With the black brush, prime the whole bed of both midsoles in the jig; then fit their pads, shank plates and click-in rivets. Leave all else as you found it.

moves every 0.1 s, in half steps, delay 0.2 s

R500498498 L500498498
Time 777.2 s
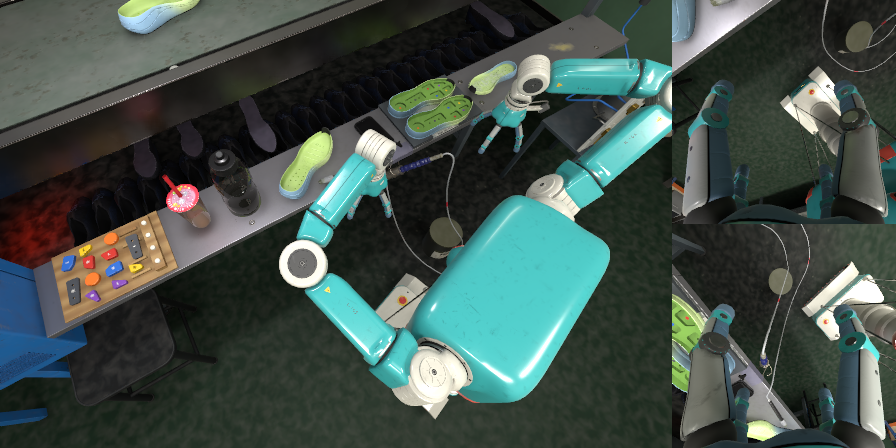C565 R617691417501600500432501426126t500427623i572500623m500572623r428500623e684628392 L521696366500600499567500574126t500573623i573500623m500427623r427500623e483659307

hold
R498498502500500502500
R495500503497500504500e506518515
R491502505495500505500e509530528
R485502507495500507500e508540538 L502496500
R476504508494498509500e502546547
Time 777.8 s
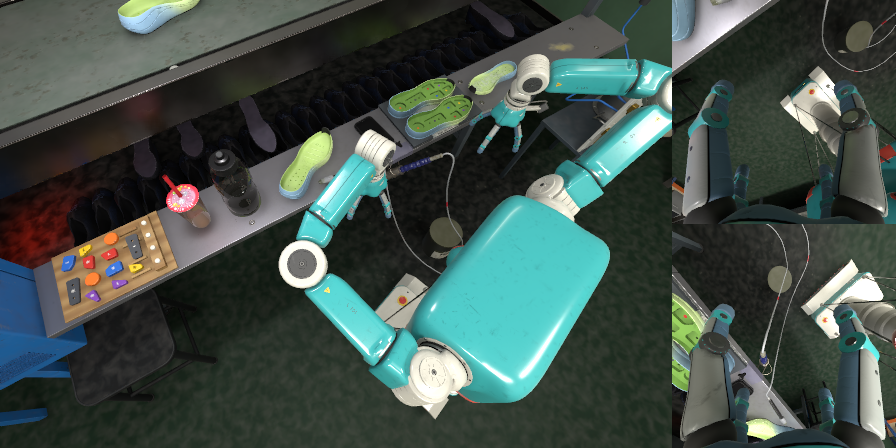C565 R616692418499600499432498426126t500427623i572500623m500572623r428500623e684629394 L520697366500600499567500574126t500573623i573500623m500427623r427500623e483659307

R470506507492496509500e497554554
R462508508492496509500e485560562
R453508504493494507500e472562568
R445506501493490505500e458560570
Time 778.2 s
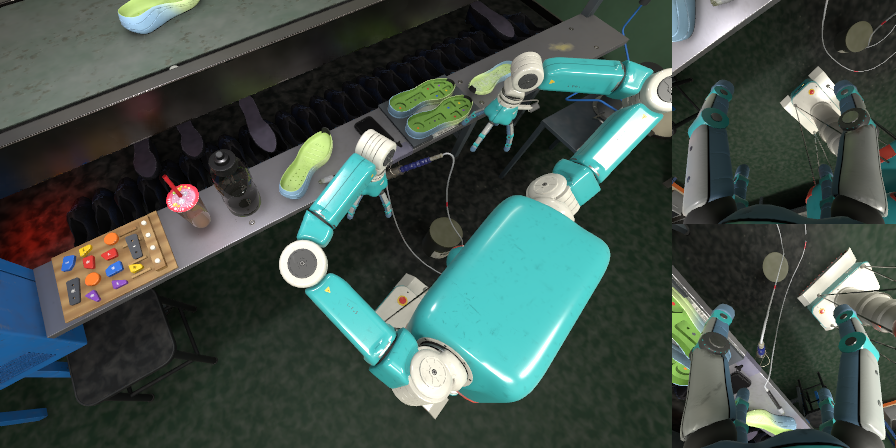C565 R611693420493600494434490425126t500427623i572500623m500572623r428500623e685639404 L521696366500600499567500574126t500573623i573500623m500427623r427500623e483659307

R438506495493488503500e444552567
R433504490496488501500e432546563
R427498485500486498500e419536559
R428496482505484497500e408528551
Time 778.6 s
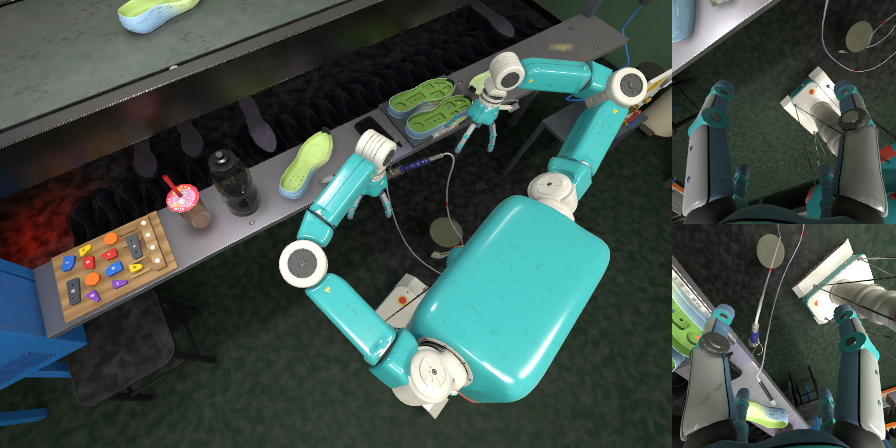C565 R598695420490599488440484421126t500427623i572500623m500572623r428500623e676652419 L521696366500600499567501574126t500573623i573500623m500427623r427500623e483659307

R429492476507484495500e408516541
R436490473509486495500e407510531
R442488474509488495500e415498520
R449488475511488496500
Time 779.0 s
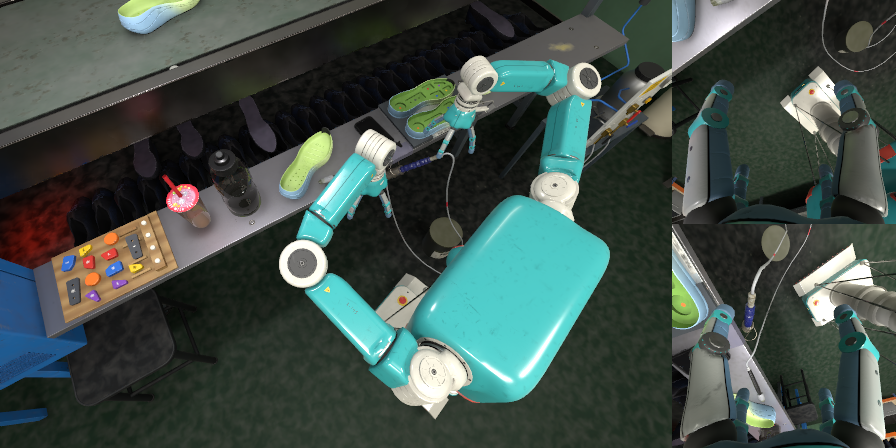C565 R582694416495599490449489415126t500427623i572500623m500572623r428500623e657658430 L521697366500600499567501574126t500573623i573500623m500427623r427500623e483659307

R457488476511490496500
R469490478509494495500
R480492484507496497500
R489494492
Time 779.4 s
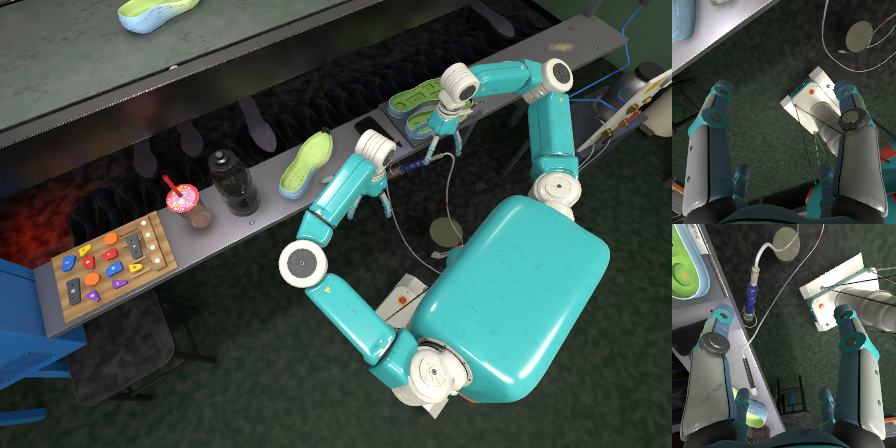C565 R572692411499600498456497410126t500427623i572500623m500572623r428500623e640658433 L520697366500600499567501574126t500573623i573500623m500427623r427500623e483659307

R497496495502498500500
hold
hold
hold
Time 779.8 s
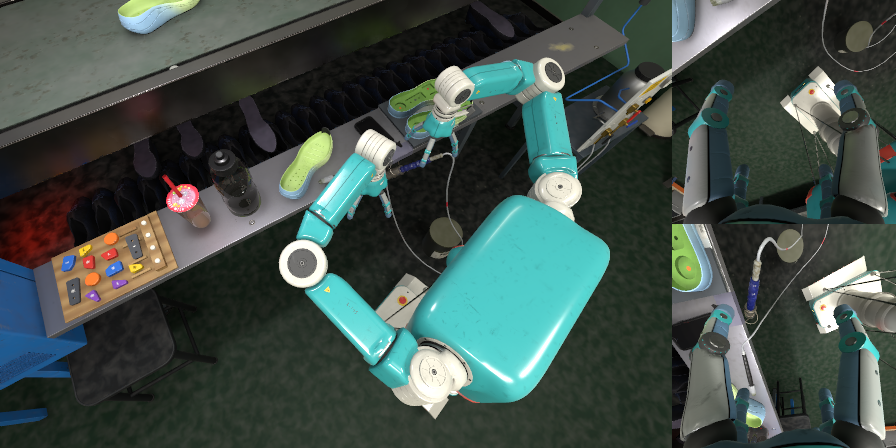C565 R569692410500600500457500410126t500427623i572500623m500572623r428500623e634658434 L521696366500600499567501574126t500573623i573500623m500427623r427500623e483659307

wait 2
R502496498
hold
R502496498
R502496498
hold
B501500500
B509500499
B521500497
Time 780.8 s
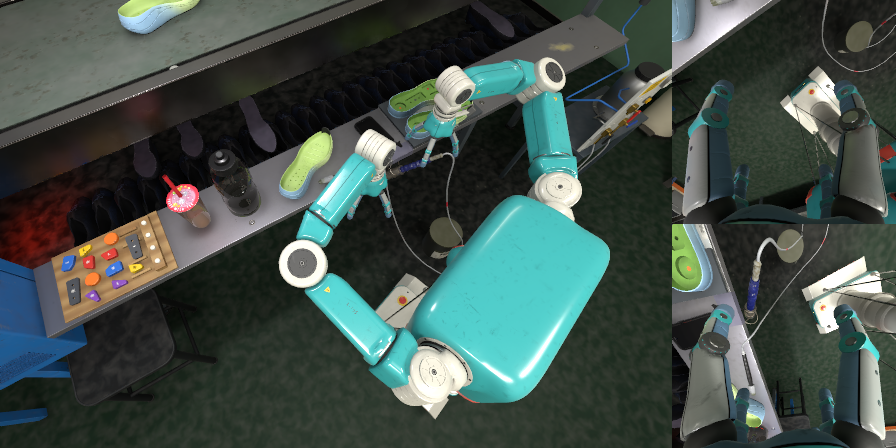C565 R570691410500600500457500410126t500427623i572500623m500572623r428500623e635657433 L521696366500600499567501574126t500573623i573500623m500427623r427500623e483659307

B534500495
B546500492
B554499490
B558499490
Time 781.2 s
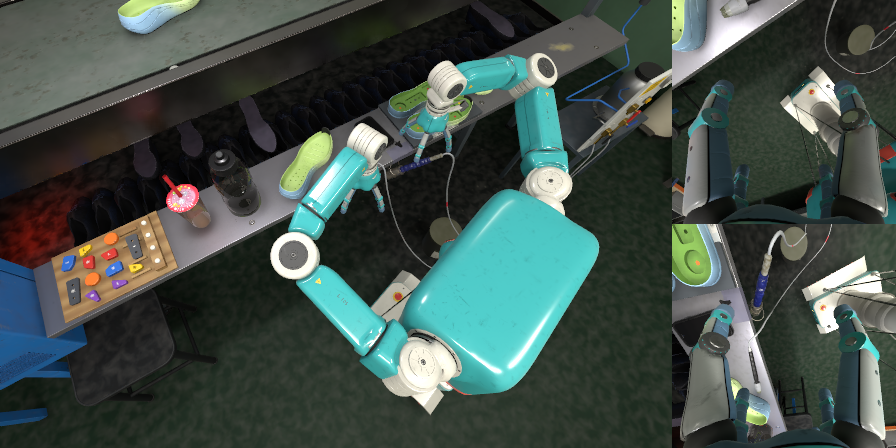C565 R565691414500600501457500410126t500427623i572500623m500572623r428500623e629657439 L516696371500600499567500574126t500573623i573500623m500427623r427500623e477659313

B560498493
B557498495
B550498497
B540498501
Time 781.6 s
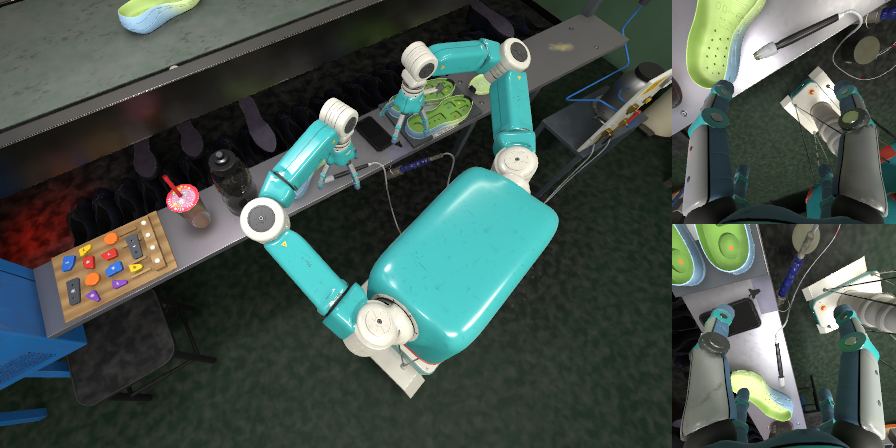C565 R549691433500600500454500411126t500427623i572500623m500572623r428500623e615657454 L498696392500600499570500571126t500573623i573500623m500427623r427500623e459659334

B528497503
B514497505
hold
hold
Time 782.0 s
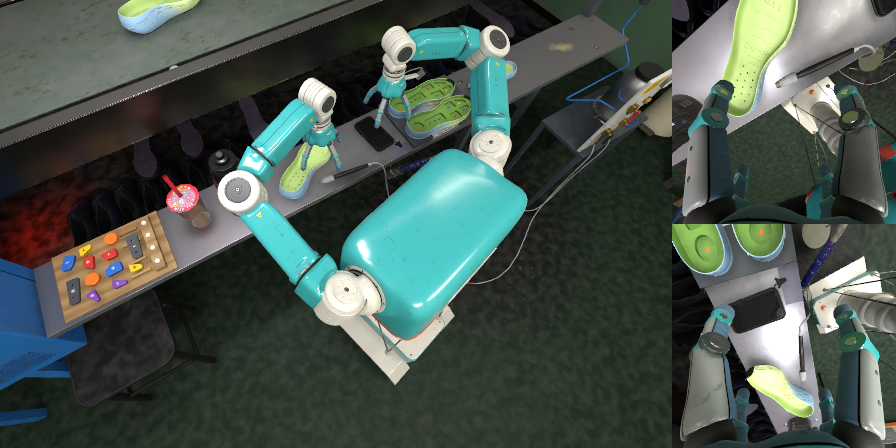C565 R539692446500600500452500412126t500427623i572500623m500572623r428500623e606657466 L487697406500600499572500570126t500573623i573500623m500427623r427500623e447659348

hold
hold
hold
hold
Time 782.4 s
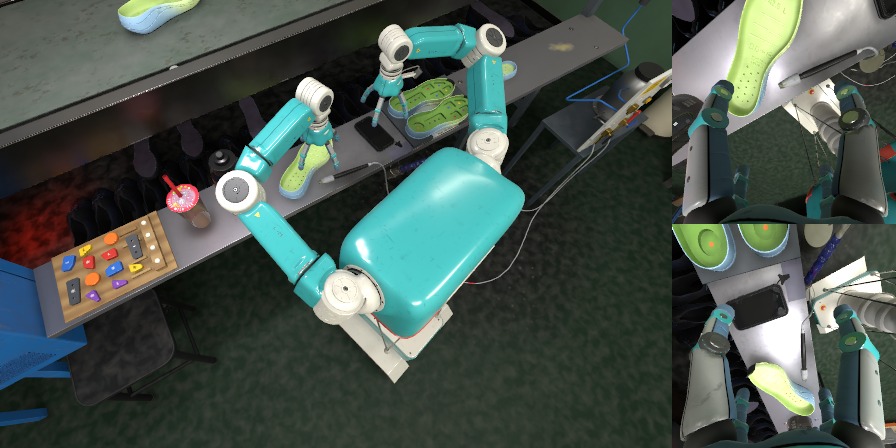C565 R537691446500600500453500412126t500427623i572500623m500572623r428500623e603657467 L486696406500600499571501571126t500573623i573500623m500427623r427500623e446659348

hold
hold
Rt500507500i494500500m500494500r506500500 L495494491 B500500500
Rt500512500i488500500m500488500r512500500 L489490480500498500500e485482479
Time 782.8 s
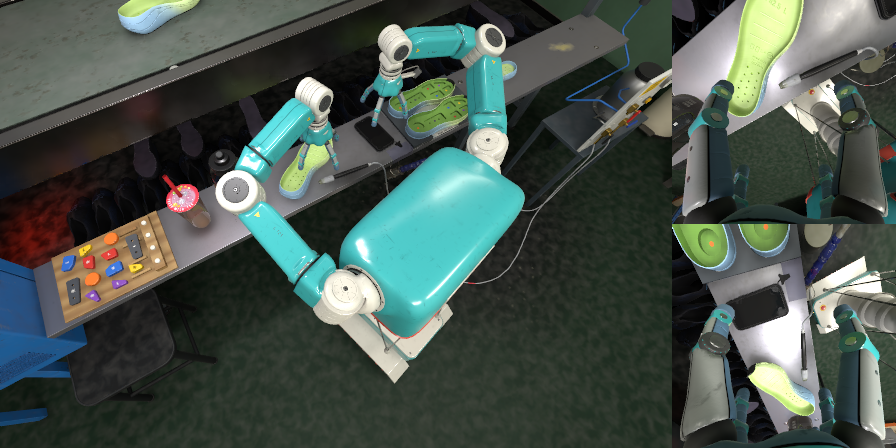C565 R537691446500600500453500412126t500427623i572500623m500572623r428500623e603657467 L486696406500600499571501571126t500573623i573500623m500427623r427500623e446659348

Rt500511500i489500500m500489500r511500500 L477484466500494500500e474474463
Rt500509499i490500499m500490499r510500499 L466478450500492500500e465464445
Rt500506500i490500500m500490500r510500500 L453472429502488500500e456460425
Rt500505500i489500500m500489500r511500500 L444466415502486500500e452470413
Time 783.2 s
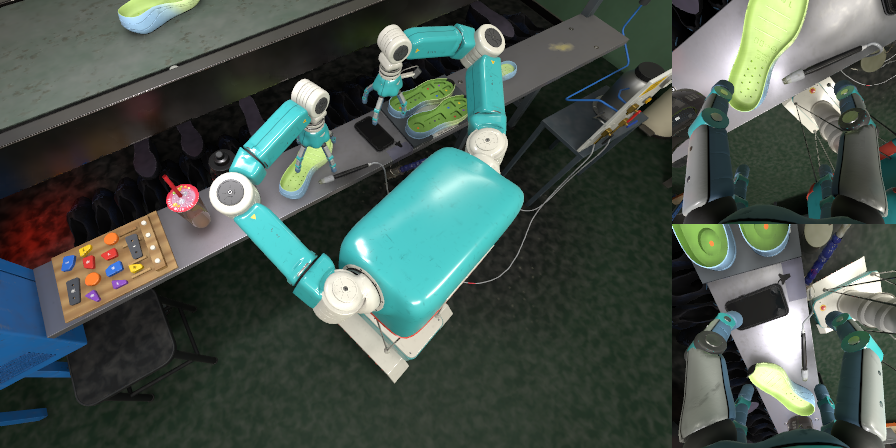C565 R537692446500600500453500412110t500438624i562500624m500562624r438500624e603658467 L483695402500600499569501572126t500573623i573500623m500427623r427500623e443656344

Rt500505500i488500500m500488500r512500500 L437464406500486500500e452484402
Rt500506500i489500500m500489500r511500500 L435464404498486500500e459486398
Rt500507500i489500500m500489500r511500500 L433462403500484500500
R500496498t500508500i488500500m500488500r512500500 L431460405500484500500
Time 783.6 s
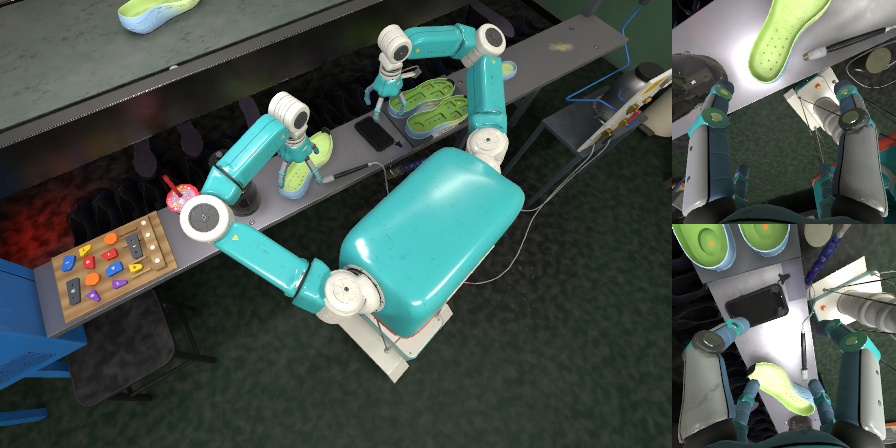C565 R537692446500600500453500412091t500445623i550500623m500550623r450500623e603657467 L471689384500600500562500579126t500573623i573500623m500427623r427500623e433650325

R493498491t500509500i488500500m500488500r512500500 L424462412500486500500e486486390
R485498483t500509500i495500500m500495500r505500500e482488499 L420472421500486500500e498482392
R471498471500498500500t500511500i494500500m500494500r506500500e468480497 L439508431500484500500e500498407
R460498461500496500500t500512500 L462546439498486500500e497518422
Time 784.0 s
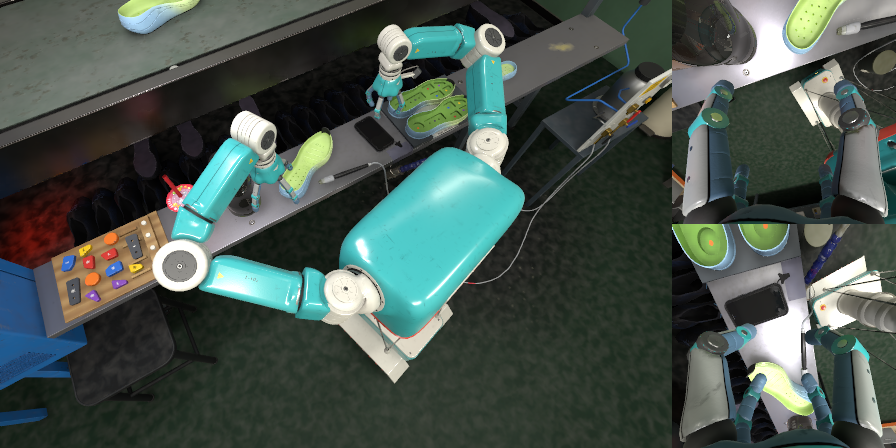C565 R536691446500600500453500412069t500455623i537500624m500537624r463500624e602657467 L456681364500600501553499585126t500573623i573500623m500427623r427500623e427647301

R451504455500496500500t500509498i484500496m500484496r516500496 L482564452498488502500
R447514452500496500500t500503500i498500500m500498500r502500500 L494560464500490502500
R451524453t500508498i490500497m500490497r510500497 L502542478500494500500
R455534456500496500500t500501501i505500501m500505501r495500501 L502524486500496500500
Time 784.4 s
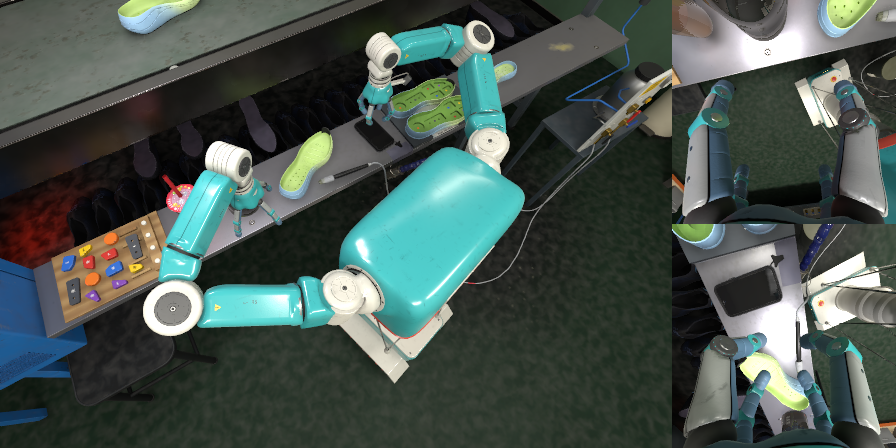C565 R528692438500600500455500411048t500468623i529500623m500529623r471500623e592655467 L446688351500600500543500590126t500573623i573500623m500427623r427500623e427649283

R460544461m500505501r495500501 L501510494
R465552466500496502500
R473558471500496502500
R478562476500496500500
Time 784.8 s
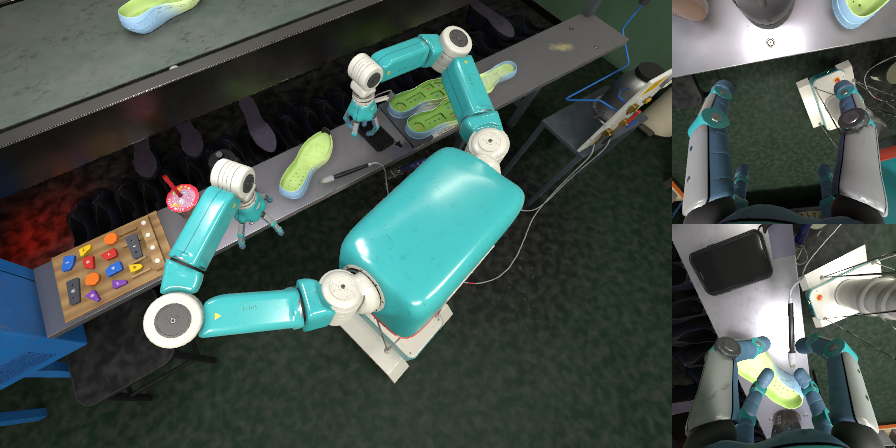C565 R518700429501600500458500409043t500471623i527500622m500527622r473500622e578658465 L446695348500600500540500592126t500573623i573500623m500427623r427500623e427651279

R479564478500496500500 L502496498
R479564478
R481562479500498502500
R481556480500496502500
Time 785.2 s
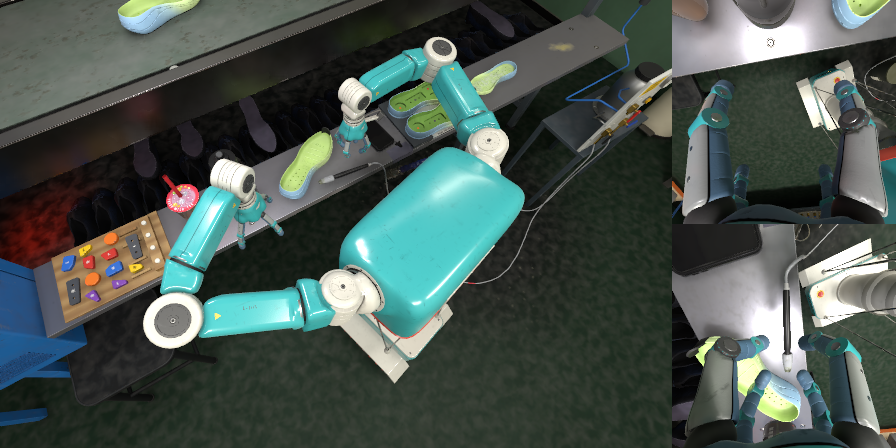C565 R512714423500600500460500408047t500470623i530500623m500530623r470500623e571666464 L446695348500600500540500592126t500573623i573500623m500427623r427500623e427651279

R486540485
R493524491
R499510496
hold
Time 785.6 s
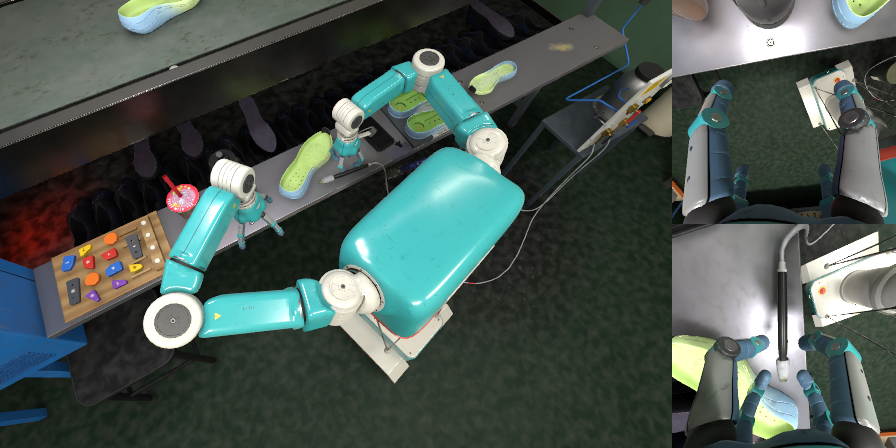C565 R507726420500600500462500407047t500470623i530500623m500530623r470500623e566673462 L446695348500600500540500592126t500573623i573500623m500427623r427500623e427651279

hold
hold
hold
hold
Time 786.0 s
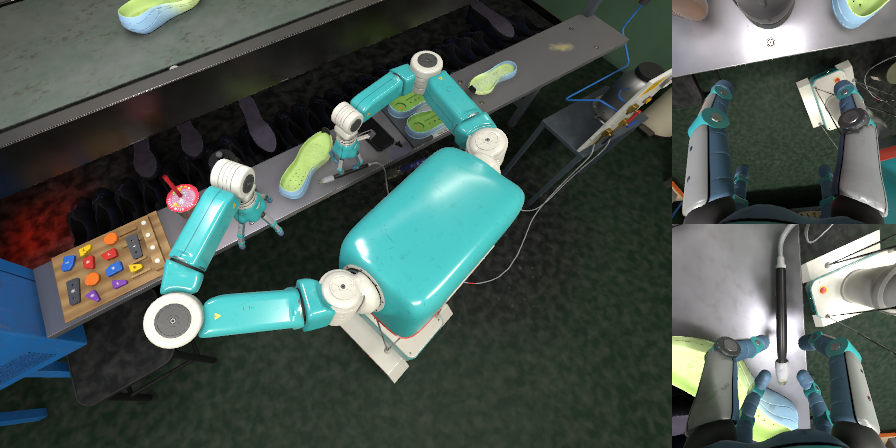C565 R507728419500600500462500407047t500470623i530500623m500530623r470500623e565674462 L446695348500600500540500592126t500573623i573500623m500427623r427500623e427651279

hold
L502496498
hold
hold
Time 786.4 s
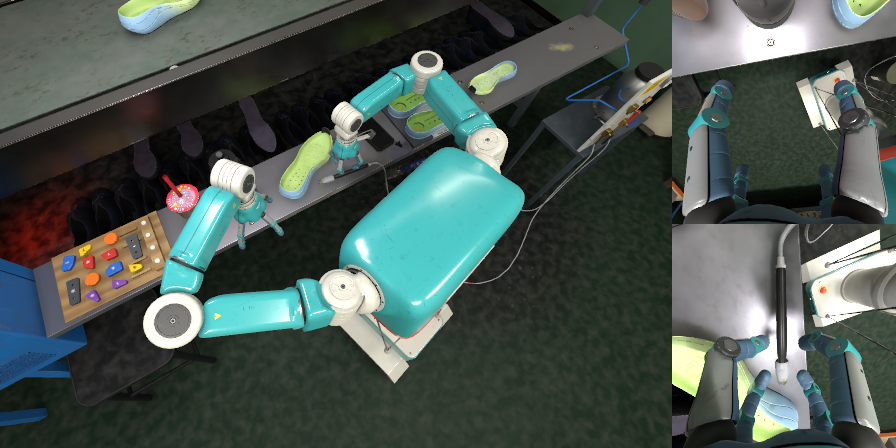C565 R507727419500600500462500407047t500470623i530500623m500530623r470500623e565674462 L446695348500600500540500592126t500573623i573500623m500427623r427500623e427651279

hold
R500506500t500503499i497500499m500496499r504500499
R500518502t500513496i484500495m500483494r517500494
R502536502t500504499i496500499m500495499r505500499
R502548502t500512496i484500494m500483494r517500494
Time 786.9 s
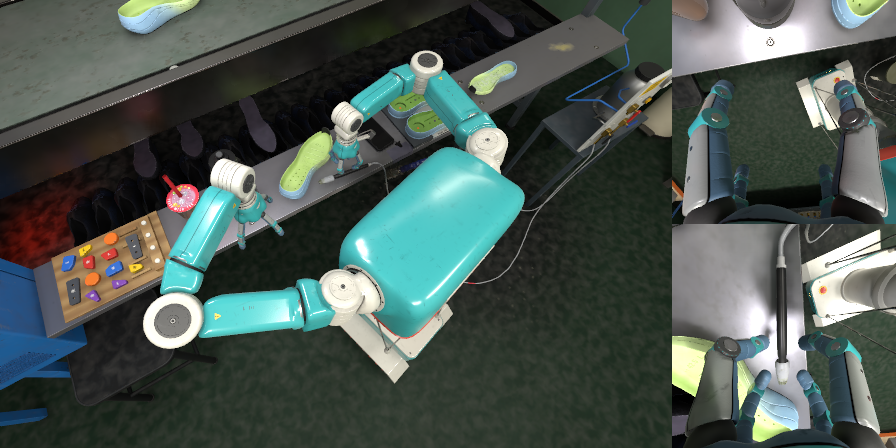C565 R507728419500600500462500407046t500470623i529500623m500530623r470500623e565674462 L446695348500600500540500592126t500573623i573500623m500427623r427500623e427651279

R502546502t500495502i506500503m500506503r494500503
R502538500t500495502i506500503
R502526500
R500514498
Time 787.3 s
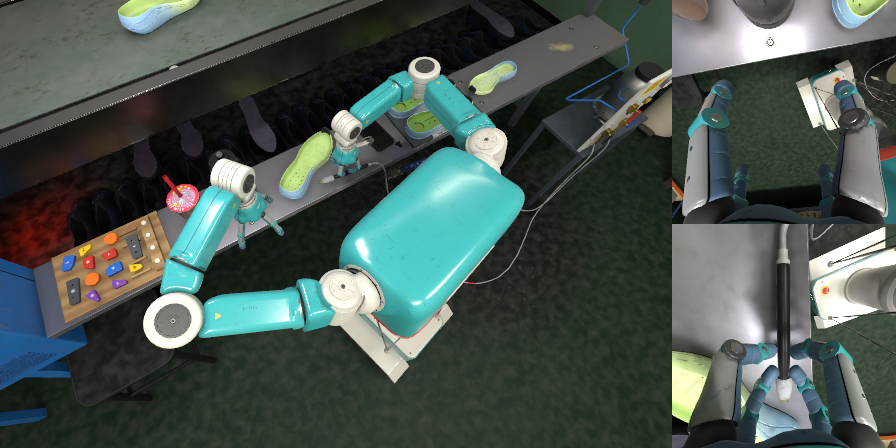C565 R507737420500600500462500407023t500481620i517500619m500517620r483500620e566679462 L446695348500600500540500592126t500573623i573500623m500427623r427500623e427651279

R500510498
R502510498
R502508500
R502512500
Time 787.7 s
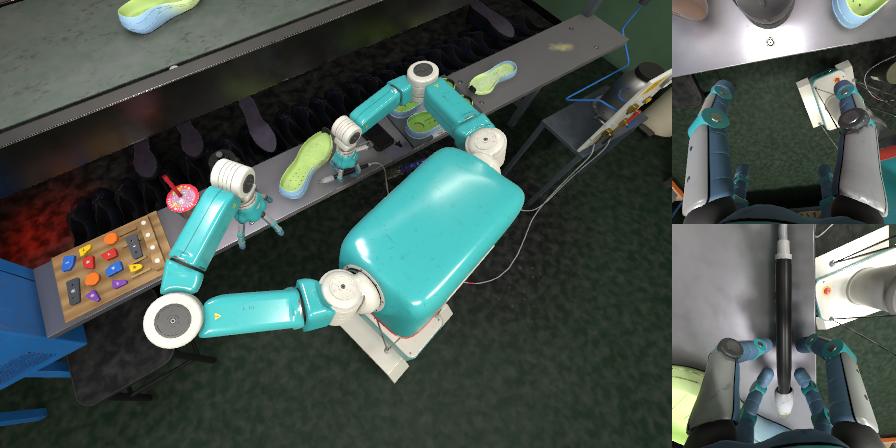C565 R507742420500600500462500407039t500474623i526500623m500526623r474500623e566682462 L446695348500600500540500592126t500573623i573500623m500427623r427500623e427651279

hold
Ri501500501
hold
Rt500500501 L500496500
hold
Rr499500501
hold
Rt500499501i502500501m500501501
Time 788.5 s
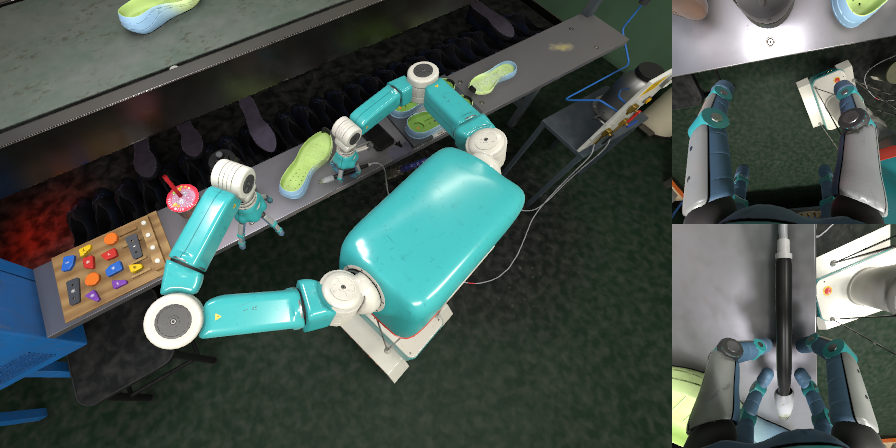C565 R507742420500600500462500407039t500474623i526500623m500526623r474500623e565682462 L446695347500600500540500592126t500573623i573500623m500427623r427500623e427651279

hold
R502508500r498500501
R502506500
R502502500
R502500500t500504500i497500501m500496500r504500500
Rt500505500i495500500m500495500r505500500
Rt500506500m500494500r506500500
Rt500506500i494500500m500494500r506500500
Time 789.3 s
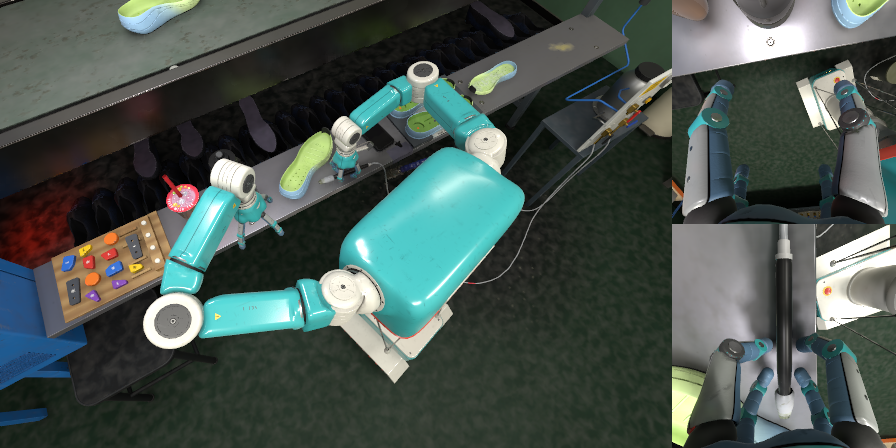C565 R507742420500600500462500407036t500475623i526500623m500525623r475500623e566682462 L446695348500600500540500592126t500573623i573500623m500427623r427500623e427651279

Rt500505500i495500500m500494500r506500500
R502500498t500506500i495500500m500494500r506500500
Rt500506500i494500500m500499500r501500500
Rt500503499i496500498m500495498r505500498
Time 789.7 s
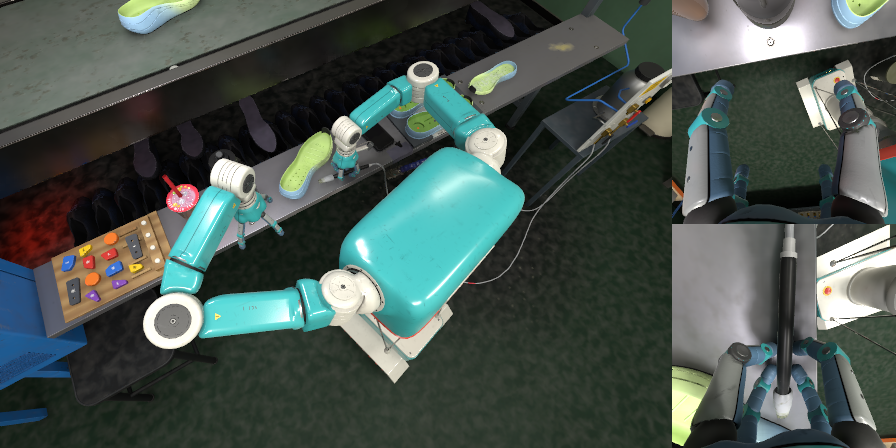C565 R507742420500600500462500407024t500482624i520500624m500519624r481500624e566682462 L446695347500600500540500592126t500573623i573500623m500427623r427500623e427651279

Rt500505496i491500495m500490495r510500495
Rt500506496i489500494m500487494r512500494
Rm500489495
Ri491500496
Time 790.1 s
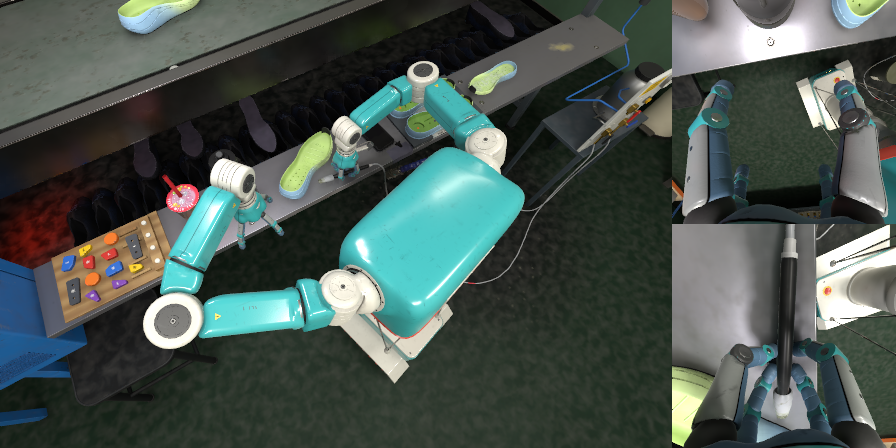C565 R507742420500600500462500407021t500484623i519500623m500518624r482500623e566682462 L446695348500600500540500592126t500573623i573500623m500427623r427500623e427651279

Rr510500496
hold
hold
hold
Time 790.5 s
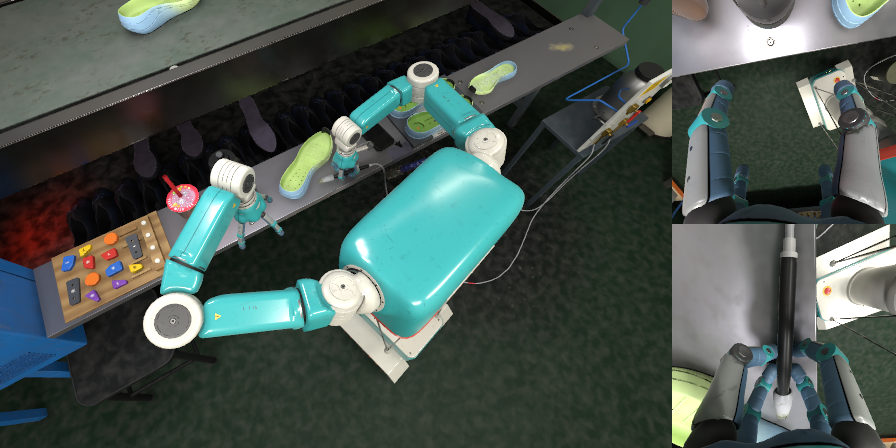C565 R507742420500600500462500407020t500484623i518500623m500517623r483500623e566682462 L446695348500600500540500592126t500573623i573500623m500427623r427500623e427651279

hold
R500488498
R502474498t500515492i478500488m500478487r522500487
R502452500t500526482i464500472m500463471r536500471
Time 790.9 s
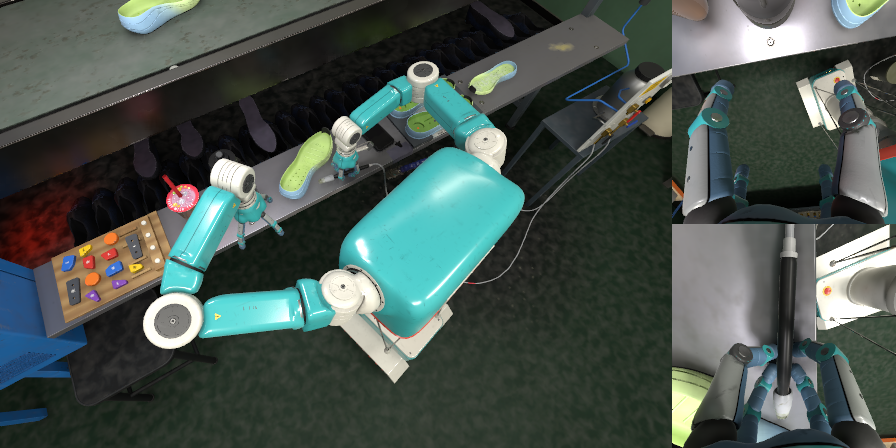C565 R507742420500600500462500407020t500484623i518500623m500517623r483500623e566682462 L446695348500600500540500592126t500573623i573500623m500427623r427500623e427651279

R506432501t500533472i457500457m500457455r543500456
R522418502500504500500i458500458m500457456r542500457
R542412505500508500500m500458457r541500458e536442514
R565408509500510498500t500531474m500458458r541500459
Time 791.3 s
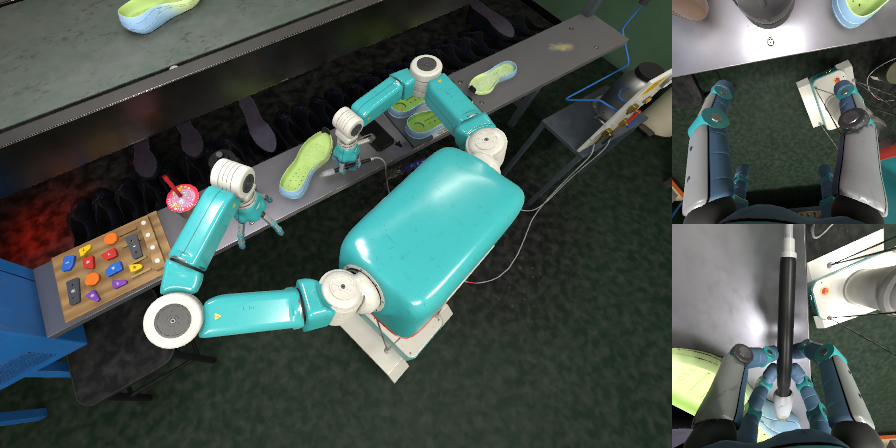C565 R508733420500600500462500407016t500486622i516500622m500516622r485500622e566677462 L446695348500600500540500592126t500573623i573500623m500427623r427500623e427651279

R581406510500512498500
R589410513500516500500
R594414520500518500500
R599424527498520498500
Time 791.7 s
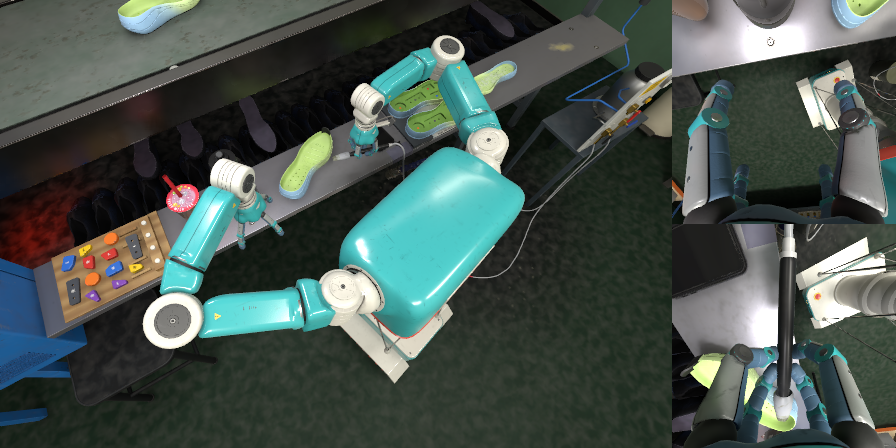C565 R523712422500600500454500411016t500486621i516500622m500516622r485500621e578665466 L446695348500600500540500592126t500573623i573500623m500427623r427500623e427651279

R604436534498524498500
R608452545500528500500
R611466552500528498500
R610476559501528496500
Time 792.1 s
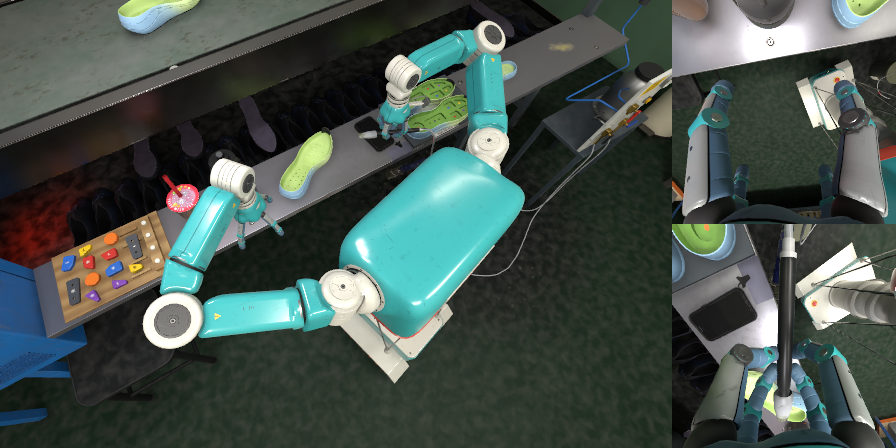C565 R545697429499600500440500420016t500486621i516500622m500516622r485500621e602655467 L446695348500600500540500592126t500573623i573500623m500427623r427500623e427651279

R602482568501526494500
R589488582504514489500
R572494598505502481500
R548500612507488471500
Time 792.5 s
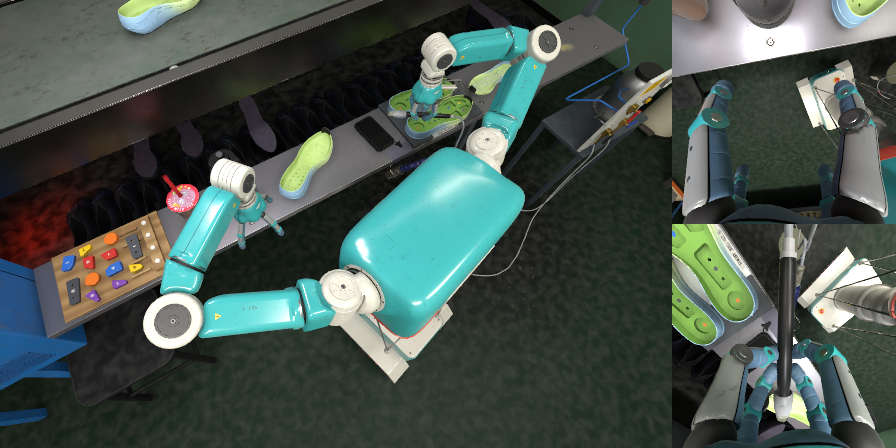C565 R568693443502600500426502433016t500486621i516500622m500516622r485500621e634651457 L446695348500600500540500592126t500573623i573500623m500427623r427500623e427651279

R528506619510476465500
R512512618511468461500
R504516616509466461500e439516538
R497520611509466461500e438500530
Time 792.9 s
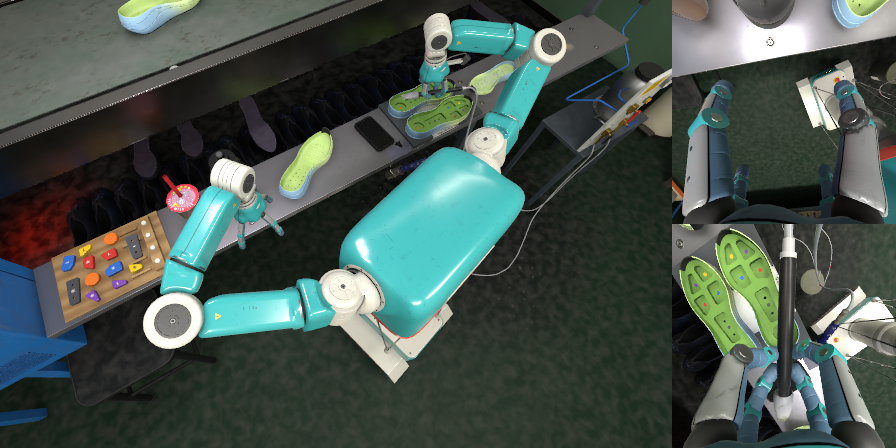C565 R578693467523597507436521426016t500486621i516500622m500516622r485500621e638652455 L446695348500600500540500592126t500573623i573500623m500427623r427500623e427651279

R493522602511464461500e441496524
R485534585510466465500e439498522
R480544568509472471500e440502520
R475550552508476475500e440506518
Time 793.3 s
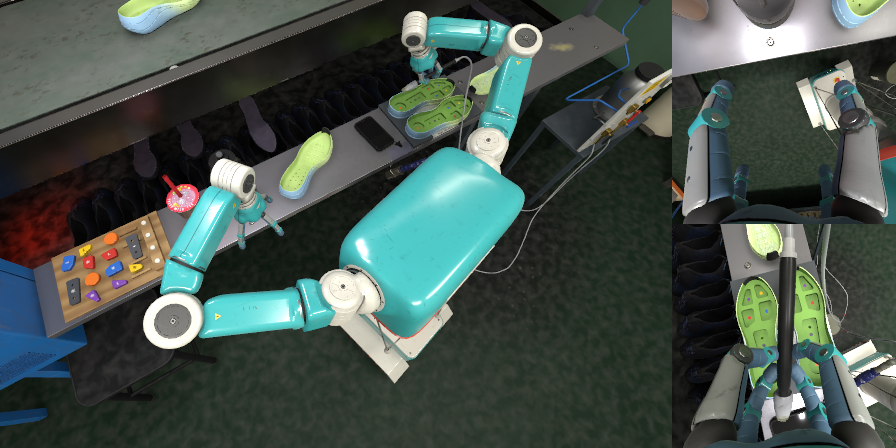C565 R578698490546587520465538415016t500486621i516500622m500516622r485500621e625654461 L446695348500600500540500592126t500573623i573500623m500427623r427500623e427651279

R473550540506478479500
R479538525505484485500
R487524514504490490500
R495510505
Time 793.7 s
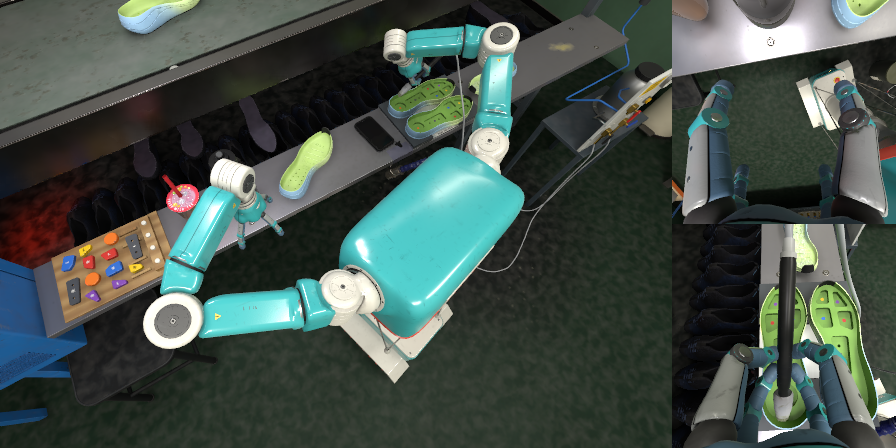C565 R573709501556576531487546412016t500486621i516500622m500516622r485500621e613655465 L446695348500600500540500592126t500573623i573500623m500427623r427500623e427651279

R498500500
hold
hold
hold
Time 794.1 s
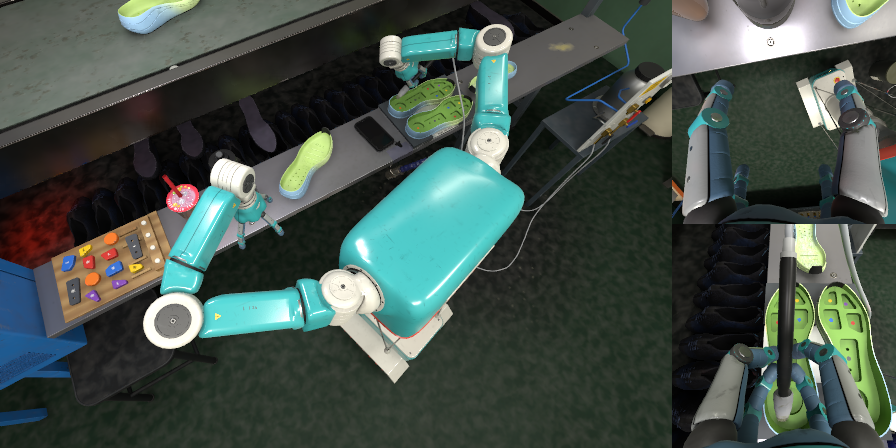C565 R572712502558574534491547412016t500486621i516500622m500516622r485500621e610657466 L446695348500600500540500592126t500573623i573500623m500427623r427500623e427651279

hold
hold
hold
hold
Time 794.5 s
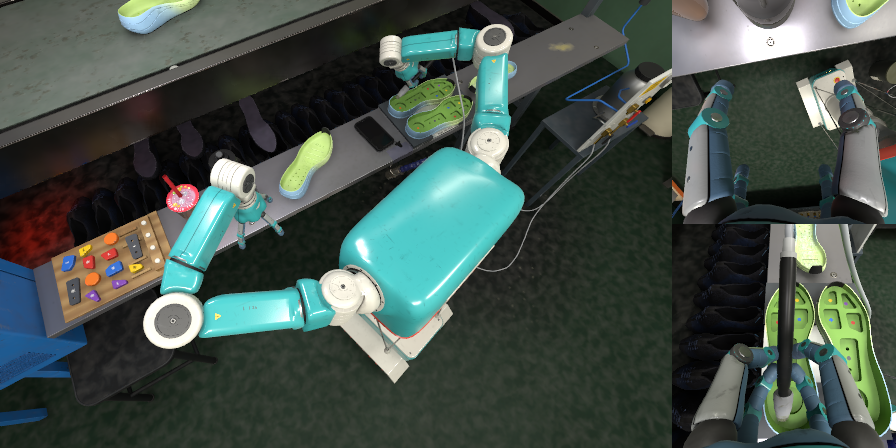C565 R572712502557574534490547412016t500486621i516500622m500516622r485500621e610657466 L446695348500600500540500592126t500573623i573500623m500427623r427500623e427651279

hold
hold
hold
hold
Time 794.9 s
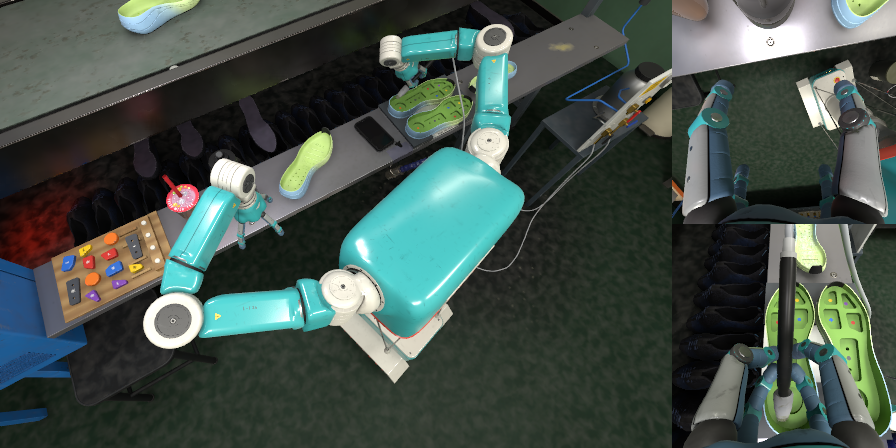C565 R572712502557574534490547412016t500486621i516500622m500516622r485500621e610657466 L446695348500600500540500592126t500573623i573500623m500427623r427500623e427651279

R498504498
R496512497
R495522495
R493528493i458501458m500458457r541501459
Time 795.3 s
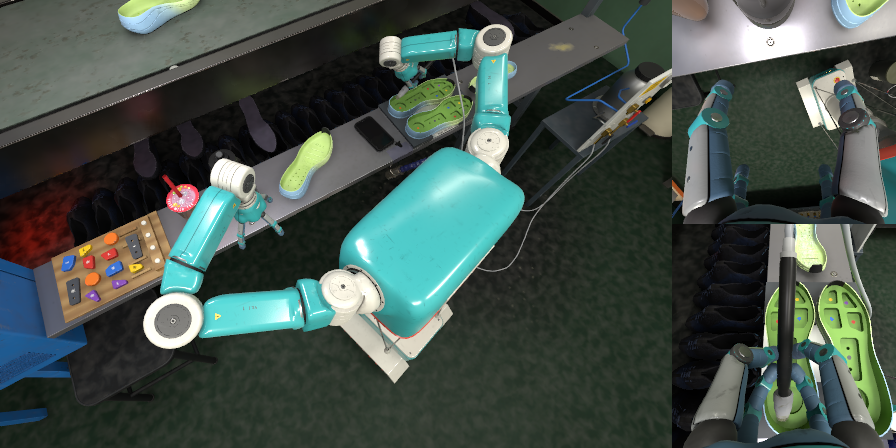C565 R572713502557574534491547412016t500486621i516500622m500516622r485500621e610657466 L446695348500600500540500592126t500573623i573500623m500427623r427500623e427651279

R493526495i458501458r541501459
R496518497i459501458r541501459
R500518498i459501458r541501459
R502520500i459501458r541501459
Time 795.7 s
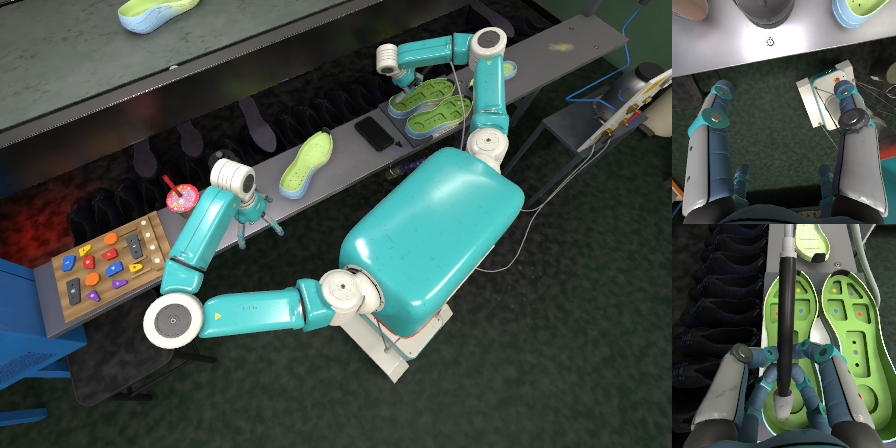C565 R570718501558574534491547412016t500486621i516500622m500516622r485500621e608660467 L446695348500600500540500592126t500573623i573500623m500427623r427500623e427651279

R502514500i459501459r541501460
Ri459501459r541501460
R500500498i459501458m500458458r541501460
Ri459501458r541501460
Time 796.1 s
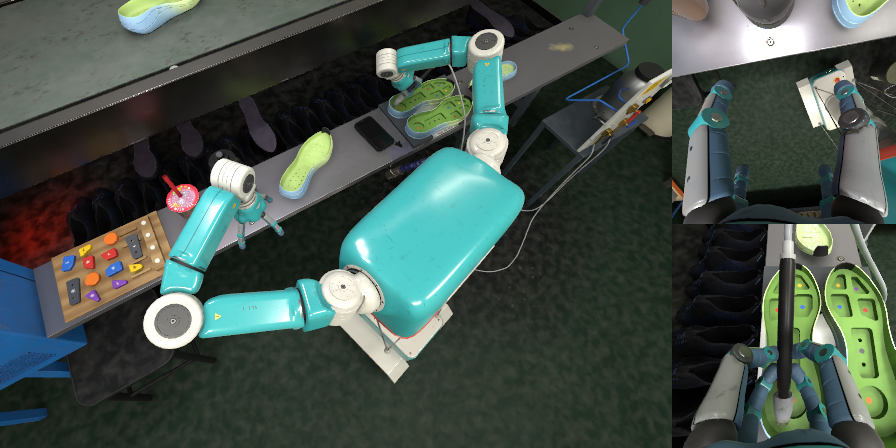C565 R570722502557574534490547412016t500486621i516500622m500516621r485500621e607662468 L446695348500600500540500592126t500573623i573500623m500427623r427500623e427651279

Ri459501458r541501460
Ri459501458r541501460
Ri459501458r541501460
Ri459501458r541501460
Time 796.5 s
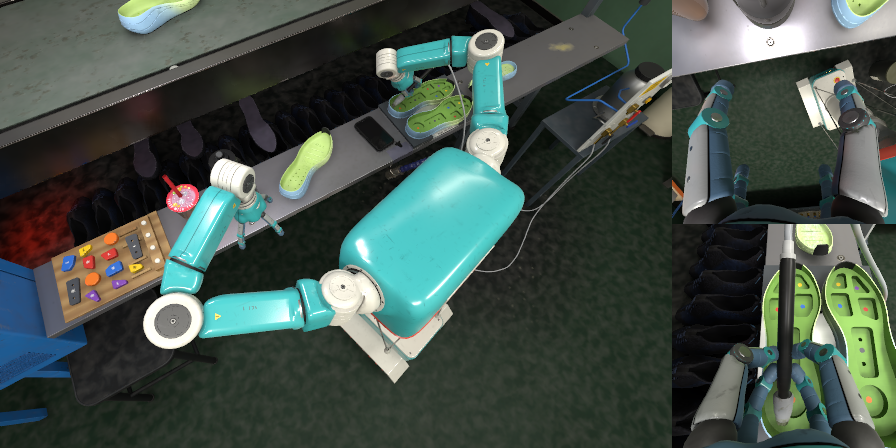C565 R570722502557575534490547412016t500486621i516500622m500516621r485500621e607662468 L446695348500600500540500592126t500573623i573500623m500427623r427500623e427651279

Ri459501458r541501460
Ri459501458r541501460
R503498505i459501458r541501460
R511494516i459501458r541501460
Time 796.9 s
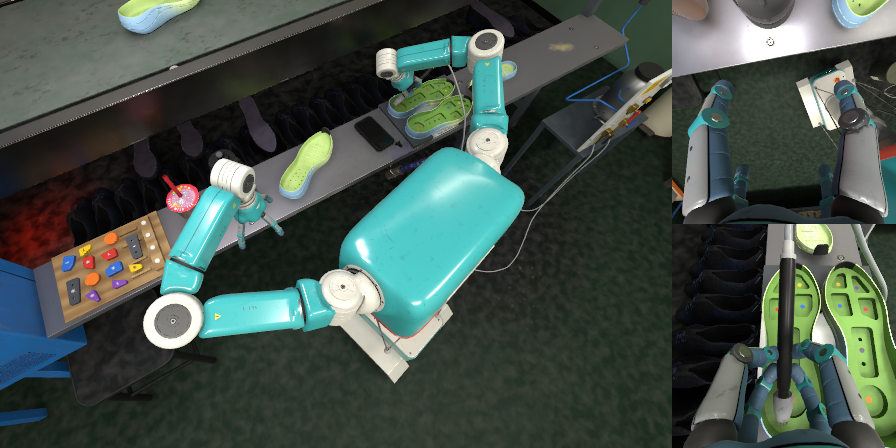C565 R570722502557575534490547412016t500486621i516500622m500515621r485500621e607662468 L446695348500600500540500592126t500573623i573500623m500427623r427500623e427651279

R518492523i459501458r541501460
R522494524503500496500i459501458r541501460
R516496515i459501458r541501460
R499498496500500500500i459501458r541501460
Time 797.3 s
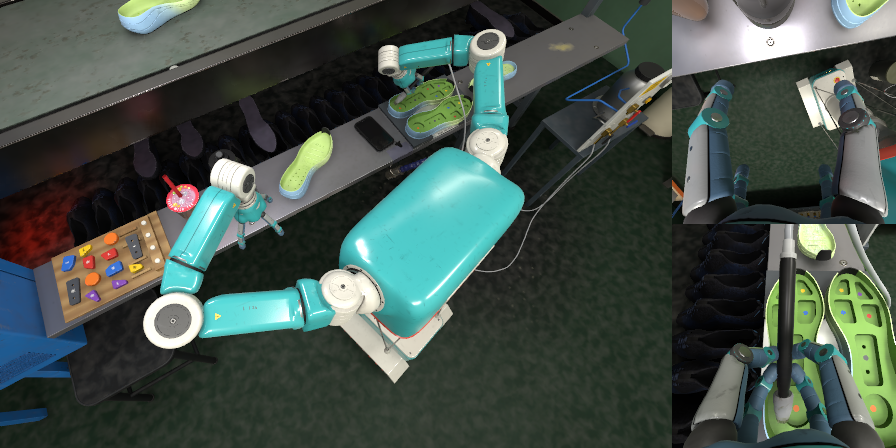C565 R573721505557575534490547412016t500486621i516500622m500516622r485500621e608661467 L446695348500600500540500592126t500573623i573500623m500427623r427500623e427651279

R492498488i458501458r541501460
R502498498500500498500i458501458r541502460
R514498511i458501458r541502460
R524496516503500496500i459501458r541502460
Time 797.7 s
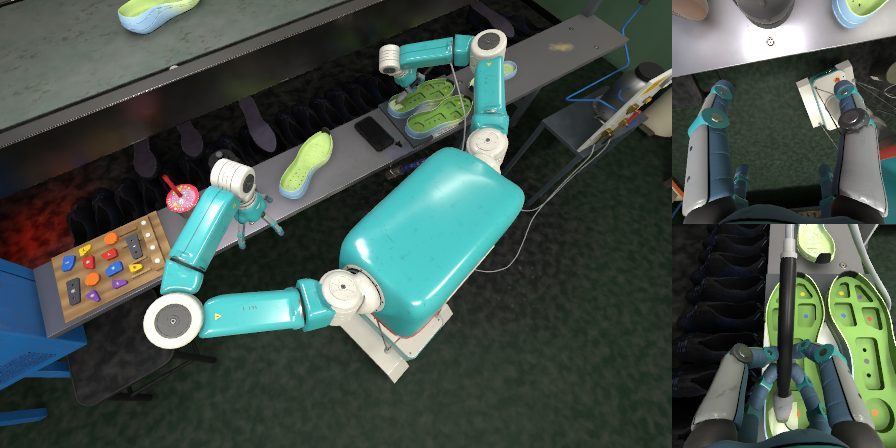C565 R573721505558574534490547413016t500486621i516500622m500515622r485500621e609662467 L446695348500600500540500592126t500573623i573500623m500427623r427500623e427651279

R528494517503500494500i459501458r541502461
R531494518503500492500i458501458r541502461
R535492518505500493500i458502458r541502461
R537492521505500493500i458502458r541502461
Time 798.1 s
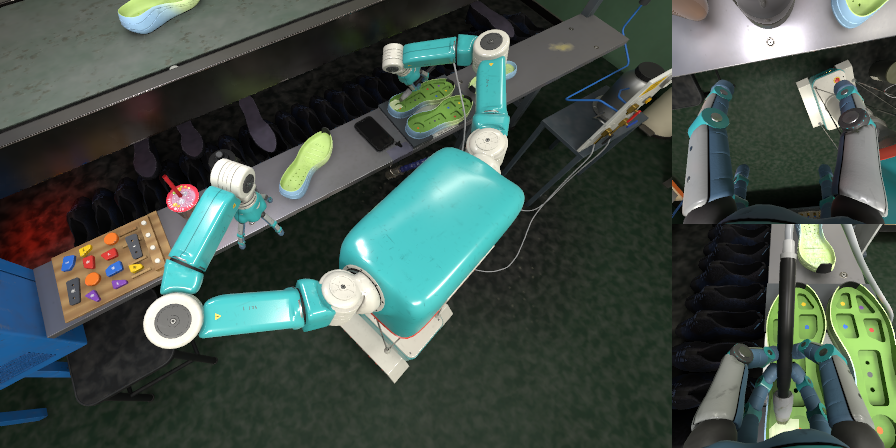C565 R578721509560572535492549413016t500486621i516500622m500516621r485500621e611661467 L446695348500600500540500592126t500573623i573500623m500427623r427500623e427651279

R539494521505500493500i458502458r541502461
R541494523506500491500i458502458r541502461
R542494526506498491500i458502458r541502461e513494496
R540494525504498490500i458502458r541502461
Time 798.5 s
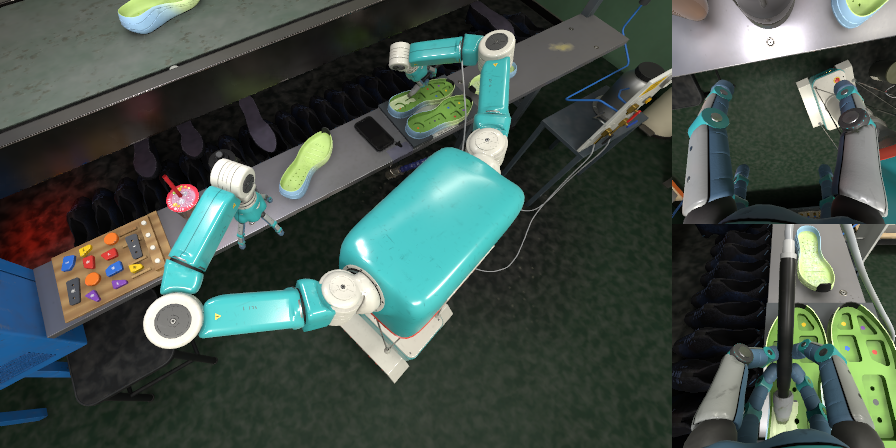C565 R586720513564568537494552415016t500486621i516500622m500516621r485500621e615661466 L446695348500600500540500592126t500573623i573500623m500427623r427500623e427651279

R538492525505500493500i458502458r541502461
R536496525503500494500i458502458r541502461
R536496525503500496500i458502458r541502461
R535496520i458502458r541502461
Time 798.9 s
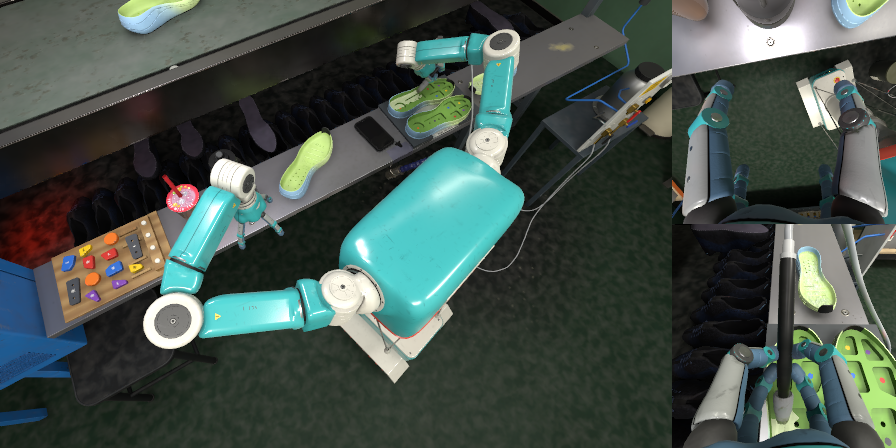C565 R595719519567563539497555417016t500486621i516500622m500516621r485500621e618660465 L446695348500600500540500592126t500573623i573500623m500427623r427500623e427651279

R531500518i458502458r541502461
R523508510i458502458r541502461
R517512505i458502458r541502461
R515506507i458502458r541502461
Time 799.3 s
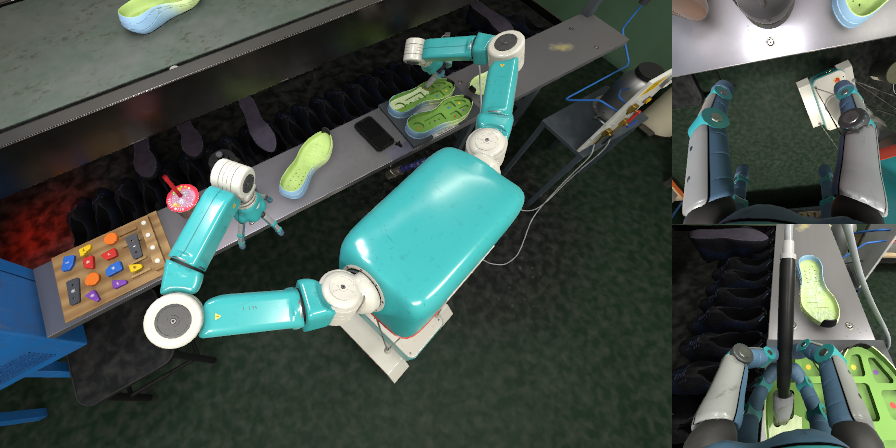C565 R602719523568562539497555417016t500486621i516500621m500516622r485500621e621660464 L446695348500600500540500592126t500573623i573500623m500427623r427500623e427651279

R517500509i458502458r541502461
R519498509i458502458r541502461
R519494509i458502458r541502461
R517486509i458502458r541502461
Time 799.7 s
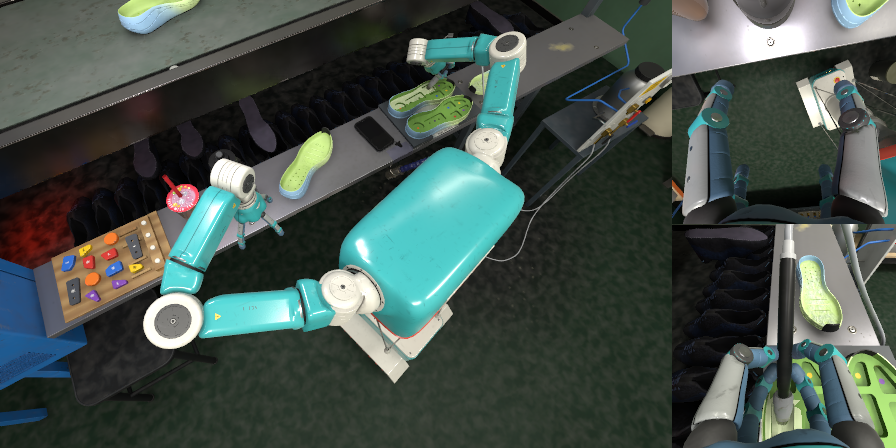C565 R605721525568562539497555417016t500486621i516500622m500516621r485500621e622661464 L446695348500600500540500592126t500573623i573500623m500427623r427500623e427651279

R521484510i458502458r541502461
R531488511i458502458r541502461
R537496510i458502458r541502461
R529508507500500498500i458502457r541502461
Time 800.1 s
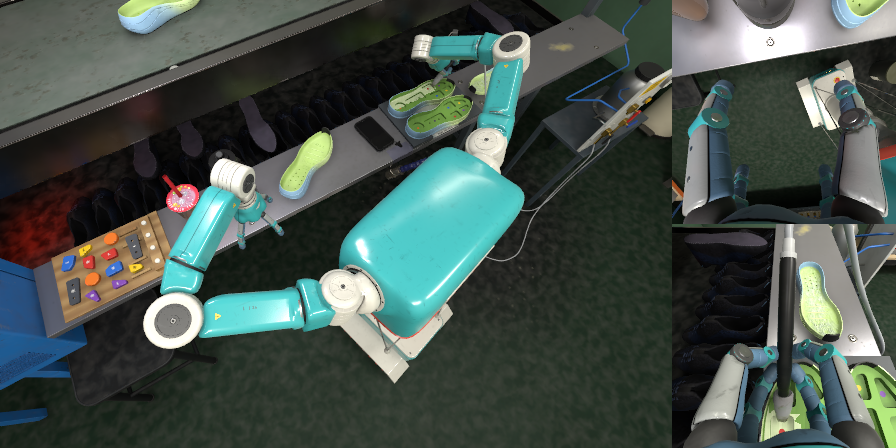C565 R608719527568562539498555417016t500486621i516500622m500516622r485500621e625660463 L446695348500600500540500592126t500573623i573500623m500427623r427500623e427651279

R522514504i458502457r541502461
R526508504i458502457m500458459r541502461
R524502504i458502458r541502461
R500498498i458502457r541502461
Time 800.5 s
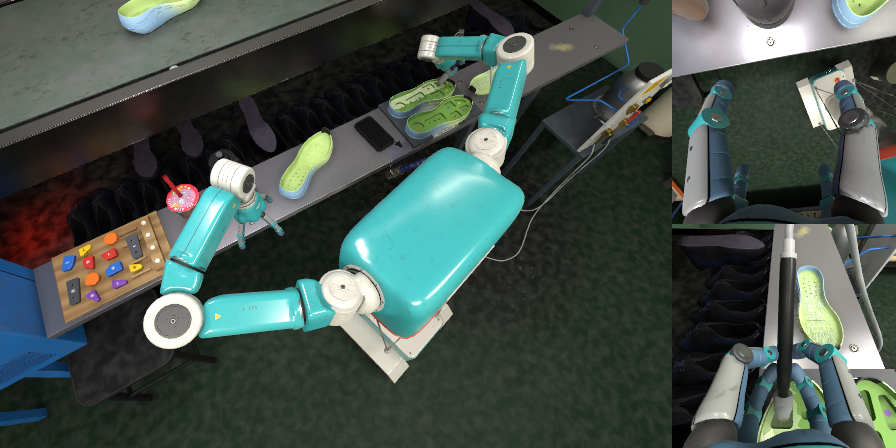C565 R614720529568562539498555417016t500486621i516500621m500515621r485500621e627661462 L446695348500600500540500592126t500573623i573500623m500427623r427500623e427651279

R487498496i458502457r541502461
R498500498i458502457r541502461
R518496503i458502457r541502461
R522486504i458502457r541502461
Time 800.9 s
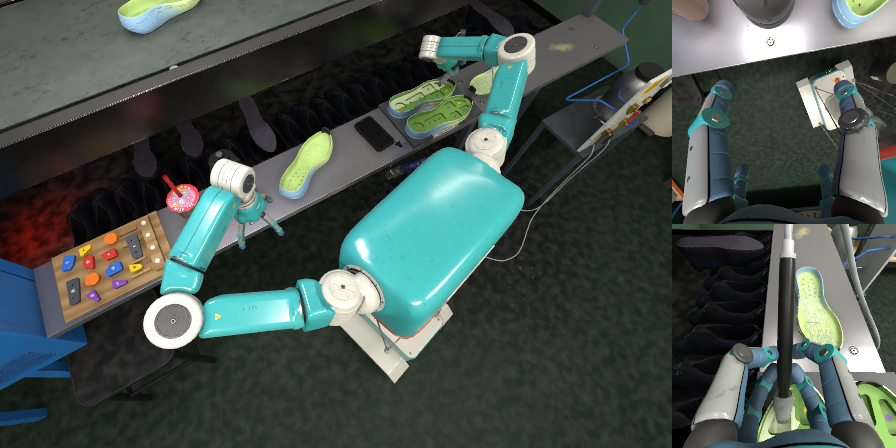C565 R616720529568562539498556417016t500486621i516500622m500516621r485500621e628661462 L446695348500600500540500592126t500573623i573500623m500427623r427500623e427651279

R516476503i458502457r541502461
R510472502i458502457r541502461
R504474499i458502457r541502461
R499478496i458502457r541502461
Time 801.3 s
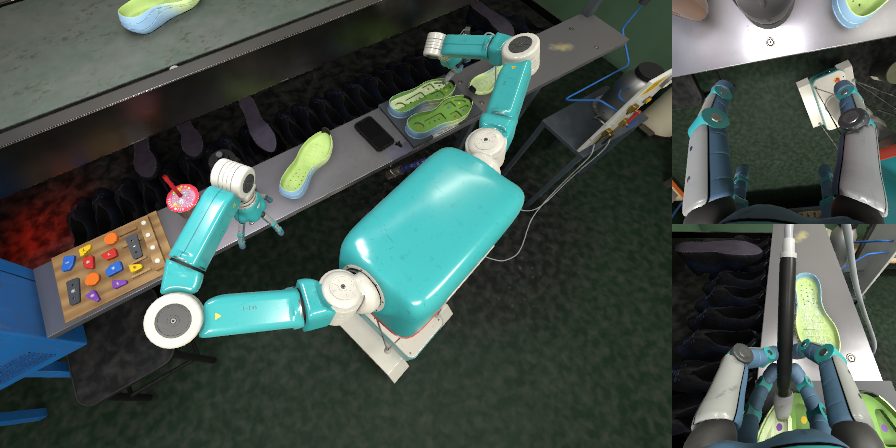C565 R619718530568562539498556417016t500486621i516500621m500516622r485500621e630660461 L446695348500600500540500592126t500573623i573500623m500427623r427500623e427651279

R490476490i458502457r541502461
R474470483i458502457r541502461
R460470471499500504500i458502457r541502461
R443482456497500506500i458502457r541502461e487486502
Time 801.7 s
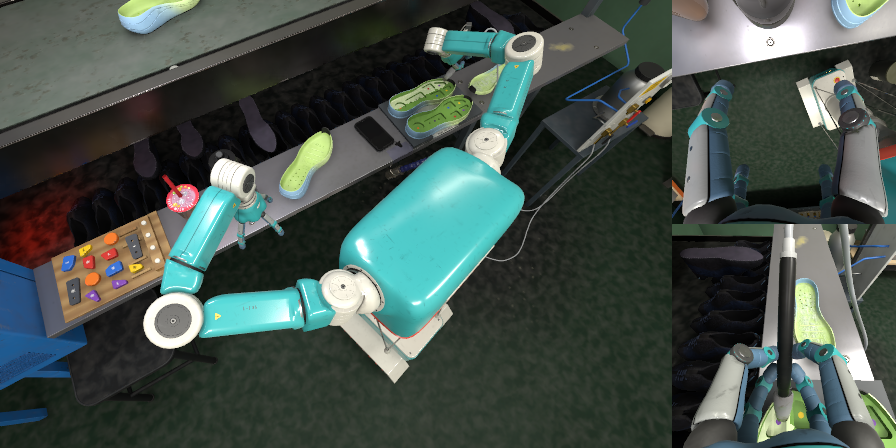C565 R618713529568562540498556417016t500486621i516500621m500516622r485500621e631658460 L446695348500600500540500592126t500573623i573500623m500427623r427500623e427651279

R432494446495500507500i458502457r541502461
R425500442495500507500i458502457r541502461
R423504440495500507500i458502457r541502461
R425502438494500509500i458502457r541502461
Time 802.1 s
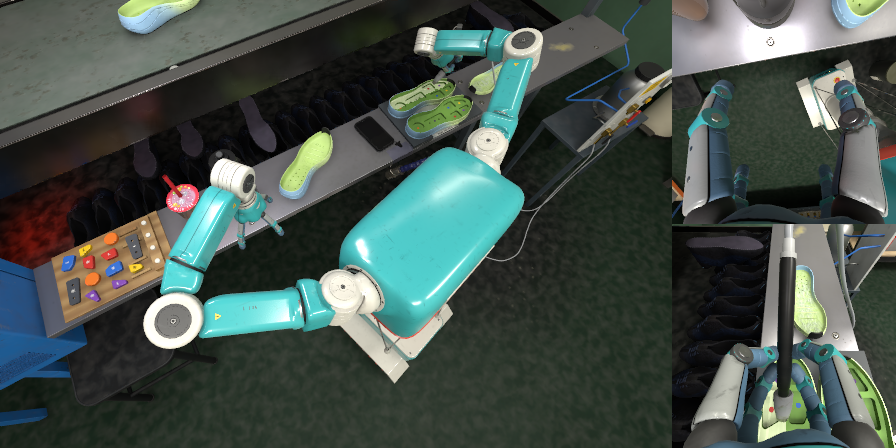C565 R605710519565565538496554416016t500486621i516500621m500516622r485500621e629656460 L446695348500600500540500592126t500573623i573500623m500427623r427500623e427651279

R425502438494500509500i458502457r541502461
R427502441497502508500i458502457r541502461
R432502446497502508500i458502457r541502461
R443500456495500505500i458502457r541502461
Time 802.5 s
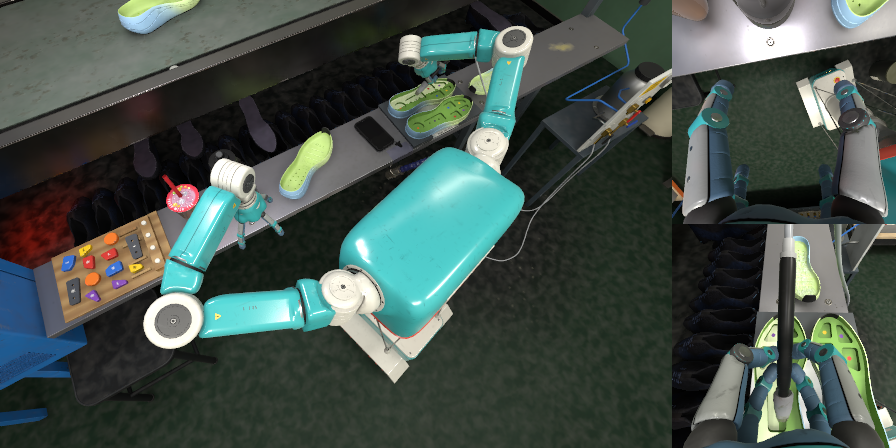C565 R588712506561571536493550414016t500486621i516500621m500516622r485500621e623656463 L446695348500600500540500592126t500573623i573500623m500427623r427500623e427651279

R457500464495500505500i458502457r541502461e468494507
R472498477i458502457r541502461e479490503
R484498485500500502500i458502457r541502461e486494502
Ri458502457r541502461e492496501
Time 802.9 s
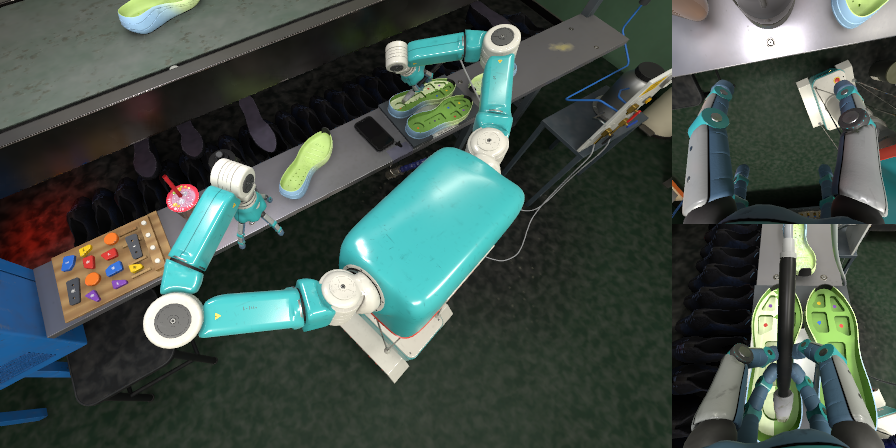C565 R576712497558574534490547412016t500486621i516500621m500516622r485500621e615656465 L446695348500600500540500592126t500573623i573500623m500427623r427500623e427651279

Ri458502457r541502461
Ri458502457r541502461
Ri458502457r541502461
Ri458502457r541502461
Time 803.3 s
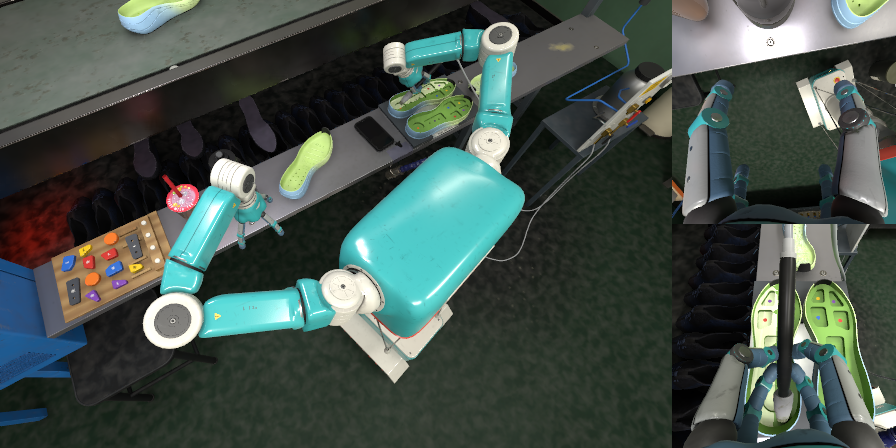C565 R575712496558574534490547412016t500486621i516500621m500516622r485500621e613655465 L446695348500600500540500592126t500573623i573500623m500427623r427500623e427651279

Ri458502457r541502461
Ri458502457r541502461
Ri458502457r541502461
Ri458502457r541502461
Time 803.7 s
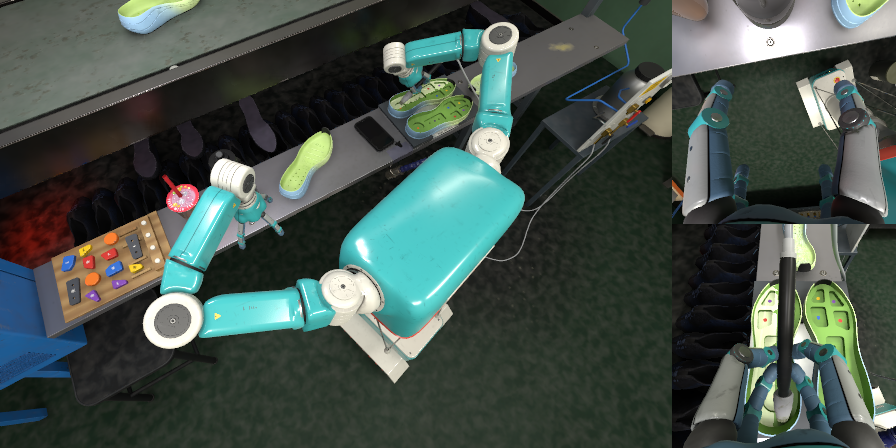C565 R575712496558574534490547412016t500486621i516500621m500516622r485500621e613655465 L446695348500600500540500592126t500573623i573500623m500427623r427500623e427651279

R498502498i458502457r541502462
R498508498i458502457r541502462
R496518497i458502457r541502461
R495526495i458502457r541502461
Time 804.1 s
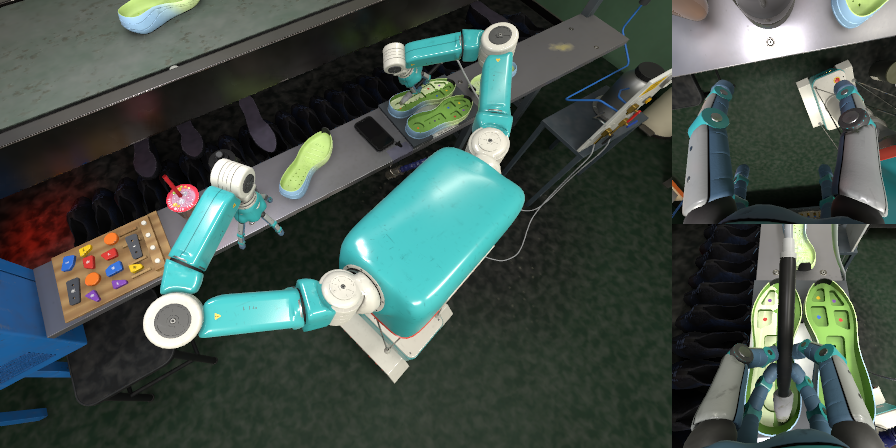C565 R575713496558574534490547412016t500486621i516500621m500516622r485500621e613655465 L446695348500600500540500592126t500573623i573500623m500427623r427500623e427651279

R497524495i458502457r541502461
R499516496i458502457r541502461
R501514496i458502457r541502461
R504516499i458502457r541502461
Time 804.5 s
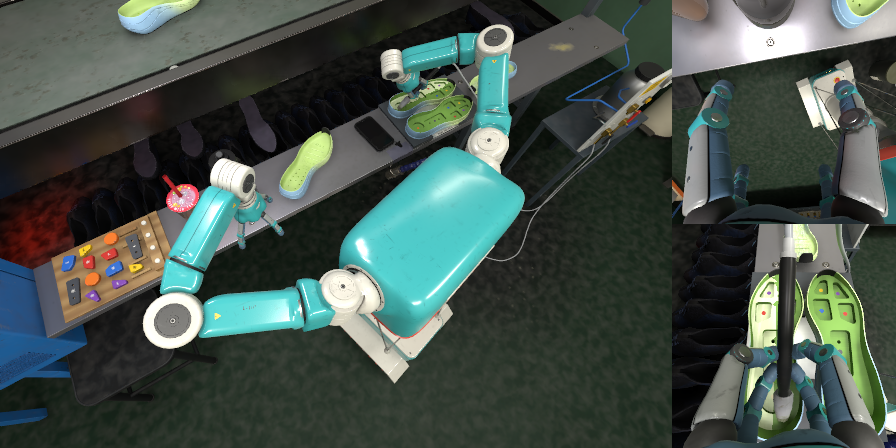C565 R574718495558574534490547412016t500486621i516500621m500516622r485500621e611657466 L446695348500600500540500592126t500573623i573500623m500427623r427500623e427651279

R514510500i458502457r541502461
R526502500i458502457r541502462
R534498504i458502457r541502462
R529498507500500498500i458502457r541502462
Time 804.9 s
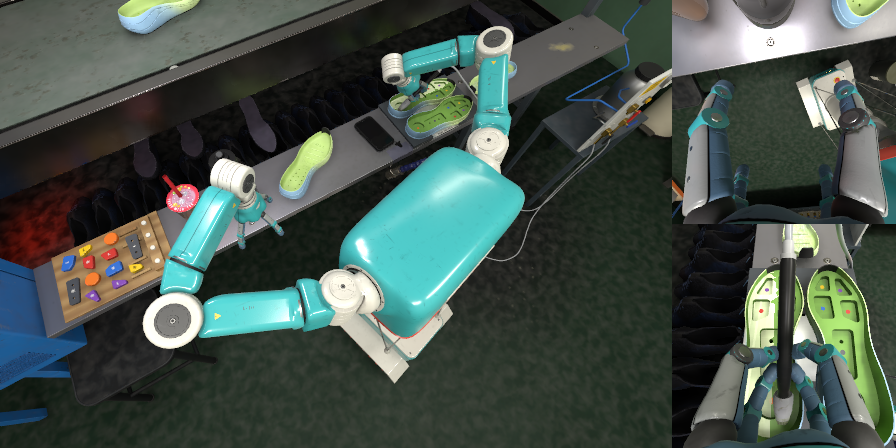C565 R575721495558574534490547412016t500486621i516500622m500515621r485500621e612659466 L446695348500600500540500592126t500573623i573500623m500427623r427500623e427651279

R508498503i458502457r541502462
R489498496500500500500i458502457r541502462
R494498499i458502457r541502462
R513498504502500498500i458502457r541502462
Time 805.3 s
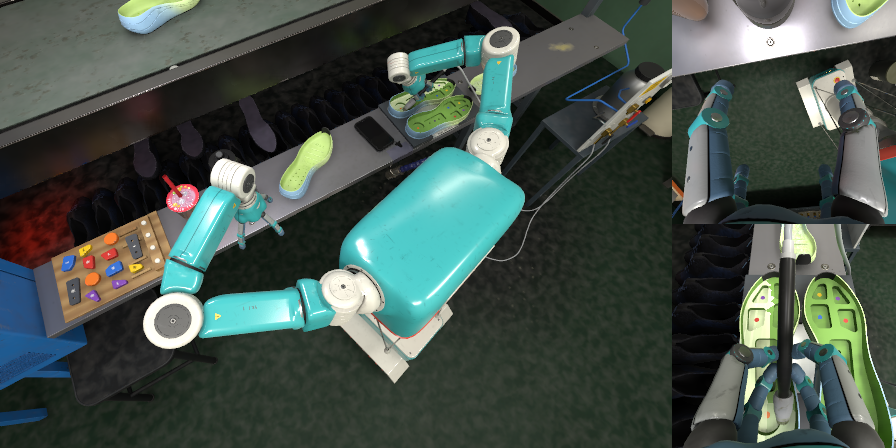C565 R579721496558574533490547412016t500486621i516500622m500516621r485500621e616658466 L446695348500600500540500592126t500573623i573500623m500427623r427500623e427651279

R525496508503500494500i458502457r541502462
R528494513503500494500i458502457r541502462
R529494519503500494500i458502457r541502462
R531494522505500493500i458502457r541502462
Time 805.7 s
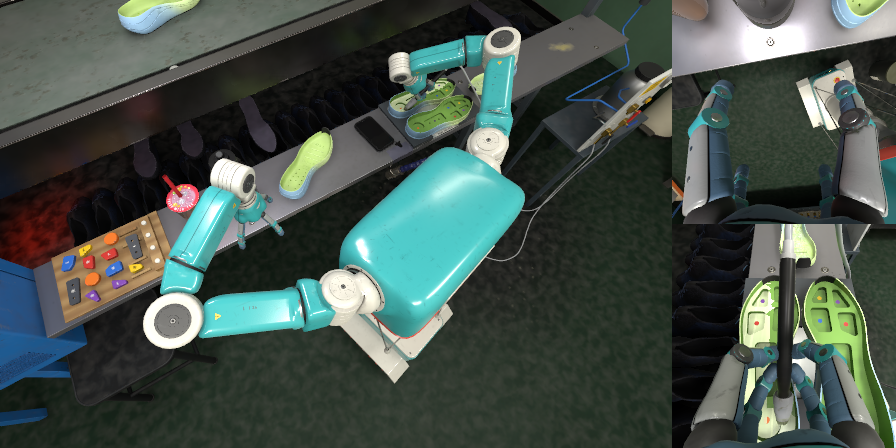C565 R582721497559573534491548413016t500486621i516500622m500516621r485500621e617658465 L446695348500600500540500592126t500573623i573500623m500427623r427500623e427651279

R532494526505500493500i458502457r541502462
R536494526505500493500i458502457r541502462
R540494527506500491500i458502456r541502461
R540492527506498491500i458502456r541502461
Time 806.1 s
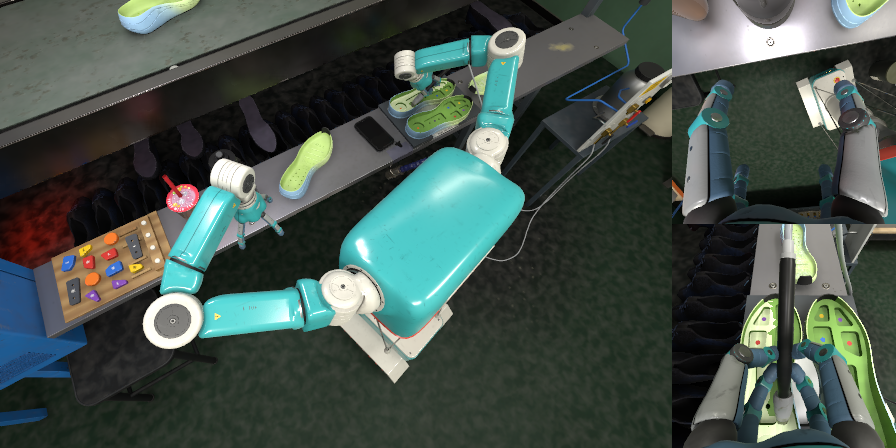C565 R589720503562570536493551414016t500486621i516500622m500516621r485500621e620658464 L446695348500600500540500592126t500573623i573500623m500427623r427500623e427651279

R542492526506500491500i458502456r541503462
R543494524506500491500i458502456r541503462
R543496520i458502456r541503462
R542496517503500496500i458502456r541503462
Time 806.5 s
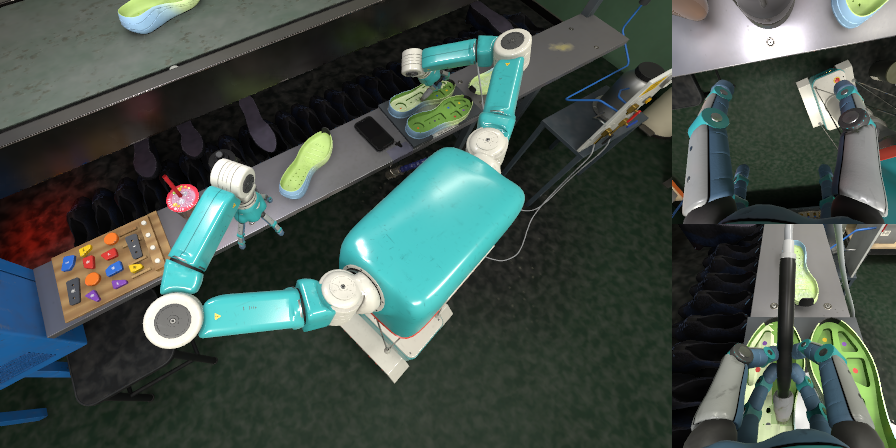C565 R597719508566564538496554416016t500486621i516500621m500515621r485500621e624658463 L446695348500600500540500592126t500573623i573500623m500427623r427500623e427651279

R538496515503500496500i458502456r541503462
R534498514i458502456r541503462
R527506511i458502456r541503462
R519512507i458502456r541503462
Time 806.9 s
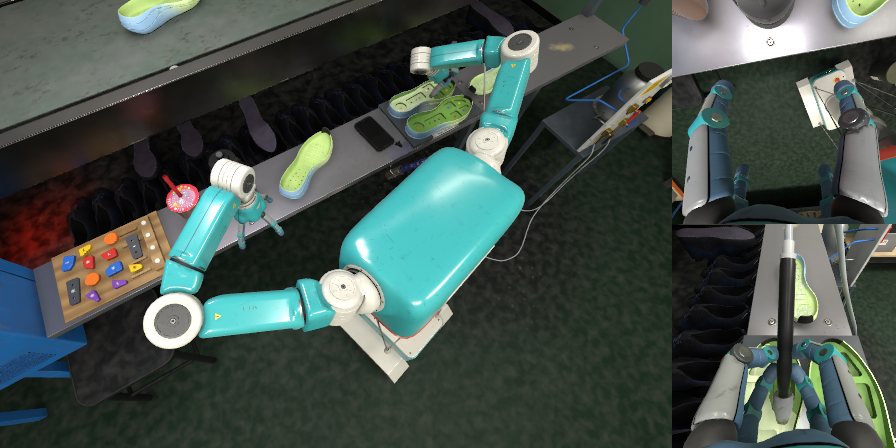C565 R605719512568562539497555417016t500486621i516500621m500515621r485500621e629658461 L446695348500600500540500592126t500573623i573500623m500427623r427500623e427651279

R519508507i458502456r541503462
R525504510i458502456r541503462
R530500513i458502456r541503461
R528496513i458502456r541503462
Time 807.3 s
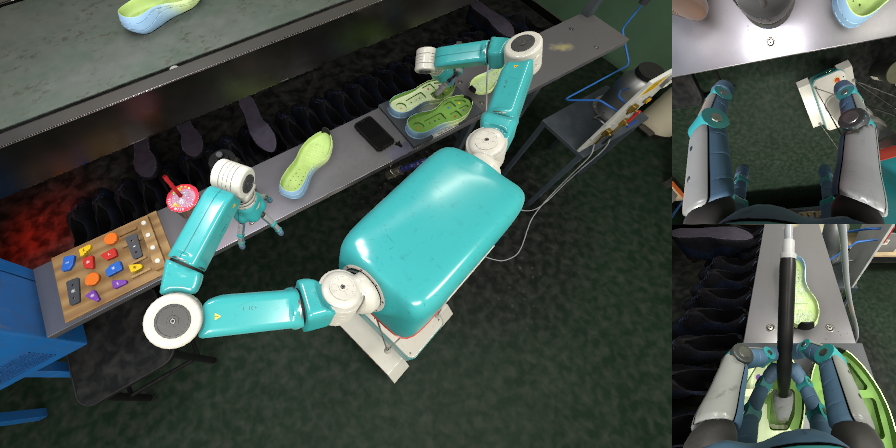C565 R610721514568562539497555417016t500486621i516500621m500515621r485500621e631658460 L446695348500600500540500592126t500573623i573500623m500427623r427500623e427651279

R522490512i458502456r541503462
R521484510i458502456r541503462
R524484516i458502456r541503461
R527492523t500530474i458502456r541503461
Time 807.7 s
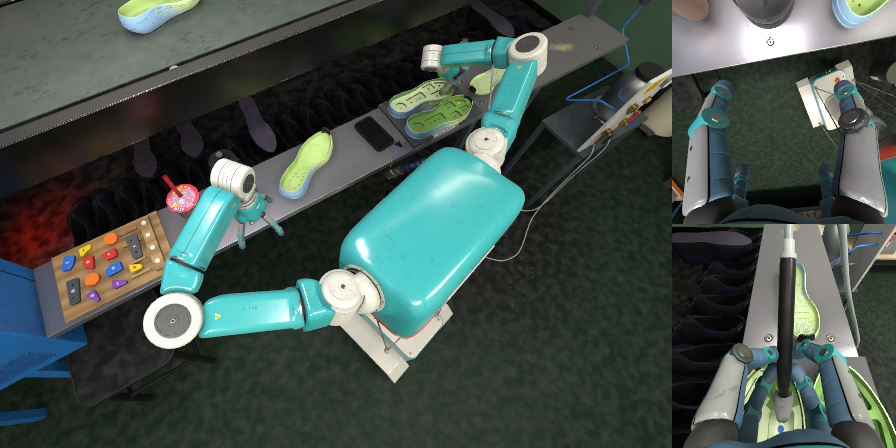C565 R616720517568562539498556417016t500486621i516500621m500516622r485500622e634658459 L446695348500600500540500592126t500573623i573500623m500427623r427500623e427651279

R523504522i458502456r541503462
R516512515i458502456r541503462
R516510515i458502456r541503462
R521506518i458502456r541503462
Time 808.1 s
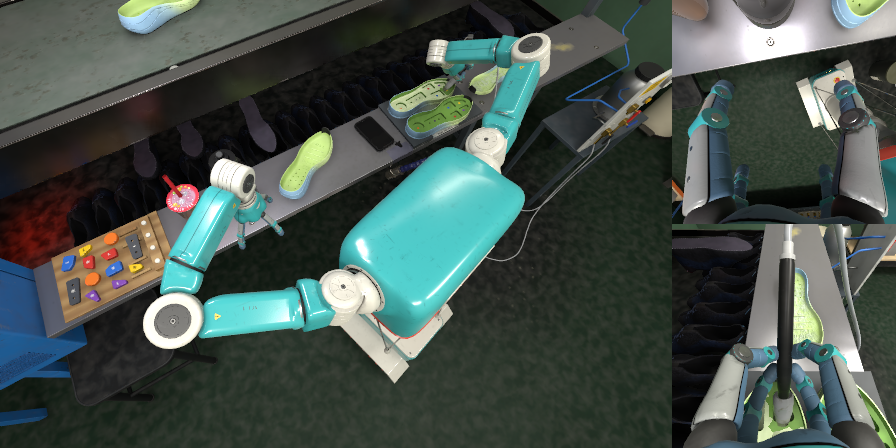C565 R620719521568562539497556417016t500486621i516500621m500515621r485500621e635658458 L446695348500600500540500592126t500573623i573500623m500427623r427500623e427651279

R509502506i458502456r541503461
R492498488i458502456r541503462e494492501
R495498493i458502456r541503462e494492501
R508498510i458502456r541503462e500500500
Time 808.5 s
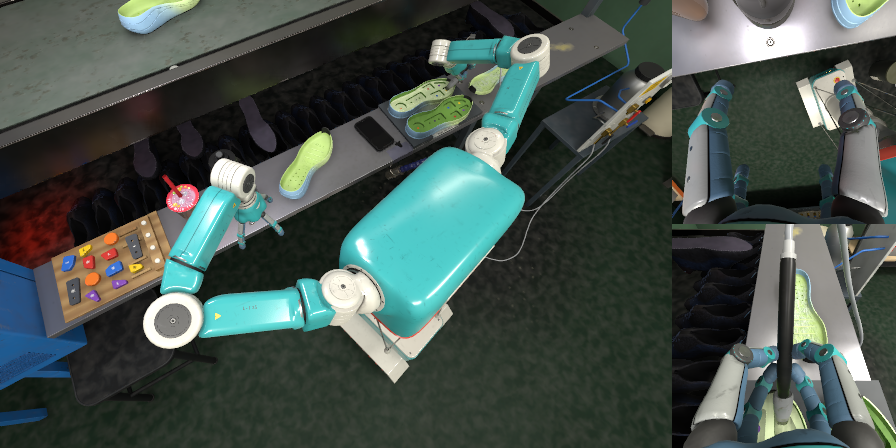C565 R623720523568562539497556417016t500486621i516500621m500515621r485500621e636658458 L446695348500600500540500592126t500573623i573500623m500427623r427500623e427651279

R516490515i458502456r541503462
R514480513i458502456r541503462
R507474507i458502456r541503461
R503472505i458502456r541503461
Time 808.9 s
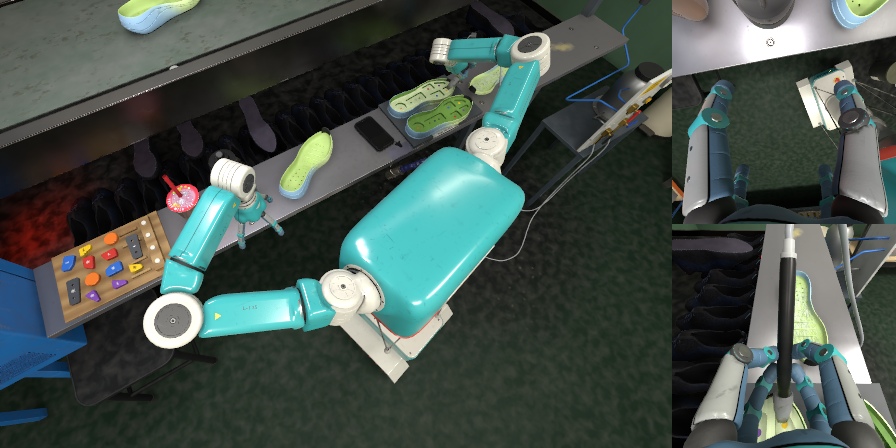C565 R624720524568562539498556417016t500486621i516500621m500515621r485500622e635657458 L446695348500600500540500592126t500573623i573500623m500427623r427500623e427651279

R500474500i458502456r541503461
R493476495i458502456r541503461
R479472480i458502456r541503461
R466468464498500502500i458502456r541503461
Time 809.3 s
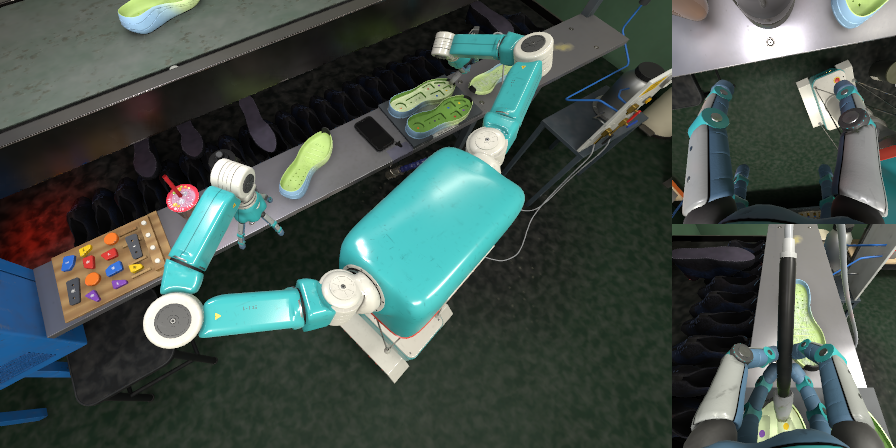C565 R625715525568562540498556417016t500486621i516500621m500516622r485500622e636656457 L446695348500600500540500592126t500573623i573500623m500427623r427500623e427651279

R453478443497500504500i458502456r541503461
R444492427497500506500i458502456r541503461
R439500418495500507500i458502456r541503461
R439502416494500509500i458502456r541503461
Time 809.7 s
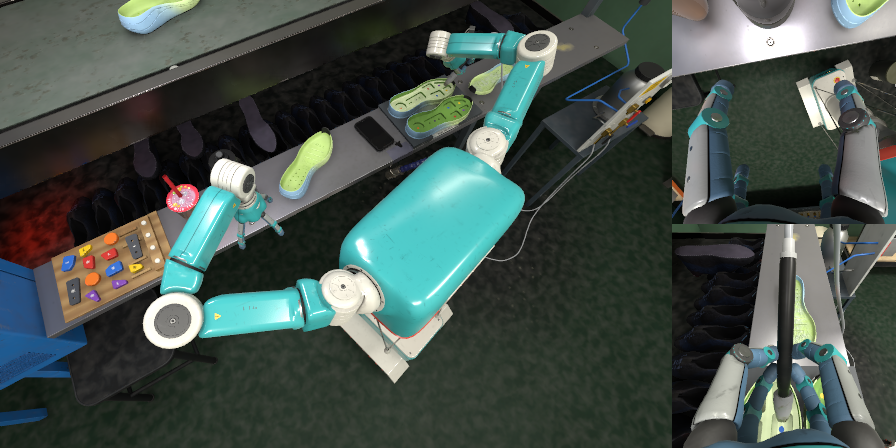C565 R616710516567564539497555416016t500486621i516500621m500516622r485500622e637655456 L446695348500600500540500592126t500573623i573500623m500427623r427500623e427651279

R440502415494500509500i458502456r541503461
R440502415495502507500i458502456r541503461e476490510
R437502416495502507500i458502456r541503461e467492515
R439502418495500507500i458502456r541503462
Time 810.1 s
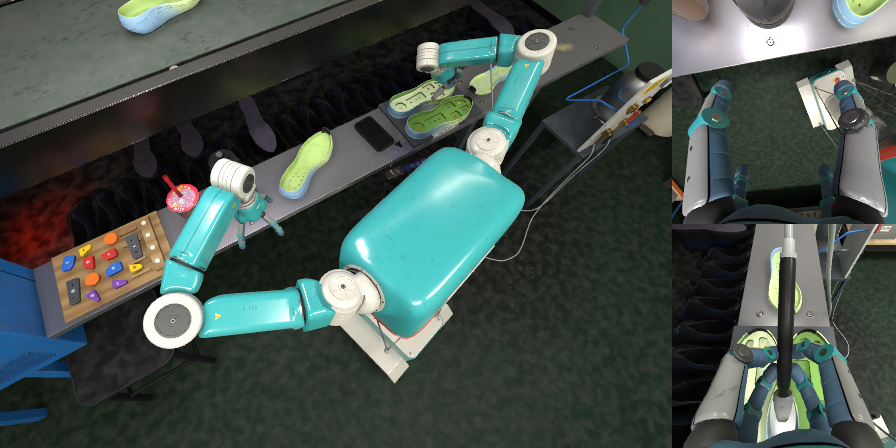C565 R602711498562569537494551414016t500486621i516500621m500516622r485500622e636654457 L446695348500600500540500592126t500573623i573500623m500427623r427500623e427651279

R447502428495500507500i458502456r541503462
R457500442497502506500i458502456r541503462
R471500458497502504500i458502456r541503462
R482500473i458502456r541503462
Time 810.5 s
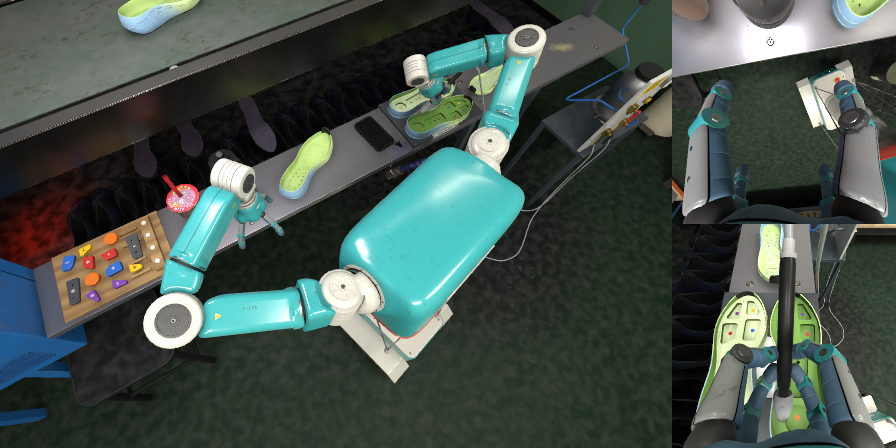C565 R591712483559573535492549413016t500486621i516500621m500515622r485500622e629653460 L446695348500600500540500592126t500573623i573500623m500427623r427500623e427651279

R492498486498500502500i458502456r541503462
Ri458502456r541503462
Ri458502456r541503462
Ri458502456r541503462
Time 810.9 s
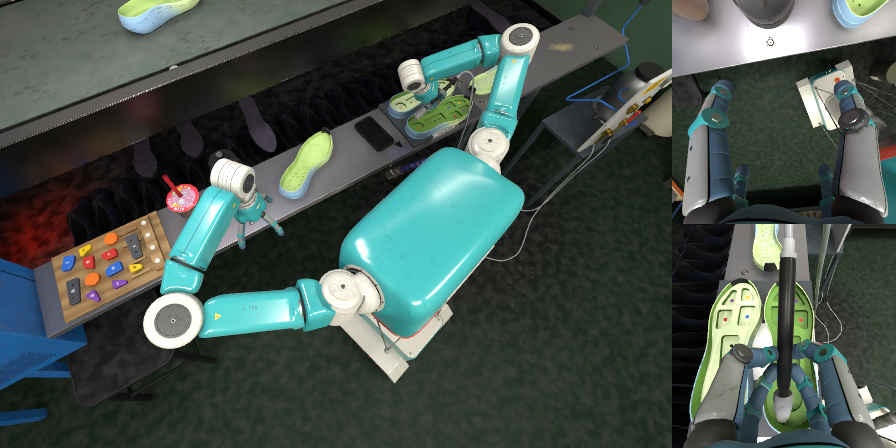C565 R586712477558574534490547412016t500486621i516500621m500515622r485500622e625653462 L446695348500600500540500592126t500573623i573500623m500427623r427500623e427651279

Ri458502456r541503462
Ri458502456r541503462
Rt500530475i458502456r541503462
Ri458502456r541503462
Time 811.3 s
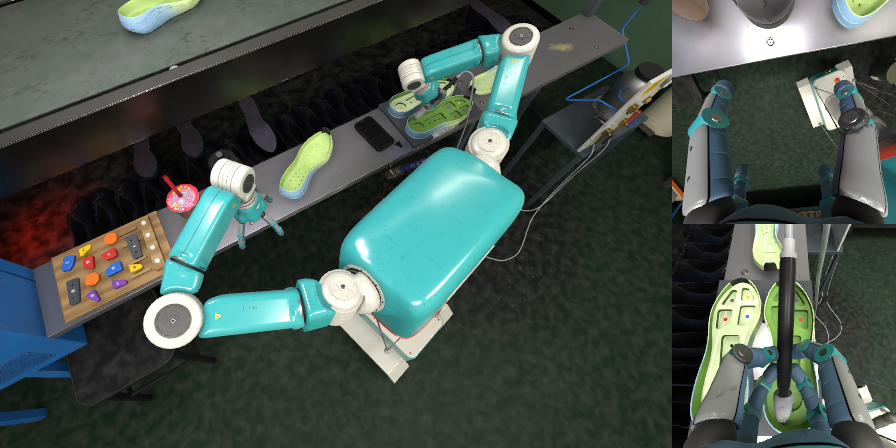C565 R586712477558574533490547412016t500486621i516500621m500515622r485500622e625653461 L446695348500600500540500592126t500573623i573500623m500427623r427500623e427651279

Ri458503456r541503462
Ri458503456r541503462
R500498498i458503456r541503462
R500504498i458503456r541503462
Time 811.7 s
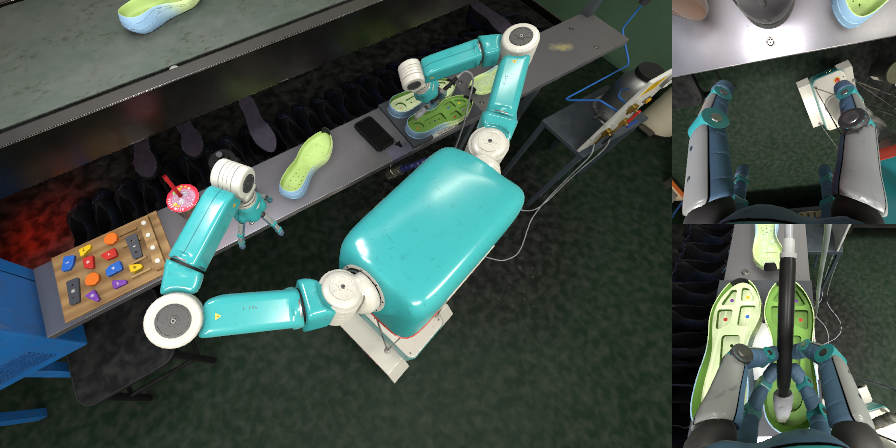C565 R586712477558574533490547412016t500486621i516500621m500515622r485500622e625653461 L446695348500600500540500592126t500573623i573500623m500427623r427500623e427651279

R498512498i458503456r541503462
R496520497i458503456r541503462
R495524495i458503456r541503462
R497522495i458503456r541503462
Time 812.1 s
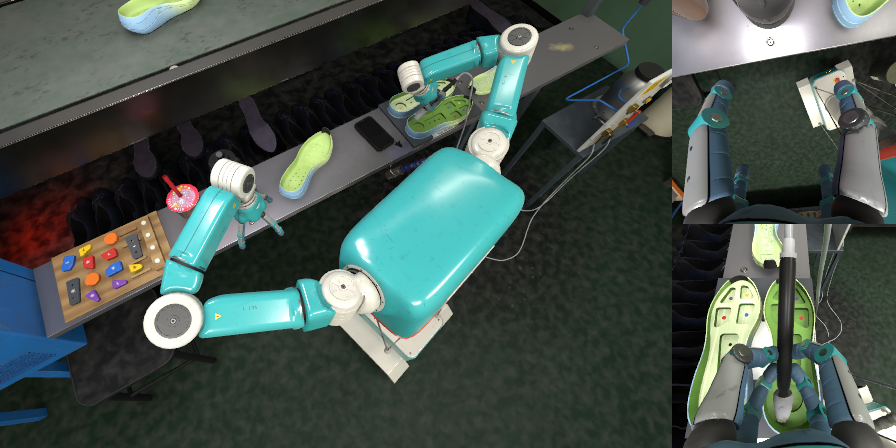C565 R586715477558574533490547412016t500486621i516500621m500515622r485500622e624654462 L446695348500600500540500592126t500573623i573500623m500427623r427500623e427651279

R498516498i458503456r541503462
R500516500i458503456r541503462
R504516503i458503456r541503462
R510508514i458503456r541503462
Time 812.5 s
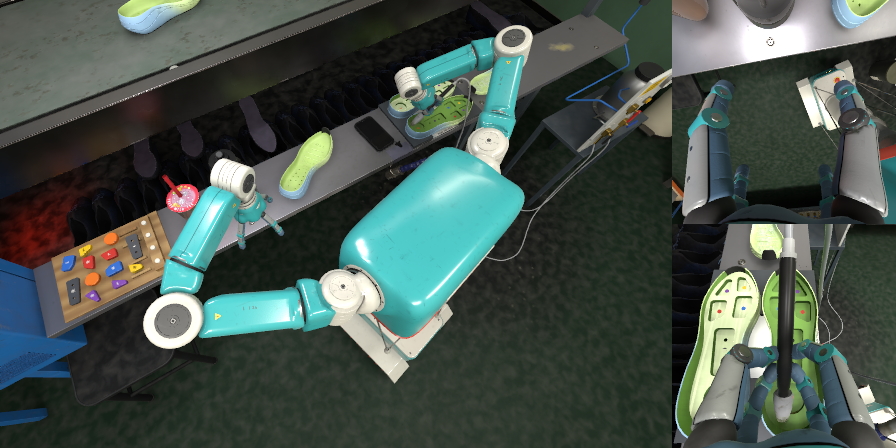C565 R585720476558574533490547412016t500486621i516500621m500515622r485500622e622656463 L446695348500600500540500592126t500573623i573500623m500427623r427500623e427651279

R517500521i458503456m500458460r541503462
R523498522502500498500i458503456r541503462
R519496518i458503456r541503462
R504498501i458503456r541503462
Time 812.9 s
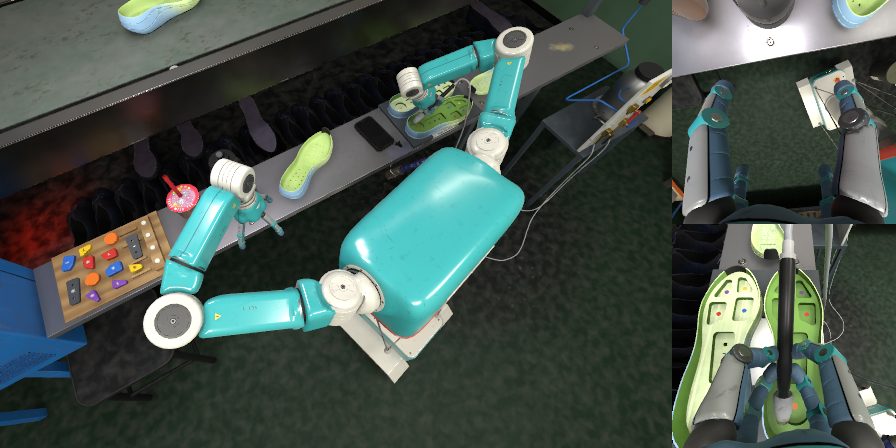C565 R587721479558575533490547412016t500486621i516500621m500515621r485500621e624657463 L446695348500600500540500592126t500573623i573500623m500427623r427500623e427651279

R492498488500500500500i458503456r541503462
R499498496i458503456r541503462
R512496510500498498500i458503456r541503462
R524496516503500496500i458503456r541503462
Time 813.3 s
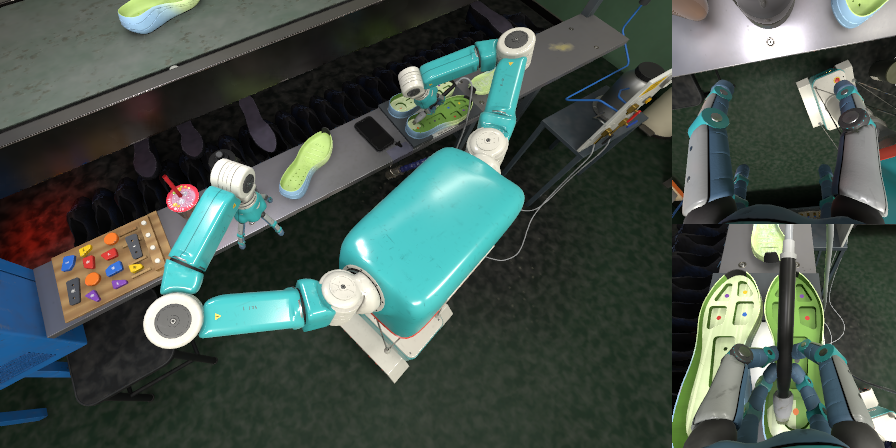C565 R588721480558574534490547413016t500486621i516500621m500515621r485500621e625657462 L446695348500600500540500592126t500573623i573500623m500427623r427500623e427651279

R528494515503500494500i458503456r541503462
R532494514503500492500i458503456r541503462
R536494514505500493500i458503456r541503462
R540494515505500493500i458503456r541503462
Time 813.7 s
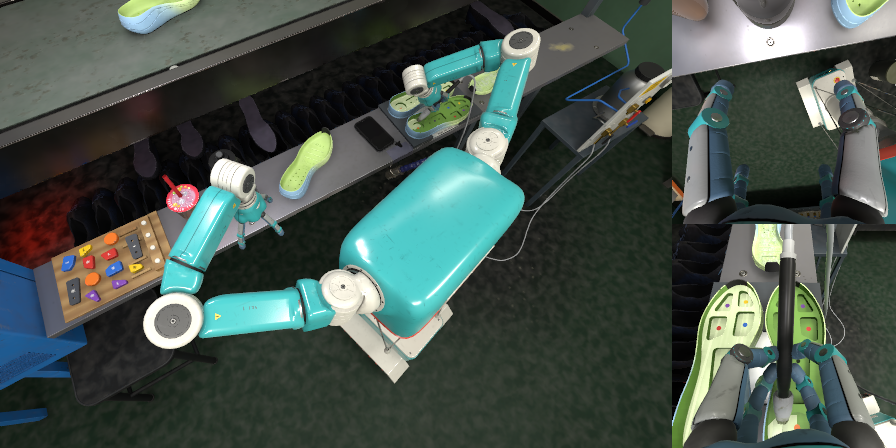C565 R593721483560572535492549413016t500486621i516500621m500515621r485500621e628657461 L446695348500600500540500592126t500573623i573500623m500427623r427500623e427651279

R544494516505500493500i458503456r541503462
R544494518506500491500i458503456r541503462
R543494520506500491500i458503456r541503462
R543494524506500491500i458503456r541503462
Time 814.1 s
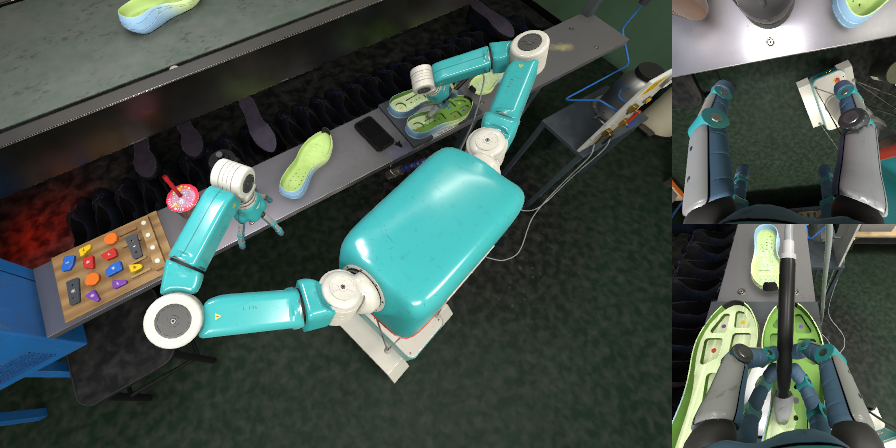C565 R602720487563568537494552415016t500486621i516500621m500515621r485500621e633656459 L446695348500600500540500592126t500573623i573500623m500427623r427500623e427651279

R542494526503500492500i458503456r541503462
R540494525503500494500i458503456r541503462
R536496525503498494500i458503456r541503462
R532498524i458503456r541503462
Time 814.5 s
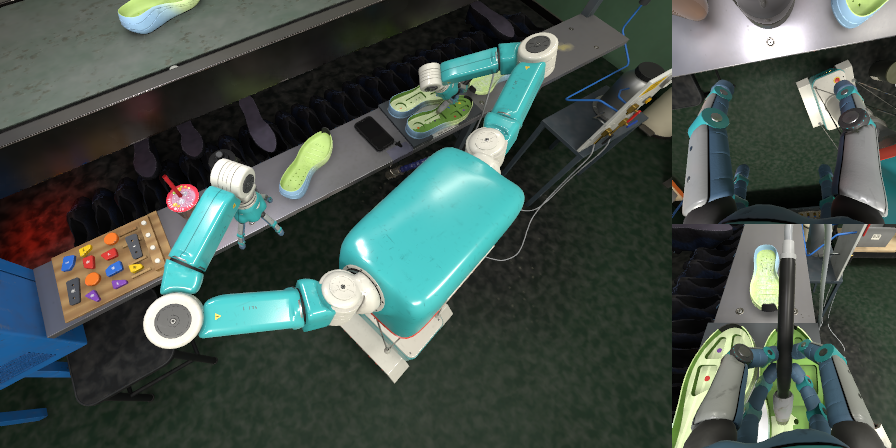C565 R611719492567563539497555416016t500486621i516500621m500515621r485500621e638656456 L446695348500600500540500592126t500573623i573500623m500427623r427500623e427651279

R529500521i458503455r541503462
R522506516i458503455r541503462
R516510511i458503455r541503462
R518508511i458503455r541503462
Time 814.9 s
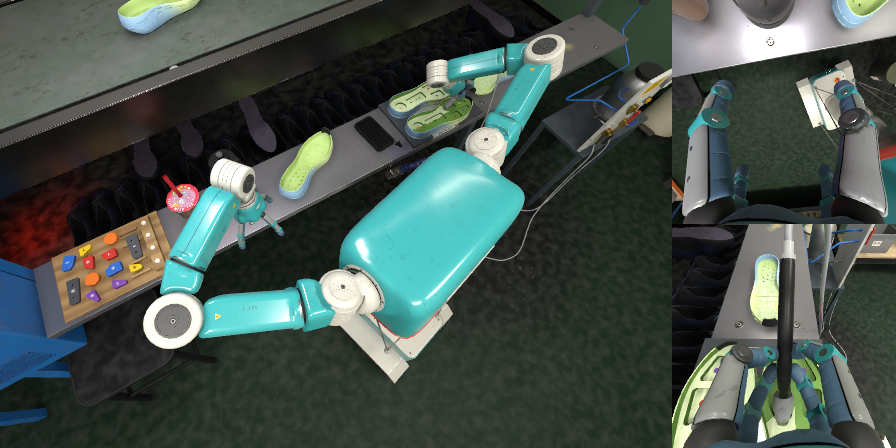C565 R617719497568562540498555417016t500486621i516500621m500515621r485500621e642655453 L446695348500600500540500592126t500573623i573500623m500427623r427500623e427651279

R524504514i458503455r540503462
R526498517i458503456r541503462
R526494517i458503455r541503462
R522488514i458503455r541503462
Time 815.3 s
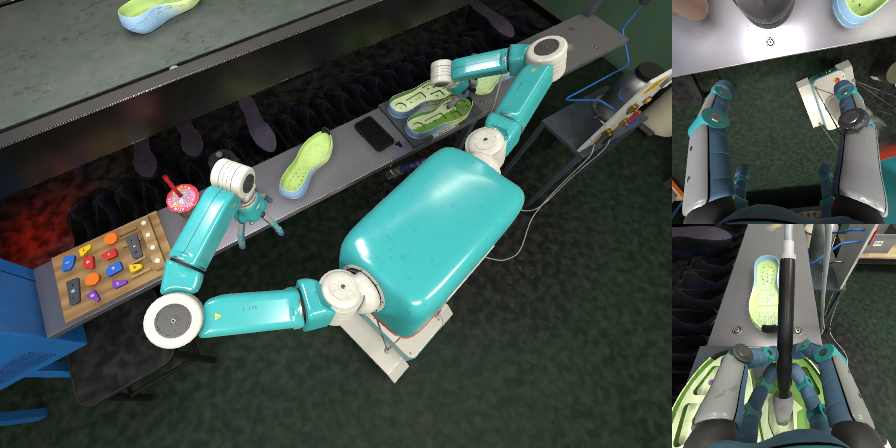C565 R621721500568562540498555417016t500486621i516500621m500515621r485500621e643655452 L446695348500600500540500592126t500573623i573500623m500427623r427500623e427651279

R521484510i458503455r541503462
R529486509i458503455r541503461
R535496510i458503455r541503461
R529506507i458503456r541503462
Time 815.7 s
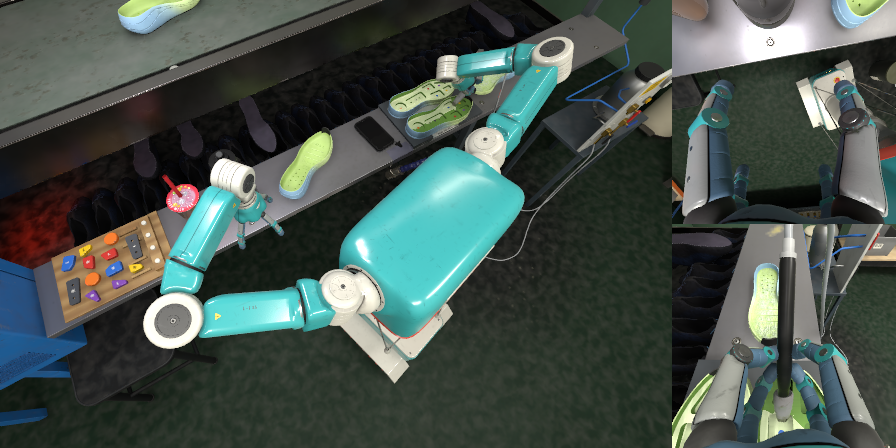C565 R626719503568562540498555417016t500486621i516500621m500516622r485500622e646655450 L446695348500600500540500592126t500573623i573500623m500427623r427500623e427651279

R520512503i458503455r541503462
R523510506i458503455r541503462
R525504508i458503455r541503462
R506502501i458503455r541503462
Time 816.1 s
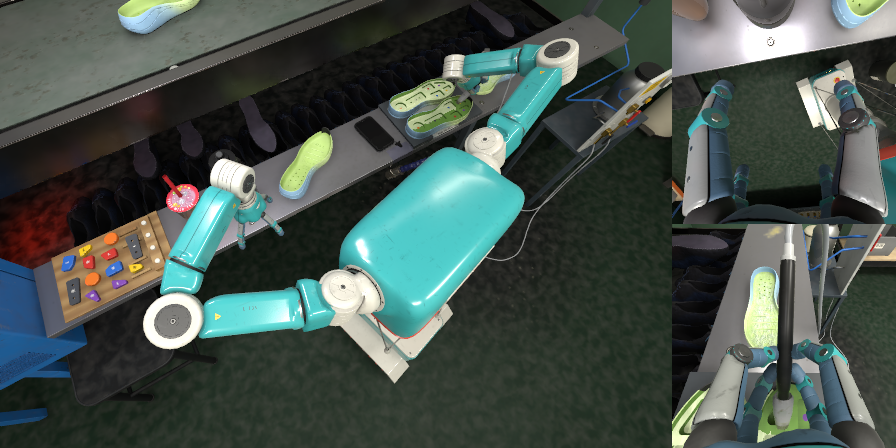C565 R632720504568562540498555417016t500486621i516500621m500515621r485500621e649654447 L446695347500600500540500592126t500573623i573500623m500427623r427500623e427651279

R487498496i458503455r541503462
R496498497i458503455r541503462
R516496503i458503455r541503462
R524488504i458503455r541503462
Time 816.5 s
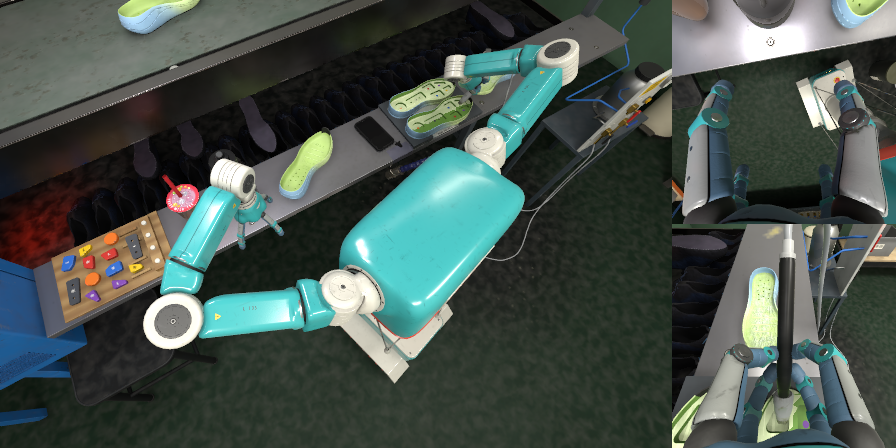C565 R633720505568562540498555417016t500486621i516500621m500515622r485500621e649654447 L446695347500600500540500592126t500573623i573500623m500427623r427500623e427651279

R518480503i458503455r541503461
R510474500i458503455r541503461
R506472499i458503455r541503461
R499476496i458503455r541503461
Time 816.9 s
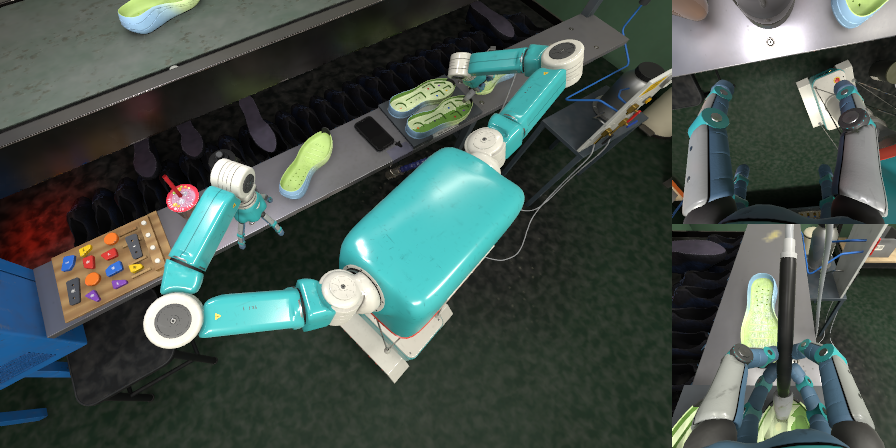C565 R636718506568562540498556417016t500486621i516500621m500515622r485500622e651653445 L446695348500600500540500592126t500573623i573500623m500427623r427500623e427651279

R491478492i458503455r541503461
R476472484i458503455r541503461
R460470473500500502500i458503455r541503461
R442480458497500506500i458503455r541503461
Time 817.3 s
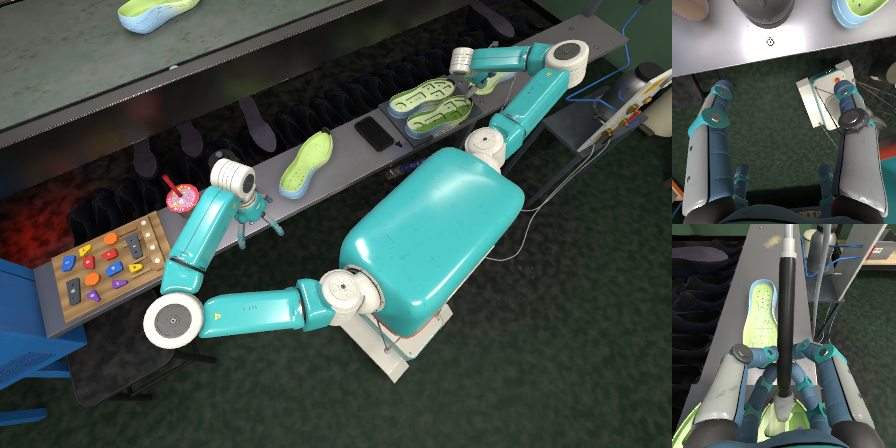C565 R636714505568562540498556417016t500486621i516500621m500516622r485500622e652652443 L446695348500600500540500592126t500573623i573500623m500427623r427500623e427651279

R428494445495500507500i458503455r541503461
R423500442495502507500i458503455r541503461
R421502440497502508500i458503455r541503461
R421502440497500508500i458503455r541503461e460500534
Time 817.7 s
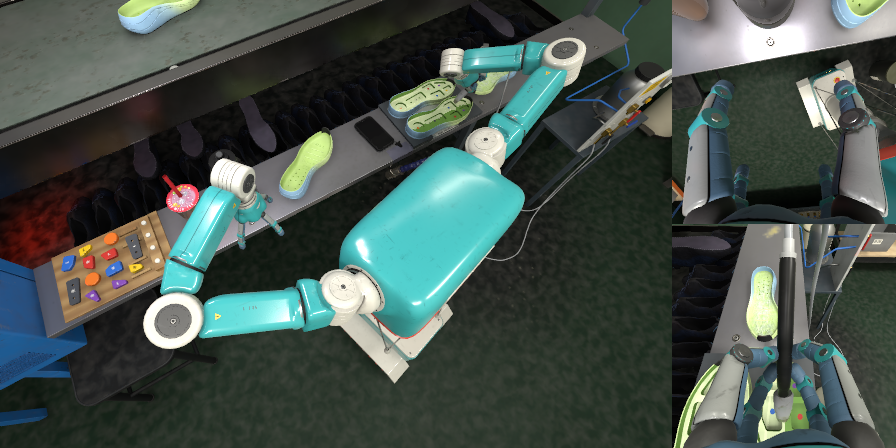C565 R624710496566565539497554416016t500486621i516500621m500516622r485500622e650652445 L446695348500600500540500592126t500573623i573500623m500427623r427500623e427651279

R423502440494500509500i458503455r541503461e454494533
R423502440494500509500i458503455r541503461e445500535
R427502443495502507500i458503455r541503461e445502535
R437502451495502505500i458503455r541503461
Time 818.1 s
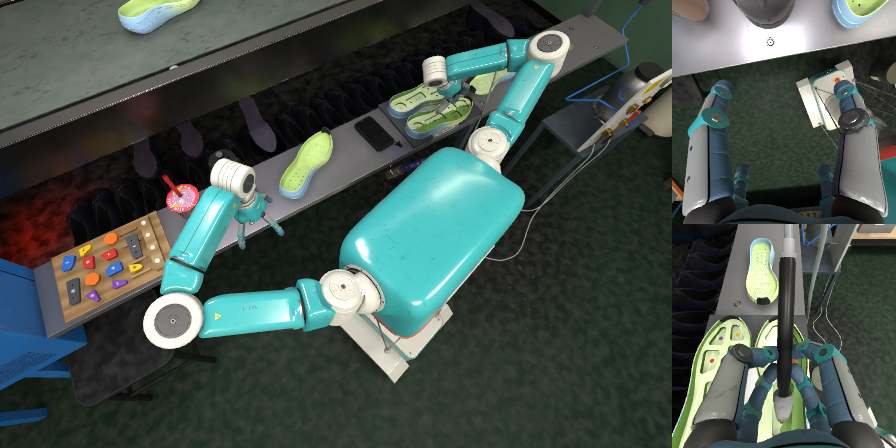C565 R606711484562570537493551414016t500486621i516500621m500516622r485500622e641652452 L446695348500600500540500592126t500573623i573500623m500427623r427500623e427651279

R450500461497500506500i458503455r541503461
R466500472497500504500i458503455r541503461
R483498483498500502500i458503455r541504461
R493498493i458503455r541504461
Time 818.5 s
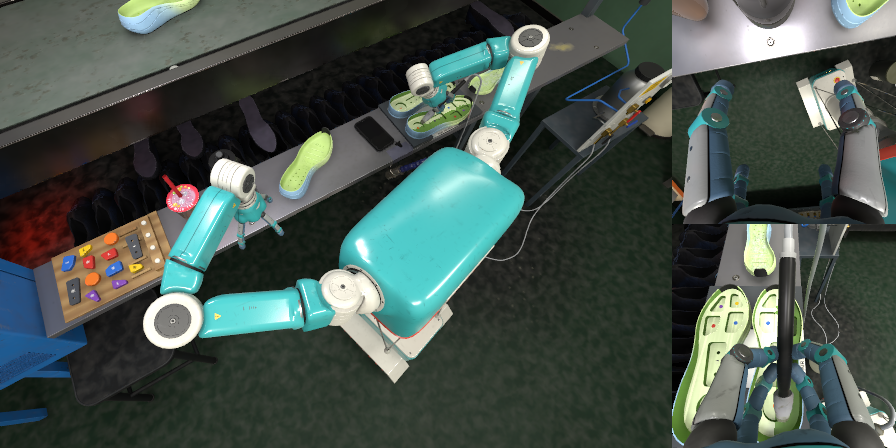C565 R591712472558574534491548413016t500486621i516500621m500516622r485500622e630653459 L446695348500600500540500592126t500573623i573500623m500427623r427500623e427651279

Ri458503455r541504461
Ri458503455r541504461
Ri458503455r541504461
Ri458503455r541504461
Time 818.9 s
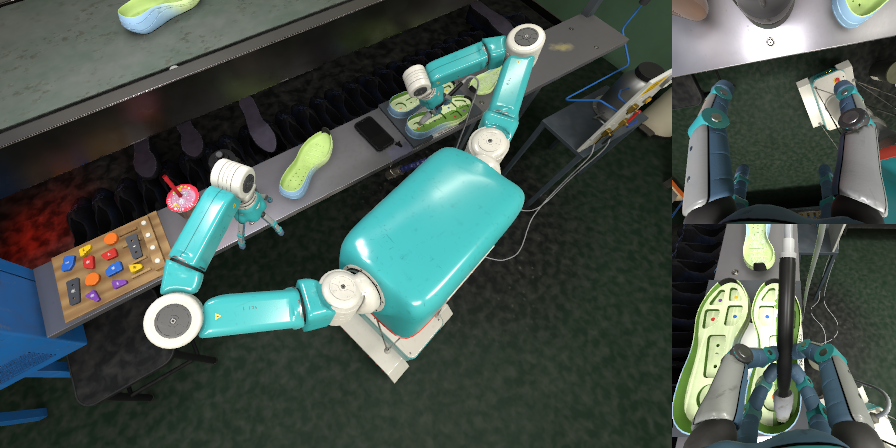C565 R590712471558574534491547412016t500486621i516500621m500516622r485500622e628653460 L446695348500600500540500592126t500573623i573500623m500427623r427500623e427651279

Ri458503455r541504461
Ri458503455r541504461
Ri458503455r541504461
Ri458503455r541504461
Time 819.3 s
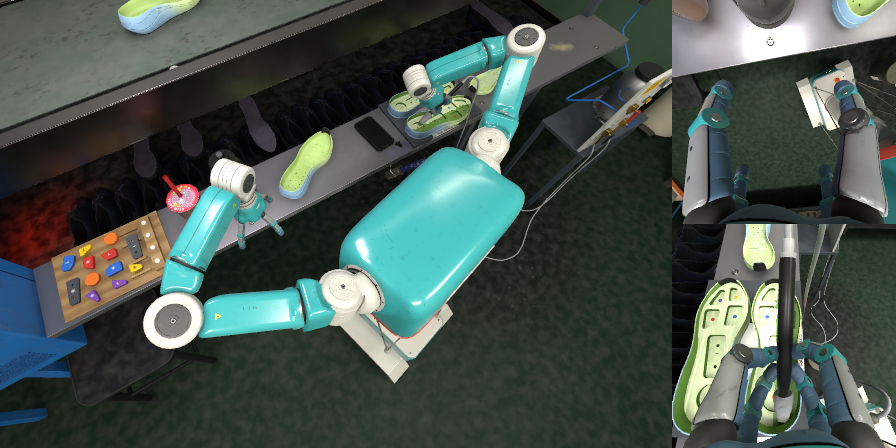C565 R590713471558574534491547412016t500486621i516500621m500516622r485500622e628653460 L446695348500600500540500592126t500573623i573500623m500427623r427500623e427651279

R500500498i458503455r541504461
R498506498i458503455r541504461
R496516497i458503455r541504461
R495526495i458503455r541504461
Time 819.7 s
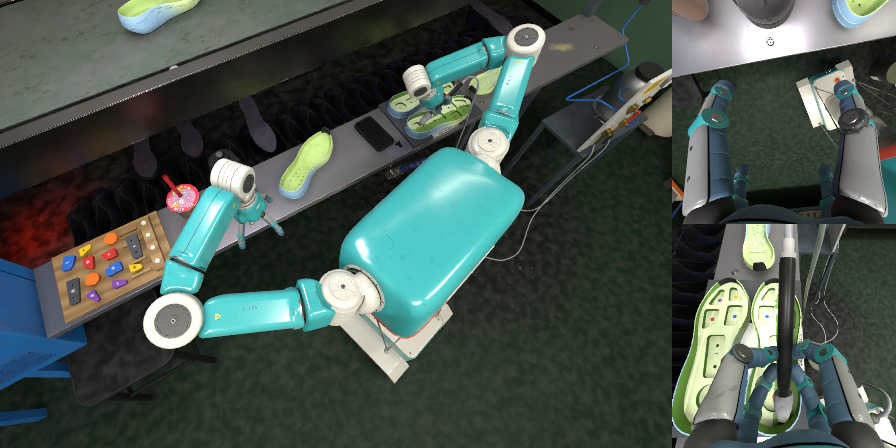C565 R590713471558574534491547412016t500486621i516500621m500516622r485500622e628653460 L446695348500600500540500592126t500573623i573500623m500427623r427500623e427651279

R497524495i458503455r541504461
R499516496i458503455r541504461
R500514498i458503455r541504461
R502518498500500502500i458503455r541504461
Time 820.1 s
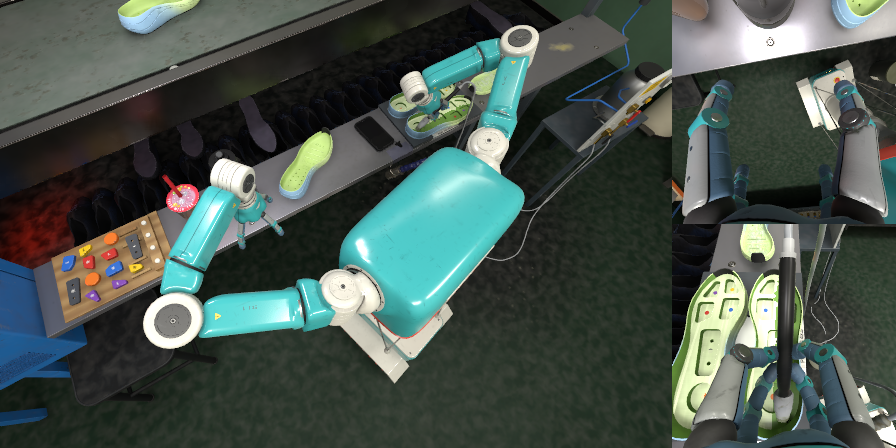C565 R589718470558574534491547412016t500486621i516500621m500516622r485500622e625655462 L446695348500600500540500592126t500573623i573500623m500427623r427500623e427651279

R513512498i458503455r541504461
R525502498i458503455r541504461
R532498501500500498500i458503455r541504461
R532498505503500496500i458503455r541504461
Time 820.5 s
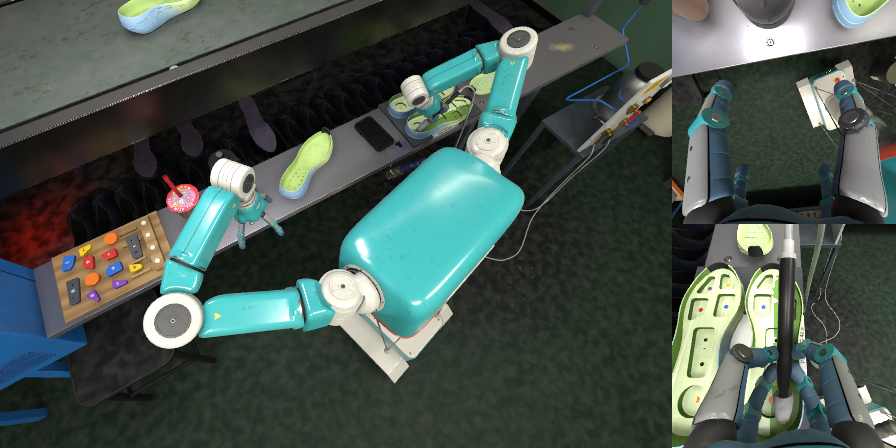C565 R590721470558575534490547412016t500486621i516500621m500515622r485500622e626656462 L446695348500600500540500592126t500573623i573500623m500427623r427500623e427651279

R513498504502500498500i458503455r541504461
R490498498500500500500i458503455r541504461
R490498498i458503456r541504462
R510498504i458503455r541504461 L500498500
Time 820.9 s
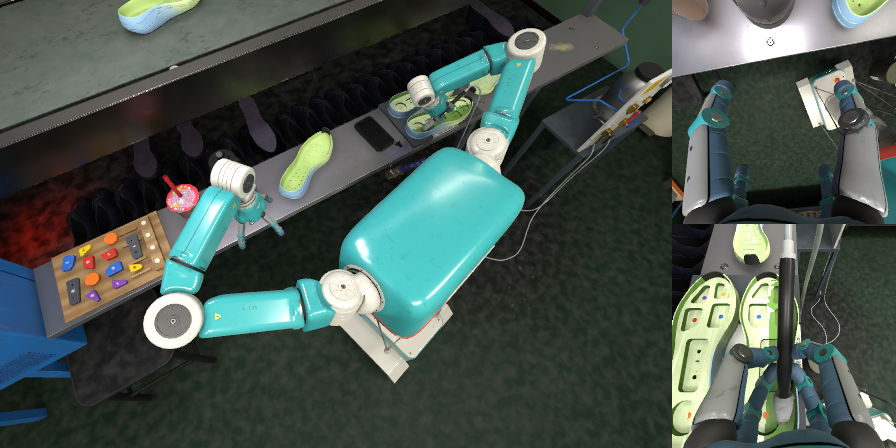C565 R594721471558574534490548413016t500486621i516500621m500516622r485500621e631656460 L446695348500600500540500592126t500573623i573500623m500427623r427500623e427651279

R525496508503500496500i458503455r541504461
R529494509503500494500i458503455r541504461
R528494513503500494500i458503455r541504461
R531494520505500495500i458503455r541504461
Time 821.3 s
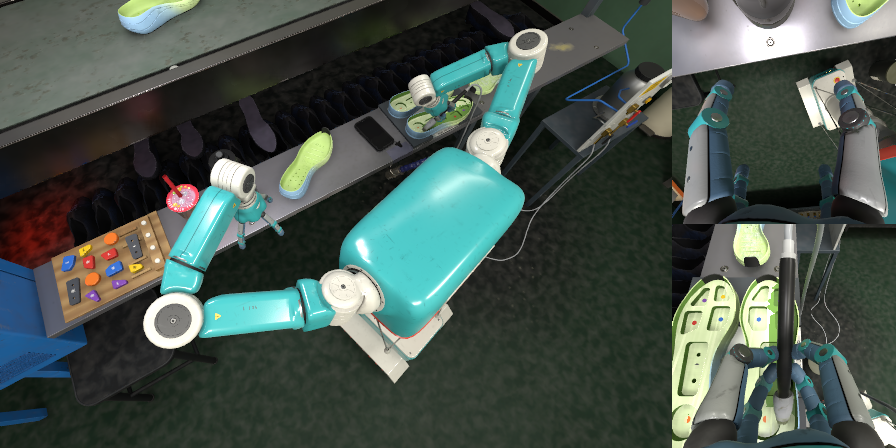C565 R597721472559573534491548413016t500486621i516500621m500515622r485500622e632656459 L446695348500600500540500592126t500573623i573500623m500427623r427500623e427651279

R537494521505500493500i458503455r541504461
R539494521506500491500t500529476i458503456r541504462
R539494523506500491500i458503456r541504462
R543494524505500493500i458503456r541504462
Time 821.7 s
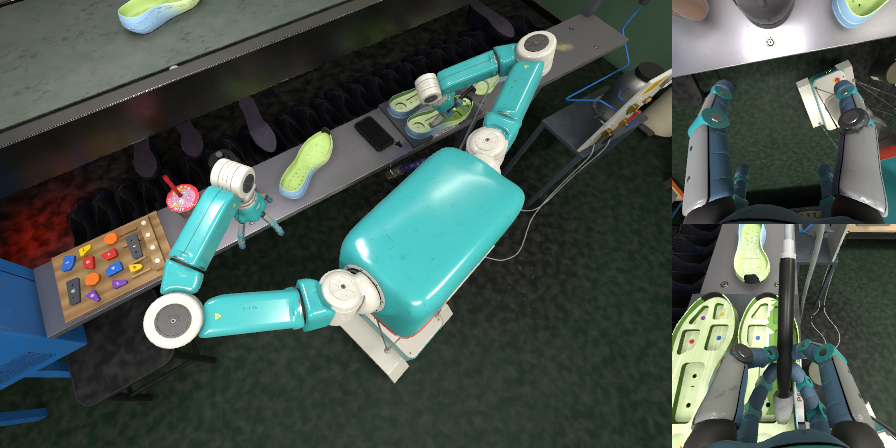C565 R604720476562569536493551414016t500486621i516500621m500515622r485500622e637655456 L446695348500600500540500592126t500573623i573500623m500427623r427500623e427651279

R543494522505500493500i458503456r541504462
R541494519506500491500i458503456r541504462
R539494519503500492500i459503456r541504462
R540496517503500494500i458503456r541504462
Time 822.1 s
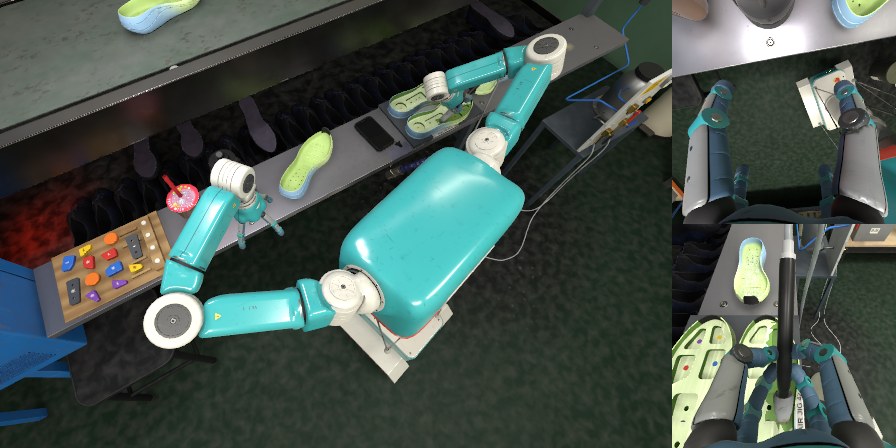C565 R613719481566565538496554416016t500486621i516500621m500515622r485500622e642655453 L446695348500600500540500592126t500573623i573500623m500427623r427500623e427651279

R540496517i458503456r541504462
R537498519i458503456r541504462
R528504517i459503456r541504462
R516510511i459503456r541504462
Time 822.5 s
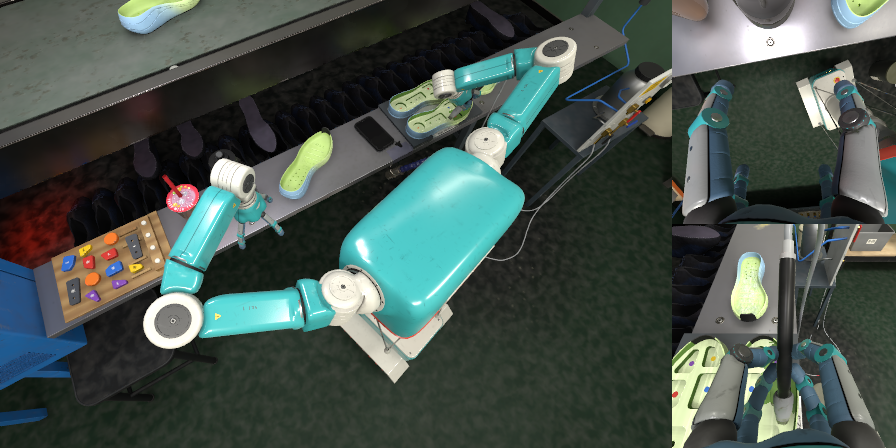C565 R620719484568562539497556417016t500486621i516500621m500515622r485500622e647654449 L446695348500600500540500592126t500573623i573500623m500427623r427500623e427651279

R515510509i458503456r541504462
R517504509i458503455r541504461
R519500509i458503455r541504462
R519498509i458503456r541504462
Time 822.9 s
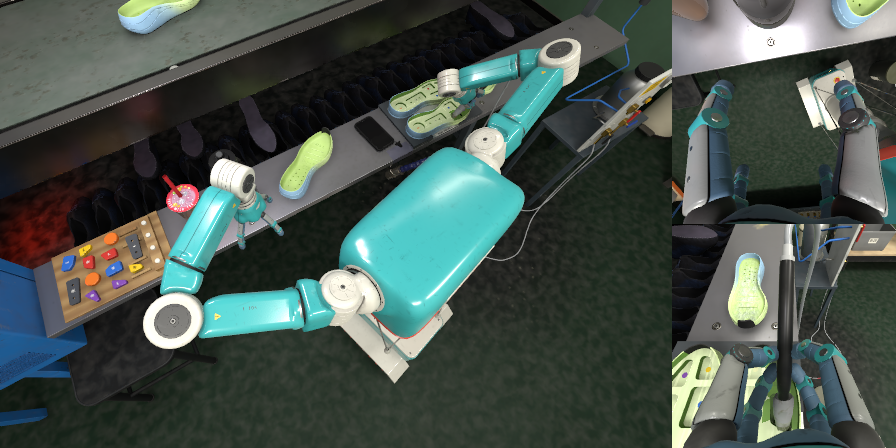C565 R625720488568562539497555417016t500486621i516500621m500515622r485500622e649654446 L446695348500600500540500592126t500573623i573500623m500427623r427500623e427651279

R517492509i459503456r541504462
R517484509i458503456r541504462
R522484516i459503456r541504462
R528490523i459503456r541504461
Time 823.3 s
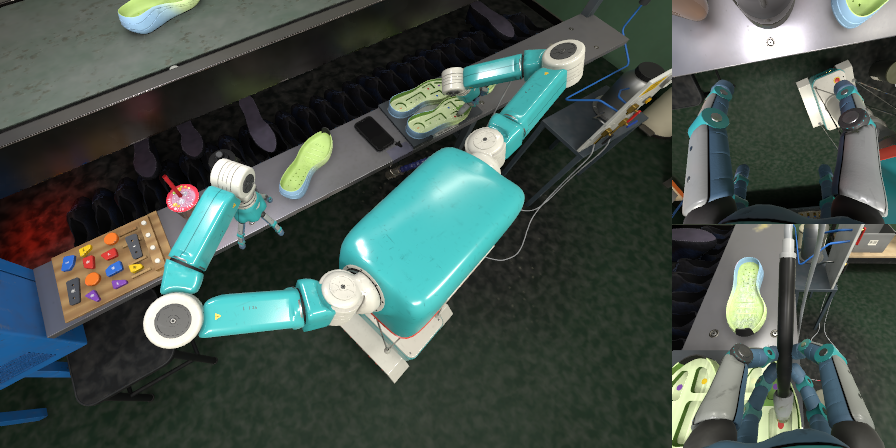C565 R629720490568562539497555417016t500486621i516500621m500516622r485500622e651653444 L446695348500600500540500592126t500573623i573500623m500427623r427500623e427651279

R525502522i459503456r541504461
R516512515500498498500i459503456r541504461
R515512517i459503456r541504462
R519506521i459503455r541504461
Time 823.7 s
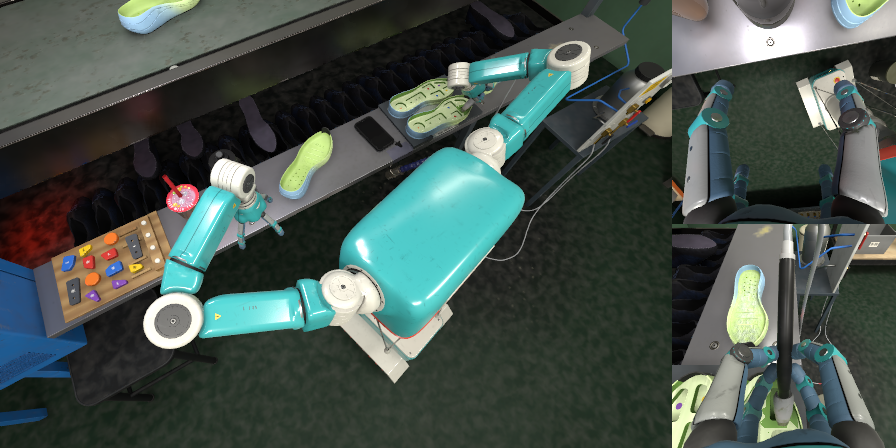C565 R634719494568562539497556417016t500486621i516500621m500515621r485500621e653652442 L446695348500600500540500592126t500573623i573500623m500427623r427500623e427651279

R512502510i459503456r541504462
R493498491i459503456r541504461
R493496491i459503456r541504461
R507498507i459503456r541504461
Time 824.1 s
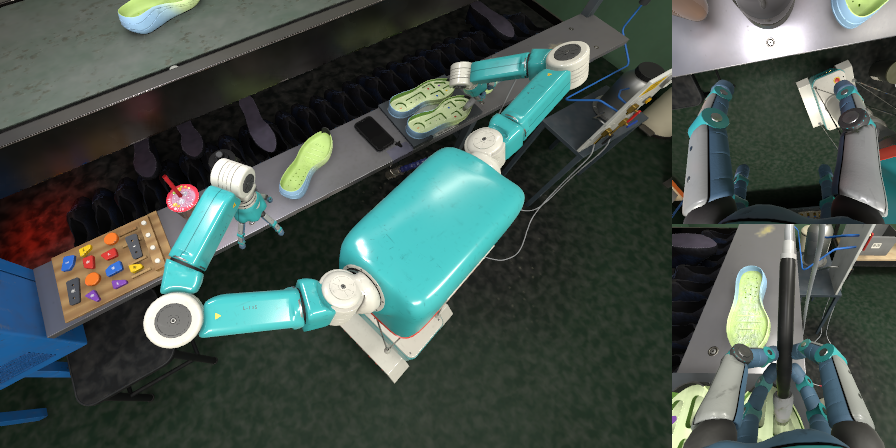C565 R636721497568562540498556417016t500486621i516500621m500515621r485500621e653652442 L446695348500600500540500592126t500573623i573500623m500427623r427500623e427651279

R515492517i459503456r541504461
R514482513i459503456r541504461
R511476508i459503456r541504461
R505474505i459503456r541504461e510504492
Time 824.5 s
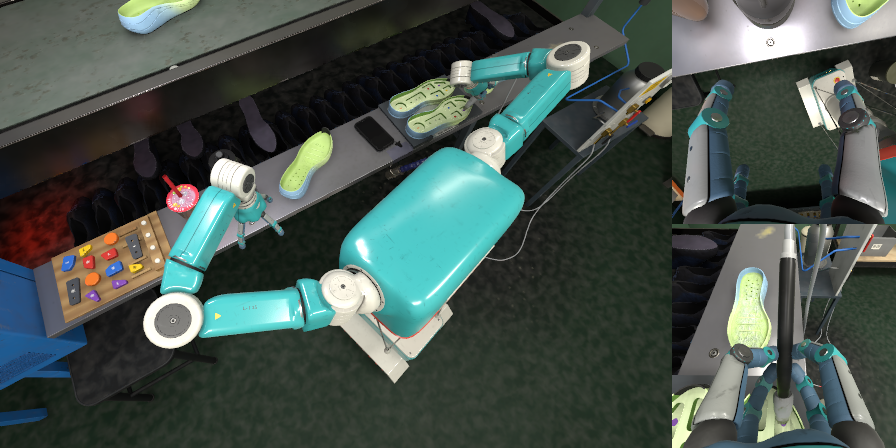C565 R637720498568562540498555417016t500486621i516500621m500515622r485500621e653652442 L446695348500600500540500592126t500573623i573500623m500427623r427500623e427651279

R500474502i459503456r541504461
R494474499i459503456r541504461
R488462490500502500500i459503456r541504461
R476446484499502504500i459503456r541504461
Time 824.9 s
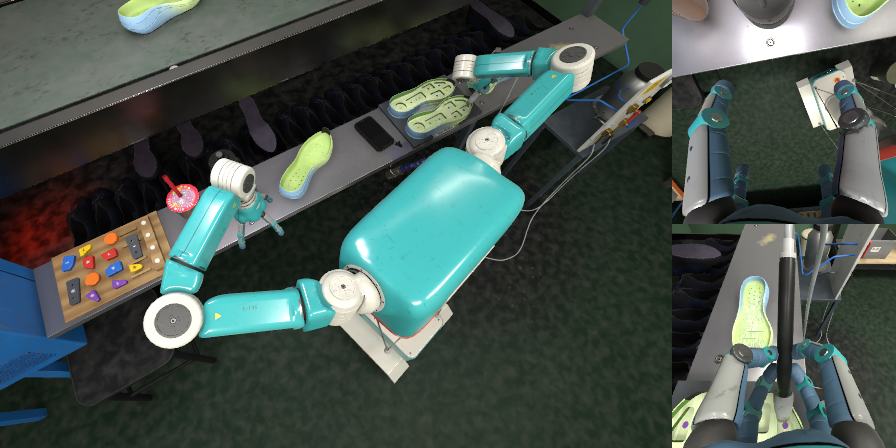C565 R638715499568562540498556417016t500486621i516500621m500515622r485500622e655652440 L446695348500600500540500592126t500573623i573500623m500427623r427500623e427651279

R461442469498508510500i459503456r541504461
R445448454497514520500i459503456r541504461
R434460446496518526500i459503456r541504461
R433474442495522528500i459503456r541504461
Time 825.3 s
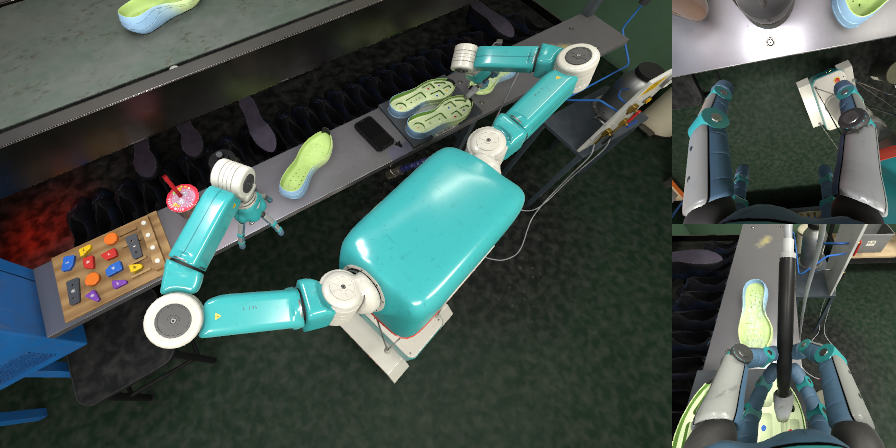C565 R631705494566566536492554417016t500486621i516500621m500515622r485500622e656652439 L446695348500600500540500592126t500573623i573500623m500427623r427500623e427651279

R435482440495522530500i459503456r541504461
R437482440495522530500i459503456r541504461
R437482442493522529500i459503456r541504461
R437484442493522529500i459503456r541504461
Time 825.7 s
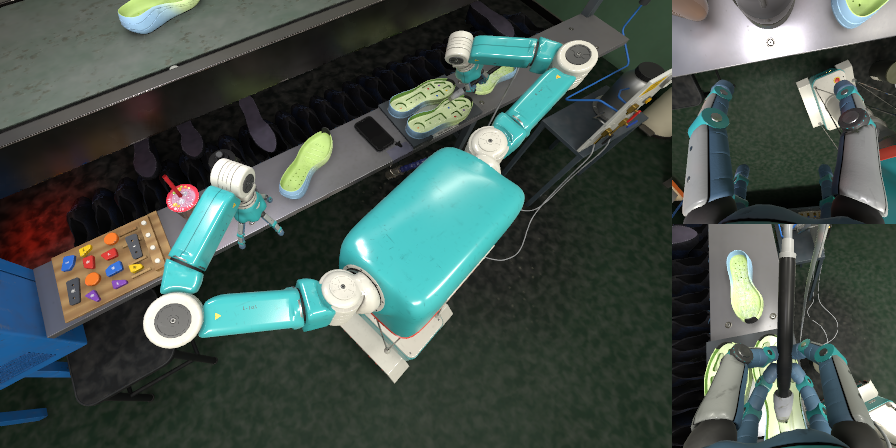C565 R616700481555580525468547418016t500486621i516500621m500515622r485500622e654651441 L446695348500600500540500592126t500573623i573500623m500427623r427500623e427651279

R435484440493522531500i459503456r541504461
R435482440495522532500i459503456r541504461
R437482440495522530500i459503456r541504461
R437484440493522529500i459503456r541504461
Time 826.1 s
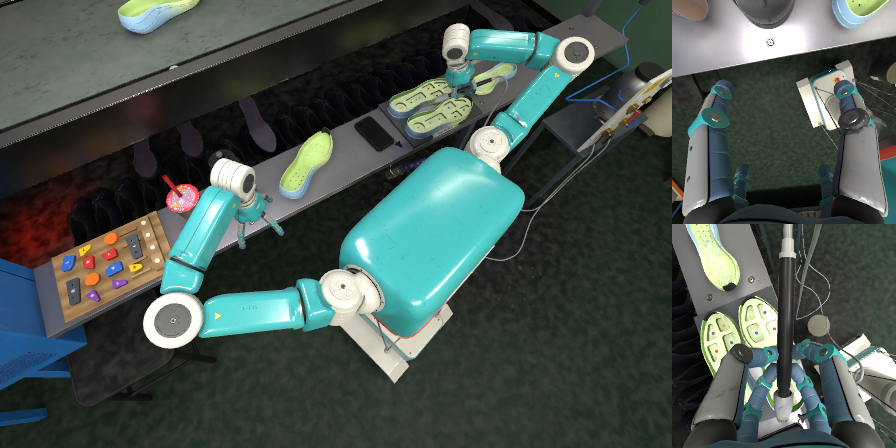C565 R603697470541590514448536422016t500486621i516500621m500515622r485500622e651650443 L446695348500600500540500592126t500573623i573500623m500427623r427500623e427651279

R437484440493522529500i459503456r541504461
R437482440495522532500i459503456r541504461
R440484445495520530500i459503456r541504461
R448486450494518525500i459503456r541504461
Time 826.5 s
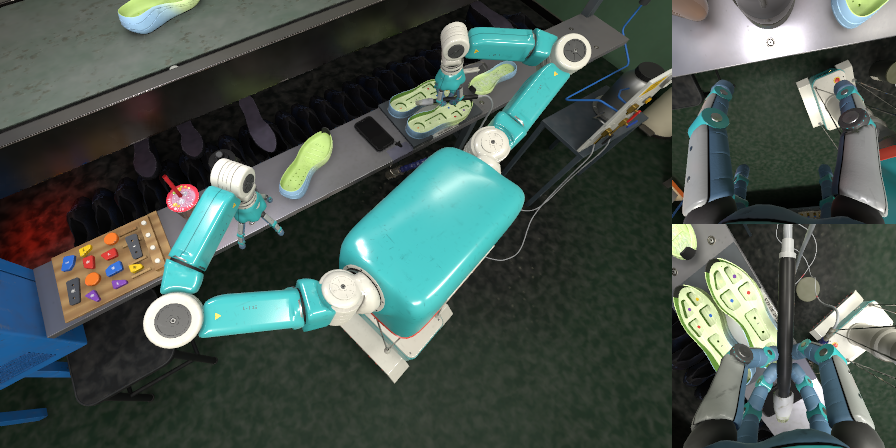C565 R587694455519598505428517432016t500486621i516500621m500515622r485500622e649649445 L446695348500600500540500592126t500573623i573500623m500427623r427500623e427651279

R465490468495512517500i459503456r541504461
Ri459504456r541504461
R500496498i459504456r541504461
Ri459504456r541504461
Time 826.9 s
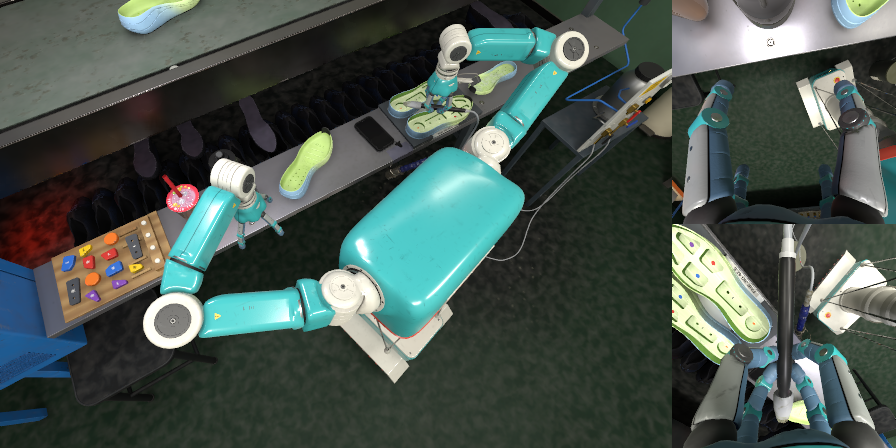C565 R577692446503600501420503441016t500486621i516500621m500515622r485500622e647648446 L446695348500600500540500592126t500573623i573500623m500427623r427500623e427651279

Ri459504457r541504461
Ri459504457r541504461
R500498498500502500500i459504457r541504461
R493496493499504504500i459504457r541504461
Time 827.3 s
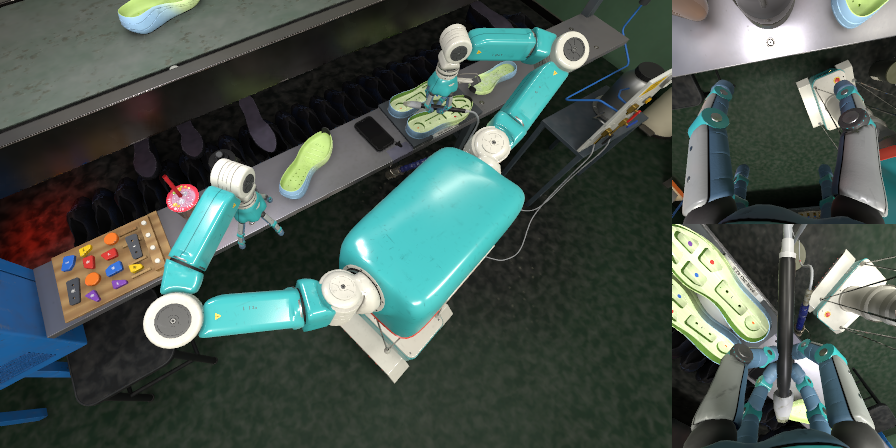C565 R577692446503600501420503440016t500486621i516500621m500515622r485500622e647648446 L446695348500600500540500592126t500573623i573500623m500427623r427500623e427651279

R488496488499504506500i459504457r541504461
R492496488i459504457r541504461
Ri459504457r541504461
R500496498i459504457r541504461
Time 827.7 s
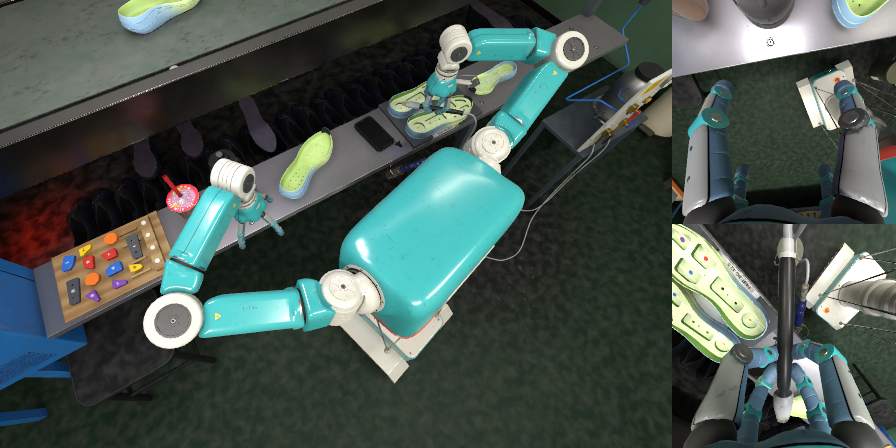C565 R575692445500600500418500442016t500486621i516500621m500515622r485500622e647648446 L446695348500600500540500592126t500573623i573500623m500427623r427500623e427651279

Ri459504457r541504461
Ri459504457r541504461
Ri459504457r541504461
Ri459504457r541504461
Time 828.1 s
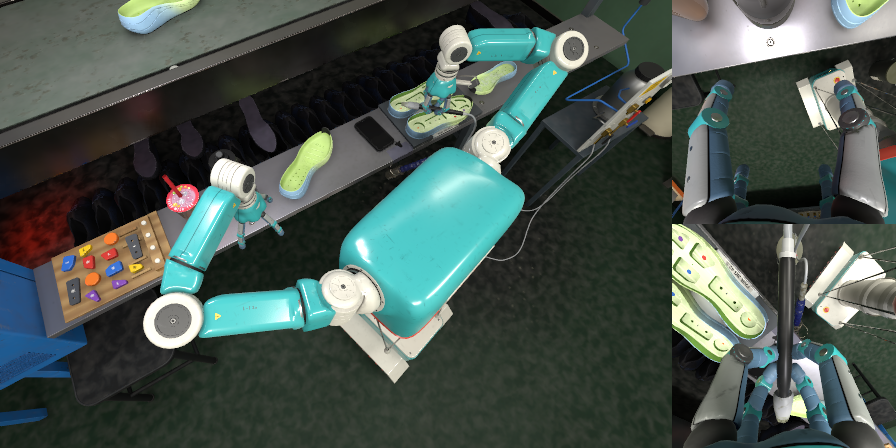C565 R575692445500600500418500442016t500486621i516500621m500515622r485500622e646648447 L446695348500600500540500592126t500573623i573500623m500427623r427500623e427651279

Ri459504457r541504461
Ri459504457r541504461
Ri459504457r541504461
Ri459504457r541504461
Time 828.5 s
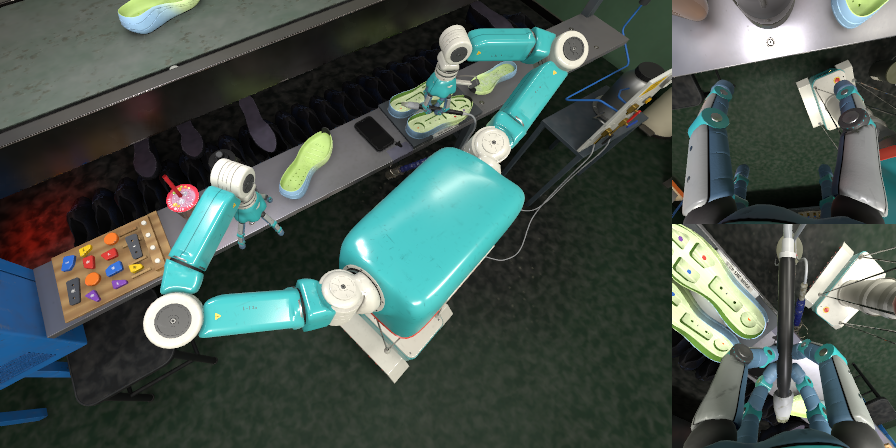C565 R575691445500600500418500442016t500486621i516500621m500515622r485500622e646648447 L446695348500600500540500592126t500573623i573500623m500427623r427500623e427651279

Ri459504457r541504461
Ri459504457r541504461
Ri459504457r541504461
Ri459504457r541504461
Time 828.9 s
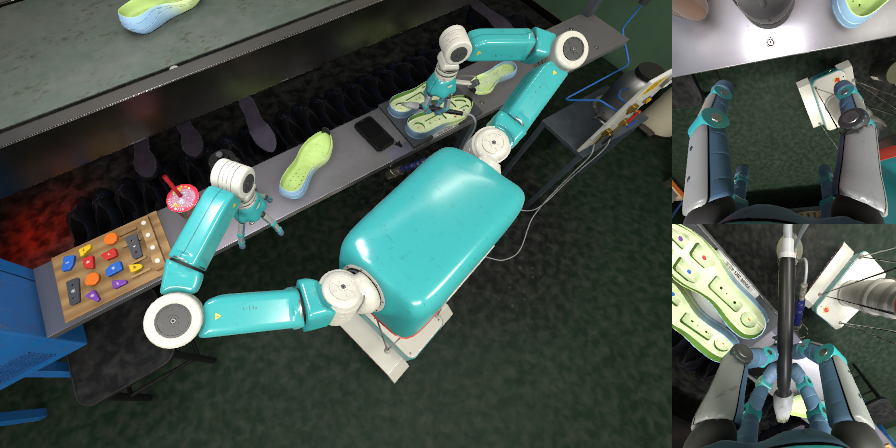C565 R575692445500600500418500442016t500486621i516500621m500515622r485500622e646648447 L446695348500600500540500592126t500573623i573500623m500427623r427500623e427651279

Ri459504457r541504461
Ri459504457r541504461
Ri459504457r541504461
Ri459504457r541504461
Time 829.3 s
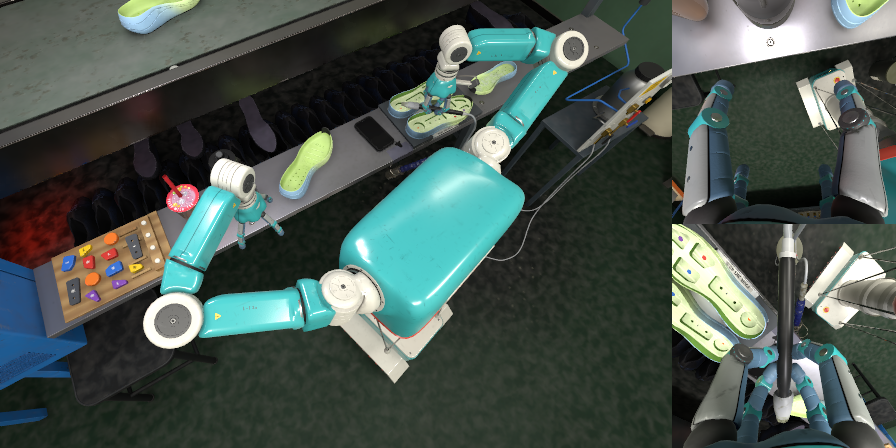C565 R575692445500600500418500442016t500486621i516500621m500515622r485500622e646648447 L446695348500600500540500592126t500573623i573500623m500427623r427500623e427651279

Ri459504457r541504461
Ri459504457r541504461
Ri459504457r541504461
Ri459504457r541504461
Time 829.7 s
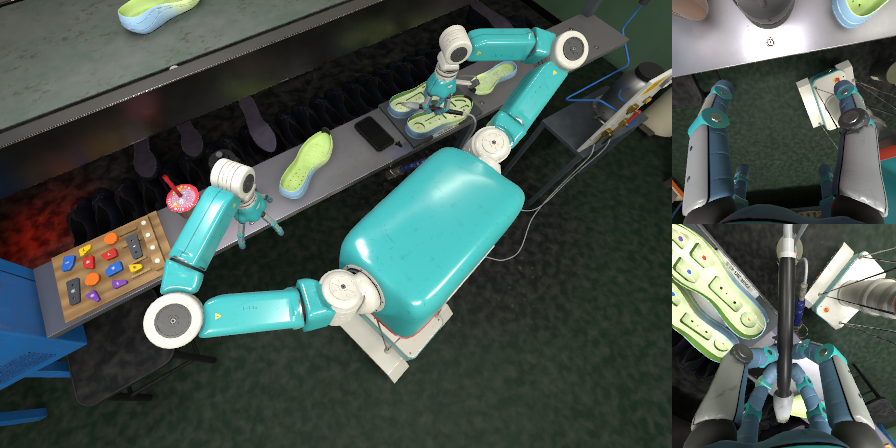C565 R575692445500600500418500442016t500486621i516500621m500515622r485500622e646648447 L446695348500600500540500592126t500573623i573500623m500427623r427500623e427651279

Ri459504457r541504461
Ri459504457r541504461
Ri459504457r541504461
Ri459504457r541504461
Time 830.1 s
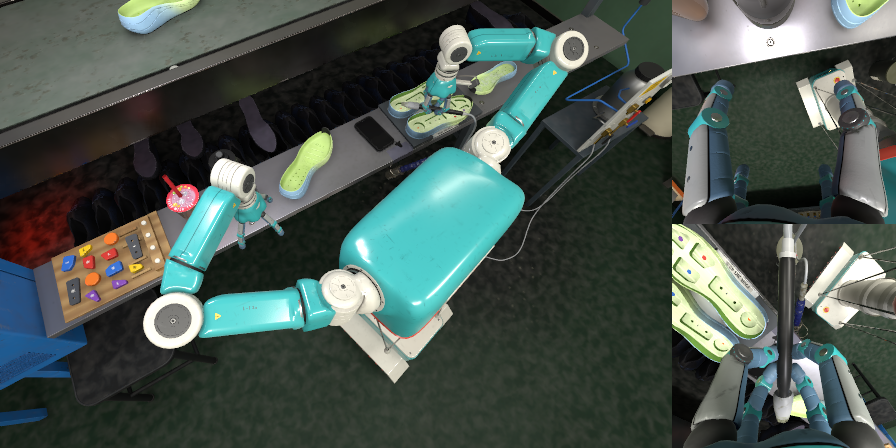C565 R575692445500600500418500442016t500486621i516500621m500515622r485500622e646648447 L446695348500600500540500592126t500573623i573500623m500427623r427500623e427651279

R493498495500498500500i459504457r541504461
R481500491500496500500i459504457r541504461
R463504479500490500500i459504457r541504461
R444508470500482500500i459504457r541504461
R422510458500476500500i459504457r541504461
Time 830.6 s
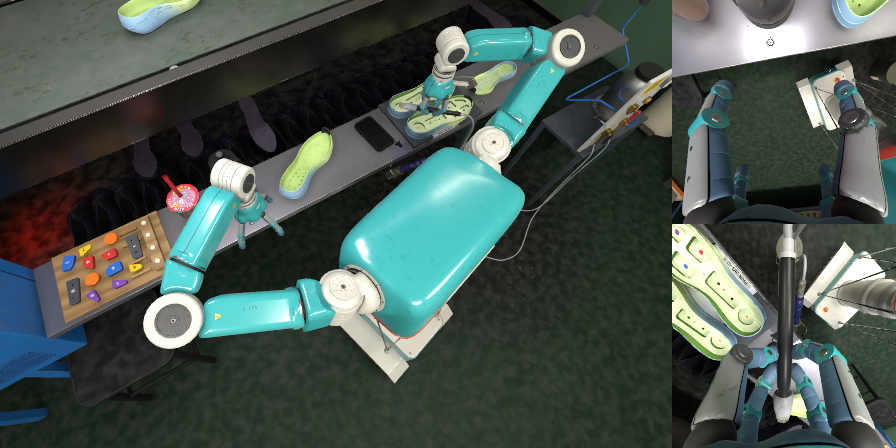C565 R572692443500600500420500440016t500486621i516500621m500515622r485500622e644647448 L446695348500600500540500592126t500573623i573500623m500427623r427500623e427651279

R405512449500472502500i459504457r541504461
R394520445500470502500i459504457r541504461e364488546
R391528447500470500500i459504457r541504461
R393538451500472500500i459504457r541504461
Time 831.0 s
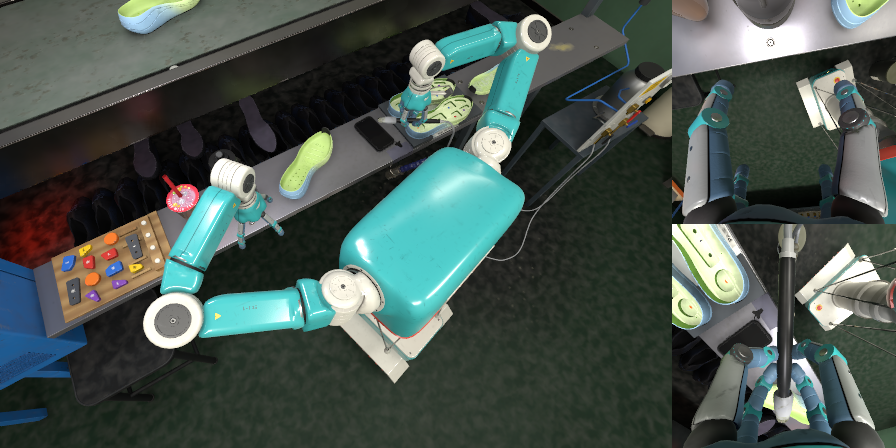C565 R557694436500600500430500428016t500486621i516500621m500515622r485500622e625645459 L446695348500600500540500592126t500573623i573500623m500427623r427500623e427651279

R396552458500474502500i459504457r541504461
R400568467500476502500i459504457r541504461
R407578476500480500500i459504457r541504461
R414584481500484500500i459504457r541504461
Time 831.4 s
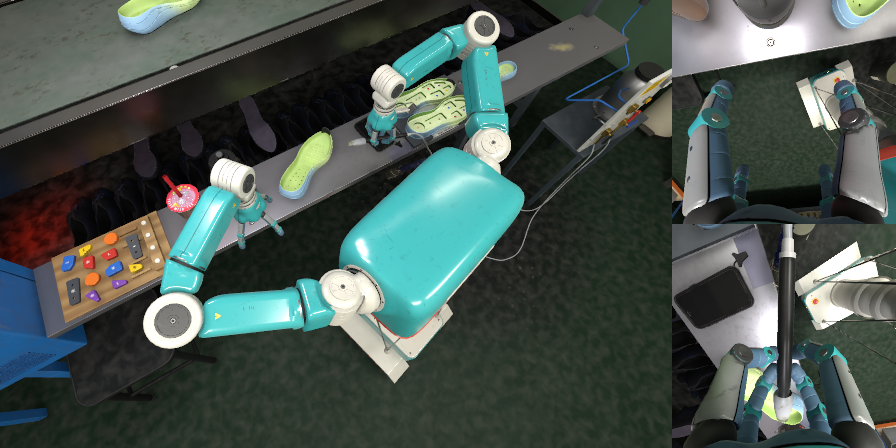C565 R530705425500600500449500414016t500486621i516500621m500515622r485500622e594647464 L446695348500600500540500592126t500573623i573500623m500427623r427500623e427651279

R420584484500486502500i459504457r541504461
R435578489500488502500i459504457r541504461e433548486
R455570492502492502500i459504457r541504460e449536487
R477562494502496502500i459504457r541504460
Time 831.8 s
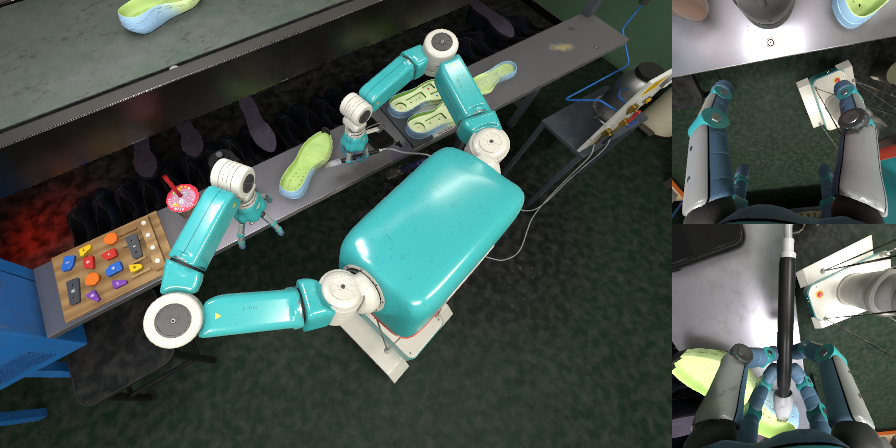C565 R512724421501600500460500408016t500486621i516500621m500515622r485500622e571658463 L446695348500600500540500592126t500573623i573500623m500427623r427500623e427651279

R492558497i459504457r541504460
R500544500i459504457r541504461
R502530500i459504457r541504461
R500516498i459504457r541504460
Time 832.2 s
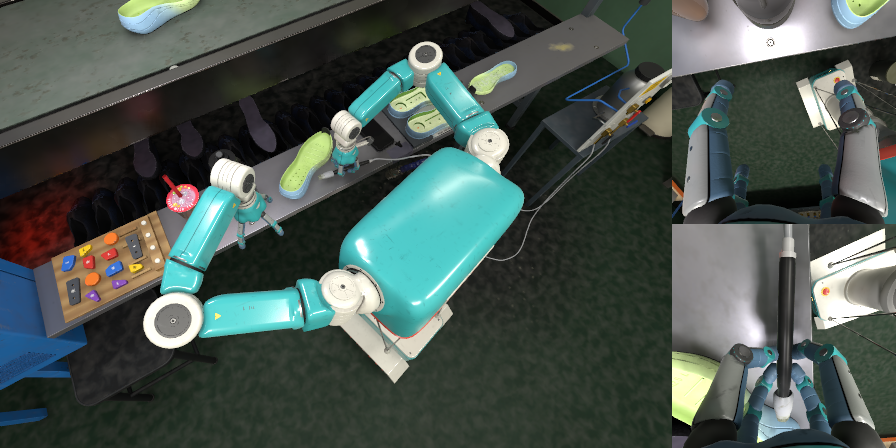C565 R507736420500600500462500407016t500486621i516500621m500515622r485500621e564666461 L446695348500600500540500592126t500573623i573500623m500427623r427500623e427651279

R502510498i459504457r541504460
R502504498i459504457r541504460
Ri459504457r541504460
R500498500i459504457r541504460
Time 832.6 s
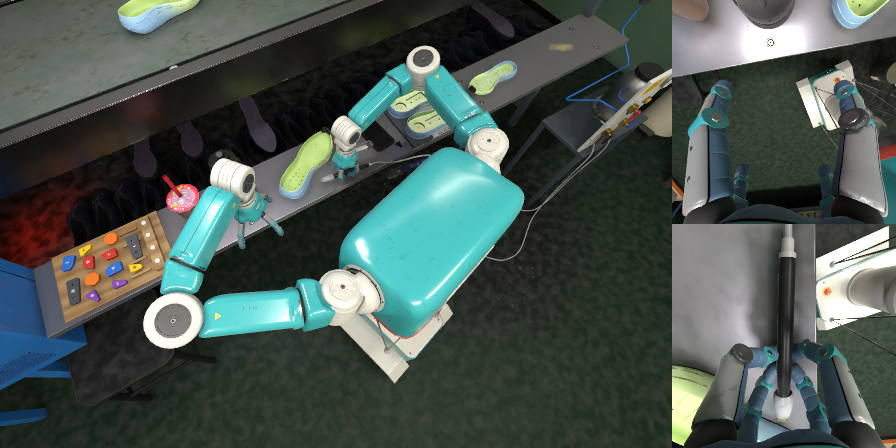C565 R507742420500600500462500407016t500486621i516500621m500515622r485500621e563669461 L446695348500600500540500592126t500573623i573500623m500427623r427500623e427651279

Ri459504457m500458459r541504460
Ri459504457r541504460
Ri459504457r541504460
Ri459504457r541504460
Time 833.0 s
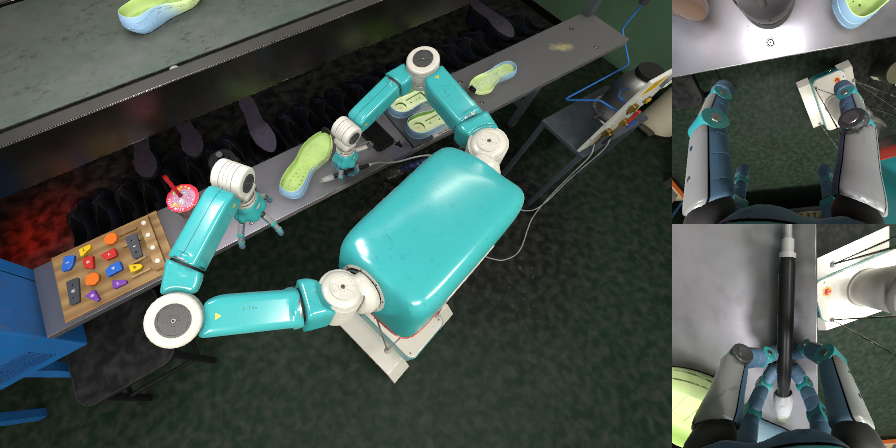C565 R507742420500600500462500407016t500486621i516500621m500515622r485500621e563669461 L446695348500600500540500592126t500573623i573500623m500427623r427500623e427651279

Rt500528478i459503459m500459462r540503462
Rt500515491i476502485m500476486r523502486
Rt500499500i499500500m500499500r501500500
Rt500499500i501500500m500501500r499500500
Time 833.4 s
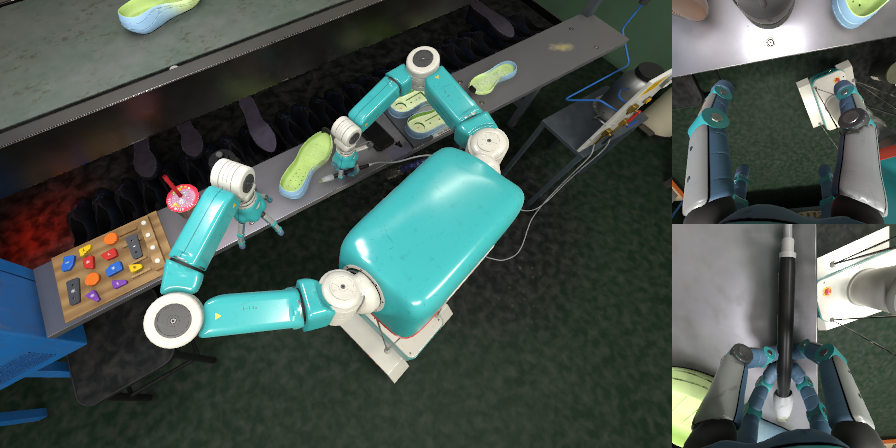C565 R507742420500600500462500407016t500486621i516500621m500515622r485500622e563669461 L446695348500600500540500592126t500573623i573500623m500427623r427500623e427651279

Rt500498500i502500500m500502500r498500500
Rt500497499i502500499m500502499r498500499
Rt500492500i507500500m500507500r493500500
Rt500491501i509500501m500508500r491500500
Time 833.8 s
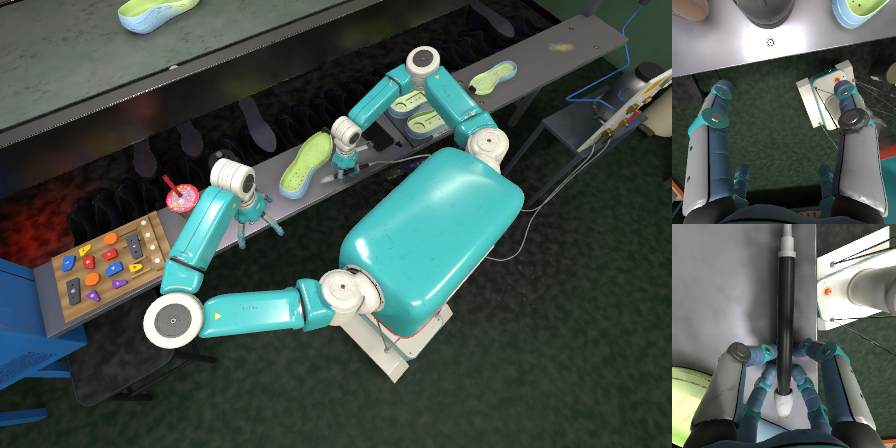C565 R507742420500600500462500407023t500483622i519500622m500519623r482500623e563669461 L446695348500600500540500592126t500573623i573500623m500427623r427500623e427651279

Rt500492501i508500501m500508500r491500500
Rt500497501i503500501m500504501r496500501
Rm500501501
R502492498
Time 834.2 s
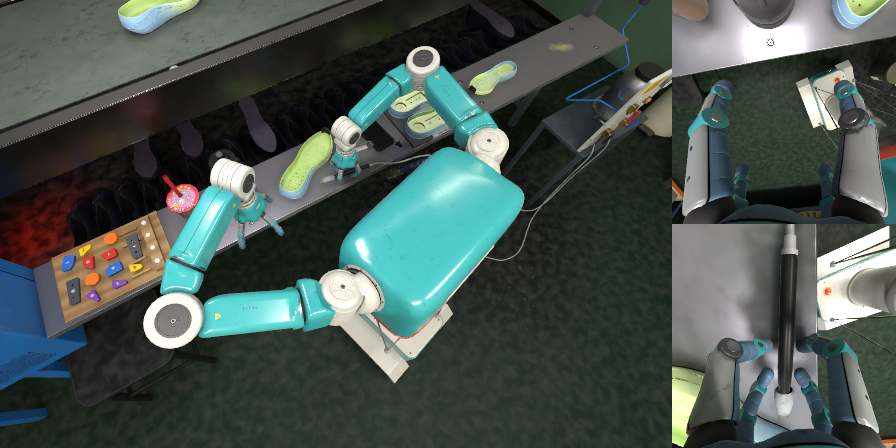C565 R507742420500600500462500407039t500474623i527500623m500526623r473500622e563669461 L446695348500600500540500592126t500573623i573500623m500427623r427500623e427651279

R502486498m500499500
R500472498
R500456498
R500440498
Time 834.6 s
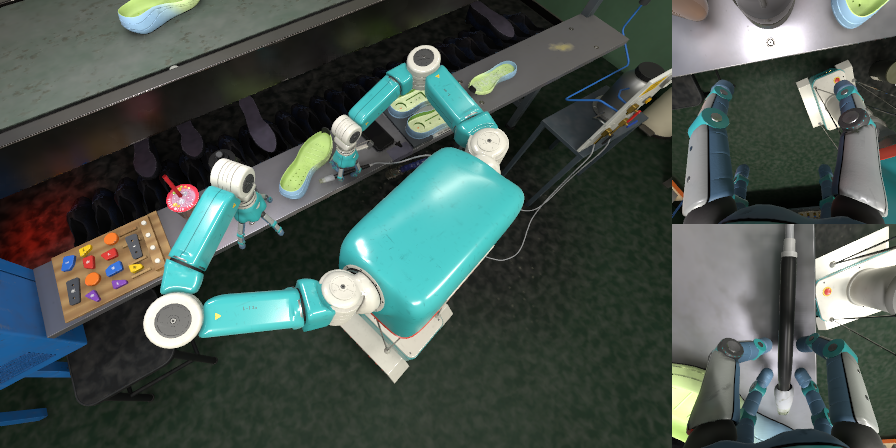C565 R507740420500600500462500407040t500474623i527500623m500527623r473500623e563669461 L446695348500600500540500592126t500573623i573500623m500427623r427500623e427651279

R502428500
R502428500
R500436498
R500452498
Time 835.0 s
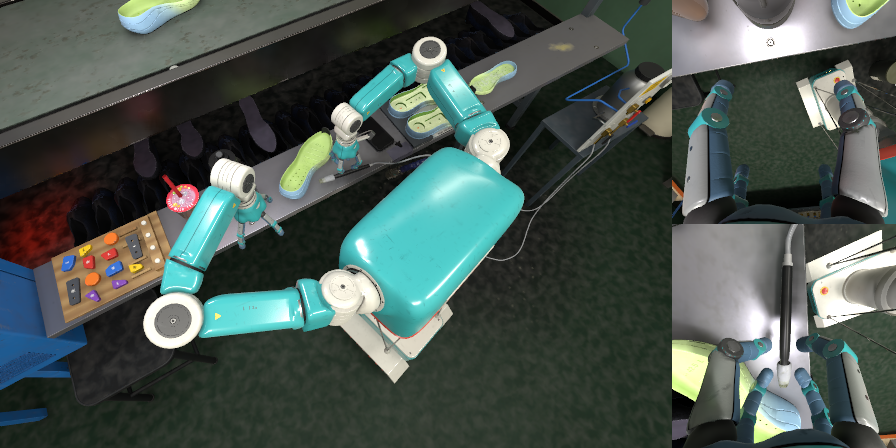C565 R507729420500600500462500407039t500474623i527500623m500527623r473500623e565662461 L446695348500600500540500592126t500573623i573500623m500427623r427500623e427651279

R500470500
R500484500
hold
R502496498
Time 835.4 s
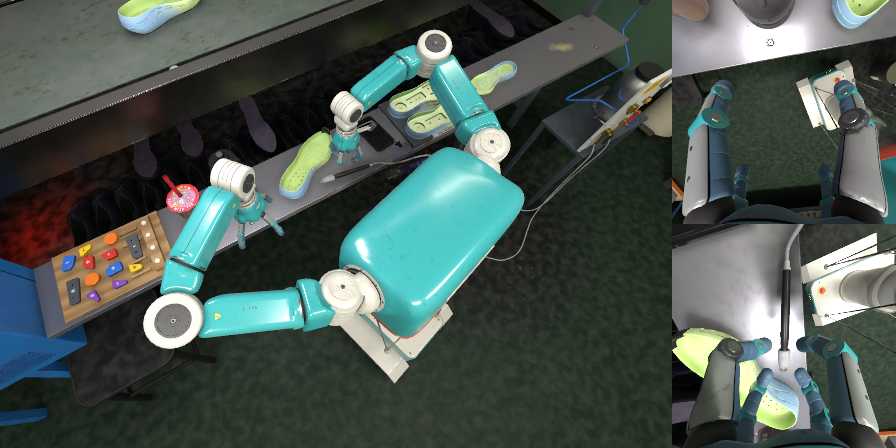C565 R507719420500600500462500407039t500474623i527500623m500527623r473500623e566657460 L446695348500600500540500592126t500573623i573500623m500427623r427500623e427651279

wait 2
R500494498e500496500 L502492498e498500500
R500482498e500490500 L502480498e495500503
R500466498e502480498 L502466498e495494505
R502452498e504474499 L502454498e497486506
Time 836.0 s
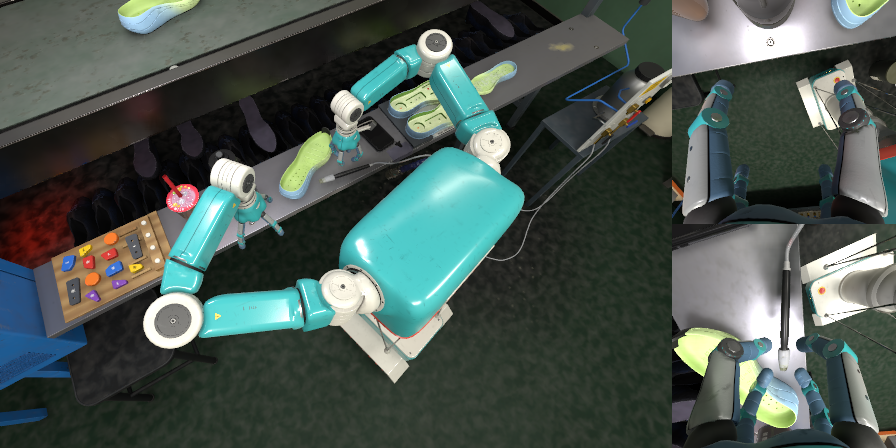C565 R507718420500600500462500407039t500474623i527500623m500527623r473500623e566656460 L446694348500600500540500592126t500573623i573500623m500427623r427500623e427651279

R502452498e504472499 L500452498e497484506
R500458500e502472498 L502458498e497480504
R500460500e502470498 L502462498e500476502
R502466500e502472498 L500466500e500478502
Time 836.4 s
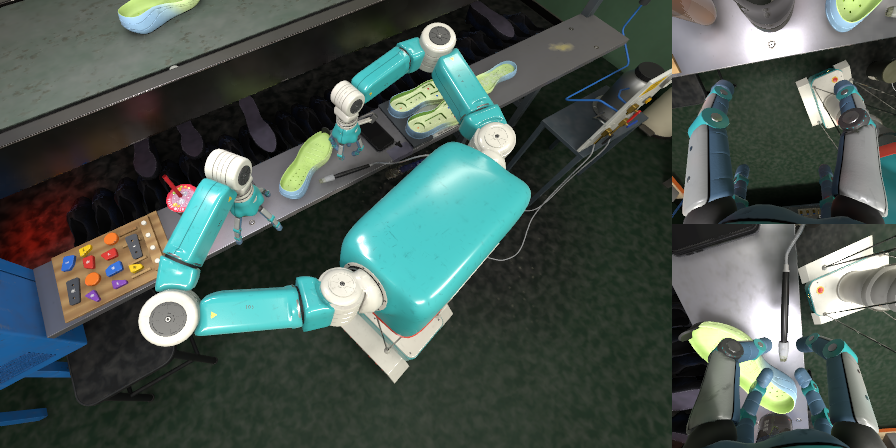C565 R507711420500600500462500407039t500474623i527500623m500527623r473500623e567651460 L446687348500600500540500592126t500573623i573500623m500427623r427500623e426649280

R502468498e502474498 L500468500e498480502
R500462498e500470498 L500462500e500474502
R500460498e502470498 L502460498e500474502
R502464498e502474498 L502464498e499476504
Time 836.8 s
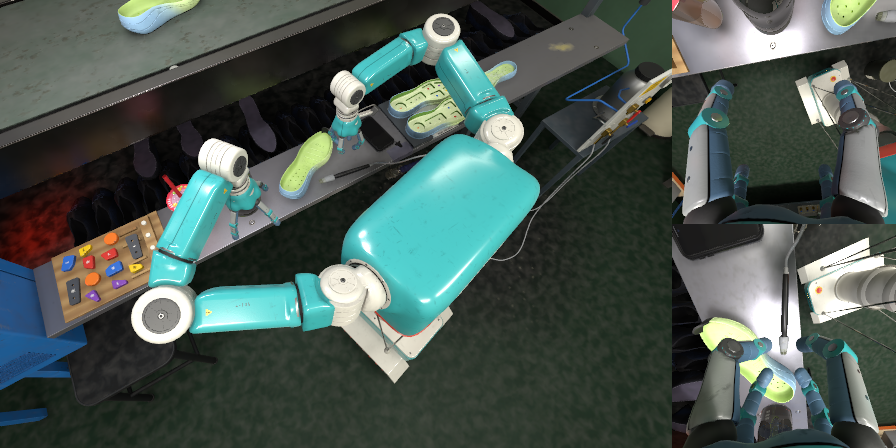C565 R507702420500600500462500407039t500474623i527500623m500527623r473500623e567645459 L446679348500600500540500592126t500573623i573500623m500427623r427500623e426644281

R500464500e502472498 L502464498e498478502
R500462500e500470498 L500460498e499476504
R500466498e500474498 L500466498e497482504
R502480498e500484500 L502480500e497488504
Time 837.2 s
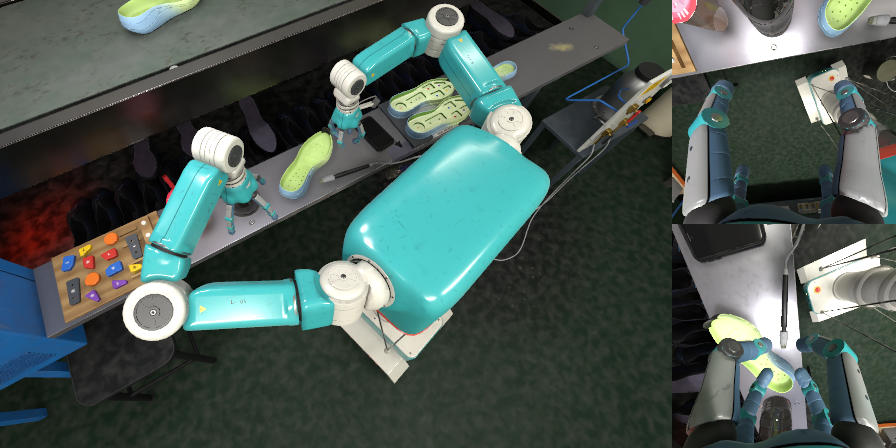C565 R507694420500600500462500407039t500474623i527500623m500527623r473500623e568638459 L446671348500600500540500592126t500573623i573500623m500427623r427500623e426638282

Re500496500 Le498498502
hold
hold
hold
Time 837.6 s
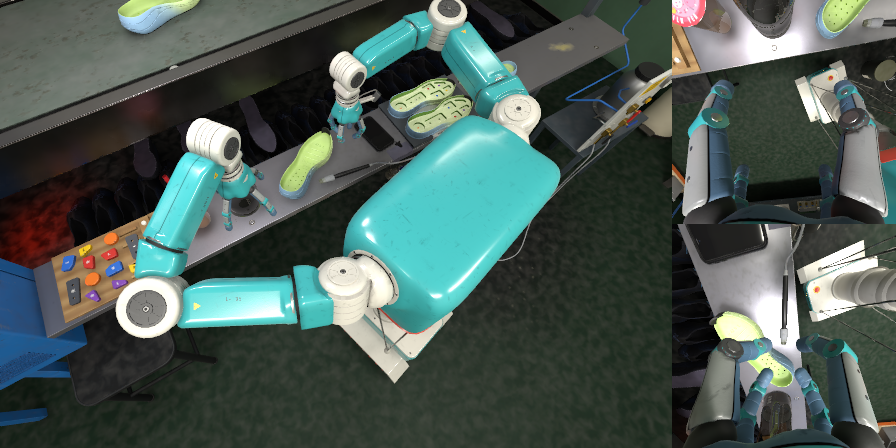C565 R507690420500600500462500407039t500474623i527500623m500527623r473500623e568634459 L446666348500600500540500592126t500573623i573500623m500427623r427500623e425635282

hold
R507496505500496500500 L492498497500502500500
R518498513500490500500 L483500493500506500500e503490482
R532502528500480500500 L471504483500510500500e506486465
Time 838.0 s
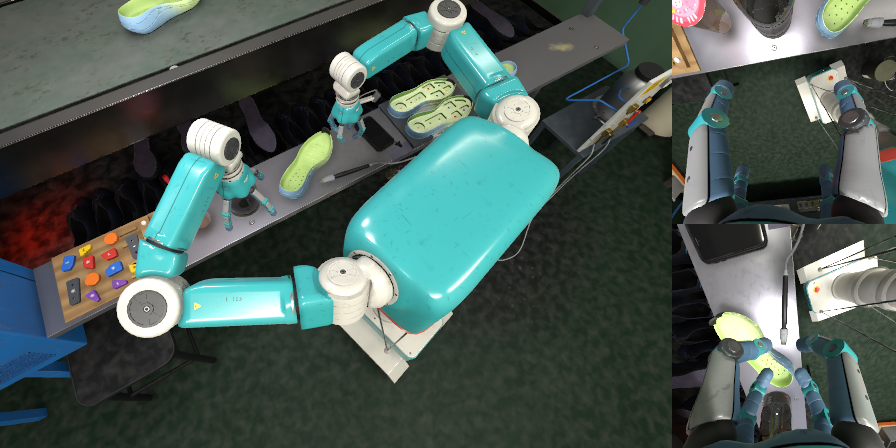C565 R507690420500600500462500407039t500474623i527500623m500527623r473500623e568634459 L446666348500600500540500592126t500573623i573500623m500427623r427500623e425635282

R546504540500470500500 L460506471500514500500e508492451
R563508556500458500500 L454512449500520500500
R576510568500450500500 L451516429500526500500
R583510573500448502500 L462516416500528500500
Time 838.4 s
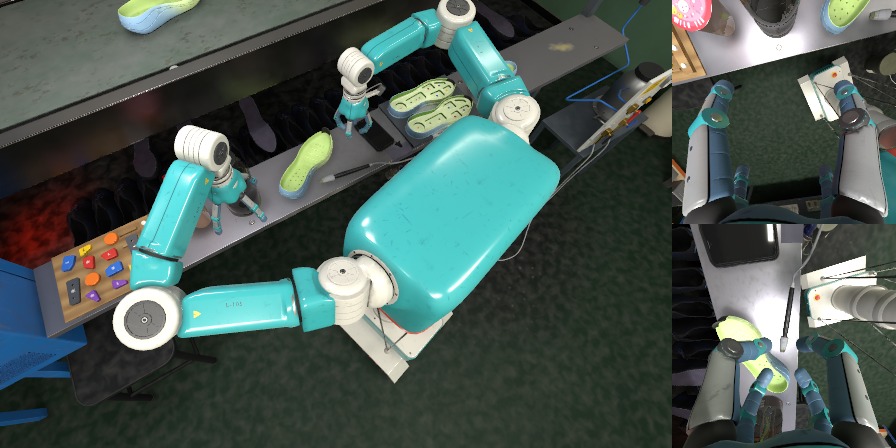C565 R513691426500600500476500403039t500474623i527500623m500527623r473500623e576635462 L440668344500600500547500588126t500573623i573500623m500427623r427500623e427633276

R581510571500448502500 L476516413500528500500
R568508563502456500500 L493514424500524502500
R552506550502464500500 L504510440500518502500
R535504532500476500500 L509504459500512500500
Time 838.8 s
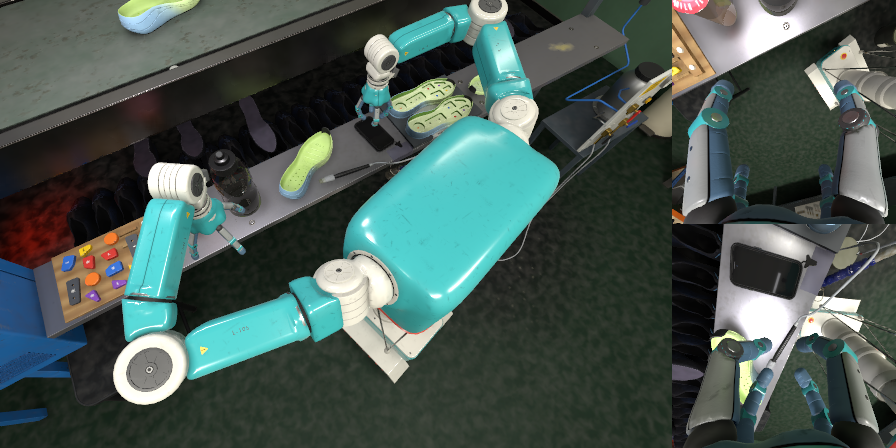C565 R530694442499600499513500401039t500474623i527500623m500527623r473500623e598636466 L431672328501600500563499578126t500573623i573500623m500427623r427500623e434631256

R523502518500486498500 L508500475500508500500
R511498508500492498500 L504500489
hold
R500498500
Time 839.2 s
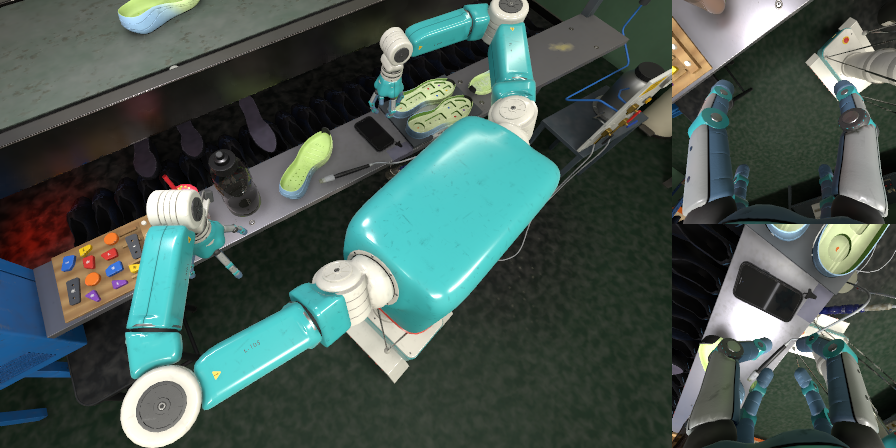C565 R539695449500600500532500405039t500474623i527500623m500527623r473500623e609636466 L433674318500600500571500571126t500573623i573500623m500427623r427500623e441626246

hold
hold
hold
B498500502
B491500508
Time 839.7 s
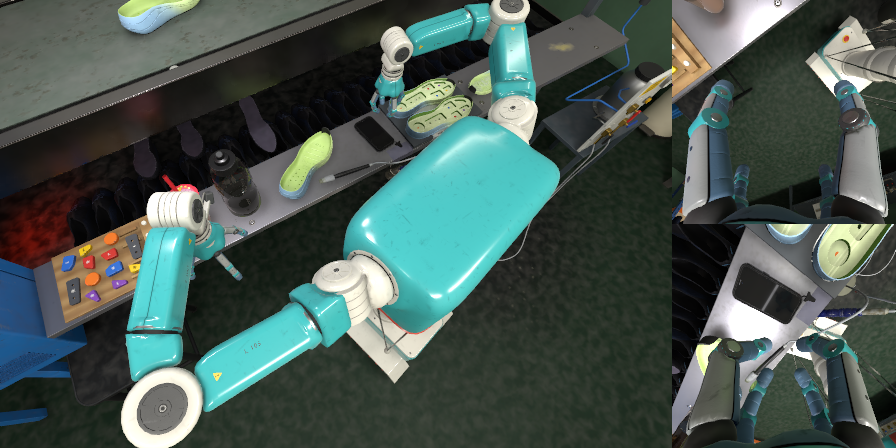C565 R539695450500600500534500406039t500474623i527500623m500527623r473500623e609636466 L433674318500600500571500570126t500573623i573500623m500427623r427500623e442625246

B481500518
B470500528
R503494494 L505494493 B461500538
L505496495 B453500547
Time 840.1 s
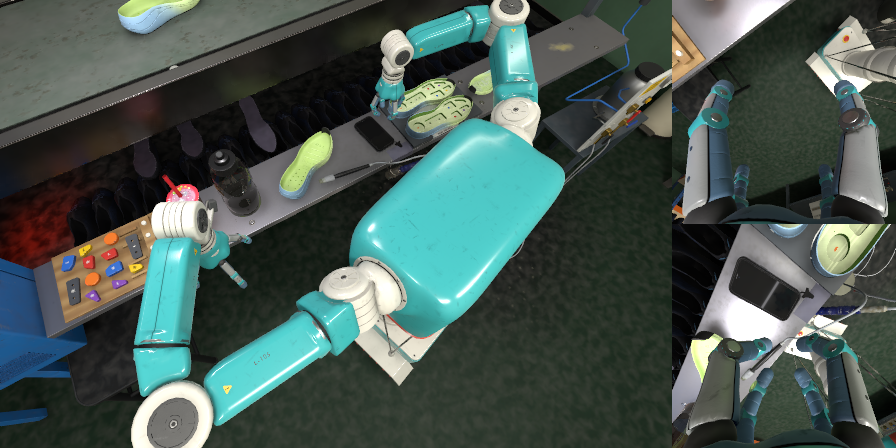C565 R540695446500600500536499407039t500474623i527500623m500527623r473500623e610636464 L437674311500600500569500572126t500573623i573500623m500427623r427500623e447625241

B446500556
L502498498 B440500564
R502496498 L503496496 B436500571
B433501577
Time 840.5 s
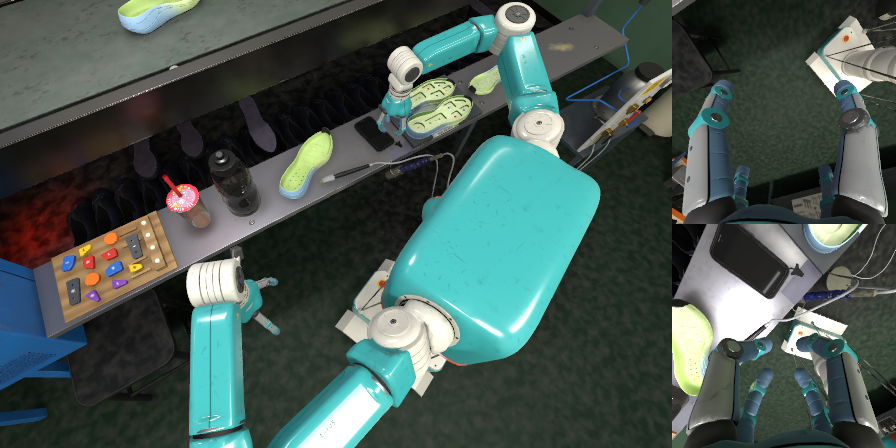C565 R544695429500600500547500412039t500474623i527500623m500527623r473500623e611636456 L458674283500600500560500580126t500573623i573500623m500427623r427500623e472625217

B432500584
R500498500 B433500588
L500498498500498500500 B436500587
L500498500 B441501584
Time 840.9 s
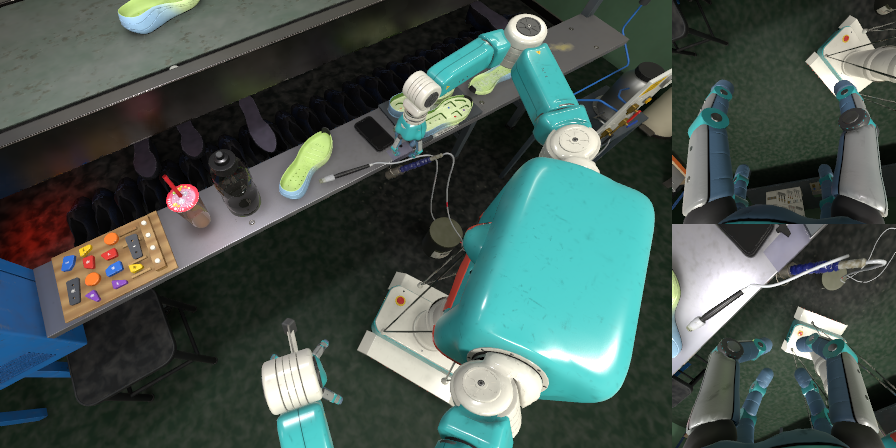C565 R551695410500600500558500419039t500474623i527500623m500527623r473500623e614636445 L485674254500600500549500587126t500573623i573500623m500427623r427500623e513625187

B446500580
B452501574
B460501565
L497498504 B469502557
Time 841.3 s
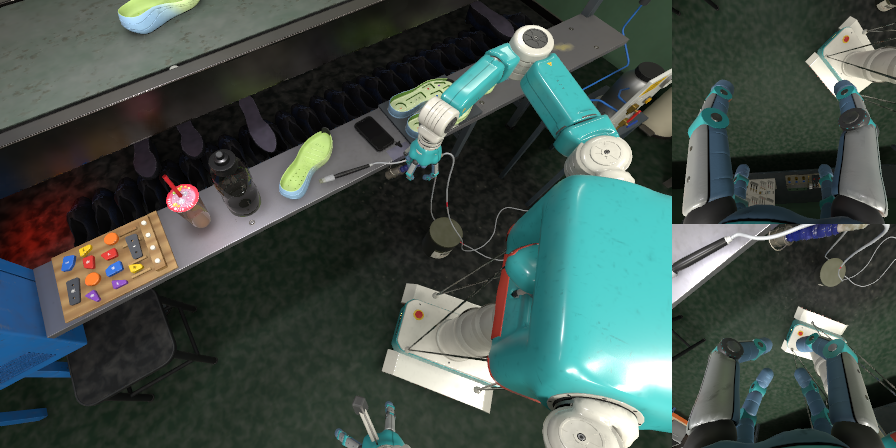C565 R558695390500600500570500429039t500474623i527500623m500527623r473500623e615636434 L519674225500600500534500594126t500573623i573500623m500427623r427500623e557625164

B479502548
B489502536
R500500502 L498498502 B499503525
B507503520
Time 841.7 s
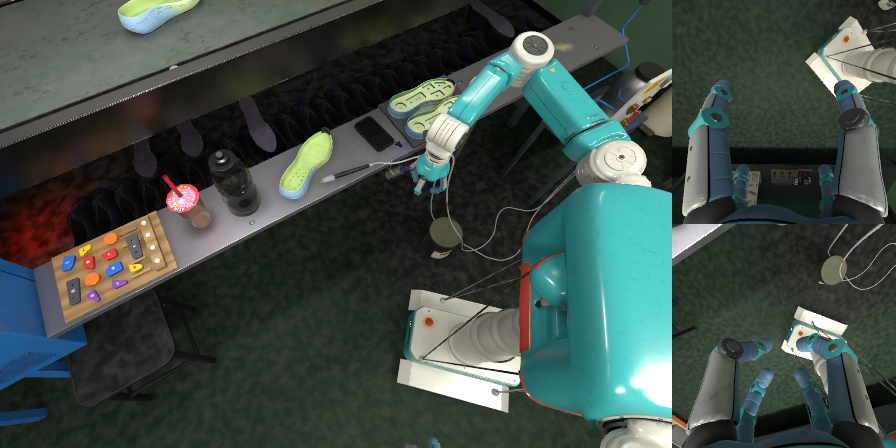C565 R562695378500600500577500437039t500474623i527500623m500527623r473500623e613636429 L539674210500600500524500597126t500573623i573500623m500427623r427500623e584625154

L496500501 B513504521
L498498502500502500500 B520504525
B526505529
B532505532
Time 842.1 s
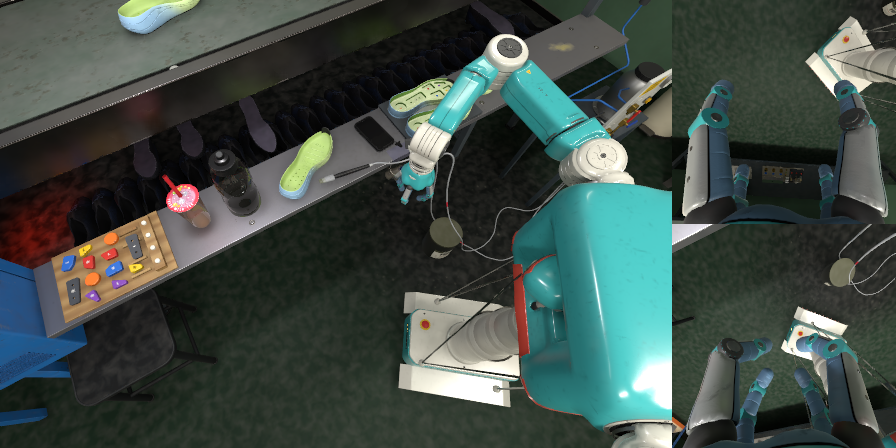C565 R549695371500600500584500446039t500474623i527500623m500527623r473500623e598636426 L545674201500600500513500599126t500573623i573500623m500427623r427500623e594625150

B537506539
L500498498 B542507545
B545508551
B547509556
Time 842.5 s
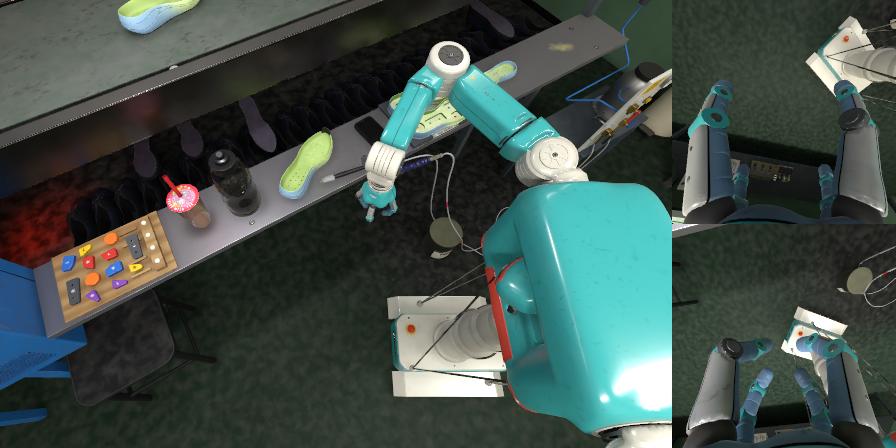C565 R522695357500600500592500460039t500474623i527500623m500527623r473500623e563636420 L545674189500600500498500600126t500573623i573500623m500427623r427500623e602625147

B549511559
B550513559
R498498498 B550514560
B548515558
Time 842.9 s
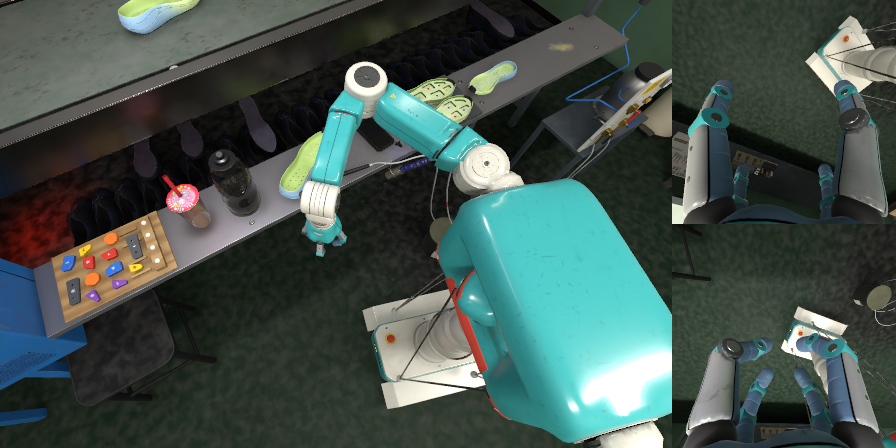C565 R492695336500600500598500478039t500474623i527500623m500527623r473500623e515636404 L547673176500600500478500598126t500573623i573500623m500427623r427500623e613625145

L502498500 B546517554
B543519548
B539520543
L500498500 B535522536
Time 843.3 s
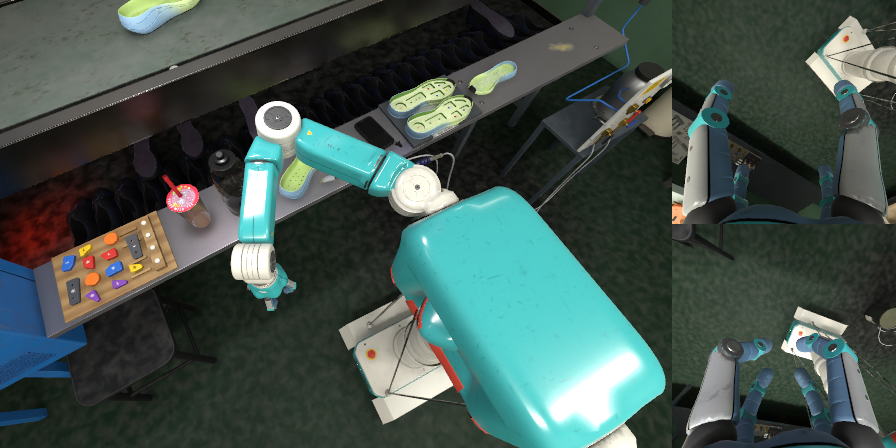C565 R459695299500600500600500504039t500474623i527500623m500527623r473500623e469636375 L554674159500600500454500589126t500573623i573500623m500427623r427500623e624625146

B530524528
B525525519
B519526509
R504496503 B513527499
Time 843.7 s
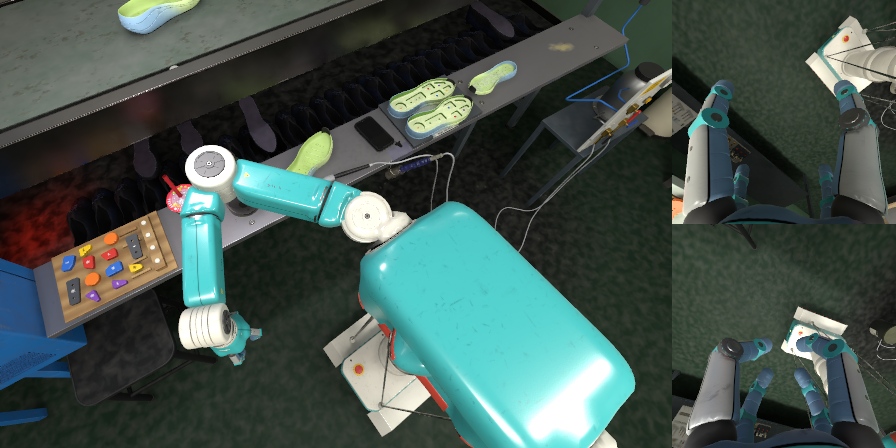C565 R443695272500600500598500521039t500474623i527500623m500527623r473500623e439636347 L560674149500600500440500580126t500573623i573500623m500427623r427500623e632625149

L504496503 B507528489
B503529483
R501496504 B502528488
L500498502 B504527494
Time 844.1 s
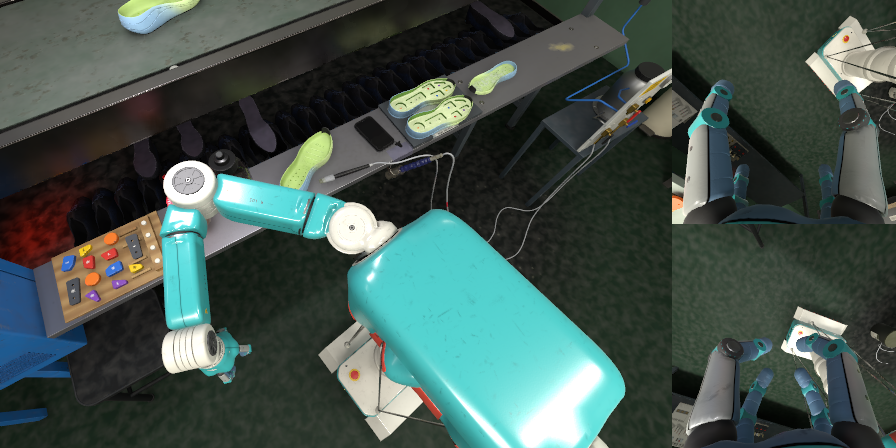C565 R440695268500600500597500522039t500474623i527500623m500527623r473500623e431636338 L558674146500600500439500579126t500573623i573500623m500427623r427500623e632625148

L500498500 B507527488
B509527478
R500500502 B511526466
B512526454
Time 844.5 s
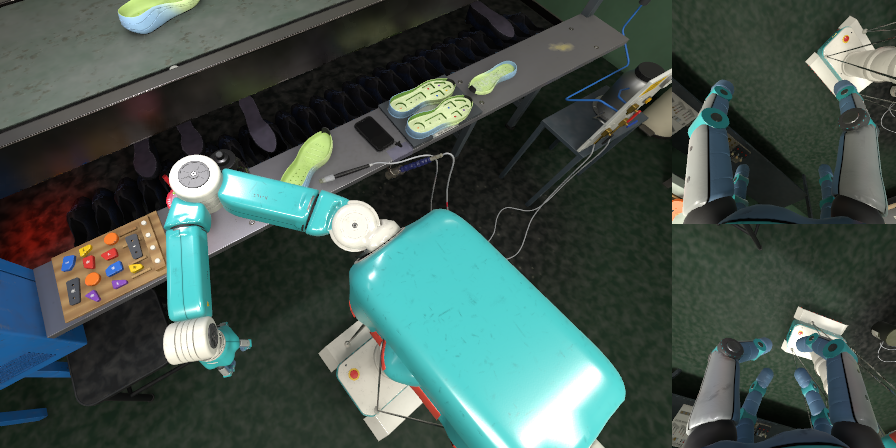C565 R439695269500600500598500521039t500474623i527500623m500527623r473500623e432636341 L556674146500600500440500580126t500573623i573500623m500427623r427500623e629625146

L502498502 B513525444
R502496502 B514524438
L496498499 B515522432
R500498502 B516521423
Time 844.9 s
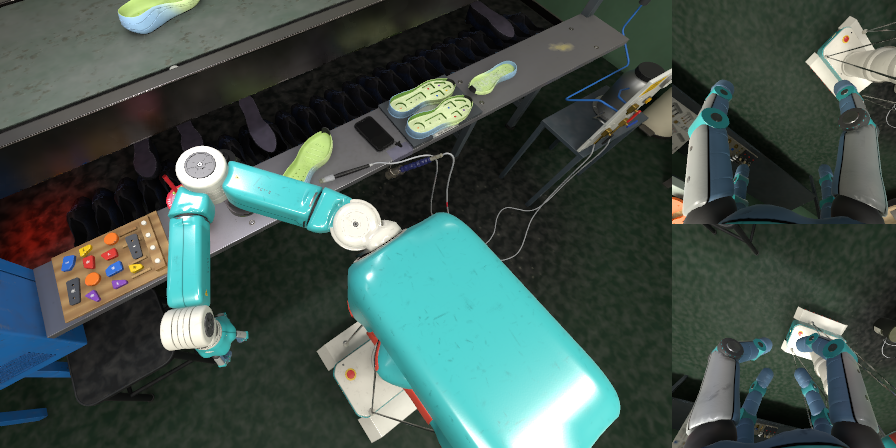C565 R437695275500600500599500514039t500474623i527500623m500527623r473500623e434636346 L544674144500600500445500584126t500573623i573500623m500427623r427500623e618625139

B517520419
B518518415
R498498500500502500500 B519516410
B519514405
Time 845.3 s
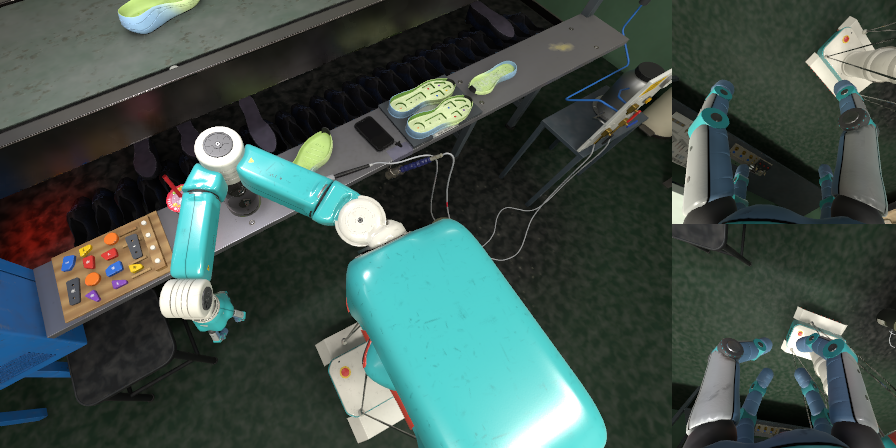C565 R434695288500600500600500500039t500474623i527500623m500527623r473500623e441636358 L522674143500600500458500591126t500573623i573500623m500427623r427500623e595626128

L498498502 B519512402
R502498502 B520509400
B521506400
B521504398
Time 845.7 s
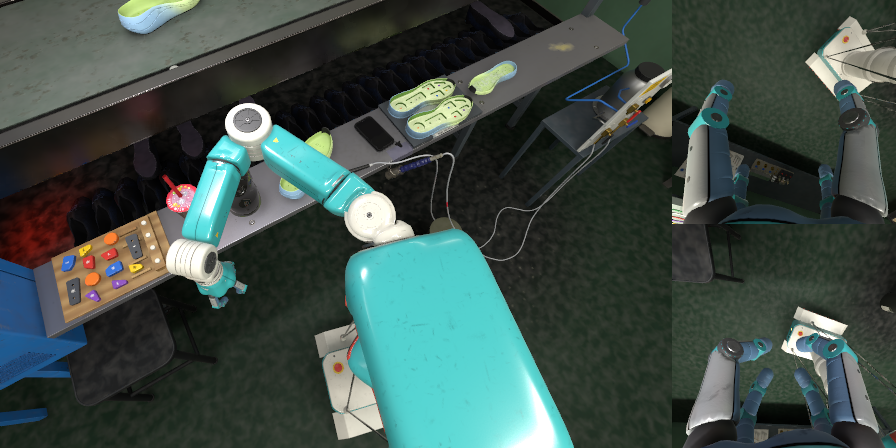C565 R433695307500600500598500479039t500474623i527500623m500527623r473500623e454636373 L490674147500600500477500597126t500573623i573500623m500427623r427500623e561626118

B522501399
B523498403
B524495406
B525493409
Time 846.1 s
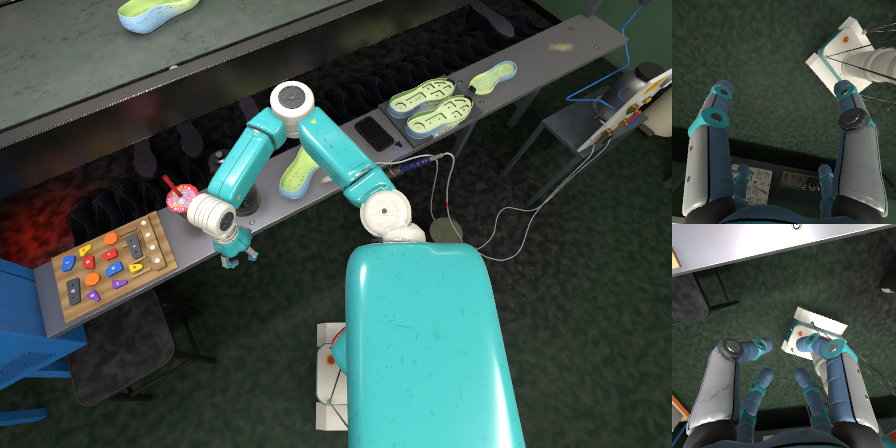C565 R440695331500600500589500455039t500474623i527500623m500527623r473500623e476636389 L454674161500600500502500600126t500573623i573500623m500427623r427500623e515626115

B526490416
B526488426
B526485434
R498498500 L502498498 B526483436
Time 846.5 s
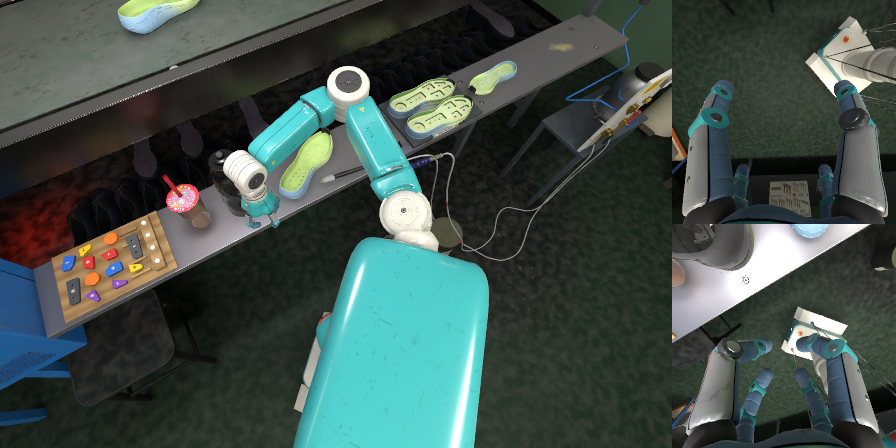C565 R454695356500600500571500430039t500474623i527500623m500527623r473500623e506636400 L416674190500600500533500595126t500573623i573500623m500427623r427500623e462626127

B525481436
B525479435
B525477436
B524475437
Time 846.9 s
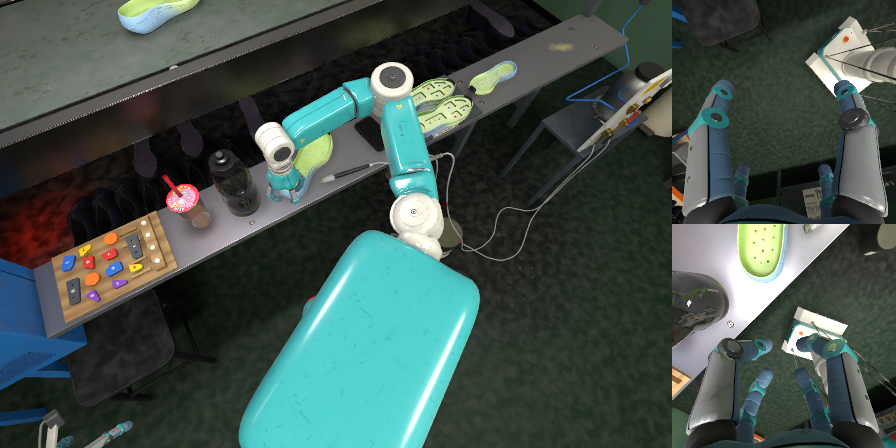C565 R466695371500600500554500416039t500474623i527500623m500527623r473500623e530636403 L394674218500600500552500585126t500573623i573500623m500427623r427500623e419626150

B523473438
B523470440
B522468443
B521466444
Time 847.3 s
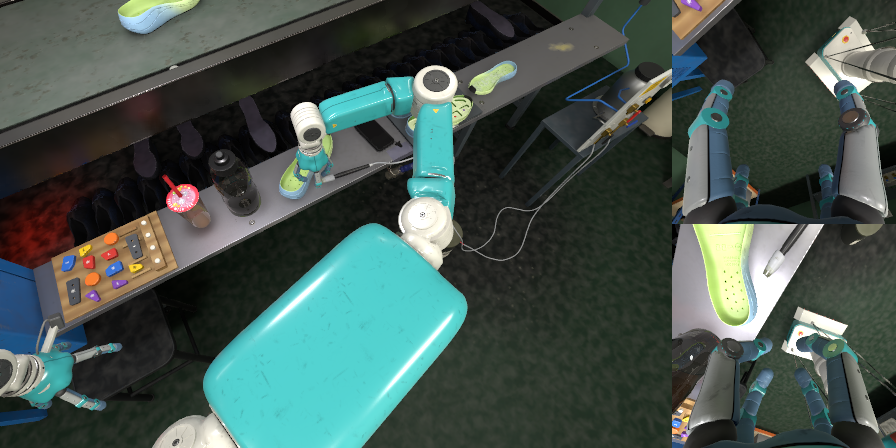C565 R486695387500600500529500404039t500474623i527500623m500527623r473500623e554636401 L374674259500600500574500567126t500573623i573500623m500427623r427500623e383626183

B520464448
B518462451
B517460453
B516458458
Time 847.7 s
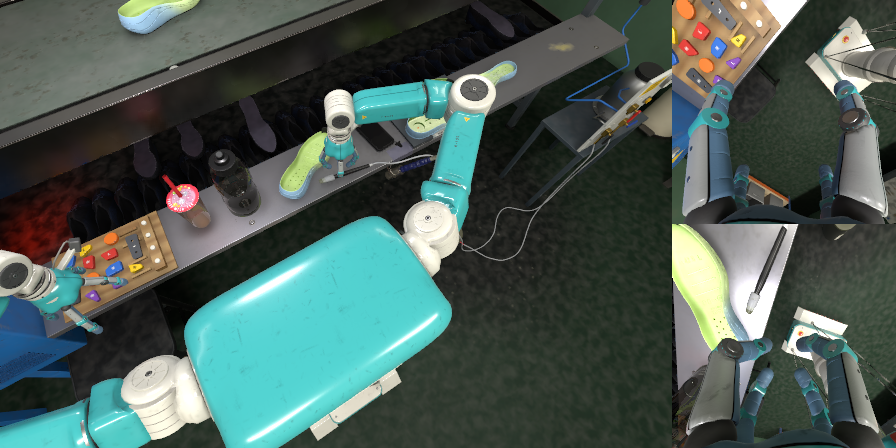C565 R504695396500600500507500400039t500474623i527500623m500527623r473500623e573636394 L366674296500600500587500549126t500573623i573500623m500427623r427500623e358626220

B516456462
B516454465
L502498498 B516452469
R502498500500498500500 B516451473
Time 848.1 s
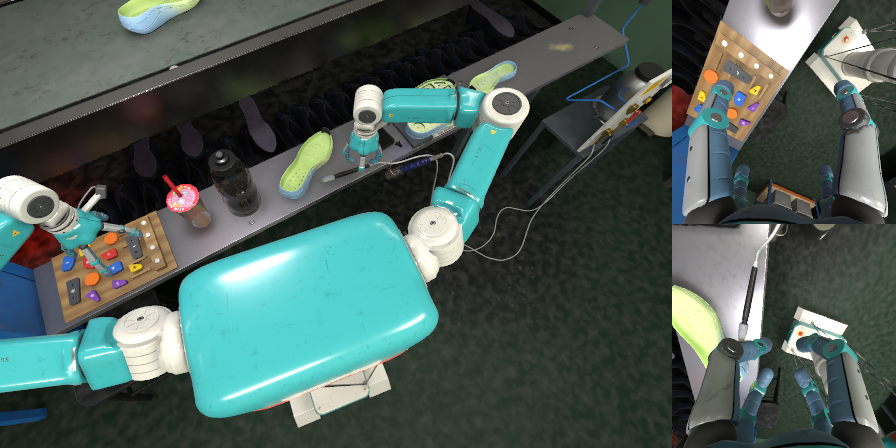C565 R520695399500600500488500401039t500474623i527500623m500527623r473500623e589636384 L367674327500600500595500532126t500573623i573500623m500427623r427500623e344626255

B517449477
R500498500 B517448482
B516447486
B514446491
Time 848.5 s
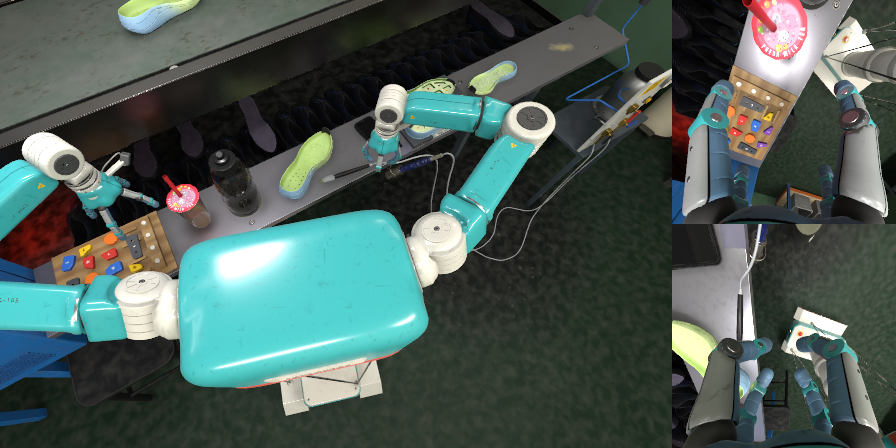C565 R533695399500600500475500403039t500474623i527500623m500527623r473500623e599636374 L371674349500600500598500519126t500573623i573500623m500427623r427500623e338626282

B513445496
B511445502
B509444507
R498496498 L499496496 B507443512
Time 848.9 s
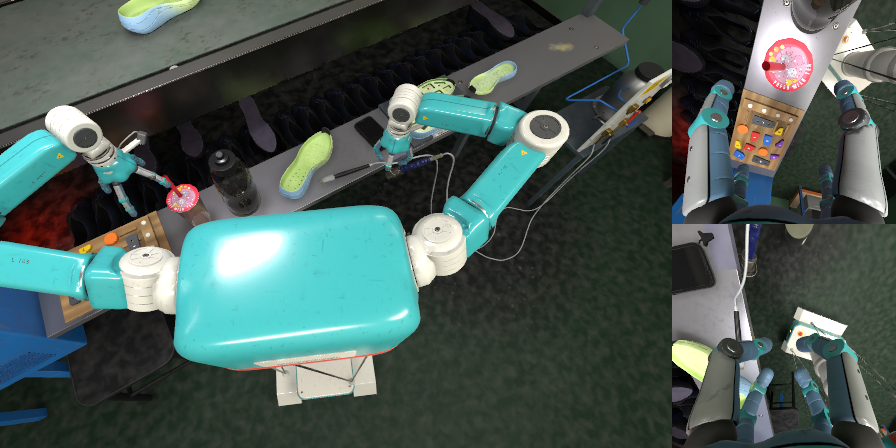C565 R541695399500600500467500406039t500474623i527500623m500527623r473500623e605636368 L375674363500600500599500510126t500573623i573500623m500427623r427500623e336626301

L499496494 B505443517
hold
hold
hold
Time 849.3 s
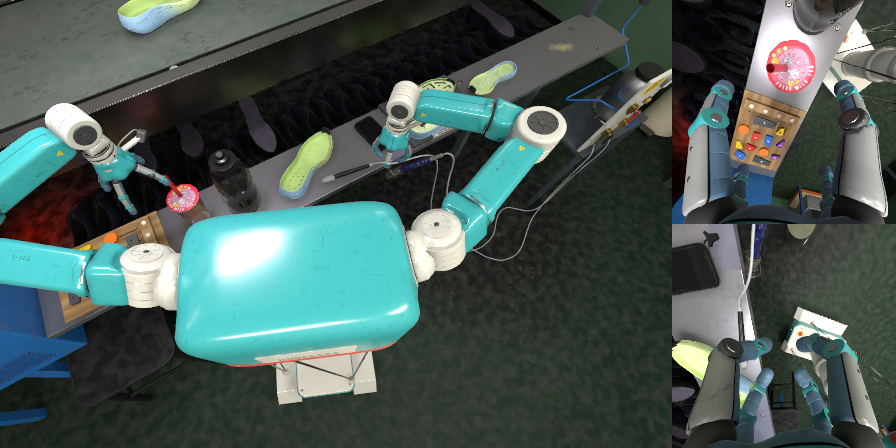C565 R539695402500600500468500405039t500474623i527500623m500527623r473500623e604636370 L374674363500600500599500511126t500573623i573500623m500427623r427500623e336626301

hold
hold
hold
hold
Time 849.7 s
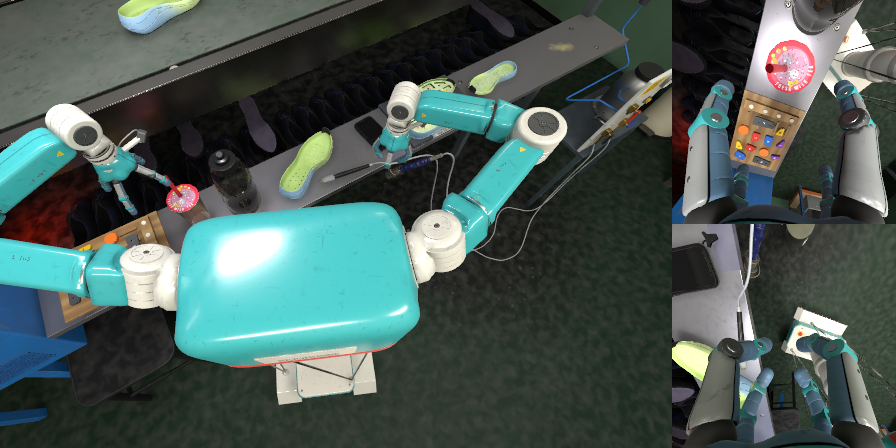C565 R540695401500600500468500405039t500474623i527500623m500527623r473500623e604636370 L374674363500600500599500511126t500573623i573500623m500427623r427500623e336626301

hold
hold
L492498499503502496500 B500500500
L480500497505506495500
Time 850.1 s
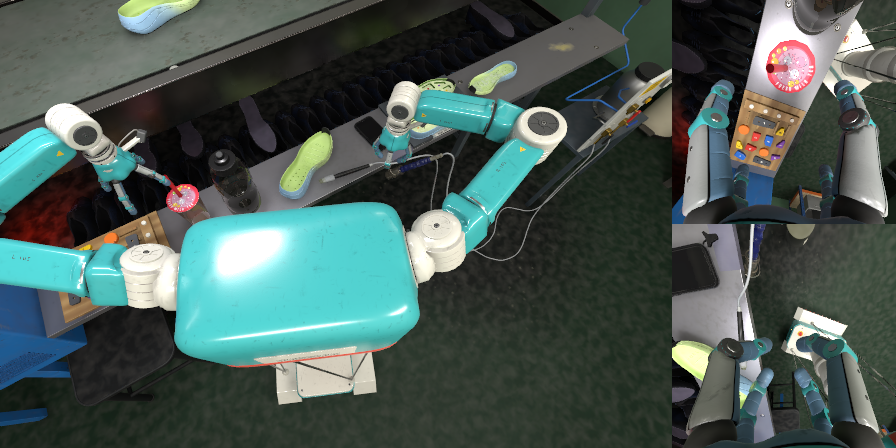C565 R539695401500600500468500405039t500474623i527500623m500527623r473500623e604636370 L374674363500600500599500511126t500573623i573500623m500427623r427500623e336625301

R505496497 L465504500505510493500
R496498499 L444506496505514493500
R495498503 L424516481505520493500
L417520461505526495500
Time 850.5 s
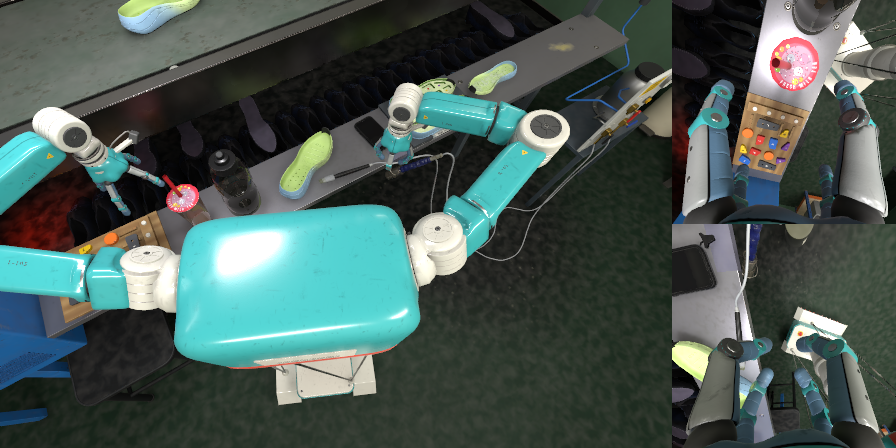C565 R540695400500600500468500405039t500474623i527500623m500527623r473500623e605636368 L369675363505600503600495505126t500573623i573500623m500427623r427500623e337623297

R503496494 L424522446507528495500
R502498498 L435526442507528495500
L449524443507522495500
L464518447507518495500
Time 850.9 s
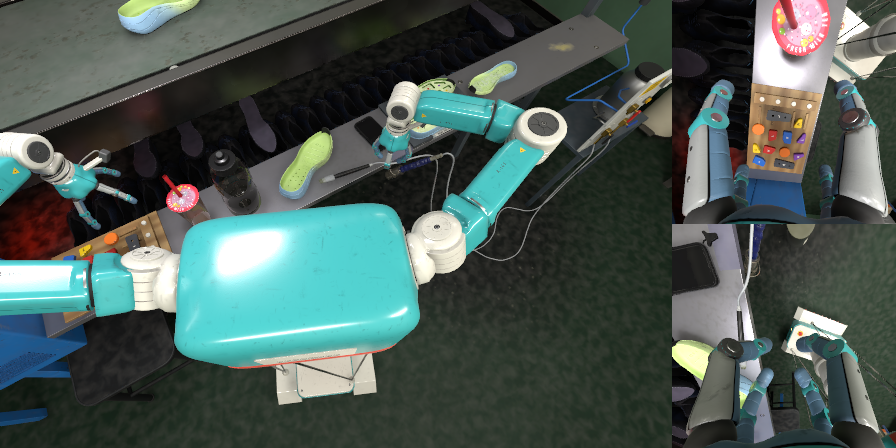C565 R539695401500600500468500405039t500474623i527500623m500527623r473500623e604636370 L352680355510599506599490487126t500573623i573500623m500427623r427500623e343613282

L478512464507512493500
R500498498 L489506480505508493500
L495502491
L499500496
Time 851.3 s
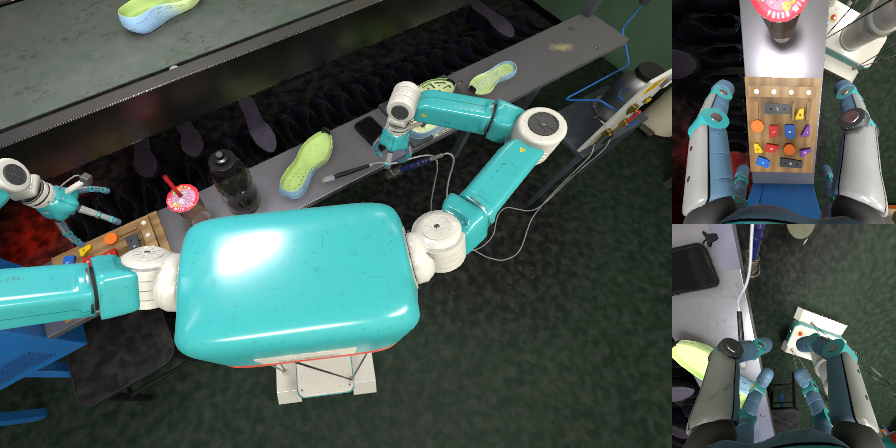C565 R539695401500600500468500405039t500474623i527500623m500527623r473500623e604636370 L345684346516598510596487475126t500573623i573500623m500427623r427500623e349607274

hold
hold
hold
hold
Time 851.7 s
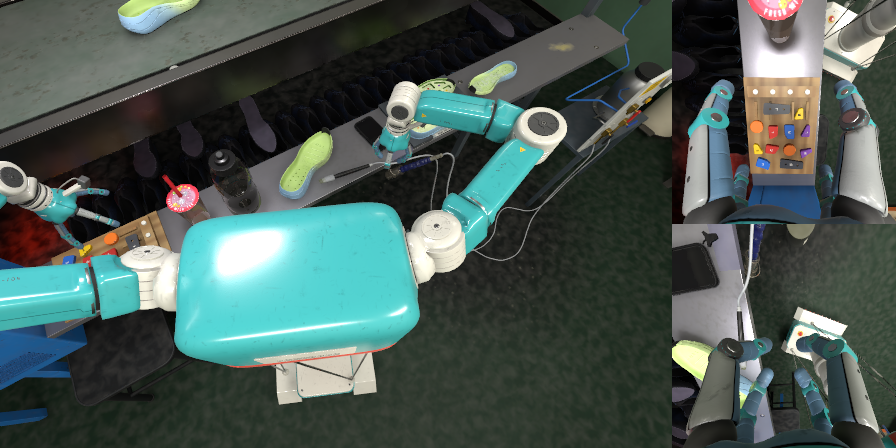C565 R539695401500600500468500405039t500474623i527500623m500527623r473500623e604636370 L345684345517598510596486474126t500573623i573500623m500427623r427500623e349607273

Li504500498r496500498
Li511500494r489500494
Li516500491r484500491
Li519500488r481500488
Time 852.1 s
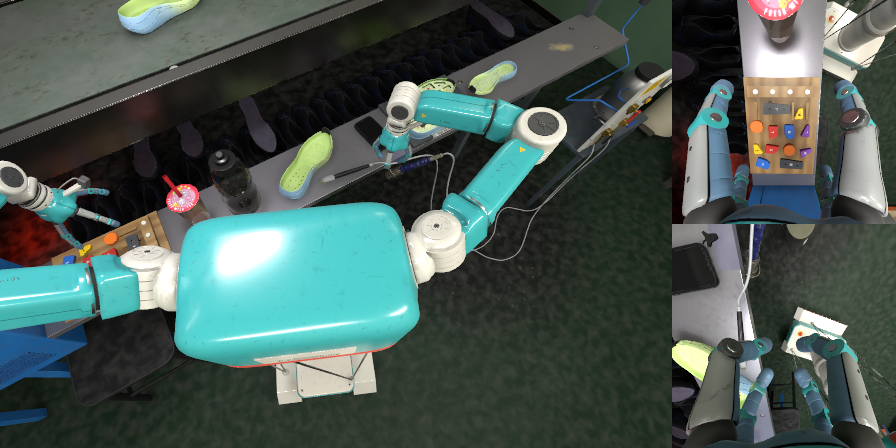C565 R539695401500600500468500405039t500474623i527500623m500527623r473500623e604636370 L345684345517598510596486474126t500573623i574500622m500427623r426500622e349607273

hold
Li508500494r492500494
Li504500497r496500497
hold
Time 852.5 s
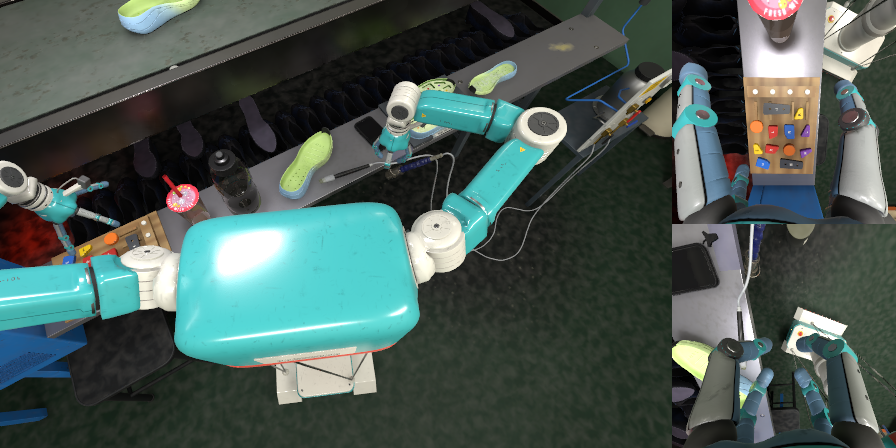C565 R539695401500600500468500405039t500474623i527500623m500527623r473500623e604636370 L345684345517598510596486474126t500573623i593500611m500427623r407500611e349607273

Lt500496500m500504500
L499504496500498502500t500488500m500512500
L497514493497496504500t500488500m500512500
L496530489495492505500t500490500m500511500
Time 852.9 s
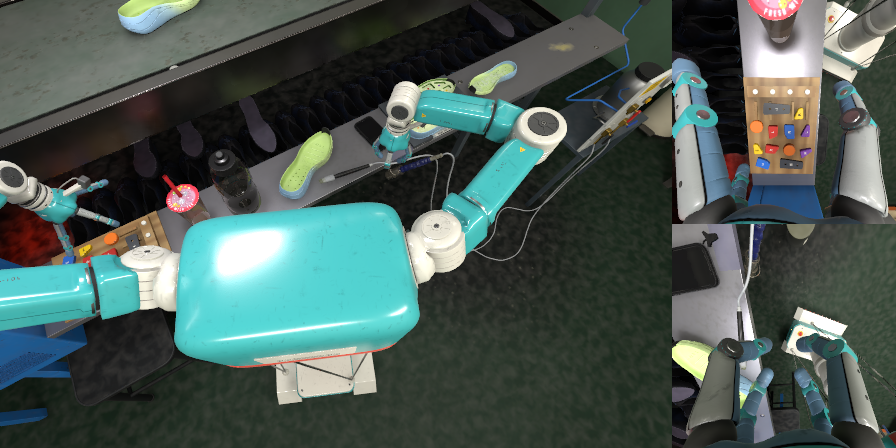C565 R539695401500600500468500405039t500474623i527500623m500527623r473500623e604636370 L345684345517598510596486474126t500570623i596500608m500430623r404500609e349607273

L493546485494488509500t500493500m500511500
L489560480492484513500t500495500m500511500
L488570476489482514500t500495500m500511500
L490564478490482512500t500494500m500511500
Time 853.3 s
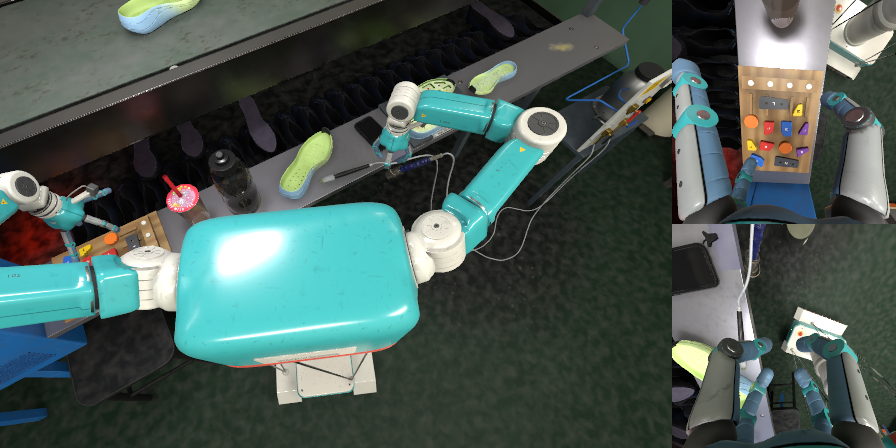C565 R539695401500600500468500405039t500474623i527500623m500527623r473500623e604636370 L343691343512599508597490480101t500558624i596500609m500443624r404500609e349607274

L491552482492484511500t500493500m500511500
L492536486495490507500t500492500m500512500
L495520491497494504500t500492500m500511500
L497508495t500492500m500505500
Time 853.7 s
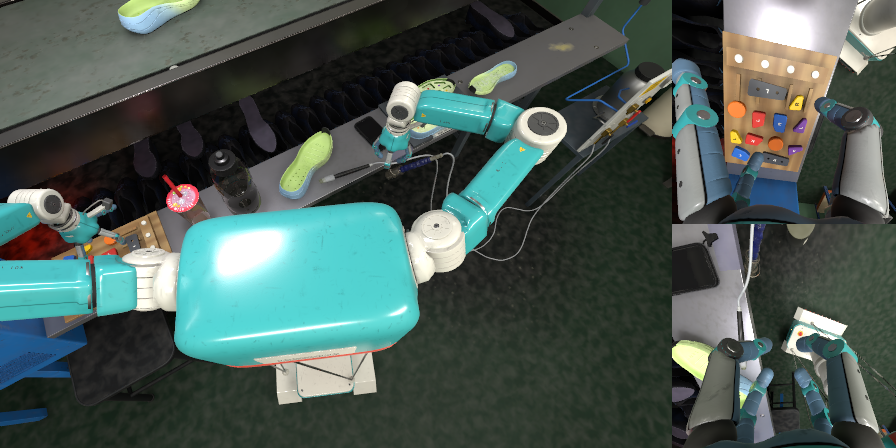C565 R539695401500600500468500405039t500474623i527500623m500527623r473500623e604636370 L341706338501600501600499494078t500549624i596500609m500458624r404500609e346609279

L500500498500500502500t500492500m500504500
Lt500498499m500503499
Lt500489498i499500501m500518495r501500501
Lt500495500i500500499m500501500r500500499
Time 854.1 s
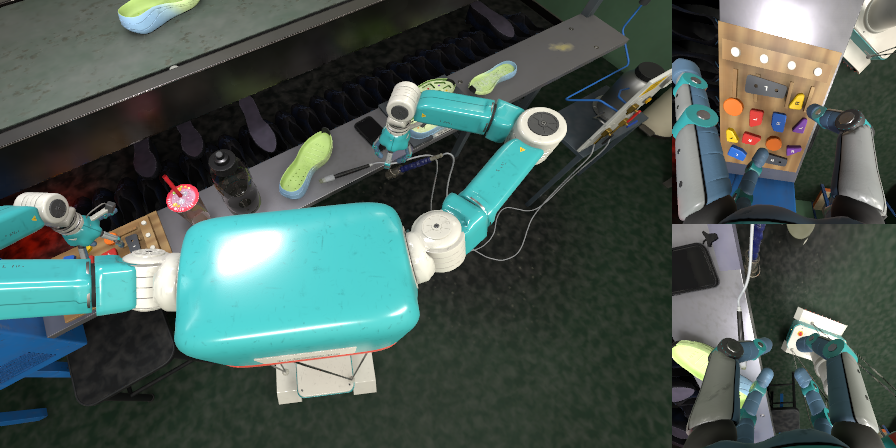C565 R539695401500600500468500405039t500474623i527500623m500527623r473500623e604636370 L340708337500600500600500496061t500540624i596500609m500465624r404500609e345610280

hold
L500498498t500499501 B499500501
Lt500499500i503500497r497500497 B497500511
Li503500497r497500497 B494500523
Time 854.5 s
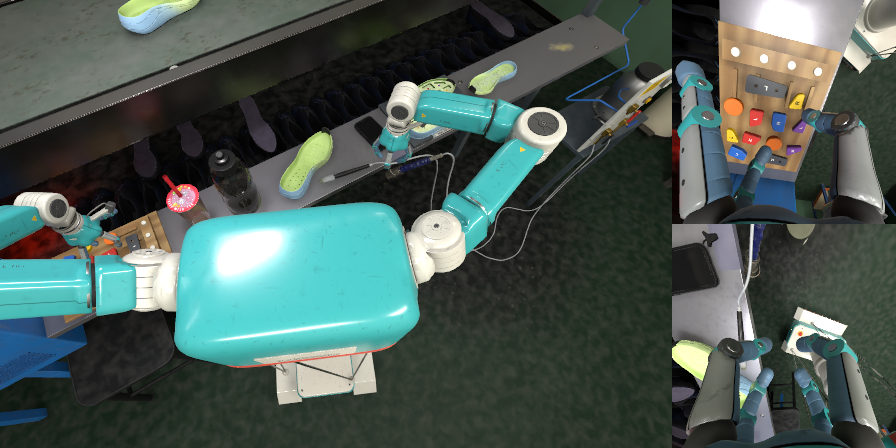C565 R539695401500600500468500405039t500474623i527500623m500527623r473500623e604636370 L340708337500600500600500496051t500534623i594500611m500469623r406500611e345610280

B494500527
L499498496 B496502517
L500498502
hold
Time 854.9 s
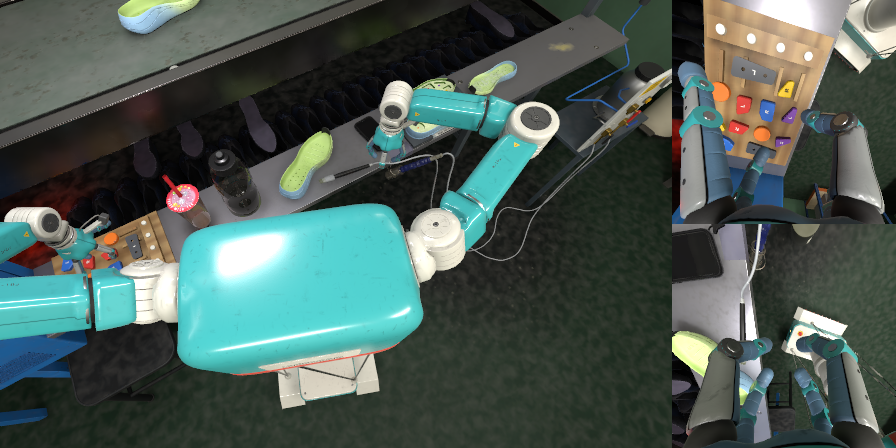C565 R535695401500600500473500404039t500474623i527500623m500527623r473500623e601636374 L339708327500600500600500501052t500533623i593500611m500467623r407500611e347610272

hold
hold
hold
L500498500
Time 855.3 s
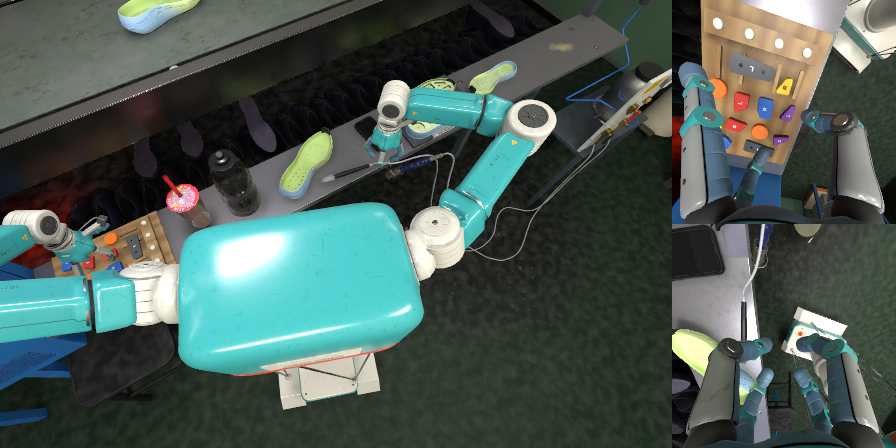C565 R534695402500600500474500403039t500474623i527500623m500527623r473500623e600636375 L339708326500600500600500502052t500533623i593500611m500467623r407500611e347610270

hold
hold
L494502497500498500500 B500500500
L489510496500496500500
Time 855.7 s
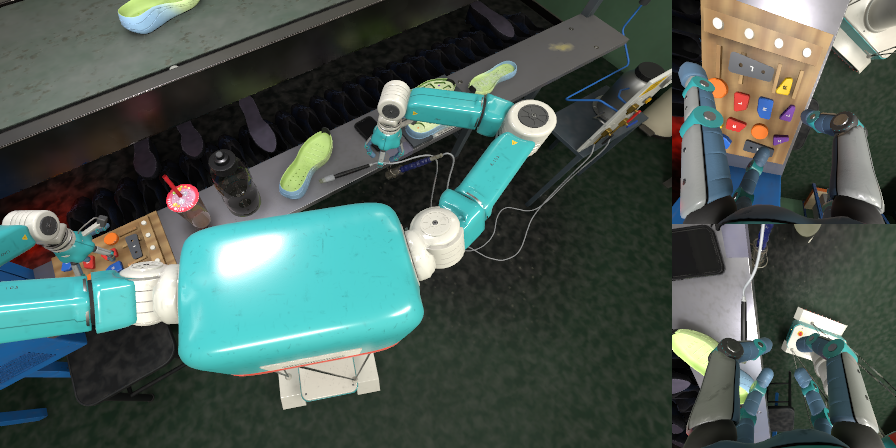C565 R534695402500600500474500403039t500474623i527500623m500527623r473500623e600636375 L339708326500600500600500502052t500533623i593500611m500467623r407500611e347610270

L488526490500492500500
L489540482500488500500
L491554472500484500500
L490564466502482500500
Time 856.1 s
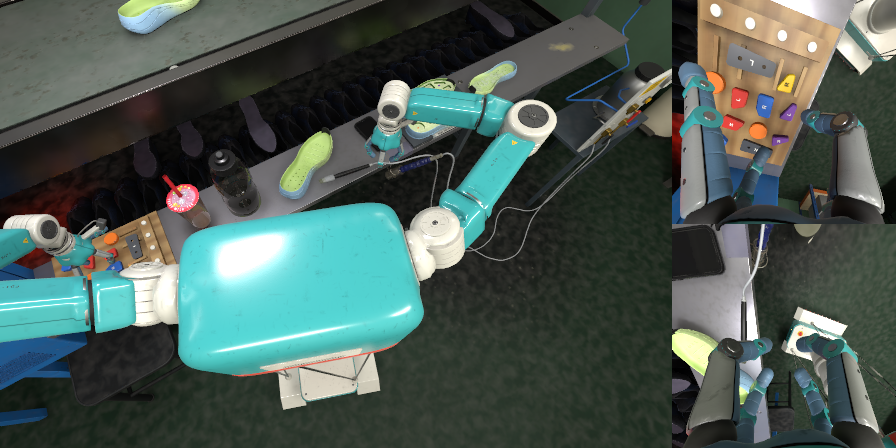C565 R534695402500600500474500403039t500474623i527500623m500527623r473500623e600636375 L337712325500600500600500506052t500533623i593500611m500467623r407500611e346611271

L493562472502486500500
L497552481500492500500
L499536492
L498520498500498500500
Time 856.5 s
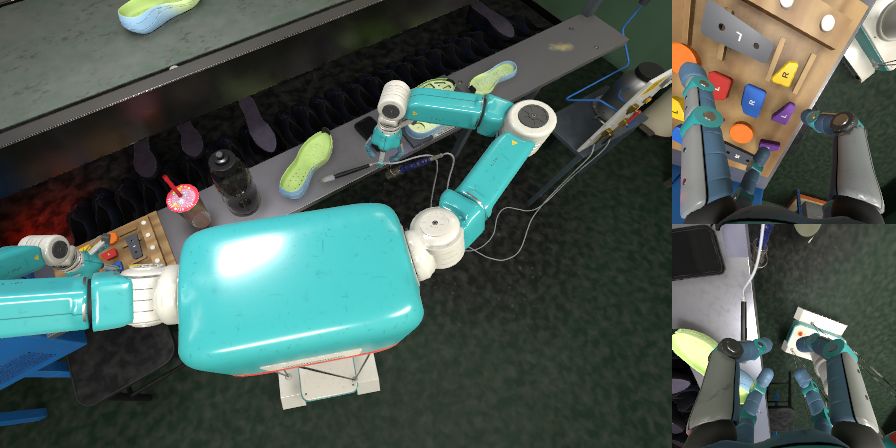C565 R534695402500600500474500403039t500474623i527500623m500527623r473500623e600636375 L335724319500600500599500517052t500533623i593500611m500467623r407500611e343615273

L500508500
hold
hold
hold
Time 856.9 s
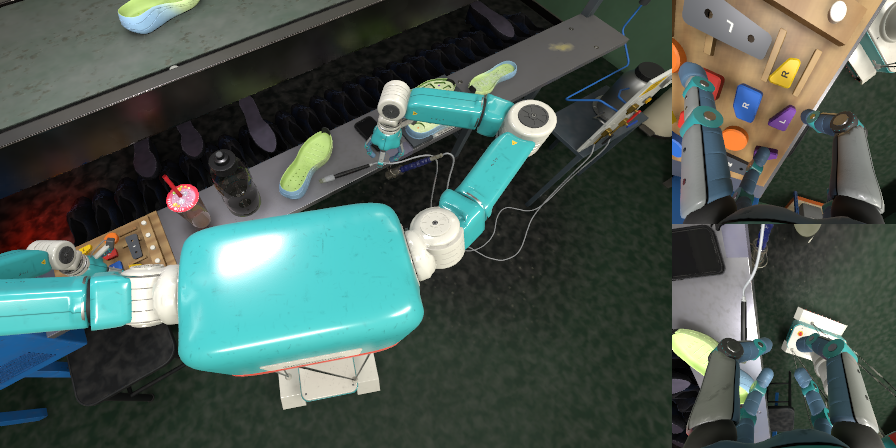C565 R534695402500600500474500403039t500474623i527500623m500527623r473500623e600636375 L335730318500600500598500519052t500533623i593500611m500467623r407500611e341618275

hold
L500504498500498500500t500499500m500501500
L501514496500494500500
L499528496500490500500
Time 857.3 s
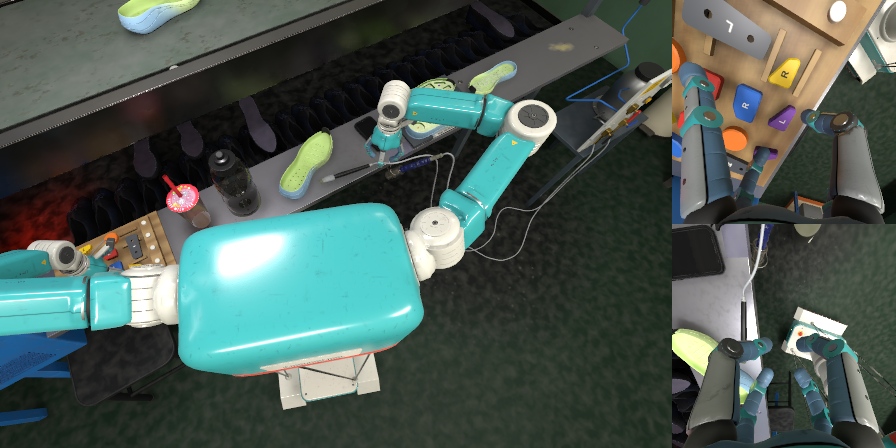C565 R534695402500600500474500403039t500474623i527500623m500527623r473500623e600636375 L335730318500600500598500519052t500533623i593500611m500467623r407500611e341619275

L499538496500490500500
L500536498500494500500
L502528498
L500518498
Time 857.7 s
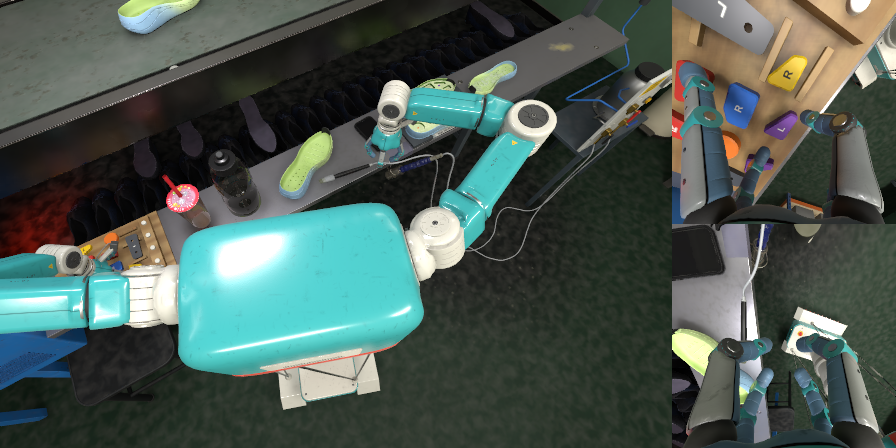C565 R534695402500600500474500403039t500474623i527500623m500527623r473500623e600636375 L335737317500600500597500525051t500532623i593500611m500468623r407500611e339623277

L500510500
L500502500
hold
hold
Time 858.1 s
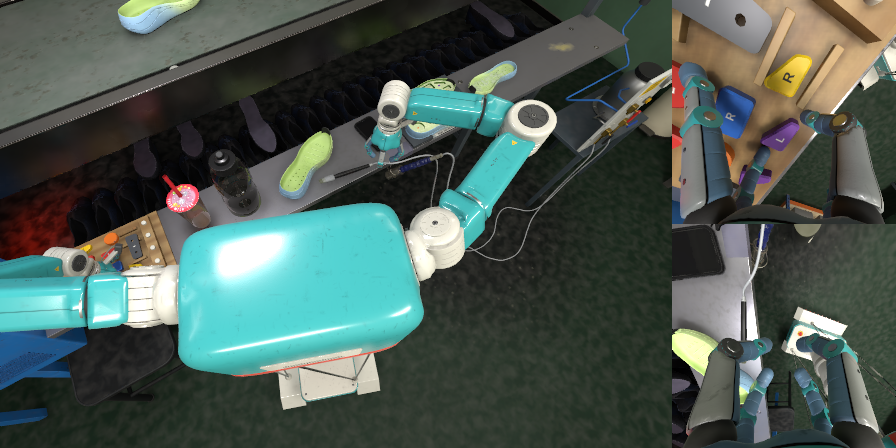C565 R534695402500600500474500403039t500474623i527500623m500527623r473500623e600636375 L335741318500600500597500525051t500532623i593500611m500468623r407500611e338627278

hold
Lt500495500i503500497m500505500r497500497
hold
Lt500495500m500506500
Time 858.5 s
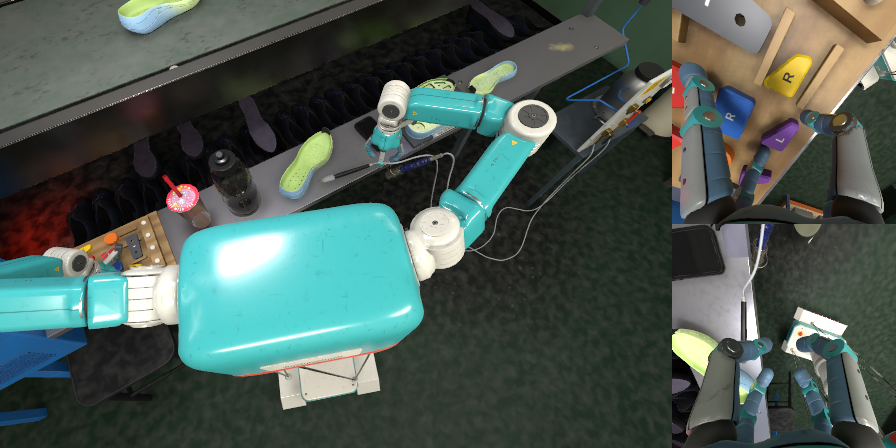C565 R534695402500600500474500403039t500474623i527500623m500527623r473500623e600636375 L335741317500600500597500525050t500532623i593500611m500468623r407500611e338627278

Lt500495500m500506500
Lt500495500m500506500
Lt500499500m500502500
Lt500496498i503500498m500507497r498500498
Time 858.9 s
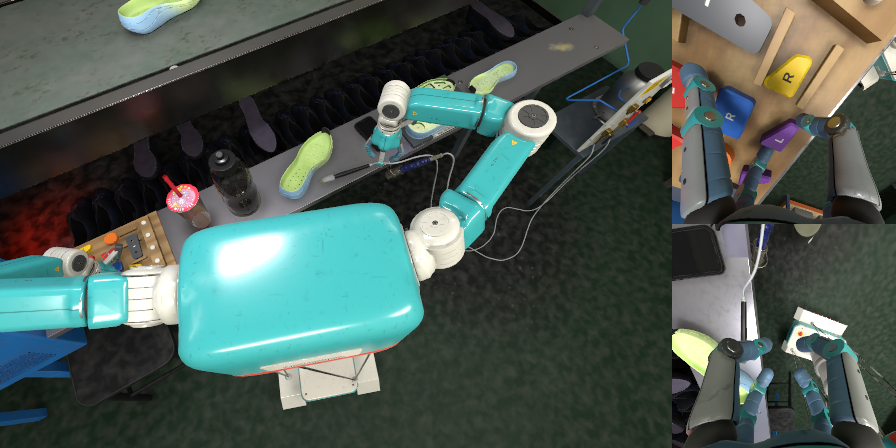C565 R534695402500600500474500403039t500474623i527500623m500527623r473500623e600636375 L335741317500600500597500525039t500526623i593500612m500473624r407500611e338627278

Lt500493497i499500500m500511495r501500500
Li496500503r503500503
Lt500492497i495500504m500511496r504500503
L500494498i495500504r504500503
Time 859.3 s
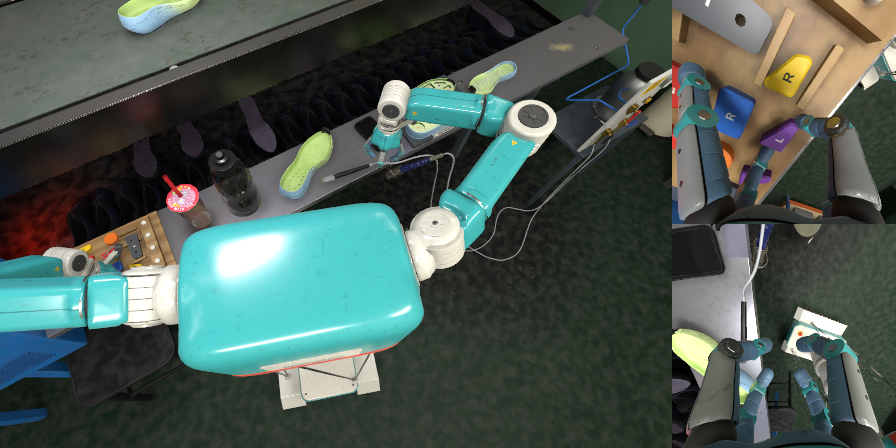C565 R534695402500600500474500403039t500474623i527500623m500527623r473500623e600636375 L335741318500600500597500525036t500526623i592500612m500475623r409500613e338626278

L500488498i494500504m500510497
L500482500i494500504r504500502
L500476500i494500504r502500501
L501462504500498500500i494500503m500511496r502500501
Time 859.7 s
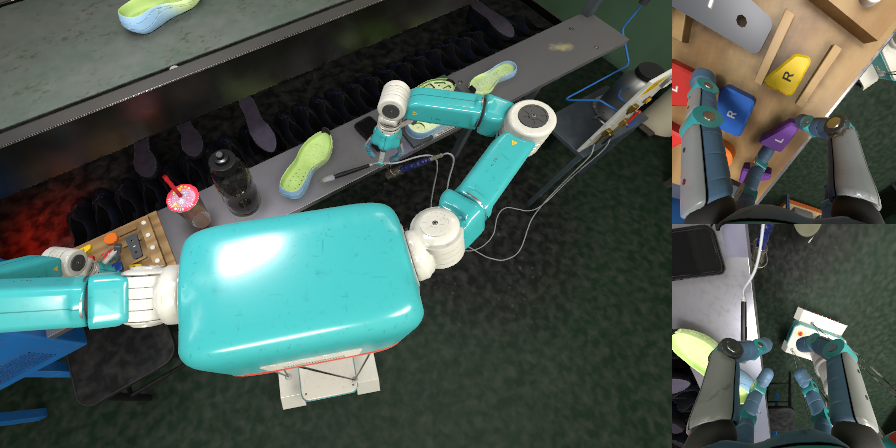C565 R534695402500600500474500403039t500474623i527500623m500527623r473500623e600636375 L335740317500600500597500525036t500525623i587500616m500475623r413500616e338626278

L504444513500494500500i496500502r504500502
L510426526500490500500
L517410543500484500500i497500502r505500503
L523398557500480498500i496500502r504500502
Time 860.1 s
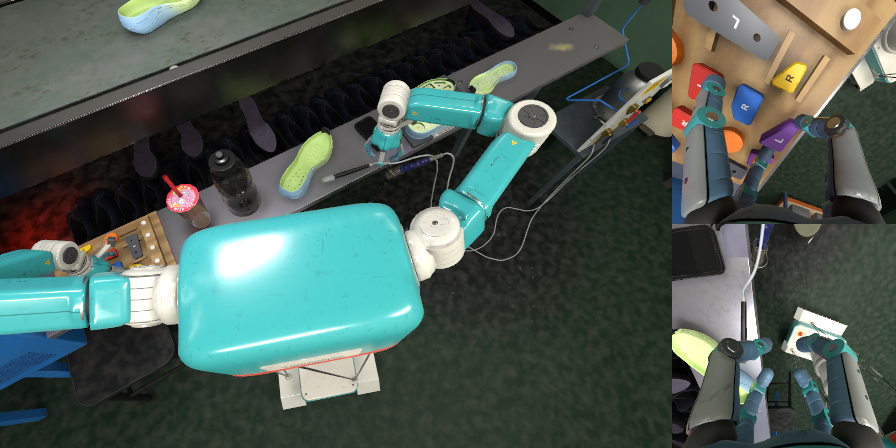C565 R534695402500600500474500403039t500474623i527500623m500527623r473500623e600636375 L335730320500600500596500528036t500525623i580500620m500475623r417500619e340620276

L526394561500478498500
L530394560500478500500i499500500
L537394559500478500500i499500500r502500501
L541394558500476500500
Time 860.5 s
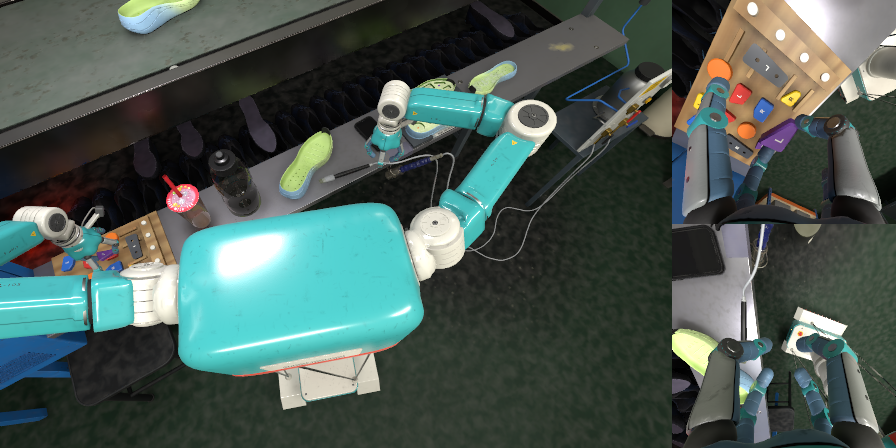C565 R534695402500600500474500403039t500474623i527500623m500527623r473500623e600636375 L340711330500600500592500540036t500525623i577500622m500475623r422500621e344613273

L543394558500476498500
L550404561500478498500
L563420568500478500500
L577438570500476500500
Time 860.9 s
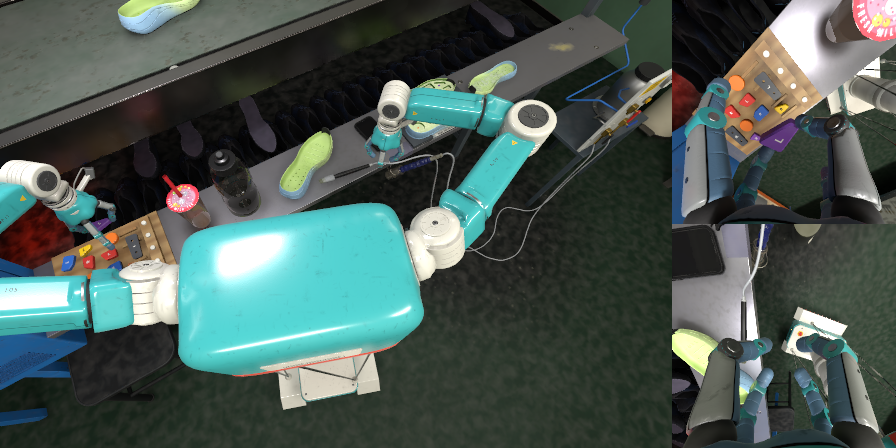C565 R534695402500600500474500403039t500474623i527500623m500527623r473500623e600636375 L348689343500600500583500556036t500525623i576500622m500475623r423500622e344614274

L587452572500476500500e468578612
L596460569500476500500e486564628
L602462566500476500500e507546637
L600466566500476498500e524530634
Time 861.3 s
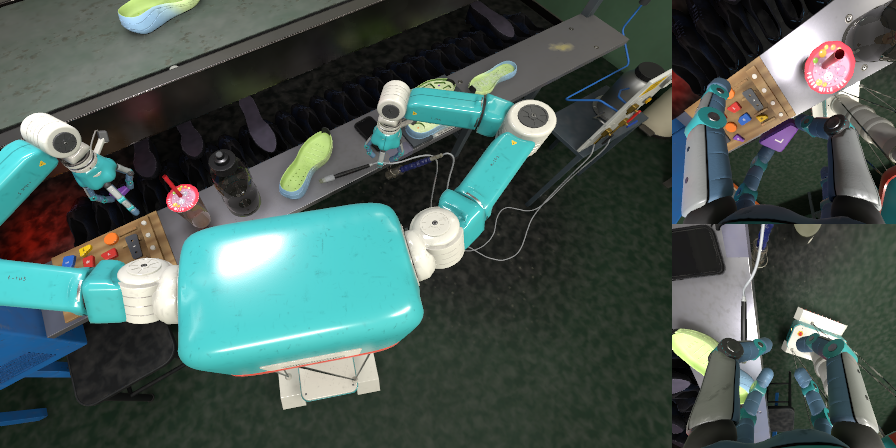C565 R534695402500600500474500403039t500474623i527500623m500527623r473500623e600636375 L367673361500600500571500570036t500525623i576500622m500475623r424500622e336628292

L594466569500478498500e538494620
L580468567500480500500e544474599
L563472558500484500500e542468574
L543480544500488500500e534472550
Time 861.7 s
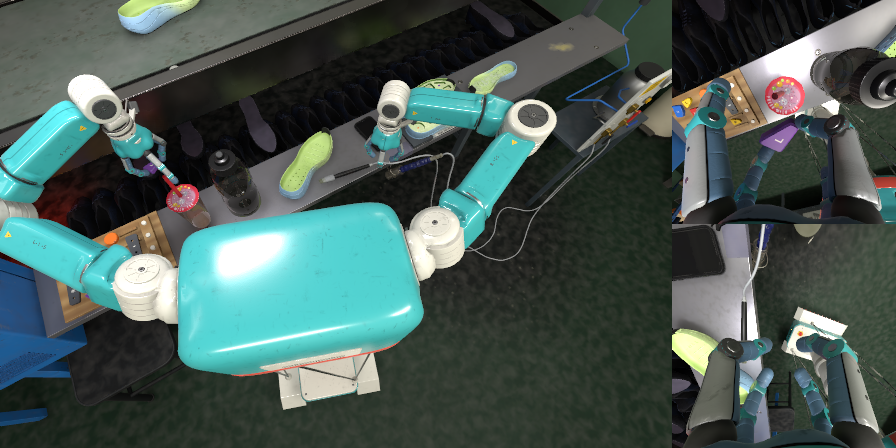C565 R534695402500600500474500403039t500474623i527500623m500527623r473500623e600636375 L387666376500600500558500581036t500525623i576500622m500475623r424500622e341634321

L526486527500492498500
L514492513
L506496503
L502498500502500500500
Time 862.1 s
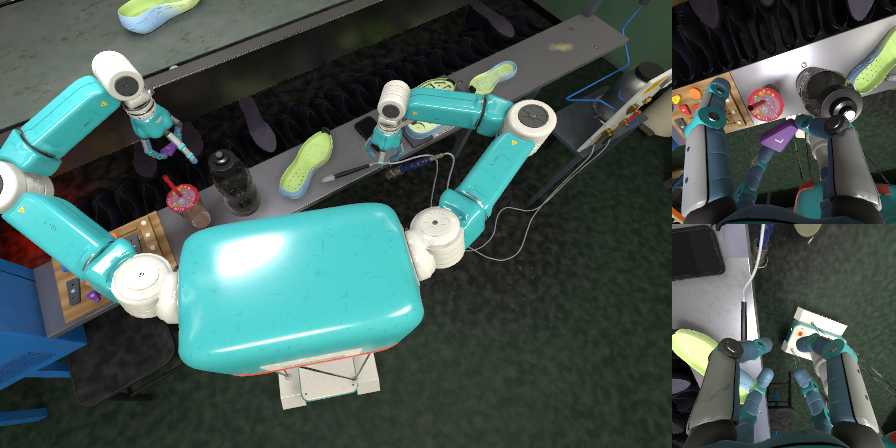C565 R534695402500600500474500403039t500474623i527500623m500527623r473500623e600636375 L396663385500600499551500586036t500525623i576500622m500475623r424500622e348628333

hold
hold
B499500496
B495500486
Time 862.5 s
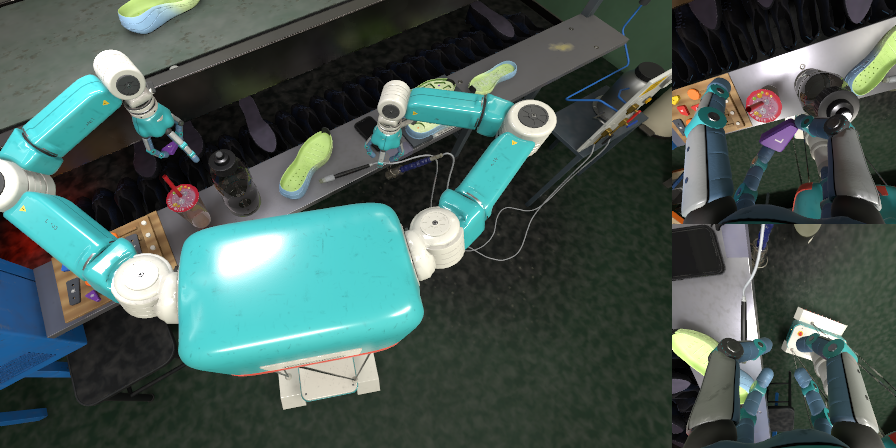C565 R534695402500600500474500403039t500474623i527500623m500527623r473500623e600636375 L396663385500600500551500586036t500525623i576500622m500475623r424500622e349628334

B489500470
B484500456
R503496494 L503494494 B480498445
R502498498 L502498500 B477497435
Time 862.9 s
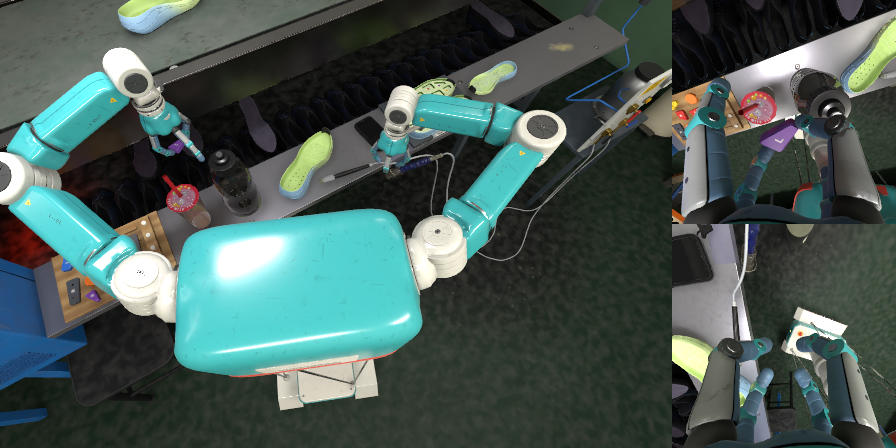C565 R540695396500600500468500405039t500474623i527500623m500527623r473500623e603636367 L401663387500600500556500583036t500525623i576500622m500475623r424500622e350628337

B475496424
L502498500 B474495416
R500498498 B475494412
B478492412
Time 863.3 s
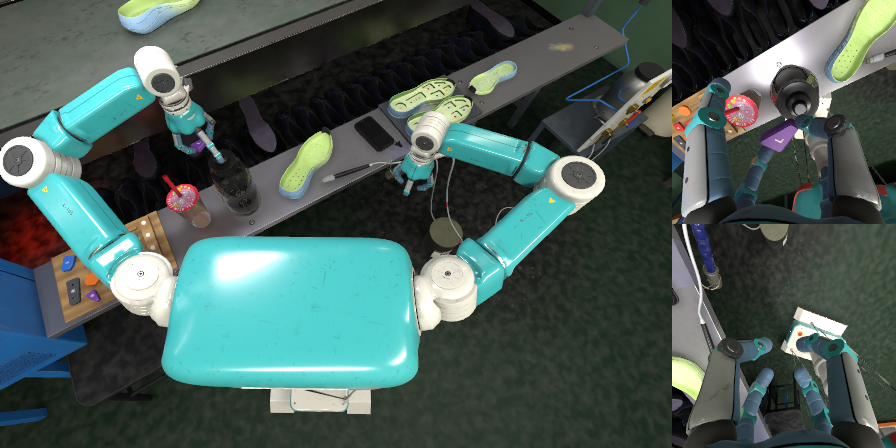C565 R552695378500600500456500410039t500474623i527500623m500527623r473500623e612636339 L414663388500600500566500575036t500525623i576500622m500475623r424500622e358628346

R502498500 B482491420
B487489432
B492488449
R500498502 B498486468
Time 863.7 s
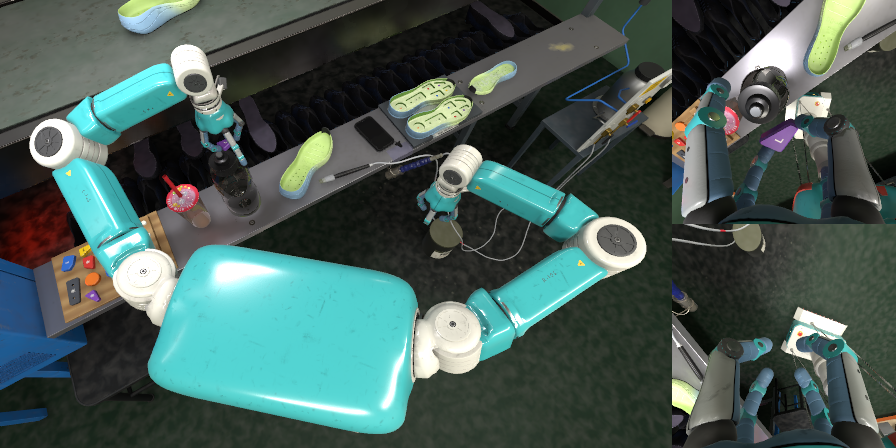C565 R567695353500600500440500420039t500474623i527500623m500527623r473500623e618636307 L432663388500600500579500561036t500525623i576500622m500475623r424500622e368628357

R497498504 L498498502 B504485480
B509485485
R499500504 L498498502 B514484488
L498498500 B520483487
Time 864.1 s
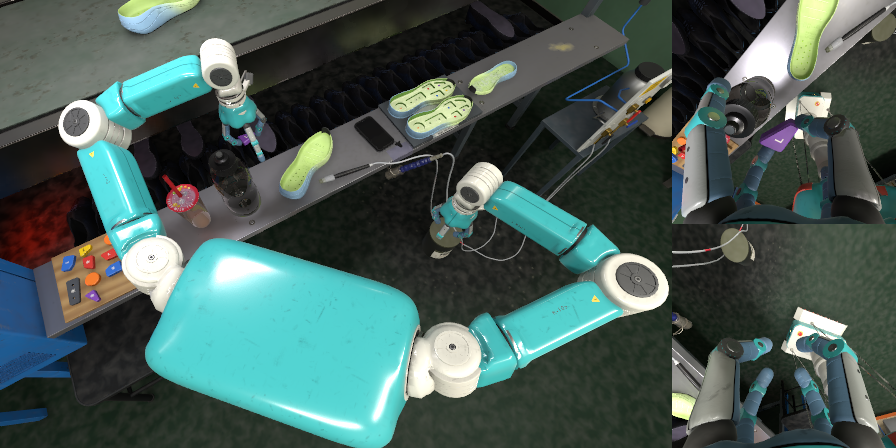C565 R574695344500600500432500427039t500474623i527500623m500527623r473500623e620636290 L445663393500600500585500552036t500525623i576500622m500475623r424500622e378628369

B525482481
R502498500 L504500501 B529482472
R502498498 B534481464
B538479458
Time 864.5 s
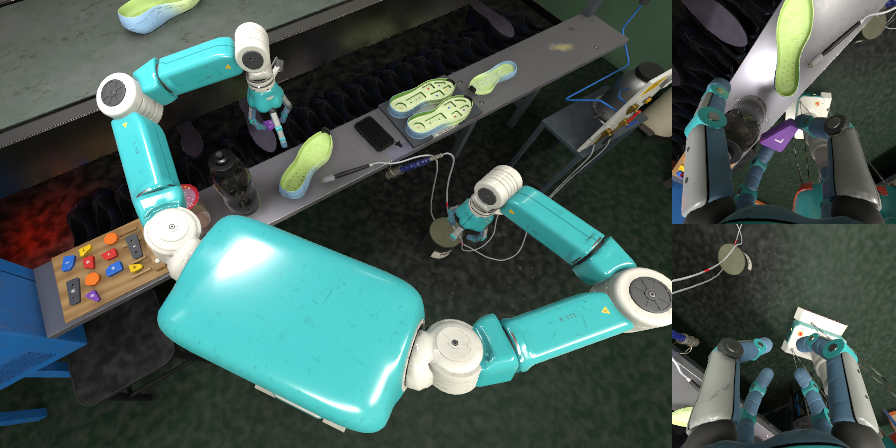C565 R584695343500600500424500435039t500474623i527500623m500527623r473500623e624636284 L461663406500600500591500542036t500525623i576500622m500475623r424500622e390628387

B541478452
L502498500 B544477447
R502498498 B547475444
L502498500 B548473442
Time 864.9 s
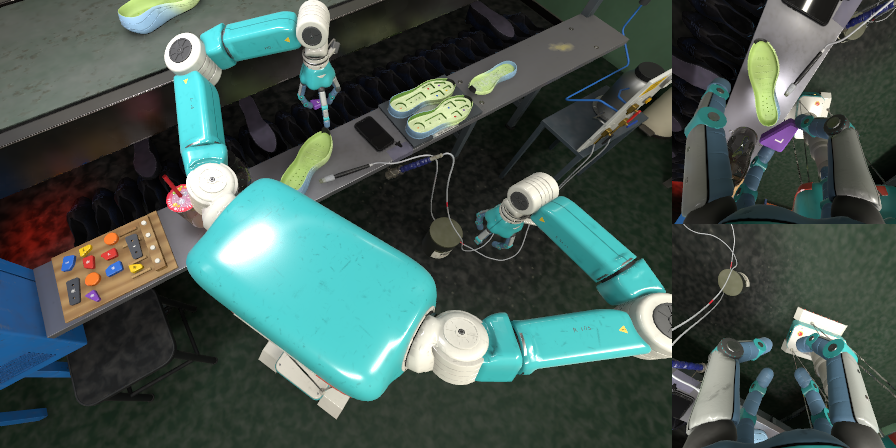C565 R601695338500600500413500451039t500474623i527500623m500527623r473500623e629636273 L492663424500600500597500524036t500525623i576500622m500475623r424500622e418628417

B549471440
B549469440
B548467441
B546465443
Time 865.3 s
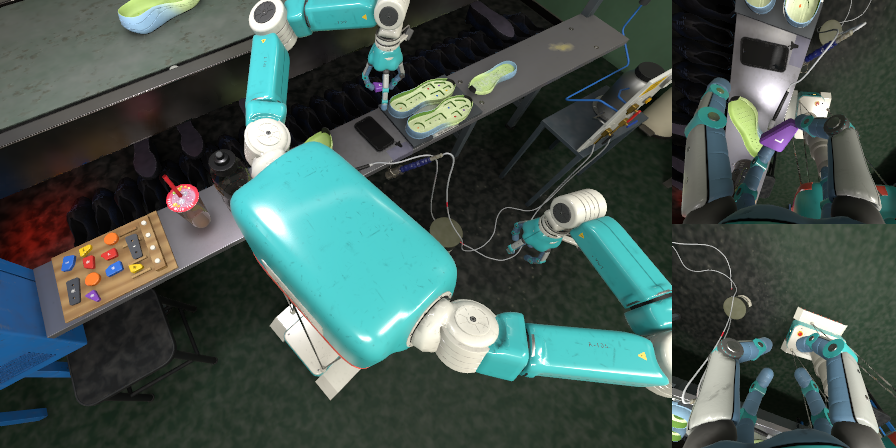C565 R621695329500600500404500472039t500474623i527500623m500527623r473500623e632636260 L536663438500600500600500501036t500525623i576500622m500475623r424500622e461628449

B545463447
B542461452
B539459456
B535458462
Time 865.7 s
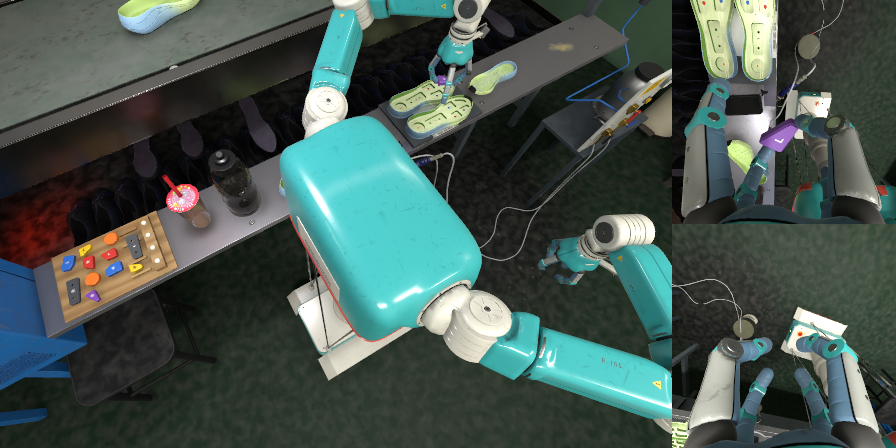C565 R638695316500600500400500495039t500474623i527500623m500527623r473500623e633636246 L580663442500600500597500478036t500525623i576500622m500475623r424500622e511628470

B532456469
B529454476
B525453484
B521452492
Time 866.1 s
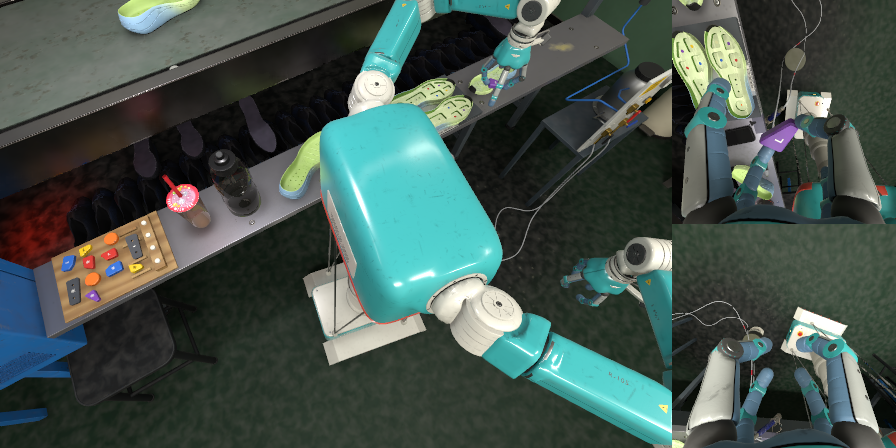C565 R648695304500600500401500513039t500474623i527500623m500527623r473500623e630636235 L613663438500600500592500461036t500525623i576500622m500475623r424500622e552628478

R496496499 B518450501
L494496499 B514450510
hold
hold
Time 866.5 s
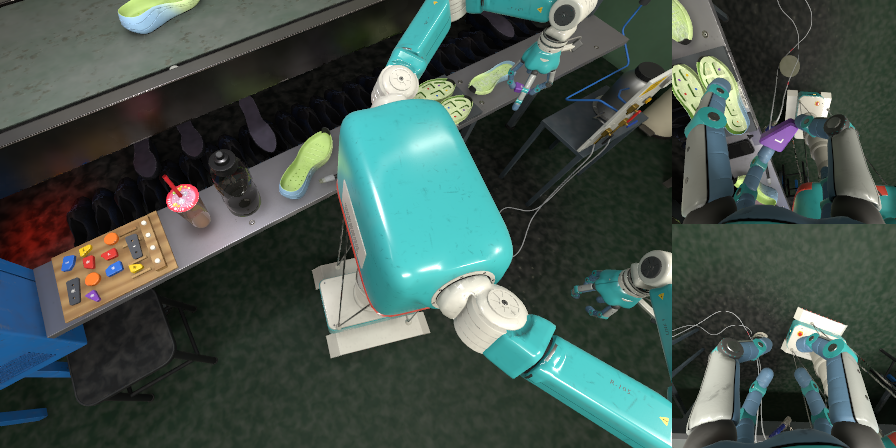C565 R652695298500600500402500521039t500474623i527500623m500527623r473500623e628636230 L627663434500600500589500454036t500525623i576500622m500475623r424500622e573628479

L493496503
hold
L503496496
hold
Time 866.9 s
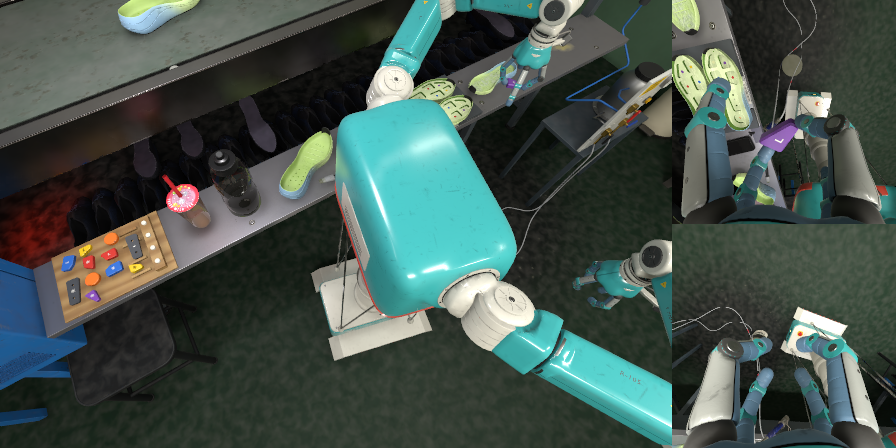C565 R654695303500600500401500516039t500474623i527500623m500527623r473500623e634636234 L622663438500600500591499458036t500525623i576500622m500475623r424500622e567628480

hold
hold
hold
hold
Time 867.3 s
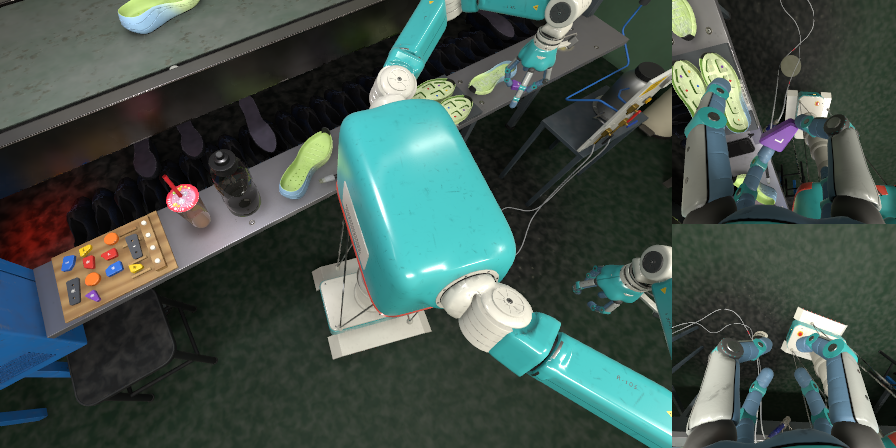C565 R653695301500600500402500518039t500474623i527500623m500527623r473500623e631636232 L625663437500600500590500456036t500525623i576500622m500475623r424500622e570628480

L497502508500498500500 B500500500
L493510517500496500500
L485520528500494500500
R501498506500498500500 L482530556500486500500
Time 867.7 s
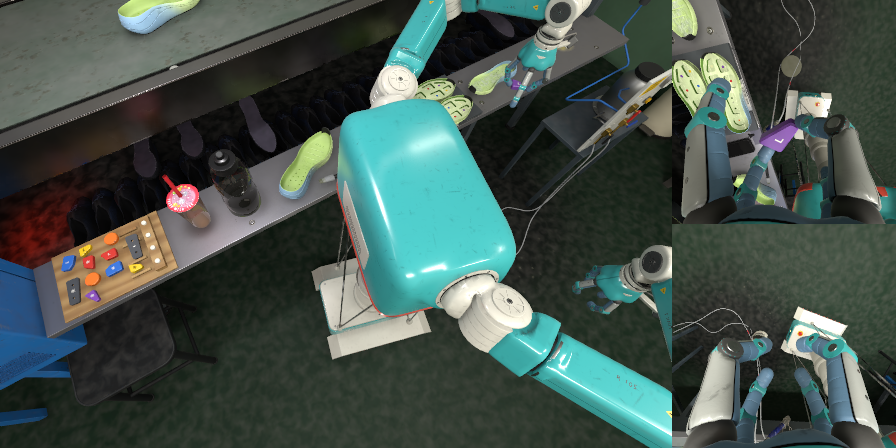C565 R652695299500600500402500520039t500474623i527500623m500527623r473500623e631636232 L626664436500600500589500455036t500525623i576500622m500475623r424500622e569628480

R505498509 L481548578500480500500
L476554583500478498500
R493496495 L475558587500480498500
R497498495 L480564594500478500500
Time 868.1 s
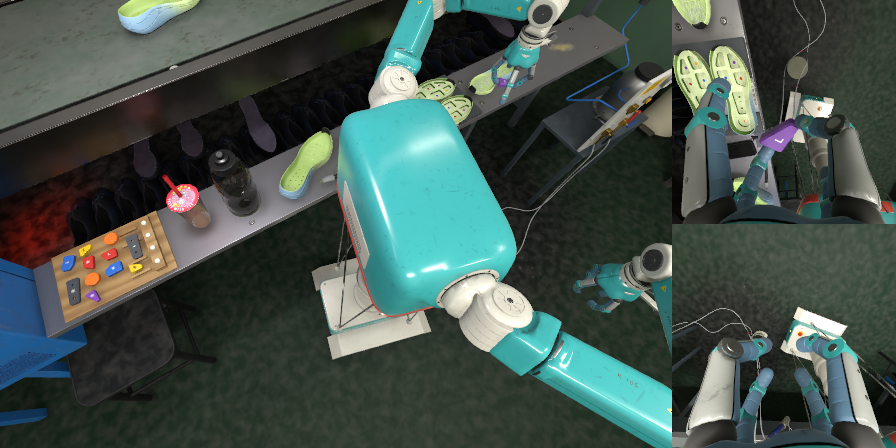C565 R654695302500600500402500517039t500474623i527500623m500527623r473500623e631636233 L621672451500600500595500468036t500525623i576500622m500475623r424500622e560631485

R501498496500502500500 L481568598500478502500
R498498498 L477566598500478500500
L474564595500476498500
L473564597502476500500
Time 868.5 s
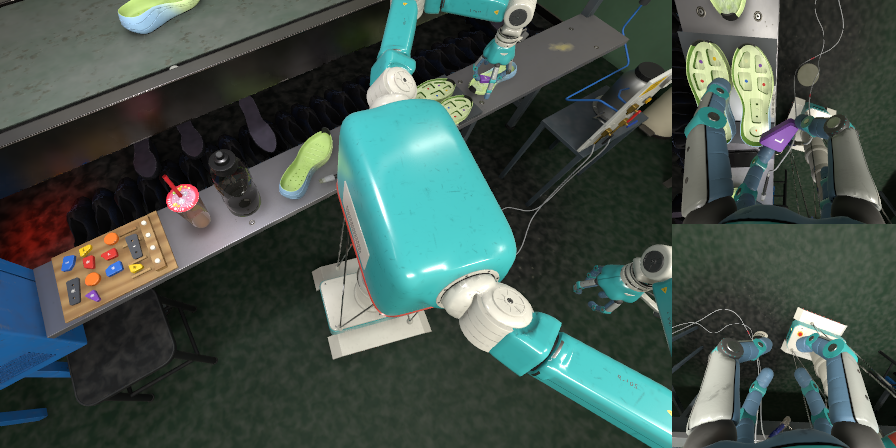C565 R654695301500600500402500518039t500474623i527500623m500527623r473500623e632636232 L616687471500600499599500483036t500525623i576500622m500475623r424500622e548635489

L475564597502476500500
L475564597500476500500
L475564597500476500500
R498496500 L475564595500476500500e498520502
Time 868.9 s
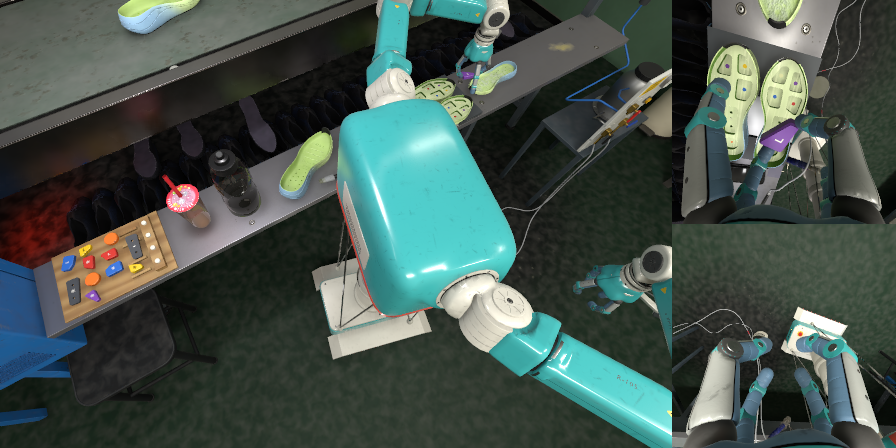C565 R653695301500600500402500518039t500474623i527500623m500527623r473500623e632636232 L611701492500600500600500502036t500525623i576500622m500475623r424500622e540638490

L476564591500478500500e508524501
L477560585502480500500e512528500
L482556568502484500500
L488546547500488498500
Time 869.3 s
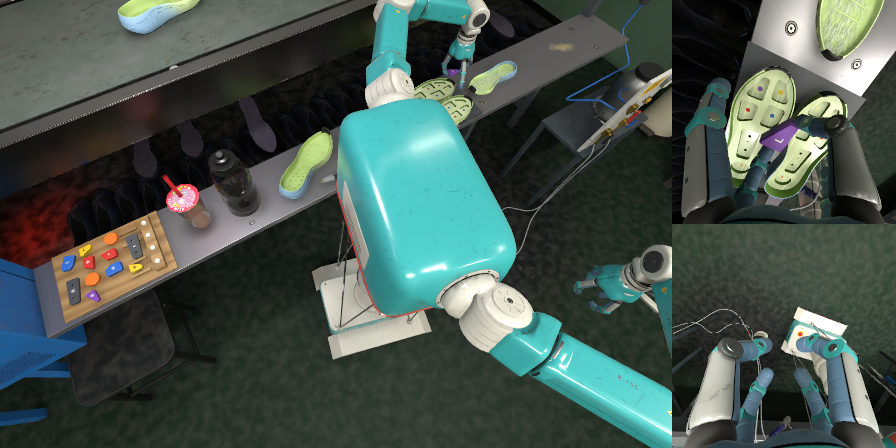C565 R653695301500600500402500518039t500474623i527500623m500527623r473500623e632636232 L606716513499600499598501519036t500525623i576500622m500475623r424500622e539642491

L494536523
L497524508502498500500
hold
L498500500
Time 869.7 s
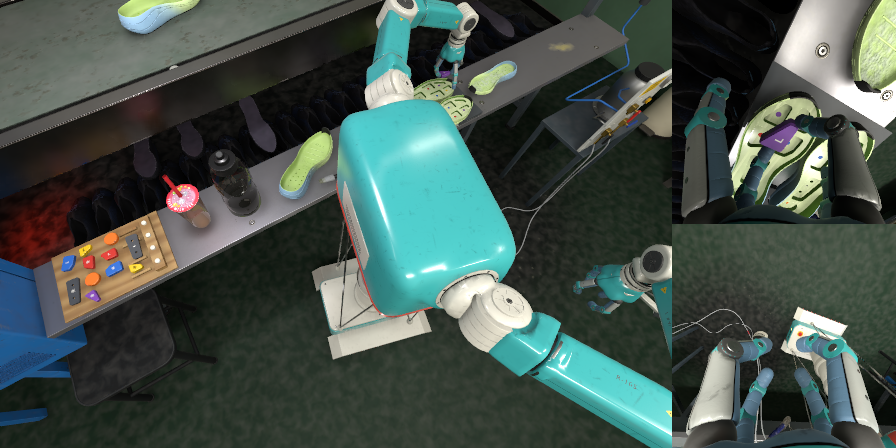C565 R653695301500600500402500518039t500474623i527500623m500527623r473500623e631636232 L604726522500600499597500526036t500525623i576500622m500475623r424500622e542649491

hold
hold
hold
L498508500
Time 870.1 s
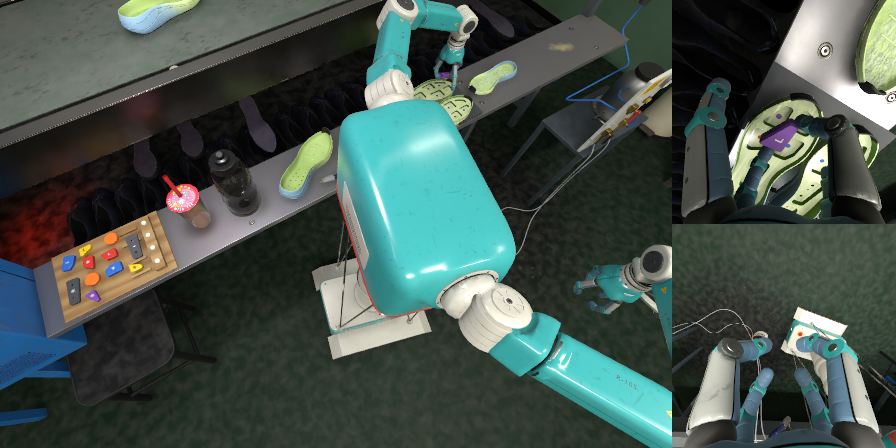C565 R653695301500600500402500518039t500474623i527500623m500527623r473500623e631636232 L604727522500600500596500526036t500525623i576500622m500475623r424500622e543649491

L496518499502498498500
L494528501
L496528501502498498500
L498524500502498500500
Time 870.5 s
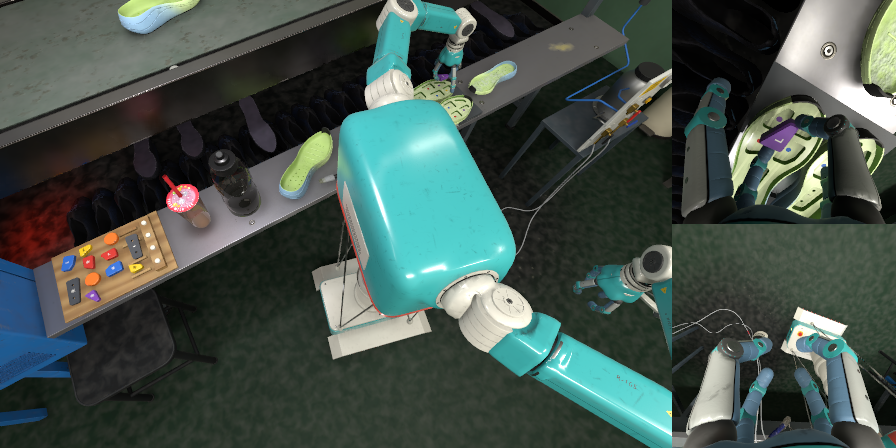C565 R653695301500600500402500518039t500474623i527500623m500527623r473500623e632636232 L603730522500600501596499527036t500525623i576500622m500475623r424500622e543650491

L498516500
L498506500
L498500500
hold
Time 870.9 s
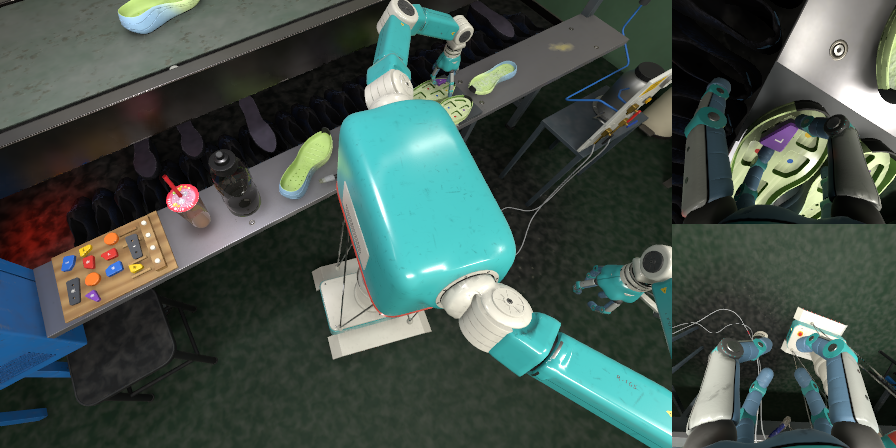C565 R653695301500600500402500518039t500474623i527500623m500527623r473500623e632636232 L603735522500600502596500528036t500525623i576500622m500475623r424500622e543653491

hold
hold
L500498498
hold
L500500498
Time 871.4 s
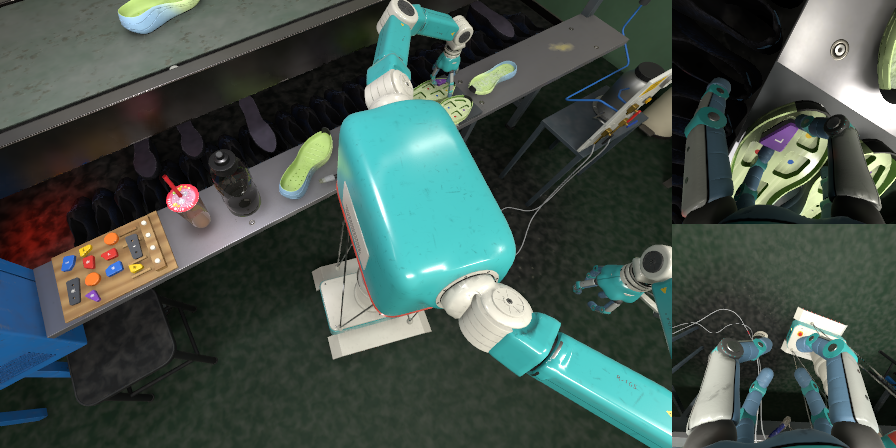C565 R653695301500600500402500518039t500474623i527500623m500527623r473500623e632636232 L603735522500600502596499528036t500525623i576500622m500475623r424500622e543653491

L500502498
hold
Lt500494498m500508497
Lt500498499m500503499
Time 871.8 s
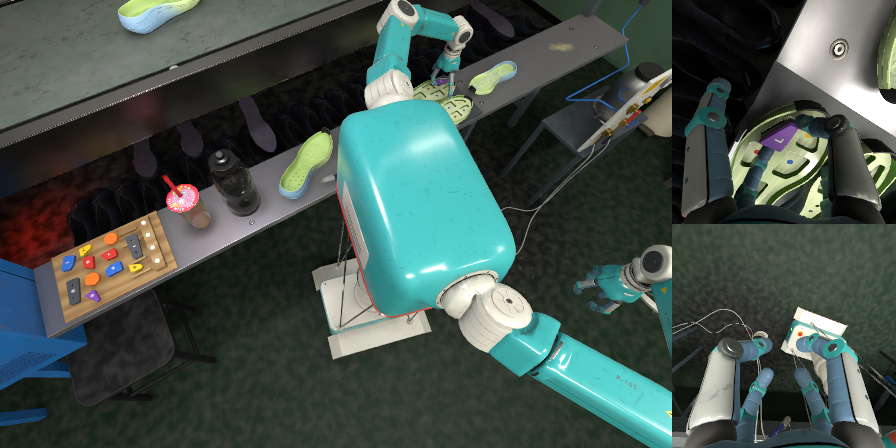C565 R653695301500600500402500518039t500474623i527500623m500527623r473500623e632636232 L603735522500600502596499528036t500525623i576500622m500475623r424500622e544653491

Lt500501500m500499500
Lt500502500m500498500
Lt500503500m500497500
Lt500503500m500497500
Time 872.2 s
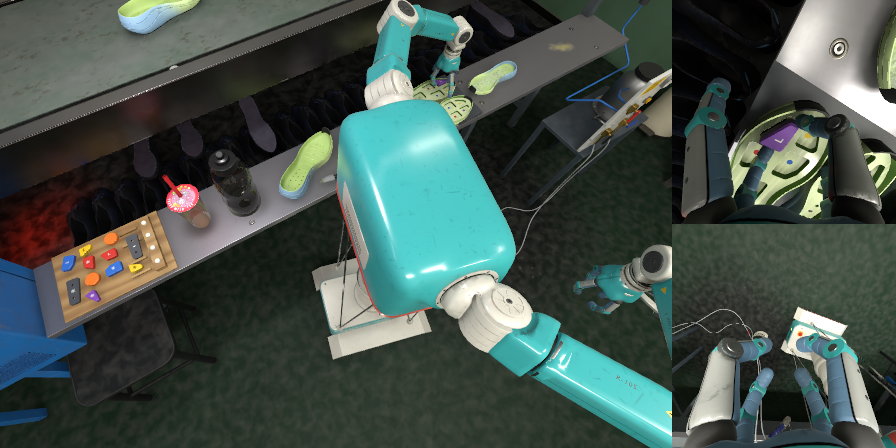C565 R653695301500600500402500518039t500474623i527500623m500527623r473500623e632636232 L603735522500600502596499528037t500526623i576500622m500475623r424500622e544653490

Lt500502500
hold
L498498500
L498488500
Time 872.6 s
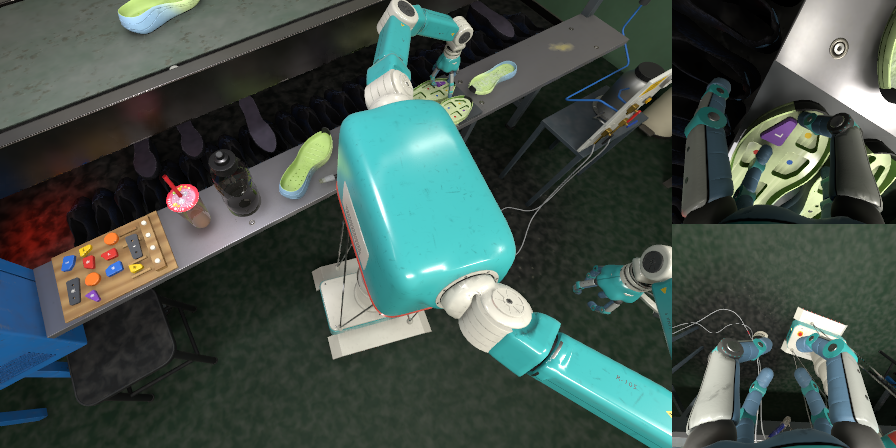C565 R653695301500600500402500518039t500474623i527500623m500527623r473500623e632636232 L603736522500600502596499528044t500529623i576500622m500471623r423500622e544654491

L498476502r501500500
L500458502498500500500i507500497r494500497
L500448500i512500494r488500493
L498456500i514500492r486500492
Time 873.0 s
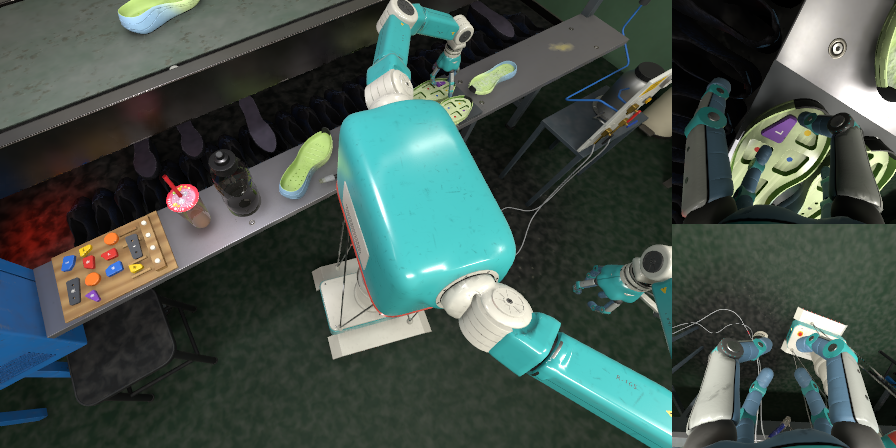C565 R653695301500600500402500518039t500474623i527500623m500527623r473500623e632636232 L603734522500600502596499528045t500529623i576500622m500471623r424500622e543652491

L498470500498500500500i512500491r489500493
L500484500r491500493
Li506500495
L498496500
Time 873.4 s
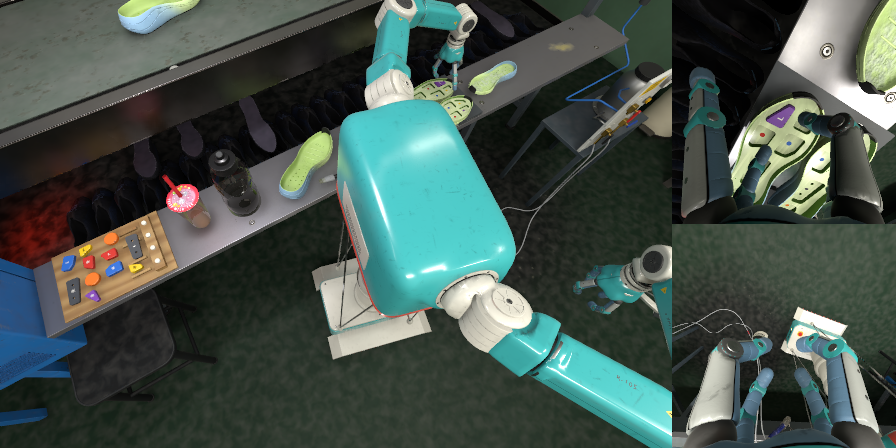C565 R653695301500600500402500518039t500474623i527500623m500527623r473500623e632636232 L603725522500600500596500528045t500529623i590500614m500471623r410500614e541648491

Lr497500497
Li503500497
Lr498500498
hold
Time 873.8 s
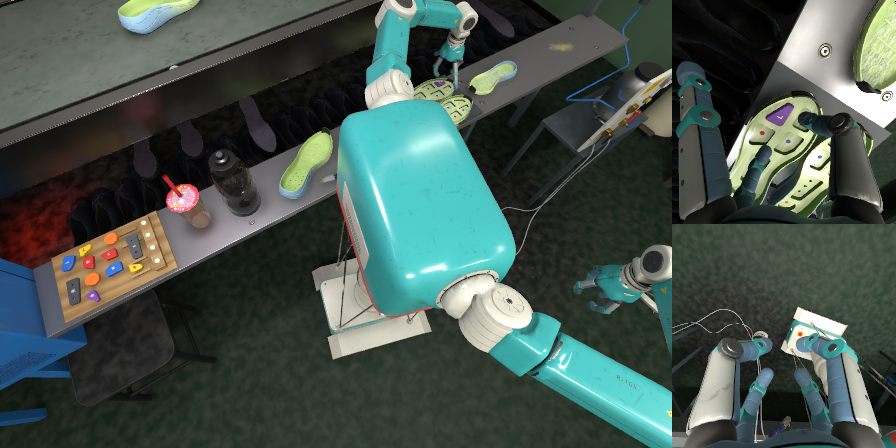C565 R653695301500600500402500518039t500474623i527500623m500527623r473500623e632636232 L603724522500600500596500528045t500529623i595500610m500471623r408500612e541648491

Lr498500498
Lt500504500i502500498m500496500r498500498
L501492492500498500500
L505486483i502500498
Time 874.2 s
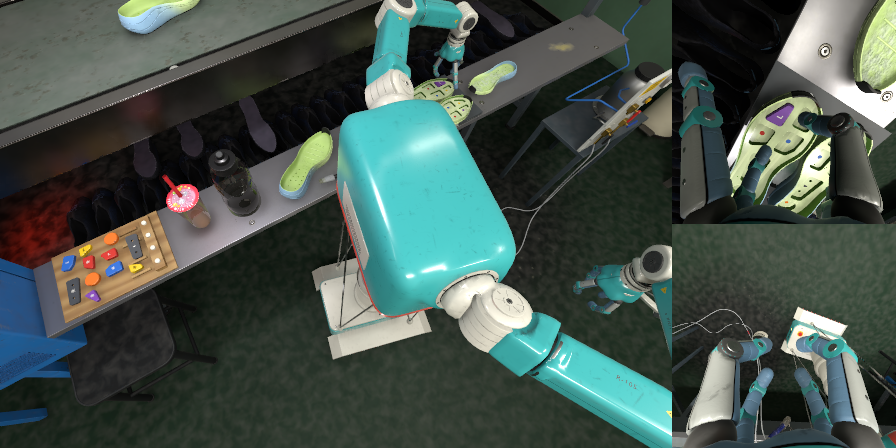C565 R653695301500600500402500518039t500474623i527500623m500527623r473500623e631636232 L603724522500600500596500528045t500529623i593500611m500471623r409500613e541648491

L513474470500496500500r496500497
L520462455500494500500i502500498
L527450438500492500500i502500498
L531440424500490500500r497500497
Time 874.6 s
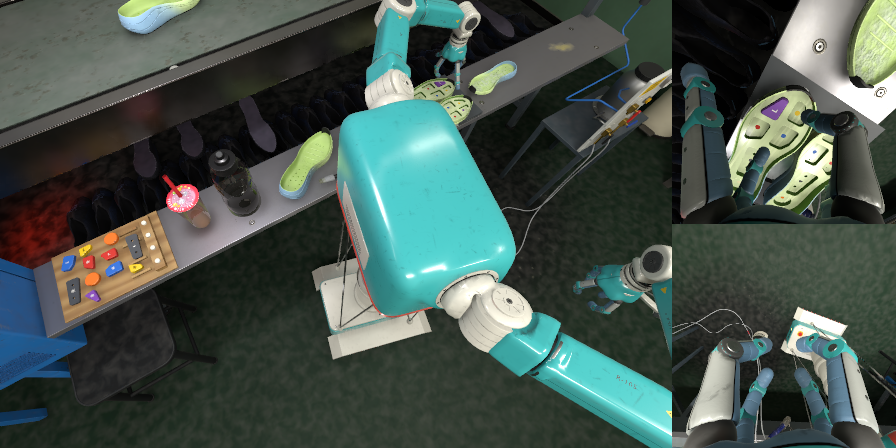C565 R653695301500600500402500518039t500474623i527500623m500527623r473500623e631636232 L604722518500600500595500530053t500533623i592500612m500467623r410500614e541646491

L537432415500488500500i502500498r497500497
L540430411500488500500r497500497
L540430409498490500500
L538430409498490500500
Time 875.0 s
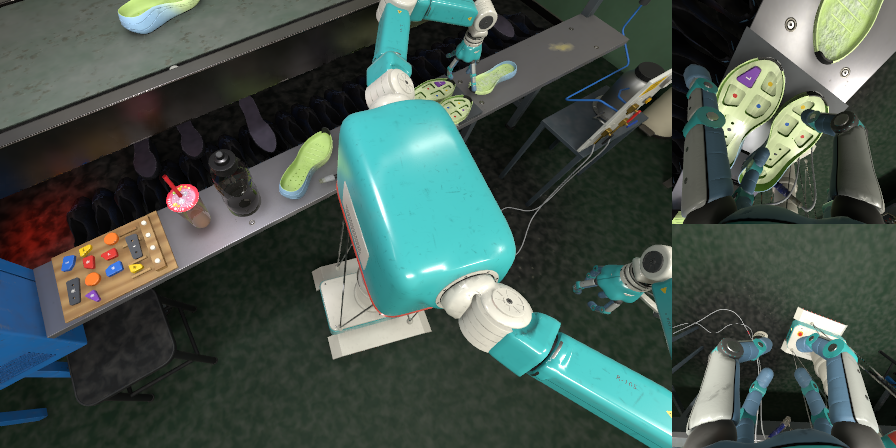C565 R653695301500600500402500518039t500474623i527500623m500527623r473500623e632636232 L612710503500600501593500537053t500533623i591500613m500467623r407500612e542641491

L538428409498488500500i504500497
L538430409500488500500e549482488
L538430409500488500500
L538430409500488500500i503500497
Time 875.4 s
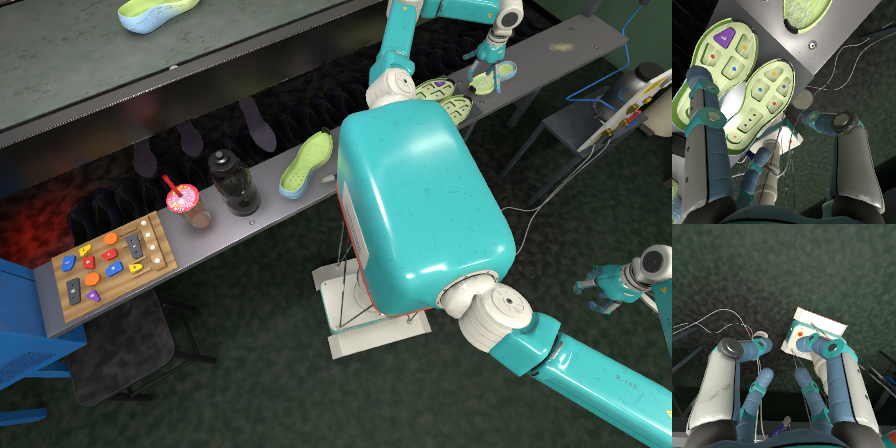C565 R653695301500600500402500518039t500474623i527500623m500527623r473500623e632636232 L620695483500600500590500544053t500533623i590500614m500467623r407500611e548638489

L538430411498488502500i503500497
L538430411498488500500i503500497
L537432413500490500500
L534436419500490500500
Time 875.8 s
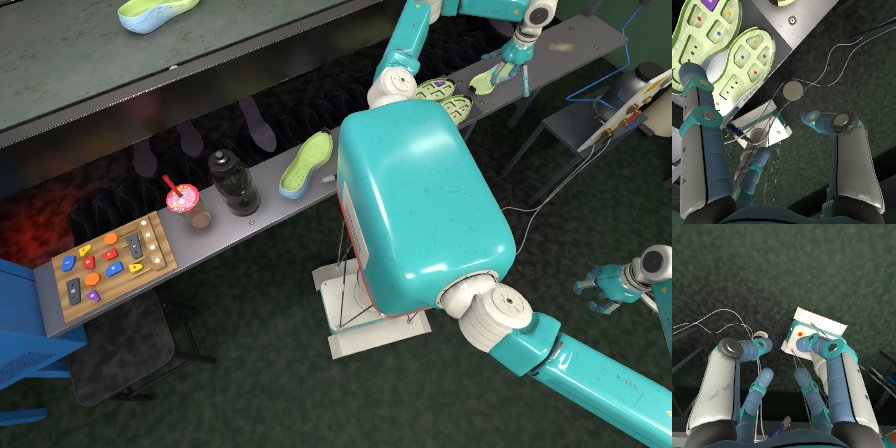C565 R653695301500600500402500518039t500474623i527500623m500527623r473500623e631636232 L629680464500600500585500552053t500533623i593500612m500467623r407500611e561635485

L528446432500492500500
L521458447500494500500
L514470464498496500500e524480480
L508480479498496500500e510480488
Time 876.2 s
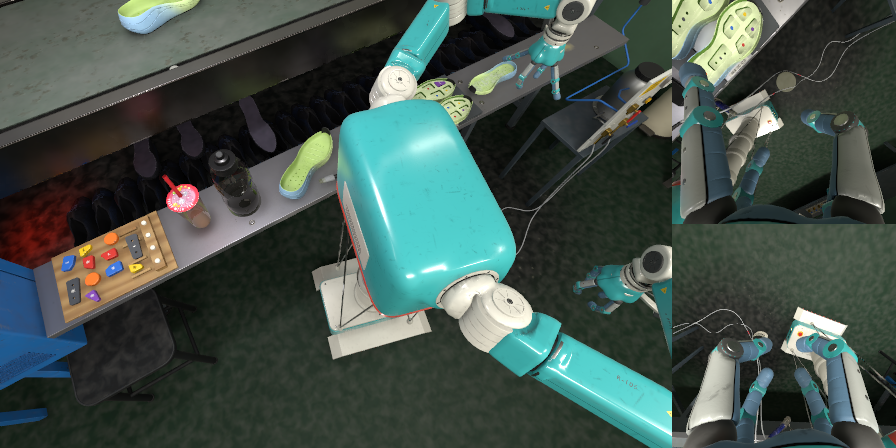C565 R653695301500600500402500518039t500474623i527500623m500527623r473500623e631636232 L637667446500600501581500558053t500533623i593500611m500467623r407500611e574630478

L502490490
hold
hold
hold
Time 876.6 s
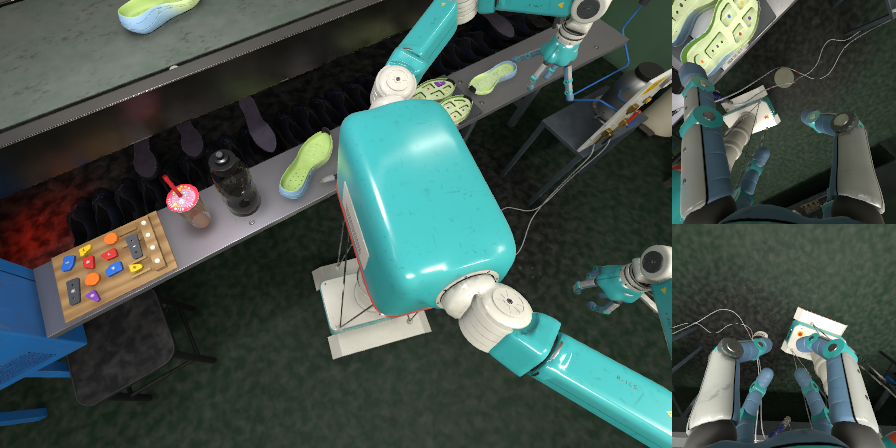C565 R653695301500600500402500518039t500474623i527500623m500527623r473500623e631636232 L639663441500600500580500560053t500533623i593500611m500467623r407500611e578627475

hold
B496500505
B490500514
B484500526
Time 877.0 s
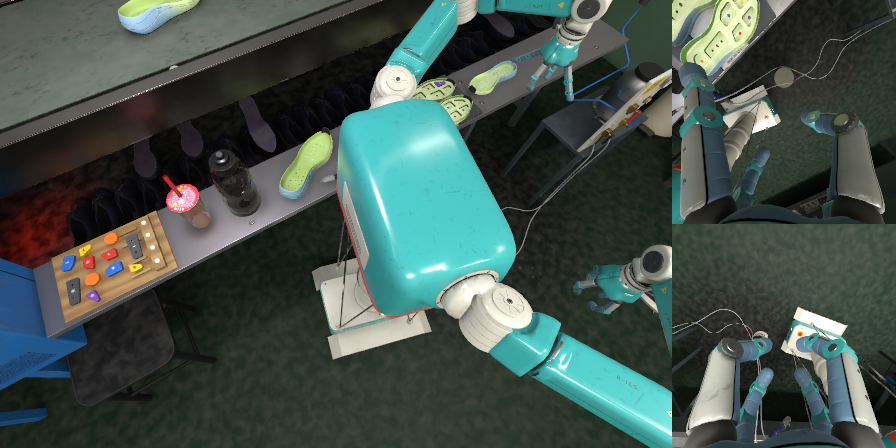C565 R653695301500600500402500518039t500474623i527500623m500527623r473500623e631636232 L639663441500600500580500560053t500533623i593500611m500467623r407500611e578627475

L492494501 B477500537
R498496502 B470501547
B465501556
L496496499 B460502567
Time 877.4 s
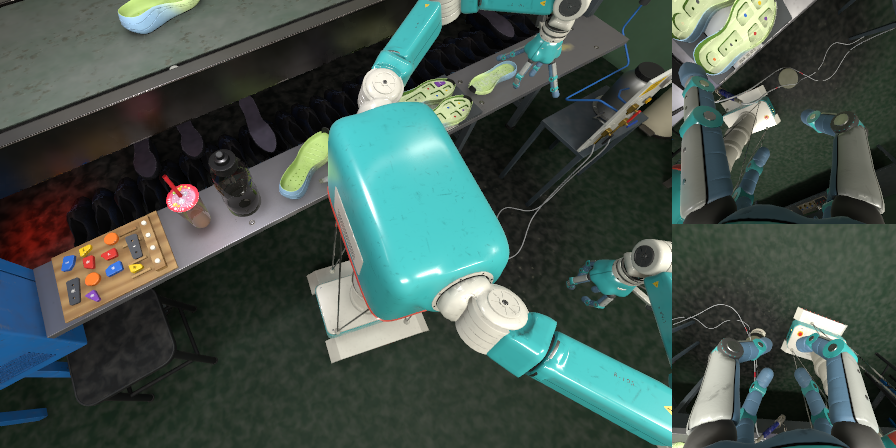C565 R649695305500600500401500512039t500474623i527500623m500527623r473500623e632636235 L627663444500600500576500565053t500533623i593500611m500467623r407500611e563627474

R498498500 B456503577
R498498500500498500500 L496498499 B452503589
R500498502 B450503600
L498498502 B448504605
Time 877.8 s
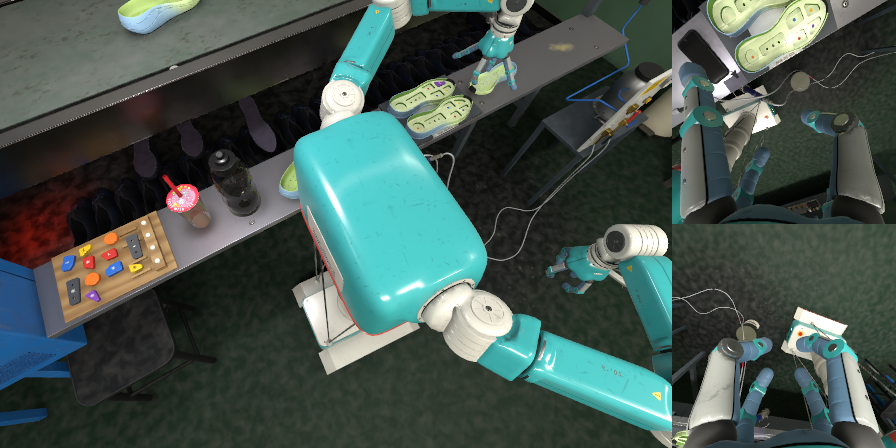C565 R640695312500600500400500501039t500474623i527500623m500527623r473500623e630636242 L601663448500600500568500574053t500533623i593500611m500467623r407500611e530627469

B447505607
B447506607
B448508604
R500498500 L500498500 B451510602
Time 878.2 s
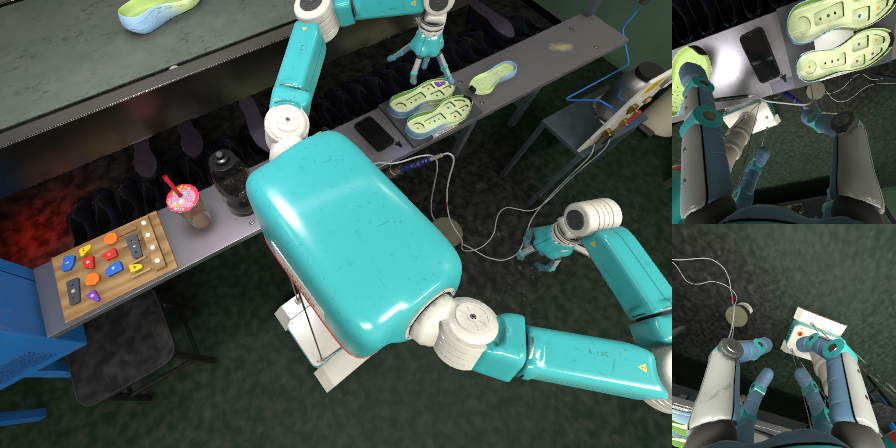C565 R622695327500600500403500475039t500474623i527500623m500527623r473500623e631637256 L551663449500600500548500588053t500533623i593500611m500467623r407500611e482627454

B455512598
B459513593
B464514586
B470516578
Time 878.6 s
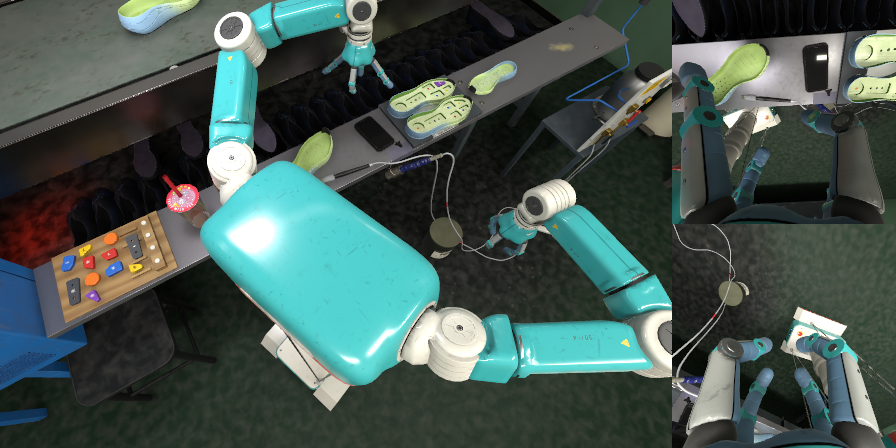C565 R604695336500600500411500455039t500474623i527500623m500527623r473500623e627637268 L509663440500600500528500596053t500533623i593500611m500467623r407500611e439627430

R502500500 B476517570
B482518561
L504498501 B489519550
B496520539
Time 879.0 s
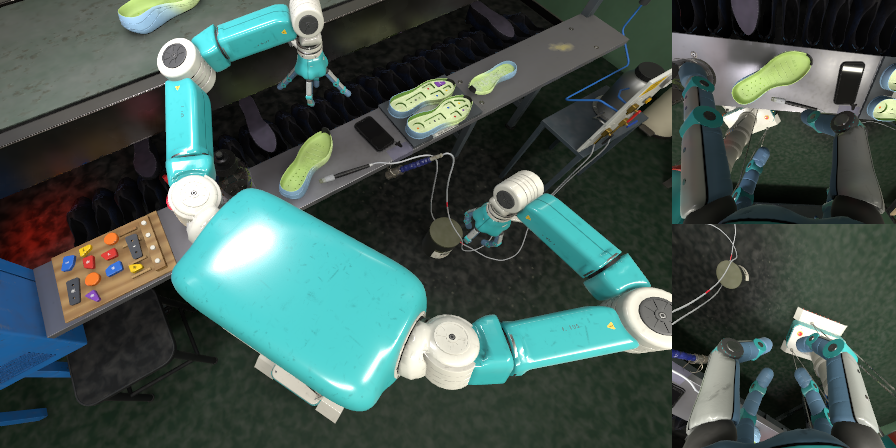C565 R591695340500600500418500443039t500474623i527500623m500527623r473500623e624637277 L481663429500600500514500599053t500533623i593500611m500467623r407500611e414627409

R500498500 B501520531
B502521524
R502498498500502500500 B503522524
B503523536
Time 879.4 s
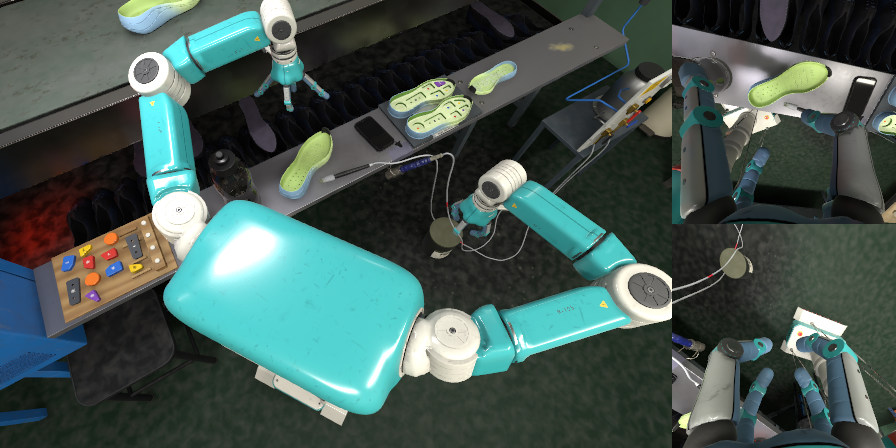C565 R585695348500600500424500435039t500474623i527500623m500527623r473500623e624637288 L467663426500600500504500600053t500533623i593500611m500467623r407500611e403627399

B504524542
B504526551
R498498502 B505527558
B505529559
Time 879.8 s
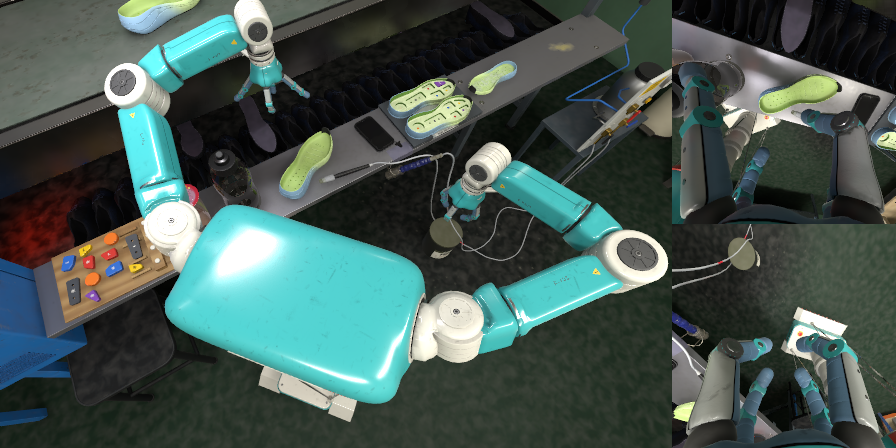C565 R579695360500600500431500427039t500474623i527500623m500527623r473500623e625636304 L453663423500600500492500600053t500533623i593500611m500467623r407500611e392627390

B505532558
B504534557
B504537554
R500498500 B504539552
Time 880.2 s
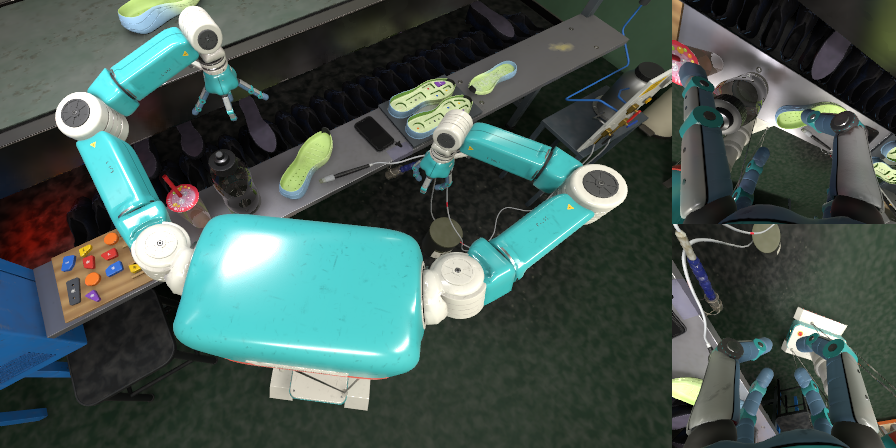C565 R565695380500600500447500415039t500474623i527500623m500527623r473500623e620636339 L429663417500600500473500596053t500533623i593500611m500467623r407500611e374627369

B504542546
B503544539
L500498500 B502546530
R502498498 B501549520
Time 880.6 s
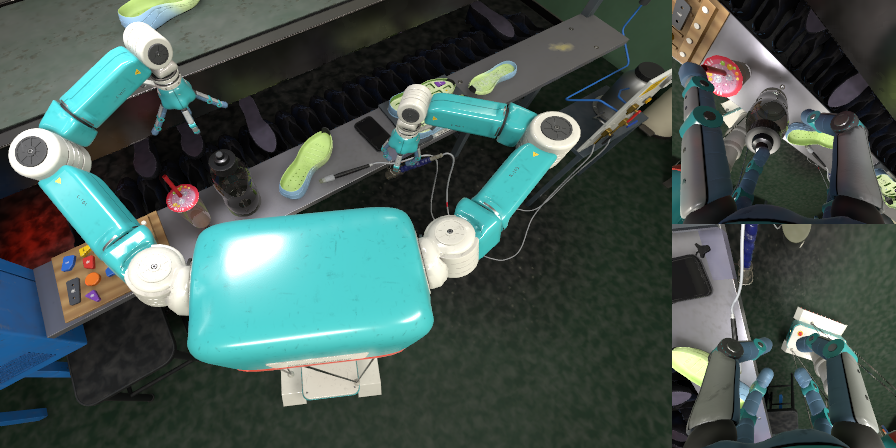C565 R543695401500600500470500405039t500474623i527500623m500527623r473500623e608637371 L403663404500600500450500587053t500533623i593500611m500467623r407500611e362627347

B500550508
B499552496
L504496499
hold
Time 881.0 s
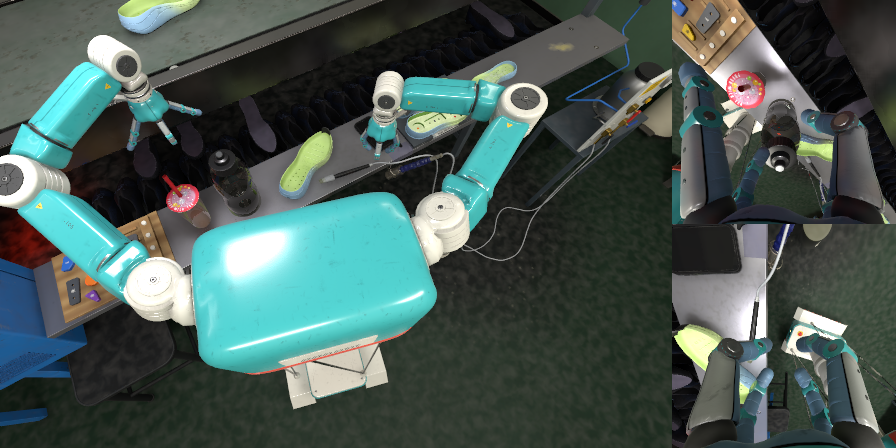C565 R531695410500600500481500402039t500474623i527500623m500527623r473500623e599637388 L391663397500600500440500580053t500533623i593500611m500467623r407500611e357627335

hold
hold
L499496496
hold
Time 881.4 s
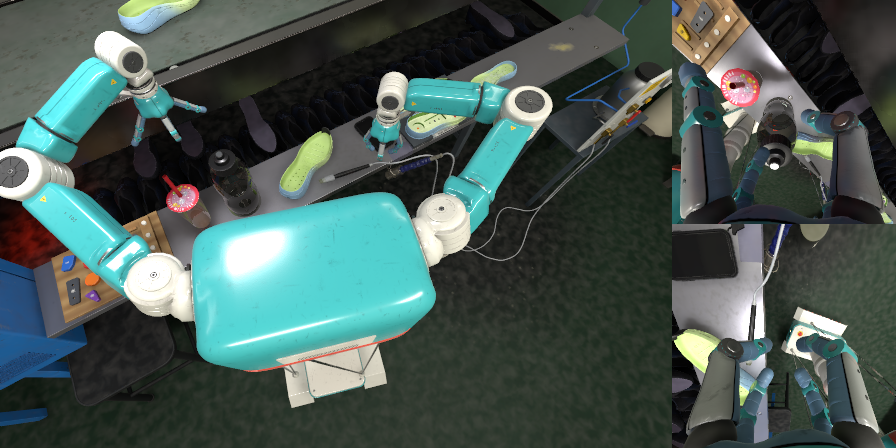C565 R533695409500600500479500402039t500474623i527500623m500527623r473500623e601636385 L393663399500600500442500582053t500533623i593500611m500467623r407500611e358627338

hold
hold
hold
hold
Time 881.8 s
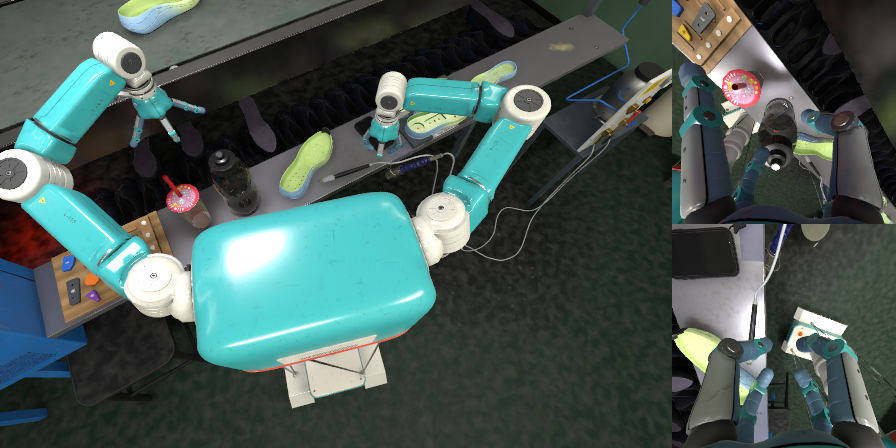C565 R533695409500600500479500402039t500474623i527500623m500527623r473500623e601636386 L392663398500600500441500581053t500533623i593500611m500467623r407500611e357627337

L495500493 B500500500
L487504482500498500500
L475512467500496500500
R494496499500498500500 L455516446500492500500
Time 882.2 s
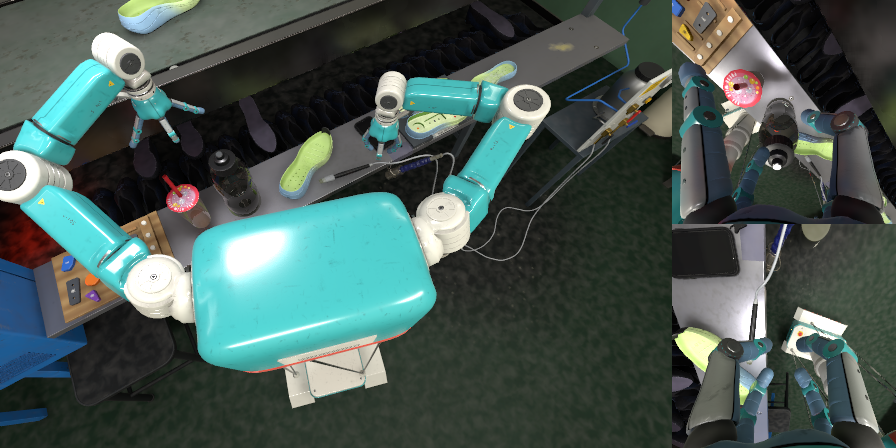C565 R533695409500600500479500402039t500474623i527500623m500527623r473500623e601637385 L392663398500600500442500581053t500533623i593500611m500467623r407500611e357627338

L442520425500490500500
R501496496 L439526420500490500500
R504500499500502500500 L433532419500490500500
R504498499 L429532415500490500500
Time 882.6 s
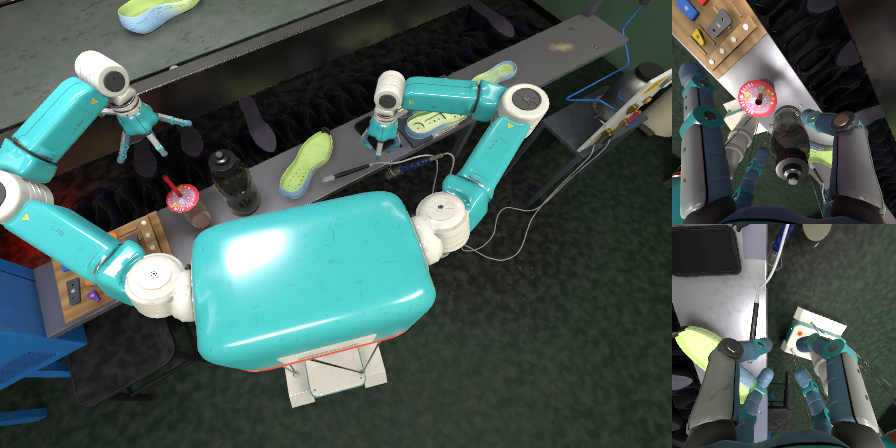C565 R532695410500600500481500402039t500474623i527500623m500527623r473500623e600637387 L385666389500600500438500578053t500533623i593500611m500467623r407500611e350628325

L428532409500490500500
L427534408500490500500
L426540410500488500500
L430546413500488500500
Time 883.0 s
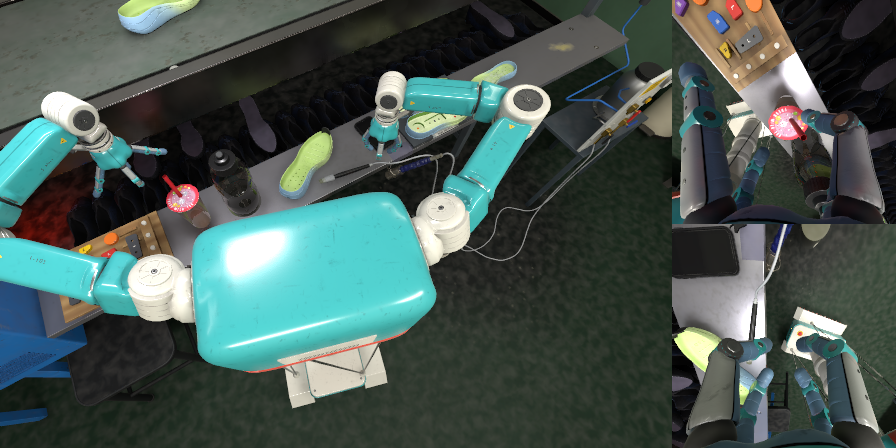C565 R533695409500600499480499402039t500474623i527500623m500527623r473500623e601637386 L370674371500600500432500573053t500533623i593500611m500467623r407500611e343628301

L433554417500488500500
R500498498 L435562420500488500500
L434568424500490500500
L438572424500490500500
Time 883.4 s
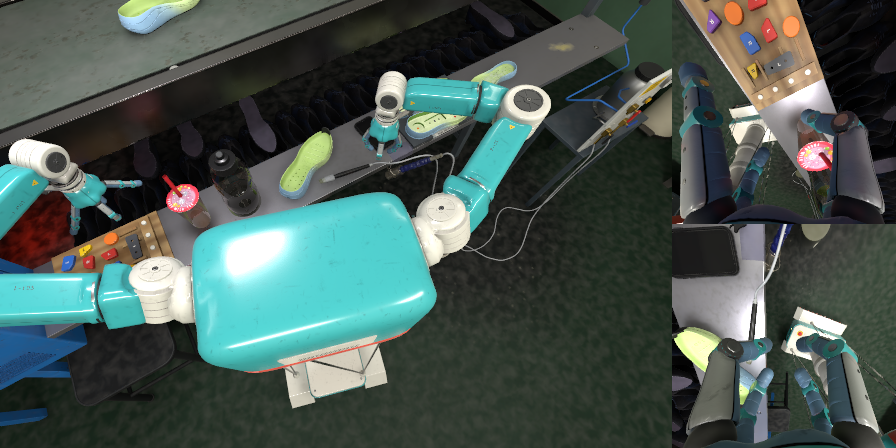C565 R533695409500600499480500402039t500474623i527500623m500527623r473500623e601636386 L354683352500600500426500567053t500533623i593500611m500467623r407500611e345622278

L440574425500488502500
L438574426500488502500
L438572426500488500500e505502485
L440572427500488500500
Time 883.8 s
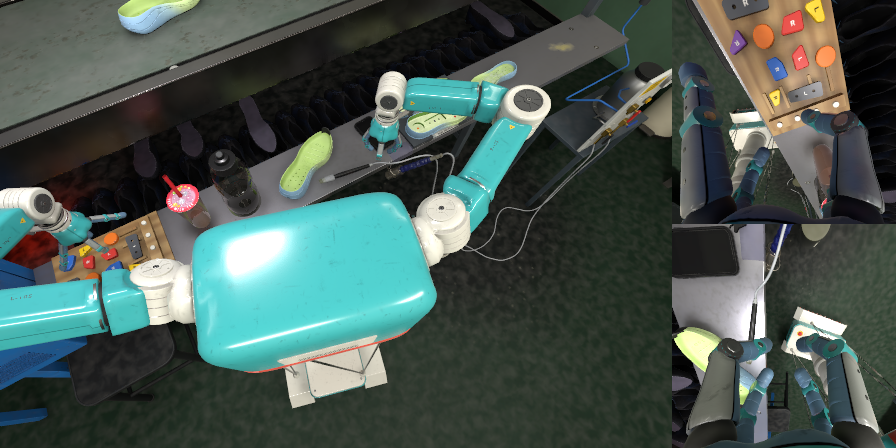C565 R533695409500600500480500402039t500474623i527500623m500527623r473500623e601637386 L339701333500600500420500560053t500533623i593500611m500467623r407500611e350618267

L441570429500490500500
L447568432498490500500
L458562448500492502500
L472552465500494502500
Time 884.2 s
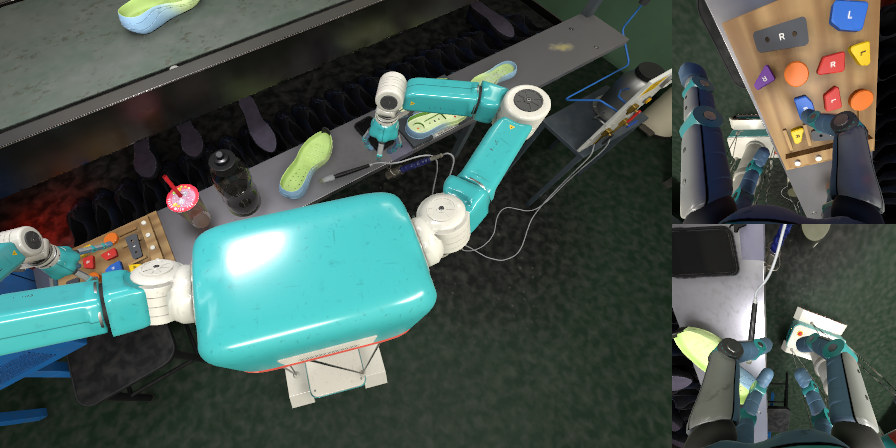C565 R533695409500600500480500402039t500474623i527500623m500527623r473500623e601637386 L325717317501600500415500552053t500533623i593500611m500467623r407500611e350619266

L485538481
L495524493
L500512498
hold
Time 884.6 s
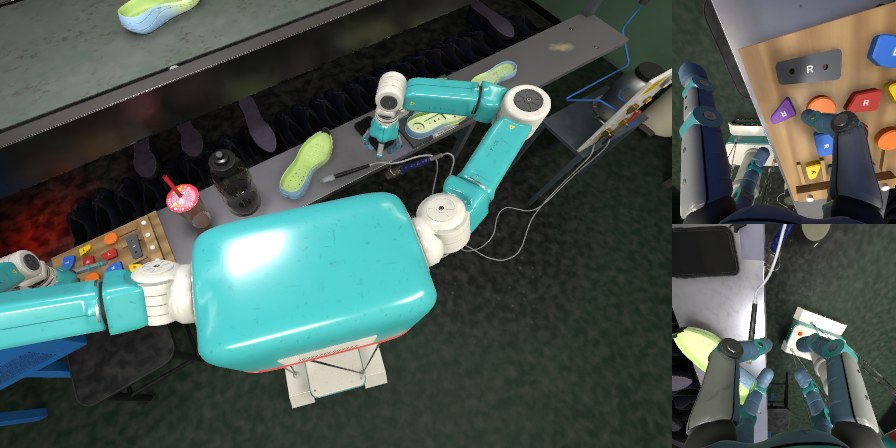C565 R533695409500600500480500402039t500474623i527500623m500527623r473500623e601637386 L319729309500600500412500548053t500533623i593500611m500467623r407500611e347622269

hold
hold
hold
L500504498
L500514498500498500500
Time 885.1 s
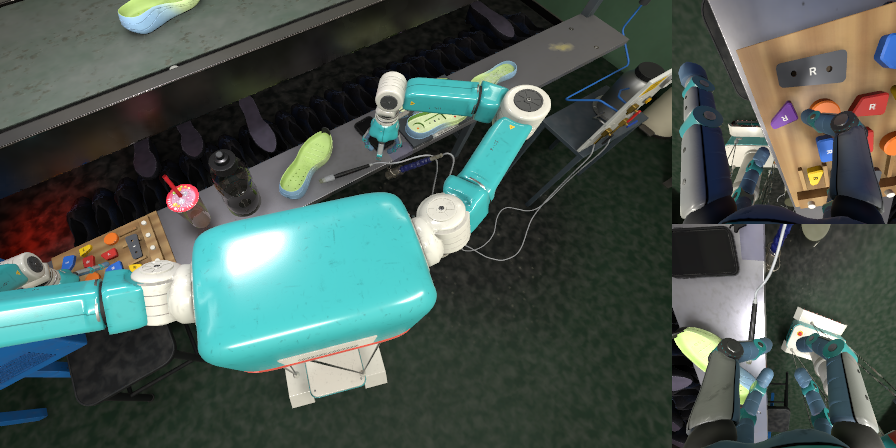C565 R533695409500600500480500402039t500474623i527500623m500527623r473500623e601637386 L319731308500600500413500549053t500533623i593500611m500467623r407500611e347623270

L500526498
L499532496500498500500
L499532496
L500526498
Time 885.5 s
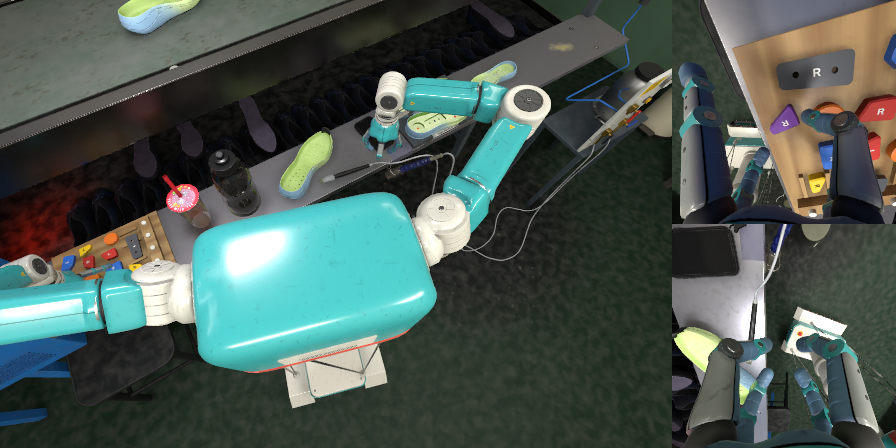C565 R533695409500600500480500402039t500474623i527500623m500527623r473500623e601637386 L319735308500600500412500548053t500533623i593500611m500467623r407500611e346625271

L500516500
L500508500
hold
hold
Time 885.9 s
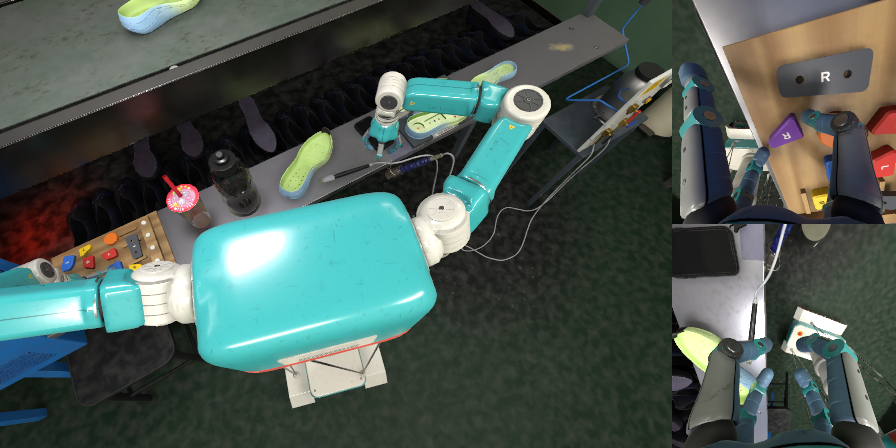C565 R533695409500600500480500402039t500474623i527500623m500527623r473500623e601637386 L318741308500600500412500547053t500533623i593500611m500467623r407500611e344628274

hold
Lt500495500i503500497m500506500
hold
Lt500495500m500506500
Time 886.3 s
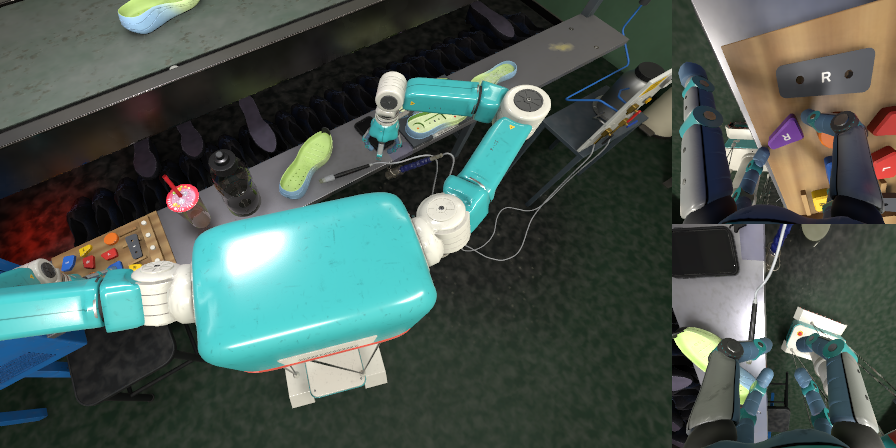C565 R533695409500600500480500402039t500474623i527500623m500527623r473500623e601637386 L318741308500600500412500547053t500533623i593500611m500467623r407500611e344629274

Lt500495500m500506499
Lt500495500m500506499
Lt500498500m500503500
Lt500497499i503500497m500506498r498500498
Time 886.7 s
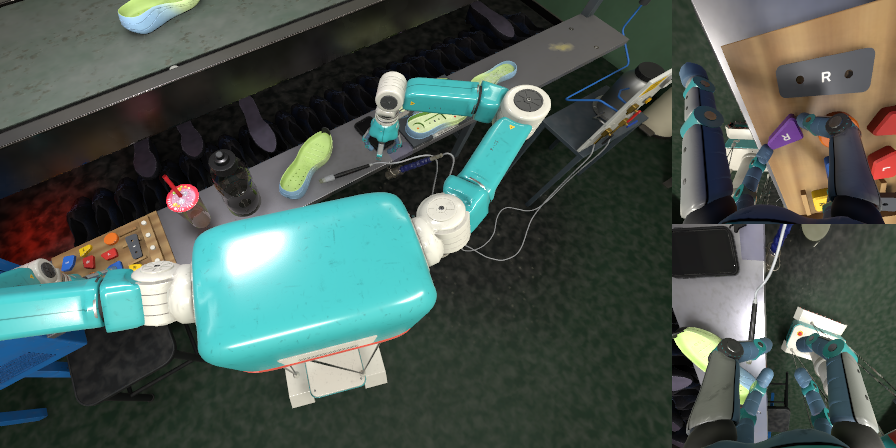C565 R533695409500600500480500402039t500474623i527500623m500527623r473500623e601637386 L318741308500600500412500547040t500527623i593500612m500473623r407500611e344629274

Lt500494497i501500500m500511496r501500500
Lt500493497i497500502r503500503
Lt500492497i495500504m500511496r504500503
L500494498i495500504r504500503
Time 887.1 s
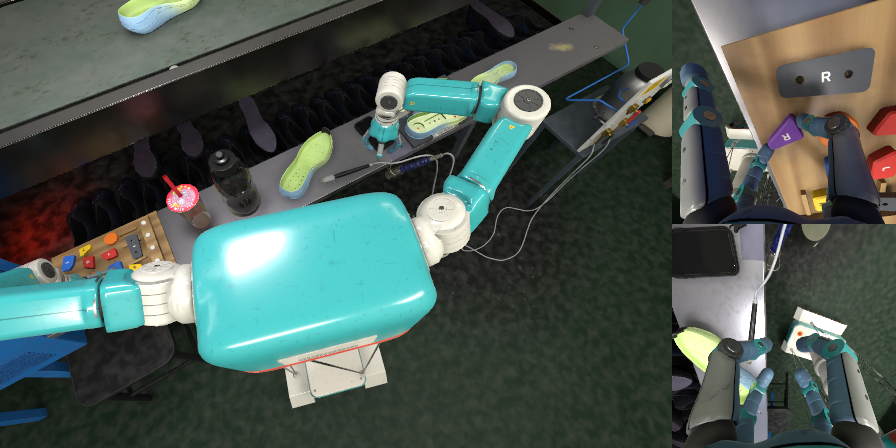C565 R533695409500600500480500402039t500474623i527500623m500527623r473500623e601637386 L318741308500600500412500547038t500526623i593500612m500474623r408500612e344629274

L500488498t500493498i494500504r505500503
L500482498i496500503r505500504
L502478500
L505466505500504500500i497500502r505500503
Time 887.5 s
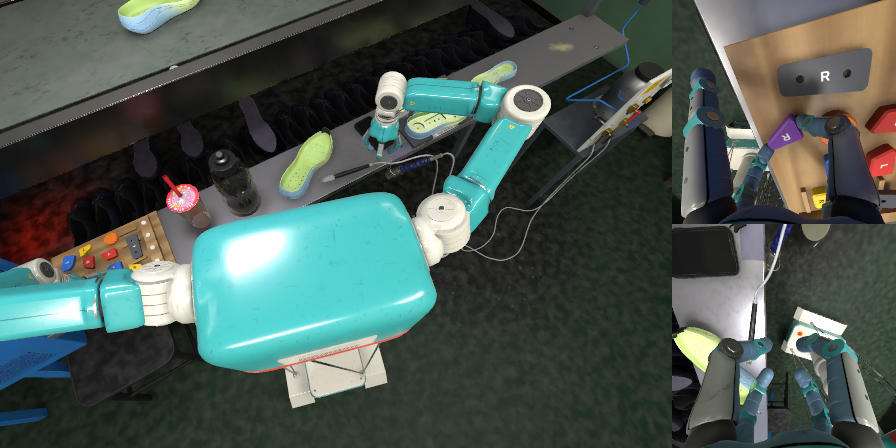C565 R533695409500600500480500402039t500474623i527500623m500527623r473500623e601637386 L318739308500600500412500547038t500526623i586500617m500475623r414500616e344628274

L512450512500510500500i499500501r502500501
L526436527500522500500
L545428544500538500500r502500501
L557422557500548500500
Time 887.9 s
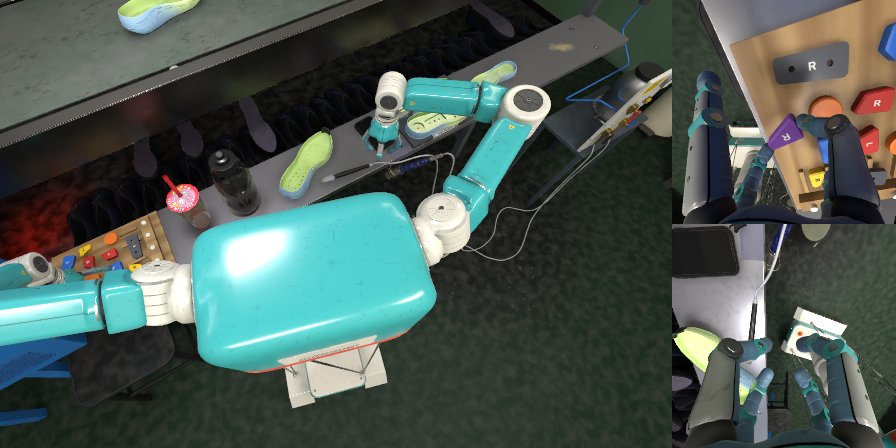C565 R533695409500600500480500402039t500474623i527500623m500527623r473500623e601637386 L320731310500600500415500552038t500526623i585500618m500475623r418500619e346624271

L561418561500552500500
L562416563500554500500r503500501
L562416563500554500500
L562416563500554498500
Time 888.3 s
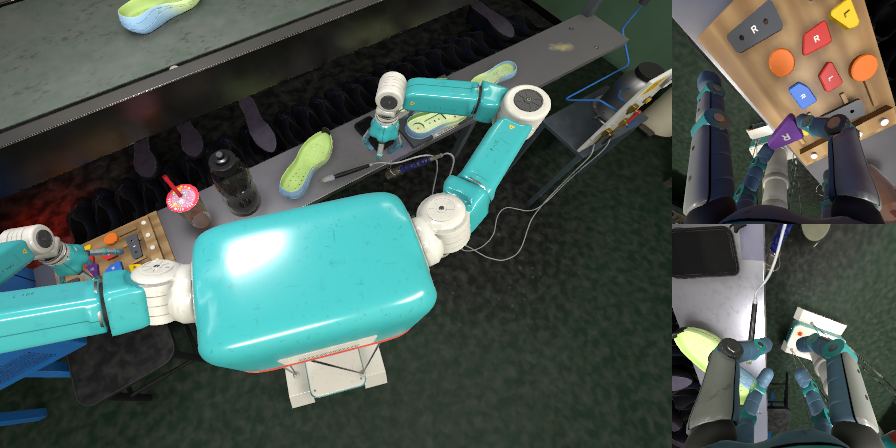C565 R533695409500600500480500402039t500474623i527500623m500527623r473500623e601637386 L333714323499600500439500579038t500526623i584500618m500475623r419500620e349618267

L564418564500554498500r503500501
L564418564500554500500
L564418564500554500500
L566422564500554500500
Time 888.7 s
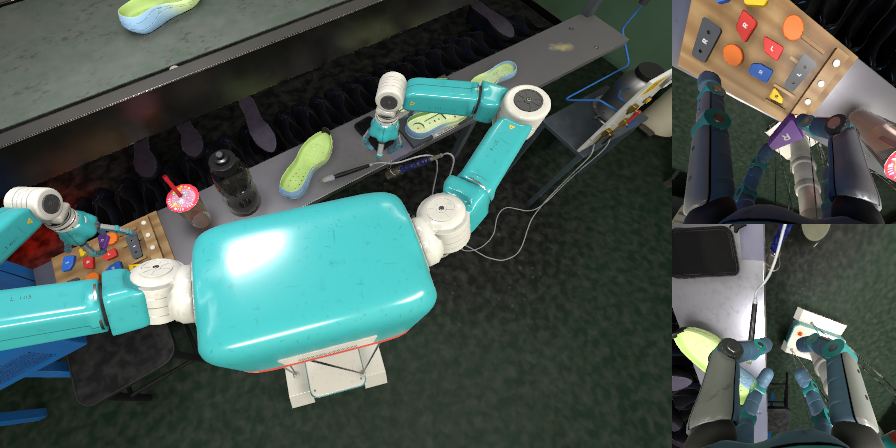C565 R533695409500600500480500402039t500474623i527500623m500527623r473500623e601637386 L346697337500600500476500597038t500526623i584500618m500475623r423500621e349618268

L570428567500556500500
L575436570500556498500e479522584
L579444572500554498500
L582450575500554500500
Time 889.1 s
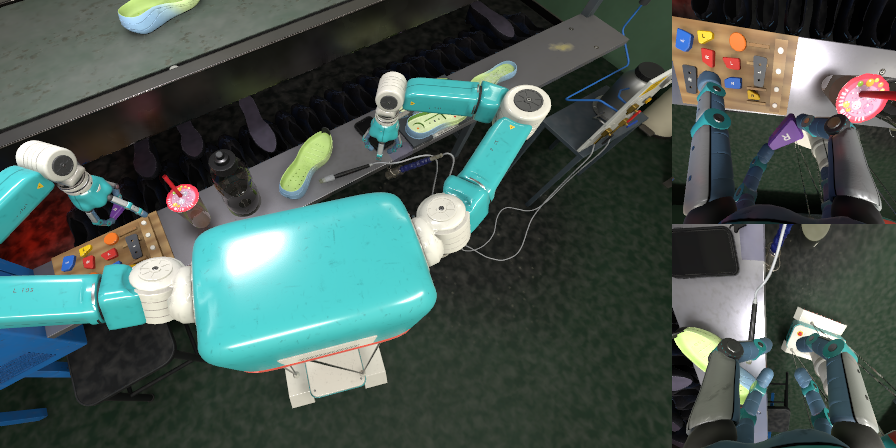C565 R533695409500600500480500402039t500474623i527500623m500527623r473500623e601637386 L359682349499600500512500599038t500526623i584500618m500475623r424500621e345622279

L584456575500554500500
L584460575500552500500
L581462571500550500500
L573466561500546500500
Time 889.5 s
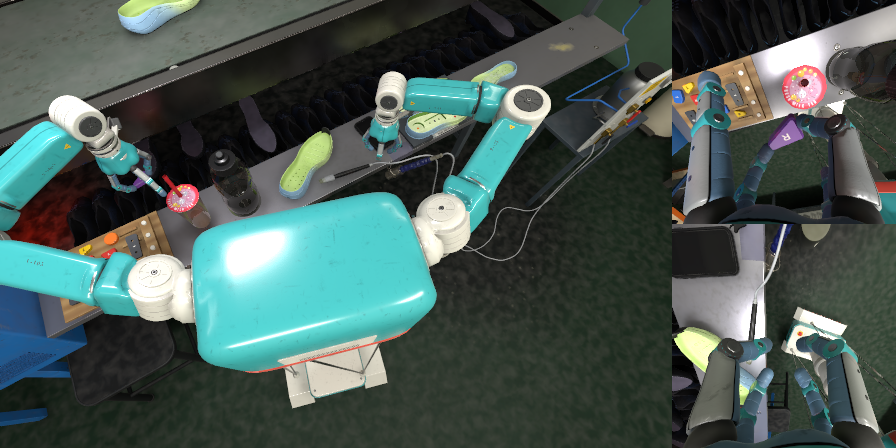C565 R533695409500600500480500402039t500474623i527500623m500527623r473500623e601637386 L379670368500600500556500583038t500526623i584500618m500475623r424500621e343626302

L560470551502538500500e531496576
L542478538502526500500e527490553
L527486523500516500500
L514492511500510500500
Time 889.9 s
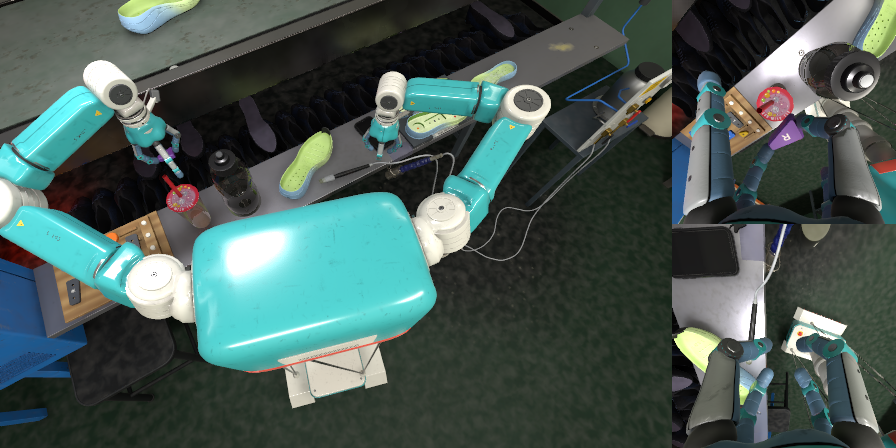C565 R533695409500600500480500402039t500474623i527500623m500527623r473500623e601637386 L394664381500600500579500561038t500526623i584500618m500475623r424500621e350627324

hold
hold
L500496498
hold
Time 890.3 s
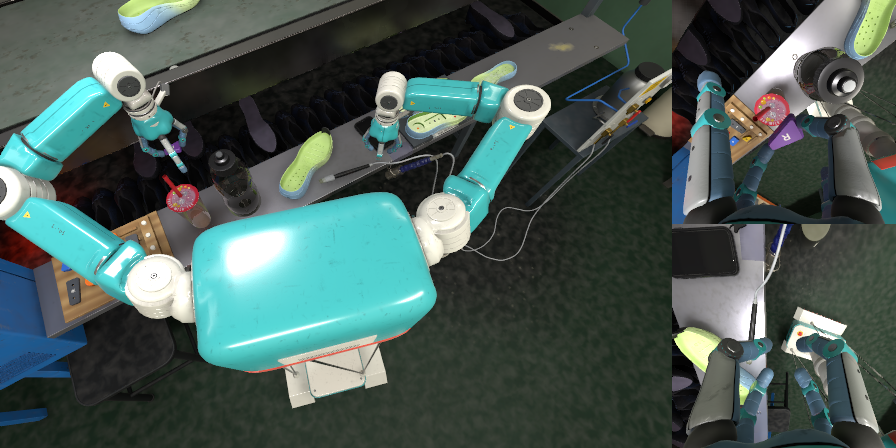C565 R533695409500600500480500402039t500474623i527500623m500527623r473500623e601637386 L396663384500600500583501556038t500526623i584500618m500475623r424500621e352626329

B499500497
B497501488
B494500475
L503496494 B492500463
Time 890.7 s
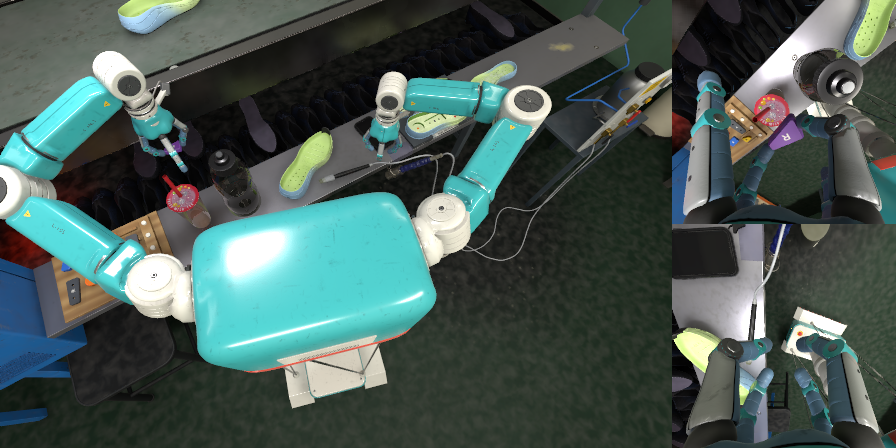C565 R533695409500600499479499402039t500474623i527500623m500527623r473500623e601637385 L397663384500600500583500556038t500526623i584500618m500475623r424500621e353626329

R503498496 B489498453
L502498502 B487497443
R502498500 B485496433
B484494425
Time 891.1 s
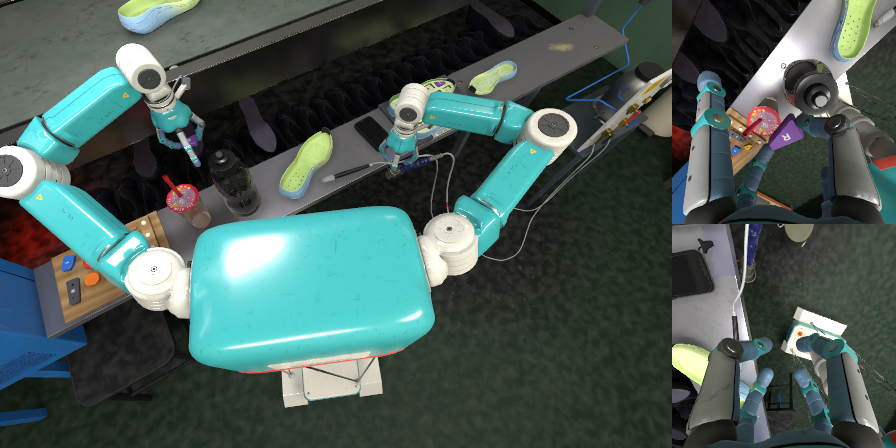C565 R546695398500600500467500405039t500474623i527500623m500527623r473500623e609637369 L407663390500600500589500546038t500526623i584500618m500475623r424500621e356626340

B484492420
R500498498 L500498500 B485491414
R502498500500502500500 B485489412
L502498500 B486488414
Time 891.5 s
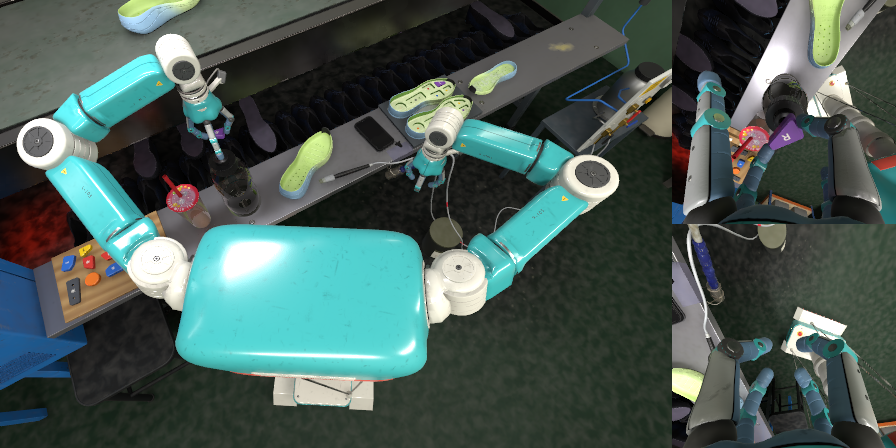C565 R562695379500600500451500413039t500474623i527500623m500527623r473500623e619637340 L424663396500600500596500529038t500526623i584500618m500475623r424500621e365626355

B488486418
B491484428
B494482443
R498498502 L498498500 B497481462
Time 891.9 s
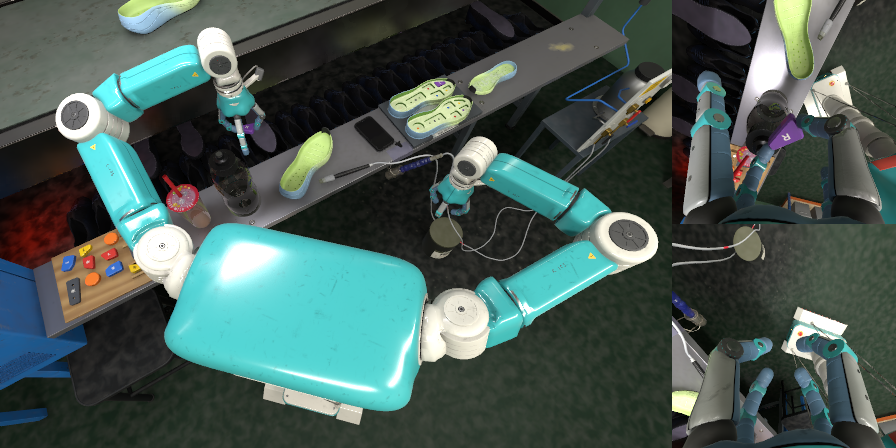C565 R574695361500600500437500422039t500474623i527500623m500527623r473500623e624636310 L441663400500600500599500513038t500526623i584500618m500475623r424500621e377626371

B499479481
R498498502500498500500 L498498500 B503478489
L496498497 B508477486
B514476489
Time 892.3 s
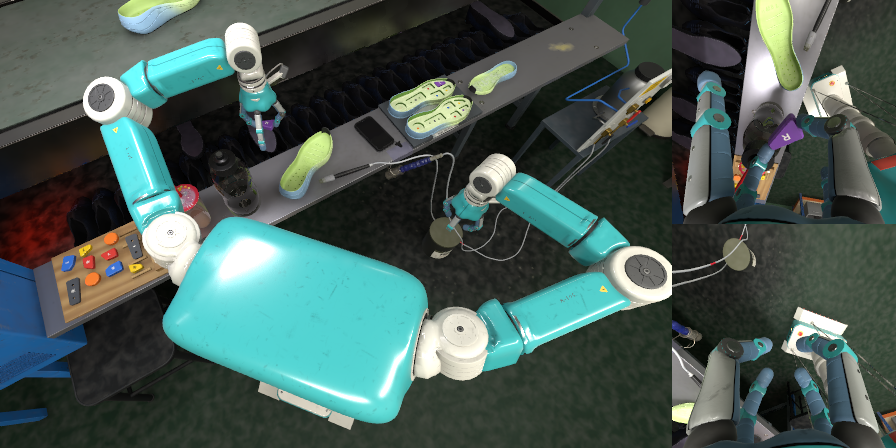C565 R581695349500600500429500430039t500474623i527500623m500527623r473500623e625637293 L454663404500600500600500502038t500526623i584500618m500475623r424500621e386626382

B519476489
B524475479
B528474470
B532473463
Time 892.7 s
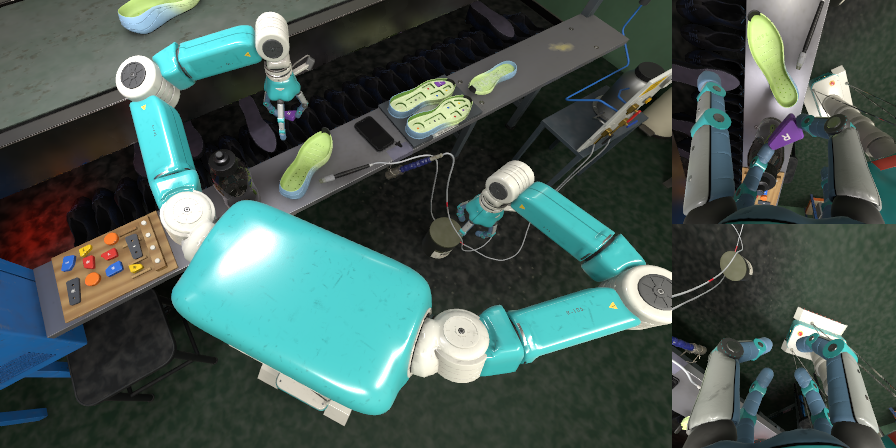C565 R590695345500600500422500438039t500474623i527500623m500527623r473500623e627637285 L469663413500600500600500490038t500526623i584500618m500475623r424500621e398626397

R502500500 L504498501 B536472456
B540471450
B542469446
R502498498 B544467443
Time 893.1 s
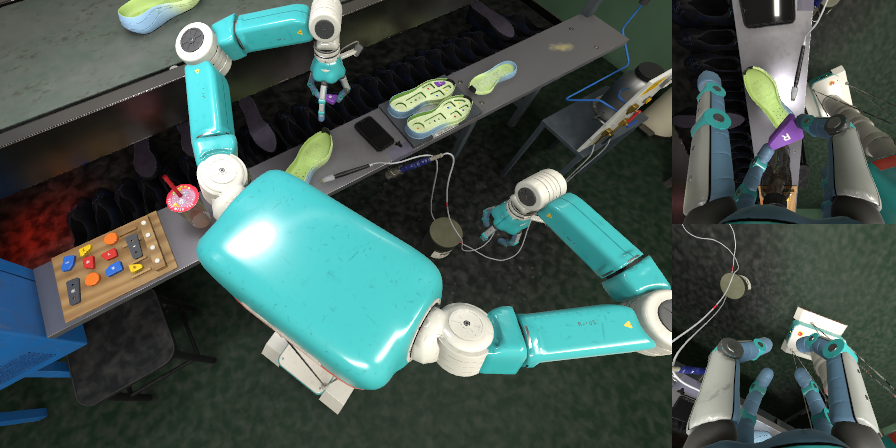C565 R606695340500600500412500452039t500474623i527500623m500527623r473500623e631637275 L498663428500600500596500473038t500526623i584500618m500475623r424500621e424626423

B545465442
B545463441
B545461441
L500498498t500492497m500510497 B544459443
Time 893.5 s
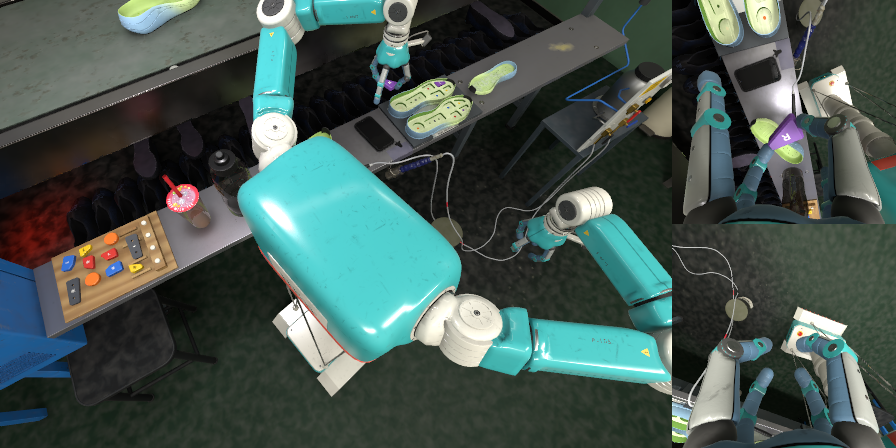C565 R624695330500600500403500474039t500474623i527500623m500527623r473500623e634637261 L540663441500600500588500452038t500526623i584500618m500475623r424500621e466626452

B542457447
B539455451
B536453457
B533451463
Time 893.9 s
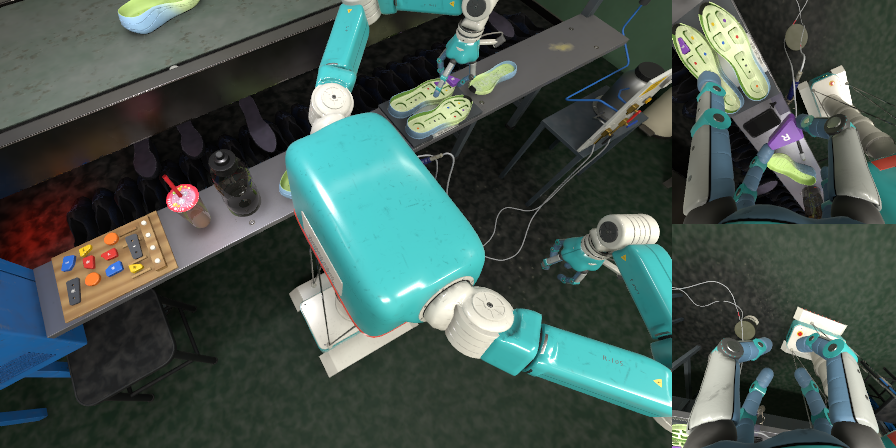C565 R640695316500600500400500497039t500474623i527500623m500527623r473500623e633637246 L584663443500600500574500433037t500526623i584500618m500474623r424500621e515626472

B530449470
B527448477
B524446486
R498496500 B520445495
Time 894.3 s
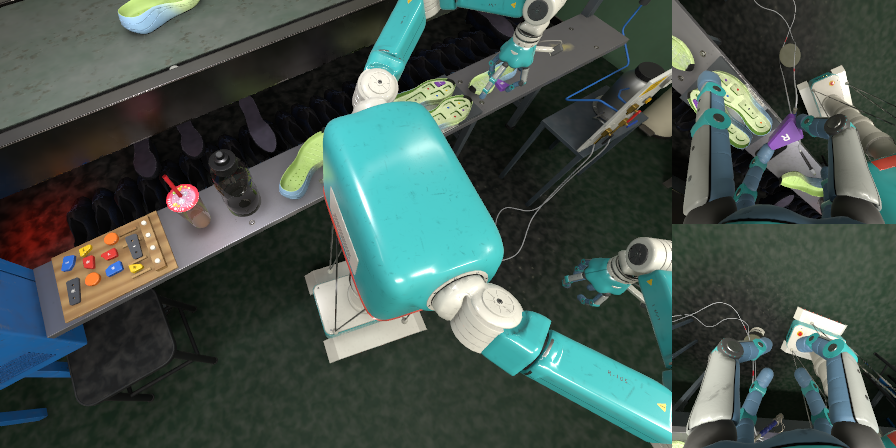C565 R649695304500600500401500514039t500474623i527500623m500527623r473500623e630637235 L616663439500600500561500421037t500525623i584500618m500474623r424500621e555626479

L494496499 B516444504
B512443513
hold
L496496501
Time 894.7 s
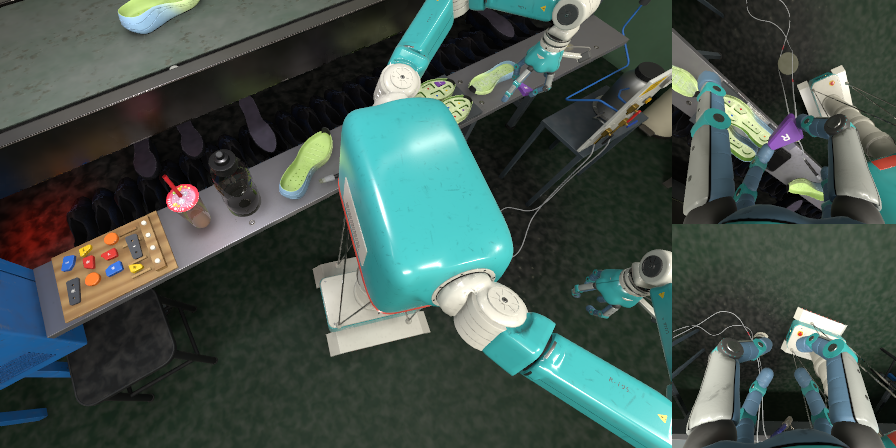C565 R652695298499600500402499521039t500474623i527500623m500527623r473500623e627637231 L628663435499600500556501417037t500525623i584500618m500474623r424500621e574626480

R497496504
R500498500
hold
hold
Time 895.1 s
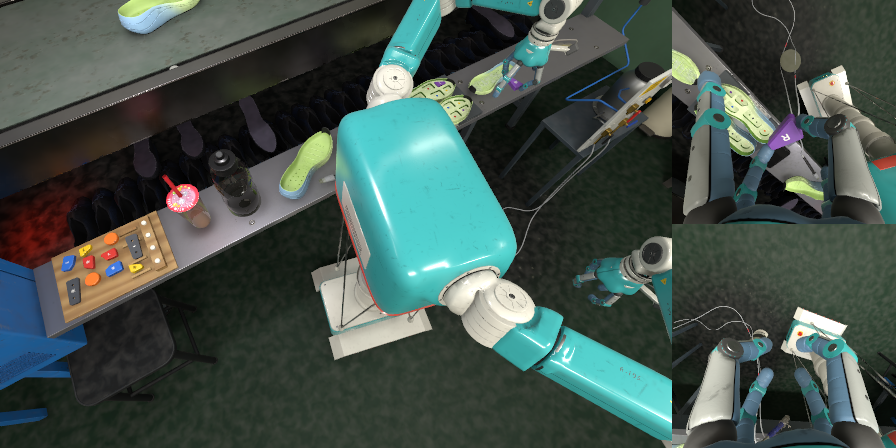C565 R654695304500600500401500516039t500474623i527500623m500527623r473500623e635637236 L623663440500600500560500420037t500525623i584500618m500474623r424500621e566626481

hold
hold
hold
L497504506500504500500 B500500500
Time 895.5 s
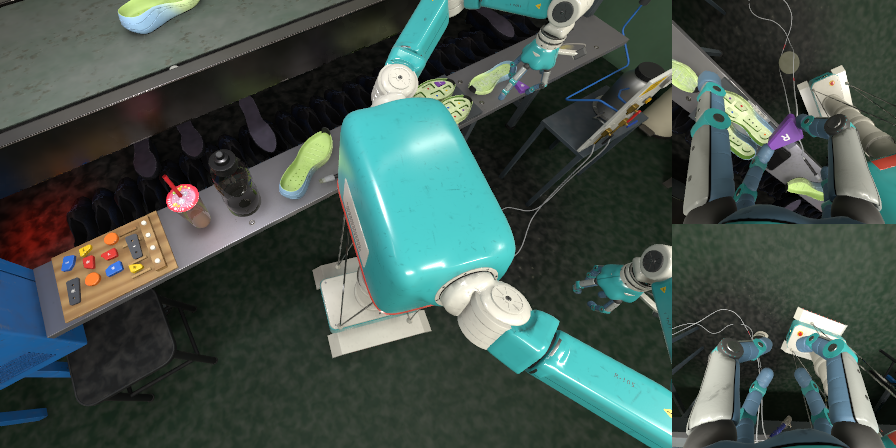C565 R653695301500600500402500519039t500474623i527500623m500527623r473500623e631637233 L626663437500600500558500418037t500525623i584500618m500474623r424500621e571626481

L495514515500510500500
R495496493 L496528522500522500500
R501498504 L496542544500528500500
R505498509500498500500 L495566564500538500500
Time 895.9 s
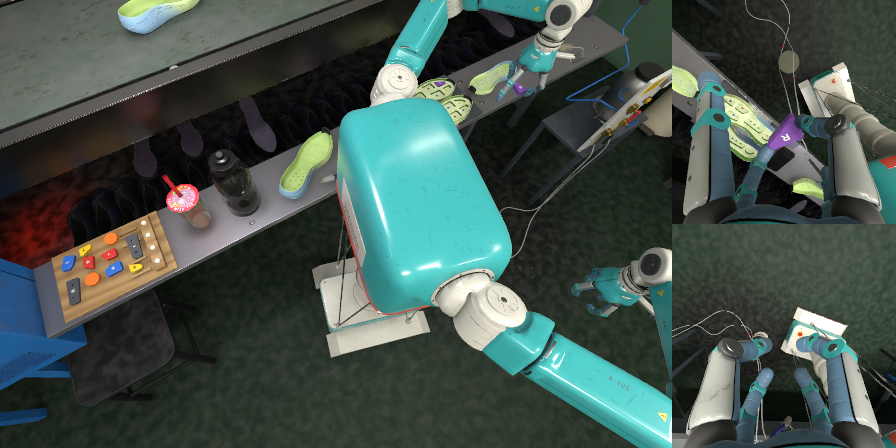C565 R651695299500600500402500520039t500474623i527500623m500527623r473500623e628636231 L625665438500600500552500415037t500525623i584500618m500474623r424500621e571627481

L490574571500548498500
R493496495 L490580571500556498500
R499498496500502500500 L497586575500558500500
R500500498 L501590579502560500500
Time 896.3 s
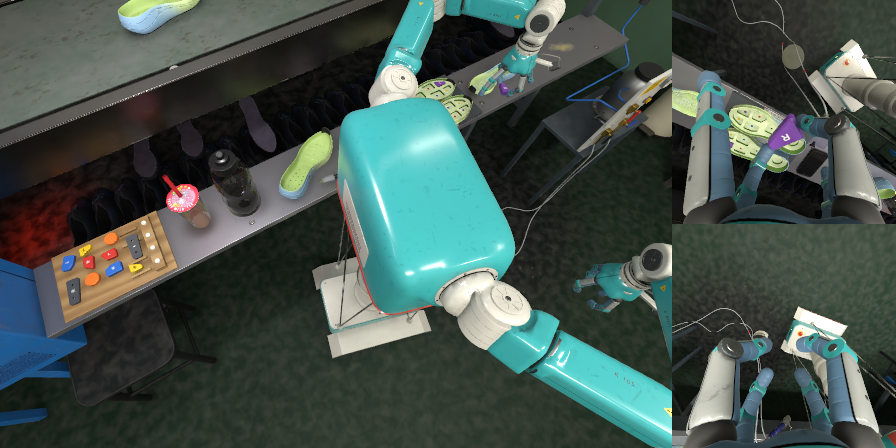C565 R653695302500600500402500518039t500474623i527500623m500527623r473500623e631637233 L624680453500600500524500403037t500525623i584500618m500474623r424500621e562633486

L496588581502560498500
L492586580500558498500
L492586580500558500500
L495584576502558500500
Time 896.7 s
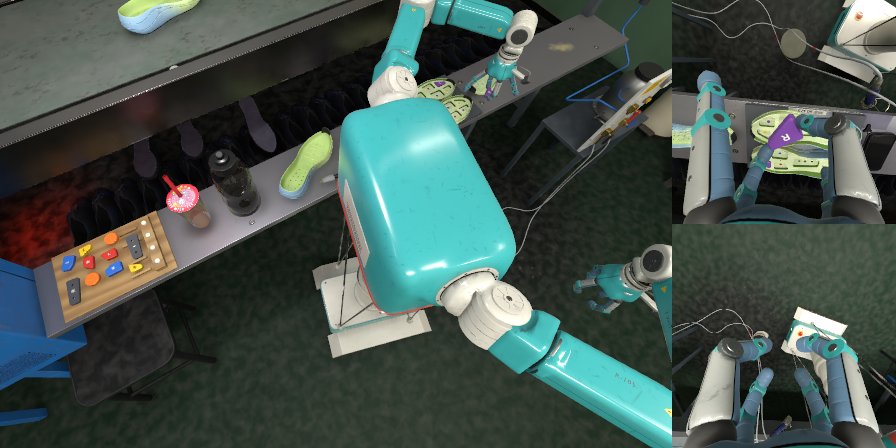C565 R654695301500600500402500519039t500474623i527500623m500527623r473500623e631637233 L624698468500600500486500401037t500525623i584500618m500474623r424500621e555641489

L496580570502554500500
L495568554500540498500e500524500
L498558534500528498500e502520498
L499540516
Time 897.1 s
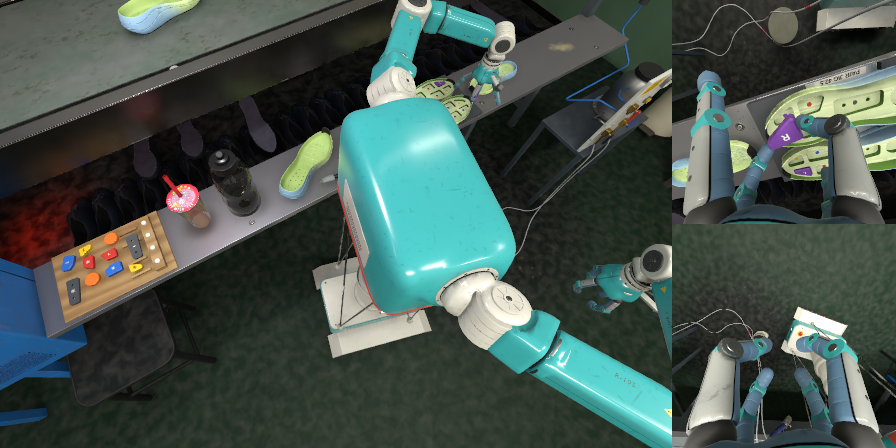C565 R653695301500600500402500519039t500474623i527500623m500527623r473500623e631637233 L623718486500600500444500417037t500525623i584500618m500474623r424500621e552648490

L499526506500506500500
hold
hold
L500496498
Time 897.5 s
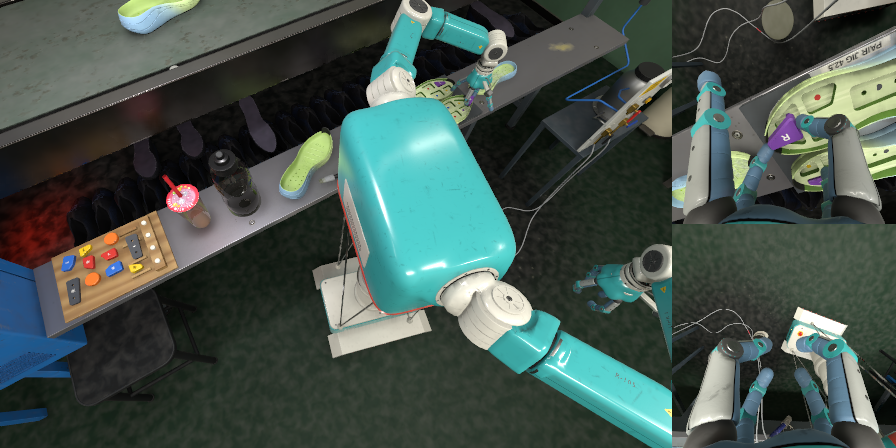C565 R653695301500600500402500519039t500474623i527500623m500527623r473500623e631637233 L622727490500600500436500423037t500525623i584500618m500474623r424500621e553652490

hold
hold
hold
L496506501
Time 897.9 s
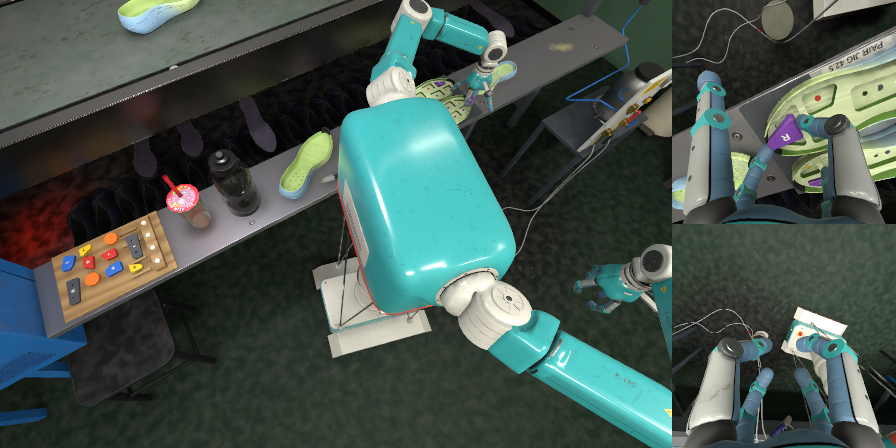C565 R653695301500600500402500519039t500474623i527500623m500527623r473500623e631637233 L623727490500600500436500423037t500525623i584500618m500474623r424500621e553652490

L493518503500502500500
L493526503
L495528503502502500500
L496524501
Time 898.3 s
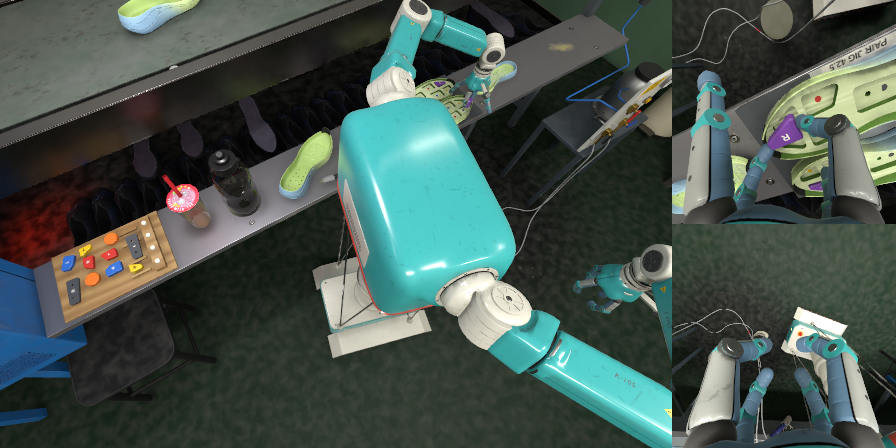C565 R653695301500600500402500519039t500474623i527500623m500527623r473500623e631637233 L622730490500600500435500424037t500525623i584500618m500474623r424500621e553653490

L498516500
L498506500
hold
hold
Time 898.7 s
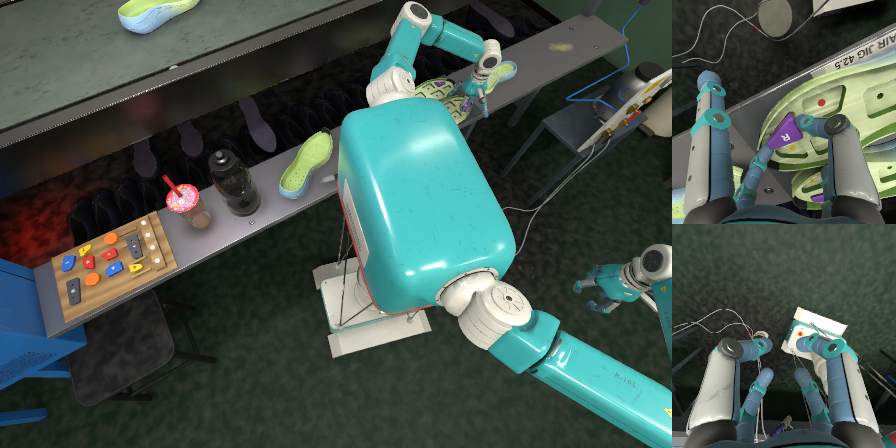C565 R653695301500600500402500519039t500474623i527500623m500527623r473500623e631637233 L622735490500600500435500424037t500525623i584500618m500474623r424500621e554655490

hold
hold
L498498500
L498500500
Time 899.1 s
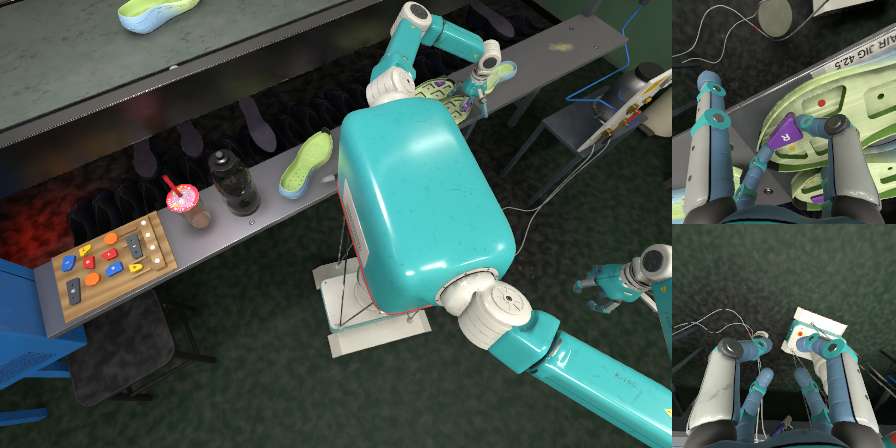C565 R653695301500600500402500519039t500474623i527500623m500527623r473500623e631637233 L621735490500600500435500424037t500525623i584500618m500474623r424500621e554656490

L498502502
L498504500
hold
Lt500495498m500508497
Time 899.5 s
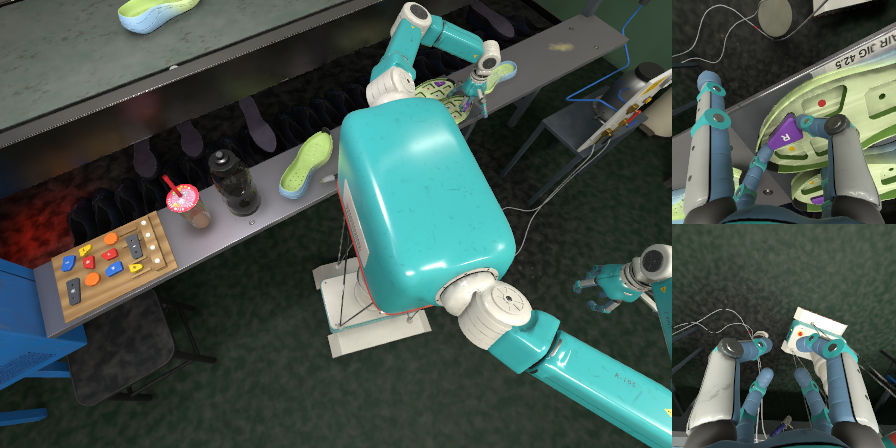C565 R653695301500600500402500519039t500474623i527500623m500527623r473500623e631637233 L621735490500600500435500424037t500525623i584500618m500474623r424500621e554656490

Lt500498499m500503499
Lt500501500m500499500
Lt500502500m500498500
Lt500503500m500497500
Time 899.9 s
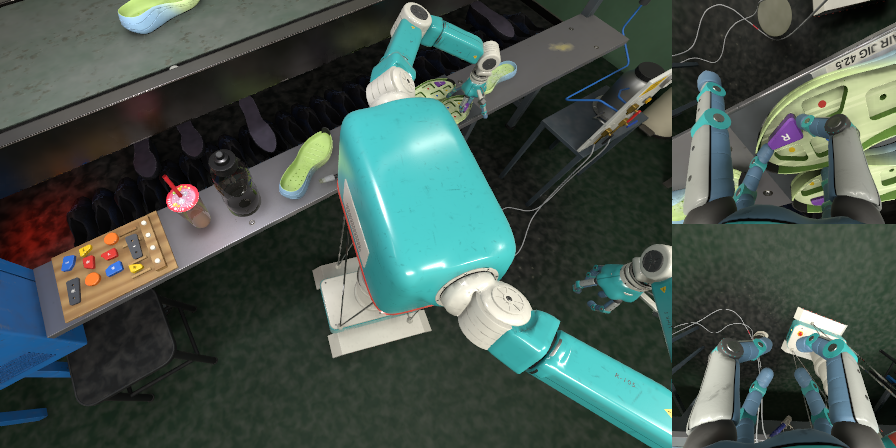C565 R653695301500600500402500519039t500474623i527500623m500527623r473500623e631637233 L621736490500600501435500424039t500526623i584500618m500474623r423500621e554656489

Lt500503500m500497500
Lt500501500
hold
Lm500498500
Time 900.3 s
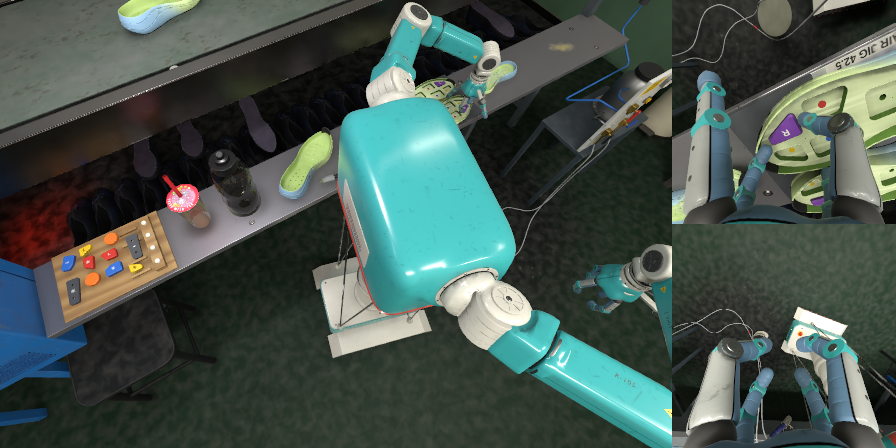C565 R653695301500600500402500519039t500474623i527500623m500527623r473500623e631637233 L621736490500600501435500424044t500529623i584500618m500471623r423500621e554656489

L498488502
L498476502m500498500
L500460500i503500498r496500498
L500448498t500501500i507500495r490500494
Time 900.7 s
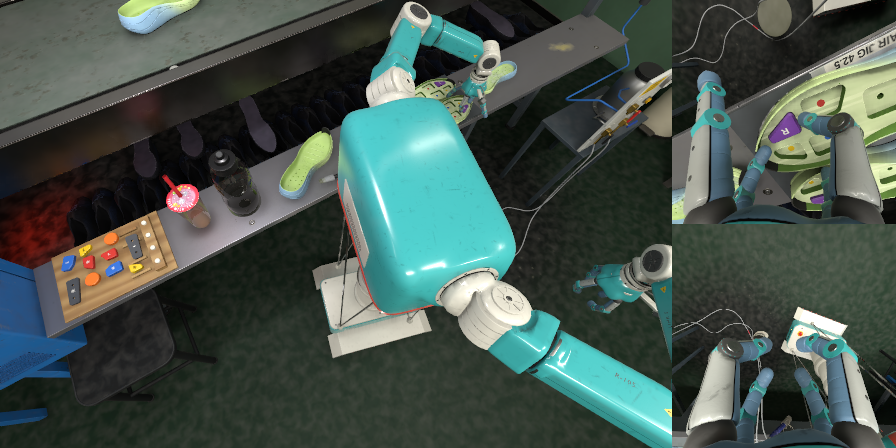C565 R653695301500600500402500519039t500474623i527500623m500527623r473500623e631637233 L621734491500600501435500424046t500529623i584500618m500470623r424500621e554656490

L498454498i507500495r488500493
L496468499i504500497r486500491
Li504500497r491500494
Lt500501500i504500497r494500496
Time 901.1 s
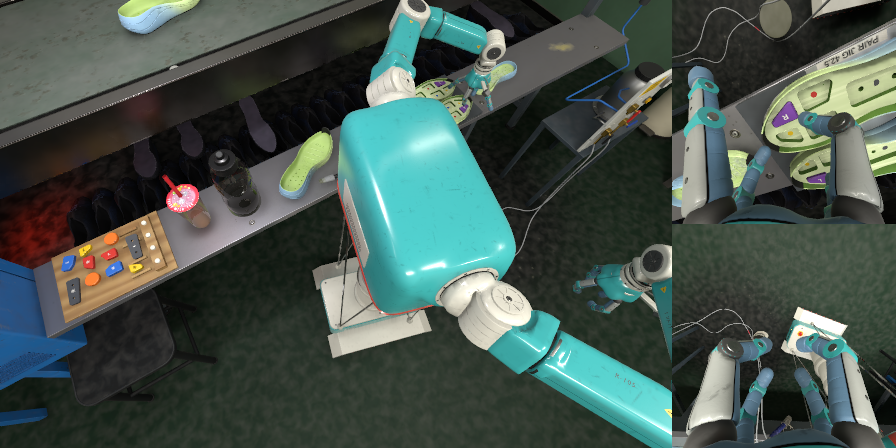C565 R653695301500600500402500519039t500474623i527500623m500527623r473500623e631636233 L621726490500600500435500424047t500530623i590500614m500469623r414500616e552651490

Li504500496r496500497
Li504500497r496500497
L498496500
hold
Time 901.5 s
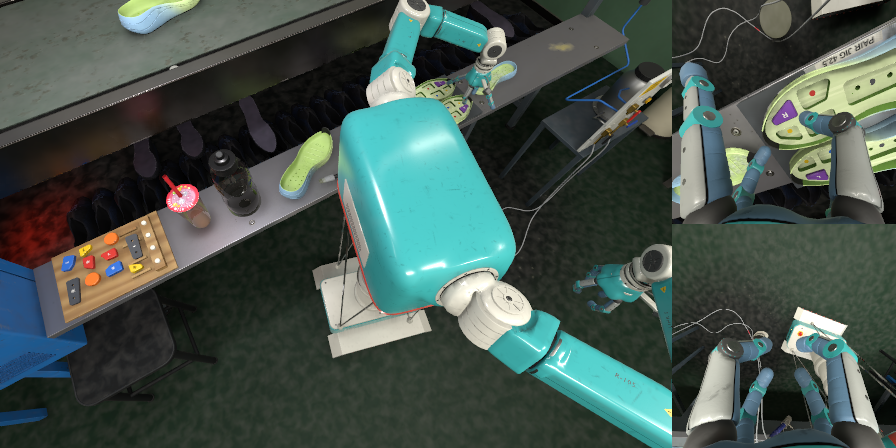C565 R653695301500600500402500519039t500474623i527500623m500527623r473500623e631637233 L621725490500600500435500424048t500531623i593500612m500469623r406500611e552651490

Li502500498
hold
Lm500501500
L500496490t500497499i499500500m500506498r501500501
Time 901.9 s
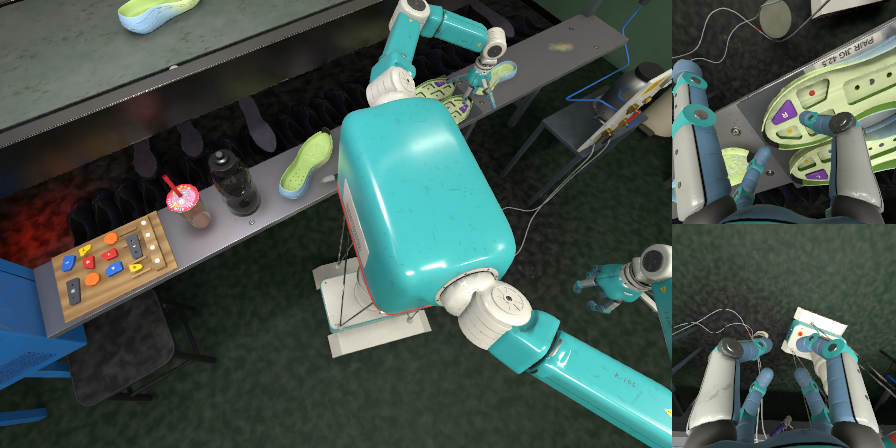C565 R653695301500600500402500519039t500474623i527500623m500527623r473500623e631637233 L621725490500600500435500424048t500531623i595500609m500469623r404500608e552650490

L502492478500496500500t500499500i501500500m500501500r500500499
L504486456498494500500t500496499i500500501m500506498r501500501
L505482434498492500500t500500501i501500499m500498501r499500499
L507478410500490500500t500501501
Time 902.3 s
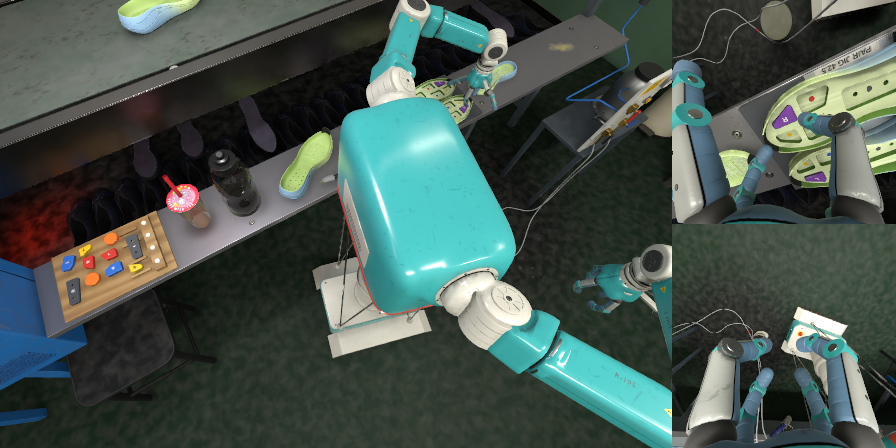C565 R653695301500600500402500519039t500474623i527500623m500527623r473500623e631637233 L622724487500600500436500423044t500529622i596500609m500472623r405500609e552650490

L511472390500486500500
L512470380500484500500
L511470378500484500500i502500498
L511468376500484500500i502500498e556500479
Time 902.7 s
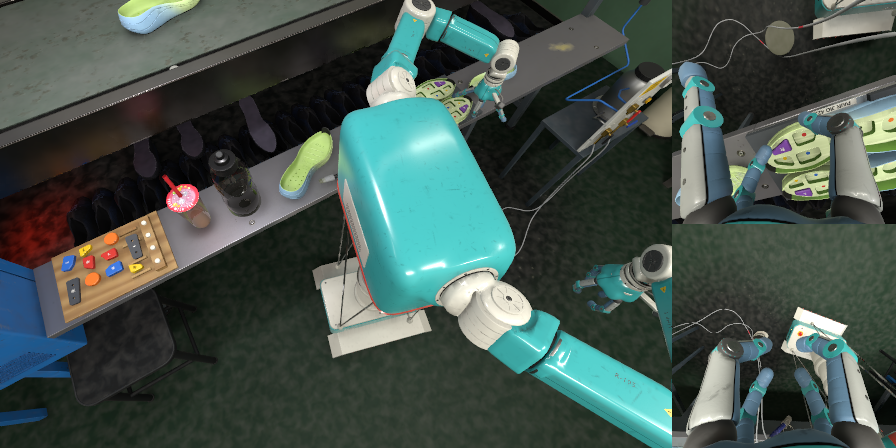C565 R653695301500600500402500519039t500474623i527500623m500527623r473500623e631637233 L623720470500600500442500419045t500529623i593500611m500471623r404500608e556650489

L511468376498484500500i502500498
L511470380498484500500i502500498
L509472388500484500500i502500498
L508476404500488500500i502500498
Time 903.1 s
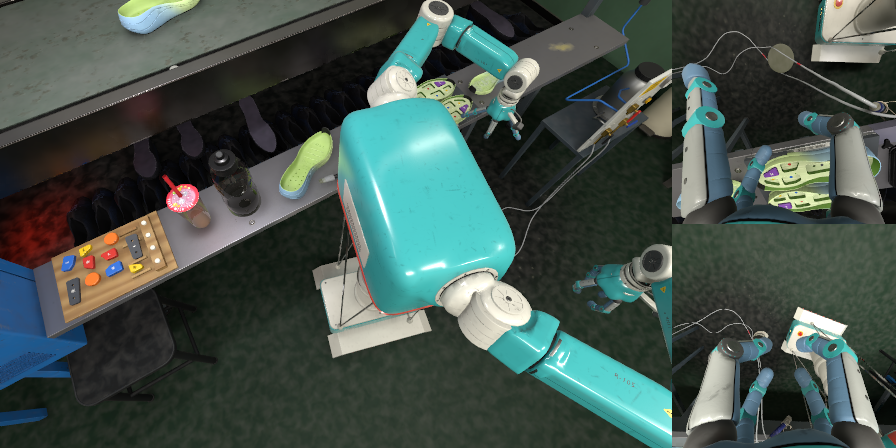C565 R653695301500600500402500519039t500474623i527500623m500527623r473500623e631637233 L626714443500600500452500412046t500530623i592500612m500471623r403500608e568651485

L505480422498490500500
L503486448498492500500
L501490470i504500497
L500494486
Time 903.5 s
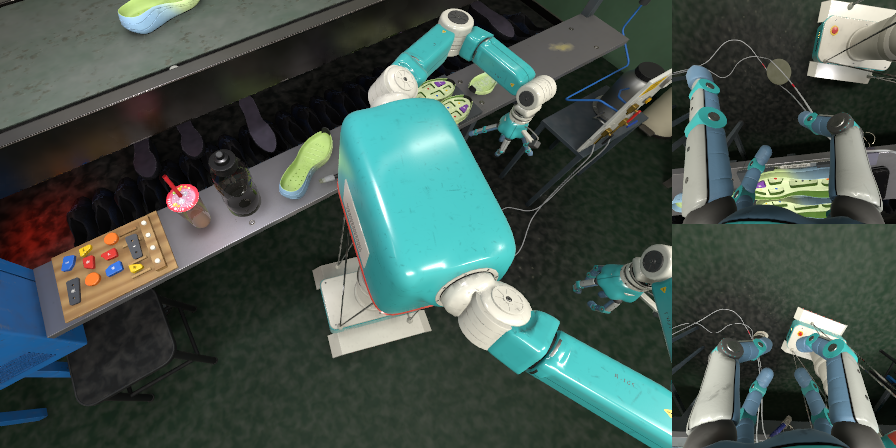C565 R653695301500600500402500519039t500474623i527500623m500527623r473500623e631637233 L628709420500600500461500408046t500530623i590500614m500471623r403500608e581652477

hold
Li503500497
Li503500497
Li503500497
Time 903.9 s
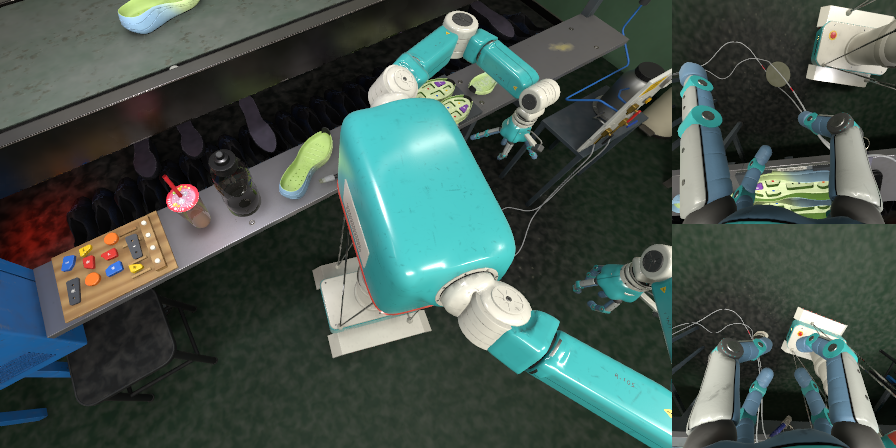C565 R653695301500600500402500519039t500474623i527500623m500527623r473500623e631637233 L629708418500600500462500408046t500530623i593500612m500471623r403500608e584652474

B500500504
B499500513
B497500525
R498496502 B496500535
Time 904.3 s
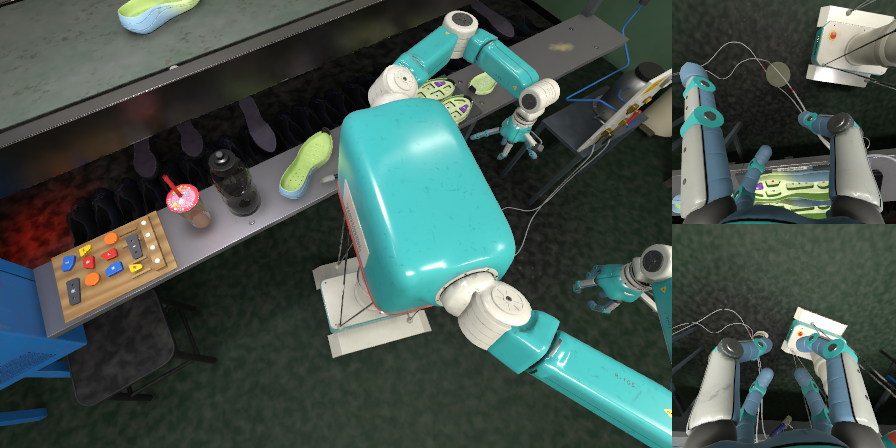C565 R654695302500600500402500518039t500474623i527500623m500527623r473500623e631637233 L629708418500600500462500408046t500530623i593500612m500471623r403500608e584652474

L496496501500498500500 B496502542
B495503550
B494504559
L498498500 B494505566
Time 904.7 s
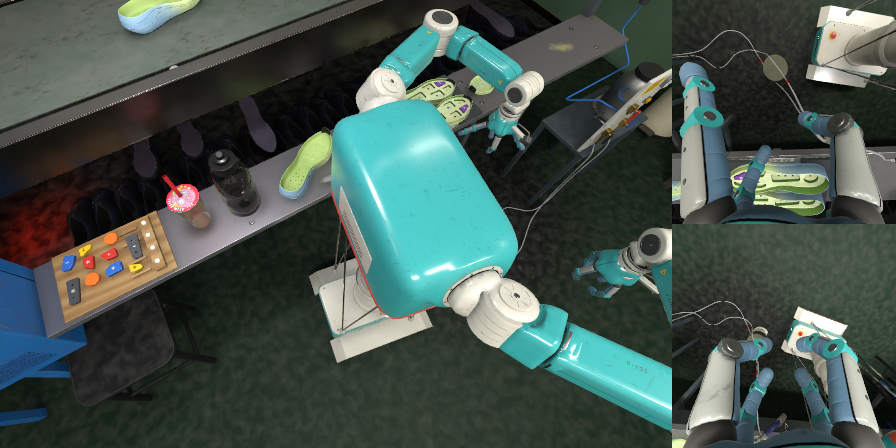C565 R655695310500600500400500510039t500474623i527500623m500527623r473500623e639637240 L620708424500600500470500404046t500530623i593500611m500471623r403500608e571652476

R498498502 B493508571
L500498502 B492509577
B492511585
B492514589
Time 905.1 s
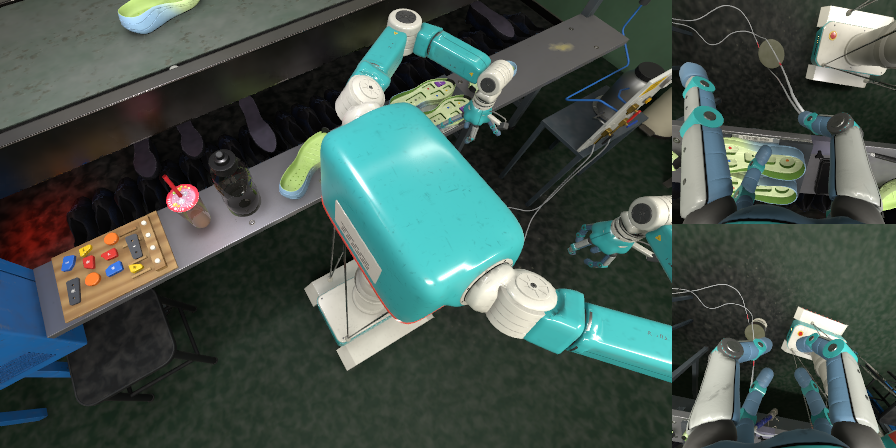C565 R658695328500600500400500493039t500474623i527500623m500527623r473500623e654637256 L604708434500600500488500401046t500530623i593500611m500471623r403500608e546652477

R502498502 B492516590
B491518592
L498498500 B492521592
B493523595
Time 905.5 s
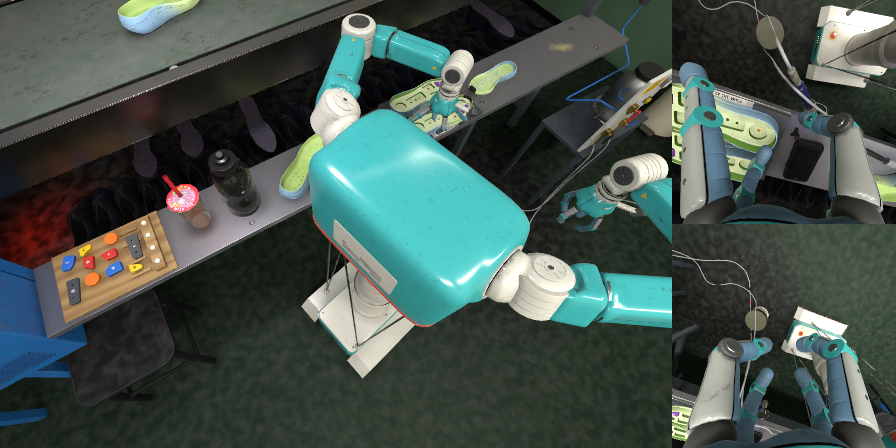C565 R657695352500600500404500471039t500474623i527500623m500527623r473500623e669637281 L580708443500600500510500401046t500530623i593500611m500471623r403500608e514652472

R498498502 B494525593
B496528590
B498530586
B499532571
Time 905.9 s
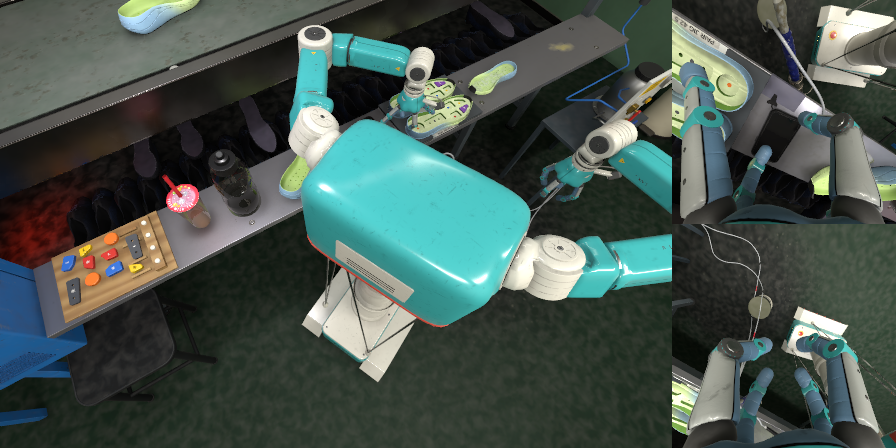C565 R649695376500600500414500448039t500474623i527500623m500527623r473500623e678637307 L552708446500600500534500406046t500530623i593500611m500471623r403500608e485652460

R502498500 B499534556
L503496496 B499536548
B500538538
R500498500 B500539529
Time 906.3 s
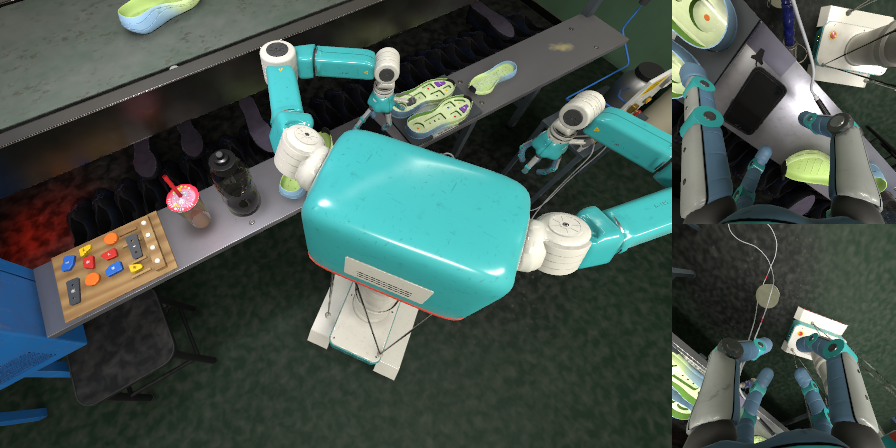C565 R640695395500600500426500433039t500474623i527500623m500527623r473500623e681637335 L532708445500600500552500414046t500530623i593500611m500471623r403500608e461652445

L502498502 B501541516
L505496497 B501541507
B501542504
B499543511
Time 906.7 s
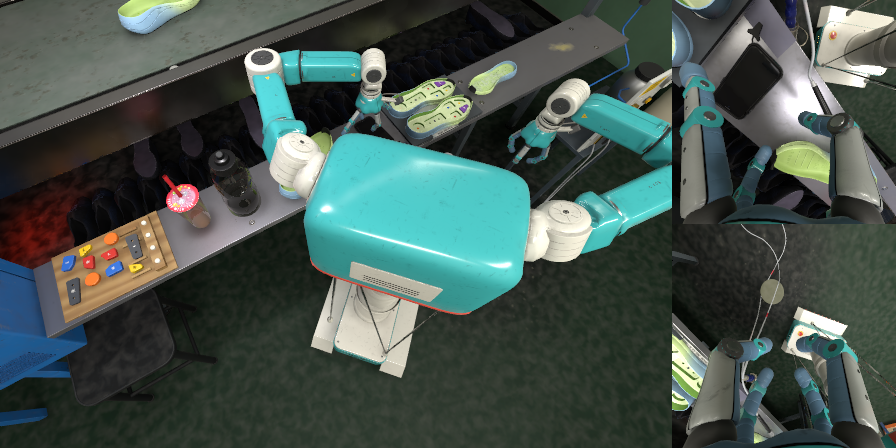C565 R636695403500600500431500427039t500474623i527500623m500527623r473500623e682637348 L524708445500600500558500419046t500530623i593500611m500471623r403500608e452652437

B497543528
L498496498 B496542550
B495543569
R495498503 L496500501 B494544575
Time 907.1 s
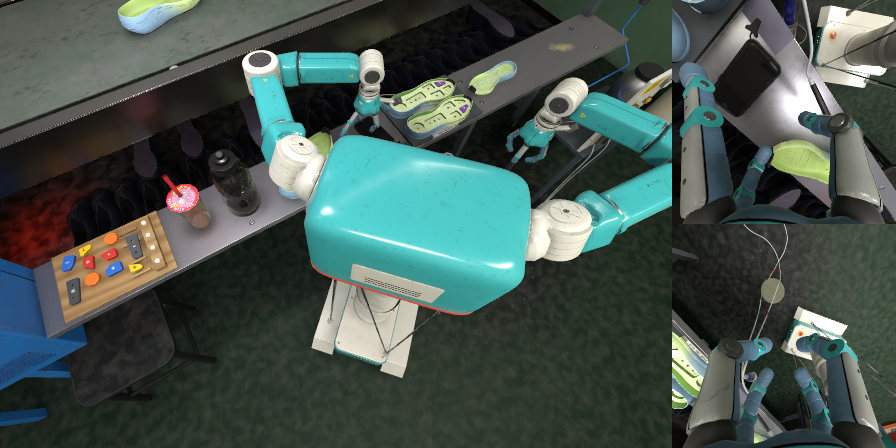C565 R634695405500600500434500425039t500474623i527500623m500527623r473500623e681637349 L521708443500600500561500421046t500530623i593500611m500471623r403500608e451652435

B494545583
B494547590
R495498503 L496500501 B494550586
B494552577
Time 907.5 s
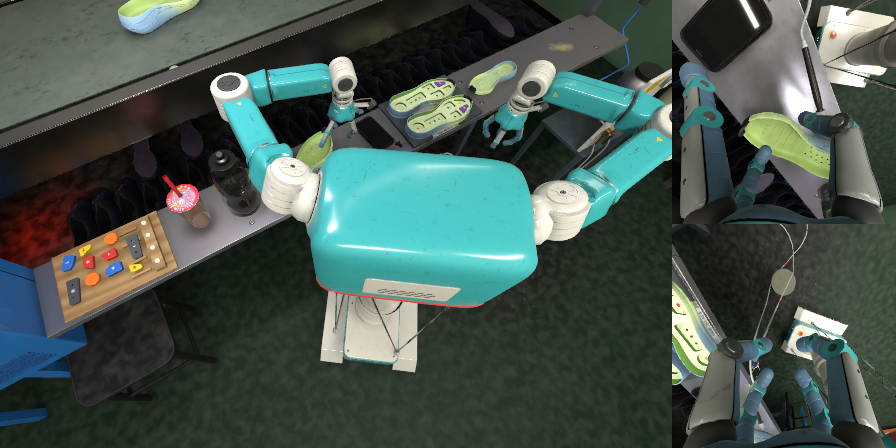C565 R618695421500600500451500413039t500474623i527500623m500527623r473500623e677637374 L499707435500600500576500435046t500530623i593500611m500471623r403500608e434652415

B494554574
R500498498 B494557565
B495560551
R504498499 B495562544
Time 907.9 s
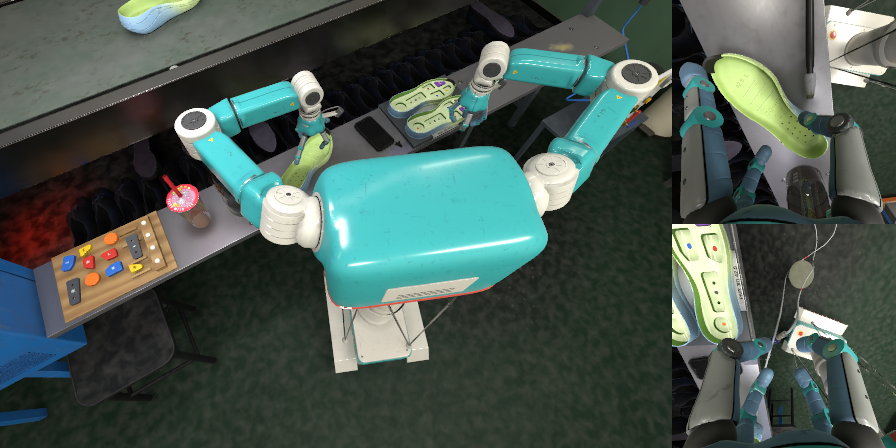C565 R596695437500600500472500404039t500474623i527500623m500527623r473500623e664637406 L478708422500600500589500454046t500530623i593500611m500471623r403500608e419652386

B496564529
R500498500 L500498502 B497566508
B497567501
L505494497
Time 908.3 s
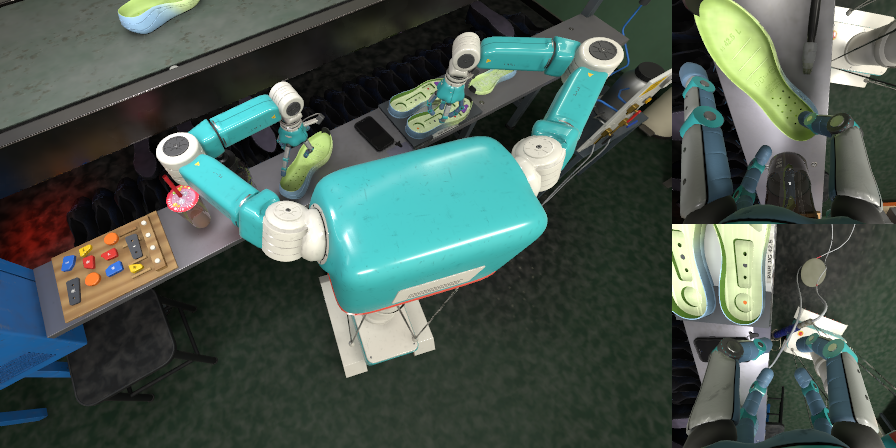C565 R583695444500600500485500401039t500474623i527500623m500527623r473500623e652637424 L467708415500600500594500466046t500530623i593500611m500471623r403500608e413652368

R501496496
hold
hold
hold
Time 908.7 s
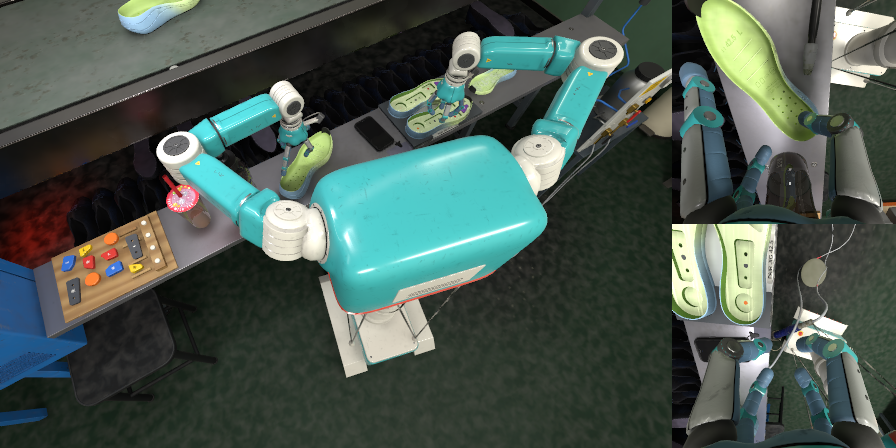C565 R583695444500600500484500401039t500474623i527500623m500527623r473500623e652637424 L468708416500600500594500466046t500530623i593500611m500471623r403500608e413652368

hold
hold
hold
hold
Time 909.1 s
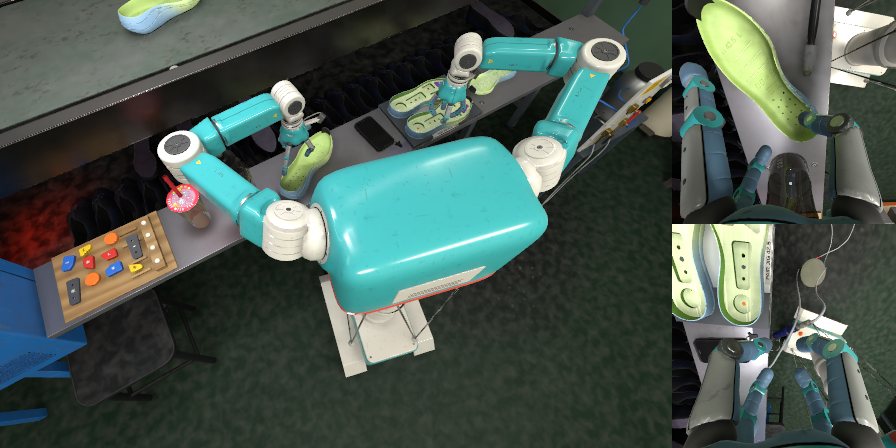C565 R584695444500600500484500401039t500474623i527500623m500527623r473500623e653637423 L468708416500600500594500465046t500530623i593500611m500471623r403500608e413652369

L497488493 B500500499
L491478492500498500500
L483460491500496500500
R493500503 L471444479500494500500
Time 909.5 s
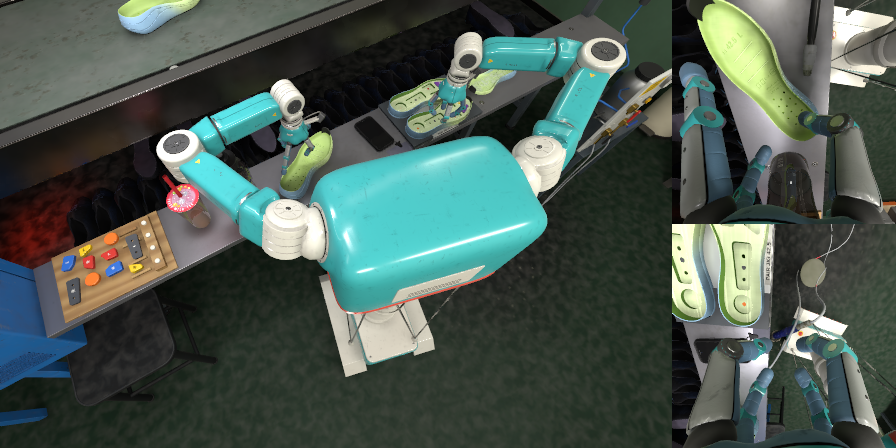C565 R586695443500600500482500402039t500474623i527500623m500527623r473500623e653637424 L469706417500600500593500464046t500530623i593500611m500471623r403500608e413652369

L465418466502492500500
L463404467500490500500
R502498500 L456398472498490500500
R502498500 L449398469498490500500
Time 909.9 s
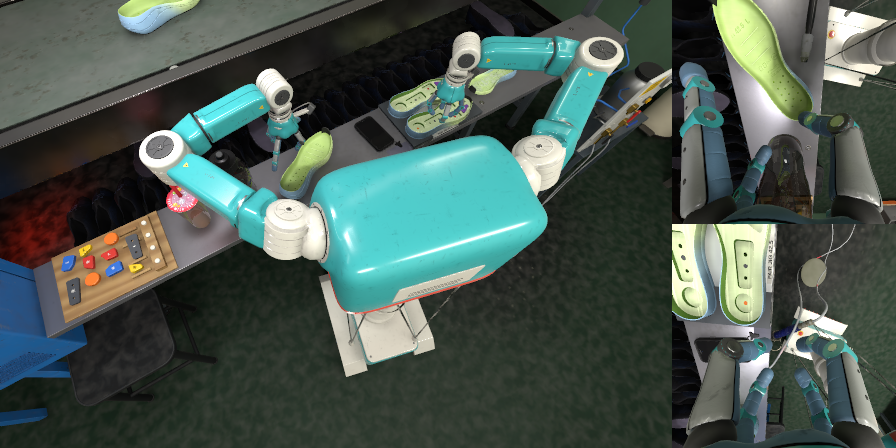C565 R583695444500600500484500401039t500474623i527500623m500527623r473500623e652637425 L462695411500600501595500470046t500530623i593500611m500471623r403500608e409645363

L438408457500490500500
L426422447500490500500
L411444442500490500500
L403464439500488500500
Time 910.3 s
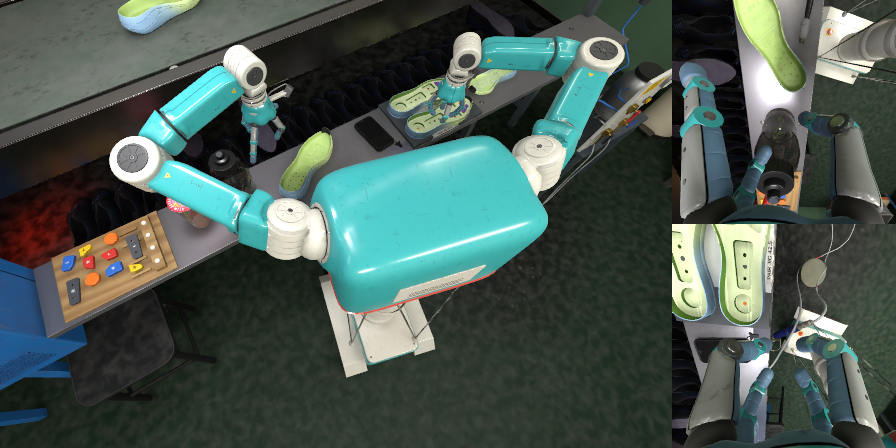C565 R584695444500600500484500401039t500474623i527500623m500527623r473500623e653637424 L449672402500600501598500478046t500530623i593500611m500471623r403500608e404634350

L402480432500488502500
L403490426500490502500
L403498426500490500500
L403504426498490500500
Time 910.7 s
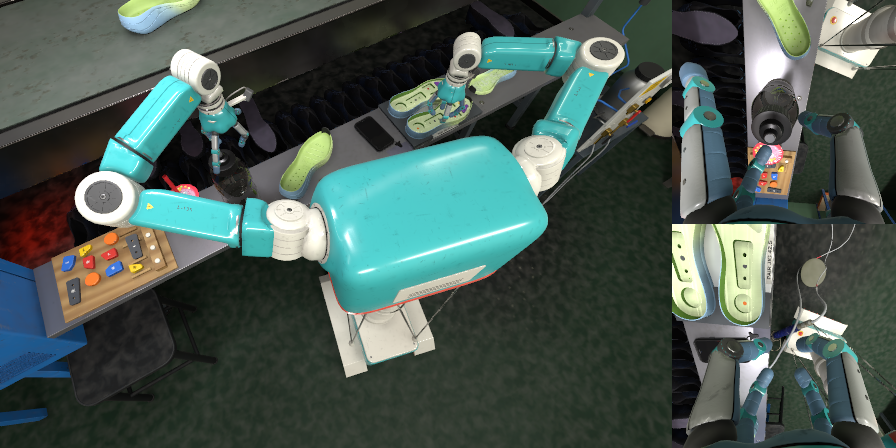C565 R584695444500600500484500401039t500474623i527500623m500527623r473500623e653637424 L428666389500600501599500486046t500530623i593500611m500471623r403500608e399628327

L403512428498490502500
L403518428500490502500
L404524431500488500500e532474430
L404528431500488500500
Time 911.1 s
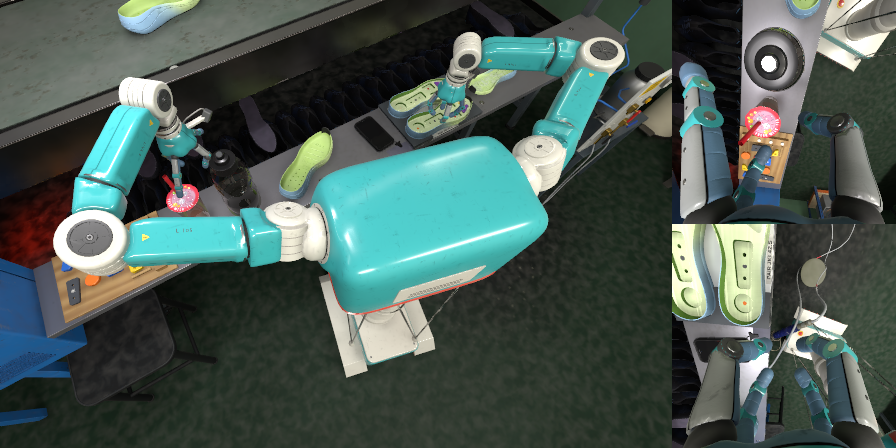C565 R584695444500600500484500401039t500474623i527500623m500527623r473500623e653637424 L407668373500600500600500494046t500530623i593500611m500471623r403500608e404621303

L404530433500490502500
L404532433500490502500
L406536433500490500500
L408540433500490500500
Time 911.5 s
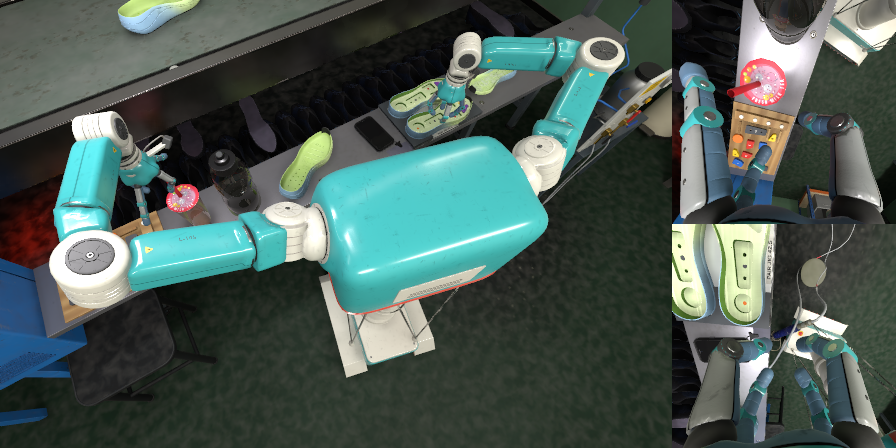C565 R584695444500600500484500401039t500474623i527500623m500527623r473500623e653637424 L386674358500600500600500502046t500530623i593500611m500471623r403500608e410616291

L413552438500488502500
L420566444500488502500
L431582452500490500500
L440594459500490500500
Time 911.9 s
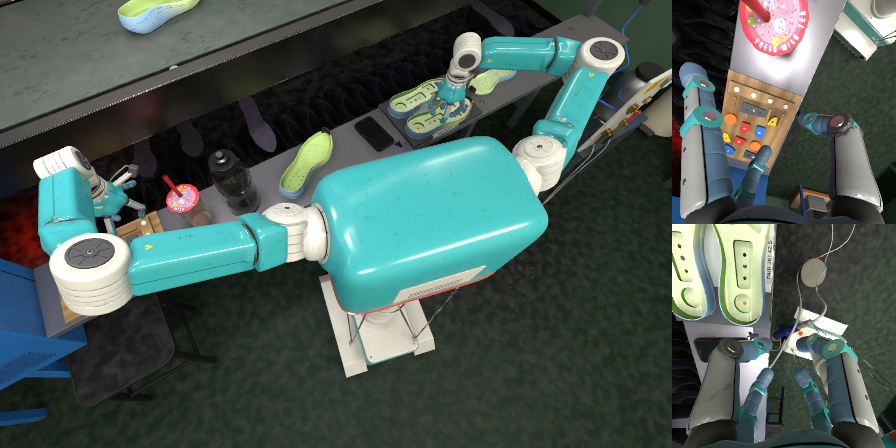C565 R584695444500600500484500401039t500474623i527500623m500527623r473500623e653637424 L366685344500600500599500511046t500530623i593500611m500471623r403500608e411615289

L446600462500490502500
L449602465500490502500
L453600468500490500500
L456594470500490500500
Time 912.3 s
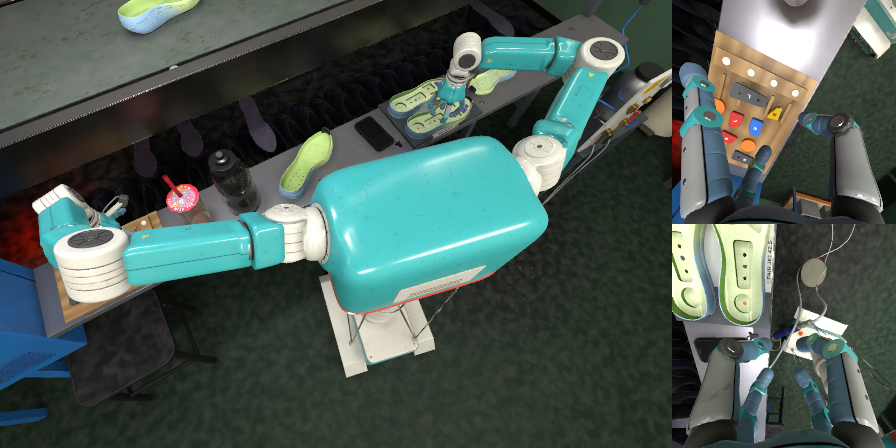C565 R584695444500600500484500401039t500474623i527500623m500527623r473500623e653637424 L353706335500600500598500519046t500530623i593500611m500471623r403500608e406620295

L468580476500492502500
L479564482500494502500
L490542490
L496526497
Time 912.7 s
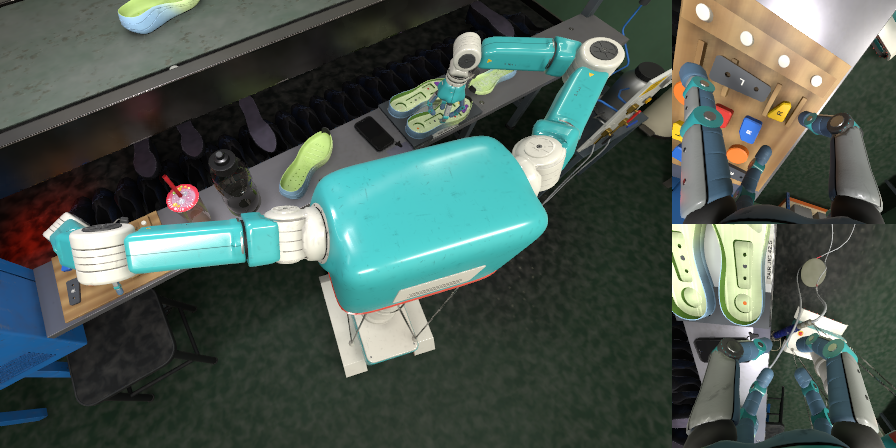C565 R583695444500600500484500401039t500474623i527500623m500527623r473500623e653637424 L345726329500600500597500525046t500530623i593500611m500471623r403500608e400631303

L500510500
L502502498
hold
hold
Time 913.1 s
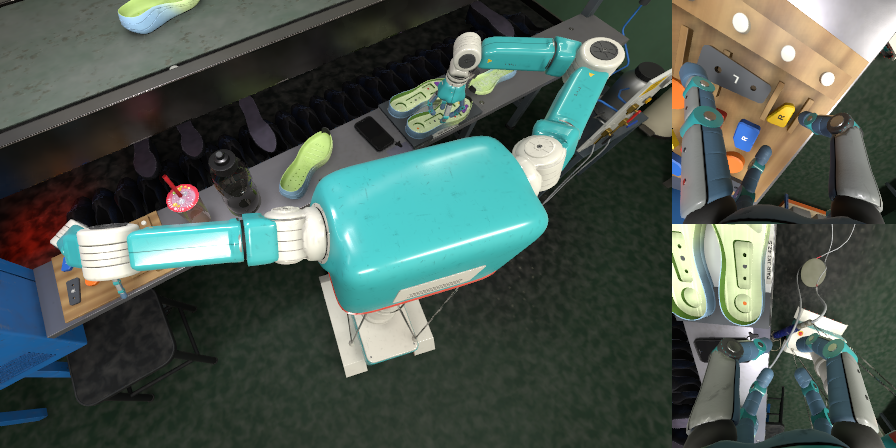C565 R584695444500600500484500401039t500474623i527500623m500527623r473500623e653637424 L344731329500600500597500526046t500530623i593500611m500471623r403500608e399636306

hold
L502504500
L502512502
L502526502
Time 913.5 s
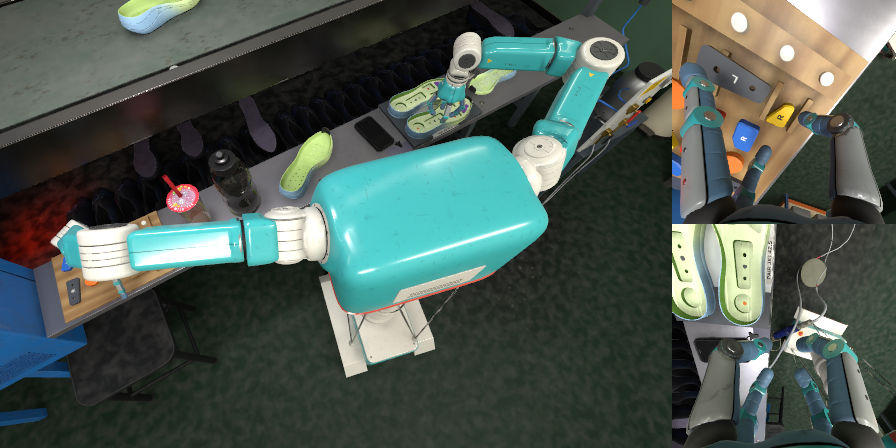C565 R584695444500600500484500401039t500474623i527500623m500527623r473500623e653637424 L344731329500600500597500526046t500530623i593500611m500471623r403500608e399636306

L502534502
L502532500500502500500
L502524500
L500516500e498510514
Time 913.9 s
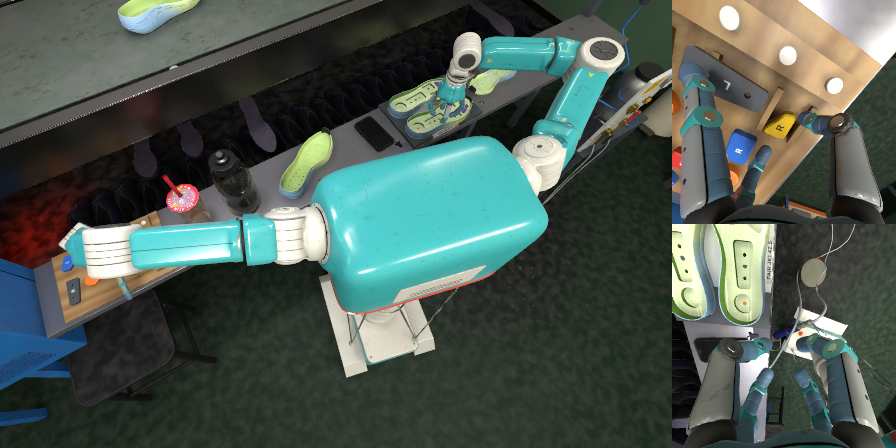C565 R584695444500600500484500401039t500474623i527500623m500527623r473500623e653637424 L344737329500600500597500526046t500530623i593500611m500471623r403500608e398639308

L500508500
L500502500
hold
Li502500499
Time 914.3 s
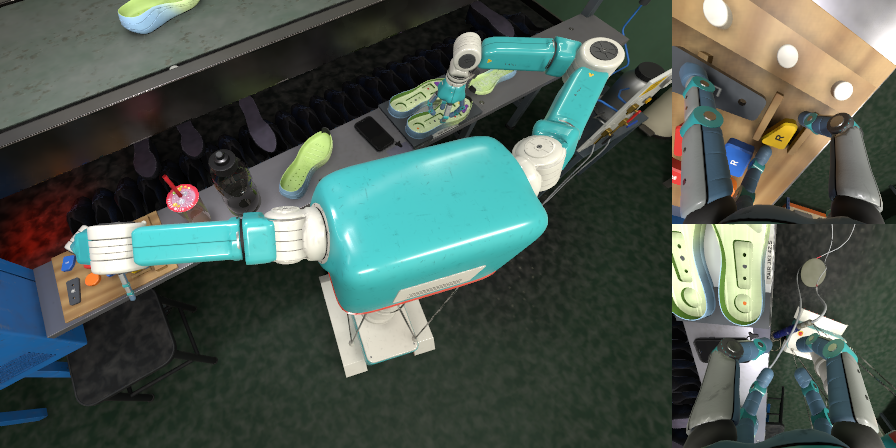C565 R584695444500600500484500401039t500474623i527500623m500527623r473500623e653637424 L344741330500600500597500525046t500530623i593500611m500471623r403500608e397642310

Li504500497
hold
Lt500495500i502500498m500504500
Lm500505500
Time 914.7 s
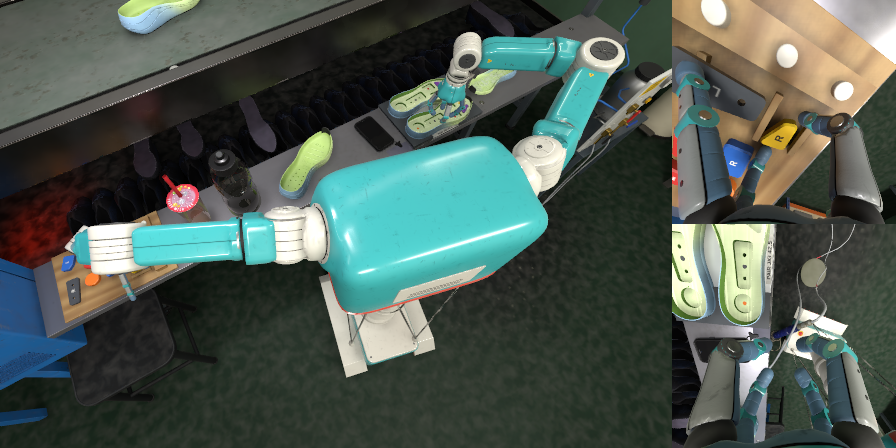C565 R584695444500600500484500401039t500474623i527500623m500527623r473500623e653637424 L344741330500600500597500525046t500530623i595500609m500471623r403500608e397642310

Lt500494500m500505500
Lt500494500m500505500
Lt500495500m500505500
Lt500498499m500503499
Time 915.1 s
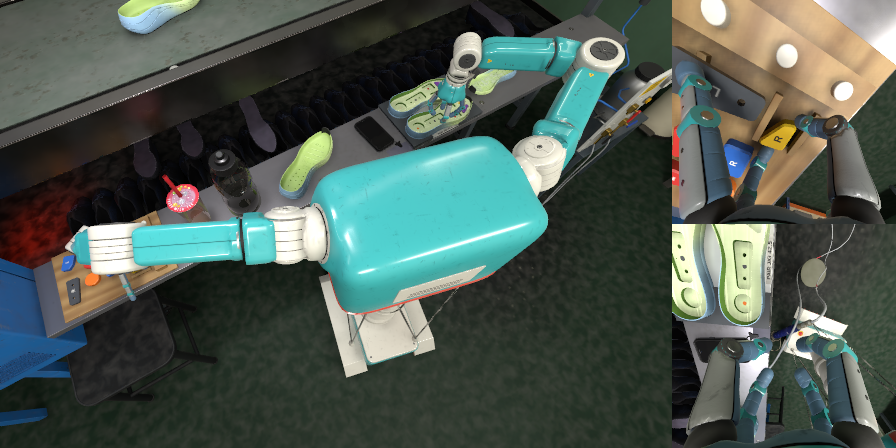C565 R584695444500600500484500401039t500474623i527500623m500527623r473500623e653637424 L344741330500600500597500525036t500524623i595500610m500475623r403500608e397642310

Lt500495498i500500499m500508497r503500503
Lt500494497i497500502m500510496r505500504
L500498498t500492497i495500504m500511496r505500504
Li495500504r505500504
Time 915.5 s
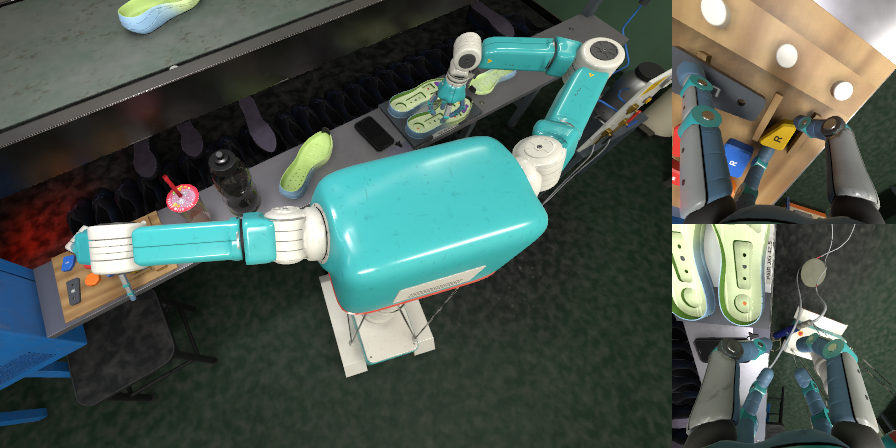C565 R584695444500600500484500401039t500474623i527500623m500527623r473500623e653637424 L344741330500600500597500525034t500523624i594500610m500476624r404500608e397642310

L500498498i496500503r505500504
L500492498i496500503r505500504
L500486498t500492497i496500503m500511496r506500504
L500480500i497500502r506500504
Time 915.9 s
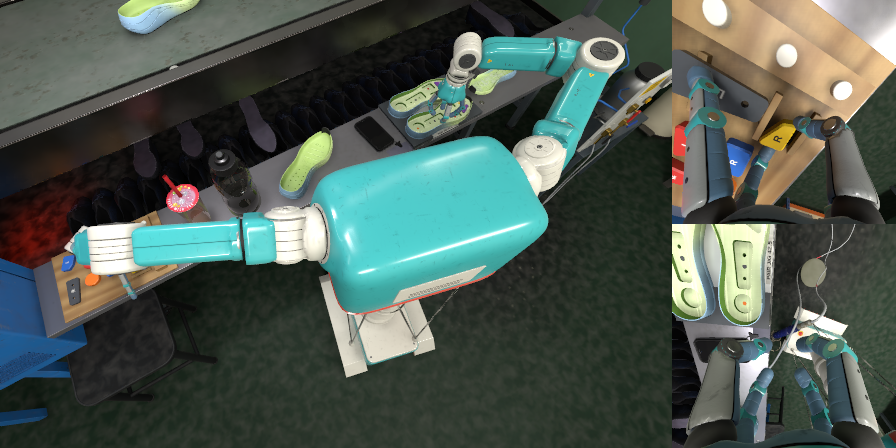C565 R584695444500600500484500401039t500474623i527500623m500527623r473500623e653637424 L344741329500600501597500525032t500522623i589500614m500477623r411500614e397642310

L500472500500498500500r506500504
L506452503r506500503
L515432509500496500500i498500501r504500502
L528412517500490500500
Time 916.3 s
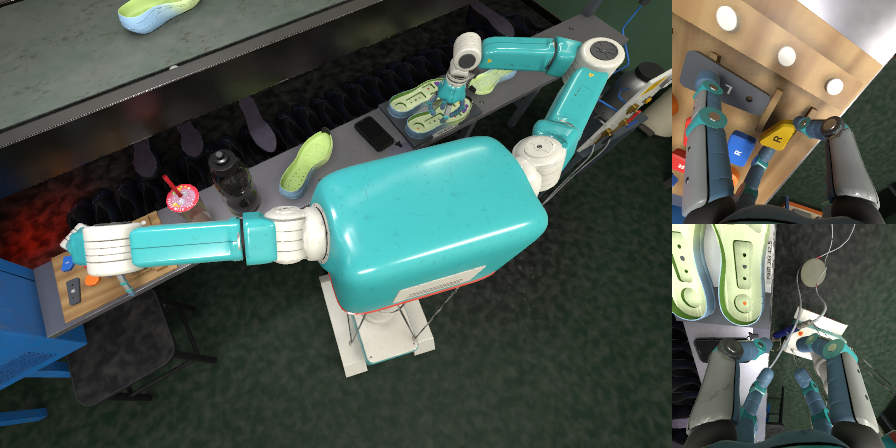C565 R584695444500600500484500401039t500474623i527500623m500527623r473500623e653637424 L345736329500600500597500526032t500522623i585500617m500477623r417500619e398639308

L536400525500486500500i497500502r503500501
L544390530500484500500
L546386530500484498500i497500501r503500501
L548386531500482498500i499500500r502500501
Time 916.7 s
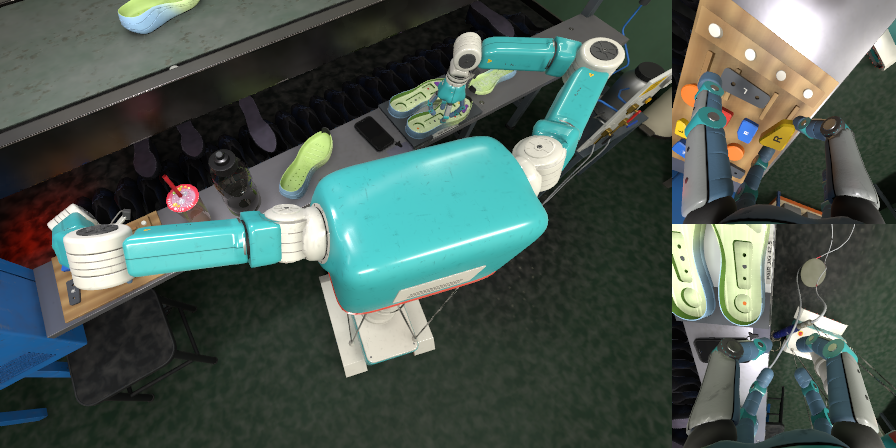C565 R584695444500600500484500401039t500474623i527500623m500527623r473500623e653637424 L351717334500600500594500533032t500522623i583500619m500477623r422500621e402627301

L549388531500482500500
L557396536500482500500i497500501
L567406544500482498500
L578422554500482498500i496500502
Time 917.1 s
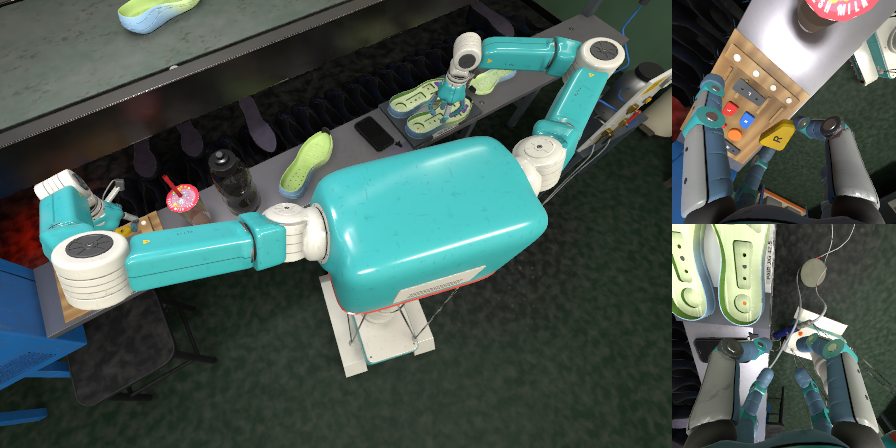C565 R584695444500600500484500401039t500474623i527500623m500527623r473500623e653637424 L362692341499600500589501545032t500522623i581500619m500477623r424500622e409618292

L587436560500482498500
L594450565500484498500e495504505
L598458566500484498500e487512514
L600462568500482498500
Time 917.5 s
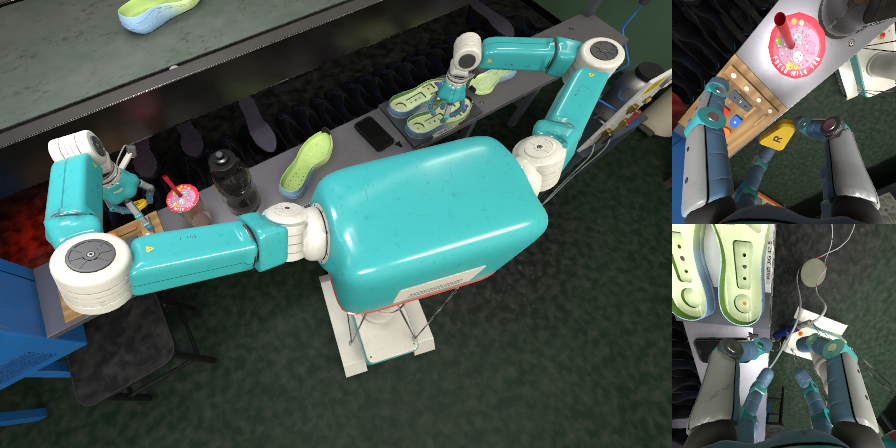C565 R584695444500600500484500401039t500474623i527500623m500527623r473500623e653637424 L379677353500600500583500556032t500522623i577500621m500477623r424500622e412614289

L600464568500482498500
L600470568500482500500
L602476570500482500500
L601482572502482498500
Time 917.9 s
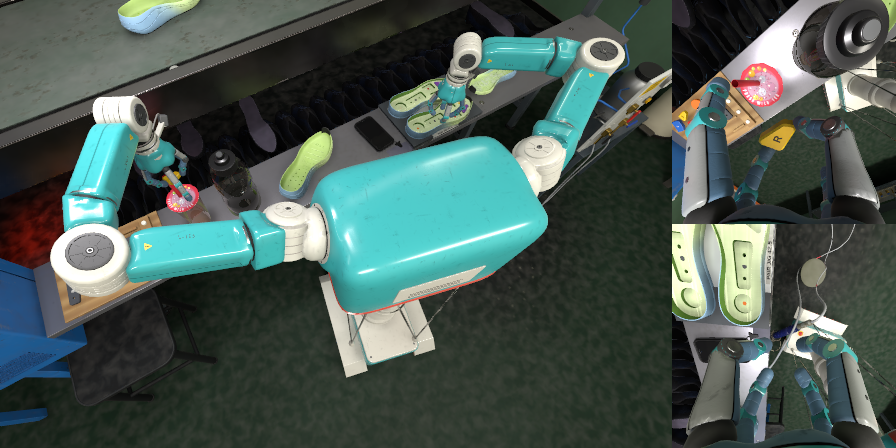C565 R584695444500600500484500401039t500474623i527500623m500527623r473500623e653637424 L398670366500600500576500565032t500522623i576500622m500477623r424500622e408617295

L601488572502482498500e472530601
L601492572500482498500
L601496572500484498500
L602508570500482498500
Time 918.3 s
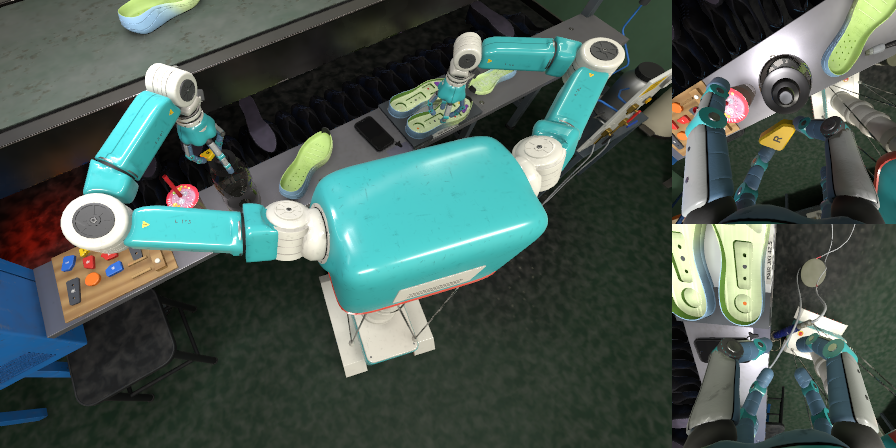C565 R584695444500600500484500401039t500474623i527500623m500527623r473500623e653637424 L420666382500600500567500574032t500522623i576500622m500477623r424500622e401624313

L602520566500482500500
L599538560500482500500
L590558554500482498500
L575580545500482498500
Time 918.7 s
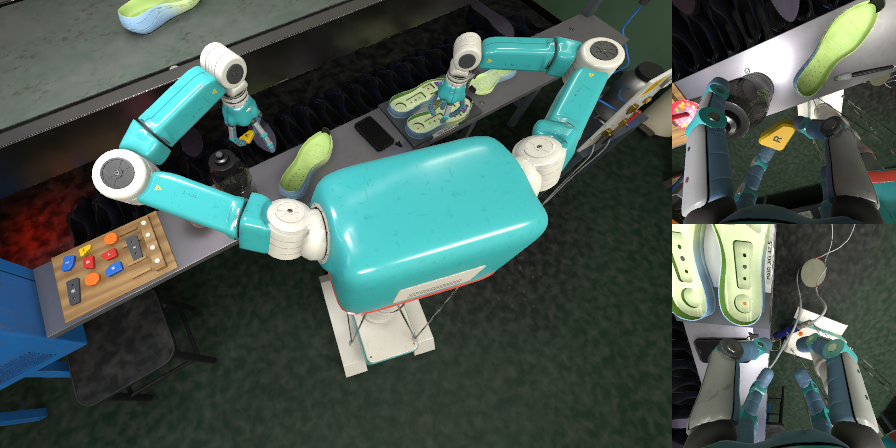C565 R584695444500600500484500401039t500474623i527500623m500527623r473500623e653637424 L442668398500600500557500582032t500522623i576500622m500477623r424500622e401630340

L560596539502482500500
L551602533502484500500
L546598530500486498500
L538582525500488498500e526542539
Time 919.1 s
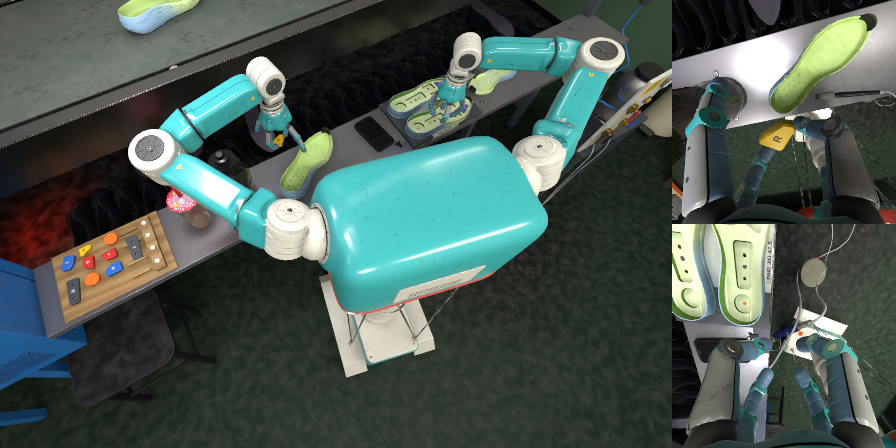C565 R584695444500600500484500401039t500474623i527500623m500527623r473500623e653637424 L460688409499600500544500590032t500522623i576500622m500477623r424500622e407640359

L531564520502490500500
L522542512502492500500
L513524506
L506510501
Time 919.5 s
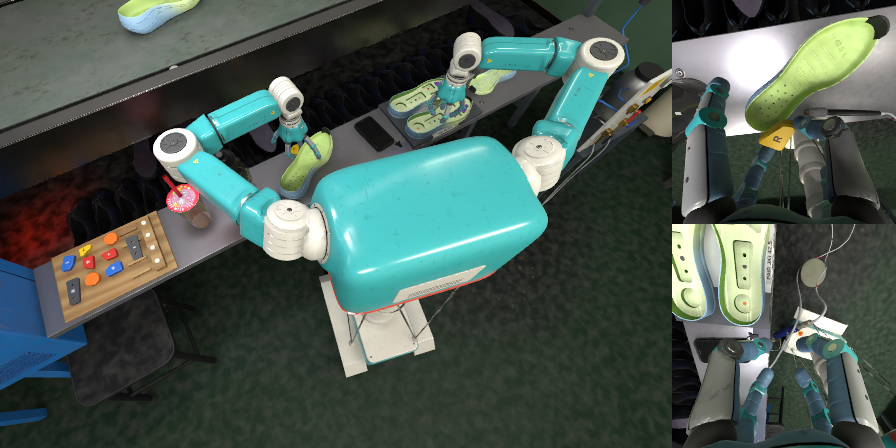C565 R584695444500600500484500401039t500474623i527500623m500527623r473500623e653637424 L468704414500600500537500593032t500522623i576500622m500477623r424500622e412649368

hold
hold
hold
hold
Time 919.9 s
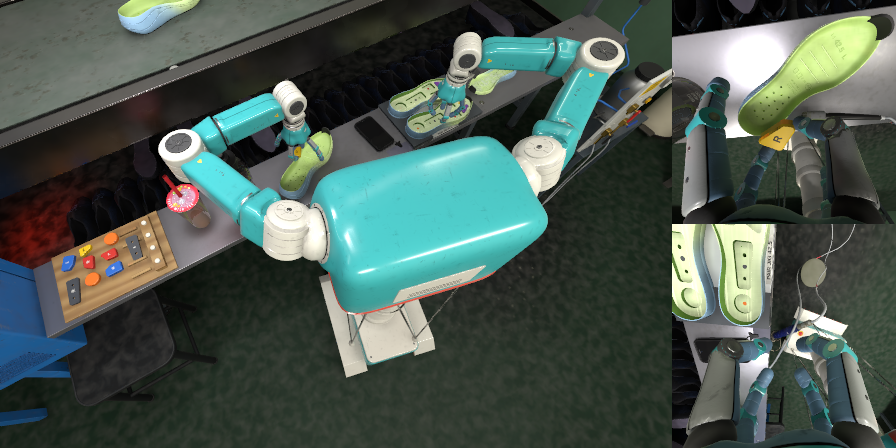C565 R584695444500600500484500401039t500474623i527500623m500527623r473500623e653637424 L469708415500600500535500594032t500522623i576500622m500477623r424500622e414652369

R502498498
B500501497
B500501491
B500501483
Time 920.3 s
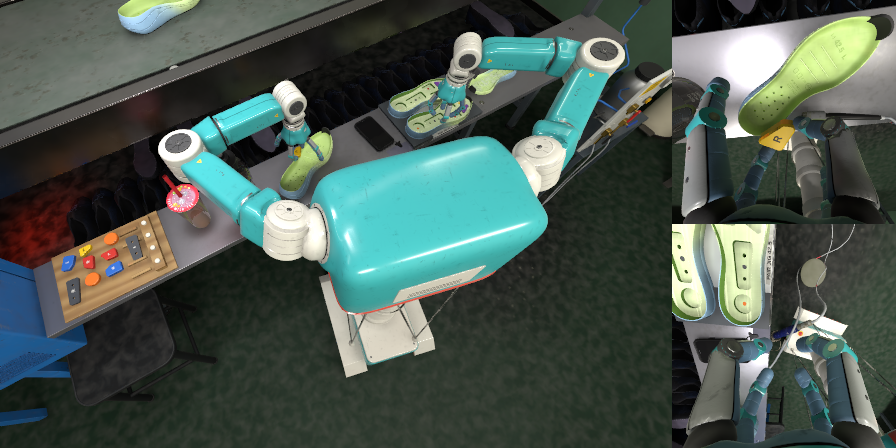C565 R584695444500600500484500401039t500474623i527500623m500527623r473500623e653637424 L469708415500600500535500593032t500522623i576500622m500477623r424500622e414652369

L502496498 B500500476
B499499470
L502498500 B499498464
R502498498 B500497459
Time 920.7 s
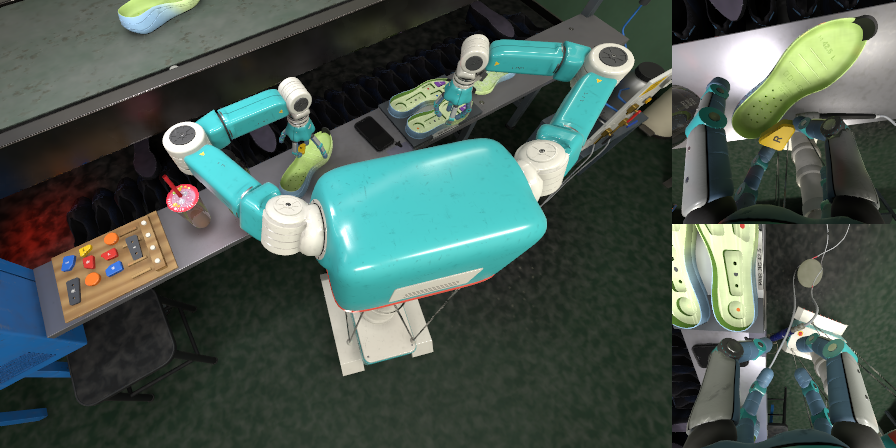C565 R589695441500600500479500402039t500474623i527500623m500527623r473500623e656637419 L473708419500600500540500591032t500522623i576500622m500477623r424500622e415652375

B500496453
B500494447
B500493443
L502498500 B500491439
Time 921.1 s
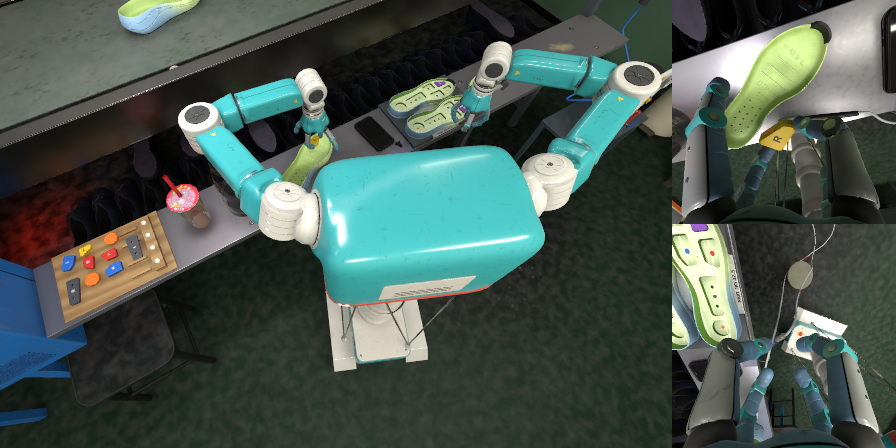C565 R602695434500600500467500406039t500474623i527500623m500527623r473500623e665637404 L484708427500600500552500585032t500522623i576500622m500477623r424500622e420652390

B500489434
R502498498 B500487430
B501484427
B501482424
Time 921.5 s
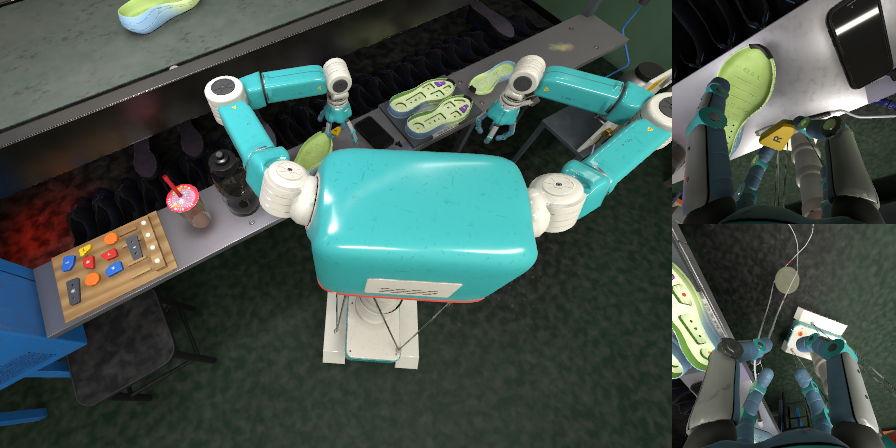C565 R617695423500600500452500412039t500474623i527500623m500527623r473500623e675637381 L500708435500600500565500576032t500522623i576500622m500477623r424500622e432652411

L502498500 B502479424
B502477423
B502474426
B501471430
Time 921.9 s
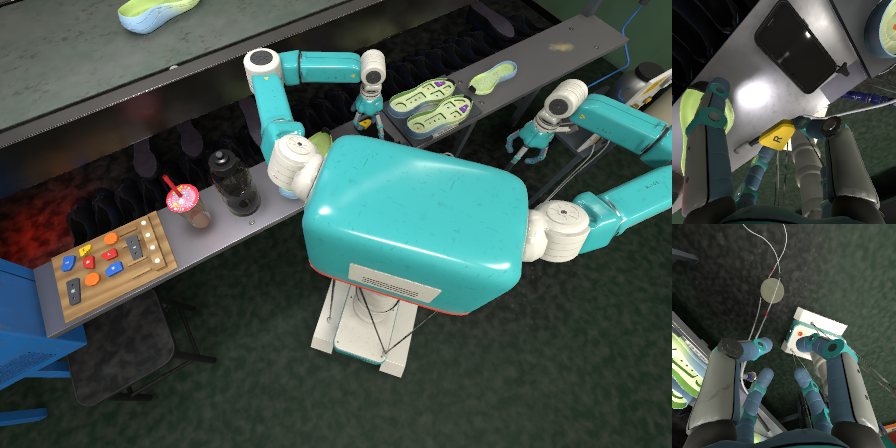C565 R637695400500600500429500429039t500474623i527500623m500527623r473500623e681637348 L528708444500600500584500555032t500522623i576500622m500477623r424500622e452652436

R500496500 B500469426
B500466426
B500463426
B501460432
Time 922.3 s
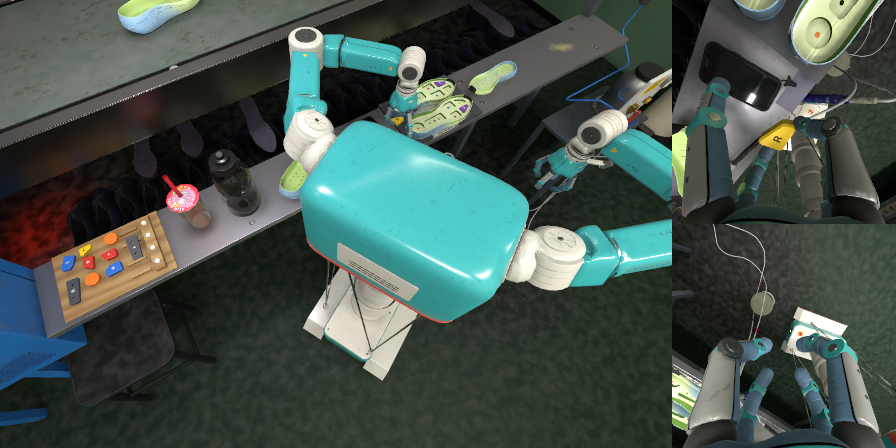C565 R649695377500600500414500448039t500474623i527500623m500527623r473500623e679637315 L554708446500600500594500533032t500522623i576500622m500477623r424500622e479652457

L500498500 B501457440
B500454444
B499451448
B498448452
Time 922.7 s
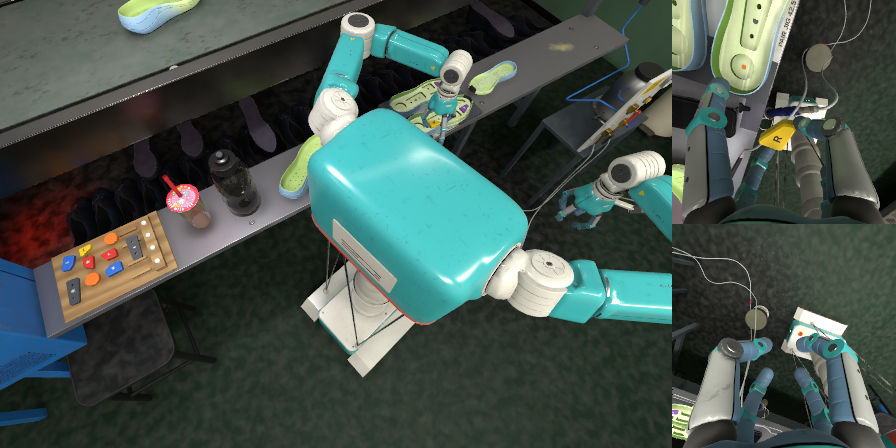C565 R657695350500600500404500472039t500474623i527500623m500527623r473500623e669637283 L583708442500600500600500507032t500522623i576500622m500477623r424500622e514652472

B498446455
R500498500 B498443460
B497441464
B497439469
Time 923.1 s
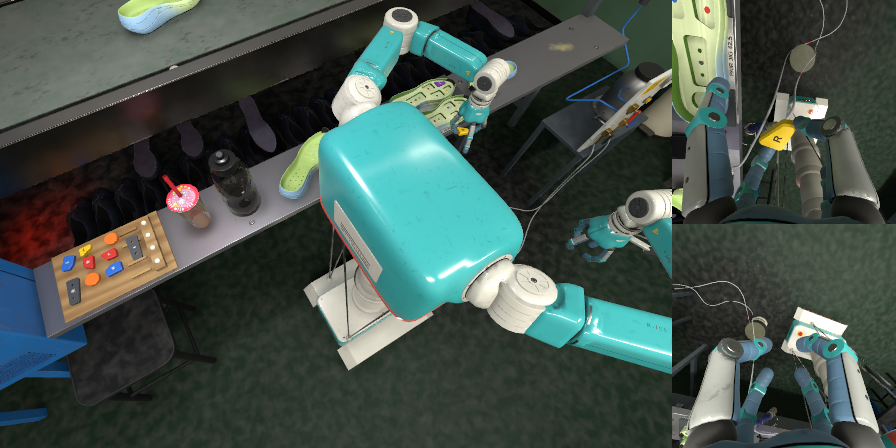C565 R658695331500600500400500490039t500474623i527500623m500527623r473500623e656637259 L602708435500600500599500489032t500522623i576500622m500477623r424500622e544652478

B497438464
B498437455
B500435455
B502434462
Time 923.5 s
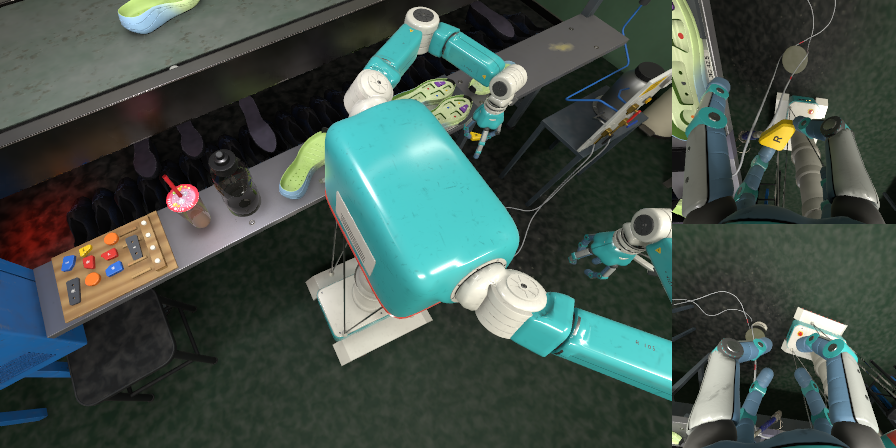C565 R656695320500600500400500502039t500474623i527500623m500527623r473500623e647637249 L612708429500600500597500478032t500522623i576500622m500477623r424500622e558652478

B505433481
L497498504 B506432495
R498496502 B506431505
hold
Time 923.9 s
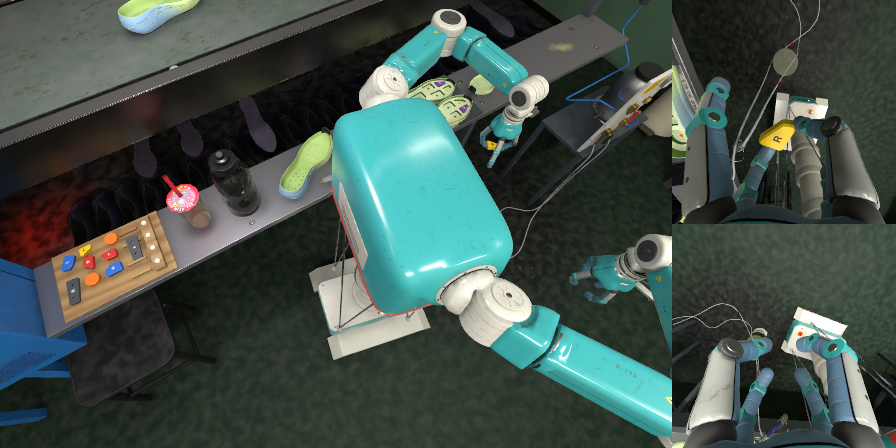C565 R653695306500600500401500515039t500474623i527500623m500527623r473500623e634637237 L623708420500600500594500465032t500522623i576500622m500477623r424500622e576652476

hold
hold
hold
R499498496
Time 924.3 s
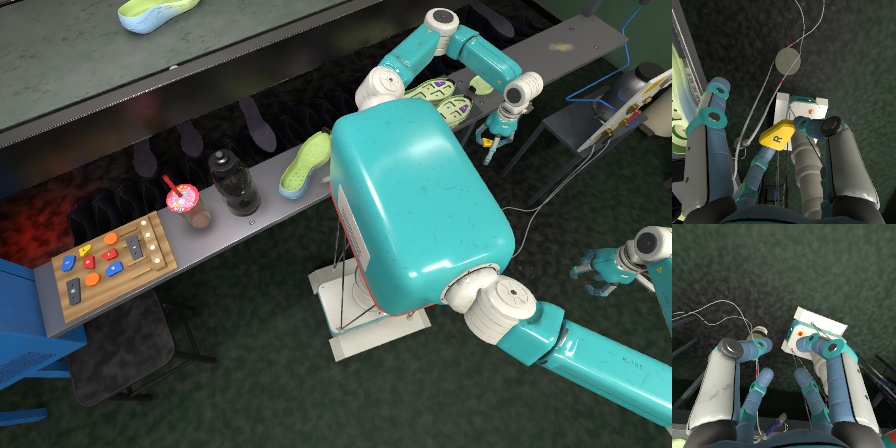C565 R654695311500600500401500510039t500474623i527500623m500527623r473500623e638637241 L620708424500600500595500470032t500522623i576500622m500477623r424500622e571652477

hold
R500498502
hold
hold
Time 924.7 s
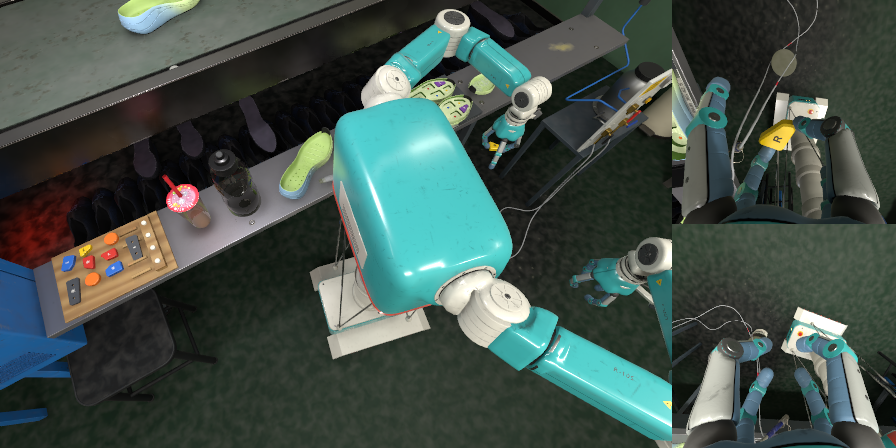C565 R653695305500600500401500515039t500474623i527500623m500527623r473500623e632637236 L624708420500600500594500465032t500522623i576500622m500477623r424500622e578652475

hold
L499498506500498500500 B501500497
L499500518500496500500
R499496504500500500500 L495504542500492500500
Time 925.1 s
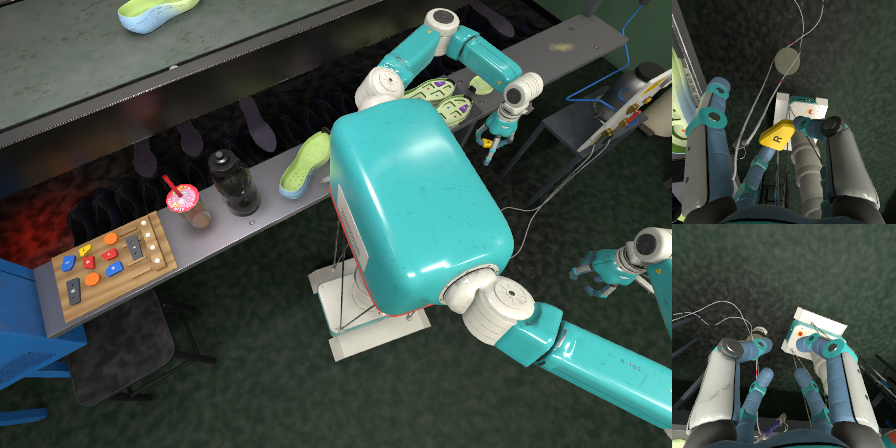C565 R653695309500600500401500511039t500474623i527500623m500527623r473500623e637637240 L620708422500600500595500469032t500522623i576500622m500477623r424500622e571652476

R498496512500496500500 L490508567500486500500
R503498509 L496516584500484500500
L498516595500482500500
R495496495500502498500 L498516603500480500500
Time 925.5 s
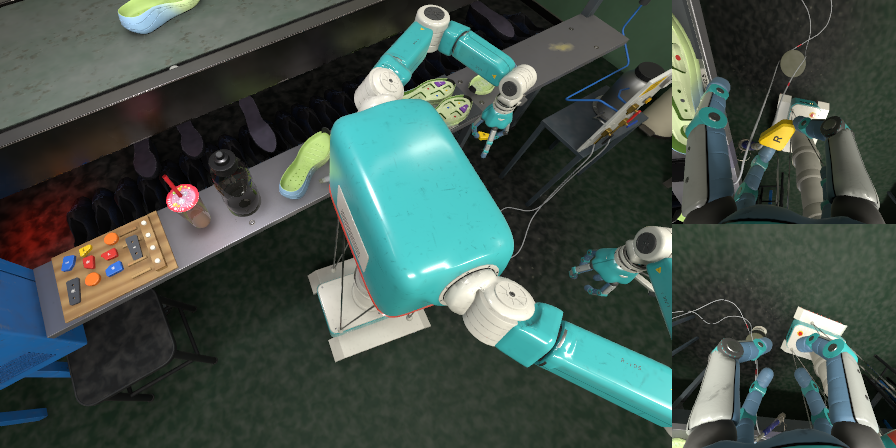C565 R654695312499600500400499509039t500474623i527500623m500527623r473500623e637637241 L618710434500600500597500477032t500522623i576500622m500477623r424500622e565652480

R495498491 L502520608500480500500
L503522612500480500500
R499498496 L503520612500478498500
L499518613502478498500
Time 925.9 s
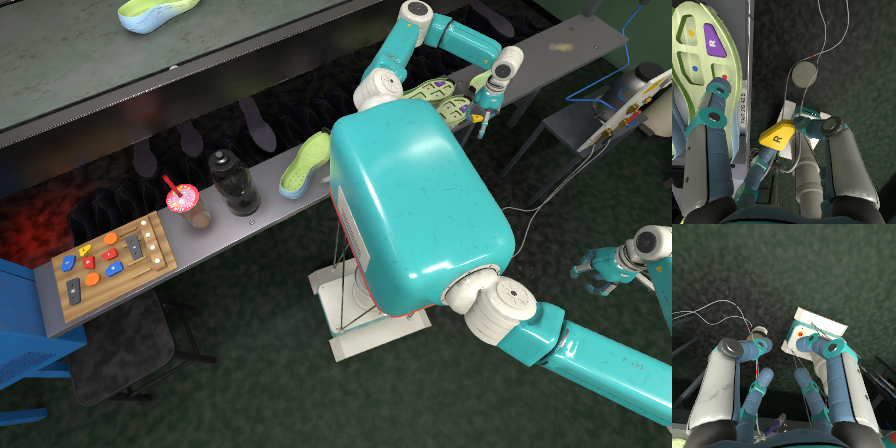C565 R655695311500600500400500509039t500474623i527500623m500527623r473500623e639637241 L619715457499600500600500492032t500522623i576500622m500477623r424500622e554652485

L497518611502478500500
L498520607500480500500
L499520599500482498500
L497524579500484500500
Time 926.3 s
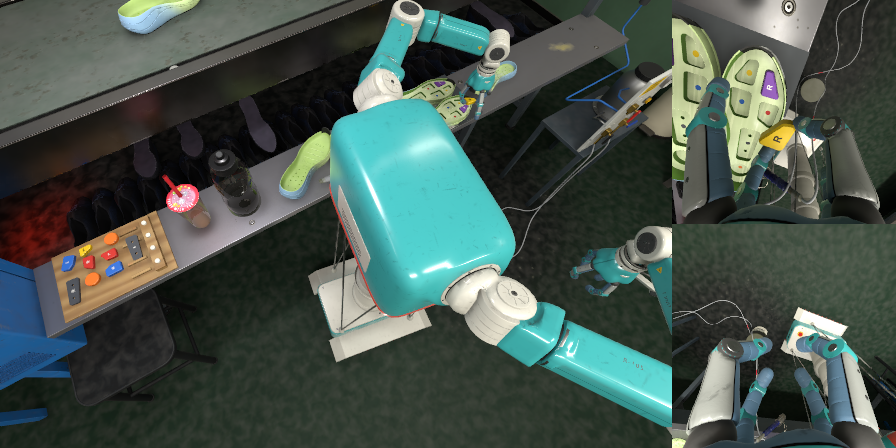C565 R655695311500600500400500509039t500474623i527500623m500527623r473500623e638637241 L619719482500600500600500509032t500522623i576500622m500477623r424500622e548652487

L497526554502488500500
L499526528
L498520510
L498510500
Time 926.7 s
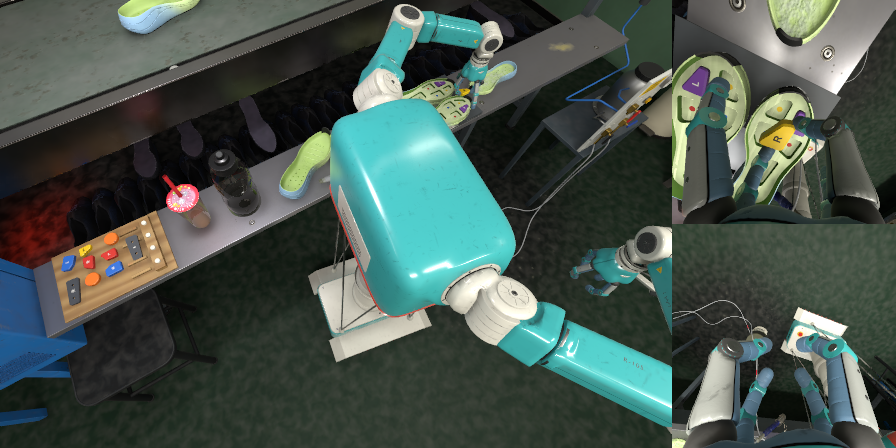C565 R655695311500600500400500509039t500474623i527500623m500527623r473500623e638637241 L619725498500600500598500519032t500522623i576500622m500477623r424500622e549655487

hold
hold
hold
hold
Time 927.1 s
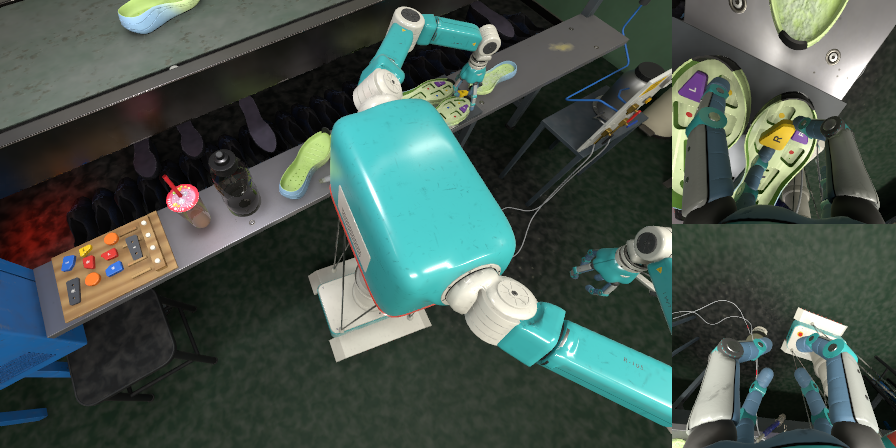C565 R655695311500600500400500509039t500474623i527500623m500527623r473500623e638637241 L619728498500600500598500519032t500522623i576500622m500477623r424500622e549657487

hold
hold
L500496500
hold
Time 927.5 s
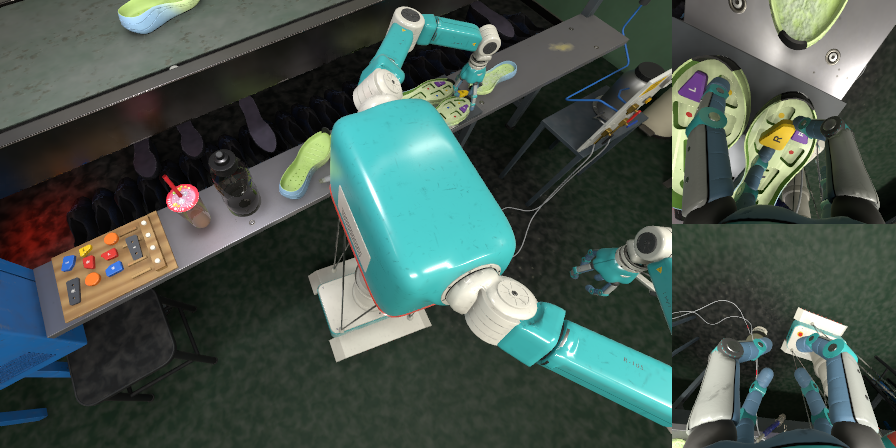C565 R655695311500600500400500509039t500474623i527500623m500527623r473500623e638637241 L619728498500600500598500519032t500522623i576500622m500477623r424500622e549657487

L500496498
hold
hold
L500506500
L500516498502500500500
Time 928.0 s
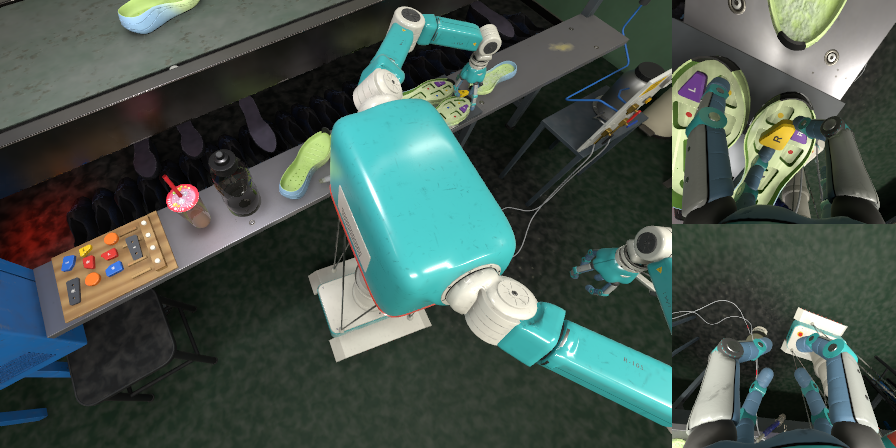C565 R655695311500600500400500509039t500474623i527500623m500527623r473500623e638637241 L619727498500600500598500519032t500522623i576500622m500477623r424500622e549657487

L501524496504502501500
L501526496506502501500
L498522498
L498514500
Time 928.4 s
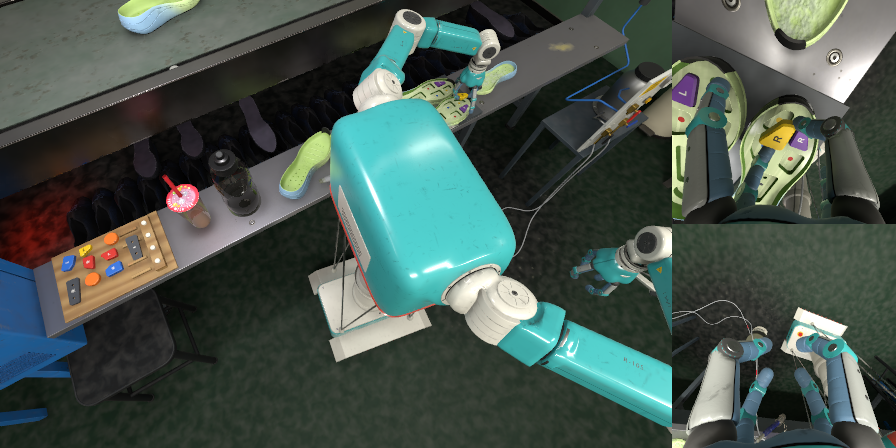C565 R655695311500600500400500509039t500474623i527500623m500527623r473500623e638637241 L619732498500600502598500518032t500522623i576500622m500477623r424500622e550659486

hold
hold
hold
hold
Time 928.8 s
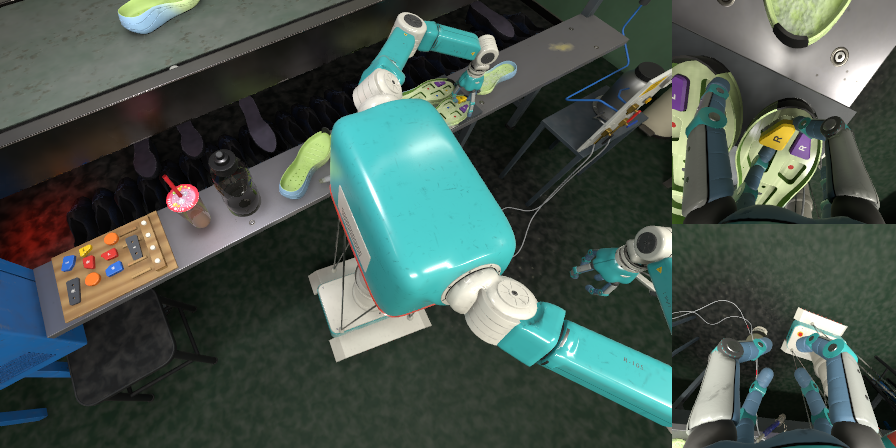C565 R655695311500600500400500509039t500474623i527500623m500527623r473500623e638637241 L619735498499600503598500518032t500522623i576500622m500477623r424500622e551660486

hold
L498498500
hold
L498500502
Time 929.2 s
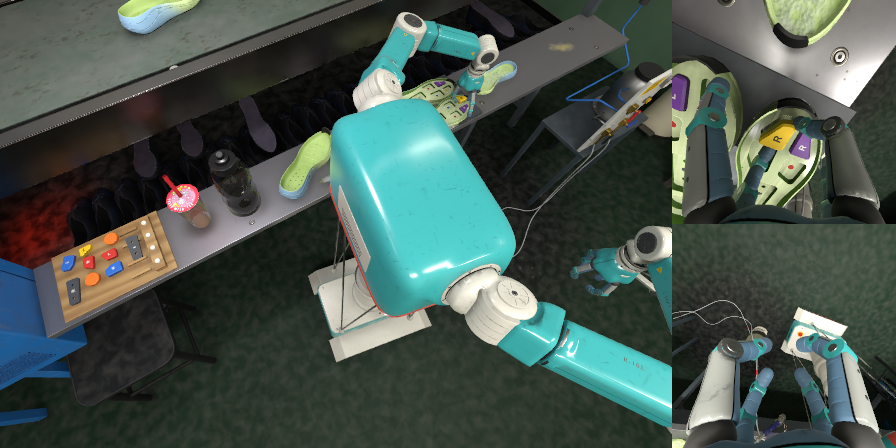C565 R655695311500600500400500509039t500474623i527500623m500527623r473500623e638637241 L619735498499600503598500518032t500522623i576500622m500477623r424500622e551660486

hold
hold
Lt500494498i499500500m500508497
Lt500498499m500503499
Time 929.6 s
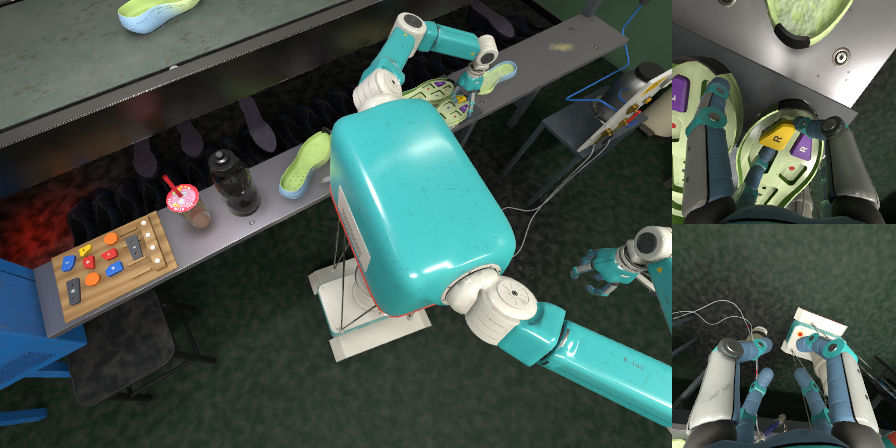C565 R655695311500600500400500509039t500474623i527500623m500527623r473500623e638637241 L619735498499600503598500518032t500522623i576500622m500477623r424500622e551661486

Lt500501500i501500500m500499500
Lt500502500i501500500m500498500
Lt500503500m500497500
Lt500504500i499500500m500496500
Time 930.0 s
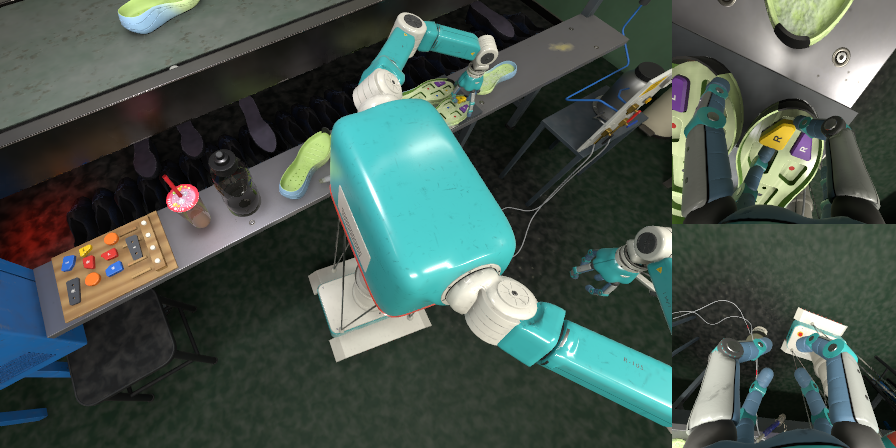C565 R655695311500600500400500509039t500474623i527500623m500527623r473500623e638637241 L619735498499600504598500518035t500523623i577500621m500475623r424500622e551661486

Lm500498500
hold
hold
L498488498
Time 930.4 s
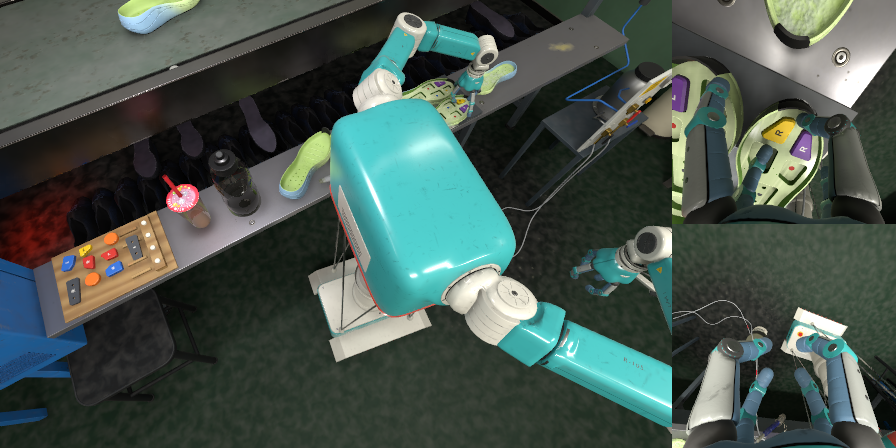C565 R655695311500600500400500509039t500474623i527500623m500527623r473500623e638637241 L619735498499600504598500518041t500527624i576500621m500472623r424500622e551661486

L498476500498500500500
L500458500496500499500i507500496r492500496
L500448500496500499500i513500492r487500493
L498456500496500499500i513500493r484500490
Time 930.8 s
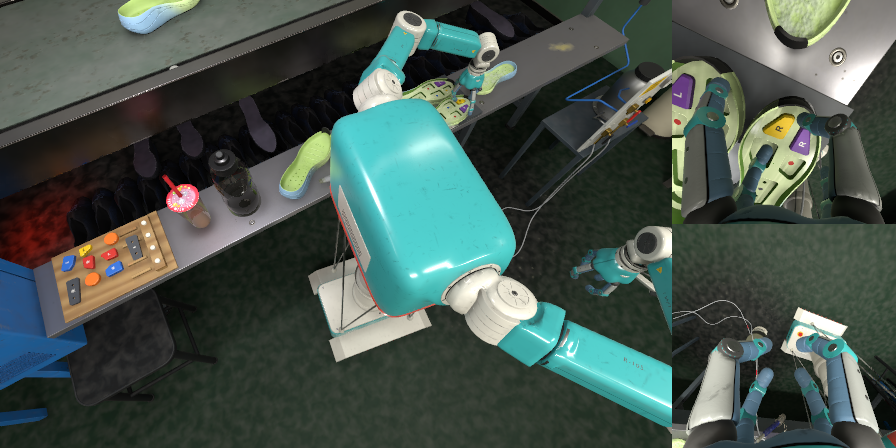C565 R655695311500600500400500509039t500474623i527500623m500527623r473500623e638637241 L619732498499600502598500518042t500528624i576500621m500472623r424500622e551659486

L498470500i510500494
L498484500i507500495r491500493
Li505500496
Li503500498
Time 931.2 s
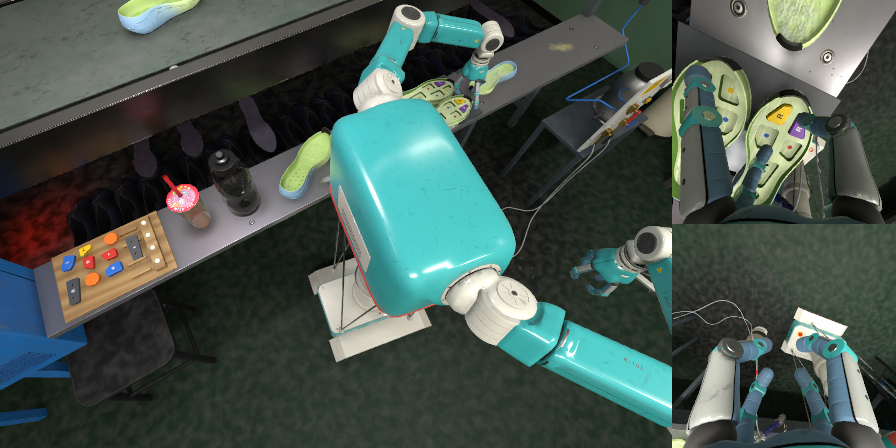C565 R655695311500600500400500509039t500474623i527500623m500527623r473500623e638637241 L619724498500600500598500518042t500528624i591500613m500472623r409500613e550656487

Li503500497
Li503500497r499500499
Li503500497
hold
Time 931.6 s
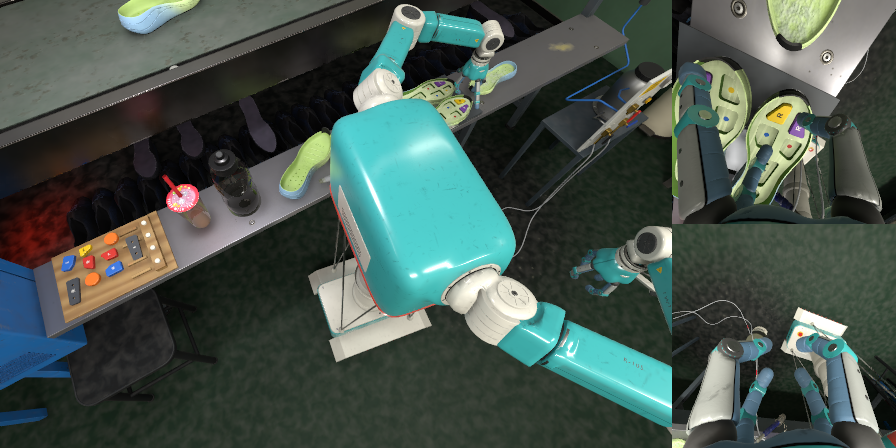C565 R655695311500600500400500509039t500474623i527500623m500527623r473500623e638637241 L619724498500600500598500518042t500528624i593500611m500472623r405500609e549655487

hold
L497490491t500507500m500493500
L495482481500504500500
L492468466500508498500
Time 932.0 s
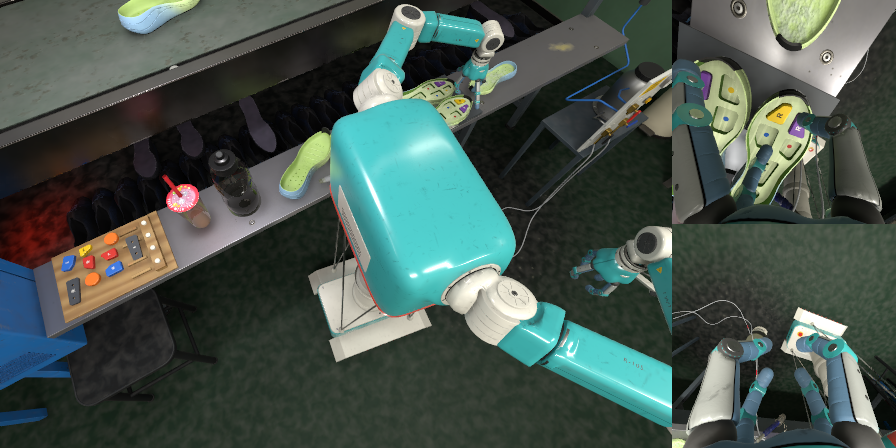C565 R655695311500600500400500509039t500474623i527500623m500527623r473500623e638637241 L619724497500600500598500518042t500528624i596500609m500472623r404500609e549655487

L488456451500510500500
L485444434500512500500
L483432420498516500500e485462506
L481424409498518500500e487458504
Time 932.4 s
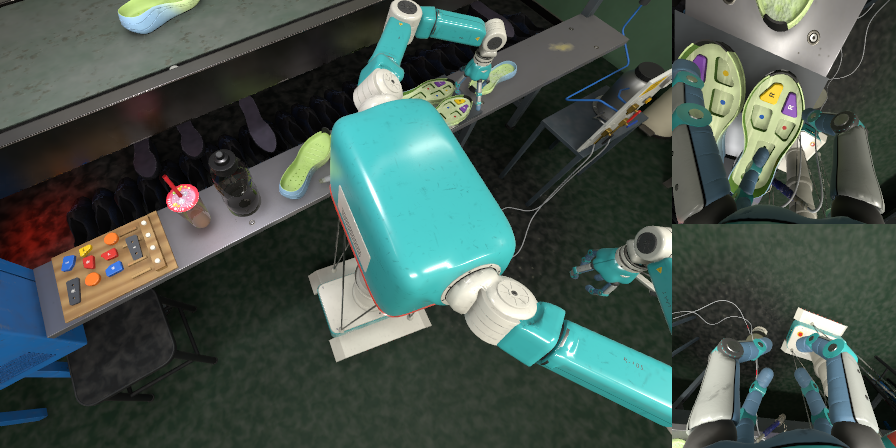C565 R655695311500600500400500509039t500474623i527500623m500527623r473500623e638637241 L618717489500600501599500512056t500535624i596500608m500465623r404500609e547652488

L480422405500518500500
L480422405500518502500
L480420405500518502500
L480420405500518500500
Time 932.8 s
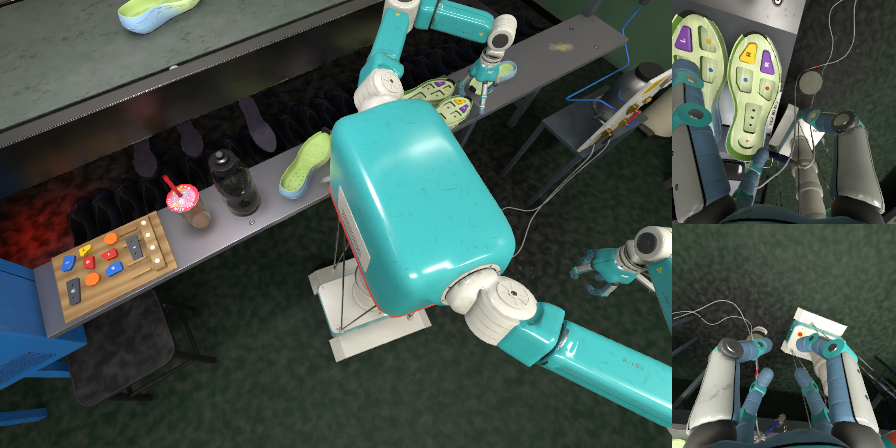C565 R655695311500600500400500509039t500474623i527500623m500527623r473500623e638637241 L614701469500600500600500499056t500535624i596500608m500465623r404500609e544644489

L480422405498518500500
L480422405498520502500
L482422406500520502500
L487424409500518500500
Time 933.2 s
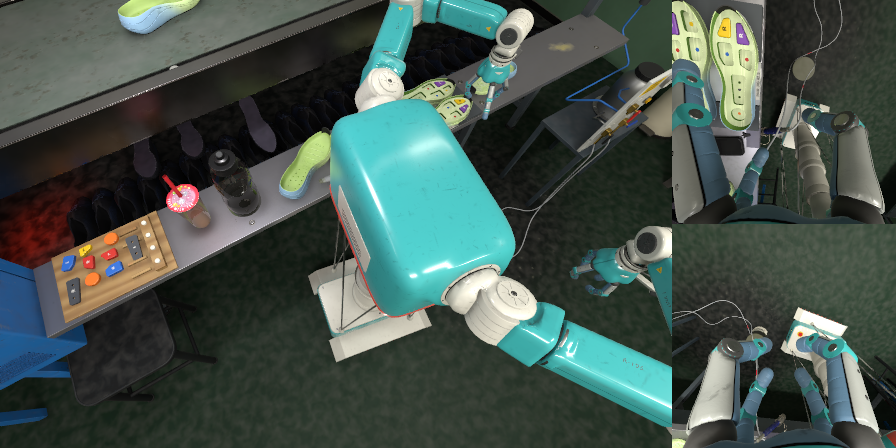C565 R655695311500600500400500509039t500474623i527500623m500527623r473500623e638637241 L610684449500600500599500485056t500535624i596500608m500465623r404500609e548638487

L491428413500516500500
L488438427500514500500
L487452443498512500500
L486468463498508502500
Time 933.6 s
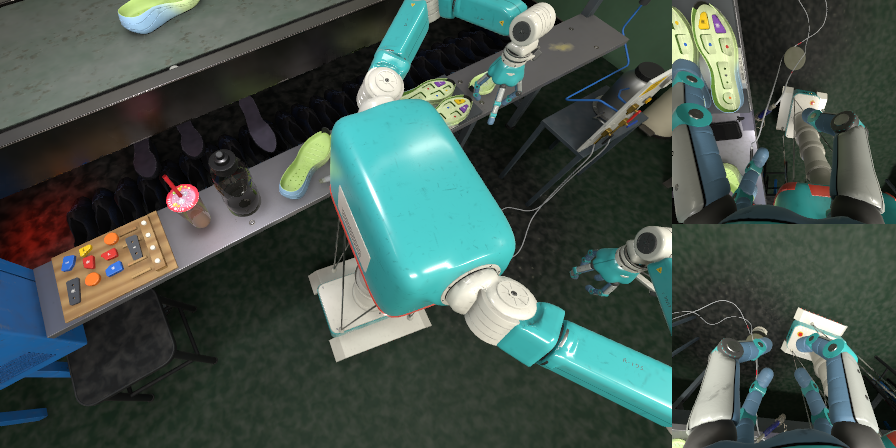C565 R655695311500600500400500509039t500474623i527500623m500527623r473500623e638637241 L607668430500600501596500472056t500535624i596500608m500465623r404500609e558631482

L485482479
L492490490500502500500
L496496497
hold
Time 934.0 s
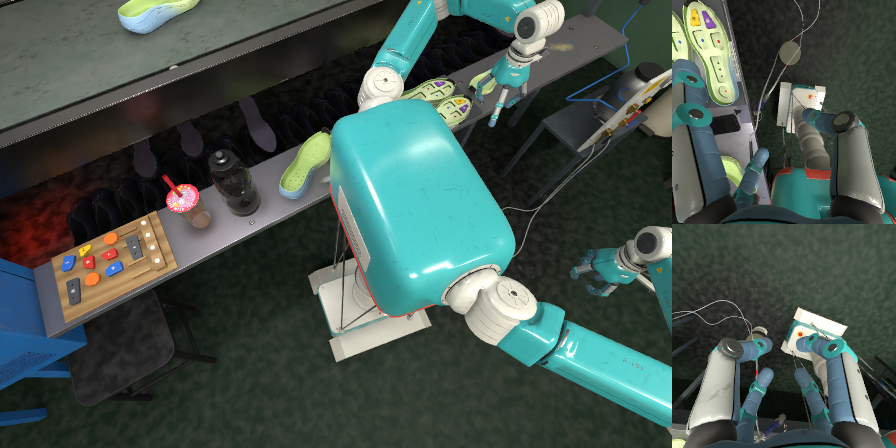C565 R655695311500600500400500509039t500474623i527500623m500527623r473500623e638637241 L605663422500600500595500467056t500535624i596500608m500465623r404500609e563627479

hold
hold
hold
L498498500
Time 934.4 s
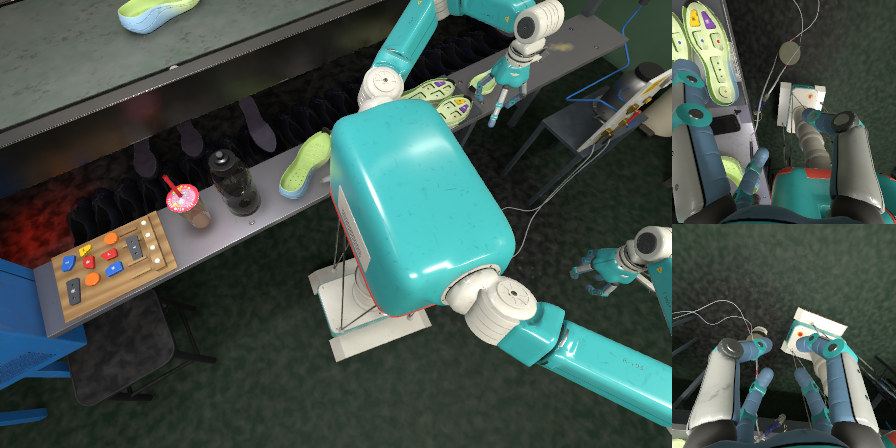C565 R655695311500600500400500509039t500474623i527500623m500527623r473500623e638637241 L605663422500600500594500467056t500535624i596500608m500465623r404500609e563627479

hold
hold
B498500503
B493500510
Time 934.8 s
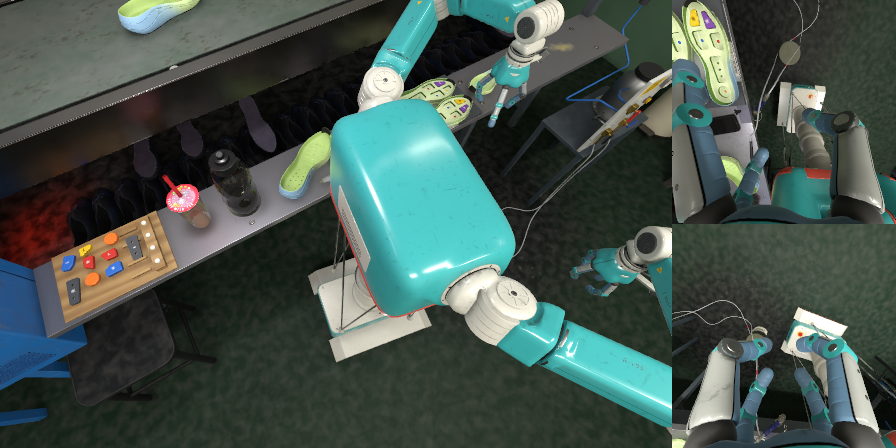C565 R655695311500600500400500509039t500474623i527500623m500527623r473500623e638637241 L605663422500600500594500467056t500535624i596500608m500465623r404500609e563627479

R496496499 B486500522
L492496499 B479500534
R496496501 L492496499 B472501545
B465501556
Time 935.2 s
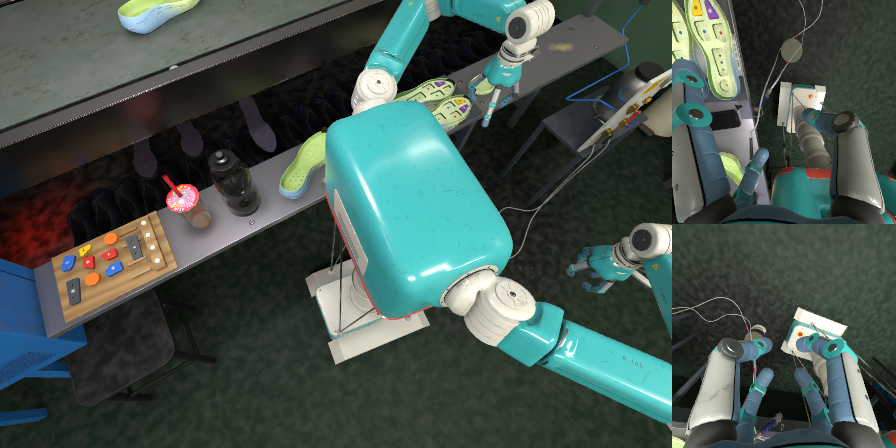C565 R652695313500600500400500505039t500474623i527500623m500527623r473500623e638637242 L598663423500600500596500471056t500535624i596500608m500465623r404500609e557627478

L498498500 B460502568
R496496499 B456503578
R498496500 L496498499 B453503590
B450503601
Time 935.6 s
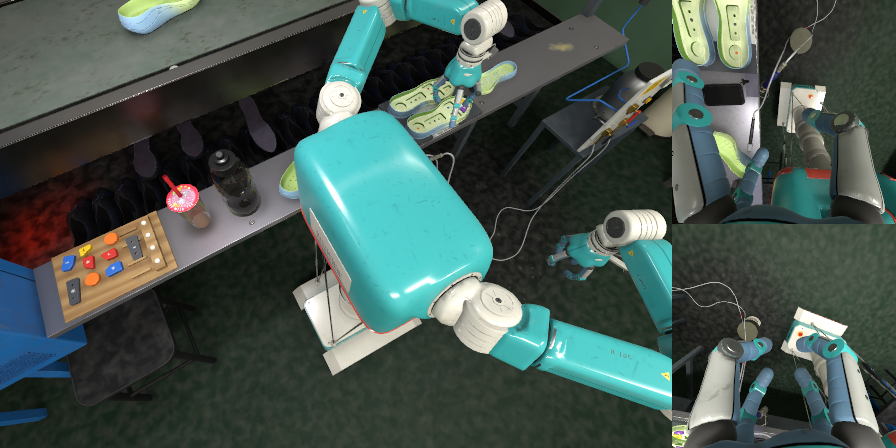C565 R641695321500600500400500492039t500474623i527500623m500527623r473500623e638637248 L573663422500600500599500483056t500535624i596500608m500465623r404500609e527627472

R500498502 L498498502500498500500 B449504605
B450505605
B451507603
B453508601
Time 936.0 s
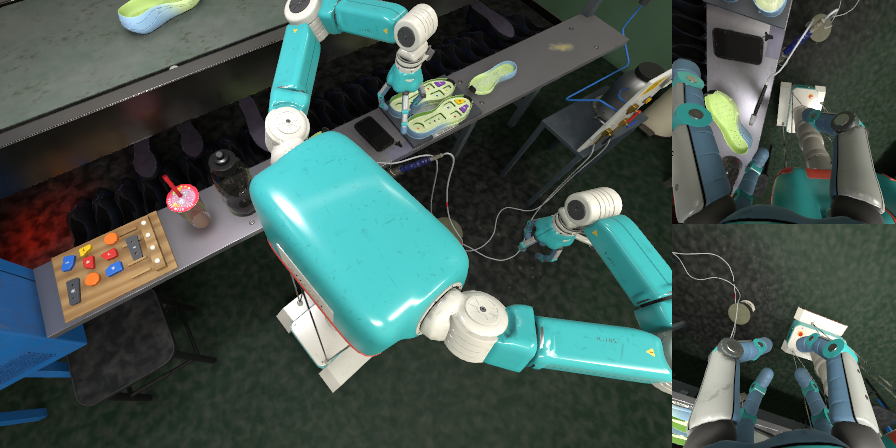C565 R624695333500600500404500471039t500474623i527500623m500527623r473500623e636637260 L536663417500600500600500505056t500535624i596500608m500465623r404500609e483627457

B457509595
B463511588
B469512581
B476513572
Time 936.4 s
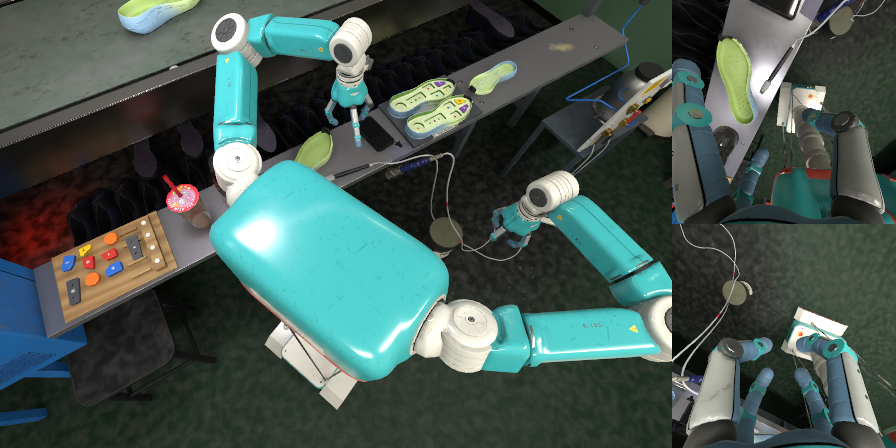C565 R609695340500600500411500455039t500474623i527500623m500527623r473500623e634637273 L507663407500600500597500523056t500535624i596500608m500465623r404500609e442627433

L502498500 B483514561
L504498501 B490515549
R502498500 L504498503 B497516538
R500498500 L502498502500502500500 B502517530
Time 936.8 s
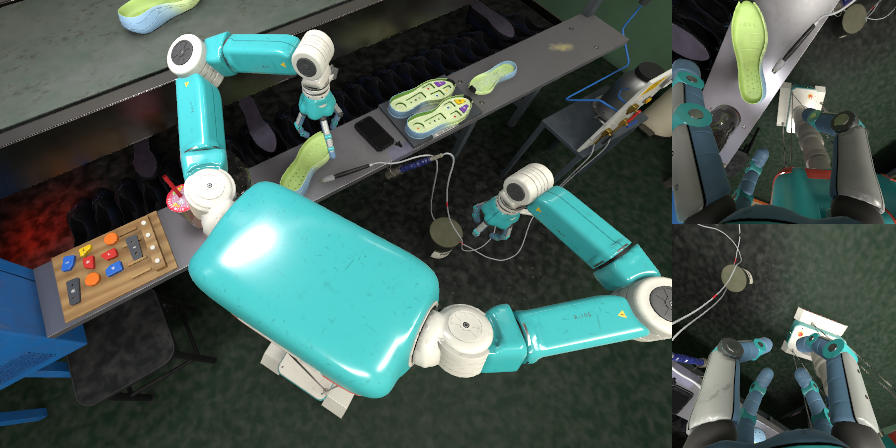C565 R598695344500600500417500444039t500474623i527500623m500527623r473500623e631637281 L488663398500600500594500535056t500535624i596500608m500465623r404500609e421627415

B504517527
B504518531
B504519540
B505521550
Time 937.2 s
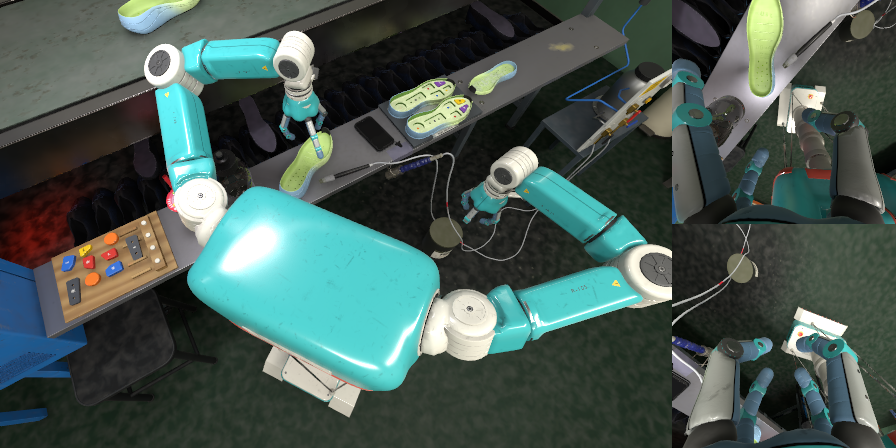C565 R593695356500600500424500435039t500474623i527500623m500527623r473500623e632637294 L478663397500600500589500545056t500535624i596500608m500465623r404500609e410627407

L498500502 B505523558
B506524562
R500498500 B506526563
B506529558
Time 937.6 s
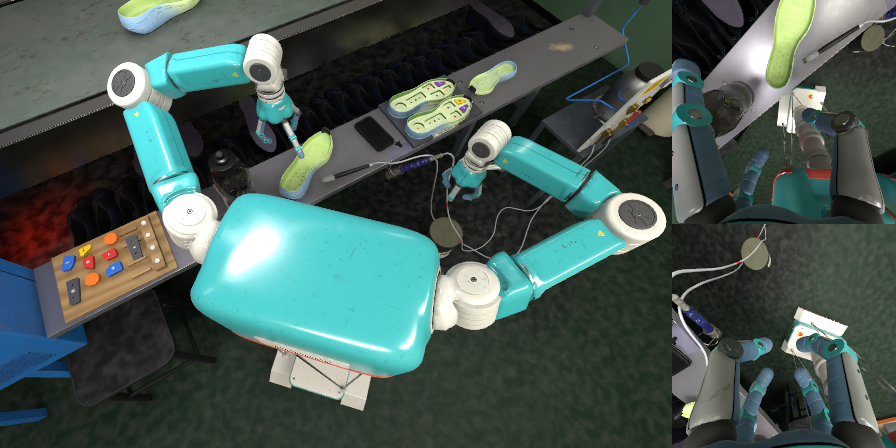C565 R584695373500600500435500424039t500474623i527500623m500527623r473500623e632637319 L464663395500600500581500558056t500535624i596500608m500465623r404500609e394627394

B505531552
B505533545
B504536536
R500498500 B503538525
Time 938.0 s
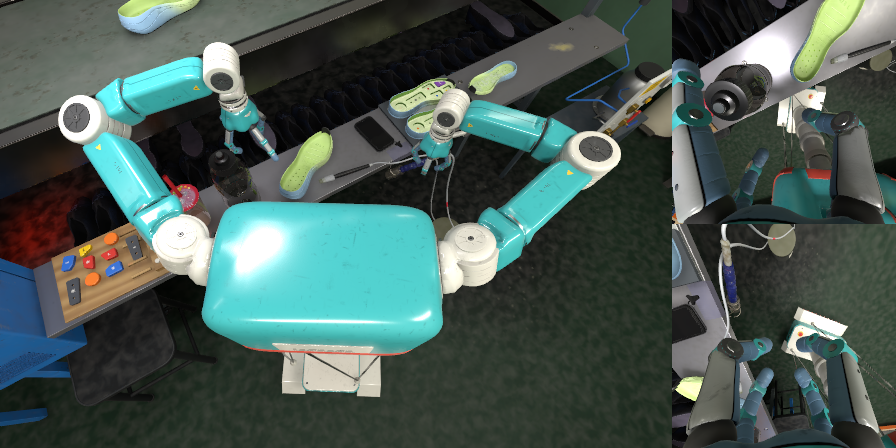C565 R564695398500600500457500410039t500474623i527500623m500527623r473500623e626637355 L442663388500600500563500577056t500535624i596500608m500465623r404500609e377628371

B502539515
B501541504
R503496496 L502496498
hold
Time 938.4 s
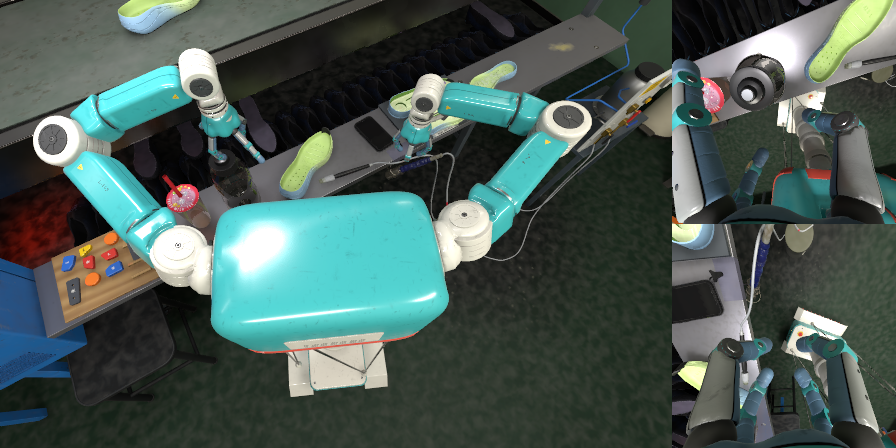C565 R554695408500600500467500405039t500474623i527500623m500527623r473500623e619637375 L434663385500600500555500584056t500535624i596500608m500465623r404500609e370628358

hold
hold
hold
hold
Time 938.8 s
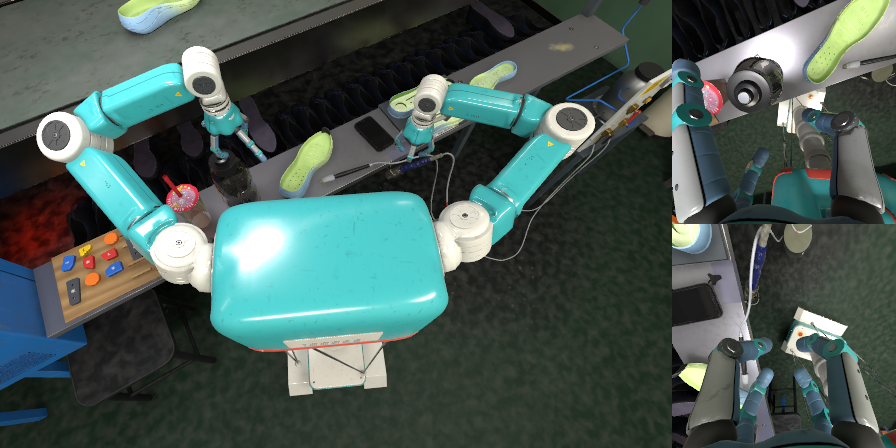C565 R556695407500600500466500406039t500474623i527500623m500527623r473500623e620637374 L435663386500600500556500583056t500535624i596500608m500465623r404500609e371627360

L498498500 B500500500
L491498503500502500500
L480500509e487492483
R496496499 L456502509500504500500e474486465
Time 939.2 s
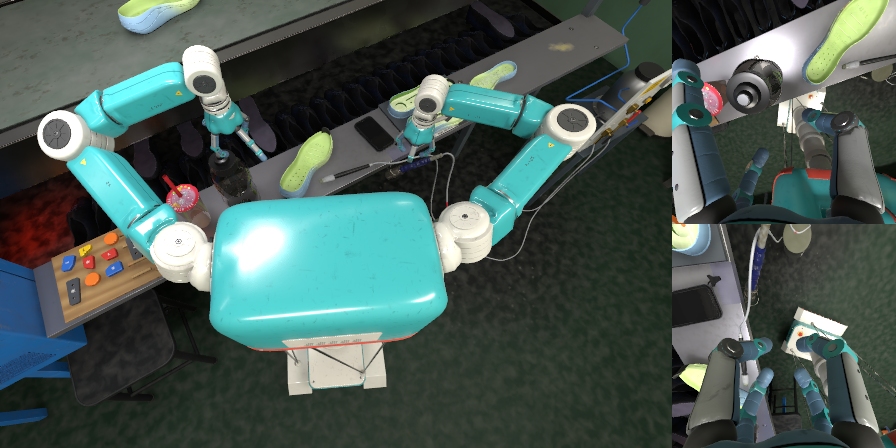C565 R557695406500600500465500407039t500474623i527500623m500527623r473500623e620637373 L436663388500600500557500582056t500535624i596500608m500465623r404500609e371627362

L432502507502508500500e462494451
L412506503500514500500
R502498500 L395510498500516500500
L383512486500516500500
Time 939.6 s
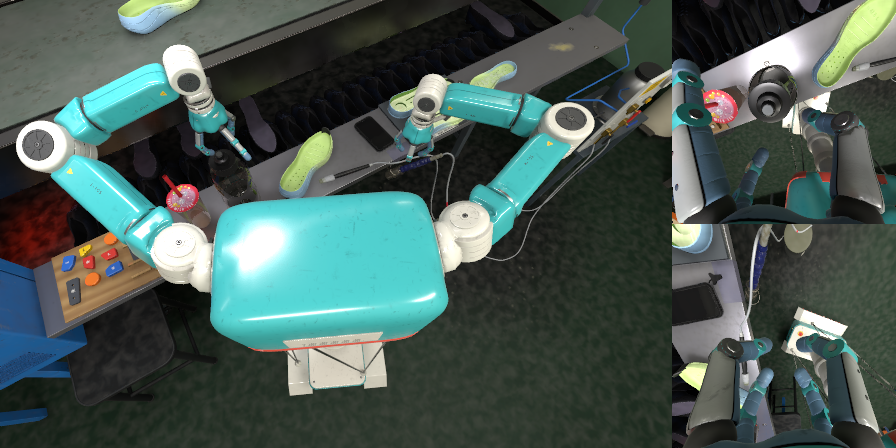C565 R556695407500600500466500406039t500474623i527500623m500527623r473500623e620637374 L424664389500600500560500580056t500535624i596500608m500465623r404500609e365626354

R503496494 L383512472502518502500
L385514460502518502500
L388518452500518500500
L390522444500518500500
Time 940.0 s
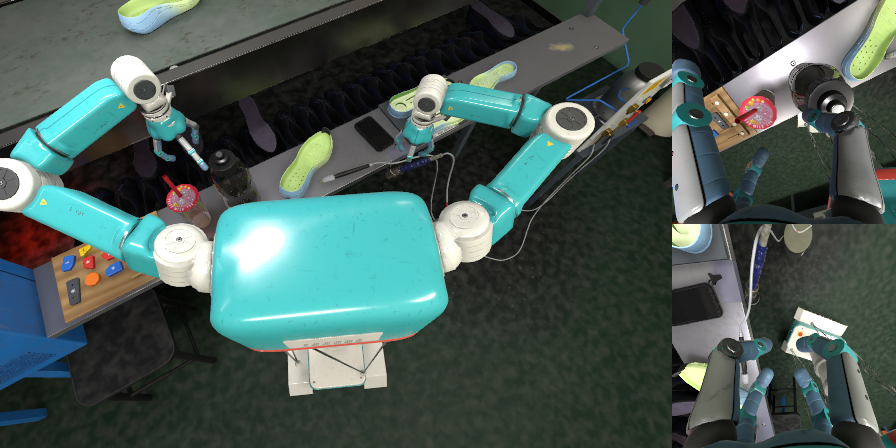C565 R556695407500600500466500406039t500474623i527500623m500527623r473500623e620637374 L399667385500600500570500572056t500535624i596500608m500465623r404500609e354628334

L393524439500518502500
R500498498 L400526432500518502500
L405530427500518500500
L408536423500518500500
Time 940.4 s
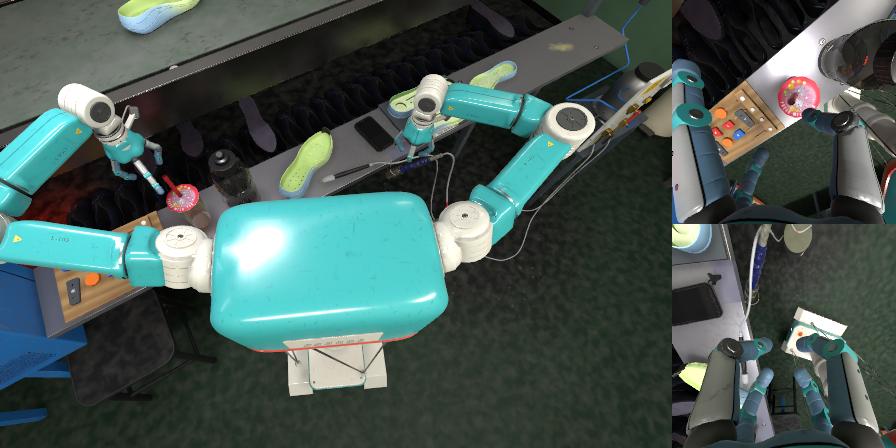C565 R556695407500600500466500406039t500474623i527500623m500527623r473500623e620637374 L375673373500600500578500562056t500535624i596500608m500465623r404500609e351623308

L411542426500518502500
L416558435500520502500e523484451
L420574448500520500500e510496475
L422586460500518500500e498506498
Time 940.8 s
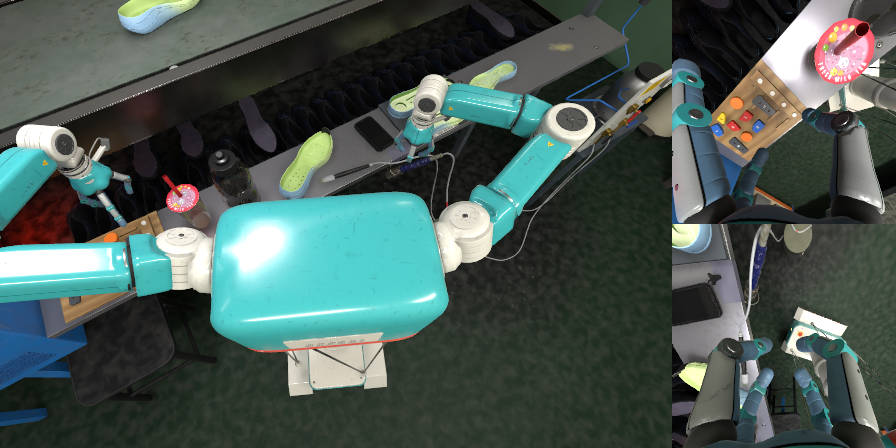C565 R556695407500600500466500406039t500474623i527500623m500527623r473500623e620637374 L355682357500600500586500551056t500535624i596500608m500465623r404500609e357614287

L426594469500518502500
L428596471500518502500
L428596471500516500500
L432592472500516500500
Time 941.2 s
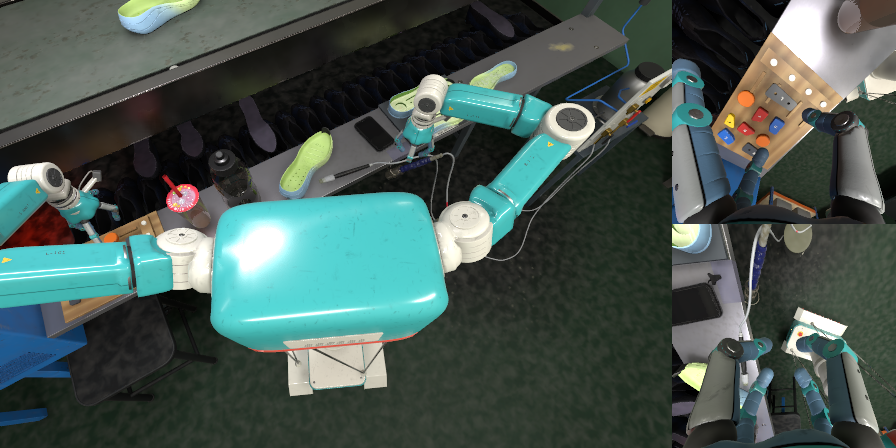C565 R556695407500600500466500406039t500474623i527500623m500527623r473500623e620637374 L339701348500600500592500539056t500535624i596500608m500465623r404500609e358615286

L435588475502516502500
L448576481502514502500
L466564486500510500500
L483544491
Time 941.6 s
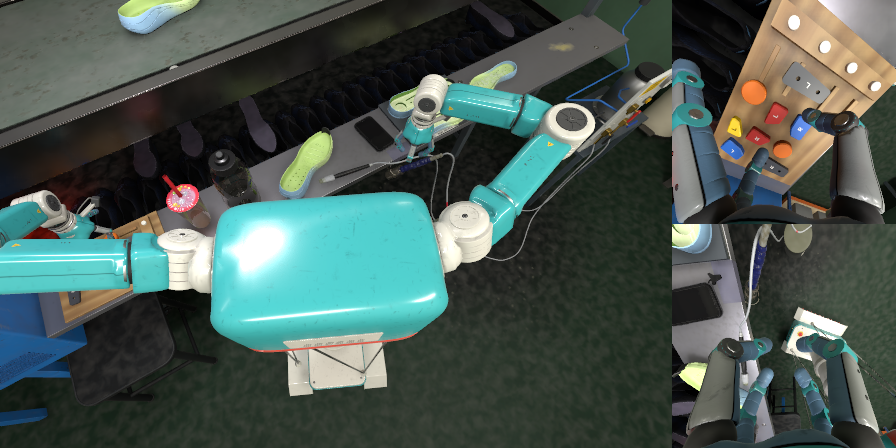C565 R556695407500600500466500406039t500474623i527500623m500527623r473500623e620637374 L326719343500600500596500529056t500535624i596500608m500465623r404500609e353621293

L494526497
L500512498
hold
hold
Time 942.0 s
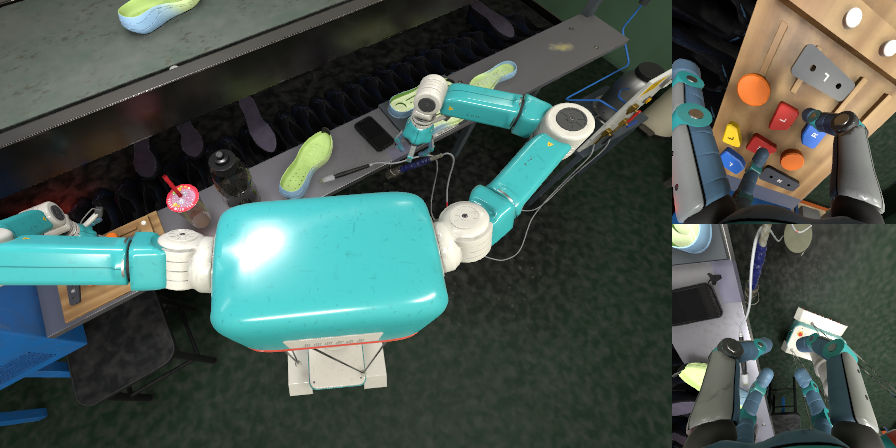C565 R556695407500600500466500406039t500474623i527500623m500527623r473500623e620637374 L321731341500600500597500525056t500535624i596500608m500465623r404500609e350626299

L500496500
hold
hold
hold
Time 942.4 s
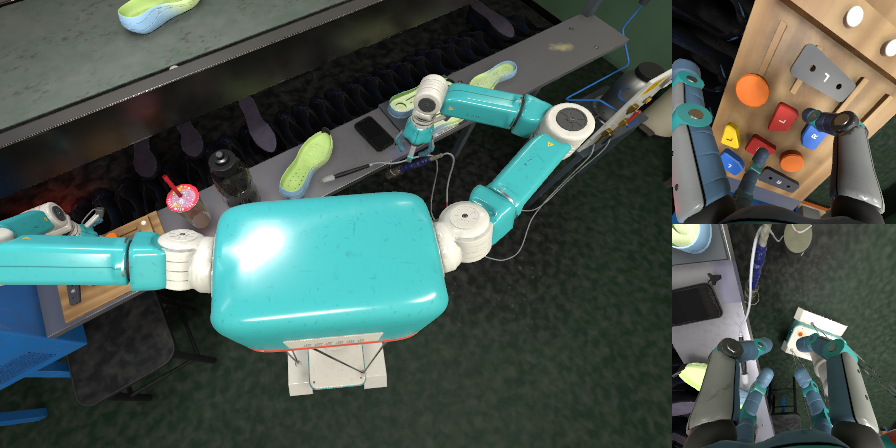C565 R556695407500600500466500406039t500474623i527500623m500527623r473500623e620637374 L321731341500600500597500525056t500535624i596500608m500465623r404500609e350626299

hold
L500496500
hold
L500498500
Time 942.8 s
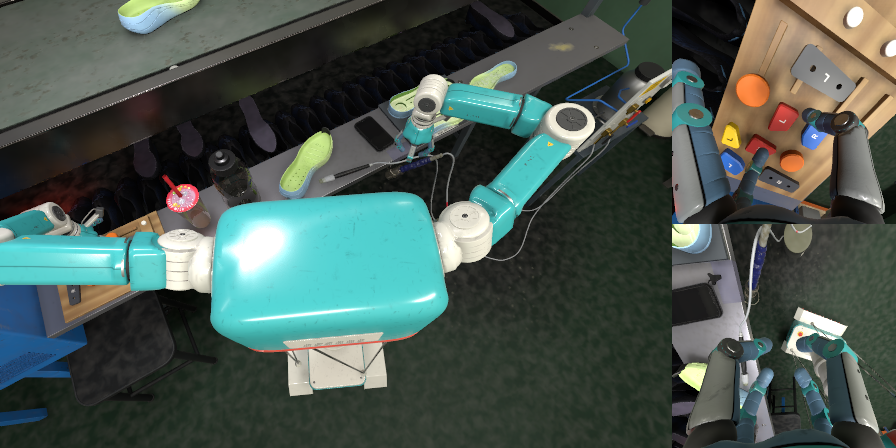C565 R556695407500600500466500406039t500474623i527500623m500527623r473500623e620637374 L321731341500600500597500525056t500535624i596500608m500465623r404500609e350626299

hold
L500498500
L500498500
L498504500
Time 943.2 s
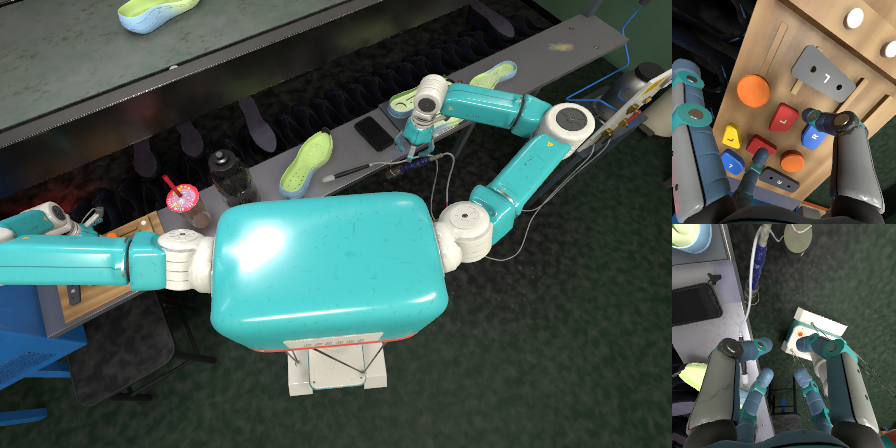C565 R556695407500600500466500406039t500474623i527500623m500527623r473500623e620637374 L321731341500600500597500525056t500535624i596500608m500465623r404500609e350626299

L496514497
L494526497500498500500
L494534499
L498532498
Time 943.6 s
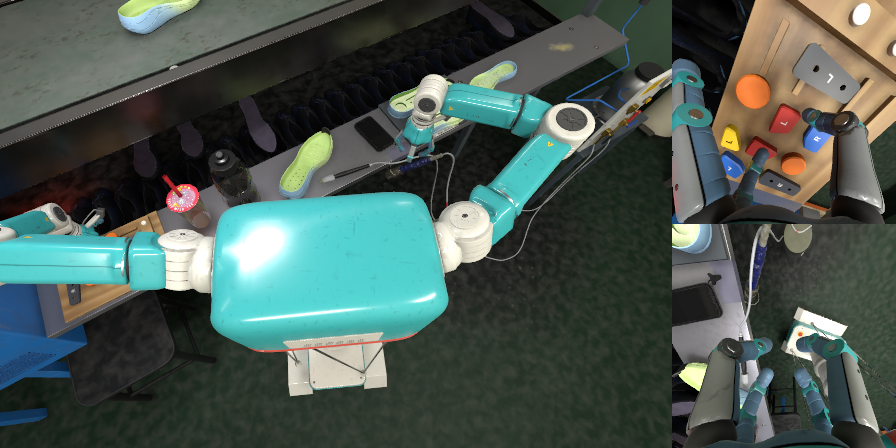C565 R556695407500600500466500406039t500474623i527500623m500527623r473500623e620637374 L320733341500600500597500525056t500535624i596500608m500465623r404500609e350627300

L500526498
L500516498
L500508500
L500502500
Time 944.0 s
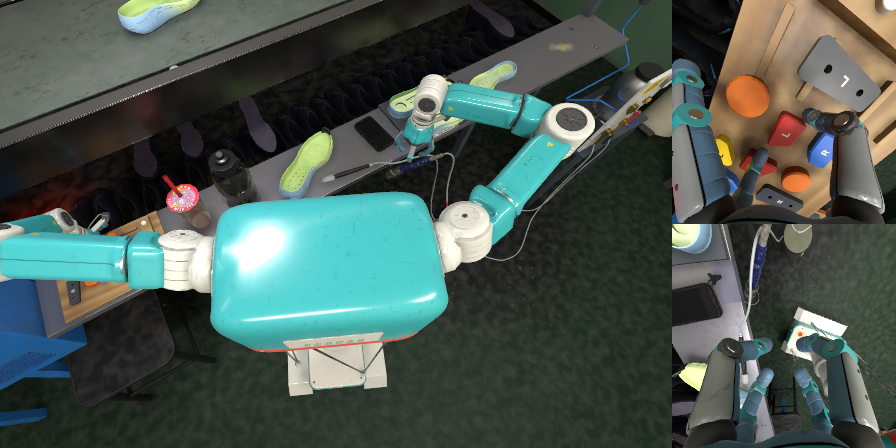C565 R556695407500600500466500406039t500474623i527500623m500527623r473500623e620637374 L320740341500600500597500526056t500535624i596500608m500465623r404500609e349631303

hold
L500498498
hold
hold
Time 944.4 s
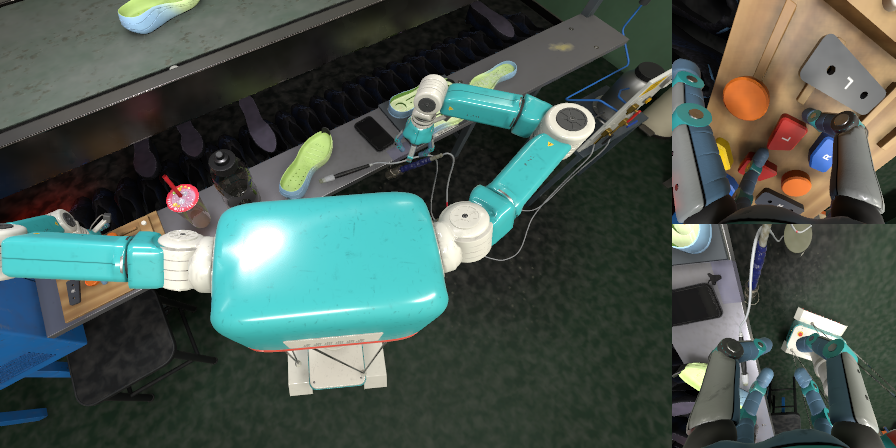C565 R556695407500600500466500406039t500474623i527500623m500527623r473500623e620637374 L320741341500600500597500526056t500535624i596500608m500465623r404500609e348632304

hold
Lt500494500m500506500
hold
Lt500494500m500506500
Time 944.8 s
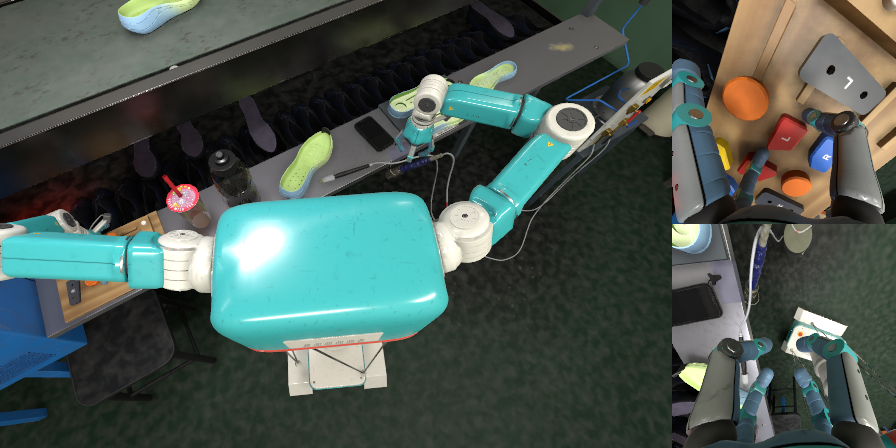C565 R556695407500600500466500406039t500474623i527500623m500527623r473500623e620637374 L320741341500600500597500526056t500535624i596500608m500465623r404500609e348632304

Lt500494500m500506500
Lt500494500m500506500
Lt500496498i500500501m500506498
Lt500493497i497500503m500511496r504500504
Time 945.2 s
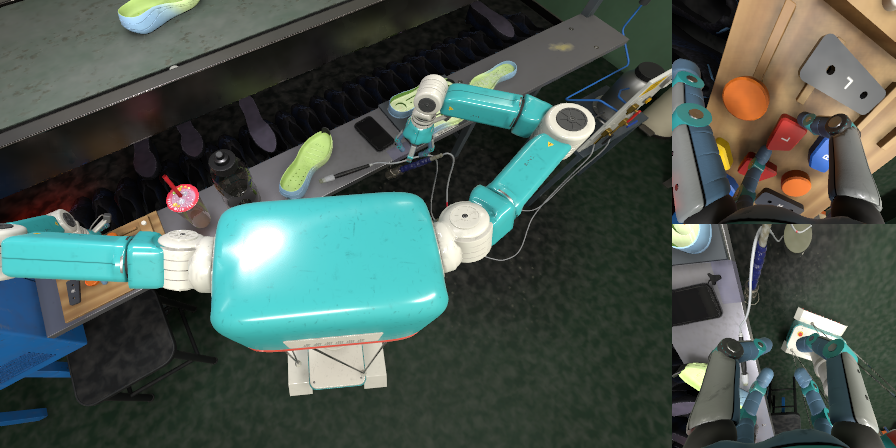C565 R556695407500600500466500406039t500474623i527500623m500527623r473500623e620637374 L320741341500600500597500526044t500528624i596500608m500471624r404500609e348632304

Li495500504m500512495r505500504
Lt500491497i493500506m500512496r505500504
Li493500505r505500504
L500494498i495500503r505500504
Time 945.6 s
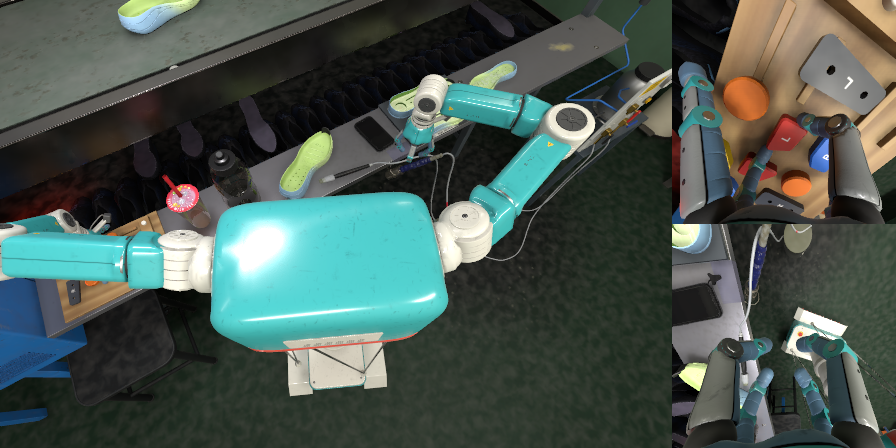C565 R556695407500600500466500406039t500474623i527500623m500527623r473500623e620637374 L320741341500600500597500526042t500528623i592500612m500472623r408500612e348632304

L500488498i497500502r506500504
L500480500i495500503r506500504
L500476500i494500503r506500504
L504466501500498500500i495500503r506500503
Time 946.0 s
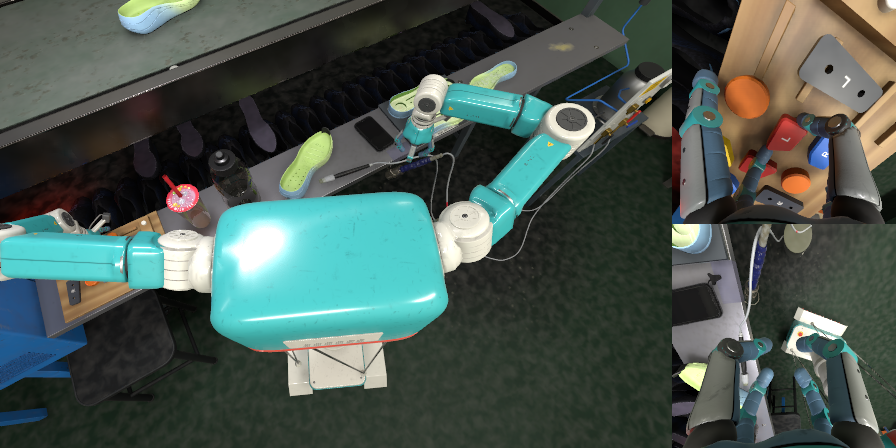C565 R556695407500600500466500406039t500474623i527500623m500527623r473500623e620637374 L320739341500600500597500526042t500527623i586500617m500472623r414500616e348632304

L511448506500496500500i496500502
L524430514500492500500i496500502
L541414523500488500500r504500502
L552404529500484500500
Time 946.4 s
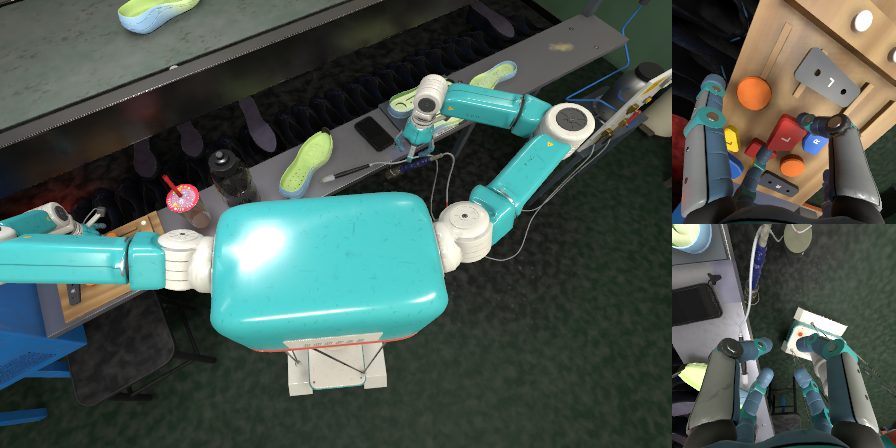C565 R556695407500600500466500406039t500474623i527500623m500527623r473500623e620637374 L321731342500600500596500528042t500527623i580500620m500472623r420500620e350627300

L555400532500482500500i497500501r504500502e519468463
L557398534500482500500e516478466
L557396536500482498500e513484474
L557396534500482498500e509488481
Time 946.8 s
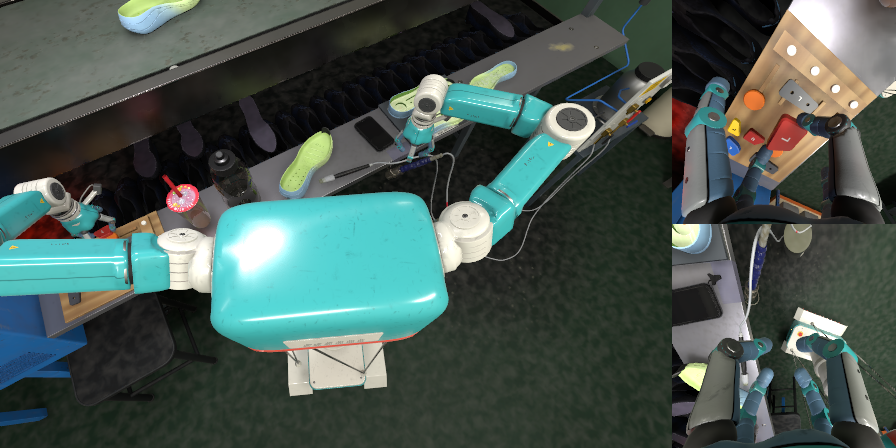C565 R556695407500600500466500406039t500474623i527500623m500527623r473500623e620637374 L331713348499600500593501538042t500527623i577500621m500472623r423500621e354619292

L557398534500480500500
L563404537500480500500
L572416543500482498500
L585434551500482498500
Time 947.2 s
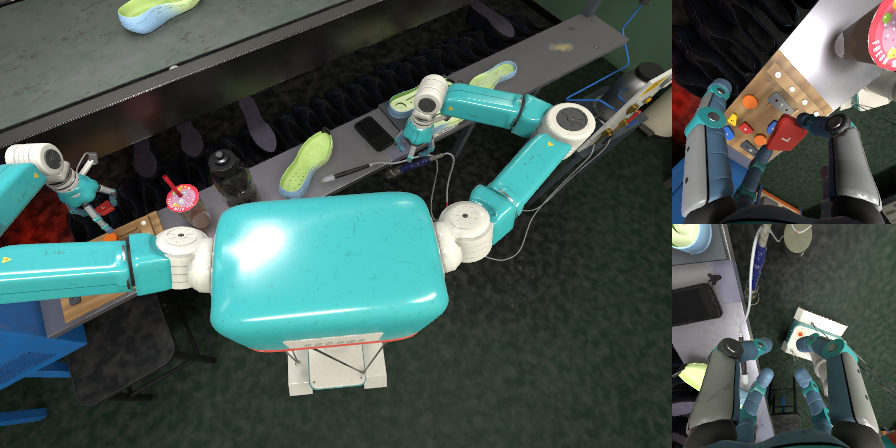C565 R556695407500600500466500406039t500474623i527500623m500527623r473500623e620637374 L345688357499600500585501552042t500527623i575500622m500472623r425500622e356616288

L594456557500482498500
L599470560500482498500
L601474562500480498500
L603474562500480500500
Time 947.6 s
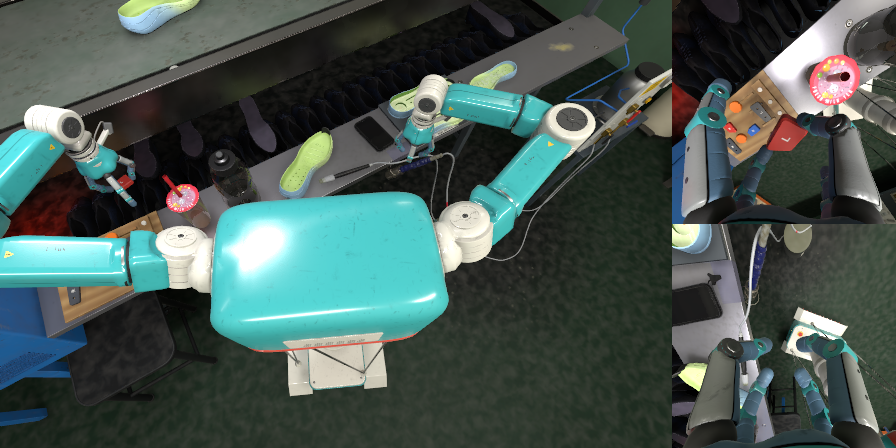C565 R556695407500600500466500406039t500474623i527500623m500527623r473500623e620637374 L361676367500600500579500561042t500527623i575500622m500472623r425500622e353618295

L603474562500480500500
L601474562500480498500e508526617
L601472562500480498500e524514620
L599472560500482500500
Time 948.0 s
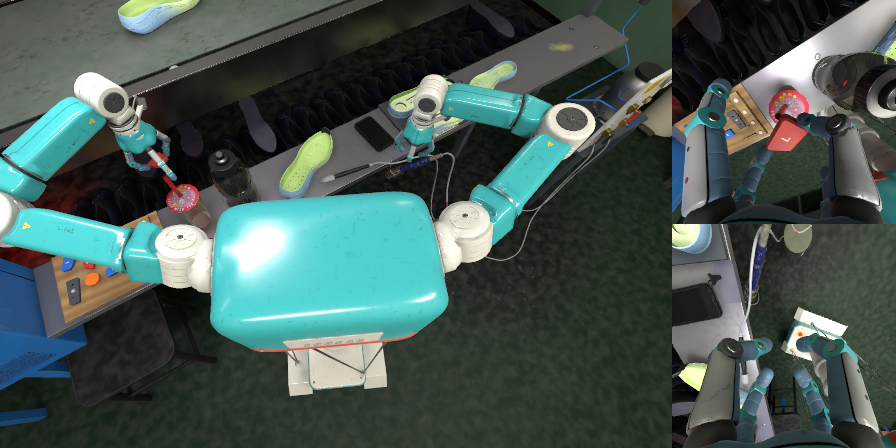C565 R556695407500600500466500406039t500474623i527500623m500527623r473500623e620637374 L386671382500600500568500573042t500527623i575500622m500472623r425500622e350626317

L596474557500482500500
L585478551500484498500
L570482540500488498500
L552486529500490500500
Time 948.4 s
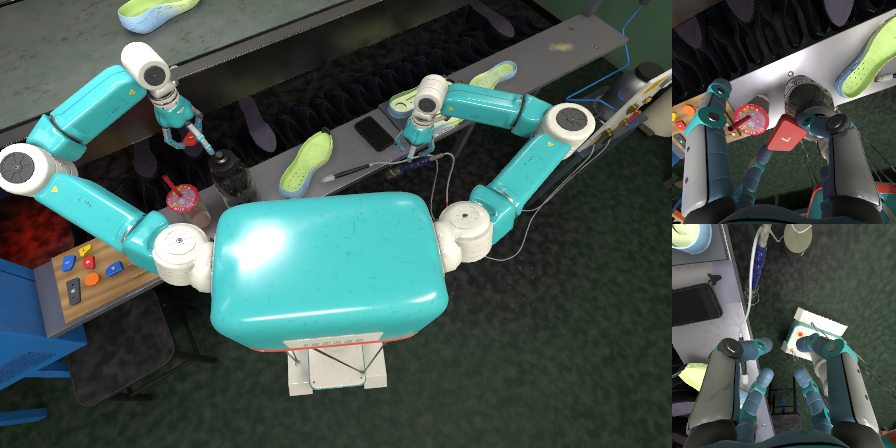C565 R556695407500600500466500406039t500474623i527500623m500527623r473500623e620637374 L407665396500600500557500582042t500527623i575500622m500472623r425500622e358628342

L531490518
L517492509502498500500
hold
hold
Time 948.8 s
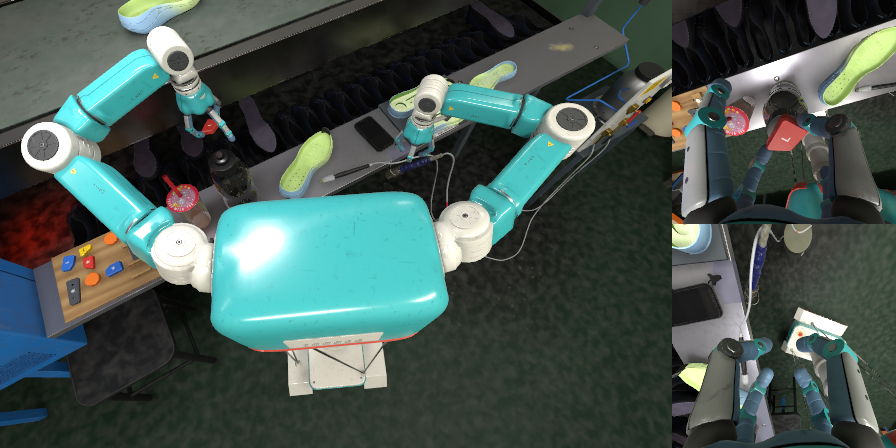C565 R556695407500600500466500406039t500474623i527500623m500527623r473500623e620637374 L417663402500600499552501585042t500527623i575500622m500472623r425500622e365628354

hold
L500498498
hold
L501498496
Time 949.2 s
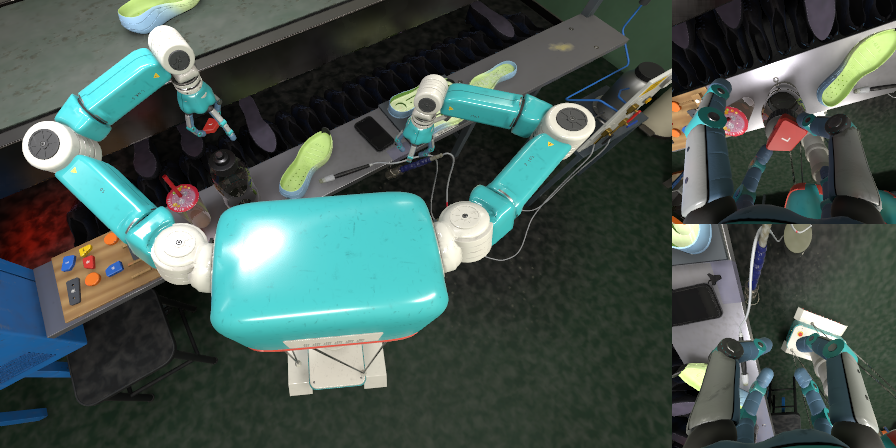C565 R556695407500600500466500406039t500474623i527500623m500527623r473500623e620637374 L417663402500600500552500585042t500527623i575500622m500472623r425500622e366628355

hold
hold
hold
B500500497
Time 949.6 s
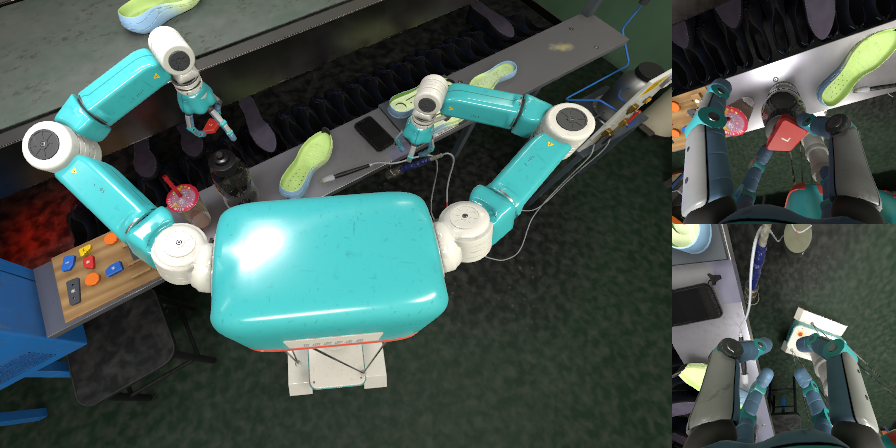C565 R556695407500600500466500406039t500474623i527500623m500527623r473500623e620637374 L417663402500600500552500585042t500527623i575500622m500472623r425500622e366628355

B499500489
B498500476
B496500464
R503498496 B495499455
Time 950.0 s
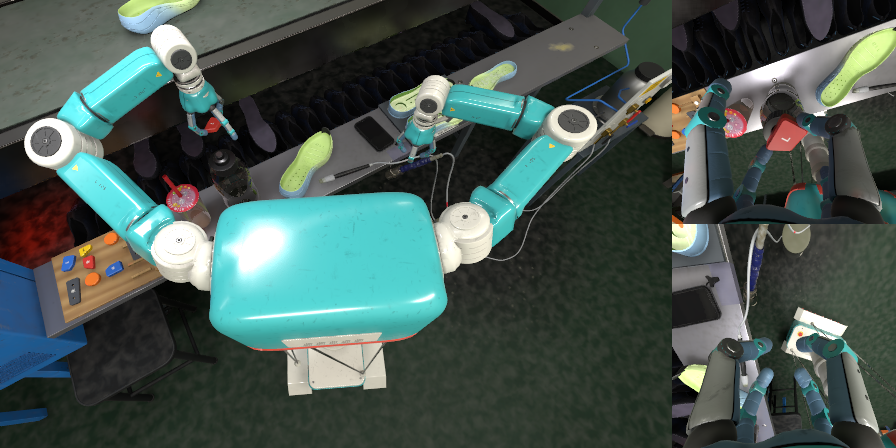C565 R558695405500600500464500407039t500474623i527500623m500527623r473500623e621637372 L419663404500600500554500584042t500527623i575500622m500472623r425500622e366628356

R502498498 L502498500 B495497446
B495496437
B494494428
R500498498 B493492424
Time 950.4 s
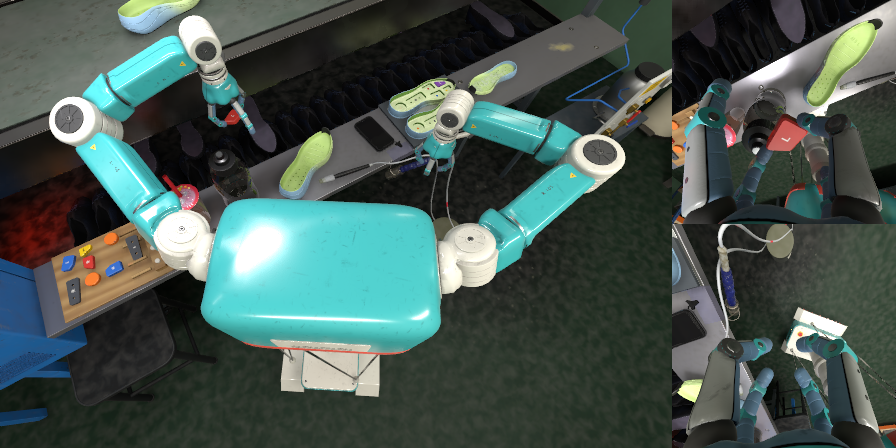C565 R570695393500600500451500413039t500474623i527500623m500527623r473500623e627637353 L433663411500600500566500576042t500527623i575500622m500472623r425500622e373628370

L500498498 B493490421
L502498500 B493488417
R502498500 B493486416
B494483420
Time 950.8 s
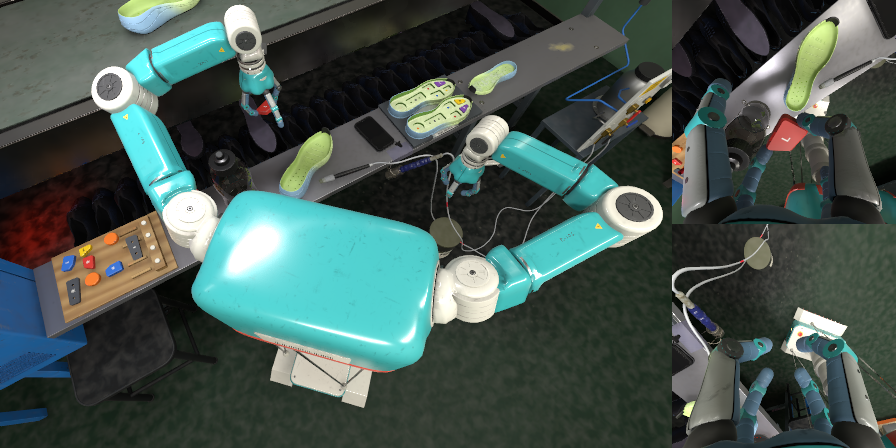C565 R583695376500600500437500423039t500474623i527500623m500527623r473500623e633637323 L451663418500600500578500563042t500527623i575500622m500472623r425500622e387628391

B495481427
B495478438
B496477451
B496475462
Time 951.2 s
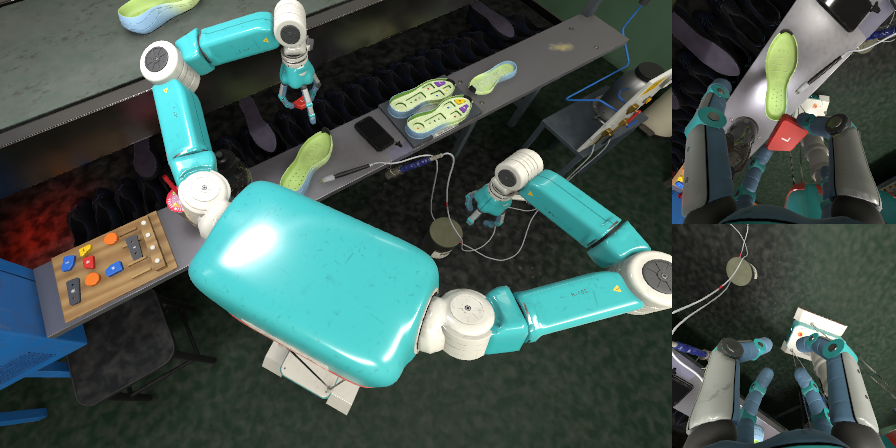C565 R596695351500600500420500440039t500474623i527500623m500527623r473500623e632637292 L478663423500600500590500543042t500527623i575500622m500472623r425500622e407628410

L500498500 B497473477
R498498502 L496498499 B498472487
B502471492
B507470489
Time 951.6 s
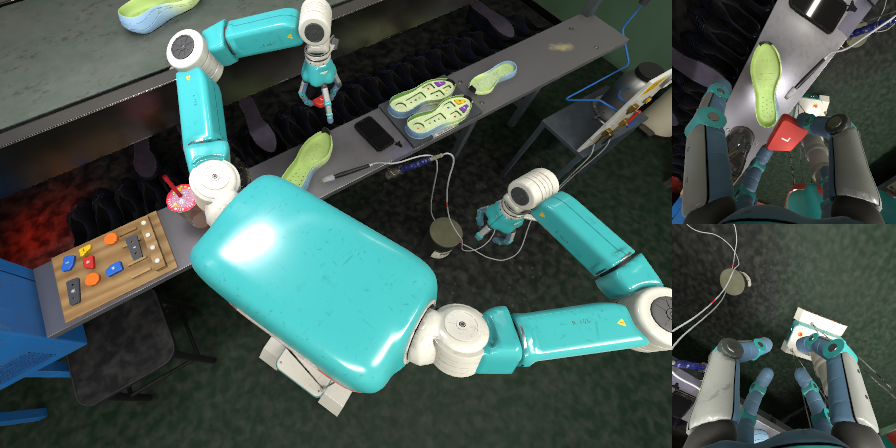C565 R600695341500600500414500448039t500474623i527500623m500527623r473500623e629637276 L489663424500600500594500533042t500527623i575500622m500472623r425500622e419628419

B514469487
B520469481
B526469470
B532467461
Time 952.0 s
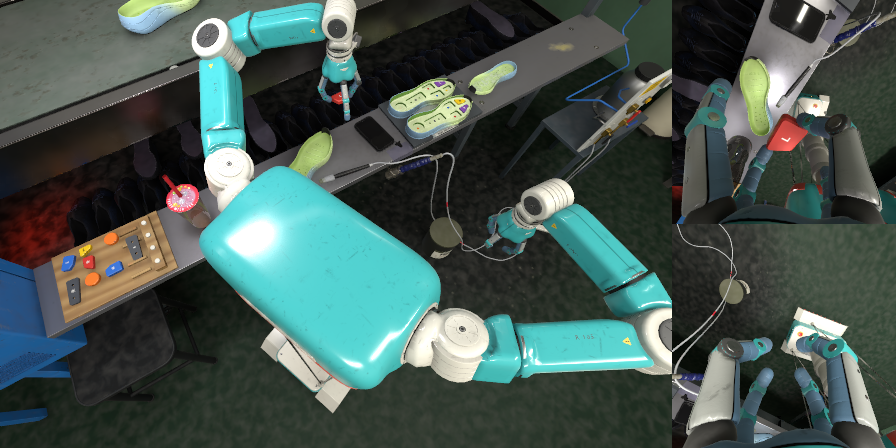C565 R607695335500600500410500456039t500474623i527500623m500527623r473500623e629637268 L504663428500600500597500525042t500527623i575500622m500472623r425500622e431628429

B536466453
L504498501 B539465447
R500498498 B541463444
B541461445
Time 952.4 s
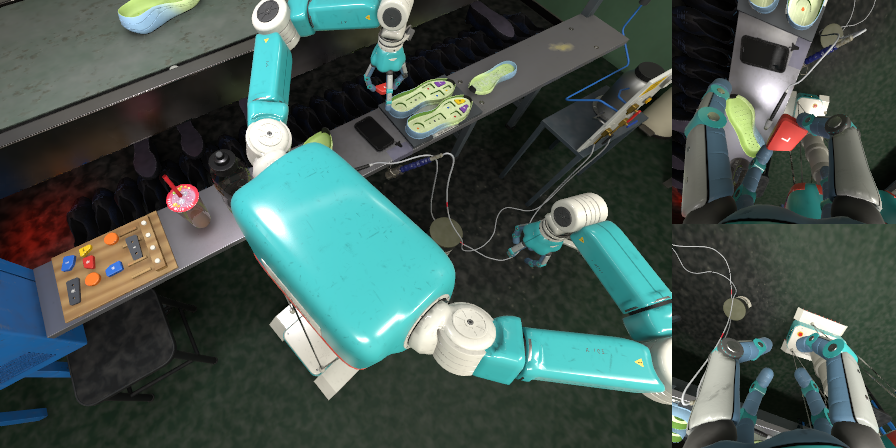C565 R621695327500600500404500473039t500474623i527500623m500527623r473500623e631637257 L537663437500600500600500507042t500527623i575500622m500472623r425500622e463628449

B541459446
L500498498 B539457450
B536455456
B531453464
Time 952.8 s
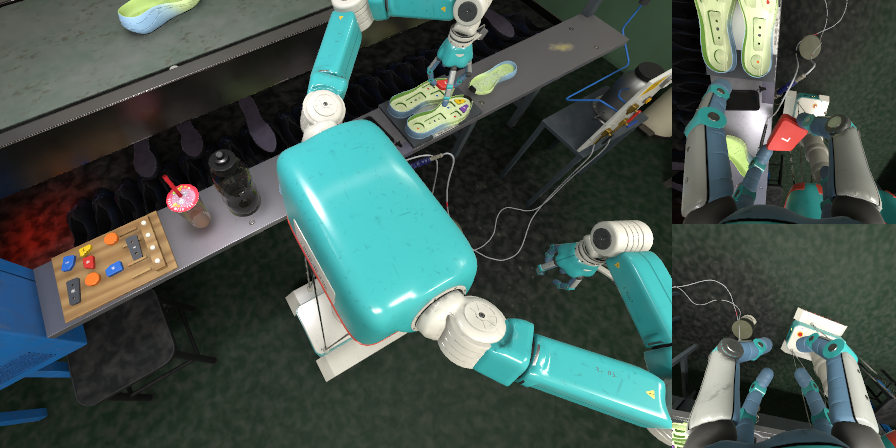C565 R634695314500600500400500493039t500474623i527500623m500527623r473500623e630637243 L574663439500600500599500487042t500527623i575500622m500472623r425500622e510628468

B527452473
L494496499 B523450484
R498496500 B518448495
B512447507
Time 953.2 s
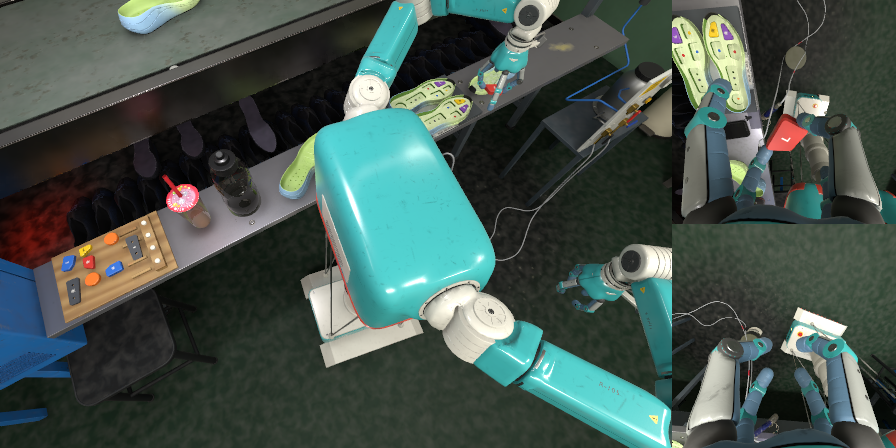C565 R644695301500600500401500513039t500474623i527500623m500527623r473500623e626637232 L609663435500600500595500468042t500527623i575500622m500472623r425500622e549628475

L492496499
L494496501
hold
hold
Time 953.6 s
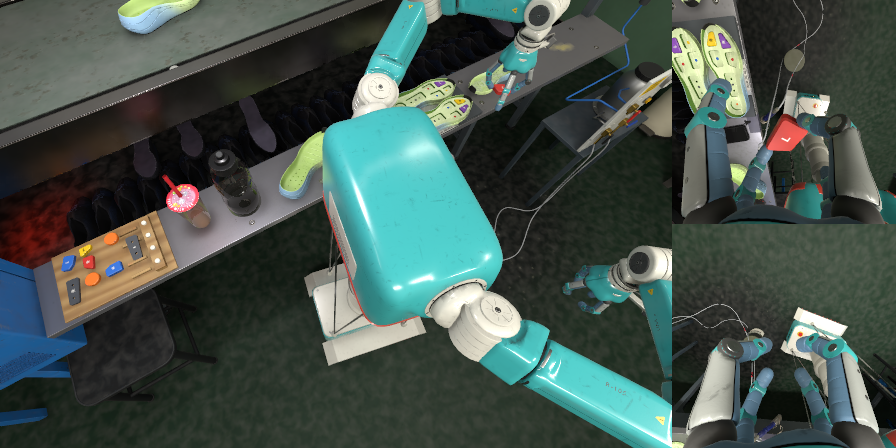C565 R647695303500600500401500511039t500474623i527500623m500527623r473500623e628637232 L610663436500600501595500469042t500527623i575500622m500472623r425500622e556628476

hold
hold
hold
hold
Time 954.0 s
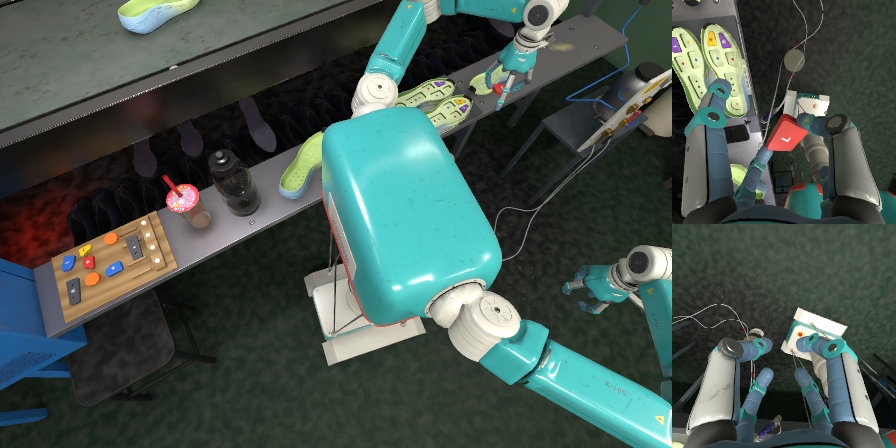C565 R647695301500600500401500513039t500474623i527500623m500527623r473500623e628637232 L612663435500600500594500467042t500527623i575500622m500472623r425500622e555628476

hold
L497502508500498500500 B500500500
L493510517500496500500
L485520526500496500500
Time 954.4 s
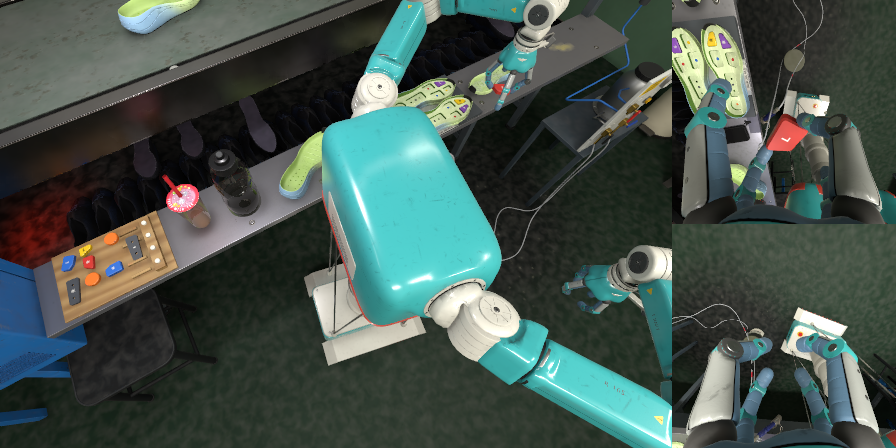C565 R647695302500600500401500512039t500474623i527500623m500527623r473500623e628637232 L612663436500600500595500468042t500527623i575500622m500472623r425500622e555628476

R501498506500498500500 L481530553500488500500
R504498511 L479550576500484500500
R498496502 L474554581500482498500
R493496493 L471558584500482498500
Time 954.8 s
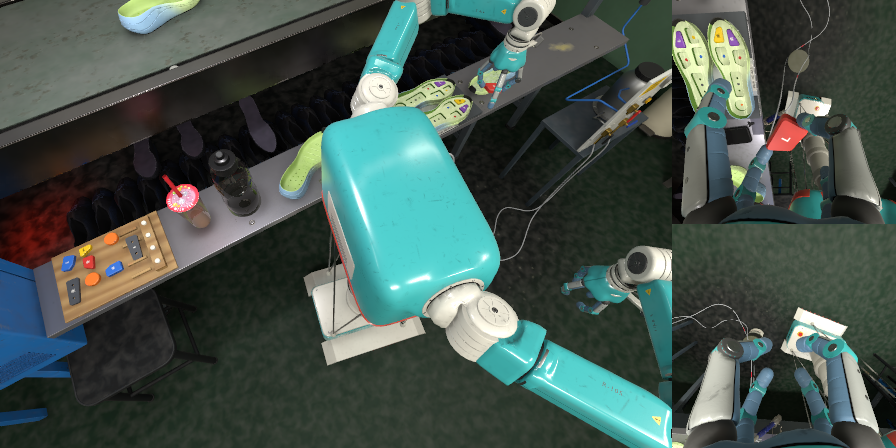C565 R647696301500600500401500513039t500474623i527500623m500527623r473500623e627637231 L609670444499600500596501473042t500527623i575500622m500472623r425500622e550630479

R497498493 L478566590500480500500
R500498498500502500500 L482570594500480500500
L476566593500480500500
L470564594500480500500
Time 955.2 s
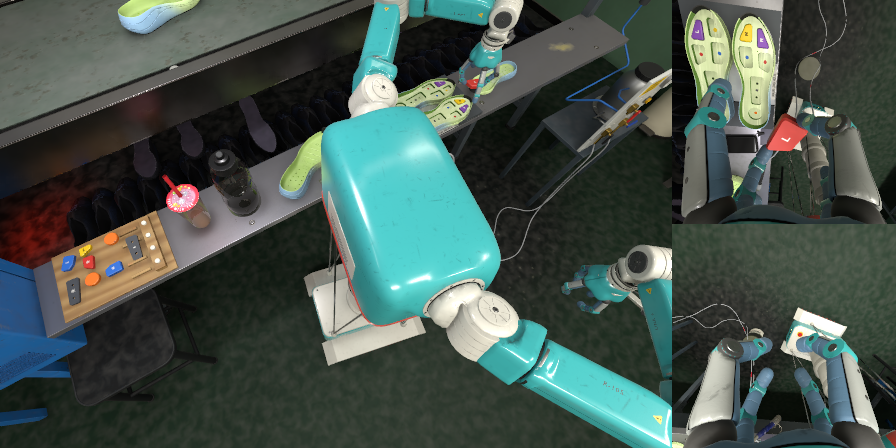C565 R647695301500600500401500513039t500474623i527500623m500527623r473500623e628637232 L604684463500600500599500488042t500527623i575500622m500472623r425500622e536634484

L472564595500480500500
R498498500 L474566595500480500500
L474566593500480500500
L474566593502480500500
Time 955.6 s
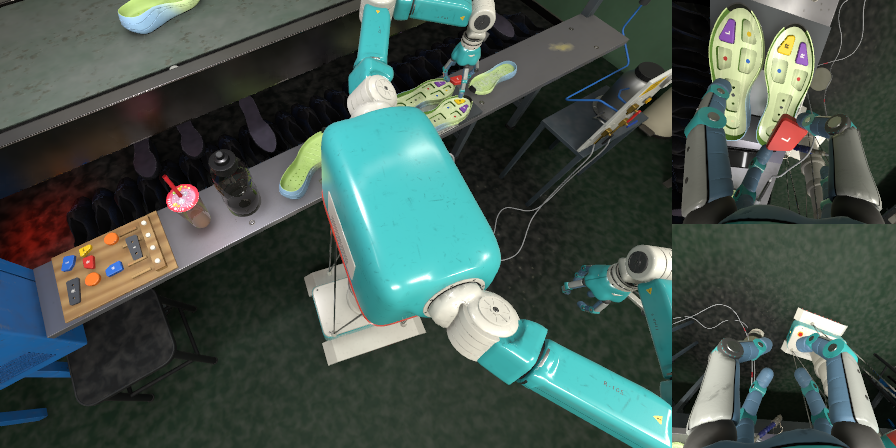C565 R647695301500600500401500513039t500474623i527500623m500527623r473500623e628637232 L599698484500600500600500503042t500527623i575500622m500472623r425500622e528637485

L474566593502482498500e500518502
L474564591500482498500
L476558583500482500500
L481556564500486500500
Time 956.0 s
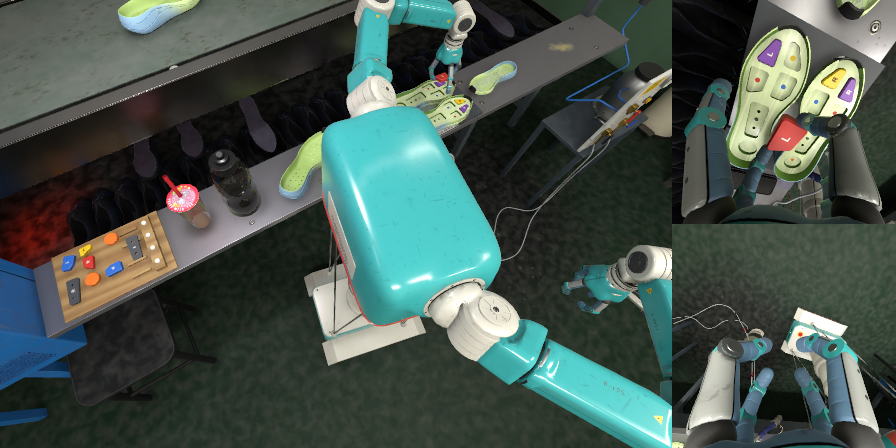C565 R647695301500600500401500513039t500474623i527500623m500527623r473500623e628637232 L594712502500600500599500516042t500527623i575500622m500472623r425500622e525642486

L487548542502490500500
L492536521
L497524508
hold
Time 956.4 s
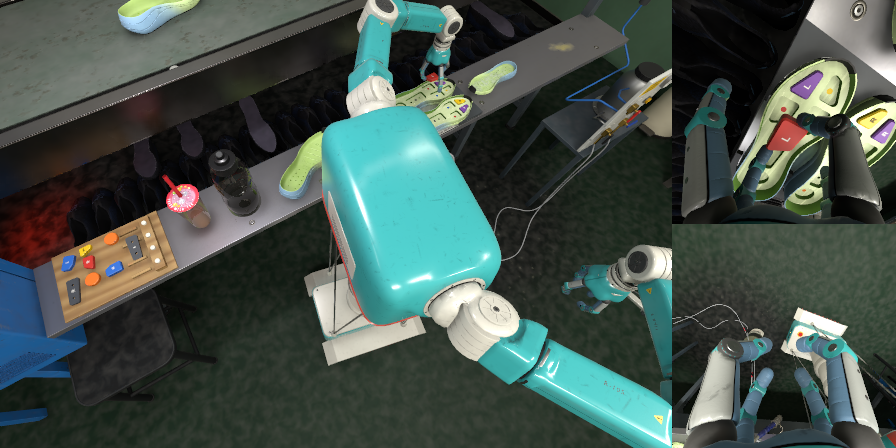C565 R647695301500600500401500513039t500474623i527500623m500527623r473500623e628637232 L589725517499600500596501527042t500527623i575500622m500472623r425500622e528648486

hold
L500496498500500498500
hold
hold
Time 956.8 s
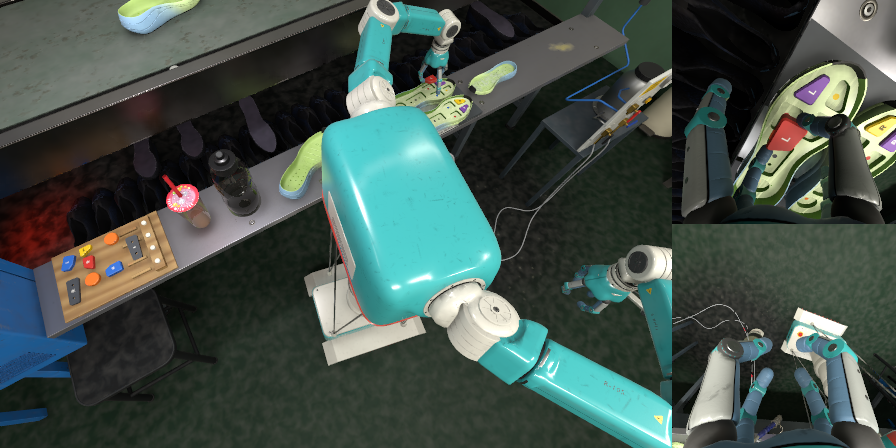C565 R647695301500600500401500513039t500474623i527500623m500527623r473500623e628637232 L589728518499600500596501527042t500527623i575500622m500472623r425500622e529650486

hold
hold
hold
L500496498
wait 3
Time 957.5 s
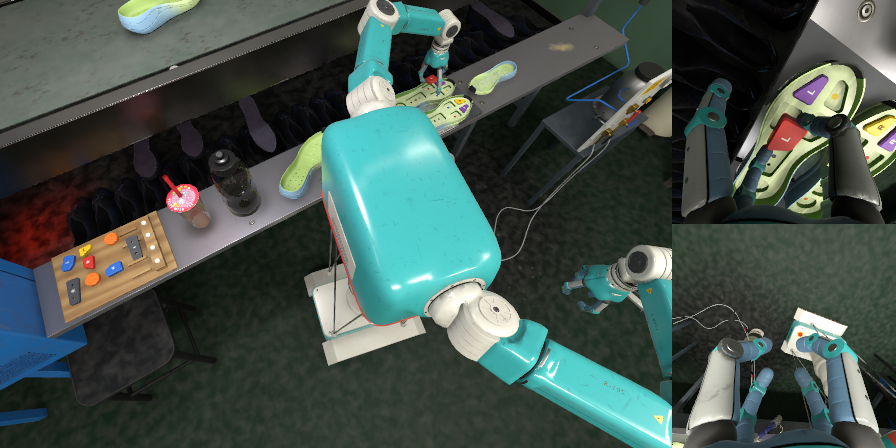C565 R647695301500600500401500513039t500474623i527500623m500527623r473500623e628637232 L589728518500600500596500527042t500527623i575500622m500472623r425500622e529650486

L500506500500498500500
L500516500502496498500
L500524500502496498500
L498524500502496498500
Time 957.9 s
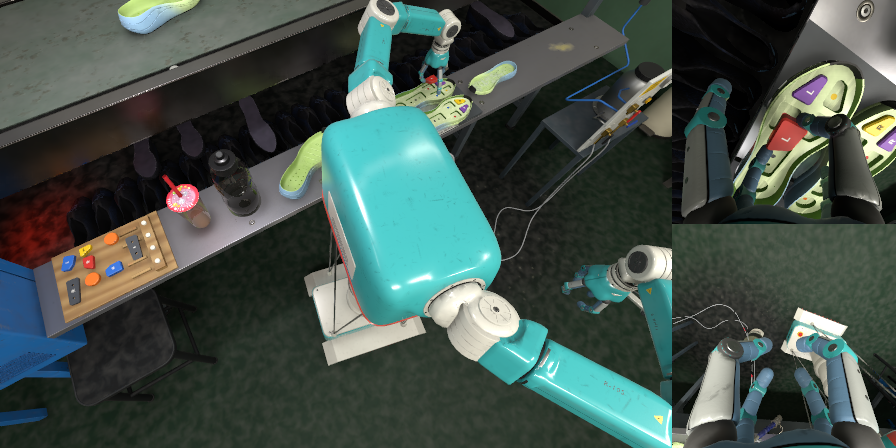C565 R647695301500600500401500513039t500474623i527500623m500527623r473500623e628637232 L590728518500600500596500527042t500527623i575500622m500472623r425500622e529650486

L498520500
L498514500
hold
hold
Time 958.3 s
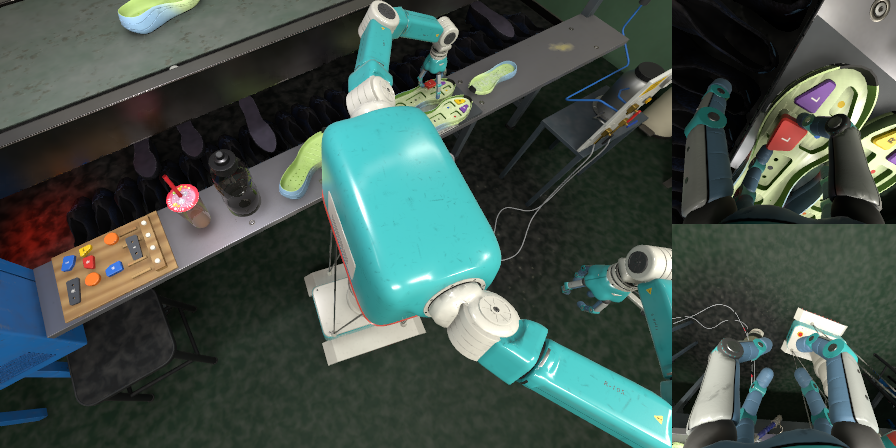C565 R647695301500600500401500513039t500474623i527500623m500527623r473500623e628637232 L590734518501600502595498530042t500527623i575500622m500472623r425500622e530653486

hold
hold
hold
hold
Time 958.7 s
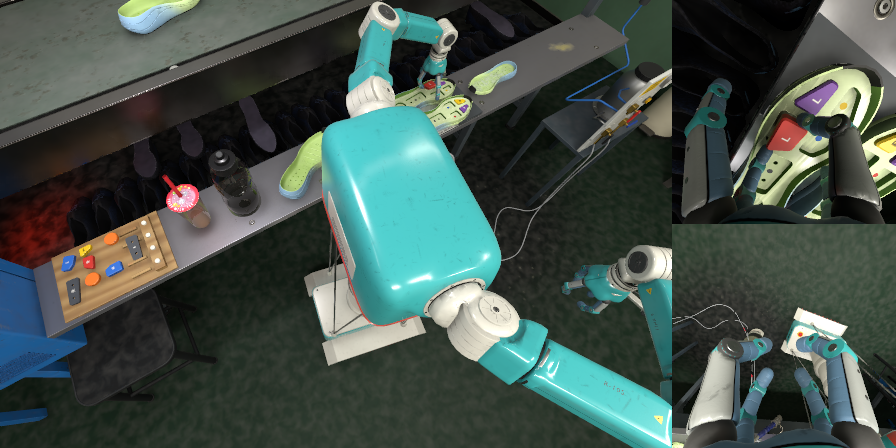C565 R647695301500600500401500513039t500474623i527500623m500527623r473500623e628637232 L590735518501600502595498530042t500527623i575500622m500472623r425500622e530653486

L498498502
L498500502
L498502500
hold
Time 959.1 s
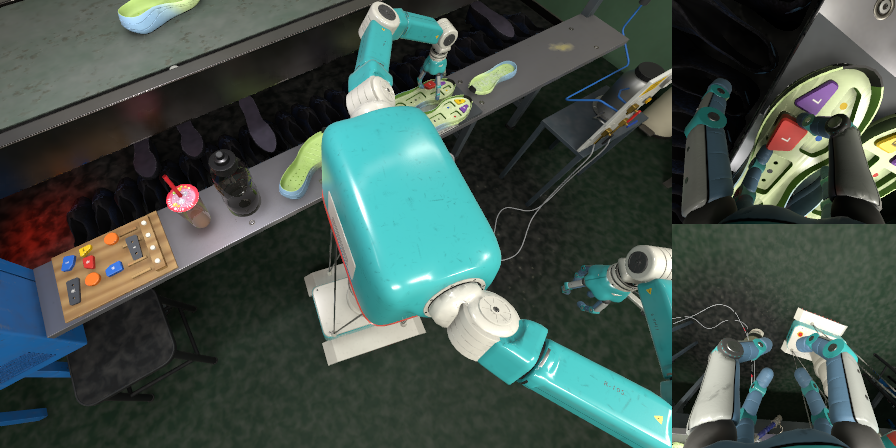C565 R647695301500600500401500513039t500474623i527500623m500527623r473500623e628637232 L590735518501600502595498530042t500527623i575500622m500472623r425500622e530653486

Lt500493498m500508498
Lt500498499m500503499
Lt500501500m500499500
Lt500502500m500498500
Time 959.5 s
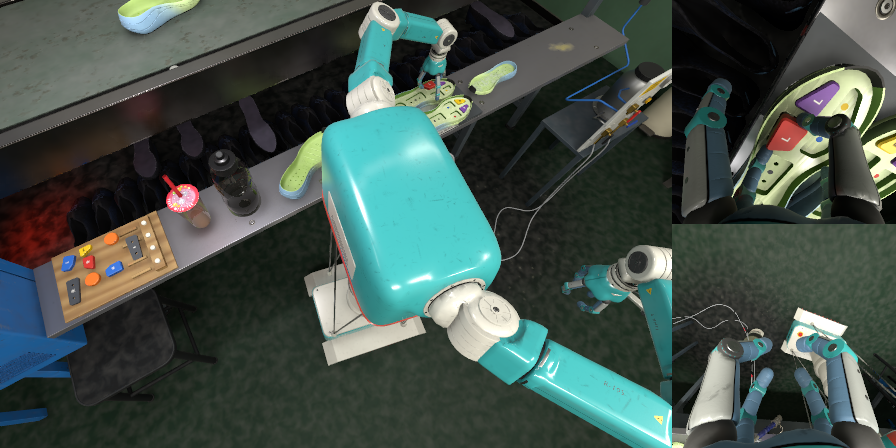C565 R647695301500600500401500513039t500474623i527500623m500527623r473500623e628637232 L590735518501600502595498530042t500527623i575500622m500472623r424500622e530654486

Lt500503500m500497500
Lt500504500m500497500
hold
hold
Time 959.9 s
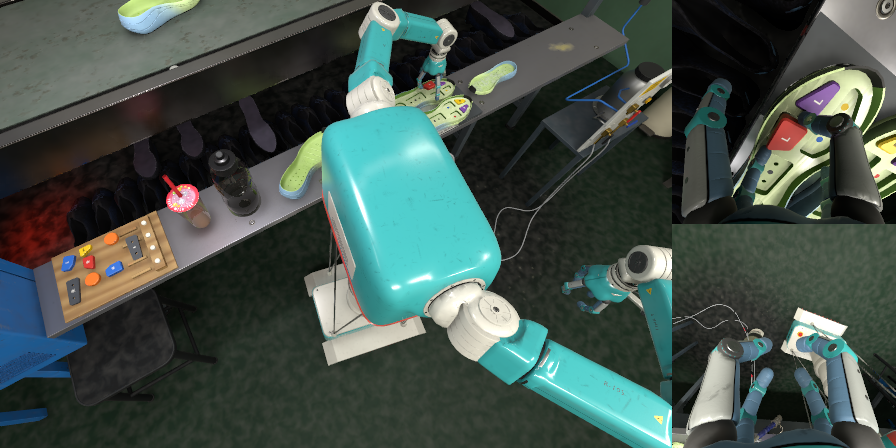C565 R647695301500600500401500513039t500474623i527500623m500527623r473500623e628637232 L590735518501600502595498530046t500529624i575500622m500470624r424500622e530654486

L500496500
L500488500
L500476500500500502500
L498460500498500502500i506500497r494500497
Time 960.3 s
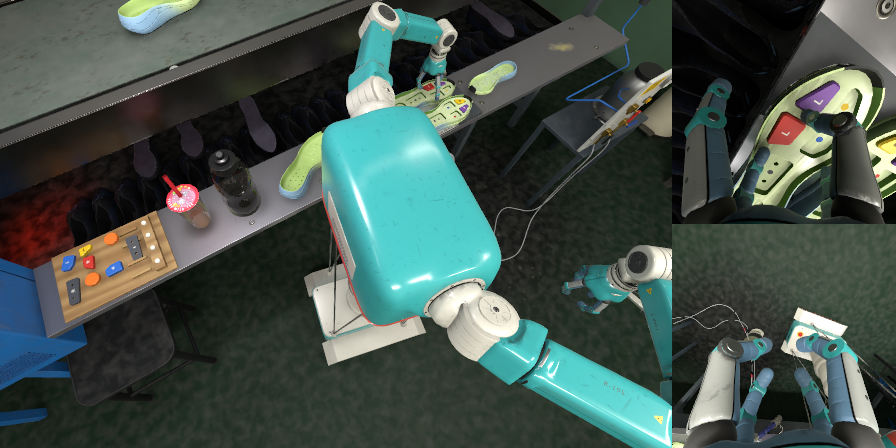C565 R647695301500600500401500513039t500474623i527500623m500527623r473500623e628637232 L590735518501600502595498530052t500533624i575500622m500467624r424500622e530654486

L498448500i513500493r488500494
L498454500i514500492r488500493
L498470500498500502500i513500491r489500493
L500484500i509500493
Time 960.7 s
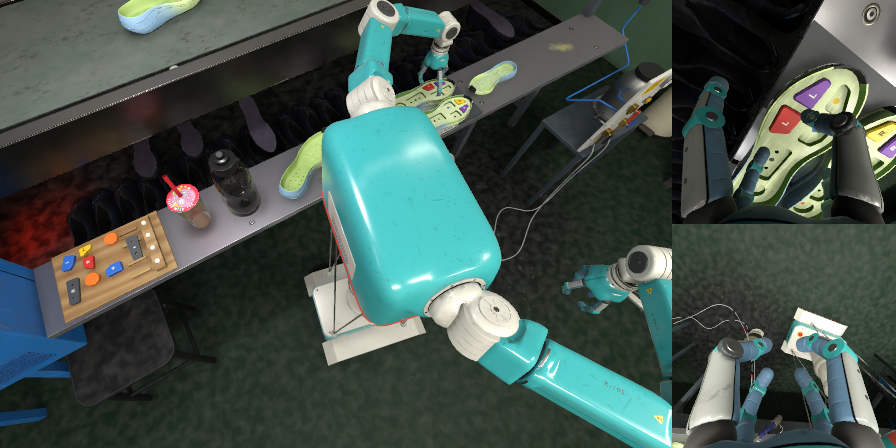C565 R647695301500600500401500513039t500474623i527500623m500527623r473500623e628637232 L590728518500600501595499530052t500533624i580500620m500467624r419500620e529650486

Li507500495r494500495
Lr497500497
Li503500498r497500497
hold
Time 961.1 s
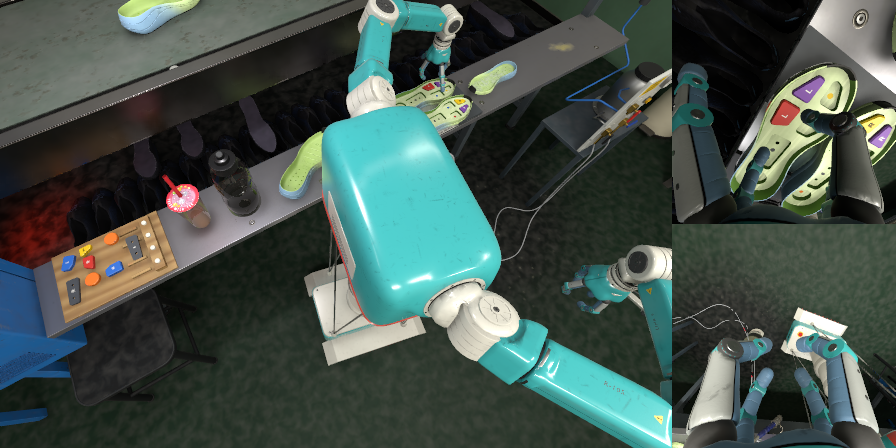C565 R647695301500600500401500513039t500474623i527500623m500527623r473500623e628637232 L590724518500600500595500530052t500533624i593500611m500467624r410500614e529649486

hold
L499492492t500499500m500501500
L499486482
L502476466
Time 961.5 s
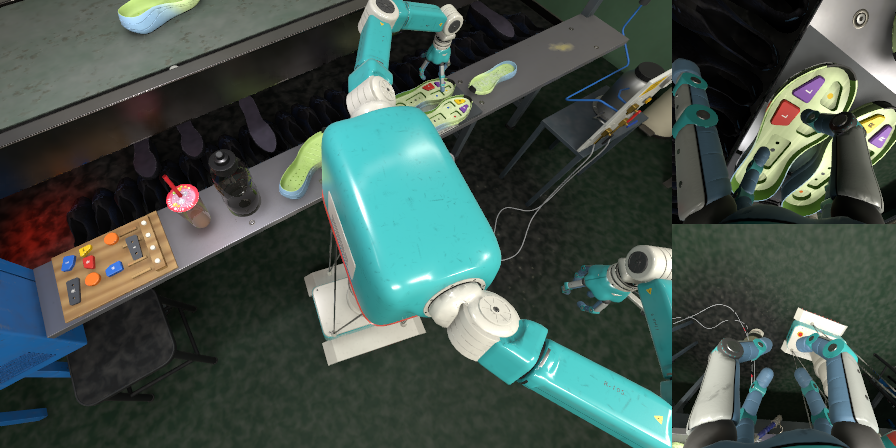C565 R647695301500600500401500513039t500474623i527500623m500527623r473500623e628637232 L590724518500600500595500530052t500533624i596500609m500467624r410500614e529649486

L505466448
L508454428
L509444412
L509440402500498500500
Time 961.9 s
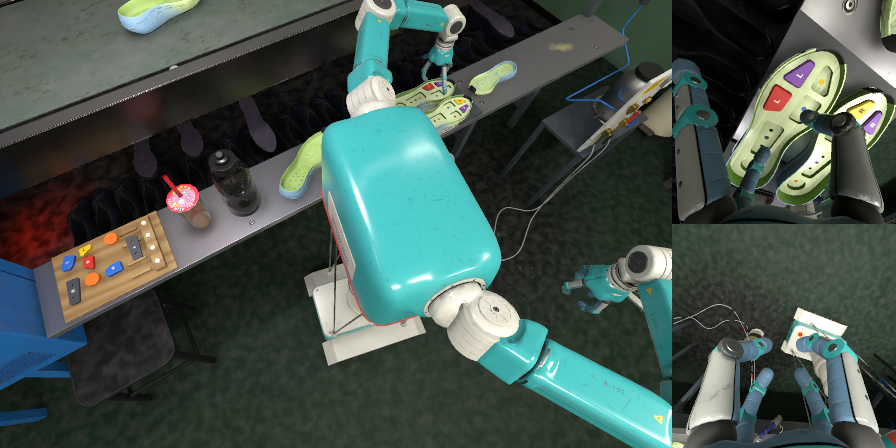C565 R647695301500600500401500513039t500474623i527500623m500527623r473500623e628637232 L591720511500600500595500530050t500532624i596500608m500468624r410500614e526645486

L509438398
L511436398
L511436398
L510438396
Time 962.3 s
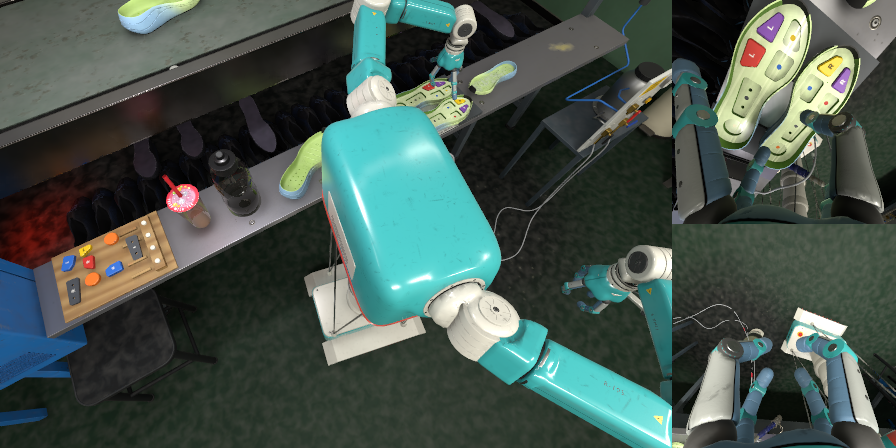C565 R647695301500600500401500513039t500474623i527500623m500527623r473500623e628637232 L593708490500600500595500531050t500532624i596500608m500468624r410500614e522638486

L510438396498498500500e525484496
L512436396e533484496
L510436396
L510438396
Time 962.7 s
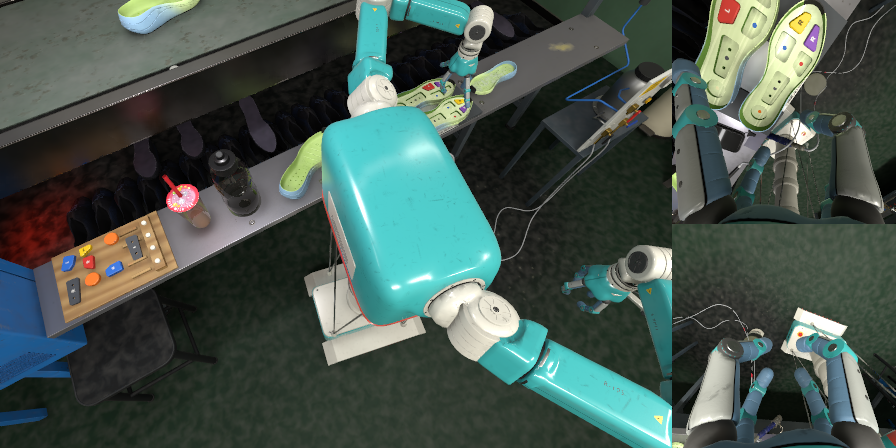C565 R647695301500600500401500513039t500474623i527500623m500527623r473500623e628637232 L595694468500600500595500531050t500532624i596500608m500468624r410500614e526635485

L511438398
L517436399
L519438400
L521440402498498500500
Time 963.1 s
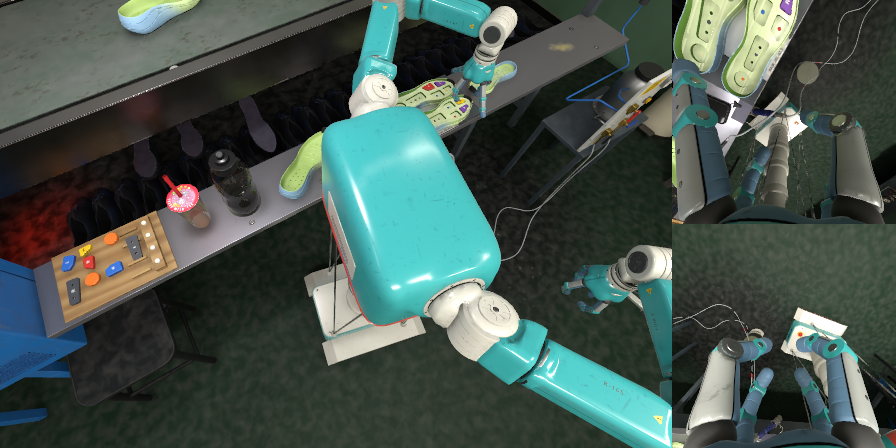C565 R647695301500600500401500513039t500474623i527500623m500527623r473500623e628637232 L598681446500600500595500532050t500532624i596500608m500468624r410500614e537633483

L520444408e577474463
L509452424
L496462440
L489474459500500500500
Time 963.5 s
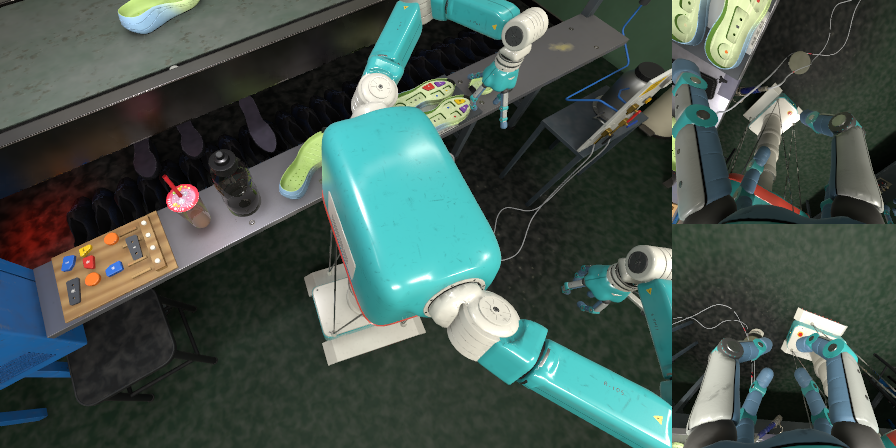C565 R647695301500600500401500513039t500474623i527500623m500527623r473500623e628637232 L603668425500600500595500533050t500532624i596500608m500468624r410500614e555629477

L488486476
L492494490
L496496497
hold
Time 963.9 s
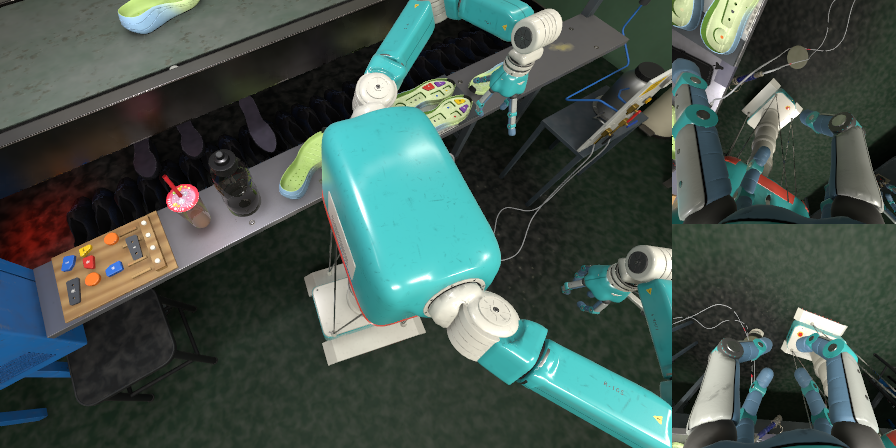C565 R647695301500600500401500513039t500474623i527500623m500527623r473500623e628637232 L602663415500600500595500533050t500532624i596500608m500468624r410500614e561625472

hold
hold
B496500506
B489500515
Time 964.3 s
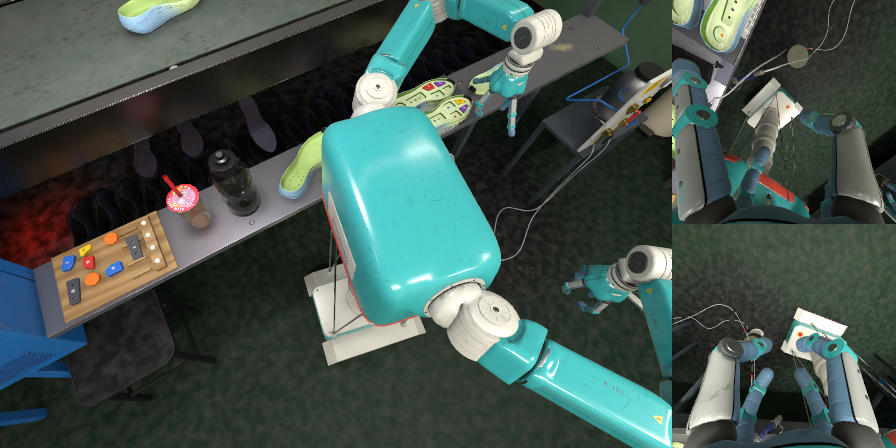C565 R647695301500600500401500513039t500474623i527500623m500527623r473500623e628637232 L601663415500600500595500533050t500532624i596500608m500468624r410500614e561625472

B482500528
R494494499 B476500538
R498496502 L496496501 B469501549
R500498502500498500500 L498498502 B463501559
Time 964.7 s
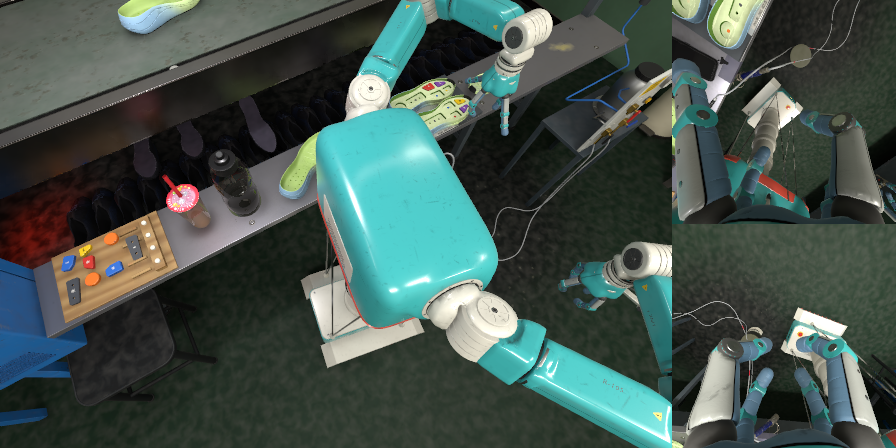C565 R644695304500600500400500510039t500474623i527500623m500527623r473500623e628637233 L595663416500600500593500536050t500532624i596500608m500468624r410500614e551625471

B458502570
L496496499500498500500 B455503579
R500498500 L498498500 B452503590
B449503601
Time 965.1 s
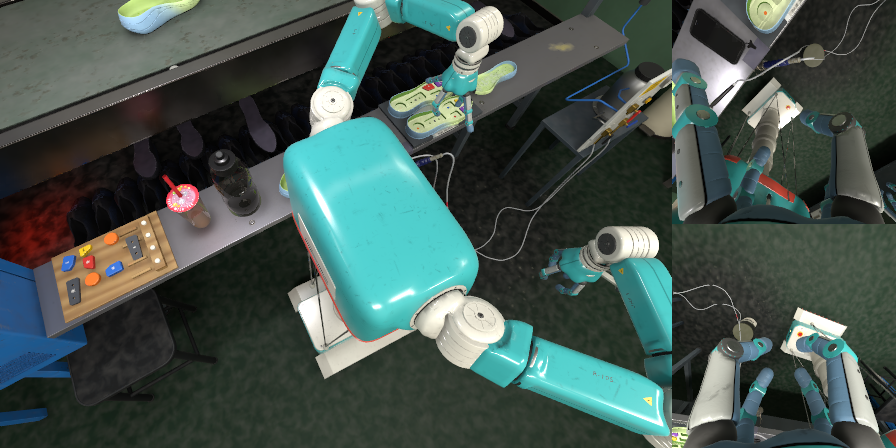C565 R634695312500600500400500495039t500474623i527500623m500527623r473500623e627637240 L569663416500600500587500549050t500532624i596500608m500468624r410500614e519625466

R500498502 L498498500 B448504607
B449506605
R500498500 B451507602
B454508600
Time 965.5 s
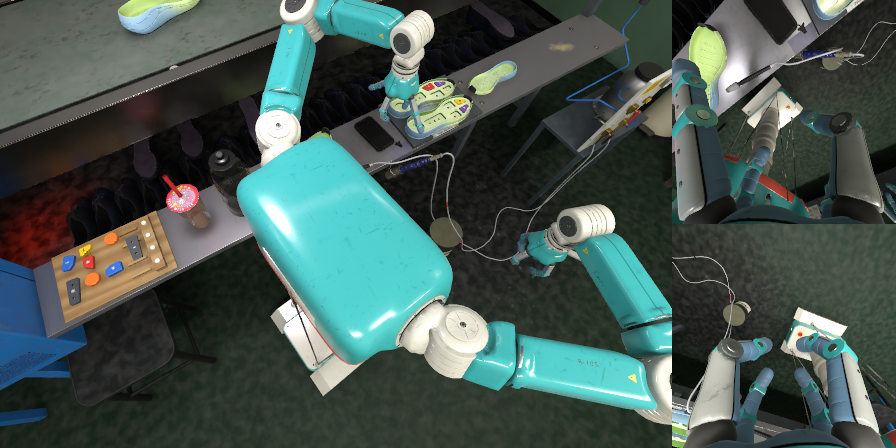C565 R618695324500600500403500475039t500474623i527500623m500527623r473500623e626637252 L533663412500600500575500566050t500532624i596500608m500468624r410500614e474625451

B458509595
B463511588
B469512580
B476513570
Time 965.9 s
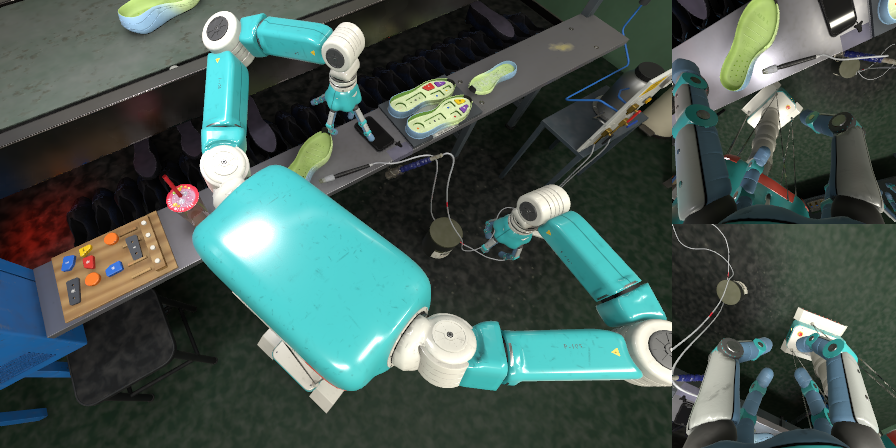C565 R600695333500600500410500456039t500474623i527500623m500527623r473500623e623637265 L500663402500600500560500580050t500532624i596500608m500468624r410500614e434625428

R502500500 B483514560
R502500498 B491515549
B498516538
L501500504 B502517528
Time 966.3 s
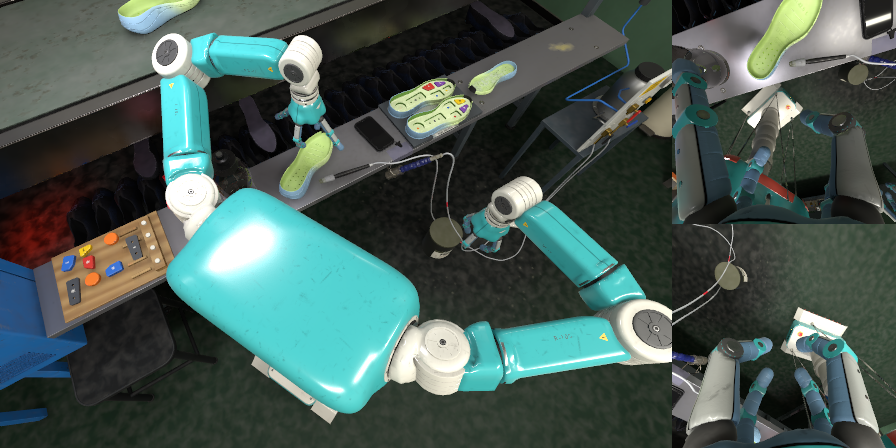C565 R590695336500600500416500446039t500474623i527500623m500527623r473500623e621637272 L482663394500600500551500586050t500532624i596500608m500468624r410500614e413625411

R502498500 B503517525
B503518531
B504519542
B504521552
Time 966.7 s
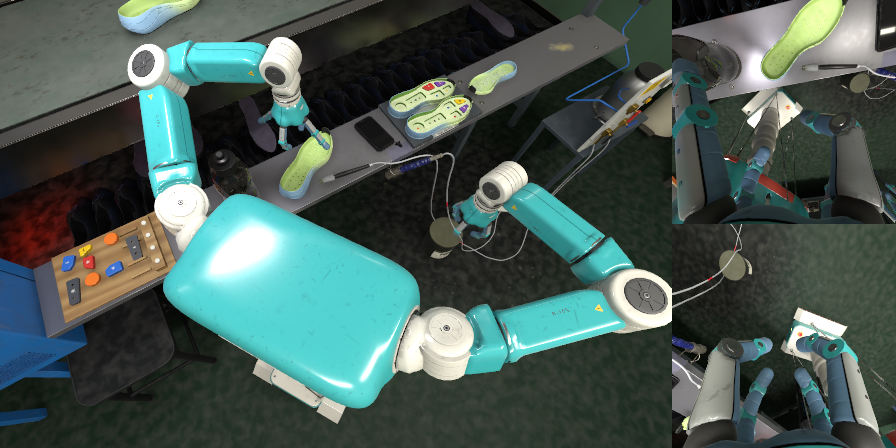C565 R586695347500600500422500437039t500474623i527500623m500527623r473500623e622637285 L472663393500600500541500591050t500532624i596500608m500468624r410500614e402625403

R497498504 B505522558
B505524562
B505526561
B505529558
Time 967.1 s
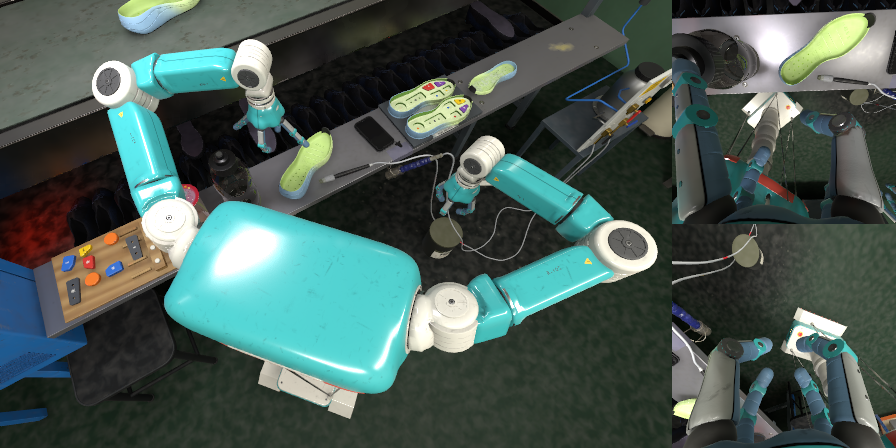C565 R576695365500600500434500425039t500474623i527500623m500527623r473500623e623637310 L456663391500600500525500597050t500532624i596500608m500468624r410500614e386625389

B505531558
B505533550
B504535539
B502537528
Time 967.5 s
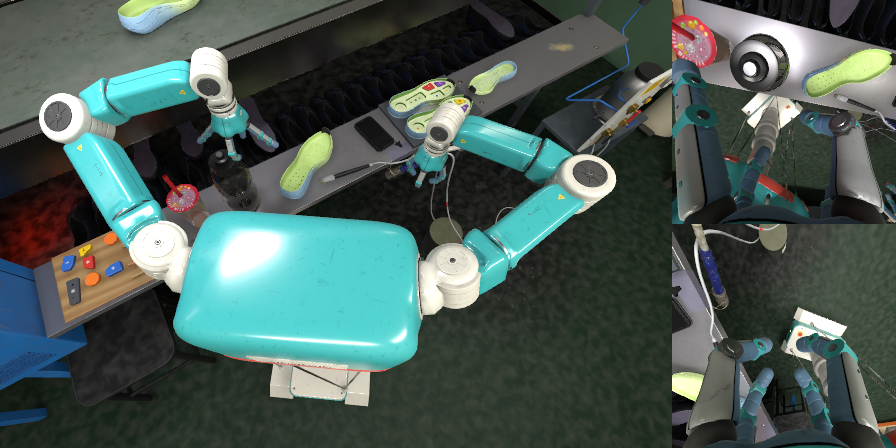C565 R559695387500600500453500412039t500474623i527500623m500527623r473500623e617637345 L437663385500600500502500600050t500532624i596500608m500468624r410500614e369625367

B501539517
R503498496 L502496498500502500500 B500540514
B500541504
hold
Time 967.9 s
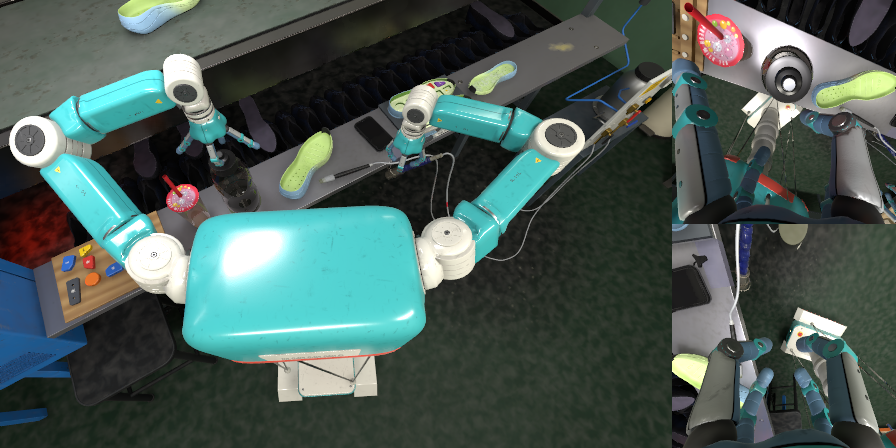C565 R548695399500600500465500406039t500474623i527500623m500527623r473500623e611637365 L427663381500600500489500599050t500532624i596500608m500468624r410500614e361625354

hold
hold
hold
hold
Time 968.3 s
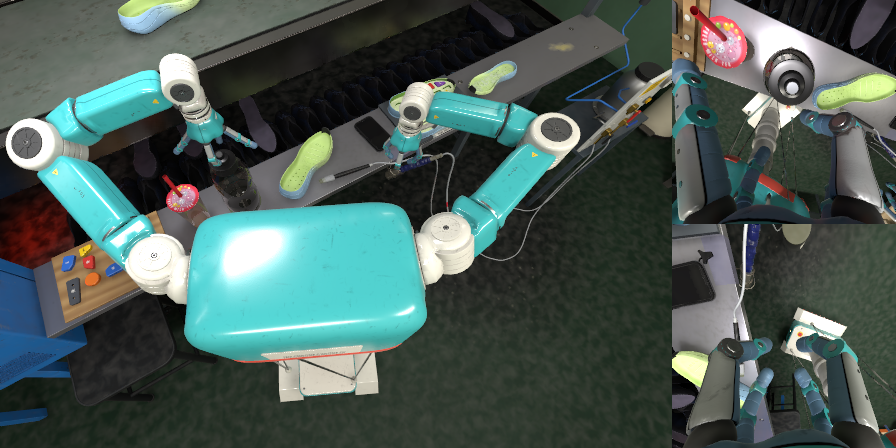C565 R547695400500600500466500406039t500474623i527500623m500527623r473500623e611637366 L426663382500600500489500599050t500532624i596500608m500468624r410500614e361625354

hold
L491498503 B500500500
L477500504
L457504513
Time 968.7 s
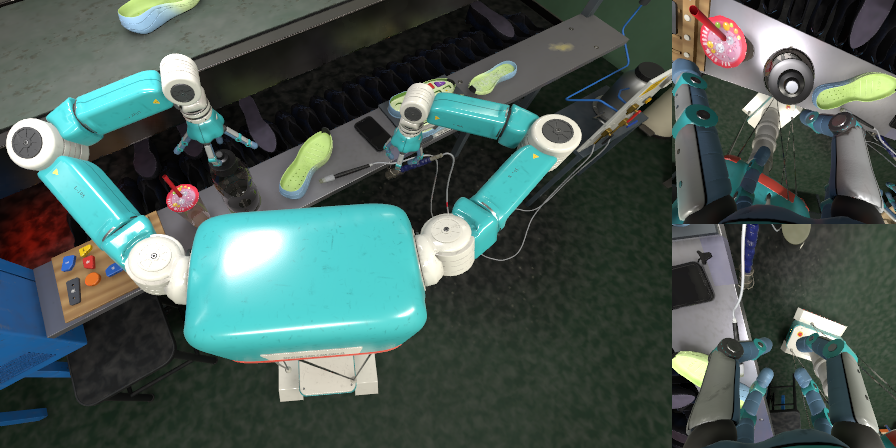C565 R547695400500600500466500406039t500474623i527500623m500527623r473500623e611637366 L426663381500600500489500599050t500532624i596500608m500468624r410500614e361625354

R496496499 L432508509500498500500
L407510498
L392514493
L383516486
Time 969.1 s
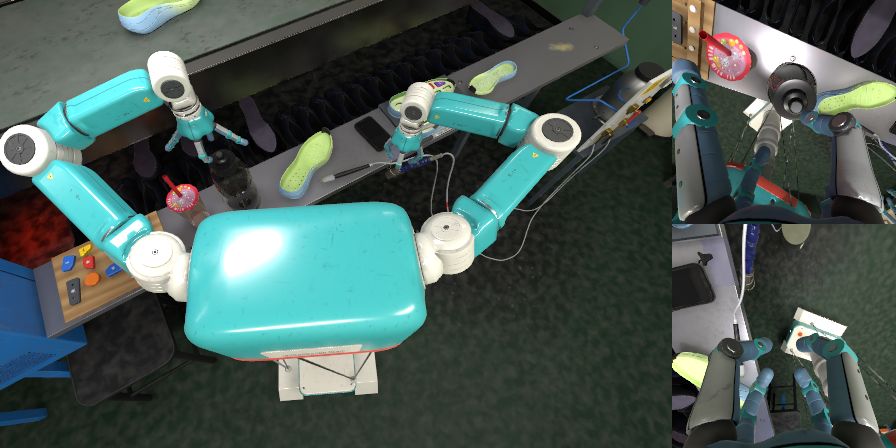C565 R548695401500600500465500406039t500474623i527500623m500527623r473500623e611637367 L420664385500600499489501599050t500532624i596500608m500468624r410500614e356627349

R502498498 L380520475
L384522464502500500500
L388522452
L392524443
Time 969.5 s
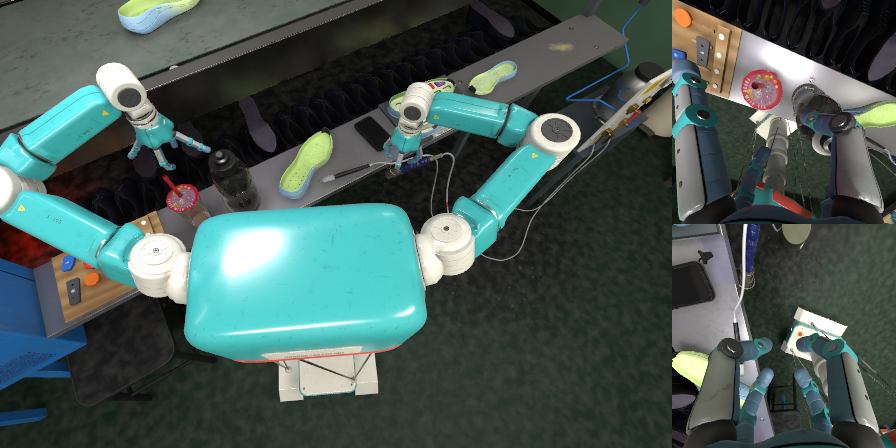C565 R547695400500600500466500406039t500474623i527500623m500527623r473500623e611637367 L392668381501600499488501599050t500532624i596500608m500468624r410500614e344628328

L395528437500498502500
L401530428
L406534423
L414548424e527470413
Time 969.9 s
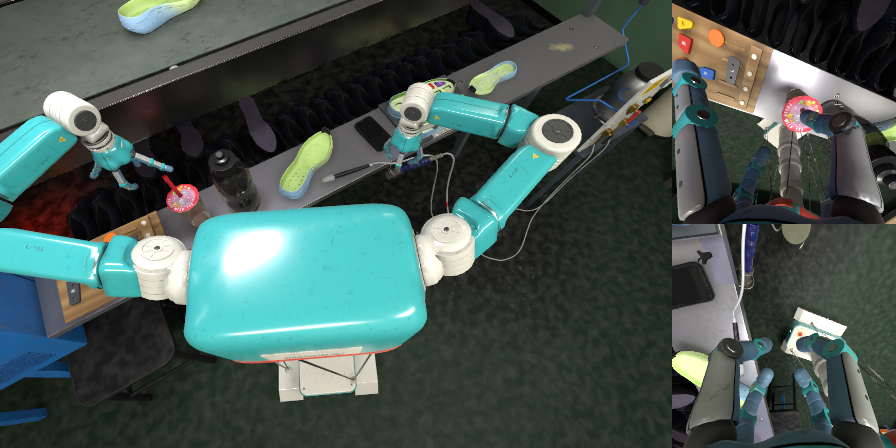C565 R547695400500600500466500406039t500474623i527500623m500527623r473500623e611637366 L368674369500600500487500599050t500532624i596500608m500468624r410500614e341623302

L420562432
R500498500 L420572444500498500500
L417578451
L414582459
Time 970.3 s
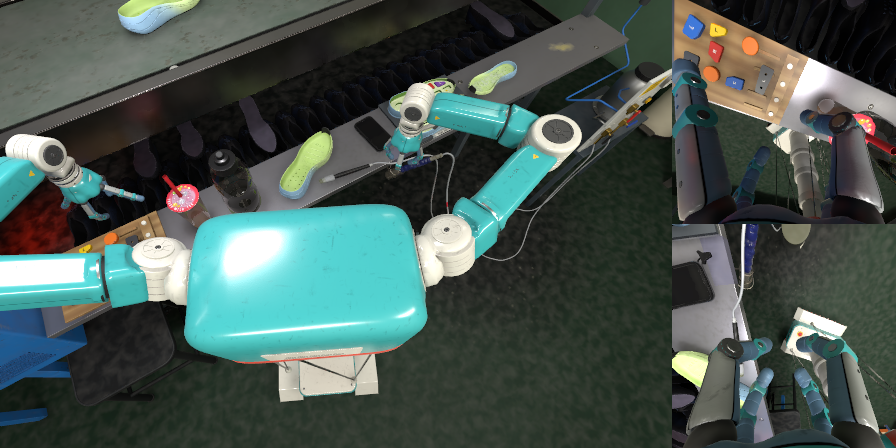C565 R547695400500600500466500406039t500474623i527500623m500527623r473500623e611637366 L349685353500600500487500599050t500532624i596500608m500468624r410500614e347616283

L411580462
L411580464
L411580464
L412578467500498502500
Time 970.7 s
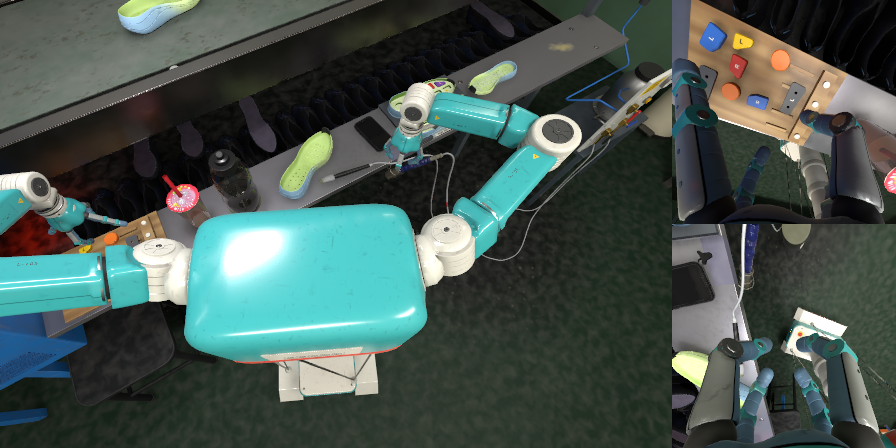C565 R547695400500600500466500406039t500474623i527500623m500527623r473500623e611637366 L331703344501600500486500599050t500532624i596500608m500468624r410500614e347615282

L418574468
L437566475
L456556482
L477542490
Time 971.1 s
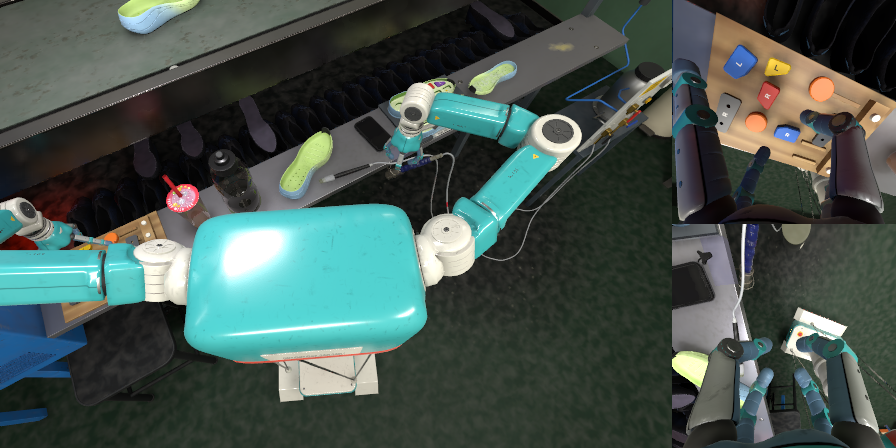C565 R547695400500600500466500406039t500474623i527500623m500527623r473500623e611637366 L314718337500600500485500599050t500532624i596500608m500468624r410500614e343622289

L493526495
L500512498
hold
L500498500
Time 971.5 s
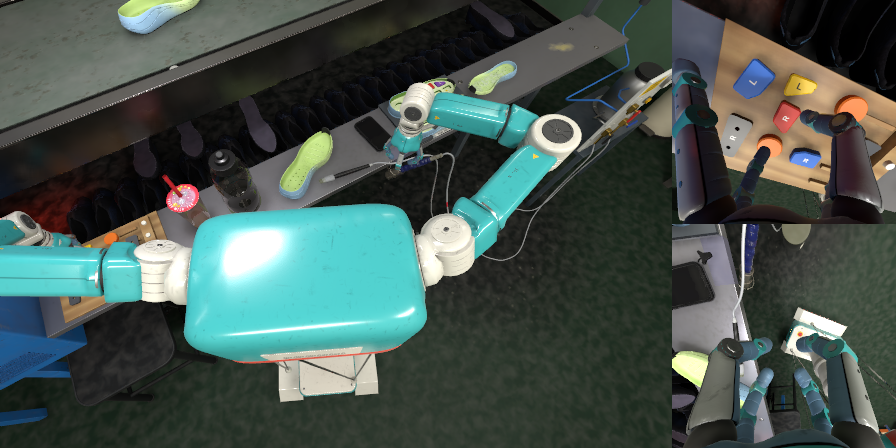C565 R547695400500600500466500406039t500474623i527500623m500527623r473500623e611637366 L306730334500600500485500599050t500532624i596500608m500468624r410500614e340627295

hold
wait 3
L502504500t500501500m500499500
L504512503
L504526503500498500500
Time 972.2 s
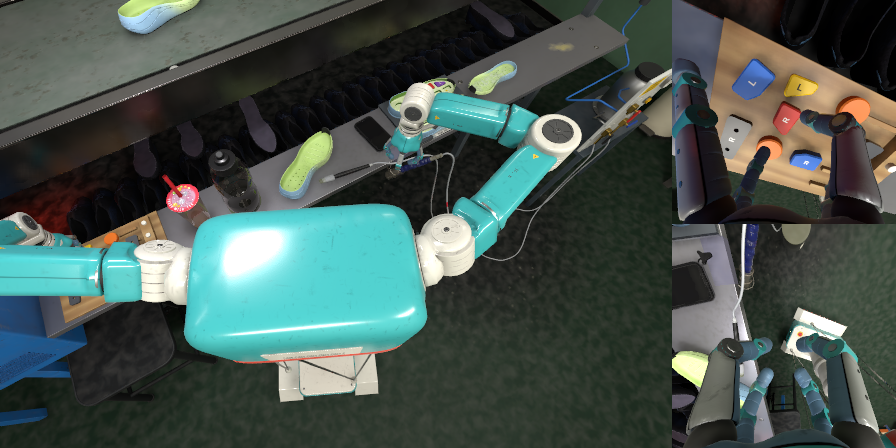C565 R547695400500600500466500406039t500474623i527500623m500527623r473500623e611637366 L305731334500600500485500599050t500532624i596500608m500468624r410500614e340627295

L504534503
L502532500
L500524500
L500516498
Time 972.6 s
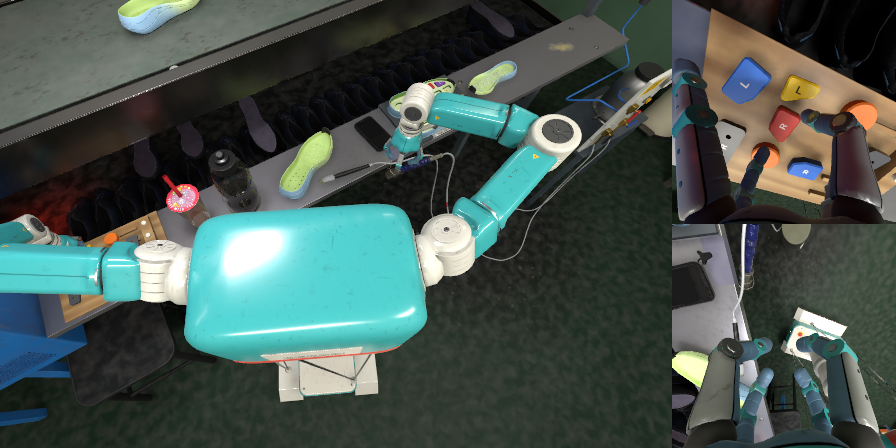C565 R547695400500600500466500406039t500474623i527500623m500527623r473500623e611637366 L306736335500600500484500599052t500533624i596500608m500467624r410500614e339630298

L500508498
L500502500
hold
hold
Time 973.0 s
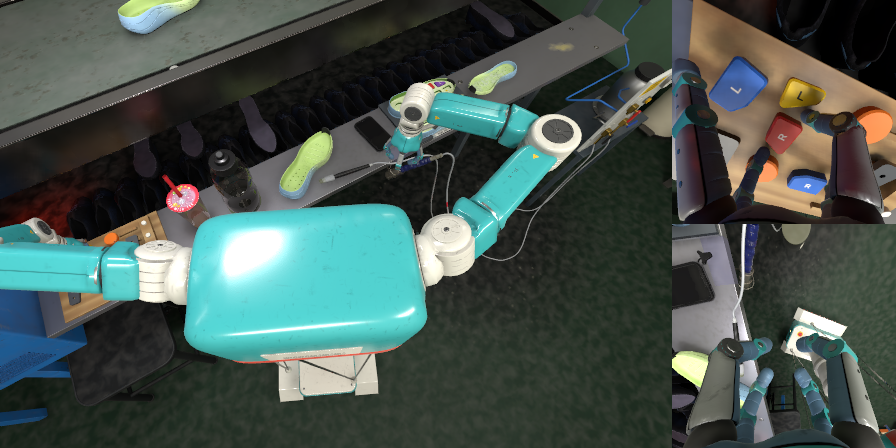C565 R547695400500600500466500406039t500474623i527500623m500527623r473500623e611637366 L306741335500600500484500599052t500533624i596500608m500467624r410500614e339633299

Lt500495500m500505500r493500494
Lt500494500m500506500
Lt500494500m500506500r494500495
L500498498t500494500m500506500
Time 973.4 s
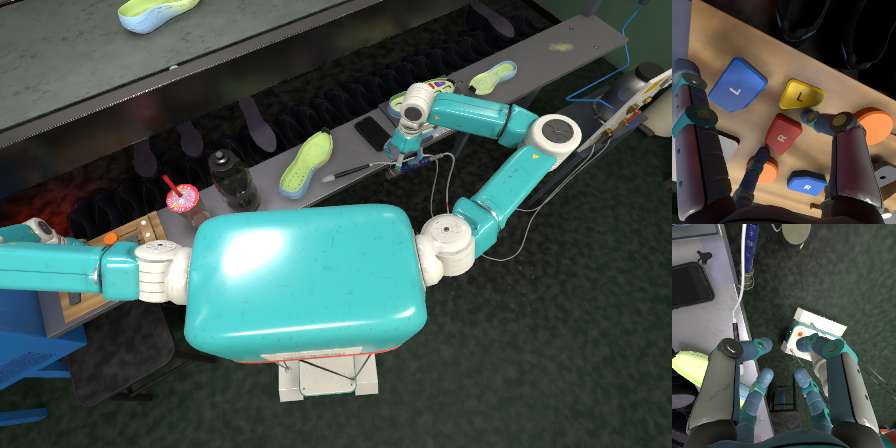C565 R547695400500600500466500406039t500474623i527500623m500527623r473500623e611637366 L306741335500600500484500599052t500533624i596500608m500467624r410500614e338633300

Lt500494500m500506500
Lt500498499m500503499
Lt500495498i499500501m500508497r501500500
Lt500493497i496500504m500511496r504500503
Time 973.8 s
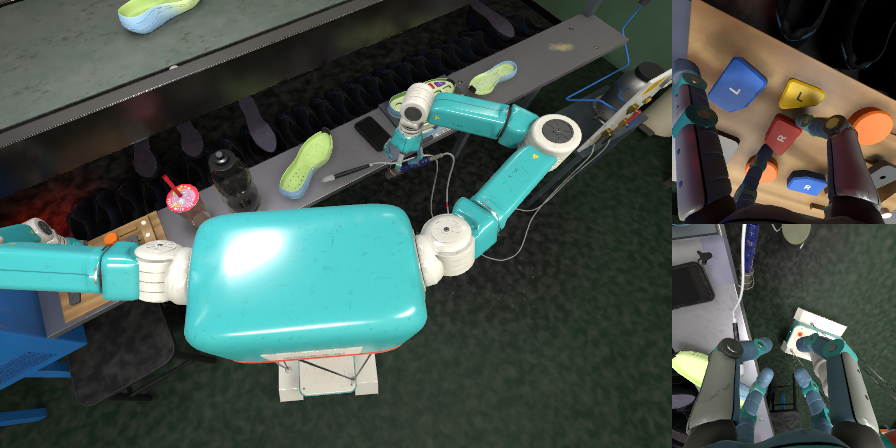C565 R547695400500600500466500406039t500474623i527500623m500527623r473500623e611637366 L306741335500600500484500599039t500526624i596500608m500474624r404500609e339633300

Li493500505m500510496r505500504
Lt500492497i494500505m500511496r505500504
L500496500i495500504r505500504
L500490500i494500504r505500504
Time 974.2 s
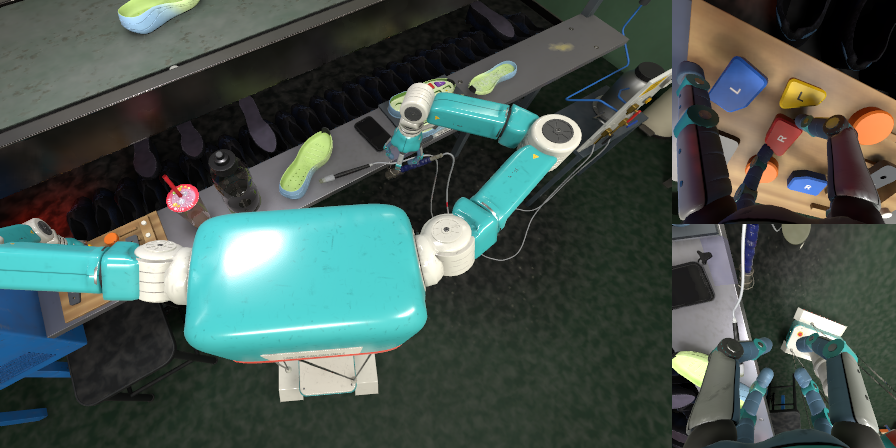C565 R547695400500600500466500406039t500474623i527500623m500527623r473500623e611637366 L306741335500600500484500599037t500525623i593500612m500475623r407500611e339633300

L500484500t500492497r506500504
L500478498i495500503m500511496r506500504
L502474500i494500503r506500504
L509458506i494500503r506500503
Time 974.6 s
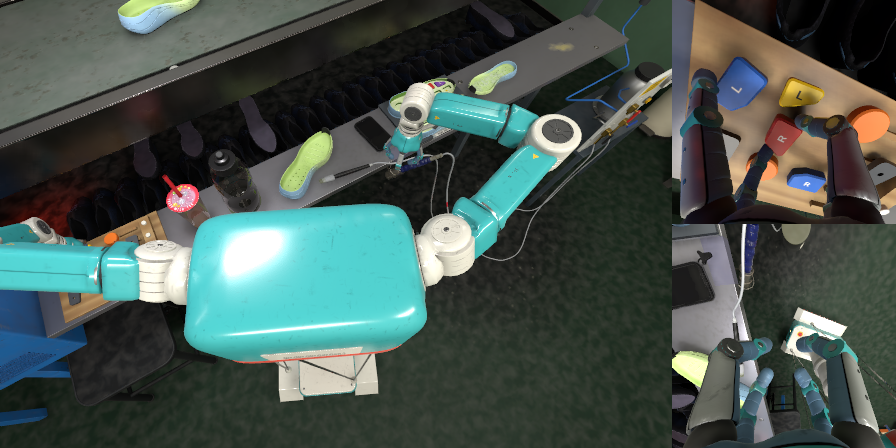C565 R547695400500600500466500406039t500474623i527500623m500527623r473500623e611637366 L306739335500600500484500599037t500525623i586500617m500475623r413500616e339632299

L520442512
L541428523i495500503
L557420532500502500500i496500502r504500502
L567414538
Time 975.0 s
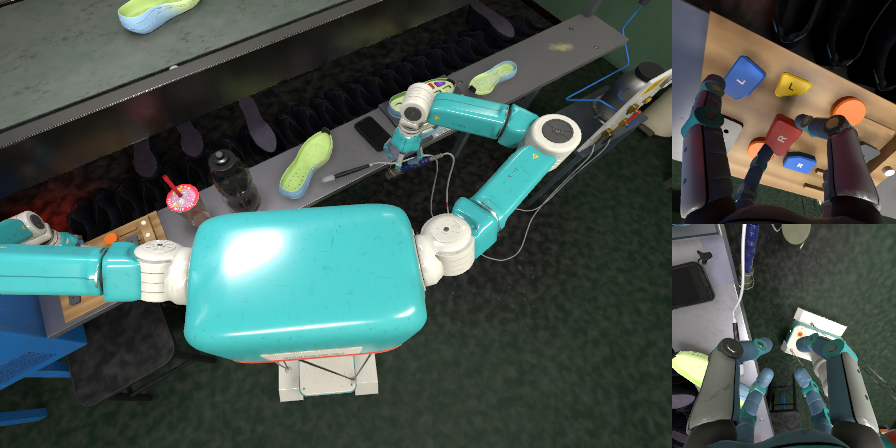C565 R547695400500600500466500406039t500474623i527500623m500527623r473500623e611637366 L308733336500600500484500599037t500525623i580500620m500475623r419500620e340627295

L570412540500502498500e514478468
L572410543500504498500e511486473
L572410543e507490481
L572412541
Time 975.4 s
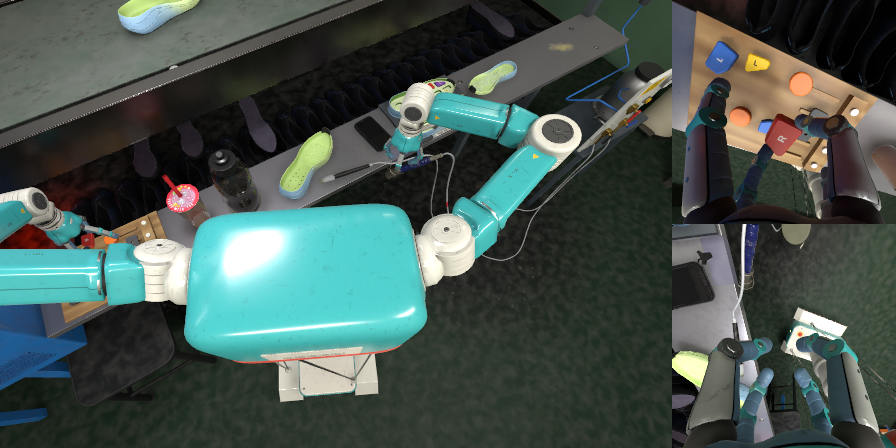C565 R547695400500600500466500406039t500474623i527500623m500527623r473500623e611637366 L322713344500600500485500599037t500525623i576500622m500475623r424500622e344620288

L572412541500502500500
R500498498 L576416543
L581422548500502498500
L587432551500504498500
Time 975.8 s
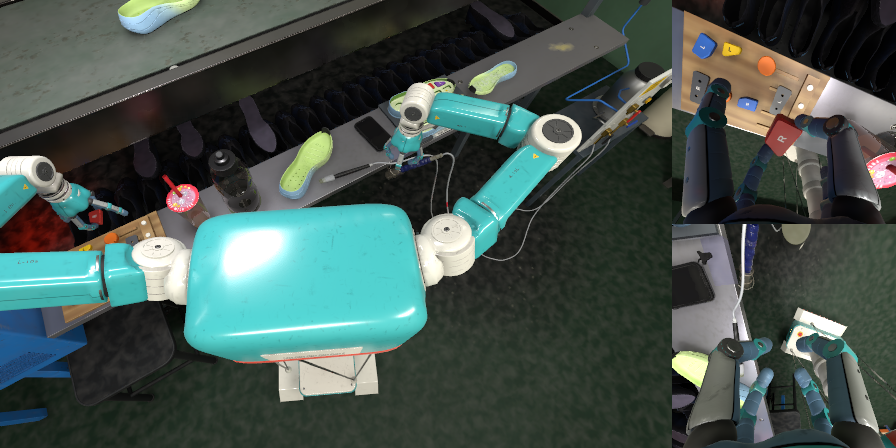C565 R547695400500600500466500406039t500474623i527500623m500527623r473500623e611637366 L338694354500600500487500599037t500525623i575500622m500475623r424500622e345618285

L590440552
L596452555
L600462558500502500500
L601468560
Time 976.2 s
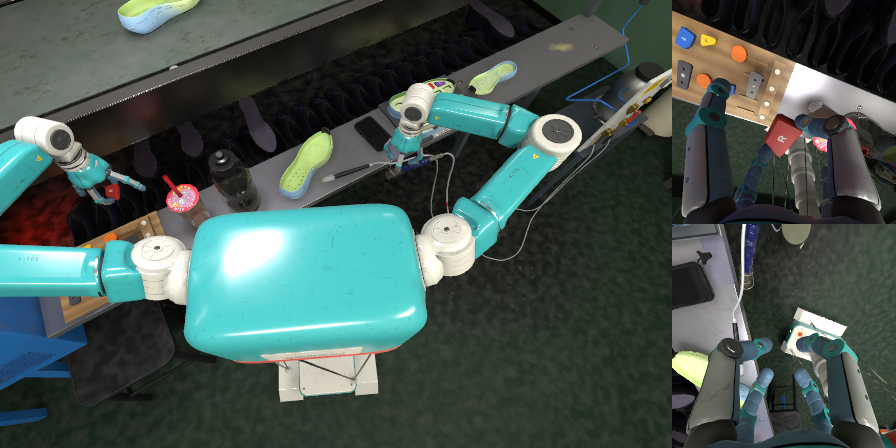C565 R547695400500600500466500406039t500474623i527500623m500527623r473500623e611637366 L354681363500600500489500599037t500525623i575500622m500475623r424500622e342620294

L601468560500502498500
L599468560500504498500e519512613
L600468558
L598468555500502500500
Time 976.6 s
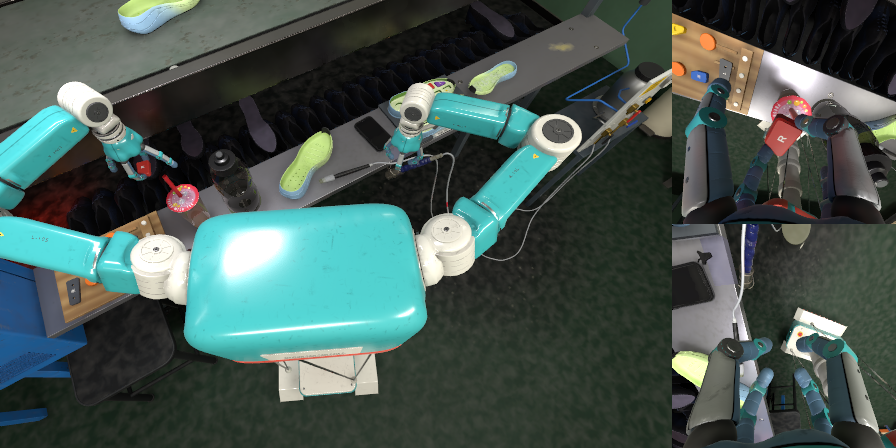C565 R547695400500600500466500406039t500474623i527500623m500527623r473500623e611637366 L375673376499600500491500600037t500525623i575500622m500475623r424500622e342626316

L590470552
L576476543
L561480533500502498500
L541486521
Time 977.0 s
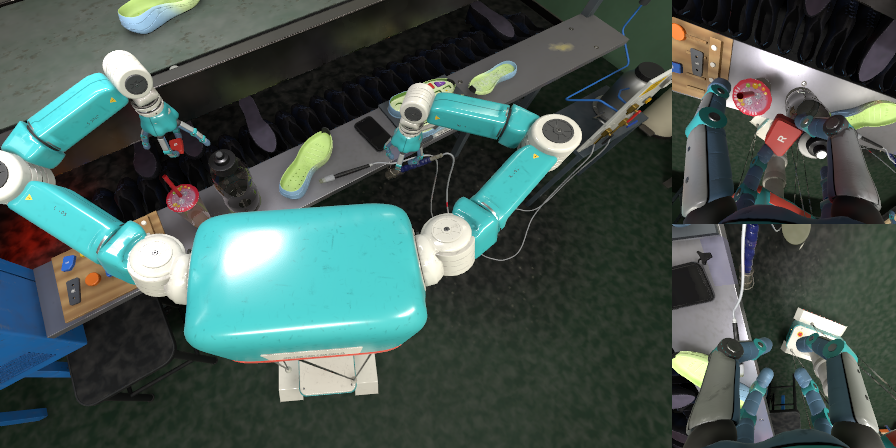C565 R547695400500600500466500406039t500474623i527500623m500527623r473500623e611637366 L399666391500600500493500600037t500525623i575500622m500475623r424500622e350627340

L524490512
hold
L502496500
L500498498
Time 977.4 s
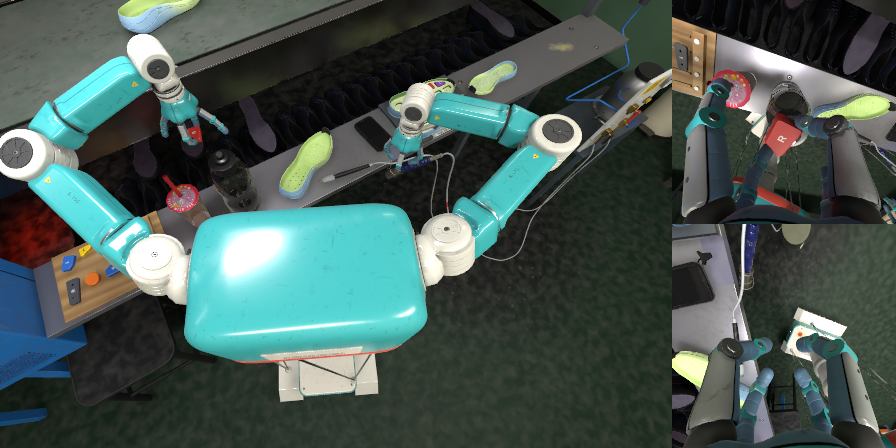C565 R547695400500600500466500406039t500474623i527500623m500527623r473500623e611637366 L409663396500600500494500600037t500525623i575500622m500475623r424500622e357626350

hold
hold
hold
L498498498
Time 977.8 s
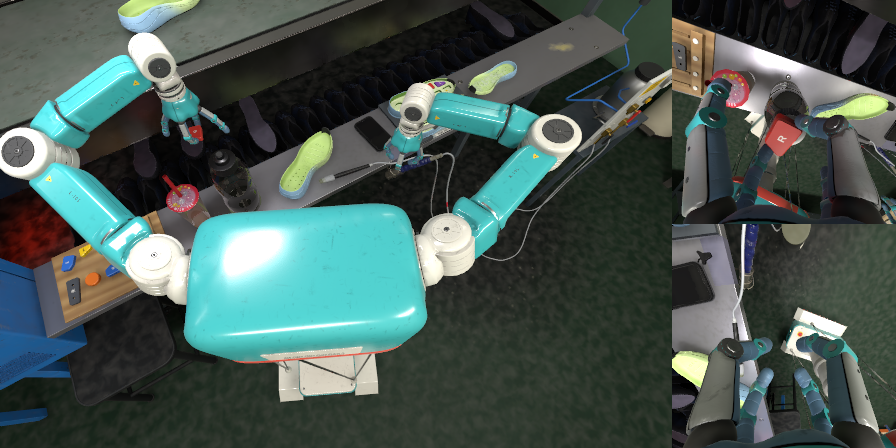C565 R547695400500600500466500406039t500474623i527500623m500527623r473500623e611637366 L409663397500600500494500600037t500525623i575500622m500475623r424500622e357626350

L496498497
hold
hold
hold
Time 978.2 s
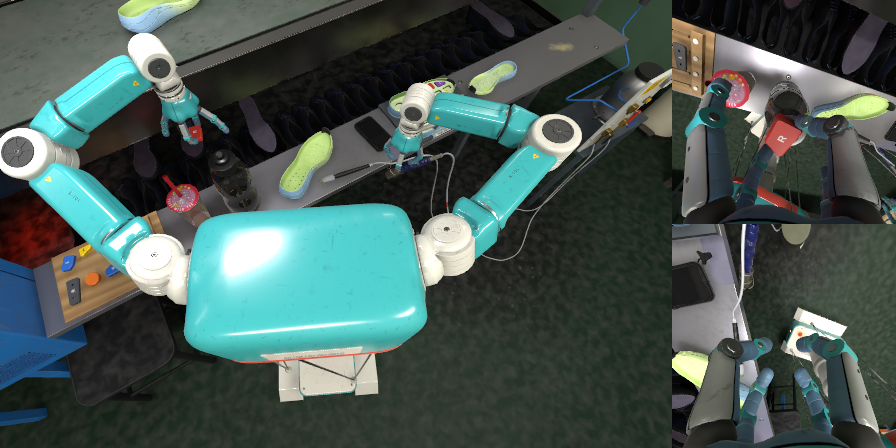C565 R547695400500600500466500406039t500474623i527500623m500527623r473500623e611637366 L409663397500600500494500600037t500525623i575500622m500475623r424500622e357627350

B499500497
B497500487
B494500474
R503496494 L503496494 B492500462
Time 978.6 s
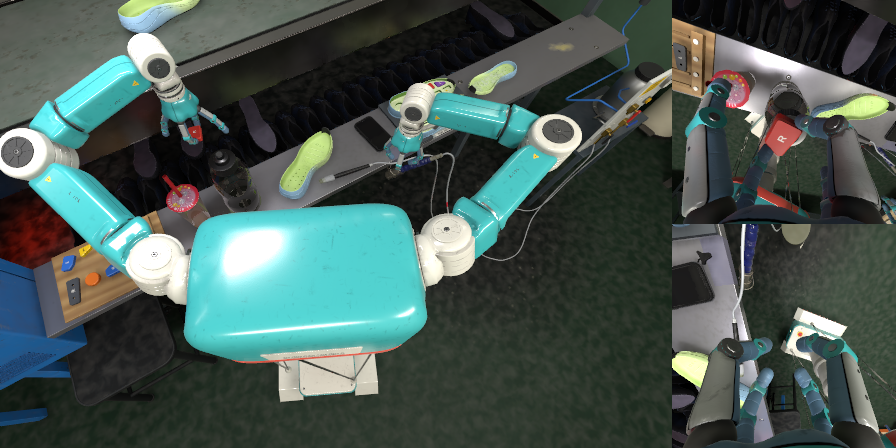C565 R547695400500600500466500406039t500474623i527500623m500527623r473500623e611637366 L409663397501600500494500600037t500525623i575500622m500475623r424500622e357627350

B489498452
L502498500 B487497442
R500498500 B486496432
R502498498 L502498500 B485494425
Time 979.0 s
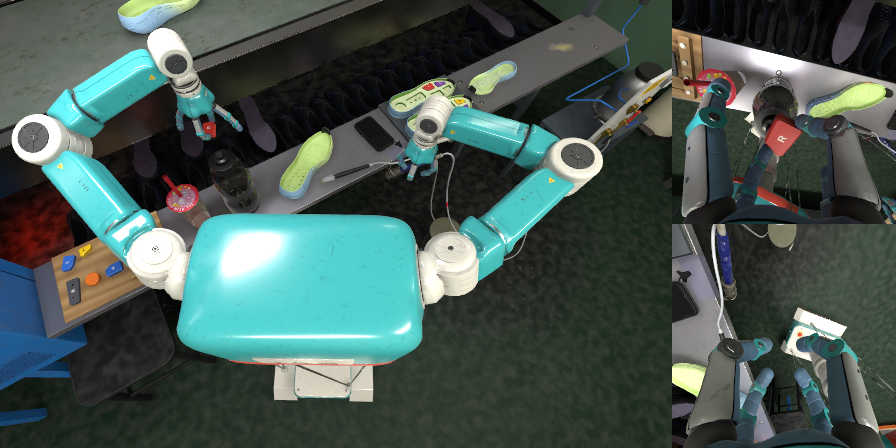C565 R557695388500600500455500410039t500474623i527500623m500527623r473500623e617637348 L419663400501600500505500600037t500525623i575500622m500475623r424500622e362627360

B485492420
L500498500 B485490416
L502498500 B486489415
B487487417
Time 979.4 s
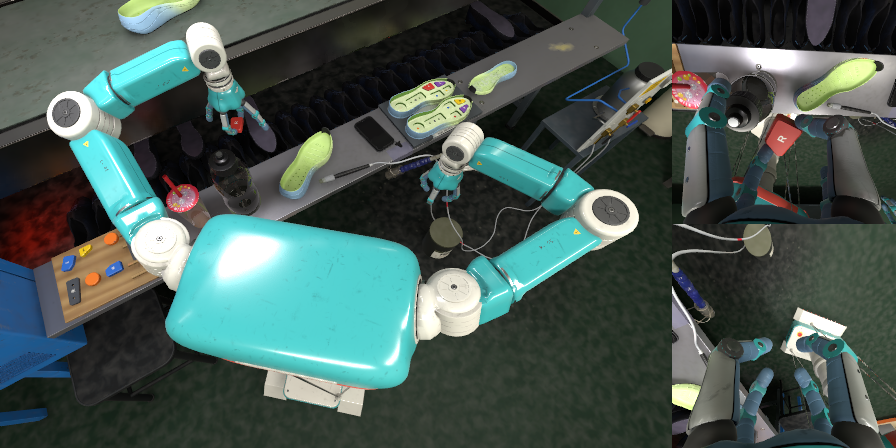C565 R571695368500600500440500420039t500474623i527500623m500527623r473500623e622637318 L437663404500600500522500597037t500525623i575500622m500475623r424500622e373627375

B489485426
B491483439
B494482455
B497480473
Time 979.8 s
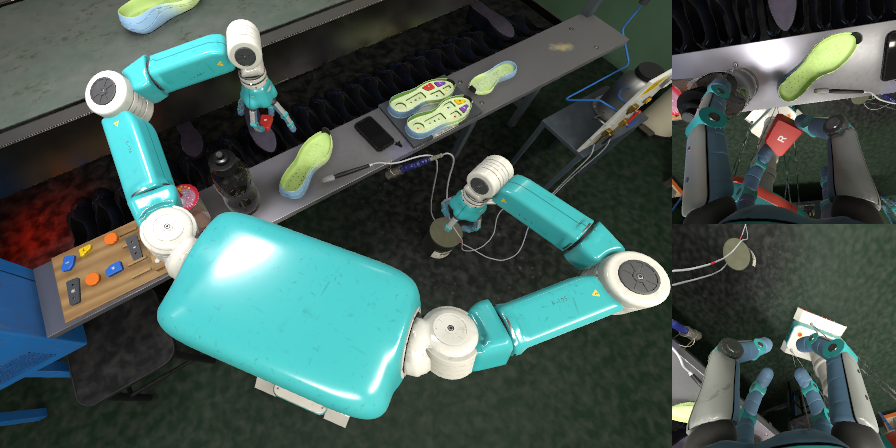C565 R581695347500600500427500431039t500474623i527500623m500527623r473500623e622637288 L456663406500600500539500592037t500525623i575500622m500475623r424500622e388627388

R500498502 L498498502 B502479484
B508478486
B514477487
B520476485
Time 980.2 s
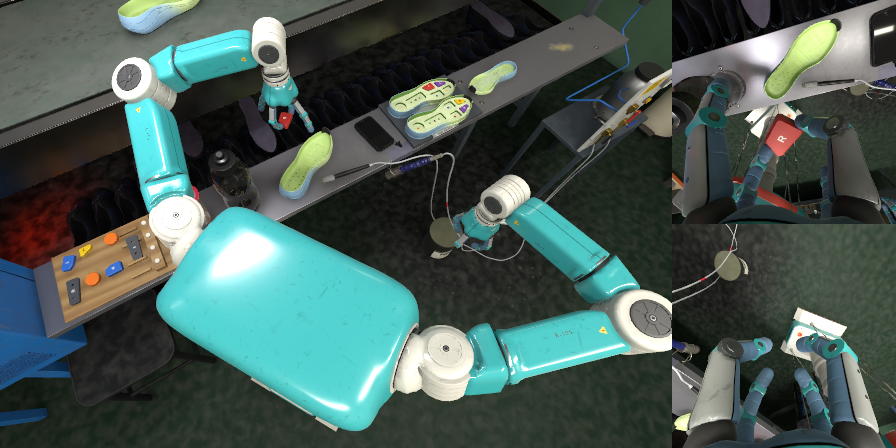C565 R586695336500600500420500440039t500474623i527500623m500527623r473500623e621637273 L468663408500600500549500587037t500525623i575500622m500475623r424500622e399627398

B526476474
B532474464
B536473456
B540472450
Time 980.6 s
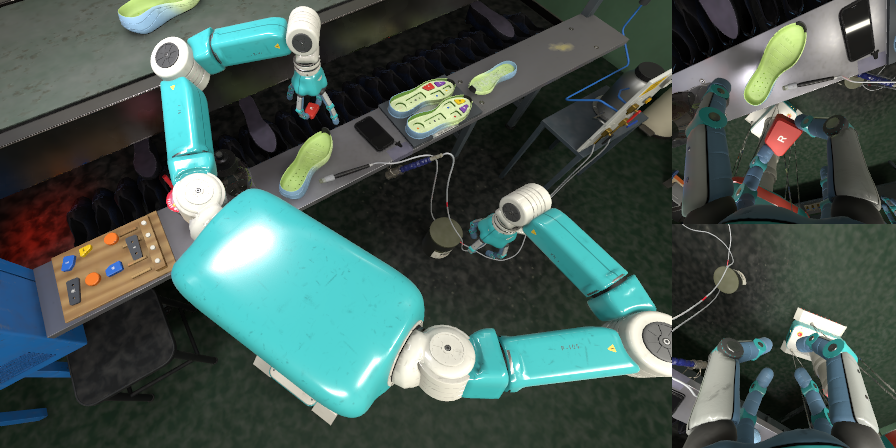C565 R595695332500600500414500449039t500474623i527500623m500527623r473500623e623637266 L486663417501600500559500581037t500525623i575500622m500475623r424500622e416627415

L500498498 B542471446
L502498498 B544469444
R502498498 L502498498 B544467444
B543465445
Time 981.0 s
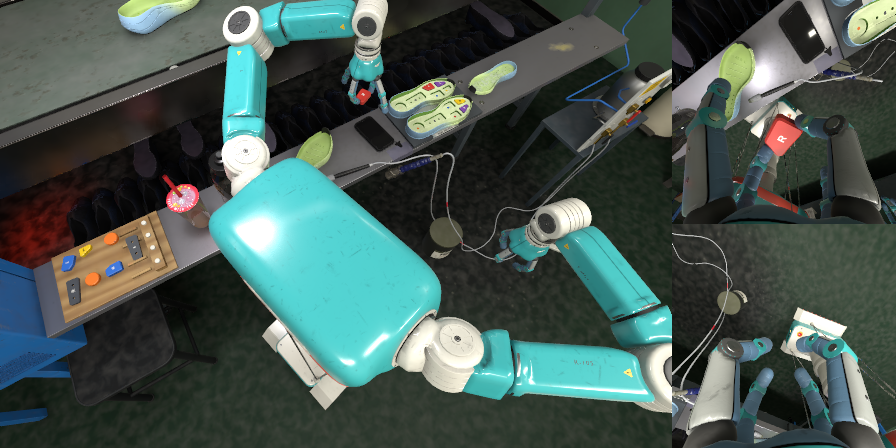C565 R612695323500600500405500468039t500474623i527500623m500527623r473500623e626637253 L523663429500600500574500567037t500525623i575500622m500475623r424500622e454627441

B541463449
B538461455
B534459461
B530458469
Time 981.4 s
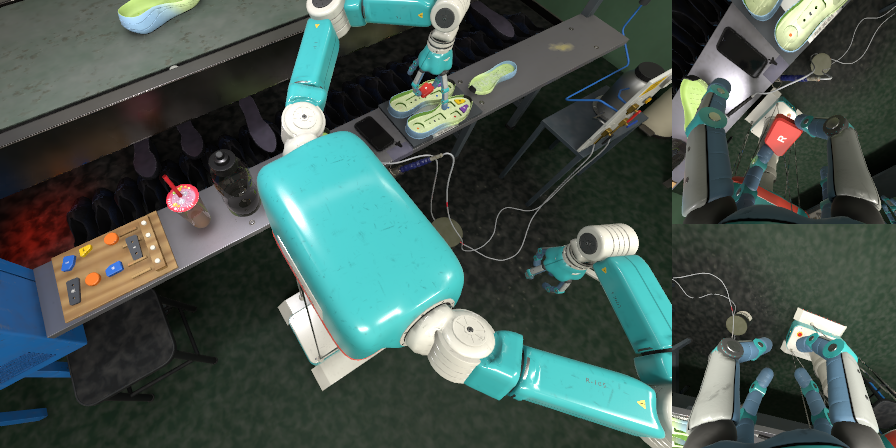C565 R629695311500600500400500490039t500474623i527500623m500527623r473500623e626637239 L566663434500600499587500549037t500525623i575500622m500475623r424500622e501627461

R498498500 B525456479
B519455490
L494496499 B514453500
B509452512
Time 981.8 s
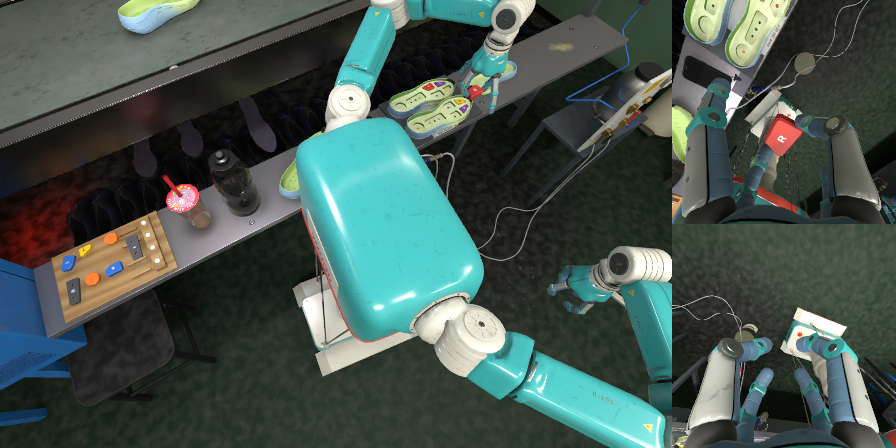C565 R638695300500600500400500507039t500474623i527500623m500527623r473500623e623637229 L597663432500600499594500534037t500525623i575500622m500475623r424500622e537627469

hold
R497496504 L493496503
R500498500 L498498500
hold
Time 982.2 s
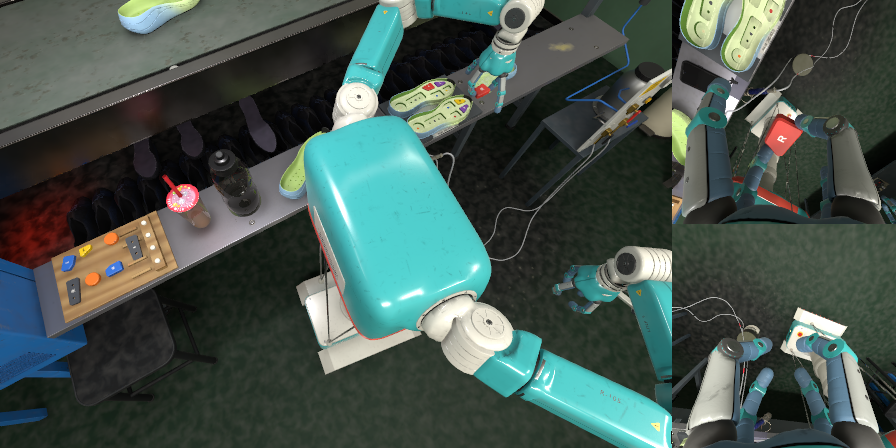C565 R641695303500600500400500505039t500474623i527500623m500527623r473500623e628637232 L597663434500600500593500536037t500525623i575500622m500475623r424500622e536626470

hold
hold
hold
hold
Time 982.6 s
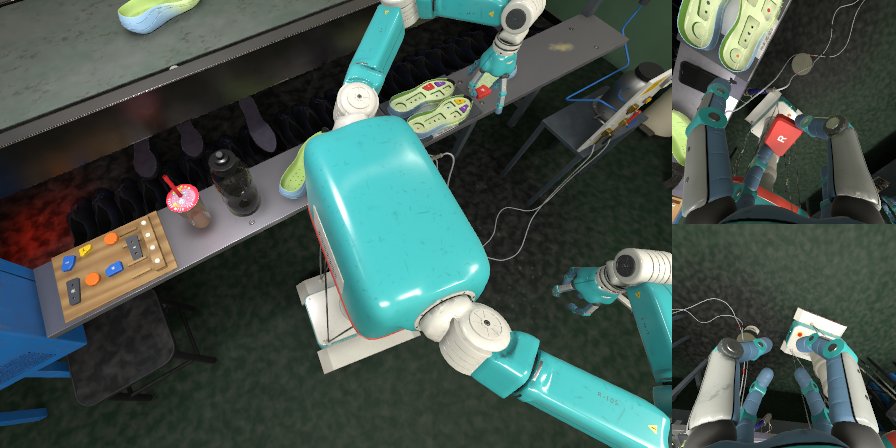C565 R640695300500600500400500507039t500474623i527500623m500527623r473500623e625637230 L599663432500600500594500533037t500525623i575500622m500475623r424500622e540627470

hold
L499504506 B500500500
L500514512
L503528519
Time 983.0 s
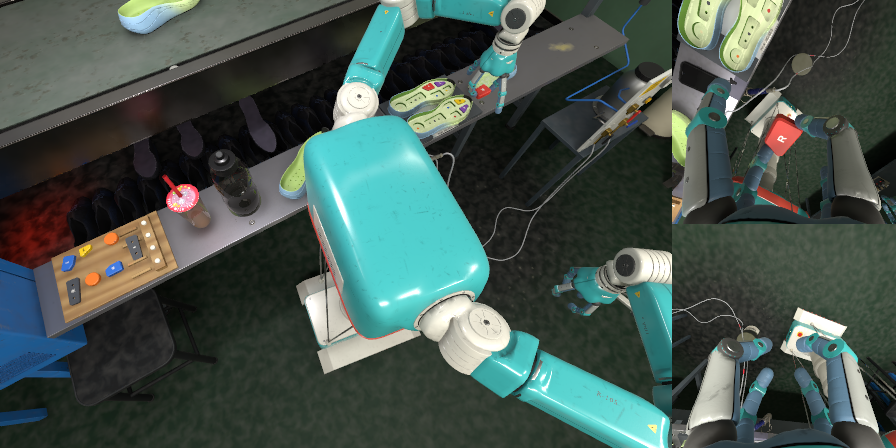C565 R641695300500600500400500507039t500474623i527500623m500527623r473500623e625637230 L599663432500600499594500533037t500525623i575500622m500475623r424500622e540627470

R501498506500498500500 L509544544
R506500511 L511568563
R498496502 L509574564500502500500
R493494493 L513580565502504498500
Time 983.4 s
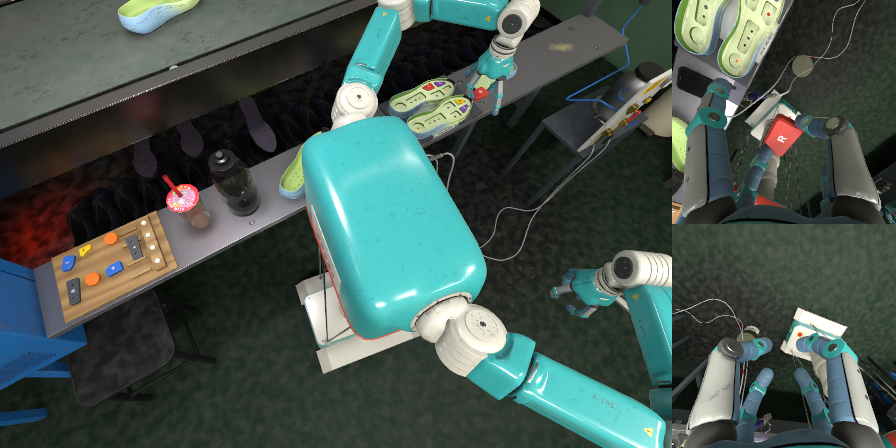C565 R640695300500600500400500507039t500474623i527500623m500527623r473500623e624637230 L600670438500600500594500533037t500525623i575500622m500475623r424500622e538630471

R497496493 L522588571502504498500
R500500498500502500500 L526592573500504500500
L522590575
L518588574500502498500
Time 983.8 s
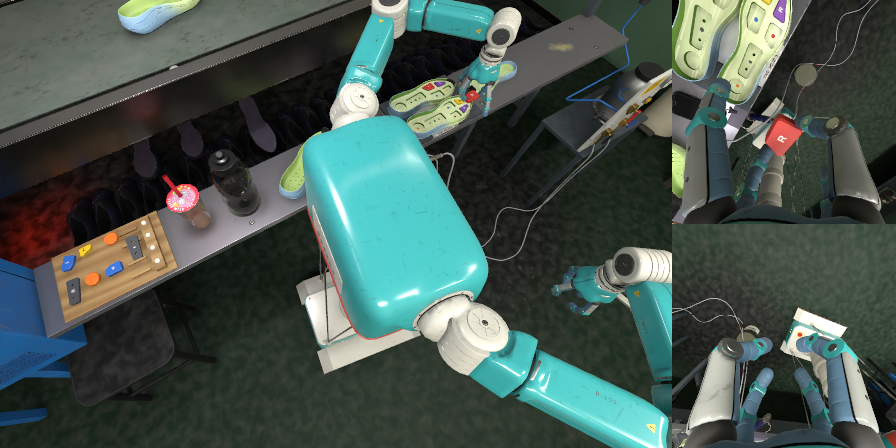C565 R640695300500600500400500507039t500474623i527500623m500527623r473500623e625637230 L603685451500600500595500532037t500525623i575500622m500475623r424500622e535638474

L518586574
L518586572502502498500
L515582566502504500500
L510570550
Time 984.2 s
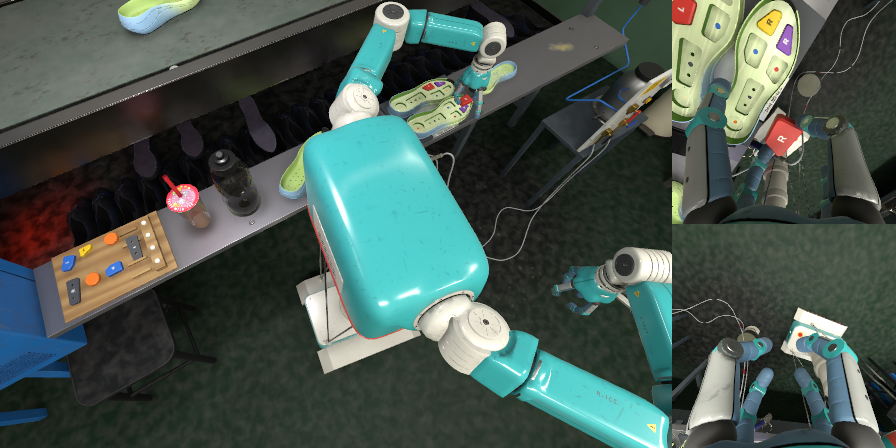C565 R640695300500600500400500508039t500474623i527500623m500527623r473500623e625637230 L608708469500600499595500530037t500525623i575500622m500475623r424500622e537647474

L506558534
L503540517
L501524504
L500508500
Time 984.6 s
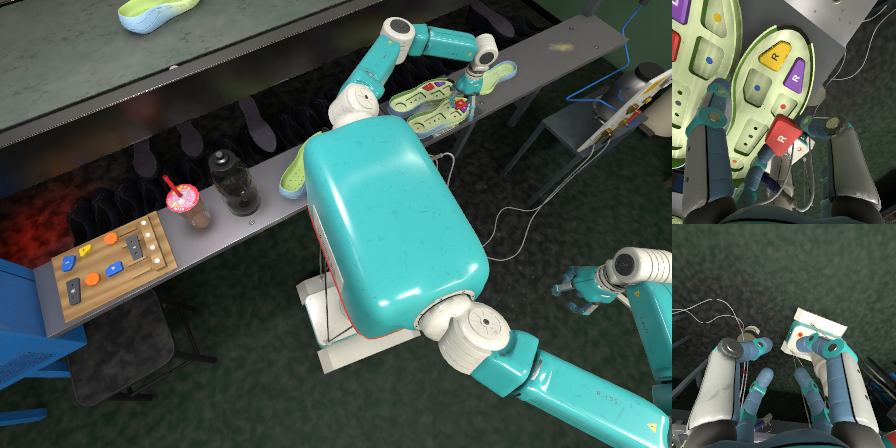C565 R640695300500600500400500508039t500474623i527500623m500527623r473500623e625637230 L611724481500600500596501528037t500525623i575500622m500475623r424500622e541656472

hold
hold
hold
hold
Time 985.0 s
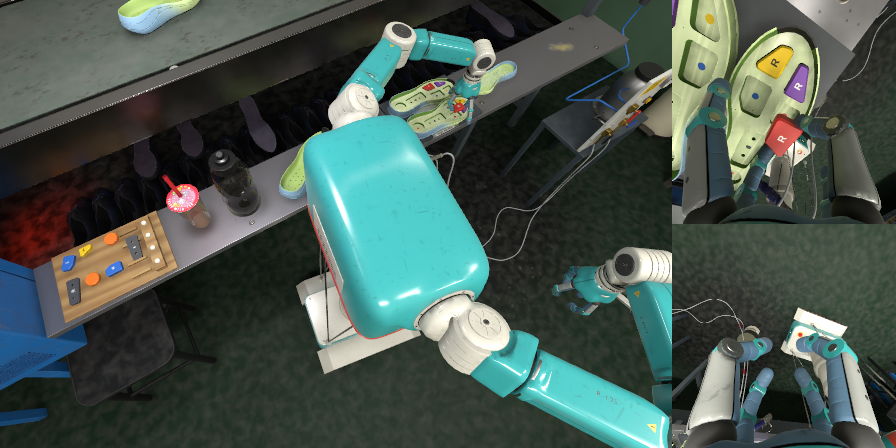C565 R640695300500600500400500508039t500474623i527500623m500527623r473500623e625637230 L611728482500600500596500528037t500525623i575500622m500475623r424500622e542658471

hold
hold
L501496496
hold
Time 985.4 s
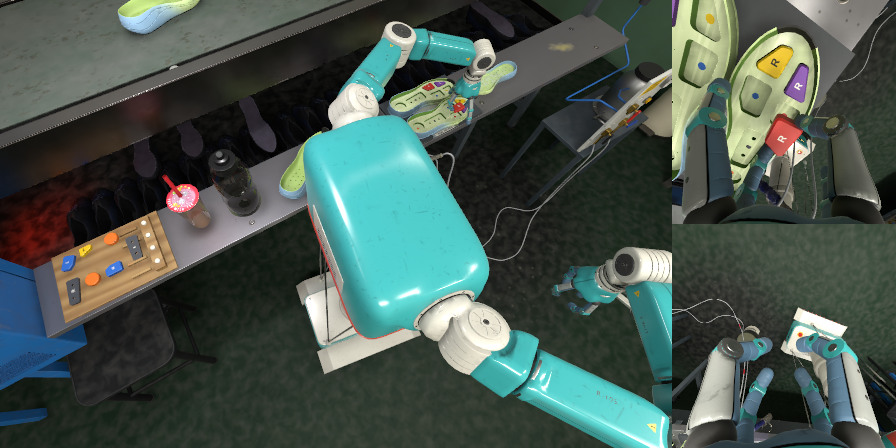C565 R640695300500600500400500508039t500474623i527500623m500527623r473500623e625637230 L611728482500600500596500528037t500525623i575500622m500475623r424500622e542658471

hold
hold
L500506500
L500516498502500498500
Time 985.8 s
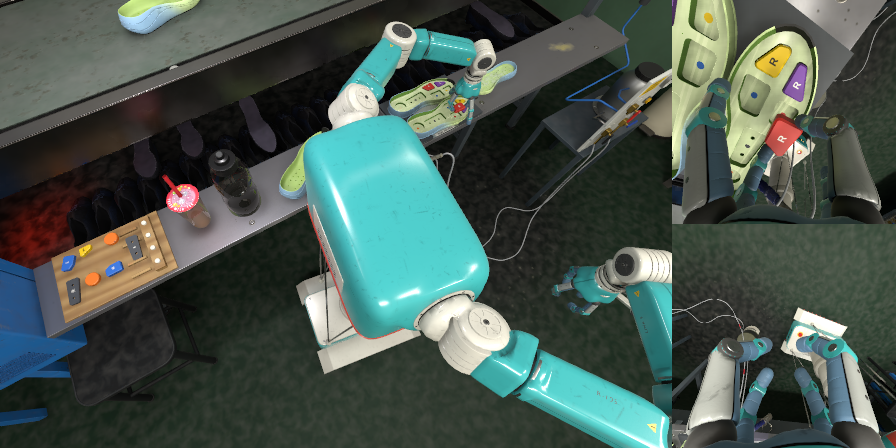C565 R640695300500600500400500508039t500474623i527500623m500527623r473500623e625637230 L612728481500600500596500528037t500525623i575500622m500475623r424500622e542658471

L500522498
L500524498502500498500
L500520500
L500514500
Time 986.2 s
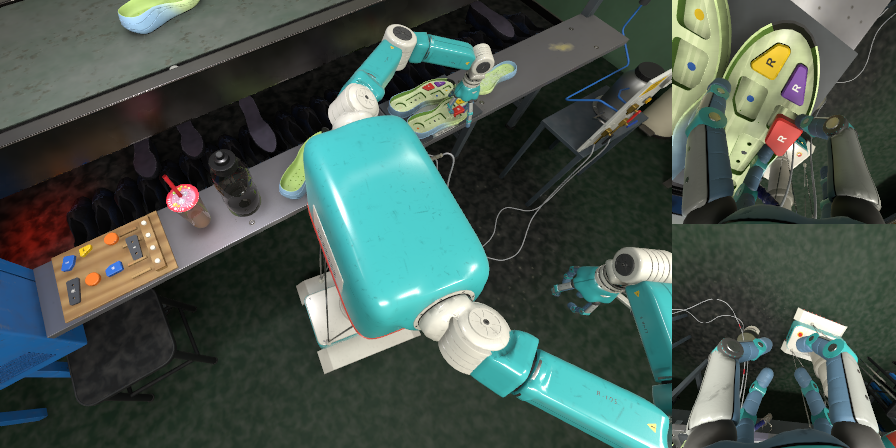C565 R640695300500600500400500508039t500474623i527500623m500527623r473500623e625637230 L612732481501600501596499528037t500525623i575500622m500475623r424500622e542659471

hold
hold
hold
hold
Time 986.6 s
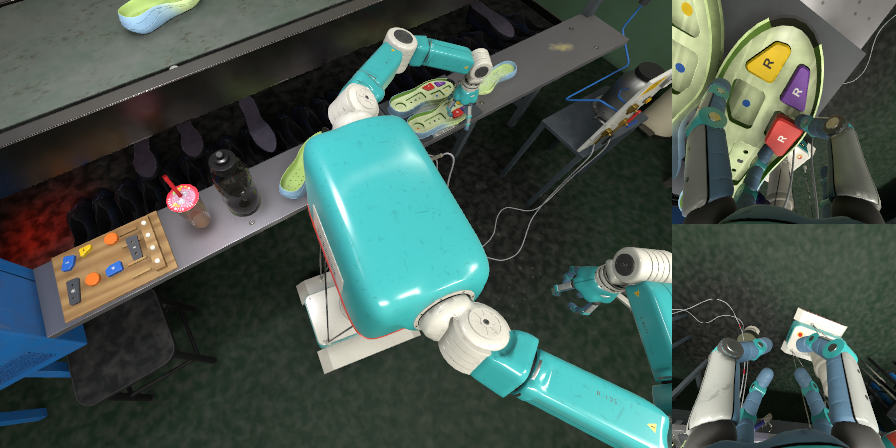C565 R640695300500600500400500508039t500474623i527500623m500527623r473500623e625637230 L612735481501600502596499528037t500525623i575500622m500475623r424500622e543661470

L498498500
hold
hold
hold
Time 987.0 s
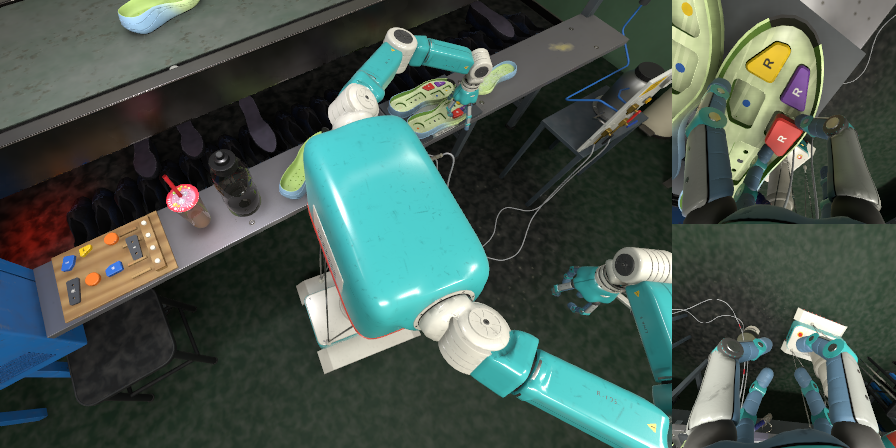C565 R640695300500600500400500508039t500474623i527500623m500527623r473500623e625637230 L612735481501600502596499528037t500525623i575500622m500475623r424500622e543661470

L496496499
L496498501
L496500501
hold
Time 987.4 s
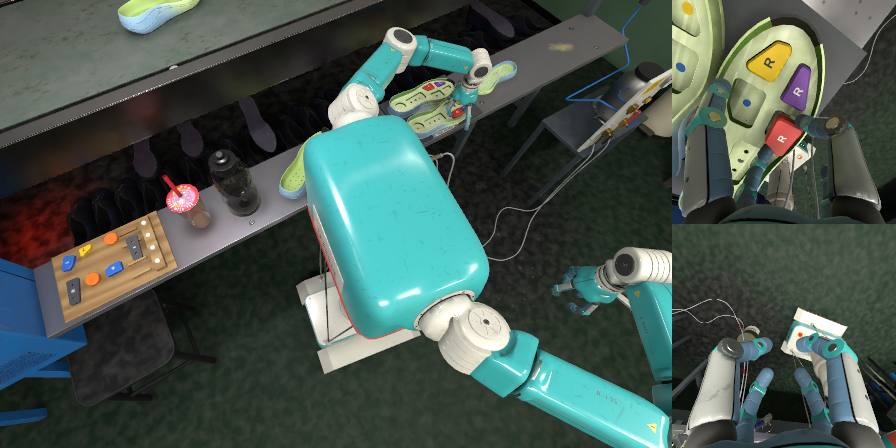C565 R640695300500600500400500508039t500474623i527500623m500527623r473500623e625637230 L612735481501600502596499528037t500525623i575500622m500475623r424500622e543661470

L498500500
Lt500494498m500508497
Lt500498499m500503499
Lt500501500m500499500
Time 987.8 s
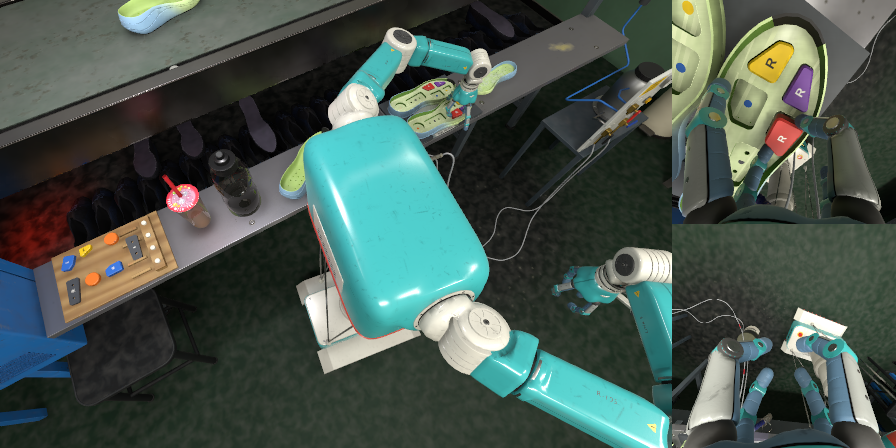C565 R640695300500600500400500508039t500474623i527500623m500527623r473500623e625637230 L612735481501600502596499528037t500525623i575500622m500475623r424500622e543661470

Lt500502500m500498500
Lt500503500m500497500
Lt500504500m500497500
Lt500503500i505500498m500497500r495500498
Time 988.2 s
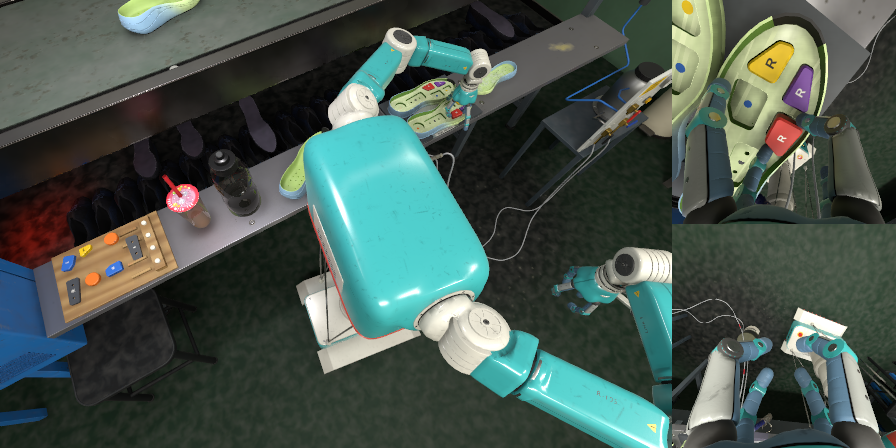C565 R640695300500600500400500508039t500474623i527500623m500527623r473500623e625637230 L612736481501600502596499528041t500527623i575500622m500473624r424500622e543662470

Li512500494r488500493
L498494500i516500490r488500493
L498486500r490500493
L500476500i507500495r491500493
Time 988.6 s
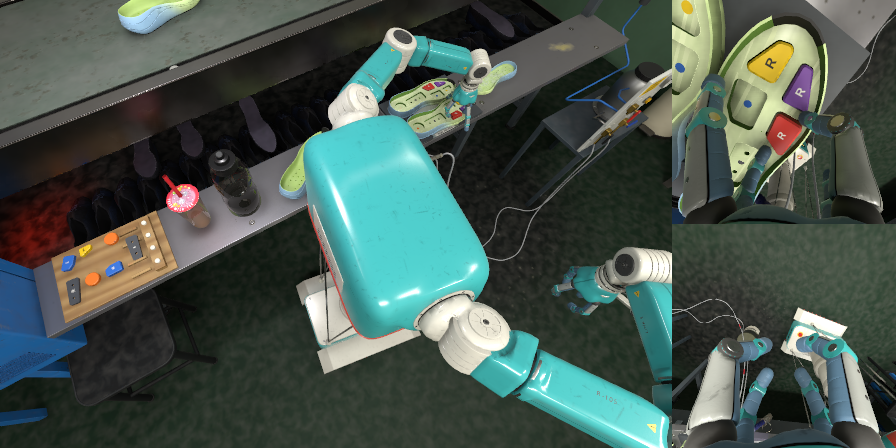C565 R640695300500600500400500508039t500474623i527500623m500527623r473500623e625637230 L612736481501600502596499528047t500530623i584500618m500470624r417500619e543662470

L500460500498500502500i506500495r492500494
L498448500i506500495
L498454500i506500495r496500497
L498468500i505500495
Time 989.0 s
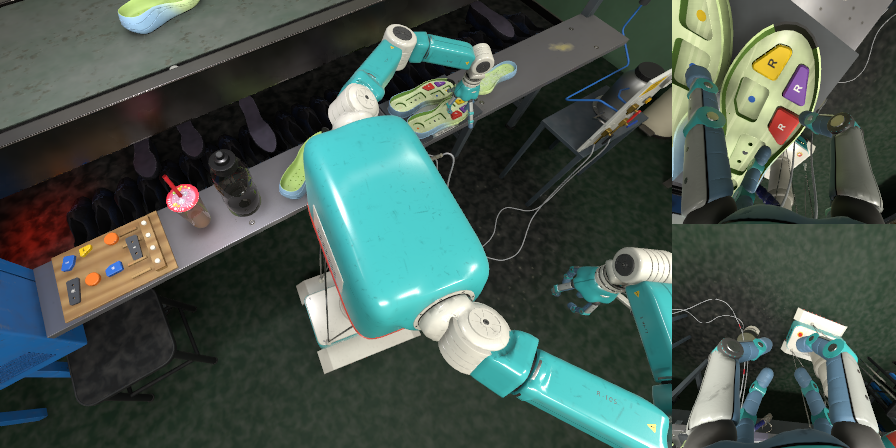C565 R640695300500600500400500508039t500474623i527500623m500527623r473500623e625637230 L612729481500600501596500528047t500530623i591500613m500469624r406500610e542659471

L498482500i503500497
L498494498498500500500i502500498
Li503500497
hold
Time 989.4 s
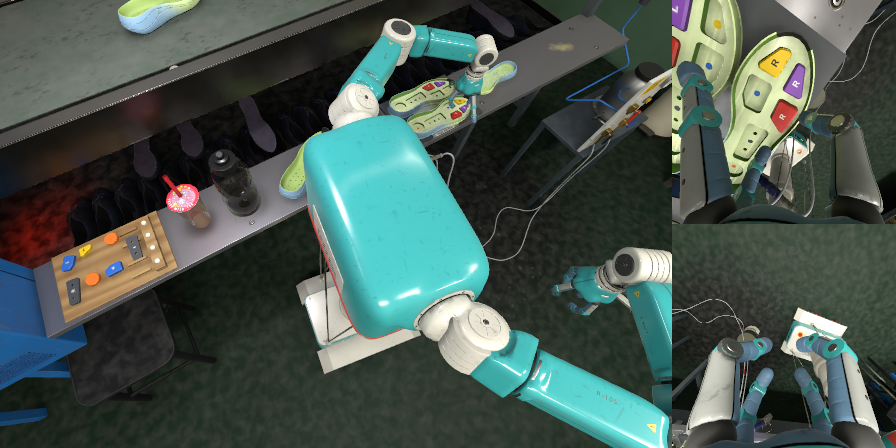C565 R640695300500600500400500508039t500474623i527500623m500527623r473500623e625637230 L612724481500600500596500528047t500530623i594500611m500469624r404500609e541656472

hold
hold
hold
L498498502
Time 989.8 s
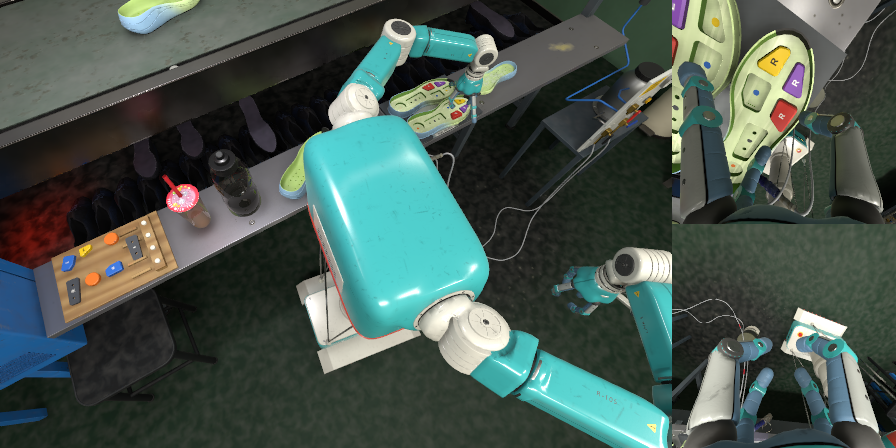C565 R640695300500600500400500508039t500474623i527500623m500527623r473500623e625637230 L612724481500600500596500528047t500530623i594500611m500469624r404500609e541656472

hold
L498498500
hold
hold
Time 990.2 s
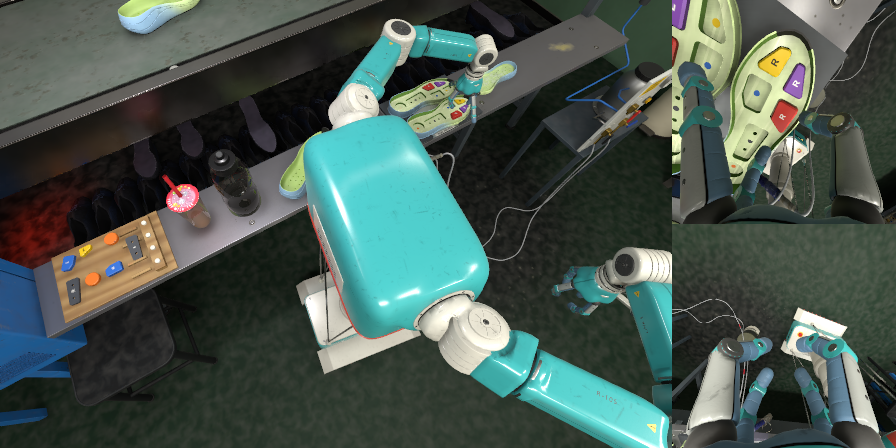C565 R640695300500600500400500508039t500474623i527500623m500527623r473500623e625637230 L612724481500600500596500528047t500530623i594500611m500469624r404500609e541656472

Lt500494500i503500498m500506500
hold
Lt500494500m500506500
Lt500494500m500506500
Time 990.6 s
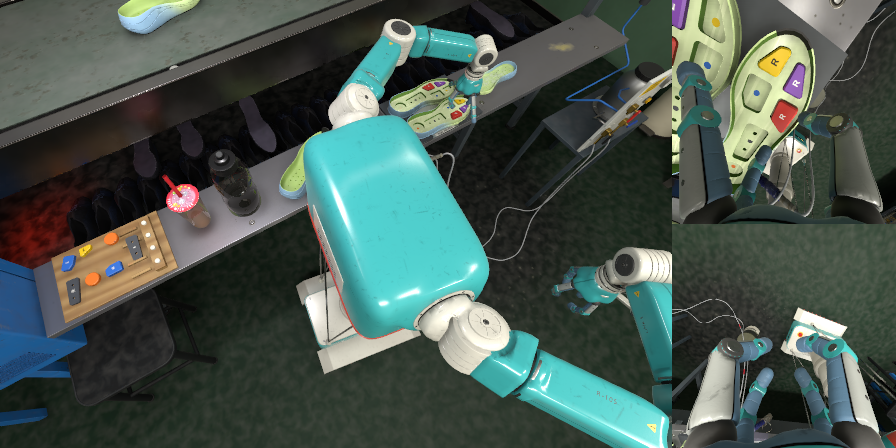C565 R640695300500600500400500508039t500474623i527500623m500527623r473500623e625637230 L612725481500600500596500528042t500528623i595500610m500472624r404500609e541656472

Lt500494500m500506500
Lt500494500m500506500
Lt500494500m500506500
Lt500494500m500506500
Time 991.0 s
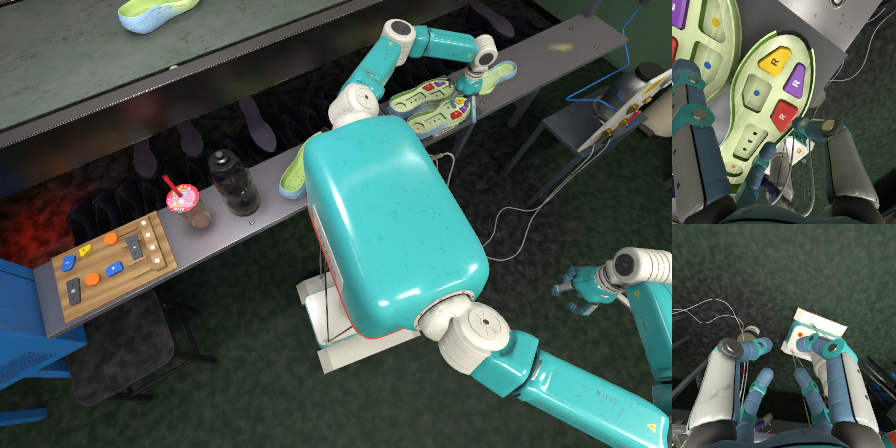C565 R640695300500600500400500508039t500474623i527500623m500527623r473500623e625637230 L612724481500600500596500528028t500520623i596500609m500478624r404500609e541656472

Lt500494500m500506500
Lt500494499m500507499
Lt500494499m500507499
Lt500495500m500506500
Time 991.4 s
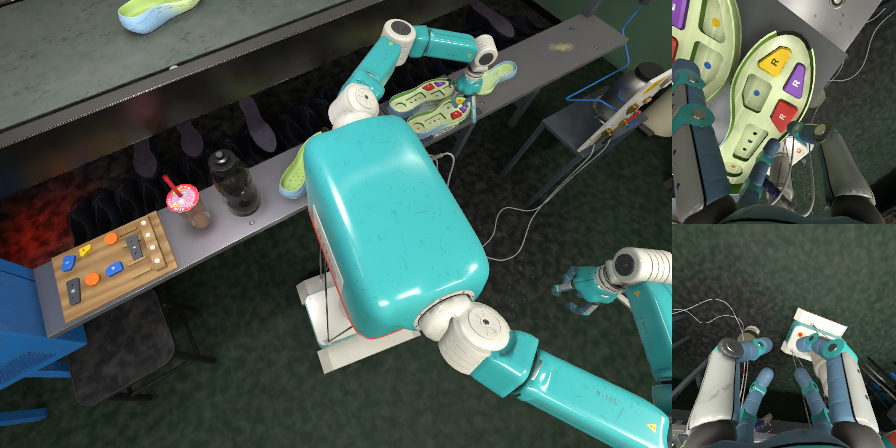C565 R640695300500600500400500508039t500474623i527500623m500527623r473500623e625637230 L612724481500600500596500528014t500513624i596500609m500485624r404500609e541656472

Lt500496500m500505500
Lt500496500m500506500
Lt500495500m500506499
Lt500491495i499500501m500514492r501500501
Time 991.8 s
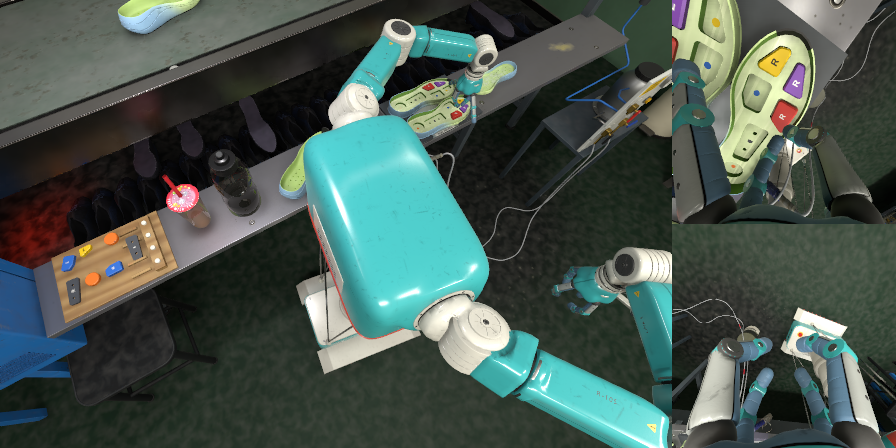C565 R640695300500600500400500508039t500474623i527500623m500527623r473500623e625637230 L612724481500600500596500528002t500507623i596500609m500492624r404500609e541656472

Lt500479485i495500504m500530475r503500502
Lt500475479m500535466r507500505
Lt500482487i495500504m500527478r505500504
Lt500489492i495500504m500518487r505500504
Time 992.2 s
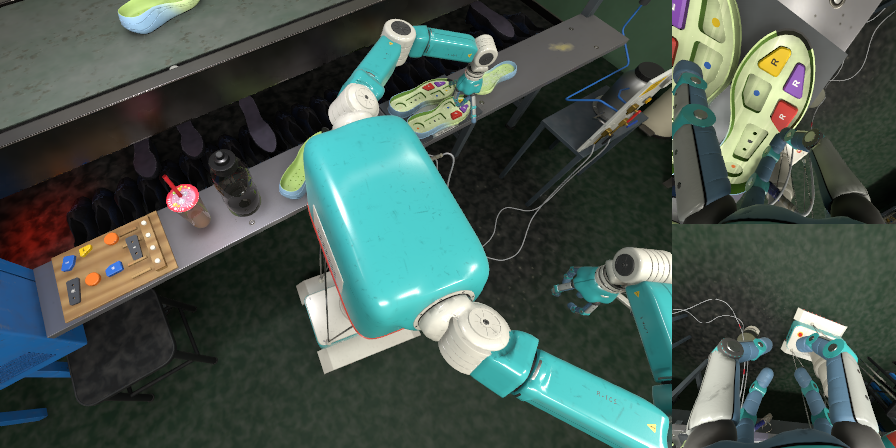C565 R640695300500600500400500508039t500474623i527500623m500527623r473500623e625637230 L612724481500600500596500528000t500503622i594500611m500496623r406500611e541656472

Lt500497497i495500504m500508495r506500504
Lt500500499i494500504m500503498
Lt500500499i494500504r506500504
Li497500502m500503498r504500503
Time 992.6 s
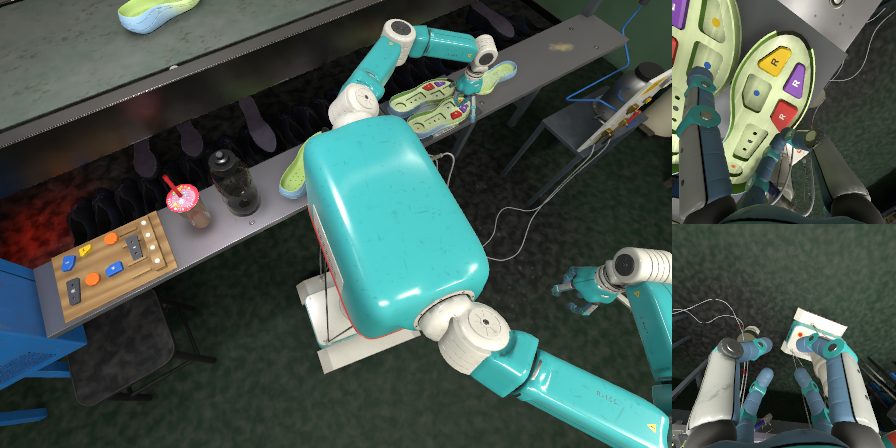C565 R640695300500600500400500508039t500474623i527500623m500527623r473500623e625637230 L612724481500600500596500528000t500504622i588500615m500495623r413500616e541656472

L500498498500498500500i498500501m500503498r501500501
L501502494500492500500i500500499r499500499
L504508490500484500500i501500499r498500498
L507516485500476500500i502500499
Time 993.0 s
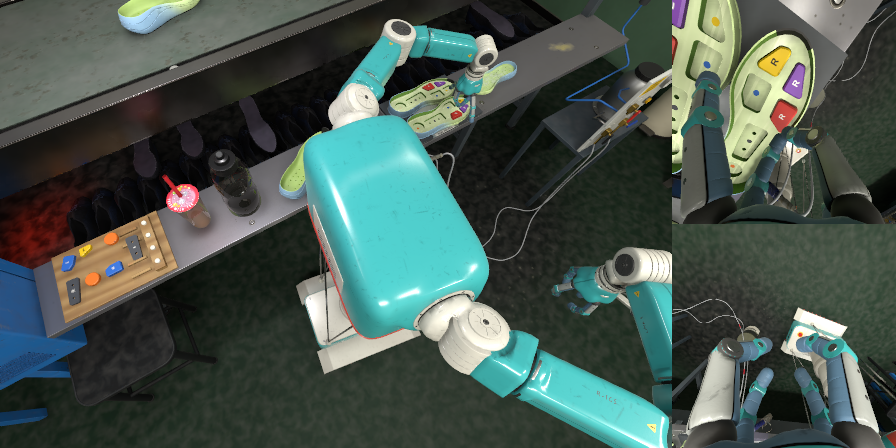C565 R640695300500600500400500508039t500474623i527500623m500527623r473500623e625637230 L612725481500600500596500529000t500506622i584500618m500495622r417500618e542656472

L507518483500474500500i502500499r498500499
L507516485500476500500
L504512490500484500500
L501512496
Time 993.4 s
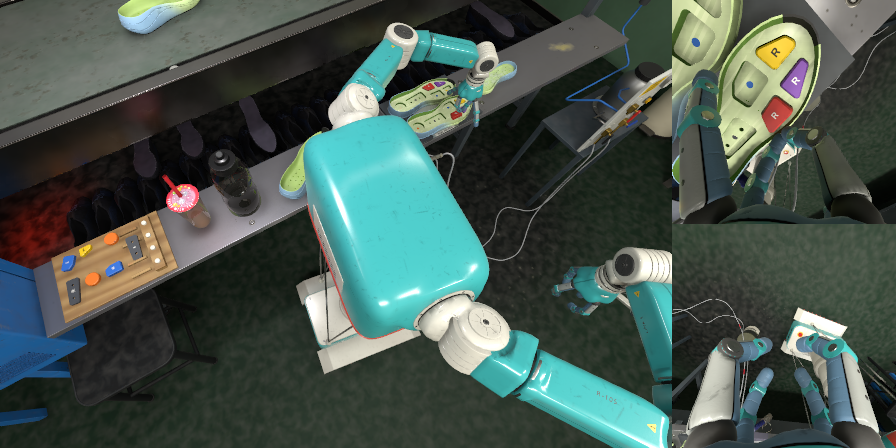C565 R640695300500600500400500508039t500474623i527500623m500527623r473500623e625637230 L613728478500600500590500543000t500506622i585500617m500495622r415500617e543658471

L498514500
L498514500
L498510500
L498506502
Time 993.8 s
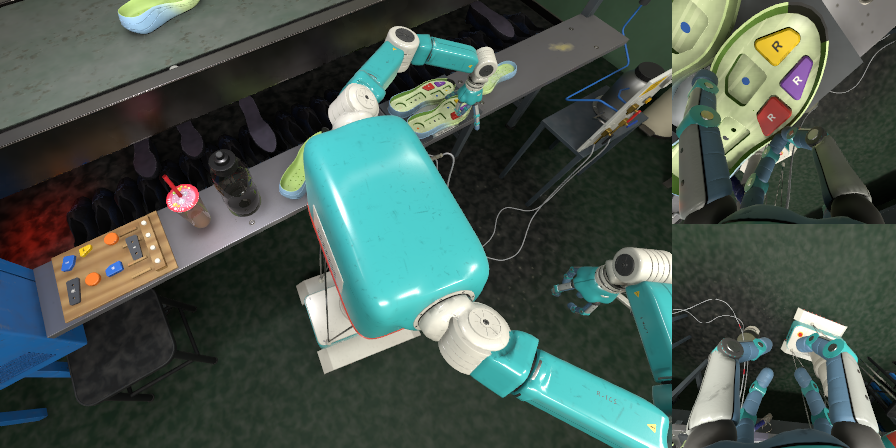C565 R640695300500600500400500508039t500474623i527500623m500527623r473500623e625637230 L614732477500600500587500550000t500506622i586500616m500495622r414500616e544660470

L495502503
L495500505
L495498507t500498499
L495496505t500491495i501500499m500512492r499500499
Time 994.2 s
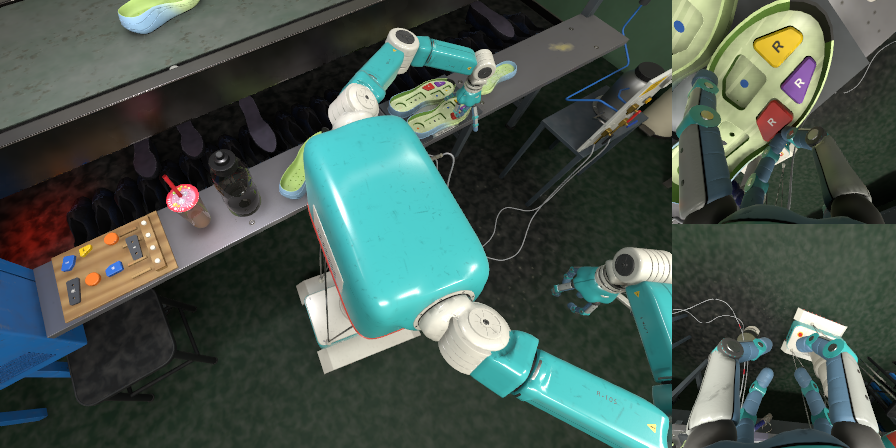C565 R640695300500600500400500508039t500474623i527500623m500527623r473500623e625637230 L613734478500600500587500549000t500506622i586500616m500495622r414500616e544661469

L495494505t500478484i501500500m500530474
L497492504t500469471i498500502m500539453r503500501
L498488502t500474476i498500501m500536460r502500501
L498482500t500492490i503500498m500518483r496500498
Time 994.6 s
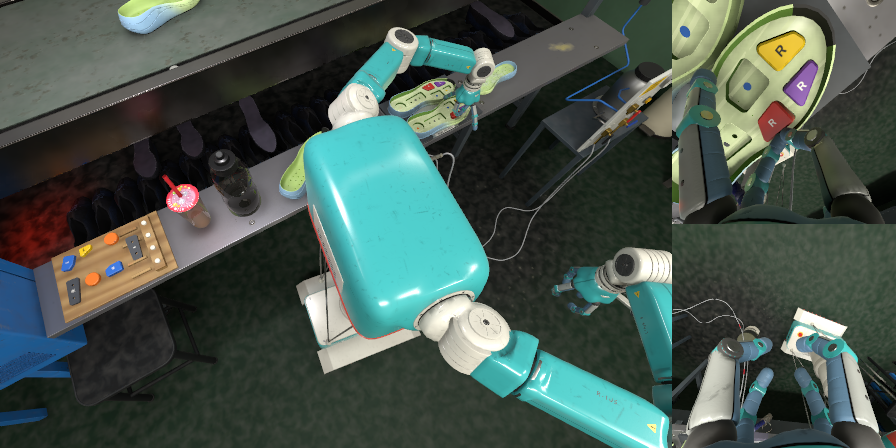C565 R640695300500600500400500508039t500474623i527500623m500527623r473500623e625637230 L613733479500600500587500549000t500503621i587500616m500496621r414500616e544661470

L498470498t500515501i509500493m500488500r490500493
L498458498t500525502i509500493m500476502r490500492
L498454500t500522503r495500496
L500462500t500513502r494500495
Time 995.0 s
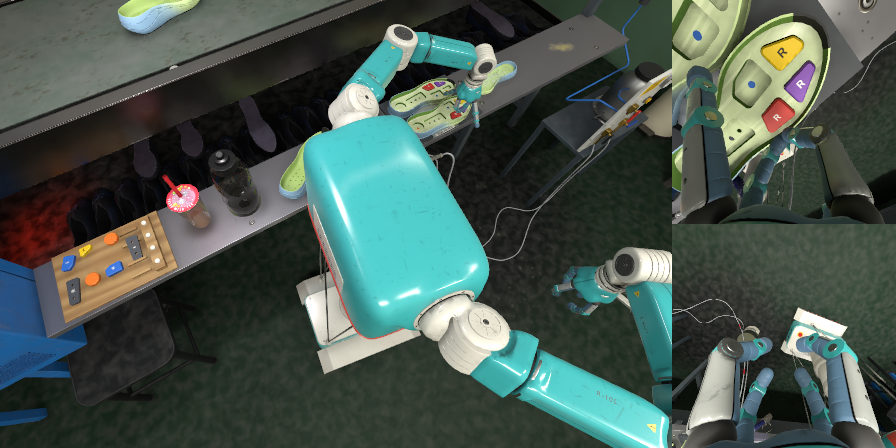C565 R640695300500600500400500508039t500474623i527500623m500527623r473500623e625637230 L613729479500600500587500549002t500510620i591500613m500494619r408500613e543659470

L500476500r497500497
Lr497500498
Lm500499500r498500498
Lt500499500
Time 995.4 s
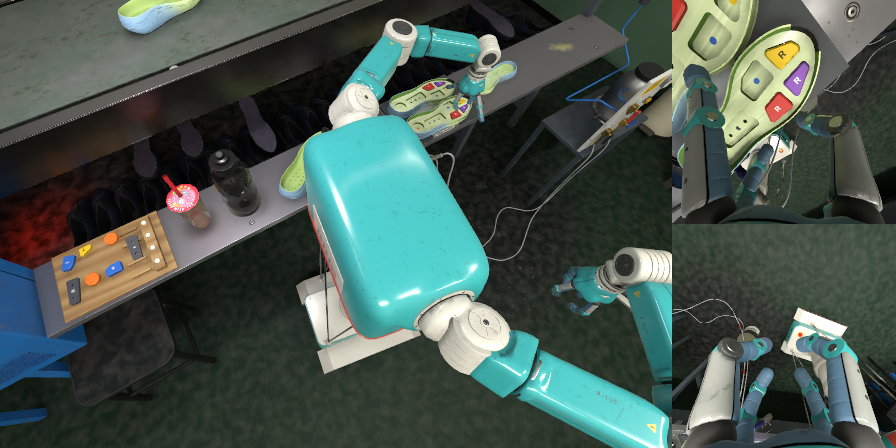C565 R640695300500600500400500508039t500474623i527500623m500527623r473500623e625637230 L613723479500600500587500549041t500528623i591500613m500473623r405500610e542656471

Lm500501500r499500499
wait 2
L497490493t500509500m500491500
L494482487
L492466476e491476507
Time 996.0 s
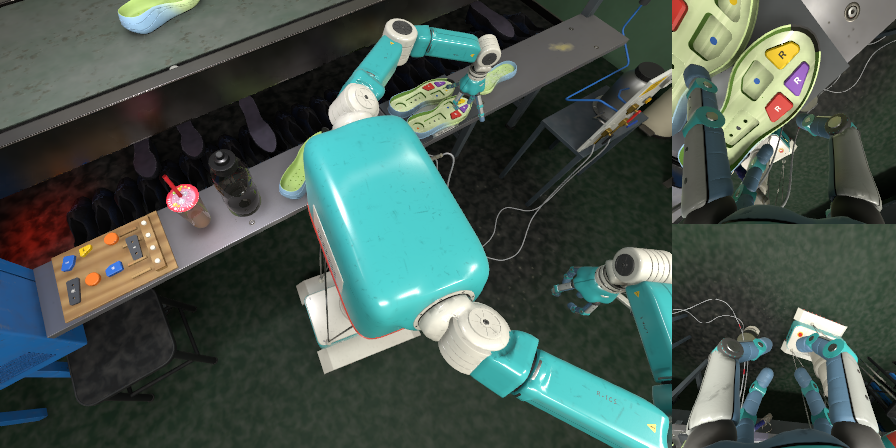C565 R640695300500600500400500508039t500474623i527500623m500527623r473500623e625637230 L613723479500600500587500549040t500527623i591500613m500473623r404500608e542656471

L490452466
R498496498 L484436453
L482426442
L479416433500502500500
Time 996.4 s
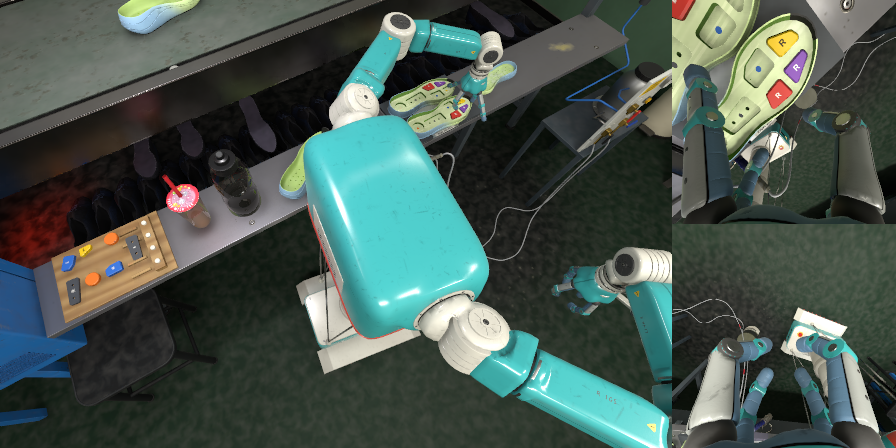C565 R640695300500600500400500508039t500474623i527500623m500527623r473500623e625637230 L612716474500600500587500549057t500536623i591500613m500465623r404500608e540651473

L479410431
L478408429
L478408429
L478408429500502500500
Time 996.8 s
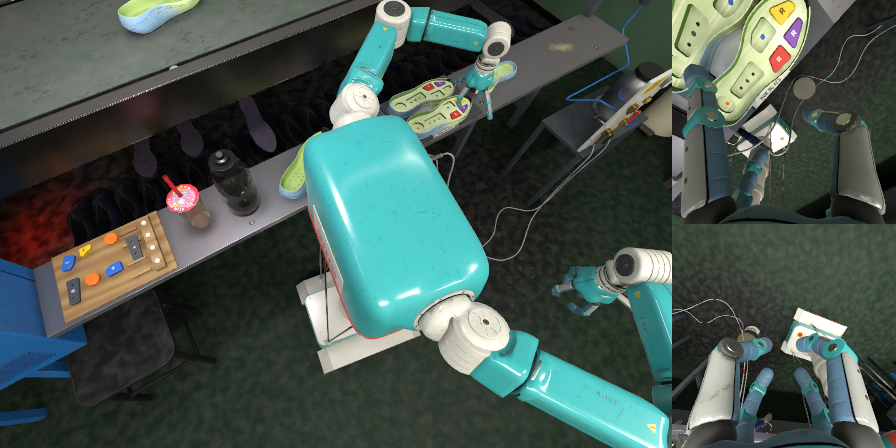C565 R640695300500600500400500508039t500474623i527500623m500527623r473500623e625637230 L608702463500600500587500549058t500536623i591500613m500464623r404500608e536643474

L480410430
L479414433
L480420438498502502500
L483434448
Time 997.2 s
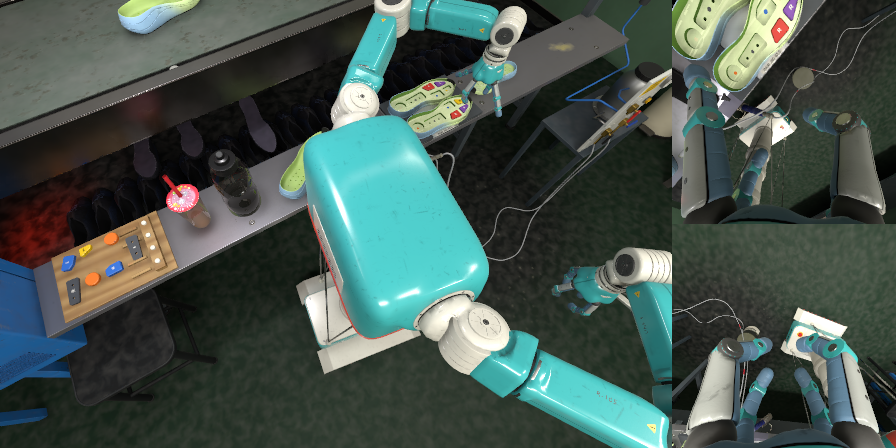C565 R640695300500600500400500508039t500474623i527500623m500527623r473500623e625637230 L603680445501600501588499548058t500536623i591500613m500464623r404500608e537635473

L487448459
L490464474
L494476485
L497488491
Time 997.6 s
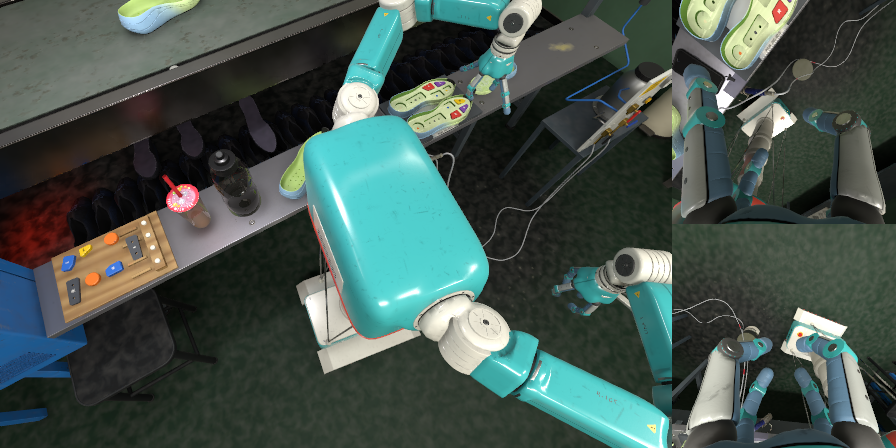C565 R640695300500600500400500508039t500474623i527500623m500527623r473500623e625637230 L600666434500600500588500547058t500536623i591500613m500464623r404500608e540629471

hold
L498498500
hold
hold
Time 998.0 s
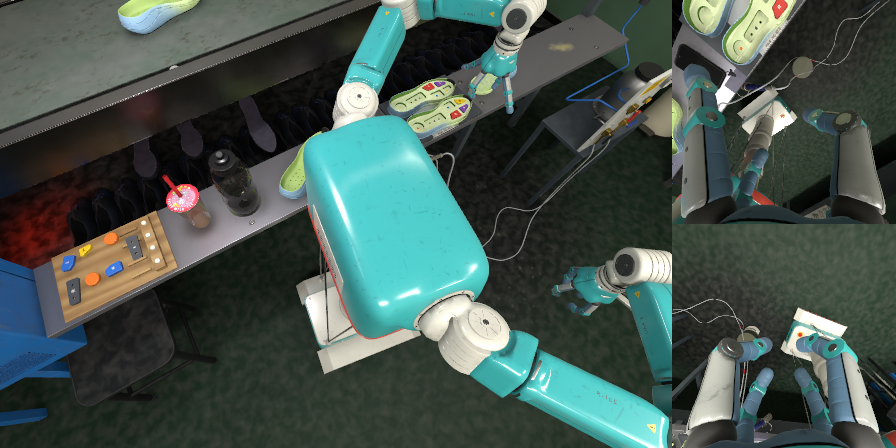C565 R640695300500600500400500508039t500474623i527500623m500527623r473500623e625637230 L599663432500600500588500547058t500536623i591500613m500464623r404500608e541627470

hold
B498500503
B494500510
B487500521
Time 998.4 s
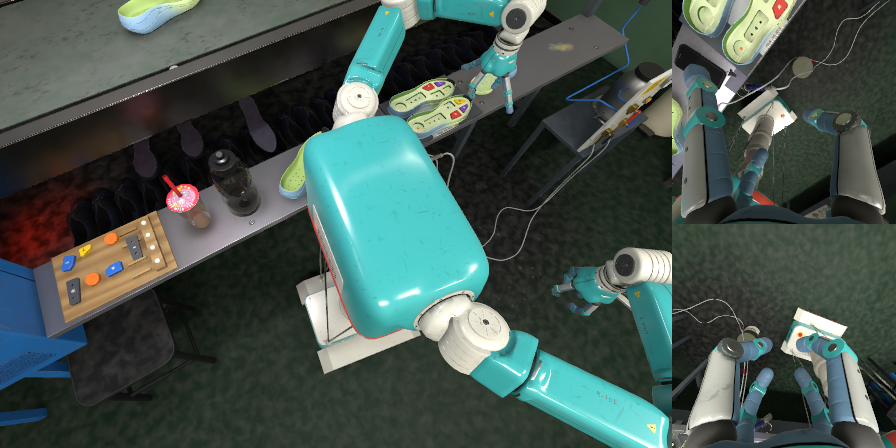C565 R640695300500600500400500508039t500474623i527500623m500527623r473500623e625637230 L599663432500600500588500547058t500536623i591500613m500464623r404500608e541627470

B480500531
R494496499 B474501539
R498498502 L496496499 B468502549
B463502562
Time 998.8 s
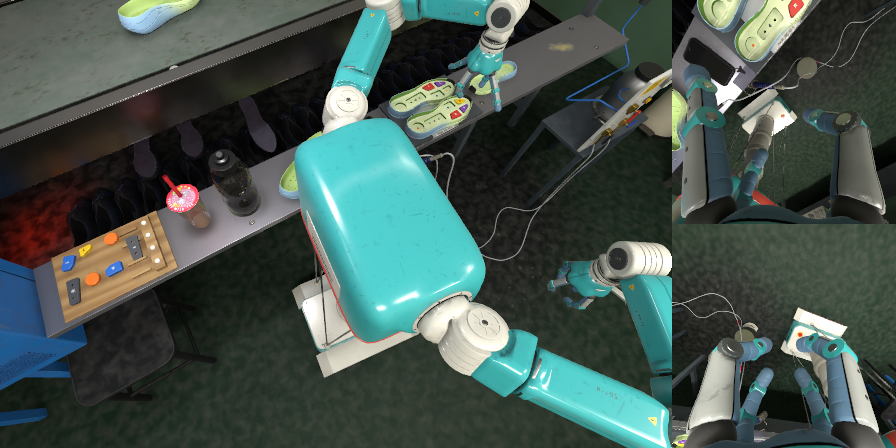C565 R637695304500600500400500502039t500474623i527500623m500527623r473500623e626637233 L588663434500600500585500552058t500536623i591500613m500464623r404500608e527627468

R498496502500498500500 B459503574
L496498499 B455504583
L498498500 B453504594
B452504603
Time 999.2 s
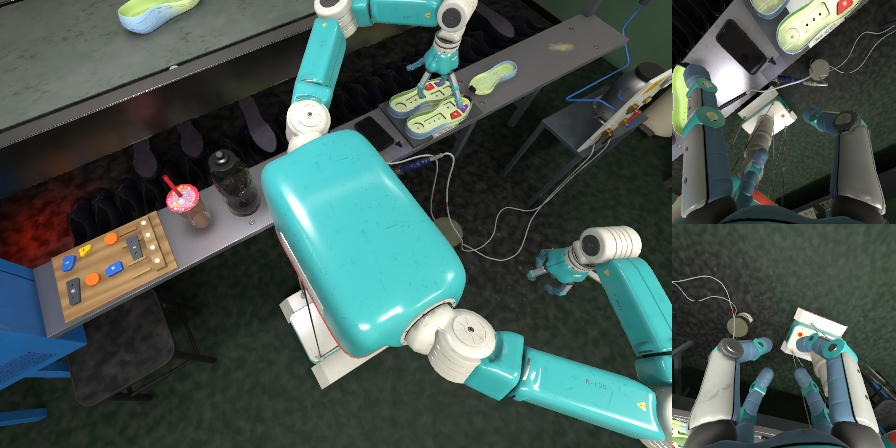C565 R626695312500600500401500488039t500474623i527500623m500527623r473500623e625638240 L560663433500600500577500563058t500536623i591500613m500464623r404500608e495627459

R500498502 B452506606
L500498500 B452507605
B454508602
B457510598
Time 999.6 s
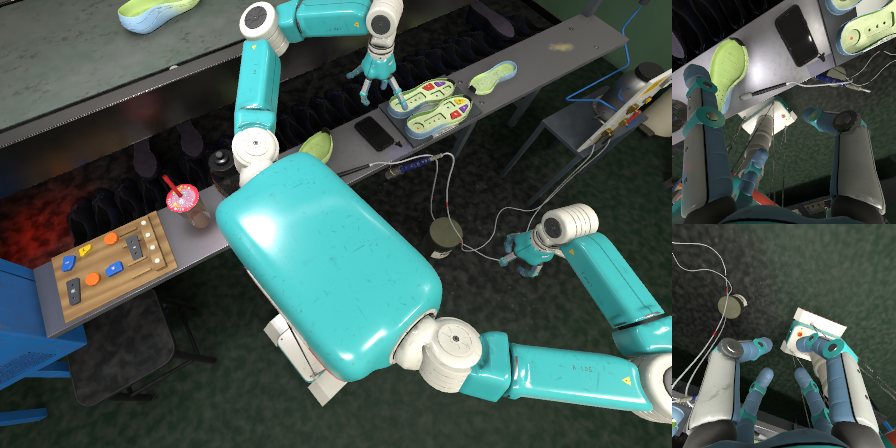C565 R610695324500600500406500467039t500474623i527500623m500527623r473500623e624638253 L520663428500600500563500578058t500536623i591500613m500464623r404500608e451627440

B462512593
B467513586
B473514577
B479515568
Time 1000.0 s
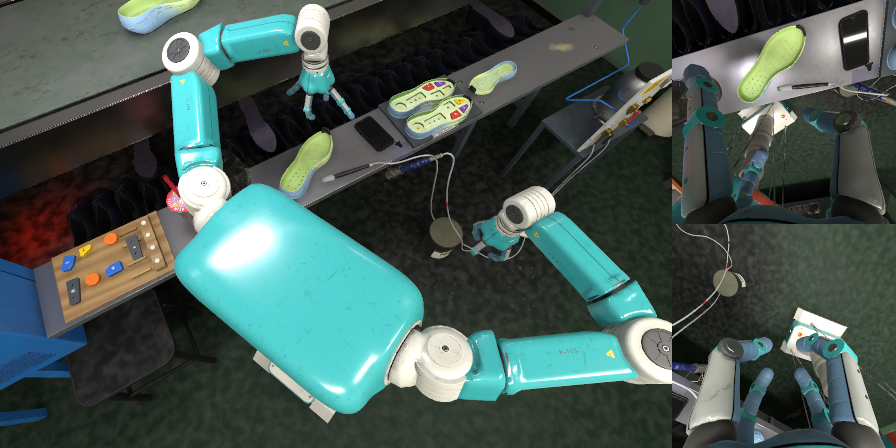C565 R593695332500600500414500449039t500474623i527500623m500527623r473500623e621638266 L484663416500600500545500589058t500536623i591500613m500464623r404500608e414627414

R502498500 B486516558
B493517546
R500498500 L502500502 B499518533
L504500503 B502519525
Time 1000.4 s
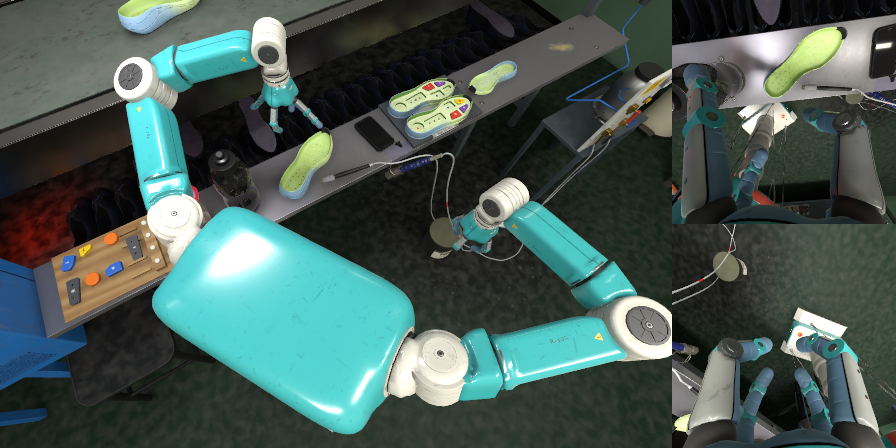C565 R583695336500600500421500438039t500474623i527500623m500527623r473500623e619638274 L464663406500600500534500594058t500536623i591500613m500464623r404500608e395627396

R502500498 B504520525
B505521533
B507522538
R500498502 B508524545
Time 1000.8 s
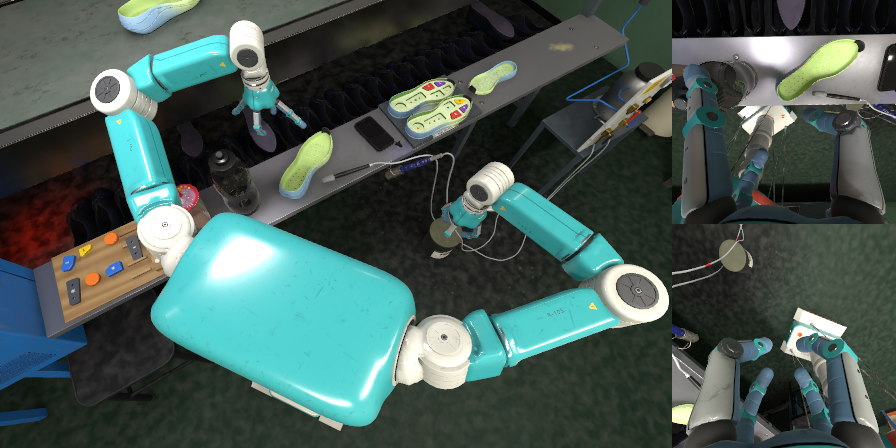C565 R579695345500600500427500432039t500474623i527500623m500527623r473500623e620638288 L455663405500600500526500597058t500536623i591500613m500464623r404500608e385627387

B509525551
L498498500 B509527551
R500498500 B509529552
B509531552
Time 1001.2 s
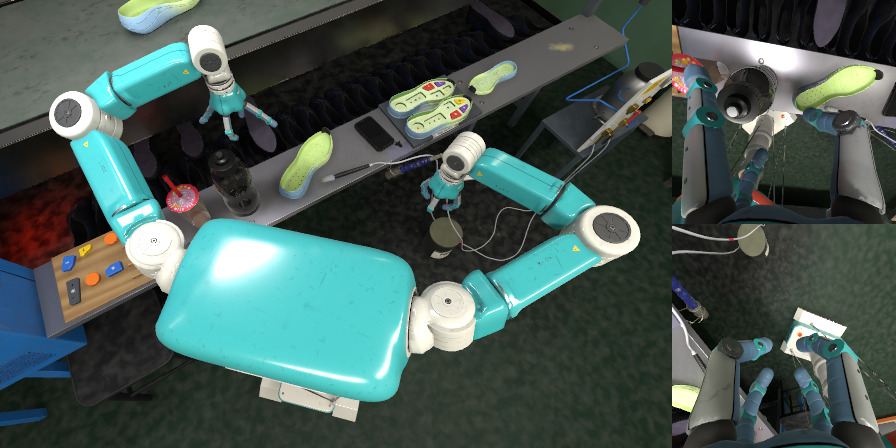C565 R567695367500600500442500419039t500474623i527500623m500527623r473500623e619638318 L433663401500600500506500600058t500536623i591500613m500464623r404500608e370627371

B509533550
B508536545
B507538536
B505540526
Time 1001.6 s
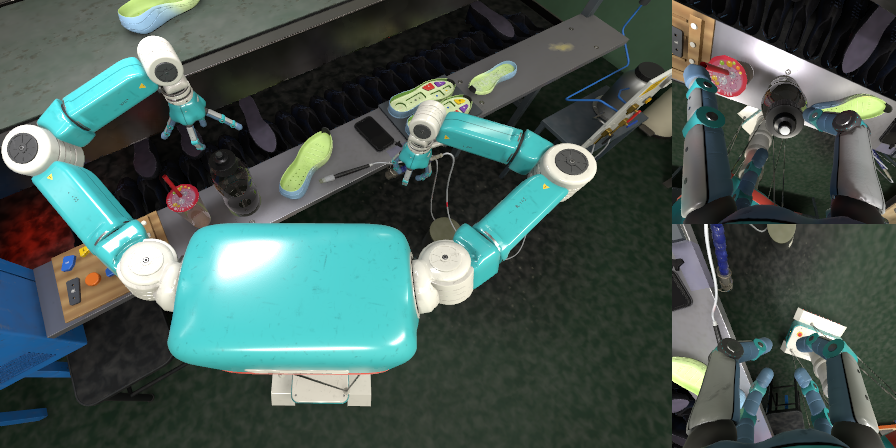C565 R549695389500600500461500408039t500474623i527500623m500527623r473500623e611638352 L411663393500600500484500599058t500536623i591500613m500464623r404500608e356627350

R500498498 B503542515
B502543503
R501496496500502500500 L502496498
R503496496
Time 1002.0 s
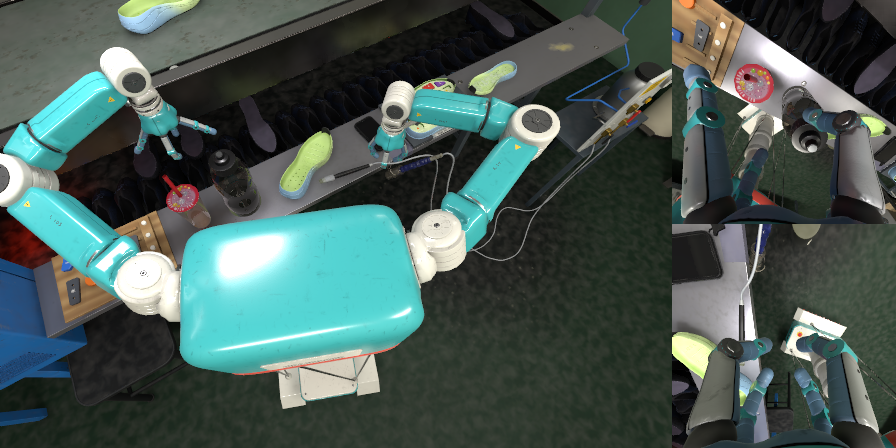C565 R535695403500600500475500403039t500474623i527500623m500527623r473500623e602638374 L398663386500600500470500595058t500536623i591500613m500464623r404500608e350627335

hold
hold
hold
R498498500
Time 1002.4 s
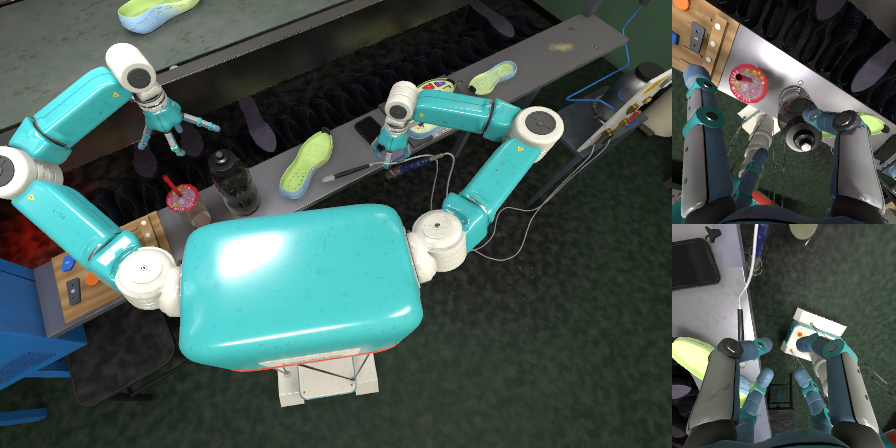C565 R539695401500600500471500404039t500474623i527500623m500527623r473500623e604637371 L401663389500600500473500596058t500536623i591500613m500464623r404500608e351627340

hold
hold
hold
hold
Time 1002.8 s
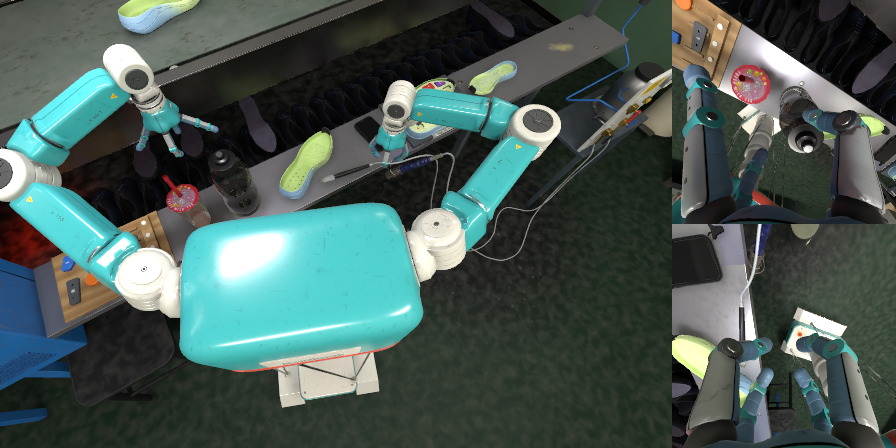C565 R537695402500600500472500404039t500474623i527500623m500527623r473500623e603638373 L400663389500600500472500596058t500536623i591500613m500464623r404500608e351627338

L491500494 B500500500
L480504488
L461512481
R496496499 L439516465
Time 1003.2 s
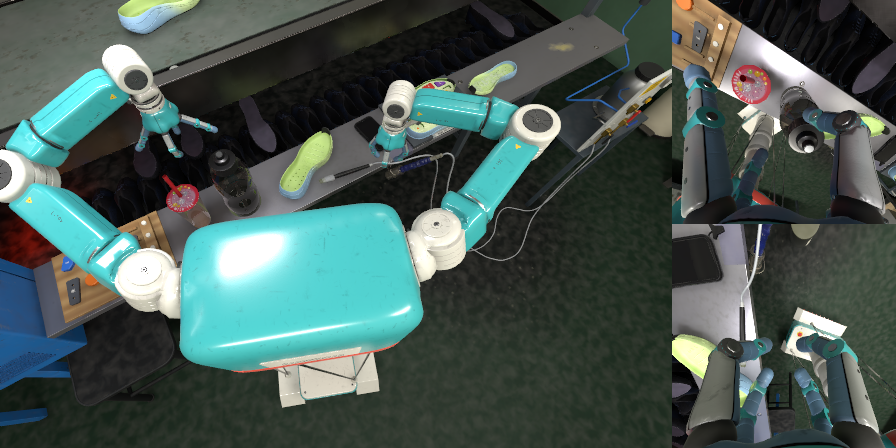C565 R538695402500600500472500404039t500474623i527500623m500527623r473500623e603638373 L399663389500600500472500596058t500536623i591500613m500464623r404500608e350627339

L419520452
R501496496 L407528451500502500500
R504498499 L398534454
L395534449500502500500
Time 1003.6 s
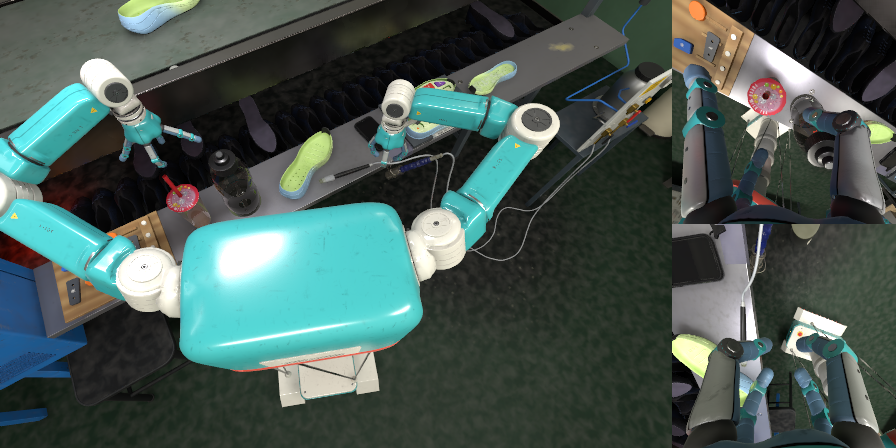C565 R537695402500600500472500404039t500474623i527500623m500527623r473500623e602638374 L386667382500600500472500596058t500536623i591500613m500464623r404500608e343629326

L394534445502502502500
L394536443502502502500
L395544447500502500500
L397550450500502500500
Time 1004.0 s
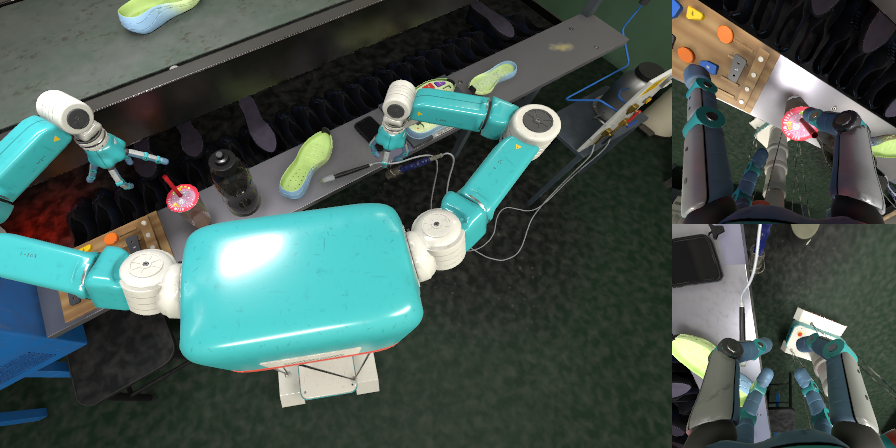C565 R537695402500600500472500404039t500474623i527500623m500527623r473500623e603637373 L367674372500600500473500596058t500536623i591500613m500464623r404500608e337628304

L399556450
R500498498 L403562451500502502500
L407566453
L407570453500502500500
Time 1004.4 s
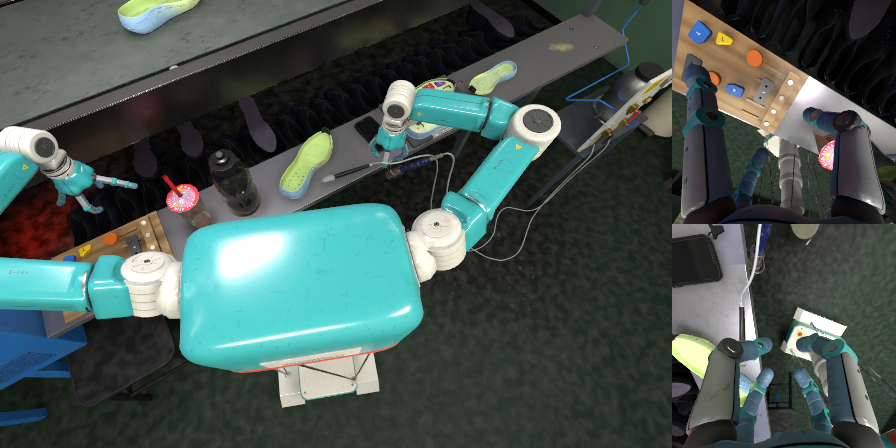C565 R537695402500600500472500404039t500474623i527500623m500527623r473500623e603637373 L341686360500600500474500597058t500536623i591500613m500464623r404500608e338624288

L407570453500502500500
L407568451
L409570454500502502500
L409570454
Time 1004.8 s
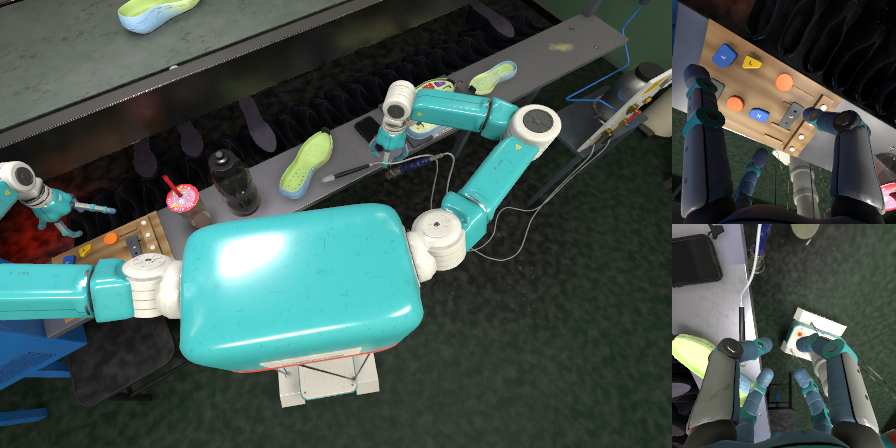C565 R537695402500600500472500404039t500474623i527500623m500527623r473500623e603638373 L323700351500600500476500597058t500536623i591500613m500464623r404500608e339623284

L412568456500504500500
L416564457
L433558464
L453552476
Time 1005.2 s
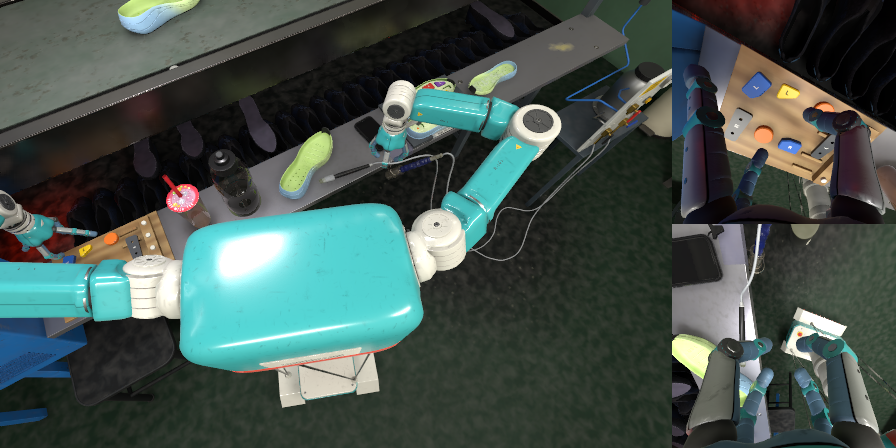C565 R537695402500600500472500404039t500474623i527500623m500527623r473500623e603638373 L303715341500600500477500597058t500536623i591500613m500464623r404500608e337629287

L476540488e497524520
L491526494
L500510500
hold
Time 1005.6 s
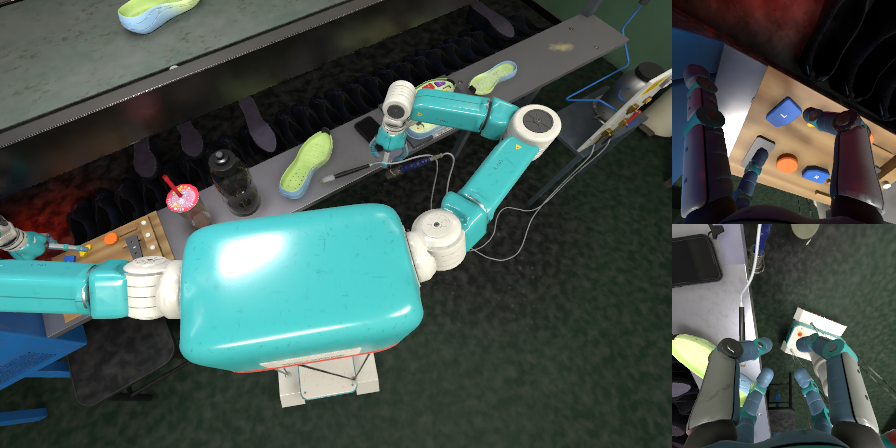C565 R537695402500600500472500404039t500474623i527500623m500527623r473500623e603638373 L290729334501600500478500597058t500536623i591500613m500464623r404500608e335637292

hold
hold
hold
hold
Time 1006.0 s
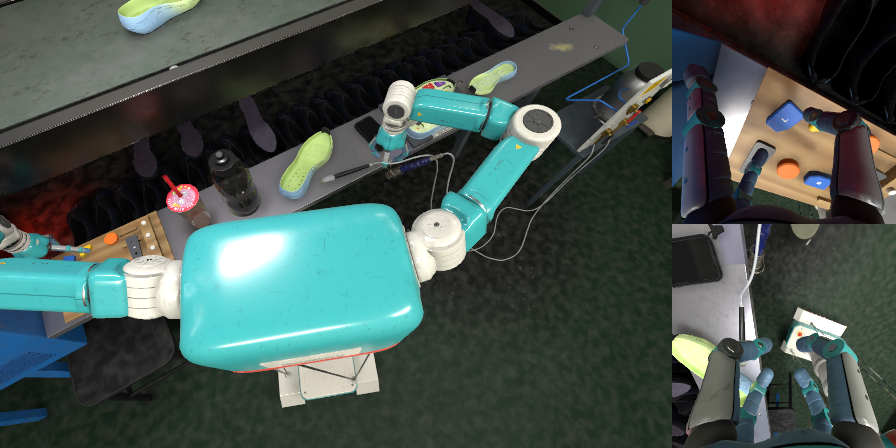C565 R537695402500600500472500404039t500474623i527500623m500527623r473500623e603638373 L290731334500600500478500598058t500536623i591500613m500464623r404500608e335638293

hold
L498496500
hold
hold
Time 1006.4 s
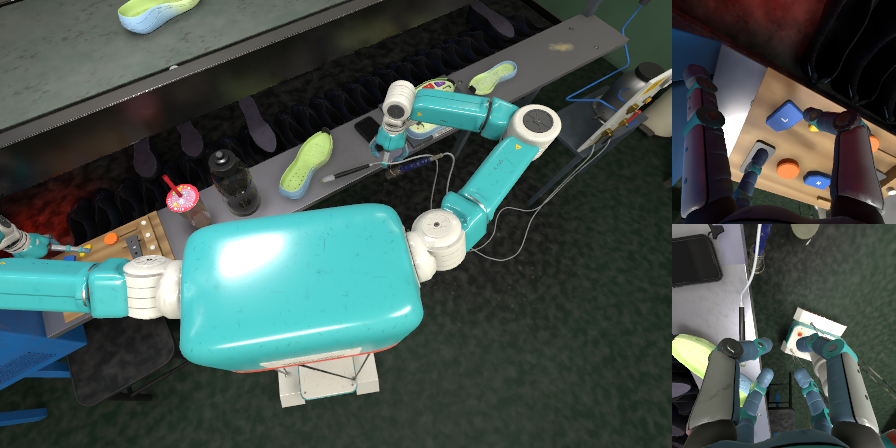C565 R537695402500600500472500404039t500474623i527500623m500527623r473500623e603638373 L290731334500600500478500598058t500536623i591500613m500464623r404500608e335638293

hold
L500504500
L500514500
L500526498
L500532498
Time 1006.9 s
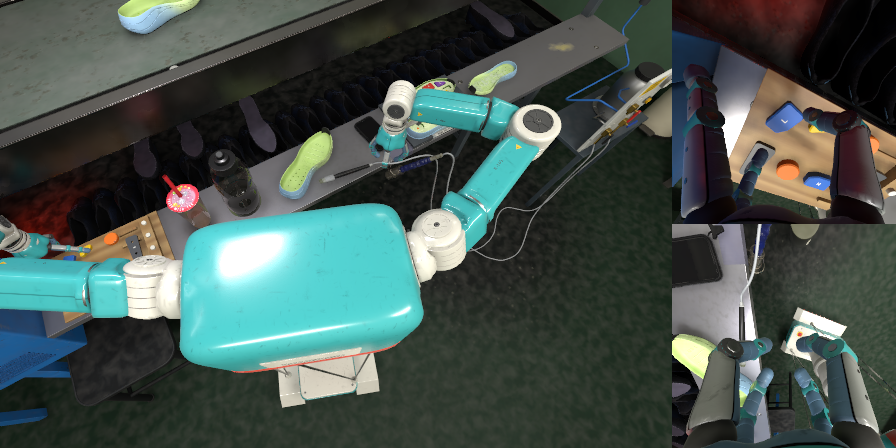C565 R537695402500600500472500404039t500474623i527500623m500527623r473500623e603638373 L289731334500600500478500598058t500536623i591500613m500464623r404500608e335639293

L500532498
L498524498
L500516500
L500508500
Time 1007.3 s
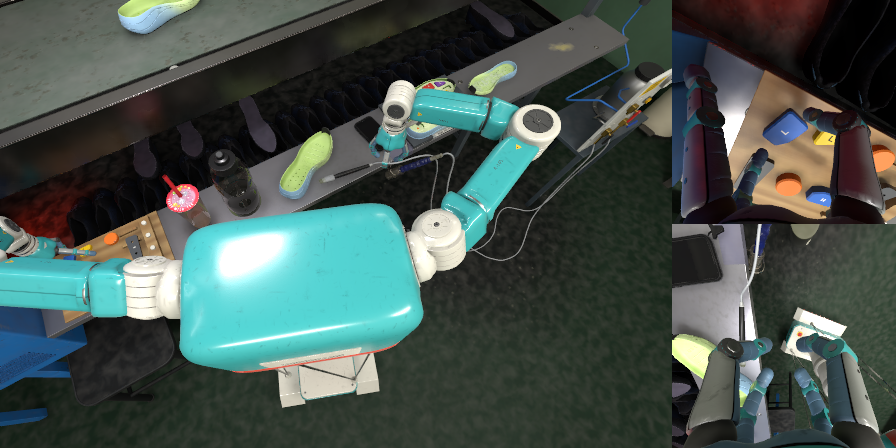C565 R537695402500600500472500404039t500474623i527500623m500527623r473500623e603638373 L289738334500600500478500598058t500536623i591500613m500464623r404500608e334643295

hold
hold
hold
Lt500495500i505500496m500505500
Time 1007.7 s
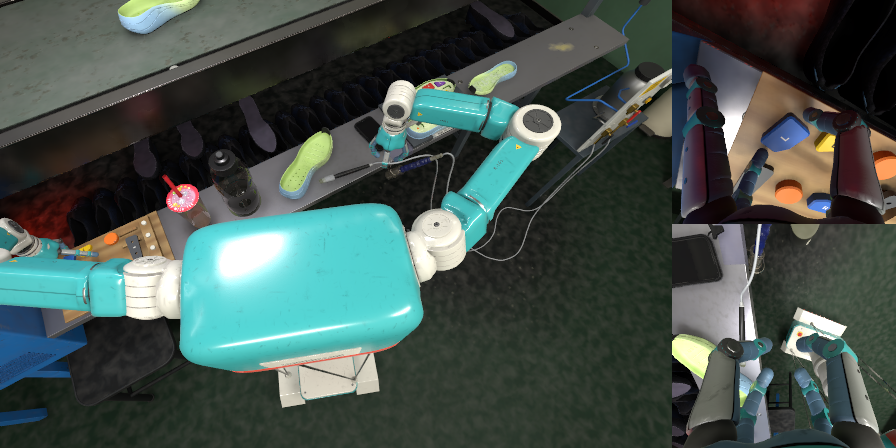C565 R537695402500600500472500404039t500474623i527500623m500527623r473500623e603638373 L289740334500600500478500598058t500536623i591500613m500464623r404500608e334645296

hold
Lt500495500m500505500
L500498498t500495500m500505500
Lt500495500m500505500
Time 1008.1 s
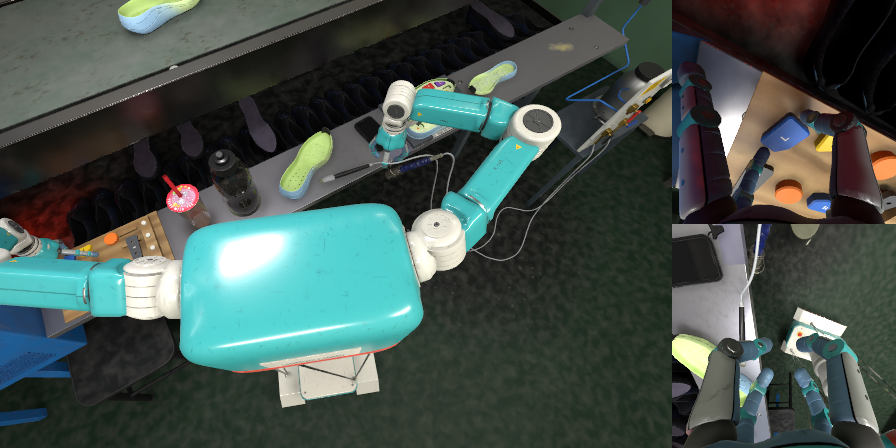C565 R537695402500600500472500404039t500474623i527500623m500527623r473500623e603638373 L289740334500600500478500598050t500532623i594500610m500468623r404500608e334645296

Lt500495500m500505500
Lt500498499m500504499
Lt500494498i498500501m500509497r504500503
Lt500493497i495500504m500511496r505500504
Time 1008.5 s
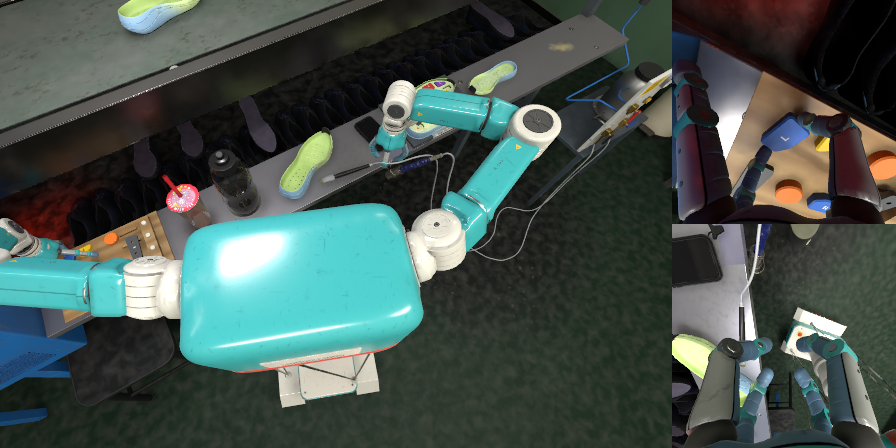C565 R537695402500600500472500404039t500474623i527500623m500527623r473500623e603638373 L289740334500600500478500598045t500529624i596500609m500471624r404500608e334644296

Lt500492497i493500506m500511496r505500504
Li494500504r505500504
Li496500503r505500504
L500494500r506500504
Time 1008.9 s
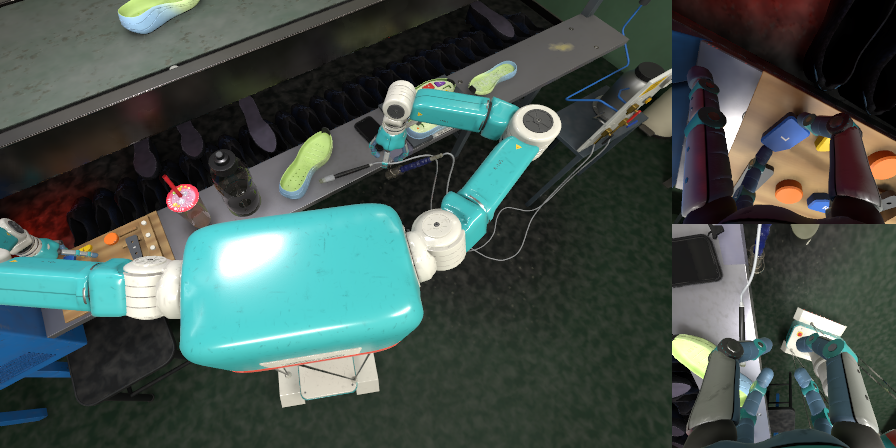C565 R537695402500600500472500404039t500474623i527500623m500527623r473500623e603638373 L289740334500600500478500598043t500528623i589500615m500472623r408500612e334644296

L500488500i496500503r506500504
L500480500i498500501r506500504
L500476498r506500503
L506468501r506500503
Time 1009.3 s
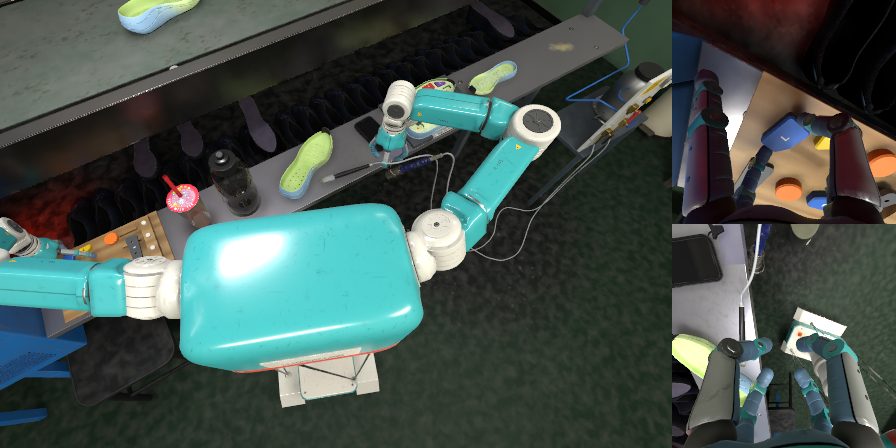C565 R537695402500600500472500404039t500474623i527500623m500527623r473500623e603638373 L289739334500600500478500598043t500528623i585500618m500472623r415500617e334644296

L517454507r505500503
L535438518r505500503
L558430528500498500500
L575428535
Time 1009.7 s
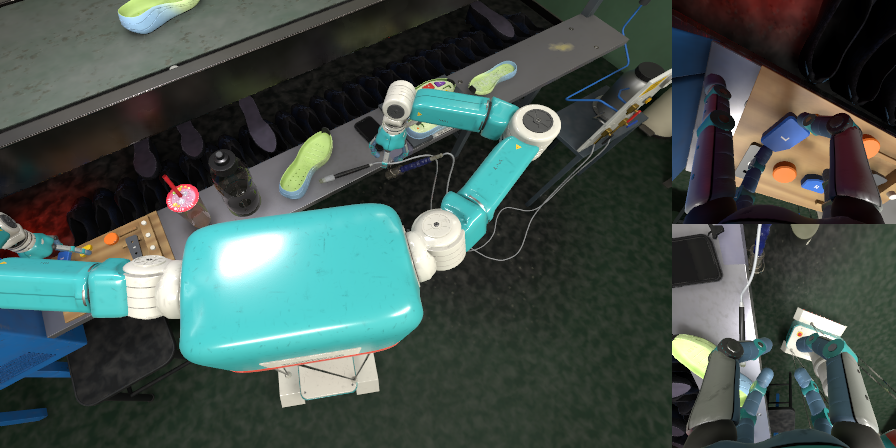C565 R537695402500600500472500404039t500474623i527500623m500527623r473500623e603638373 L292731335500600500478500598043t500528623i581500620m500472623r421500620e335639293

L583426539
L584424541
L584422541500498500500
L584422541
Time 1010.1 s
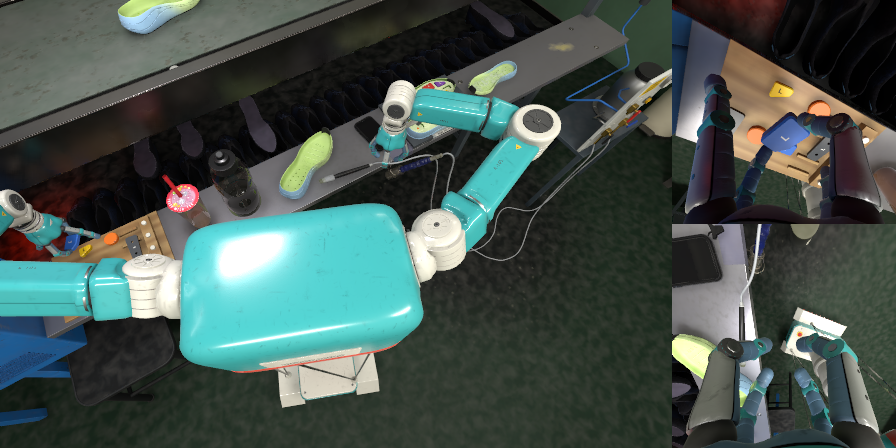C565 R537695402500600500472500404039t500474623i527500623m500527623r473500623e603638373 L306718342500600500477500597043t500528623i580500620m500472623r424500622e337629287

L584422541500498498500
L584424541500498498500
L584424541
L586426541500498498500
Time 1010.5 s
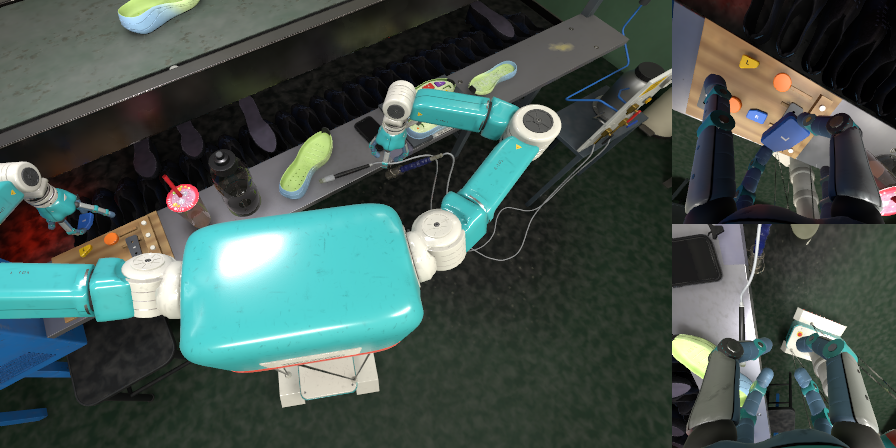C565 R537695402500600500472500404039t500474623i527500623m500527623r473500623e603638373 L327699353500600500476500597043t500528623i580500620m500472623r424500622e339624285

L588428542
L590434542500498500500
L594442545500498500500
L597450549e498512573
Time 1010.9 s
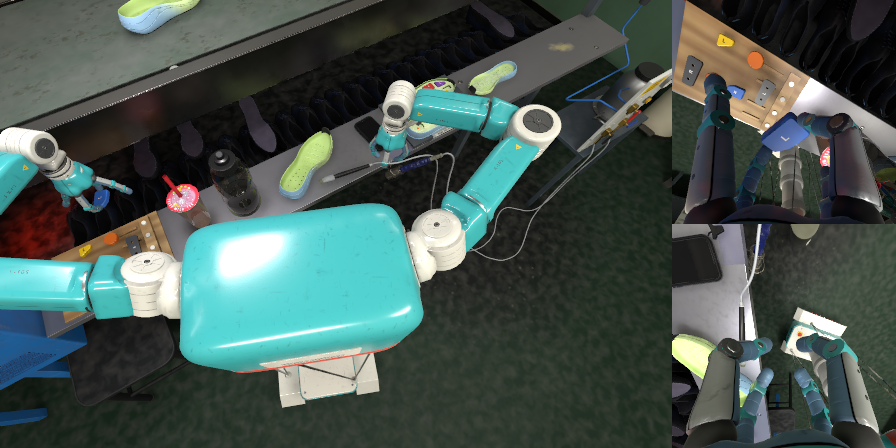C565 R537695402500600500472500404039t500474623i527500623m500527623r473500623e603638373 L343685361500600500474500597043t500528623i580500620m500472623r424500622e338624289

L601456550500498498500
L603458550
L603462548
L601464548500498500500
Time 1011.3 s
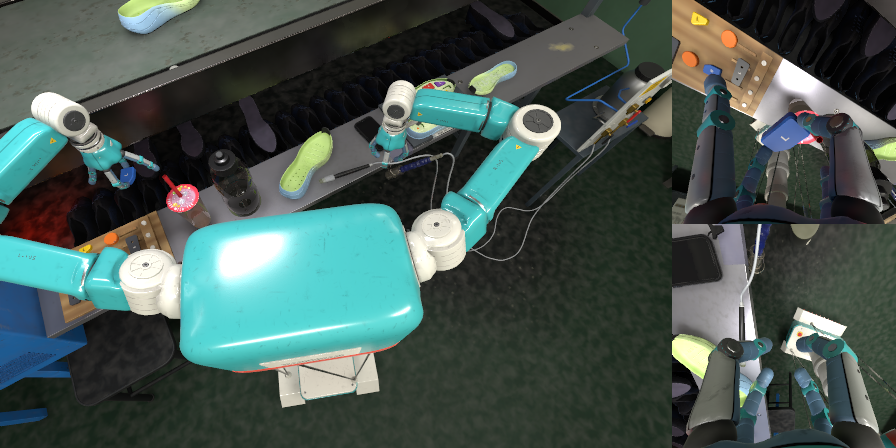C565 R537695402500600500472500404039t500474623i527500623m500527623r473500623e603638373 L367673373500600500473500596043t500528623i580500620m500472623r424500622e338627304

L597466547
L586468541500498498500
L570474532
L551482523
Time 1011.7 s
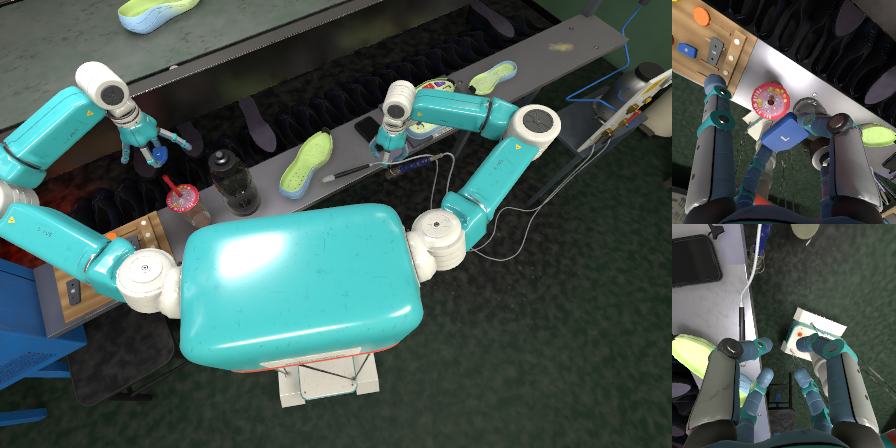C565 R537695402500600500472500404039t500474623i527500623m500527623r473500623e603638373 L388666384499600500472500596043t500528623i580500620m500472623r424500622e343629326

L532488514
L517490507
hold
hold
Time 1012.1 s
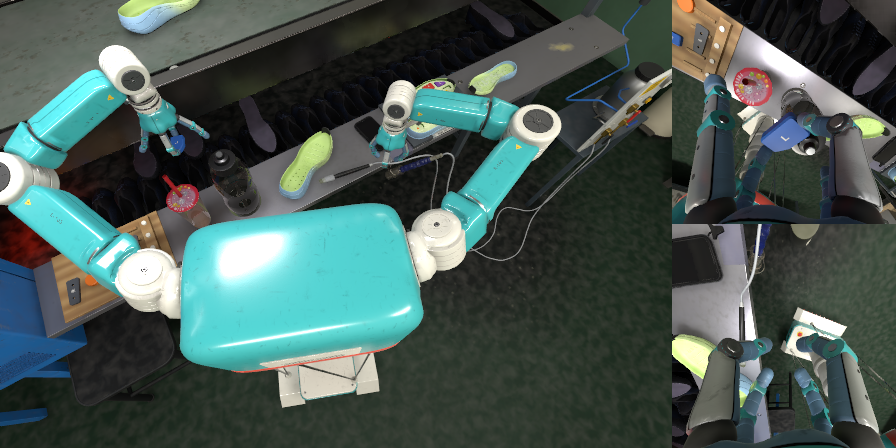C565 R537695402500600500472500404039t500474623i527500623m500527623r473500623e603638373 L398663388500600500472500596043t500528623i580500620m500472623r424500622e350628337

hold
L500498498
hold
L501498496
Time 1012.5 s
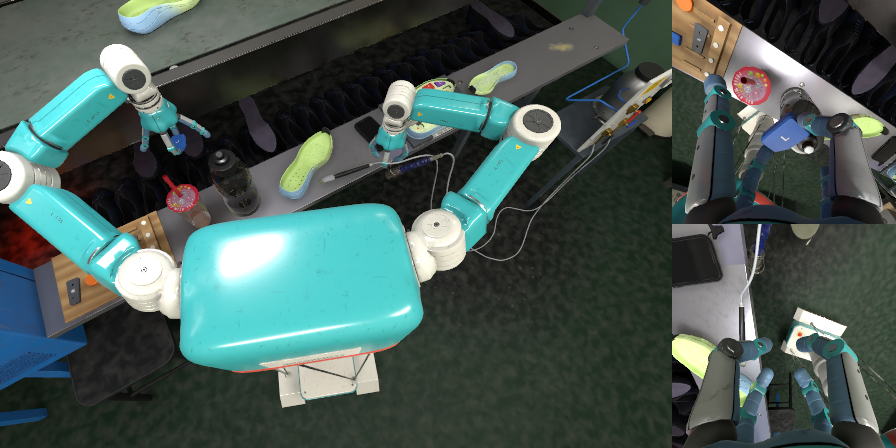C565 R537695402500600500472500404039t500474623i527500623m500527623r473500623e603638373 L399663389500600500472500596043t500528623i580500620m500472623r424500622e350628338

hold
hold
hold
B498500496
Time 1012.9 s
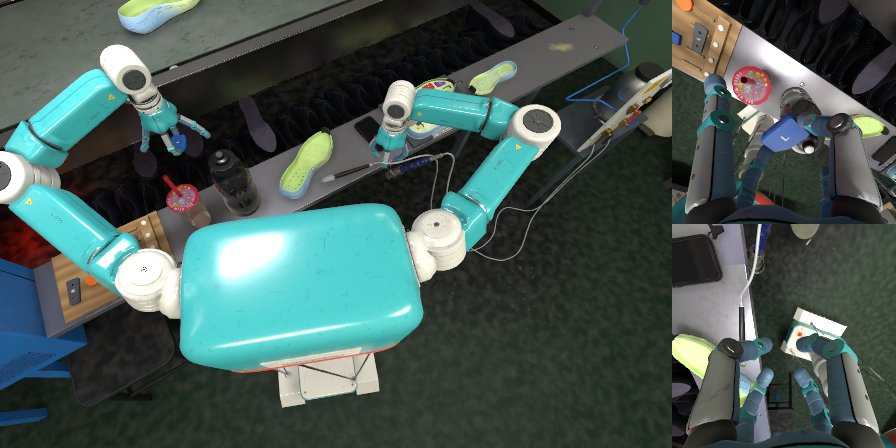C565 R537695402500600500472500404039t500474623i527500623m500527623r473500623e603638373 L399663388500600500472500596043t500528623i580500620m500472623r424500622e350628338

B491500485
B482500470
L503494492 B474500458
R501496494 B468498447
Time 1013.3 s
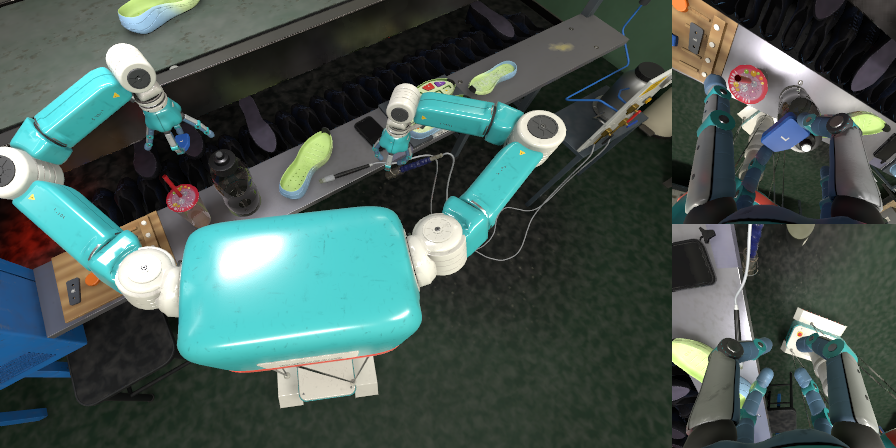C565 R539696400500600499470500405039t500474623i527500623m500527623r473500623e605638368 L401663390500600500474500597043t500528623i580500620m500472623r424500622e351628339

R502498498 B464497436
B463497426
R502498498 L502498500 B464496421
L502498500 B467494424
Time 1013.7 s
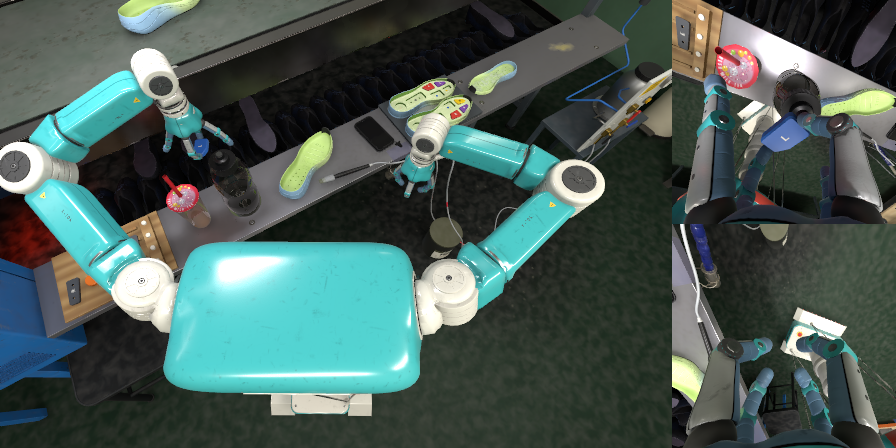C565 R552695377500600500458500409039t500474623i527500623m500527623r473500623e613638338 L413663385500600500487500599043t500528623i580500620m500472623r424500622e358628343

B473493427
B481492437
B491491452
L500500502 B499490467
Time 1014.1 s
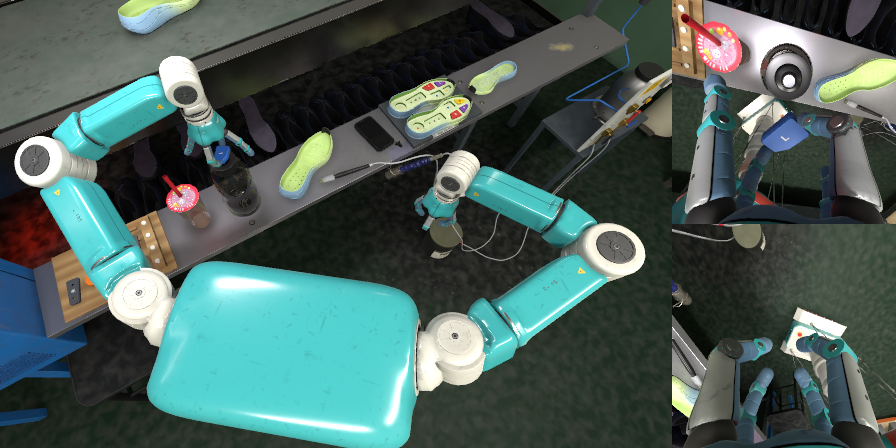C565 R565695349500600500444500417039t500474623i527500623m500527623r473500623e618638305 L429662380500600500503500600043t500528623i581500620m500472623r424500622e366628347

R499498504 B506489478
B513488481
R500498502 L500498500 B519487482
B524487482
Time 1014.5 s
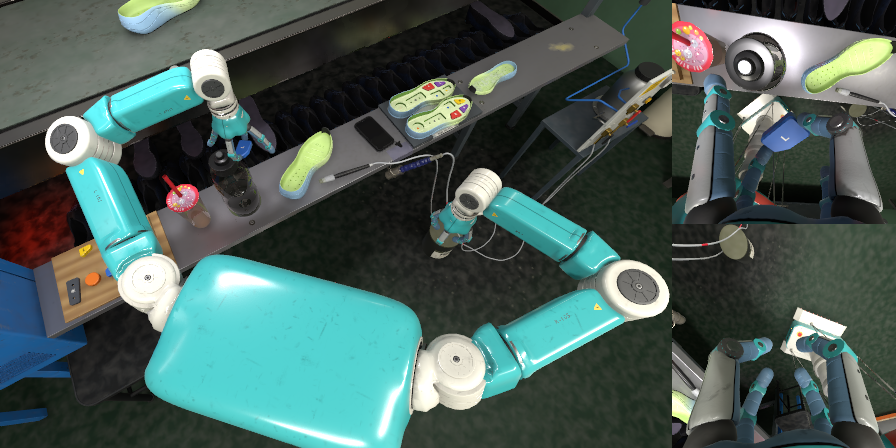C565 R573695340500600500435500424039t500474623i527500623m500527623r473500623e621638288 L442663386500600500514500599043t500528623i581500620m500472623r424500622e375628358

B528486475
B533485468
B537484460
R502500500 B541483453
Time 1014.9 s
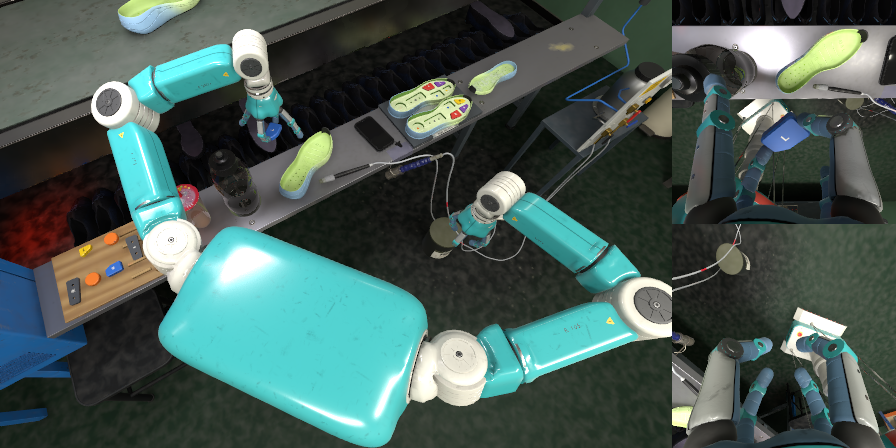C565 R585695339500600500426500433039t500474623i527500623m500527623r473500623e625638280 L460663401501600500527500596043t500528623i581500620m500472623r424500622e390628380

L502498500 B544481448
B546480445
B548478442
R502498498 B549476441
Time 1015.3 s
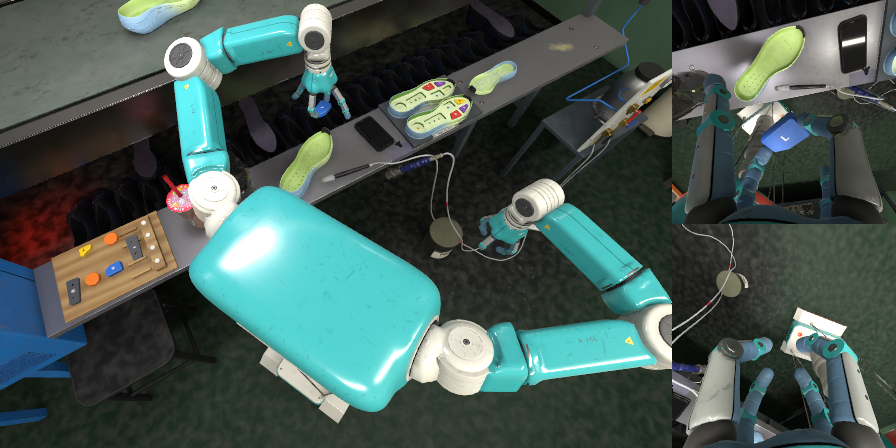C565 R601695335500600500415500447039t500474623i527500623m500527623r473500623e630638270 L489663418500600500543500590043t500528623i581500620m500472623r424500622e420628413

L502498500 B548474441
B547472442
B547470445
B545468448
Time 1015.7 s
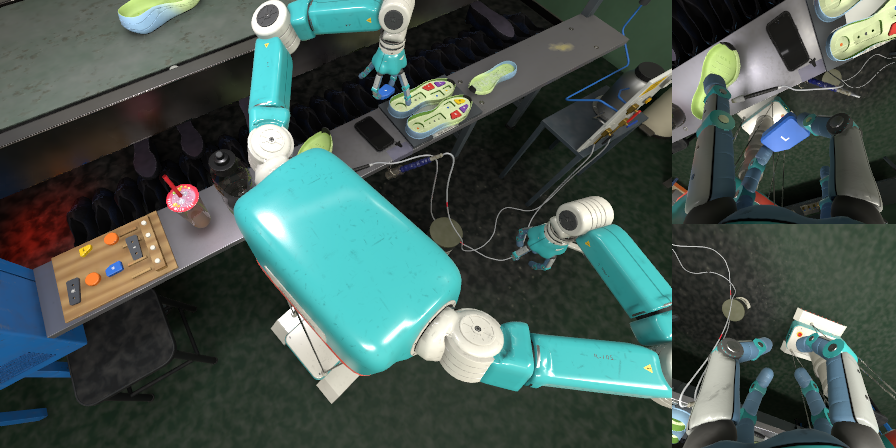C565 R623695324500600500404500472039t500474623i527500623m500527623r473500623e634638255 L538663434500600500566500575043t500528623i581500620m500472623r424500622e463628445

B541466451
B537464458
B534462466
B530461472
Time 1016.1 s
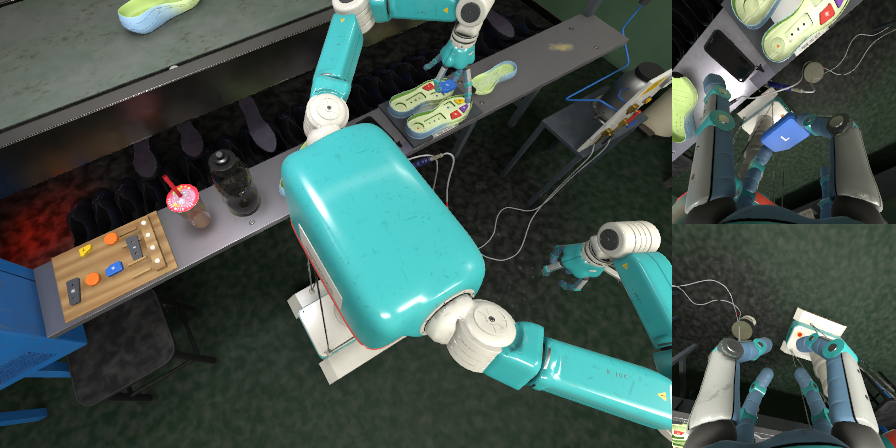C565 R639695312500600500400500494039t500474623i527500623m500527623r473500623e634638242 L580663438500600500581500559043t500528623i581500620m500472623r424500622e511628465

B525459478
B521458487
L492494499 B517457497
R496496501 B512455506
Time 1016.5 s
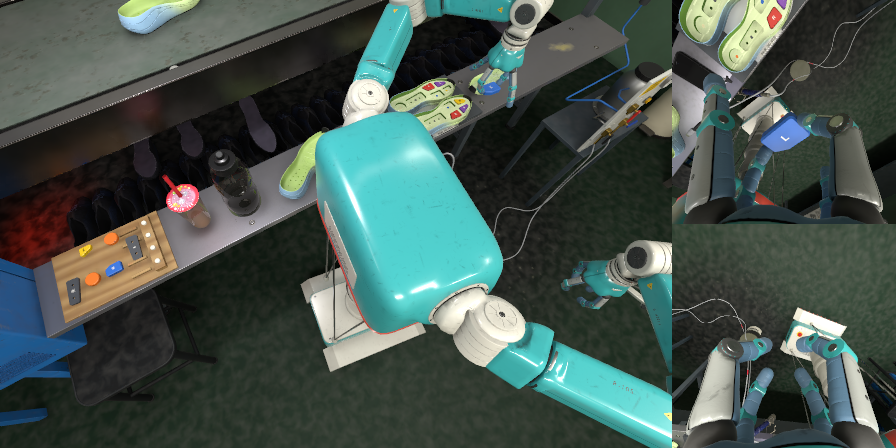C565 R648695303500600500400500508039t500474623i527500623m500527623r473500623e632638233 L607663436500600500588500547043t500528623i581500620m500472623r424500622e545628473

L494496499 B508455515
hold
hold
hold
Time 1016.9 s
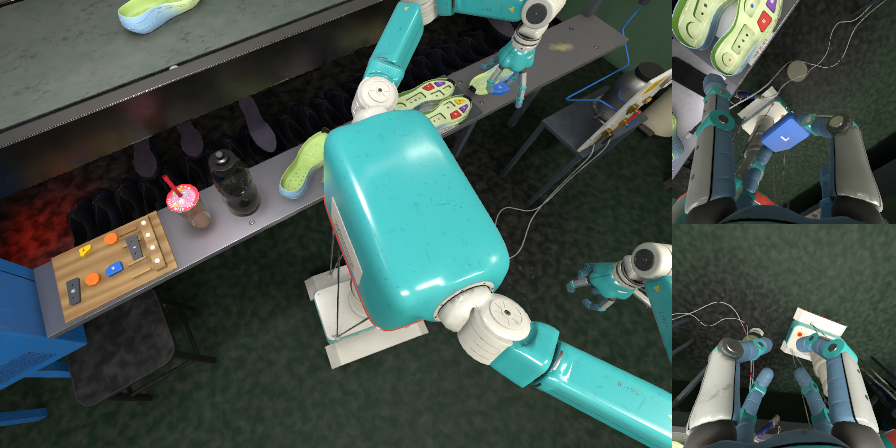C565 R650695304500600500400500508039t500474623i527500623m500527623r473500623e633638233 L610663437500600500589500546043t500528623i581500620m500472623r424500622e552628474

hold
hold
hold
hold
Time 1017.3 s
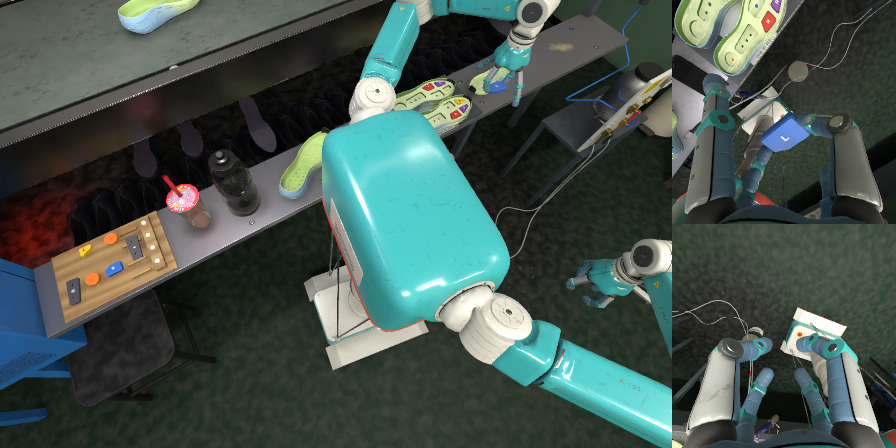C565 R650695304500600500400500508039t500474623i527500623m500527623r473500623e635638234 L609663437500600500588500547043t500528623i581500620m500472623r424500622e549628474

hold
hold
L497504508 B500500500
L495512517
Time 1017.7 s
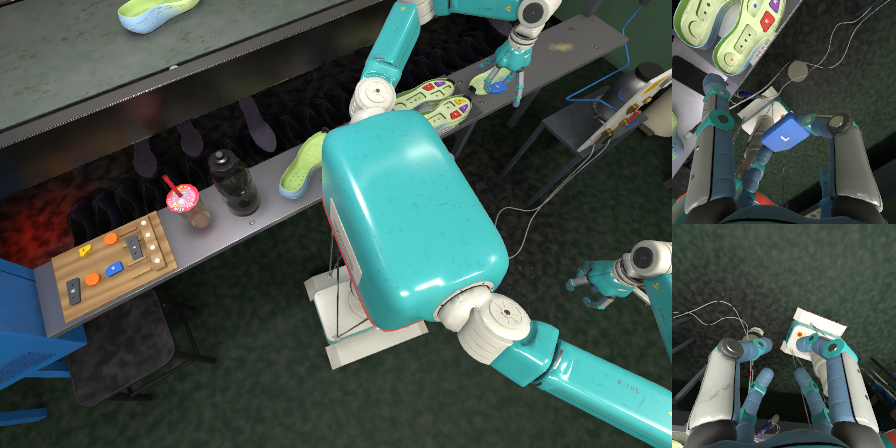C565 R650695304500600500400500508039t500474623i527500623m500527623r473500623e634638233 L609663437500600500589500547043t500528623i581500620m500472623r424500622e551628474

L489524527
R501498508500498500500 L487536555500496500500
R506498513 L483558574
R498496502 L480564580
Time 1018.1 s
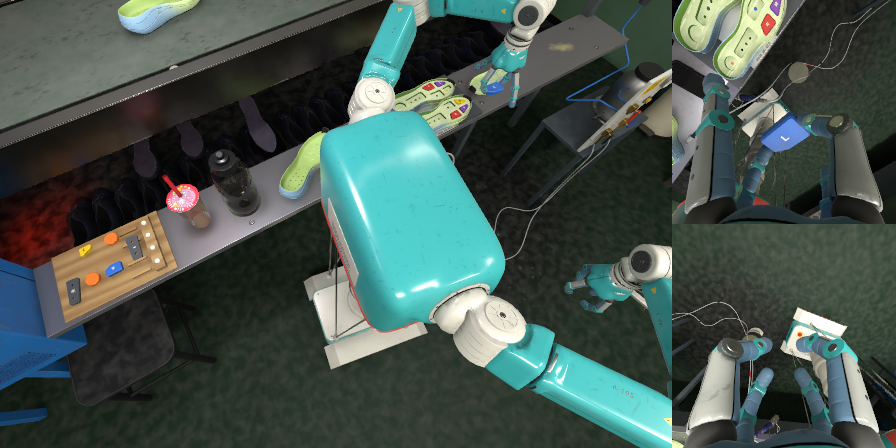C565 R649695302500600500400500509039t500474623i527500623m500527623r473500623e632638232 L608667441500600500589500546043t500528623i581500620m500472623r424500622e549629476

R493496491 L484568582
R497498491 L489574589
R501498496500502500500 L490578592500498500500
L486576593
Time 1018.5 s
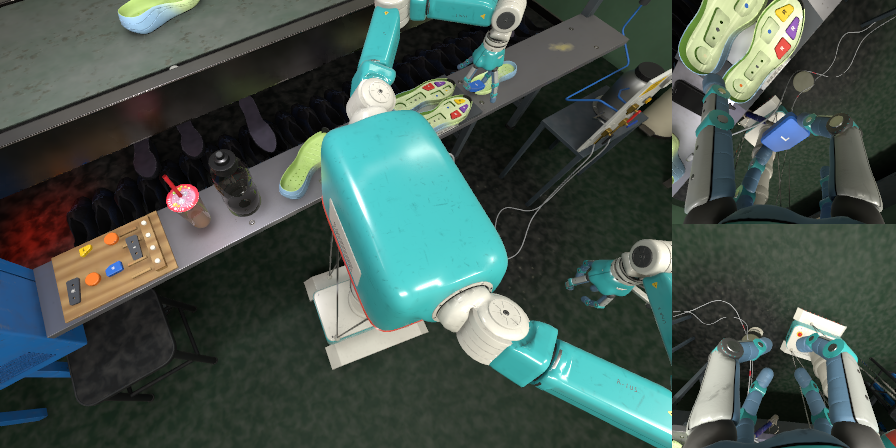C565 R650695304500600500400500508039t500474623i527500623m500527623r473500623e634638234 L605682460500600499588500548043t500528623i581500620m500472623r424500622e537635480

L482574592502498498500
L482574592
R498498500 L484576593502498500500
L484576593
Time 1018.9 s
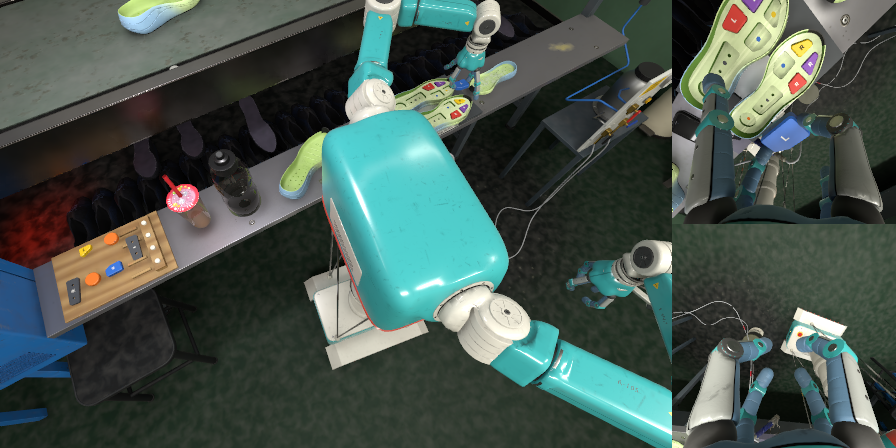C565 R650695304500600500400500509039t500474623i527500623m500527623r473500623e634638234 L602699480500600500587500549043t500528623i582500620m500472623r424500622e530640482

L485572589500498500500
L484568582
L487562563
L493554543502498500500
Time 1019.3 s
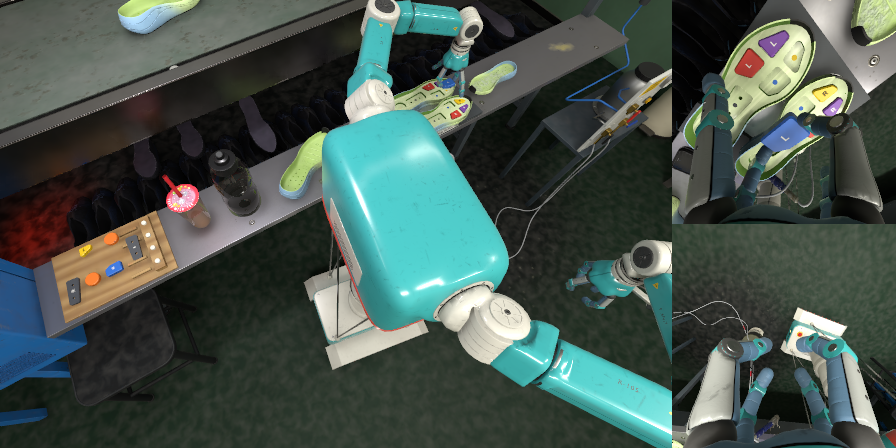C565 R650695304500600500400500509039t500474623i527500623m500527623r473500623e634638234 L599716500500600499586501550043t500528623i582500620m500472623r424500622e530647483

L496540522
L497524508
L498508502
hold
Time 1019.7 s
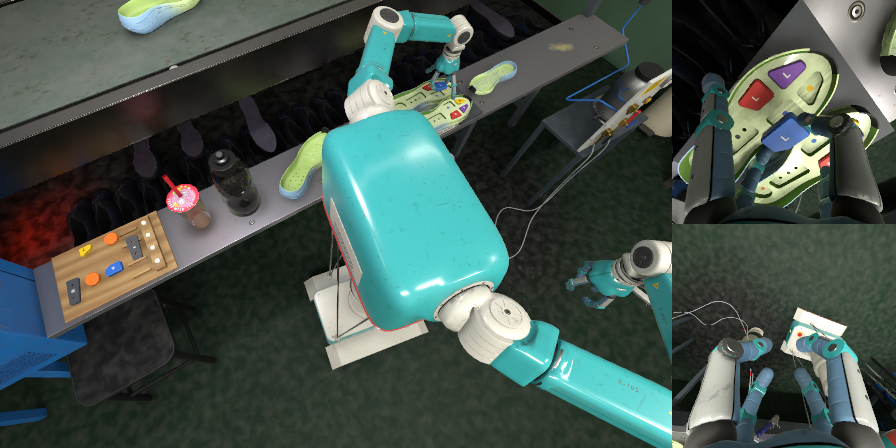C565 R650695304500600500400500509039t500474623i527500623m500527623r473500623e634638234 L597726508499600500586501551043t500528623i582500620m500472623r424500622e533654482

L500498498
hold
hold
hold
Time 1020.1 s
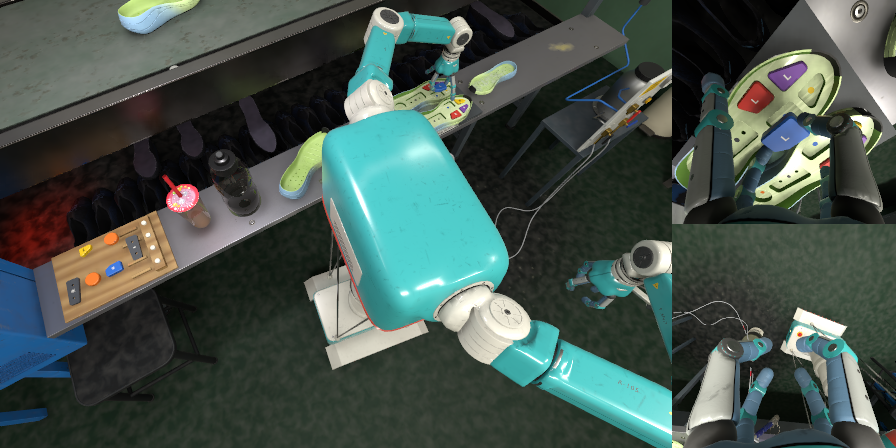C565 R650695304500600500400500509039t500474623i527500623m500527623r473500623e634638234 L597728508499600500586500551043t500528623i582500619m500472623r424500622e533655482

hold
hold
L500496498
hold
hold
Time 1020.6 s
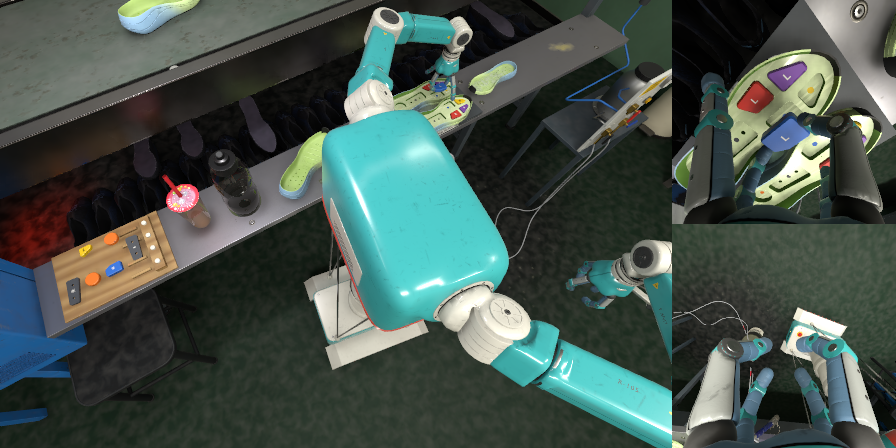C565 R650695304500600500400500509039t500474623i527500623m500527623r473500623e634638234 L597728508499600500586500551043t500528623i582500619m500472623r424500622e533655482

hold
L498504500
L500514500498500498500
L500520500
L500522500
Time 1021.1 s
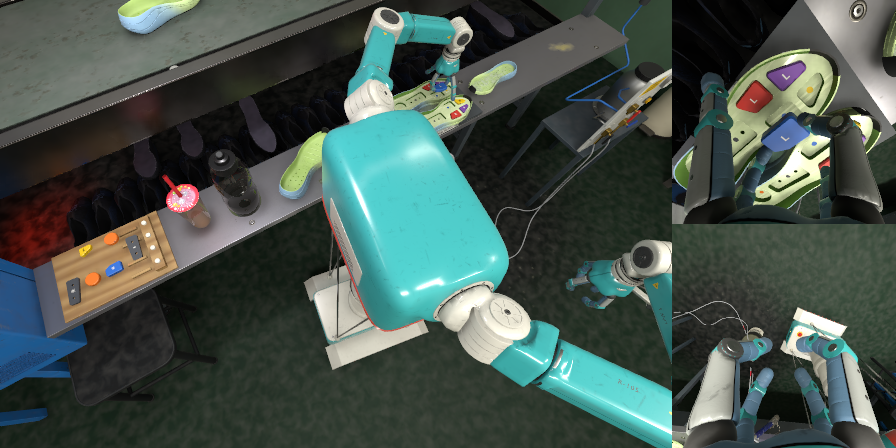C565 R650695304500600500400500508039t500474623i527500623m500527623r473500623e634638234 L598728508500600500586500551043t500528623i582500619m500472623r424500622e533655482

L498518500
L498512500
hold
hold
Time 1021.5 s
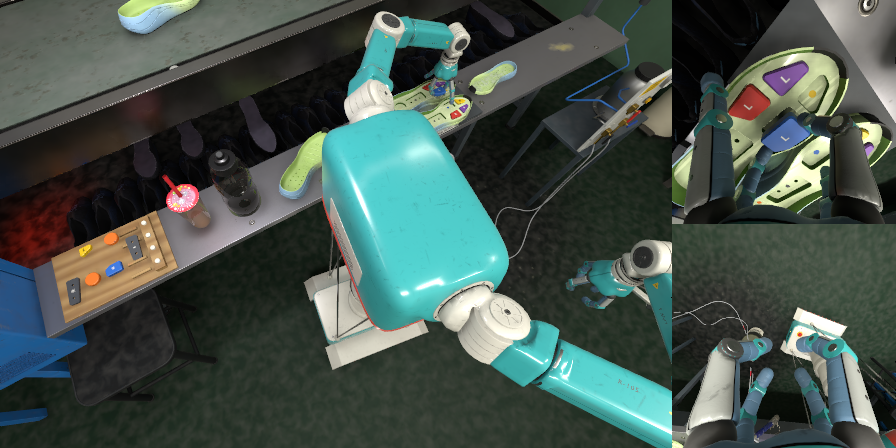C565 R650695304500600500400500508039t500474623i527500623m500527623r473500623e634638234 L598733508500600499586500551043t500528623i582500619m500472623r424500622e534657481

hold
hold
hold
L498500500
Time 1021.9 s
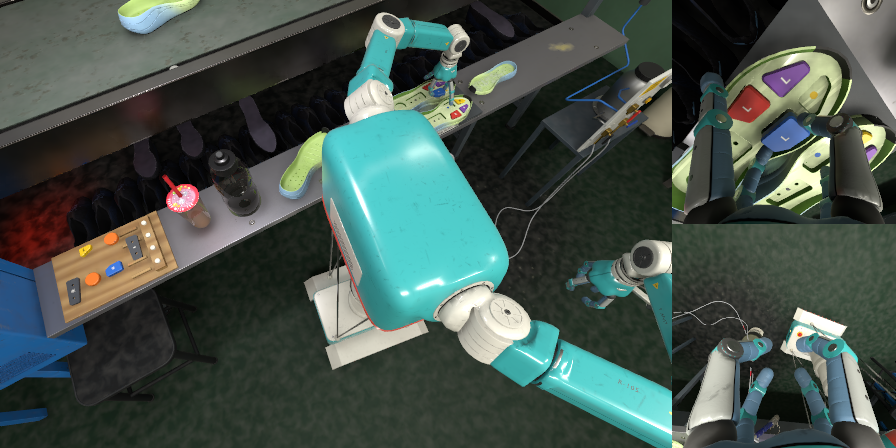C565 R650695304500600500400500509039t500474623i527500623m500527623r473500623e634638234 L598734508500600499586500551043t500528623i583500619m500472623r424500622e534658481

L498502500
L498504500
L498504500
L498502500
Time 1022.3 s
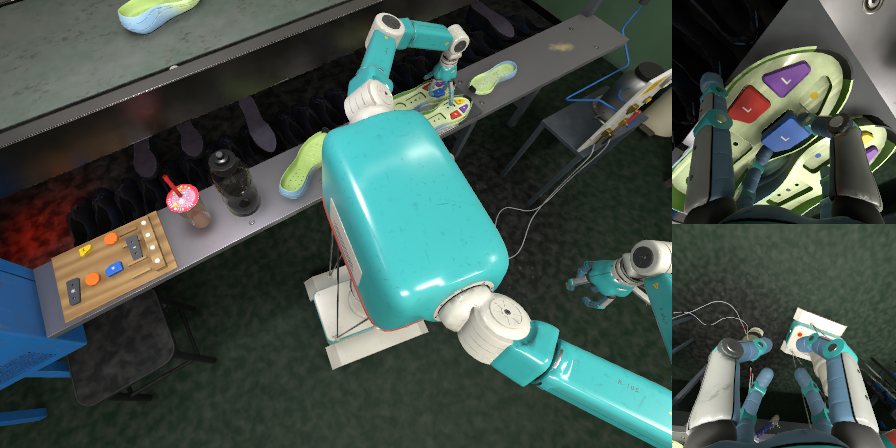C565 R650695304500600500400500509039t500474623i527500623m500527623r473500623e634638234 L598735508500600499586500551043t500528623i583500619m500472623r424500622e534658481

Lt500494499i501500499m500508498
Lt500498500i501500500m500503500
Lt500501500m500499500
Lt500502500i501500499m500498500
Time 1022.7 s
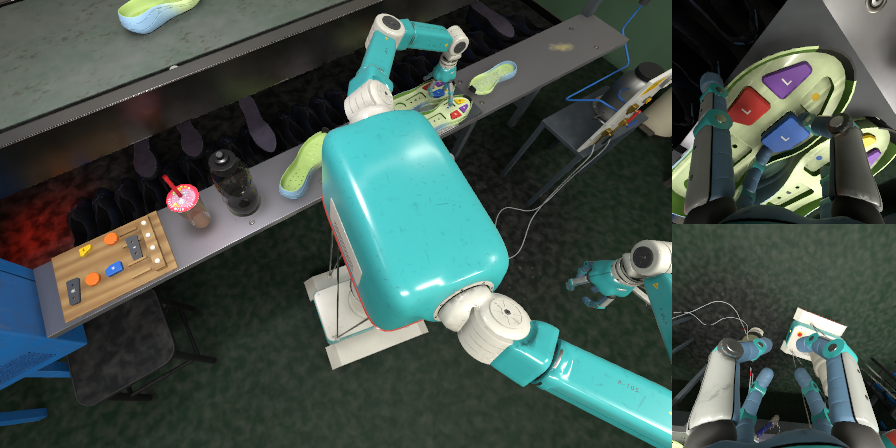C565 R650695304500600500400500509039t500474623i527500623m500527623r473500623e634638234 L598736508500600499586500551043t500528623i583500619m500472623r424500622e535659481

Lt500503500m500497500
Li499500501m500497500
Li503500498r494500497
Li509500494m500498500r489500494
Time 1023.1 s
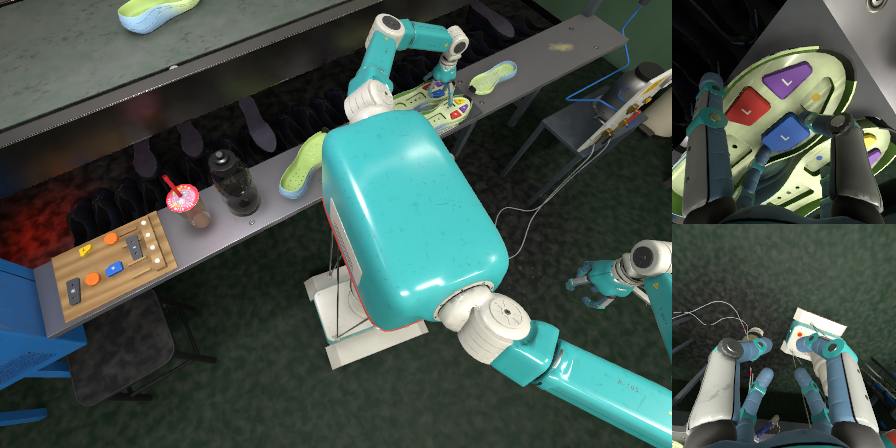C565 R650695304500600500400500509039t500474623i527500623m500527623r473500623e634638234 L598736508500600499586500551048t500531623i582500619m500470623r424500622e535659481

Lt500501500i509500493r486500491
L498488500i507500494r487500491
L498476500i504500497r491500493e496480501
L498458500r493500494
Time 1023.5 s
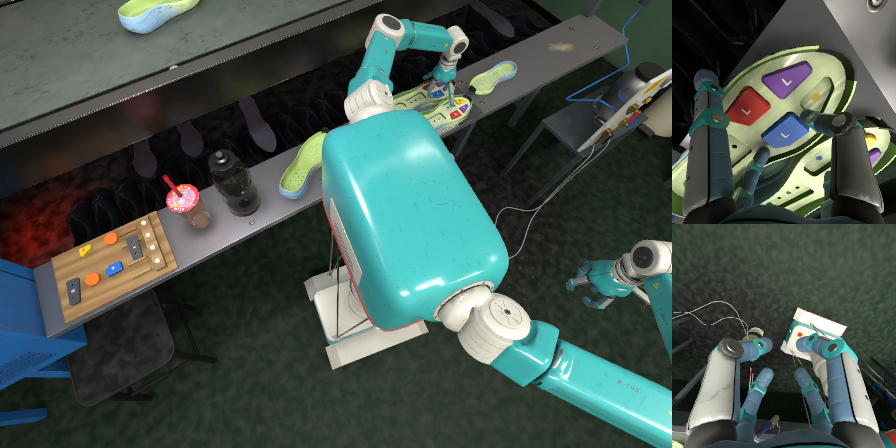C565 R650695304500600500400500509039t500474623i527500623m500527623r473500623e634638234 L598736508500600499586500551052t500532624i588500616m500467623r415500617e535659481

L500448498i508500493r495500496
L500456498502500500500i506500495
L498470500i503500497
L498484500i503500497
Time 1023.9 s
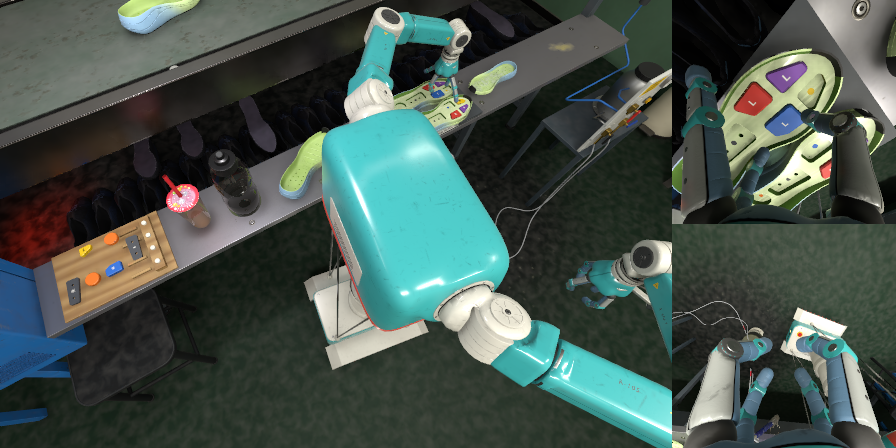C565 R650695304500600500400500509039t500474623i527500623m500527623r473500623e634637234 L597728508500600500586500551053t500533624i591500613m500467623r405500610e533654482

L498492500
hold
hold
hold
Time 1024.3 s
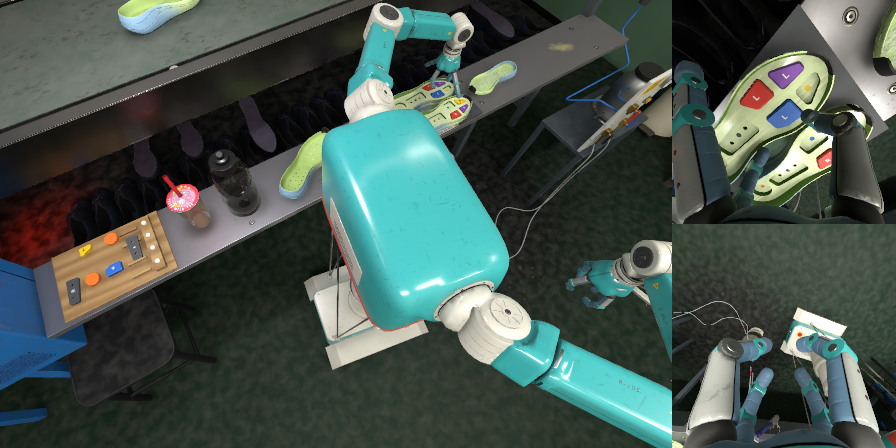C565 R650695304500600500400500509039t500474623i527500623m500527623r473500623e634637234 L598724508500600500586499551053t500533624i594500610m500467623r404500608e533652482

L499492492500502500500t500499500m500501500
L499484482
L498470465500504500500
L497456449500508500500
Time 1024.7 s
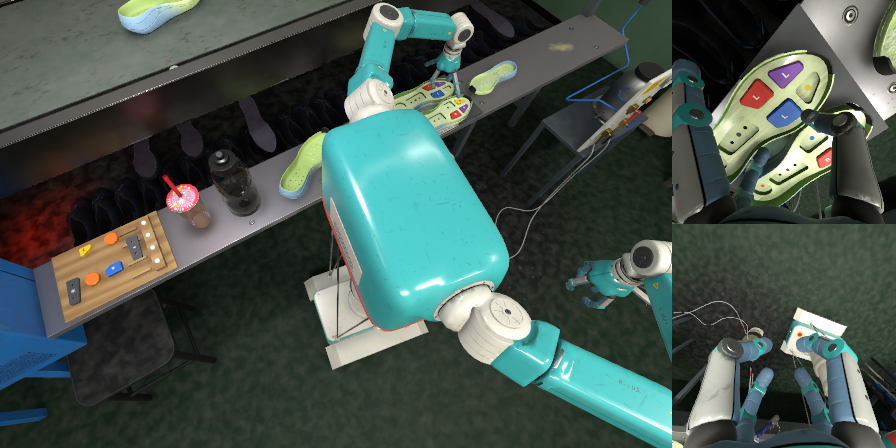C565 R650695304500600500400500509039t500474623i527500623m500527623r473500623e634637234 L598724508500600500586500551052t500533624i596500609m500467623r404500608e532651482

L495440432500510500500
L496430418500510500500
L498424408498512500500
L496422404498514500500
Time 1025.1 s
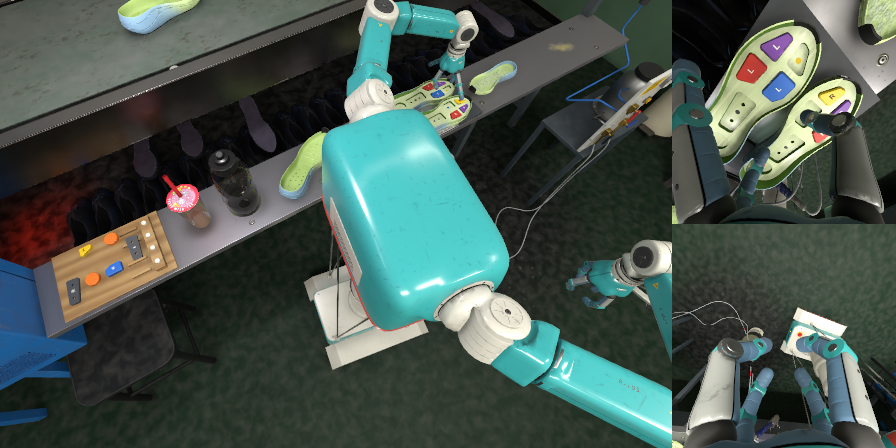C565 R650695304500600500400500509039t500474623i527500623m500527623r473500623e634637234 L597715497500600501589500546051t500532624i596500609m500468623r404500608e528646483

L496420404500512502500
L496420404500512502500
L497420402498514500500
L494422404498514500500
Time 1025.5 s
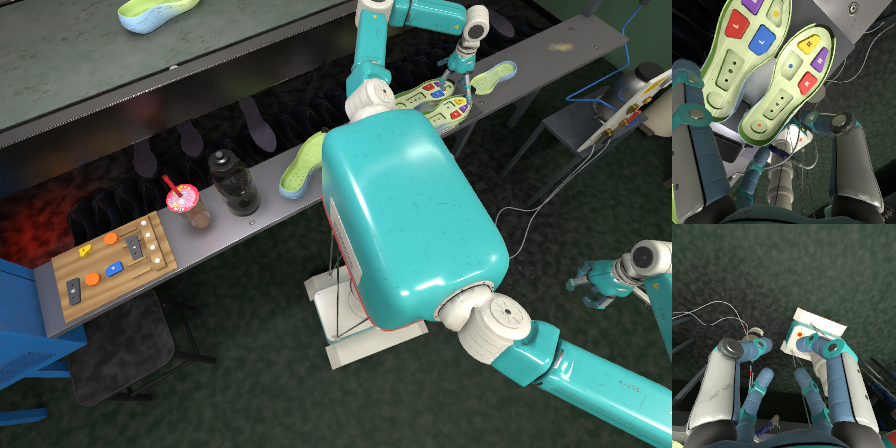C565 R650695304500600500400500509039t500474623i527500623m500527623r473500623e634637234 L597699477500600501593500538051t500532624i596500609m500468623r404500608e525639483

L494420404500512500500
L496422404500512502500
L500424407498512502500
L503426413498512500500e551474484
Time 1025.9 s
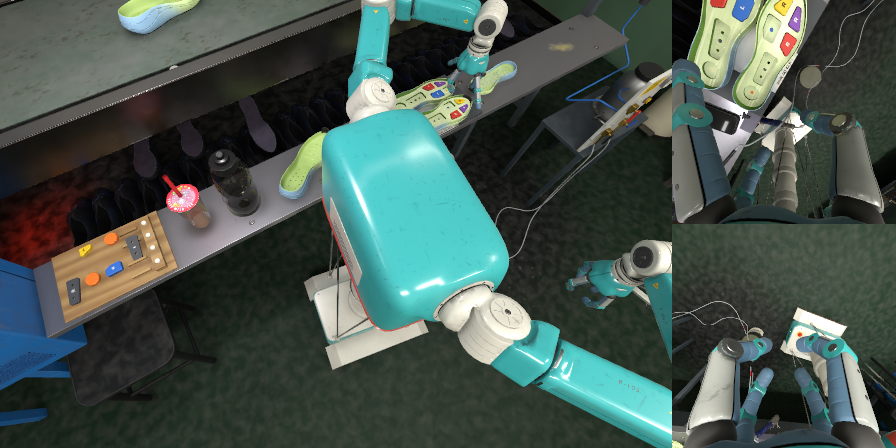C565 R650695304500600500400500509039t500474623i527500623m500527623r473500623e634637234 L596682456501600501596499528051t500532624i596500609m500468623r404500608e529634482

L502438427500512500500e547474484
L500452441500510500500
L495468461
L490482478498502502500
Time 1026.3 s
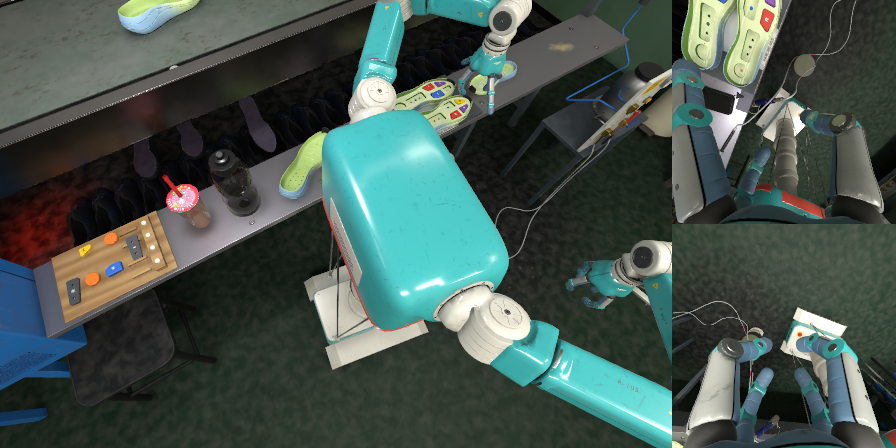C565 R650695304500600500400500509039t500474623i527500623m500527623r473500623e634638234 L597667437500600501598500519051t500532624i596500609m500468623r404500608e539629479

L492490490
L497496495
hold
hold
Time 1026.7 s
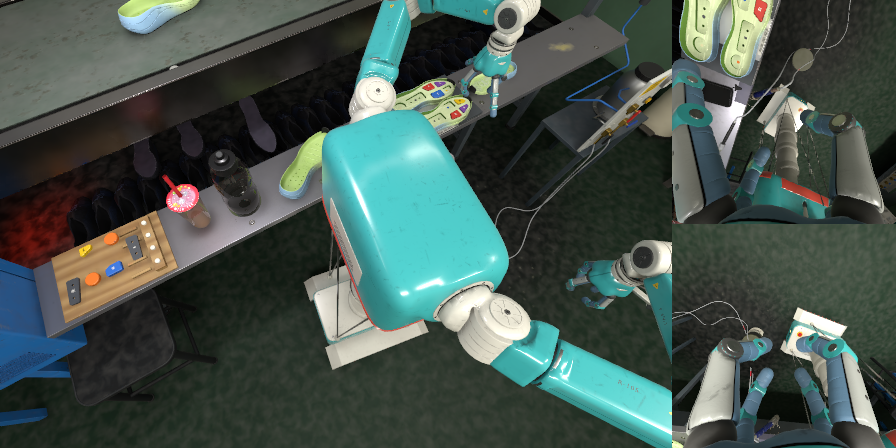C565 R650695304500600500400500509039t500474623i527500623m500527623r473500623e634638234 L595663432500600500599500517051t500532624i596500609m500468623r404500608e542627477

hold
hold
hold
L498498502
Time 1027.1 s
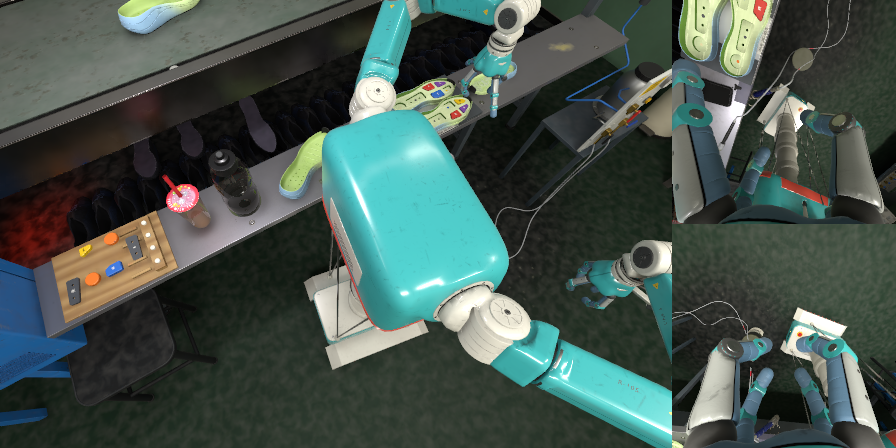C565 R650695304500600500400500509039t500474623i527500623m500527623r473500623e634638234 L596663431500600500599500517051t500532624i596500609m500468623r404500608e543627477

hold
hold
hold
B498500503
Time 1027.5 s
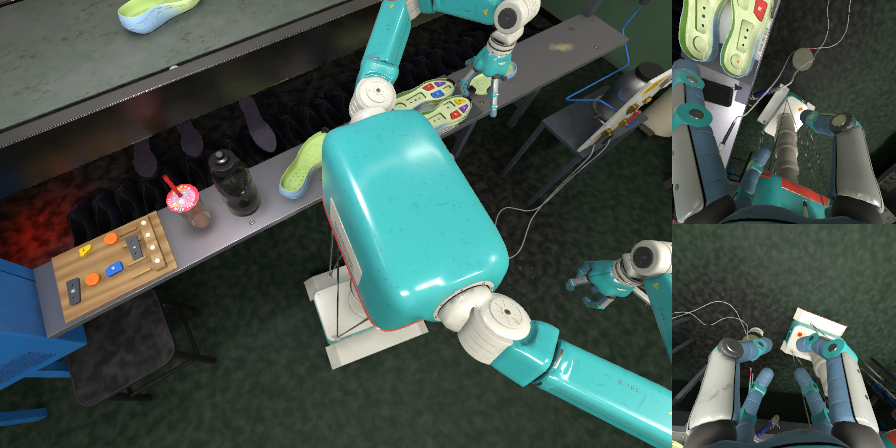C565 R650695304500600500400500509039t500474623i527500623m500527623r473500623e634638234 L595663432500600500599501517051t500532624i596500609m500468623r404500608e542627477

B493500510
B486500522
B478500533
B471501543
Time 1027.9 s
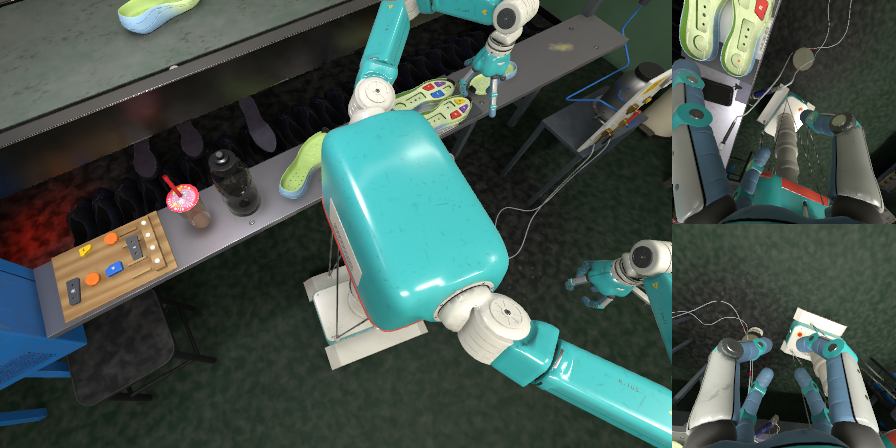C565 R650695304500600500400500508039t500474623i527500623m500527623r473500623e634638234 L595663432499600500599501517051t500532624i596500609m500468623r404500608e540627477

R498496502 L494496499 B465501553
B460502565
B455503575
B452503586
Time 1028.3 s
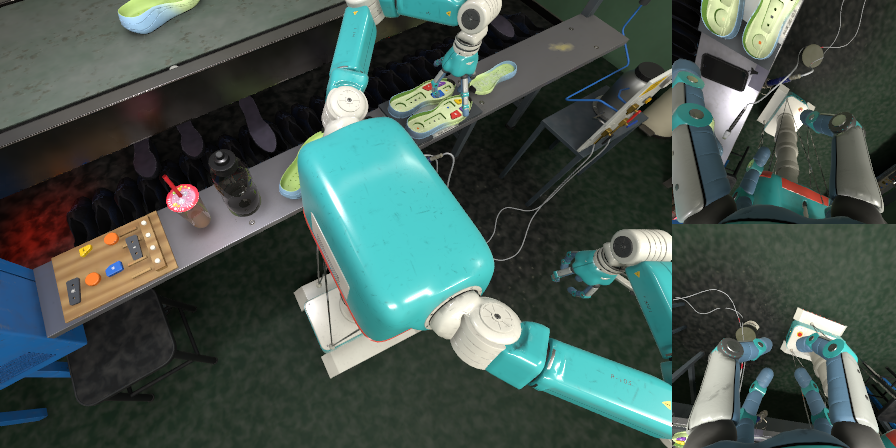C565 R641695311500600500400500497039t500474623i527500623m500527623r473500623e634638240 L572663432500600500596501528051t500532624i596500609m500468623r404500608e513627471

R498498500500498500500 L498498500 B450503597
L498498502 B449504604
R500498502 B448504606
B450506604
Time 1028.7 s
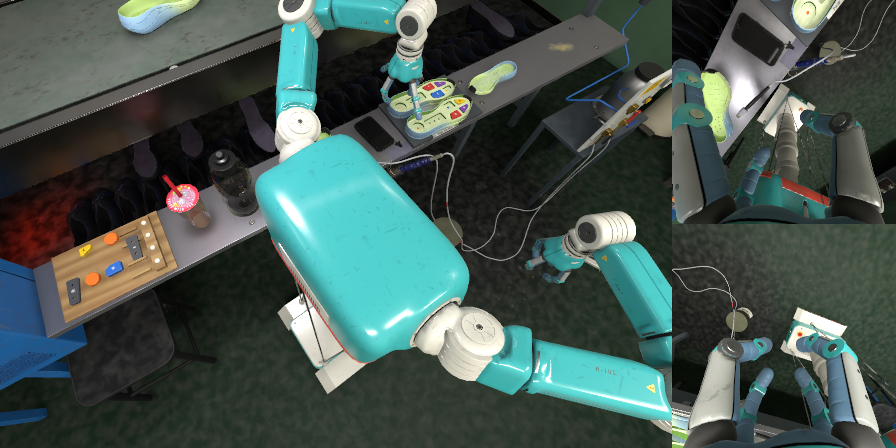C565 R628695318500600500402500482039t500474623i527500623m500527623r473500623e632638249 L542663427500600500591500542051t500532624i596500609m500468623r404500608e473627455

B453508599
B457509595
B462510590
B468511581
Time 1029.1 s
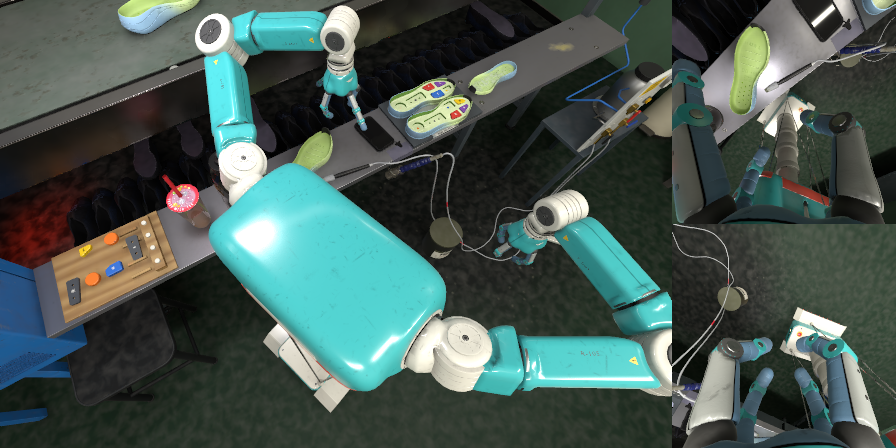C565 R608695330500600500409500458039t500474623i527500623m500527623r473500623e629638262 L497663414500600500578500563051t500532624i596500609m500468623r404500608e429627428

B475513571
B482513561
R502500500 L504498503 B490514550
B498515538
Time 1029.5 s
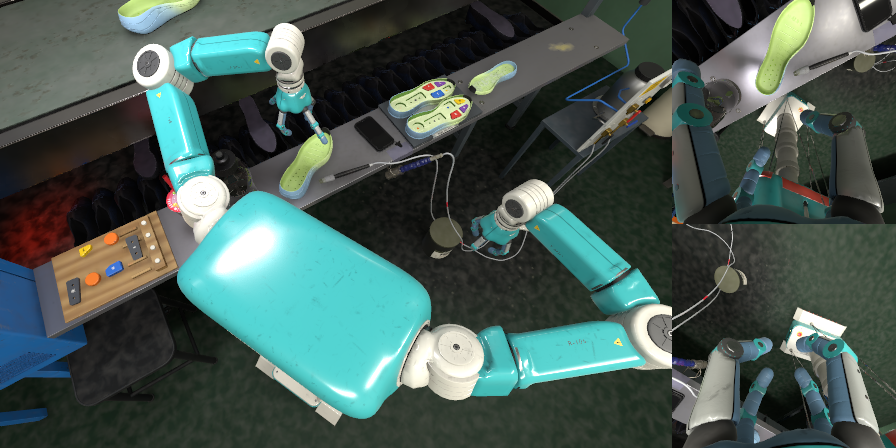C565 R595695334500600500416500446039t500474623i527500623m500527623r473500623e626638271 L474663403500600500568500573051t500532624i596500609m500468623r404500608e402627405

R502498500 L502500502 B503516529
L502500502 B505516525
B506517529
L498496498502500500500 B508518538
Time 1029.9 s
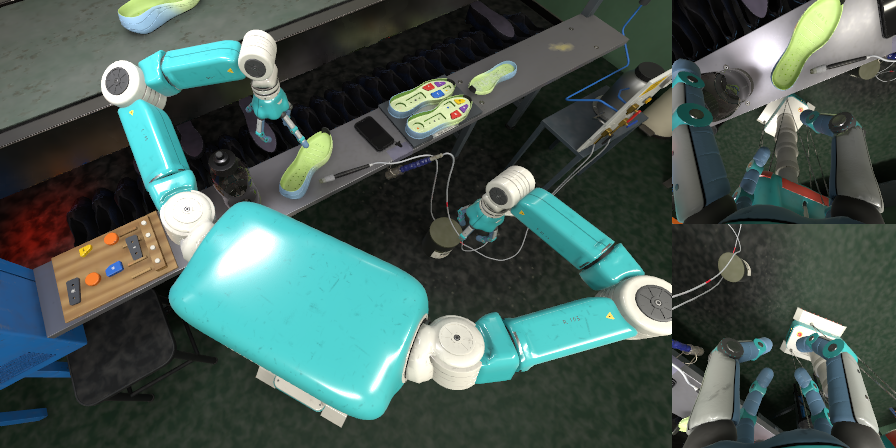C565 R588695344500600500423500436039t500474623i527500623m500527623r473500623e626638283 L460663398500600500559500581051t500532624i596500609m500468623r404500608e390627394

R498498502 B510520546
B512521552
B512522553
B512524552
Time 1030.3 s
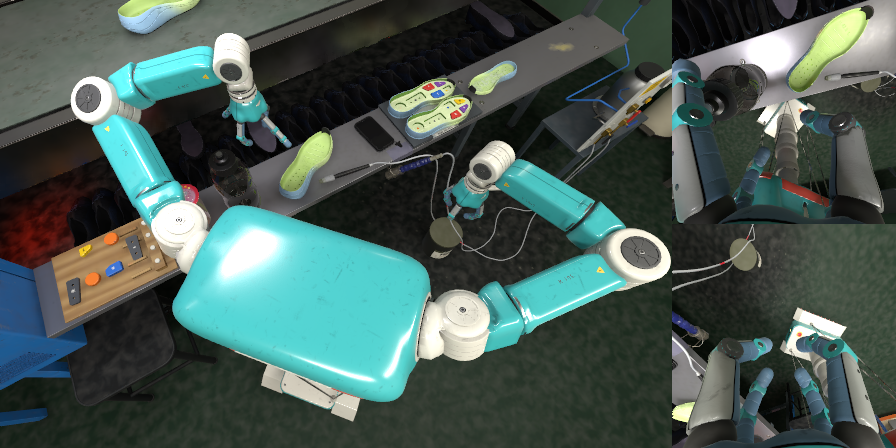C565 R581695361500600500434500425039t500474623i527500623m500527623r473500623e627638307 L446663395500600500546500589051t500532624i596500609m500468623r404500608e378627381

B512527550
B511529548
R498498500 B510530543
B508533534
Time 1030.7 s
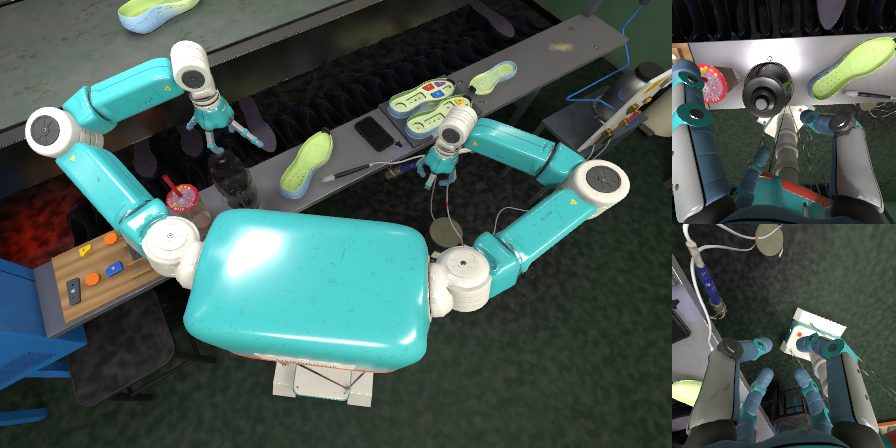C565 R568695383500600500449500414039t500474623i527500623m500527623r473500623e623638343 L429663391500600500529500596051t500532624i596500609m500468623r404500608e363627361

B506535522
B504536510
R502498498500502500500 B502538496
hold
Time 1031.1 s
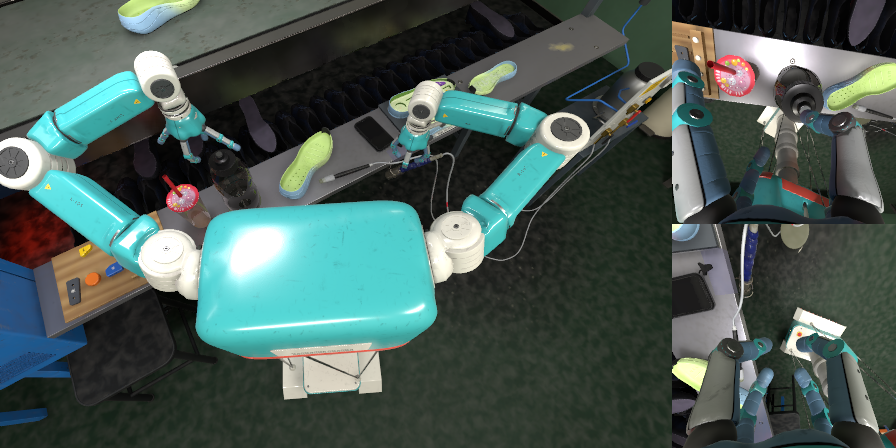C565 R551695403500600500467500406039t500474623i527500623m500527623r473500623e615638370 L413663383500600500509500600051t500532624i596500609m500468623r404500608e356627344

L503496496
R501496496
hold
L498498498
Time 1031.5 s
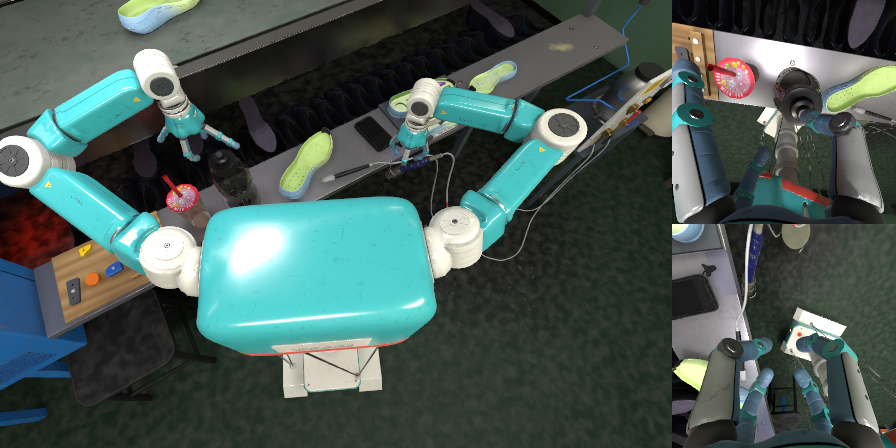C565 R552695403501600500465500406039t500474623i527500623m500527623r473500623e615638370 L414663385500600500511500599051t500532624i596500609m500468623r404500608e356627346

hold
hold
L491498503 B500500500
L481502507500502500500
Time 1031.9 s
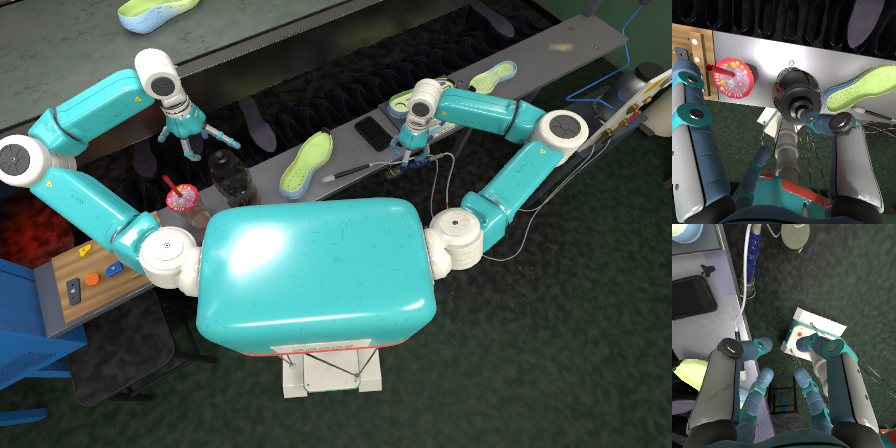C565 R552695403500600500465500406039t500474623i527500623m500527623r473500623e615638369 L414663385500600500511500599051t500532624i596500609m500468623r404500608e356627347

L462506510500504500500
R498496500 L441508500500506500500
R497494495 L417512486502508500500
R501496496 L404518477502510500500
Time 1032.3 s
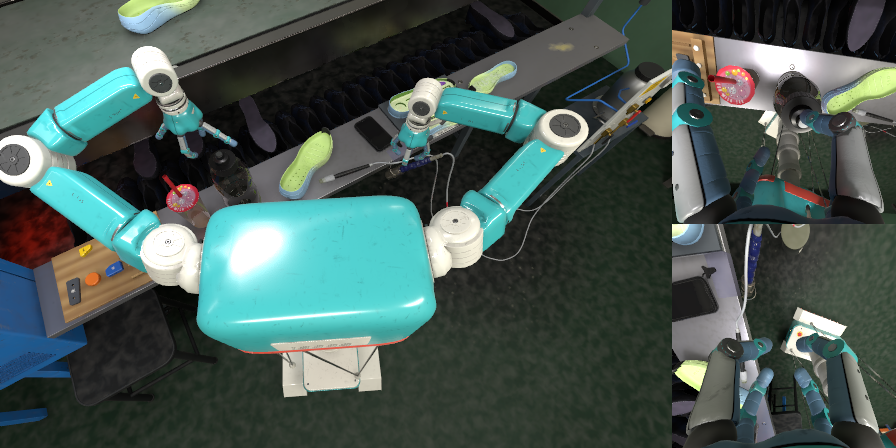C565 R553696404500600499465500406039t500474623i527500623m500527623r473500623e616638370 L412664388500600500512500599051t500532624i596500609m500468623r404500608e355628345

L400522467500512500500
R502498498 L398524454500512500500
L398524444500512500500
L399524440500514500500
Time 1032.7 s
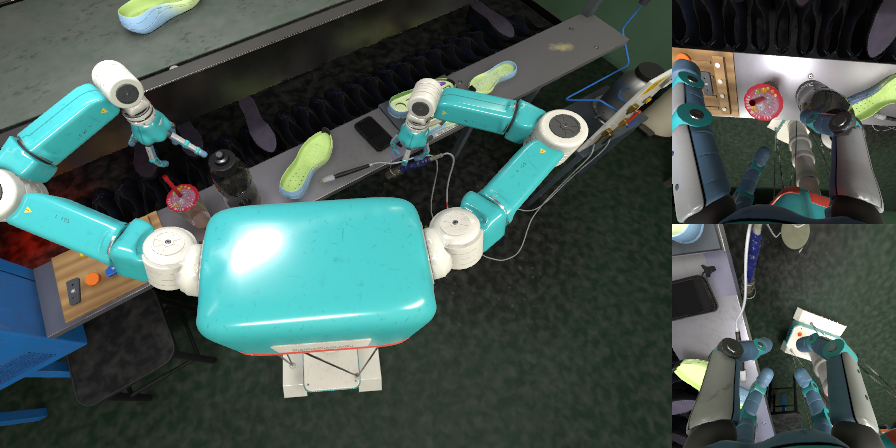C565 R552695403500600500465500406039t500474623i527500623m500527623r473500623e615638370 L390668383500600500519500598051t500532624i596500609m500468623r404500608e347628326

L398526444500514502500
L398528446500512502500
L399534452500512500500
L398540458500512500500e514484452
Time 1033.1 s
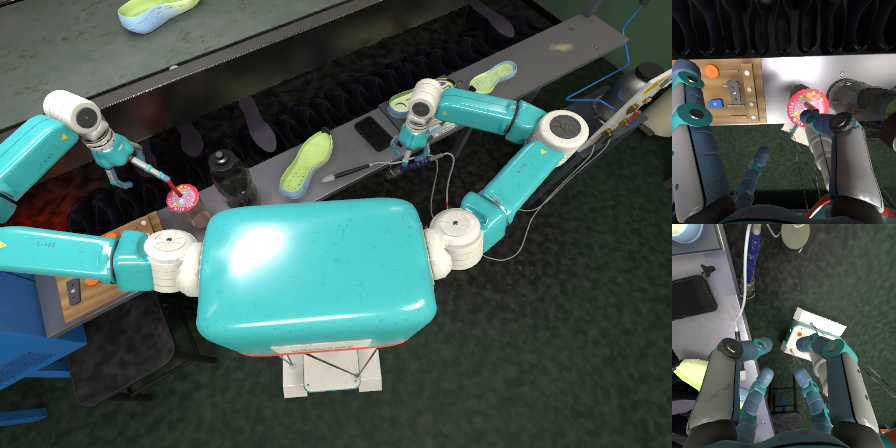C565 R552695403500600500465500406039t500474623i527500623m500527623r473500623e616638369 L371673372501600500527500596051t500532624i596500609m500468623r404500608e347621302

L401552463500512502500e507494469
L408564466500514502500
L415572465500514500500
L417576465500512500500
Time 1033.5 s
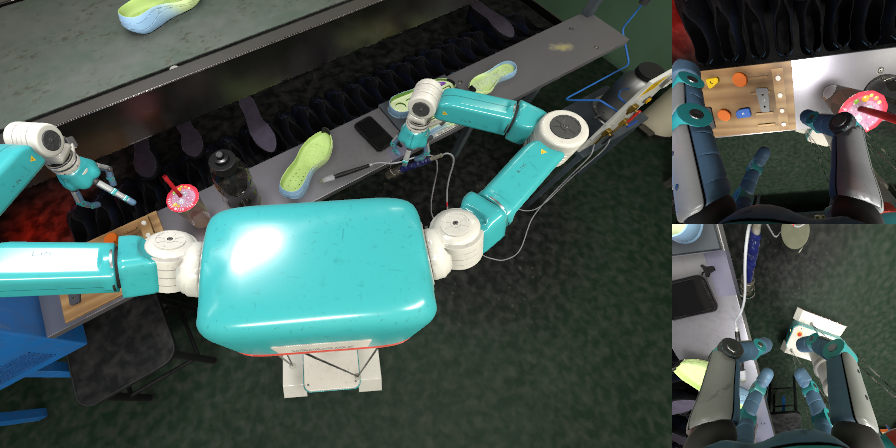C565 R552695403500600500465500406039t500474623i527500623m500527623r473500623e616638369 L346684361500600500536500593051t500532624i596500609m500468623r404500608e350617290

L417576465502512502500
L417576465502512502500
L417576465500512500500
L418576468500512500500
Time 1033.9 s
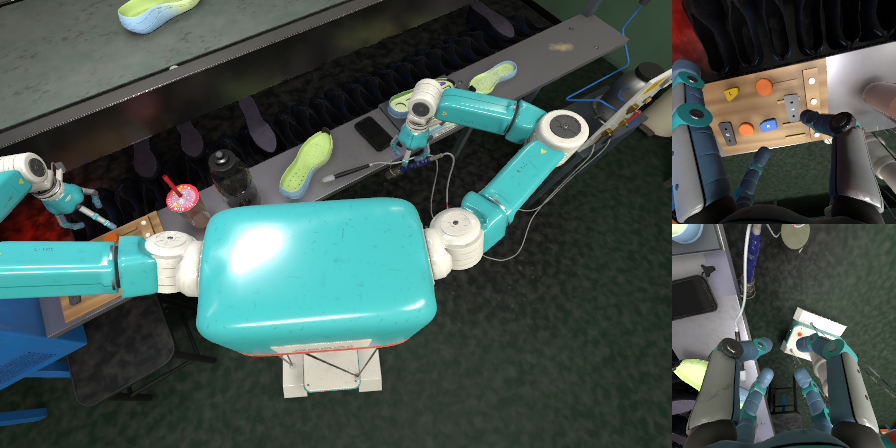C565 R552695403500600500465500406039t500474623i527500623m500527623r473500623e616638369 L327700354500600500545500589051t500532624i596500609m500468623r404500608e349618291

L419574474500512502500
L424568479500512502500
L440560486500508502500
L459552491500506500500
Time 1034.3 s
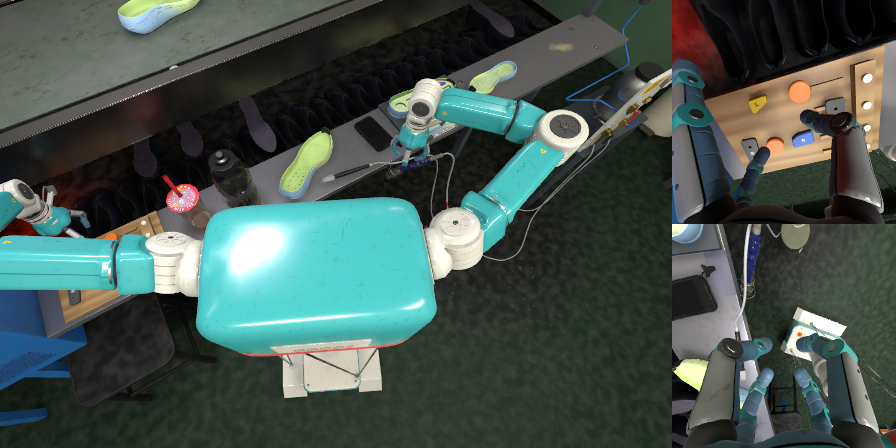C565 R552695403500600500465500406039t500474623i527500623m500527623r473500623e616638369 L309717347501600500553500585051t500532624i596500609m500468623r404500608e345624298

L480538497
L494524499
L500510498
hold
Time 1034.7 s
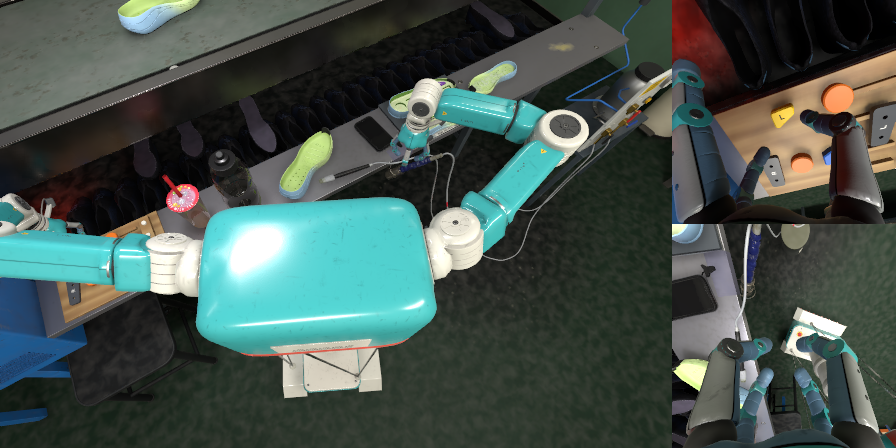C565 R552695403500600500465500406039t500474623i527500623m500527623r473500623e616638369 L300729345501600500557500582051t500532624i596500609m500468623r404500608e343633306

hold
hold
hold
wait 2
L500498502
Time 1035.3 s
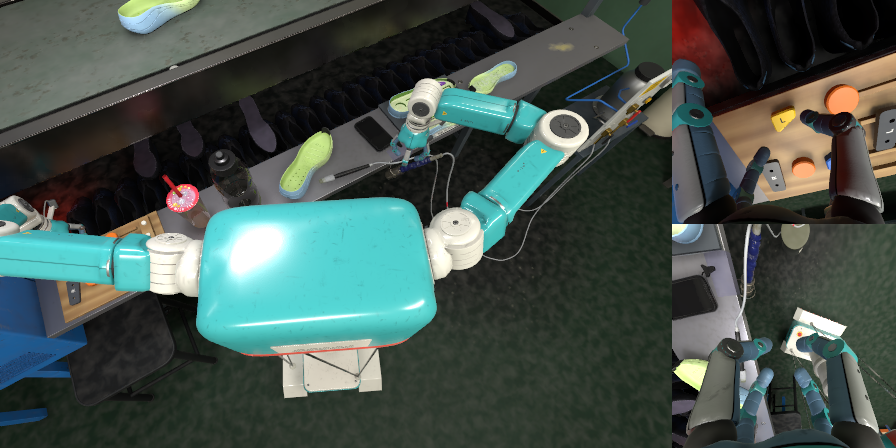C565 R552695403500600500465500406039t500474623i527500623m500527623r473500623e616638369 L300731345500600500557500582051t500532624i596500609m500468623r404500608e343634306

hold
hold
hold
L500504498
L500514500
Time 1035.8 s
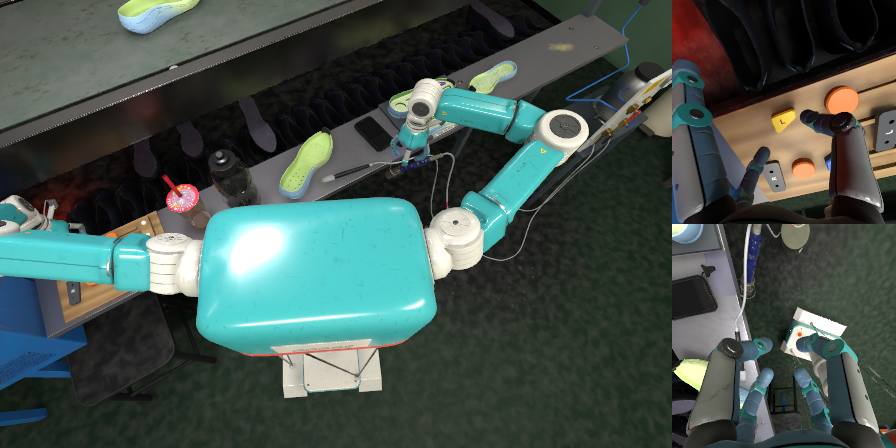C565 R552695403500600500465500406039t500474623i527500623m500527623r473500623e616638369 L300731345500600500557500582051t500532624i596500609m500468623r404500608e343634306

L498526500
L498534500
L500532500
L500526500
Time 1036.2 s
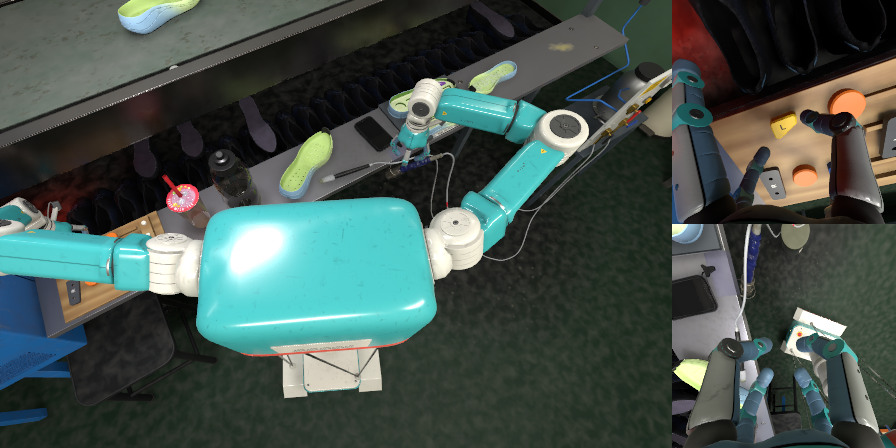C565 R552695403500600500465500406039t500474623i527500623m500527623r473500623e616638369 L299735345501600500557500582051t500532624i596500609m500468623r404500608e342636308

L500516500
L500508498
L500502498
hold
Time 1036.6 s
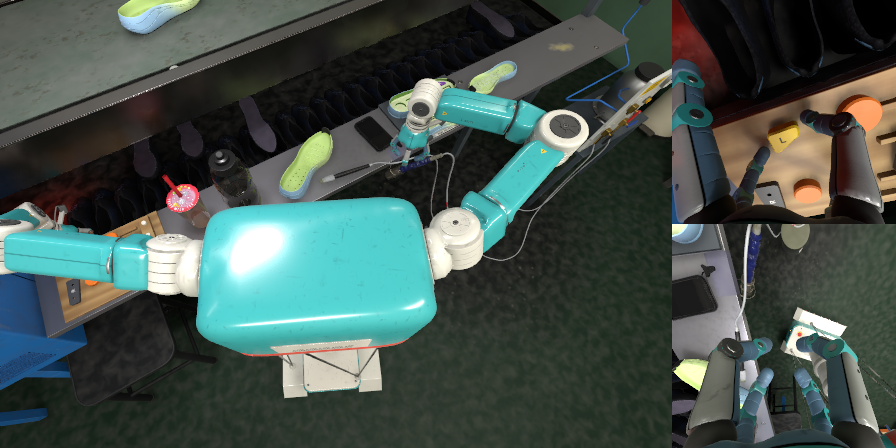C565 R552695403500600500465500406039t500474623i527500623m500527623r473500623e616638369 L299740346501600500557500582051t500532624i596500609m500468623r404500608e342640310

hold
L500498500t500495500m500504500
Lt500494500m500505500
Lt500494500m500505500
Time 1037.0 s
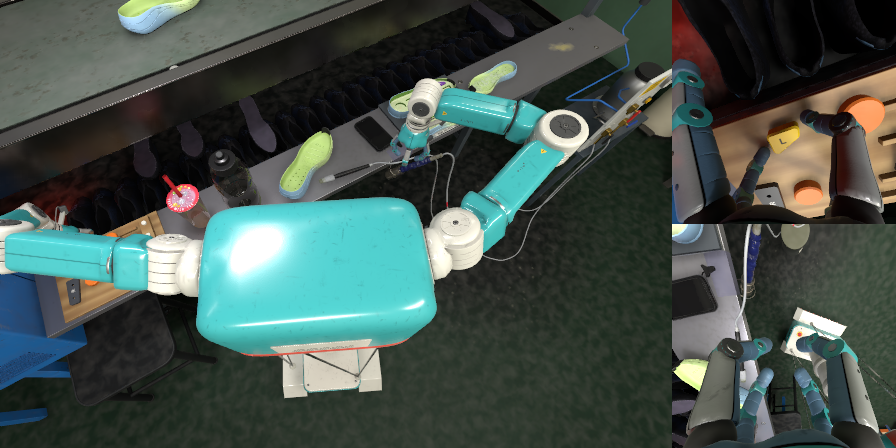C565 R552695403500600500465500406039t500474623i527500623m500527623r473500623e616638369 L299741345500600500557500582051t500532624i596500609m500468623r404500608e342641310

Lt500494500m500505500
Lt500494500m500505500
Lt500494500m500505500
Lt500497498m500504498
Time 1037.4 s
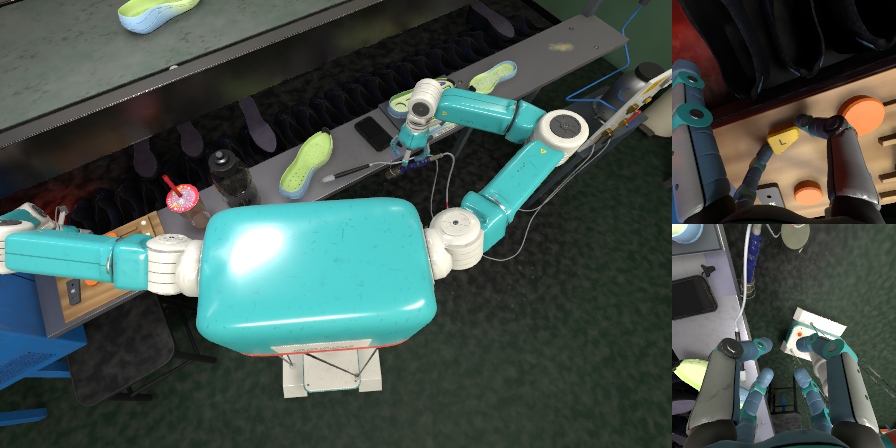C565 R552695403500600500465500406039t500474623i527500623m500527623r473500623e616638369 L299741346500600500557500582038t500525624i596500609m500473623r404500608e342641310

Lt500494497i497500503m500510496r502500502
Li495500504r505500505
Lt500493497i495500504m500510496r506500505
Li495500504m500510497r506500505
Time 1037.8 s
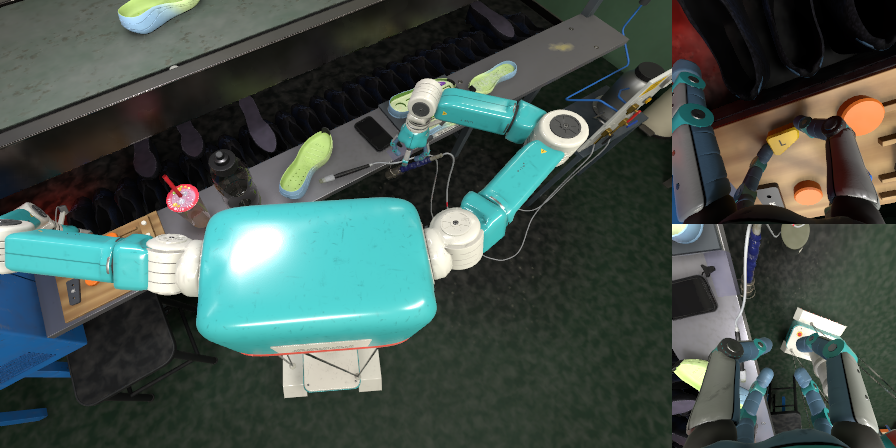C565 R552695403500600500465500406039t500474623i527500623m500527623r473500623e616638369 L299741346500600500557500582035t500523623i595500610m500474623r404500609e342641310

L500492498t500493497i495500504r505500504
L500484498i494500504r505500504
L500476500
L504470501i494500504
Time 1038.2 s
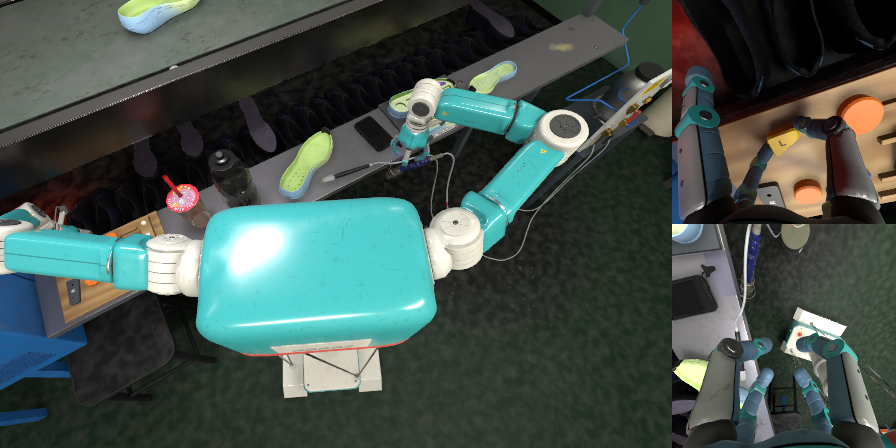C565 R552695403500600500465500406039t500474623i527500623m500527623r473500623e616638369 L299740345500600500557500582035t500523623i589500615m500474623r411500615e342640310

L514456502500496500500i494500503m500511496
L528440505500494500500
L551426511500490500500i496500502
L570420518500484500500i496500502
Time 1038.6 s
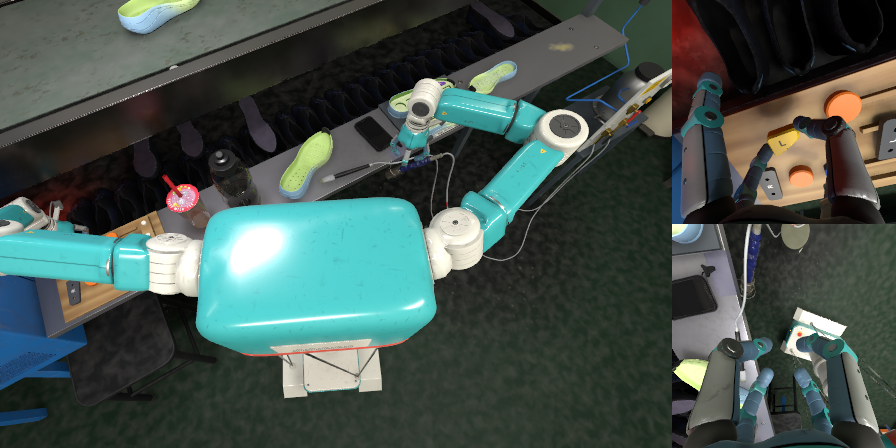C565 R552695403500600500465500406039t500474623i527500623m500527623r473500623e616638369 L301732346500600500555500583035t500523623i582500619m500474623r414500617e342636307

L581414526500482500500
L582410532500480500500
L579410538500480498500r501500500
L576410542500480498500i499500501r501500501e510486477
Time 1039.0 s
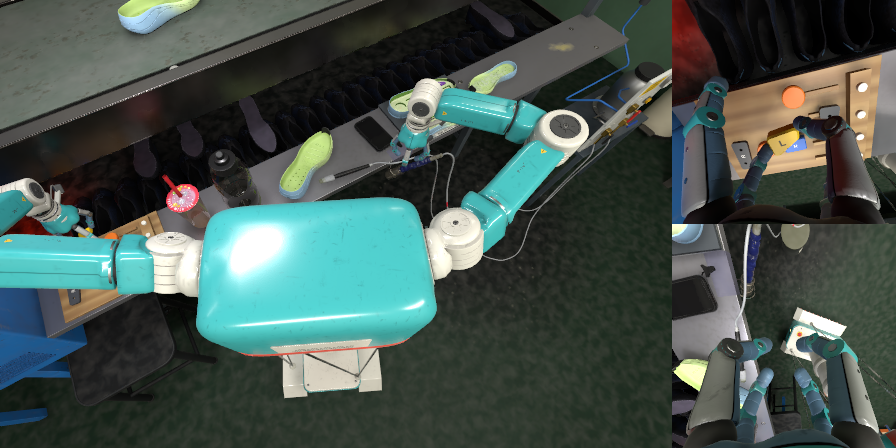C565 R552695403500600500465500406039t500474623i527500623m500527623r473500623e616638369 L314717350500600500547500588034t500523623i578500621m500475623r414500617e346624298

L576410543500480498500
L578410544500482498500i499500501r503500502
L580414544500482500500r502500501
L585420547500480500500
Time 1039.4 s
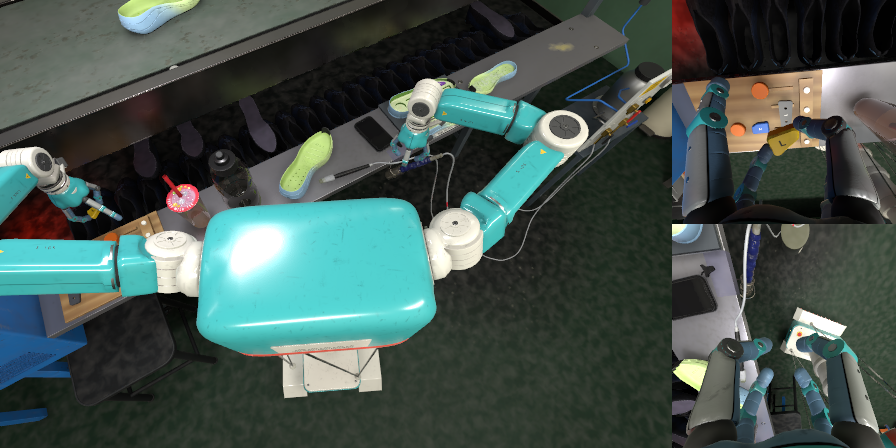C565 R552695403500600500465500406039t500474623i527500623m500527623r473500623e616638369 L333696360500600500532500595034t500523623i577500622m500475623r415500617e348620293

L593432549500480498500
L599442550500480498500i501500499r502500501
L603454550500480498500
L607464553500480498500
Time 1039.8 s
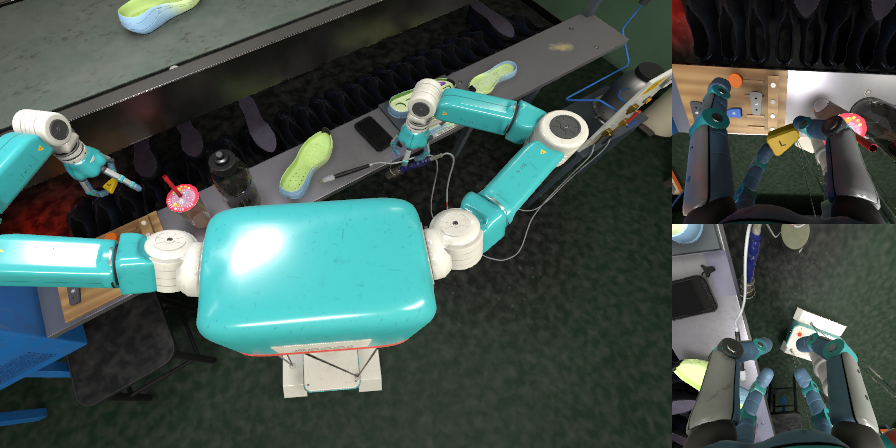C565 R552695403500600500465500406039t500474623i527500623m500527623r473500623e616638369 L353680371500600500518500598034t500523623i576500622m500475623r417500619e347620297

L609470553500480500500i499500500r503500501e498522595
L611470552500480500500e507518603
L611468552500480498500e518514609
L609470551498480498500r504500502e528512610
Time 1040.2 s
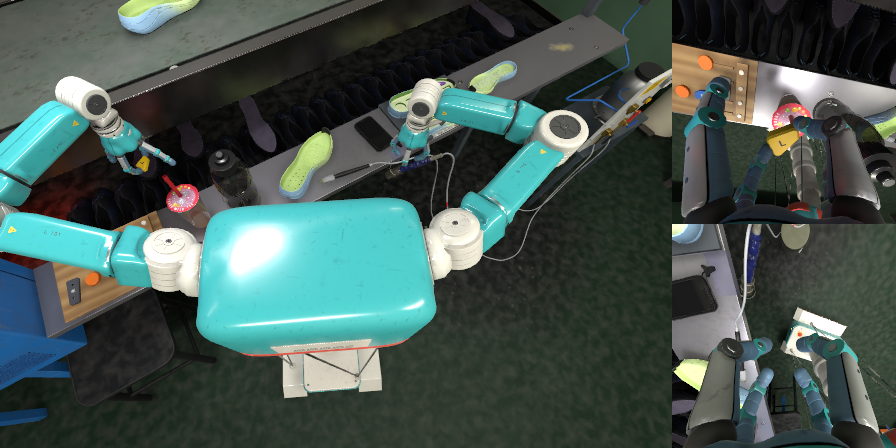C565 R552695403500600500465500406039t500474623i527500623m500527623r473500623e616638369 L373673381500600500506500600034t500523623i576500621m500475623r420500620e345625314

L607472549500482498500e540504608
L602472546500482500500
L585474539500484500500
L568480530500488498500
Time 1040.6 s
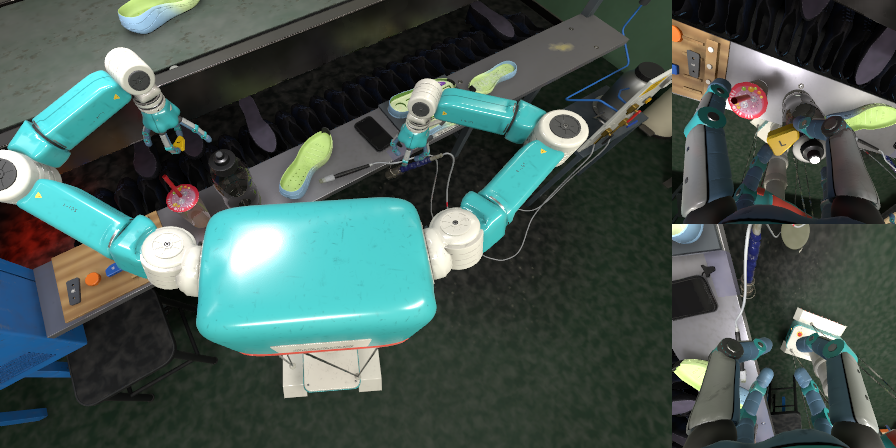C565 R552695403501600500465500406039t500474623i527500623m500527623r473500623e616638369 L397667392500600500492500600034t500523623i575500622m500475623r424500621e351627338

L545488520500492498500
L527492511
L511494504502498500500
hold
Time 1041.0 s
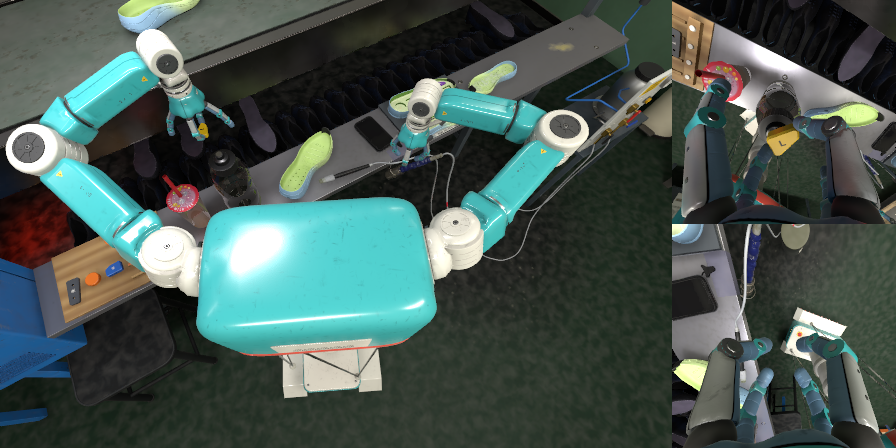C565 R552695403500600500465500406039t500474623i527500623m500527623r473500623e616638369 L413663400500600499482501598034t500523623i575500622m500475623r425500622e360627352

hold
hold
hold
hold
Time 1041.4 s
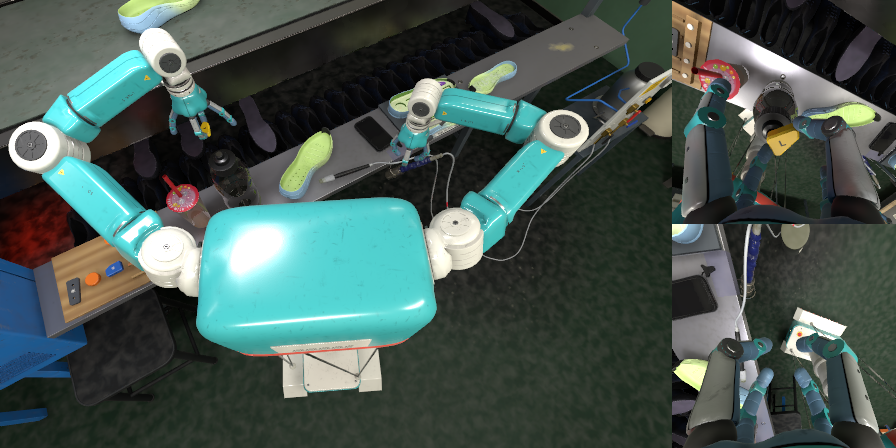C565 R552695403500600500465500406039t500474623i527500623m500527623r473500623e616638369 L413663400500600500481500598034t500523623i575500622m500475623r425500622e361627354

L499498496
hold
hold
hold
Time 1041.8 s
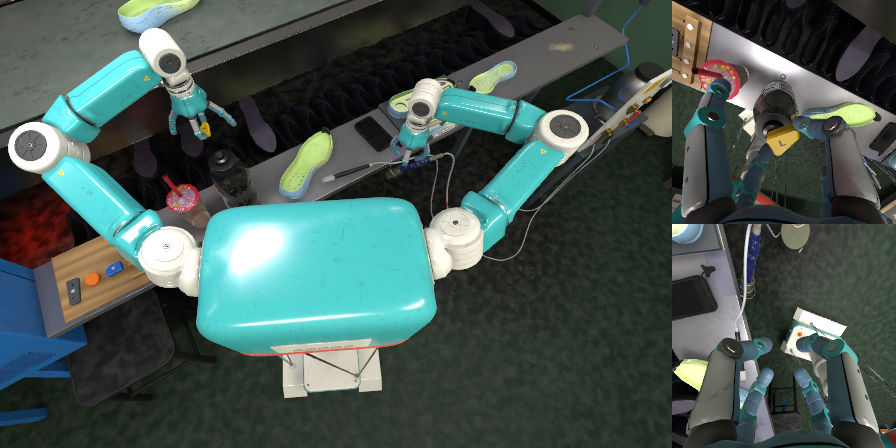C565 R552695403500600500465500406039t500474623i527500623m500527623r473500623e616638369 L413663400500600500482500598034t500523623i575500622m500475623r425500622e361627353

B498500496
B492500485
B484500469
L503494492 B477500457
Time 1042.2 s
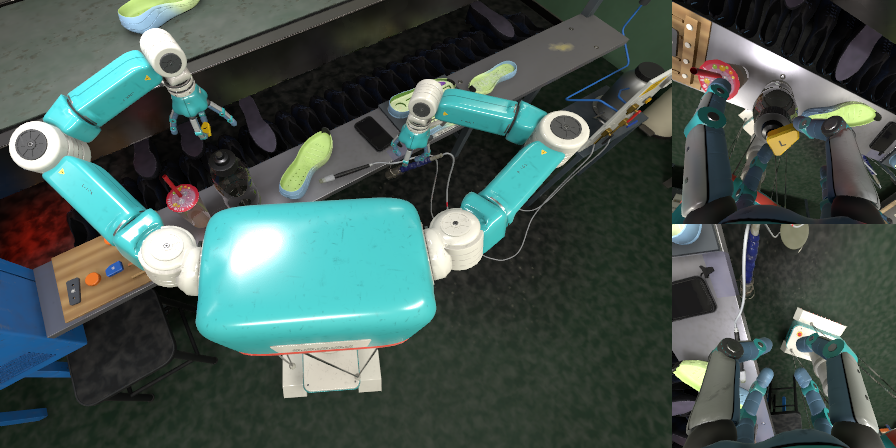C565 R553695402500600499464500407039t500474623i527500623m500527623r473500623e616638368 L414663401500600500483500598034t500523623i575500622m500475623r425500622e361627354

R501496494 L503494496 B472498447
B468497437
R502498500 B467496427
R503498496 L502498498 B469495424
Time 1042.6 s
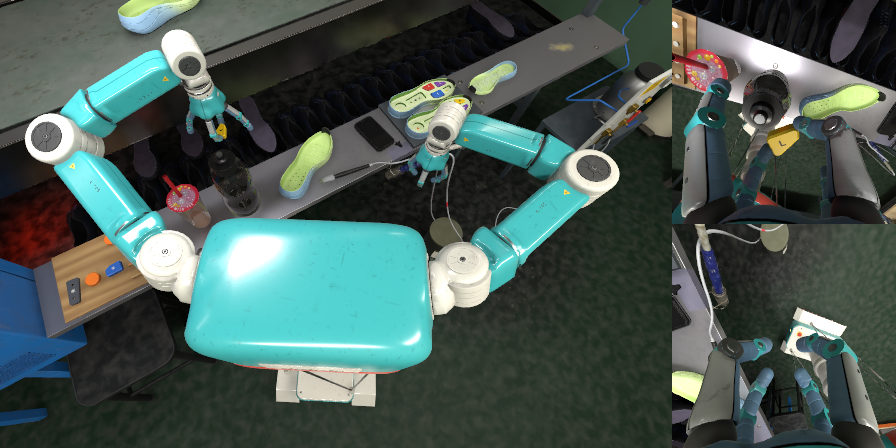C565 R564695382500600500453500412039t500474623i527500623m500527623r473500623e621638344 L426663398500600500495500600034t500523623i575500622m500475623r425500622e367627359

B472494424
B478493428
B486491441
B494490459
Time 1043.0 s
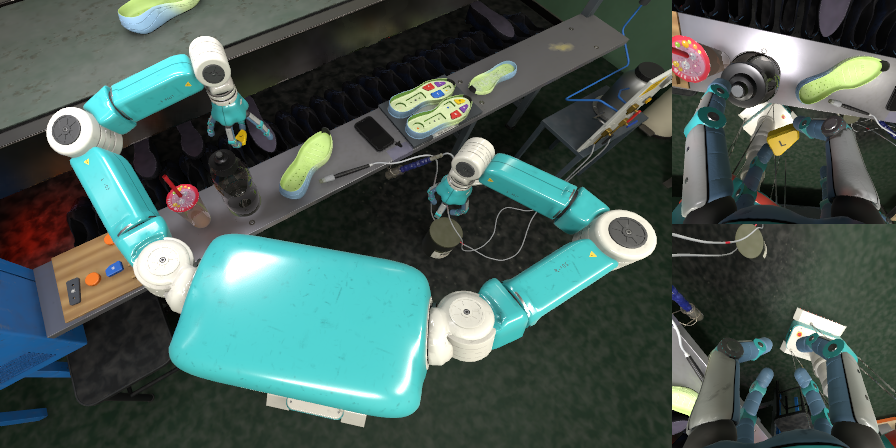C565 R574695357500600500440500420039t500474623i527500623m500527623r473500623e625638311 L440663394500600500509500600034t500523623i575500622m500475623r425500622e375627363

R499500504 L499500504 B501489474
R497498504 B508489480
L498498500 B513488482
B519487484
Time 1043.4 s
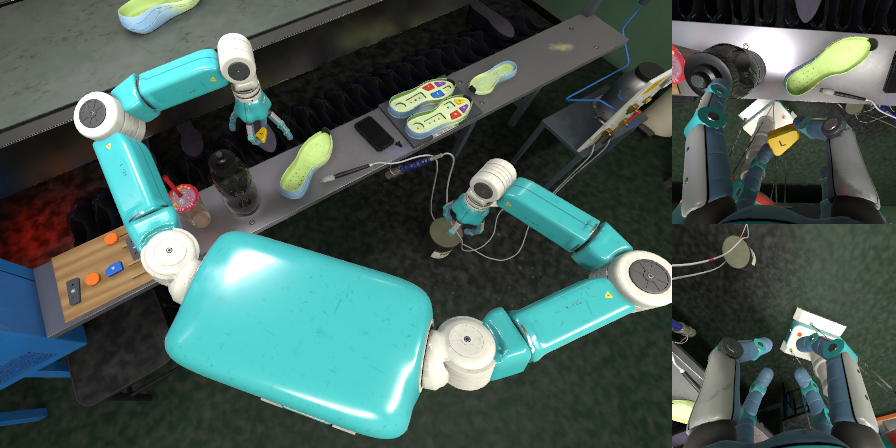C565 R582695346500600500432500427039t500474623i527500623m500527623r473500623e627638292 L453663397500600500521500598034t500523623i575500622m500475623r425500622e385627372

R500498502 B524486481
Lt500494498m500512496 B529486473
B533485464
R502500498 L504498501 B537483457
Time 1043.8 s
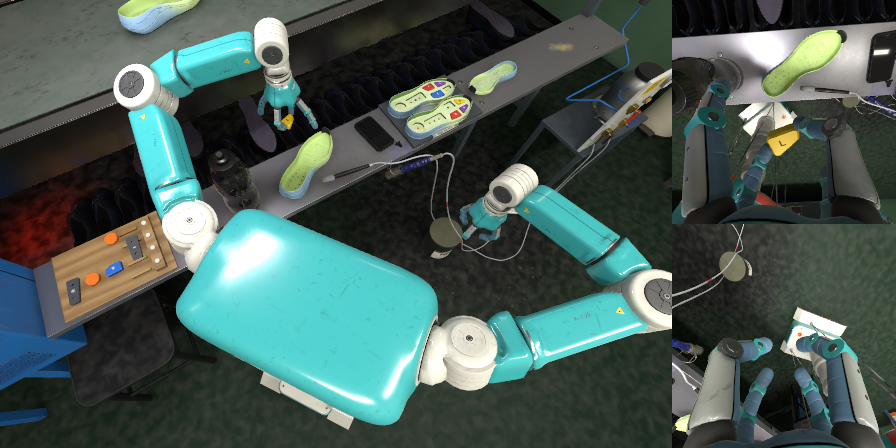C565 R591695343500600500424500435039t500474623i527500623m500527623r473500623e630638284 L467663407500600500531500595034t500523623i575500622m500475623r425500622e399627391

B541482452
R502498500 B544480447
B546479443
B547477442
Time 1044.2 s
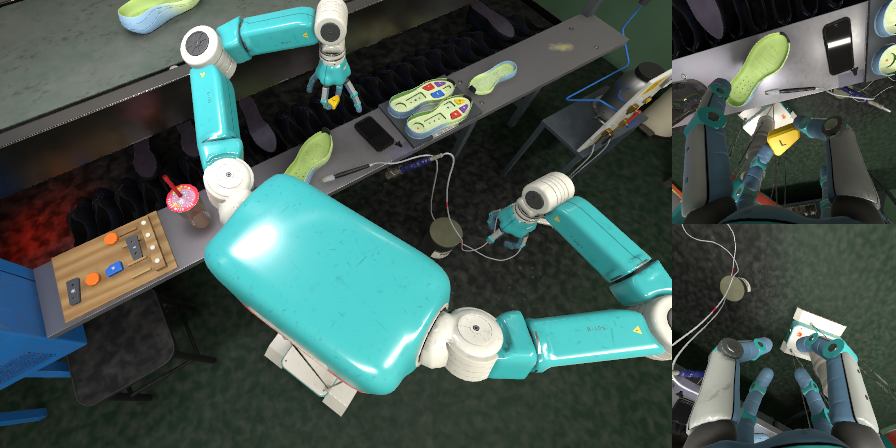C565 R609695338500600499412500452039t500474623i527500623m500527623r473500623e635638273 L502663426500600500550500587034t500523623i575500622m500475623r425500622e427627421

R500498498 B547475442
L502498498 B547473442
B546471443
B544469445
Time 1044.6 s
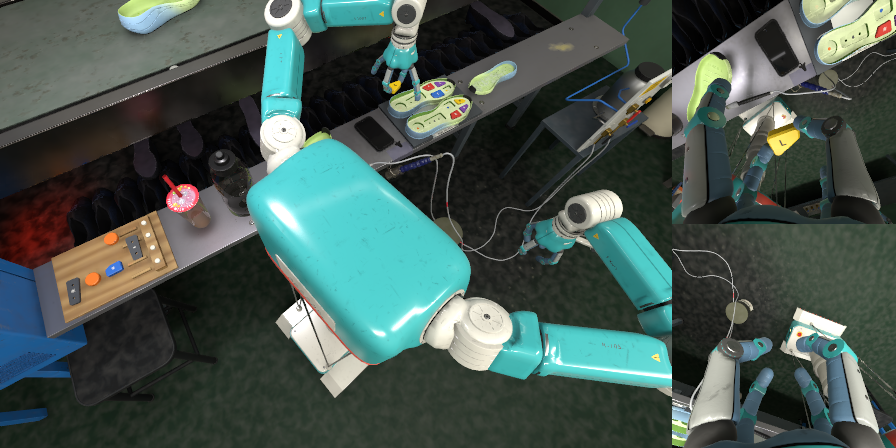C565 R629695328500600499403500474039t500474623i527500623m500527623r473500623e638638259 L545663439500600500569500572034t500523623i575500622m500475623r425500622e471627451

B542467449
B539465455
B536463461
B532461468
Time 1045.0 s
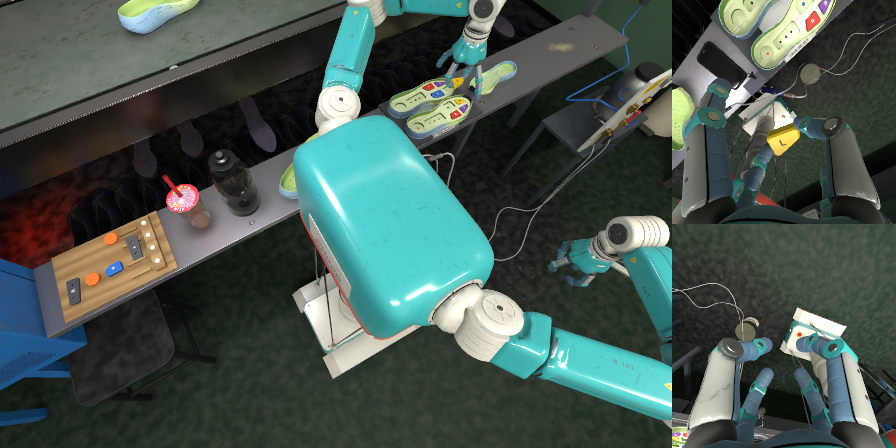C565 R644695315500600499400500496039t500474623i527500623m500527623r473500623e638638245 L588663442500600500583500555034t500523623i575500622m500475623r425500622e519627471

B528460475
L496496499 B524458483
R498496500 L494496499 B520457492
B516456501
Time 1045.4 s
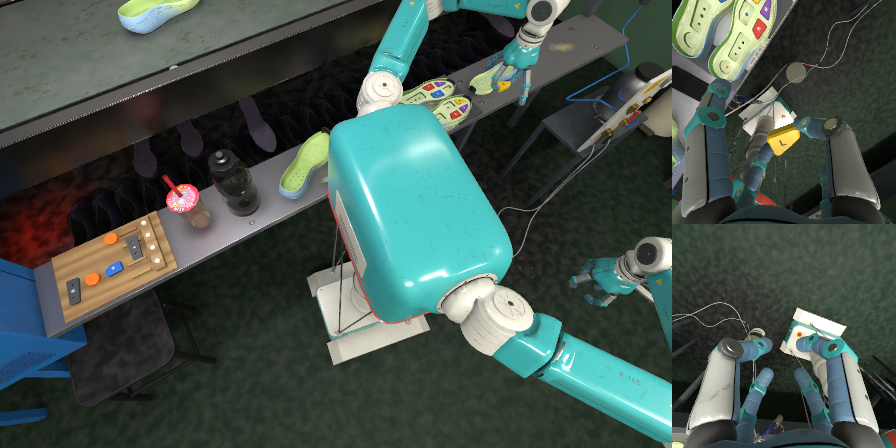C565 R653695304500600499401500512039t500474623i527500623m500527623r473500623e635638235 L617663438500600500591500541034t500523623i575500622m500475623r425500622e556627478

B511455510
hold
R495496503 L493496503
hold
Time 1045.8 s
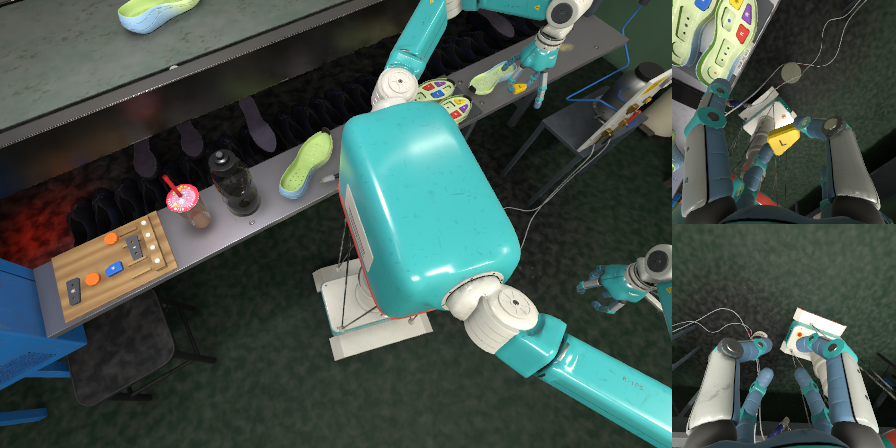C565 R656695302500600500401500515039t500474623i527500623m500527623r473500623e634638232 L624663438500600500592500539034t500523623i575500622m500475623r425500622e569627479

hold
R500498498
L498498500
L496496497
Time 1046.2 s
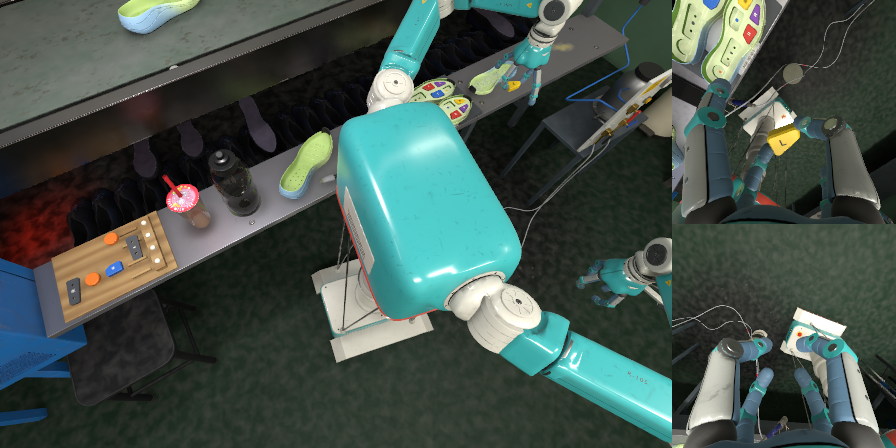C565 R656695304500600499401500513039t500474623i527500623m500527623r473500623e638638235 L622663439500600500592500540034t500523623i575500622m500475623r425500622e564627479

hold
hold
hold
L497504508500498500500 B500500500
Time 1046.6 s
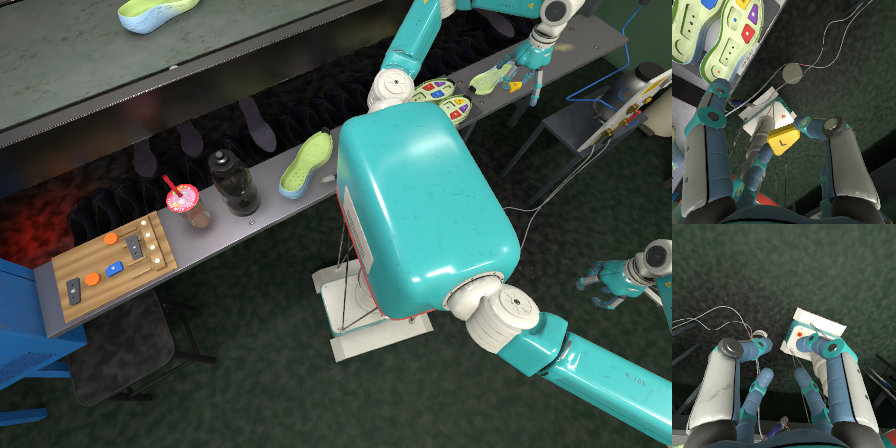C565 R656695304500600500401500514039t500474623i527500623m500527623r473500623e637638235 L622663438500600500592500540034t500523623i575500622m500475623r425500622e565627479

L493512519500496500500
L489524531500494500500
R501498508500498500500 L486538560500486500500
R504498511 L482558582500482500500
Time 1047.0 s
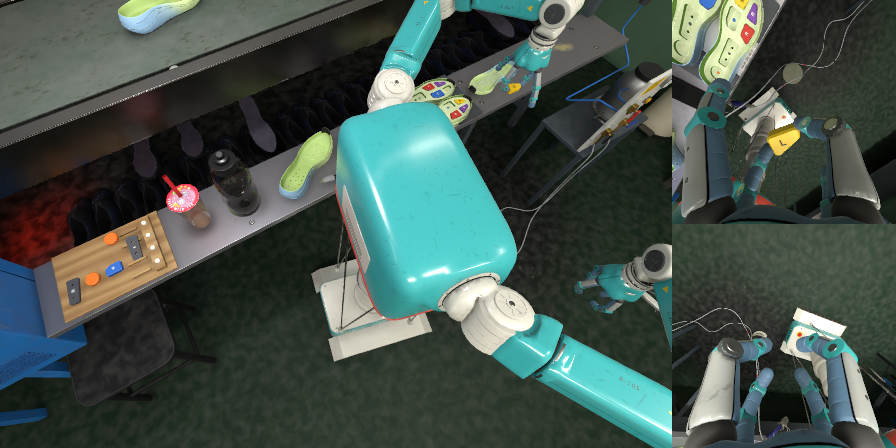C565 R654695301500600500401500515039t500474623i527500623m500527623r473500623e634638233 L622665439501600500592499540034t500523623i575500622m500475623r425500622e565627480

L479562588500482498500
R493496493 L480568590500482500500
R497498493 L488574595500482500500
R501498496500502500500 L489576598500480500500
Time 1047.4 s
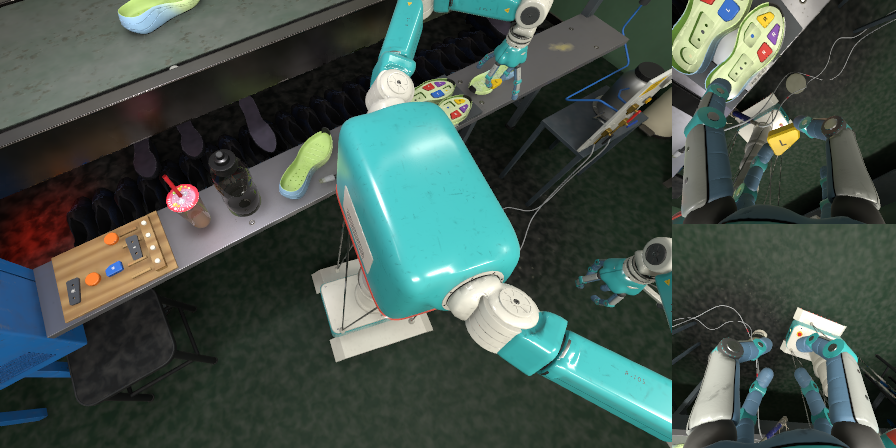C565 R656695304500600499401500513039t500474623i527500623m500527623r473500623e637638235 L618678458501600500585500553034t500523623i575500622m500475623r425500622e553632485

L483574599500480500500
L479572600500480500500
L481572600502480498500
L483574601502478498500
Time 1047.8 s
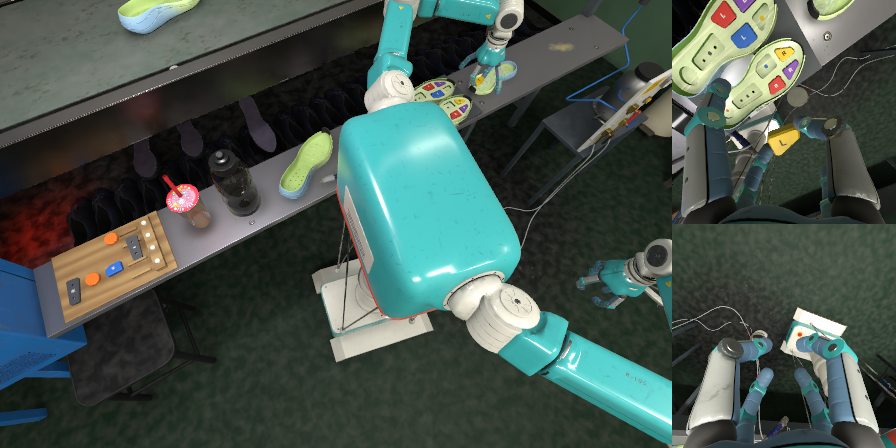C565 R656695304500600499401500514039t500474623i527500623m500527623r473500623e637638235 L615695480500600499576501565034t500523623i575500622m500475623r425500622e544637488

L481574598500480500500
L482572594500480500500
L482570590500480500500e514528500
L485564573502486500500
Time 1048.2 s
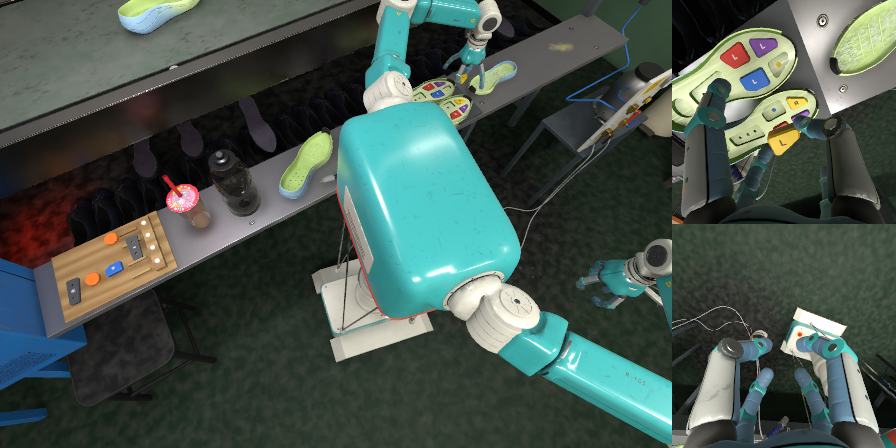C565 R656695304500600499401500514039t500474623i527500623m500527623r473500623e637638235 L611711502500600499565501576034t500523623i575500622m500475623r425500622e541642489

L489552551502490500500
L494540525
L497526508500498498500
L498510500
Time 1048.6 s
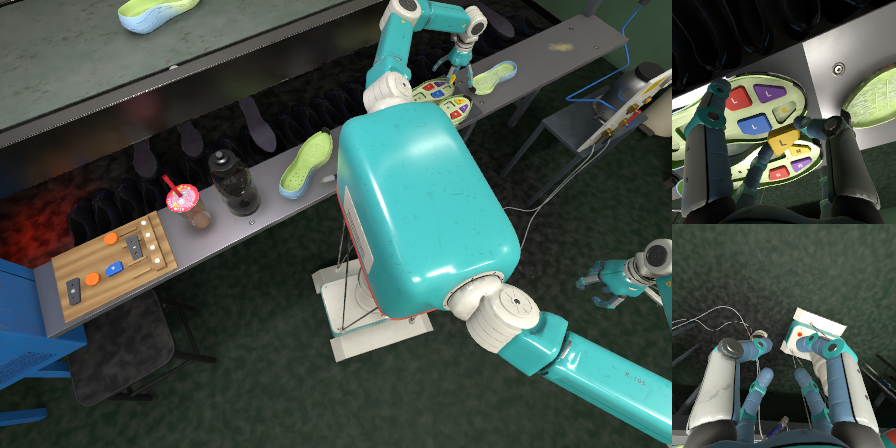C565 R656695304500600499401500514039t500474623i527500623m500527623r473500623e637638235 L608725516499600500557501582034t500523623i575500622m500475623r425500622e545649489

hold
hold
R498498500
hold
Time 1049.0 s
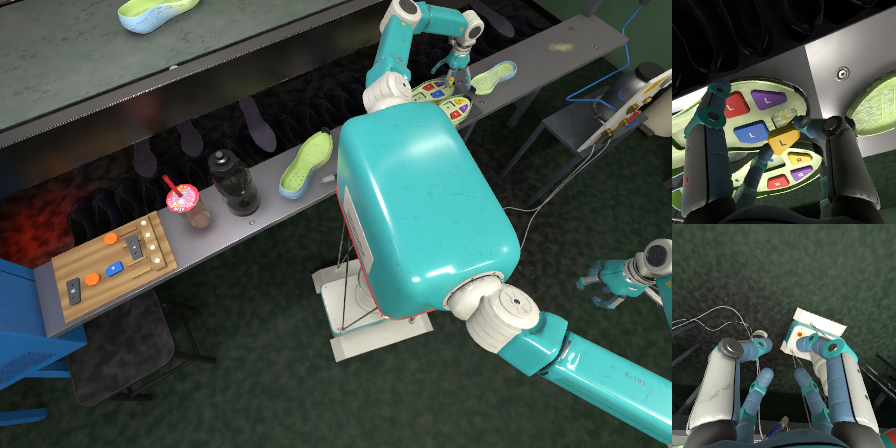C565 R656695304500600499401500514039t500474623i527500623m500527623r473500623e637638235 L608728516500600500557500582034t500523623i575500622m500475623r425500622e545651489

hold
L500498500
hold
L500506502
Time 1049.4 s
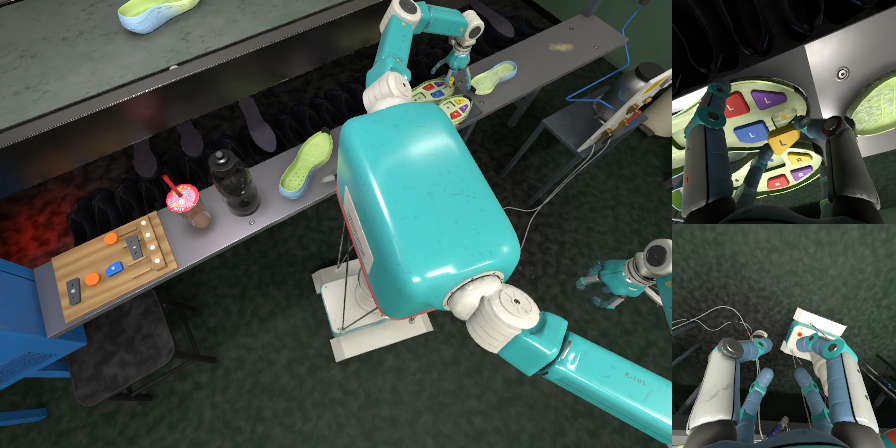C565 R656695304500600499401500514039t500474623i527500623m500527623r473500623e637638235 L608728516500600500557500582034t500523623i575500622m500475623r425500622e545651489

L500514502502500502500
L498522502502502502500
L498522502
L498518502
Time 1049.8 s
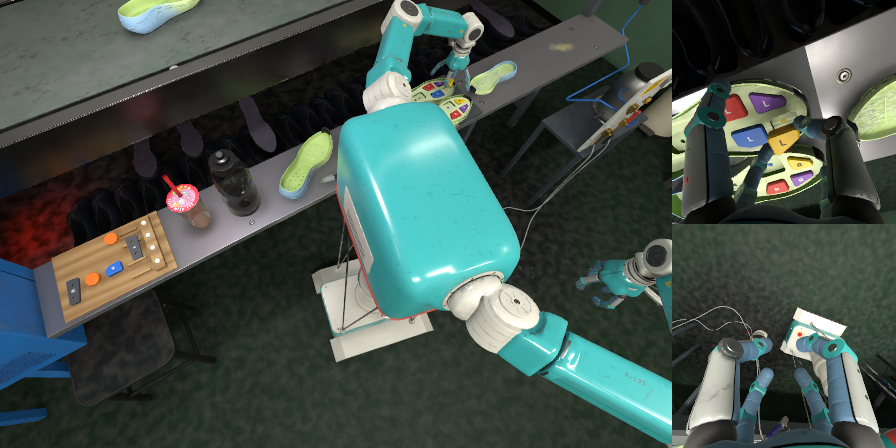C565 R656695304500600499401500514039t500474623i527500623m500527623r473500623e637638235 L608730516499600500557500582034t500523623i575500622m500475623r425500622e546652488

L500512500
L500506500
hold
hold
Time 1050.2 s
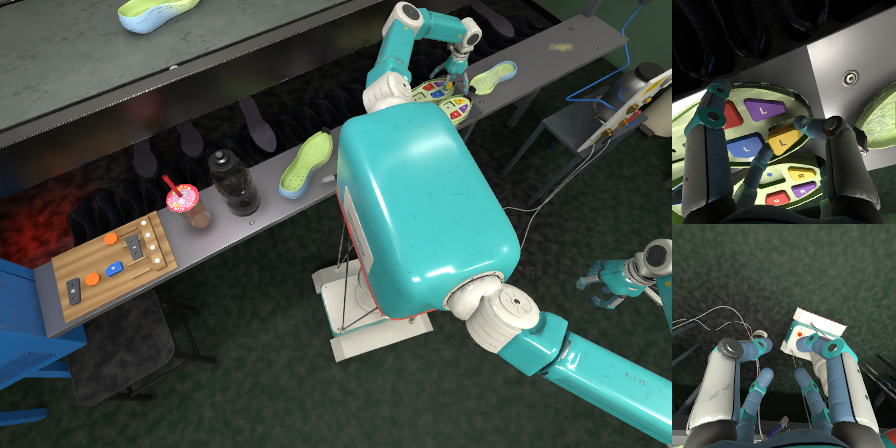C565 R656695304500600499401500514039t500474623i527500623m500527623r473500623e637638235 L608734517499600500558500582034t500523623i575500622m500475623r425500622e547655488

hold
hold
hold
hold
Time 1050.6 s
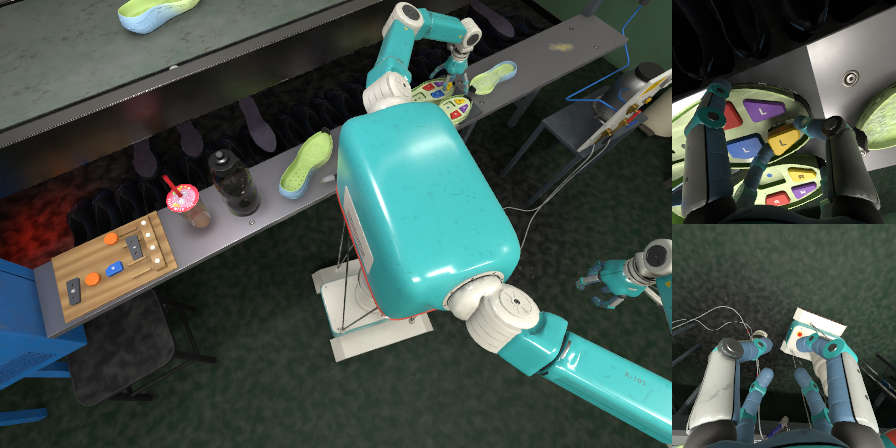C565 R656695304500600499401500514039t500474623i527500623m500527623r473500623e637638235 L608734517499600500558500582034t500523623i575500622m500475623r425500622e547655488

hold
L498498498
hold
hold
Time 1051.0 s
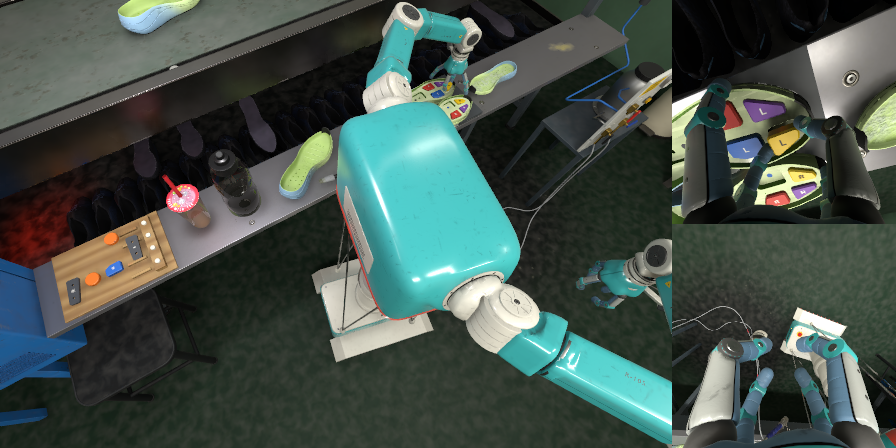C565 R656695304500600499401500514039t500474623i527500623m500527623r473500623e637638235 L608734517499600500558500582034t500523623i575500622m500475623r424500622e547655488

hold
hold
hold
hold
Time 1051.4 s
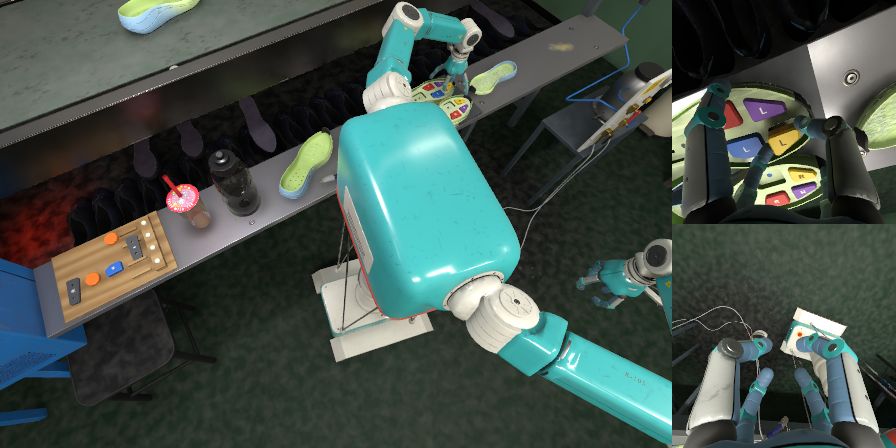C565 R656695304500600499401500514039t500474623i527500623m500527623r473500623e637638235 L608734517499600500558500582034t500523623i575500622m500475623r424500622e547655488

hold
hold
Lt500494498m500508497
Lt500498499m500503499
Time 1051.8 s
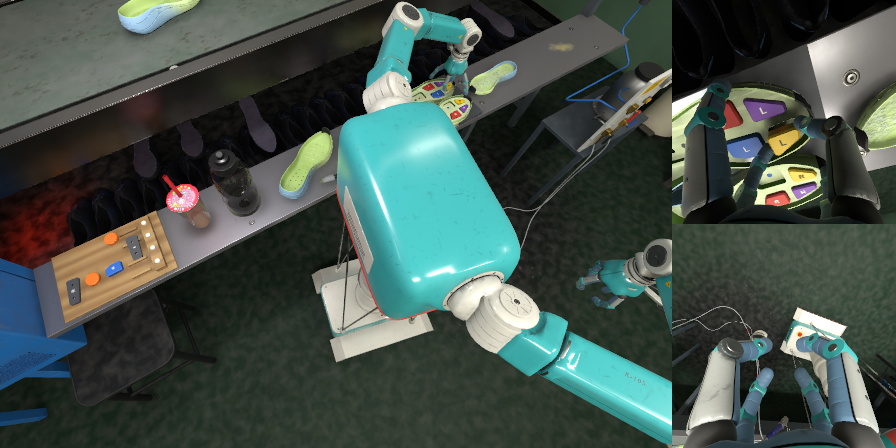C565 R656695304500600499401500514039t500474623i527500623m500527623r473500623e637638235 L608734517499600500558500582034t500523623i575500622m500475623r424500622e547655488

Lt500501500m500499500
Lt500502500m500498500
Lt500503500m500497500
Lt500504500m500496500
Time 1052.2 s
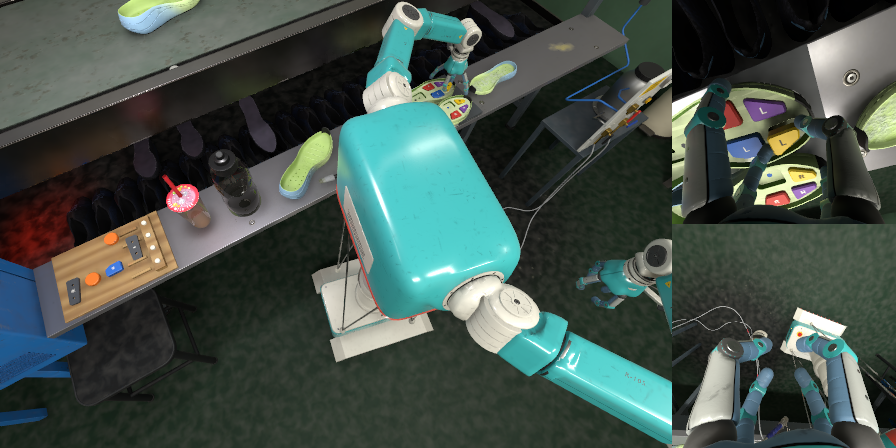C565 R656695304500600499401500514039t500474623i527500623m500527623r473500623e637638235 L608734517499600500558500582037t500525623i575500622m500474623r424500622e547655488

Lm500498500
hold
hold
L498488500
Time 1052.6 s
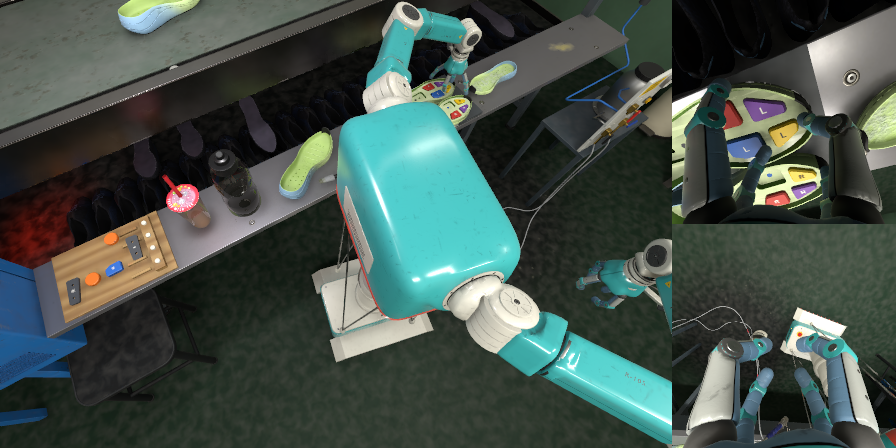C565 R656695304500600499401500514039t500474623i527500623m500527623r473500623e637638235 L608734517499600500558500582044t500528624i575500622m500471623r424500622e547655488

L498476500
L500460500t500501500i508500496r492500496
L500450500i514500492r488500494
L500454500498500498500i514500492r484500490
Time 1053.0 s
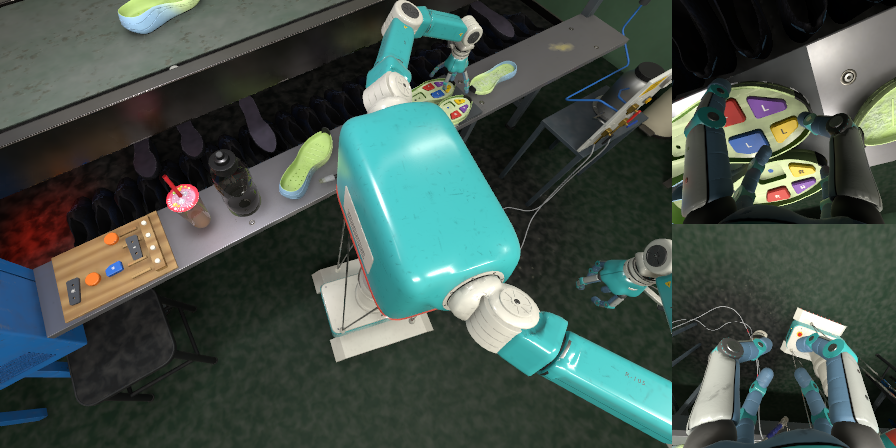C565 R656695304500600499401500514039t500474623i527500623m500527623r473500623e637638235 L608731517499600501558500582045t500529624i575500622m500471623r425500622e547654488

L498468498i513500491r487500491
L498482500
Li506500495r494500495
Li504500497r497500497
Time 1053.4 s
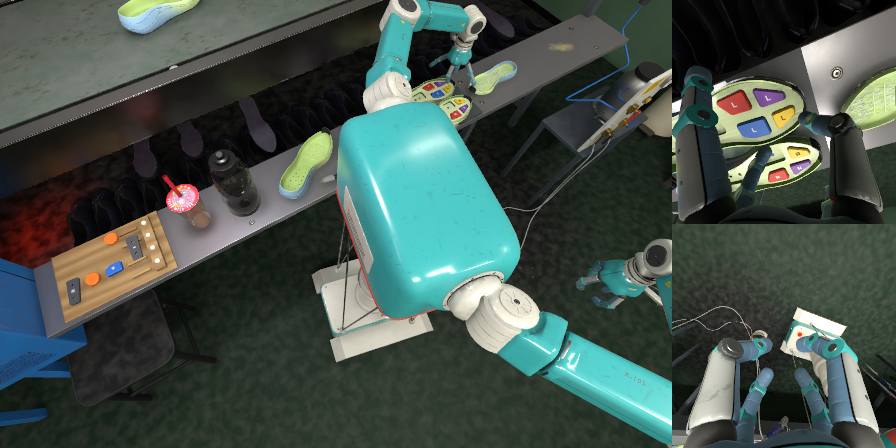C565 R656695304500600499401500514039t500474623i527500623m500527623r473500623e637638235 L608723516500600500558500582045t500530624i591500613m500471623r409500613e545649489

Lr498500498
Lr498500498
hold
hold
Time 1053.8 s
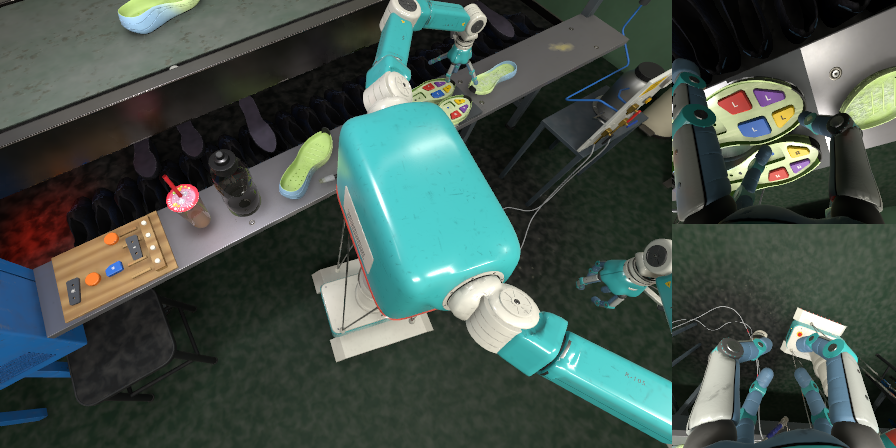C565 R656695304500600499401500514039t500474623i527500623m500527623r473500623e637638235 L608723517500600500558500582045t500530624i597500608m500471623r405500610e545649489

L499492492500502500500t500505500m500494500
L501484480500504500500
L506470465500508500500
L509458449500514500500
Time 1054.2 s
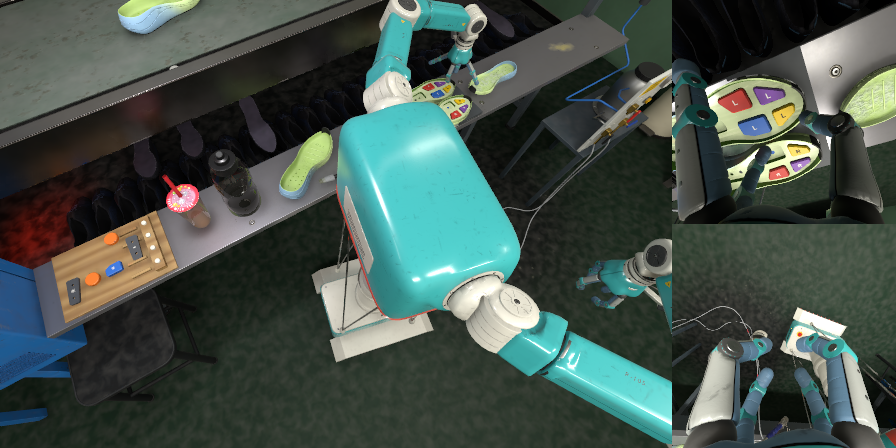C565 R656695304500600499401500514039t500474623i527500623m500527623r473500623e637638235 L609722515500600500558500581050t500532624i596500609m500468623r404500608e545649489

L510444431500520500500
L513432415500524500500
L514424407500524500500
L517422403500526500500
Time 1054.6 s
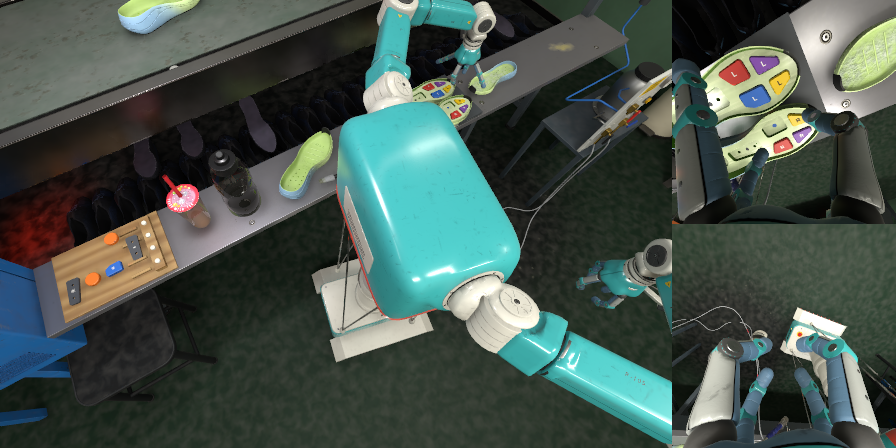C565 R656695304500600499401500514039t500474623i527500623m500527623r473500623e637638235 L611713503500600500568500574056t500535624i596500609m500465623r404500608e542644489

L517422403500526500500
L517424403500526500500
L517424401498526500500
L517422401498526502500
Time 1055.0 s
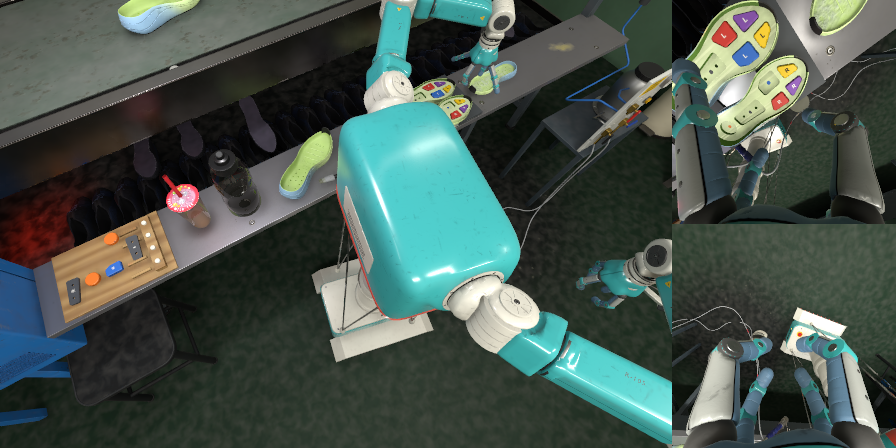C565 R656695304500600499401500514039t500474623i527500623m500527623r473500623e637638235 L615696482500600501581499559056t500535624i596500609m500465623r404500608e542638488

L515422403500526502500e545478487
L515424403500526500500e547472484
L516426405500526500500
L515430411498524500500
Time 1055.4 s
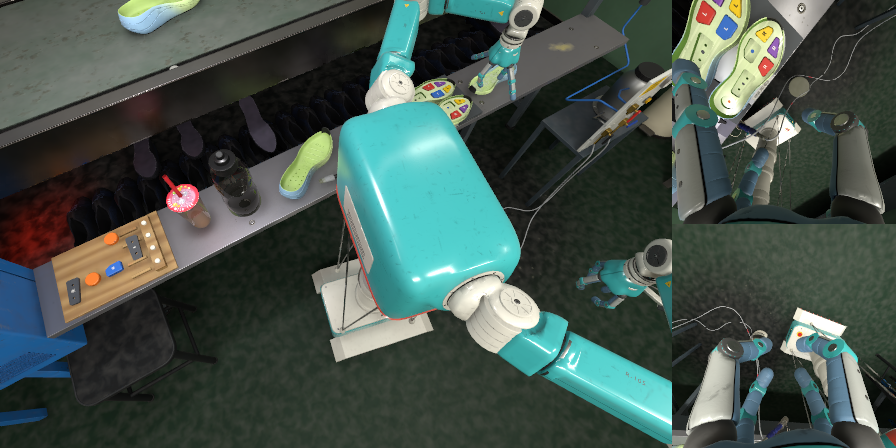C565 R656695304500600499401500514039t500474623i527500623m500527623r473500623e637638235 L619680461500600501591500542056t500535624i596500609m500465623r404500608e550634486

L511440425498520500500
L508452441500516500500
L505466460500510500500
L502478476500506500500
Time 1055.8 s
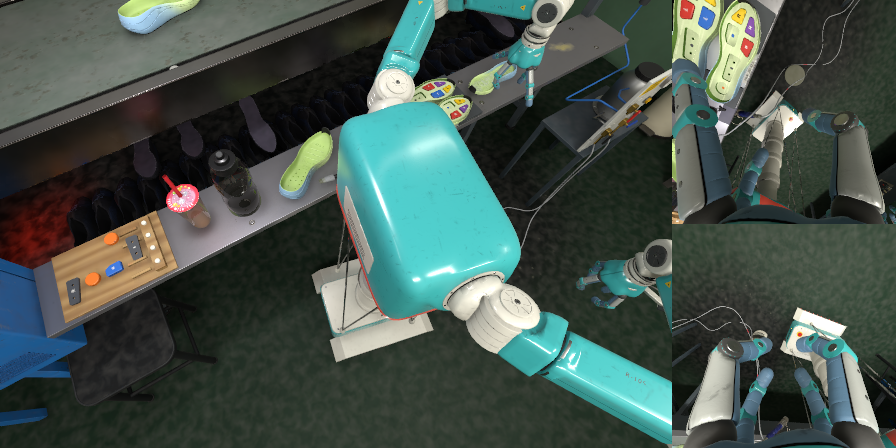C565 R656695304500600499401500514039t500474623i527500623m500527623r473500623e637638235 L622666443500600500597500526056t500535624i596500609m500465623r404500608e561629482

L500490488
hold
hold
hold
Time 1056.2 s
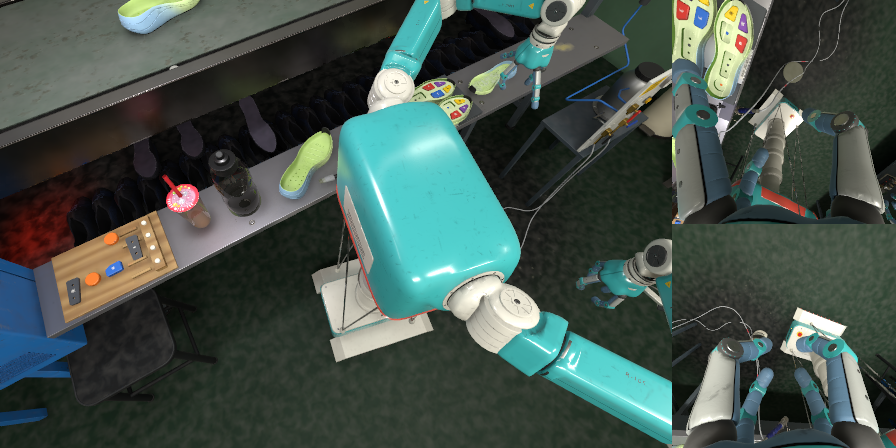C565 R656695304500600499401500514039t500474623i527500623m500527623r473500623e637638235 L623663438500600500598500522056t500535624i596500609m500465623r404500608e566627479

B498500502
B494500510
L496496499 B487500522
B480500534
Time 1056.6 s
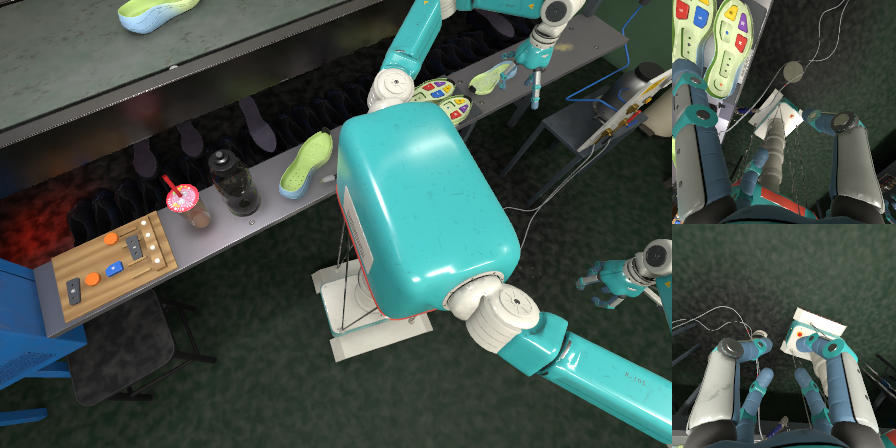C565 R656695304500600499401500514039t500474623i527500623m500527623r473500623e636638235 L622663438500600500597500522056t500535624i596500609m500465623r404500608e565627479

L492494501 B473500543
R498496500 B467501553
R500498502 B462502563
L498498500 B458503574
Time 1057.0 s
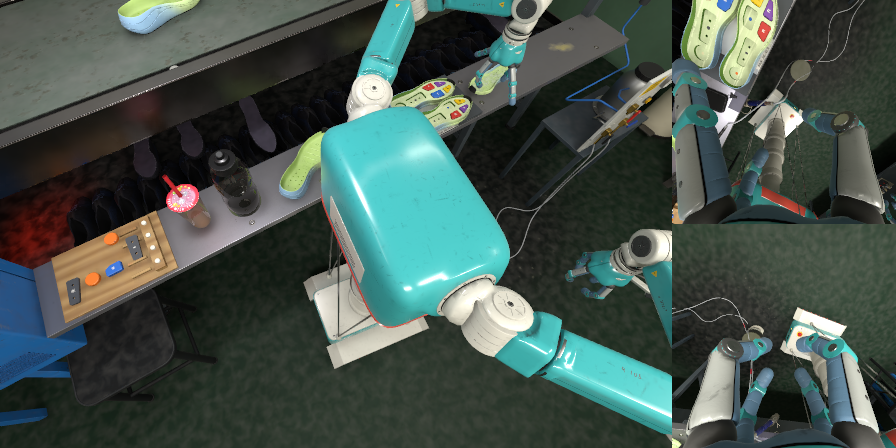C565 R650695310500600499400500504039t500474623i527500623m500527623r473500623e637638239 L603663441500600500595500532056t500535624i596500609m500465623r404500608e546627477

R498498500500498500500 B455503586
L498498500 B452503597
R500498502 L498498502 B451504604
B450505606
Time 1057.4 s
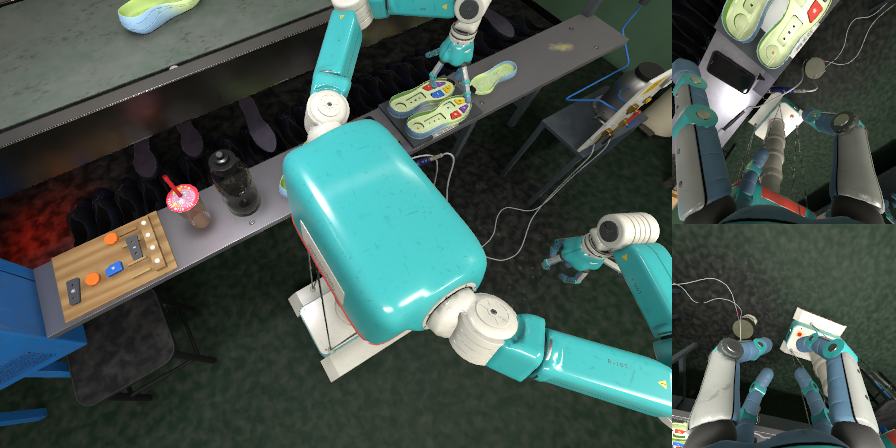C565 R639695318500600499400500490039t500474623i527500623m500527623r473500623e636638247 L575663441500600500590500544056t500535624i596500609m500465623r404500608e510627468

B450506606
B452508603
B456510599
B460511594
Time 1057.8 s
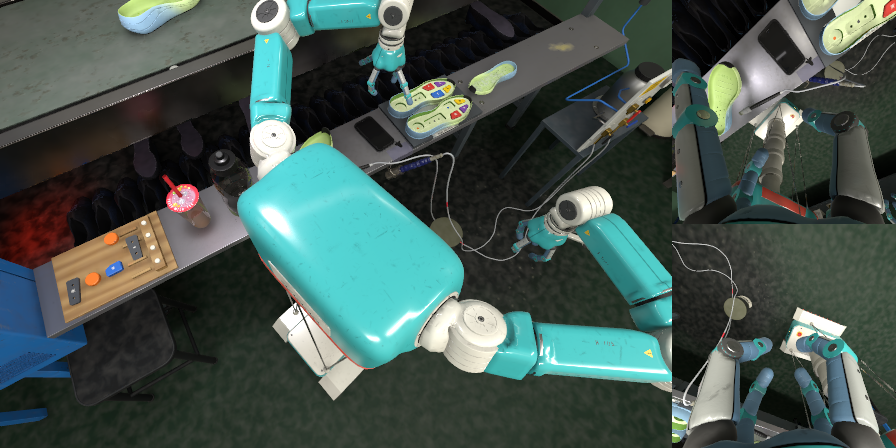C565 R620695333500600499406500465039t500474623i527500623m500527623r473500623e636638261 L527663436500600500576500565056t500535624i596500609m500465623r404500608e463627448

B464512589
B470514580
B477515570
B484516560
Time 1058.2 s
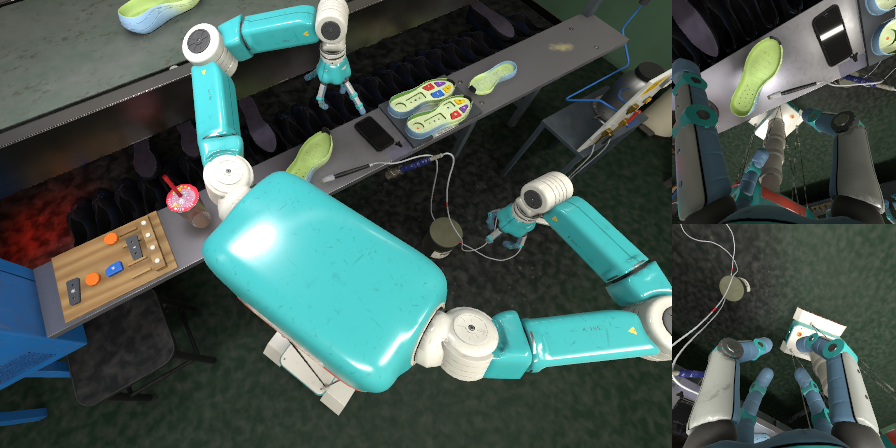C565 R606695339500600499413500450039t500474623i527500623m500527623r473500623e633638273 L497663426500600500564500577056t500535624i596500609m500465623r404500608e428627423

R502498500 B490517550
L502498500 B497518538
L502498500 B502519530
R500500502 B504519525
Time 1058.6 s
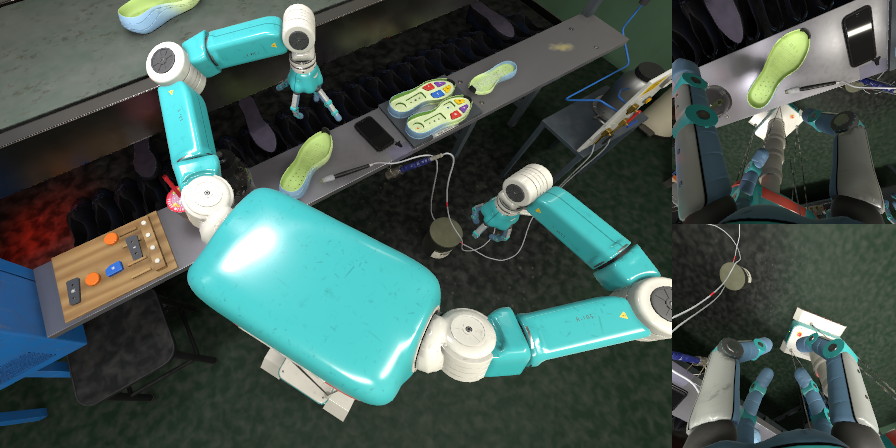C565 R597695344500600499420500440039t500474623i527500623m500527623r473500623e631638281 L479663418500600501555500584056t500535624i596500609m500465623r404500608e411627408

R502500498500502500500 B504520528
B504521538
R496496499 B505523546
B506524555
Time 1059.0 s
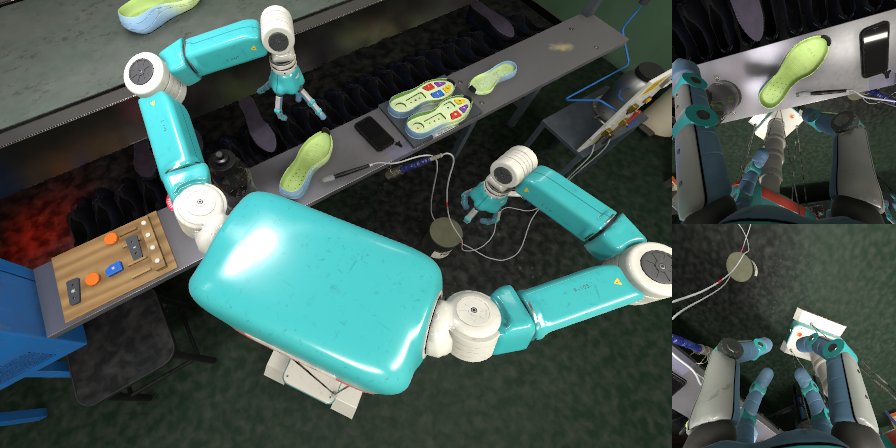C565 R593695357500600499426500432039t500474623i527500623m500527623r473500623e633638295 L467663417500600500545500589056t500535624i596500609m500465623r404500608e401627400

B507525560
B507528559
B507530555
B506533552
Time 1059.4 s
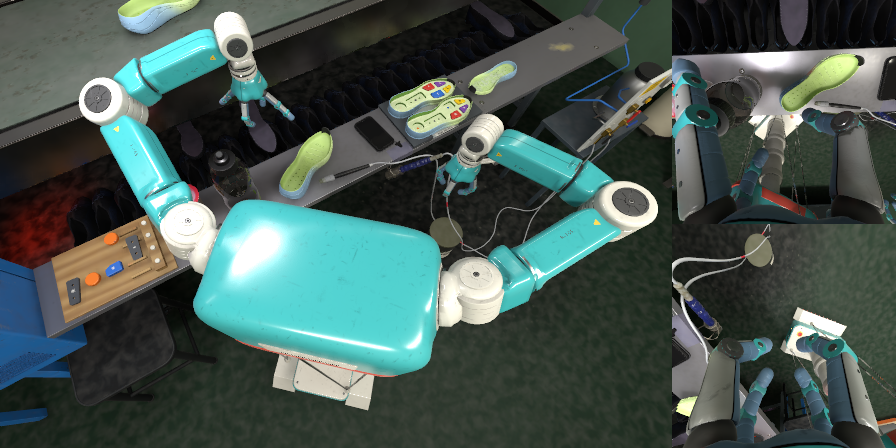C565 R579695379500600499442500418039t500474623i527500623m500527623r473500623e632638326 L444663411500600500525500597056t500535624i596500609m500465623r404500608e384627382

B506535549
B505537542
B504539534
B503542524
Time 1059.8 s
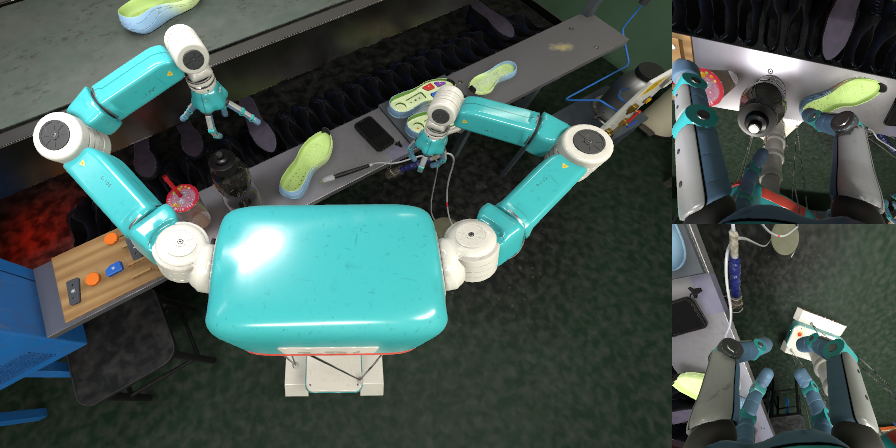C565 R561695400500600499461500408039t500474623i527500623m500527623r473500623e625638360 L423663402500600500504500600056t500535624i596500609m500465623r404500608e370627360

B502543512
R500498498 B500545499
R503496496 L502496498
hold
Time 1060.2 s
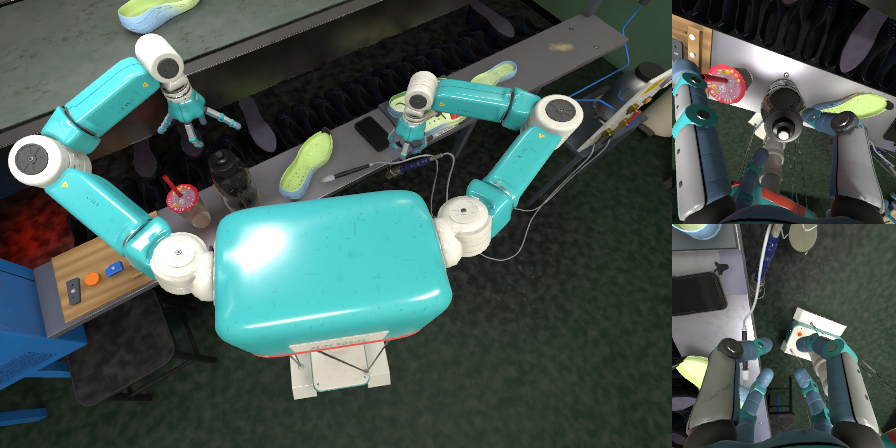C565 R551695410501600499471500404039t500474623i527500623m500527623r473500623e616638380 L413663397500600500493500600056t500535624i596500609m500465623r404500608e364627346

R501496496
hold
hold
hold
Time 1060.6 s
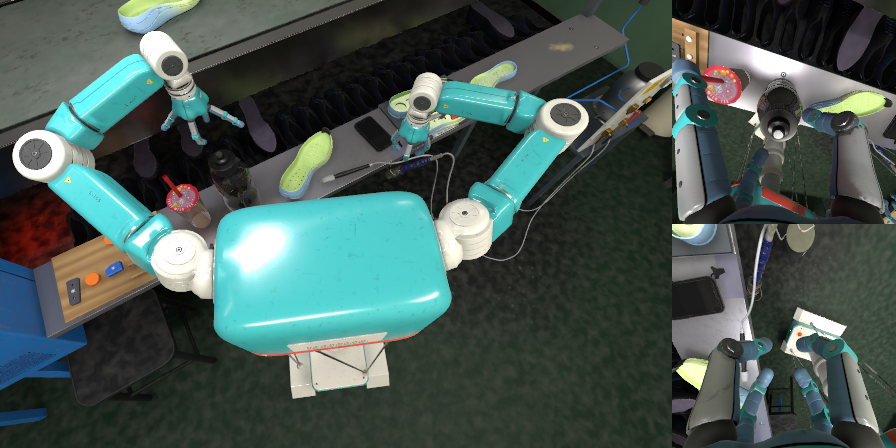C565 R553695408501600500469500405039t500474623i527500623m500527623r473500623e618638377 L415663398500600500495500600056t500535624i596500609m500465623r404500608e365627349

hold
L498498498 B500500500
L493500493500502500500
L484502487500504500500
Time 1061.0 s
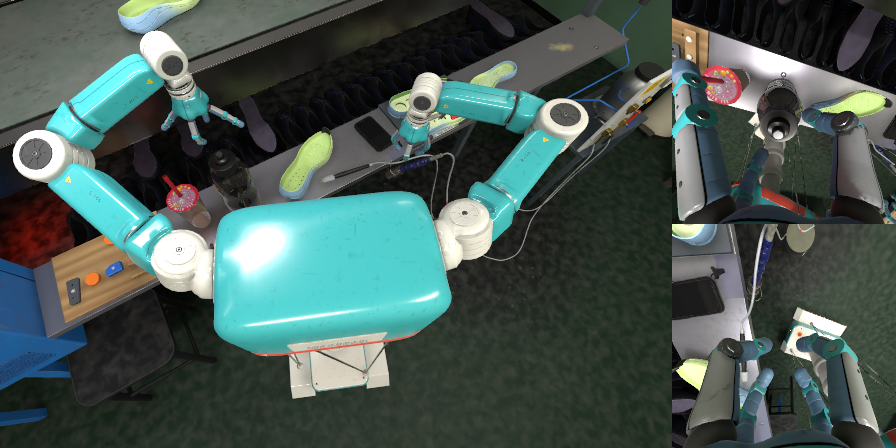C565 R553695408501600500469500405039t500474623i527500623m500527623r473500623e618638377 L414663398500600500495500600056t500535624i596500609m500465623r404500608e365627349

R496496499 L463506469500508500500
L445508454500512500500
R501496496 L432514448500518500500
R504498499 L420520446500522500500
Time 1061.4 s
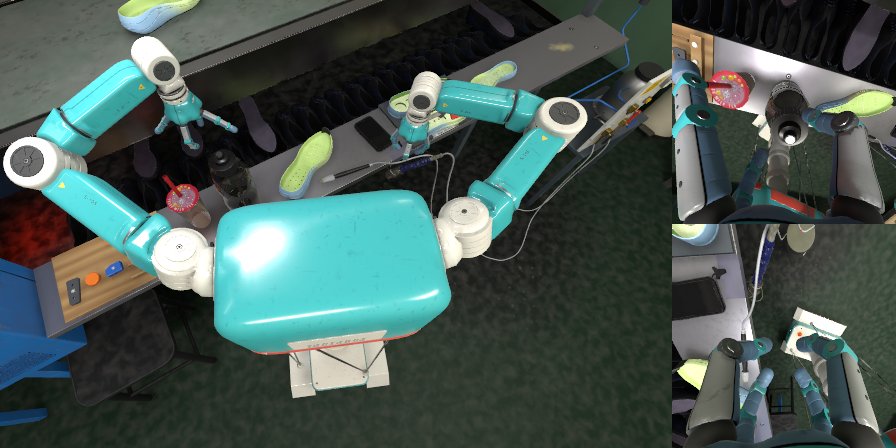C565 R553695409501600499469500405039t500474623i527500623m500527623r473500623e618638378 L409664394500600500499500600056t500535624i596500609m500465623r404500608e362627345

R502498498 L408522435500522500500
L403520428500524500500
L403522425500524500500
L407524427500524500500
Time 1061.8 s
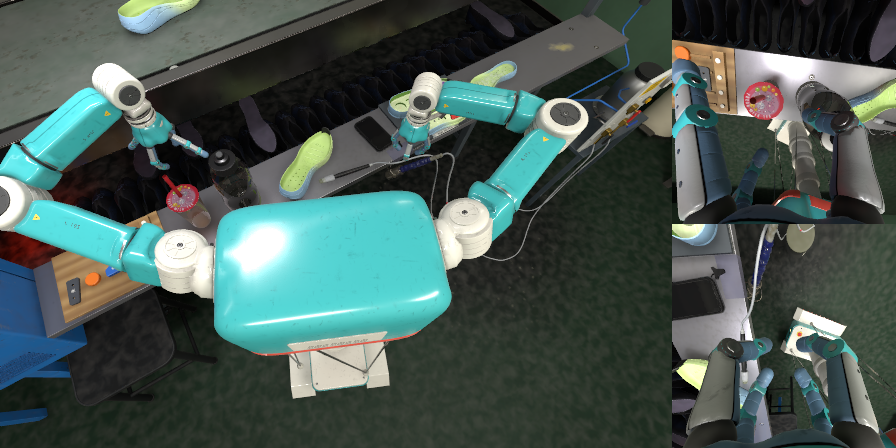C565 R553695408500600499469500405039t500474623i527500623m500527623r473500623e618638377 L390669381500600500515500599056t500535624i596500609m500465623r404500608e353628324

L407526425500524500500
L408530423500526502500
L412538424500526502500
L417548427500526500500e527478427
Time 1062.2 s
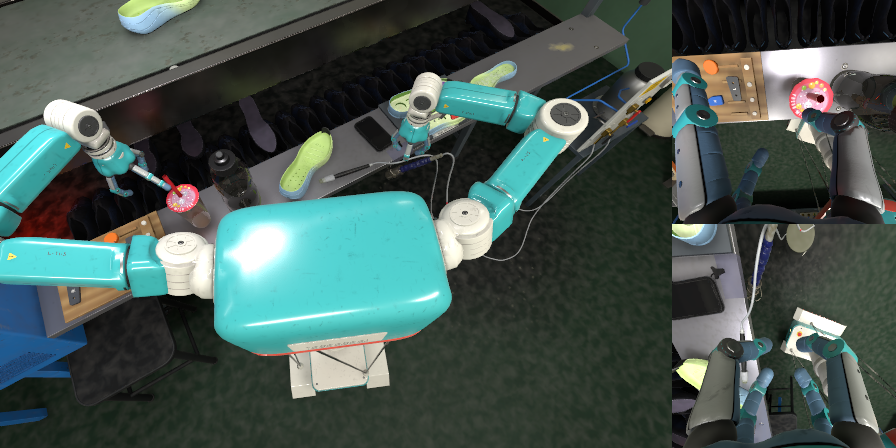C565 R553695408500600499469500405039t500474623i527500623m500527623r473500623e618638377 L370675365500600500533500595056t500535624i596500609m500465623r404500608e353621297

L422562434500526500500
L427574441500526502500
L432586448500524502500
L437592453500524500500
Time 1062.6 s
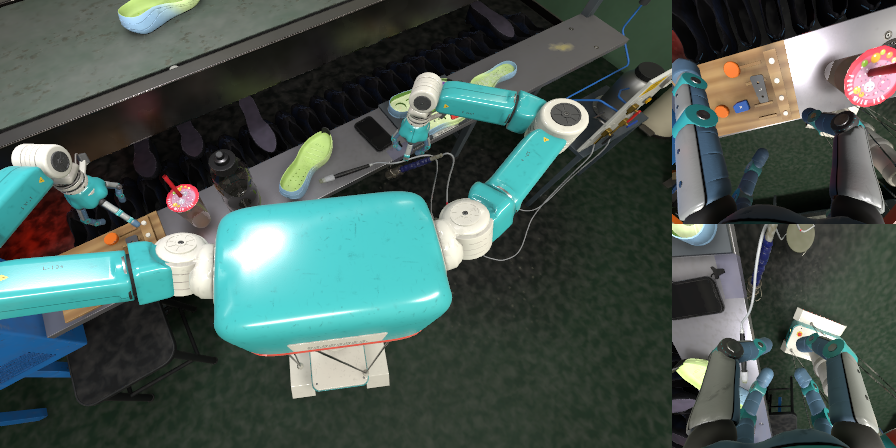C565 R553695408500600500469500405039t500474623i527500623m500527623r473500623e618638377 L352687350501600500550499587056t500535624i596500609m500465623r404500608e358616281

L439592453500526500500
L441592451500526502500
L443590454500524502500
L444584458500522502500
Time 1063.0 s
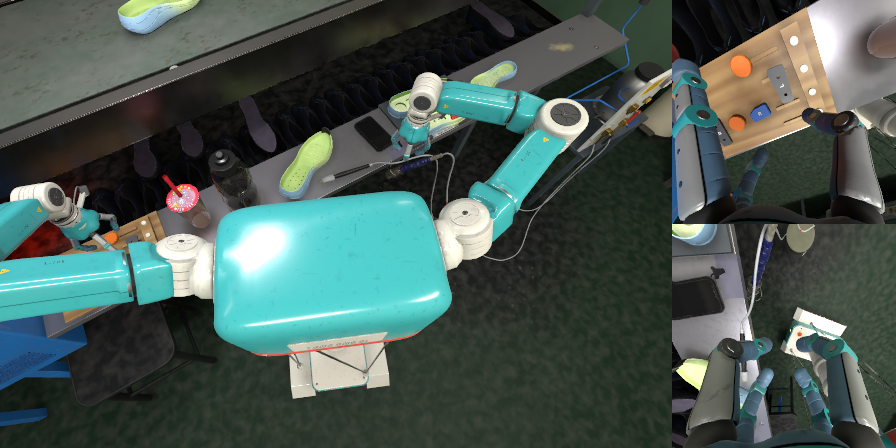C565 R553695408500600500469500405039t500474623i527500623m500527623r473500623e618638377 L340705341501600500563499577056t500535624i596500609m500465623r404500608e358616280

L457574468500516500500
L473562477500512500500
L488542488
L497526495
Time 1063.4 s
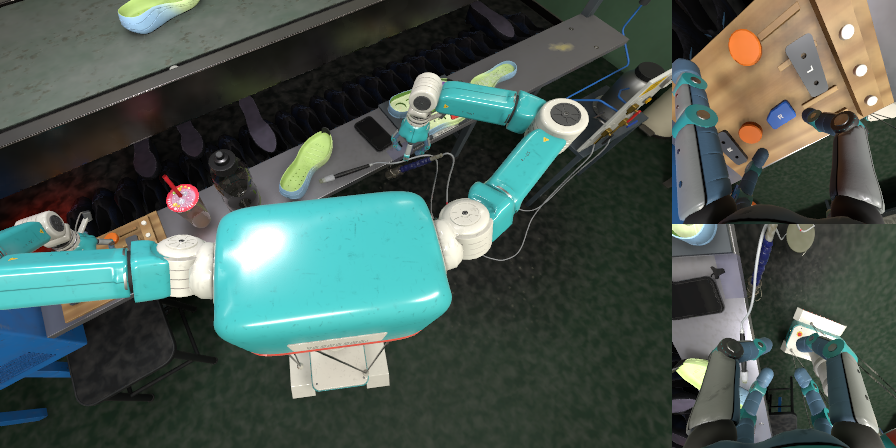C565 R553695408500600500469500405039t500474623i527500623m500527623r473500623e618638377 L328726331501600500575500566056t500535624i596500609m500465623r404500608e355620286

hold
L500502500
hold
hold
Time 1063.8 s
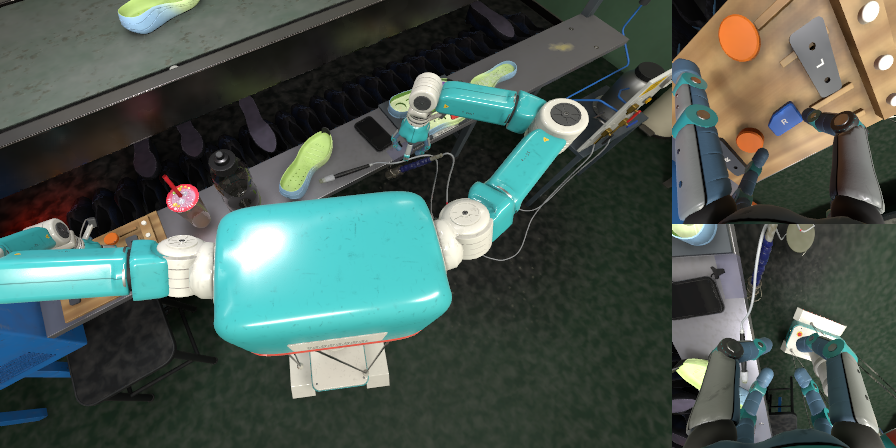C565 R553695408501600500469500405039t500474623i527500623m500527623r473500623e618638377 L327731330500600500577500564056t500535624i596500609m500465623r404500608e353623289

hold
L501504496
L501512494
L503526494
L503534496
L500532498
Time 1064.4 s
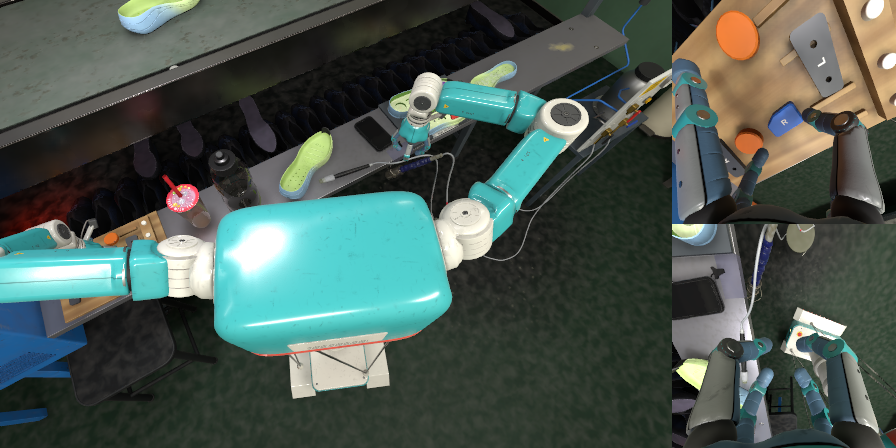C565 R553695408501600500469500405039t500474623i527500623m500527623r473500623e618638377 L327732330500600500576500564056t500535624i596500609m500465623r404500608e353624290

L500524498
L500516500
L500508500
L500502500
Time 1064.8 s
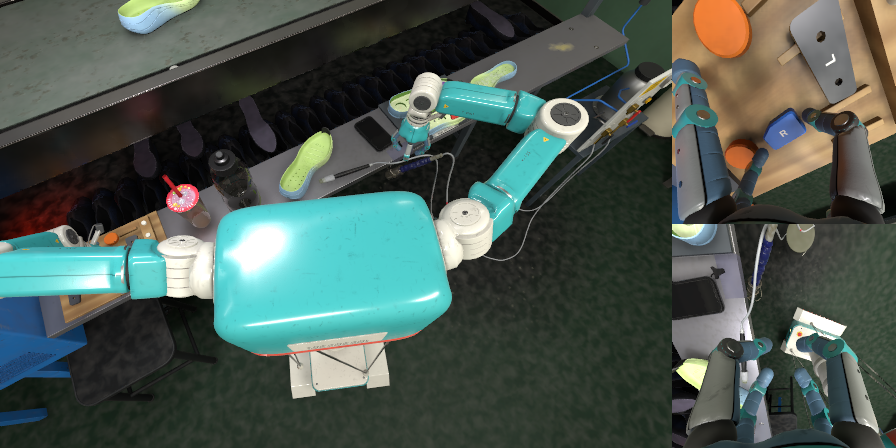C565 R553695408501600500469500405039t500474623i527500623m500527623r473500623e618638377 L327739329500600500576500564056t500535624i596500609m500465623r404500608e351627294

hold
L500498498
hold
Lt500495500m500504500
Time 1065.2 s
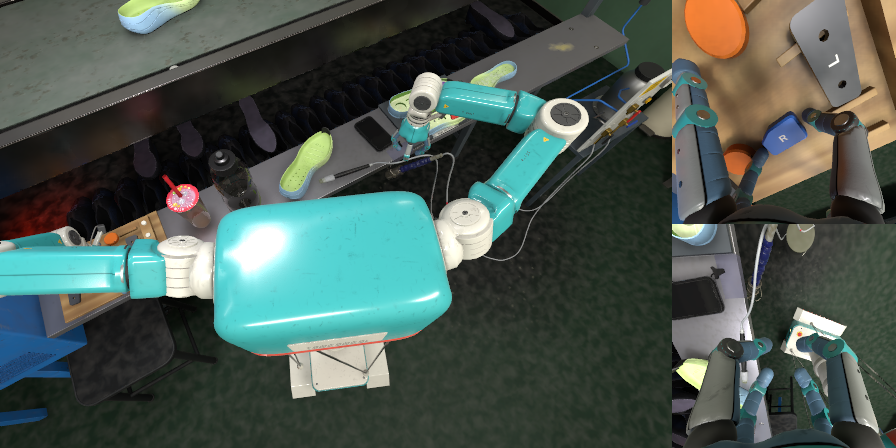C565 R553695408501600500469500405039t500474623i527500623m500527623r473500623e618638377 L327741329500600500576500564056t500535624i596500609m500465623r404500608e351628294

Lt500494500m500505500
Lt500494500m500505500
Lt500494500m500505500
Lt500498500m500502500
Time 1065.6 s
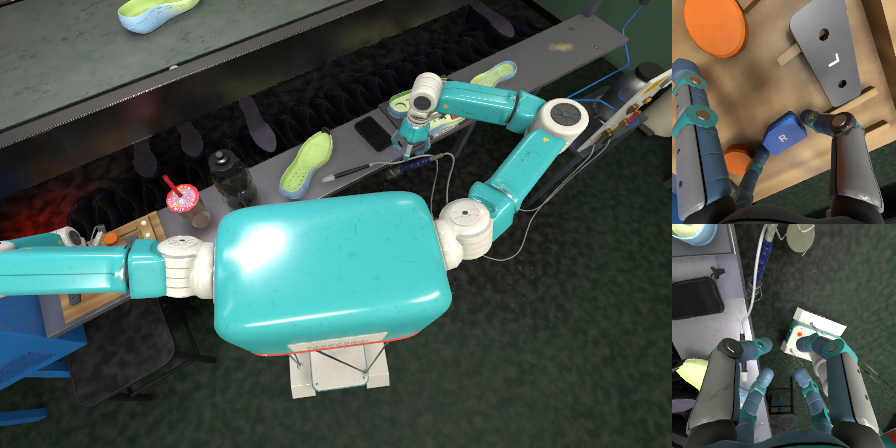C565 R553695408501600500469500405039t500474623i527500623m500527623r473500623e618638377 L327741329500600500576500564050t500531624i596500609m500467623r404500608e351628294

Lt500496498m500506498r501500501
Lt500492497i497500503m500511497r505500504
Lt500492497i494500505
Li494500505m500511497r505500504
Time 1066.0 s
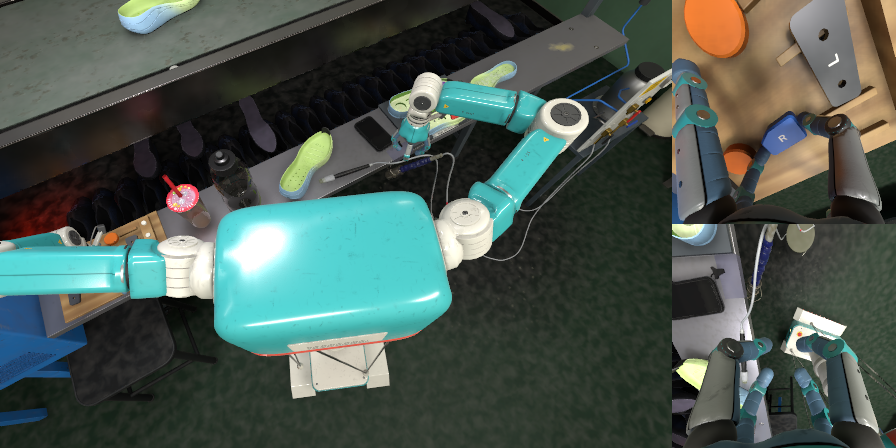C565 R553695408501600500469500405039t500474623i527500623m500527623r473500623e618638377 L327741329500600500576500564046t500528624i596500609m500469623r404500608e351628294

Li494500504r505500504
Li495500504r505500504
L500492498i494500504r506500504
L500484498i494500504r506500504
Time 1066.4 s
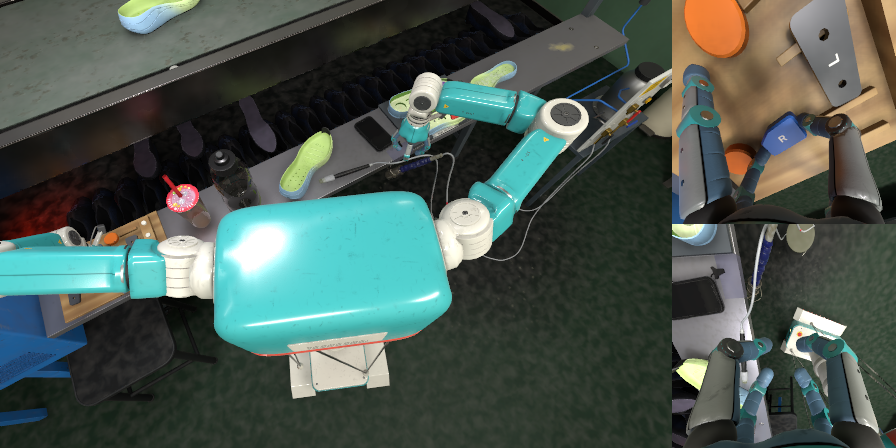C565 R553695408501600500469500405039t500474623i527500623m500527623r473500623e618638377 L327741329500600500576500564044t500528623i590500614m500470623r409500613e351628294

L500476500r506500504
L504470503i495500503r506500503
L509454506500496500500r506500503
L518434513502492500500
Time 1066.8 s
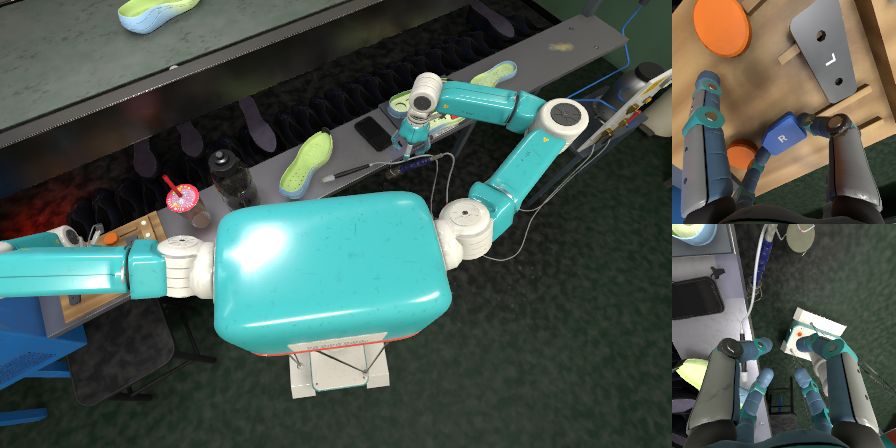C565 R553695408501600500469500405039t500474623i527500623m500527623r473500623e618638377 L327738329500600500576500564044t500528623i584500618m500470623r416500618e351627293

L534416526502488500500i498500501r505500502e521468459
L548404537500482500500e521472459
L556398542500478498500
L558394542500478498500i498500501
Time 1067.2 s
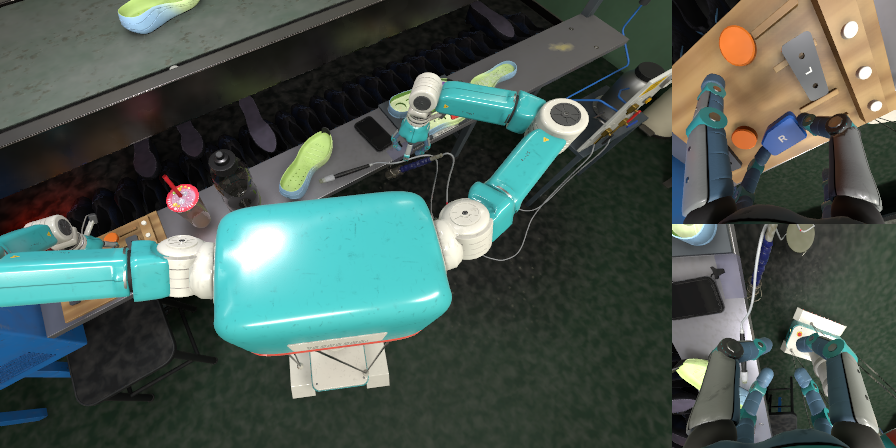C565 R553695408501600500469500405039t500474623i527500623m500527623r473500623e618638377 L331725333500600501573500568044t500528623i580500620m500470623r422500621e355621286

L558394542498480500500
L557394544498478500500
L561396547500478498500
L565400550500478498500
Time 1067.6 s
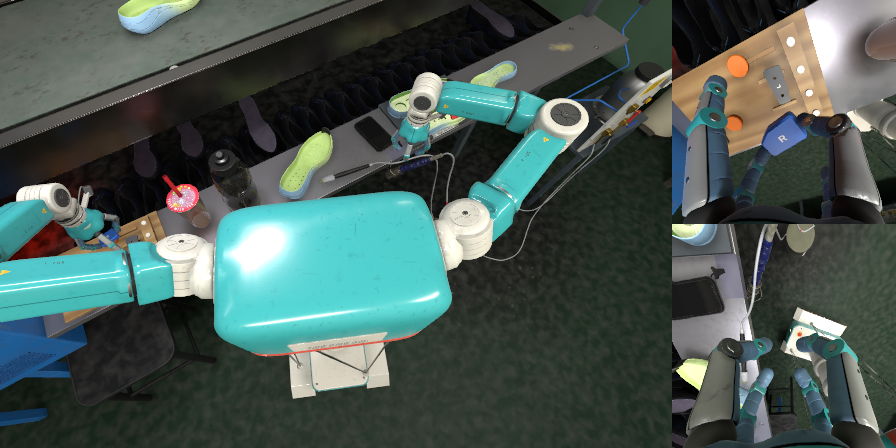C565 R553695408501600500469500405039t500474623i527500623m500527623r473500623e618638377 L344703342500600500561500579044t500528623i579500621m500470623r425500622e359615280

L571414559500478498500
L580430568500478500500
L586448576500478500500
L590458578500476498500
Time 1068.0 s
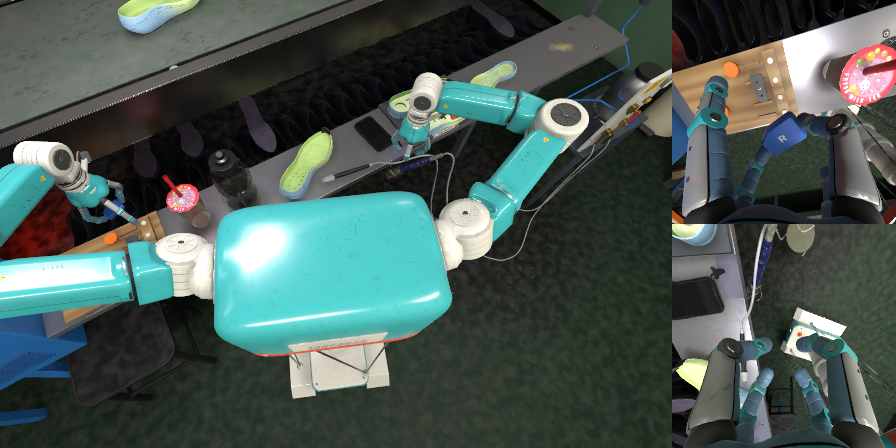C565 R553695408501600500469500405039t500474623i527500623m500527623r473500623e618638377 L358682354500600500547500588044t500528623i578500621m500470623r425500622e358616282

L594466579500476498500
L596470577500478498500e489534624
L601470576500478500500
L601470572500478500500
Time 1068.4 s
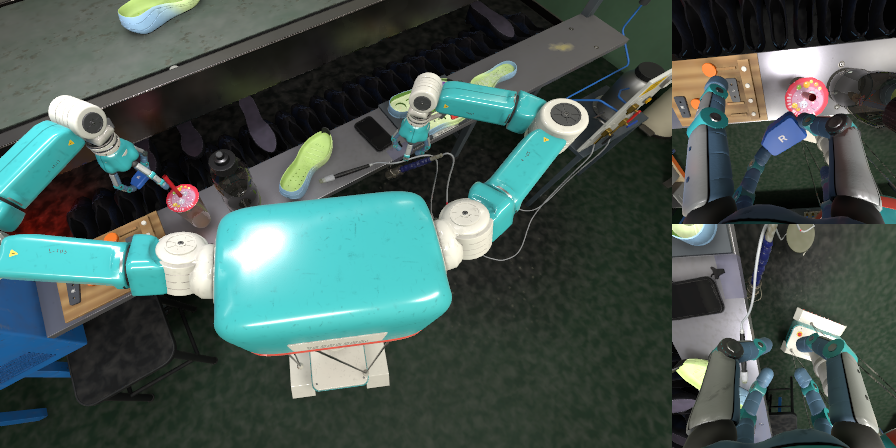C565 R553695408501600500469500405039t500474623i527500623m500527623r473500623e618638377 L377672371500600500532500595044t500528623i578500621m500470623r425500622e351623303

L600474568500478498500
L595474563500480498500
L582478555500482500500
L566482544502486500500
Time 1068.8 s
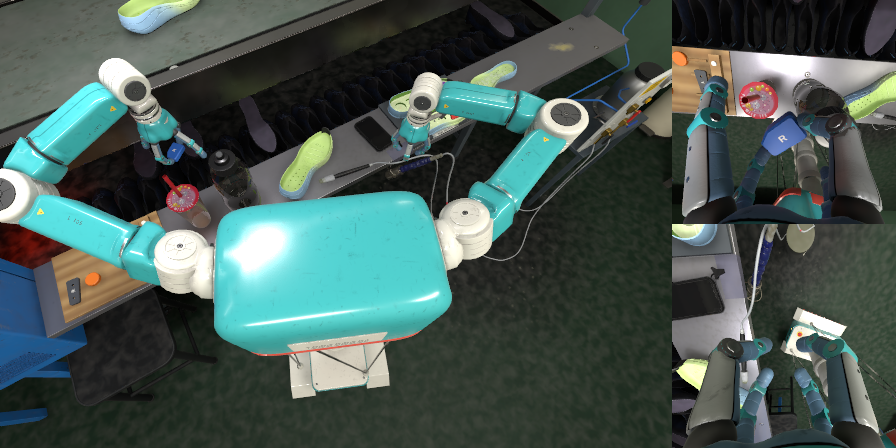C565 R553695408501600500469500405039t500474623i527500623m500527623r473500623e618638377 L396667385500600500518500598044t500528623i578500621m500470623r425500622e355628331

L544486528502490500500
L526490515
L511494506500498498500
hold
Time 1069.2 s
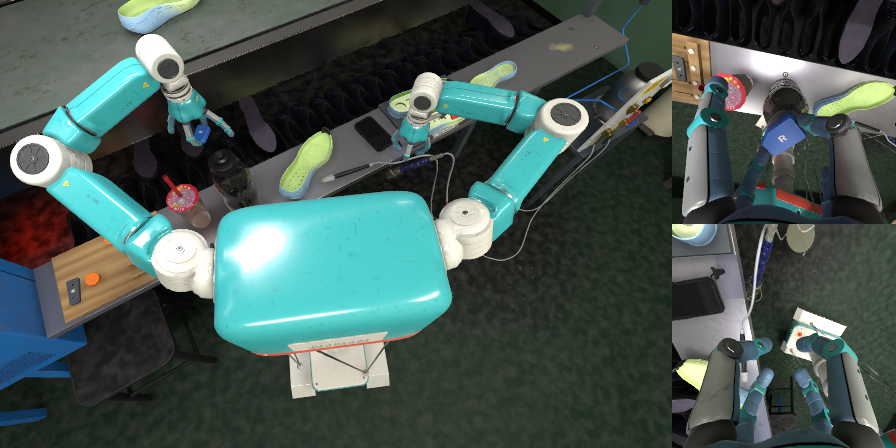C565 R553695408501600500469500405039t500474623i527500623m500527623r473500623e618638377 L413663397500600500505500600044t500528623i578500621m500470623r425500622e364628348

L500498498
hold
L502498498
B500501494
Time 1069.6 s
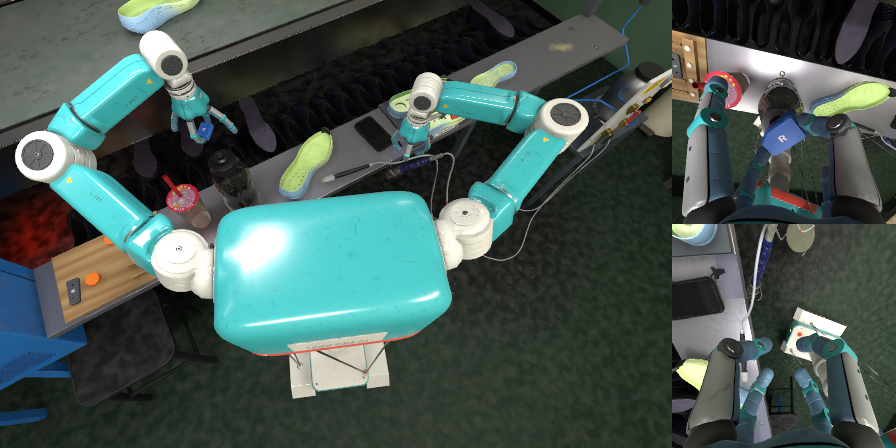C565 R553695408501600500469500405039t500474623i527500623m500527623r473500623e618638377 L415663398501600500504500600044t500528623i578500621m500470623r425500622e365628349

L500498498 B499501484
B498500473
L503496496 B497499463
R502498498 B497498454
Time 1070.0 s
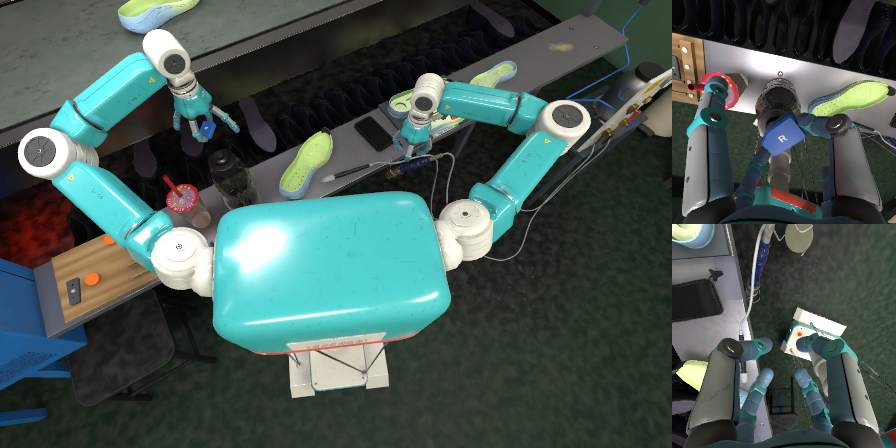C565 R555695407501600499467500405039t500474623i527500623m500527623r473500623e619638374 L417663400501600500507500600044t500528623i578500621m500470623r425500622e366628352

B496497445
R502498500 B496495436
L502498498 B496493429
R500498498 B496491424
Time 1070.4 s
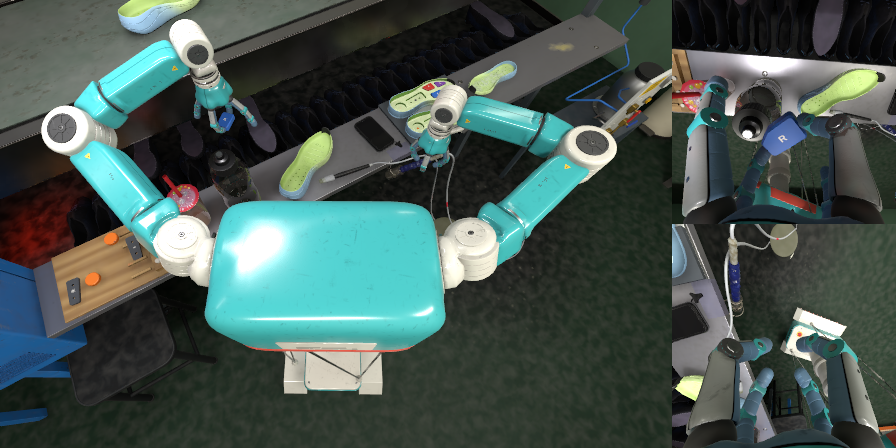C565 R568695396500600499455500411039t500474623i527500623m500527623r473500623e627638356 L429663408501600500520500598044t500528623i578500621m500470623r425500622e372628367

B496489420
B495487418
B495485418
L500496500 B496482418
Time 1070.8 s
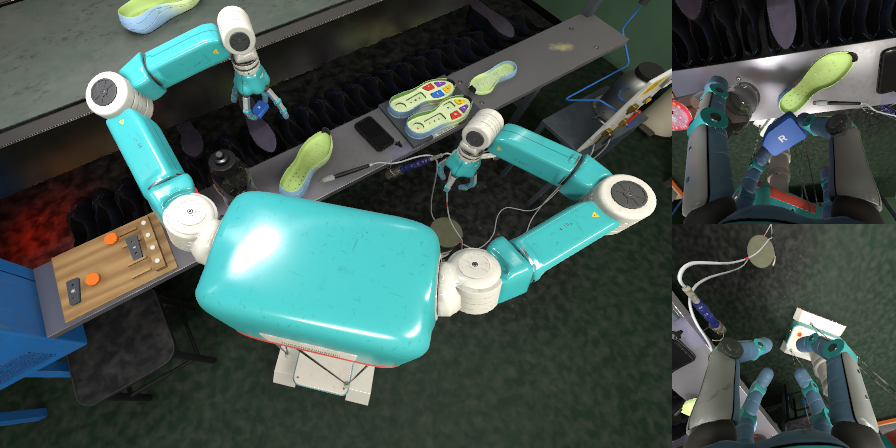C565 R582695380500600499440500420039t500474623i527500623m500527623r473500623e633638326 L448663417501600500537500593044t500528623i578500621m500470623r425500622e387628391

B496480423
B496478432
R498496500 B496476440
L498498500 B497473451
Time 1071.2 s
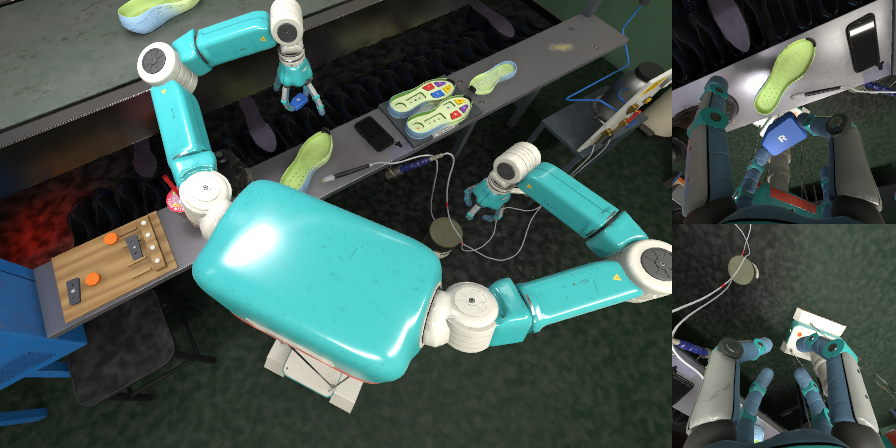C565 R597695355500600499422500438039t500474623i527500623m500527623r473500623e633638294 L477663424500600500559500581044t500528623i578500621m500470623r425500622e408628412

B497471462
B497470475
R498498502 L496498499 B497468487
B498467492
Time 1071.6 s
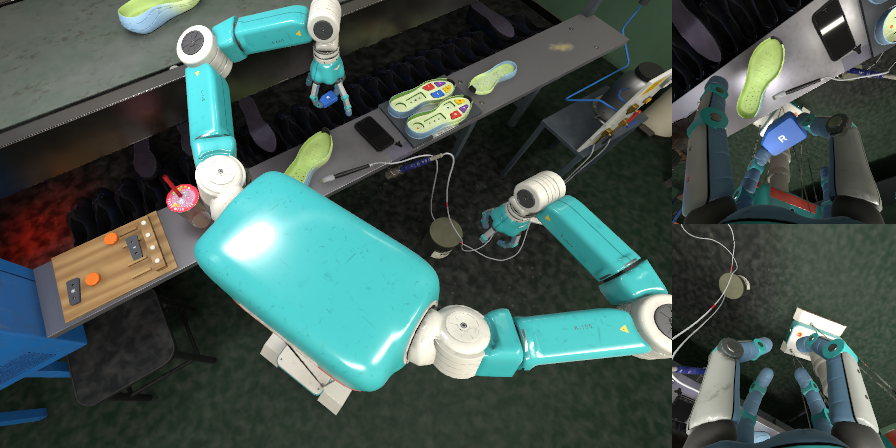C565 R603695340500600499413500450039t500474623i527500623m500527623r473500623e629638272 L494663425500600500570500571044t500528623i578500621m500470623r425500622e425628424

L497496495 B503467489
B510466482
R504500503 B518466481
Li499500500m500512496 B524466473
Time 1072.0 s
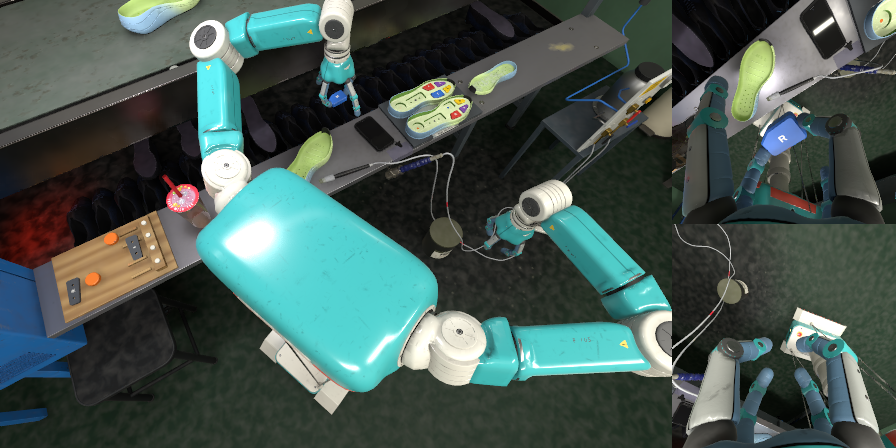C565 R604695334500600499411500455039t500474623i527500623m500527623r473500623e628638265 L500663426501600500574500567044t500528623i578500621m500470623r425500622e433628429

B530465463
B535463455
R502500498 Li498500501 B538462449
L502498500 B539460446
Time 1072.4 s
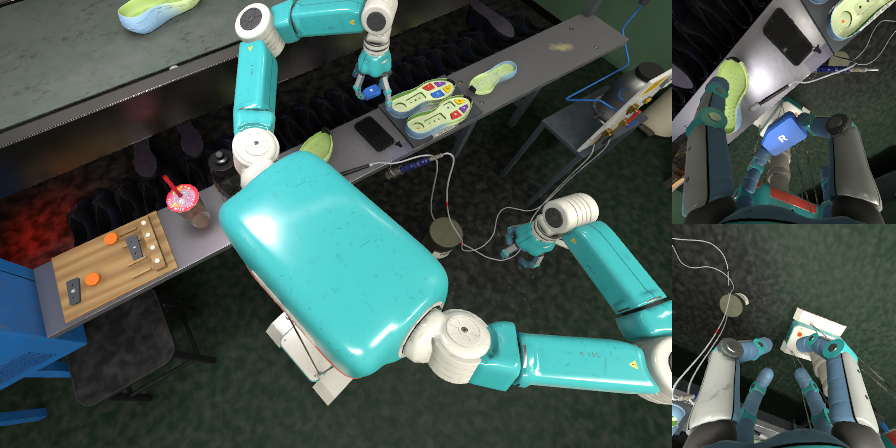C565 R614695327500600499406500467039t500474623i527500623m500527623r473500623e629638256 L523663432501600500582500557044t500528623i577500621m500470623r425500622e459628445

B539458447
R500498498 L502498498 B538456452
B535455457
B531453465
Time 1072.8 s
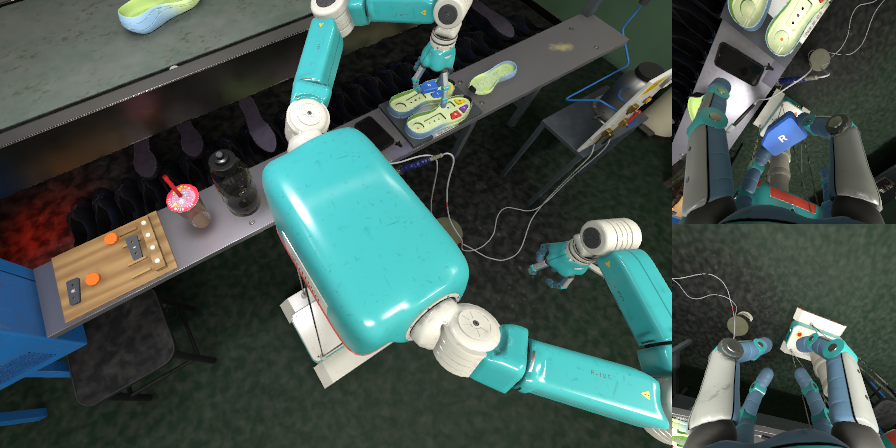C565 R631695313500600499400500491039t500474623i527500623m500527623r473500623e628638242 L568663437500600500594500535044t500528623i575500622m500470623r425500622e504628464

L496496499 B526451476
R498496500 L494496499 B520449488
B514448500
hold
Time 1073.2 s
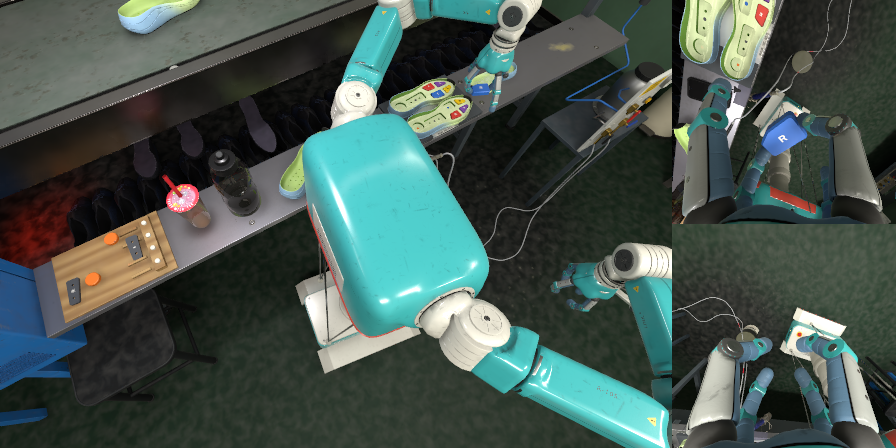C565 R641695301499600499400500508039t500474623i527500623m500527623r473500623e625638231 L601663434500600499598500518044t500528623i575500622m500470623r425500622e542628472

R496496501
L493496505
R500498498 L502500498
R501500492 L505496493502500500500
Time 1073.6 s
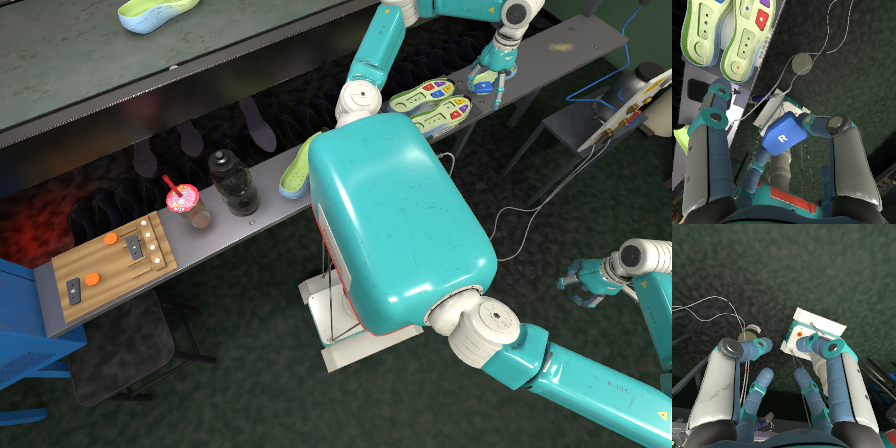C565 R644695306500600500400500504039t500474623i527500623m500527623r473500623e632638236 L598662437500600500598500522044t500528623i575500622m500470623r425500622e538628473

R498498498
hold
L494498501
hold
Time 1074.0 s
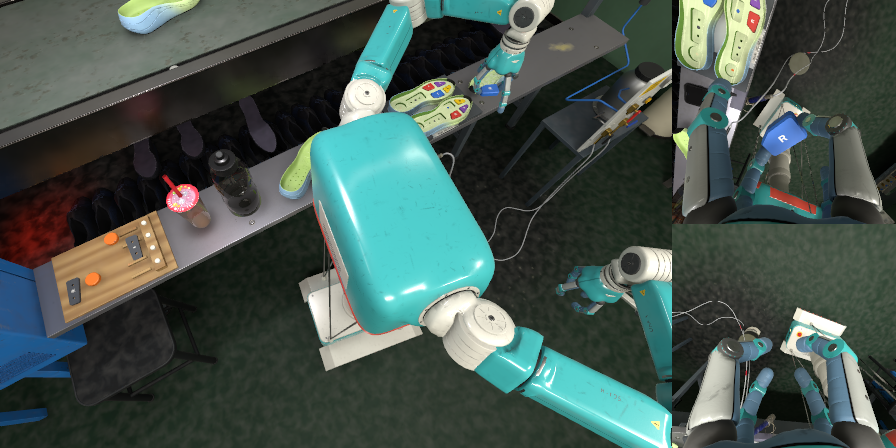C565 R643695301500600499400500509039t500474623i527500623m500527623r473500623e626638231 L604663434500600500599500517044t500528623i575500622m500470623r425500622e545628472

hold
L497504508500498500500 B500500499
L499514516500496500500
R497496491 L502530525500494500500
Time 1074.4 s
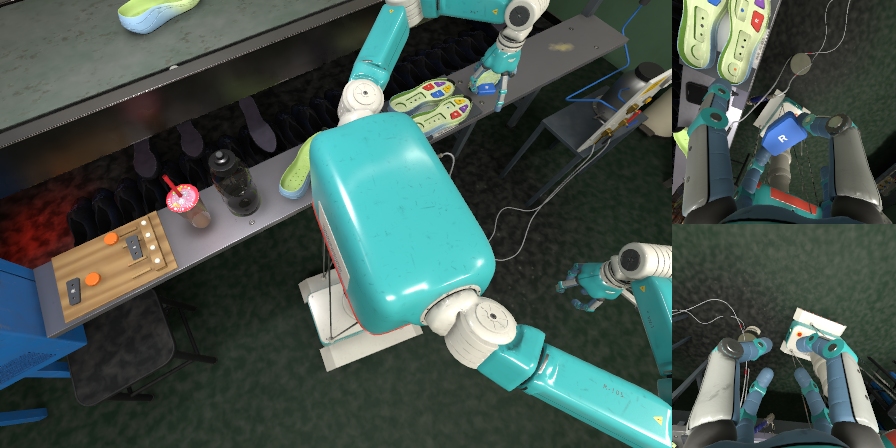C565 R643695302500600499400500508039t500474623i527500623m500527623r473500623e628638232 L602663435500600500598500519044t500528623i575500622m500470623r425500622e543628473

R501498506 L501546551500486500500
R504500511500498500500 L500566571500480500500
L499574577500478498500
R495496495 L505580580500480498500
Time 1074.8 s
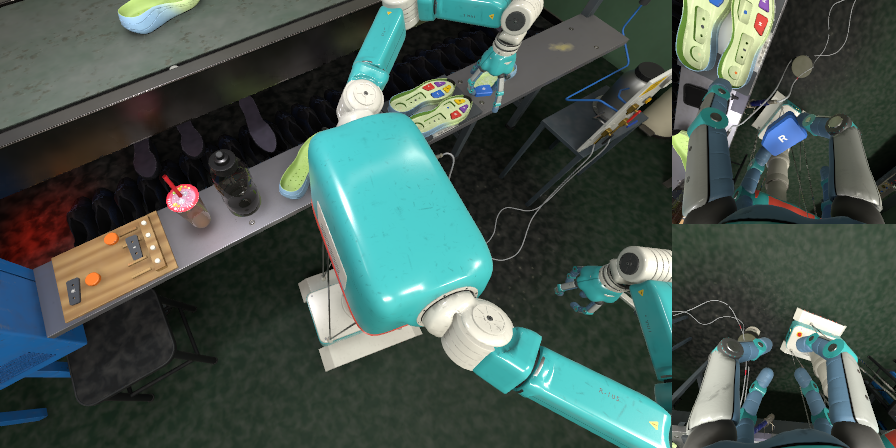C565 R643695301499600499400500509039t500474623i527500623m500527623r473500623e627638231 L603670441500600500597500524044t500528623i575500622m500470623r425500622e540631474

R499498496500502500500 L510586585500480500500
R499498496 L511590587500478500500
L507588587500476500500
L504586584500476500500
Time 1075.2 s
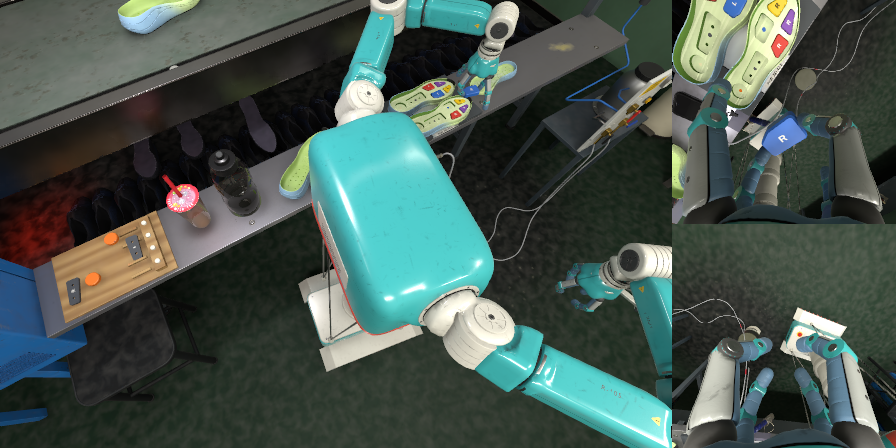C565 R643695302500600500400500508039t500474623i527500623m500527623r473500623e628638232 L604688459500600500592500539044t500528623i575500622m500470623r425500622e534638478

L504586584500478498500
L506584584502478498500
L505580580502478500500
L504572562500484500500
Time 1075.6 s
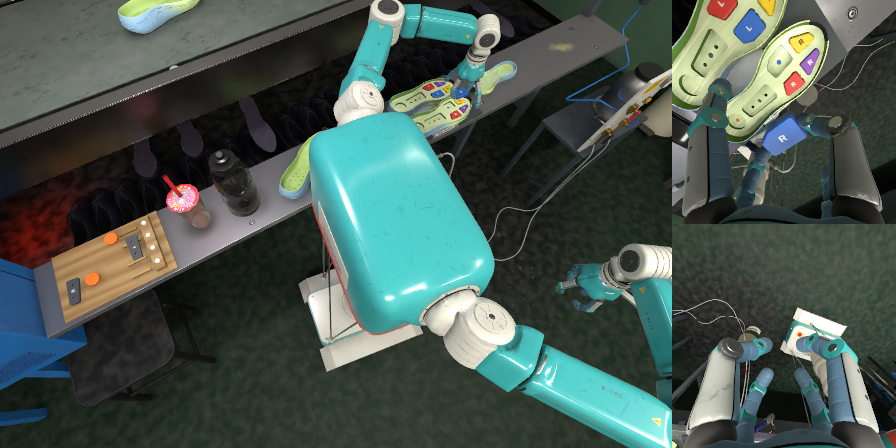C565 R643695302500600500400500508039t500474623i527500623m500527623r473500623e628638232 L605705475500600499585501553044t500528623i575500622m500470623r425500622e533647478

L503560541500490498500
L503542521502494498500
L499526508
L498510502
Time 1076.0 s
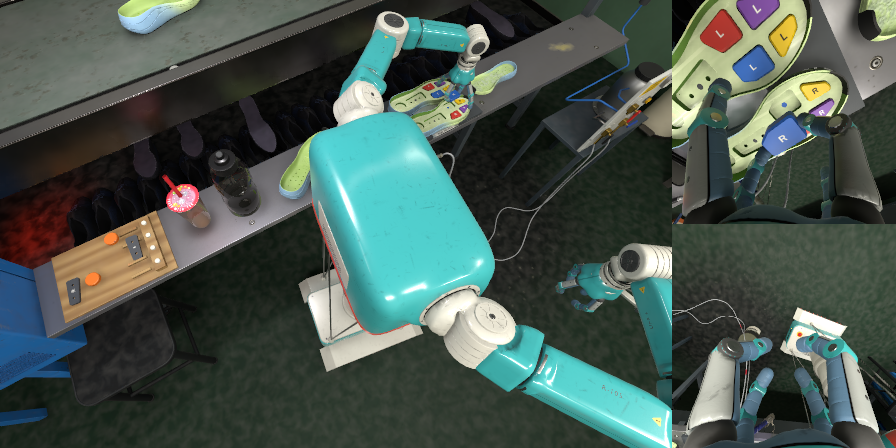C565 R643695302500600500400500508039t500474623i527500623m500527623r473500623e628638232 L606724492500600499576500565044t500528623i575500622m500470623r425500622e537655477

L498500500500500500500
hold
L500496498
hold
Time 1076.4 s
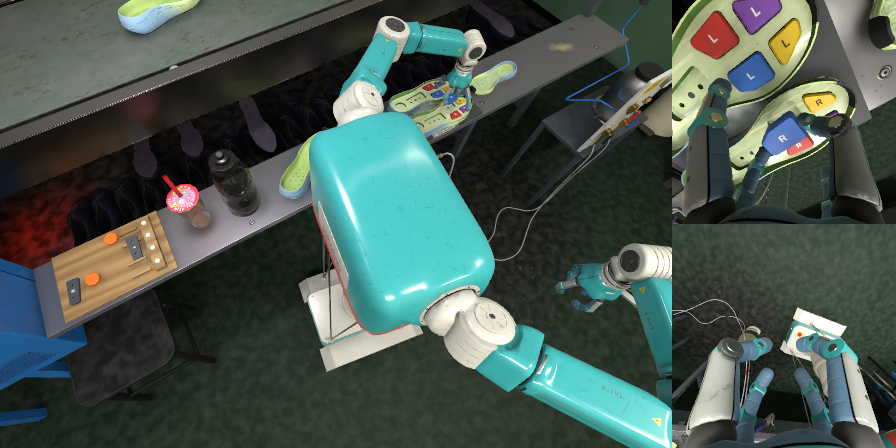C565 R643695302500600500400500508039t500474623i527500623m500527623r473500623e628638232 L606728493500600500575500566044t500528623i575500622m500470623r425500622e538657476

hold
hold
L500506500500502500500
L500516500
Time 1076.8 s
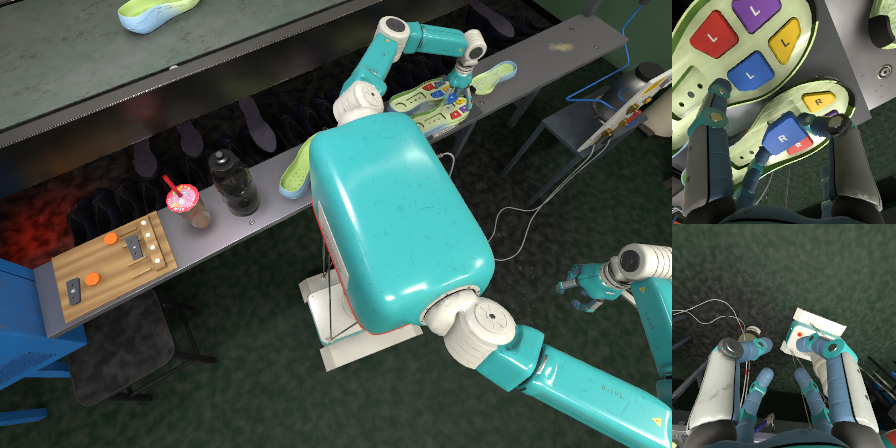C565 R643695302500600500400500508039t500474623i527500623m500527623r473500623e628638232 L606728493500600500575500566044t500528623i575500622m500470623r425500622e538657476

L500524498502502500500
L500524498502504500500
L500520500
L500512500
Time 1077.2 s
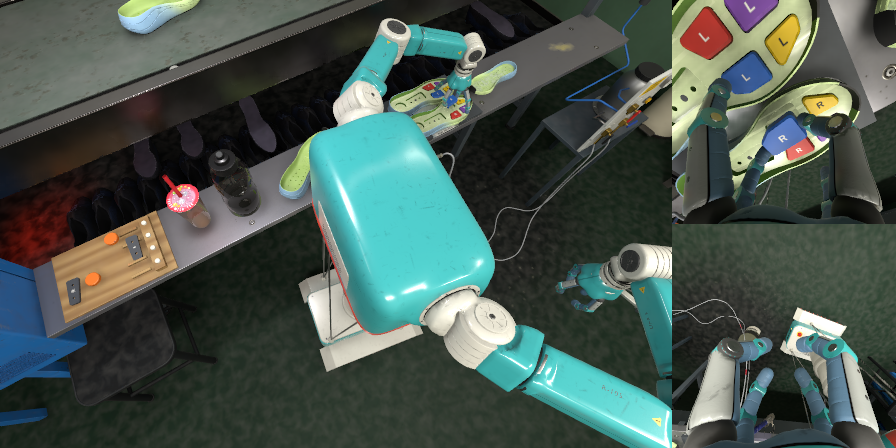C565 R643695302500600500400500508039t500474623i527500623m500527623r473500623e628638232 L607731493500600501576500565044t500528623i575500622m500470623r425500622e539659476

L500504500
L498500500
hold
L498496500
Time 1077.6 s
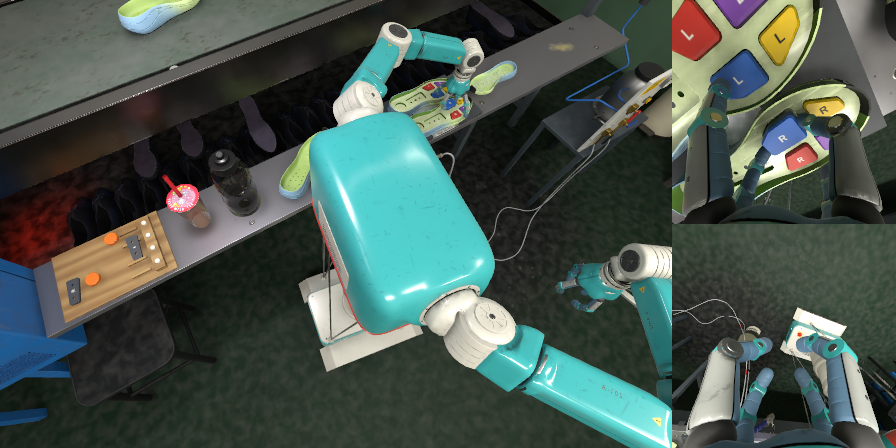C565 R643695302500600500400500508039t500474623i527500623m500527623r473500623e628638232 L607735493500600501577500564044t500528623i575500622m500470623r425500622e540661475

hold
hold
hold
hold
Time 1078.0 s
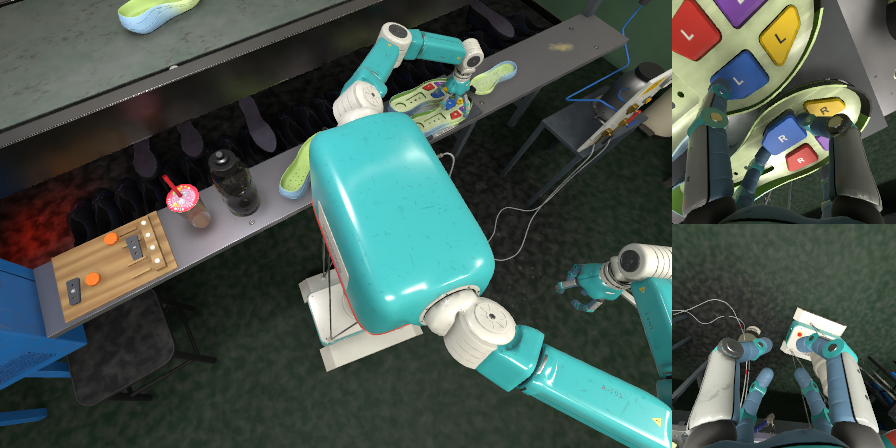C565 R643695302500600500400500508039t500474623i527500623m500527623r473500623e628638232 L607735493500600501577500564044t500528623i575500622m500470623r425500622e540661475

hold
hold
hold
hold
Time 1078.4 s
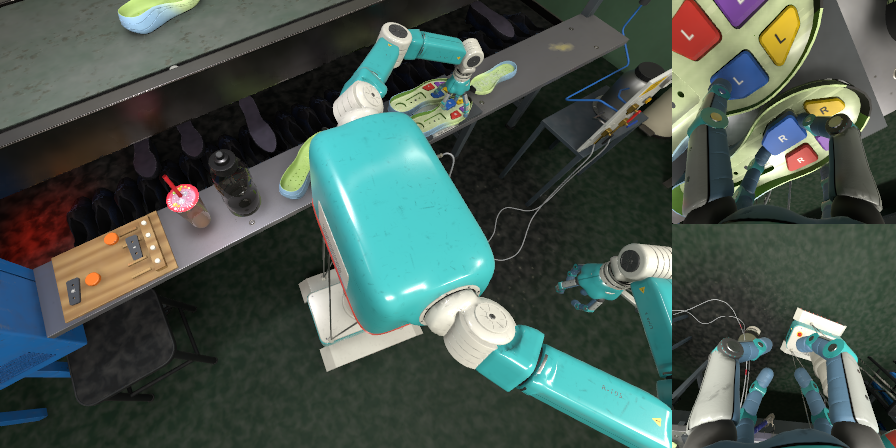C565 R643695302500600500400500508039t500474623i527500623m500527623r473500623e628638232 L607735493500600501577500564044t500528623i575500622m500470623r425500622e540661475

Lt500495499m500509498
Lt500498499m500503499
Lt500501500m500499500
Lt500502500m500498500
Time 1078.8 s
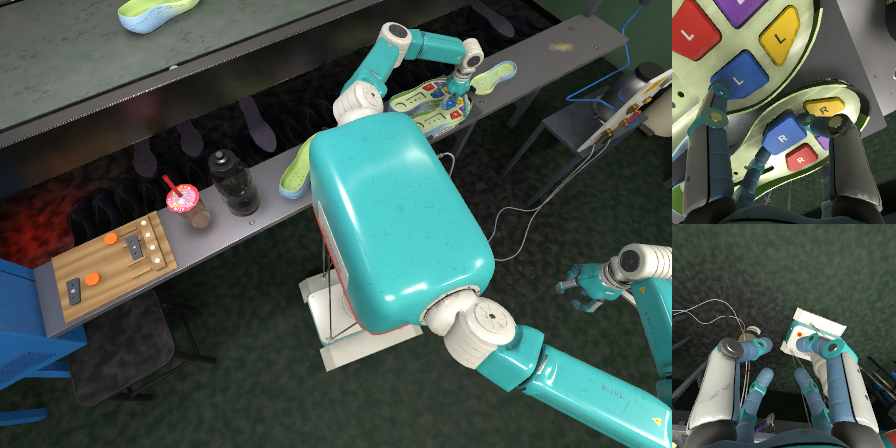C565 R643695302500600500400500508039t500474623i527500623m500527623r473500623e628638232 L607735493500600501577500564044t500528623i575500622m500470623r425500622e540661475

Lt500503500m500497500
Lt500503500m500497500
Lt500503500i506500497m500498500r494500497
Li512500494r489500494
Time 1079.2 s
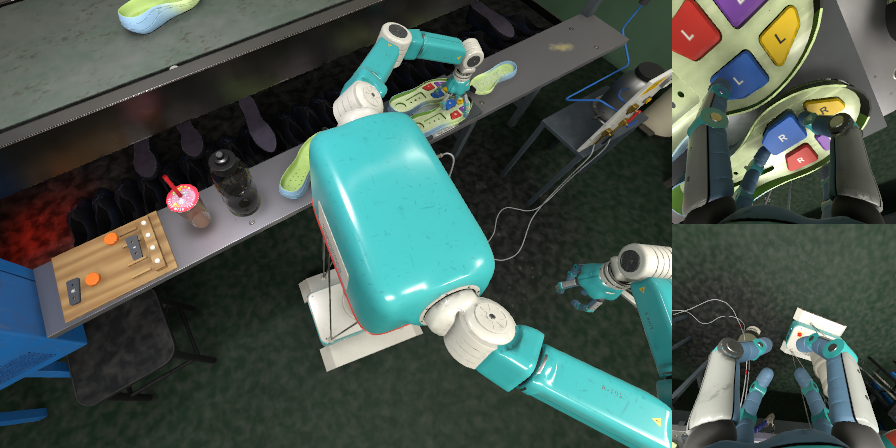C565 R643695302500600500400500508039t500474623i527500623m500527623r473500623e628638232 L607735493500600501577500564048t500530623i575500622m500468623r425500622e540661475

L496496501i516500490r485500491
L496488501i513500491r488500493
L498476500i508500494r492500495
L500458498i506500495r494500495
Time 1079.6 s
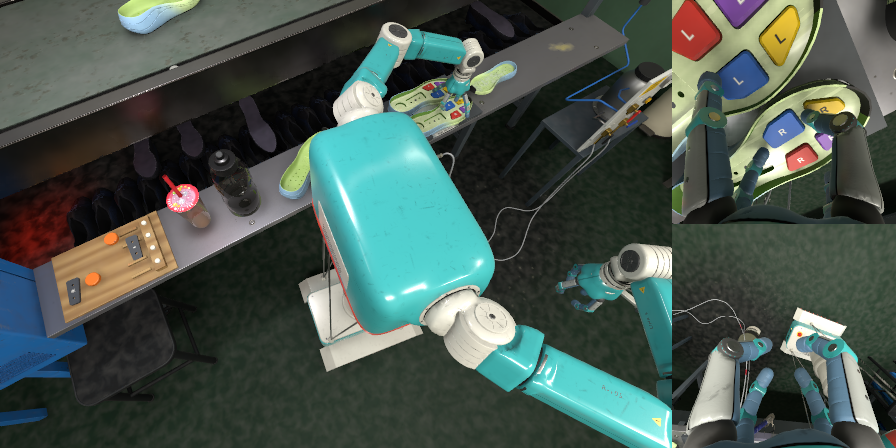C565 R643695302500600500400500508039t500474623i527500623m500527623r473500623e628638232 L607735493500600501577500564053t500533624i583500618m500466623r418500618e539661475

L498448498498500500500r495500496
L496456499
L498470500i503500497
L500482500
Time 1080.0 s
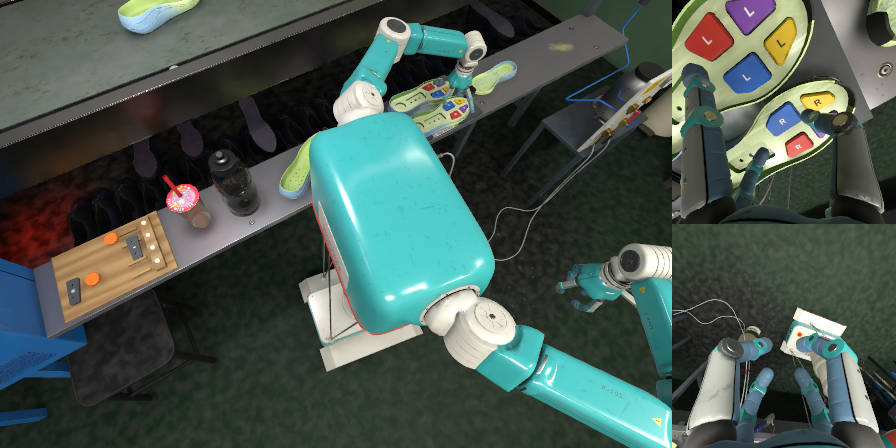C565 R643695302500600500400500508039t500474623i527500623m500527623r473500623e628638232 L607727493500600500577500564053t500533624i592500612m500466623r406500610e538657476

R500498500 Li503500497
L498498500
hold
hold
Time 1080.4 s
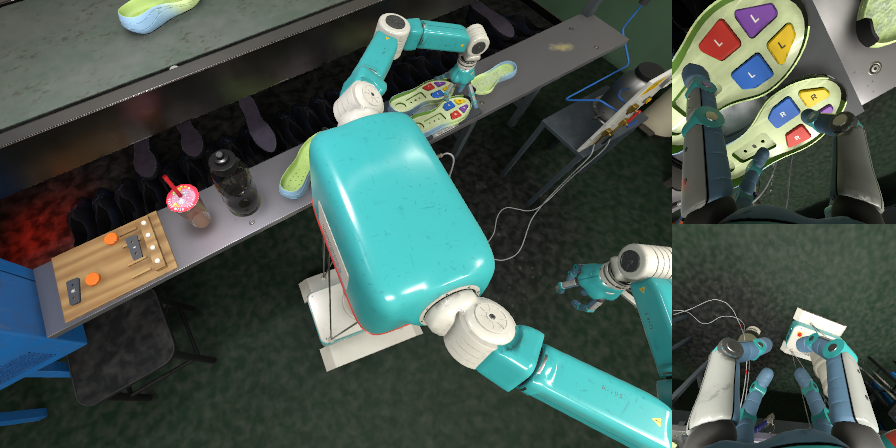C565 R643695302500600500400500508039t500474623i527500623m500527623r473500623e628638232 L607724493500600500577500564053t500533624i592500612m500466623r404500608e538655477

hold
L497490493t500499500i505500496m500501500
L496480485500498500500
L497466471500496498500
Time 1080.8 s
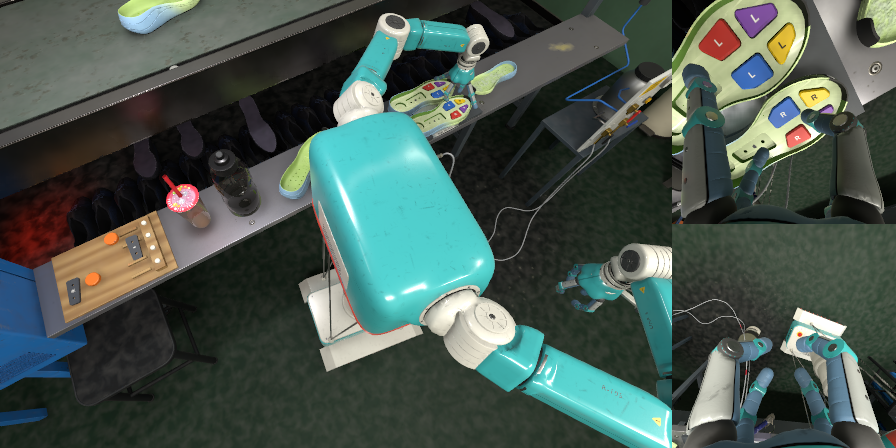C565 R643695302500600500400500508039t500474623i527500623m500527623r473500623e628638232 L607724493500600500577500564053t500533624i592500612m500466623r404500608e538655477

L496452455500494500500
L494434440500492500500
L494422428500492500500e489456504
L491414421498490500500
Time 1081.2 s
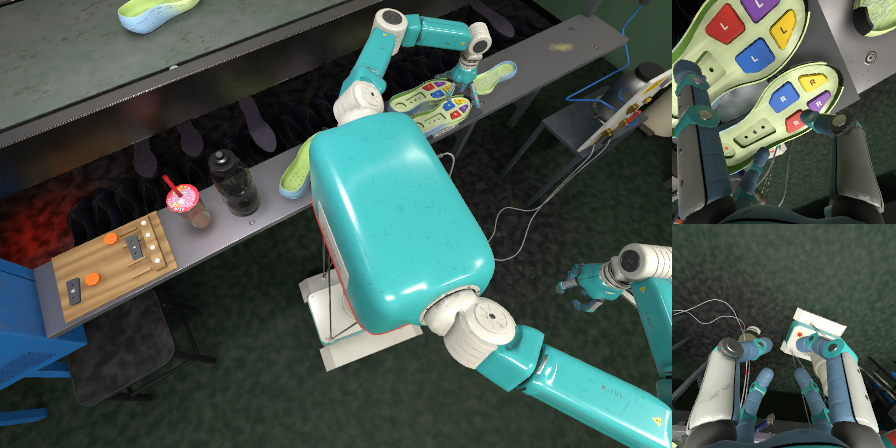C565 R643695302500600500400500508039t500474623i527500623m500527623r473500623e628638232 L606717487500600500575500566052t500532624i596500609m500467623r404500608e535652478

L490410417498490500500
L490410415500490500500
L492408415500490502500
L492408415498490502500
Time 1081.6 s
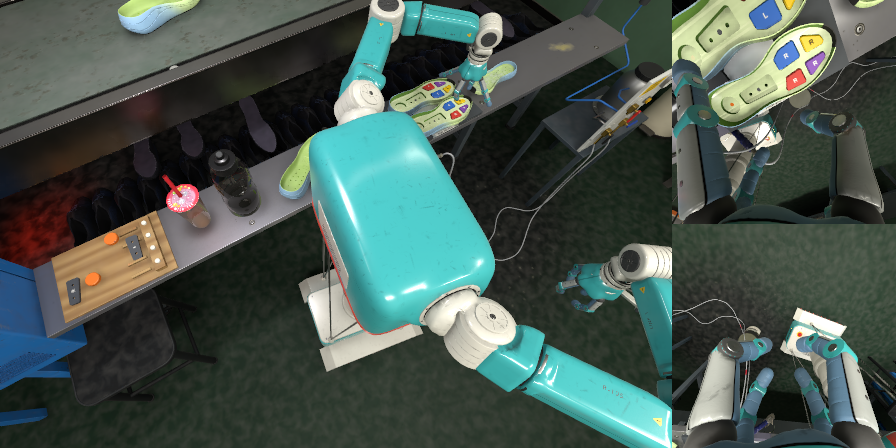C565 R643695302500600500400500508039t500474623i527500623m500527623r473500623e628637232 L605700470501600500570499571052t500532624i596500609m500467623r404500608e533643478

R498496500 L492410415498490500500
L492414419500490500500
L491418423500490500500
L493430436498492500500
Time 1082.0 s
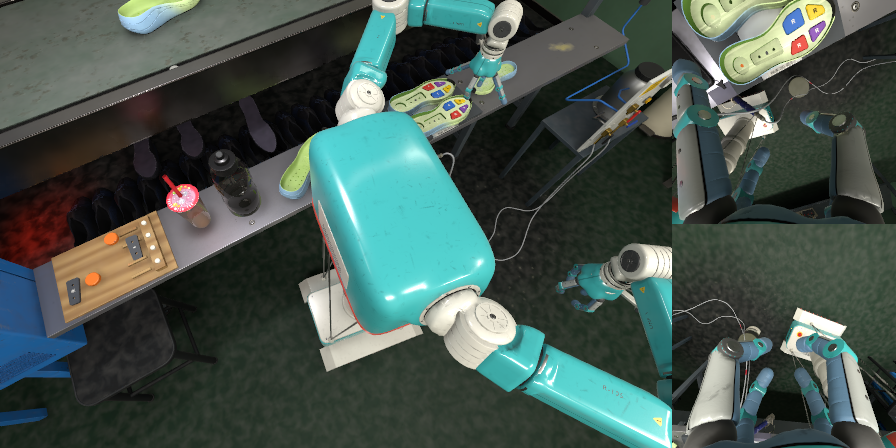C565 R643695302500600500400500508039t500474623i527500623m500527623r473500623e628637232 L603680452501600500565500576052t500532624i596500609m500467623r404500608e536635477

L494446450498494502500
L496462467500496502500
L498476477
L498488489
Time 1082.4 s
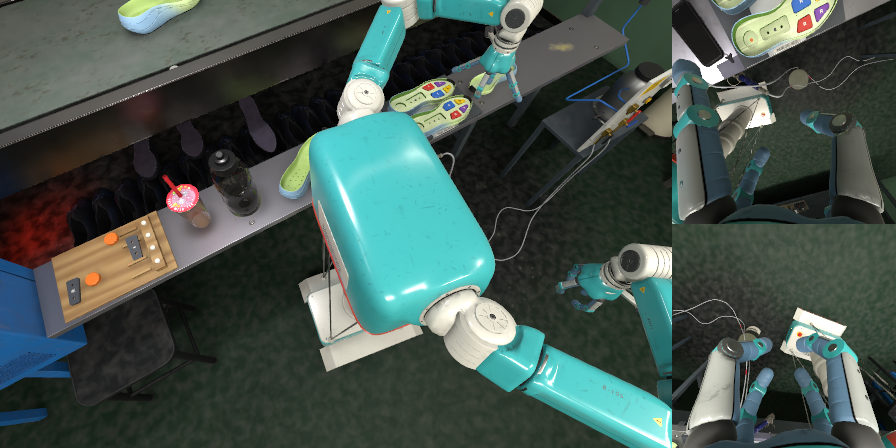C565 R643695302500600500400500508039t500474623i527500623m500527623r473500623e628637232 L602666438500600500560500580052t500532624i596500609m500467623r404500608e542629474

hold
hold
hold
B496500505
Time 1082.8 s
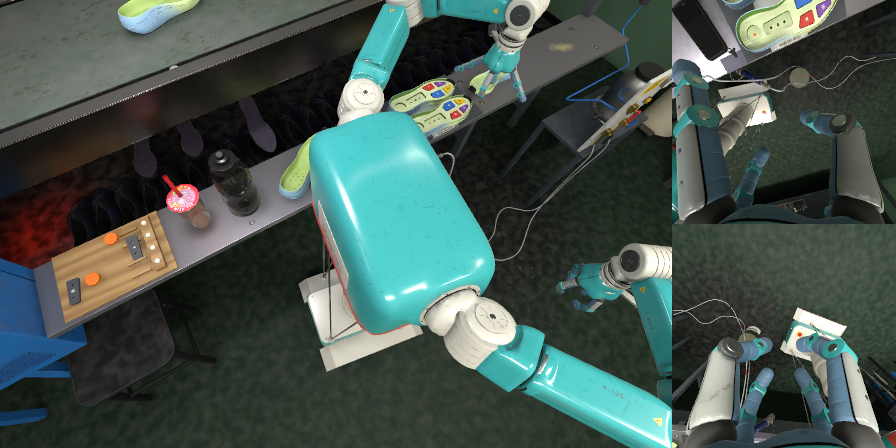C565 R643695302500600500400500508039t500474623i527500623m500527623r473500623e628637232 L602663435500600500559500581052t500532624i596500609m500467623r404500608e543628473

B490500515
B483500528
R494496501 B476500539
L494496499 B469501550
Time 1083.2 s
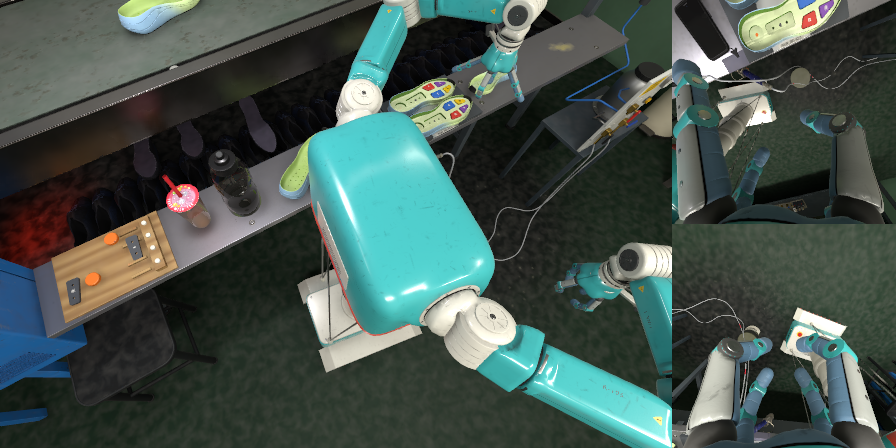C565 R642695303500600500400500507039t500474623i527500623m500527623r473500623e627637232 L599663435500600500558500582052t500532624i596500609m500467623r404500608e539628472

B463502560
R498496500 B459502571
R498496500 L496496499500498500500 B455503583
B452503593
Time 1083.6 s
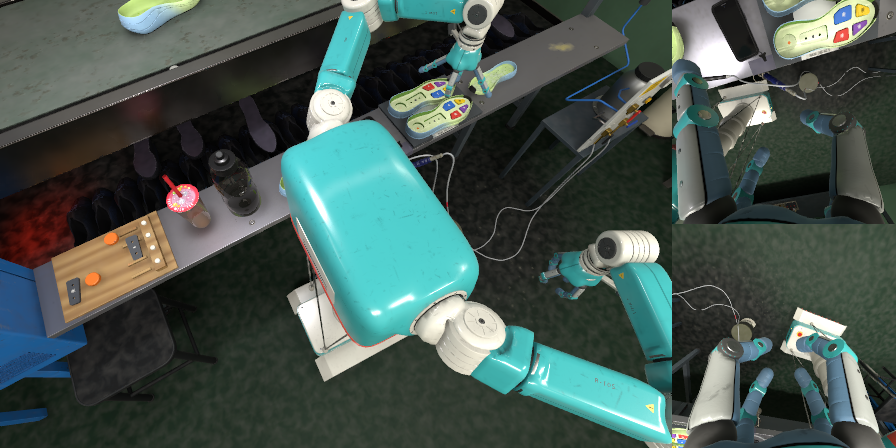C565 R633695310500600499400500495039t500474623i527500623m500527623r473500623e627638238 L575663436500600500548500588052t500532624i596500609m500467623r404500608e512628466

L498498500 B450503601
R500498500 L498498500 B449504605
B450506605
R500498500 B452507604
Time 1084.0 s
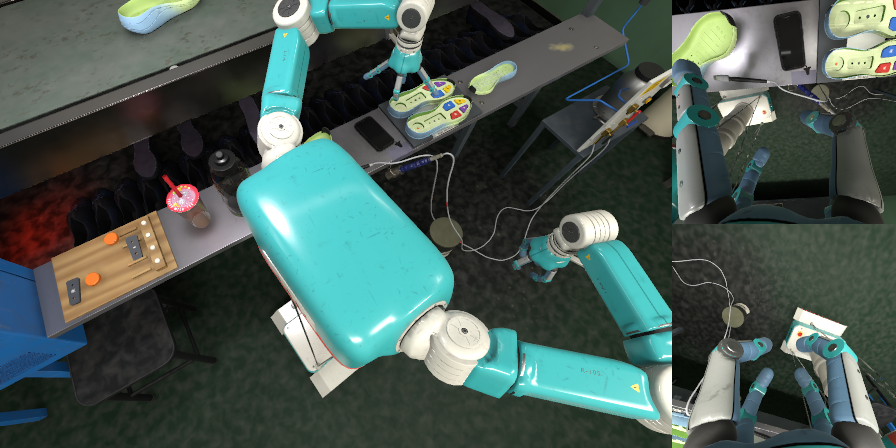C565 R618695320500600500403500476039t500474623i527500623m500527623r473500623e626638249 L537663433500600500530500595052t500532624i596500609m500467623r404500608e469628451

B454509601
B458510595
B463512587
B469513579
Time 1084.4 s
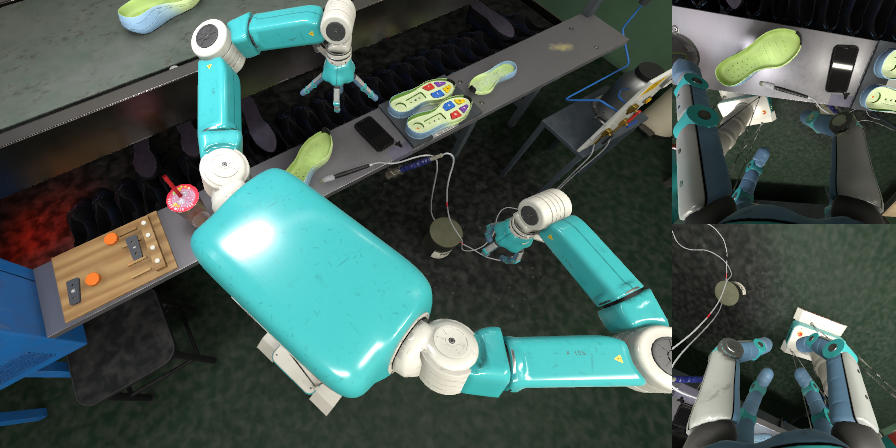C565 R602695330500600500409500458039t500474623i527500623m500527623r473500623e624638263 L501663424500600500511500599052t500532624i596500609m500467623r404500608e426628425

B476514572
B483515562
R502500500 B490516550
L504498501 B497517539
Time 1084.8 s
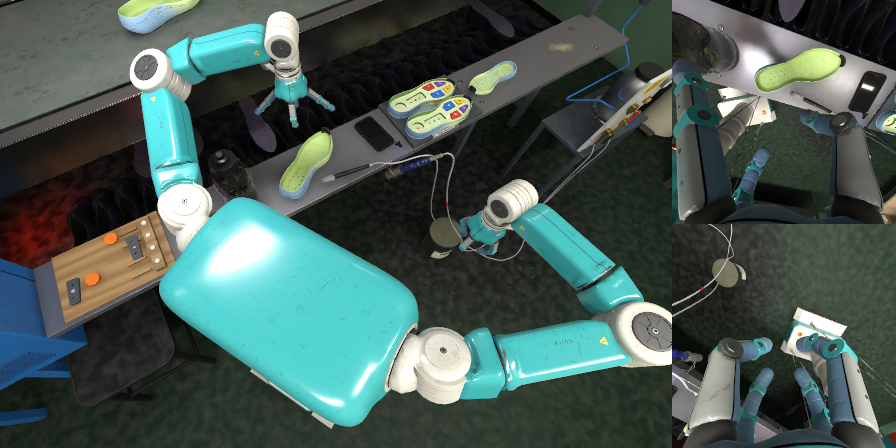C565 R587695335500600500418500443039t500474623i527500623m500527623r473500623e620638271 L470663410500600500493500600052t500532624i596500609m500467623r404500608e401628402

R500498500 B502518530
B504518525
L502498500 B505519528
B505520537
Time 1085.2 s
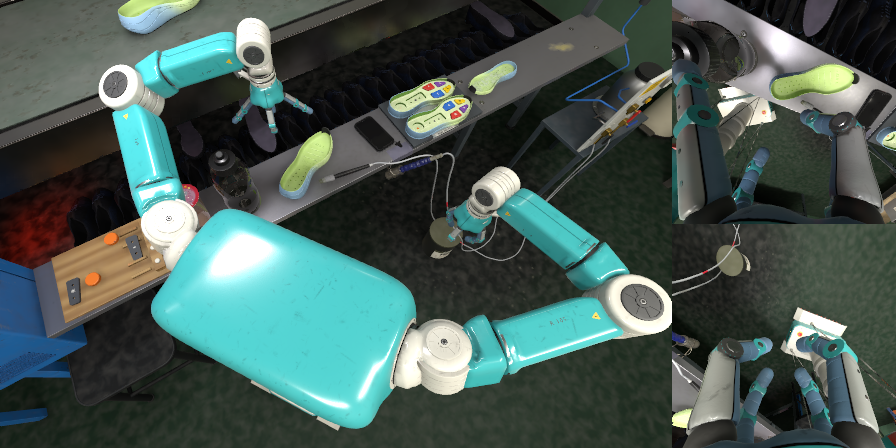C565 R581695343500600500424500435039t500474623i527500623m500527623r473500623e620638283 L457663407500600500483500599052t500532624i596500609m500467623r404500608e389628392

B506522544
B508524554
L498498502 B509525559
B509527556
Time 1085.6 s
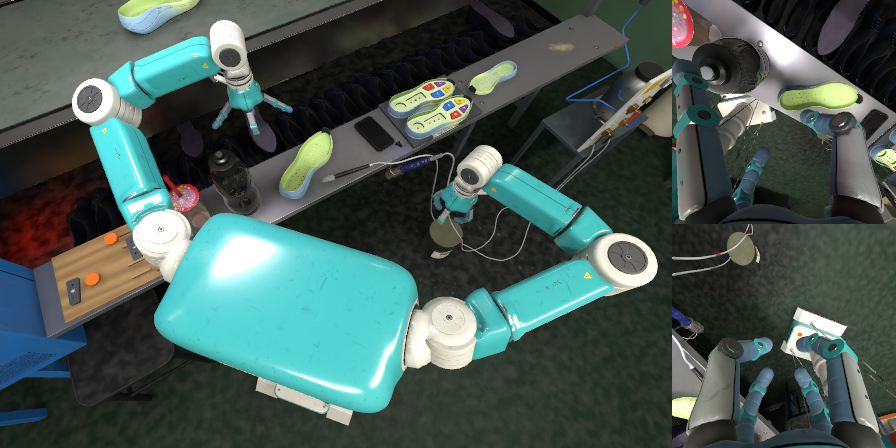C565 R574695358500600500434500425039t500474623i527500623m500527623r473500623e621638304 L443663404500600500470500595052t500532624i596500609m500467623r404500608e377628380

L500498498 B508529553
B508532549
B507534545
B506536539
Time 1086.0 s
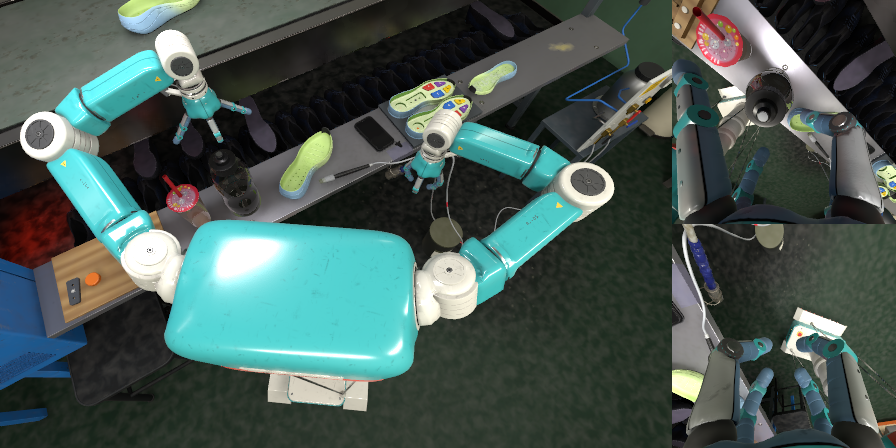C565 R557695382500600500453500412039t500474623i527500623m500527623r473500623e615638341 L419663397500600500449500586052t500532624i596500609m500467623r404500608e361628358

B505538530
B504541517
B502542505
B500543492
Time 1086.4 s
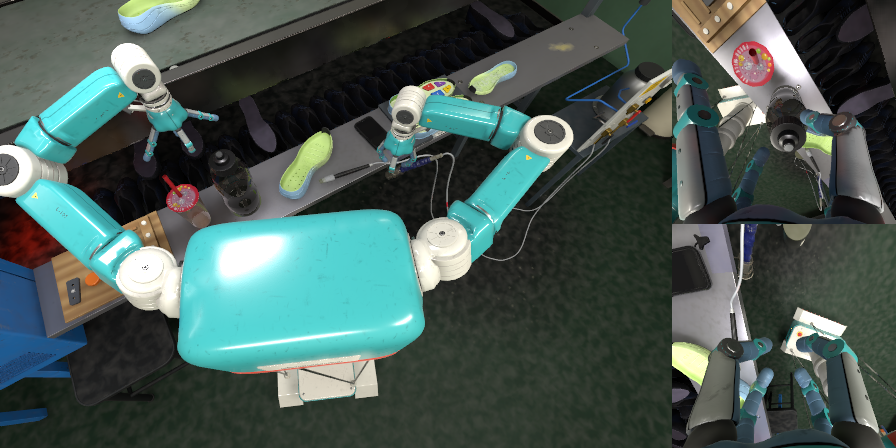C565 R541695399500600500470500405039t500474623i527500623m500527623r473500623e606638368 L402663388500600500434500575052t500532624i596500609m500467623r404500608e352628340

R503496494 L503496496502502500500
L503496496
L500496498500500500500
hold
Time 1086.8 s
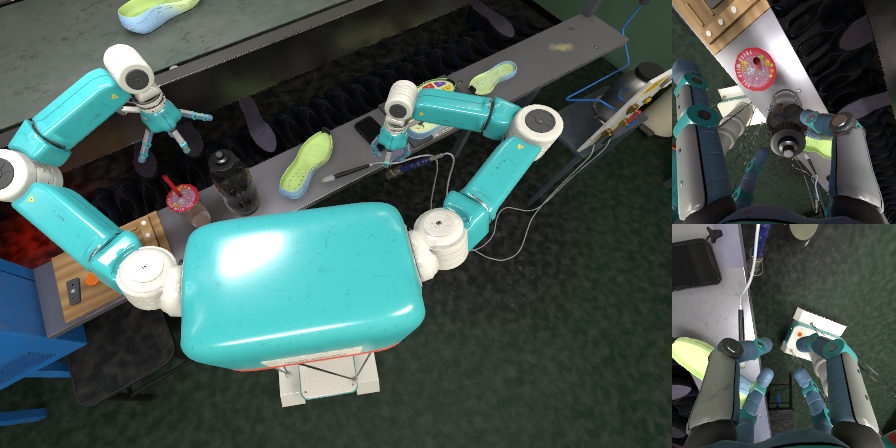C565 R539695402500600500471500404039t500474623i527500623m500527623r473500623e605638372 L400663389500600500434500575052t500532624i596500609m500467623r404500608e351628340

hold
L493500493 B500500500
L484504485500498500500
L470510476500496500500
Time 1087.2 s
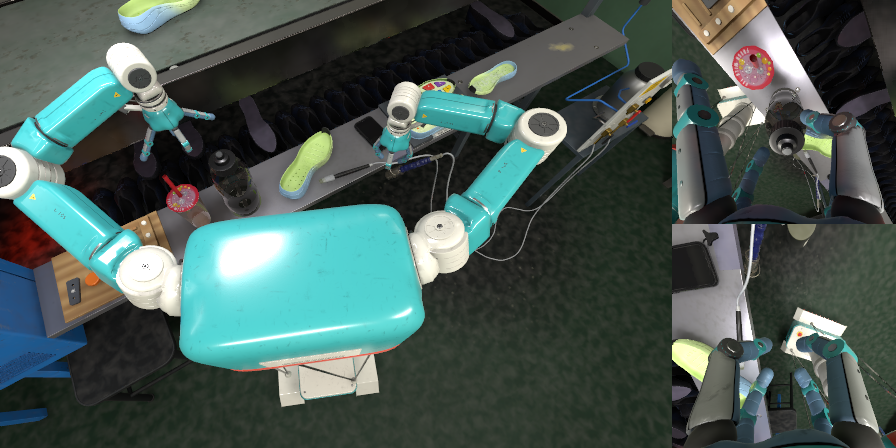C565 R540695401500600500470500405039t500474623i527500623m500527623r473500623e605638371 L401663390500600500434500575052t500532624i596500609m500467623r404500608e352628340

R496496499 L448514459500494500500
L431518441500492500500
R501496496 L423524440500492500500
L415530439500492500500
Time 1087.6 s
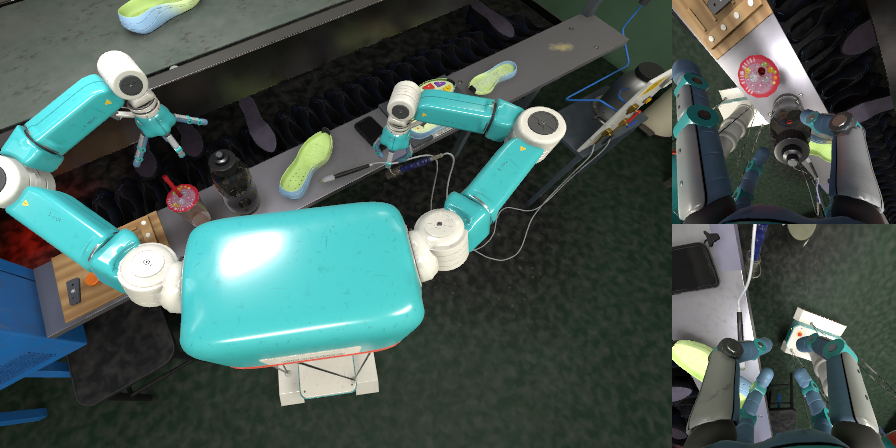C565 R540695402500600500470500405039t500474623i527500623m500527623r473500623e605638371 L394665385500600500432500573052t500532624i596500609m500467623r404500608e347629333

R502498498 L412530436500492500500
L409530429500490500500
L409534429500490500500
L410540432500490502500
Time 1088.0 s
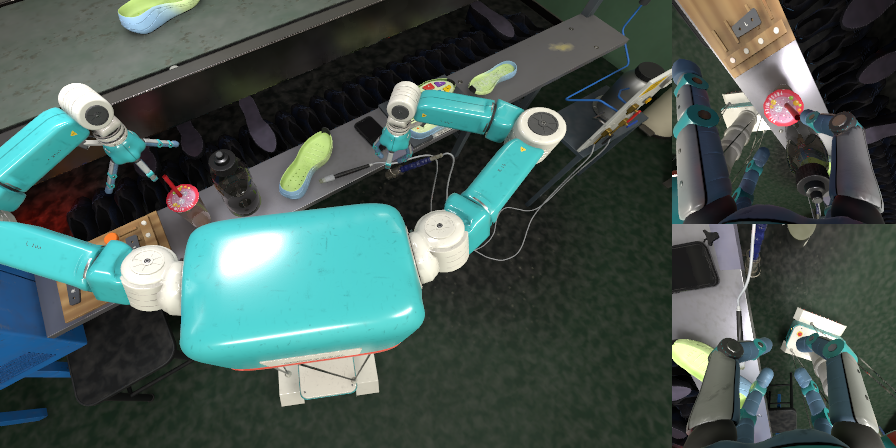C565 R540695401500600500470500405039t500474623i527500623m500527623r473500623e605638371 L379671373500600500428500569052t500532624i596500609m500467623r404500608e339627310

L414548434500490502500
L418556435500490500500
L421562438500490500500
L425568440500490500500
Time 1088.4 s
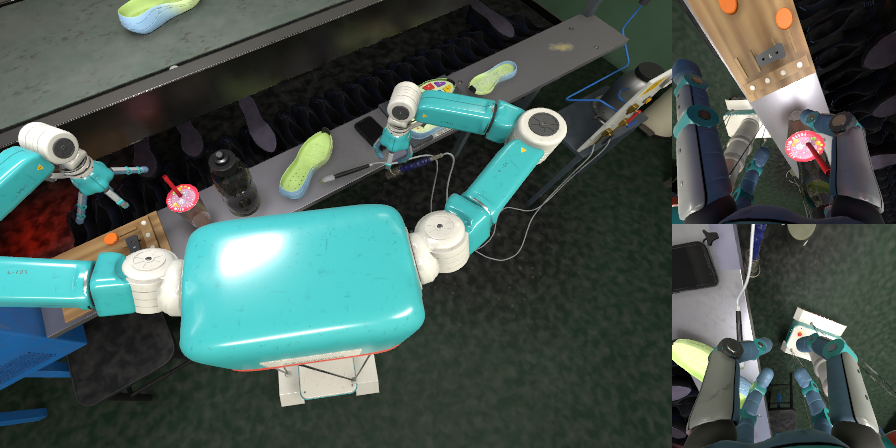C565 R540695401500600500470500405039t500474623i527500623m500527623r473500623e605638371 L357681356500600500422500563052t500532624i596500609m500467623r404500608e340620286

L427574441500490500500e511492471
L429576441500490502500
L429574443500490502500
L429574441500490500500
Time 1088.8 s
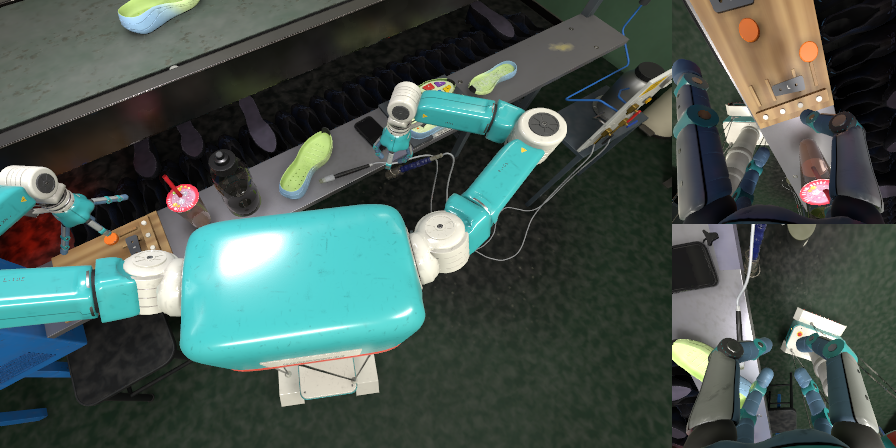C565 R540695401500600500470500405039t500474623i527500623m500527623r473500623e605637371 L340696343501600500418501557052t500532624i596500609m500467623r404500608e344615276

L429574443500490500500
L430572445500490502500
L438568449500492502500
L452560459500494500500
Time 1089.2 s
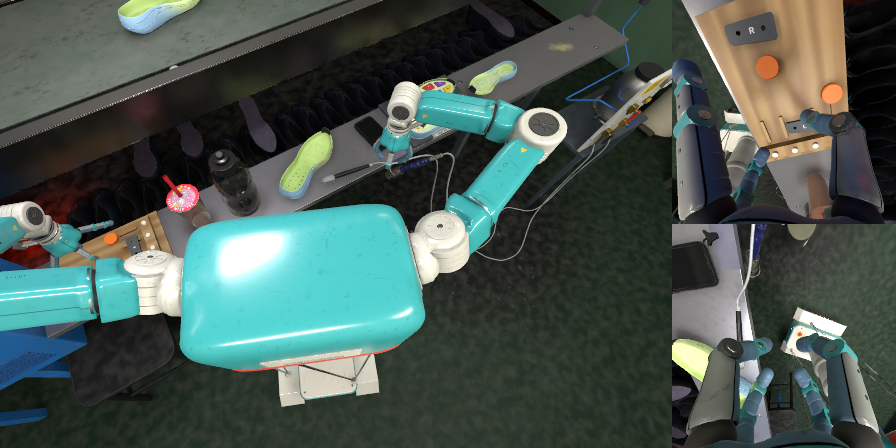C565 R540695401500600500470500405039t500474623i527500623m500527623r473500623e605637371 L326711332501600500414500551052t500532624i596500609m500467623r404500608e344616276

L468552472500496500500
L484538487
L495524495
L500510498
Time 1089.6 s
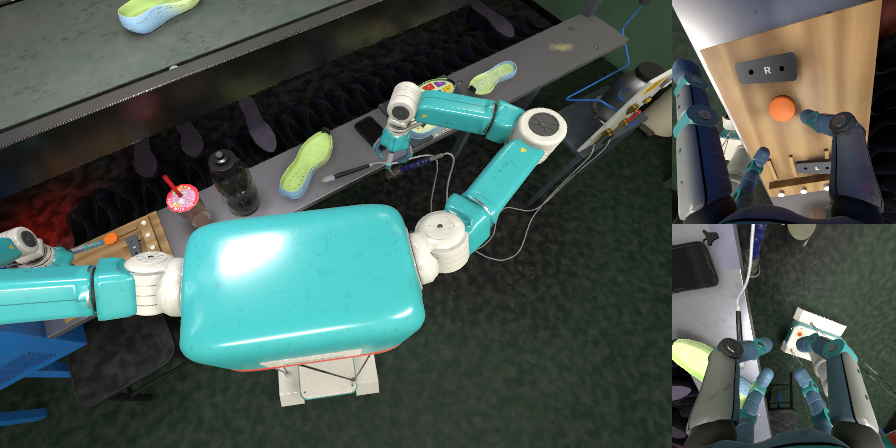C565 R540695401500600500470500405039t500474623i527500623m500527623r473500623e605637371 L314727322500600500411500546052t500532624i596500609m500467623r404500608e341621280

hold
L500498500
hold
hold
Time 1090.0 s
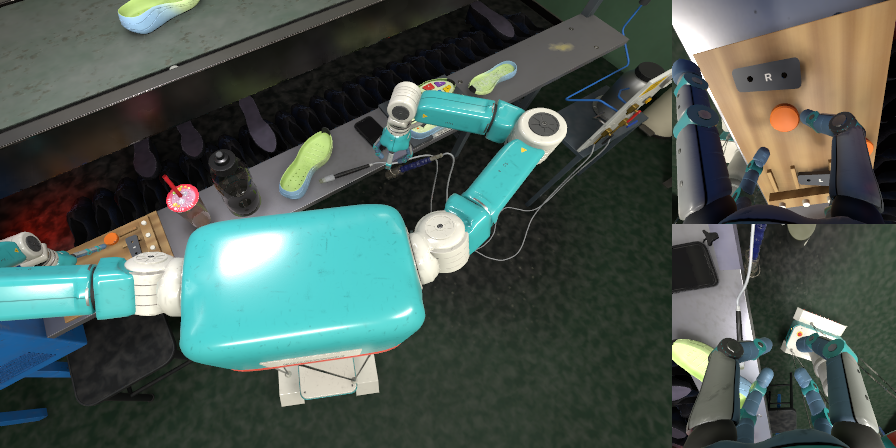C565 R540695401500600500470500405039t500474623i527500623m500527623r473500623e605637371 L313731321500600500411500546052t500532624i596500609m500467623r404500608e340623282

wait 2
L500504500
L502514500
L502526498
L502534498
L500532498
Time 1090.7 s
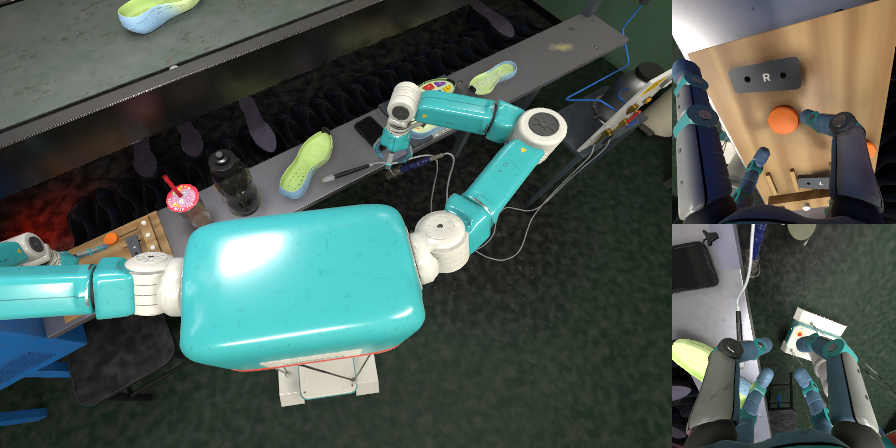C565 R540695401500600500470500405039t500474623i527500623m500527623r473500623e605637371 L313733321500600500411500546052t500532624i596500609m500467623r404500608e340624283

L500524500
L500516500
L500508498
L500502498
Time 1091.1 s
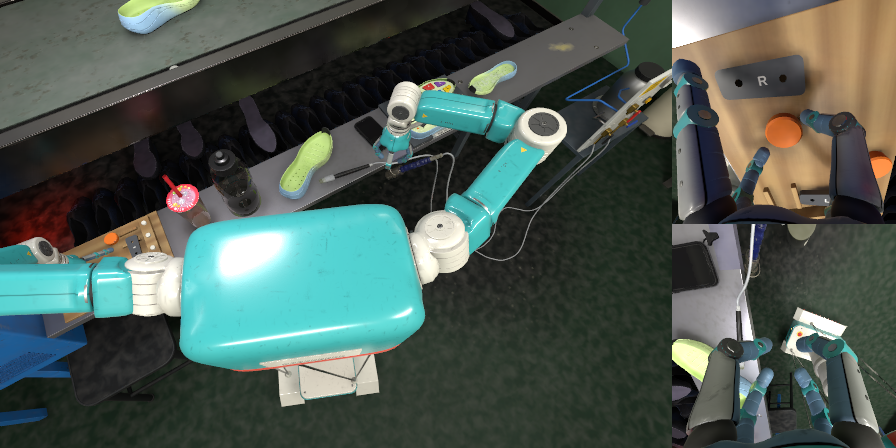C565 R540695401500600500470500405039t500474623i527500623m500527623r473500623e605637371 L313740322500600500411500546052t500532624i596500609m500467623r404500608e338628286

hold
hold
Lt500495500m500504500
Lt500494500m500505500
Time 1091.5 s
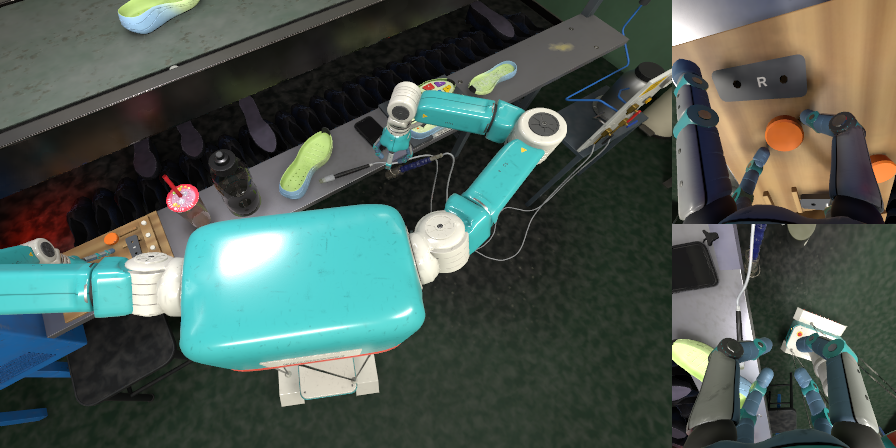C565 R540695401500600500470500405039t500474623i527500623m500527623r473500623e605637371 L313741321500600500411500546052t500532624i596500609m500467623r404500608e338629286

Lt500494500m500505500
Lt500494500m500505500
Lt500494500m500505500
Lt500496500m500502500
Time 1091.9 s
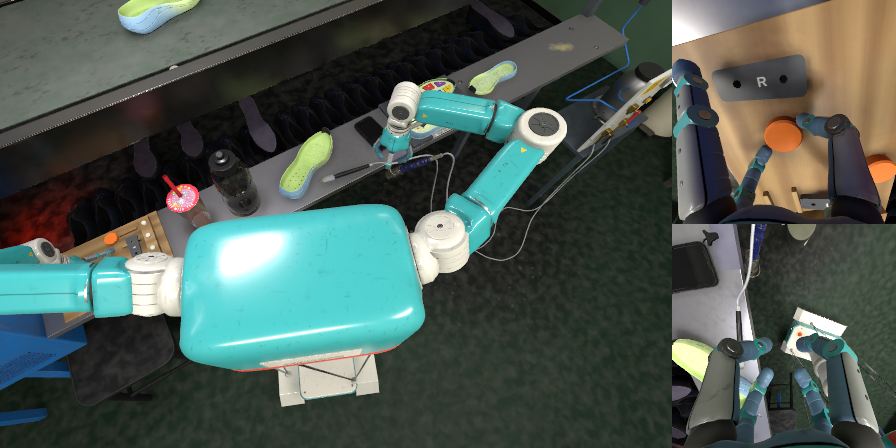C565 R540695401500600500470500405039t500474623i527500623m500527623r473500623e605637371 L313741321500600500411500546041t500526624i596500609m500472623r404500608e338629286

Lt500496498i499500500m500505498
Lt500493496i497500502m500511496r503500503
Li494500505r507500505
Lt500493497i494500504m500512496r507500505
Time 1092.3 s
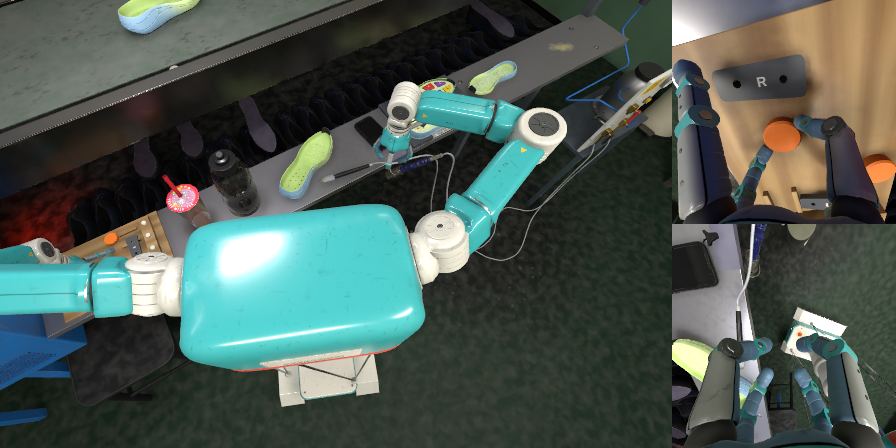C565 R540695401500600500470500405039t500474623i527500623m500527623r473500623e605637371 L313741321500600500411500546037t500524624i595500610m500473623r404500609e338629286

Li496500503r505500504
L500492498i497500502r506500504
L500484498
L500478500r506500504
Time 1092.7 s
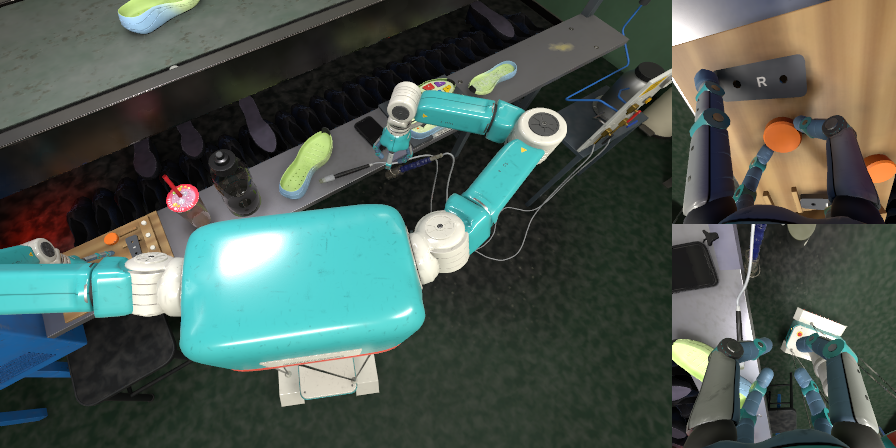C565 R540695401500600500470500405039t500474623i527500623m500527623r473500623e605637371 L313741321500600500411500546036t500523623i585500617m500474623r411500614e338629286

L502472500i501500499r506500503
L511456508r506500503
L522440516r506500503
L539428531r505500503
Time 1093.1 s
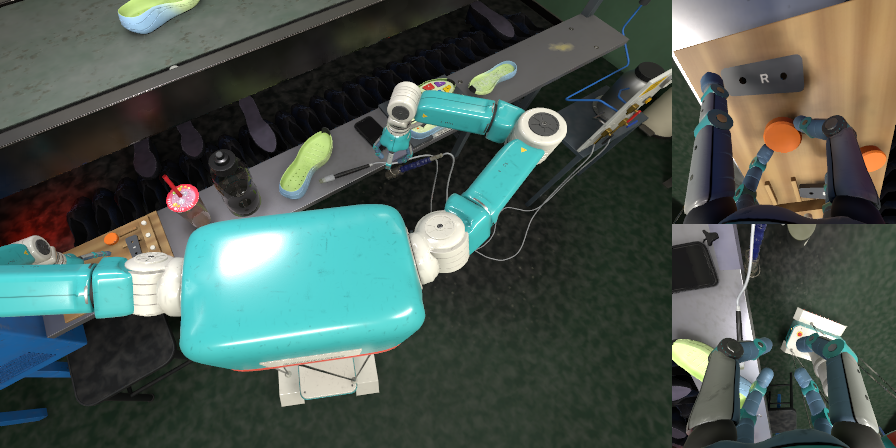C565 R540695401500600500470500405039t500474623i527500623m500527623r473500623e605637371 L314736322500600500411500546036t500523623i582500619m500474623r418500619e339626284

L555420544500502500500
L566414550500504500500e517476472
L570410553e512484476
L570410553500502498500
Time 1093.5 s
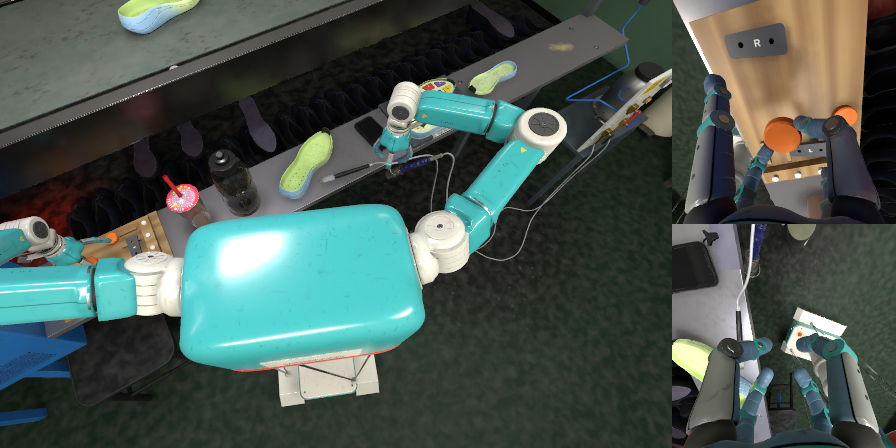C565 R540695401500600500470500405039t500474623i527500623m500527623r473500623e605637371 L323720329500600500412500547036t500523623i581500620m500474623r423500622e342619279

L568410552500504498500
L570412555
L570412555500502500500
L574416555500504500500
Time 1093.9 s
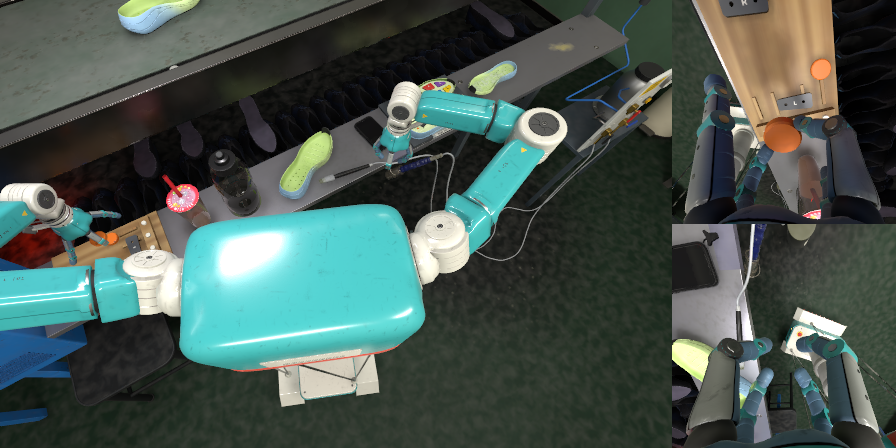C565 R540695401500600500470500405039t500474623i527500623m500527623r473500623e605637371 L338700341500600500413500550036t500523623i581500620m500474623r424500622e344616276

L577422558500504498500
L583432563500504498500
L588442566
L592452569500502498500
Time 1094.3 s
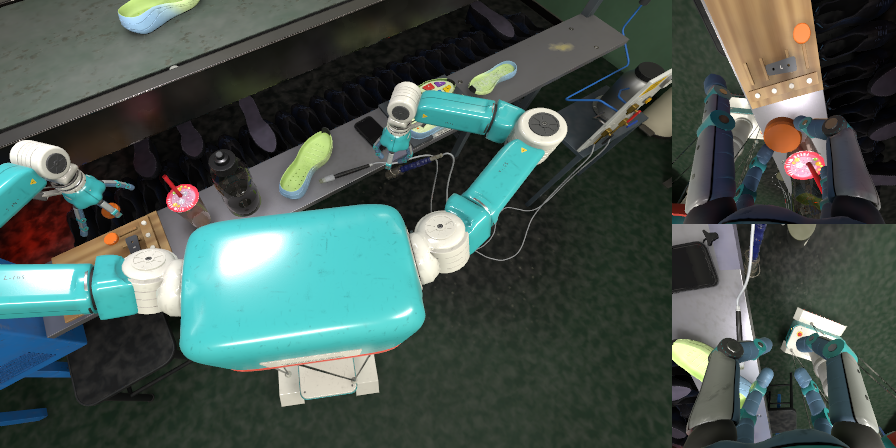C565 R540695401500600500470500405039t500474623i527500623m500527623r473500623e605637371 L355683354500600500414500552036t500523623i581500620m500474623r424500622e342618282

L593458571500504498500
L593460571e507528625
L594460569500502500500e523514626
L592462567500504500500
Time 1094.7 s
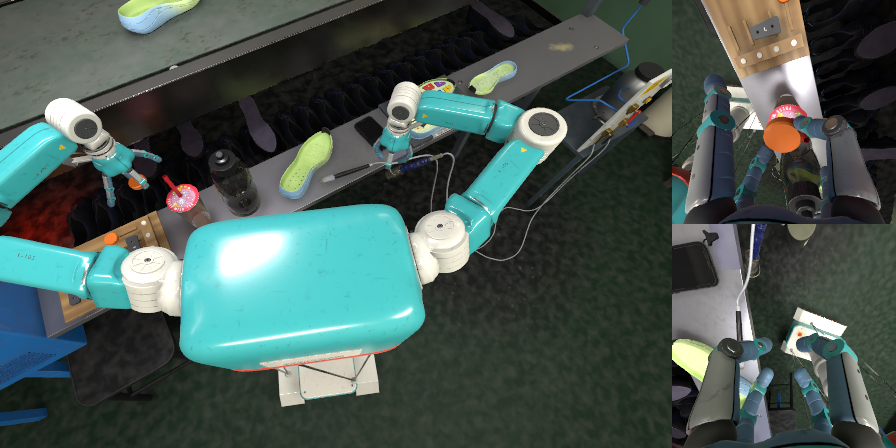C565 R540695401500600500470500405039t500474623i527500623m500527623r473500623e605637371 L375673369500600500416500554036t500523623i581500620m500474623r424500622e338626304

L588464564
L574470555
L558476542502502500500
L538482527
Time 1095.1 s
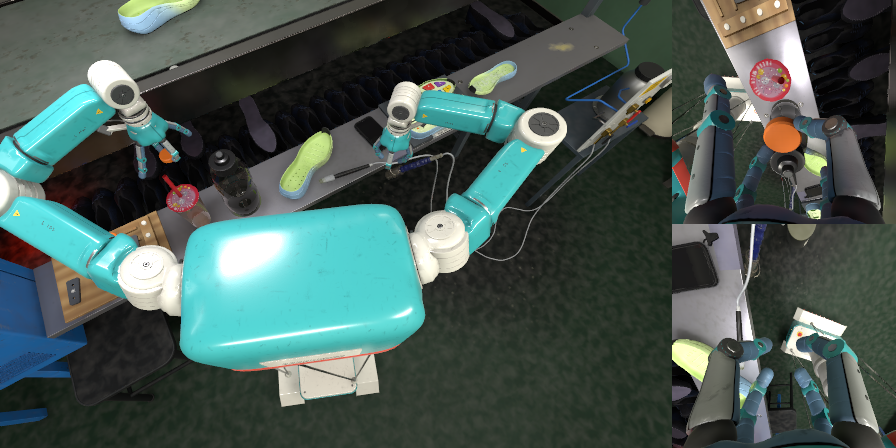C565 R540695401500600500470500405039t500474623i527500623m500527623r473500623e605638371 L394666384500600500417500555036t500523623i581500620m500474623r424500622e345628330

L524488514
L511494506
R500498498
hold
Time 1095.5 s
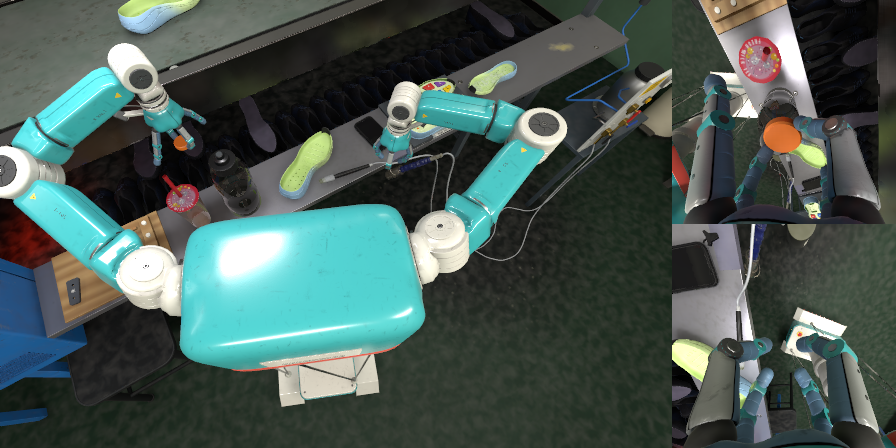C565 R540695401500600500470500405039t500474623i527500623m500527623r473500623e605638371 L402663390500600500417500556036t500523623i581500620m500474623r424500622e352628340

hold
hold
hold
L499498496
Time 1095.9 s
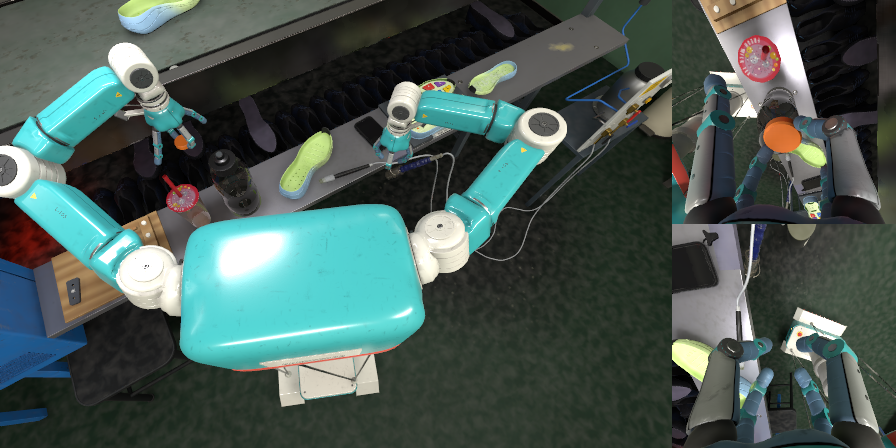C565 R540695401500600500470500405039t500474623i527500623m500527623r473500623e605638371 L402663390500600500417500556036t500523623i581500620m500474623r424500622e352628341

hold
hold
hold
B499500496
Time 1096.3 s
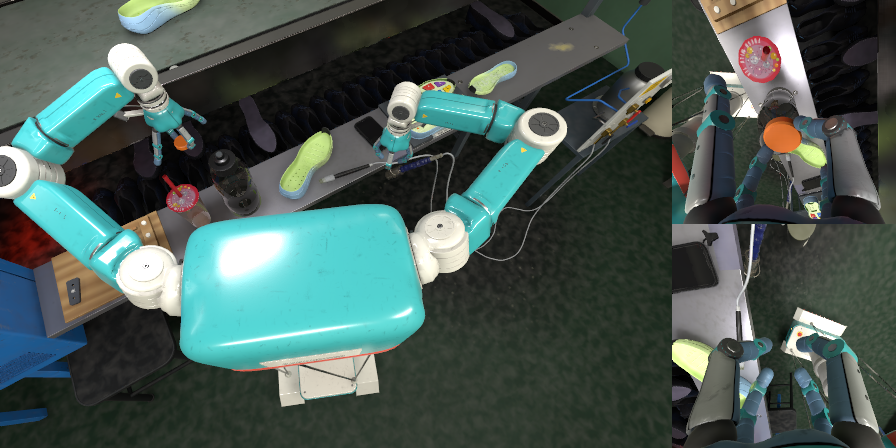C565 R540695401500600500470500405039t500474623i527500623m500527623r473500623e605638371 L401663390500600500417500556036t500523623i581500620m500474623r424500622e352628340

B494501486
B488500473
R503496492 L503494494 B483499463
L501494496500500500500 B479498451
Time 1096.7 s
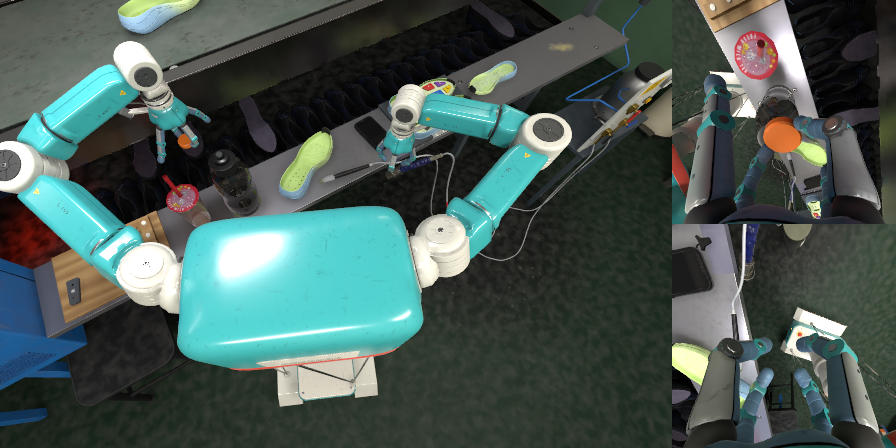C565 R544695397501600499466500406039t500474623i527500623m500527623r473500623e607638366 L405663392500600500419500559036t500523623i581500620m500474623r424500622e353628343

R502498498 L502498500 B475497438
B473496428
B472495420
L500498500500502500500 B473493415
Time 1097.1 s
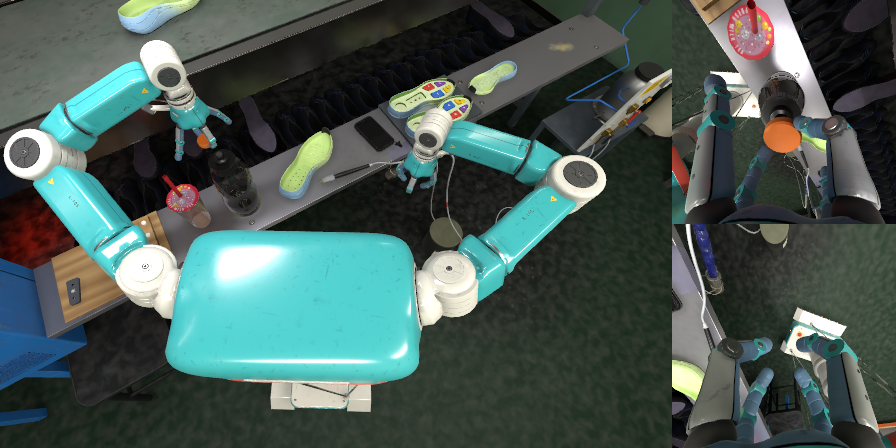C565 R556695377500600500454500411039t500474623i527500623m500527623r473500623e614638341 L418663391500600500428500570036t500523623i581500620m500474623r424500622e359628350

R500498500 B475492412
L502498502 B478491415
B482489425
B488488438
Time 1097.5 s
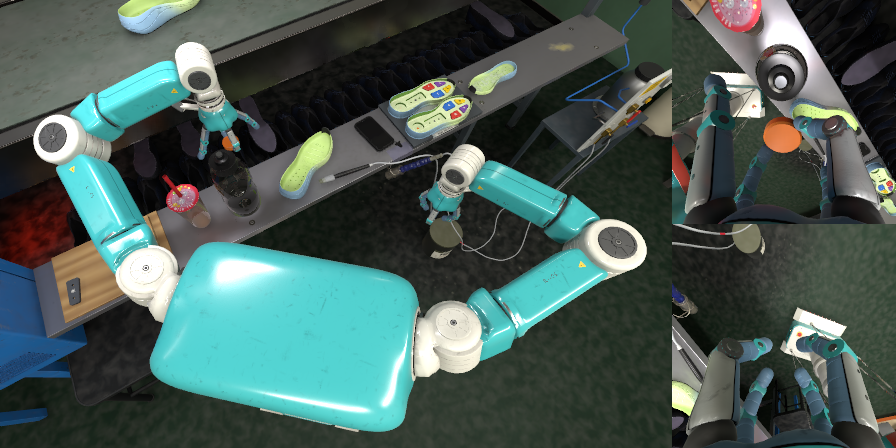C565 R568695353500600500440500420039t500474623i527500623m500527623r473500623e619637307 L434663389500600500442500581036t500523623i581500620m500474623r424500622e369628359

B493486455
R502498502 L500500500 B500485472
R497498504 L496498499500498500500 B507484478
B515483481
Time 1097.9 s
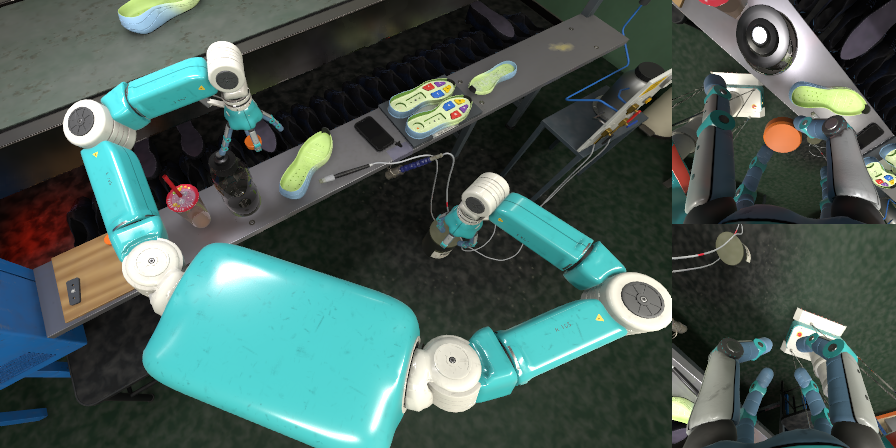C565 R576695337500600500430500428039t500474623i527500623m500527623r473500623e620637283 L447663391500600500452500588036t500523623i581500620m500474623r424500622e380628368

B522483483
B528482475
B533481464
B538480456
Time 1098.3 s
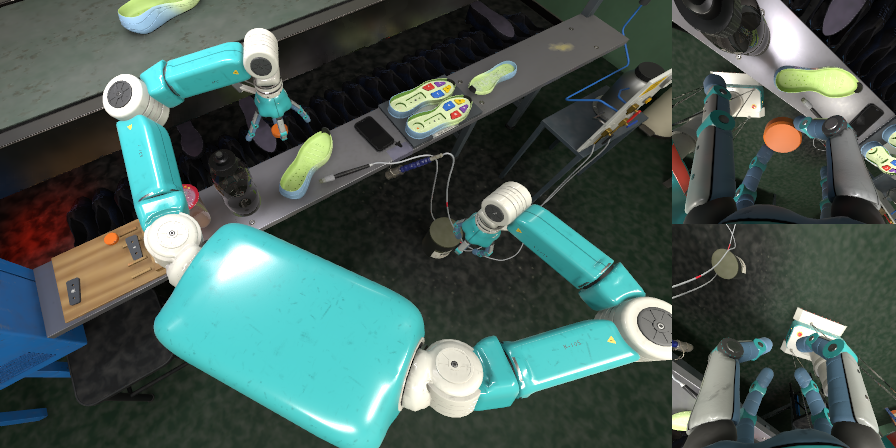C565 R586695333500600500422500437039t500474623i527500623m500527623r473500623e623638272 L465663401500600500463500593036t500523623i581500620m500474623r424500622e394628385

B542479450
R502498500 B545477445
L502498500 B546476444
B545474445
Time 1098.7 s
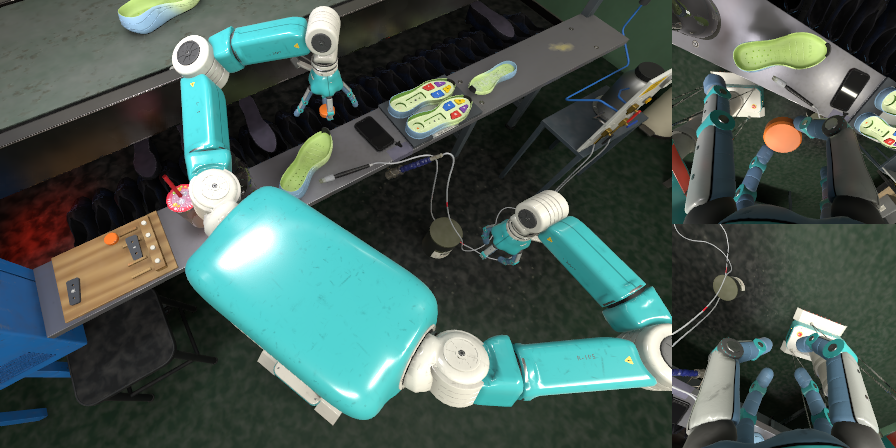C565 R601695328500600500413500451039t500474623i527500623m500527623r473500623e627638262 L493663416500600500479500598036t500523623i581500620m500474623r424500622e423628415

R500498498 B543472449
B541470454
B537468461
B531467469
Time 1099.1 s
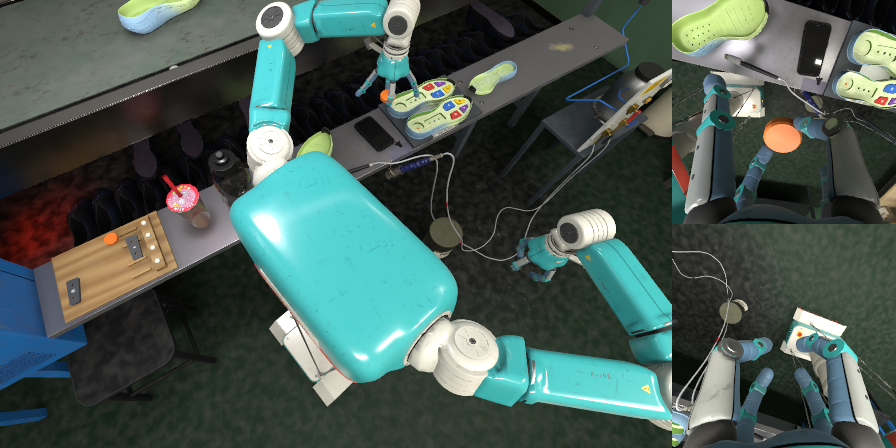C565 R621695318500600500403500475039t500474623i527500623m500527623r473500623e630638248 L539663430500600500504500600036t500523623i581500620m500474623r424500622e466628443

Lt500494498m500512495 B524465479
R496496499 B517464490
L492496497 B510462503
B503461514
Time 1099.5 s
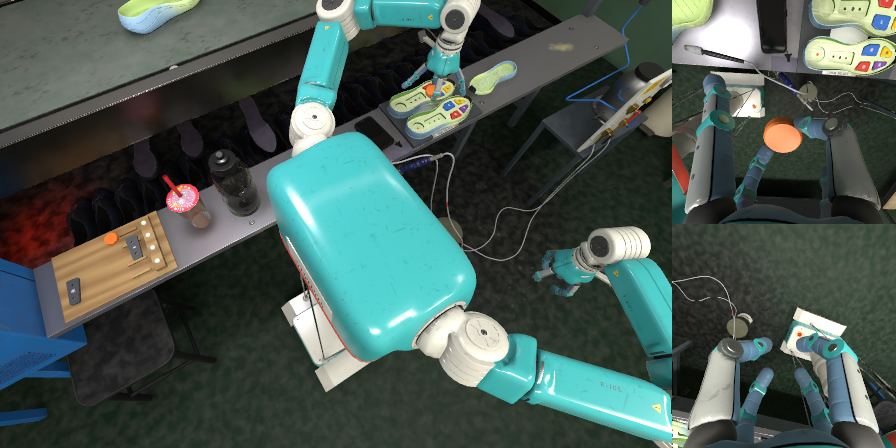C565 R633695310500600499401500490039t500474623i527500623m500527623r473500623e630637239 L568663433500600500519500598036t500524623i581500620m500474622r424500622e500628458

R496496499
L494496501
Lm500510497
hold
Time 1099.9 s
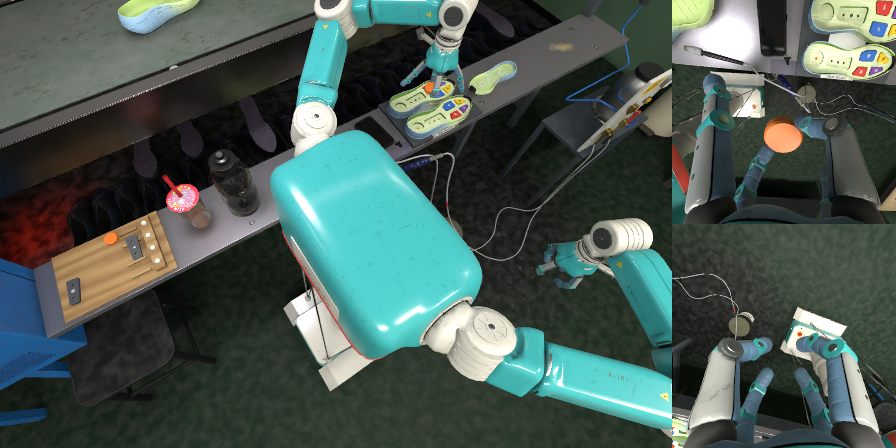C565 R634695315500600500401500486039t500474623i527500623m500527623r473500623e635638243 L564663436500600500515500599035t500524623i581500620m500475622r424500622e500628460

hold
hold
hold
hold
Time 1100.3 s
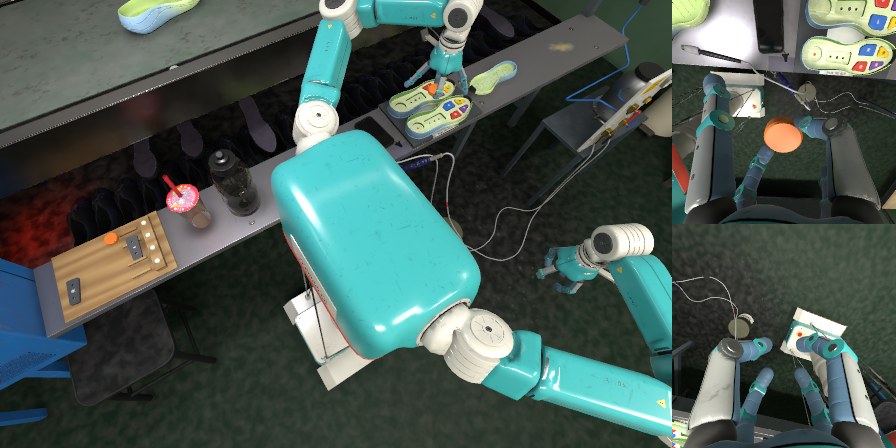C565 R634695312500600499401500489039t500474623i527500623m500527623r473500623e632638240 L567663434500600500518500598036t500524623i581500620m500475622r424500622e502628460

hold
L497504508 B500500500
L495514515
L495530530500502500500
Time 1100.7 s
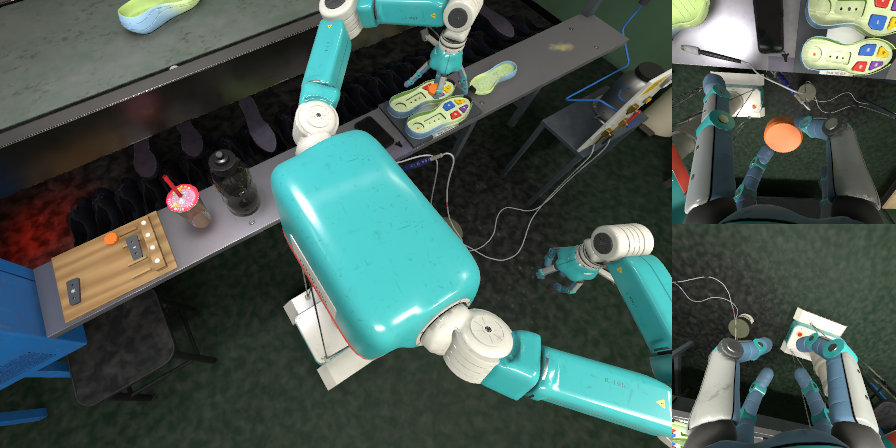C565 R634695312500600500401500489039t500474623i527500623m500527623r473500623e632638240 L567663434500600500518500598036t500524623i581500620m500475622r424500622e503628460

L492546547
L489562563500502500500
L489576575
L490584583500504498500
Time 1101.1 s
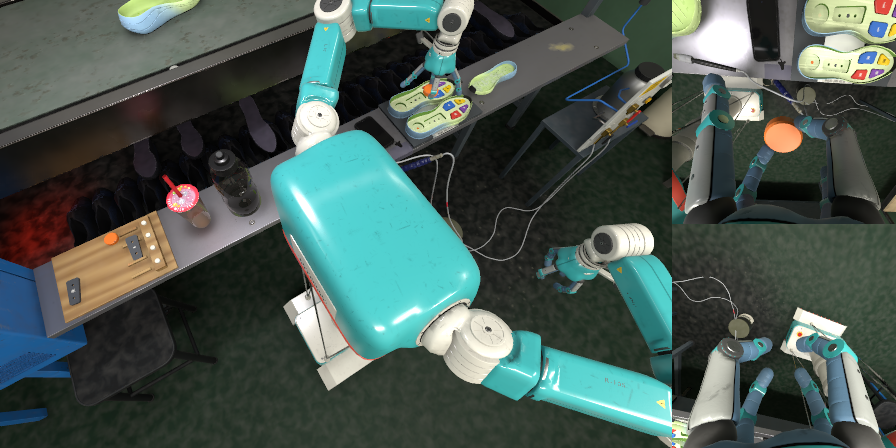C565 R634695312500600500401500488039t500474623i527500623m500527623r473500623e633638241 L566671443500600500519500598036t500524623i581500620m500475622r424500622e499631461

L489586585
L487586587502504500500
L487588587502504500500
L489588585
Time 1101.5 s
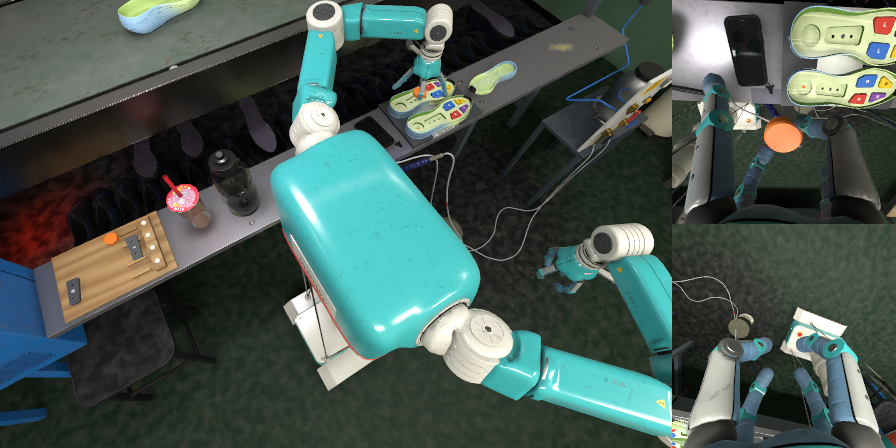C565 R634695312500600500401500488039t500474623i527500623m500527623r473500623e633638241 L564690461500600500521500598036t500524623i581500620m500475622r424500622e492639463

L489586585500502498500
L487584585500504500500
L488580579
L491570561502502498500
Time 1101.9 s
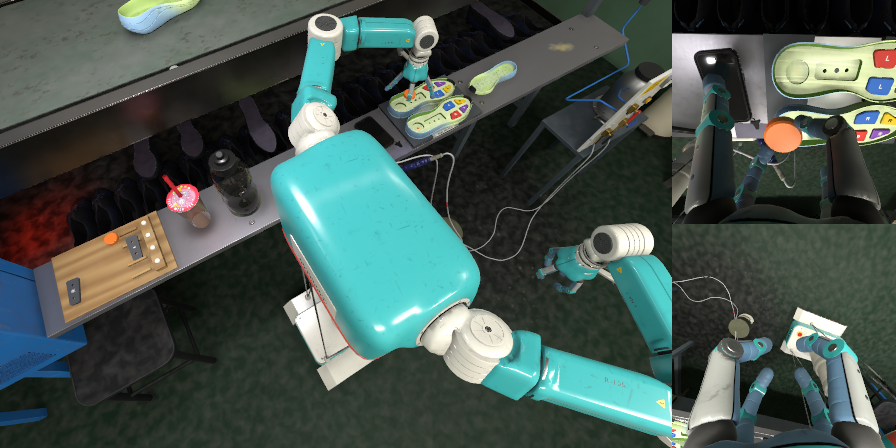C565 R634695312500600500401500488039t500474623i527500623m500527623r473500623e633638241 L562710480500600499523501597036t500524623i581500620m500475622r424500622e491647464

L495560542502502498500
L496542522
L499526506
L498510500
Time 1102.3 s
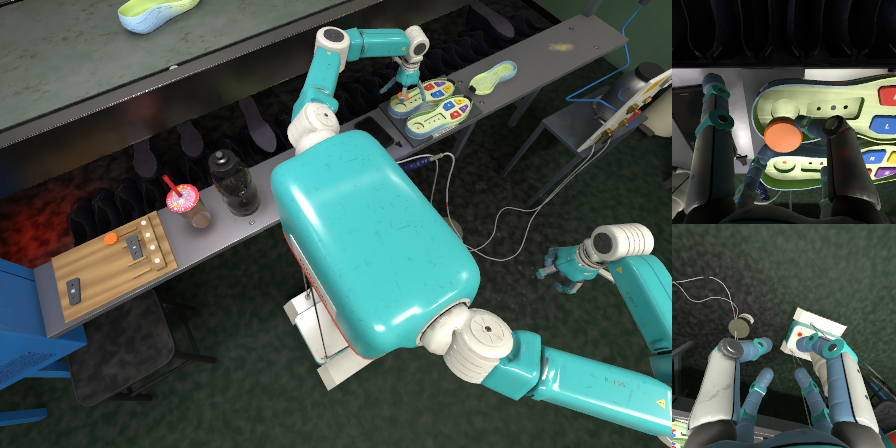C565 R634695312500600500401500488039t500474623i527500623m500527623r473500623e633638241 L560724491500600500525500597036t500524623i581500620m500475622r424500622e495655463

hold
hold
hold
hold
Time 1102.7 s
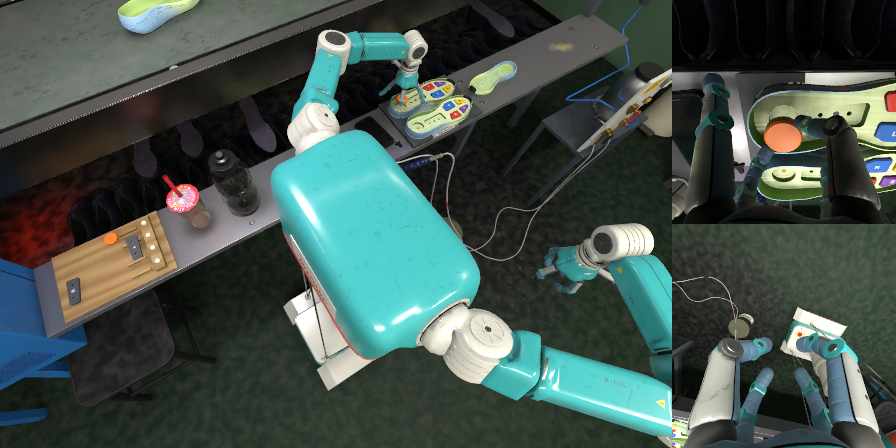C565 R634695312500600500401500488039t500474623i527500623m500527623r473500623e633638241 L560728492500600500525500597036t500524623i582500620m500475622r424500622e496657462

hold
hold
L500496498
hold
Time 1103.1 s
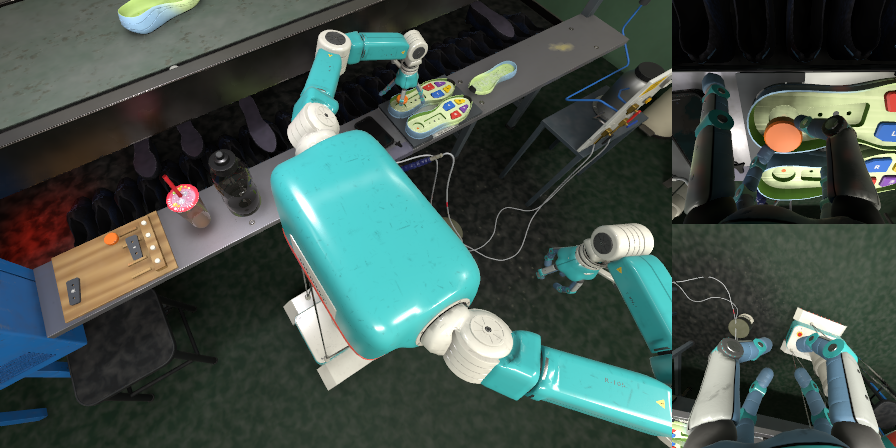C565 R634695312500600500401500488039t500474623i527500623m500527623r473500623e633638241 L560728492500600500525500597036t500524623i582500620m500475622r424500622e496657462

hold
hold
L500506500
L502516500500500502500
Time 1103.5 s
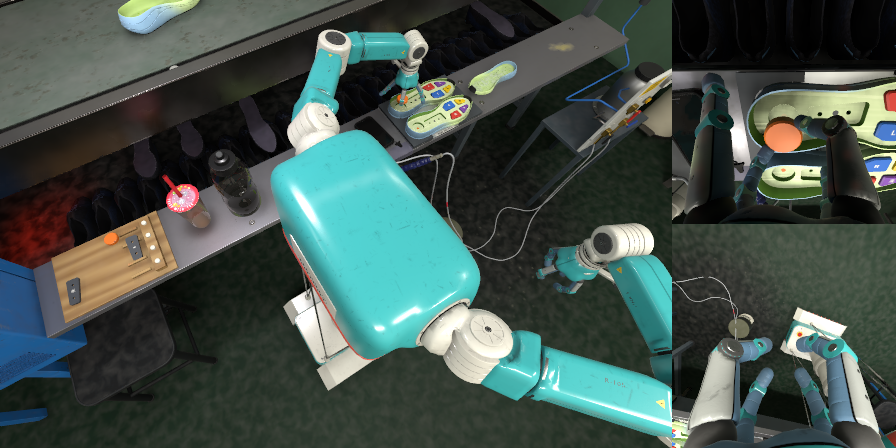C565 R634695312500600500401500488039t500474623i527500623m500527623r473500623e633638241 L560728492500600500525500597036t500524623i582500620m500475622r424500622e496657462

L502524498
L500524498500500502500
L498520500
L498514500
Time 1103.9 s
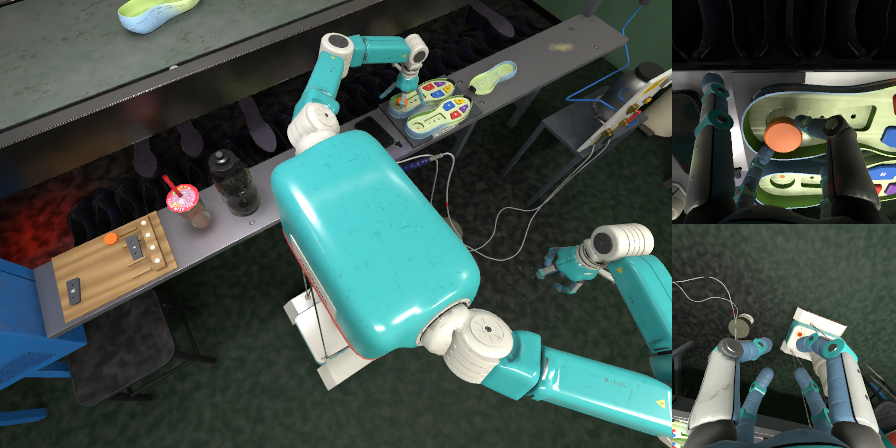C565 R634695312500600500401500488039t500474623i527500623m500527623r473500623e633638241 L561732492499600500525500597036t500524623i582500619m500475622r424500622e498659462

L498506500
hold
hold
hold
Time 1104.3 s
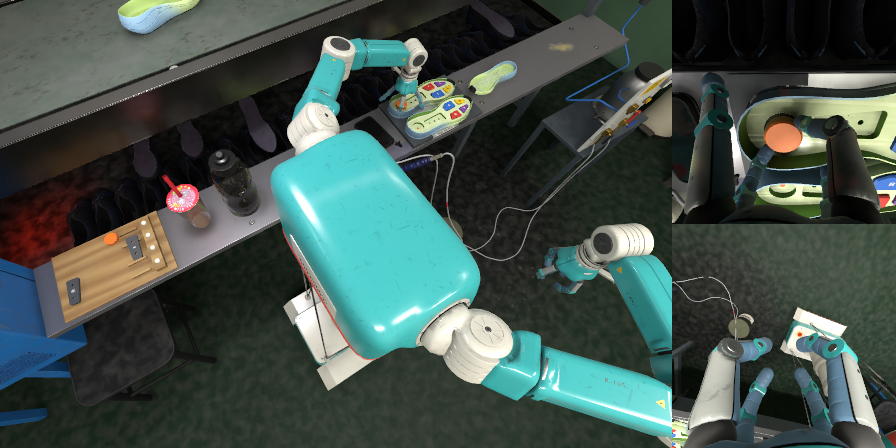C565 R634695312500600500401500488039t500474623i527500623m500527623r473500623e632638240 L561735492499600500525501597036t500524623i582500619m500475622r424500622e499661461

hold
hold
hold
L498500500
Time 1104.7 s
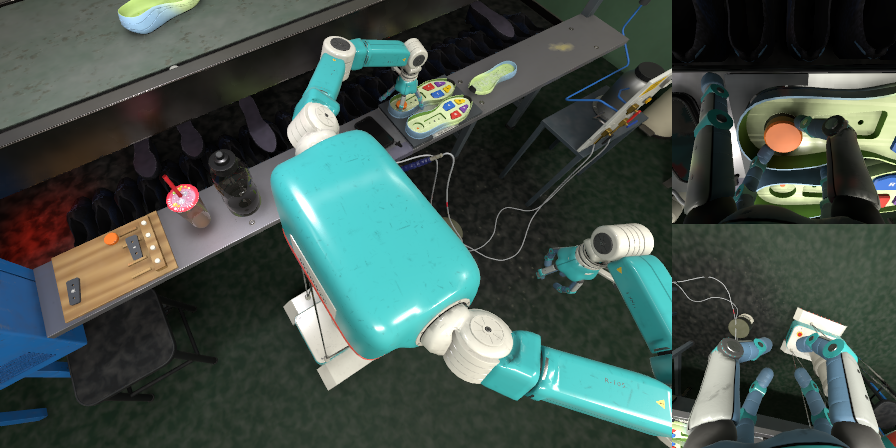C565 R634695312500600500401500489039t500474623i527500623m500527623r473500623e632638240 L561735492499600500525501597036t500524623i582500619m500475622r424500622e499661461

hold
hold
hold
L498500500
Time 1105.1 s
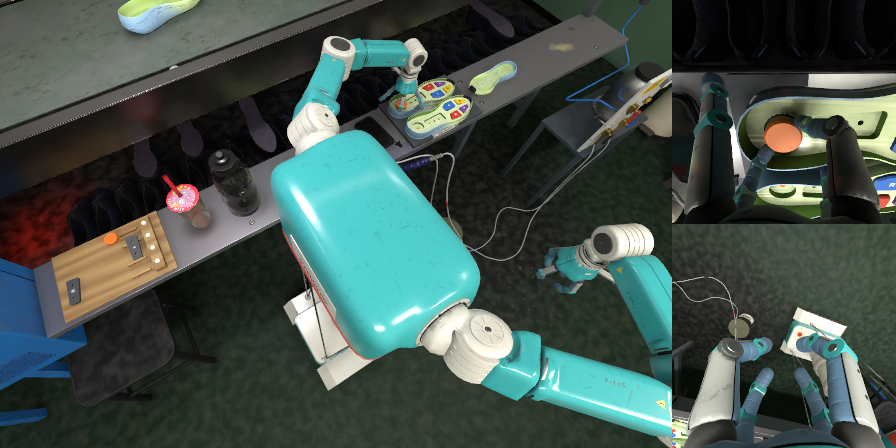C565 R634695312500600500401500489039t500474623i527500623m500527623r473500623e632638240 L561735492499600500525501597036t500524623i582500619m500475622r424500622e499661461

L498504500
L498506500
hold
L498502498500500500500t500494498i501500499m500507498
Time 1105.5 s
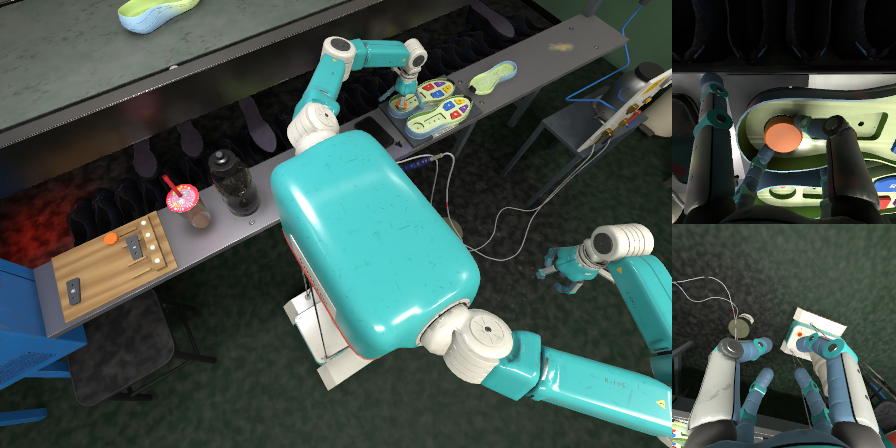C565 R634695312500600500401500489039t500474623i527500623m500527623r473500623e632638240 L561735492499600499525501597035t500524623i583500619m500475622r424500622e499661461

Lt500498499i501500500m500502499
Lt500501500m500499500
Lt500502500i501500499m500498500
Lt500503500m500496500
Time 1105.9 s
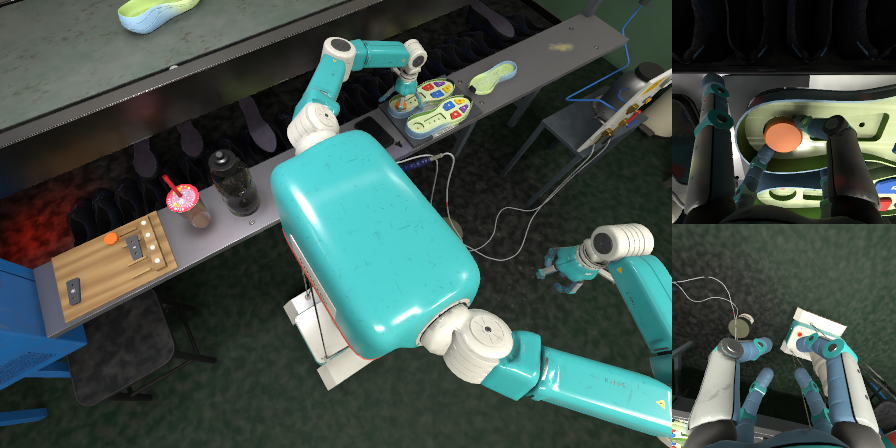C565 R634695312500600500401500489039t500474623i527500623m500527623r473500623e632638240 L561736492498600499525501597036t500525623i582500620m500475623r424500622e500662461

Lt500503500i499500501m500496500
Lt500503500m500495500r499500499
Li499500501
L498498498i501500499m500494501
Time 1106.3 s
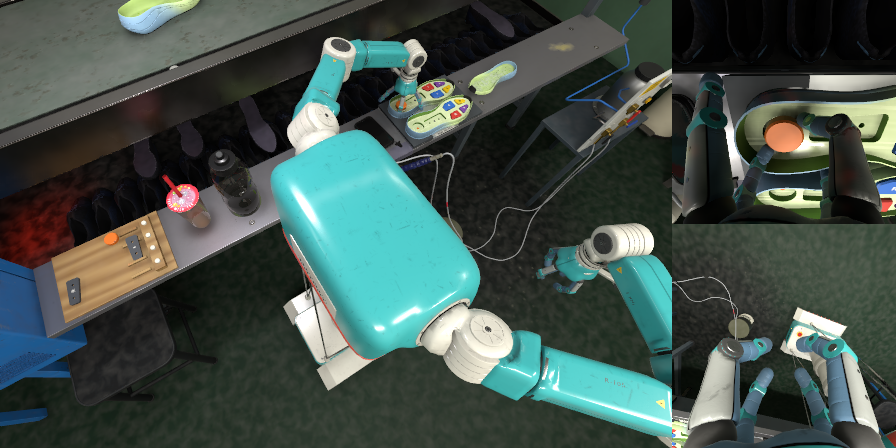C565 R634695312500600500401500489039t500474623i527500623m500527623r473500623e632638240 L561736492498600499525501597040t500528623i583500619m500474622r424500622e500662461

L498490498m500493501r499500500
L498478498
L498458498500500498500m500492502
L498446500i505500497m500498501r495500497
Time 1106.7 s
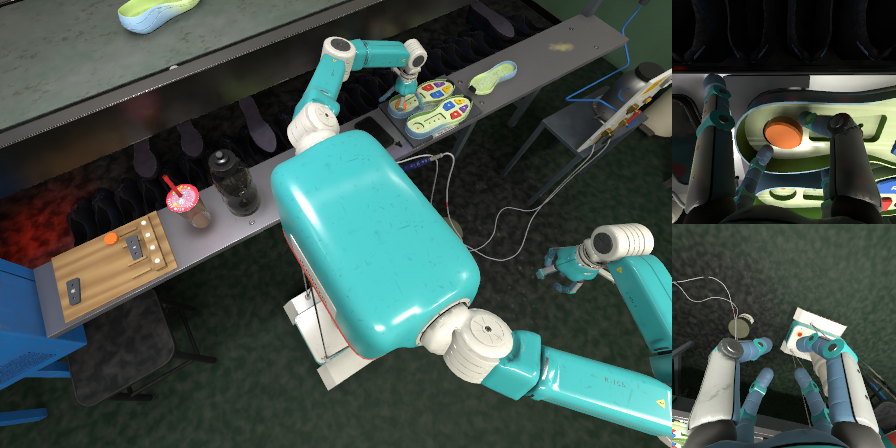C565 R634695312500600499401500489039t500474623i527500623m500527623r473500623e632638240 L560735492498600499525501597044t500530623i580500620m500472622r423500621e499662461

L498452502502500498500i510500493m500502501r489500494
L500468500i514500490m500503500r486500491
L500482498500500498500i510500492r487500491
Lr492500494
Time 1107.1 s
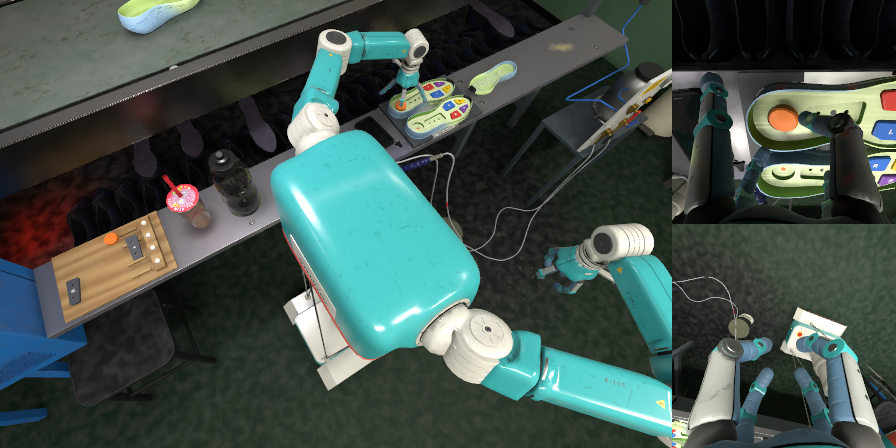C565 R634695312500600500401500489039t500474623i527500623m500527623r473500623e632638240 L560726492499600500525500597048t500530623i584500618m500469623r415500618e497657462

Lr494500495
L498498500i504500497r497500497
Lr497500497
hold
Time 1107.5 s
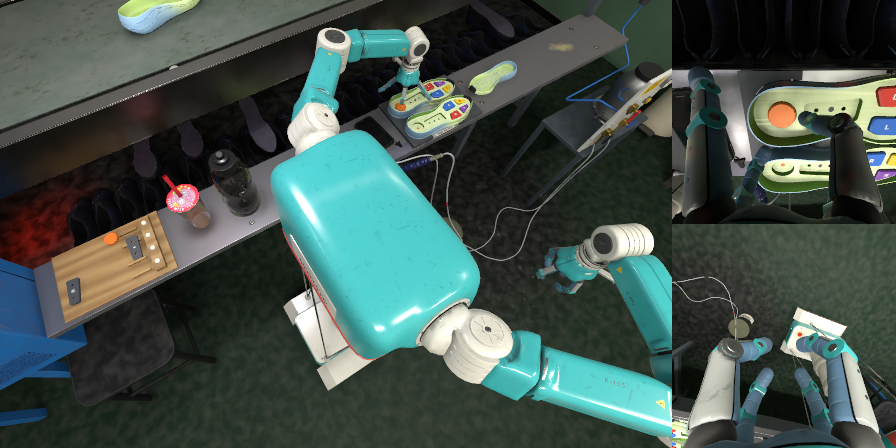C565 R634695312500600500401500489039t500474623i527500623m500527623r473500623e632638240 L561725492500600500525500597046t500530623i589500614m500470623r407500611e496656463

Li503500497
Li503500497
Lt500503500i503500497m500498500
L497492493
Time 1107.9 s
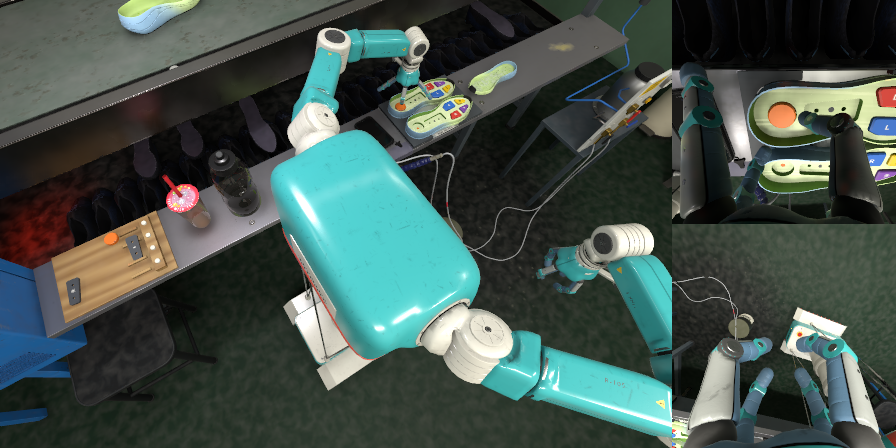C565 R634695312500600500401500489039t500474623i527500623m500527623r473500623e632638240 L561725492500600500525500597046t500530623i593500612m500470623r404500608e496656463

L496484485500498500500i505500495m500498500
L497470471500496500500
L497456457500496500500i503500497
L494442442500494500500i503500497
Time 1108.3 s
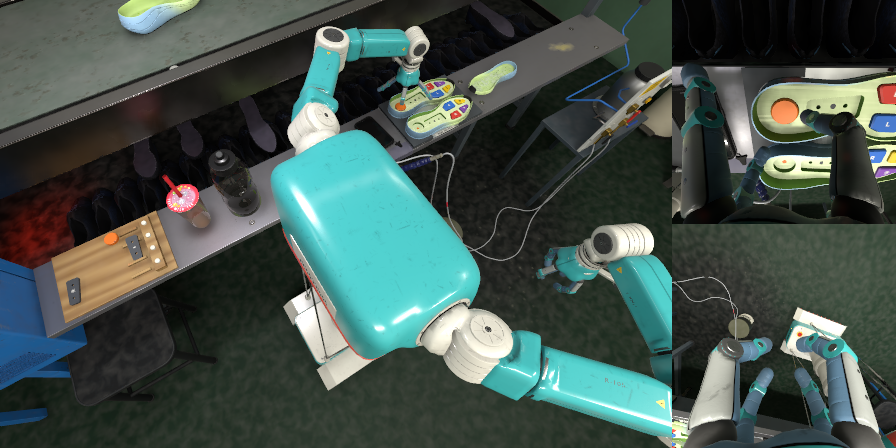C565 R634695312500600500401500489039t500474623i527500623m500527623r473500623e632638240 L560723490500600500524500597051t500533623i593500612m500468623r404500608e495655463

L492432430500492500500
L491424421498490500500
L492420417498490500500e480456501
L492418415500490500500
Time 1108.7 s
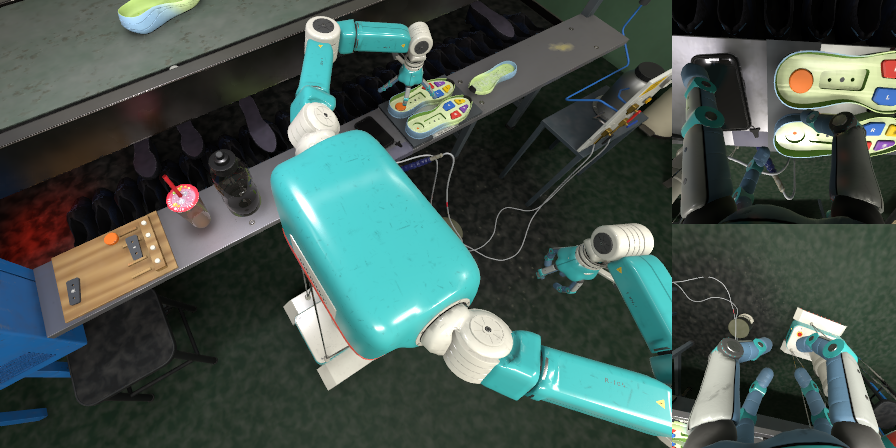C565 R634695312500600500401500489039t500474623i527500623m500527623r473500623e632638240 L559711477500600501519499598051t500533623i592500612m500468623r404500608e489649464

L493418413500490500500
L493420413498490502500
L492418415498490502500
L492418415498490500500
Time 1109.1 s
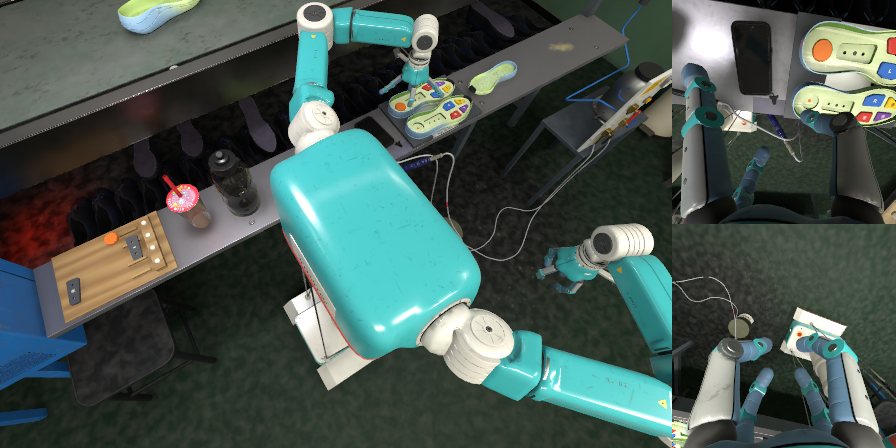C565 R634695312500600499401500489039t500474623i527500623m500527623r473500623e633637241 L558693458500600501511499599051t500533623i592500612m500468623r404500608e486640464

L490420415498490500500
L494422420500490500500
L498426427500490500500
L498438439498492502500
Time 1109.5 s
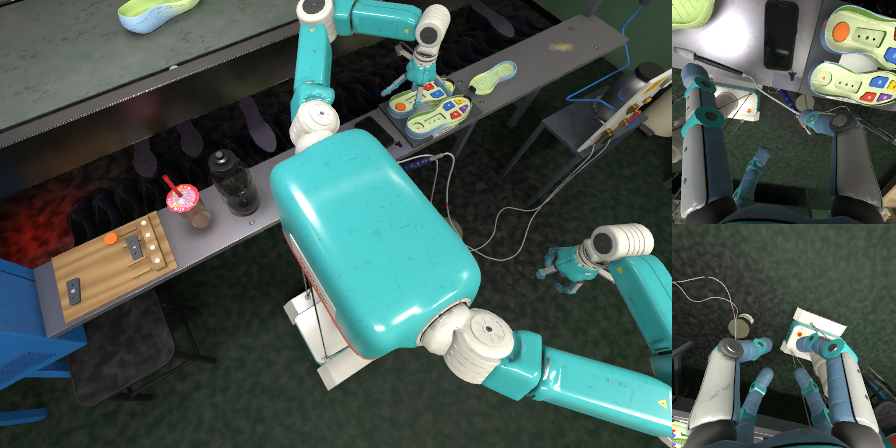C565 R634695312500600499401500489039t500474623i527500623m500527623r473500623e633637241 L556676440500600500504500600051t500533623i592500612m500468623r404500608e487633463

L496452453498494502500
L494470466500496500500
L492482478
hold
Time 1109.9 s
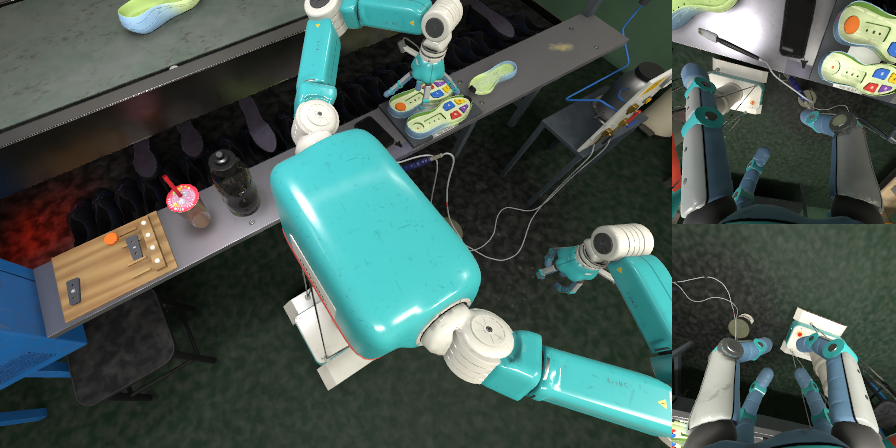C565 R634695312500600500401500489039t500474623i527500623m500527623r473500623e633637241 L556664428500600500498500600051t500533623i592500612m500468623r404500608e494628461

hold
hold
hold
B499500501
B495500508
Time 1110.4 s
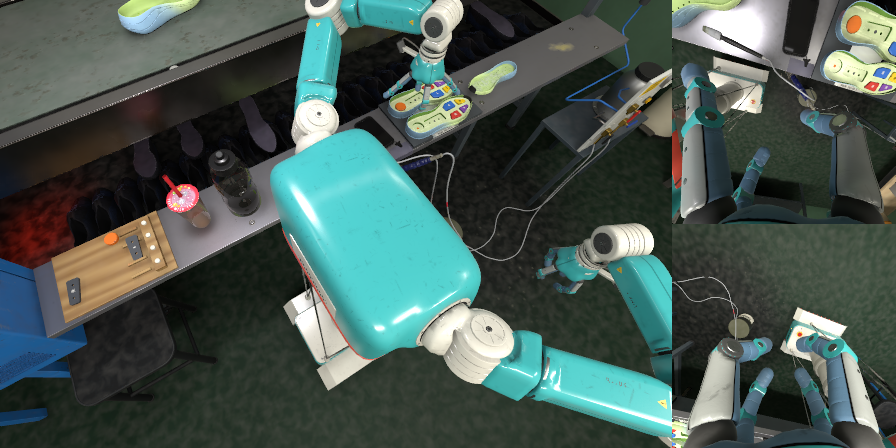C565 R634695312500600500401500489039t500474623i527500623m500527623r473500623e632637240 L555663426500600500498500600051t500533623i592500612m500468623r404500608e494627461

B487500522
L492496497 B477500539
R492494499 B468500552
L494496497500498500500 B462501564
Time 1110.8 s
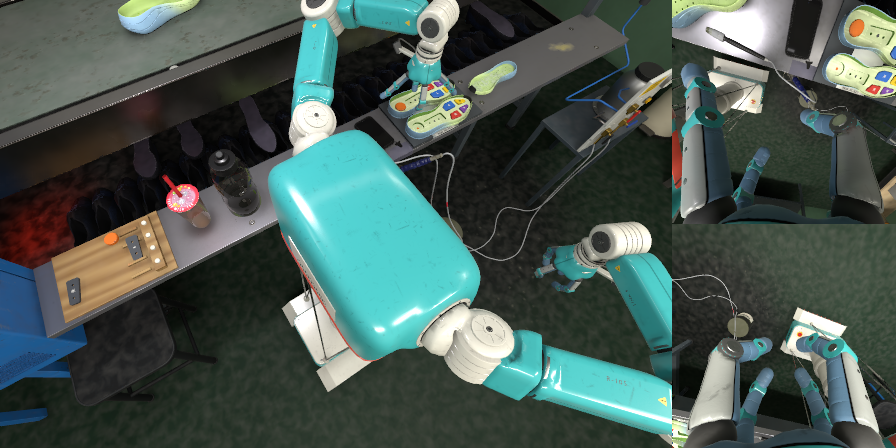C565 R633696314500600499401500486039t500474623i527500623m500527623r473500623e632637242 L551663426500600500495500600051t500533623i592500612m500468623r404500608e489627459

R500498502 L498498500 B458502574
B457502584
B458503589
L498496500 B461504587
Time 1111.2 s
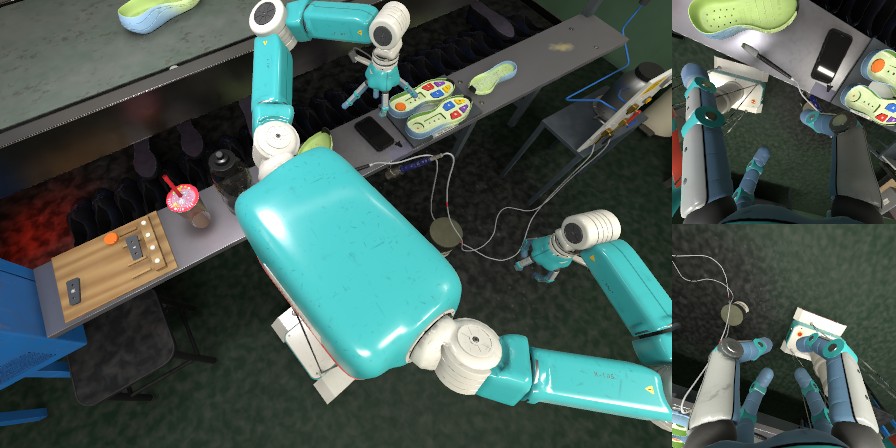C565 R620695320500600500404500473039t500474623i527500623m500527623r473500623e630637249 L523663419500600500481500598051t500533623i592500612m500468623r404500608e458627444

B467506581
B475507571
L504500503 B485508558
B494509542
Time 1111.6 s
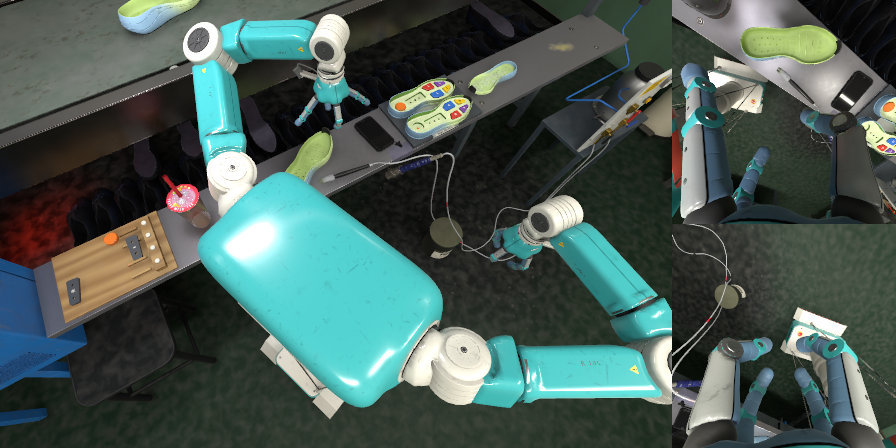C565 R605695326500600500410500457039t500474623i527500623m500527623r473500623e628637259 L493663409500600500465500594051t500533623i592500612m500468623r404500608e425627422

B501509530
R502498498 L504498501 B504510528
B505511532
B506512539
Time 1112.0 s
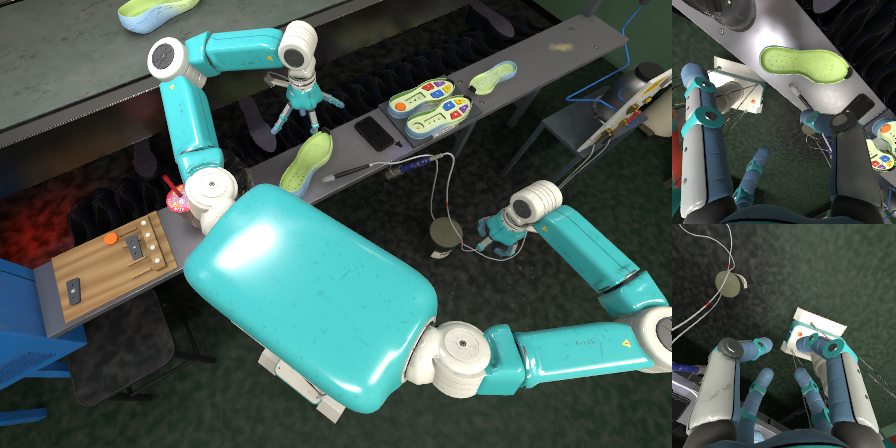C565 R599695335500600500415500448039t500474623i527500623m500527623r473500623e629637270 L479663405500600500455500589051t500533623i592500612m500468623r404500608e410627411

B508513549
B509515556
R499500504 B509516559
B509518560
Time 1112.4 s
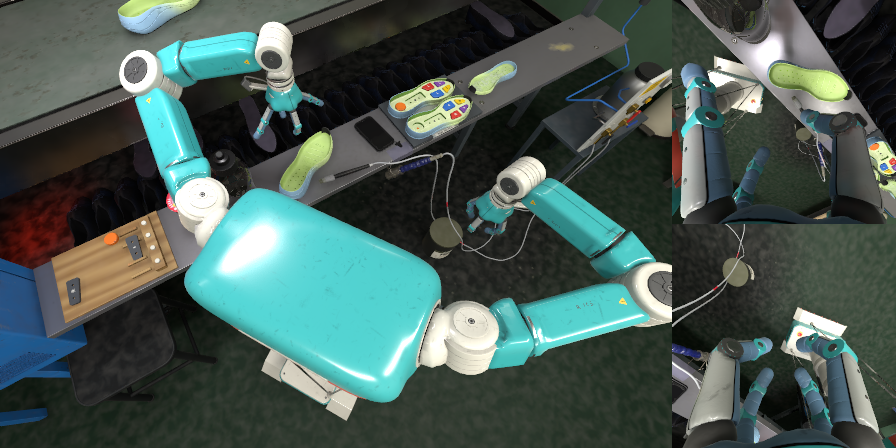C565 R594695351500600500423500436039t500474623i527500623m500527623r473500623e632637291 L466663404500600500443500582051t500533623i592500612m500468623r404500608e396627400

L498498498 B509521561
B509523559
B509525553
B508527546
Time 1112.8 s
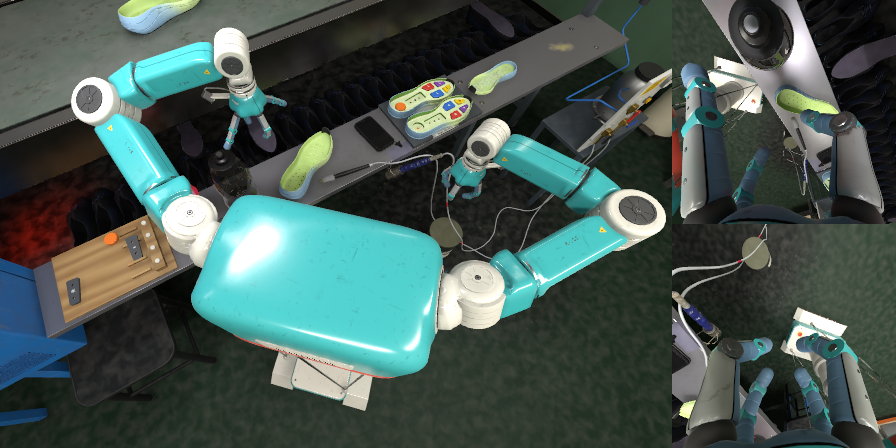C565 R582695377500600500439500420039t500474623i527500623m500527623r473500623e632637327 L445663399500600500426500567051t500533623i592500612m500468623r404500608e378627379

B507529537
L500498500 B505531528
R500496498 B504533517
L502496500 B502534510
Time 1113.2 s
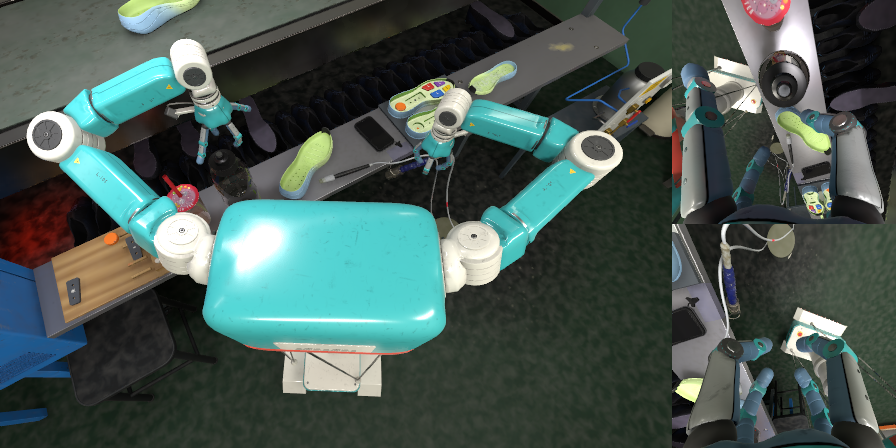C565 R566695398500600500457500410039t500474623i527500623m500527623r473500623e626637359 L427663391500600500414500551051t500533623i592500612m500468623r404500608e366627358

B501536498
L502496498500502500500
hold
hold
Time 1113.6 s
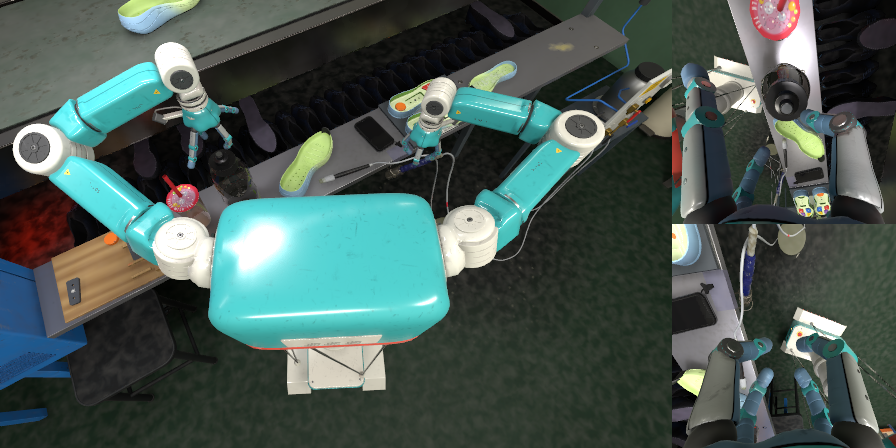C565 R561695404500600500462500407039t500474623i527500623m500527623r473500623e623637369 L423663390500600500411500545051t500533623i592500612m500468623r404500608e363627353

R501498496 L499498496
hold
hold
hold
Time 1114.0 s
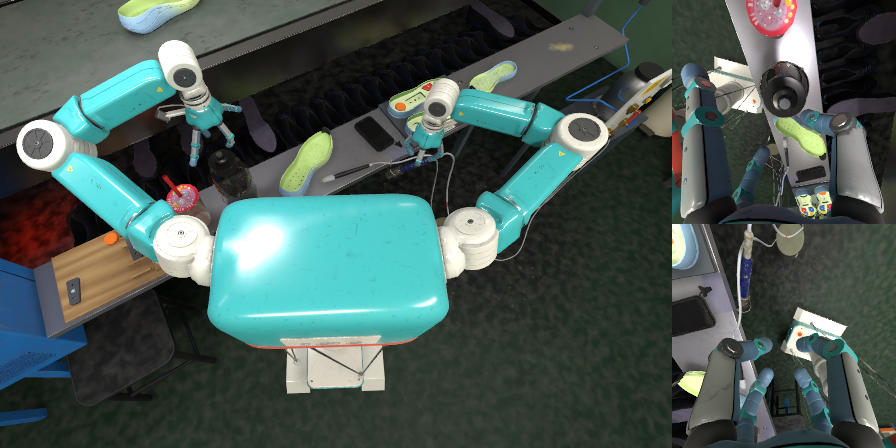C565 R562695403500600500461500408039t500474623i527500623m500527623r473500623e624637367 L424663391500600500412500547051t500533623i592500612m500468623r404500608e364627355

hold
L498498498 B500500500
L491498503
L480500511500498500500
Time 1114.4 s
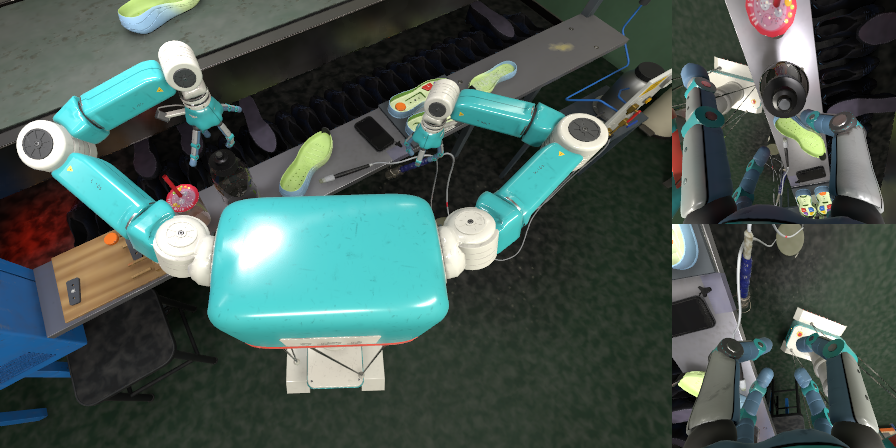C565 R562695403500600500461500408039t500474623i527500623m500527623r473500623e624637366 L424663391500600500412500547051t500533623i592500612m500468623r404500608e364627355

R498496498 L455502504502494500500
L432502496502492500500
L411506489500492500500
L394512482500490500500
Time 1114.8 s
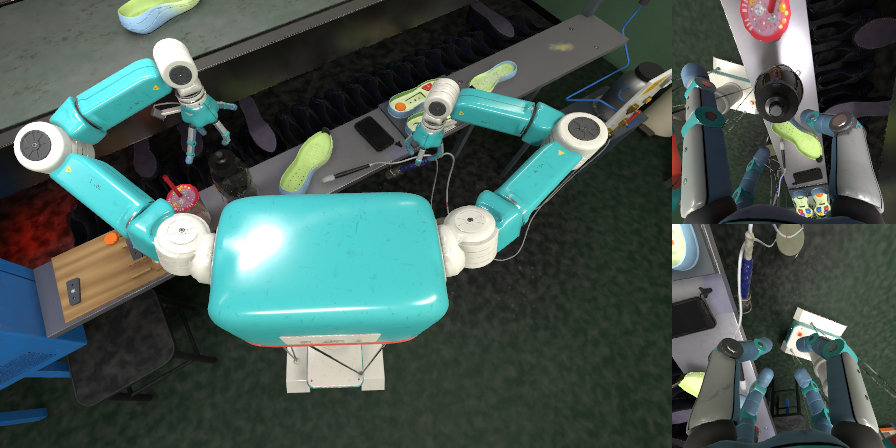C565 R562695403500600500461500408039t500474623i527500623m500527623r473500623e624637367 L419664393500600500411500546051t500533623i592500612m500468623r404500608e362627352

L386516466500488500500
R501496496 L386518454500488500500
L390522443500490500500
R502498498 L395526437500490500500
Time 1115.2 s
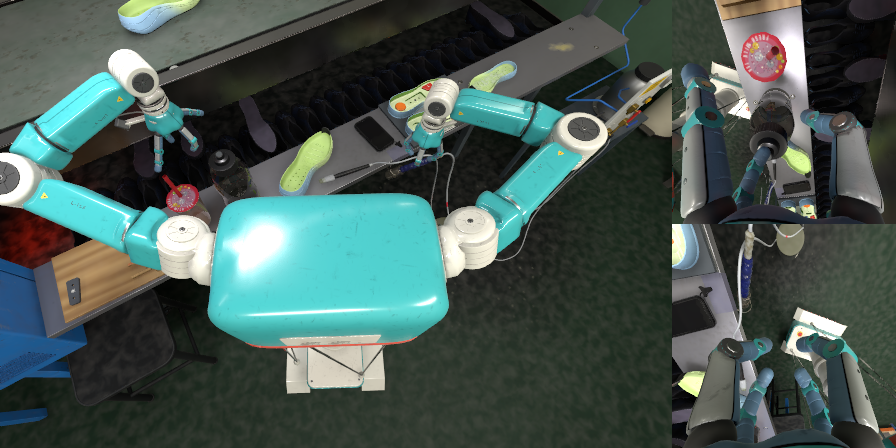C565 R562695403500600500461500408039t500474623i527500623m500527623r473500623e624637367 L397667389500600500408500539051t500533623i592500612m500468623r404500608e353626332

L395528435500488502500
L393528439500488502500
L389532446500488500500e520474430
L390538455500488500500
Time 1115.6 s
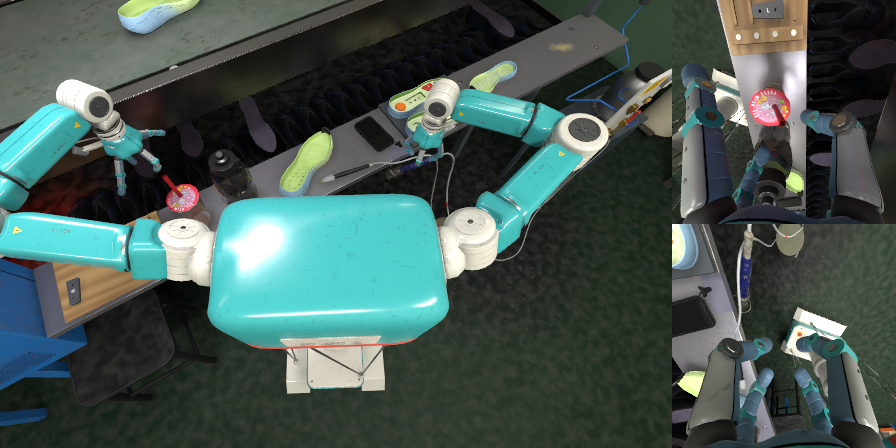C565 R562695403500600500461500408039t500474623i527500623m500527623r473500623e624637367 L373673376500600500405500531051t500533623i592500612m500468623r404500608e353617306

L397554464502488500500
L406572468500488502500
L418586470500488502500
L426596473500488502500
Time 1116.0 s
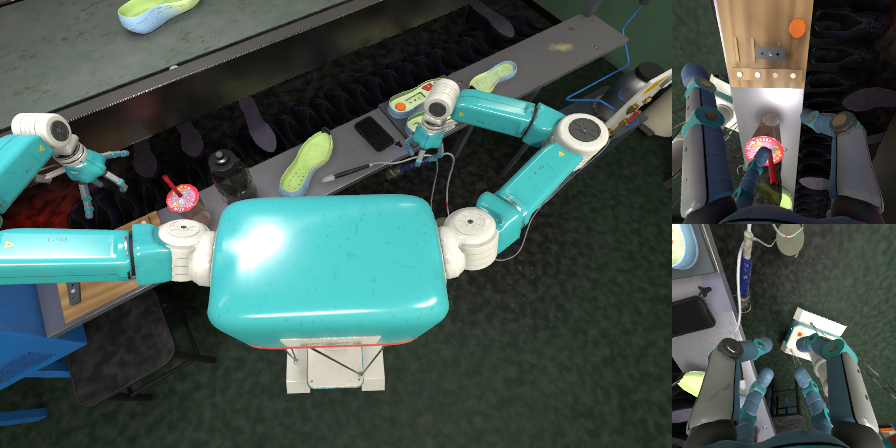C565 R562695403500600500461500408039t500474623i527500623m500527623r473500623e624637366 L350682366501600500402501522051t500533623i592500612m500468623r404500608e357613295

L429600476500488500500
L433602476500488500500
L435598477500490502500
L437592479500490502500
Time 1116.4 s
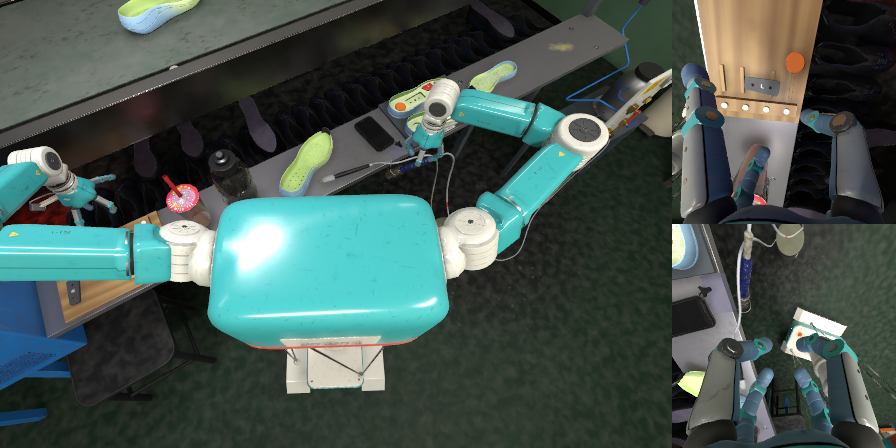C565 R562695403500600500461500408039t500474623i527500623m500527623r473500623e624637366 L335700360500600500401500514051t500533623i592500612m500468623r404500608e355616299

L450582483502492500500
L468568488502494500500
L483546493
L494526497
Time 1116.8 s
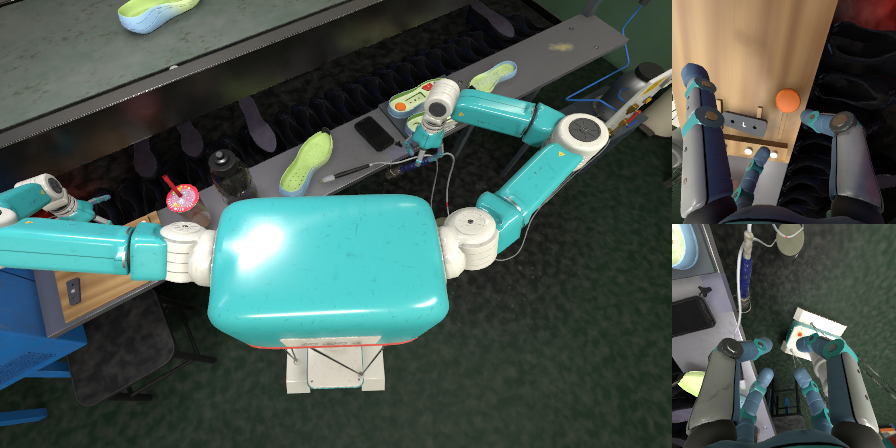C565 R562695403500600500461500408039t500474623i527500623m500527623r473500623e624637366 L320723355501600500400501506051t500533623i592500612m500468623r404500608e351625308

L500512498
hold
hold
hold
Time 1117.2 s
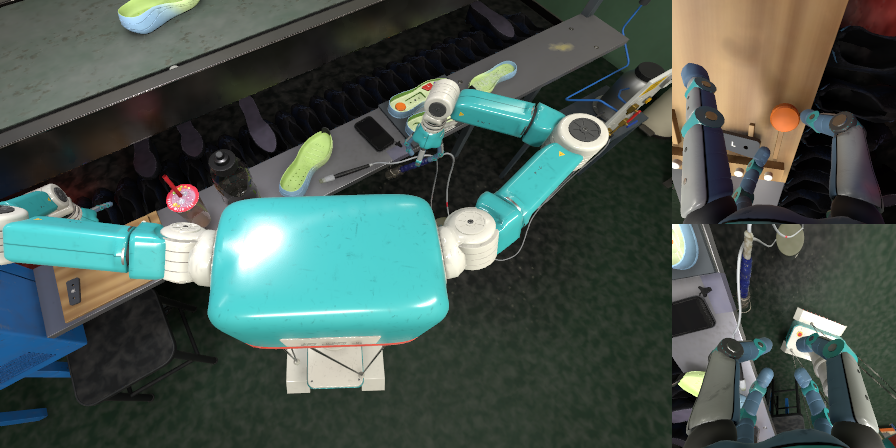C565 R562695403500600500461500408039t500474623i527500623m500527623r473500623e624637366 L317731354500600500400500504051t500533623i592500612m500468623r404500608e349629311

hold
hold
hold
L500496500
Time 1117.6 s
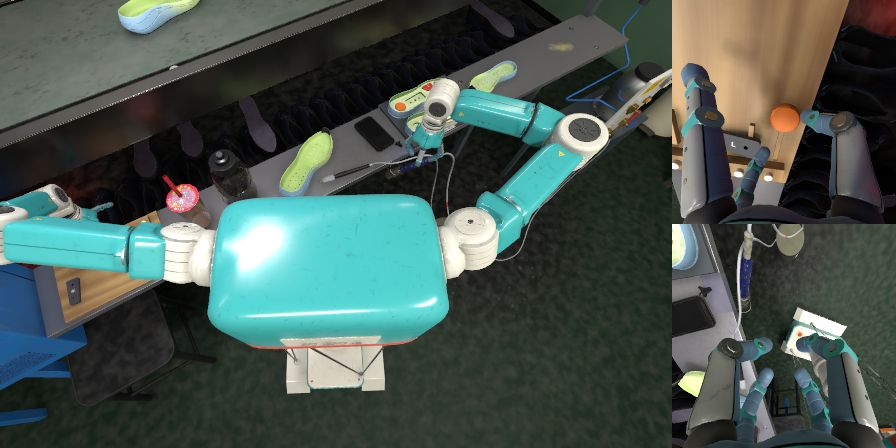C565 R562695403500600500461500408039t500474623i527500623m500527623r473500623e624637367 L318731354500600500400500504051t500533623i592500612m500468623r404500608e349629311

hold
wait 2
L500506500
L500514500
L500526500
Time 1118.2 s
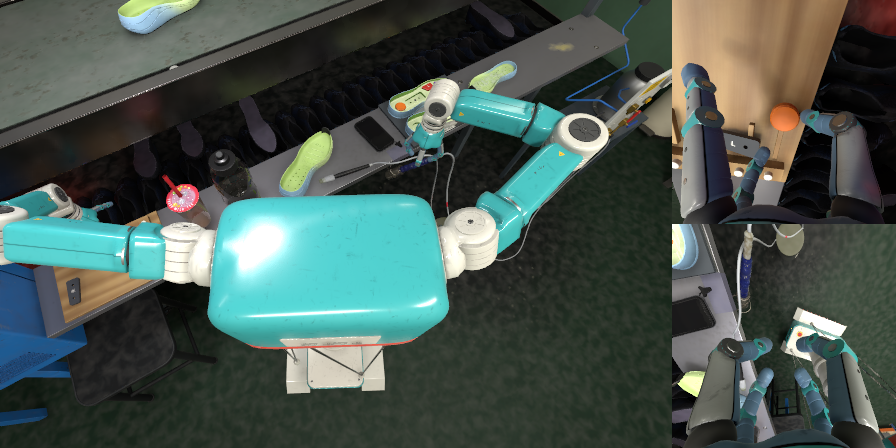C565 R562695403500600500461500408039t500474623i527500623m500527623r473500623e624637367 L318731354500600501400500504051t500533623i592500612m500468623r404500608e349629311

L500534502
L500532500
L500524498
L498516498
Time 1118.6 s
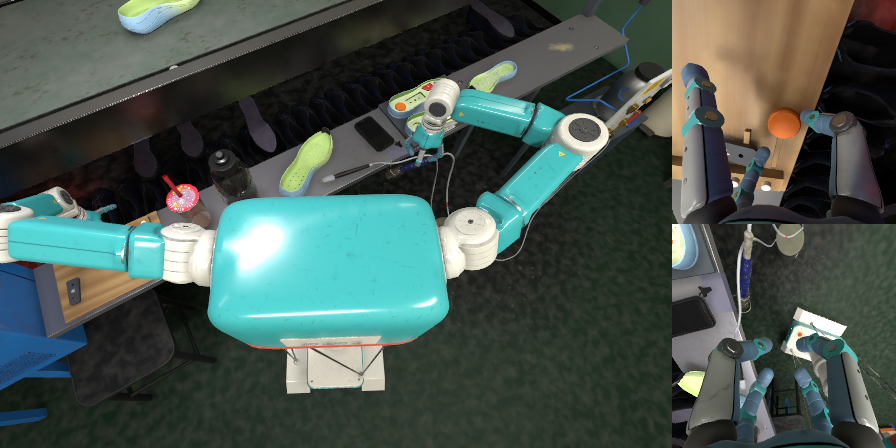C565 R562695403500600500461500408039t500474623i527500623m500527623r473500623e624637367 L318735355500600500400500504051t500533623i592500612m500468623r404500608e349632313

L500508500
L500502500
hold
hold
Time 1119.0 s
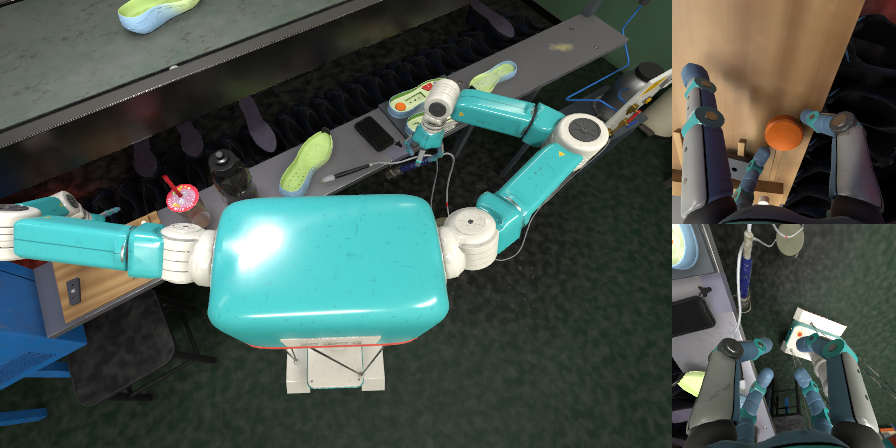C565 R562695403500600500461500408039t500474623i527500623m500527623r473500623e624637366 L317741355500600500400500504051t500533623i592500612m500468623r404500608e348635315

Lt500495500m500505500
Lt500494500
Lt500494500m500505500
Lt500494500m500505500
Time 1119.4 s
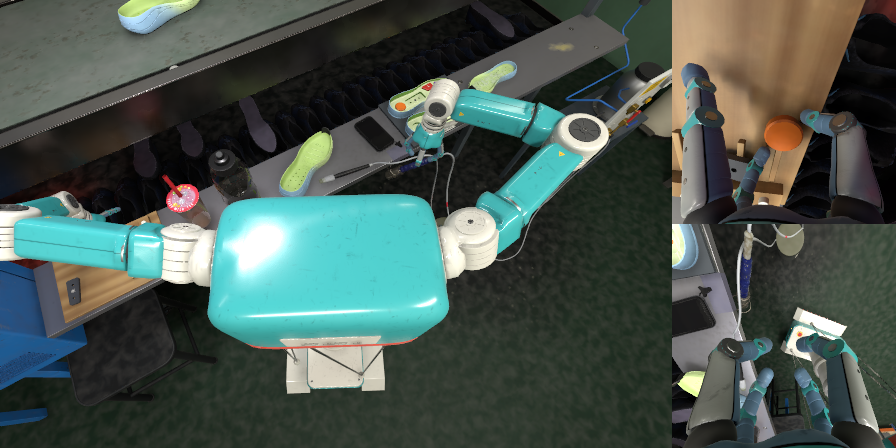C565 R562695403500600500461500408039t500474623i527500623m500527623r473500623e624637366 L317741355500600501400500504050t500532623i592500612m500468623r404500608e348635315

Lt500494500m500505500
Lt500499500m500506500
Lt500496498m500505498r501500501
Lt500492497i501500499m500510496r504500503
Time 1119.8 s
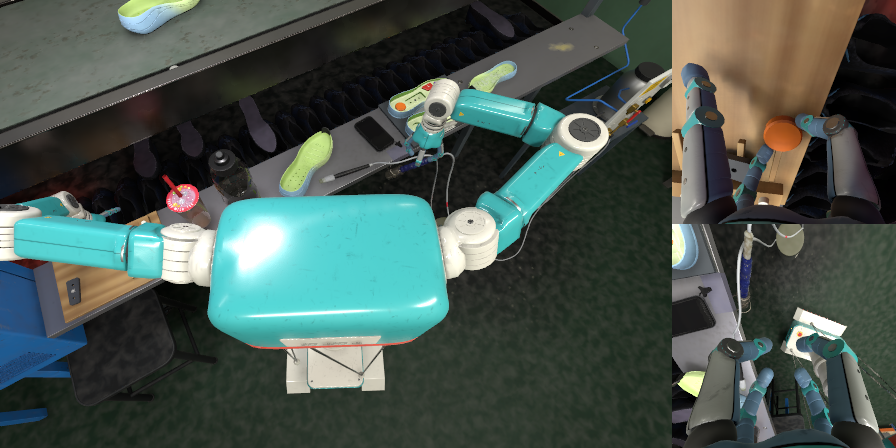C565 R562695403500600500461500408039t500474623i527500623m500527623r473500623e624637366 L317741355500600501400500504039t500525624i592500612m500473624r404500608e348635315

Lt500491496i498500502m500510495r505500504
Lt500491497i496500503m500511496r505500504
Li496500503r505500504
L500492498i496500503r505500504
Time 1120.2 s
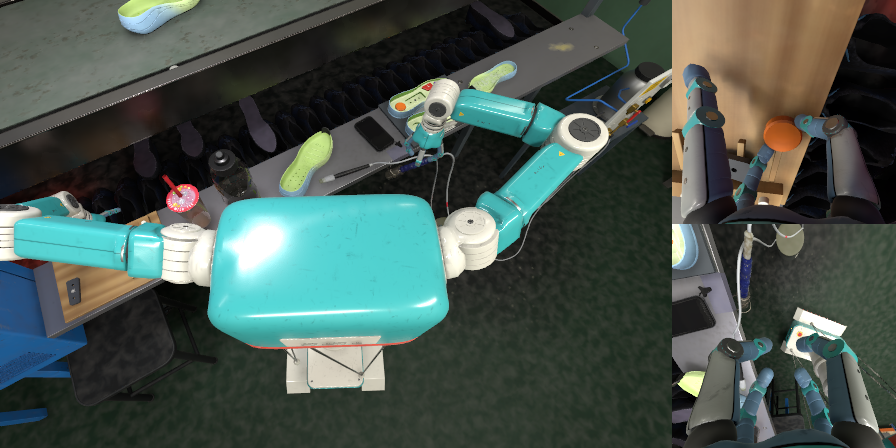C565 R562695403500600500461500408039t500474623i527500623m500527623r473500623e624637366 L317741355500600500400500504037t500525623i591500613m500475623r406500610e348635315

L500484498i496500503r506500504
L500476500r506500504
L502470500i498500501r506500504
L510454500r506500503
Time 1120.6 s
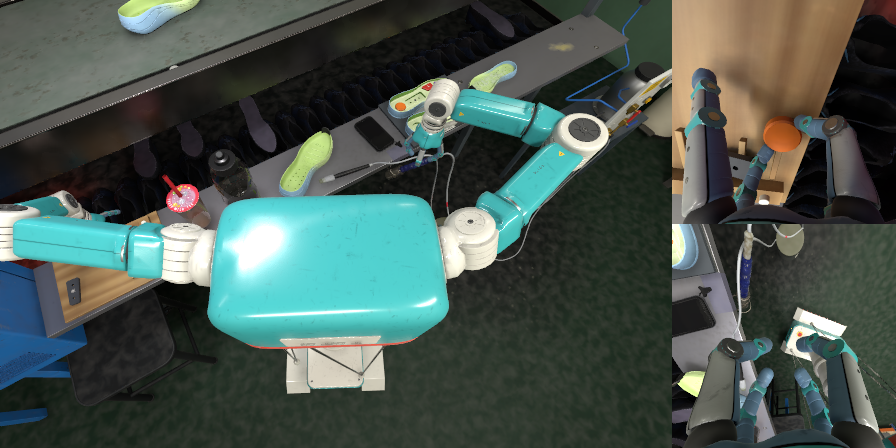C565 R562695403500600500461500408039t500474623i527500623m500527623r473500623e624637367 L318739355500600500400500504036t500524623i586500617m500475623r412500615e348634314

L522436500500502500500r506500503
L542418503500506500500r506500503
L557404512500510500500
L559396520500510500500r504500502
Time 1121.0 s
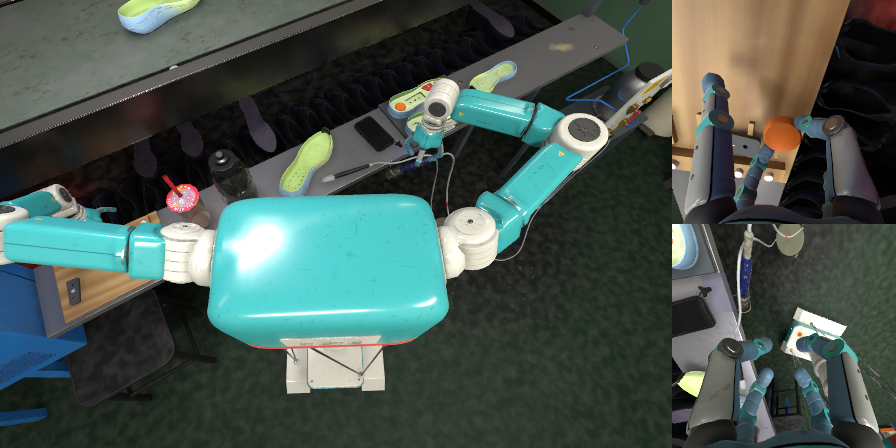C565 R562695403500600500461500408039t500474623i527500623m500527623r473500623e624637367 L320730355500600500400500505036t500524623i581500620m500475623r420500619e350628310

L558392528500510500500e517466460
L557390532498510498500e512480468
L557392532498510498500
L559394535500510500500
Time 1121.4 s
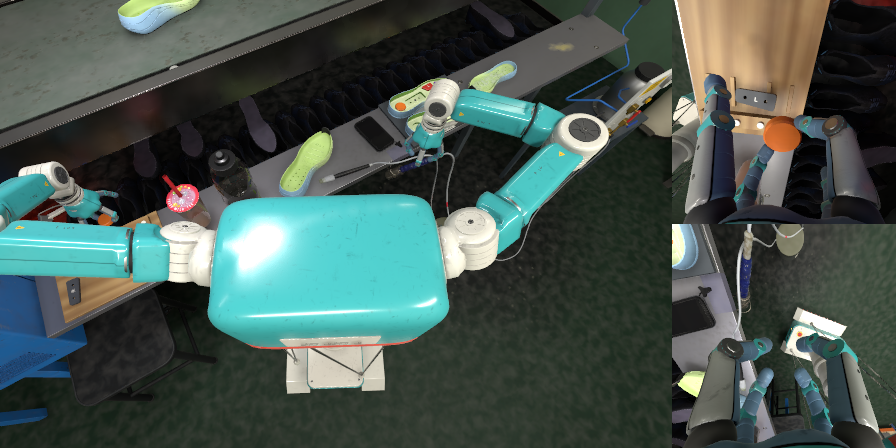C565 R562695403500600500461500408039t500474623i527500623m500527623r473500623e624637367 L331711358499600501401499511036t500524623i580500620m500475623r424500621e354617301

L565400538500510500500
L578416544500510498500
L590434552500512498500
L600452558500512500500
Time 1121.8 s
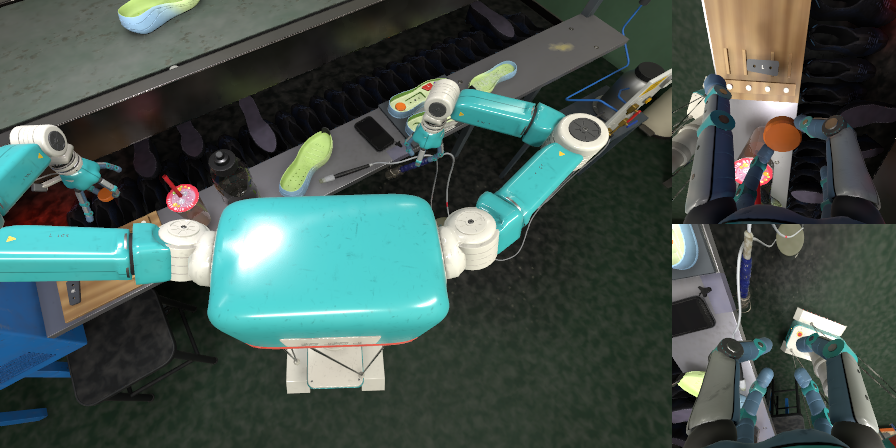C565 R562695403500600500461500408039t500474623i527500623m500527623r473500623e624637367 L346686367499600500402499520036t500524623i580500620m500475623r425500622e355615297

L603464560500510500500
L607470563500510498500
L607472563500510498500
L607474563500510500500
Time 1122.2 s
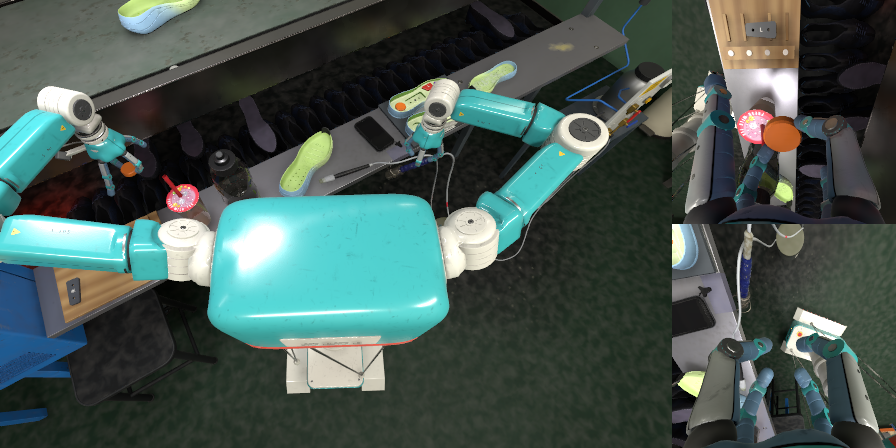C565 R562695403500600500461500408039t500474623i527500623m500527623r473500623e624637367 L366675380499600500404499528036t500524623i580500620m500475623r425500622e352619309

L607476561500510500500e517526615
L607478561500510498500
L607480561500510498500
L607488561500510500500
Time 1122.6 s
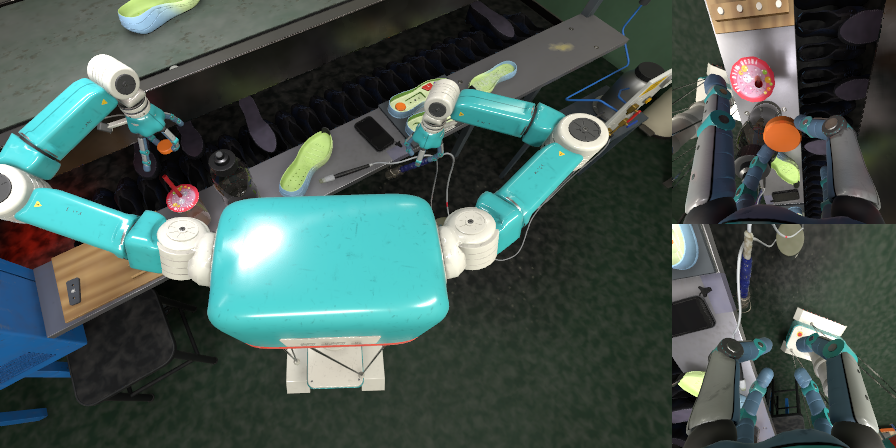C565 R562695403500600500461500408039t500474623i527500623m500527623r473500623e624637366 L390669394500600500406500535036t500524623i580500620m500475623r425500622e353626332

L609496563500510500500
L609504563500510500500
L607514561502510500500
L602530558502510498500
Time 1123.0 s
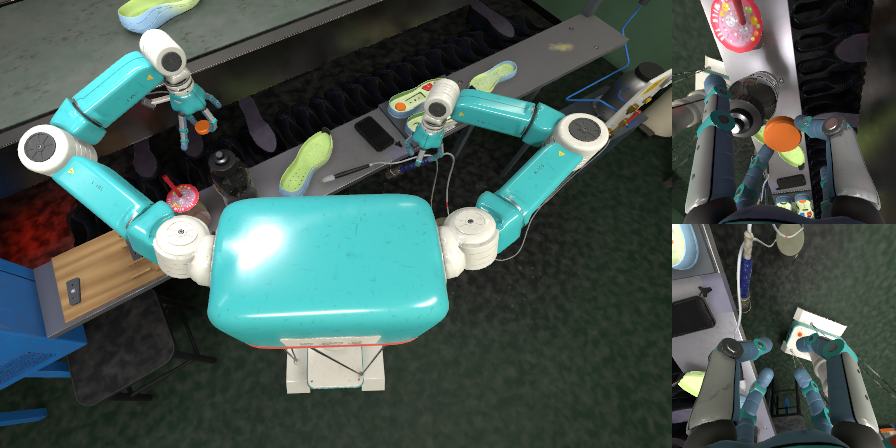C565 R562695403500600500461500408039t500474623i527500623m500527623r473500623e624637366 L413667408500600500409500542036t500524623i580500620m500475623r425500622e365630357

L596546555500510498500
L579570546500512500500
L562592539502512500500
L543604536502510498500
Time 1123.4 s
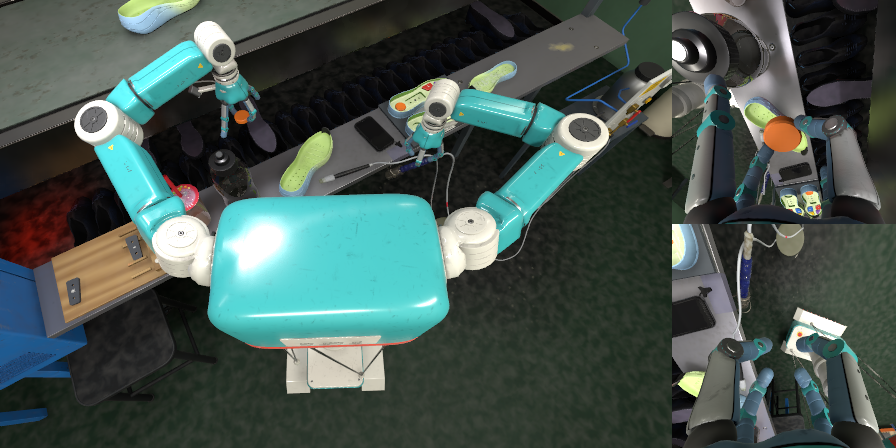C565 R562695403500600500461500408039t500474623i527500623m500527623r473500623e624637366 L433672419500600500412500548036t500524623i580500620m500475623r425500622e382635375

L528602535502508498500
L519588532502508500500
L512568524500506500500
L506546515500504500500
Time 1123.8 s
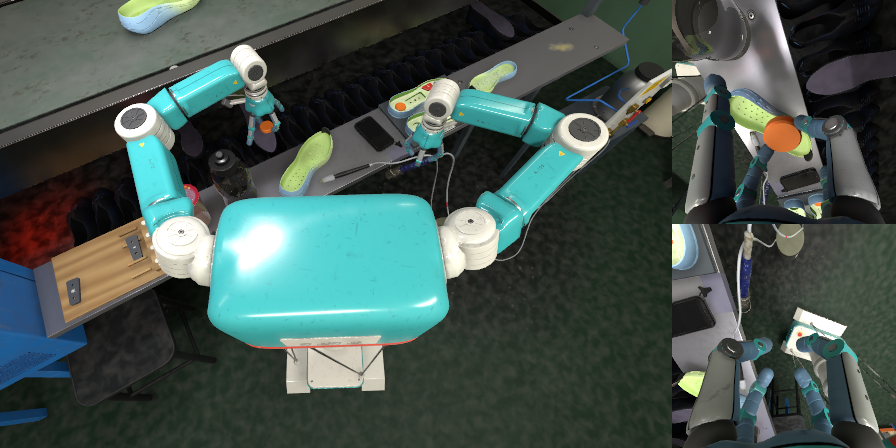C565 R562695403500600500461500408039t500474623i527500623m500527623r473500623e624637366 L446696429500600500417500556036t500524623i580500620m500475623r425500622e392646382

L503526509
L502510502502502500500
hold
hold
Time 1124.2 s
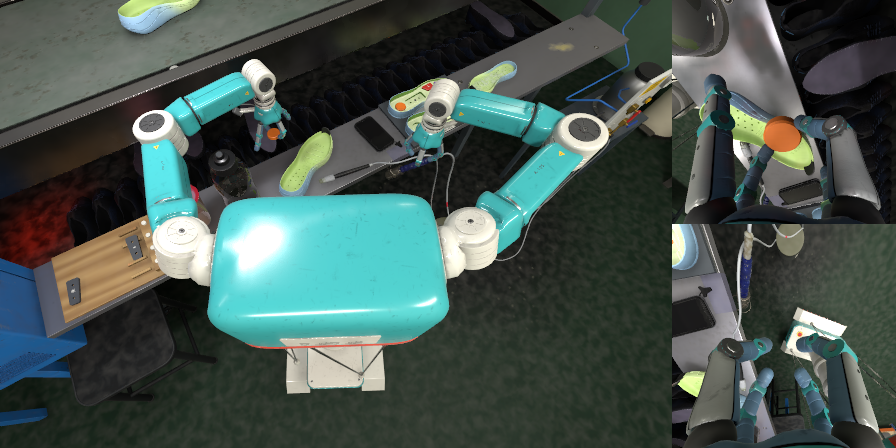C565 R562695403500600500461500408039t500474623i527500623m500527623r473500623e624637366 L448707434500600500419500558036t500524623i580500620m500475623r425500622e396651383

hold
hold
hold
hold
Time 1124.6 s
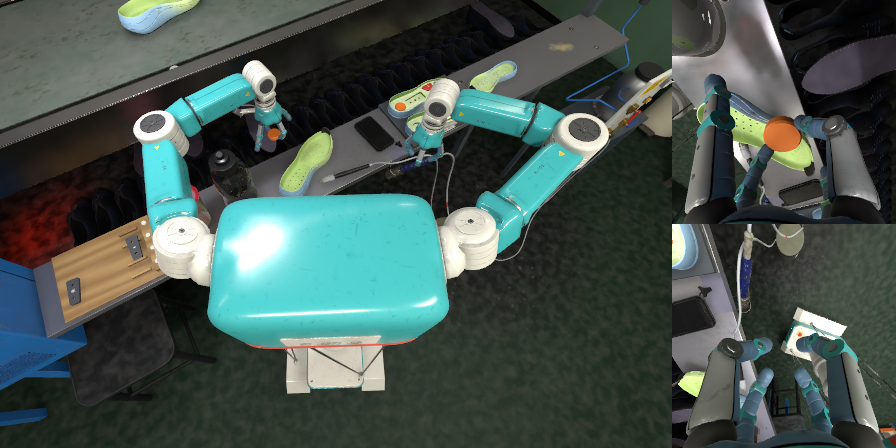C565 R562695403500600500461500408039t500474623i527500623m500527623r473500623e624637366 L448708434500600500419500559036t500524623i580500620m500475623r425500622e396652383

hold
L500496498 B500500497
B498500488
B496500475
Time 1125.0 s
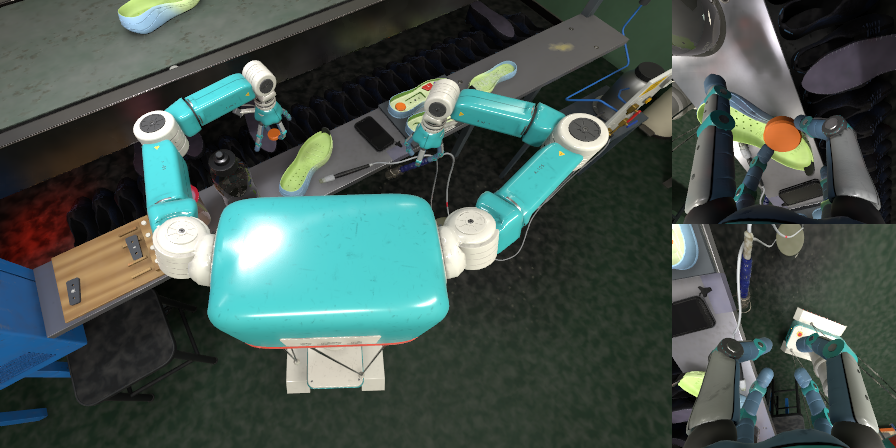C565 R562695403500600500461500408039t500474623i527500623m500527623r473500623e624637366 L448708434500600500419500559036t500524623i581500620m500475623r425500622e396652383

L503494494 B494500463
R503498496 B492498452
R502498498 L502498500 B491497442
B490495433
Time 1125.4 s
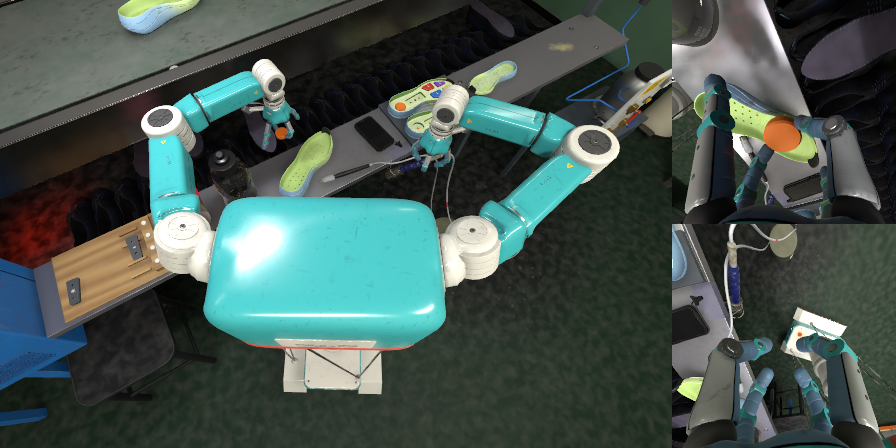C565 R568695396500600500455500411039t500474623i527500623m500527623r473500623e627637356 L456707435500600500423500564036t500524623i581500620m500475623r425500622e401652388

L502498500 B489494425
R500498498 B489491420
B489489415
L502498500 B489487414
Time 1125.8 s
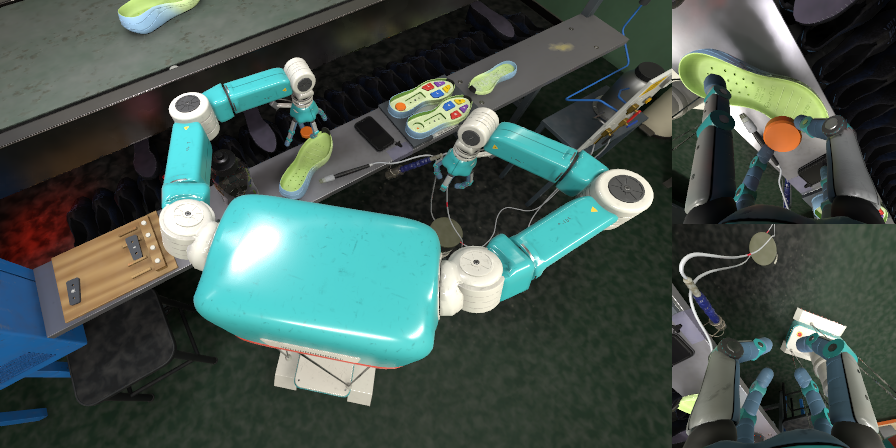C565 R579695381500600500442500418039t500474623i527500623m500527623r473500623e632637328 L475708436500600500434500575036t500524623i581500620m500475623r425500622e415652399

B490485414
B491483422
B492480433
B494478446
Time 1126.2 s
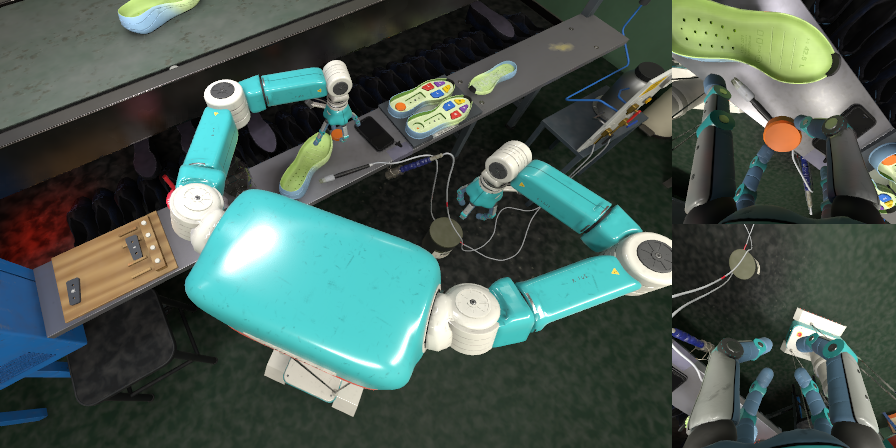C565 R592695355500600500425500434039t500474623i527500623m500527623r473500623e633637296 L503707433500600500452500588036t500524623i581500620m500475623r425500622e435652410

B495476460
L500498500 B497474480
R498496502 L496498501 B500473486
R498496500 B507472485
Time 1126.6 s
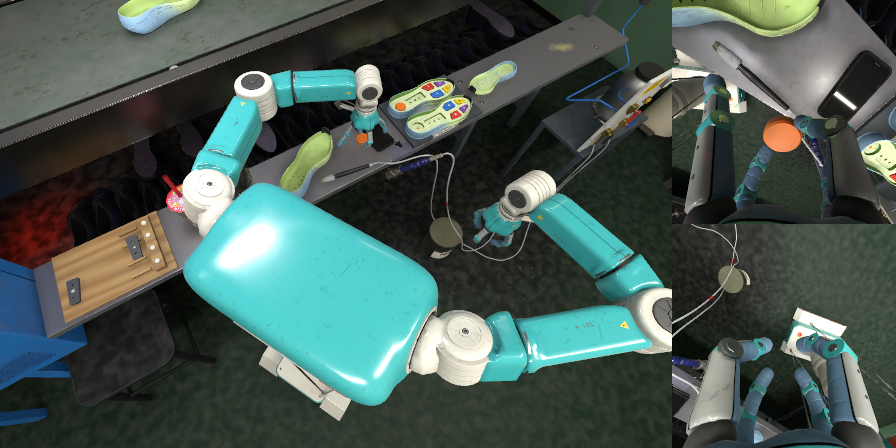C565 R598695340500600500417500445039t500474623i527500623m500527623r473500623e629637275 L520707429500600500465500594036t500524623i581500620m500475623r425500622e450652415

B515471481
B522470474
B528470463
R500498498 B532468457
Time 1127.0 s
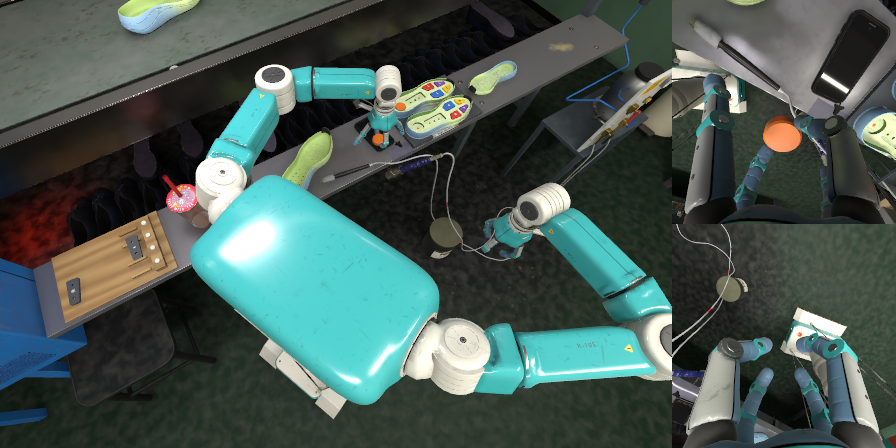C565 R604695332500600500411500454039t500474623i527500623m500527623r473500623e629637265 L536707429500600501475500597036t500524623i581500620m500475623r425500622e464652423

B534466454
B533465454
B530463461
L498496498 B525461473
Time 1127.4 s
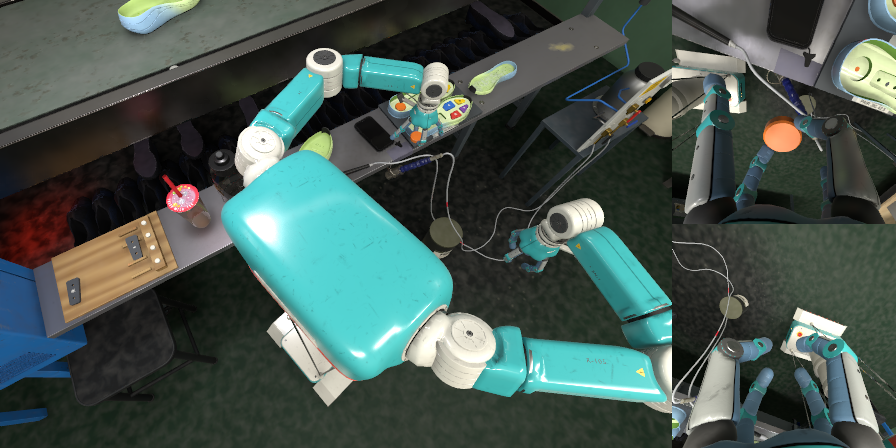C565 R618695323500600500404500471039t500474623i527500623m500527623r473500623e629637252 L568708431500600500493500600036t500524623i581500620m500475623r425500622e497652438

B518459487
B509458502
L494494499
L492494499
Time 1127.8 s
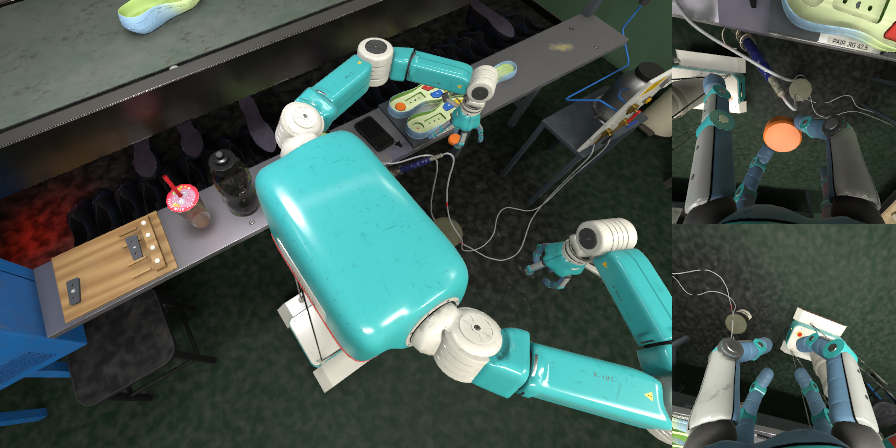C565 R628695315500600499401500485039t500474623i527500623m500527623r473500623e628637243 L594708428500600500508500600036t500524623i581500620m500475623r425500622e526652446

hold
hold
hold
hold
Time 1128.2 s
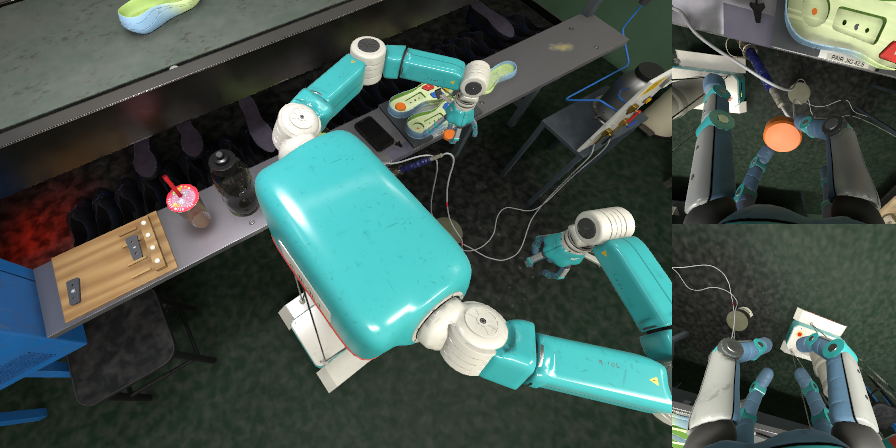C565 R629695320500600499402500481039t500474623i527500623m500527623r473500623e633637248 L591708433500600500504500600036t500524623i581500620m500475623r425500622e520652447

hold
hold
hold
L495500505 B500500500
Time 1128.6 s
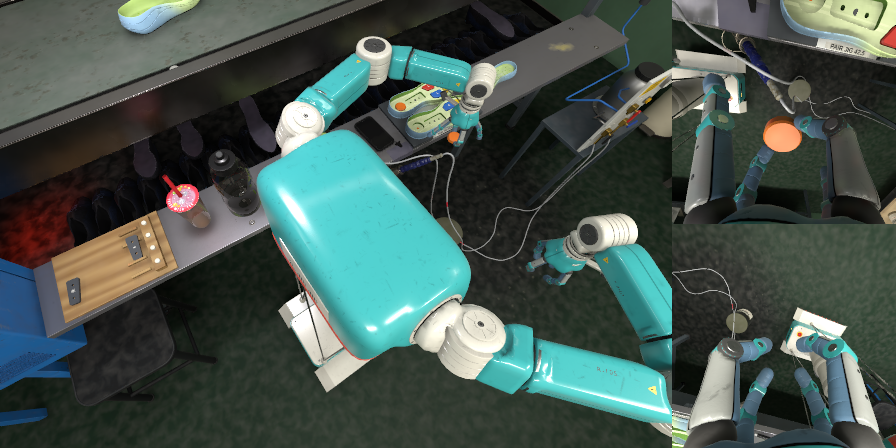C565 R629695317500600500401500484039t500474623i527500623m500527623r473500623e631637245 L594708430500600500507500600036t500524623i581500620m500475623r425500622e523651447

L491504515500502500500
L485510530500504500500
R497496493 L477514539500506500500
L468518553500510500500
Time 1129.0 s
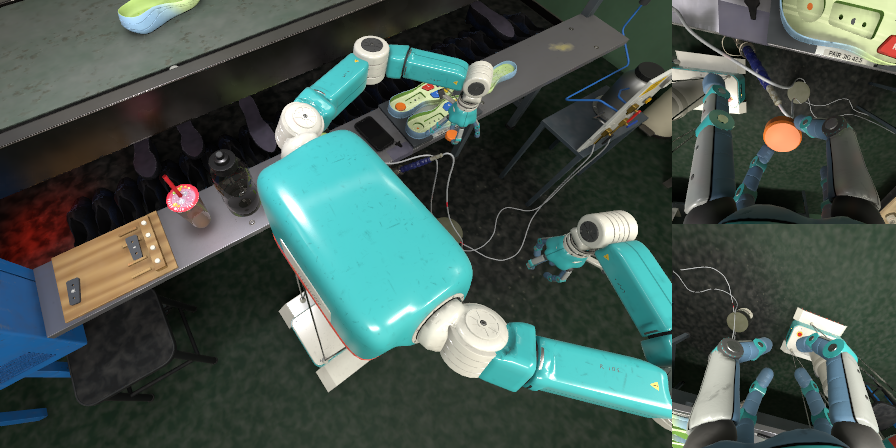C565 R630695319500600499401500483039t500474623i527500623m500527623r473500623e632637247 L593708433500600500506500600036t500524623i581500620m500475623r425500622e522652448

L461528572500510500500
R500500502 L455534586500510500500
R500498502 L452534589500512500500
R498496502 L453530587502512500500
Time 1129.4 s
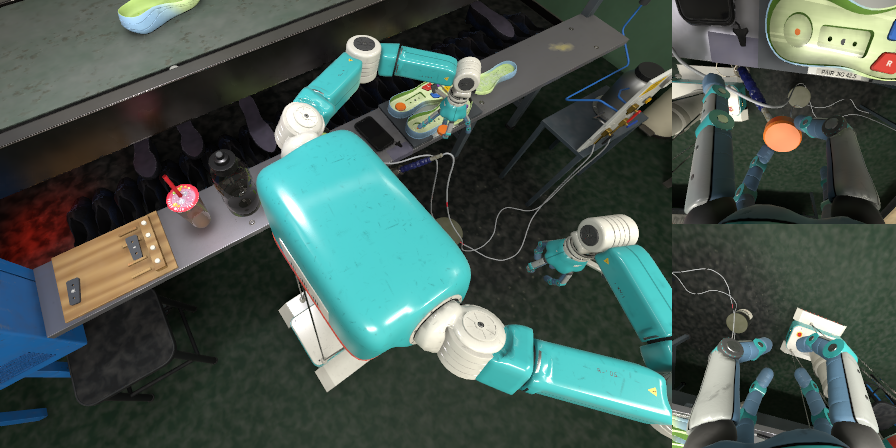C565 R629695317500600500401500484039t500474623i527500623m500527623r473500623e631637245 L588712442500600500512500599036t500524623i581500620m500475623r425500622e515654452

L456530578502510500500
L470534558500508500500
L479534537
R498498498 L489528516500502500500
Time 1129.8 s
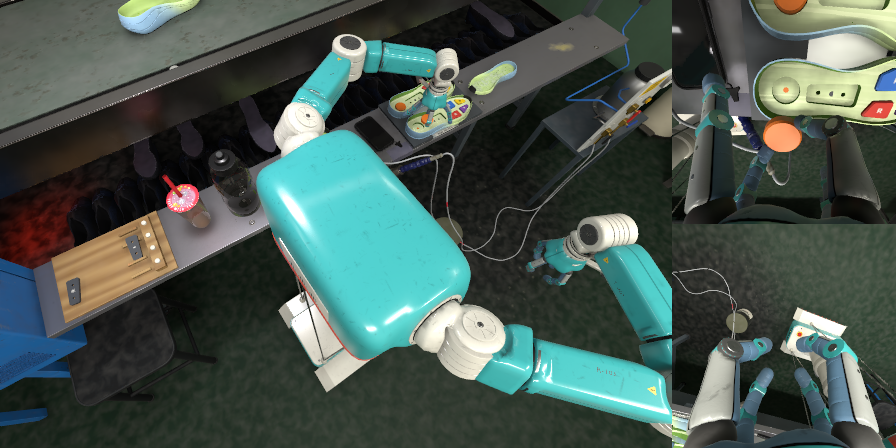C565 R629695317500600500401500484039t500474623i527500623m500527623r473500623e631637245 L577721462500600500522500598036t500524623i582500620m500475623r425500622e506656456

L495518505
L500508498
hold
hold
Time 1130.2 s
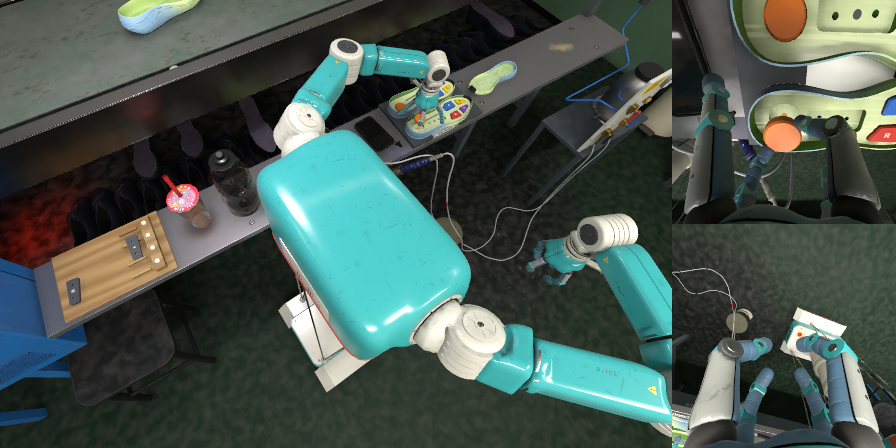C565 R629695317500600500401500484039t500474623i527500623m500527623r473500623e631637245 L575727468500600500524500597036t500524623i582500620m500475623r425500622e505659456

L498496500
hold
hold
hold
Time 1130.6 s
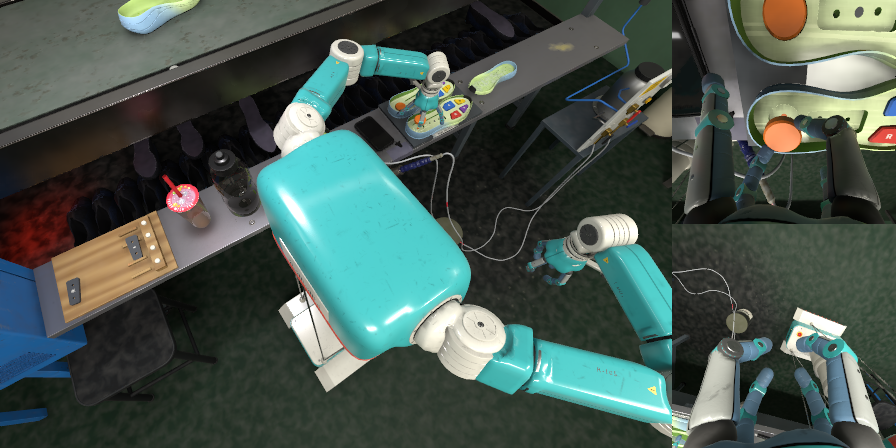C565 R629695317500600500401500484039t500474623i527500623m500527623r473500623e631637245 L575728467500600500524500597036t500524623i582500620m500475623r425500622e505659456

L500506500
L500516500
L500524500
L500524500
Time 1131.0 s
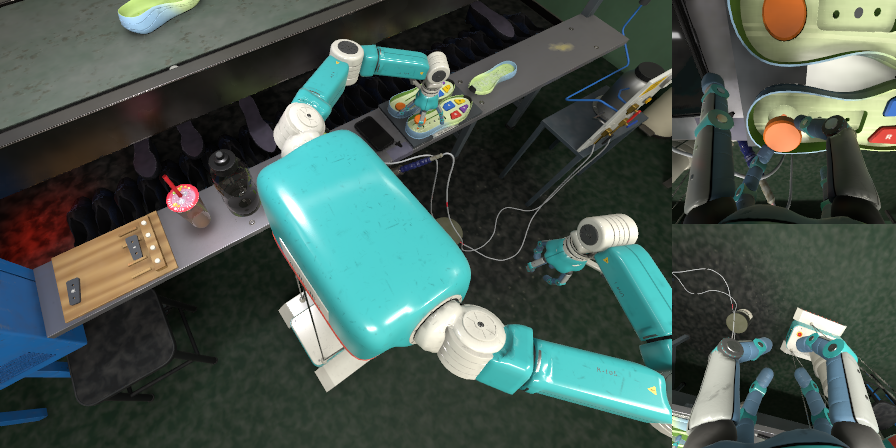C565 R629695317500600500401500484039t500474623i527500623m500527623r473500623e631637245 L575728468500600500524500597036t500524623i582500619m500475623r425500622e505660456

L500518498
L500512498
L498506500
hold
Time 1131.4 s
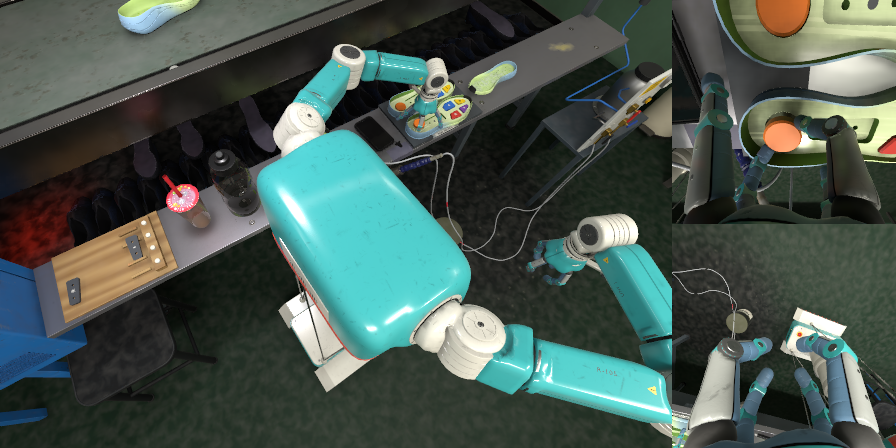C565 R629695317500600500401500484039t500474623i527500623m500527623r473500623e631637245 L575734468500600500524500597036t500524623i582500619m500475623r425500622e506663455

L498498500
hold
hold
L498498498
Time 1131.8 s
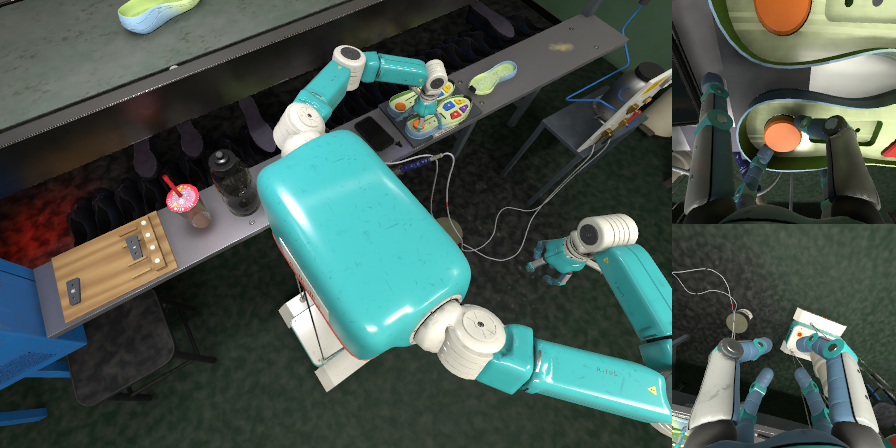C565 R629695317500600500401500484039t500474623i527500623m500527623r473500623e631637245 L575735468500600500524500597036t500524623i582500619m500475623r425500622e507663454

L498500498
L498504498
L498506498
hold
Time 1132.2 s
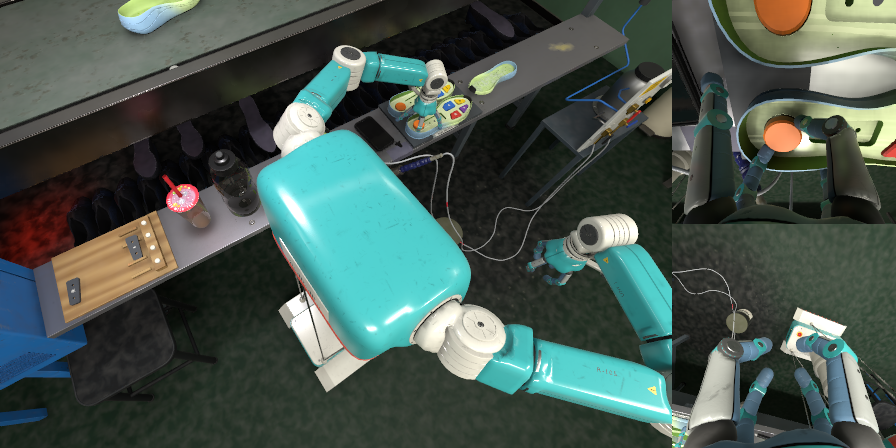C565 R629695317500600500401500484039t500474623i527500623m500527623r473500623e631637245 L575735468500600500524500597036t500524623i582500619m500475623r425500622e506663454

Lt500494498m500508498
Lt500498499i501500500m500502499
Lt500501500m500499500
Lt500502500m500497500
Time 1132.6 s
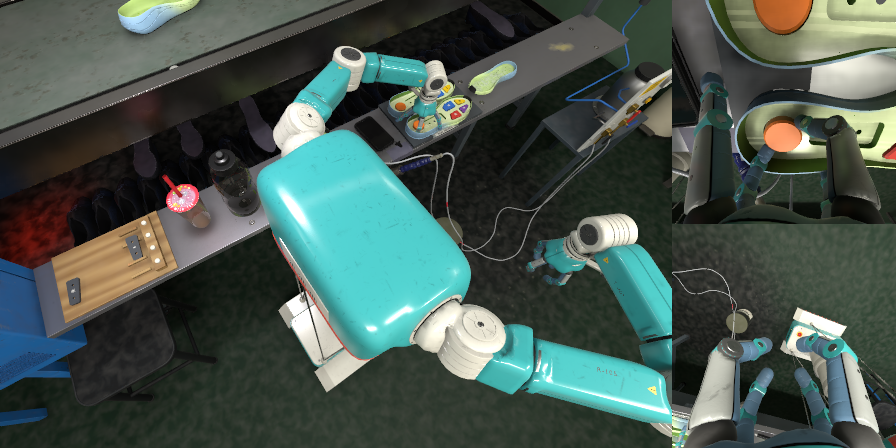C565 R629695317500600500401500484039t500474623i527500623m500527623r473500623e631637245 L575736468500600500524501597035t500524623i583500619m500475623r425500622e507664454

Lt500503500m500496500
Lt500504500i499500501m500495500
Lt500504500i500500501m500494500r499500499
Lm500493501
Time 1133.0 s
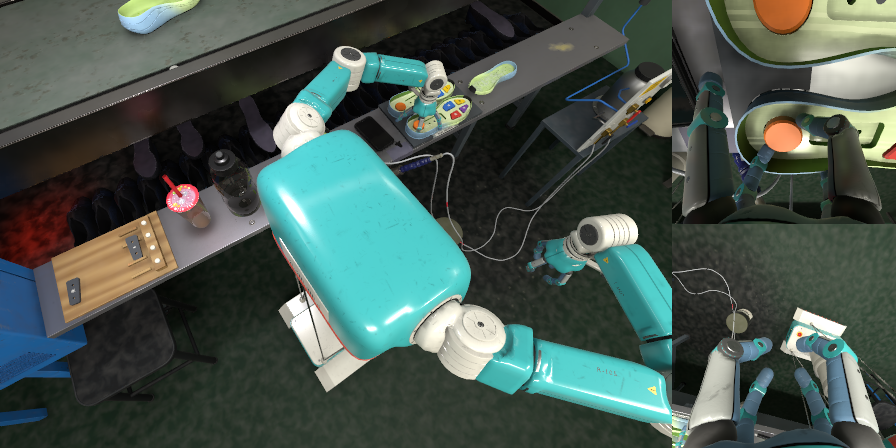C565 R629695317500600500401500484039t500474623i527500623m500527623r473500623e631637245 L575736468500600500524500597038t500527624i583500619m500475623r425500622e507664454

Li501500500m500492501
Lm500491501r499500500
Lm500490501
L497490495
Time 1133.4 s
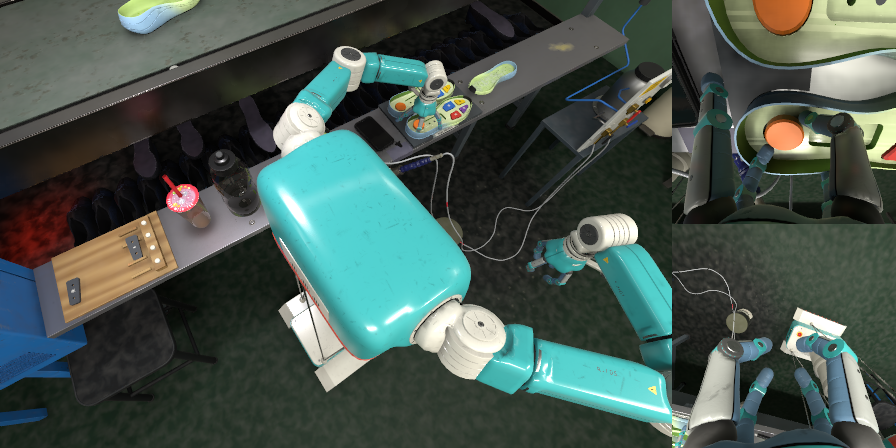C565 R629695317500600500401500484039t500474623i527500623m500527623r473500623e631637245 L575736468500600500524500597043t500531624i582500619m500474622r424500621e507664454

L497478495i500500501m500489502
L499458496
L498446498i502500499m500498501r498500499
L498454500t500499500i506500496m500504500r490500494
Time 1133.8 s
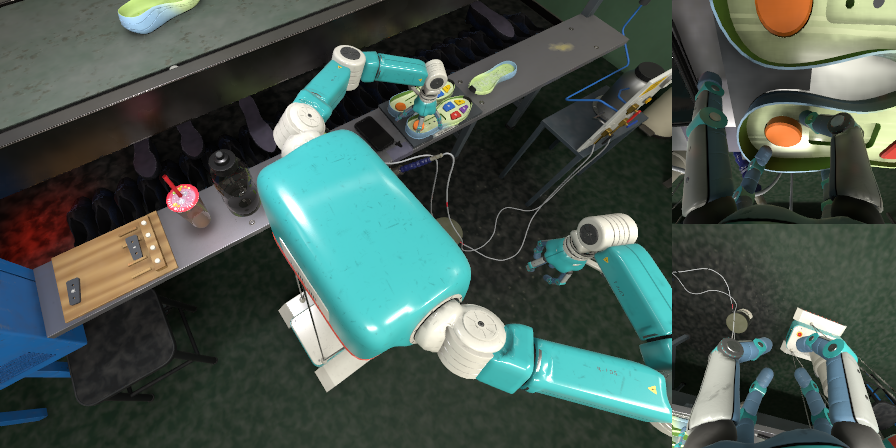C565 R629695317500600499401500484039t500474623i527500623m500527623r473500623e631637245 L575734468500600500524501597049t500531624i584500618m500468623r423500621e506663455

L500468500i507500495m500506499r488500493
Li510500492r489500493
L500492500r491500494
L498496500r493500495
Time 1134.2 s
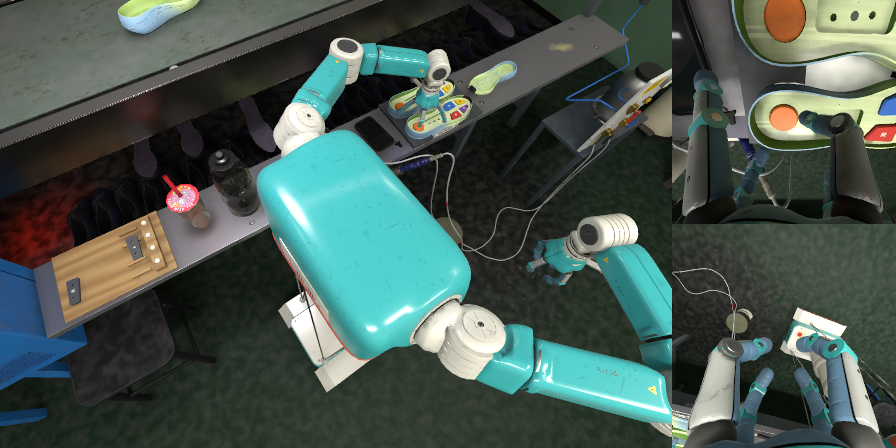C565 R629695317500600500401500484039t500474623i527500623m500527623r473500623e631637245 L575726468500600500524500597050t500531624i586500617m500466624r418500619e505658456

Li506500495r494500495
Li506500495r496500496
Li503500497
Li502500498
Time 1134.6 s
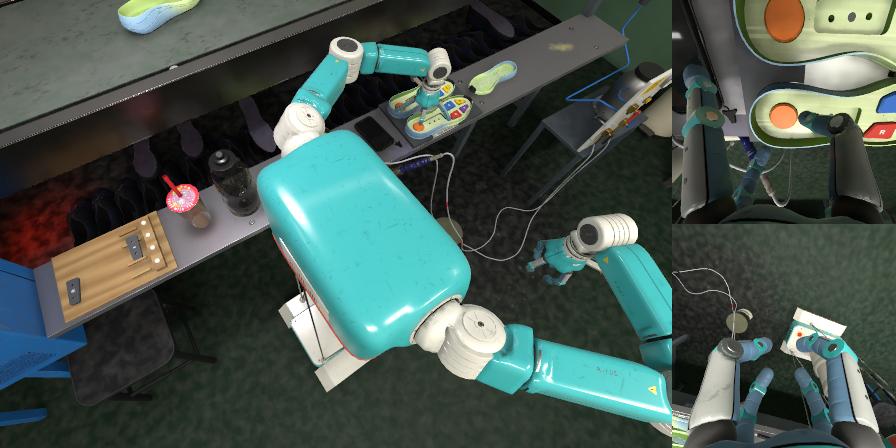C565 R629695317500600500401500484039t500474623i527500623m500527623r473500623e631637246 L575725468500600500524500597047t500530624i591500613m500470623r407500611e505658456

Lr499500500
L498496498t500497499m500504500r499500500
L497494491t500492498i499500500m500509498r500500501
L495490481500498500500t500497500i501500500m500502500
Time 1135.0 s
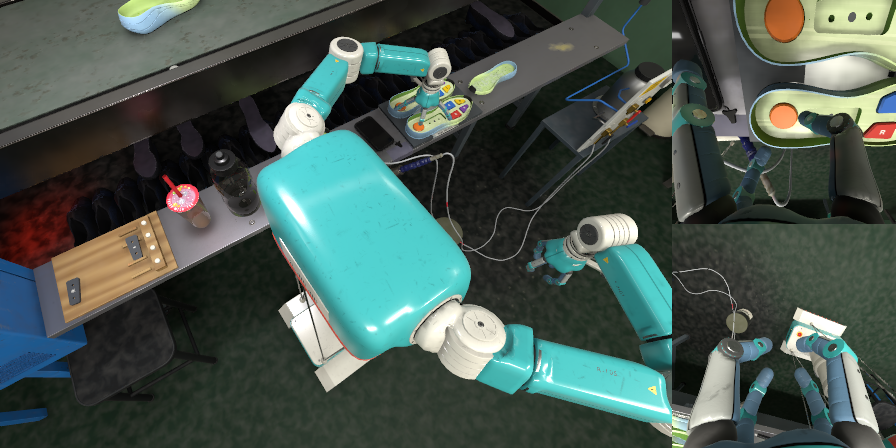C565 R629695317500600500401500484039t500474623i527500623m500527623r473500623e631637246 L575725468500600500524500597047t500530624i596500609m500470623r404500608e505658456

L492484464500496500500t500493498i499500501m500510497r501500501
L489480447500494498500t500502501i501500499m500498501
L486472429500490500500m500498501
L483466412500488500500
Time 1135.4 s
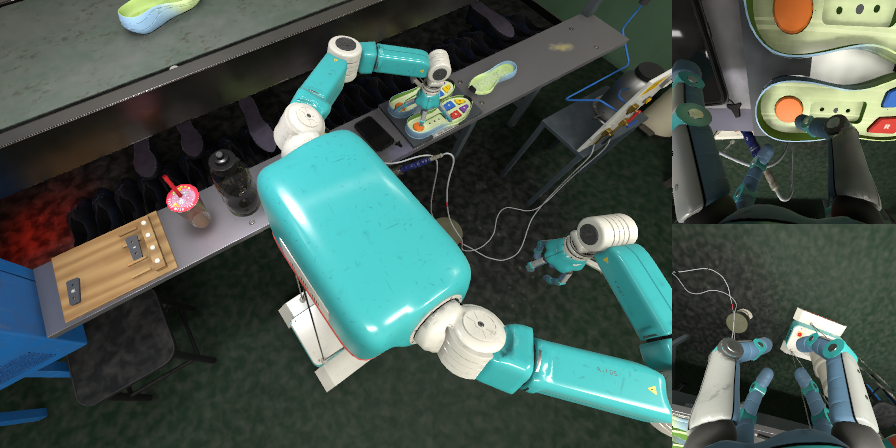C565 R629695317500600500401500484039t500474623i527500623m500527623r473500623e631637246 L574723463500600500522500597035t500524623i596500609m500476622r404500609e503657457

L483462400500486500500
L480462395500486500500r500500499
L479462397498486500500
L482464406498488502500r499500499
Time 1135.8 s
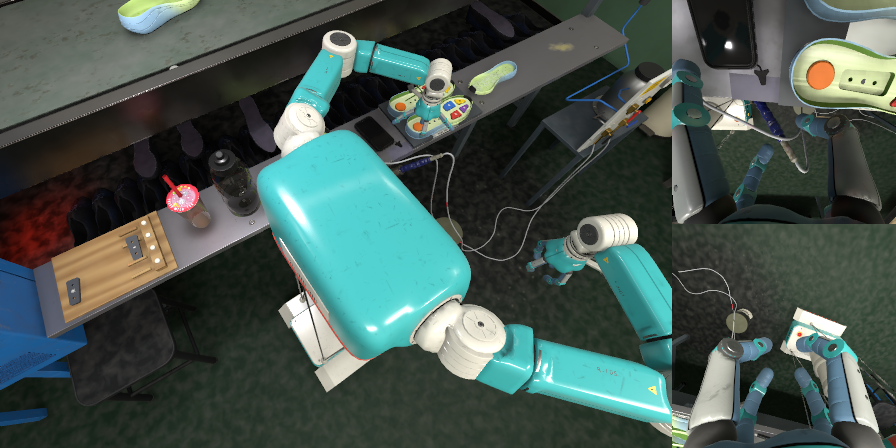C565 R629695317500600499401500484039t500474623i527500623m500527623r473500623e631637246 L571718448500600500516500599038t500526623i596500609m500474623r404500609e500654458

L485470420498490502500r497500497
L488476439500492500500r497500497
L491484458500494500500r497500497
L494488475r498500498
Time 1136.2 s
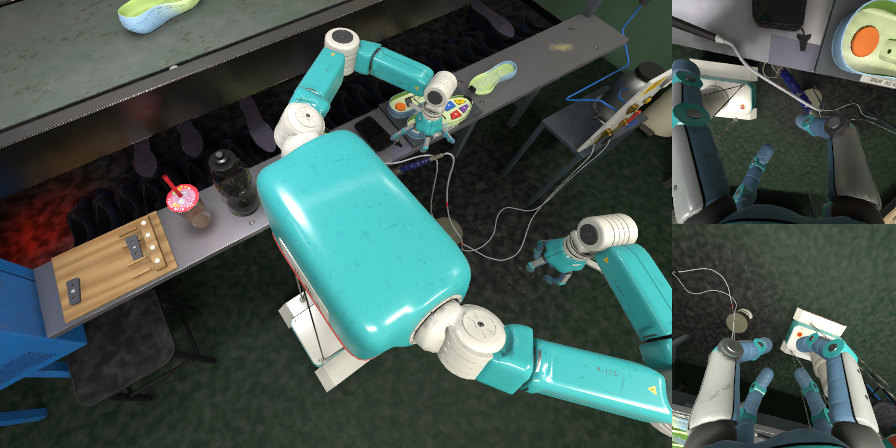C565 R629695317500600500401500484039t500474623i527500623m500527623r473500623e631637246 L568711427500600500506500600039t500526623i596500608m500474623r406500611e503652457

L496494487
hold
Lr498500498
hold
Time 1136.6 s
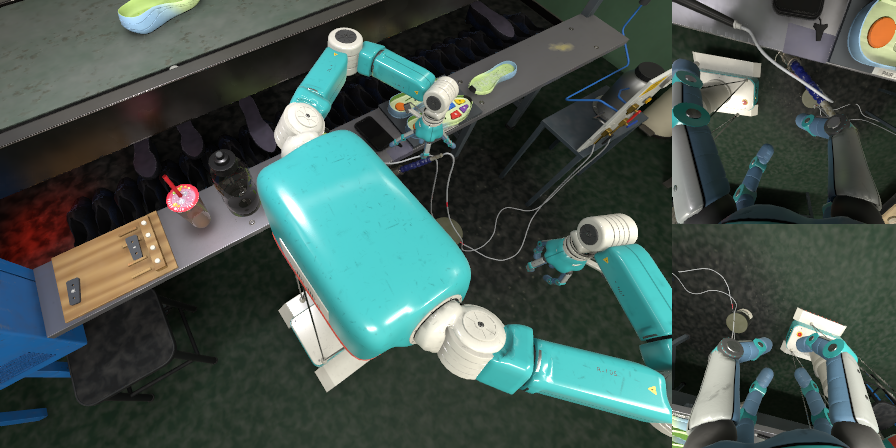C565 R629695317500600500401500484039t500474623i527500623m500527623r473500623e631637246 L566708419500600500502500600039t500526623i596500608m500474623r406500611e505652457

hold
Lr498500498
hold
L500498500r498500498
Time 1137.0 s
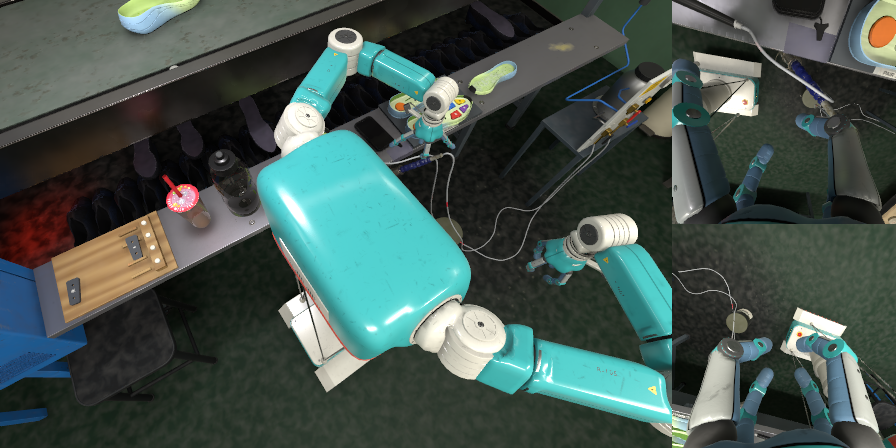C565 R629695317500600500401500484039t500474623i527500623m500527623r473500623e631637246 L566708419500600500502500600039t500526623i596500608m500474623r407500611e505652457

Lr498500498
Lr498500498
Lr498500498
hold
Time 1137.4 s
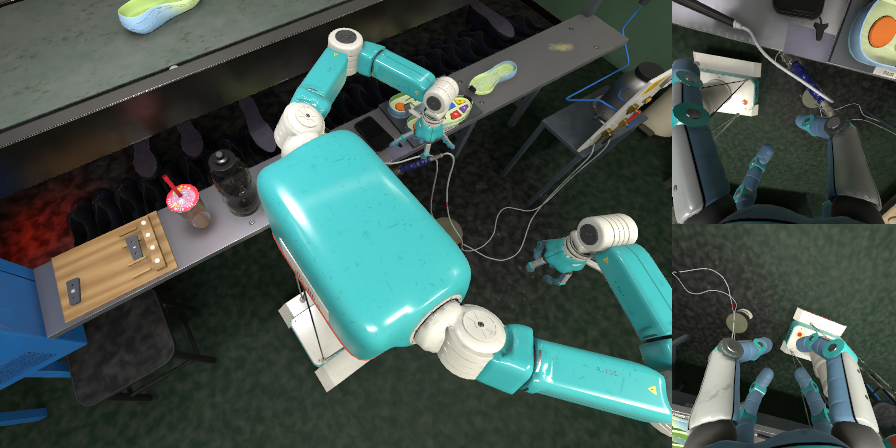C565 R629695317500600500401500484039t500474623i527500623m500527623r473500623e631637246 L566708419500600500502500600039t500526623i596500608m500474623r408500613e505652457

B500500503
B499500510
Lr496500497 B498500523
R496496499 B498500535
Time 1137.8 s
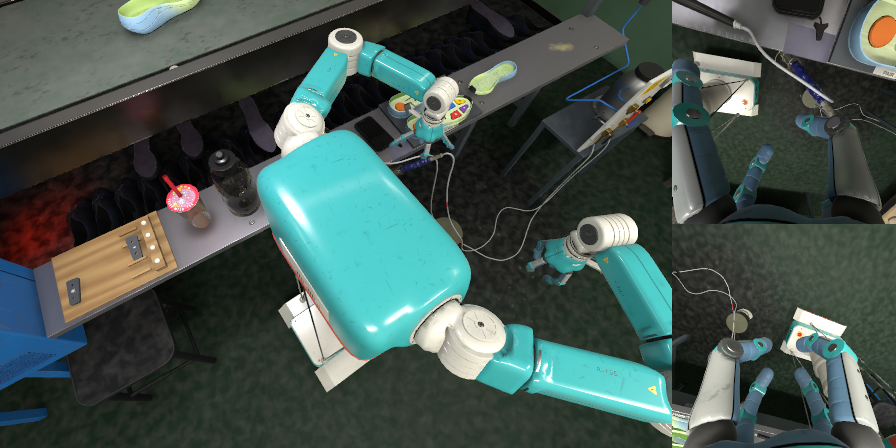C565 R629695317500600500401500484039t500474623i527500623m500527623r473500623e631637246 L566708419500600500502500600039t500526623i596500608m500474623r410500614e505652457

B498501545
R502498502 Lr497500497 B497503554
L500498502500498500500r497500497 B496504564
R498498502 L496498499r497500497 B496506570
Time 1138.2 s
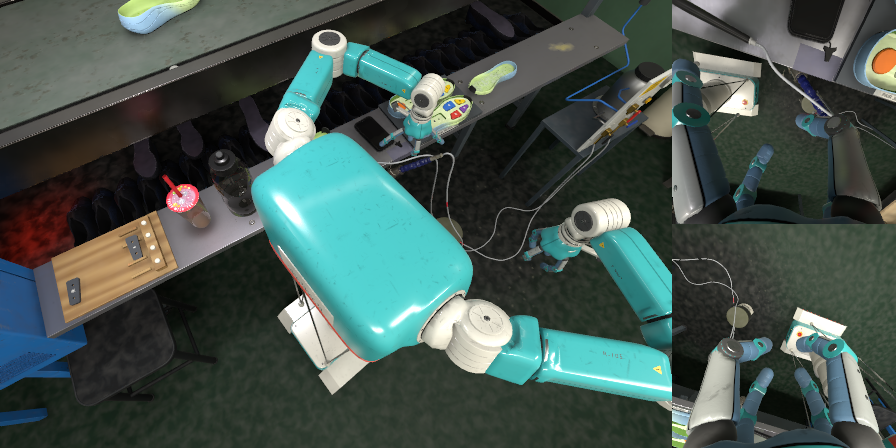C565 R628695325500600500403500476039t500474623i527500623m500527623r473500623e637637256 L558708422500600500495500600039t500526623i596500608m500474623r407500612e492652454

B496508574
L500498502 B496510578
B496512581
B496515581
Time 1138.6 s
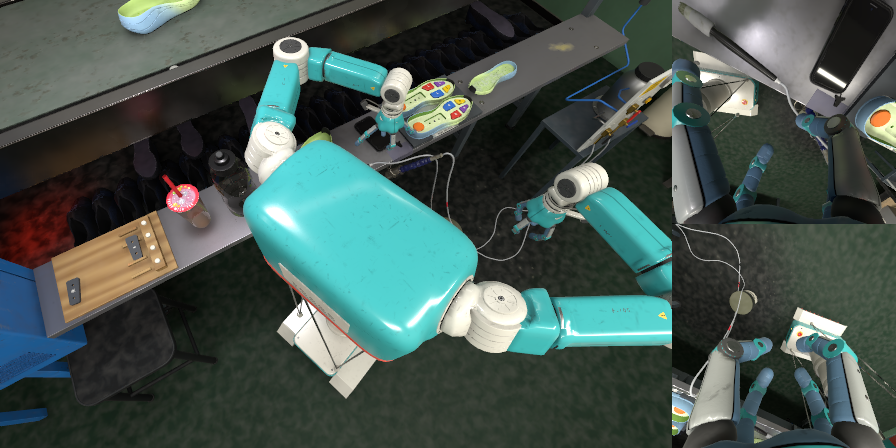C565 R624695348500600500410500456039t500474623i527500623m500527623r473500623e647637280 L535708427500600500473500596039t500526623i596500608m500474623r407500611e466652446

B497517578
R500498500 B498519577
B499522568
B500524557
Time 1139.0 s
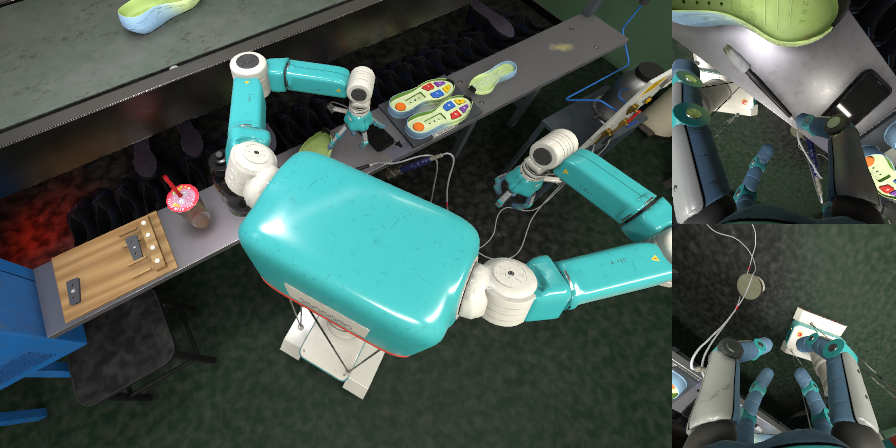C565 R616695369500600500421500438039t500474623i527500623m500527623r473500623e653637308 L512708428500600500453500588039t500526623i596500608m500474623r407500611e440652431

B501526544
B501528529
R500498498 L502498500 B500529514
B500530505
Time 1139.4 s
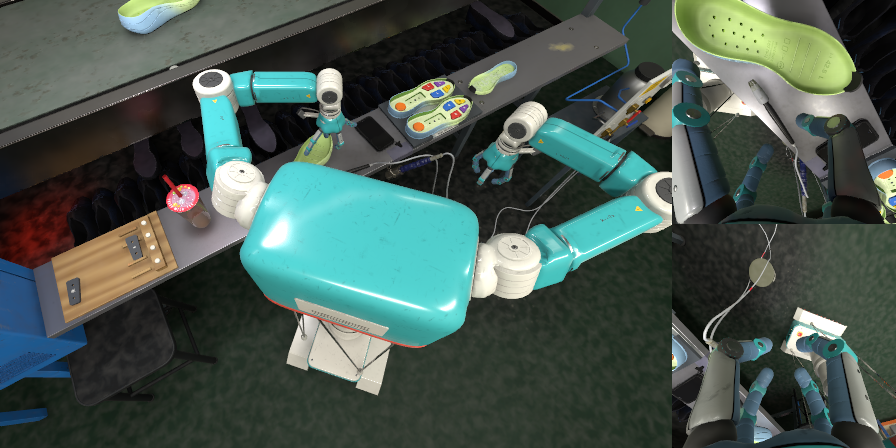C565 R607695385500600500433500426039t500474623i527500623m500527623r473500623e653637333 L495708426500600500439500579039t500526623i596500608m500474623r407500611e422652417

B501530505
R500496498 B500531504
B500531502
L501496496500502500500 B500531507
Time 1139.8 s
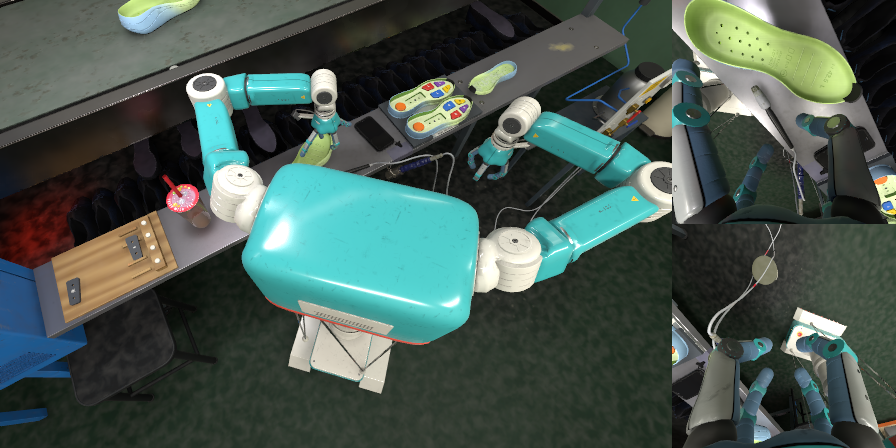C565 R604695390500600500436500423039t500474623i527500623m500527623r473500623e653637337 L490708425500600500436500577039t500526623i596500608m500474623r407500611e419652414

B500531508
B499531510
B499532513
B500532516
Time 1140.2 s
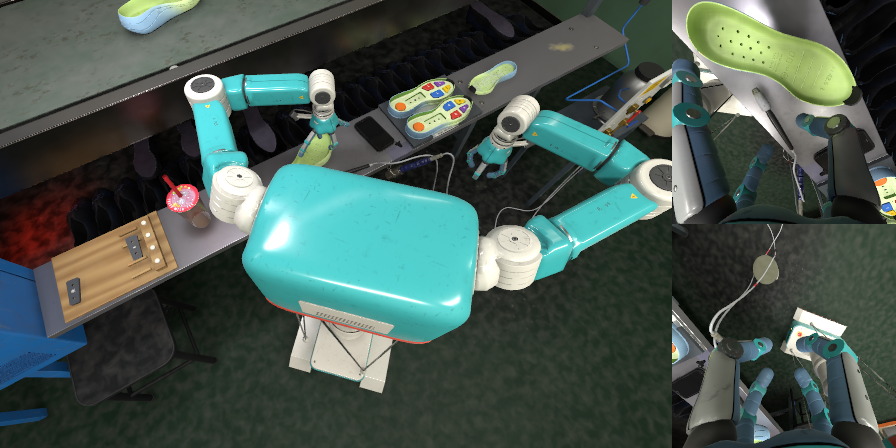C565 R604695391500600500437500422039t500474623i527500623m500527623r473500623e653637338 L489708425500600500436500576039t500526623i596500608m500474623r407500611e418652413

B500532515
B499533511
R500498498 B499534514
B499534520
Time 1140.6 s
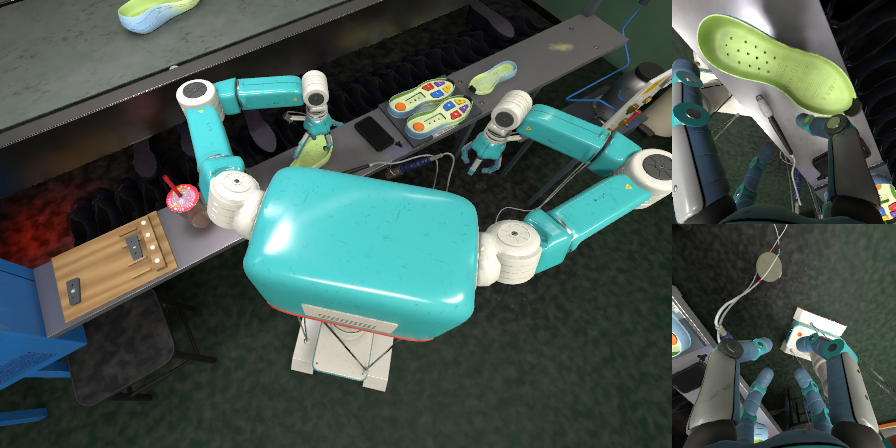C565 R601695394500600500440500420039t500474623i527500623m500527623r473500623e652637344 L485708424500600500432500574039t500526623i596500608m500474623r407500611e415652409

B499535517
B499535517
L501496496 B499536519
B499537517
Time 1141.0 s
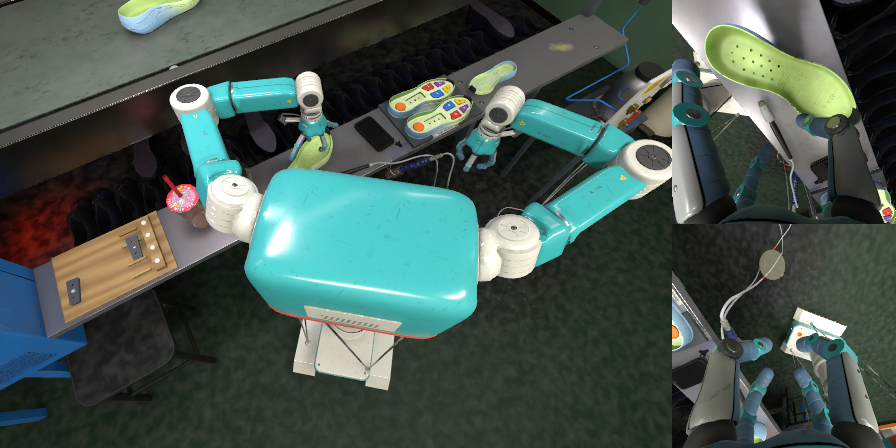C565 R598695398500600500444500417039t500474623i527500623m500527623r473500623e651637350 L481708423500600500429500571039t500526623i596500608m500474623r407500611e411652404

B498538517
B498539516
B498539520
B498540519
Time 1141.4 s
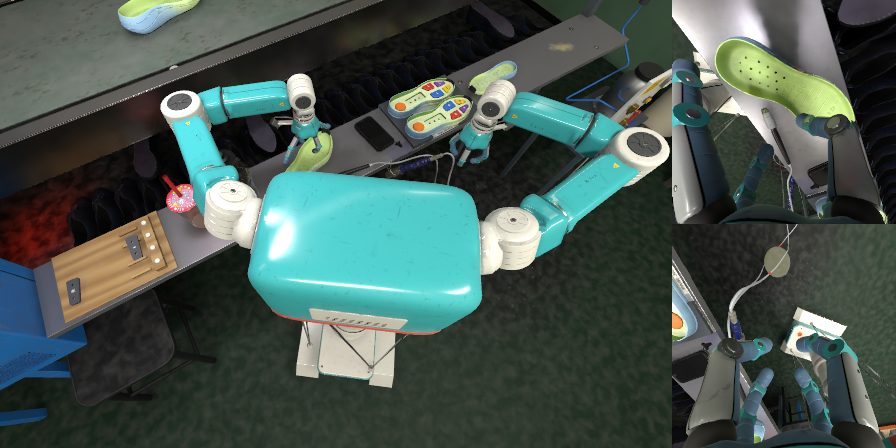C565 R594695402500600500448500415039t500474623i527500623m500527623r473500623e650637357 L476708421500600500426500567039t500526623i596500608m500474623r407500611e408652399

B498540516
B499541517
B499542514
B498543505
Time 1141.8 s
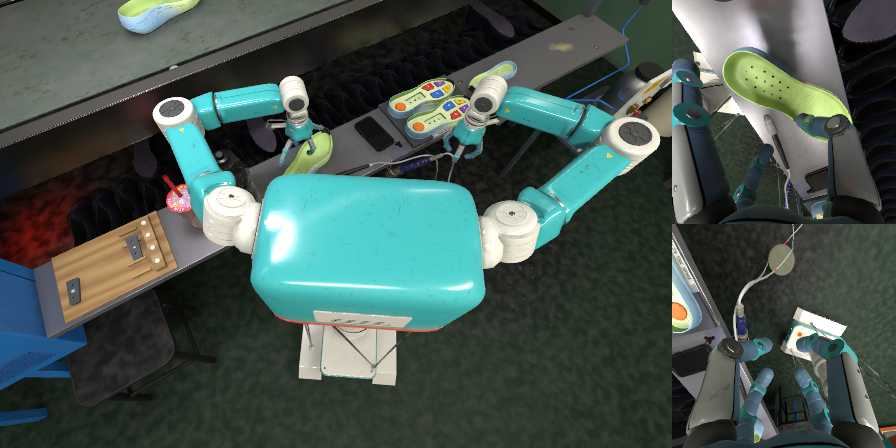C565 R590695407500600500453500412039t500474623i527500623m500527623r473500623e648637365 L471708419500600500422500563039t500526623i596500608m500474623r407500611e404652393

B498544505
B498543512
B498544511
B498544508
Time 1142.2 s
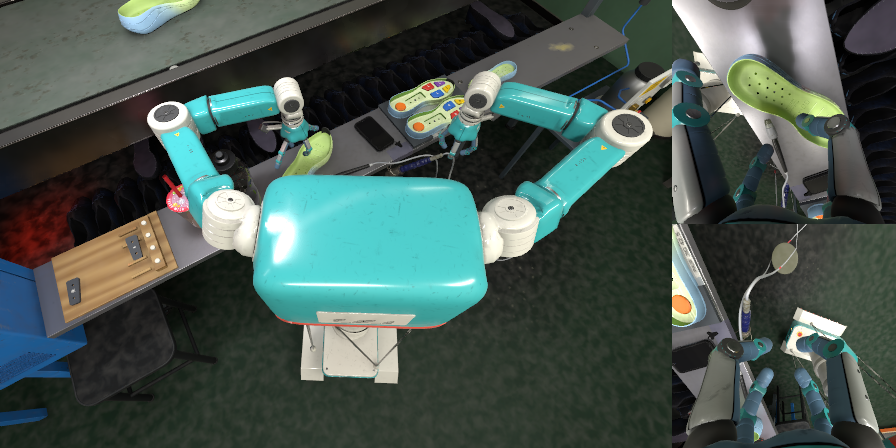C565 R587695410500600500456500410039t500474623i527500623m500527623r473500623e646637370 L468708418500600500420500560039t500526623i596500608m500474623r407500611e401652390

B498544508
B498545505
B498545503
hold
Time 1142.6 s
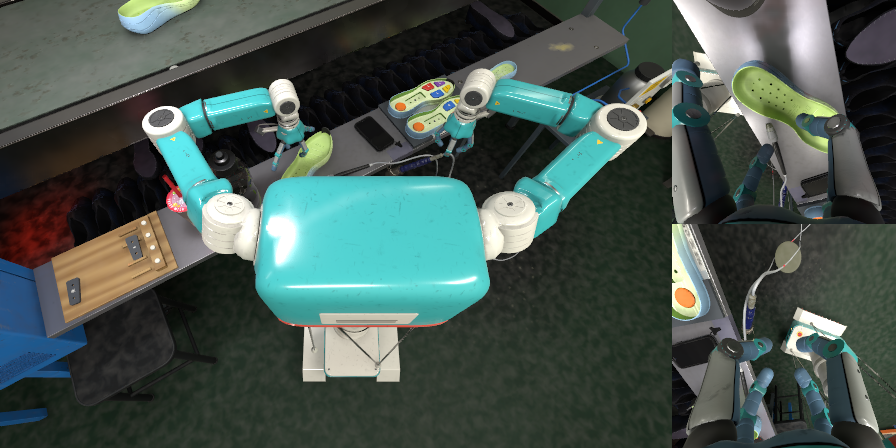C565 R585695411500600500458500409039t500474623i527500623m500527623r473500623e645637373 L466708417500600500419500558039t500526623i596500608m500474623r407500611e400652387

B498546501
B497546502
B497546504
B498545507
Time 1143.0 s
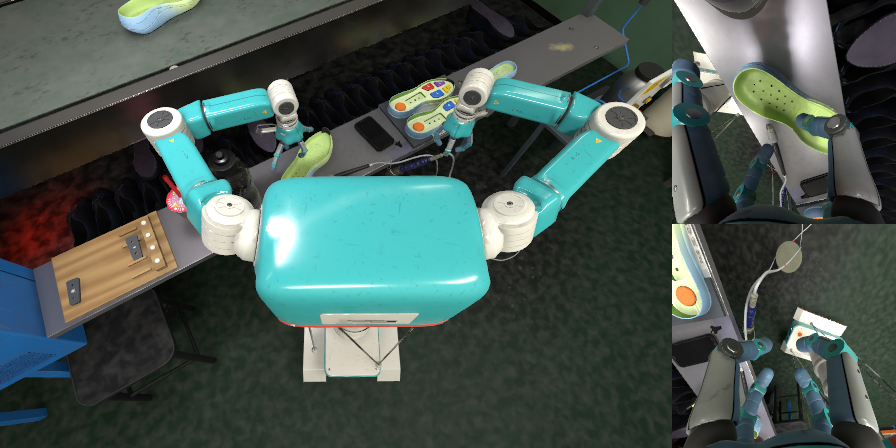C565 R584695412500600500459500409039t500474623i527500623m500527623r473500623e645637374 L465708416500600500418500558039t500526623i596500608m500474623r407500611e399652386

B498546507
B498547502
B497547504
B497547507
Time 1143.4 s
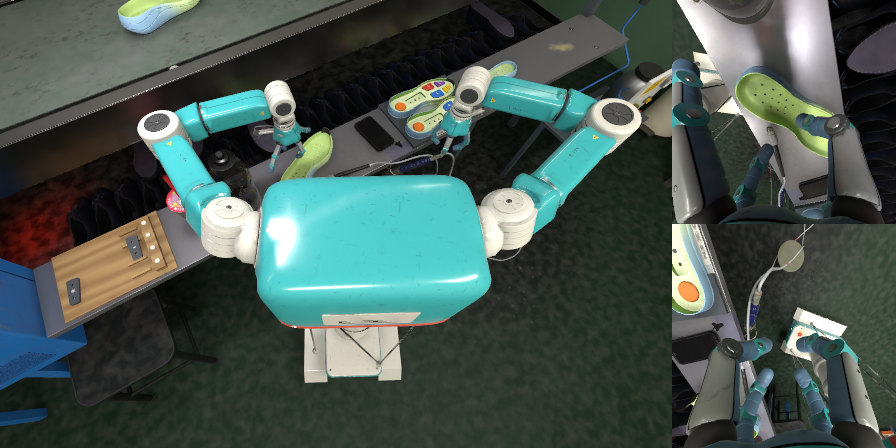C565 R582695413500600500461500408039t500474623i527500623m500527623r473500623e644637377 L463708415500600500417500556039t500526623i596500608m500474623r407500611e398652384

B497547511
B498547511
B498548510
B498548504
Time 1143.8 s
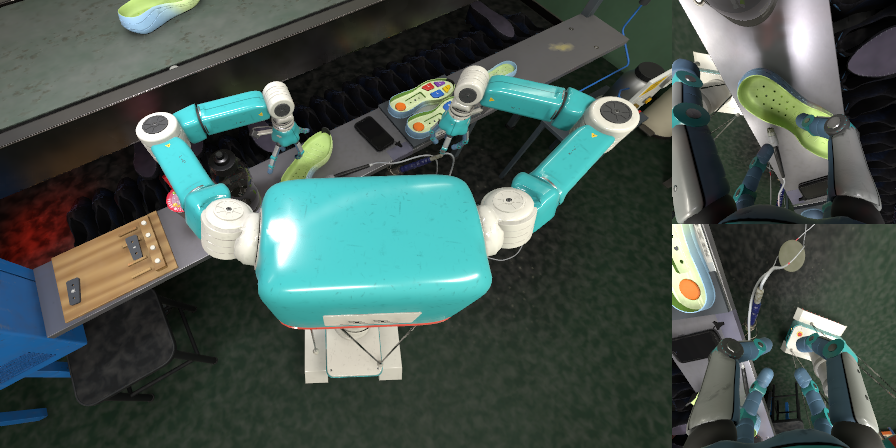C565 R581695414500600500462500408039t500474623i527500623m500527623r473500623e643637378 L462708414500600500416500555039t500526623i596500608m500474623r407500611e397652382

B497549502
B497549505
B497549509
B497549509
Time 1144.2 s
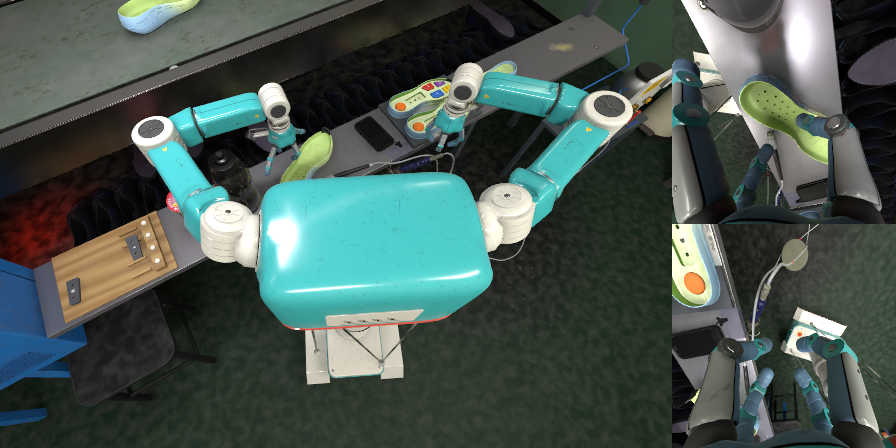C565 R579695416500600500464500407039t500474623i527500623m500527623r473500623e642637382 L460708414500600500415500553039t500526623i596500608m500474623r407500611e396652380

B497549508
B497550507
hold
B498550502
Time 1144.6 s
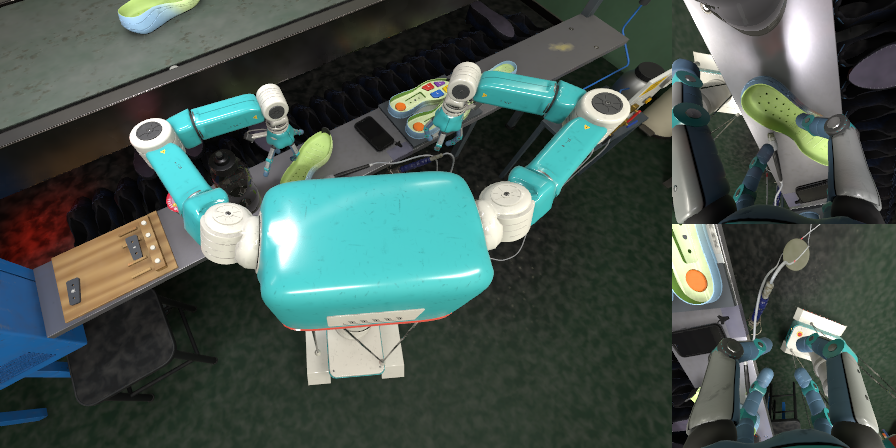C565 R577695417500600500466500406039t500474623i527500623m500527623r473500623e641637384 L458708412500600500414500551039t500526623i596500608m500474623r407500611e395652377

hold
hold
hold
hold
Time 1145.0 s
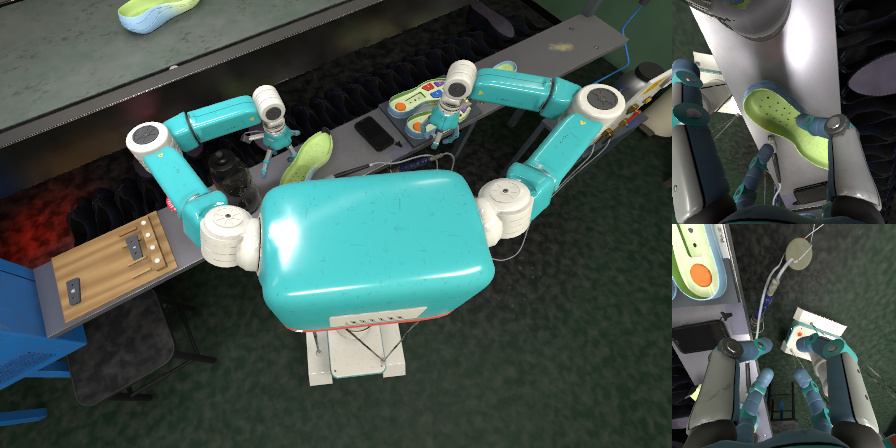C565 R575695419500600500468500405039t500474623i527500623m500527623r473500623e640637387 L456708412500600500413500549039t500526623i596500608m500474623r407500611e394652375

hold
hold
hold
hold
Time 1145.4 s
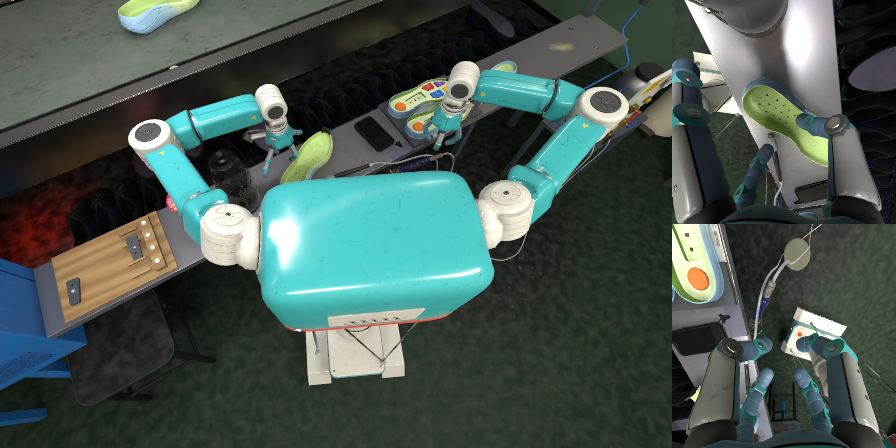C565 R577695418500600500466500406039t500474623i527500623m500527623r473500623e641637385 L458708412500600500414500551039t500526623i596500608m500474623r407500611e395652377

hold
L500488498 B500500500
L500474498
L500454500
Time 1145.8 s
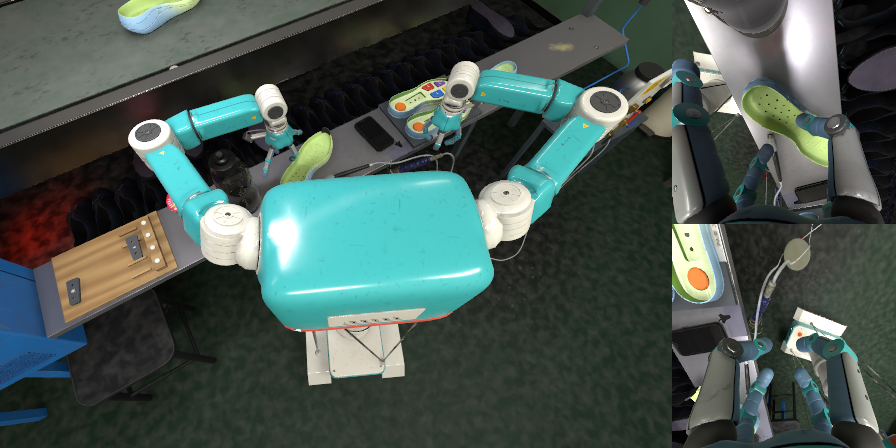C565 R577695418500600500466500406039t500474623i527500623m500527623r473500623e641637385 L458708412500600500414500551039t500526623i596500608m500474623r407500611e395652377

R496498501 L495436495500498500500
L493410491
R501496496 L493394491500498500500
R504498499 L478390488500492500500
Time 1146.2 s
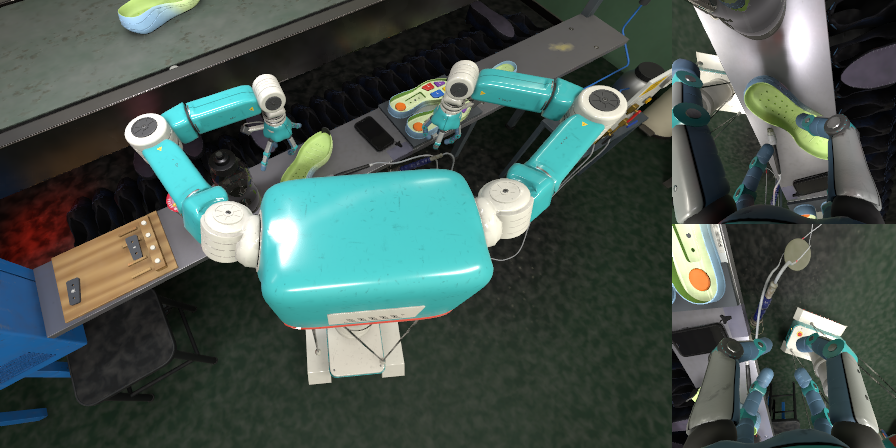C565 R577695419500600499466500406039t500474623i527500623m500527623r473500623e640637386 L457701413500600500414500550039t500526623i596500608m500474623r407500611e394648377

L457394476500484500500
L431412464500480500500
L412432456500480500500
L398456454500478500500
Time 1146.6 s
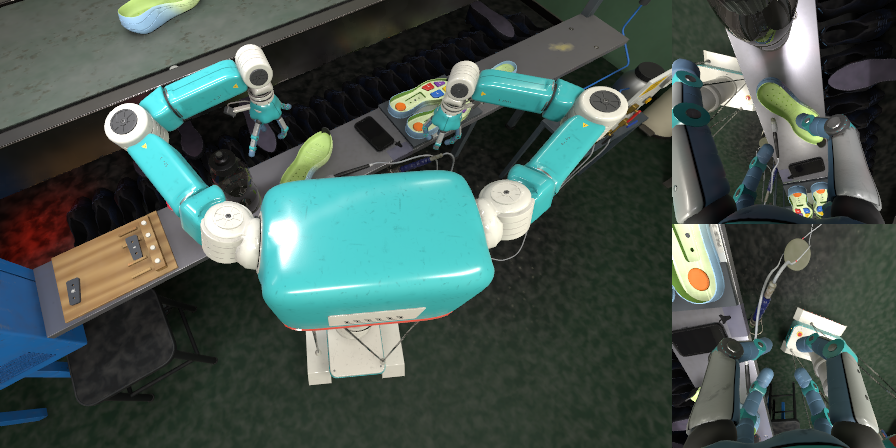C565 R577695418500600500466500406039t500474623i527500623m500527623r473500623e641637385 L452677410500600500410500544039t500526623i596500608m500474623r407500611e391636373

L390472457498478500500
L387486458498480500500
L385494460500480500500
L386498454500480500500
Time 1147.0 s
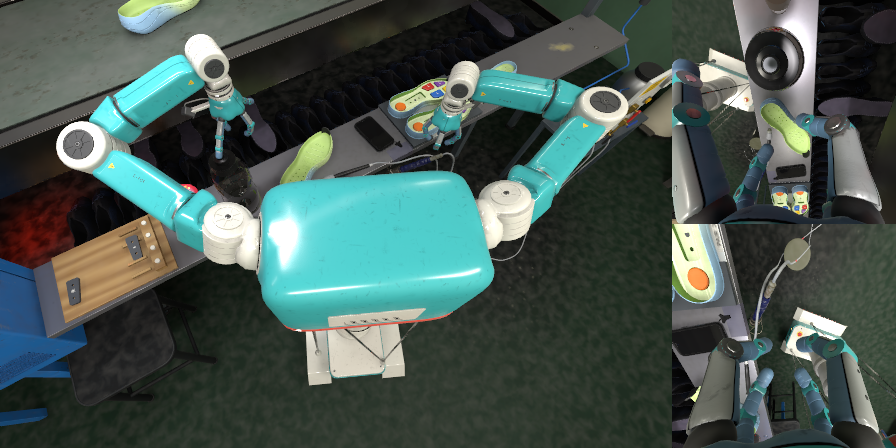C565 R577695418500600500466500406039t500474623i527500623m500527623r473500623e641637385 L431666400500600500404500529039t500526623i596500608m500474623r407500611e378629354

L389500446500480502500
L397504438500478502500
L402512430500478500500
L405518425500480500500
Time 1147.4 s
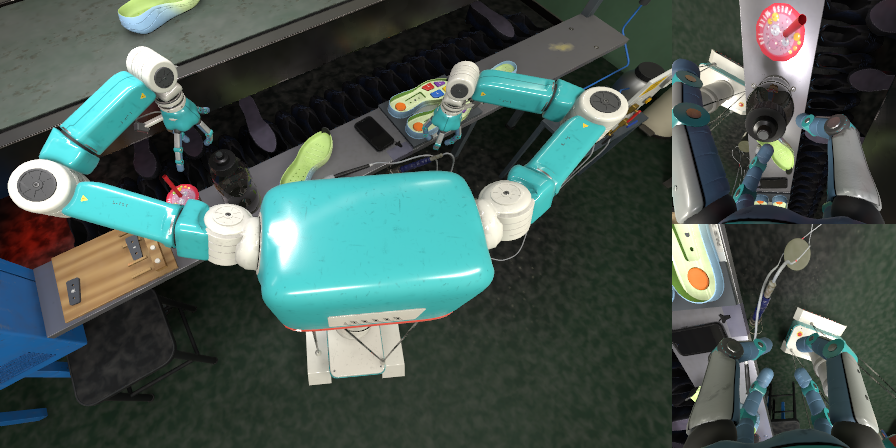C565 R577695418500600500466500406039t500474623i527500623m500527623r473500623e641637385 L406666390500600500401500514039t500526623i596500608m500474623r407500611e371624328

L408522423500480502500e530460394
L407524427500478502500
L402526432500478500500
L399528438500480500500
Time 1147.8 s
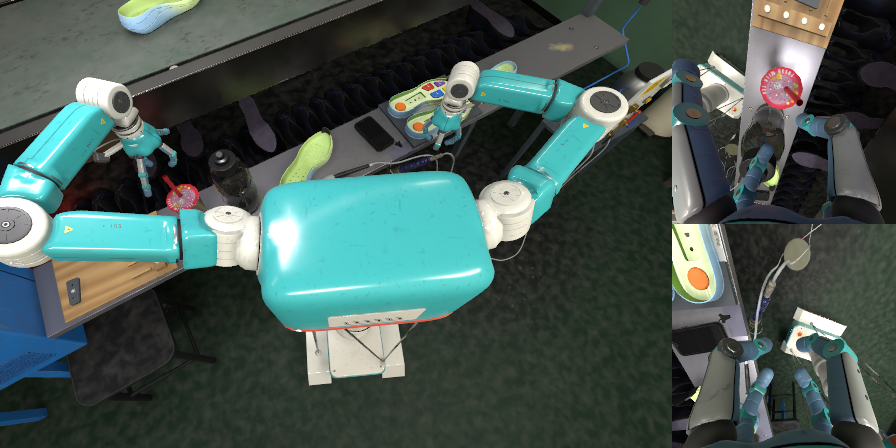C565 R577695418500600500466500406039t500474623i527500623m500527623r473500623e641637385 L385670375500600500400500498039t500526623i596500608m500474623r407500611e376615303

L398532442500480500500
L404546445500478502500
L413562451500478502500
L431582464500478502500e488514512
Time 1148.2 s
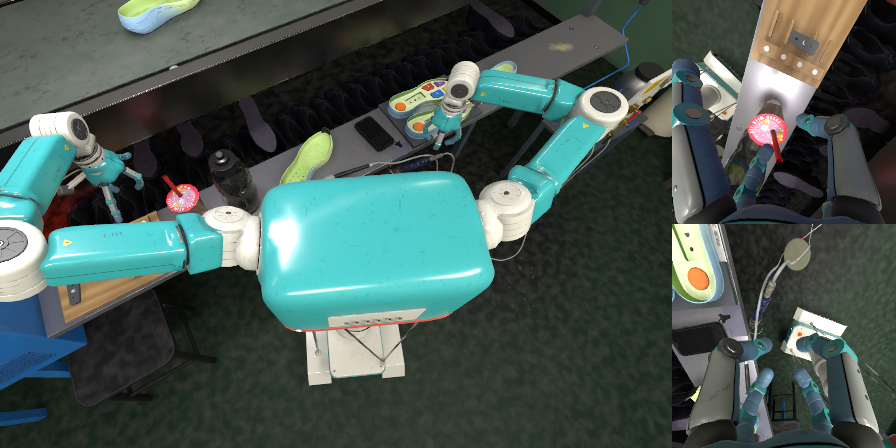C565 R577695418500600500466500406039t500474623i527500623m500527623r473500623e641637385 L364677361501600500402501483039t500526623i596500608m500474623r407500611e381610292

L450600473500480500500e480522523
L459610479500480500500e476524534
L461612479500480500500e473528540
L465608480500480502500
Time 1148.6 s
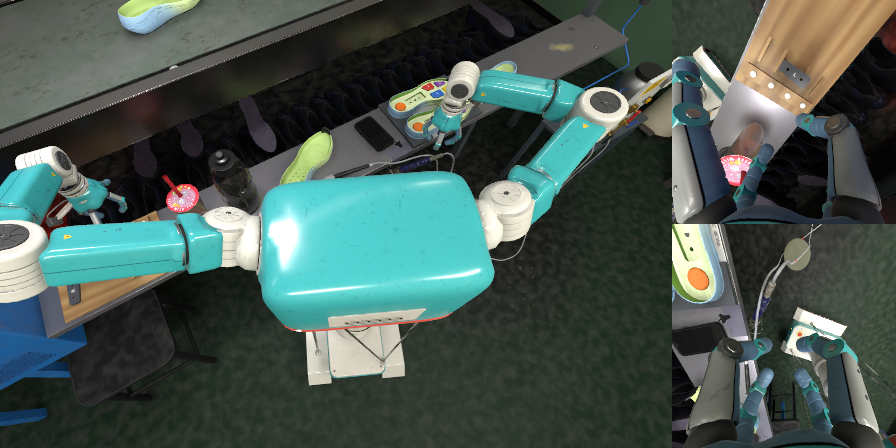C565 R577695418500600500466500406039t500474623i527500623m500527623r473500623e641637385 L348694352500600500406501467039t500526623i596500608m500474623r407500611e380612294

L467600482500480502500
R500498498 L474586485500486500500
L483568491500492500500
L493544495
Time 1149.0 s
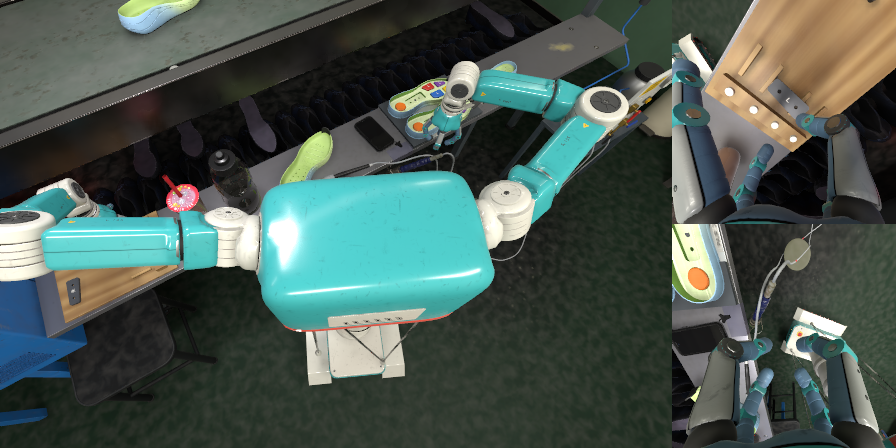C565 R577695418500600500466500406039t500474623i527500623m500527623r473500623e641637385 L340718348500600500412500453039t500526623i596500608m500474623r407500611e374619303

L498526498500498500500
L500510498
hold
hold
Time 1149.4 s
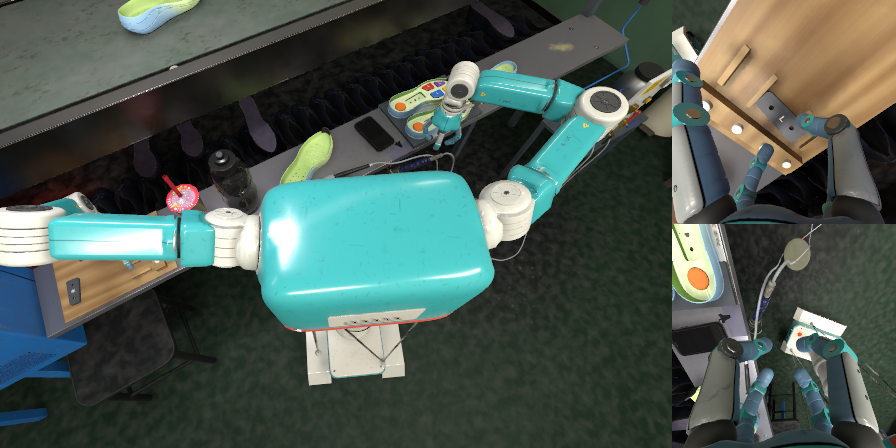C565 R577695418500600500466500406039t500474623i527500623m500527623r473500623e641637385 L338730347500600500414500449039t500526623i596500608m500474623r407500611e371624309

hold
hold
hold
hold
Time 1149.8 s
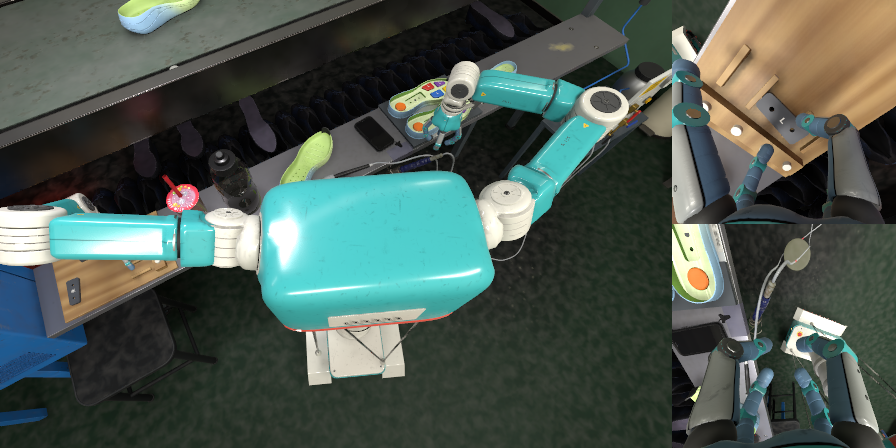C565 R577695418500600500466500406039t500474623i527500623m500527623r473500623e641637385 L338730347500600500414500449039t500526623i596500608m500474623r407500611e371625309

L500498500
hold
hold
hold
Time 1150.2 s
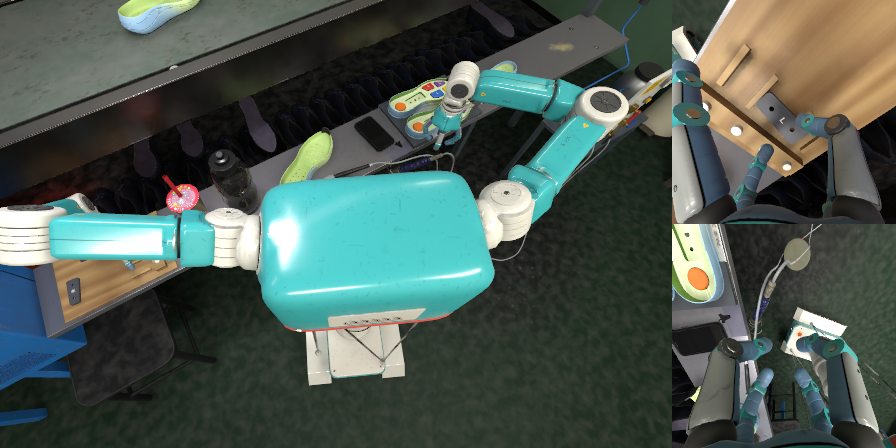C565 R577695418500600500466500406039t500474623i527500623m500527623r473500623e641637385 L338730347500600500414500449039t500526623i596500608m500474623r407500611e371625309

L500504498504500503500
L503512496507498505500
L505524495509498508500
L505534497511500508500
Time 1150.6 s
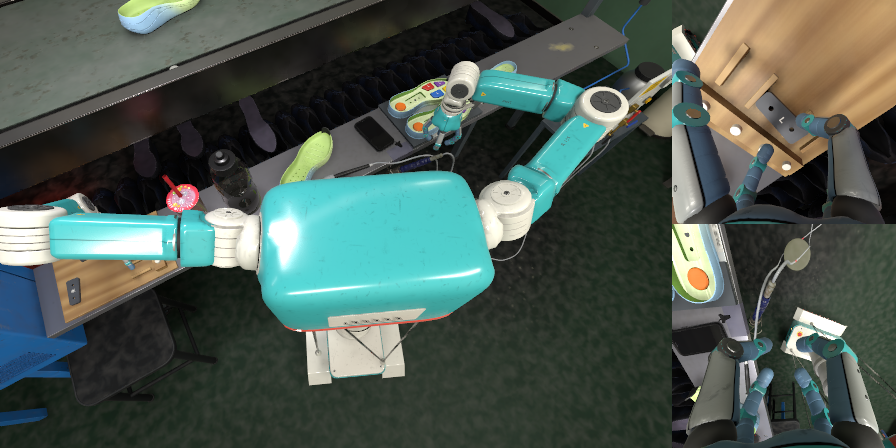C565 R577695418500600500466500406039t500474623i527500623m500527623r473500623e641637385 L338731347500600501414500449039t500526623i596500608m500474623r407500611e371625309

L502534498
L500526500
L498518500
L498510500
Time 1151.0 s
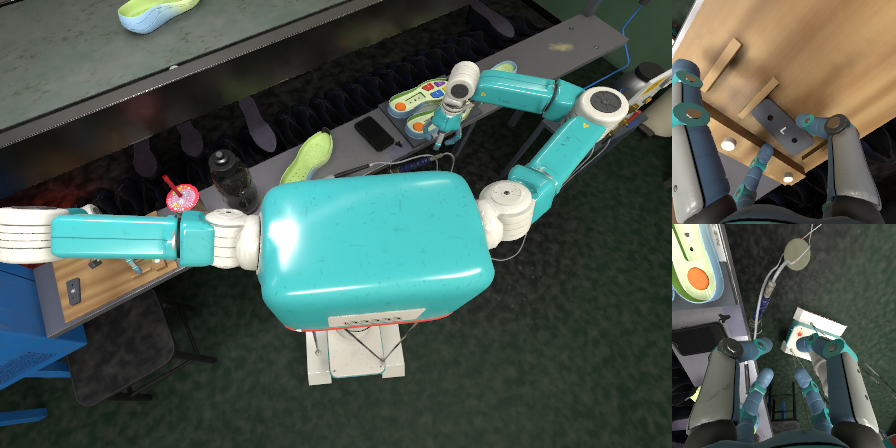C565 R577695418500600500466500406039t500474623i527500623m500527623r473500623e641637385 L339737346495600507414499449039t500526623i596500608m500474623r407500611e370626310

hold
hold
Lt500495500m500503501
Lt500494500m500504501
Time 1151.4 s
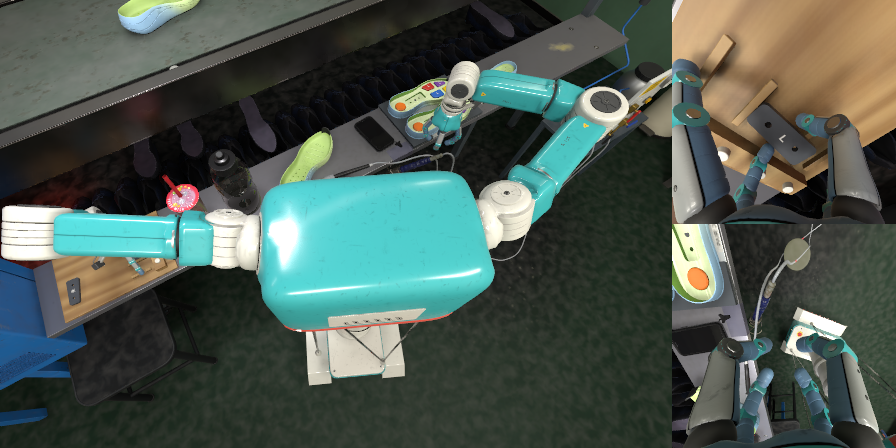C565 R577695418500600500466500406039t500474623i527500623m500527623r473500623e641637385 L338740347495600507414499449038t500526623i596500608m500475623r407500611e370628312

Lt500494500
Lt500494500m500506500
Lt500498499m500504498
Lt500495497i499500501m500509496r498500499
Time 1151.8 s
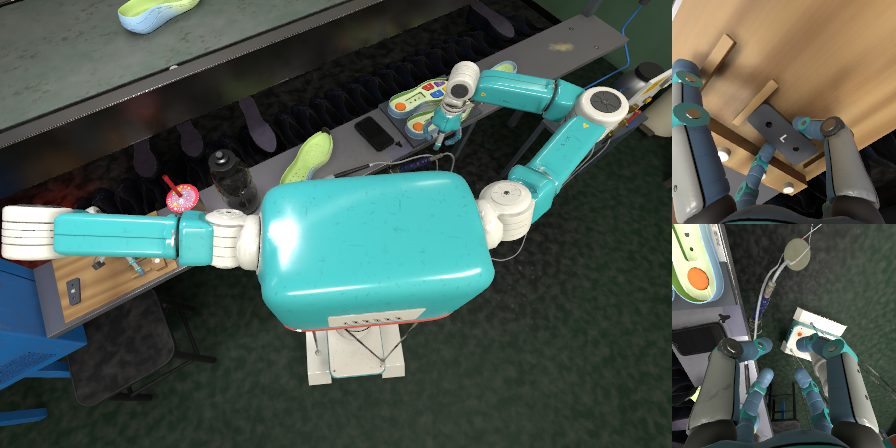C565 R577695418500600500466500406039t500474623i527500623m500527623r473500623e641637385 L338740347495600507414500449031t500522624i596500608m500477624r407500611e370628312

Lt500493496i497500503m500512494r502500502
Li495500504m500510496r505500504
Lt500492497i495500504m500510496
L500490500i495500504r506500504
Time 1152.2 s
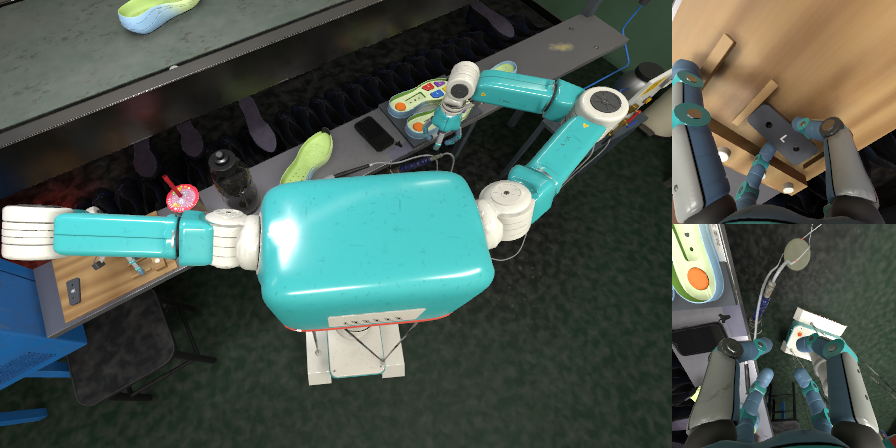C565 R577695418500600500466500406039t500474623i527500623m500527623r473500623e641637385 L338740347495600507414499449028t500521623i595500609m500479623r406500611e370628312

L500484500i495500504r505500503
L500478498498500498500i495500504r504500503
L502470498493500495500i494500504r506500503
L504450503491502494500
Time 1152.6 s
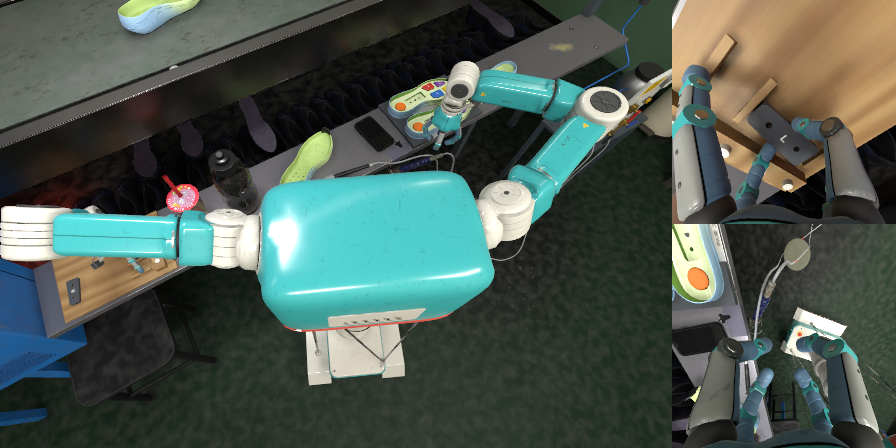C565 R577695418500600500466500406039t500474623i527500623m500527623r473500623e641637385 L338739347495600507414499449028t500521623i590500614m500479623r414500616e370627311

L508430510491506494500i494500503r503500502
L516408513493510495500i494500503r504500502
L523390518496512497500i494500503r504500502
L529380521500514500500r502500501e525462449
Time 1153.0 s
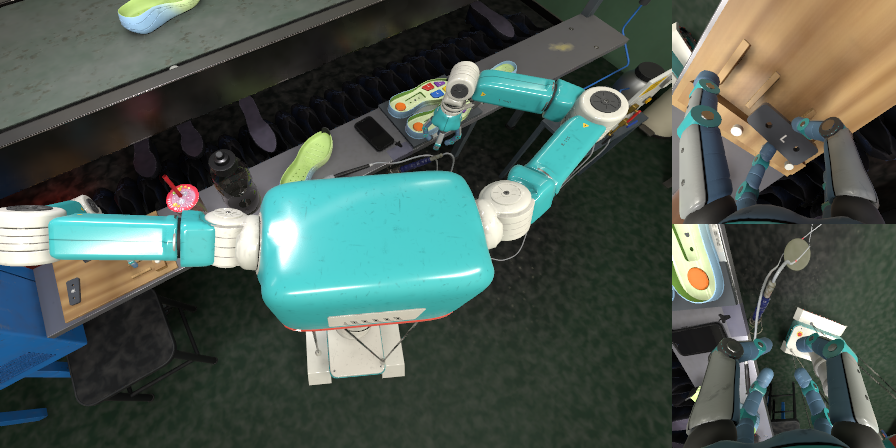C565 R577695418500600500466500406039t500474623i527500623m500527623r473500623e641637385 L339729348499600501413500450028t500521623i584500617m500479623r419500619e372623308

L531376522500516500500i496500502r502500501e525470449
L529376521500516500500
L530380524500516500500
L543390534500516498500
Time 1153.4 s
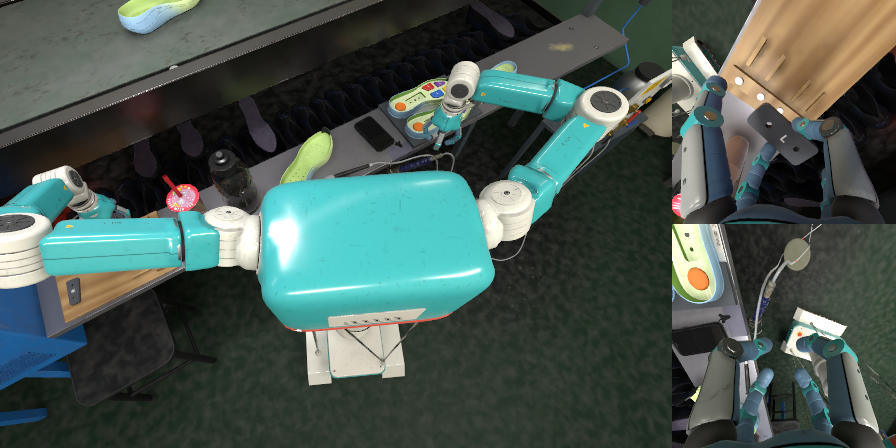C565 R577695418500600500466500406039t500474623i527500623m500527623r473500623e641637385 L344707352500600500409500458028t500521623i578500620m500479623r422500621e377615298

L557406546500518498500
L575434562500516500500
L589460574500516500500
L596470579500516500500
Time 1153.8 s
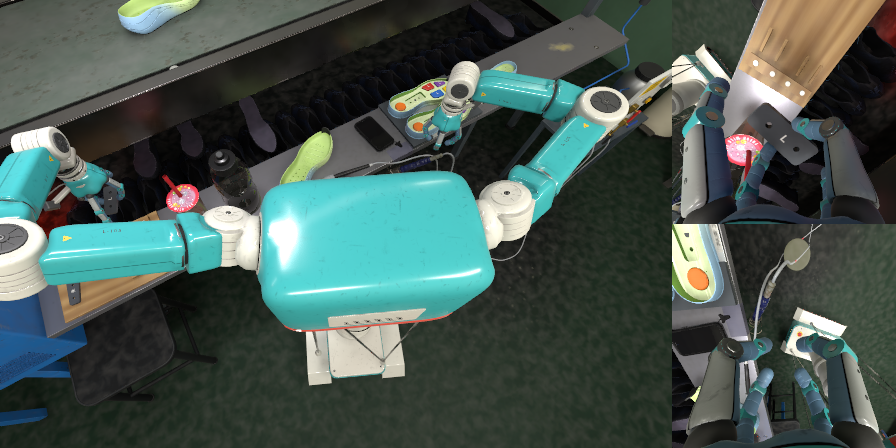C565 R577695418500600500466500406039t500474623i527500623m500527623r473500623e641637385 L354681360500600500404500472028t500521623i576500621m500479623r423500621e380612294

L598472580500516498500
L598472578500516498500
L596472577500516498500
L596472577500516500500
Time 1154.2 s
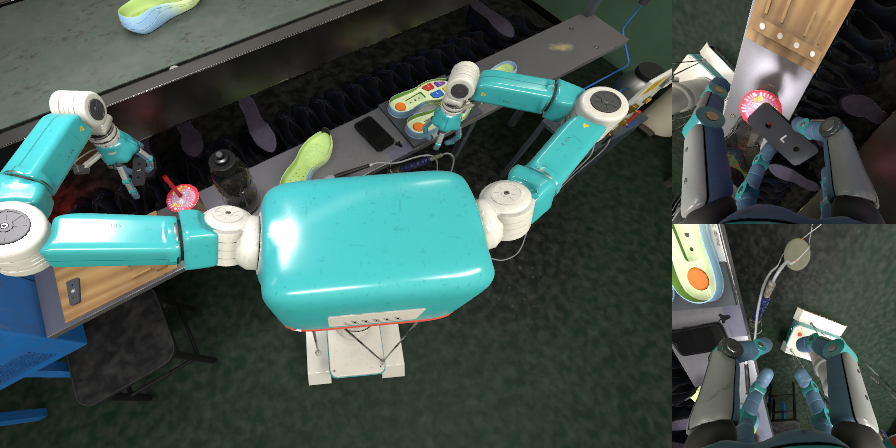C565 R577695418500600500466500406039t500474623i527500623m500527623r473500623e641637385 L375673377500600500401500484028t500521623i576500621m500479623r423500622e375615304

L596474577500516500500e494534615
L600478578500516498500e506532619
L603482577502516500500e520524621
L603494573500516500500e529526617
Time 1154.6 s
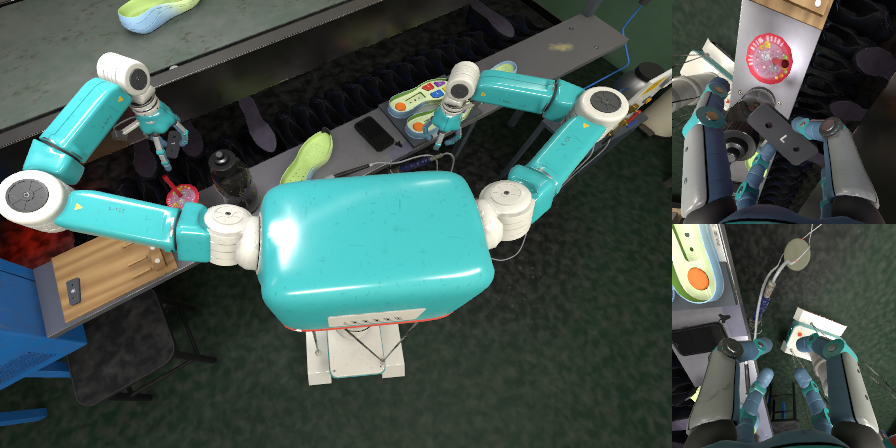C565 R577695418500600500466500406039t500474623i527500623m500527623r473500623e641637385 L396668394500600500400500496028t500521623i576500621m500479623r423500622e371624327

L604504569500516500500e540524612
L600516566500516498500e547524603
L594524565500514498500e551524592
L573526561502512500500e550518576
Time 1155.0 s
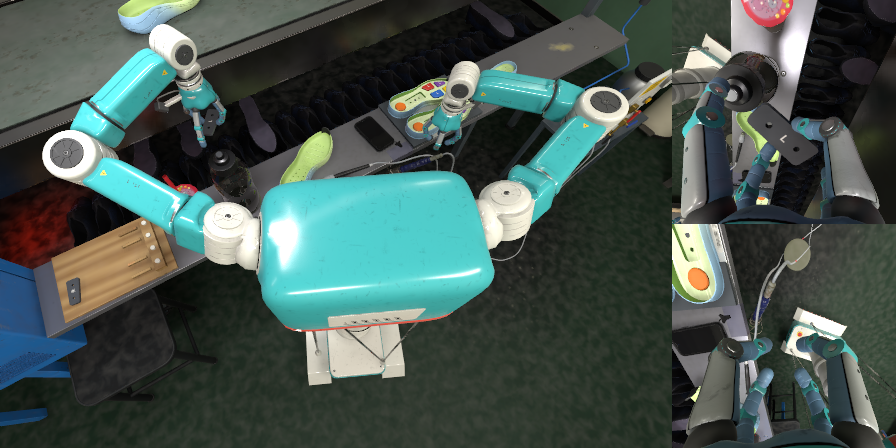C565 R577695418500600500466500406039t500474623i527500623m500527623r473500623e641637385 L415666408500600500400500507028t500521623i576500621m500479623r423500622e378629353

L549524555502510500500
L530516540502508500500
L516510523
L507502509
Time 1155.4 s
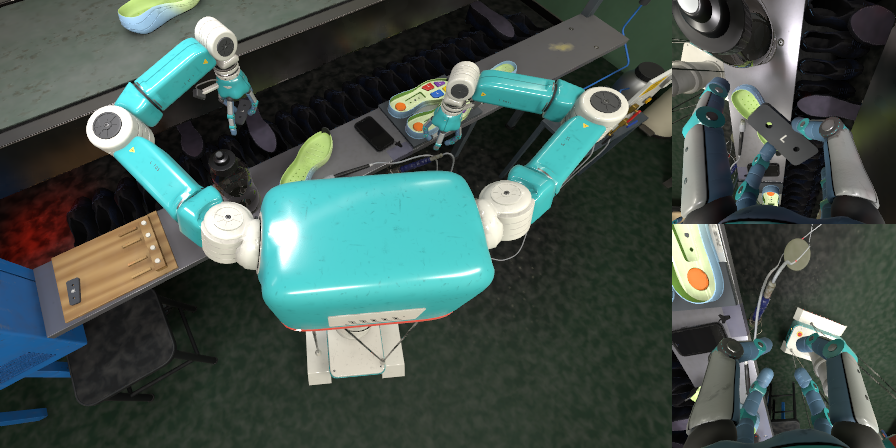C565 R577695418500600500466500406039t500474623i527500623m500527623r473500623e641637385 L434672424500600500402500517028t500520623i576500621m500479623r423500622e389633370

hold
hold
hold
hold
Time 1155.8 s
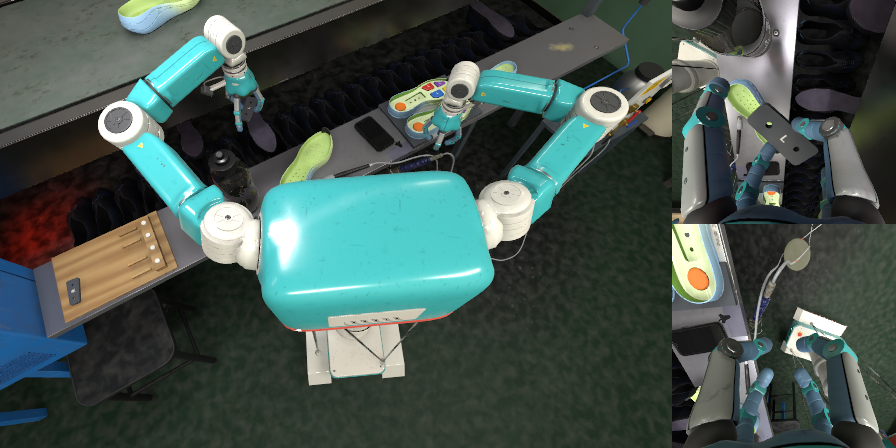C565 R577695418500600500466500406039t500474623i527500623m500527623r473500623e641637385 L436674428500600500402500519028t500520623i576500621m500479623r423500622e391634373

L501498496
L499498496
L499496496
hold
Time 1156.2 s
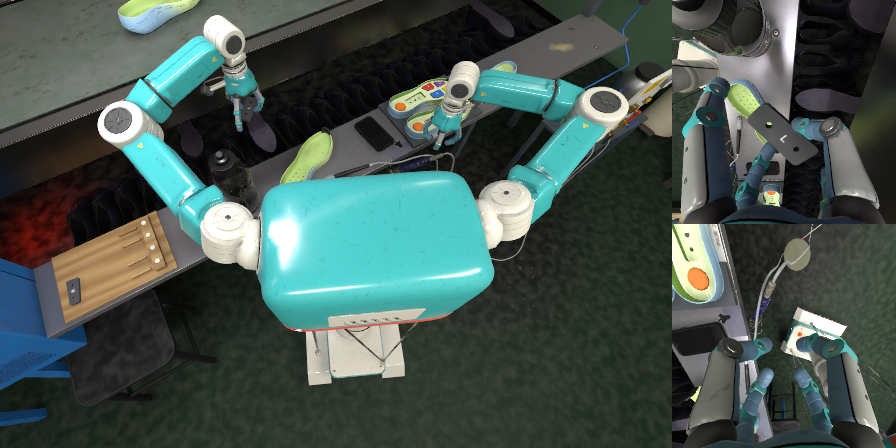C565 R577695418500600500466500406039t500474623i527500623m500527623r473500623e641637385 L436674428500600500402500519028t500520623i576500621m500479623r423500622e391634373

hold
hold
B500500498
B500500491
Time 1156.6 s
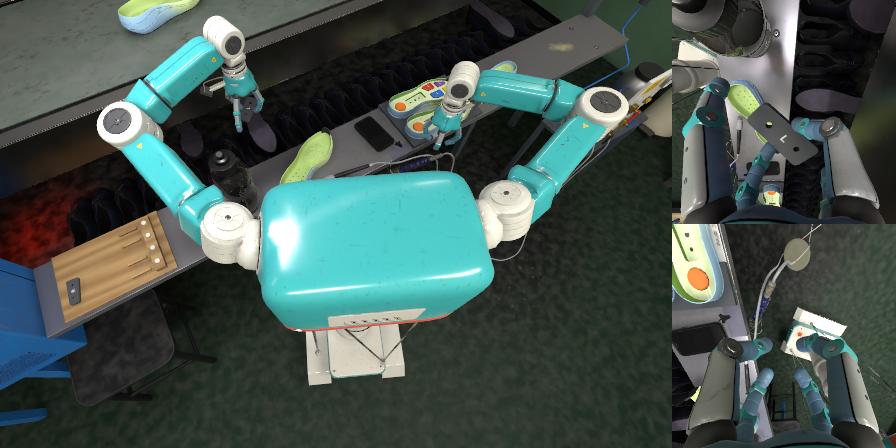C565 R577695418500600500466500406039t500474623i527500623m500527623r473500623e641637385 L436674427500600500402500519028t500520623i576500621m500479623r423500622e391634373

B499500481
L503496496500502500500 B499500470
R503496496 L503496496 B499499461
R502498498 L502498500 B499498453
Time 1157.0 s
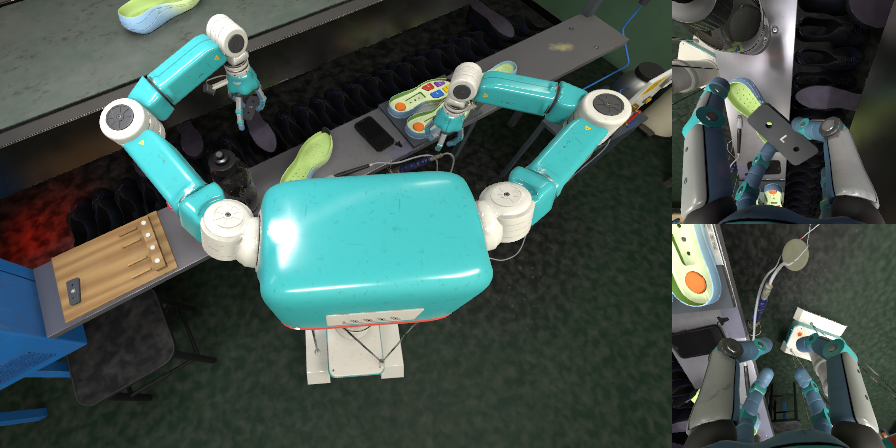C565 R579695416500600500464500407039t500474623i527500623m500527623r473500623e642637381 L439674429500600500402500522028t500520623i576500621m500479623r423500622e392634376

L502500502 B499496445
B499495438
B499493432
R502498500 L502498500 B499491427
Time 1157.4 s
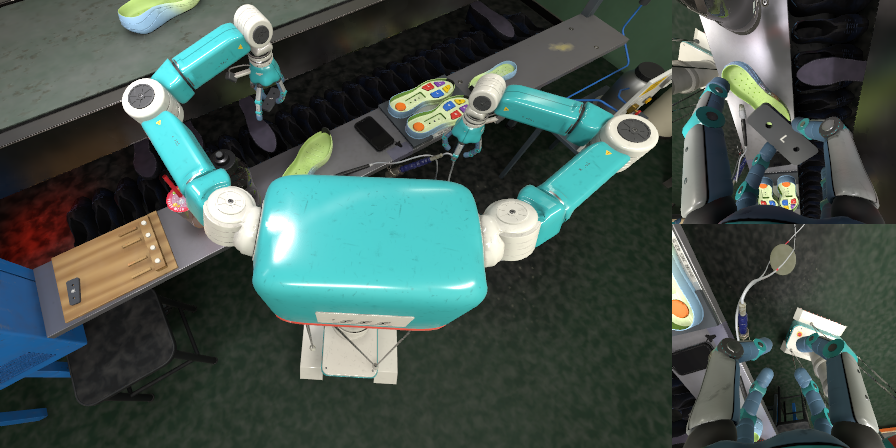C565 R591695405500600500451500413039t500474623i527500623m500527623r473500623e649637363 L454674438500600500407500536028t500520623i576500621m500479623r423500622e401634392

B499488423
B499486421
R500498498 B499483421
B499480423
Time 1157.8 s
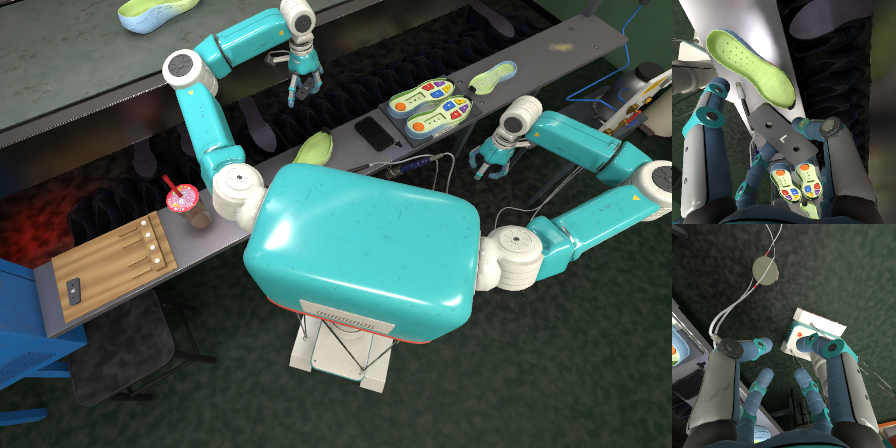C565 R607695387500600500434500425039t500474623i527500623m500527623r473500623e654637333 L480674448500600500416500555028t500520623i576500621m500479623r423500622e418634415

B499478427
B499475432
B499472437
B498470445
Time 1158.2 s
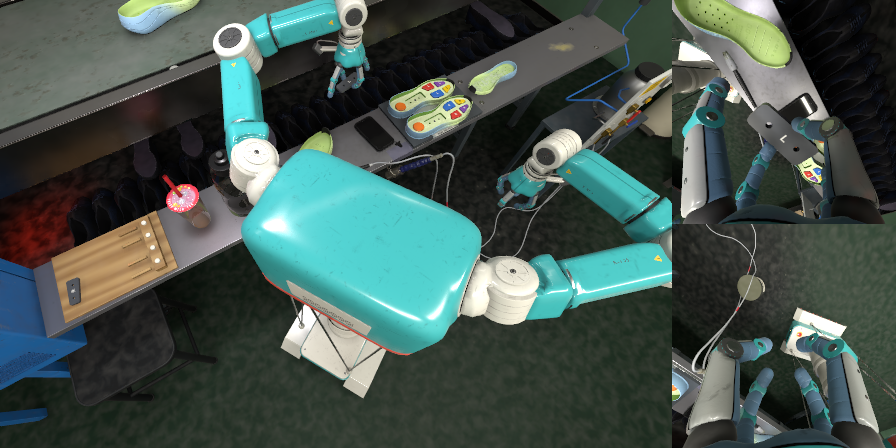C565 R620695364500600500418500443039t500474623i527500623m500527623r473500623e653637300 L512674454500600500432500573028t500520623i576500621m500479623r423500622e443634436

B498467452
B497465455
R502498500 B497463465
B497462471
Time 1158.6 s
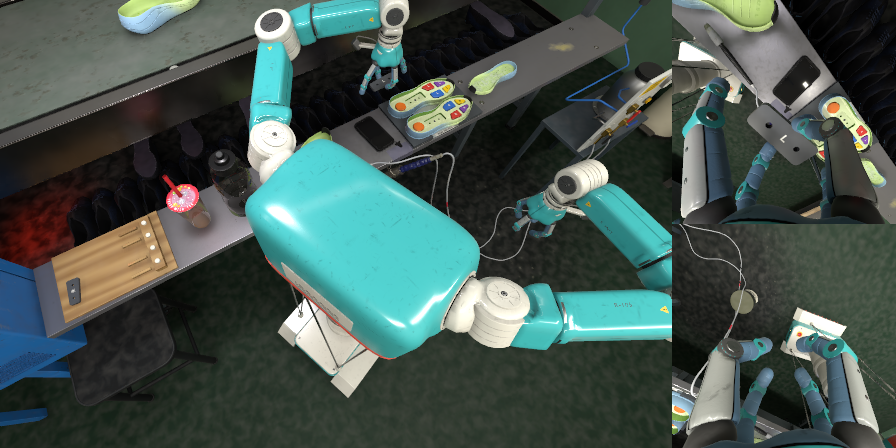C565 R626695345500600500409500459039t500474623i527500623m500527623r473500623e647637276 L536674454500600500447500585028t500520623i576500621m500479623r423500622e466634449

L496496497 B497460479
B497459494
B499458493
B504458480
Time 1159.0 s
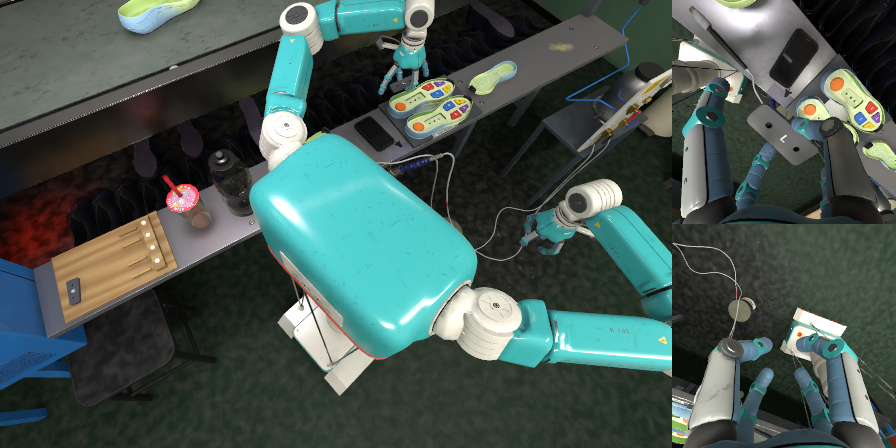C565 R629695336500600500405500468039t500474623i527500623m500527623r473500623e642637265 L549674452500600500455500589028t500520623i576500621m500479623r423500622e478634454

B512457475
B518456468
B521456459
B523454458
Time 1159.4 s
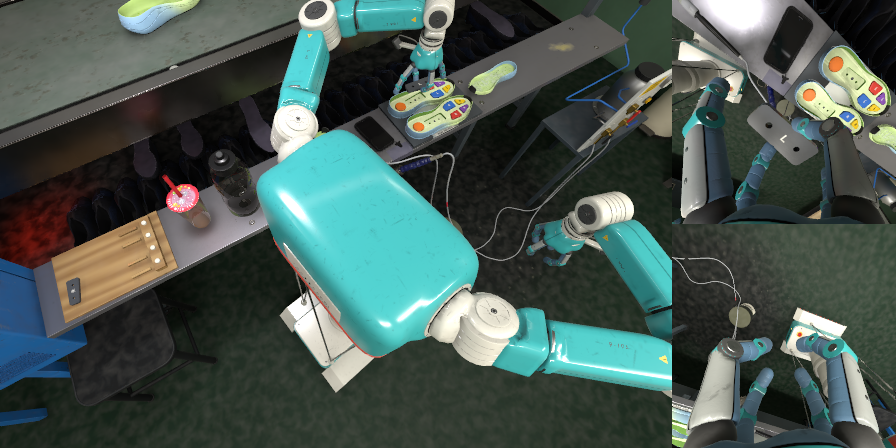C565 R631695329500600500403500475039t500474623i527500623m500527623r473500623e640637256 L560673450500600501461500592028t500520623i576500621m500479623r423500622e493634459

B522452463
B518451472
B512449486
B506447505
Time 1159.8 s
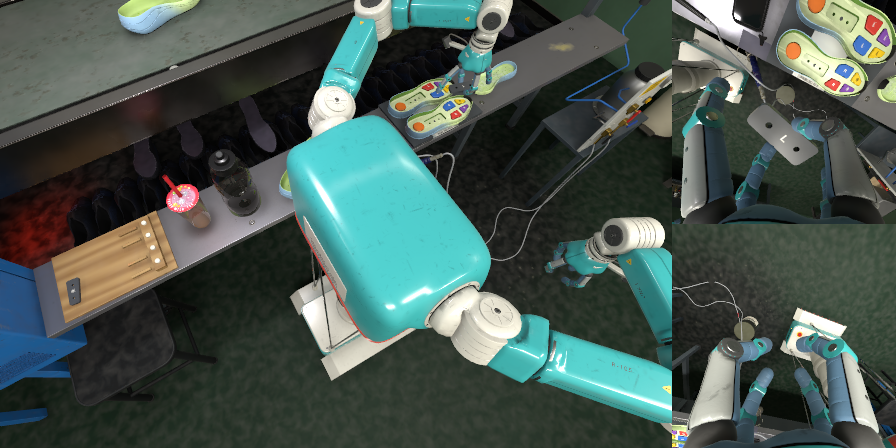C565 R641695314500600500400500495039t500474623i527500623m500527623r473500623e635637243 L596674448500600500481500598028t500520623i576500621m500479623r423500622e528634469

L492494497
R493496503
R498496502
L503496494500500500500
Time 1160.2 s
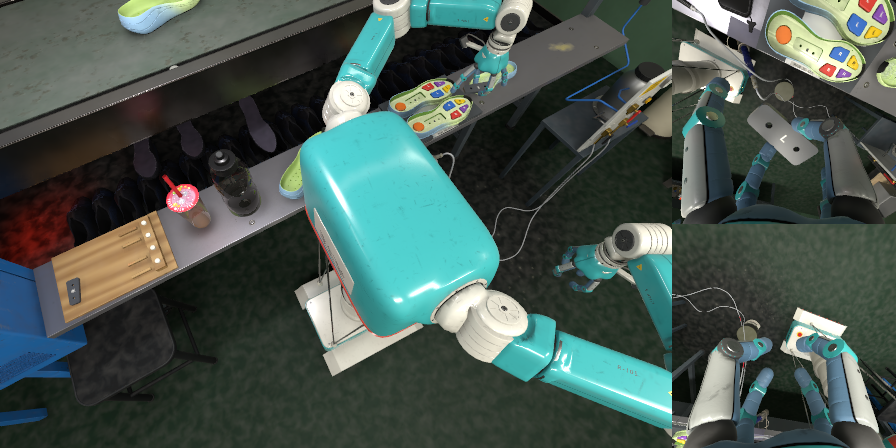C565 R645695316500600500400500494039t500474623i527500623m500527623r473500623e639637245 L599674449500600501480499598028t500520623i576500621m500479623r423500622e531634471

hold
hold
hold
hold
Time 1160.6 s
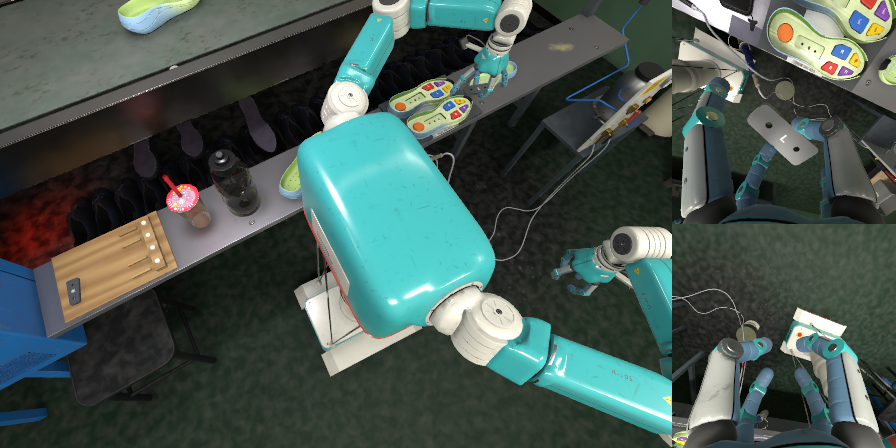C565 R643695311500600500400500499039t500474623i527500623m500527623r473500623e633637240 L602674446500600500484500599028t500520623i576500621m500479623r423500622e536634470

hold
L495502505500498500500 B500500499
L493512515500496500500
L488524524500494500500
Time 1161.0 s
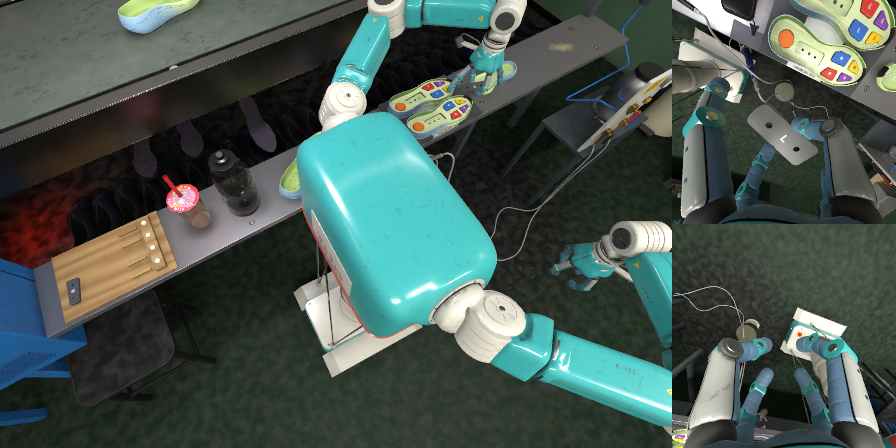C565 R643695314500600500400500496039t500474623i527500623m500527623r473500623e636637243 L600674448500600500482500598028t500520623i576500621m500479623r423500622e532634470

R499498506 L475536549500488500500
R500498510500498500500 L464554565500484500500
L459562572500482498500
R497496495 L460568576500482498500
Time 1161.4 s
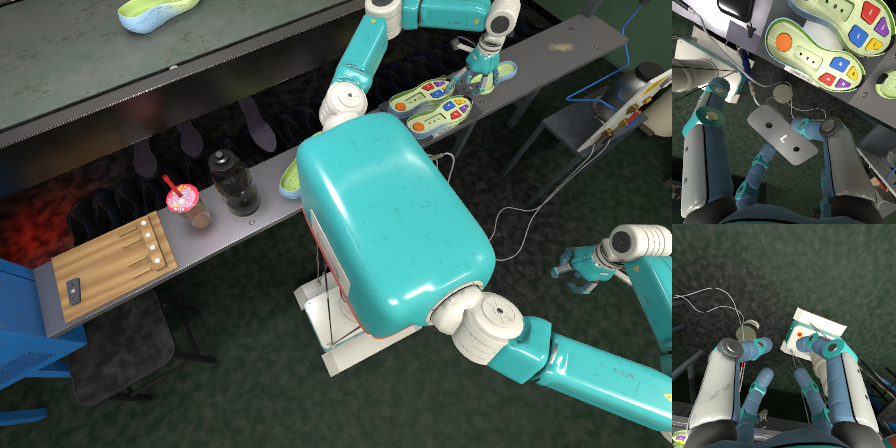C565 R643695313500600500400500497039t500474623i527500623m500527623r473500623e635637242 L598680454500600500477500597028t500520623i576500621m500479623r423500622e529636472

R499498494 L466572581500482500500
R499498496500502500500 L466576581500480500500
L464574581500480500500
L461572583500480500500
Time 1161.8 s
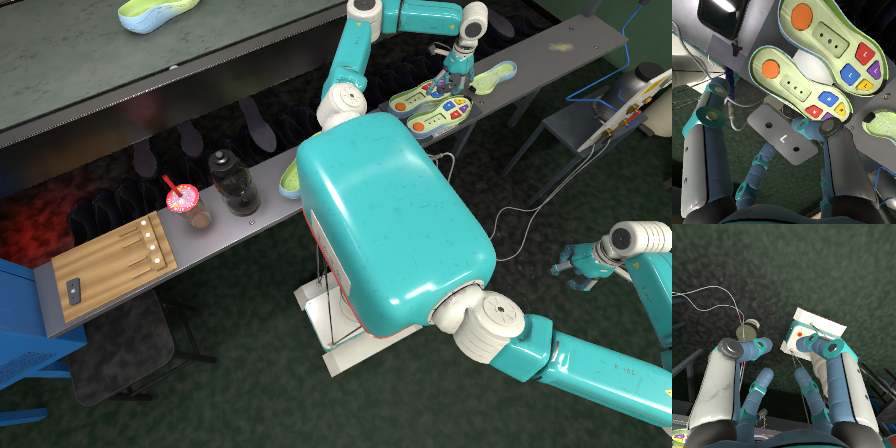C565 R643695314500600500400500496039t500474623i527500623m500527623r473500623e636637242 L590693468501600500465500594028t500520623i576500621m500479623r423500622e517642476

L461574583500480500500
L462572581502480500500
L463568575502482500500
L472560556500486498500
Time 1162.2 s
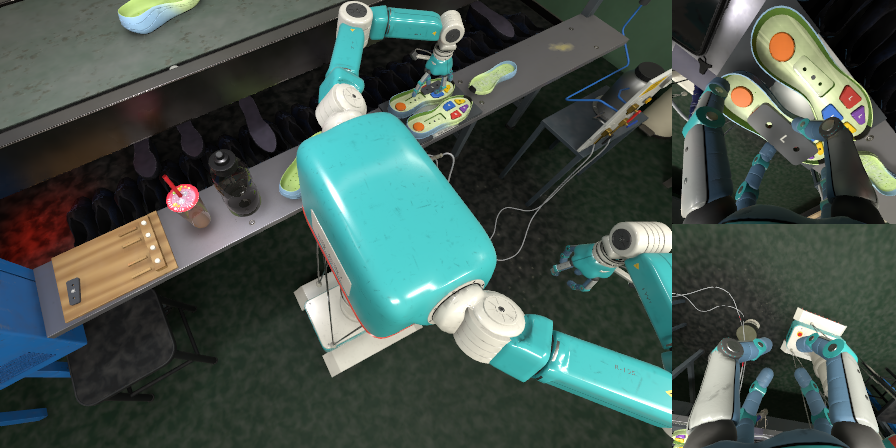C565 R643695314500600500400500497039t500474623i527500623m500527623r473500623e636637242 L582712489500600499450501587028t500520623i576500621m500479623r423500622e511648477

L482552535500492498500
R500498498 L491538517500496500500t500492496i499500501m500509497r501500500
L495524505
L500508502
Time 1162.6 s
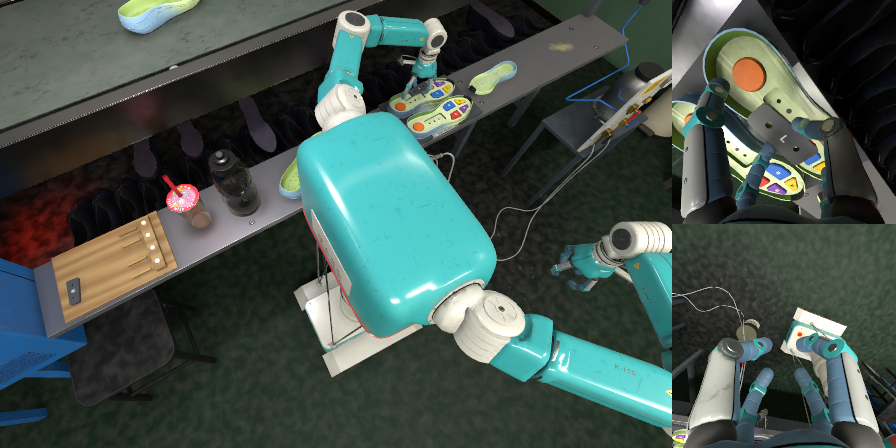C565 R643695314500600500400500497039t500474623i527500623m500527623r473500623e636637242 L576726502501600500441501581028t500520623i576500621m500479623r423500622e510654477

hold
hold
hold
hold
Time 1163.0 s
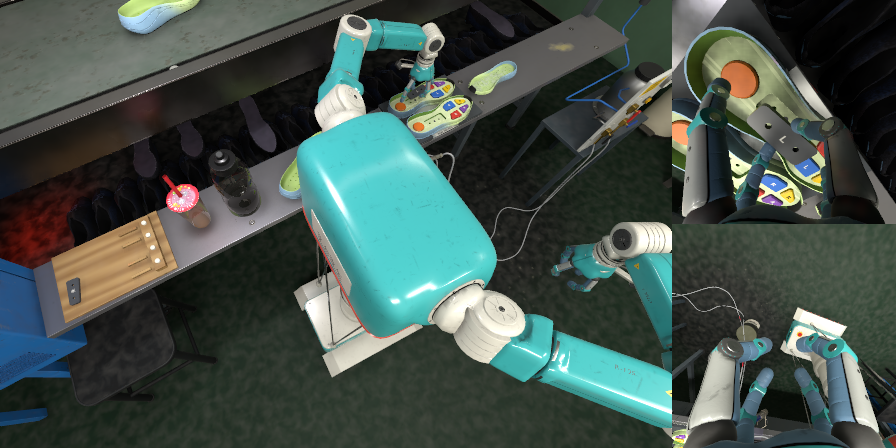C565 R644695314500600500400500497039t500474623i527500623m500527623r473500623e636637242 L575729503500600500441500580028t500519622i576500622m500478624r424500622e511656476

hold
hold
L500498498
Lt500494498m500511496r501500500
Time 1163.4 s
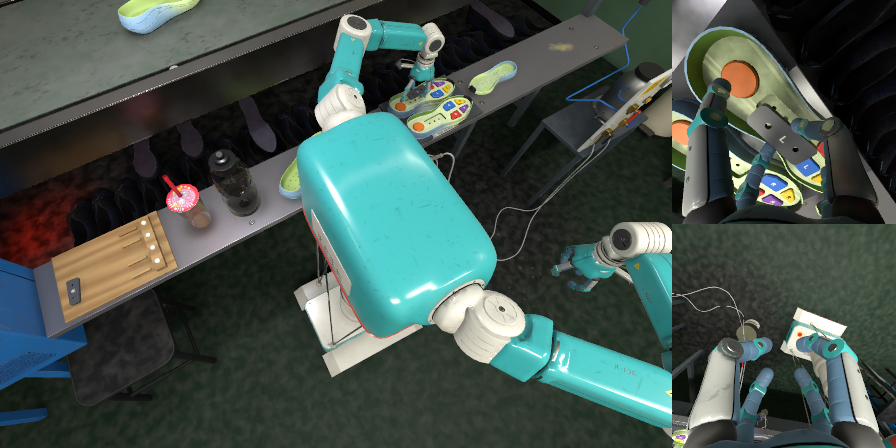C565 R644695314500600500400500497039t500474623i527500623m500527623r473500623e636637242 L575729502500600500441500580028t500519622i575500622m500478624r424500622e511656476

hold
L498496500
hold
L498498500
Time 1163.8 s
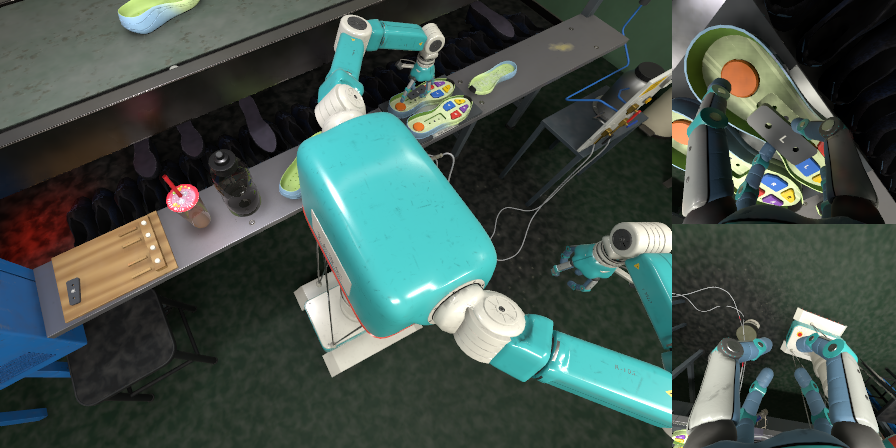C565 R644695314500600500400500497039t500474623i527500623m500527623r473500623e636637242 L575729502500600500441500580028t500520623i575500622m500478624r425500622e511656476

L498506500
L498516502500502500500
L498522502
L498522502502502500500
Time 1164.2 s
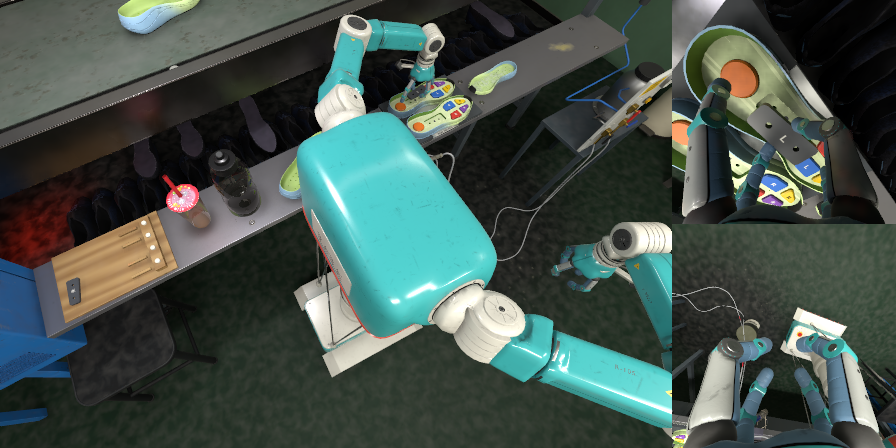C565 R644695314500600500400500497039t500474623i527500623m500527623r473500623e636637242 L575730502500600500441500580028t500520623i575500622m500479624r425500622e511656476

L498518502
L498514500
hold
hold
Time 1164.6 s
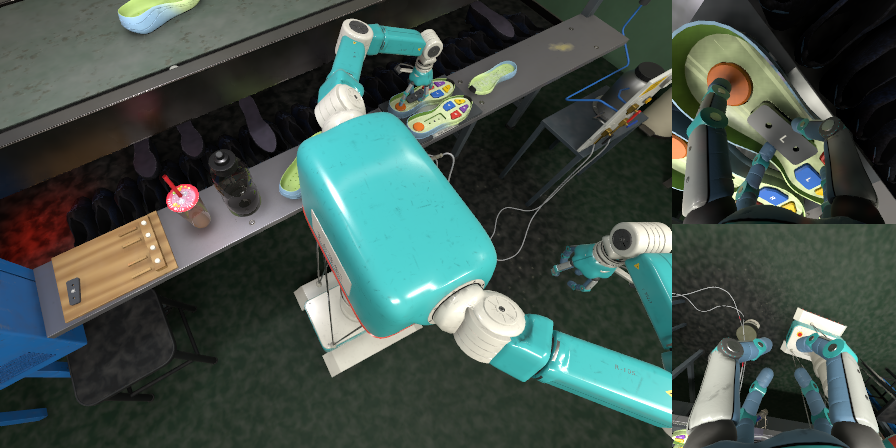C565 R644695314500600500400500497039t500474623i527500623m500527623r473500623e636637242 L575735503500600500442500581028t500520623i575500622m500479624r425500622e512659476

hold
hold
hold
L500500500
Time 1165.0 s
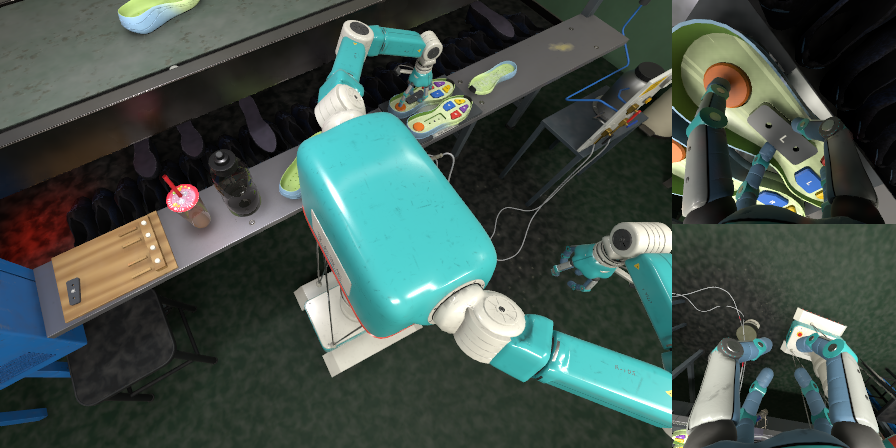C565 R644695314500600500400500497039t500474623i527500623m500527623r473500623e636637242 L575736503500600500442500581028t500520623i576500622m500479624r425500622e512659476

hold
L500500498
hold
hold
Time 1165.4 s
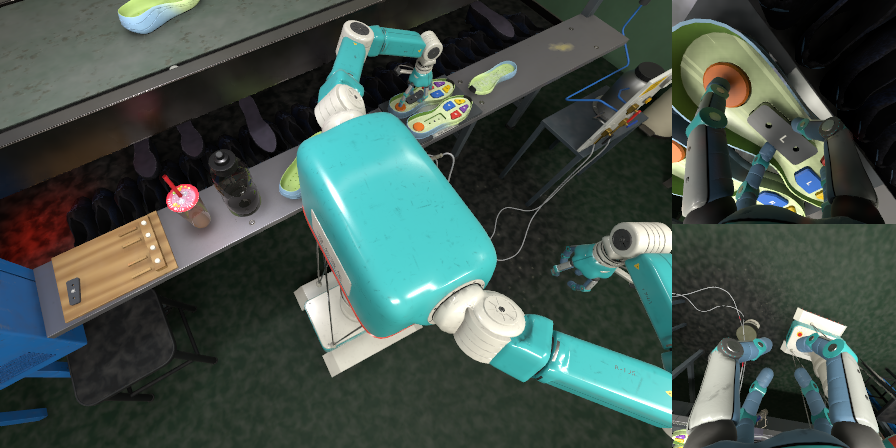C565 R643695314500600500400500497039t500474623i527500623m500527623r473500623e636637242 L575736503500600500442500581028t500520623i576500622m500479624r425500622e512659476

L500500500t500495498m500508497
L500500500500500498500t500498499i499500500m500503499
Lt500501500i499500500m500499500
L498500500t500502500i499500500m500498500
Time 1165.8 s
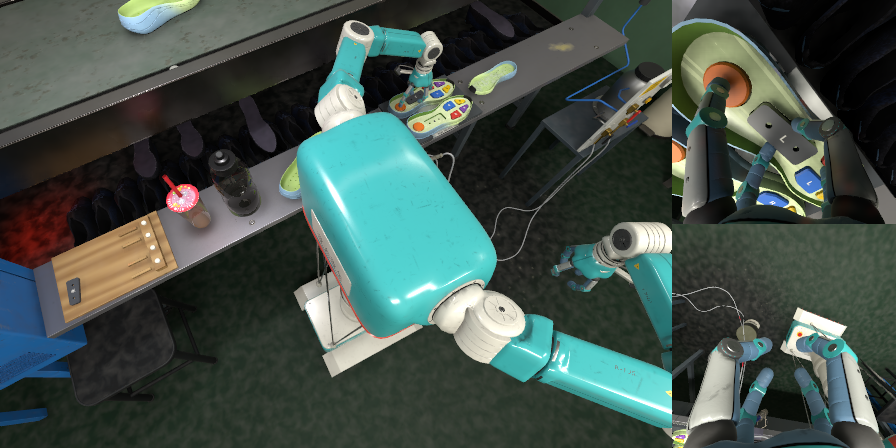C565 R643695314500600500400500497039t500474623i527500623m500527623r473500623e636637242 L575736503499600500442500581028t500520623i577500622m500479624r425500622e513659475

Lt500503500m500497500
Lt500503500i499500501m500497500
Lt500502500i501500500r497500499
hold
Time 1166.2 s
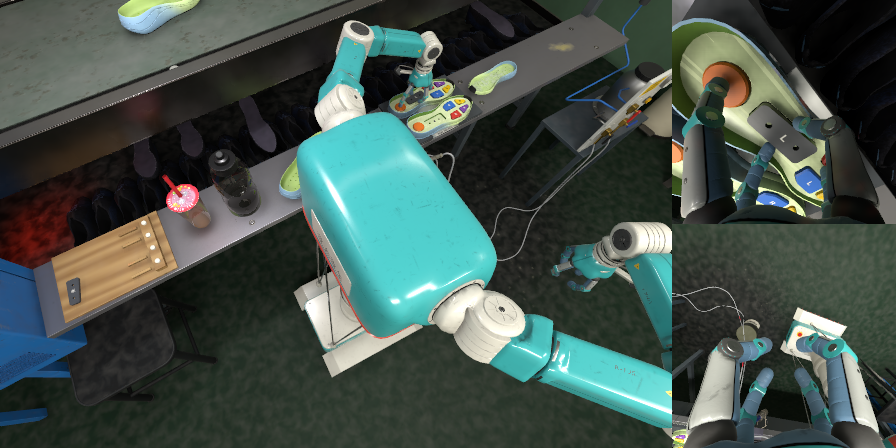C565 R644695314500600500400500497039t500474623i527500623m500527623r473500623e636637242 L575736503500600500442500582032t500522623i577500621m500477624r425500622e512660475

L498498498i502500499r498500499
L498490498i502500499
L498478500i503500499m500498500
L500458500i504500498m500499500r497500499
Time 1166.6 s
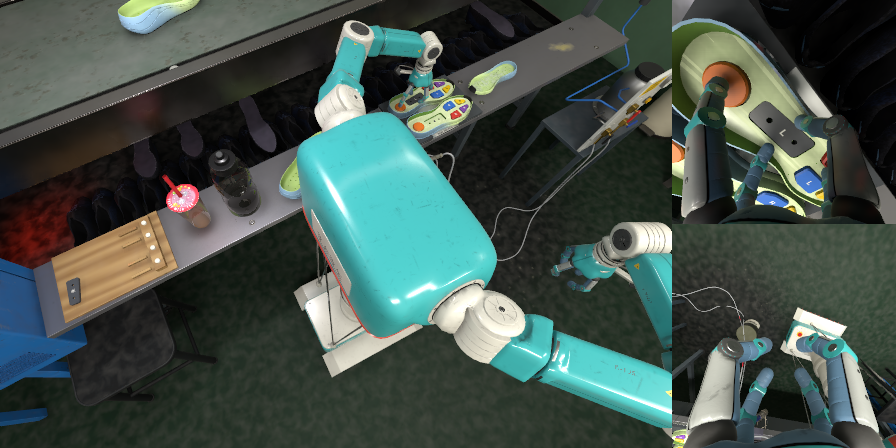C565 R644695314500600500400500497039t500474623i527500623m500527623r473500623e636637242 L575736503500600500442500581036t500525623i577500621m500475624r423500621e512659476

L498448500i509500494m500500499r489500494
L498454500i511500493r487500492
L498468500i511500492m500501500r487500492
Li509500493r491500494
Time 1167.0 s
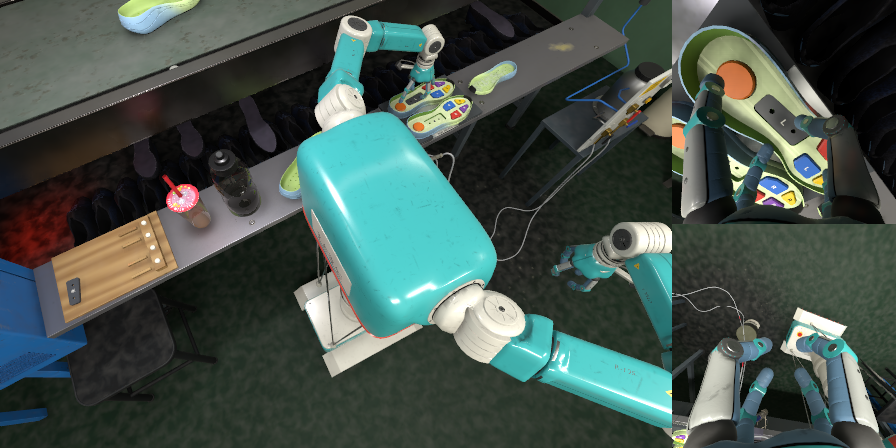C565 R644695314500600500400500497039t500474623i527500623m500527623r473500623e636637242 L575729503500600500442500581037t500525623i582500619m500474624r419500619e511656476

L500494500r494500495
Li504500497r497500497
L498496500
Li501500499r497500497
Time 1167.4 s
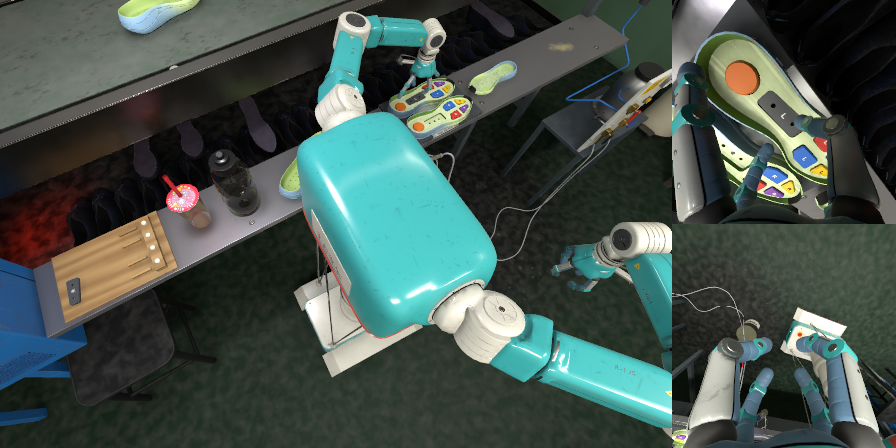C565 R644695314500600500400500497039t500474623i527500623m500527623r473500623e636637242 L575725503500600500442500581036t500525623i593500611m500475623r406500611e510654477

Lr497500497
hold
Li503500498
Lt500501500
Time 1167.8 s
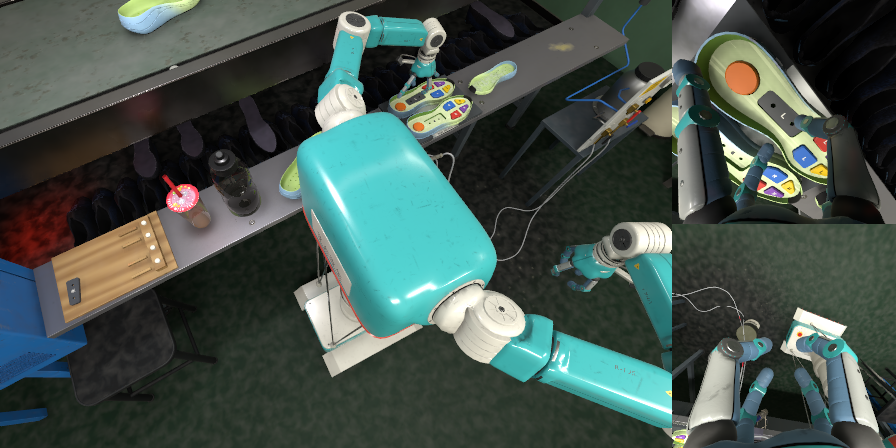C565 R644695314500600500400500497039t500474623i527500623m500527623r473500623e636637242 L575725503500600500442500581036t500525623i596500609m500475624r408500612e510654477

Lt500507503i503500497m500493502
Lt500523505i501500499m500478504
Lt500534503m500463502
Lt500537498m500460498r494500495
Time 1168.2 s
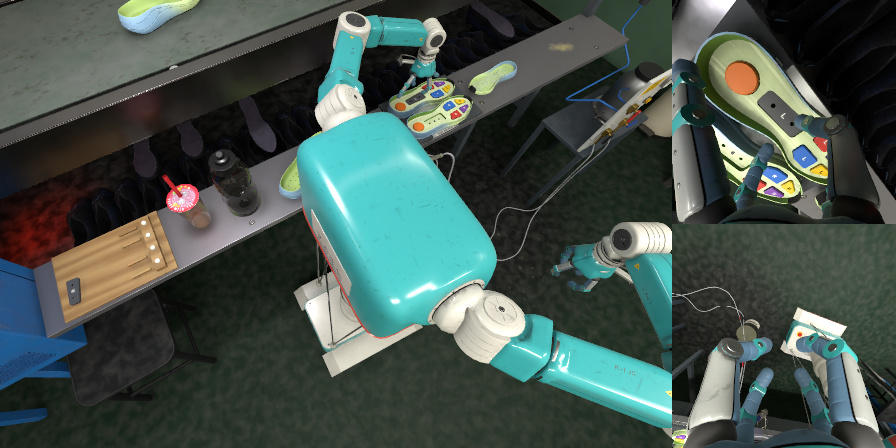C565 R644695314500600500400500497039t500474623i527500623m500527623r473500623e636637242 L575725503500600500442500581039t500526624i596500608m500474624r408500612e510654477

Lt500527495
Lt500515496m500485496r497500497
Lr498500498
hold
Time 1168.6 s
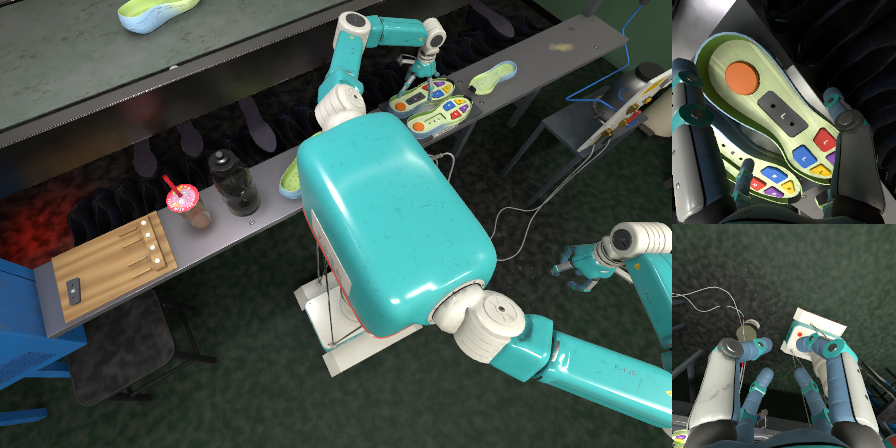C565 R644695313500600500400500497039t500474623i527500623m500527623r473500623e636637242 L575725503500600500442500581120t500566625i597500608m500433626r405500610e510654477

Lt500496500m500503499r498500498
L499490492500502500500t500488500m500511500
L503480482500504500500t500488500m500511500
L505464468500508500500t500490499m500511499
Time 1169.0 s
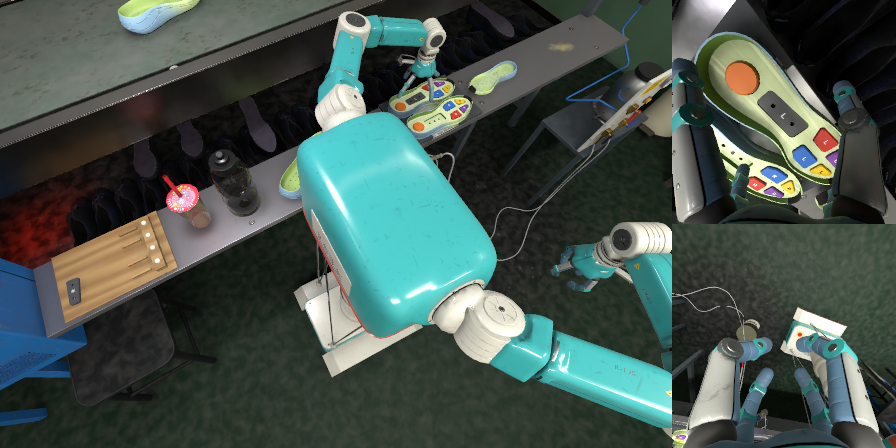C565 R644695313500600500400500497039t500474623i527500623m500527623r473500623e636637242 L575725503500600500442500581126t500571624i597500608m500429624r406500610e510654477

L508450453500512500500t500493499m500510499
L511432435500516500500t500495500m500511500
L514420421500520500500t500495500m500512500
L515412413500522500500t500495500m500512499
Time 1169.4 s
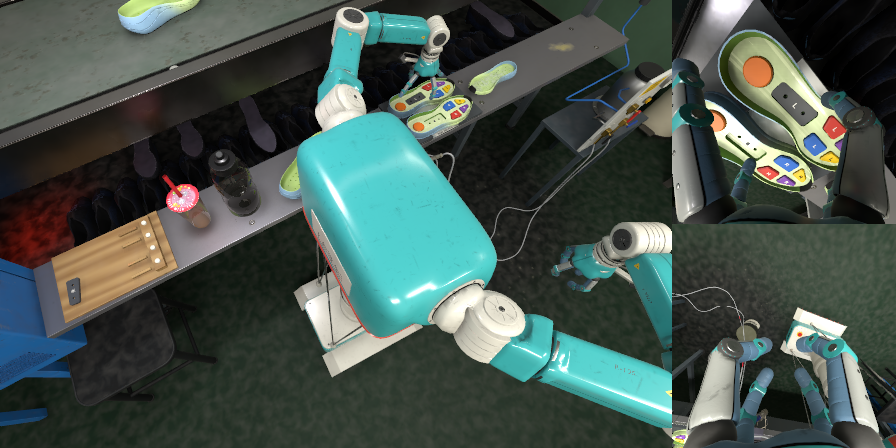C565 R644695314500600500400500497039t500474623i527500623m500527623r473500623e636637242 L577719496500600500447500585100t500557623i597500608m500443623r406500611e508650477

Re500502500 L515410411498522500500t500493500m500512496e506460499
L515408411498522500500t500492500m500512492
L516408409500522500500t500492500m500513489
L518410410500522500500t500492498m500511492
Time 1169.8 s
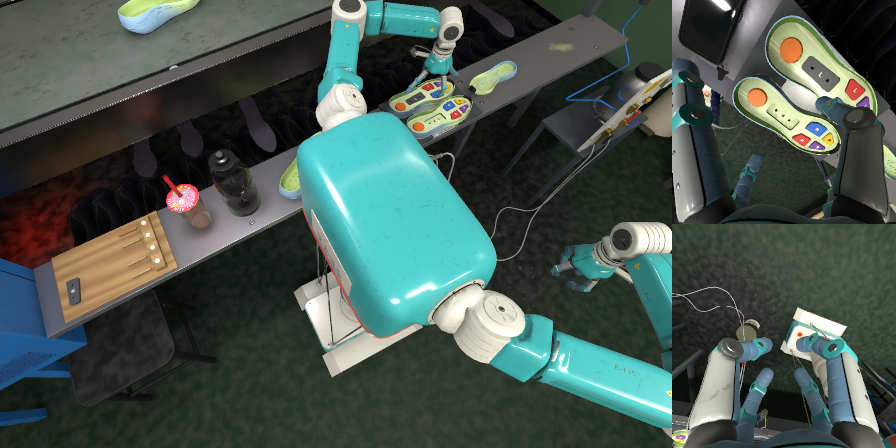C565 R643695313500600500400500497039t500474623i527500623m500527623r473500623e636637242 L580703481501600501459500591083t500552623i597500608m500455623r406500611e508642477

L517410412500522502500t500492494m500504495
L515412413498522502500t500490491m500503498
L514414417498520500500t500488490
L510428429500516500500t500490496i499500501m500506498r498500498
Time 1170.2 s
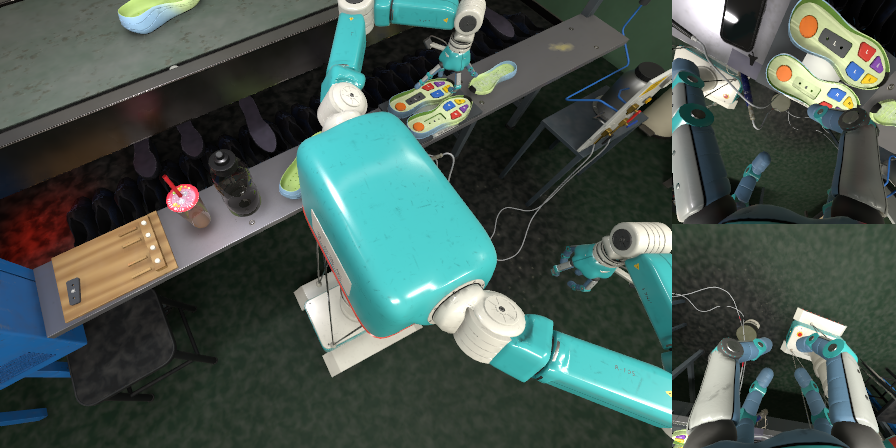C565 R643695314500600500400500497039t500474623i527500623m500527623r473500623e636637242 L584681459500600501477499597056t500540621i597500608m500471612r406500611e514636476

L510442443500514500500t500489499i496500504m500517491r500500499
L506460463500510500500t500504503i499500500m500500501r498500498e526478488
L504476478500506500500t500502498i501500499r497500497e512478492
L500488488t500502497i502500498
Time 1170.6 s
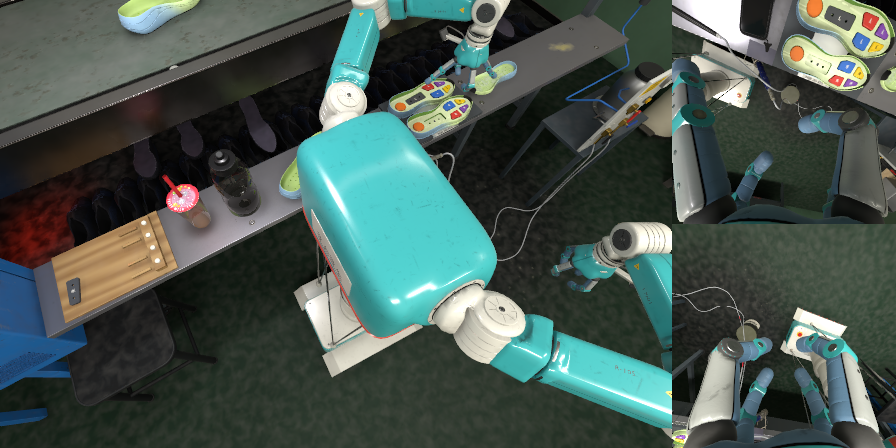C565 R643695313500600500400500497039t500474623i527500623m500527623r473500623e636637242 L587666444500600500490500599036t500527613i596500609m500477609r407500611e523630473

Lr497500497
Lm500498500
hold
hold
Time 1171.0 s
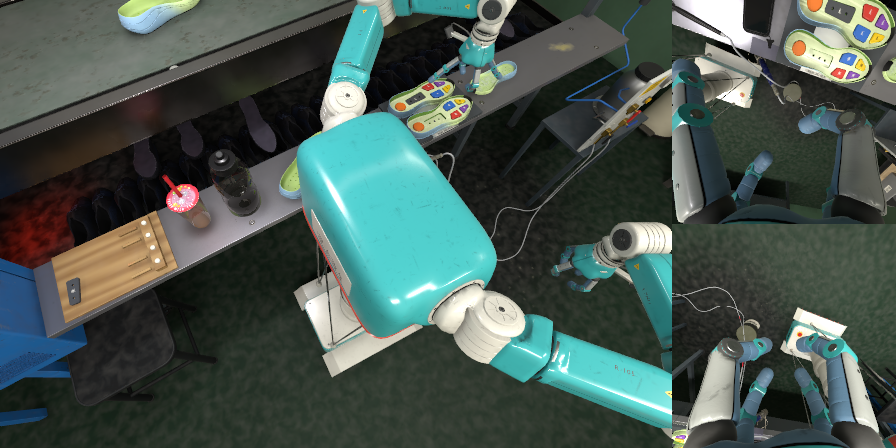C565 R643695313500600500400500497039t500474623i527500623m500527623r473500623e636637242 L587663440500600501492499600042t500528612i596500609m500473611r408500612e525627472

hold
B498500503
B493500510
B487500521
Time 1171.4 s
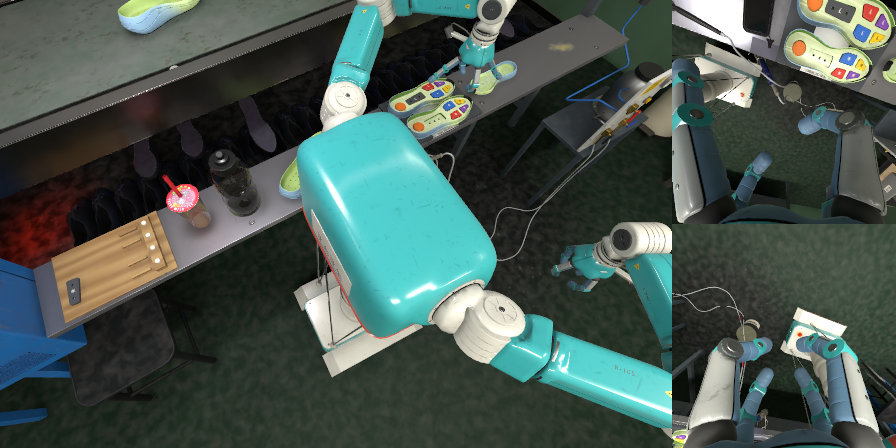C565 R644695313500600500400500497039t500474623i527500623m500527623r473500623e636637242 L587663441500600500492500600042t500528611i596500608m500472611r408500612e525627472

R494496499 L492496499 B480500533
B472500544
R496496499 B466501555
R496496499 L496496499 B461501565
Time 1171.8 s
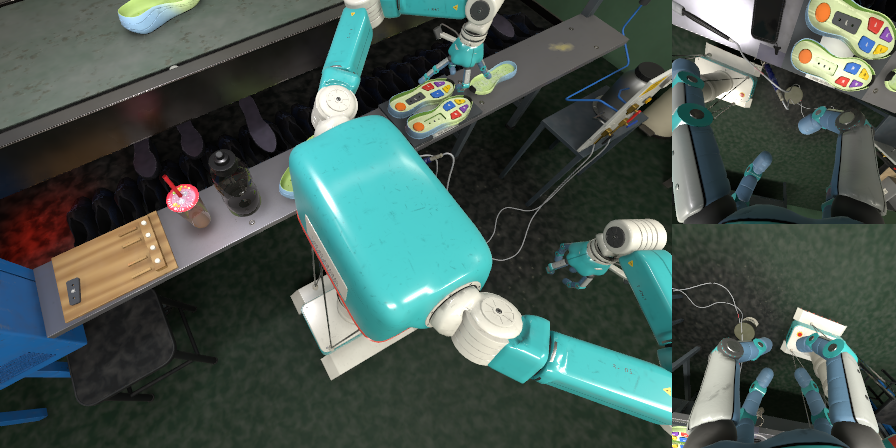C565 R640695316500600500400500492039t500474623i527500623m500527623r473500623e635637244 L578663440500600500488500599042t500528611i596500608m500472611r408500612e514627469

B456502578
R500498502 L496498499 B452502588
B449502598
R500498500500498500500 L498496500 B447503604
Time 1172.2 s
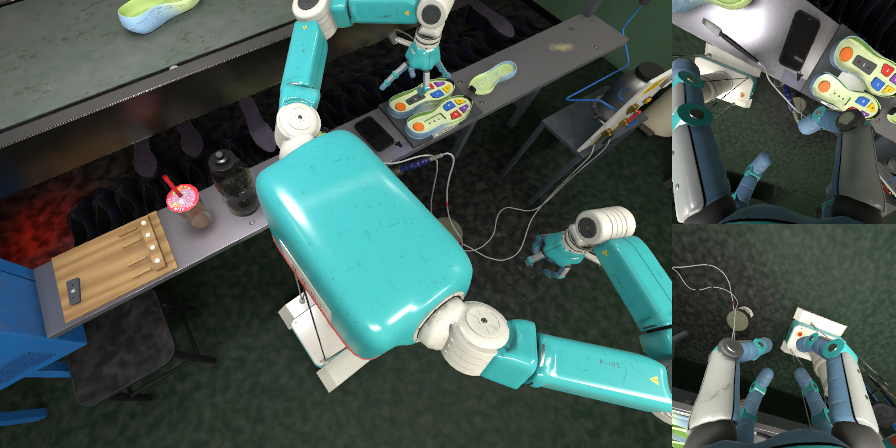C565 R627695322500600500402500479039t500474623i527500623m500527623r473500623e633638250 L549663437500600500475500597042t500528611i596500608m500472611r408500612e482627456

R500498500 B446504606
B447505606
B449507605
R500498500 B451508603
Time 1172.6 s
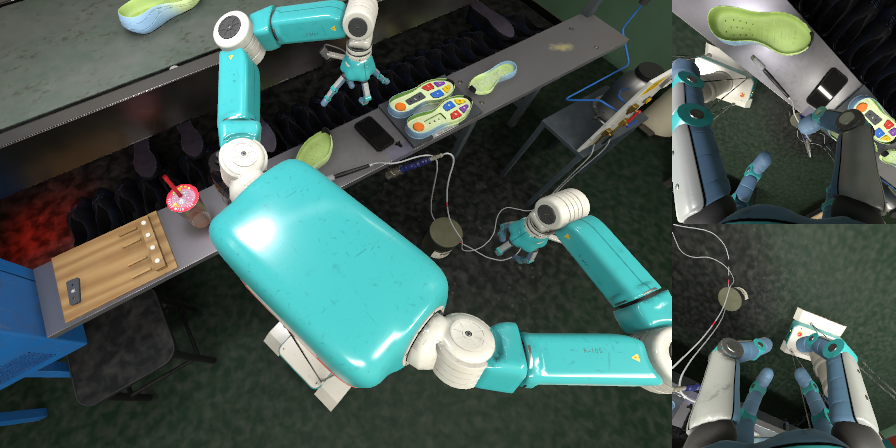C565 R611695330500600500408500460039t500474623i527500623m500527623r473500623e630638262 L512663428500600500457500590042t500528611i596500608m500472611r408500612e437627430

B455509599
L500498500 B459511593
B464512586
B470513578
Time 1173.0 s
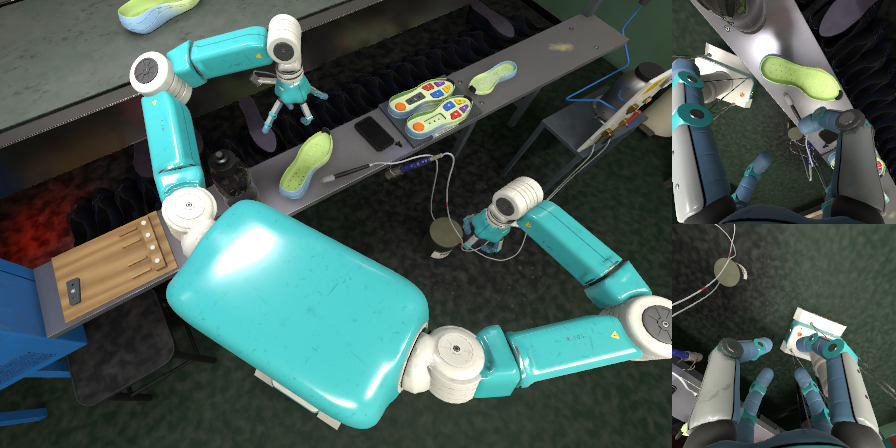C565 R589695336500600500421500439039t500474623i527500623m500527623r473500623e624638274 L469663407500600501436500577042t500528611i596500608m500472611r408500612e401627397

R502498500 B476514568
B482515559
L504498501 B489516548
B496517538
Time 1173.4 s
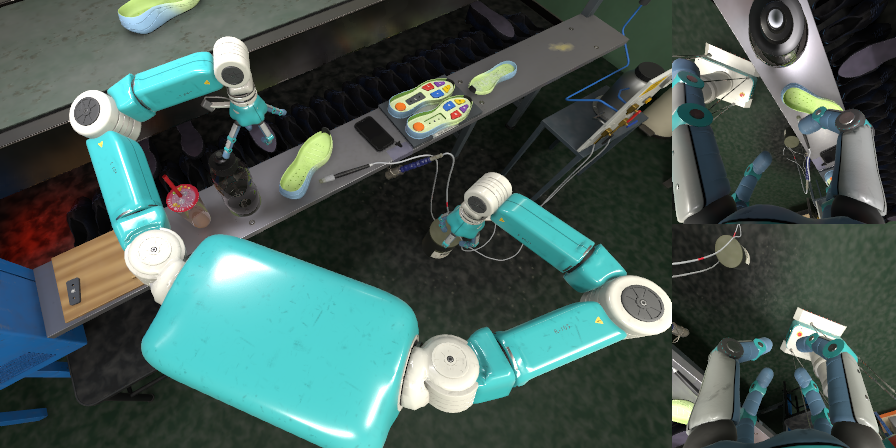C565 R575695338500600500430500429039t500474623i527500623m500527623r473500623e619638282 L447663392500600501426500567042t500528611i596500608m500472611r408500612e380627372

R500498500 L501500504 B503518530
R502498500500502500500 B509519528
B515520528
B520521529
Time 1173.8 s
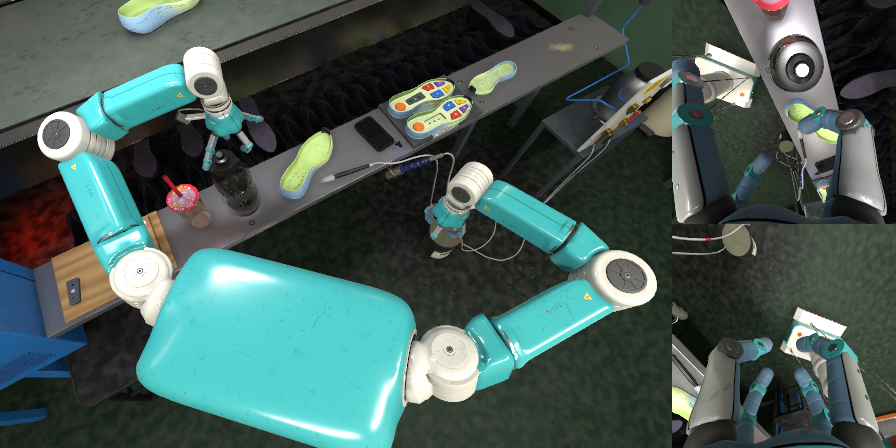C565 R567695347500600500438500421039t500474623i527500623m500527623r473500623e617638295 L434663386500600501419500559042t500528611i596500608m500472611r408500612e370627359

B524522539
B527523547
B527525550
R498498500 L498498500 B526526548
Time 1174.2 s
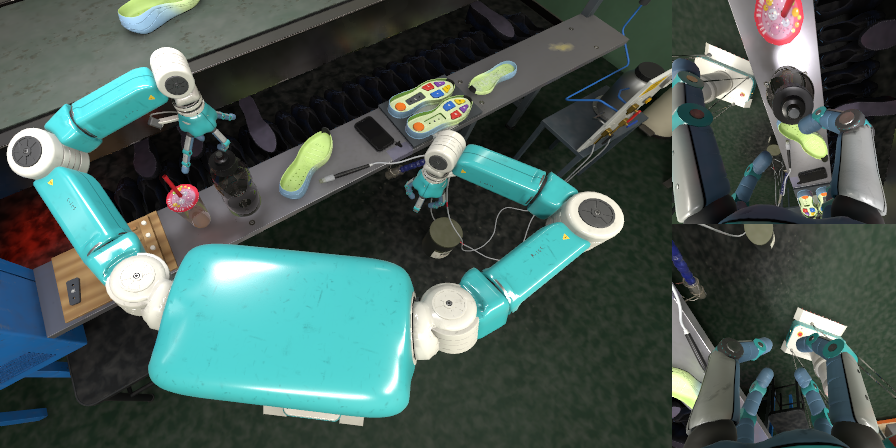C565 R557695369500600500451500413039t500474623i527500623m500527623r473500623e614638325 L419663386500600501411499545042t500528611i596500608m500472611r408500612e360627349

B525528542
B522530533
B516532522
B510533507
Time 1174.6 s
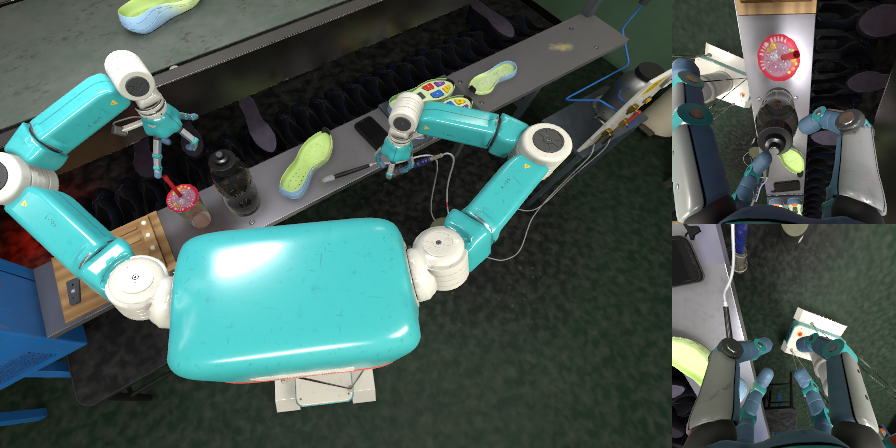C565 R540695392500600500468500405039t500474623i527500623m500527623r473500623e603638365 L401663385500600500404500528042t500528611i596500608m500472611r408500612e349627336

R503496494 L503496494 B504535491
L505496497
L505496497
L500496498500500500500
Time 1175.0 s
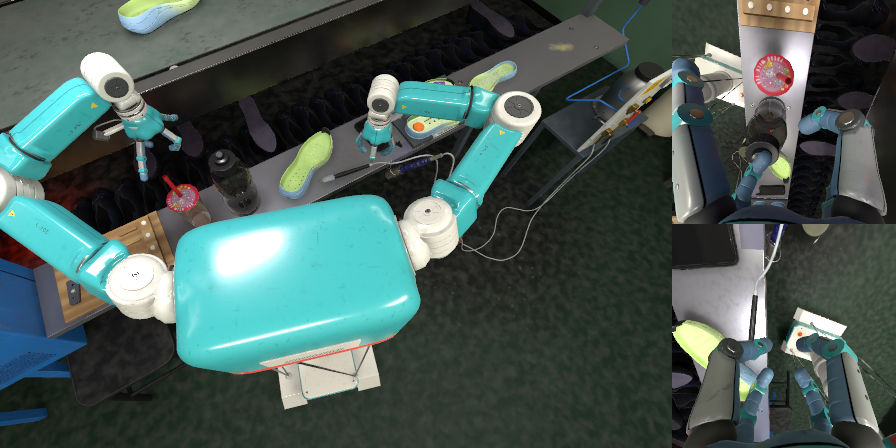C565 R529695406500600500478500403039t500474623i527500623m500527623r473500623e596638381 L391663385500600500402500518042t500528611i596500608m500472611r408500612e346627331

hold
hold
hold
L493500493500498500500 B500500500
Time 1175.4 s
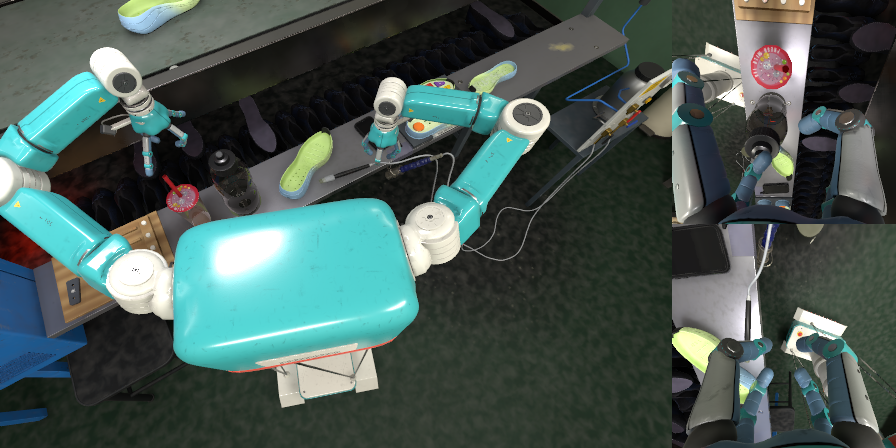C565 R532695404500600500475500403039t500474623i527500623m500527623r473500623e599638377 L394663387500600500402500521042t500528611i596500608m500472611r408500612e347627335

L483504483500496500500
L468514474500494500500
R496496497 L449518455500490500500
L430522437500488500500
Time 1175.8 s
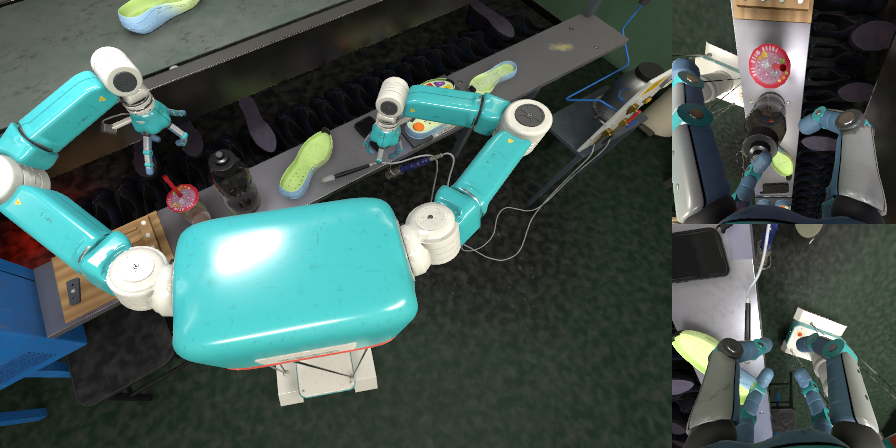C565 R533695405500600500474500403039t500474623i527500623m500527623r473500623e599638377 L393664387500600500402500520042t500528611i596500608m500472611r408500612e345627335

R500496498 L420530433500486500500
L414536434500484500500
R502498498 L409538429500484500500
R503498496 L409540426500484500500
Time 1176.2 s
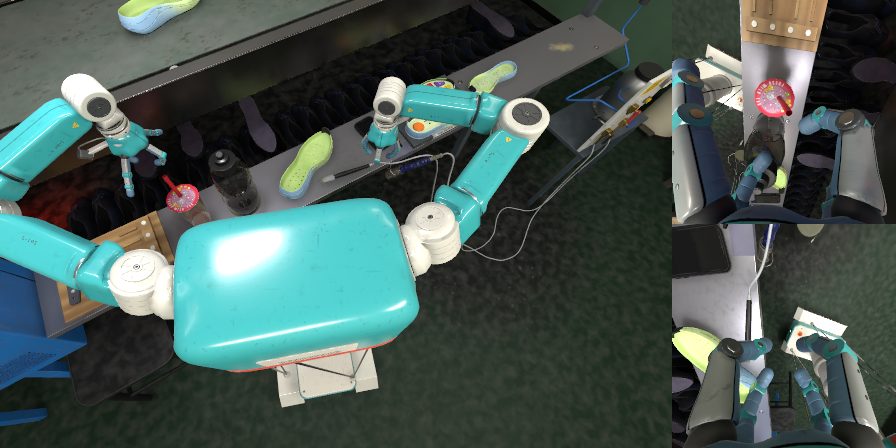C565 R532695405500600500475500403039t500474623i527500623m500527623r473500623e598638378 L379669374500600500401500511042t500528611i596500608m500472611r408500612e337628316

L411544426500482500500
L415550430500482500500
L416556433500482500500
L418562433500482500500
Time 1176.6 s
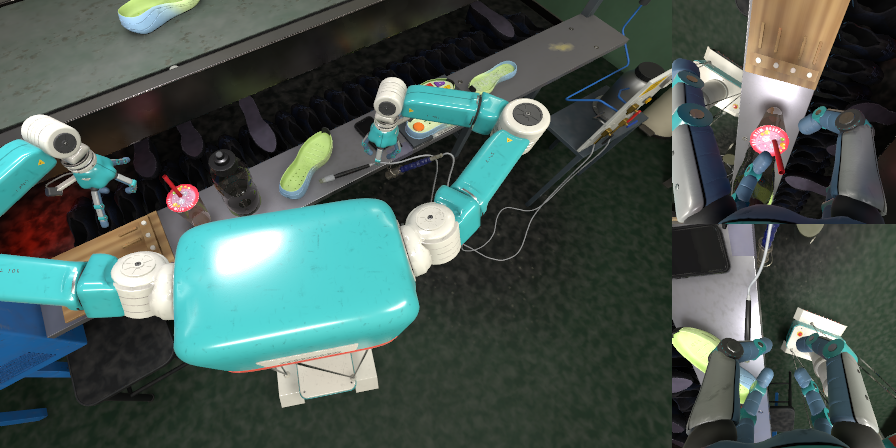C565 R532695404500600500475500403039t500474623i527500623m500527623r473500623e599638377 L361677360500600500400500500042t500528611i596500608m500472611r408500612e336623290

L418566433500484502500
L420568433500484502500
L422570434500482500500e510492475
L422570436500482500500e505500485
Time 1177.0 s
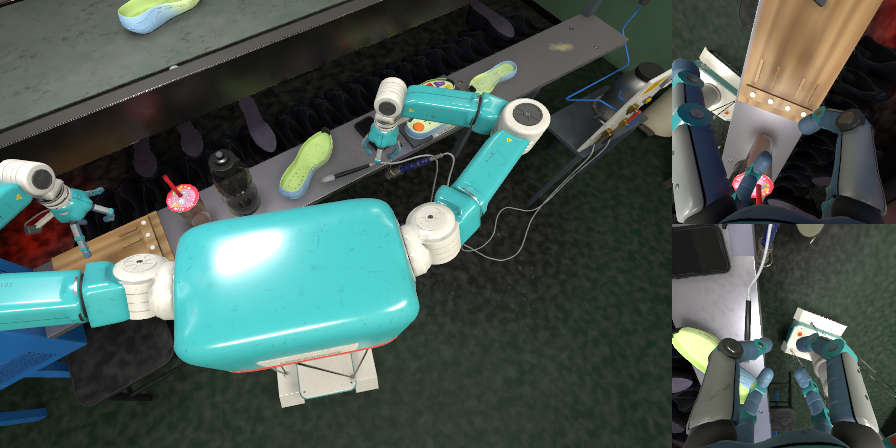C565 R532695404500600500475500403039t500474623i527500623m500527623r473500623e599638377 L341693344500600500401500485042t500528611i596500608m500472611r408500612e340617275

L422568436500482500500
L422570434500482500500
L424570436500484502500
L426568436500484502500
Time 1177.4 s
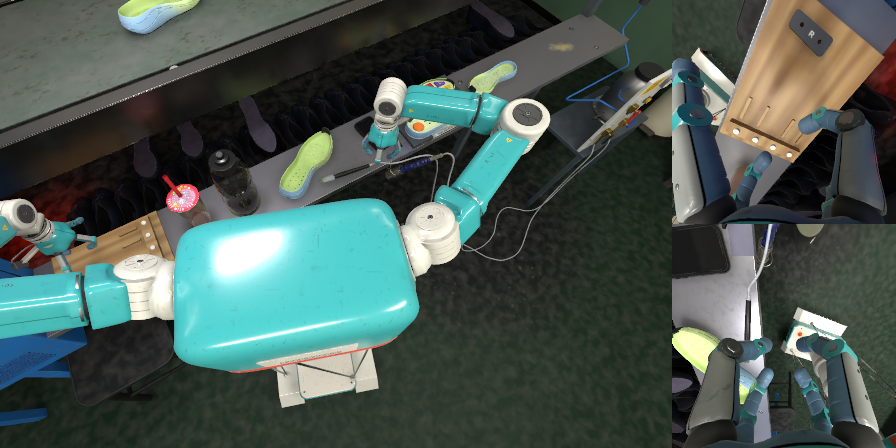C565 R532695404500600500475500403039t500474623i527500623m500527623r473500623e598638377 L324708330501600500404501471042t500528611i596500608m500472611r408500612e342616272

L429564441500484500500
L443558454500488500500
L463552467500492502500
L481538482
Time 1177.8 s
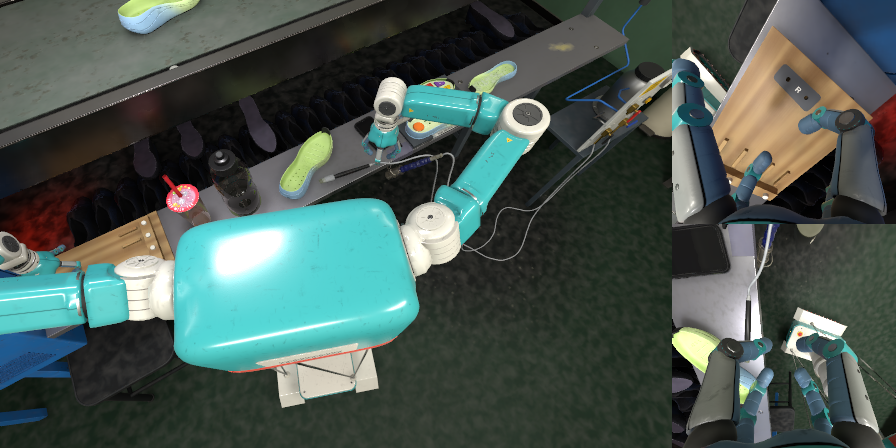C565 R532695404500600500475500403039t500474623i527500623m500527623r473500623e599638377 L307724316500600500408501460042t500528611i596500608m500472611r408500612e339620275

L493524495500498500500
L500512498
hold
hold
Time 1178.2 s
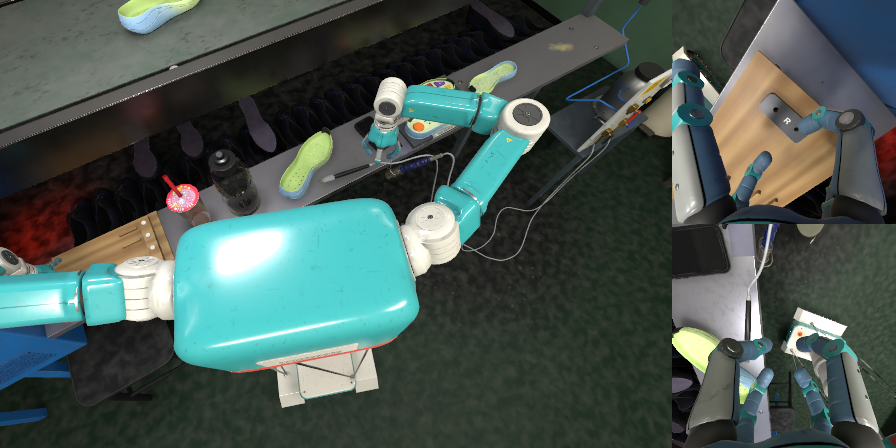C565 R532695404500600500475500403039t500474623i527500623m500527623r473500623e599638377 L302733312500600500410500456042t500528611i596500608m500472611r408500612e336625278

L500496500
hold
hold
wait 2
L500506500
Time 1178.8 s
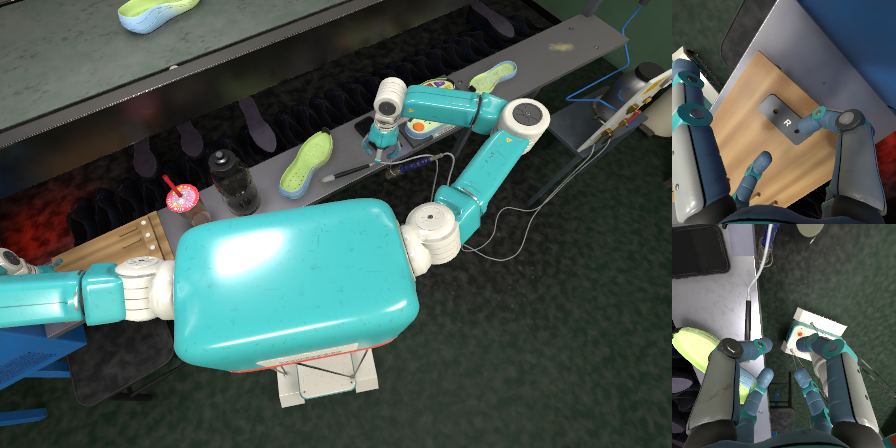C565 R532695404500600500475500403039t500474623i527500623m500527623r473500623e598638377 L302733312500600500410500456042t500528611i596500608m500472611r408500612e336625279

L498514502
L498526502
L498534502
L498532500
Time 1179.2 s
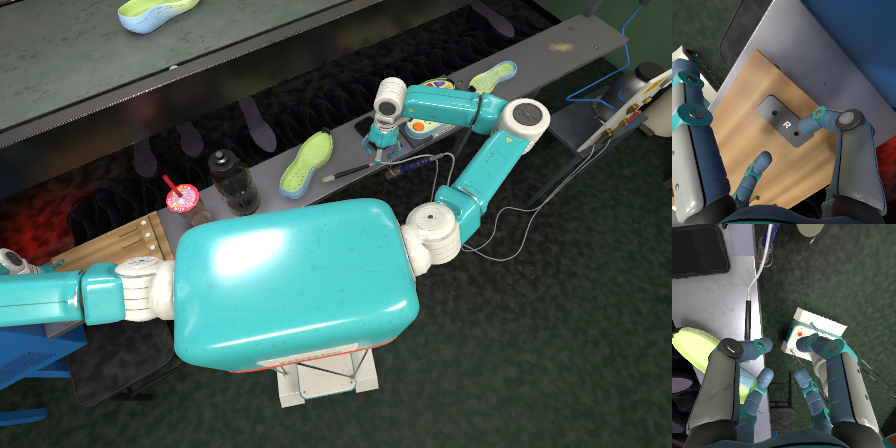C565 R532695404500600500475500403039t500474623i527500623m500527623r473500623e598638377 L302736312500600500410500456042t500528611i596500608m500472611r408500612e336626279

L500524500
L500516500
L500508500
L500502498
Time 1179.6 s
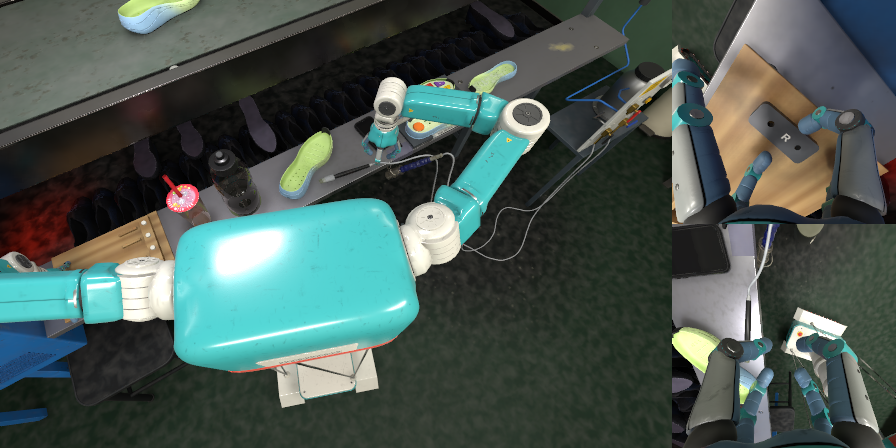C565 R532695404500600500475500403039t500474623i527500623m500527623r473500623e598638377 L301742312500600500410500456042t500528611i596500608m500472611r408500612e334631282

L500500498
hold
L500498500
hold
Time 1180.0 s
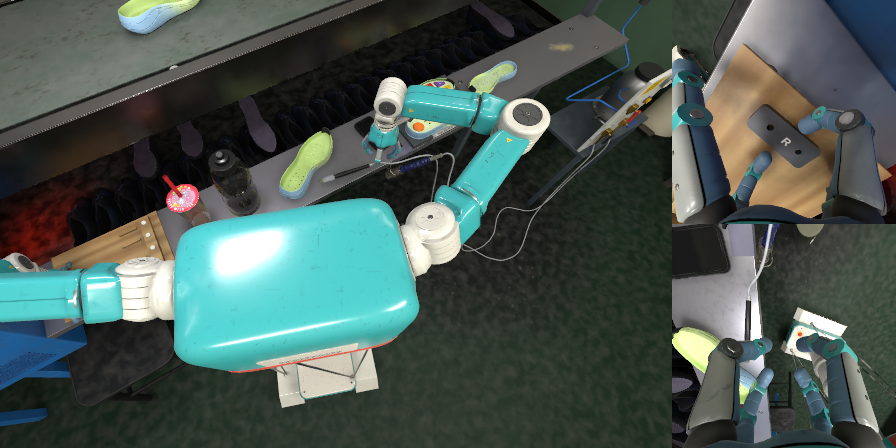C565 R532695404500600500475500403039t500474623i527500623m500527623r473500623e599638377 L301743312500600500410500456042t500528611i596500608m500472611r408500612e334632283

hold
hold
L500498500
hold
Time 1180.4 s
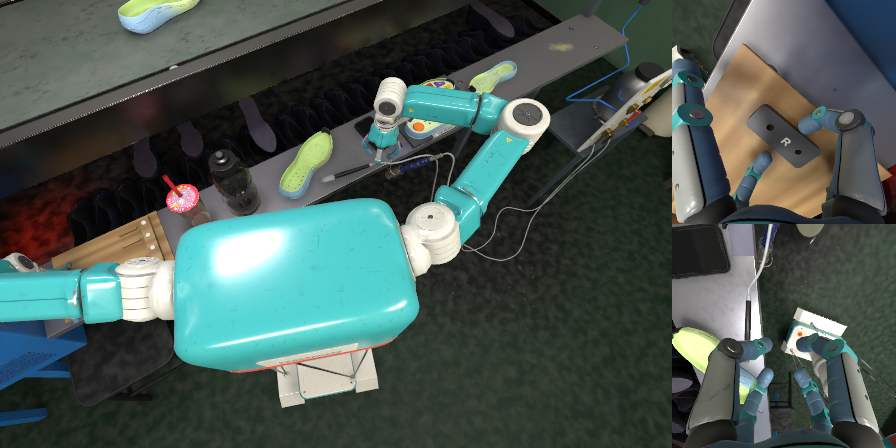C565 R532695404500600500475500403039t500474623i527500623m500527623r473500623e599638377 L301743312500600500410500456042t500528611i596500608m500472611r408500612e334632283

L500498500
hold
hold
Lt500494500m500505500r495500496
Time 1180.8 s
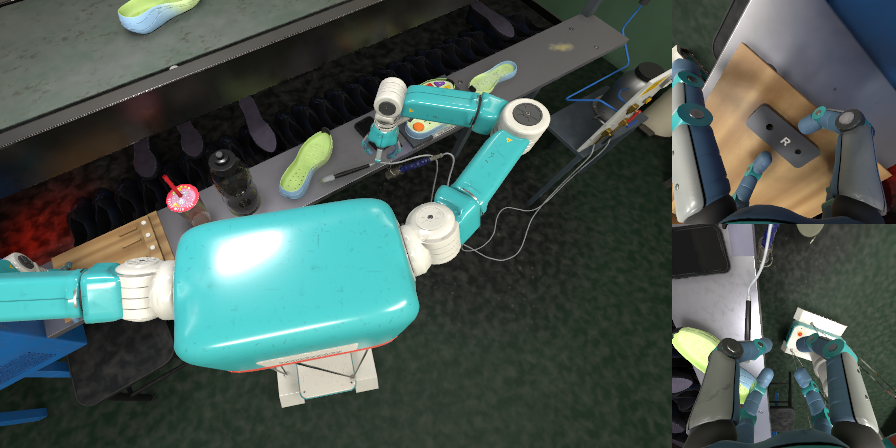C565 R532695404500600500475500403039t500474623i527500623m500527623r473500623e599638377 L301744312500600500410500456042t500528611i596500608m500472611r408500612e334632283

hold
Lt500495500m500505500
Lt500496500m500505500
Lm500505500
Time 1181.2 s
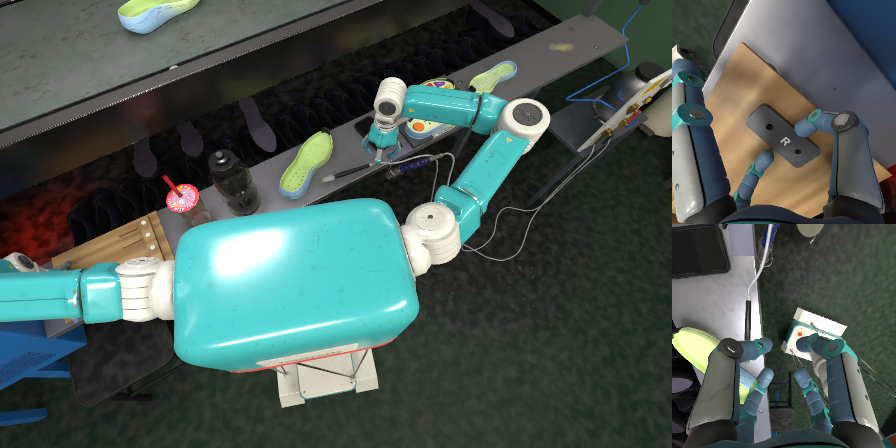C565 R532695404500600500475500403039t500474623i527500623m500527623r473500623e599638377 L301744312500600500410500456034t500523611i596500608m500476611r405500610e334632283

Lt500497500m500505500
Lt500501499m500502499
Lt500499498i497500503m500504497r502500501
Li495500504r504500503
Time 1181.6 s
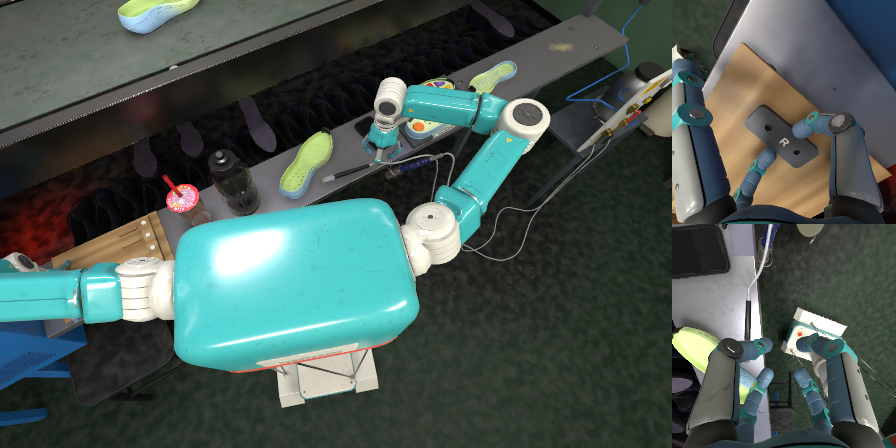C565 R532695404500600500475500403039t500474623i527500623m500527623r473500623e599638377 L301743312500600500410500456028t500521612i596500608m500479612r404500609e334632283

Lt500497498i495500504m500504498r505500504
L500494500t500497499i495500504r503500502
L500488500i495500504
L500480500i495500504r499500499
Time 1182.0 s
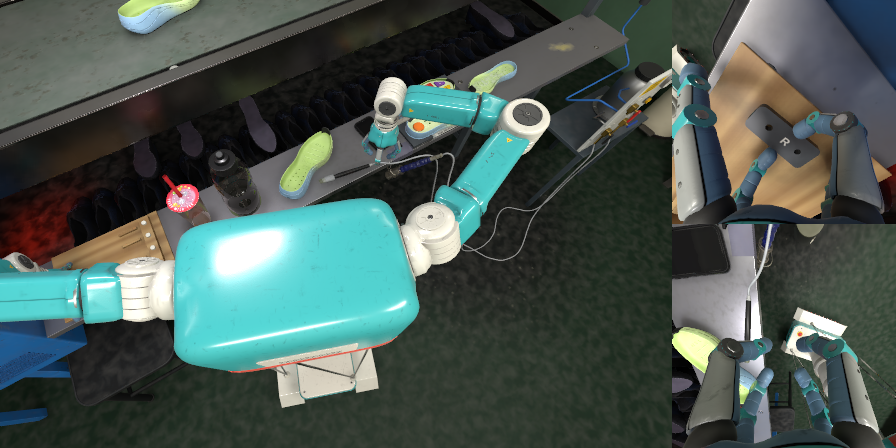C565 R532695404500600500475500403039t500474623i527500623m500527623r473500623e599638377 L301743312500600500410500456028t500522611i592500612m500480610r411500615e334632283

L502476498i495500503
L508464503
L520450512500504500500
L539436523500510500500i498500501r497500498
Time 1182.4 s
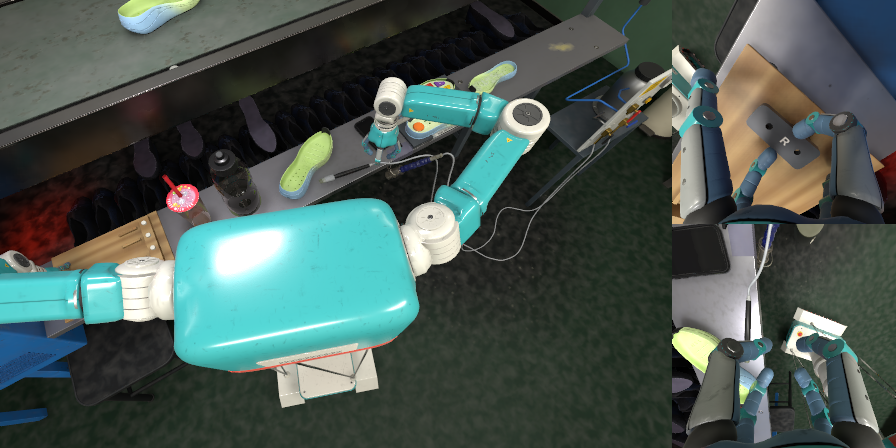C565 R532695404500600500475500403039t500474623i527500623m500527623r473500623e599638377 L301740313500600500410500456028t500521611i587500616m500480611r414500617e335630282

L561428537500516500500
L577422548500520500500
L583420551500522500500
L583418551500522500500e517478474
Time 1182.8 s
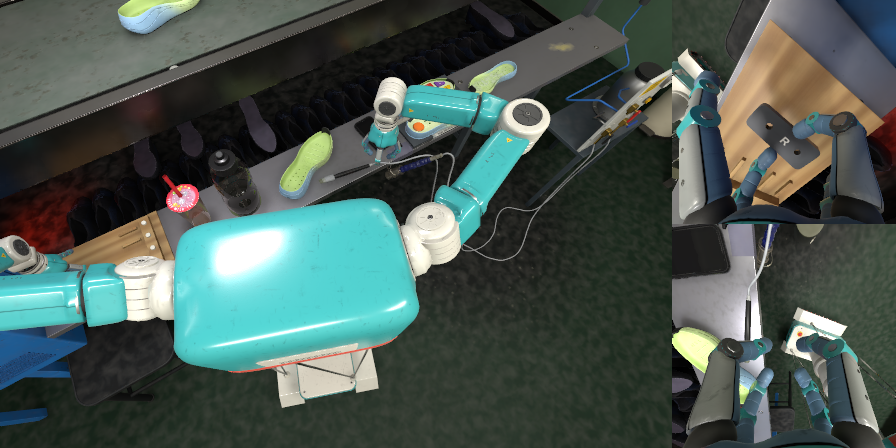C565 R532695404500600500475500403039t500474623i527500623m500527623r473500623e598638377 L310728318500600500407500463028t500521611i584500617m500480611r413500616e338622277

L583418551500520498500
L582420555500520498500
L579420558500522500500
L574420564500522500500
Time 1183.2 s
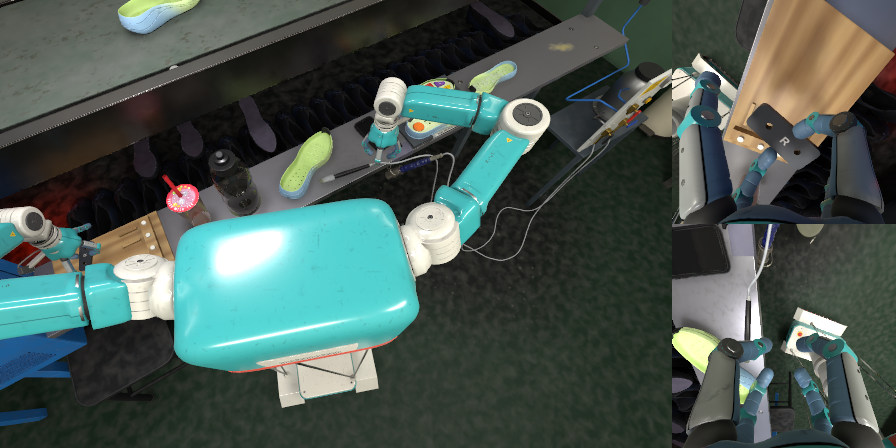C565 R532695404500600500475500403039t500474623i527500623m500527623r473500623e598638377 L328710329500600500402500478028t500521611i584500618m500480611r412500615e342616271

L570420567500522498500
L569420569500522498500
L573422571500522498500
L579428570500522500500
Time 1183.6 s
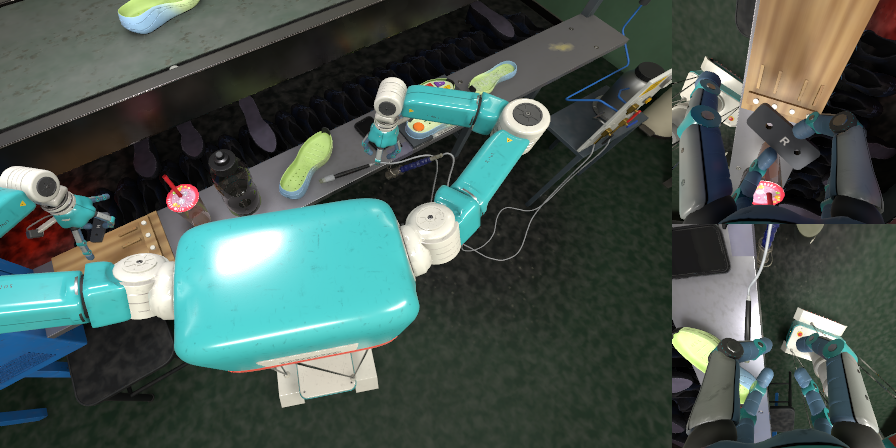C565 R532695404500600500475500403039t500474623i527500623m500527623r473500623e599638377 L346691345500600500400500496028t500521611i584500618m500480611r412500615e340617274

L585436570500522500500
L590444566500522498500e490526606
L597450563500522498500e501518614
L602454556500520500500
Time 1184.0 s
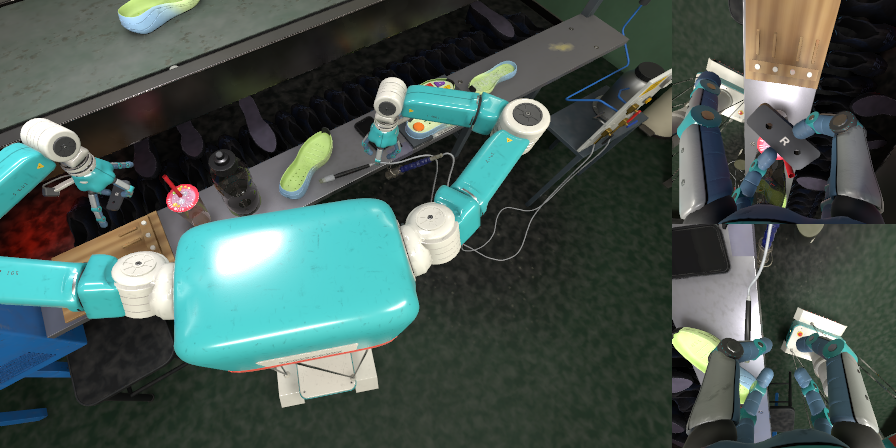C565 R532695404500600500475500403039t500474623i527500623m500527623r473500623e599638377 L363676360500600500401500513028t500521611i584500618m500480611r412500615e335624291

L603458548500520500500
L594462532500518500500
L581468512500516500500
L561476498500512498500
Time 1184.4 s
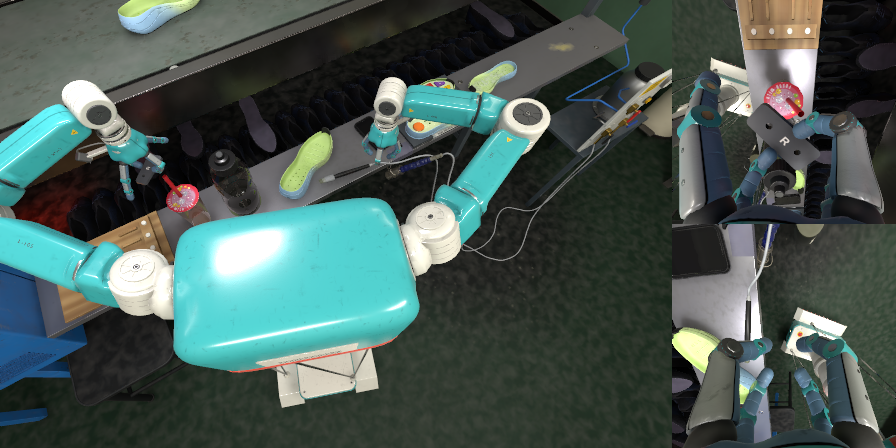C565 R532695404500600500475500403039t500474623i527500623m500527623r473500623e599637377 L385667372500600500404500529028t500521611i584500618m500480611r412500615e338627316

L538484492500508498500
L520490491
hold
hold
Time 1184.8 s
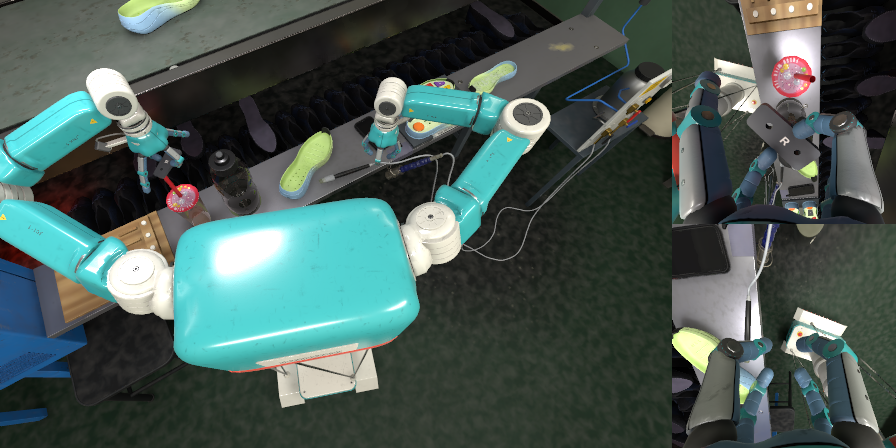C565 R532695404500600500475500403039t500474623i527500623m500527623r473500623e599637377 L397663373500600500407500536028t500521611i584500618m500480611r412500615e342626327

hold
hold
hold
hold
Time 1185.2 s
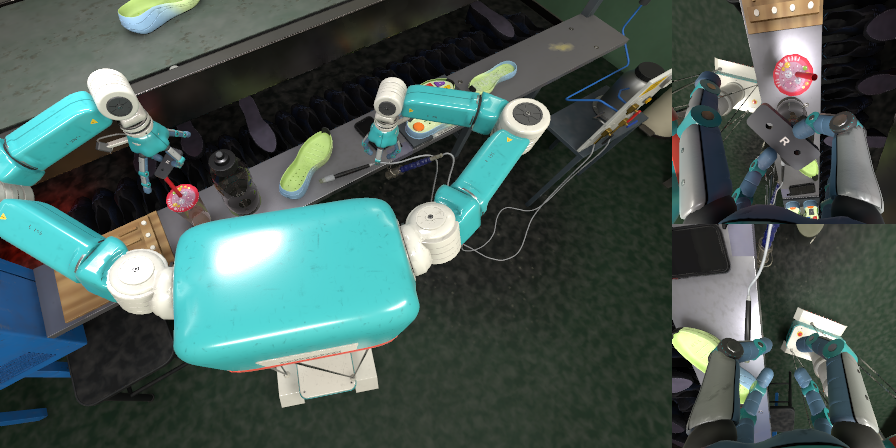C565 R532695404500600500475500403039t500474623i527500623m500527623r473500623e599637377 L397663372500600500407500536028t500521611i584500618m500480611r412500615e343626328

hold
B499500497
B495500487
B491500474
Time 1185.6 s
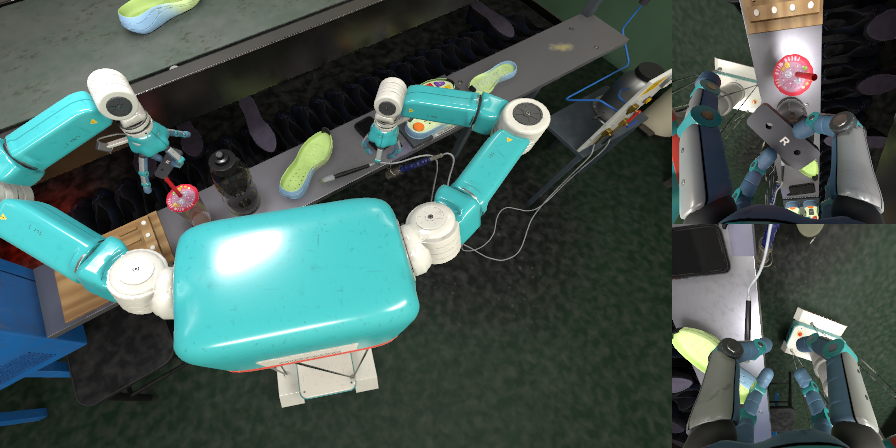C565 R532695404500600500475500403039t500474623i527500623m500527623r473500623e599637377 L397663372500600500407500536028t500521611i584500618m500480611r412500615e343626328

R503496492 B486500463
R503496496 L503496496 B482498453
B479497442
R500498500 L502498500 B477496431
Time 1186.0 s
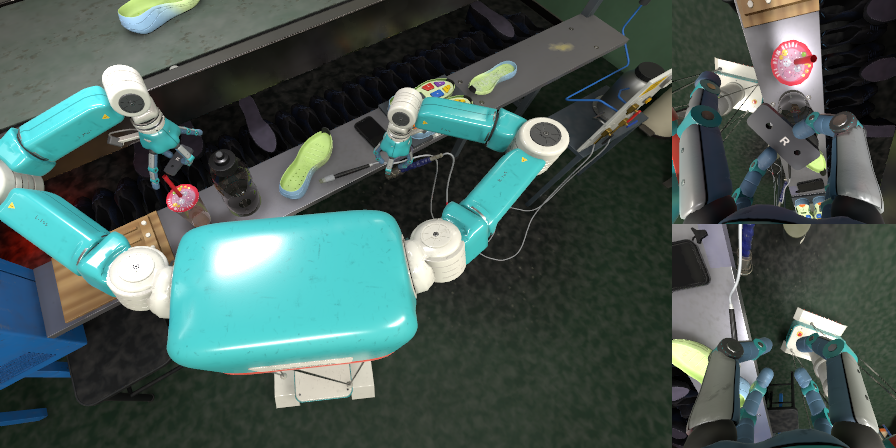C565 R542695394500600500466500406039t500474623i527500623m500527623r473500623e604637364 L404663375500600500411501545028t500521611i584500618m500480611r412500615e345626334

R502498498 L502498500502502500500 B475495421
B474494415
L500498500500500500500 B475492408
B477491406
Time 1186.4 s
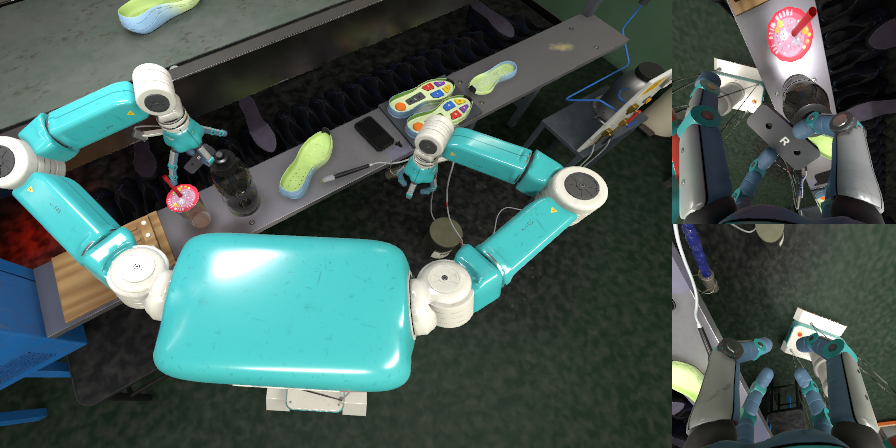C565 R556695373500600500451500413039t500474623i527500623m500527623r473500623e613637334 L417663375500600500419500559028t500521611i584500618m500480611r412500615e352626345

B480490410
B484488420
B487487433
B492485449
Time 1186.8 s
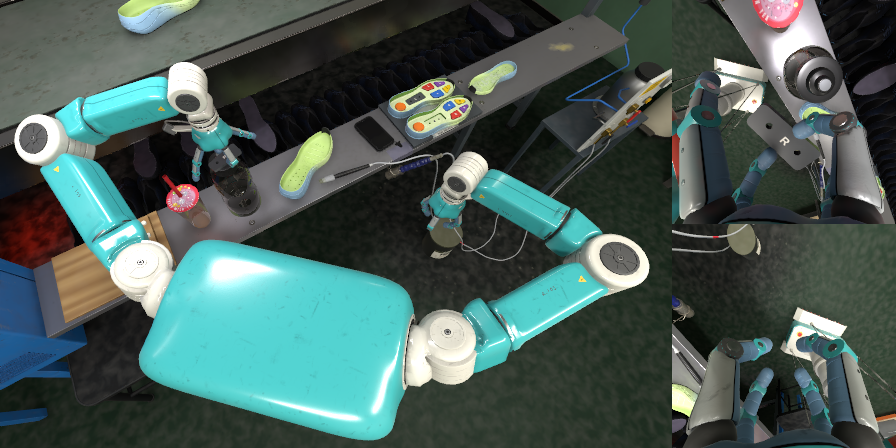C565 R567695351500600500438500422039t500474623i527500623m500527623r473500623e617637299 L431663376500600500429500571028t500521611i584500618m500480611r412500615e363626358

L498498500 B497484465
R500500502 B503483479
B509482484
R500498502 B516481484
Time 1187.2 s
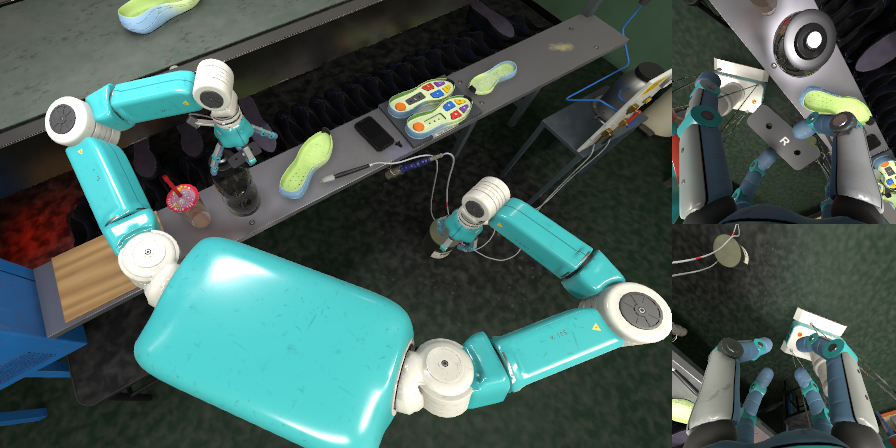C565 R575695335500600500428500431039t500474623i527500623m500527623r473500623e618637278 L444663379500600500440500580028t500521611i584500618m500480611r412500615e373626369

B522480483
B528480473
B533479463
B538478455
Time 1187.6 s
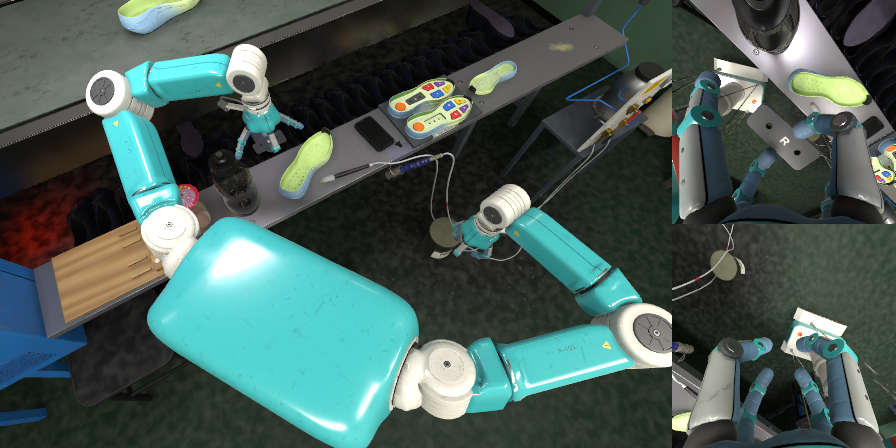C565 R585695331500600500420500440039t500474623i527500623m500527623r473500623e620637270 L460663390500600500450500586028t500521611i584500618m500480611r412500615e387626386

R502498498 B542476449
B544475445
L502498500 B545473442
B546471443
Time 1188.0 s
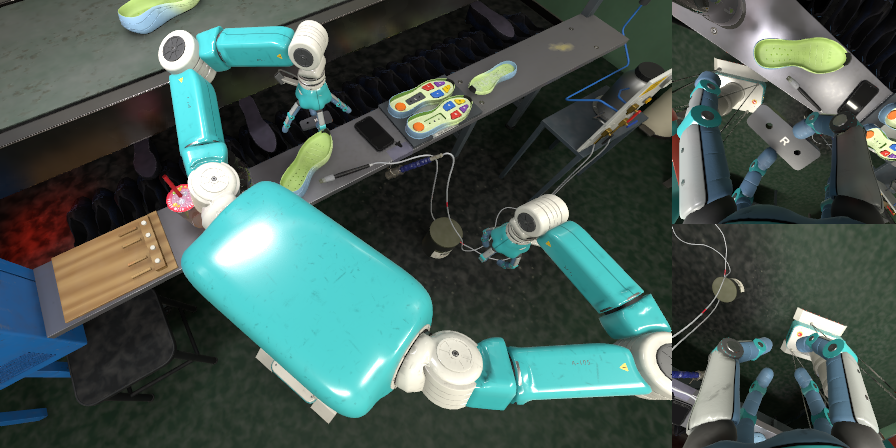C565 R602695325500600500410500457039t500474623i527500623m500527623r473500623e624637259 L491663407500600500467500595028t500521611i584500618m500480611r412500615e416626416

B545470445
B543468448
B540466454
B535465461
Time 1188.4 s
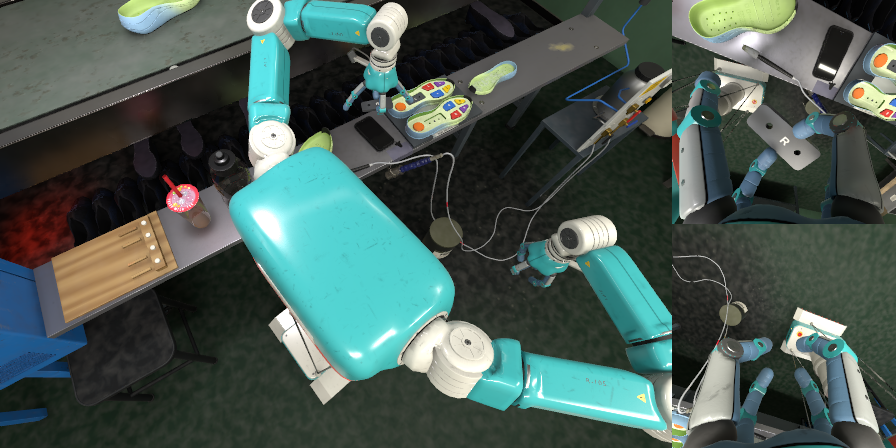C565 R621695314500600500402500479039t500474623i527500623m500527623r473500623e626637244 L531663420500600500490500600028t500521611i584500618m500480611r412500615e461626446

B530463469
B525461479
R498498500 B518460489
B511458500
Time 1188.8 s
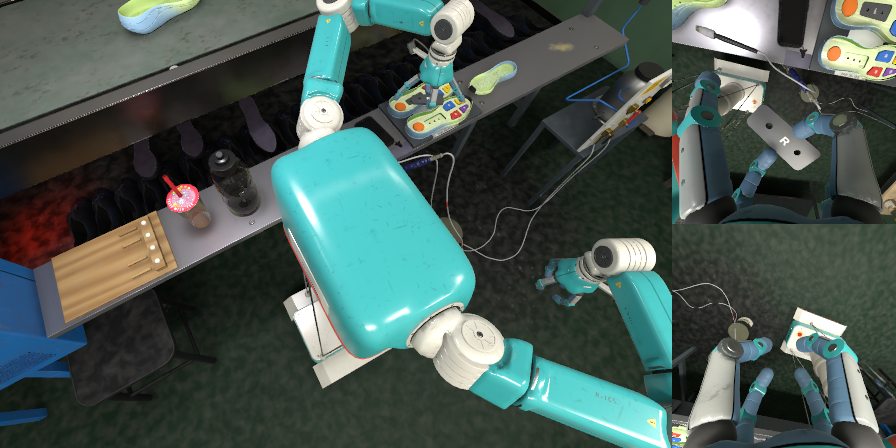C565 R633695304500600500400500496039t500474623i527500623m500527623r473500623e626637233 L563663424500600500508500600028t500521611i584500618m500480611r412500615e501626462

L490494496 B506457512
R496494499
hold
hold
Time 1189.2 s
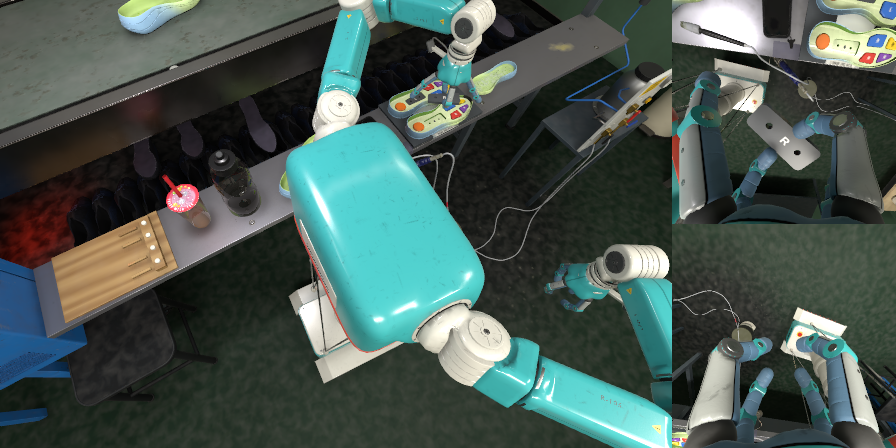C565 R637695304500600500400500498039t500474623i527500623m500527623r473500623e626637231 L569663425500600500510500599028t500521611i584500618m500480611r412500615e514626466

R501500494
hold
L498498502
hold
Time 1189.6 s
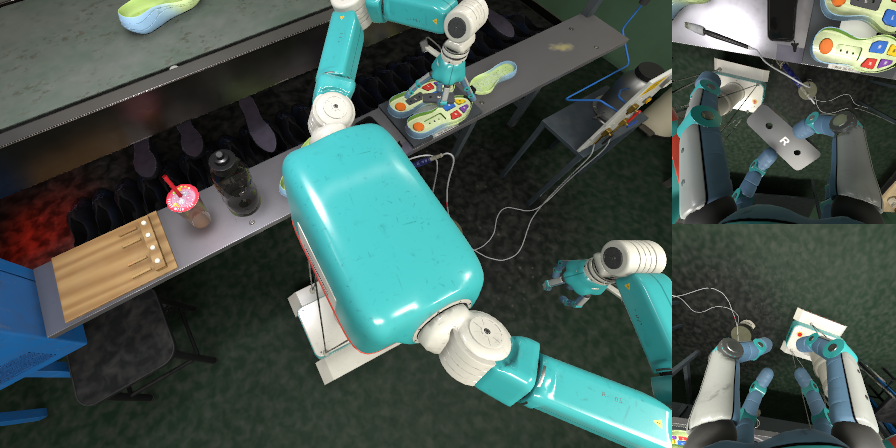C565 R636695304500600500400500498039t500474623i527500623m500527623r473500623e628637233 L568663425500600500510500600028t500521611i584500618m500480611r412500615e510626466

R498496500
hold
B500500500
L499502504500498500500
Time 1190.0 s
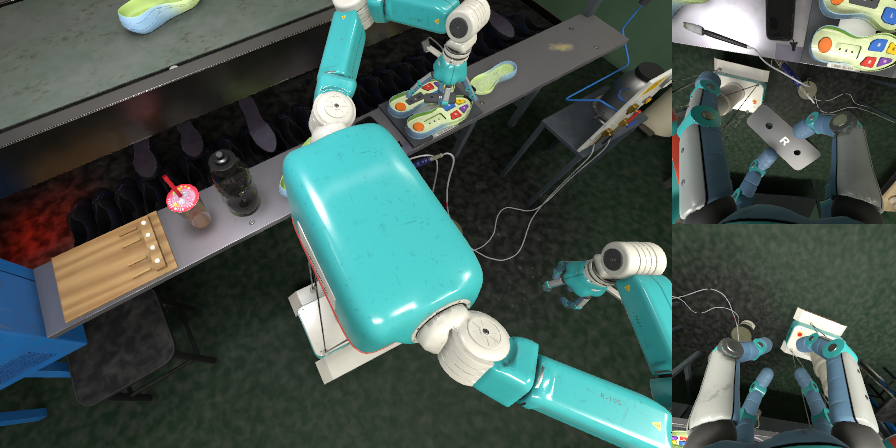C565 R636695304500600500400500498039t500474623i527500623m500527623r473500623e627637232 L569663425500600500510500599028t500521611i584500618m500480611r412500615e511626466

R495496491 L505506505500496500500
R500500502 L516522525500490500500
R503500507 L519542542500486500500
R498496502 L519560552500482500500
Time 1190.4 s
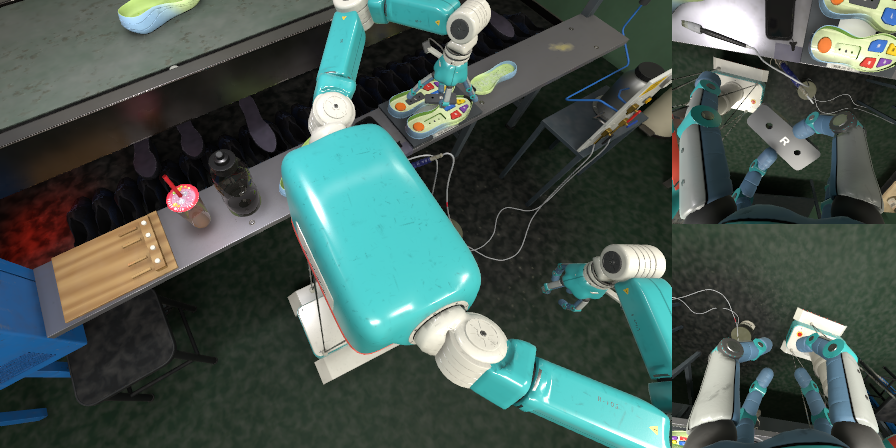C565 R635695303500600500400500499039t500474623i527500623m500527623r473500623e626637231 L570664426500600500508500600028t500521611i584500618m500480611r412500615e512626466

L526574561500476500500
R499498496 L535588569500474498500
L536594575500474498500
L532592574502472500500
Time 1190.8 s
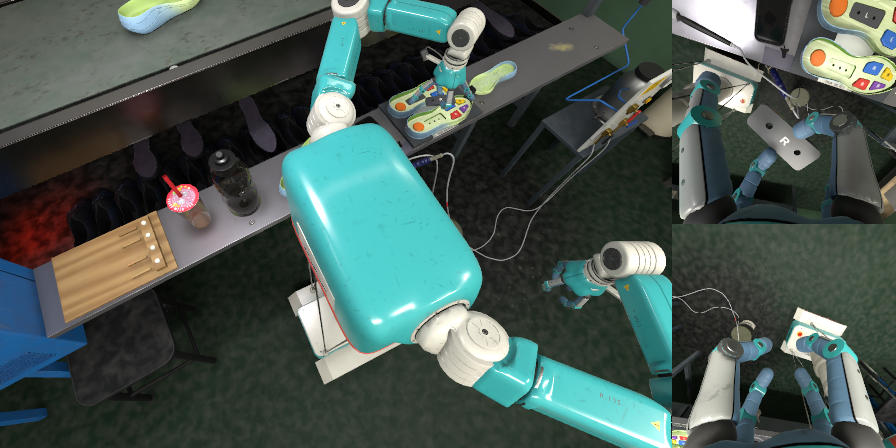C565 R636695304500600500400500498039t500474623i527500623m500527623r473500623e627637233 L575679439500600499492500600028t500521611i584500618m500480611r412500615e510632467

L530592574502472500500
L530592574500472498500
L530594576500472498500
L530590574500472498500
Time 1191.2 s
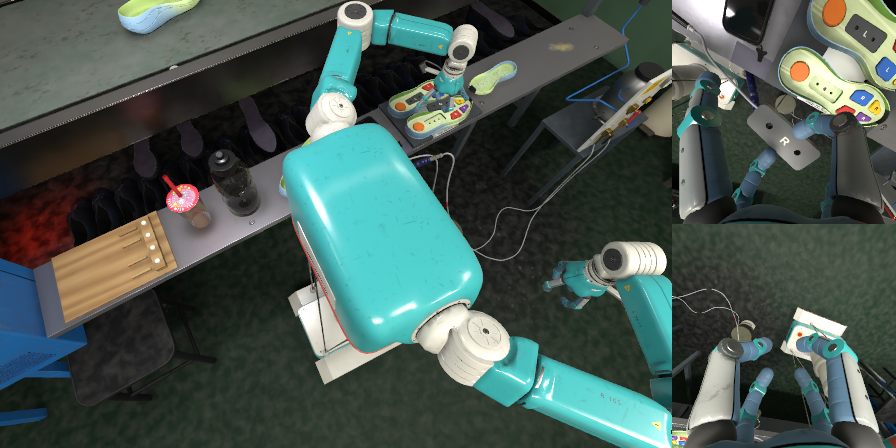C565 R636695304500600500400500498039t500474623i527500623m500527623r473500623e627637232 L582698453499600500474500597028t500521611i584500618m500480611r412500615e512642468

L531588570500474500500
L525578557502478500500
L517568542502484498500
L508548524500490498500
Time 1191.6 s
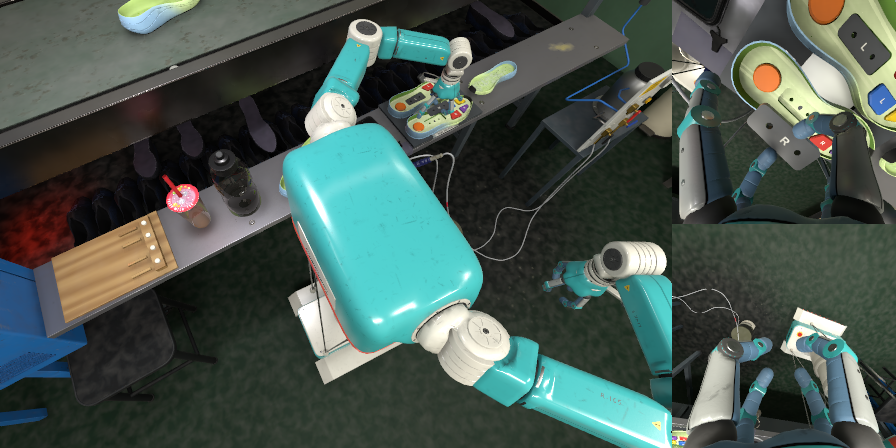C565 R636695304500600500400500498039t500474623i527500623m500527623r473500623e627637232 L589721471499600499453500588028t500521611i584500618m500480611r412500615e518653466

L503530509
L500514502
hold
R498496500
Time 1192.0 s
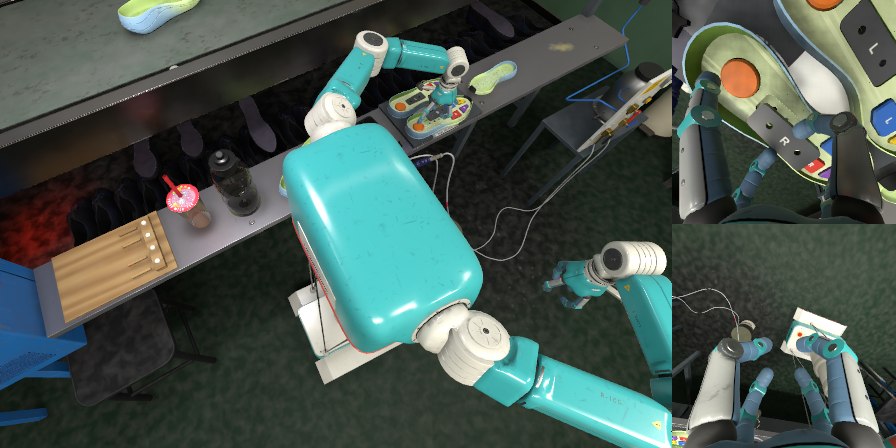C565 R636695304500600500400500498039t500474623i527500623m500527623r473500623e627637232 L591731476500600499448500585028t500521611i584500618m500480611r412500615e522659464

hold
hold
hold
hold
L500496498
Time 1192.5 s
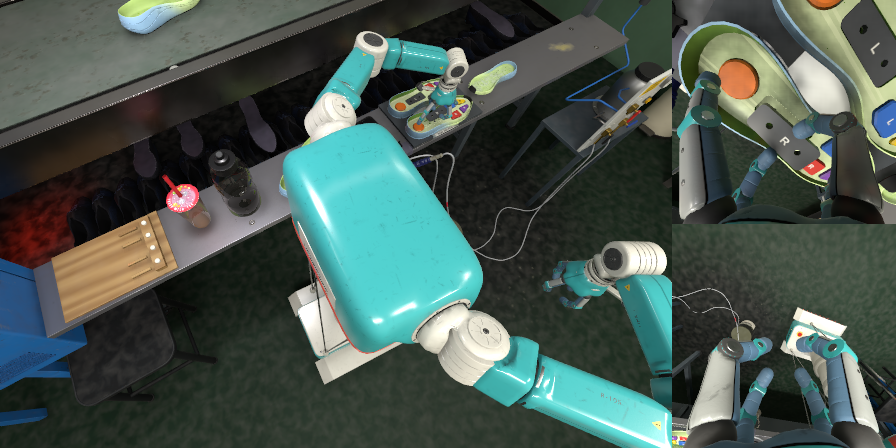C565 R636695304500600500400500498039t500474623i527500623m500527623r473500623e627637232 L591731476500600500448500585028t500521611i584500618m500480611r412500615e522660464

hold
L500496498
hold
hold
L500506500500500502500
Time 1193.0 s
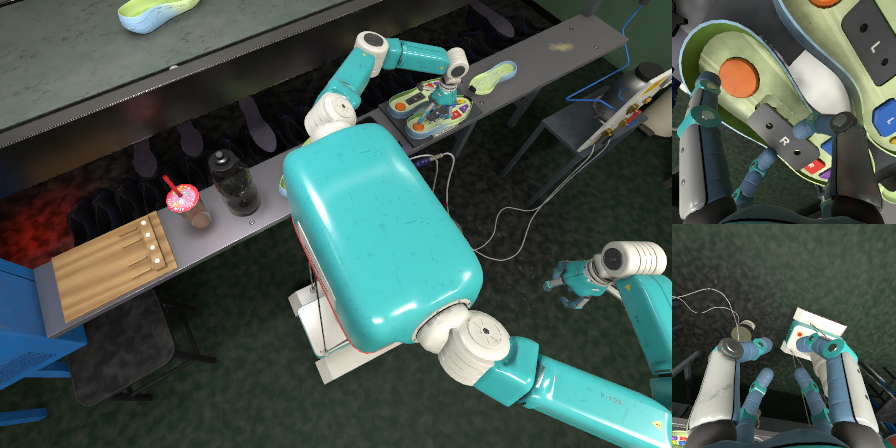C565 R636695304500600500400500498039t500474623i527500623m500527623r473500623e627637232 L591731476500600500448500585028t500521611i584500618m500480611r412500615e522660464

L500514500499502504500
L500518498
L498520500498500502500
L498518500498500502500
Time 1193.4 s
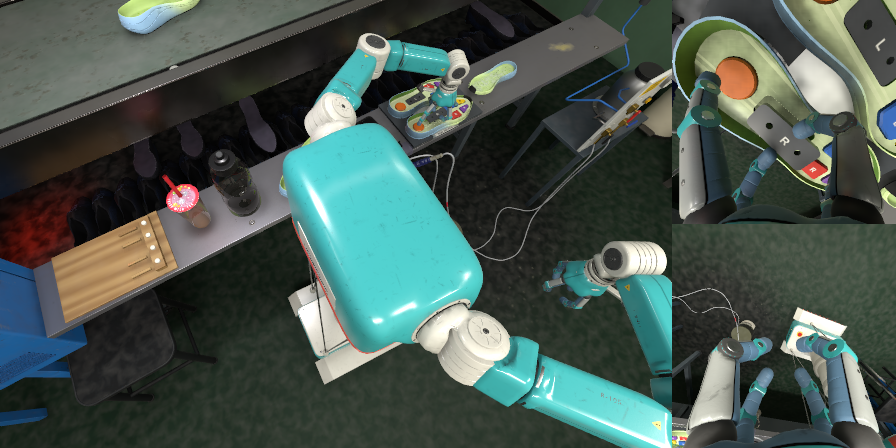C565 R636695304500600500400500498039t500474623i527500623m500527623r473500623e627637232 L592733476499600499448500586028t500521611i584500618m500480611r412500615e524661463

L500512500
L500504500
hold
hold
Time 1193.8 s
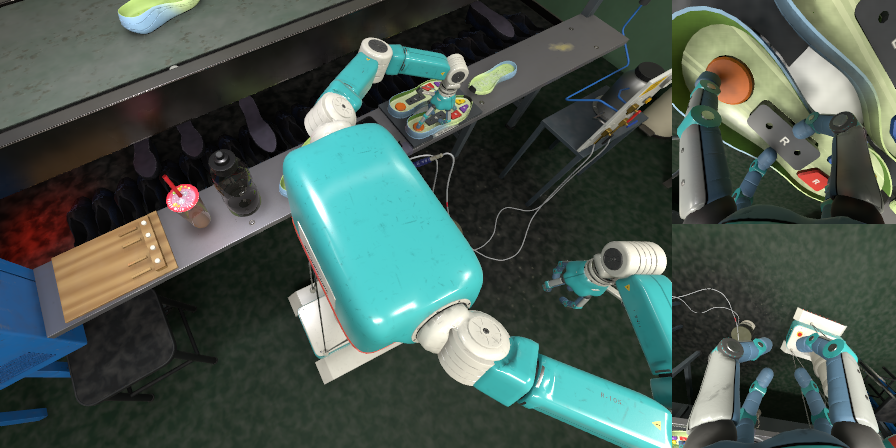C565 R636695304500600500400500498039t500474623i527500623m500527623r473500623e627637232 L592737476497600498448500586028t500521611i584500618m500480611r412500615e525663462

hold
hold
hold
L498498500
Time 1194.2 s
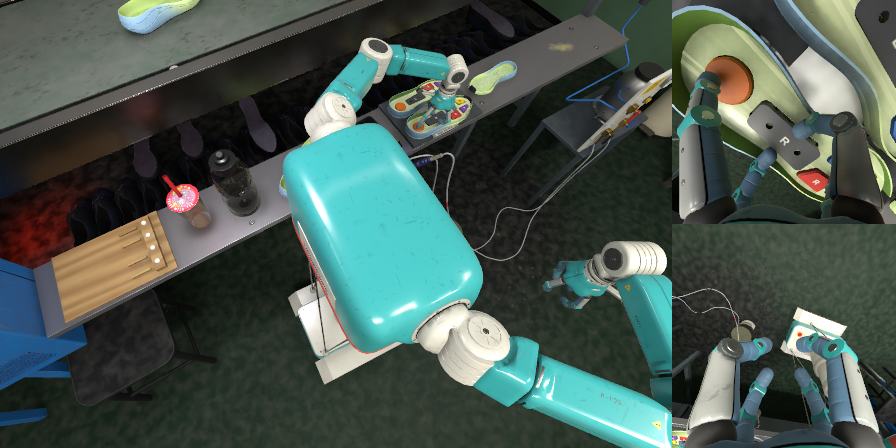C565 R636695304500600500400500498039t500474623i527500623m500527623r473500623e627637232 L592737476497600498448500586028t500521611i584500618m500480611r412500615e525663462

hold
hold
hold
Lt500498499
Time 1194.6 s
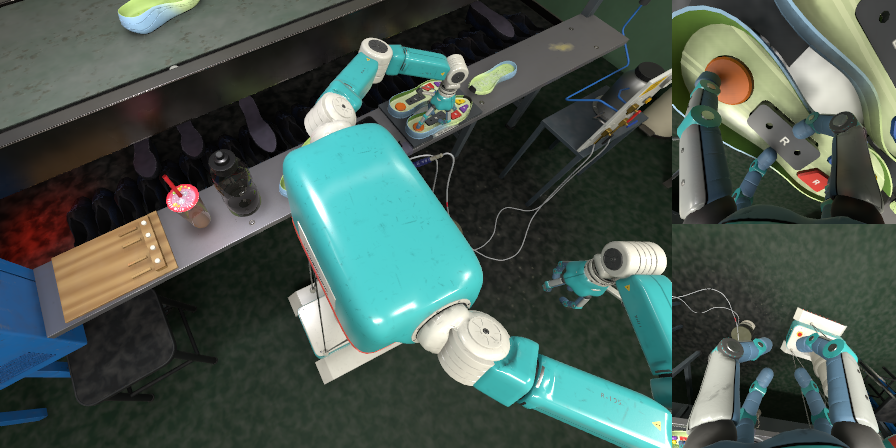C565 R636695304500600500400500498039t500474623i527500623m500527623r473500623e627637232 L592737476497600498448500586028t500521611i584500618m500480611r412500615e525663462

L498498500t500499500m500501500
Lt500501500m500499500
Lt500502500m500498500
Lt500504500m500496500
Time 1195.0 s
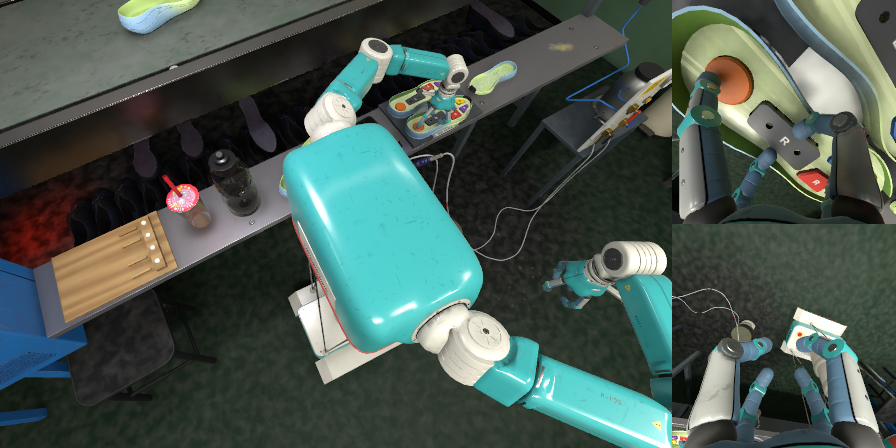C565 R636695304500600500400500498039t500474623i527500623m500527623r473500623e627637232 L592737476497600498448500586028t500521611i584500618m500480611r412500615e525663462

hold
hold
Lt500502500m500498500
L498496500
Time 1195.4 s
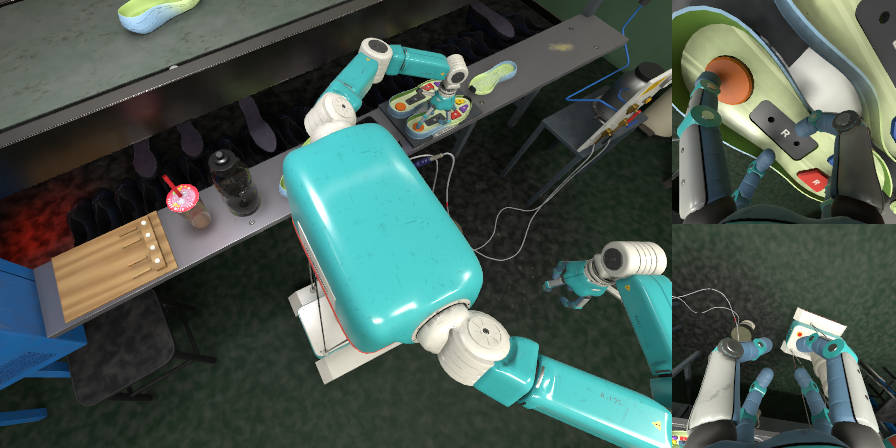C565 R636695304500600500400500498039t500474623i527500623m500527623r473500623e627637232 L592737476497600498448500586034t500524611i584500618m500477611r412500615e525663462

L498488500
L498476500502500498500
L500458500503500496500t500499500i505500497r497500498
L498448500503500496500i508500495r495500496
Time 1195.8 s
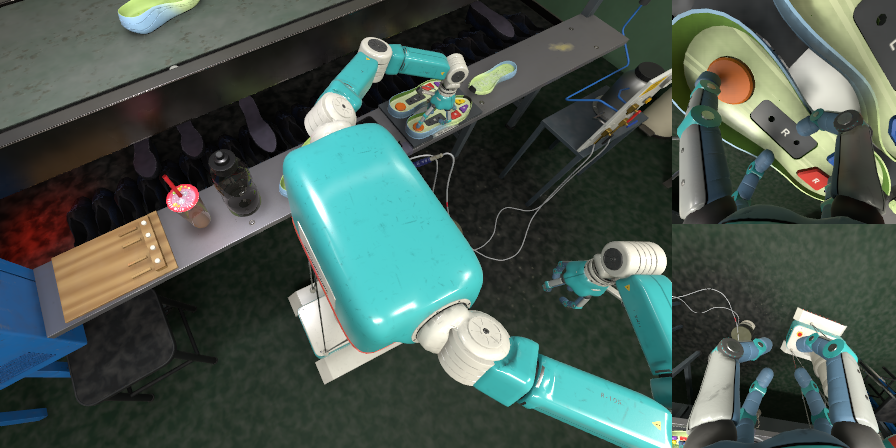C565 R636695304500600500400500498039t500474623i527500623m500527623r473500623e627637232 L592736476497600498448500586037t500526611i584500618m500476611r412500615e525663462

L498456498i509500494r494500495
L498470498500500498500i508500494r494500495
L500482500r497500497
Li503500497r497500497
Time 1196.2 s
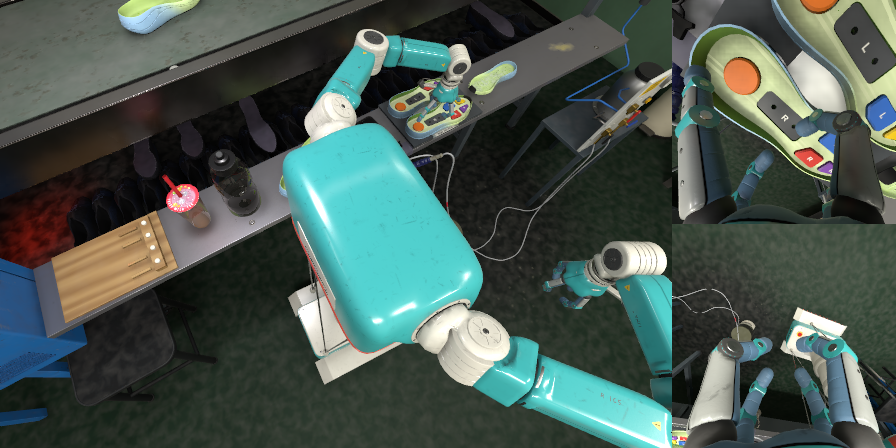C565 R636695304500600500400500498039t500474623i527500623m500527623r473500623e627637232 L591728476499600500448500586036t500525611i590500613m500476611r408500612e522658464

Li502500498
hold
hold
hold
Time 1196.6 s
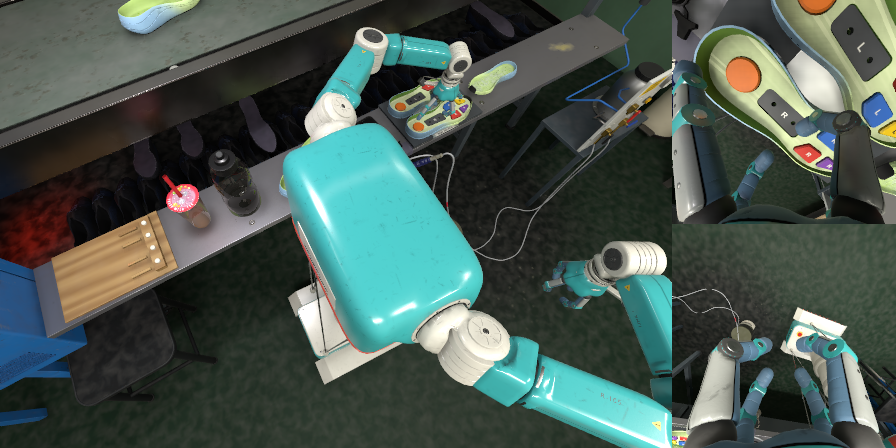C565 R636695304500600500400500498039t500474623i527500623m500527623r473500623e627637232 L592726476500600500448500586036t500525611i595500609m500476611r405500609e522657464

hold
L498498500
hold
L498498500
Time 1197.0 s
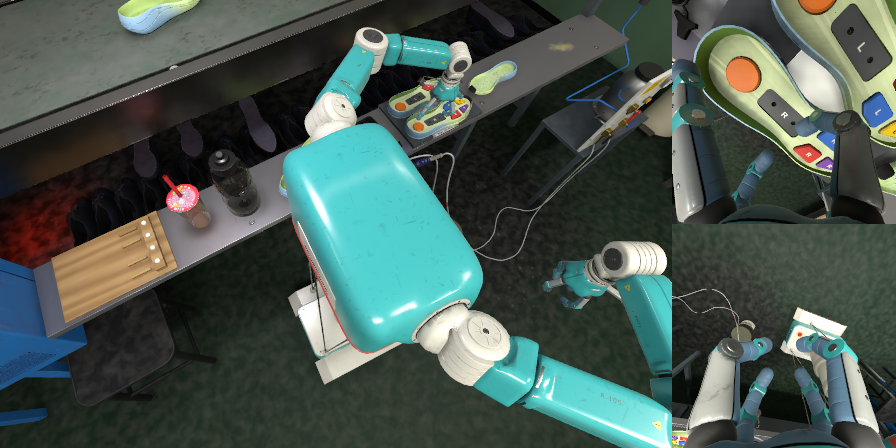C565 R636695304500600500400500498039t500474623i527500623m500527623r473500623e627637232 L592726476500600500448500586036t500525611i596500609m500476611r404500609e522657464

hold
hold
L499494492500502500500t500495500m500505500
L499488480500506500500
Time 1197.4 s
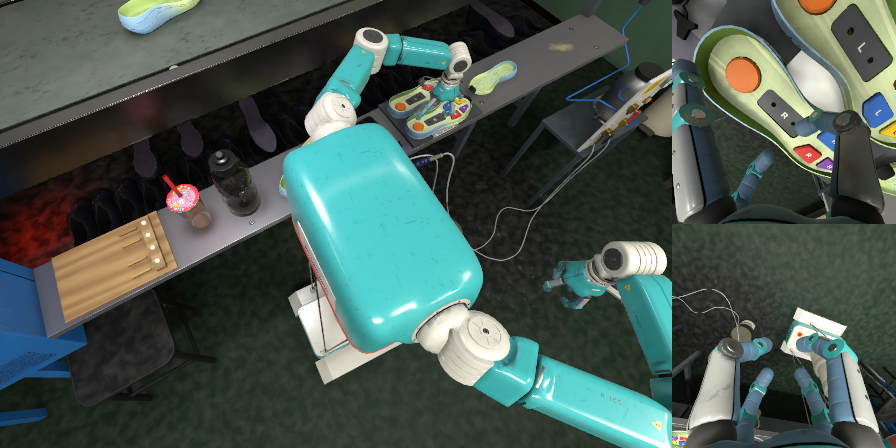C565 R636695304500600500400500498039t500474623i527500623m500527623r473500623e627637232 L592726476500600500448500586036t500525611i596500609m500476611r404500609e522657464

L502478464500510500500
L503470446500514500500t500497500m500503500
L507462426500518500500t500497498i499500501m500507496r501500501
L507454412500522500500t500499500i501500500m500501500r499500500e510474500
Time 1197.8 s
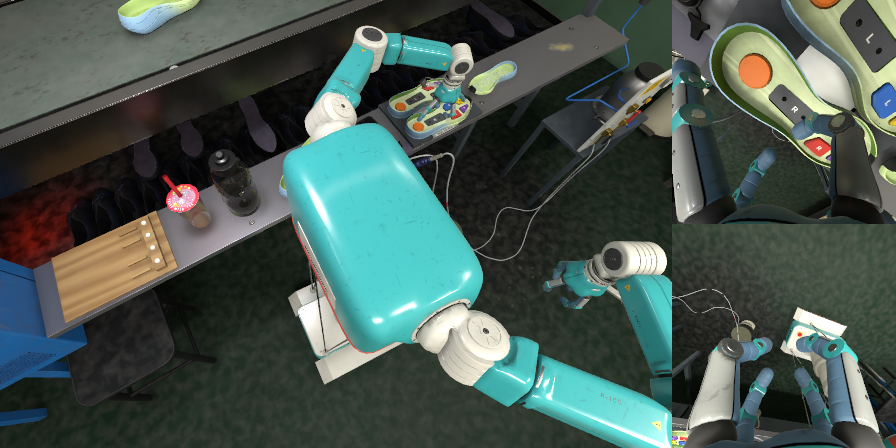C565 R636695304500600500400500498039t500474623i527500623m500527623r473500623e627637232 L592723470500600500453500588027t500520611i596500609m500480611r404500609e521656465

L508450406500526500500t500497498i499500501m500506497r501500501
L508452408500526500500t500492496i496500503m500512493r505500504
L506460420500522500500t500499500i499500500m500501500r501500500
L505468438500516500500t500503503i503500497m500495504r497500497
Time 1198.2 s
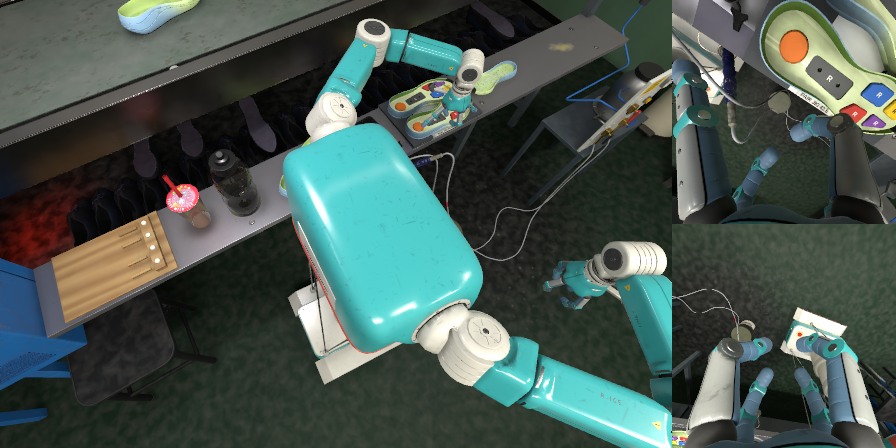C565 R636695304500600500400500498039t500474623i527500623m500527623r473500623e627637232 L594714451500600500469500595019t500517609i595500609m500485609r405500610e523651465

L504476456498510500500i505500496r496500497
L500484474498508500500
L500492488r497500497
Lr497500497
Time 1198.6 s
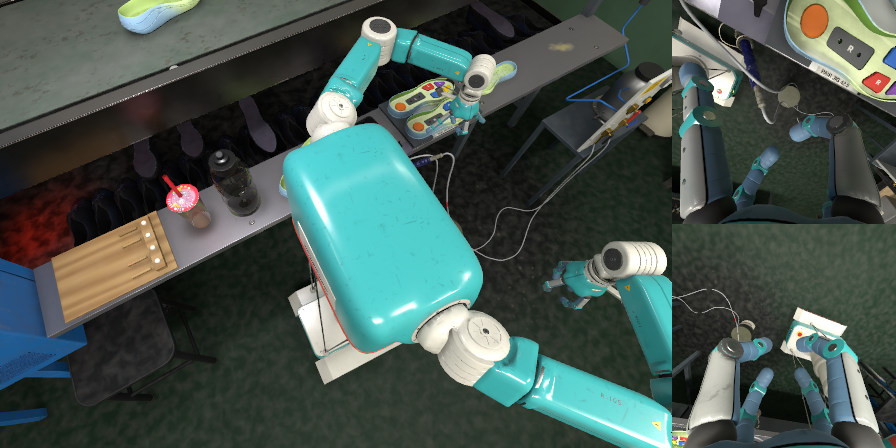C565 R636695304500600500400500498039t500474623i527500623m500527623r473500623e627637232 L595709440500600500479500598020t500517611i593500611m500484610r408500612e527649463

Lm500499500r498500498
hold
hold
B500500504
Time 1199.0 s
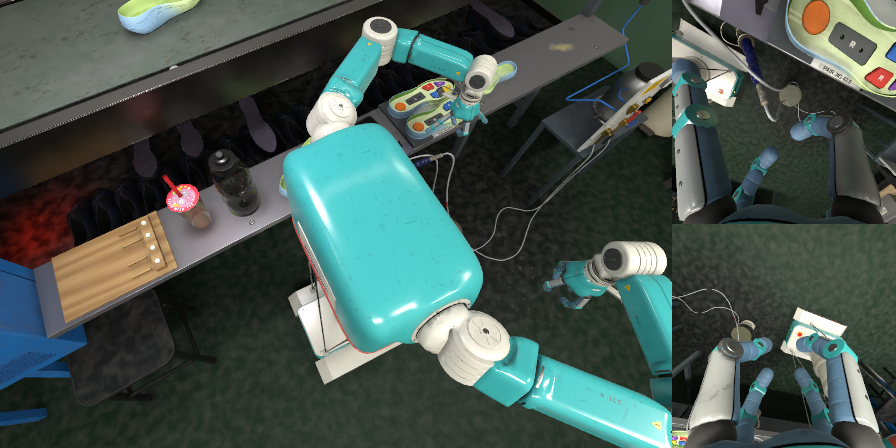C565 R636695304500600500400500498039t500474623i527500623m500527623r473500623e627637232 L595708438500600500481500598023t500519612i596500609m500482611r404500609e527649463

B500500511
B499500522
L496496501 B499501532
B499502539
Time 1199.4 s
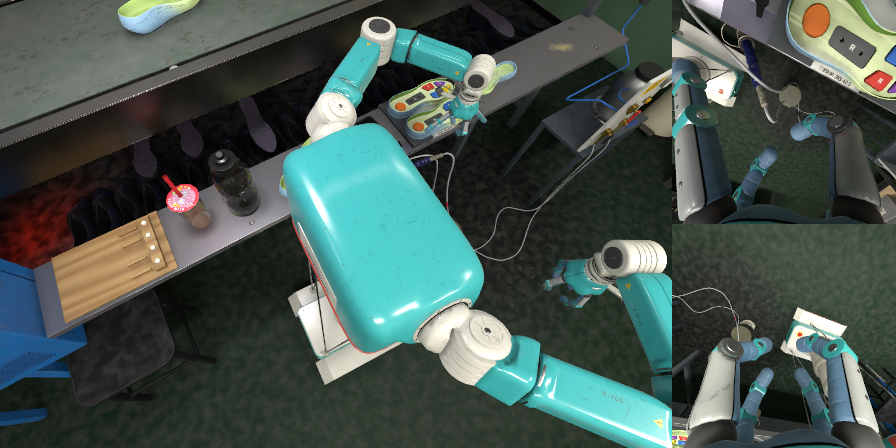C565 R636695305500600500400500497039t500474623i527500623m500527623r473500623e628637233 L594708440500600500480500598023t500519612i596500609m500482611r404500609e526649463

R500498502 B499503545
B499504552
R500498502 L498498502 B499505559
B498508563
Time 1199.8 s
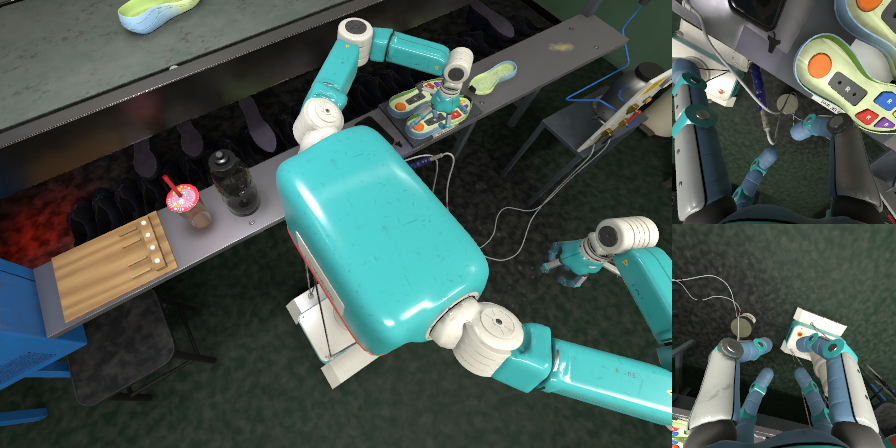C565 R638695318500600500401500485039t500474623i527500623m500527623r473500623e637637244 L579708447500600500468500595023t500519612i596500609m500482611r404500609e511649462

B498510568
R500498500 B498512574
B499514578
B499516581
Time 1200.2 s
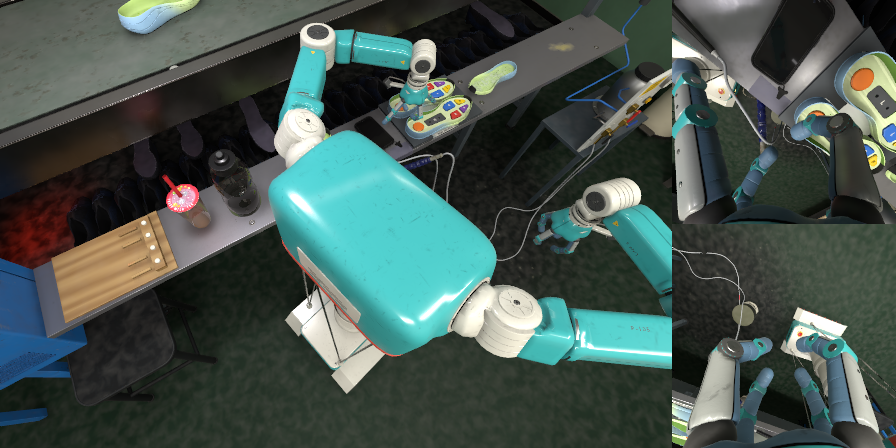C565 R637695340500600500406500466039t500474623i527500623m500527623r473500623e651638266 L555708454500600500451500587023t500519612i596500609m500482611r404500609e487649457

L498498500 B499519581
R500498500 B500521583
L498498500500498500500 B502524587
B502526583
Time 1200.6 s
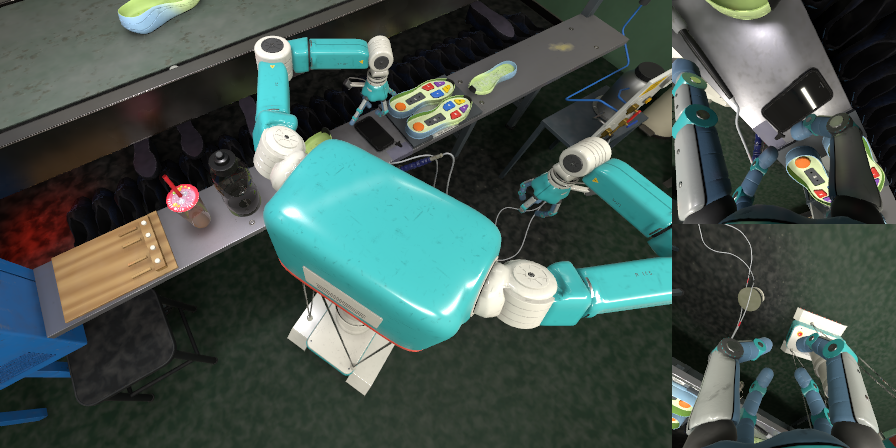C565 R631695364500600500416500446039t500474623i527500623m500527623r473500623e661638295 L525708457500600500432500573023t500519612i596500609m500482611r404500609e458649444

B502529572
L505494497 B502532568
B502534564
B502536558
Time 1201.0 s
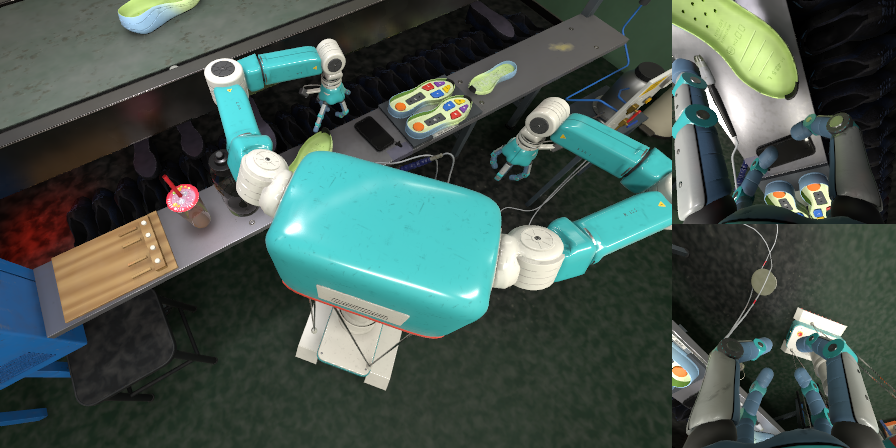C565 R618695392500600500433500426039t500474623i527500623m500527623r473500623e665638333 L491708453500600500415500552023t500519612i596500609m500482611r404500609e430649423

B501538555
B501541546
R500498498 L502498500 B501543541
B500545535
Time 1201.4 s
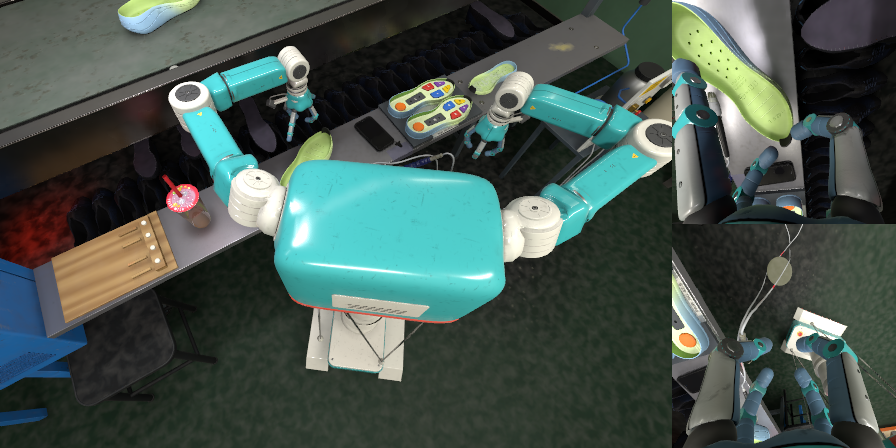C565 R605695410500600500449500414039t500474623i527500623m500527623r473500623e661638363 L468708447500600500406500535023t500519612i596500608m500482611r404500609e413649403

B500546521
B499547521
B499548516
L500498500500502500500 B499550507
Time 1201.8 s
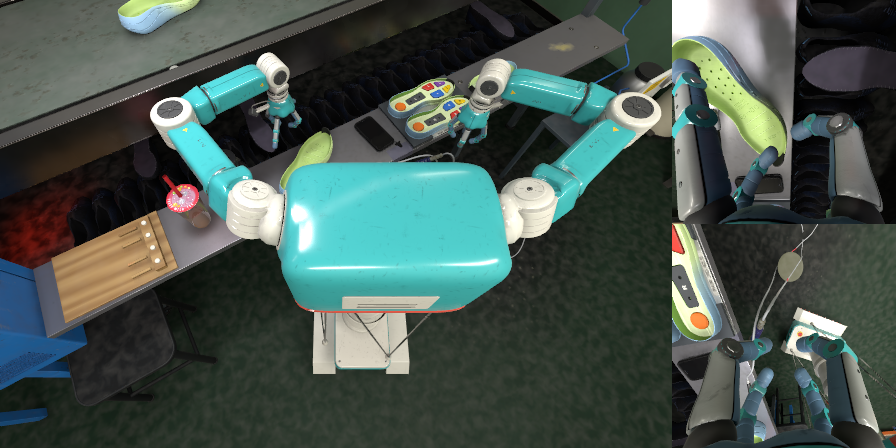C565 R595695421500600500459500409039t500474623i527500623m500527623r473500623e656638381 L455708440500600500403500523023t500519612i596500608m500482611r404500609e405649390

R503498496 L502496498
hold
hold
hold
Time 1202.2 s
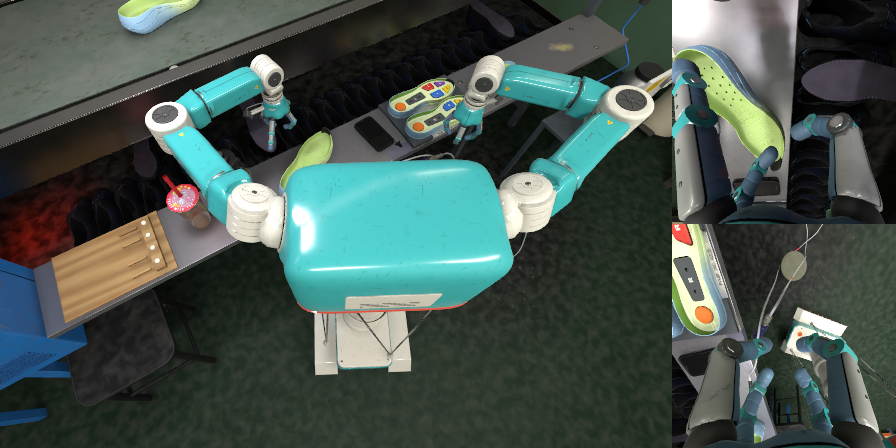C565 R593695422500600500461500408039t500474623i527500623m500527623r473500623e655638386 L453708440500600500402500522023t500519612i596500608m500482611r404500609e403649387

hold
hold
hold
hold
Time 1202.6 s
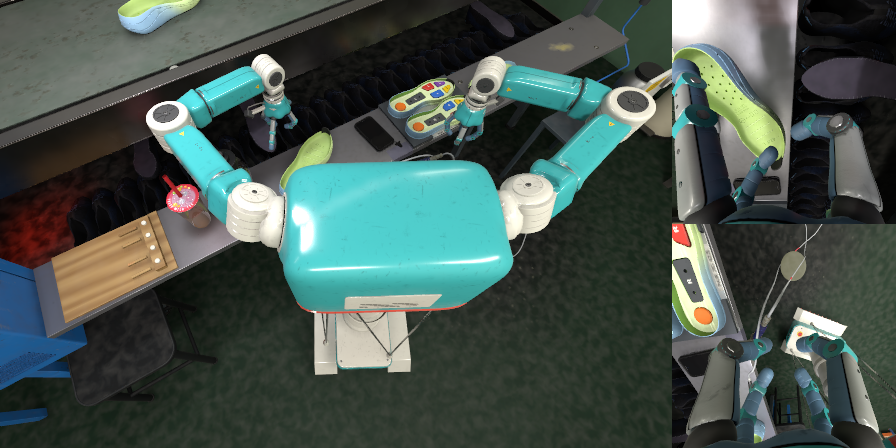C565 R593695422500600500461500408039t500474623i527500623m500527623r473500623e655638385 L453708440500600500403500523023t500519612i596500608m500482611r404500609e404649388

L502490490 B500500500
L501480480500502500500
L502466466500504500500
R496498501 L497452447500504500500
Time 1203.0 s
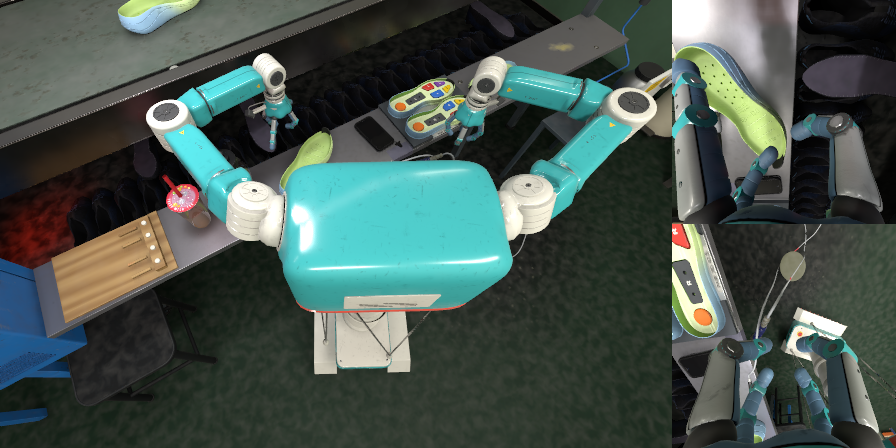C565 R595695421500600500459500409039t500474623i527500623m500527623r473500623e655638385 L455707440500600500403500525023t500519612i596500608m500482611r404500609e404649389

L487426435500504500500
R501496496 L482406438500508500500
L472394453500510500500
R502498498 L456392462498510500500
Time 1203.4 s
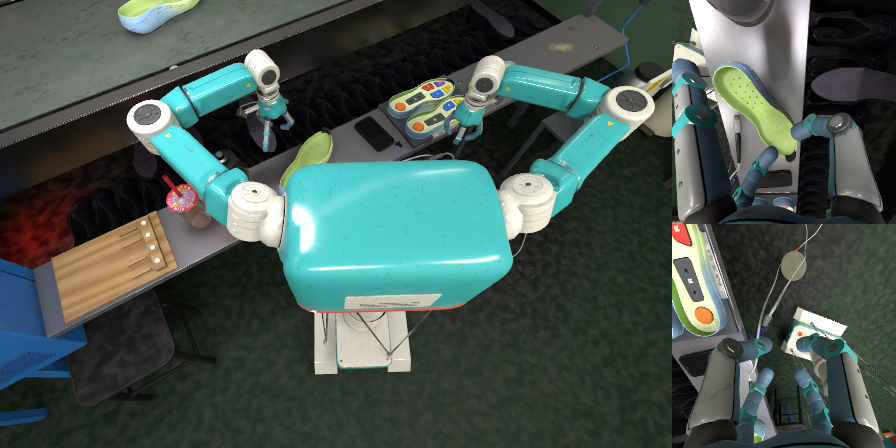C565 R593695422500600500461500408039t500474623i527500623m500527623r473500623e655638386 L452694428500600500404500526023t500519612i596500608m500482611r404500609e398643382

L440396461498510500500
L427408453500510500500
L412432446500508502500
L401454440500508502500
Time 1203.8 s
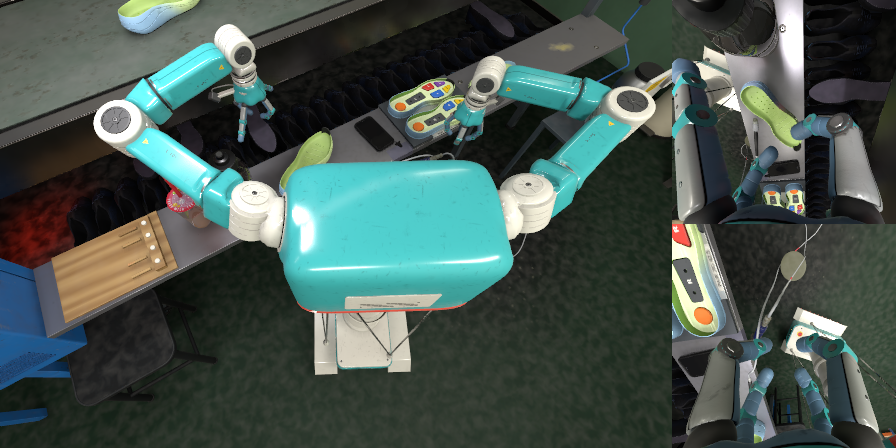C565 R593695422500600500461500408039t500474623i527500623m500527623r473500623e655638386 L441672419500600500406500534023t500519612i596500608m500482611r404500609e391631371

L395470437500510500500
L392480435500510500500
L392492435498508500500
L392500435500508500500
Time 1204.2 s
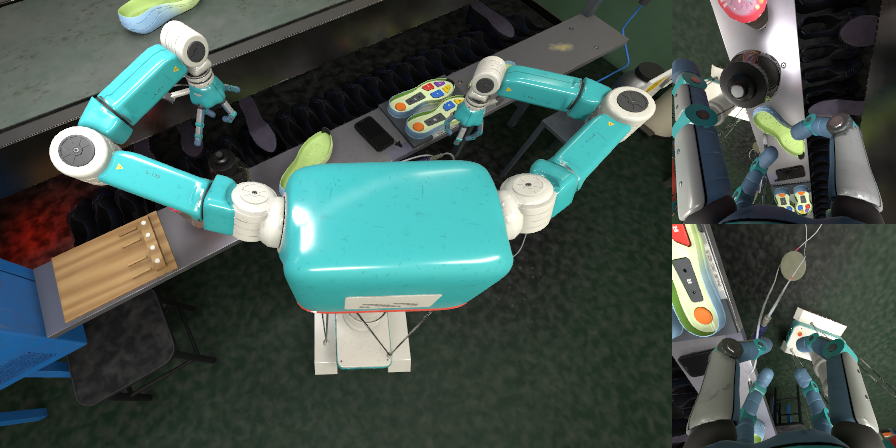C565 R593695422500600500461500408039t500474623i527500623m500527623r473500623e655638386 L420663406500600500408500540023t500519612i596500608m500482611r404500609e384624348

L392508435500510502500
L392514435500510502500e520474410
L391518437500510502500
L391520437500510500500
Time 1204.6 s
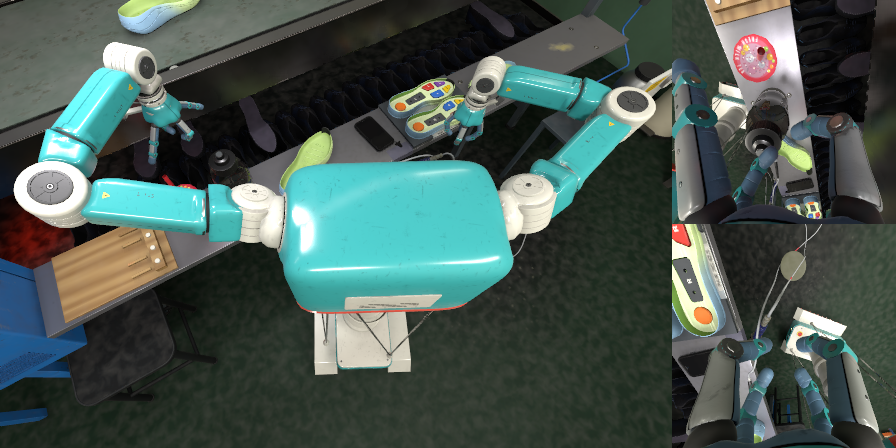C565 R593695422500600500461500408039t500474623i527500623m500527623r473500623e655638386 L396664392500600500411500546023t500519612i596500608m500482611r404500609e385616323

L392522435500508502500
L393522435500508502500
L393524435500510502500
L395526437500510500500e503506484
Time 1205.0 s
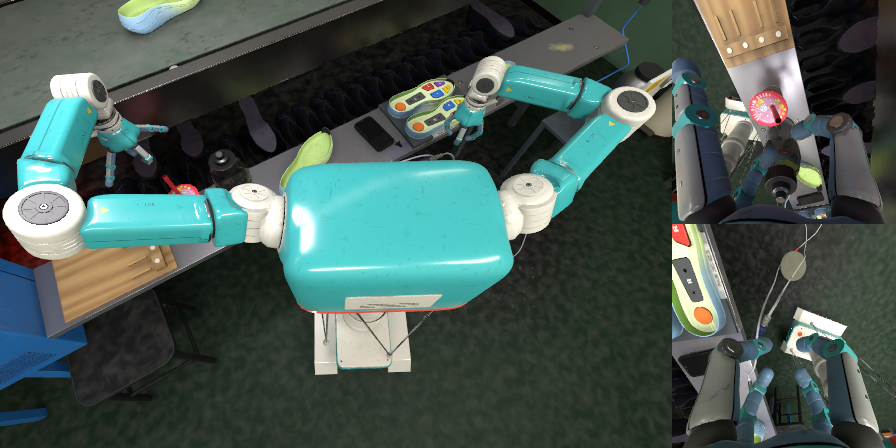C565 R593695422500600500461500408039t500474623i527500623m500527623r473500623e655638386 L372669378500600500414500551023t500519612i596500608m500482611r404500609e389612309

L400538442500510500500e497512493
L409554450500510502500e490514508
L440584473500510502500
L471610501500510502500
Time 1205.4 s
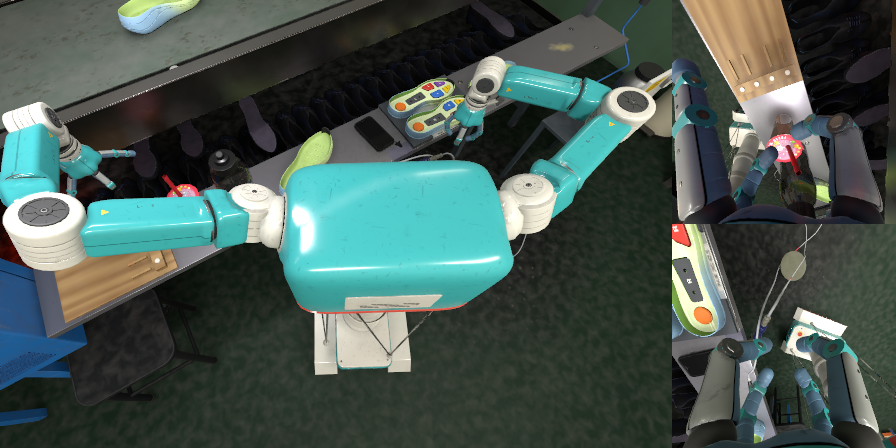C565 R593695422500600500461500408039t500474623i527500623m500527623r473500623e655638386 L350677365501600500418500557023t500519612i596500608m500482611r404500609e390613305

L489622514500510502500
L491622517500508500500
L491618517500508500500
L491612515500508502500
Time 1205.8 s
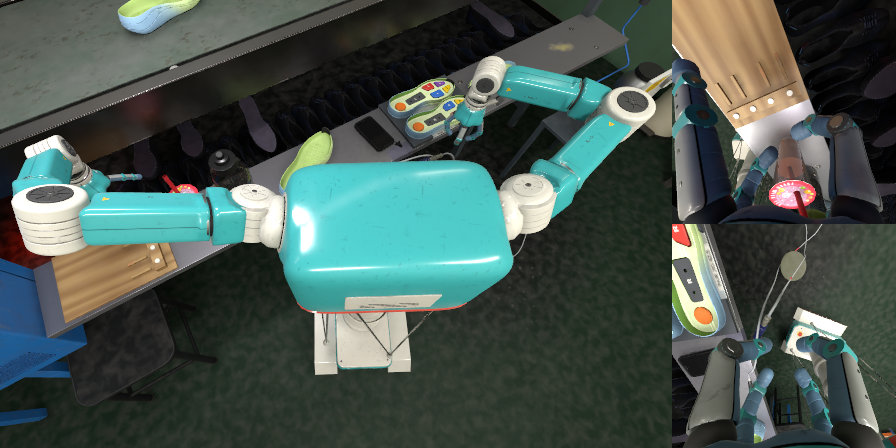C565 R593695422500600500461500408039t500474623i527500623m500527623r473500623e655638386 L344698364500600500422500563023t500519612i596500608m500482611r404500609e386617312

L494596511500506502500
L497576508502504500500
L500550502
L500528500
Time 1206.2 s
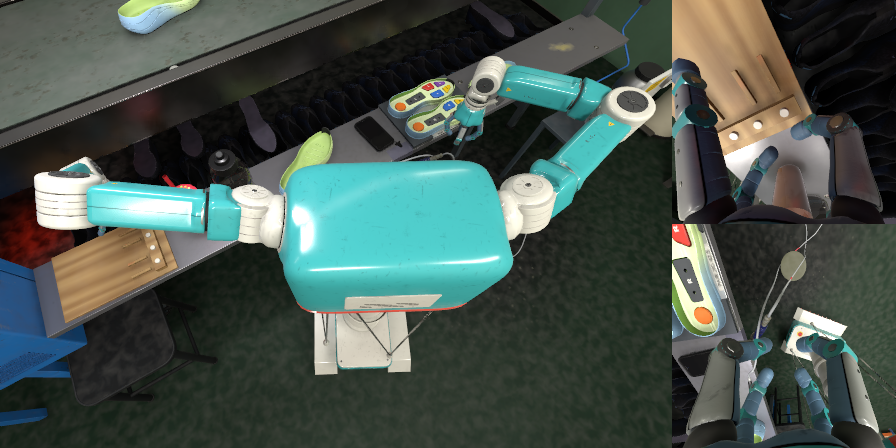C565 R593695422500600500461500408039t500474623i527500623m500527623r473500623e655638386 L342724368500600499426500567023t500519612i596500608m500482611r404500609e381625326

L500512500
hold
hold
hold
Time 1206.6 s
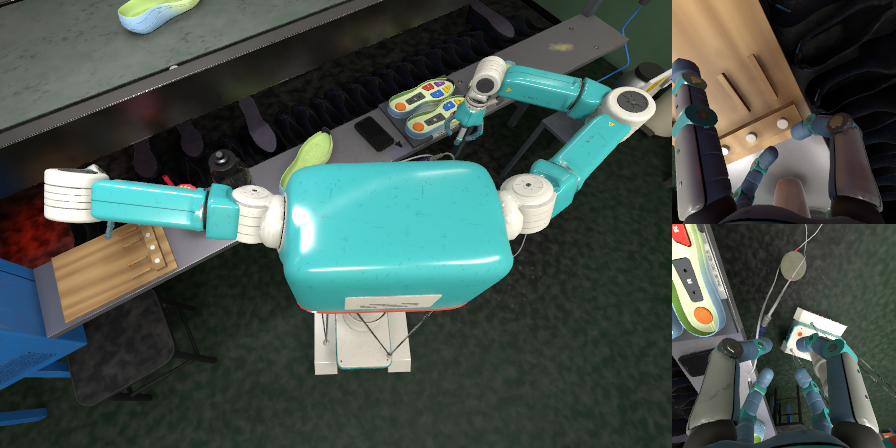C565 R593695422500600500461500408039t500474623i527500623m500527623r473500623e655638386 L342730368500600500426500567023t500519612i596500608m500482611r404500609e380628330

hold
hold
hold
L500496500
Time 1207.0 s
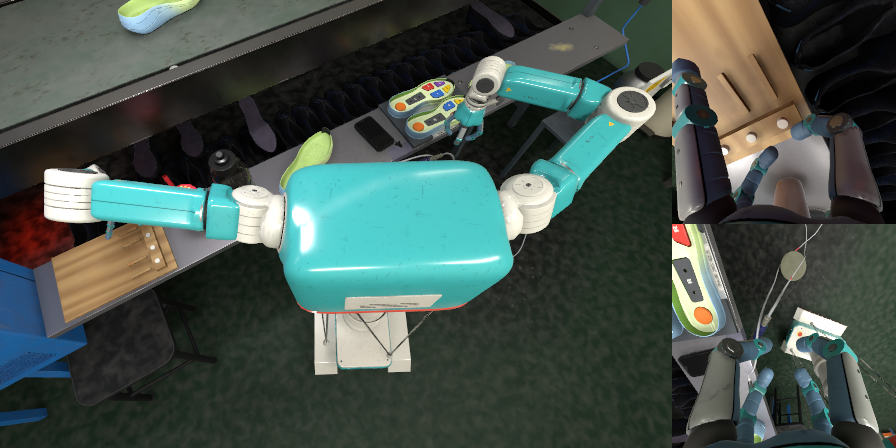C565 R593695422500600500461500408039t500474623i527500623m500527623r473500623e655638386 L342730368500600500426500567023t500519612i596500608m500482611r404500609e380628330

hold
hold
hold
L500508498
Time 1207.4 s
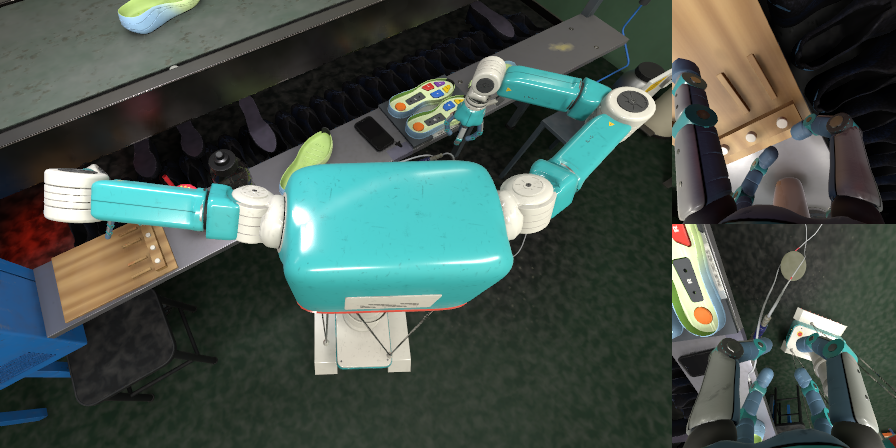C565 R593695422500600500461500408039t500474623i527500623m500527623r473500623e655638386 L342730368500600500426500567023t500519612i596500608m500482611r404500609e380628330

L503520496
L503532496
L503538496
L502532498
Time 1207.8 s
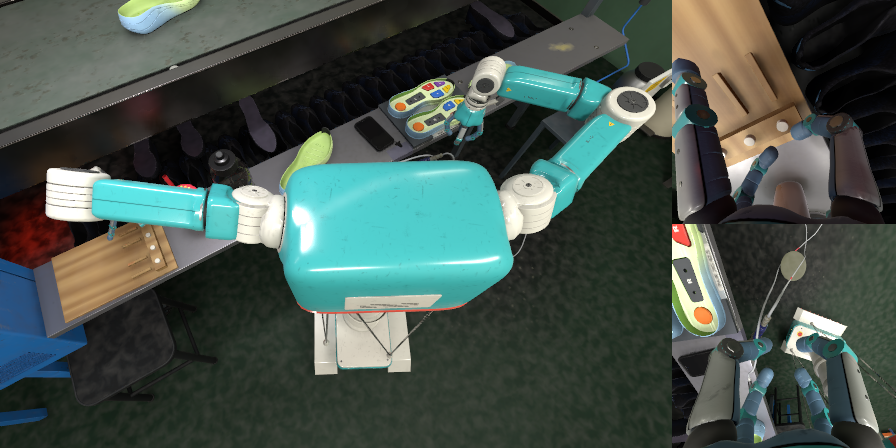C565 R593695422500600500461500408039t500474623i527500623m500527623r473500623e655638386 L342733368500600500426500567023t500519612i596500608m500482611r404500609e380629331

L500524498
L500516498
L500510500
hold
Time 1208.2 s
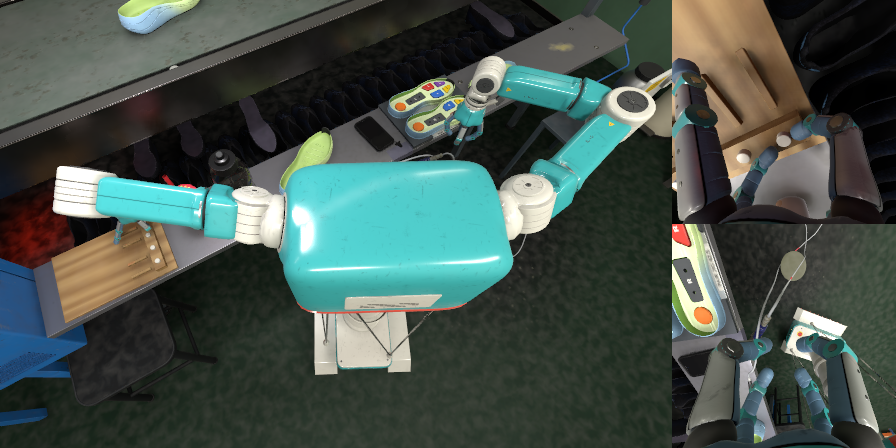C565 R593695422500600500461500408039t500474623i527500623m500527623r473500623e655638386 L342740368500600500426500567023t500519612i596500608m500482611r404500609e380633335

hold
hold
L500500498t500496501m500504501
L500498498
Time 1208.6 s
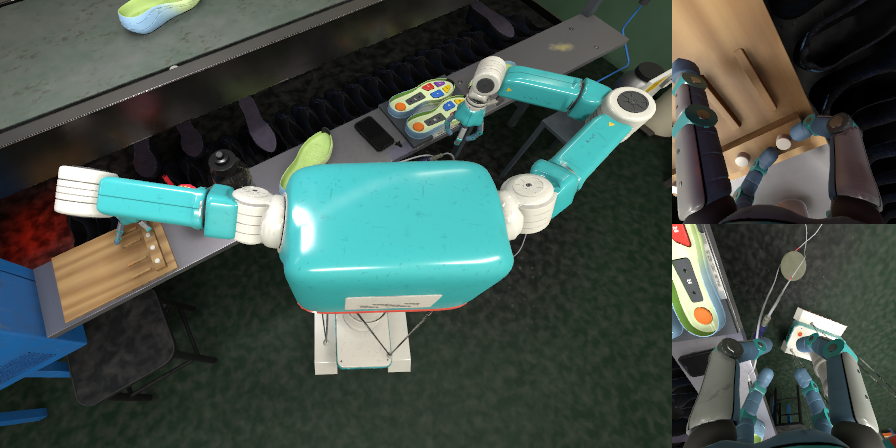C565 R593695422500600500461500408039t500474623i527500623m500527623r473500623e655638386 L342741368500600500426500567023t500518611i596500608m500482610r404500609e379634335

Lt500496500m500504500
L500496500t500496500m500505500
L500490500t500496500m500505500
L500482500t500496500m500505500
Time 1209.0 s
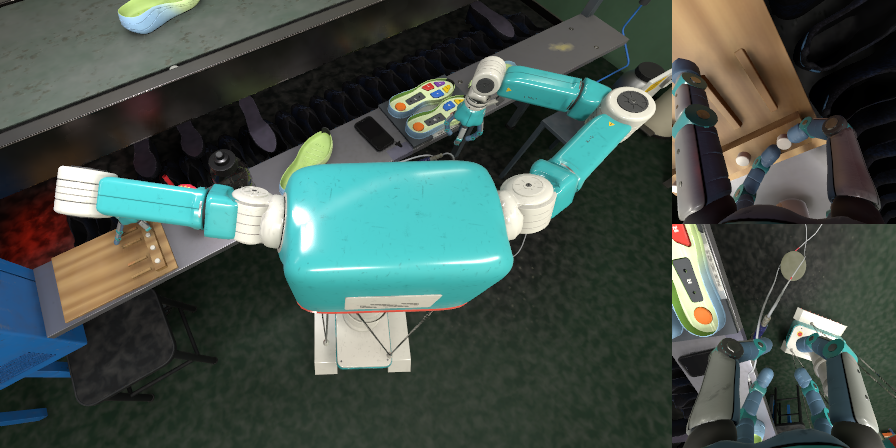C565 R593695422500600500461500408039t500474623i527500623m500527623r473500623e655638386 L342741367500600500426500567015t500514611i596500608m500486611r404500609e379634335

L500480498t500499498m500502498
L500478498t500498497i497500502m500504496r504500503
L502476500i495500504r505500504
L500470500t500496498i495500504m500505497r505500504
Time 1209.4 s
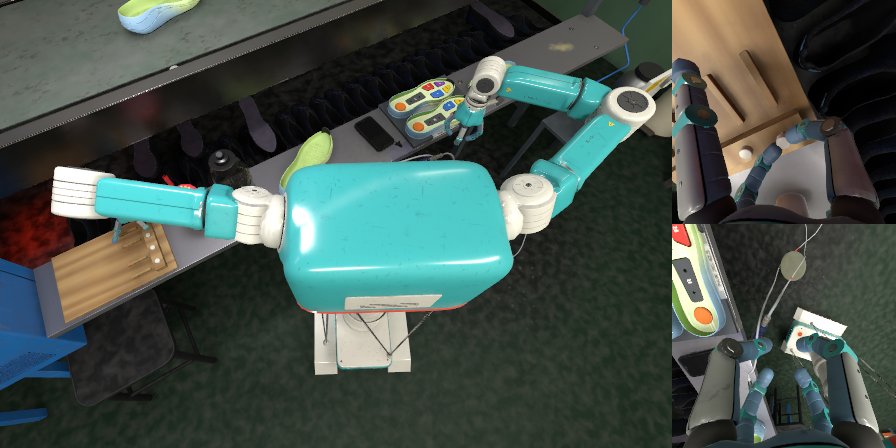C565 R593695422500600500461500408039t500474623i527500623m500527623r473500623e655638386 L342737367500600500426500567011t500512611i596500609m500488612r404500609e380632334

L500452498500504500500i495500504m500505498r505500504
L503432496500506500500i495500504r505500504
L503408494500510500500t500497499i495500504r506500504
L503388492498514500500i495500503r506500504
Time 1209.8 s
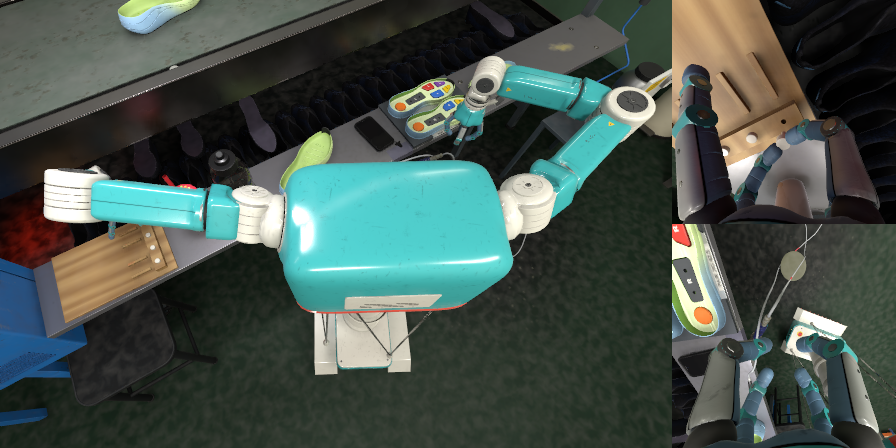C565 R593695422500600500461500408039t500474623i527500623m500527623r473500623e655638386 L342729368500600500427500569010t500511611i590500613m500488611r410500613e380628330

L507376495500518500500e519466436
L511374498500520500500e518476440
L517376505500518500500t500497498i498500501e516482452
L527380511498518500500
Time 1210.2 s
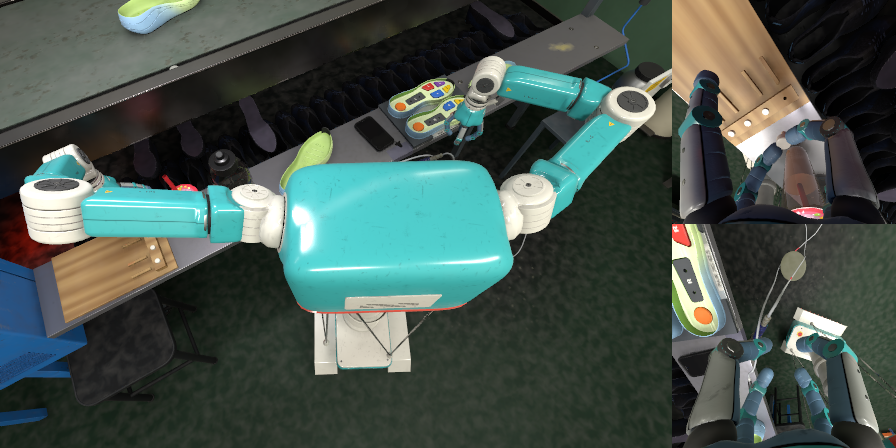C565 R593695422500600500461500408039t500474623i527500623m500527623r473500623e655638386 L343708367500600500434500575010t500512611i585500617m500488611r416500617e384620318

L551394521500520498500
L576414527500520498500
L600438533500520500500
L612458535500518500500
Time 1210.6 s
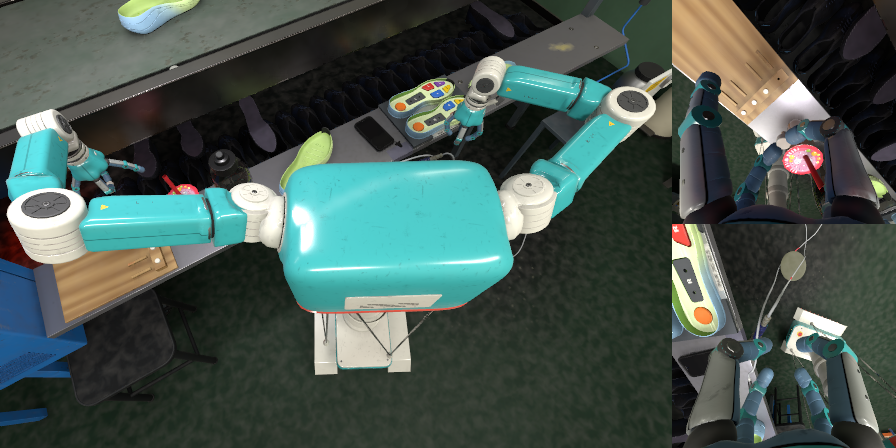C565 R593695422500600500461500408039t500474623i527500623m500527623r473500623e655638386 L352681370500600500447500585010t500512611i583500618m500488611r417500618e388616309

L615468538500518500500e500500502
L615468538500518498500e492508513
L614468544500518498500
L611470552500518498500
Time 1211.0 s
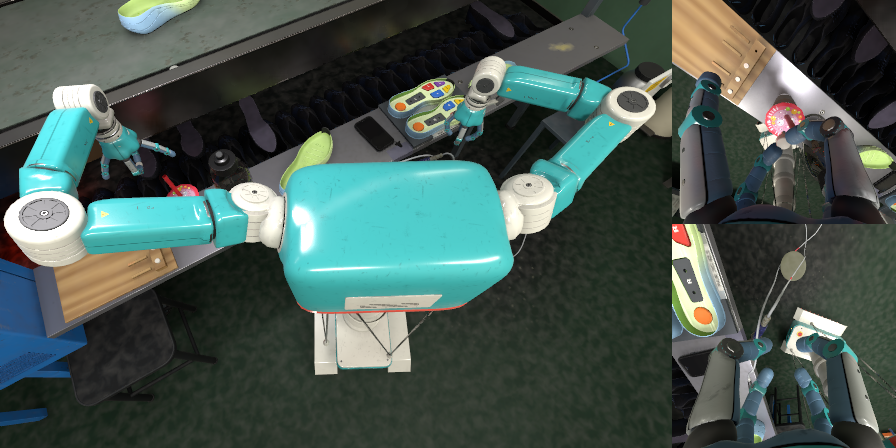C565 R593695422500600500461500408039t500474623i527500623m500527623r473500623e655638386 L376672378499600500460499592010t500512611i583500618m500488611r417500618e389614307

L605476563498520498500
L602480570498520498500
L601486572500518498500
L604494569500518500500
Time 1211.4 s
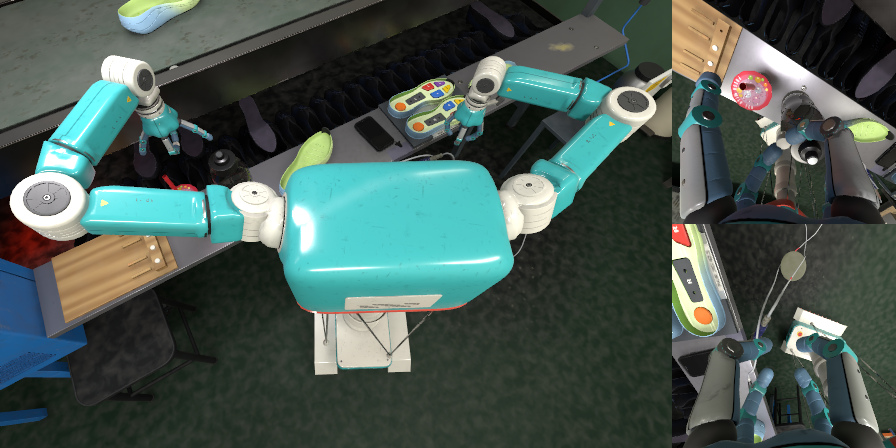C565 R593695422500600500461500408039t500474623i527500623m500527623r473500623e655637386 L400666391500600500474500596010t500512611i583500618m500488611r417500618e385616317

L609500563500518500500
L612506556500518498500
L614514546500518498500e525516612
L615522538502518500500
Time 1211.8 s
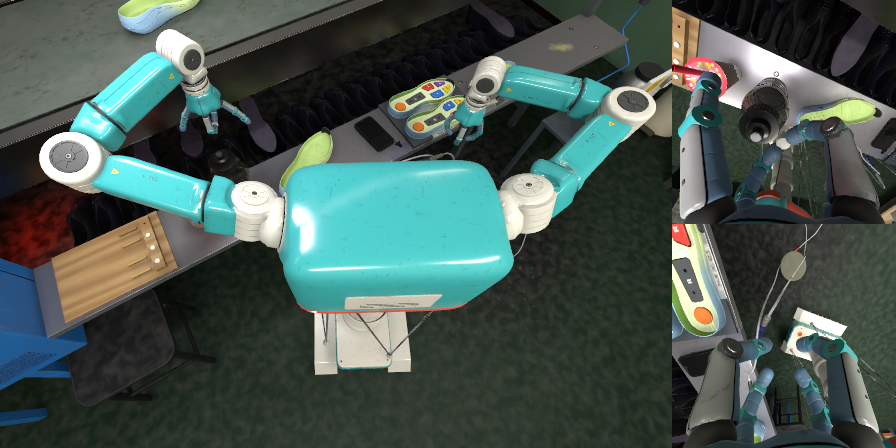C565 R593695422500600500461500408039t500474623i527500623m500527623r473500623e655638386 L423666405500600499487501599010t500512611i583500618m500488611r417500618e383621343

L609542525502518500500
L601564515500520498500
L586584505500520498500
L576596497500518500500
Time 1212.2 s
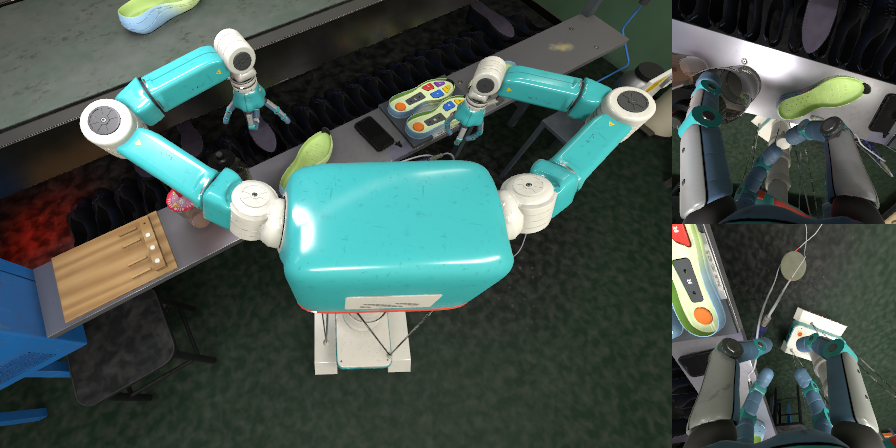C565 R593695422500600500461500408039t500474623i527500623m500527623r473500623e655638386 L447674413499600500501500600010t500512611i583500618m500488611r417500618e390626366

L568596491500518500500
L563592490500516498500
L551578484502514498500
L540562480502512500500
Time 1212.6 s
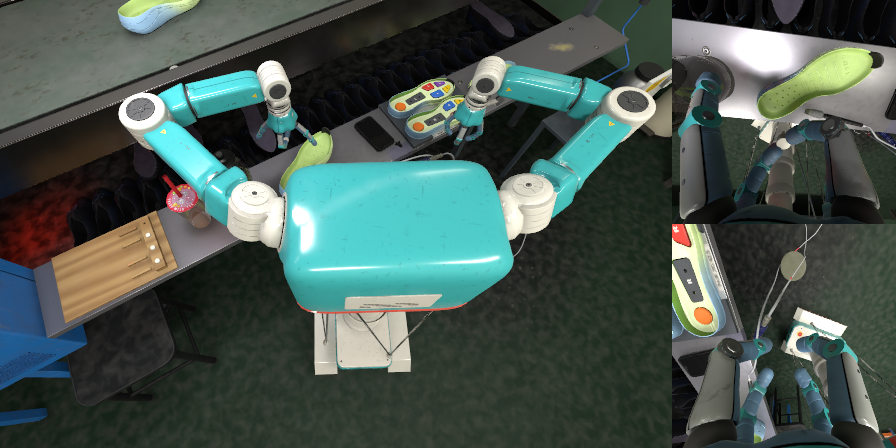C565 R593695422500600500461500408039t500474623i527500623m500527623r473500623e655638386 L464694413500600499515501599010t500512611i583500618m500488611r417500618e398636381

L525540482500508500500
L514524488500504500500
L505510493
hold
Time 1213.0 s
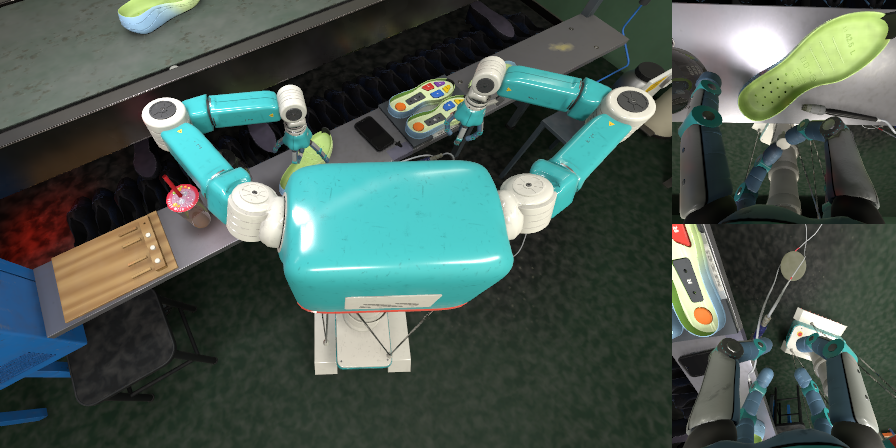C565 R593695422500600500461500408039t500474623i527500623m500527623r473500623e655638386 L471706410500600500522500597010t500512611i583500618m500488611r417500618e403646387

hold
hold
hold
hold
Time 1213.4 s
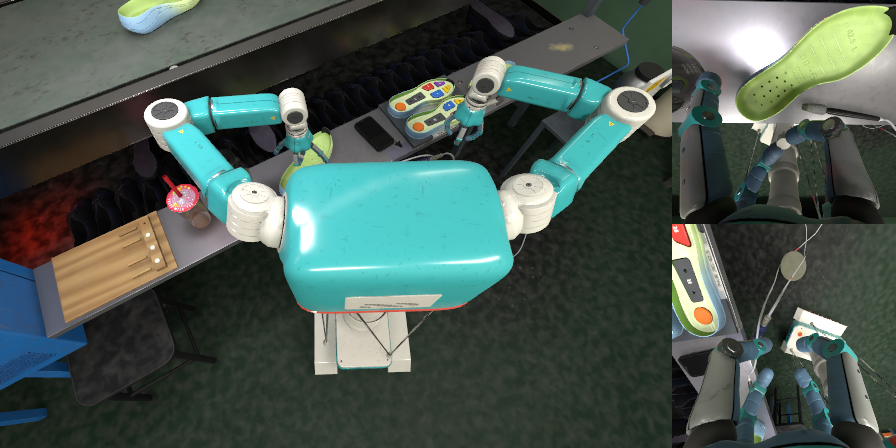C565 R593695422500600500461500408039t500474623i527500623m500527623r473500623e655638386 L472708409500600500523500597010t500512611i583500618m500488611r417500618e403647388

hold
L498496498
hold
hold
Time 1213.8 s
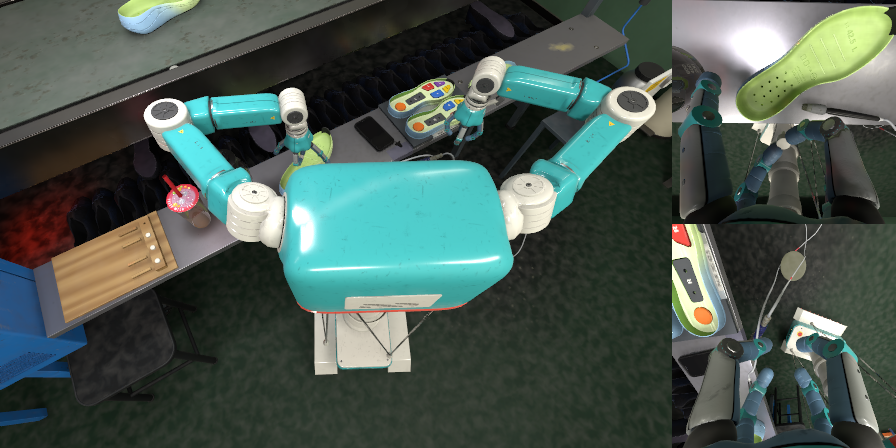C565 R593695422500600500461500408039t500474623i527500623m500527623r473500623e655638386 L472708409500600500523500597010t500512611i583500618m500488611r417500618e403647387

hold
B500500498
B500500492
B499500482
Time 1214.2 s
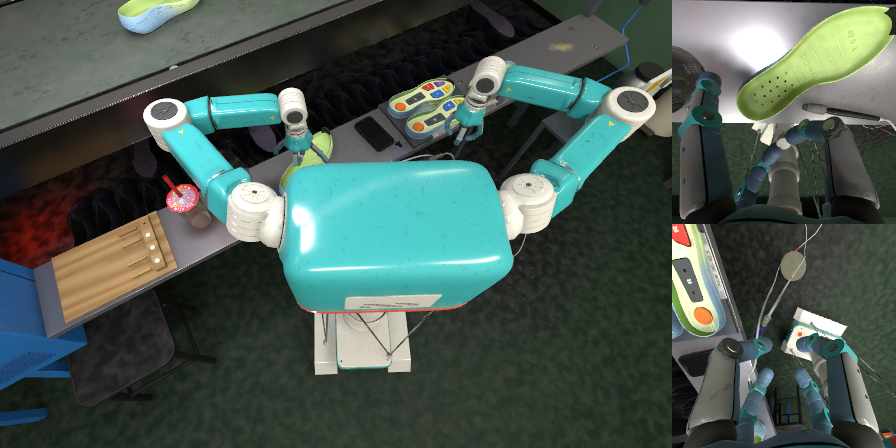C565 R593695422500600500461500408039t500474623i527500623m500527623r473500623e655638386 L472708409500600500523500597010t500512611i583500618m500488611r417500618e403646387

B499500472
R503496496 L503496496 B498499465
R502498498 L502498500 B498498457
B498497450
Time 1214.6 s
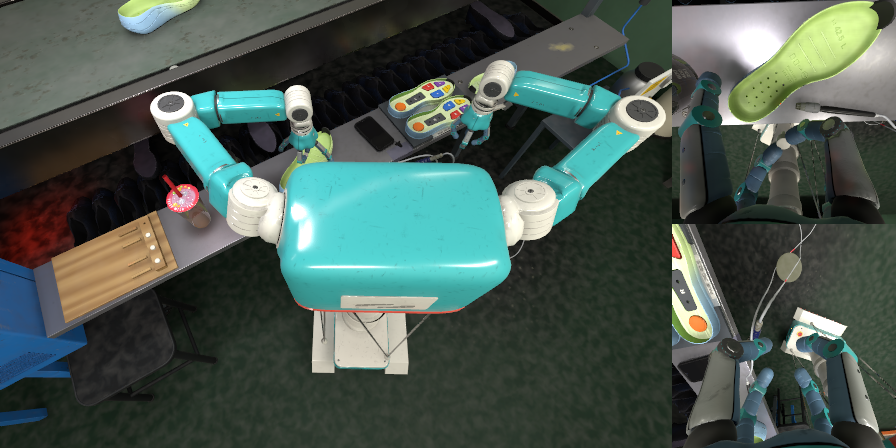C565 R598695417500600500455500411039t500474623i527500623m500527623r473500623e657638379 L476708411500600500529500596010t500512611i583500618m500488611r417500618e406646393

L502498500500502500500 B498495442
B497494435
R502498498 B497492429
L500498500 B497489424
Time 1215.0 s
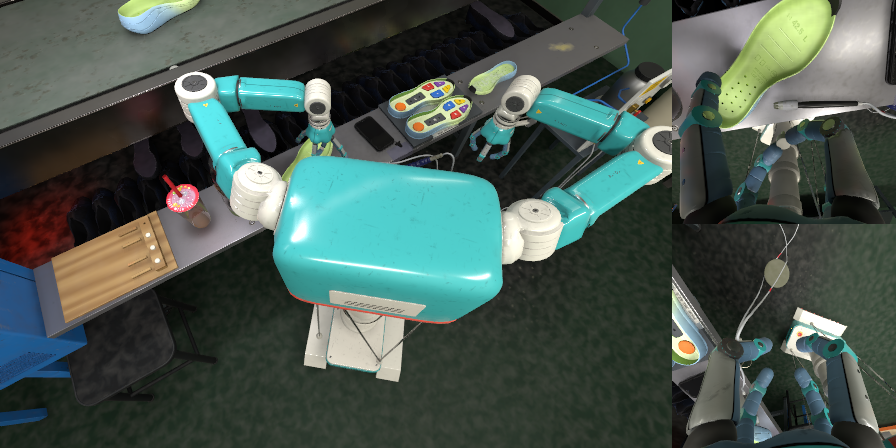C565 R611695404500600500442500419039t500474623i527500623m500527623r473500623e663638359 L489708417500600500544500590010t500512611i583500618m500488611r417500618e416647409

B497487420
B497485418
Le502494500 B497482416
L502498500 B497480418
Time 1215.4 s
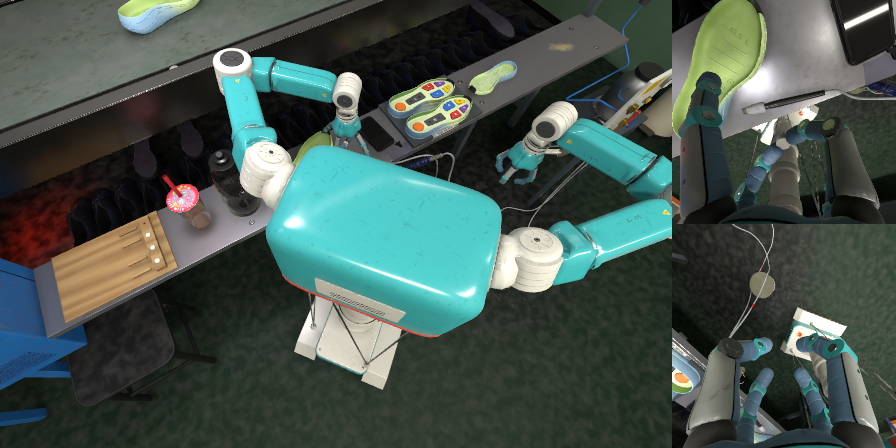C565 R625695383500600500426500433039t500474623i527500623m500527623r473500623e666638328 L509708423500600500562500578010t500512611i583500618m500488611r417500618e435647430

B497477420
R500498500 B496474424
B496471429
B496468433
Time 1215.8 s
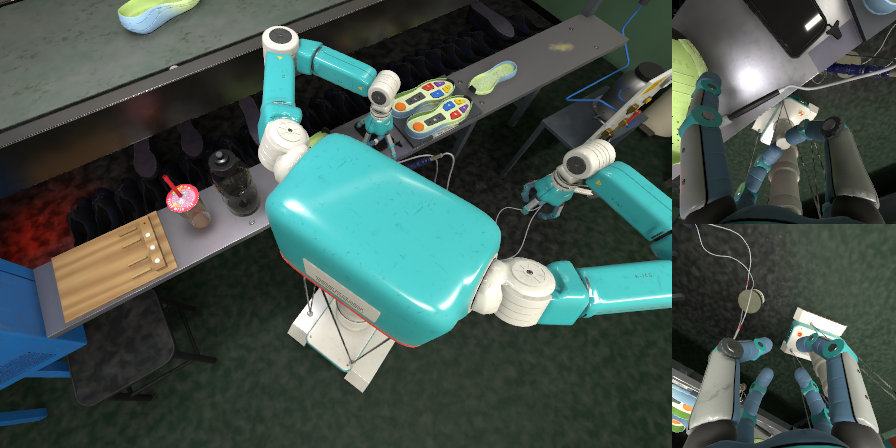C565 R635695357500600500411500454039t500474623i527500623m500527623r473500623e661637293 L533708424500600500580500560010t500512611i583500618m500488611r417500618e463646449

L500498498 B496466438
B496463448
B496461452
B496459460
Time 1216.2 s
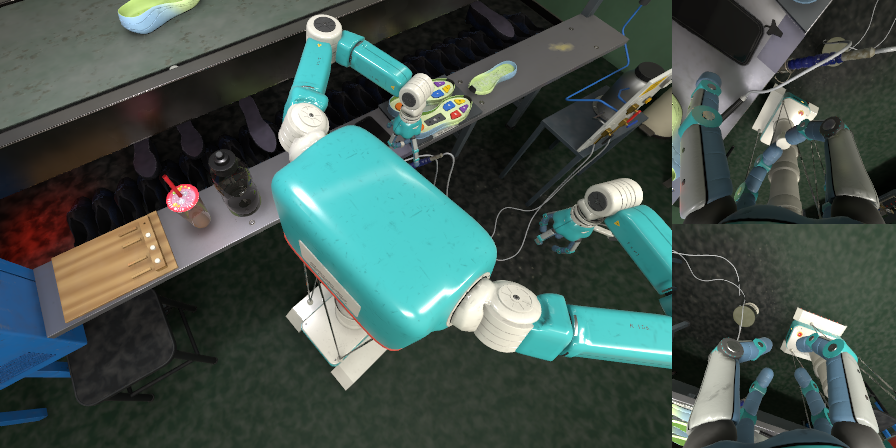C565 R639695334500600500404500473039t500474623i527500623m500527623r473500623e650637266 L552708421500600500591500543010t500512611i583500618m500488611r417500618e490646461

B495457469
L498498502 B495456476
R498496502 B495455477
R498496498 B495454485
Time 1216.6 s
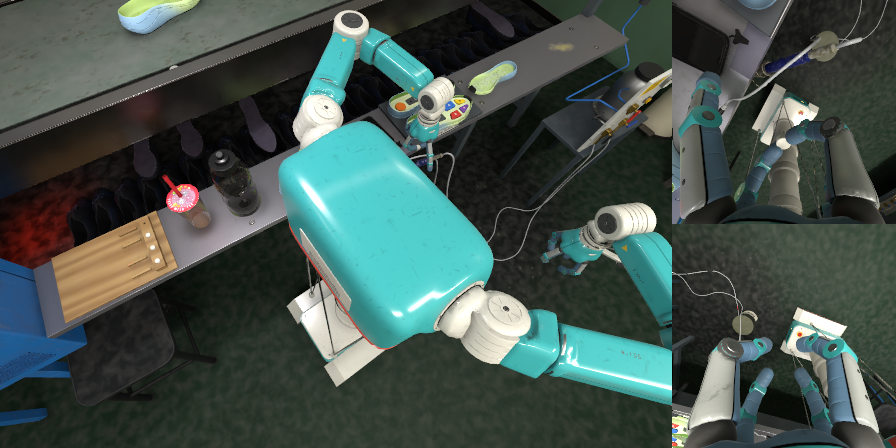C565 R639695323500600500401500483039t500474623i527500623m500527623r473500623e642637251 L563708419500600500594500533010t500512611i583500618m500488611r417500618e508646465

hold
hold
hold
hold
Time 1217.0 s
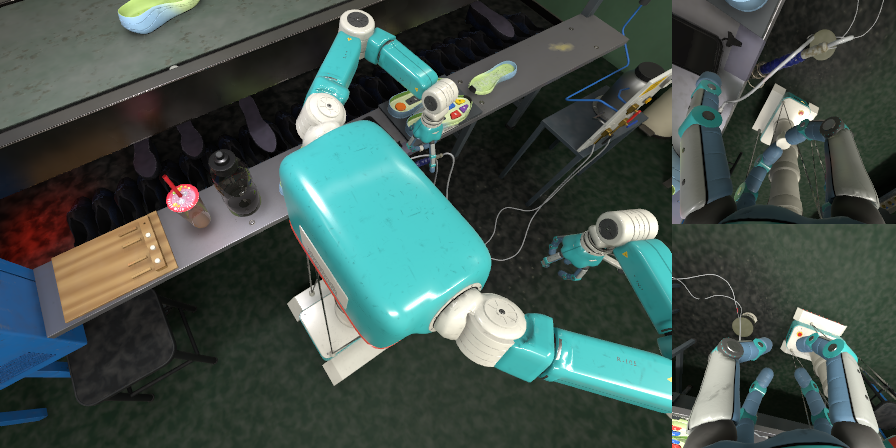C565 R639695320500600500401500486039t500474623i527500623m500527623r473500623e639637248 L565708418500600500596500530010t500512611i583500618m500488611r417500618e512646465

hold
hold
hold
hold
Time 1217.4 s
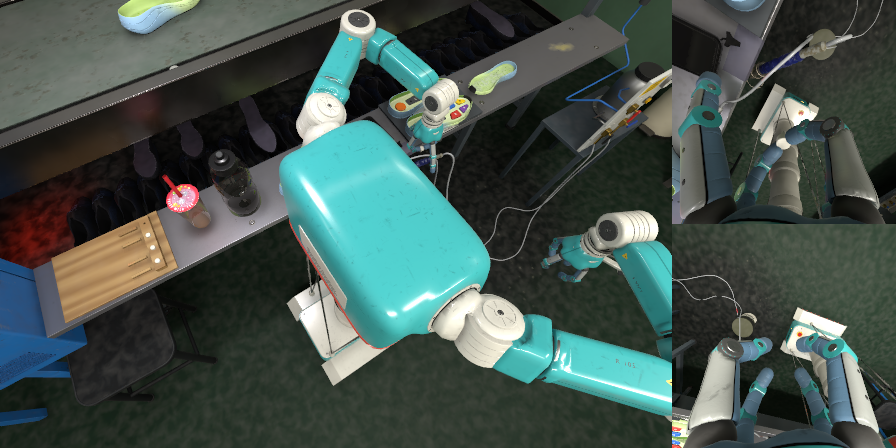C565 R638695319500600500401500487039t500474623i527500623m500527623r473500623e638637247 L565708417500600500596500529010t500512611i583500618m500488611r417500618e512646465

hold
L505500507500502500500 B500500500
L511502516500506500500
L517508531500510500500
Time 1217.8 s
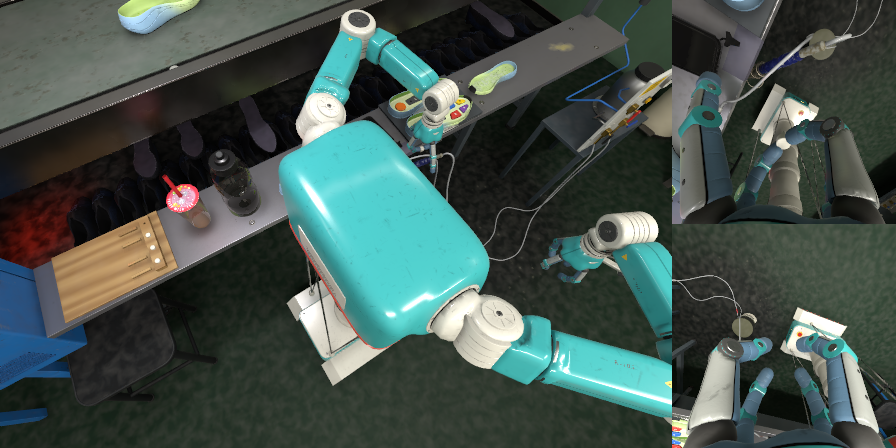C565 R638695319500600500401500487039t500474623i527500623m500527623r473500623e638637247 L566708417500600500596500528010t500512611i583500618m500488611r417500618e513646465

R496496497 L522512550500514500500
L526518571500518498500
L531526591500522498500
L533532601500526500500
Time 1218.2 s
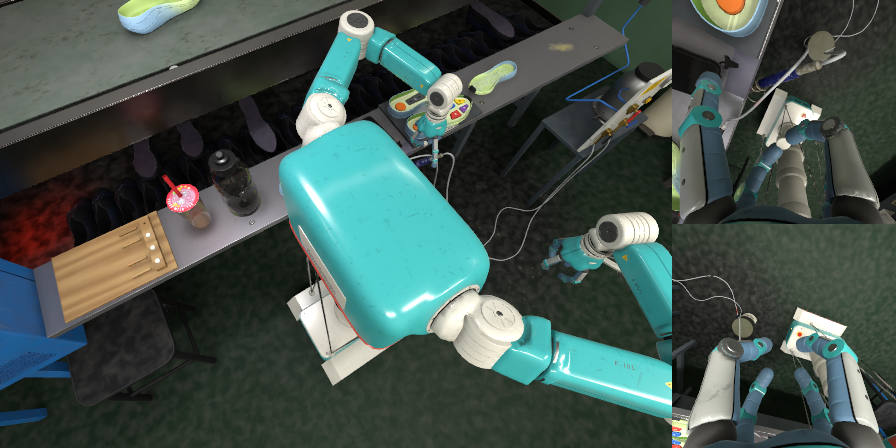C565 R638695318500600500401500487039t500474623i527500623m500527623r473500623e638637247 L570710426500600500598500520010t500512611i583500618m500488611r417500618e512647466

R498498500 L535532605500528500500
L535532605502530500500
L535532605502530498500
L533534601502528498500
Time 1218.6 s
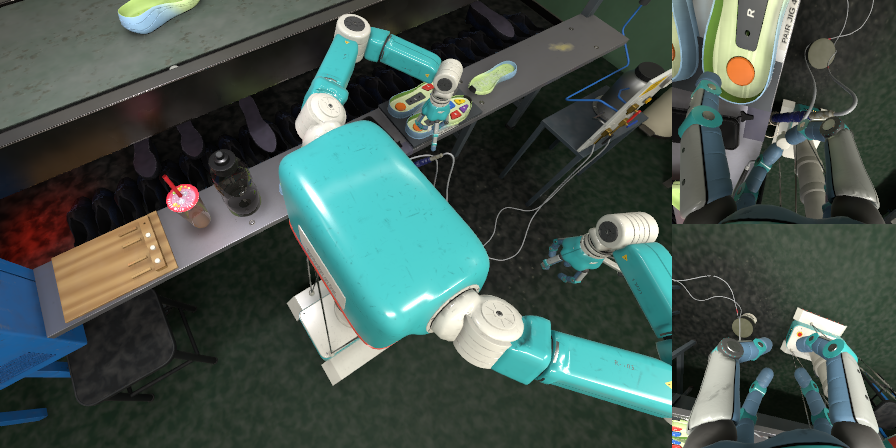C565 R638695318500600500401500488039t500474623i527500623m500527623r473500623e638637246 L578718448500600499600500501010t500512611i583500618m500488611r417500618e509649466

L531538591500524498500
L525542569500520500500
L517540545502514500500
L508532524
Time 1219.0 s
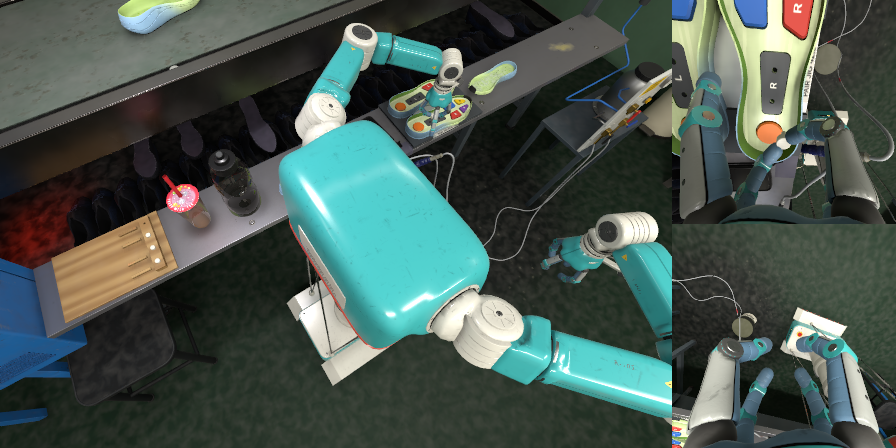C565 R638695318500600500401500488039t500474623i527500623m500527623r473500623e638637247 L585726469500600499598500482010t500512611i583500618m500488611r417500618e514654464

L501520508502502498500
L500510500
hold
hold
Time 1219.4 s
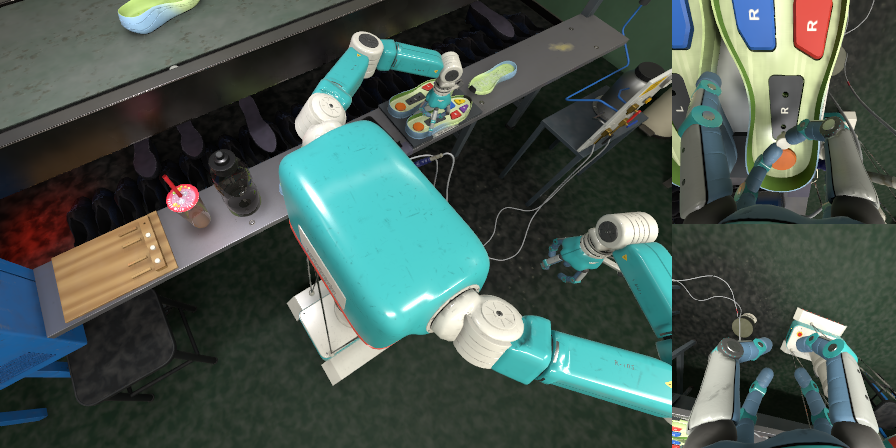C565 R638695318500600500401500488039t500474623i527500623m500527623r473500623e638637246 L587733474500600500597500477010t500512611i583500618m500488611r417500618e518659462

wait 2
L498496500
hold
L494502499
L492508499
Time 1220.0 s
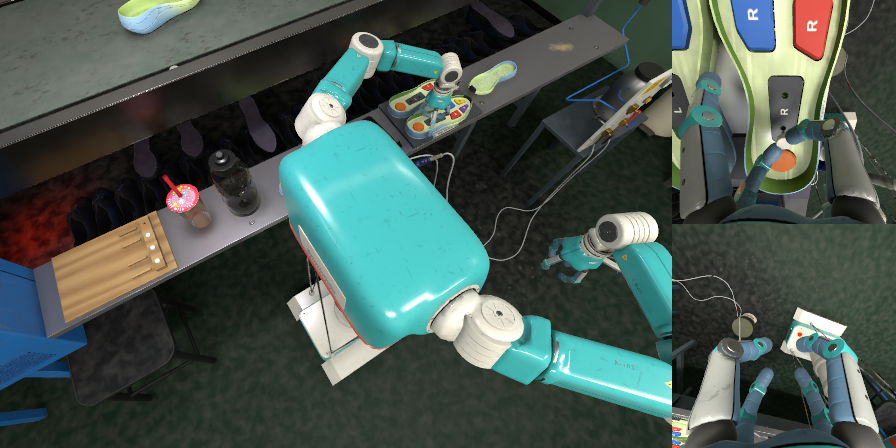C565 R638695318500600500401500488039t500474623i527500623m500527623r473500623e638637247 L587733474500600500597500477010t500512611i583500618m500488611r417500618e518659462

L494510499m500506496
L498506498
hold
hold
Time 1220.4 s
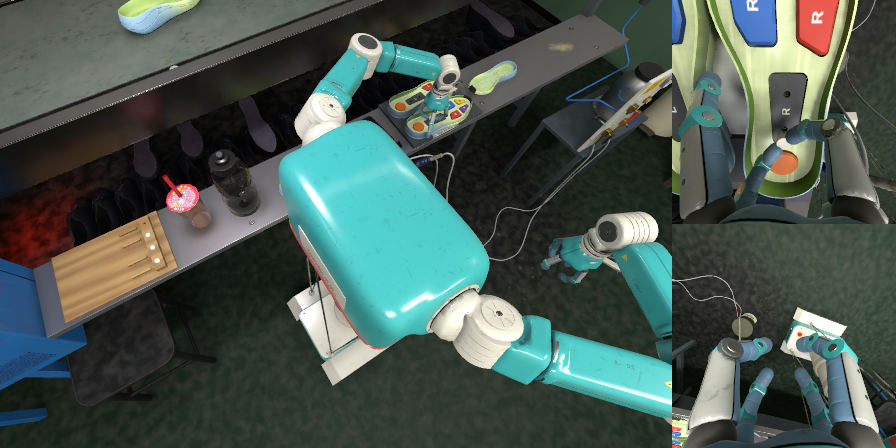C565 R638695318500600500401500487039t500474623i527500623m500527623r473500623e638637247 L586735474500600500597500477010t500512611i583500618m500488611r417500618e518660462

hold
hold
hold
L498500500
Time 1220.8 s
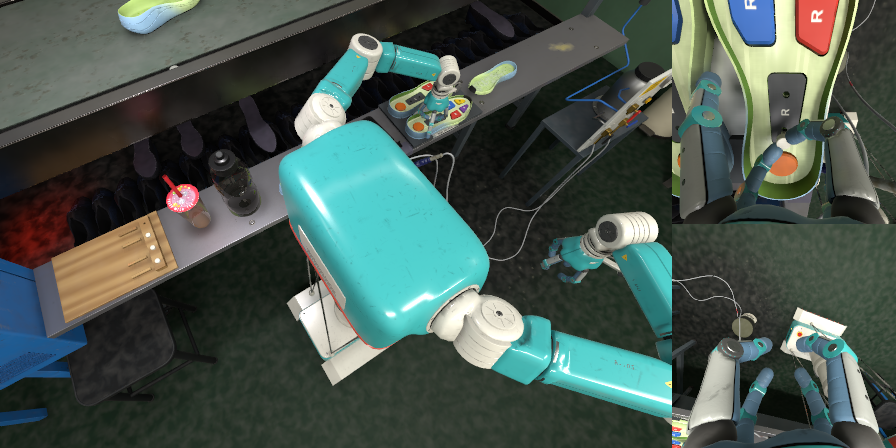C565 R638695318500600500401500487039t500474623i527500623m500527623r473500623e638637247 L586736473500600500597500477010t500512611i583500618m500488611r417500618e518660462

L498504500
L498506500
L500504500
hold
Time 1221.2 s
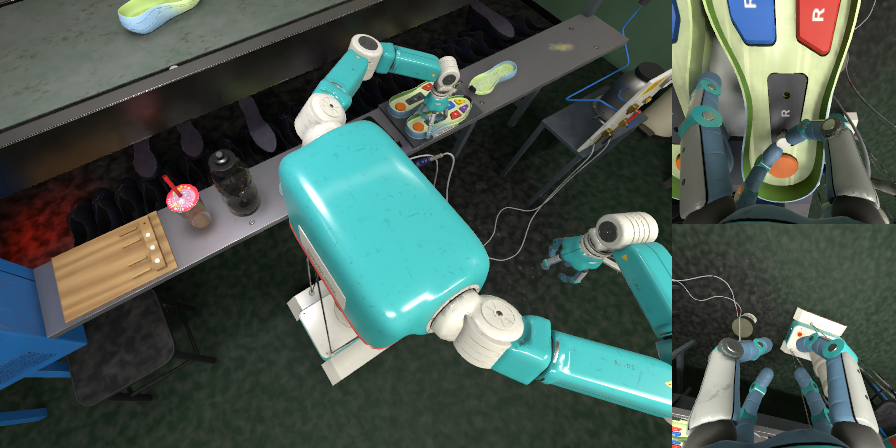C565 R638695318500600500401500487039t500474623i527500623m500527623r473500623e638637247 L586736473500600500597500477010t500512611i583500618m500488611r417500618e518661462

hold
hold
hold
hold
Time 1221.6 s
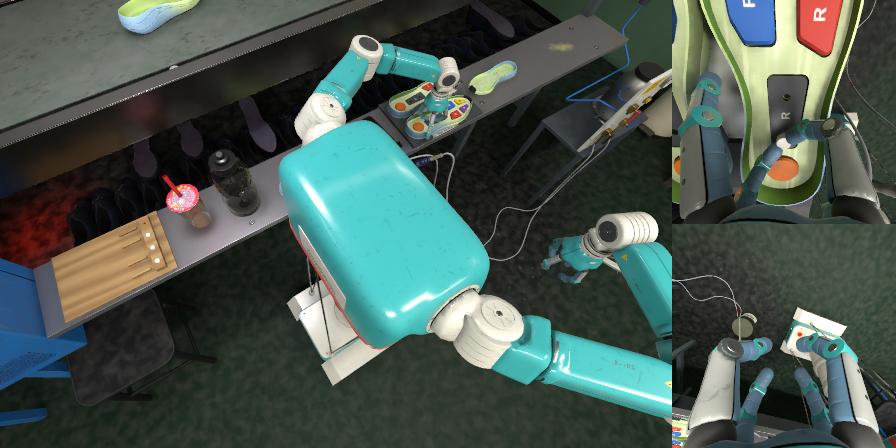C565 R638695318500600500401500487039t500474623i527500623m500527623r473500623e638637247 L586737474500600500597500477010t500512611i583500618m500488611r417500618e518661462

L498500500
L498504500
L498508500
L498506500t500498499m500504498
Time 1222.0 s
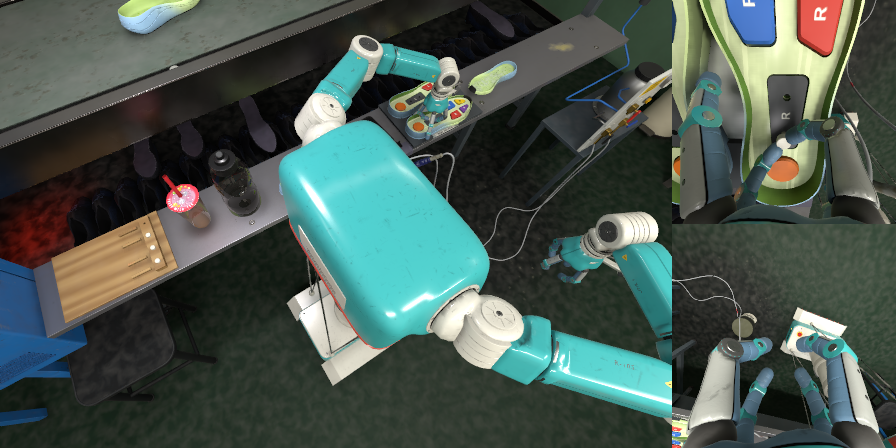C565 R638695318500600500401500487039t500474623i527500623m500527623r473500623e638637247 L586738474500600500597500477010t500512611i583500618m500488611r417500618e518661462

L498504500t500499499m500501499
Lt500501500m500499500
Lt500502499m500497500
Lt500503500m500496500
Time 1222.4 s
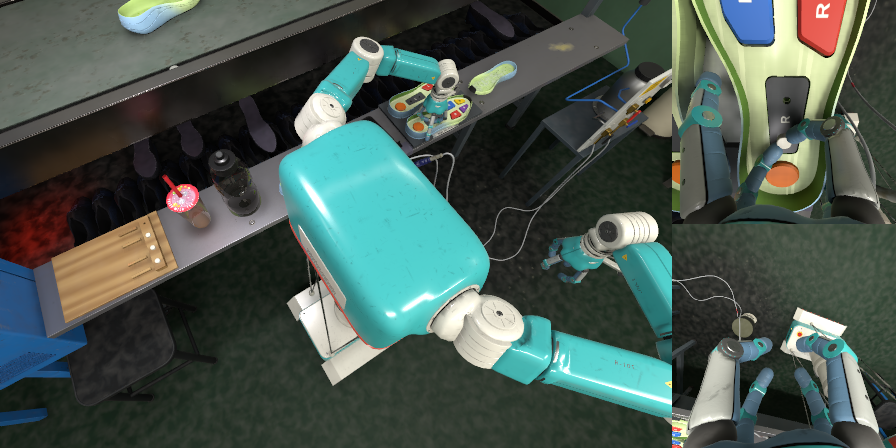C565 R638695318500600500401500487039t500474623i527500623m500527623r473500623e638637247 L586739474500600500597500477011t500512612i583500618m500488611r417500618e519662461

Lt500504500m500495500
hold
Li503500498m500498500r497500498
L500494498i508500495r492500495
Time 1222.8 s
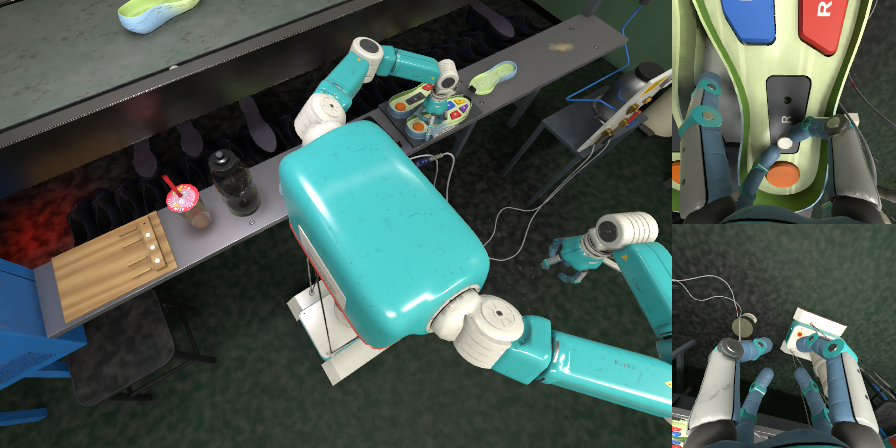C565 R638695318500600500401500487039t500474623i527500623m500527623r473500623e638637247 L586739474500600500597500477019t500516612i583500618m500484611r417500618e518662461

L500488498i509500494r490500493
L498480500i509500494r491500493
L498470500i506500495
L498462500
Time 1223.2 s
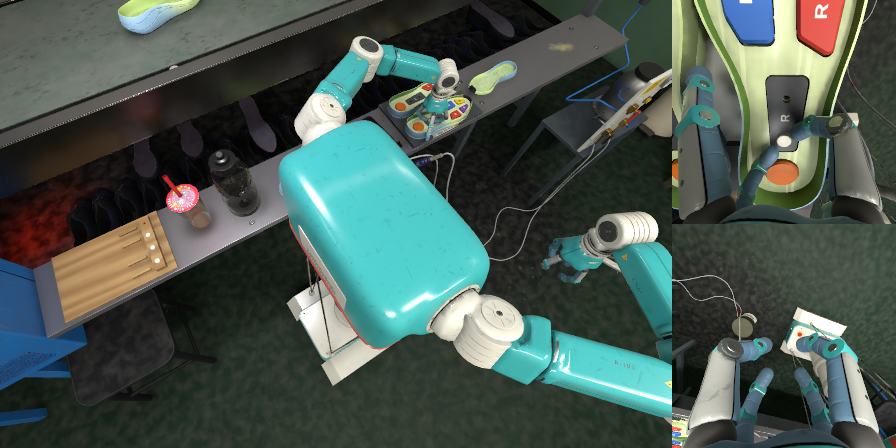C565 R638695318500600500401500487039t500474623i527500623m500527623r473500623e638637247 L586738474500600500597500477021t500517611i591500613m500483611r408500612e518662462

L500462498i503500498r498500498
L500470500
L498482498
Lr495500496
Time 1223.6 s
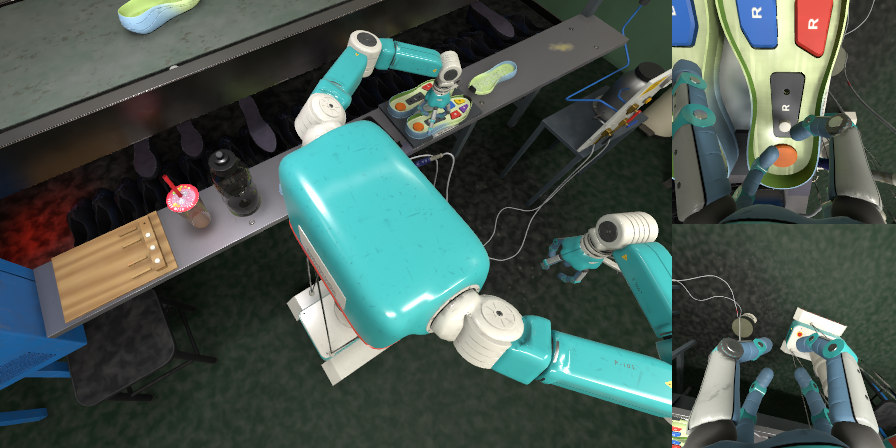C565 R638695318500600500401500487039t500474623i527500623m500527623r473500623e638637247 L586731474500600500597500477021t500517612i596500609m500483611r408500612e517658463

Li501500499
Li502500498
hold
L500498500
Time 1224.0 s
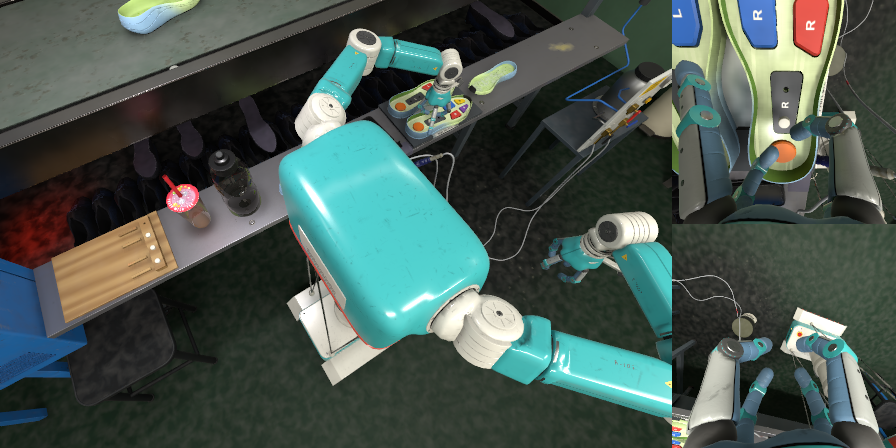C565 R638695318500600500401500487039t500474623i527500623m500527623r473500623e638637247 L586730473500600500597500477021t500517612i595500610m500483611r406500611e517657463

hold
hold
hold
hold
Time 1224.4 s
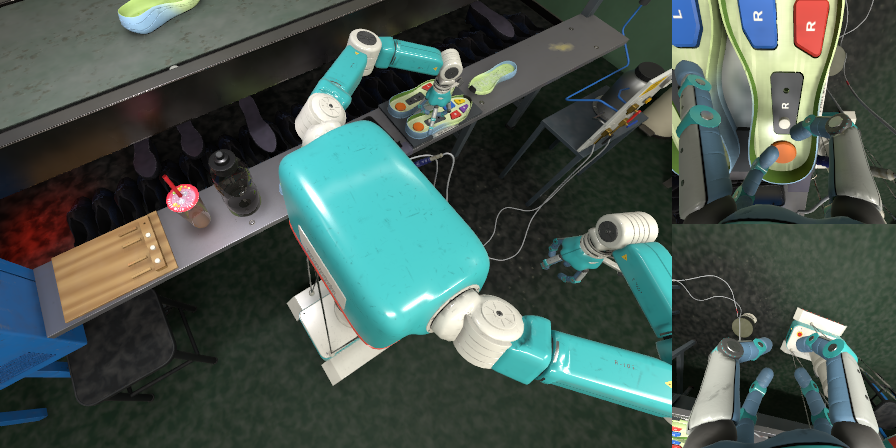C565 R638695319500600500401500487039t500474623i527500623m500527623r473500623e638637247 L586730474500600500597500477021t500517612i595500610m500483611r404500609e517657463

hold
L498496498
hold
hold
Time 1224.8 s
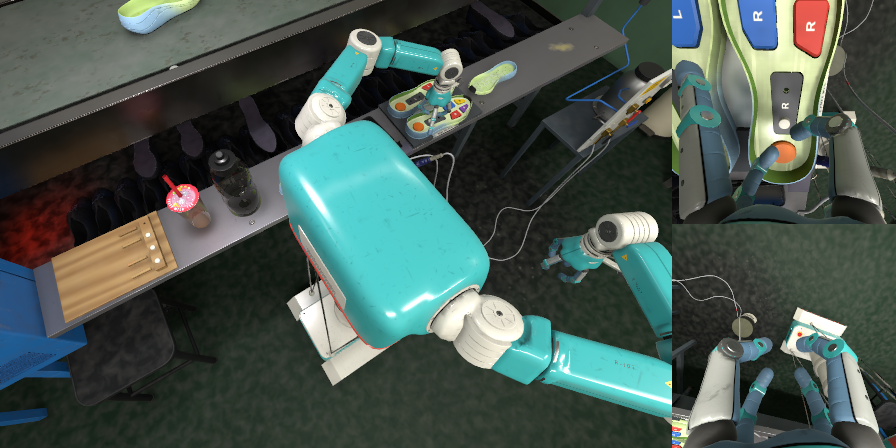C565 R638695319500600500401500487039t500474623i527500623m500527623r473500623e638637247 L586730474500600500597500477021t500517612i595500610m500483611r404500609e517657463

hold
L498488498m500499500
L497478493
L496468477500494500500
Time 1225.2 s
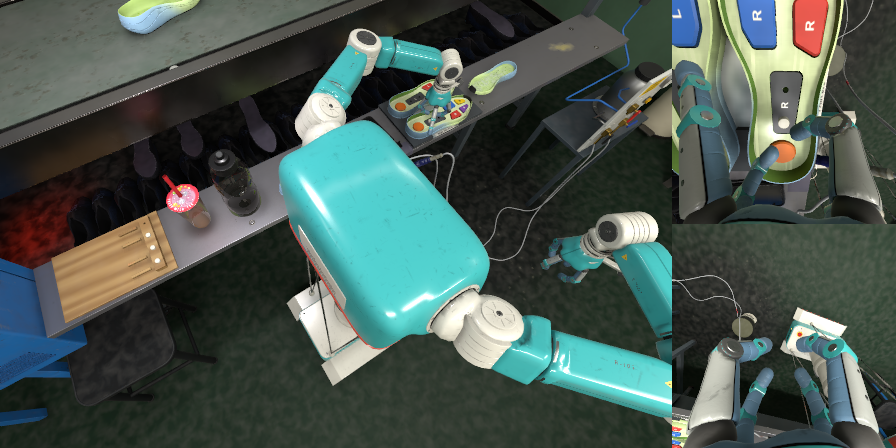C565 R638695319500600500401500487039t500474623i527500623m500527623r473500623e638637247 L586730473500600500597500477021t500517612i595500610m500483611r404500609e517657463

L493464456500486500500
L490464429500478500500
L486468406498472500500
L484474390498468500500
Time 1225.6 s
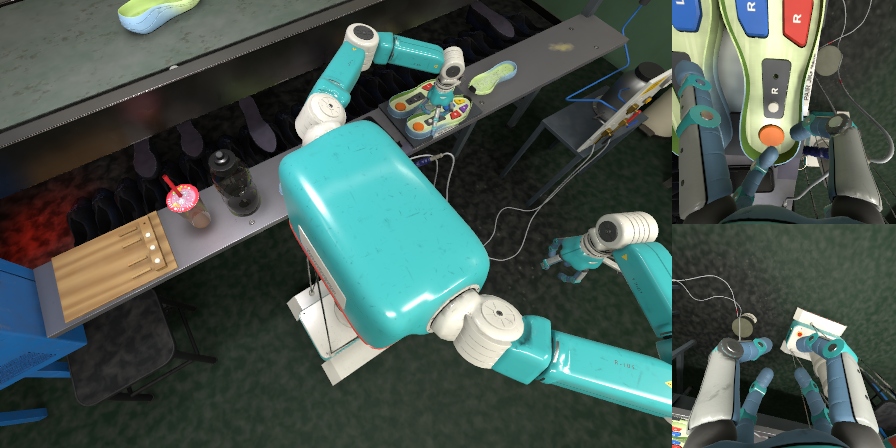C565 R638695319500600500401500487039t500474623i527500623m500527623r473500623e638637247 L585724467500600500599500484022t500517612i595500610m500482611r404500609e515654464

L485478386500464500500e506486499
L485484386500464500500
L484490392498468502500
L487494410498474502500
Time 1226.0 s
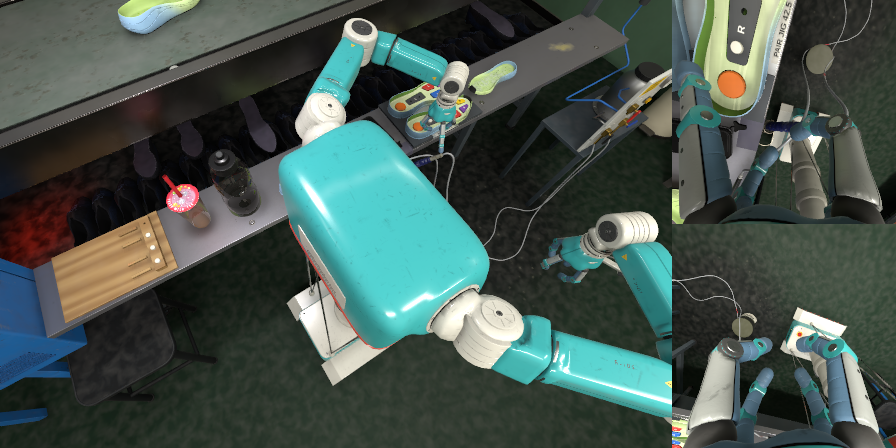C565 R638695319500600500401500487039t500474623i527500623m500527623r473500623e638637247 L582719443500600501600500508022t500517612i595500610m500482611r404500609e514651465

L490496429500478500500
L492496452500484500500
L495496471498490500500
hold
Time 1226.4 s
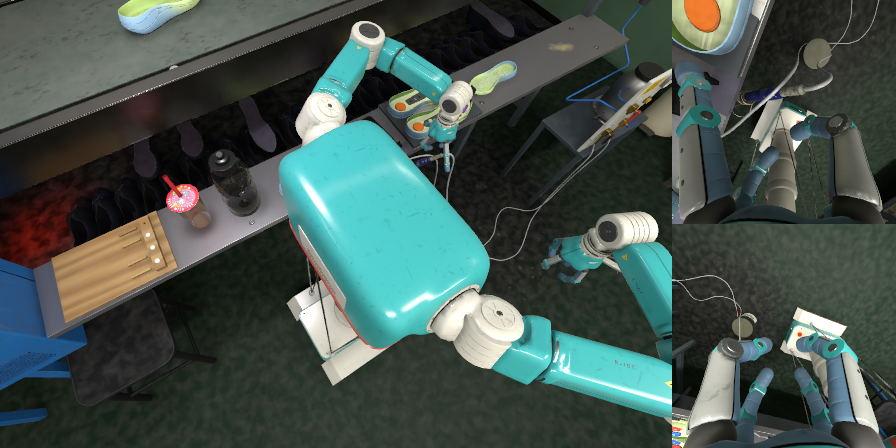C565 R638695319500600500401500487039t500474623i527500623m500527623r473500623e638637247 L580718425500600501596500526022t500517612i595500610m500482611r404500609e519652463

L499498496
hold
hold
L498498500
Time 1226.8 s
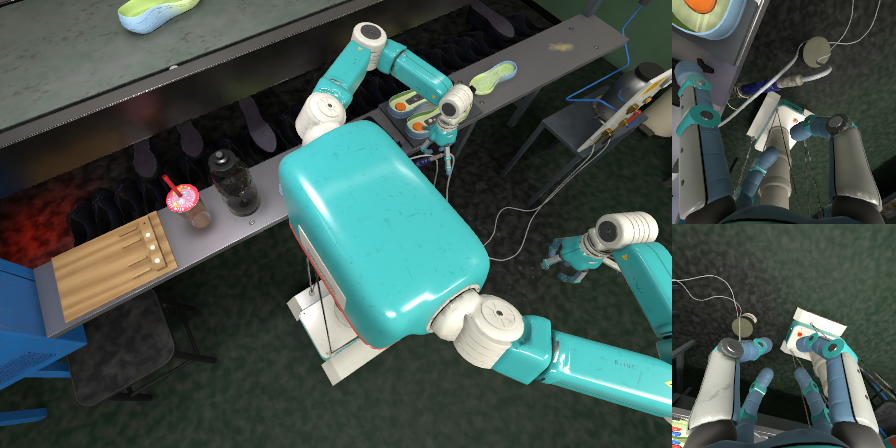C565 R638695319500600500401500487039t500474623i527500623m500527623r473500623e638637247 L579718423500600500596500529022t500517612i595500610m500482611r404500609e520652462

B500500504
B499500512
B498500522
R496496499 L496496499 B498501531
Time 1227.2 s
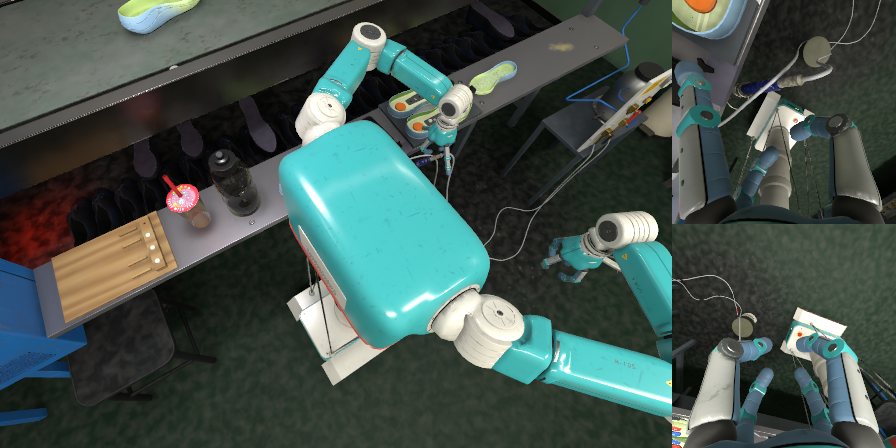C565 R639695319500600500401500487039t500474623i527500623m500527623r473500623e638637247 L579718423500600500595500530022t500517612i595500610m500482611r404500609e520652462

B497502538
R502498502 B497503546
B496504554
R500498502 L498498502 B496505561
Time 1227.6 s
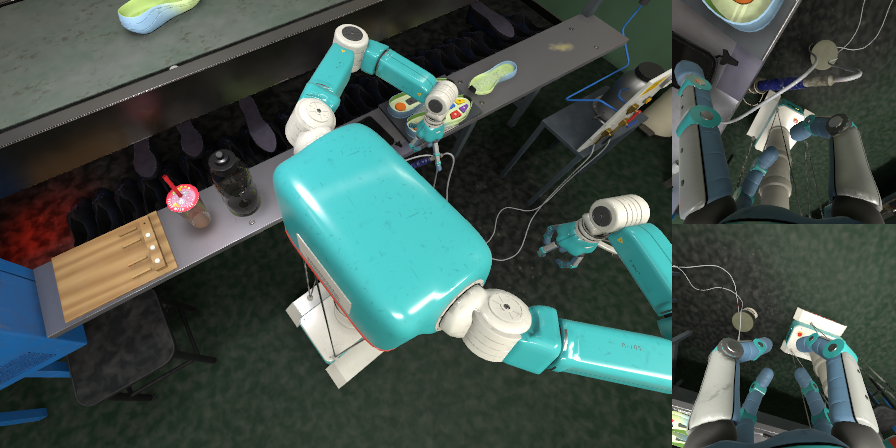C565 R638695327500600500402500479039t500474623i527500623m500527623r473500623e644637256 L570718426500600500593500537022t500517612i595500610m500482611r404500609e508652461

B496507567
B495509573
B494511579
R498498500 B495513585
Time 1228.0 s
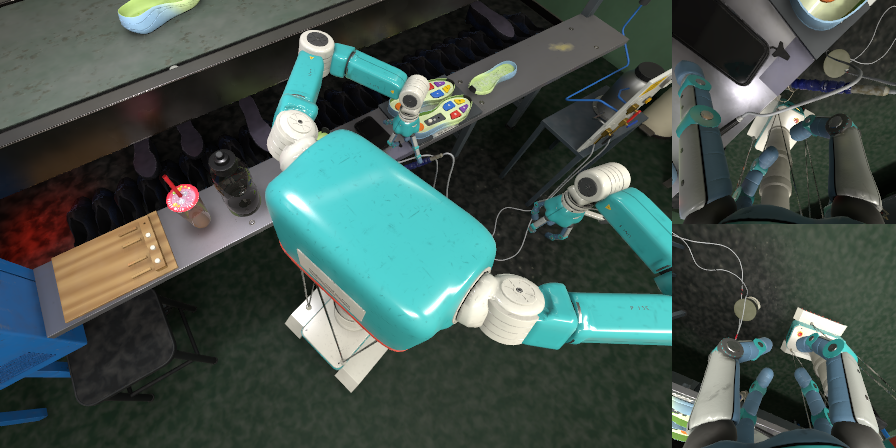C565 R635695348500600500408500461039t500474623i527500623m500527623r473500623e654637276 L550718432500600500584500554022t500517612i595500610m500482611r404500609e485652455

L498498500 B496516589
B496518591
B497520593
B498523591
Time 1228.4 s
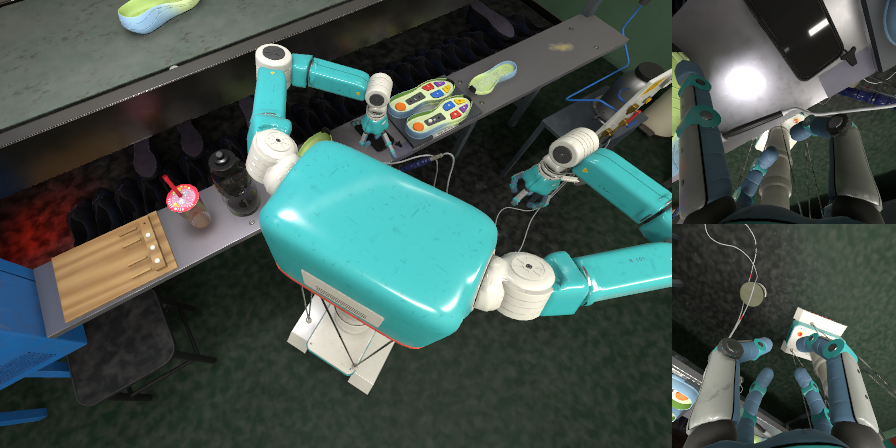C565 R627695370500600500419500441039t500474623i527500623m500527623r473500623e661638303 L525718433500600500570500572022t500517612i595500610m500482611r404500609e458652442

B498525586
B498528579
B498530575
B498533568
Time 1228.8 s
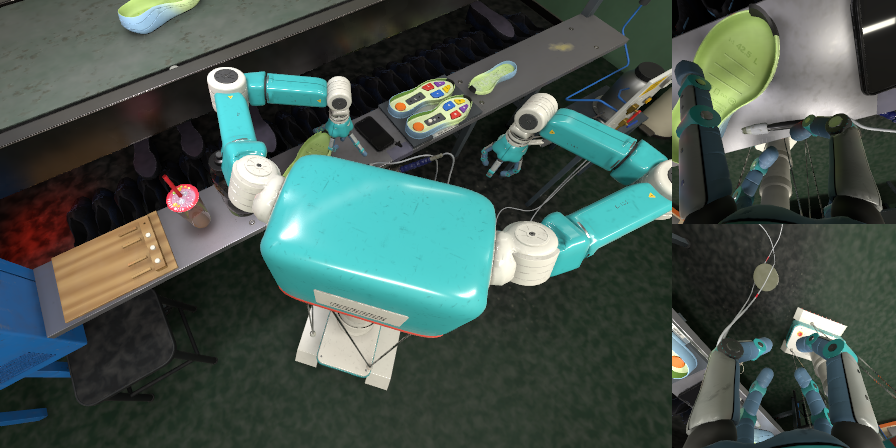C565 R614695392500600500434500425039t500474623i527500623m500527623r473500623e662638338 L501718430500600500552500585022t500517612i595500610m500482611r404500609e430652420

B498535560
L500498500 B498538553
B497540544
B497542537
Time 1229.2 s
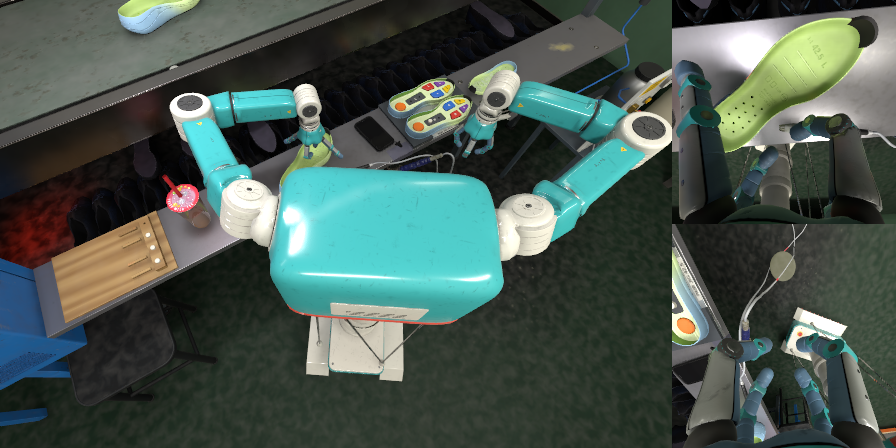C565 R597695412500600500454500411039t500474623i527500623m500527623r473500623e657638368 L478718422500600500530500595022t500517612i595500610m500482611r404500609e413652398

L502496498 B497543537
B498545528
R500498500 B498546513
hold
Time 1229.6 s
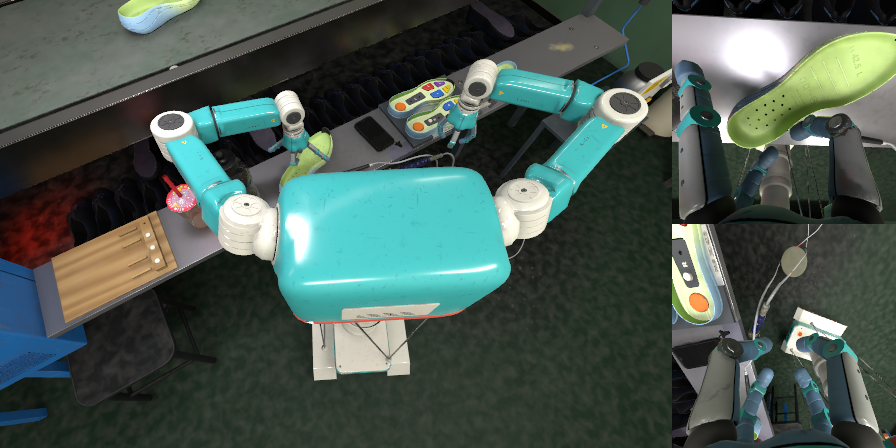C565 R588695419500600500463500407039t500474623i527500623m500527623r473500623e650638385 L468718417500600500520500598022t500517612i595500610m500482611r404500609e405652384

R503496494
L500496498
hold
R502498498
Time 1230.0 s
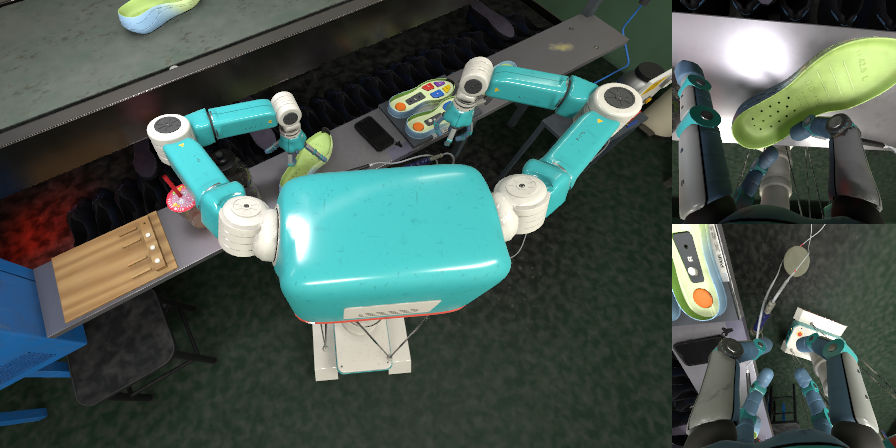C565 R585695421500600500466500406039t500474623i527500623m500527623r473500623e649637388 L466718416500600500518500598022t500517612i595500610m500482611r404500609e403652382

L501496496
hold
hold
hold
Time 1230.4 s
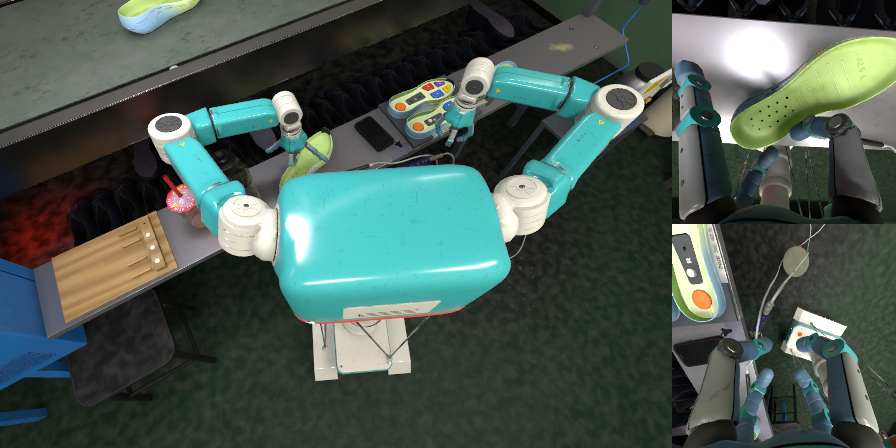C565 R586695421500600500465500406039t500474623i527500623m500527623r473500623e650637387 L466718417500600500518500598022t500517612i595500610m500482611r404500609e404652382

hold
L499486496 B500500500
L495474495500496500500
L489454496500492500500
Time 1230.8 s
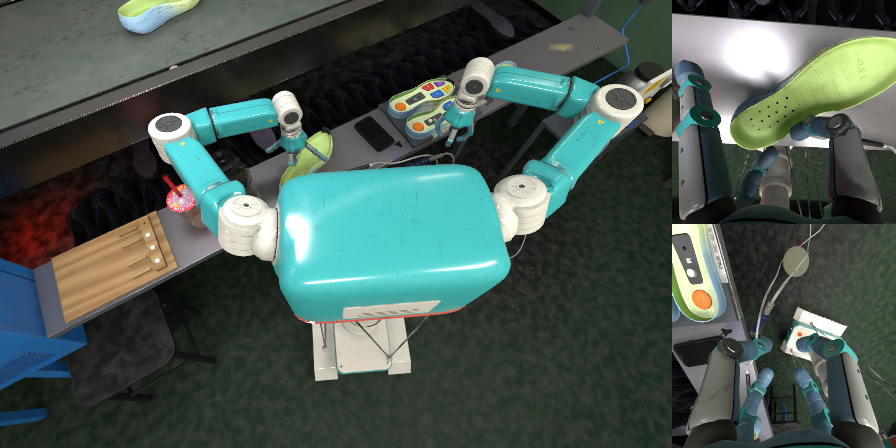C565 R586695421500600500465500406039t500474623i527500623m500527623r473500623e650637387 L466718417500600500518500598022t500517612i595500610m500482611r404500609e404652383

R496498501 L476436486500486500500
L469410478502480500500
R501496496 L469394478500478500500
R504498499 L467386482500478500500
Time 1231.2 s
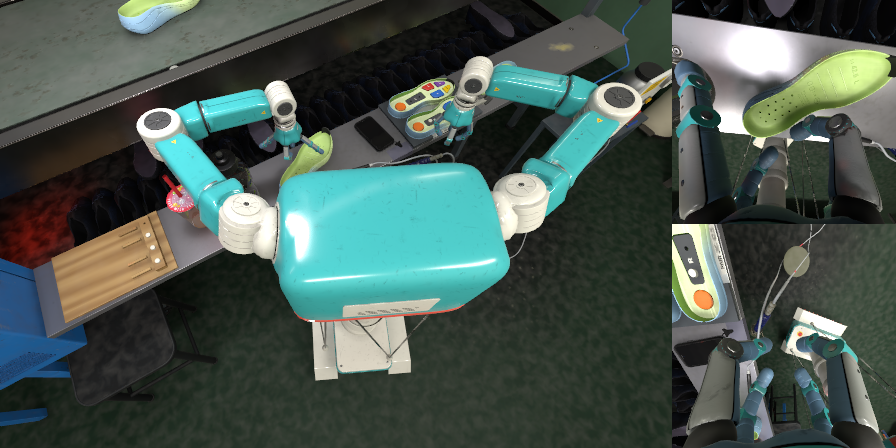C565 R586695422500600500465500406039t500474623i527500623m500527623r473500623e649638388 L463709416500600500512500599022t500517612i595500610m500482611r404500609e401647381

L463384481500476500500
R501496496 L454384474498474500500
R501496496 L442394470498474500500
L418420468500474502500
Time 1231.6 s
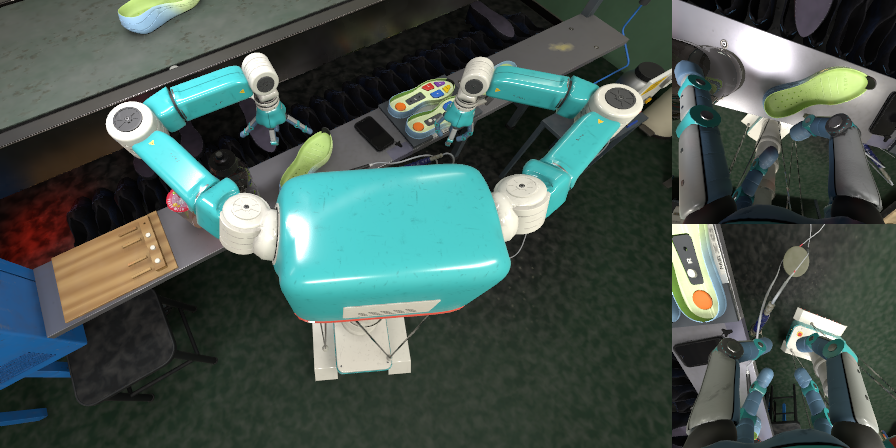C565 R586695421500600500465500406039t500474623i527500623m500527623r473500623e650638388 L455682411500600501492499600022t500517612i595500610m500482611r404500609e395635373

L396448466500476502500
L385468462500476500500
L384480458500474500500
L385490452500474500500
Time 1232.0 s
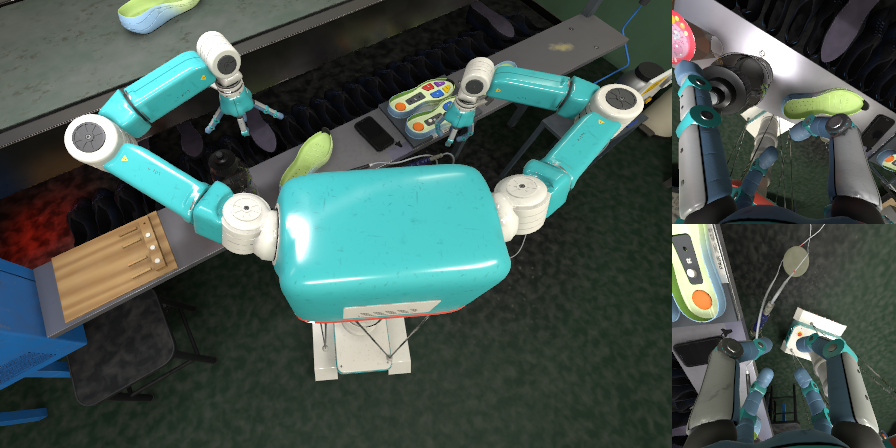C565 R586695421500600500465500406039t500474623i527500623m500527623r473500623e650637387 L436667404500600500474500596022t500517612i595500610m500482611r404500609e386626357

L388496444498474500500
L391500437500476500500
L396504429500476502500
L401512426500474502500
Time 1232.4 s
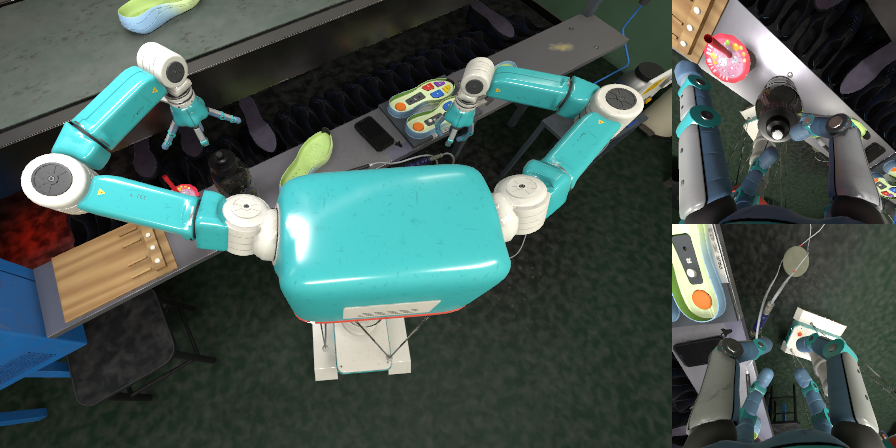C565 R586695421500600500465500406039t500474623i527500623m500527623r473500623e650637387 L411665393501600500455500589022t500517612i595500610m500482611r404500609e380622331

L401520426500474500500e523478400
L398526432500474500500e524486419
L395528439500474500500e522488441
L392528443500476502500e517490458
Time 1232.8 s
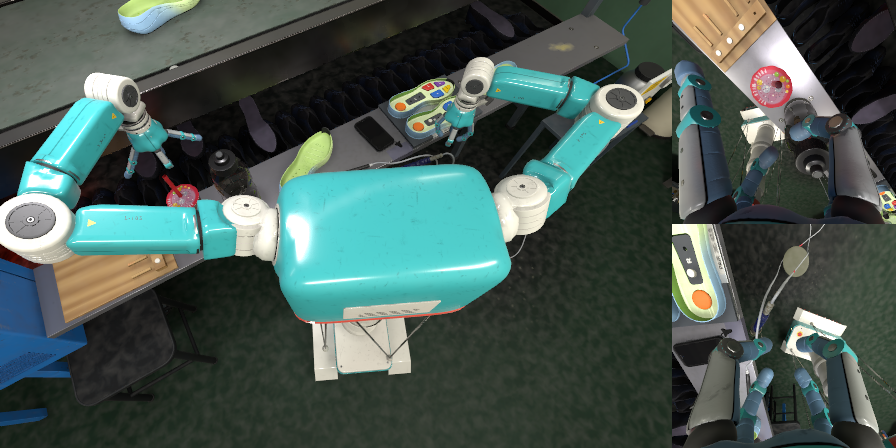C565 R586695421500600500465500406039t500474623i527500623m500527623r473500623e650637387 L389669377501600500439500579022t500517612i595500610m500482611r404500609e383616307

L392528445500476502500e513494472
L394536445500474500500e509496485
L401550449500472500500e501502496
L424576460500474502500
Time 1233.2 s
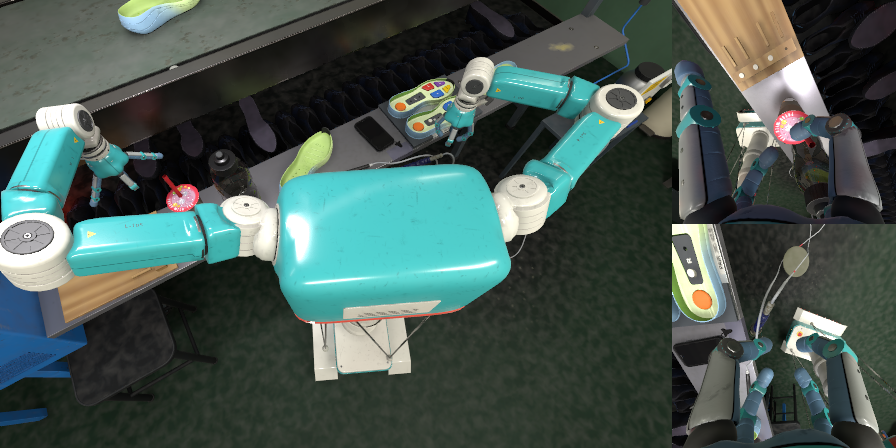C565 R586695421500600500465500406039t500474623i527500623m500527623r473500623e650637387 L368675367500600500427500568022t500517612i595500610m500482611r404500609e387614297

L448600473500476502500
L468614484500480500500
L483618491500486500500
L493618495500492502500
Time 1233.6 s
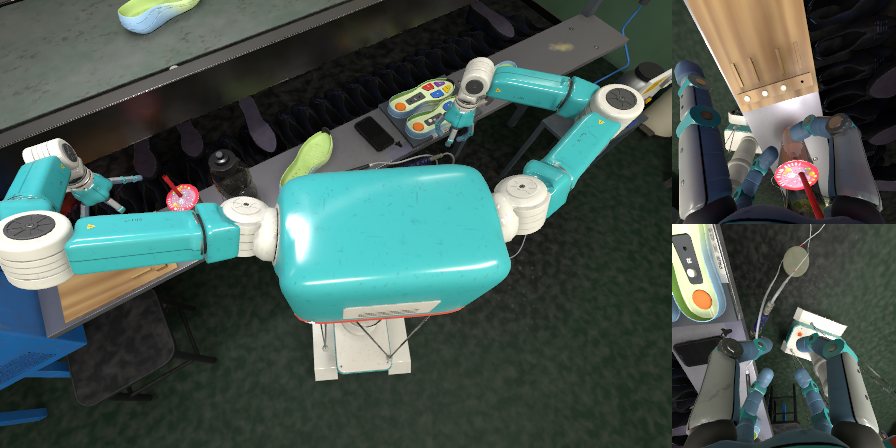C565 R586695421500600500465500406039t500474623i527500623m500527623r473500623e650637387 L350695357500600500414500550022t500517612i595500610m500482611r404500609e386615299

L498614498
L500596500
L500574500
L500550500
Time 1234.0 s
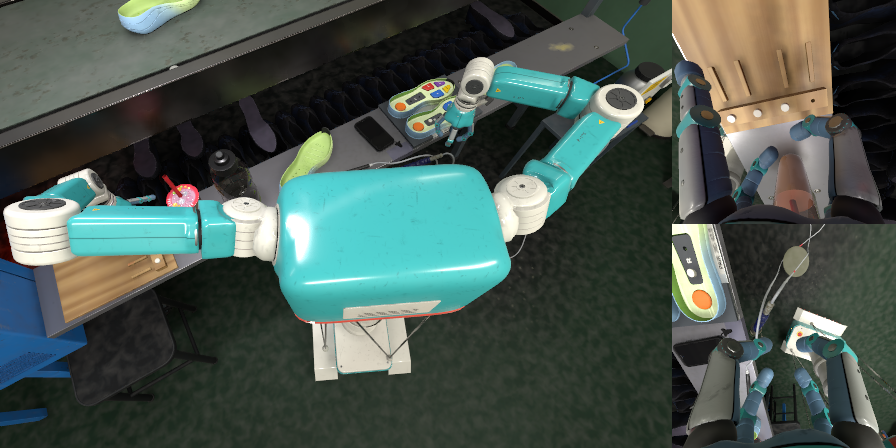C565 R586695421500600500465500406039t500474623i527500623m500527623r473500623e650637387 L349720356500600500411500546022t500517612i595500610m500482611r404500609e381620309

L502530498
hold
L500500500
hold
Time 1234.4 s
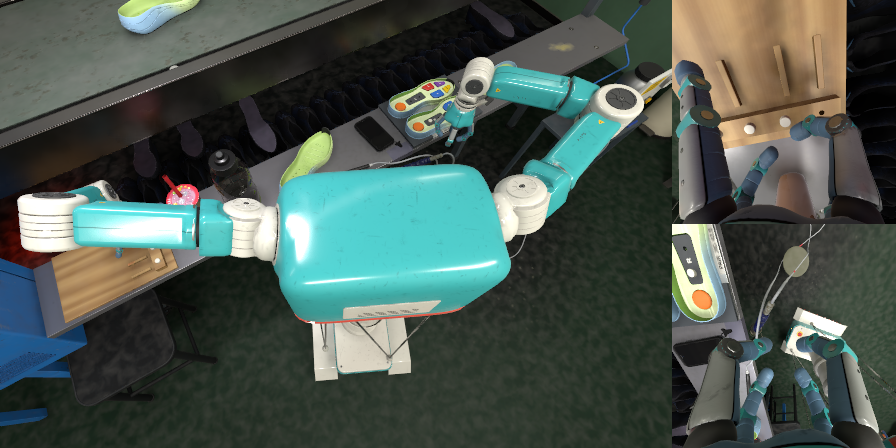C565 R586695421500600500465500406039t500474623i527500623m500527623r473500623e650637387 L349730356500600500411500546022t500517612i595500610m500482611r404500609e379625315

hold
hold
hold
L500508498
L500518498
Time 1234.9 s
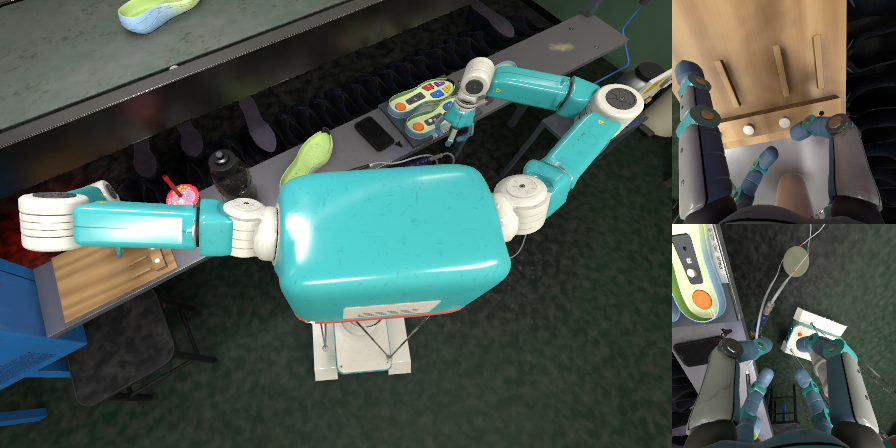C565 R586695421500600500465500406039t500474623i527500623m500527623r473500623e650637387 L349730356500600500411500546022t500517612i595500610m500482611r404500609e379625316

L500532500
L500538500
L500534500
L500524498
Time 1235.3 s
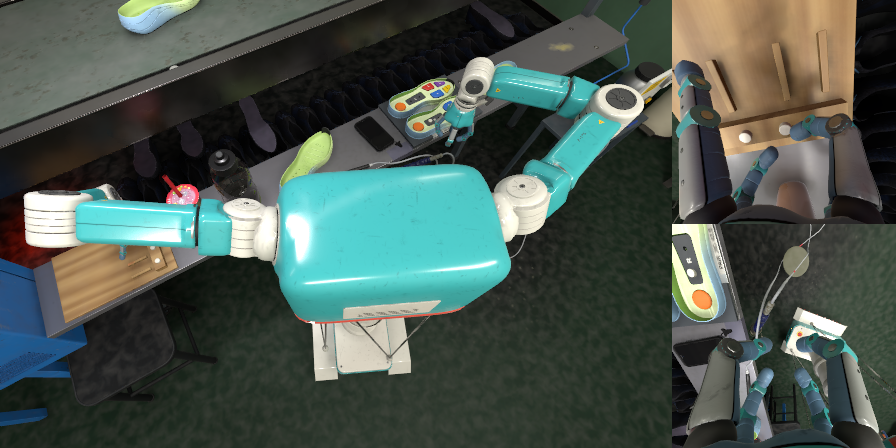C565 R586695421500600500465500406039t500474623i527500623m500527623r473500623e650637387 L349735356500600500411500546022t500517612i595500610m500482611r404500609e378627318

L500514500
L500508500
Lt500501500
hold
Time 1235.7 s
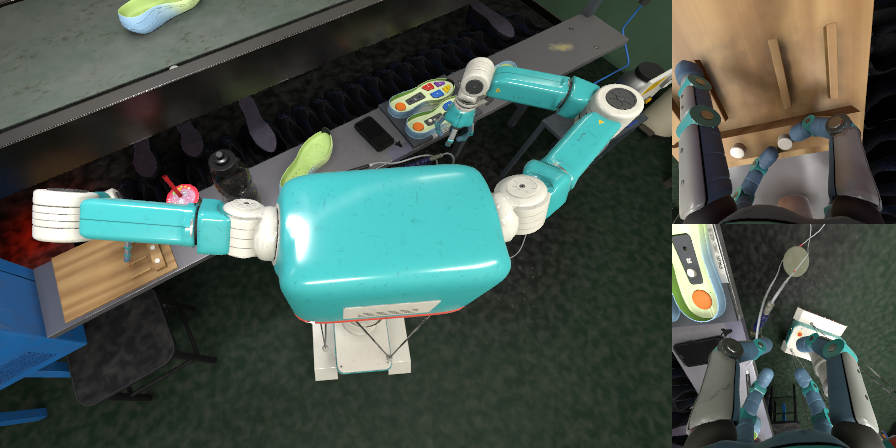C565 R586695421500600500465500406039t500474623i527500623m500527623r473500623e650637387 L349741356500600500411500546021t500517611i595500610m500482611r404500609e377630321

Lt500502501
Lm500499502
hold
L500504500
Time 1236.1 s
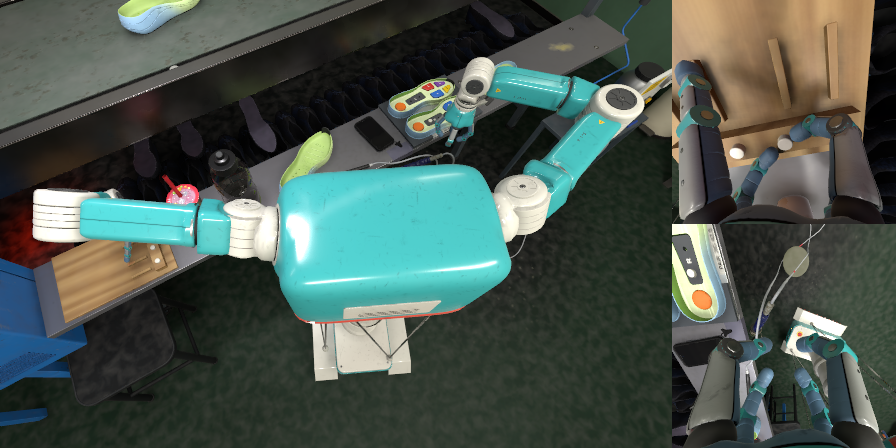C565 R586695421500600500465500406039t500474623i527500623m500527623r473500623e650637387 L349741356500600500411500546021t500517610i595500610m500482610r404500609e377631321

Lt500498501m500503501
L500500500t500496501m500504501
L500498500
Lt500496501m500504501
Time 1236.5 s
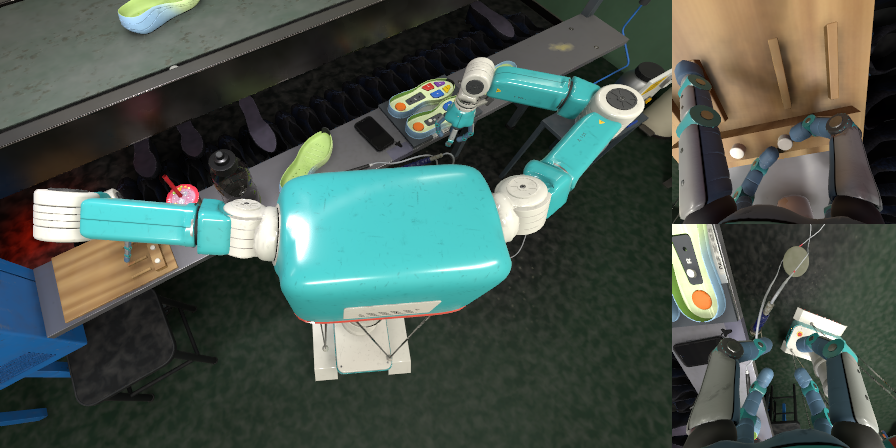C565 R586695421500600500465500406039t500474623i527500623m500527623r473500623e650637387 L349741356500600500411500546020t500517610i595500610m500483610r404500609e377631321

L502498498t500496500m500504500
L502492498t500496500m500504500
L500484498t500500499i501500499m500501499
L500478498t500498498i499500500m500504497r501500501
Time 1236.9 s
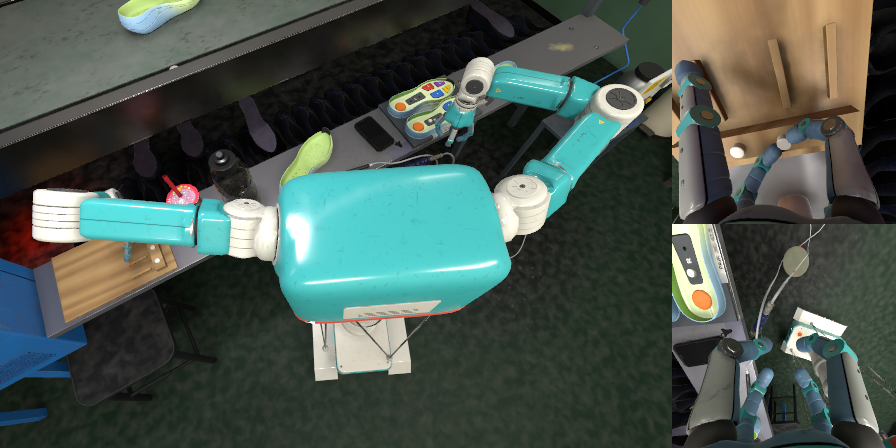C565 R586695421500600500465500406039t500474623i527500623m500527623r473500623e650637387 L349740356500600500411500546011t500512611i595500610m500487611r404500609e377630321

L500476500i497500502r504500503
L500476500t500497498i497500503m500505497r505500504
L500472500i498500501m500504498
L500454498i499500500r505500504
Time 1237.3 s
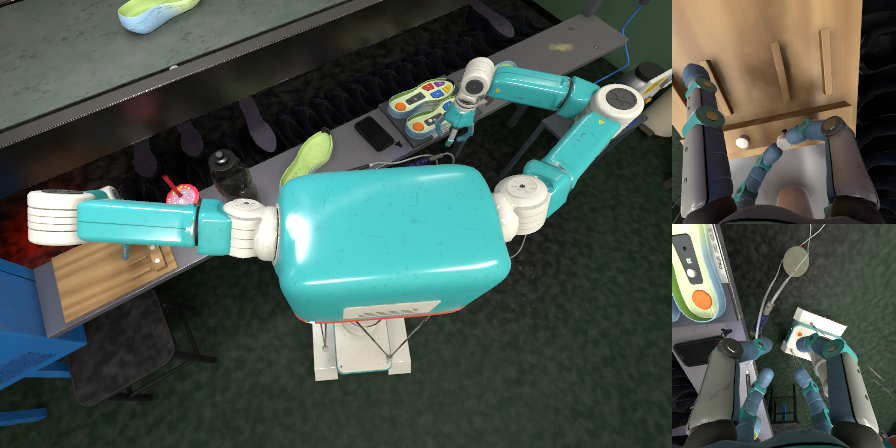C565 R586695421500600500465500406039t500474623i527500623m500527623r473500623e650637387 L349736357500600500411500546010t500512611i591500613m500488611r407500611e378628319

L500432498i499500501r505500504
L500408498i495500503r505500503
L500392500r502500501e520468443
L502380498i498500502r501500500
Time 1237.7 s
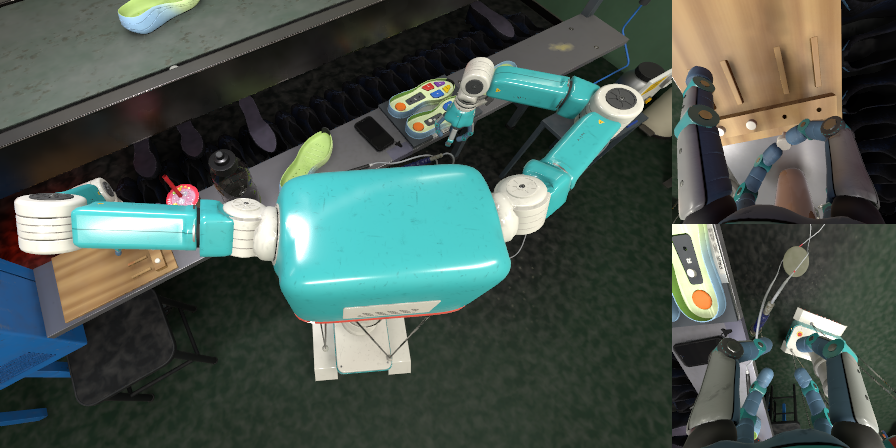C565 R586695421500600500465500406039t500474623i527500623m500527623r473500623e650637387 L349725356500600500411500546010t500512611i589500614m500488611r412500615e379624314

L504376501i497500501r503500502
L511376504
L525380510500502498500i499500501
L547392522i500500501
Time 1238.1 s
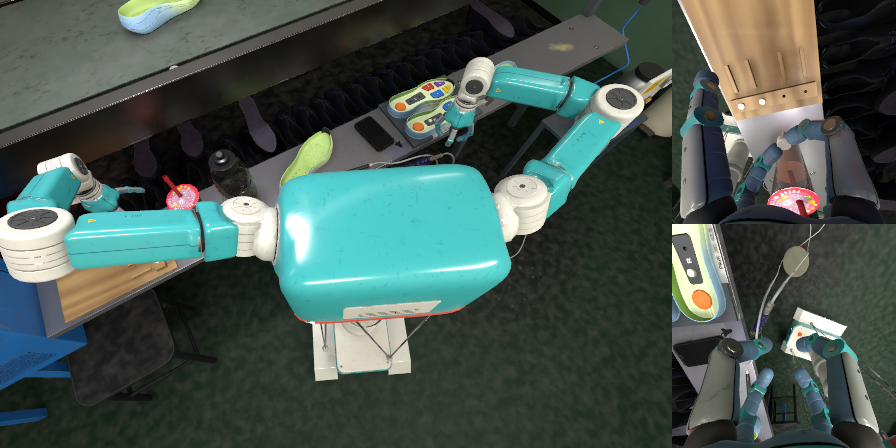C565 R586695421500600500465500406039t500474623i527500623m500527623r473500623e650637387 L349699357499600500411499546010t500512611i584500618m500488611r415500617e384617302

L567408534500502500500
L588434544i501500499
L601456550500502498500i504500497e494506511
L607466553
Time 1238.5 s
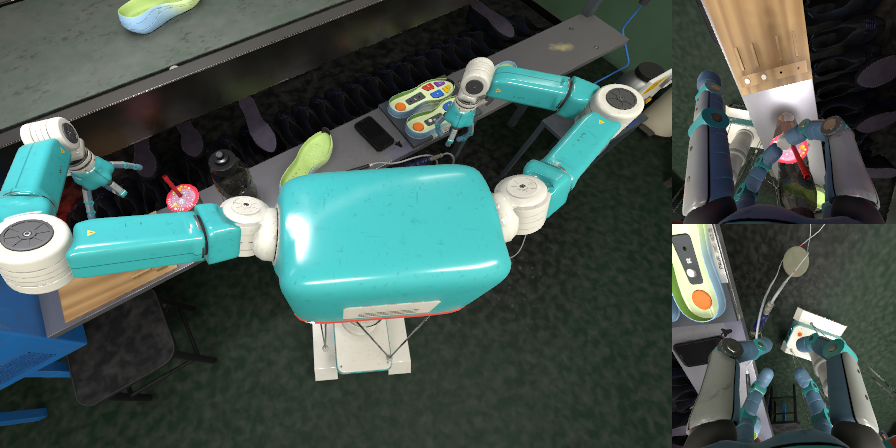C565 R586695421500600500465500406039t500474623i527500623m500527623r473500623e650637387 L361678363499600500412499547010t500512611i584500618m500488611r417500618e388613296

L606468555500502498500i501500499
L606470557
L605470561500502500500
L600474566i497500501
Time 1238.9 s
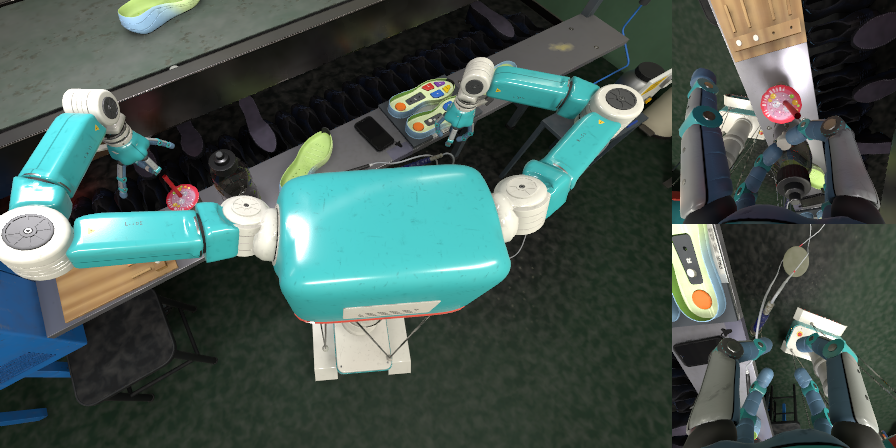C565 R586695421500600500465500406039t500474623i527500623m500527623r473500623e650638387 L381671373500600500413500548010t500512611i587500616m500488611r417500618e386614301

L597478572500502498500
L599486572
L604494567500502498500e496526617
L610500557
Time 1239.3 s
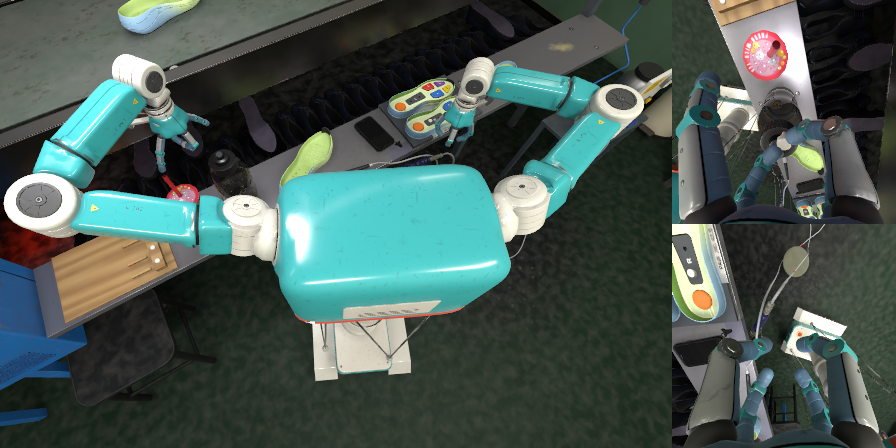C565 R586695421500600500465500406039t500474623i527500623m500527623r473500623e650637387 L406665389500600500413500550010t500512611i583500618m500488611r417500618e380619319

L614500548500502500500
L617508540
L616520536500502498500
L608538533500502498500
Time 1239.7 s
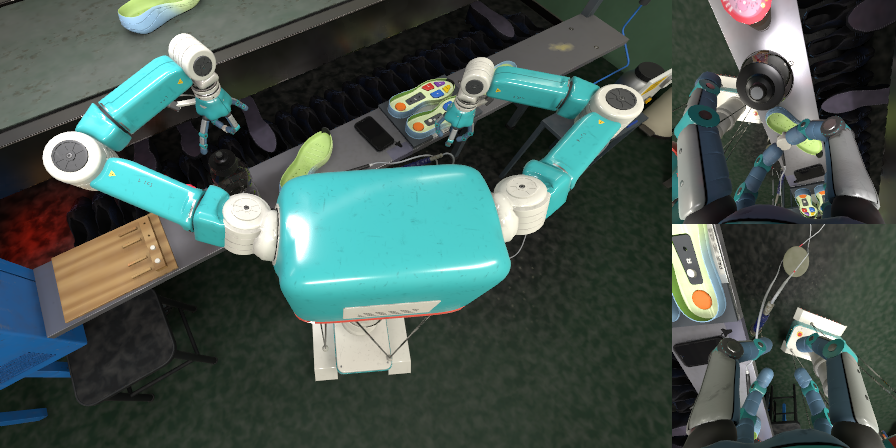C565 R586695421500600500465500406039t500474623i527500623m500527623r473500623e650638387 L430666402499600500414500551010t500512611i583500617m500488611r417500618e382624345

L596556533
L576580529500502500500
L558598526
L549604523e533552546
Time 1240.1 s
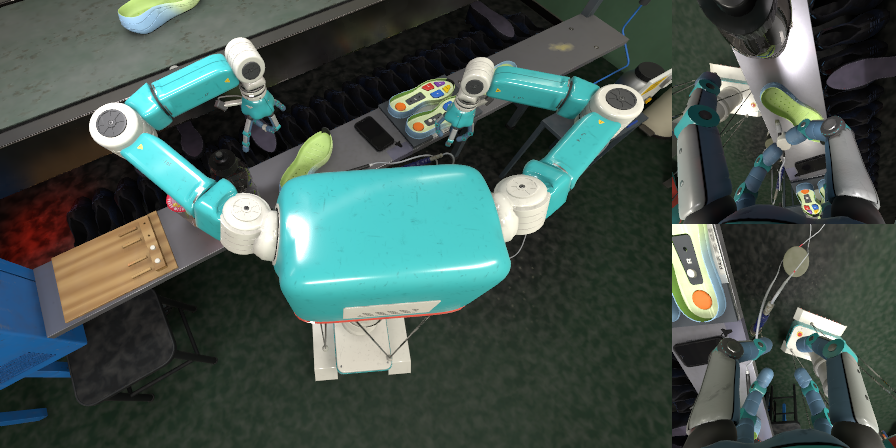C565 R586695421500600500465500406039t500474623i527500623m500527623r473500623e650638387 L452676409500600500415500552010t500512611i583500617m500488611r417500618e392630368

Re500500500 L545600522502502498500e532550540
L537584519
L528566513500502500500
L519542507
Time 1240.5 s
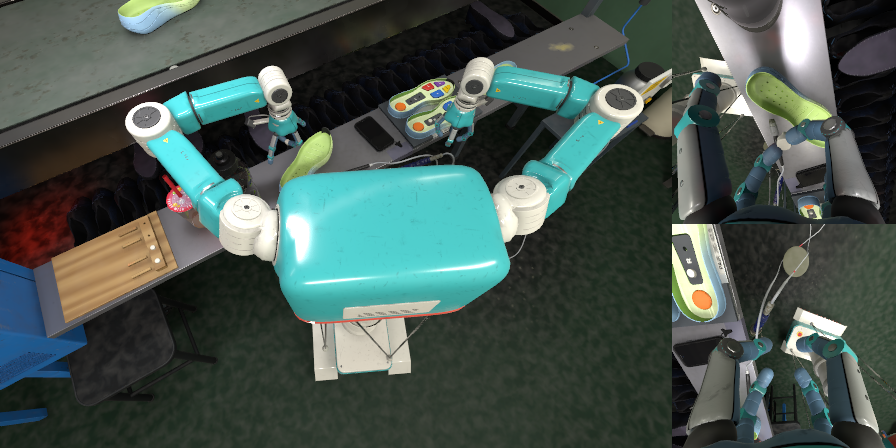C565 R586695421500600500465500406039t500474623i527500623m500527623r473500623e650638387 L463699415500600500416500554010t500512611i583500617m500488611r417500618e399641379

L511524504
L506510501
hold
hold
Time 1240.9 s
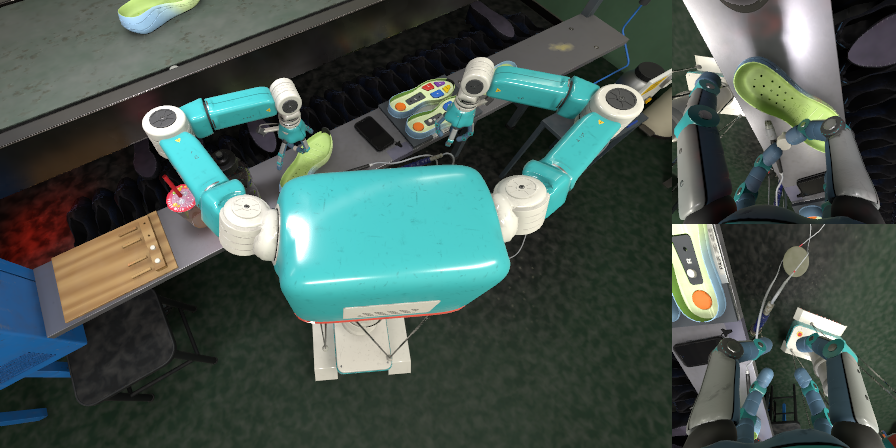C565 R586695421500600500465500406039t500474623i527500623m500527623r473500623e650637387 L467708417500600500416500554010t500512611i583500617m500488611r417500618e403647383

hold
B500500498
B500500493
B500500484
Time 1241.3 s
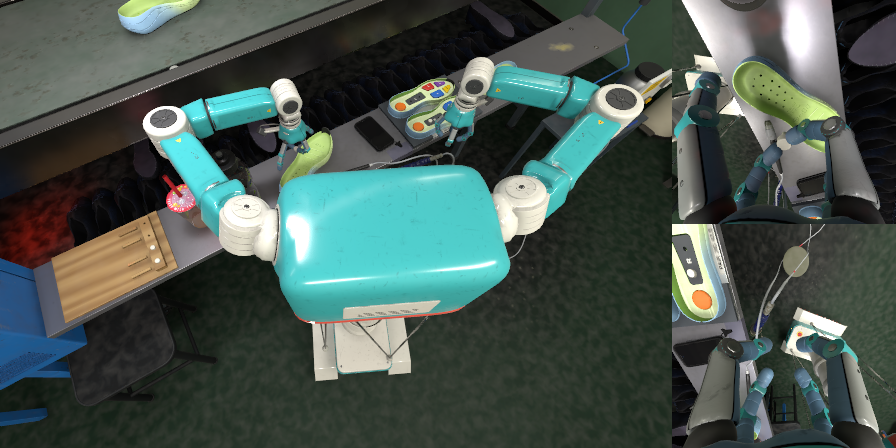C565 R586695421500600500465500406039t500474623i527500623m500527623r473500623e650637387 L467708417500600500416500554010t500512611i583500617m500488611r417500618e404648383

B500500475
B500499468
R502498498 B501498462
L502498500 B501497455
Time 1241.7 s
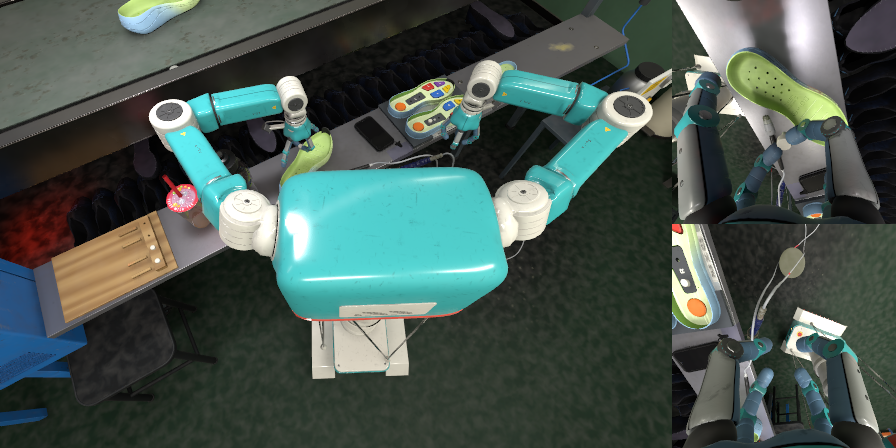C565 R591695417500600500460500408039t500474623i527500623m500527623r473500623e652637382 L472708419500600500419500559010t500512611i583500617m500488611r417500618e406648388

B501496447
R500498498 B501494441
B502492437
L502498500 B502490432
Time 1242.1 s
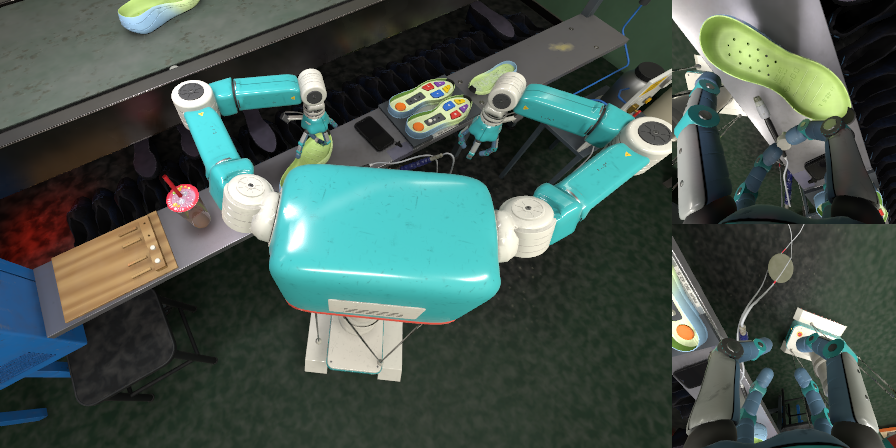C565 R603695407500600500447500415039t500474623i527500623m500527623r473500623e658637364 L485708426500600500428500570010t500512611i583500617m500488611r417500618e415648403

R502498500 B502488429
B501485429
B502483427
B502480425
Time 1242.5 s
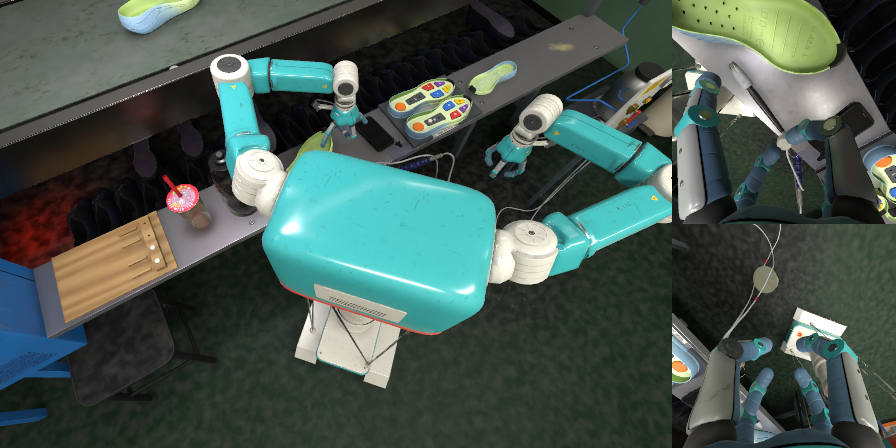C565 R619695389500600500430500428039t500474623i527500623m500527623r473500623e663637336 L508708433500600500445500584010t500512611i583500617m500488611r417500618e434648426

B502478425
B501475427
L500498500 B501472430
B501469431
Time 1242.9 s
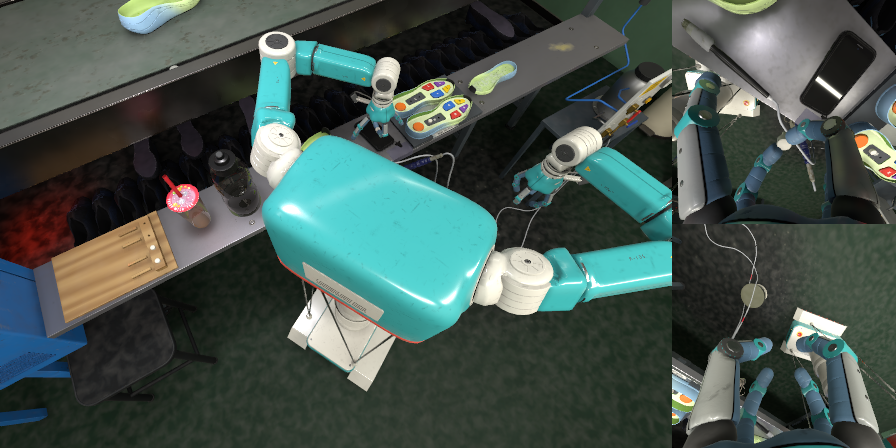C565 R630695368500600500416500445039t500474623i527500623m500527623r473500623e661637303 L532708436500600500465500593010t500512611i583500617m500488611r417500618e461648446

B501466435
R500498498 B500463444
B500460452
B499458455
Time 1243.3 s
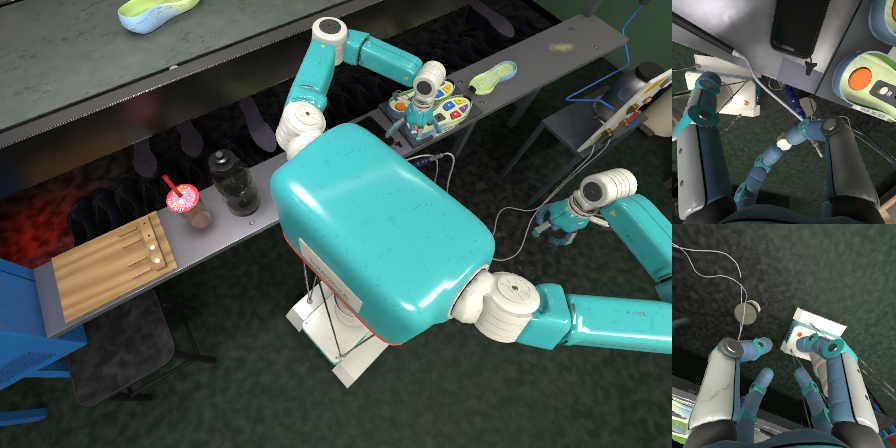C565 R638695339500600500404500471039t500474623i527500623m500527623r473500623e651637272 L563708432500600500492500600010t500512611i583500617m500488611r417500618e494648461

R502498500 B499455459
B498453465
B498451472
L498498502 B498449477
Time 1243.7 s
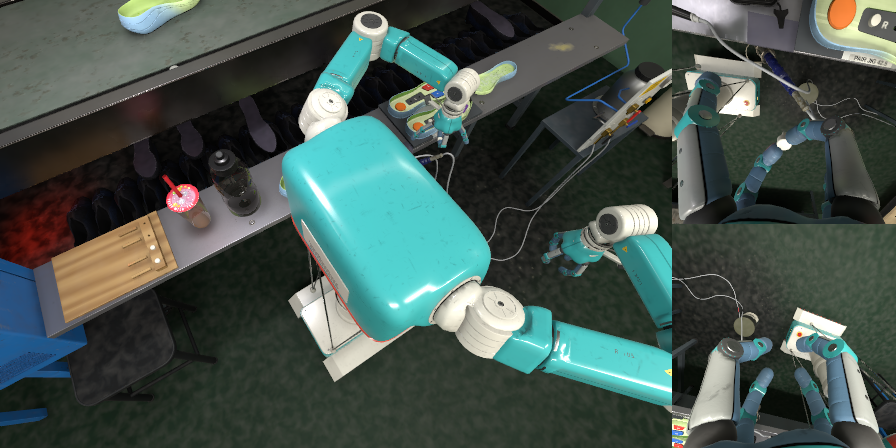C565 R640695320500600500401500489039t500474623i527500623m500527623r473500623e639637251 L583708425500600500511500599010t500512611i583500617m500488611r417500618e521648467

B497448477
B497447483
L496496499500500498500 B498447477
L496496497 B499447474
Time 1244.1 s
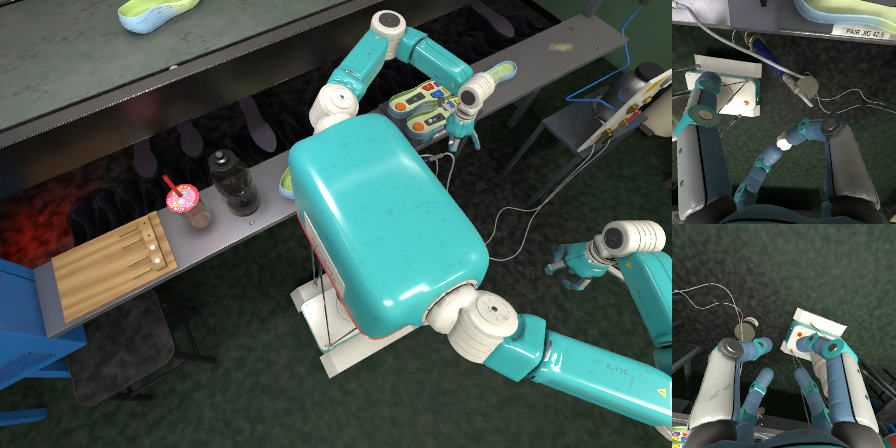C565 R640695314500600500400500495039t500474623i527500623m500527623r473500623e633637243 L589708423499600500517500599010t500512611i583500617m500488611r417500618e533648468

hold
hold
R497496504
hold
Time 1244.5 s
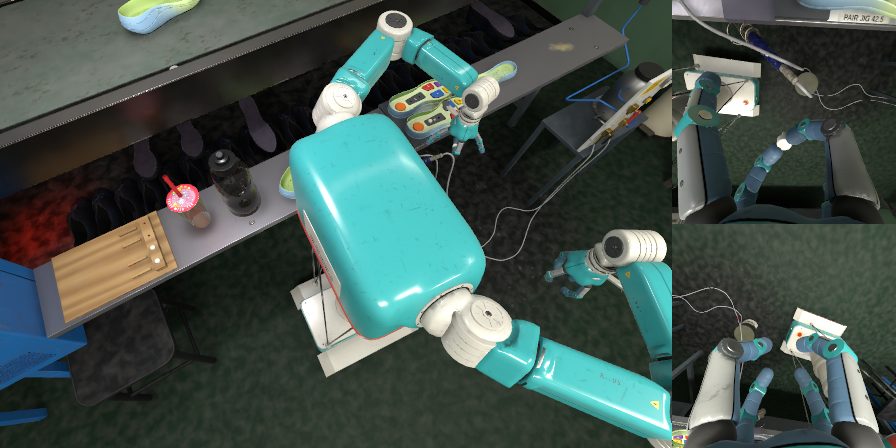C565 R638695310500600500400500499039t500474623i527500623m500527623r473500623e629637239 L592708420500600500521500598010t500512611i583500617m500488611r417500618e537648467

hold
hold
hold
hold
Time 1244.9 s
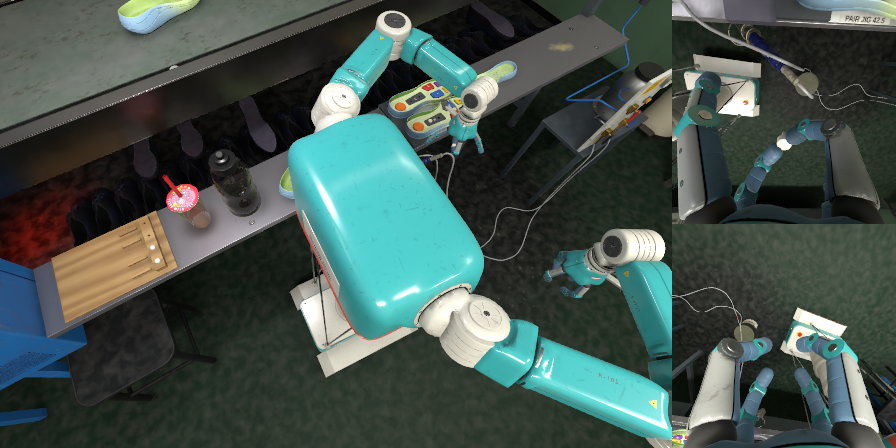C565 R638695310500600500400500499039t500474623i527500623m500527623r473500623e629637239 L591708420500600500520500598010t500512611i583500617m500488611r417500618e537648467

hold
B500500500
L499500508
L500502512
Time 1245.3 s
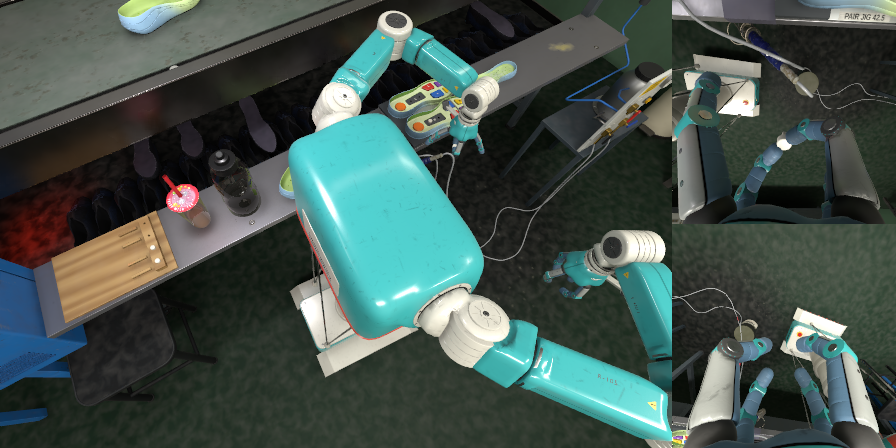C565 R638695309500600500400500499039t500474623i527500623m500527623r473500623e628637238 L591708419500600500521500598010t500512611i583500617m500488611r417500618e537648467

R502498511500498500500 L498512544500498500500
R506500515 L499520565
R498496502 L499520575
R494494489 L504524584502502500500
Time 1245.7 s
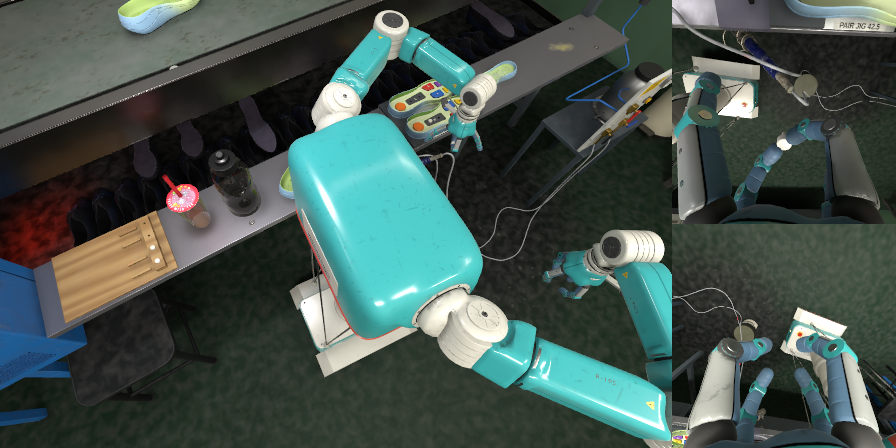C565 R638695311500600500400500499039t500474623i527500623m500527623r473500623e627638238 L591710426500600500521500598010t500512611i583500617m500488611r417500618e535648468

R497496491 L511532599502504500500
R499500496 L514536608
L510536609500502500500t500498499i500500501m500505497
R496496497500502500500 L506532607
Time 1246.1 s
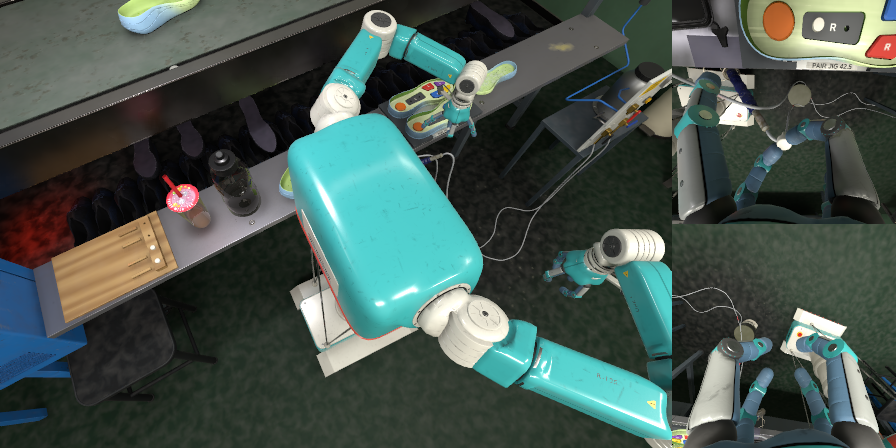C565 R638695310500600500400500499039t500474623i527500623m500527623r473500623e628637239 L593717446500600500522500598010t500512611i583500617m500488611r417500618e527650471

L504532604500502498500
R500498500 L506532596
L504534574
L504534547502502500500
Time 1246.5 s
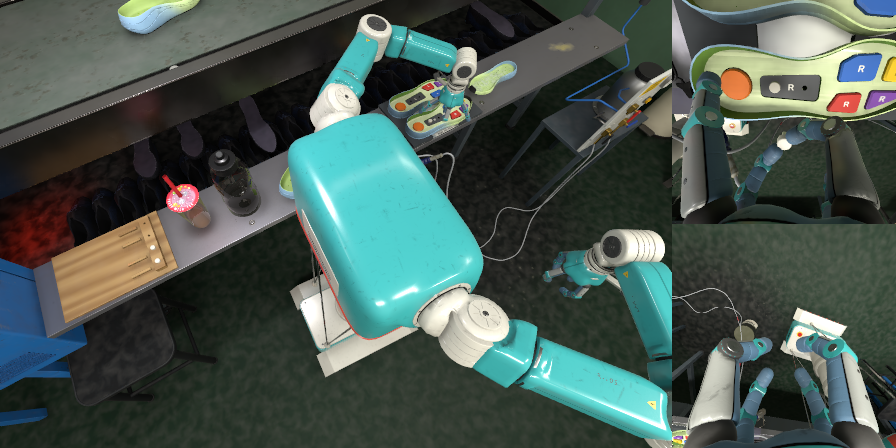C565 R637695310500600500400500500039t500474623i527500623m500527623r473500623e628637238 L594725469500600499523501597010t500512611i583500618m500488611r417500618e524653472

L500528524
L501520508
L500508502
hold
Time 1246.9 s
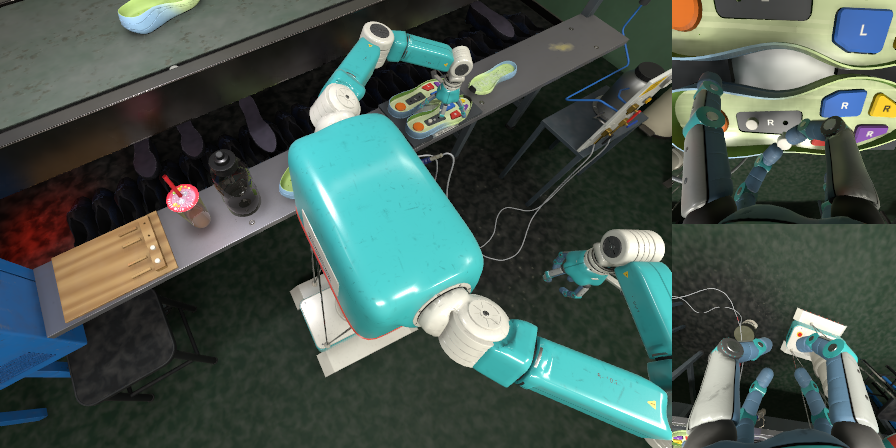C565 R638695310500600500400500500039t500474623i527500623m500527623r473500623e628638238 L595732478500600500524500597010t500512611i583500618m500488611r417500618e526658471

hold
hold
hold
hold
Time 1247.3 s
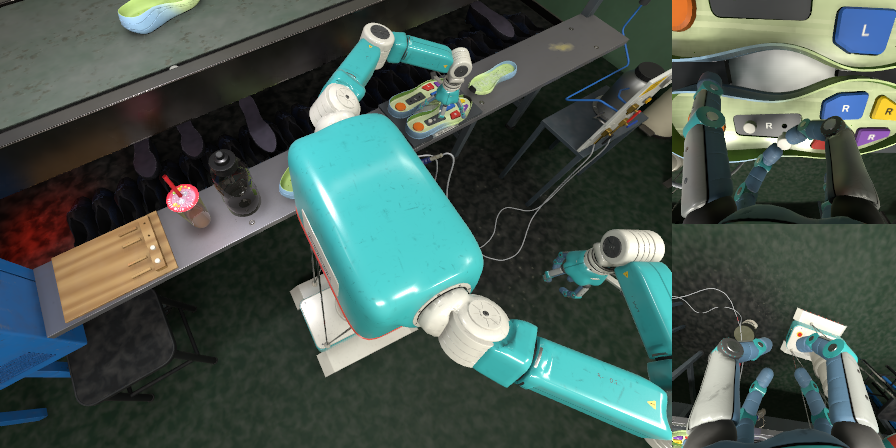C565 R637695310500600500400500500039t500474623i527500623m500527623r473500623e628638238 L595733479500600500524500597010t500512611i583500618m500488611r417500618e526658471

hold
hold
hold
L500504498
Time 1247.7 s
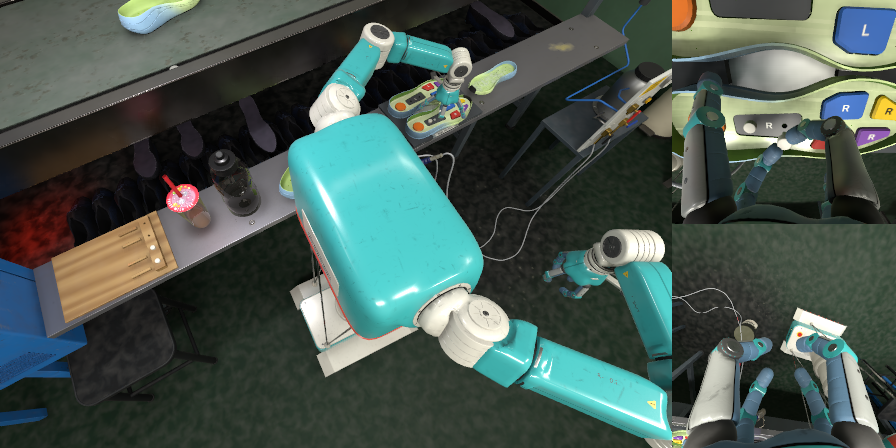C565 R637695310500600500400500500039t500474623i527500623m500527623r473500623e628638238 L595733479500600500524500597010t500512611i583500618m500488611r417500618e526658471

L500510500
L498510500
L498506500
hold
hold
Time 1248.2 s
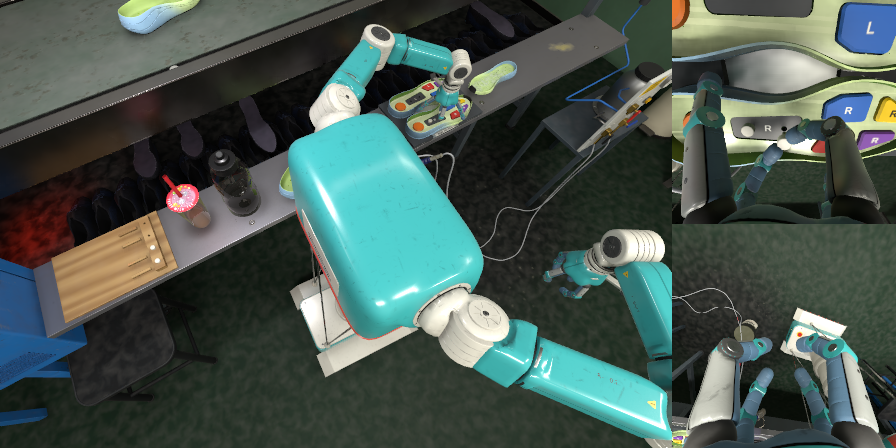C565 R637695310500600500400500500039t500474623i527500623m500527623r473500623e628638238 L595734479500600500524500597010t500512611i583500618m500488611r417500618e527659471

hold
hold
hold
L498498500
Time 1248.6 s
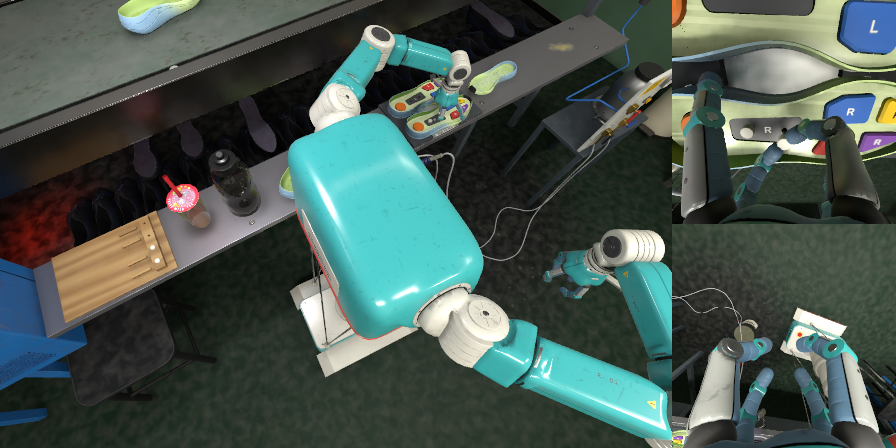C565 R637695310500600500400500500039t500474623i527500623m500527623r473500623e628638238 L595735479500600500524500597010t500512611i583500618m500488611r417500618e527660470

L498500502
L498502502
L500502500
L500504498
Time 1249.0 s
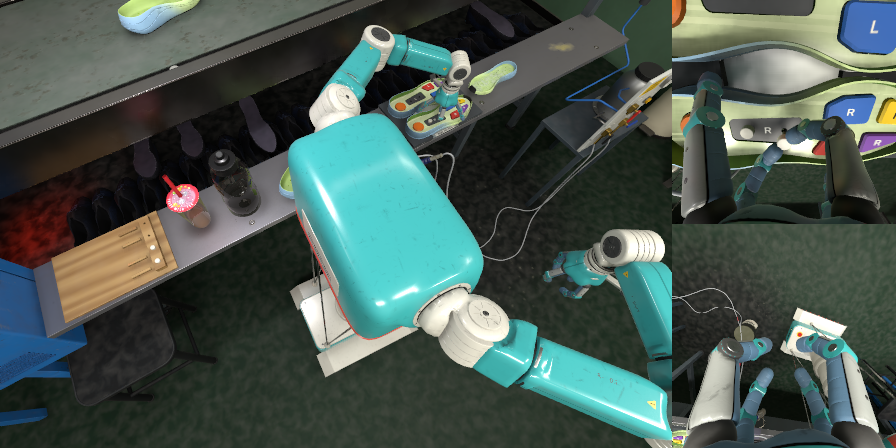C565 R637695310500600500400500500039t500474623i527500623m500527623r473500623e628638238 L595736479500600500524500597010t500512611i583500618m500488611r417500618e527660471

L498504498
hold
hold
hold
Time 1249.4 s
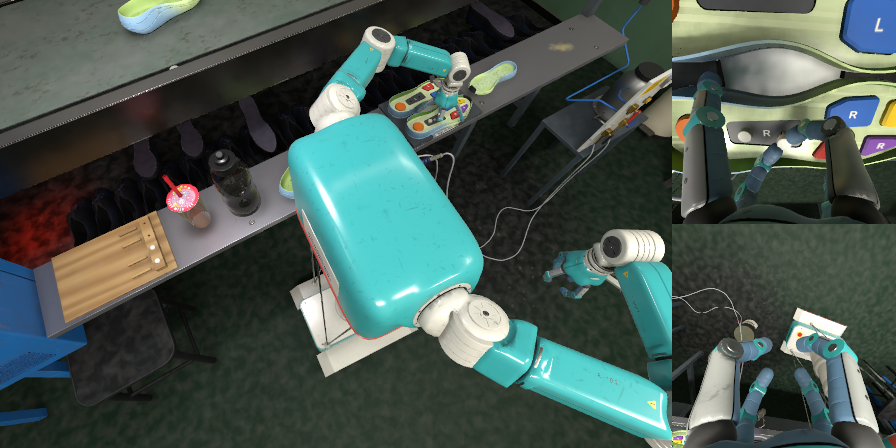C565 R637695310500600500400500500039t500474623i527500623m500527623r473500623e628638238 L595737479500600500524500597010t500512611i583500618m500488611r417500618e527661470

hold
hold
L500500500
L500504500
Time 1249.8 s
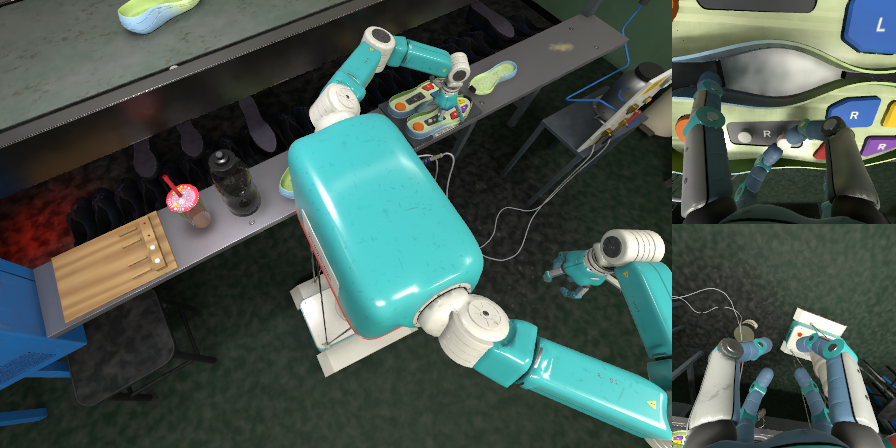C565 R637695310500600500400500500039t500474623i527500623m500527623r473500623e628638238 L595737479500600500524500597010t500512611i583500618m500488611r417500618e527661470

L498506500
L498506500m500503498
Lt500499500m500501500
Lt500501500m500499500
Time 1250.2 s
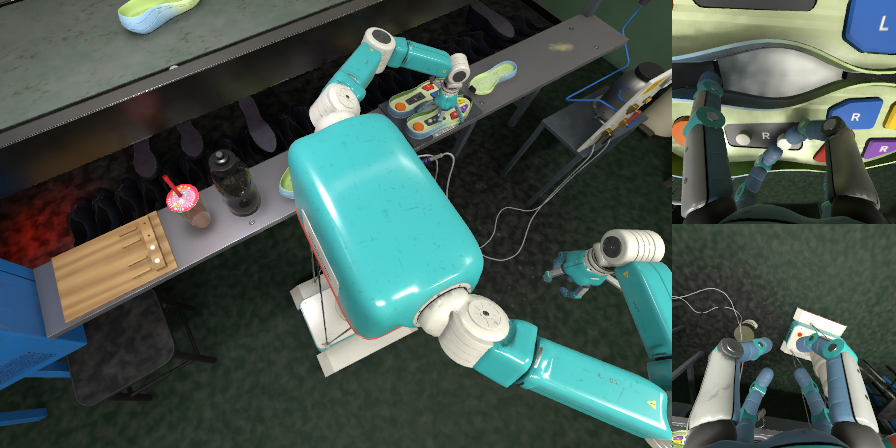C565 R637695310500600500400500500039t500474623i527500623m500527623r473500623e628638238 L595738479500600500524500597010t500512611i583500618m500488611r417500618e527661470

Lt500502500m500498500
Lt500504500m500497500
Lm500497500
Lt500503500i504500498m500497500r496500498
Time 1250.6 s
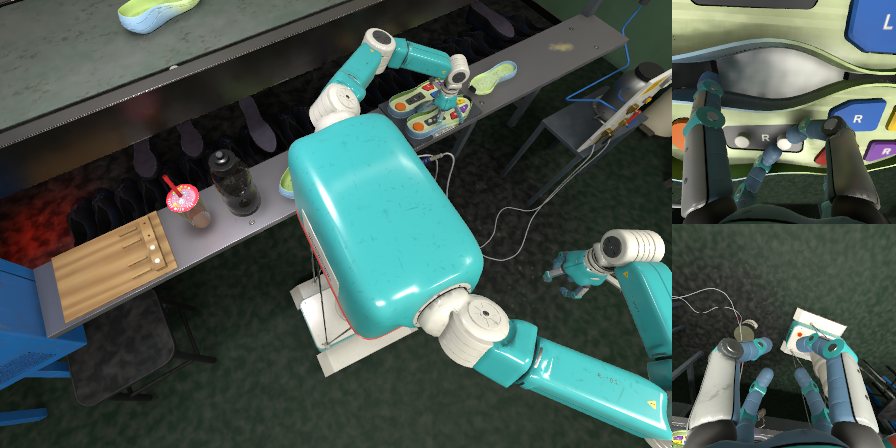C565 R637695310500600500400500500039t500474623i527500623m500527623r473500623e628638238 L595739479500600500524500597013t500513611i583500618m500487611r417500618e528662470

Li508500494r492500494
Li508500494r492500494
L498490500i507500494m500499500
L498480500i507500495
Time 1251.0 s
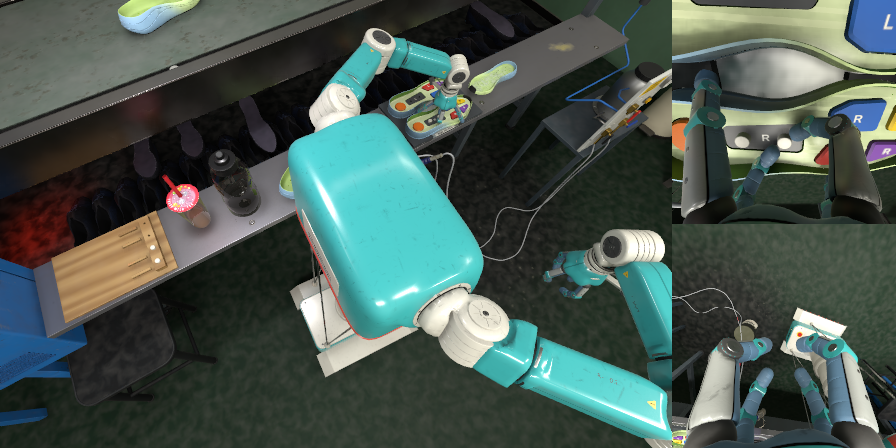C565 R637695310500600500400500500039t500474623i527500623m500527623r473500623e628638238 L595739479500600500524500597019t500517611i586500616m500484611r413500616e528662470

L498468500i505500496r496500496
L498460498
L500464498
L498472498
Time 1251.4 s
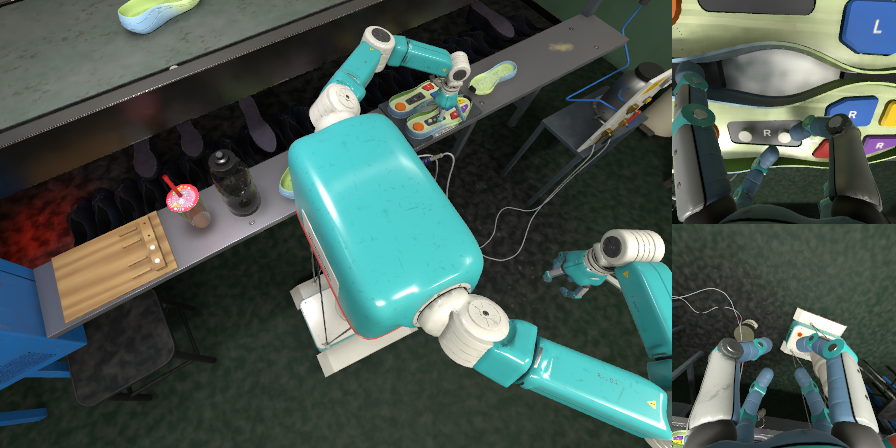C565 R637695310500600500400500500039t500474623i527500623m500527623r473500623e628638238 L595736479500600500524500597020t500517611i595500610m500483611r412500615e527660471

L498482500
hold
hold
hold
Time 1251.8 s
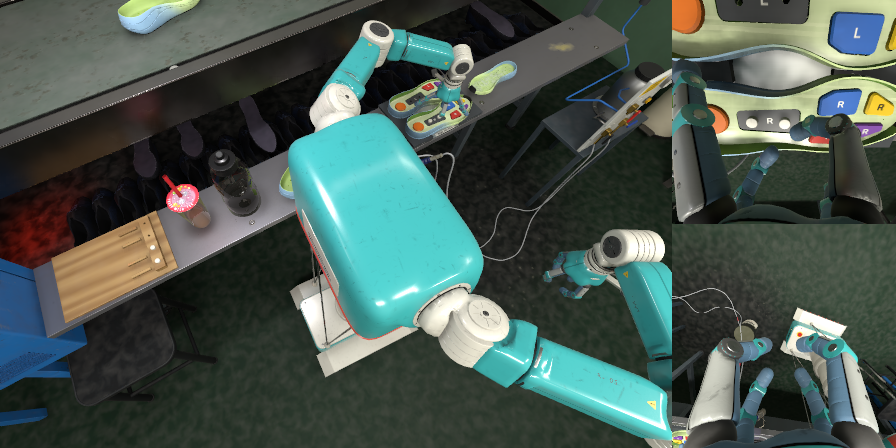C565 R637695310500600500400500500039t500474623i527500623m500527623r473500623e628638238 L595730479500600500524500597021t500517611i596500609m500483611r412500615e526657471

hold
L498490500t500501500m500499500
L499480496
L501468482500498500500
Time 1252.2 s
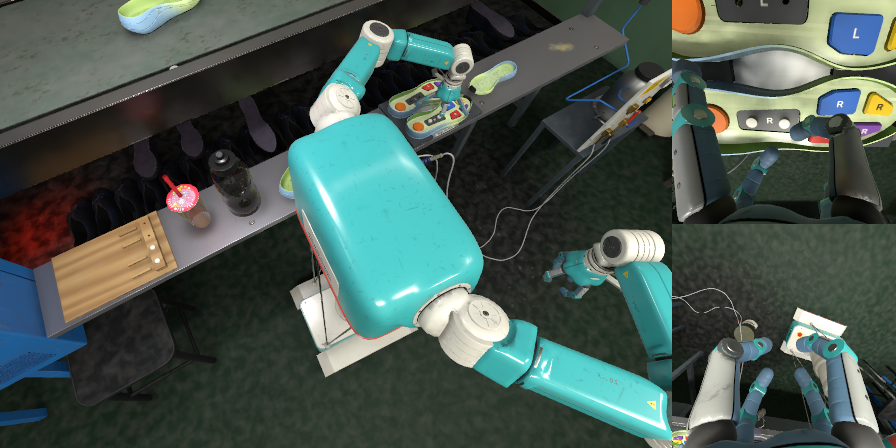C565 R637695310500600500400500500039t500474623i527500623m500527623r473500623e628638238 L595730479500600500524500597021t500517611i596500609m500483611r412500615e526657471

L504464464
L511464439500496500500
L516466418500494500500
L517466403500494500500e524484492
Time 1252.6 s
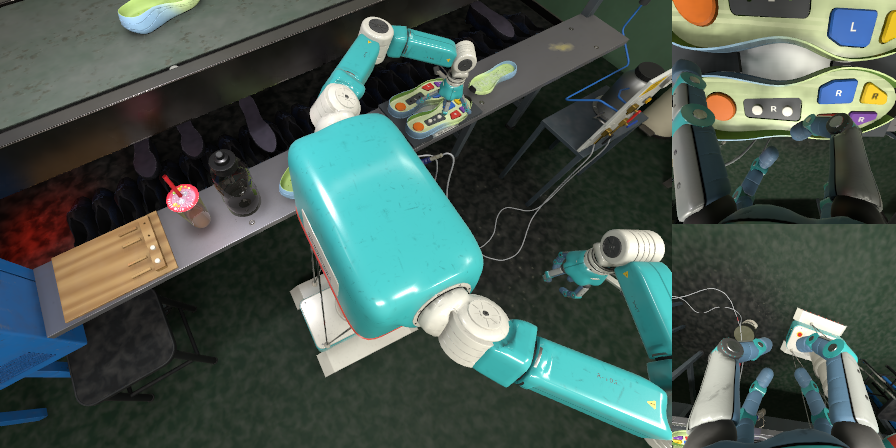C565 R637695310500600500400500500039t500474623i527500623m500527623r473500623e628638238 L596724475500600500523500597022t500518611i596500609m500482611r412500615e526654472

L518464396500492500500e528484489
L518464394498492500500e537490484
L518466394498494500500e542490481
L517468399500494500500
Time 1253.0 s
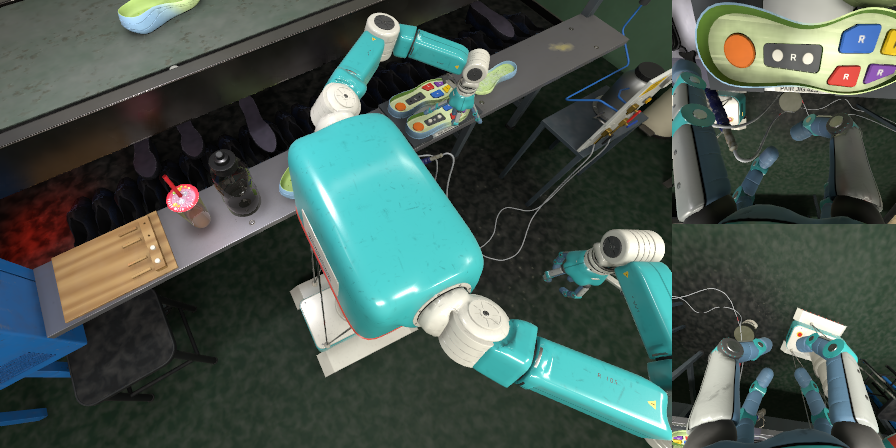C565 R637695310500600500400500500039t500474623i527500623m500527623r473500623e628637238 L600717455500600501518499598022t500518611i596500609m500482611r412500615e530651470

L516470407500494500500
L513472425500494500500
L508478441498496500500
L505486460498498500500
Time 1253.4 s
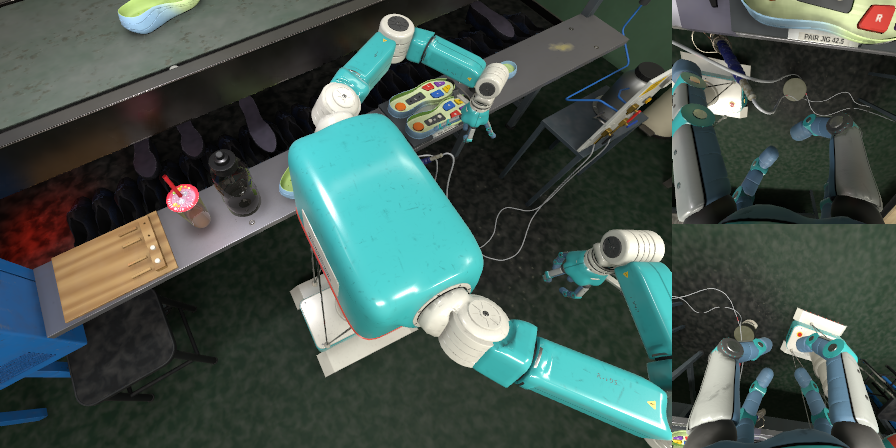C565 R637695309500600500400500500039t500474623i527500623m500527623r473500623e628638238 L604711433500600501513499599022t500518611i596500609m500482611r412500615e540649465

L502490476500498500500
L500494488
hold
hold
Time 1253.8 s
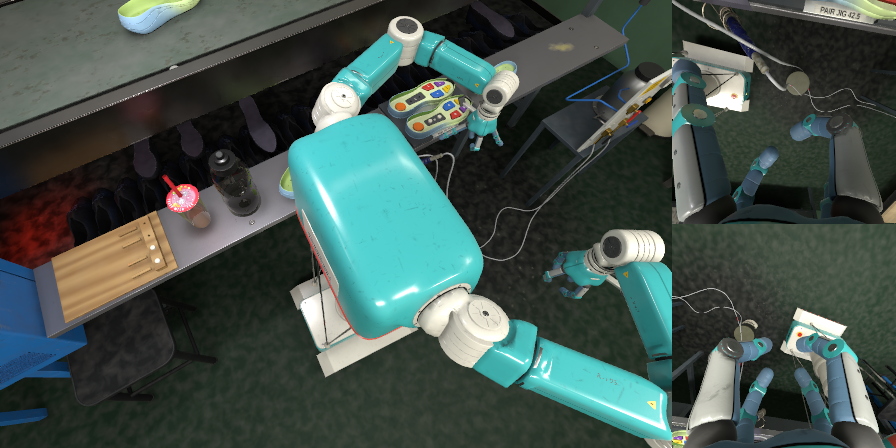C565 R637695309500600500400500500039t500474623i527500623m500527623r473500623e628638238 L606708424500600500511500599022t500518611i596500609m500482611r412500615e545648462

hold
hold
hold
L498498502
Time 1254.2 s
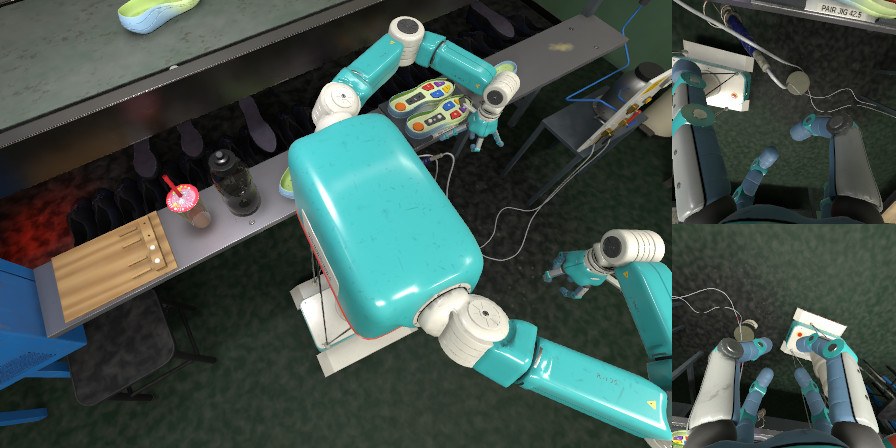C565 R637695309500600500400500500039t500474623i527500623m500527623r473500623e628638238 L606708423500600500511500599022t500518611i596500609m500482611r412500615e545648462

hold
hold
hold
B500500502
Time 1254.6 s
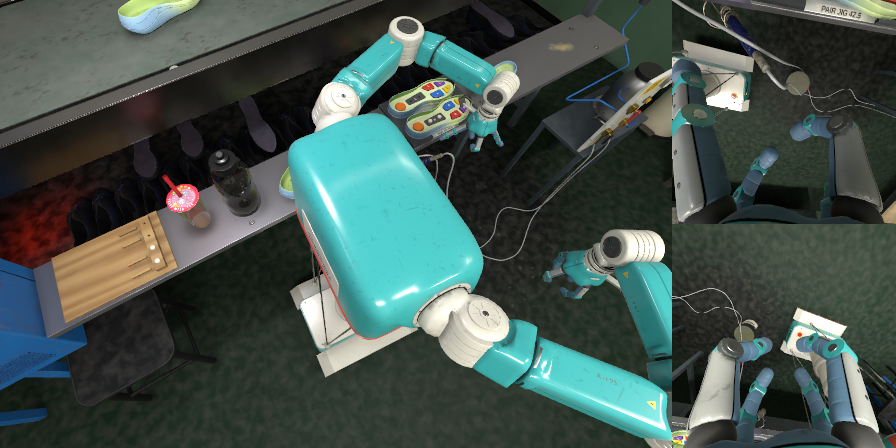C565 R637695309500600500400500500039t500474623i527500623m500527623r473500623e628638238 L606708424500600500511500599022t500518611i596500609m500482611r412500615e545648462

B500500506
B499500515
B498500524
R496496501 B498501531
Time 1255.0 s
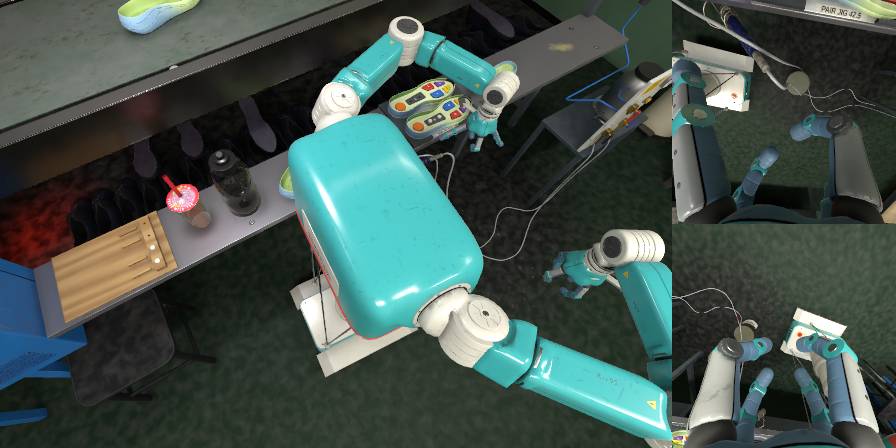C565 R638695310500600500400500499039t500474623i527500623m500527623r473500623e628638238 L605708424500600500511500599022t500518611i596500609m500482611r412500615e544648462

B498502537
L500498502 B498503544
B497504550
R500498502500498500500 B497506555
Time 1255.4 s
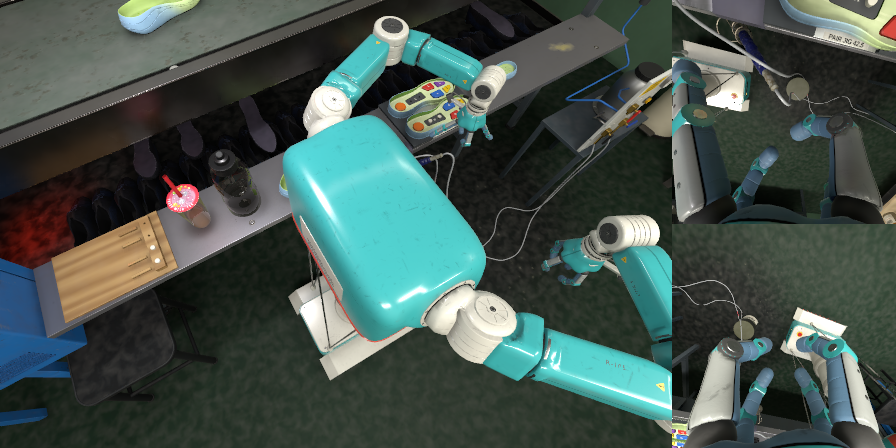C565 R638695317500600500400500492039t500474623i527500623m500527623r473500623e636638247 L598708428500600500504500600022t500518611i596500609m500482611r412500615e533648463

B497507560
B497509566
L498498502 B496511572
B496513576
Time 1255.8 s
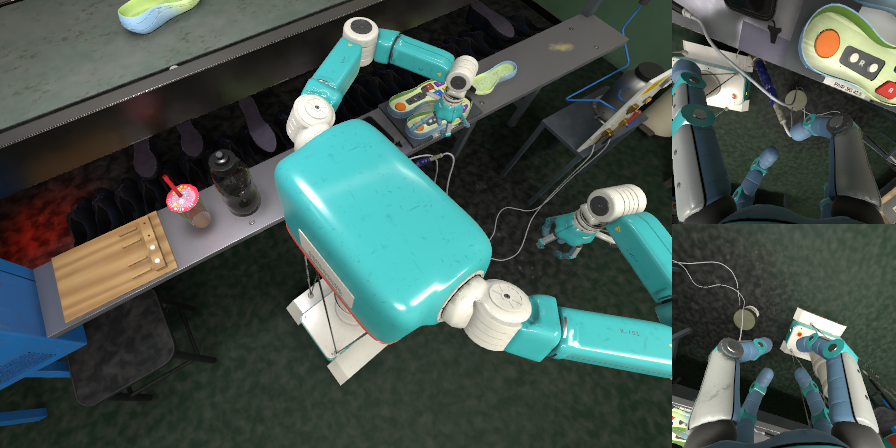C565 R639695333500600500403500477039t500474623i527500623m500527623r473500623e647638264 L583708437500600500489500599022t500518611i596500609m500482611r412500615e512648461

B496515581
R500498502 B496518586
B497520589
B498523593
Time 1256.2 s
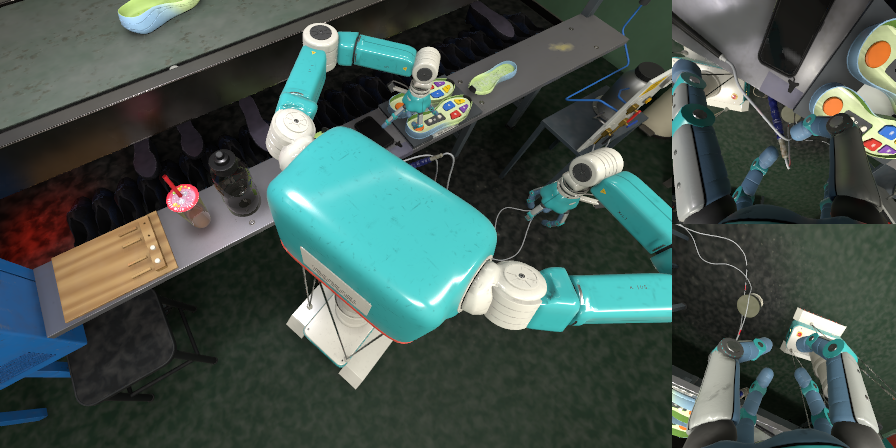C565 R635695357500600500410500455039t500474623i527500623m500527623r473500623e658638289 L556708446500600500467500594022t500518611i596500609m500482611r412500615e485648454

B499525593
B499528589
B499530583
L500498498 B499533580
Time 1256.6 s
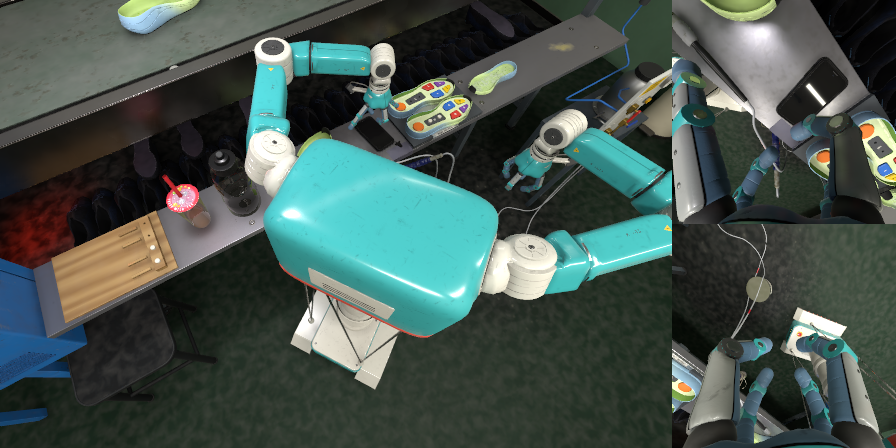C565 R625695384500600500425500434039t500474623i527500623m500527623r473500623e664638324 L526708450500600500444500583022t500518611i596500609m500482611r412500615e455648439

B499536577
B499538571
B499541565
B498544559
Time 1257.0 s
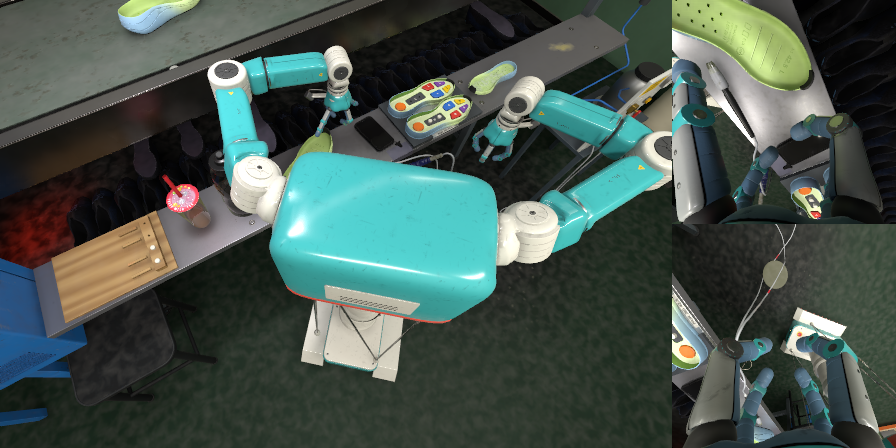C565 R608695408500600500444500417039t500474623i527500623m500527623r473500623e662638360 L496708446500600500425500566022t500518611i596500609m500482611r412500615e430648418

L500498502 B498547553
B497548557
B498550552
B498553542
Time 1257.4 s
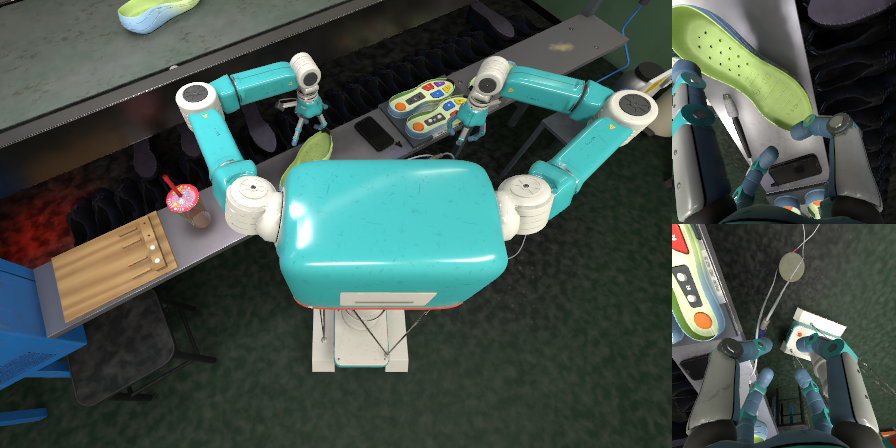C565 R593695424500600500461500408039t500474623i527500623m500527623r473500623e654638387 L475708440500600500413500550022t500518611i596500609m500482611r412500615e416648399

B498554532
R502498498 B498557517
B497558517
L501496496 B496559515
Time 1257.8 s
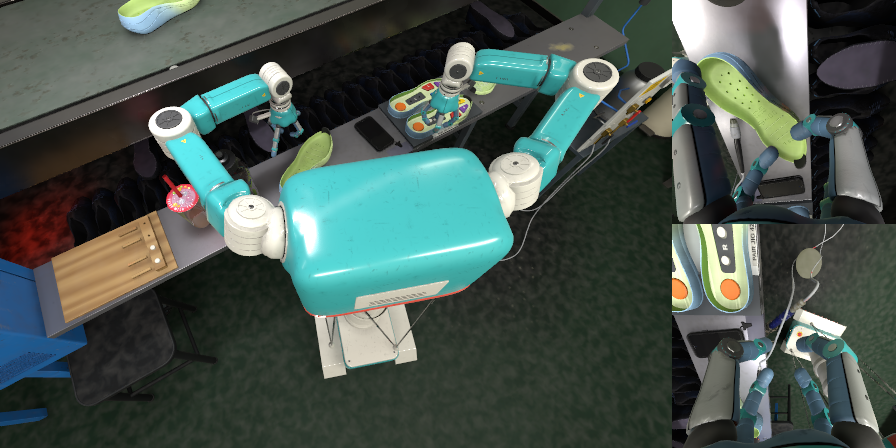C565 R577695435500600500476500403039t500474623i527500623m500527623r473500623e644638408 L458708432500600500406500535022t500518611i596500609m500482611r412500615e406648382

B496559513
hold
hold
R500498500500502500500
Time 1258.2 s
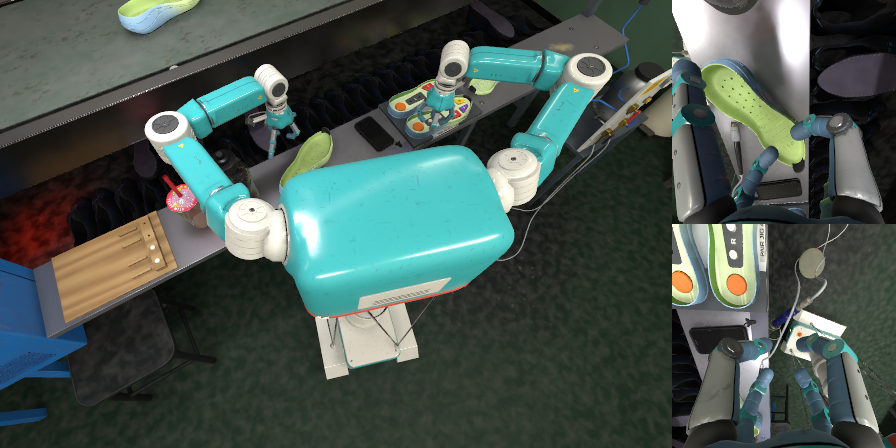C565 R575695436500600500479500402039t500474623i527500623m500527623r473500623e641638413 L456708430500600500406500533022t500518611i596500609m500482611r412500615e405648378

hold
R503496494
L500496498
hold
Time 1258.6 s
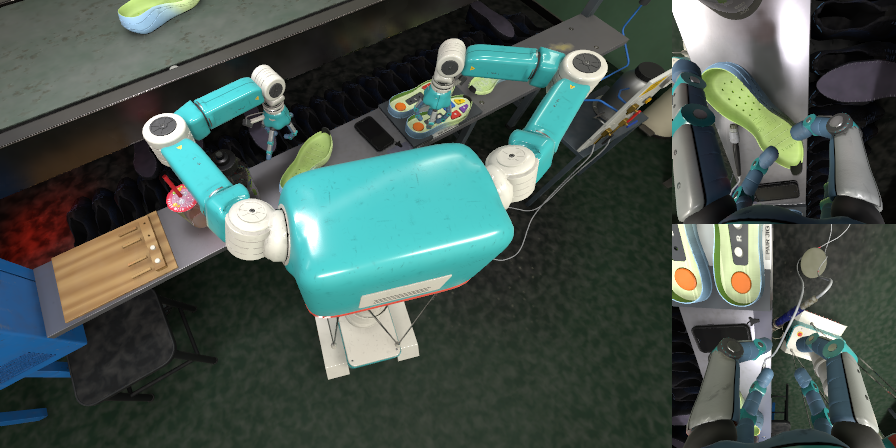C565 R573695437500600500479500402039t500474623i527500623m500527623r473500623e641638413 L455708430500600500405500532022t500518611i596500609m500482611r412500615e405648378

hold
hold
hold
L499486496 B500500500
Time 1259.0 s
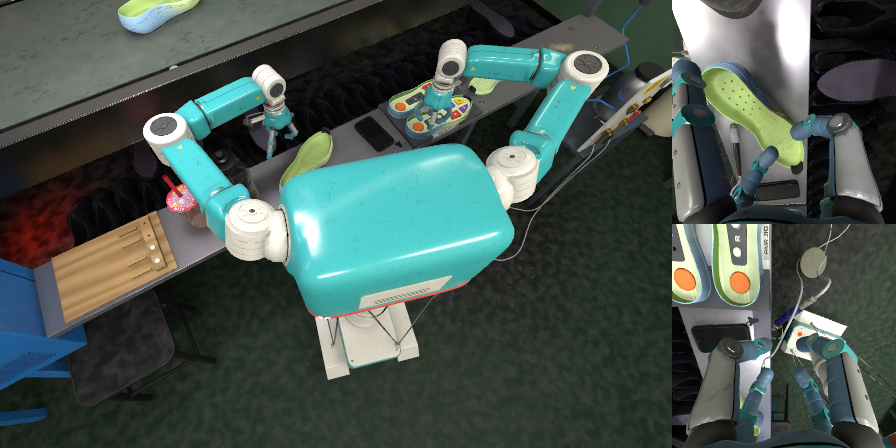C565 R573695438500600500480500402039t500474623i527500623m500527623r473500623e641638414 L454708430500600500405500531022t500518611i596500609m500482611r412500615e405648378

L495474495
L491456492500498500500
R493498503 L483436481500496500500
R497494495 L479408470500494500500
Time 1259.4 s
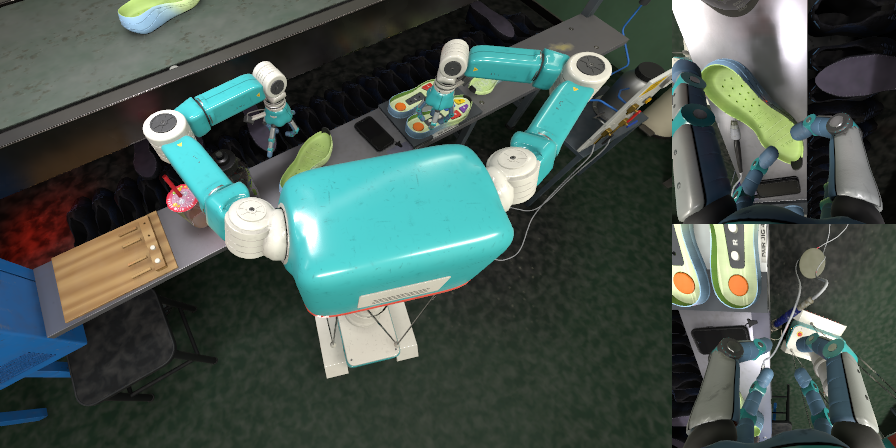C565 R574695438500600500479500402039t500474623i527500623m500527623r473500623e641638414 L454705431499600500405499532022t500518611i596500609m500482611r412500615e404647379

R503496494 L477392470500496500500
R506498499 L469390468500496500500
L457394456500496500500
L442412437500496500500
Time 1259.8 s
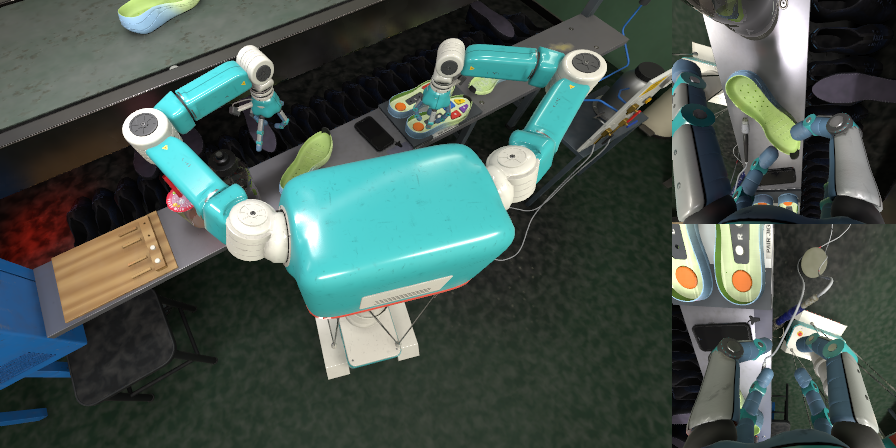C565 R572695438500600500480500402039t500474623i527500623m500527623r473500623e640638415 L449688425500600500404500527022t500518611i596500609m500482611r412500615e400638372

L428434423500496500500
L417458419498496500500
L411474418498494500500
R500498498 L407488417
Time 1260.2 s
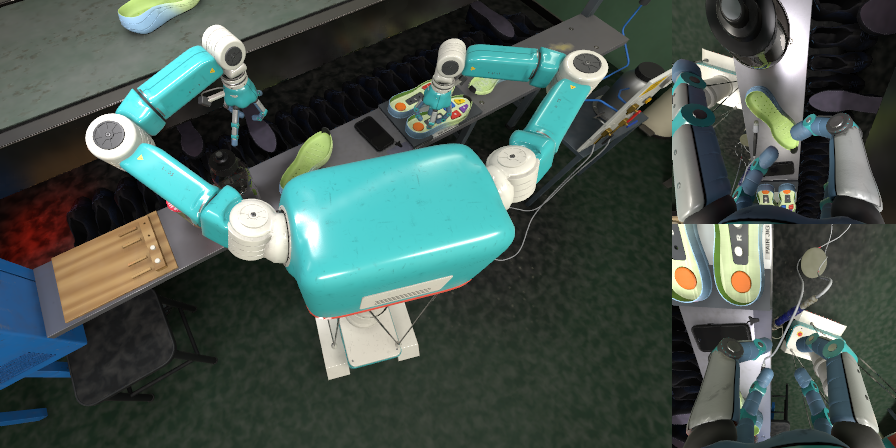C565 R573695438500600500480500402039t500474623i527500623m500527623r473500623e641638414 L437669412500600501403499524022t500518611i596500609m500482611r412500615e391628357

L405496417500496500500
L405502417500494500500
L405506417500494500500
L409512415498496500500
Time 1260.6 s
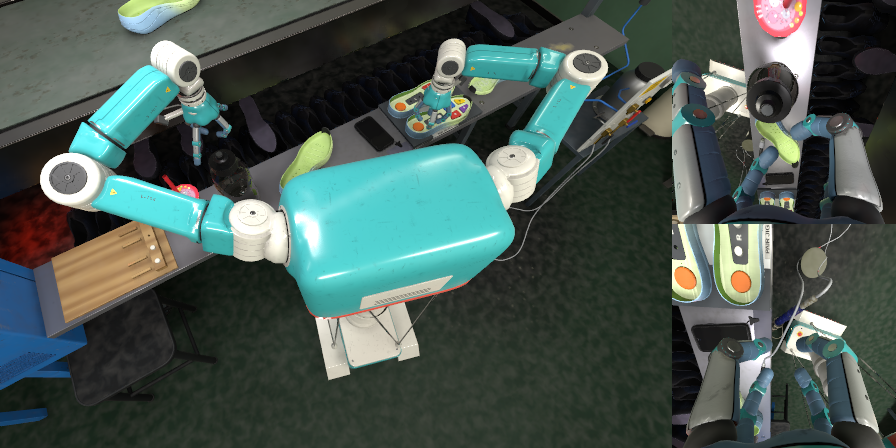C565 R573695438500600500480500402039t500474623i527500623m500527623r473500623e641638414 L420666396500600500402500521022t500518611i596500609m500482611r412500615e383625331

L412516412498496502500
L416524408500494502500
L421530407500494502500e541472402
L421532407500494500500e543480416
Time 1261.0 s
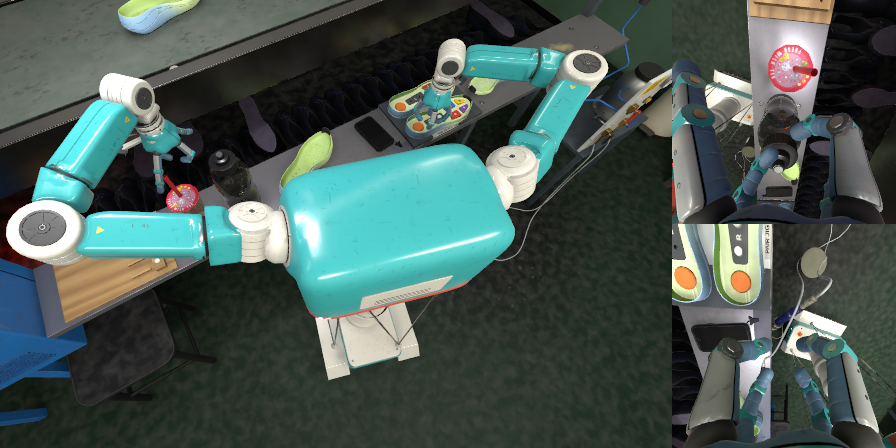C565 R573695438500600500480500402039t500474623i527500623m500527623r473500623e641638414 L397669376500600500401500517022t500518611i596500609m500482611r412500615e386619304

L420534409
L424540410500496502500
L429548415500494502500
L441574431500494500500
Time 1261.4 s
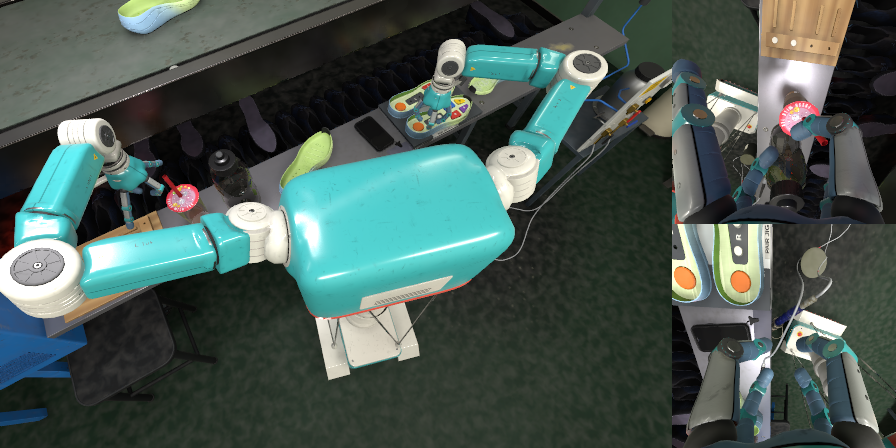C565 R573695437500600500480500402039t500474623i527500623m500527623r473500623e641638415 L382675358501600500401501513022t500518611i596500609m500482611r412500615e395614285

L456598452500494500500e493508503
L469612468e479516519
L477616478500496502500e470520531
L481616480500494502500
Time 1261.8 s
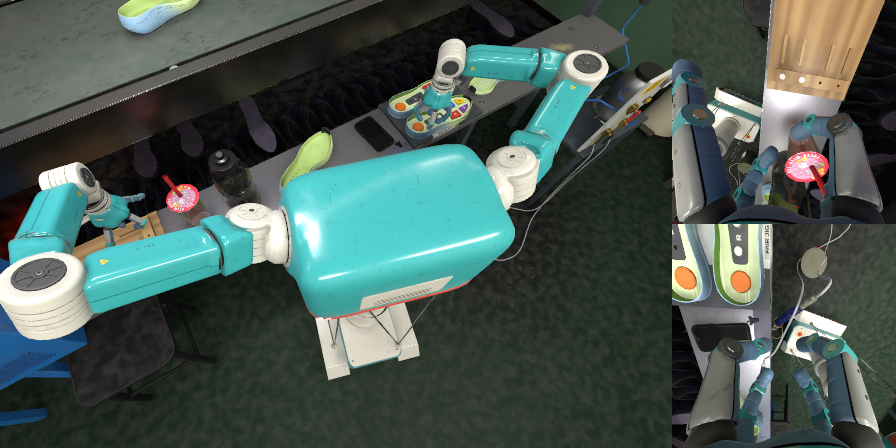C565 R573695437500600500480500402039t500474623i527500623m500527623r473500623e641638414 L367692341501600501400501509022t500518611i596500609m500482611r412500615e398613281

L483612483
L488594486500496500500
L493574491
L497550495
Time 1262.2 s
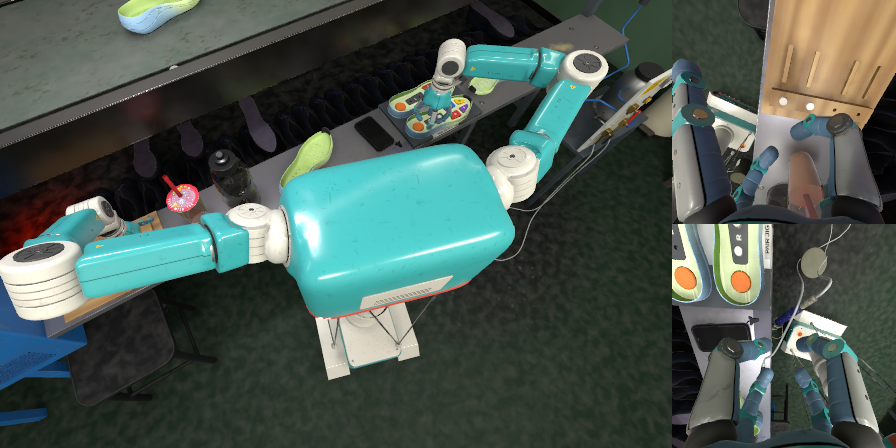C565 R573695437500600500480500402039t500474623i527500623m500527623r473500623e641638414 L362718336500600500400500505022t500518611i596500609m500482611r412500615e391618289

L498528498
L500510500
L500502500
hold
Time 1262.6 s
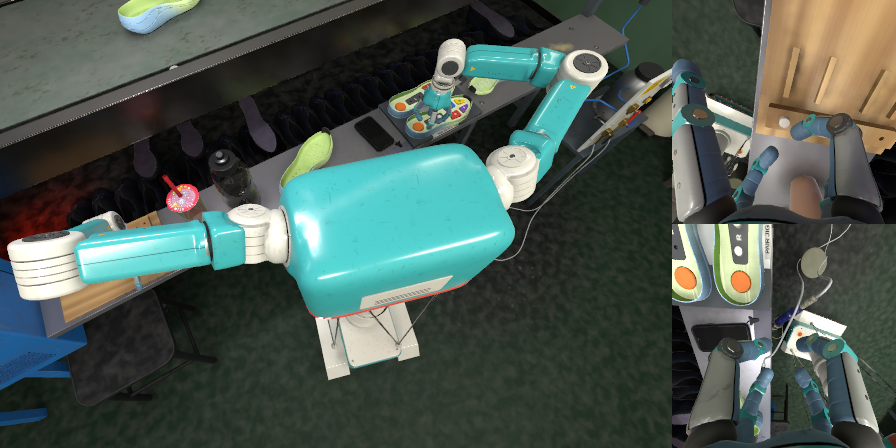C565 R573695438500600500480500402039t500474623i527500623m500527623r473500623e641638414 L361730335500600500400500504022t500518611i596500609m500482611r412500615e387622295

hold
hold
L502506500
L502518500
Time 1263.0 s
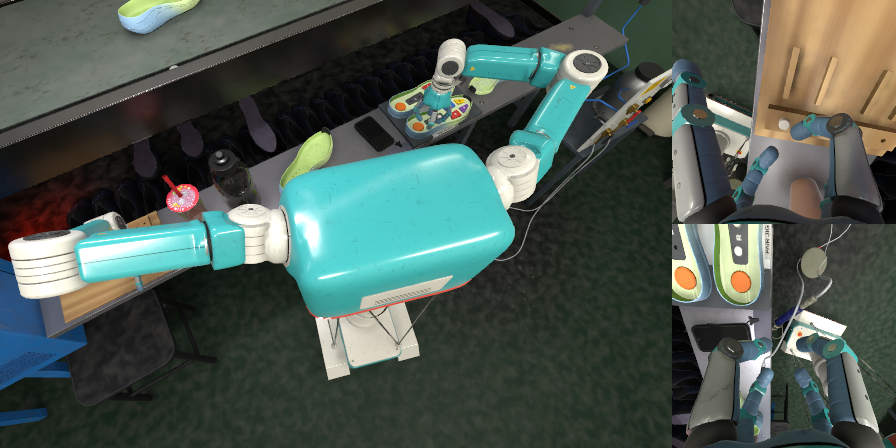C565 R573695438500600500480500402039t500474623i527500623m500527623r473500623e641638414 L361731335500600500400500504022t500518611i596500609m500482611r412500615e387622296

L502530500
L502538500
L500534498
L500524498
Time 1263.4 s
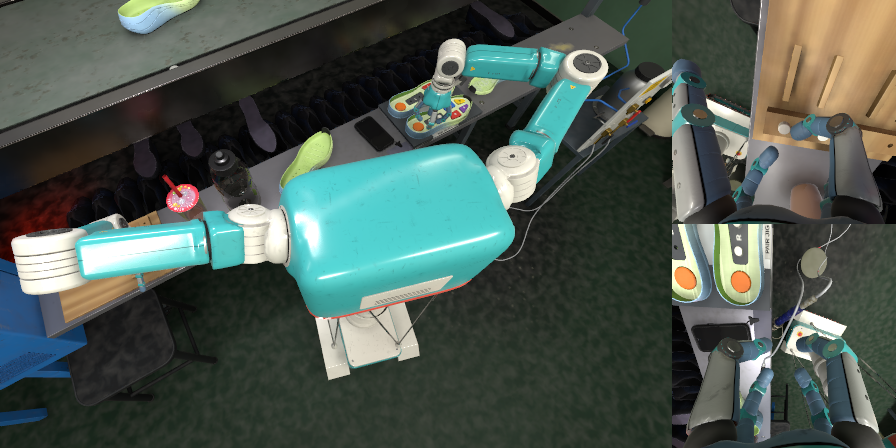C565 R573695438500600500480500402039t500474623i527500623m500527623r473500623e641638414 L361735335500600500400500504022t500518611i596500609m500482611r412500615e386624298

L500514500
L500508500
L500508498
Lm500499501
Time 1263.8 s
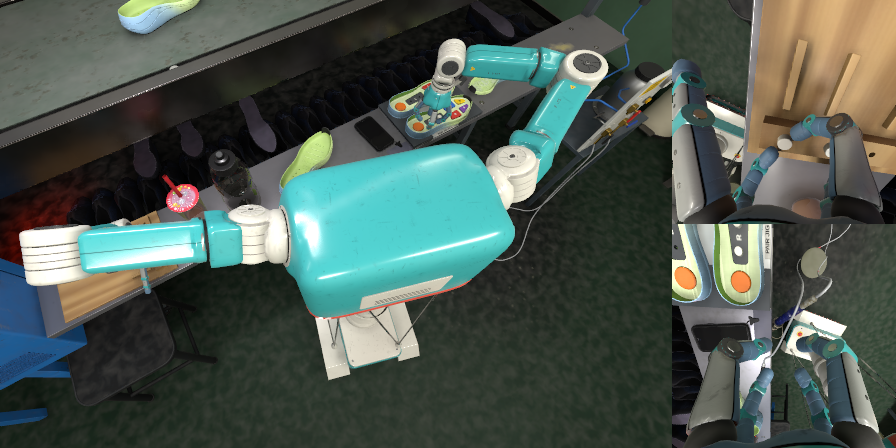C565 R573695438500600500480500402039t500474623i527500623m500527623r473500623e641638414 L361741335500600500400500504022t500518611i596500609m500482611r412500615e384627301

Lm500499502
Lt500501502
Lt500500501m500501501r492500494
Lt500498499i497500502m500504498r494500495
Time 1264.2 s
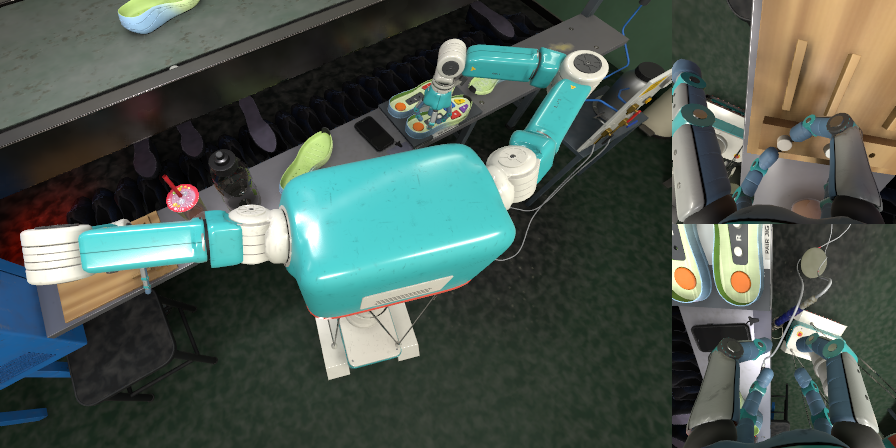C565 R573695437500600500480500402039t500474623i527500623m500527623r473500623e641638414 L361741335500600500400500504022t500518610i596500609m500482610r412500615e384627302

Lt500496498i495500504m500507497r498500499
L502502498t500497499i495500504m500505498r503500502
L502498498t500499501i495500504m500502500r504500503
Lt500499502i495500504r504500503
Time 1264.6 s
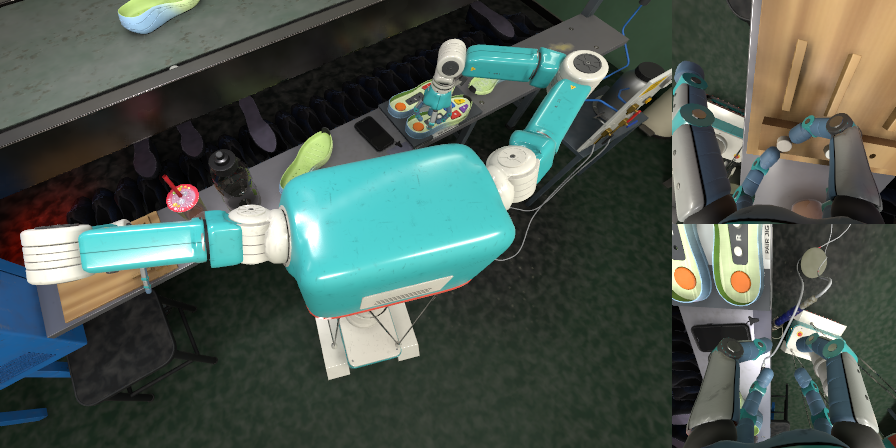C565 R573695437500600500480500402039t500474623i527500623m500527623r473500623e641638414 L361741335500600500400500504016t500516608i593500611m500486608r409500613e384627302

L500496498t500500502i494500504m500499502r504500503
L500490498i494500504m500500501r502500501
L500484498t500499501r499500499
L500480500i497500502m500502500r498500499
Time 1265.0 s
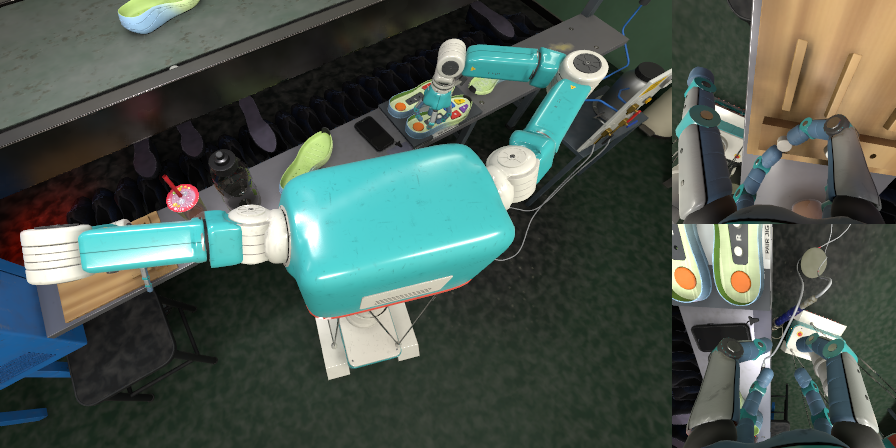C565 R573695437500600500480500402039t500474623i527500623m500527623r473500623e641638414 L361741335500600500400500504013t500514609i588500615m500487608r412500616e384627302

L500478500r501500500
L500476500t500499500r502500501
L500472500t500498499m500502499
L502456500r503500501
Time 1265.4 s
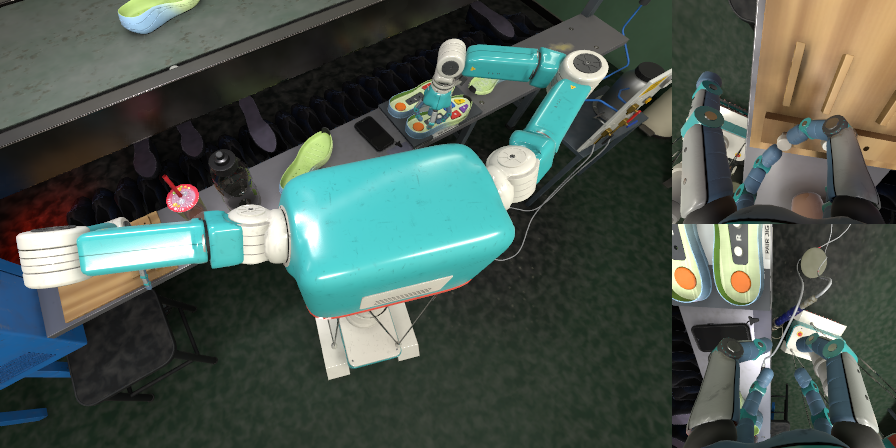C565 R573695437500600500480500402039t500474623i527500623m500527623r473500623e641638414 L361738335500600500400500504012t500513610i583500618m500488609r413500616e385625300

L504436503500502500500
L510414504500504500500e529470452
L513396508500506500500m500502499
L514384511500508500500
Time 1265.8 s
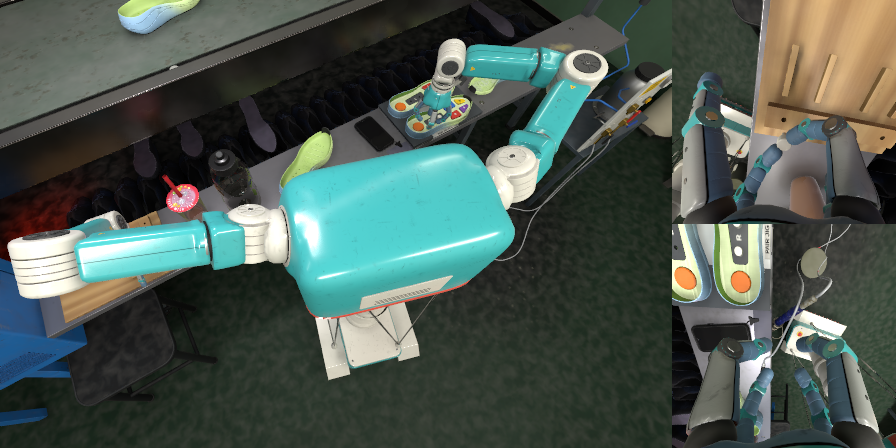C565 R573695438500600500480500402039t500474623i527500623m500527623r473500623e641638414 L362728335500600500400500505011t500513610i583500619m500488609r417500618e388621295

L516380511500508500500
L520380516500508500500
L525382519500508500500e525492470
L538390529500508498500
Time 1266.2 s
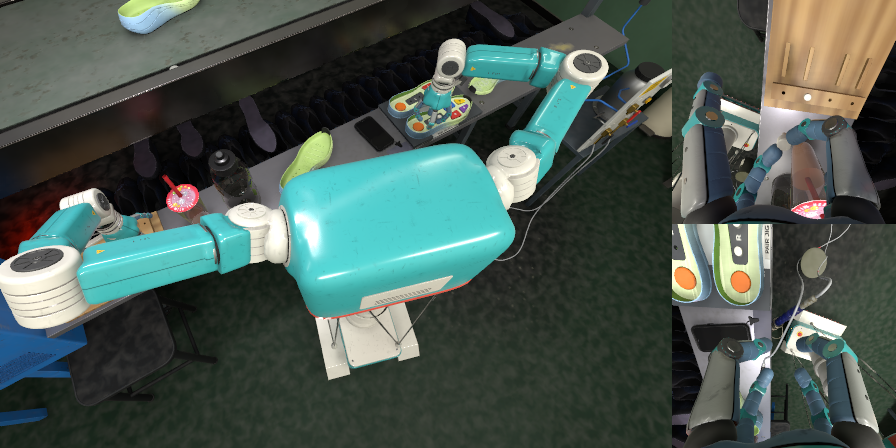C565 R573695437500600500480500402039t500474623i527500623m500527623r473500623e641638414 L365705338500600500401500510011t500513610i583500619m500488609r418500618e396614283

L550404541500508498500t500499500
L565430558498508500500
L576452576500508500500
L576464588500508498500t500498499
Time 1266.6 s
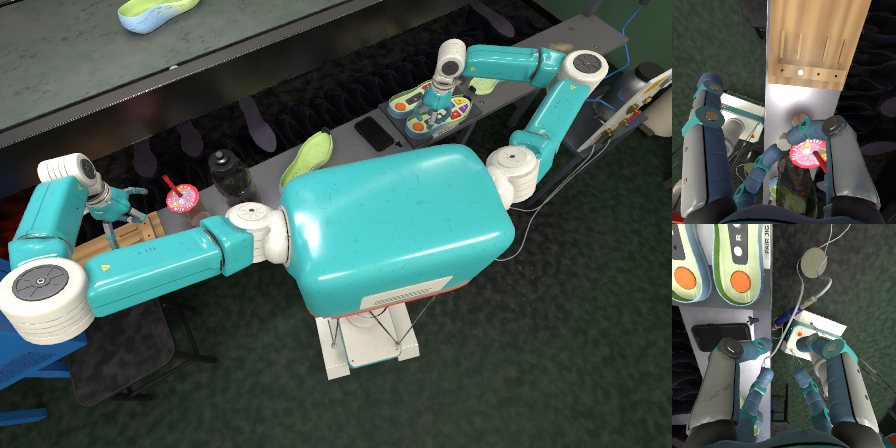C565 R573695437500600500480500402039t500474623i527500623m500527623r473500623e641638414 L371683343500600501401500516011t500513610i583500619m500488609r418500618e400612279

L571466593500508498500m500503499
L569466595500508498500
L569468593500508500500
L576474588500508500500
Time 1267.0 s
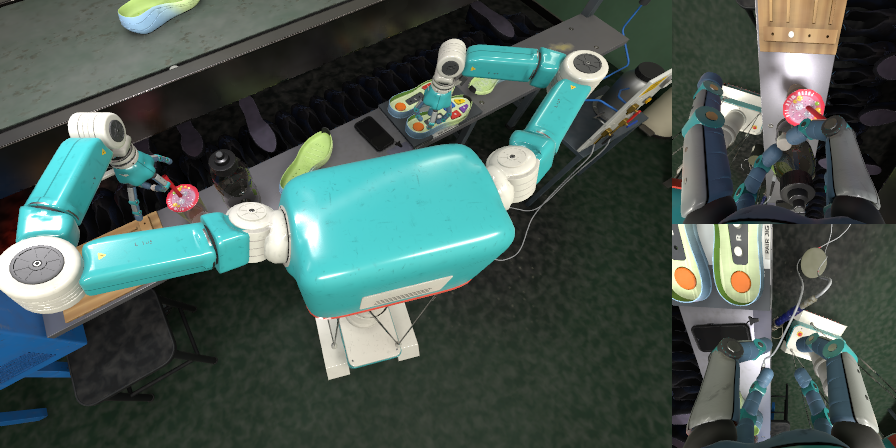C565 R573695437500600500480500402039t500474623i527500623m500527623r473500623e641638414 L387673360500600500402500522011t500512610i583500619m500488609r418500618e392615290

L585480584500508498500
L594486577502508498500e484524615
L600490568502508500500
L606494559500508500500
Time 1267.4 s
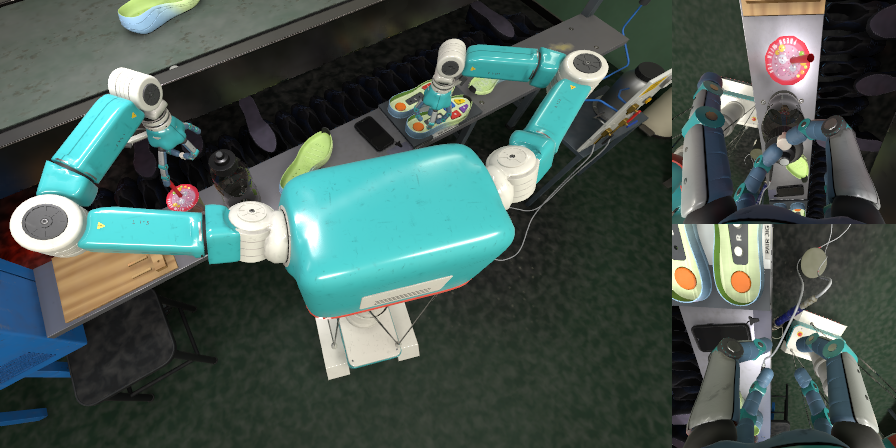C565 R573695437500600500480500402039t500474623i527500623m500527623r473500623e641638414 L403667380500600499404500528011t500512610i583500619m500488610r418500618e383622314

L609502551500508500500
L611506550500508498500
L609512551500508498500
L598528557500508500500
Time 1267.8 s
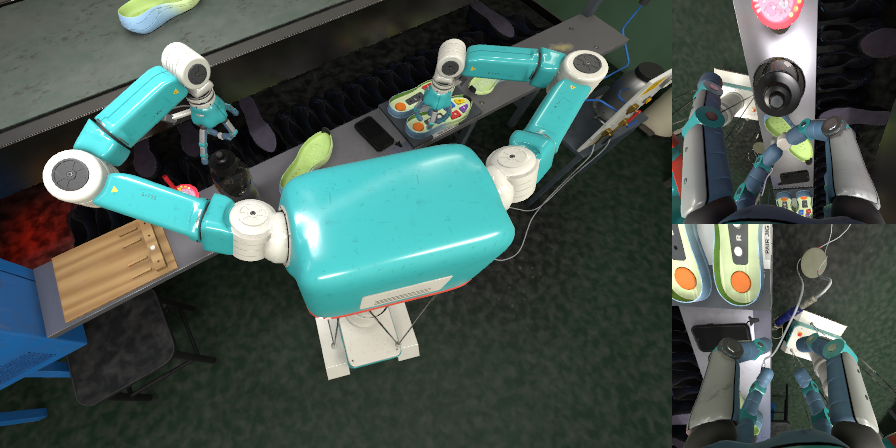C565 R573695438500600500480500402039t500474623i527500623m500527623r473500623e641638414 L428666396500600500406500534011t500512610i583500619m500488610r418500618e385626340

L583550559500508500500e547520591
L565576550502508498500e541532570
R498498498 L546596536502508498500e524552547
L525606521
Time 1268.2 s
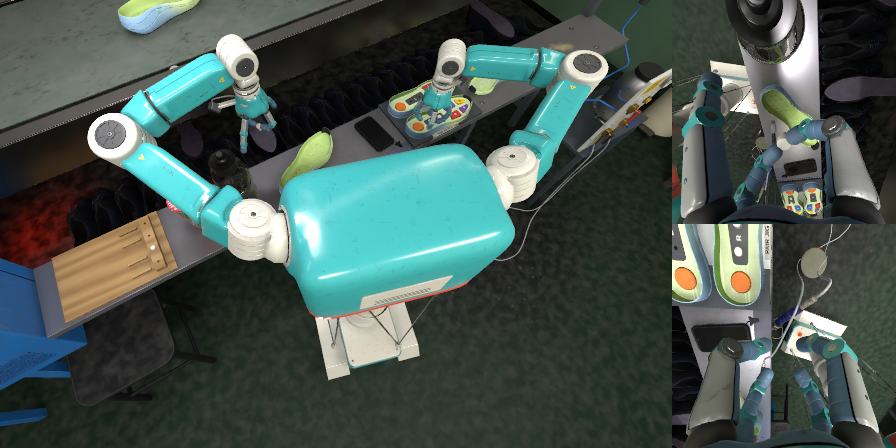C565 R573695438500600500480500402039t500474623i527500623m500527623r473500623e641638414 L449673409500600499408500540011t500512610i583500619m500488610r418500618e394630363

L511604508500502500500
L504590501
L502570498
L500546500
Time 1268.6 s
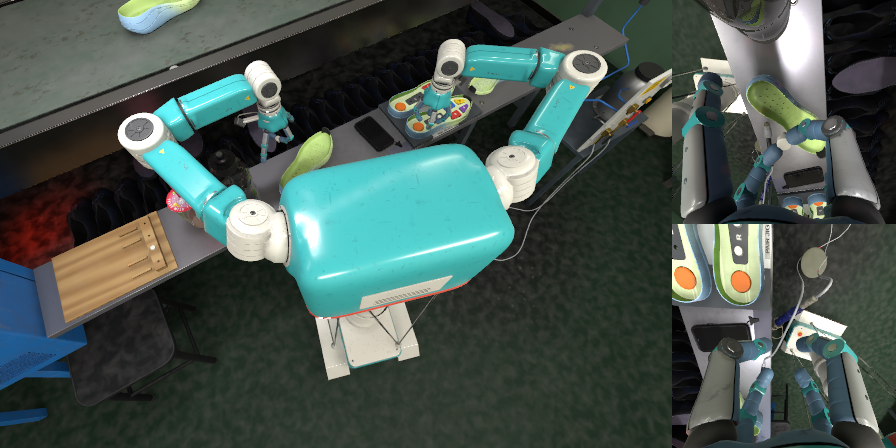C565 R572695438500600500480500402039t500474623i527500623m500527623r473500623e641638414 L456695414500600500410500543011t500512610i583500619m500488610r418500618e398642371

L498526498
L500510498
L500502498
hold
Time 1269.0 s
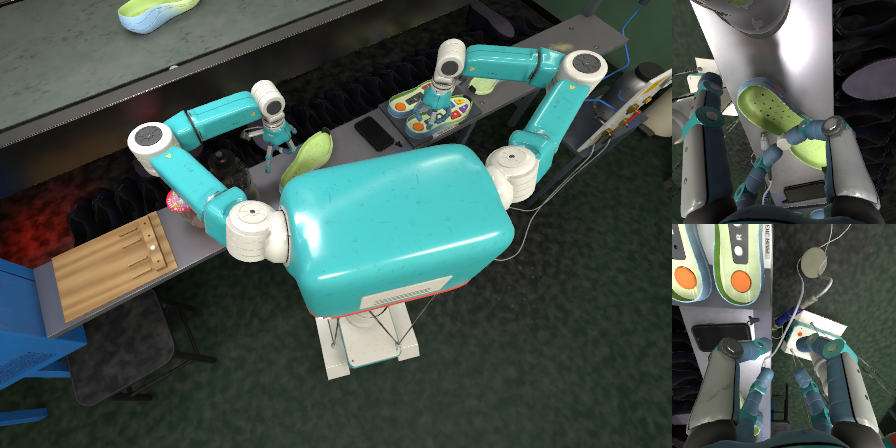C565 R572695438500600500480500402039t500474623i527500623m500527623r473500623e641638414 L456707414500600500410500543011t500512610i583500619m500488610r418500618e398648371

hold
B500501499
B500501496
B499501490
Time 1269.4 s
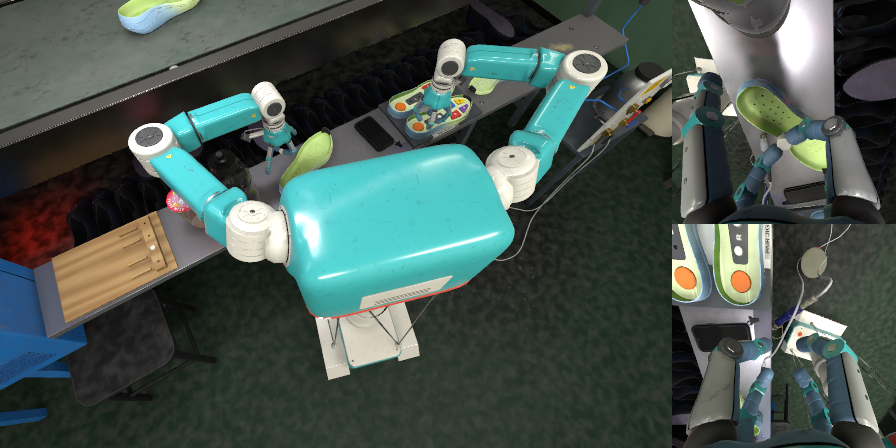C565 R572695438500600500480500402039t500474623i527500623m500527623r473500623e641638414 L456708414500600500410500543011t500512610i583500619m500488610r418500618e398648371

B499500482
R503496496 B499500475
L502496498 B498499469
R502498498 B497498463
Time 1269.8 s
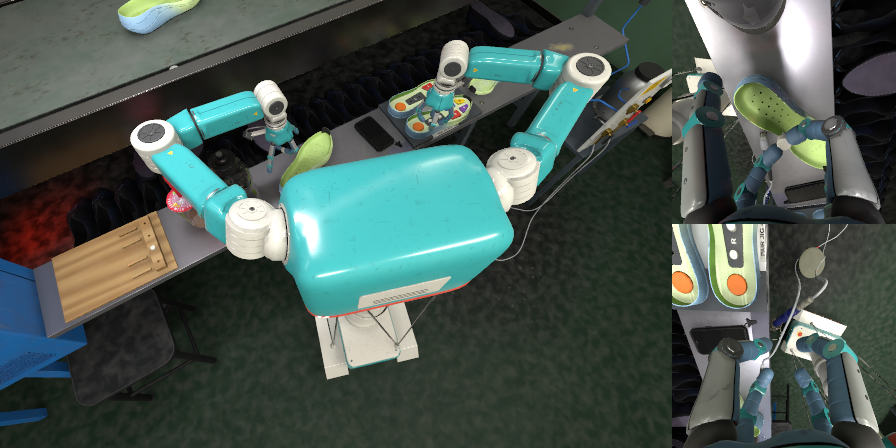C565 R575695436500600500478500403039t500474623i527500623m500527623r473500623e643638411 L458708416500600500411500546011t500512610i583500619m500488610r418500618e399648374

B498497457
B498495450
L502498502 B497494444
R502498500 L502498500500502500500 B497492438
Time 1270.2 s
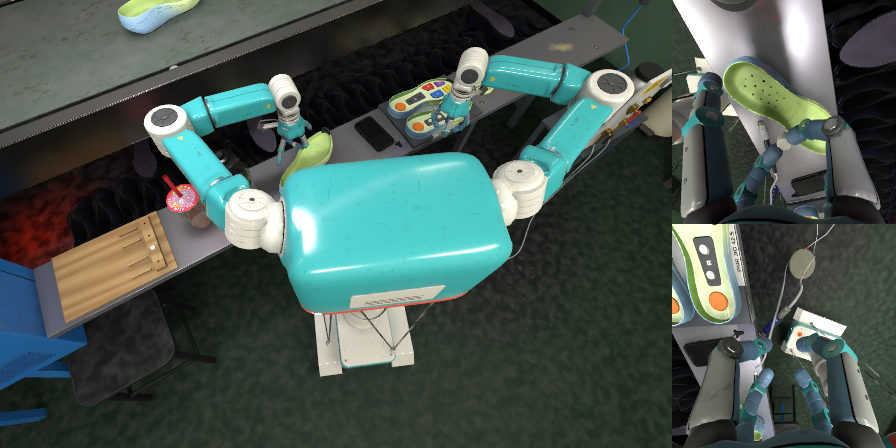C565 R586695429500600500467500406039t500474623i527500623m500527623r473500623e650638397 L467708421500600500417500555011t500512610i583500619m500488610r418500618e404648387

B497490433
B496488428
B496486423
L500498500 B497484415
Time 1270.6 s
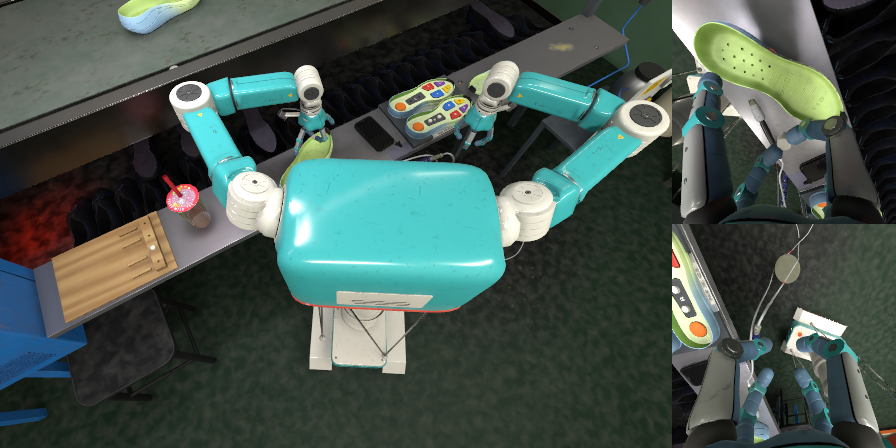C565 R602695416500600500451500413039t500474623i527500623m500527623r473500623e659638373 L483708429500600500428500569011t500512610i583500619m500488610r418500618e415648406

L504498501 B497482413
R502500500 B497480414
B497477413
B497474417
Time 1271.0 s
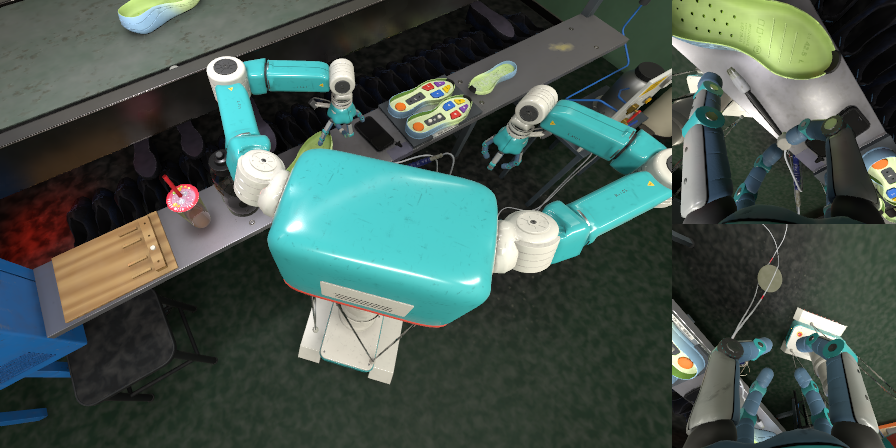C565 R618695395500600500433500426039t500474623i527500623m500527623r473500623e664638341 L506708435500600500445500584011t500512610i583500619m500488610r418500618e434648427

B497471419
Lt500499500m500504498 B496469418
B496465425
B496462426
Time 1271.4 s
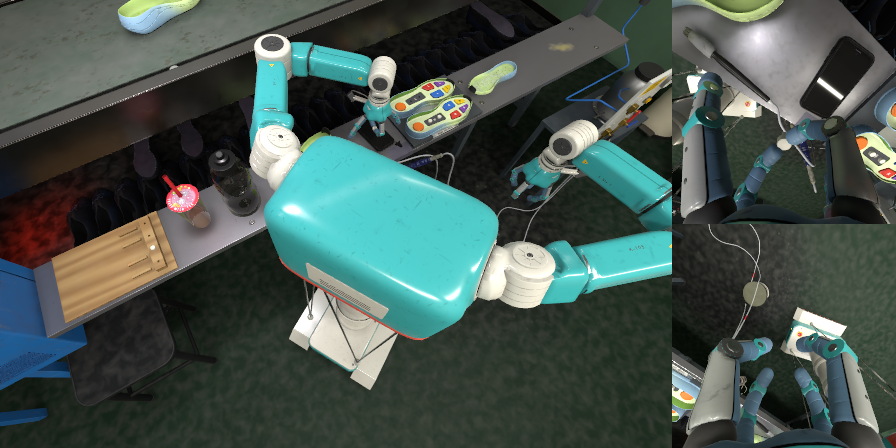C565 R630695373500600500418500443039t500474623i527500623m500527623r473500623e662638304 L529708437500600500465500594011t500512610i583500619m500488610r418500618e462648448

B496460425
B496457438
Lt500497499 B495454443
B495452440
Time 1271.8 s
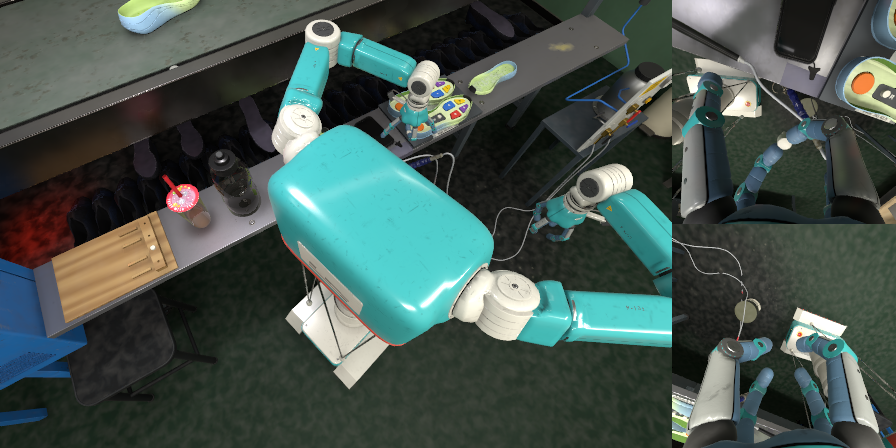C565 R638695342500600500405500468039t500474623i527500623m500527623r473500623e651638272 L560708432500600500494500600011t500513611i583500619m500489610r418500618e494648461

R502498498 B495450441
B495447449
B495445462
B495442469
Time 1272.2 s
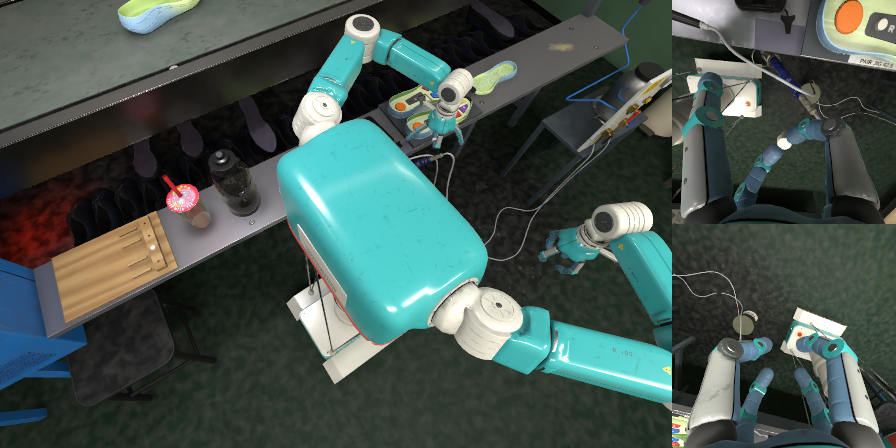C565 R638695324500600500401500485039t500474623i527500623m500527623r473500623e637638249 L576708425500600500511500599010t500512611i583500619m500489610r418500618e520648465

B494441464
B495441456
B496441451
B499439465
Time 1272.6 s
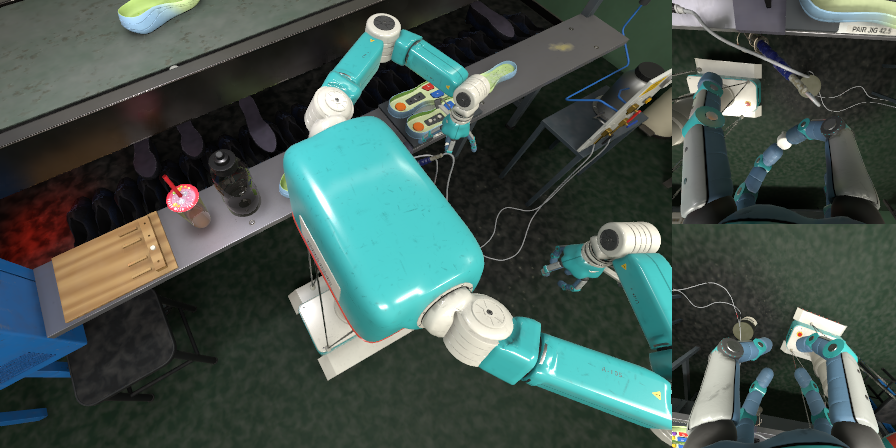C565 R637695313500600500400500495039t500474623i527500623m500527623r473500623e631638241 L586708421500600500520500598010t500512611i583500619m500489610r418500618e529648465

L502500502 B502438483
hold
hold
R498496502
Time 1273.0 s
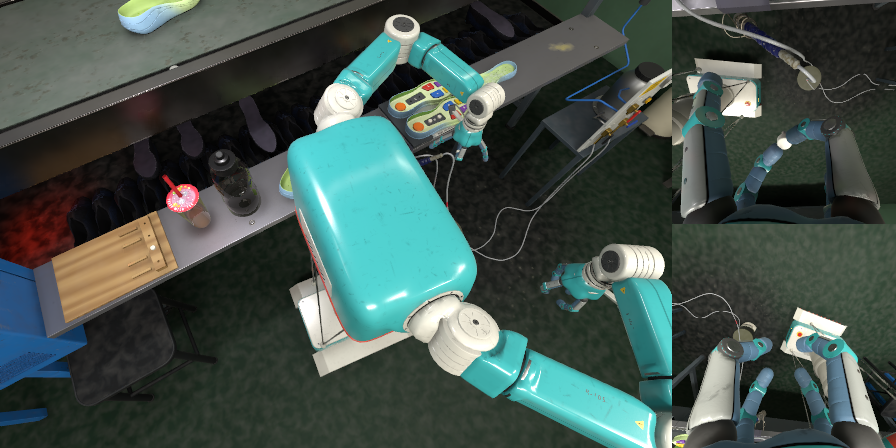C565 R634695301500600500400500506039t500474623i527500623m500527623r473500623e620638230 L594708414500600500531500595010t500512611i583500619m500489610r418500618e543648464

hold
hold
R498498498
hold
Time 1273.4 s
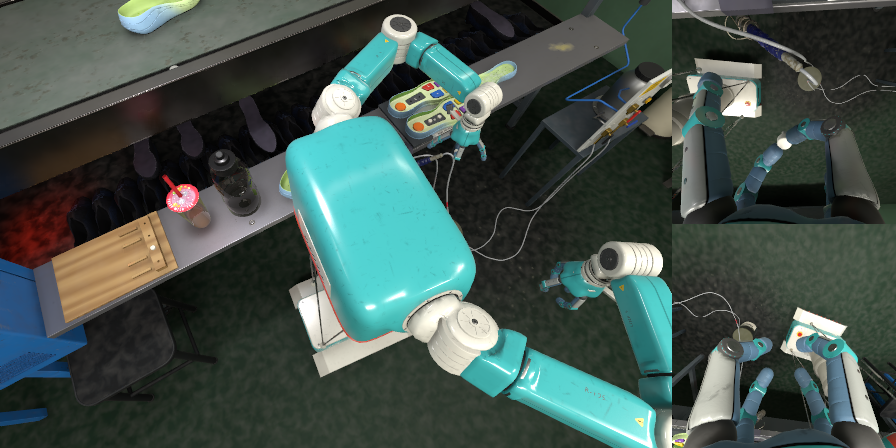C565 R634695303500600500400500504039t500474623i527500623m500527623r473500623e621638232 L592708414500600500529500596010t500512611i583500619m500489610r418500618e541648464

hold
L498498500
L498498500500498500500
L498498502500500500500 B500500499
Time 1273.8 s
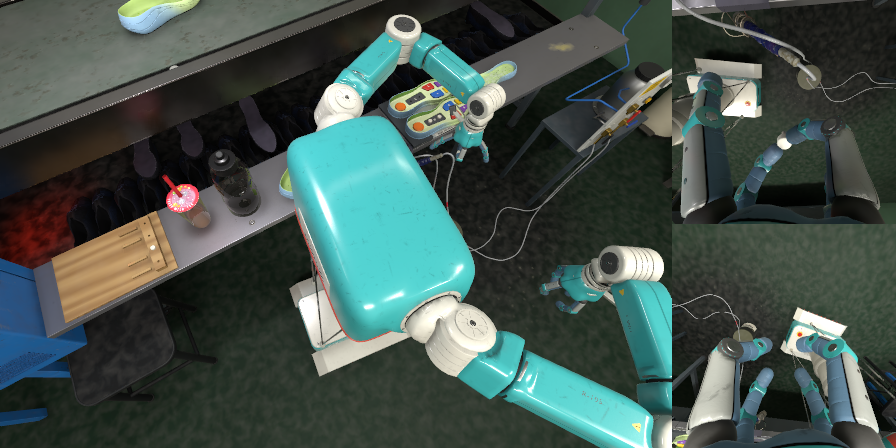C565 R633695301500600500400500506039t500474623i527500623m500527623r473500623e620638230 L594708413500600500531500595010t500512611i583500619m500489610r418500618e543648464

R496496497 L494498509
R496496489 L494500513
R501498508 L488508549500496500500
R507500515500498500500 L481518574
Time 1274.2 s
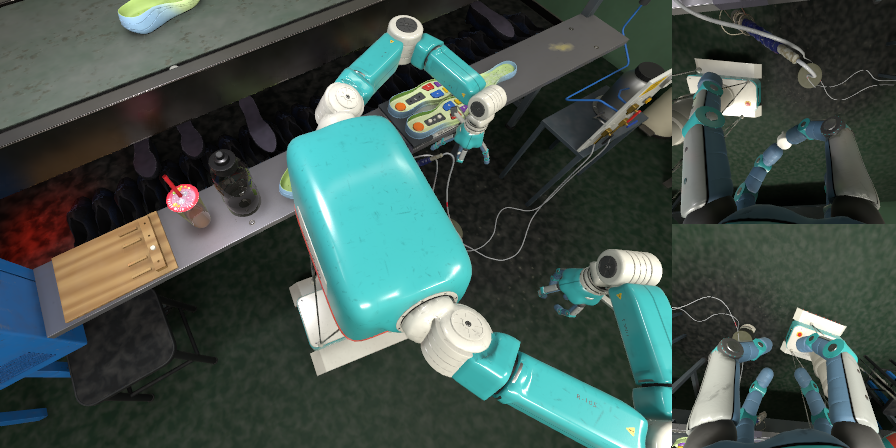C565 R632695299500600499400500508039t500474623i527500623m500527623r473500623e617638228 L594708412500600499533501595010t500512611i583500619m500489610r418500618e544649464

R500496502 L472516582500498500500
R493494491 L470516590
R497496493500502500500 L476522603500498498500
R500500498 L477526612
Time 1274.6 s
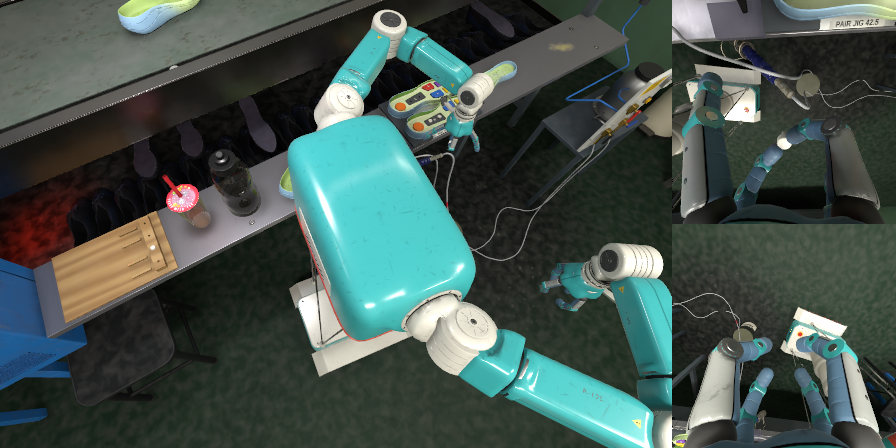C565 R634695302500600500400500505039t500474623i527500623m500527623r473500623e620638231 L589711428500600500529501596010t500512611i583500619m500489610r418500618e531648470

L470524613502498500500
L467522612502496500500
R496496499 L468524612
L470526613500498500500
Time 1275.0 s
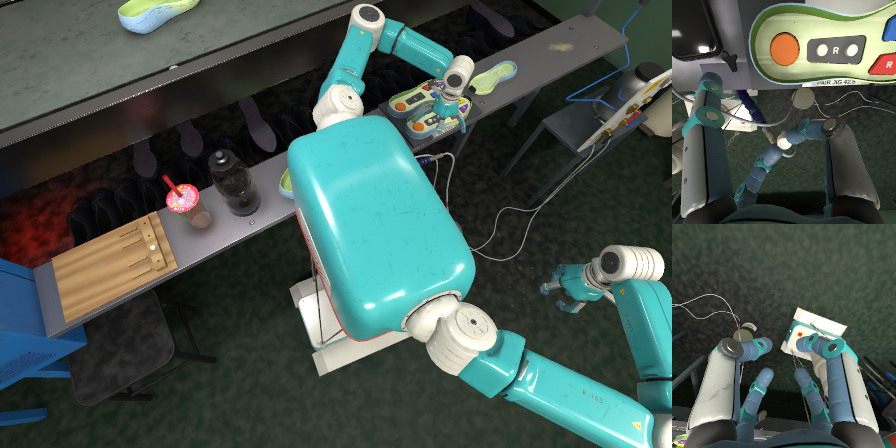C565 R634695301500600500400500505039t500474623i527500623m500527623r473500623e620638231 L584717451500600500528500596010t500512611i583500619m500489610r418500618e517648475

L468524612500498500500e473496503
L469522610
L470522606502496498500
L472526595
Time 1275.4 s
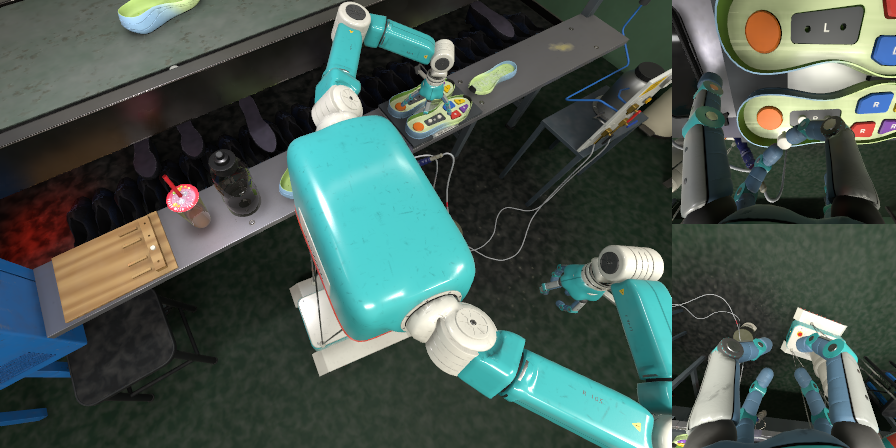C565 R633695301500600500400500505039t500474623i527500623m500527623r473500623e620637231 L577723476500600499526501597010t500512611i583500619m500489610r418500618e508647476

L479528574
L487530551
L494526525
L497518506
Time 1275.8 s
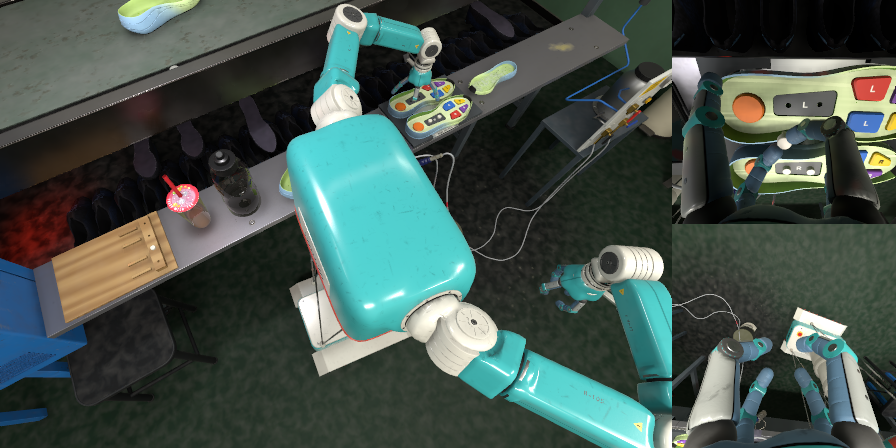C565 R633695301500600500400500505039t500474623i527500623m500527623r473500623e620637231 L572729496500600500524500597010t500512611i583500619m500489610r418500618e507650477

hold
L498500500
L500498500
hold
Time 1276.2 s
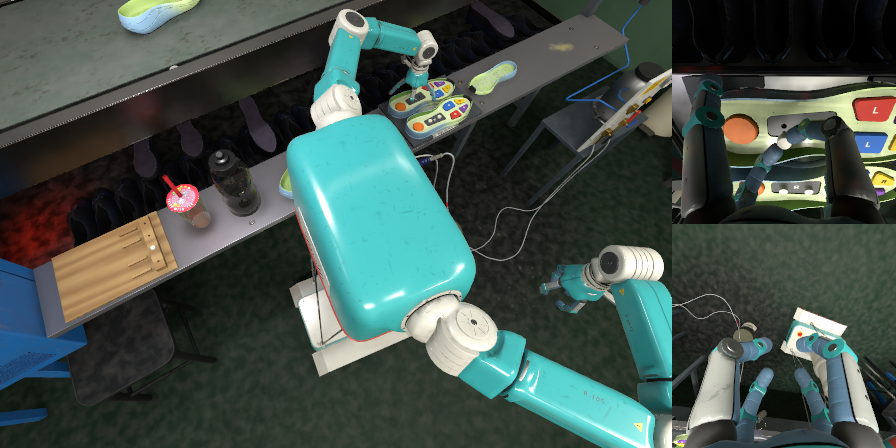C565 R633695301500600500400500505039t500474623i527500623m500527623r473500623e620637231 L571733500500600500524500597010t500512611i583500619m500489610r418500618e508652476

hold
hold
Lt500497498m500503499
hold
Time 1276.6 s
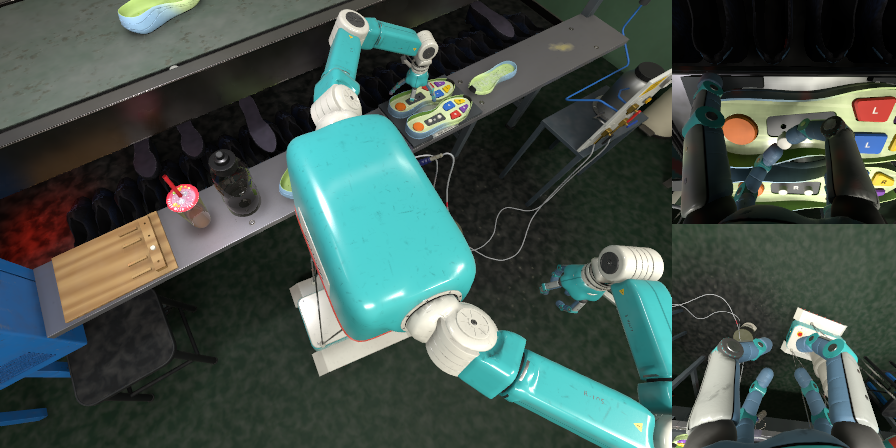C565 R633695301500600500400500505039t500474623i527500623m500527623r473500623e620637231 L571733500500600500524500597010t500512611i583500619m500489610r418500618e508653476

L500496498
hold
Lt500497498m500505497
hold
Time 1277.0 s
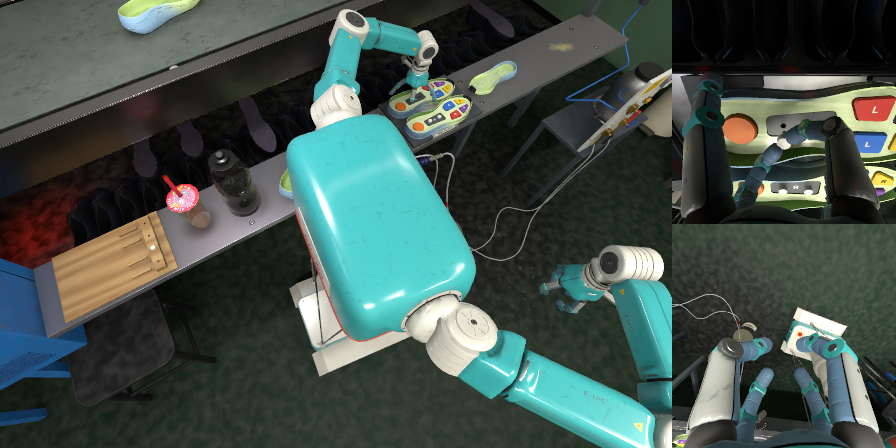C565 R633695301500600500400500505039t500474623i527500623m500527623r473500623e620637231 L571733499500600500524500597010t500512611i583500619m500488611r418500618e508652476

hold
L498504500
L496508499
L496510499
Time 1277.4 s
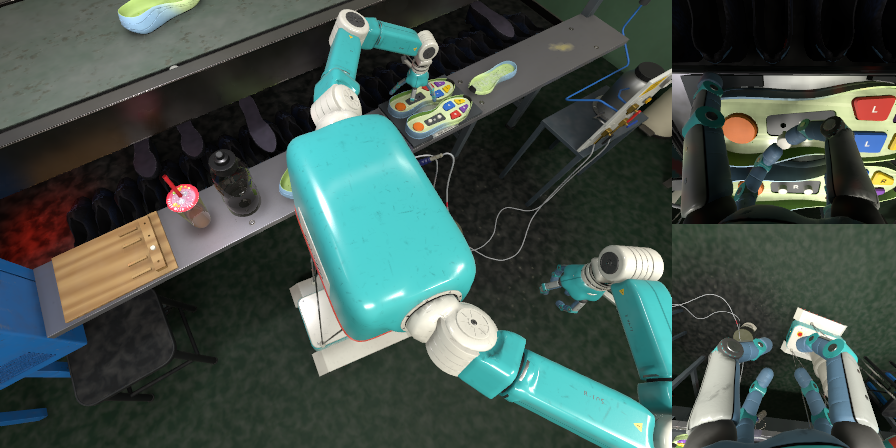C565 R633695301500600500400500505039t500474623i527500623m500527623r473500623e620637231 L571733499500600500524500597010t500512611i583500619m500488611r418500618e508652476

L498506500
L498502500
hold
hold
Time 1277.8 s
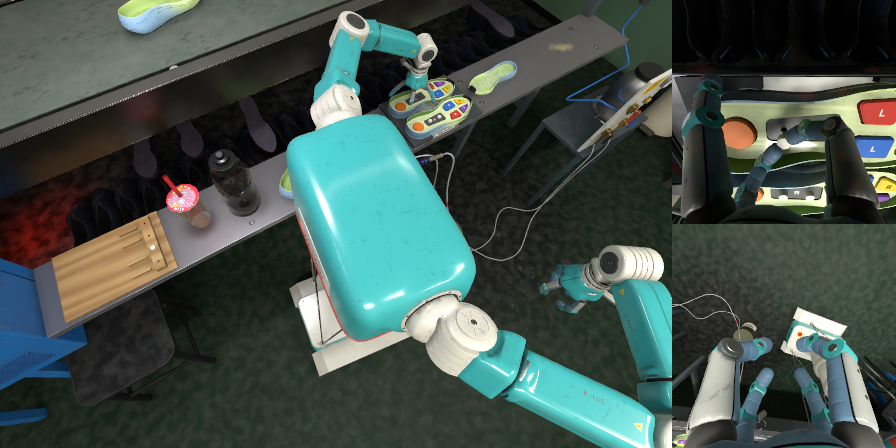C565 R633695301500600500400500505039t500474623i527500623m500527623r473500623e620637231 L571735499500600500524500597010t500512611i583500619m500488611r418500618e508654476

hold
hold
L498498498
L498500498
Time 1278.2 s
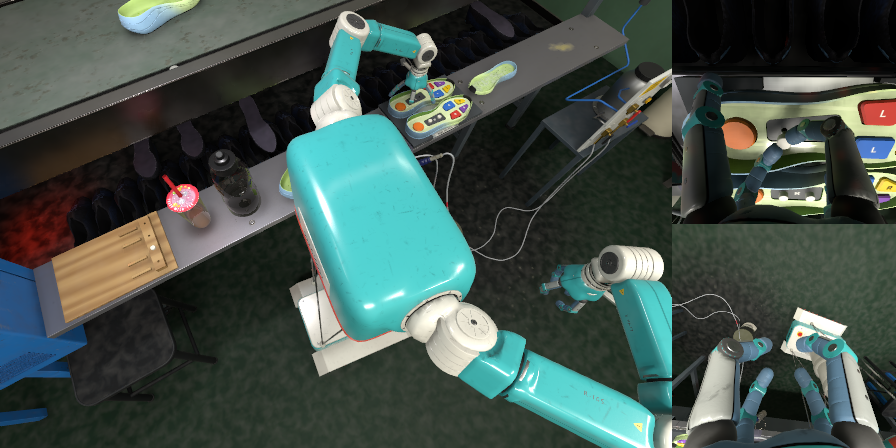C565 R633695301500600500400500505039t500474623i527500623m500527623r473500623e620637231 L571736499500600500524500597010t500512611i583500619m500488611r418500618e508654476

L498502500
L498502500
L498502500
L500504500
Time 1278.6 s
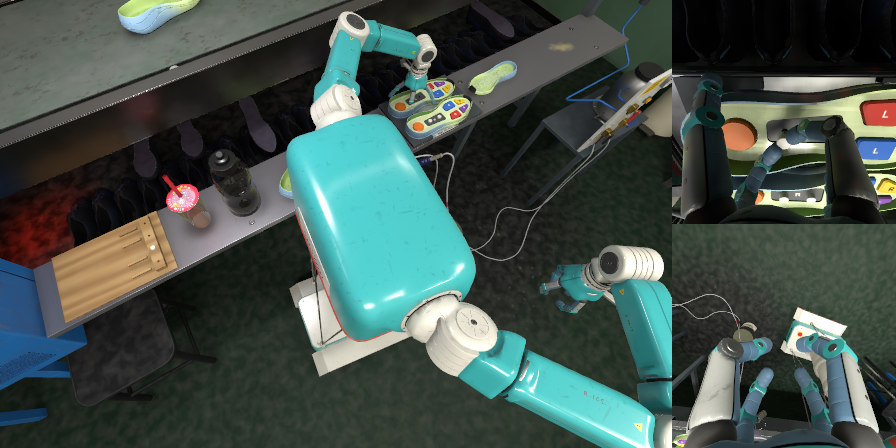C565 R633695301500600500400500505039t500474623i527500623m500527623r473500623e620637231 L571736499500600500524500597010t500512611i583500619m500488611r418500618e508654476

hold
hold
hold
hold
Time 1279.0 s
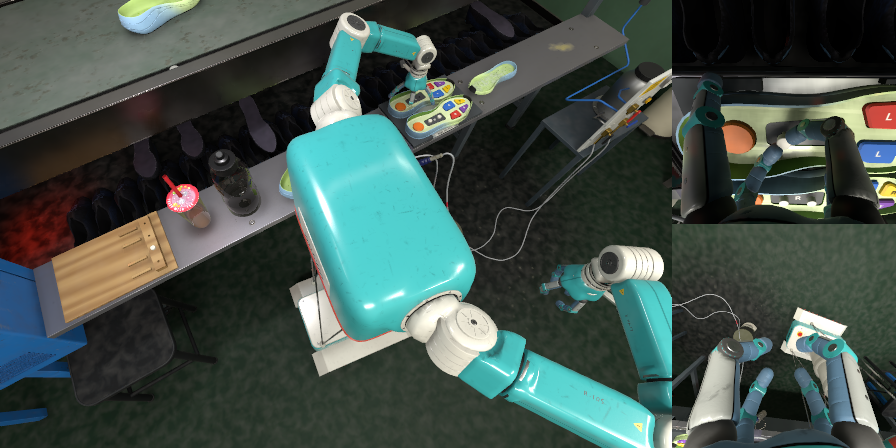C565 R633695301500600500400500505039t500474623i527500623m500527623r473500623e620637231 L571737499500600500524500597010t500512611i583500619m500488611r418500618e508655476

hold
L498500500
L498504500
L498506500
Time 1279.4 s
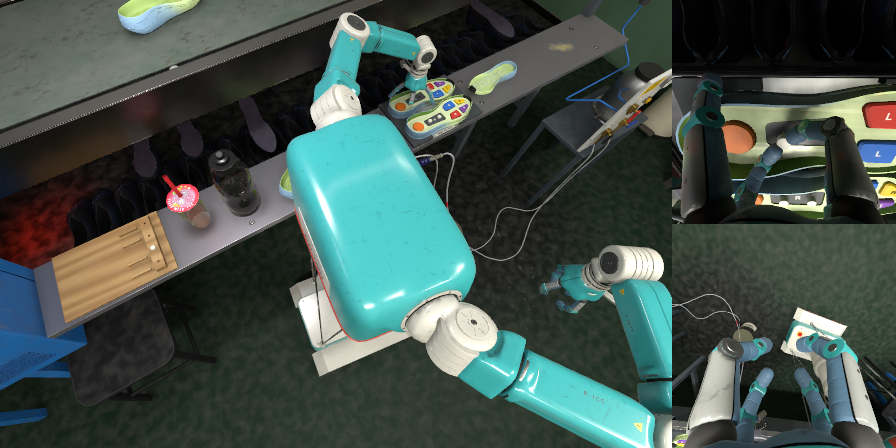C565 R633695301500600500400500505039t500474623i527500623m500527623r473500623e620637231 L571737499500600500524500597010t500512611i583500619m500488611r418500618e508655476

L500506500t500498499m500504497
Lt500499500m500501499
L498500498t500501500m500499500
Lt500502500m500497501
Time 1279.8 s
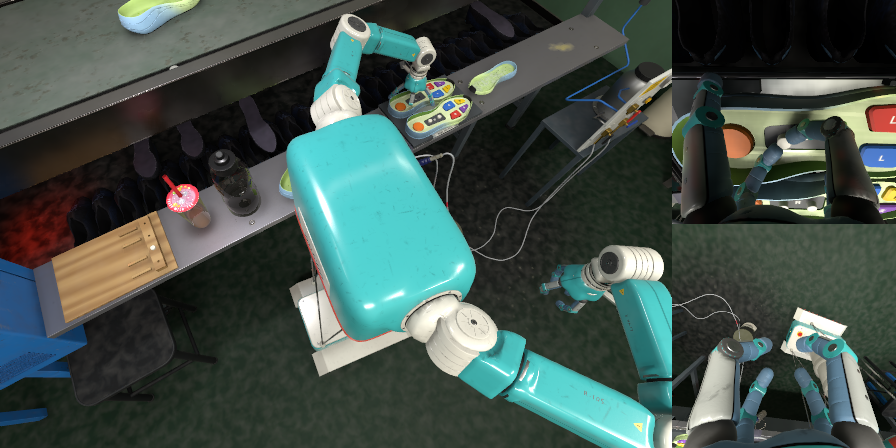C565 R633695301500600500400500505039t500474623i527500623m500527623r473500623e620637231 L571739499500600500524500597010t500512611i583500619m500489610r418500618e509655476

Lt500503499m500496500
Lt500503499m500496500
Lt500503500
hold
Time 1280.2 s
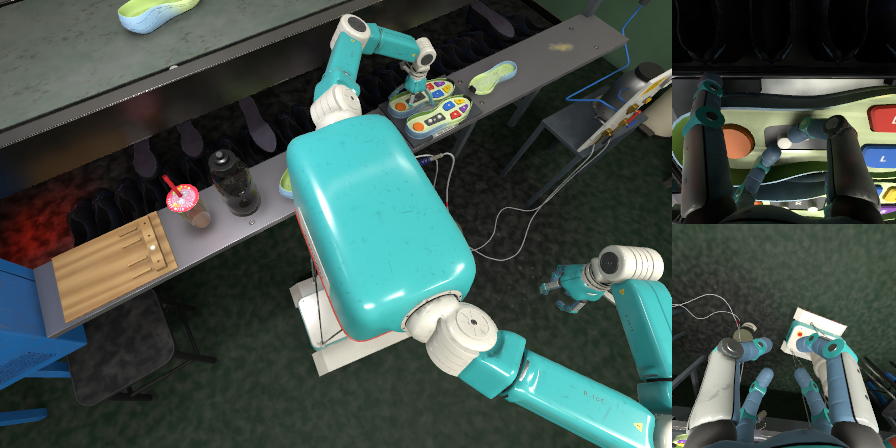C565 R633695301500600500400500505039t500474623i527500623m500527623r473500623e620637231 L571739499500600500524500597016t500515611i583500619m500486611r418500618e509656476

L498496500
L498488500
L500480500i501500499r499500500
L500470500i507500495r493500496
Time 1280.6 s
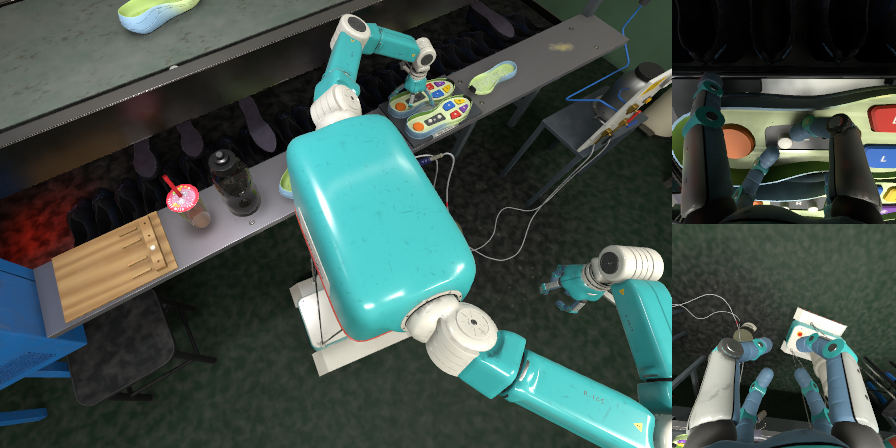C565 R633695301500600500400500505039t500474623i527500623m500527623r473500623e620637231 L571739499500600500524500597020t500517611i583500619m500484611r418500618e509656476

L500462500i510500493r492500495
L498462500i510500493r491500494
L498472500i507500494m500499501r493500495
L498484500i505500496r494500495
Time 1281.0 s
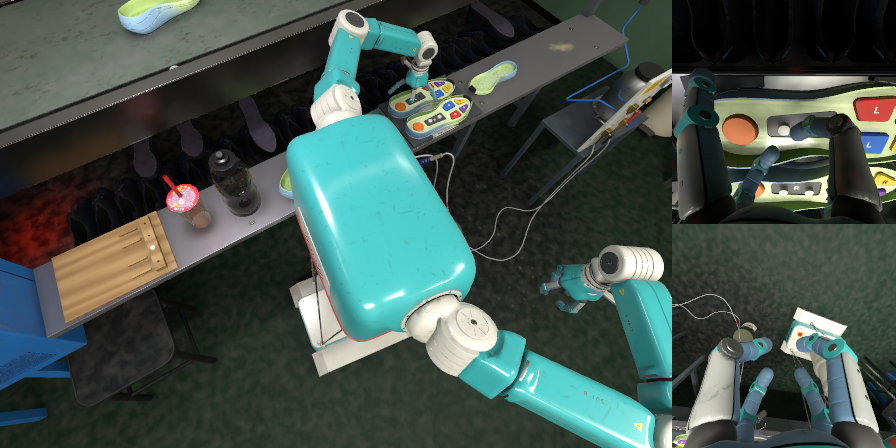C565 R633695301500600500400500505039t500474623i527500623m500527623r473500623e620637231 L571733499500600500524500597020t500517611i589500614m500484611r412500614e508653476

hold
hold
hold
hold
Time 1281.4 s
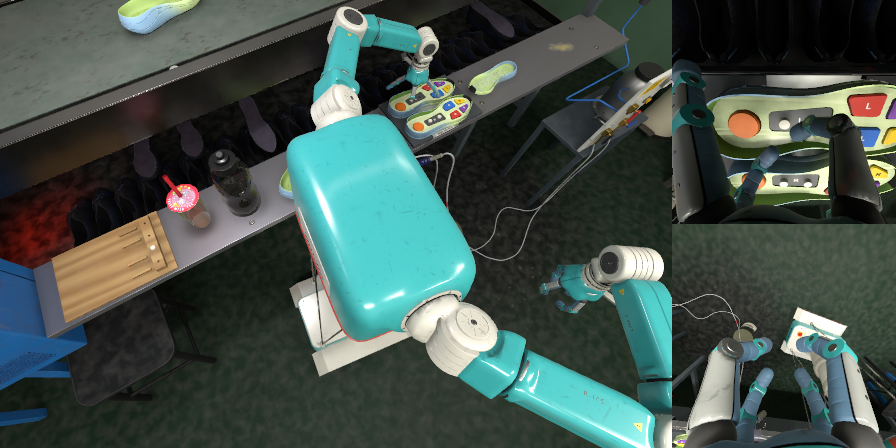C565 R633695301500600500400500505039t500474623i527500623m500527623r473500623e620637231 L571730499500600500524500597021t500517611i596500609m500483611r405500610e507651476

L500488498t500501500m500499500
L501478494
L508468477500502500500
L518466456500506500500
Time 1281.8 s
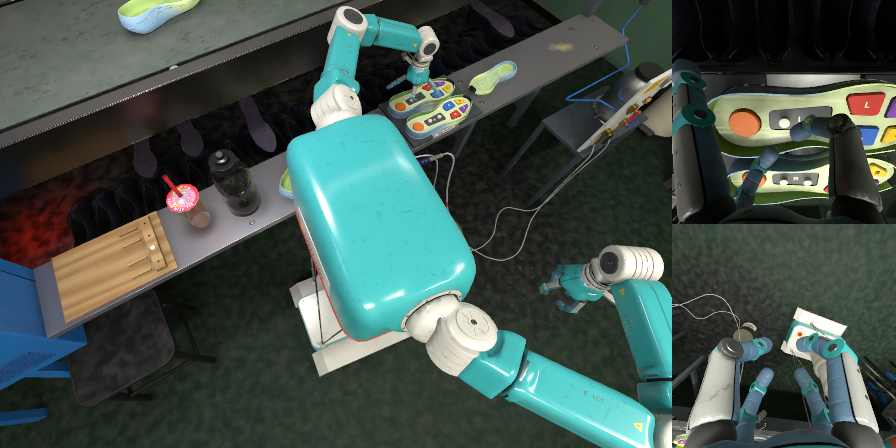C565 R633695301500600500400500505039t500474623i527500623m500527623r473500623e620637231 L571729499500600500524500597022t500518611i596500609m500483611r404500609e507650477

L530470432500512500500
L542474412500516500500
L546476398500518500500
L547474392500518500500
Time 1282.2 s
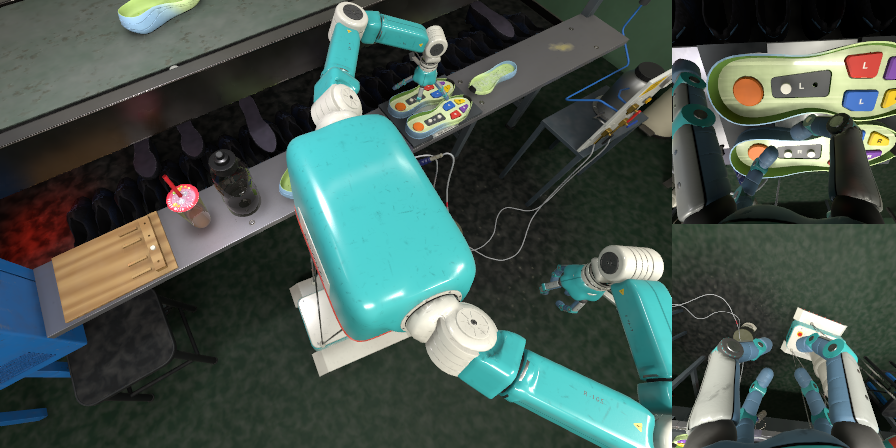C565 R633695301500600500400500505039t500474623i527500623m500527623r473500623e620637231 L575723490500600500529500596023t500518611i596500609m500482611r404500609e507648477

L547474392500518500500
L549476393500518500500
L549476391500520500500
L547476390498520500500e569502479
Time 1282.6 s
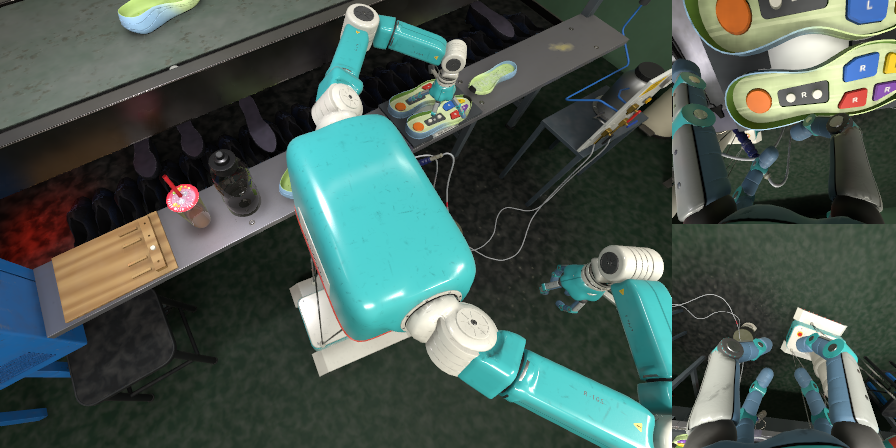C565 R633695301500600500400500505039t500474623i527500623m500527623r473500623e620637231 L587718465500600501543499590023t500518611i596500609m500482611r404500609e515648475

L547474392498518500500
L547474392500518500500
L546476396500518500500
L543478404500516500500
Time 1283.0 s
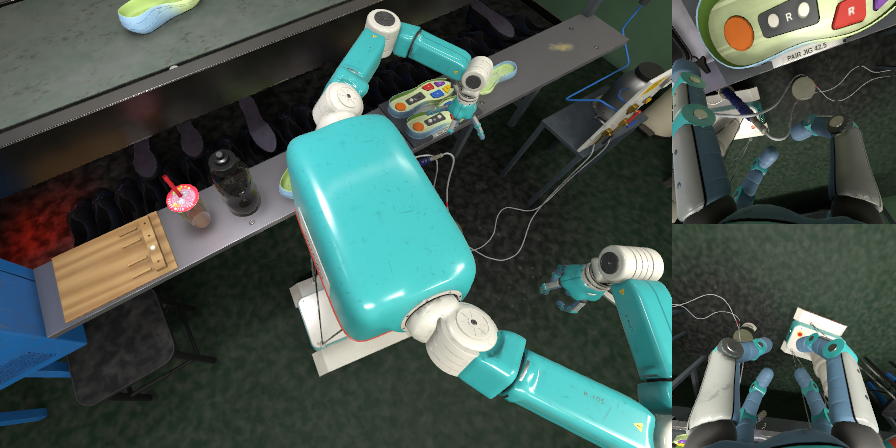C565 R633695301500600500400500505039t500474623i527500623m500527623r473500623e620637231 L598713441500600500555500583023t500518611i596500609m500482611r404500609e530649471

L536480419500514500500
L527484436500512500500
L518488456500508500500
L511492473
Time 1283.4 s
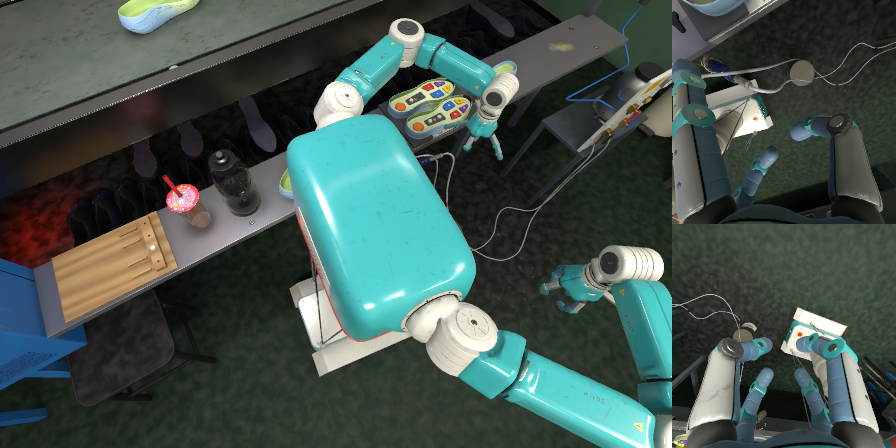C565 R633695301500600500400500505039t500474623i527500623m500527623r473500623e620637231 L607709422500600500565500576023t500518611i596500609m500482611r404500609e545650463

hold
L499496496
hold
hold
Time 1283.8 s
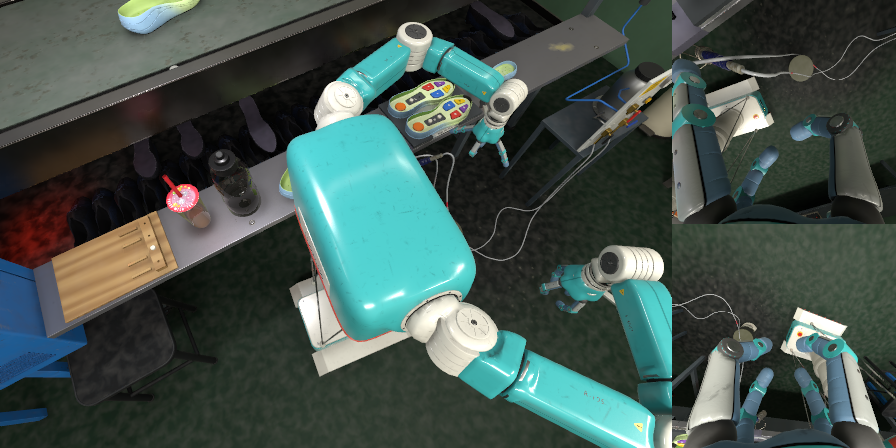C565 R633695301500600500400500505039t500474623i527500623m500527623r473500623e620637231 L609708417500600500567500575023t500518611i596500609m500482611r404500609e550650459

hold
L498498500500502500500
B500500501
B500500506
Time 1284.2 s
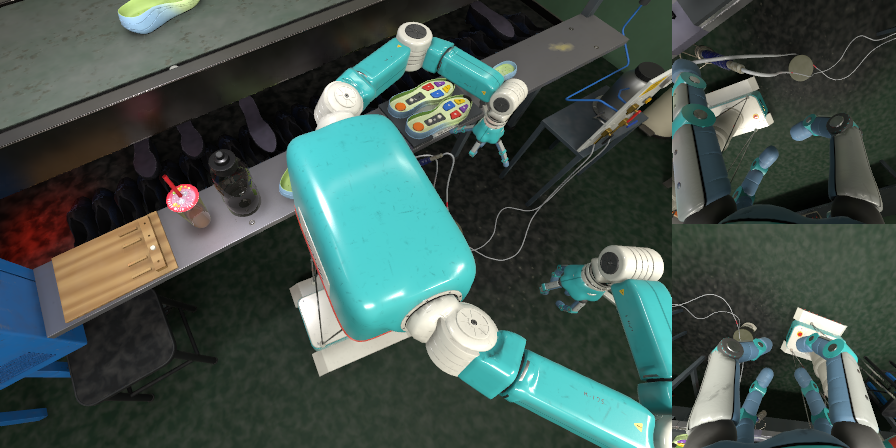C565 R633695301500600500400500505039t500474623i527500623m500527623r473500623e620637231 L609708417500600500567500574023t500518611i596500609m500482611r404500609e550650459

B499500515
B498500525
L496496501 B498500532
R498498502 B497502537
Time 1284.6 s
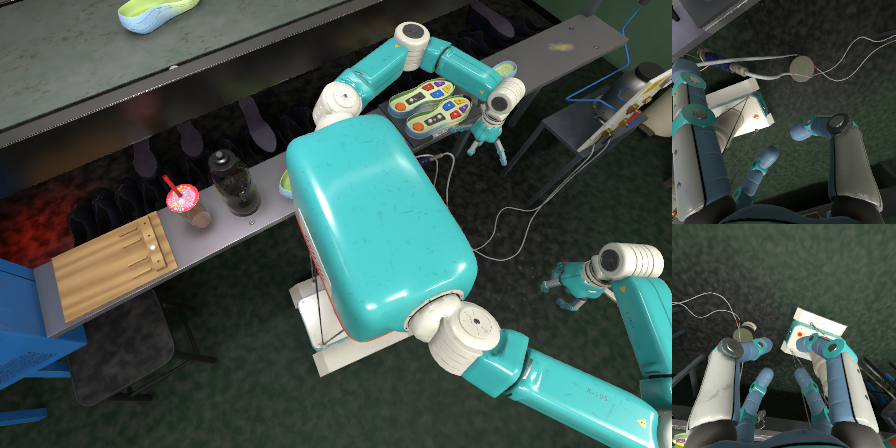C565 R634695304500600500400500503039t500474623i527500623m500527623r473500623e621637232 L607708419500600500565500576023t500518611i596500609m500482611r404500609e548650459

B497503544
B497504550
B497505557
L498498502 B496507562
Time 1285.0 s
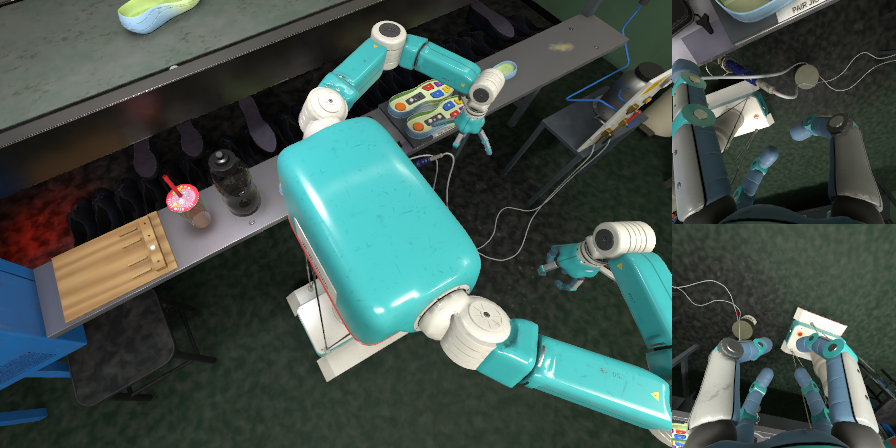C565 R635695316500600500400500491039t500474623i527500623m500527623r473500623e631637242 L595708427500600500556500583023t500518611i596500609m500482611r404500609e533650460

R500496502 B495509567
B495511573
L500498500500498500500 B495513580
B495515584
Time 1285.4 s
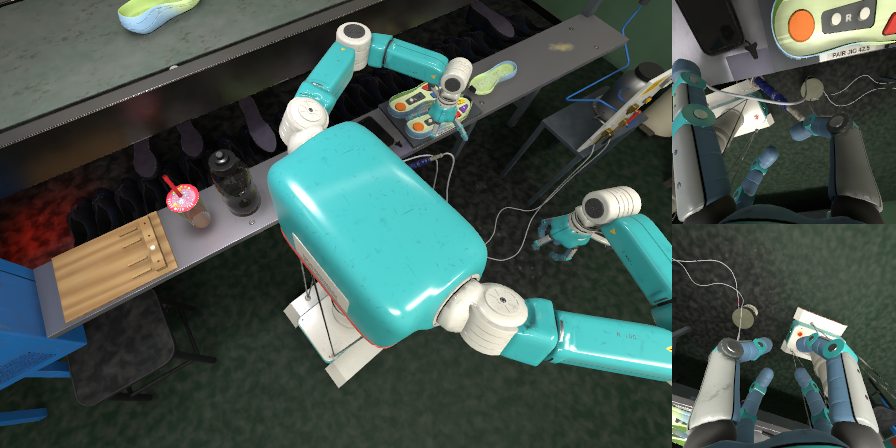C565 R635695335500600500403500474039t500474623i527500623m500527623r473500623e643637261 L576708437500600500541500591023t500518611i596500609m500482611r404500609e510650459

B495518587
R500498500 B496520590
L498498500 B497523593
B498525595
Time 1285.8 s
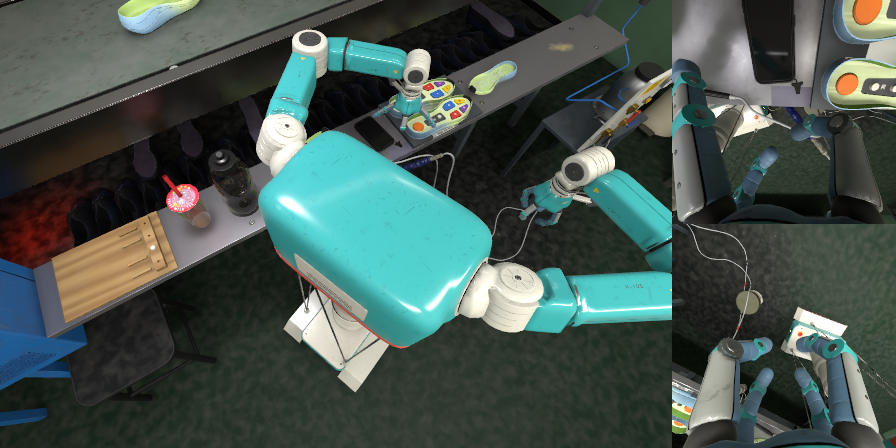C565 R631695358500600500412500453039t500474623i527500623m500527623r473500623e655637287 L550708444500600500519500598023t500518611i596500609m500482611r404500609e482650451

B498527593
B498530587
R500498498 B499533584
B499536580
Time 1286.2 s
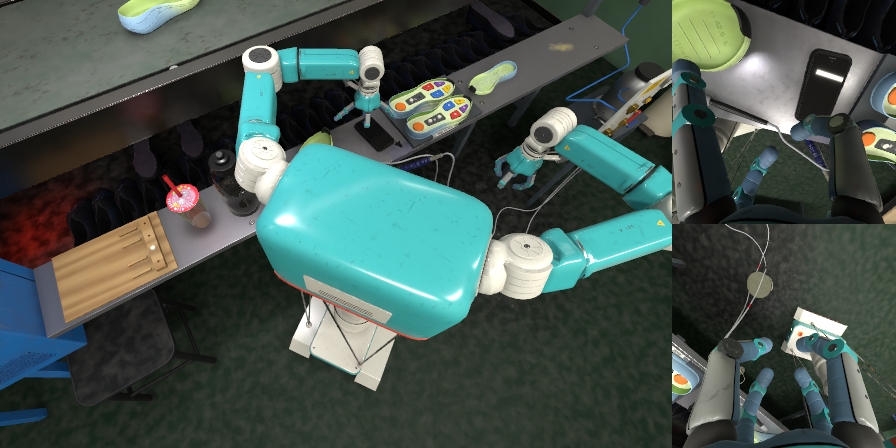C565 R620695384500600500426500432039t500474623i527500623m500527623r473500623e661637322 L519708447500600500493500600023t500518611i596500609m500482611r404500609e451650436

B499538569
B498541561
B498544559
B498546560
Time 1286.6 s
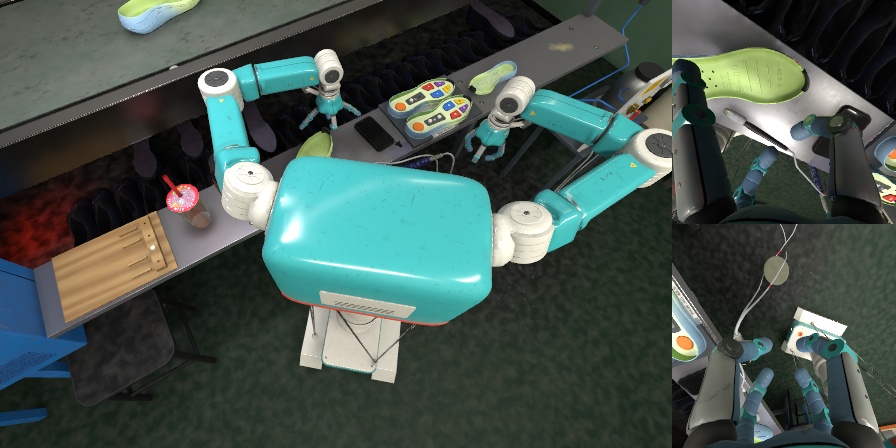C565 R604695407500600500445500417039t500474623i527500623m500527623r473500623e659637356 L491708443500600500469500595023t500518611i596500609m500482611r404500609e428650416

B498548555
L500498502 B498550540
R505498497 B498552532
B497553533
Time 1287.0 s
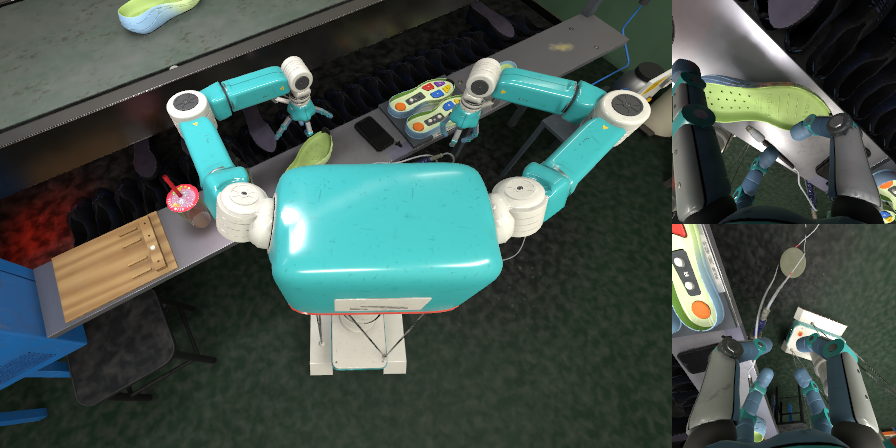C565 R588695421500600500461500408039t500474623i527500623m500527623r473500623e651637383 L471708437500600500453500588023t500518611i596500609m500482611r404500609e413650397

L498498498 B497555528
B497556522
B498557516
hold
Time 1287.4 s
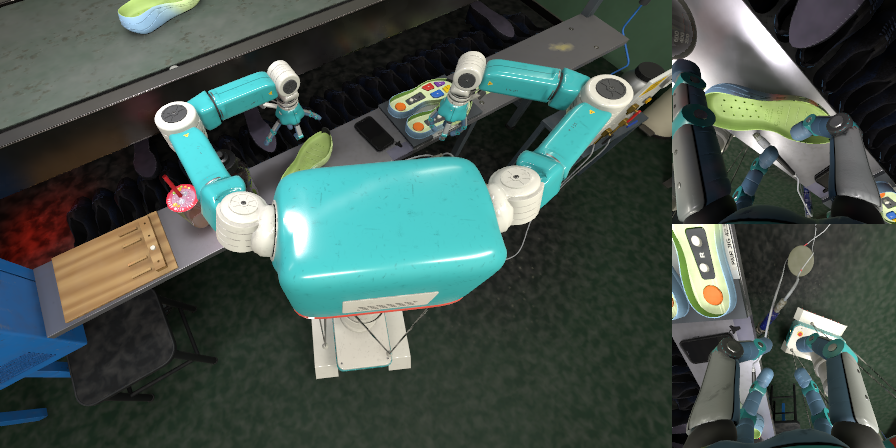C565 R581695427500600500469500405039t500474623i527500623m500527623r473500623e647637394 L463708433500600500445500584023t500518611i596500609m500482611r404500609e408650388

R500498498 L500498500500502500500
hold
hold
R499496496
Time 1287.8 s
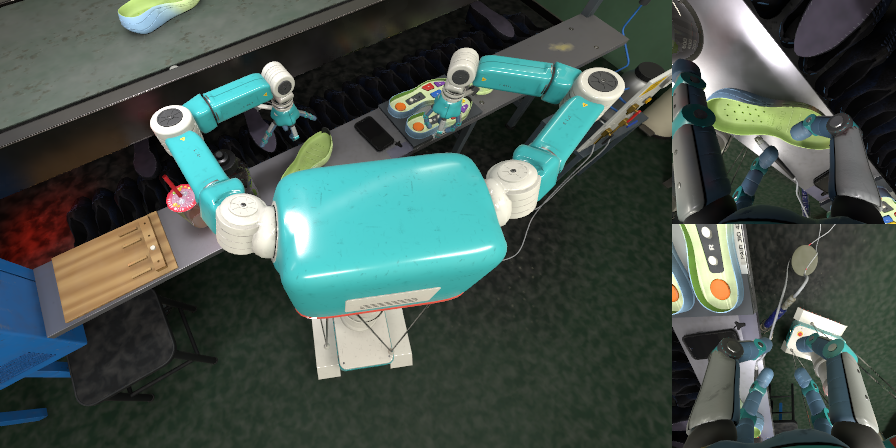C565 R579695429500600500471500404039t500474623i527500623m500527623r473500623e644637399 L460708433500600500444500583023t500518611i596500609m500482611r404500609e406650385

hold
hold
hold
L501496496
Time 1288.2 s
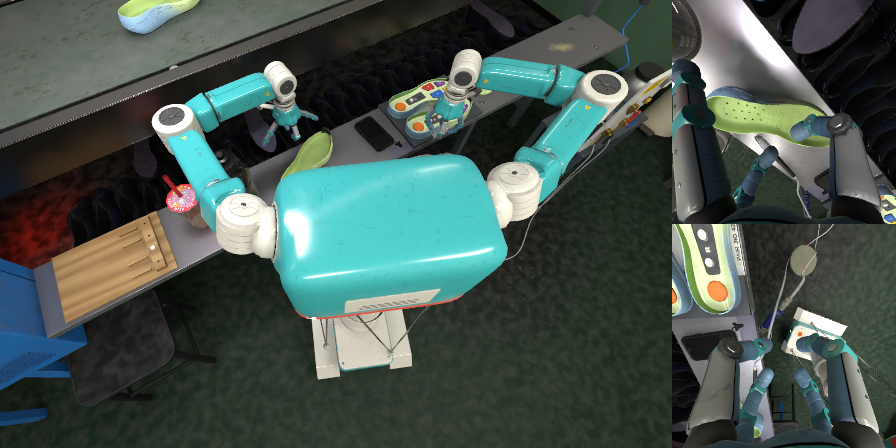C565 R580695428500600500470500405039t500474623i527500623m500527623r473500623e645637397 L462708433500600500445500584023t500518611i596500609m500482611r404500609e407650386

hold
B500500500
L496490497
L491480492500502500500
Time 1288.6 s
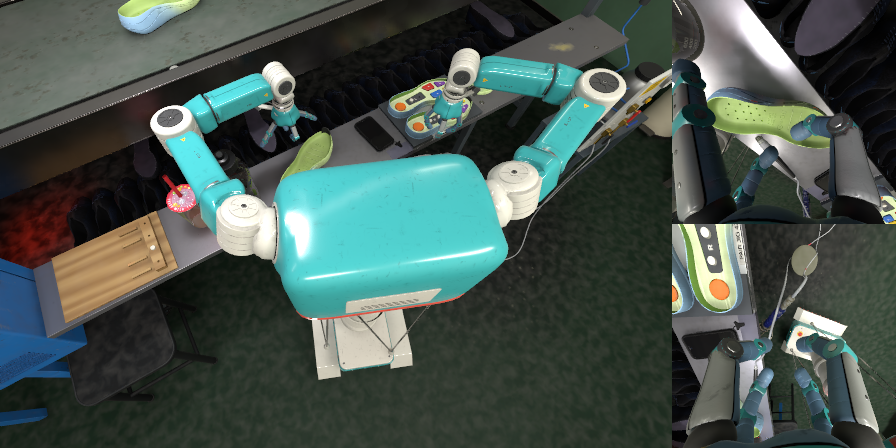C565 R579695429500600500471500404039t500474623i527500623m500527623r473500623e645637399 L461708432500600500444500583023t500518611i596500609m500482611r404500609e406650385

R493498503500498500500 L479464482500504500500
L472442473500506500500
R501496496 L469422470500510500500
R505498497500502500500 L465410468500514500500
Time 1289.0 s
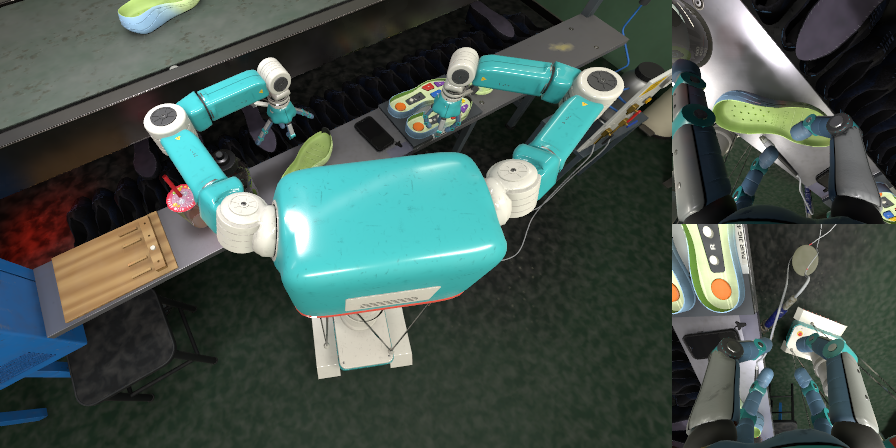C565 R578695430500600500472500404039t500474623i527500623m500527623r473500623e644637400 L458702430500600500446500584023t500518611i596500609m500482611r404500609e404648384

L457400464500514500500
R503496496 L454396460500514500500
L445406452500516500500
L433422442500516500500
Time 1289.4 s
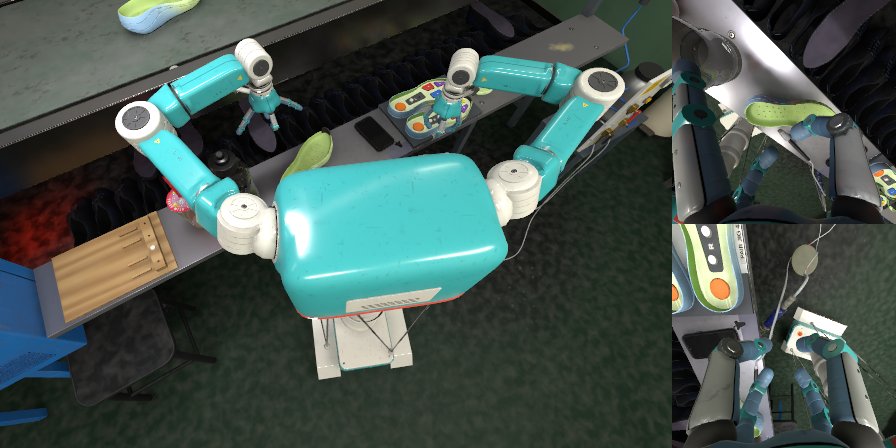C565 R579695429500600500471500404039t500474623i527500623m500527623r473500623e644637399 L449683423500600500454500589023t500518611i596500609m500482611r404500609e397638376

L418442433500514500500
L411460428498514500500
L407476427498514500500
R500498498 L402488430500514502500
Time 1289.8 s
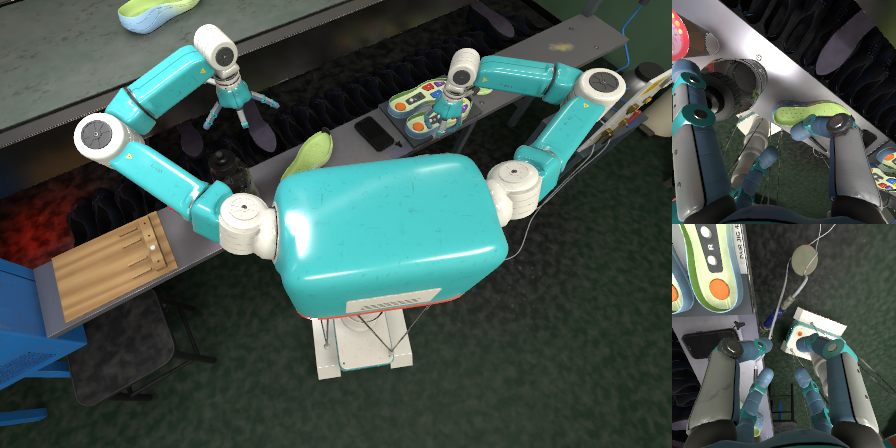C565 R579695429500600500471500404039t500474623i527500623m500527623r473500623e645637399 L436669412500600501463499593023t500518611i596500609m500482611r404500609e387629361

L400496430500514502500
L401500428500514500500
L403504426500514500500
L406508423500516502500
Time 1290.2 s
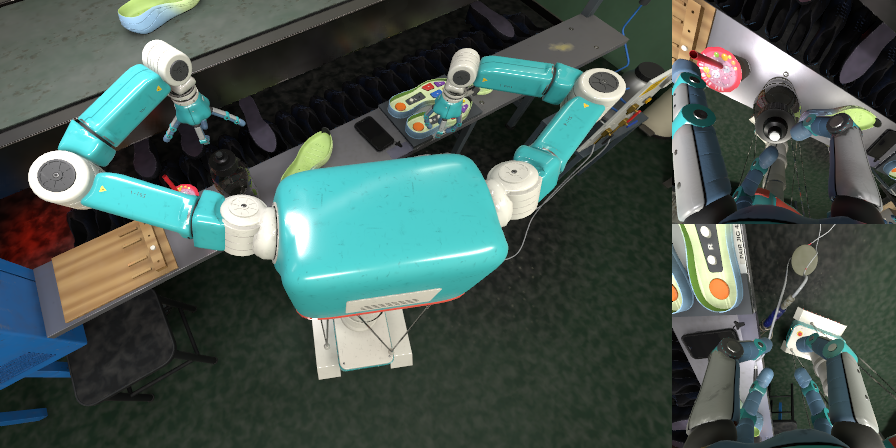C565 R579695429500600500471500404039t500474623i527500623m500527623r473500623e645637399 L415666397500600500473500596023t500518611i596500609m500482611r404500609e379625336

L410516420500516502500
L413522418500514500500e534466398
L415524416500514500500
L415526418500516502500
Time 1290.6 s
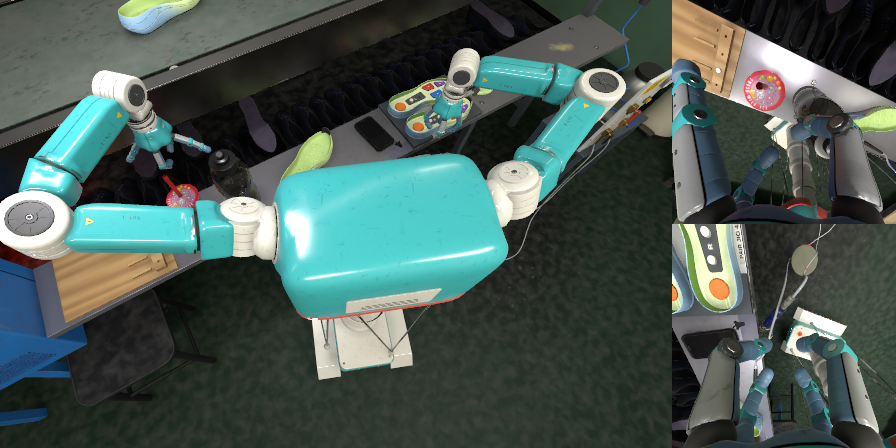C565 R579695429500600500471500404039t500474623i527500623m500527623r473500623e645637399 L392669378500600500486500599023t500518611i596500609m500482611r404500609e382616309

L412528420500516502500
L412530424500516500500
L415540427500516500500
L420554433500516502500
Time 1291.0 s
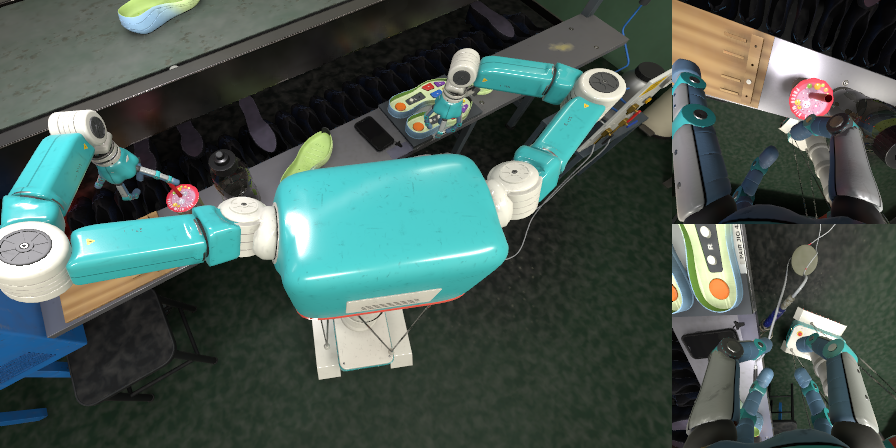C565 R579695429500600500471500404039t500474623i527500623m500527623r473500623e645637399 L373675361500600501496499600023t500518611i596500609m500482611r404500609e390611292

L438578449500516502500
L457600466498514502500e481518517
L475612481498512502500
L486616489500508500500
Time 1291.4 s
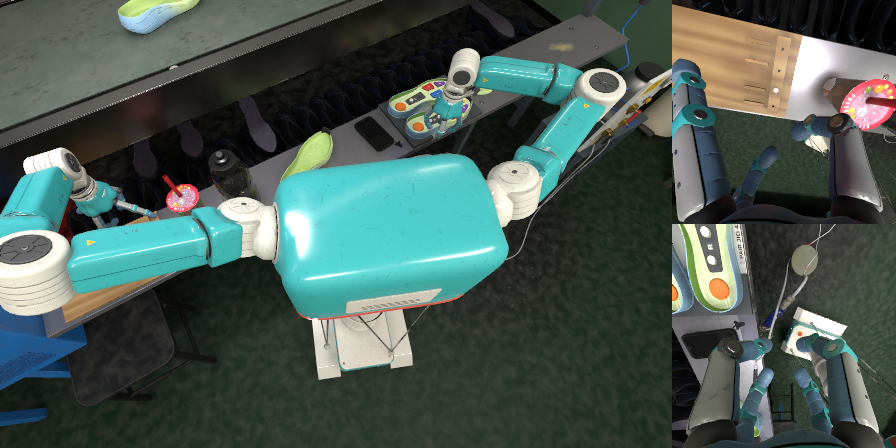C565 R579695429500600500471500404039t500474623i527500623m500527623r473500623e645637399 L359687349500600501507499600023t500518611i596500609m500482611r404500609e392610288

L495614493
L500608498
L502592500
L500572500
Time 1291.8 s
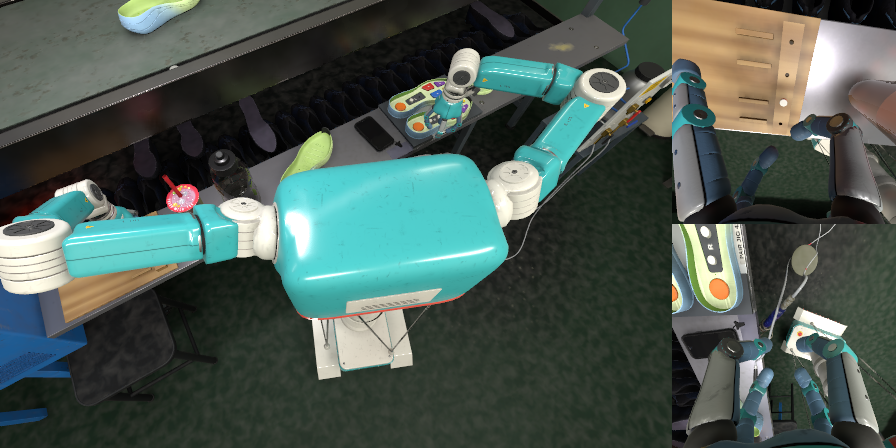C565 R579695429500600500471500404039t500474623i527500623m500527623r473500623e645637399 L355715346501600500513500599023t500518611i596500609m500482611r404500609e386615297

L500548500
L500528500
L500512498
L500502498
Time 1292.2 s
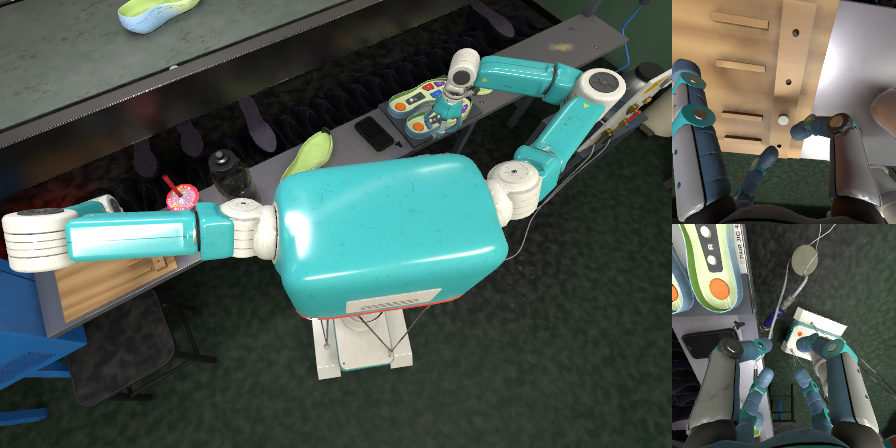C565 R579695429500600500471500404039t500474623i527500623m500527623r473500623e645637399 L355730346500600500513500599023t500518611i596500609m500482611r404500609e381621306

hold
hold
hold
hold
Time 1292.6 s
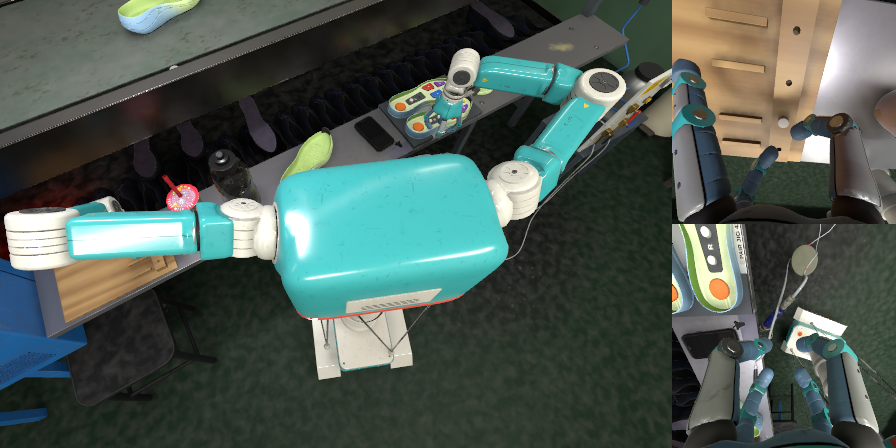C565 R579695429500600500471500404039t500474623i527500623m500527623r473500623e645637399 L355731346500600500513500599023t500518611i596500609m500482611r404500609e380622307

hold
L498498500
hold
hold
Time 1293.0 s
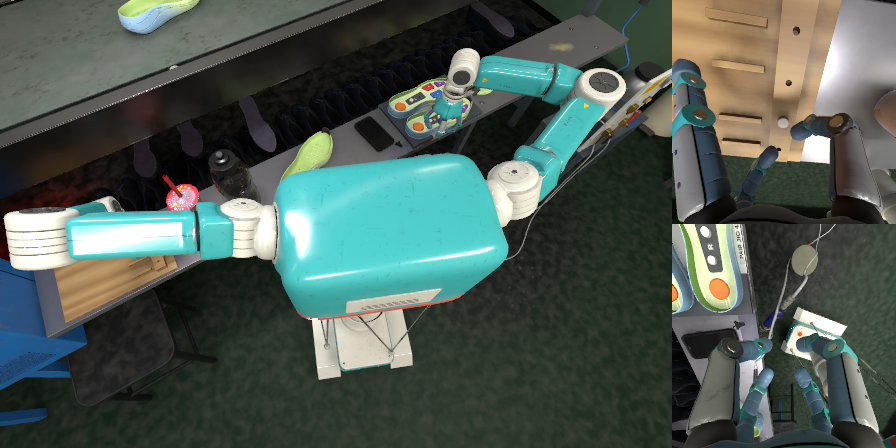C565 R579695429500600500471500404039t500474623i527500623m500527623r473500623e645637399 L355731346500600500513500599023t500518611i596500609m500482611r404500609e380622307

hold
L498506498
L498518498
L498532498
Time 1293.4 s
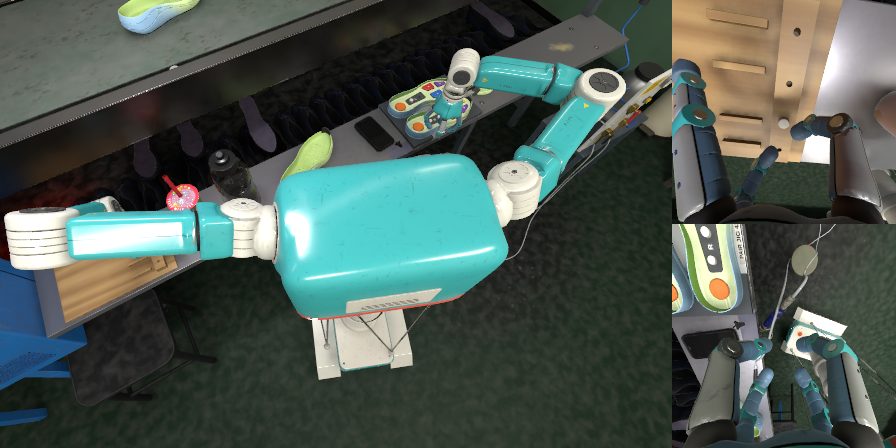C565 R579695429500600500471500404039t500474623i527500623m500527623r473500623e645637399 L355731346500600500513500599023t500518611i596500609m500482611r404500609e380622307

L500538500
L500534500
L500524498
L500514498
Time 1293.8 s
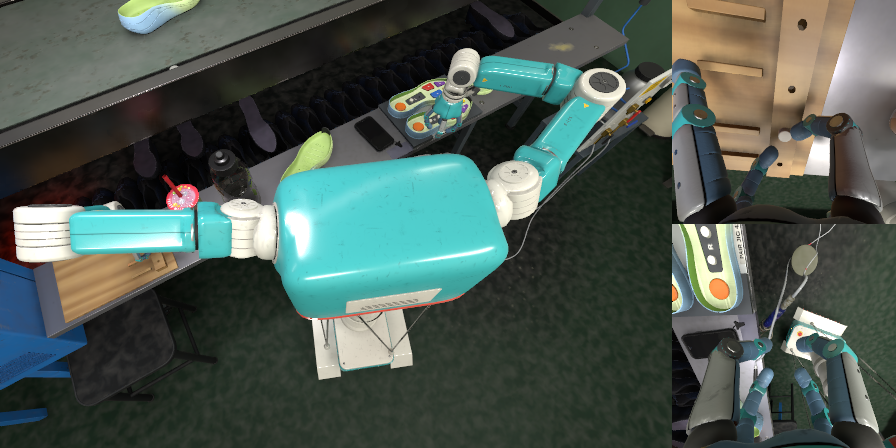C565 R579695429500600500471500404039t500474623i527500623m500527623r473500623e645637399 L355738346500600500513500599023t500518611i596500609m500482611r404500609e378625311

L500510500
L500510500
hold
Lt500501502m500499502
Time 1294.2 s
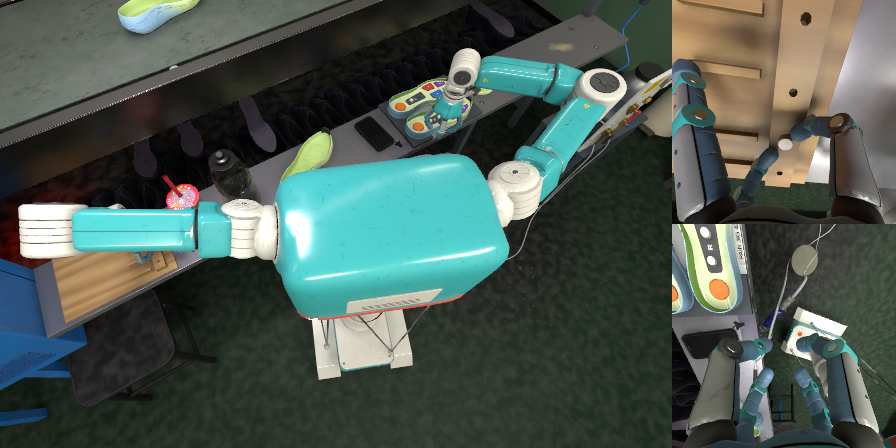C565 R579695429500600500471500404039t500474623i527500623m500527623r473500623e645637399 L355741346500600500512500599022t500518610i596500609m500482610r404500609e378627313

Lt500500501m500501501
Lt500498499i497500502m500504498r502500502
Lt500495498i495500504m500507497r504500504
Lt500496499i495500504r505500504
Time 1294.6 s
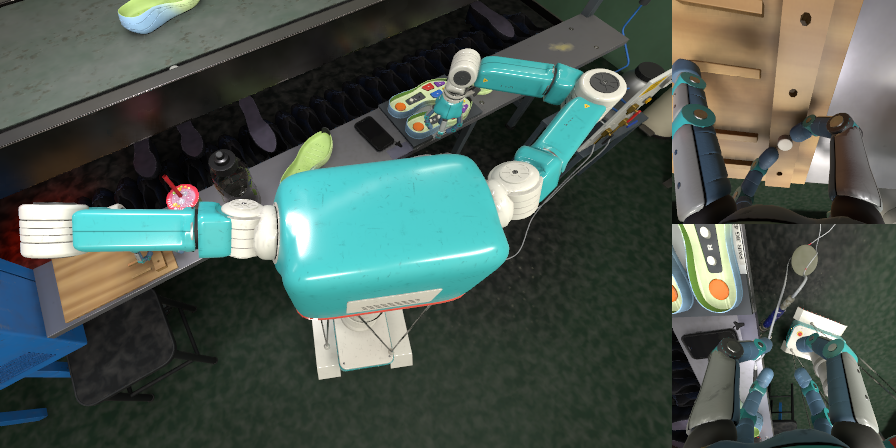C565 R579695429500600500471500404039t500474623i527500623m500527623r473500623e645637399 L355741346500600500512500599021t500518610i596500609m500483609r404500609e378627313

L501502496500500500500t500498501i495500504m500503500r505500504
L501496496i495500504r505500504
Li494500504r505500504
L500496498t500499501i494500504m500501501r506500504
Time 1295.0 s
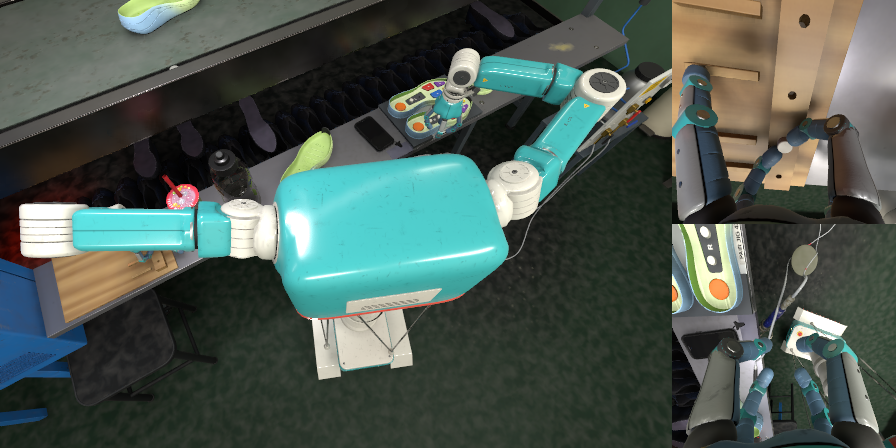C565 R579695429500600500471500404039t500474623i527500623m500527623r473500623e645637399 L355741346500600500513500599012t500513608i590500614m500488607r409500613e377628313

L500490498i494500503m500500501r504500503
L500484498i496500503m500501500
L500480500i498500501m500501500
L500478500i501500499r497500498
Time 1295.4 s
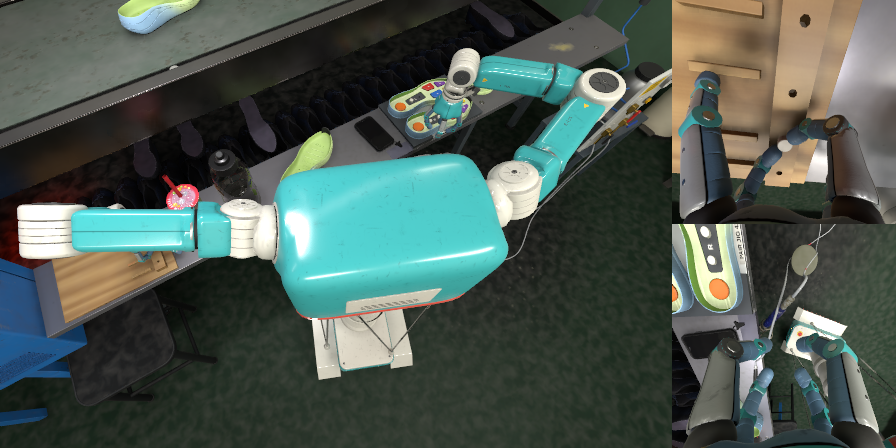C565 R579695429500600500471500404039t500474623i527500623m500527623r473500623e645637399 L355740345500600500513500599012t500513609i583500618m500488609r414500617e378627312

L500476500i502500498r496500497
L500472498t500499500i503500498r496500497
L500454498
L500432500i502500499
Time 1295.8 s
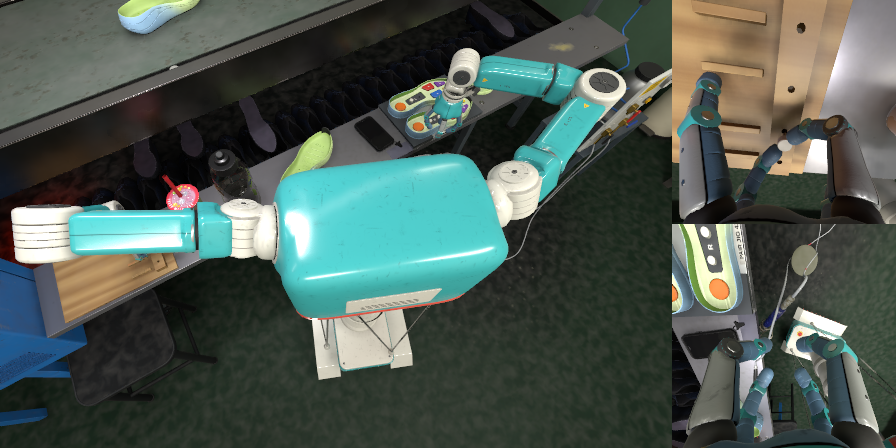C565 R579695429500600500471500404039t500474623i527500623m500527623r473500623e645637399 L355736346500600500513500599012t500513609i583500618m500488609r412500616e379625310

L500408498r497500498e525468448
L500390498e531468438
L500380498e535470441
L504376501e533474449
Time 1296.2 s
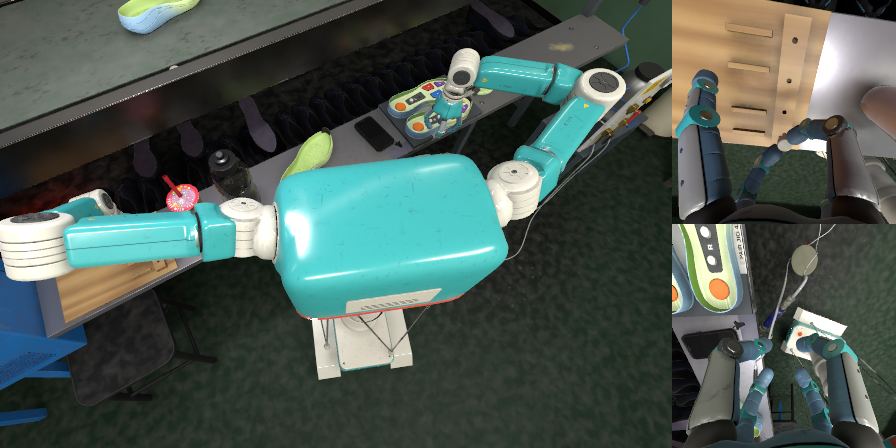C565 R579695429500600500471500404039t500474623i527500623m500527623r473500623e645637399 L355720346500600500513500599012t500513610i586500616m500488609r411500615e383619302

L513376506
L522380514500502500500
L540394525m500502500
L558412538t500498499i499500501m500502499r501500500
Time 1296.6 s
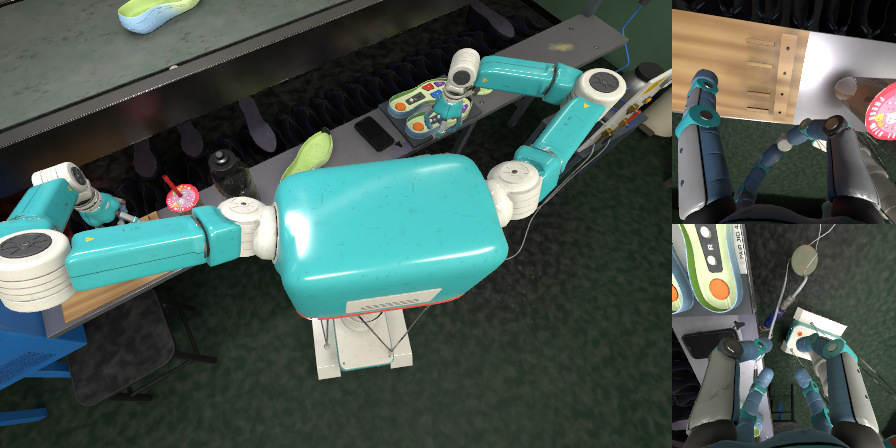C565 R579695429500600500471500404039t500474623i527500623m500527623r473500623e645637399 L357693347500600500513500599012t500513610i586500616m500488609r409500613e390612290

L578436552m500503499r501500501
L592456565500502498500i498500501r501500501e484508520
L593466575t500499500m500502499r503500502
L587468582500502500500i501500500r501500500
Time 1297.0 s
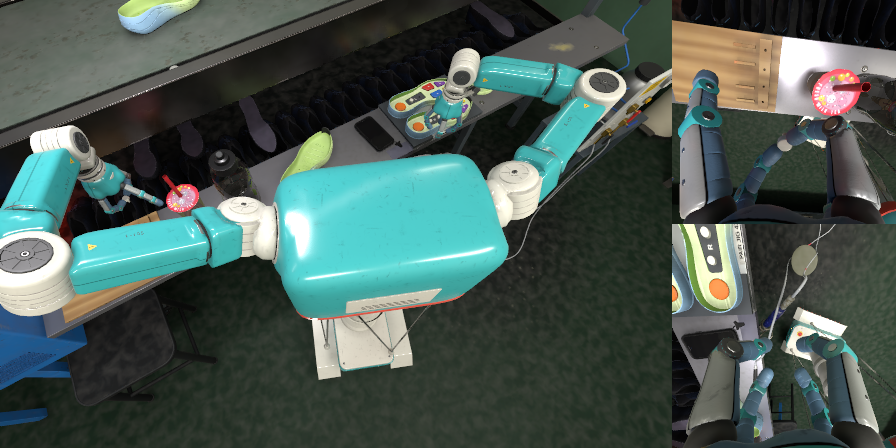C565 R579695429500600500471500404039t500474623i527500623m500527623r473500623e645637399 L371676356500600500514500599011t500512610i585500617m500488610r410500614e393610288

L582470587i502500499r499500499
L580470591500502498500r501500500
L582472589i504500497r502500501
L589476582
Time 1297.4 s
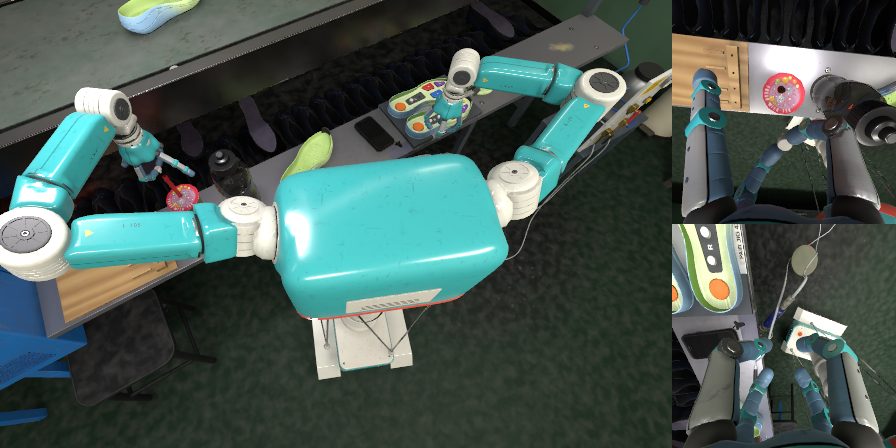C565 R579695429500600500471500404039t500474623i527500623m500527623r473500623e645637399 L387670372499600500515500599011t500513610i587500616m500488610r412500615e385614300

L597484575
L602492568500502500500
L608496559e508522619
L613498552e520516617
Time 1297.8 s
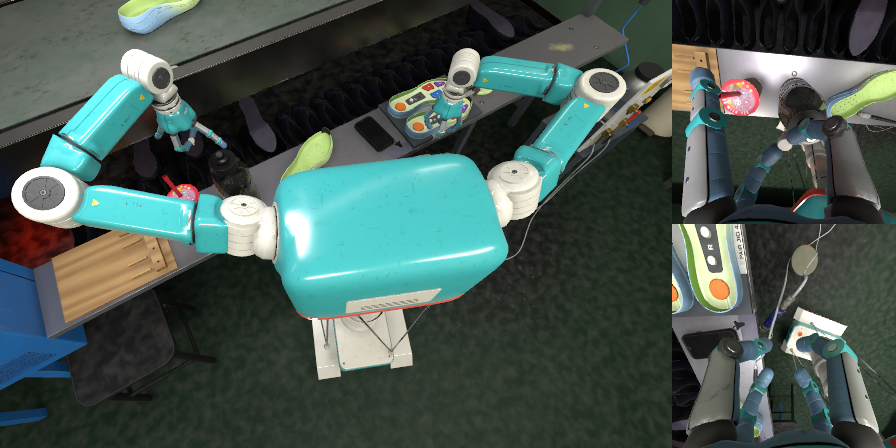C565 R579695429500600500471500404039t500474623i527500623m500527623r473500623e645637399 L409666392500600500516500599011t500513610i589500615m500488610r414500616e378622325

L616504544502502498500e531520615
L615516540e540522610
L609532539500502500500e545524603
L599550539e551526594
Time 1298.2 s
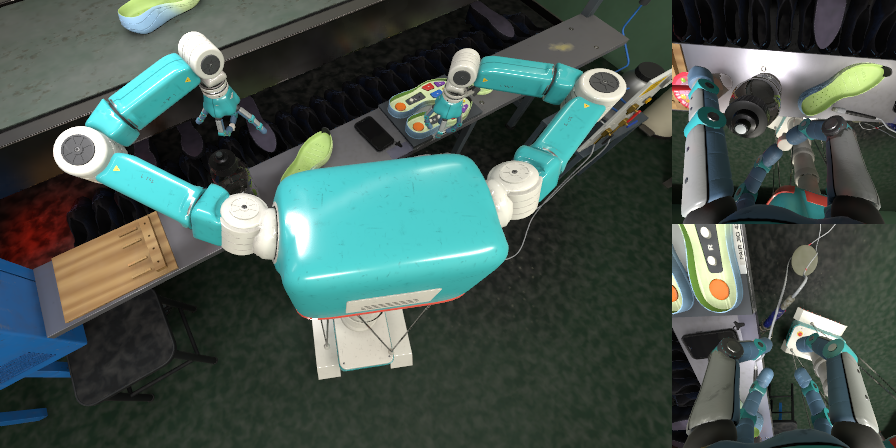C565 R579695429500600500471500404039t500474623i527500623m500527623r473500623e645637399 L434667404500600500518500598011t500513610i589500614m500488610r414500616e382627351

L579576536
L557598532500502498500
L538608525
L529604519
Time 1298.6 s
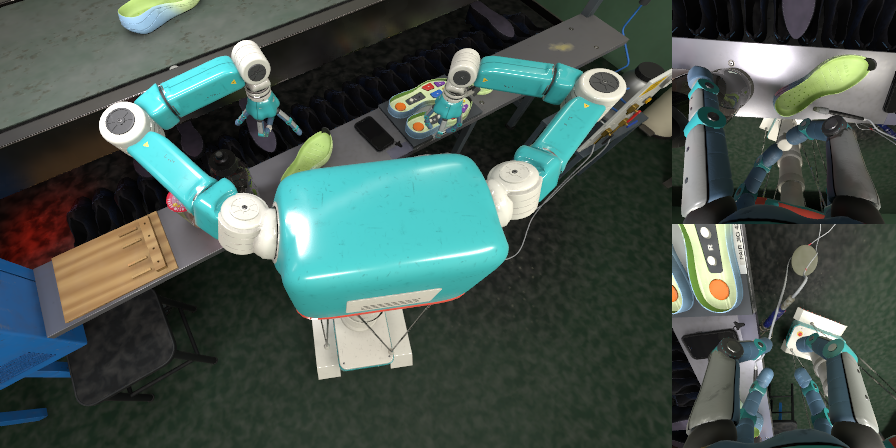C565 R579695429500600500471500404039t500474623i527500623m500527623r473500623e645637399 L453681412499600500519501598011t500513610i589500614m500488610r414500616e393633371

L522590512
L515570509502502500500
L509546506
L506526503
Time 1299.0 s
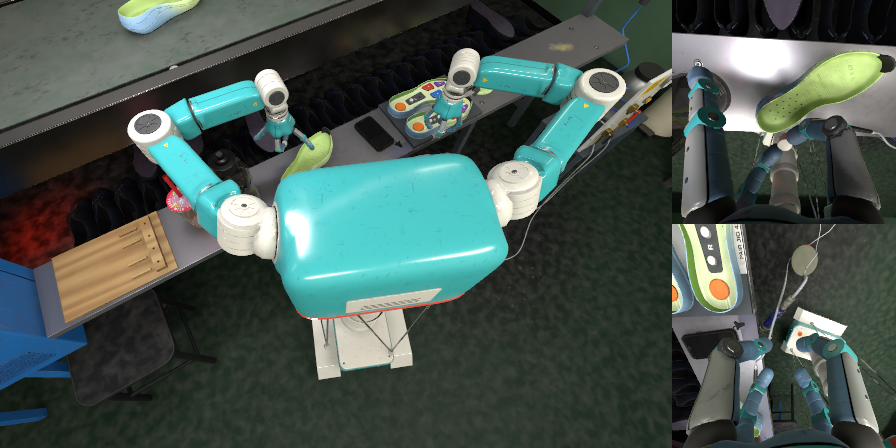C565 R579695429500600500471500404039t500474623i527500623m500527623r473500623e645637399 L459702416500600500520501598011t500513610i589500614m500488610r414500616e398646378

L502512498
L500502498
hold
hold
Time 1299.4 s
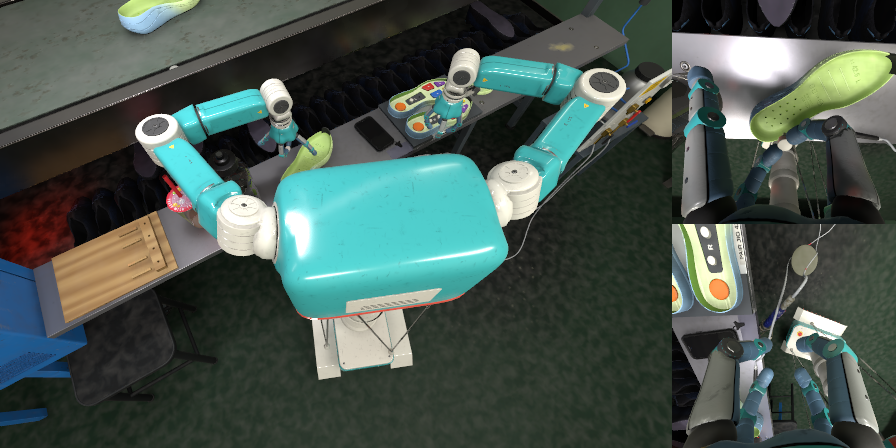C565 R579695429500600500471500404039t500474623i527500623m500527623r473500623e645637399 L460708417500600500520500598011t500513610i589500614m500488610r414500616e399650379

hold
hold
L500496498
hold
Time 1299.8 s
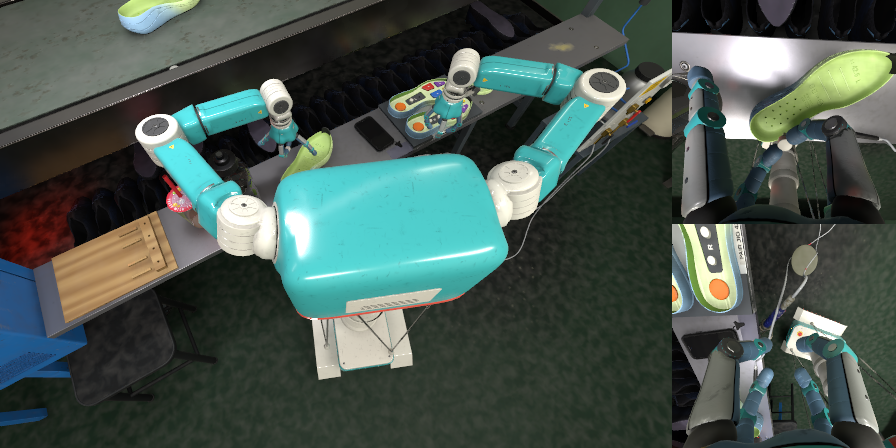C565 R579695429500600500471500404039t500474623i527500623m500527623r473500623e645637399 L460708417500600500520500598011t500513610i589500614m500488610r414500616e399650379

L500496498
hold
hold
B500500498
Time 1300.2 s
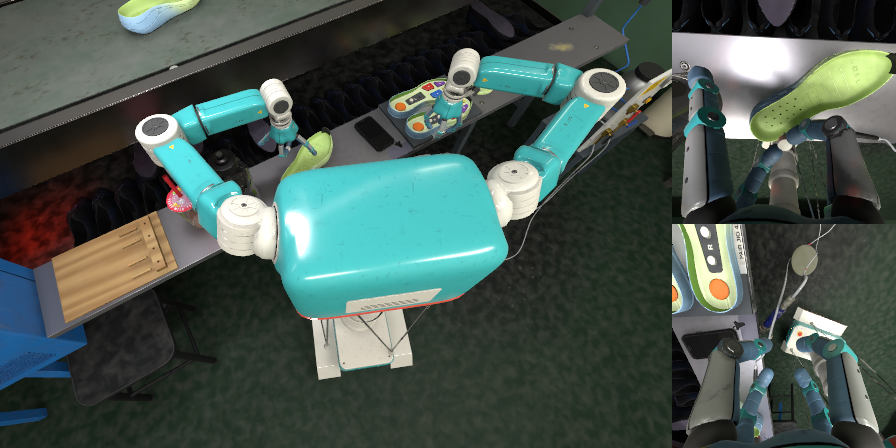C565 R579695429500600500471500404039t500474623i527500623m500527623r473500623e645637399 L460708417500600500520500598011t500513610i589500614m500488610r414500616e399650379

B500500493
B500500484
B500500475
R503496496 B500499468
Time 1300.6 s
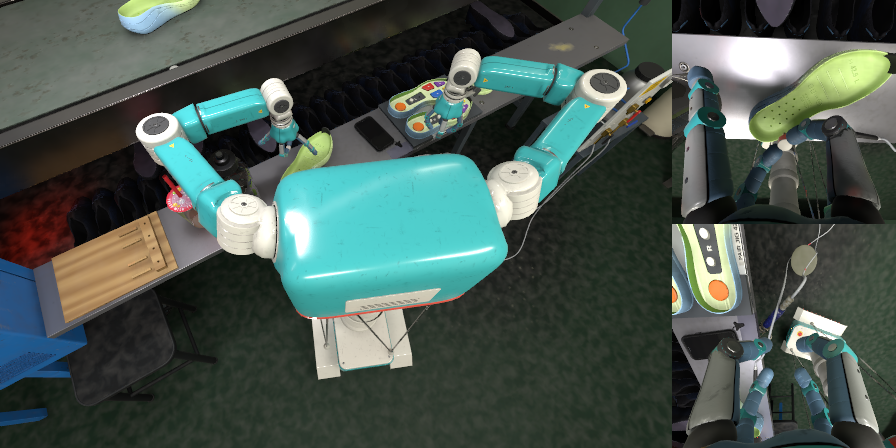C565 R580695428500600500470500405039t500474623i527500623m500527623r473500623e645637398 L461708418500600500521500598011t500513610i589500614m500488610r414500616e399650380

B500498461
L502498500 B500497454
B500496447
B500494441
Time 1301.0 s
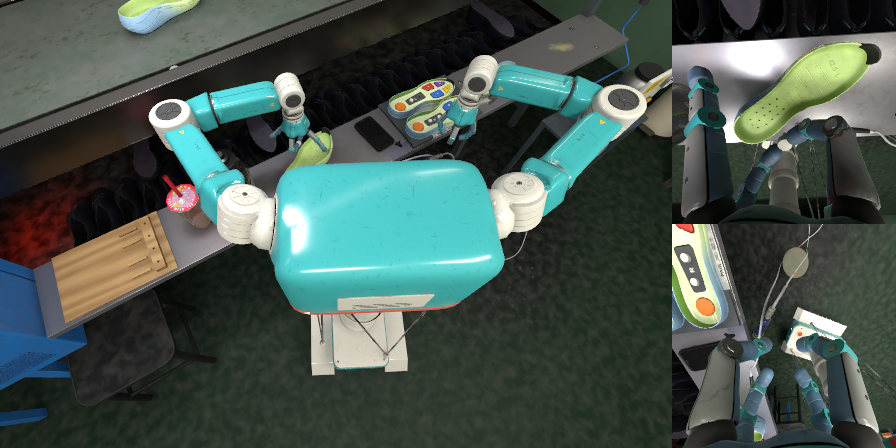C565 R590695421500600500460500408039t500474623i527500623m500527623r473500623e650637387 L470708423500600500531500595011t500513610i589500614m500488610r414500616e404650391

R502498498 B500492436
L502498500 B500490432
B500488428
B500485425
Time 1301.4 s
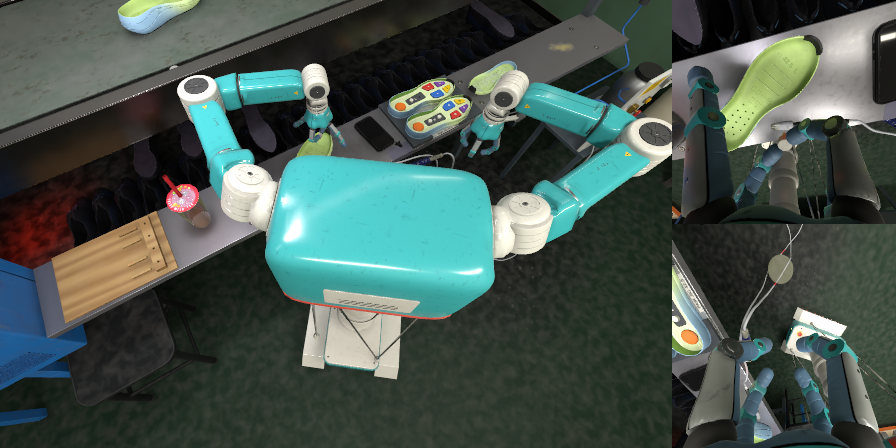C565 R605695408500600500444500417039t500474623i527500623m500527623r473500623e658637364 L488708431500600500548500588011t500513610i589500614m500488610r414500616e416650410

R500498498500502500500 B501483423
B501480422
B501477424
B501474428
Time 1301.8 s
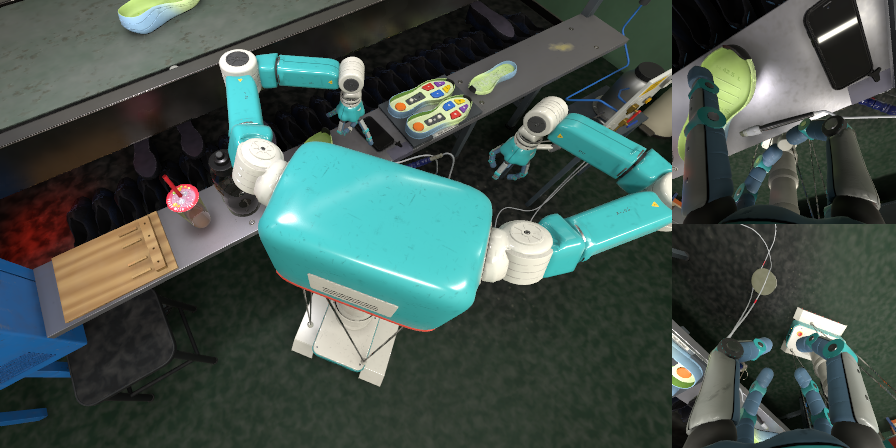C565 R621695386500600500426500433039t500474623i527500623m500527623r473500623e662637332 L513708437500600500568500574011t500513610i589500614m500488610r414500616e437650433

L500498500 B500472430
B500469431
R500498500 B500466431
B500463435
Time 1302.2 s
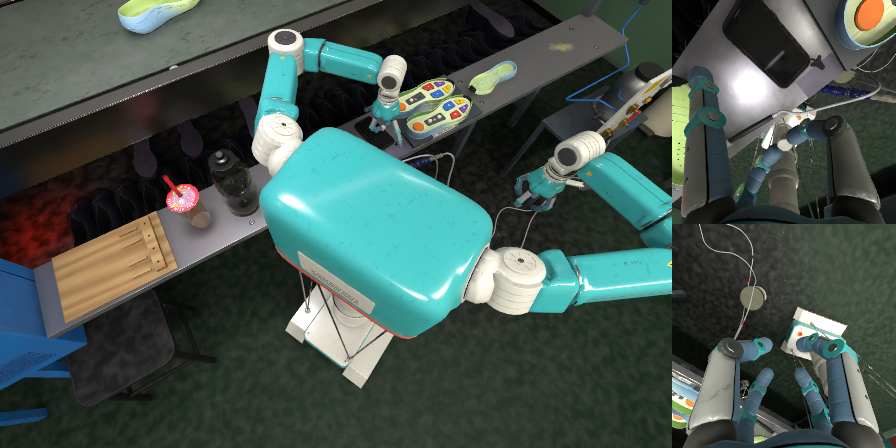C565 R631695363500600500412500453039t500474623i527500623m500527623r473500623e658637299 L539708438500600500583500555011t500513610i589500614m500488610r414500616e466650453

B499460447
B499458455
B498455457
R502498500 B497453462
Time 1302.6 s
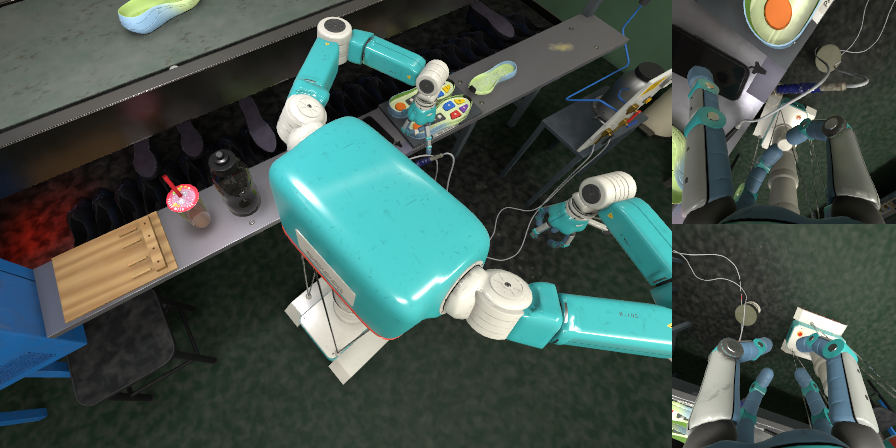C565 R637695339500600500403500475039t500474623i527500623m500527623r473500623e647637270 L564708434500600500594500535011t500513610i589500614m500488610r414500616e497650465

B497451468
B497449470
B497447480
R502500500500498500500 L500498500 B497446490
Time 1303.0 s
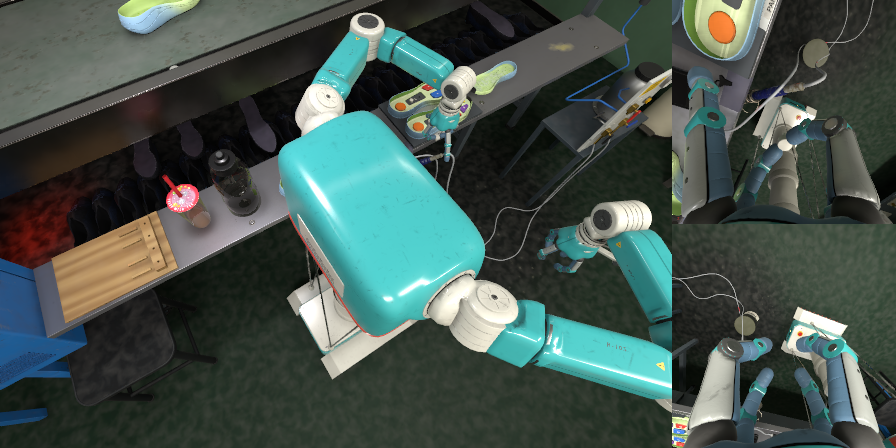C565 R637695325500600500401500488039t500474623i527500623m500527623r473500623e637637253 L579708428500600500598500521011t500513610i589500614m500488610r414500616e520650469

R496496501 B496446487
B496446485
B499446479
B505445467
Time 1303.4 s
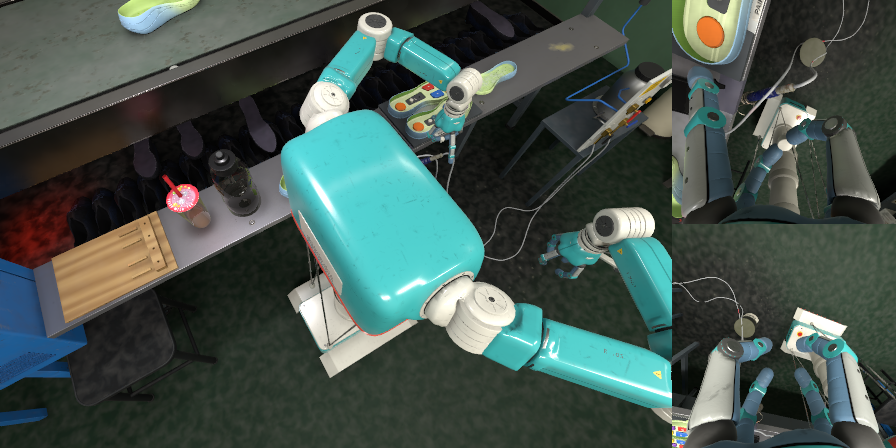C565 R637695321500600500400500491039t500474623i527500623m500527623r473500623e634637249 L582708427500600500598500518011t500513610i589500614m500488610r414500616e525650469

B515444470
B522444472
B526444466
B526443467
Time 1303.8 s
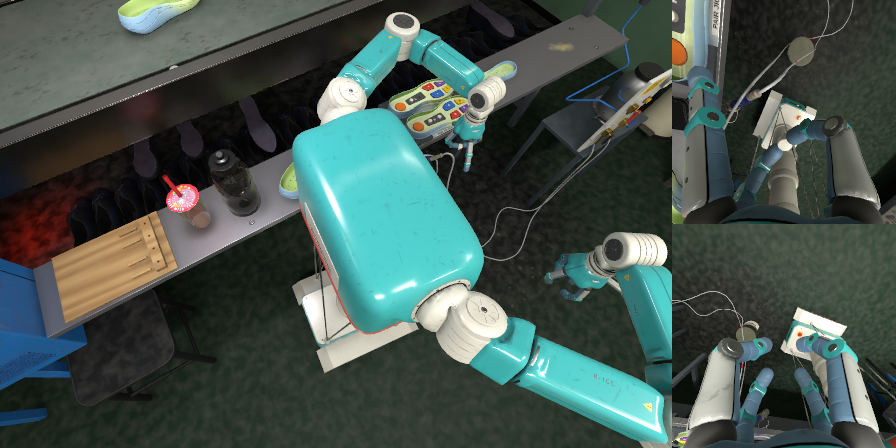C565 R639695307500600500400500505039t500474623i527500623m500527623r473500623e626637238 L598708419500600500600500504011t500513610i589500614m500488610r414500616e543650469

B523441476
B518440492
hold
L494496501
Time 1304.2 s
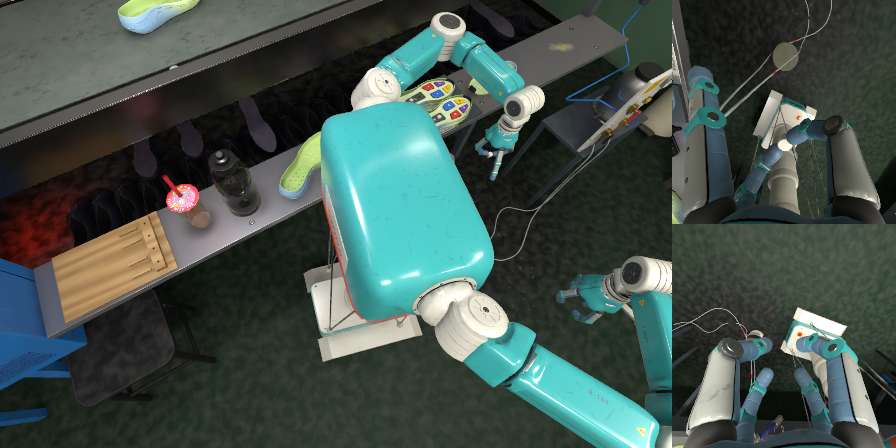C565 R642695295500600500402500520039t500474623i527500623m500527623r473500623e619637227 L619708412500600500599500489011t500513610i589500614m500488610r414500616e573650469

Lt500498499m500501500
hold
hold
L499496496
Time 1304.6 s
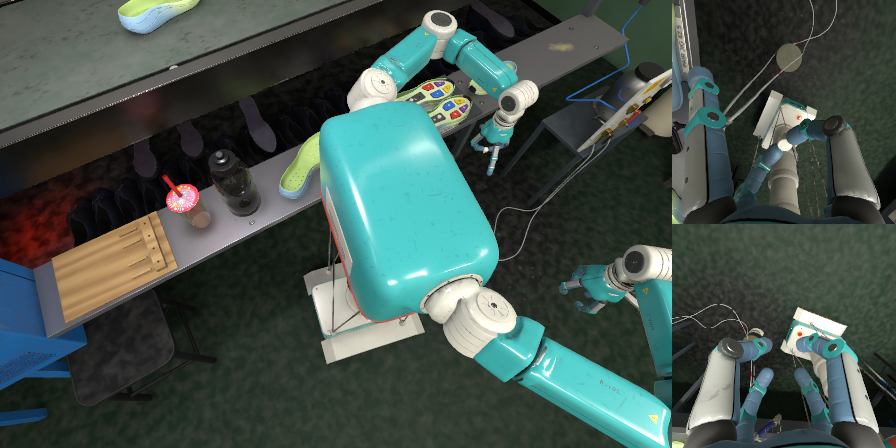C565 R645695301500600500401500514039t500474623i527500623m500527623r473500623e625637231 L615708416500600500600500495011t500512610i589500614m500488610r414500616e569650471

hold
hold
hold
hold
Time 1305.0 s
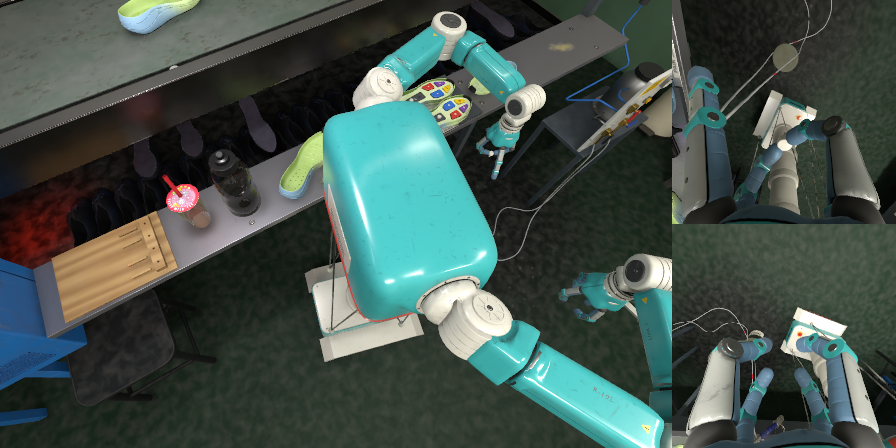C565 R644695297500600500402500518039t500474623i527500623m500527623r473500623e621637228 L619708413500600500600500491011t500512610i589500614m500488610r414500616e574650470

L495498507 B500501495
R497498495 L491500515500502500500
R498498489500502500500 L487504526
R501496506500498500500 L476510559
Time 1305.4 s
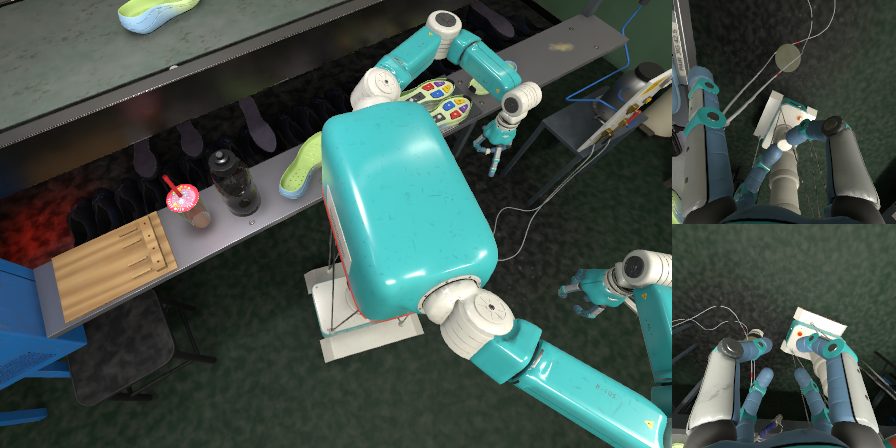C565 R644695299500600500401500516039t500474623i527500623m500527623r473500623e623637229 L617708415500600500600500493011t500512610i589500614m500488610r414500616e571650471

R506498515 L463516583500498500500m500503499
R497496506 L454516591500500500500
R495496495 L455518596500502500500
R497498493 L458520600500504500500
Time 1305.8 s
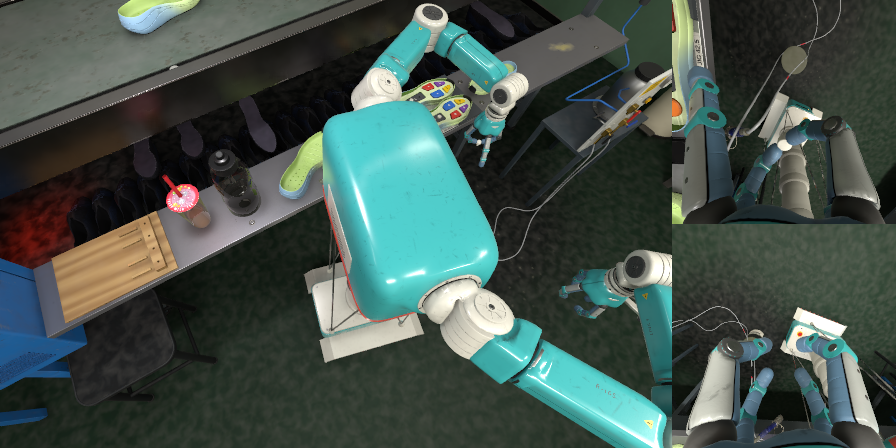C565 R644695299500600500401500516039t500474623i527500623m500527623r473500623e622637229 L611711429500600500600500492011t500512610i589500614m500488611r414500616e562649477

L460522603500504500500
L458520604
R496496497 L454520604500502500500
L453520606
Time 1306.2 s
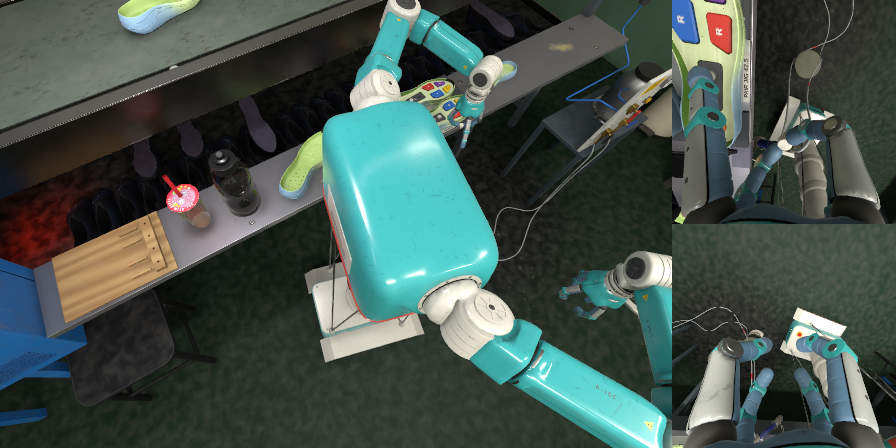C565 R644695298500600500401500517039t500474623i527500623m500527623r473500623e622637229 L602716451500600500599500489011t500512610i589500614m500488611r414500616e544646485

L455520606500502500500
L455520606502504500500
L453522606
L454520604500502500500
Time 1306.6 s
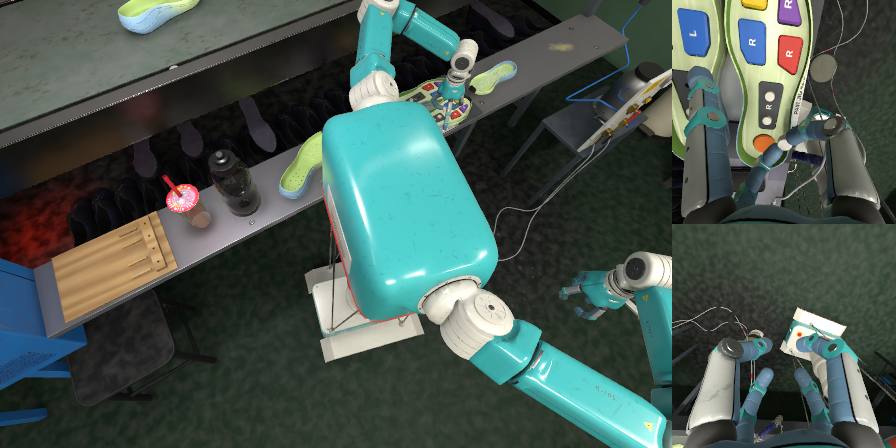C565 R644695297500600500401500517039t500474623i527500623m500527623r473500623e622637229 L593721474500600500599500488011t500512610i589500614m500488611r414500616e528642488

L456520600500502500500e478486498
L460520591t500499500m500503498
L469522572500502498500
L477528549
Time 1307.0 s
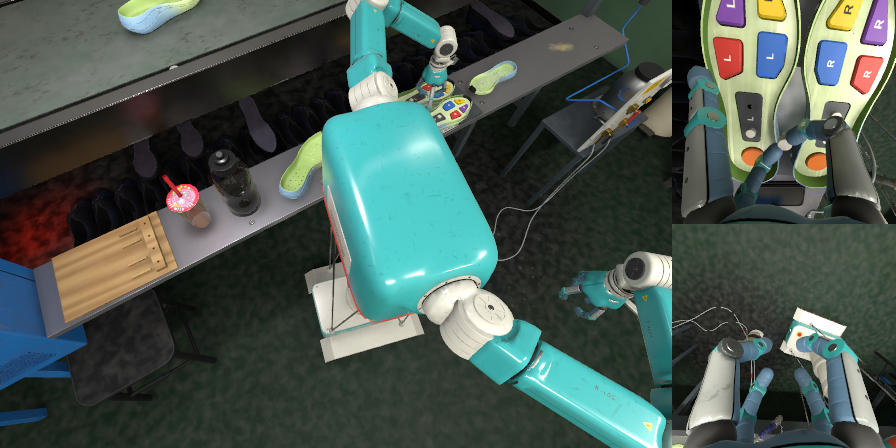C565 R644695298500600500401500517039t500474623i527500623m500527623r473500623e622637229 L583726496500600500599500486011t500512610i589500614m500488611r414500616e520638488

L487528526
L496520510
L500508500
hold
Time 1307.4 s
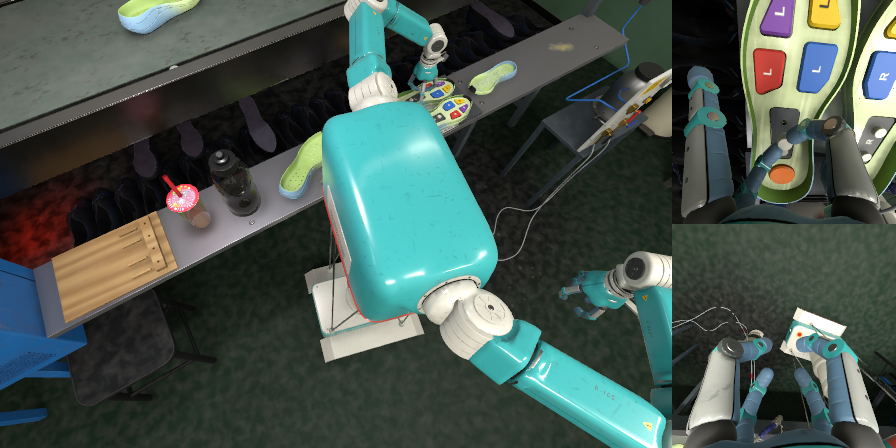C565 R644695298500600500401500517039t500474623i527500623m500527623r473500623e622637229 L579732505500600499599500485011t500513611i589500614m500488610r414500616e519640488

L498498498
hold
hold
hold
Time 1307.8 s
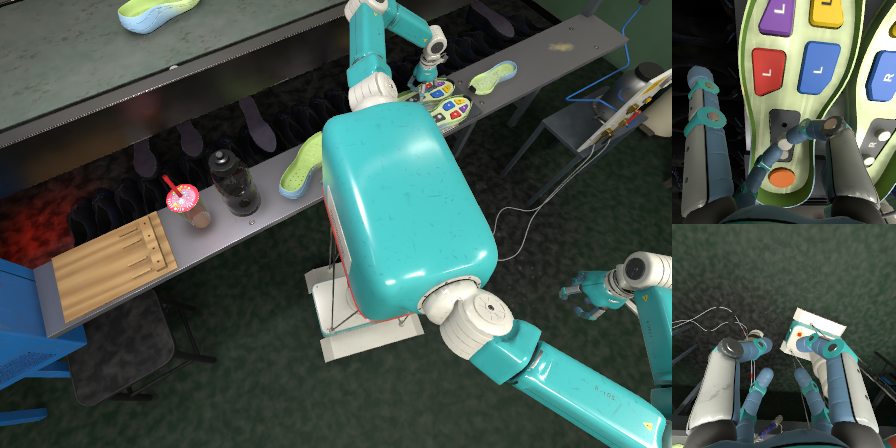C565 R644695297500600500401500517039t500474623i527500623m500527623r473500623e622637229 L579733505500600500599500485011t500513611i589500614m500488610r414500616e520641488

hold
L500498500
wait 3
L502504500
L502510502
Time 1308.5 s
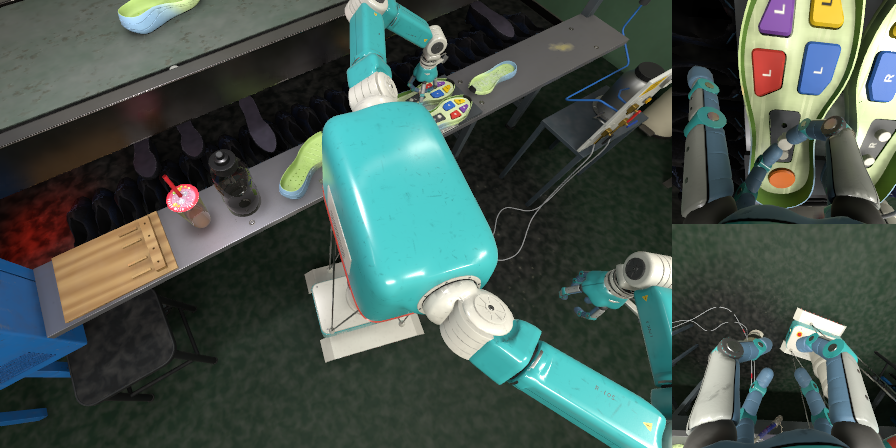C565 R644695297500600500401500517039t500474623i527500623m500527623r473500623e622637229 L579733505500600500599500485011t500513611i589500614m500488610r414500616e520641488

L500512502
L500508500
hold
hold
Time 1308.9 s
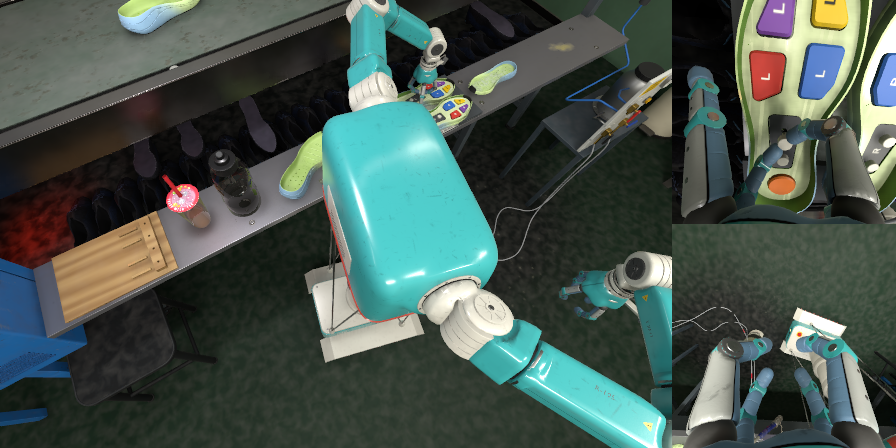C565 R644695298500600500401500517039t500474623i527500623m500527623r473500623e622637229 L580735506500600500599500485011t500513611i589500614m500488610r414500616e521643488

hold
hold
hold
L498498502
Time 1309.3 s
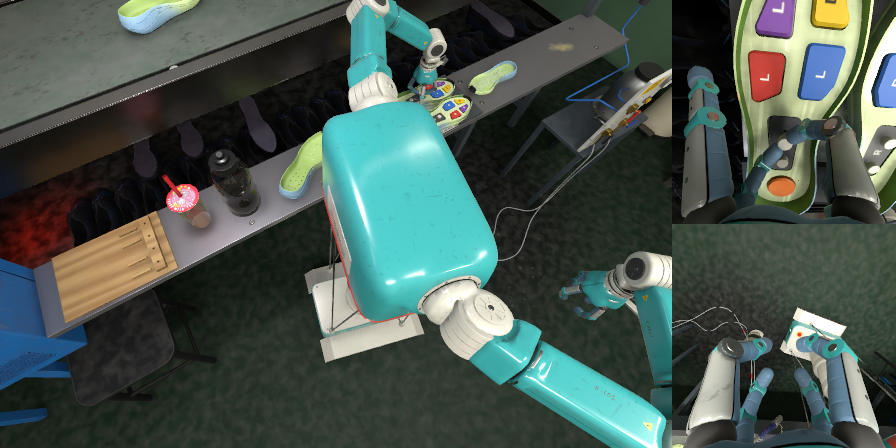C565 R644695297500600500401500517039t500474623i527500623m500527623r473500623e622637229 L580736505500600500599500485011t500513611i589500614m500488610r414500616e521643488

L496500501
L496502499
L498504500
L500504500
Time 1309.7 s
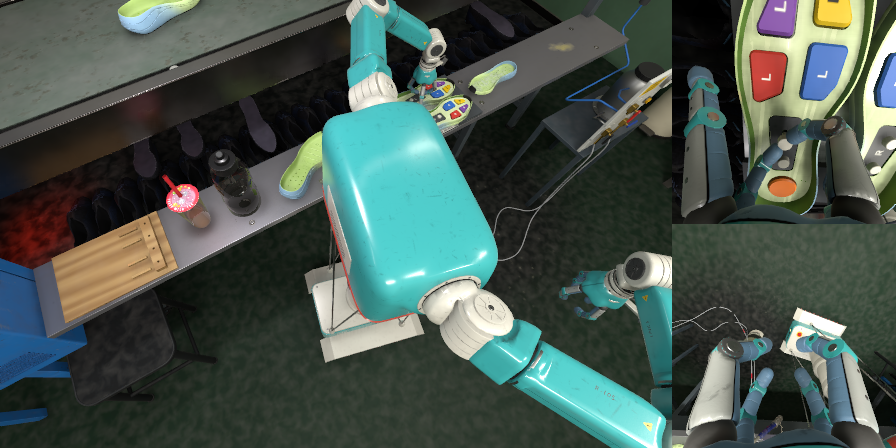C565 R644695297500600500401500517039t500474623i527500623m500527623r473500623e622637229 L579736506500600500599500485011t500513611i589500614m500488610r414500616e521643488

L500504500
hold
hold
hold
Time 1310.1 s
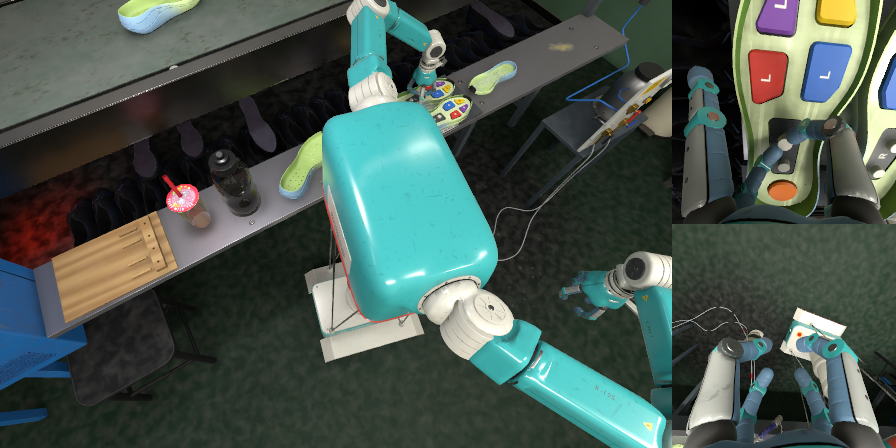C565 R644695297500600500401500517039t500474623i527500623m500527623r473500623e622637229 L579737506500600500599500485011t500513611i589500614m500488610r414500616e521644488

hold
hold
L498502500
L498506500
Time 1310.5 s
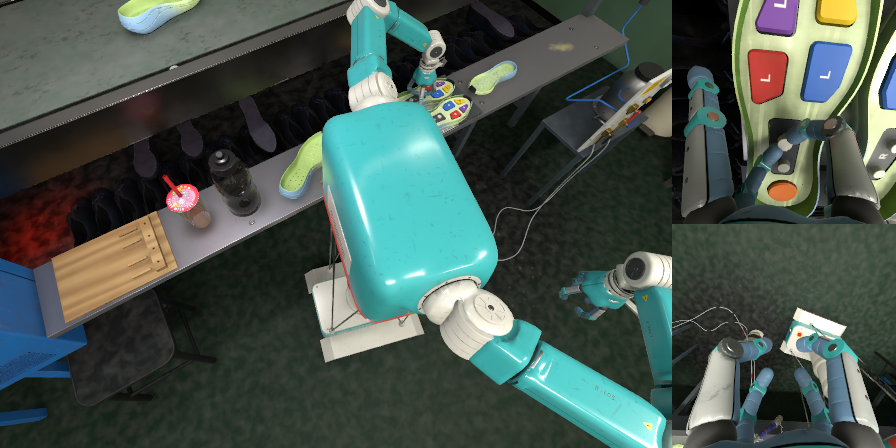C565 R644695297500600500401500517039t500474623i527500623m500527623r473500623e622637229 L579737506500600500599500485011t500513611i589500614m500488610r414500616e521644488

L498506500
L498504500m500502499
L498502500t500499500i501500500m500501500
Lt500501500m500499500
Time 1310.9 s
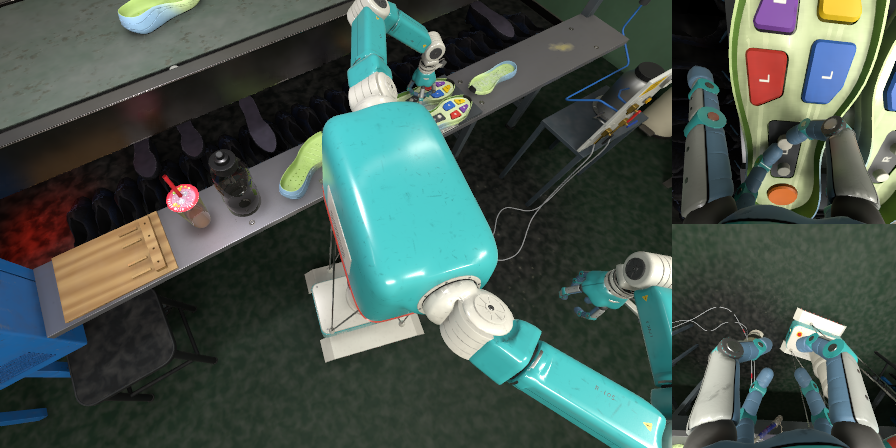C565 R644695297500600500401500517039t500474623i527500623m500527623r473500623e622637229 L579739506500600500599500485011t500513611i589500614m500488610r414500616e522645488

Lt500502500m500497500
Lt500504500i500500501m500496500
hold
Li500500501r499500500
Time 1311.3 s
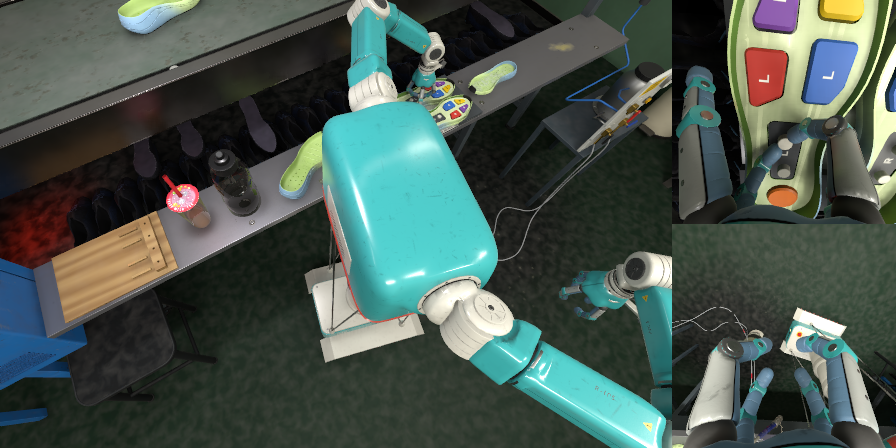C565 R644695297500600500401500517039t500474623i527500623m500527623r473500623e622637229 L579739506500600500599500485013t500514611i589500614m500487610r414500616e522645488

Li503500498m500498501r495500497
Li505500496r493500495
L500492500i506500495r493500495
L500484500i504500496r495500496
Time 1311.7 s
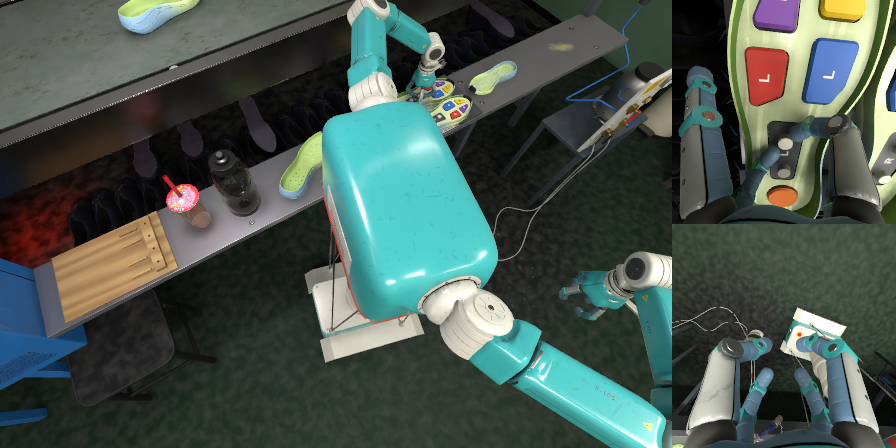C565 R644695297500600500401500517039t500474623i527500623m500527623r473500623e622637229 L579739506500600500599500485019t500517611i590500614m500484611r411500614e522645488

L500472500r498500498
L500464498i503500497r495500496
L498456498i503500497r494500494
L498450500r497500498
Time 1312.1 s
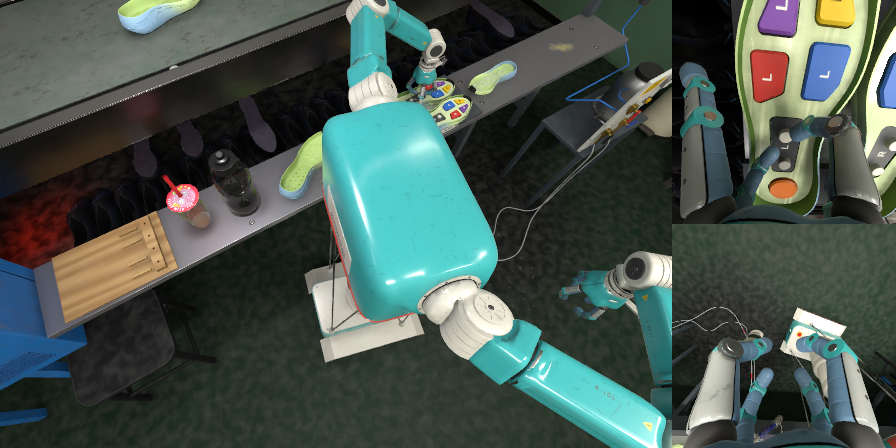C565 R644695298500600500401500517039t500474623i527500623m500527623r473500623e622637229 L579736506500600500599500485020t500517611i593500611m500483611r407500611e521643488

L498460500r497500497
L498472500r499500499
L498486500
hold
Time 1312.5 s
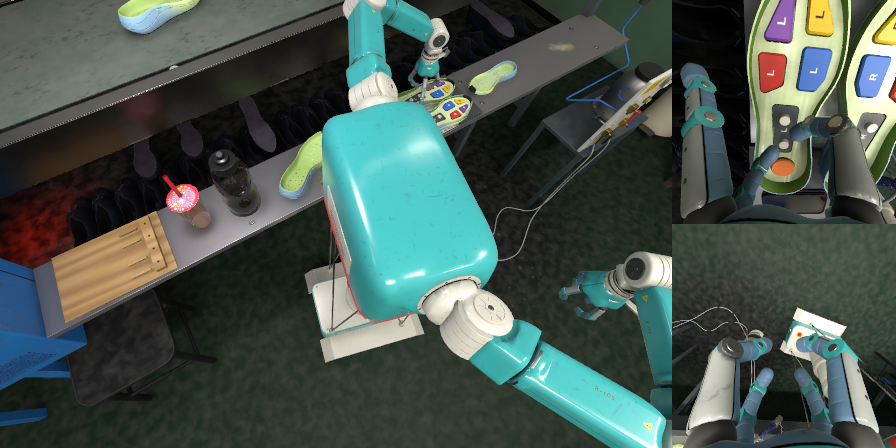C565 R644695297500600500401500517039t500474623i527500623m500527623r473500623e622637229 L579727506500600500599499485020t500517611i592500612m500483611r404500609e518638488

hold
L500498500i505500495
hold
Li503500497
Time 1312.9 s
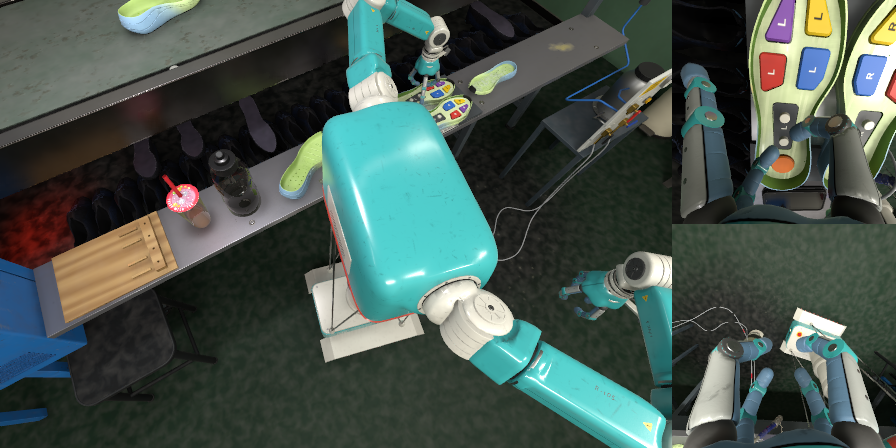C565 R644695297500600500401500517039t500474623i527500623m500527623r473500623e622637229 L579726506500600500599500485020t500517611i592500612m500483611r404500608e518638488

Li503500497
hold
hold
L498492500
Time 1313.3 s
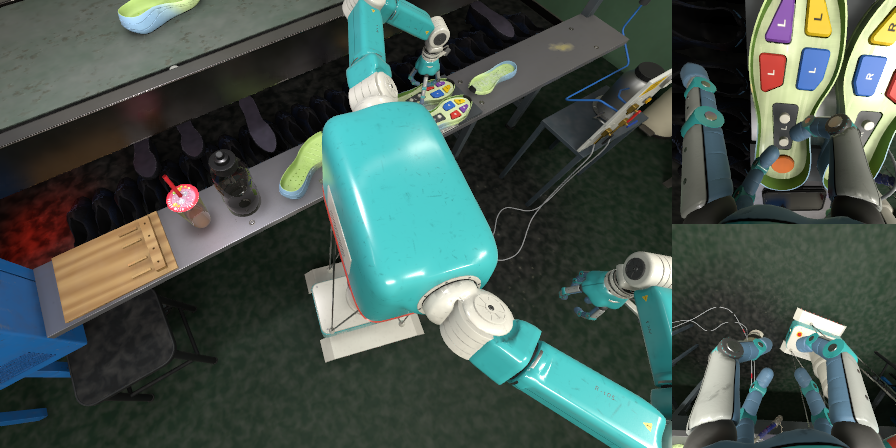C565 R644695297500600500401500517039t500474623i527500623m500527623r473500623e622637229 L579726506500600500599500485020t500517611i592500612m500483611r404500608e518638488

L498488500
L500486500
L500486500
hold
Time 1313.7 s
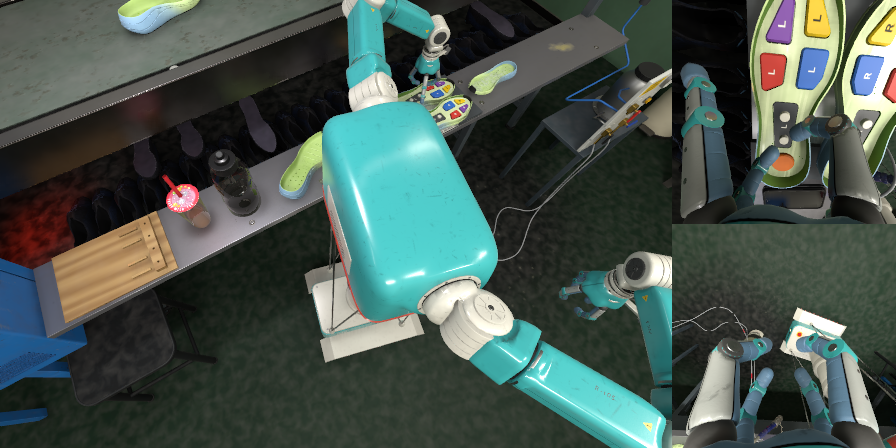C565 R644695297500600500401500517039t500474623i527500623m500527623r473500623e622637229 L579725506500600500599500485020t500517611i592500612m500483611r404500608e518637488

hold
hold
L498498500t500498501i501500500m500500502r503500503
Lt500489504i488500509m500501508r521500515
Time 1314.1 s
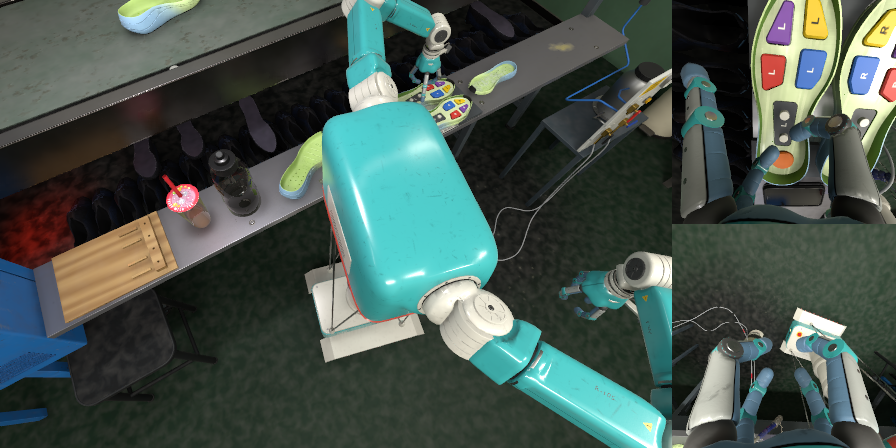C565 R644695297500600500401500517039t500474623i527500623m500527623r473500623e622637229 L579723506500600500599499485020t500517611i592500612m500483611r404500608e518637488

Lt500475505i457500520m500500515r549500523
Lt500464499i433500518m500496516r566500520
Lt500470495i446500512m500500511r560500510
Li466500502r539500501
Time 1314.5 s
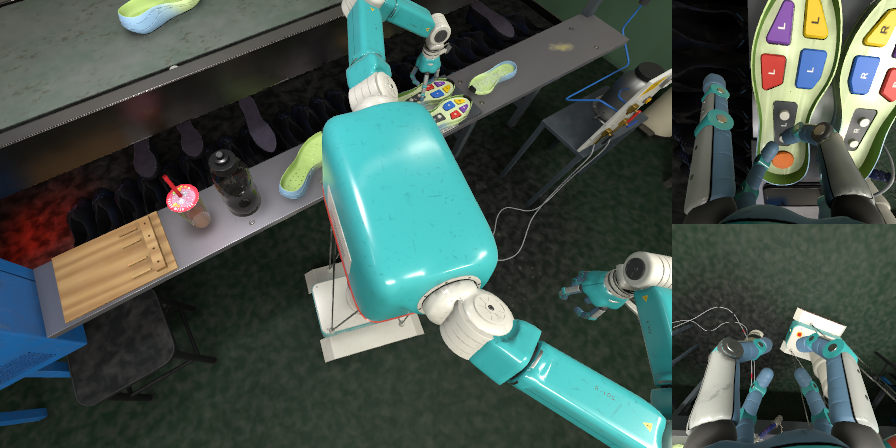C565 R644695297500600500401500517039t500474623i527500623m500527623r473500623e622637229 L579723506500600500599500485011t500506616i581500620m500482620r421500621e518637488

Lt500494496i485500499r519500498
Lt500498498m500503499
Lt500502501i491500493m500514492r508500493
Lt500508504i490500479m500510479r505500480
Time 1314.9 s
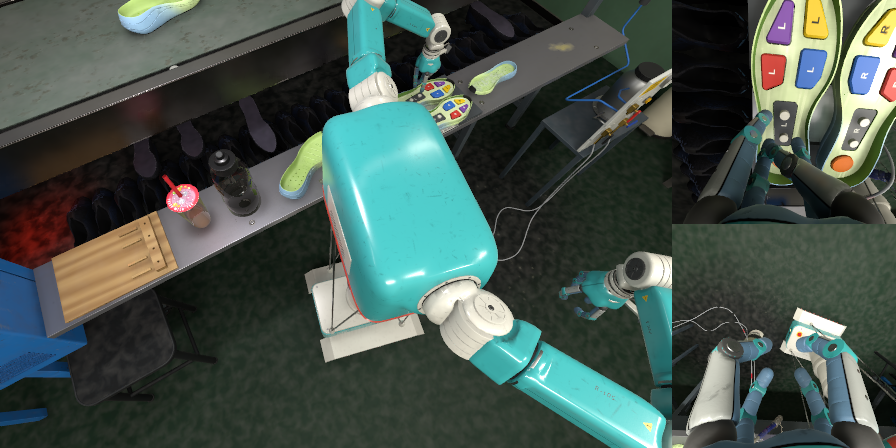C565 R644695297500600500401500517039t500474623i527500623m500527623r473500623e622637229 L579723506500600500599500485000t500482615i527500632m500475632r479500631e518637488

Lt500516508i493500465m500504465r500500466
Li503500466m500501467r494500470
Lt500515507i506500482m500502472
Lt500505502i505500494m500497490r495500493
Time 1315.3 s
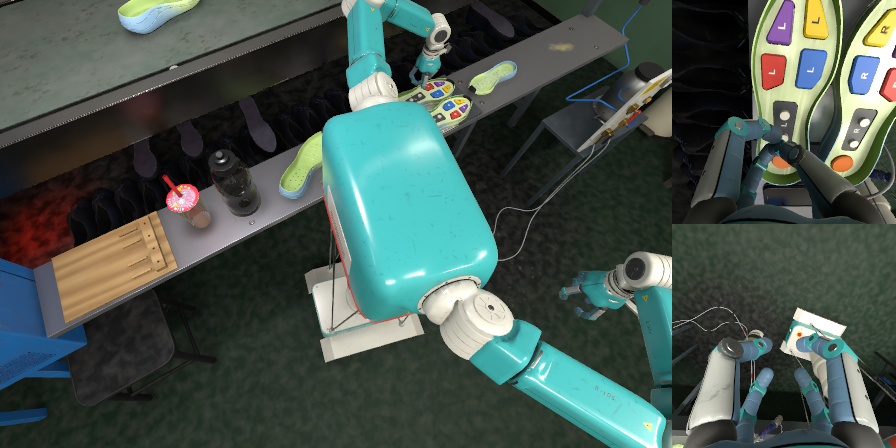C565 R644695297500600500401500517039t500474623i527500623m500527623r473500623e622637229 L579723506500600500599500485000t500485616i512500612m500478619r489500612e518637488

Lt500503501i503500498m500497497r496500498
Lt500501500i502500497m500499498r498500497
L498500500
L500508500
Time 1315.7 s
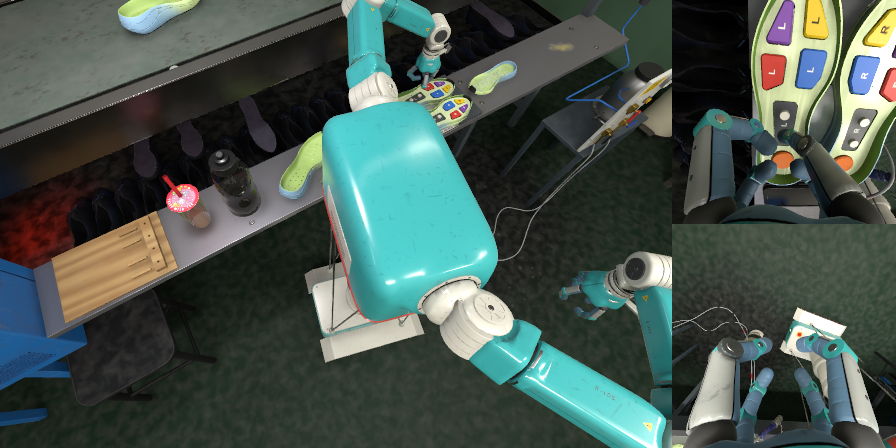C565 R644695297500600500401500517039t500474623i527500623m500527623r473500623e622637229 L579723506500600500599500485006t500500623i518500593m500480593r481500594e518637488

L500518498
L500530498
L500532498
L500526498
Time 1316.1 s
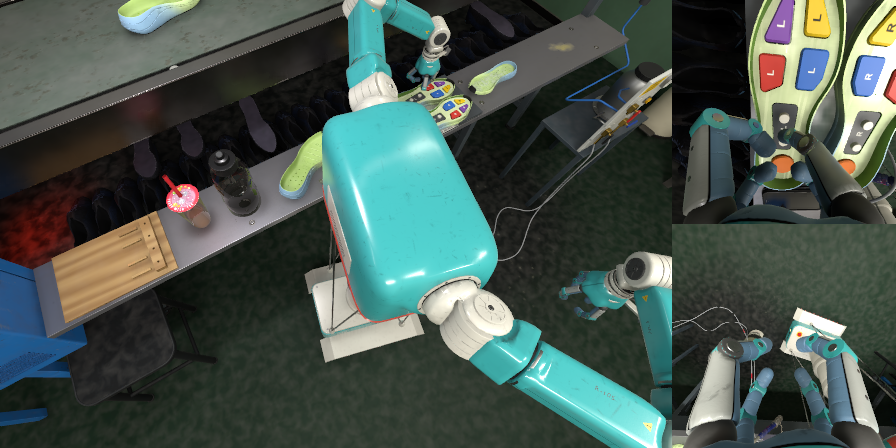C565 R644695297500600500401500517039t500474623i527500623m500527623r473500623e622637229 L580726506500600500599500485006t500500623i519500591m500480591r481500591e518638488

L500518498
L498512500
L498510500
L500510500
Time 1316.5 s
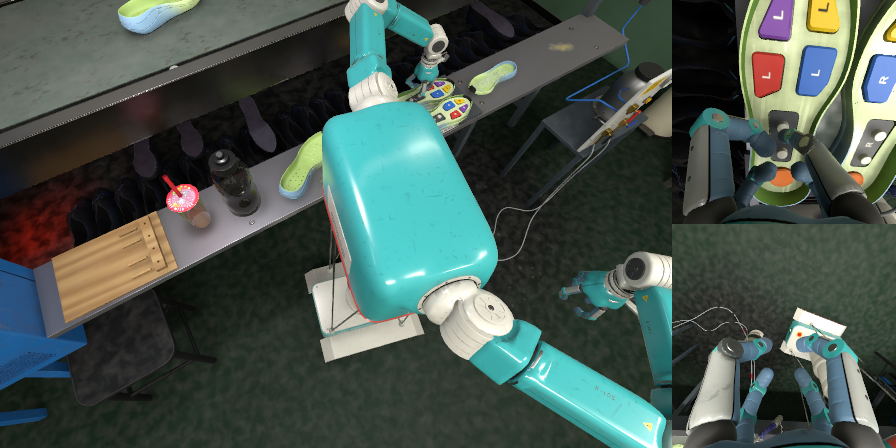C565 R644695297500600500401500517039t500474623i527500623m500527623r473500623e622637229 L580732505500600500599500485006t500500623i519500591m500480591r481500591e520641488

L502512498
L502512498
L500514498t500501501
L500518500500500502500
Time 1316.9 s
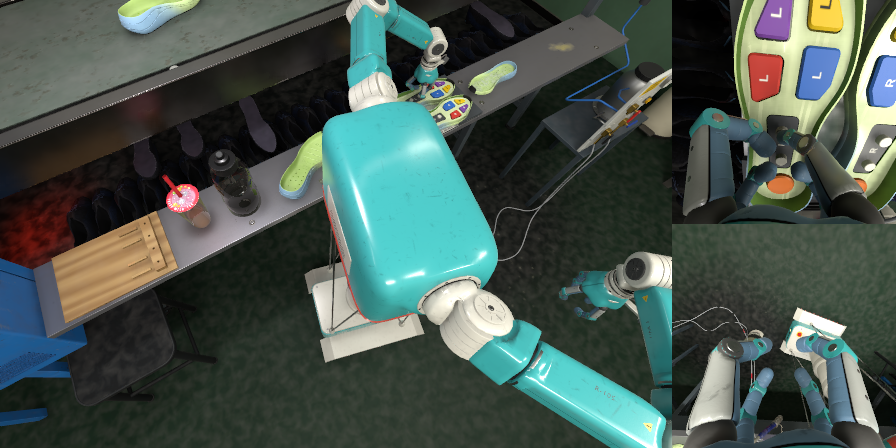C565 R644695297500600500401500517039t500474623i527500623m500527623r473500623e622637229 L580735505501600500599499485004t500498621i519500591m500480591r481500591e521643488

L498522500
L494524499t500506504
L492524501t500508506
L490526500
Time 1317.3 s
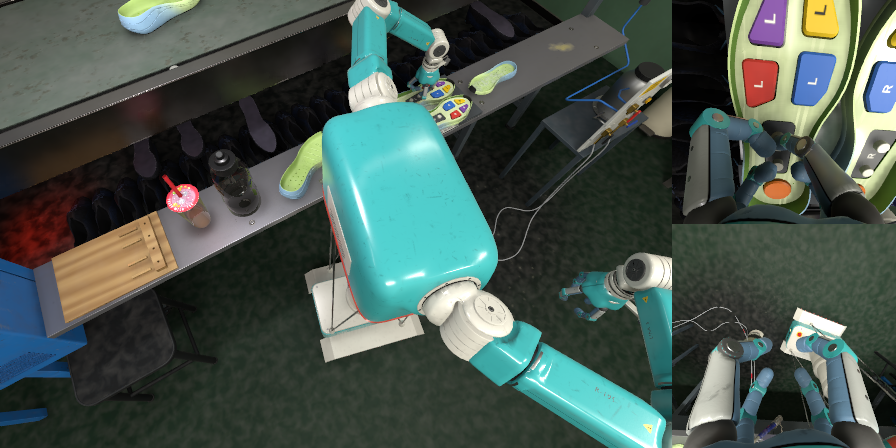C565 R644695297500600500401500517039t500474623i527500623m500527623r473500623e622637229 L582736505501600500599499485000t500493618i519500591m500480591r481500591e522644488

L487528502t500511508
R499496504 L486530502
L484532501t500513509
Lt500516511
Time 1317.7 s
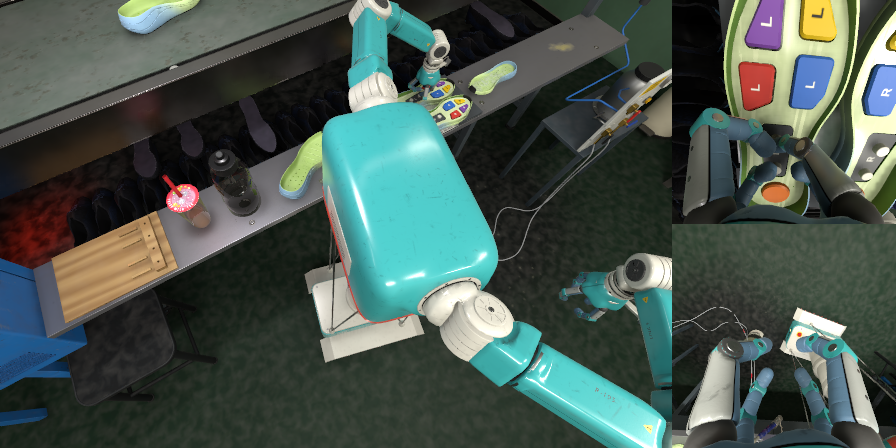C565 R644695297500600500401500517039t500474623i527500623m500527623r473500623e622637229 L583736505501600500599499485000t500490616i519500591m500480591r481500591e523645488

Lt500518512
Lt500520513
Lt500522513
L484534501t500524514
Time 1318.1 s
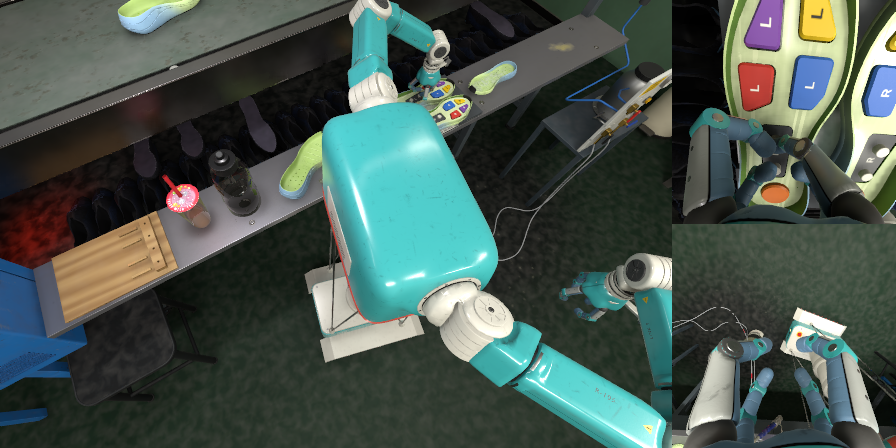C565 R644695297500600500401500517039t500474623i527500623m500527623r473500623e622637229 L583736505501600501599499485000t500490616i519500591m500480591r481500591e523645488

L484538501t500525514
L484540501t500527514
Lt500528515
Lt500530515
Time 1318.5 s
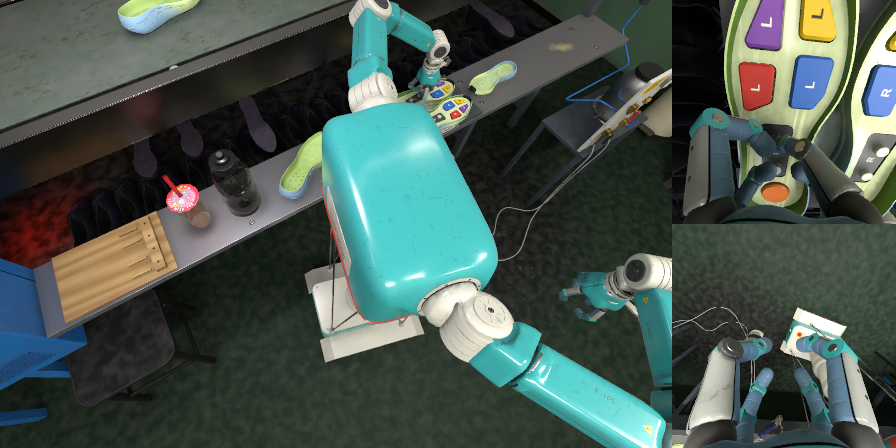C565 R644695297500600500401500517039t500474623i527500623m500527623r473500623e622637229 L583736505501600501599499485000t500490616i519500591m500480591r481500591e523645488

Lt500532515
L484542501t500535515
L484538501t500536515
L486530502t500537516
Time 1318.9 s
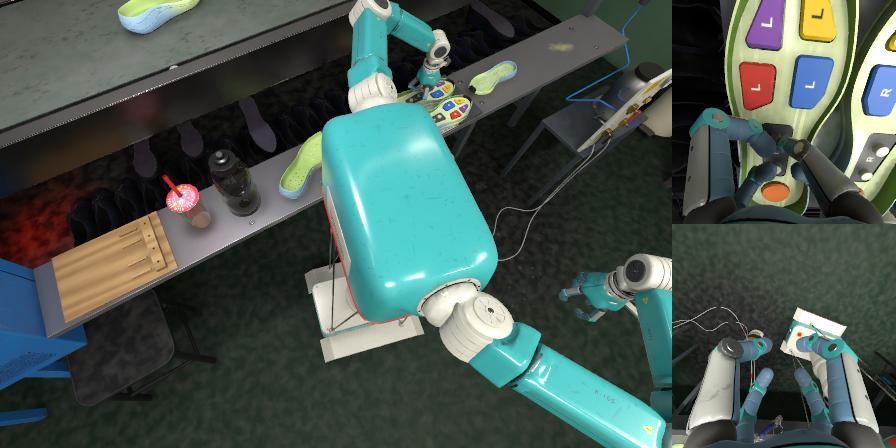C565 R644695297500600500401500517039t500474623i527500623m500527623r473500623e622637229 L583736505501600501599499485000t500490617i519500591m500480591r481500591e523645488

L487522502t500538515
L490514500
L492510501t500538512
L494504499
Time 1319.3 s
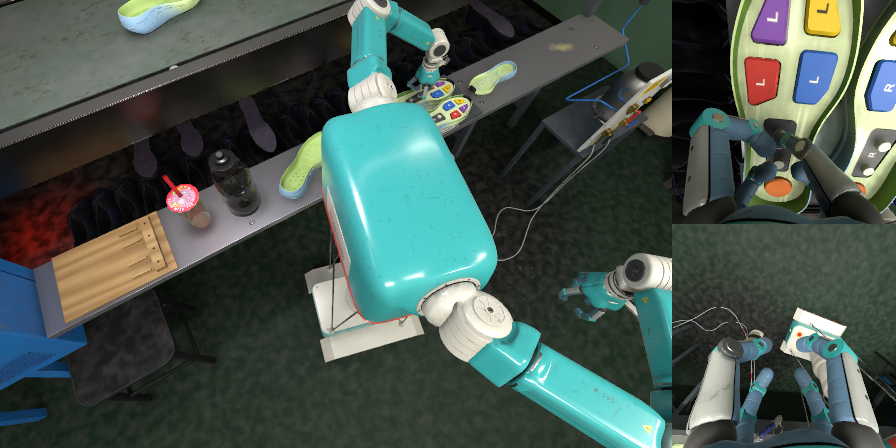C565 R644695297500600500401500517039t500474623i527500623m500527623r473500623e622637229 L581735505500600500599500485002t500496621i519500591m500480591r481500591e522644488

L498498500t500534509
L502494498t500529507
L496486497t500491498
L489486494t500477494
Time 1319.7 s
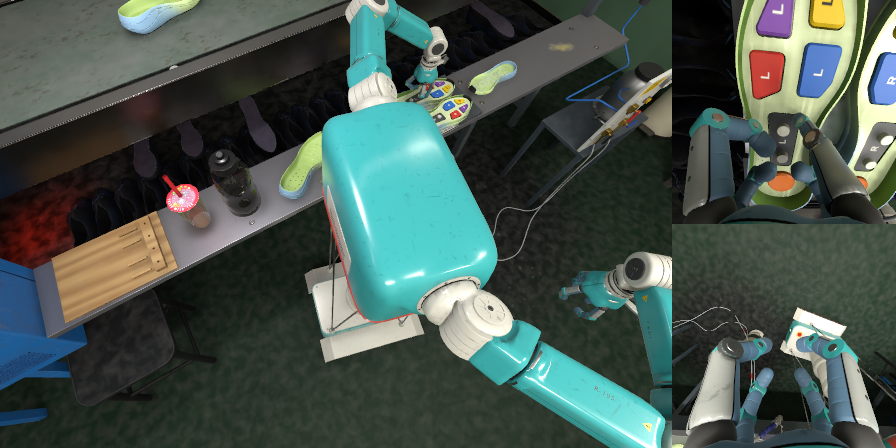C565 R644695298500600500401500517039t500474623i527500623m500527623r473500623e622637229 L580734505500600500599500485031t500525632i519500591m500480591r481500591e521643488

L478490486t500473492
L467492478
L465492478t500492496
L469496480t500496498
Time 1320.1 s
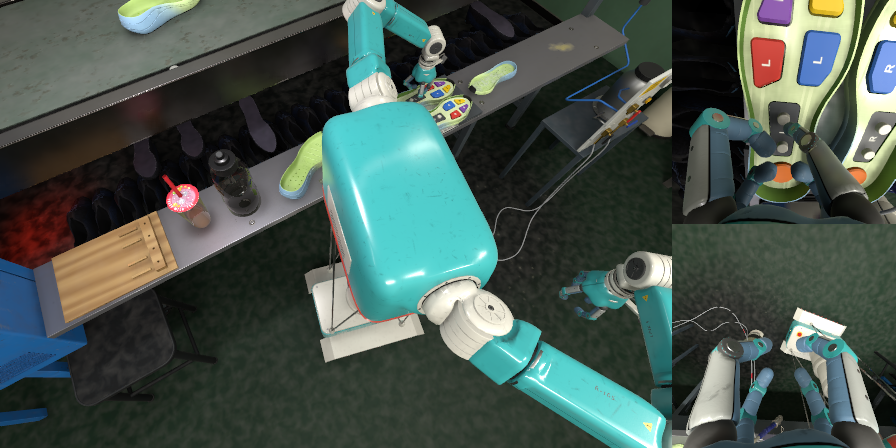C565 R644695298500600500401500517039t500474623i527500623m500527623r473500623e622637229 L577732503500600500599500485012t500506626i519500591m500480591r481500591e518640488

L478502486
L489508492
L496512499
L500512500
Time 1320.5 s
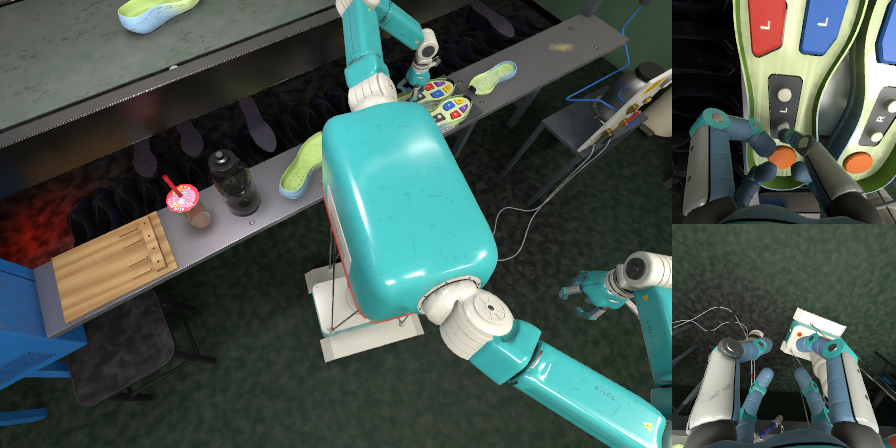C565 R644695297500600500401500517039t500474623i527500623m500527623r473500623e622637229 L571732499500600500599500485006t500500623i519500591m500480591r481500591e514636487

L502512500
L504512499
L502516498t500502501
L500520500t500504502
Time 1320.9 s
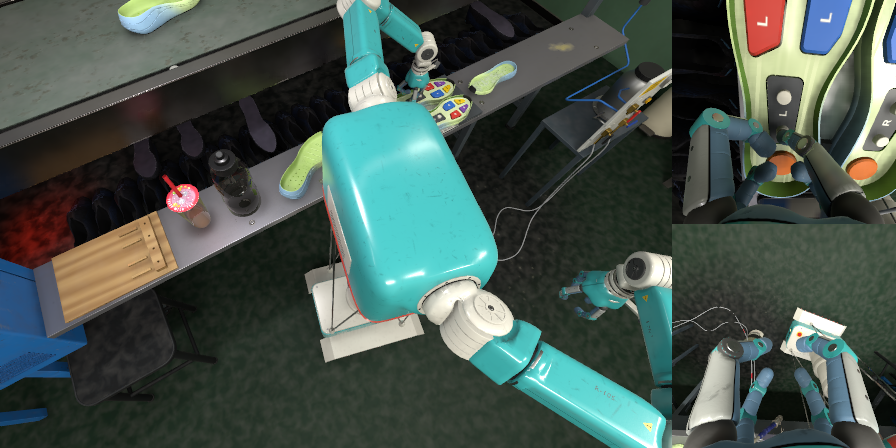C565 R644695297500600500401500517039t500474623i527500623m500527623r473500623e622637229 L572734499500600500599500485004t500498622i519500591m500480591r481500591e515638488

L498522500
L494522499
L492524501t500509506
L490526500t500510507
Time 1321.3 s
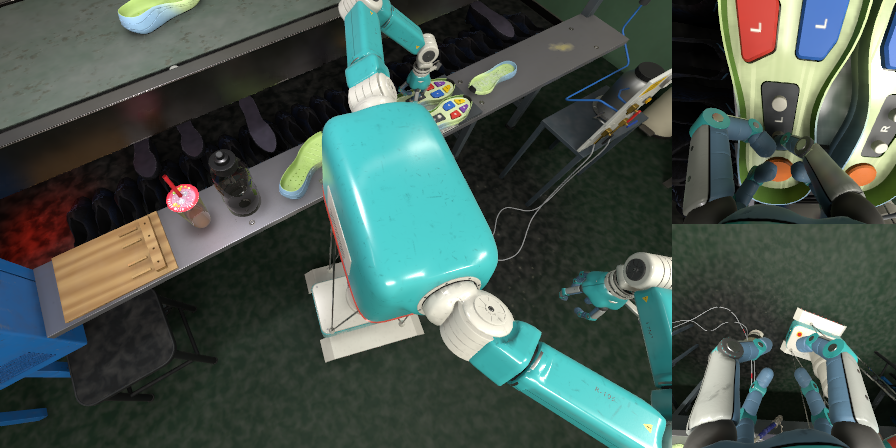C565 R644695297500600500401500517039t500474623i527500623m500527623r473500623e622637229 L573736499501600500599499485000t500492618i519500591m500480591r481500591e516639488

L488528500t500512508
L488530500t500513509
L486534502t500515510
L484536501t500517512
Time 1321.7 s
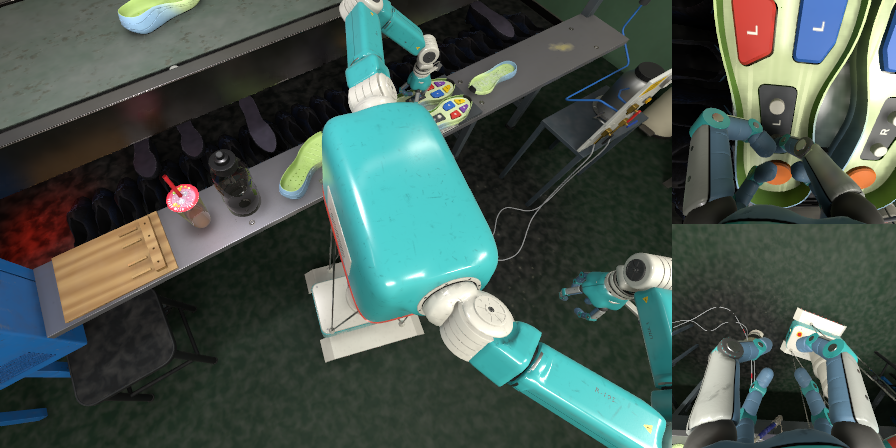C565 R644695297500600500401500517039t500474623i527500623m500527623r473500623e622637229 L574736499501600500599499485000t500490615i519500591m500480591r481500591e516640488

L484536501t500519513
Lt500521514
Lt500524516
Lt500525516
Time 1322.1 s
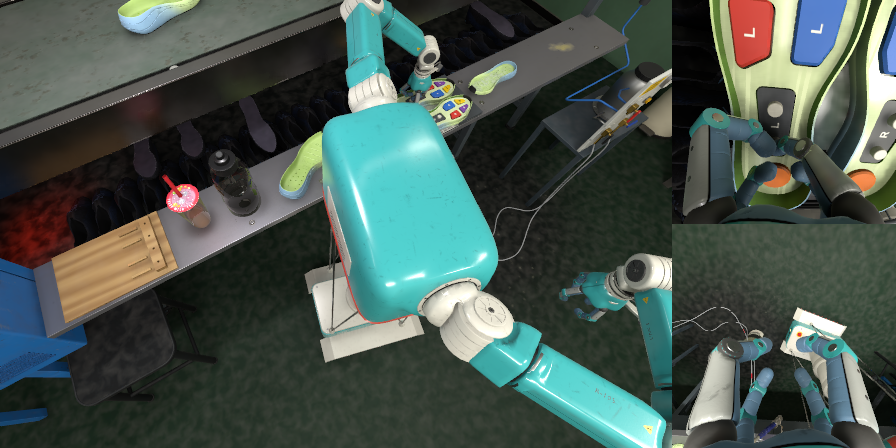C565 R644695297500600500401500517039t500474623i527500623m500527623r473500623e622637229 L575737499501600501599499485000t500488613i519500591m500480591r481500591e517641488

Lt500527517
Lt500529516
L482540501t500531516
Lt500534516
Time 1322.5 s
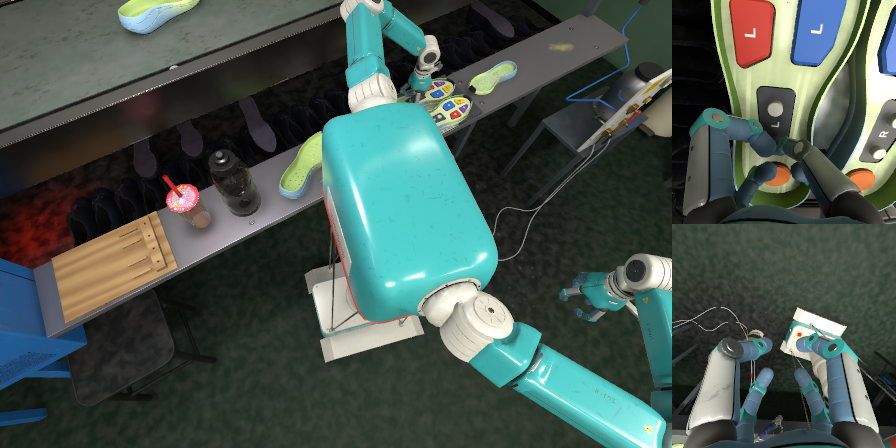C565 R644695297500600500401500517039t500474623i527500623m500527623r473500623e622637229 L575736499501600501599499485000t500487615i519500591m500480591r481500591e517641488

L482542501t500534517
Lt500536517
Lt500537517
Lt500541516
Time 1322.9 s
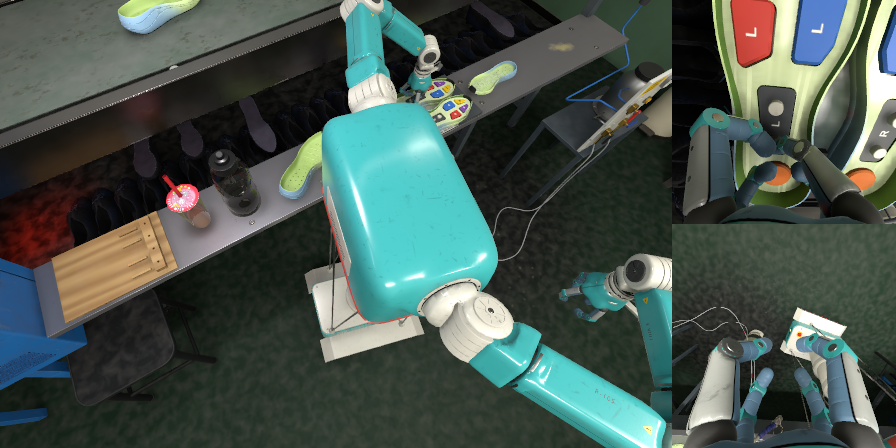C565 R644695297500600500401500517039t500474623i527500623m500527623r473500623e622637229 L574736499501600501599500485000t500488616i519500591m500480591r481500591e517641488

L484540501t500542516
L484530501t500543516
L488522500t500541516
L492516501t500540515
L494508499
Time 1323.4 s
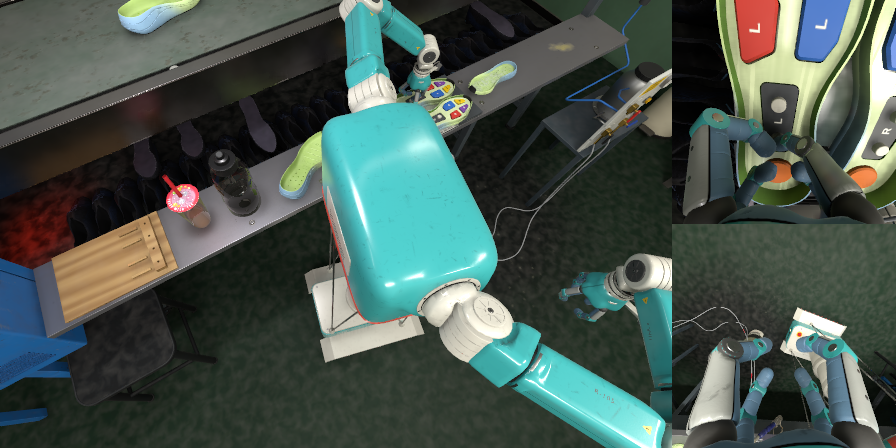C565 R644695297500600500401500517039t500474623i527500623m500527623r473500623e622637229 L573736499500600501599500485000t500494618i519500591m500480591r481500591e516640488

L496502499
L500498498t500535510
L502494498
L500486500t500498499
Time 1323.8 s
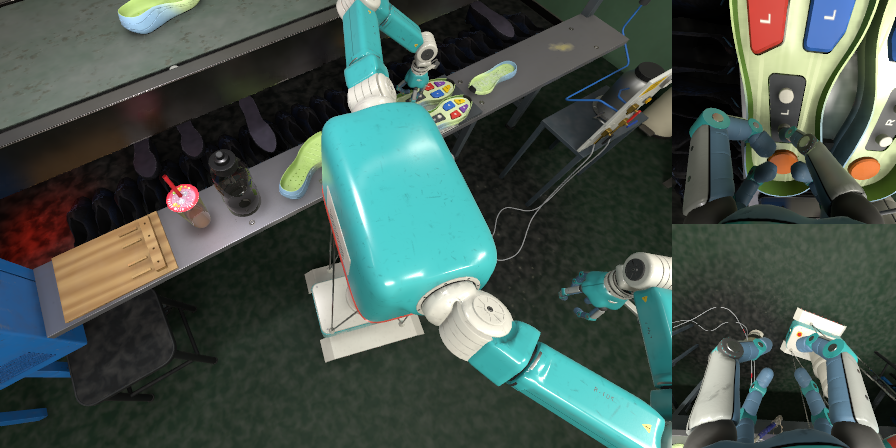C565 R644695297500600500401500517039t500474623i527500623m500527623r473500623e622637229 L571734500499600500599501485010t500504625i519500591m500480591r481500591e514638487

L498480500t500483497
L498474500t500478495
L498468500t500484495
L498466500t500487495
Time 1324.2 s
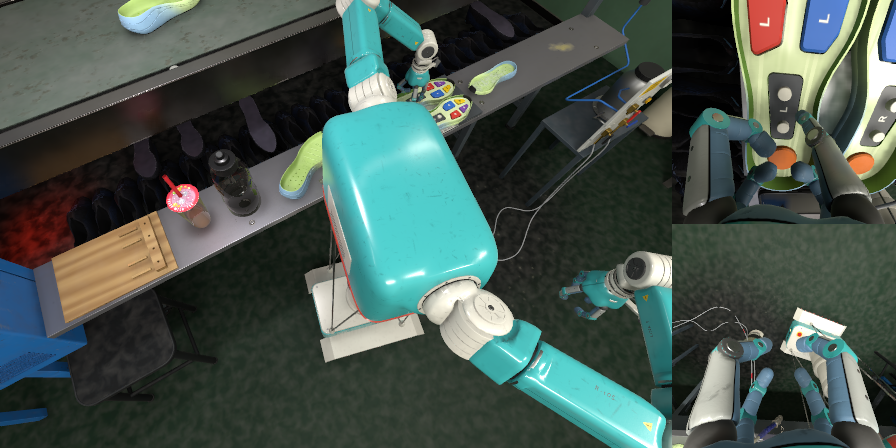C565 R644695297500600500401500517039t500474623i527500623m500527623r473500623e622637229 L571732499500600500599500485028t500522631i519500591m500480591r481500591e514636487

L498474500t500490495
L500484500
hold
hold
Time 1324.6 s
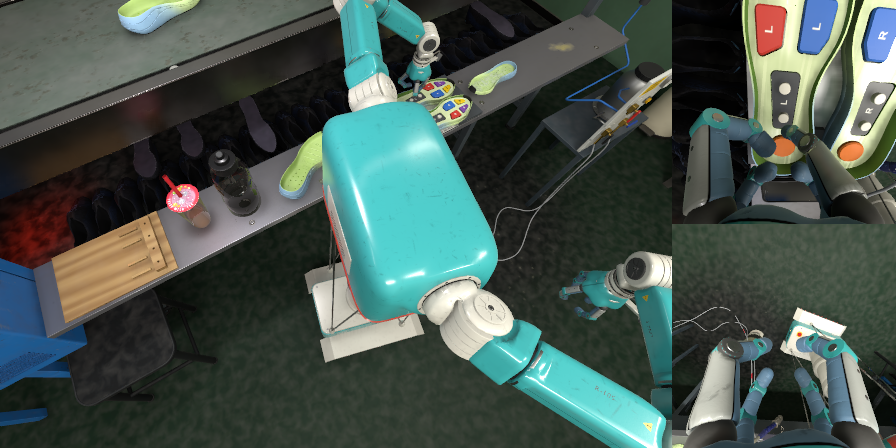C565 R644695297500600500401500517039t500474623i527500623m500527623r473500623e622637229 L571726499500600500599500485009t500503625i519500591m500480591r481500591e512633486

L498498500
hold
hold
hold
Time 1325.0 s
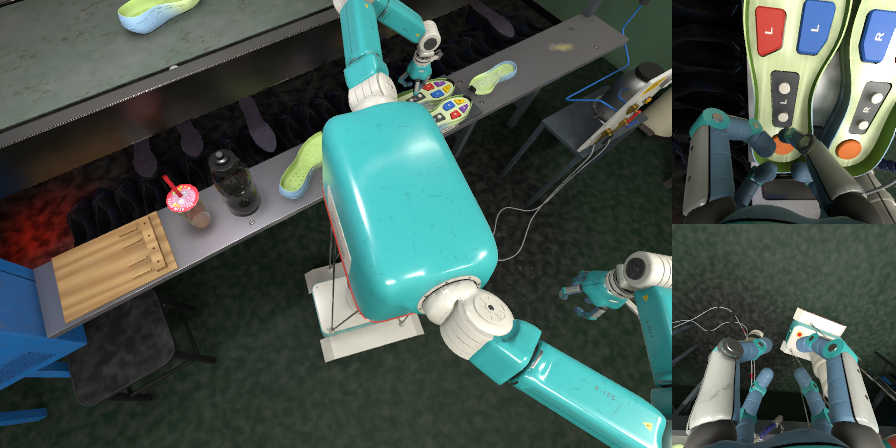C565 R644695297500600500401500517039t500474623i527500623m500527623r473500623e622637229 L571725499500600500599500485007t500501623i519500591m500480591r481500591e512632486

hold
L498500500
hold
hold
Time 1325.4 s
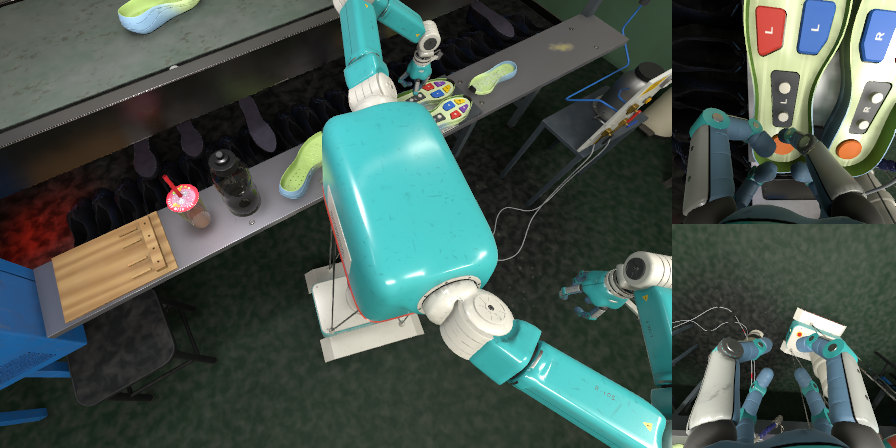C565 R644695298500600500401500517039t500474623i527500623m500527623r473500623e622637229 L571725499500600500599500485007t500501623i519500591m500480591r481500591e512632486

hold
L503498492
L509498481
L521498463
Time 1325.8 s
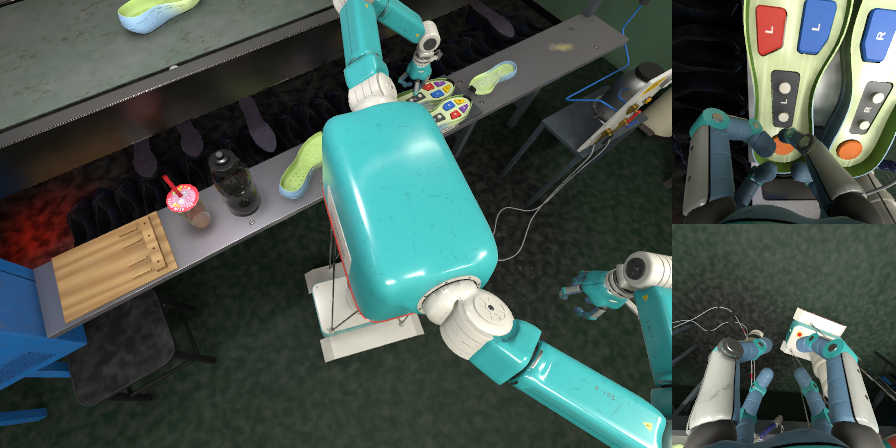C565 R644695298500600500401500517039t500474623i527500623m500527623r473500623e622637229 L571725499500600500599500485007t500501623i519500591m500480591r481500591e512632486

L532498447
L540498432
L546498423e535518506
L543498426
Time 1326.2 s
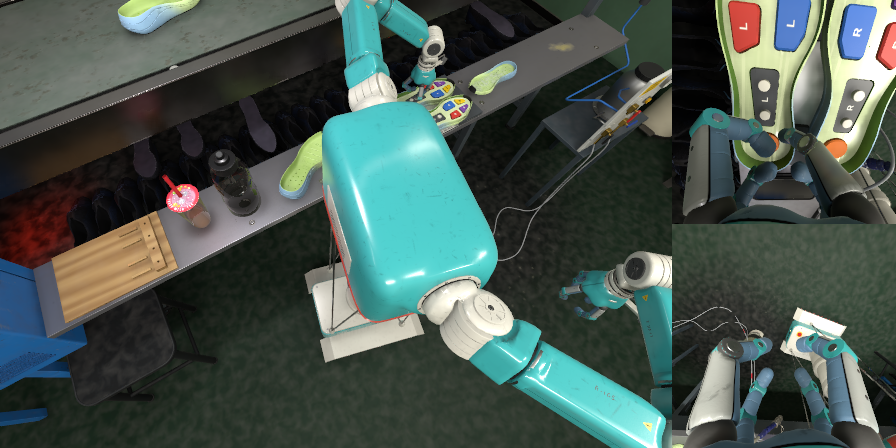C565 R644695298500600500401500517039t500474623i527500623m500527623r473500623e622637229 L575725492500600500599500485006t500500623i519500591m500480591r481500591e514634487

L535496439
L522498457
L515498474
L506498487
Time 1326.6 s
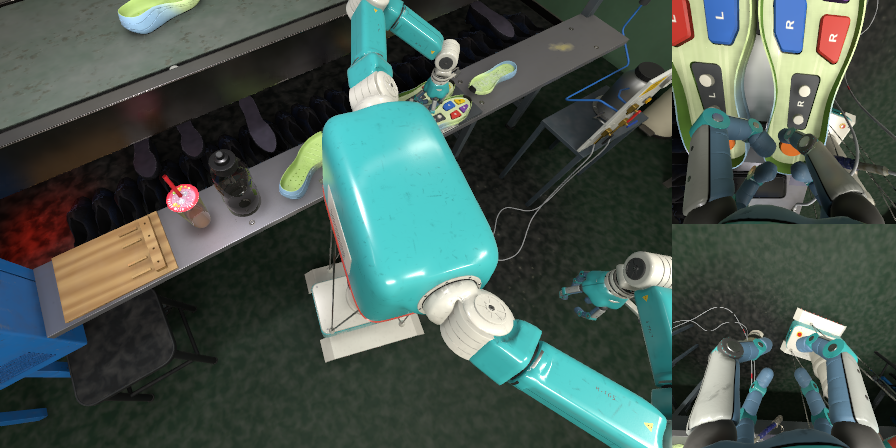C565 R644695297500600500401500517039t500474623i527500623m500527623r473500623e622637229 L584726477500600500599500485006t500500623i519500591m500480591r481500591e521639488

hold
hold
hold
hold
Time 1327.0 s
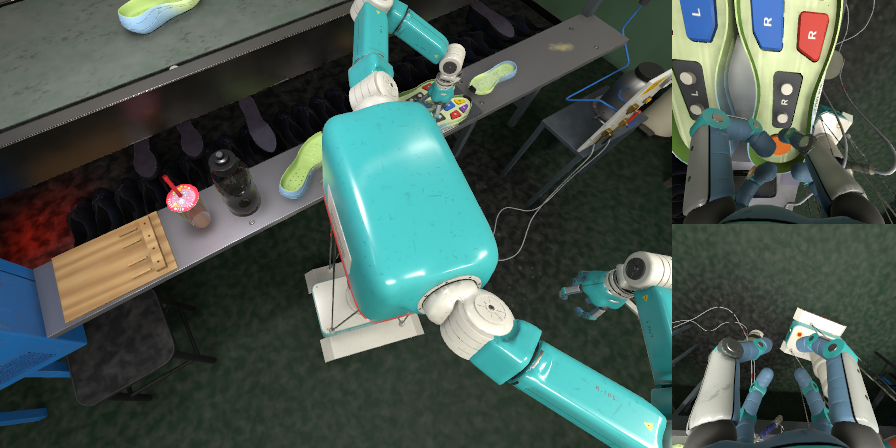C565 R644695298500600500401500517039t500474623i527500623m500527623r473500623e622637229 L587726473500600500599500485006t500500623i519500591m500480591r481500591e523640488

L498508500
L498518502
L498526502
L498528500
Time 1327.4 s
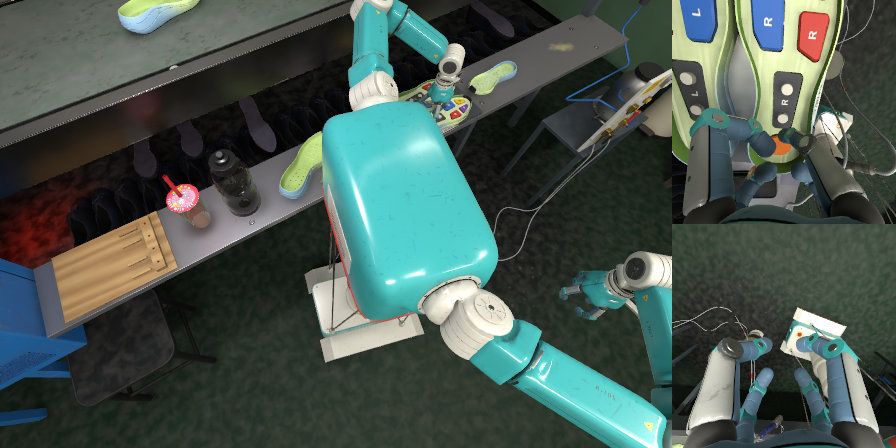C565 R644695297500600500401500517039t500474623i527500623m500527623r473500623e622637229 L586726473500600500599500485006t500500623i519500591m500480591r481500591e523640488

L498524500
L498518500
L500514498
L500512498
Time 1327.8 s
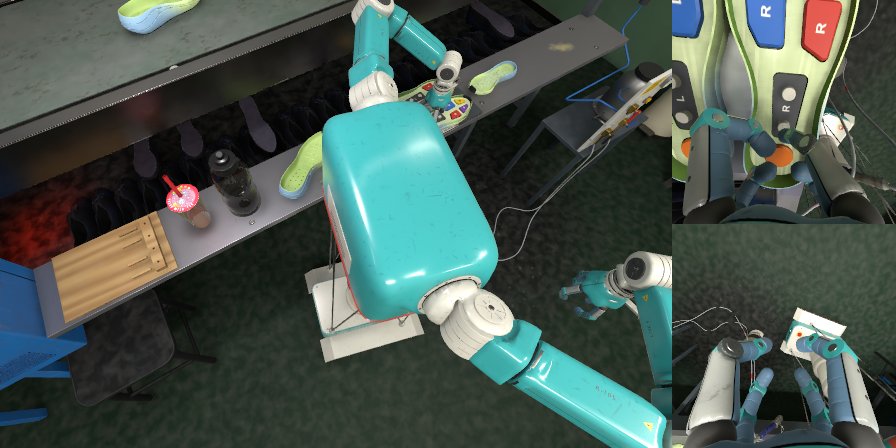C565 R644695298500600500401500517039t500474623i527500623m500527623r473500623e622637229 L586732474500600500599500485006t500500623i519500591m500480591r481500591e525644488

L502510500
L500514500t500501501
L500518500
L498522500t500503502
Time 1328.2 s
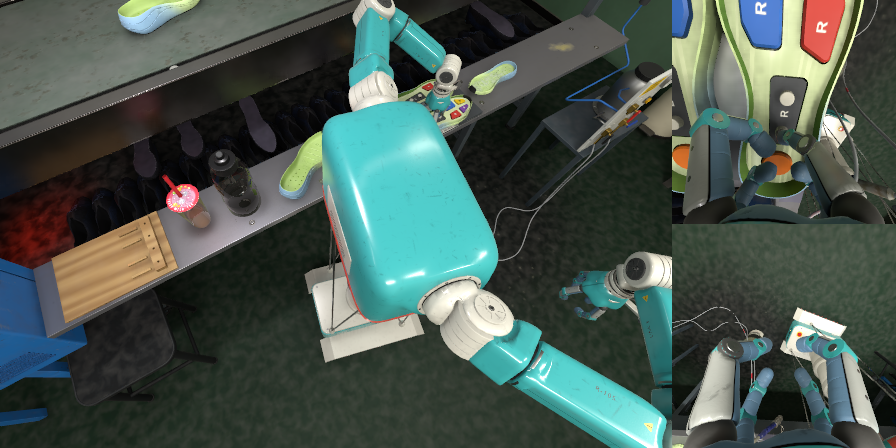C565 R644695297500600500401500517039t500474623i527500623m500527623r473500623e622637229 L587735473500600500599500485004t500498621i519500591m500480591r481500591e526645488

L496524501t500505504
L491524503t500507506
L487526502t500509507
L485530504
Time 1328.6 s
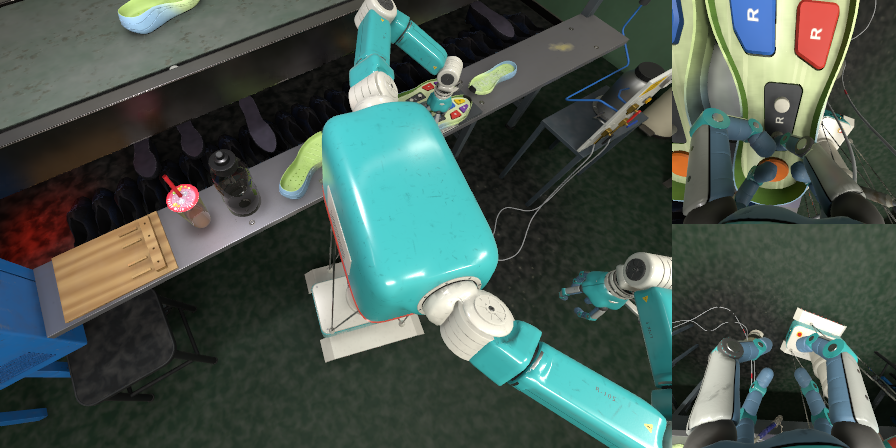C565 R644695297500600500401500517039t500474623i527500623m500527623r473500623e622637229 L589736473501600500599499485000t500492617i519500591m500480591r481500591e527647488

L483534503t500514510
L483536503t500516511
L481540503t500518512
L479542504t500521513
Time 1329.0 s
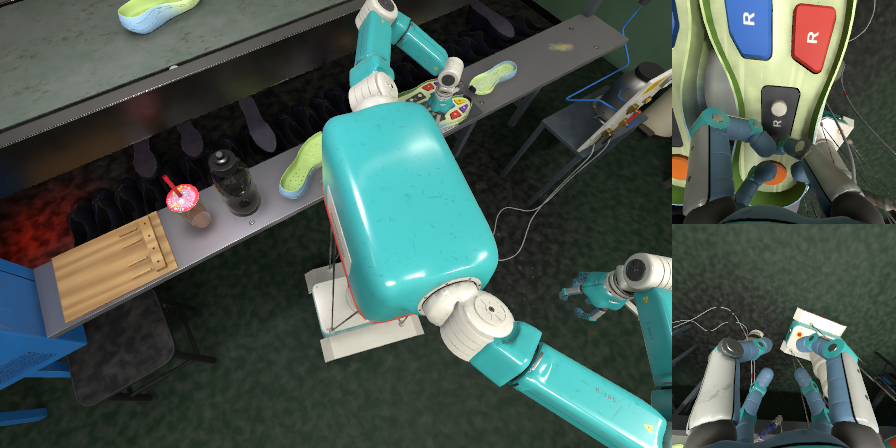C565 R644695297500600500401500517039t500474623i527500623m500527623r473500623e622637229 L590737473501600500599499485000t500489615i519500591m500480591r481500591e528648488

L477542504t500523515
Lt500528517
Lt500531518
Lt500533518
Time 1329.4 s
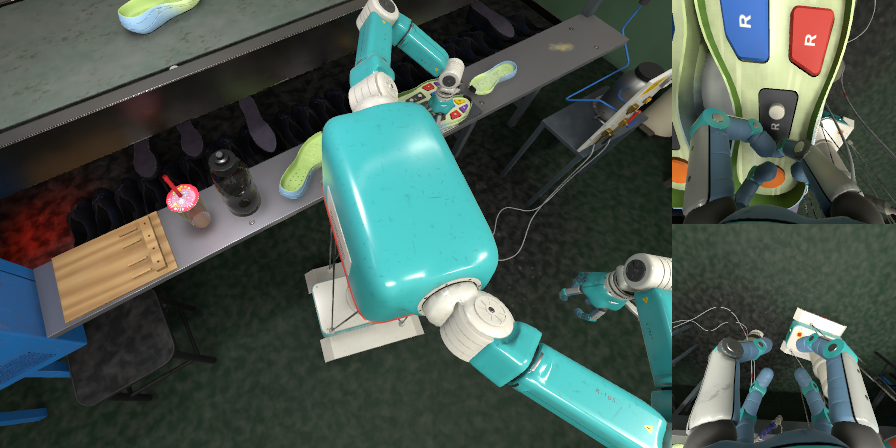C565 R644695297500600500401500517039t500474623i527500623m500527623r473500623e622637229 L590737473501600501599499485000t500487613i519500591m500480591r481500591e528649488

L477538504t500535518
L477532504t500537519
L479524504t500535518
L481516503
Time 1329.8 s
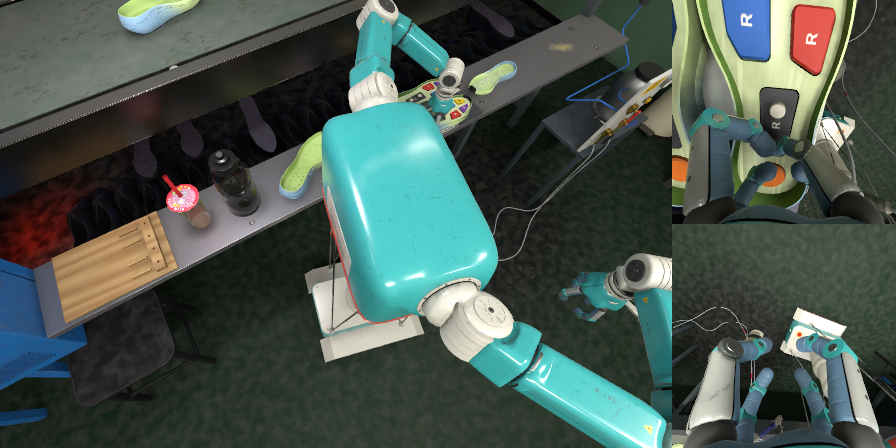C565 R644695297500600500401500517039t500474623i527500623m500527623r473500623e622637229 L590737473501600501599499485000t500488614i519500591m500480591r481500591e528648488

L485514504t500535514
L487508502t500534513
L489502502t500534511
L494496501t500534510
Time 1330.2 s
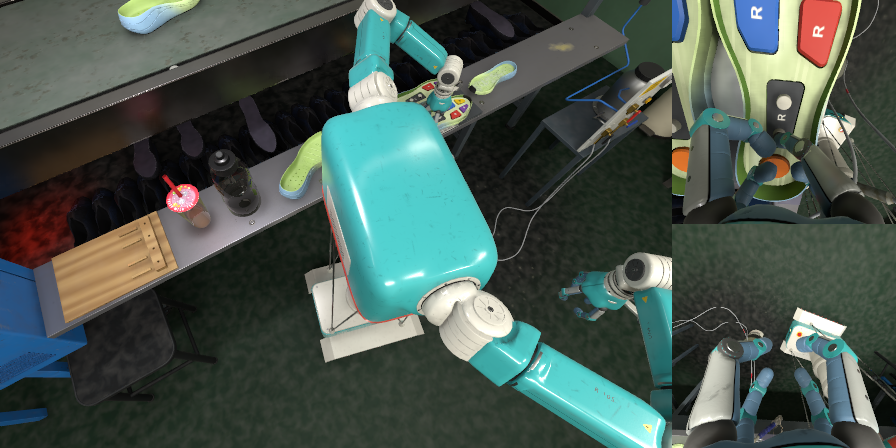C565 R644695297500600500401500517039t500474623i527500623m500527623r473500623e622637229 L588735473500600501599500485000t500494620i519500591m500480591r481500591e527646488

L502492500
L508492503t500506501
L513490508t500481495
L524490514t500479494
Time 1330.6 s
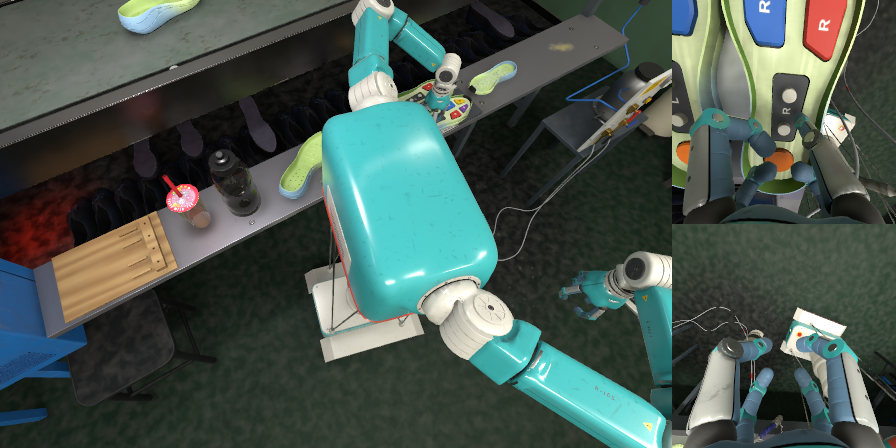C565 R644695298500600500401500517039t500474623i527500623m500527623r473500623e622637229 L586734474500600500599500485034t500528632i519500591m500480591r481500591e525645488

L535490520t500485495
L535494518t500488495
L526498513
L513504506
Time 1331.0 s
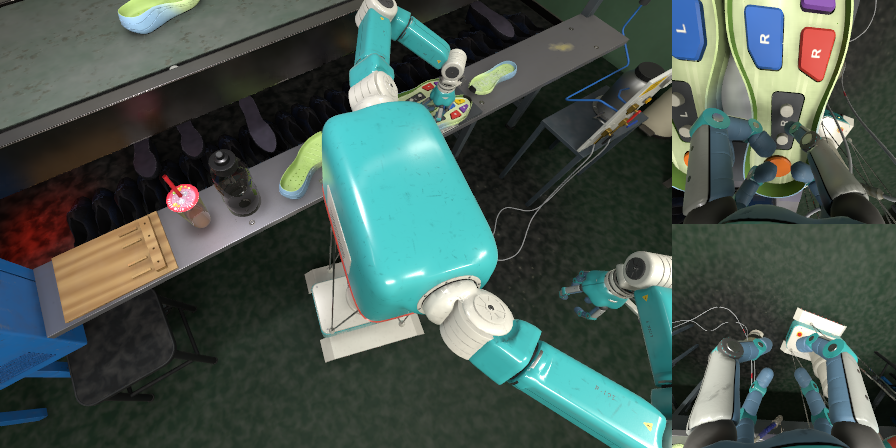C565 R644695298500600500401500517039t500474623i527500623m500527623r473500623e622637229 L592732477500600500599500485015t500509627i519500591m500480591r481500591e528646488

L503510505
L500512500
L500512500
L502512500
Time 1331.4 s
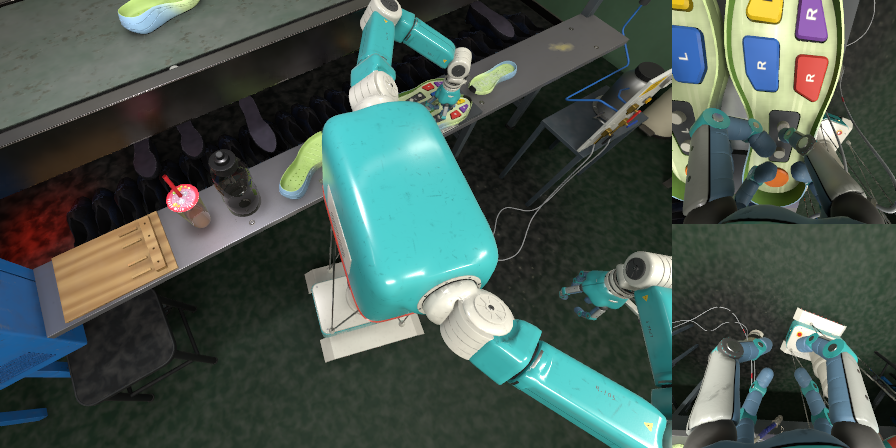C565 R644695297500600500401500517039t500474623i527500623m500527623r473500623e622637229 L595733479500600500599500485007t500501624i519500591m500480591r481500591e531648488

L500516500
L500520500
L498524500t500505503
L494524501
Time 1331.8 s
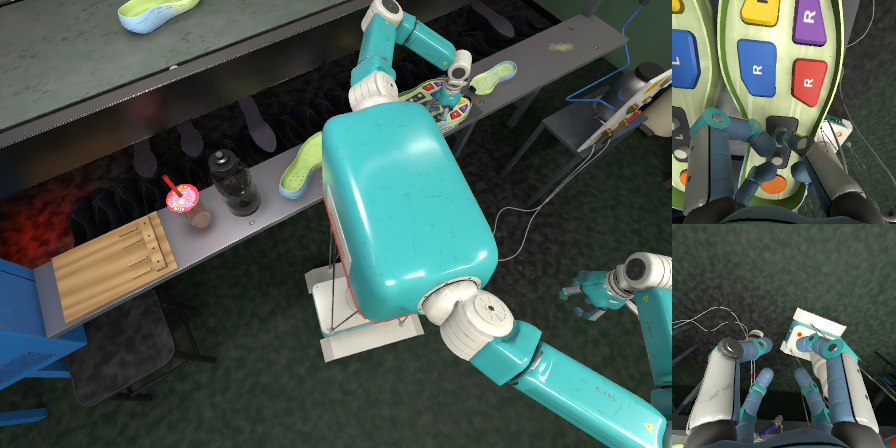C565 R644695297500600500401500517039t500474623i527500623m500527623r473500623e622637229 L597735478501600500599499485002t500496621i519500591m500480591r481500591e532650488

L491526503
L489528502
L487532502t500510507
L485534504t500511508
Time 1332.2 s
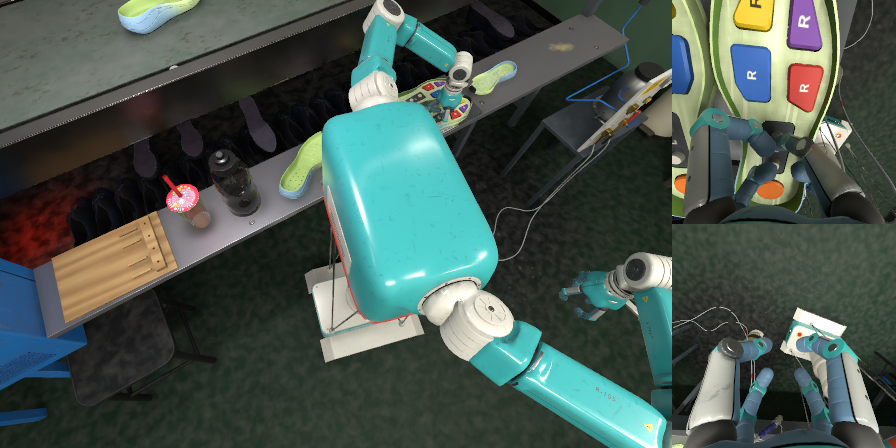C565 R644695297500600500401500517039t500474623i527500623m500527623r473500623e622637229 L598736478501600500599499485000t500492617i519500591m500480591r481500591e533651488

L483536503t500513509
L481540503t500516511
L481542503t500518512
L479542504t500520513
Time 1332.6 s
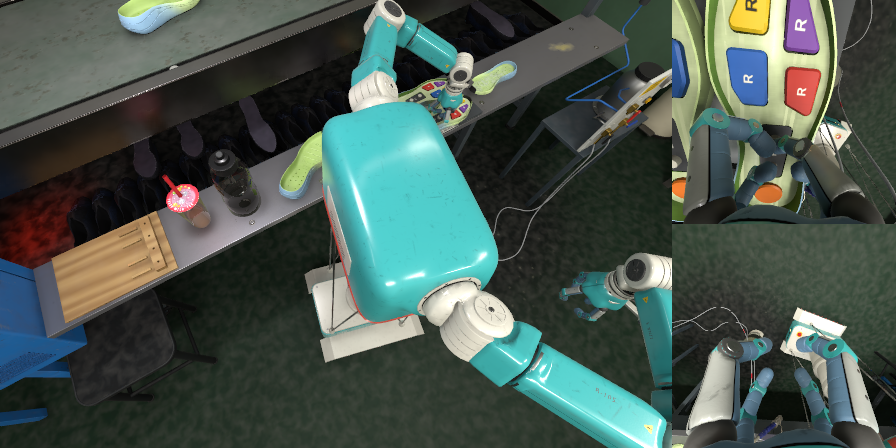C565 R644695297500600500401500517039t500474623i527500623m500527623r473500623e622637229 L599737478501600500599499485000t500489615i519500591m500480591r481500591e534652487

L477540504t500523515
Lt500525516
Lt500527517
L477538504t500529517
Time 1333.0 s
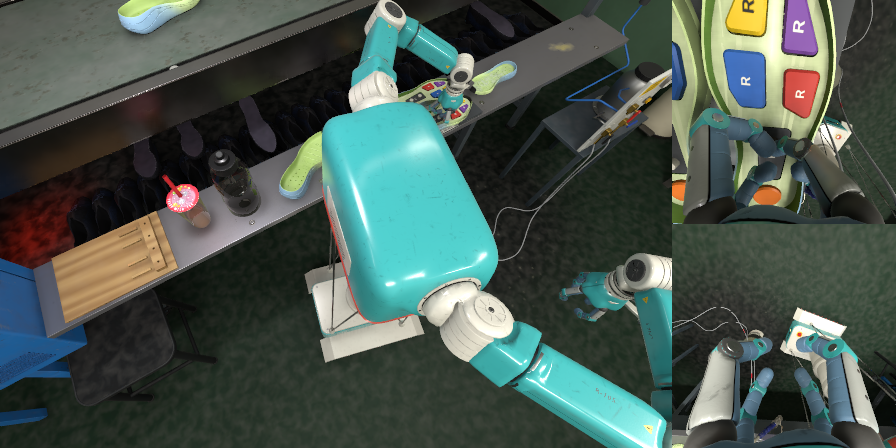C565 R644695297500600500401500517039t500474623i527500623m500527623r473500623e622637229 L599737478501600501599499485000t500488613i519500591m500480591r481500591e534652487

L477532504t500531517e494500501
L479524504t500532517
L481516503t500532516
L485510504t500533515
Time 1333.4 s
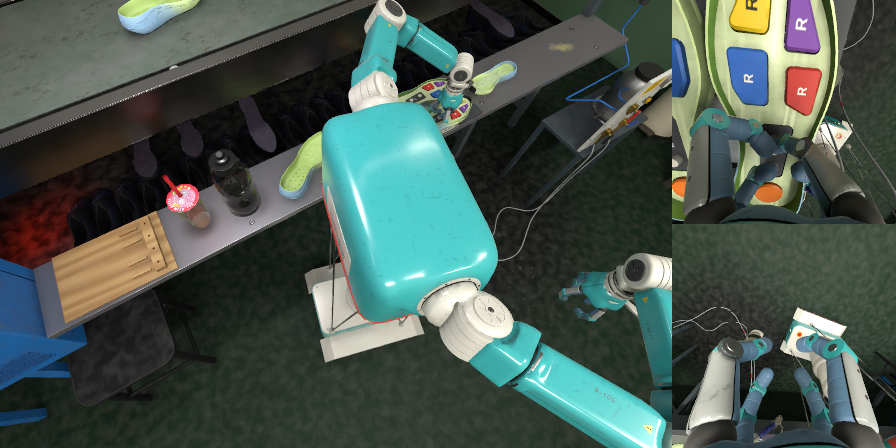C565 R644695297500600500401500517039t500474623i527500623m500527623r473500623e622637229 L599736478501600501599499485000t500491616i519500591m500480591r481500591e534651487

L487506502t500534513
L489500502t500533512
L494494501
L498490500
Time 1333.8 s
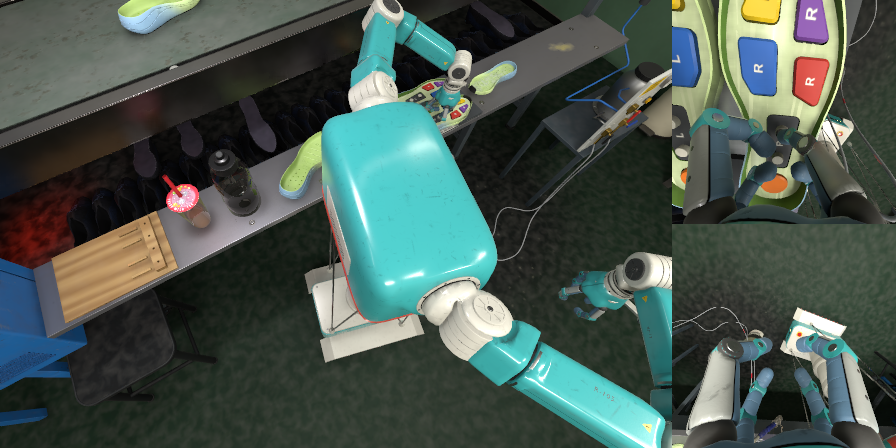C565 R644695297500600500401500517039t500474623i527500623m500527623r473500623e622637229 L596735478499600500599501485007t500501623i519500591m500480591r481500591e533649488

L500486500t500501500
L500478500t500483495
L498470500t500480494
L498466500t500485495
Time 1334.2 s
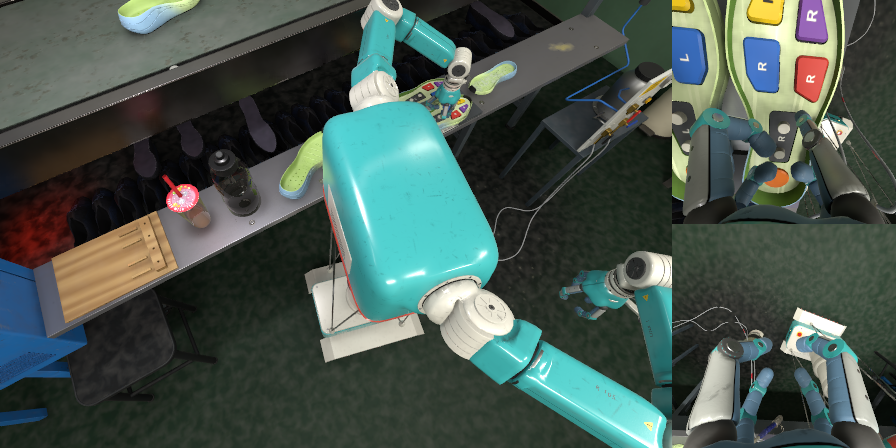C565 R644695298500600500401500517039t500474623i527500623m500527623r473500623e622637229 L596732479500600500599500485029t500523632i519500591m500480591r481500591e531647488

L498470500t500488495
L498480500
L498488500
Lt500499499
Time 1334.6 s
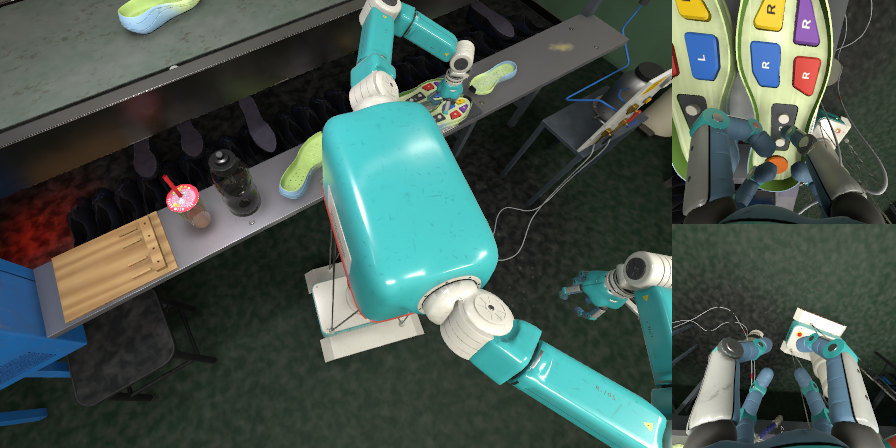C565 R644695297500600500401500517039t500474623i527500623m500527623r473500623e622637229 L595726479500600500599500485008t500502625i519500591m500480591r481500591e530644488

hold
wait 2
L500490500
L500478498
L502462490
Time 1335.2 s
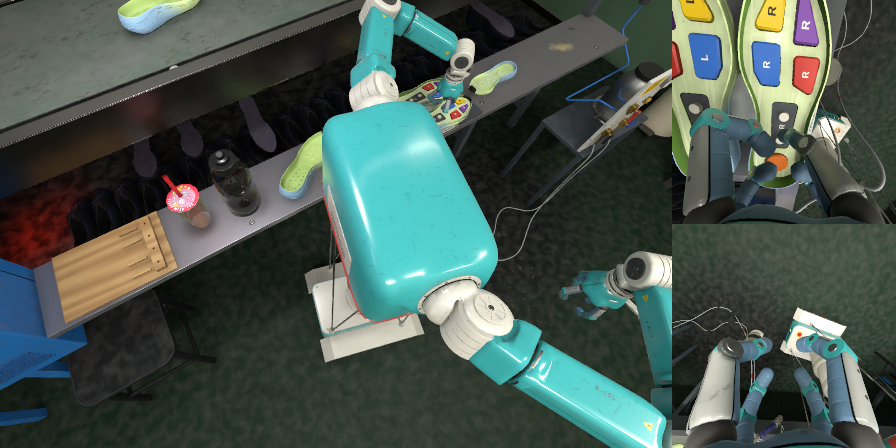C565 R644695298500600500401500517039t500474623i527500623m500527623r473500623e622637229 L595725479500600500599500485006t500500623i519500591m500480591r481500591e529644488

L506450479
L516444454
L524442431
L529442416
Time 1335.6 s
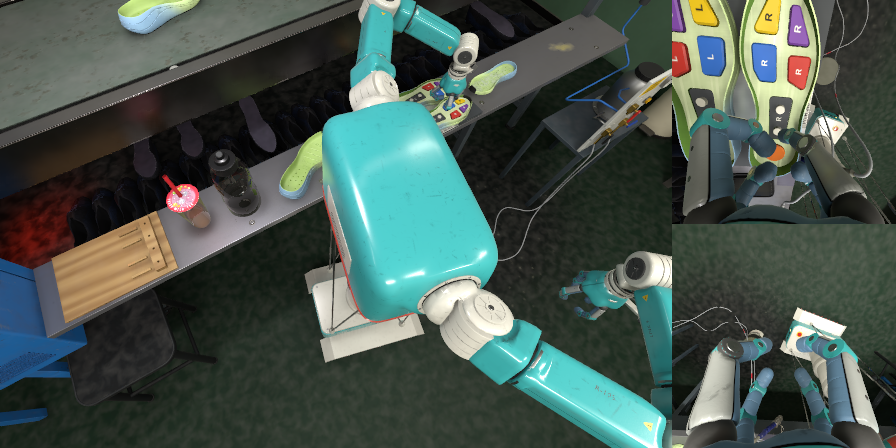C565 R644695298500600500401500517039t500474623i527500623m500527623r473500623e622637229 L596718476500600500599500485006t500500623i519500591m500480591r481500591e529641488

L532444408
L532446410
L528448418
L524456431e553492485
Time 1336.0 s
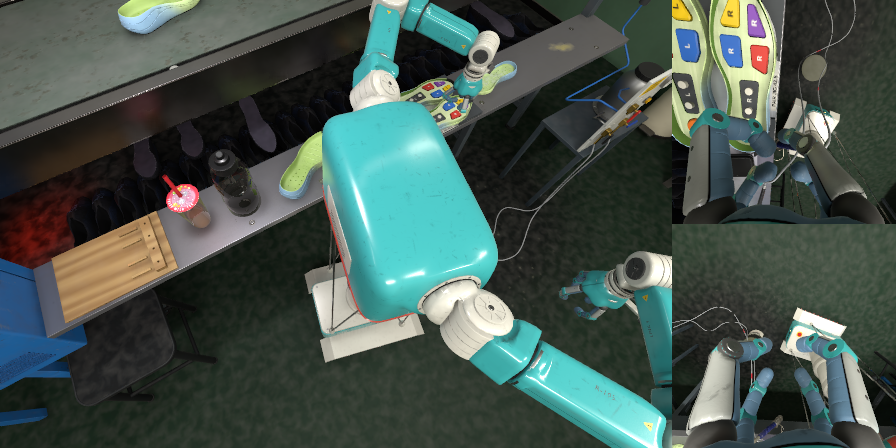C565 R644695298500600500401500517039t500474623i527500623m500527623r473500623e622637229 L603706459500600500599500485006t500500623i519500591m500480591r481500591e537640487

L517466446
L510476463
L506486479
L504492490
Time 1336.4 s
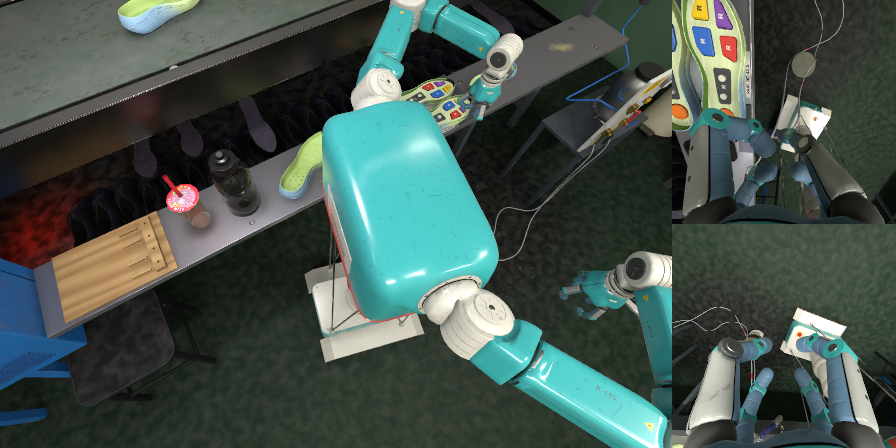C565 R644695298500600500401500517039t500474623i527500623m500527623r473500623e622637229 L608698445500600500599500485006t500500623i519500591m500480591r481500591e548639484

hold
hold
hold
hold
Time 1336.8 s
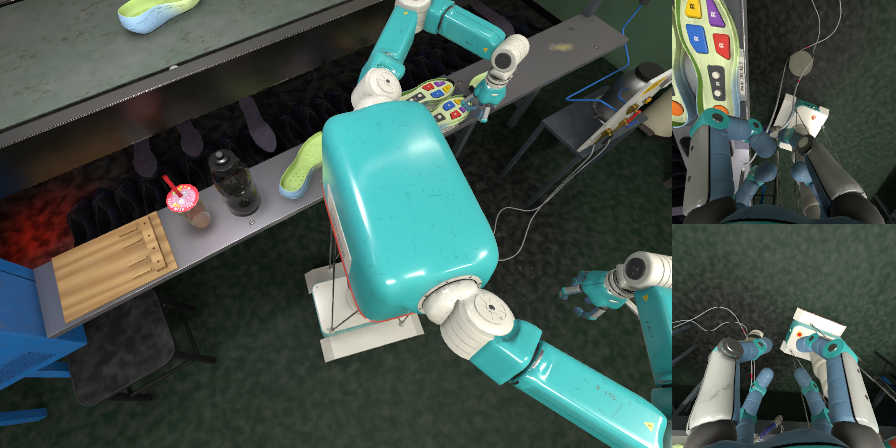C565 R644695298500600500401500517039t500474623i527500623m500527623r473500623e622637229 L609695441500600500599500485006t500500623i519500591m500480591r481500591e550639483

hold
hold
hold
hold
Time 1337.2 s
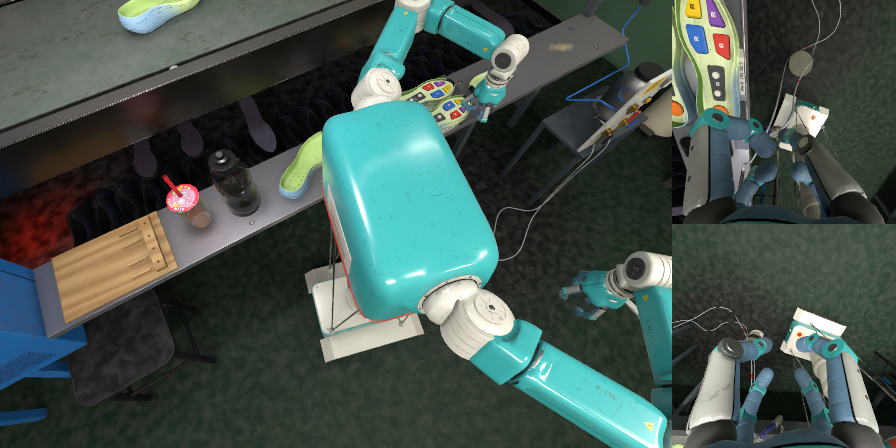C565 R644695298500600500401500517039t500474623i527500623m500527623r473500623e622637229 L609696441500600500599500485006t500500623i519500591m500480591r481500591e550639483

hold
hold
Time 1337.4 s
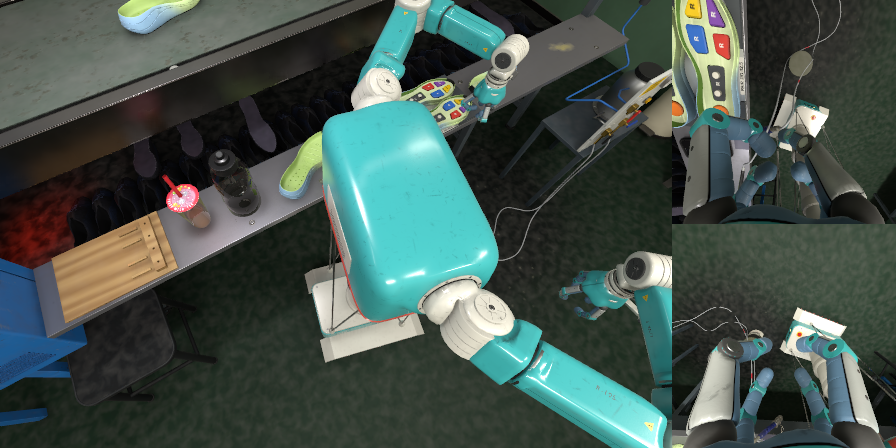C565 R644695298500600500401500517039t500474623i527500623m500527623r473500623e622637229 L609696441500600500599500485006t500500623i519500591m500480591r481500591e550639483

hold
L498496500
hold
hold
L498498500
done
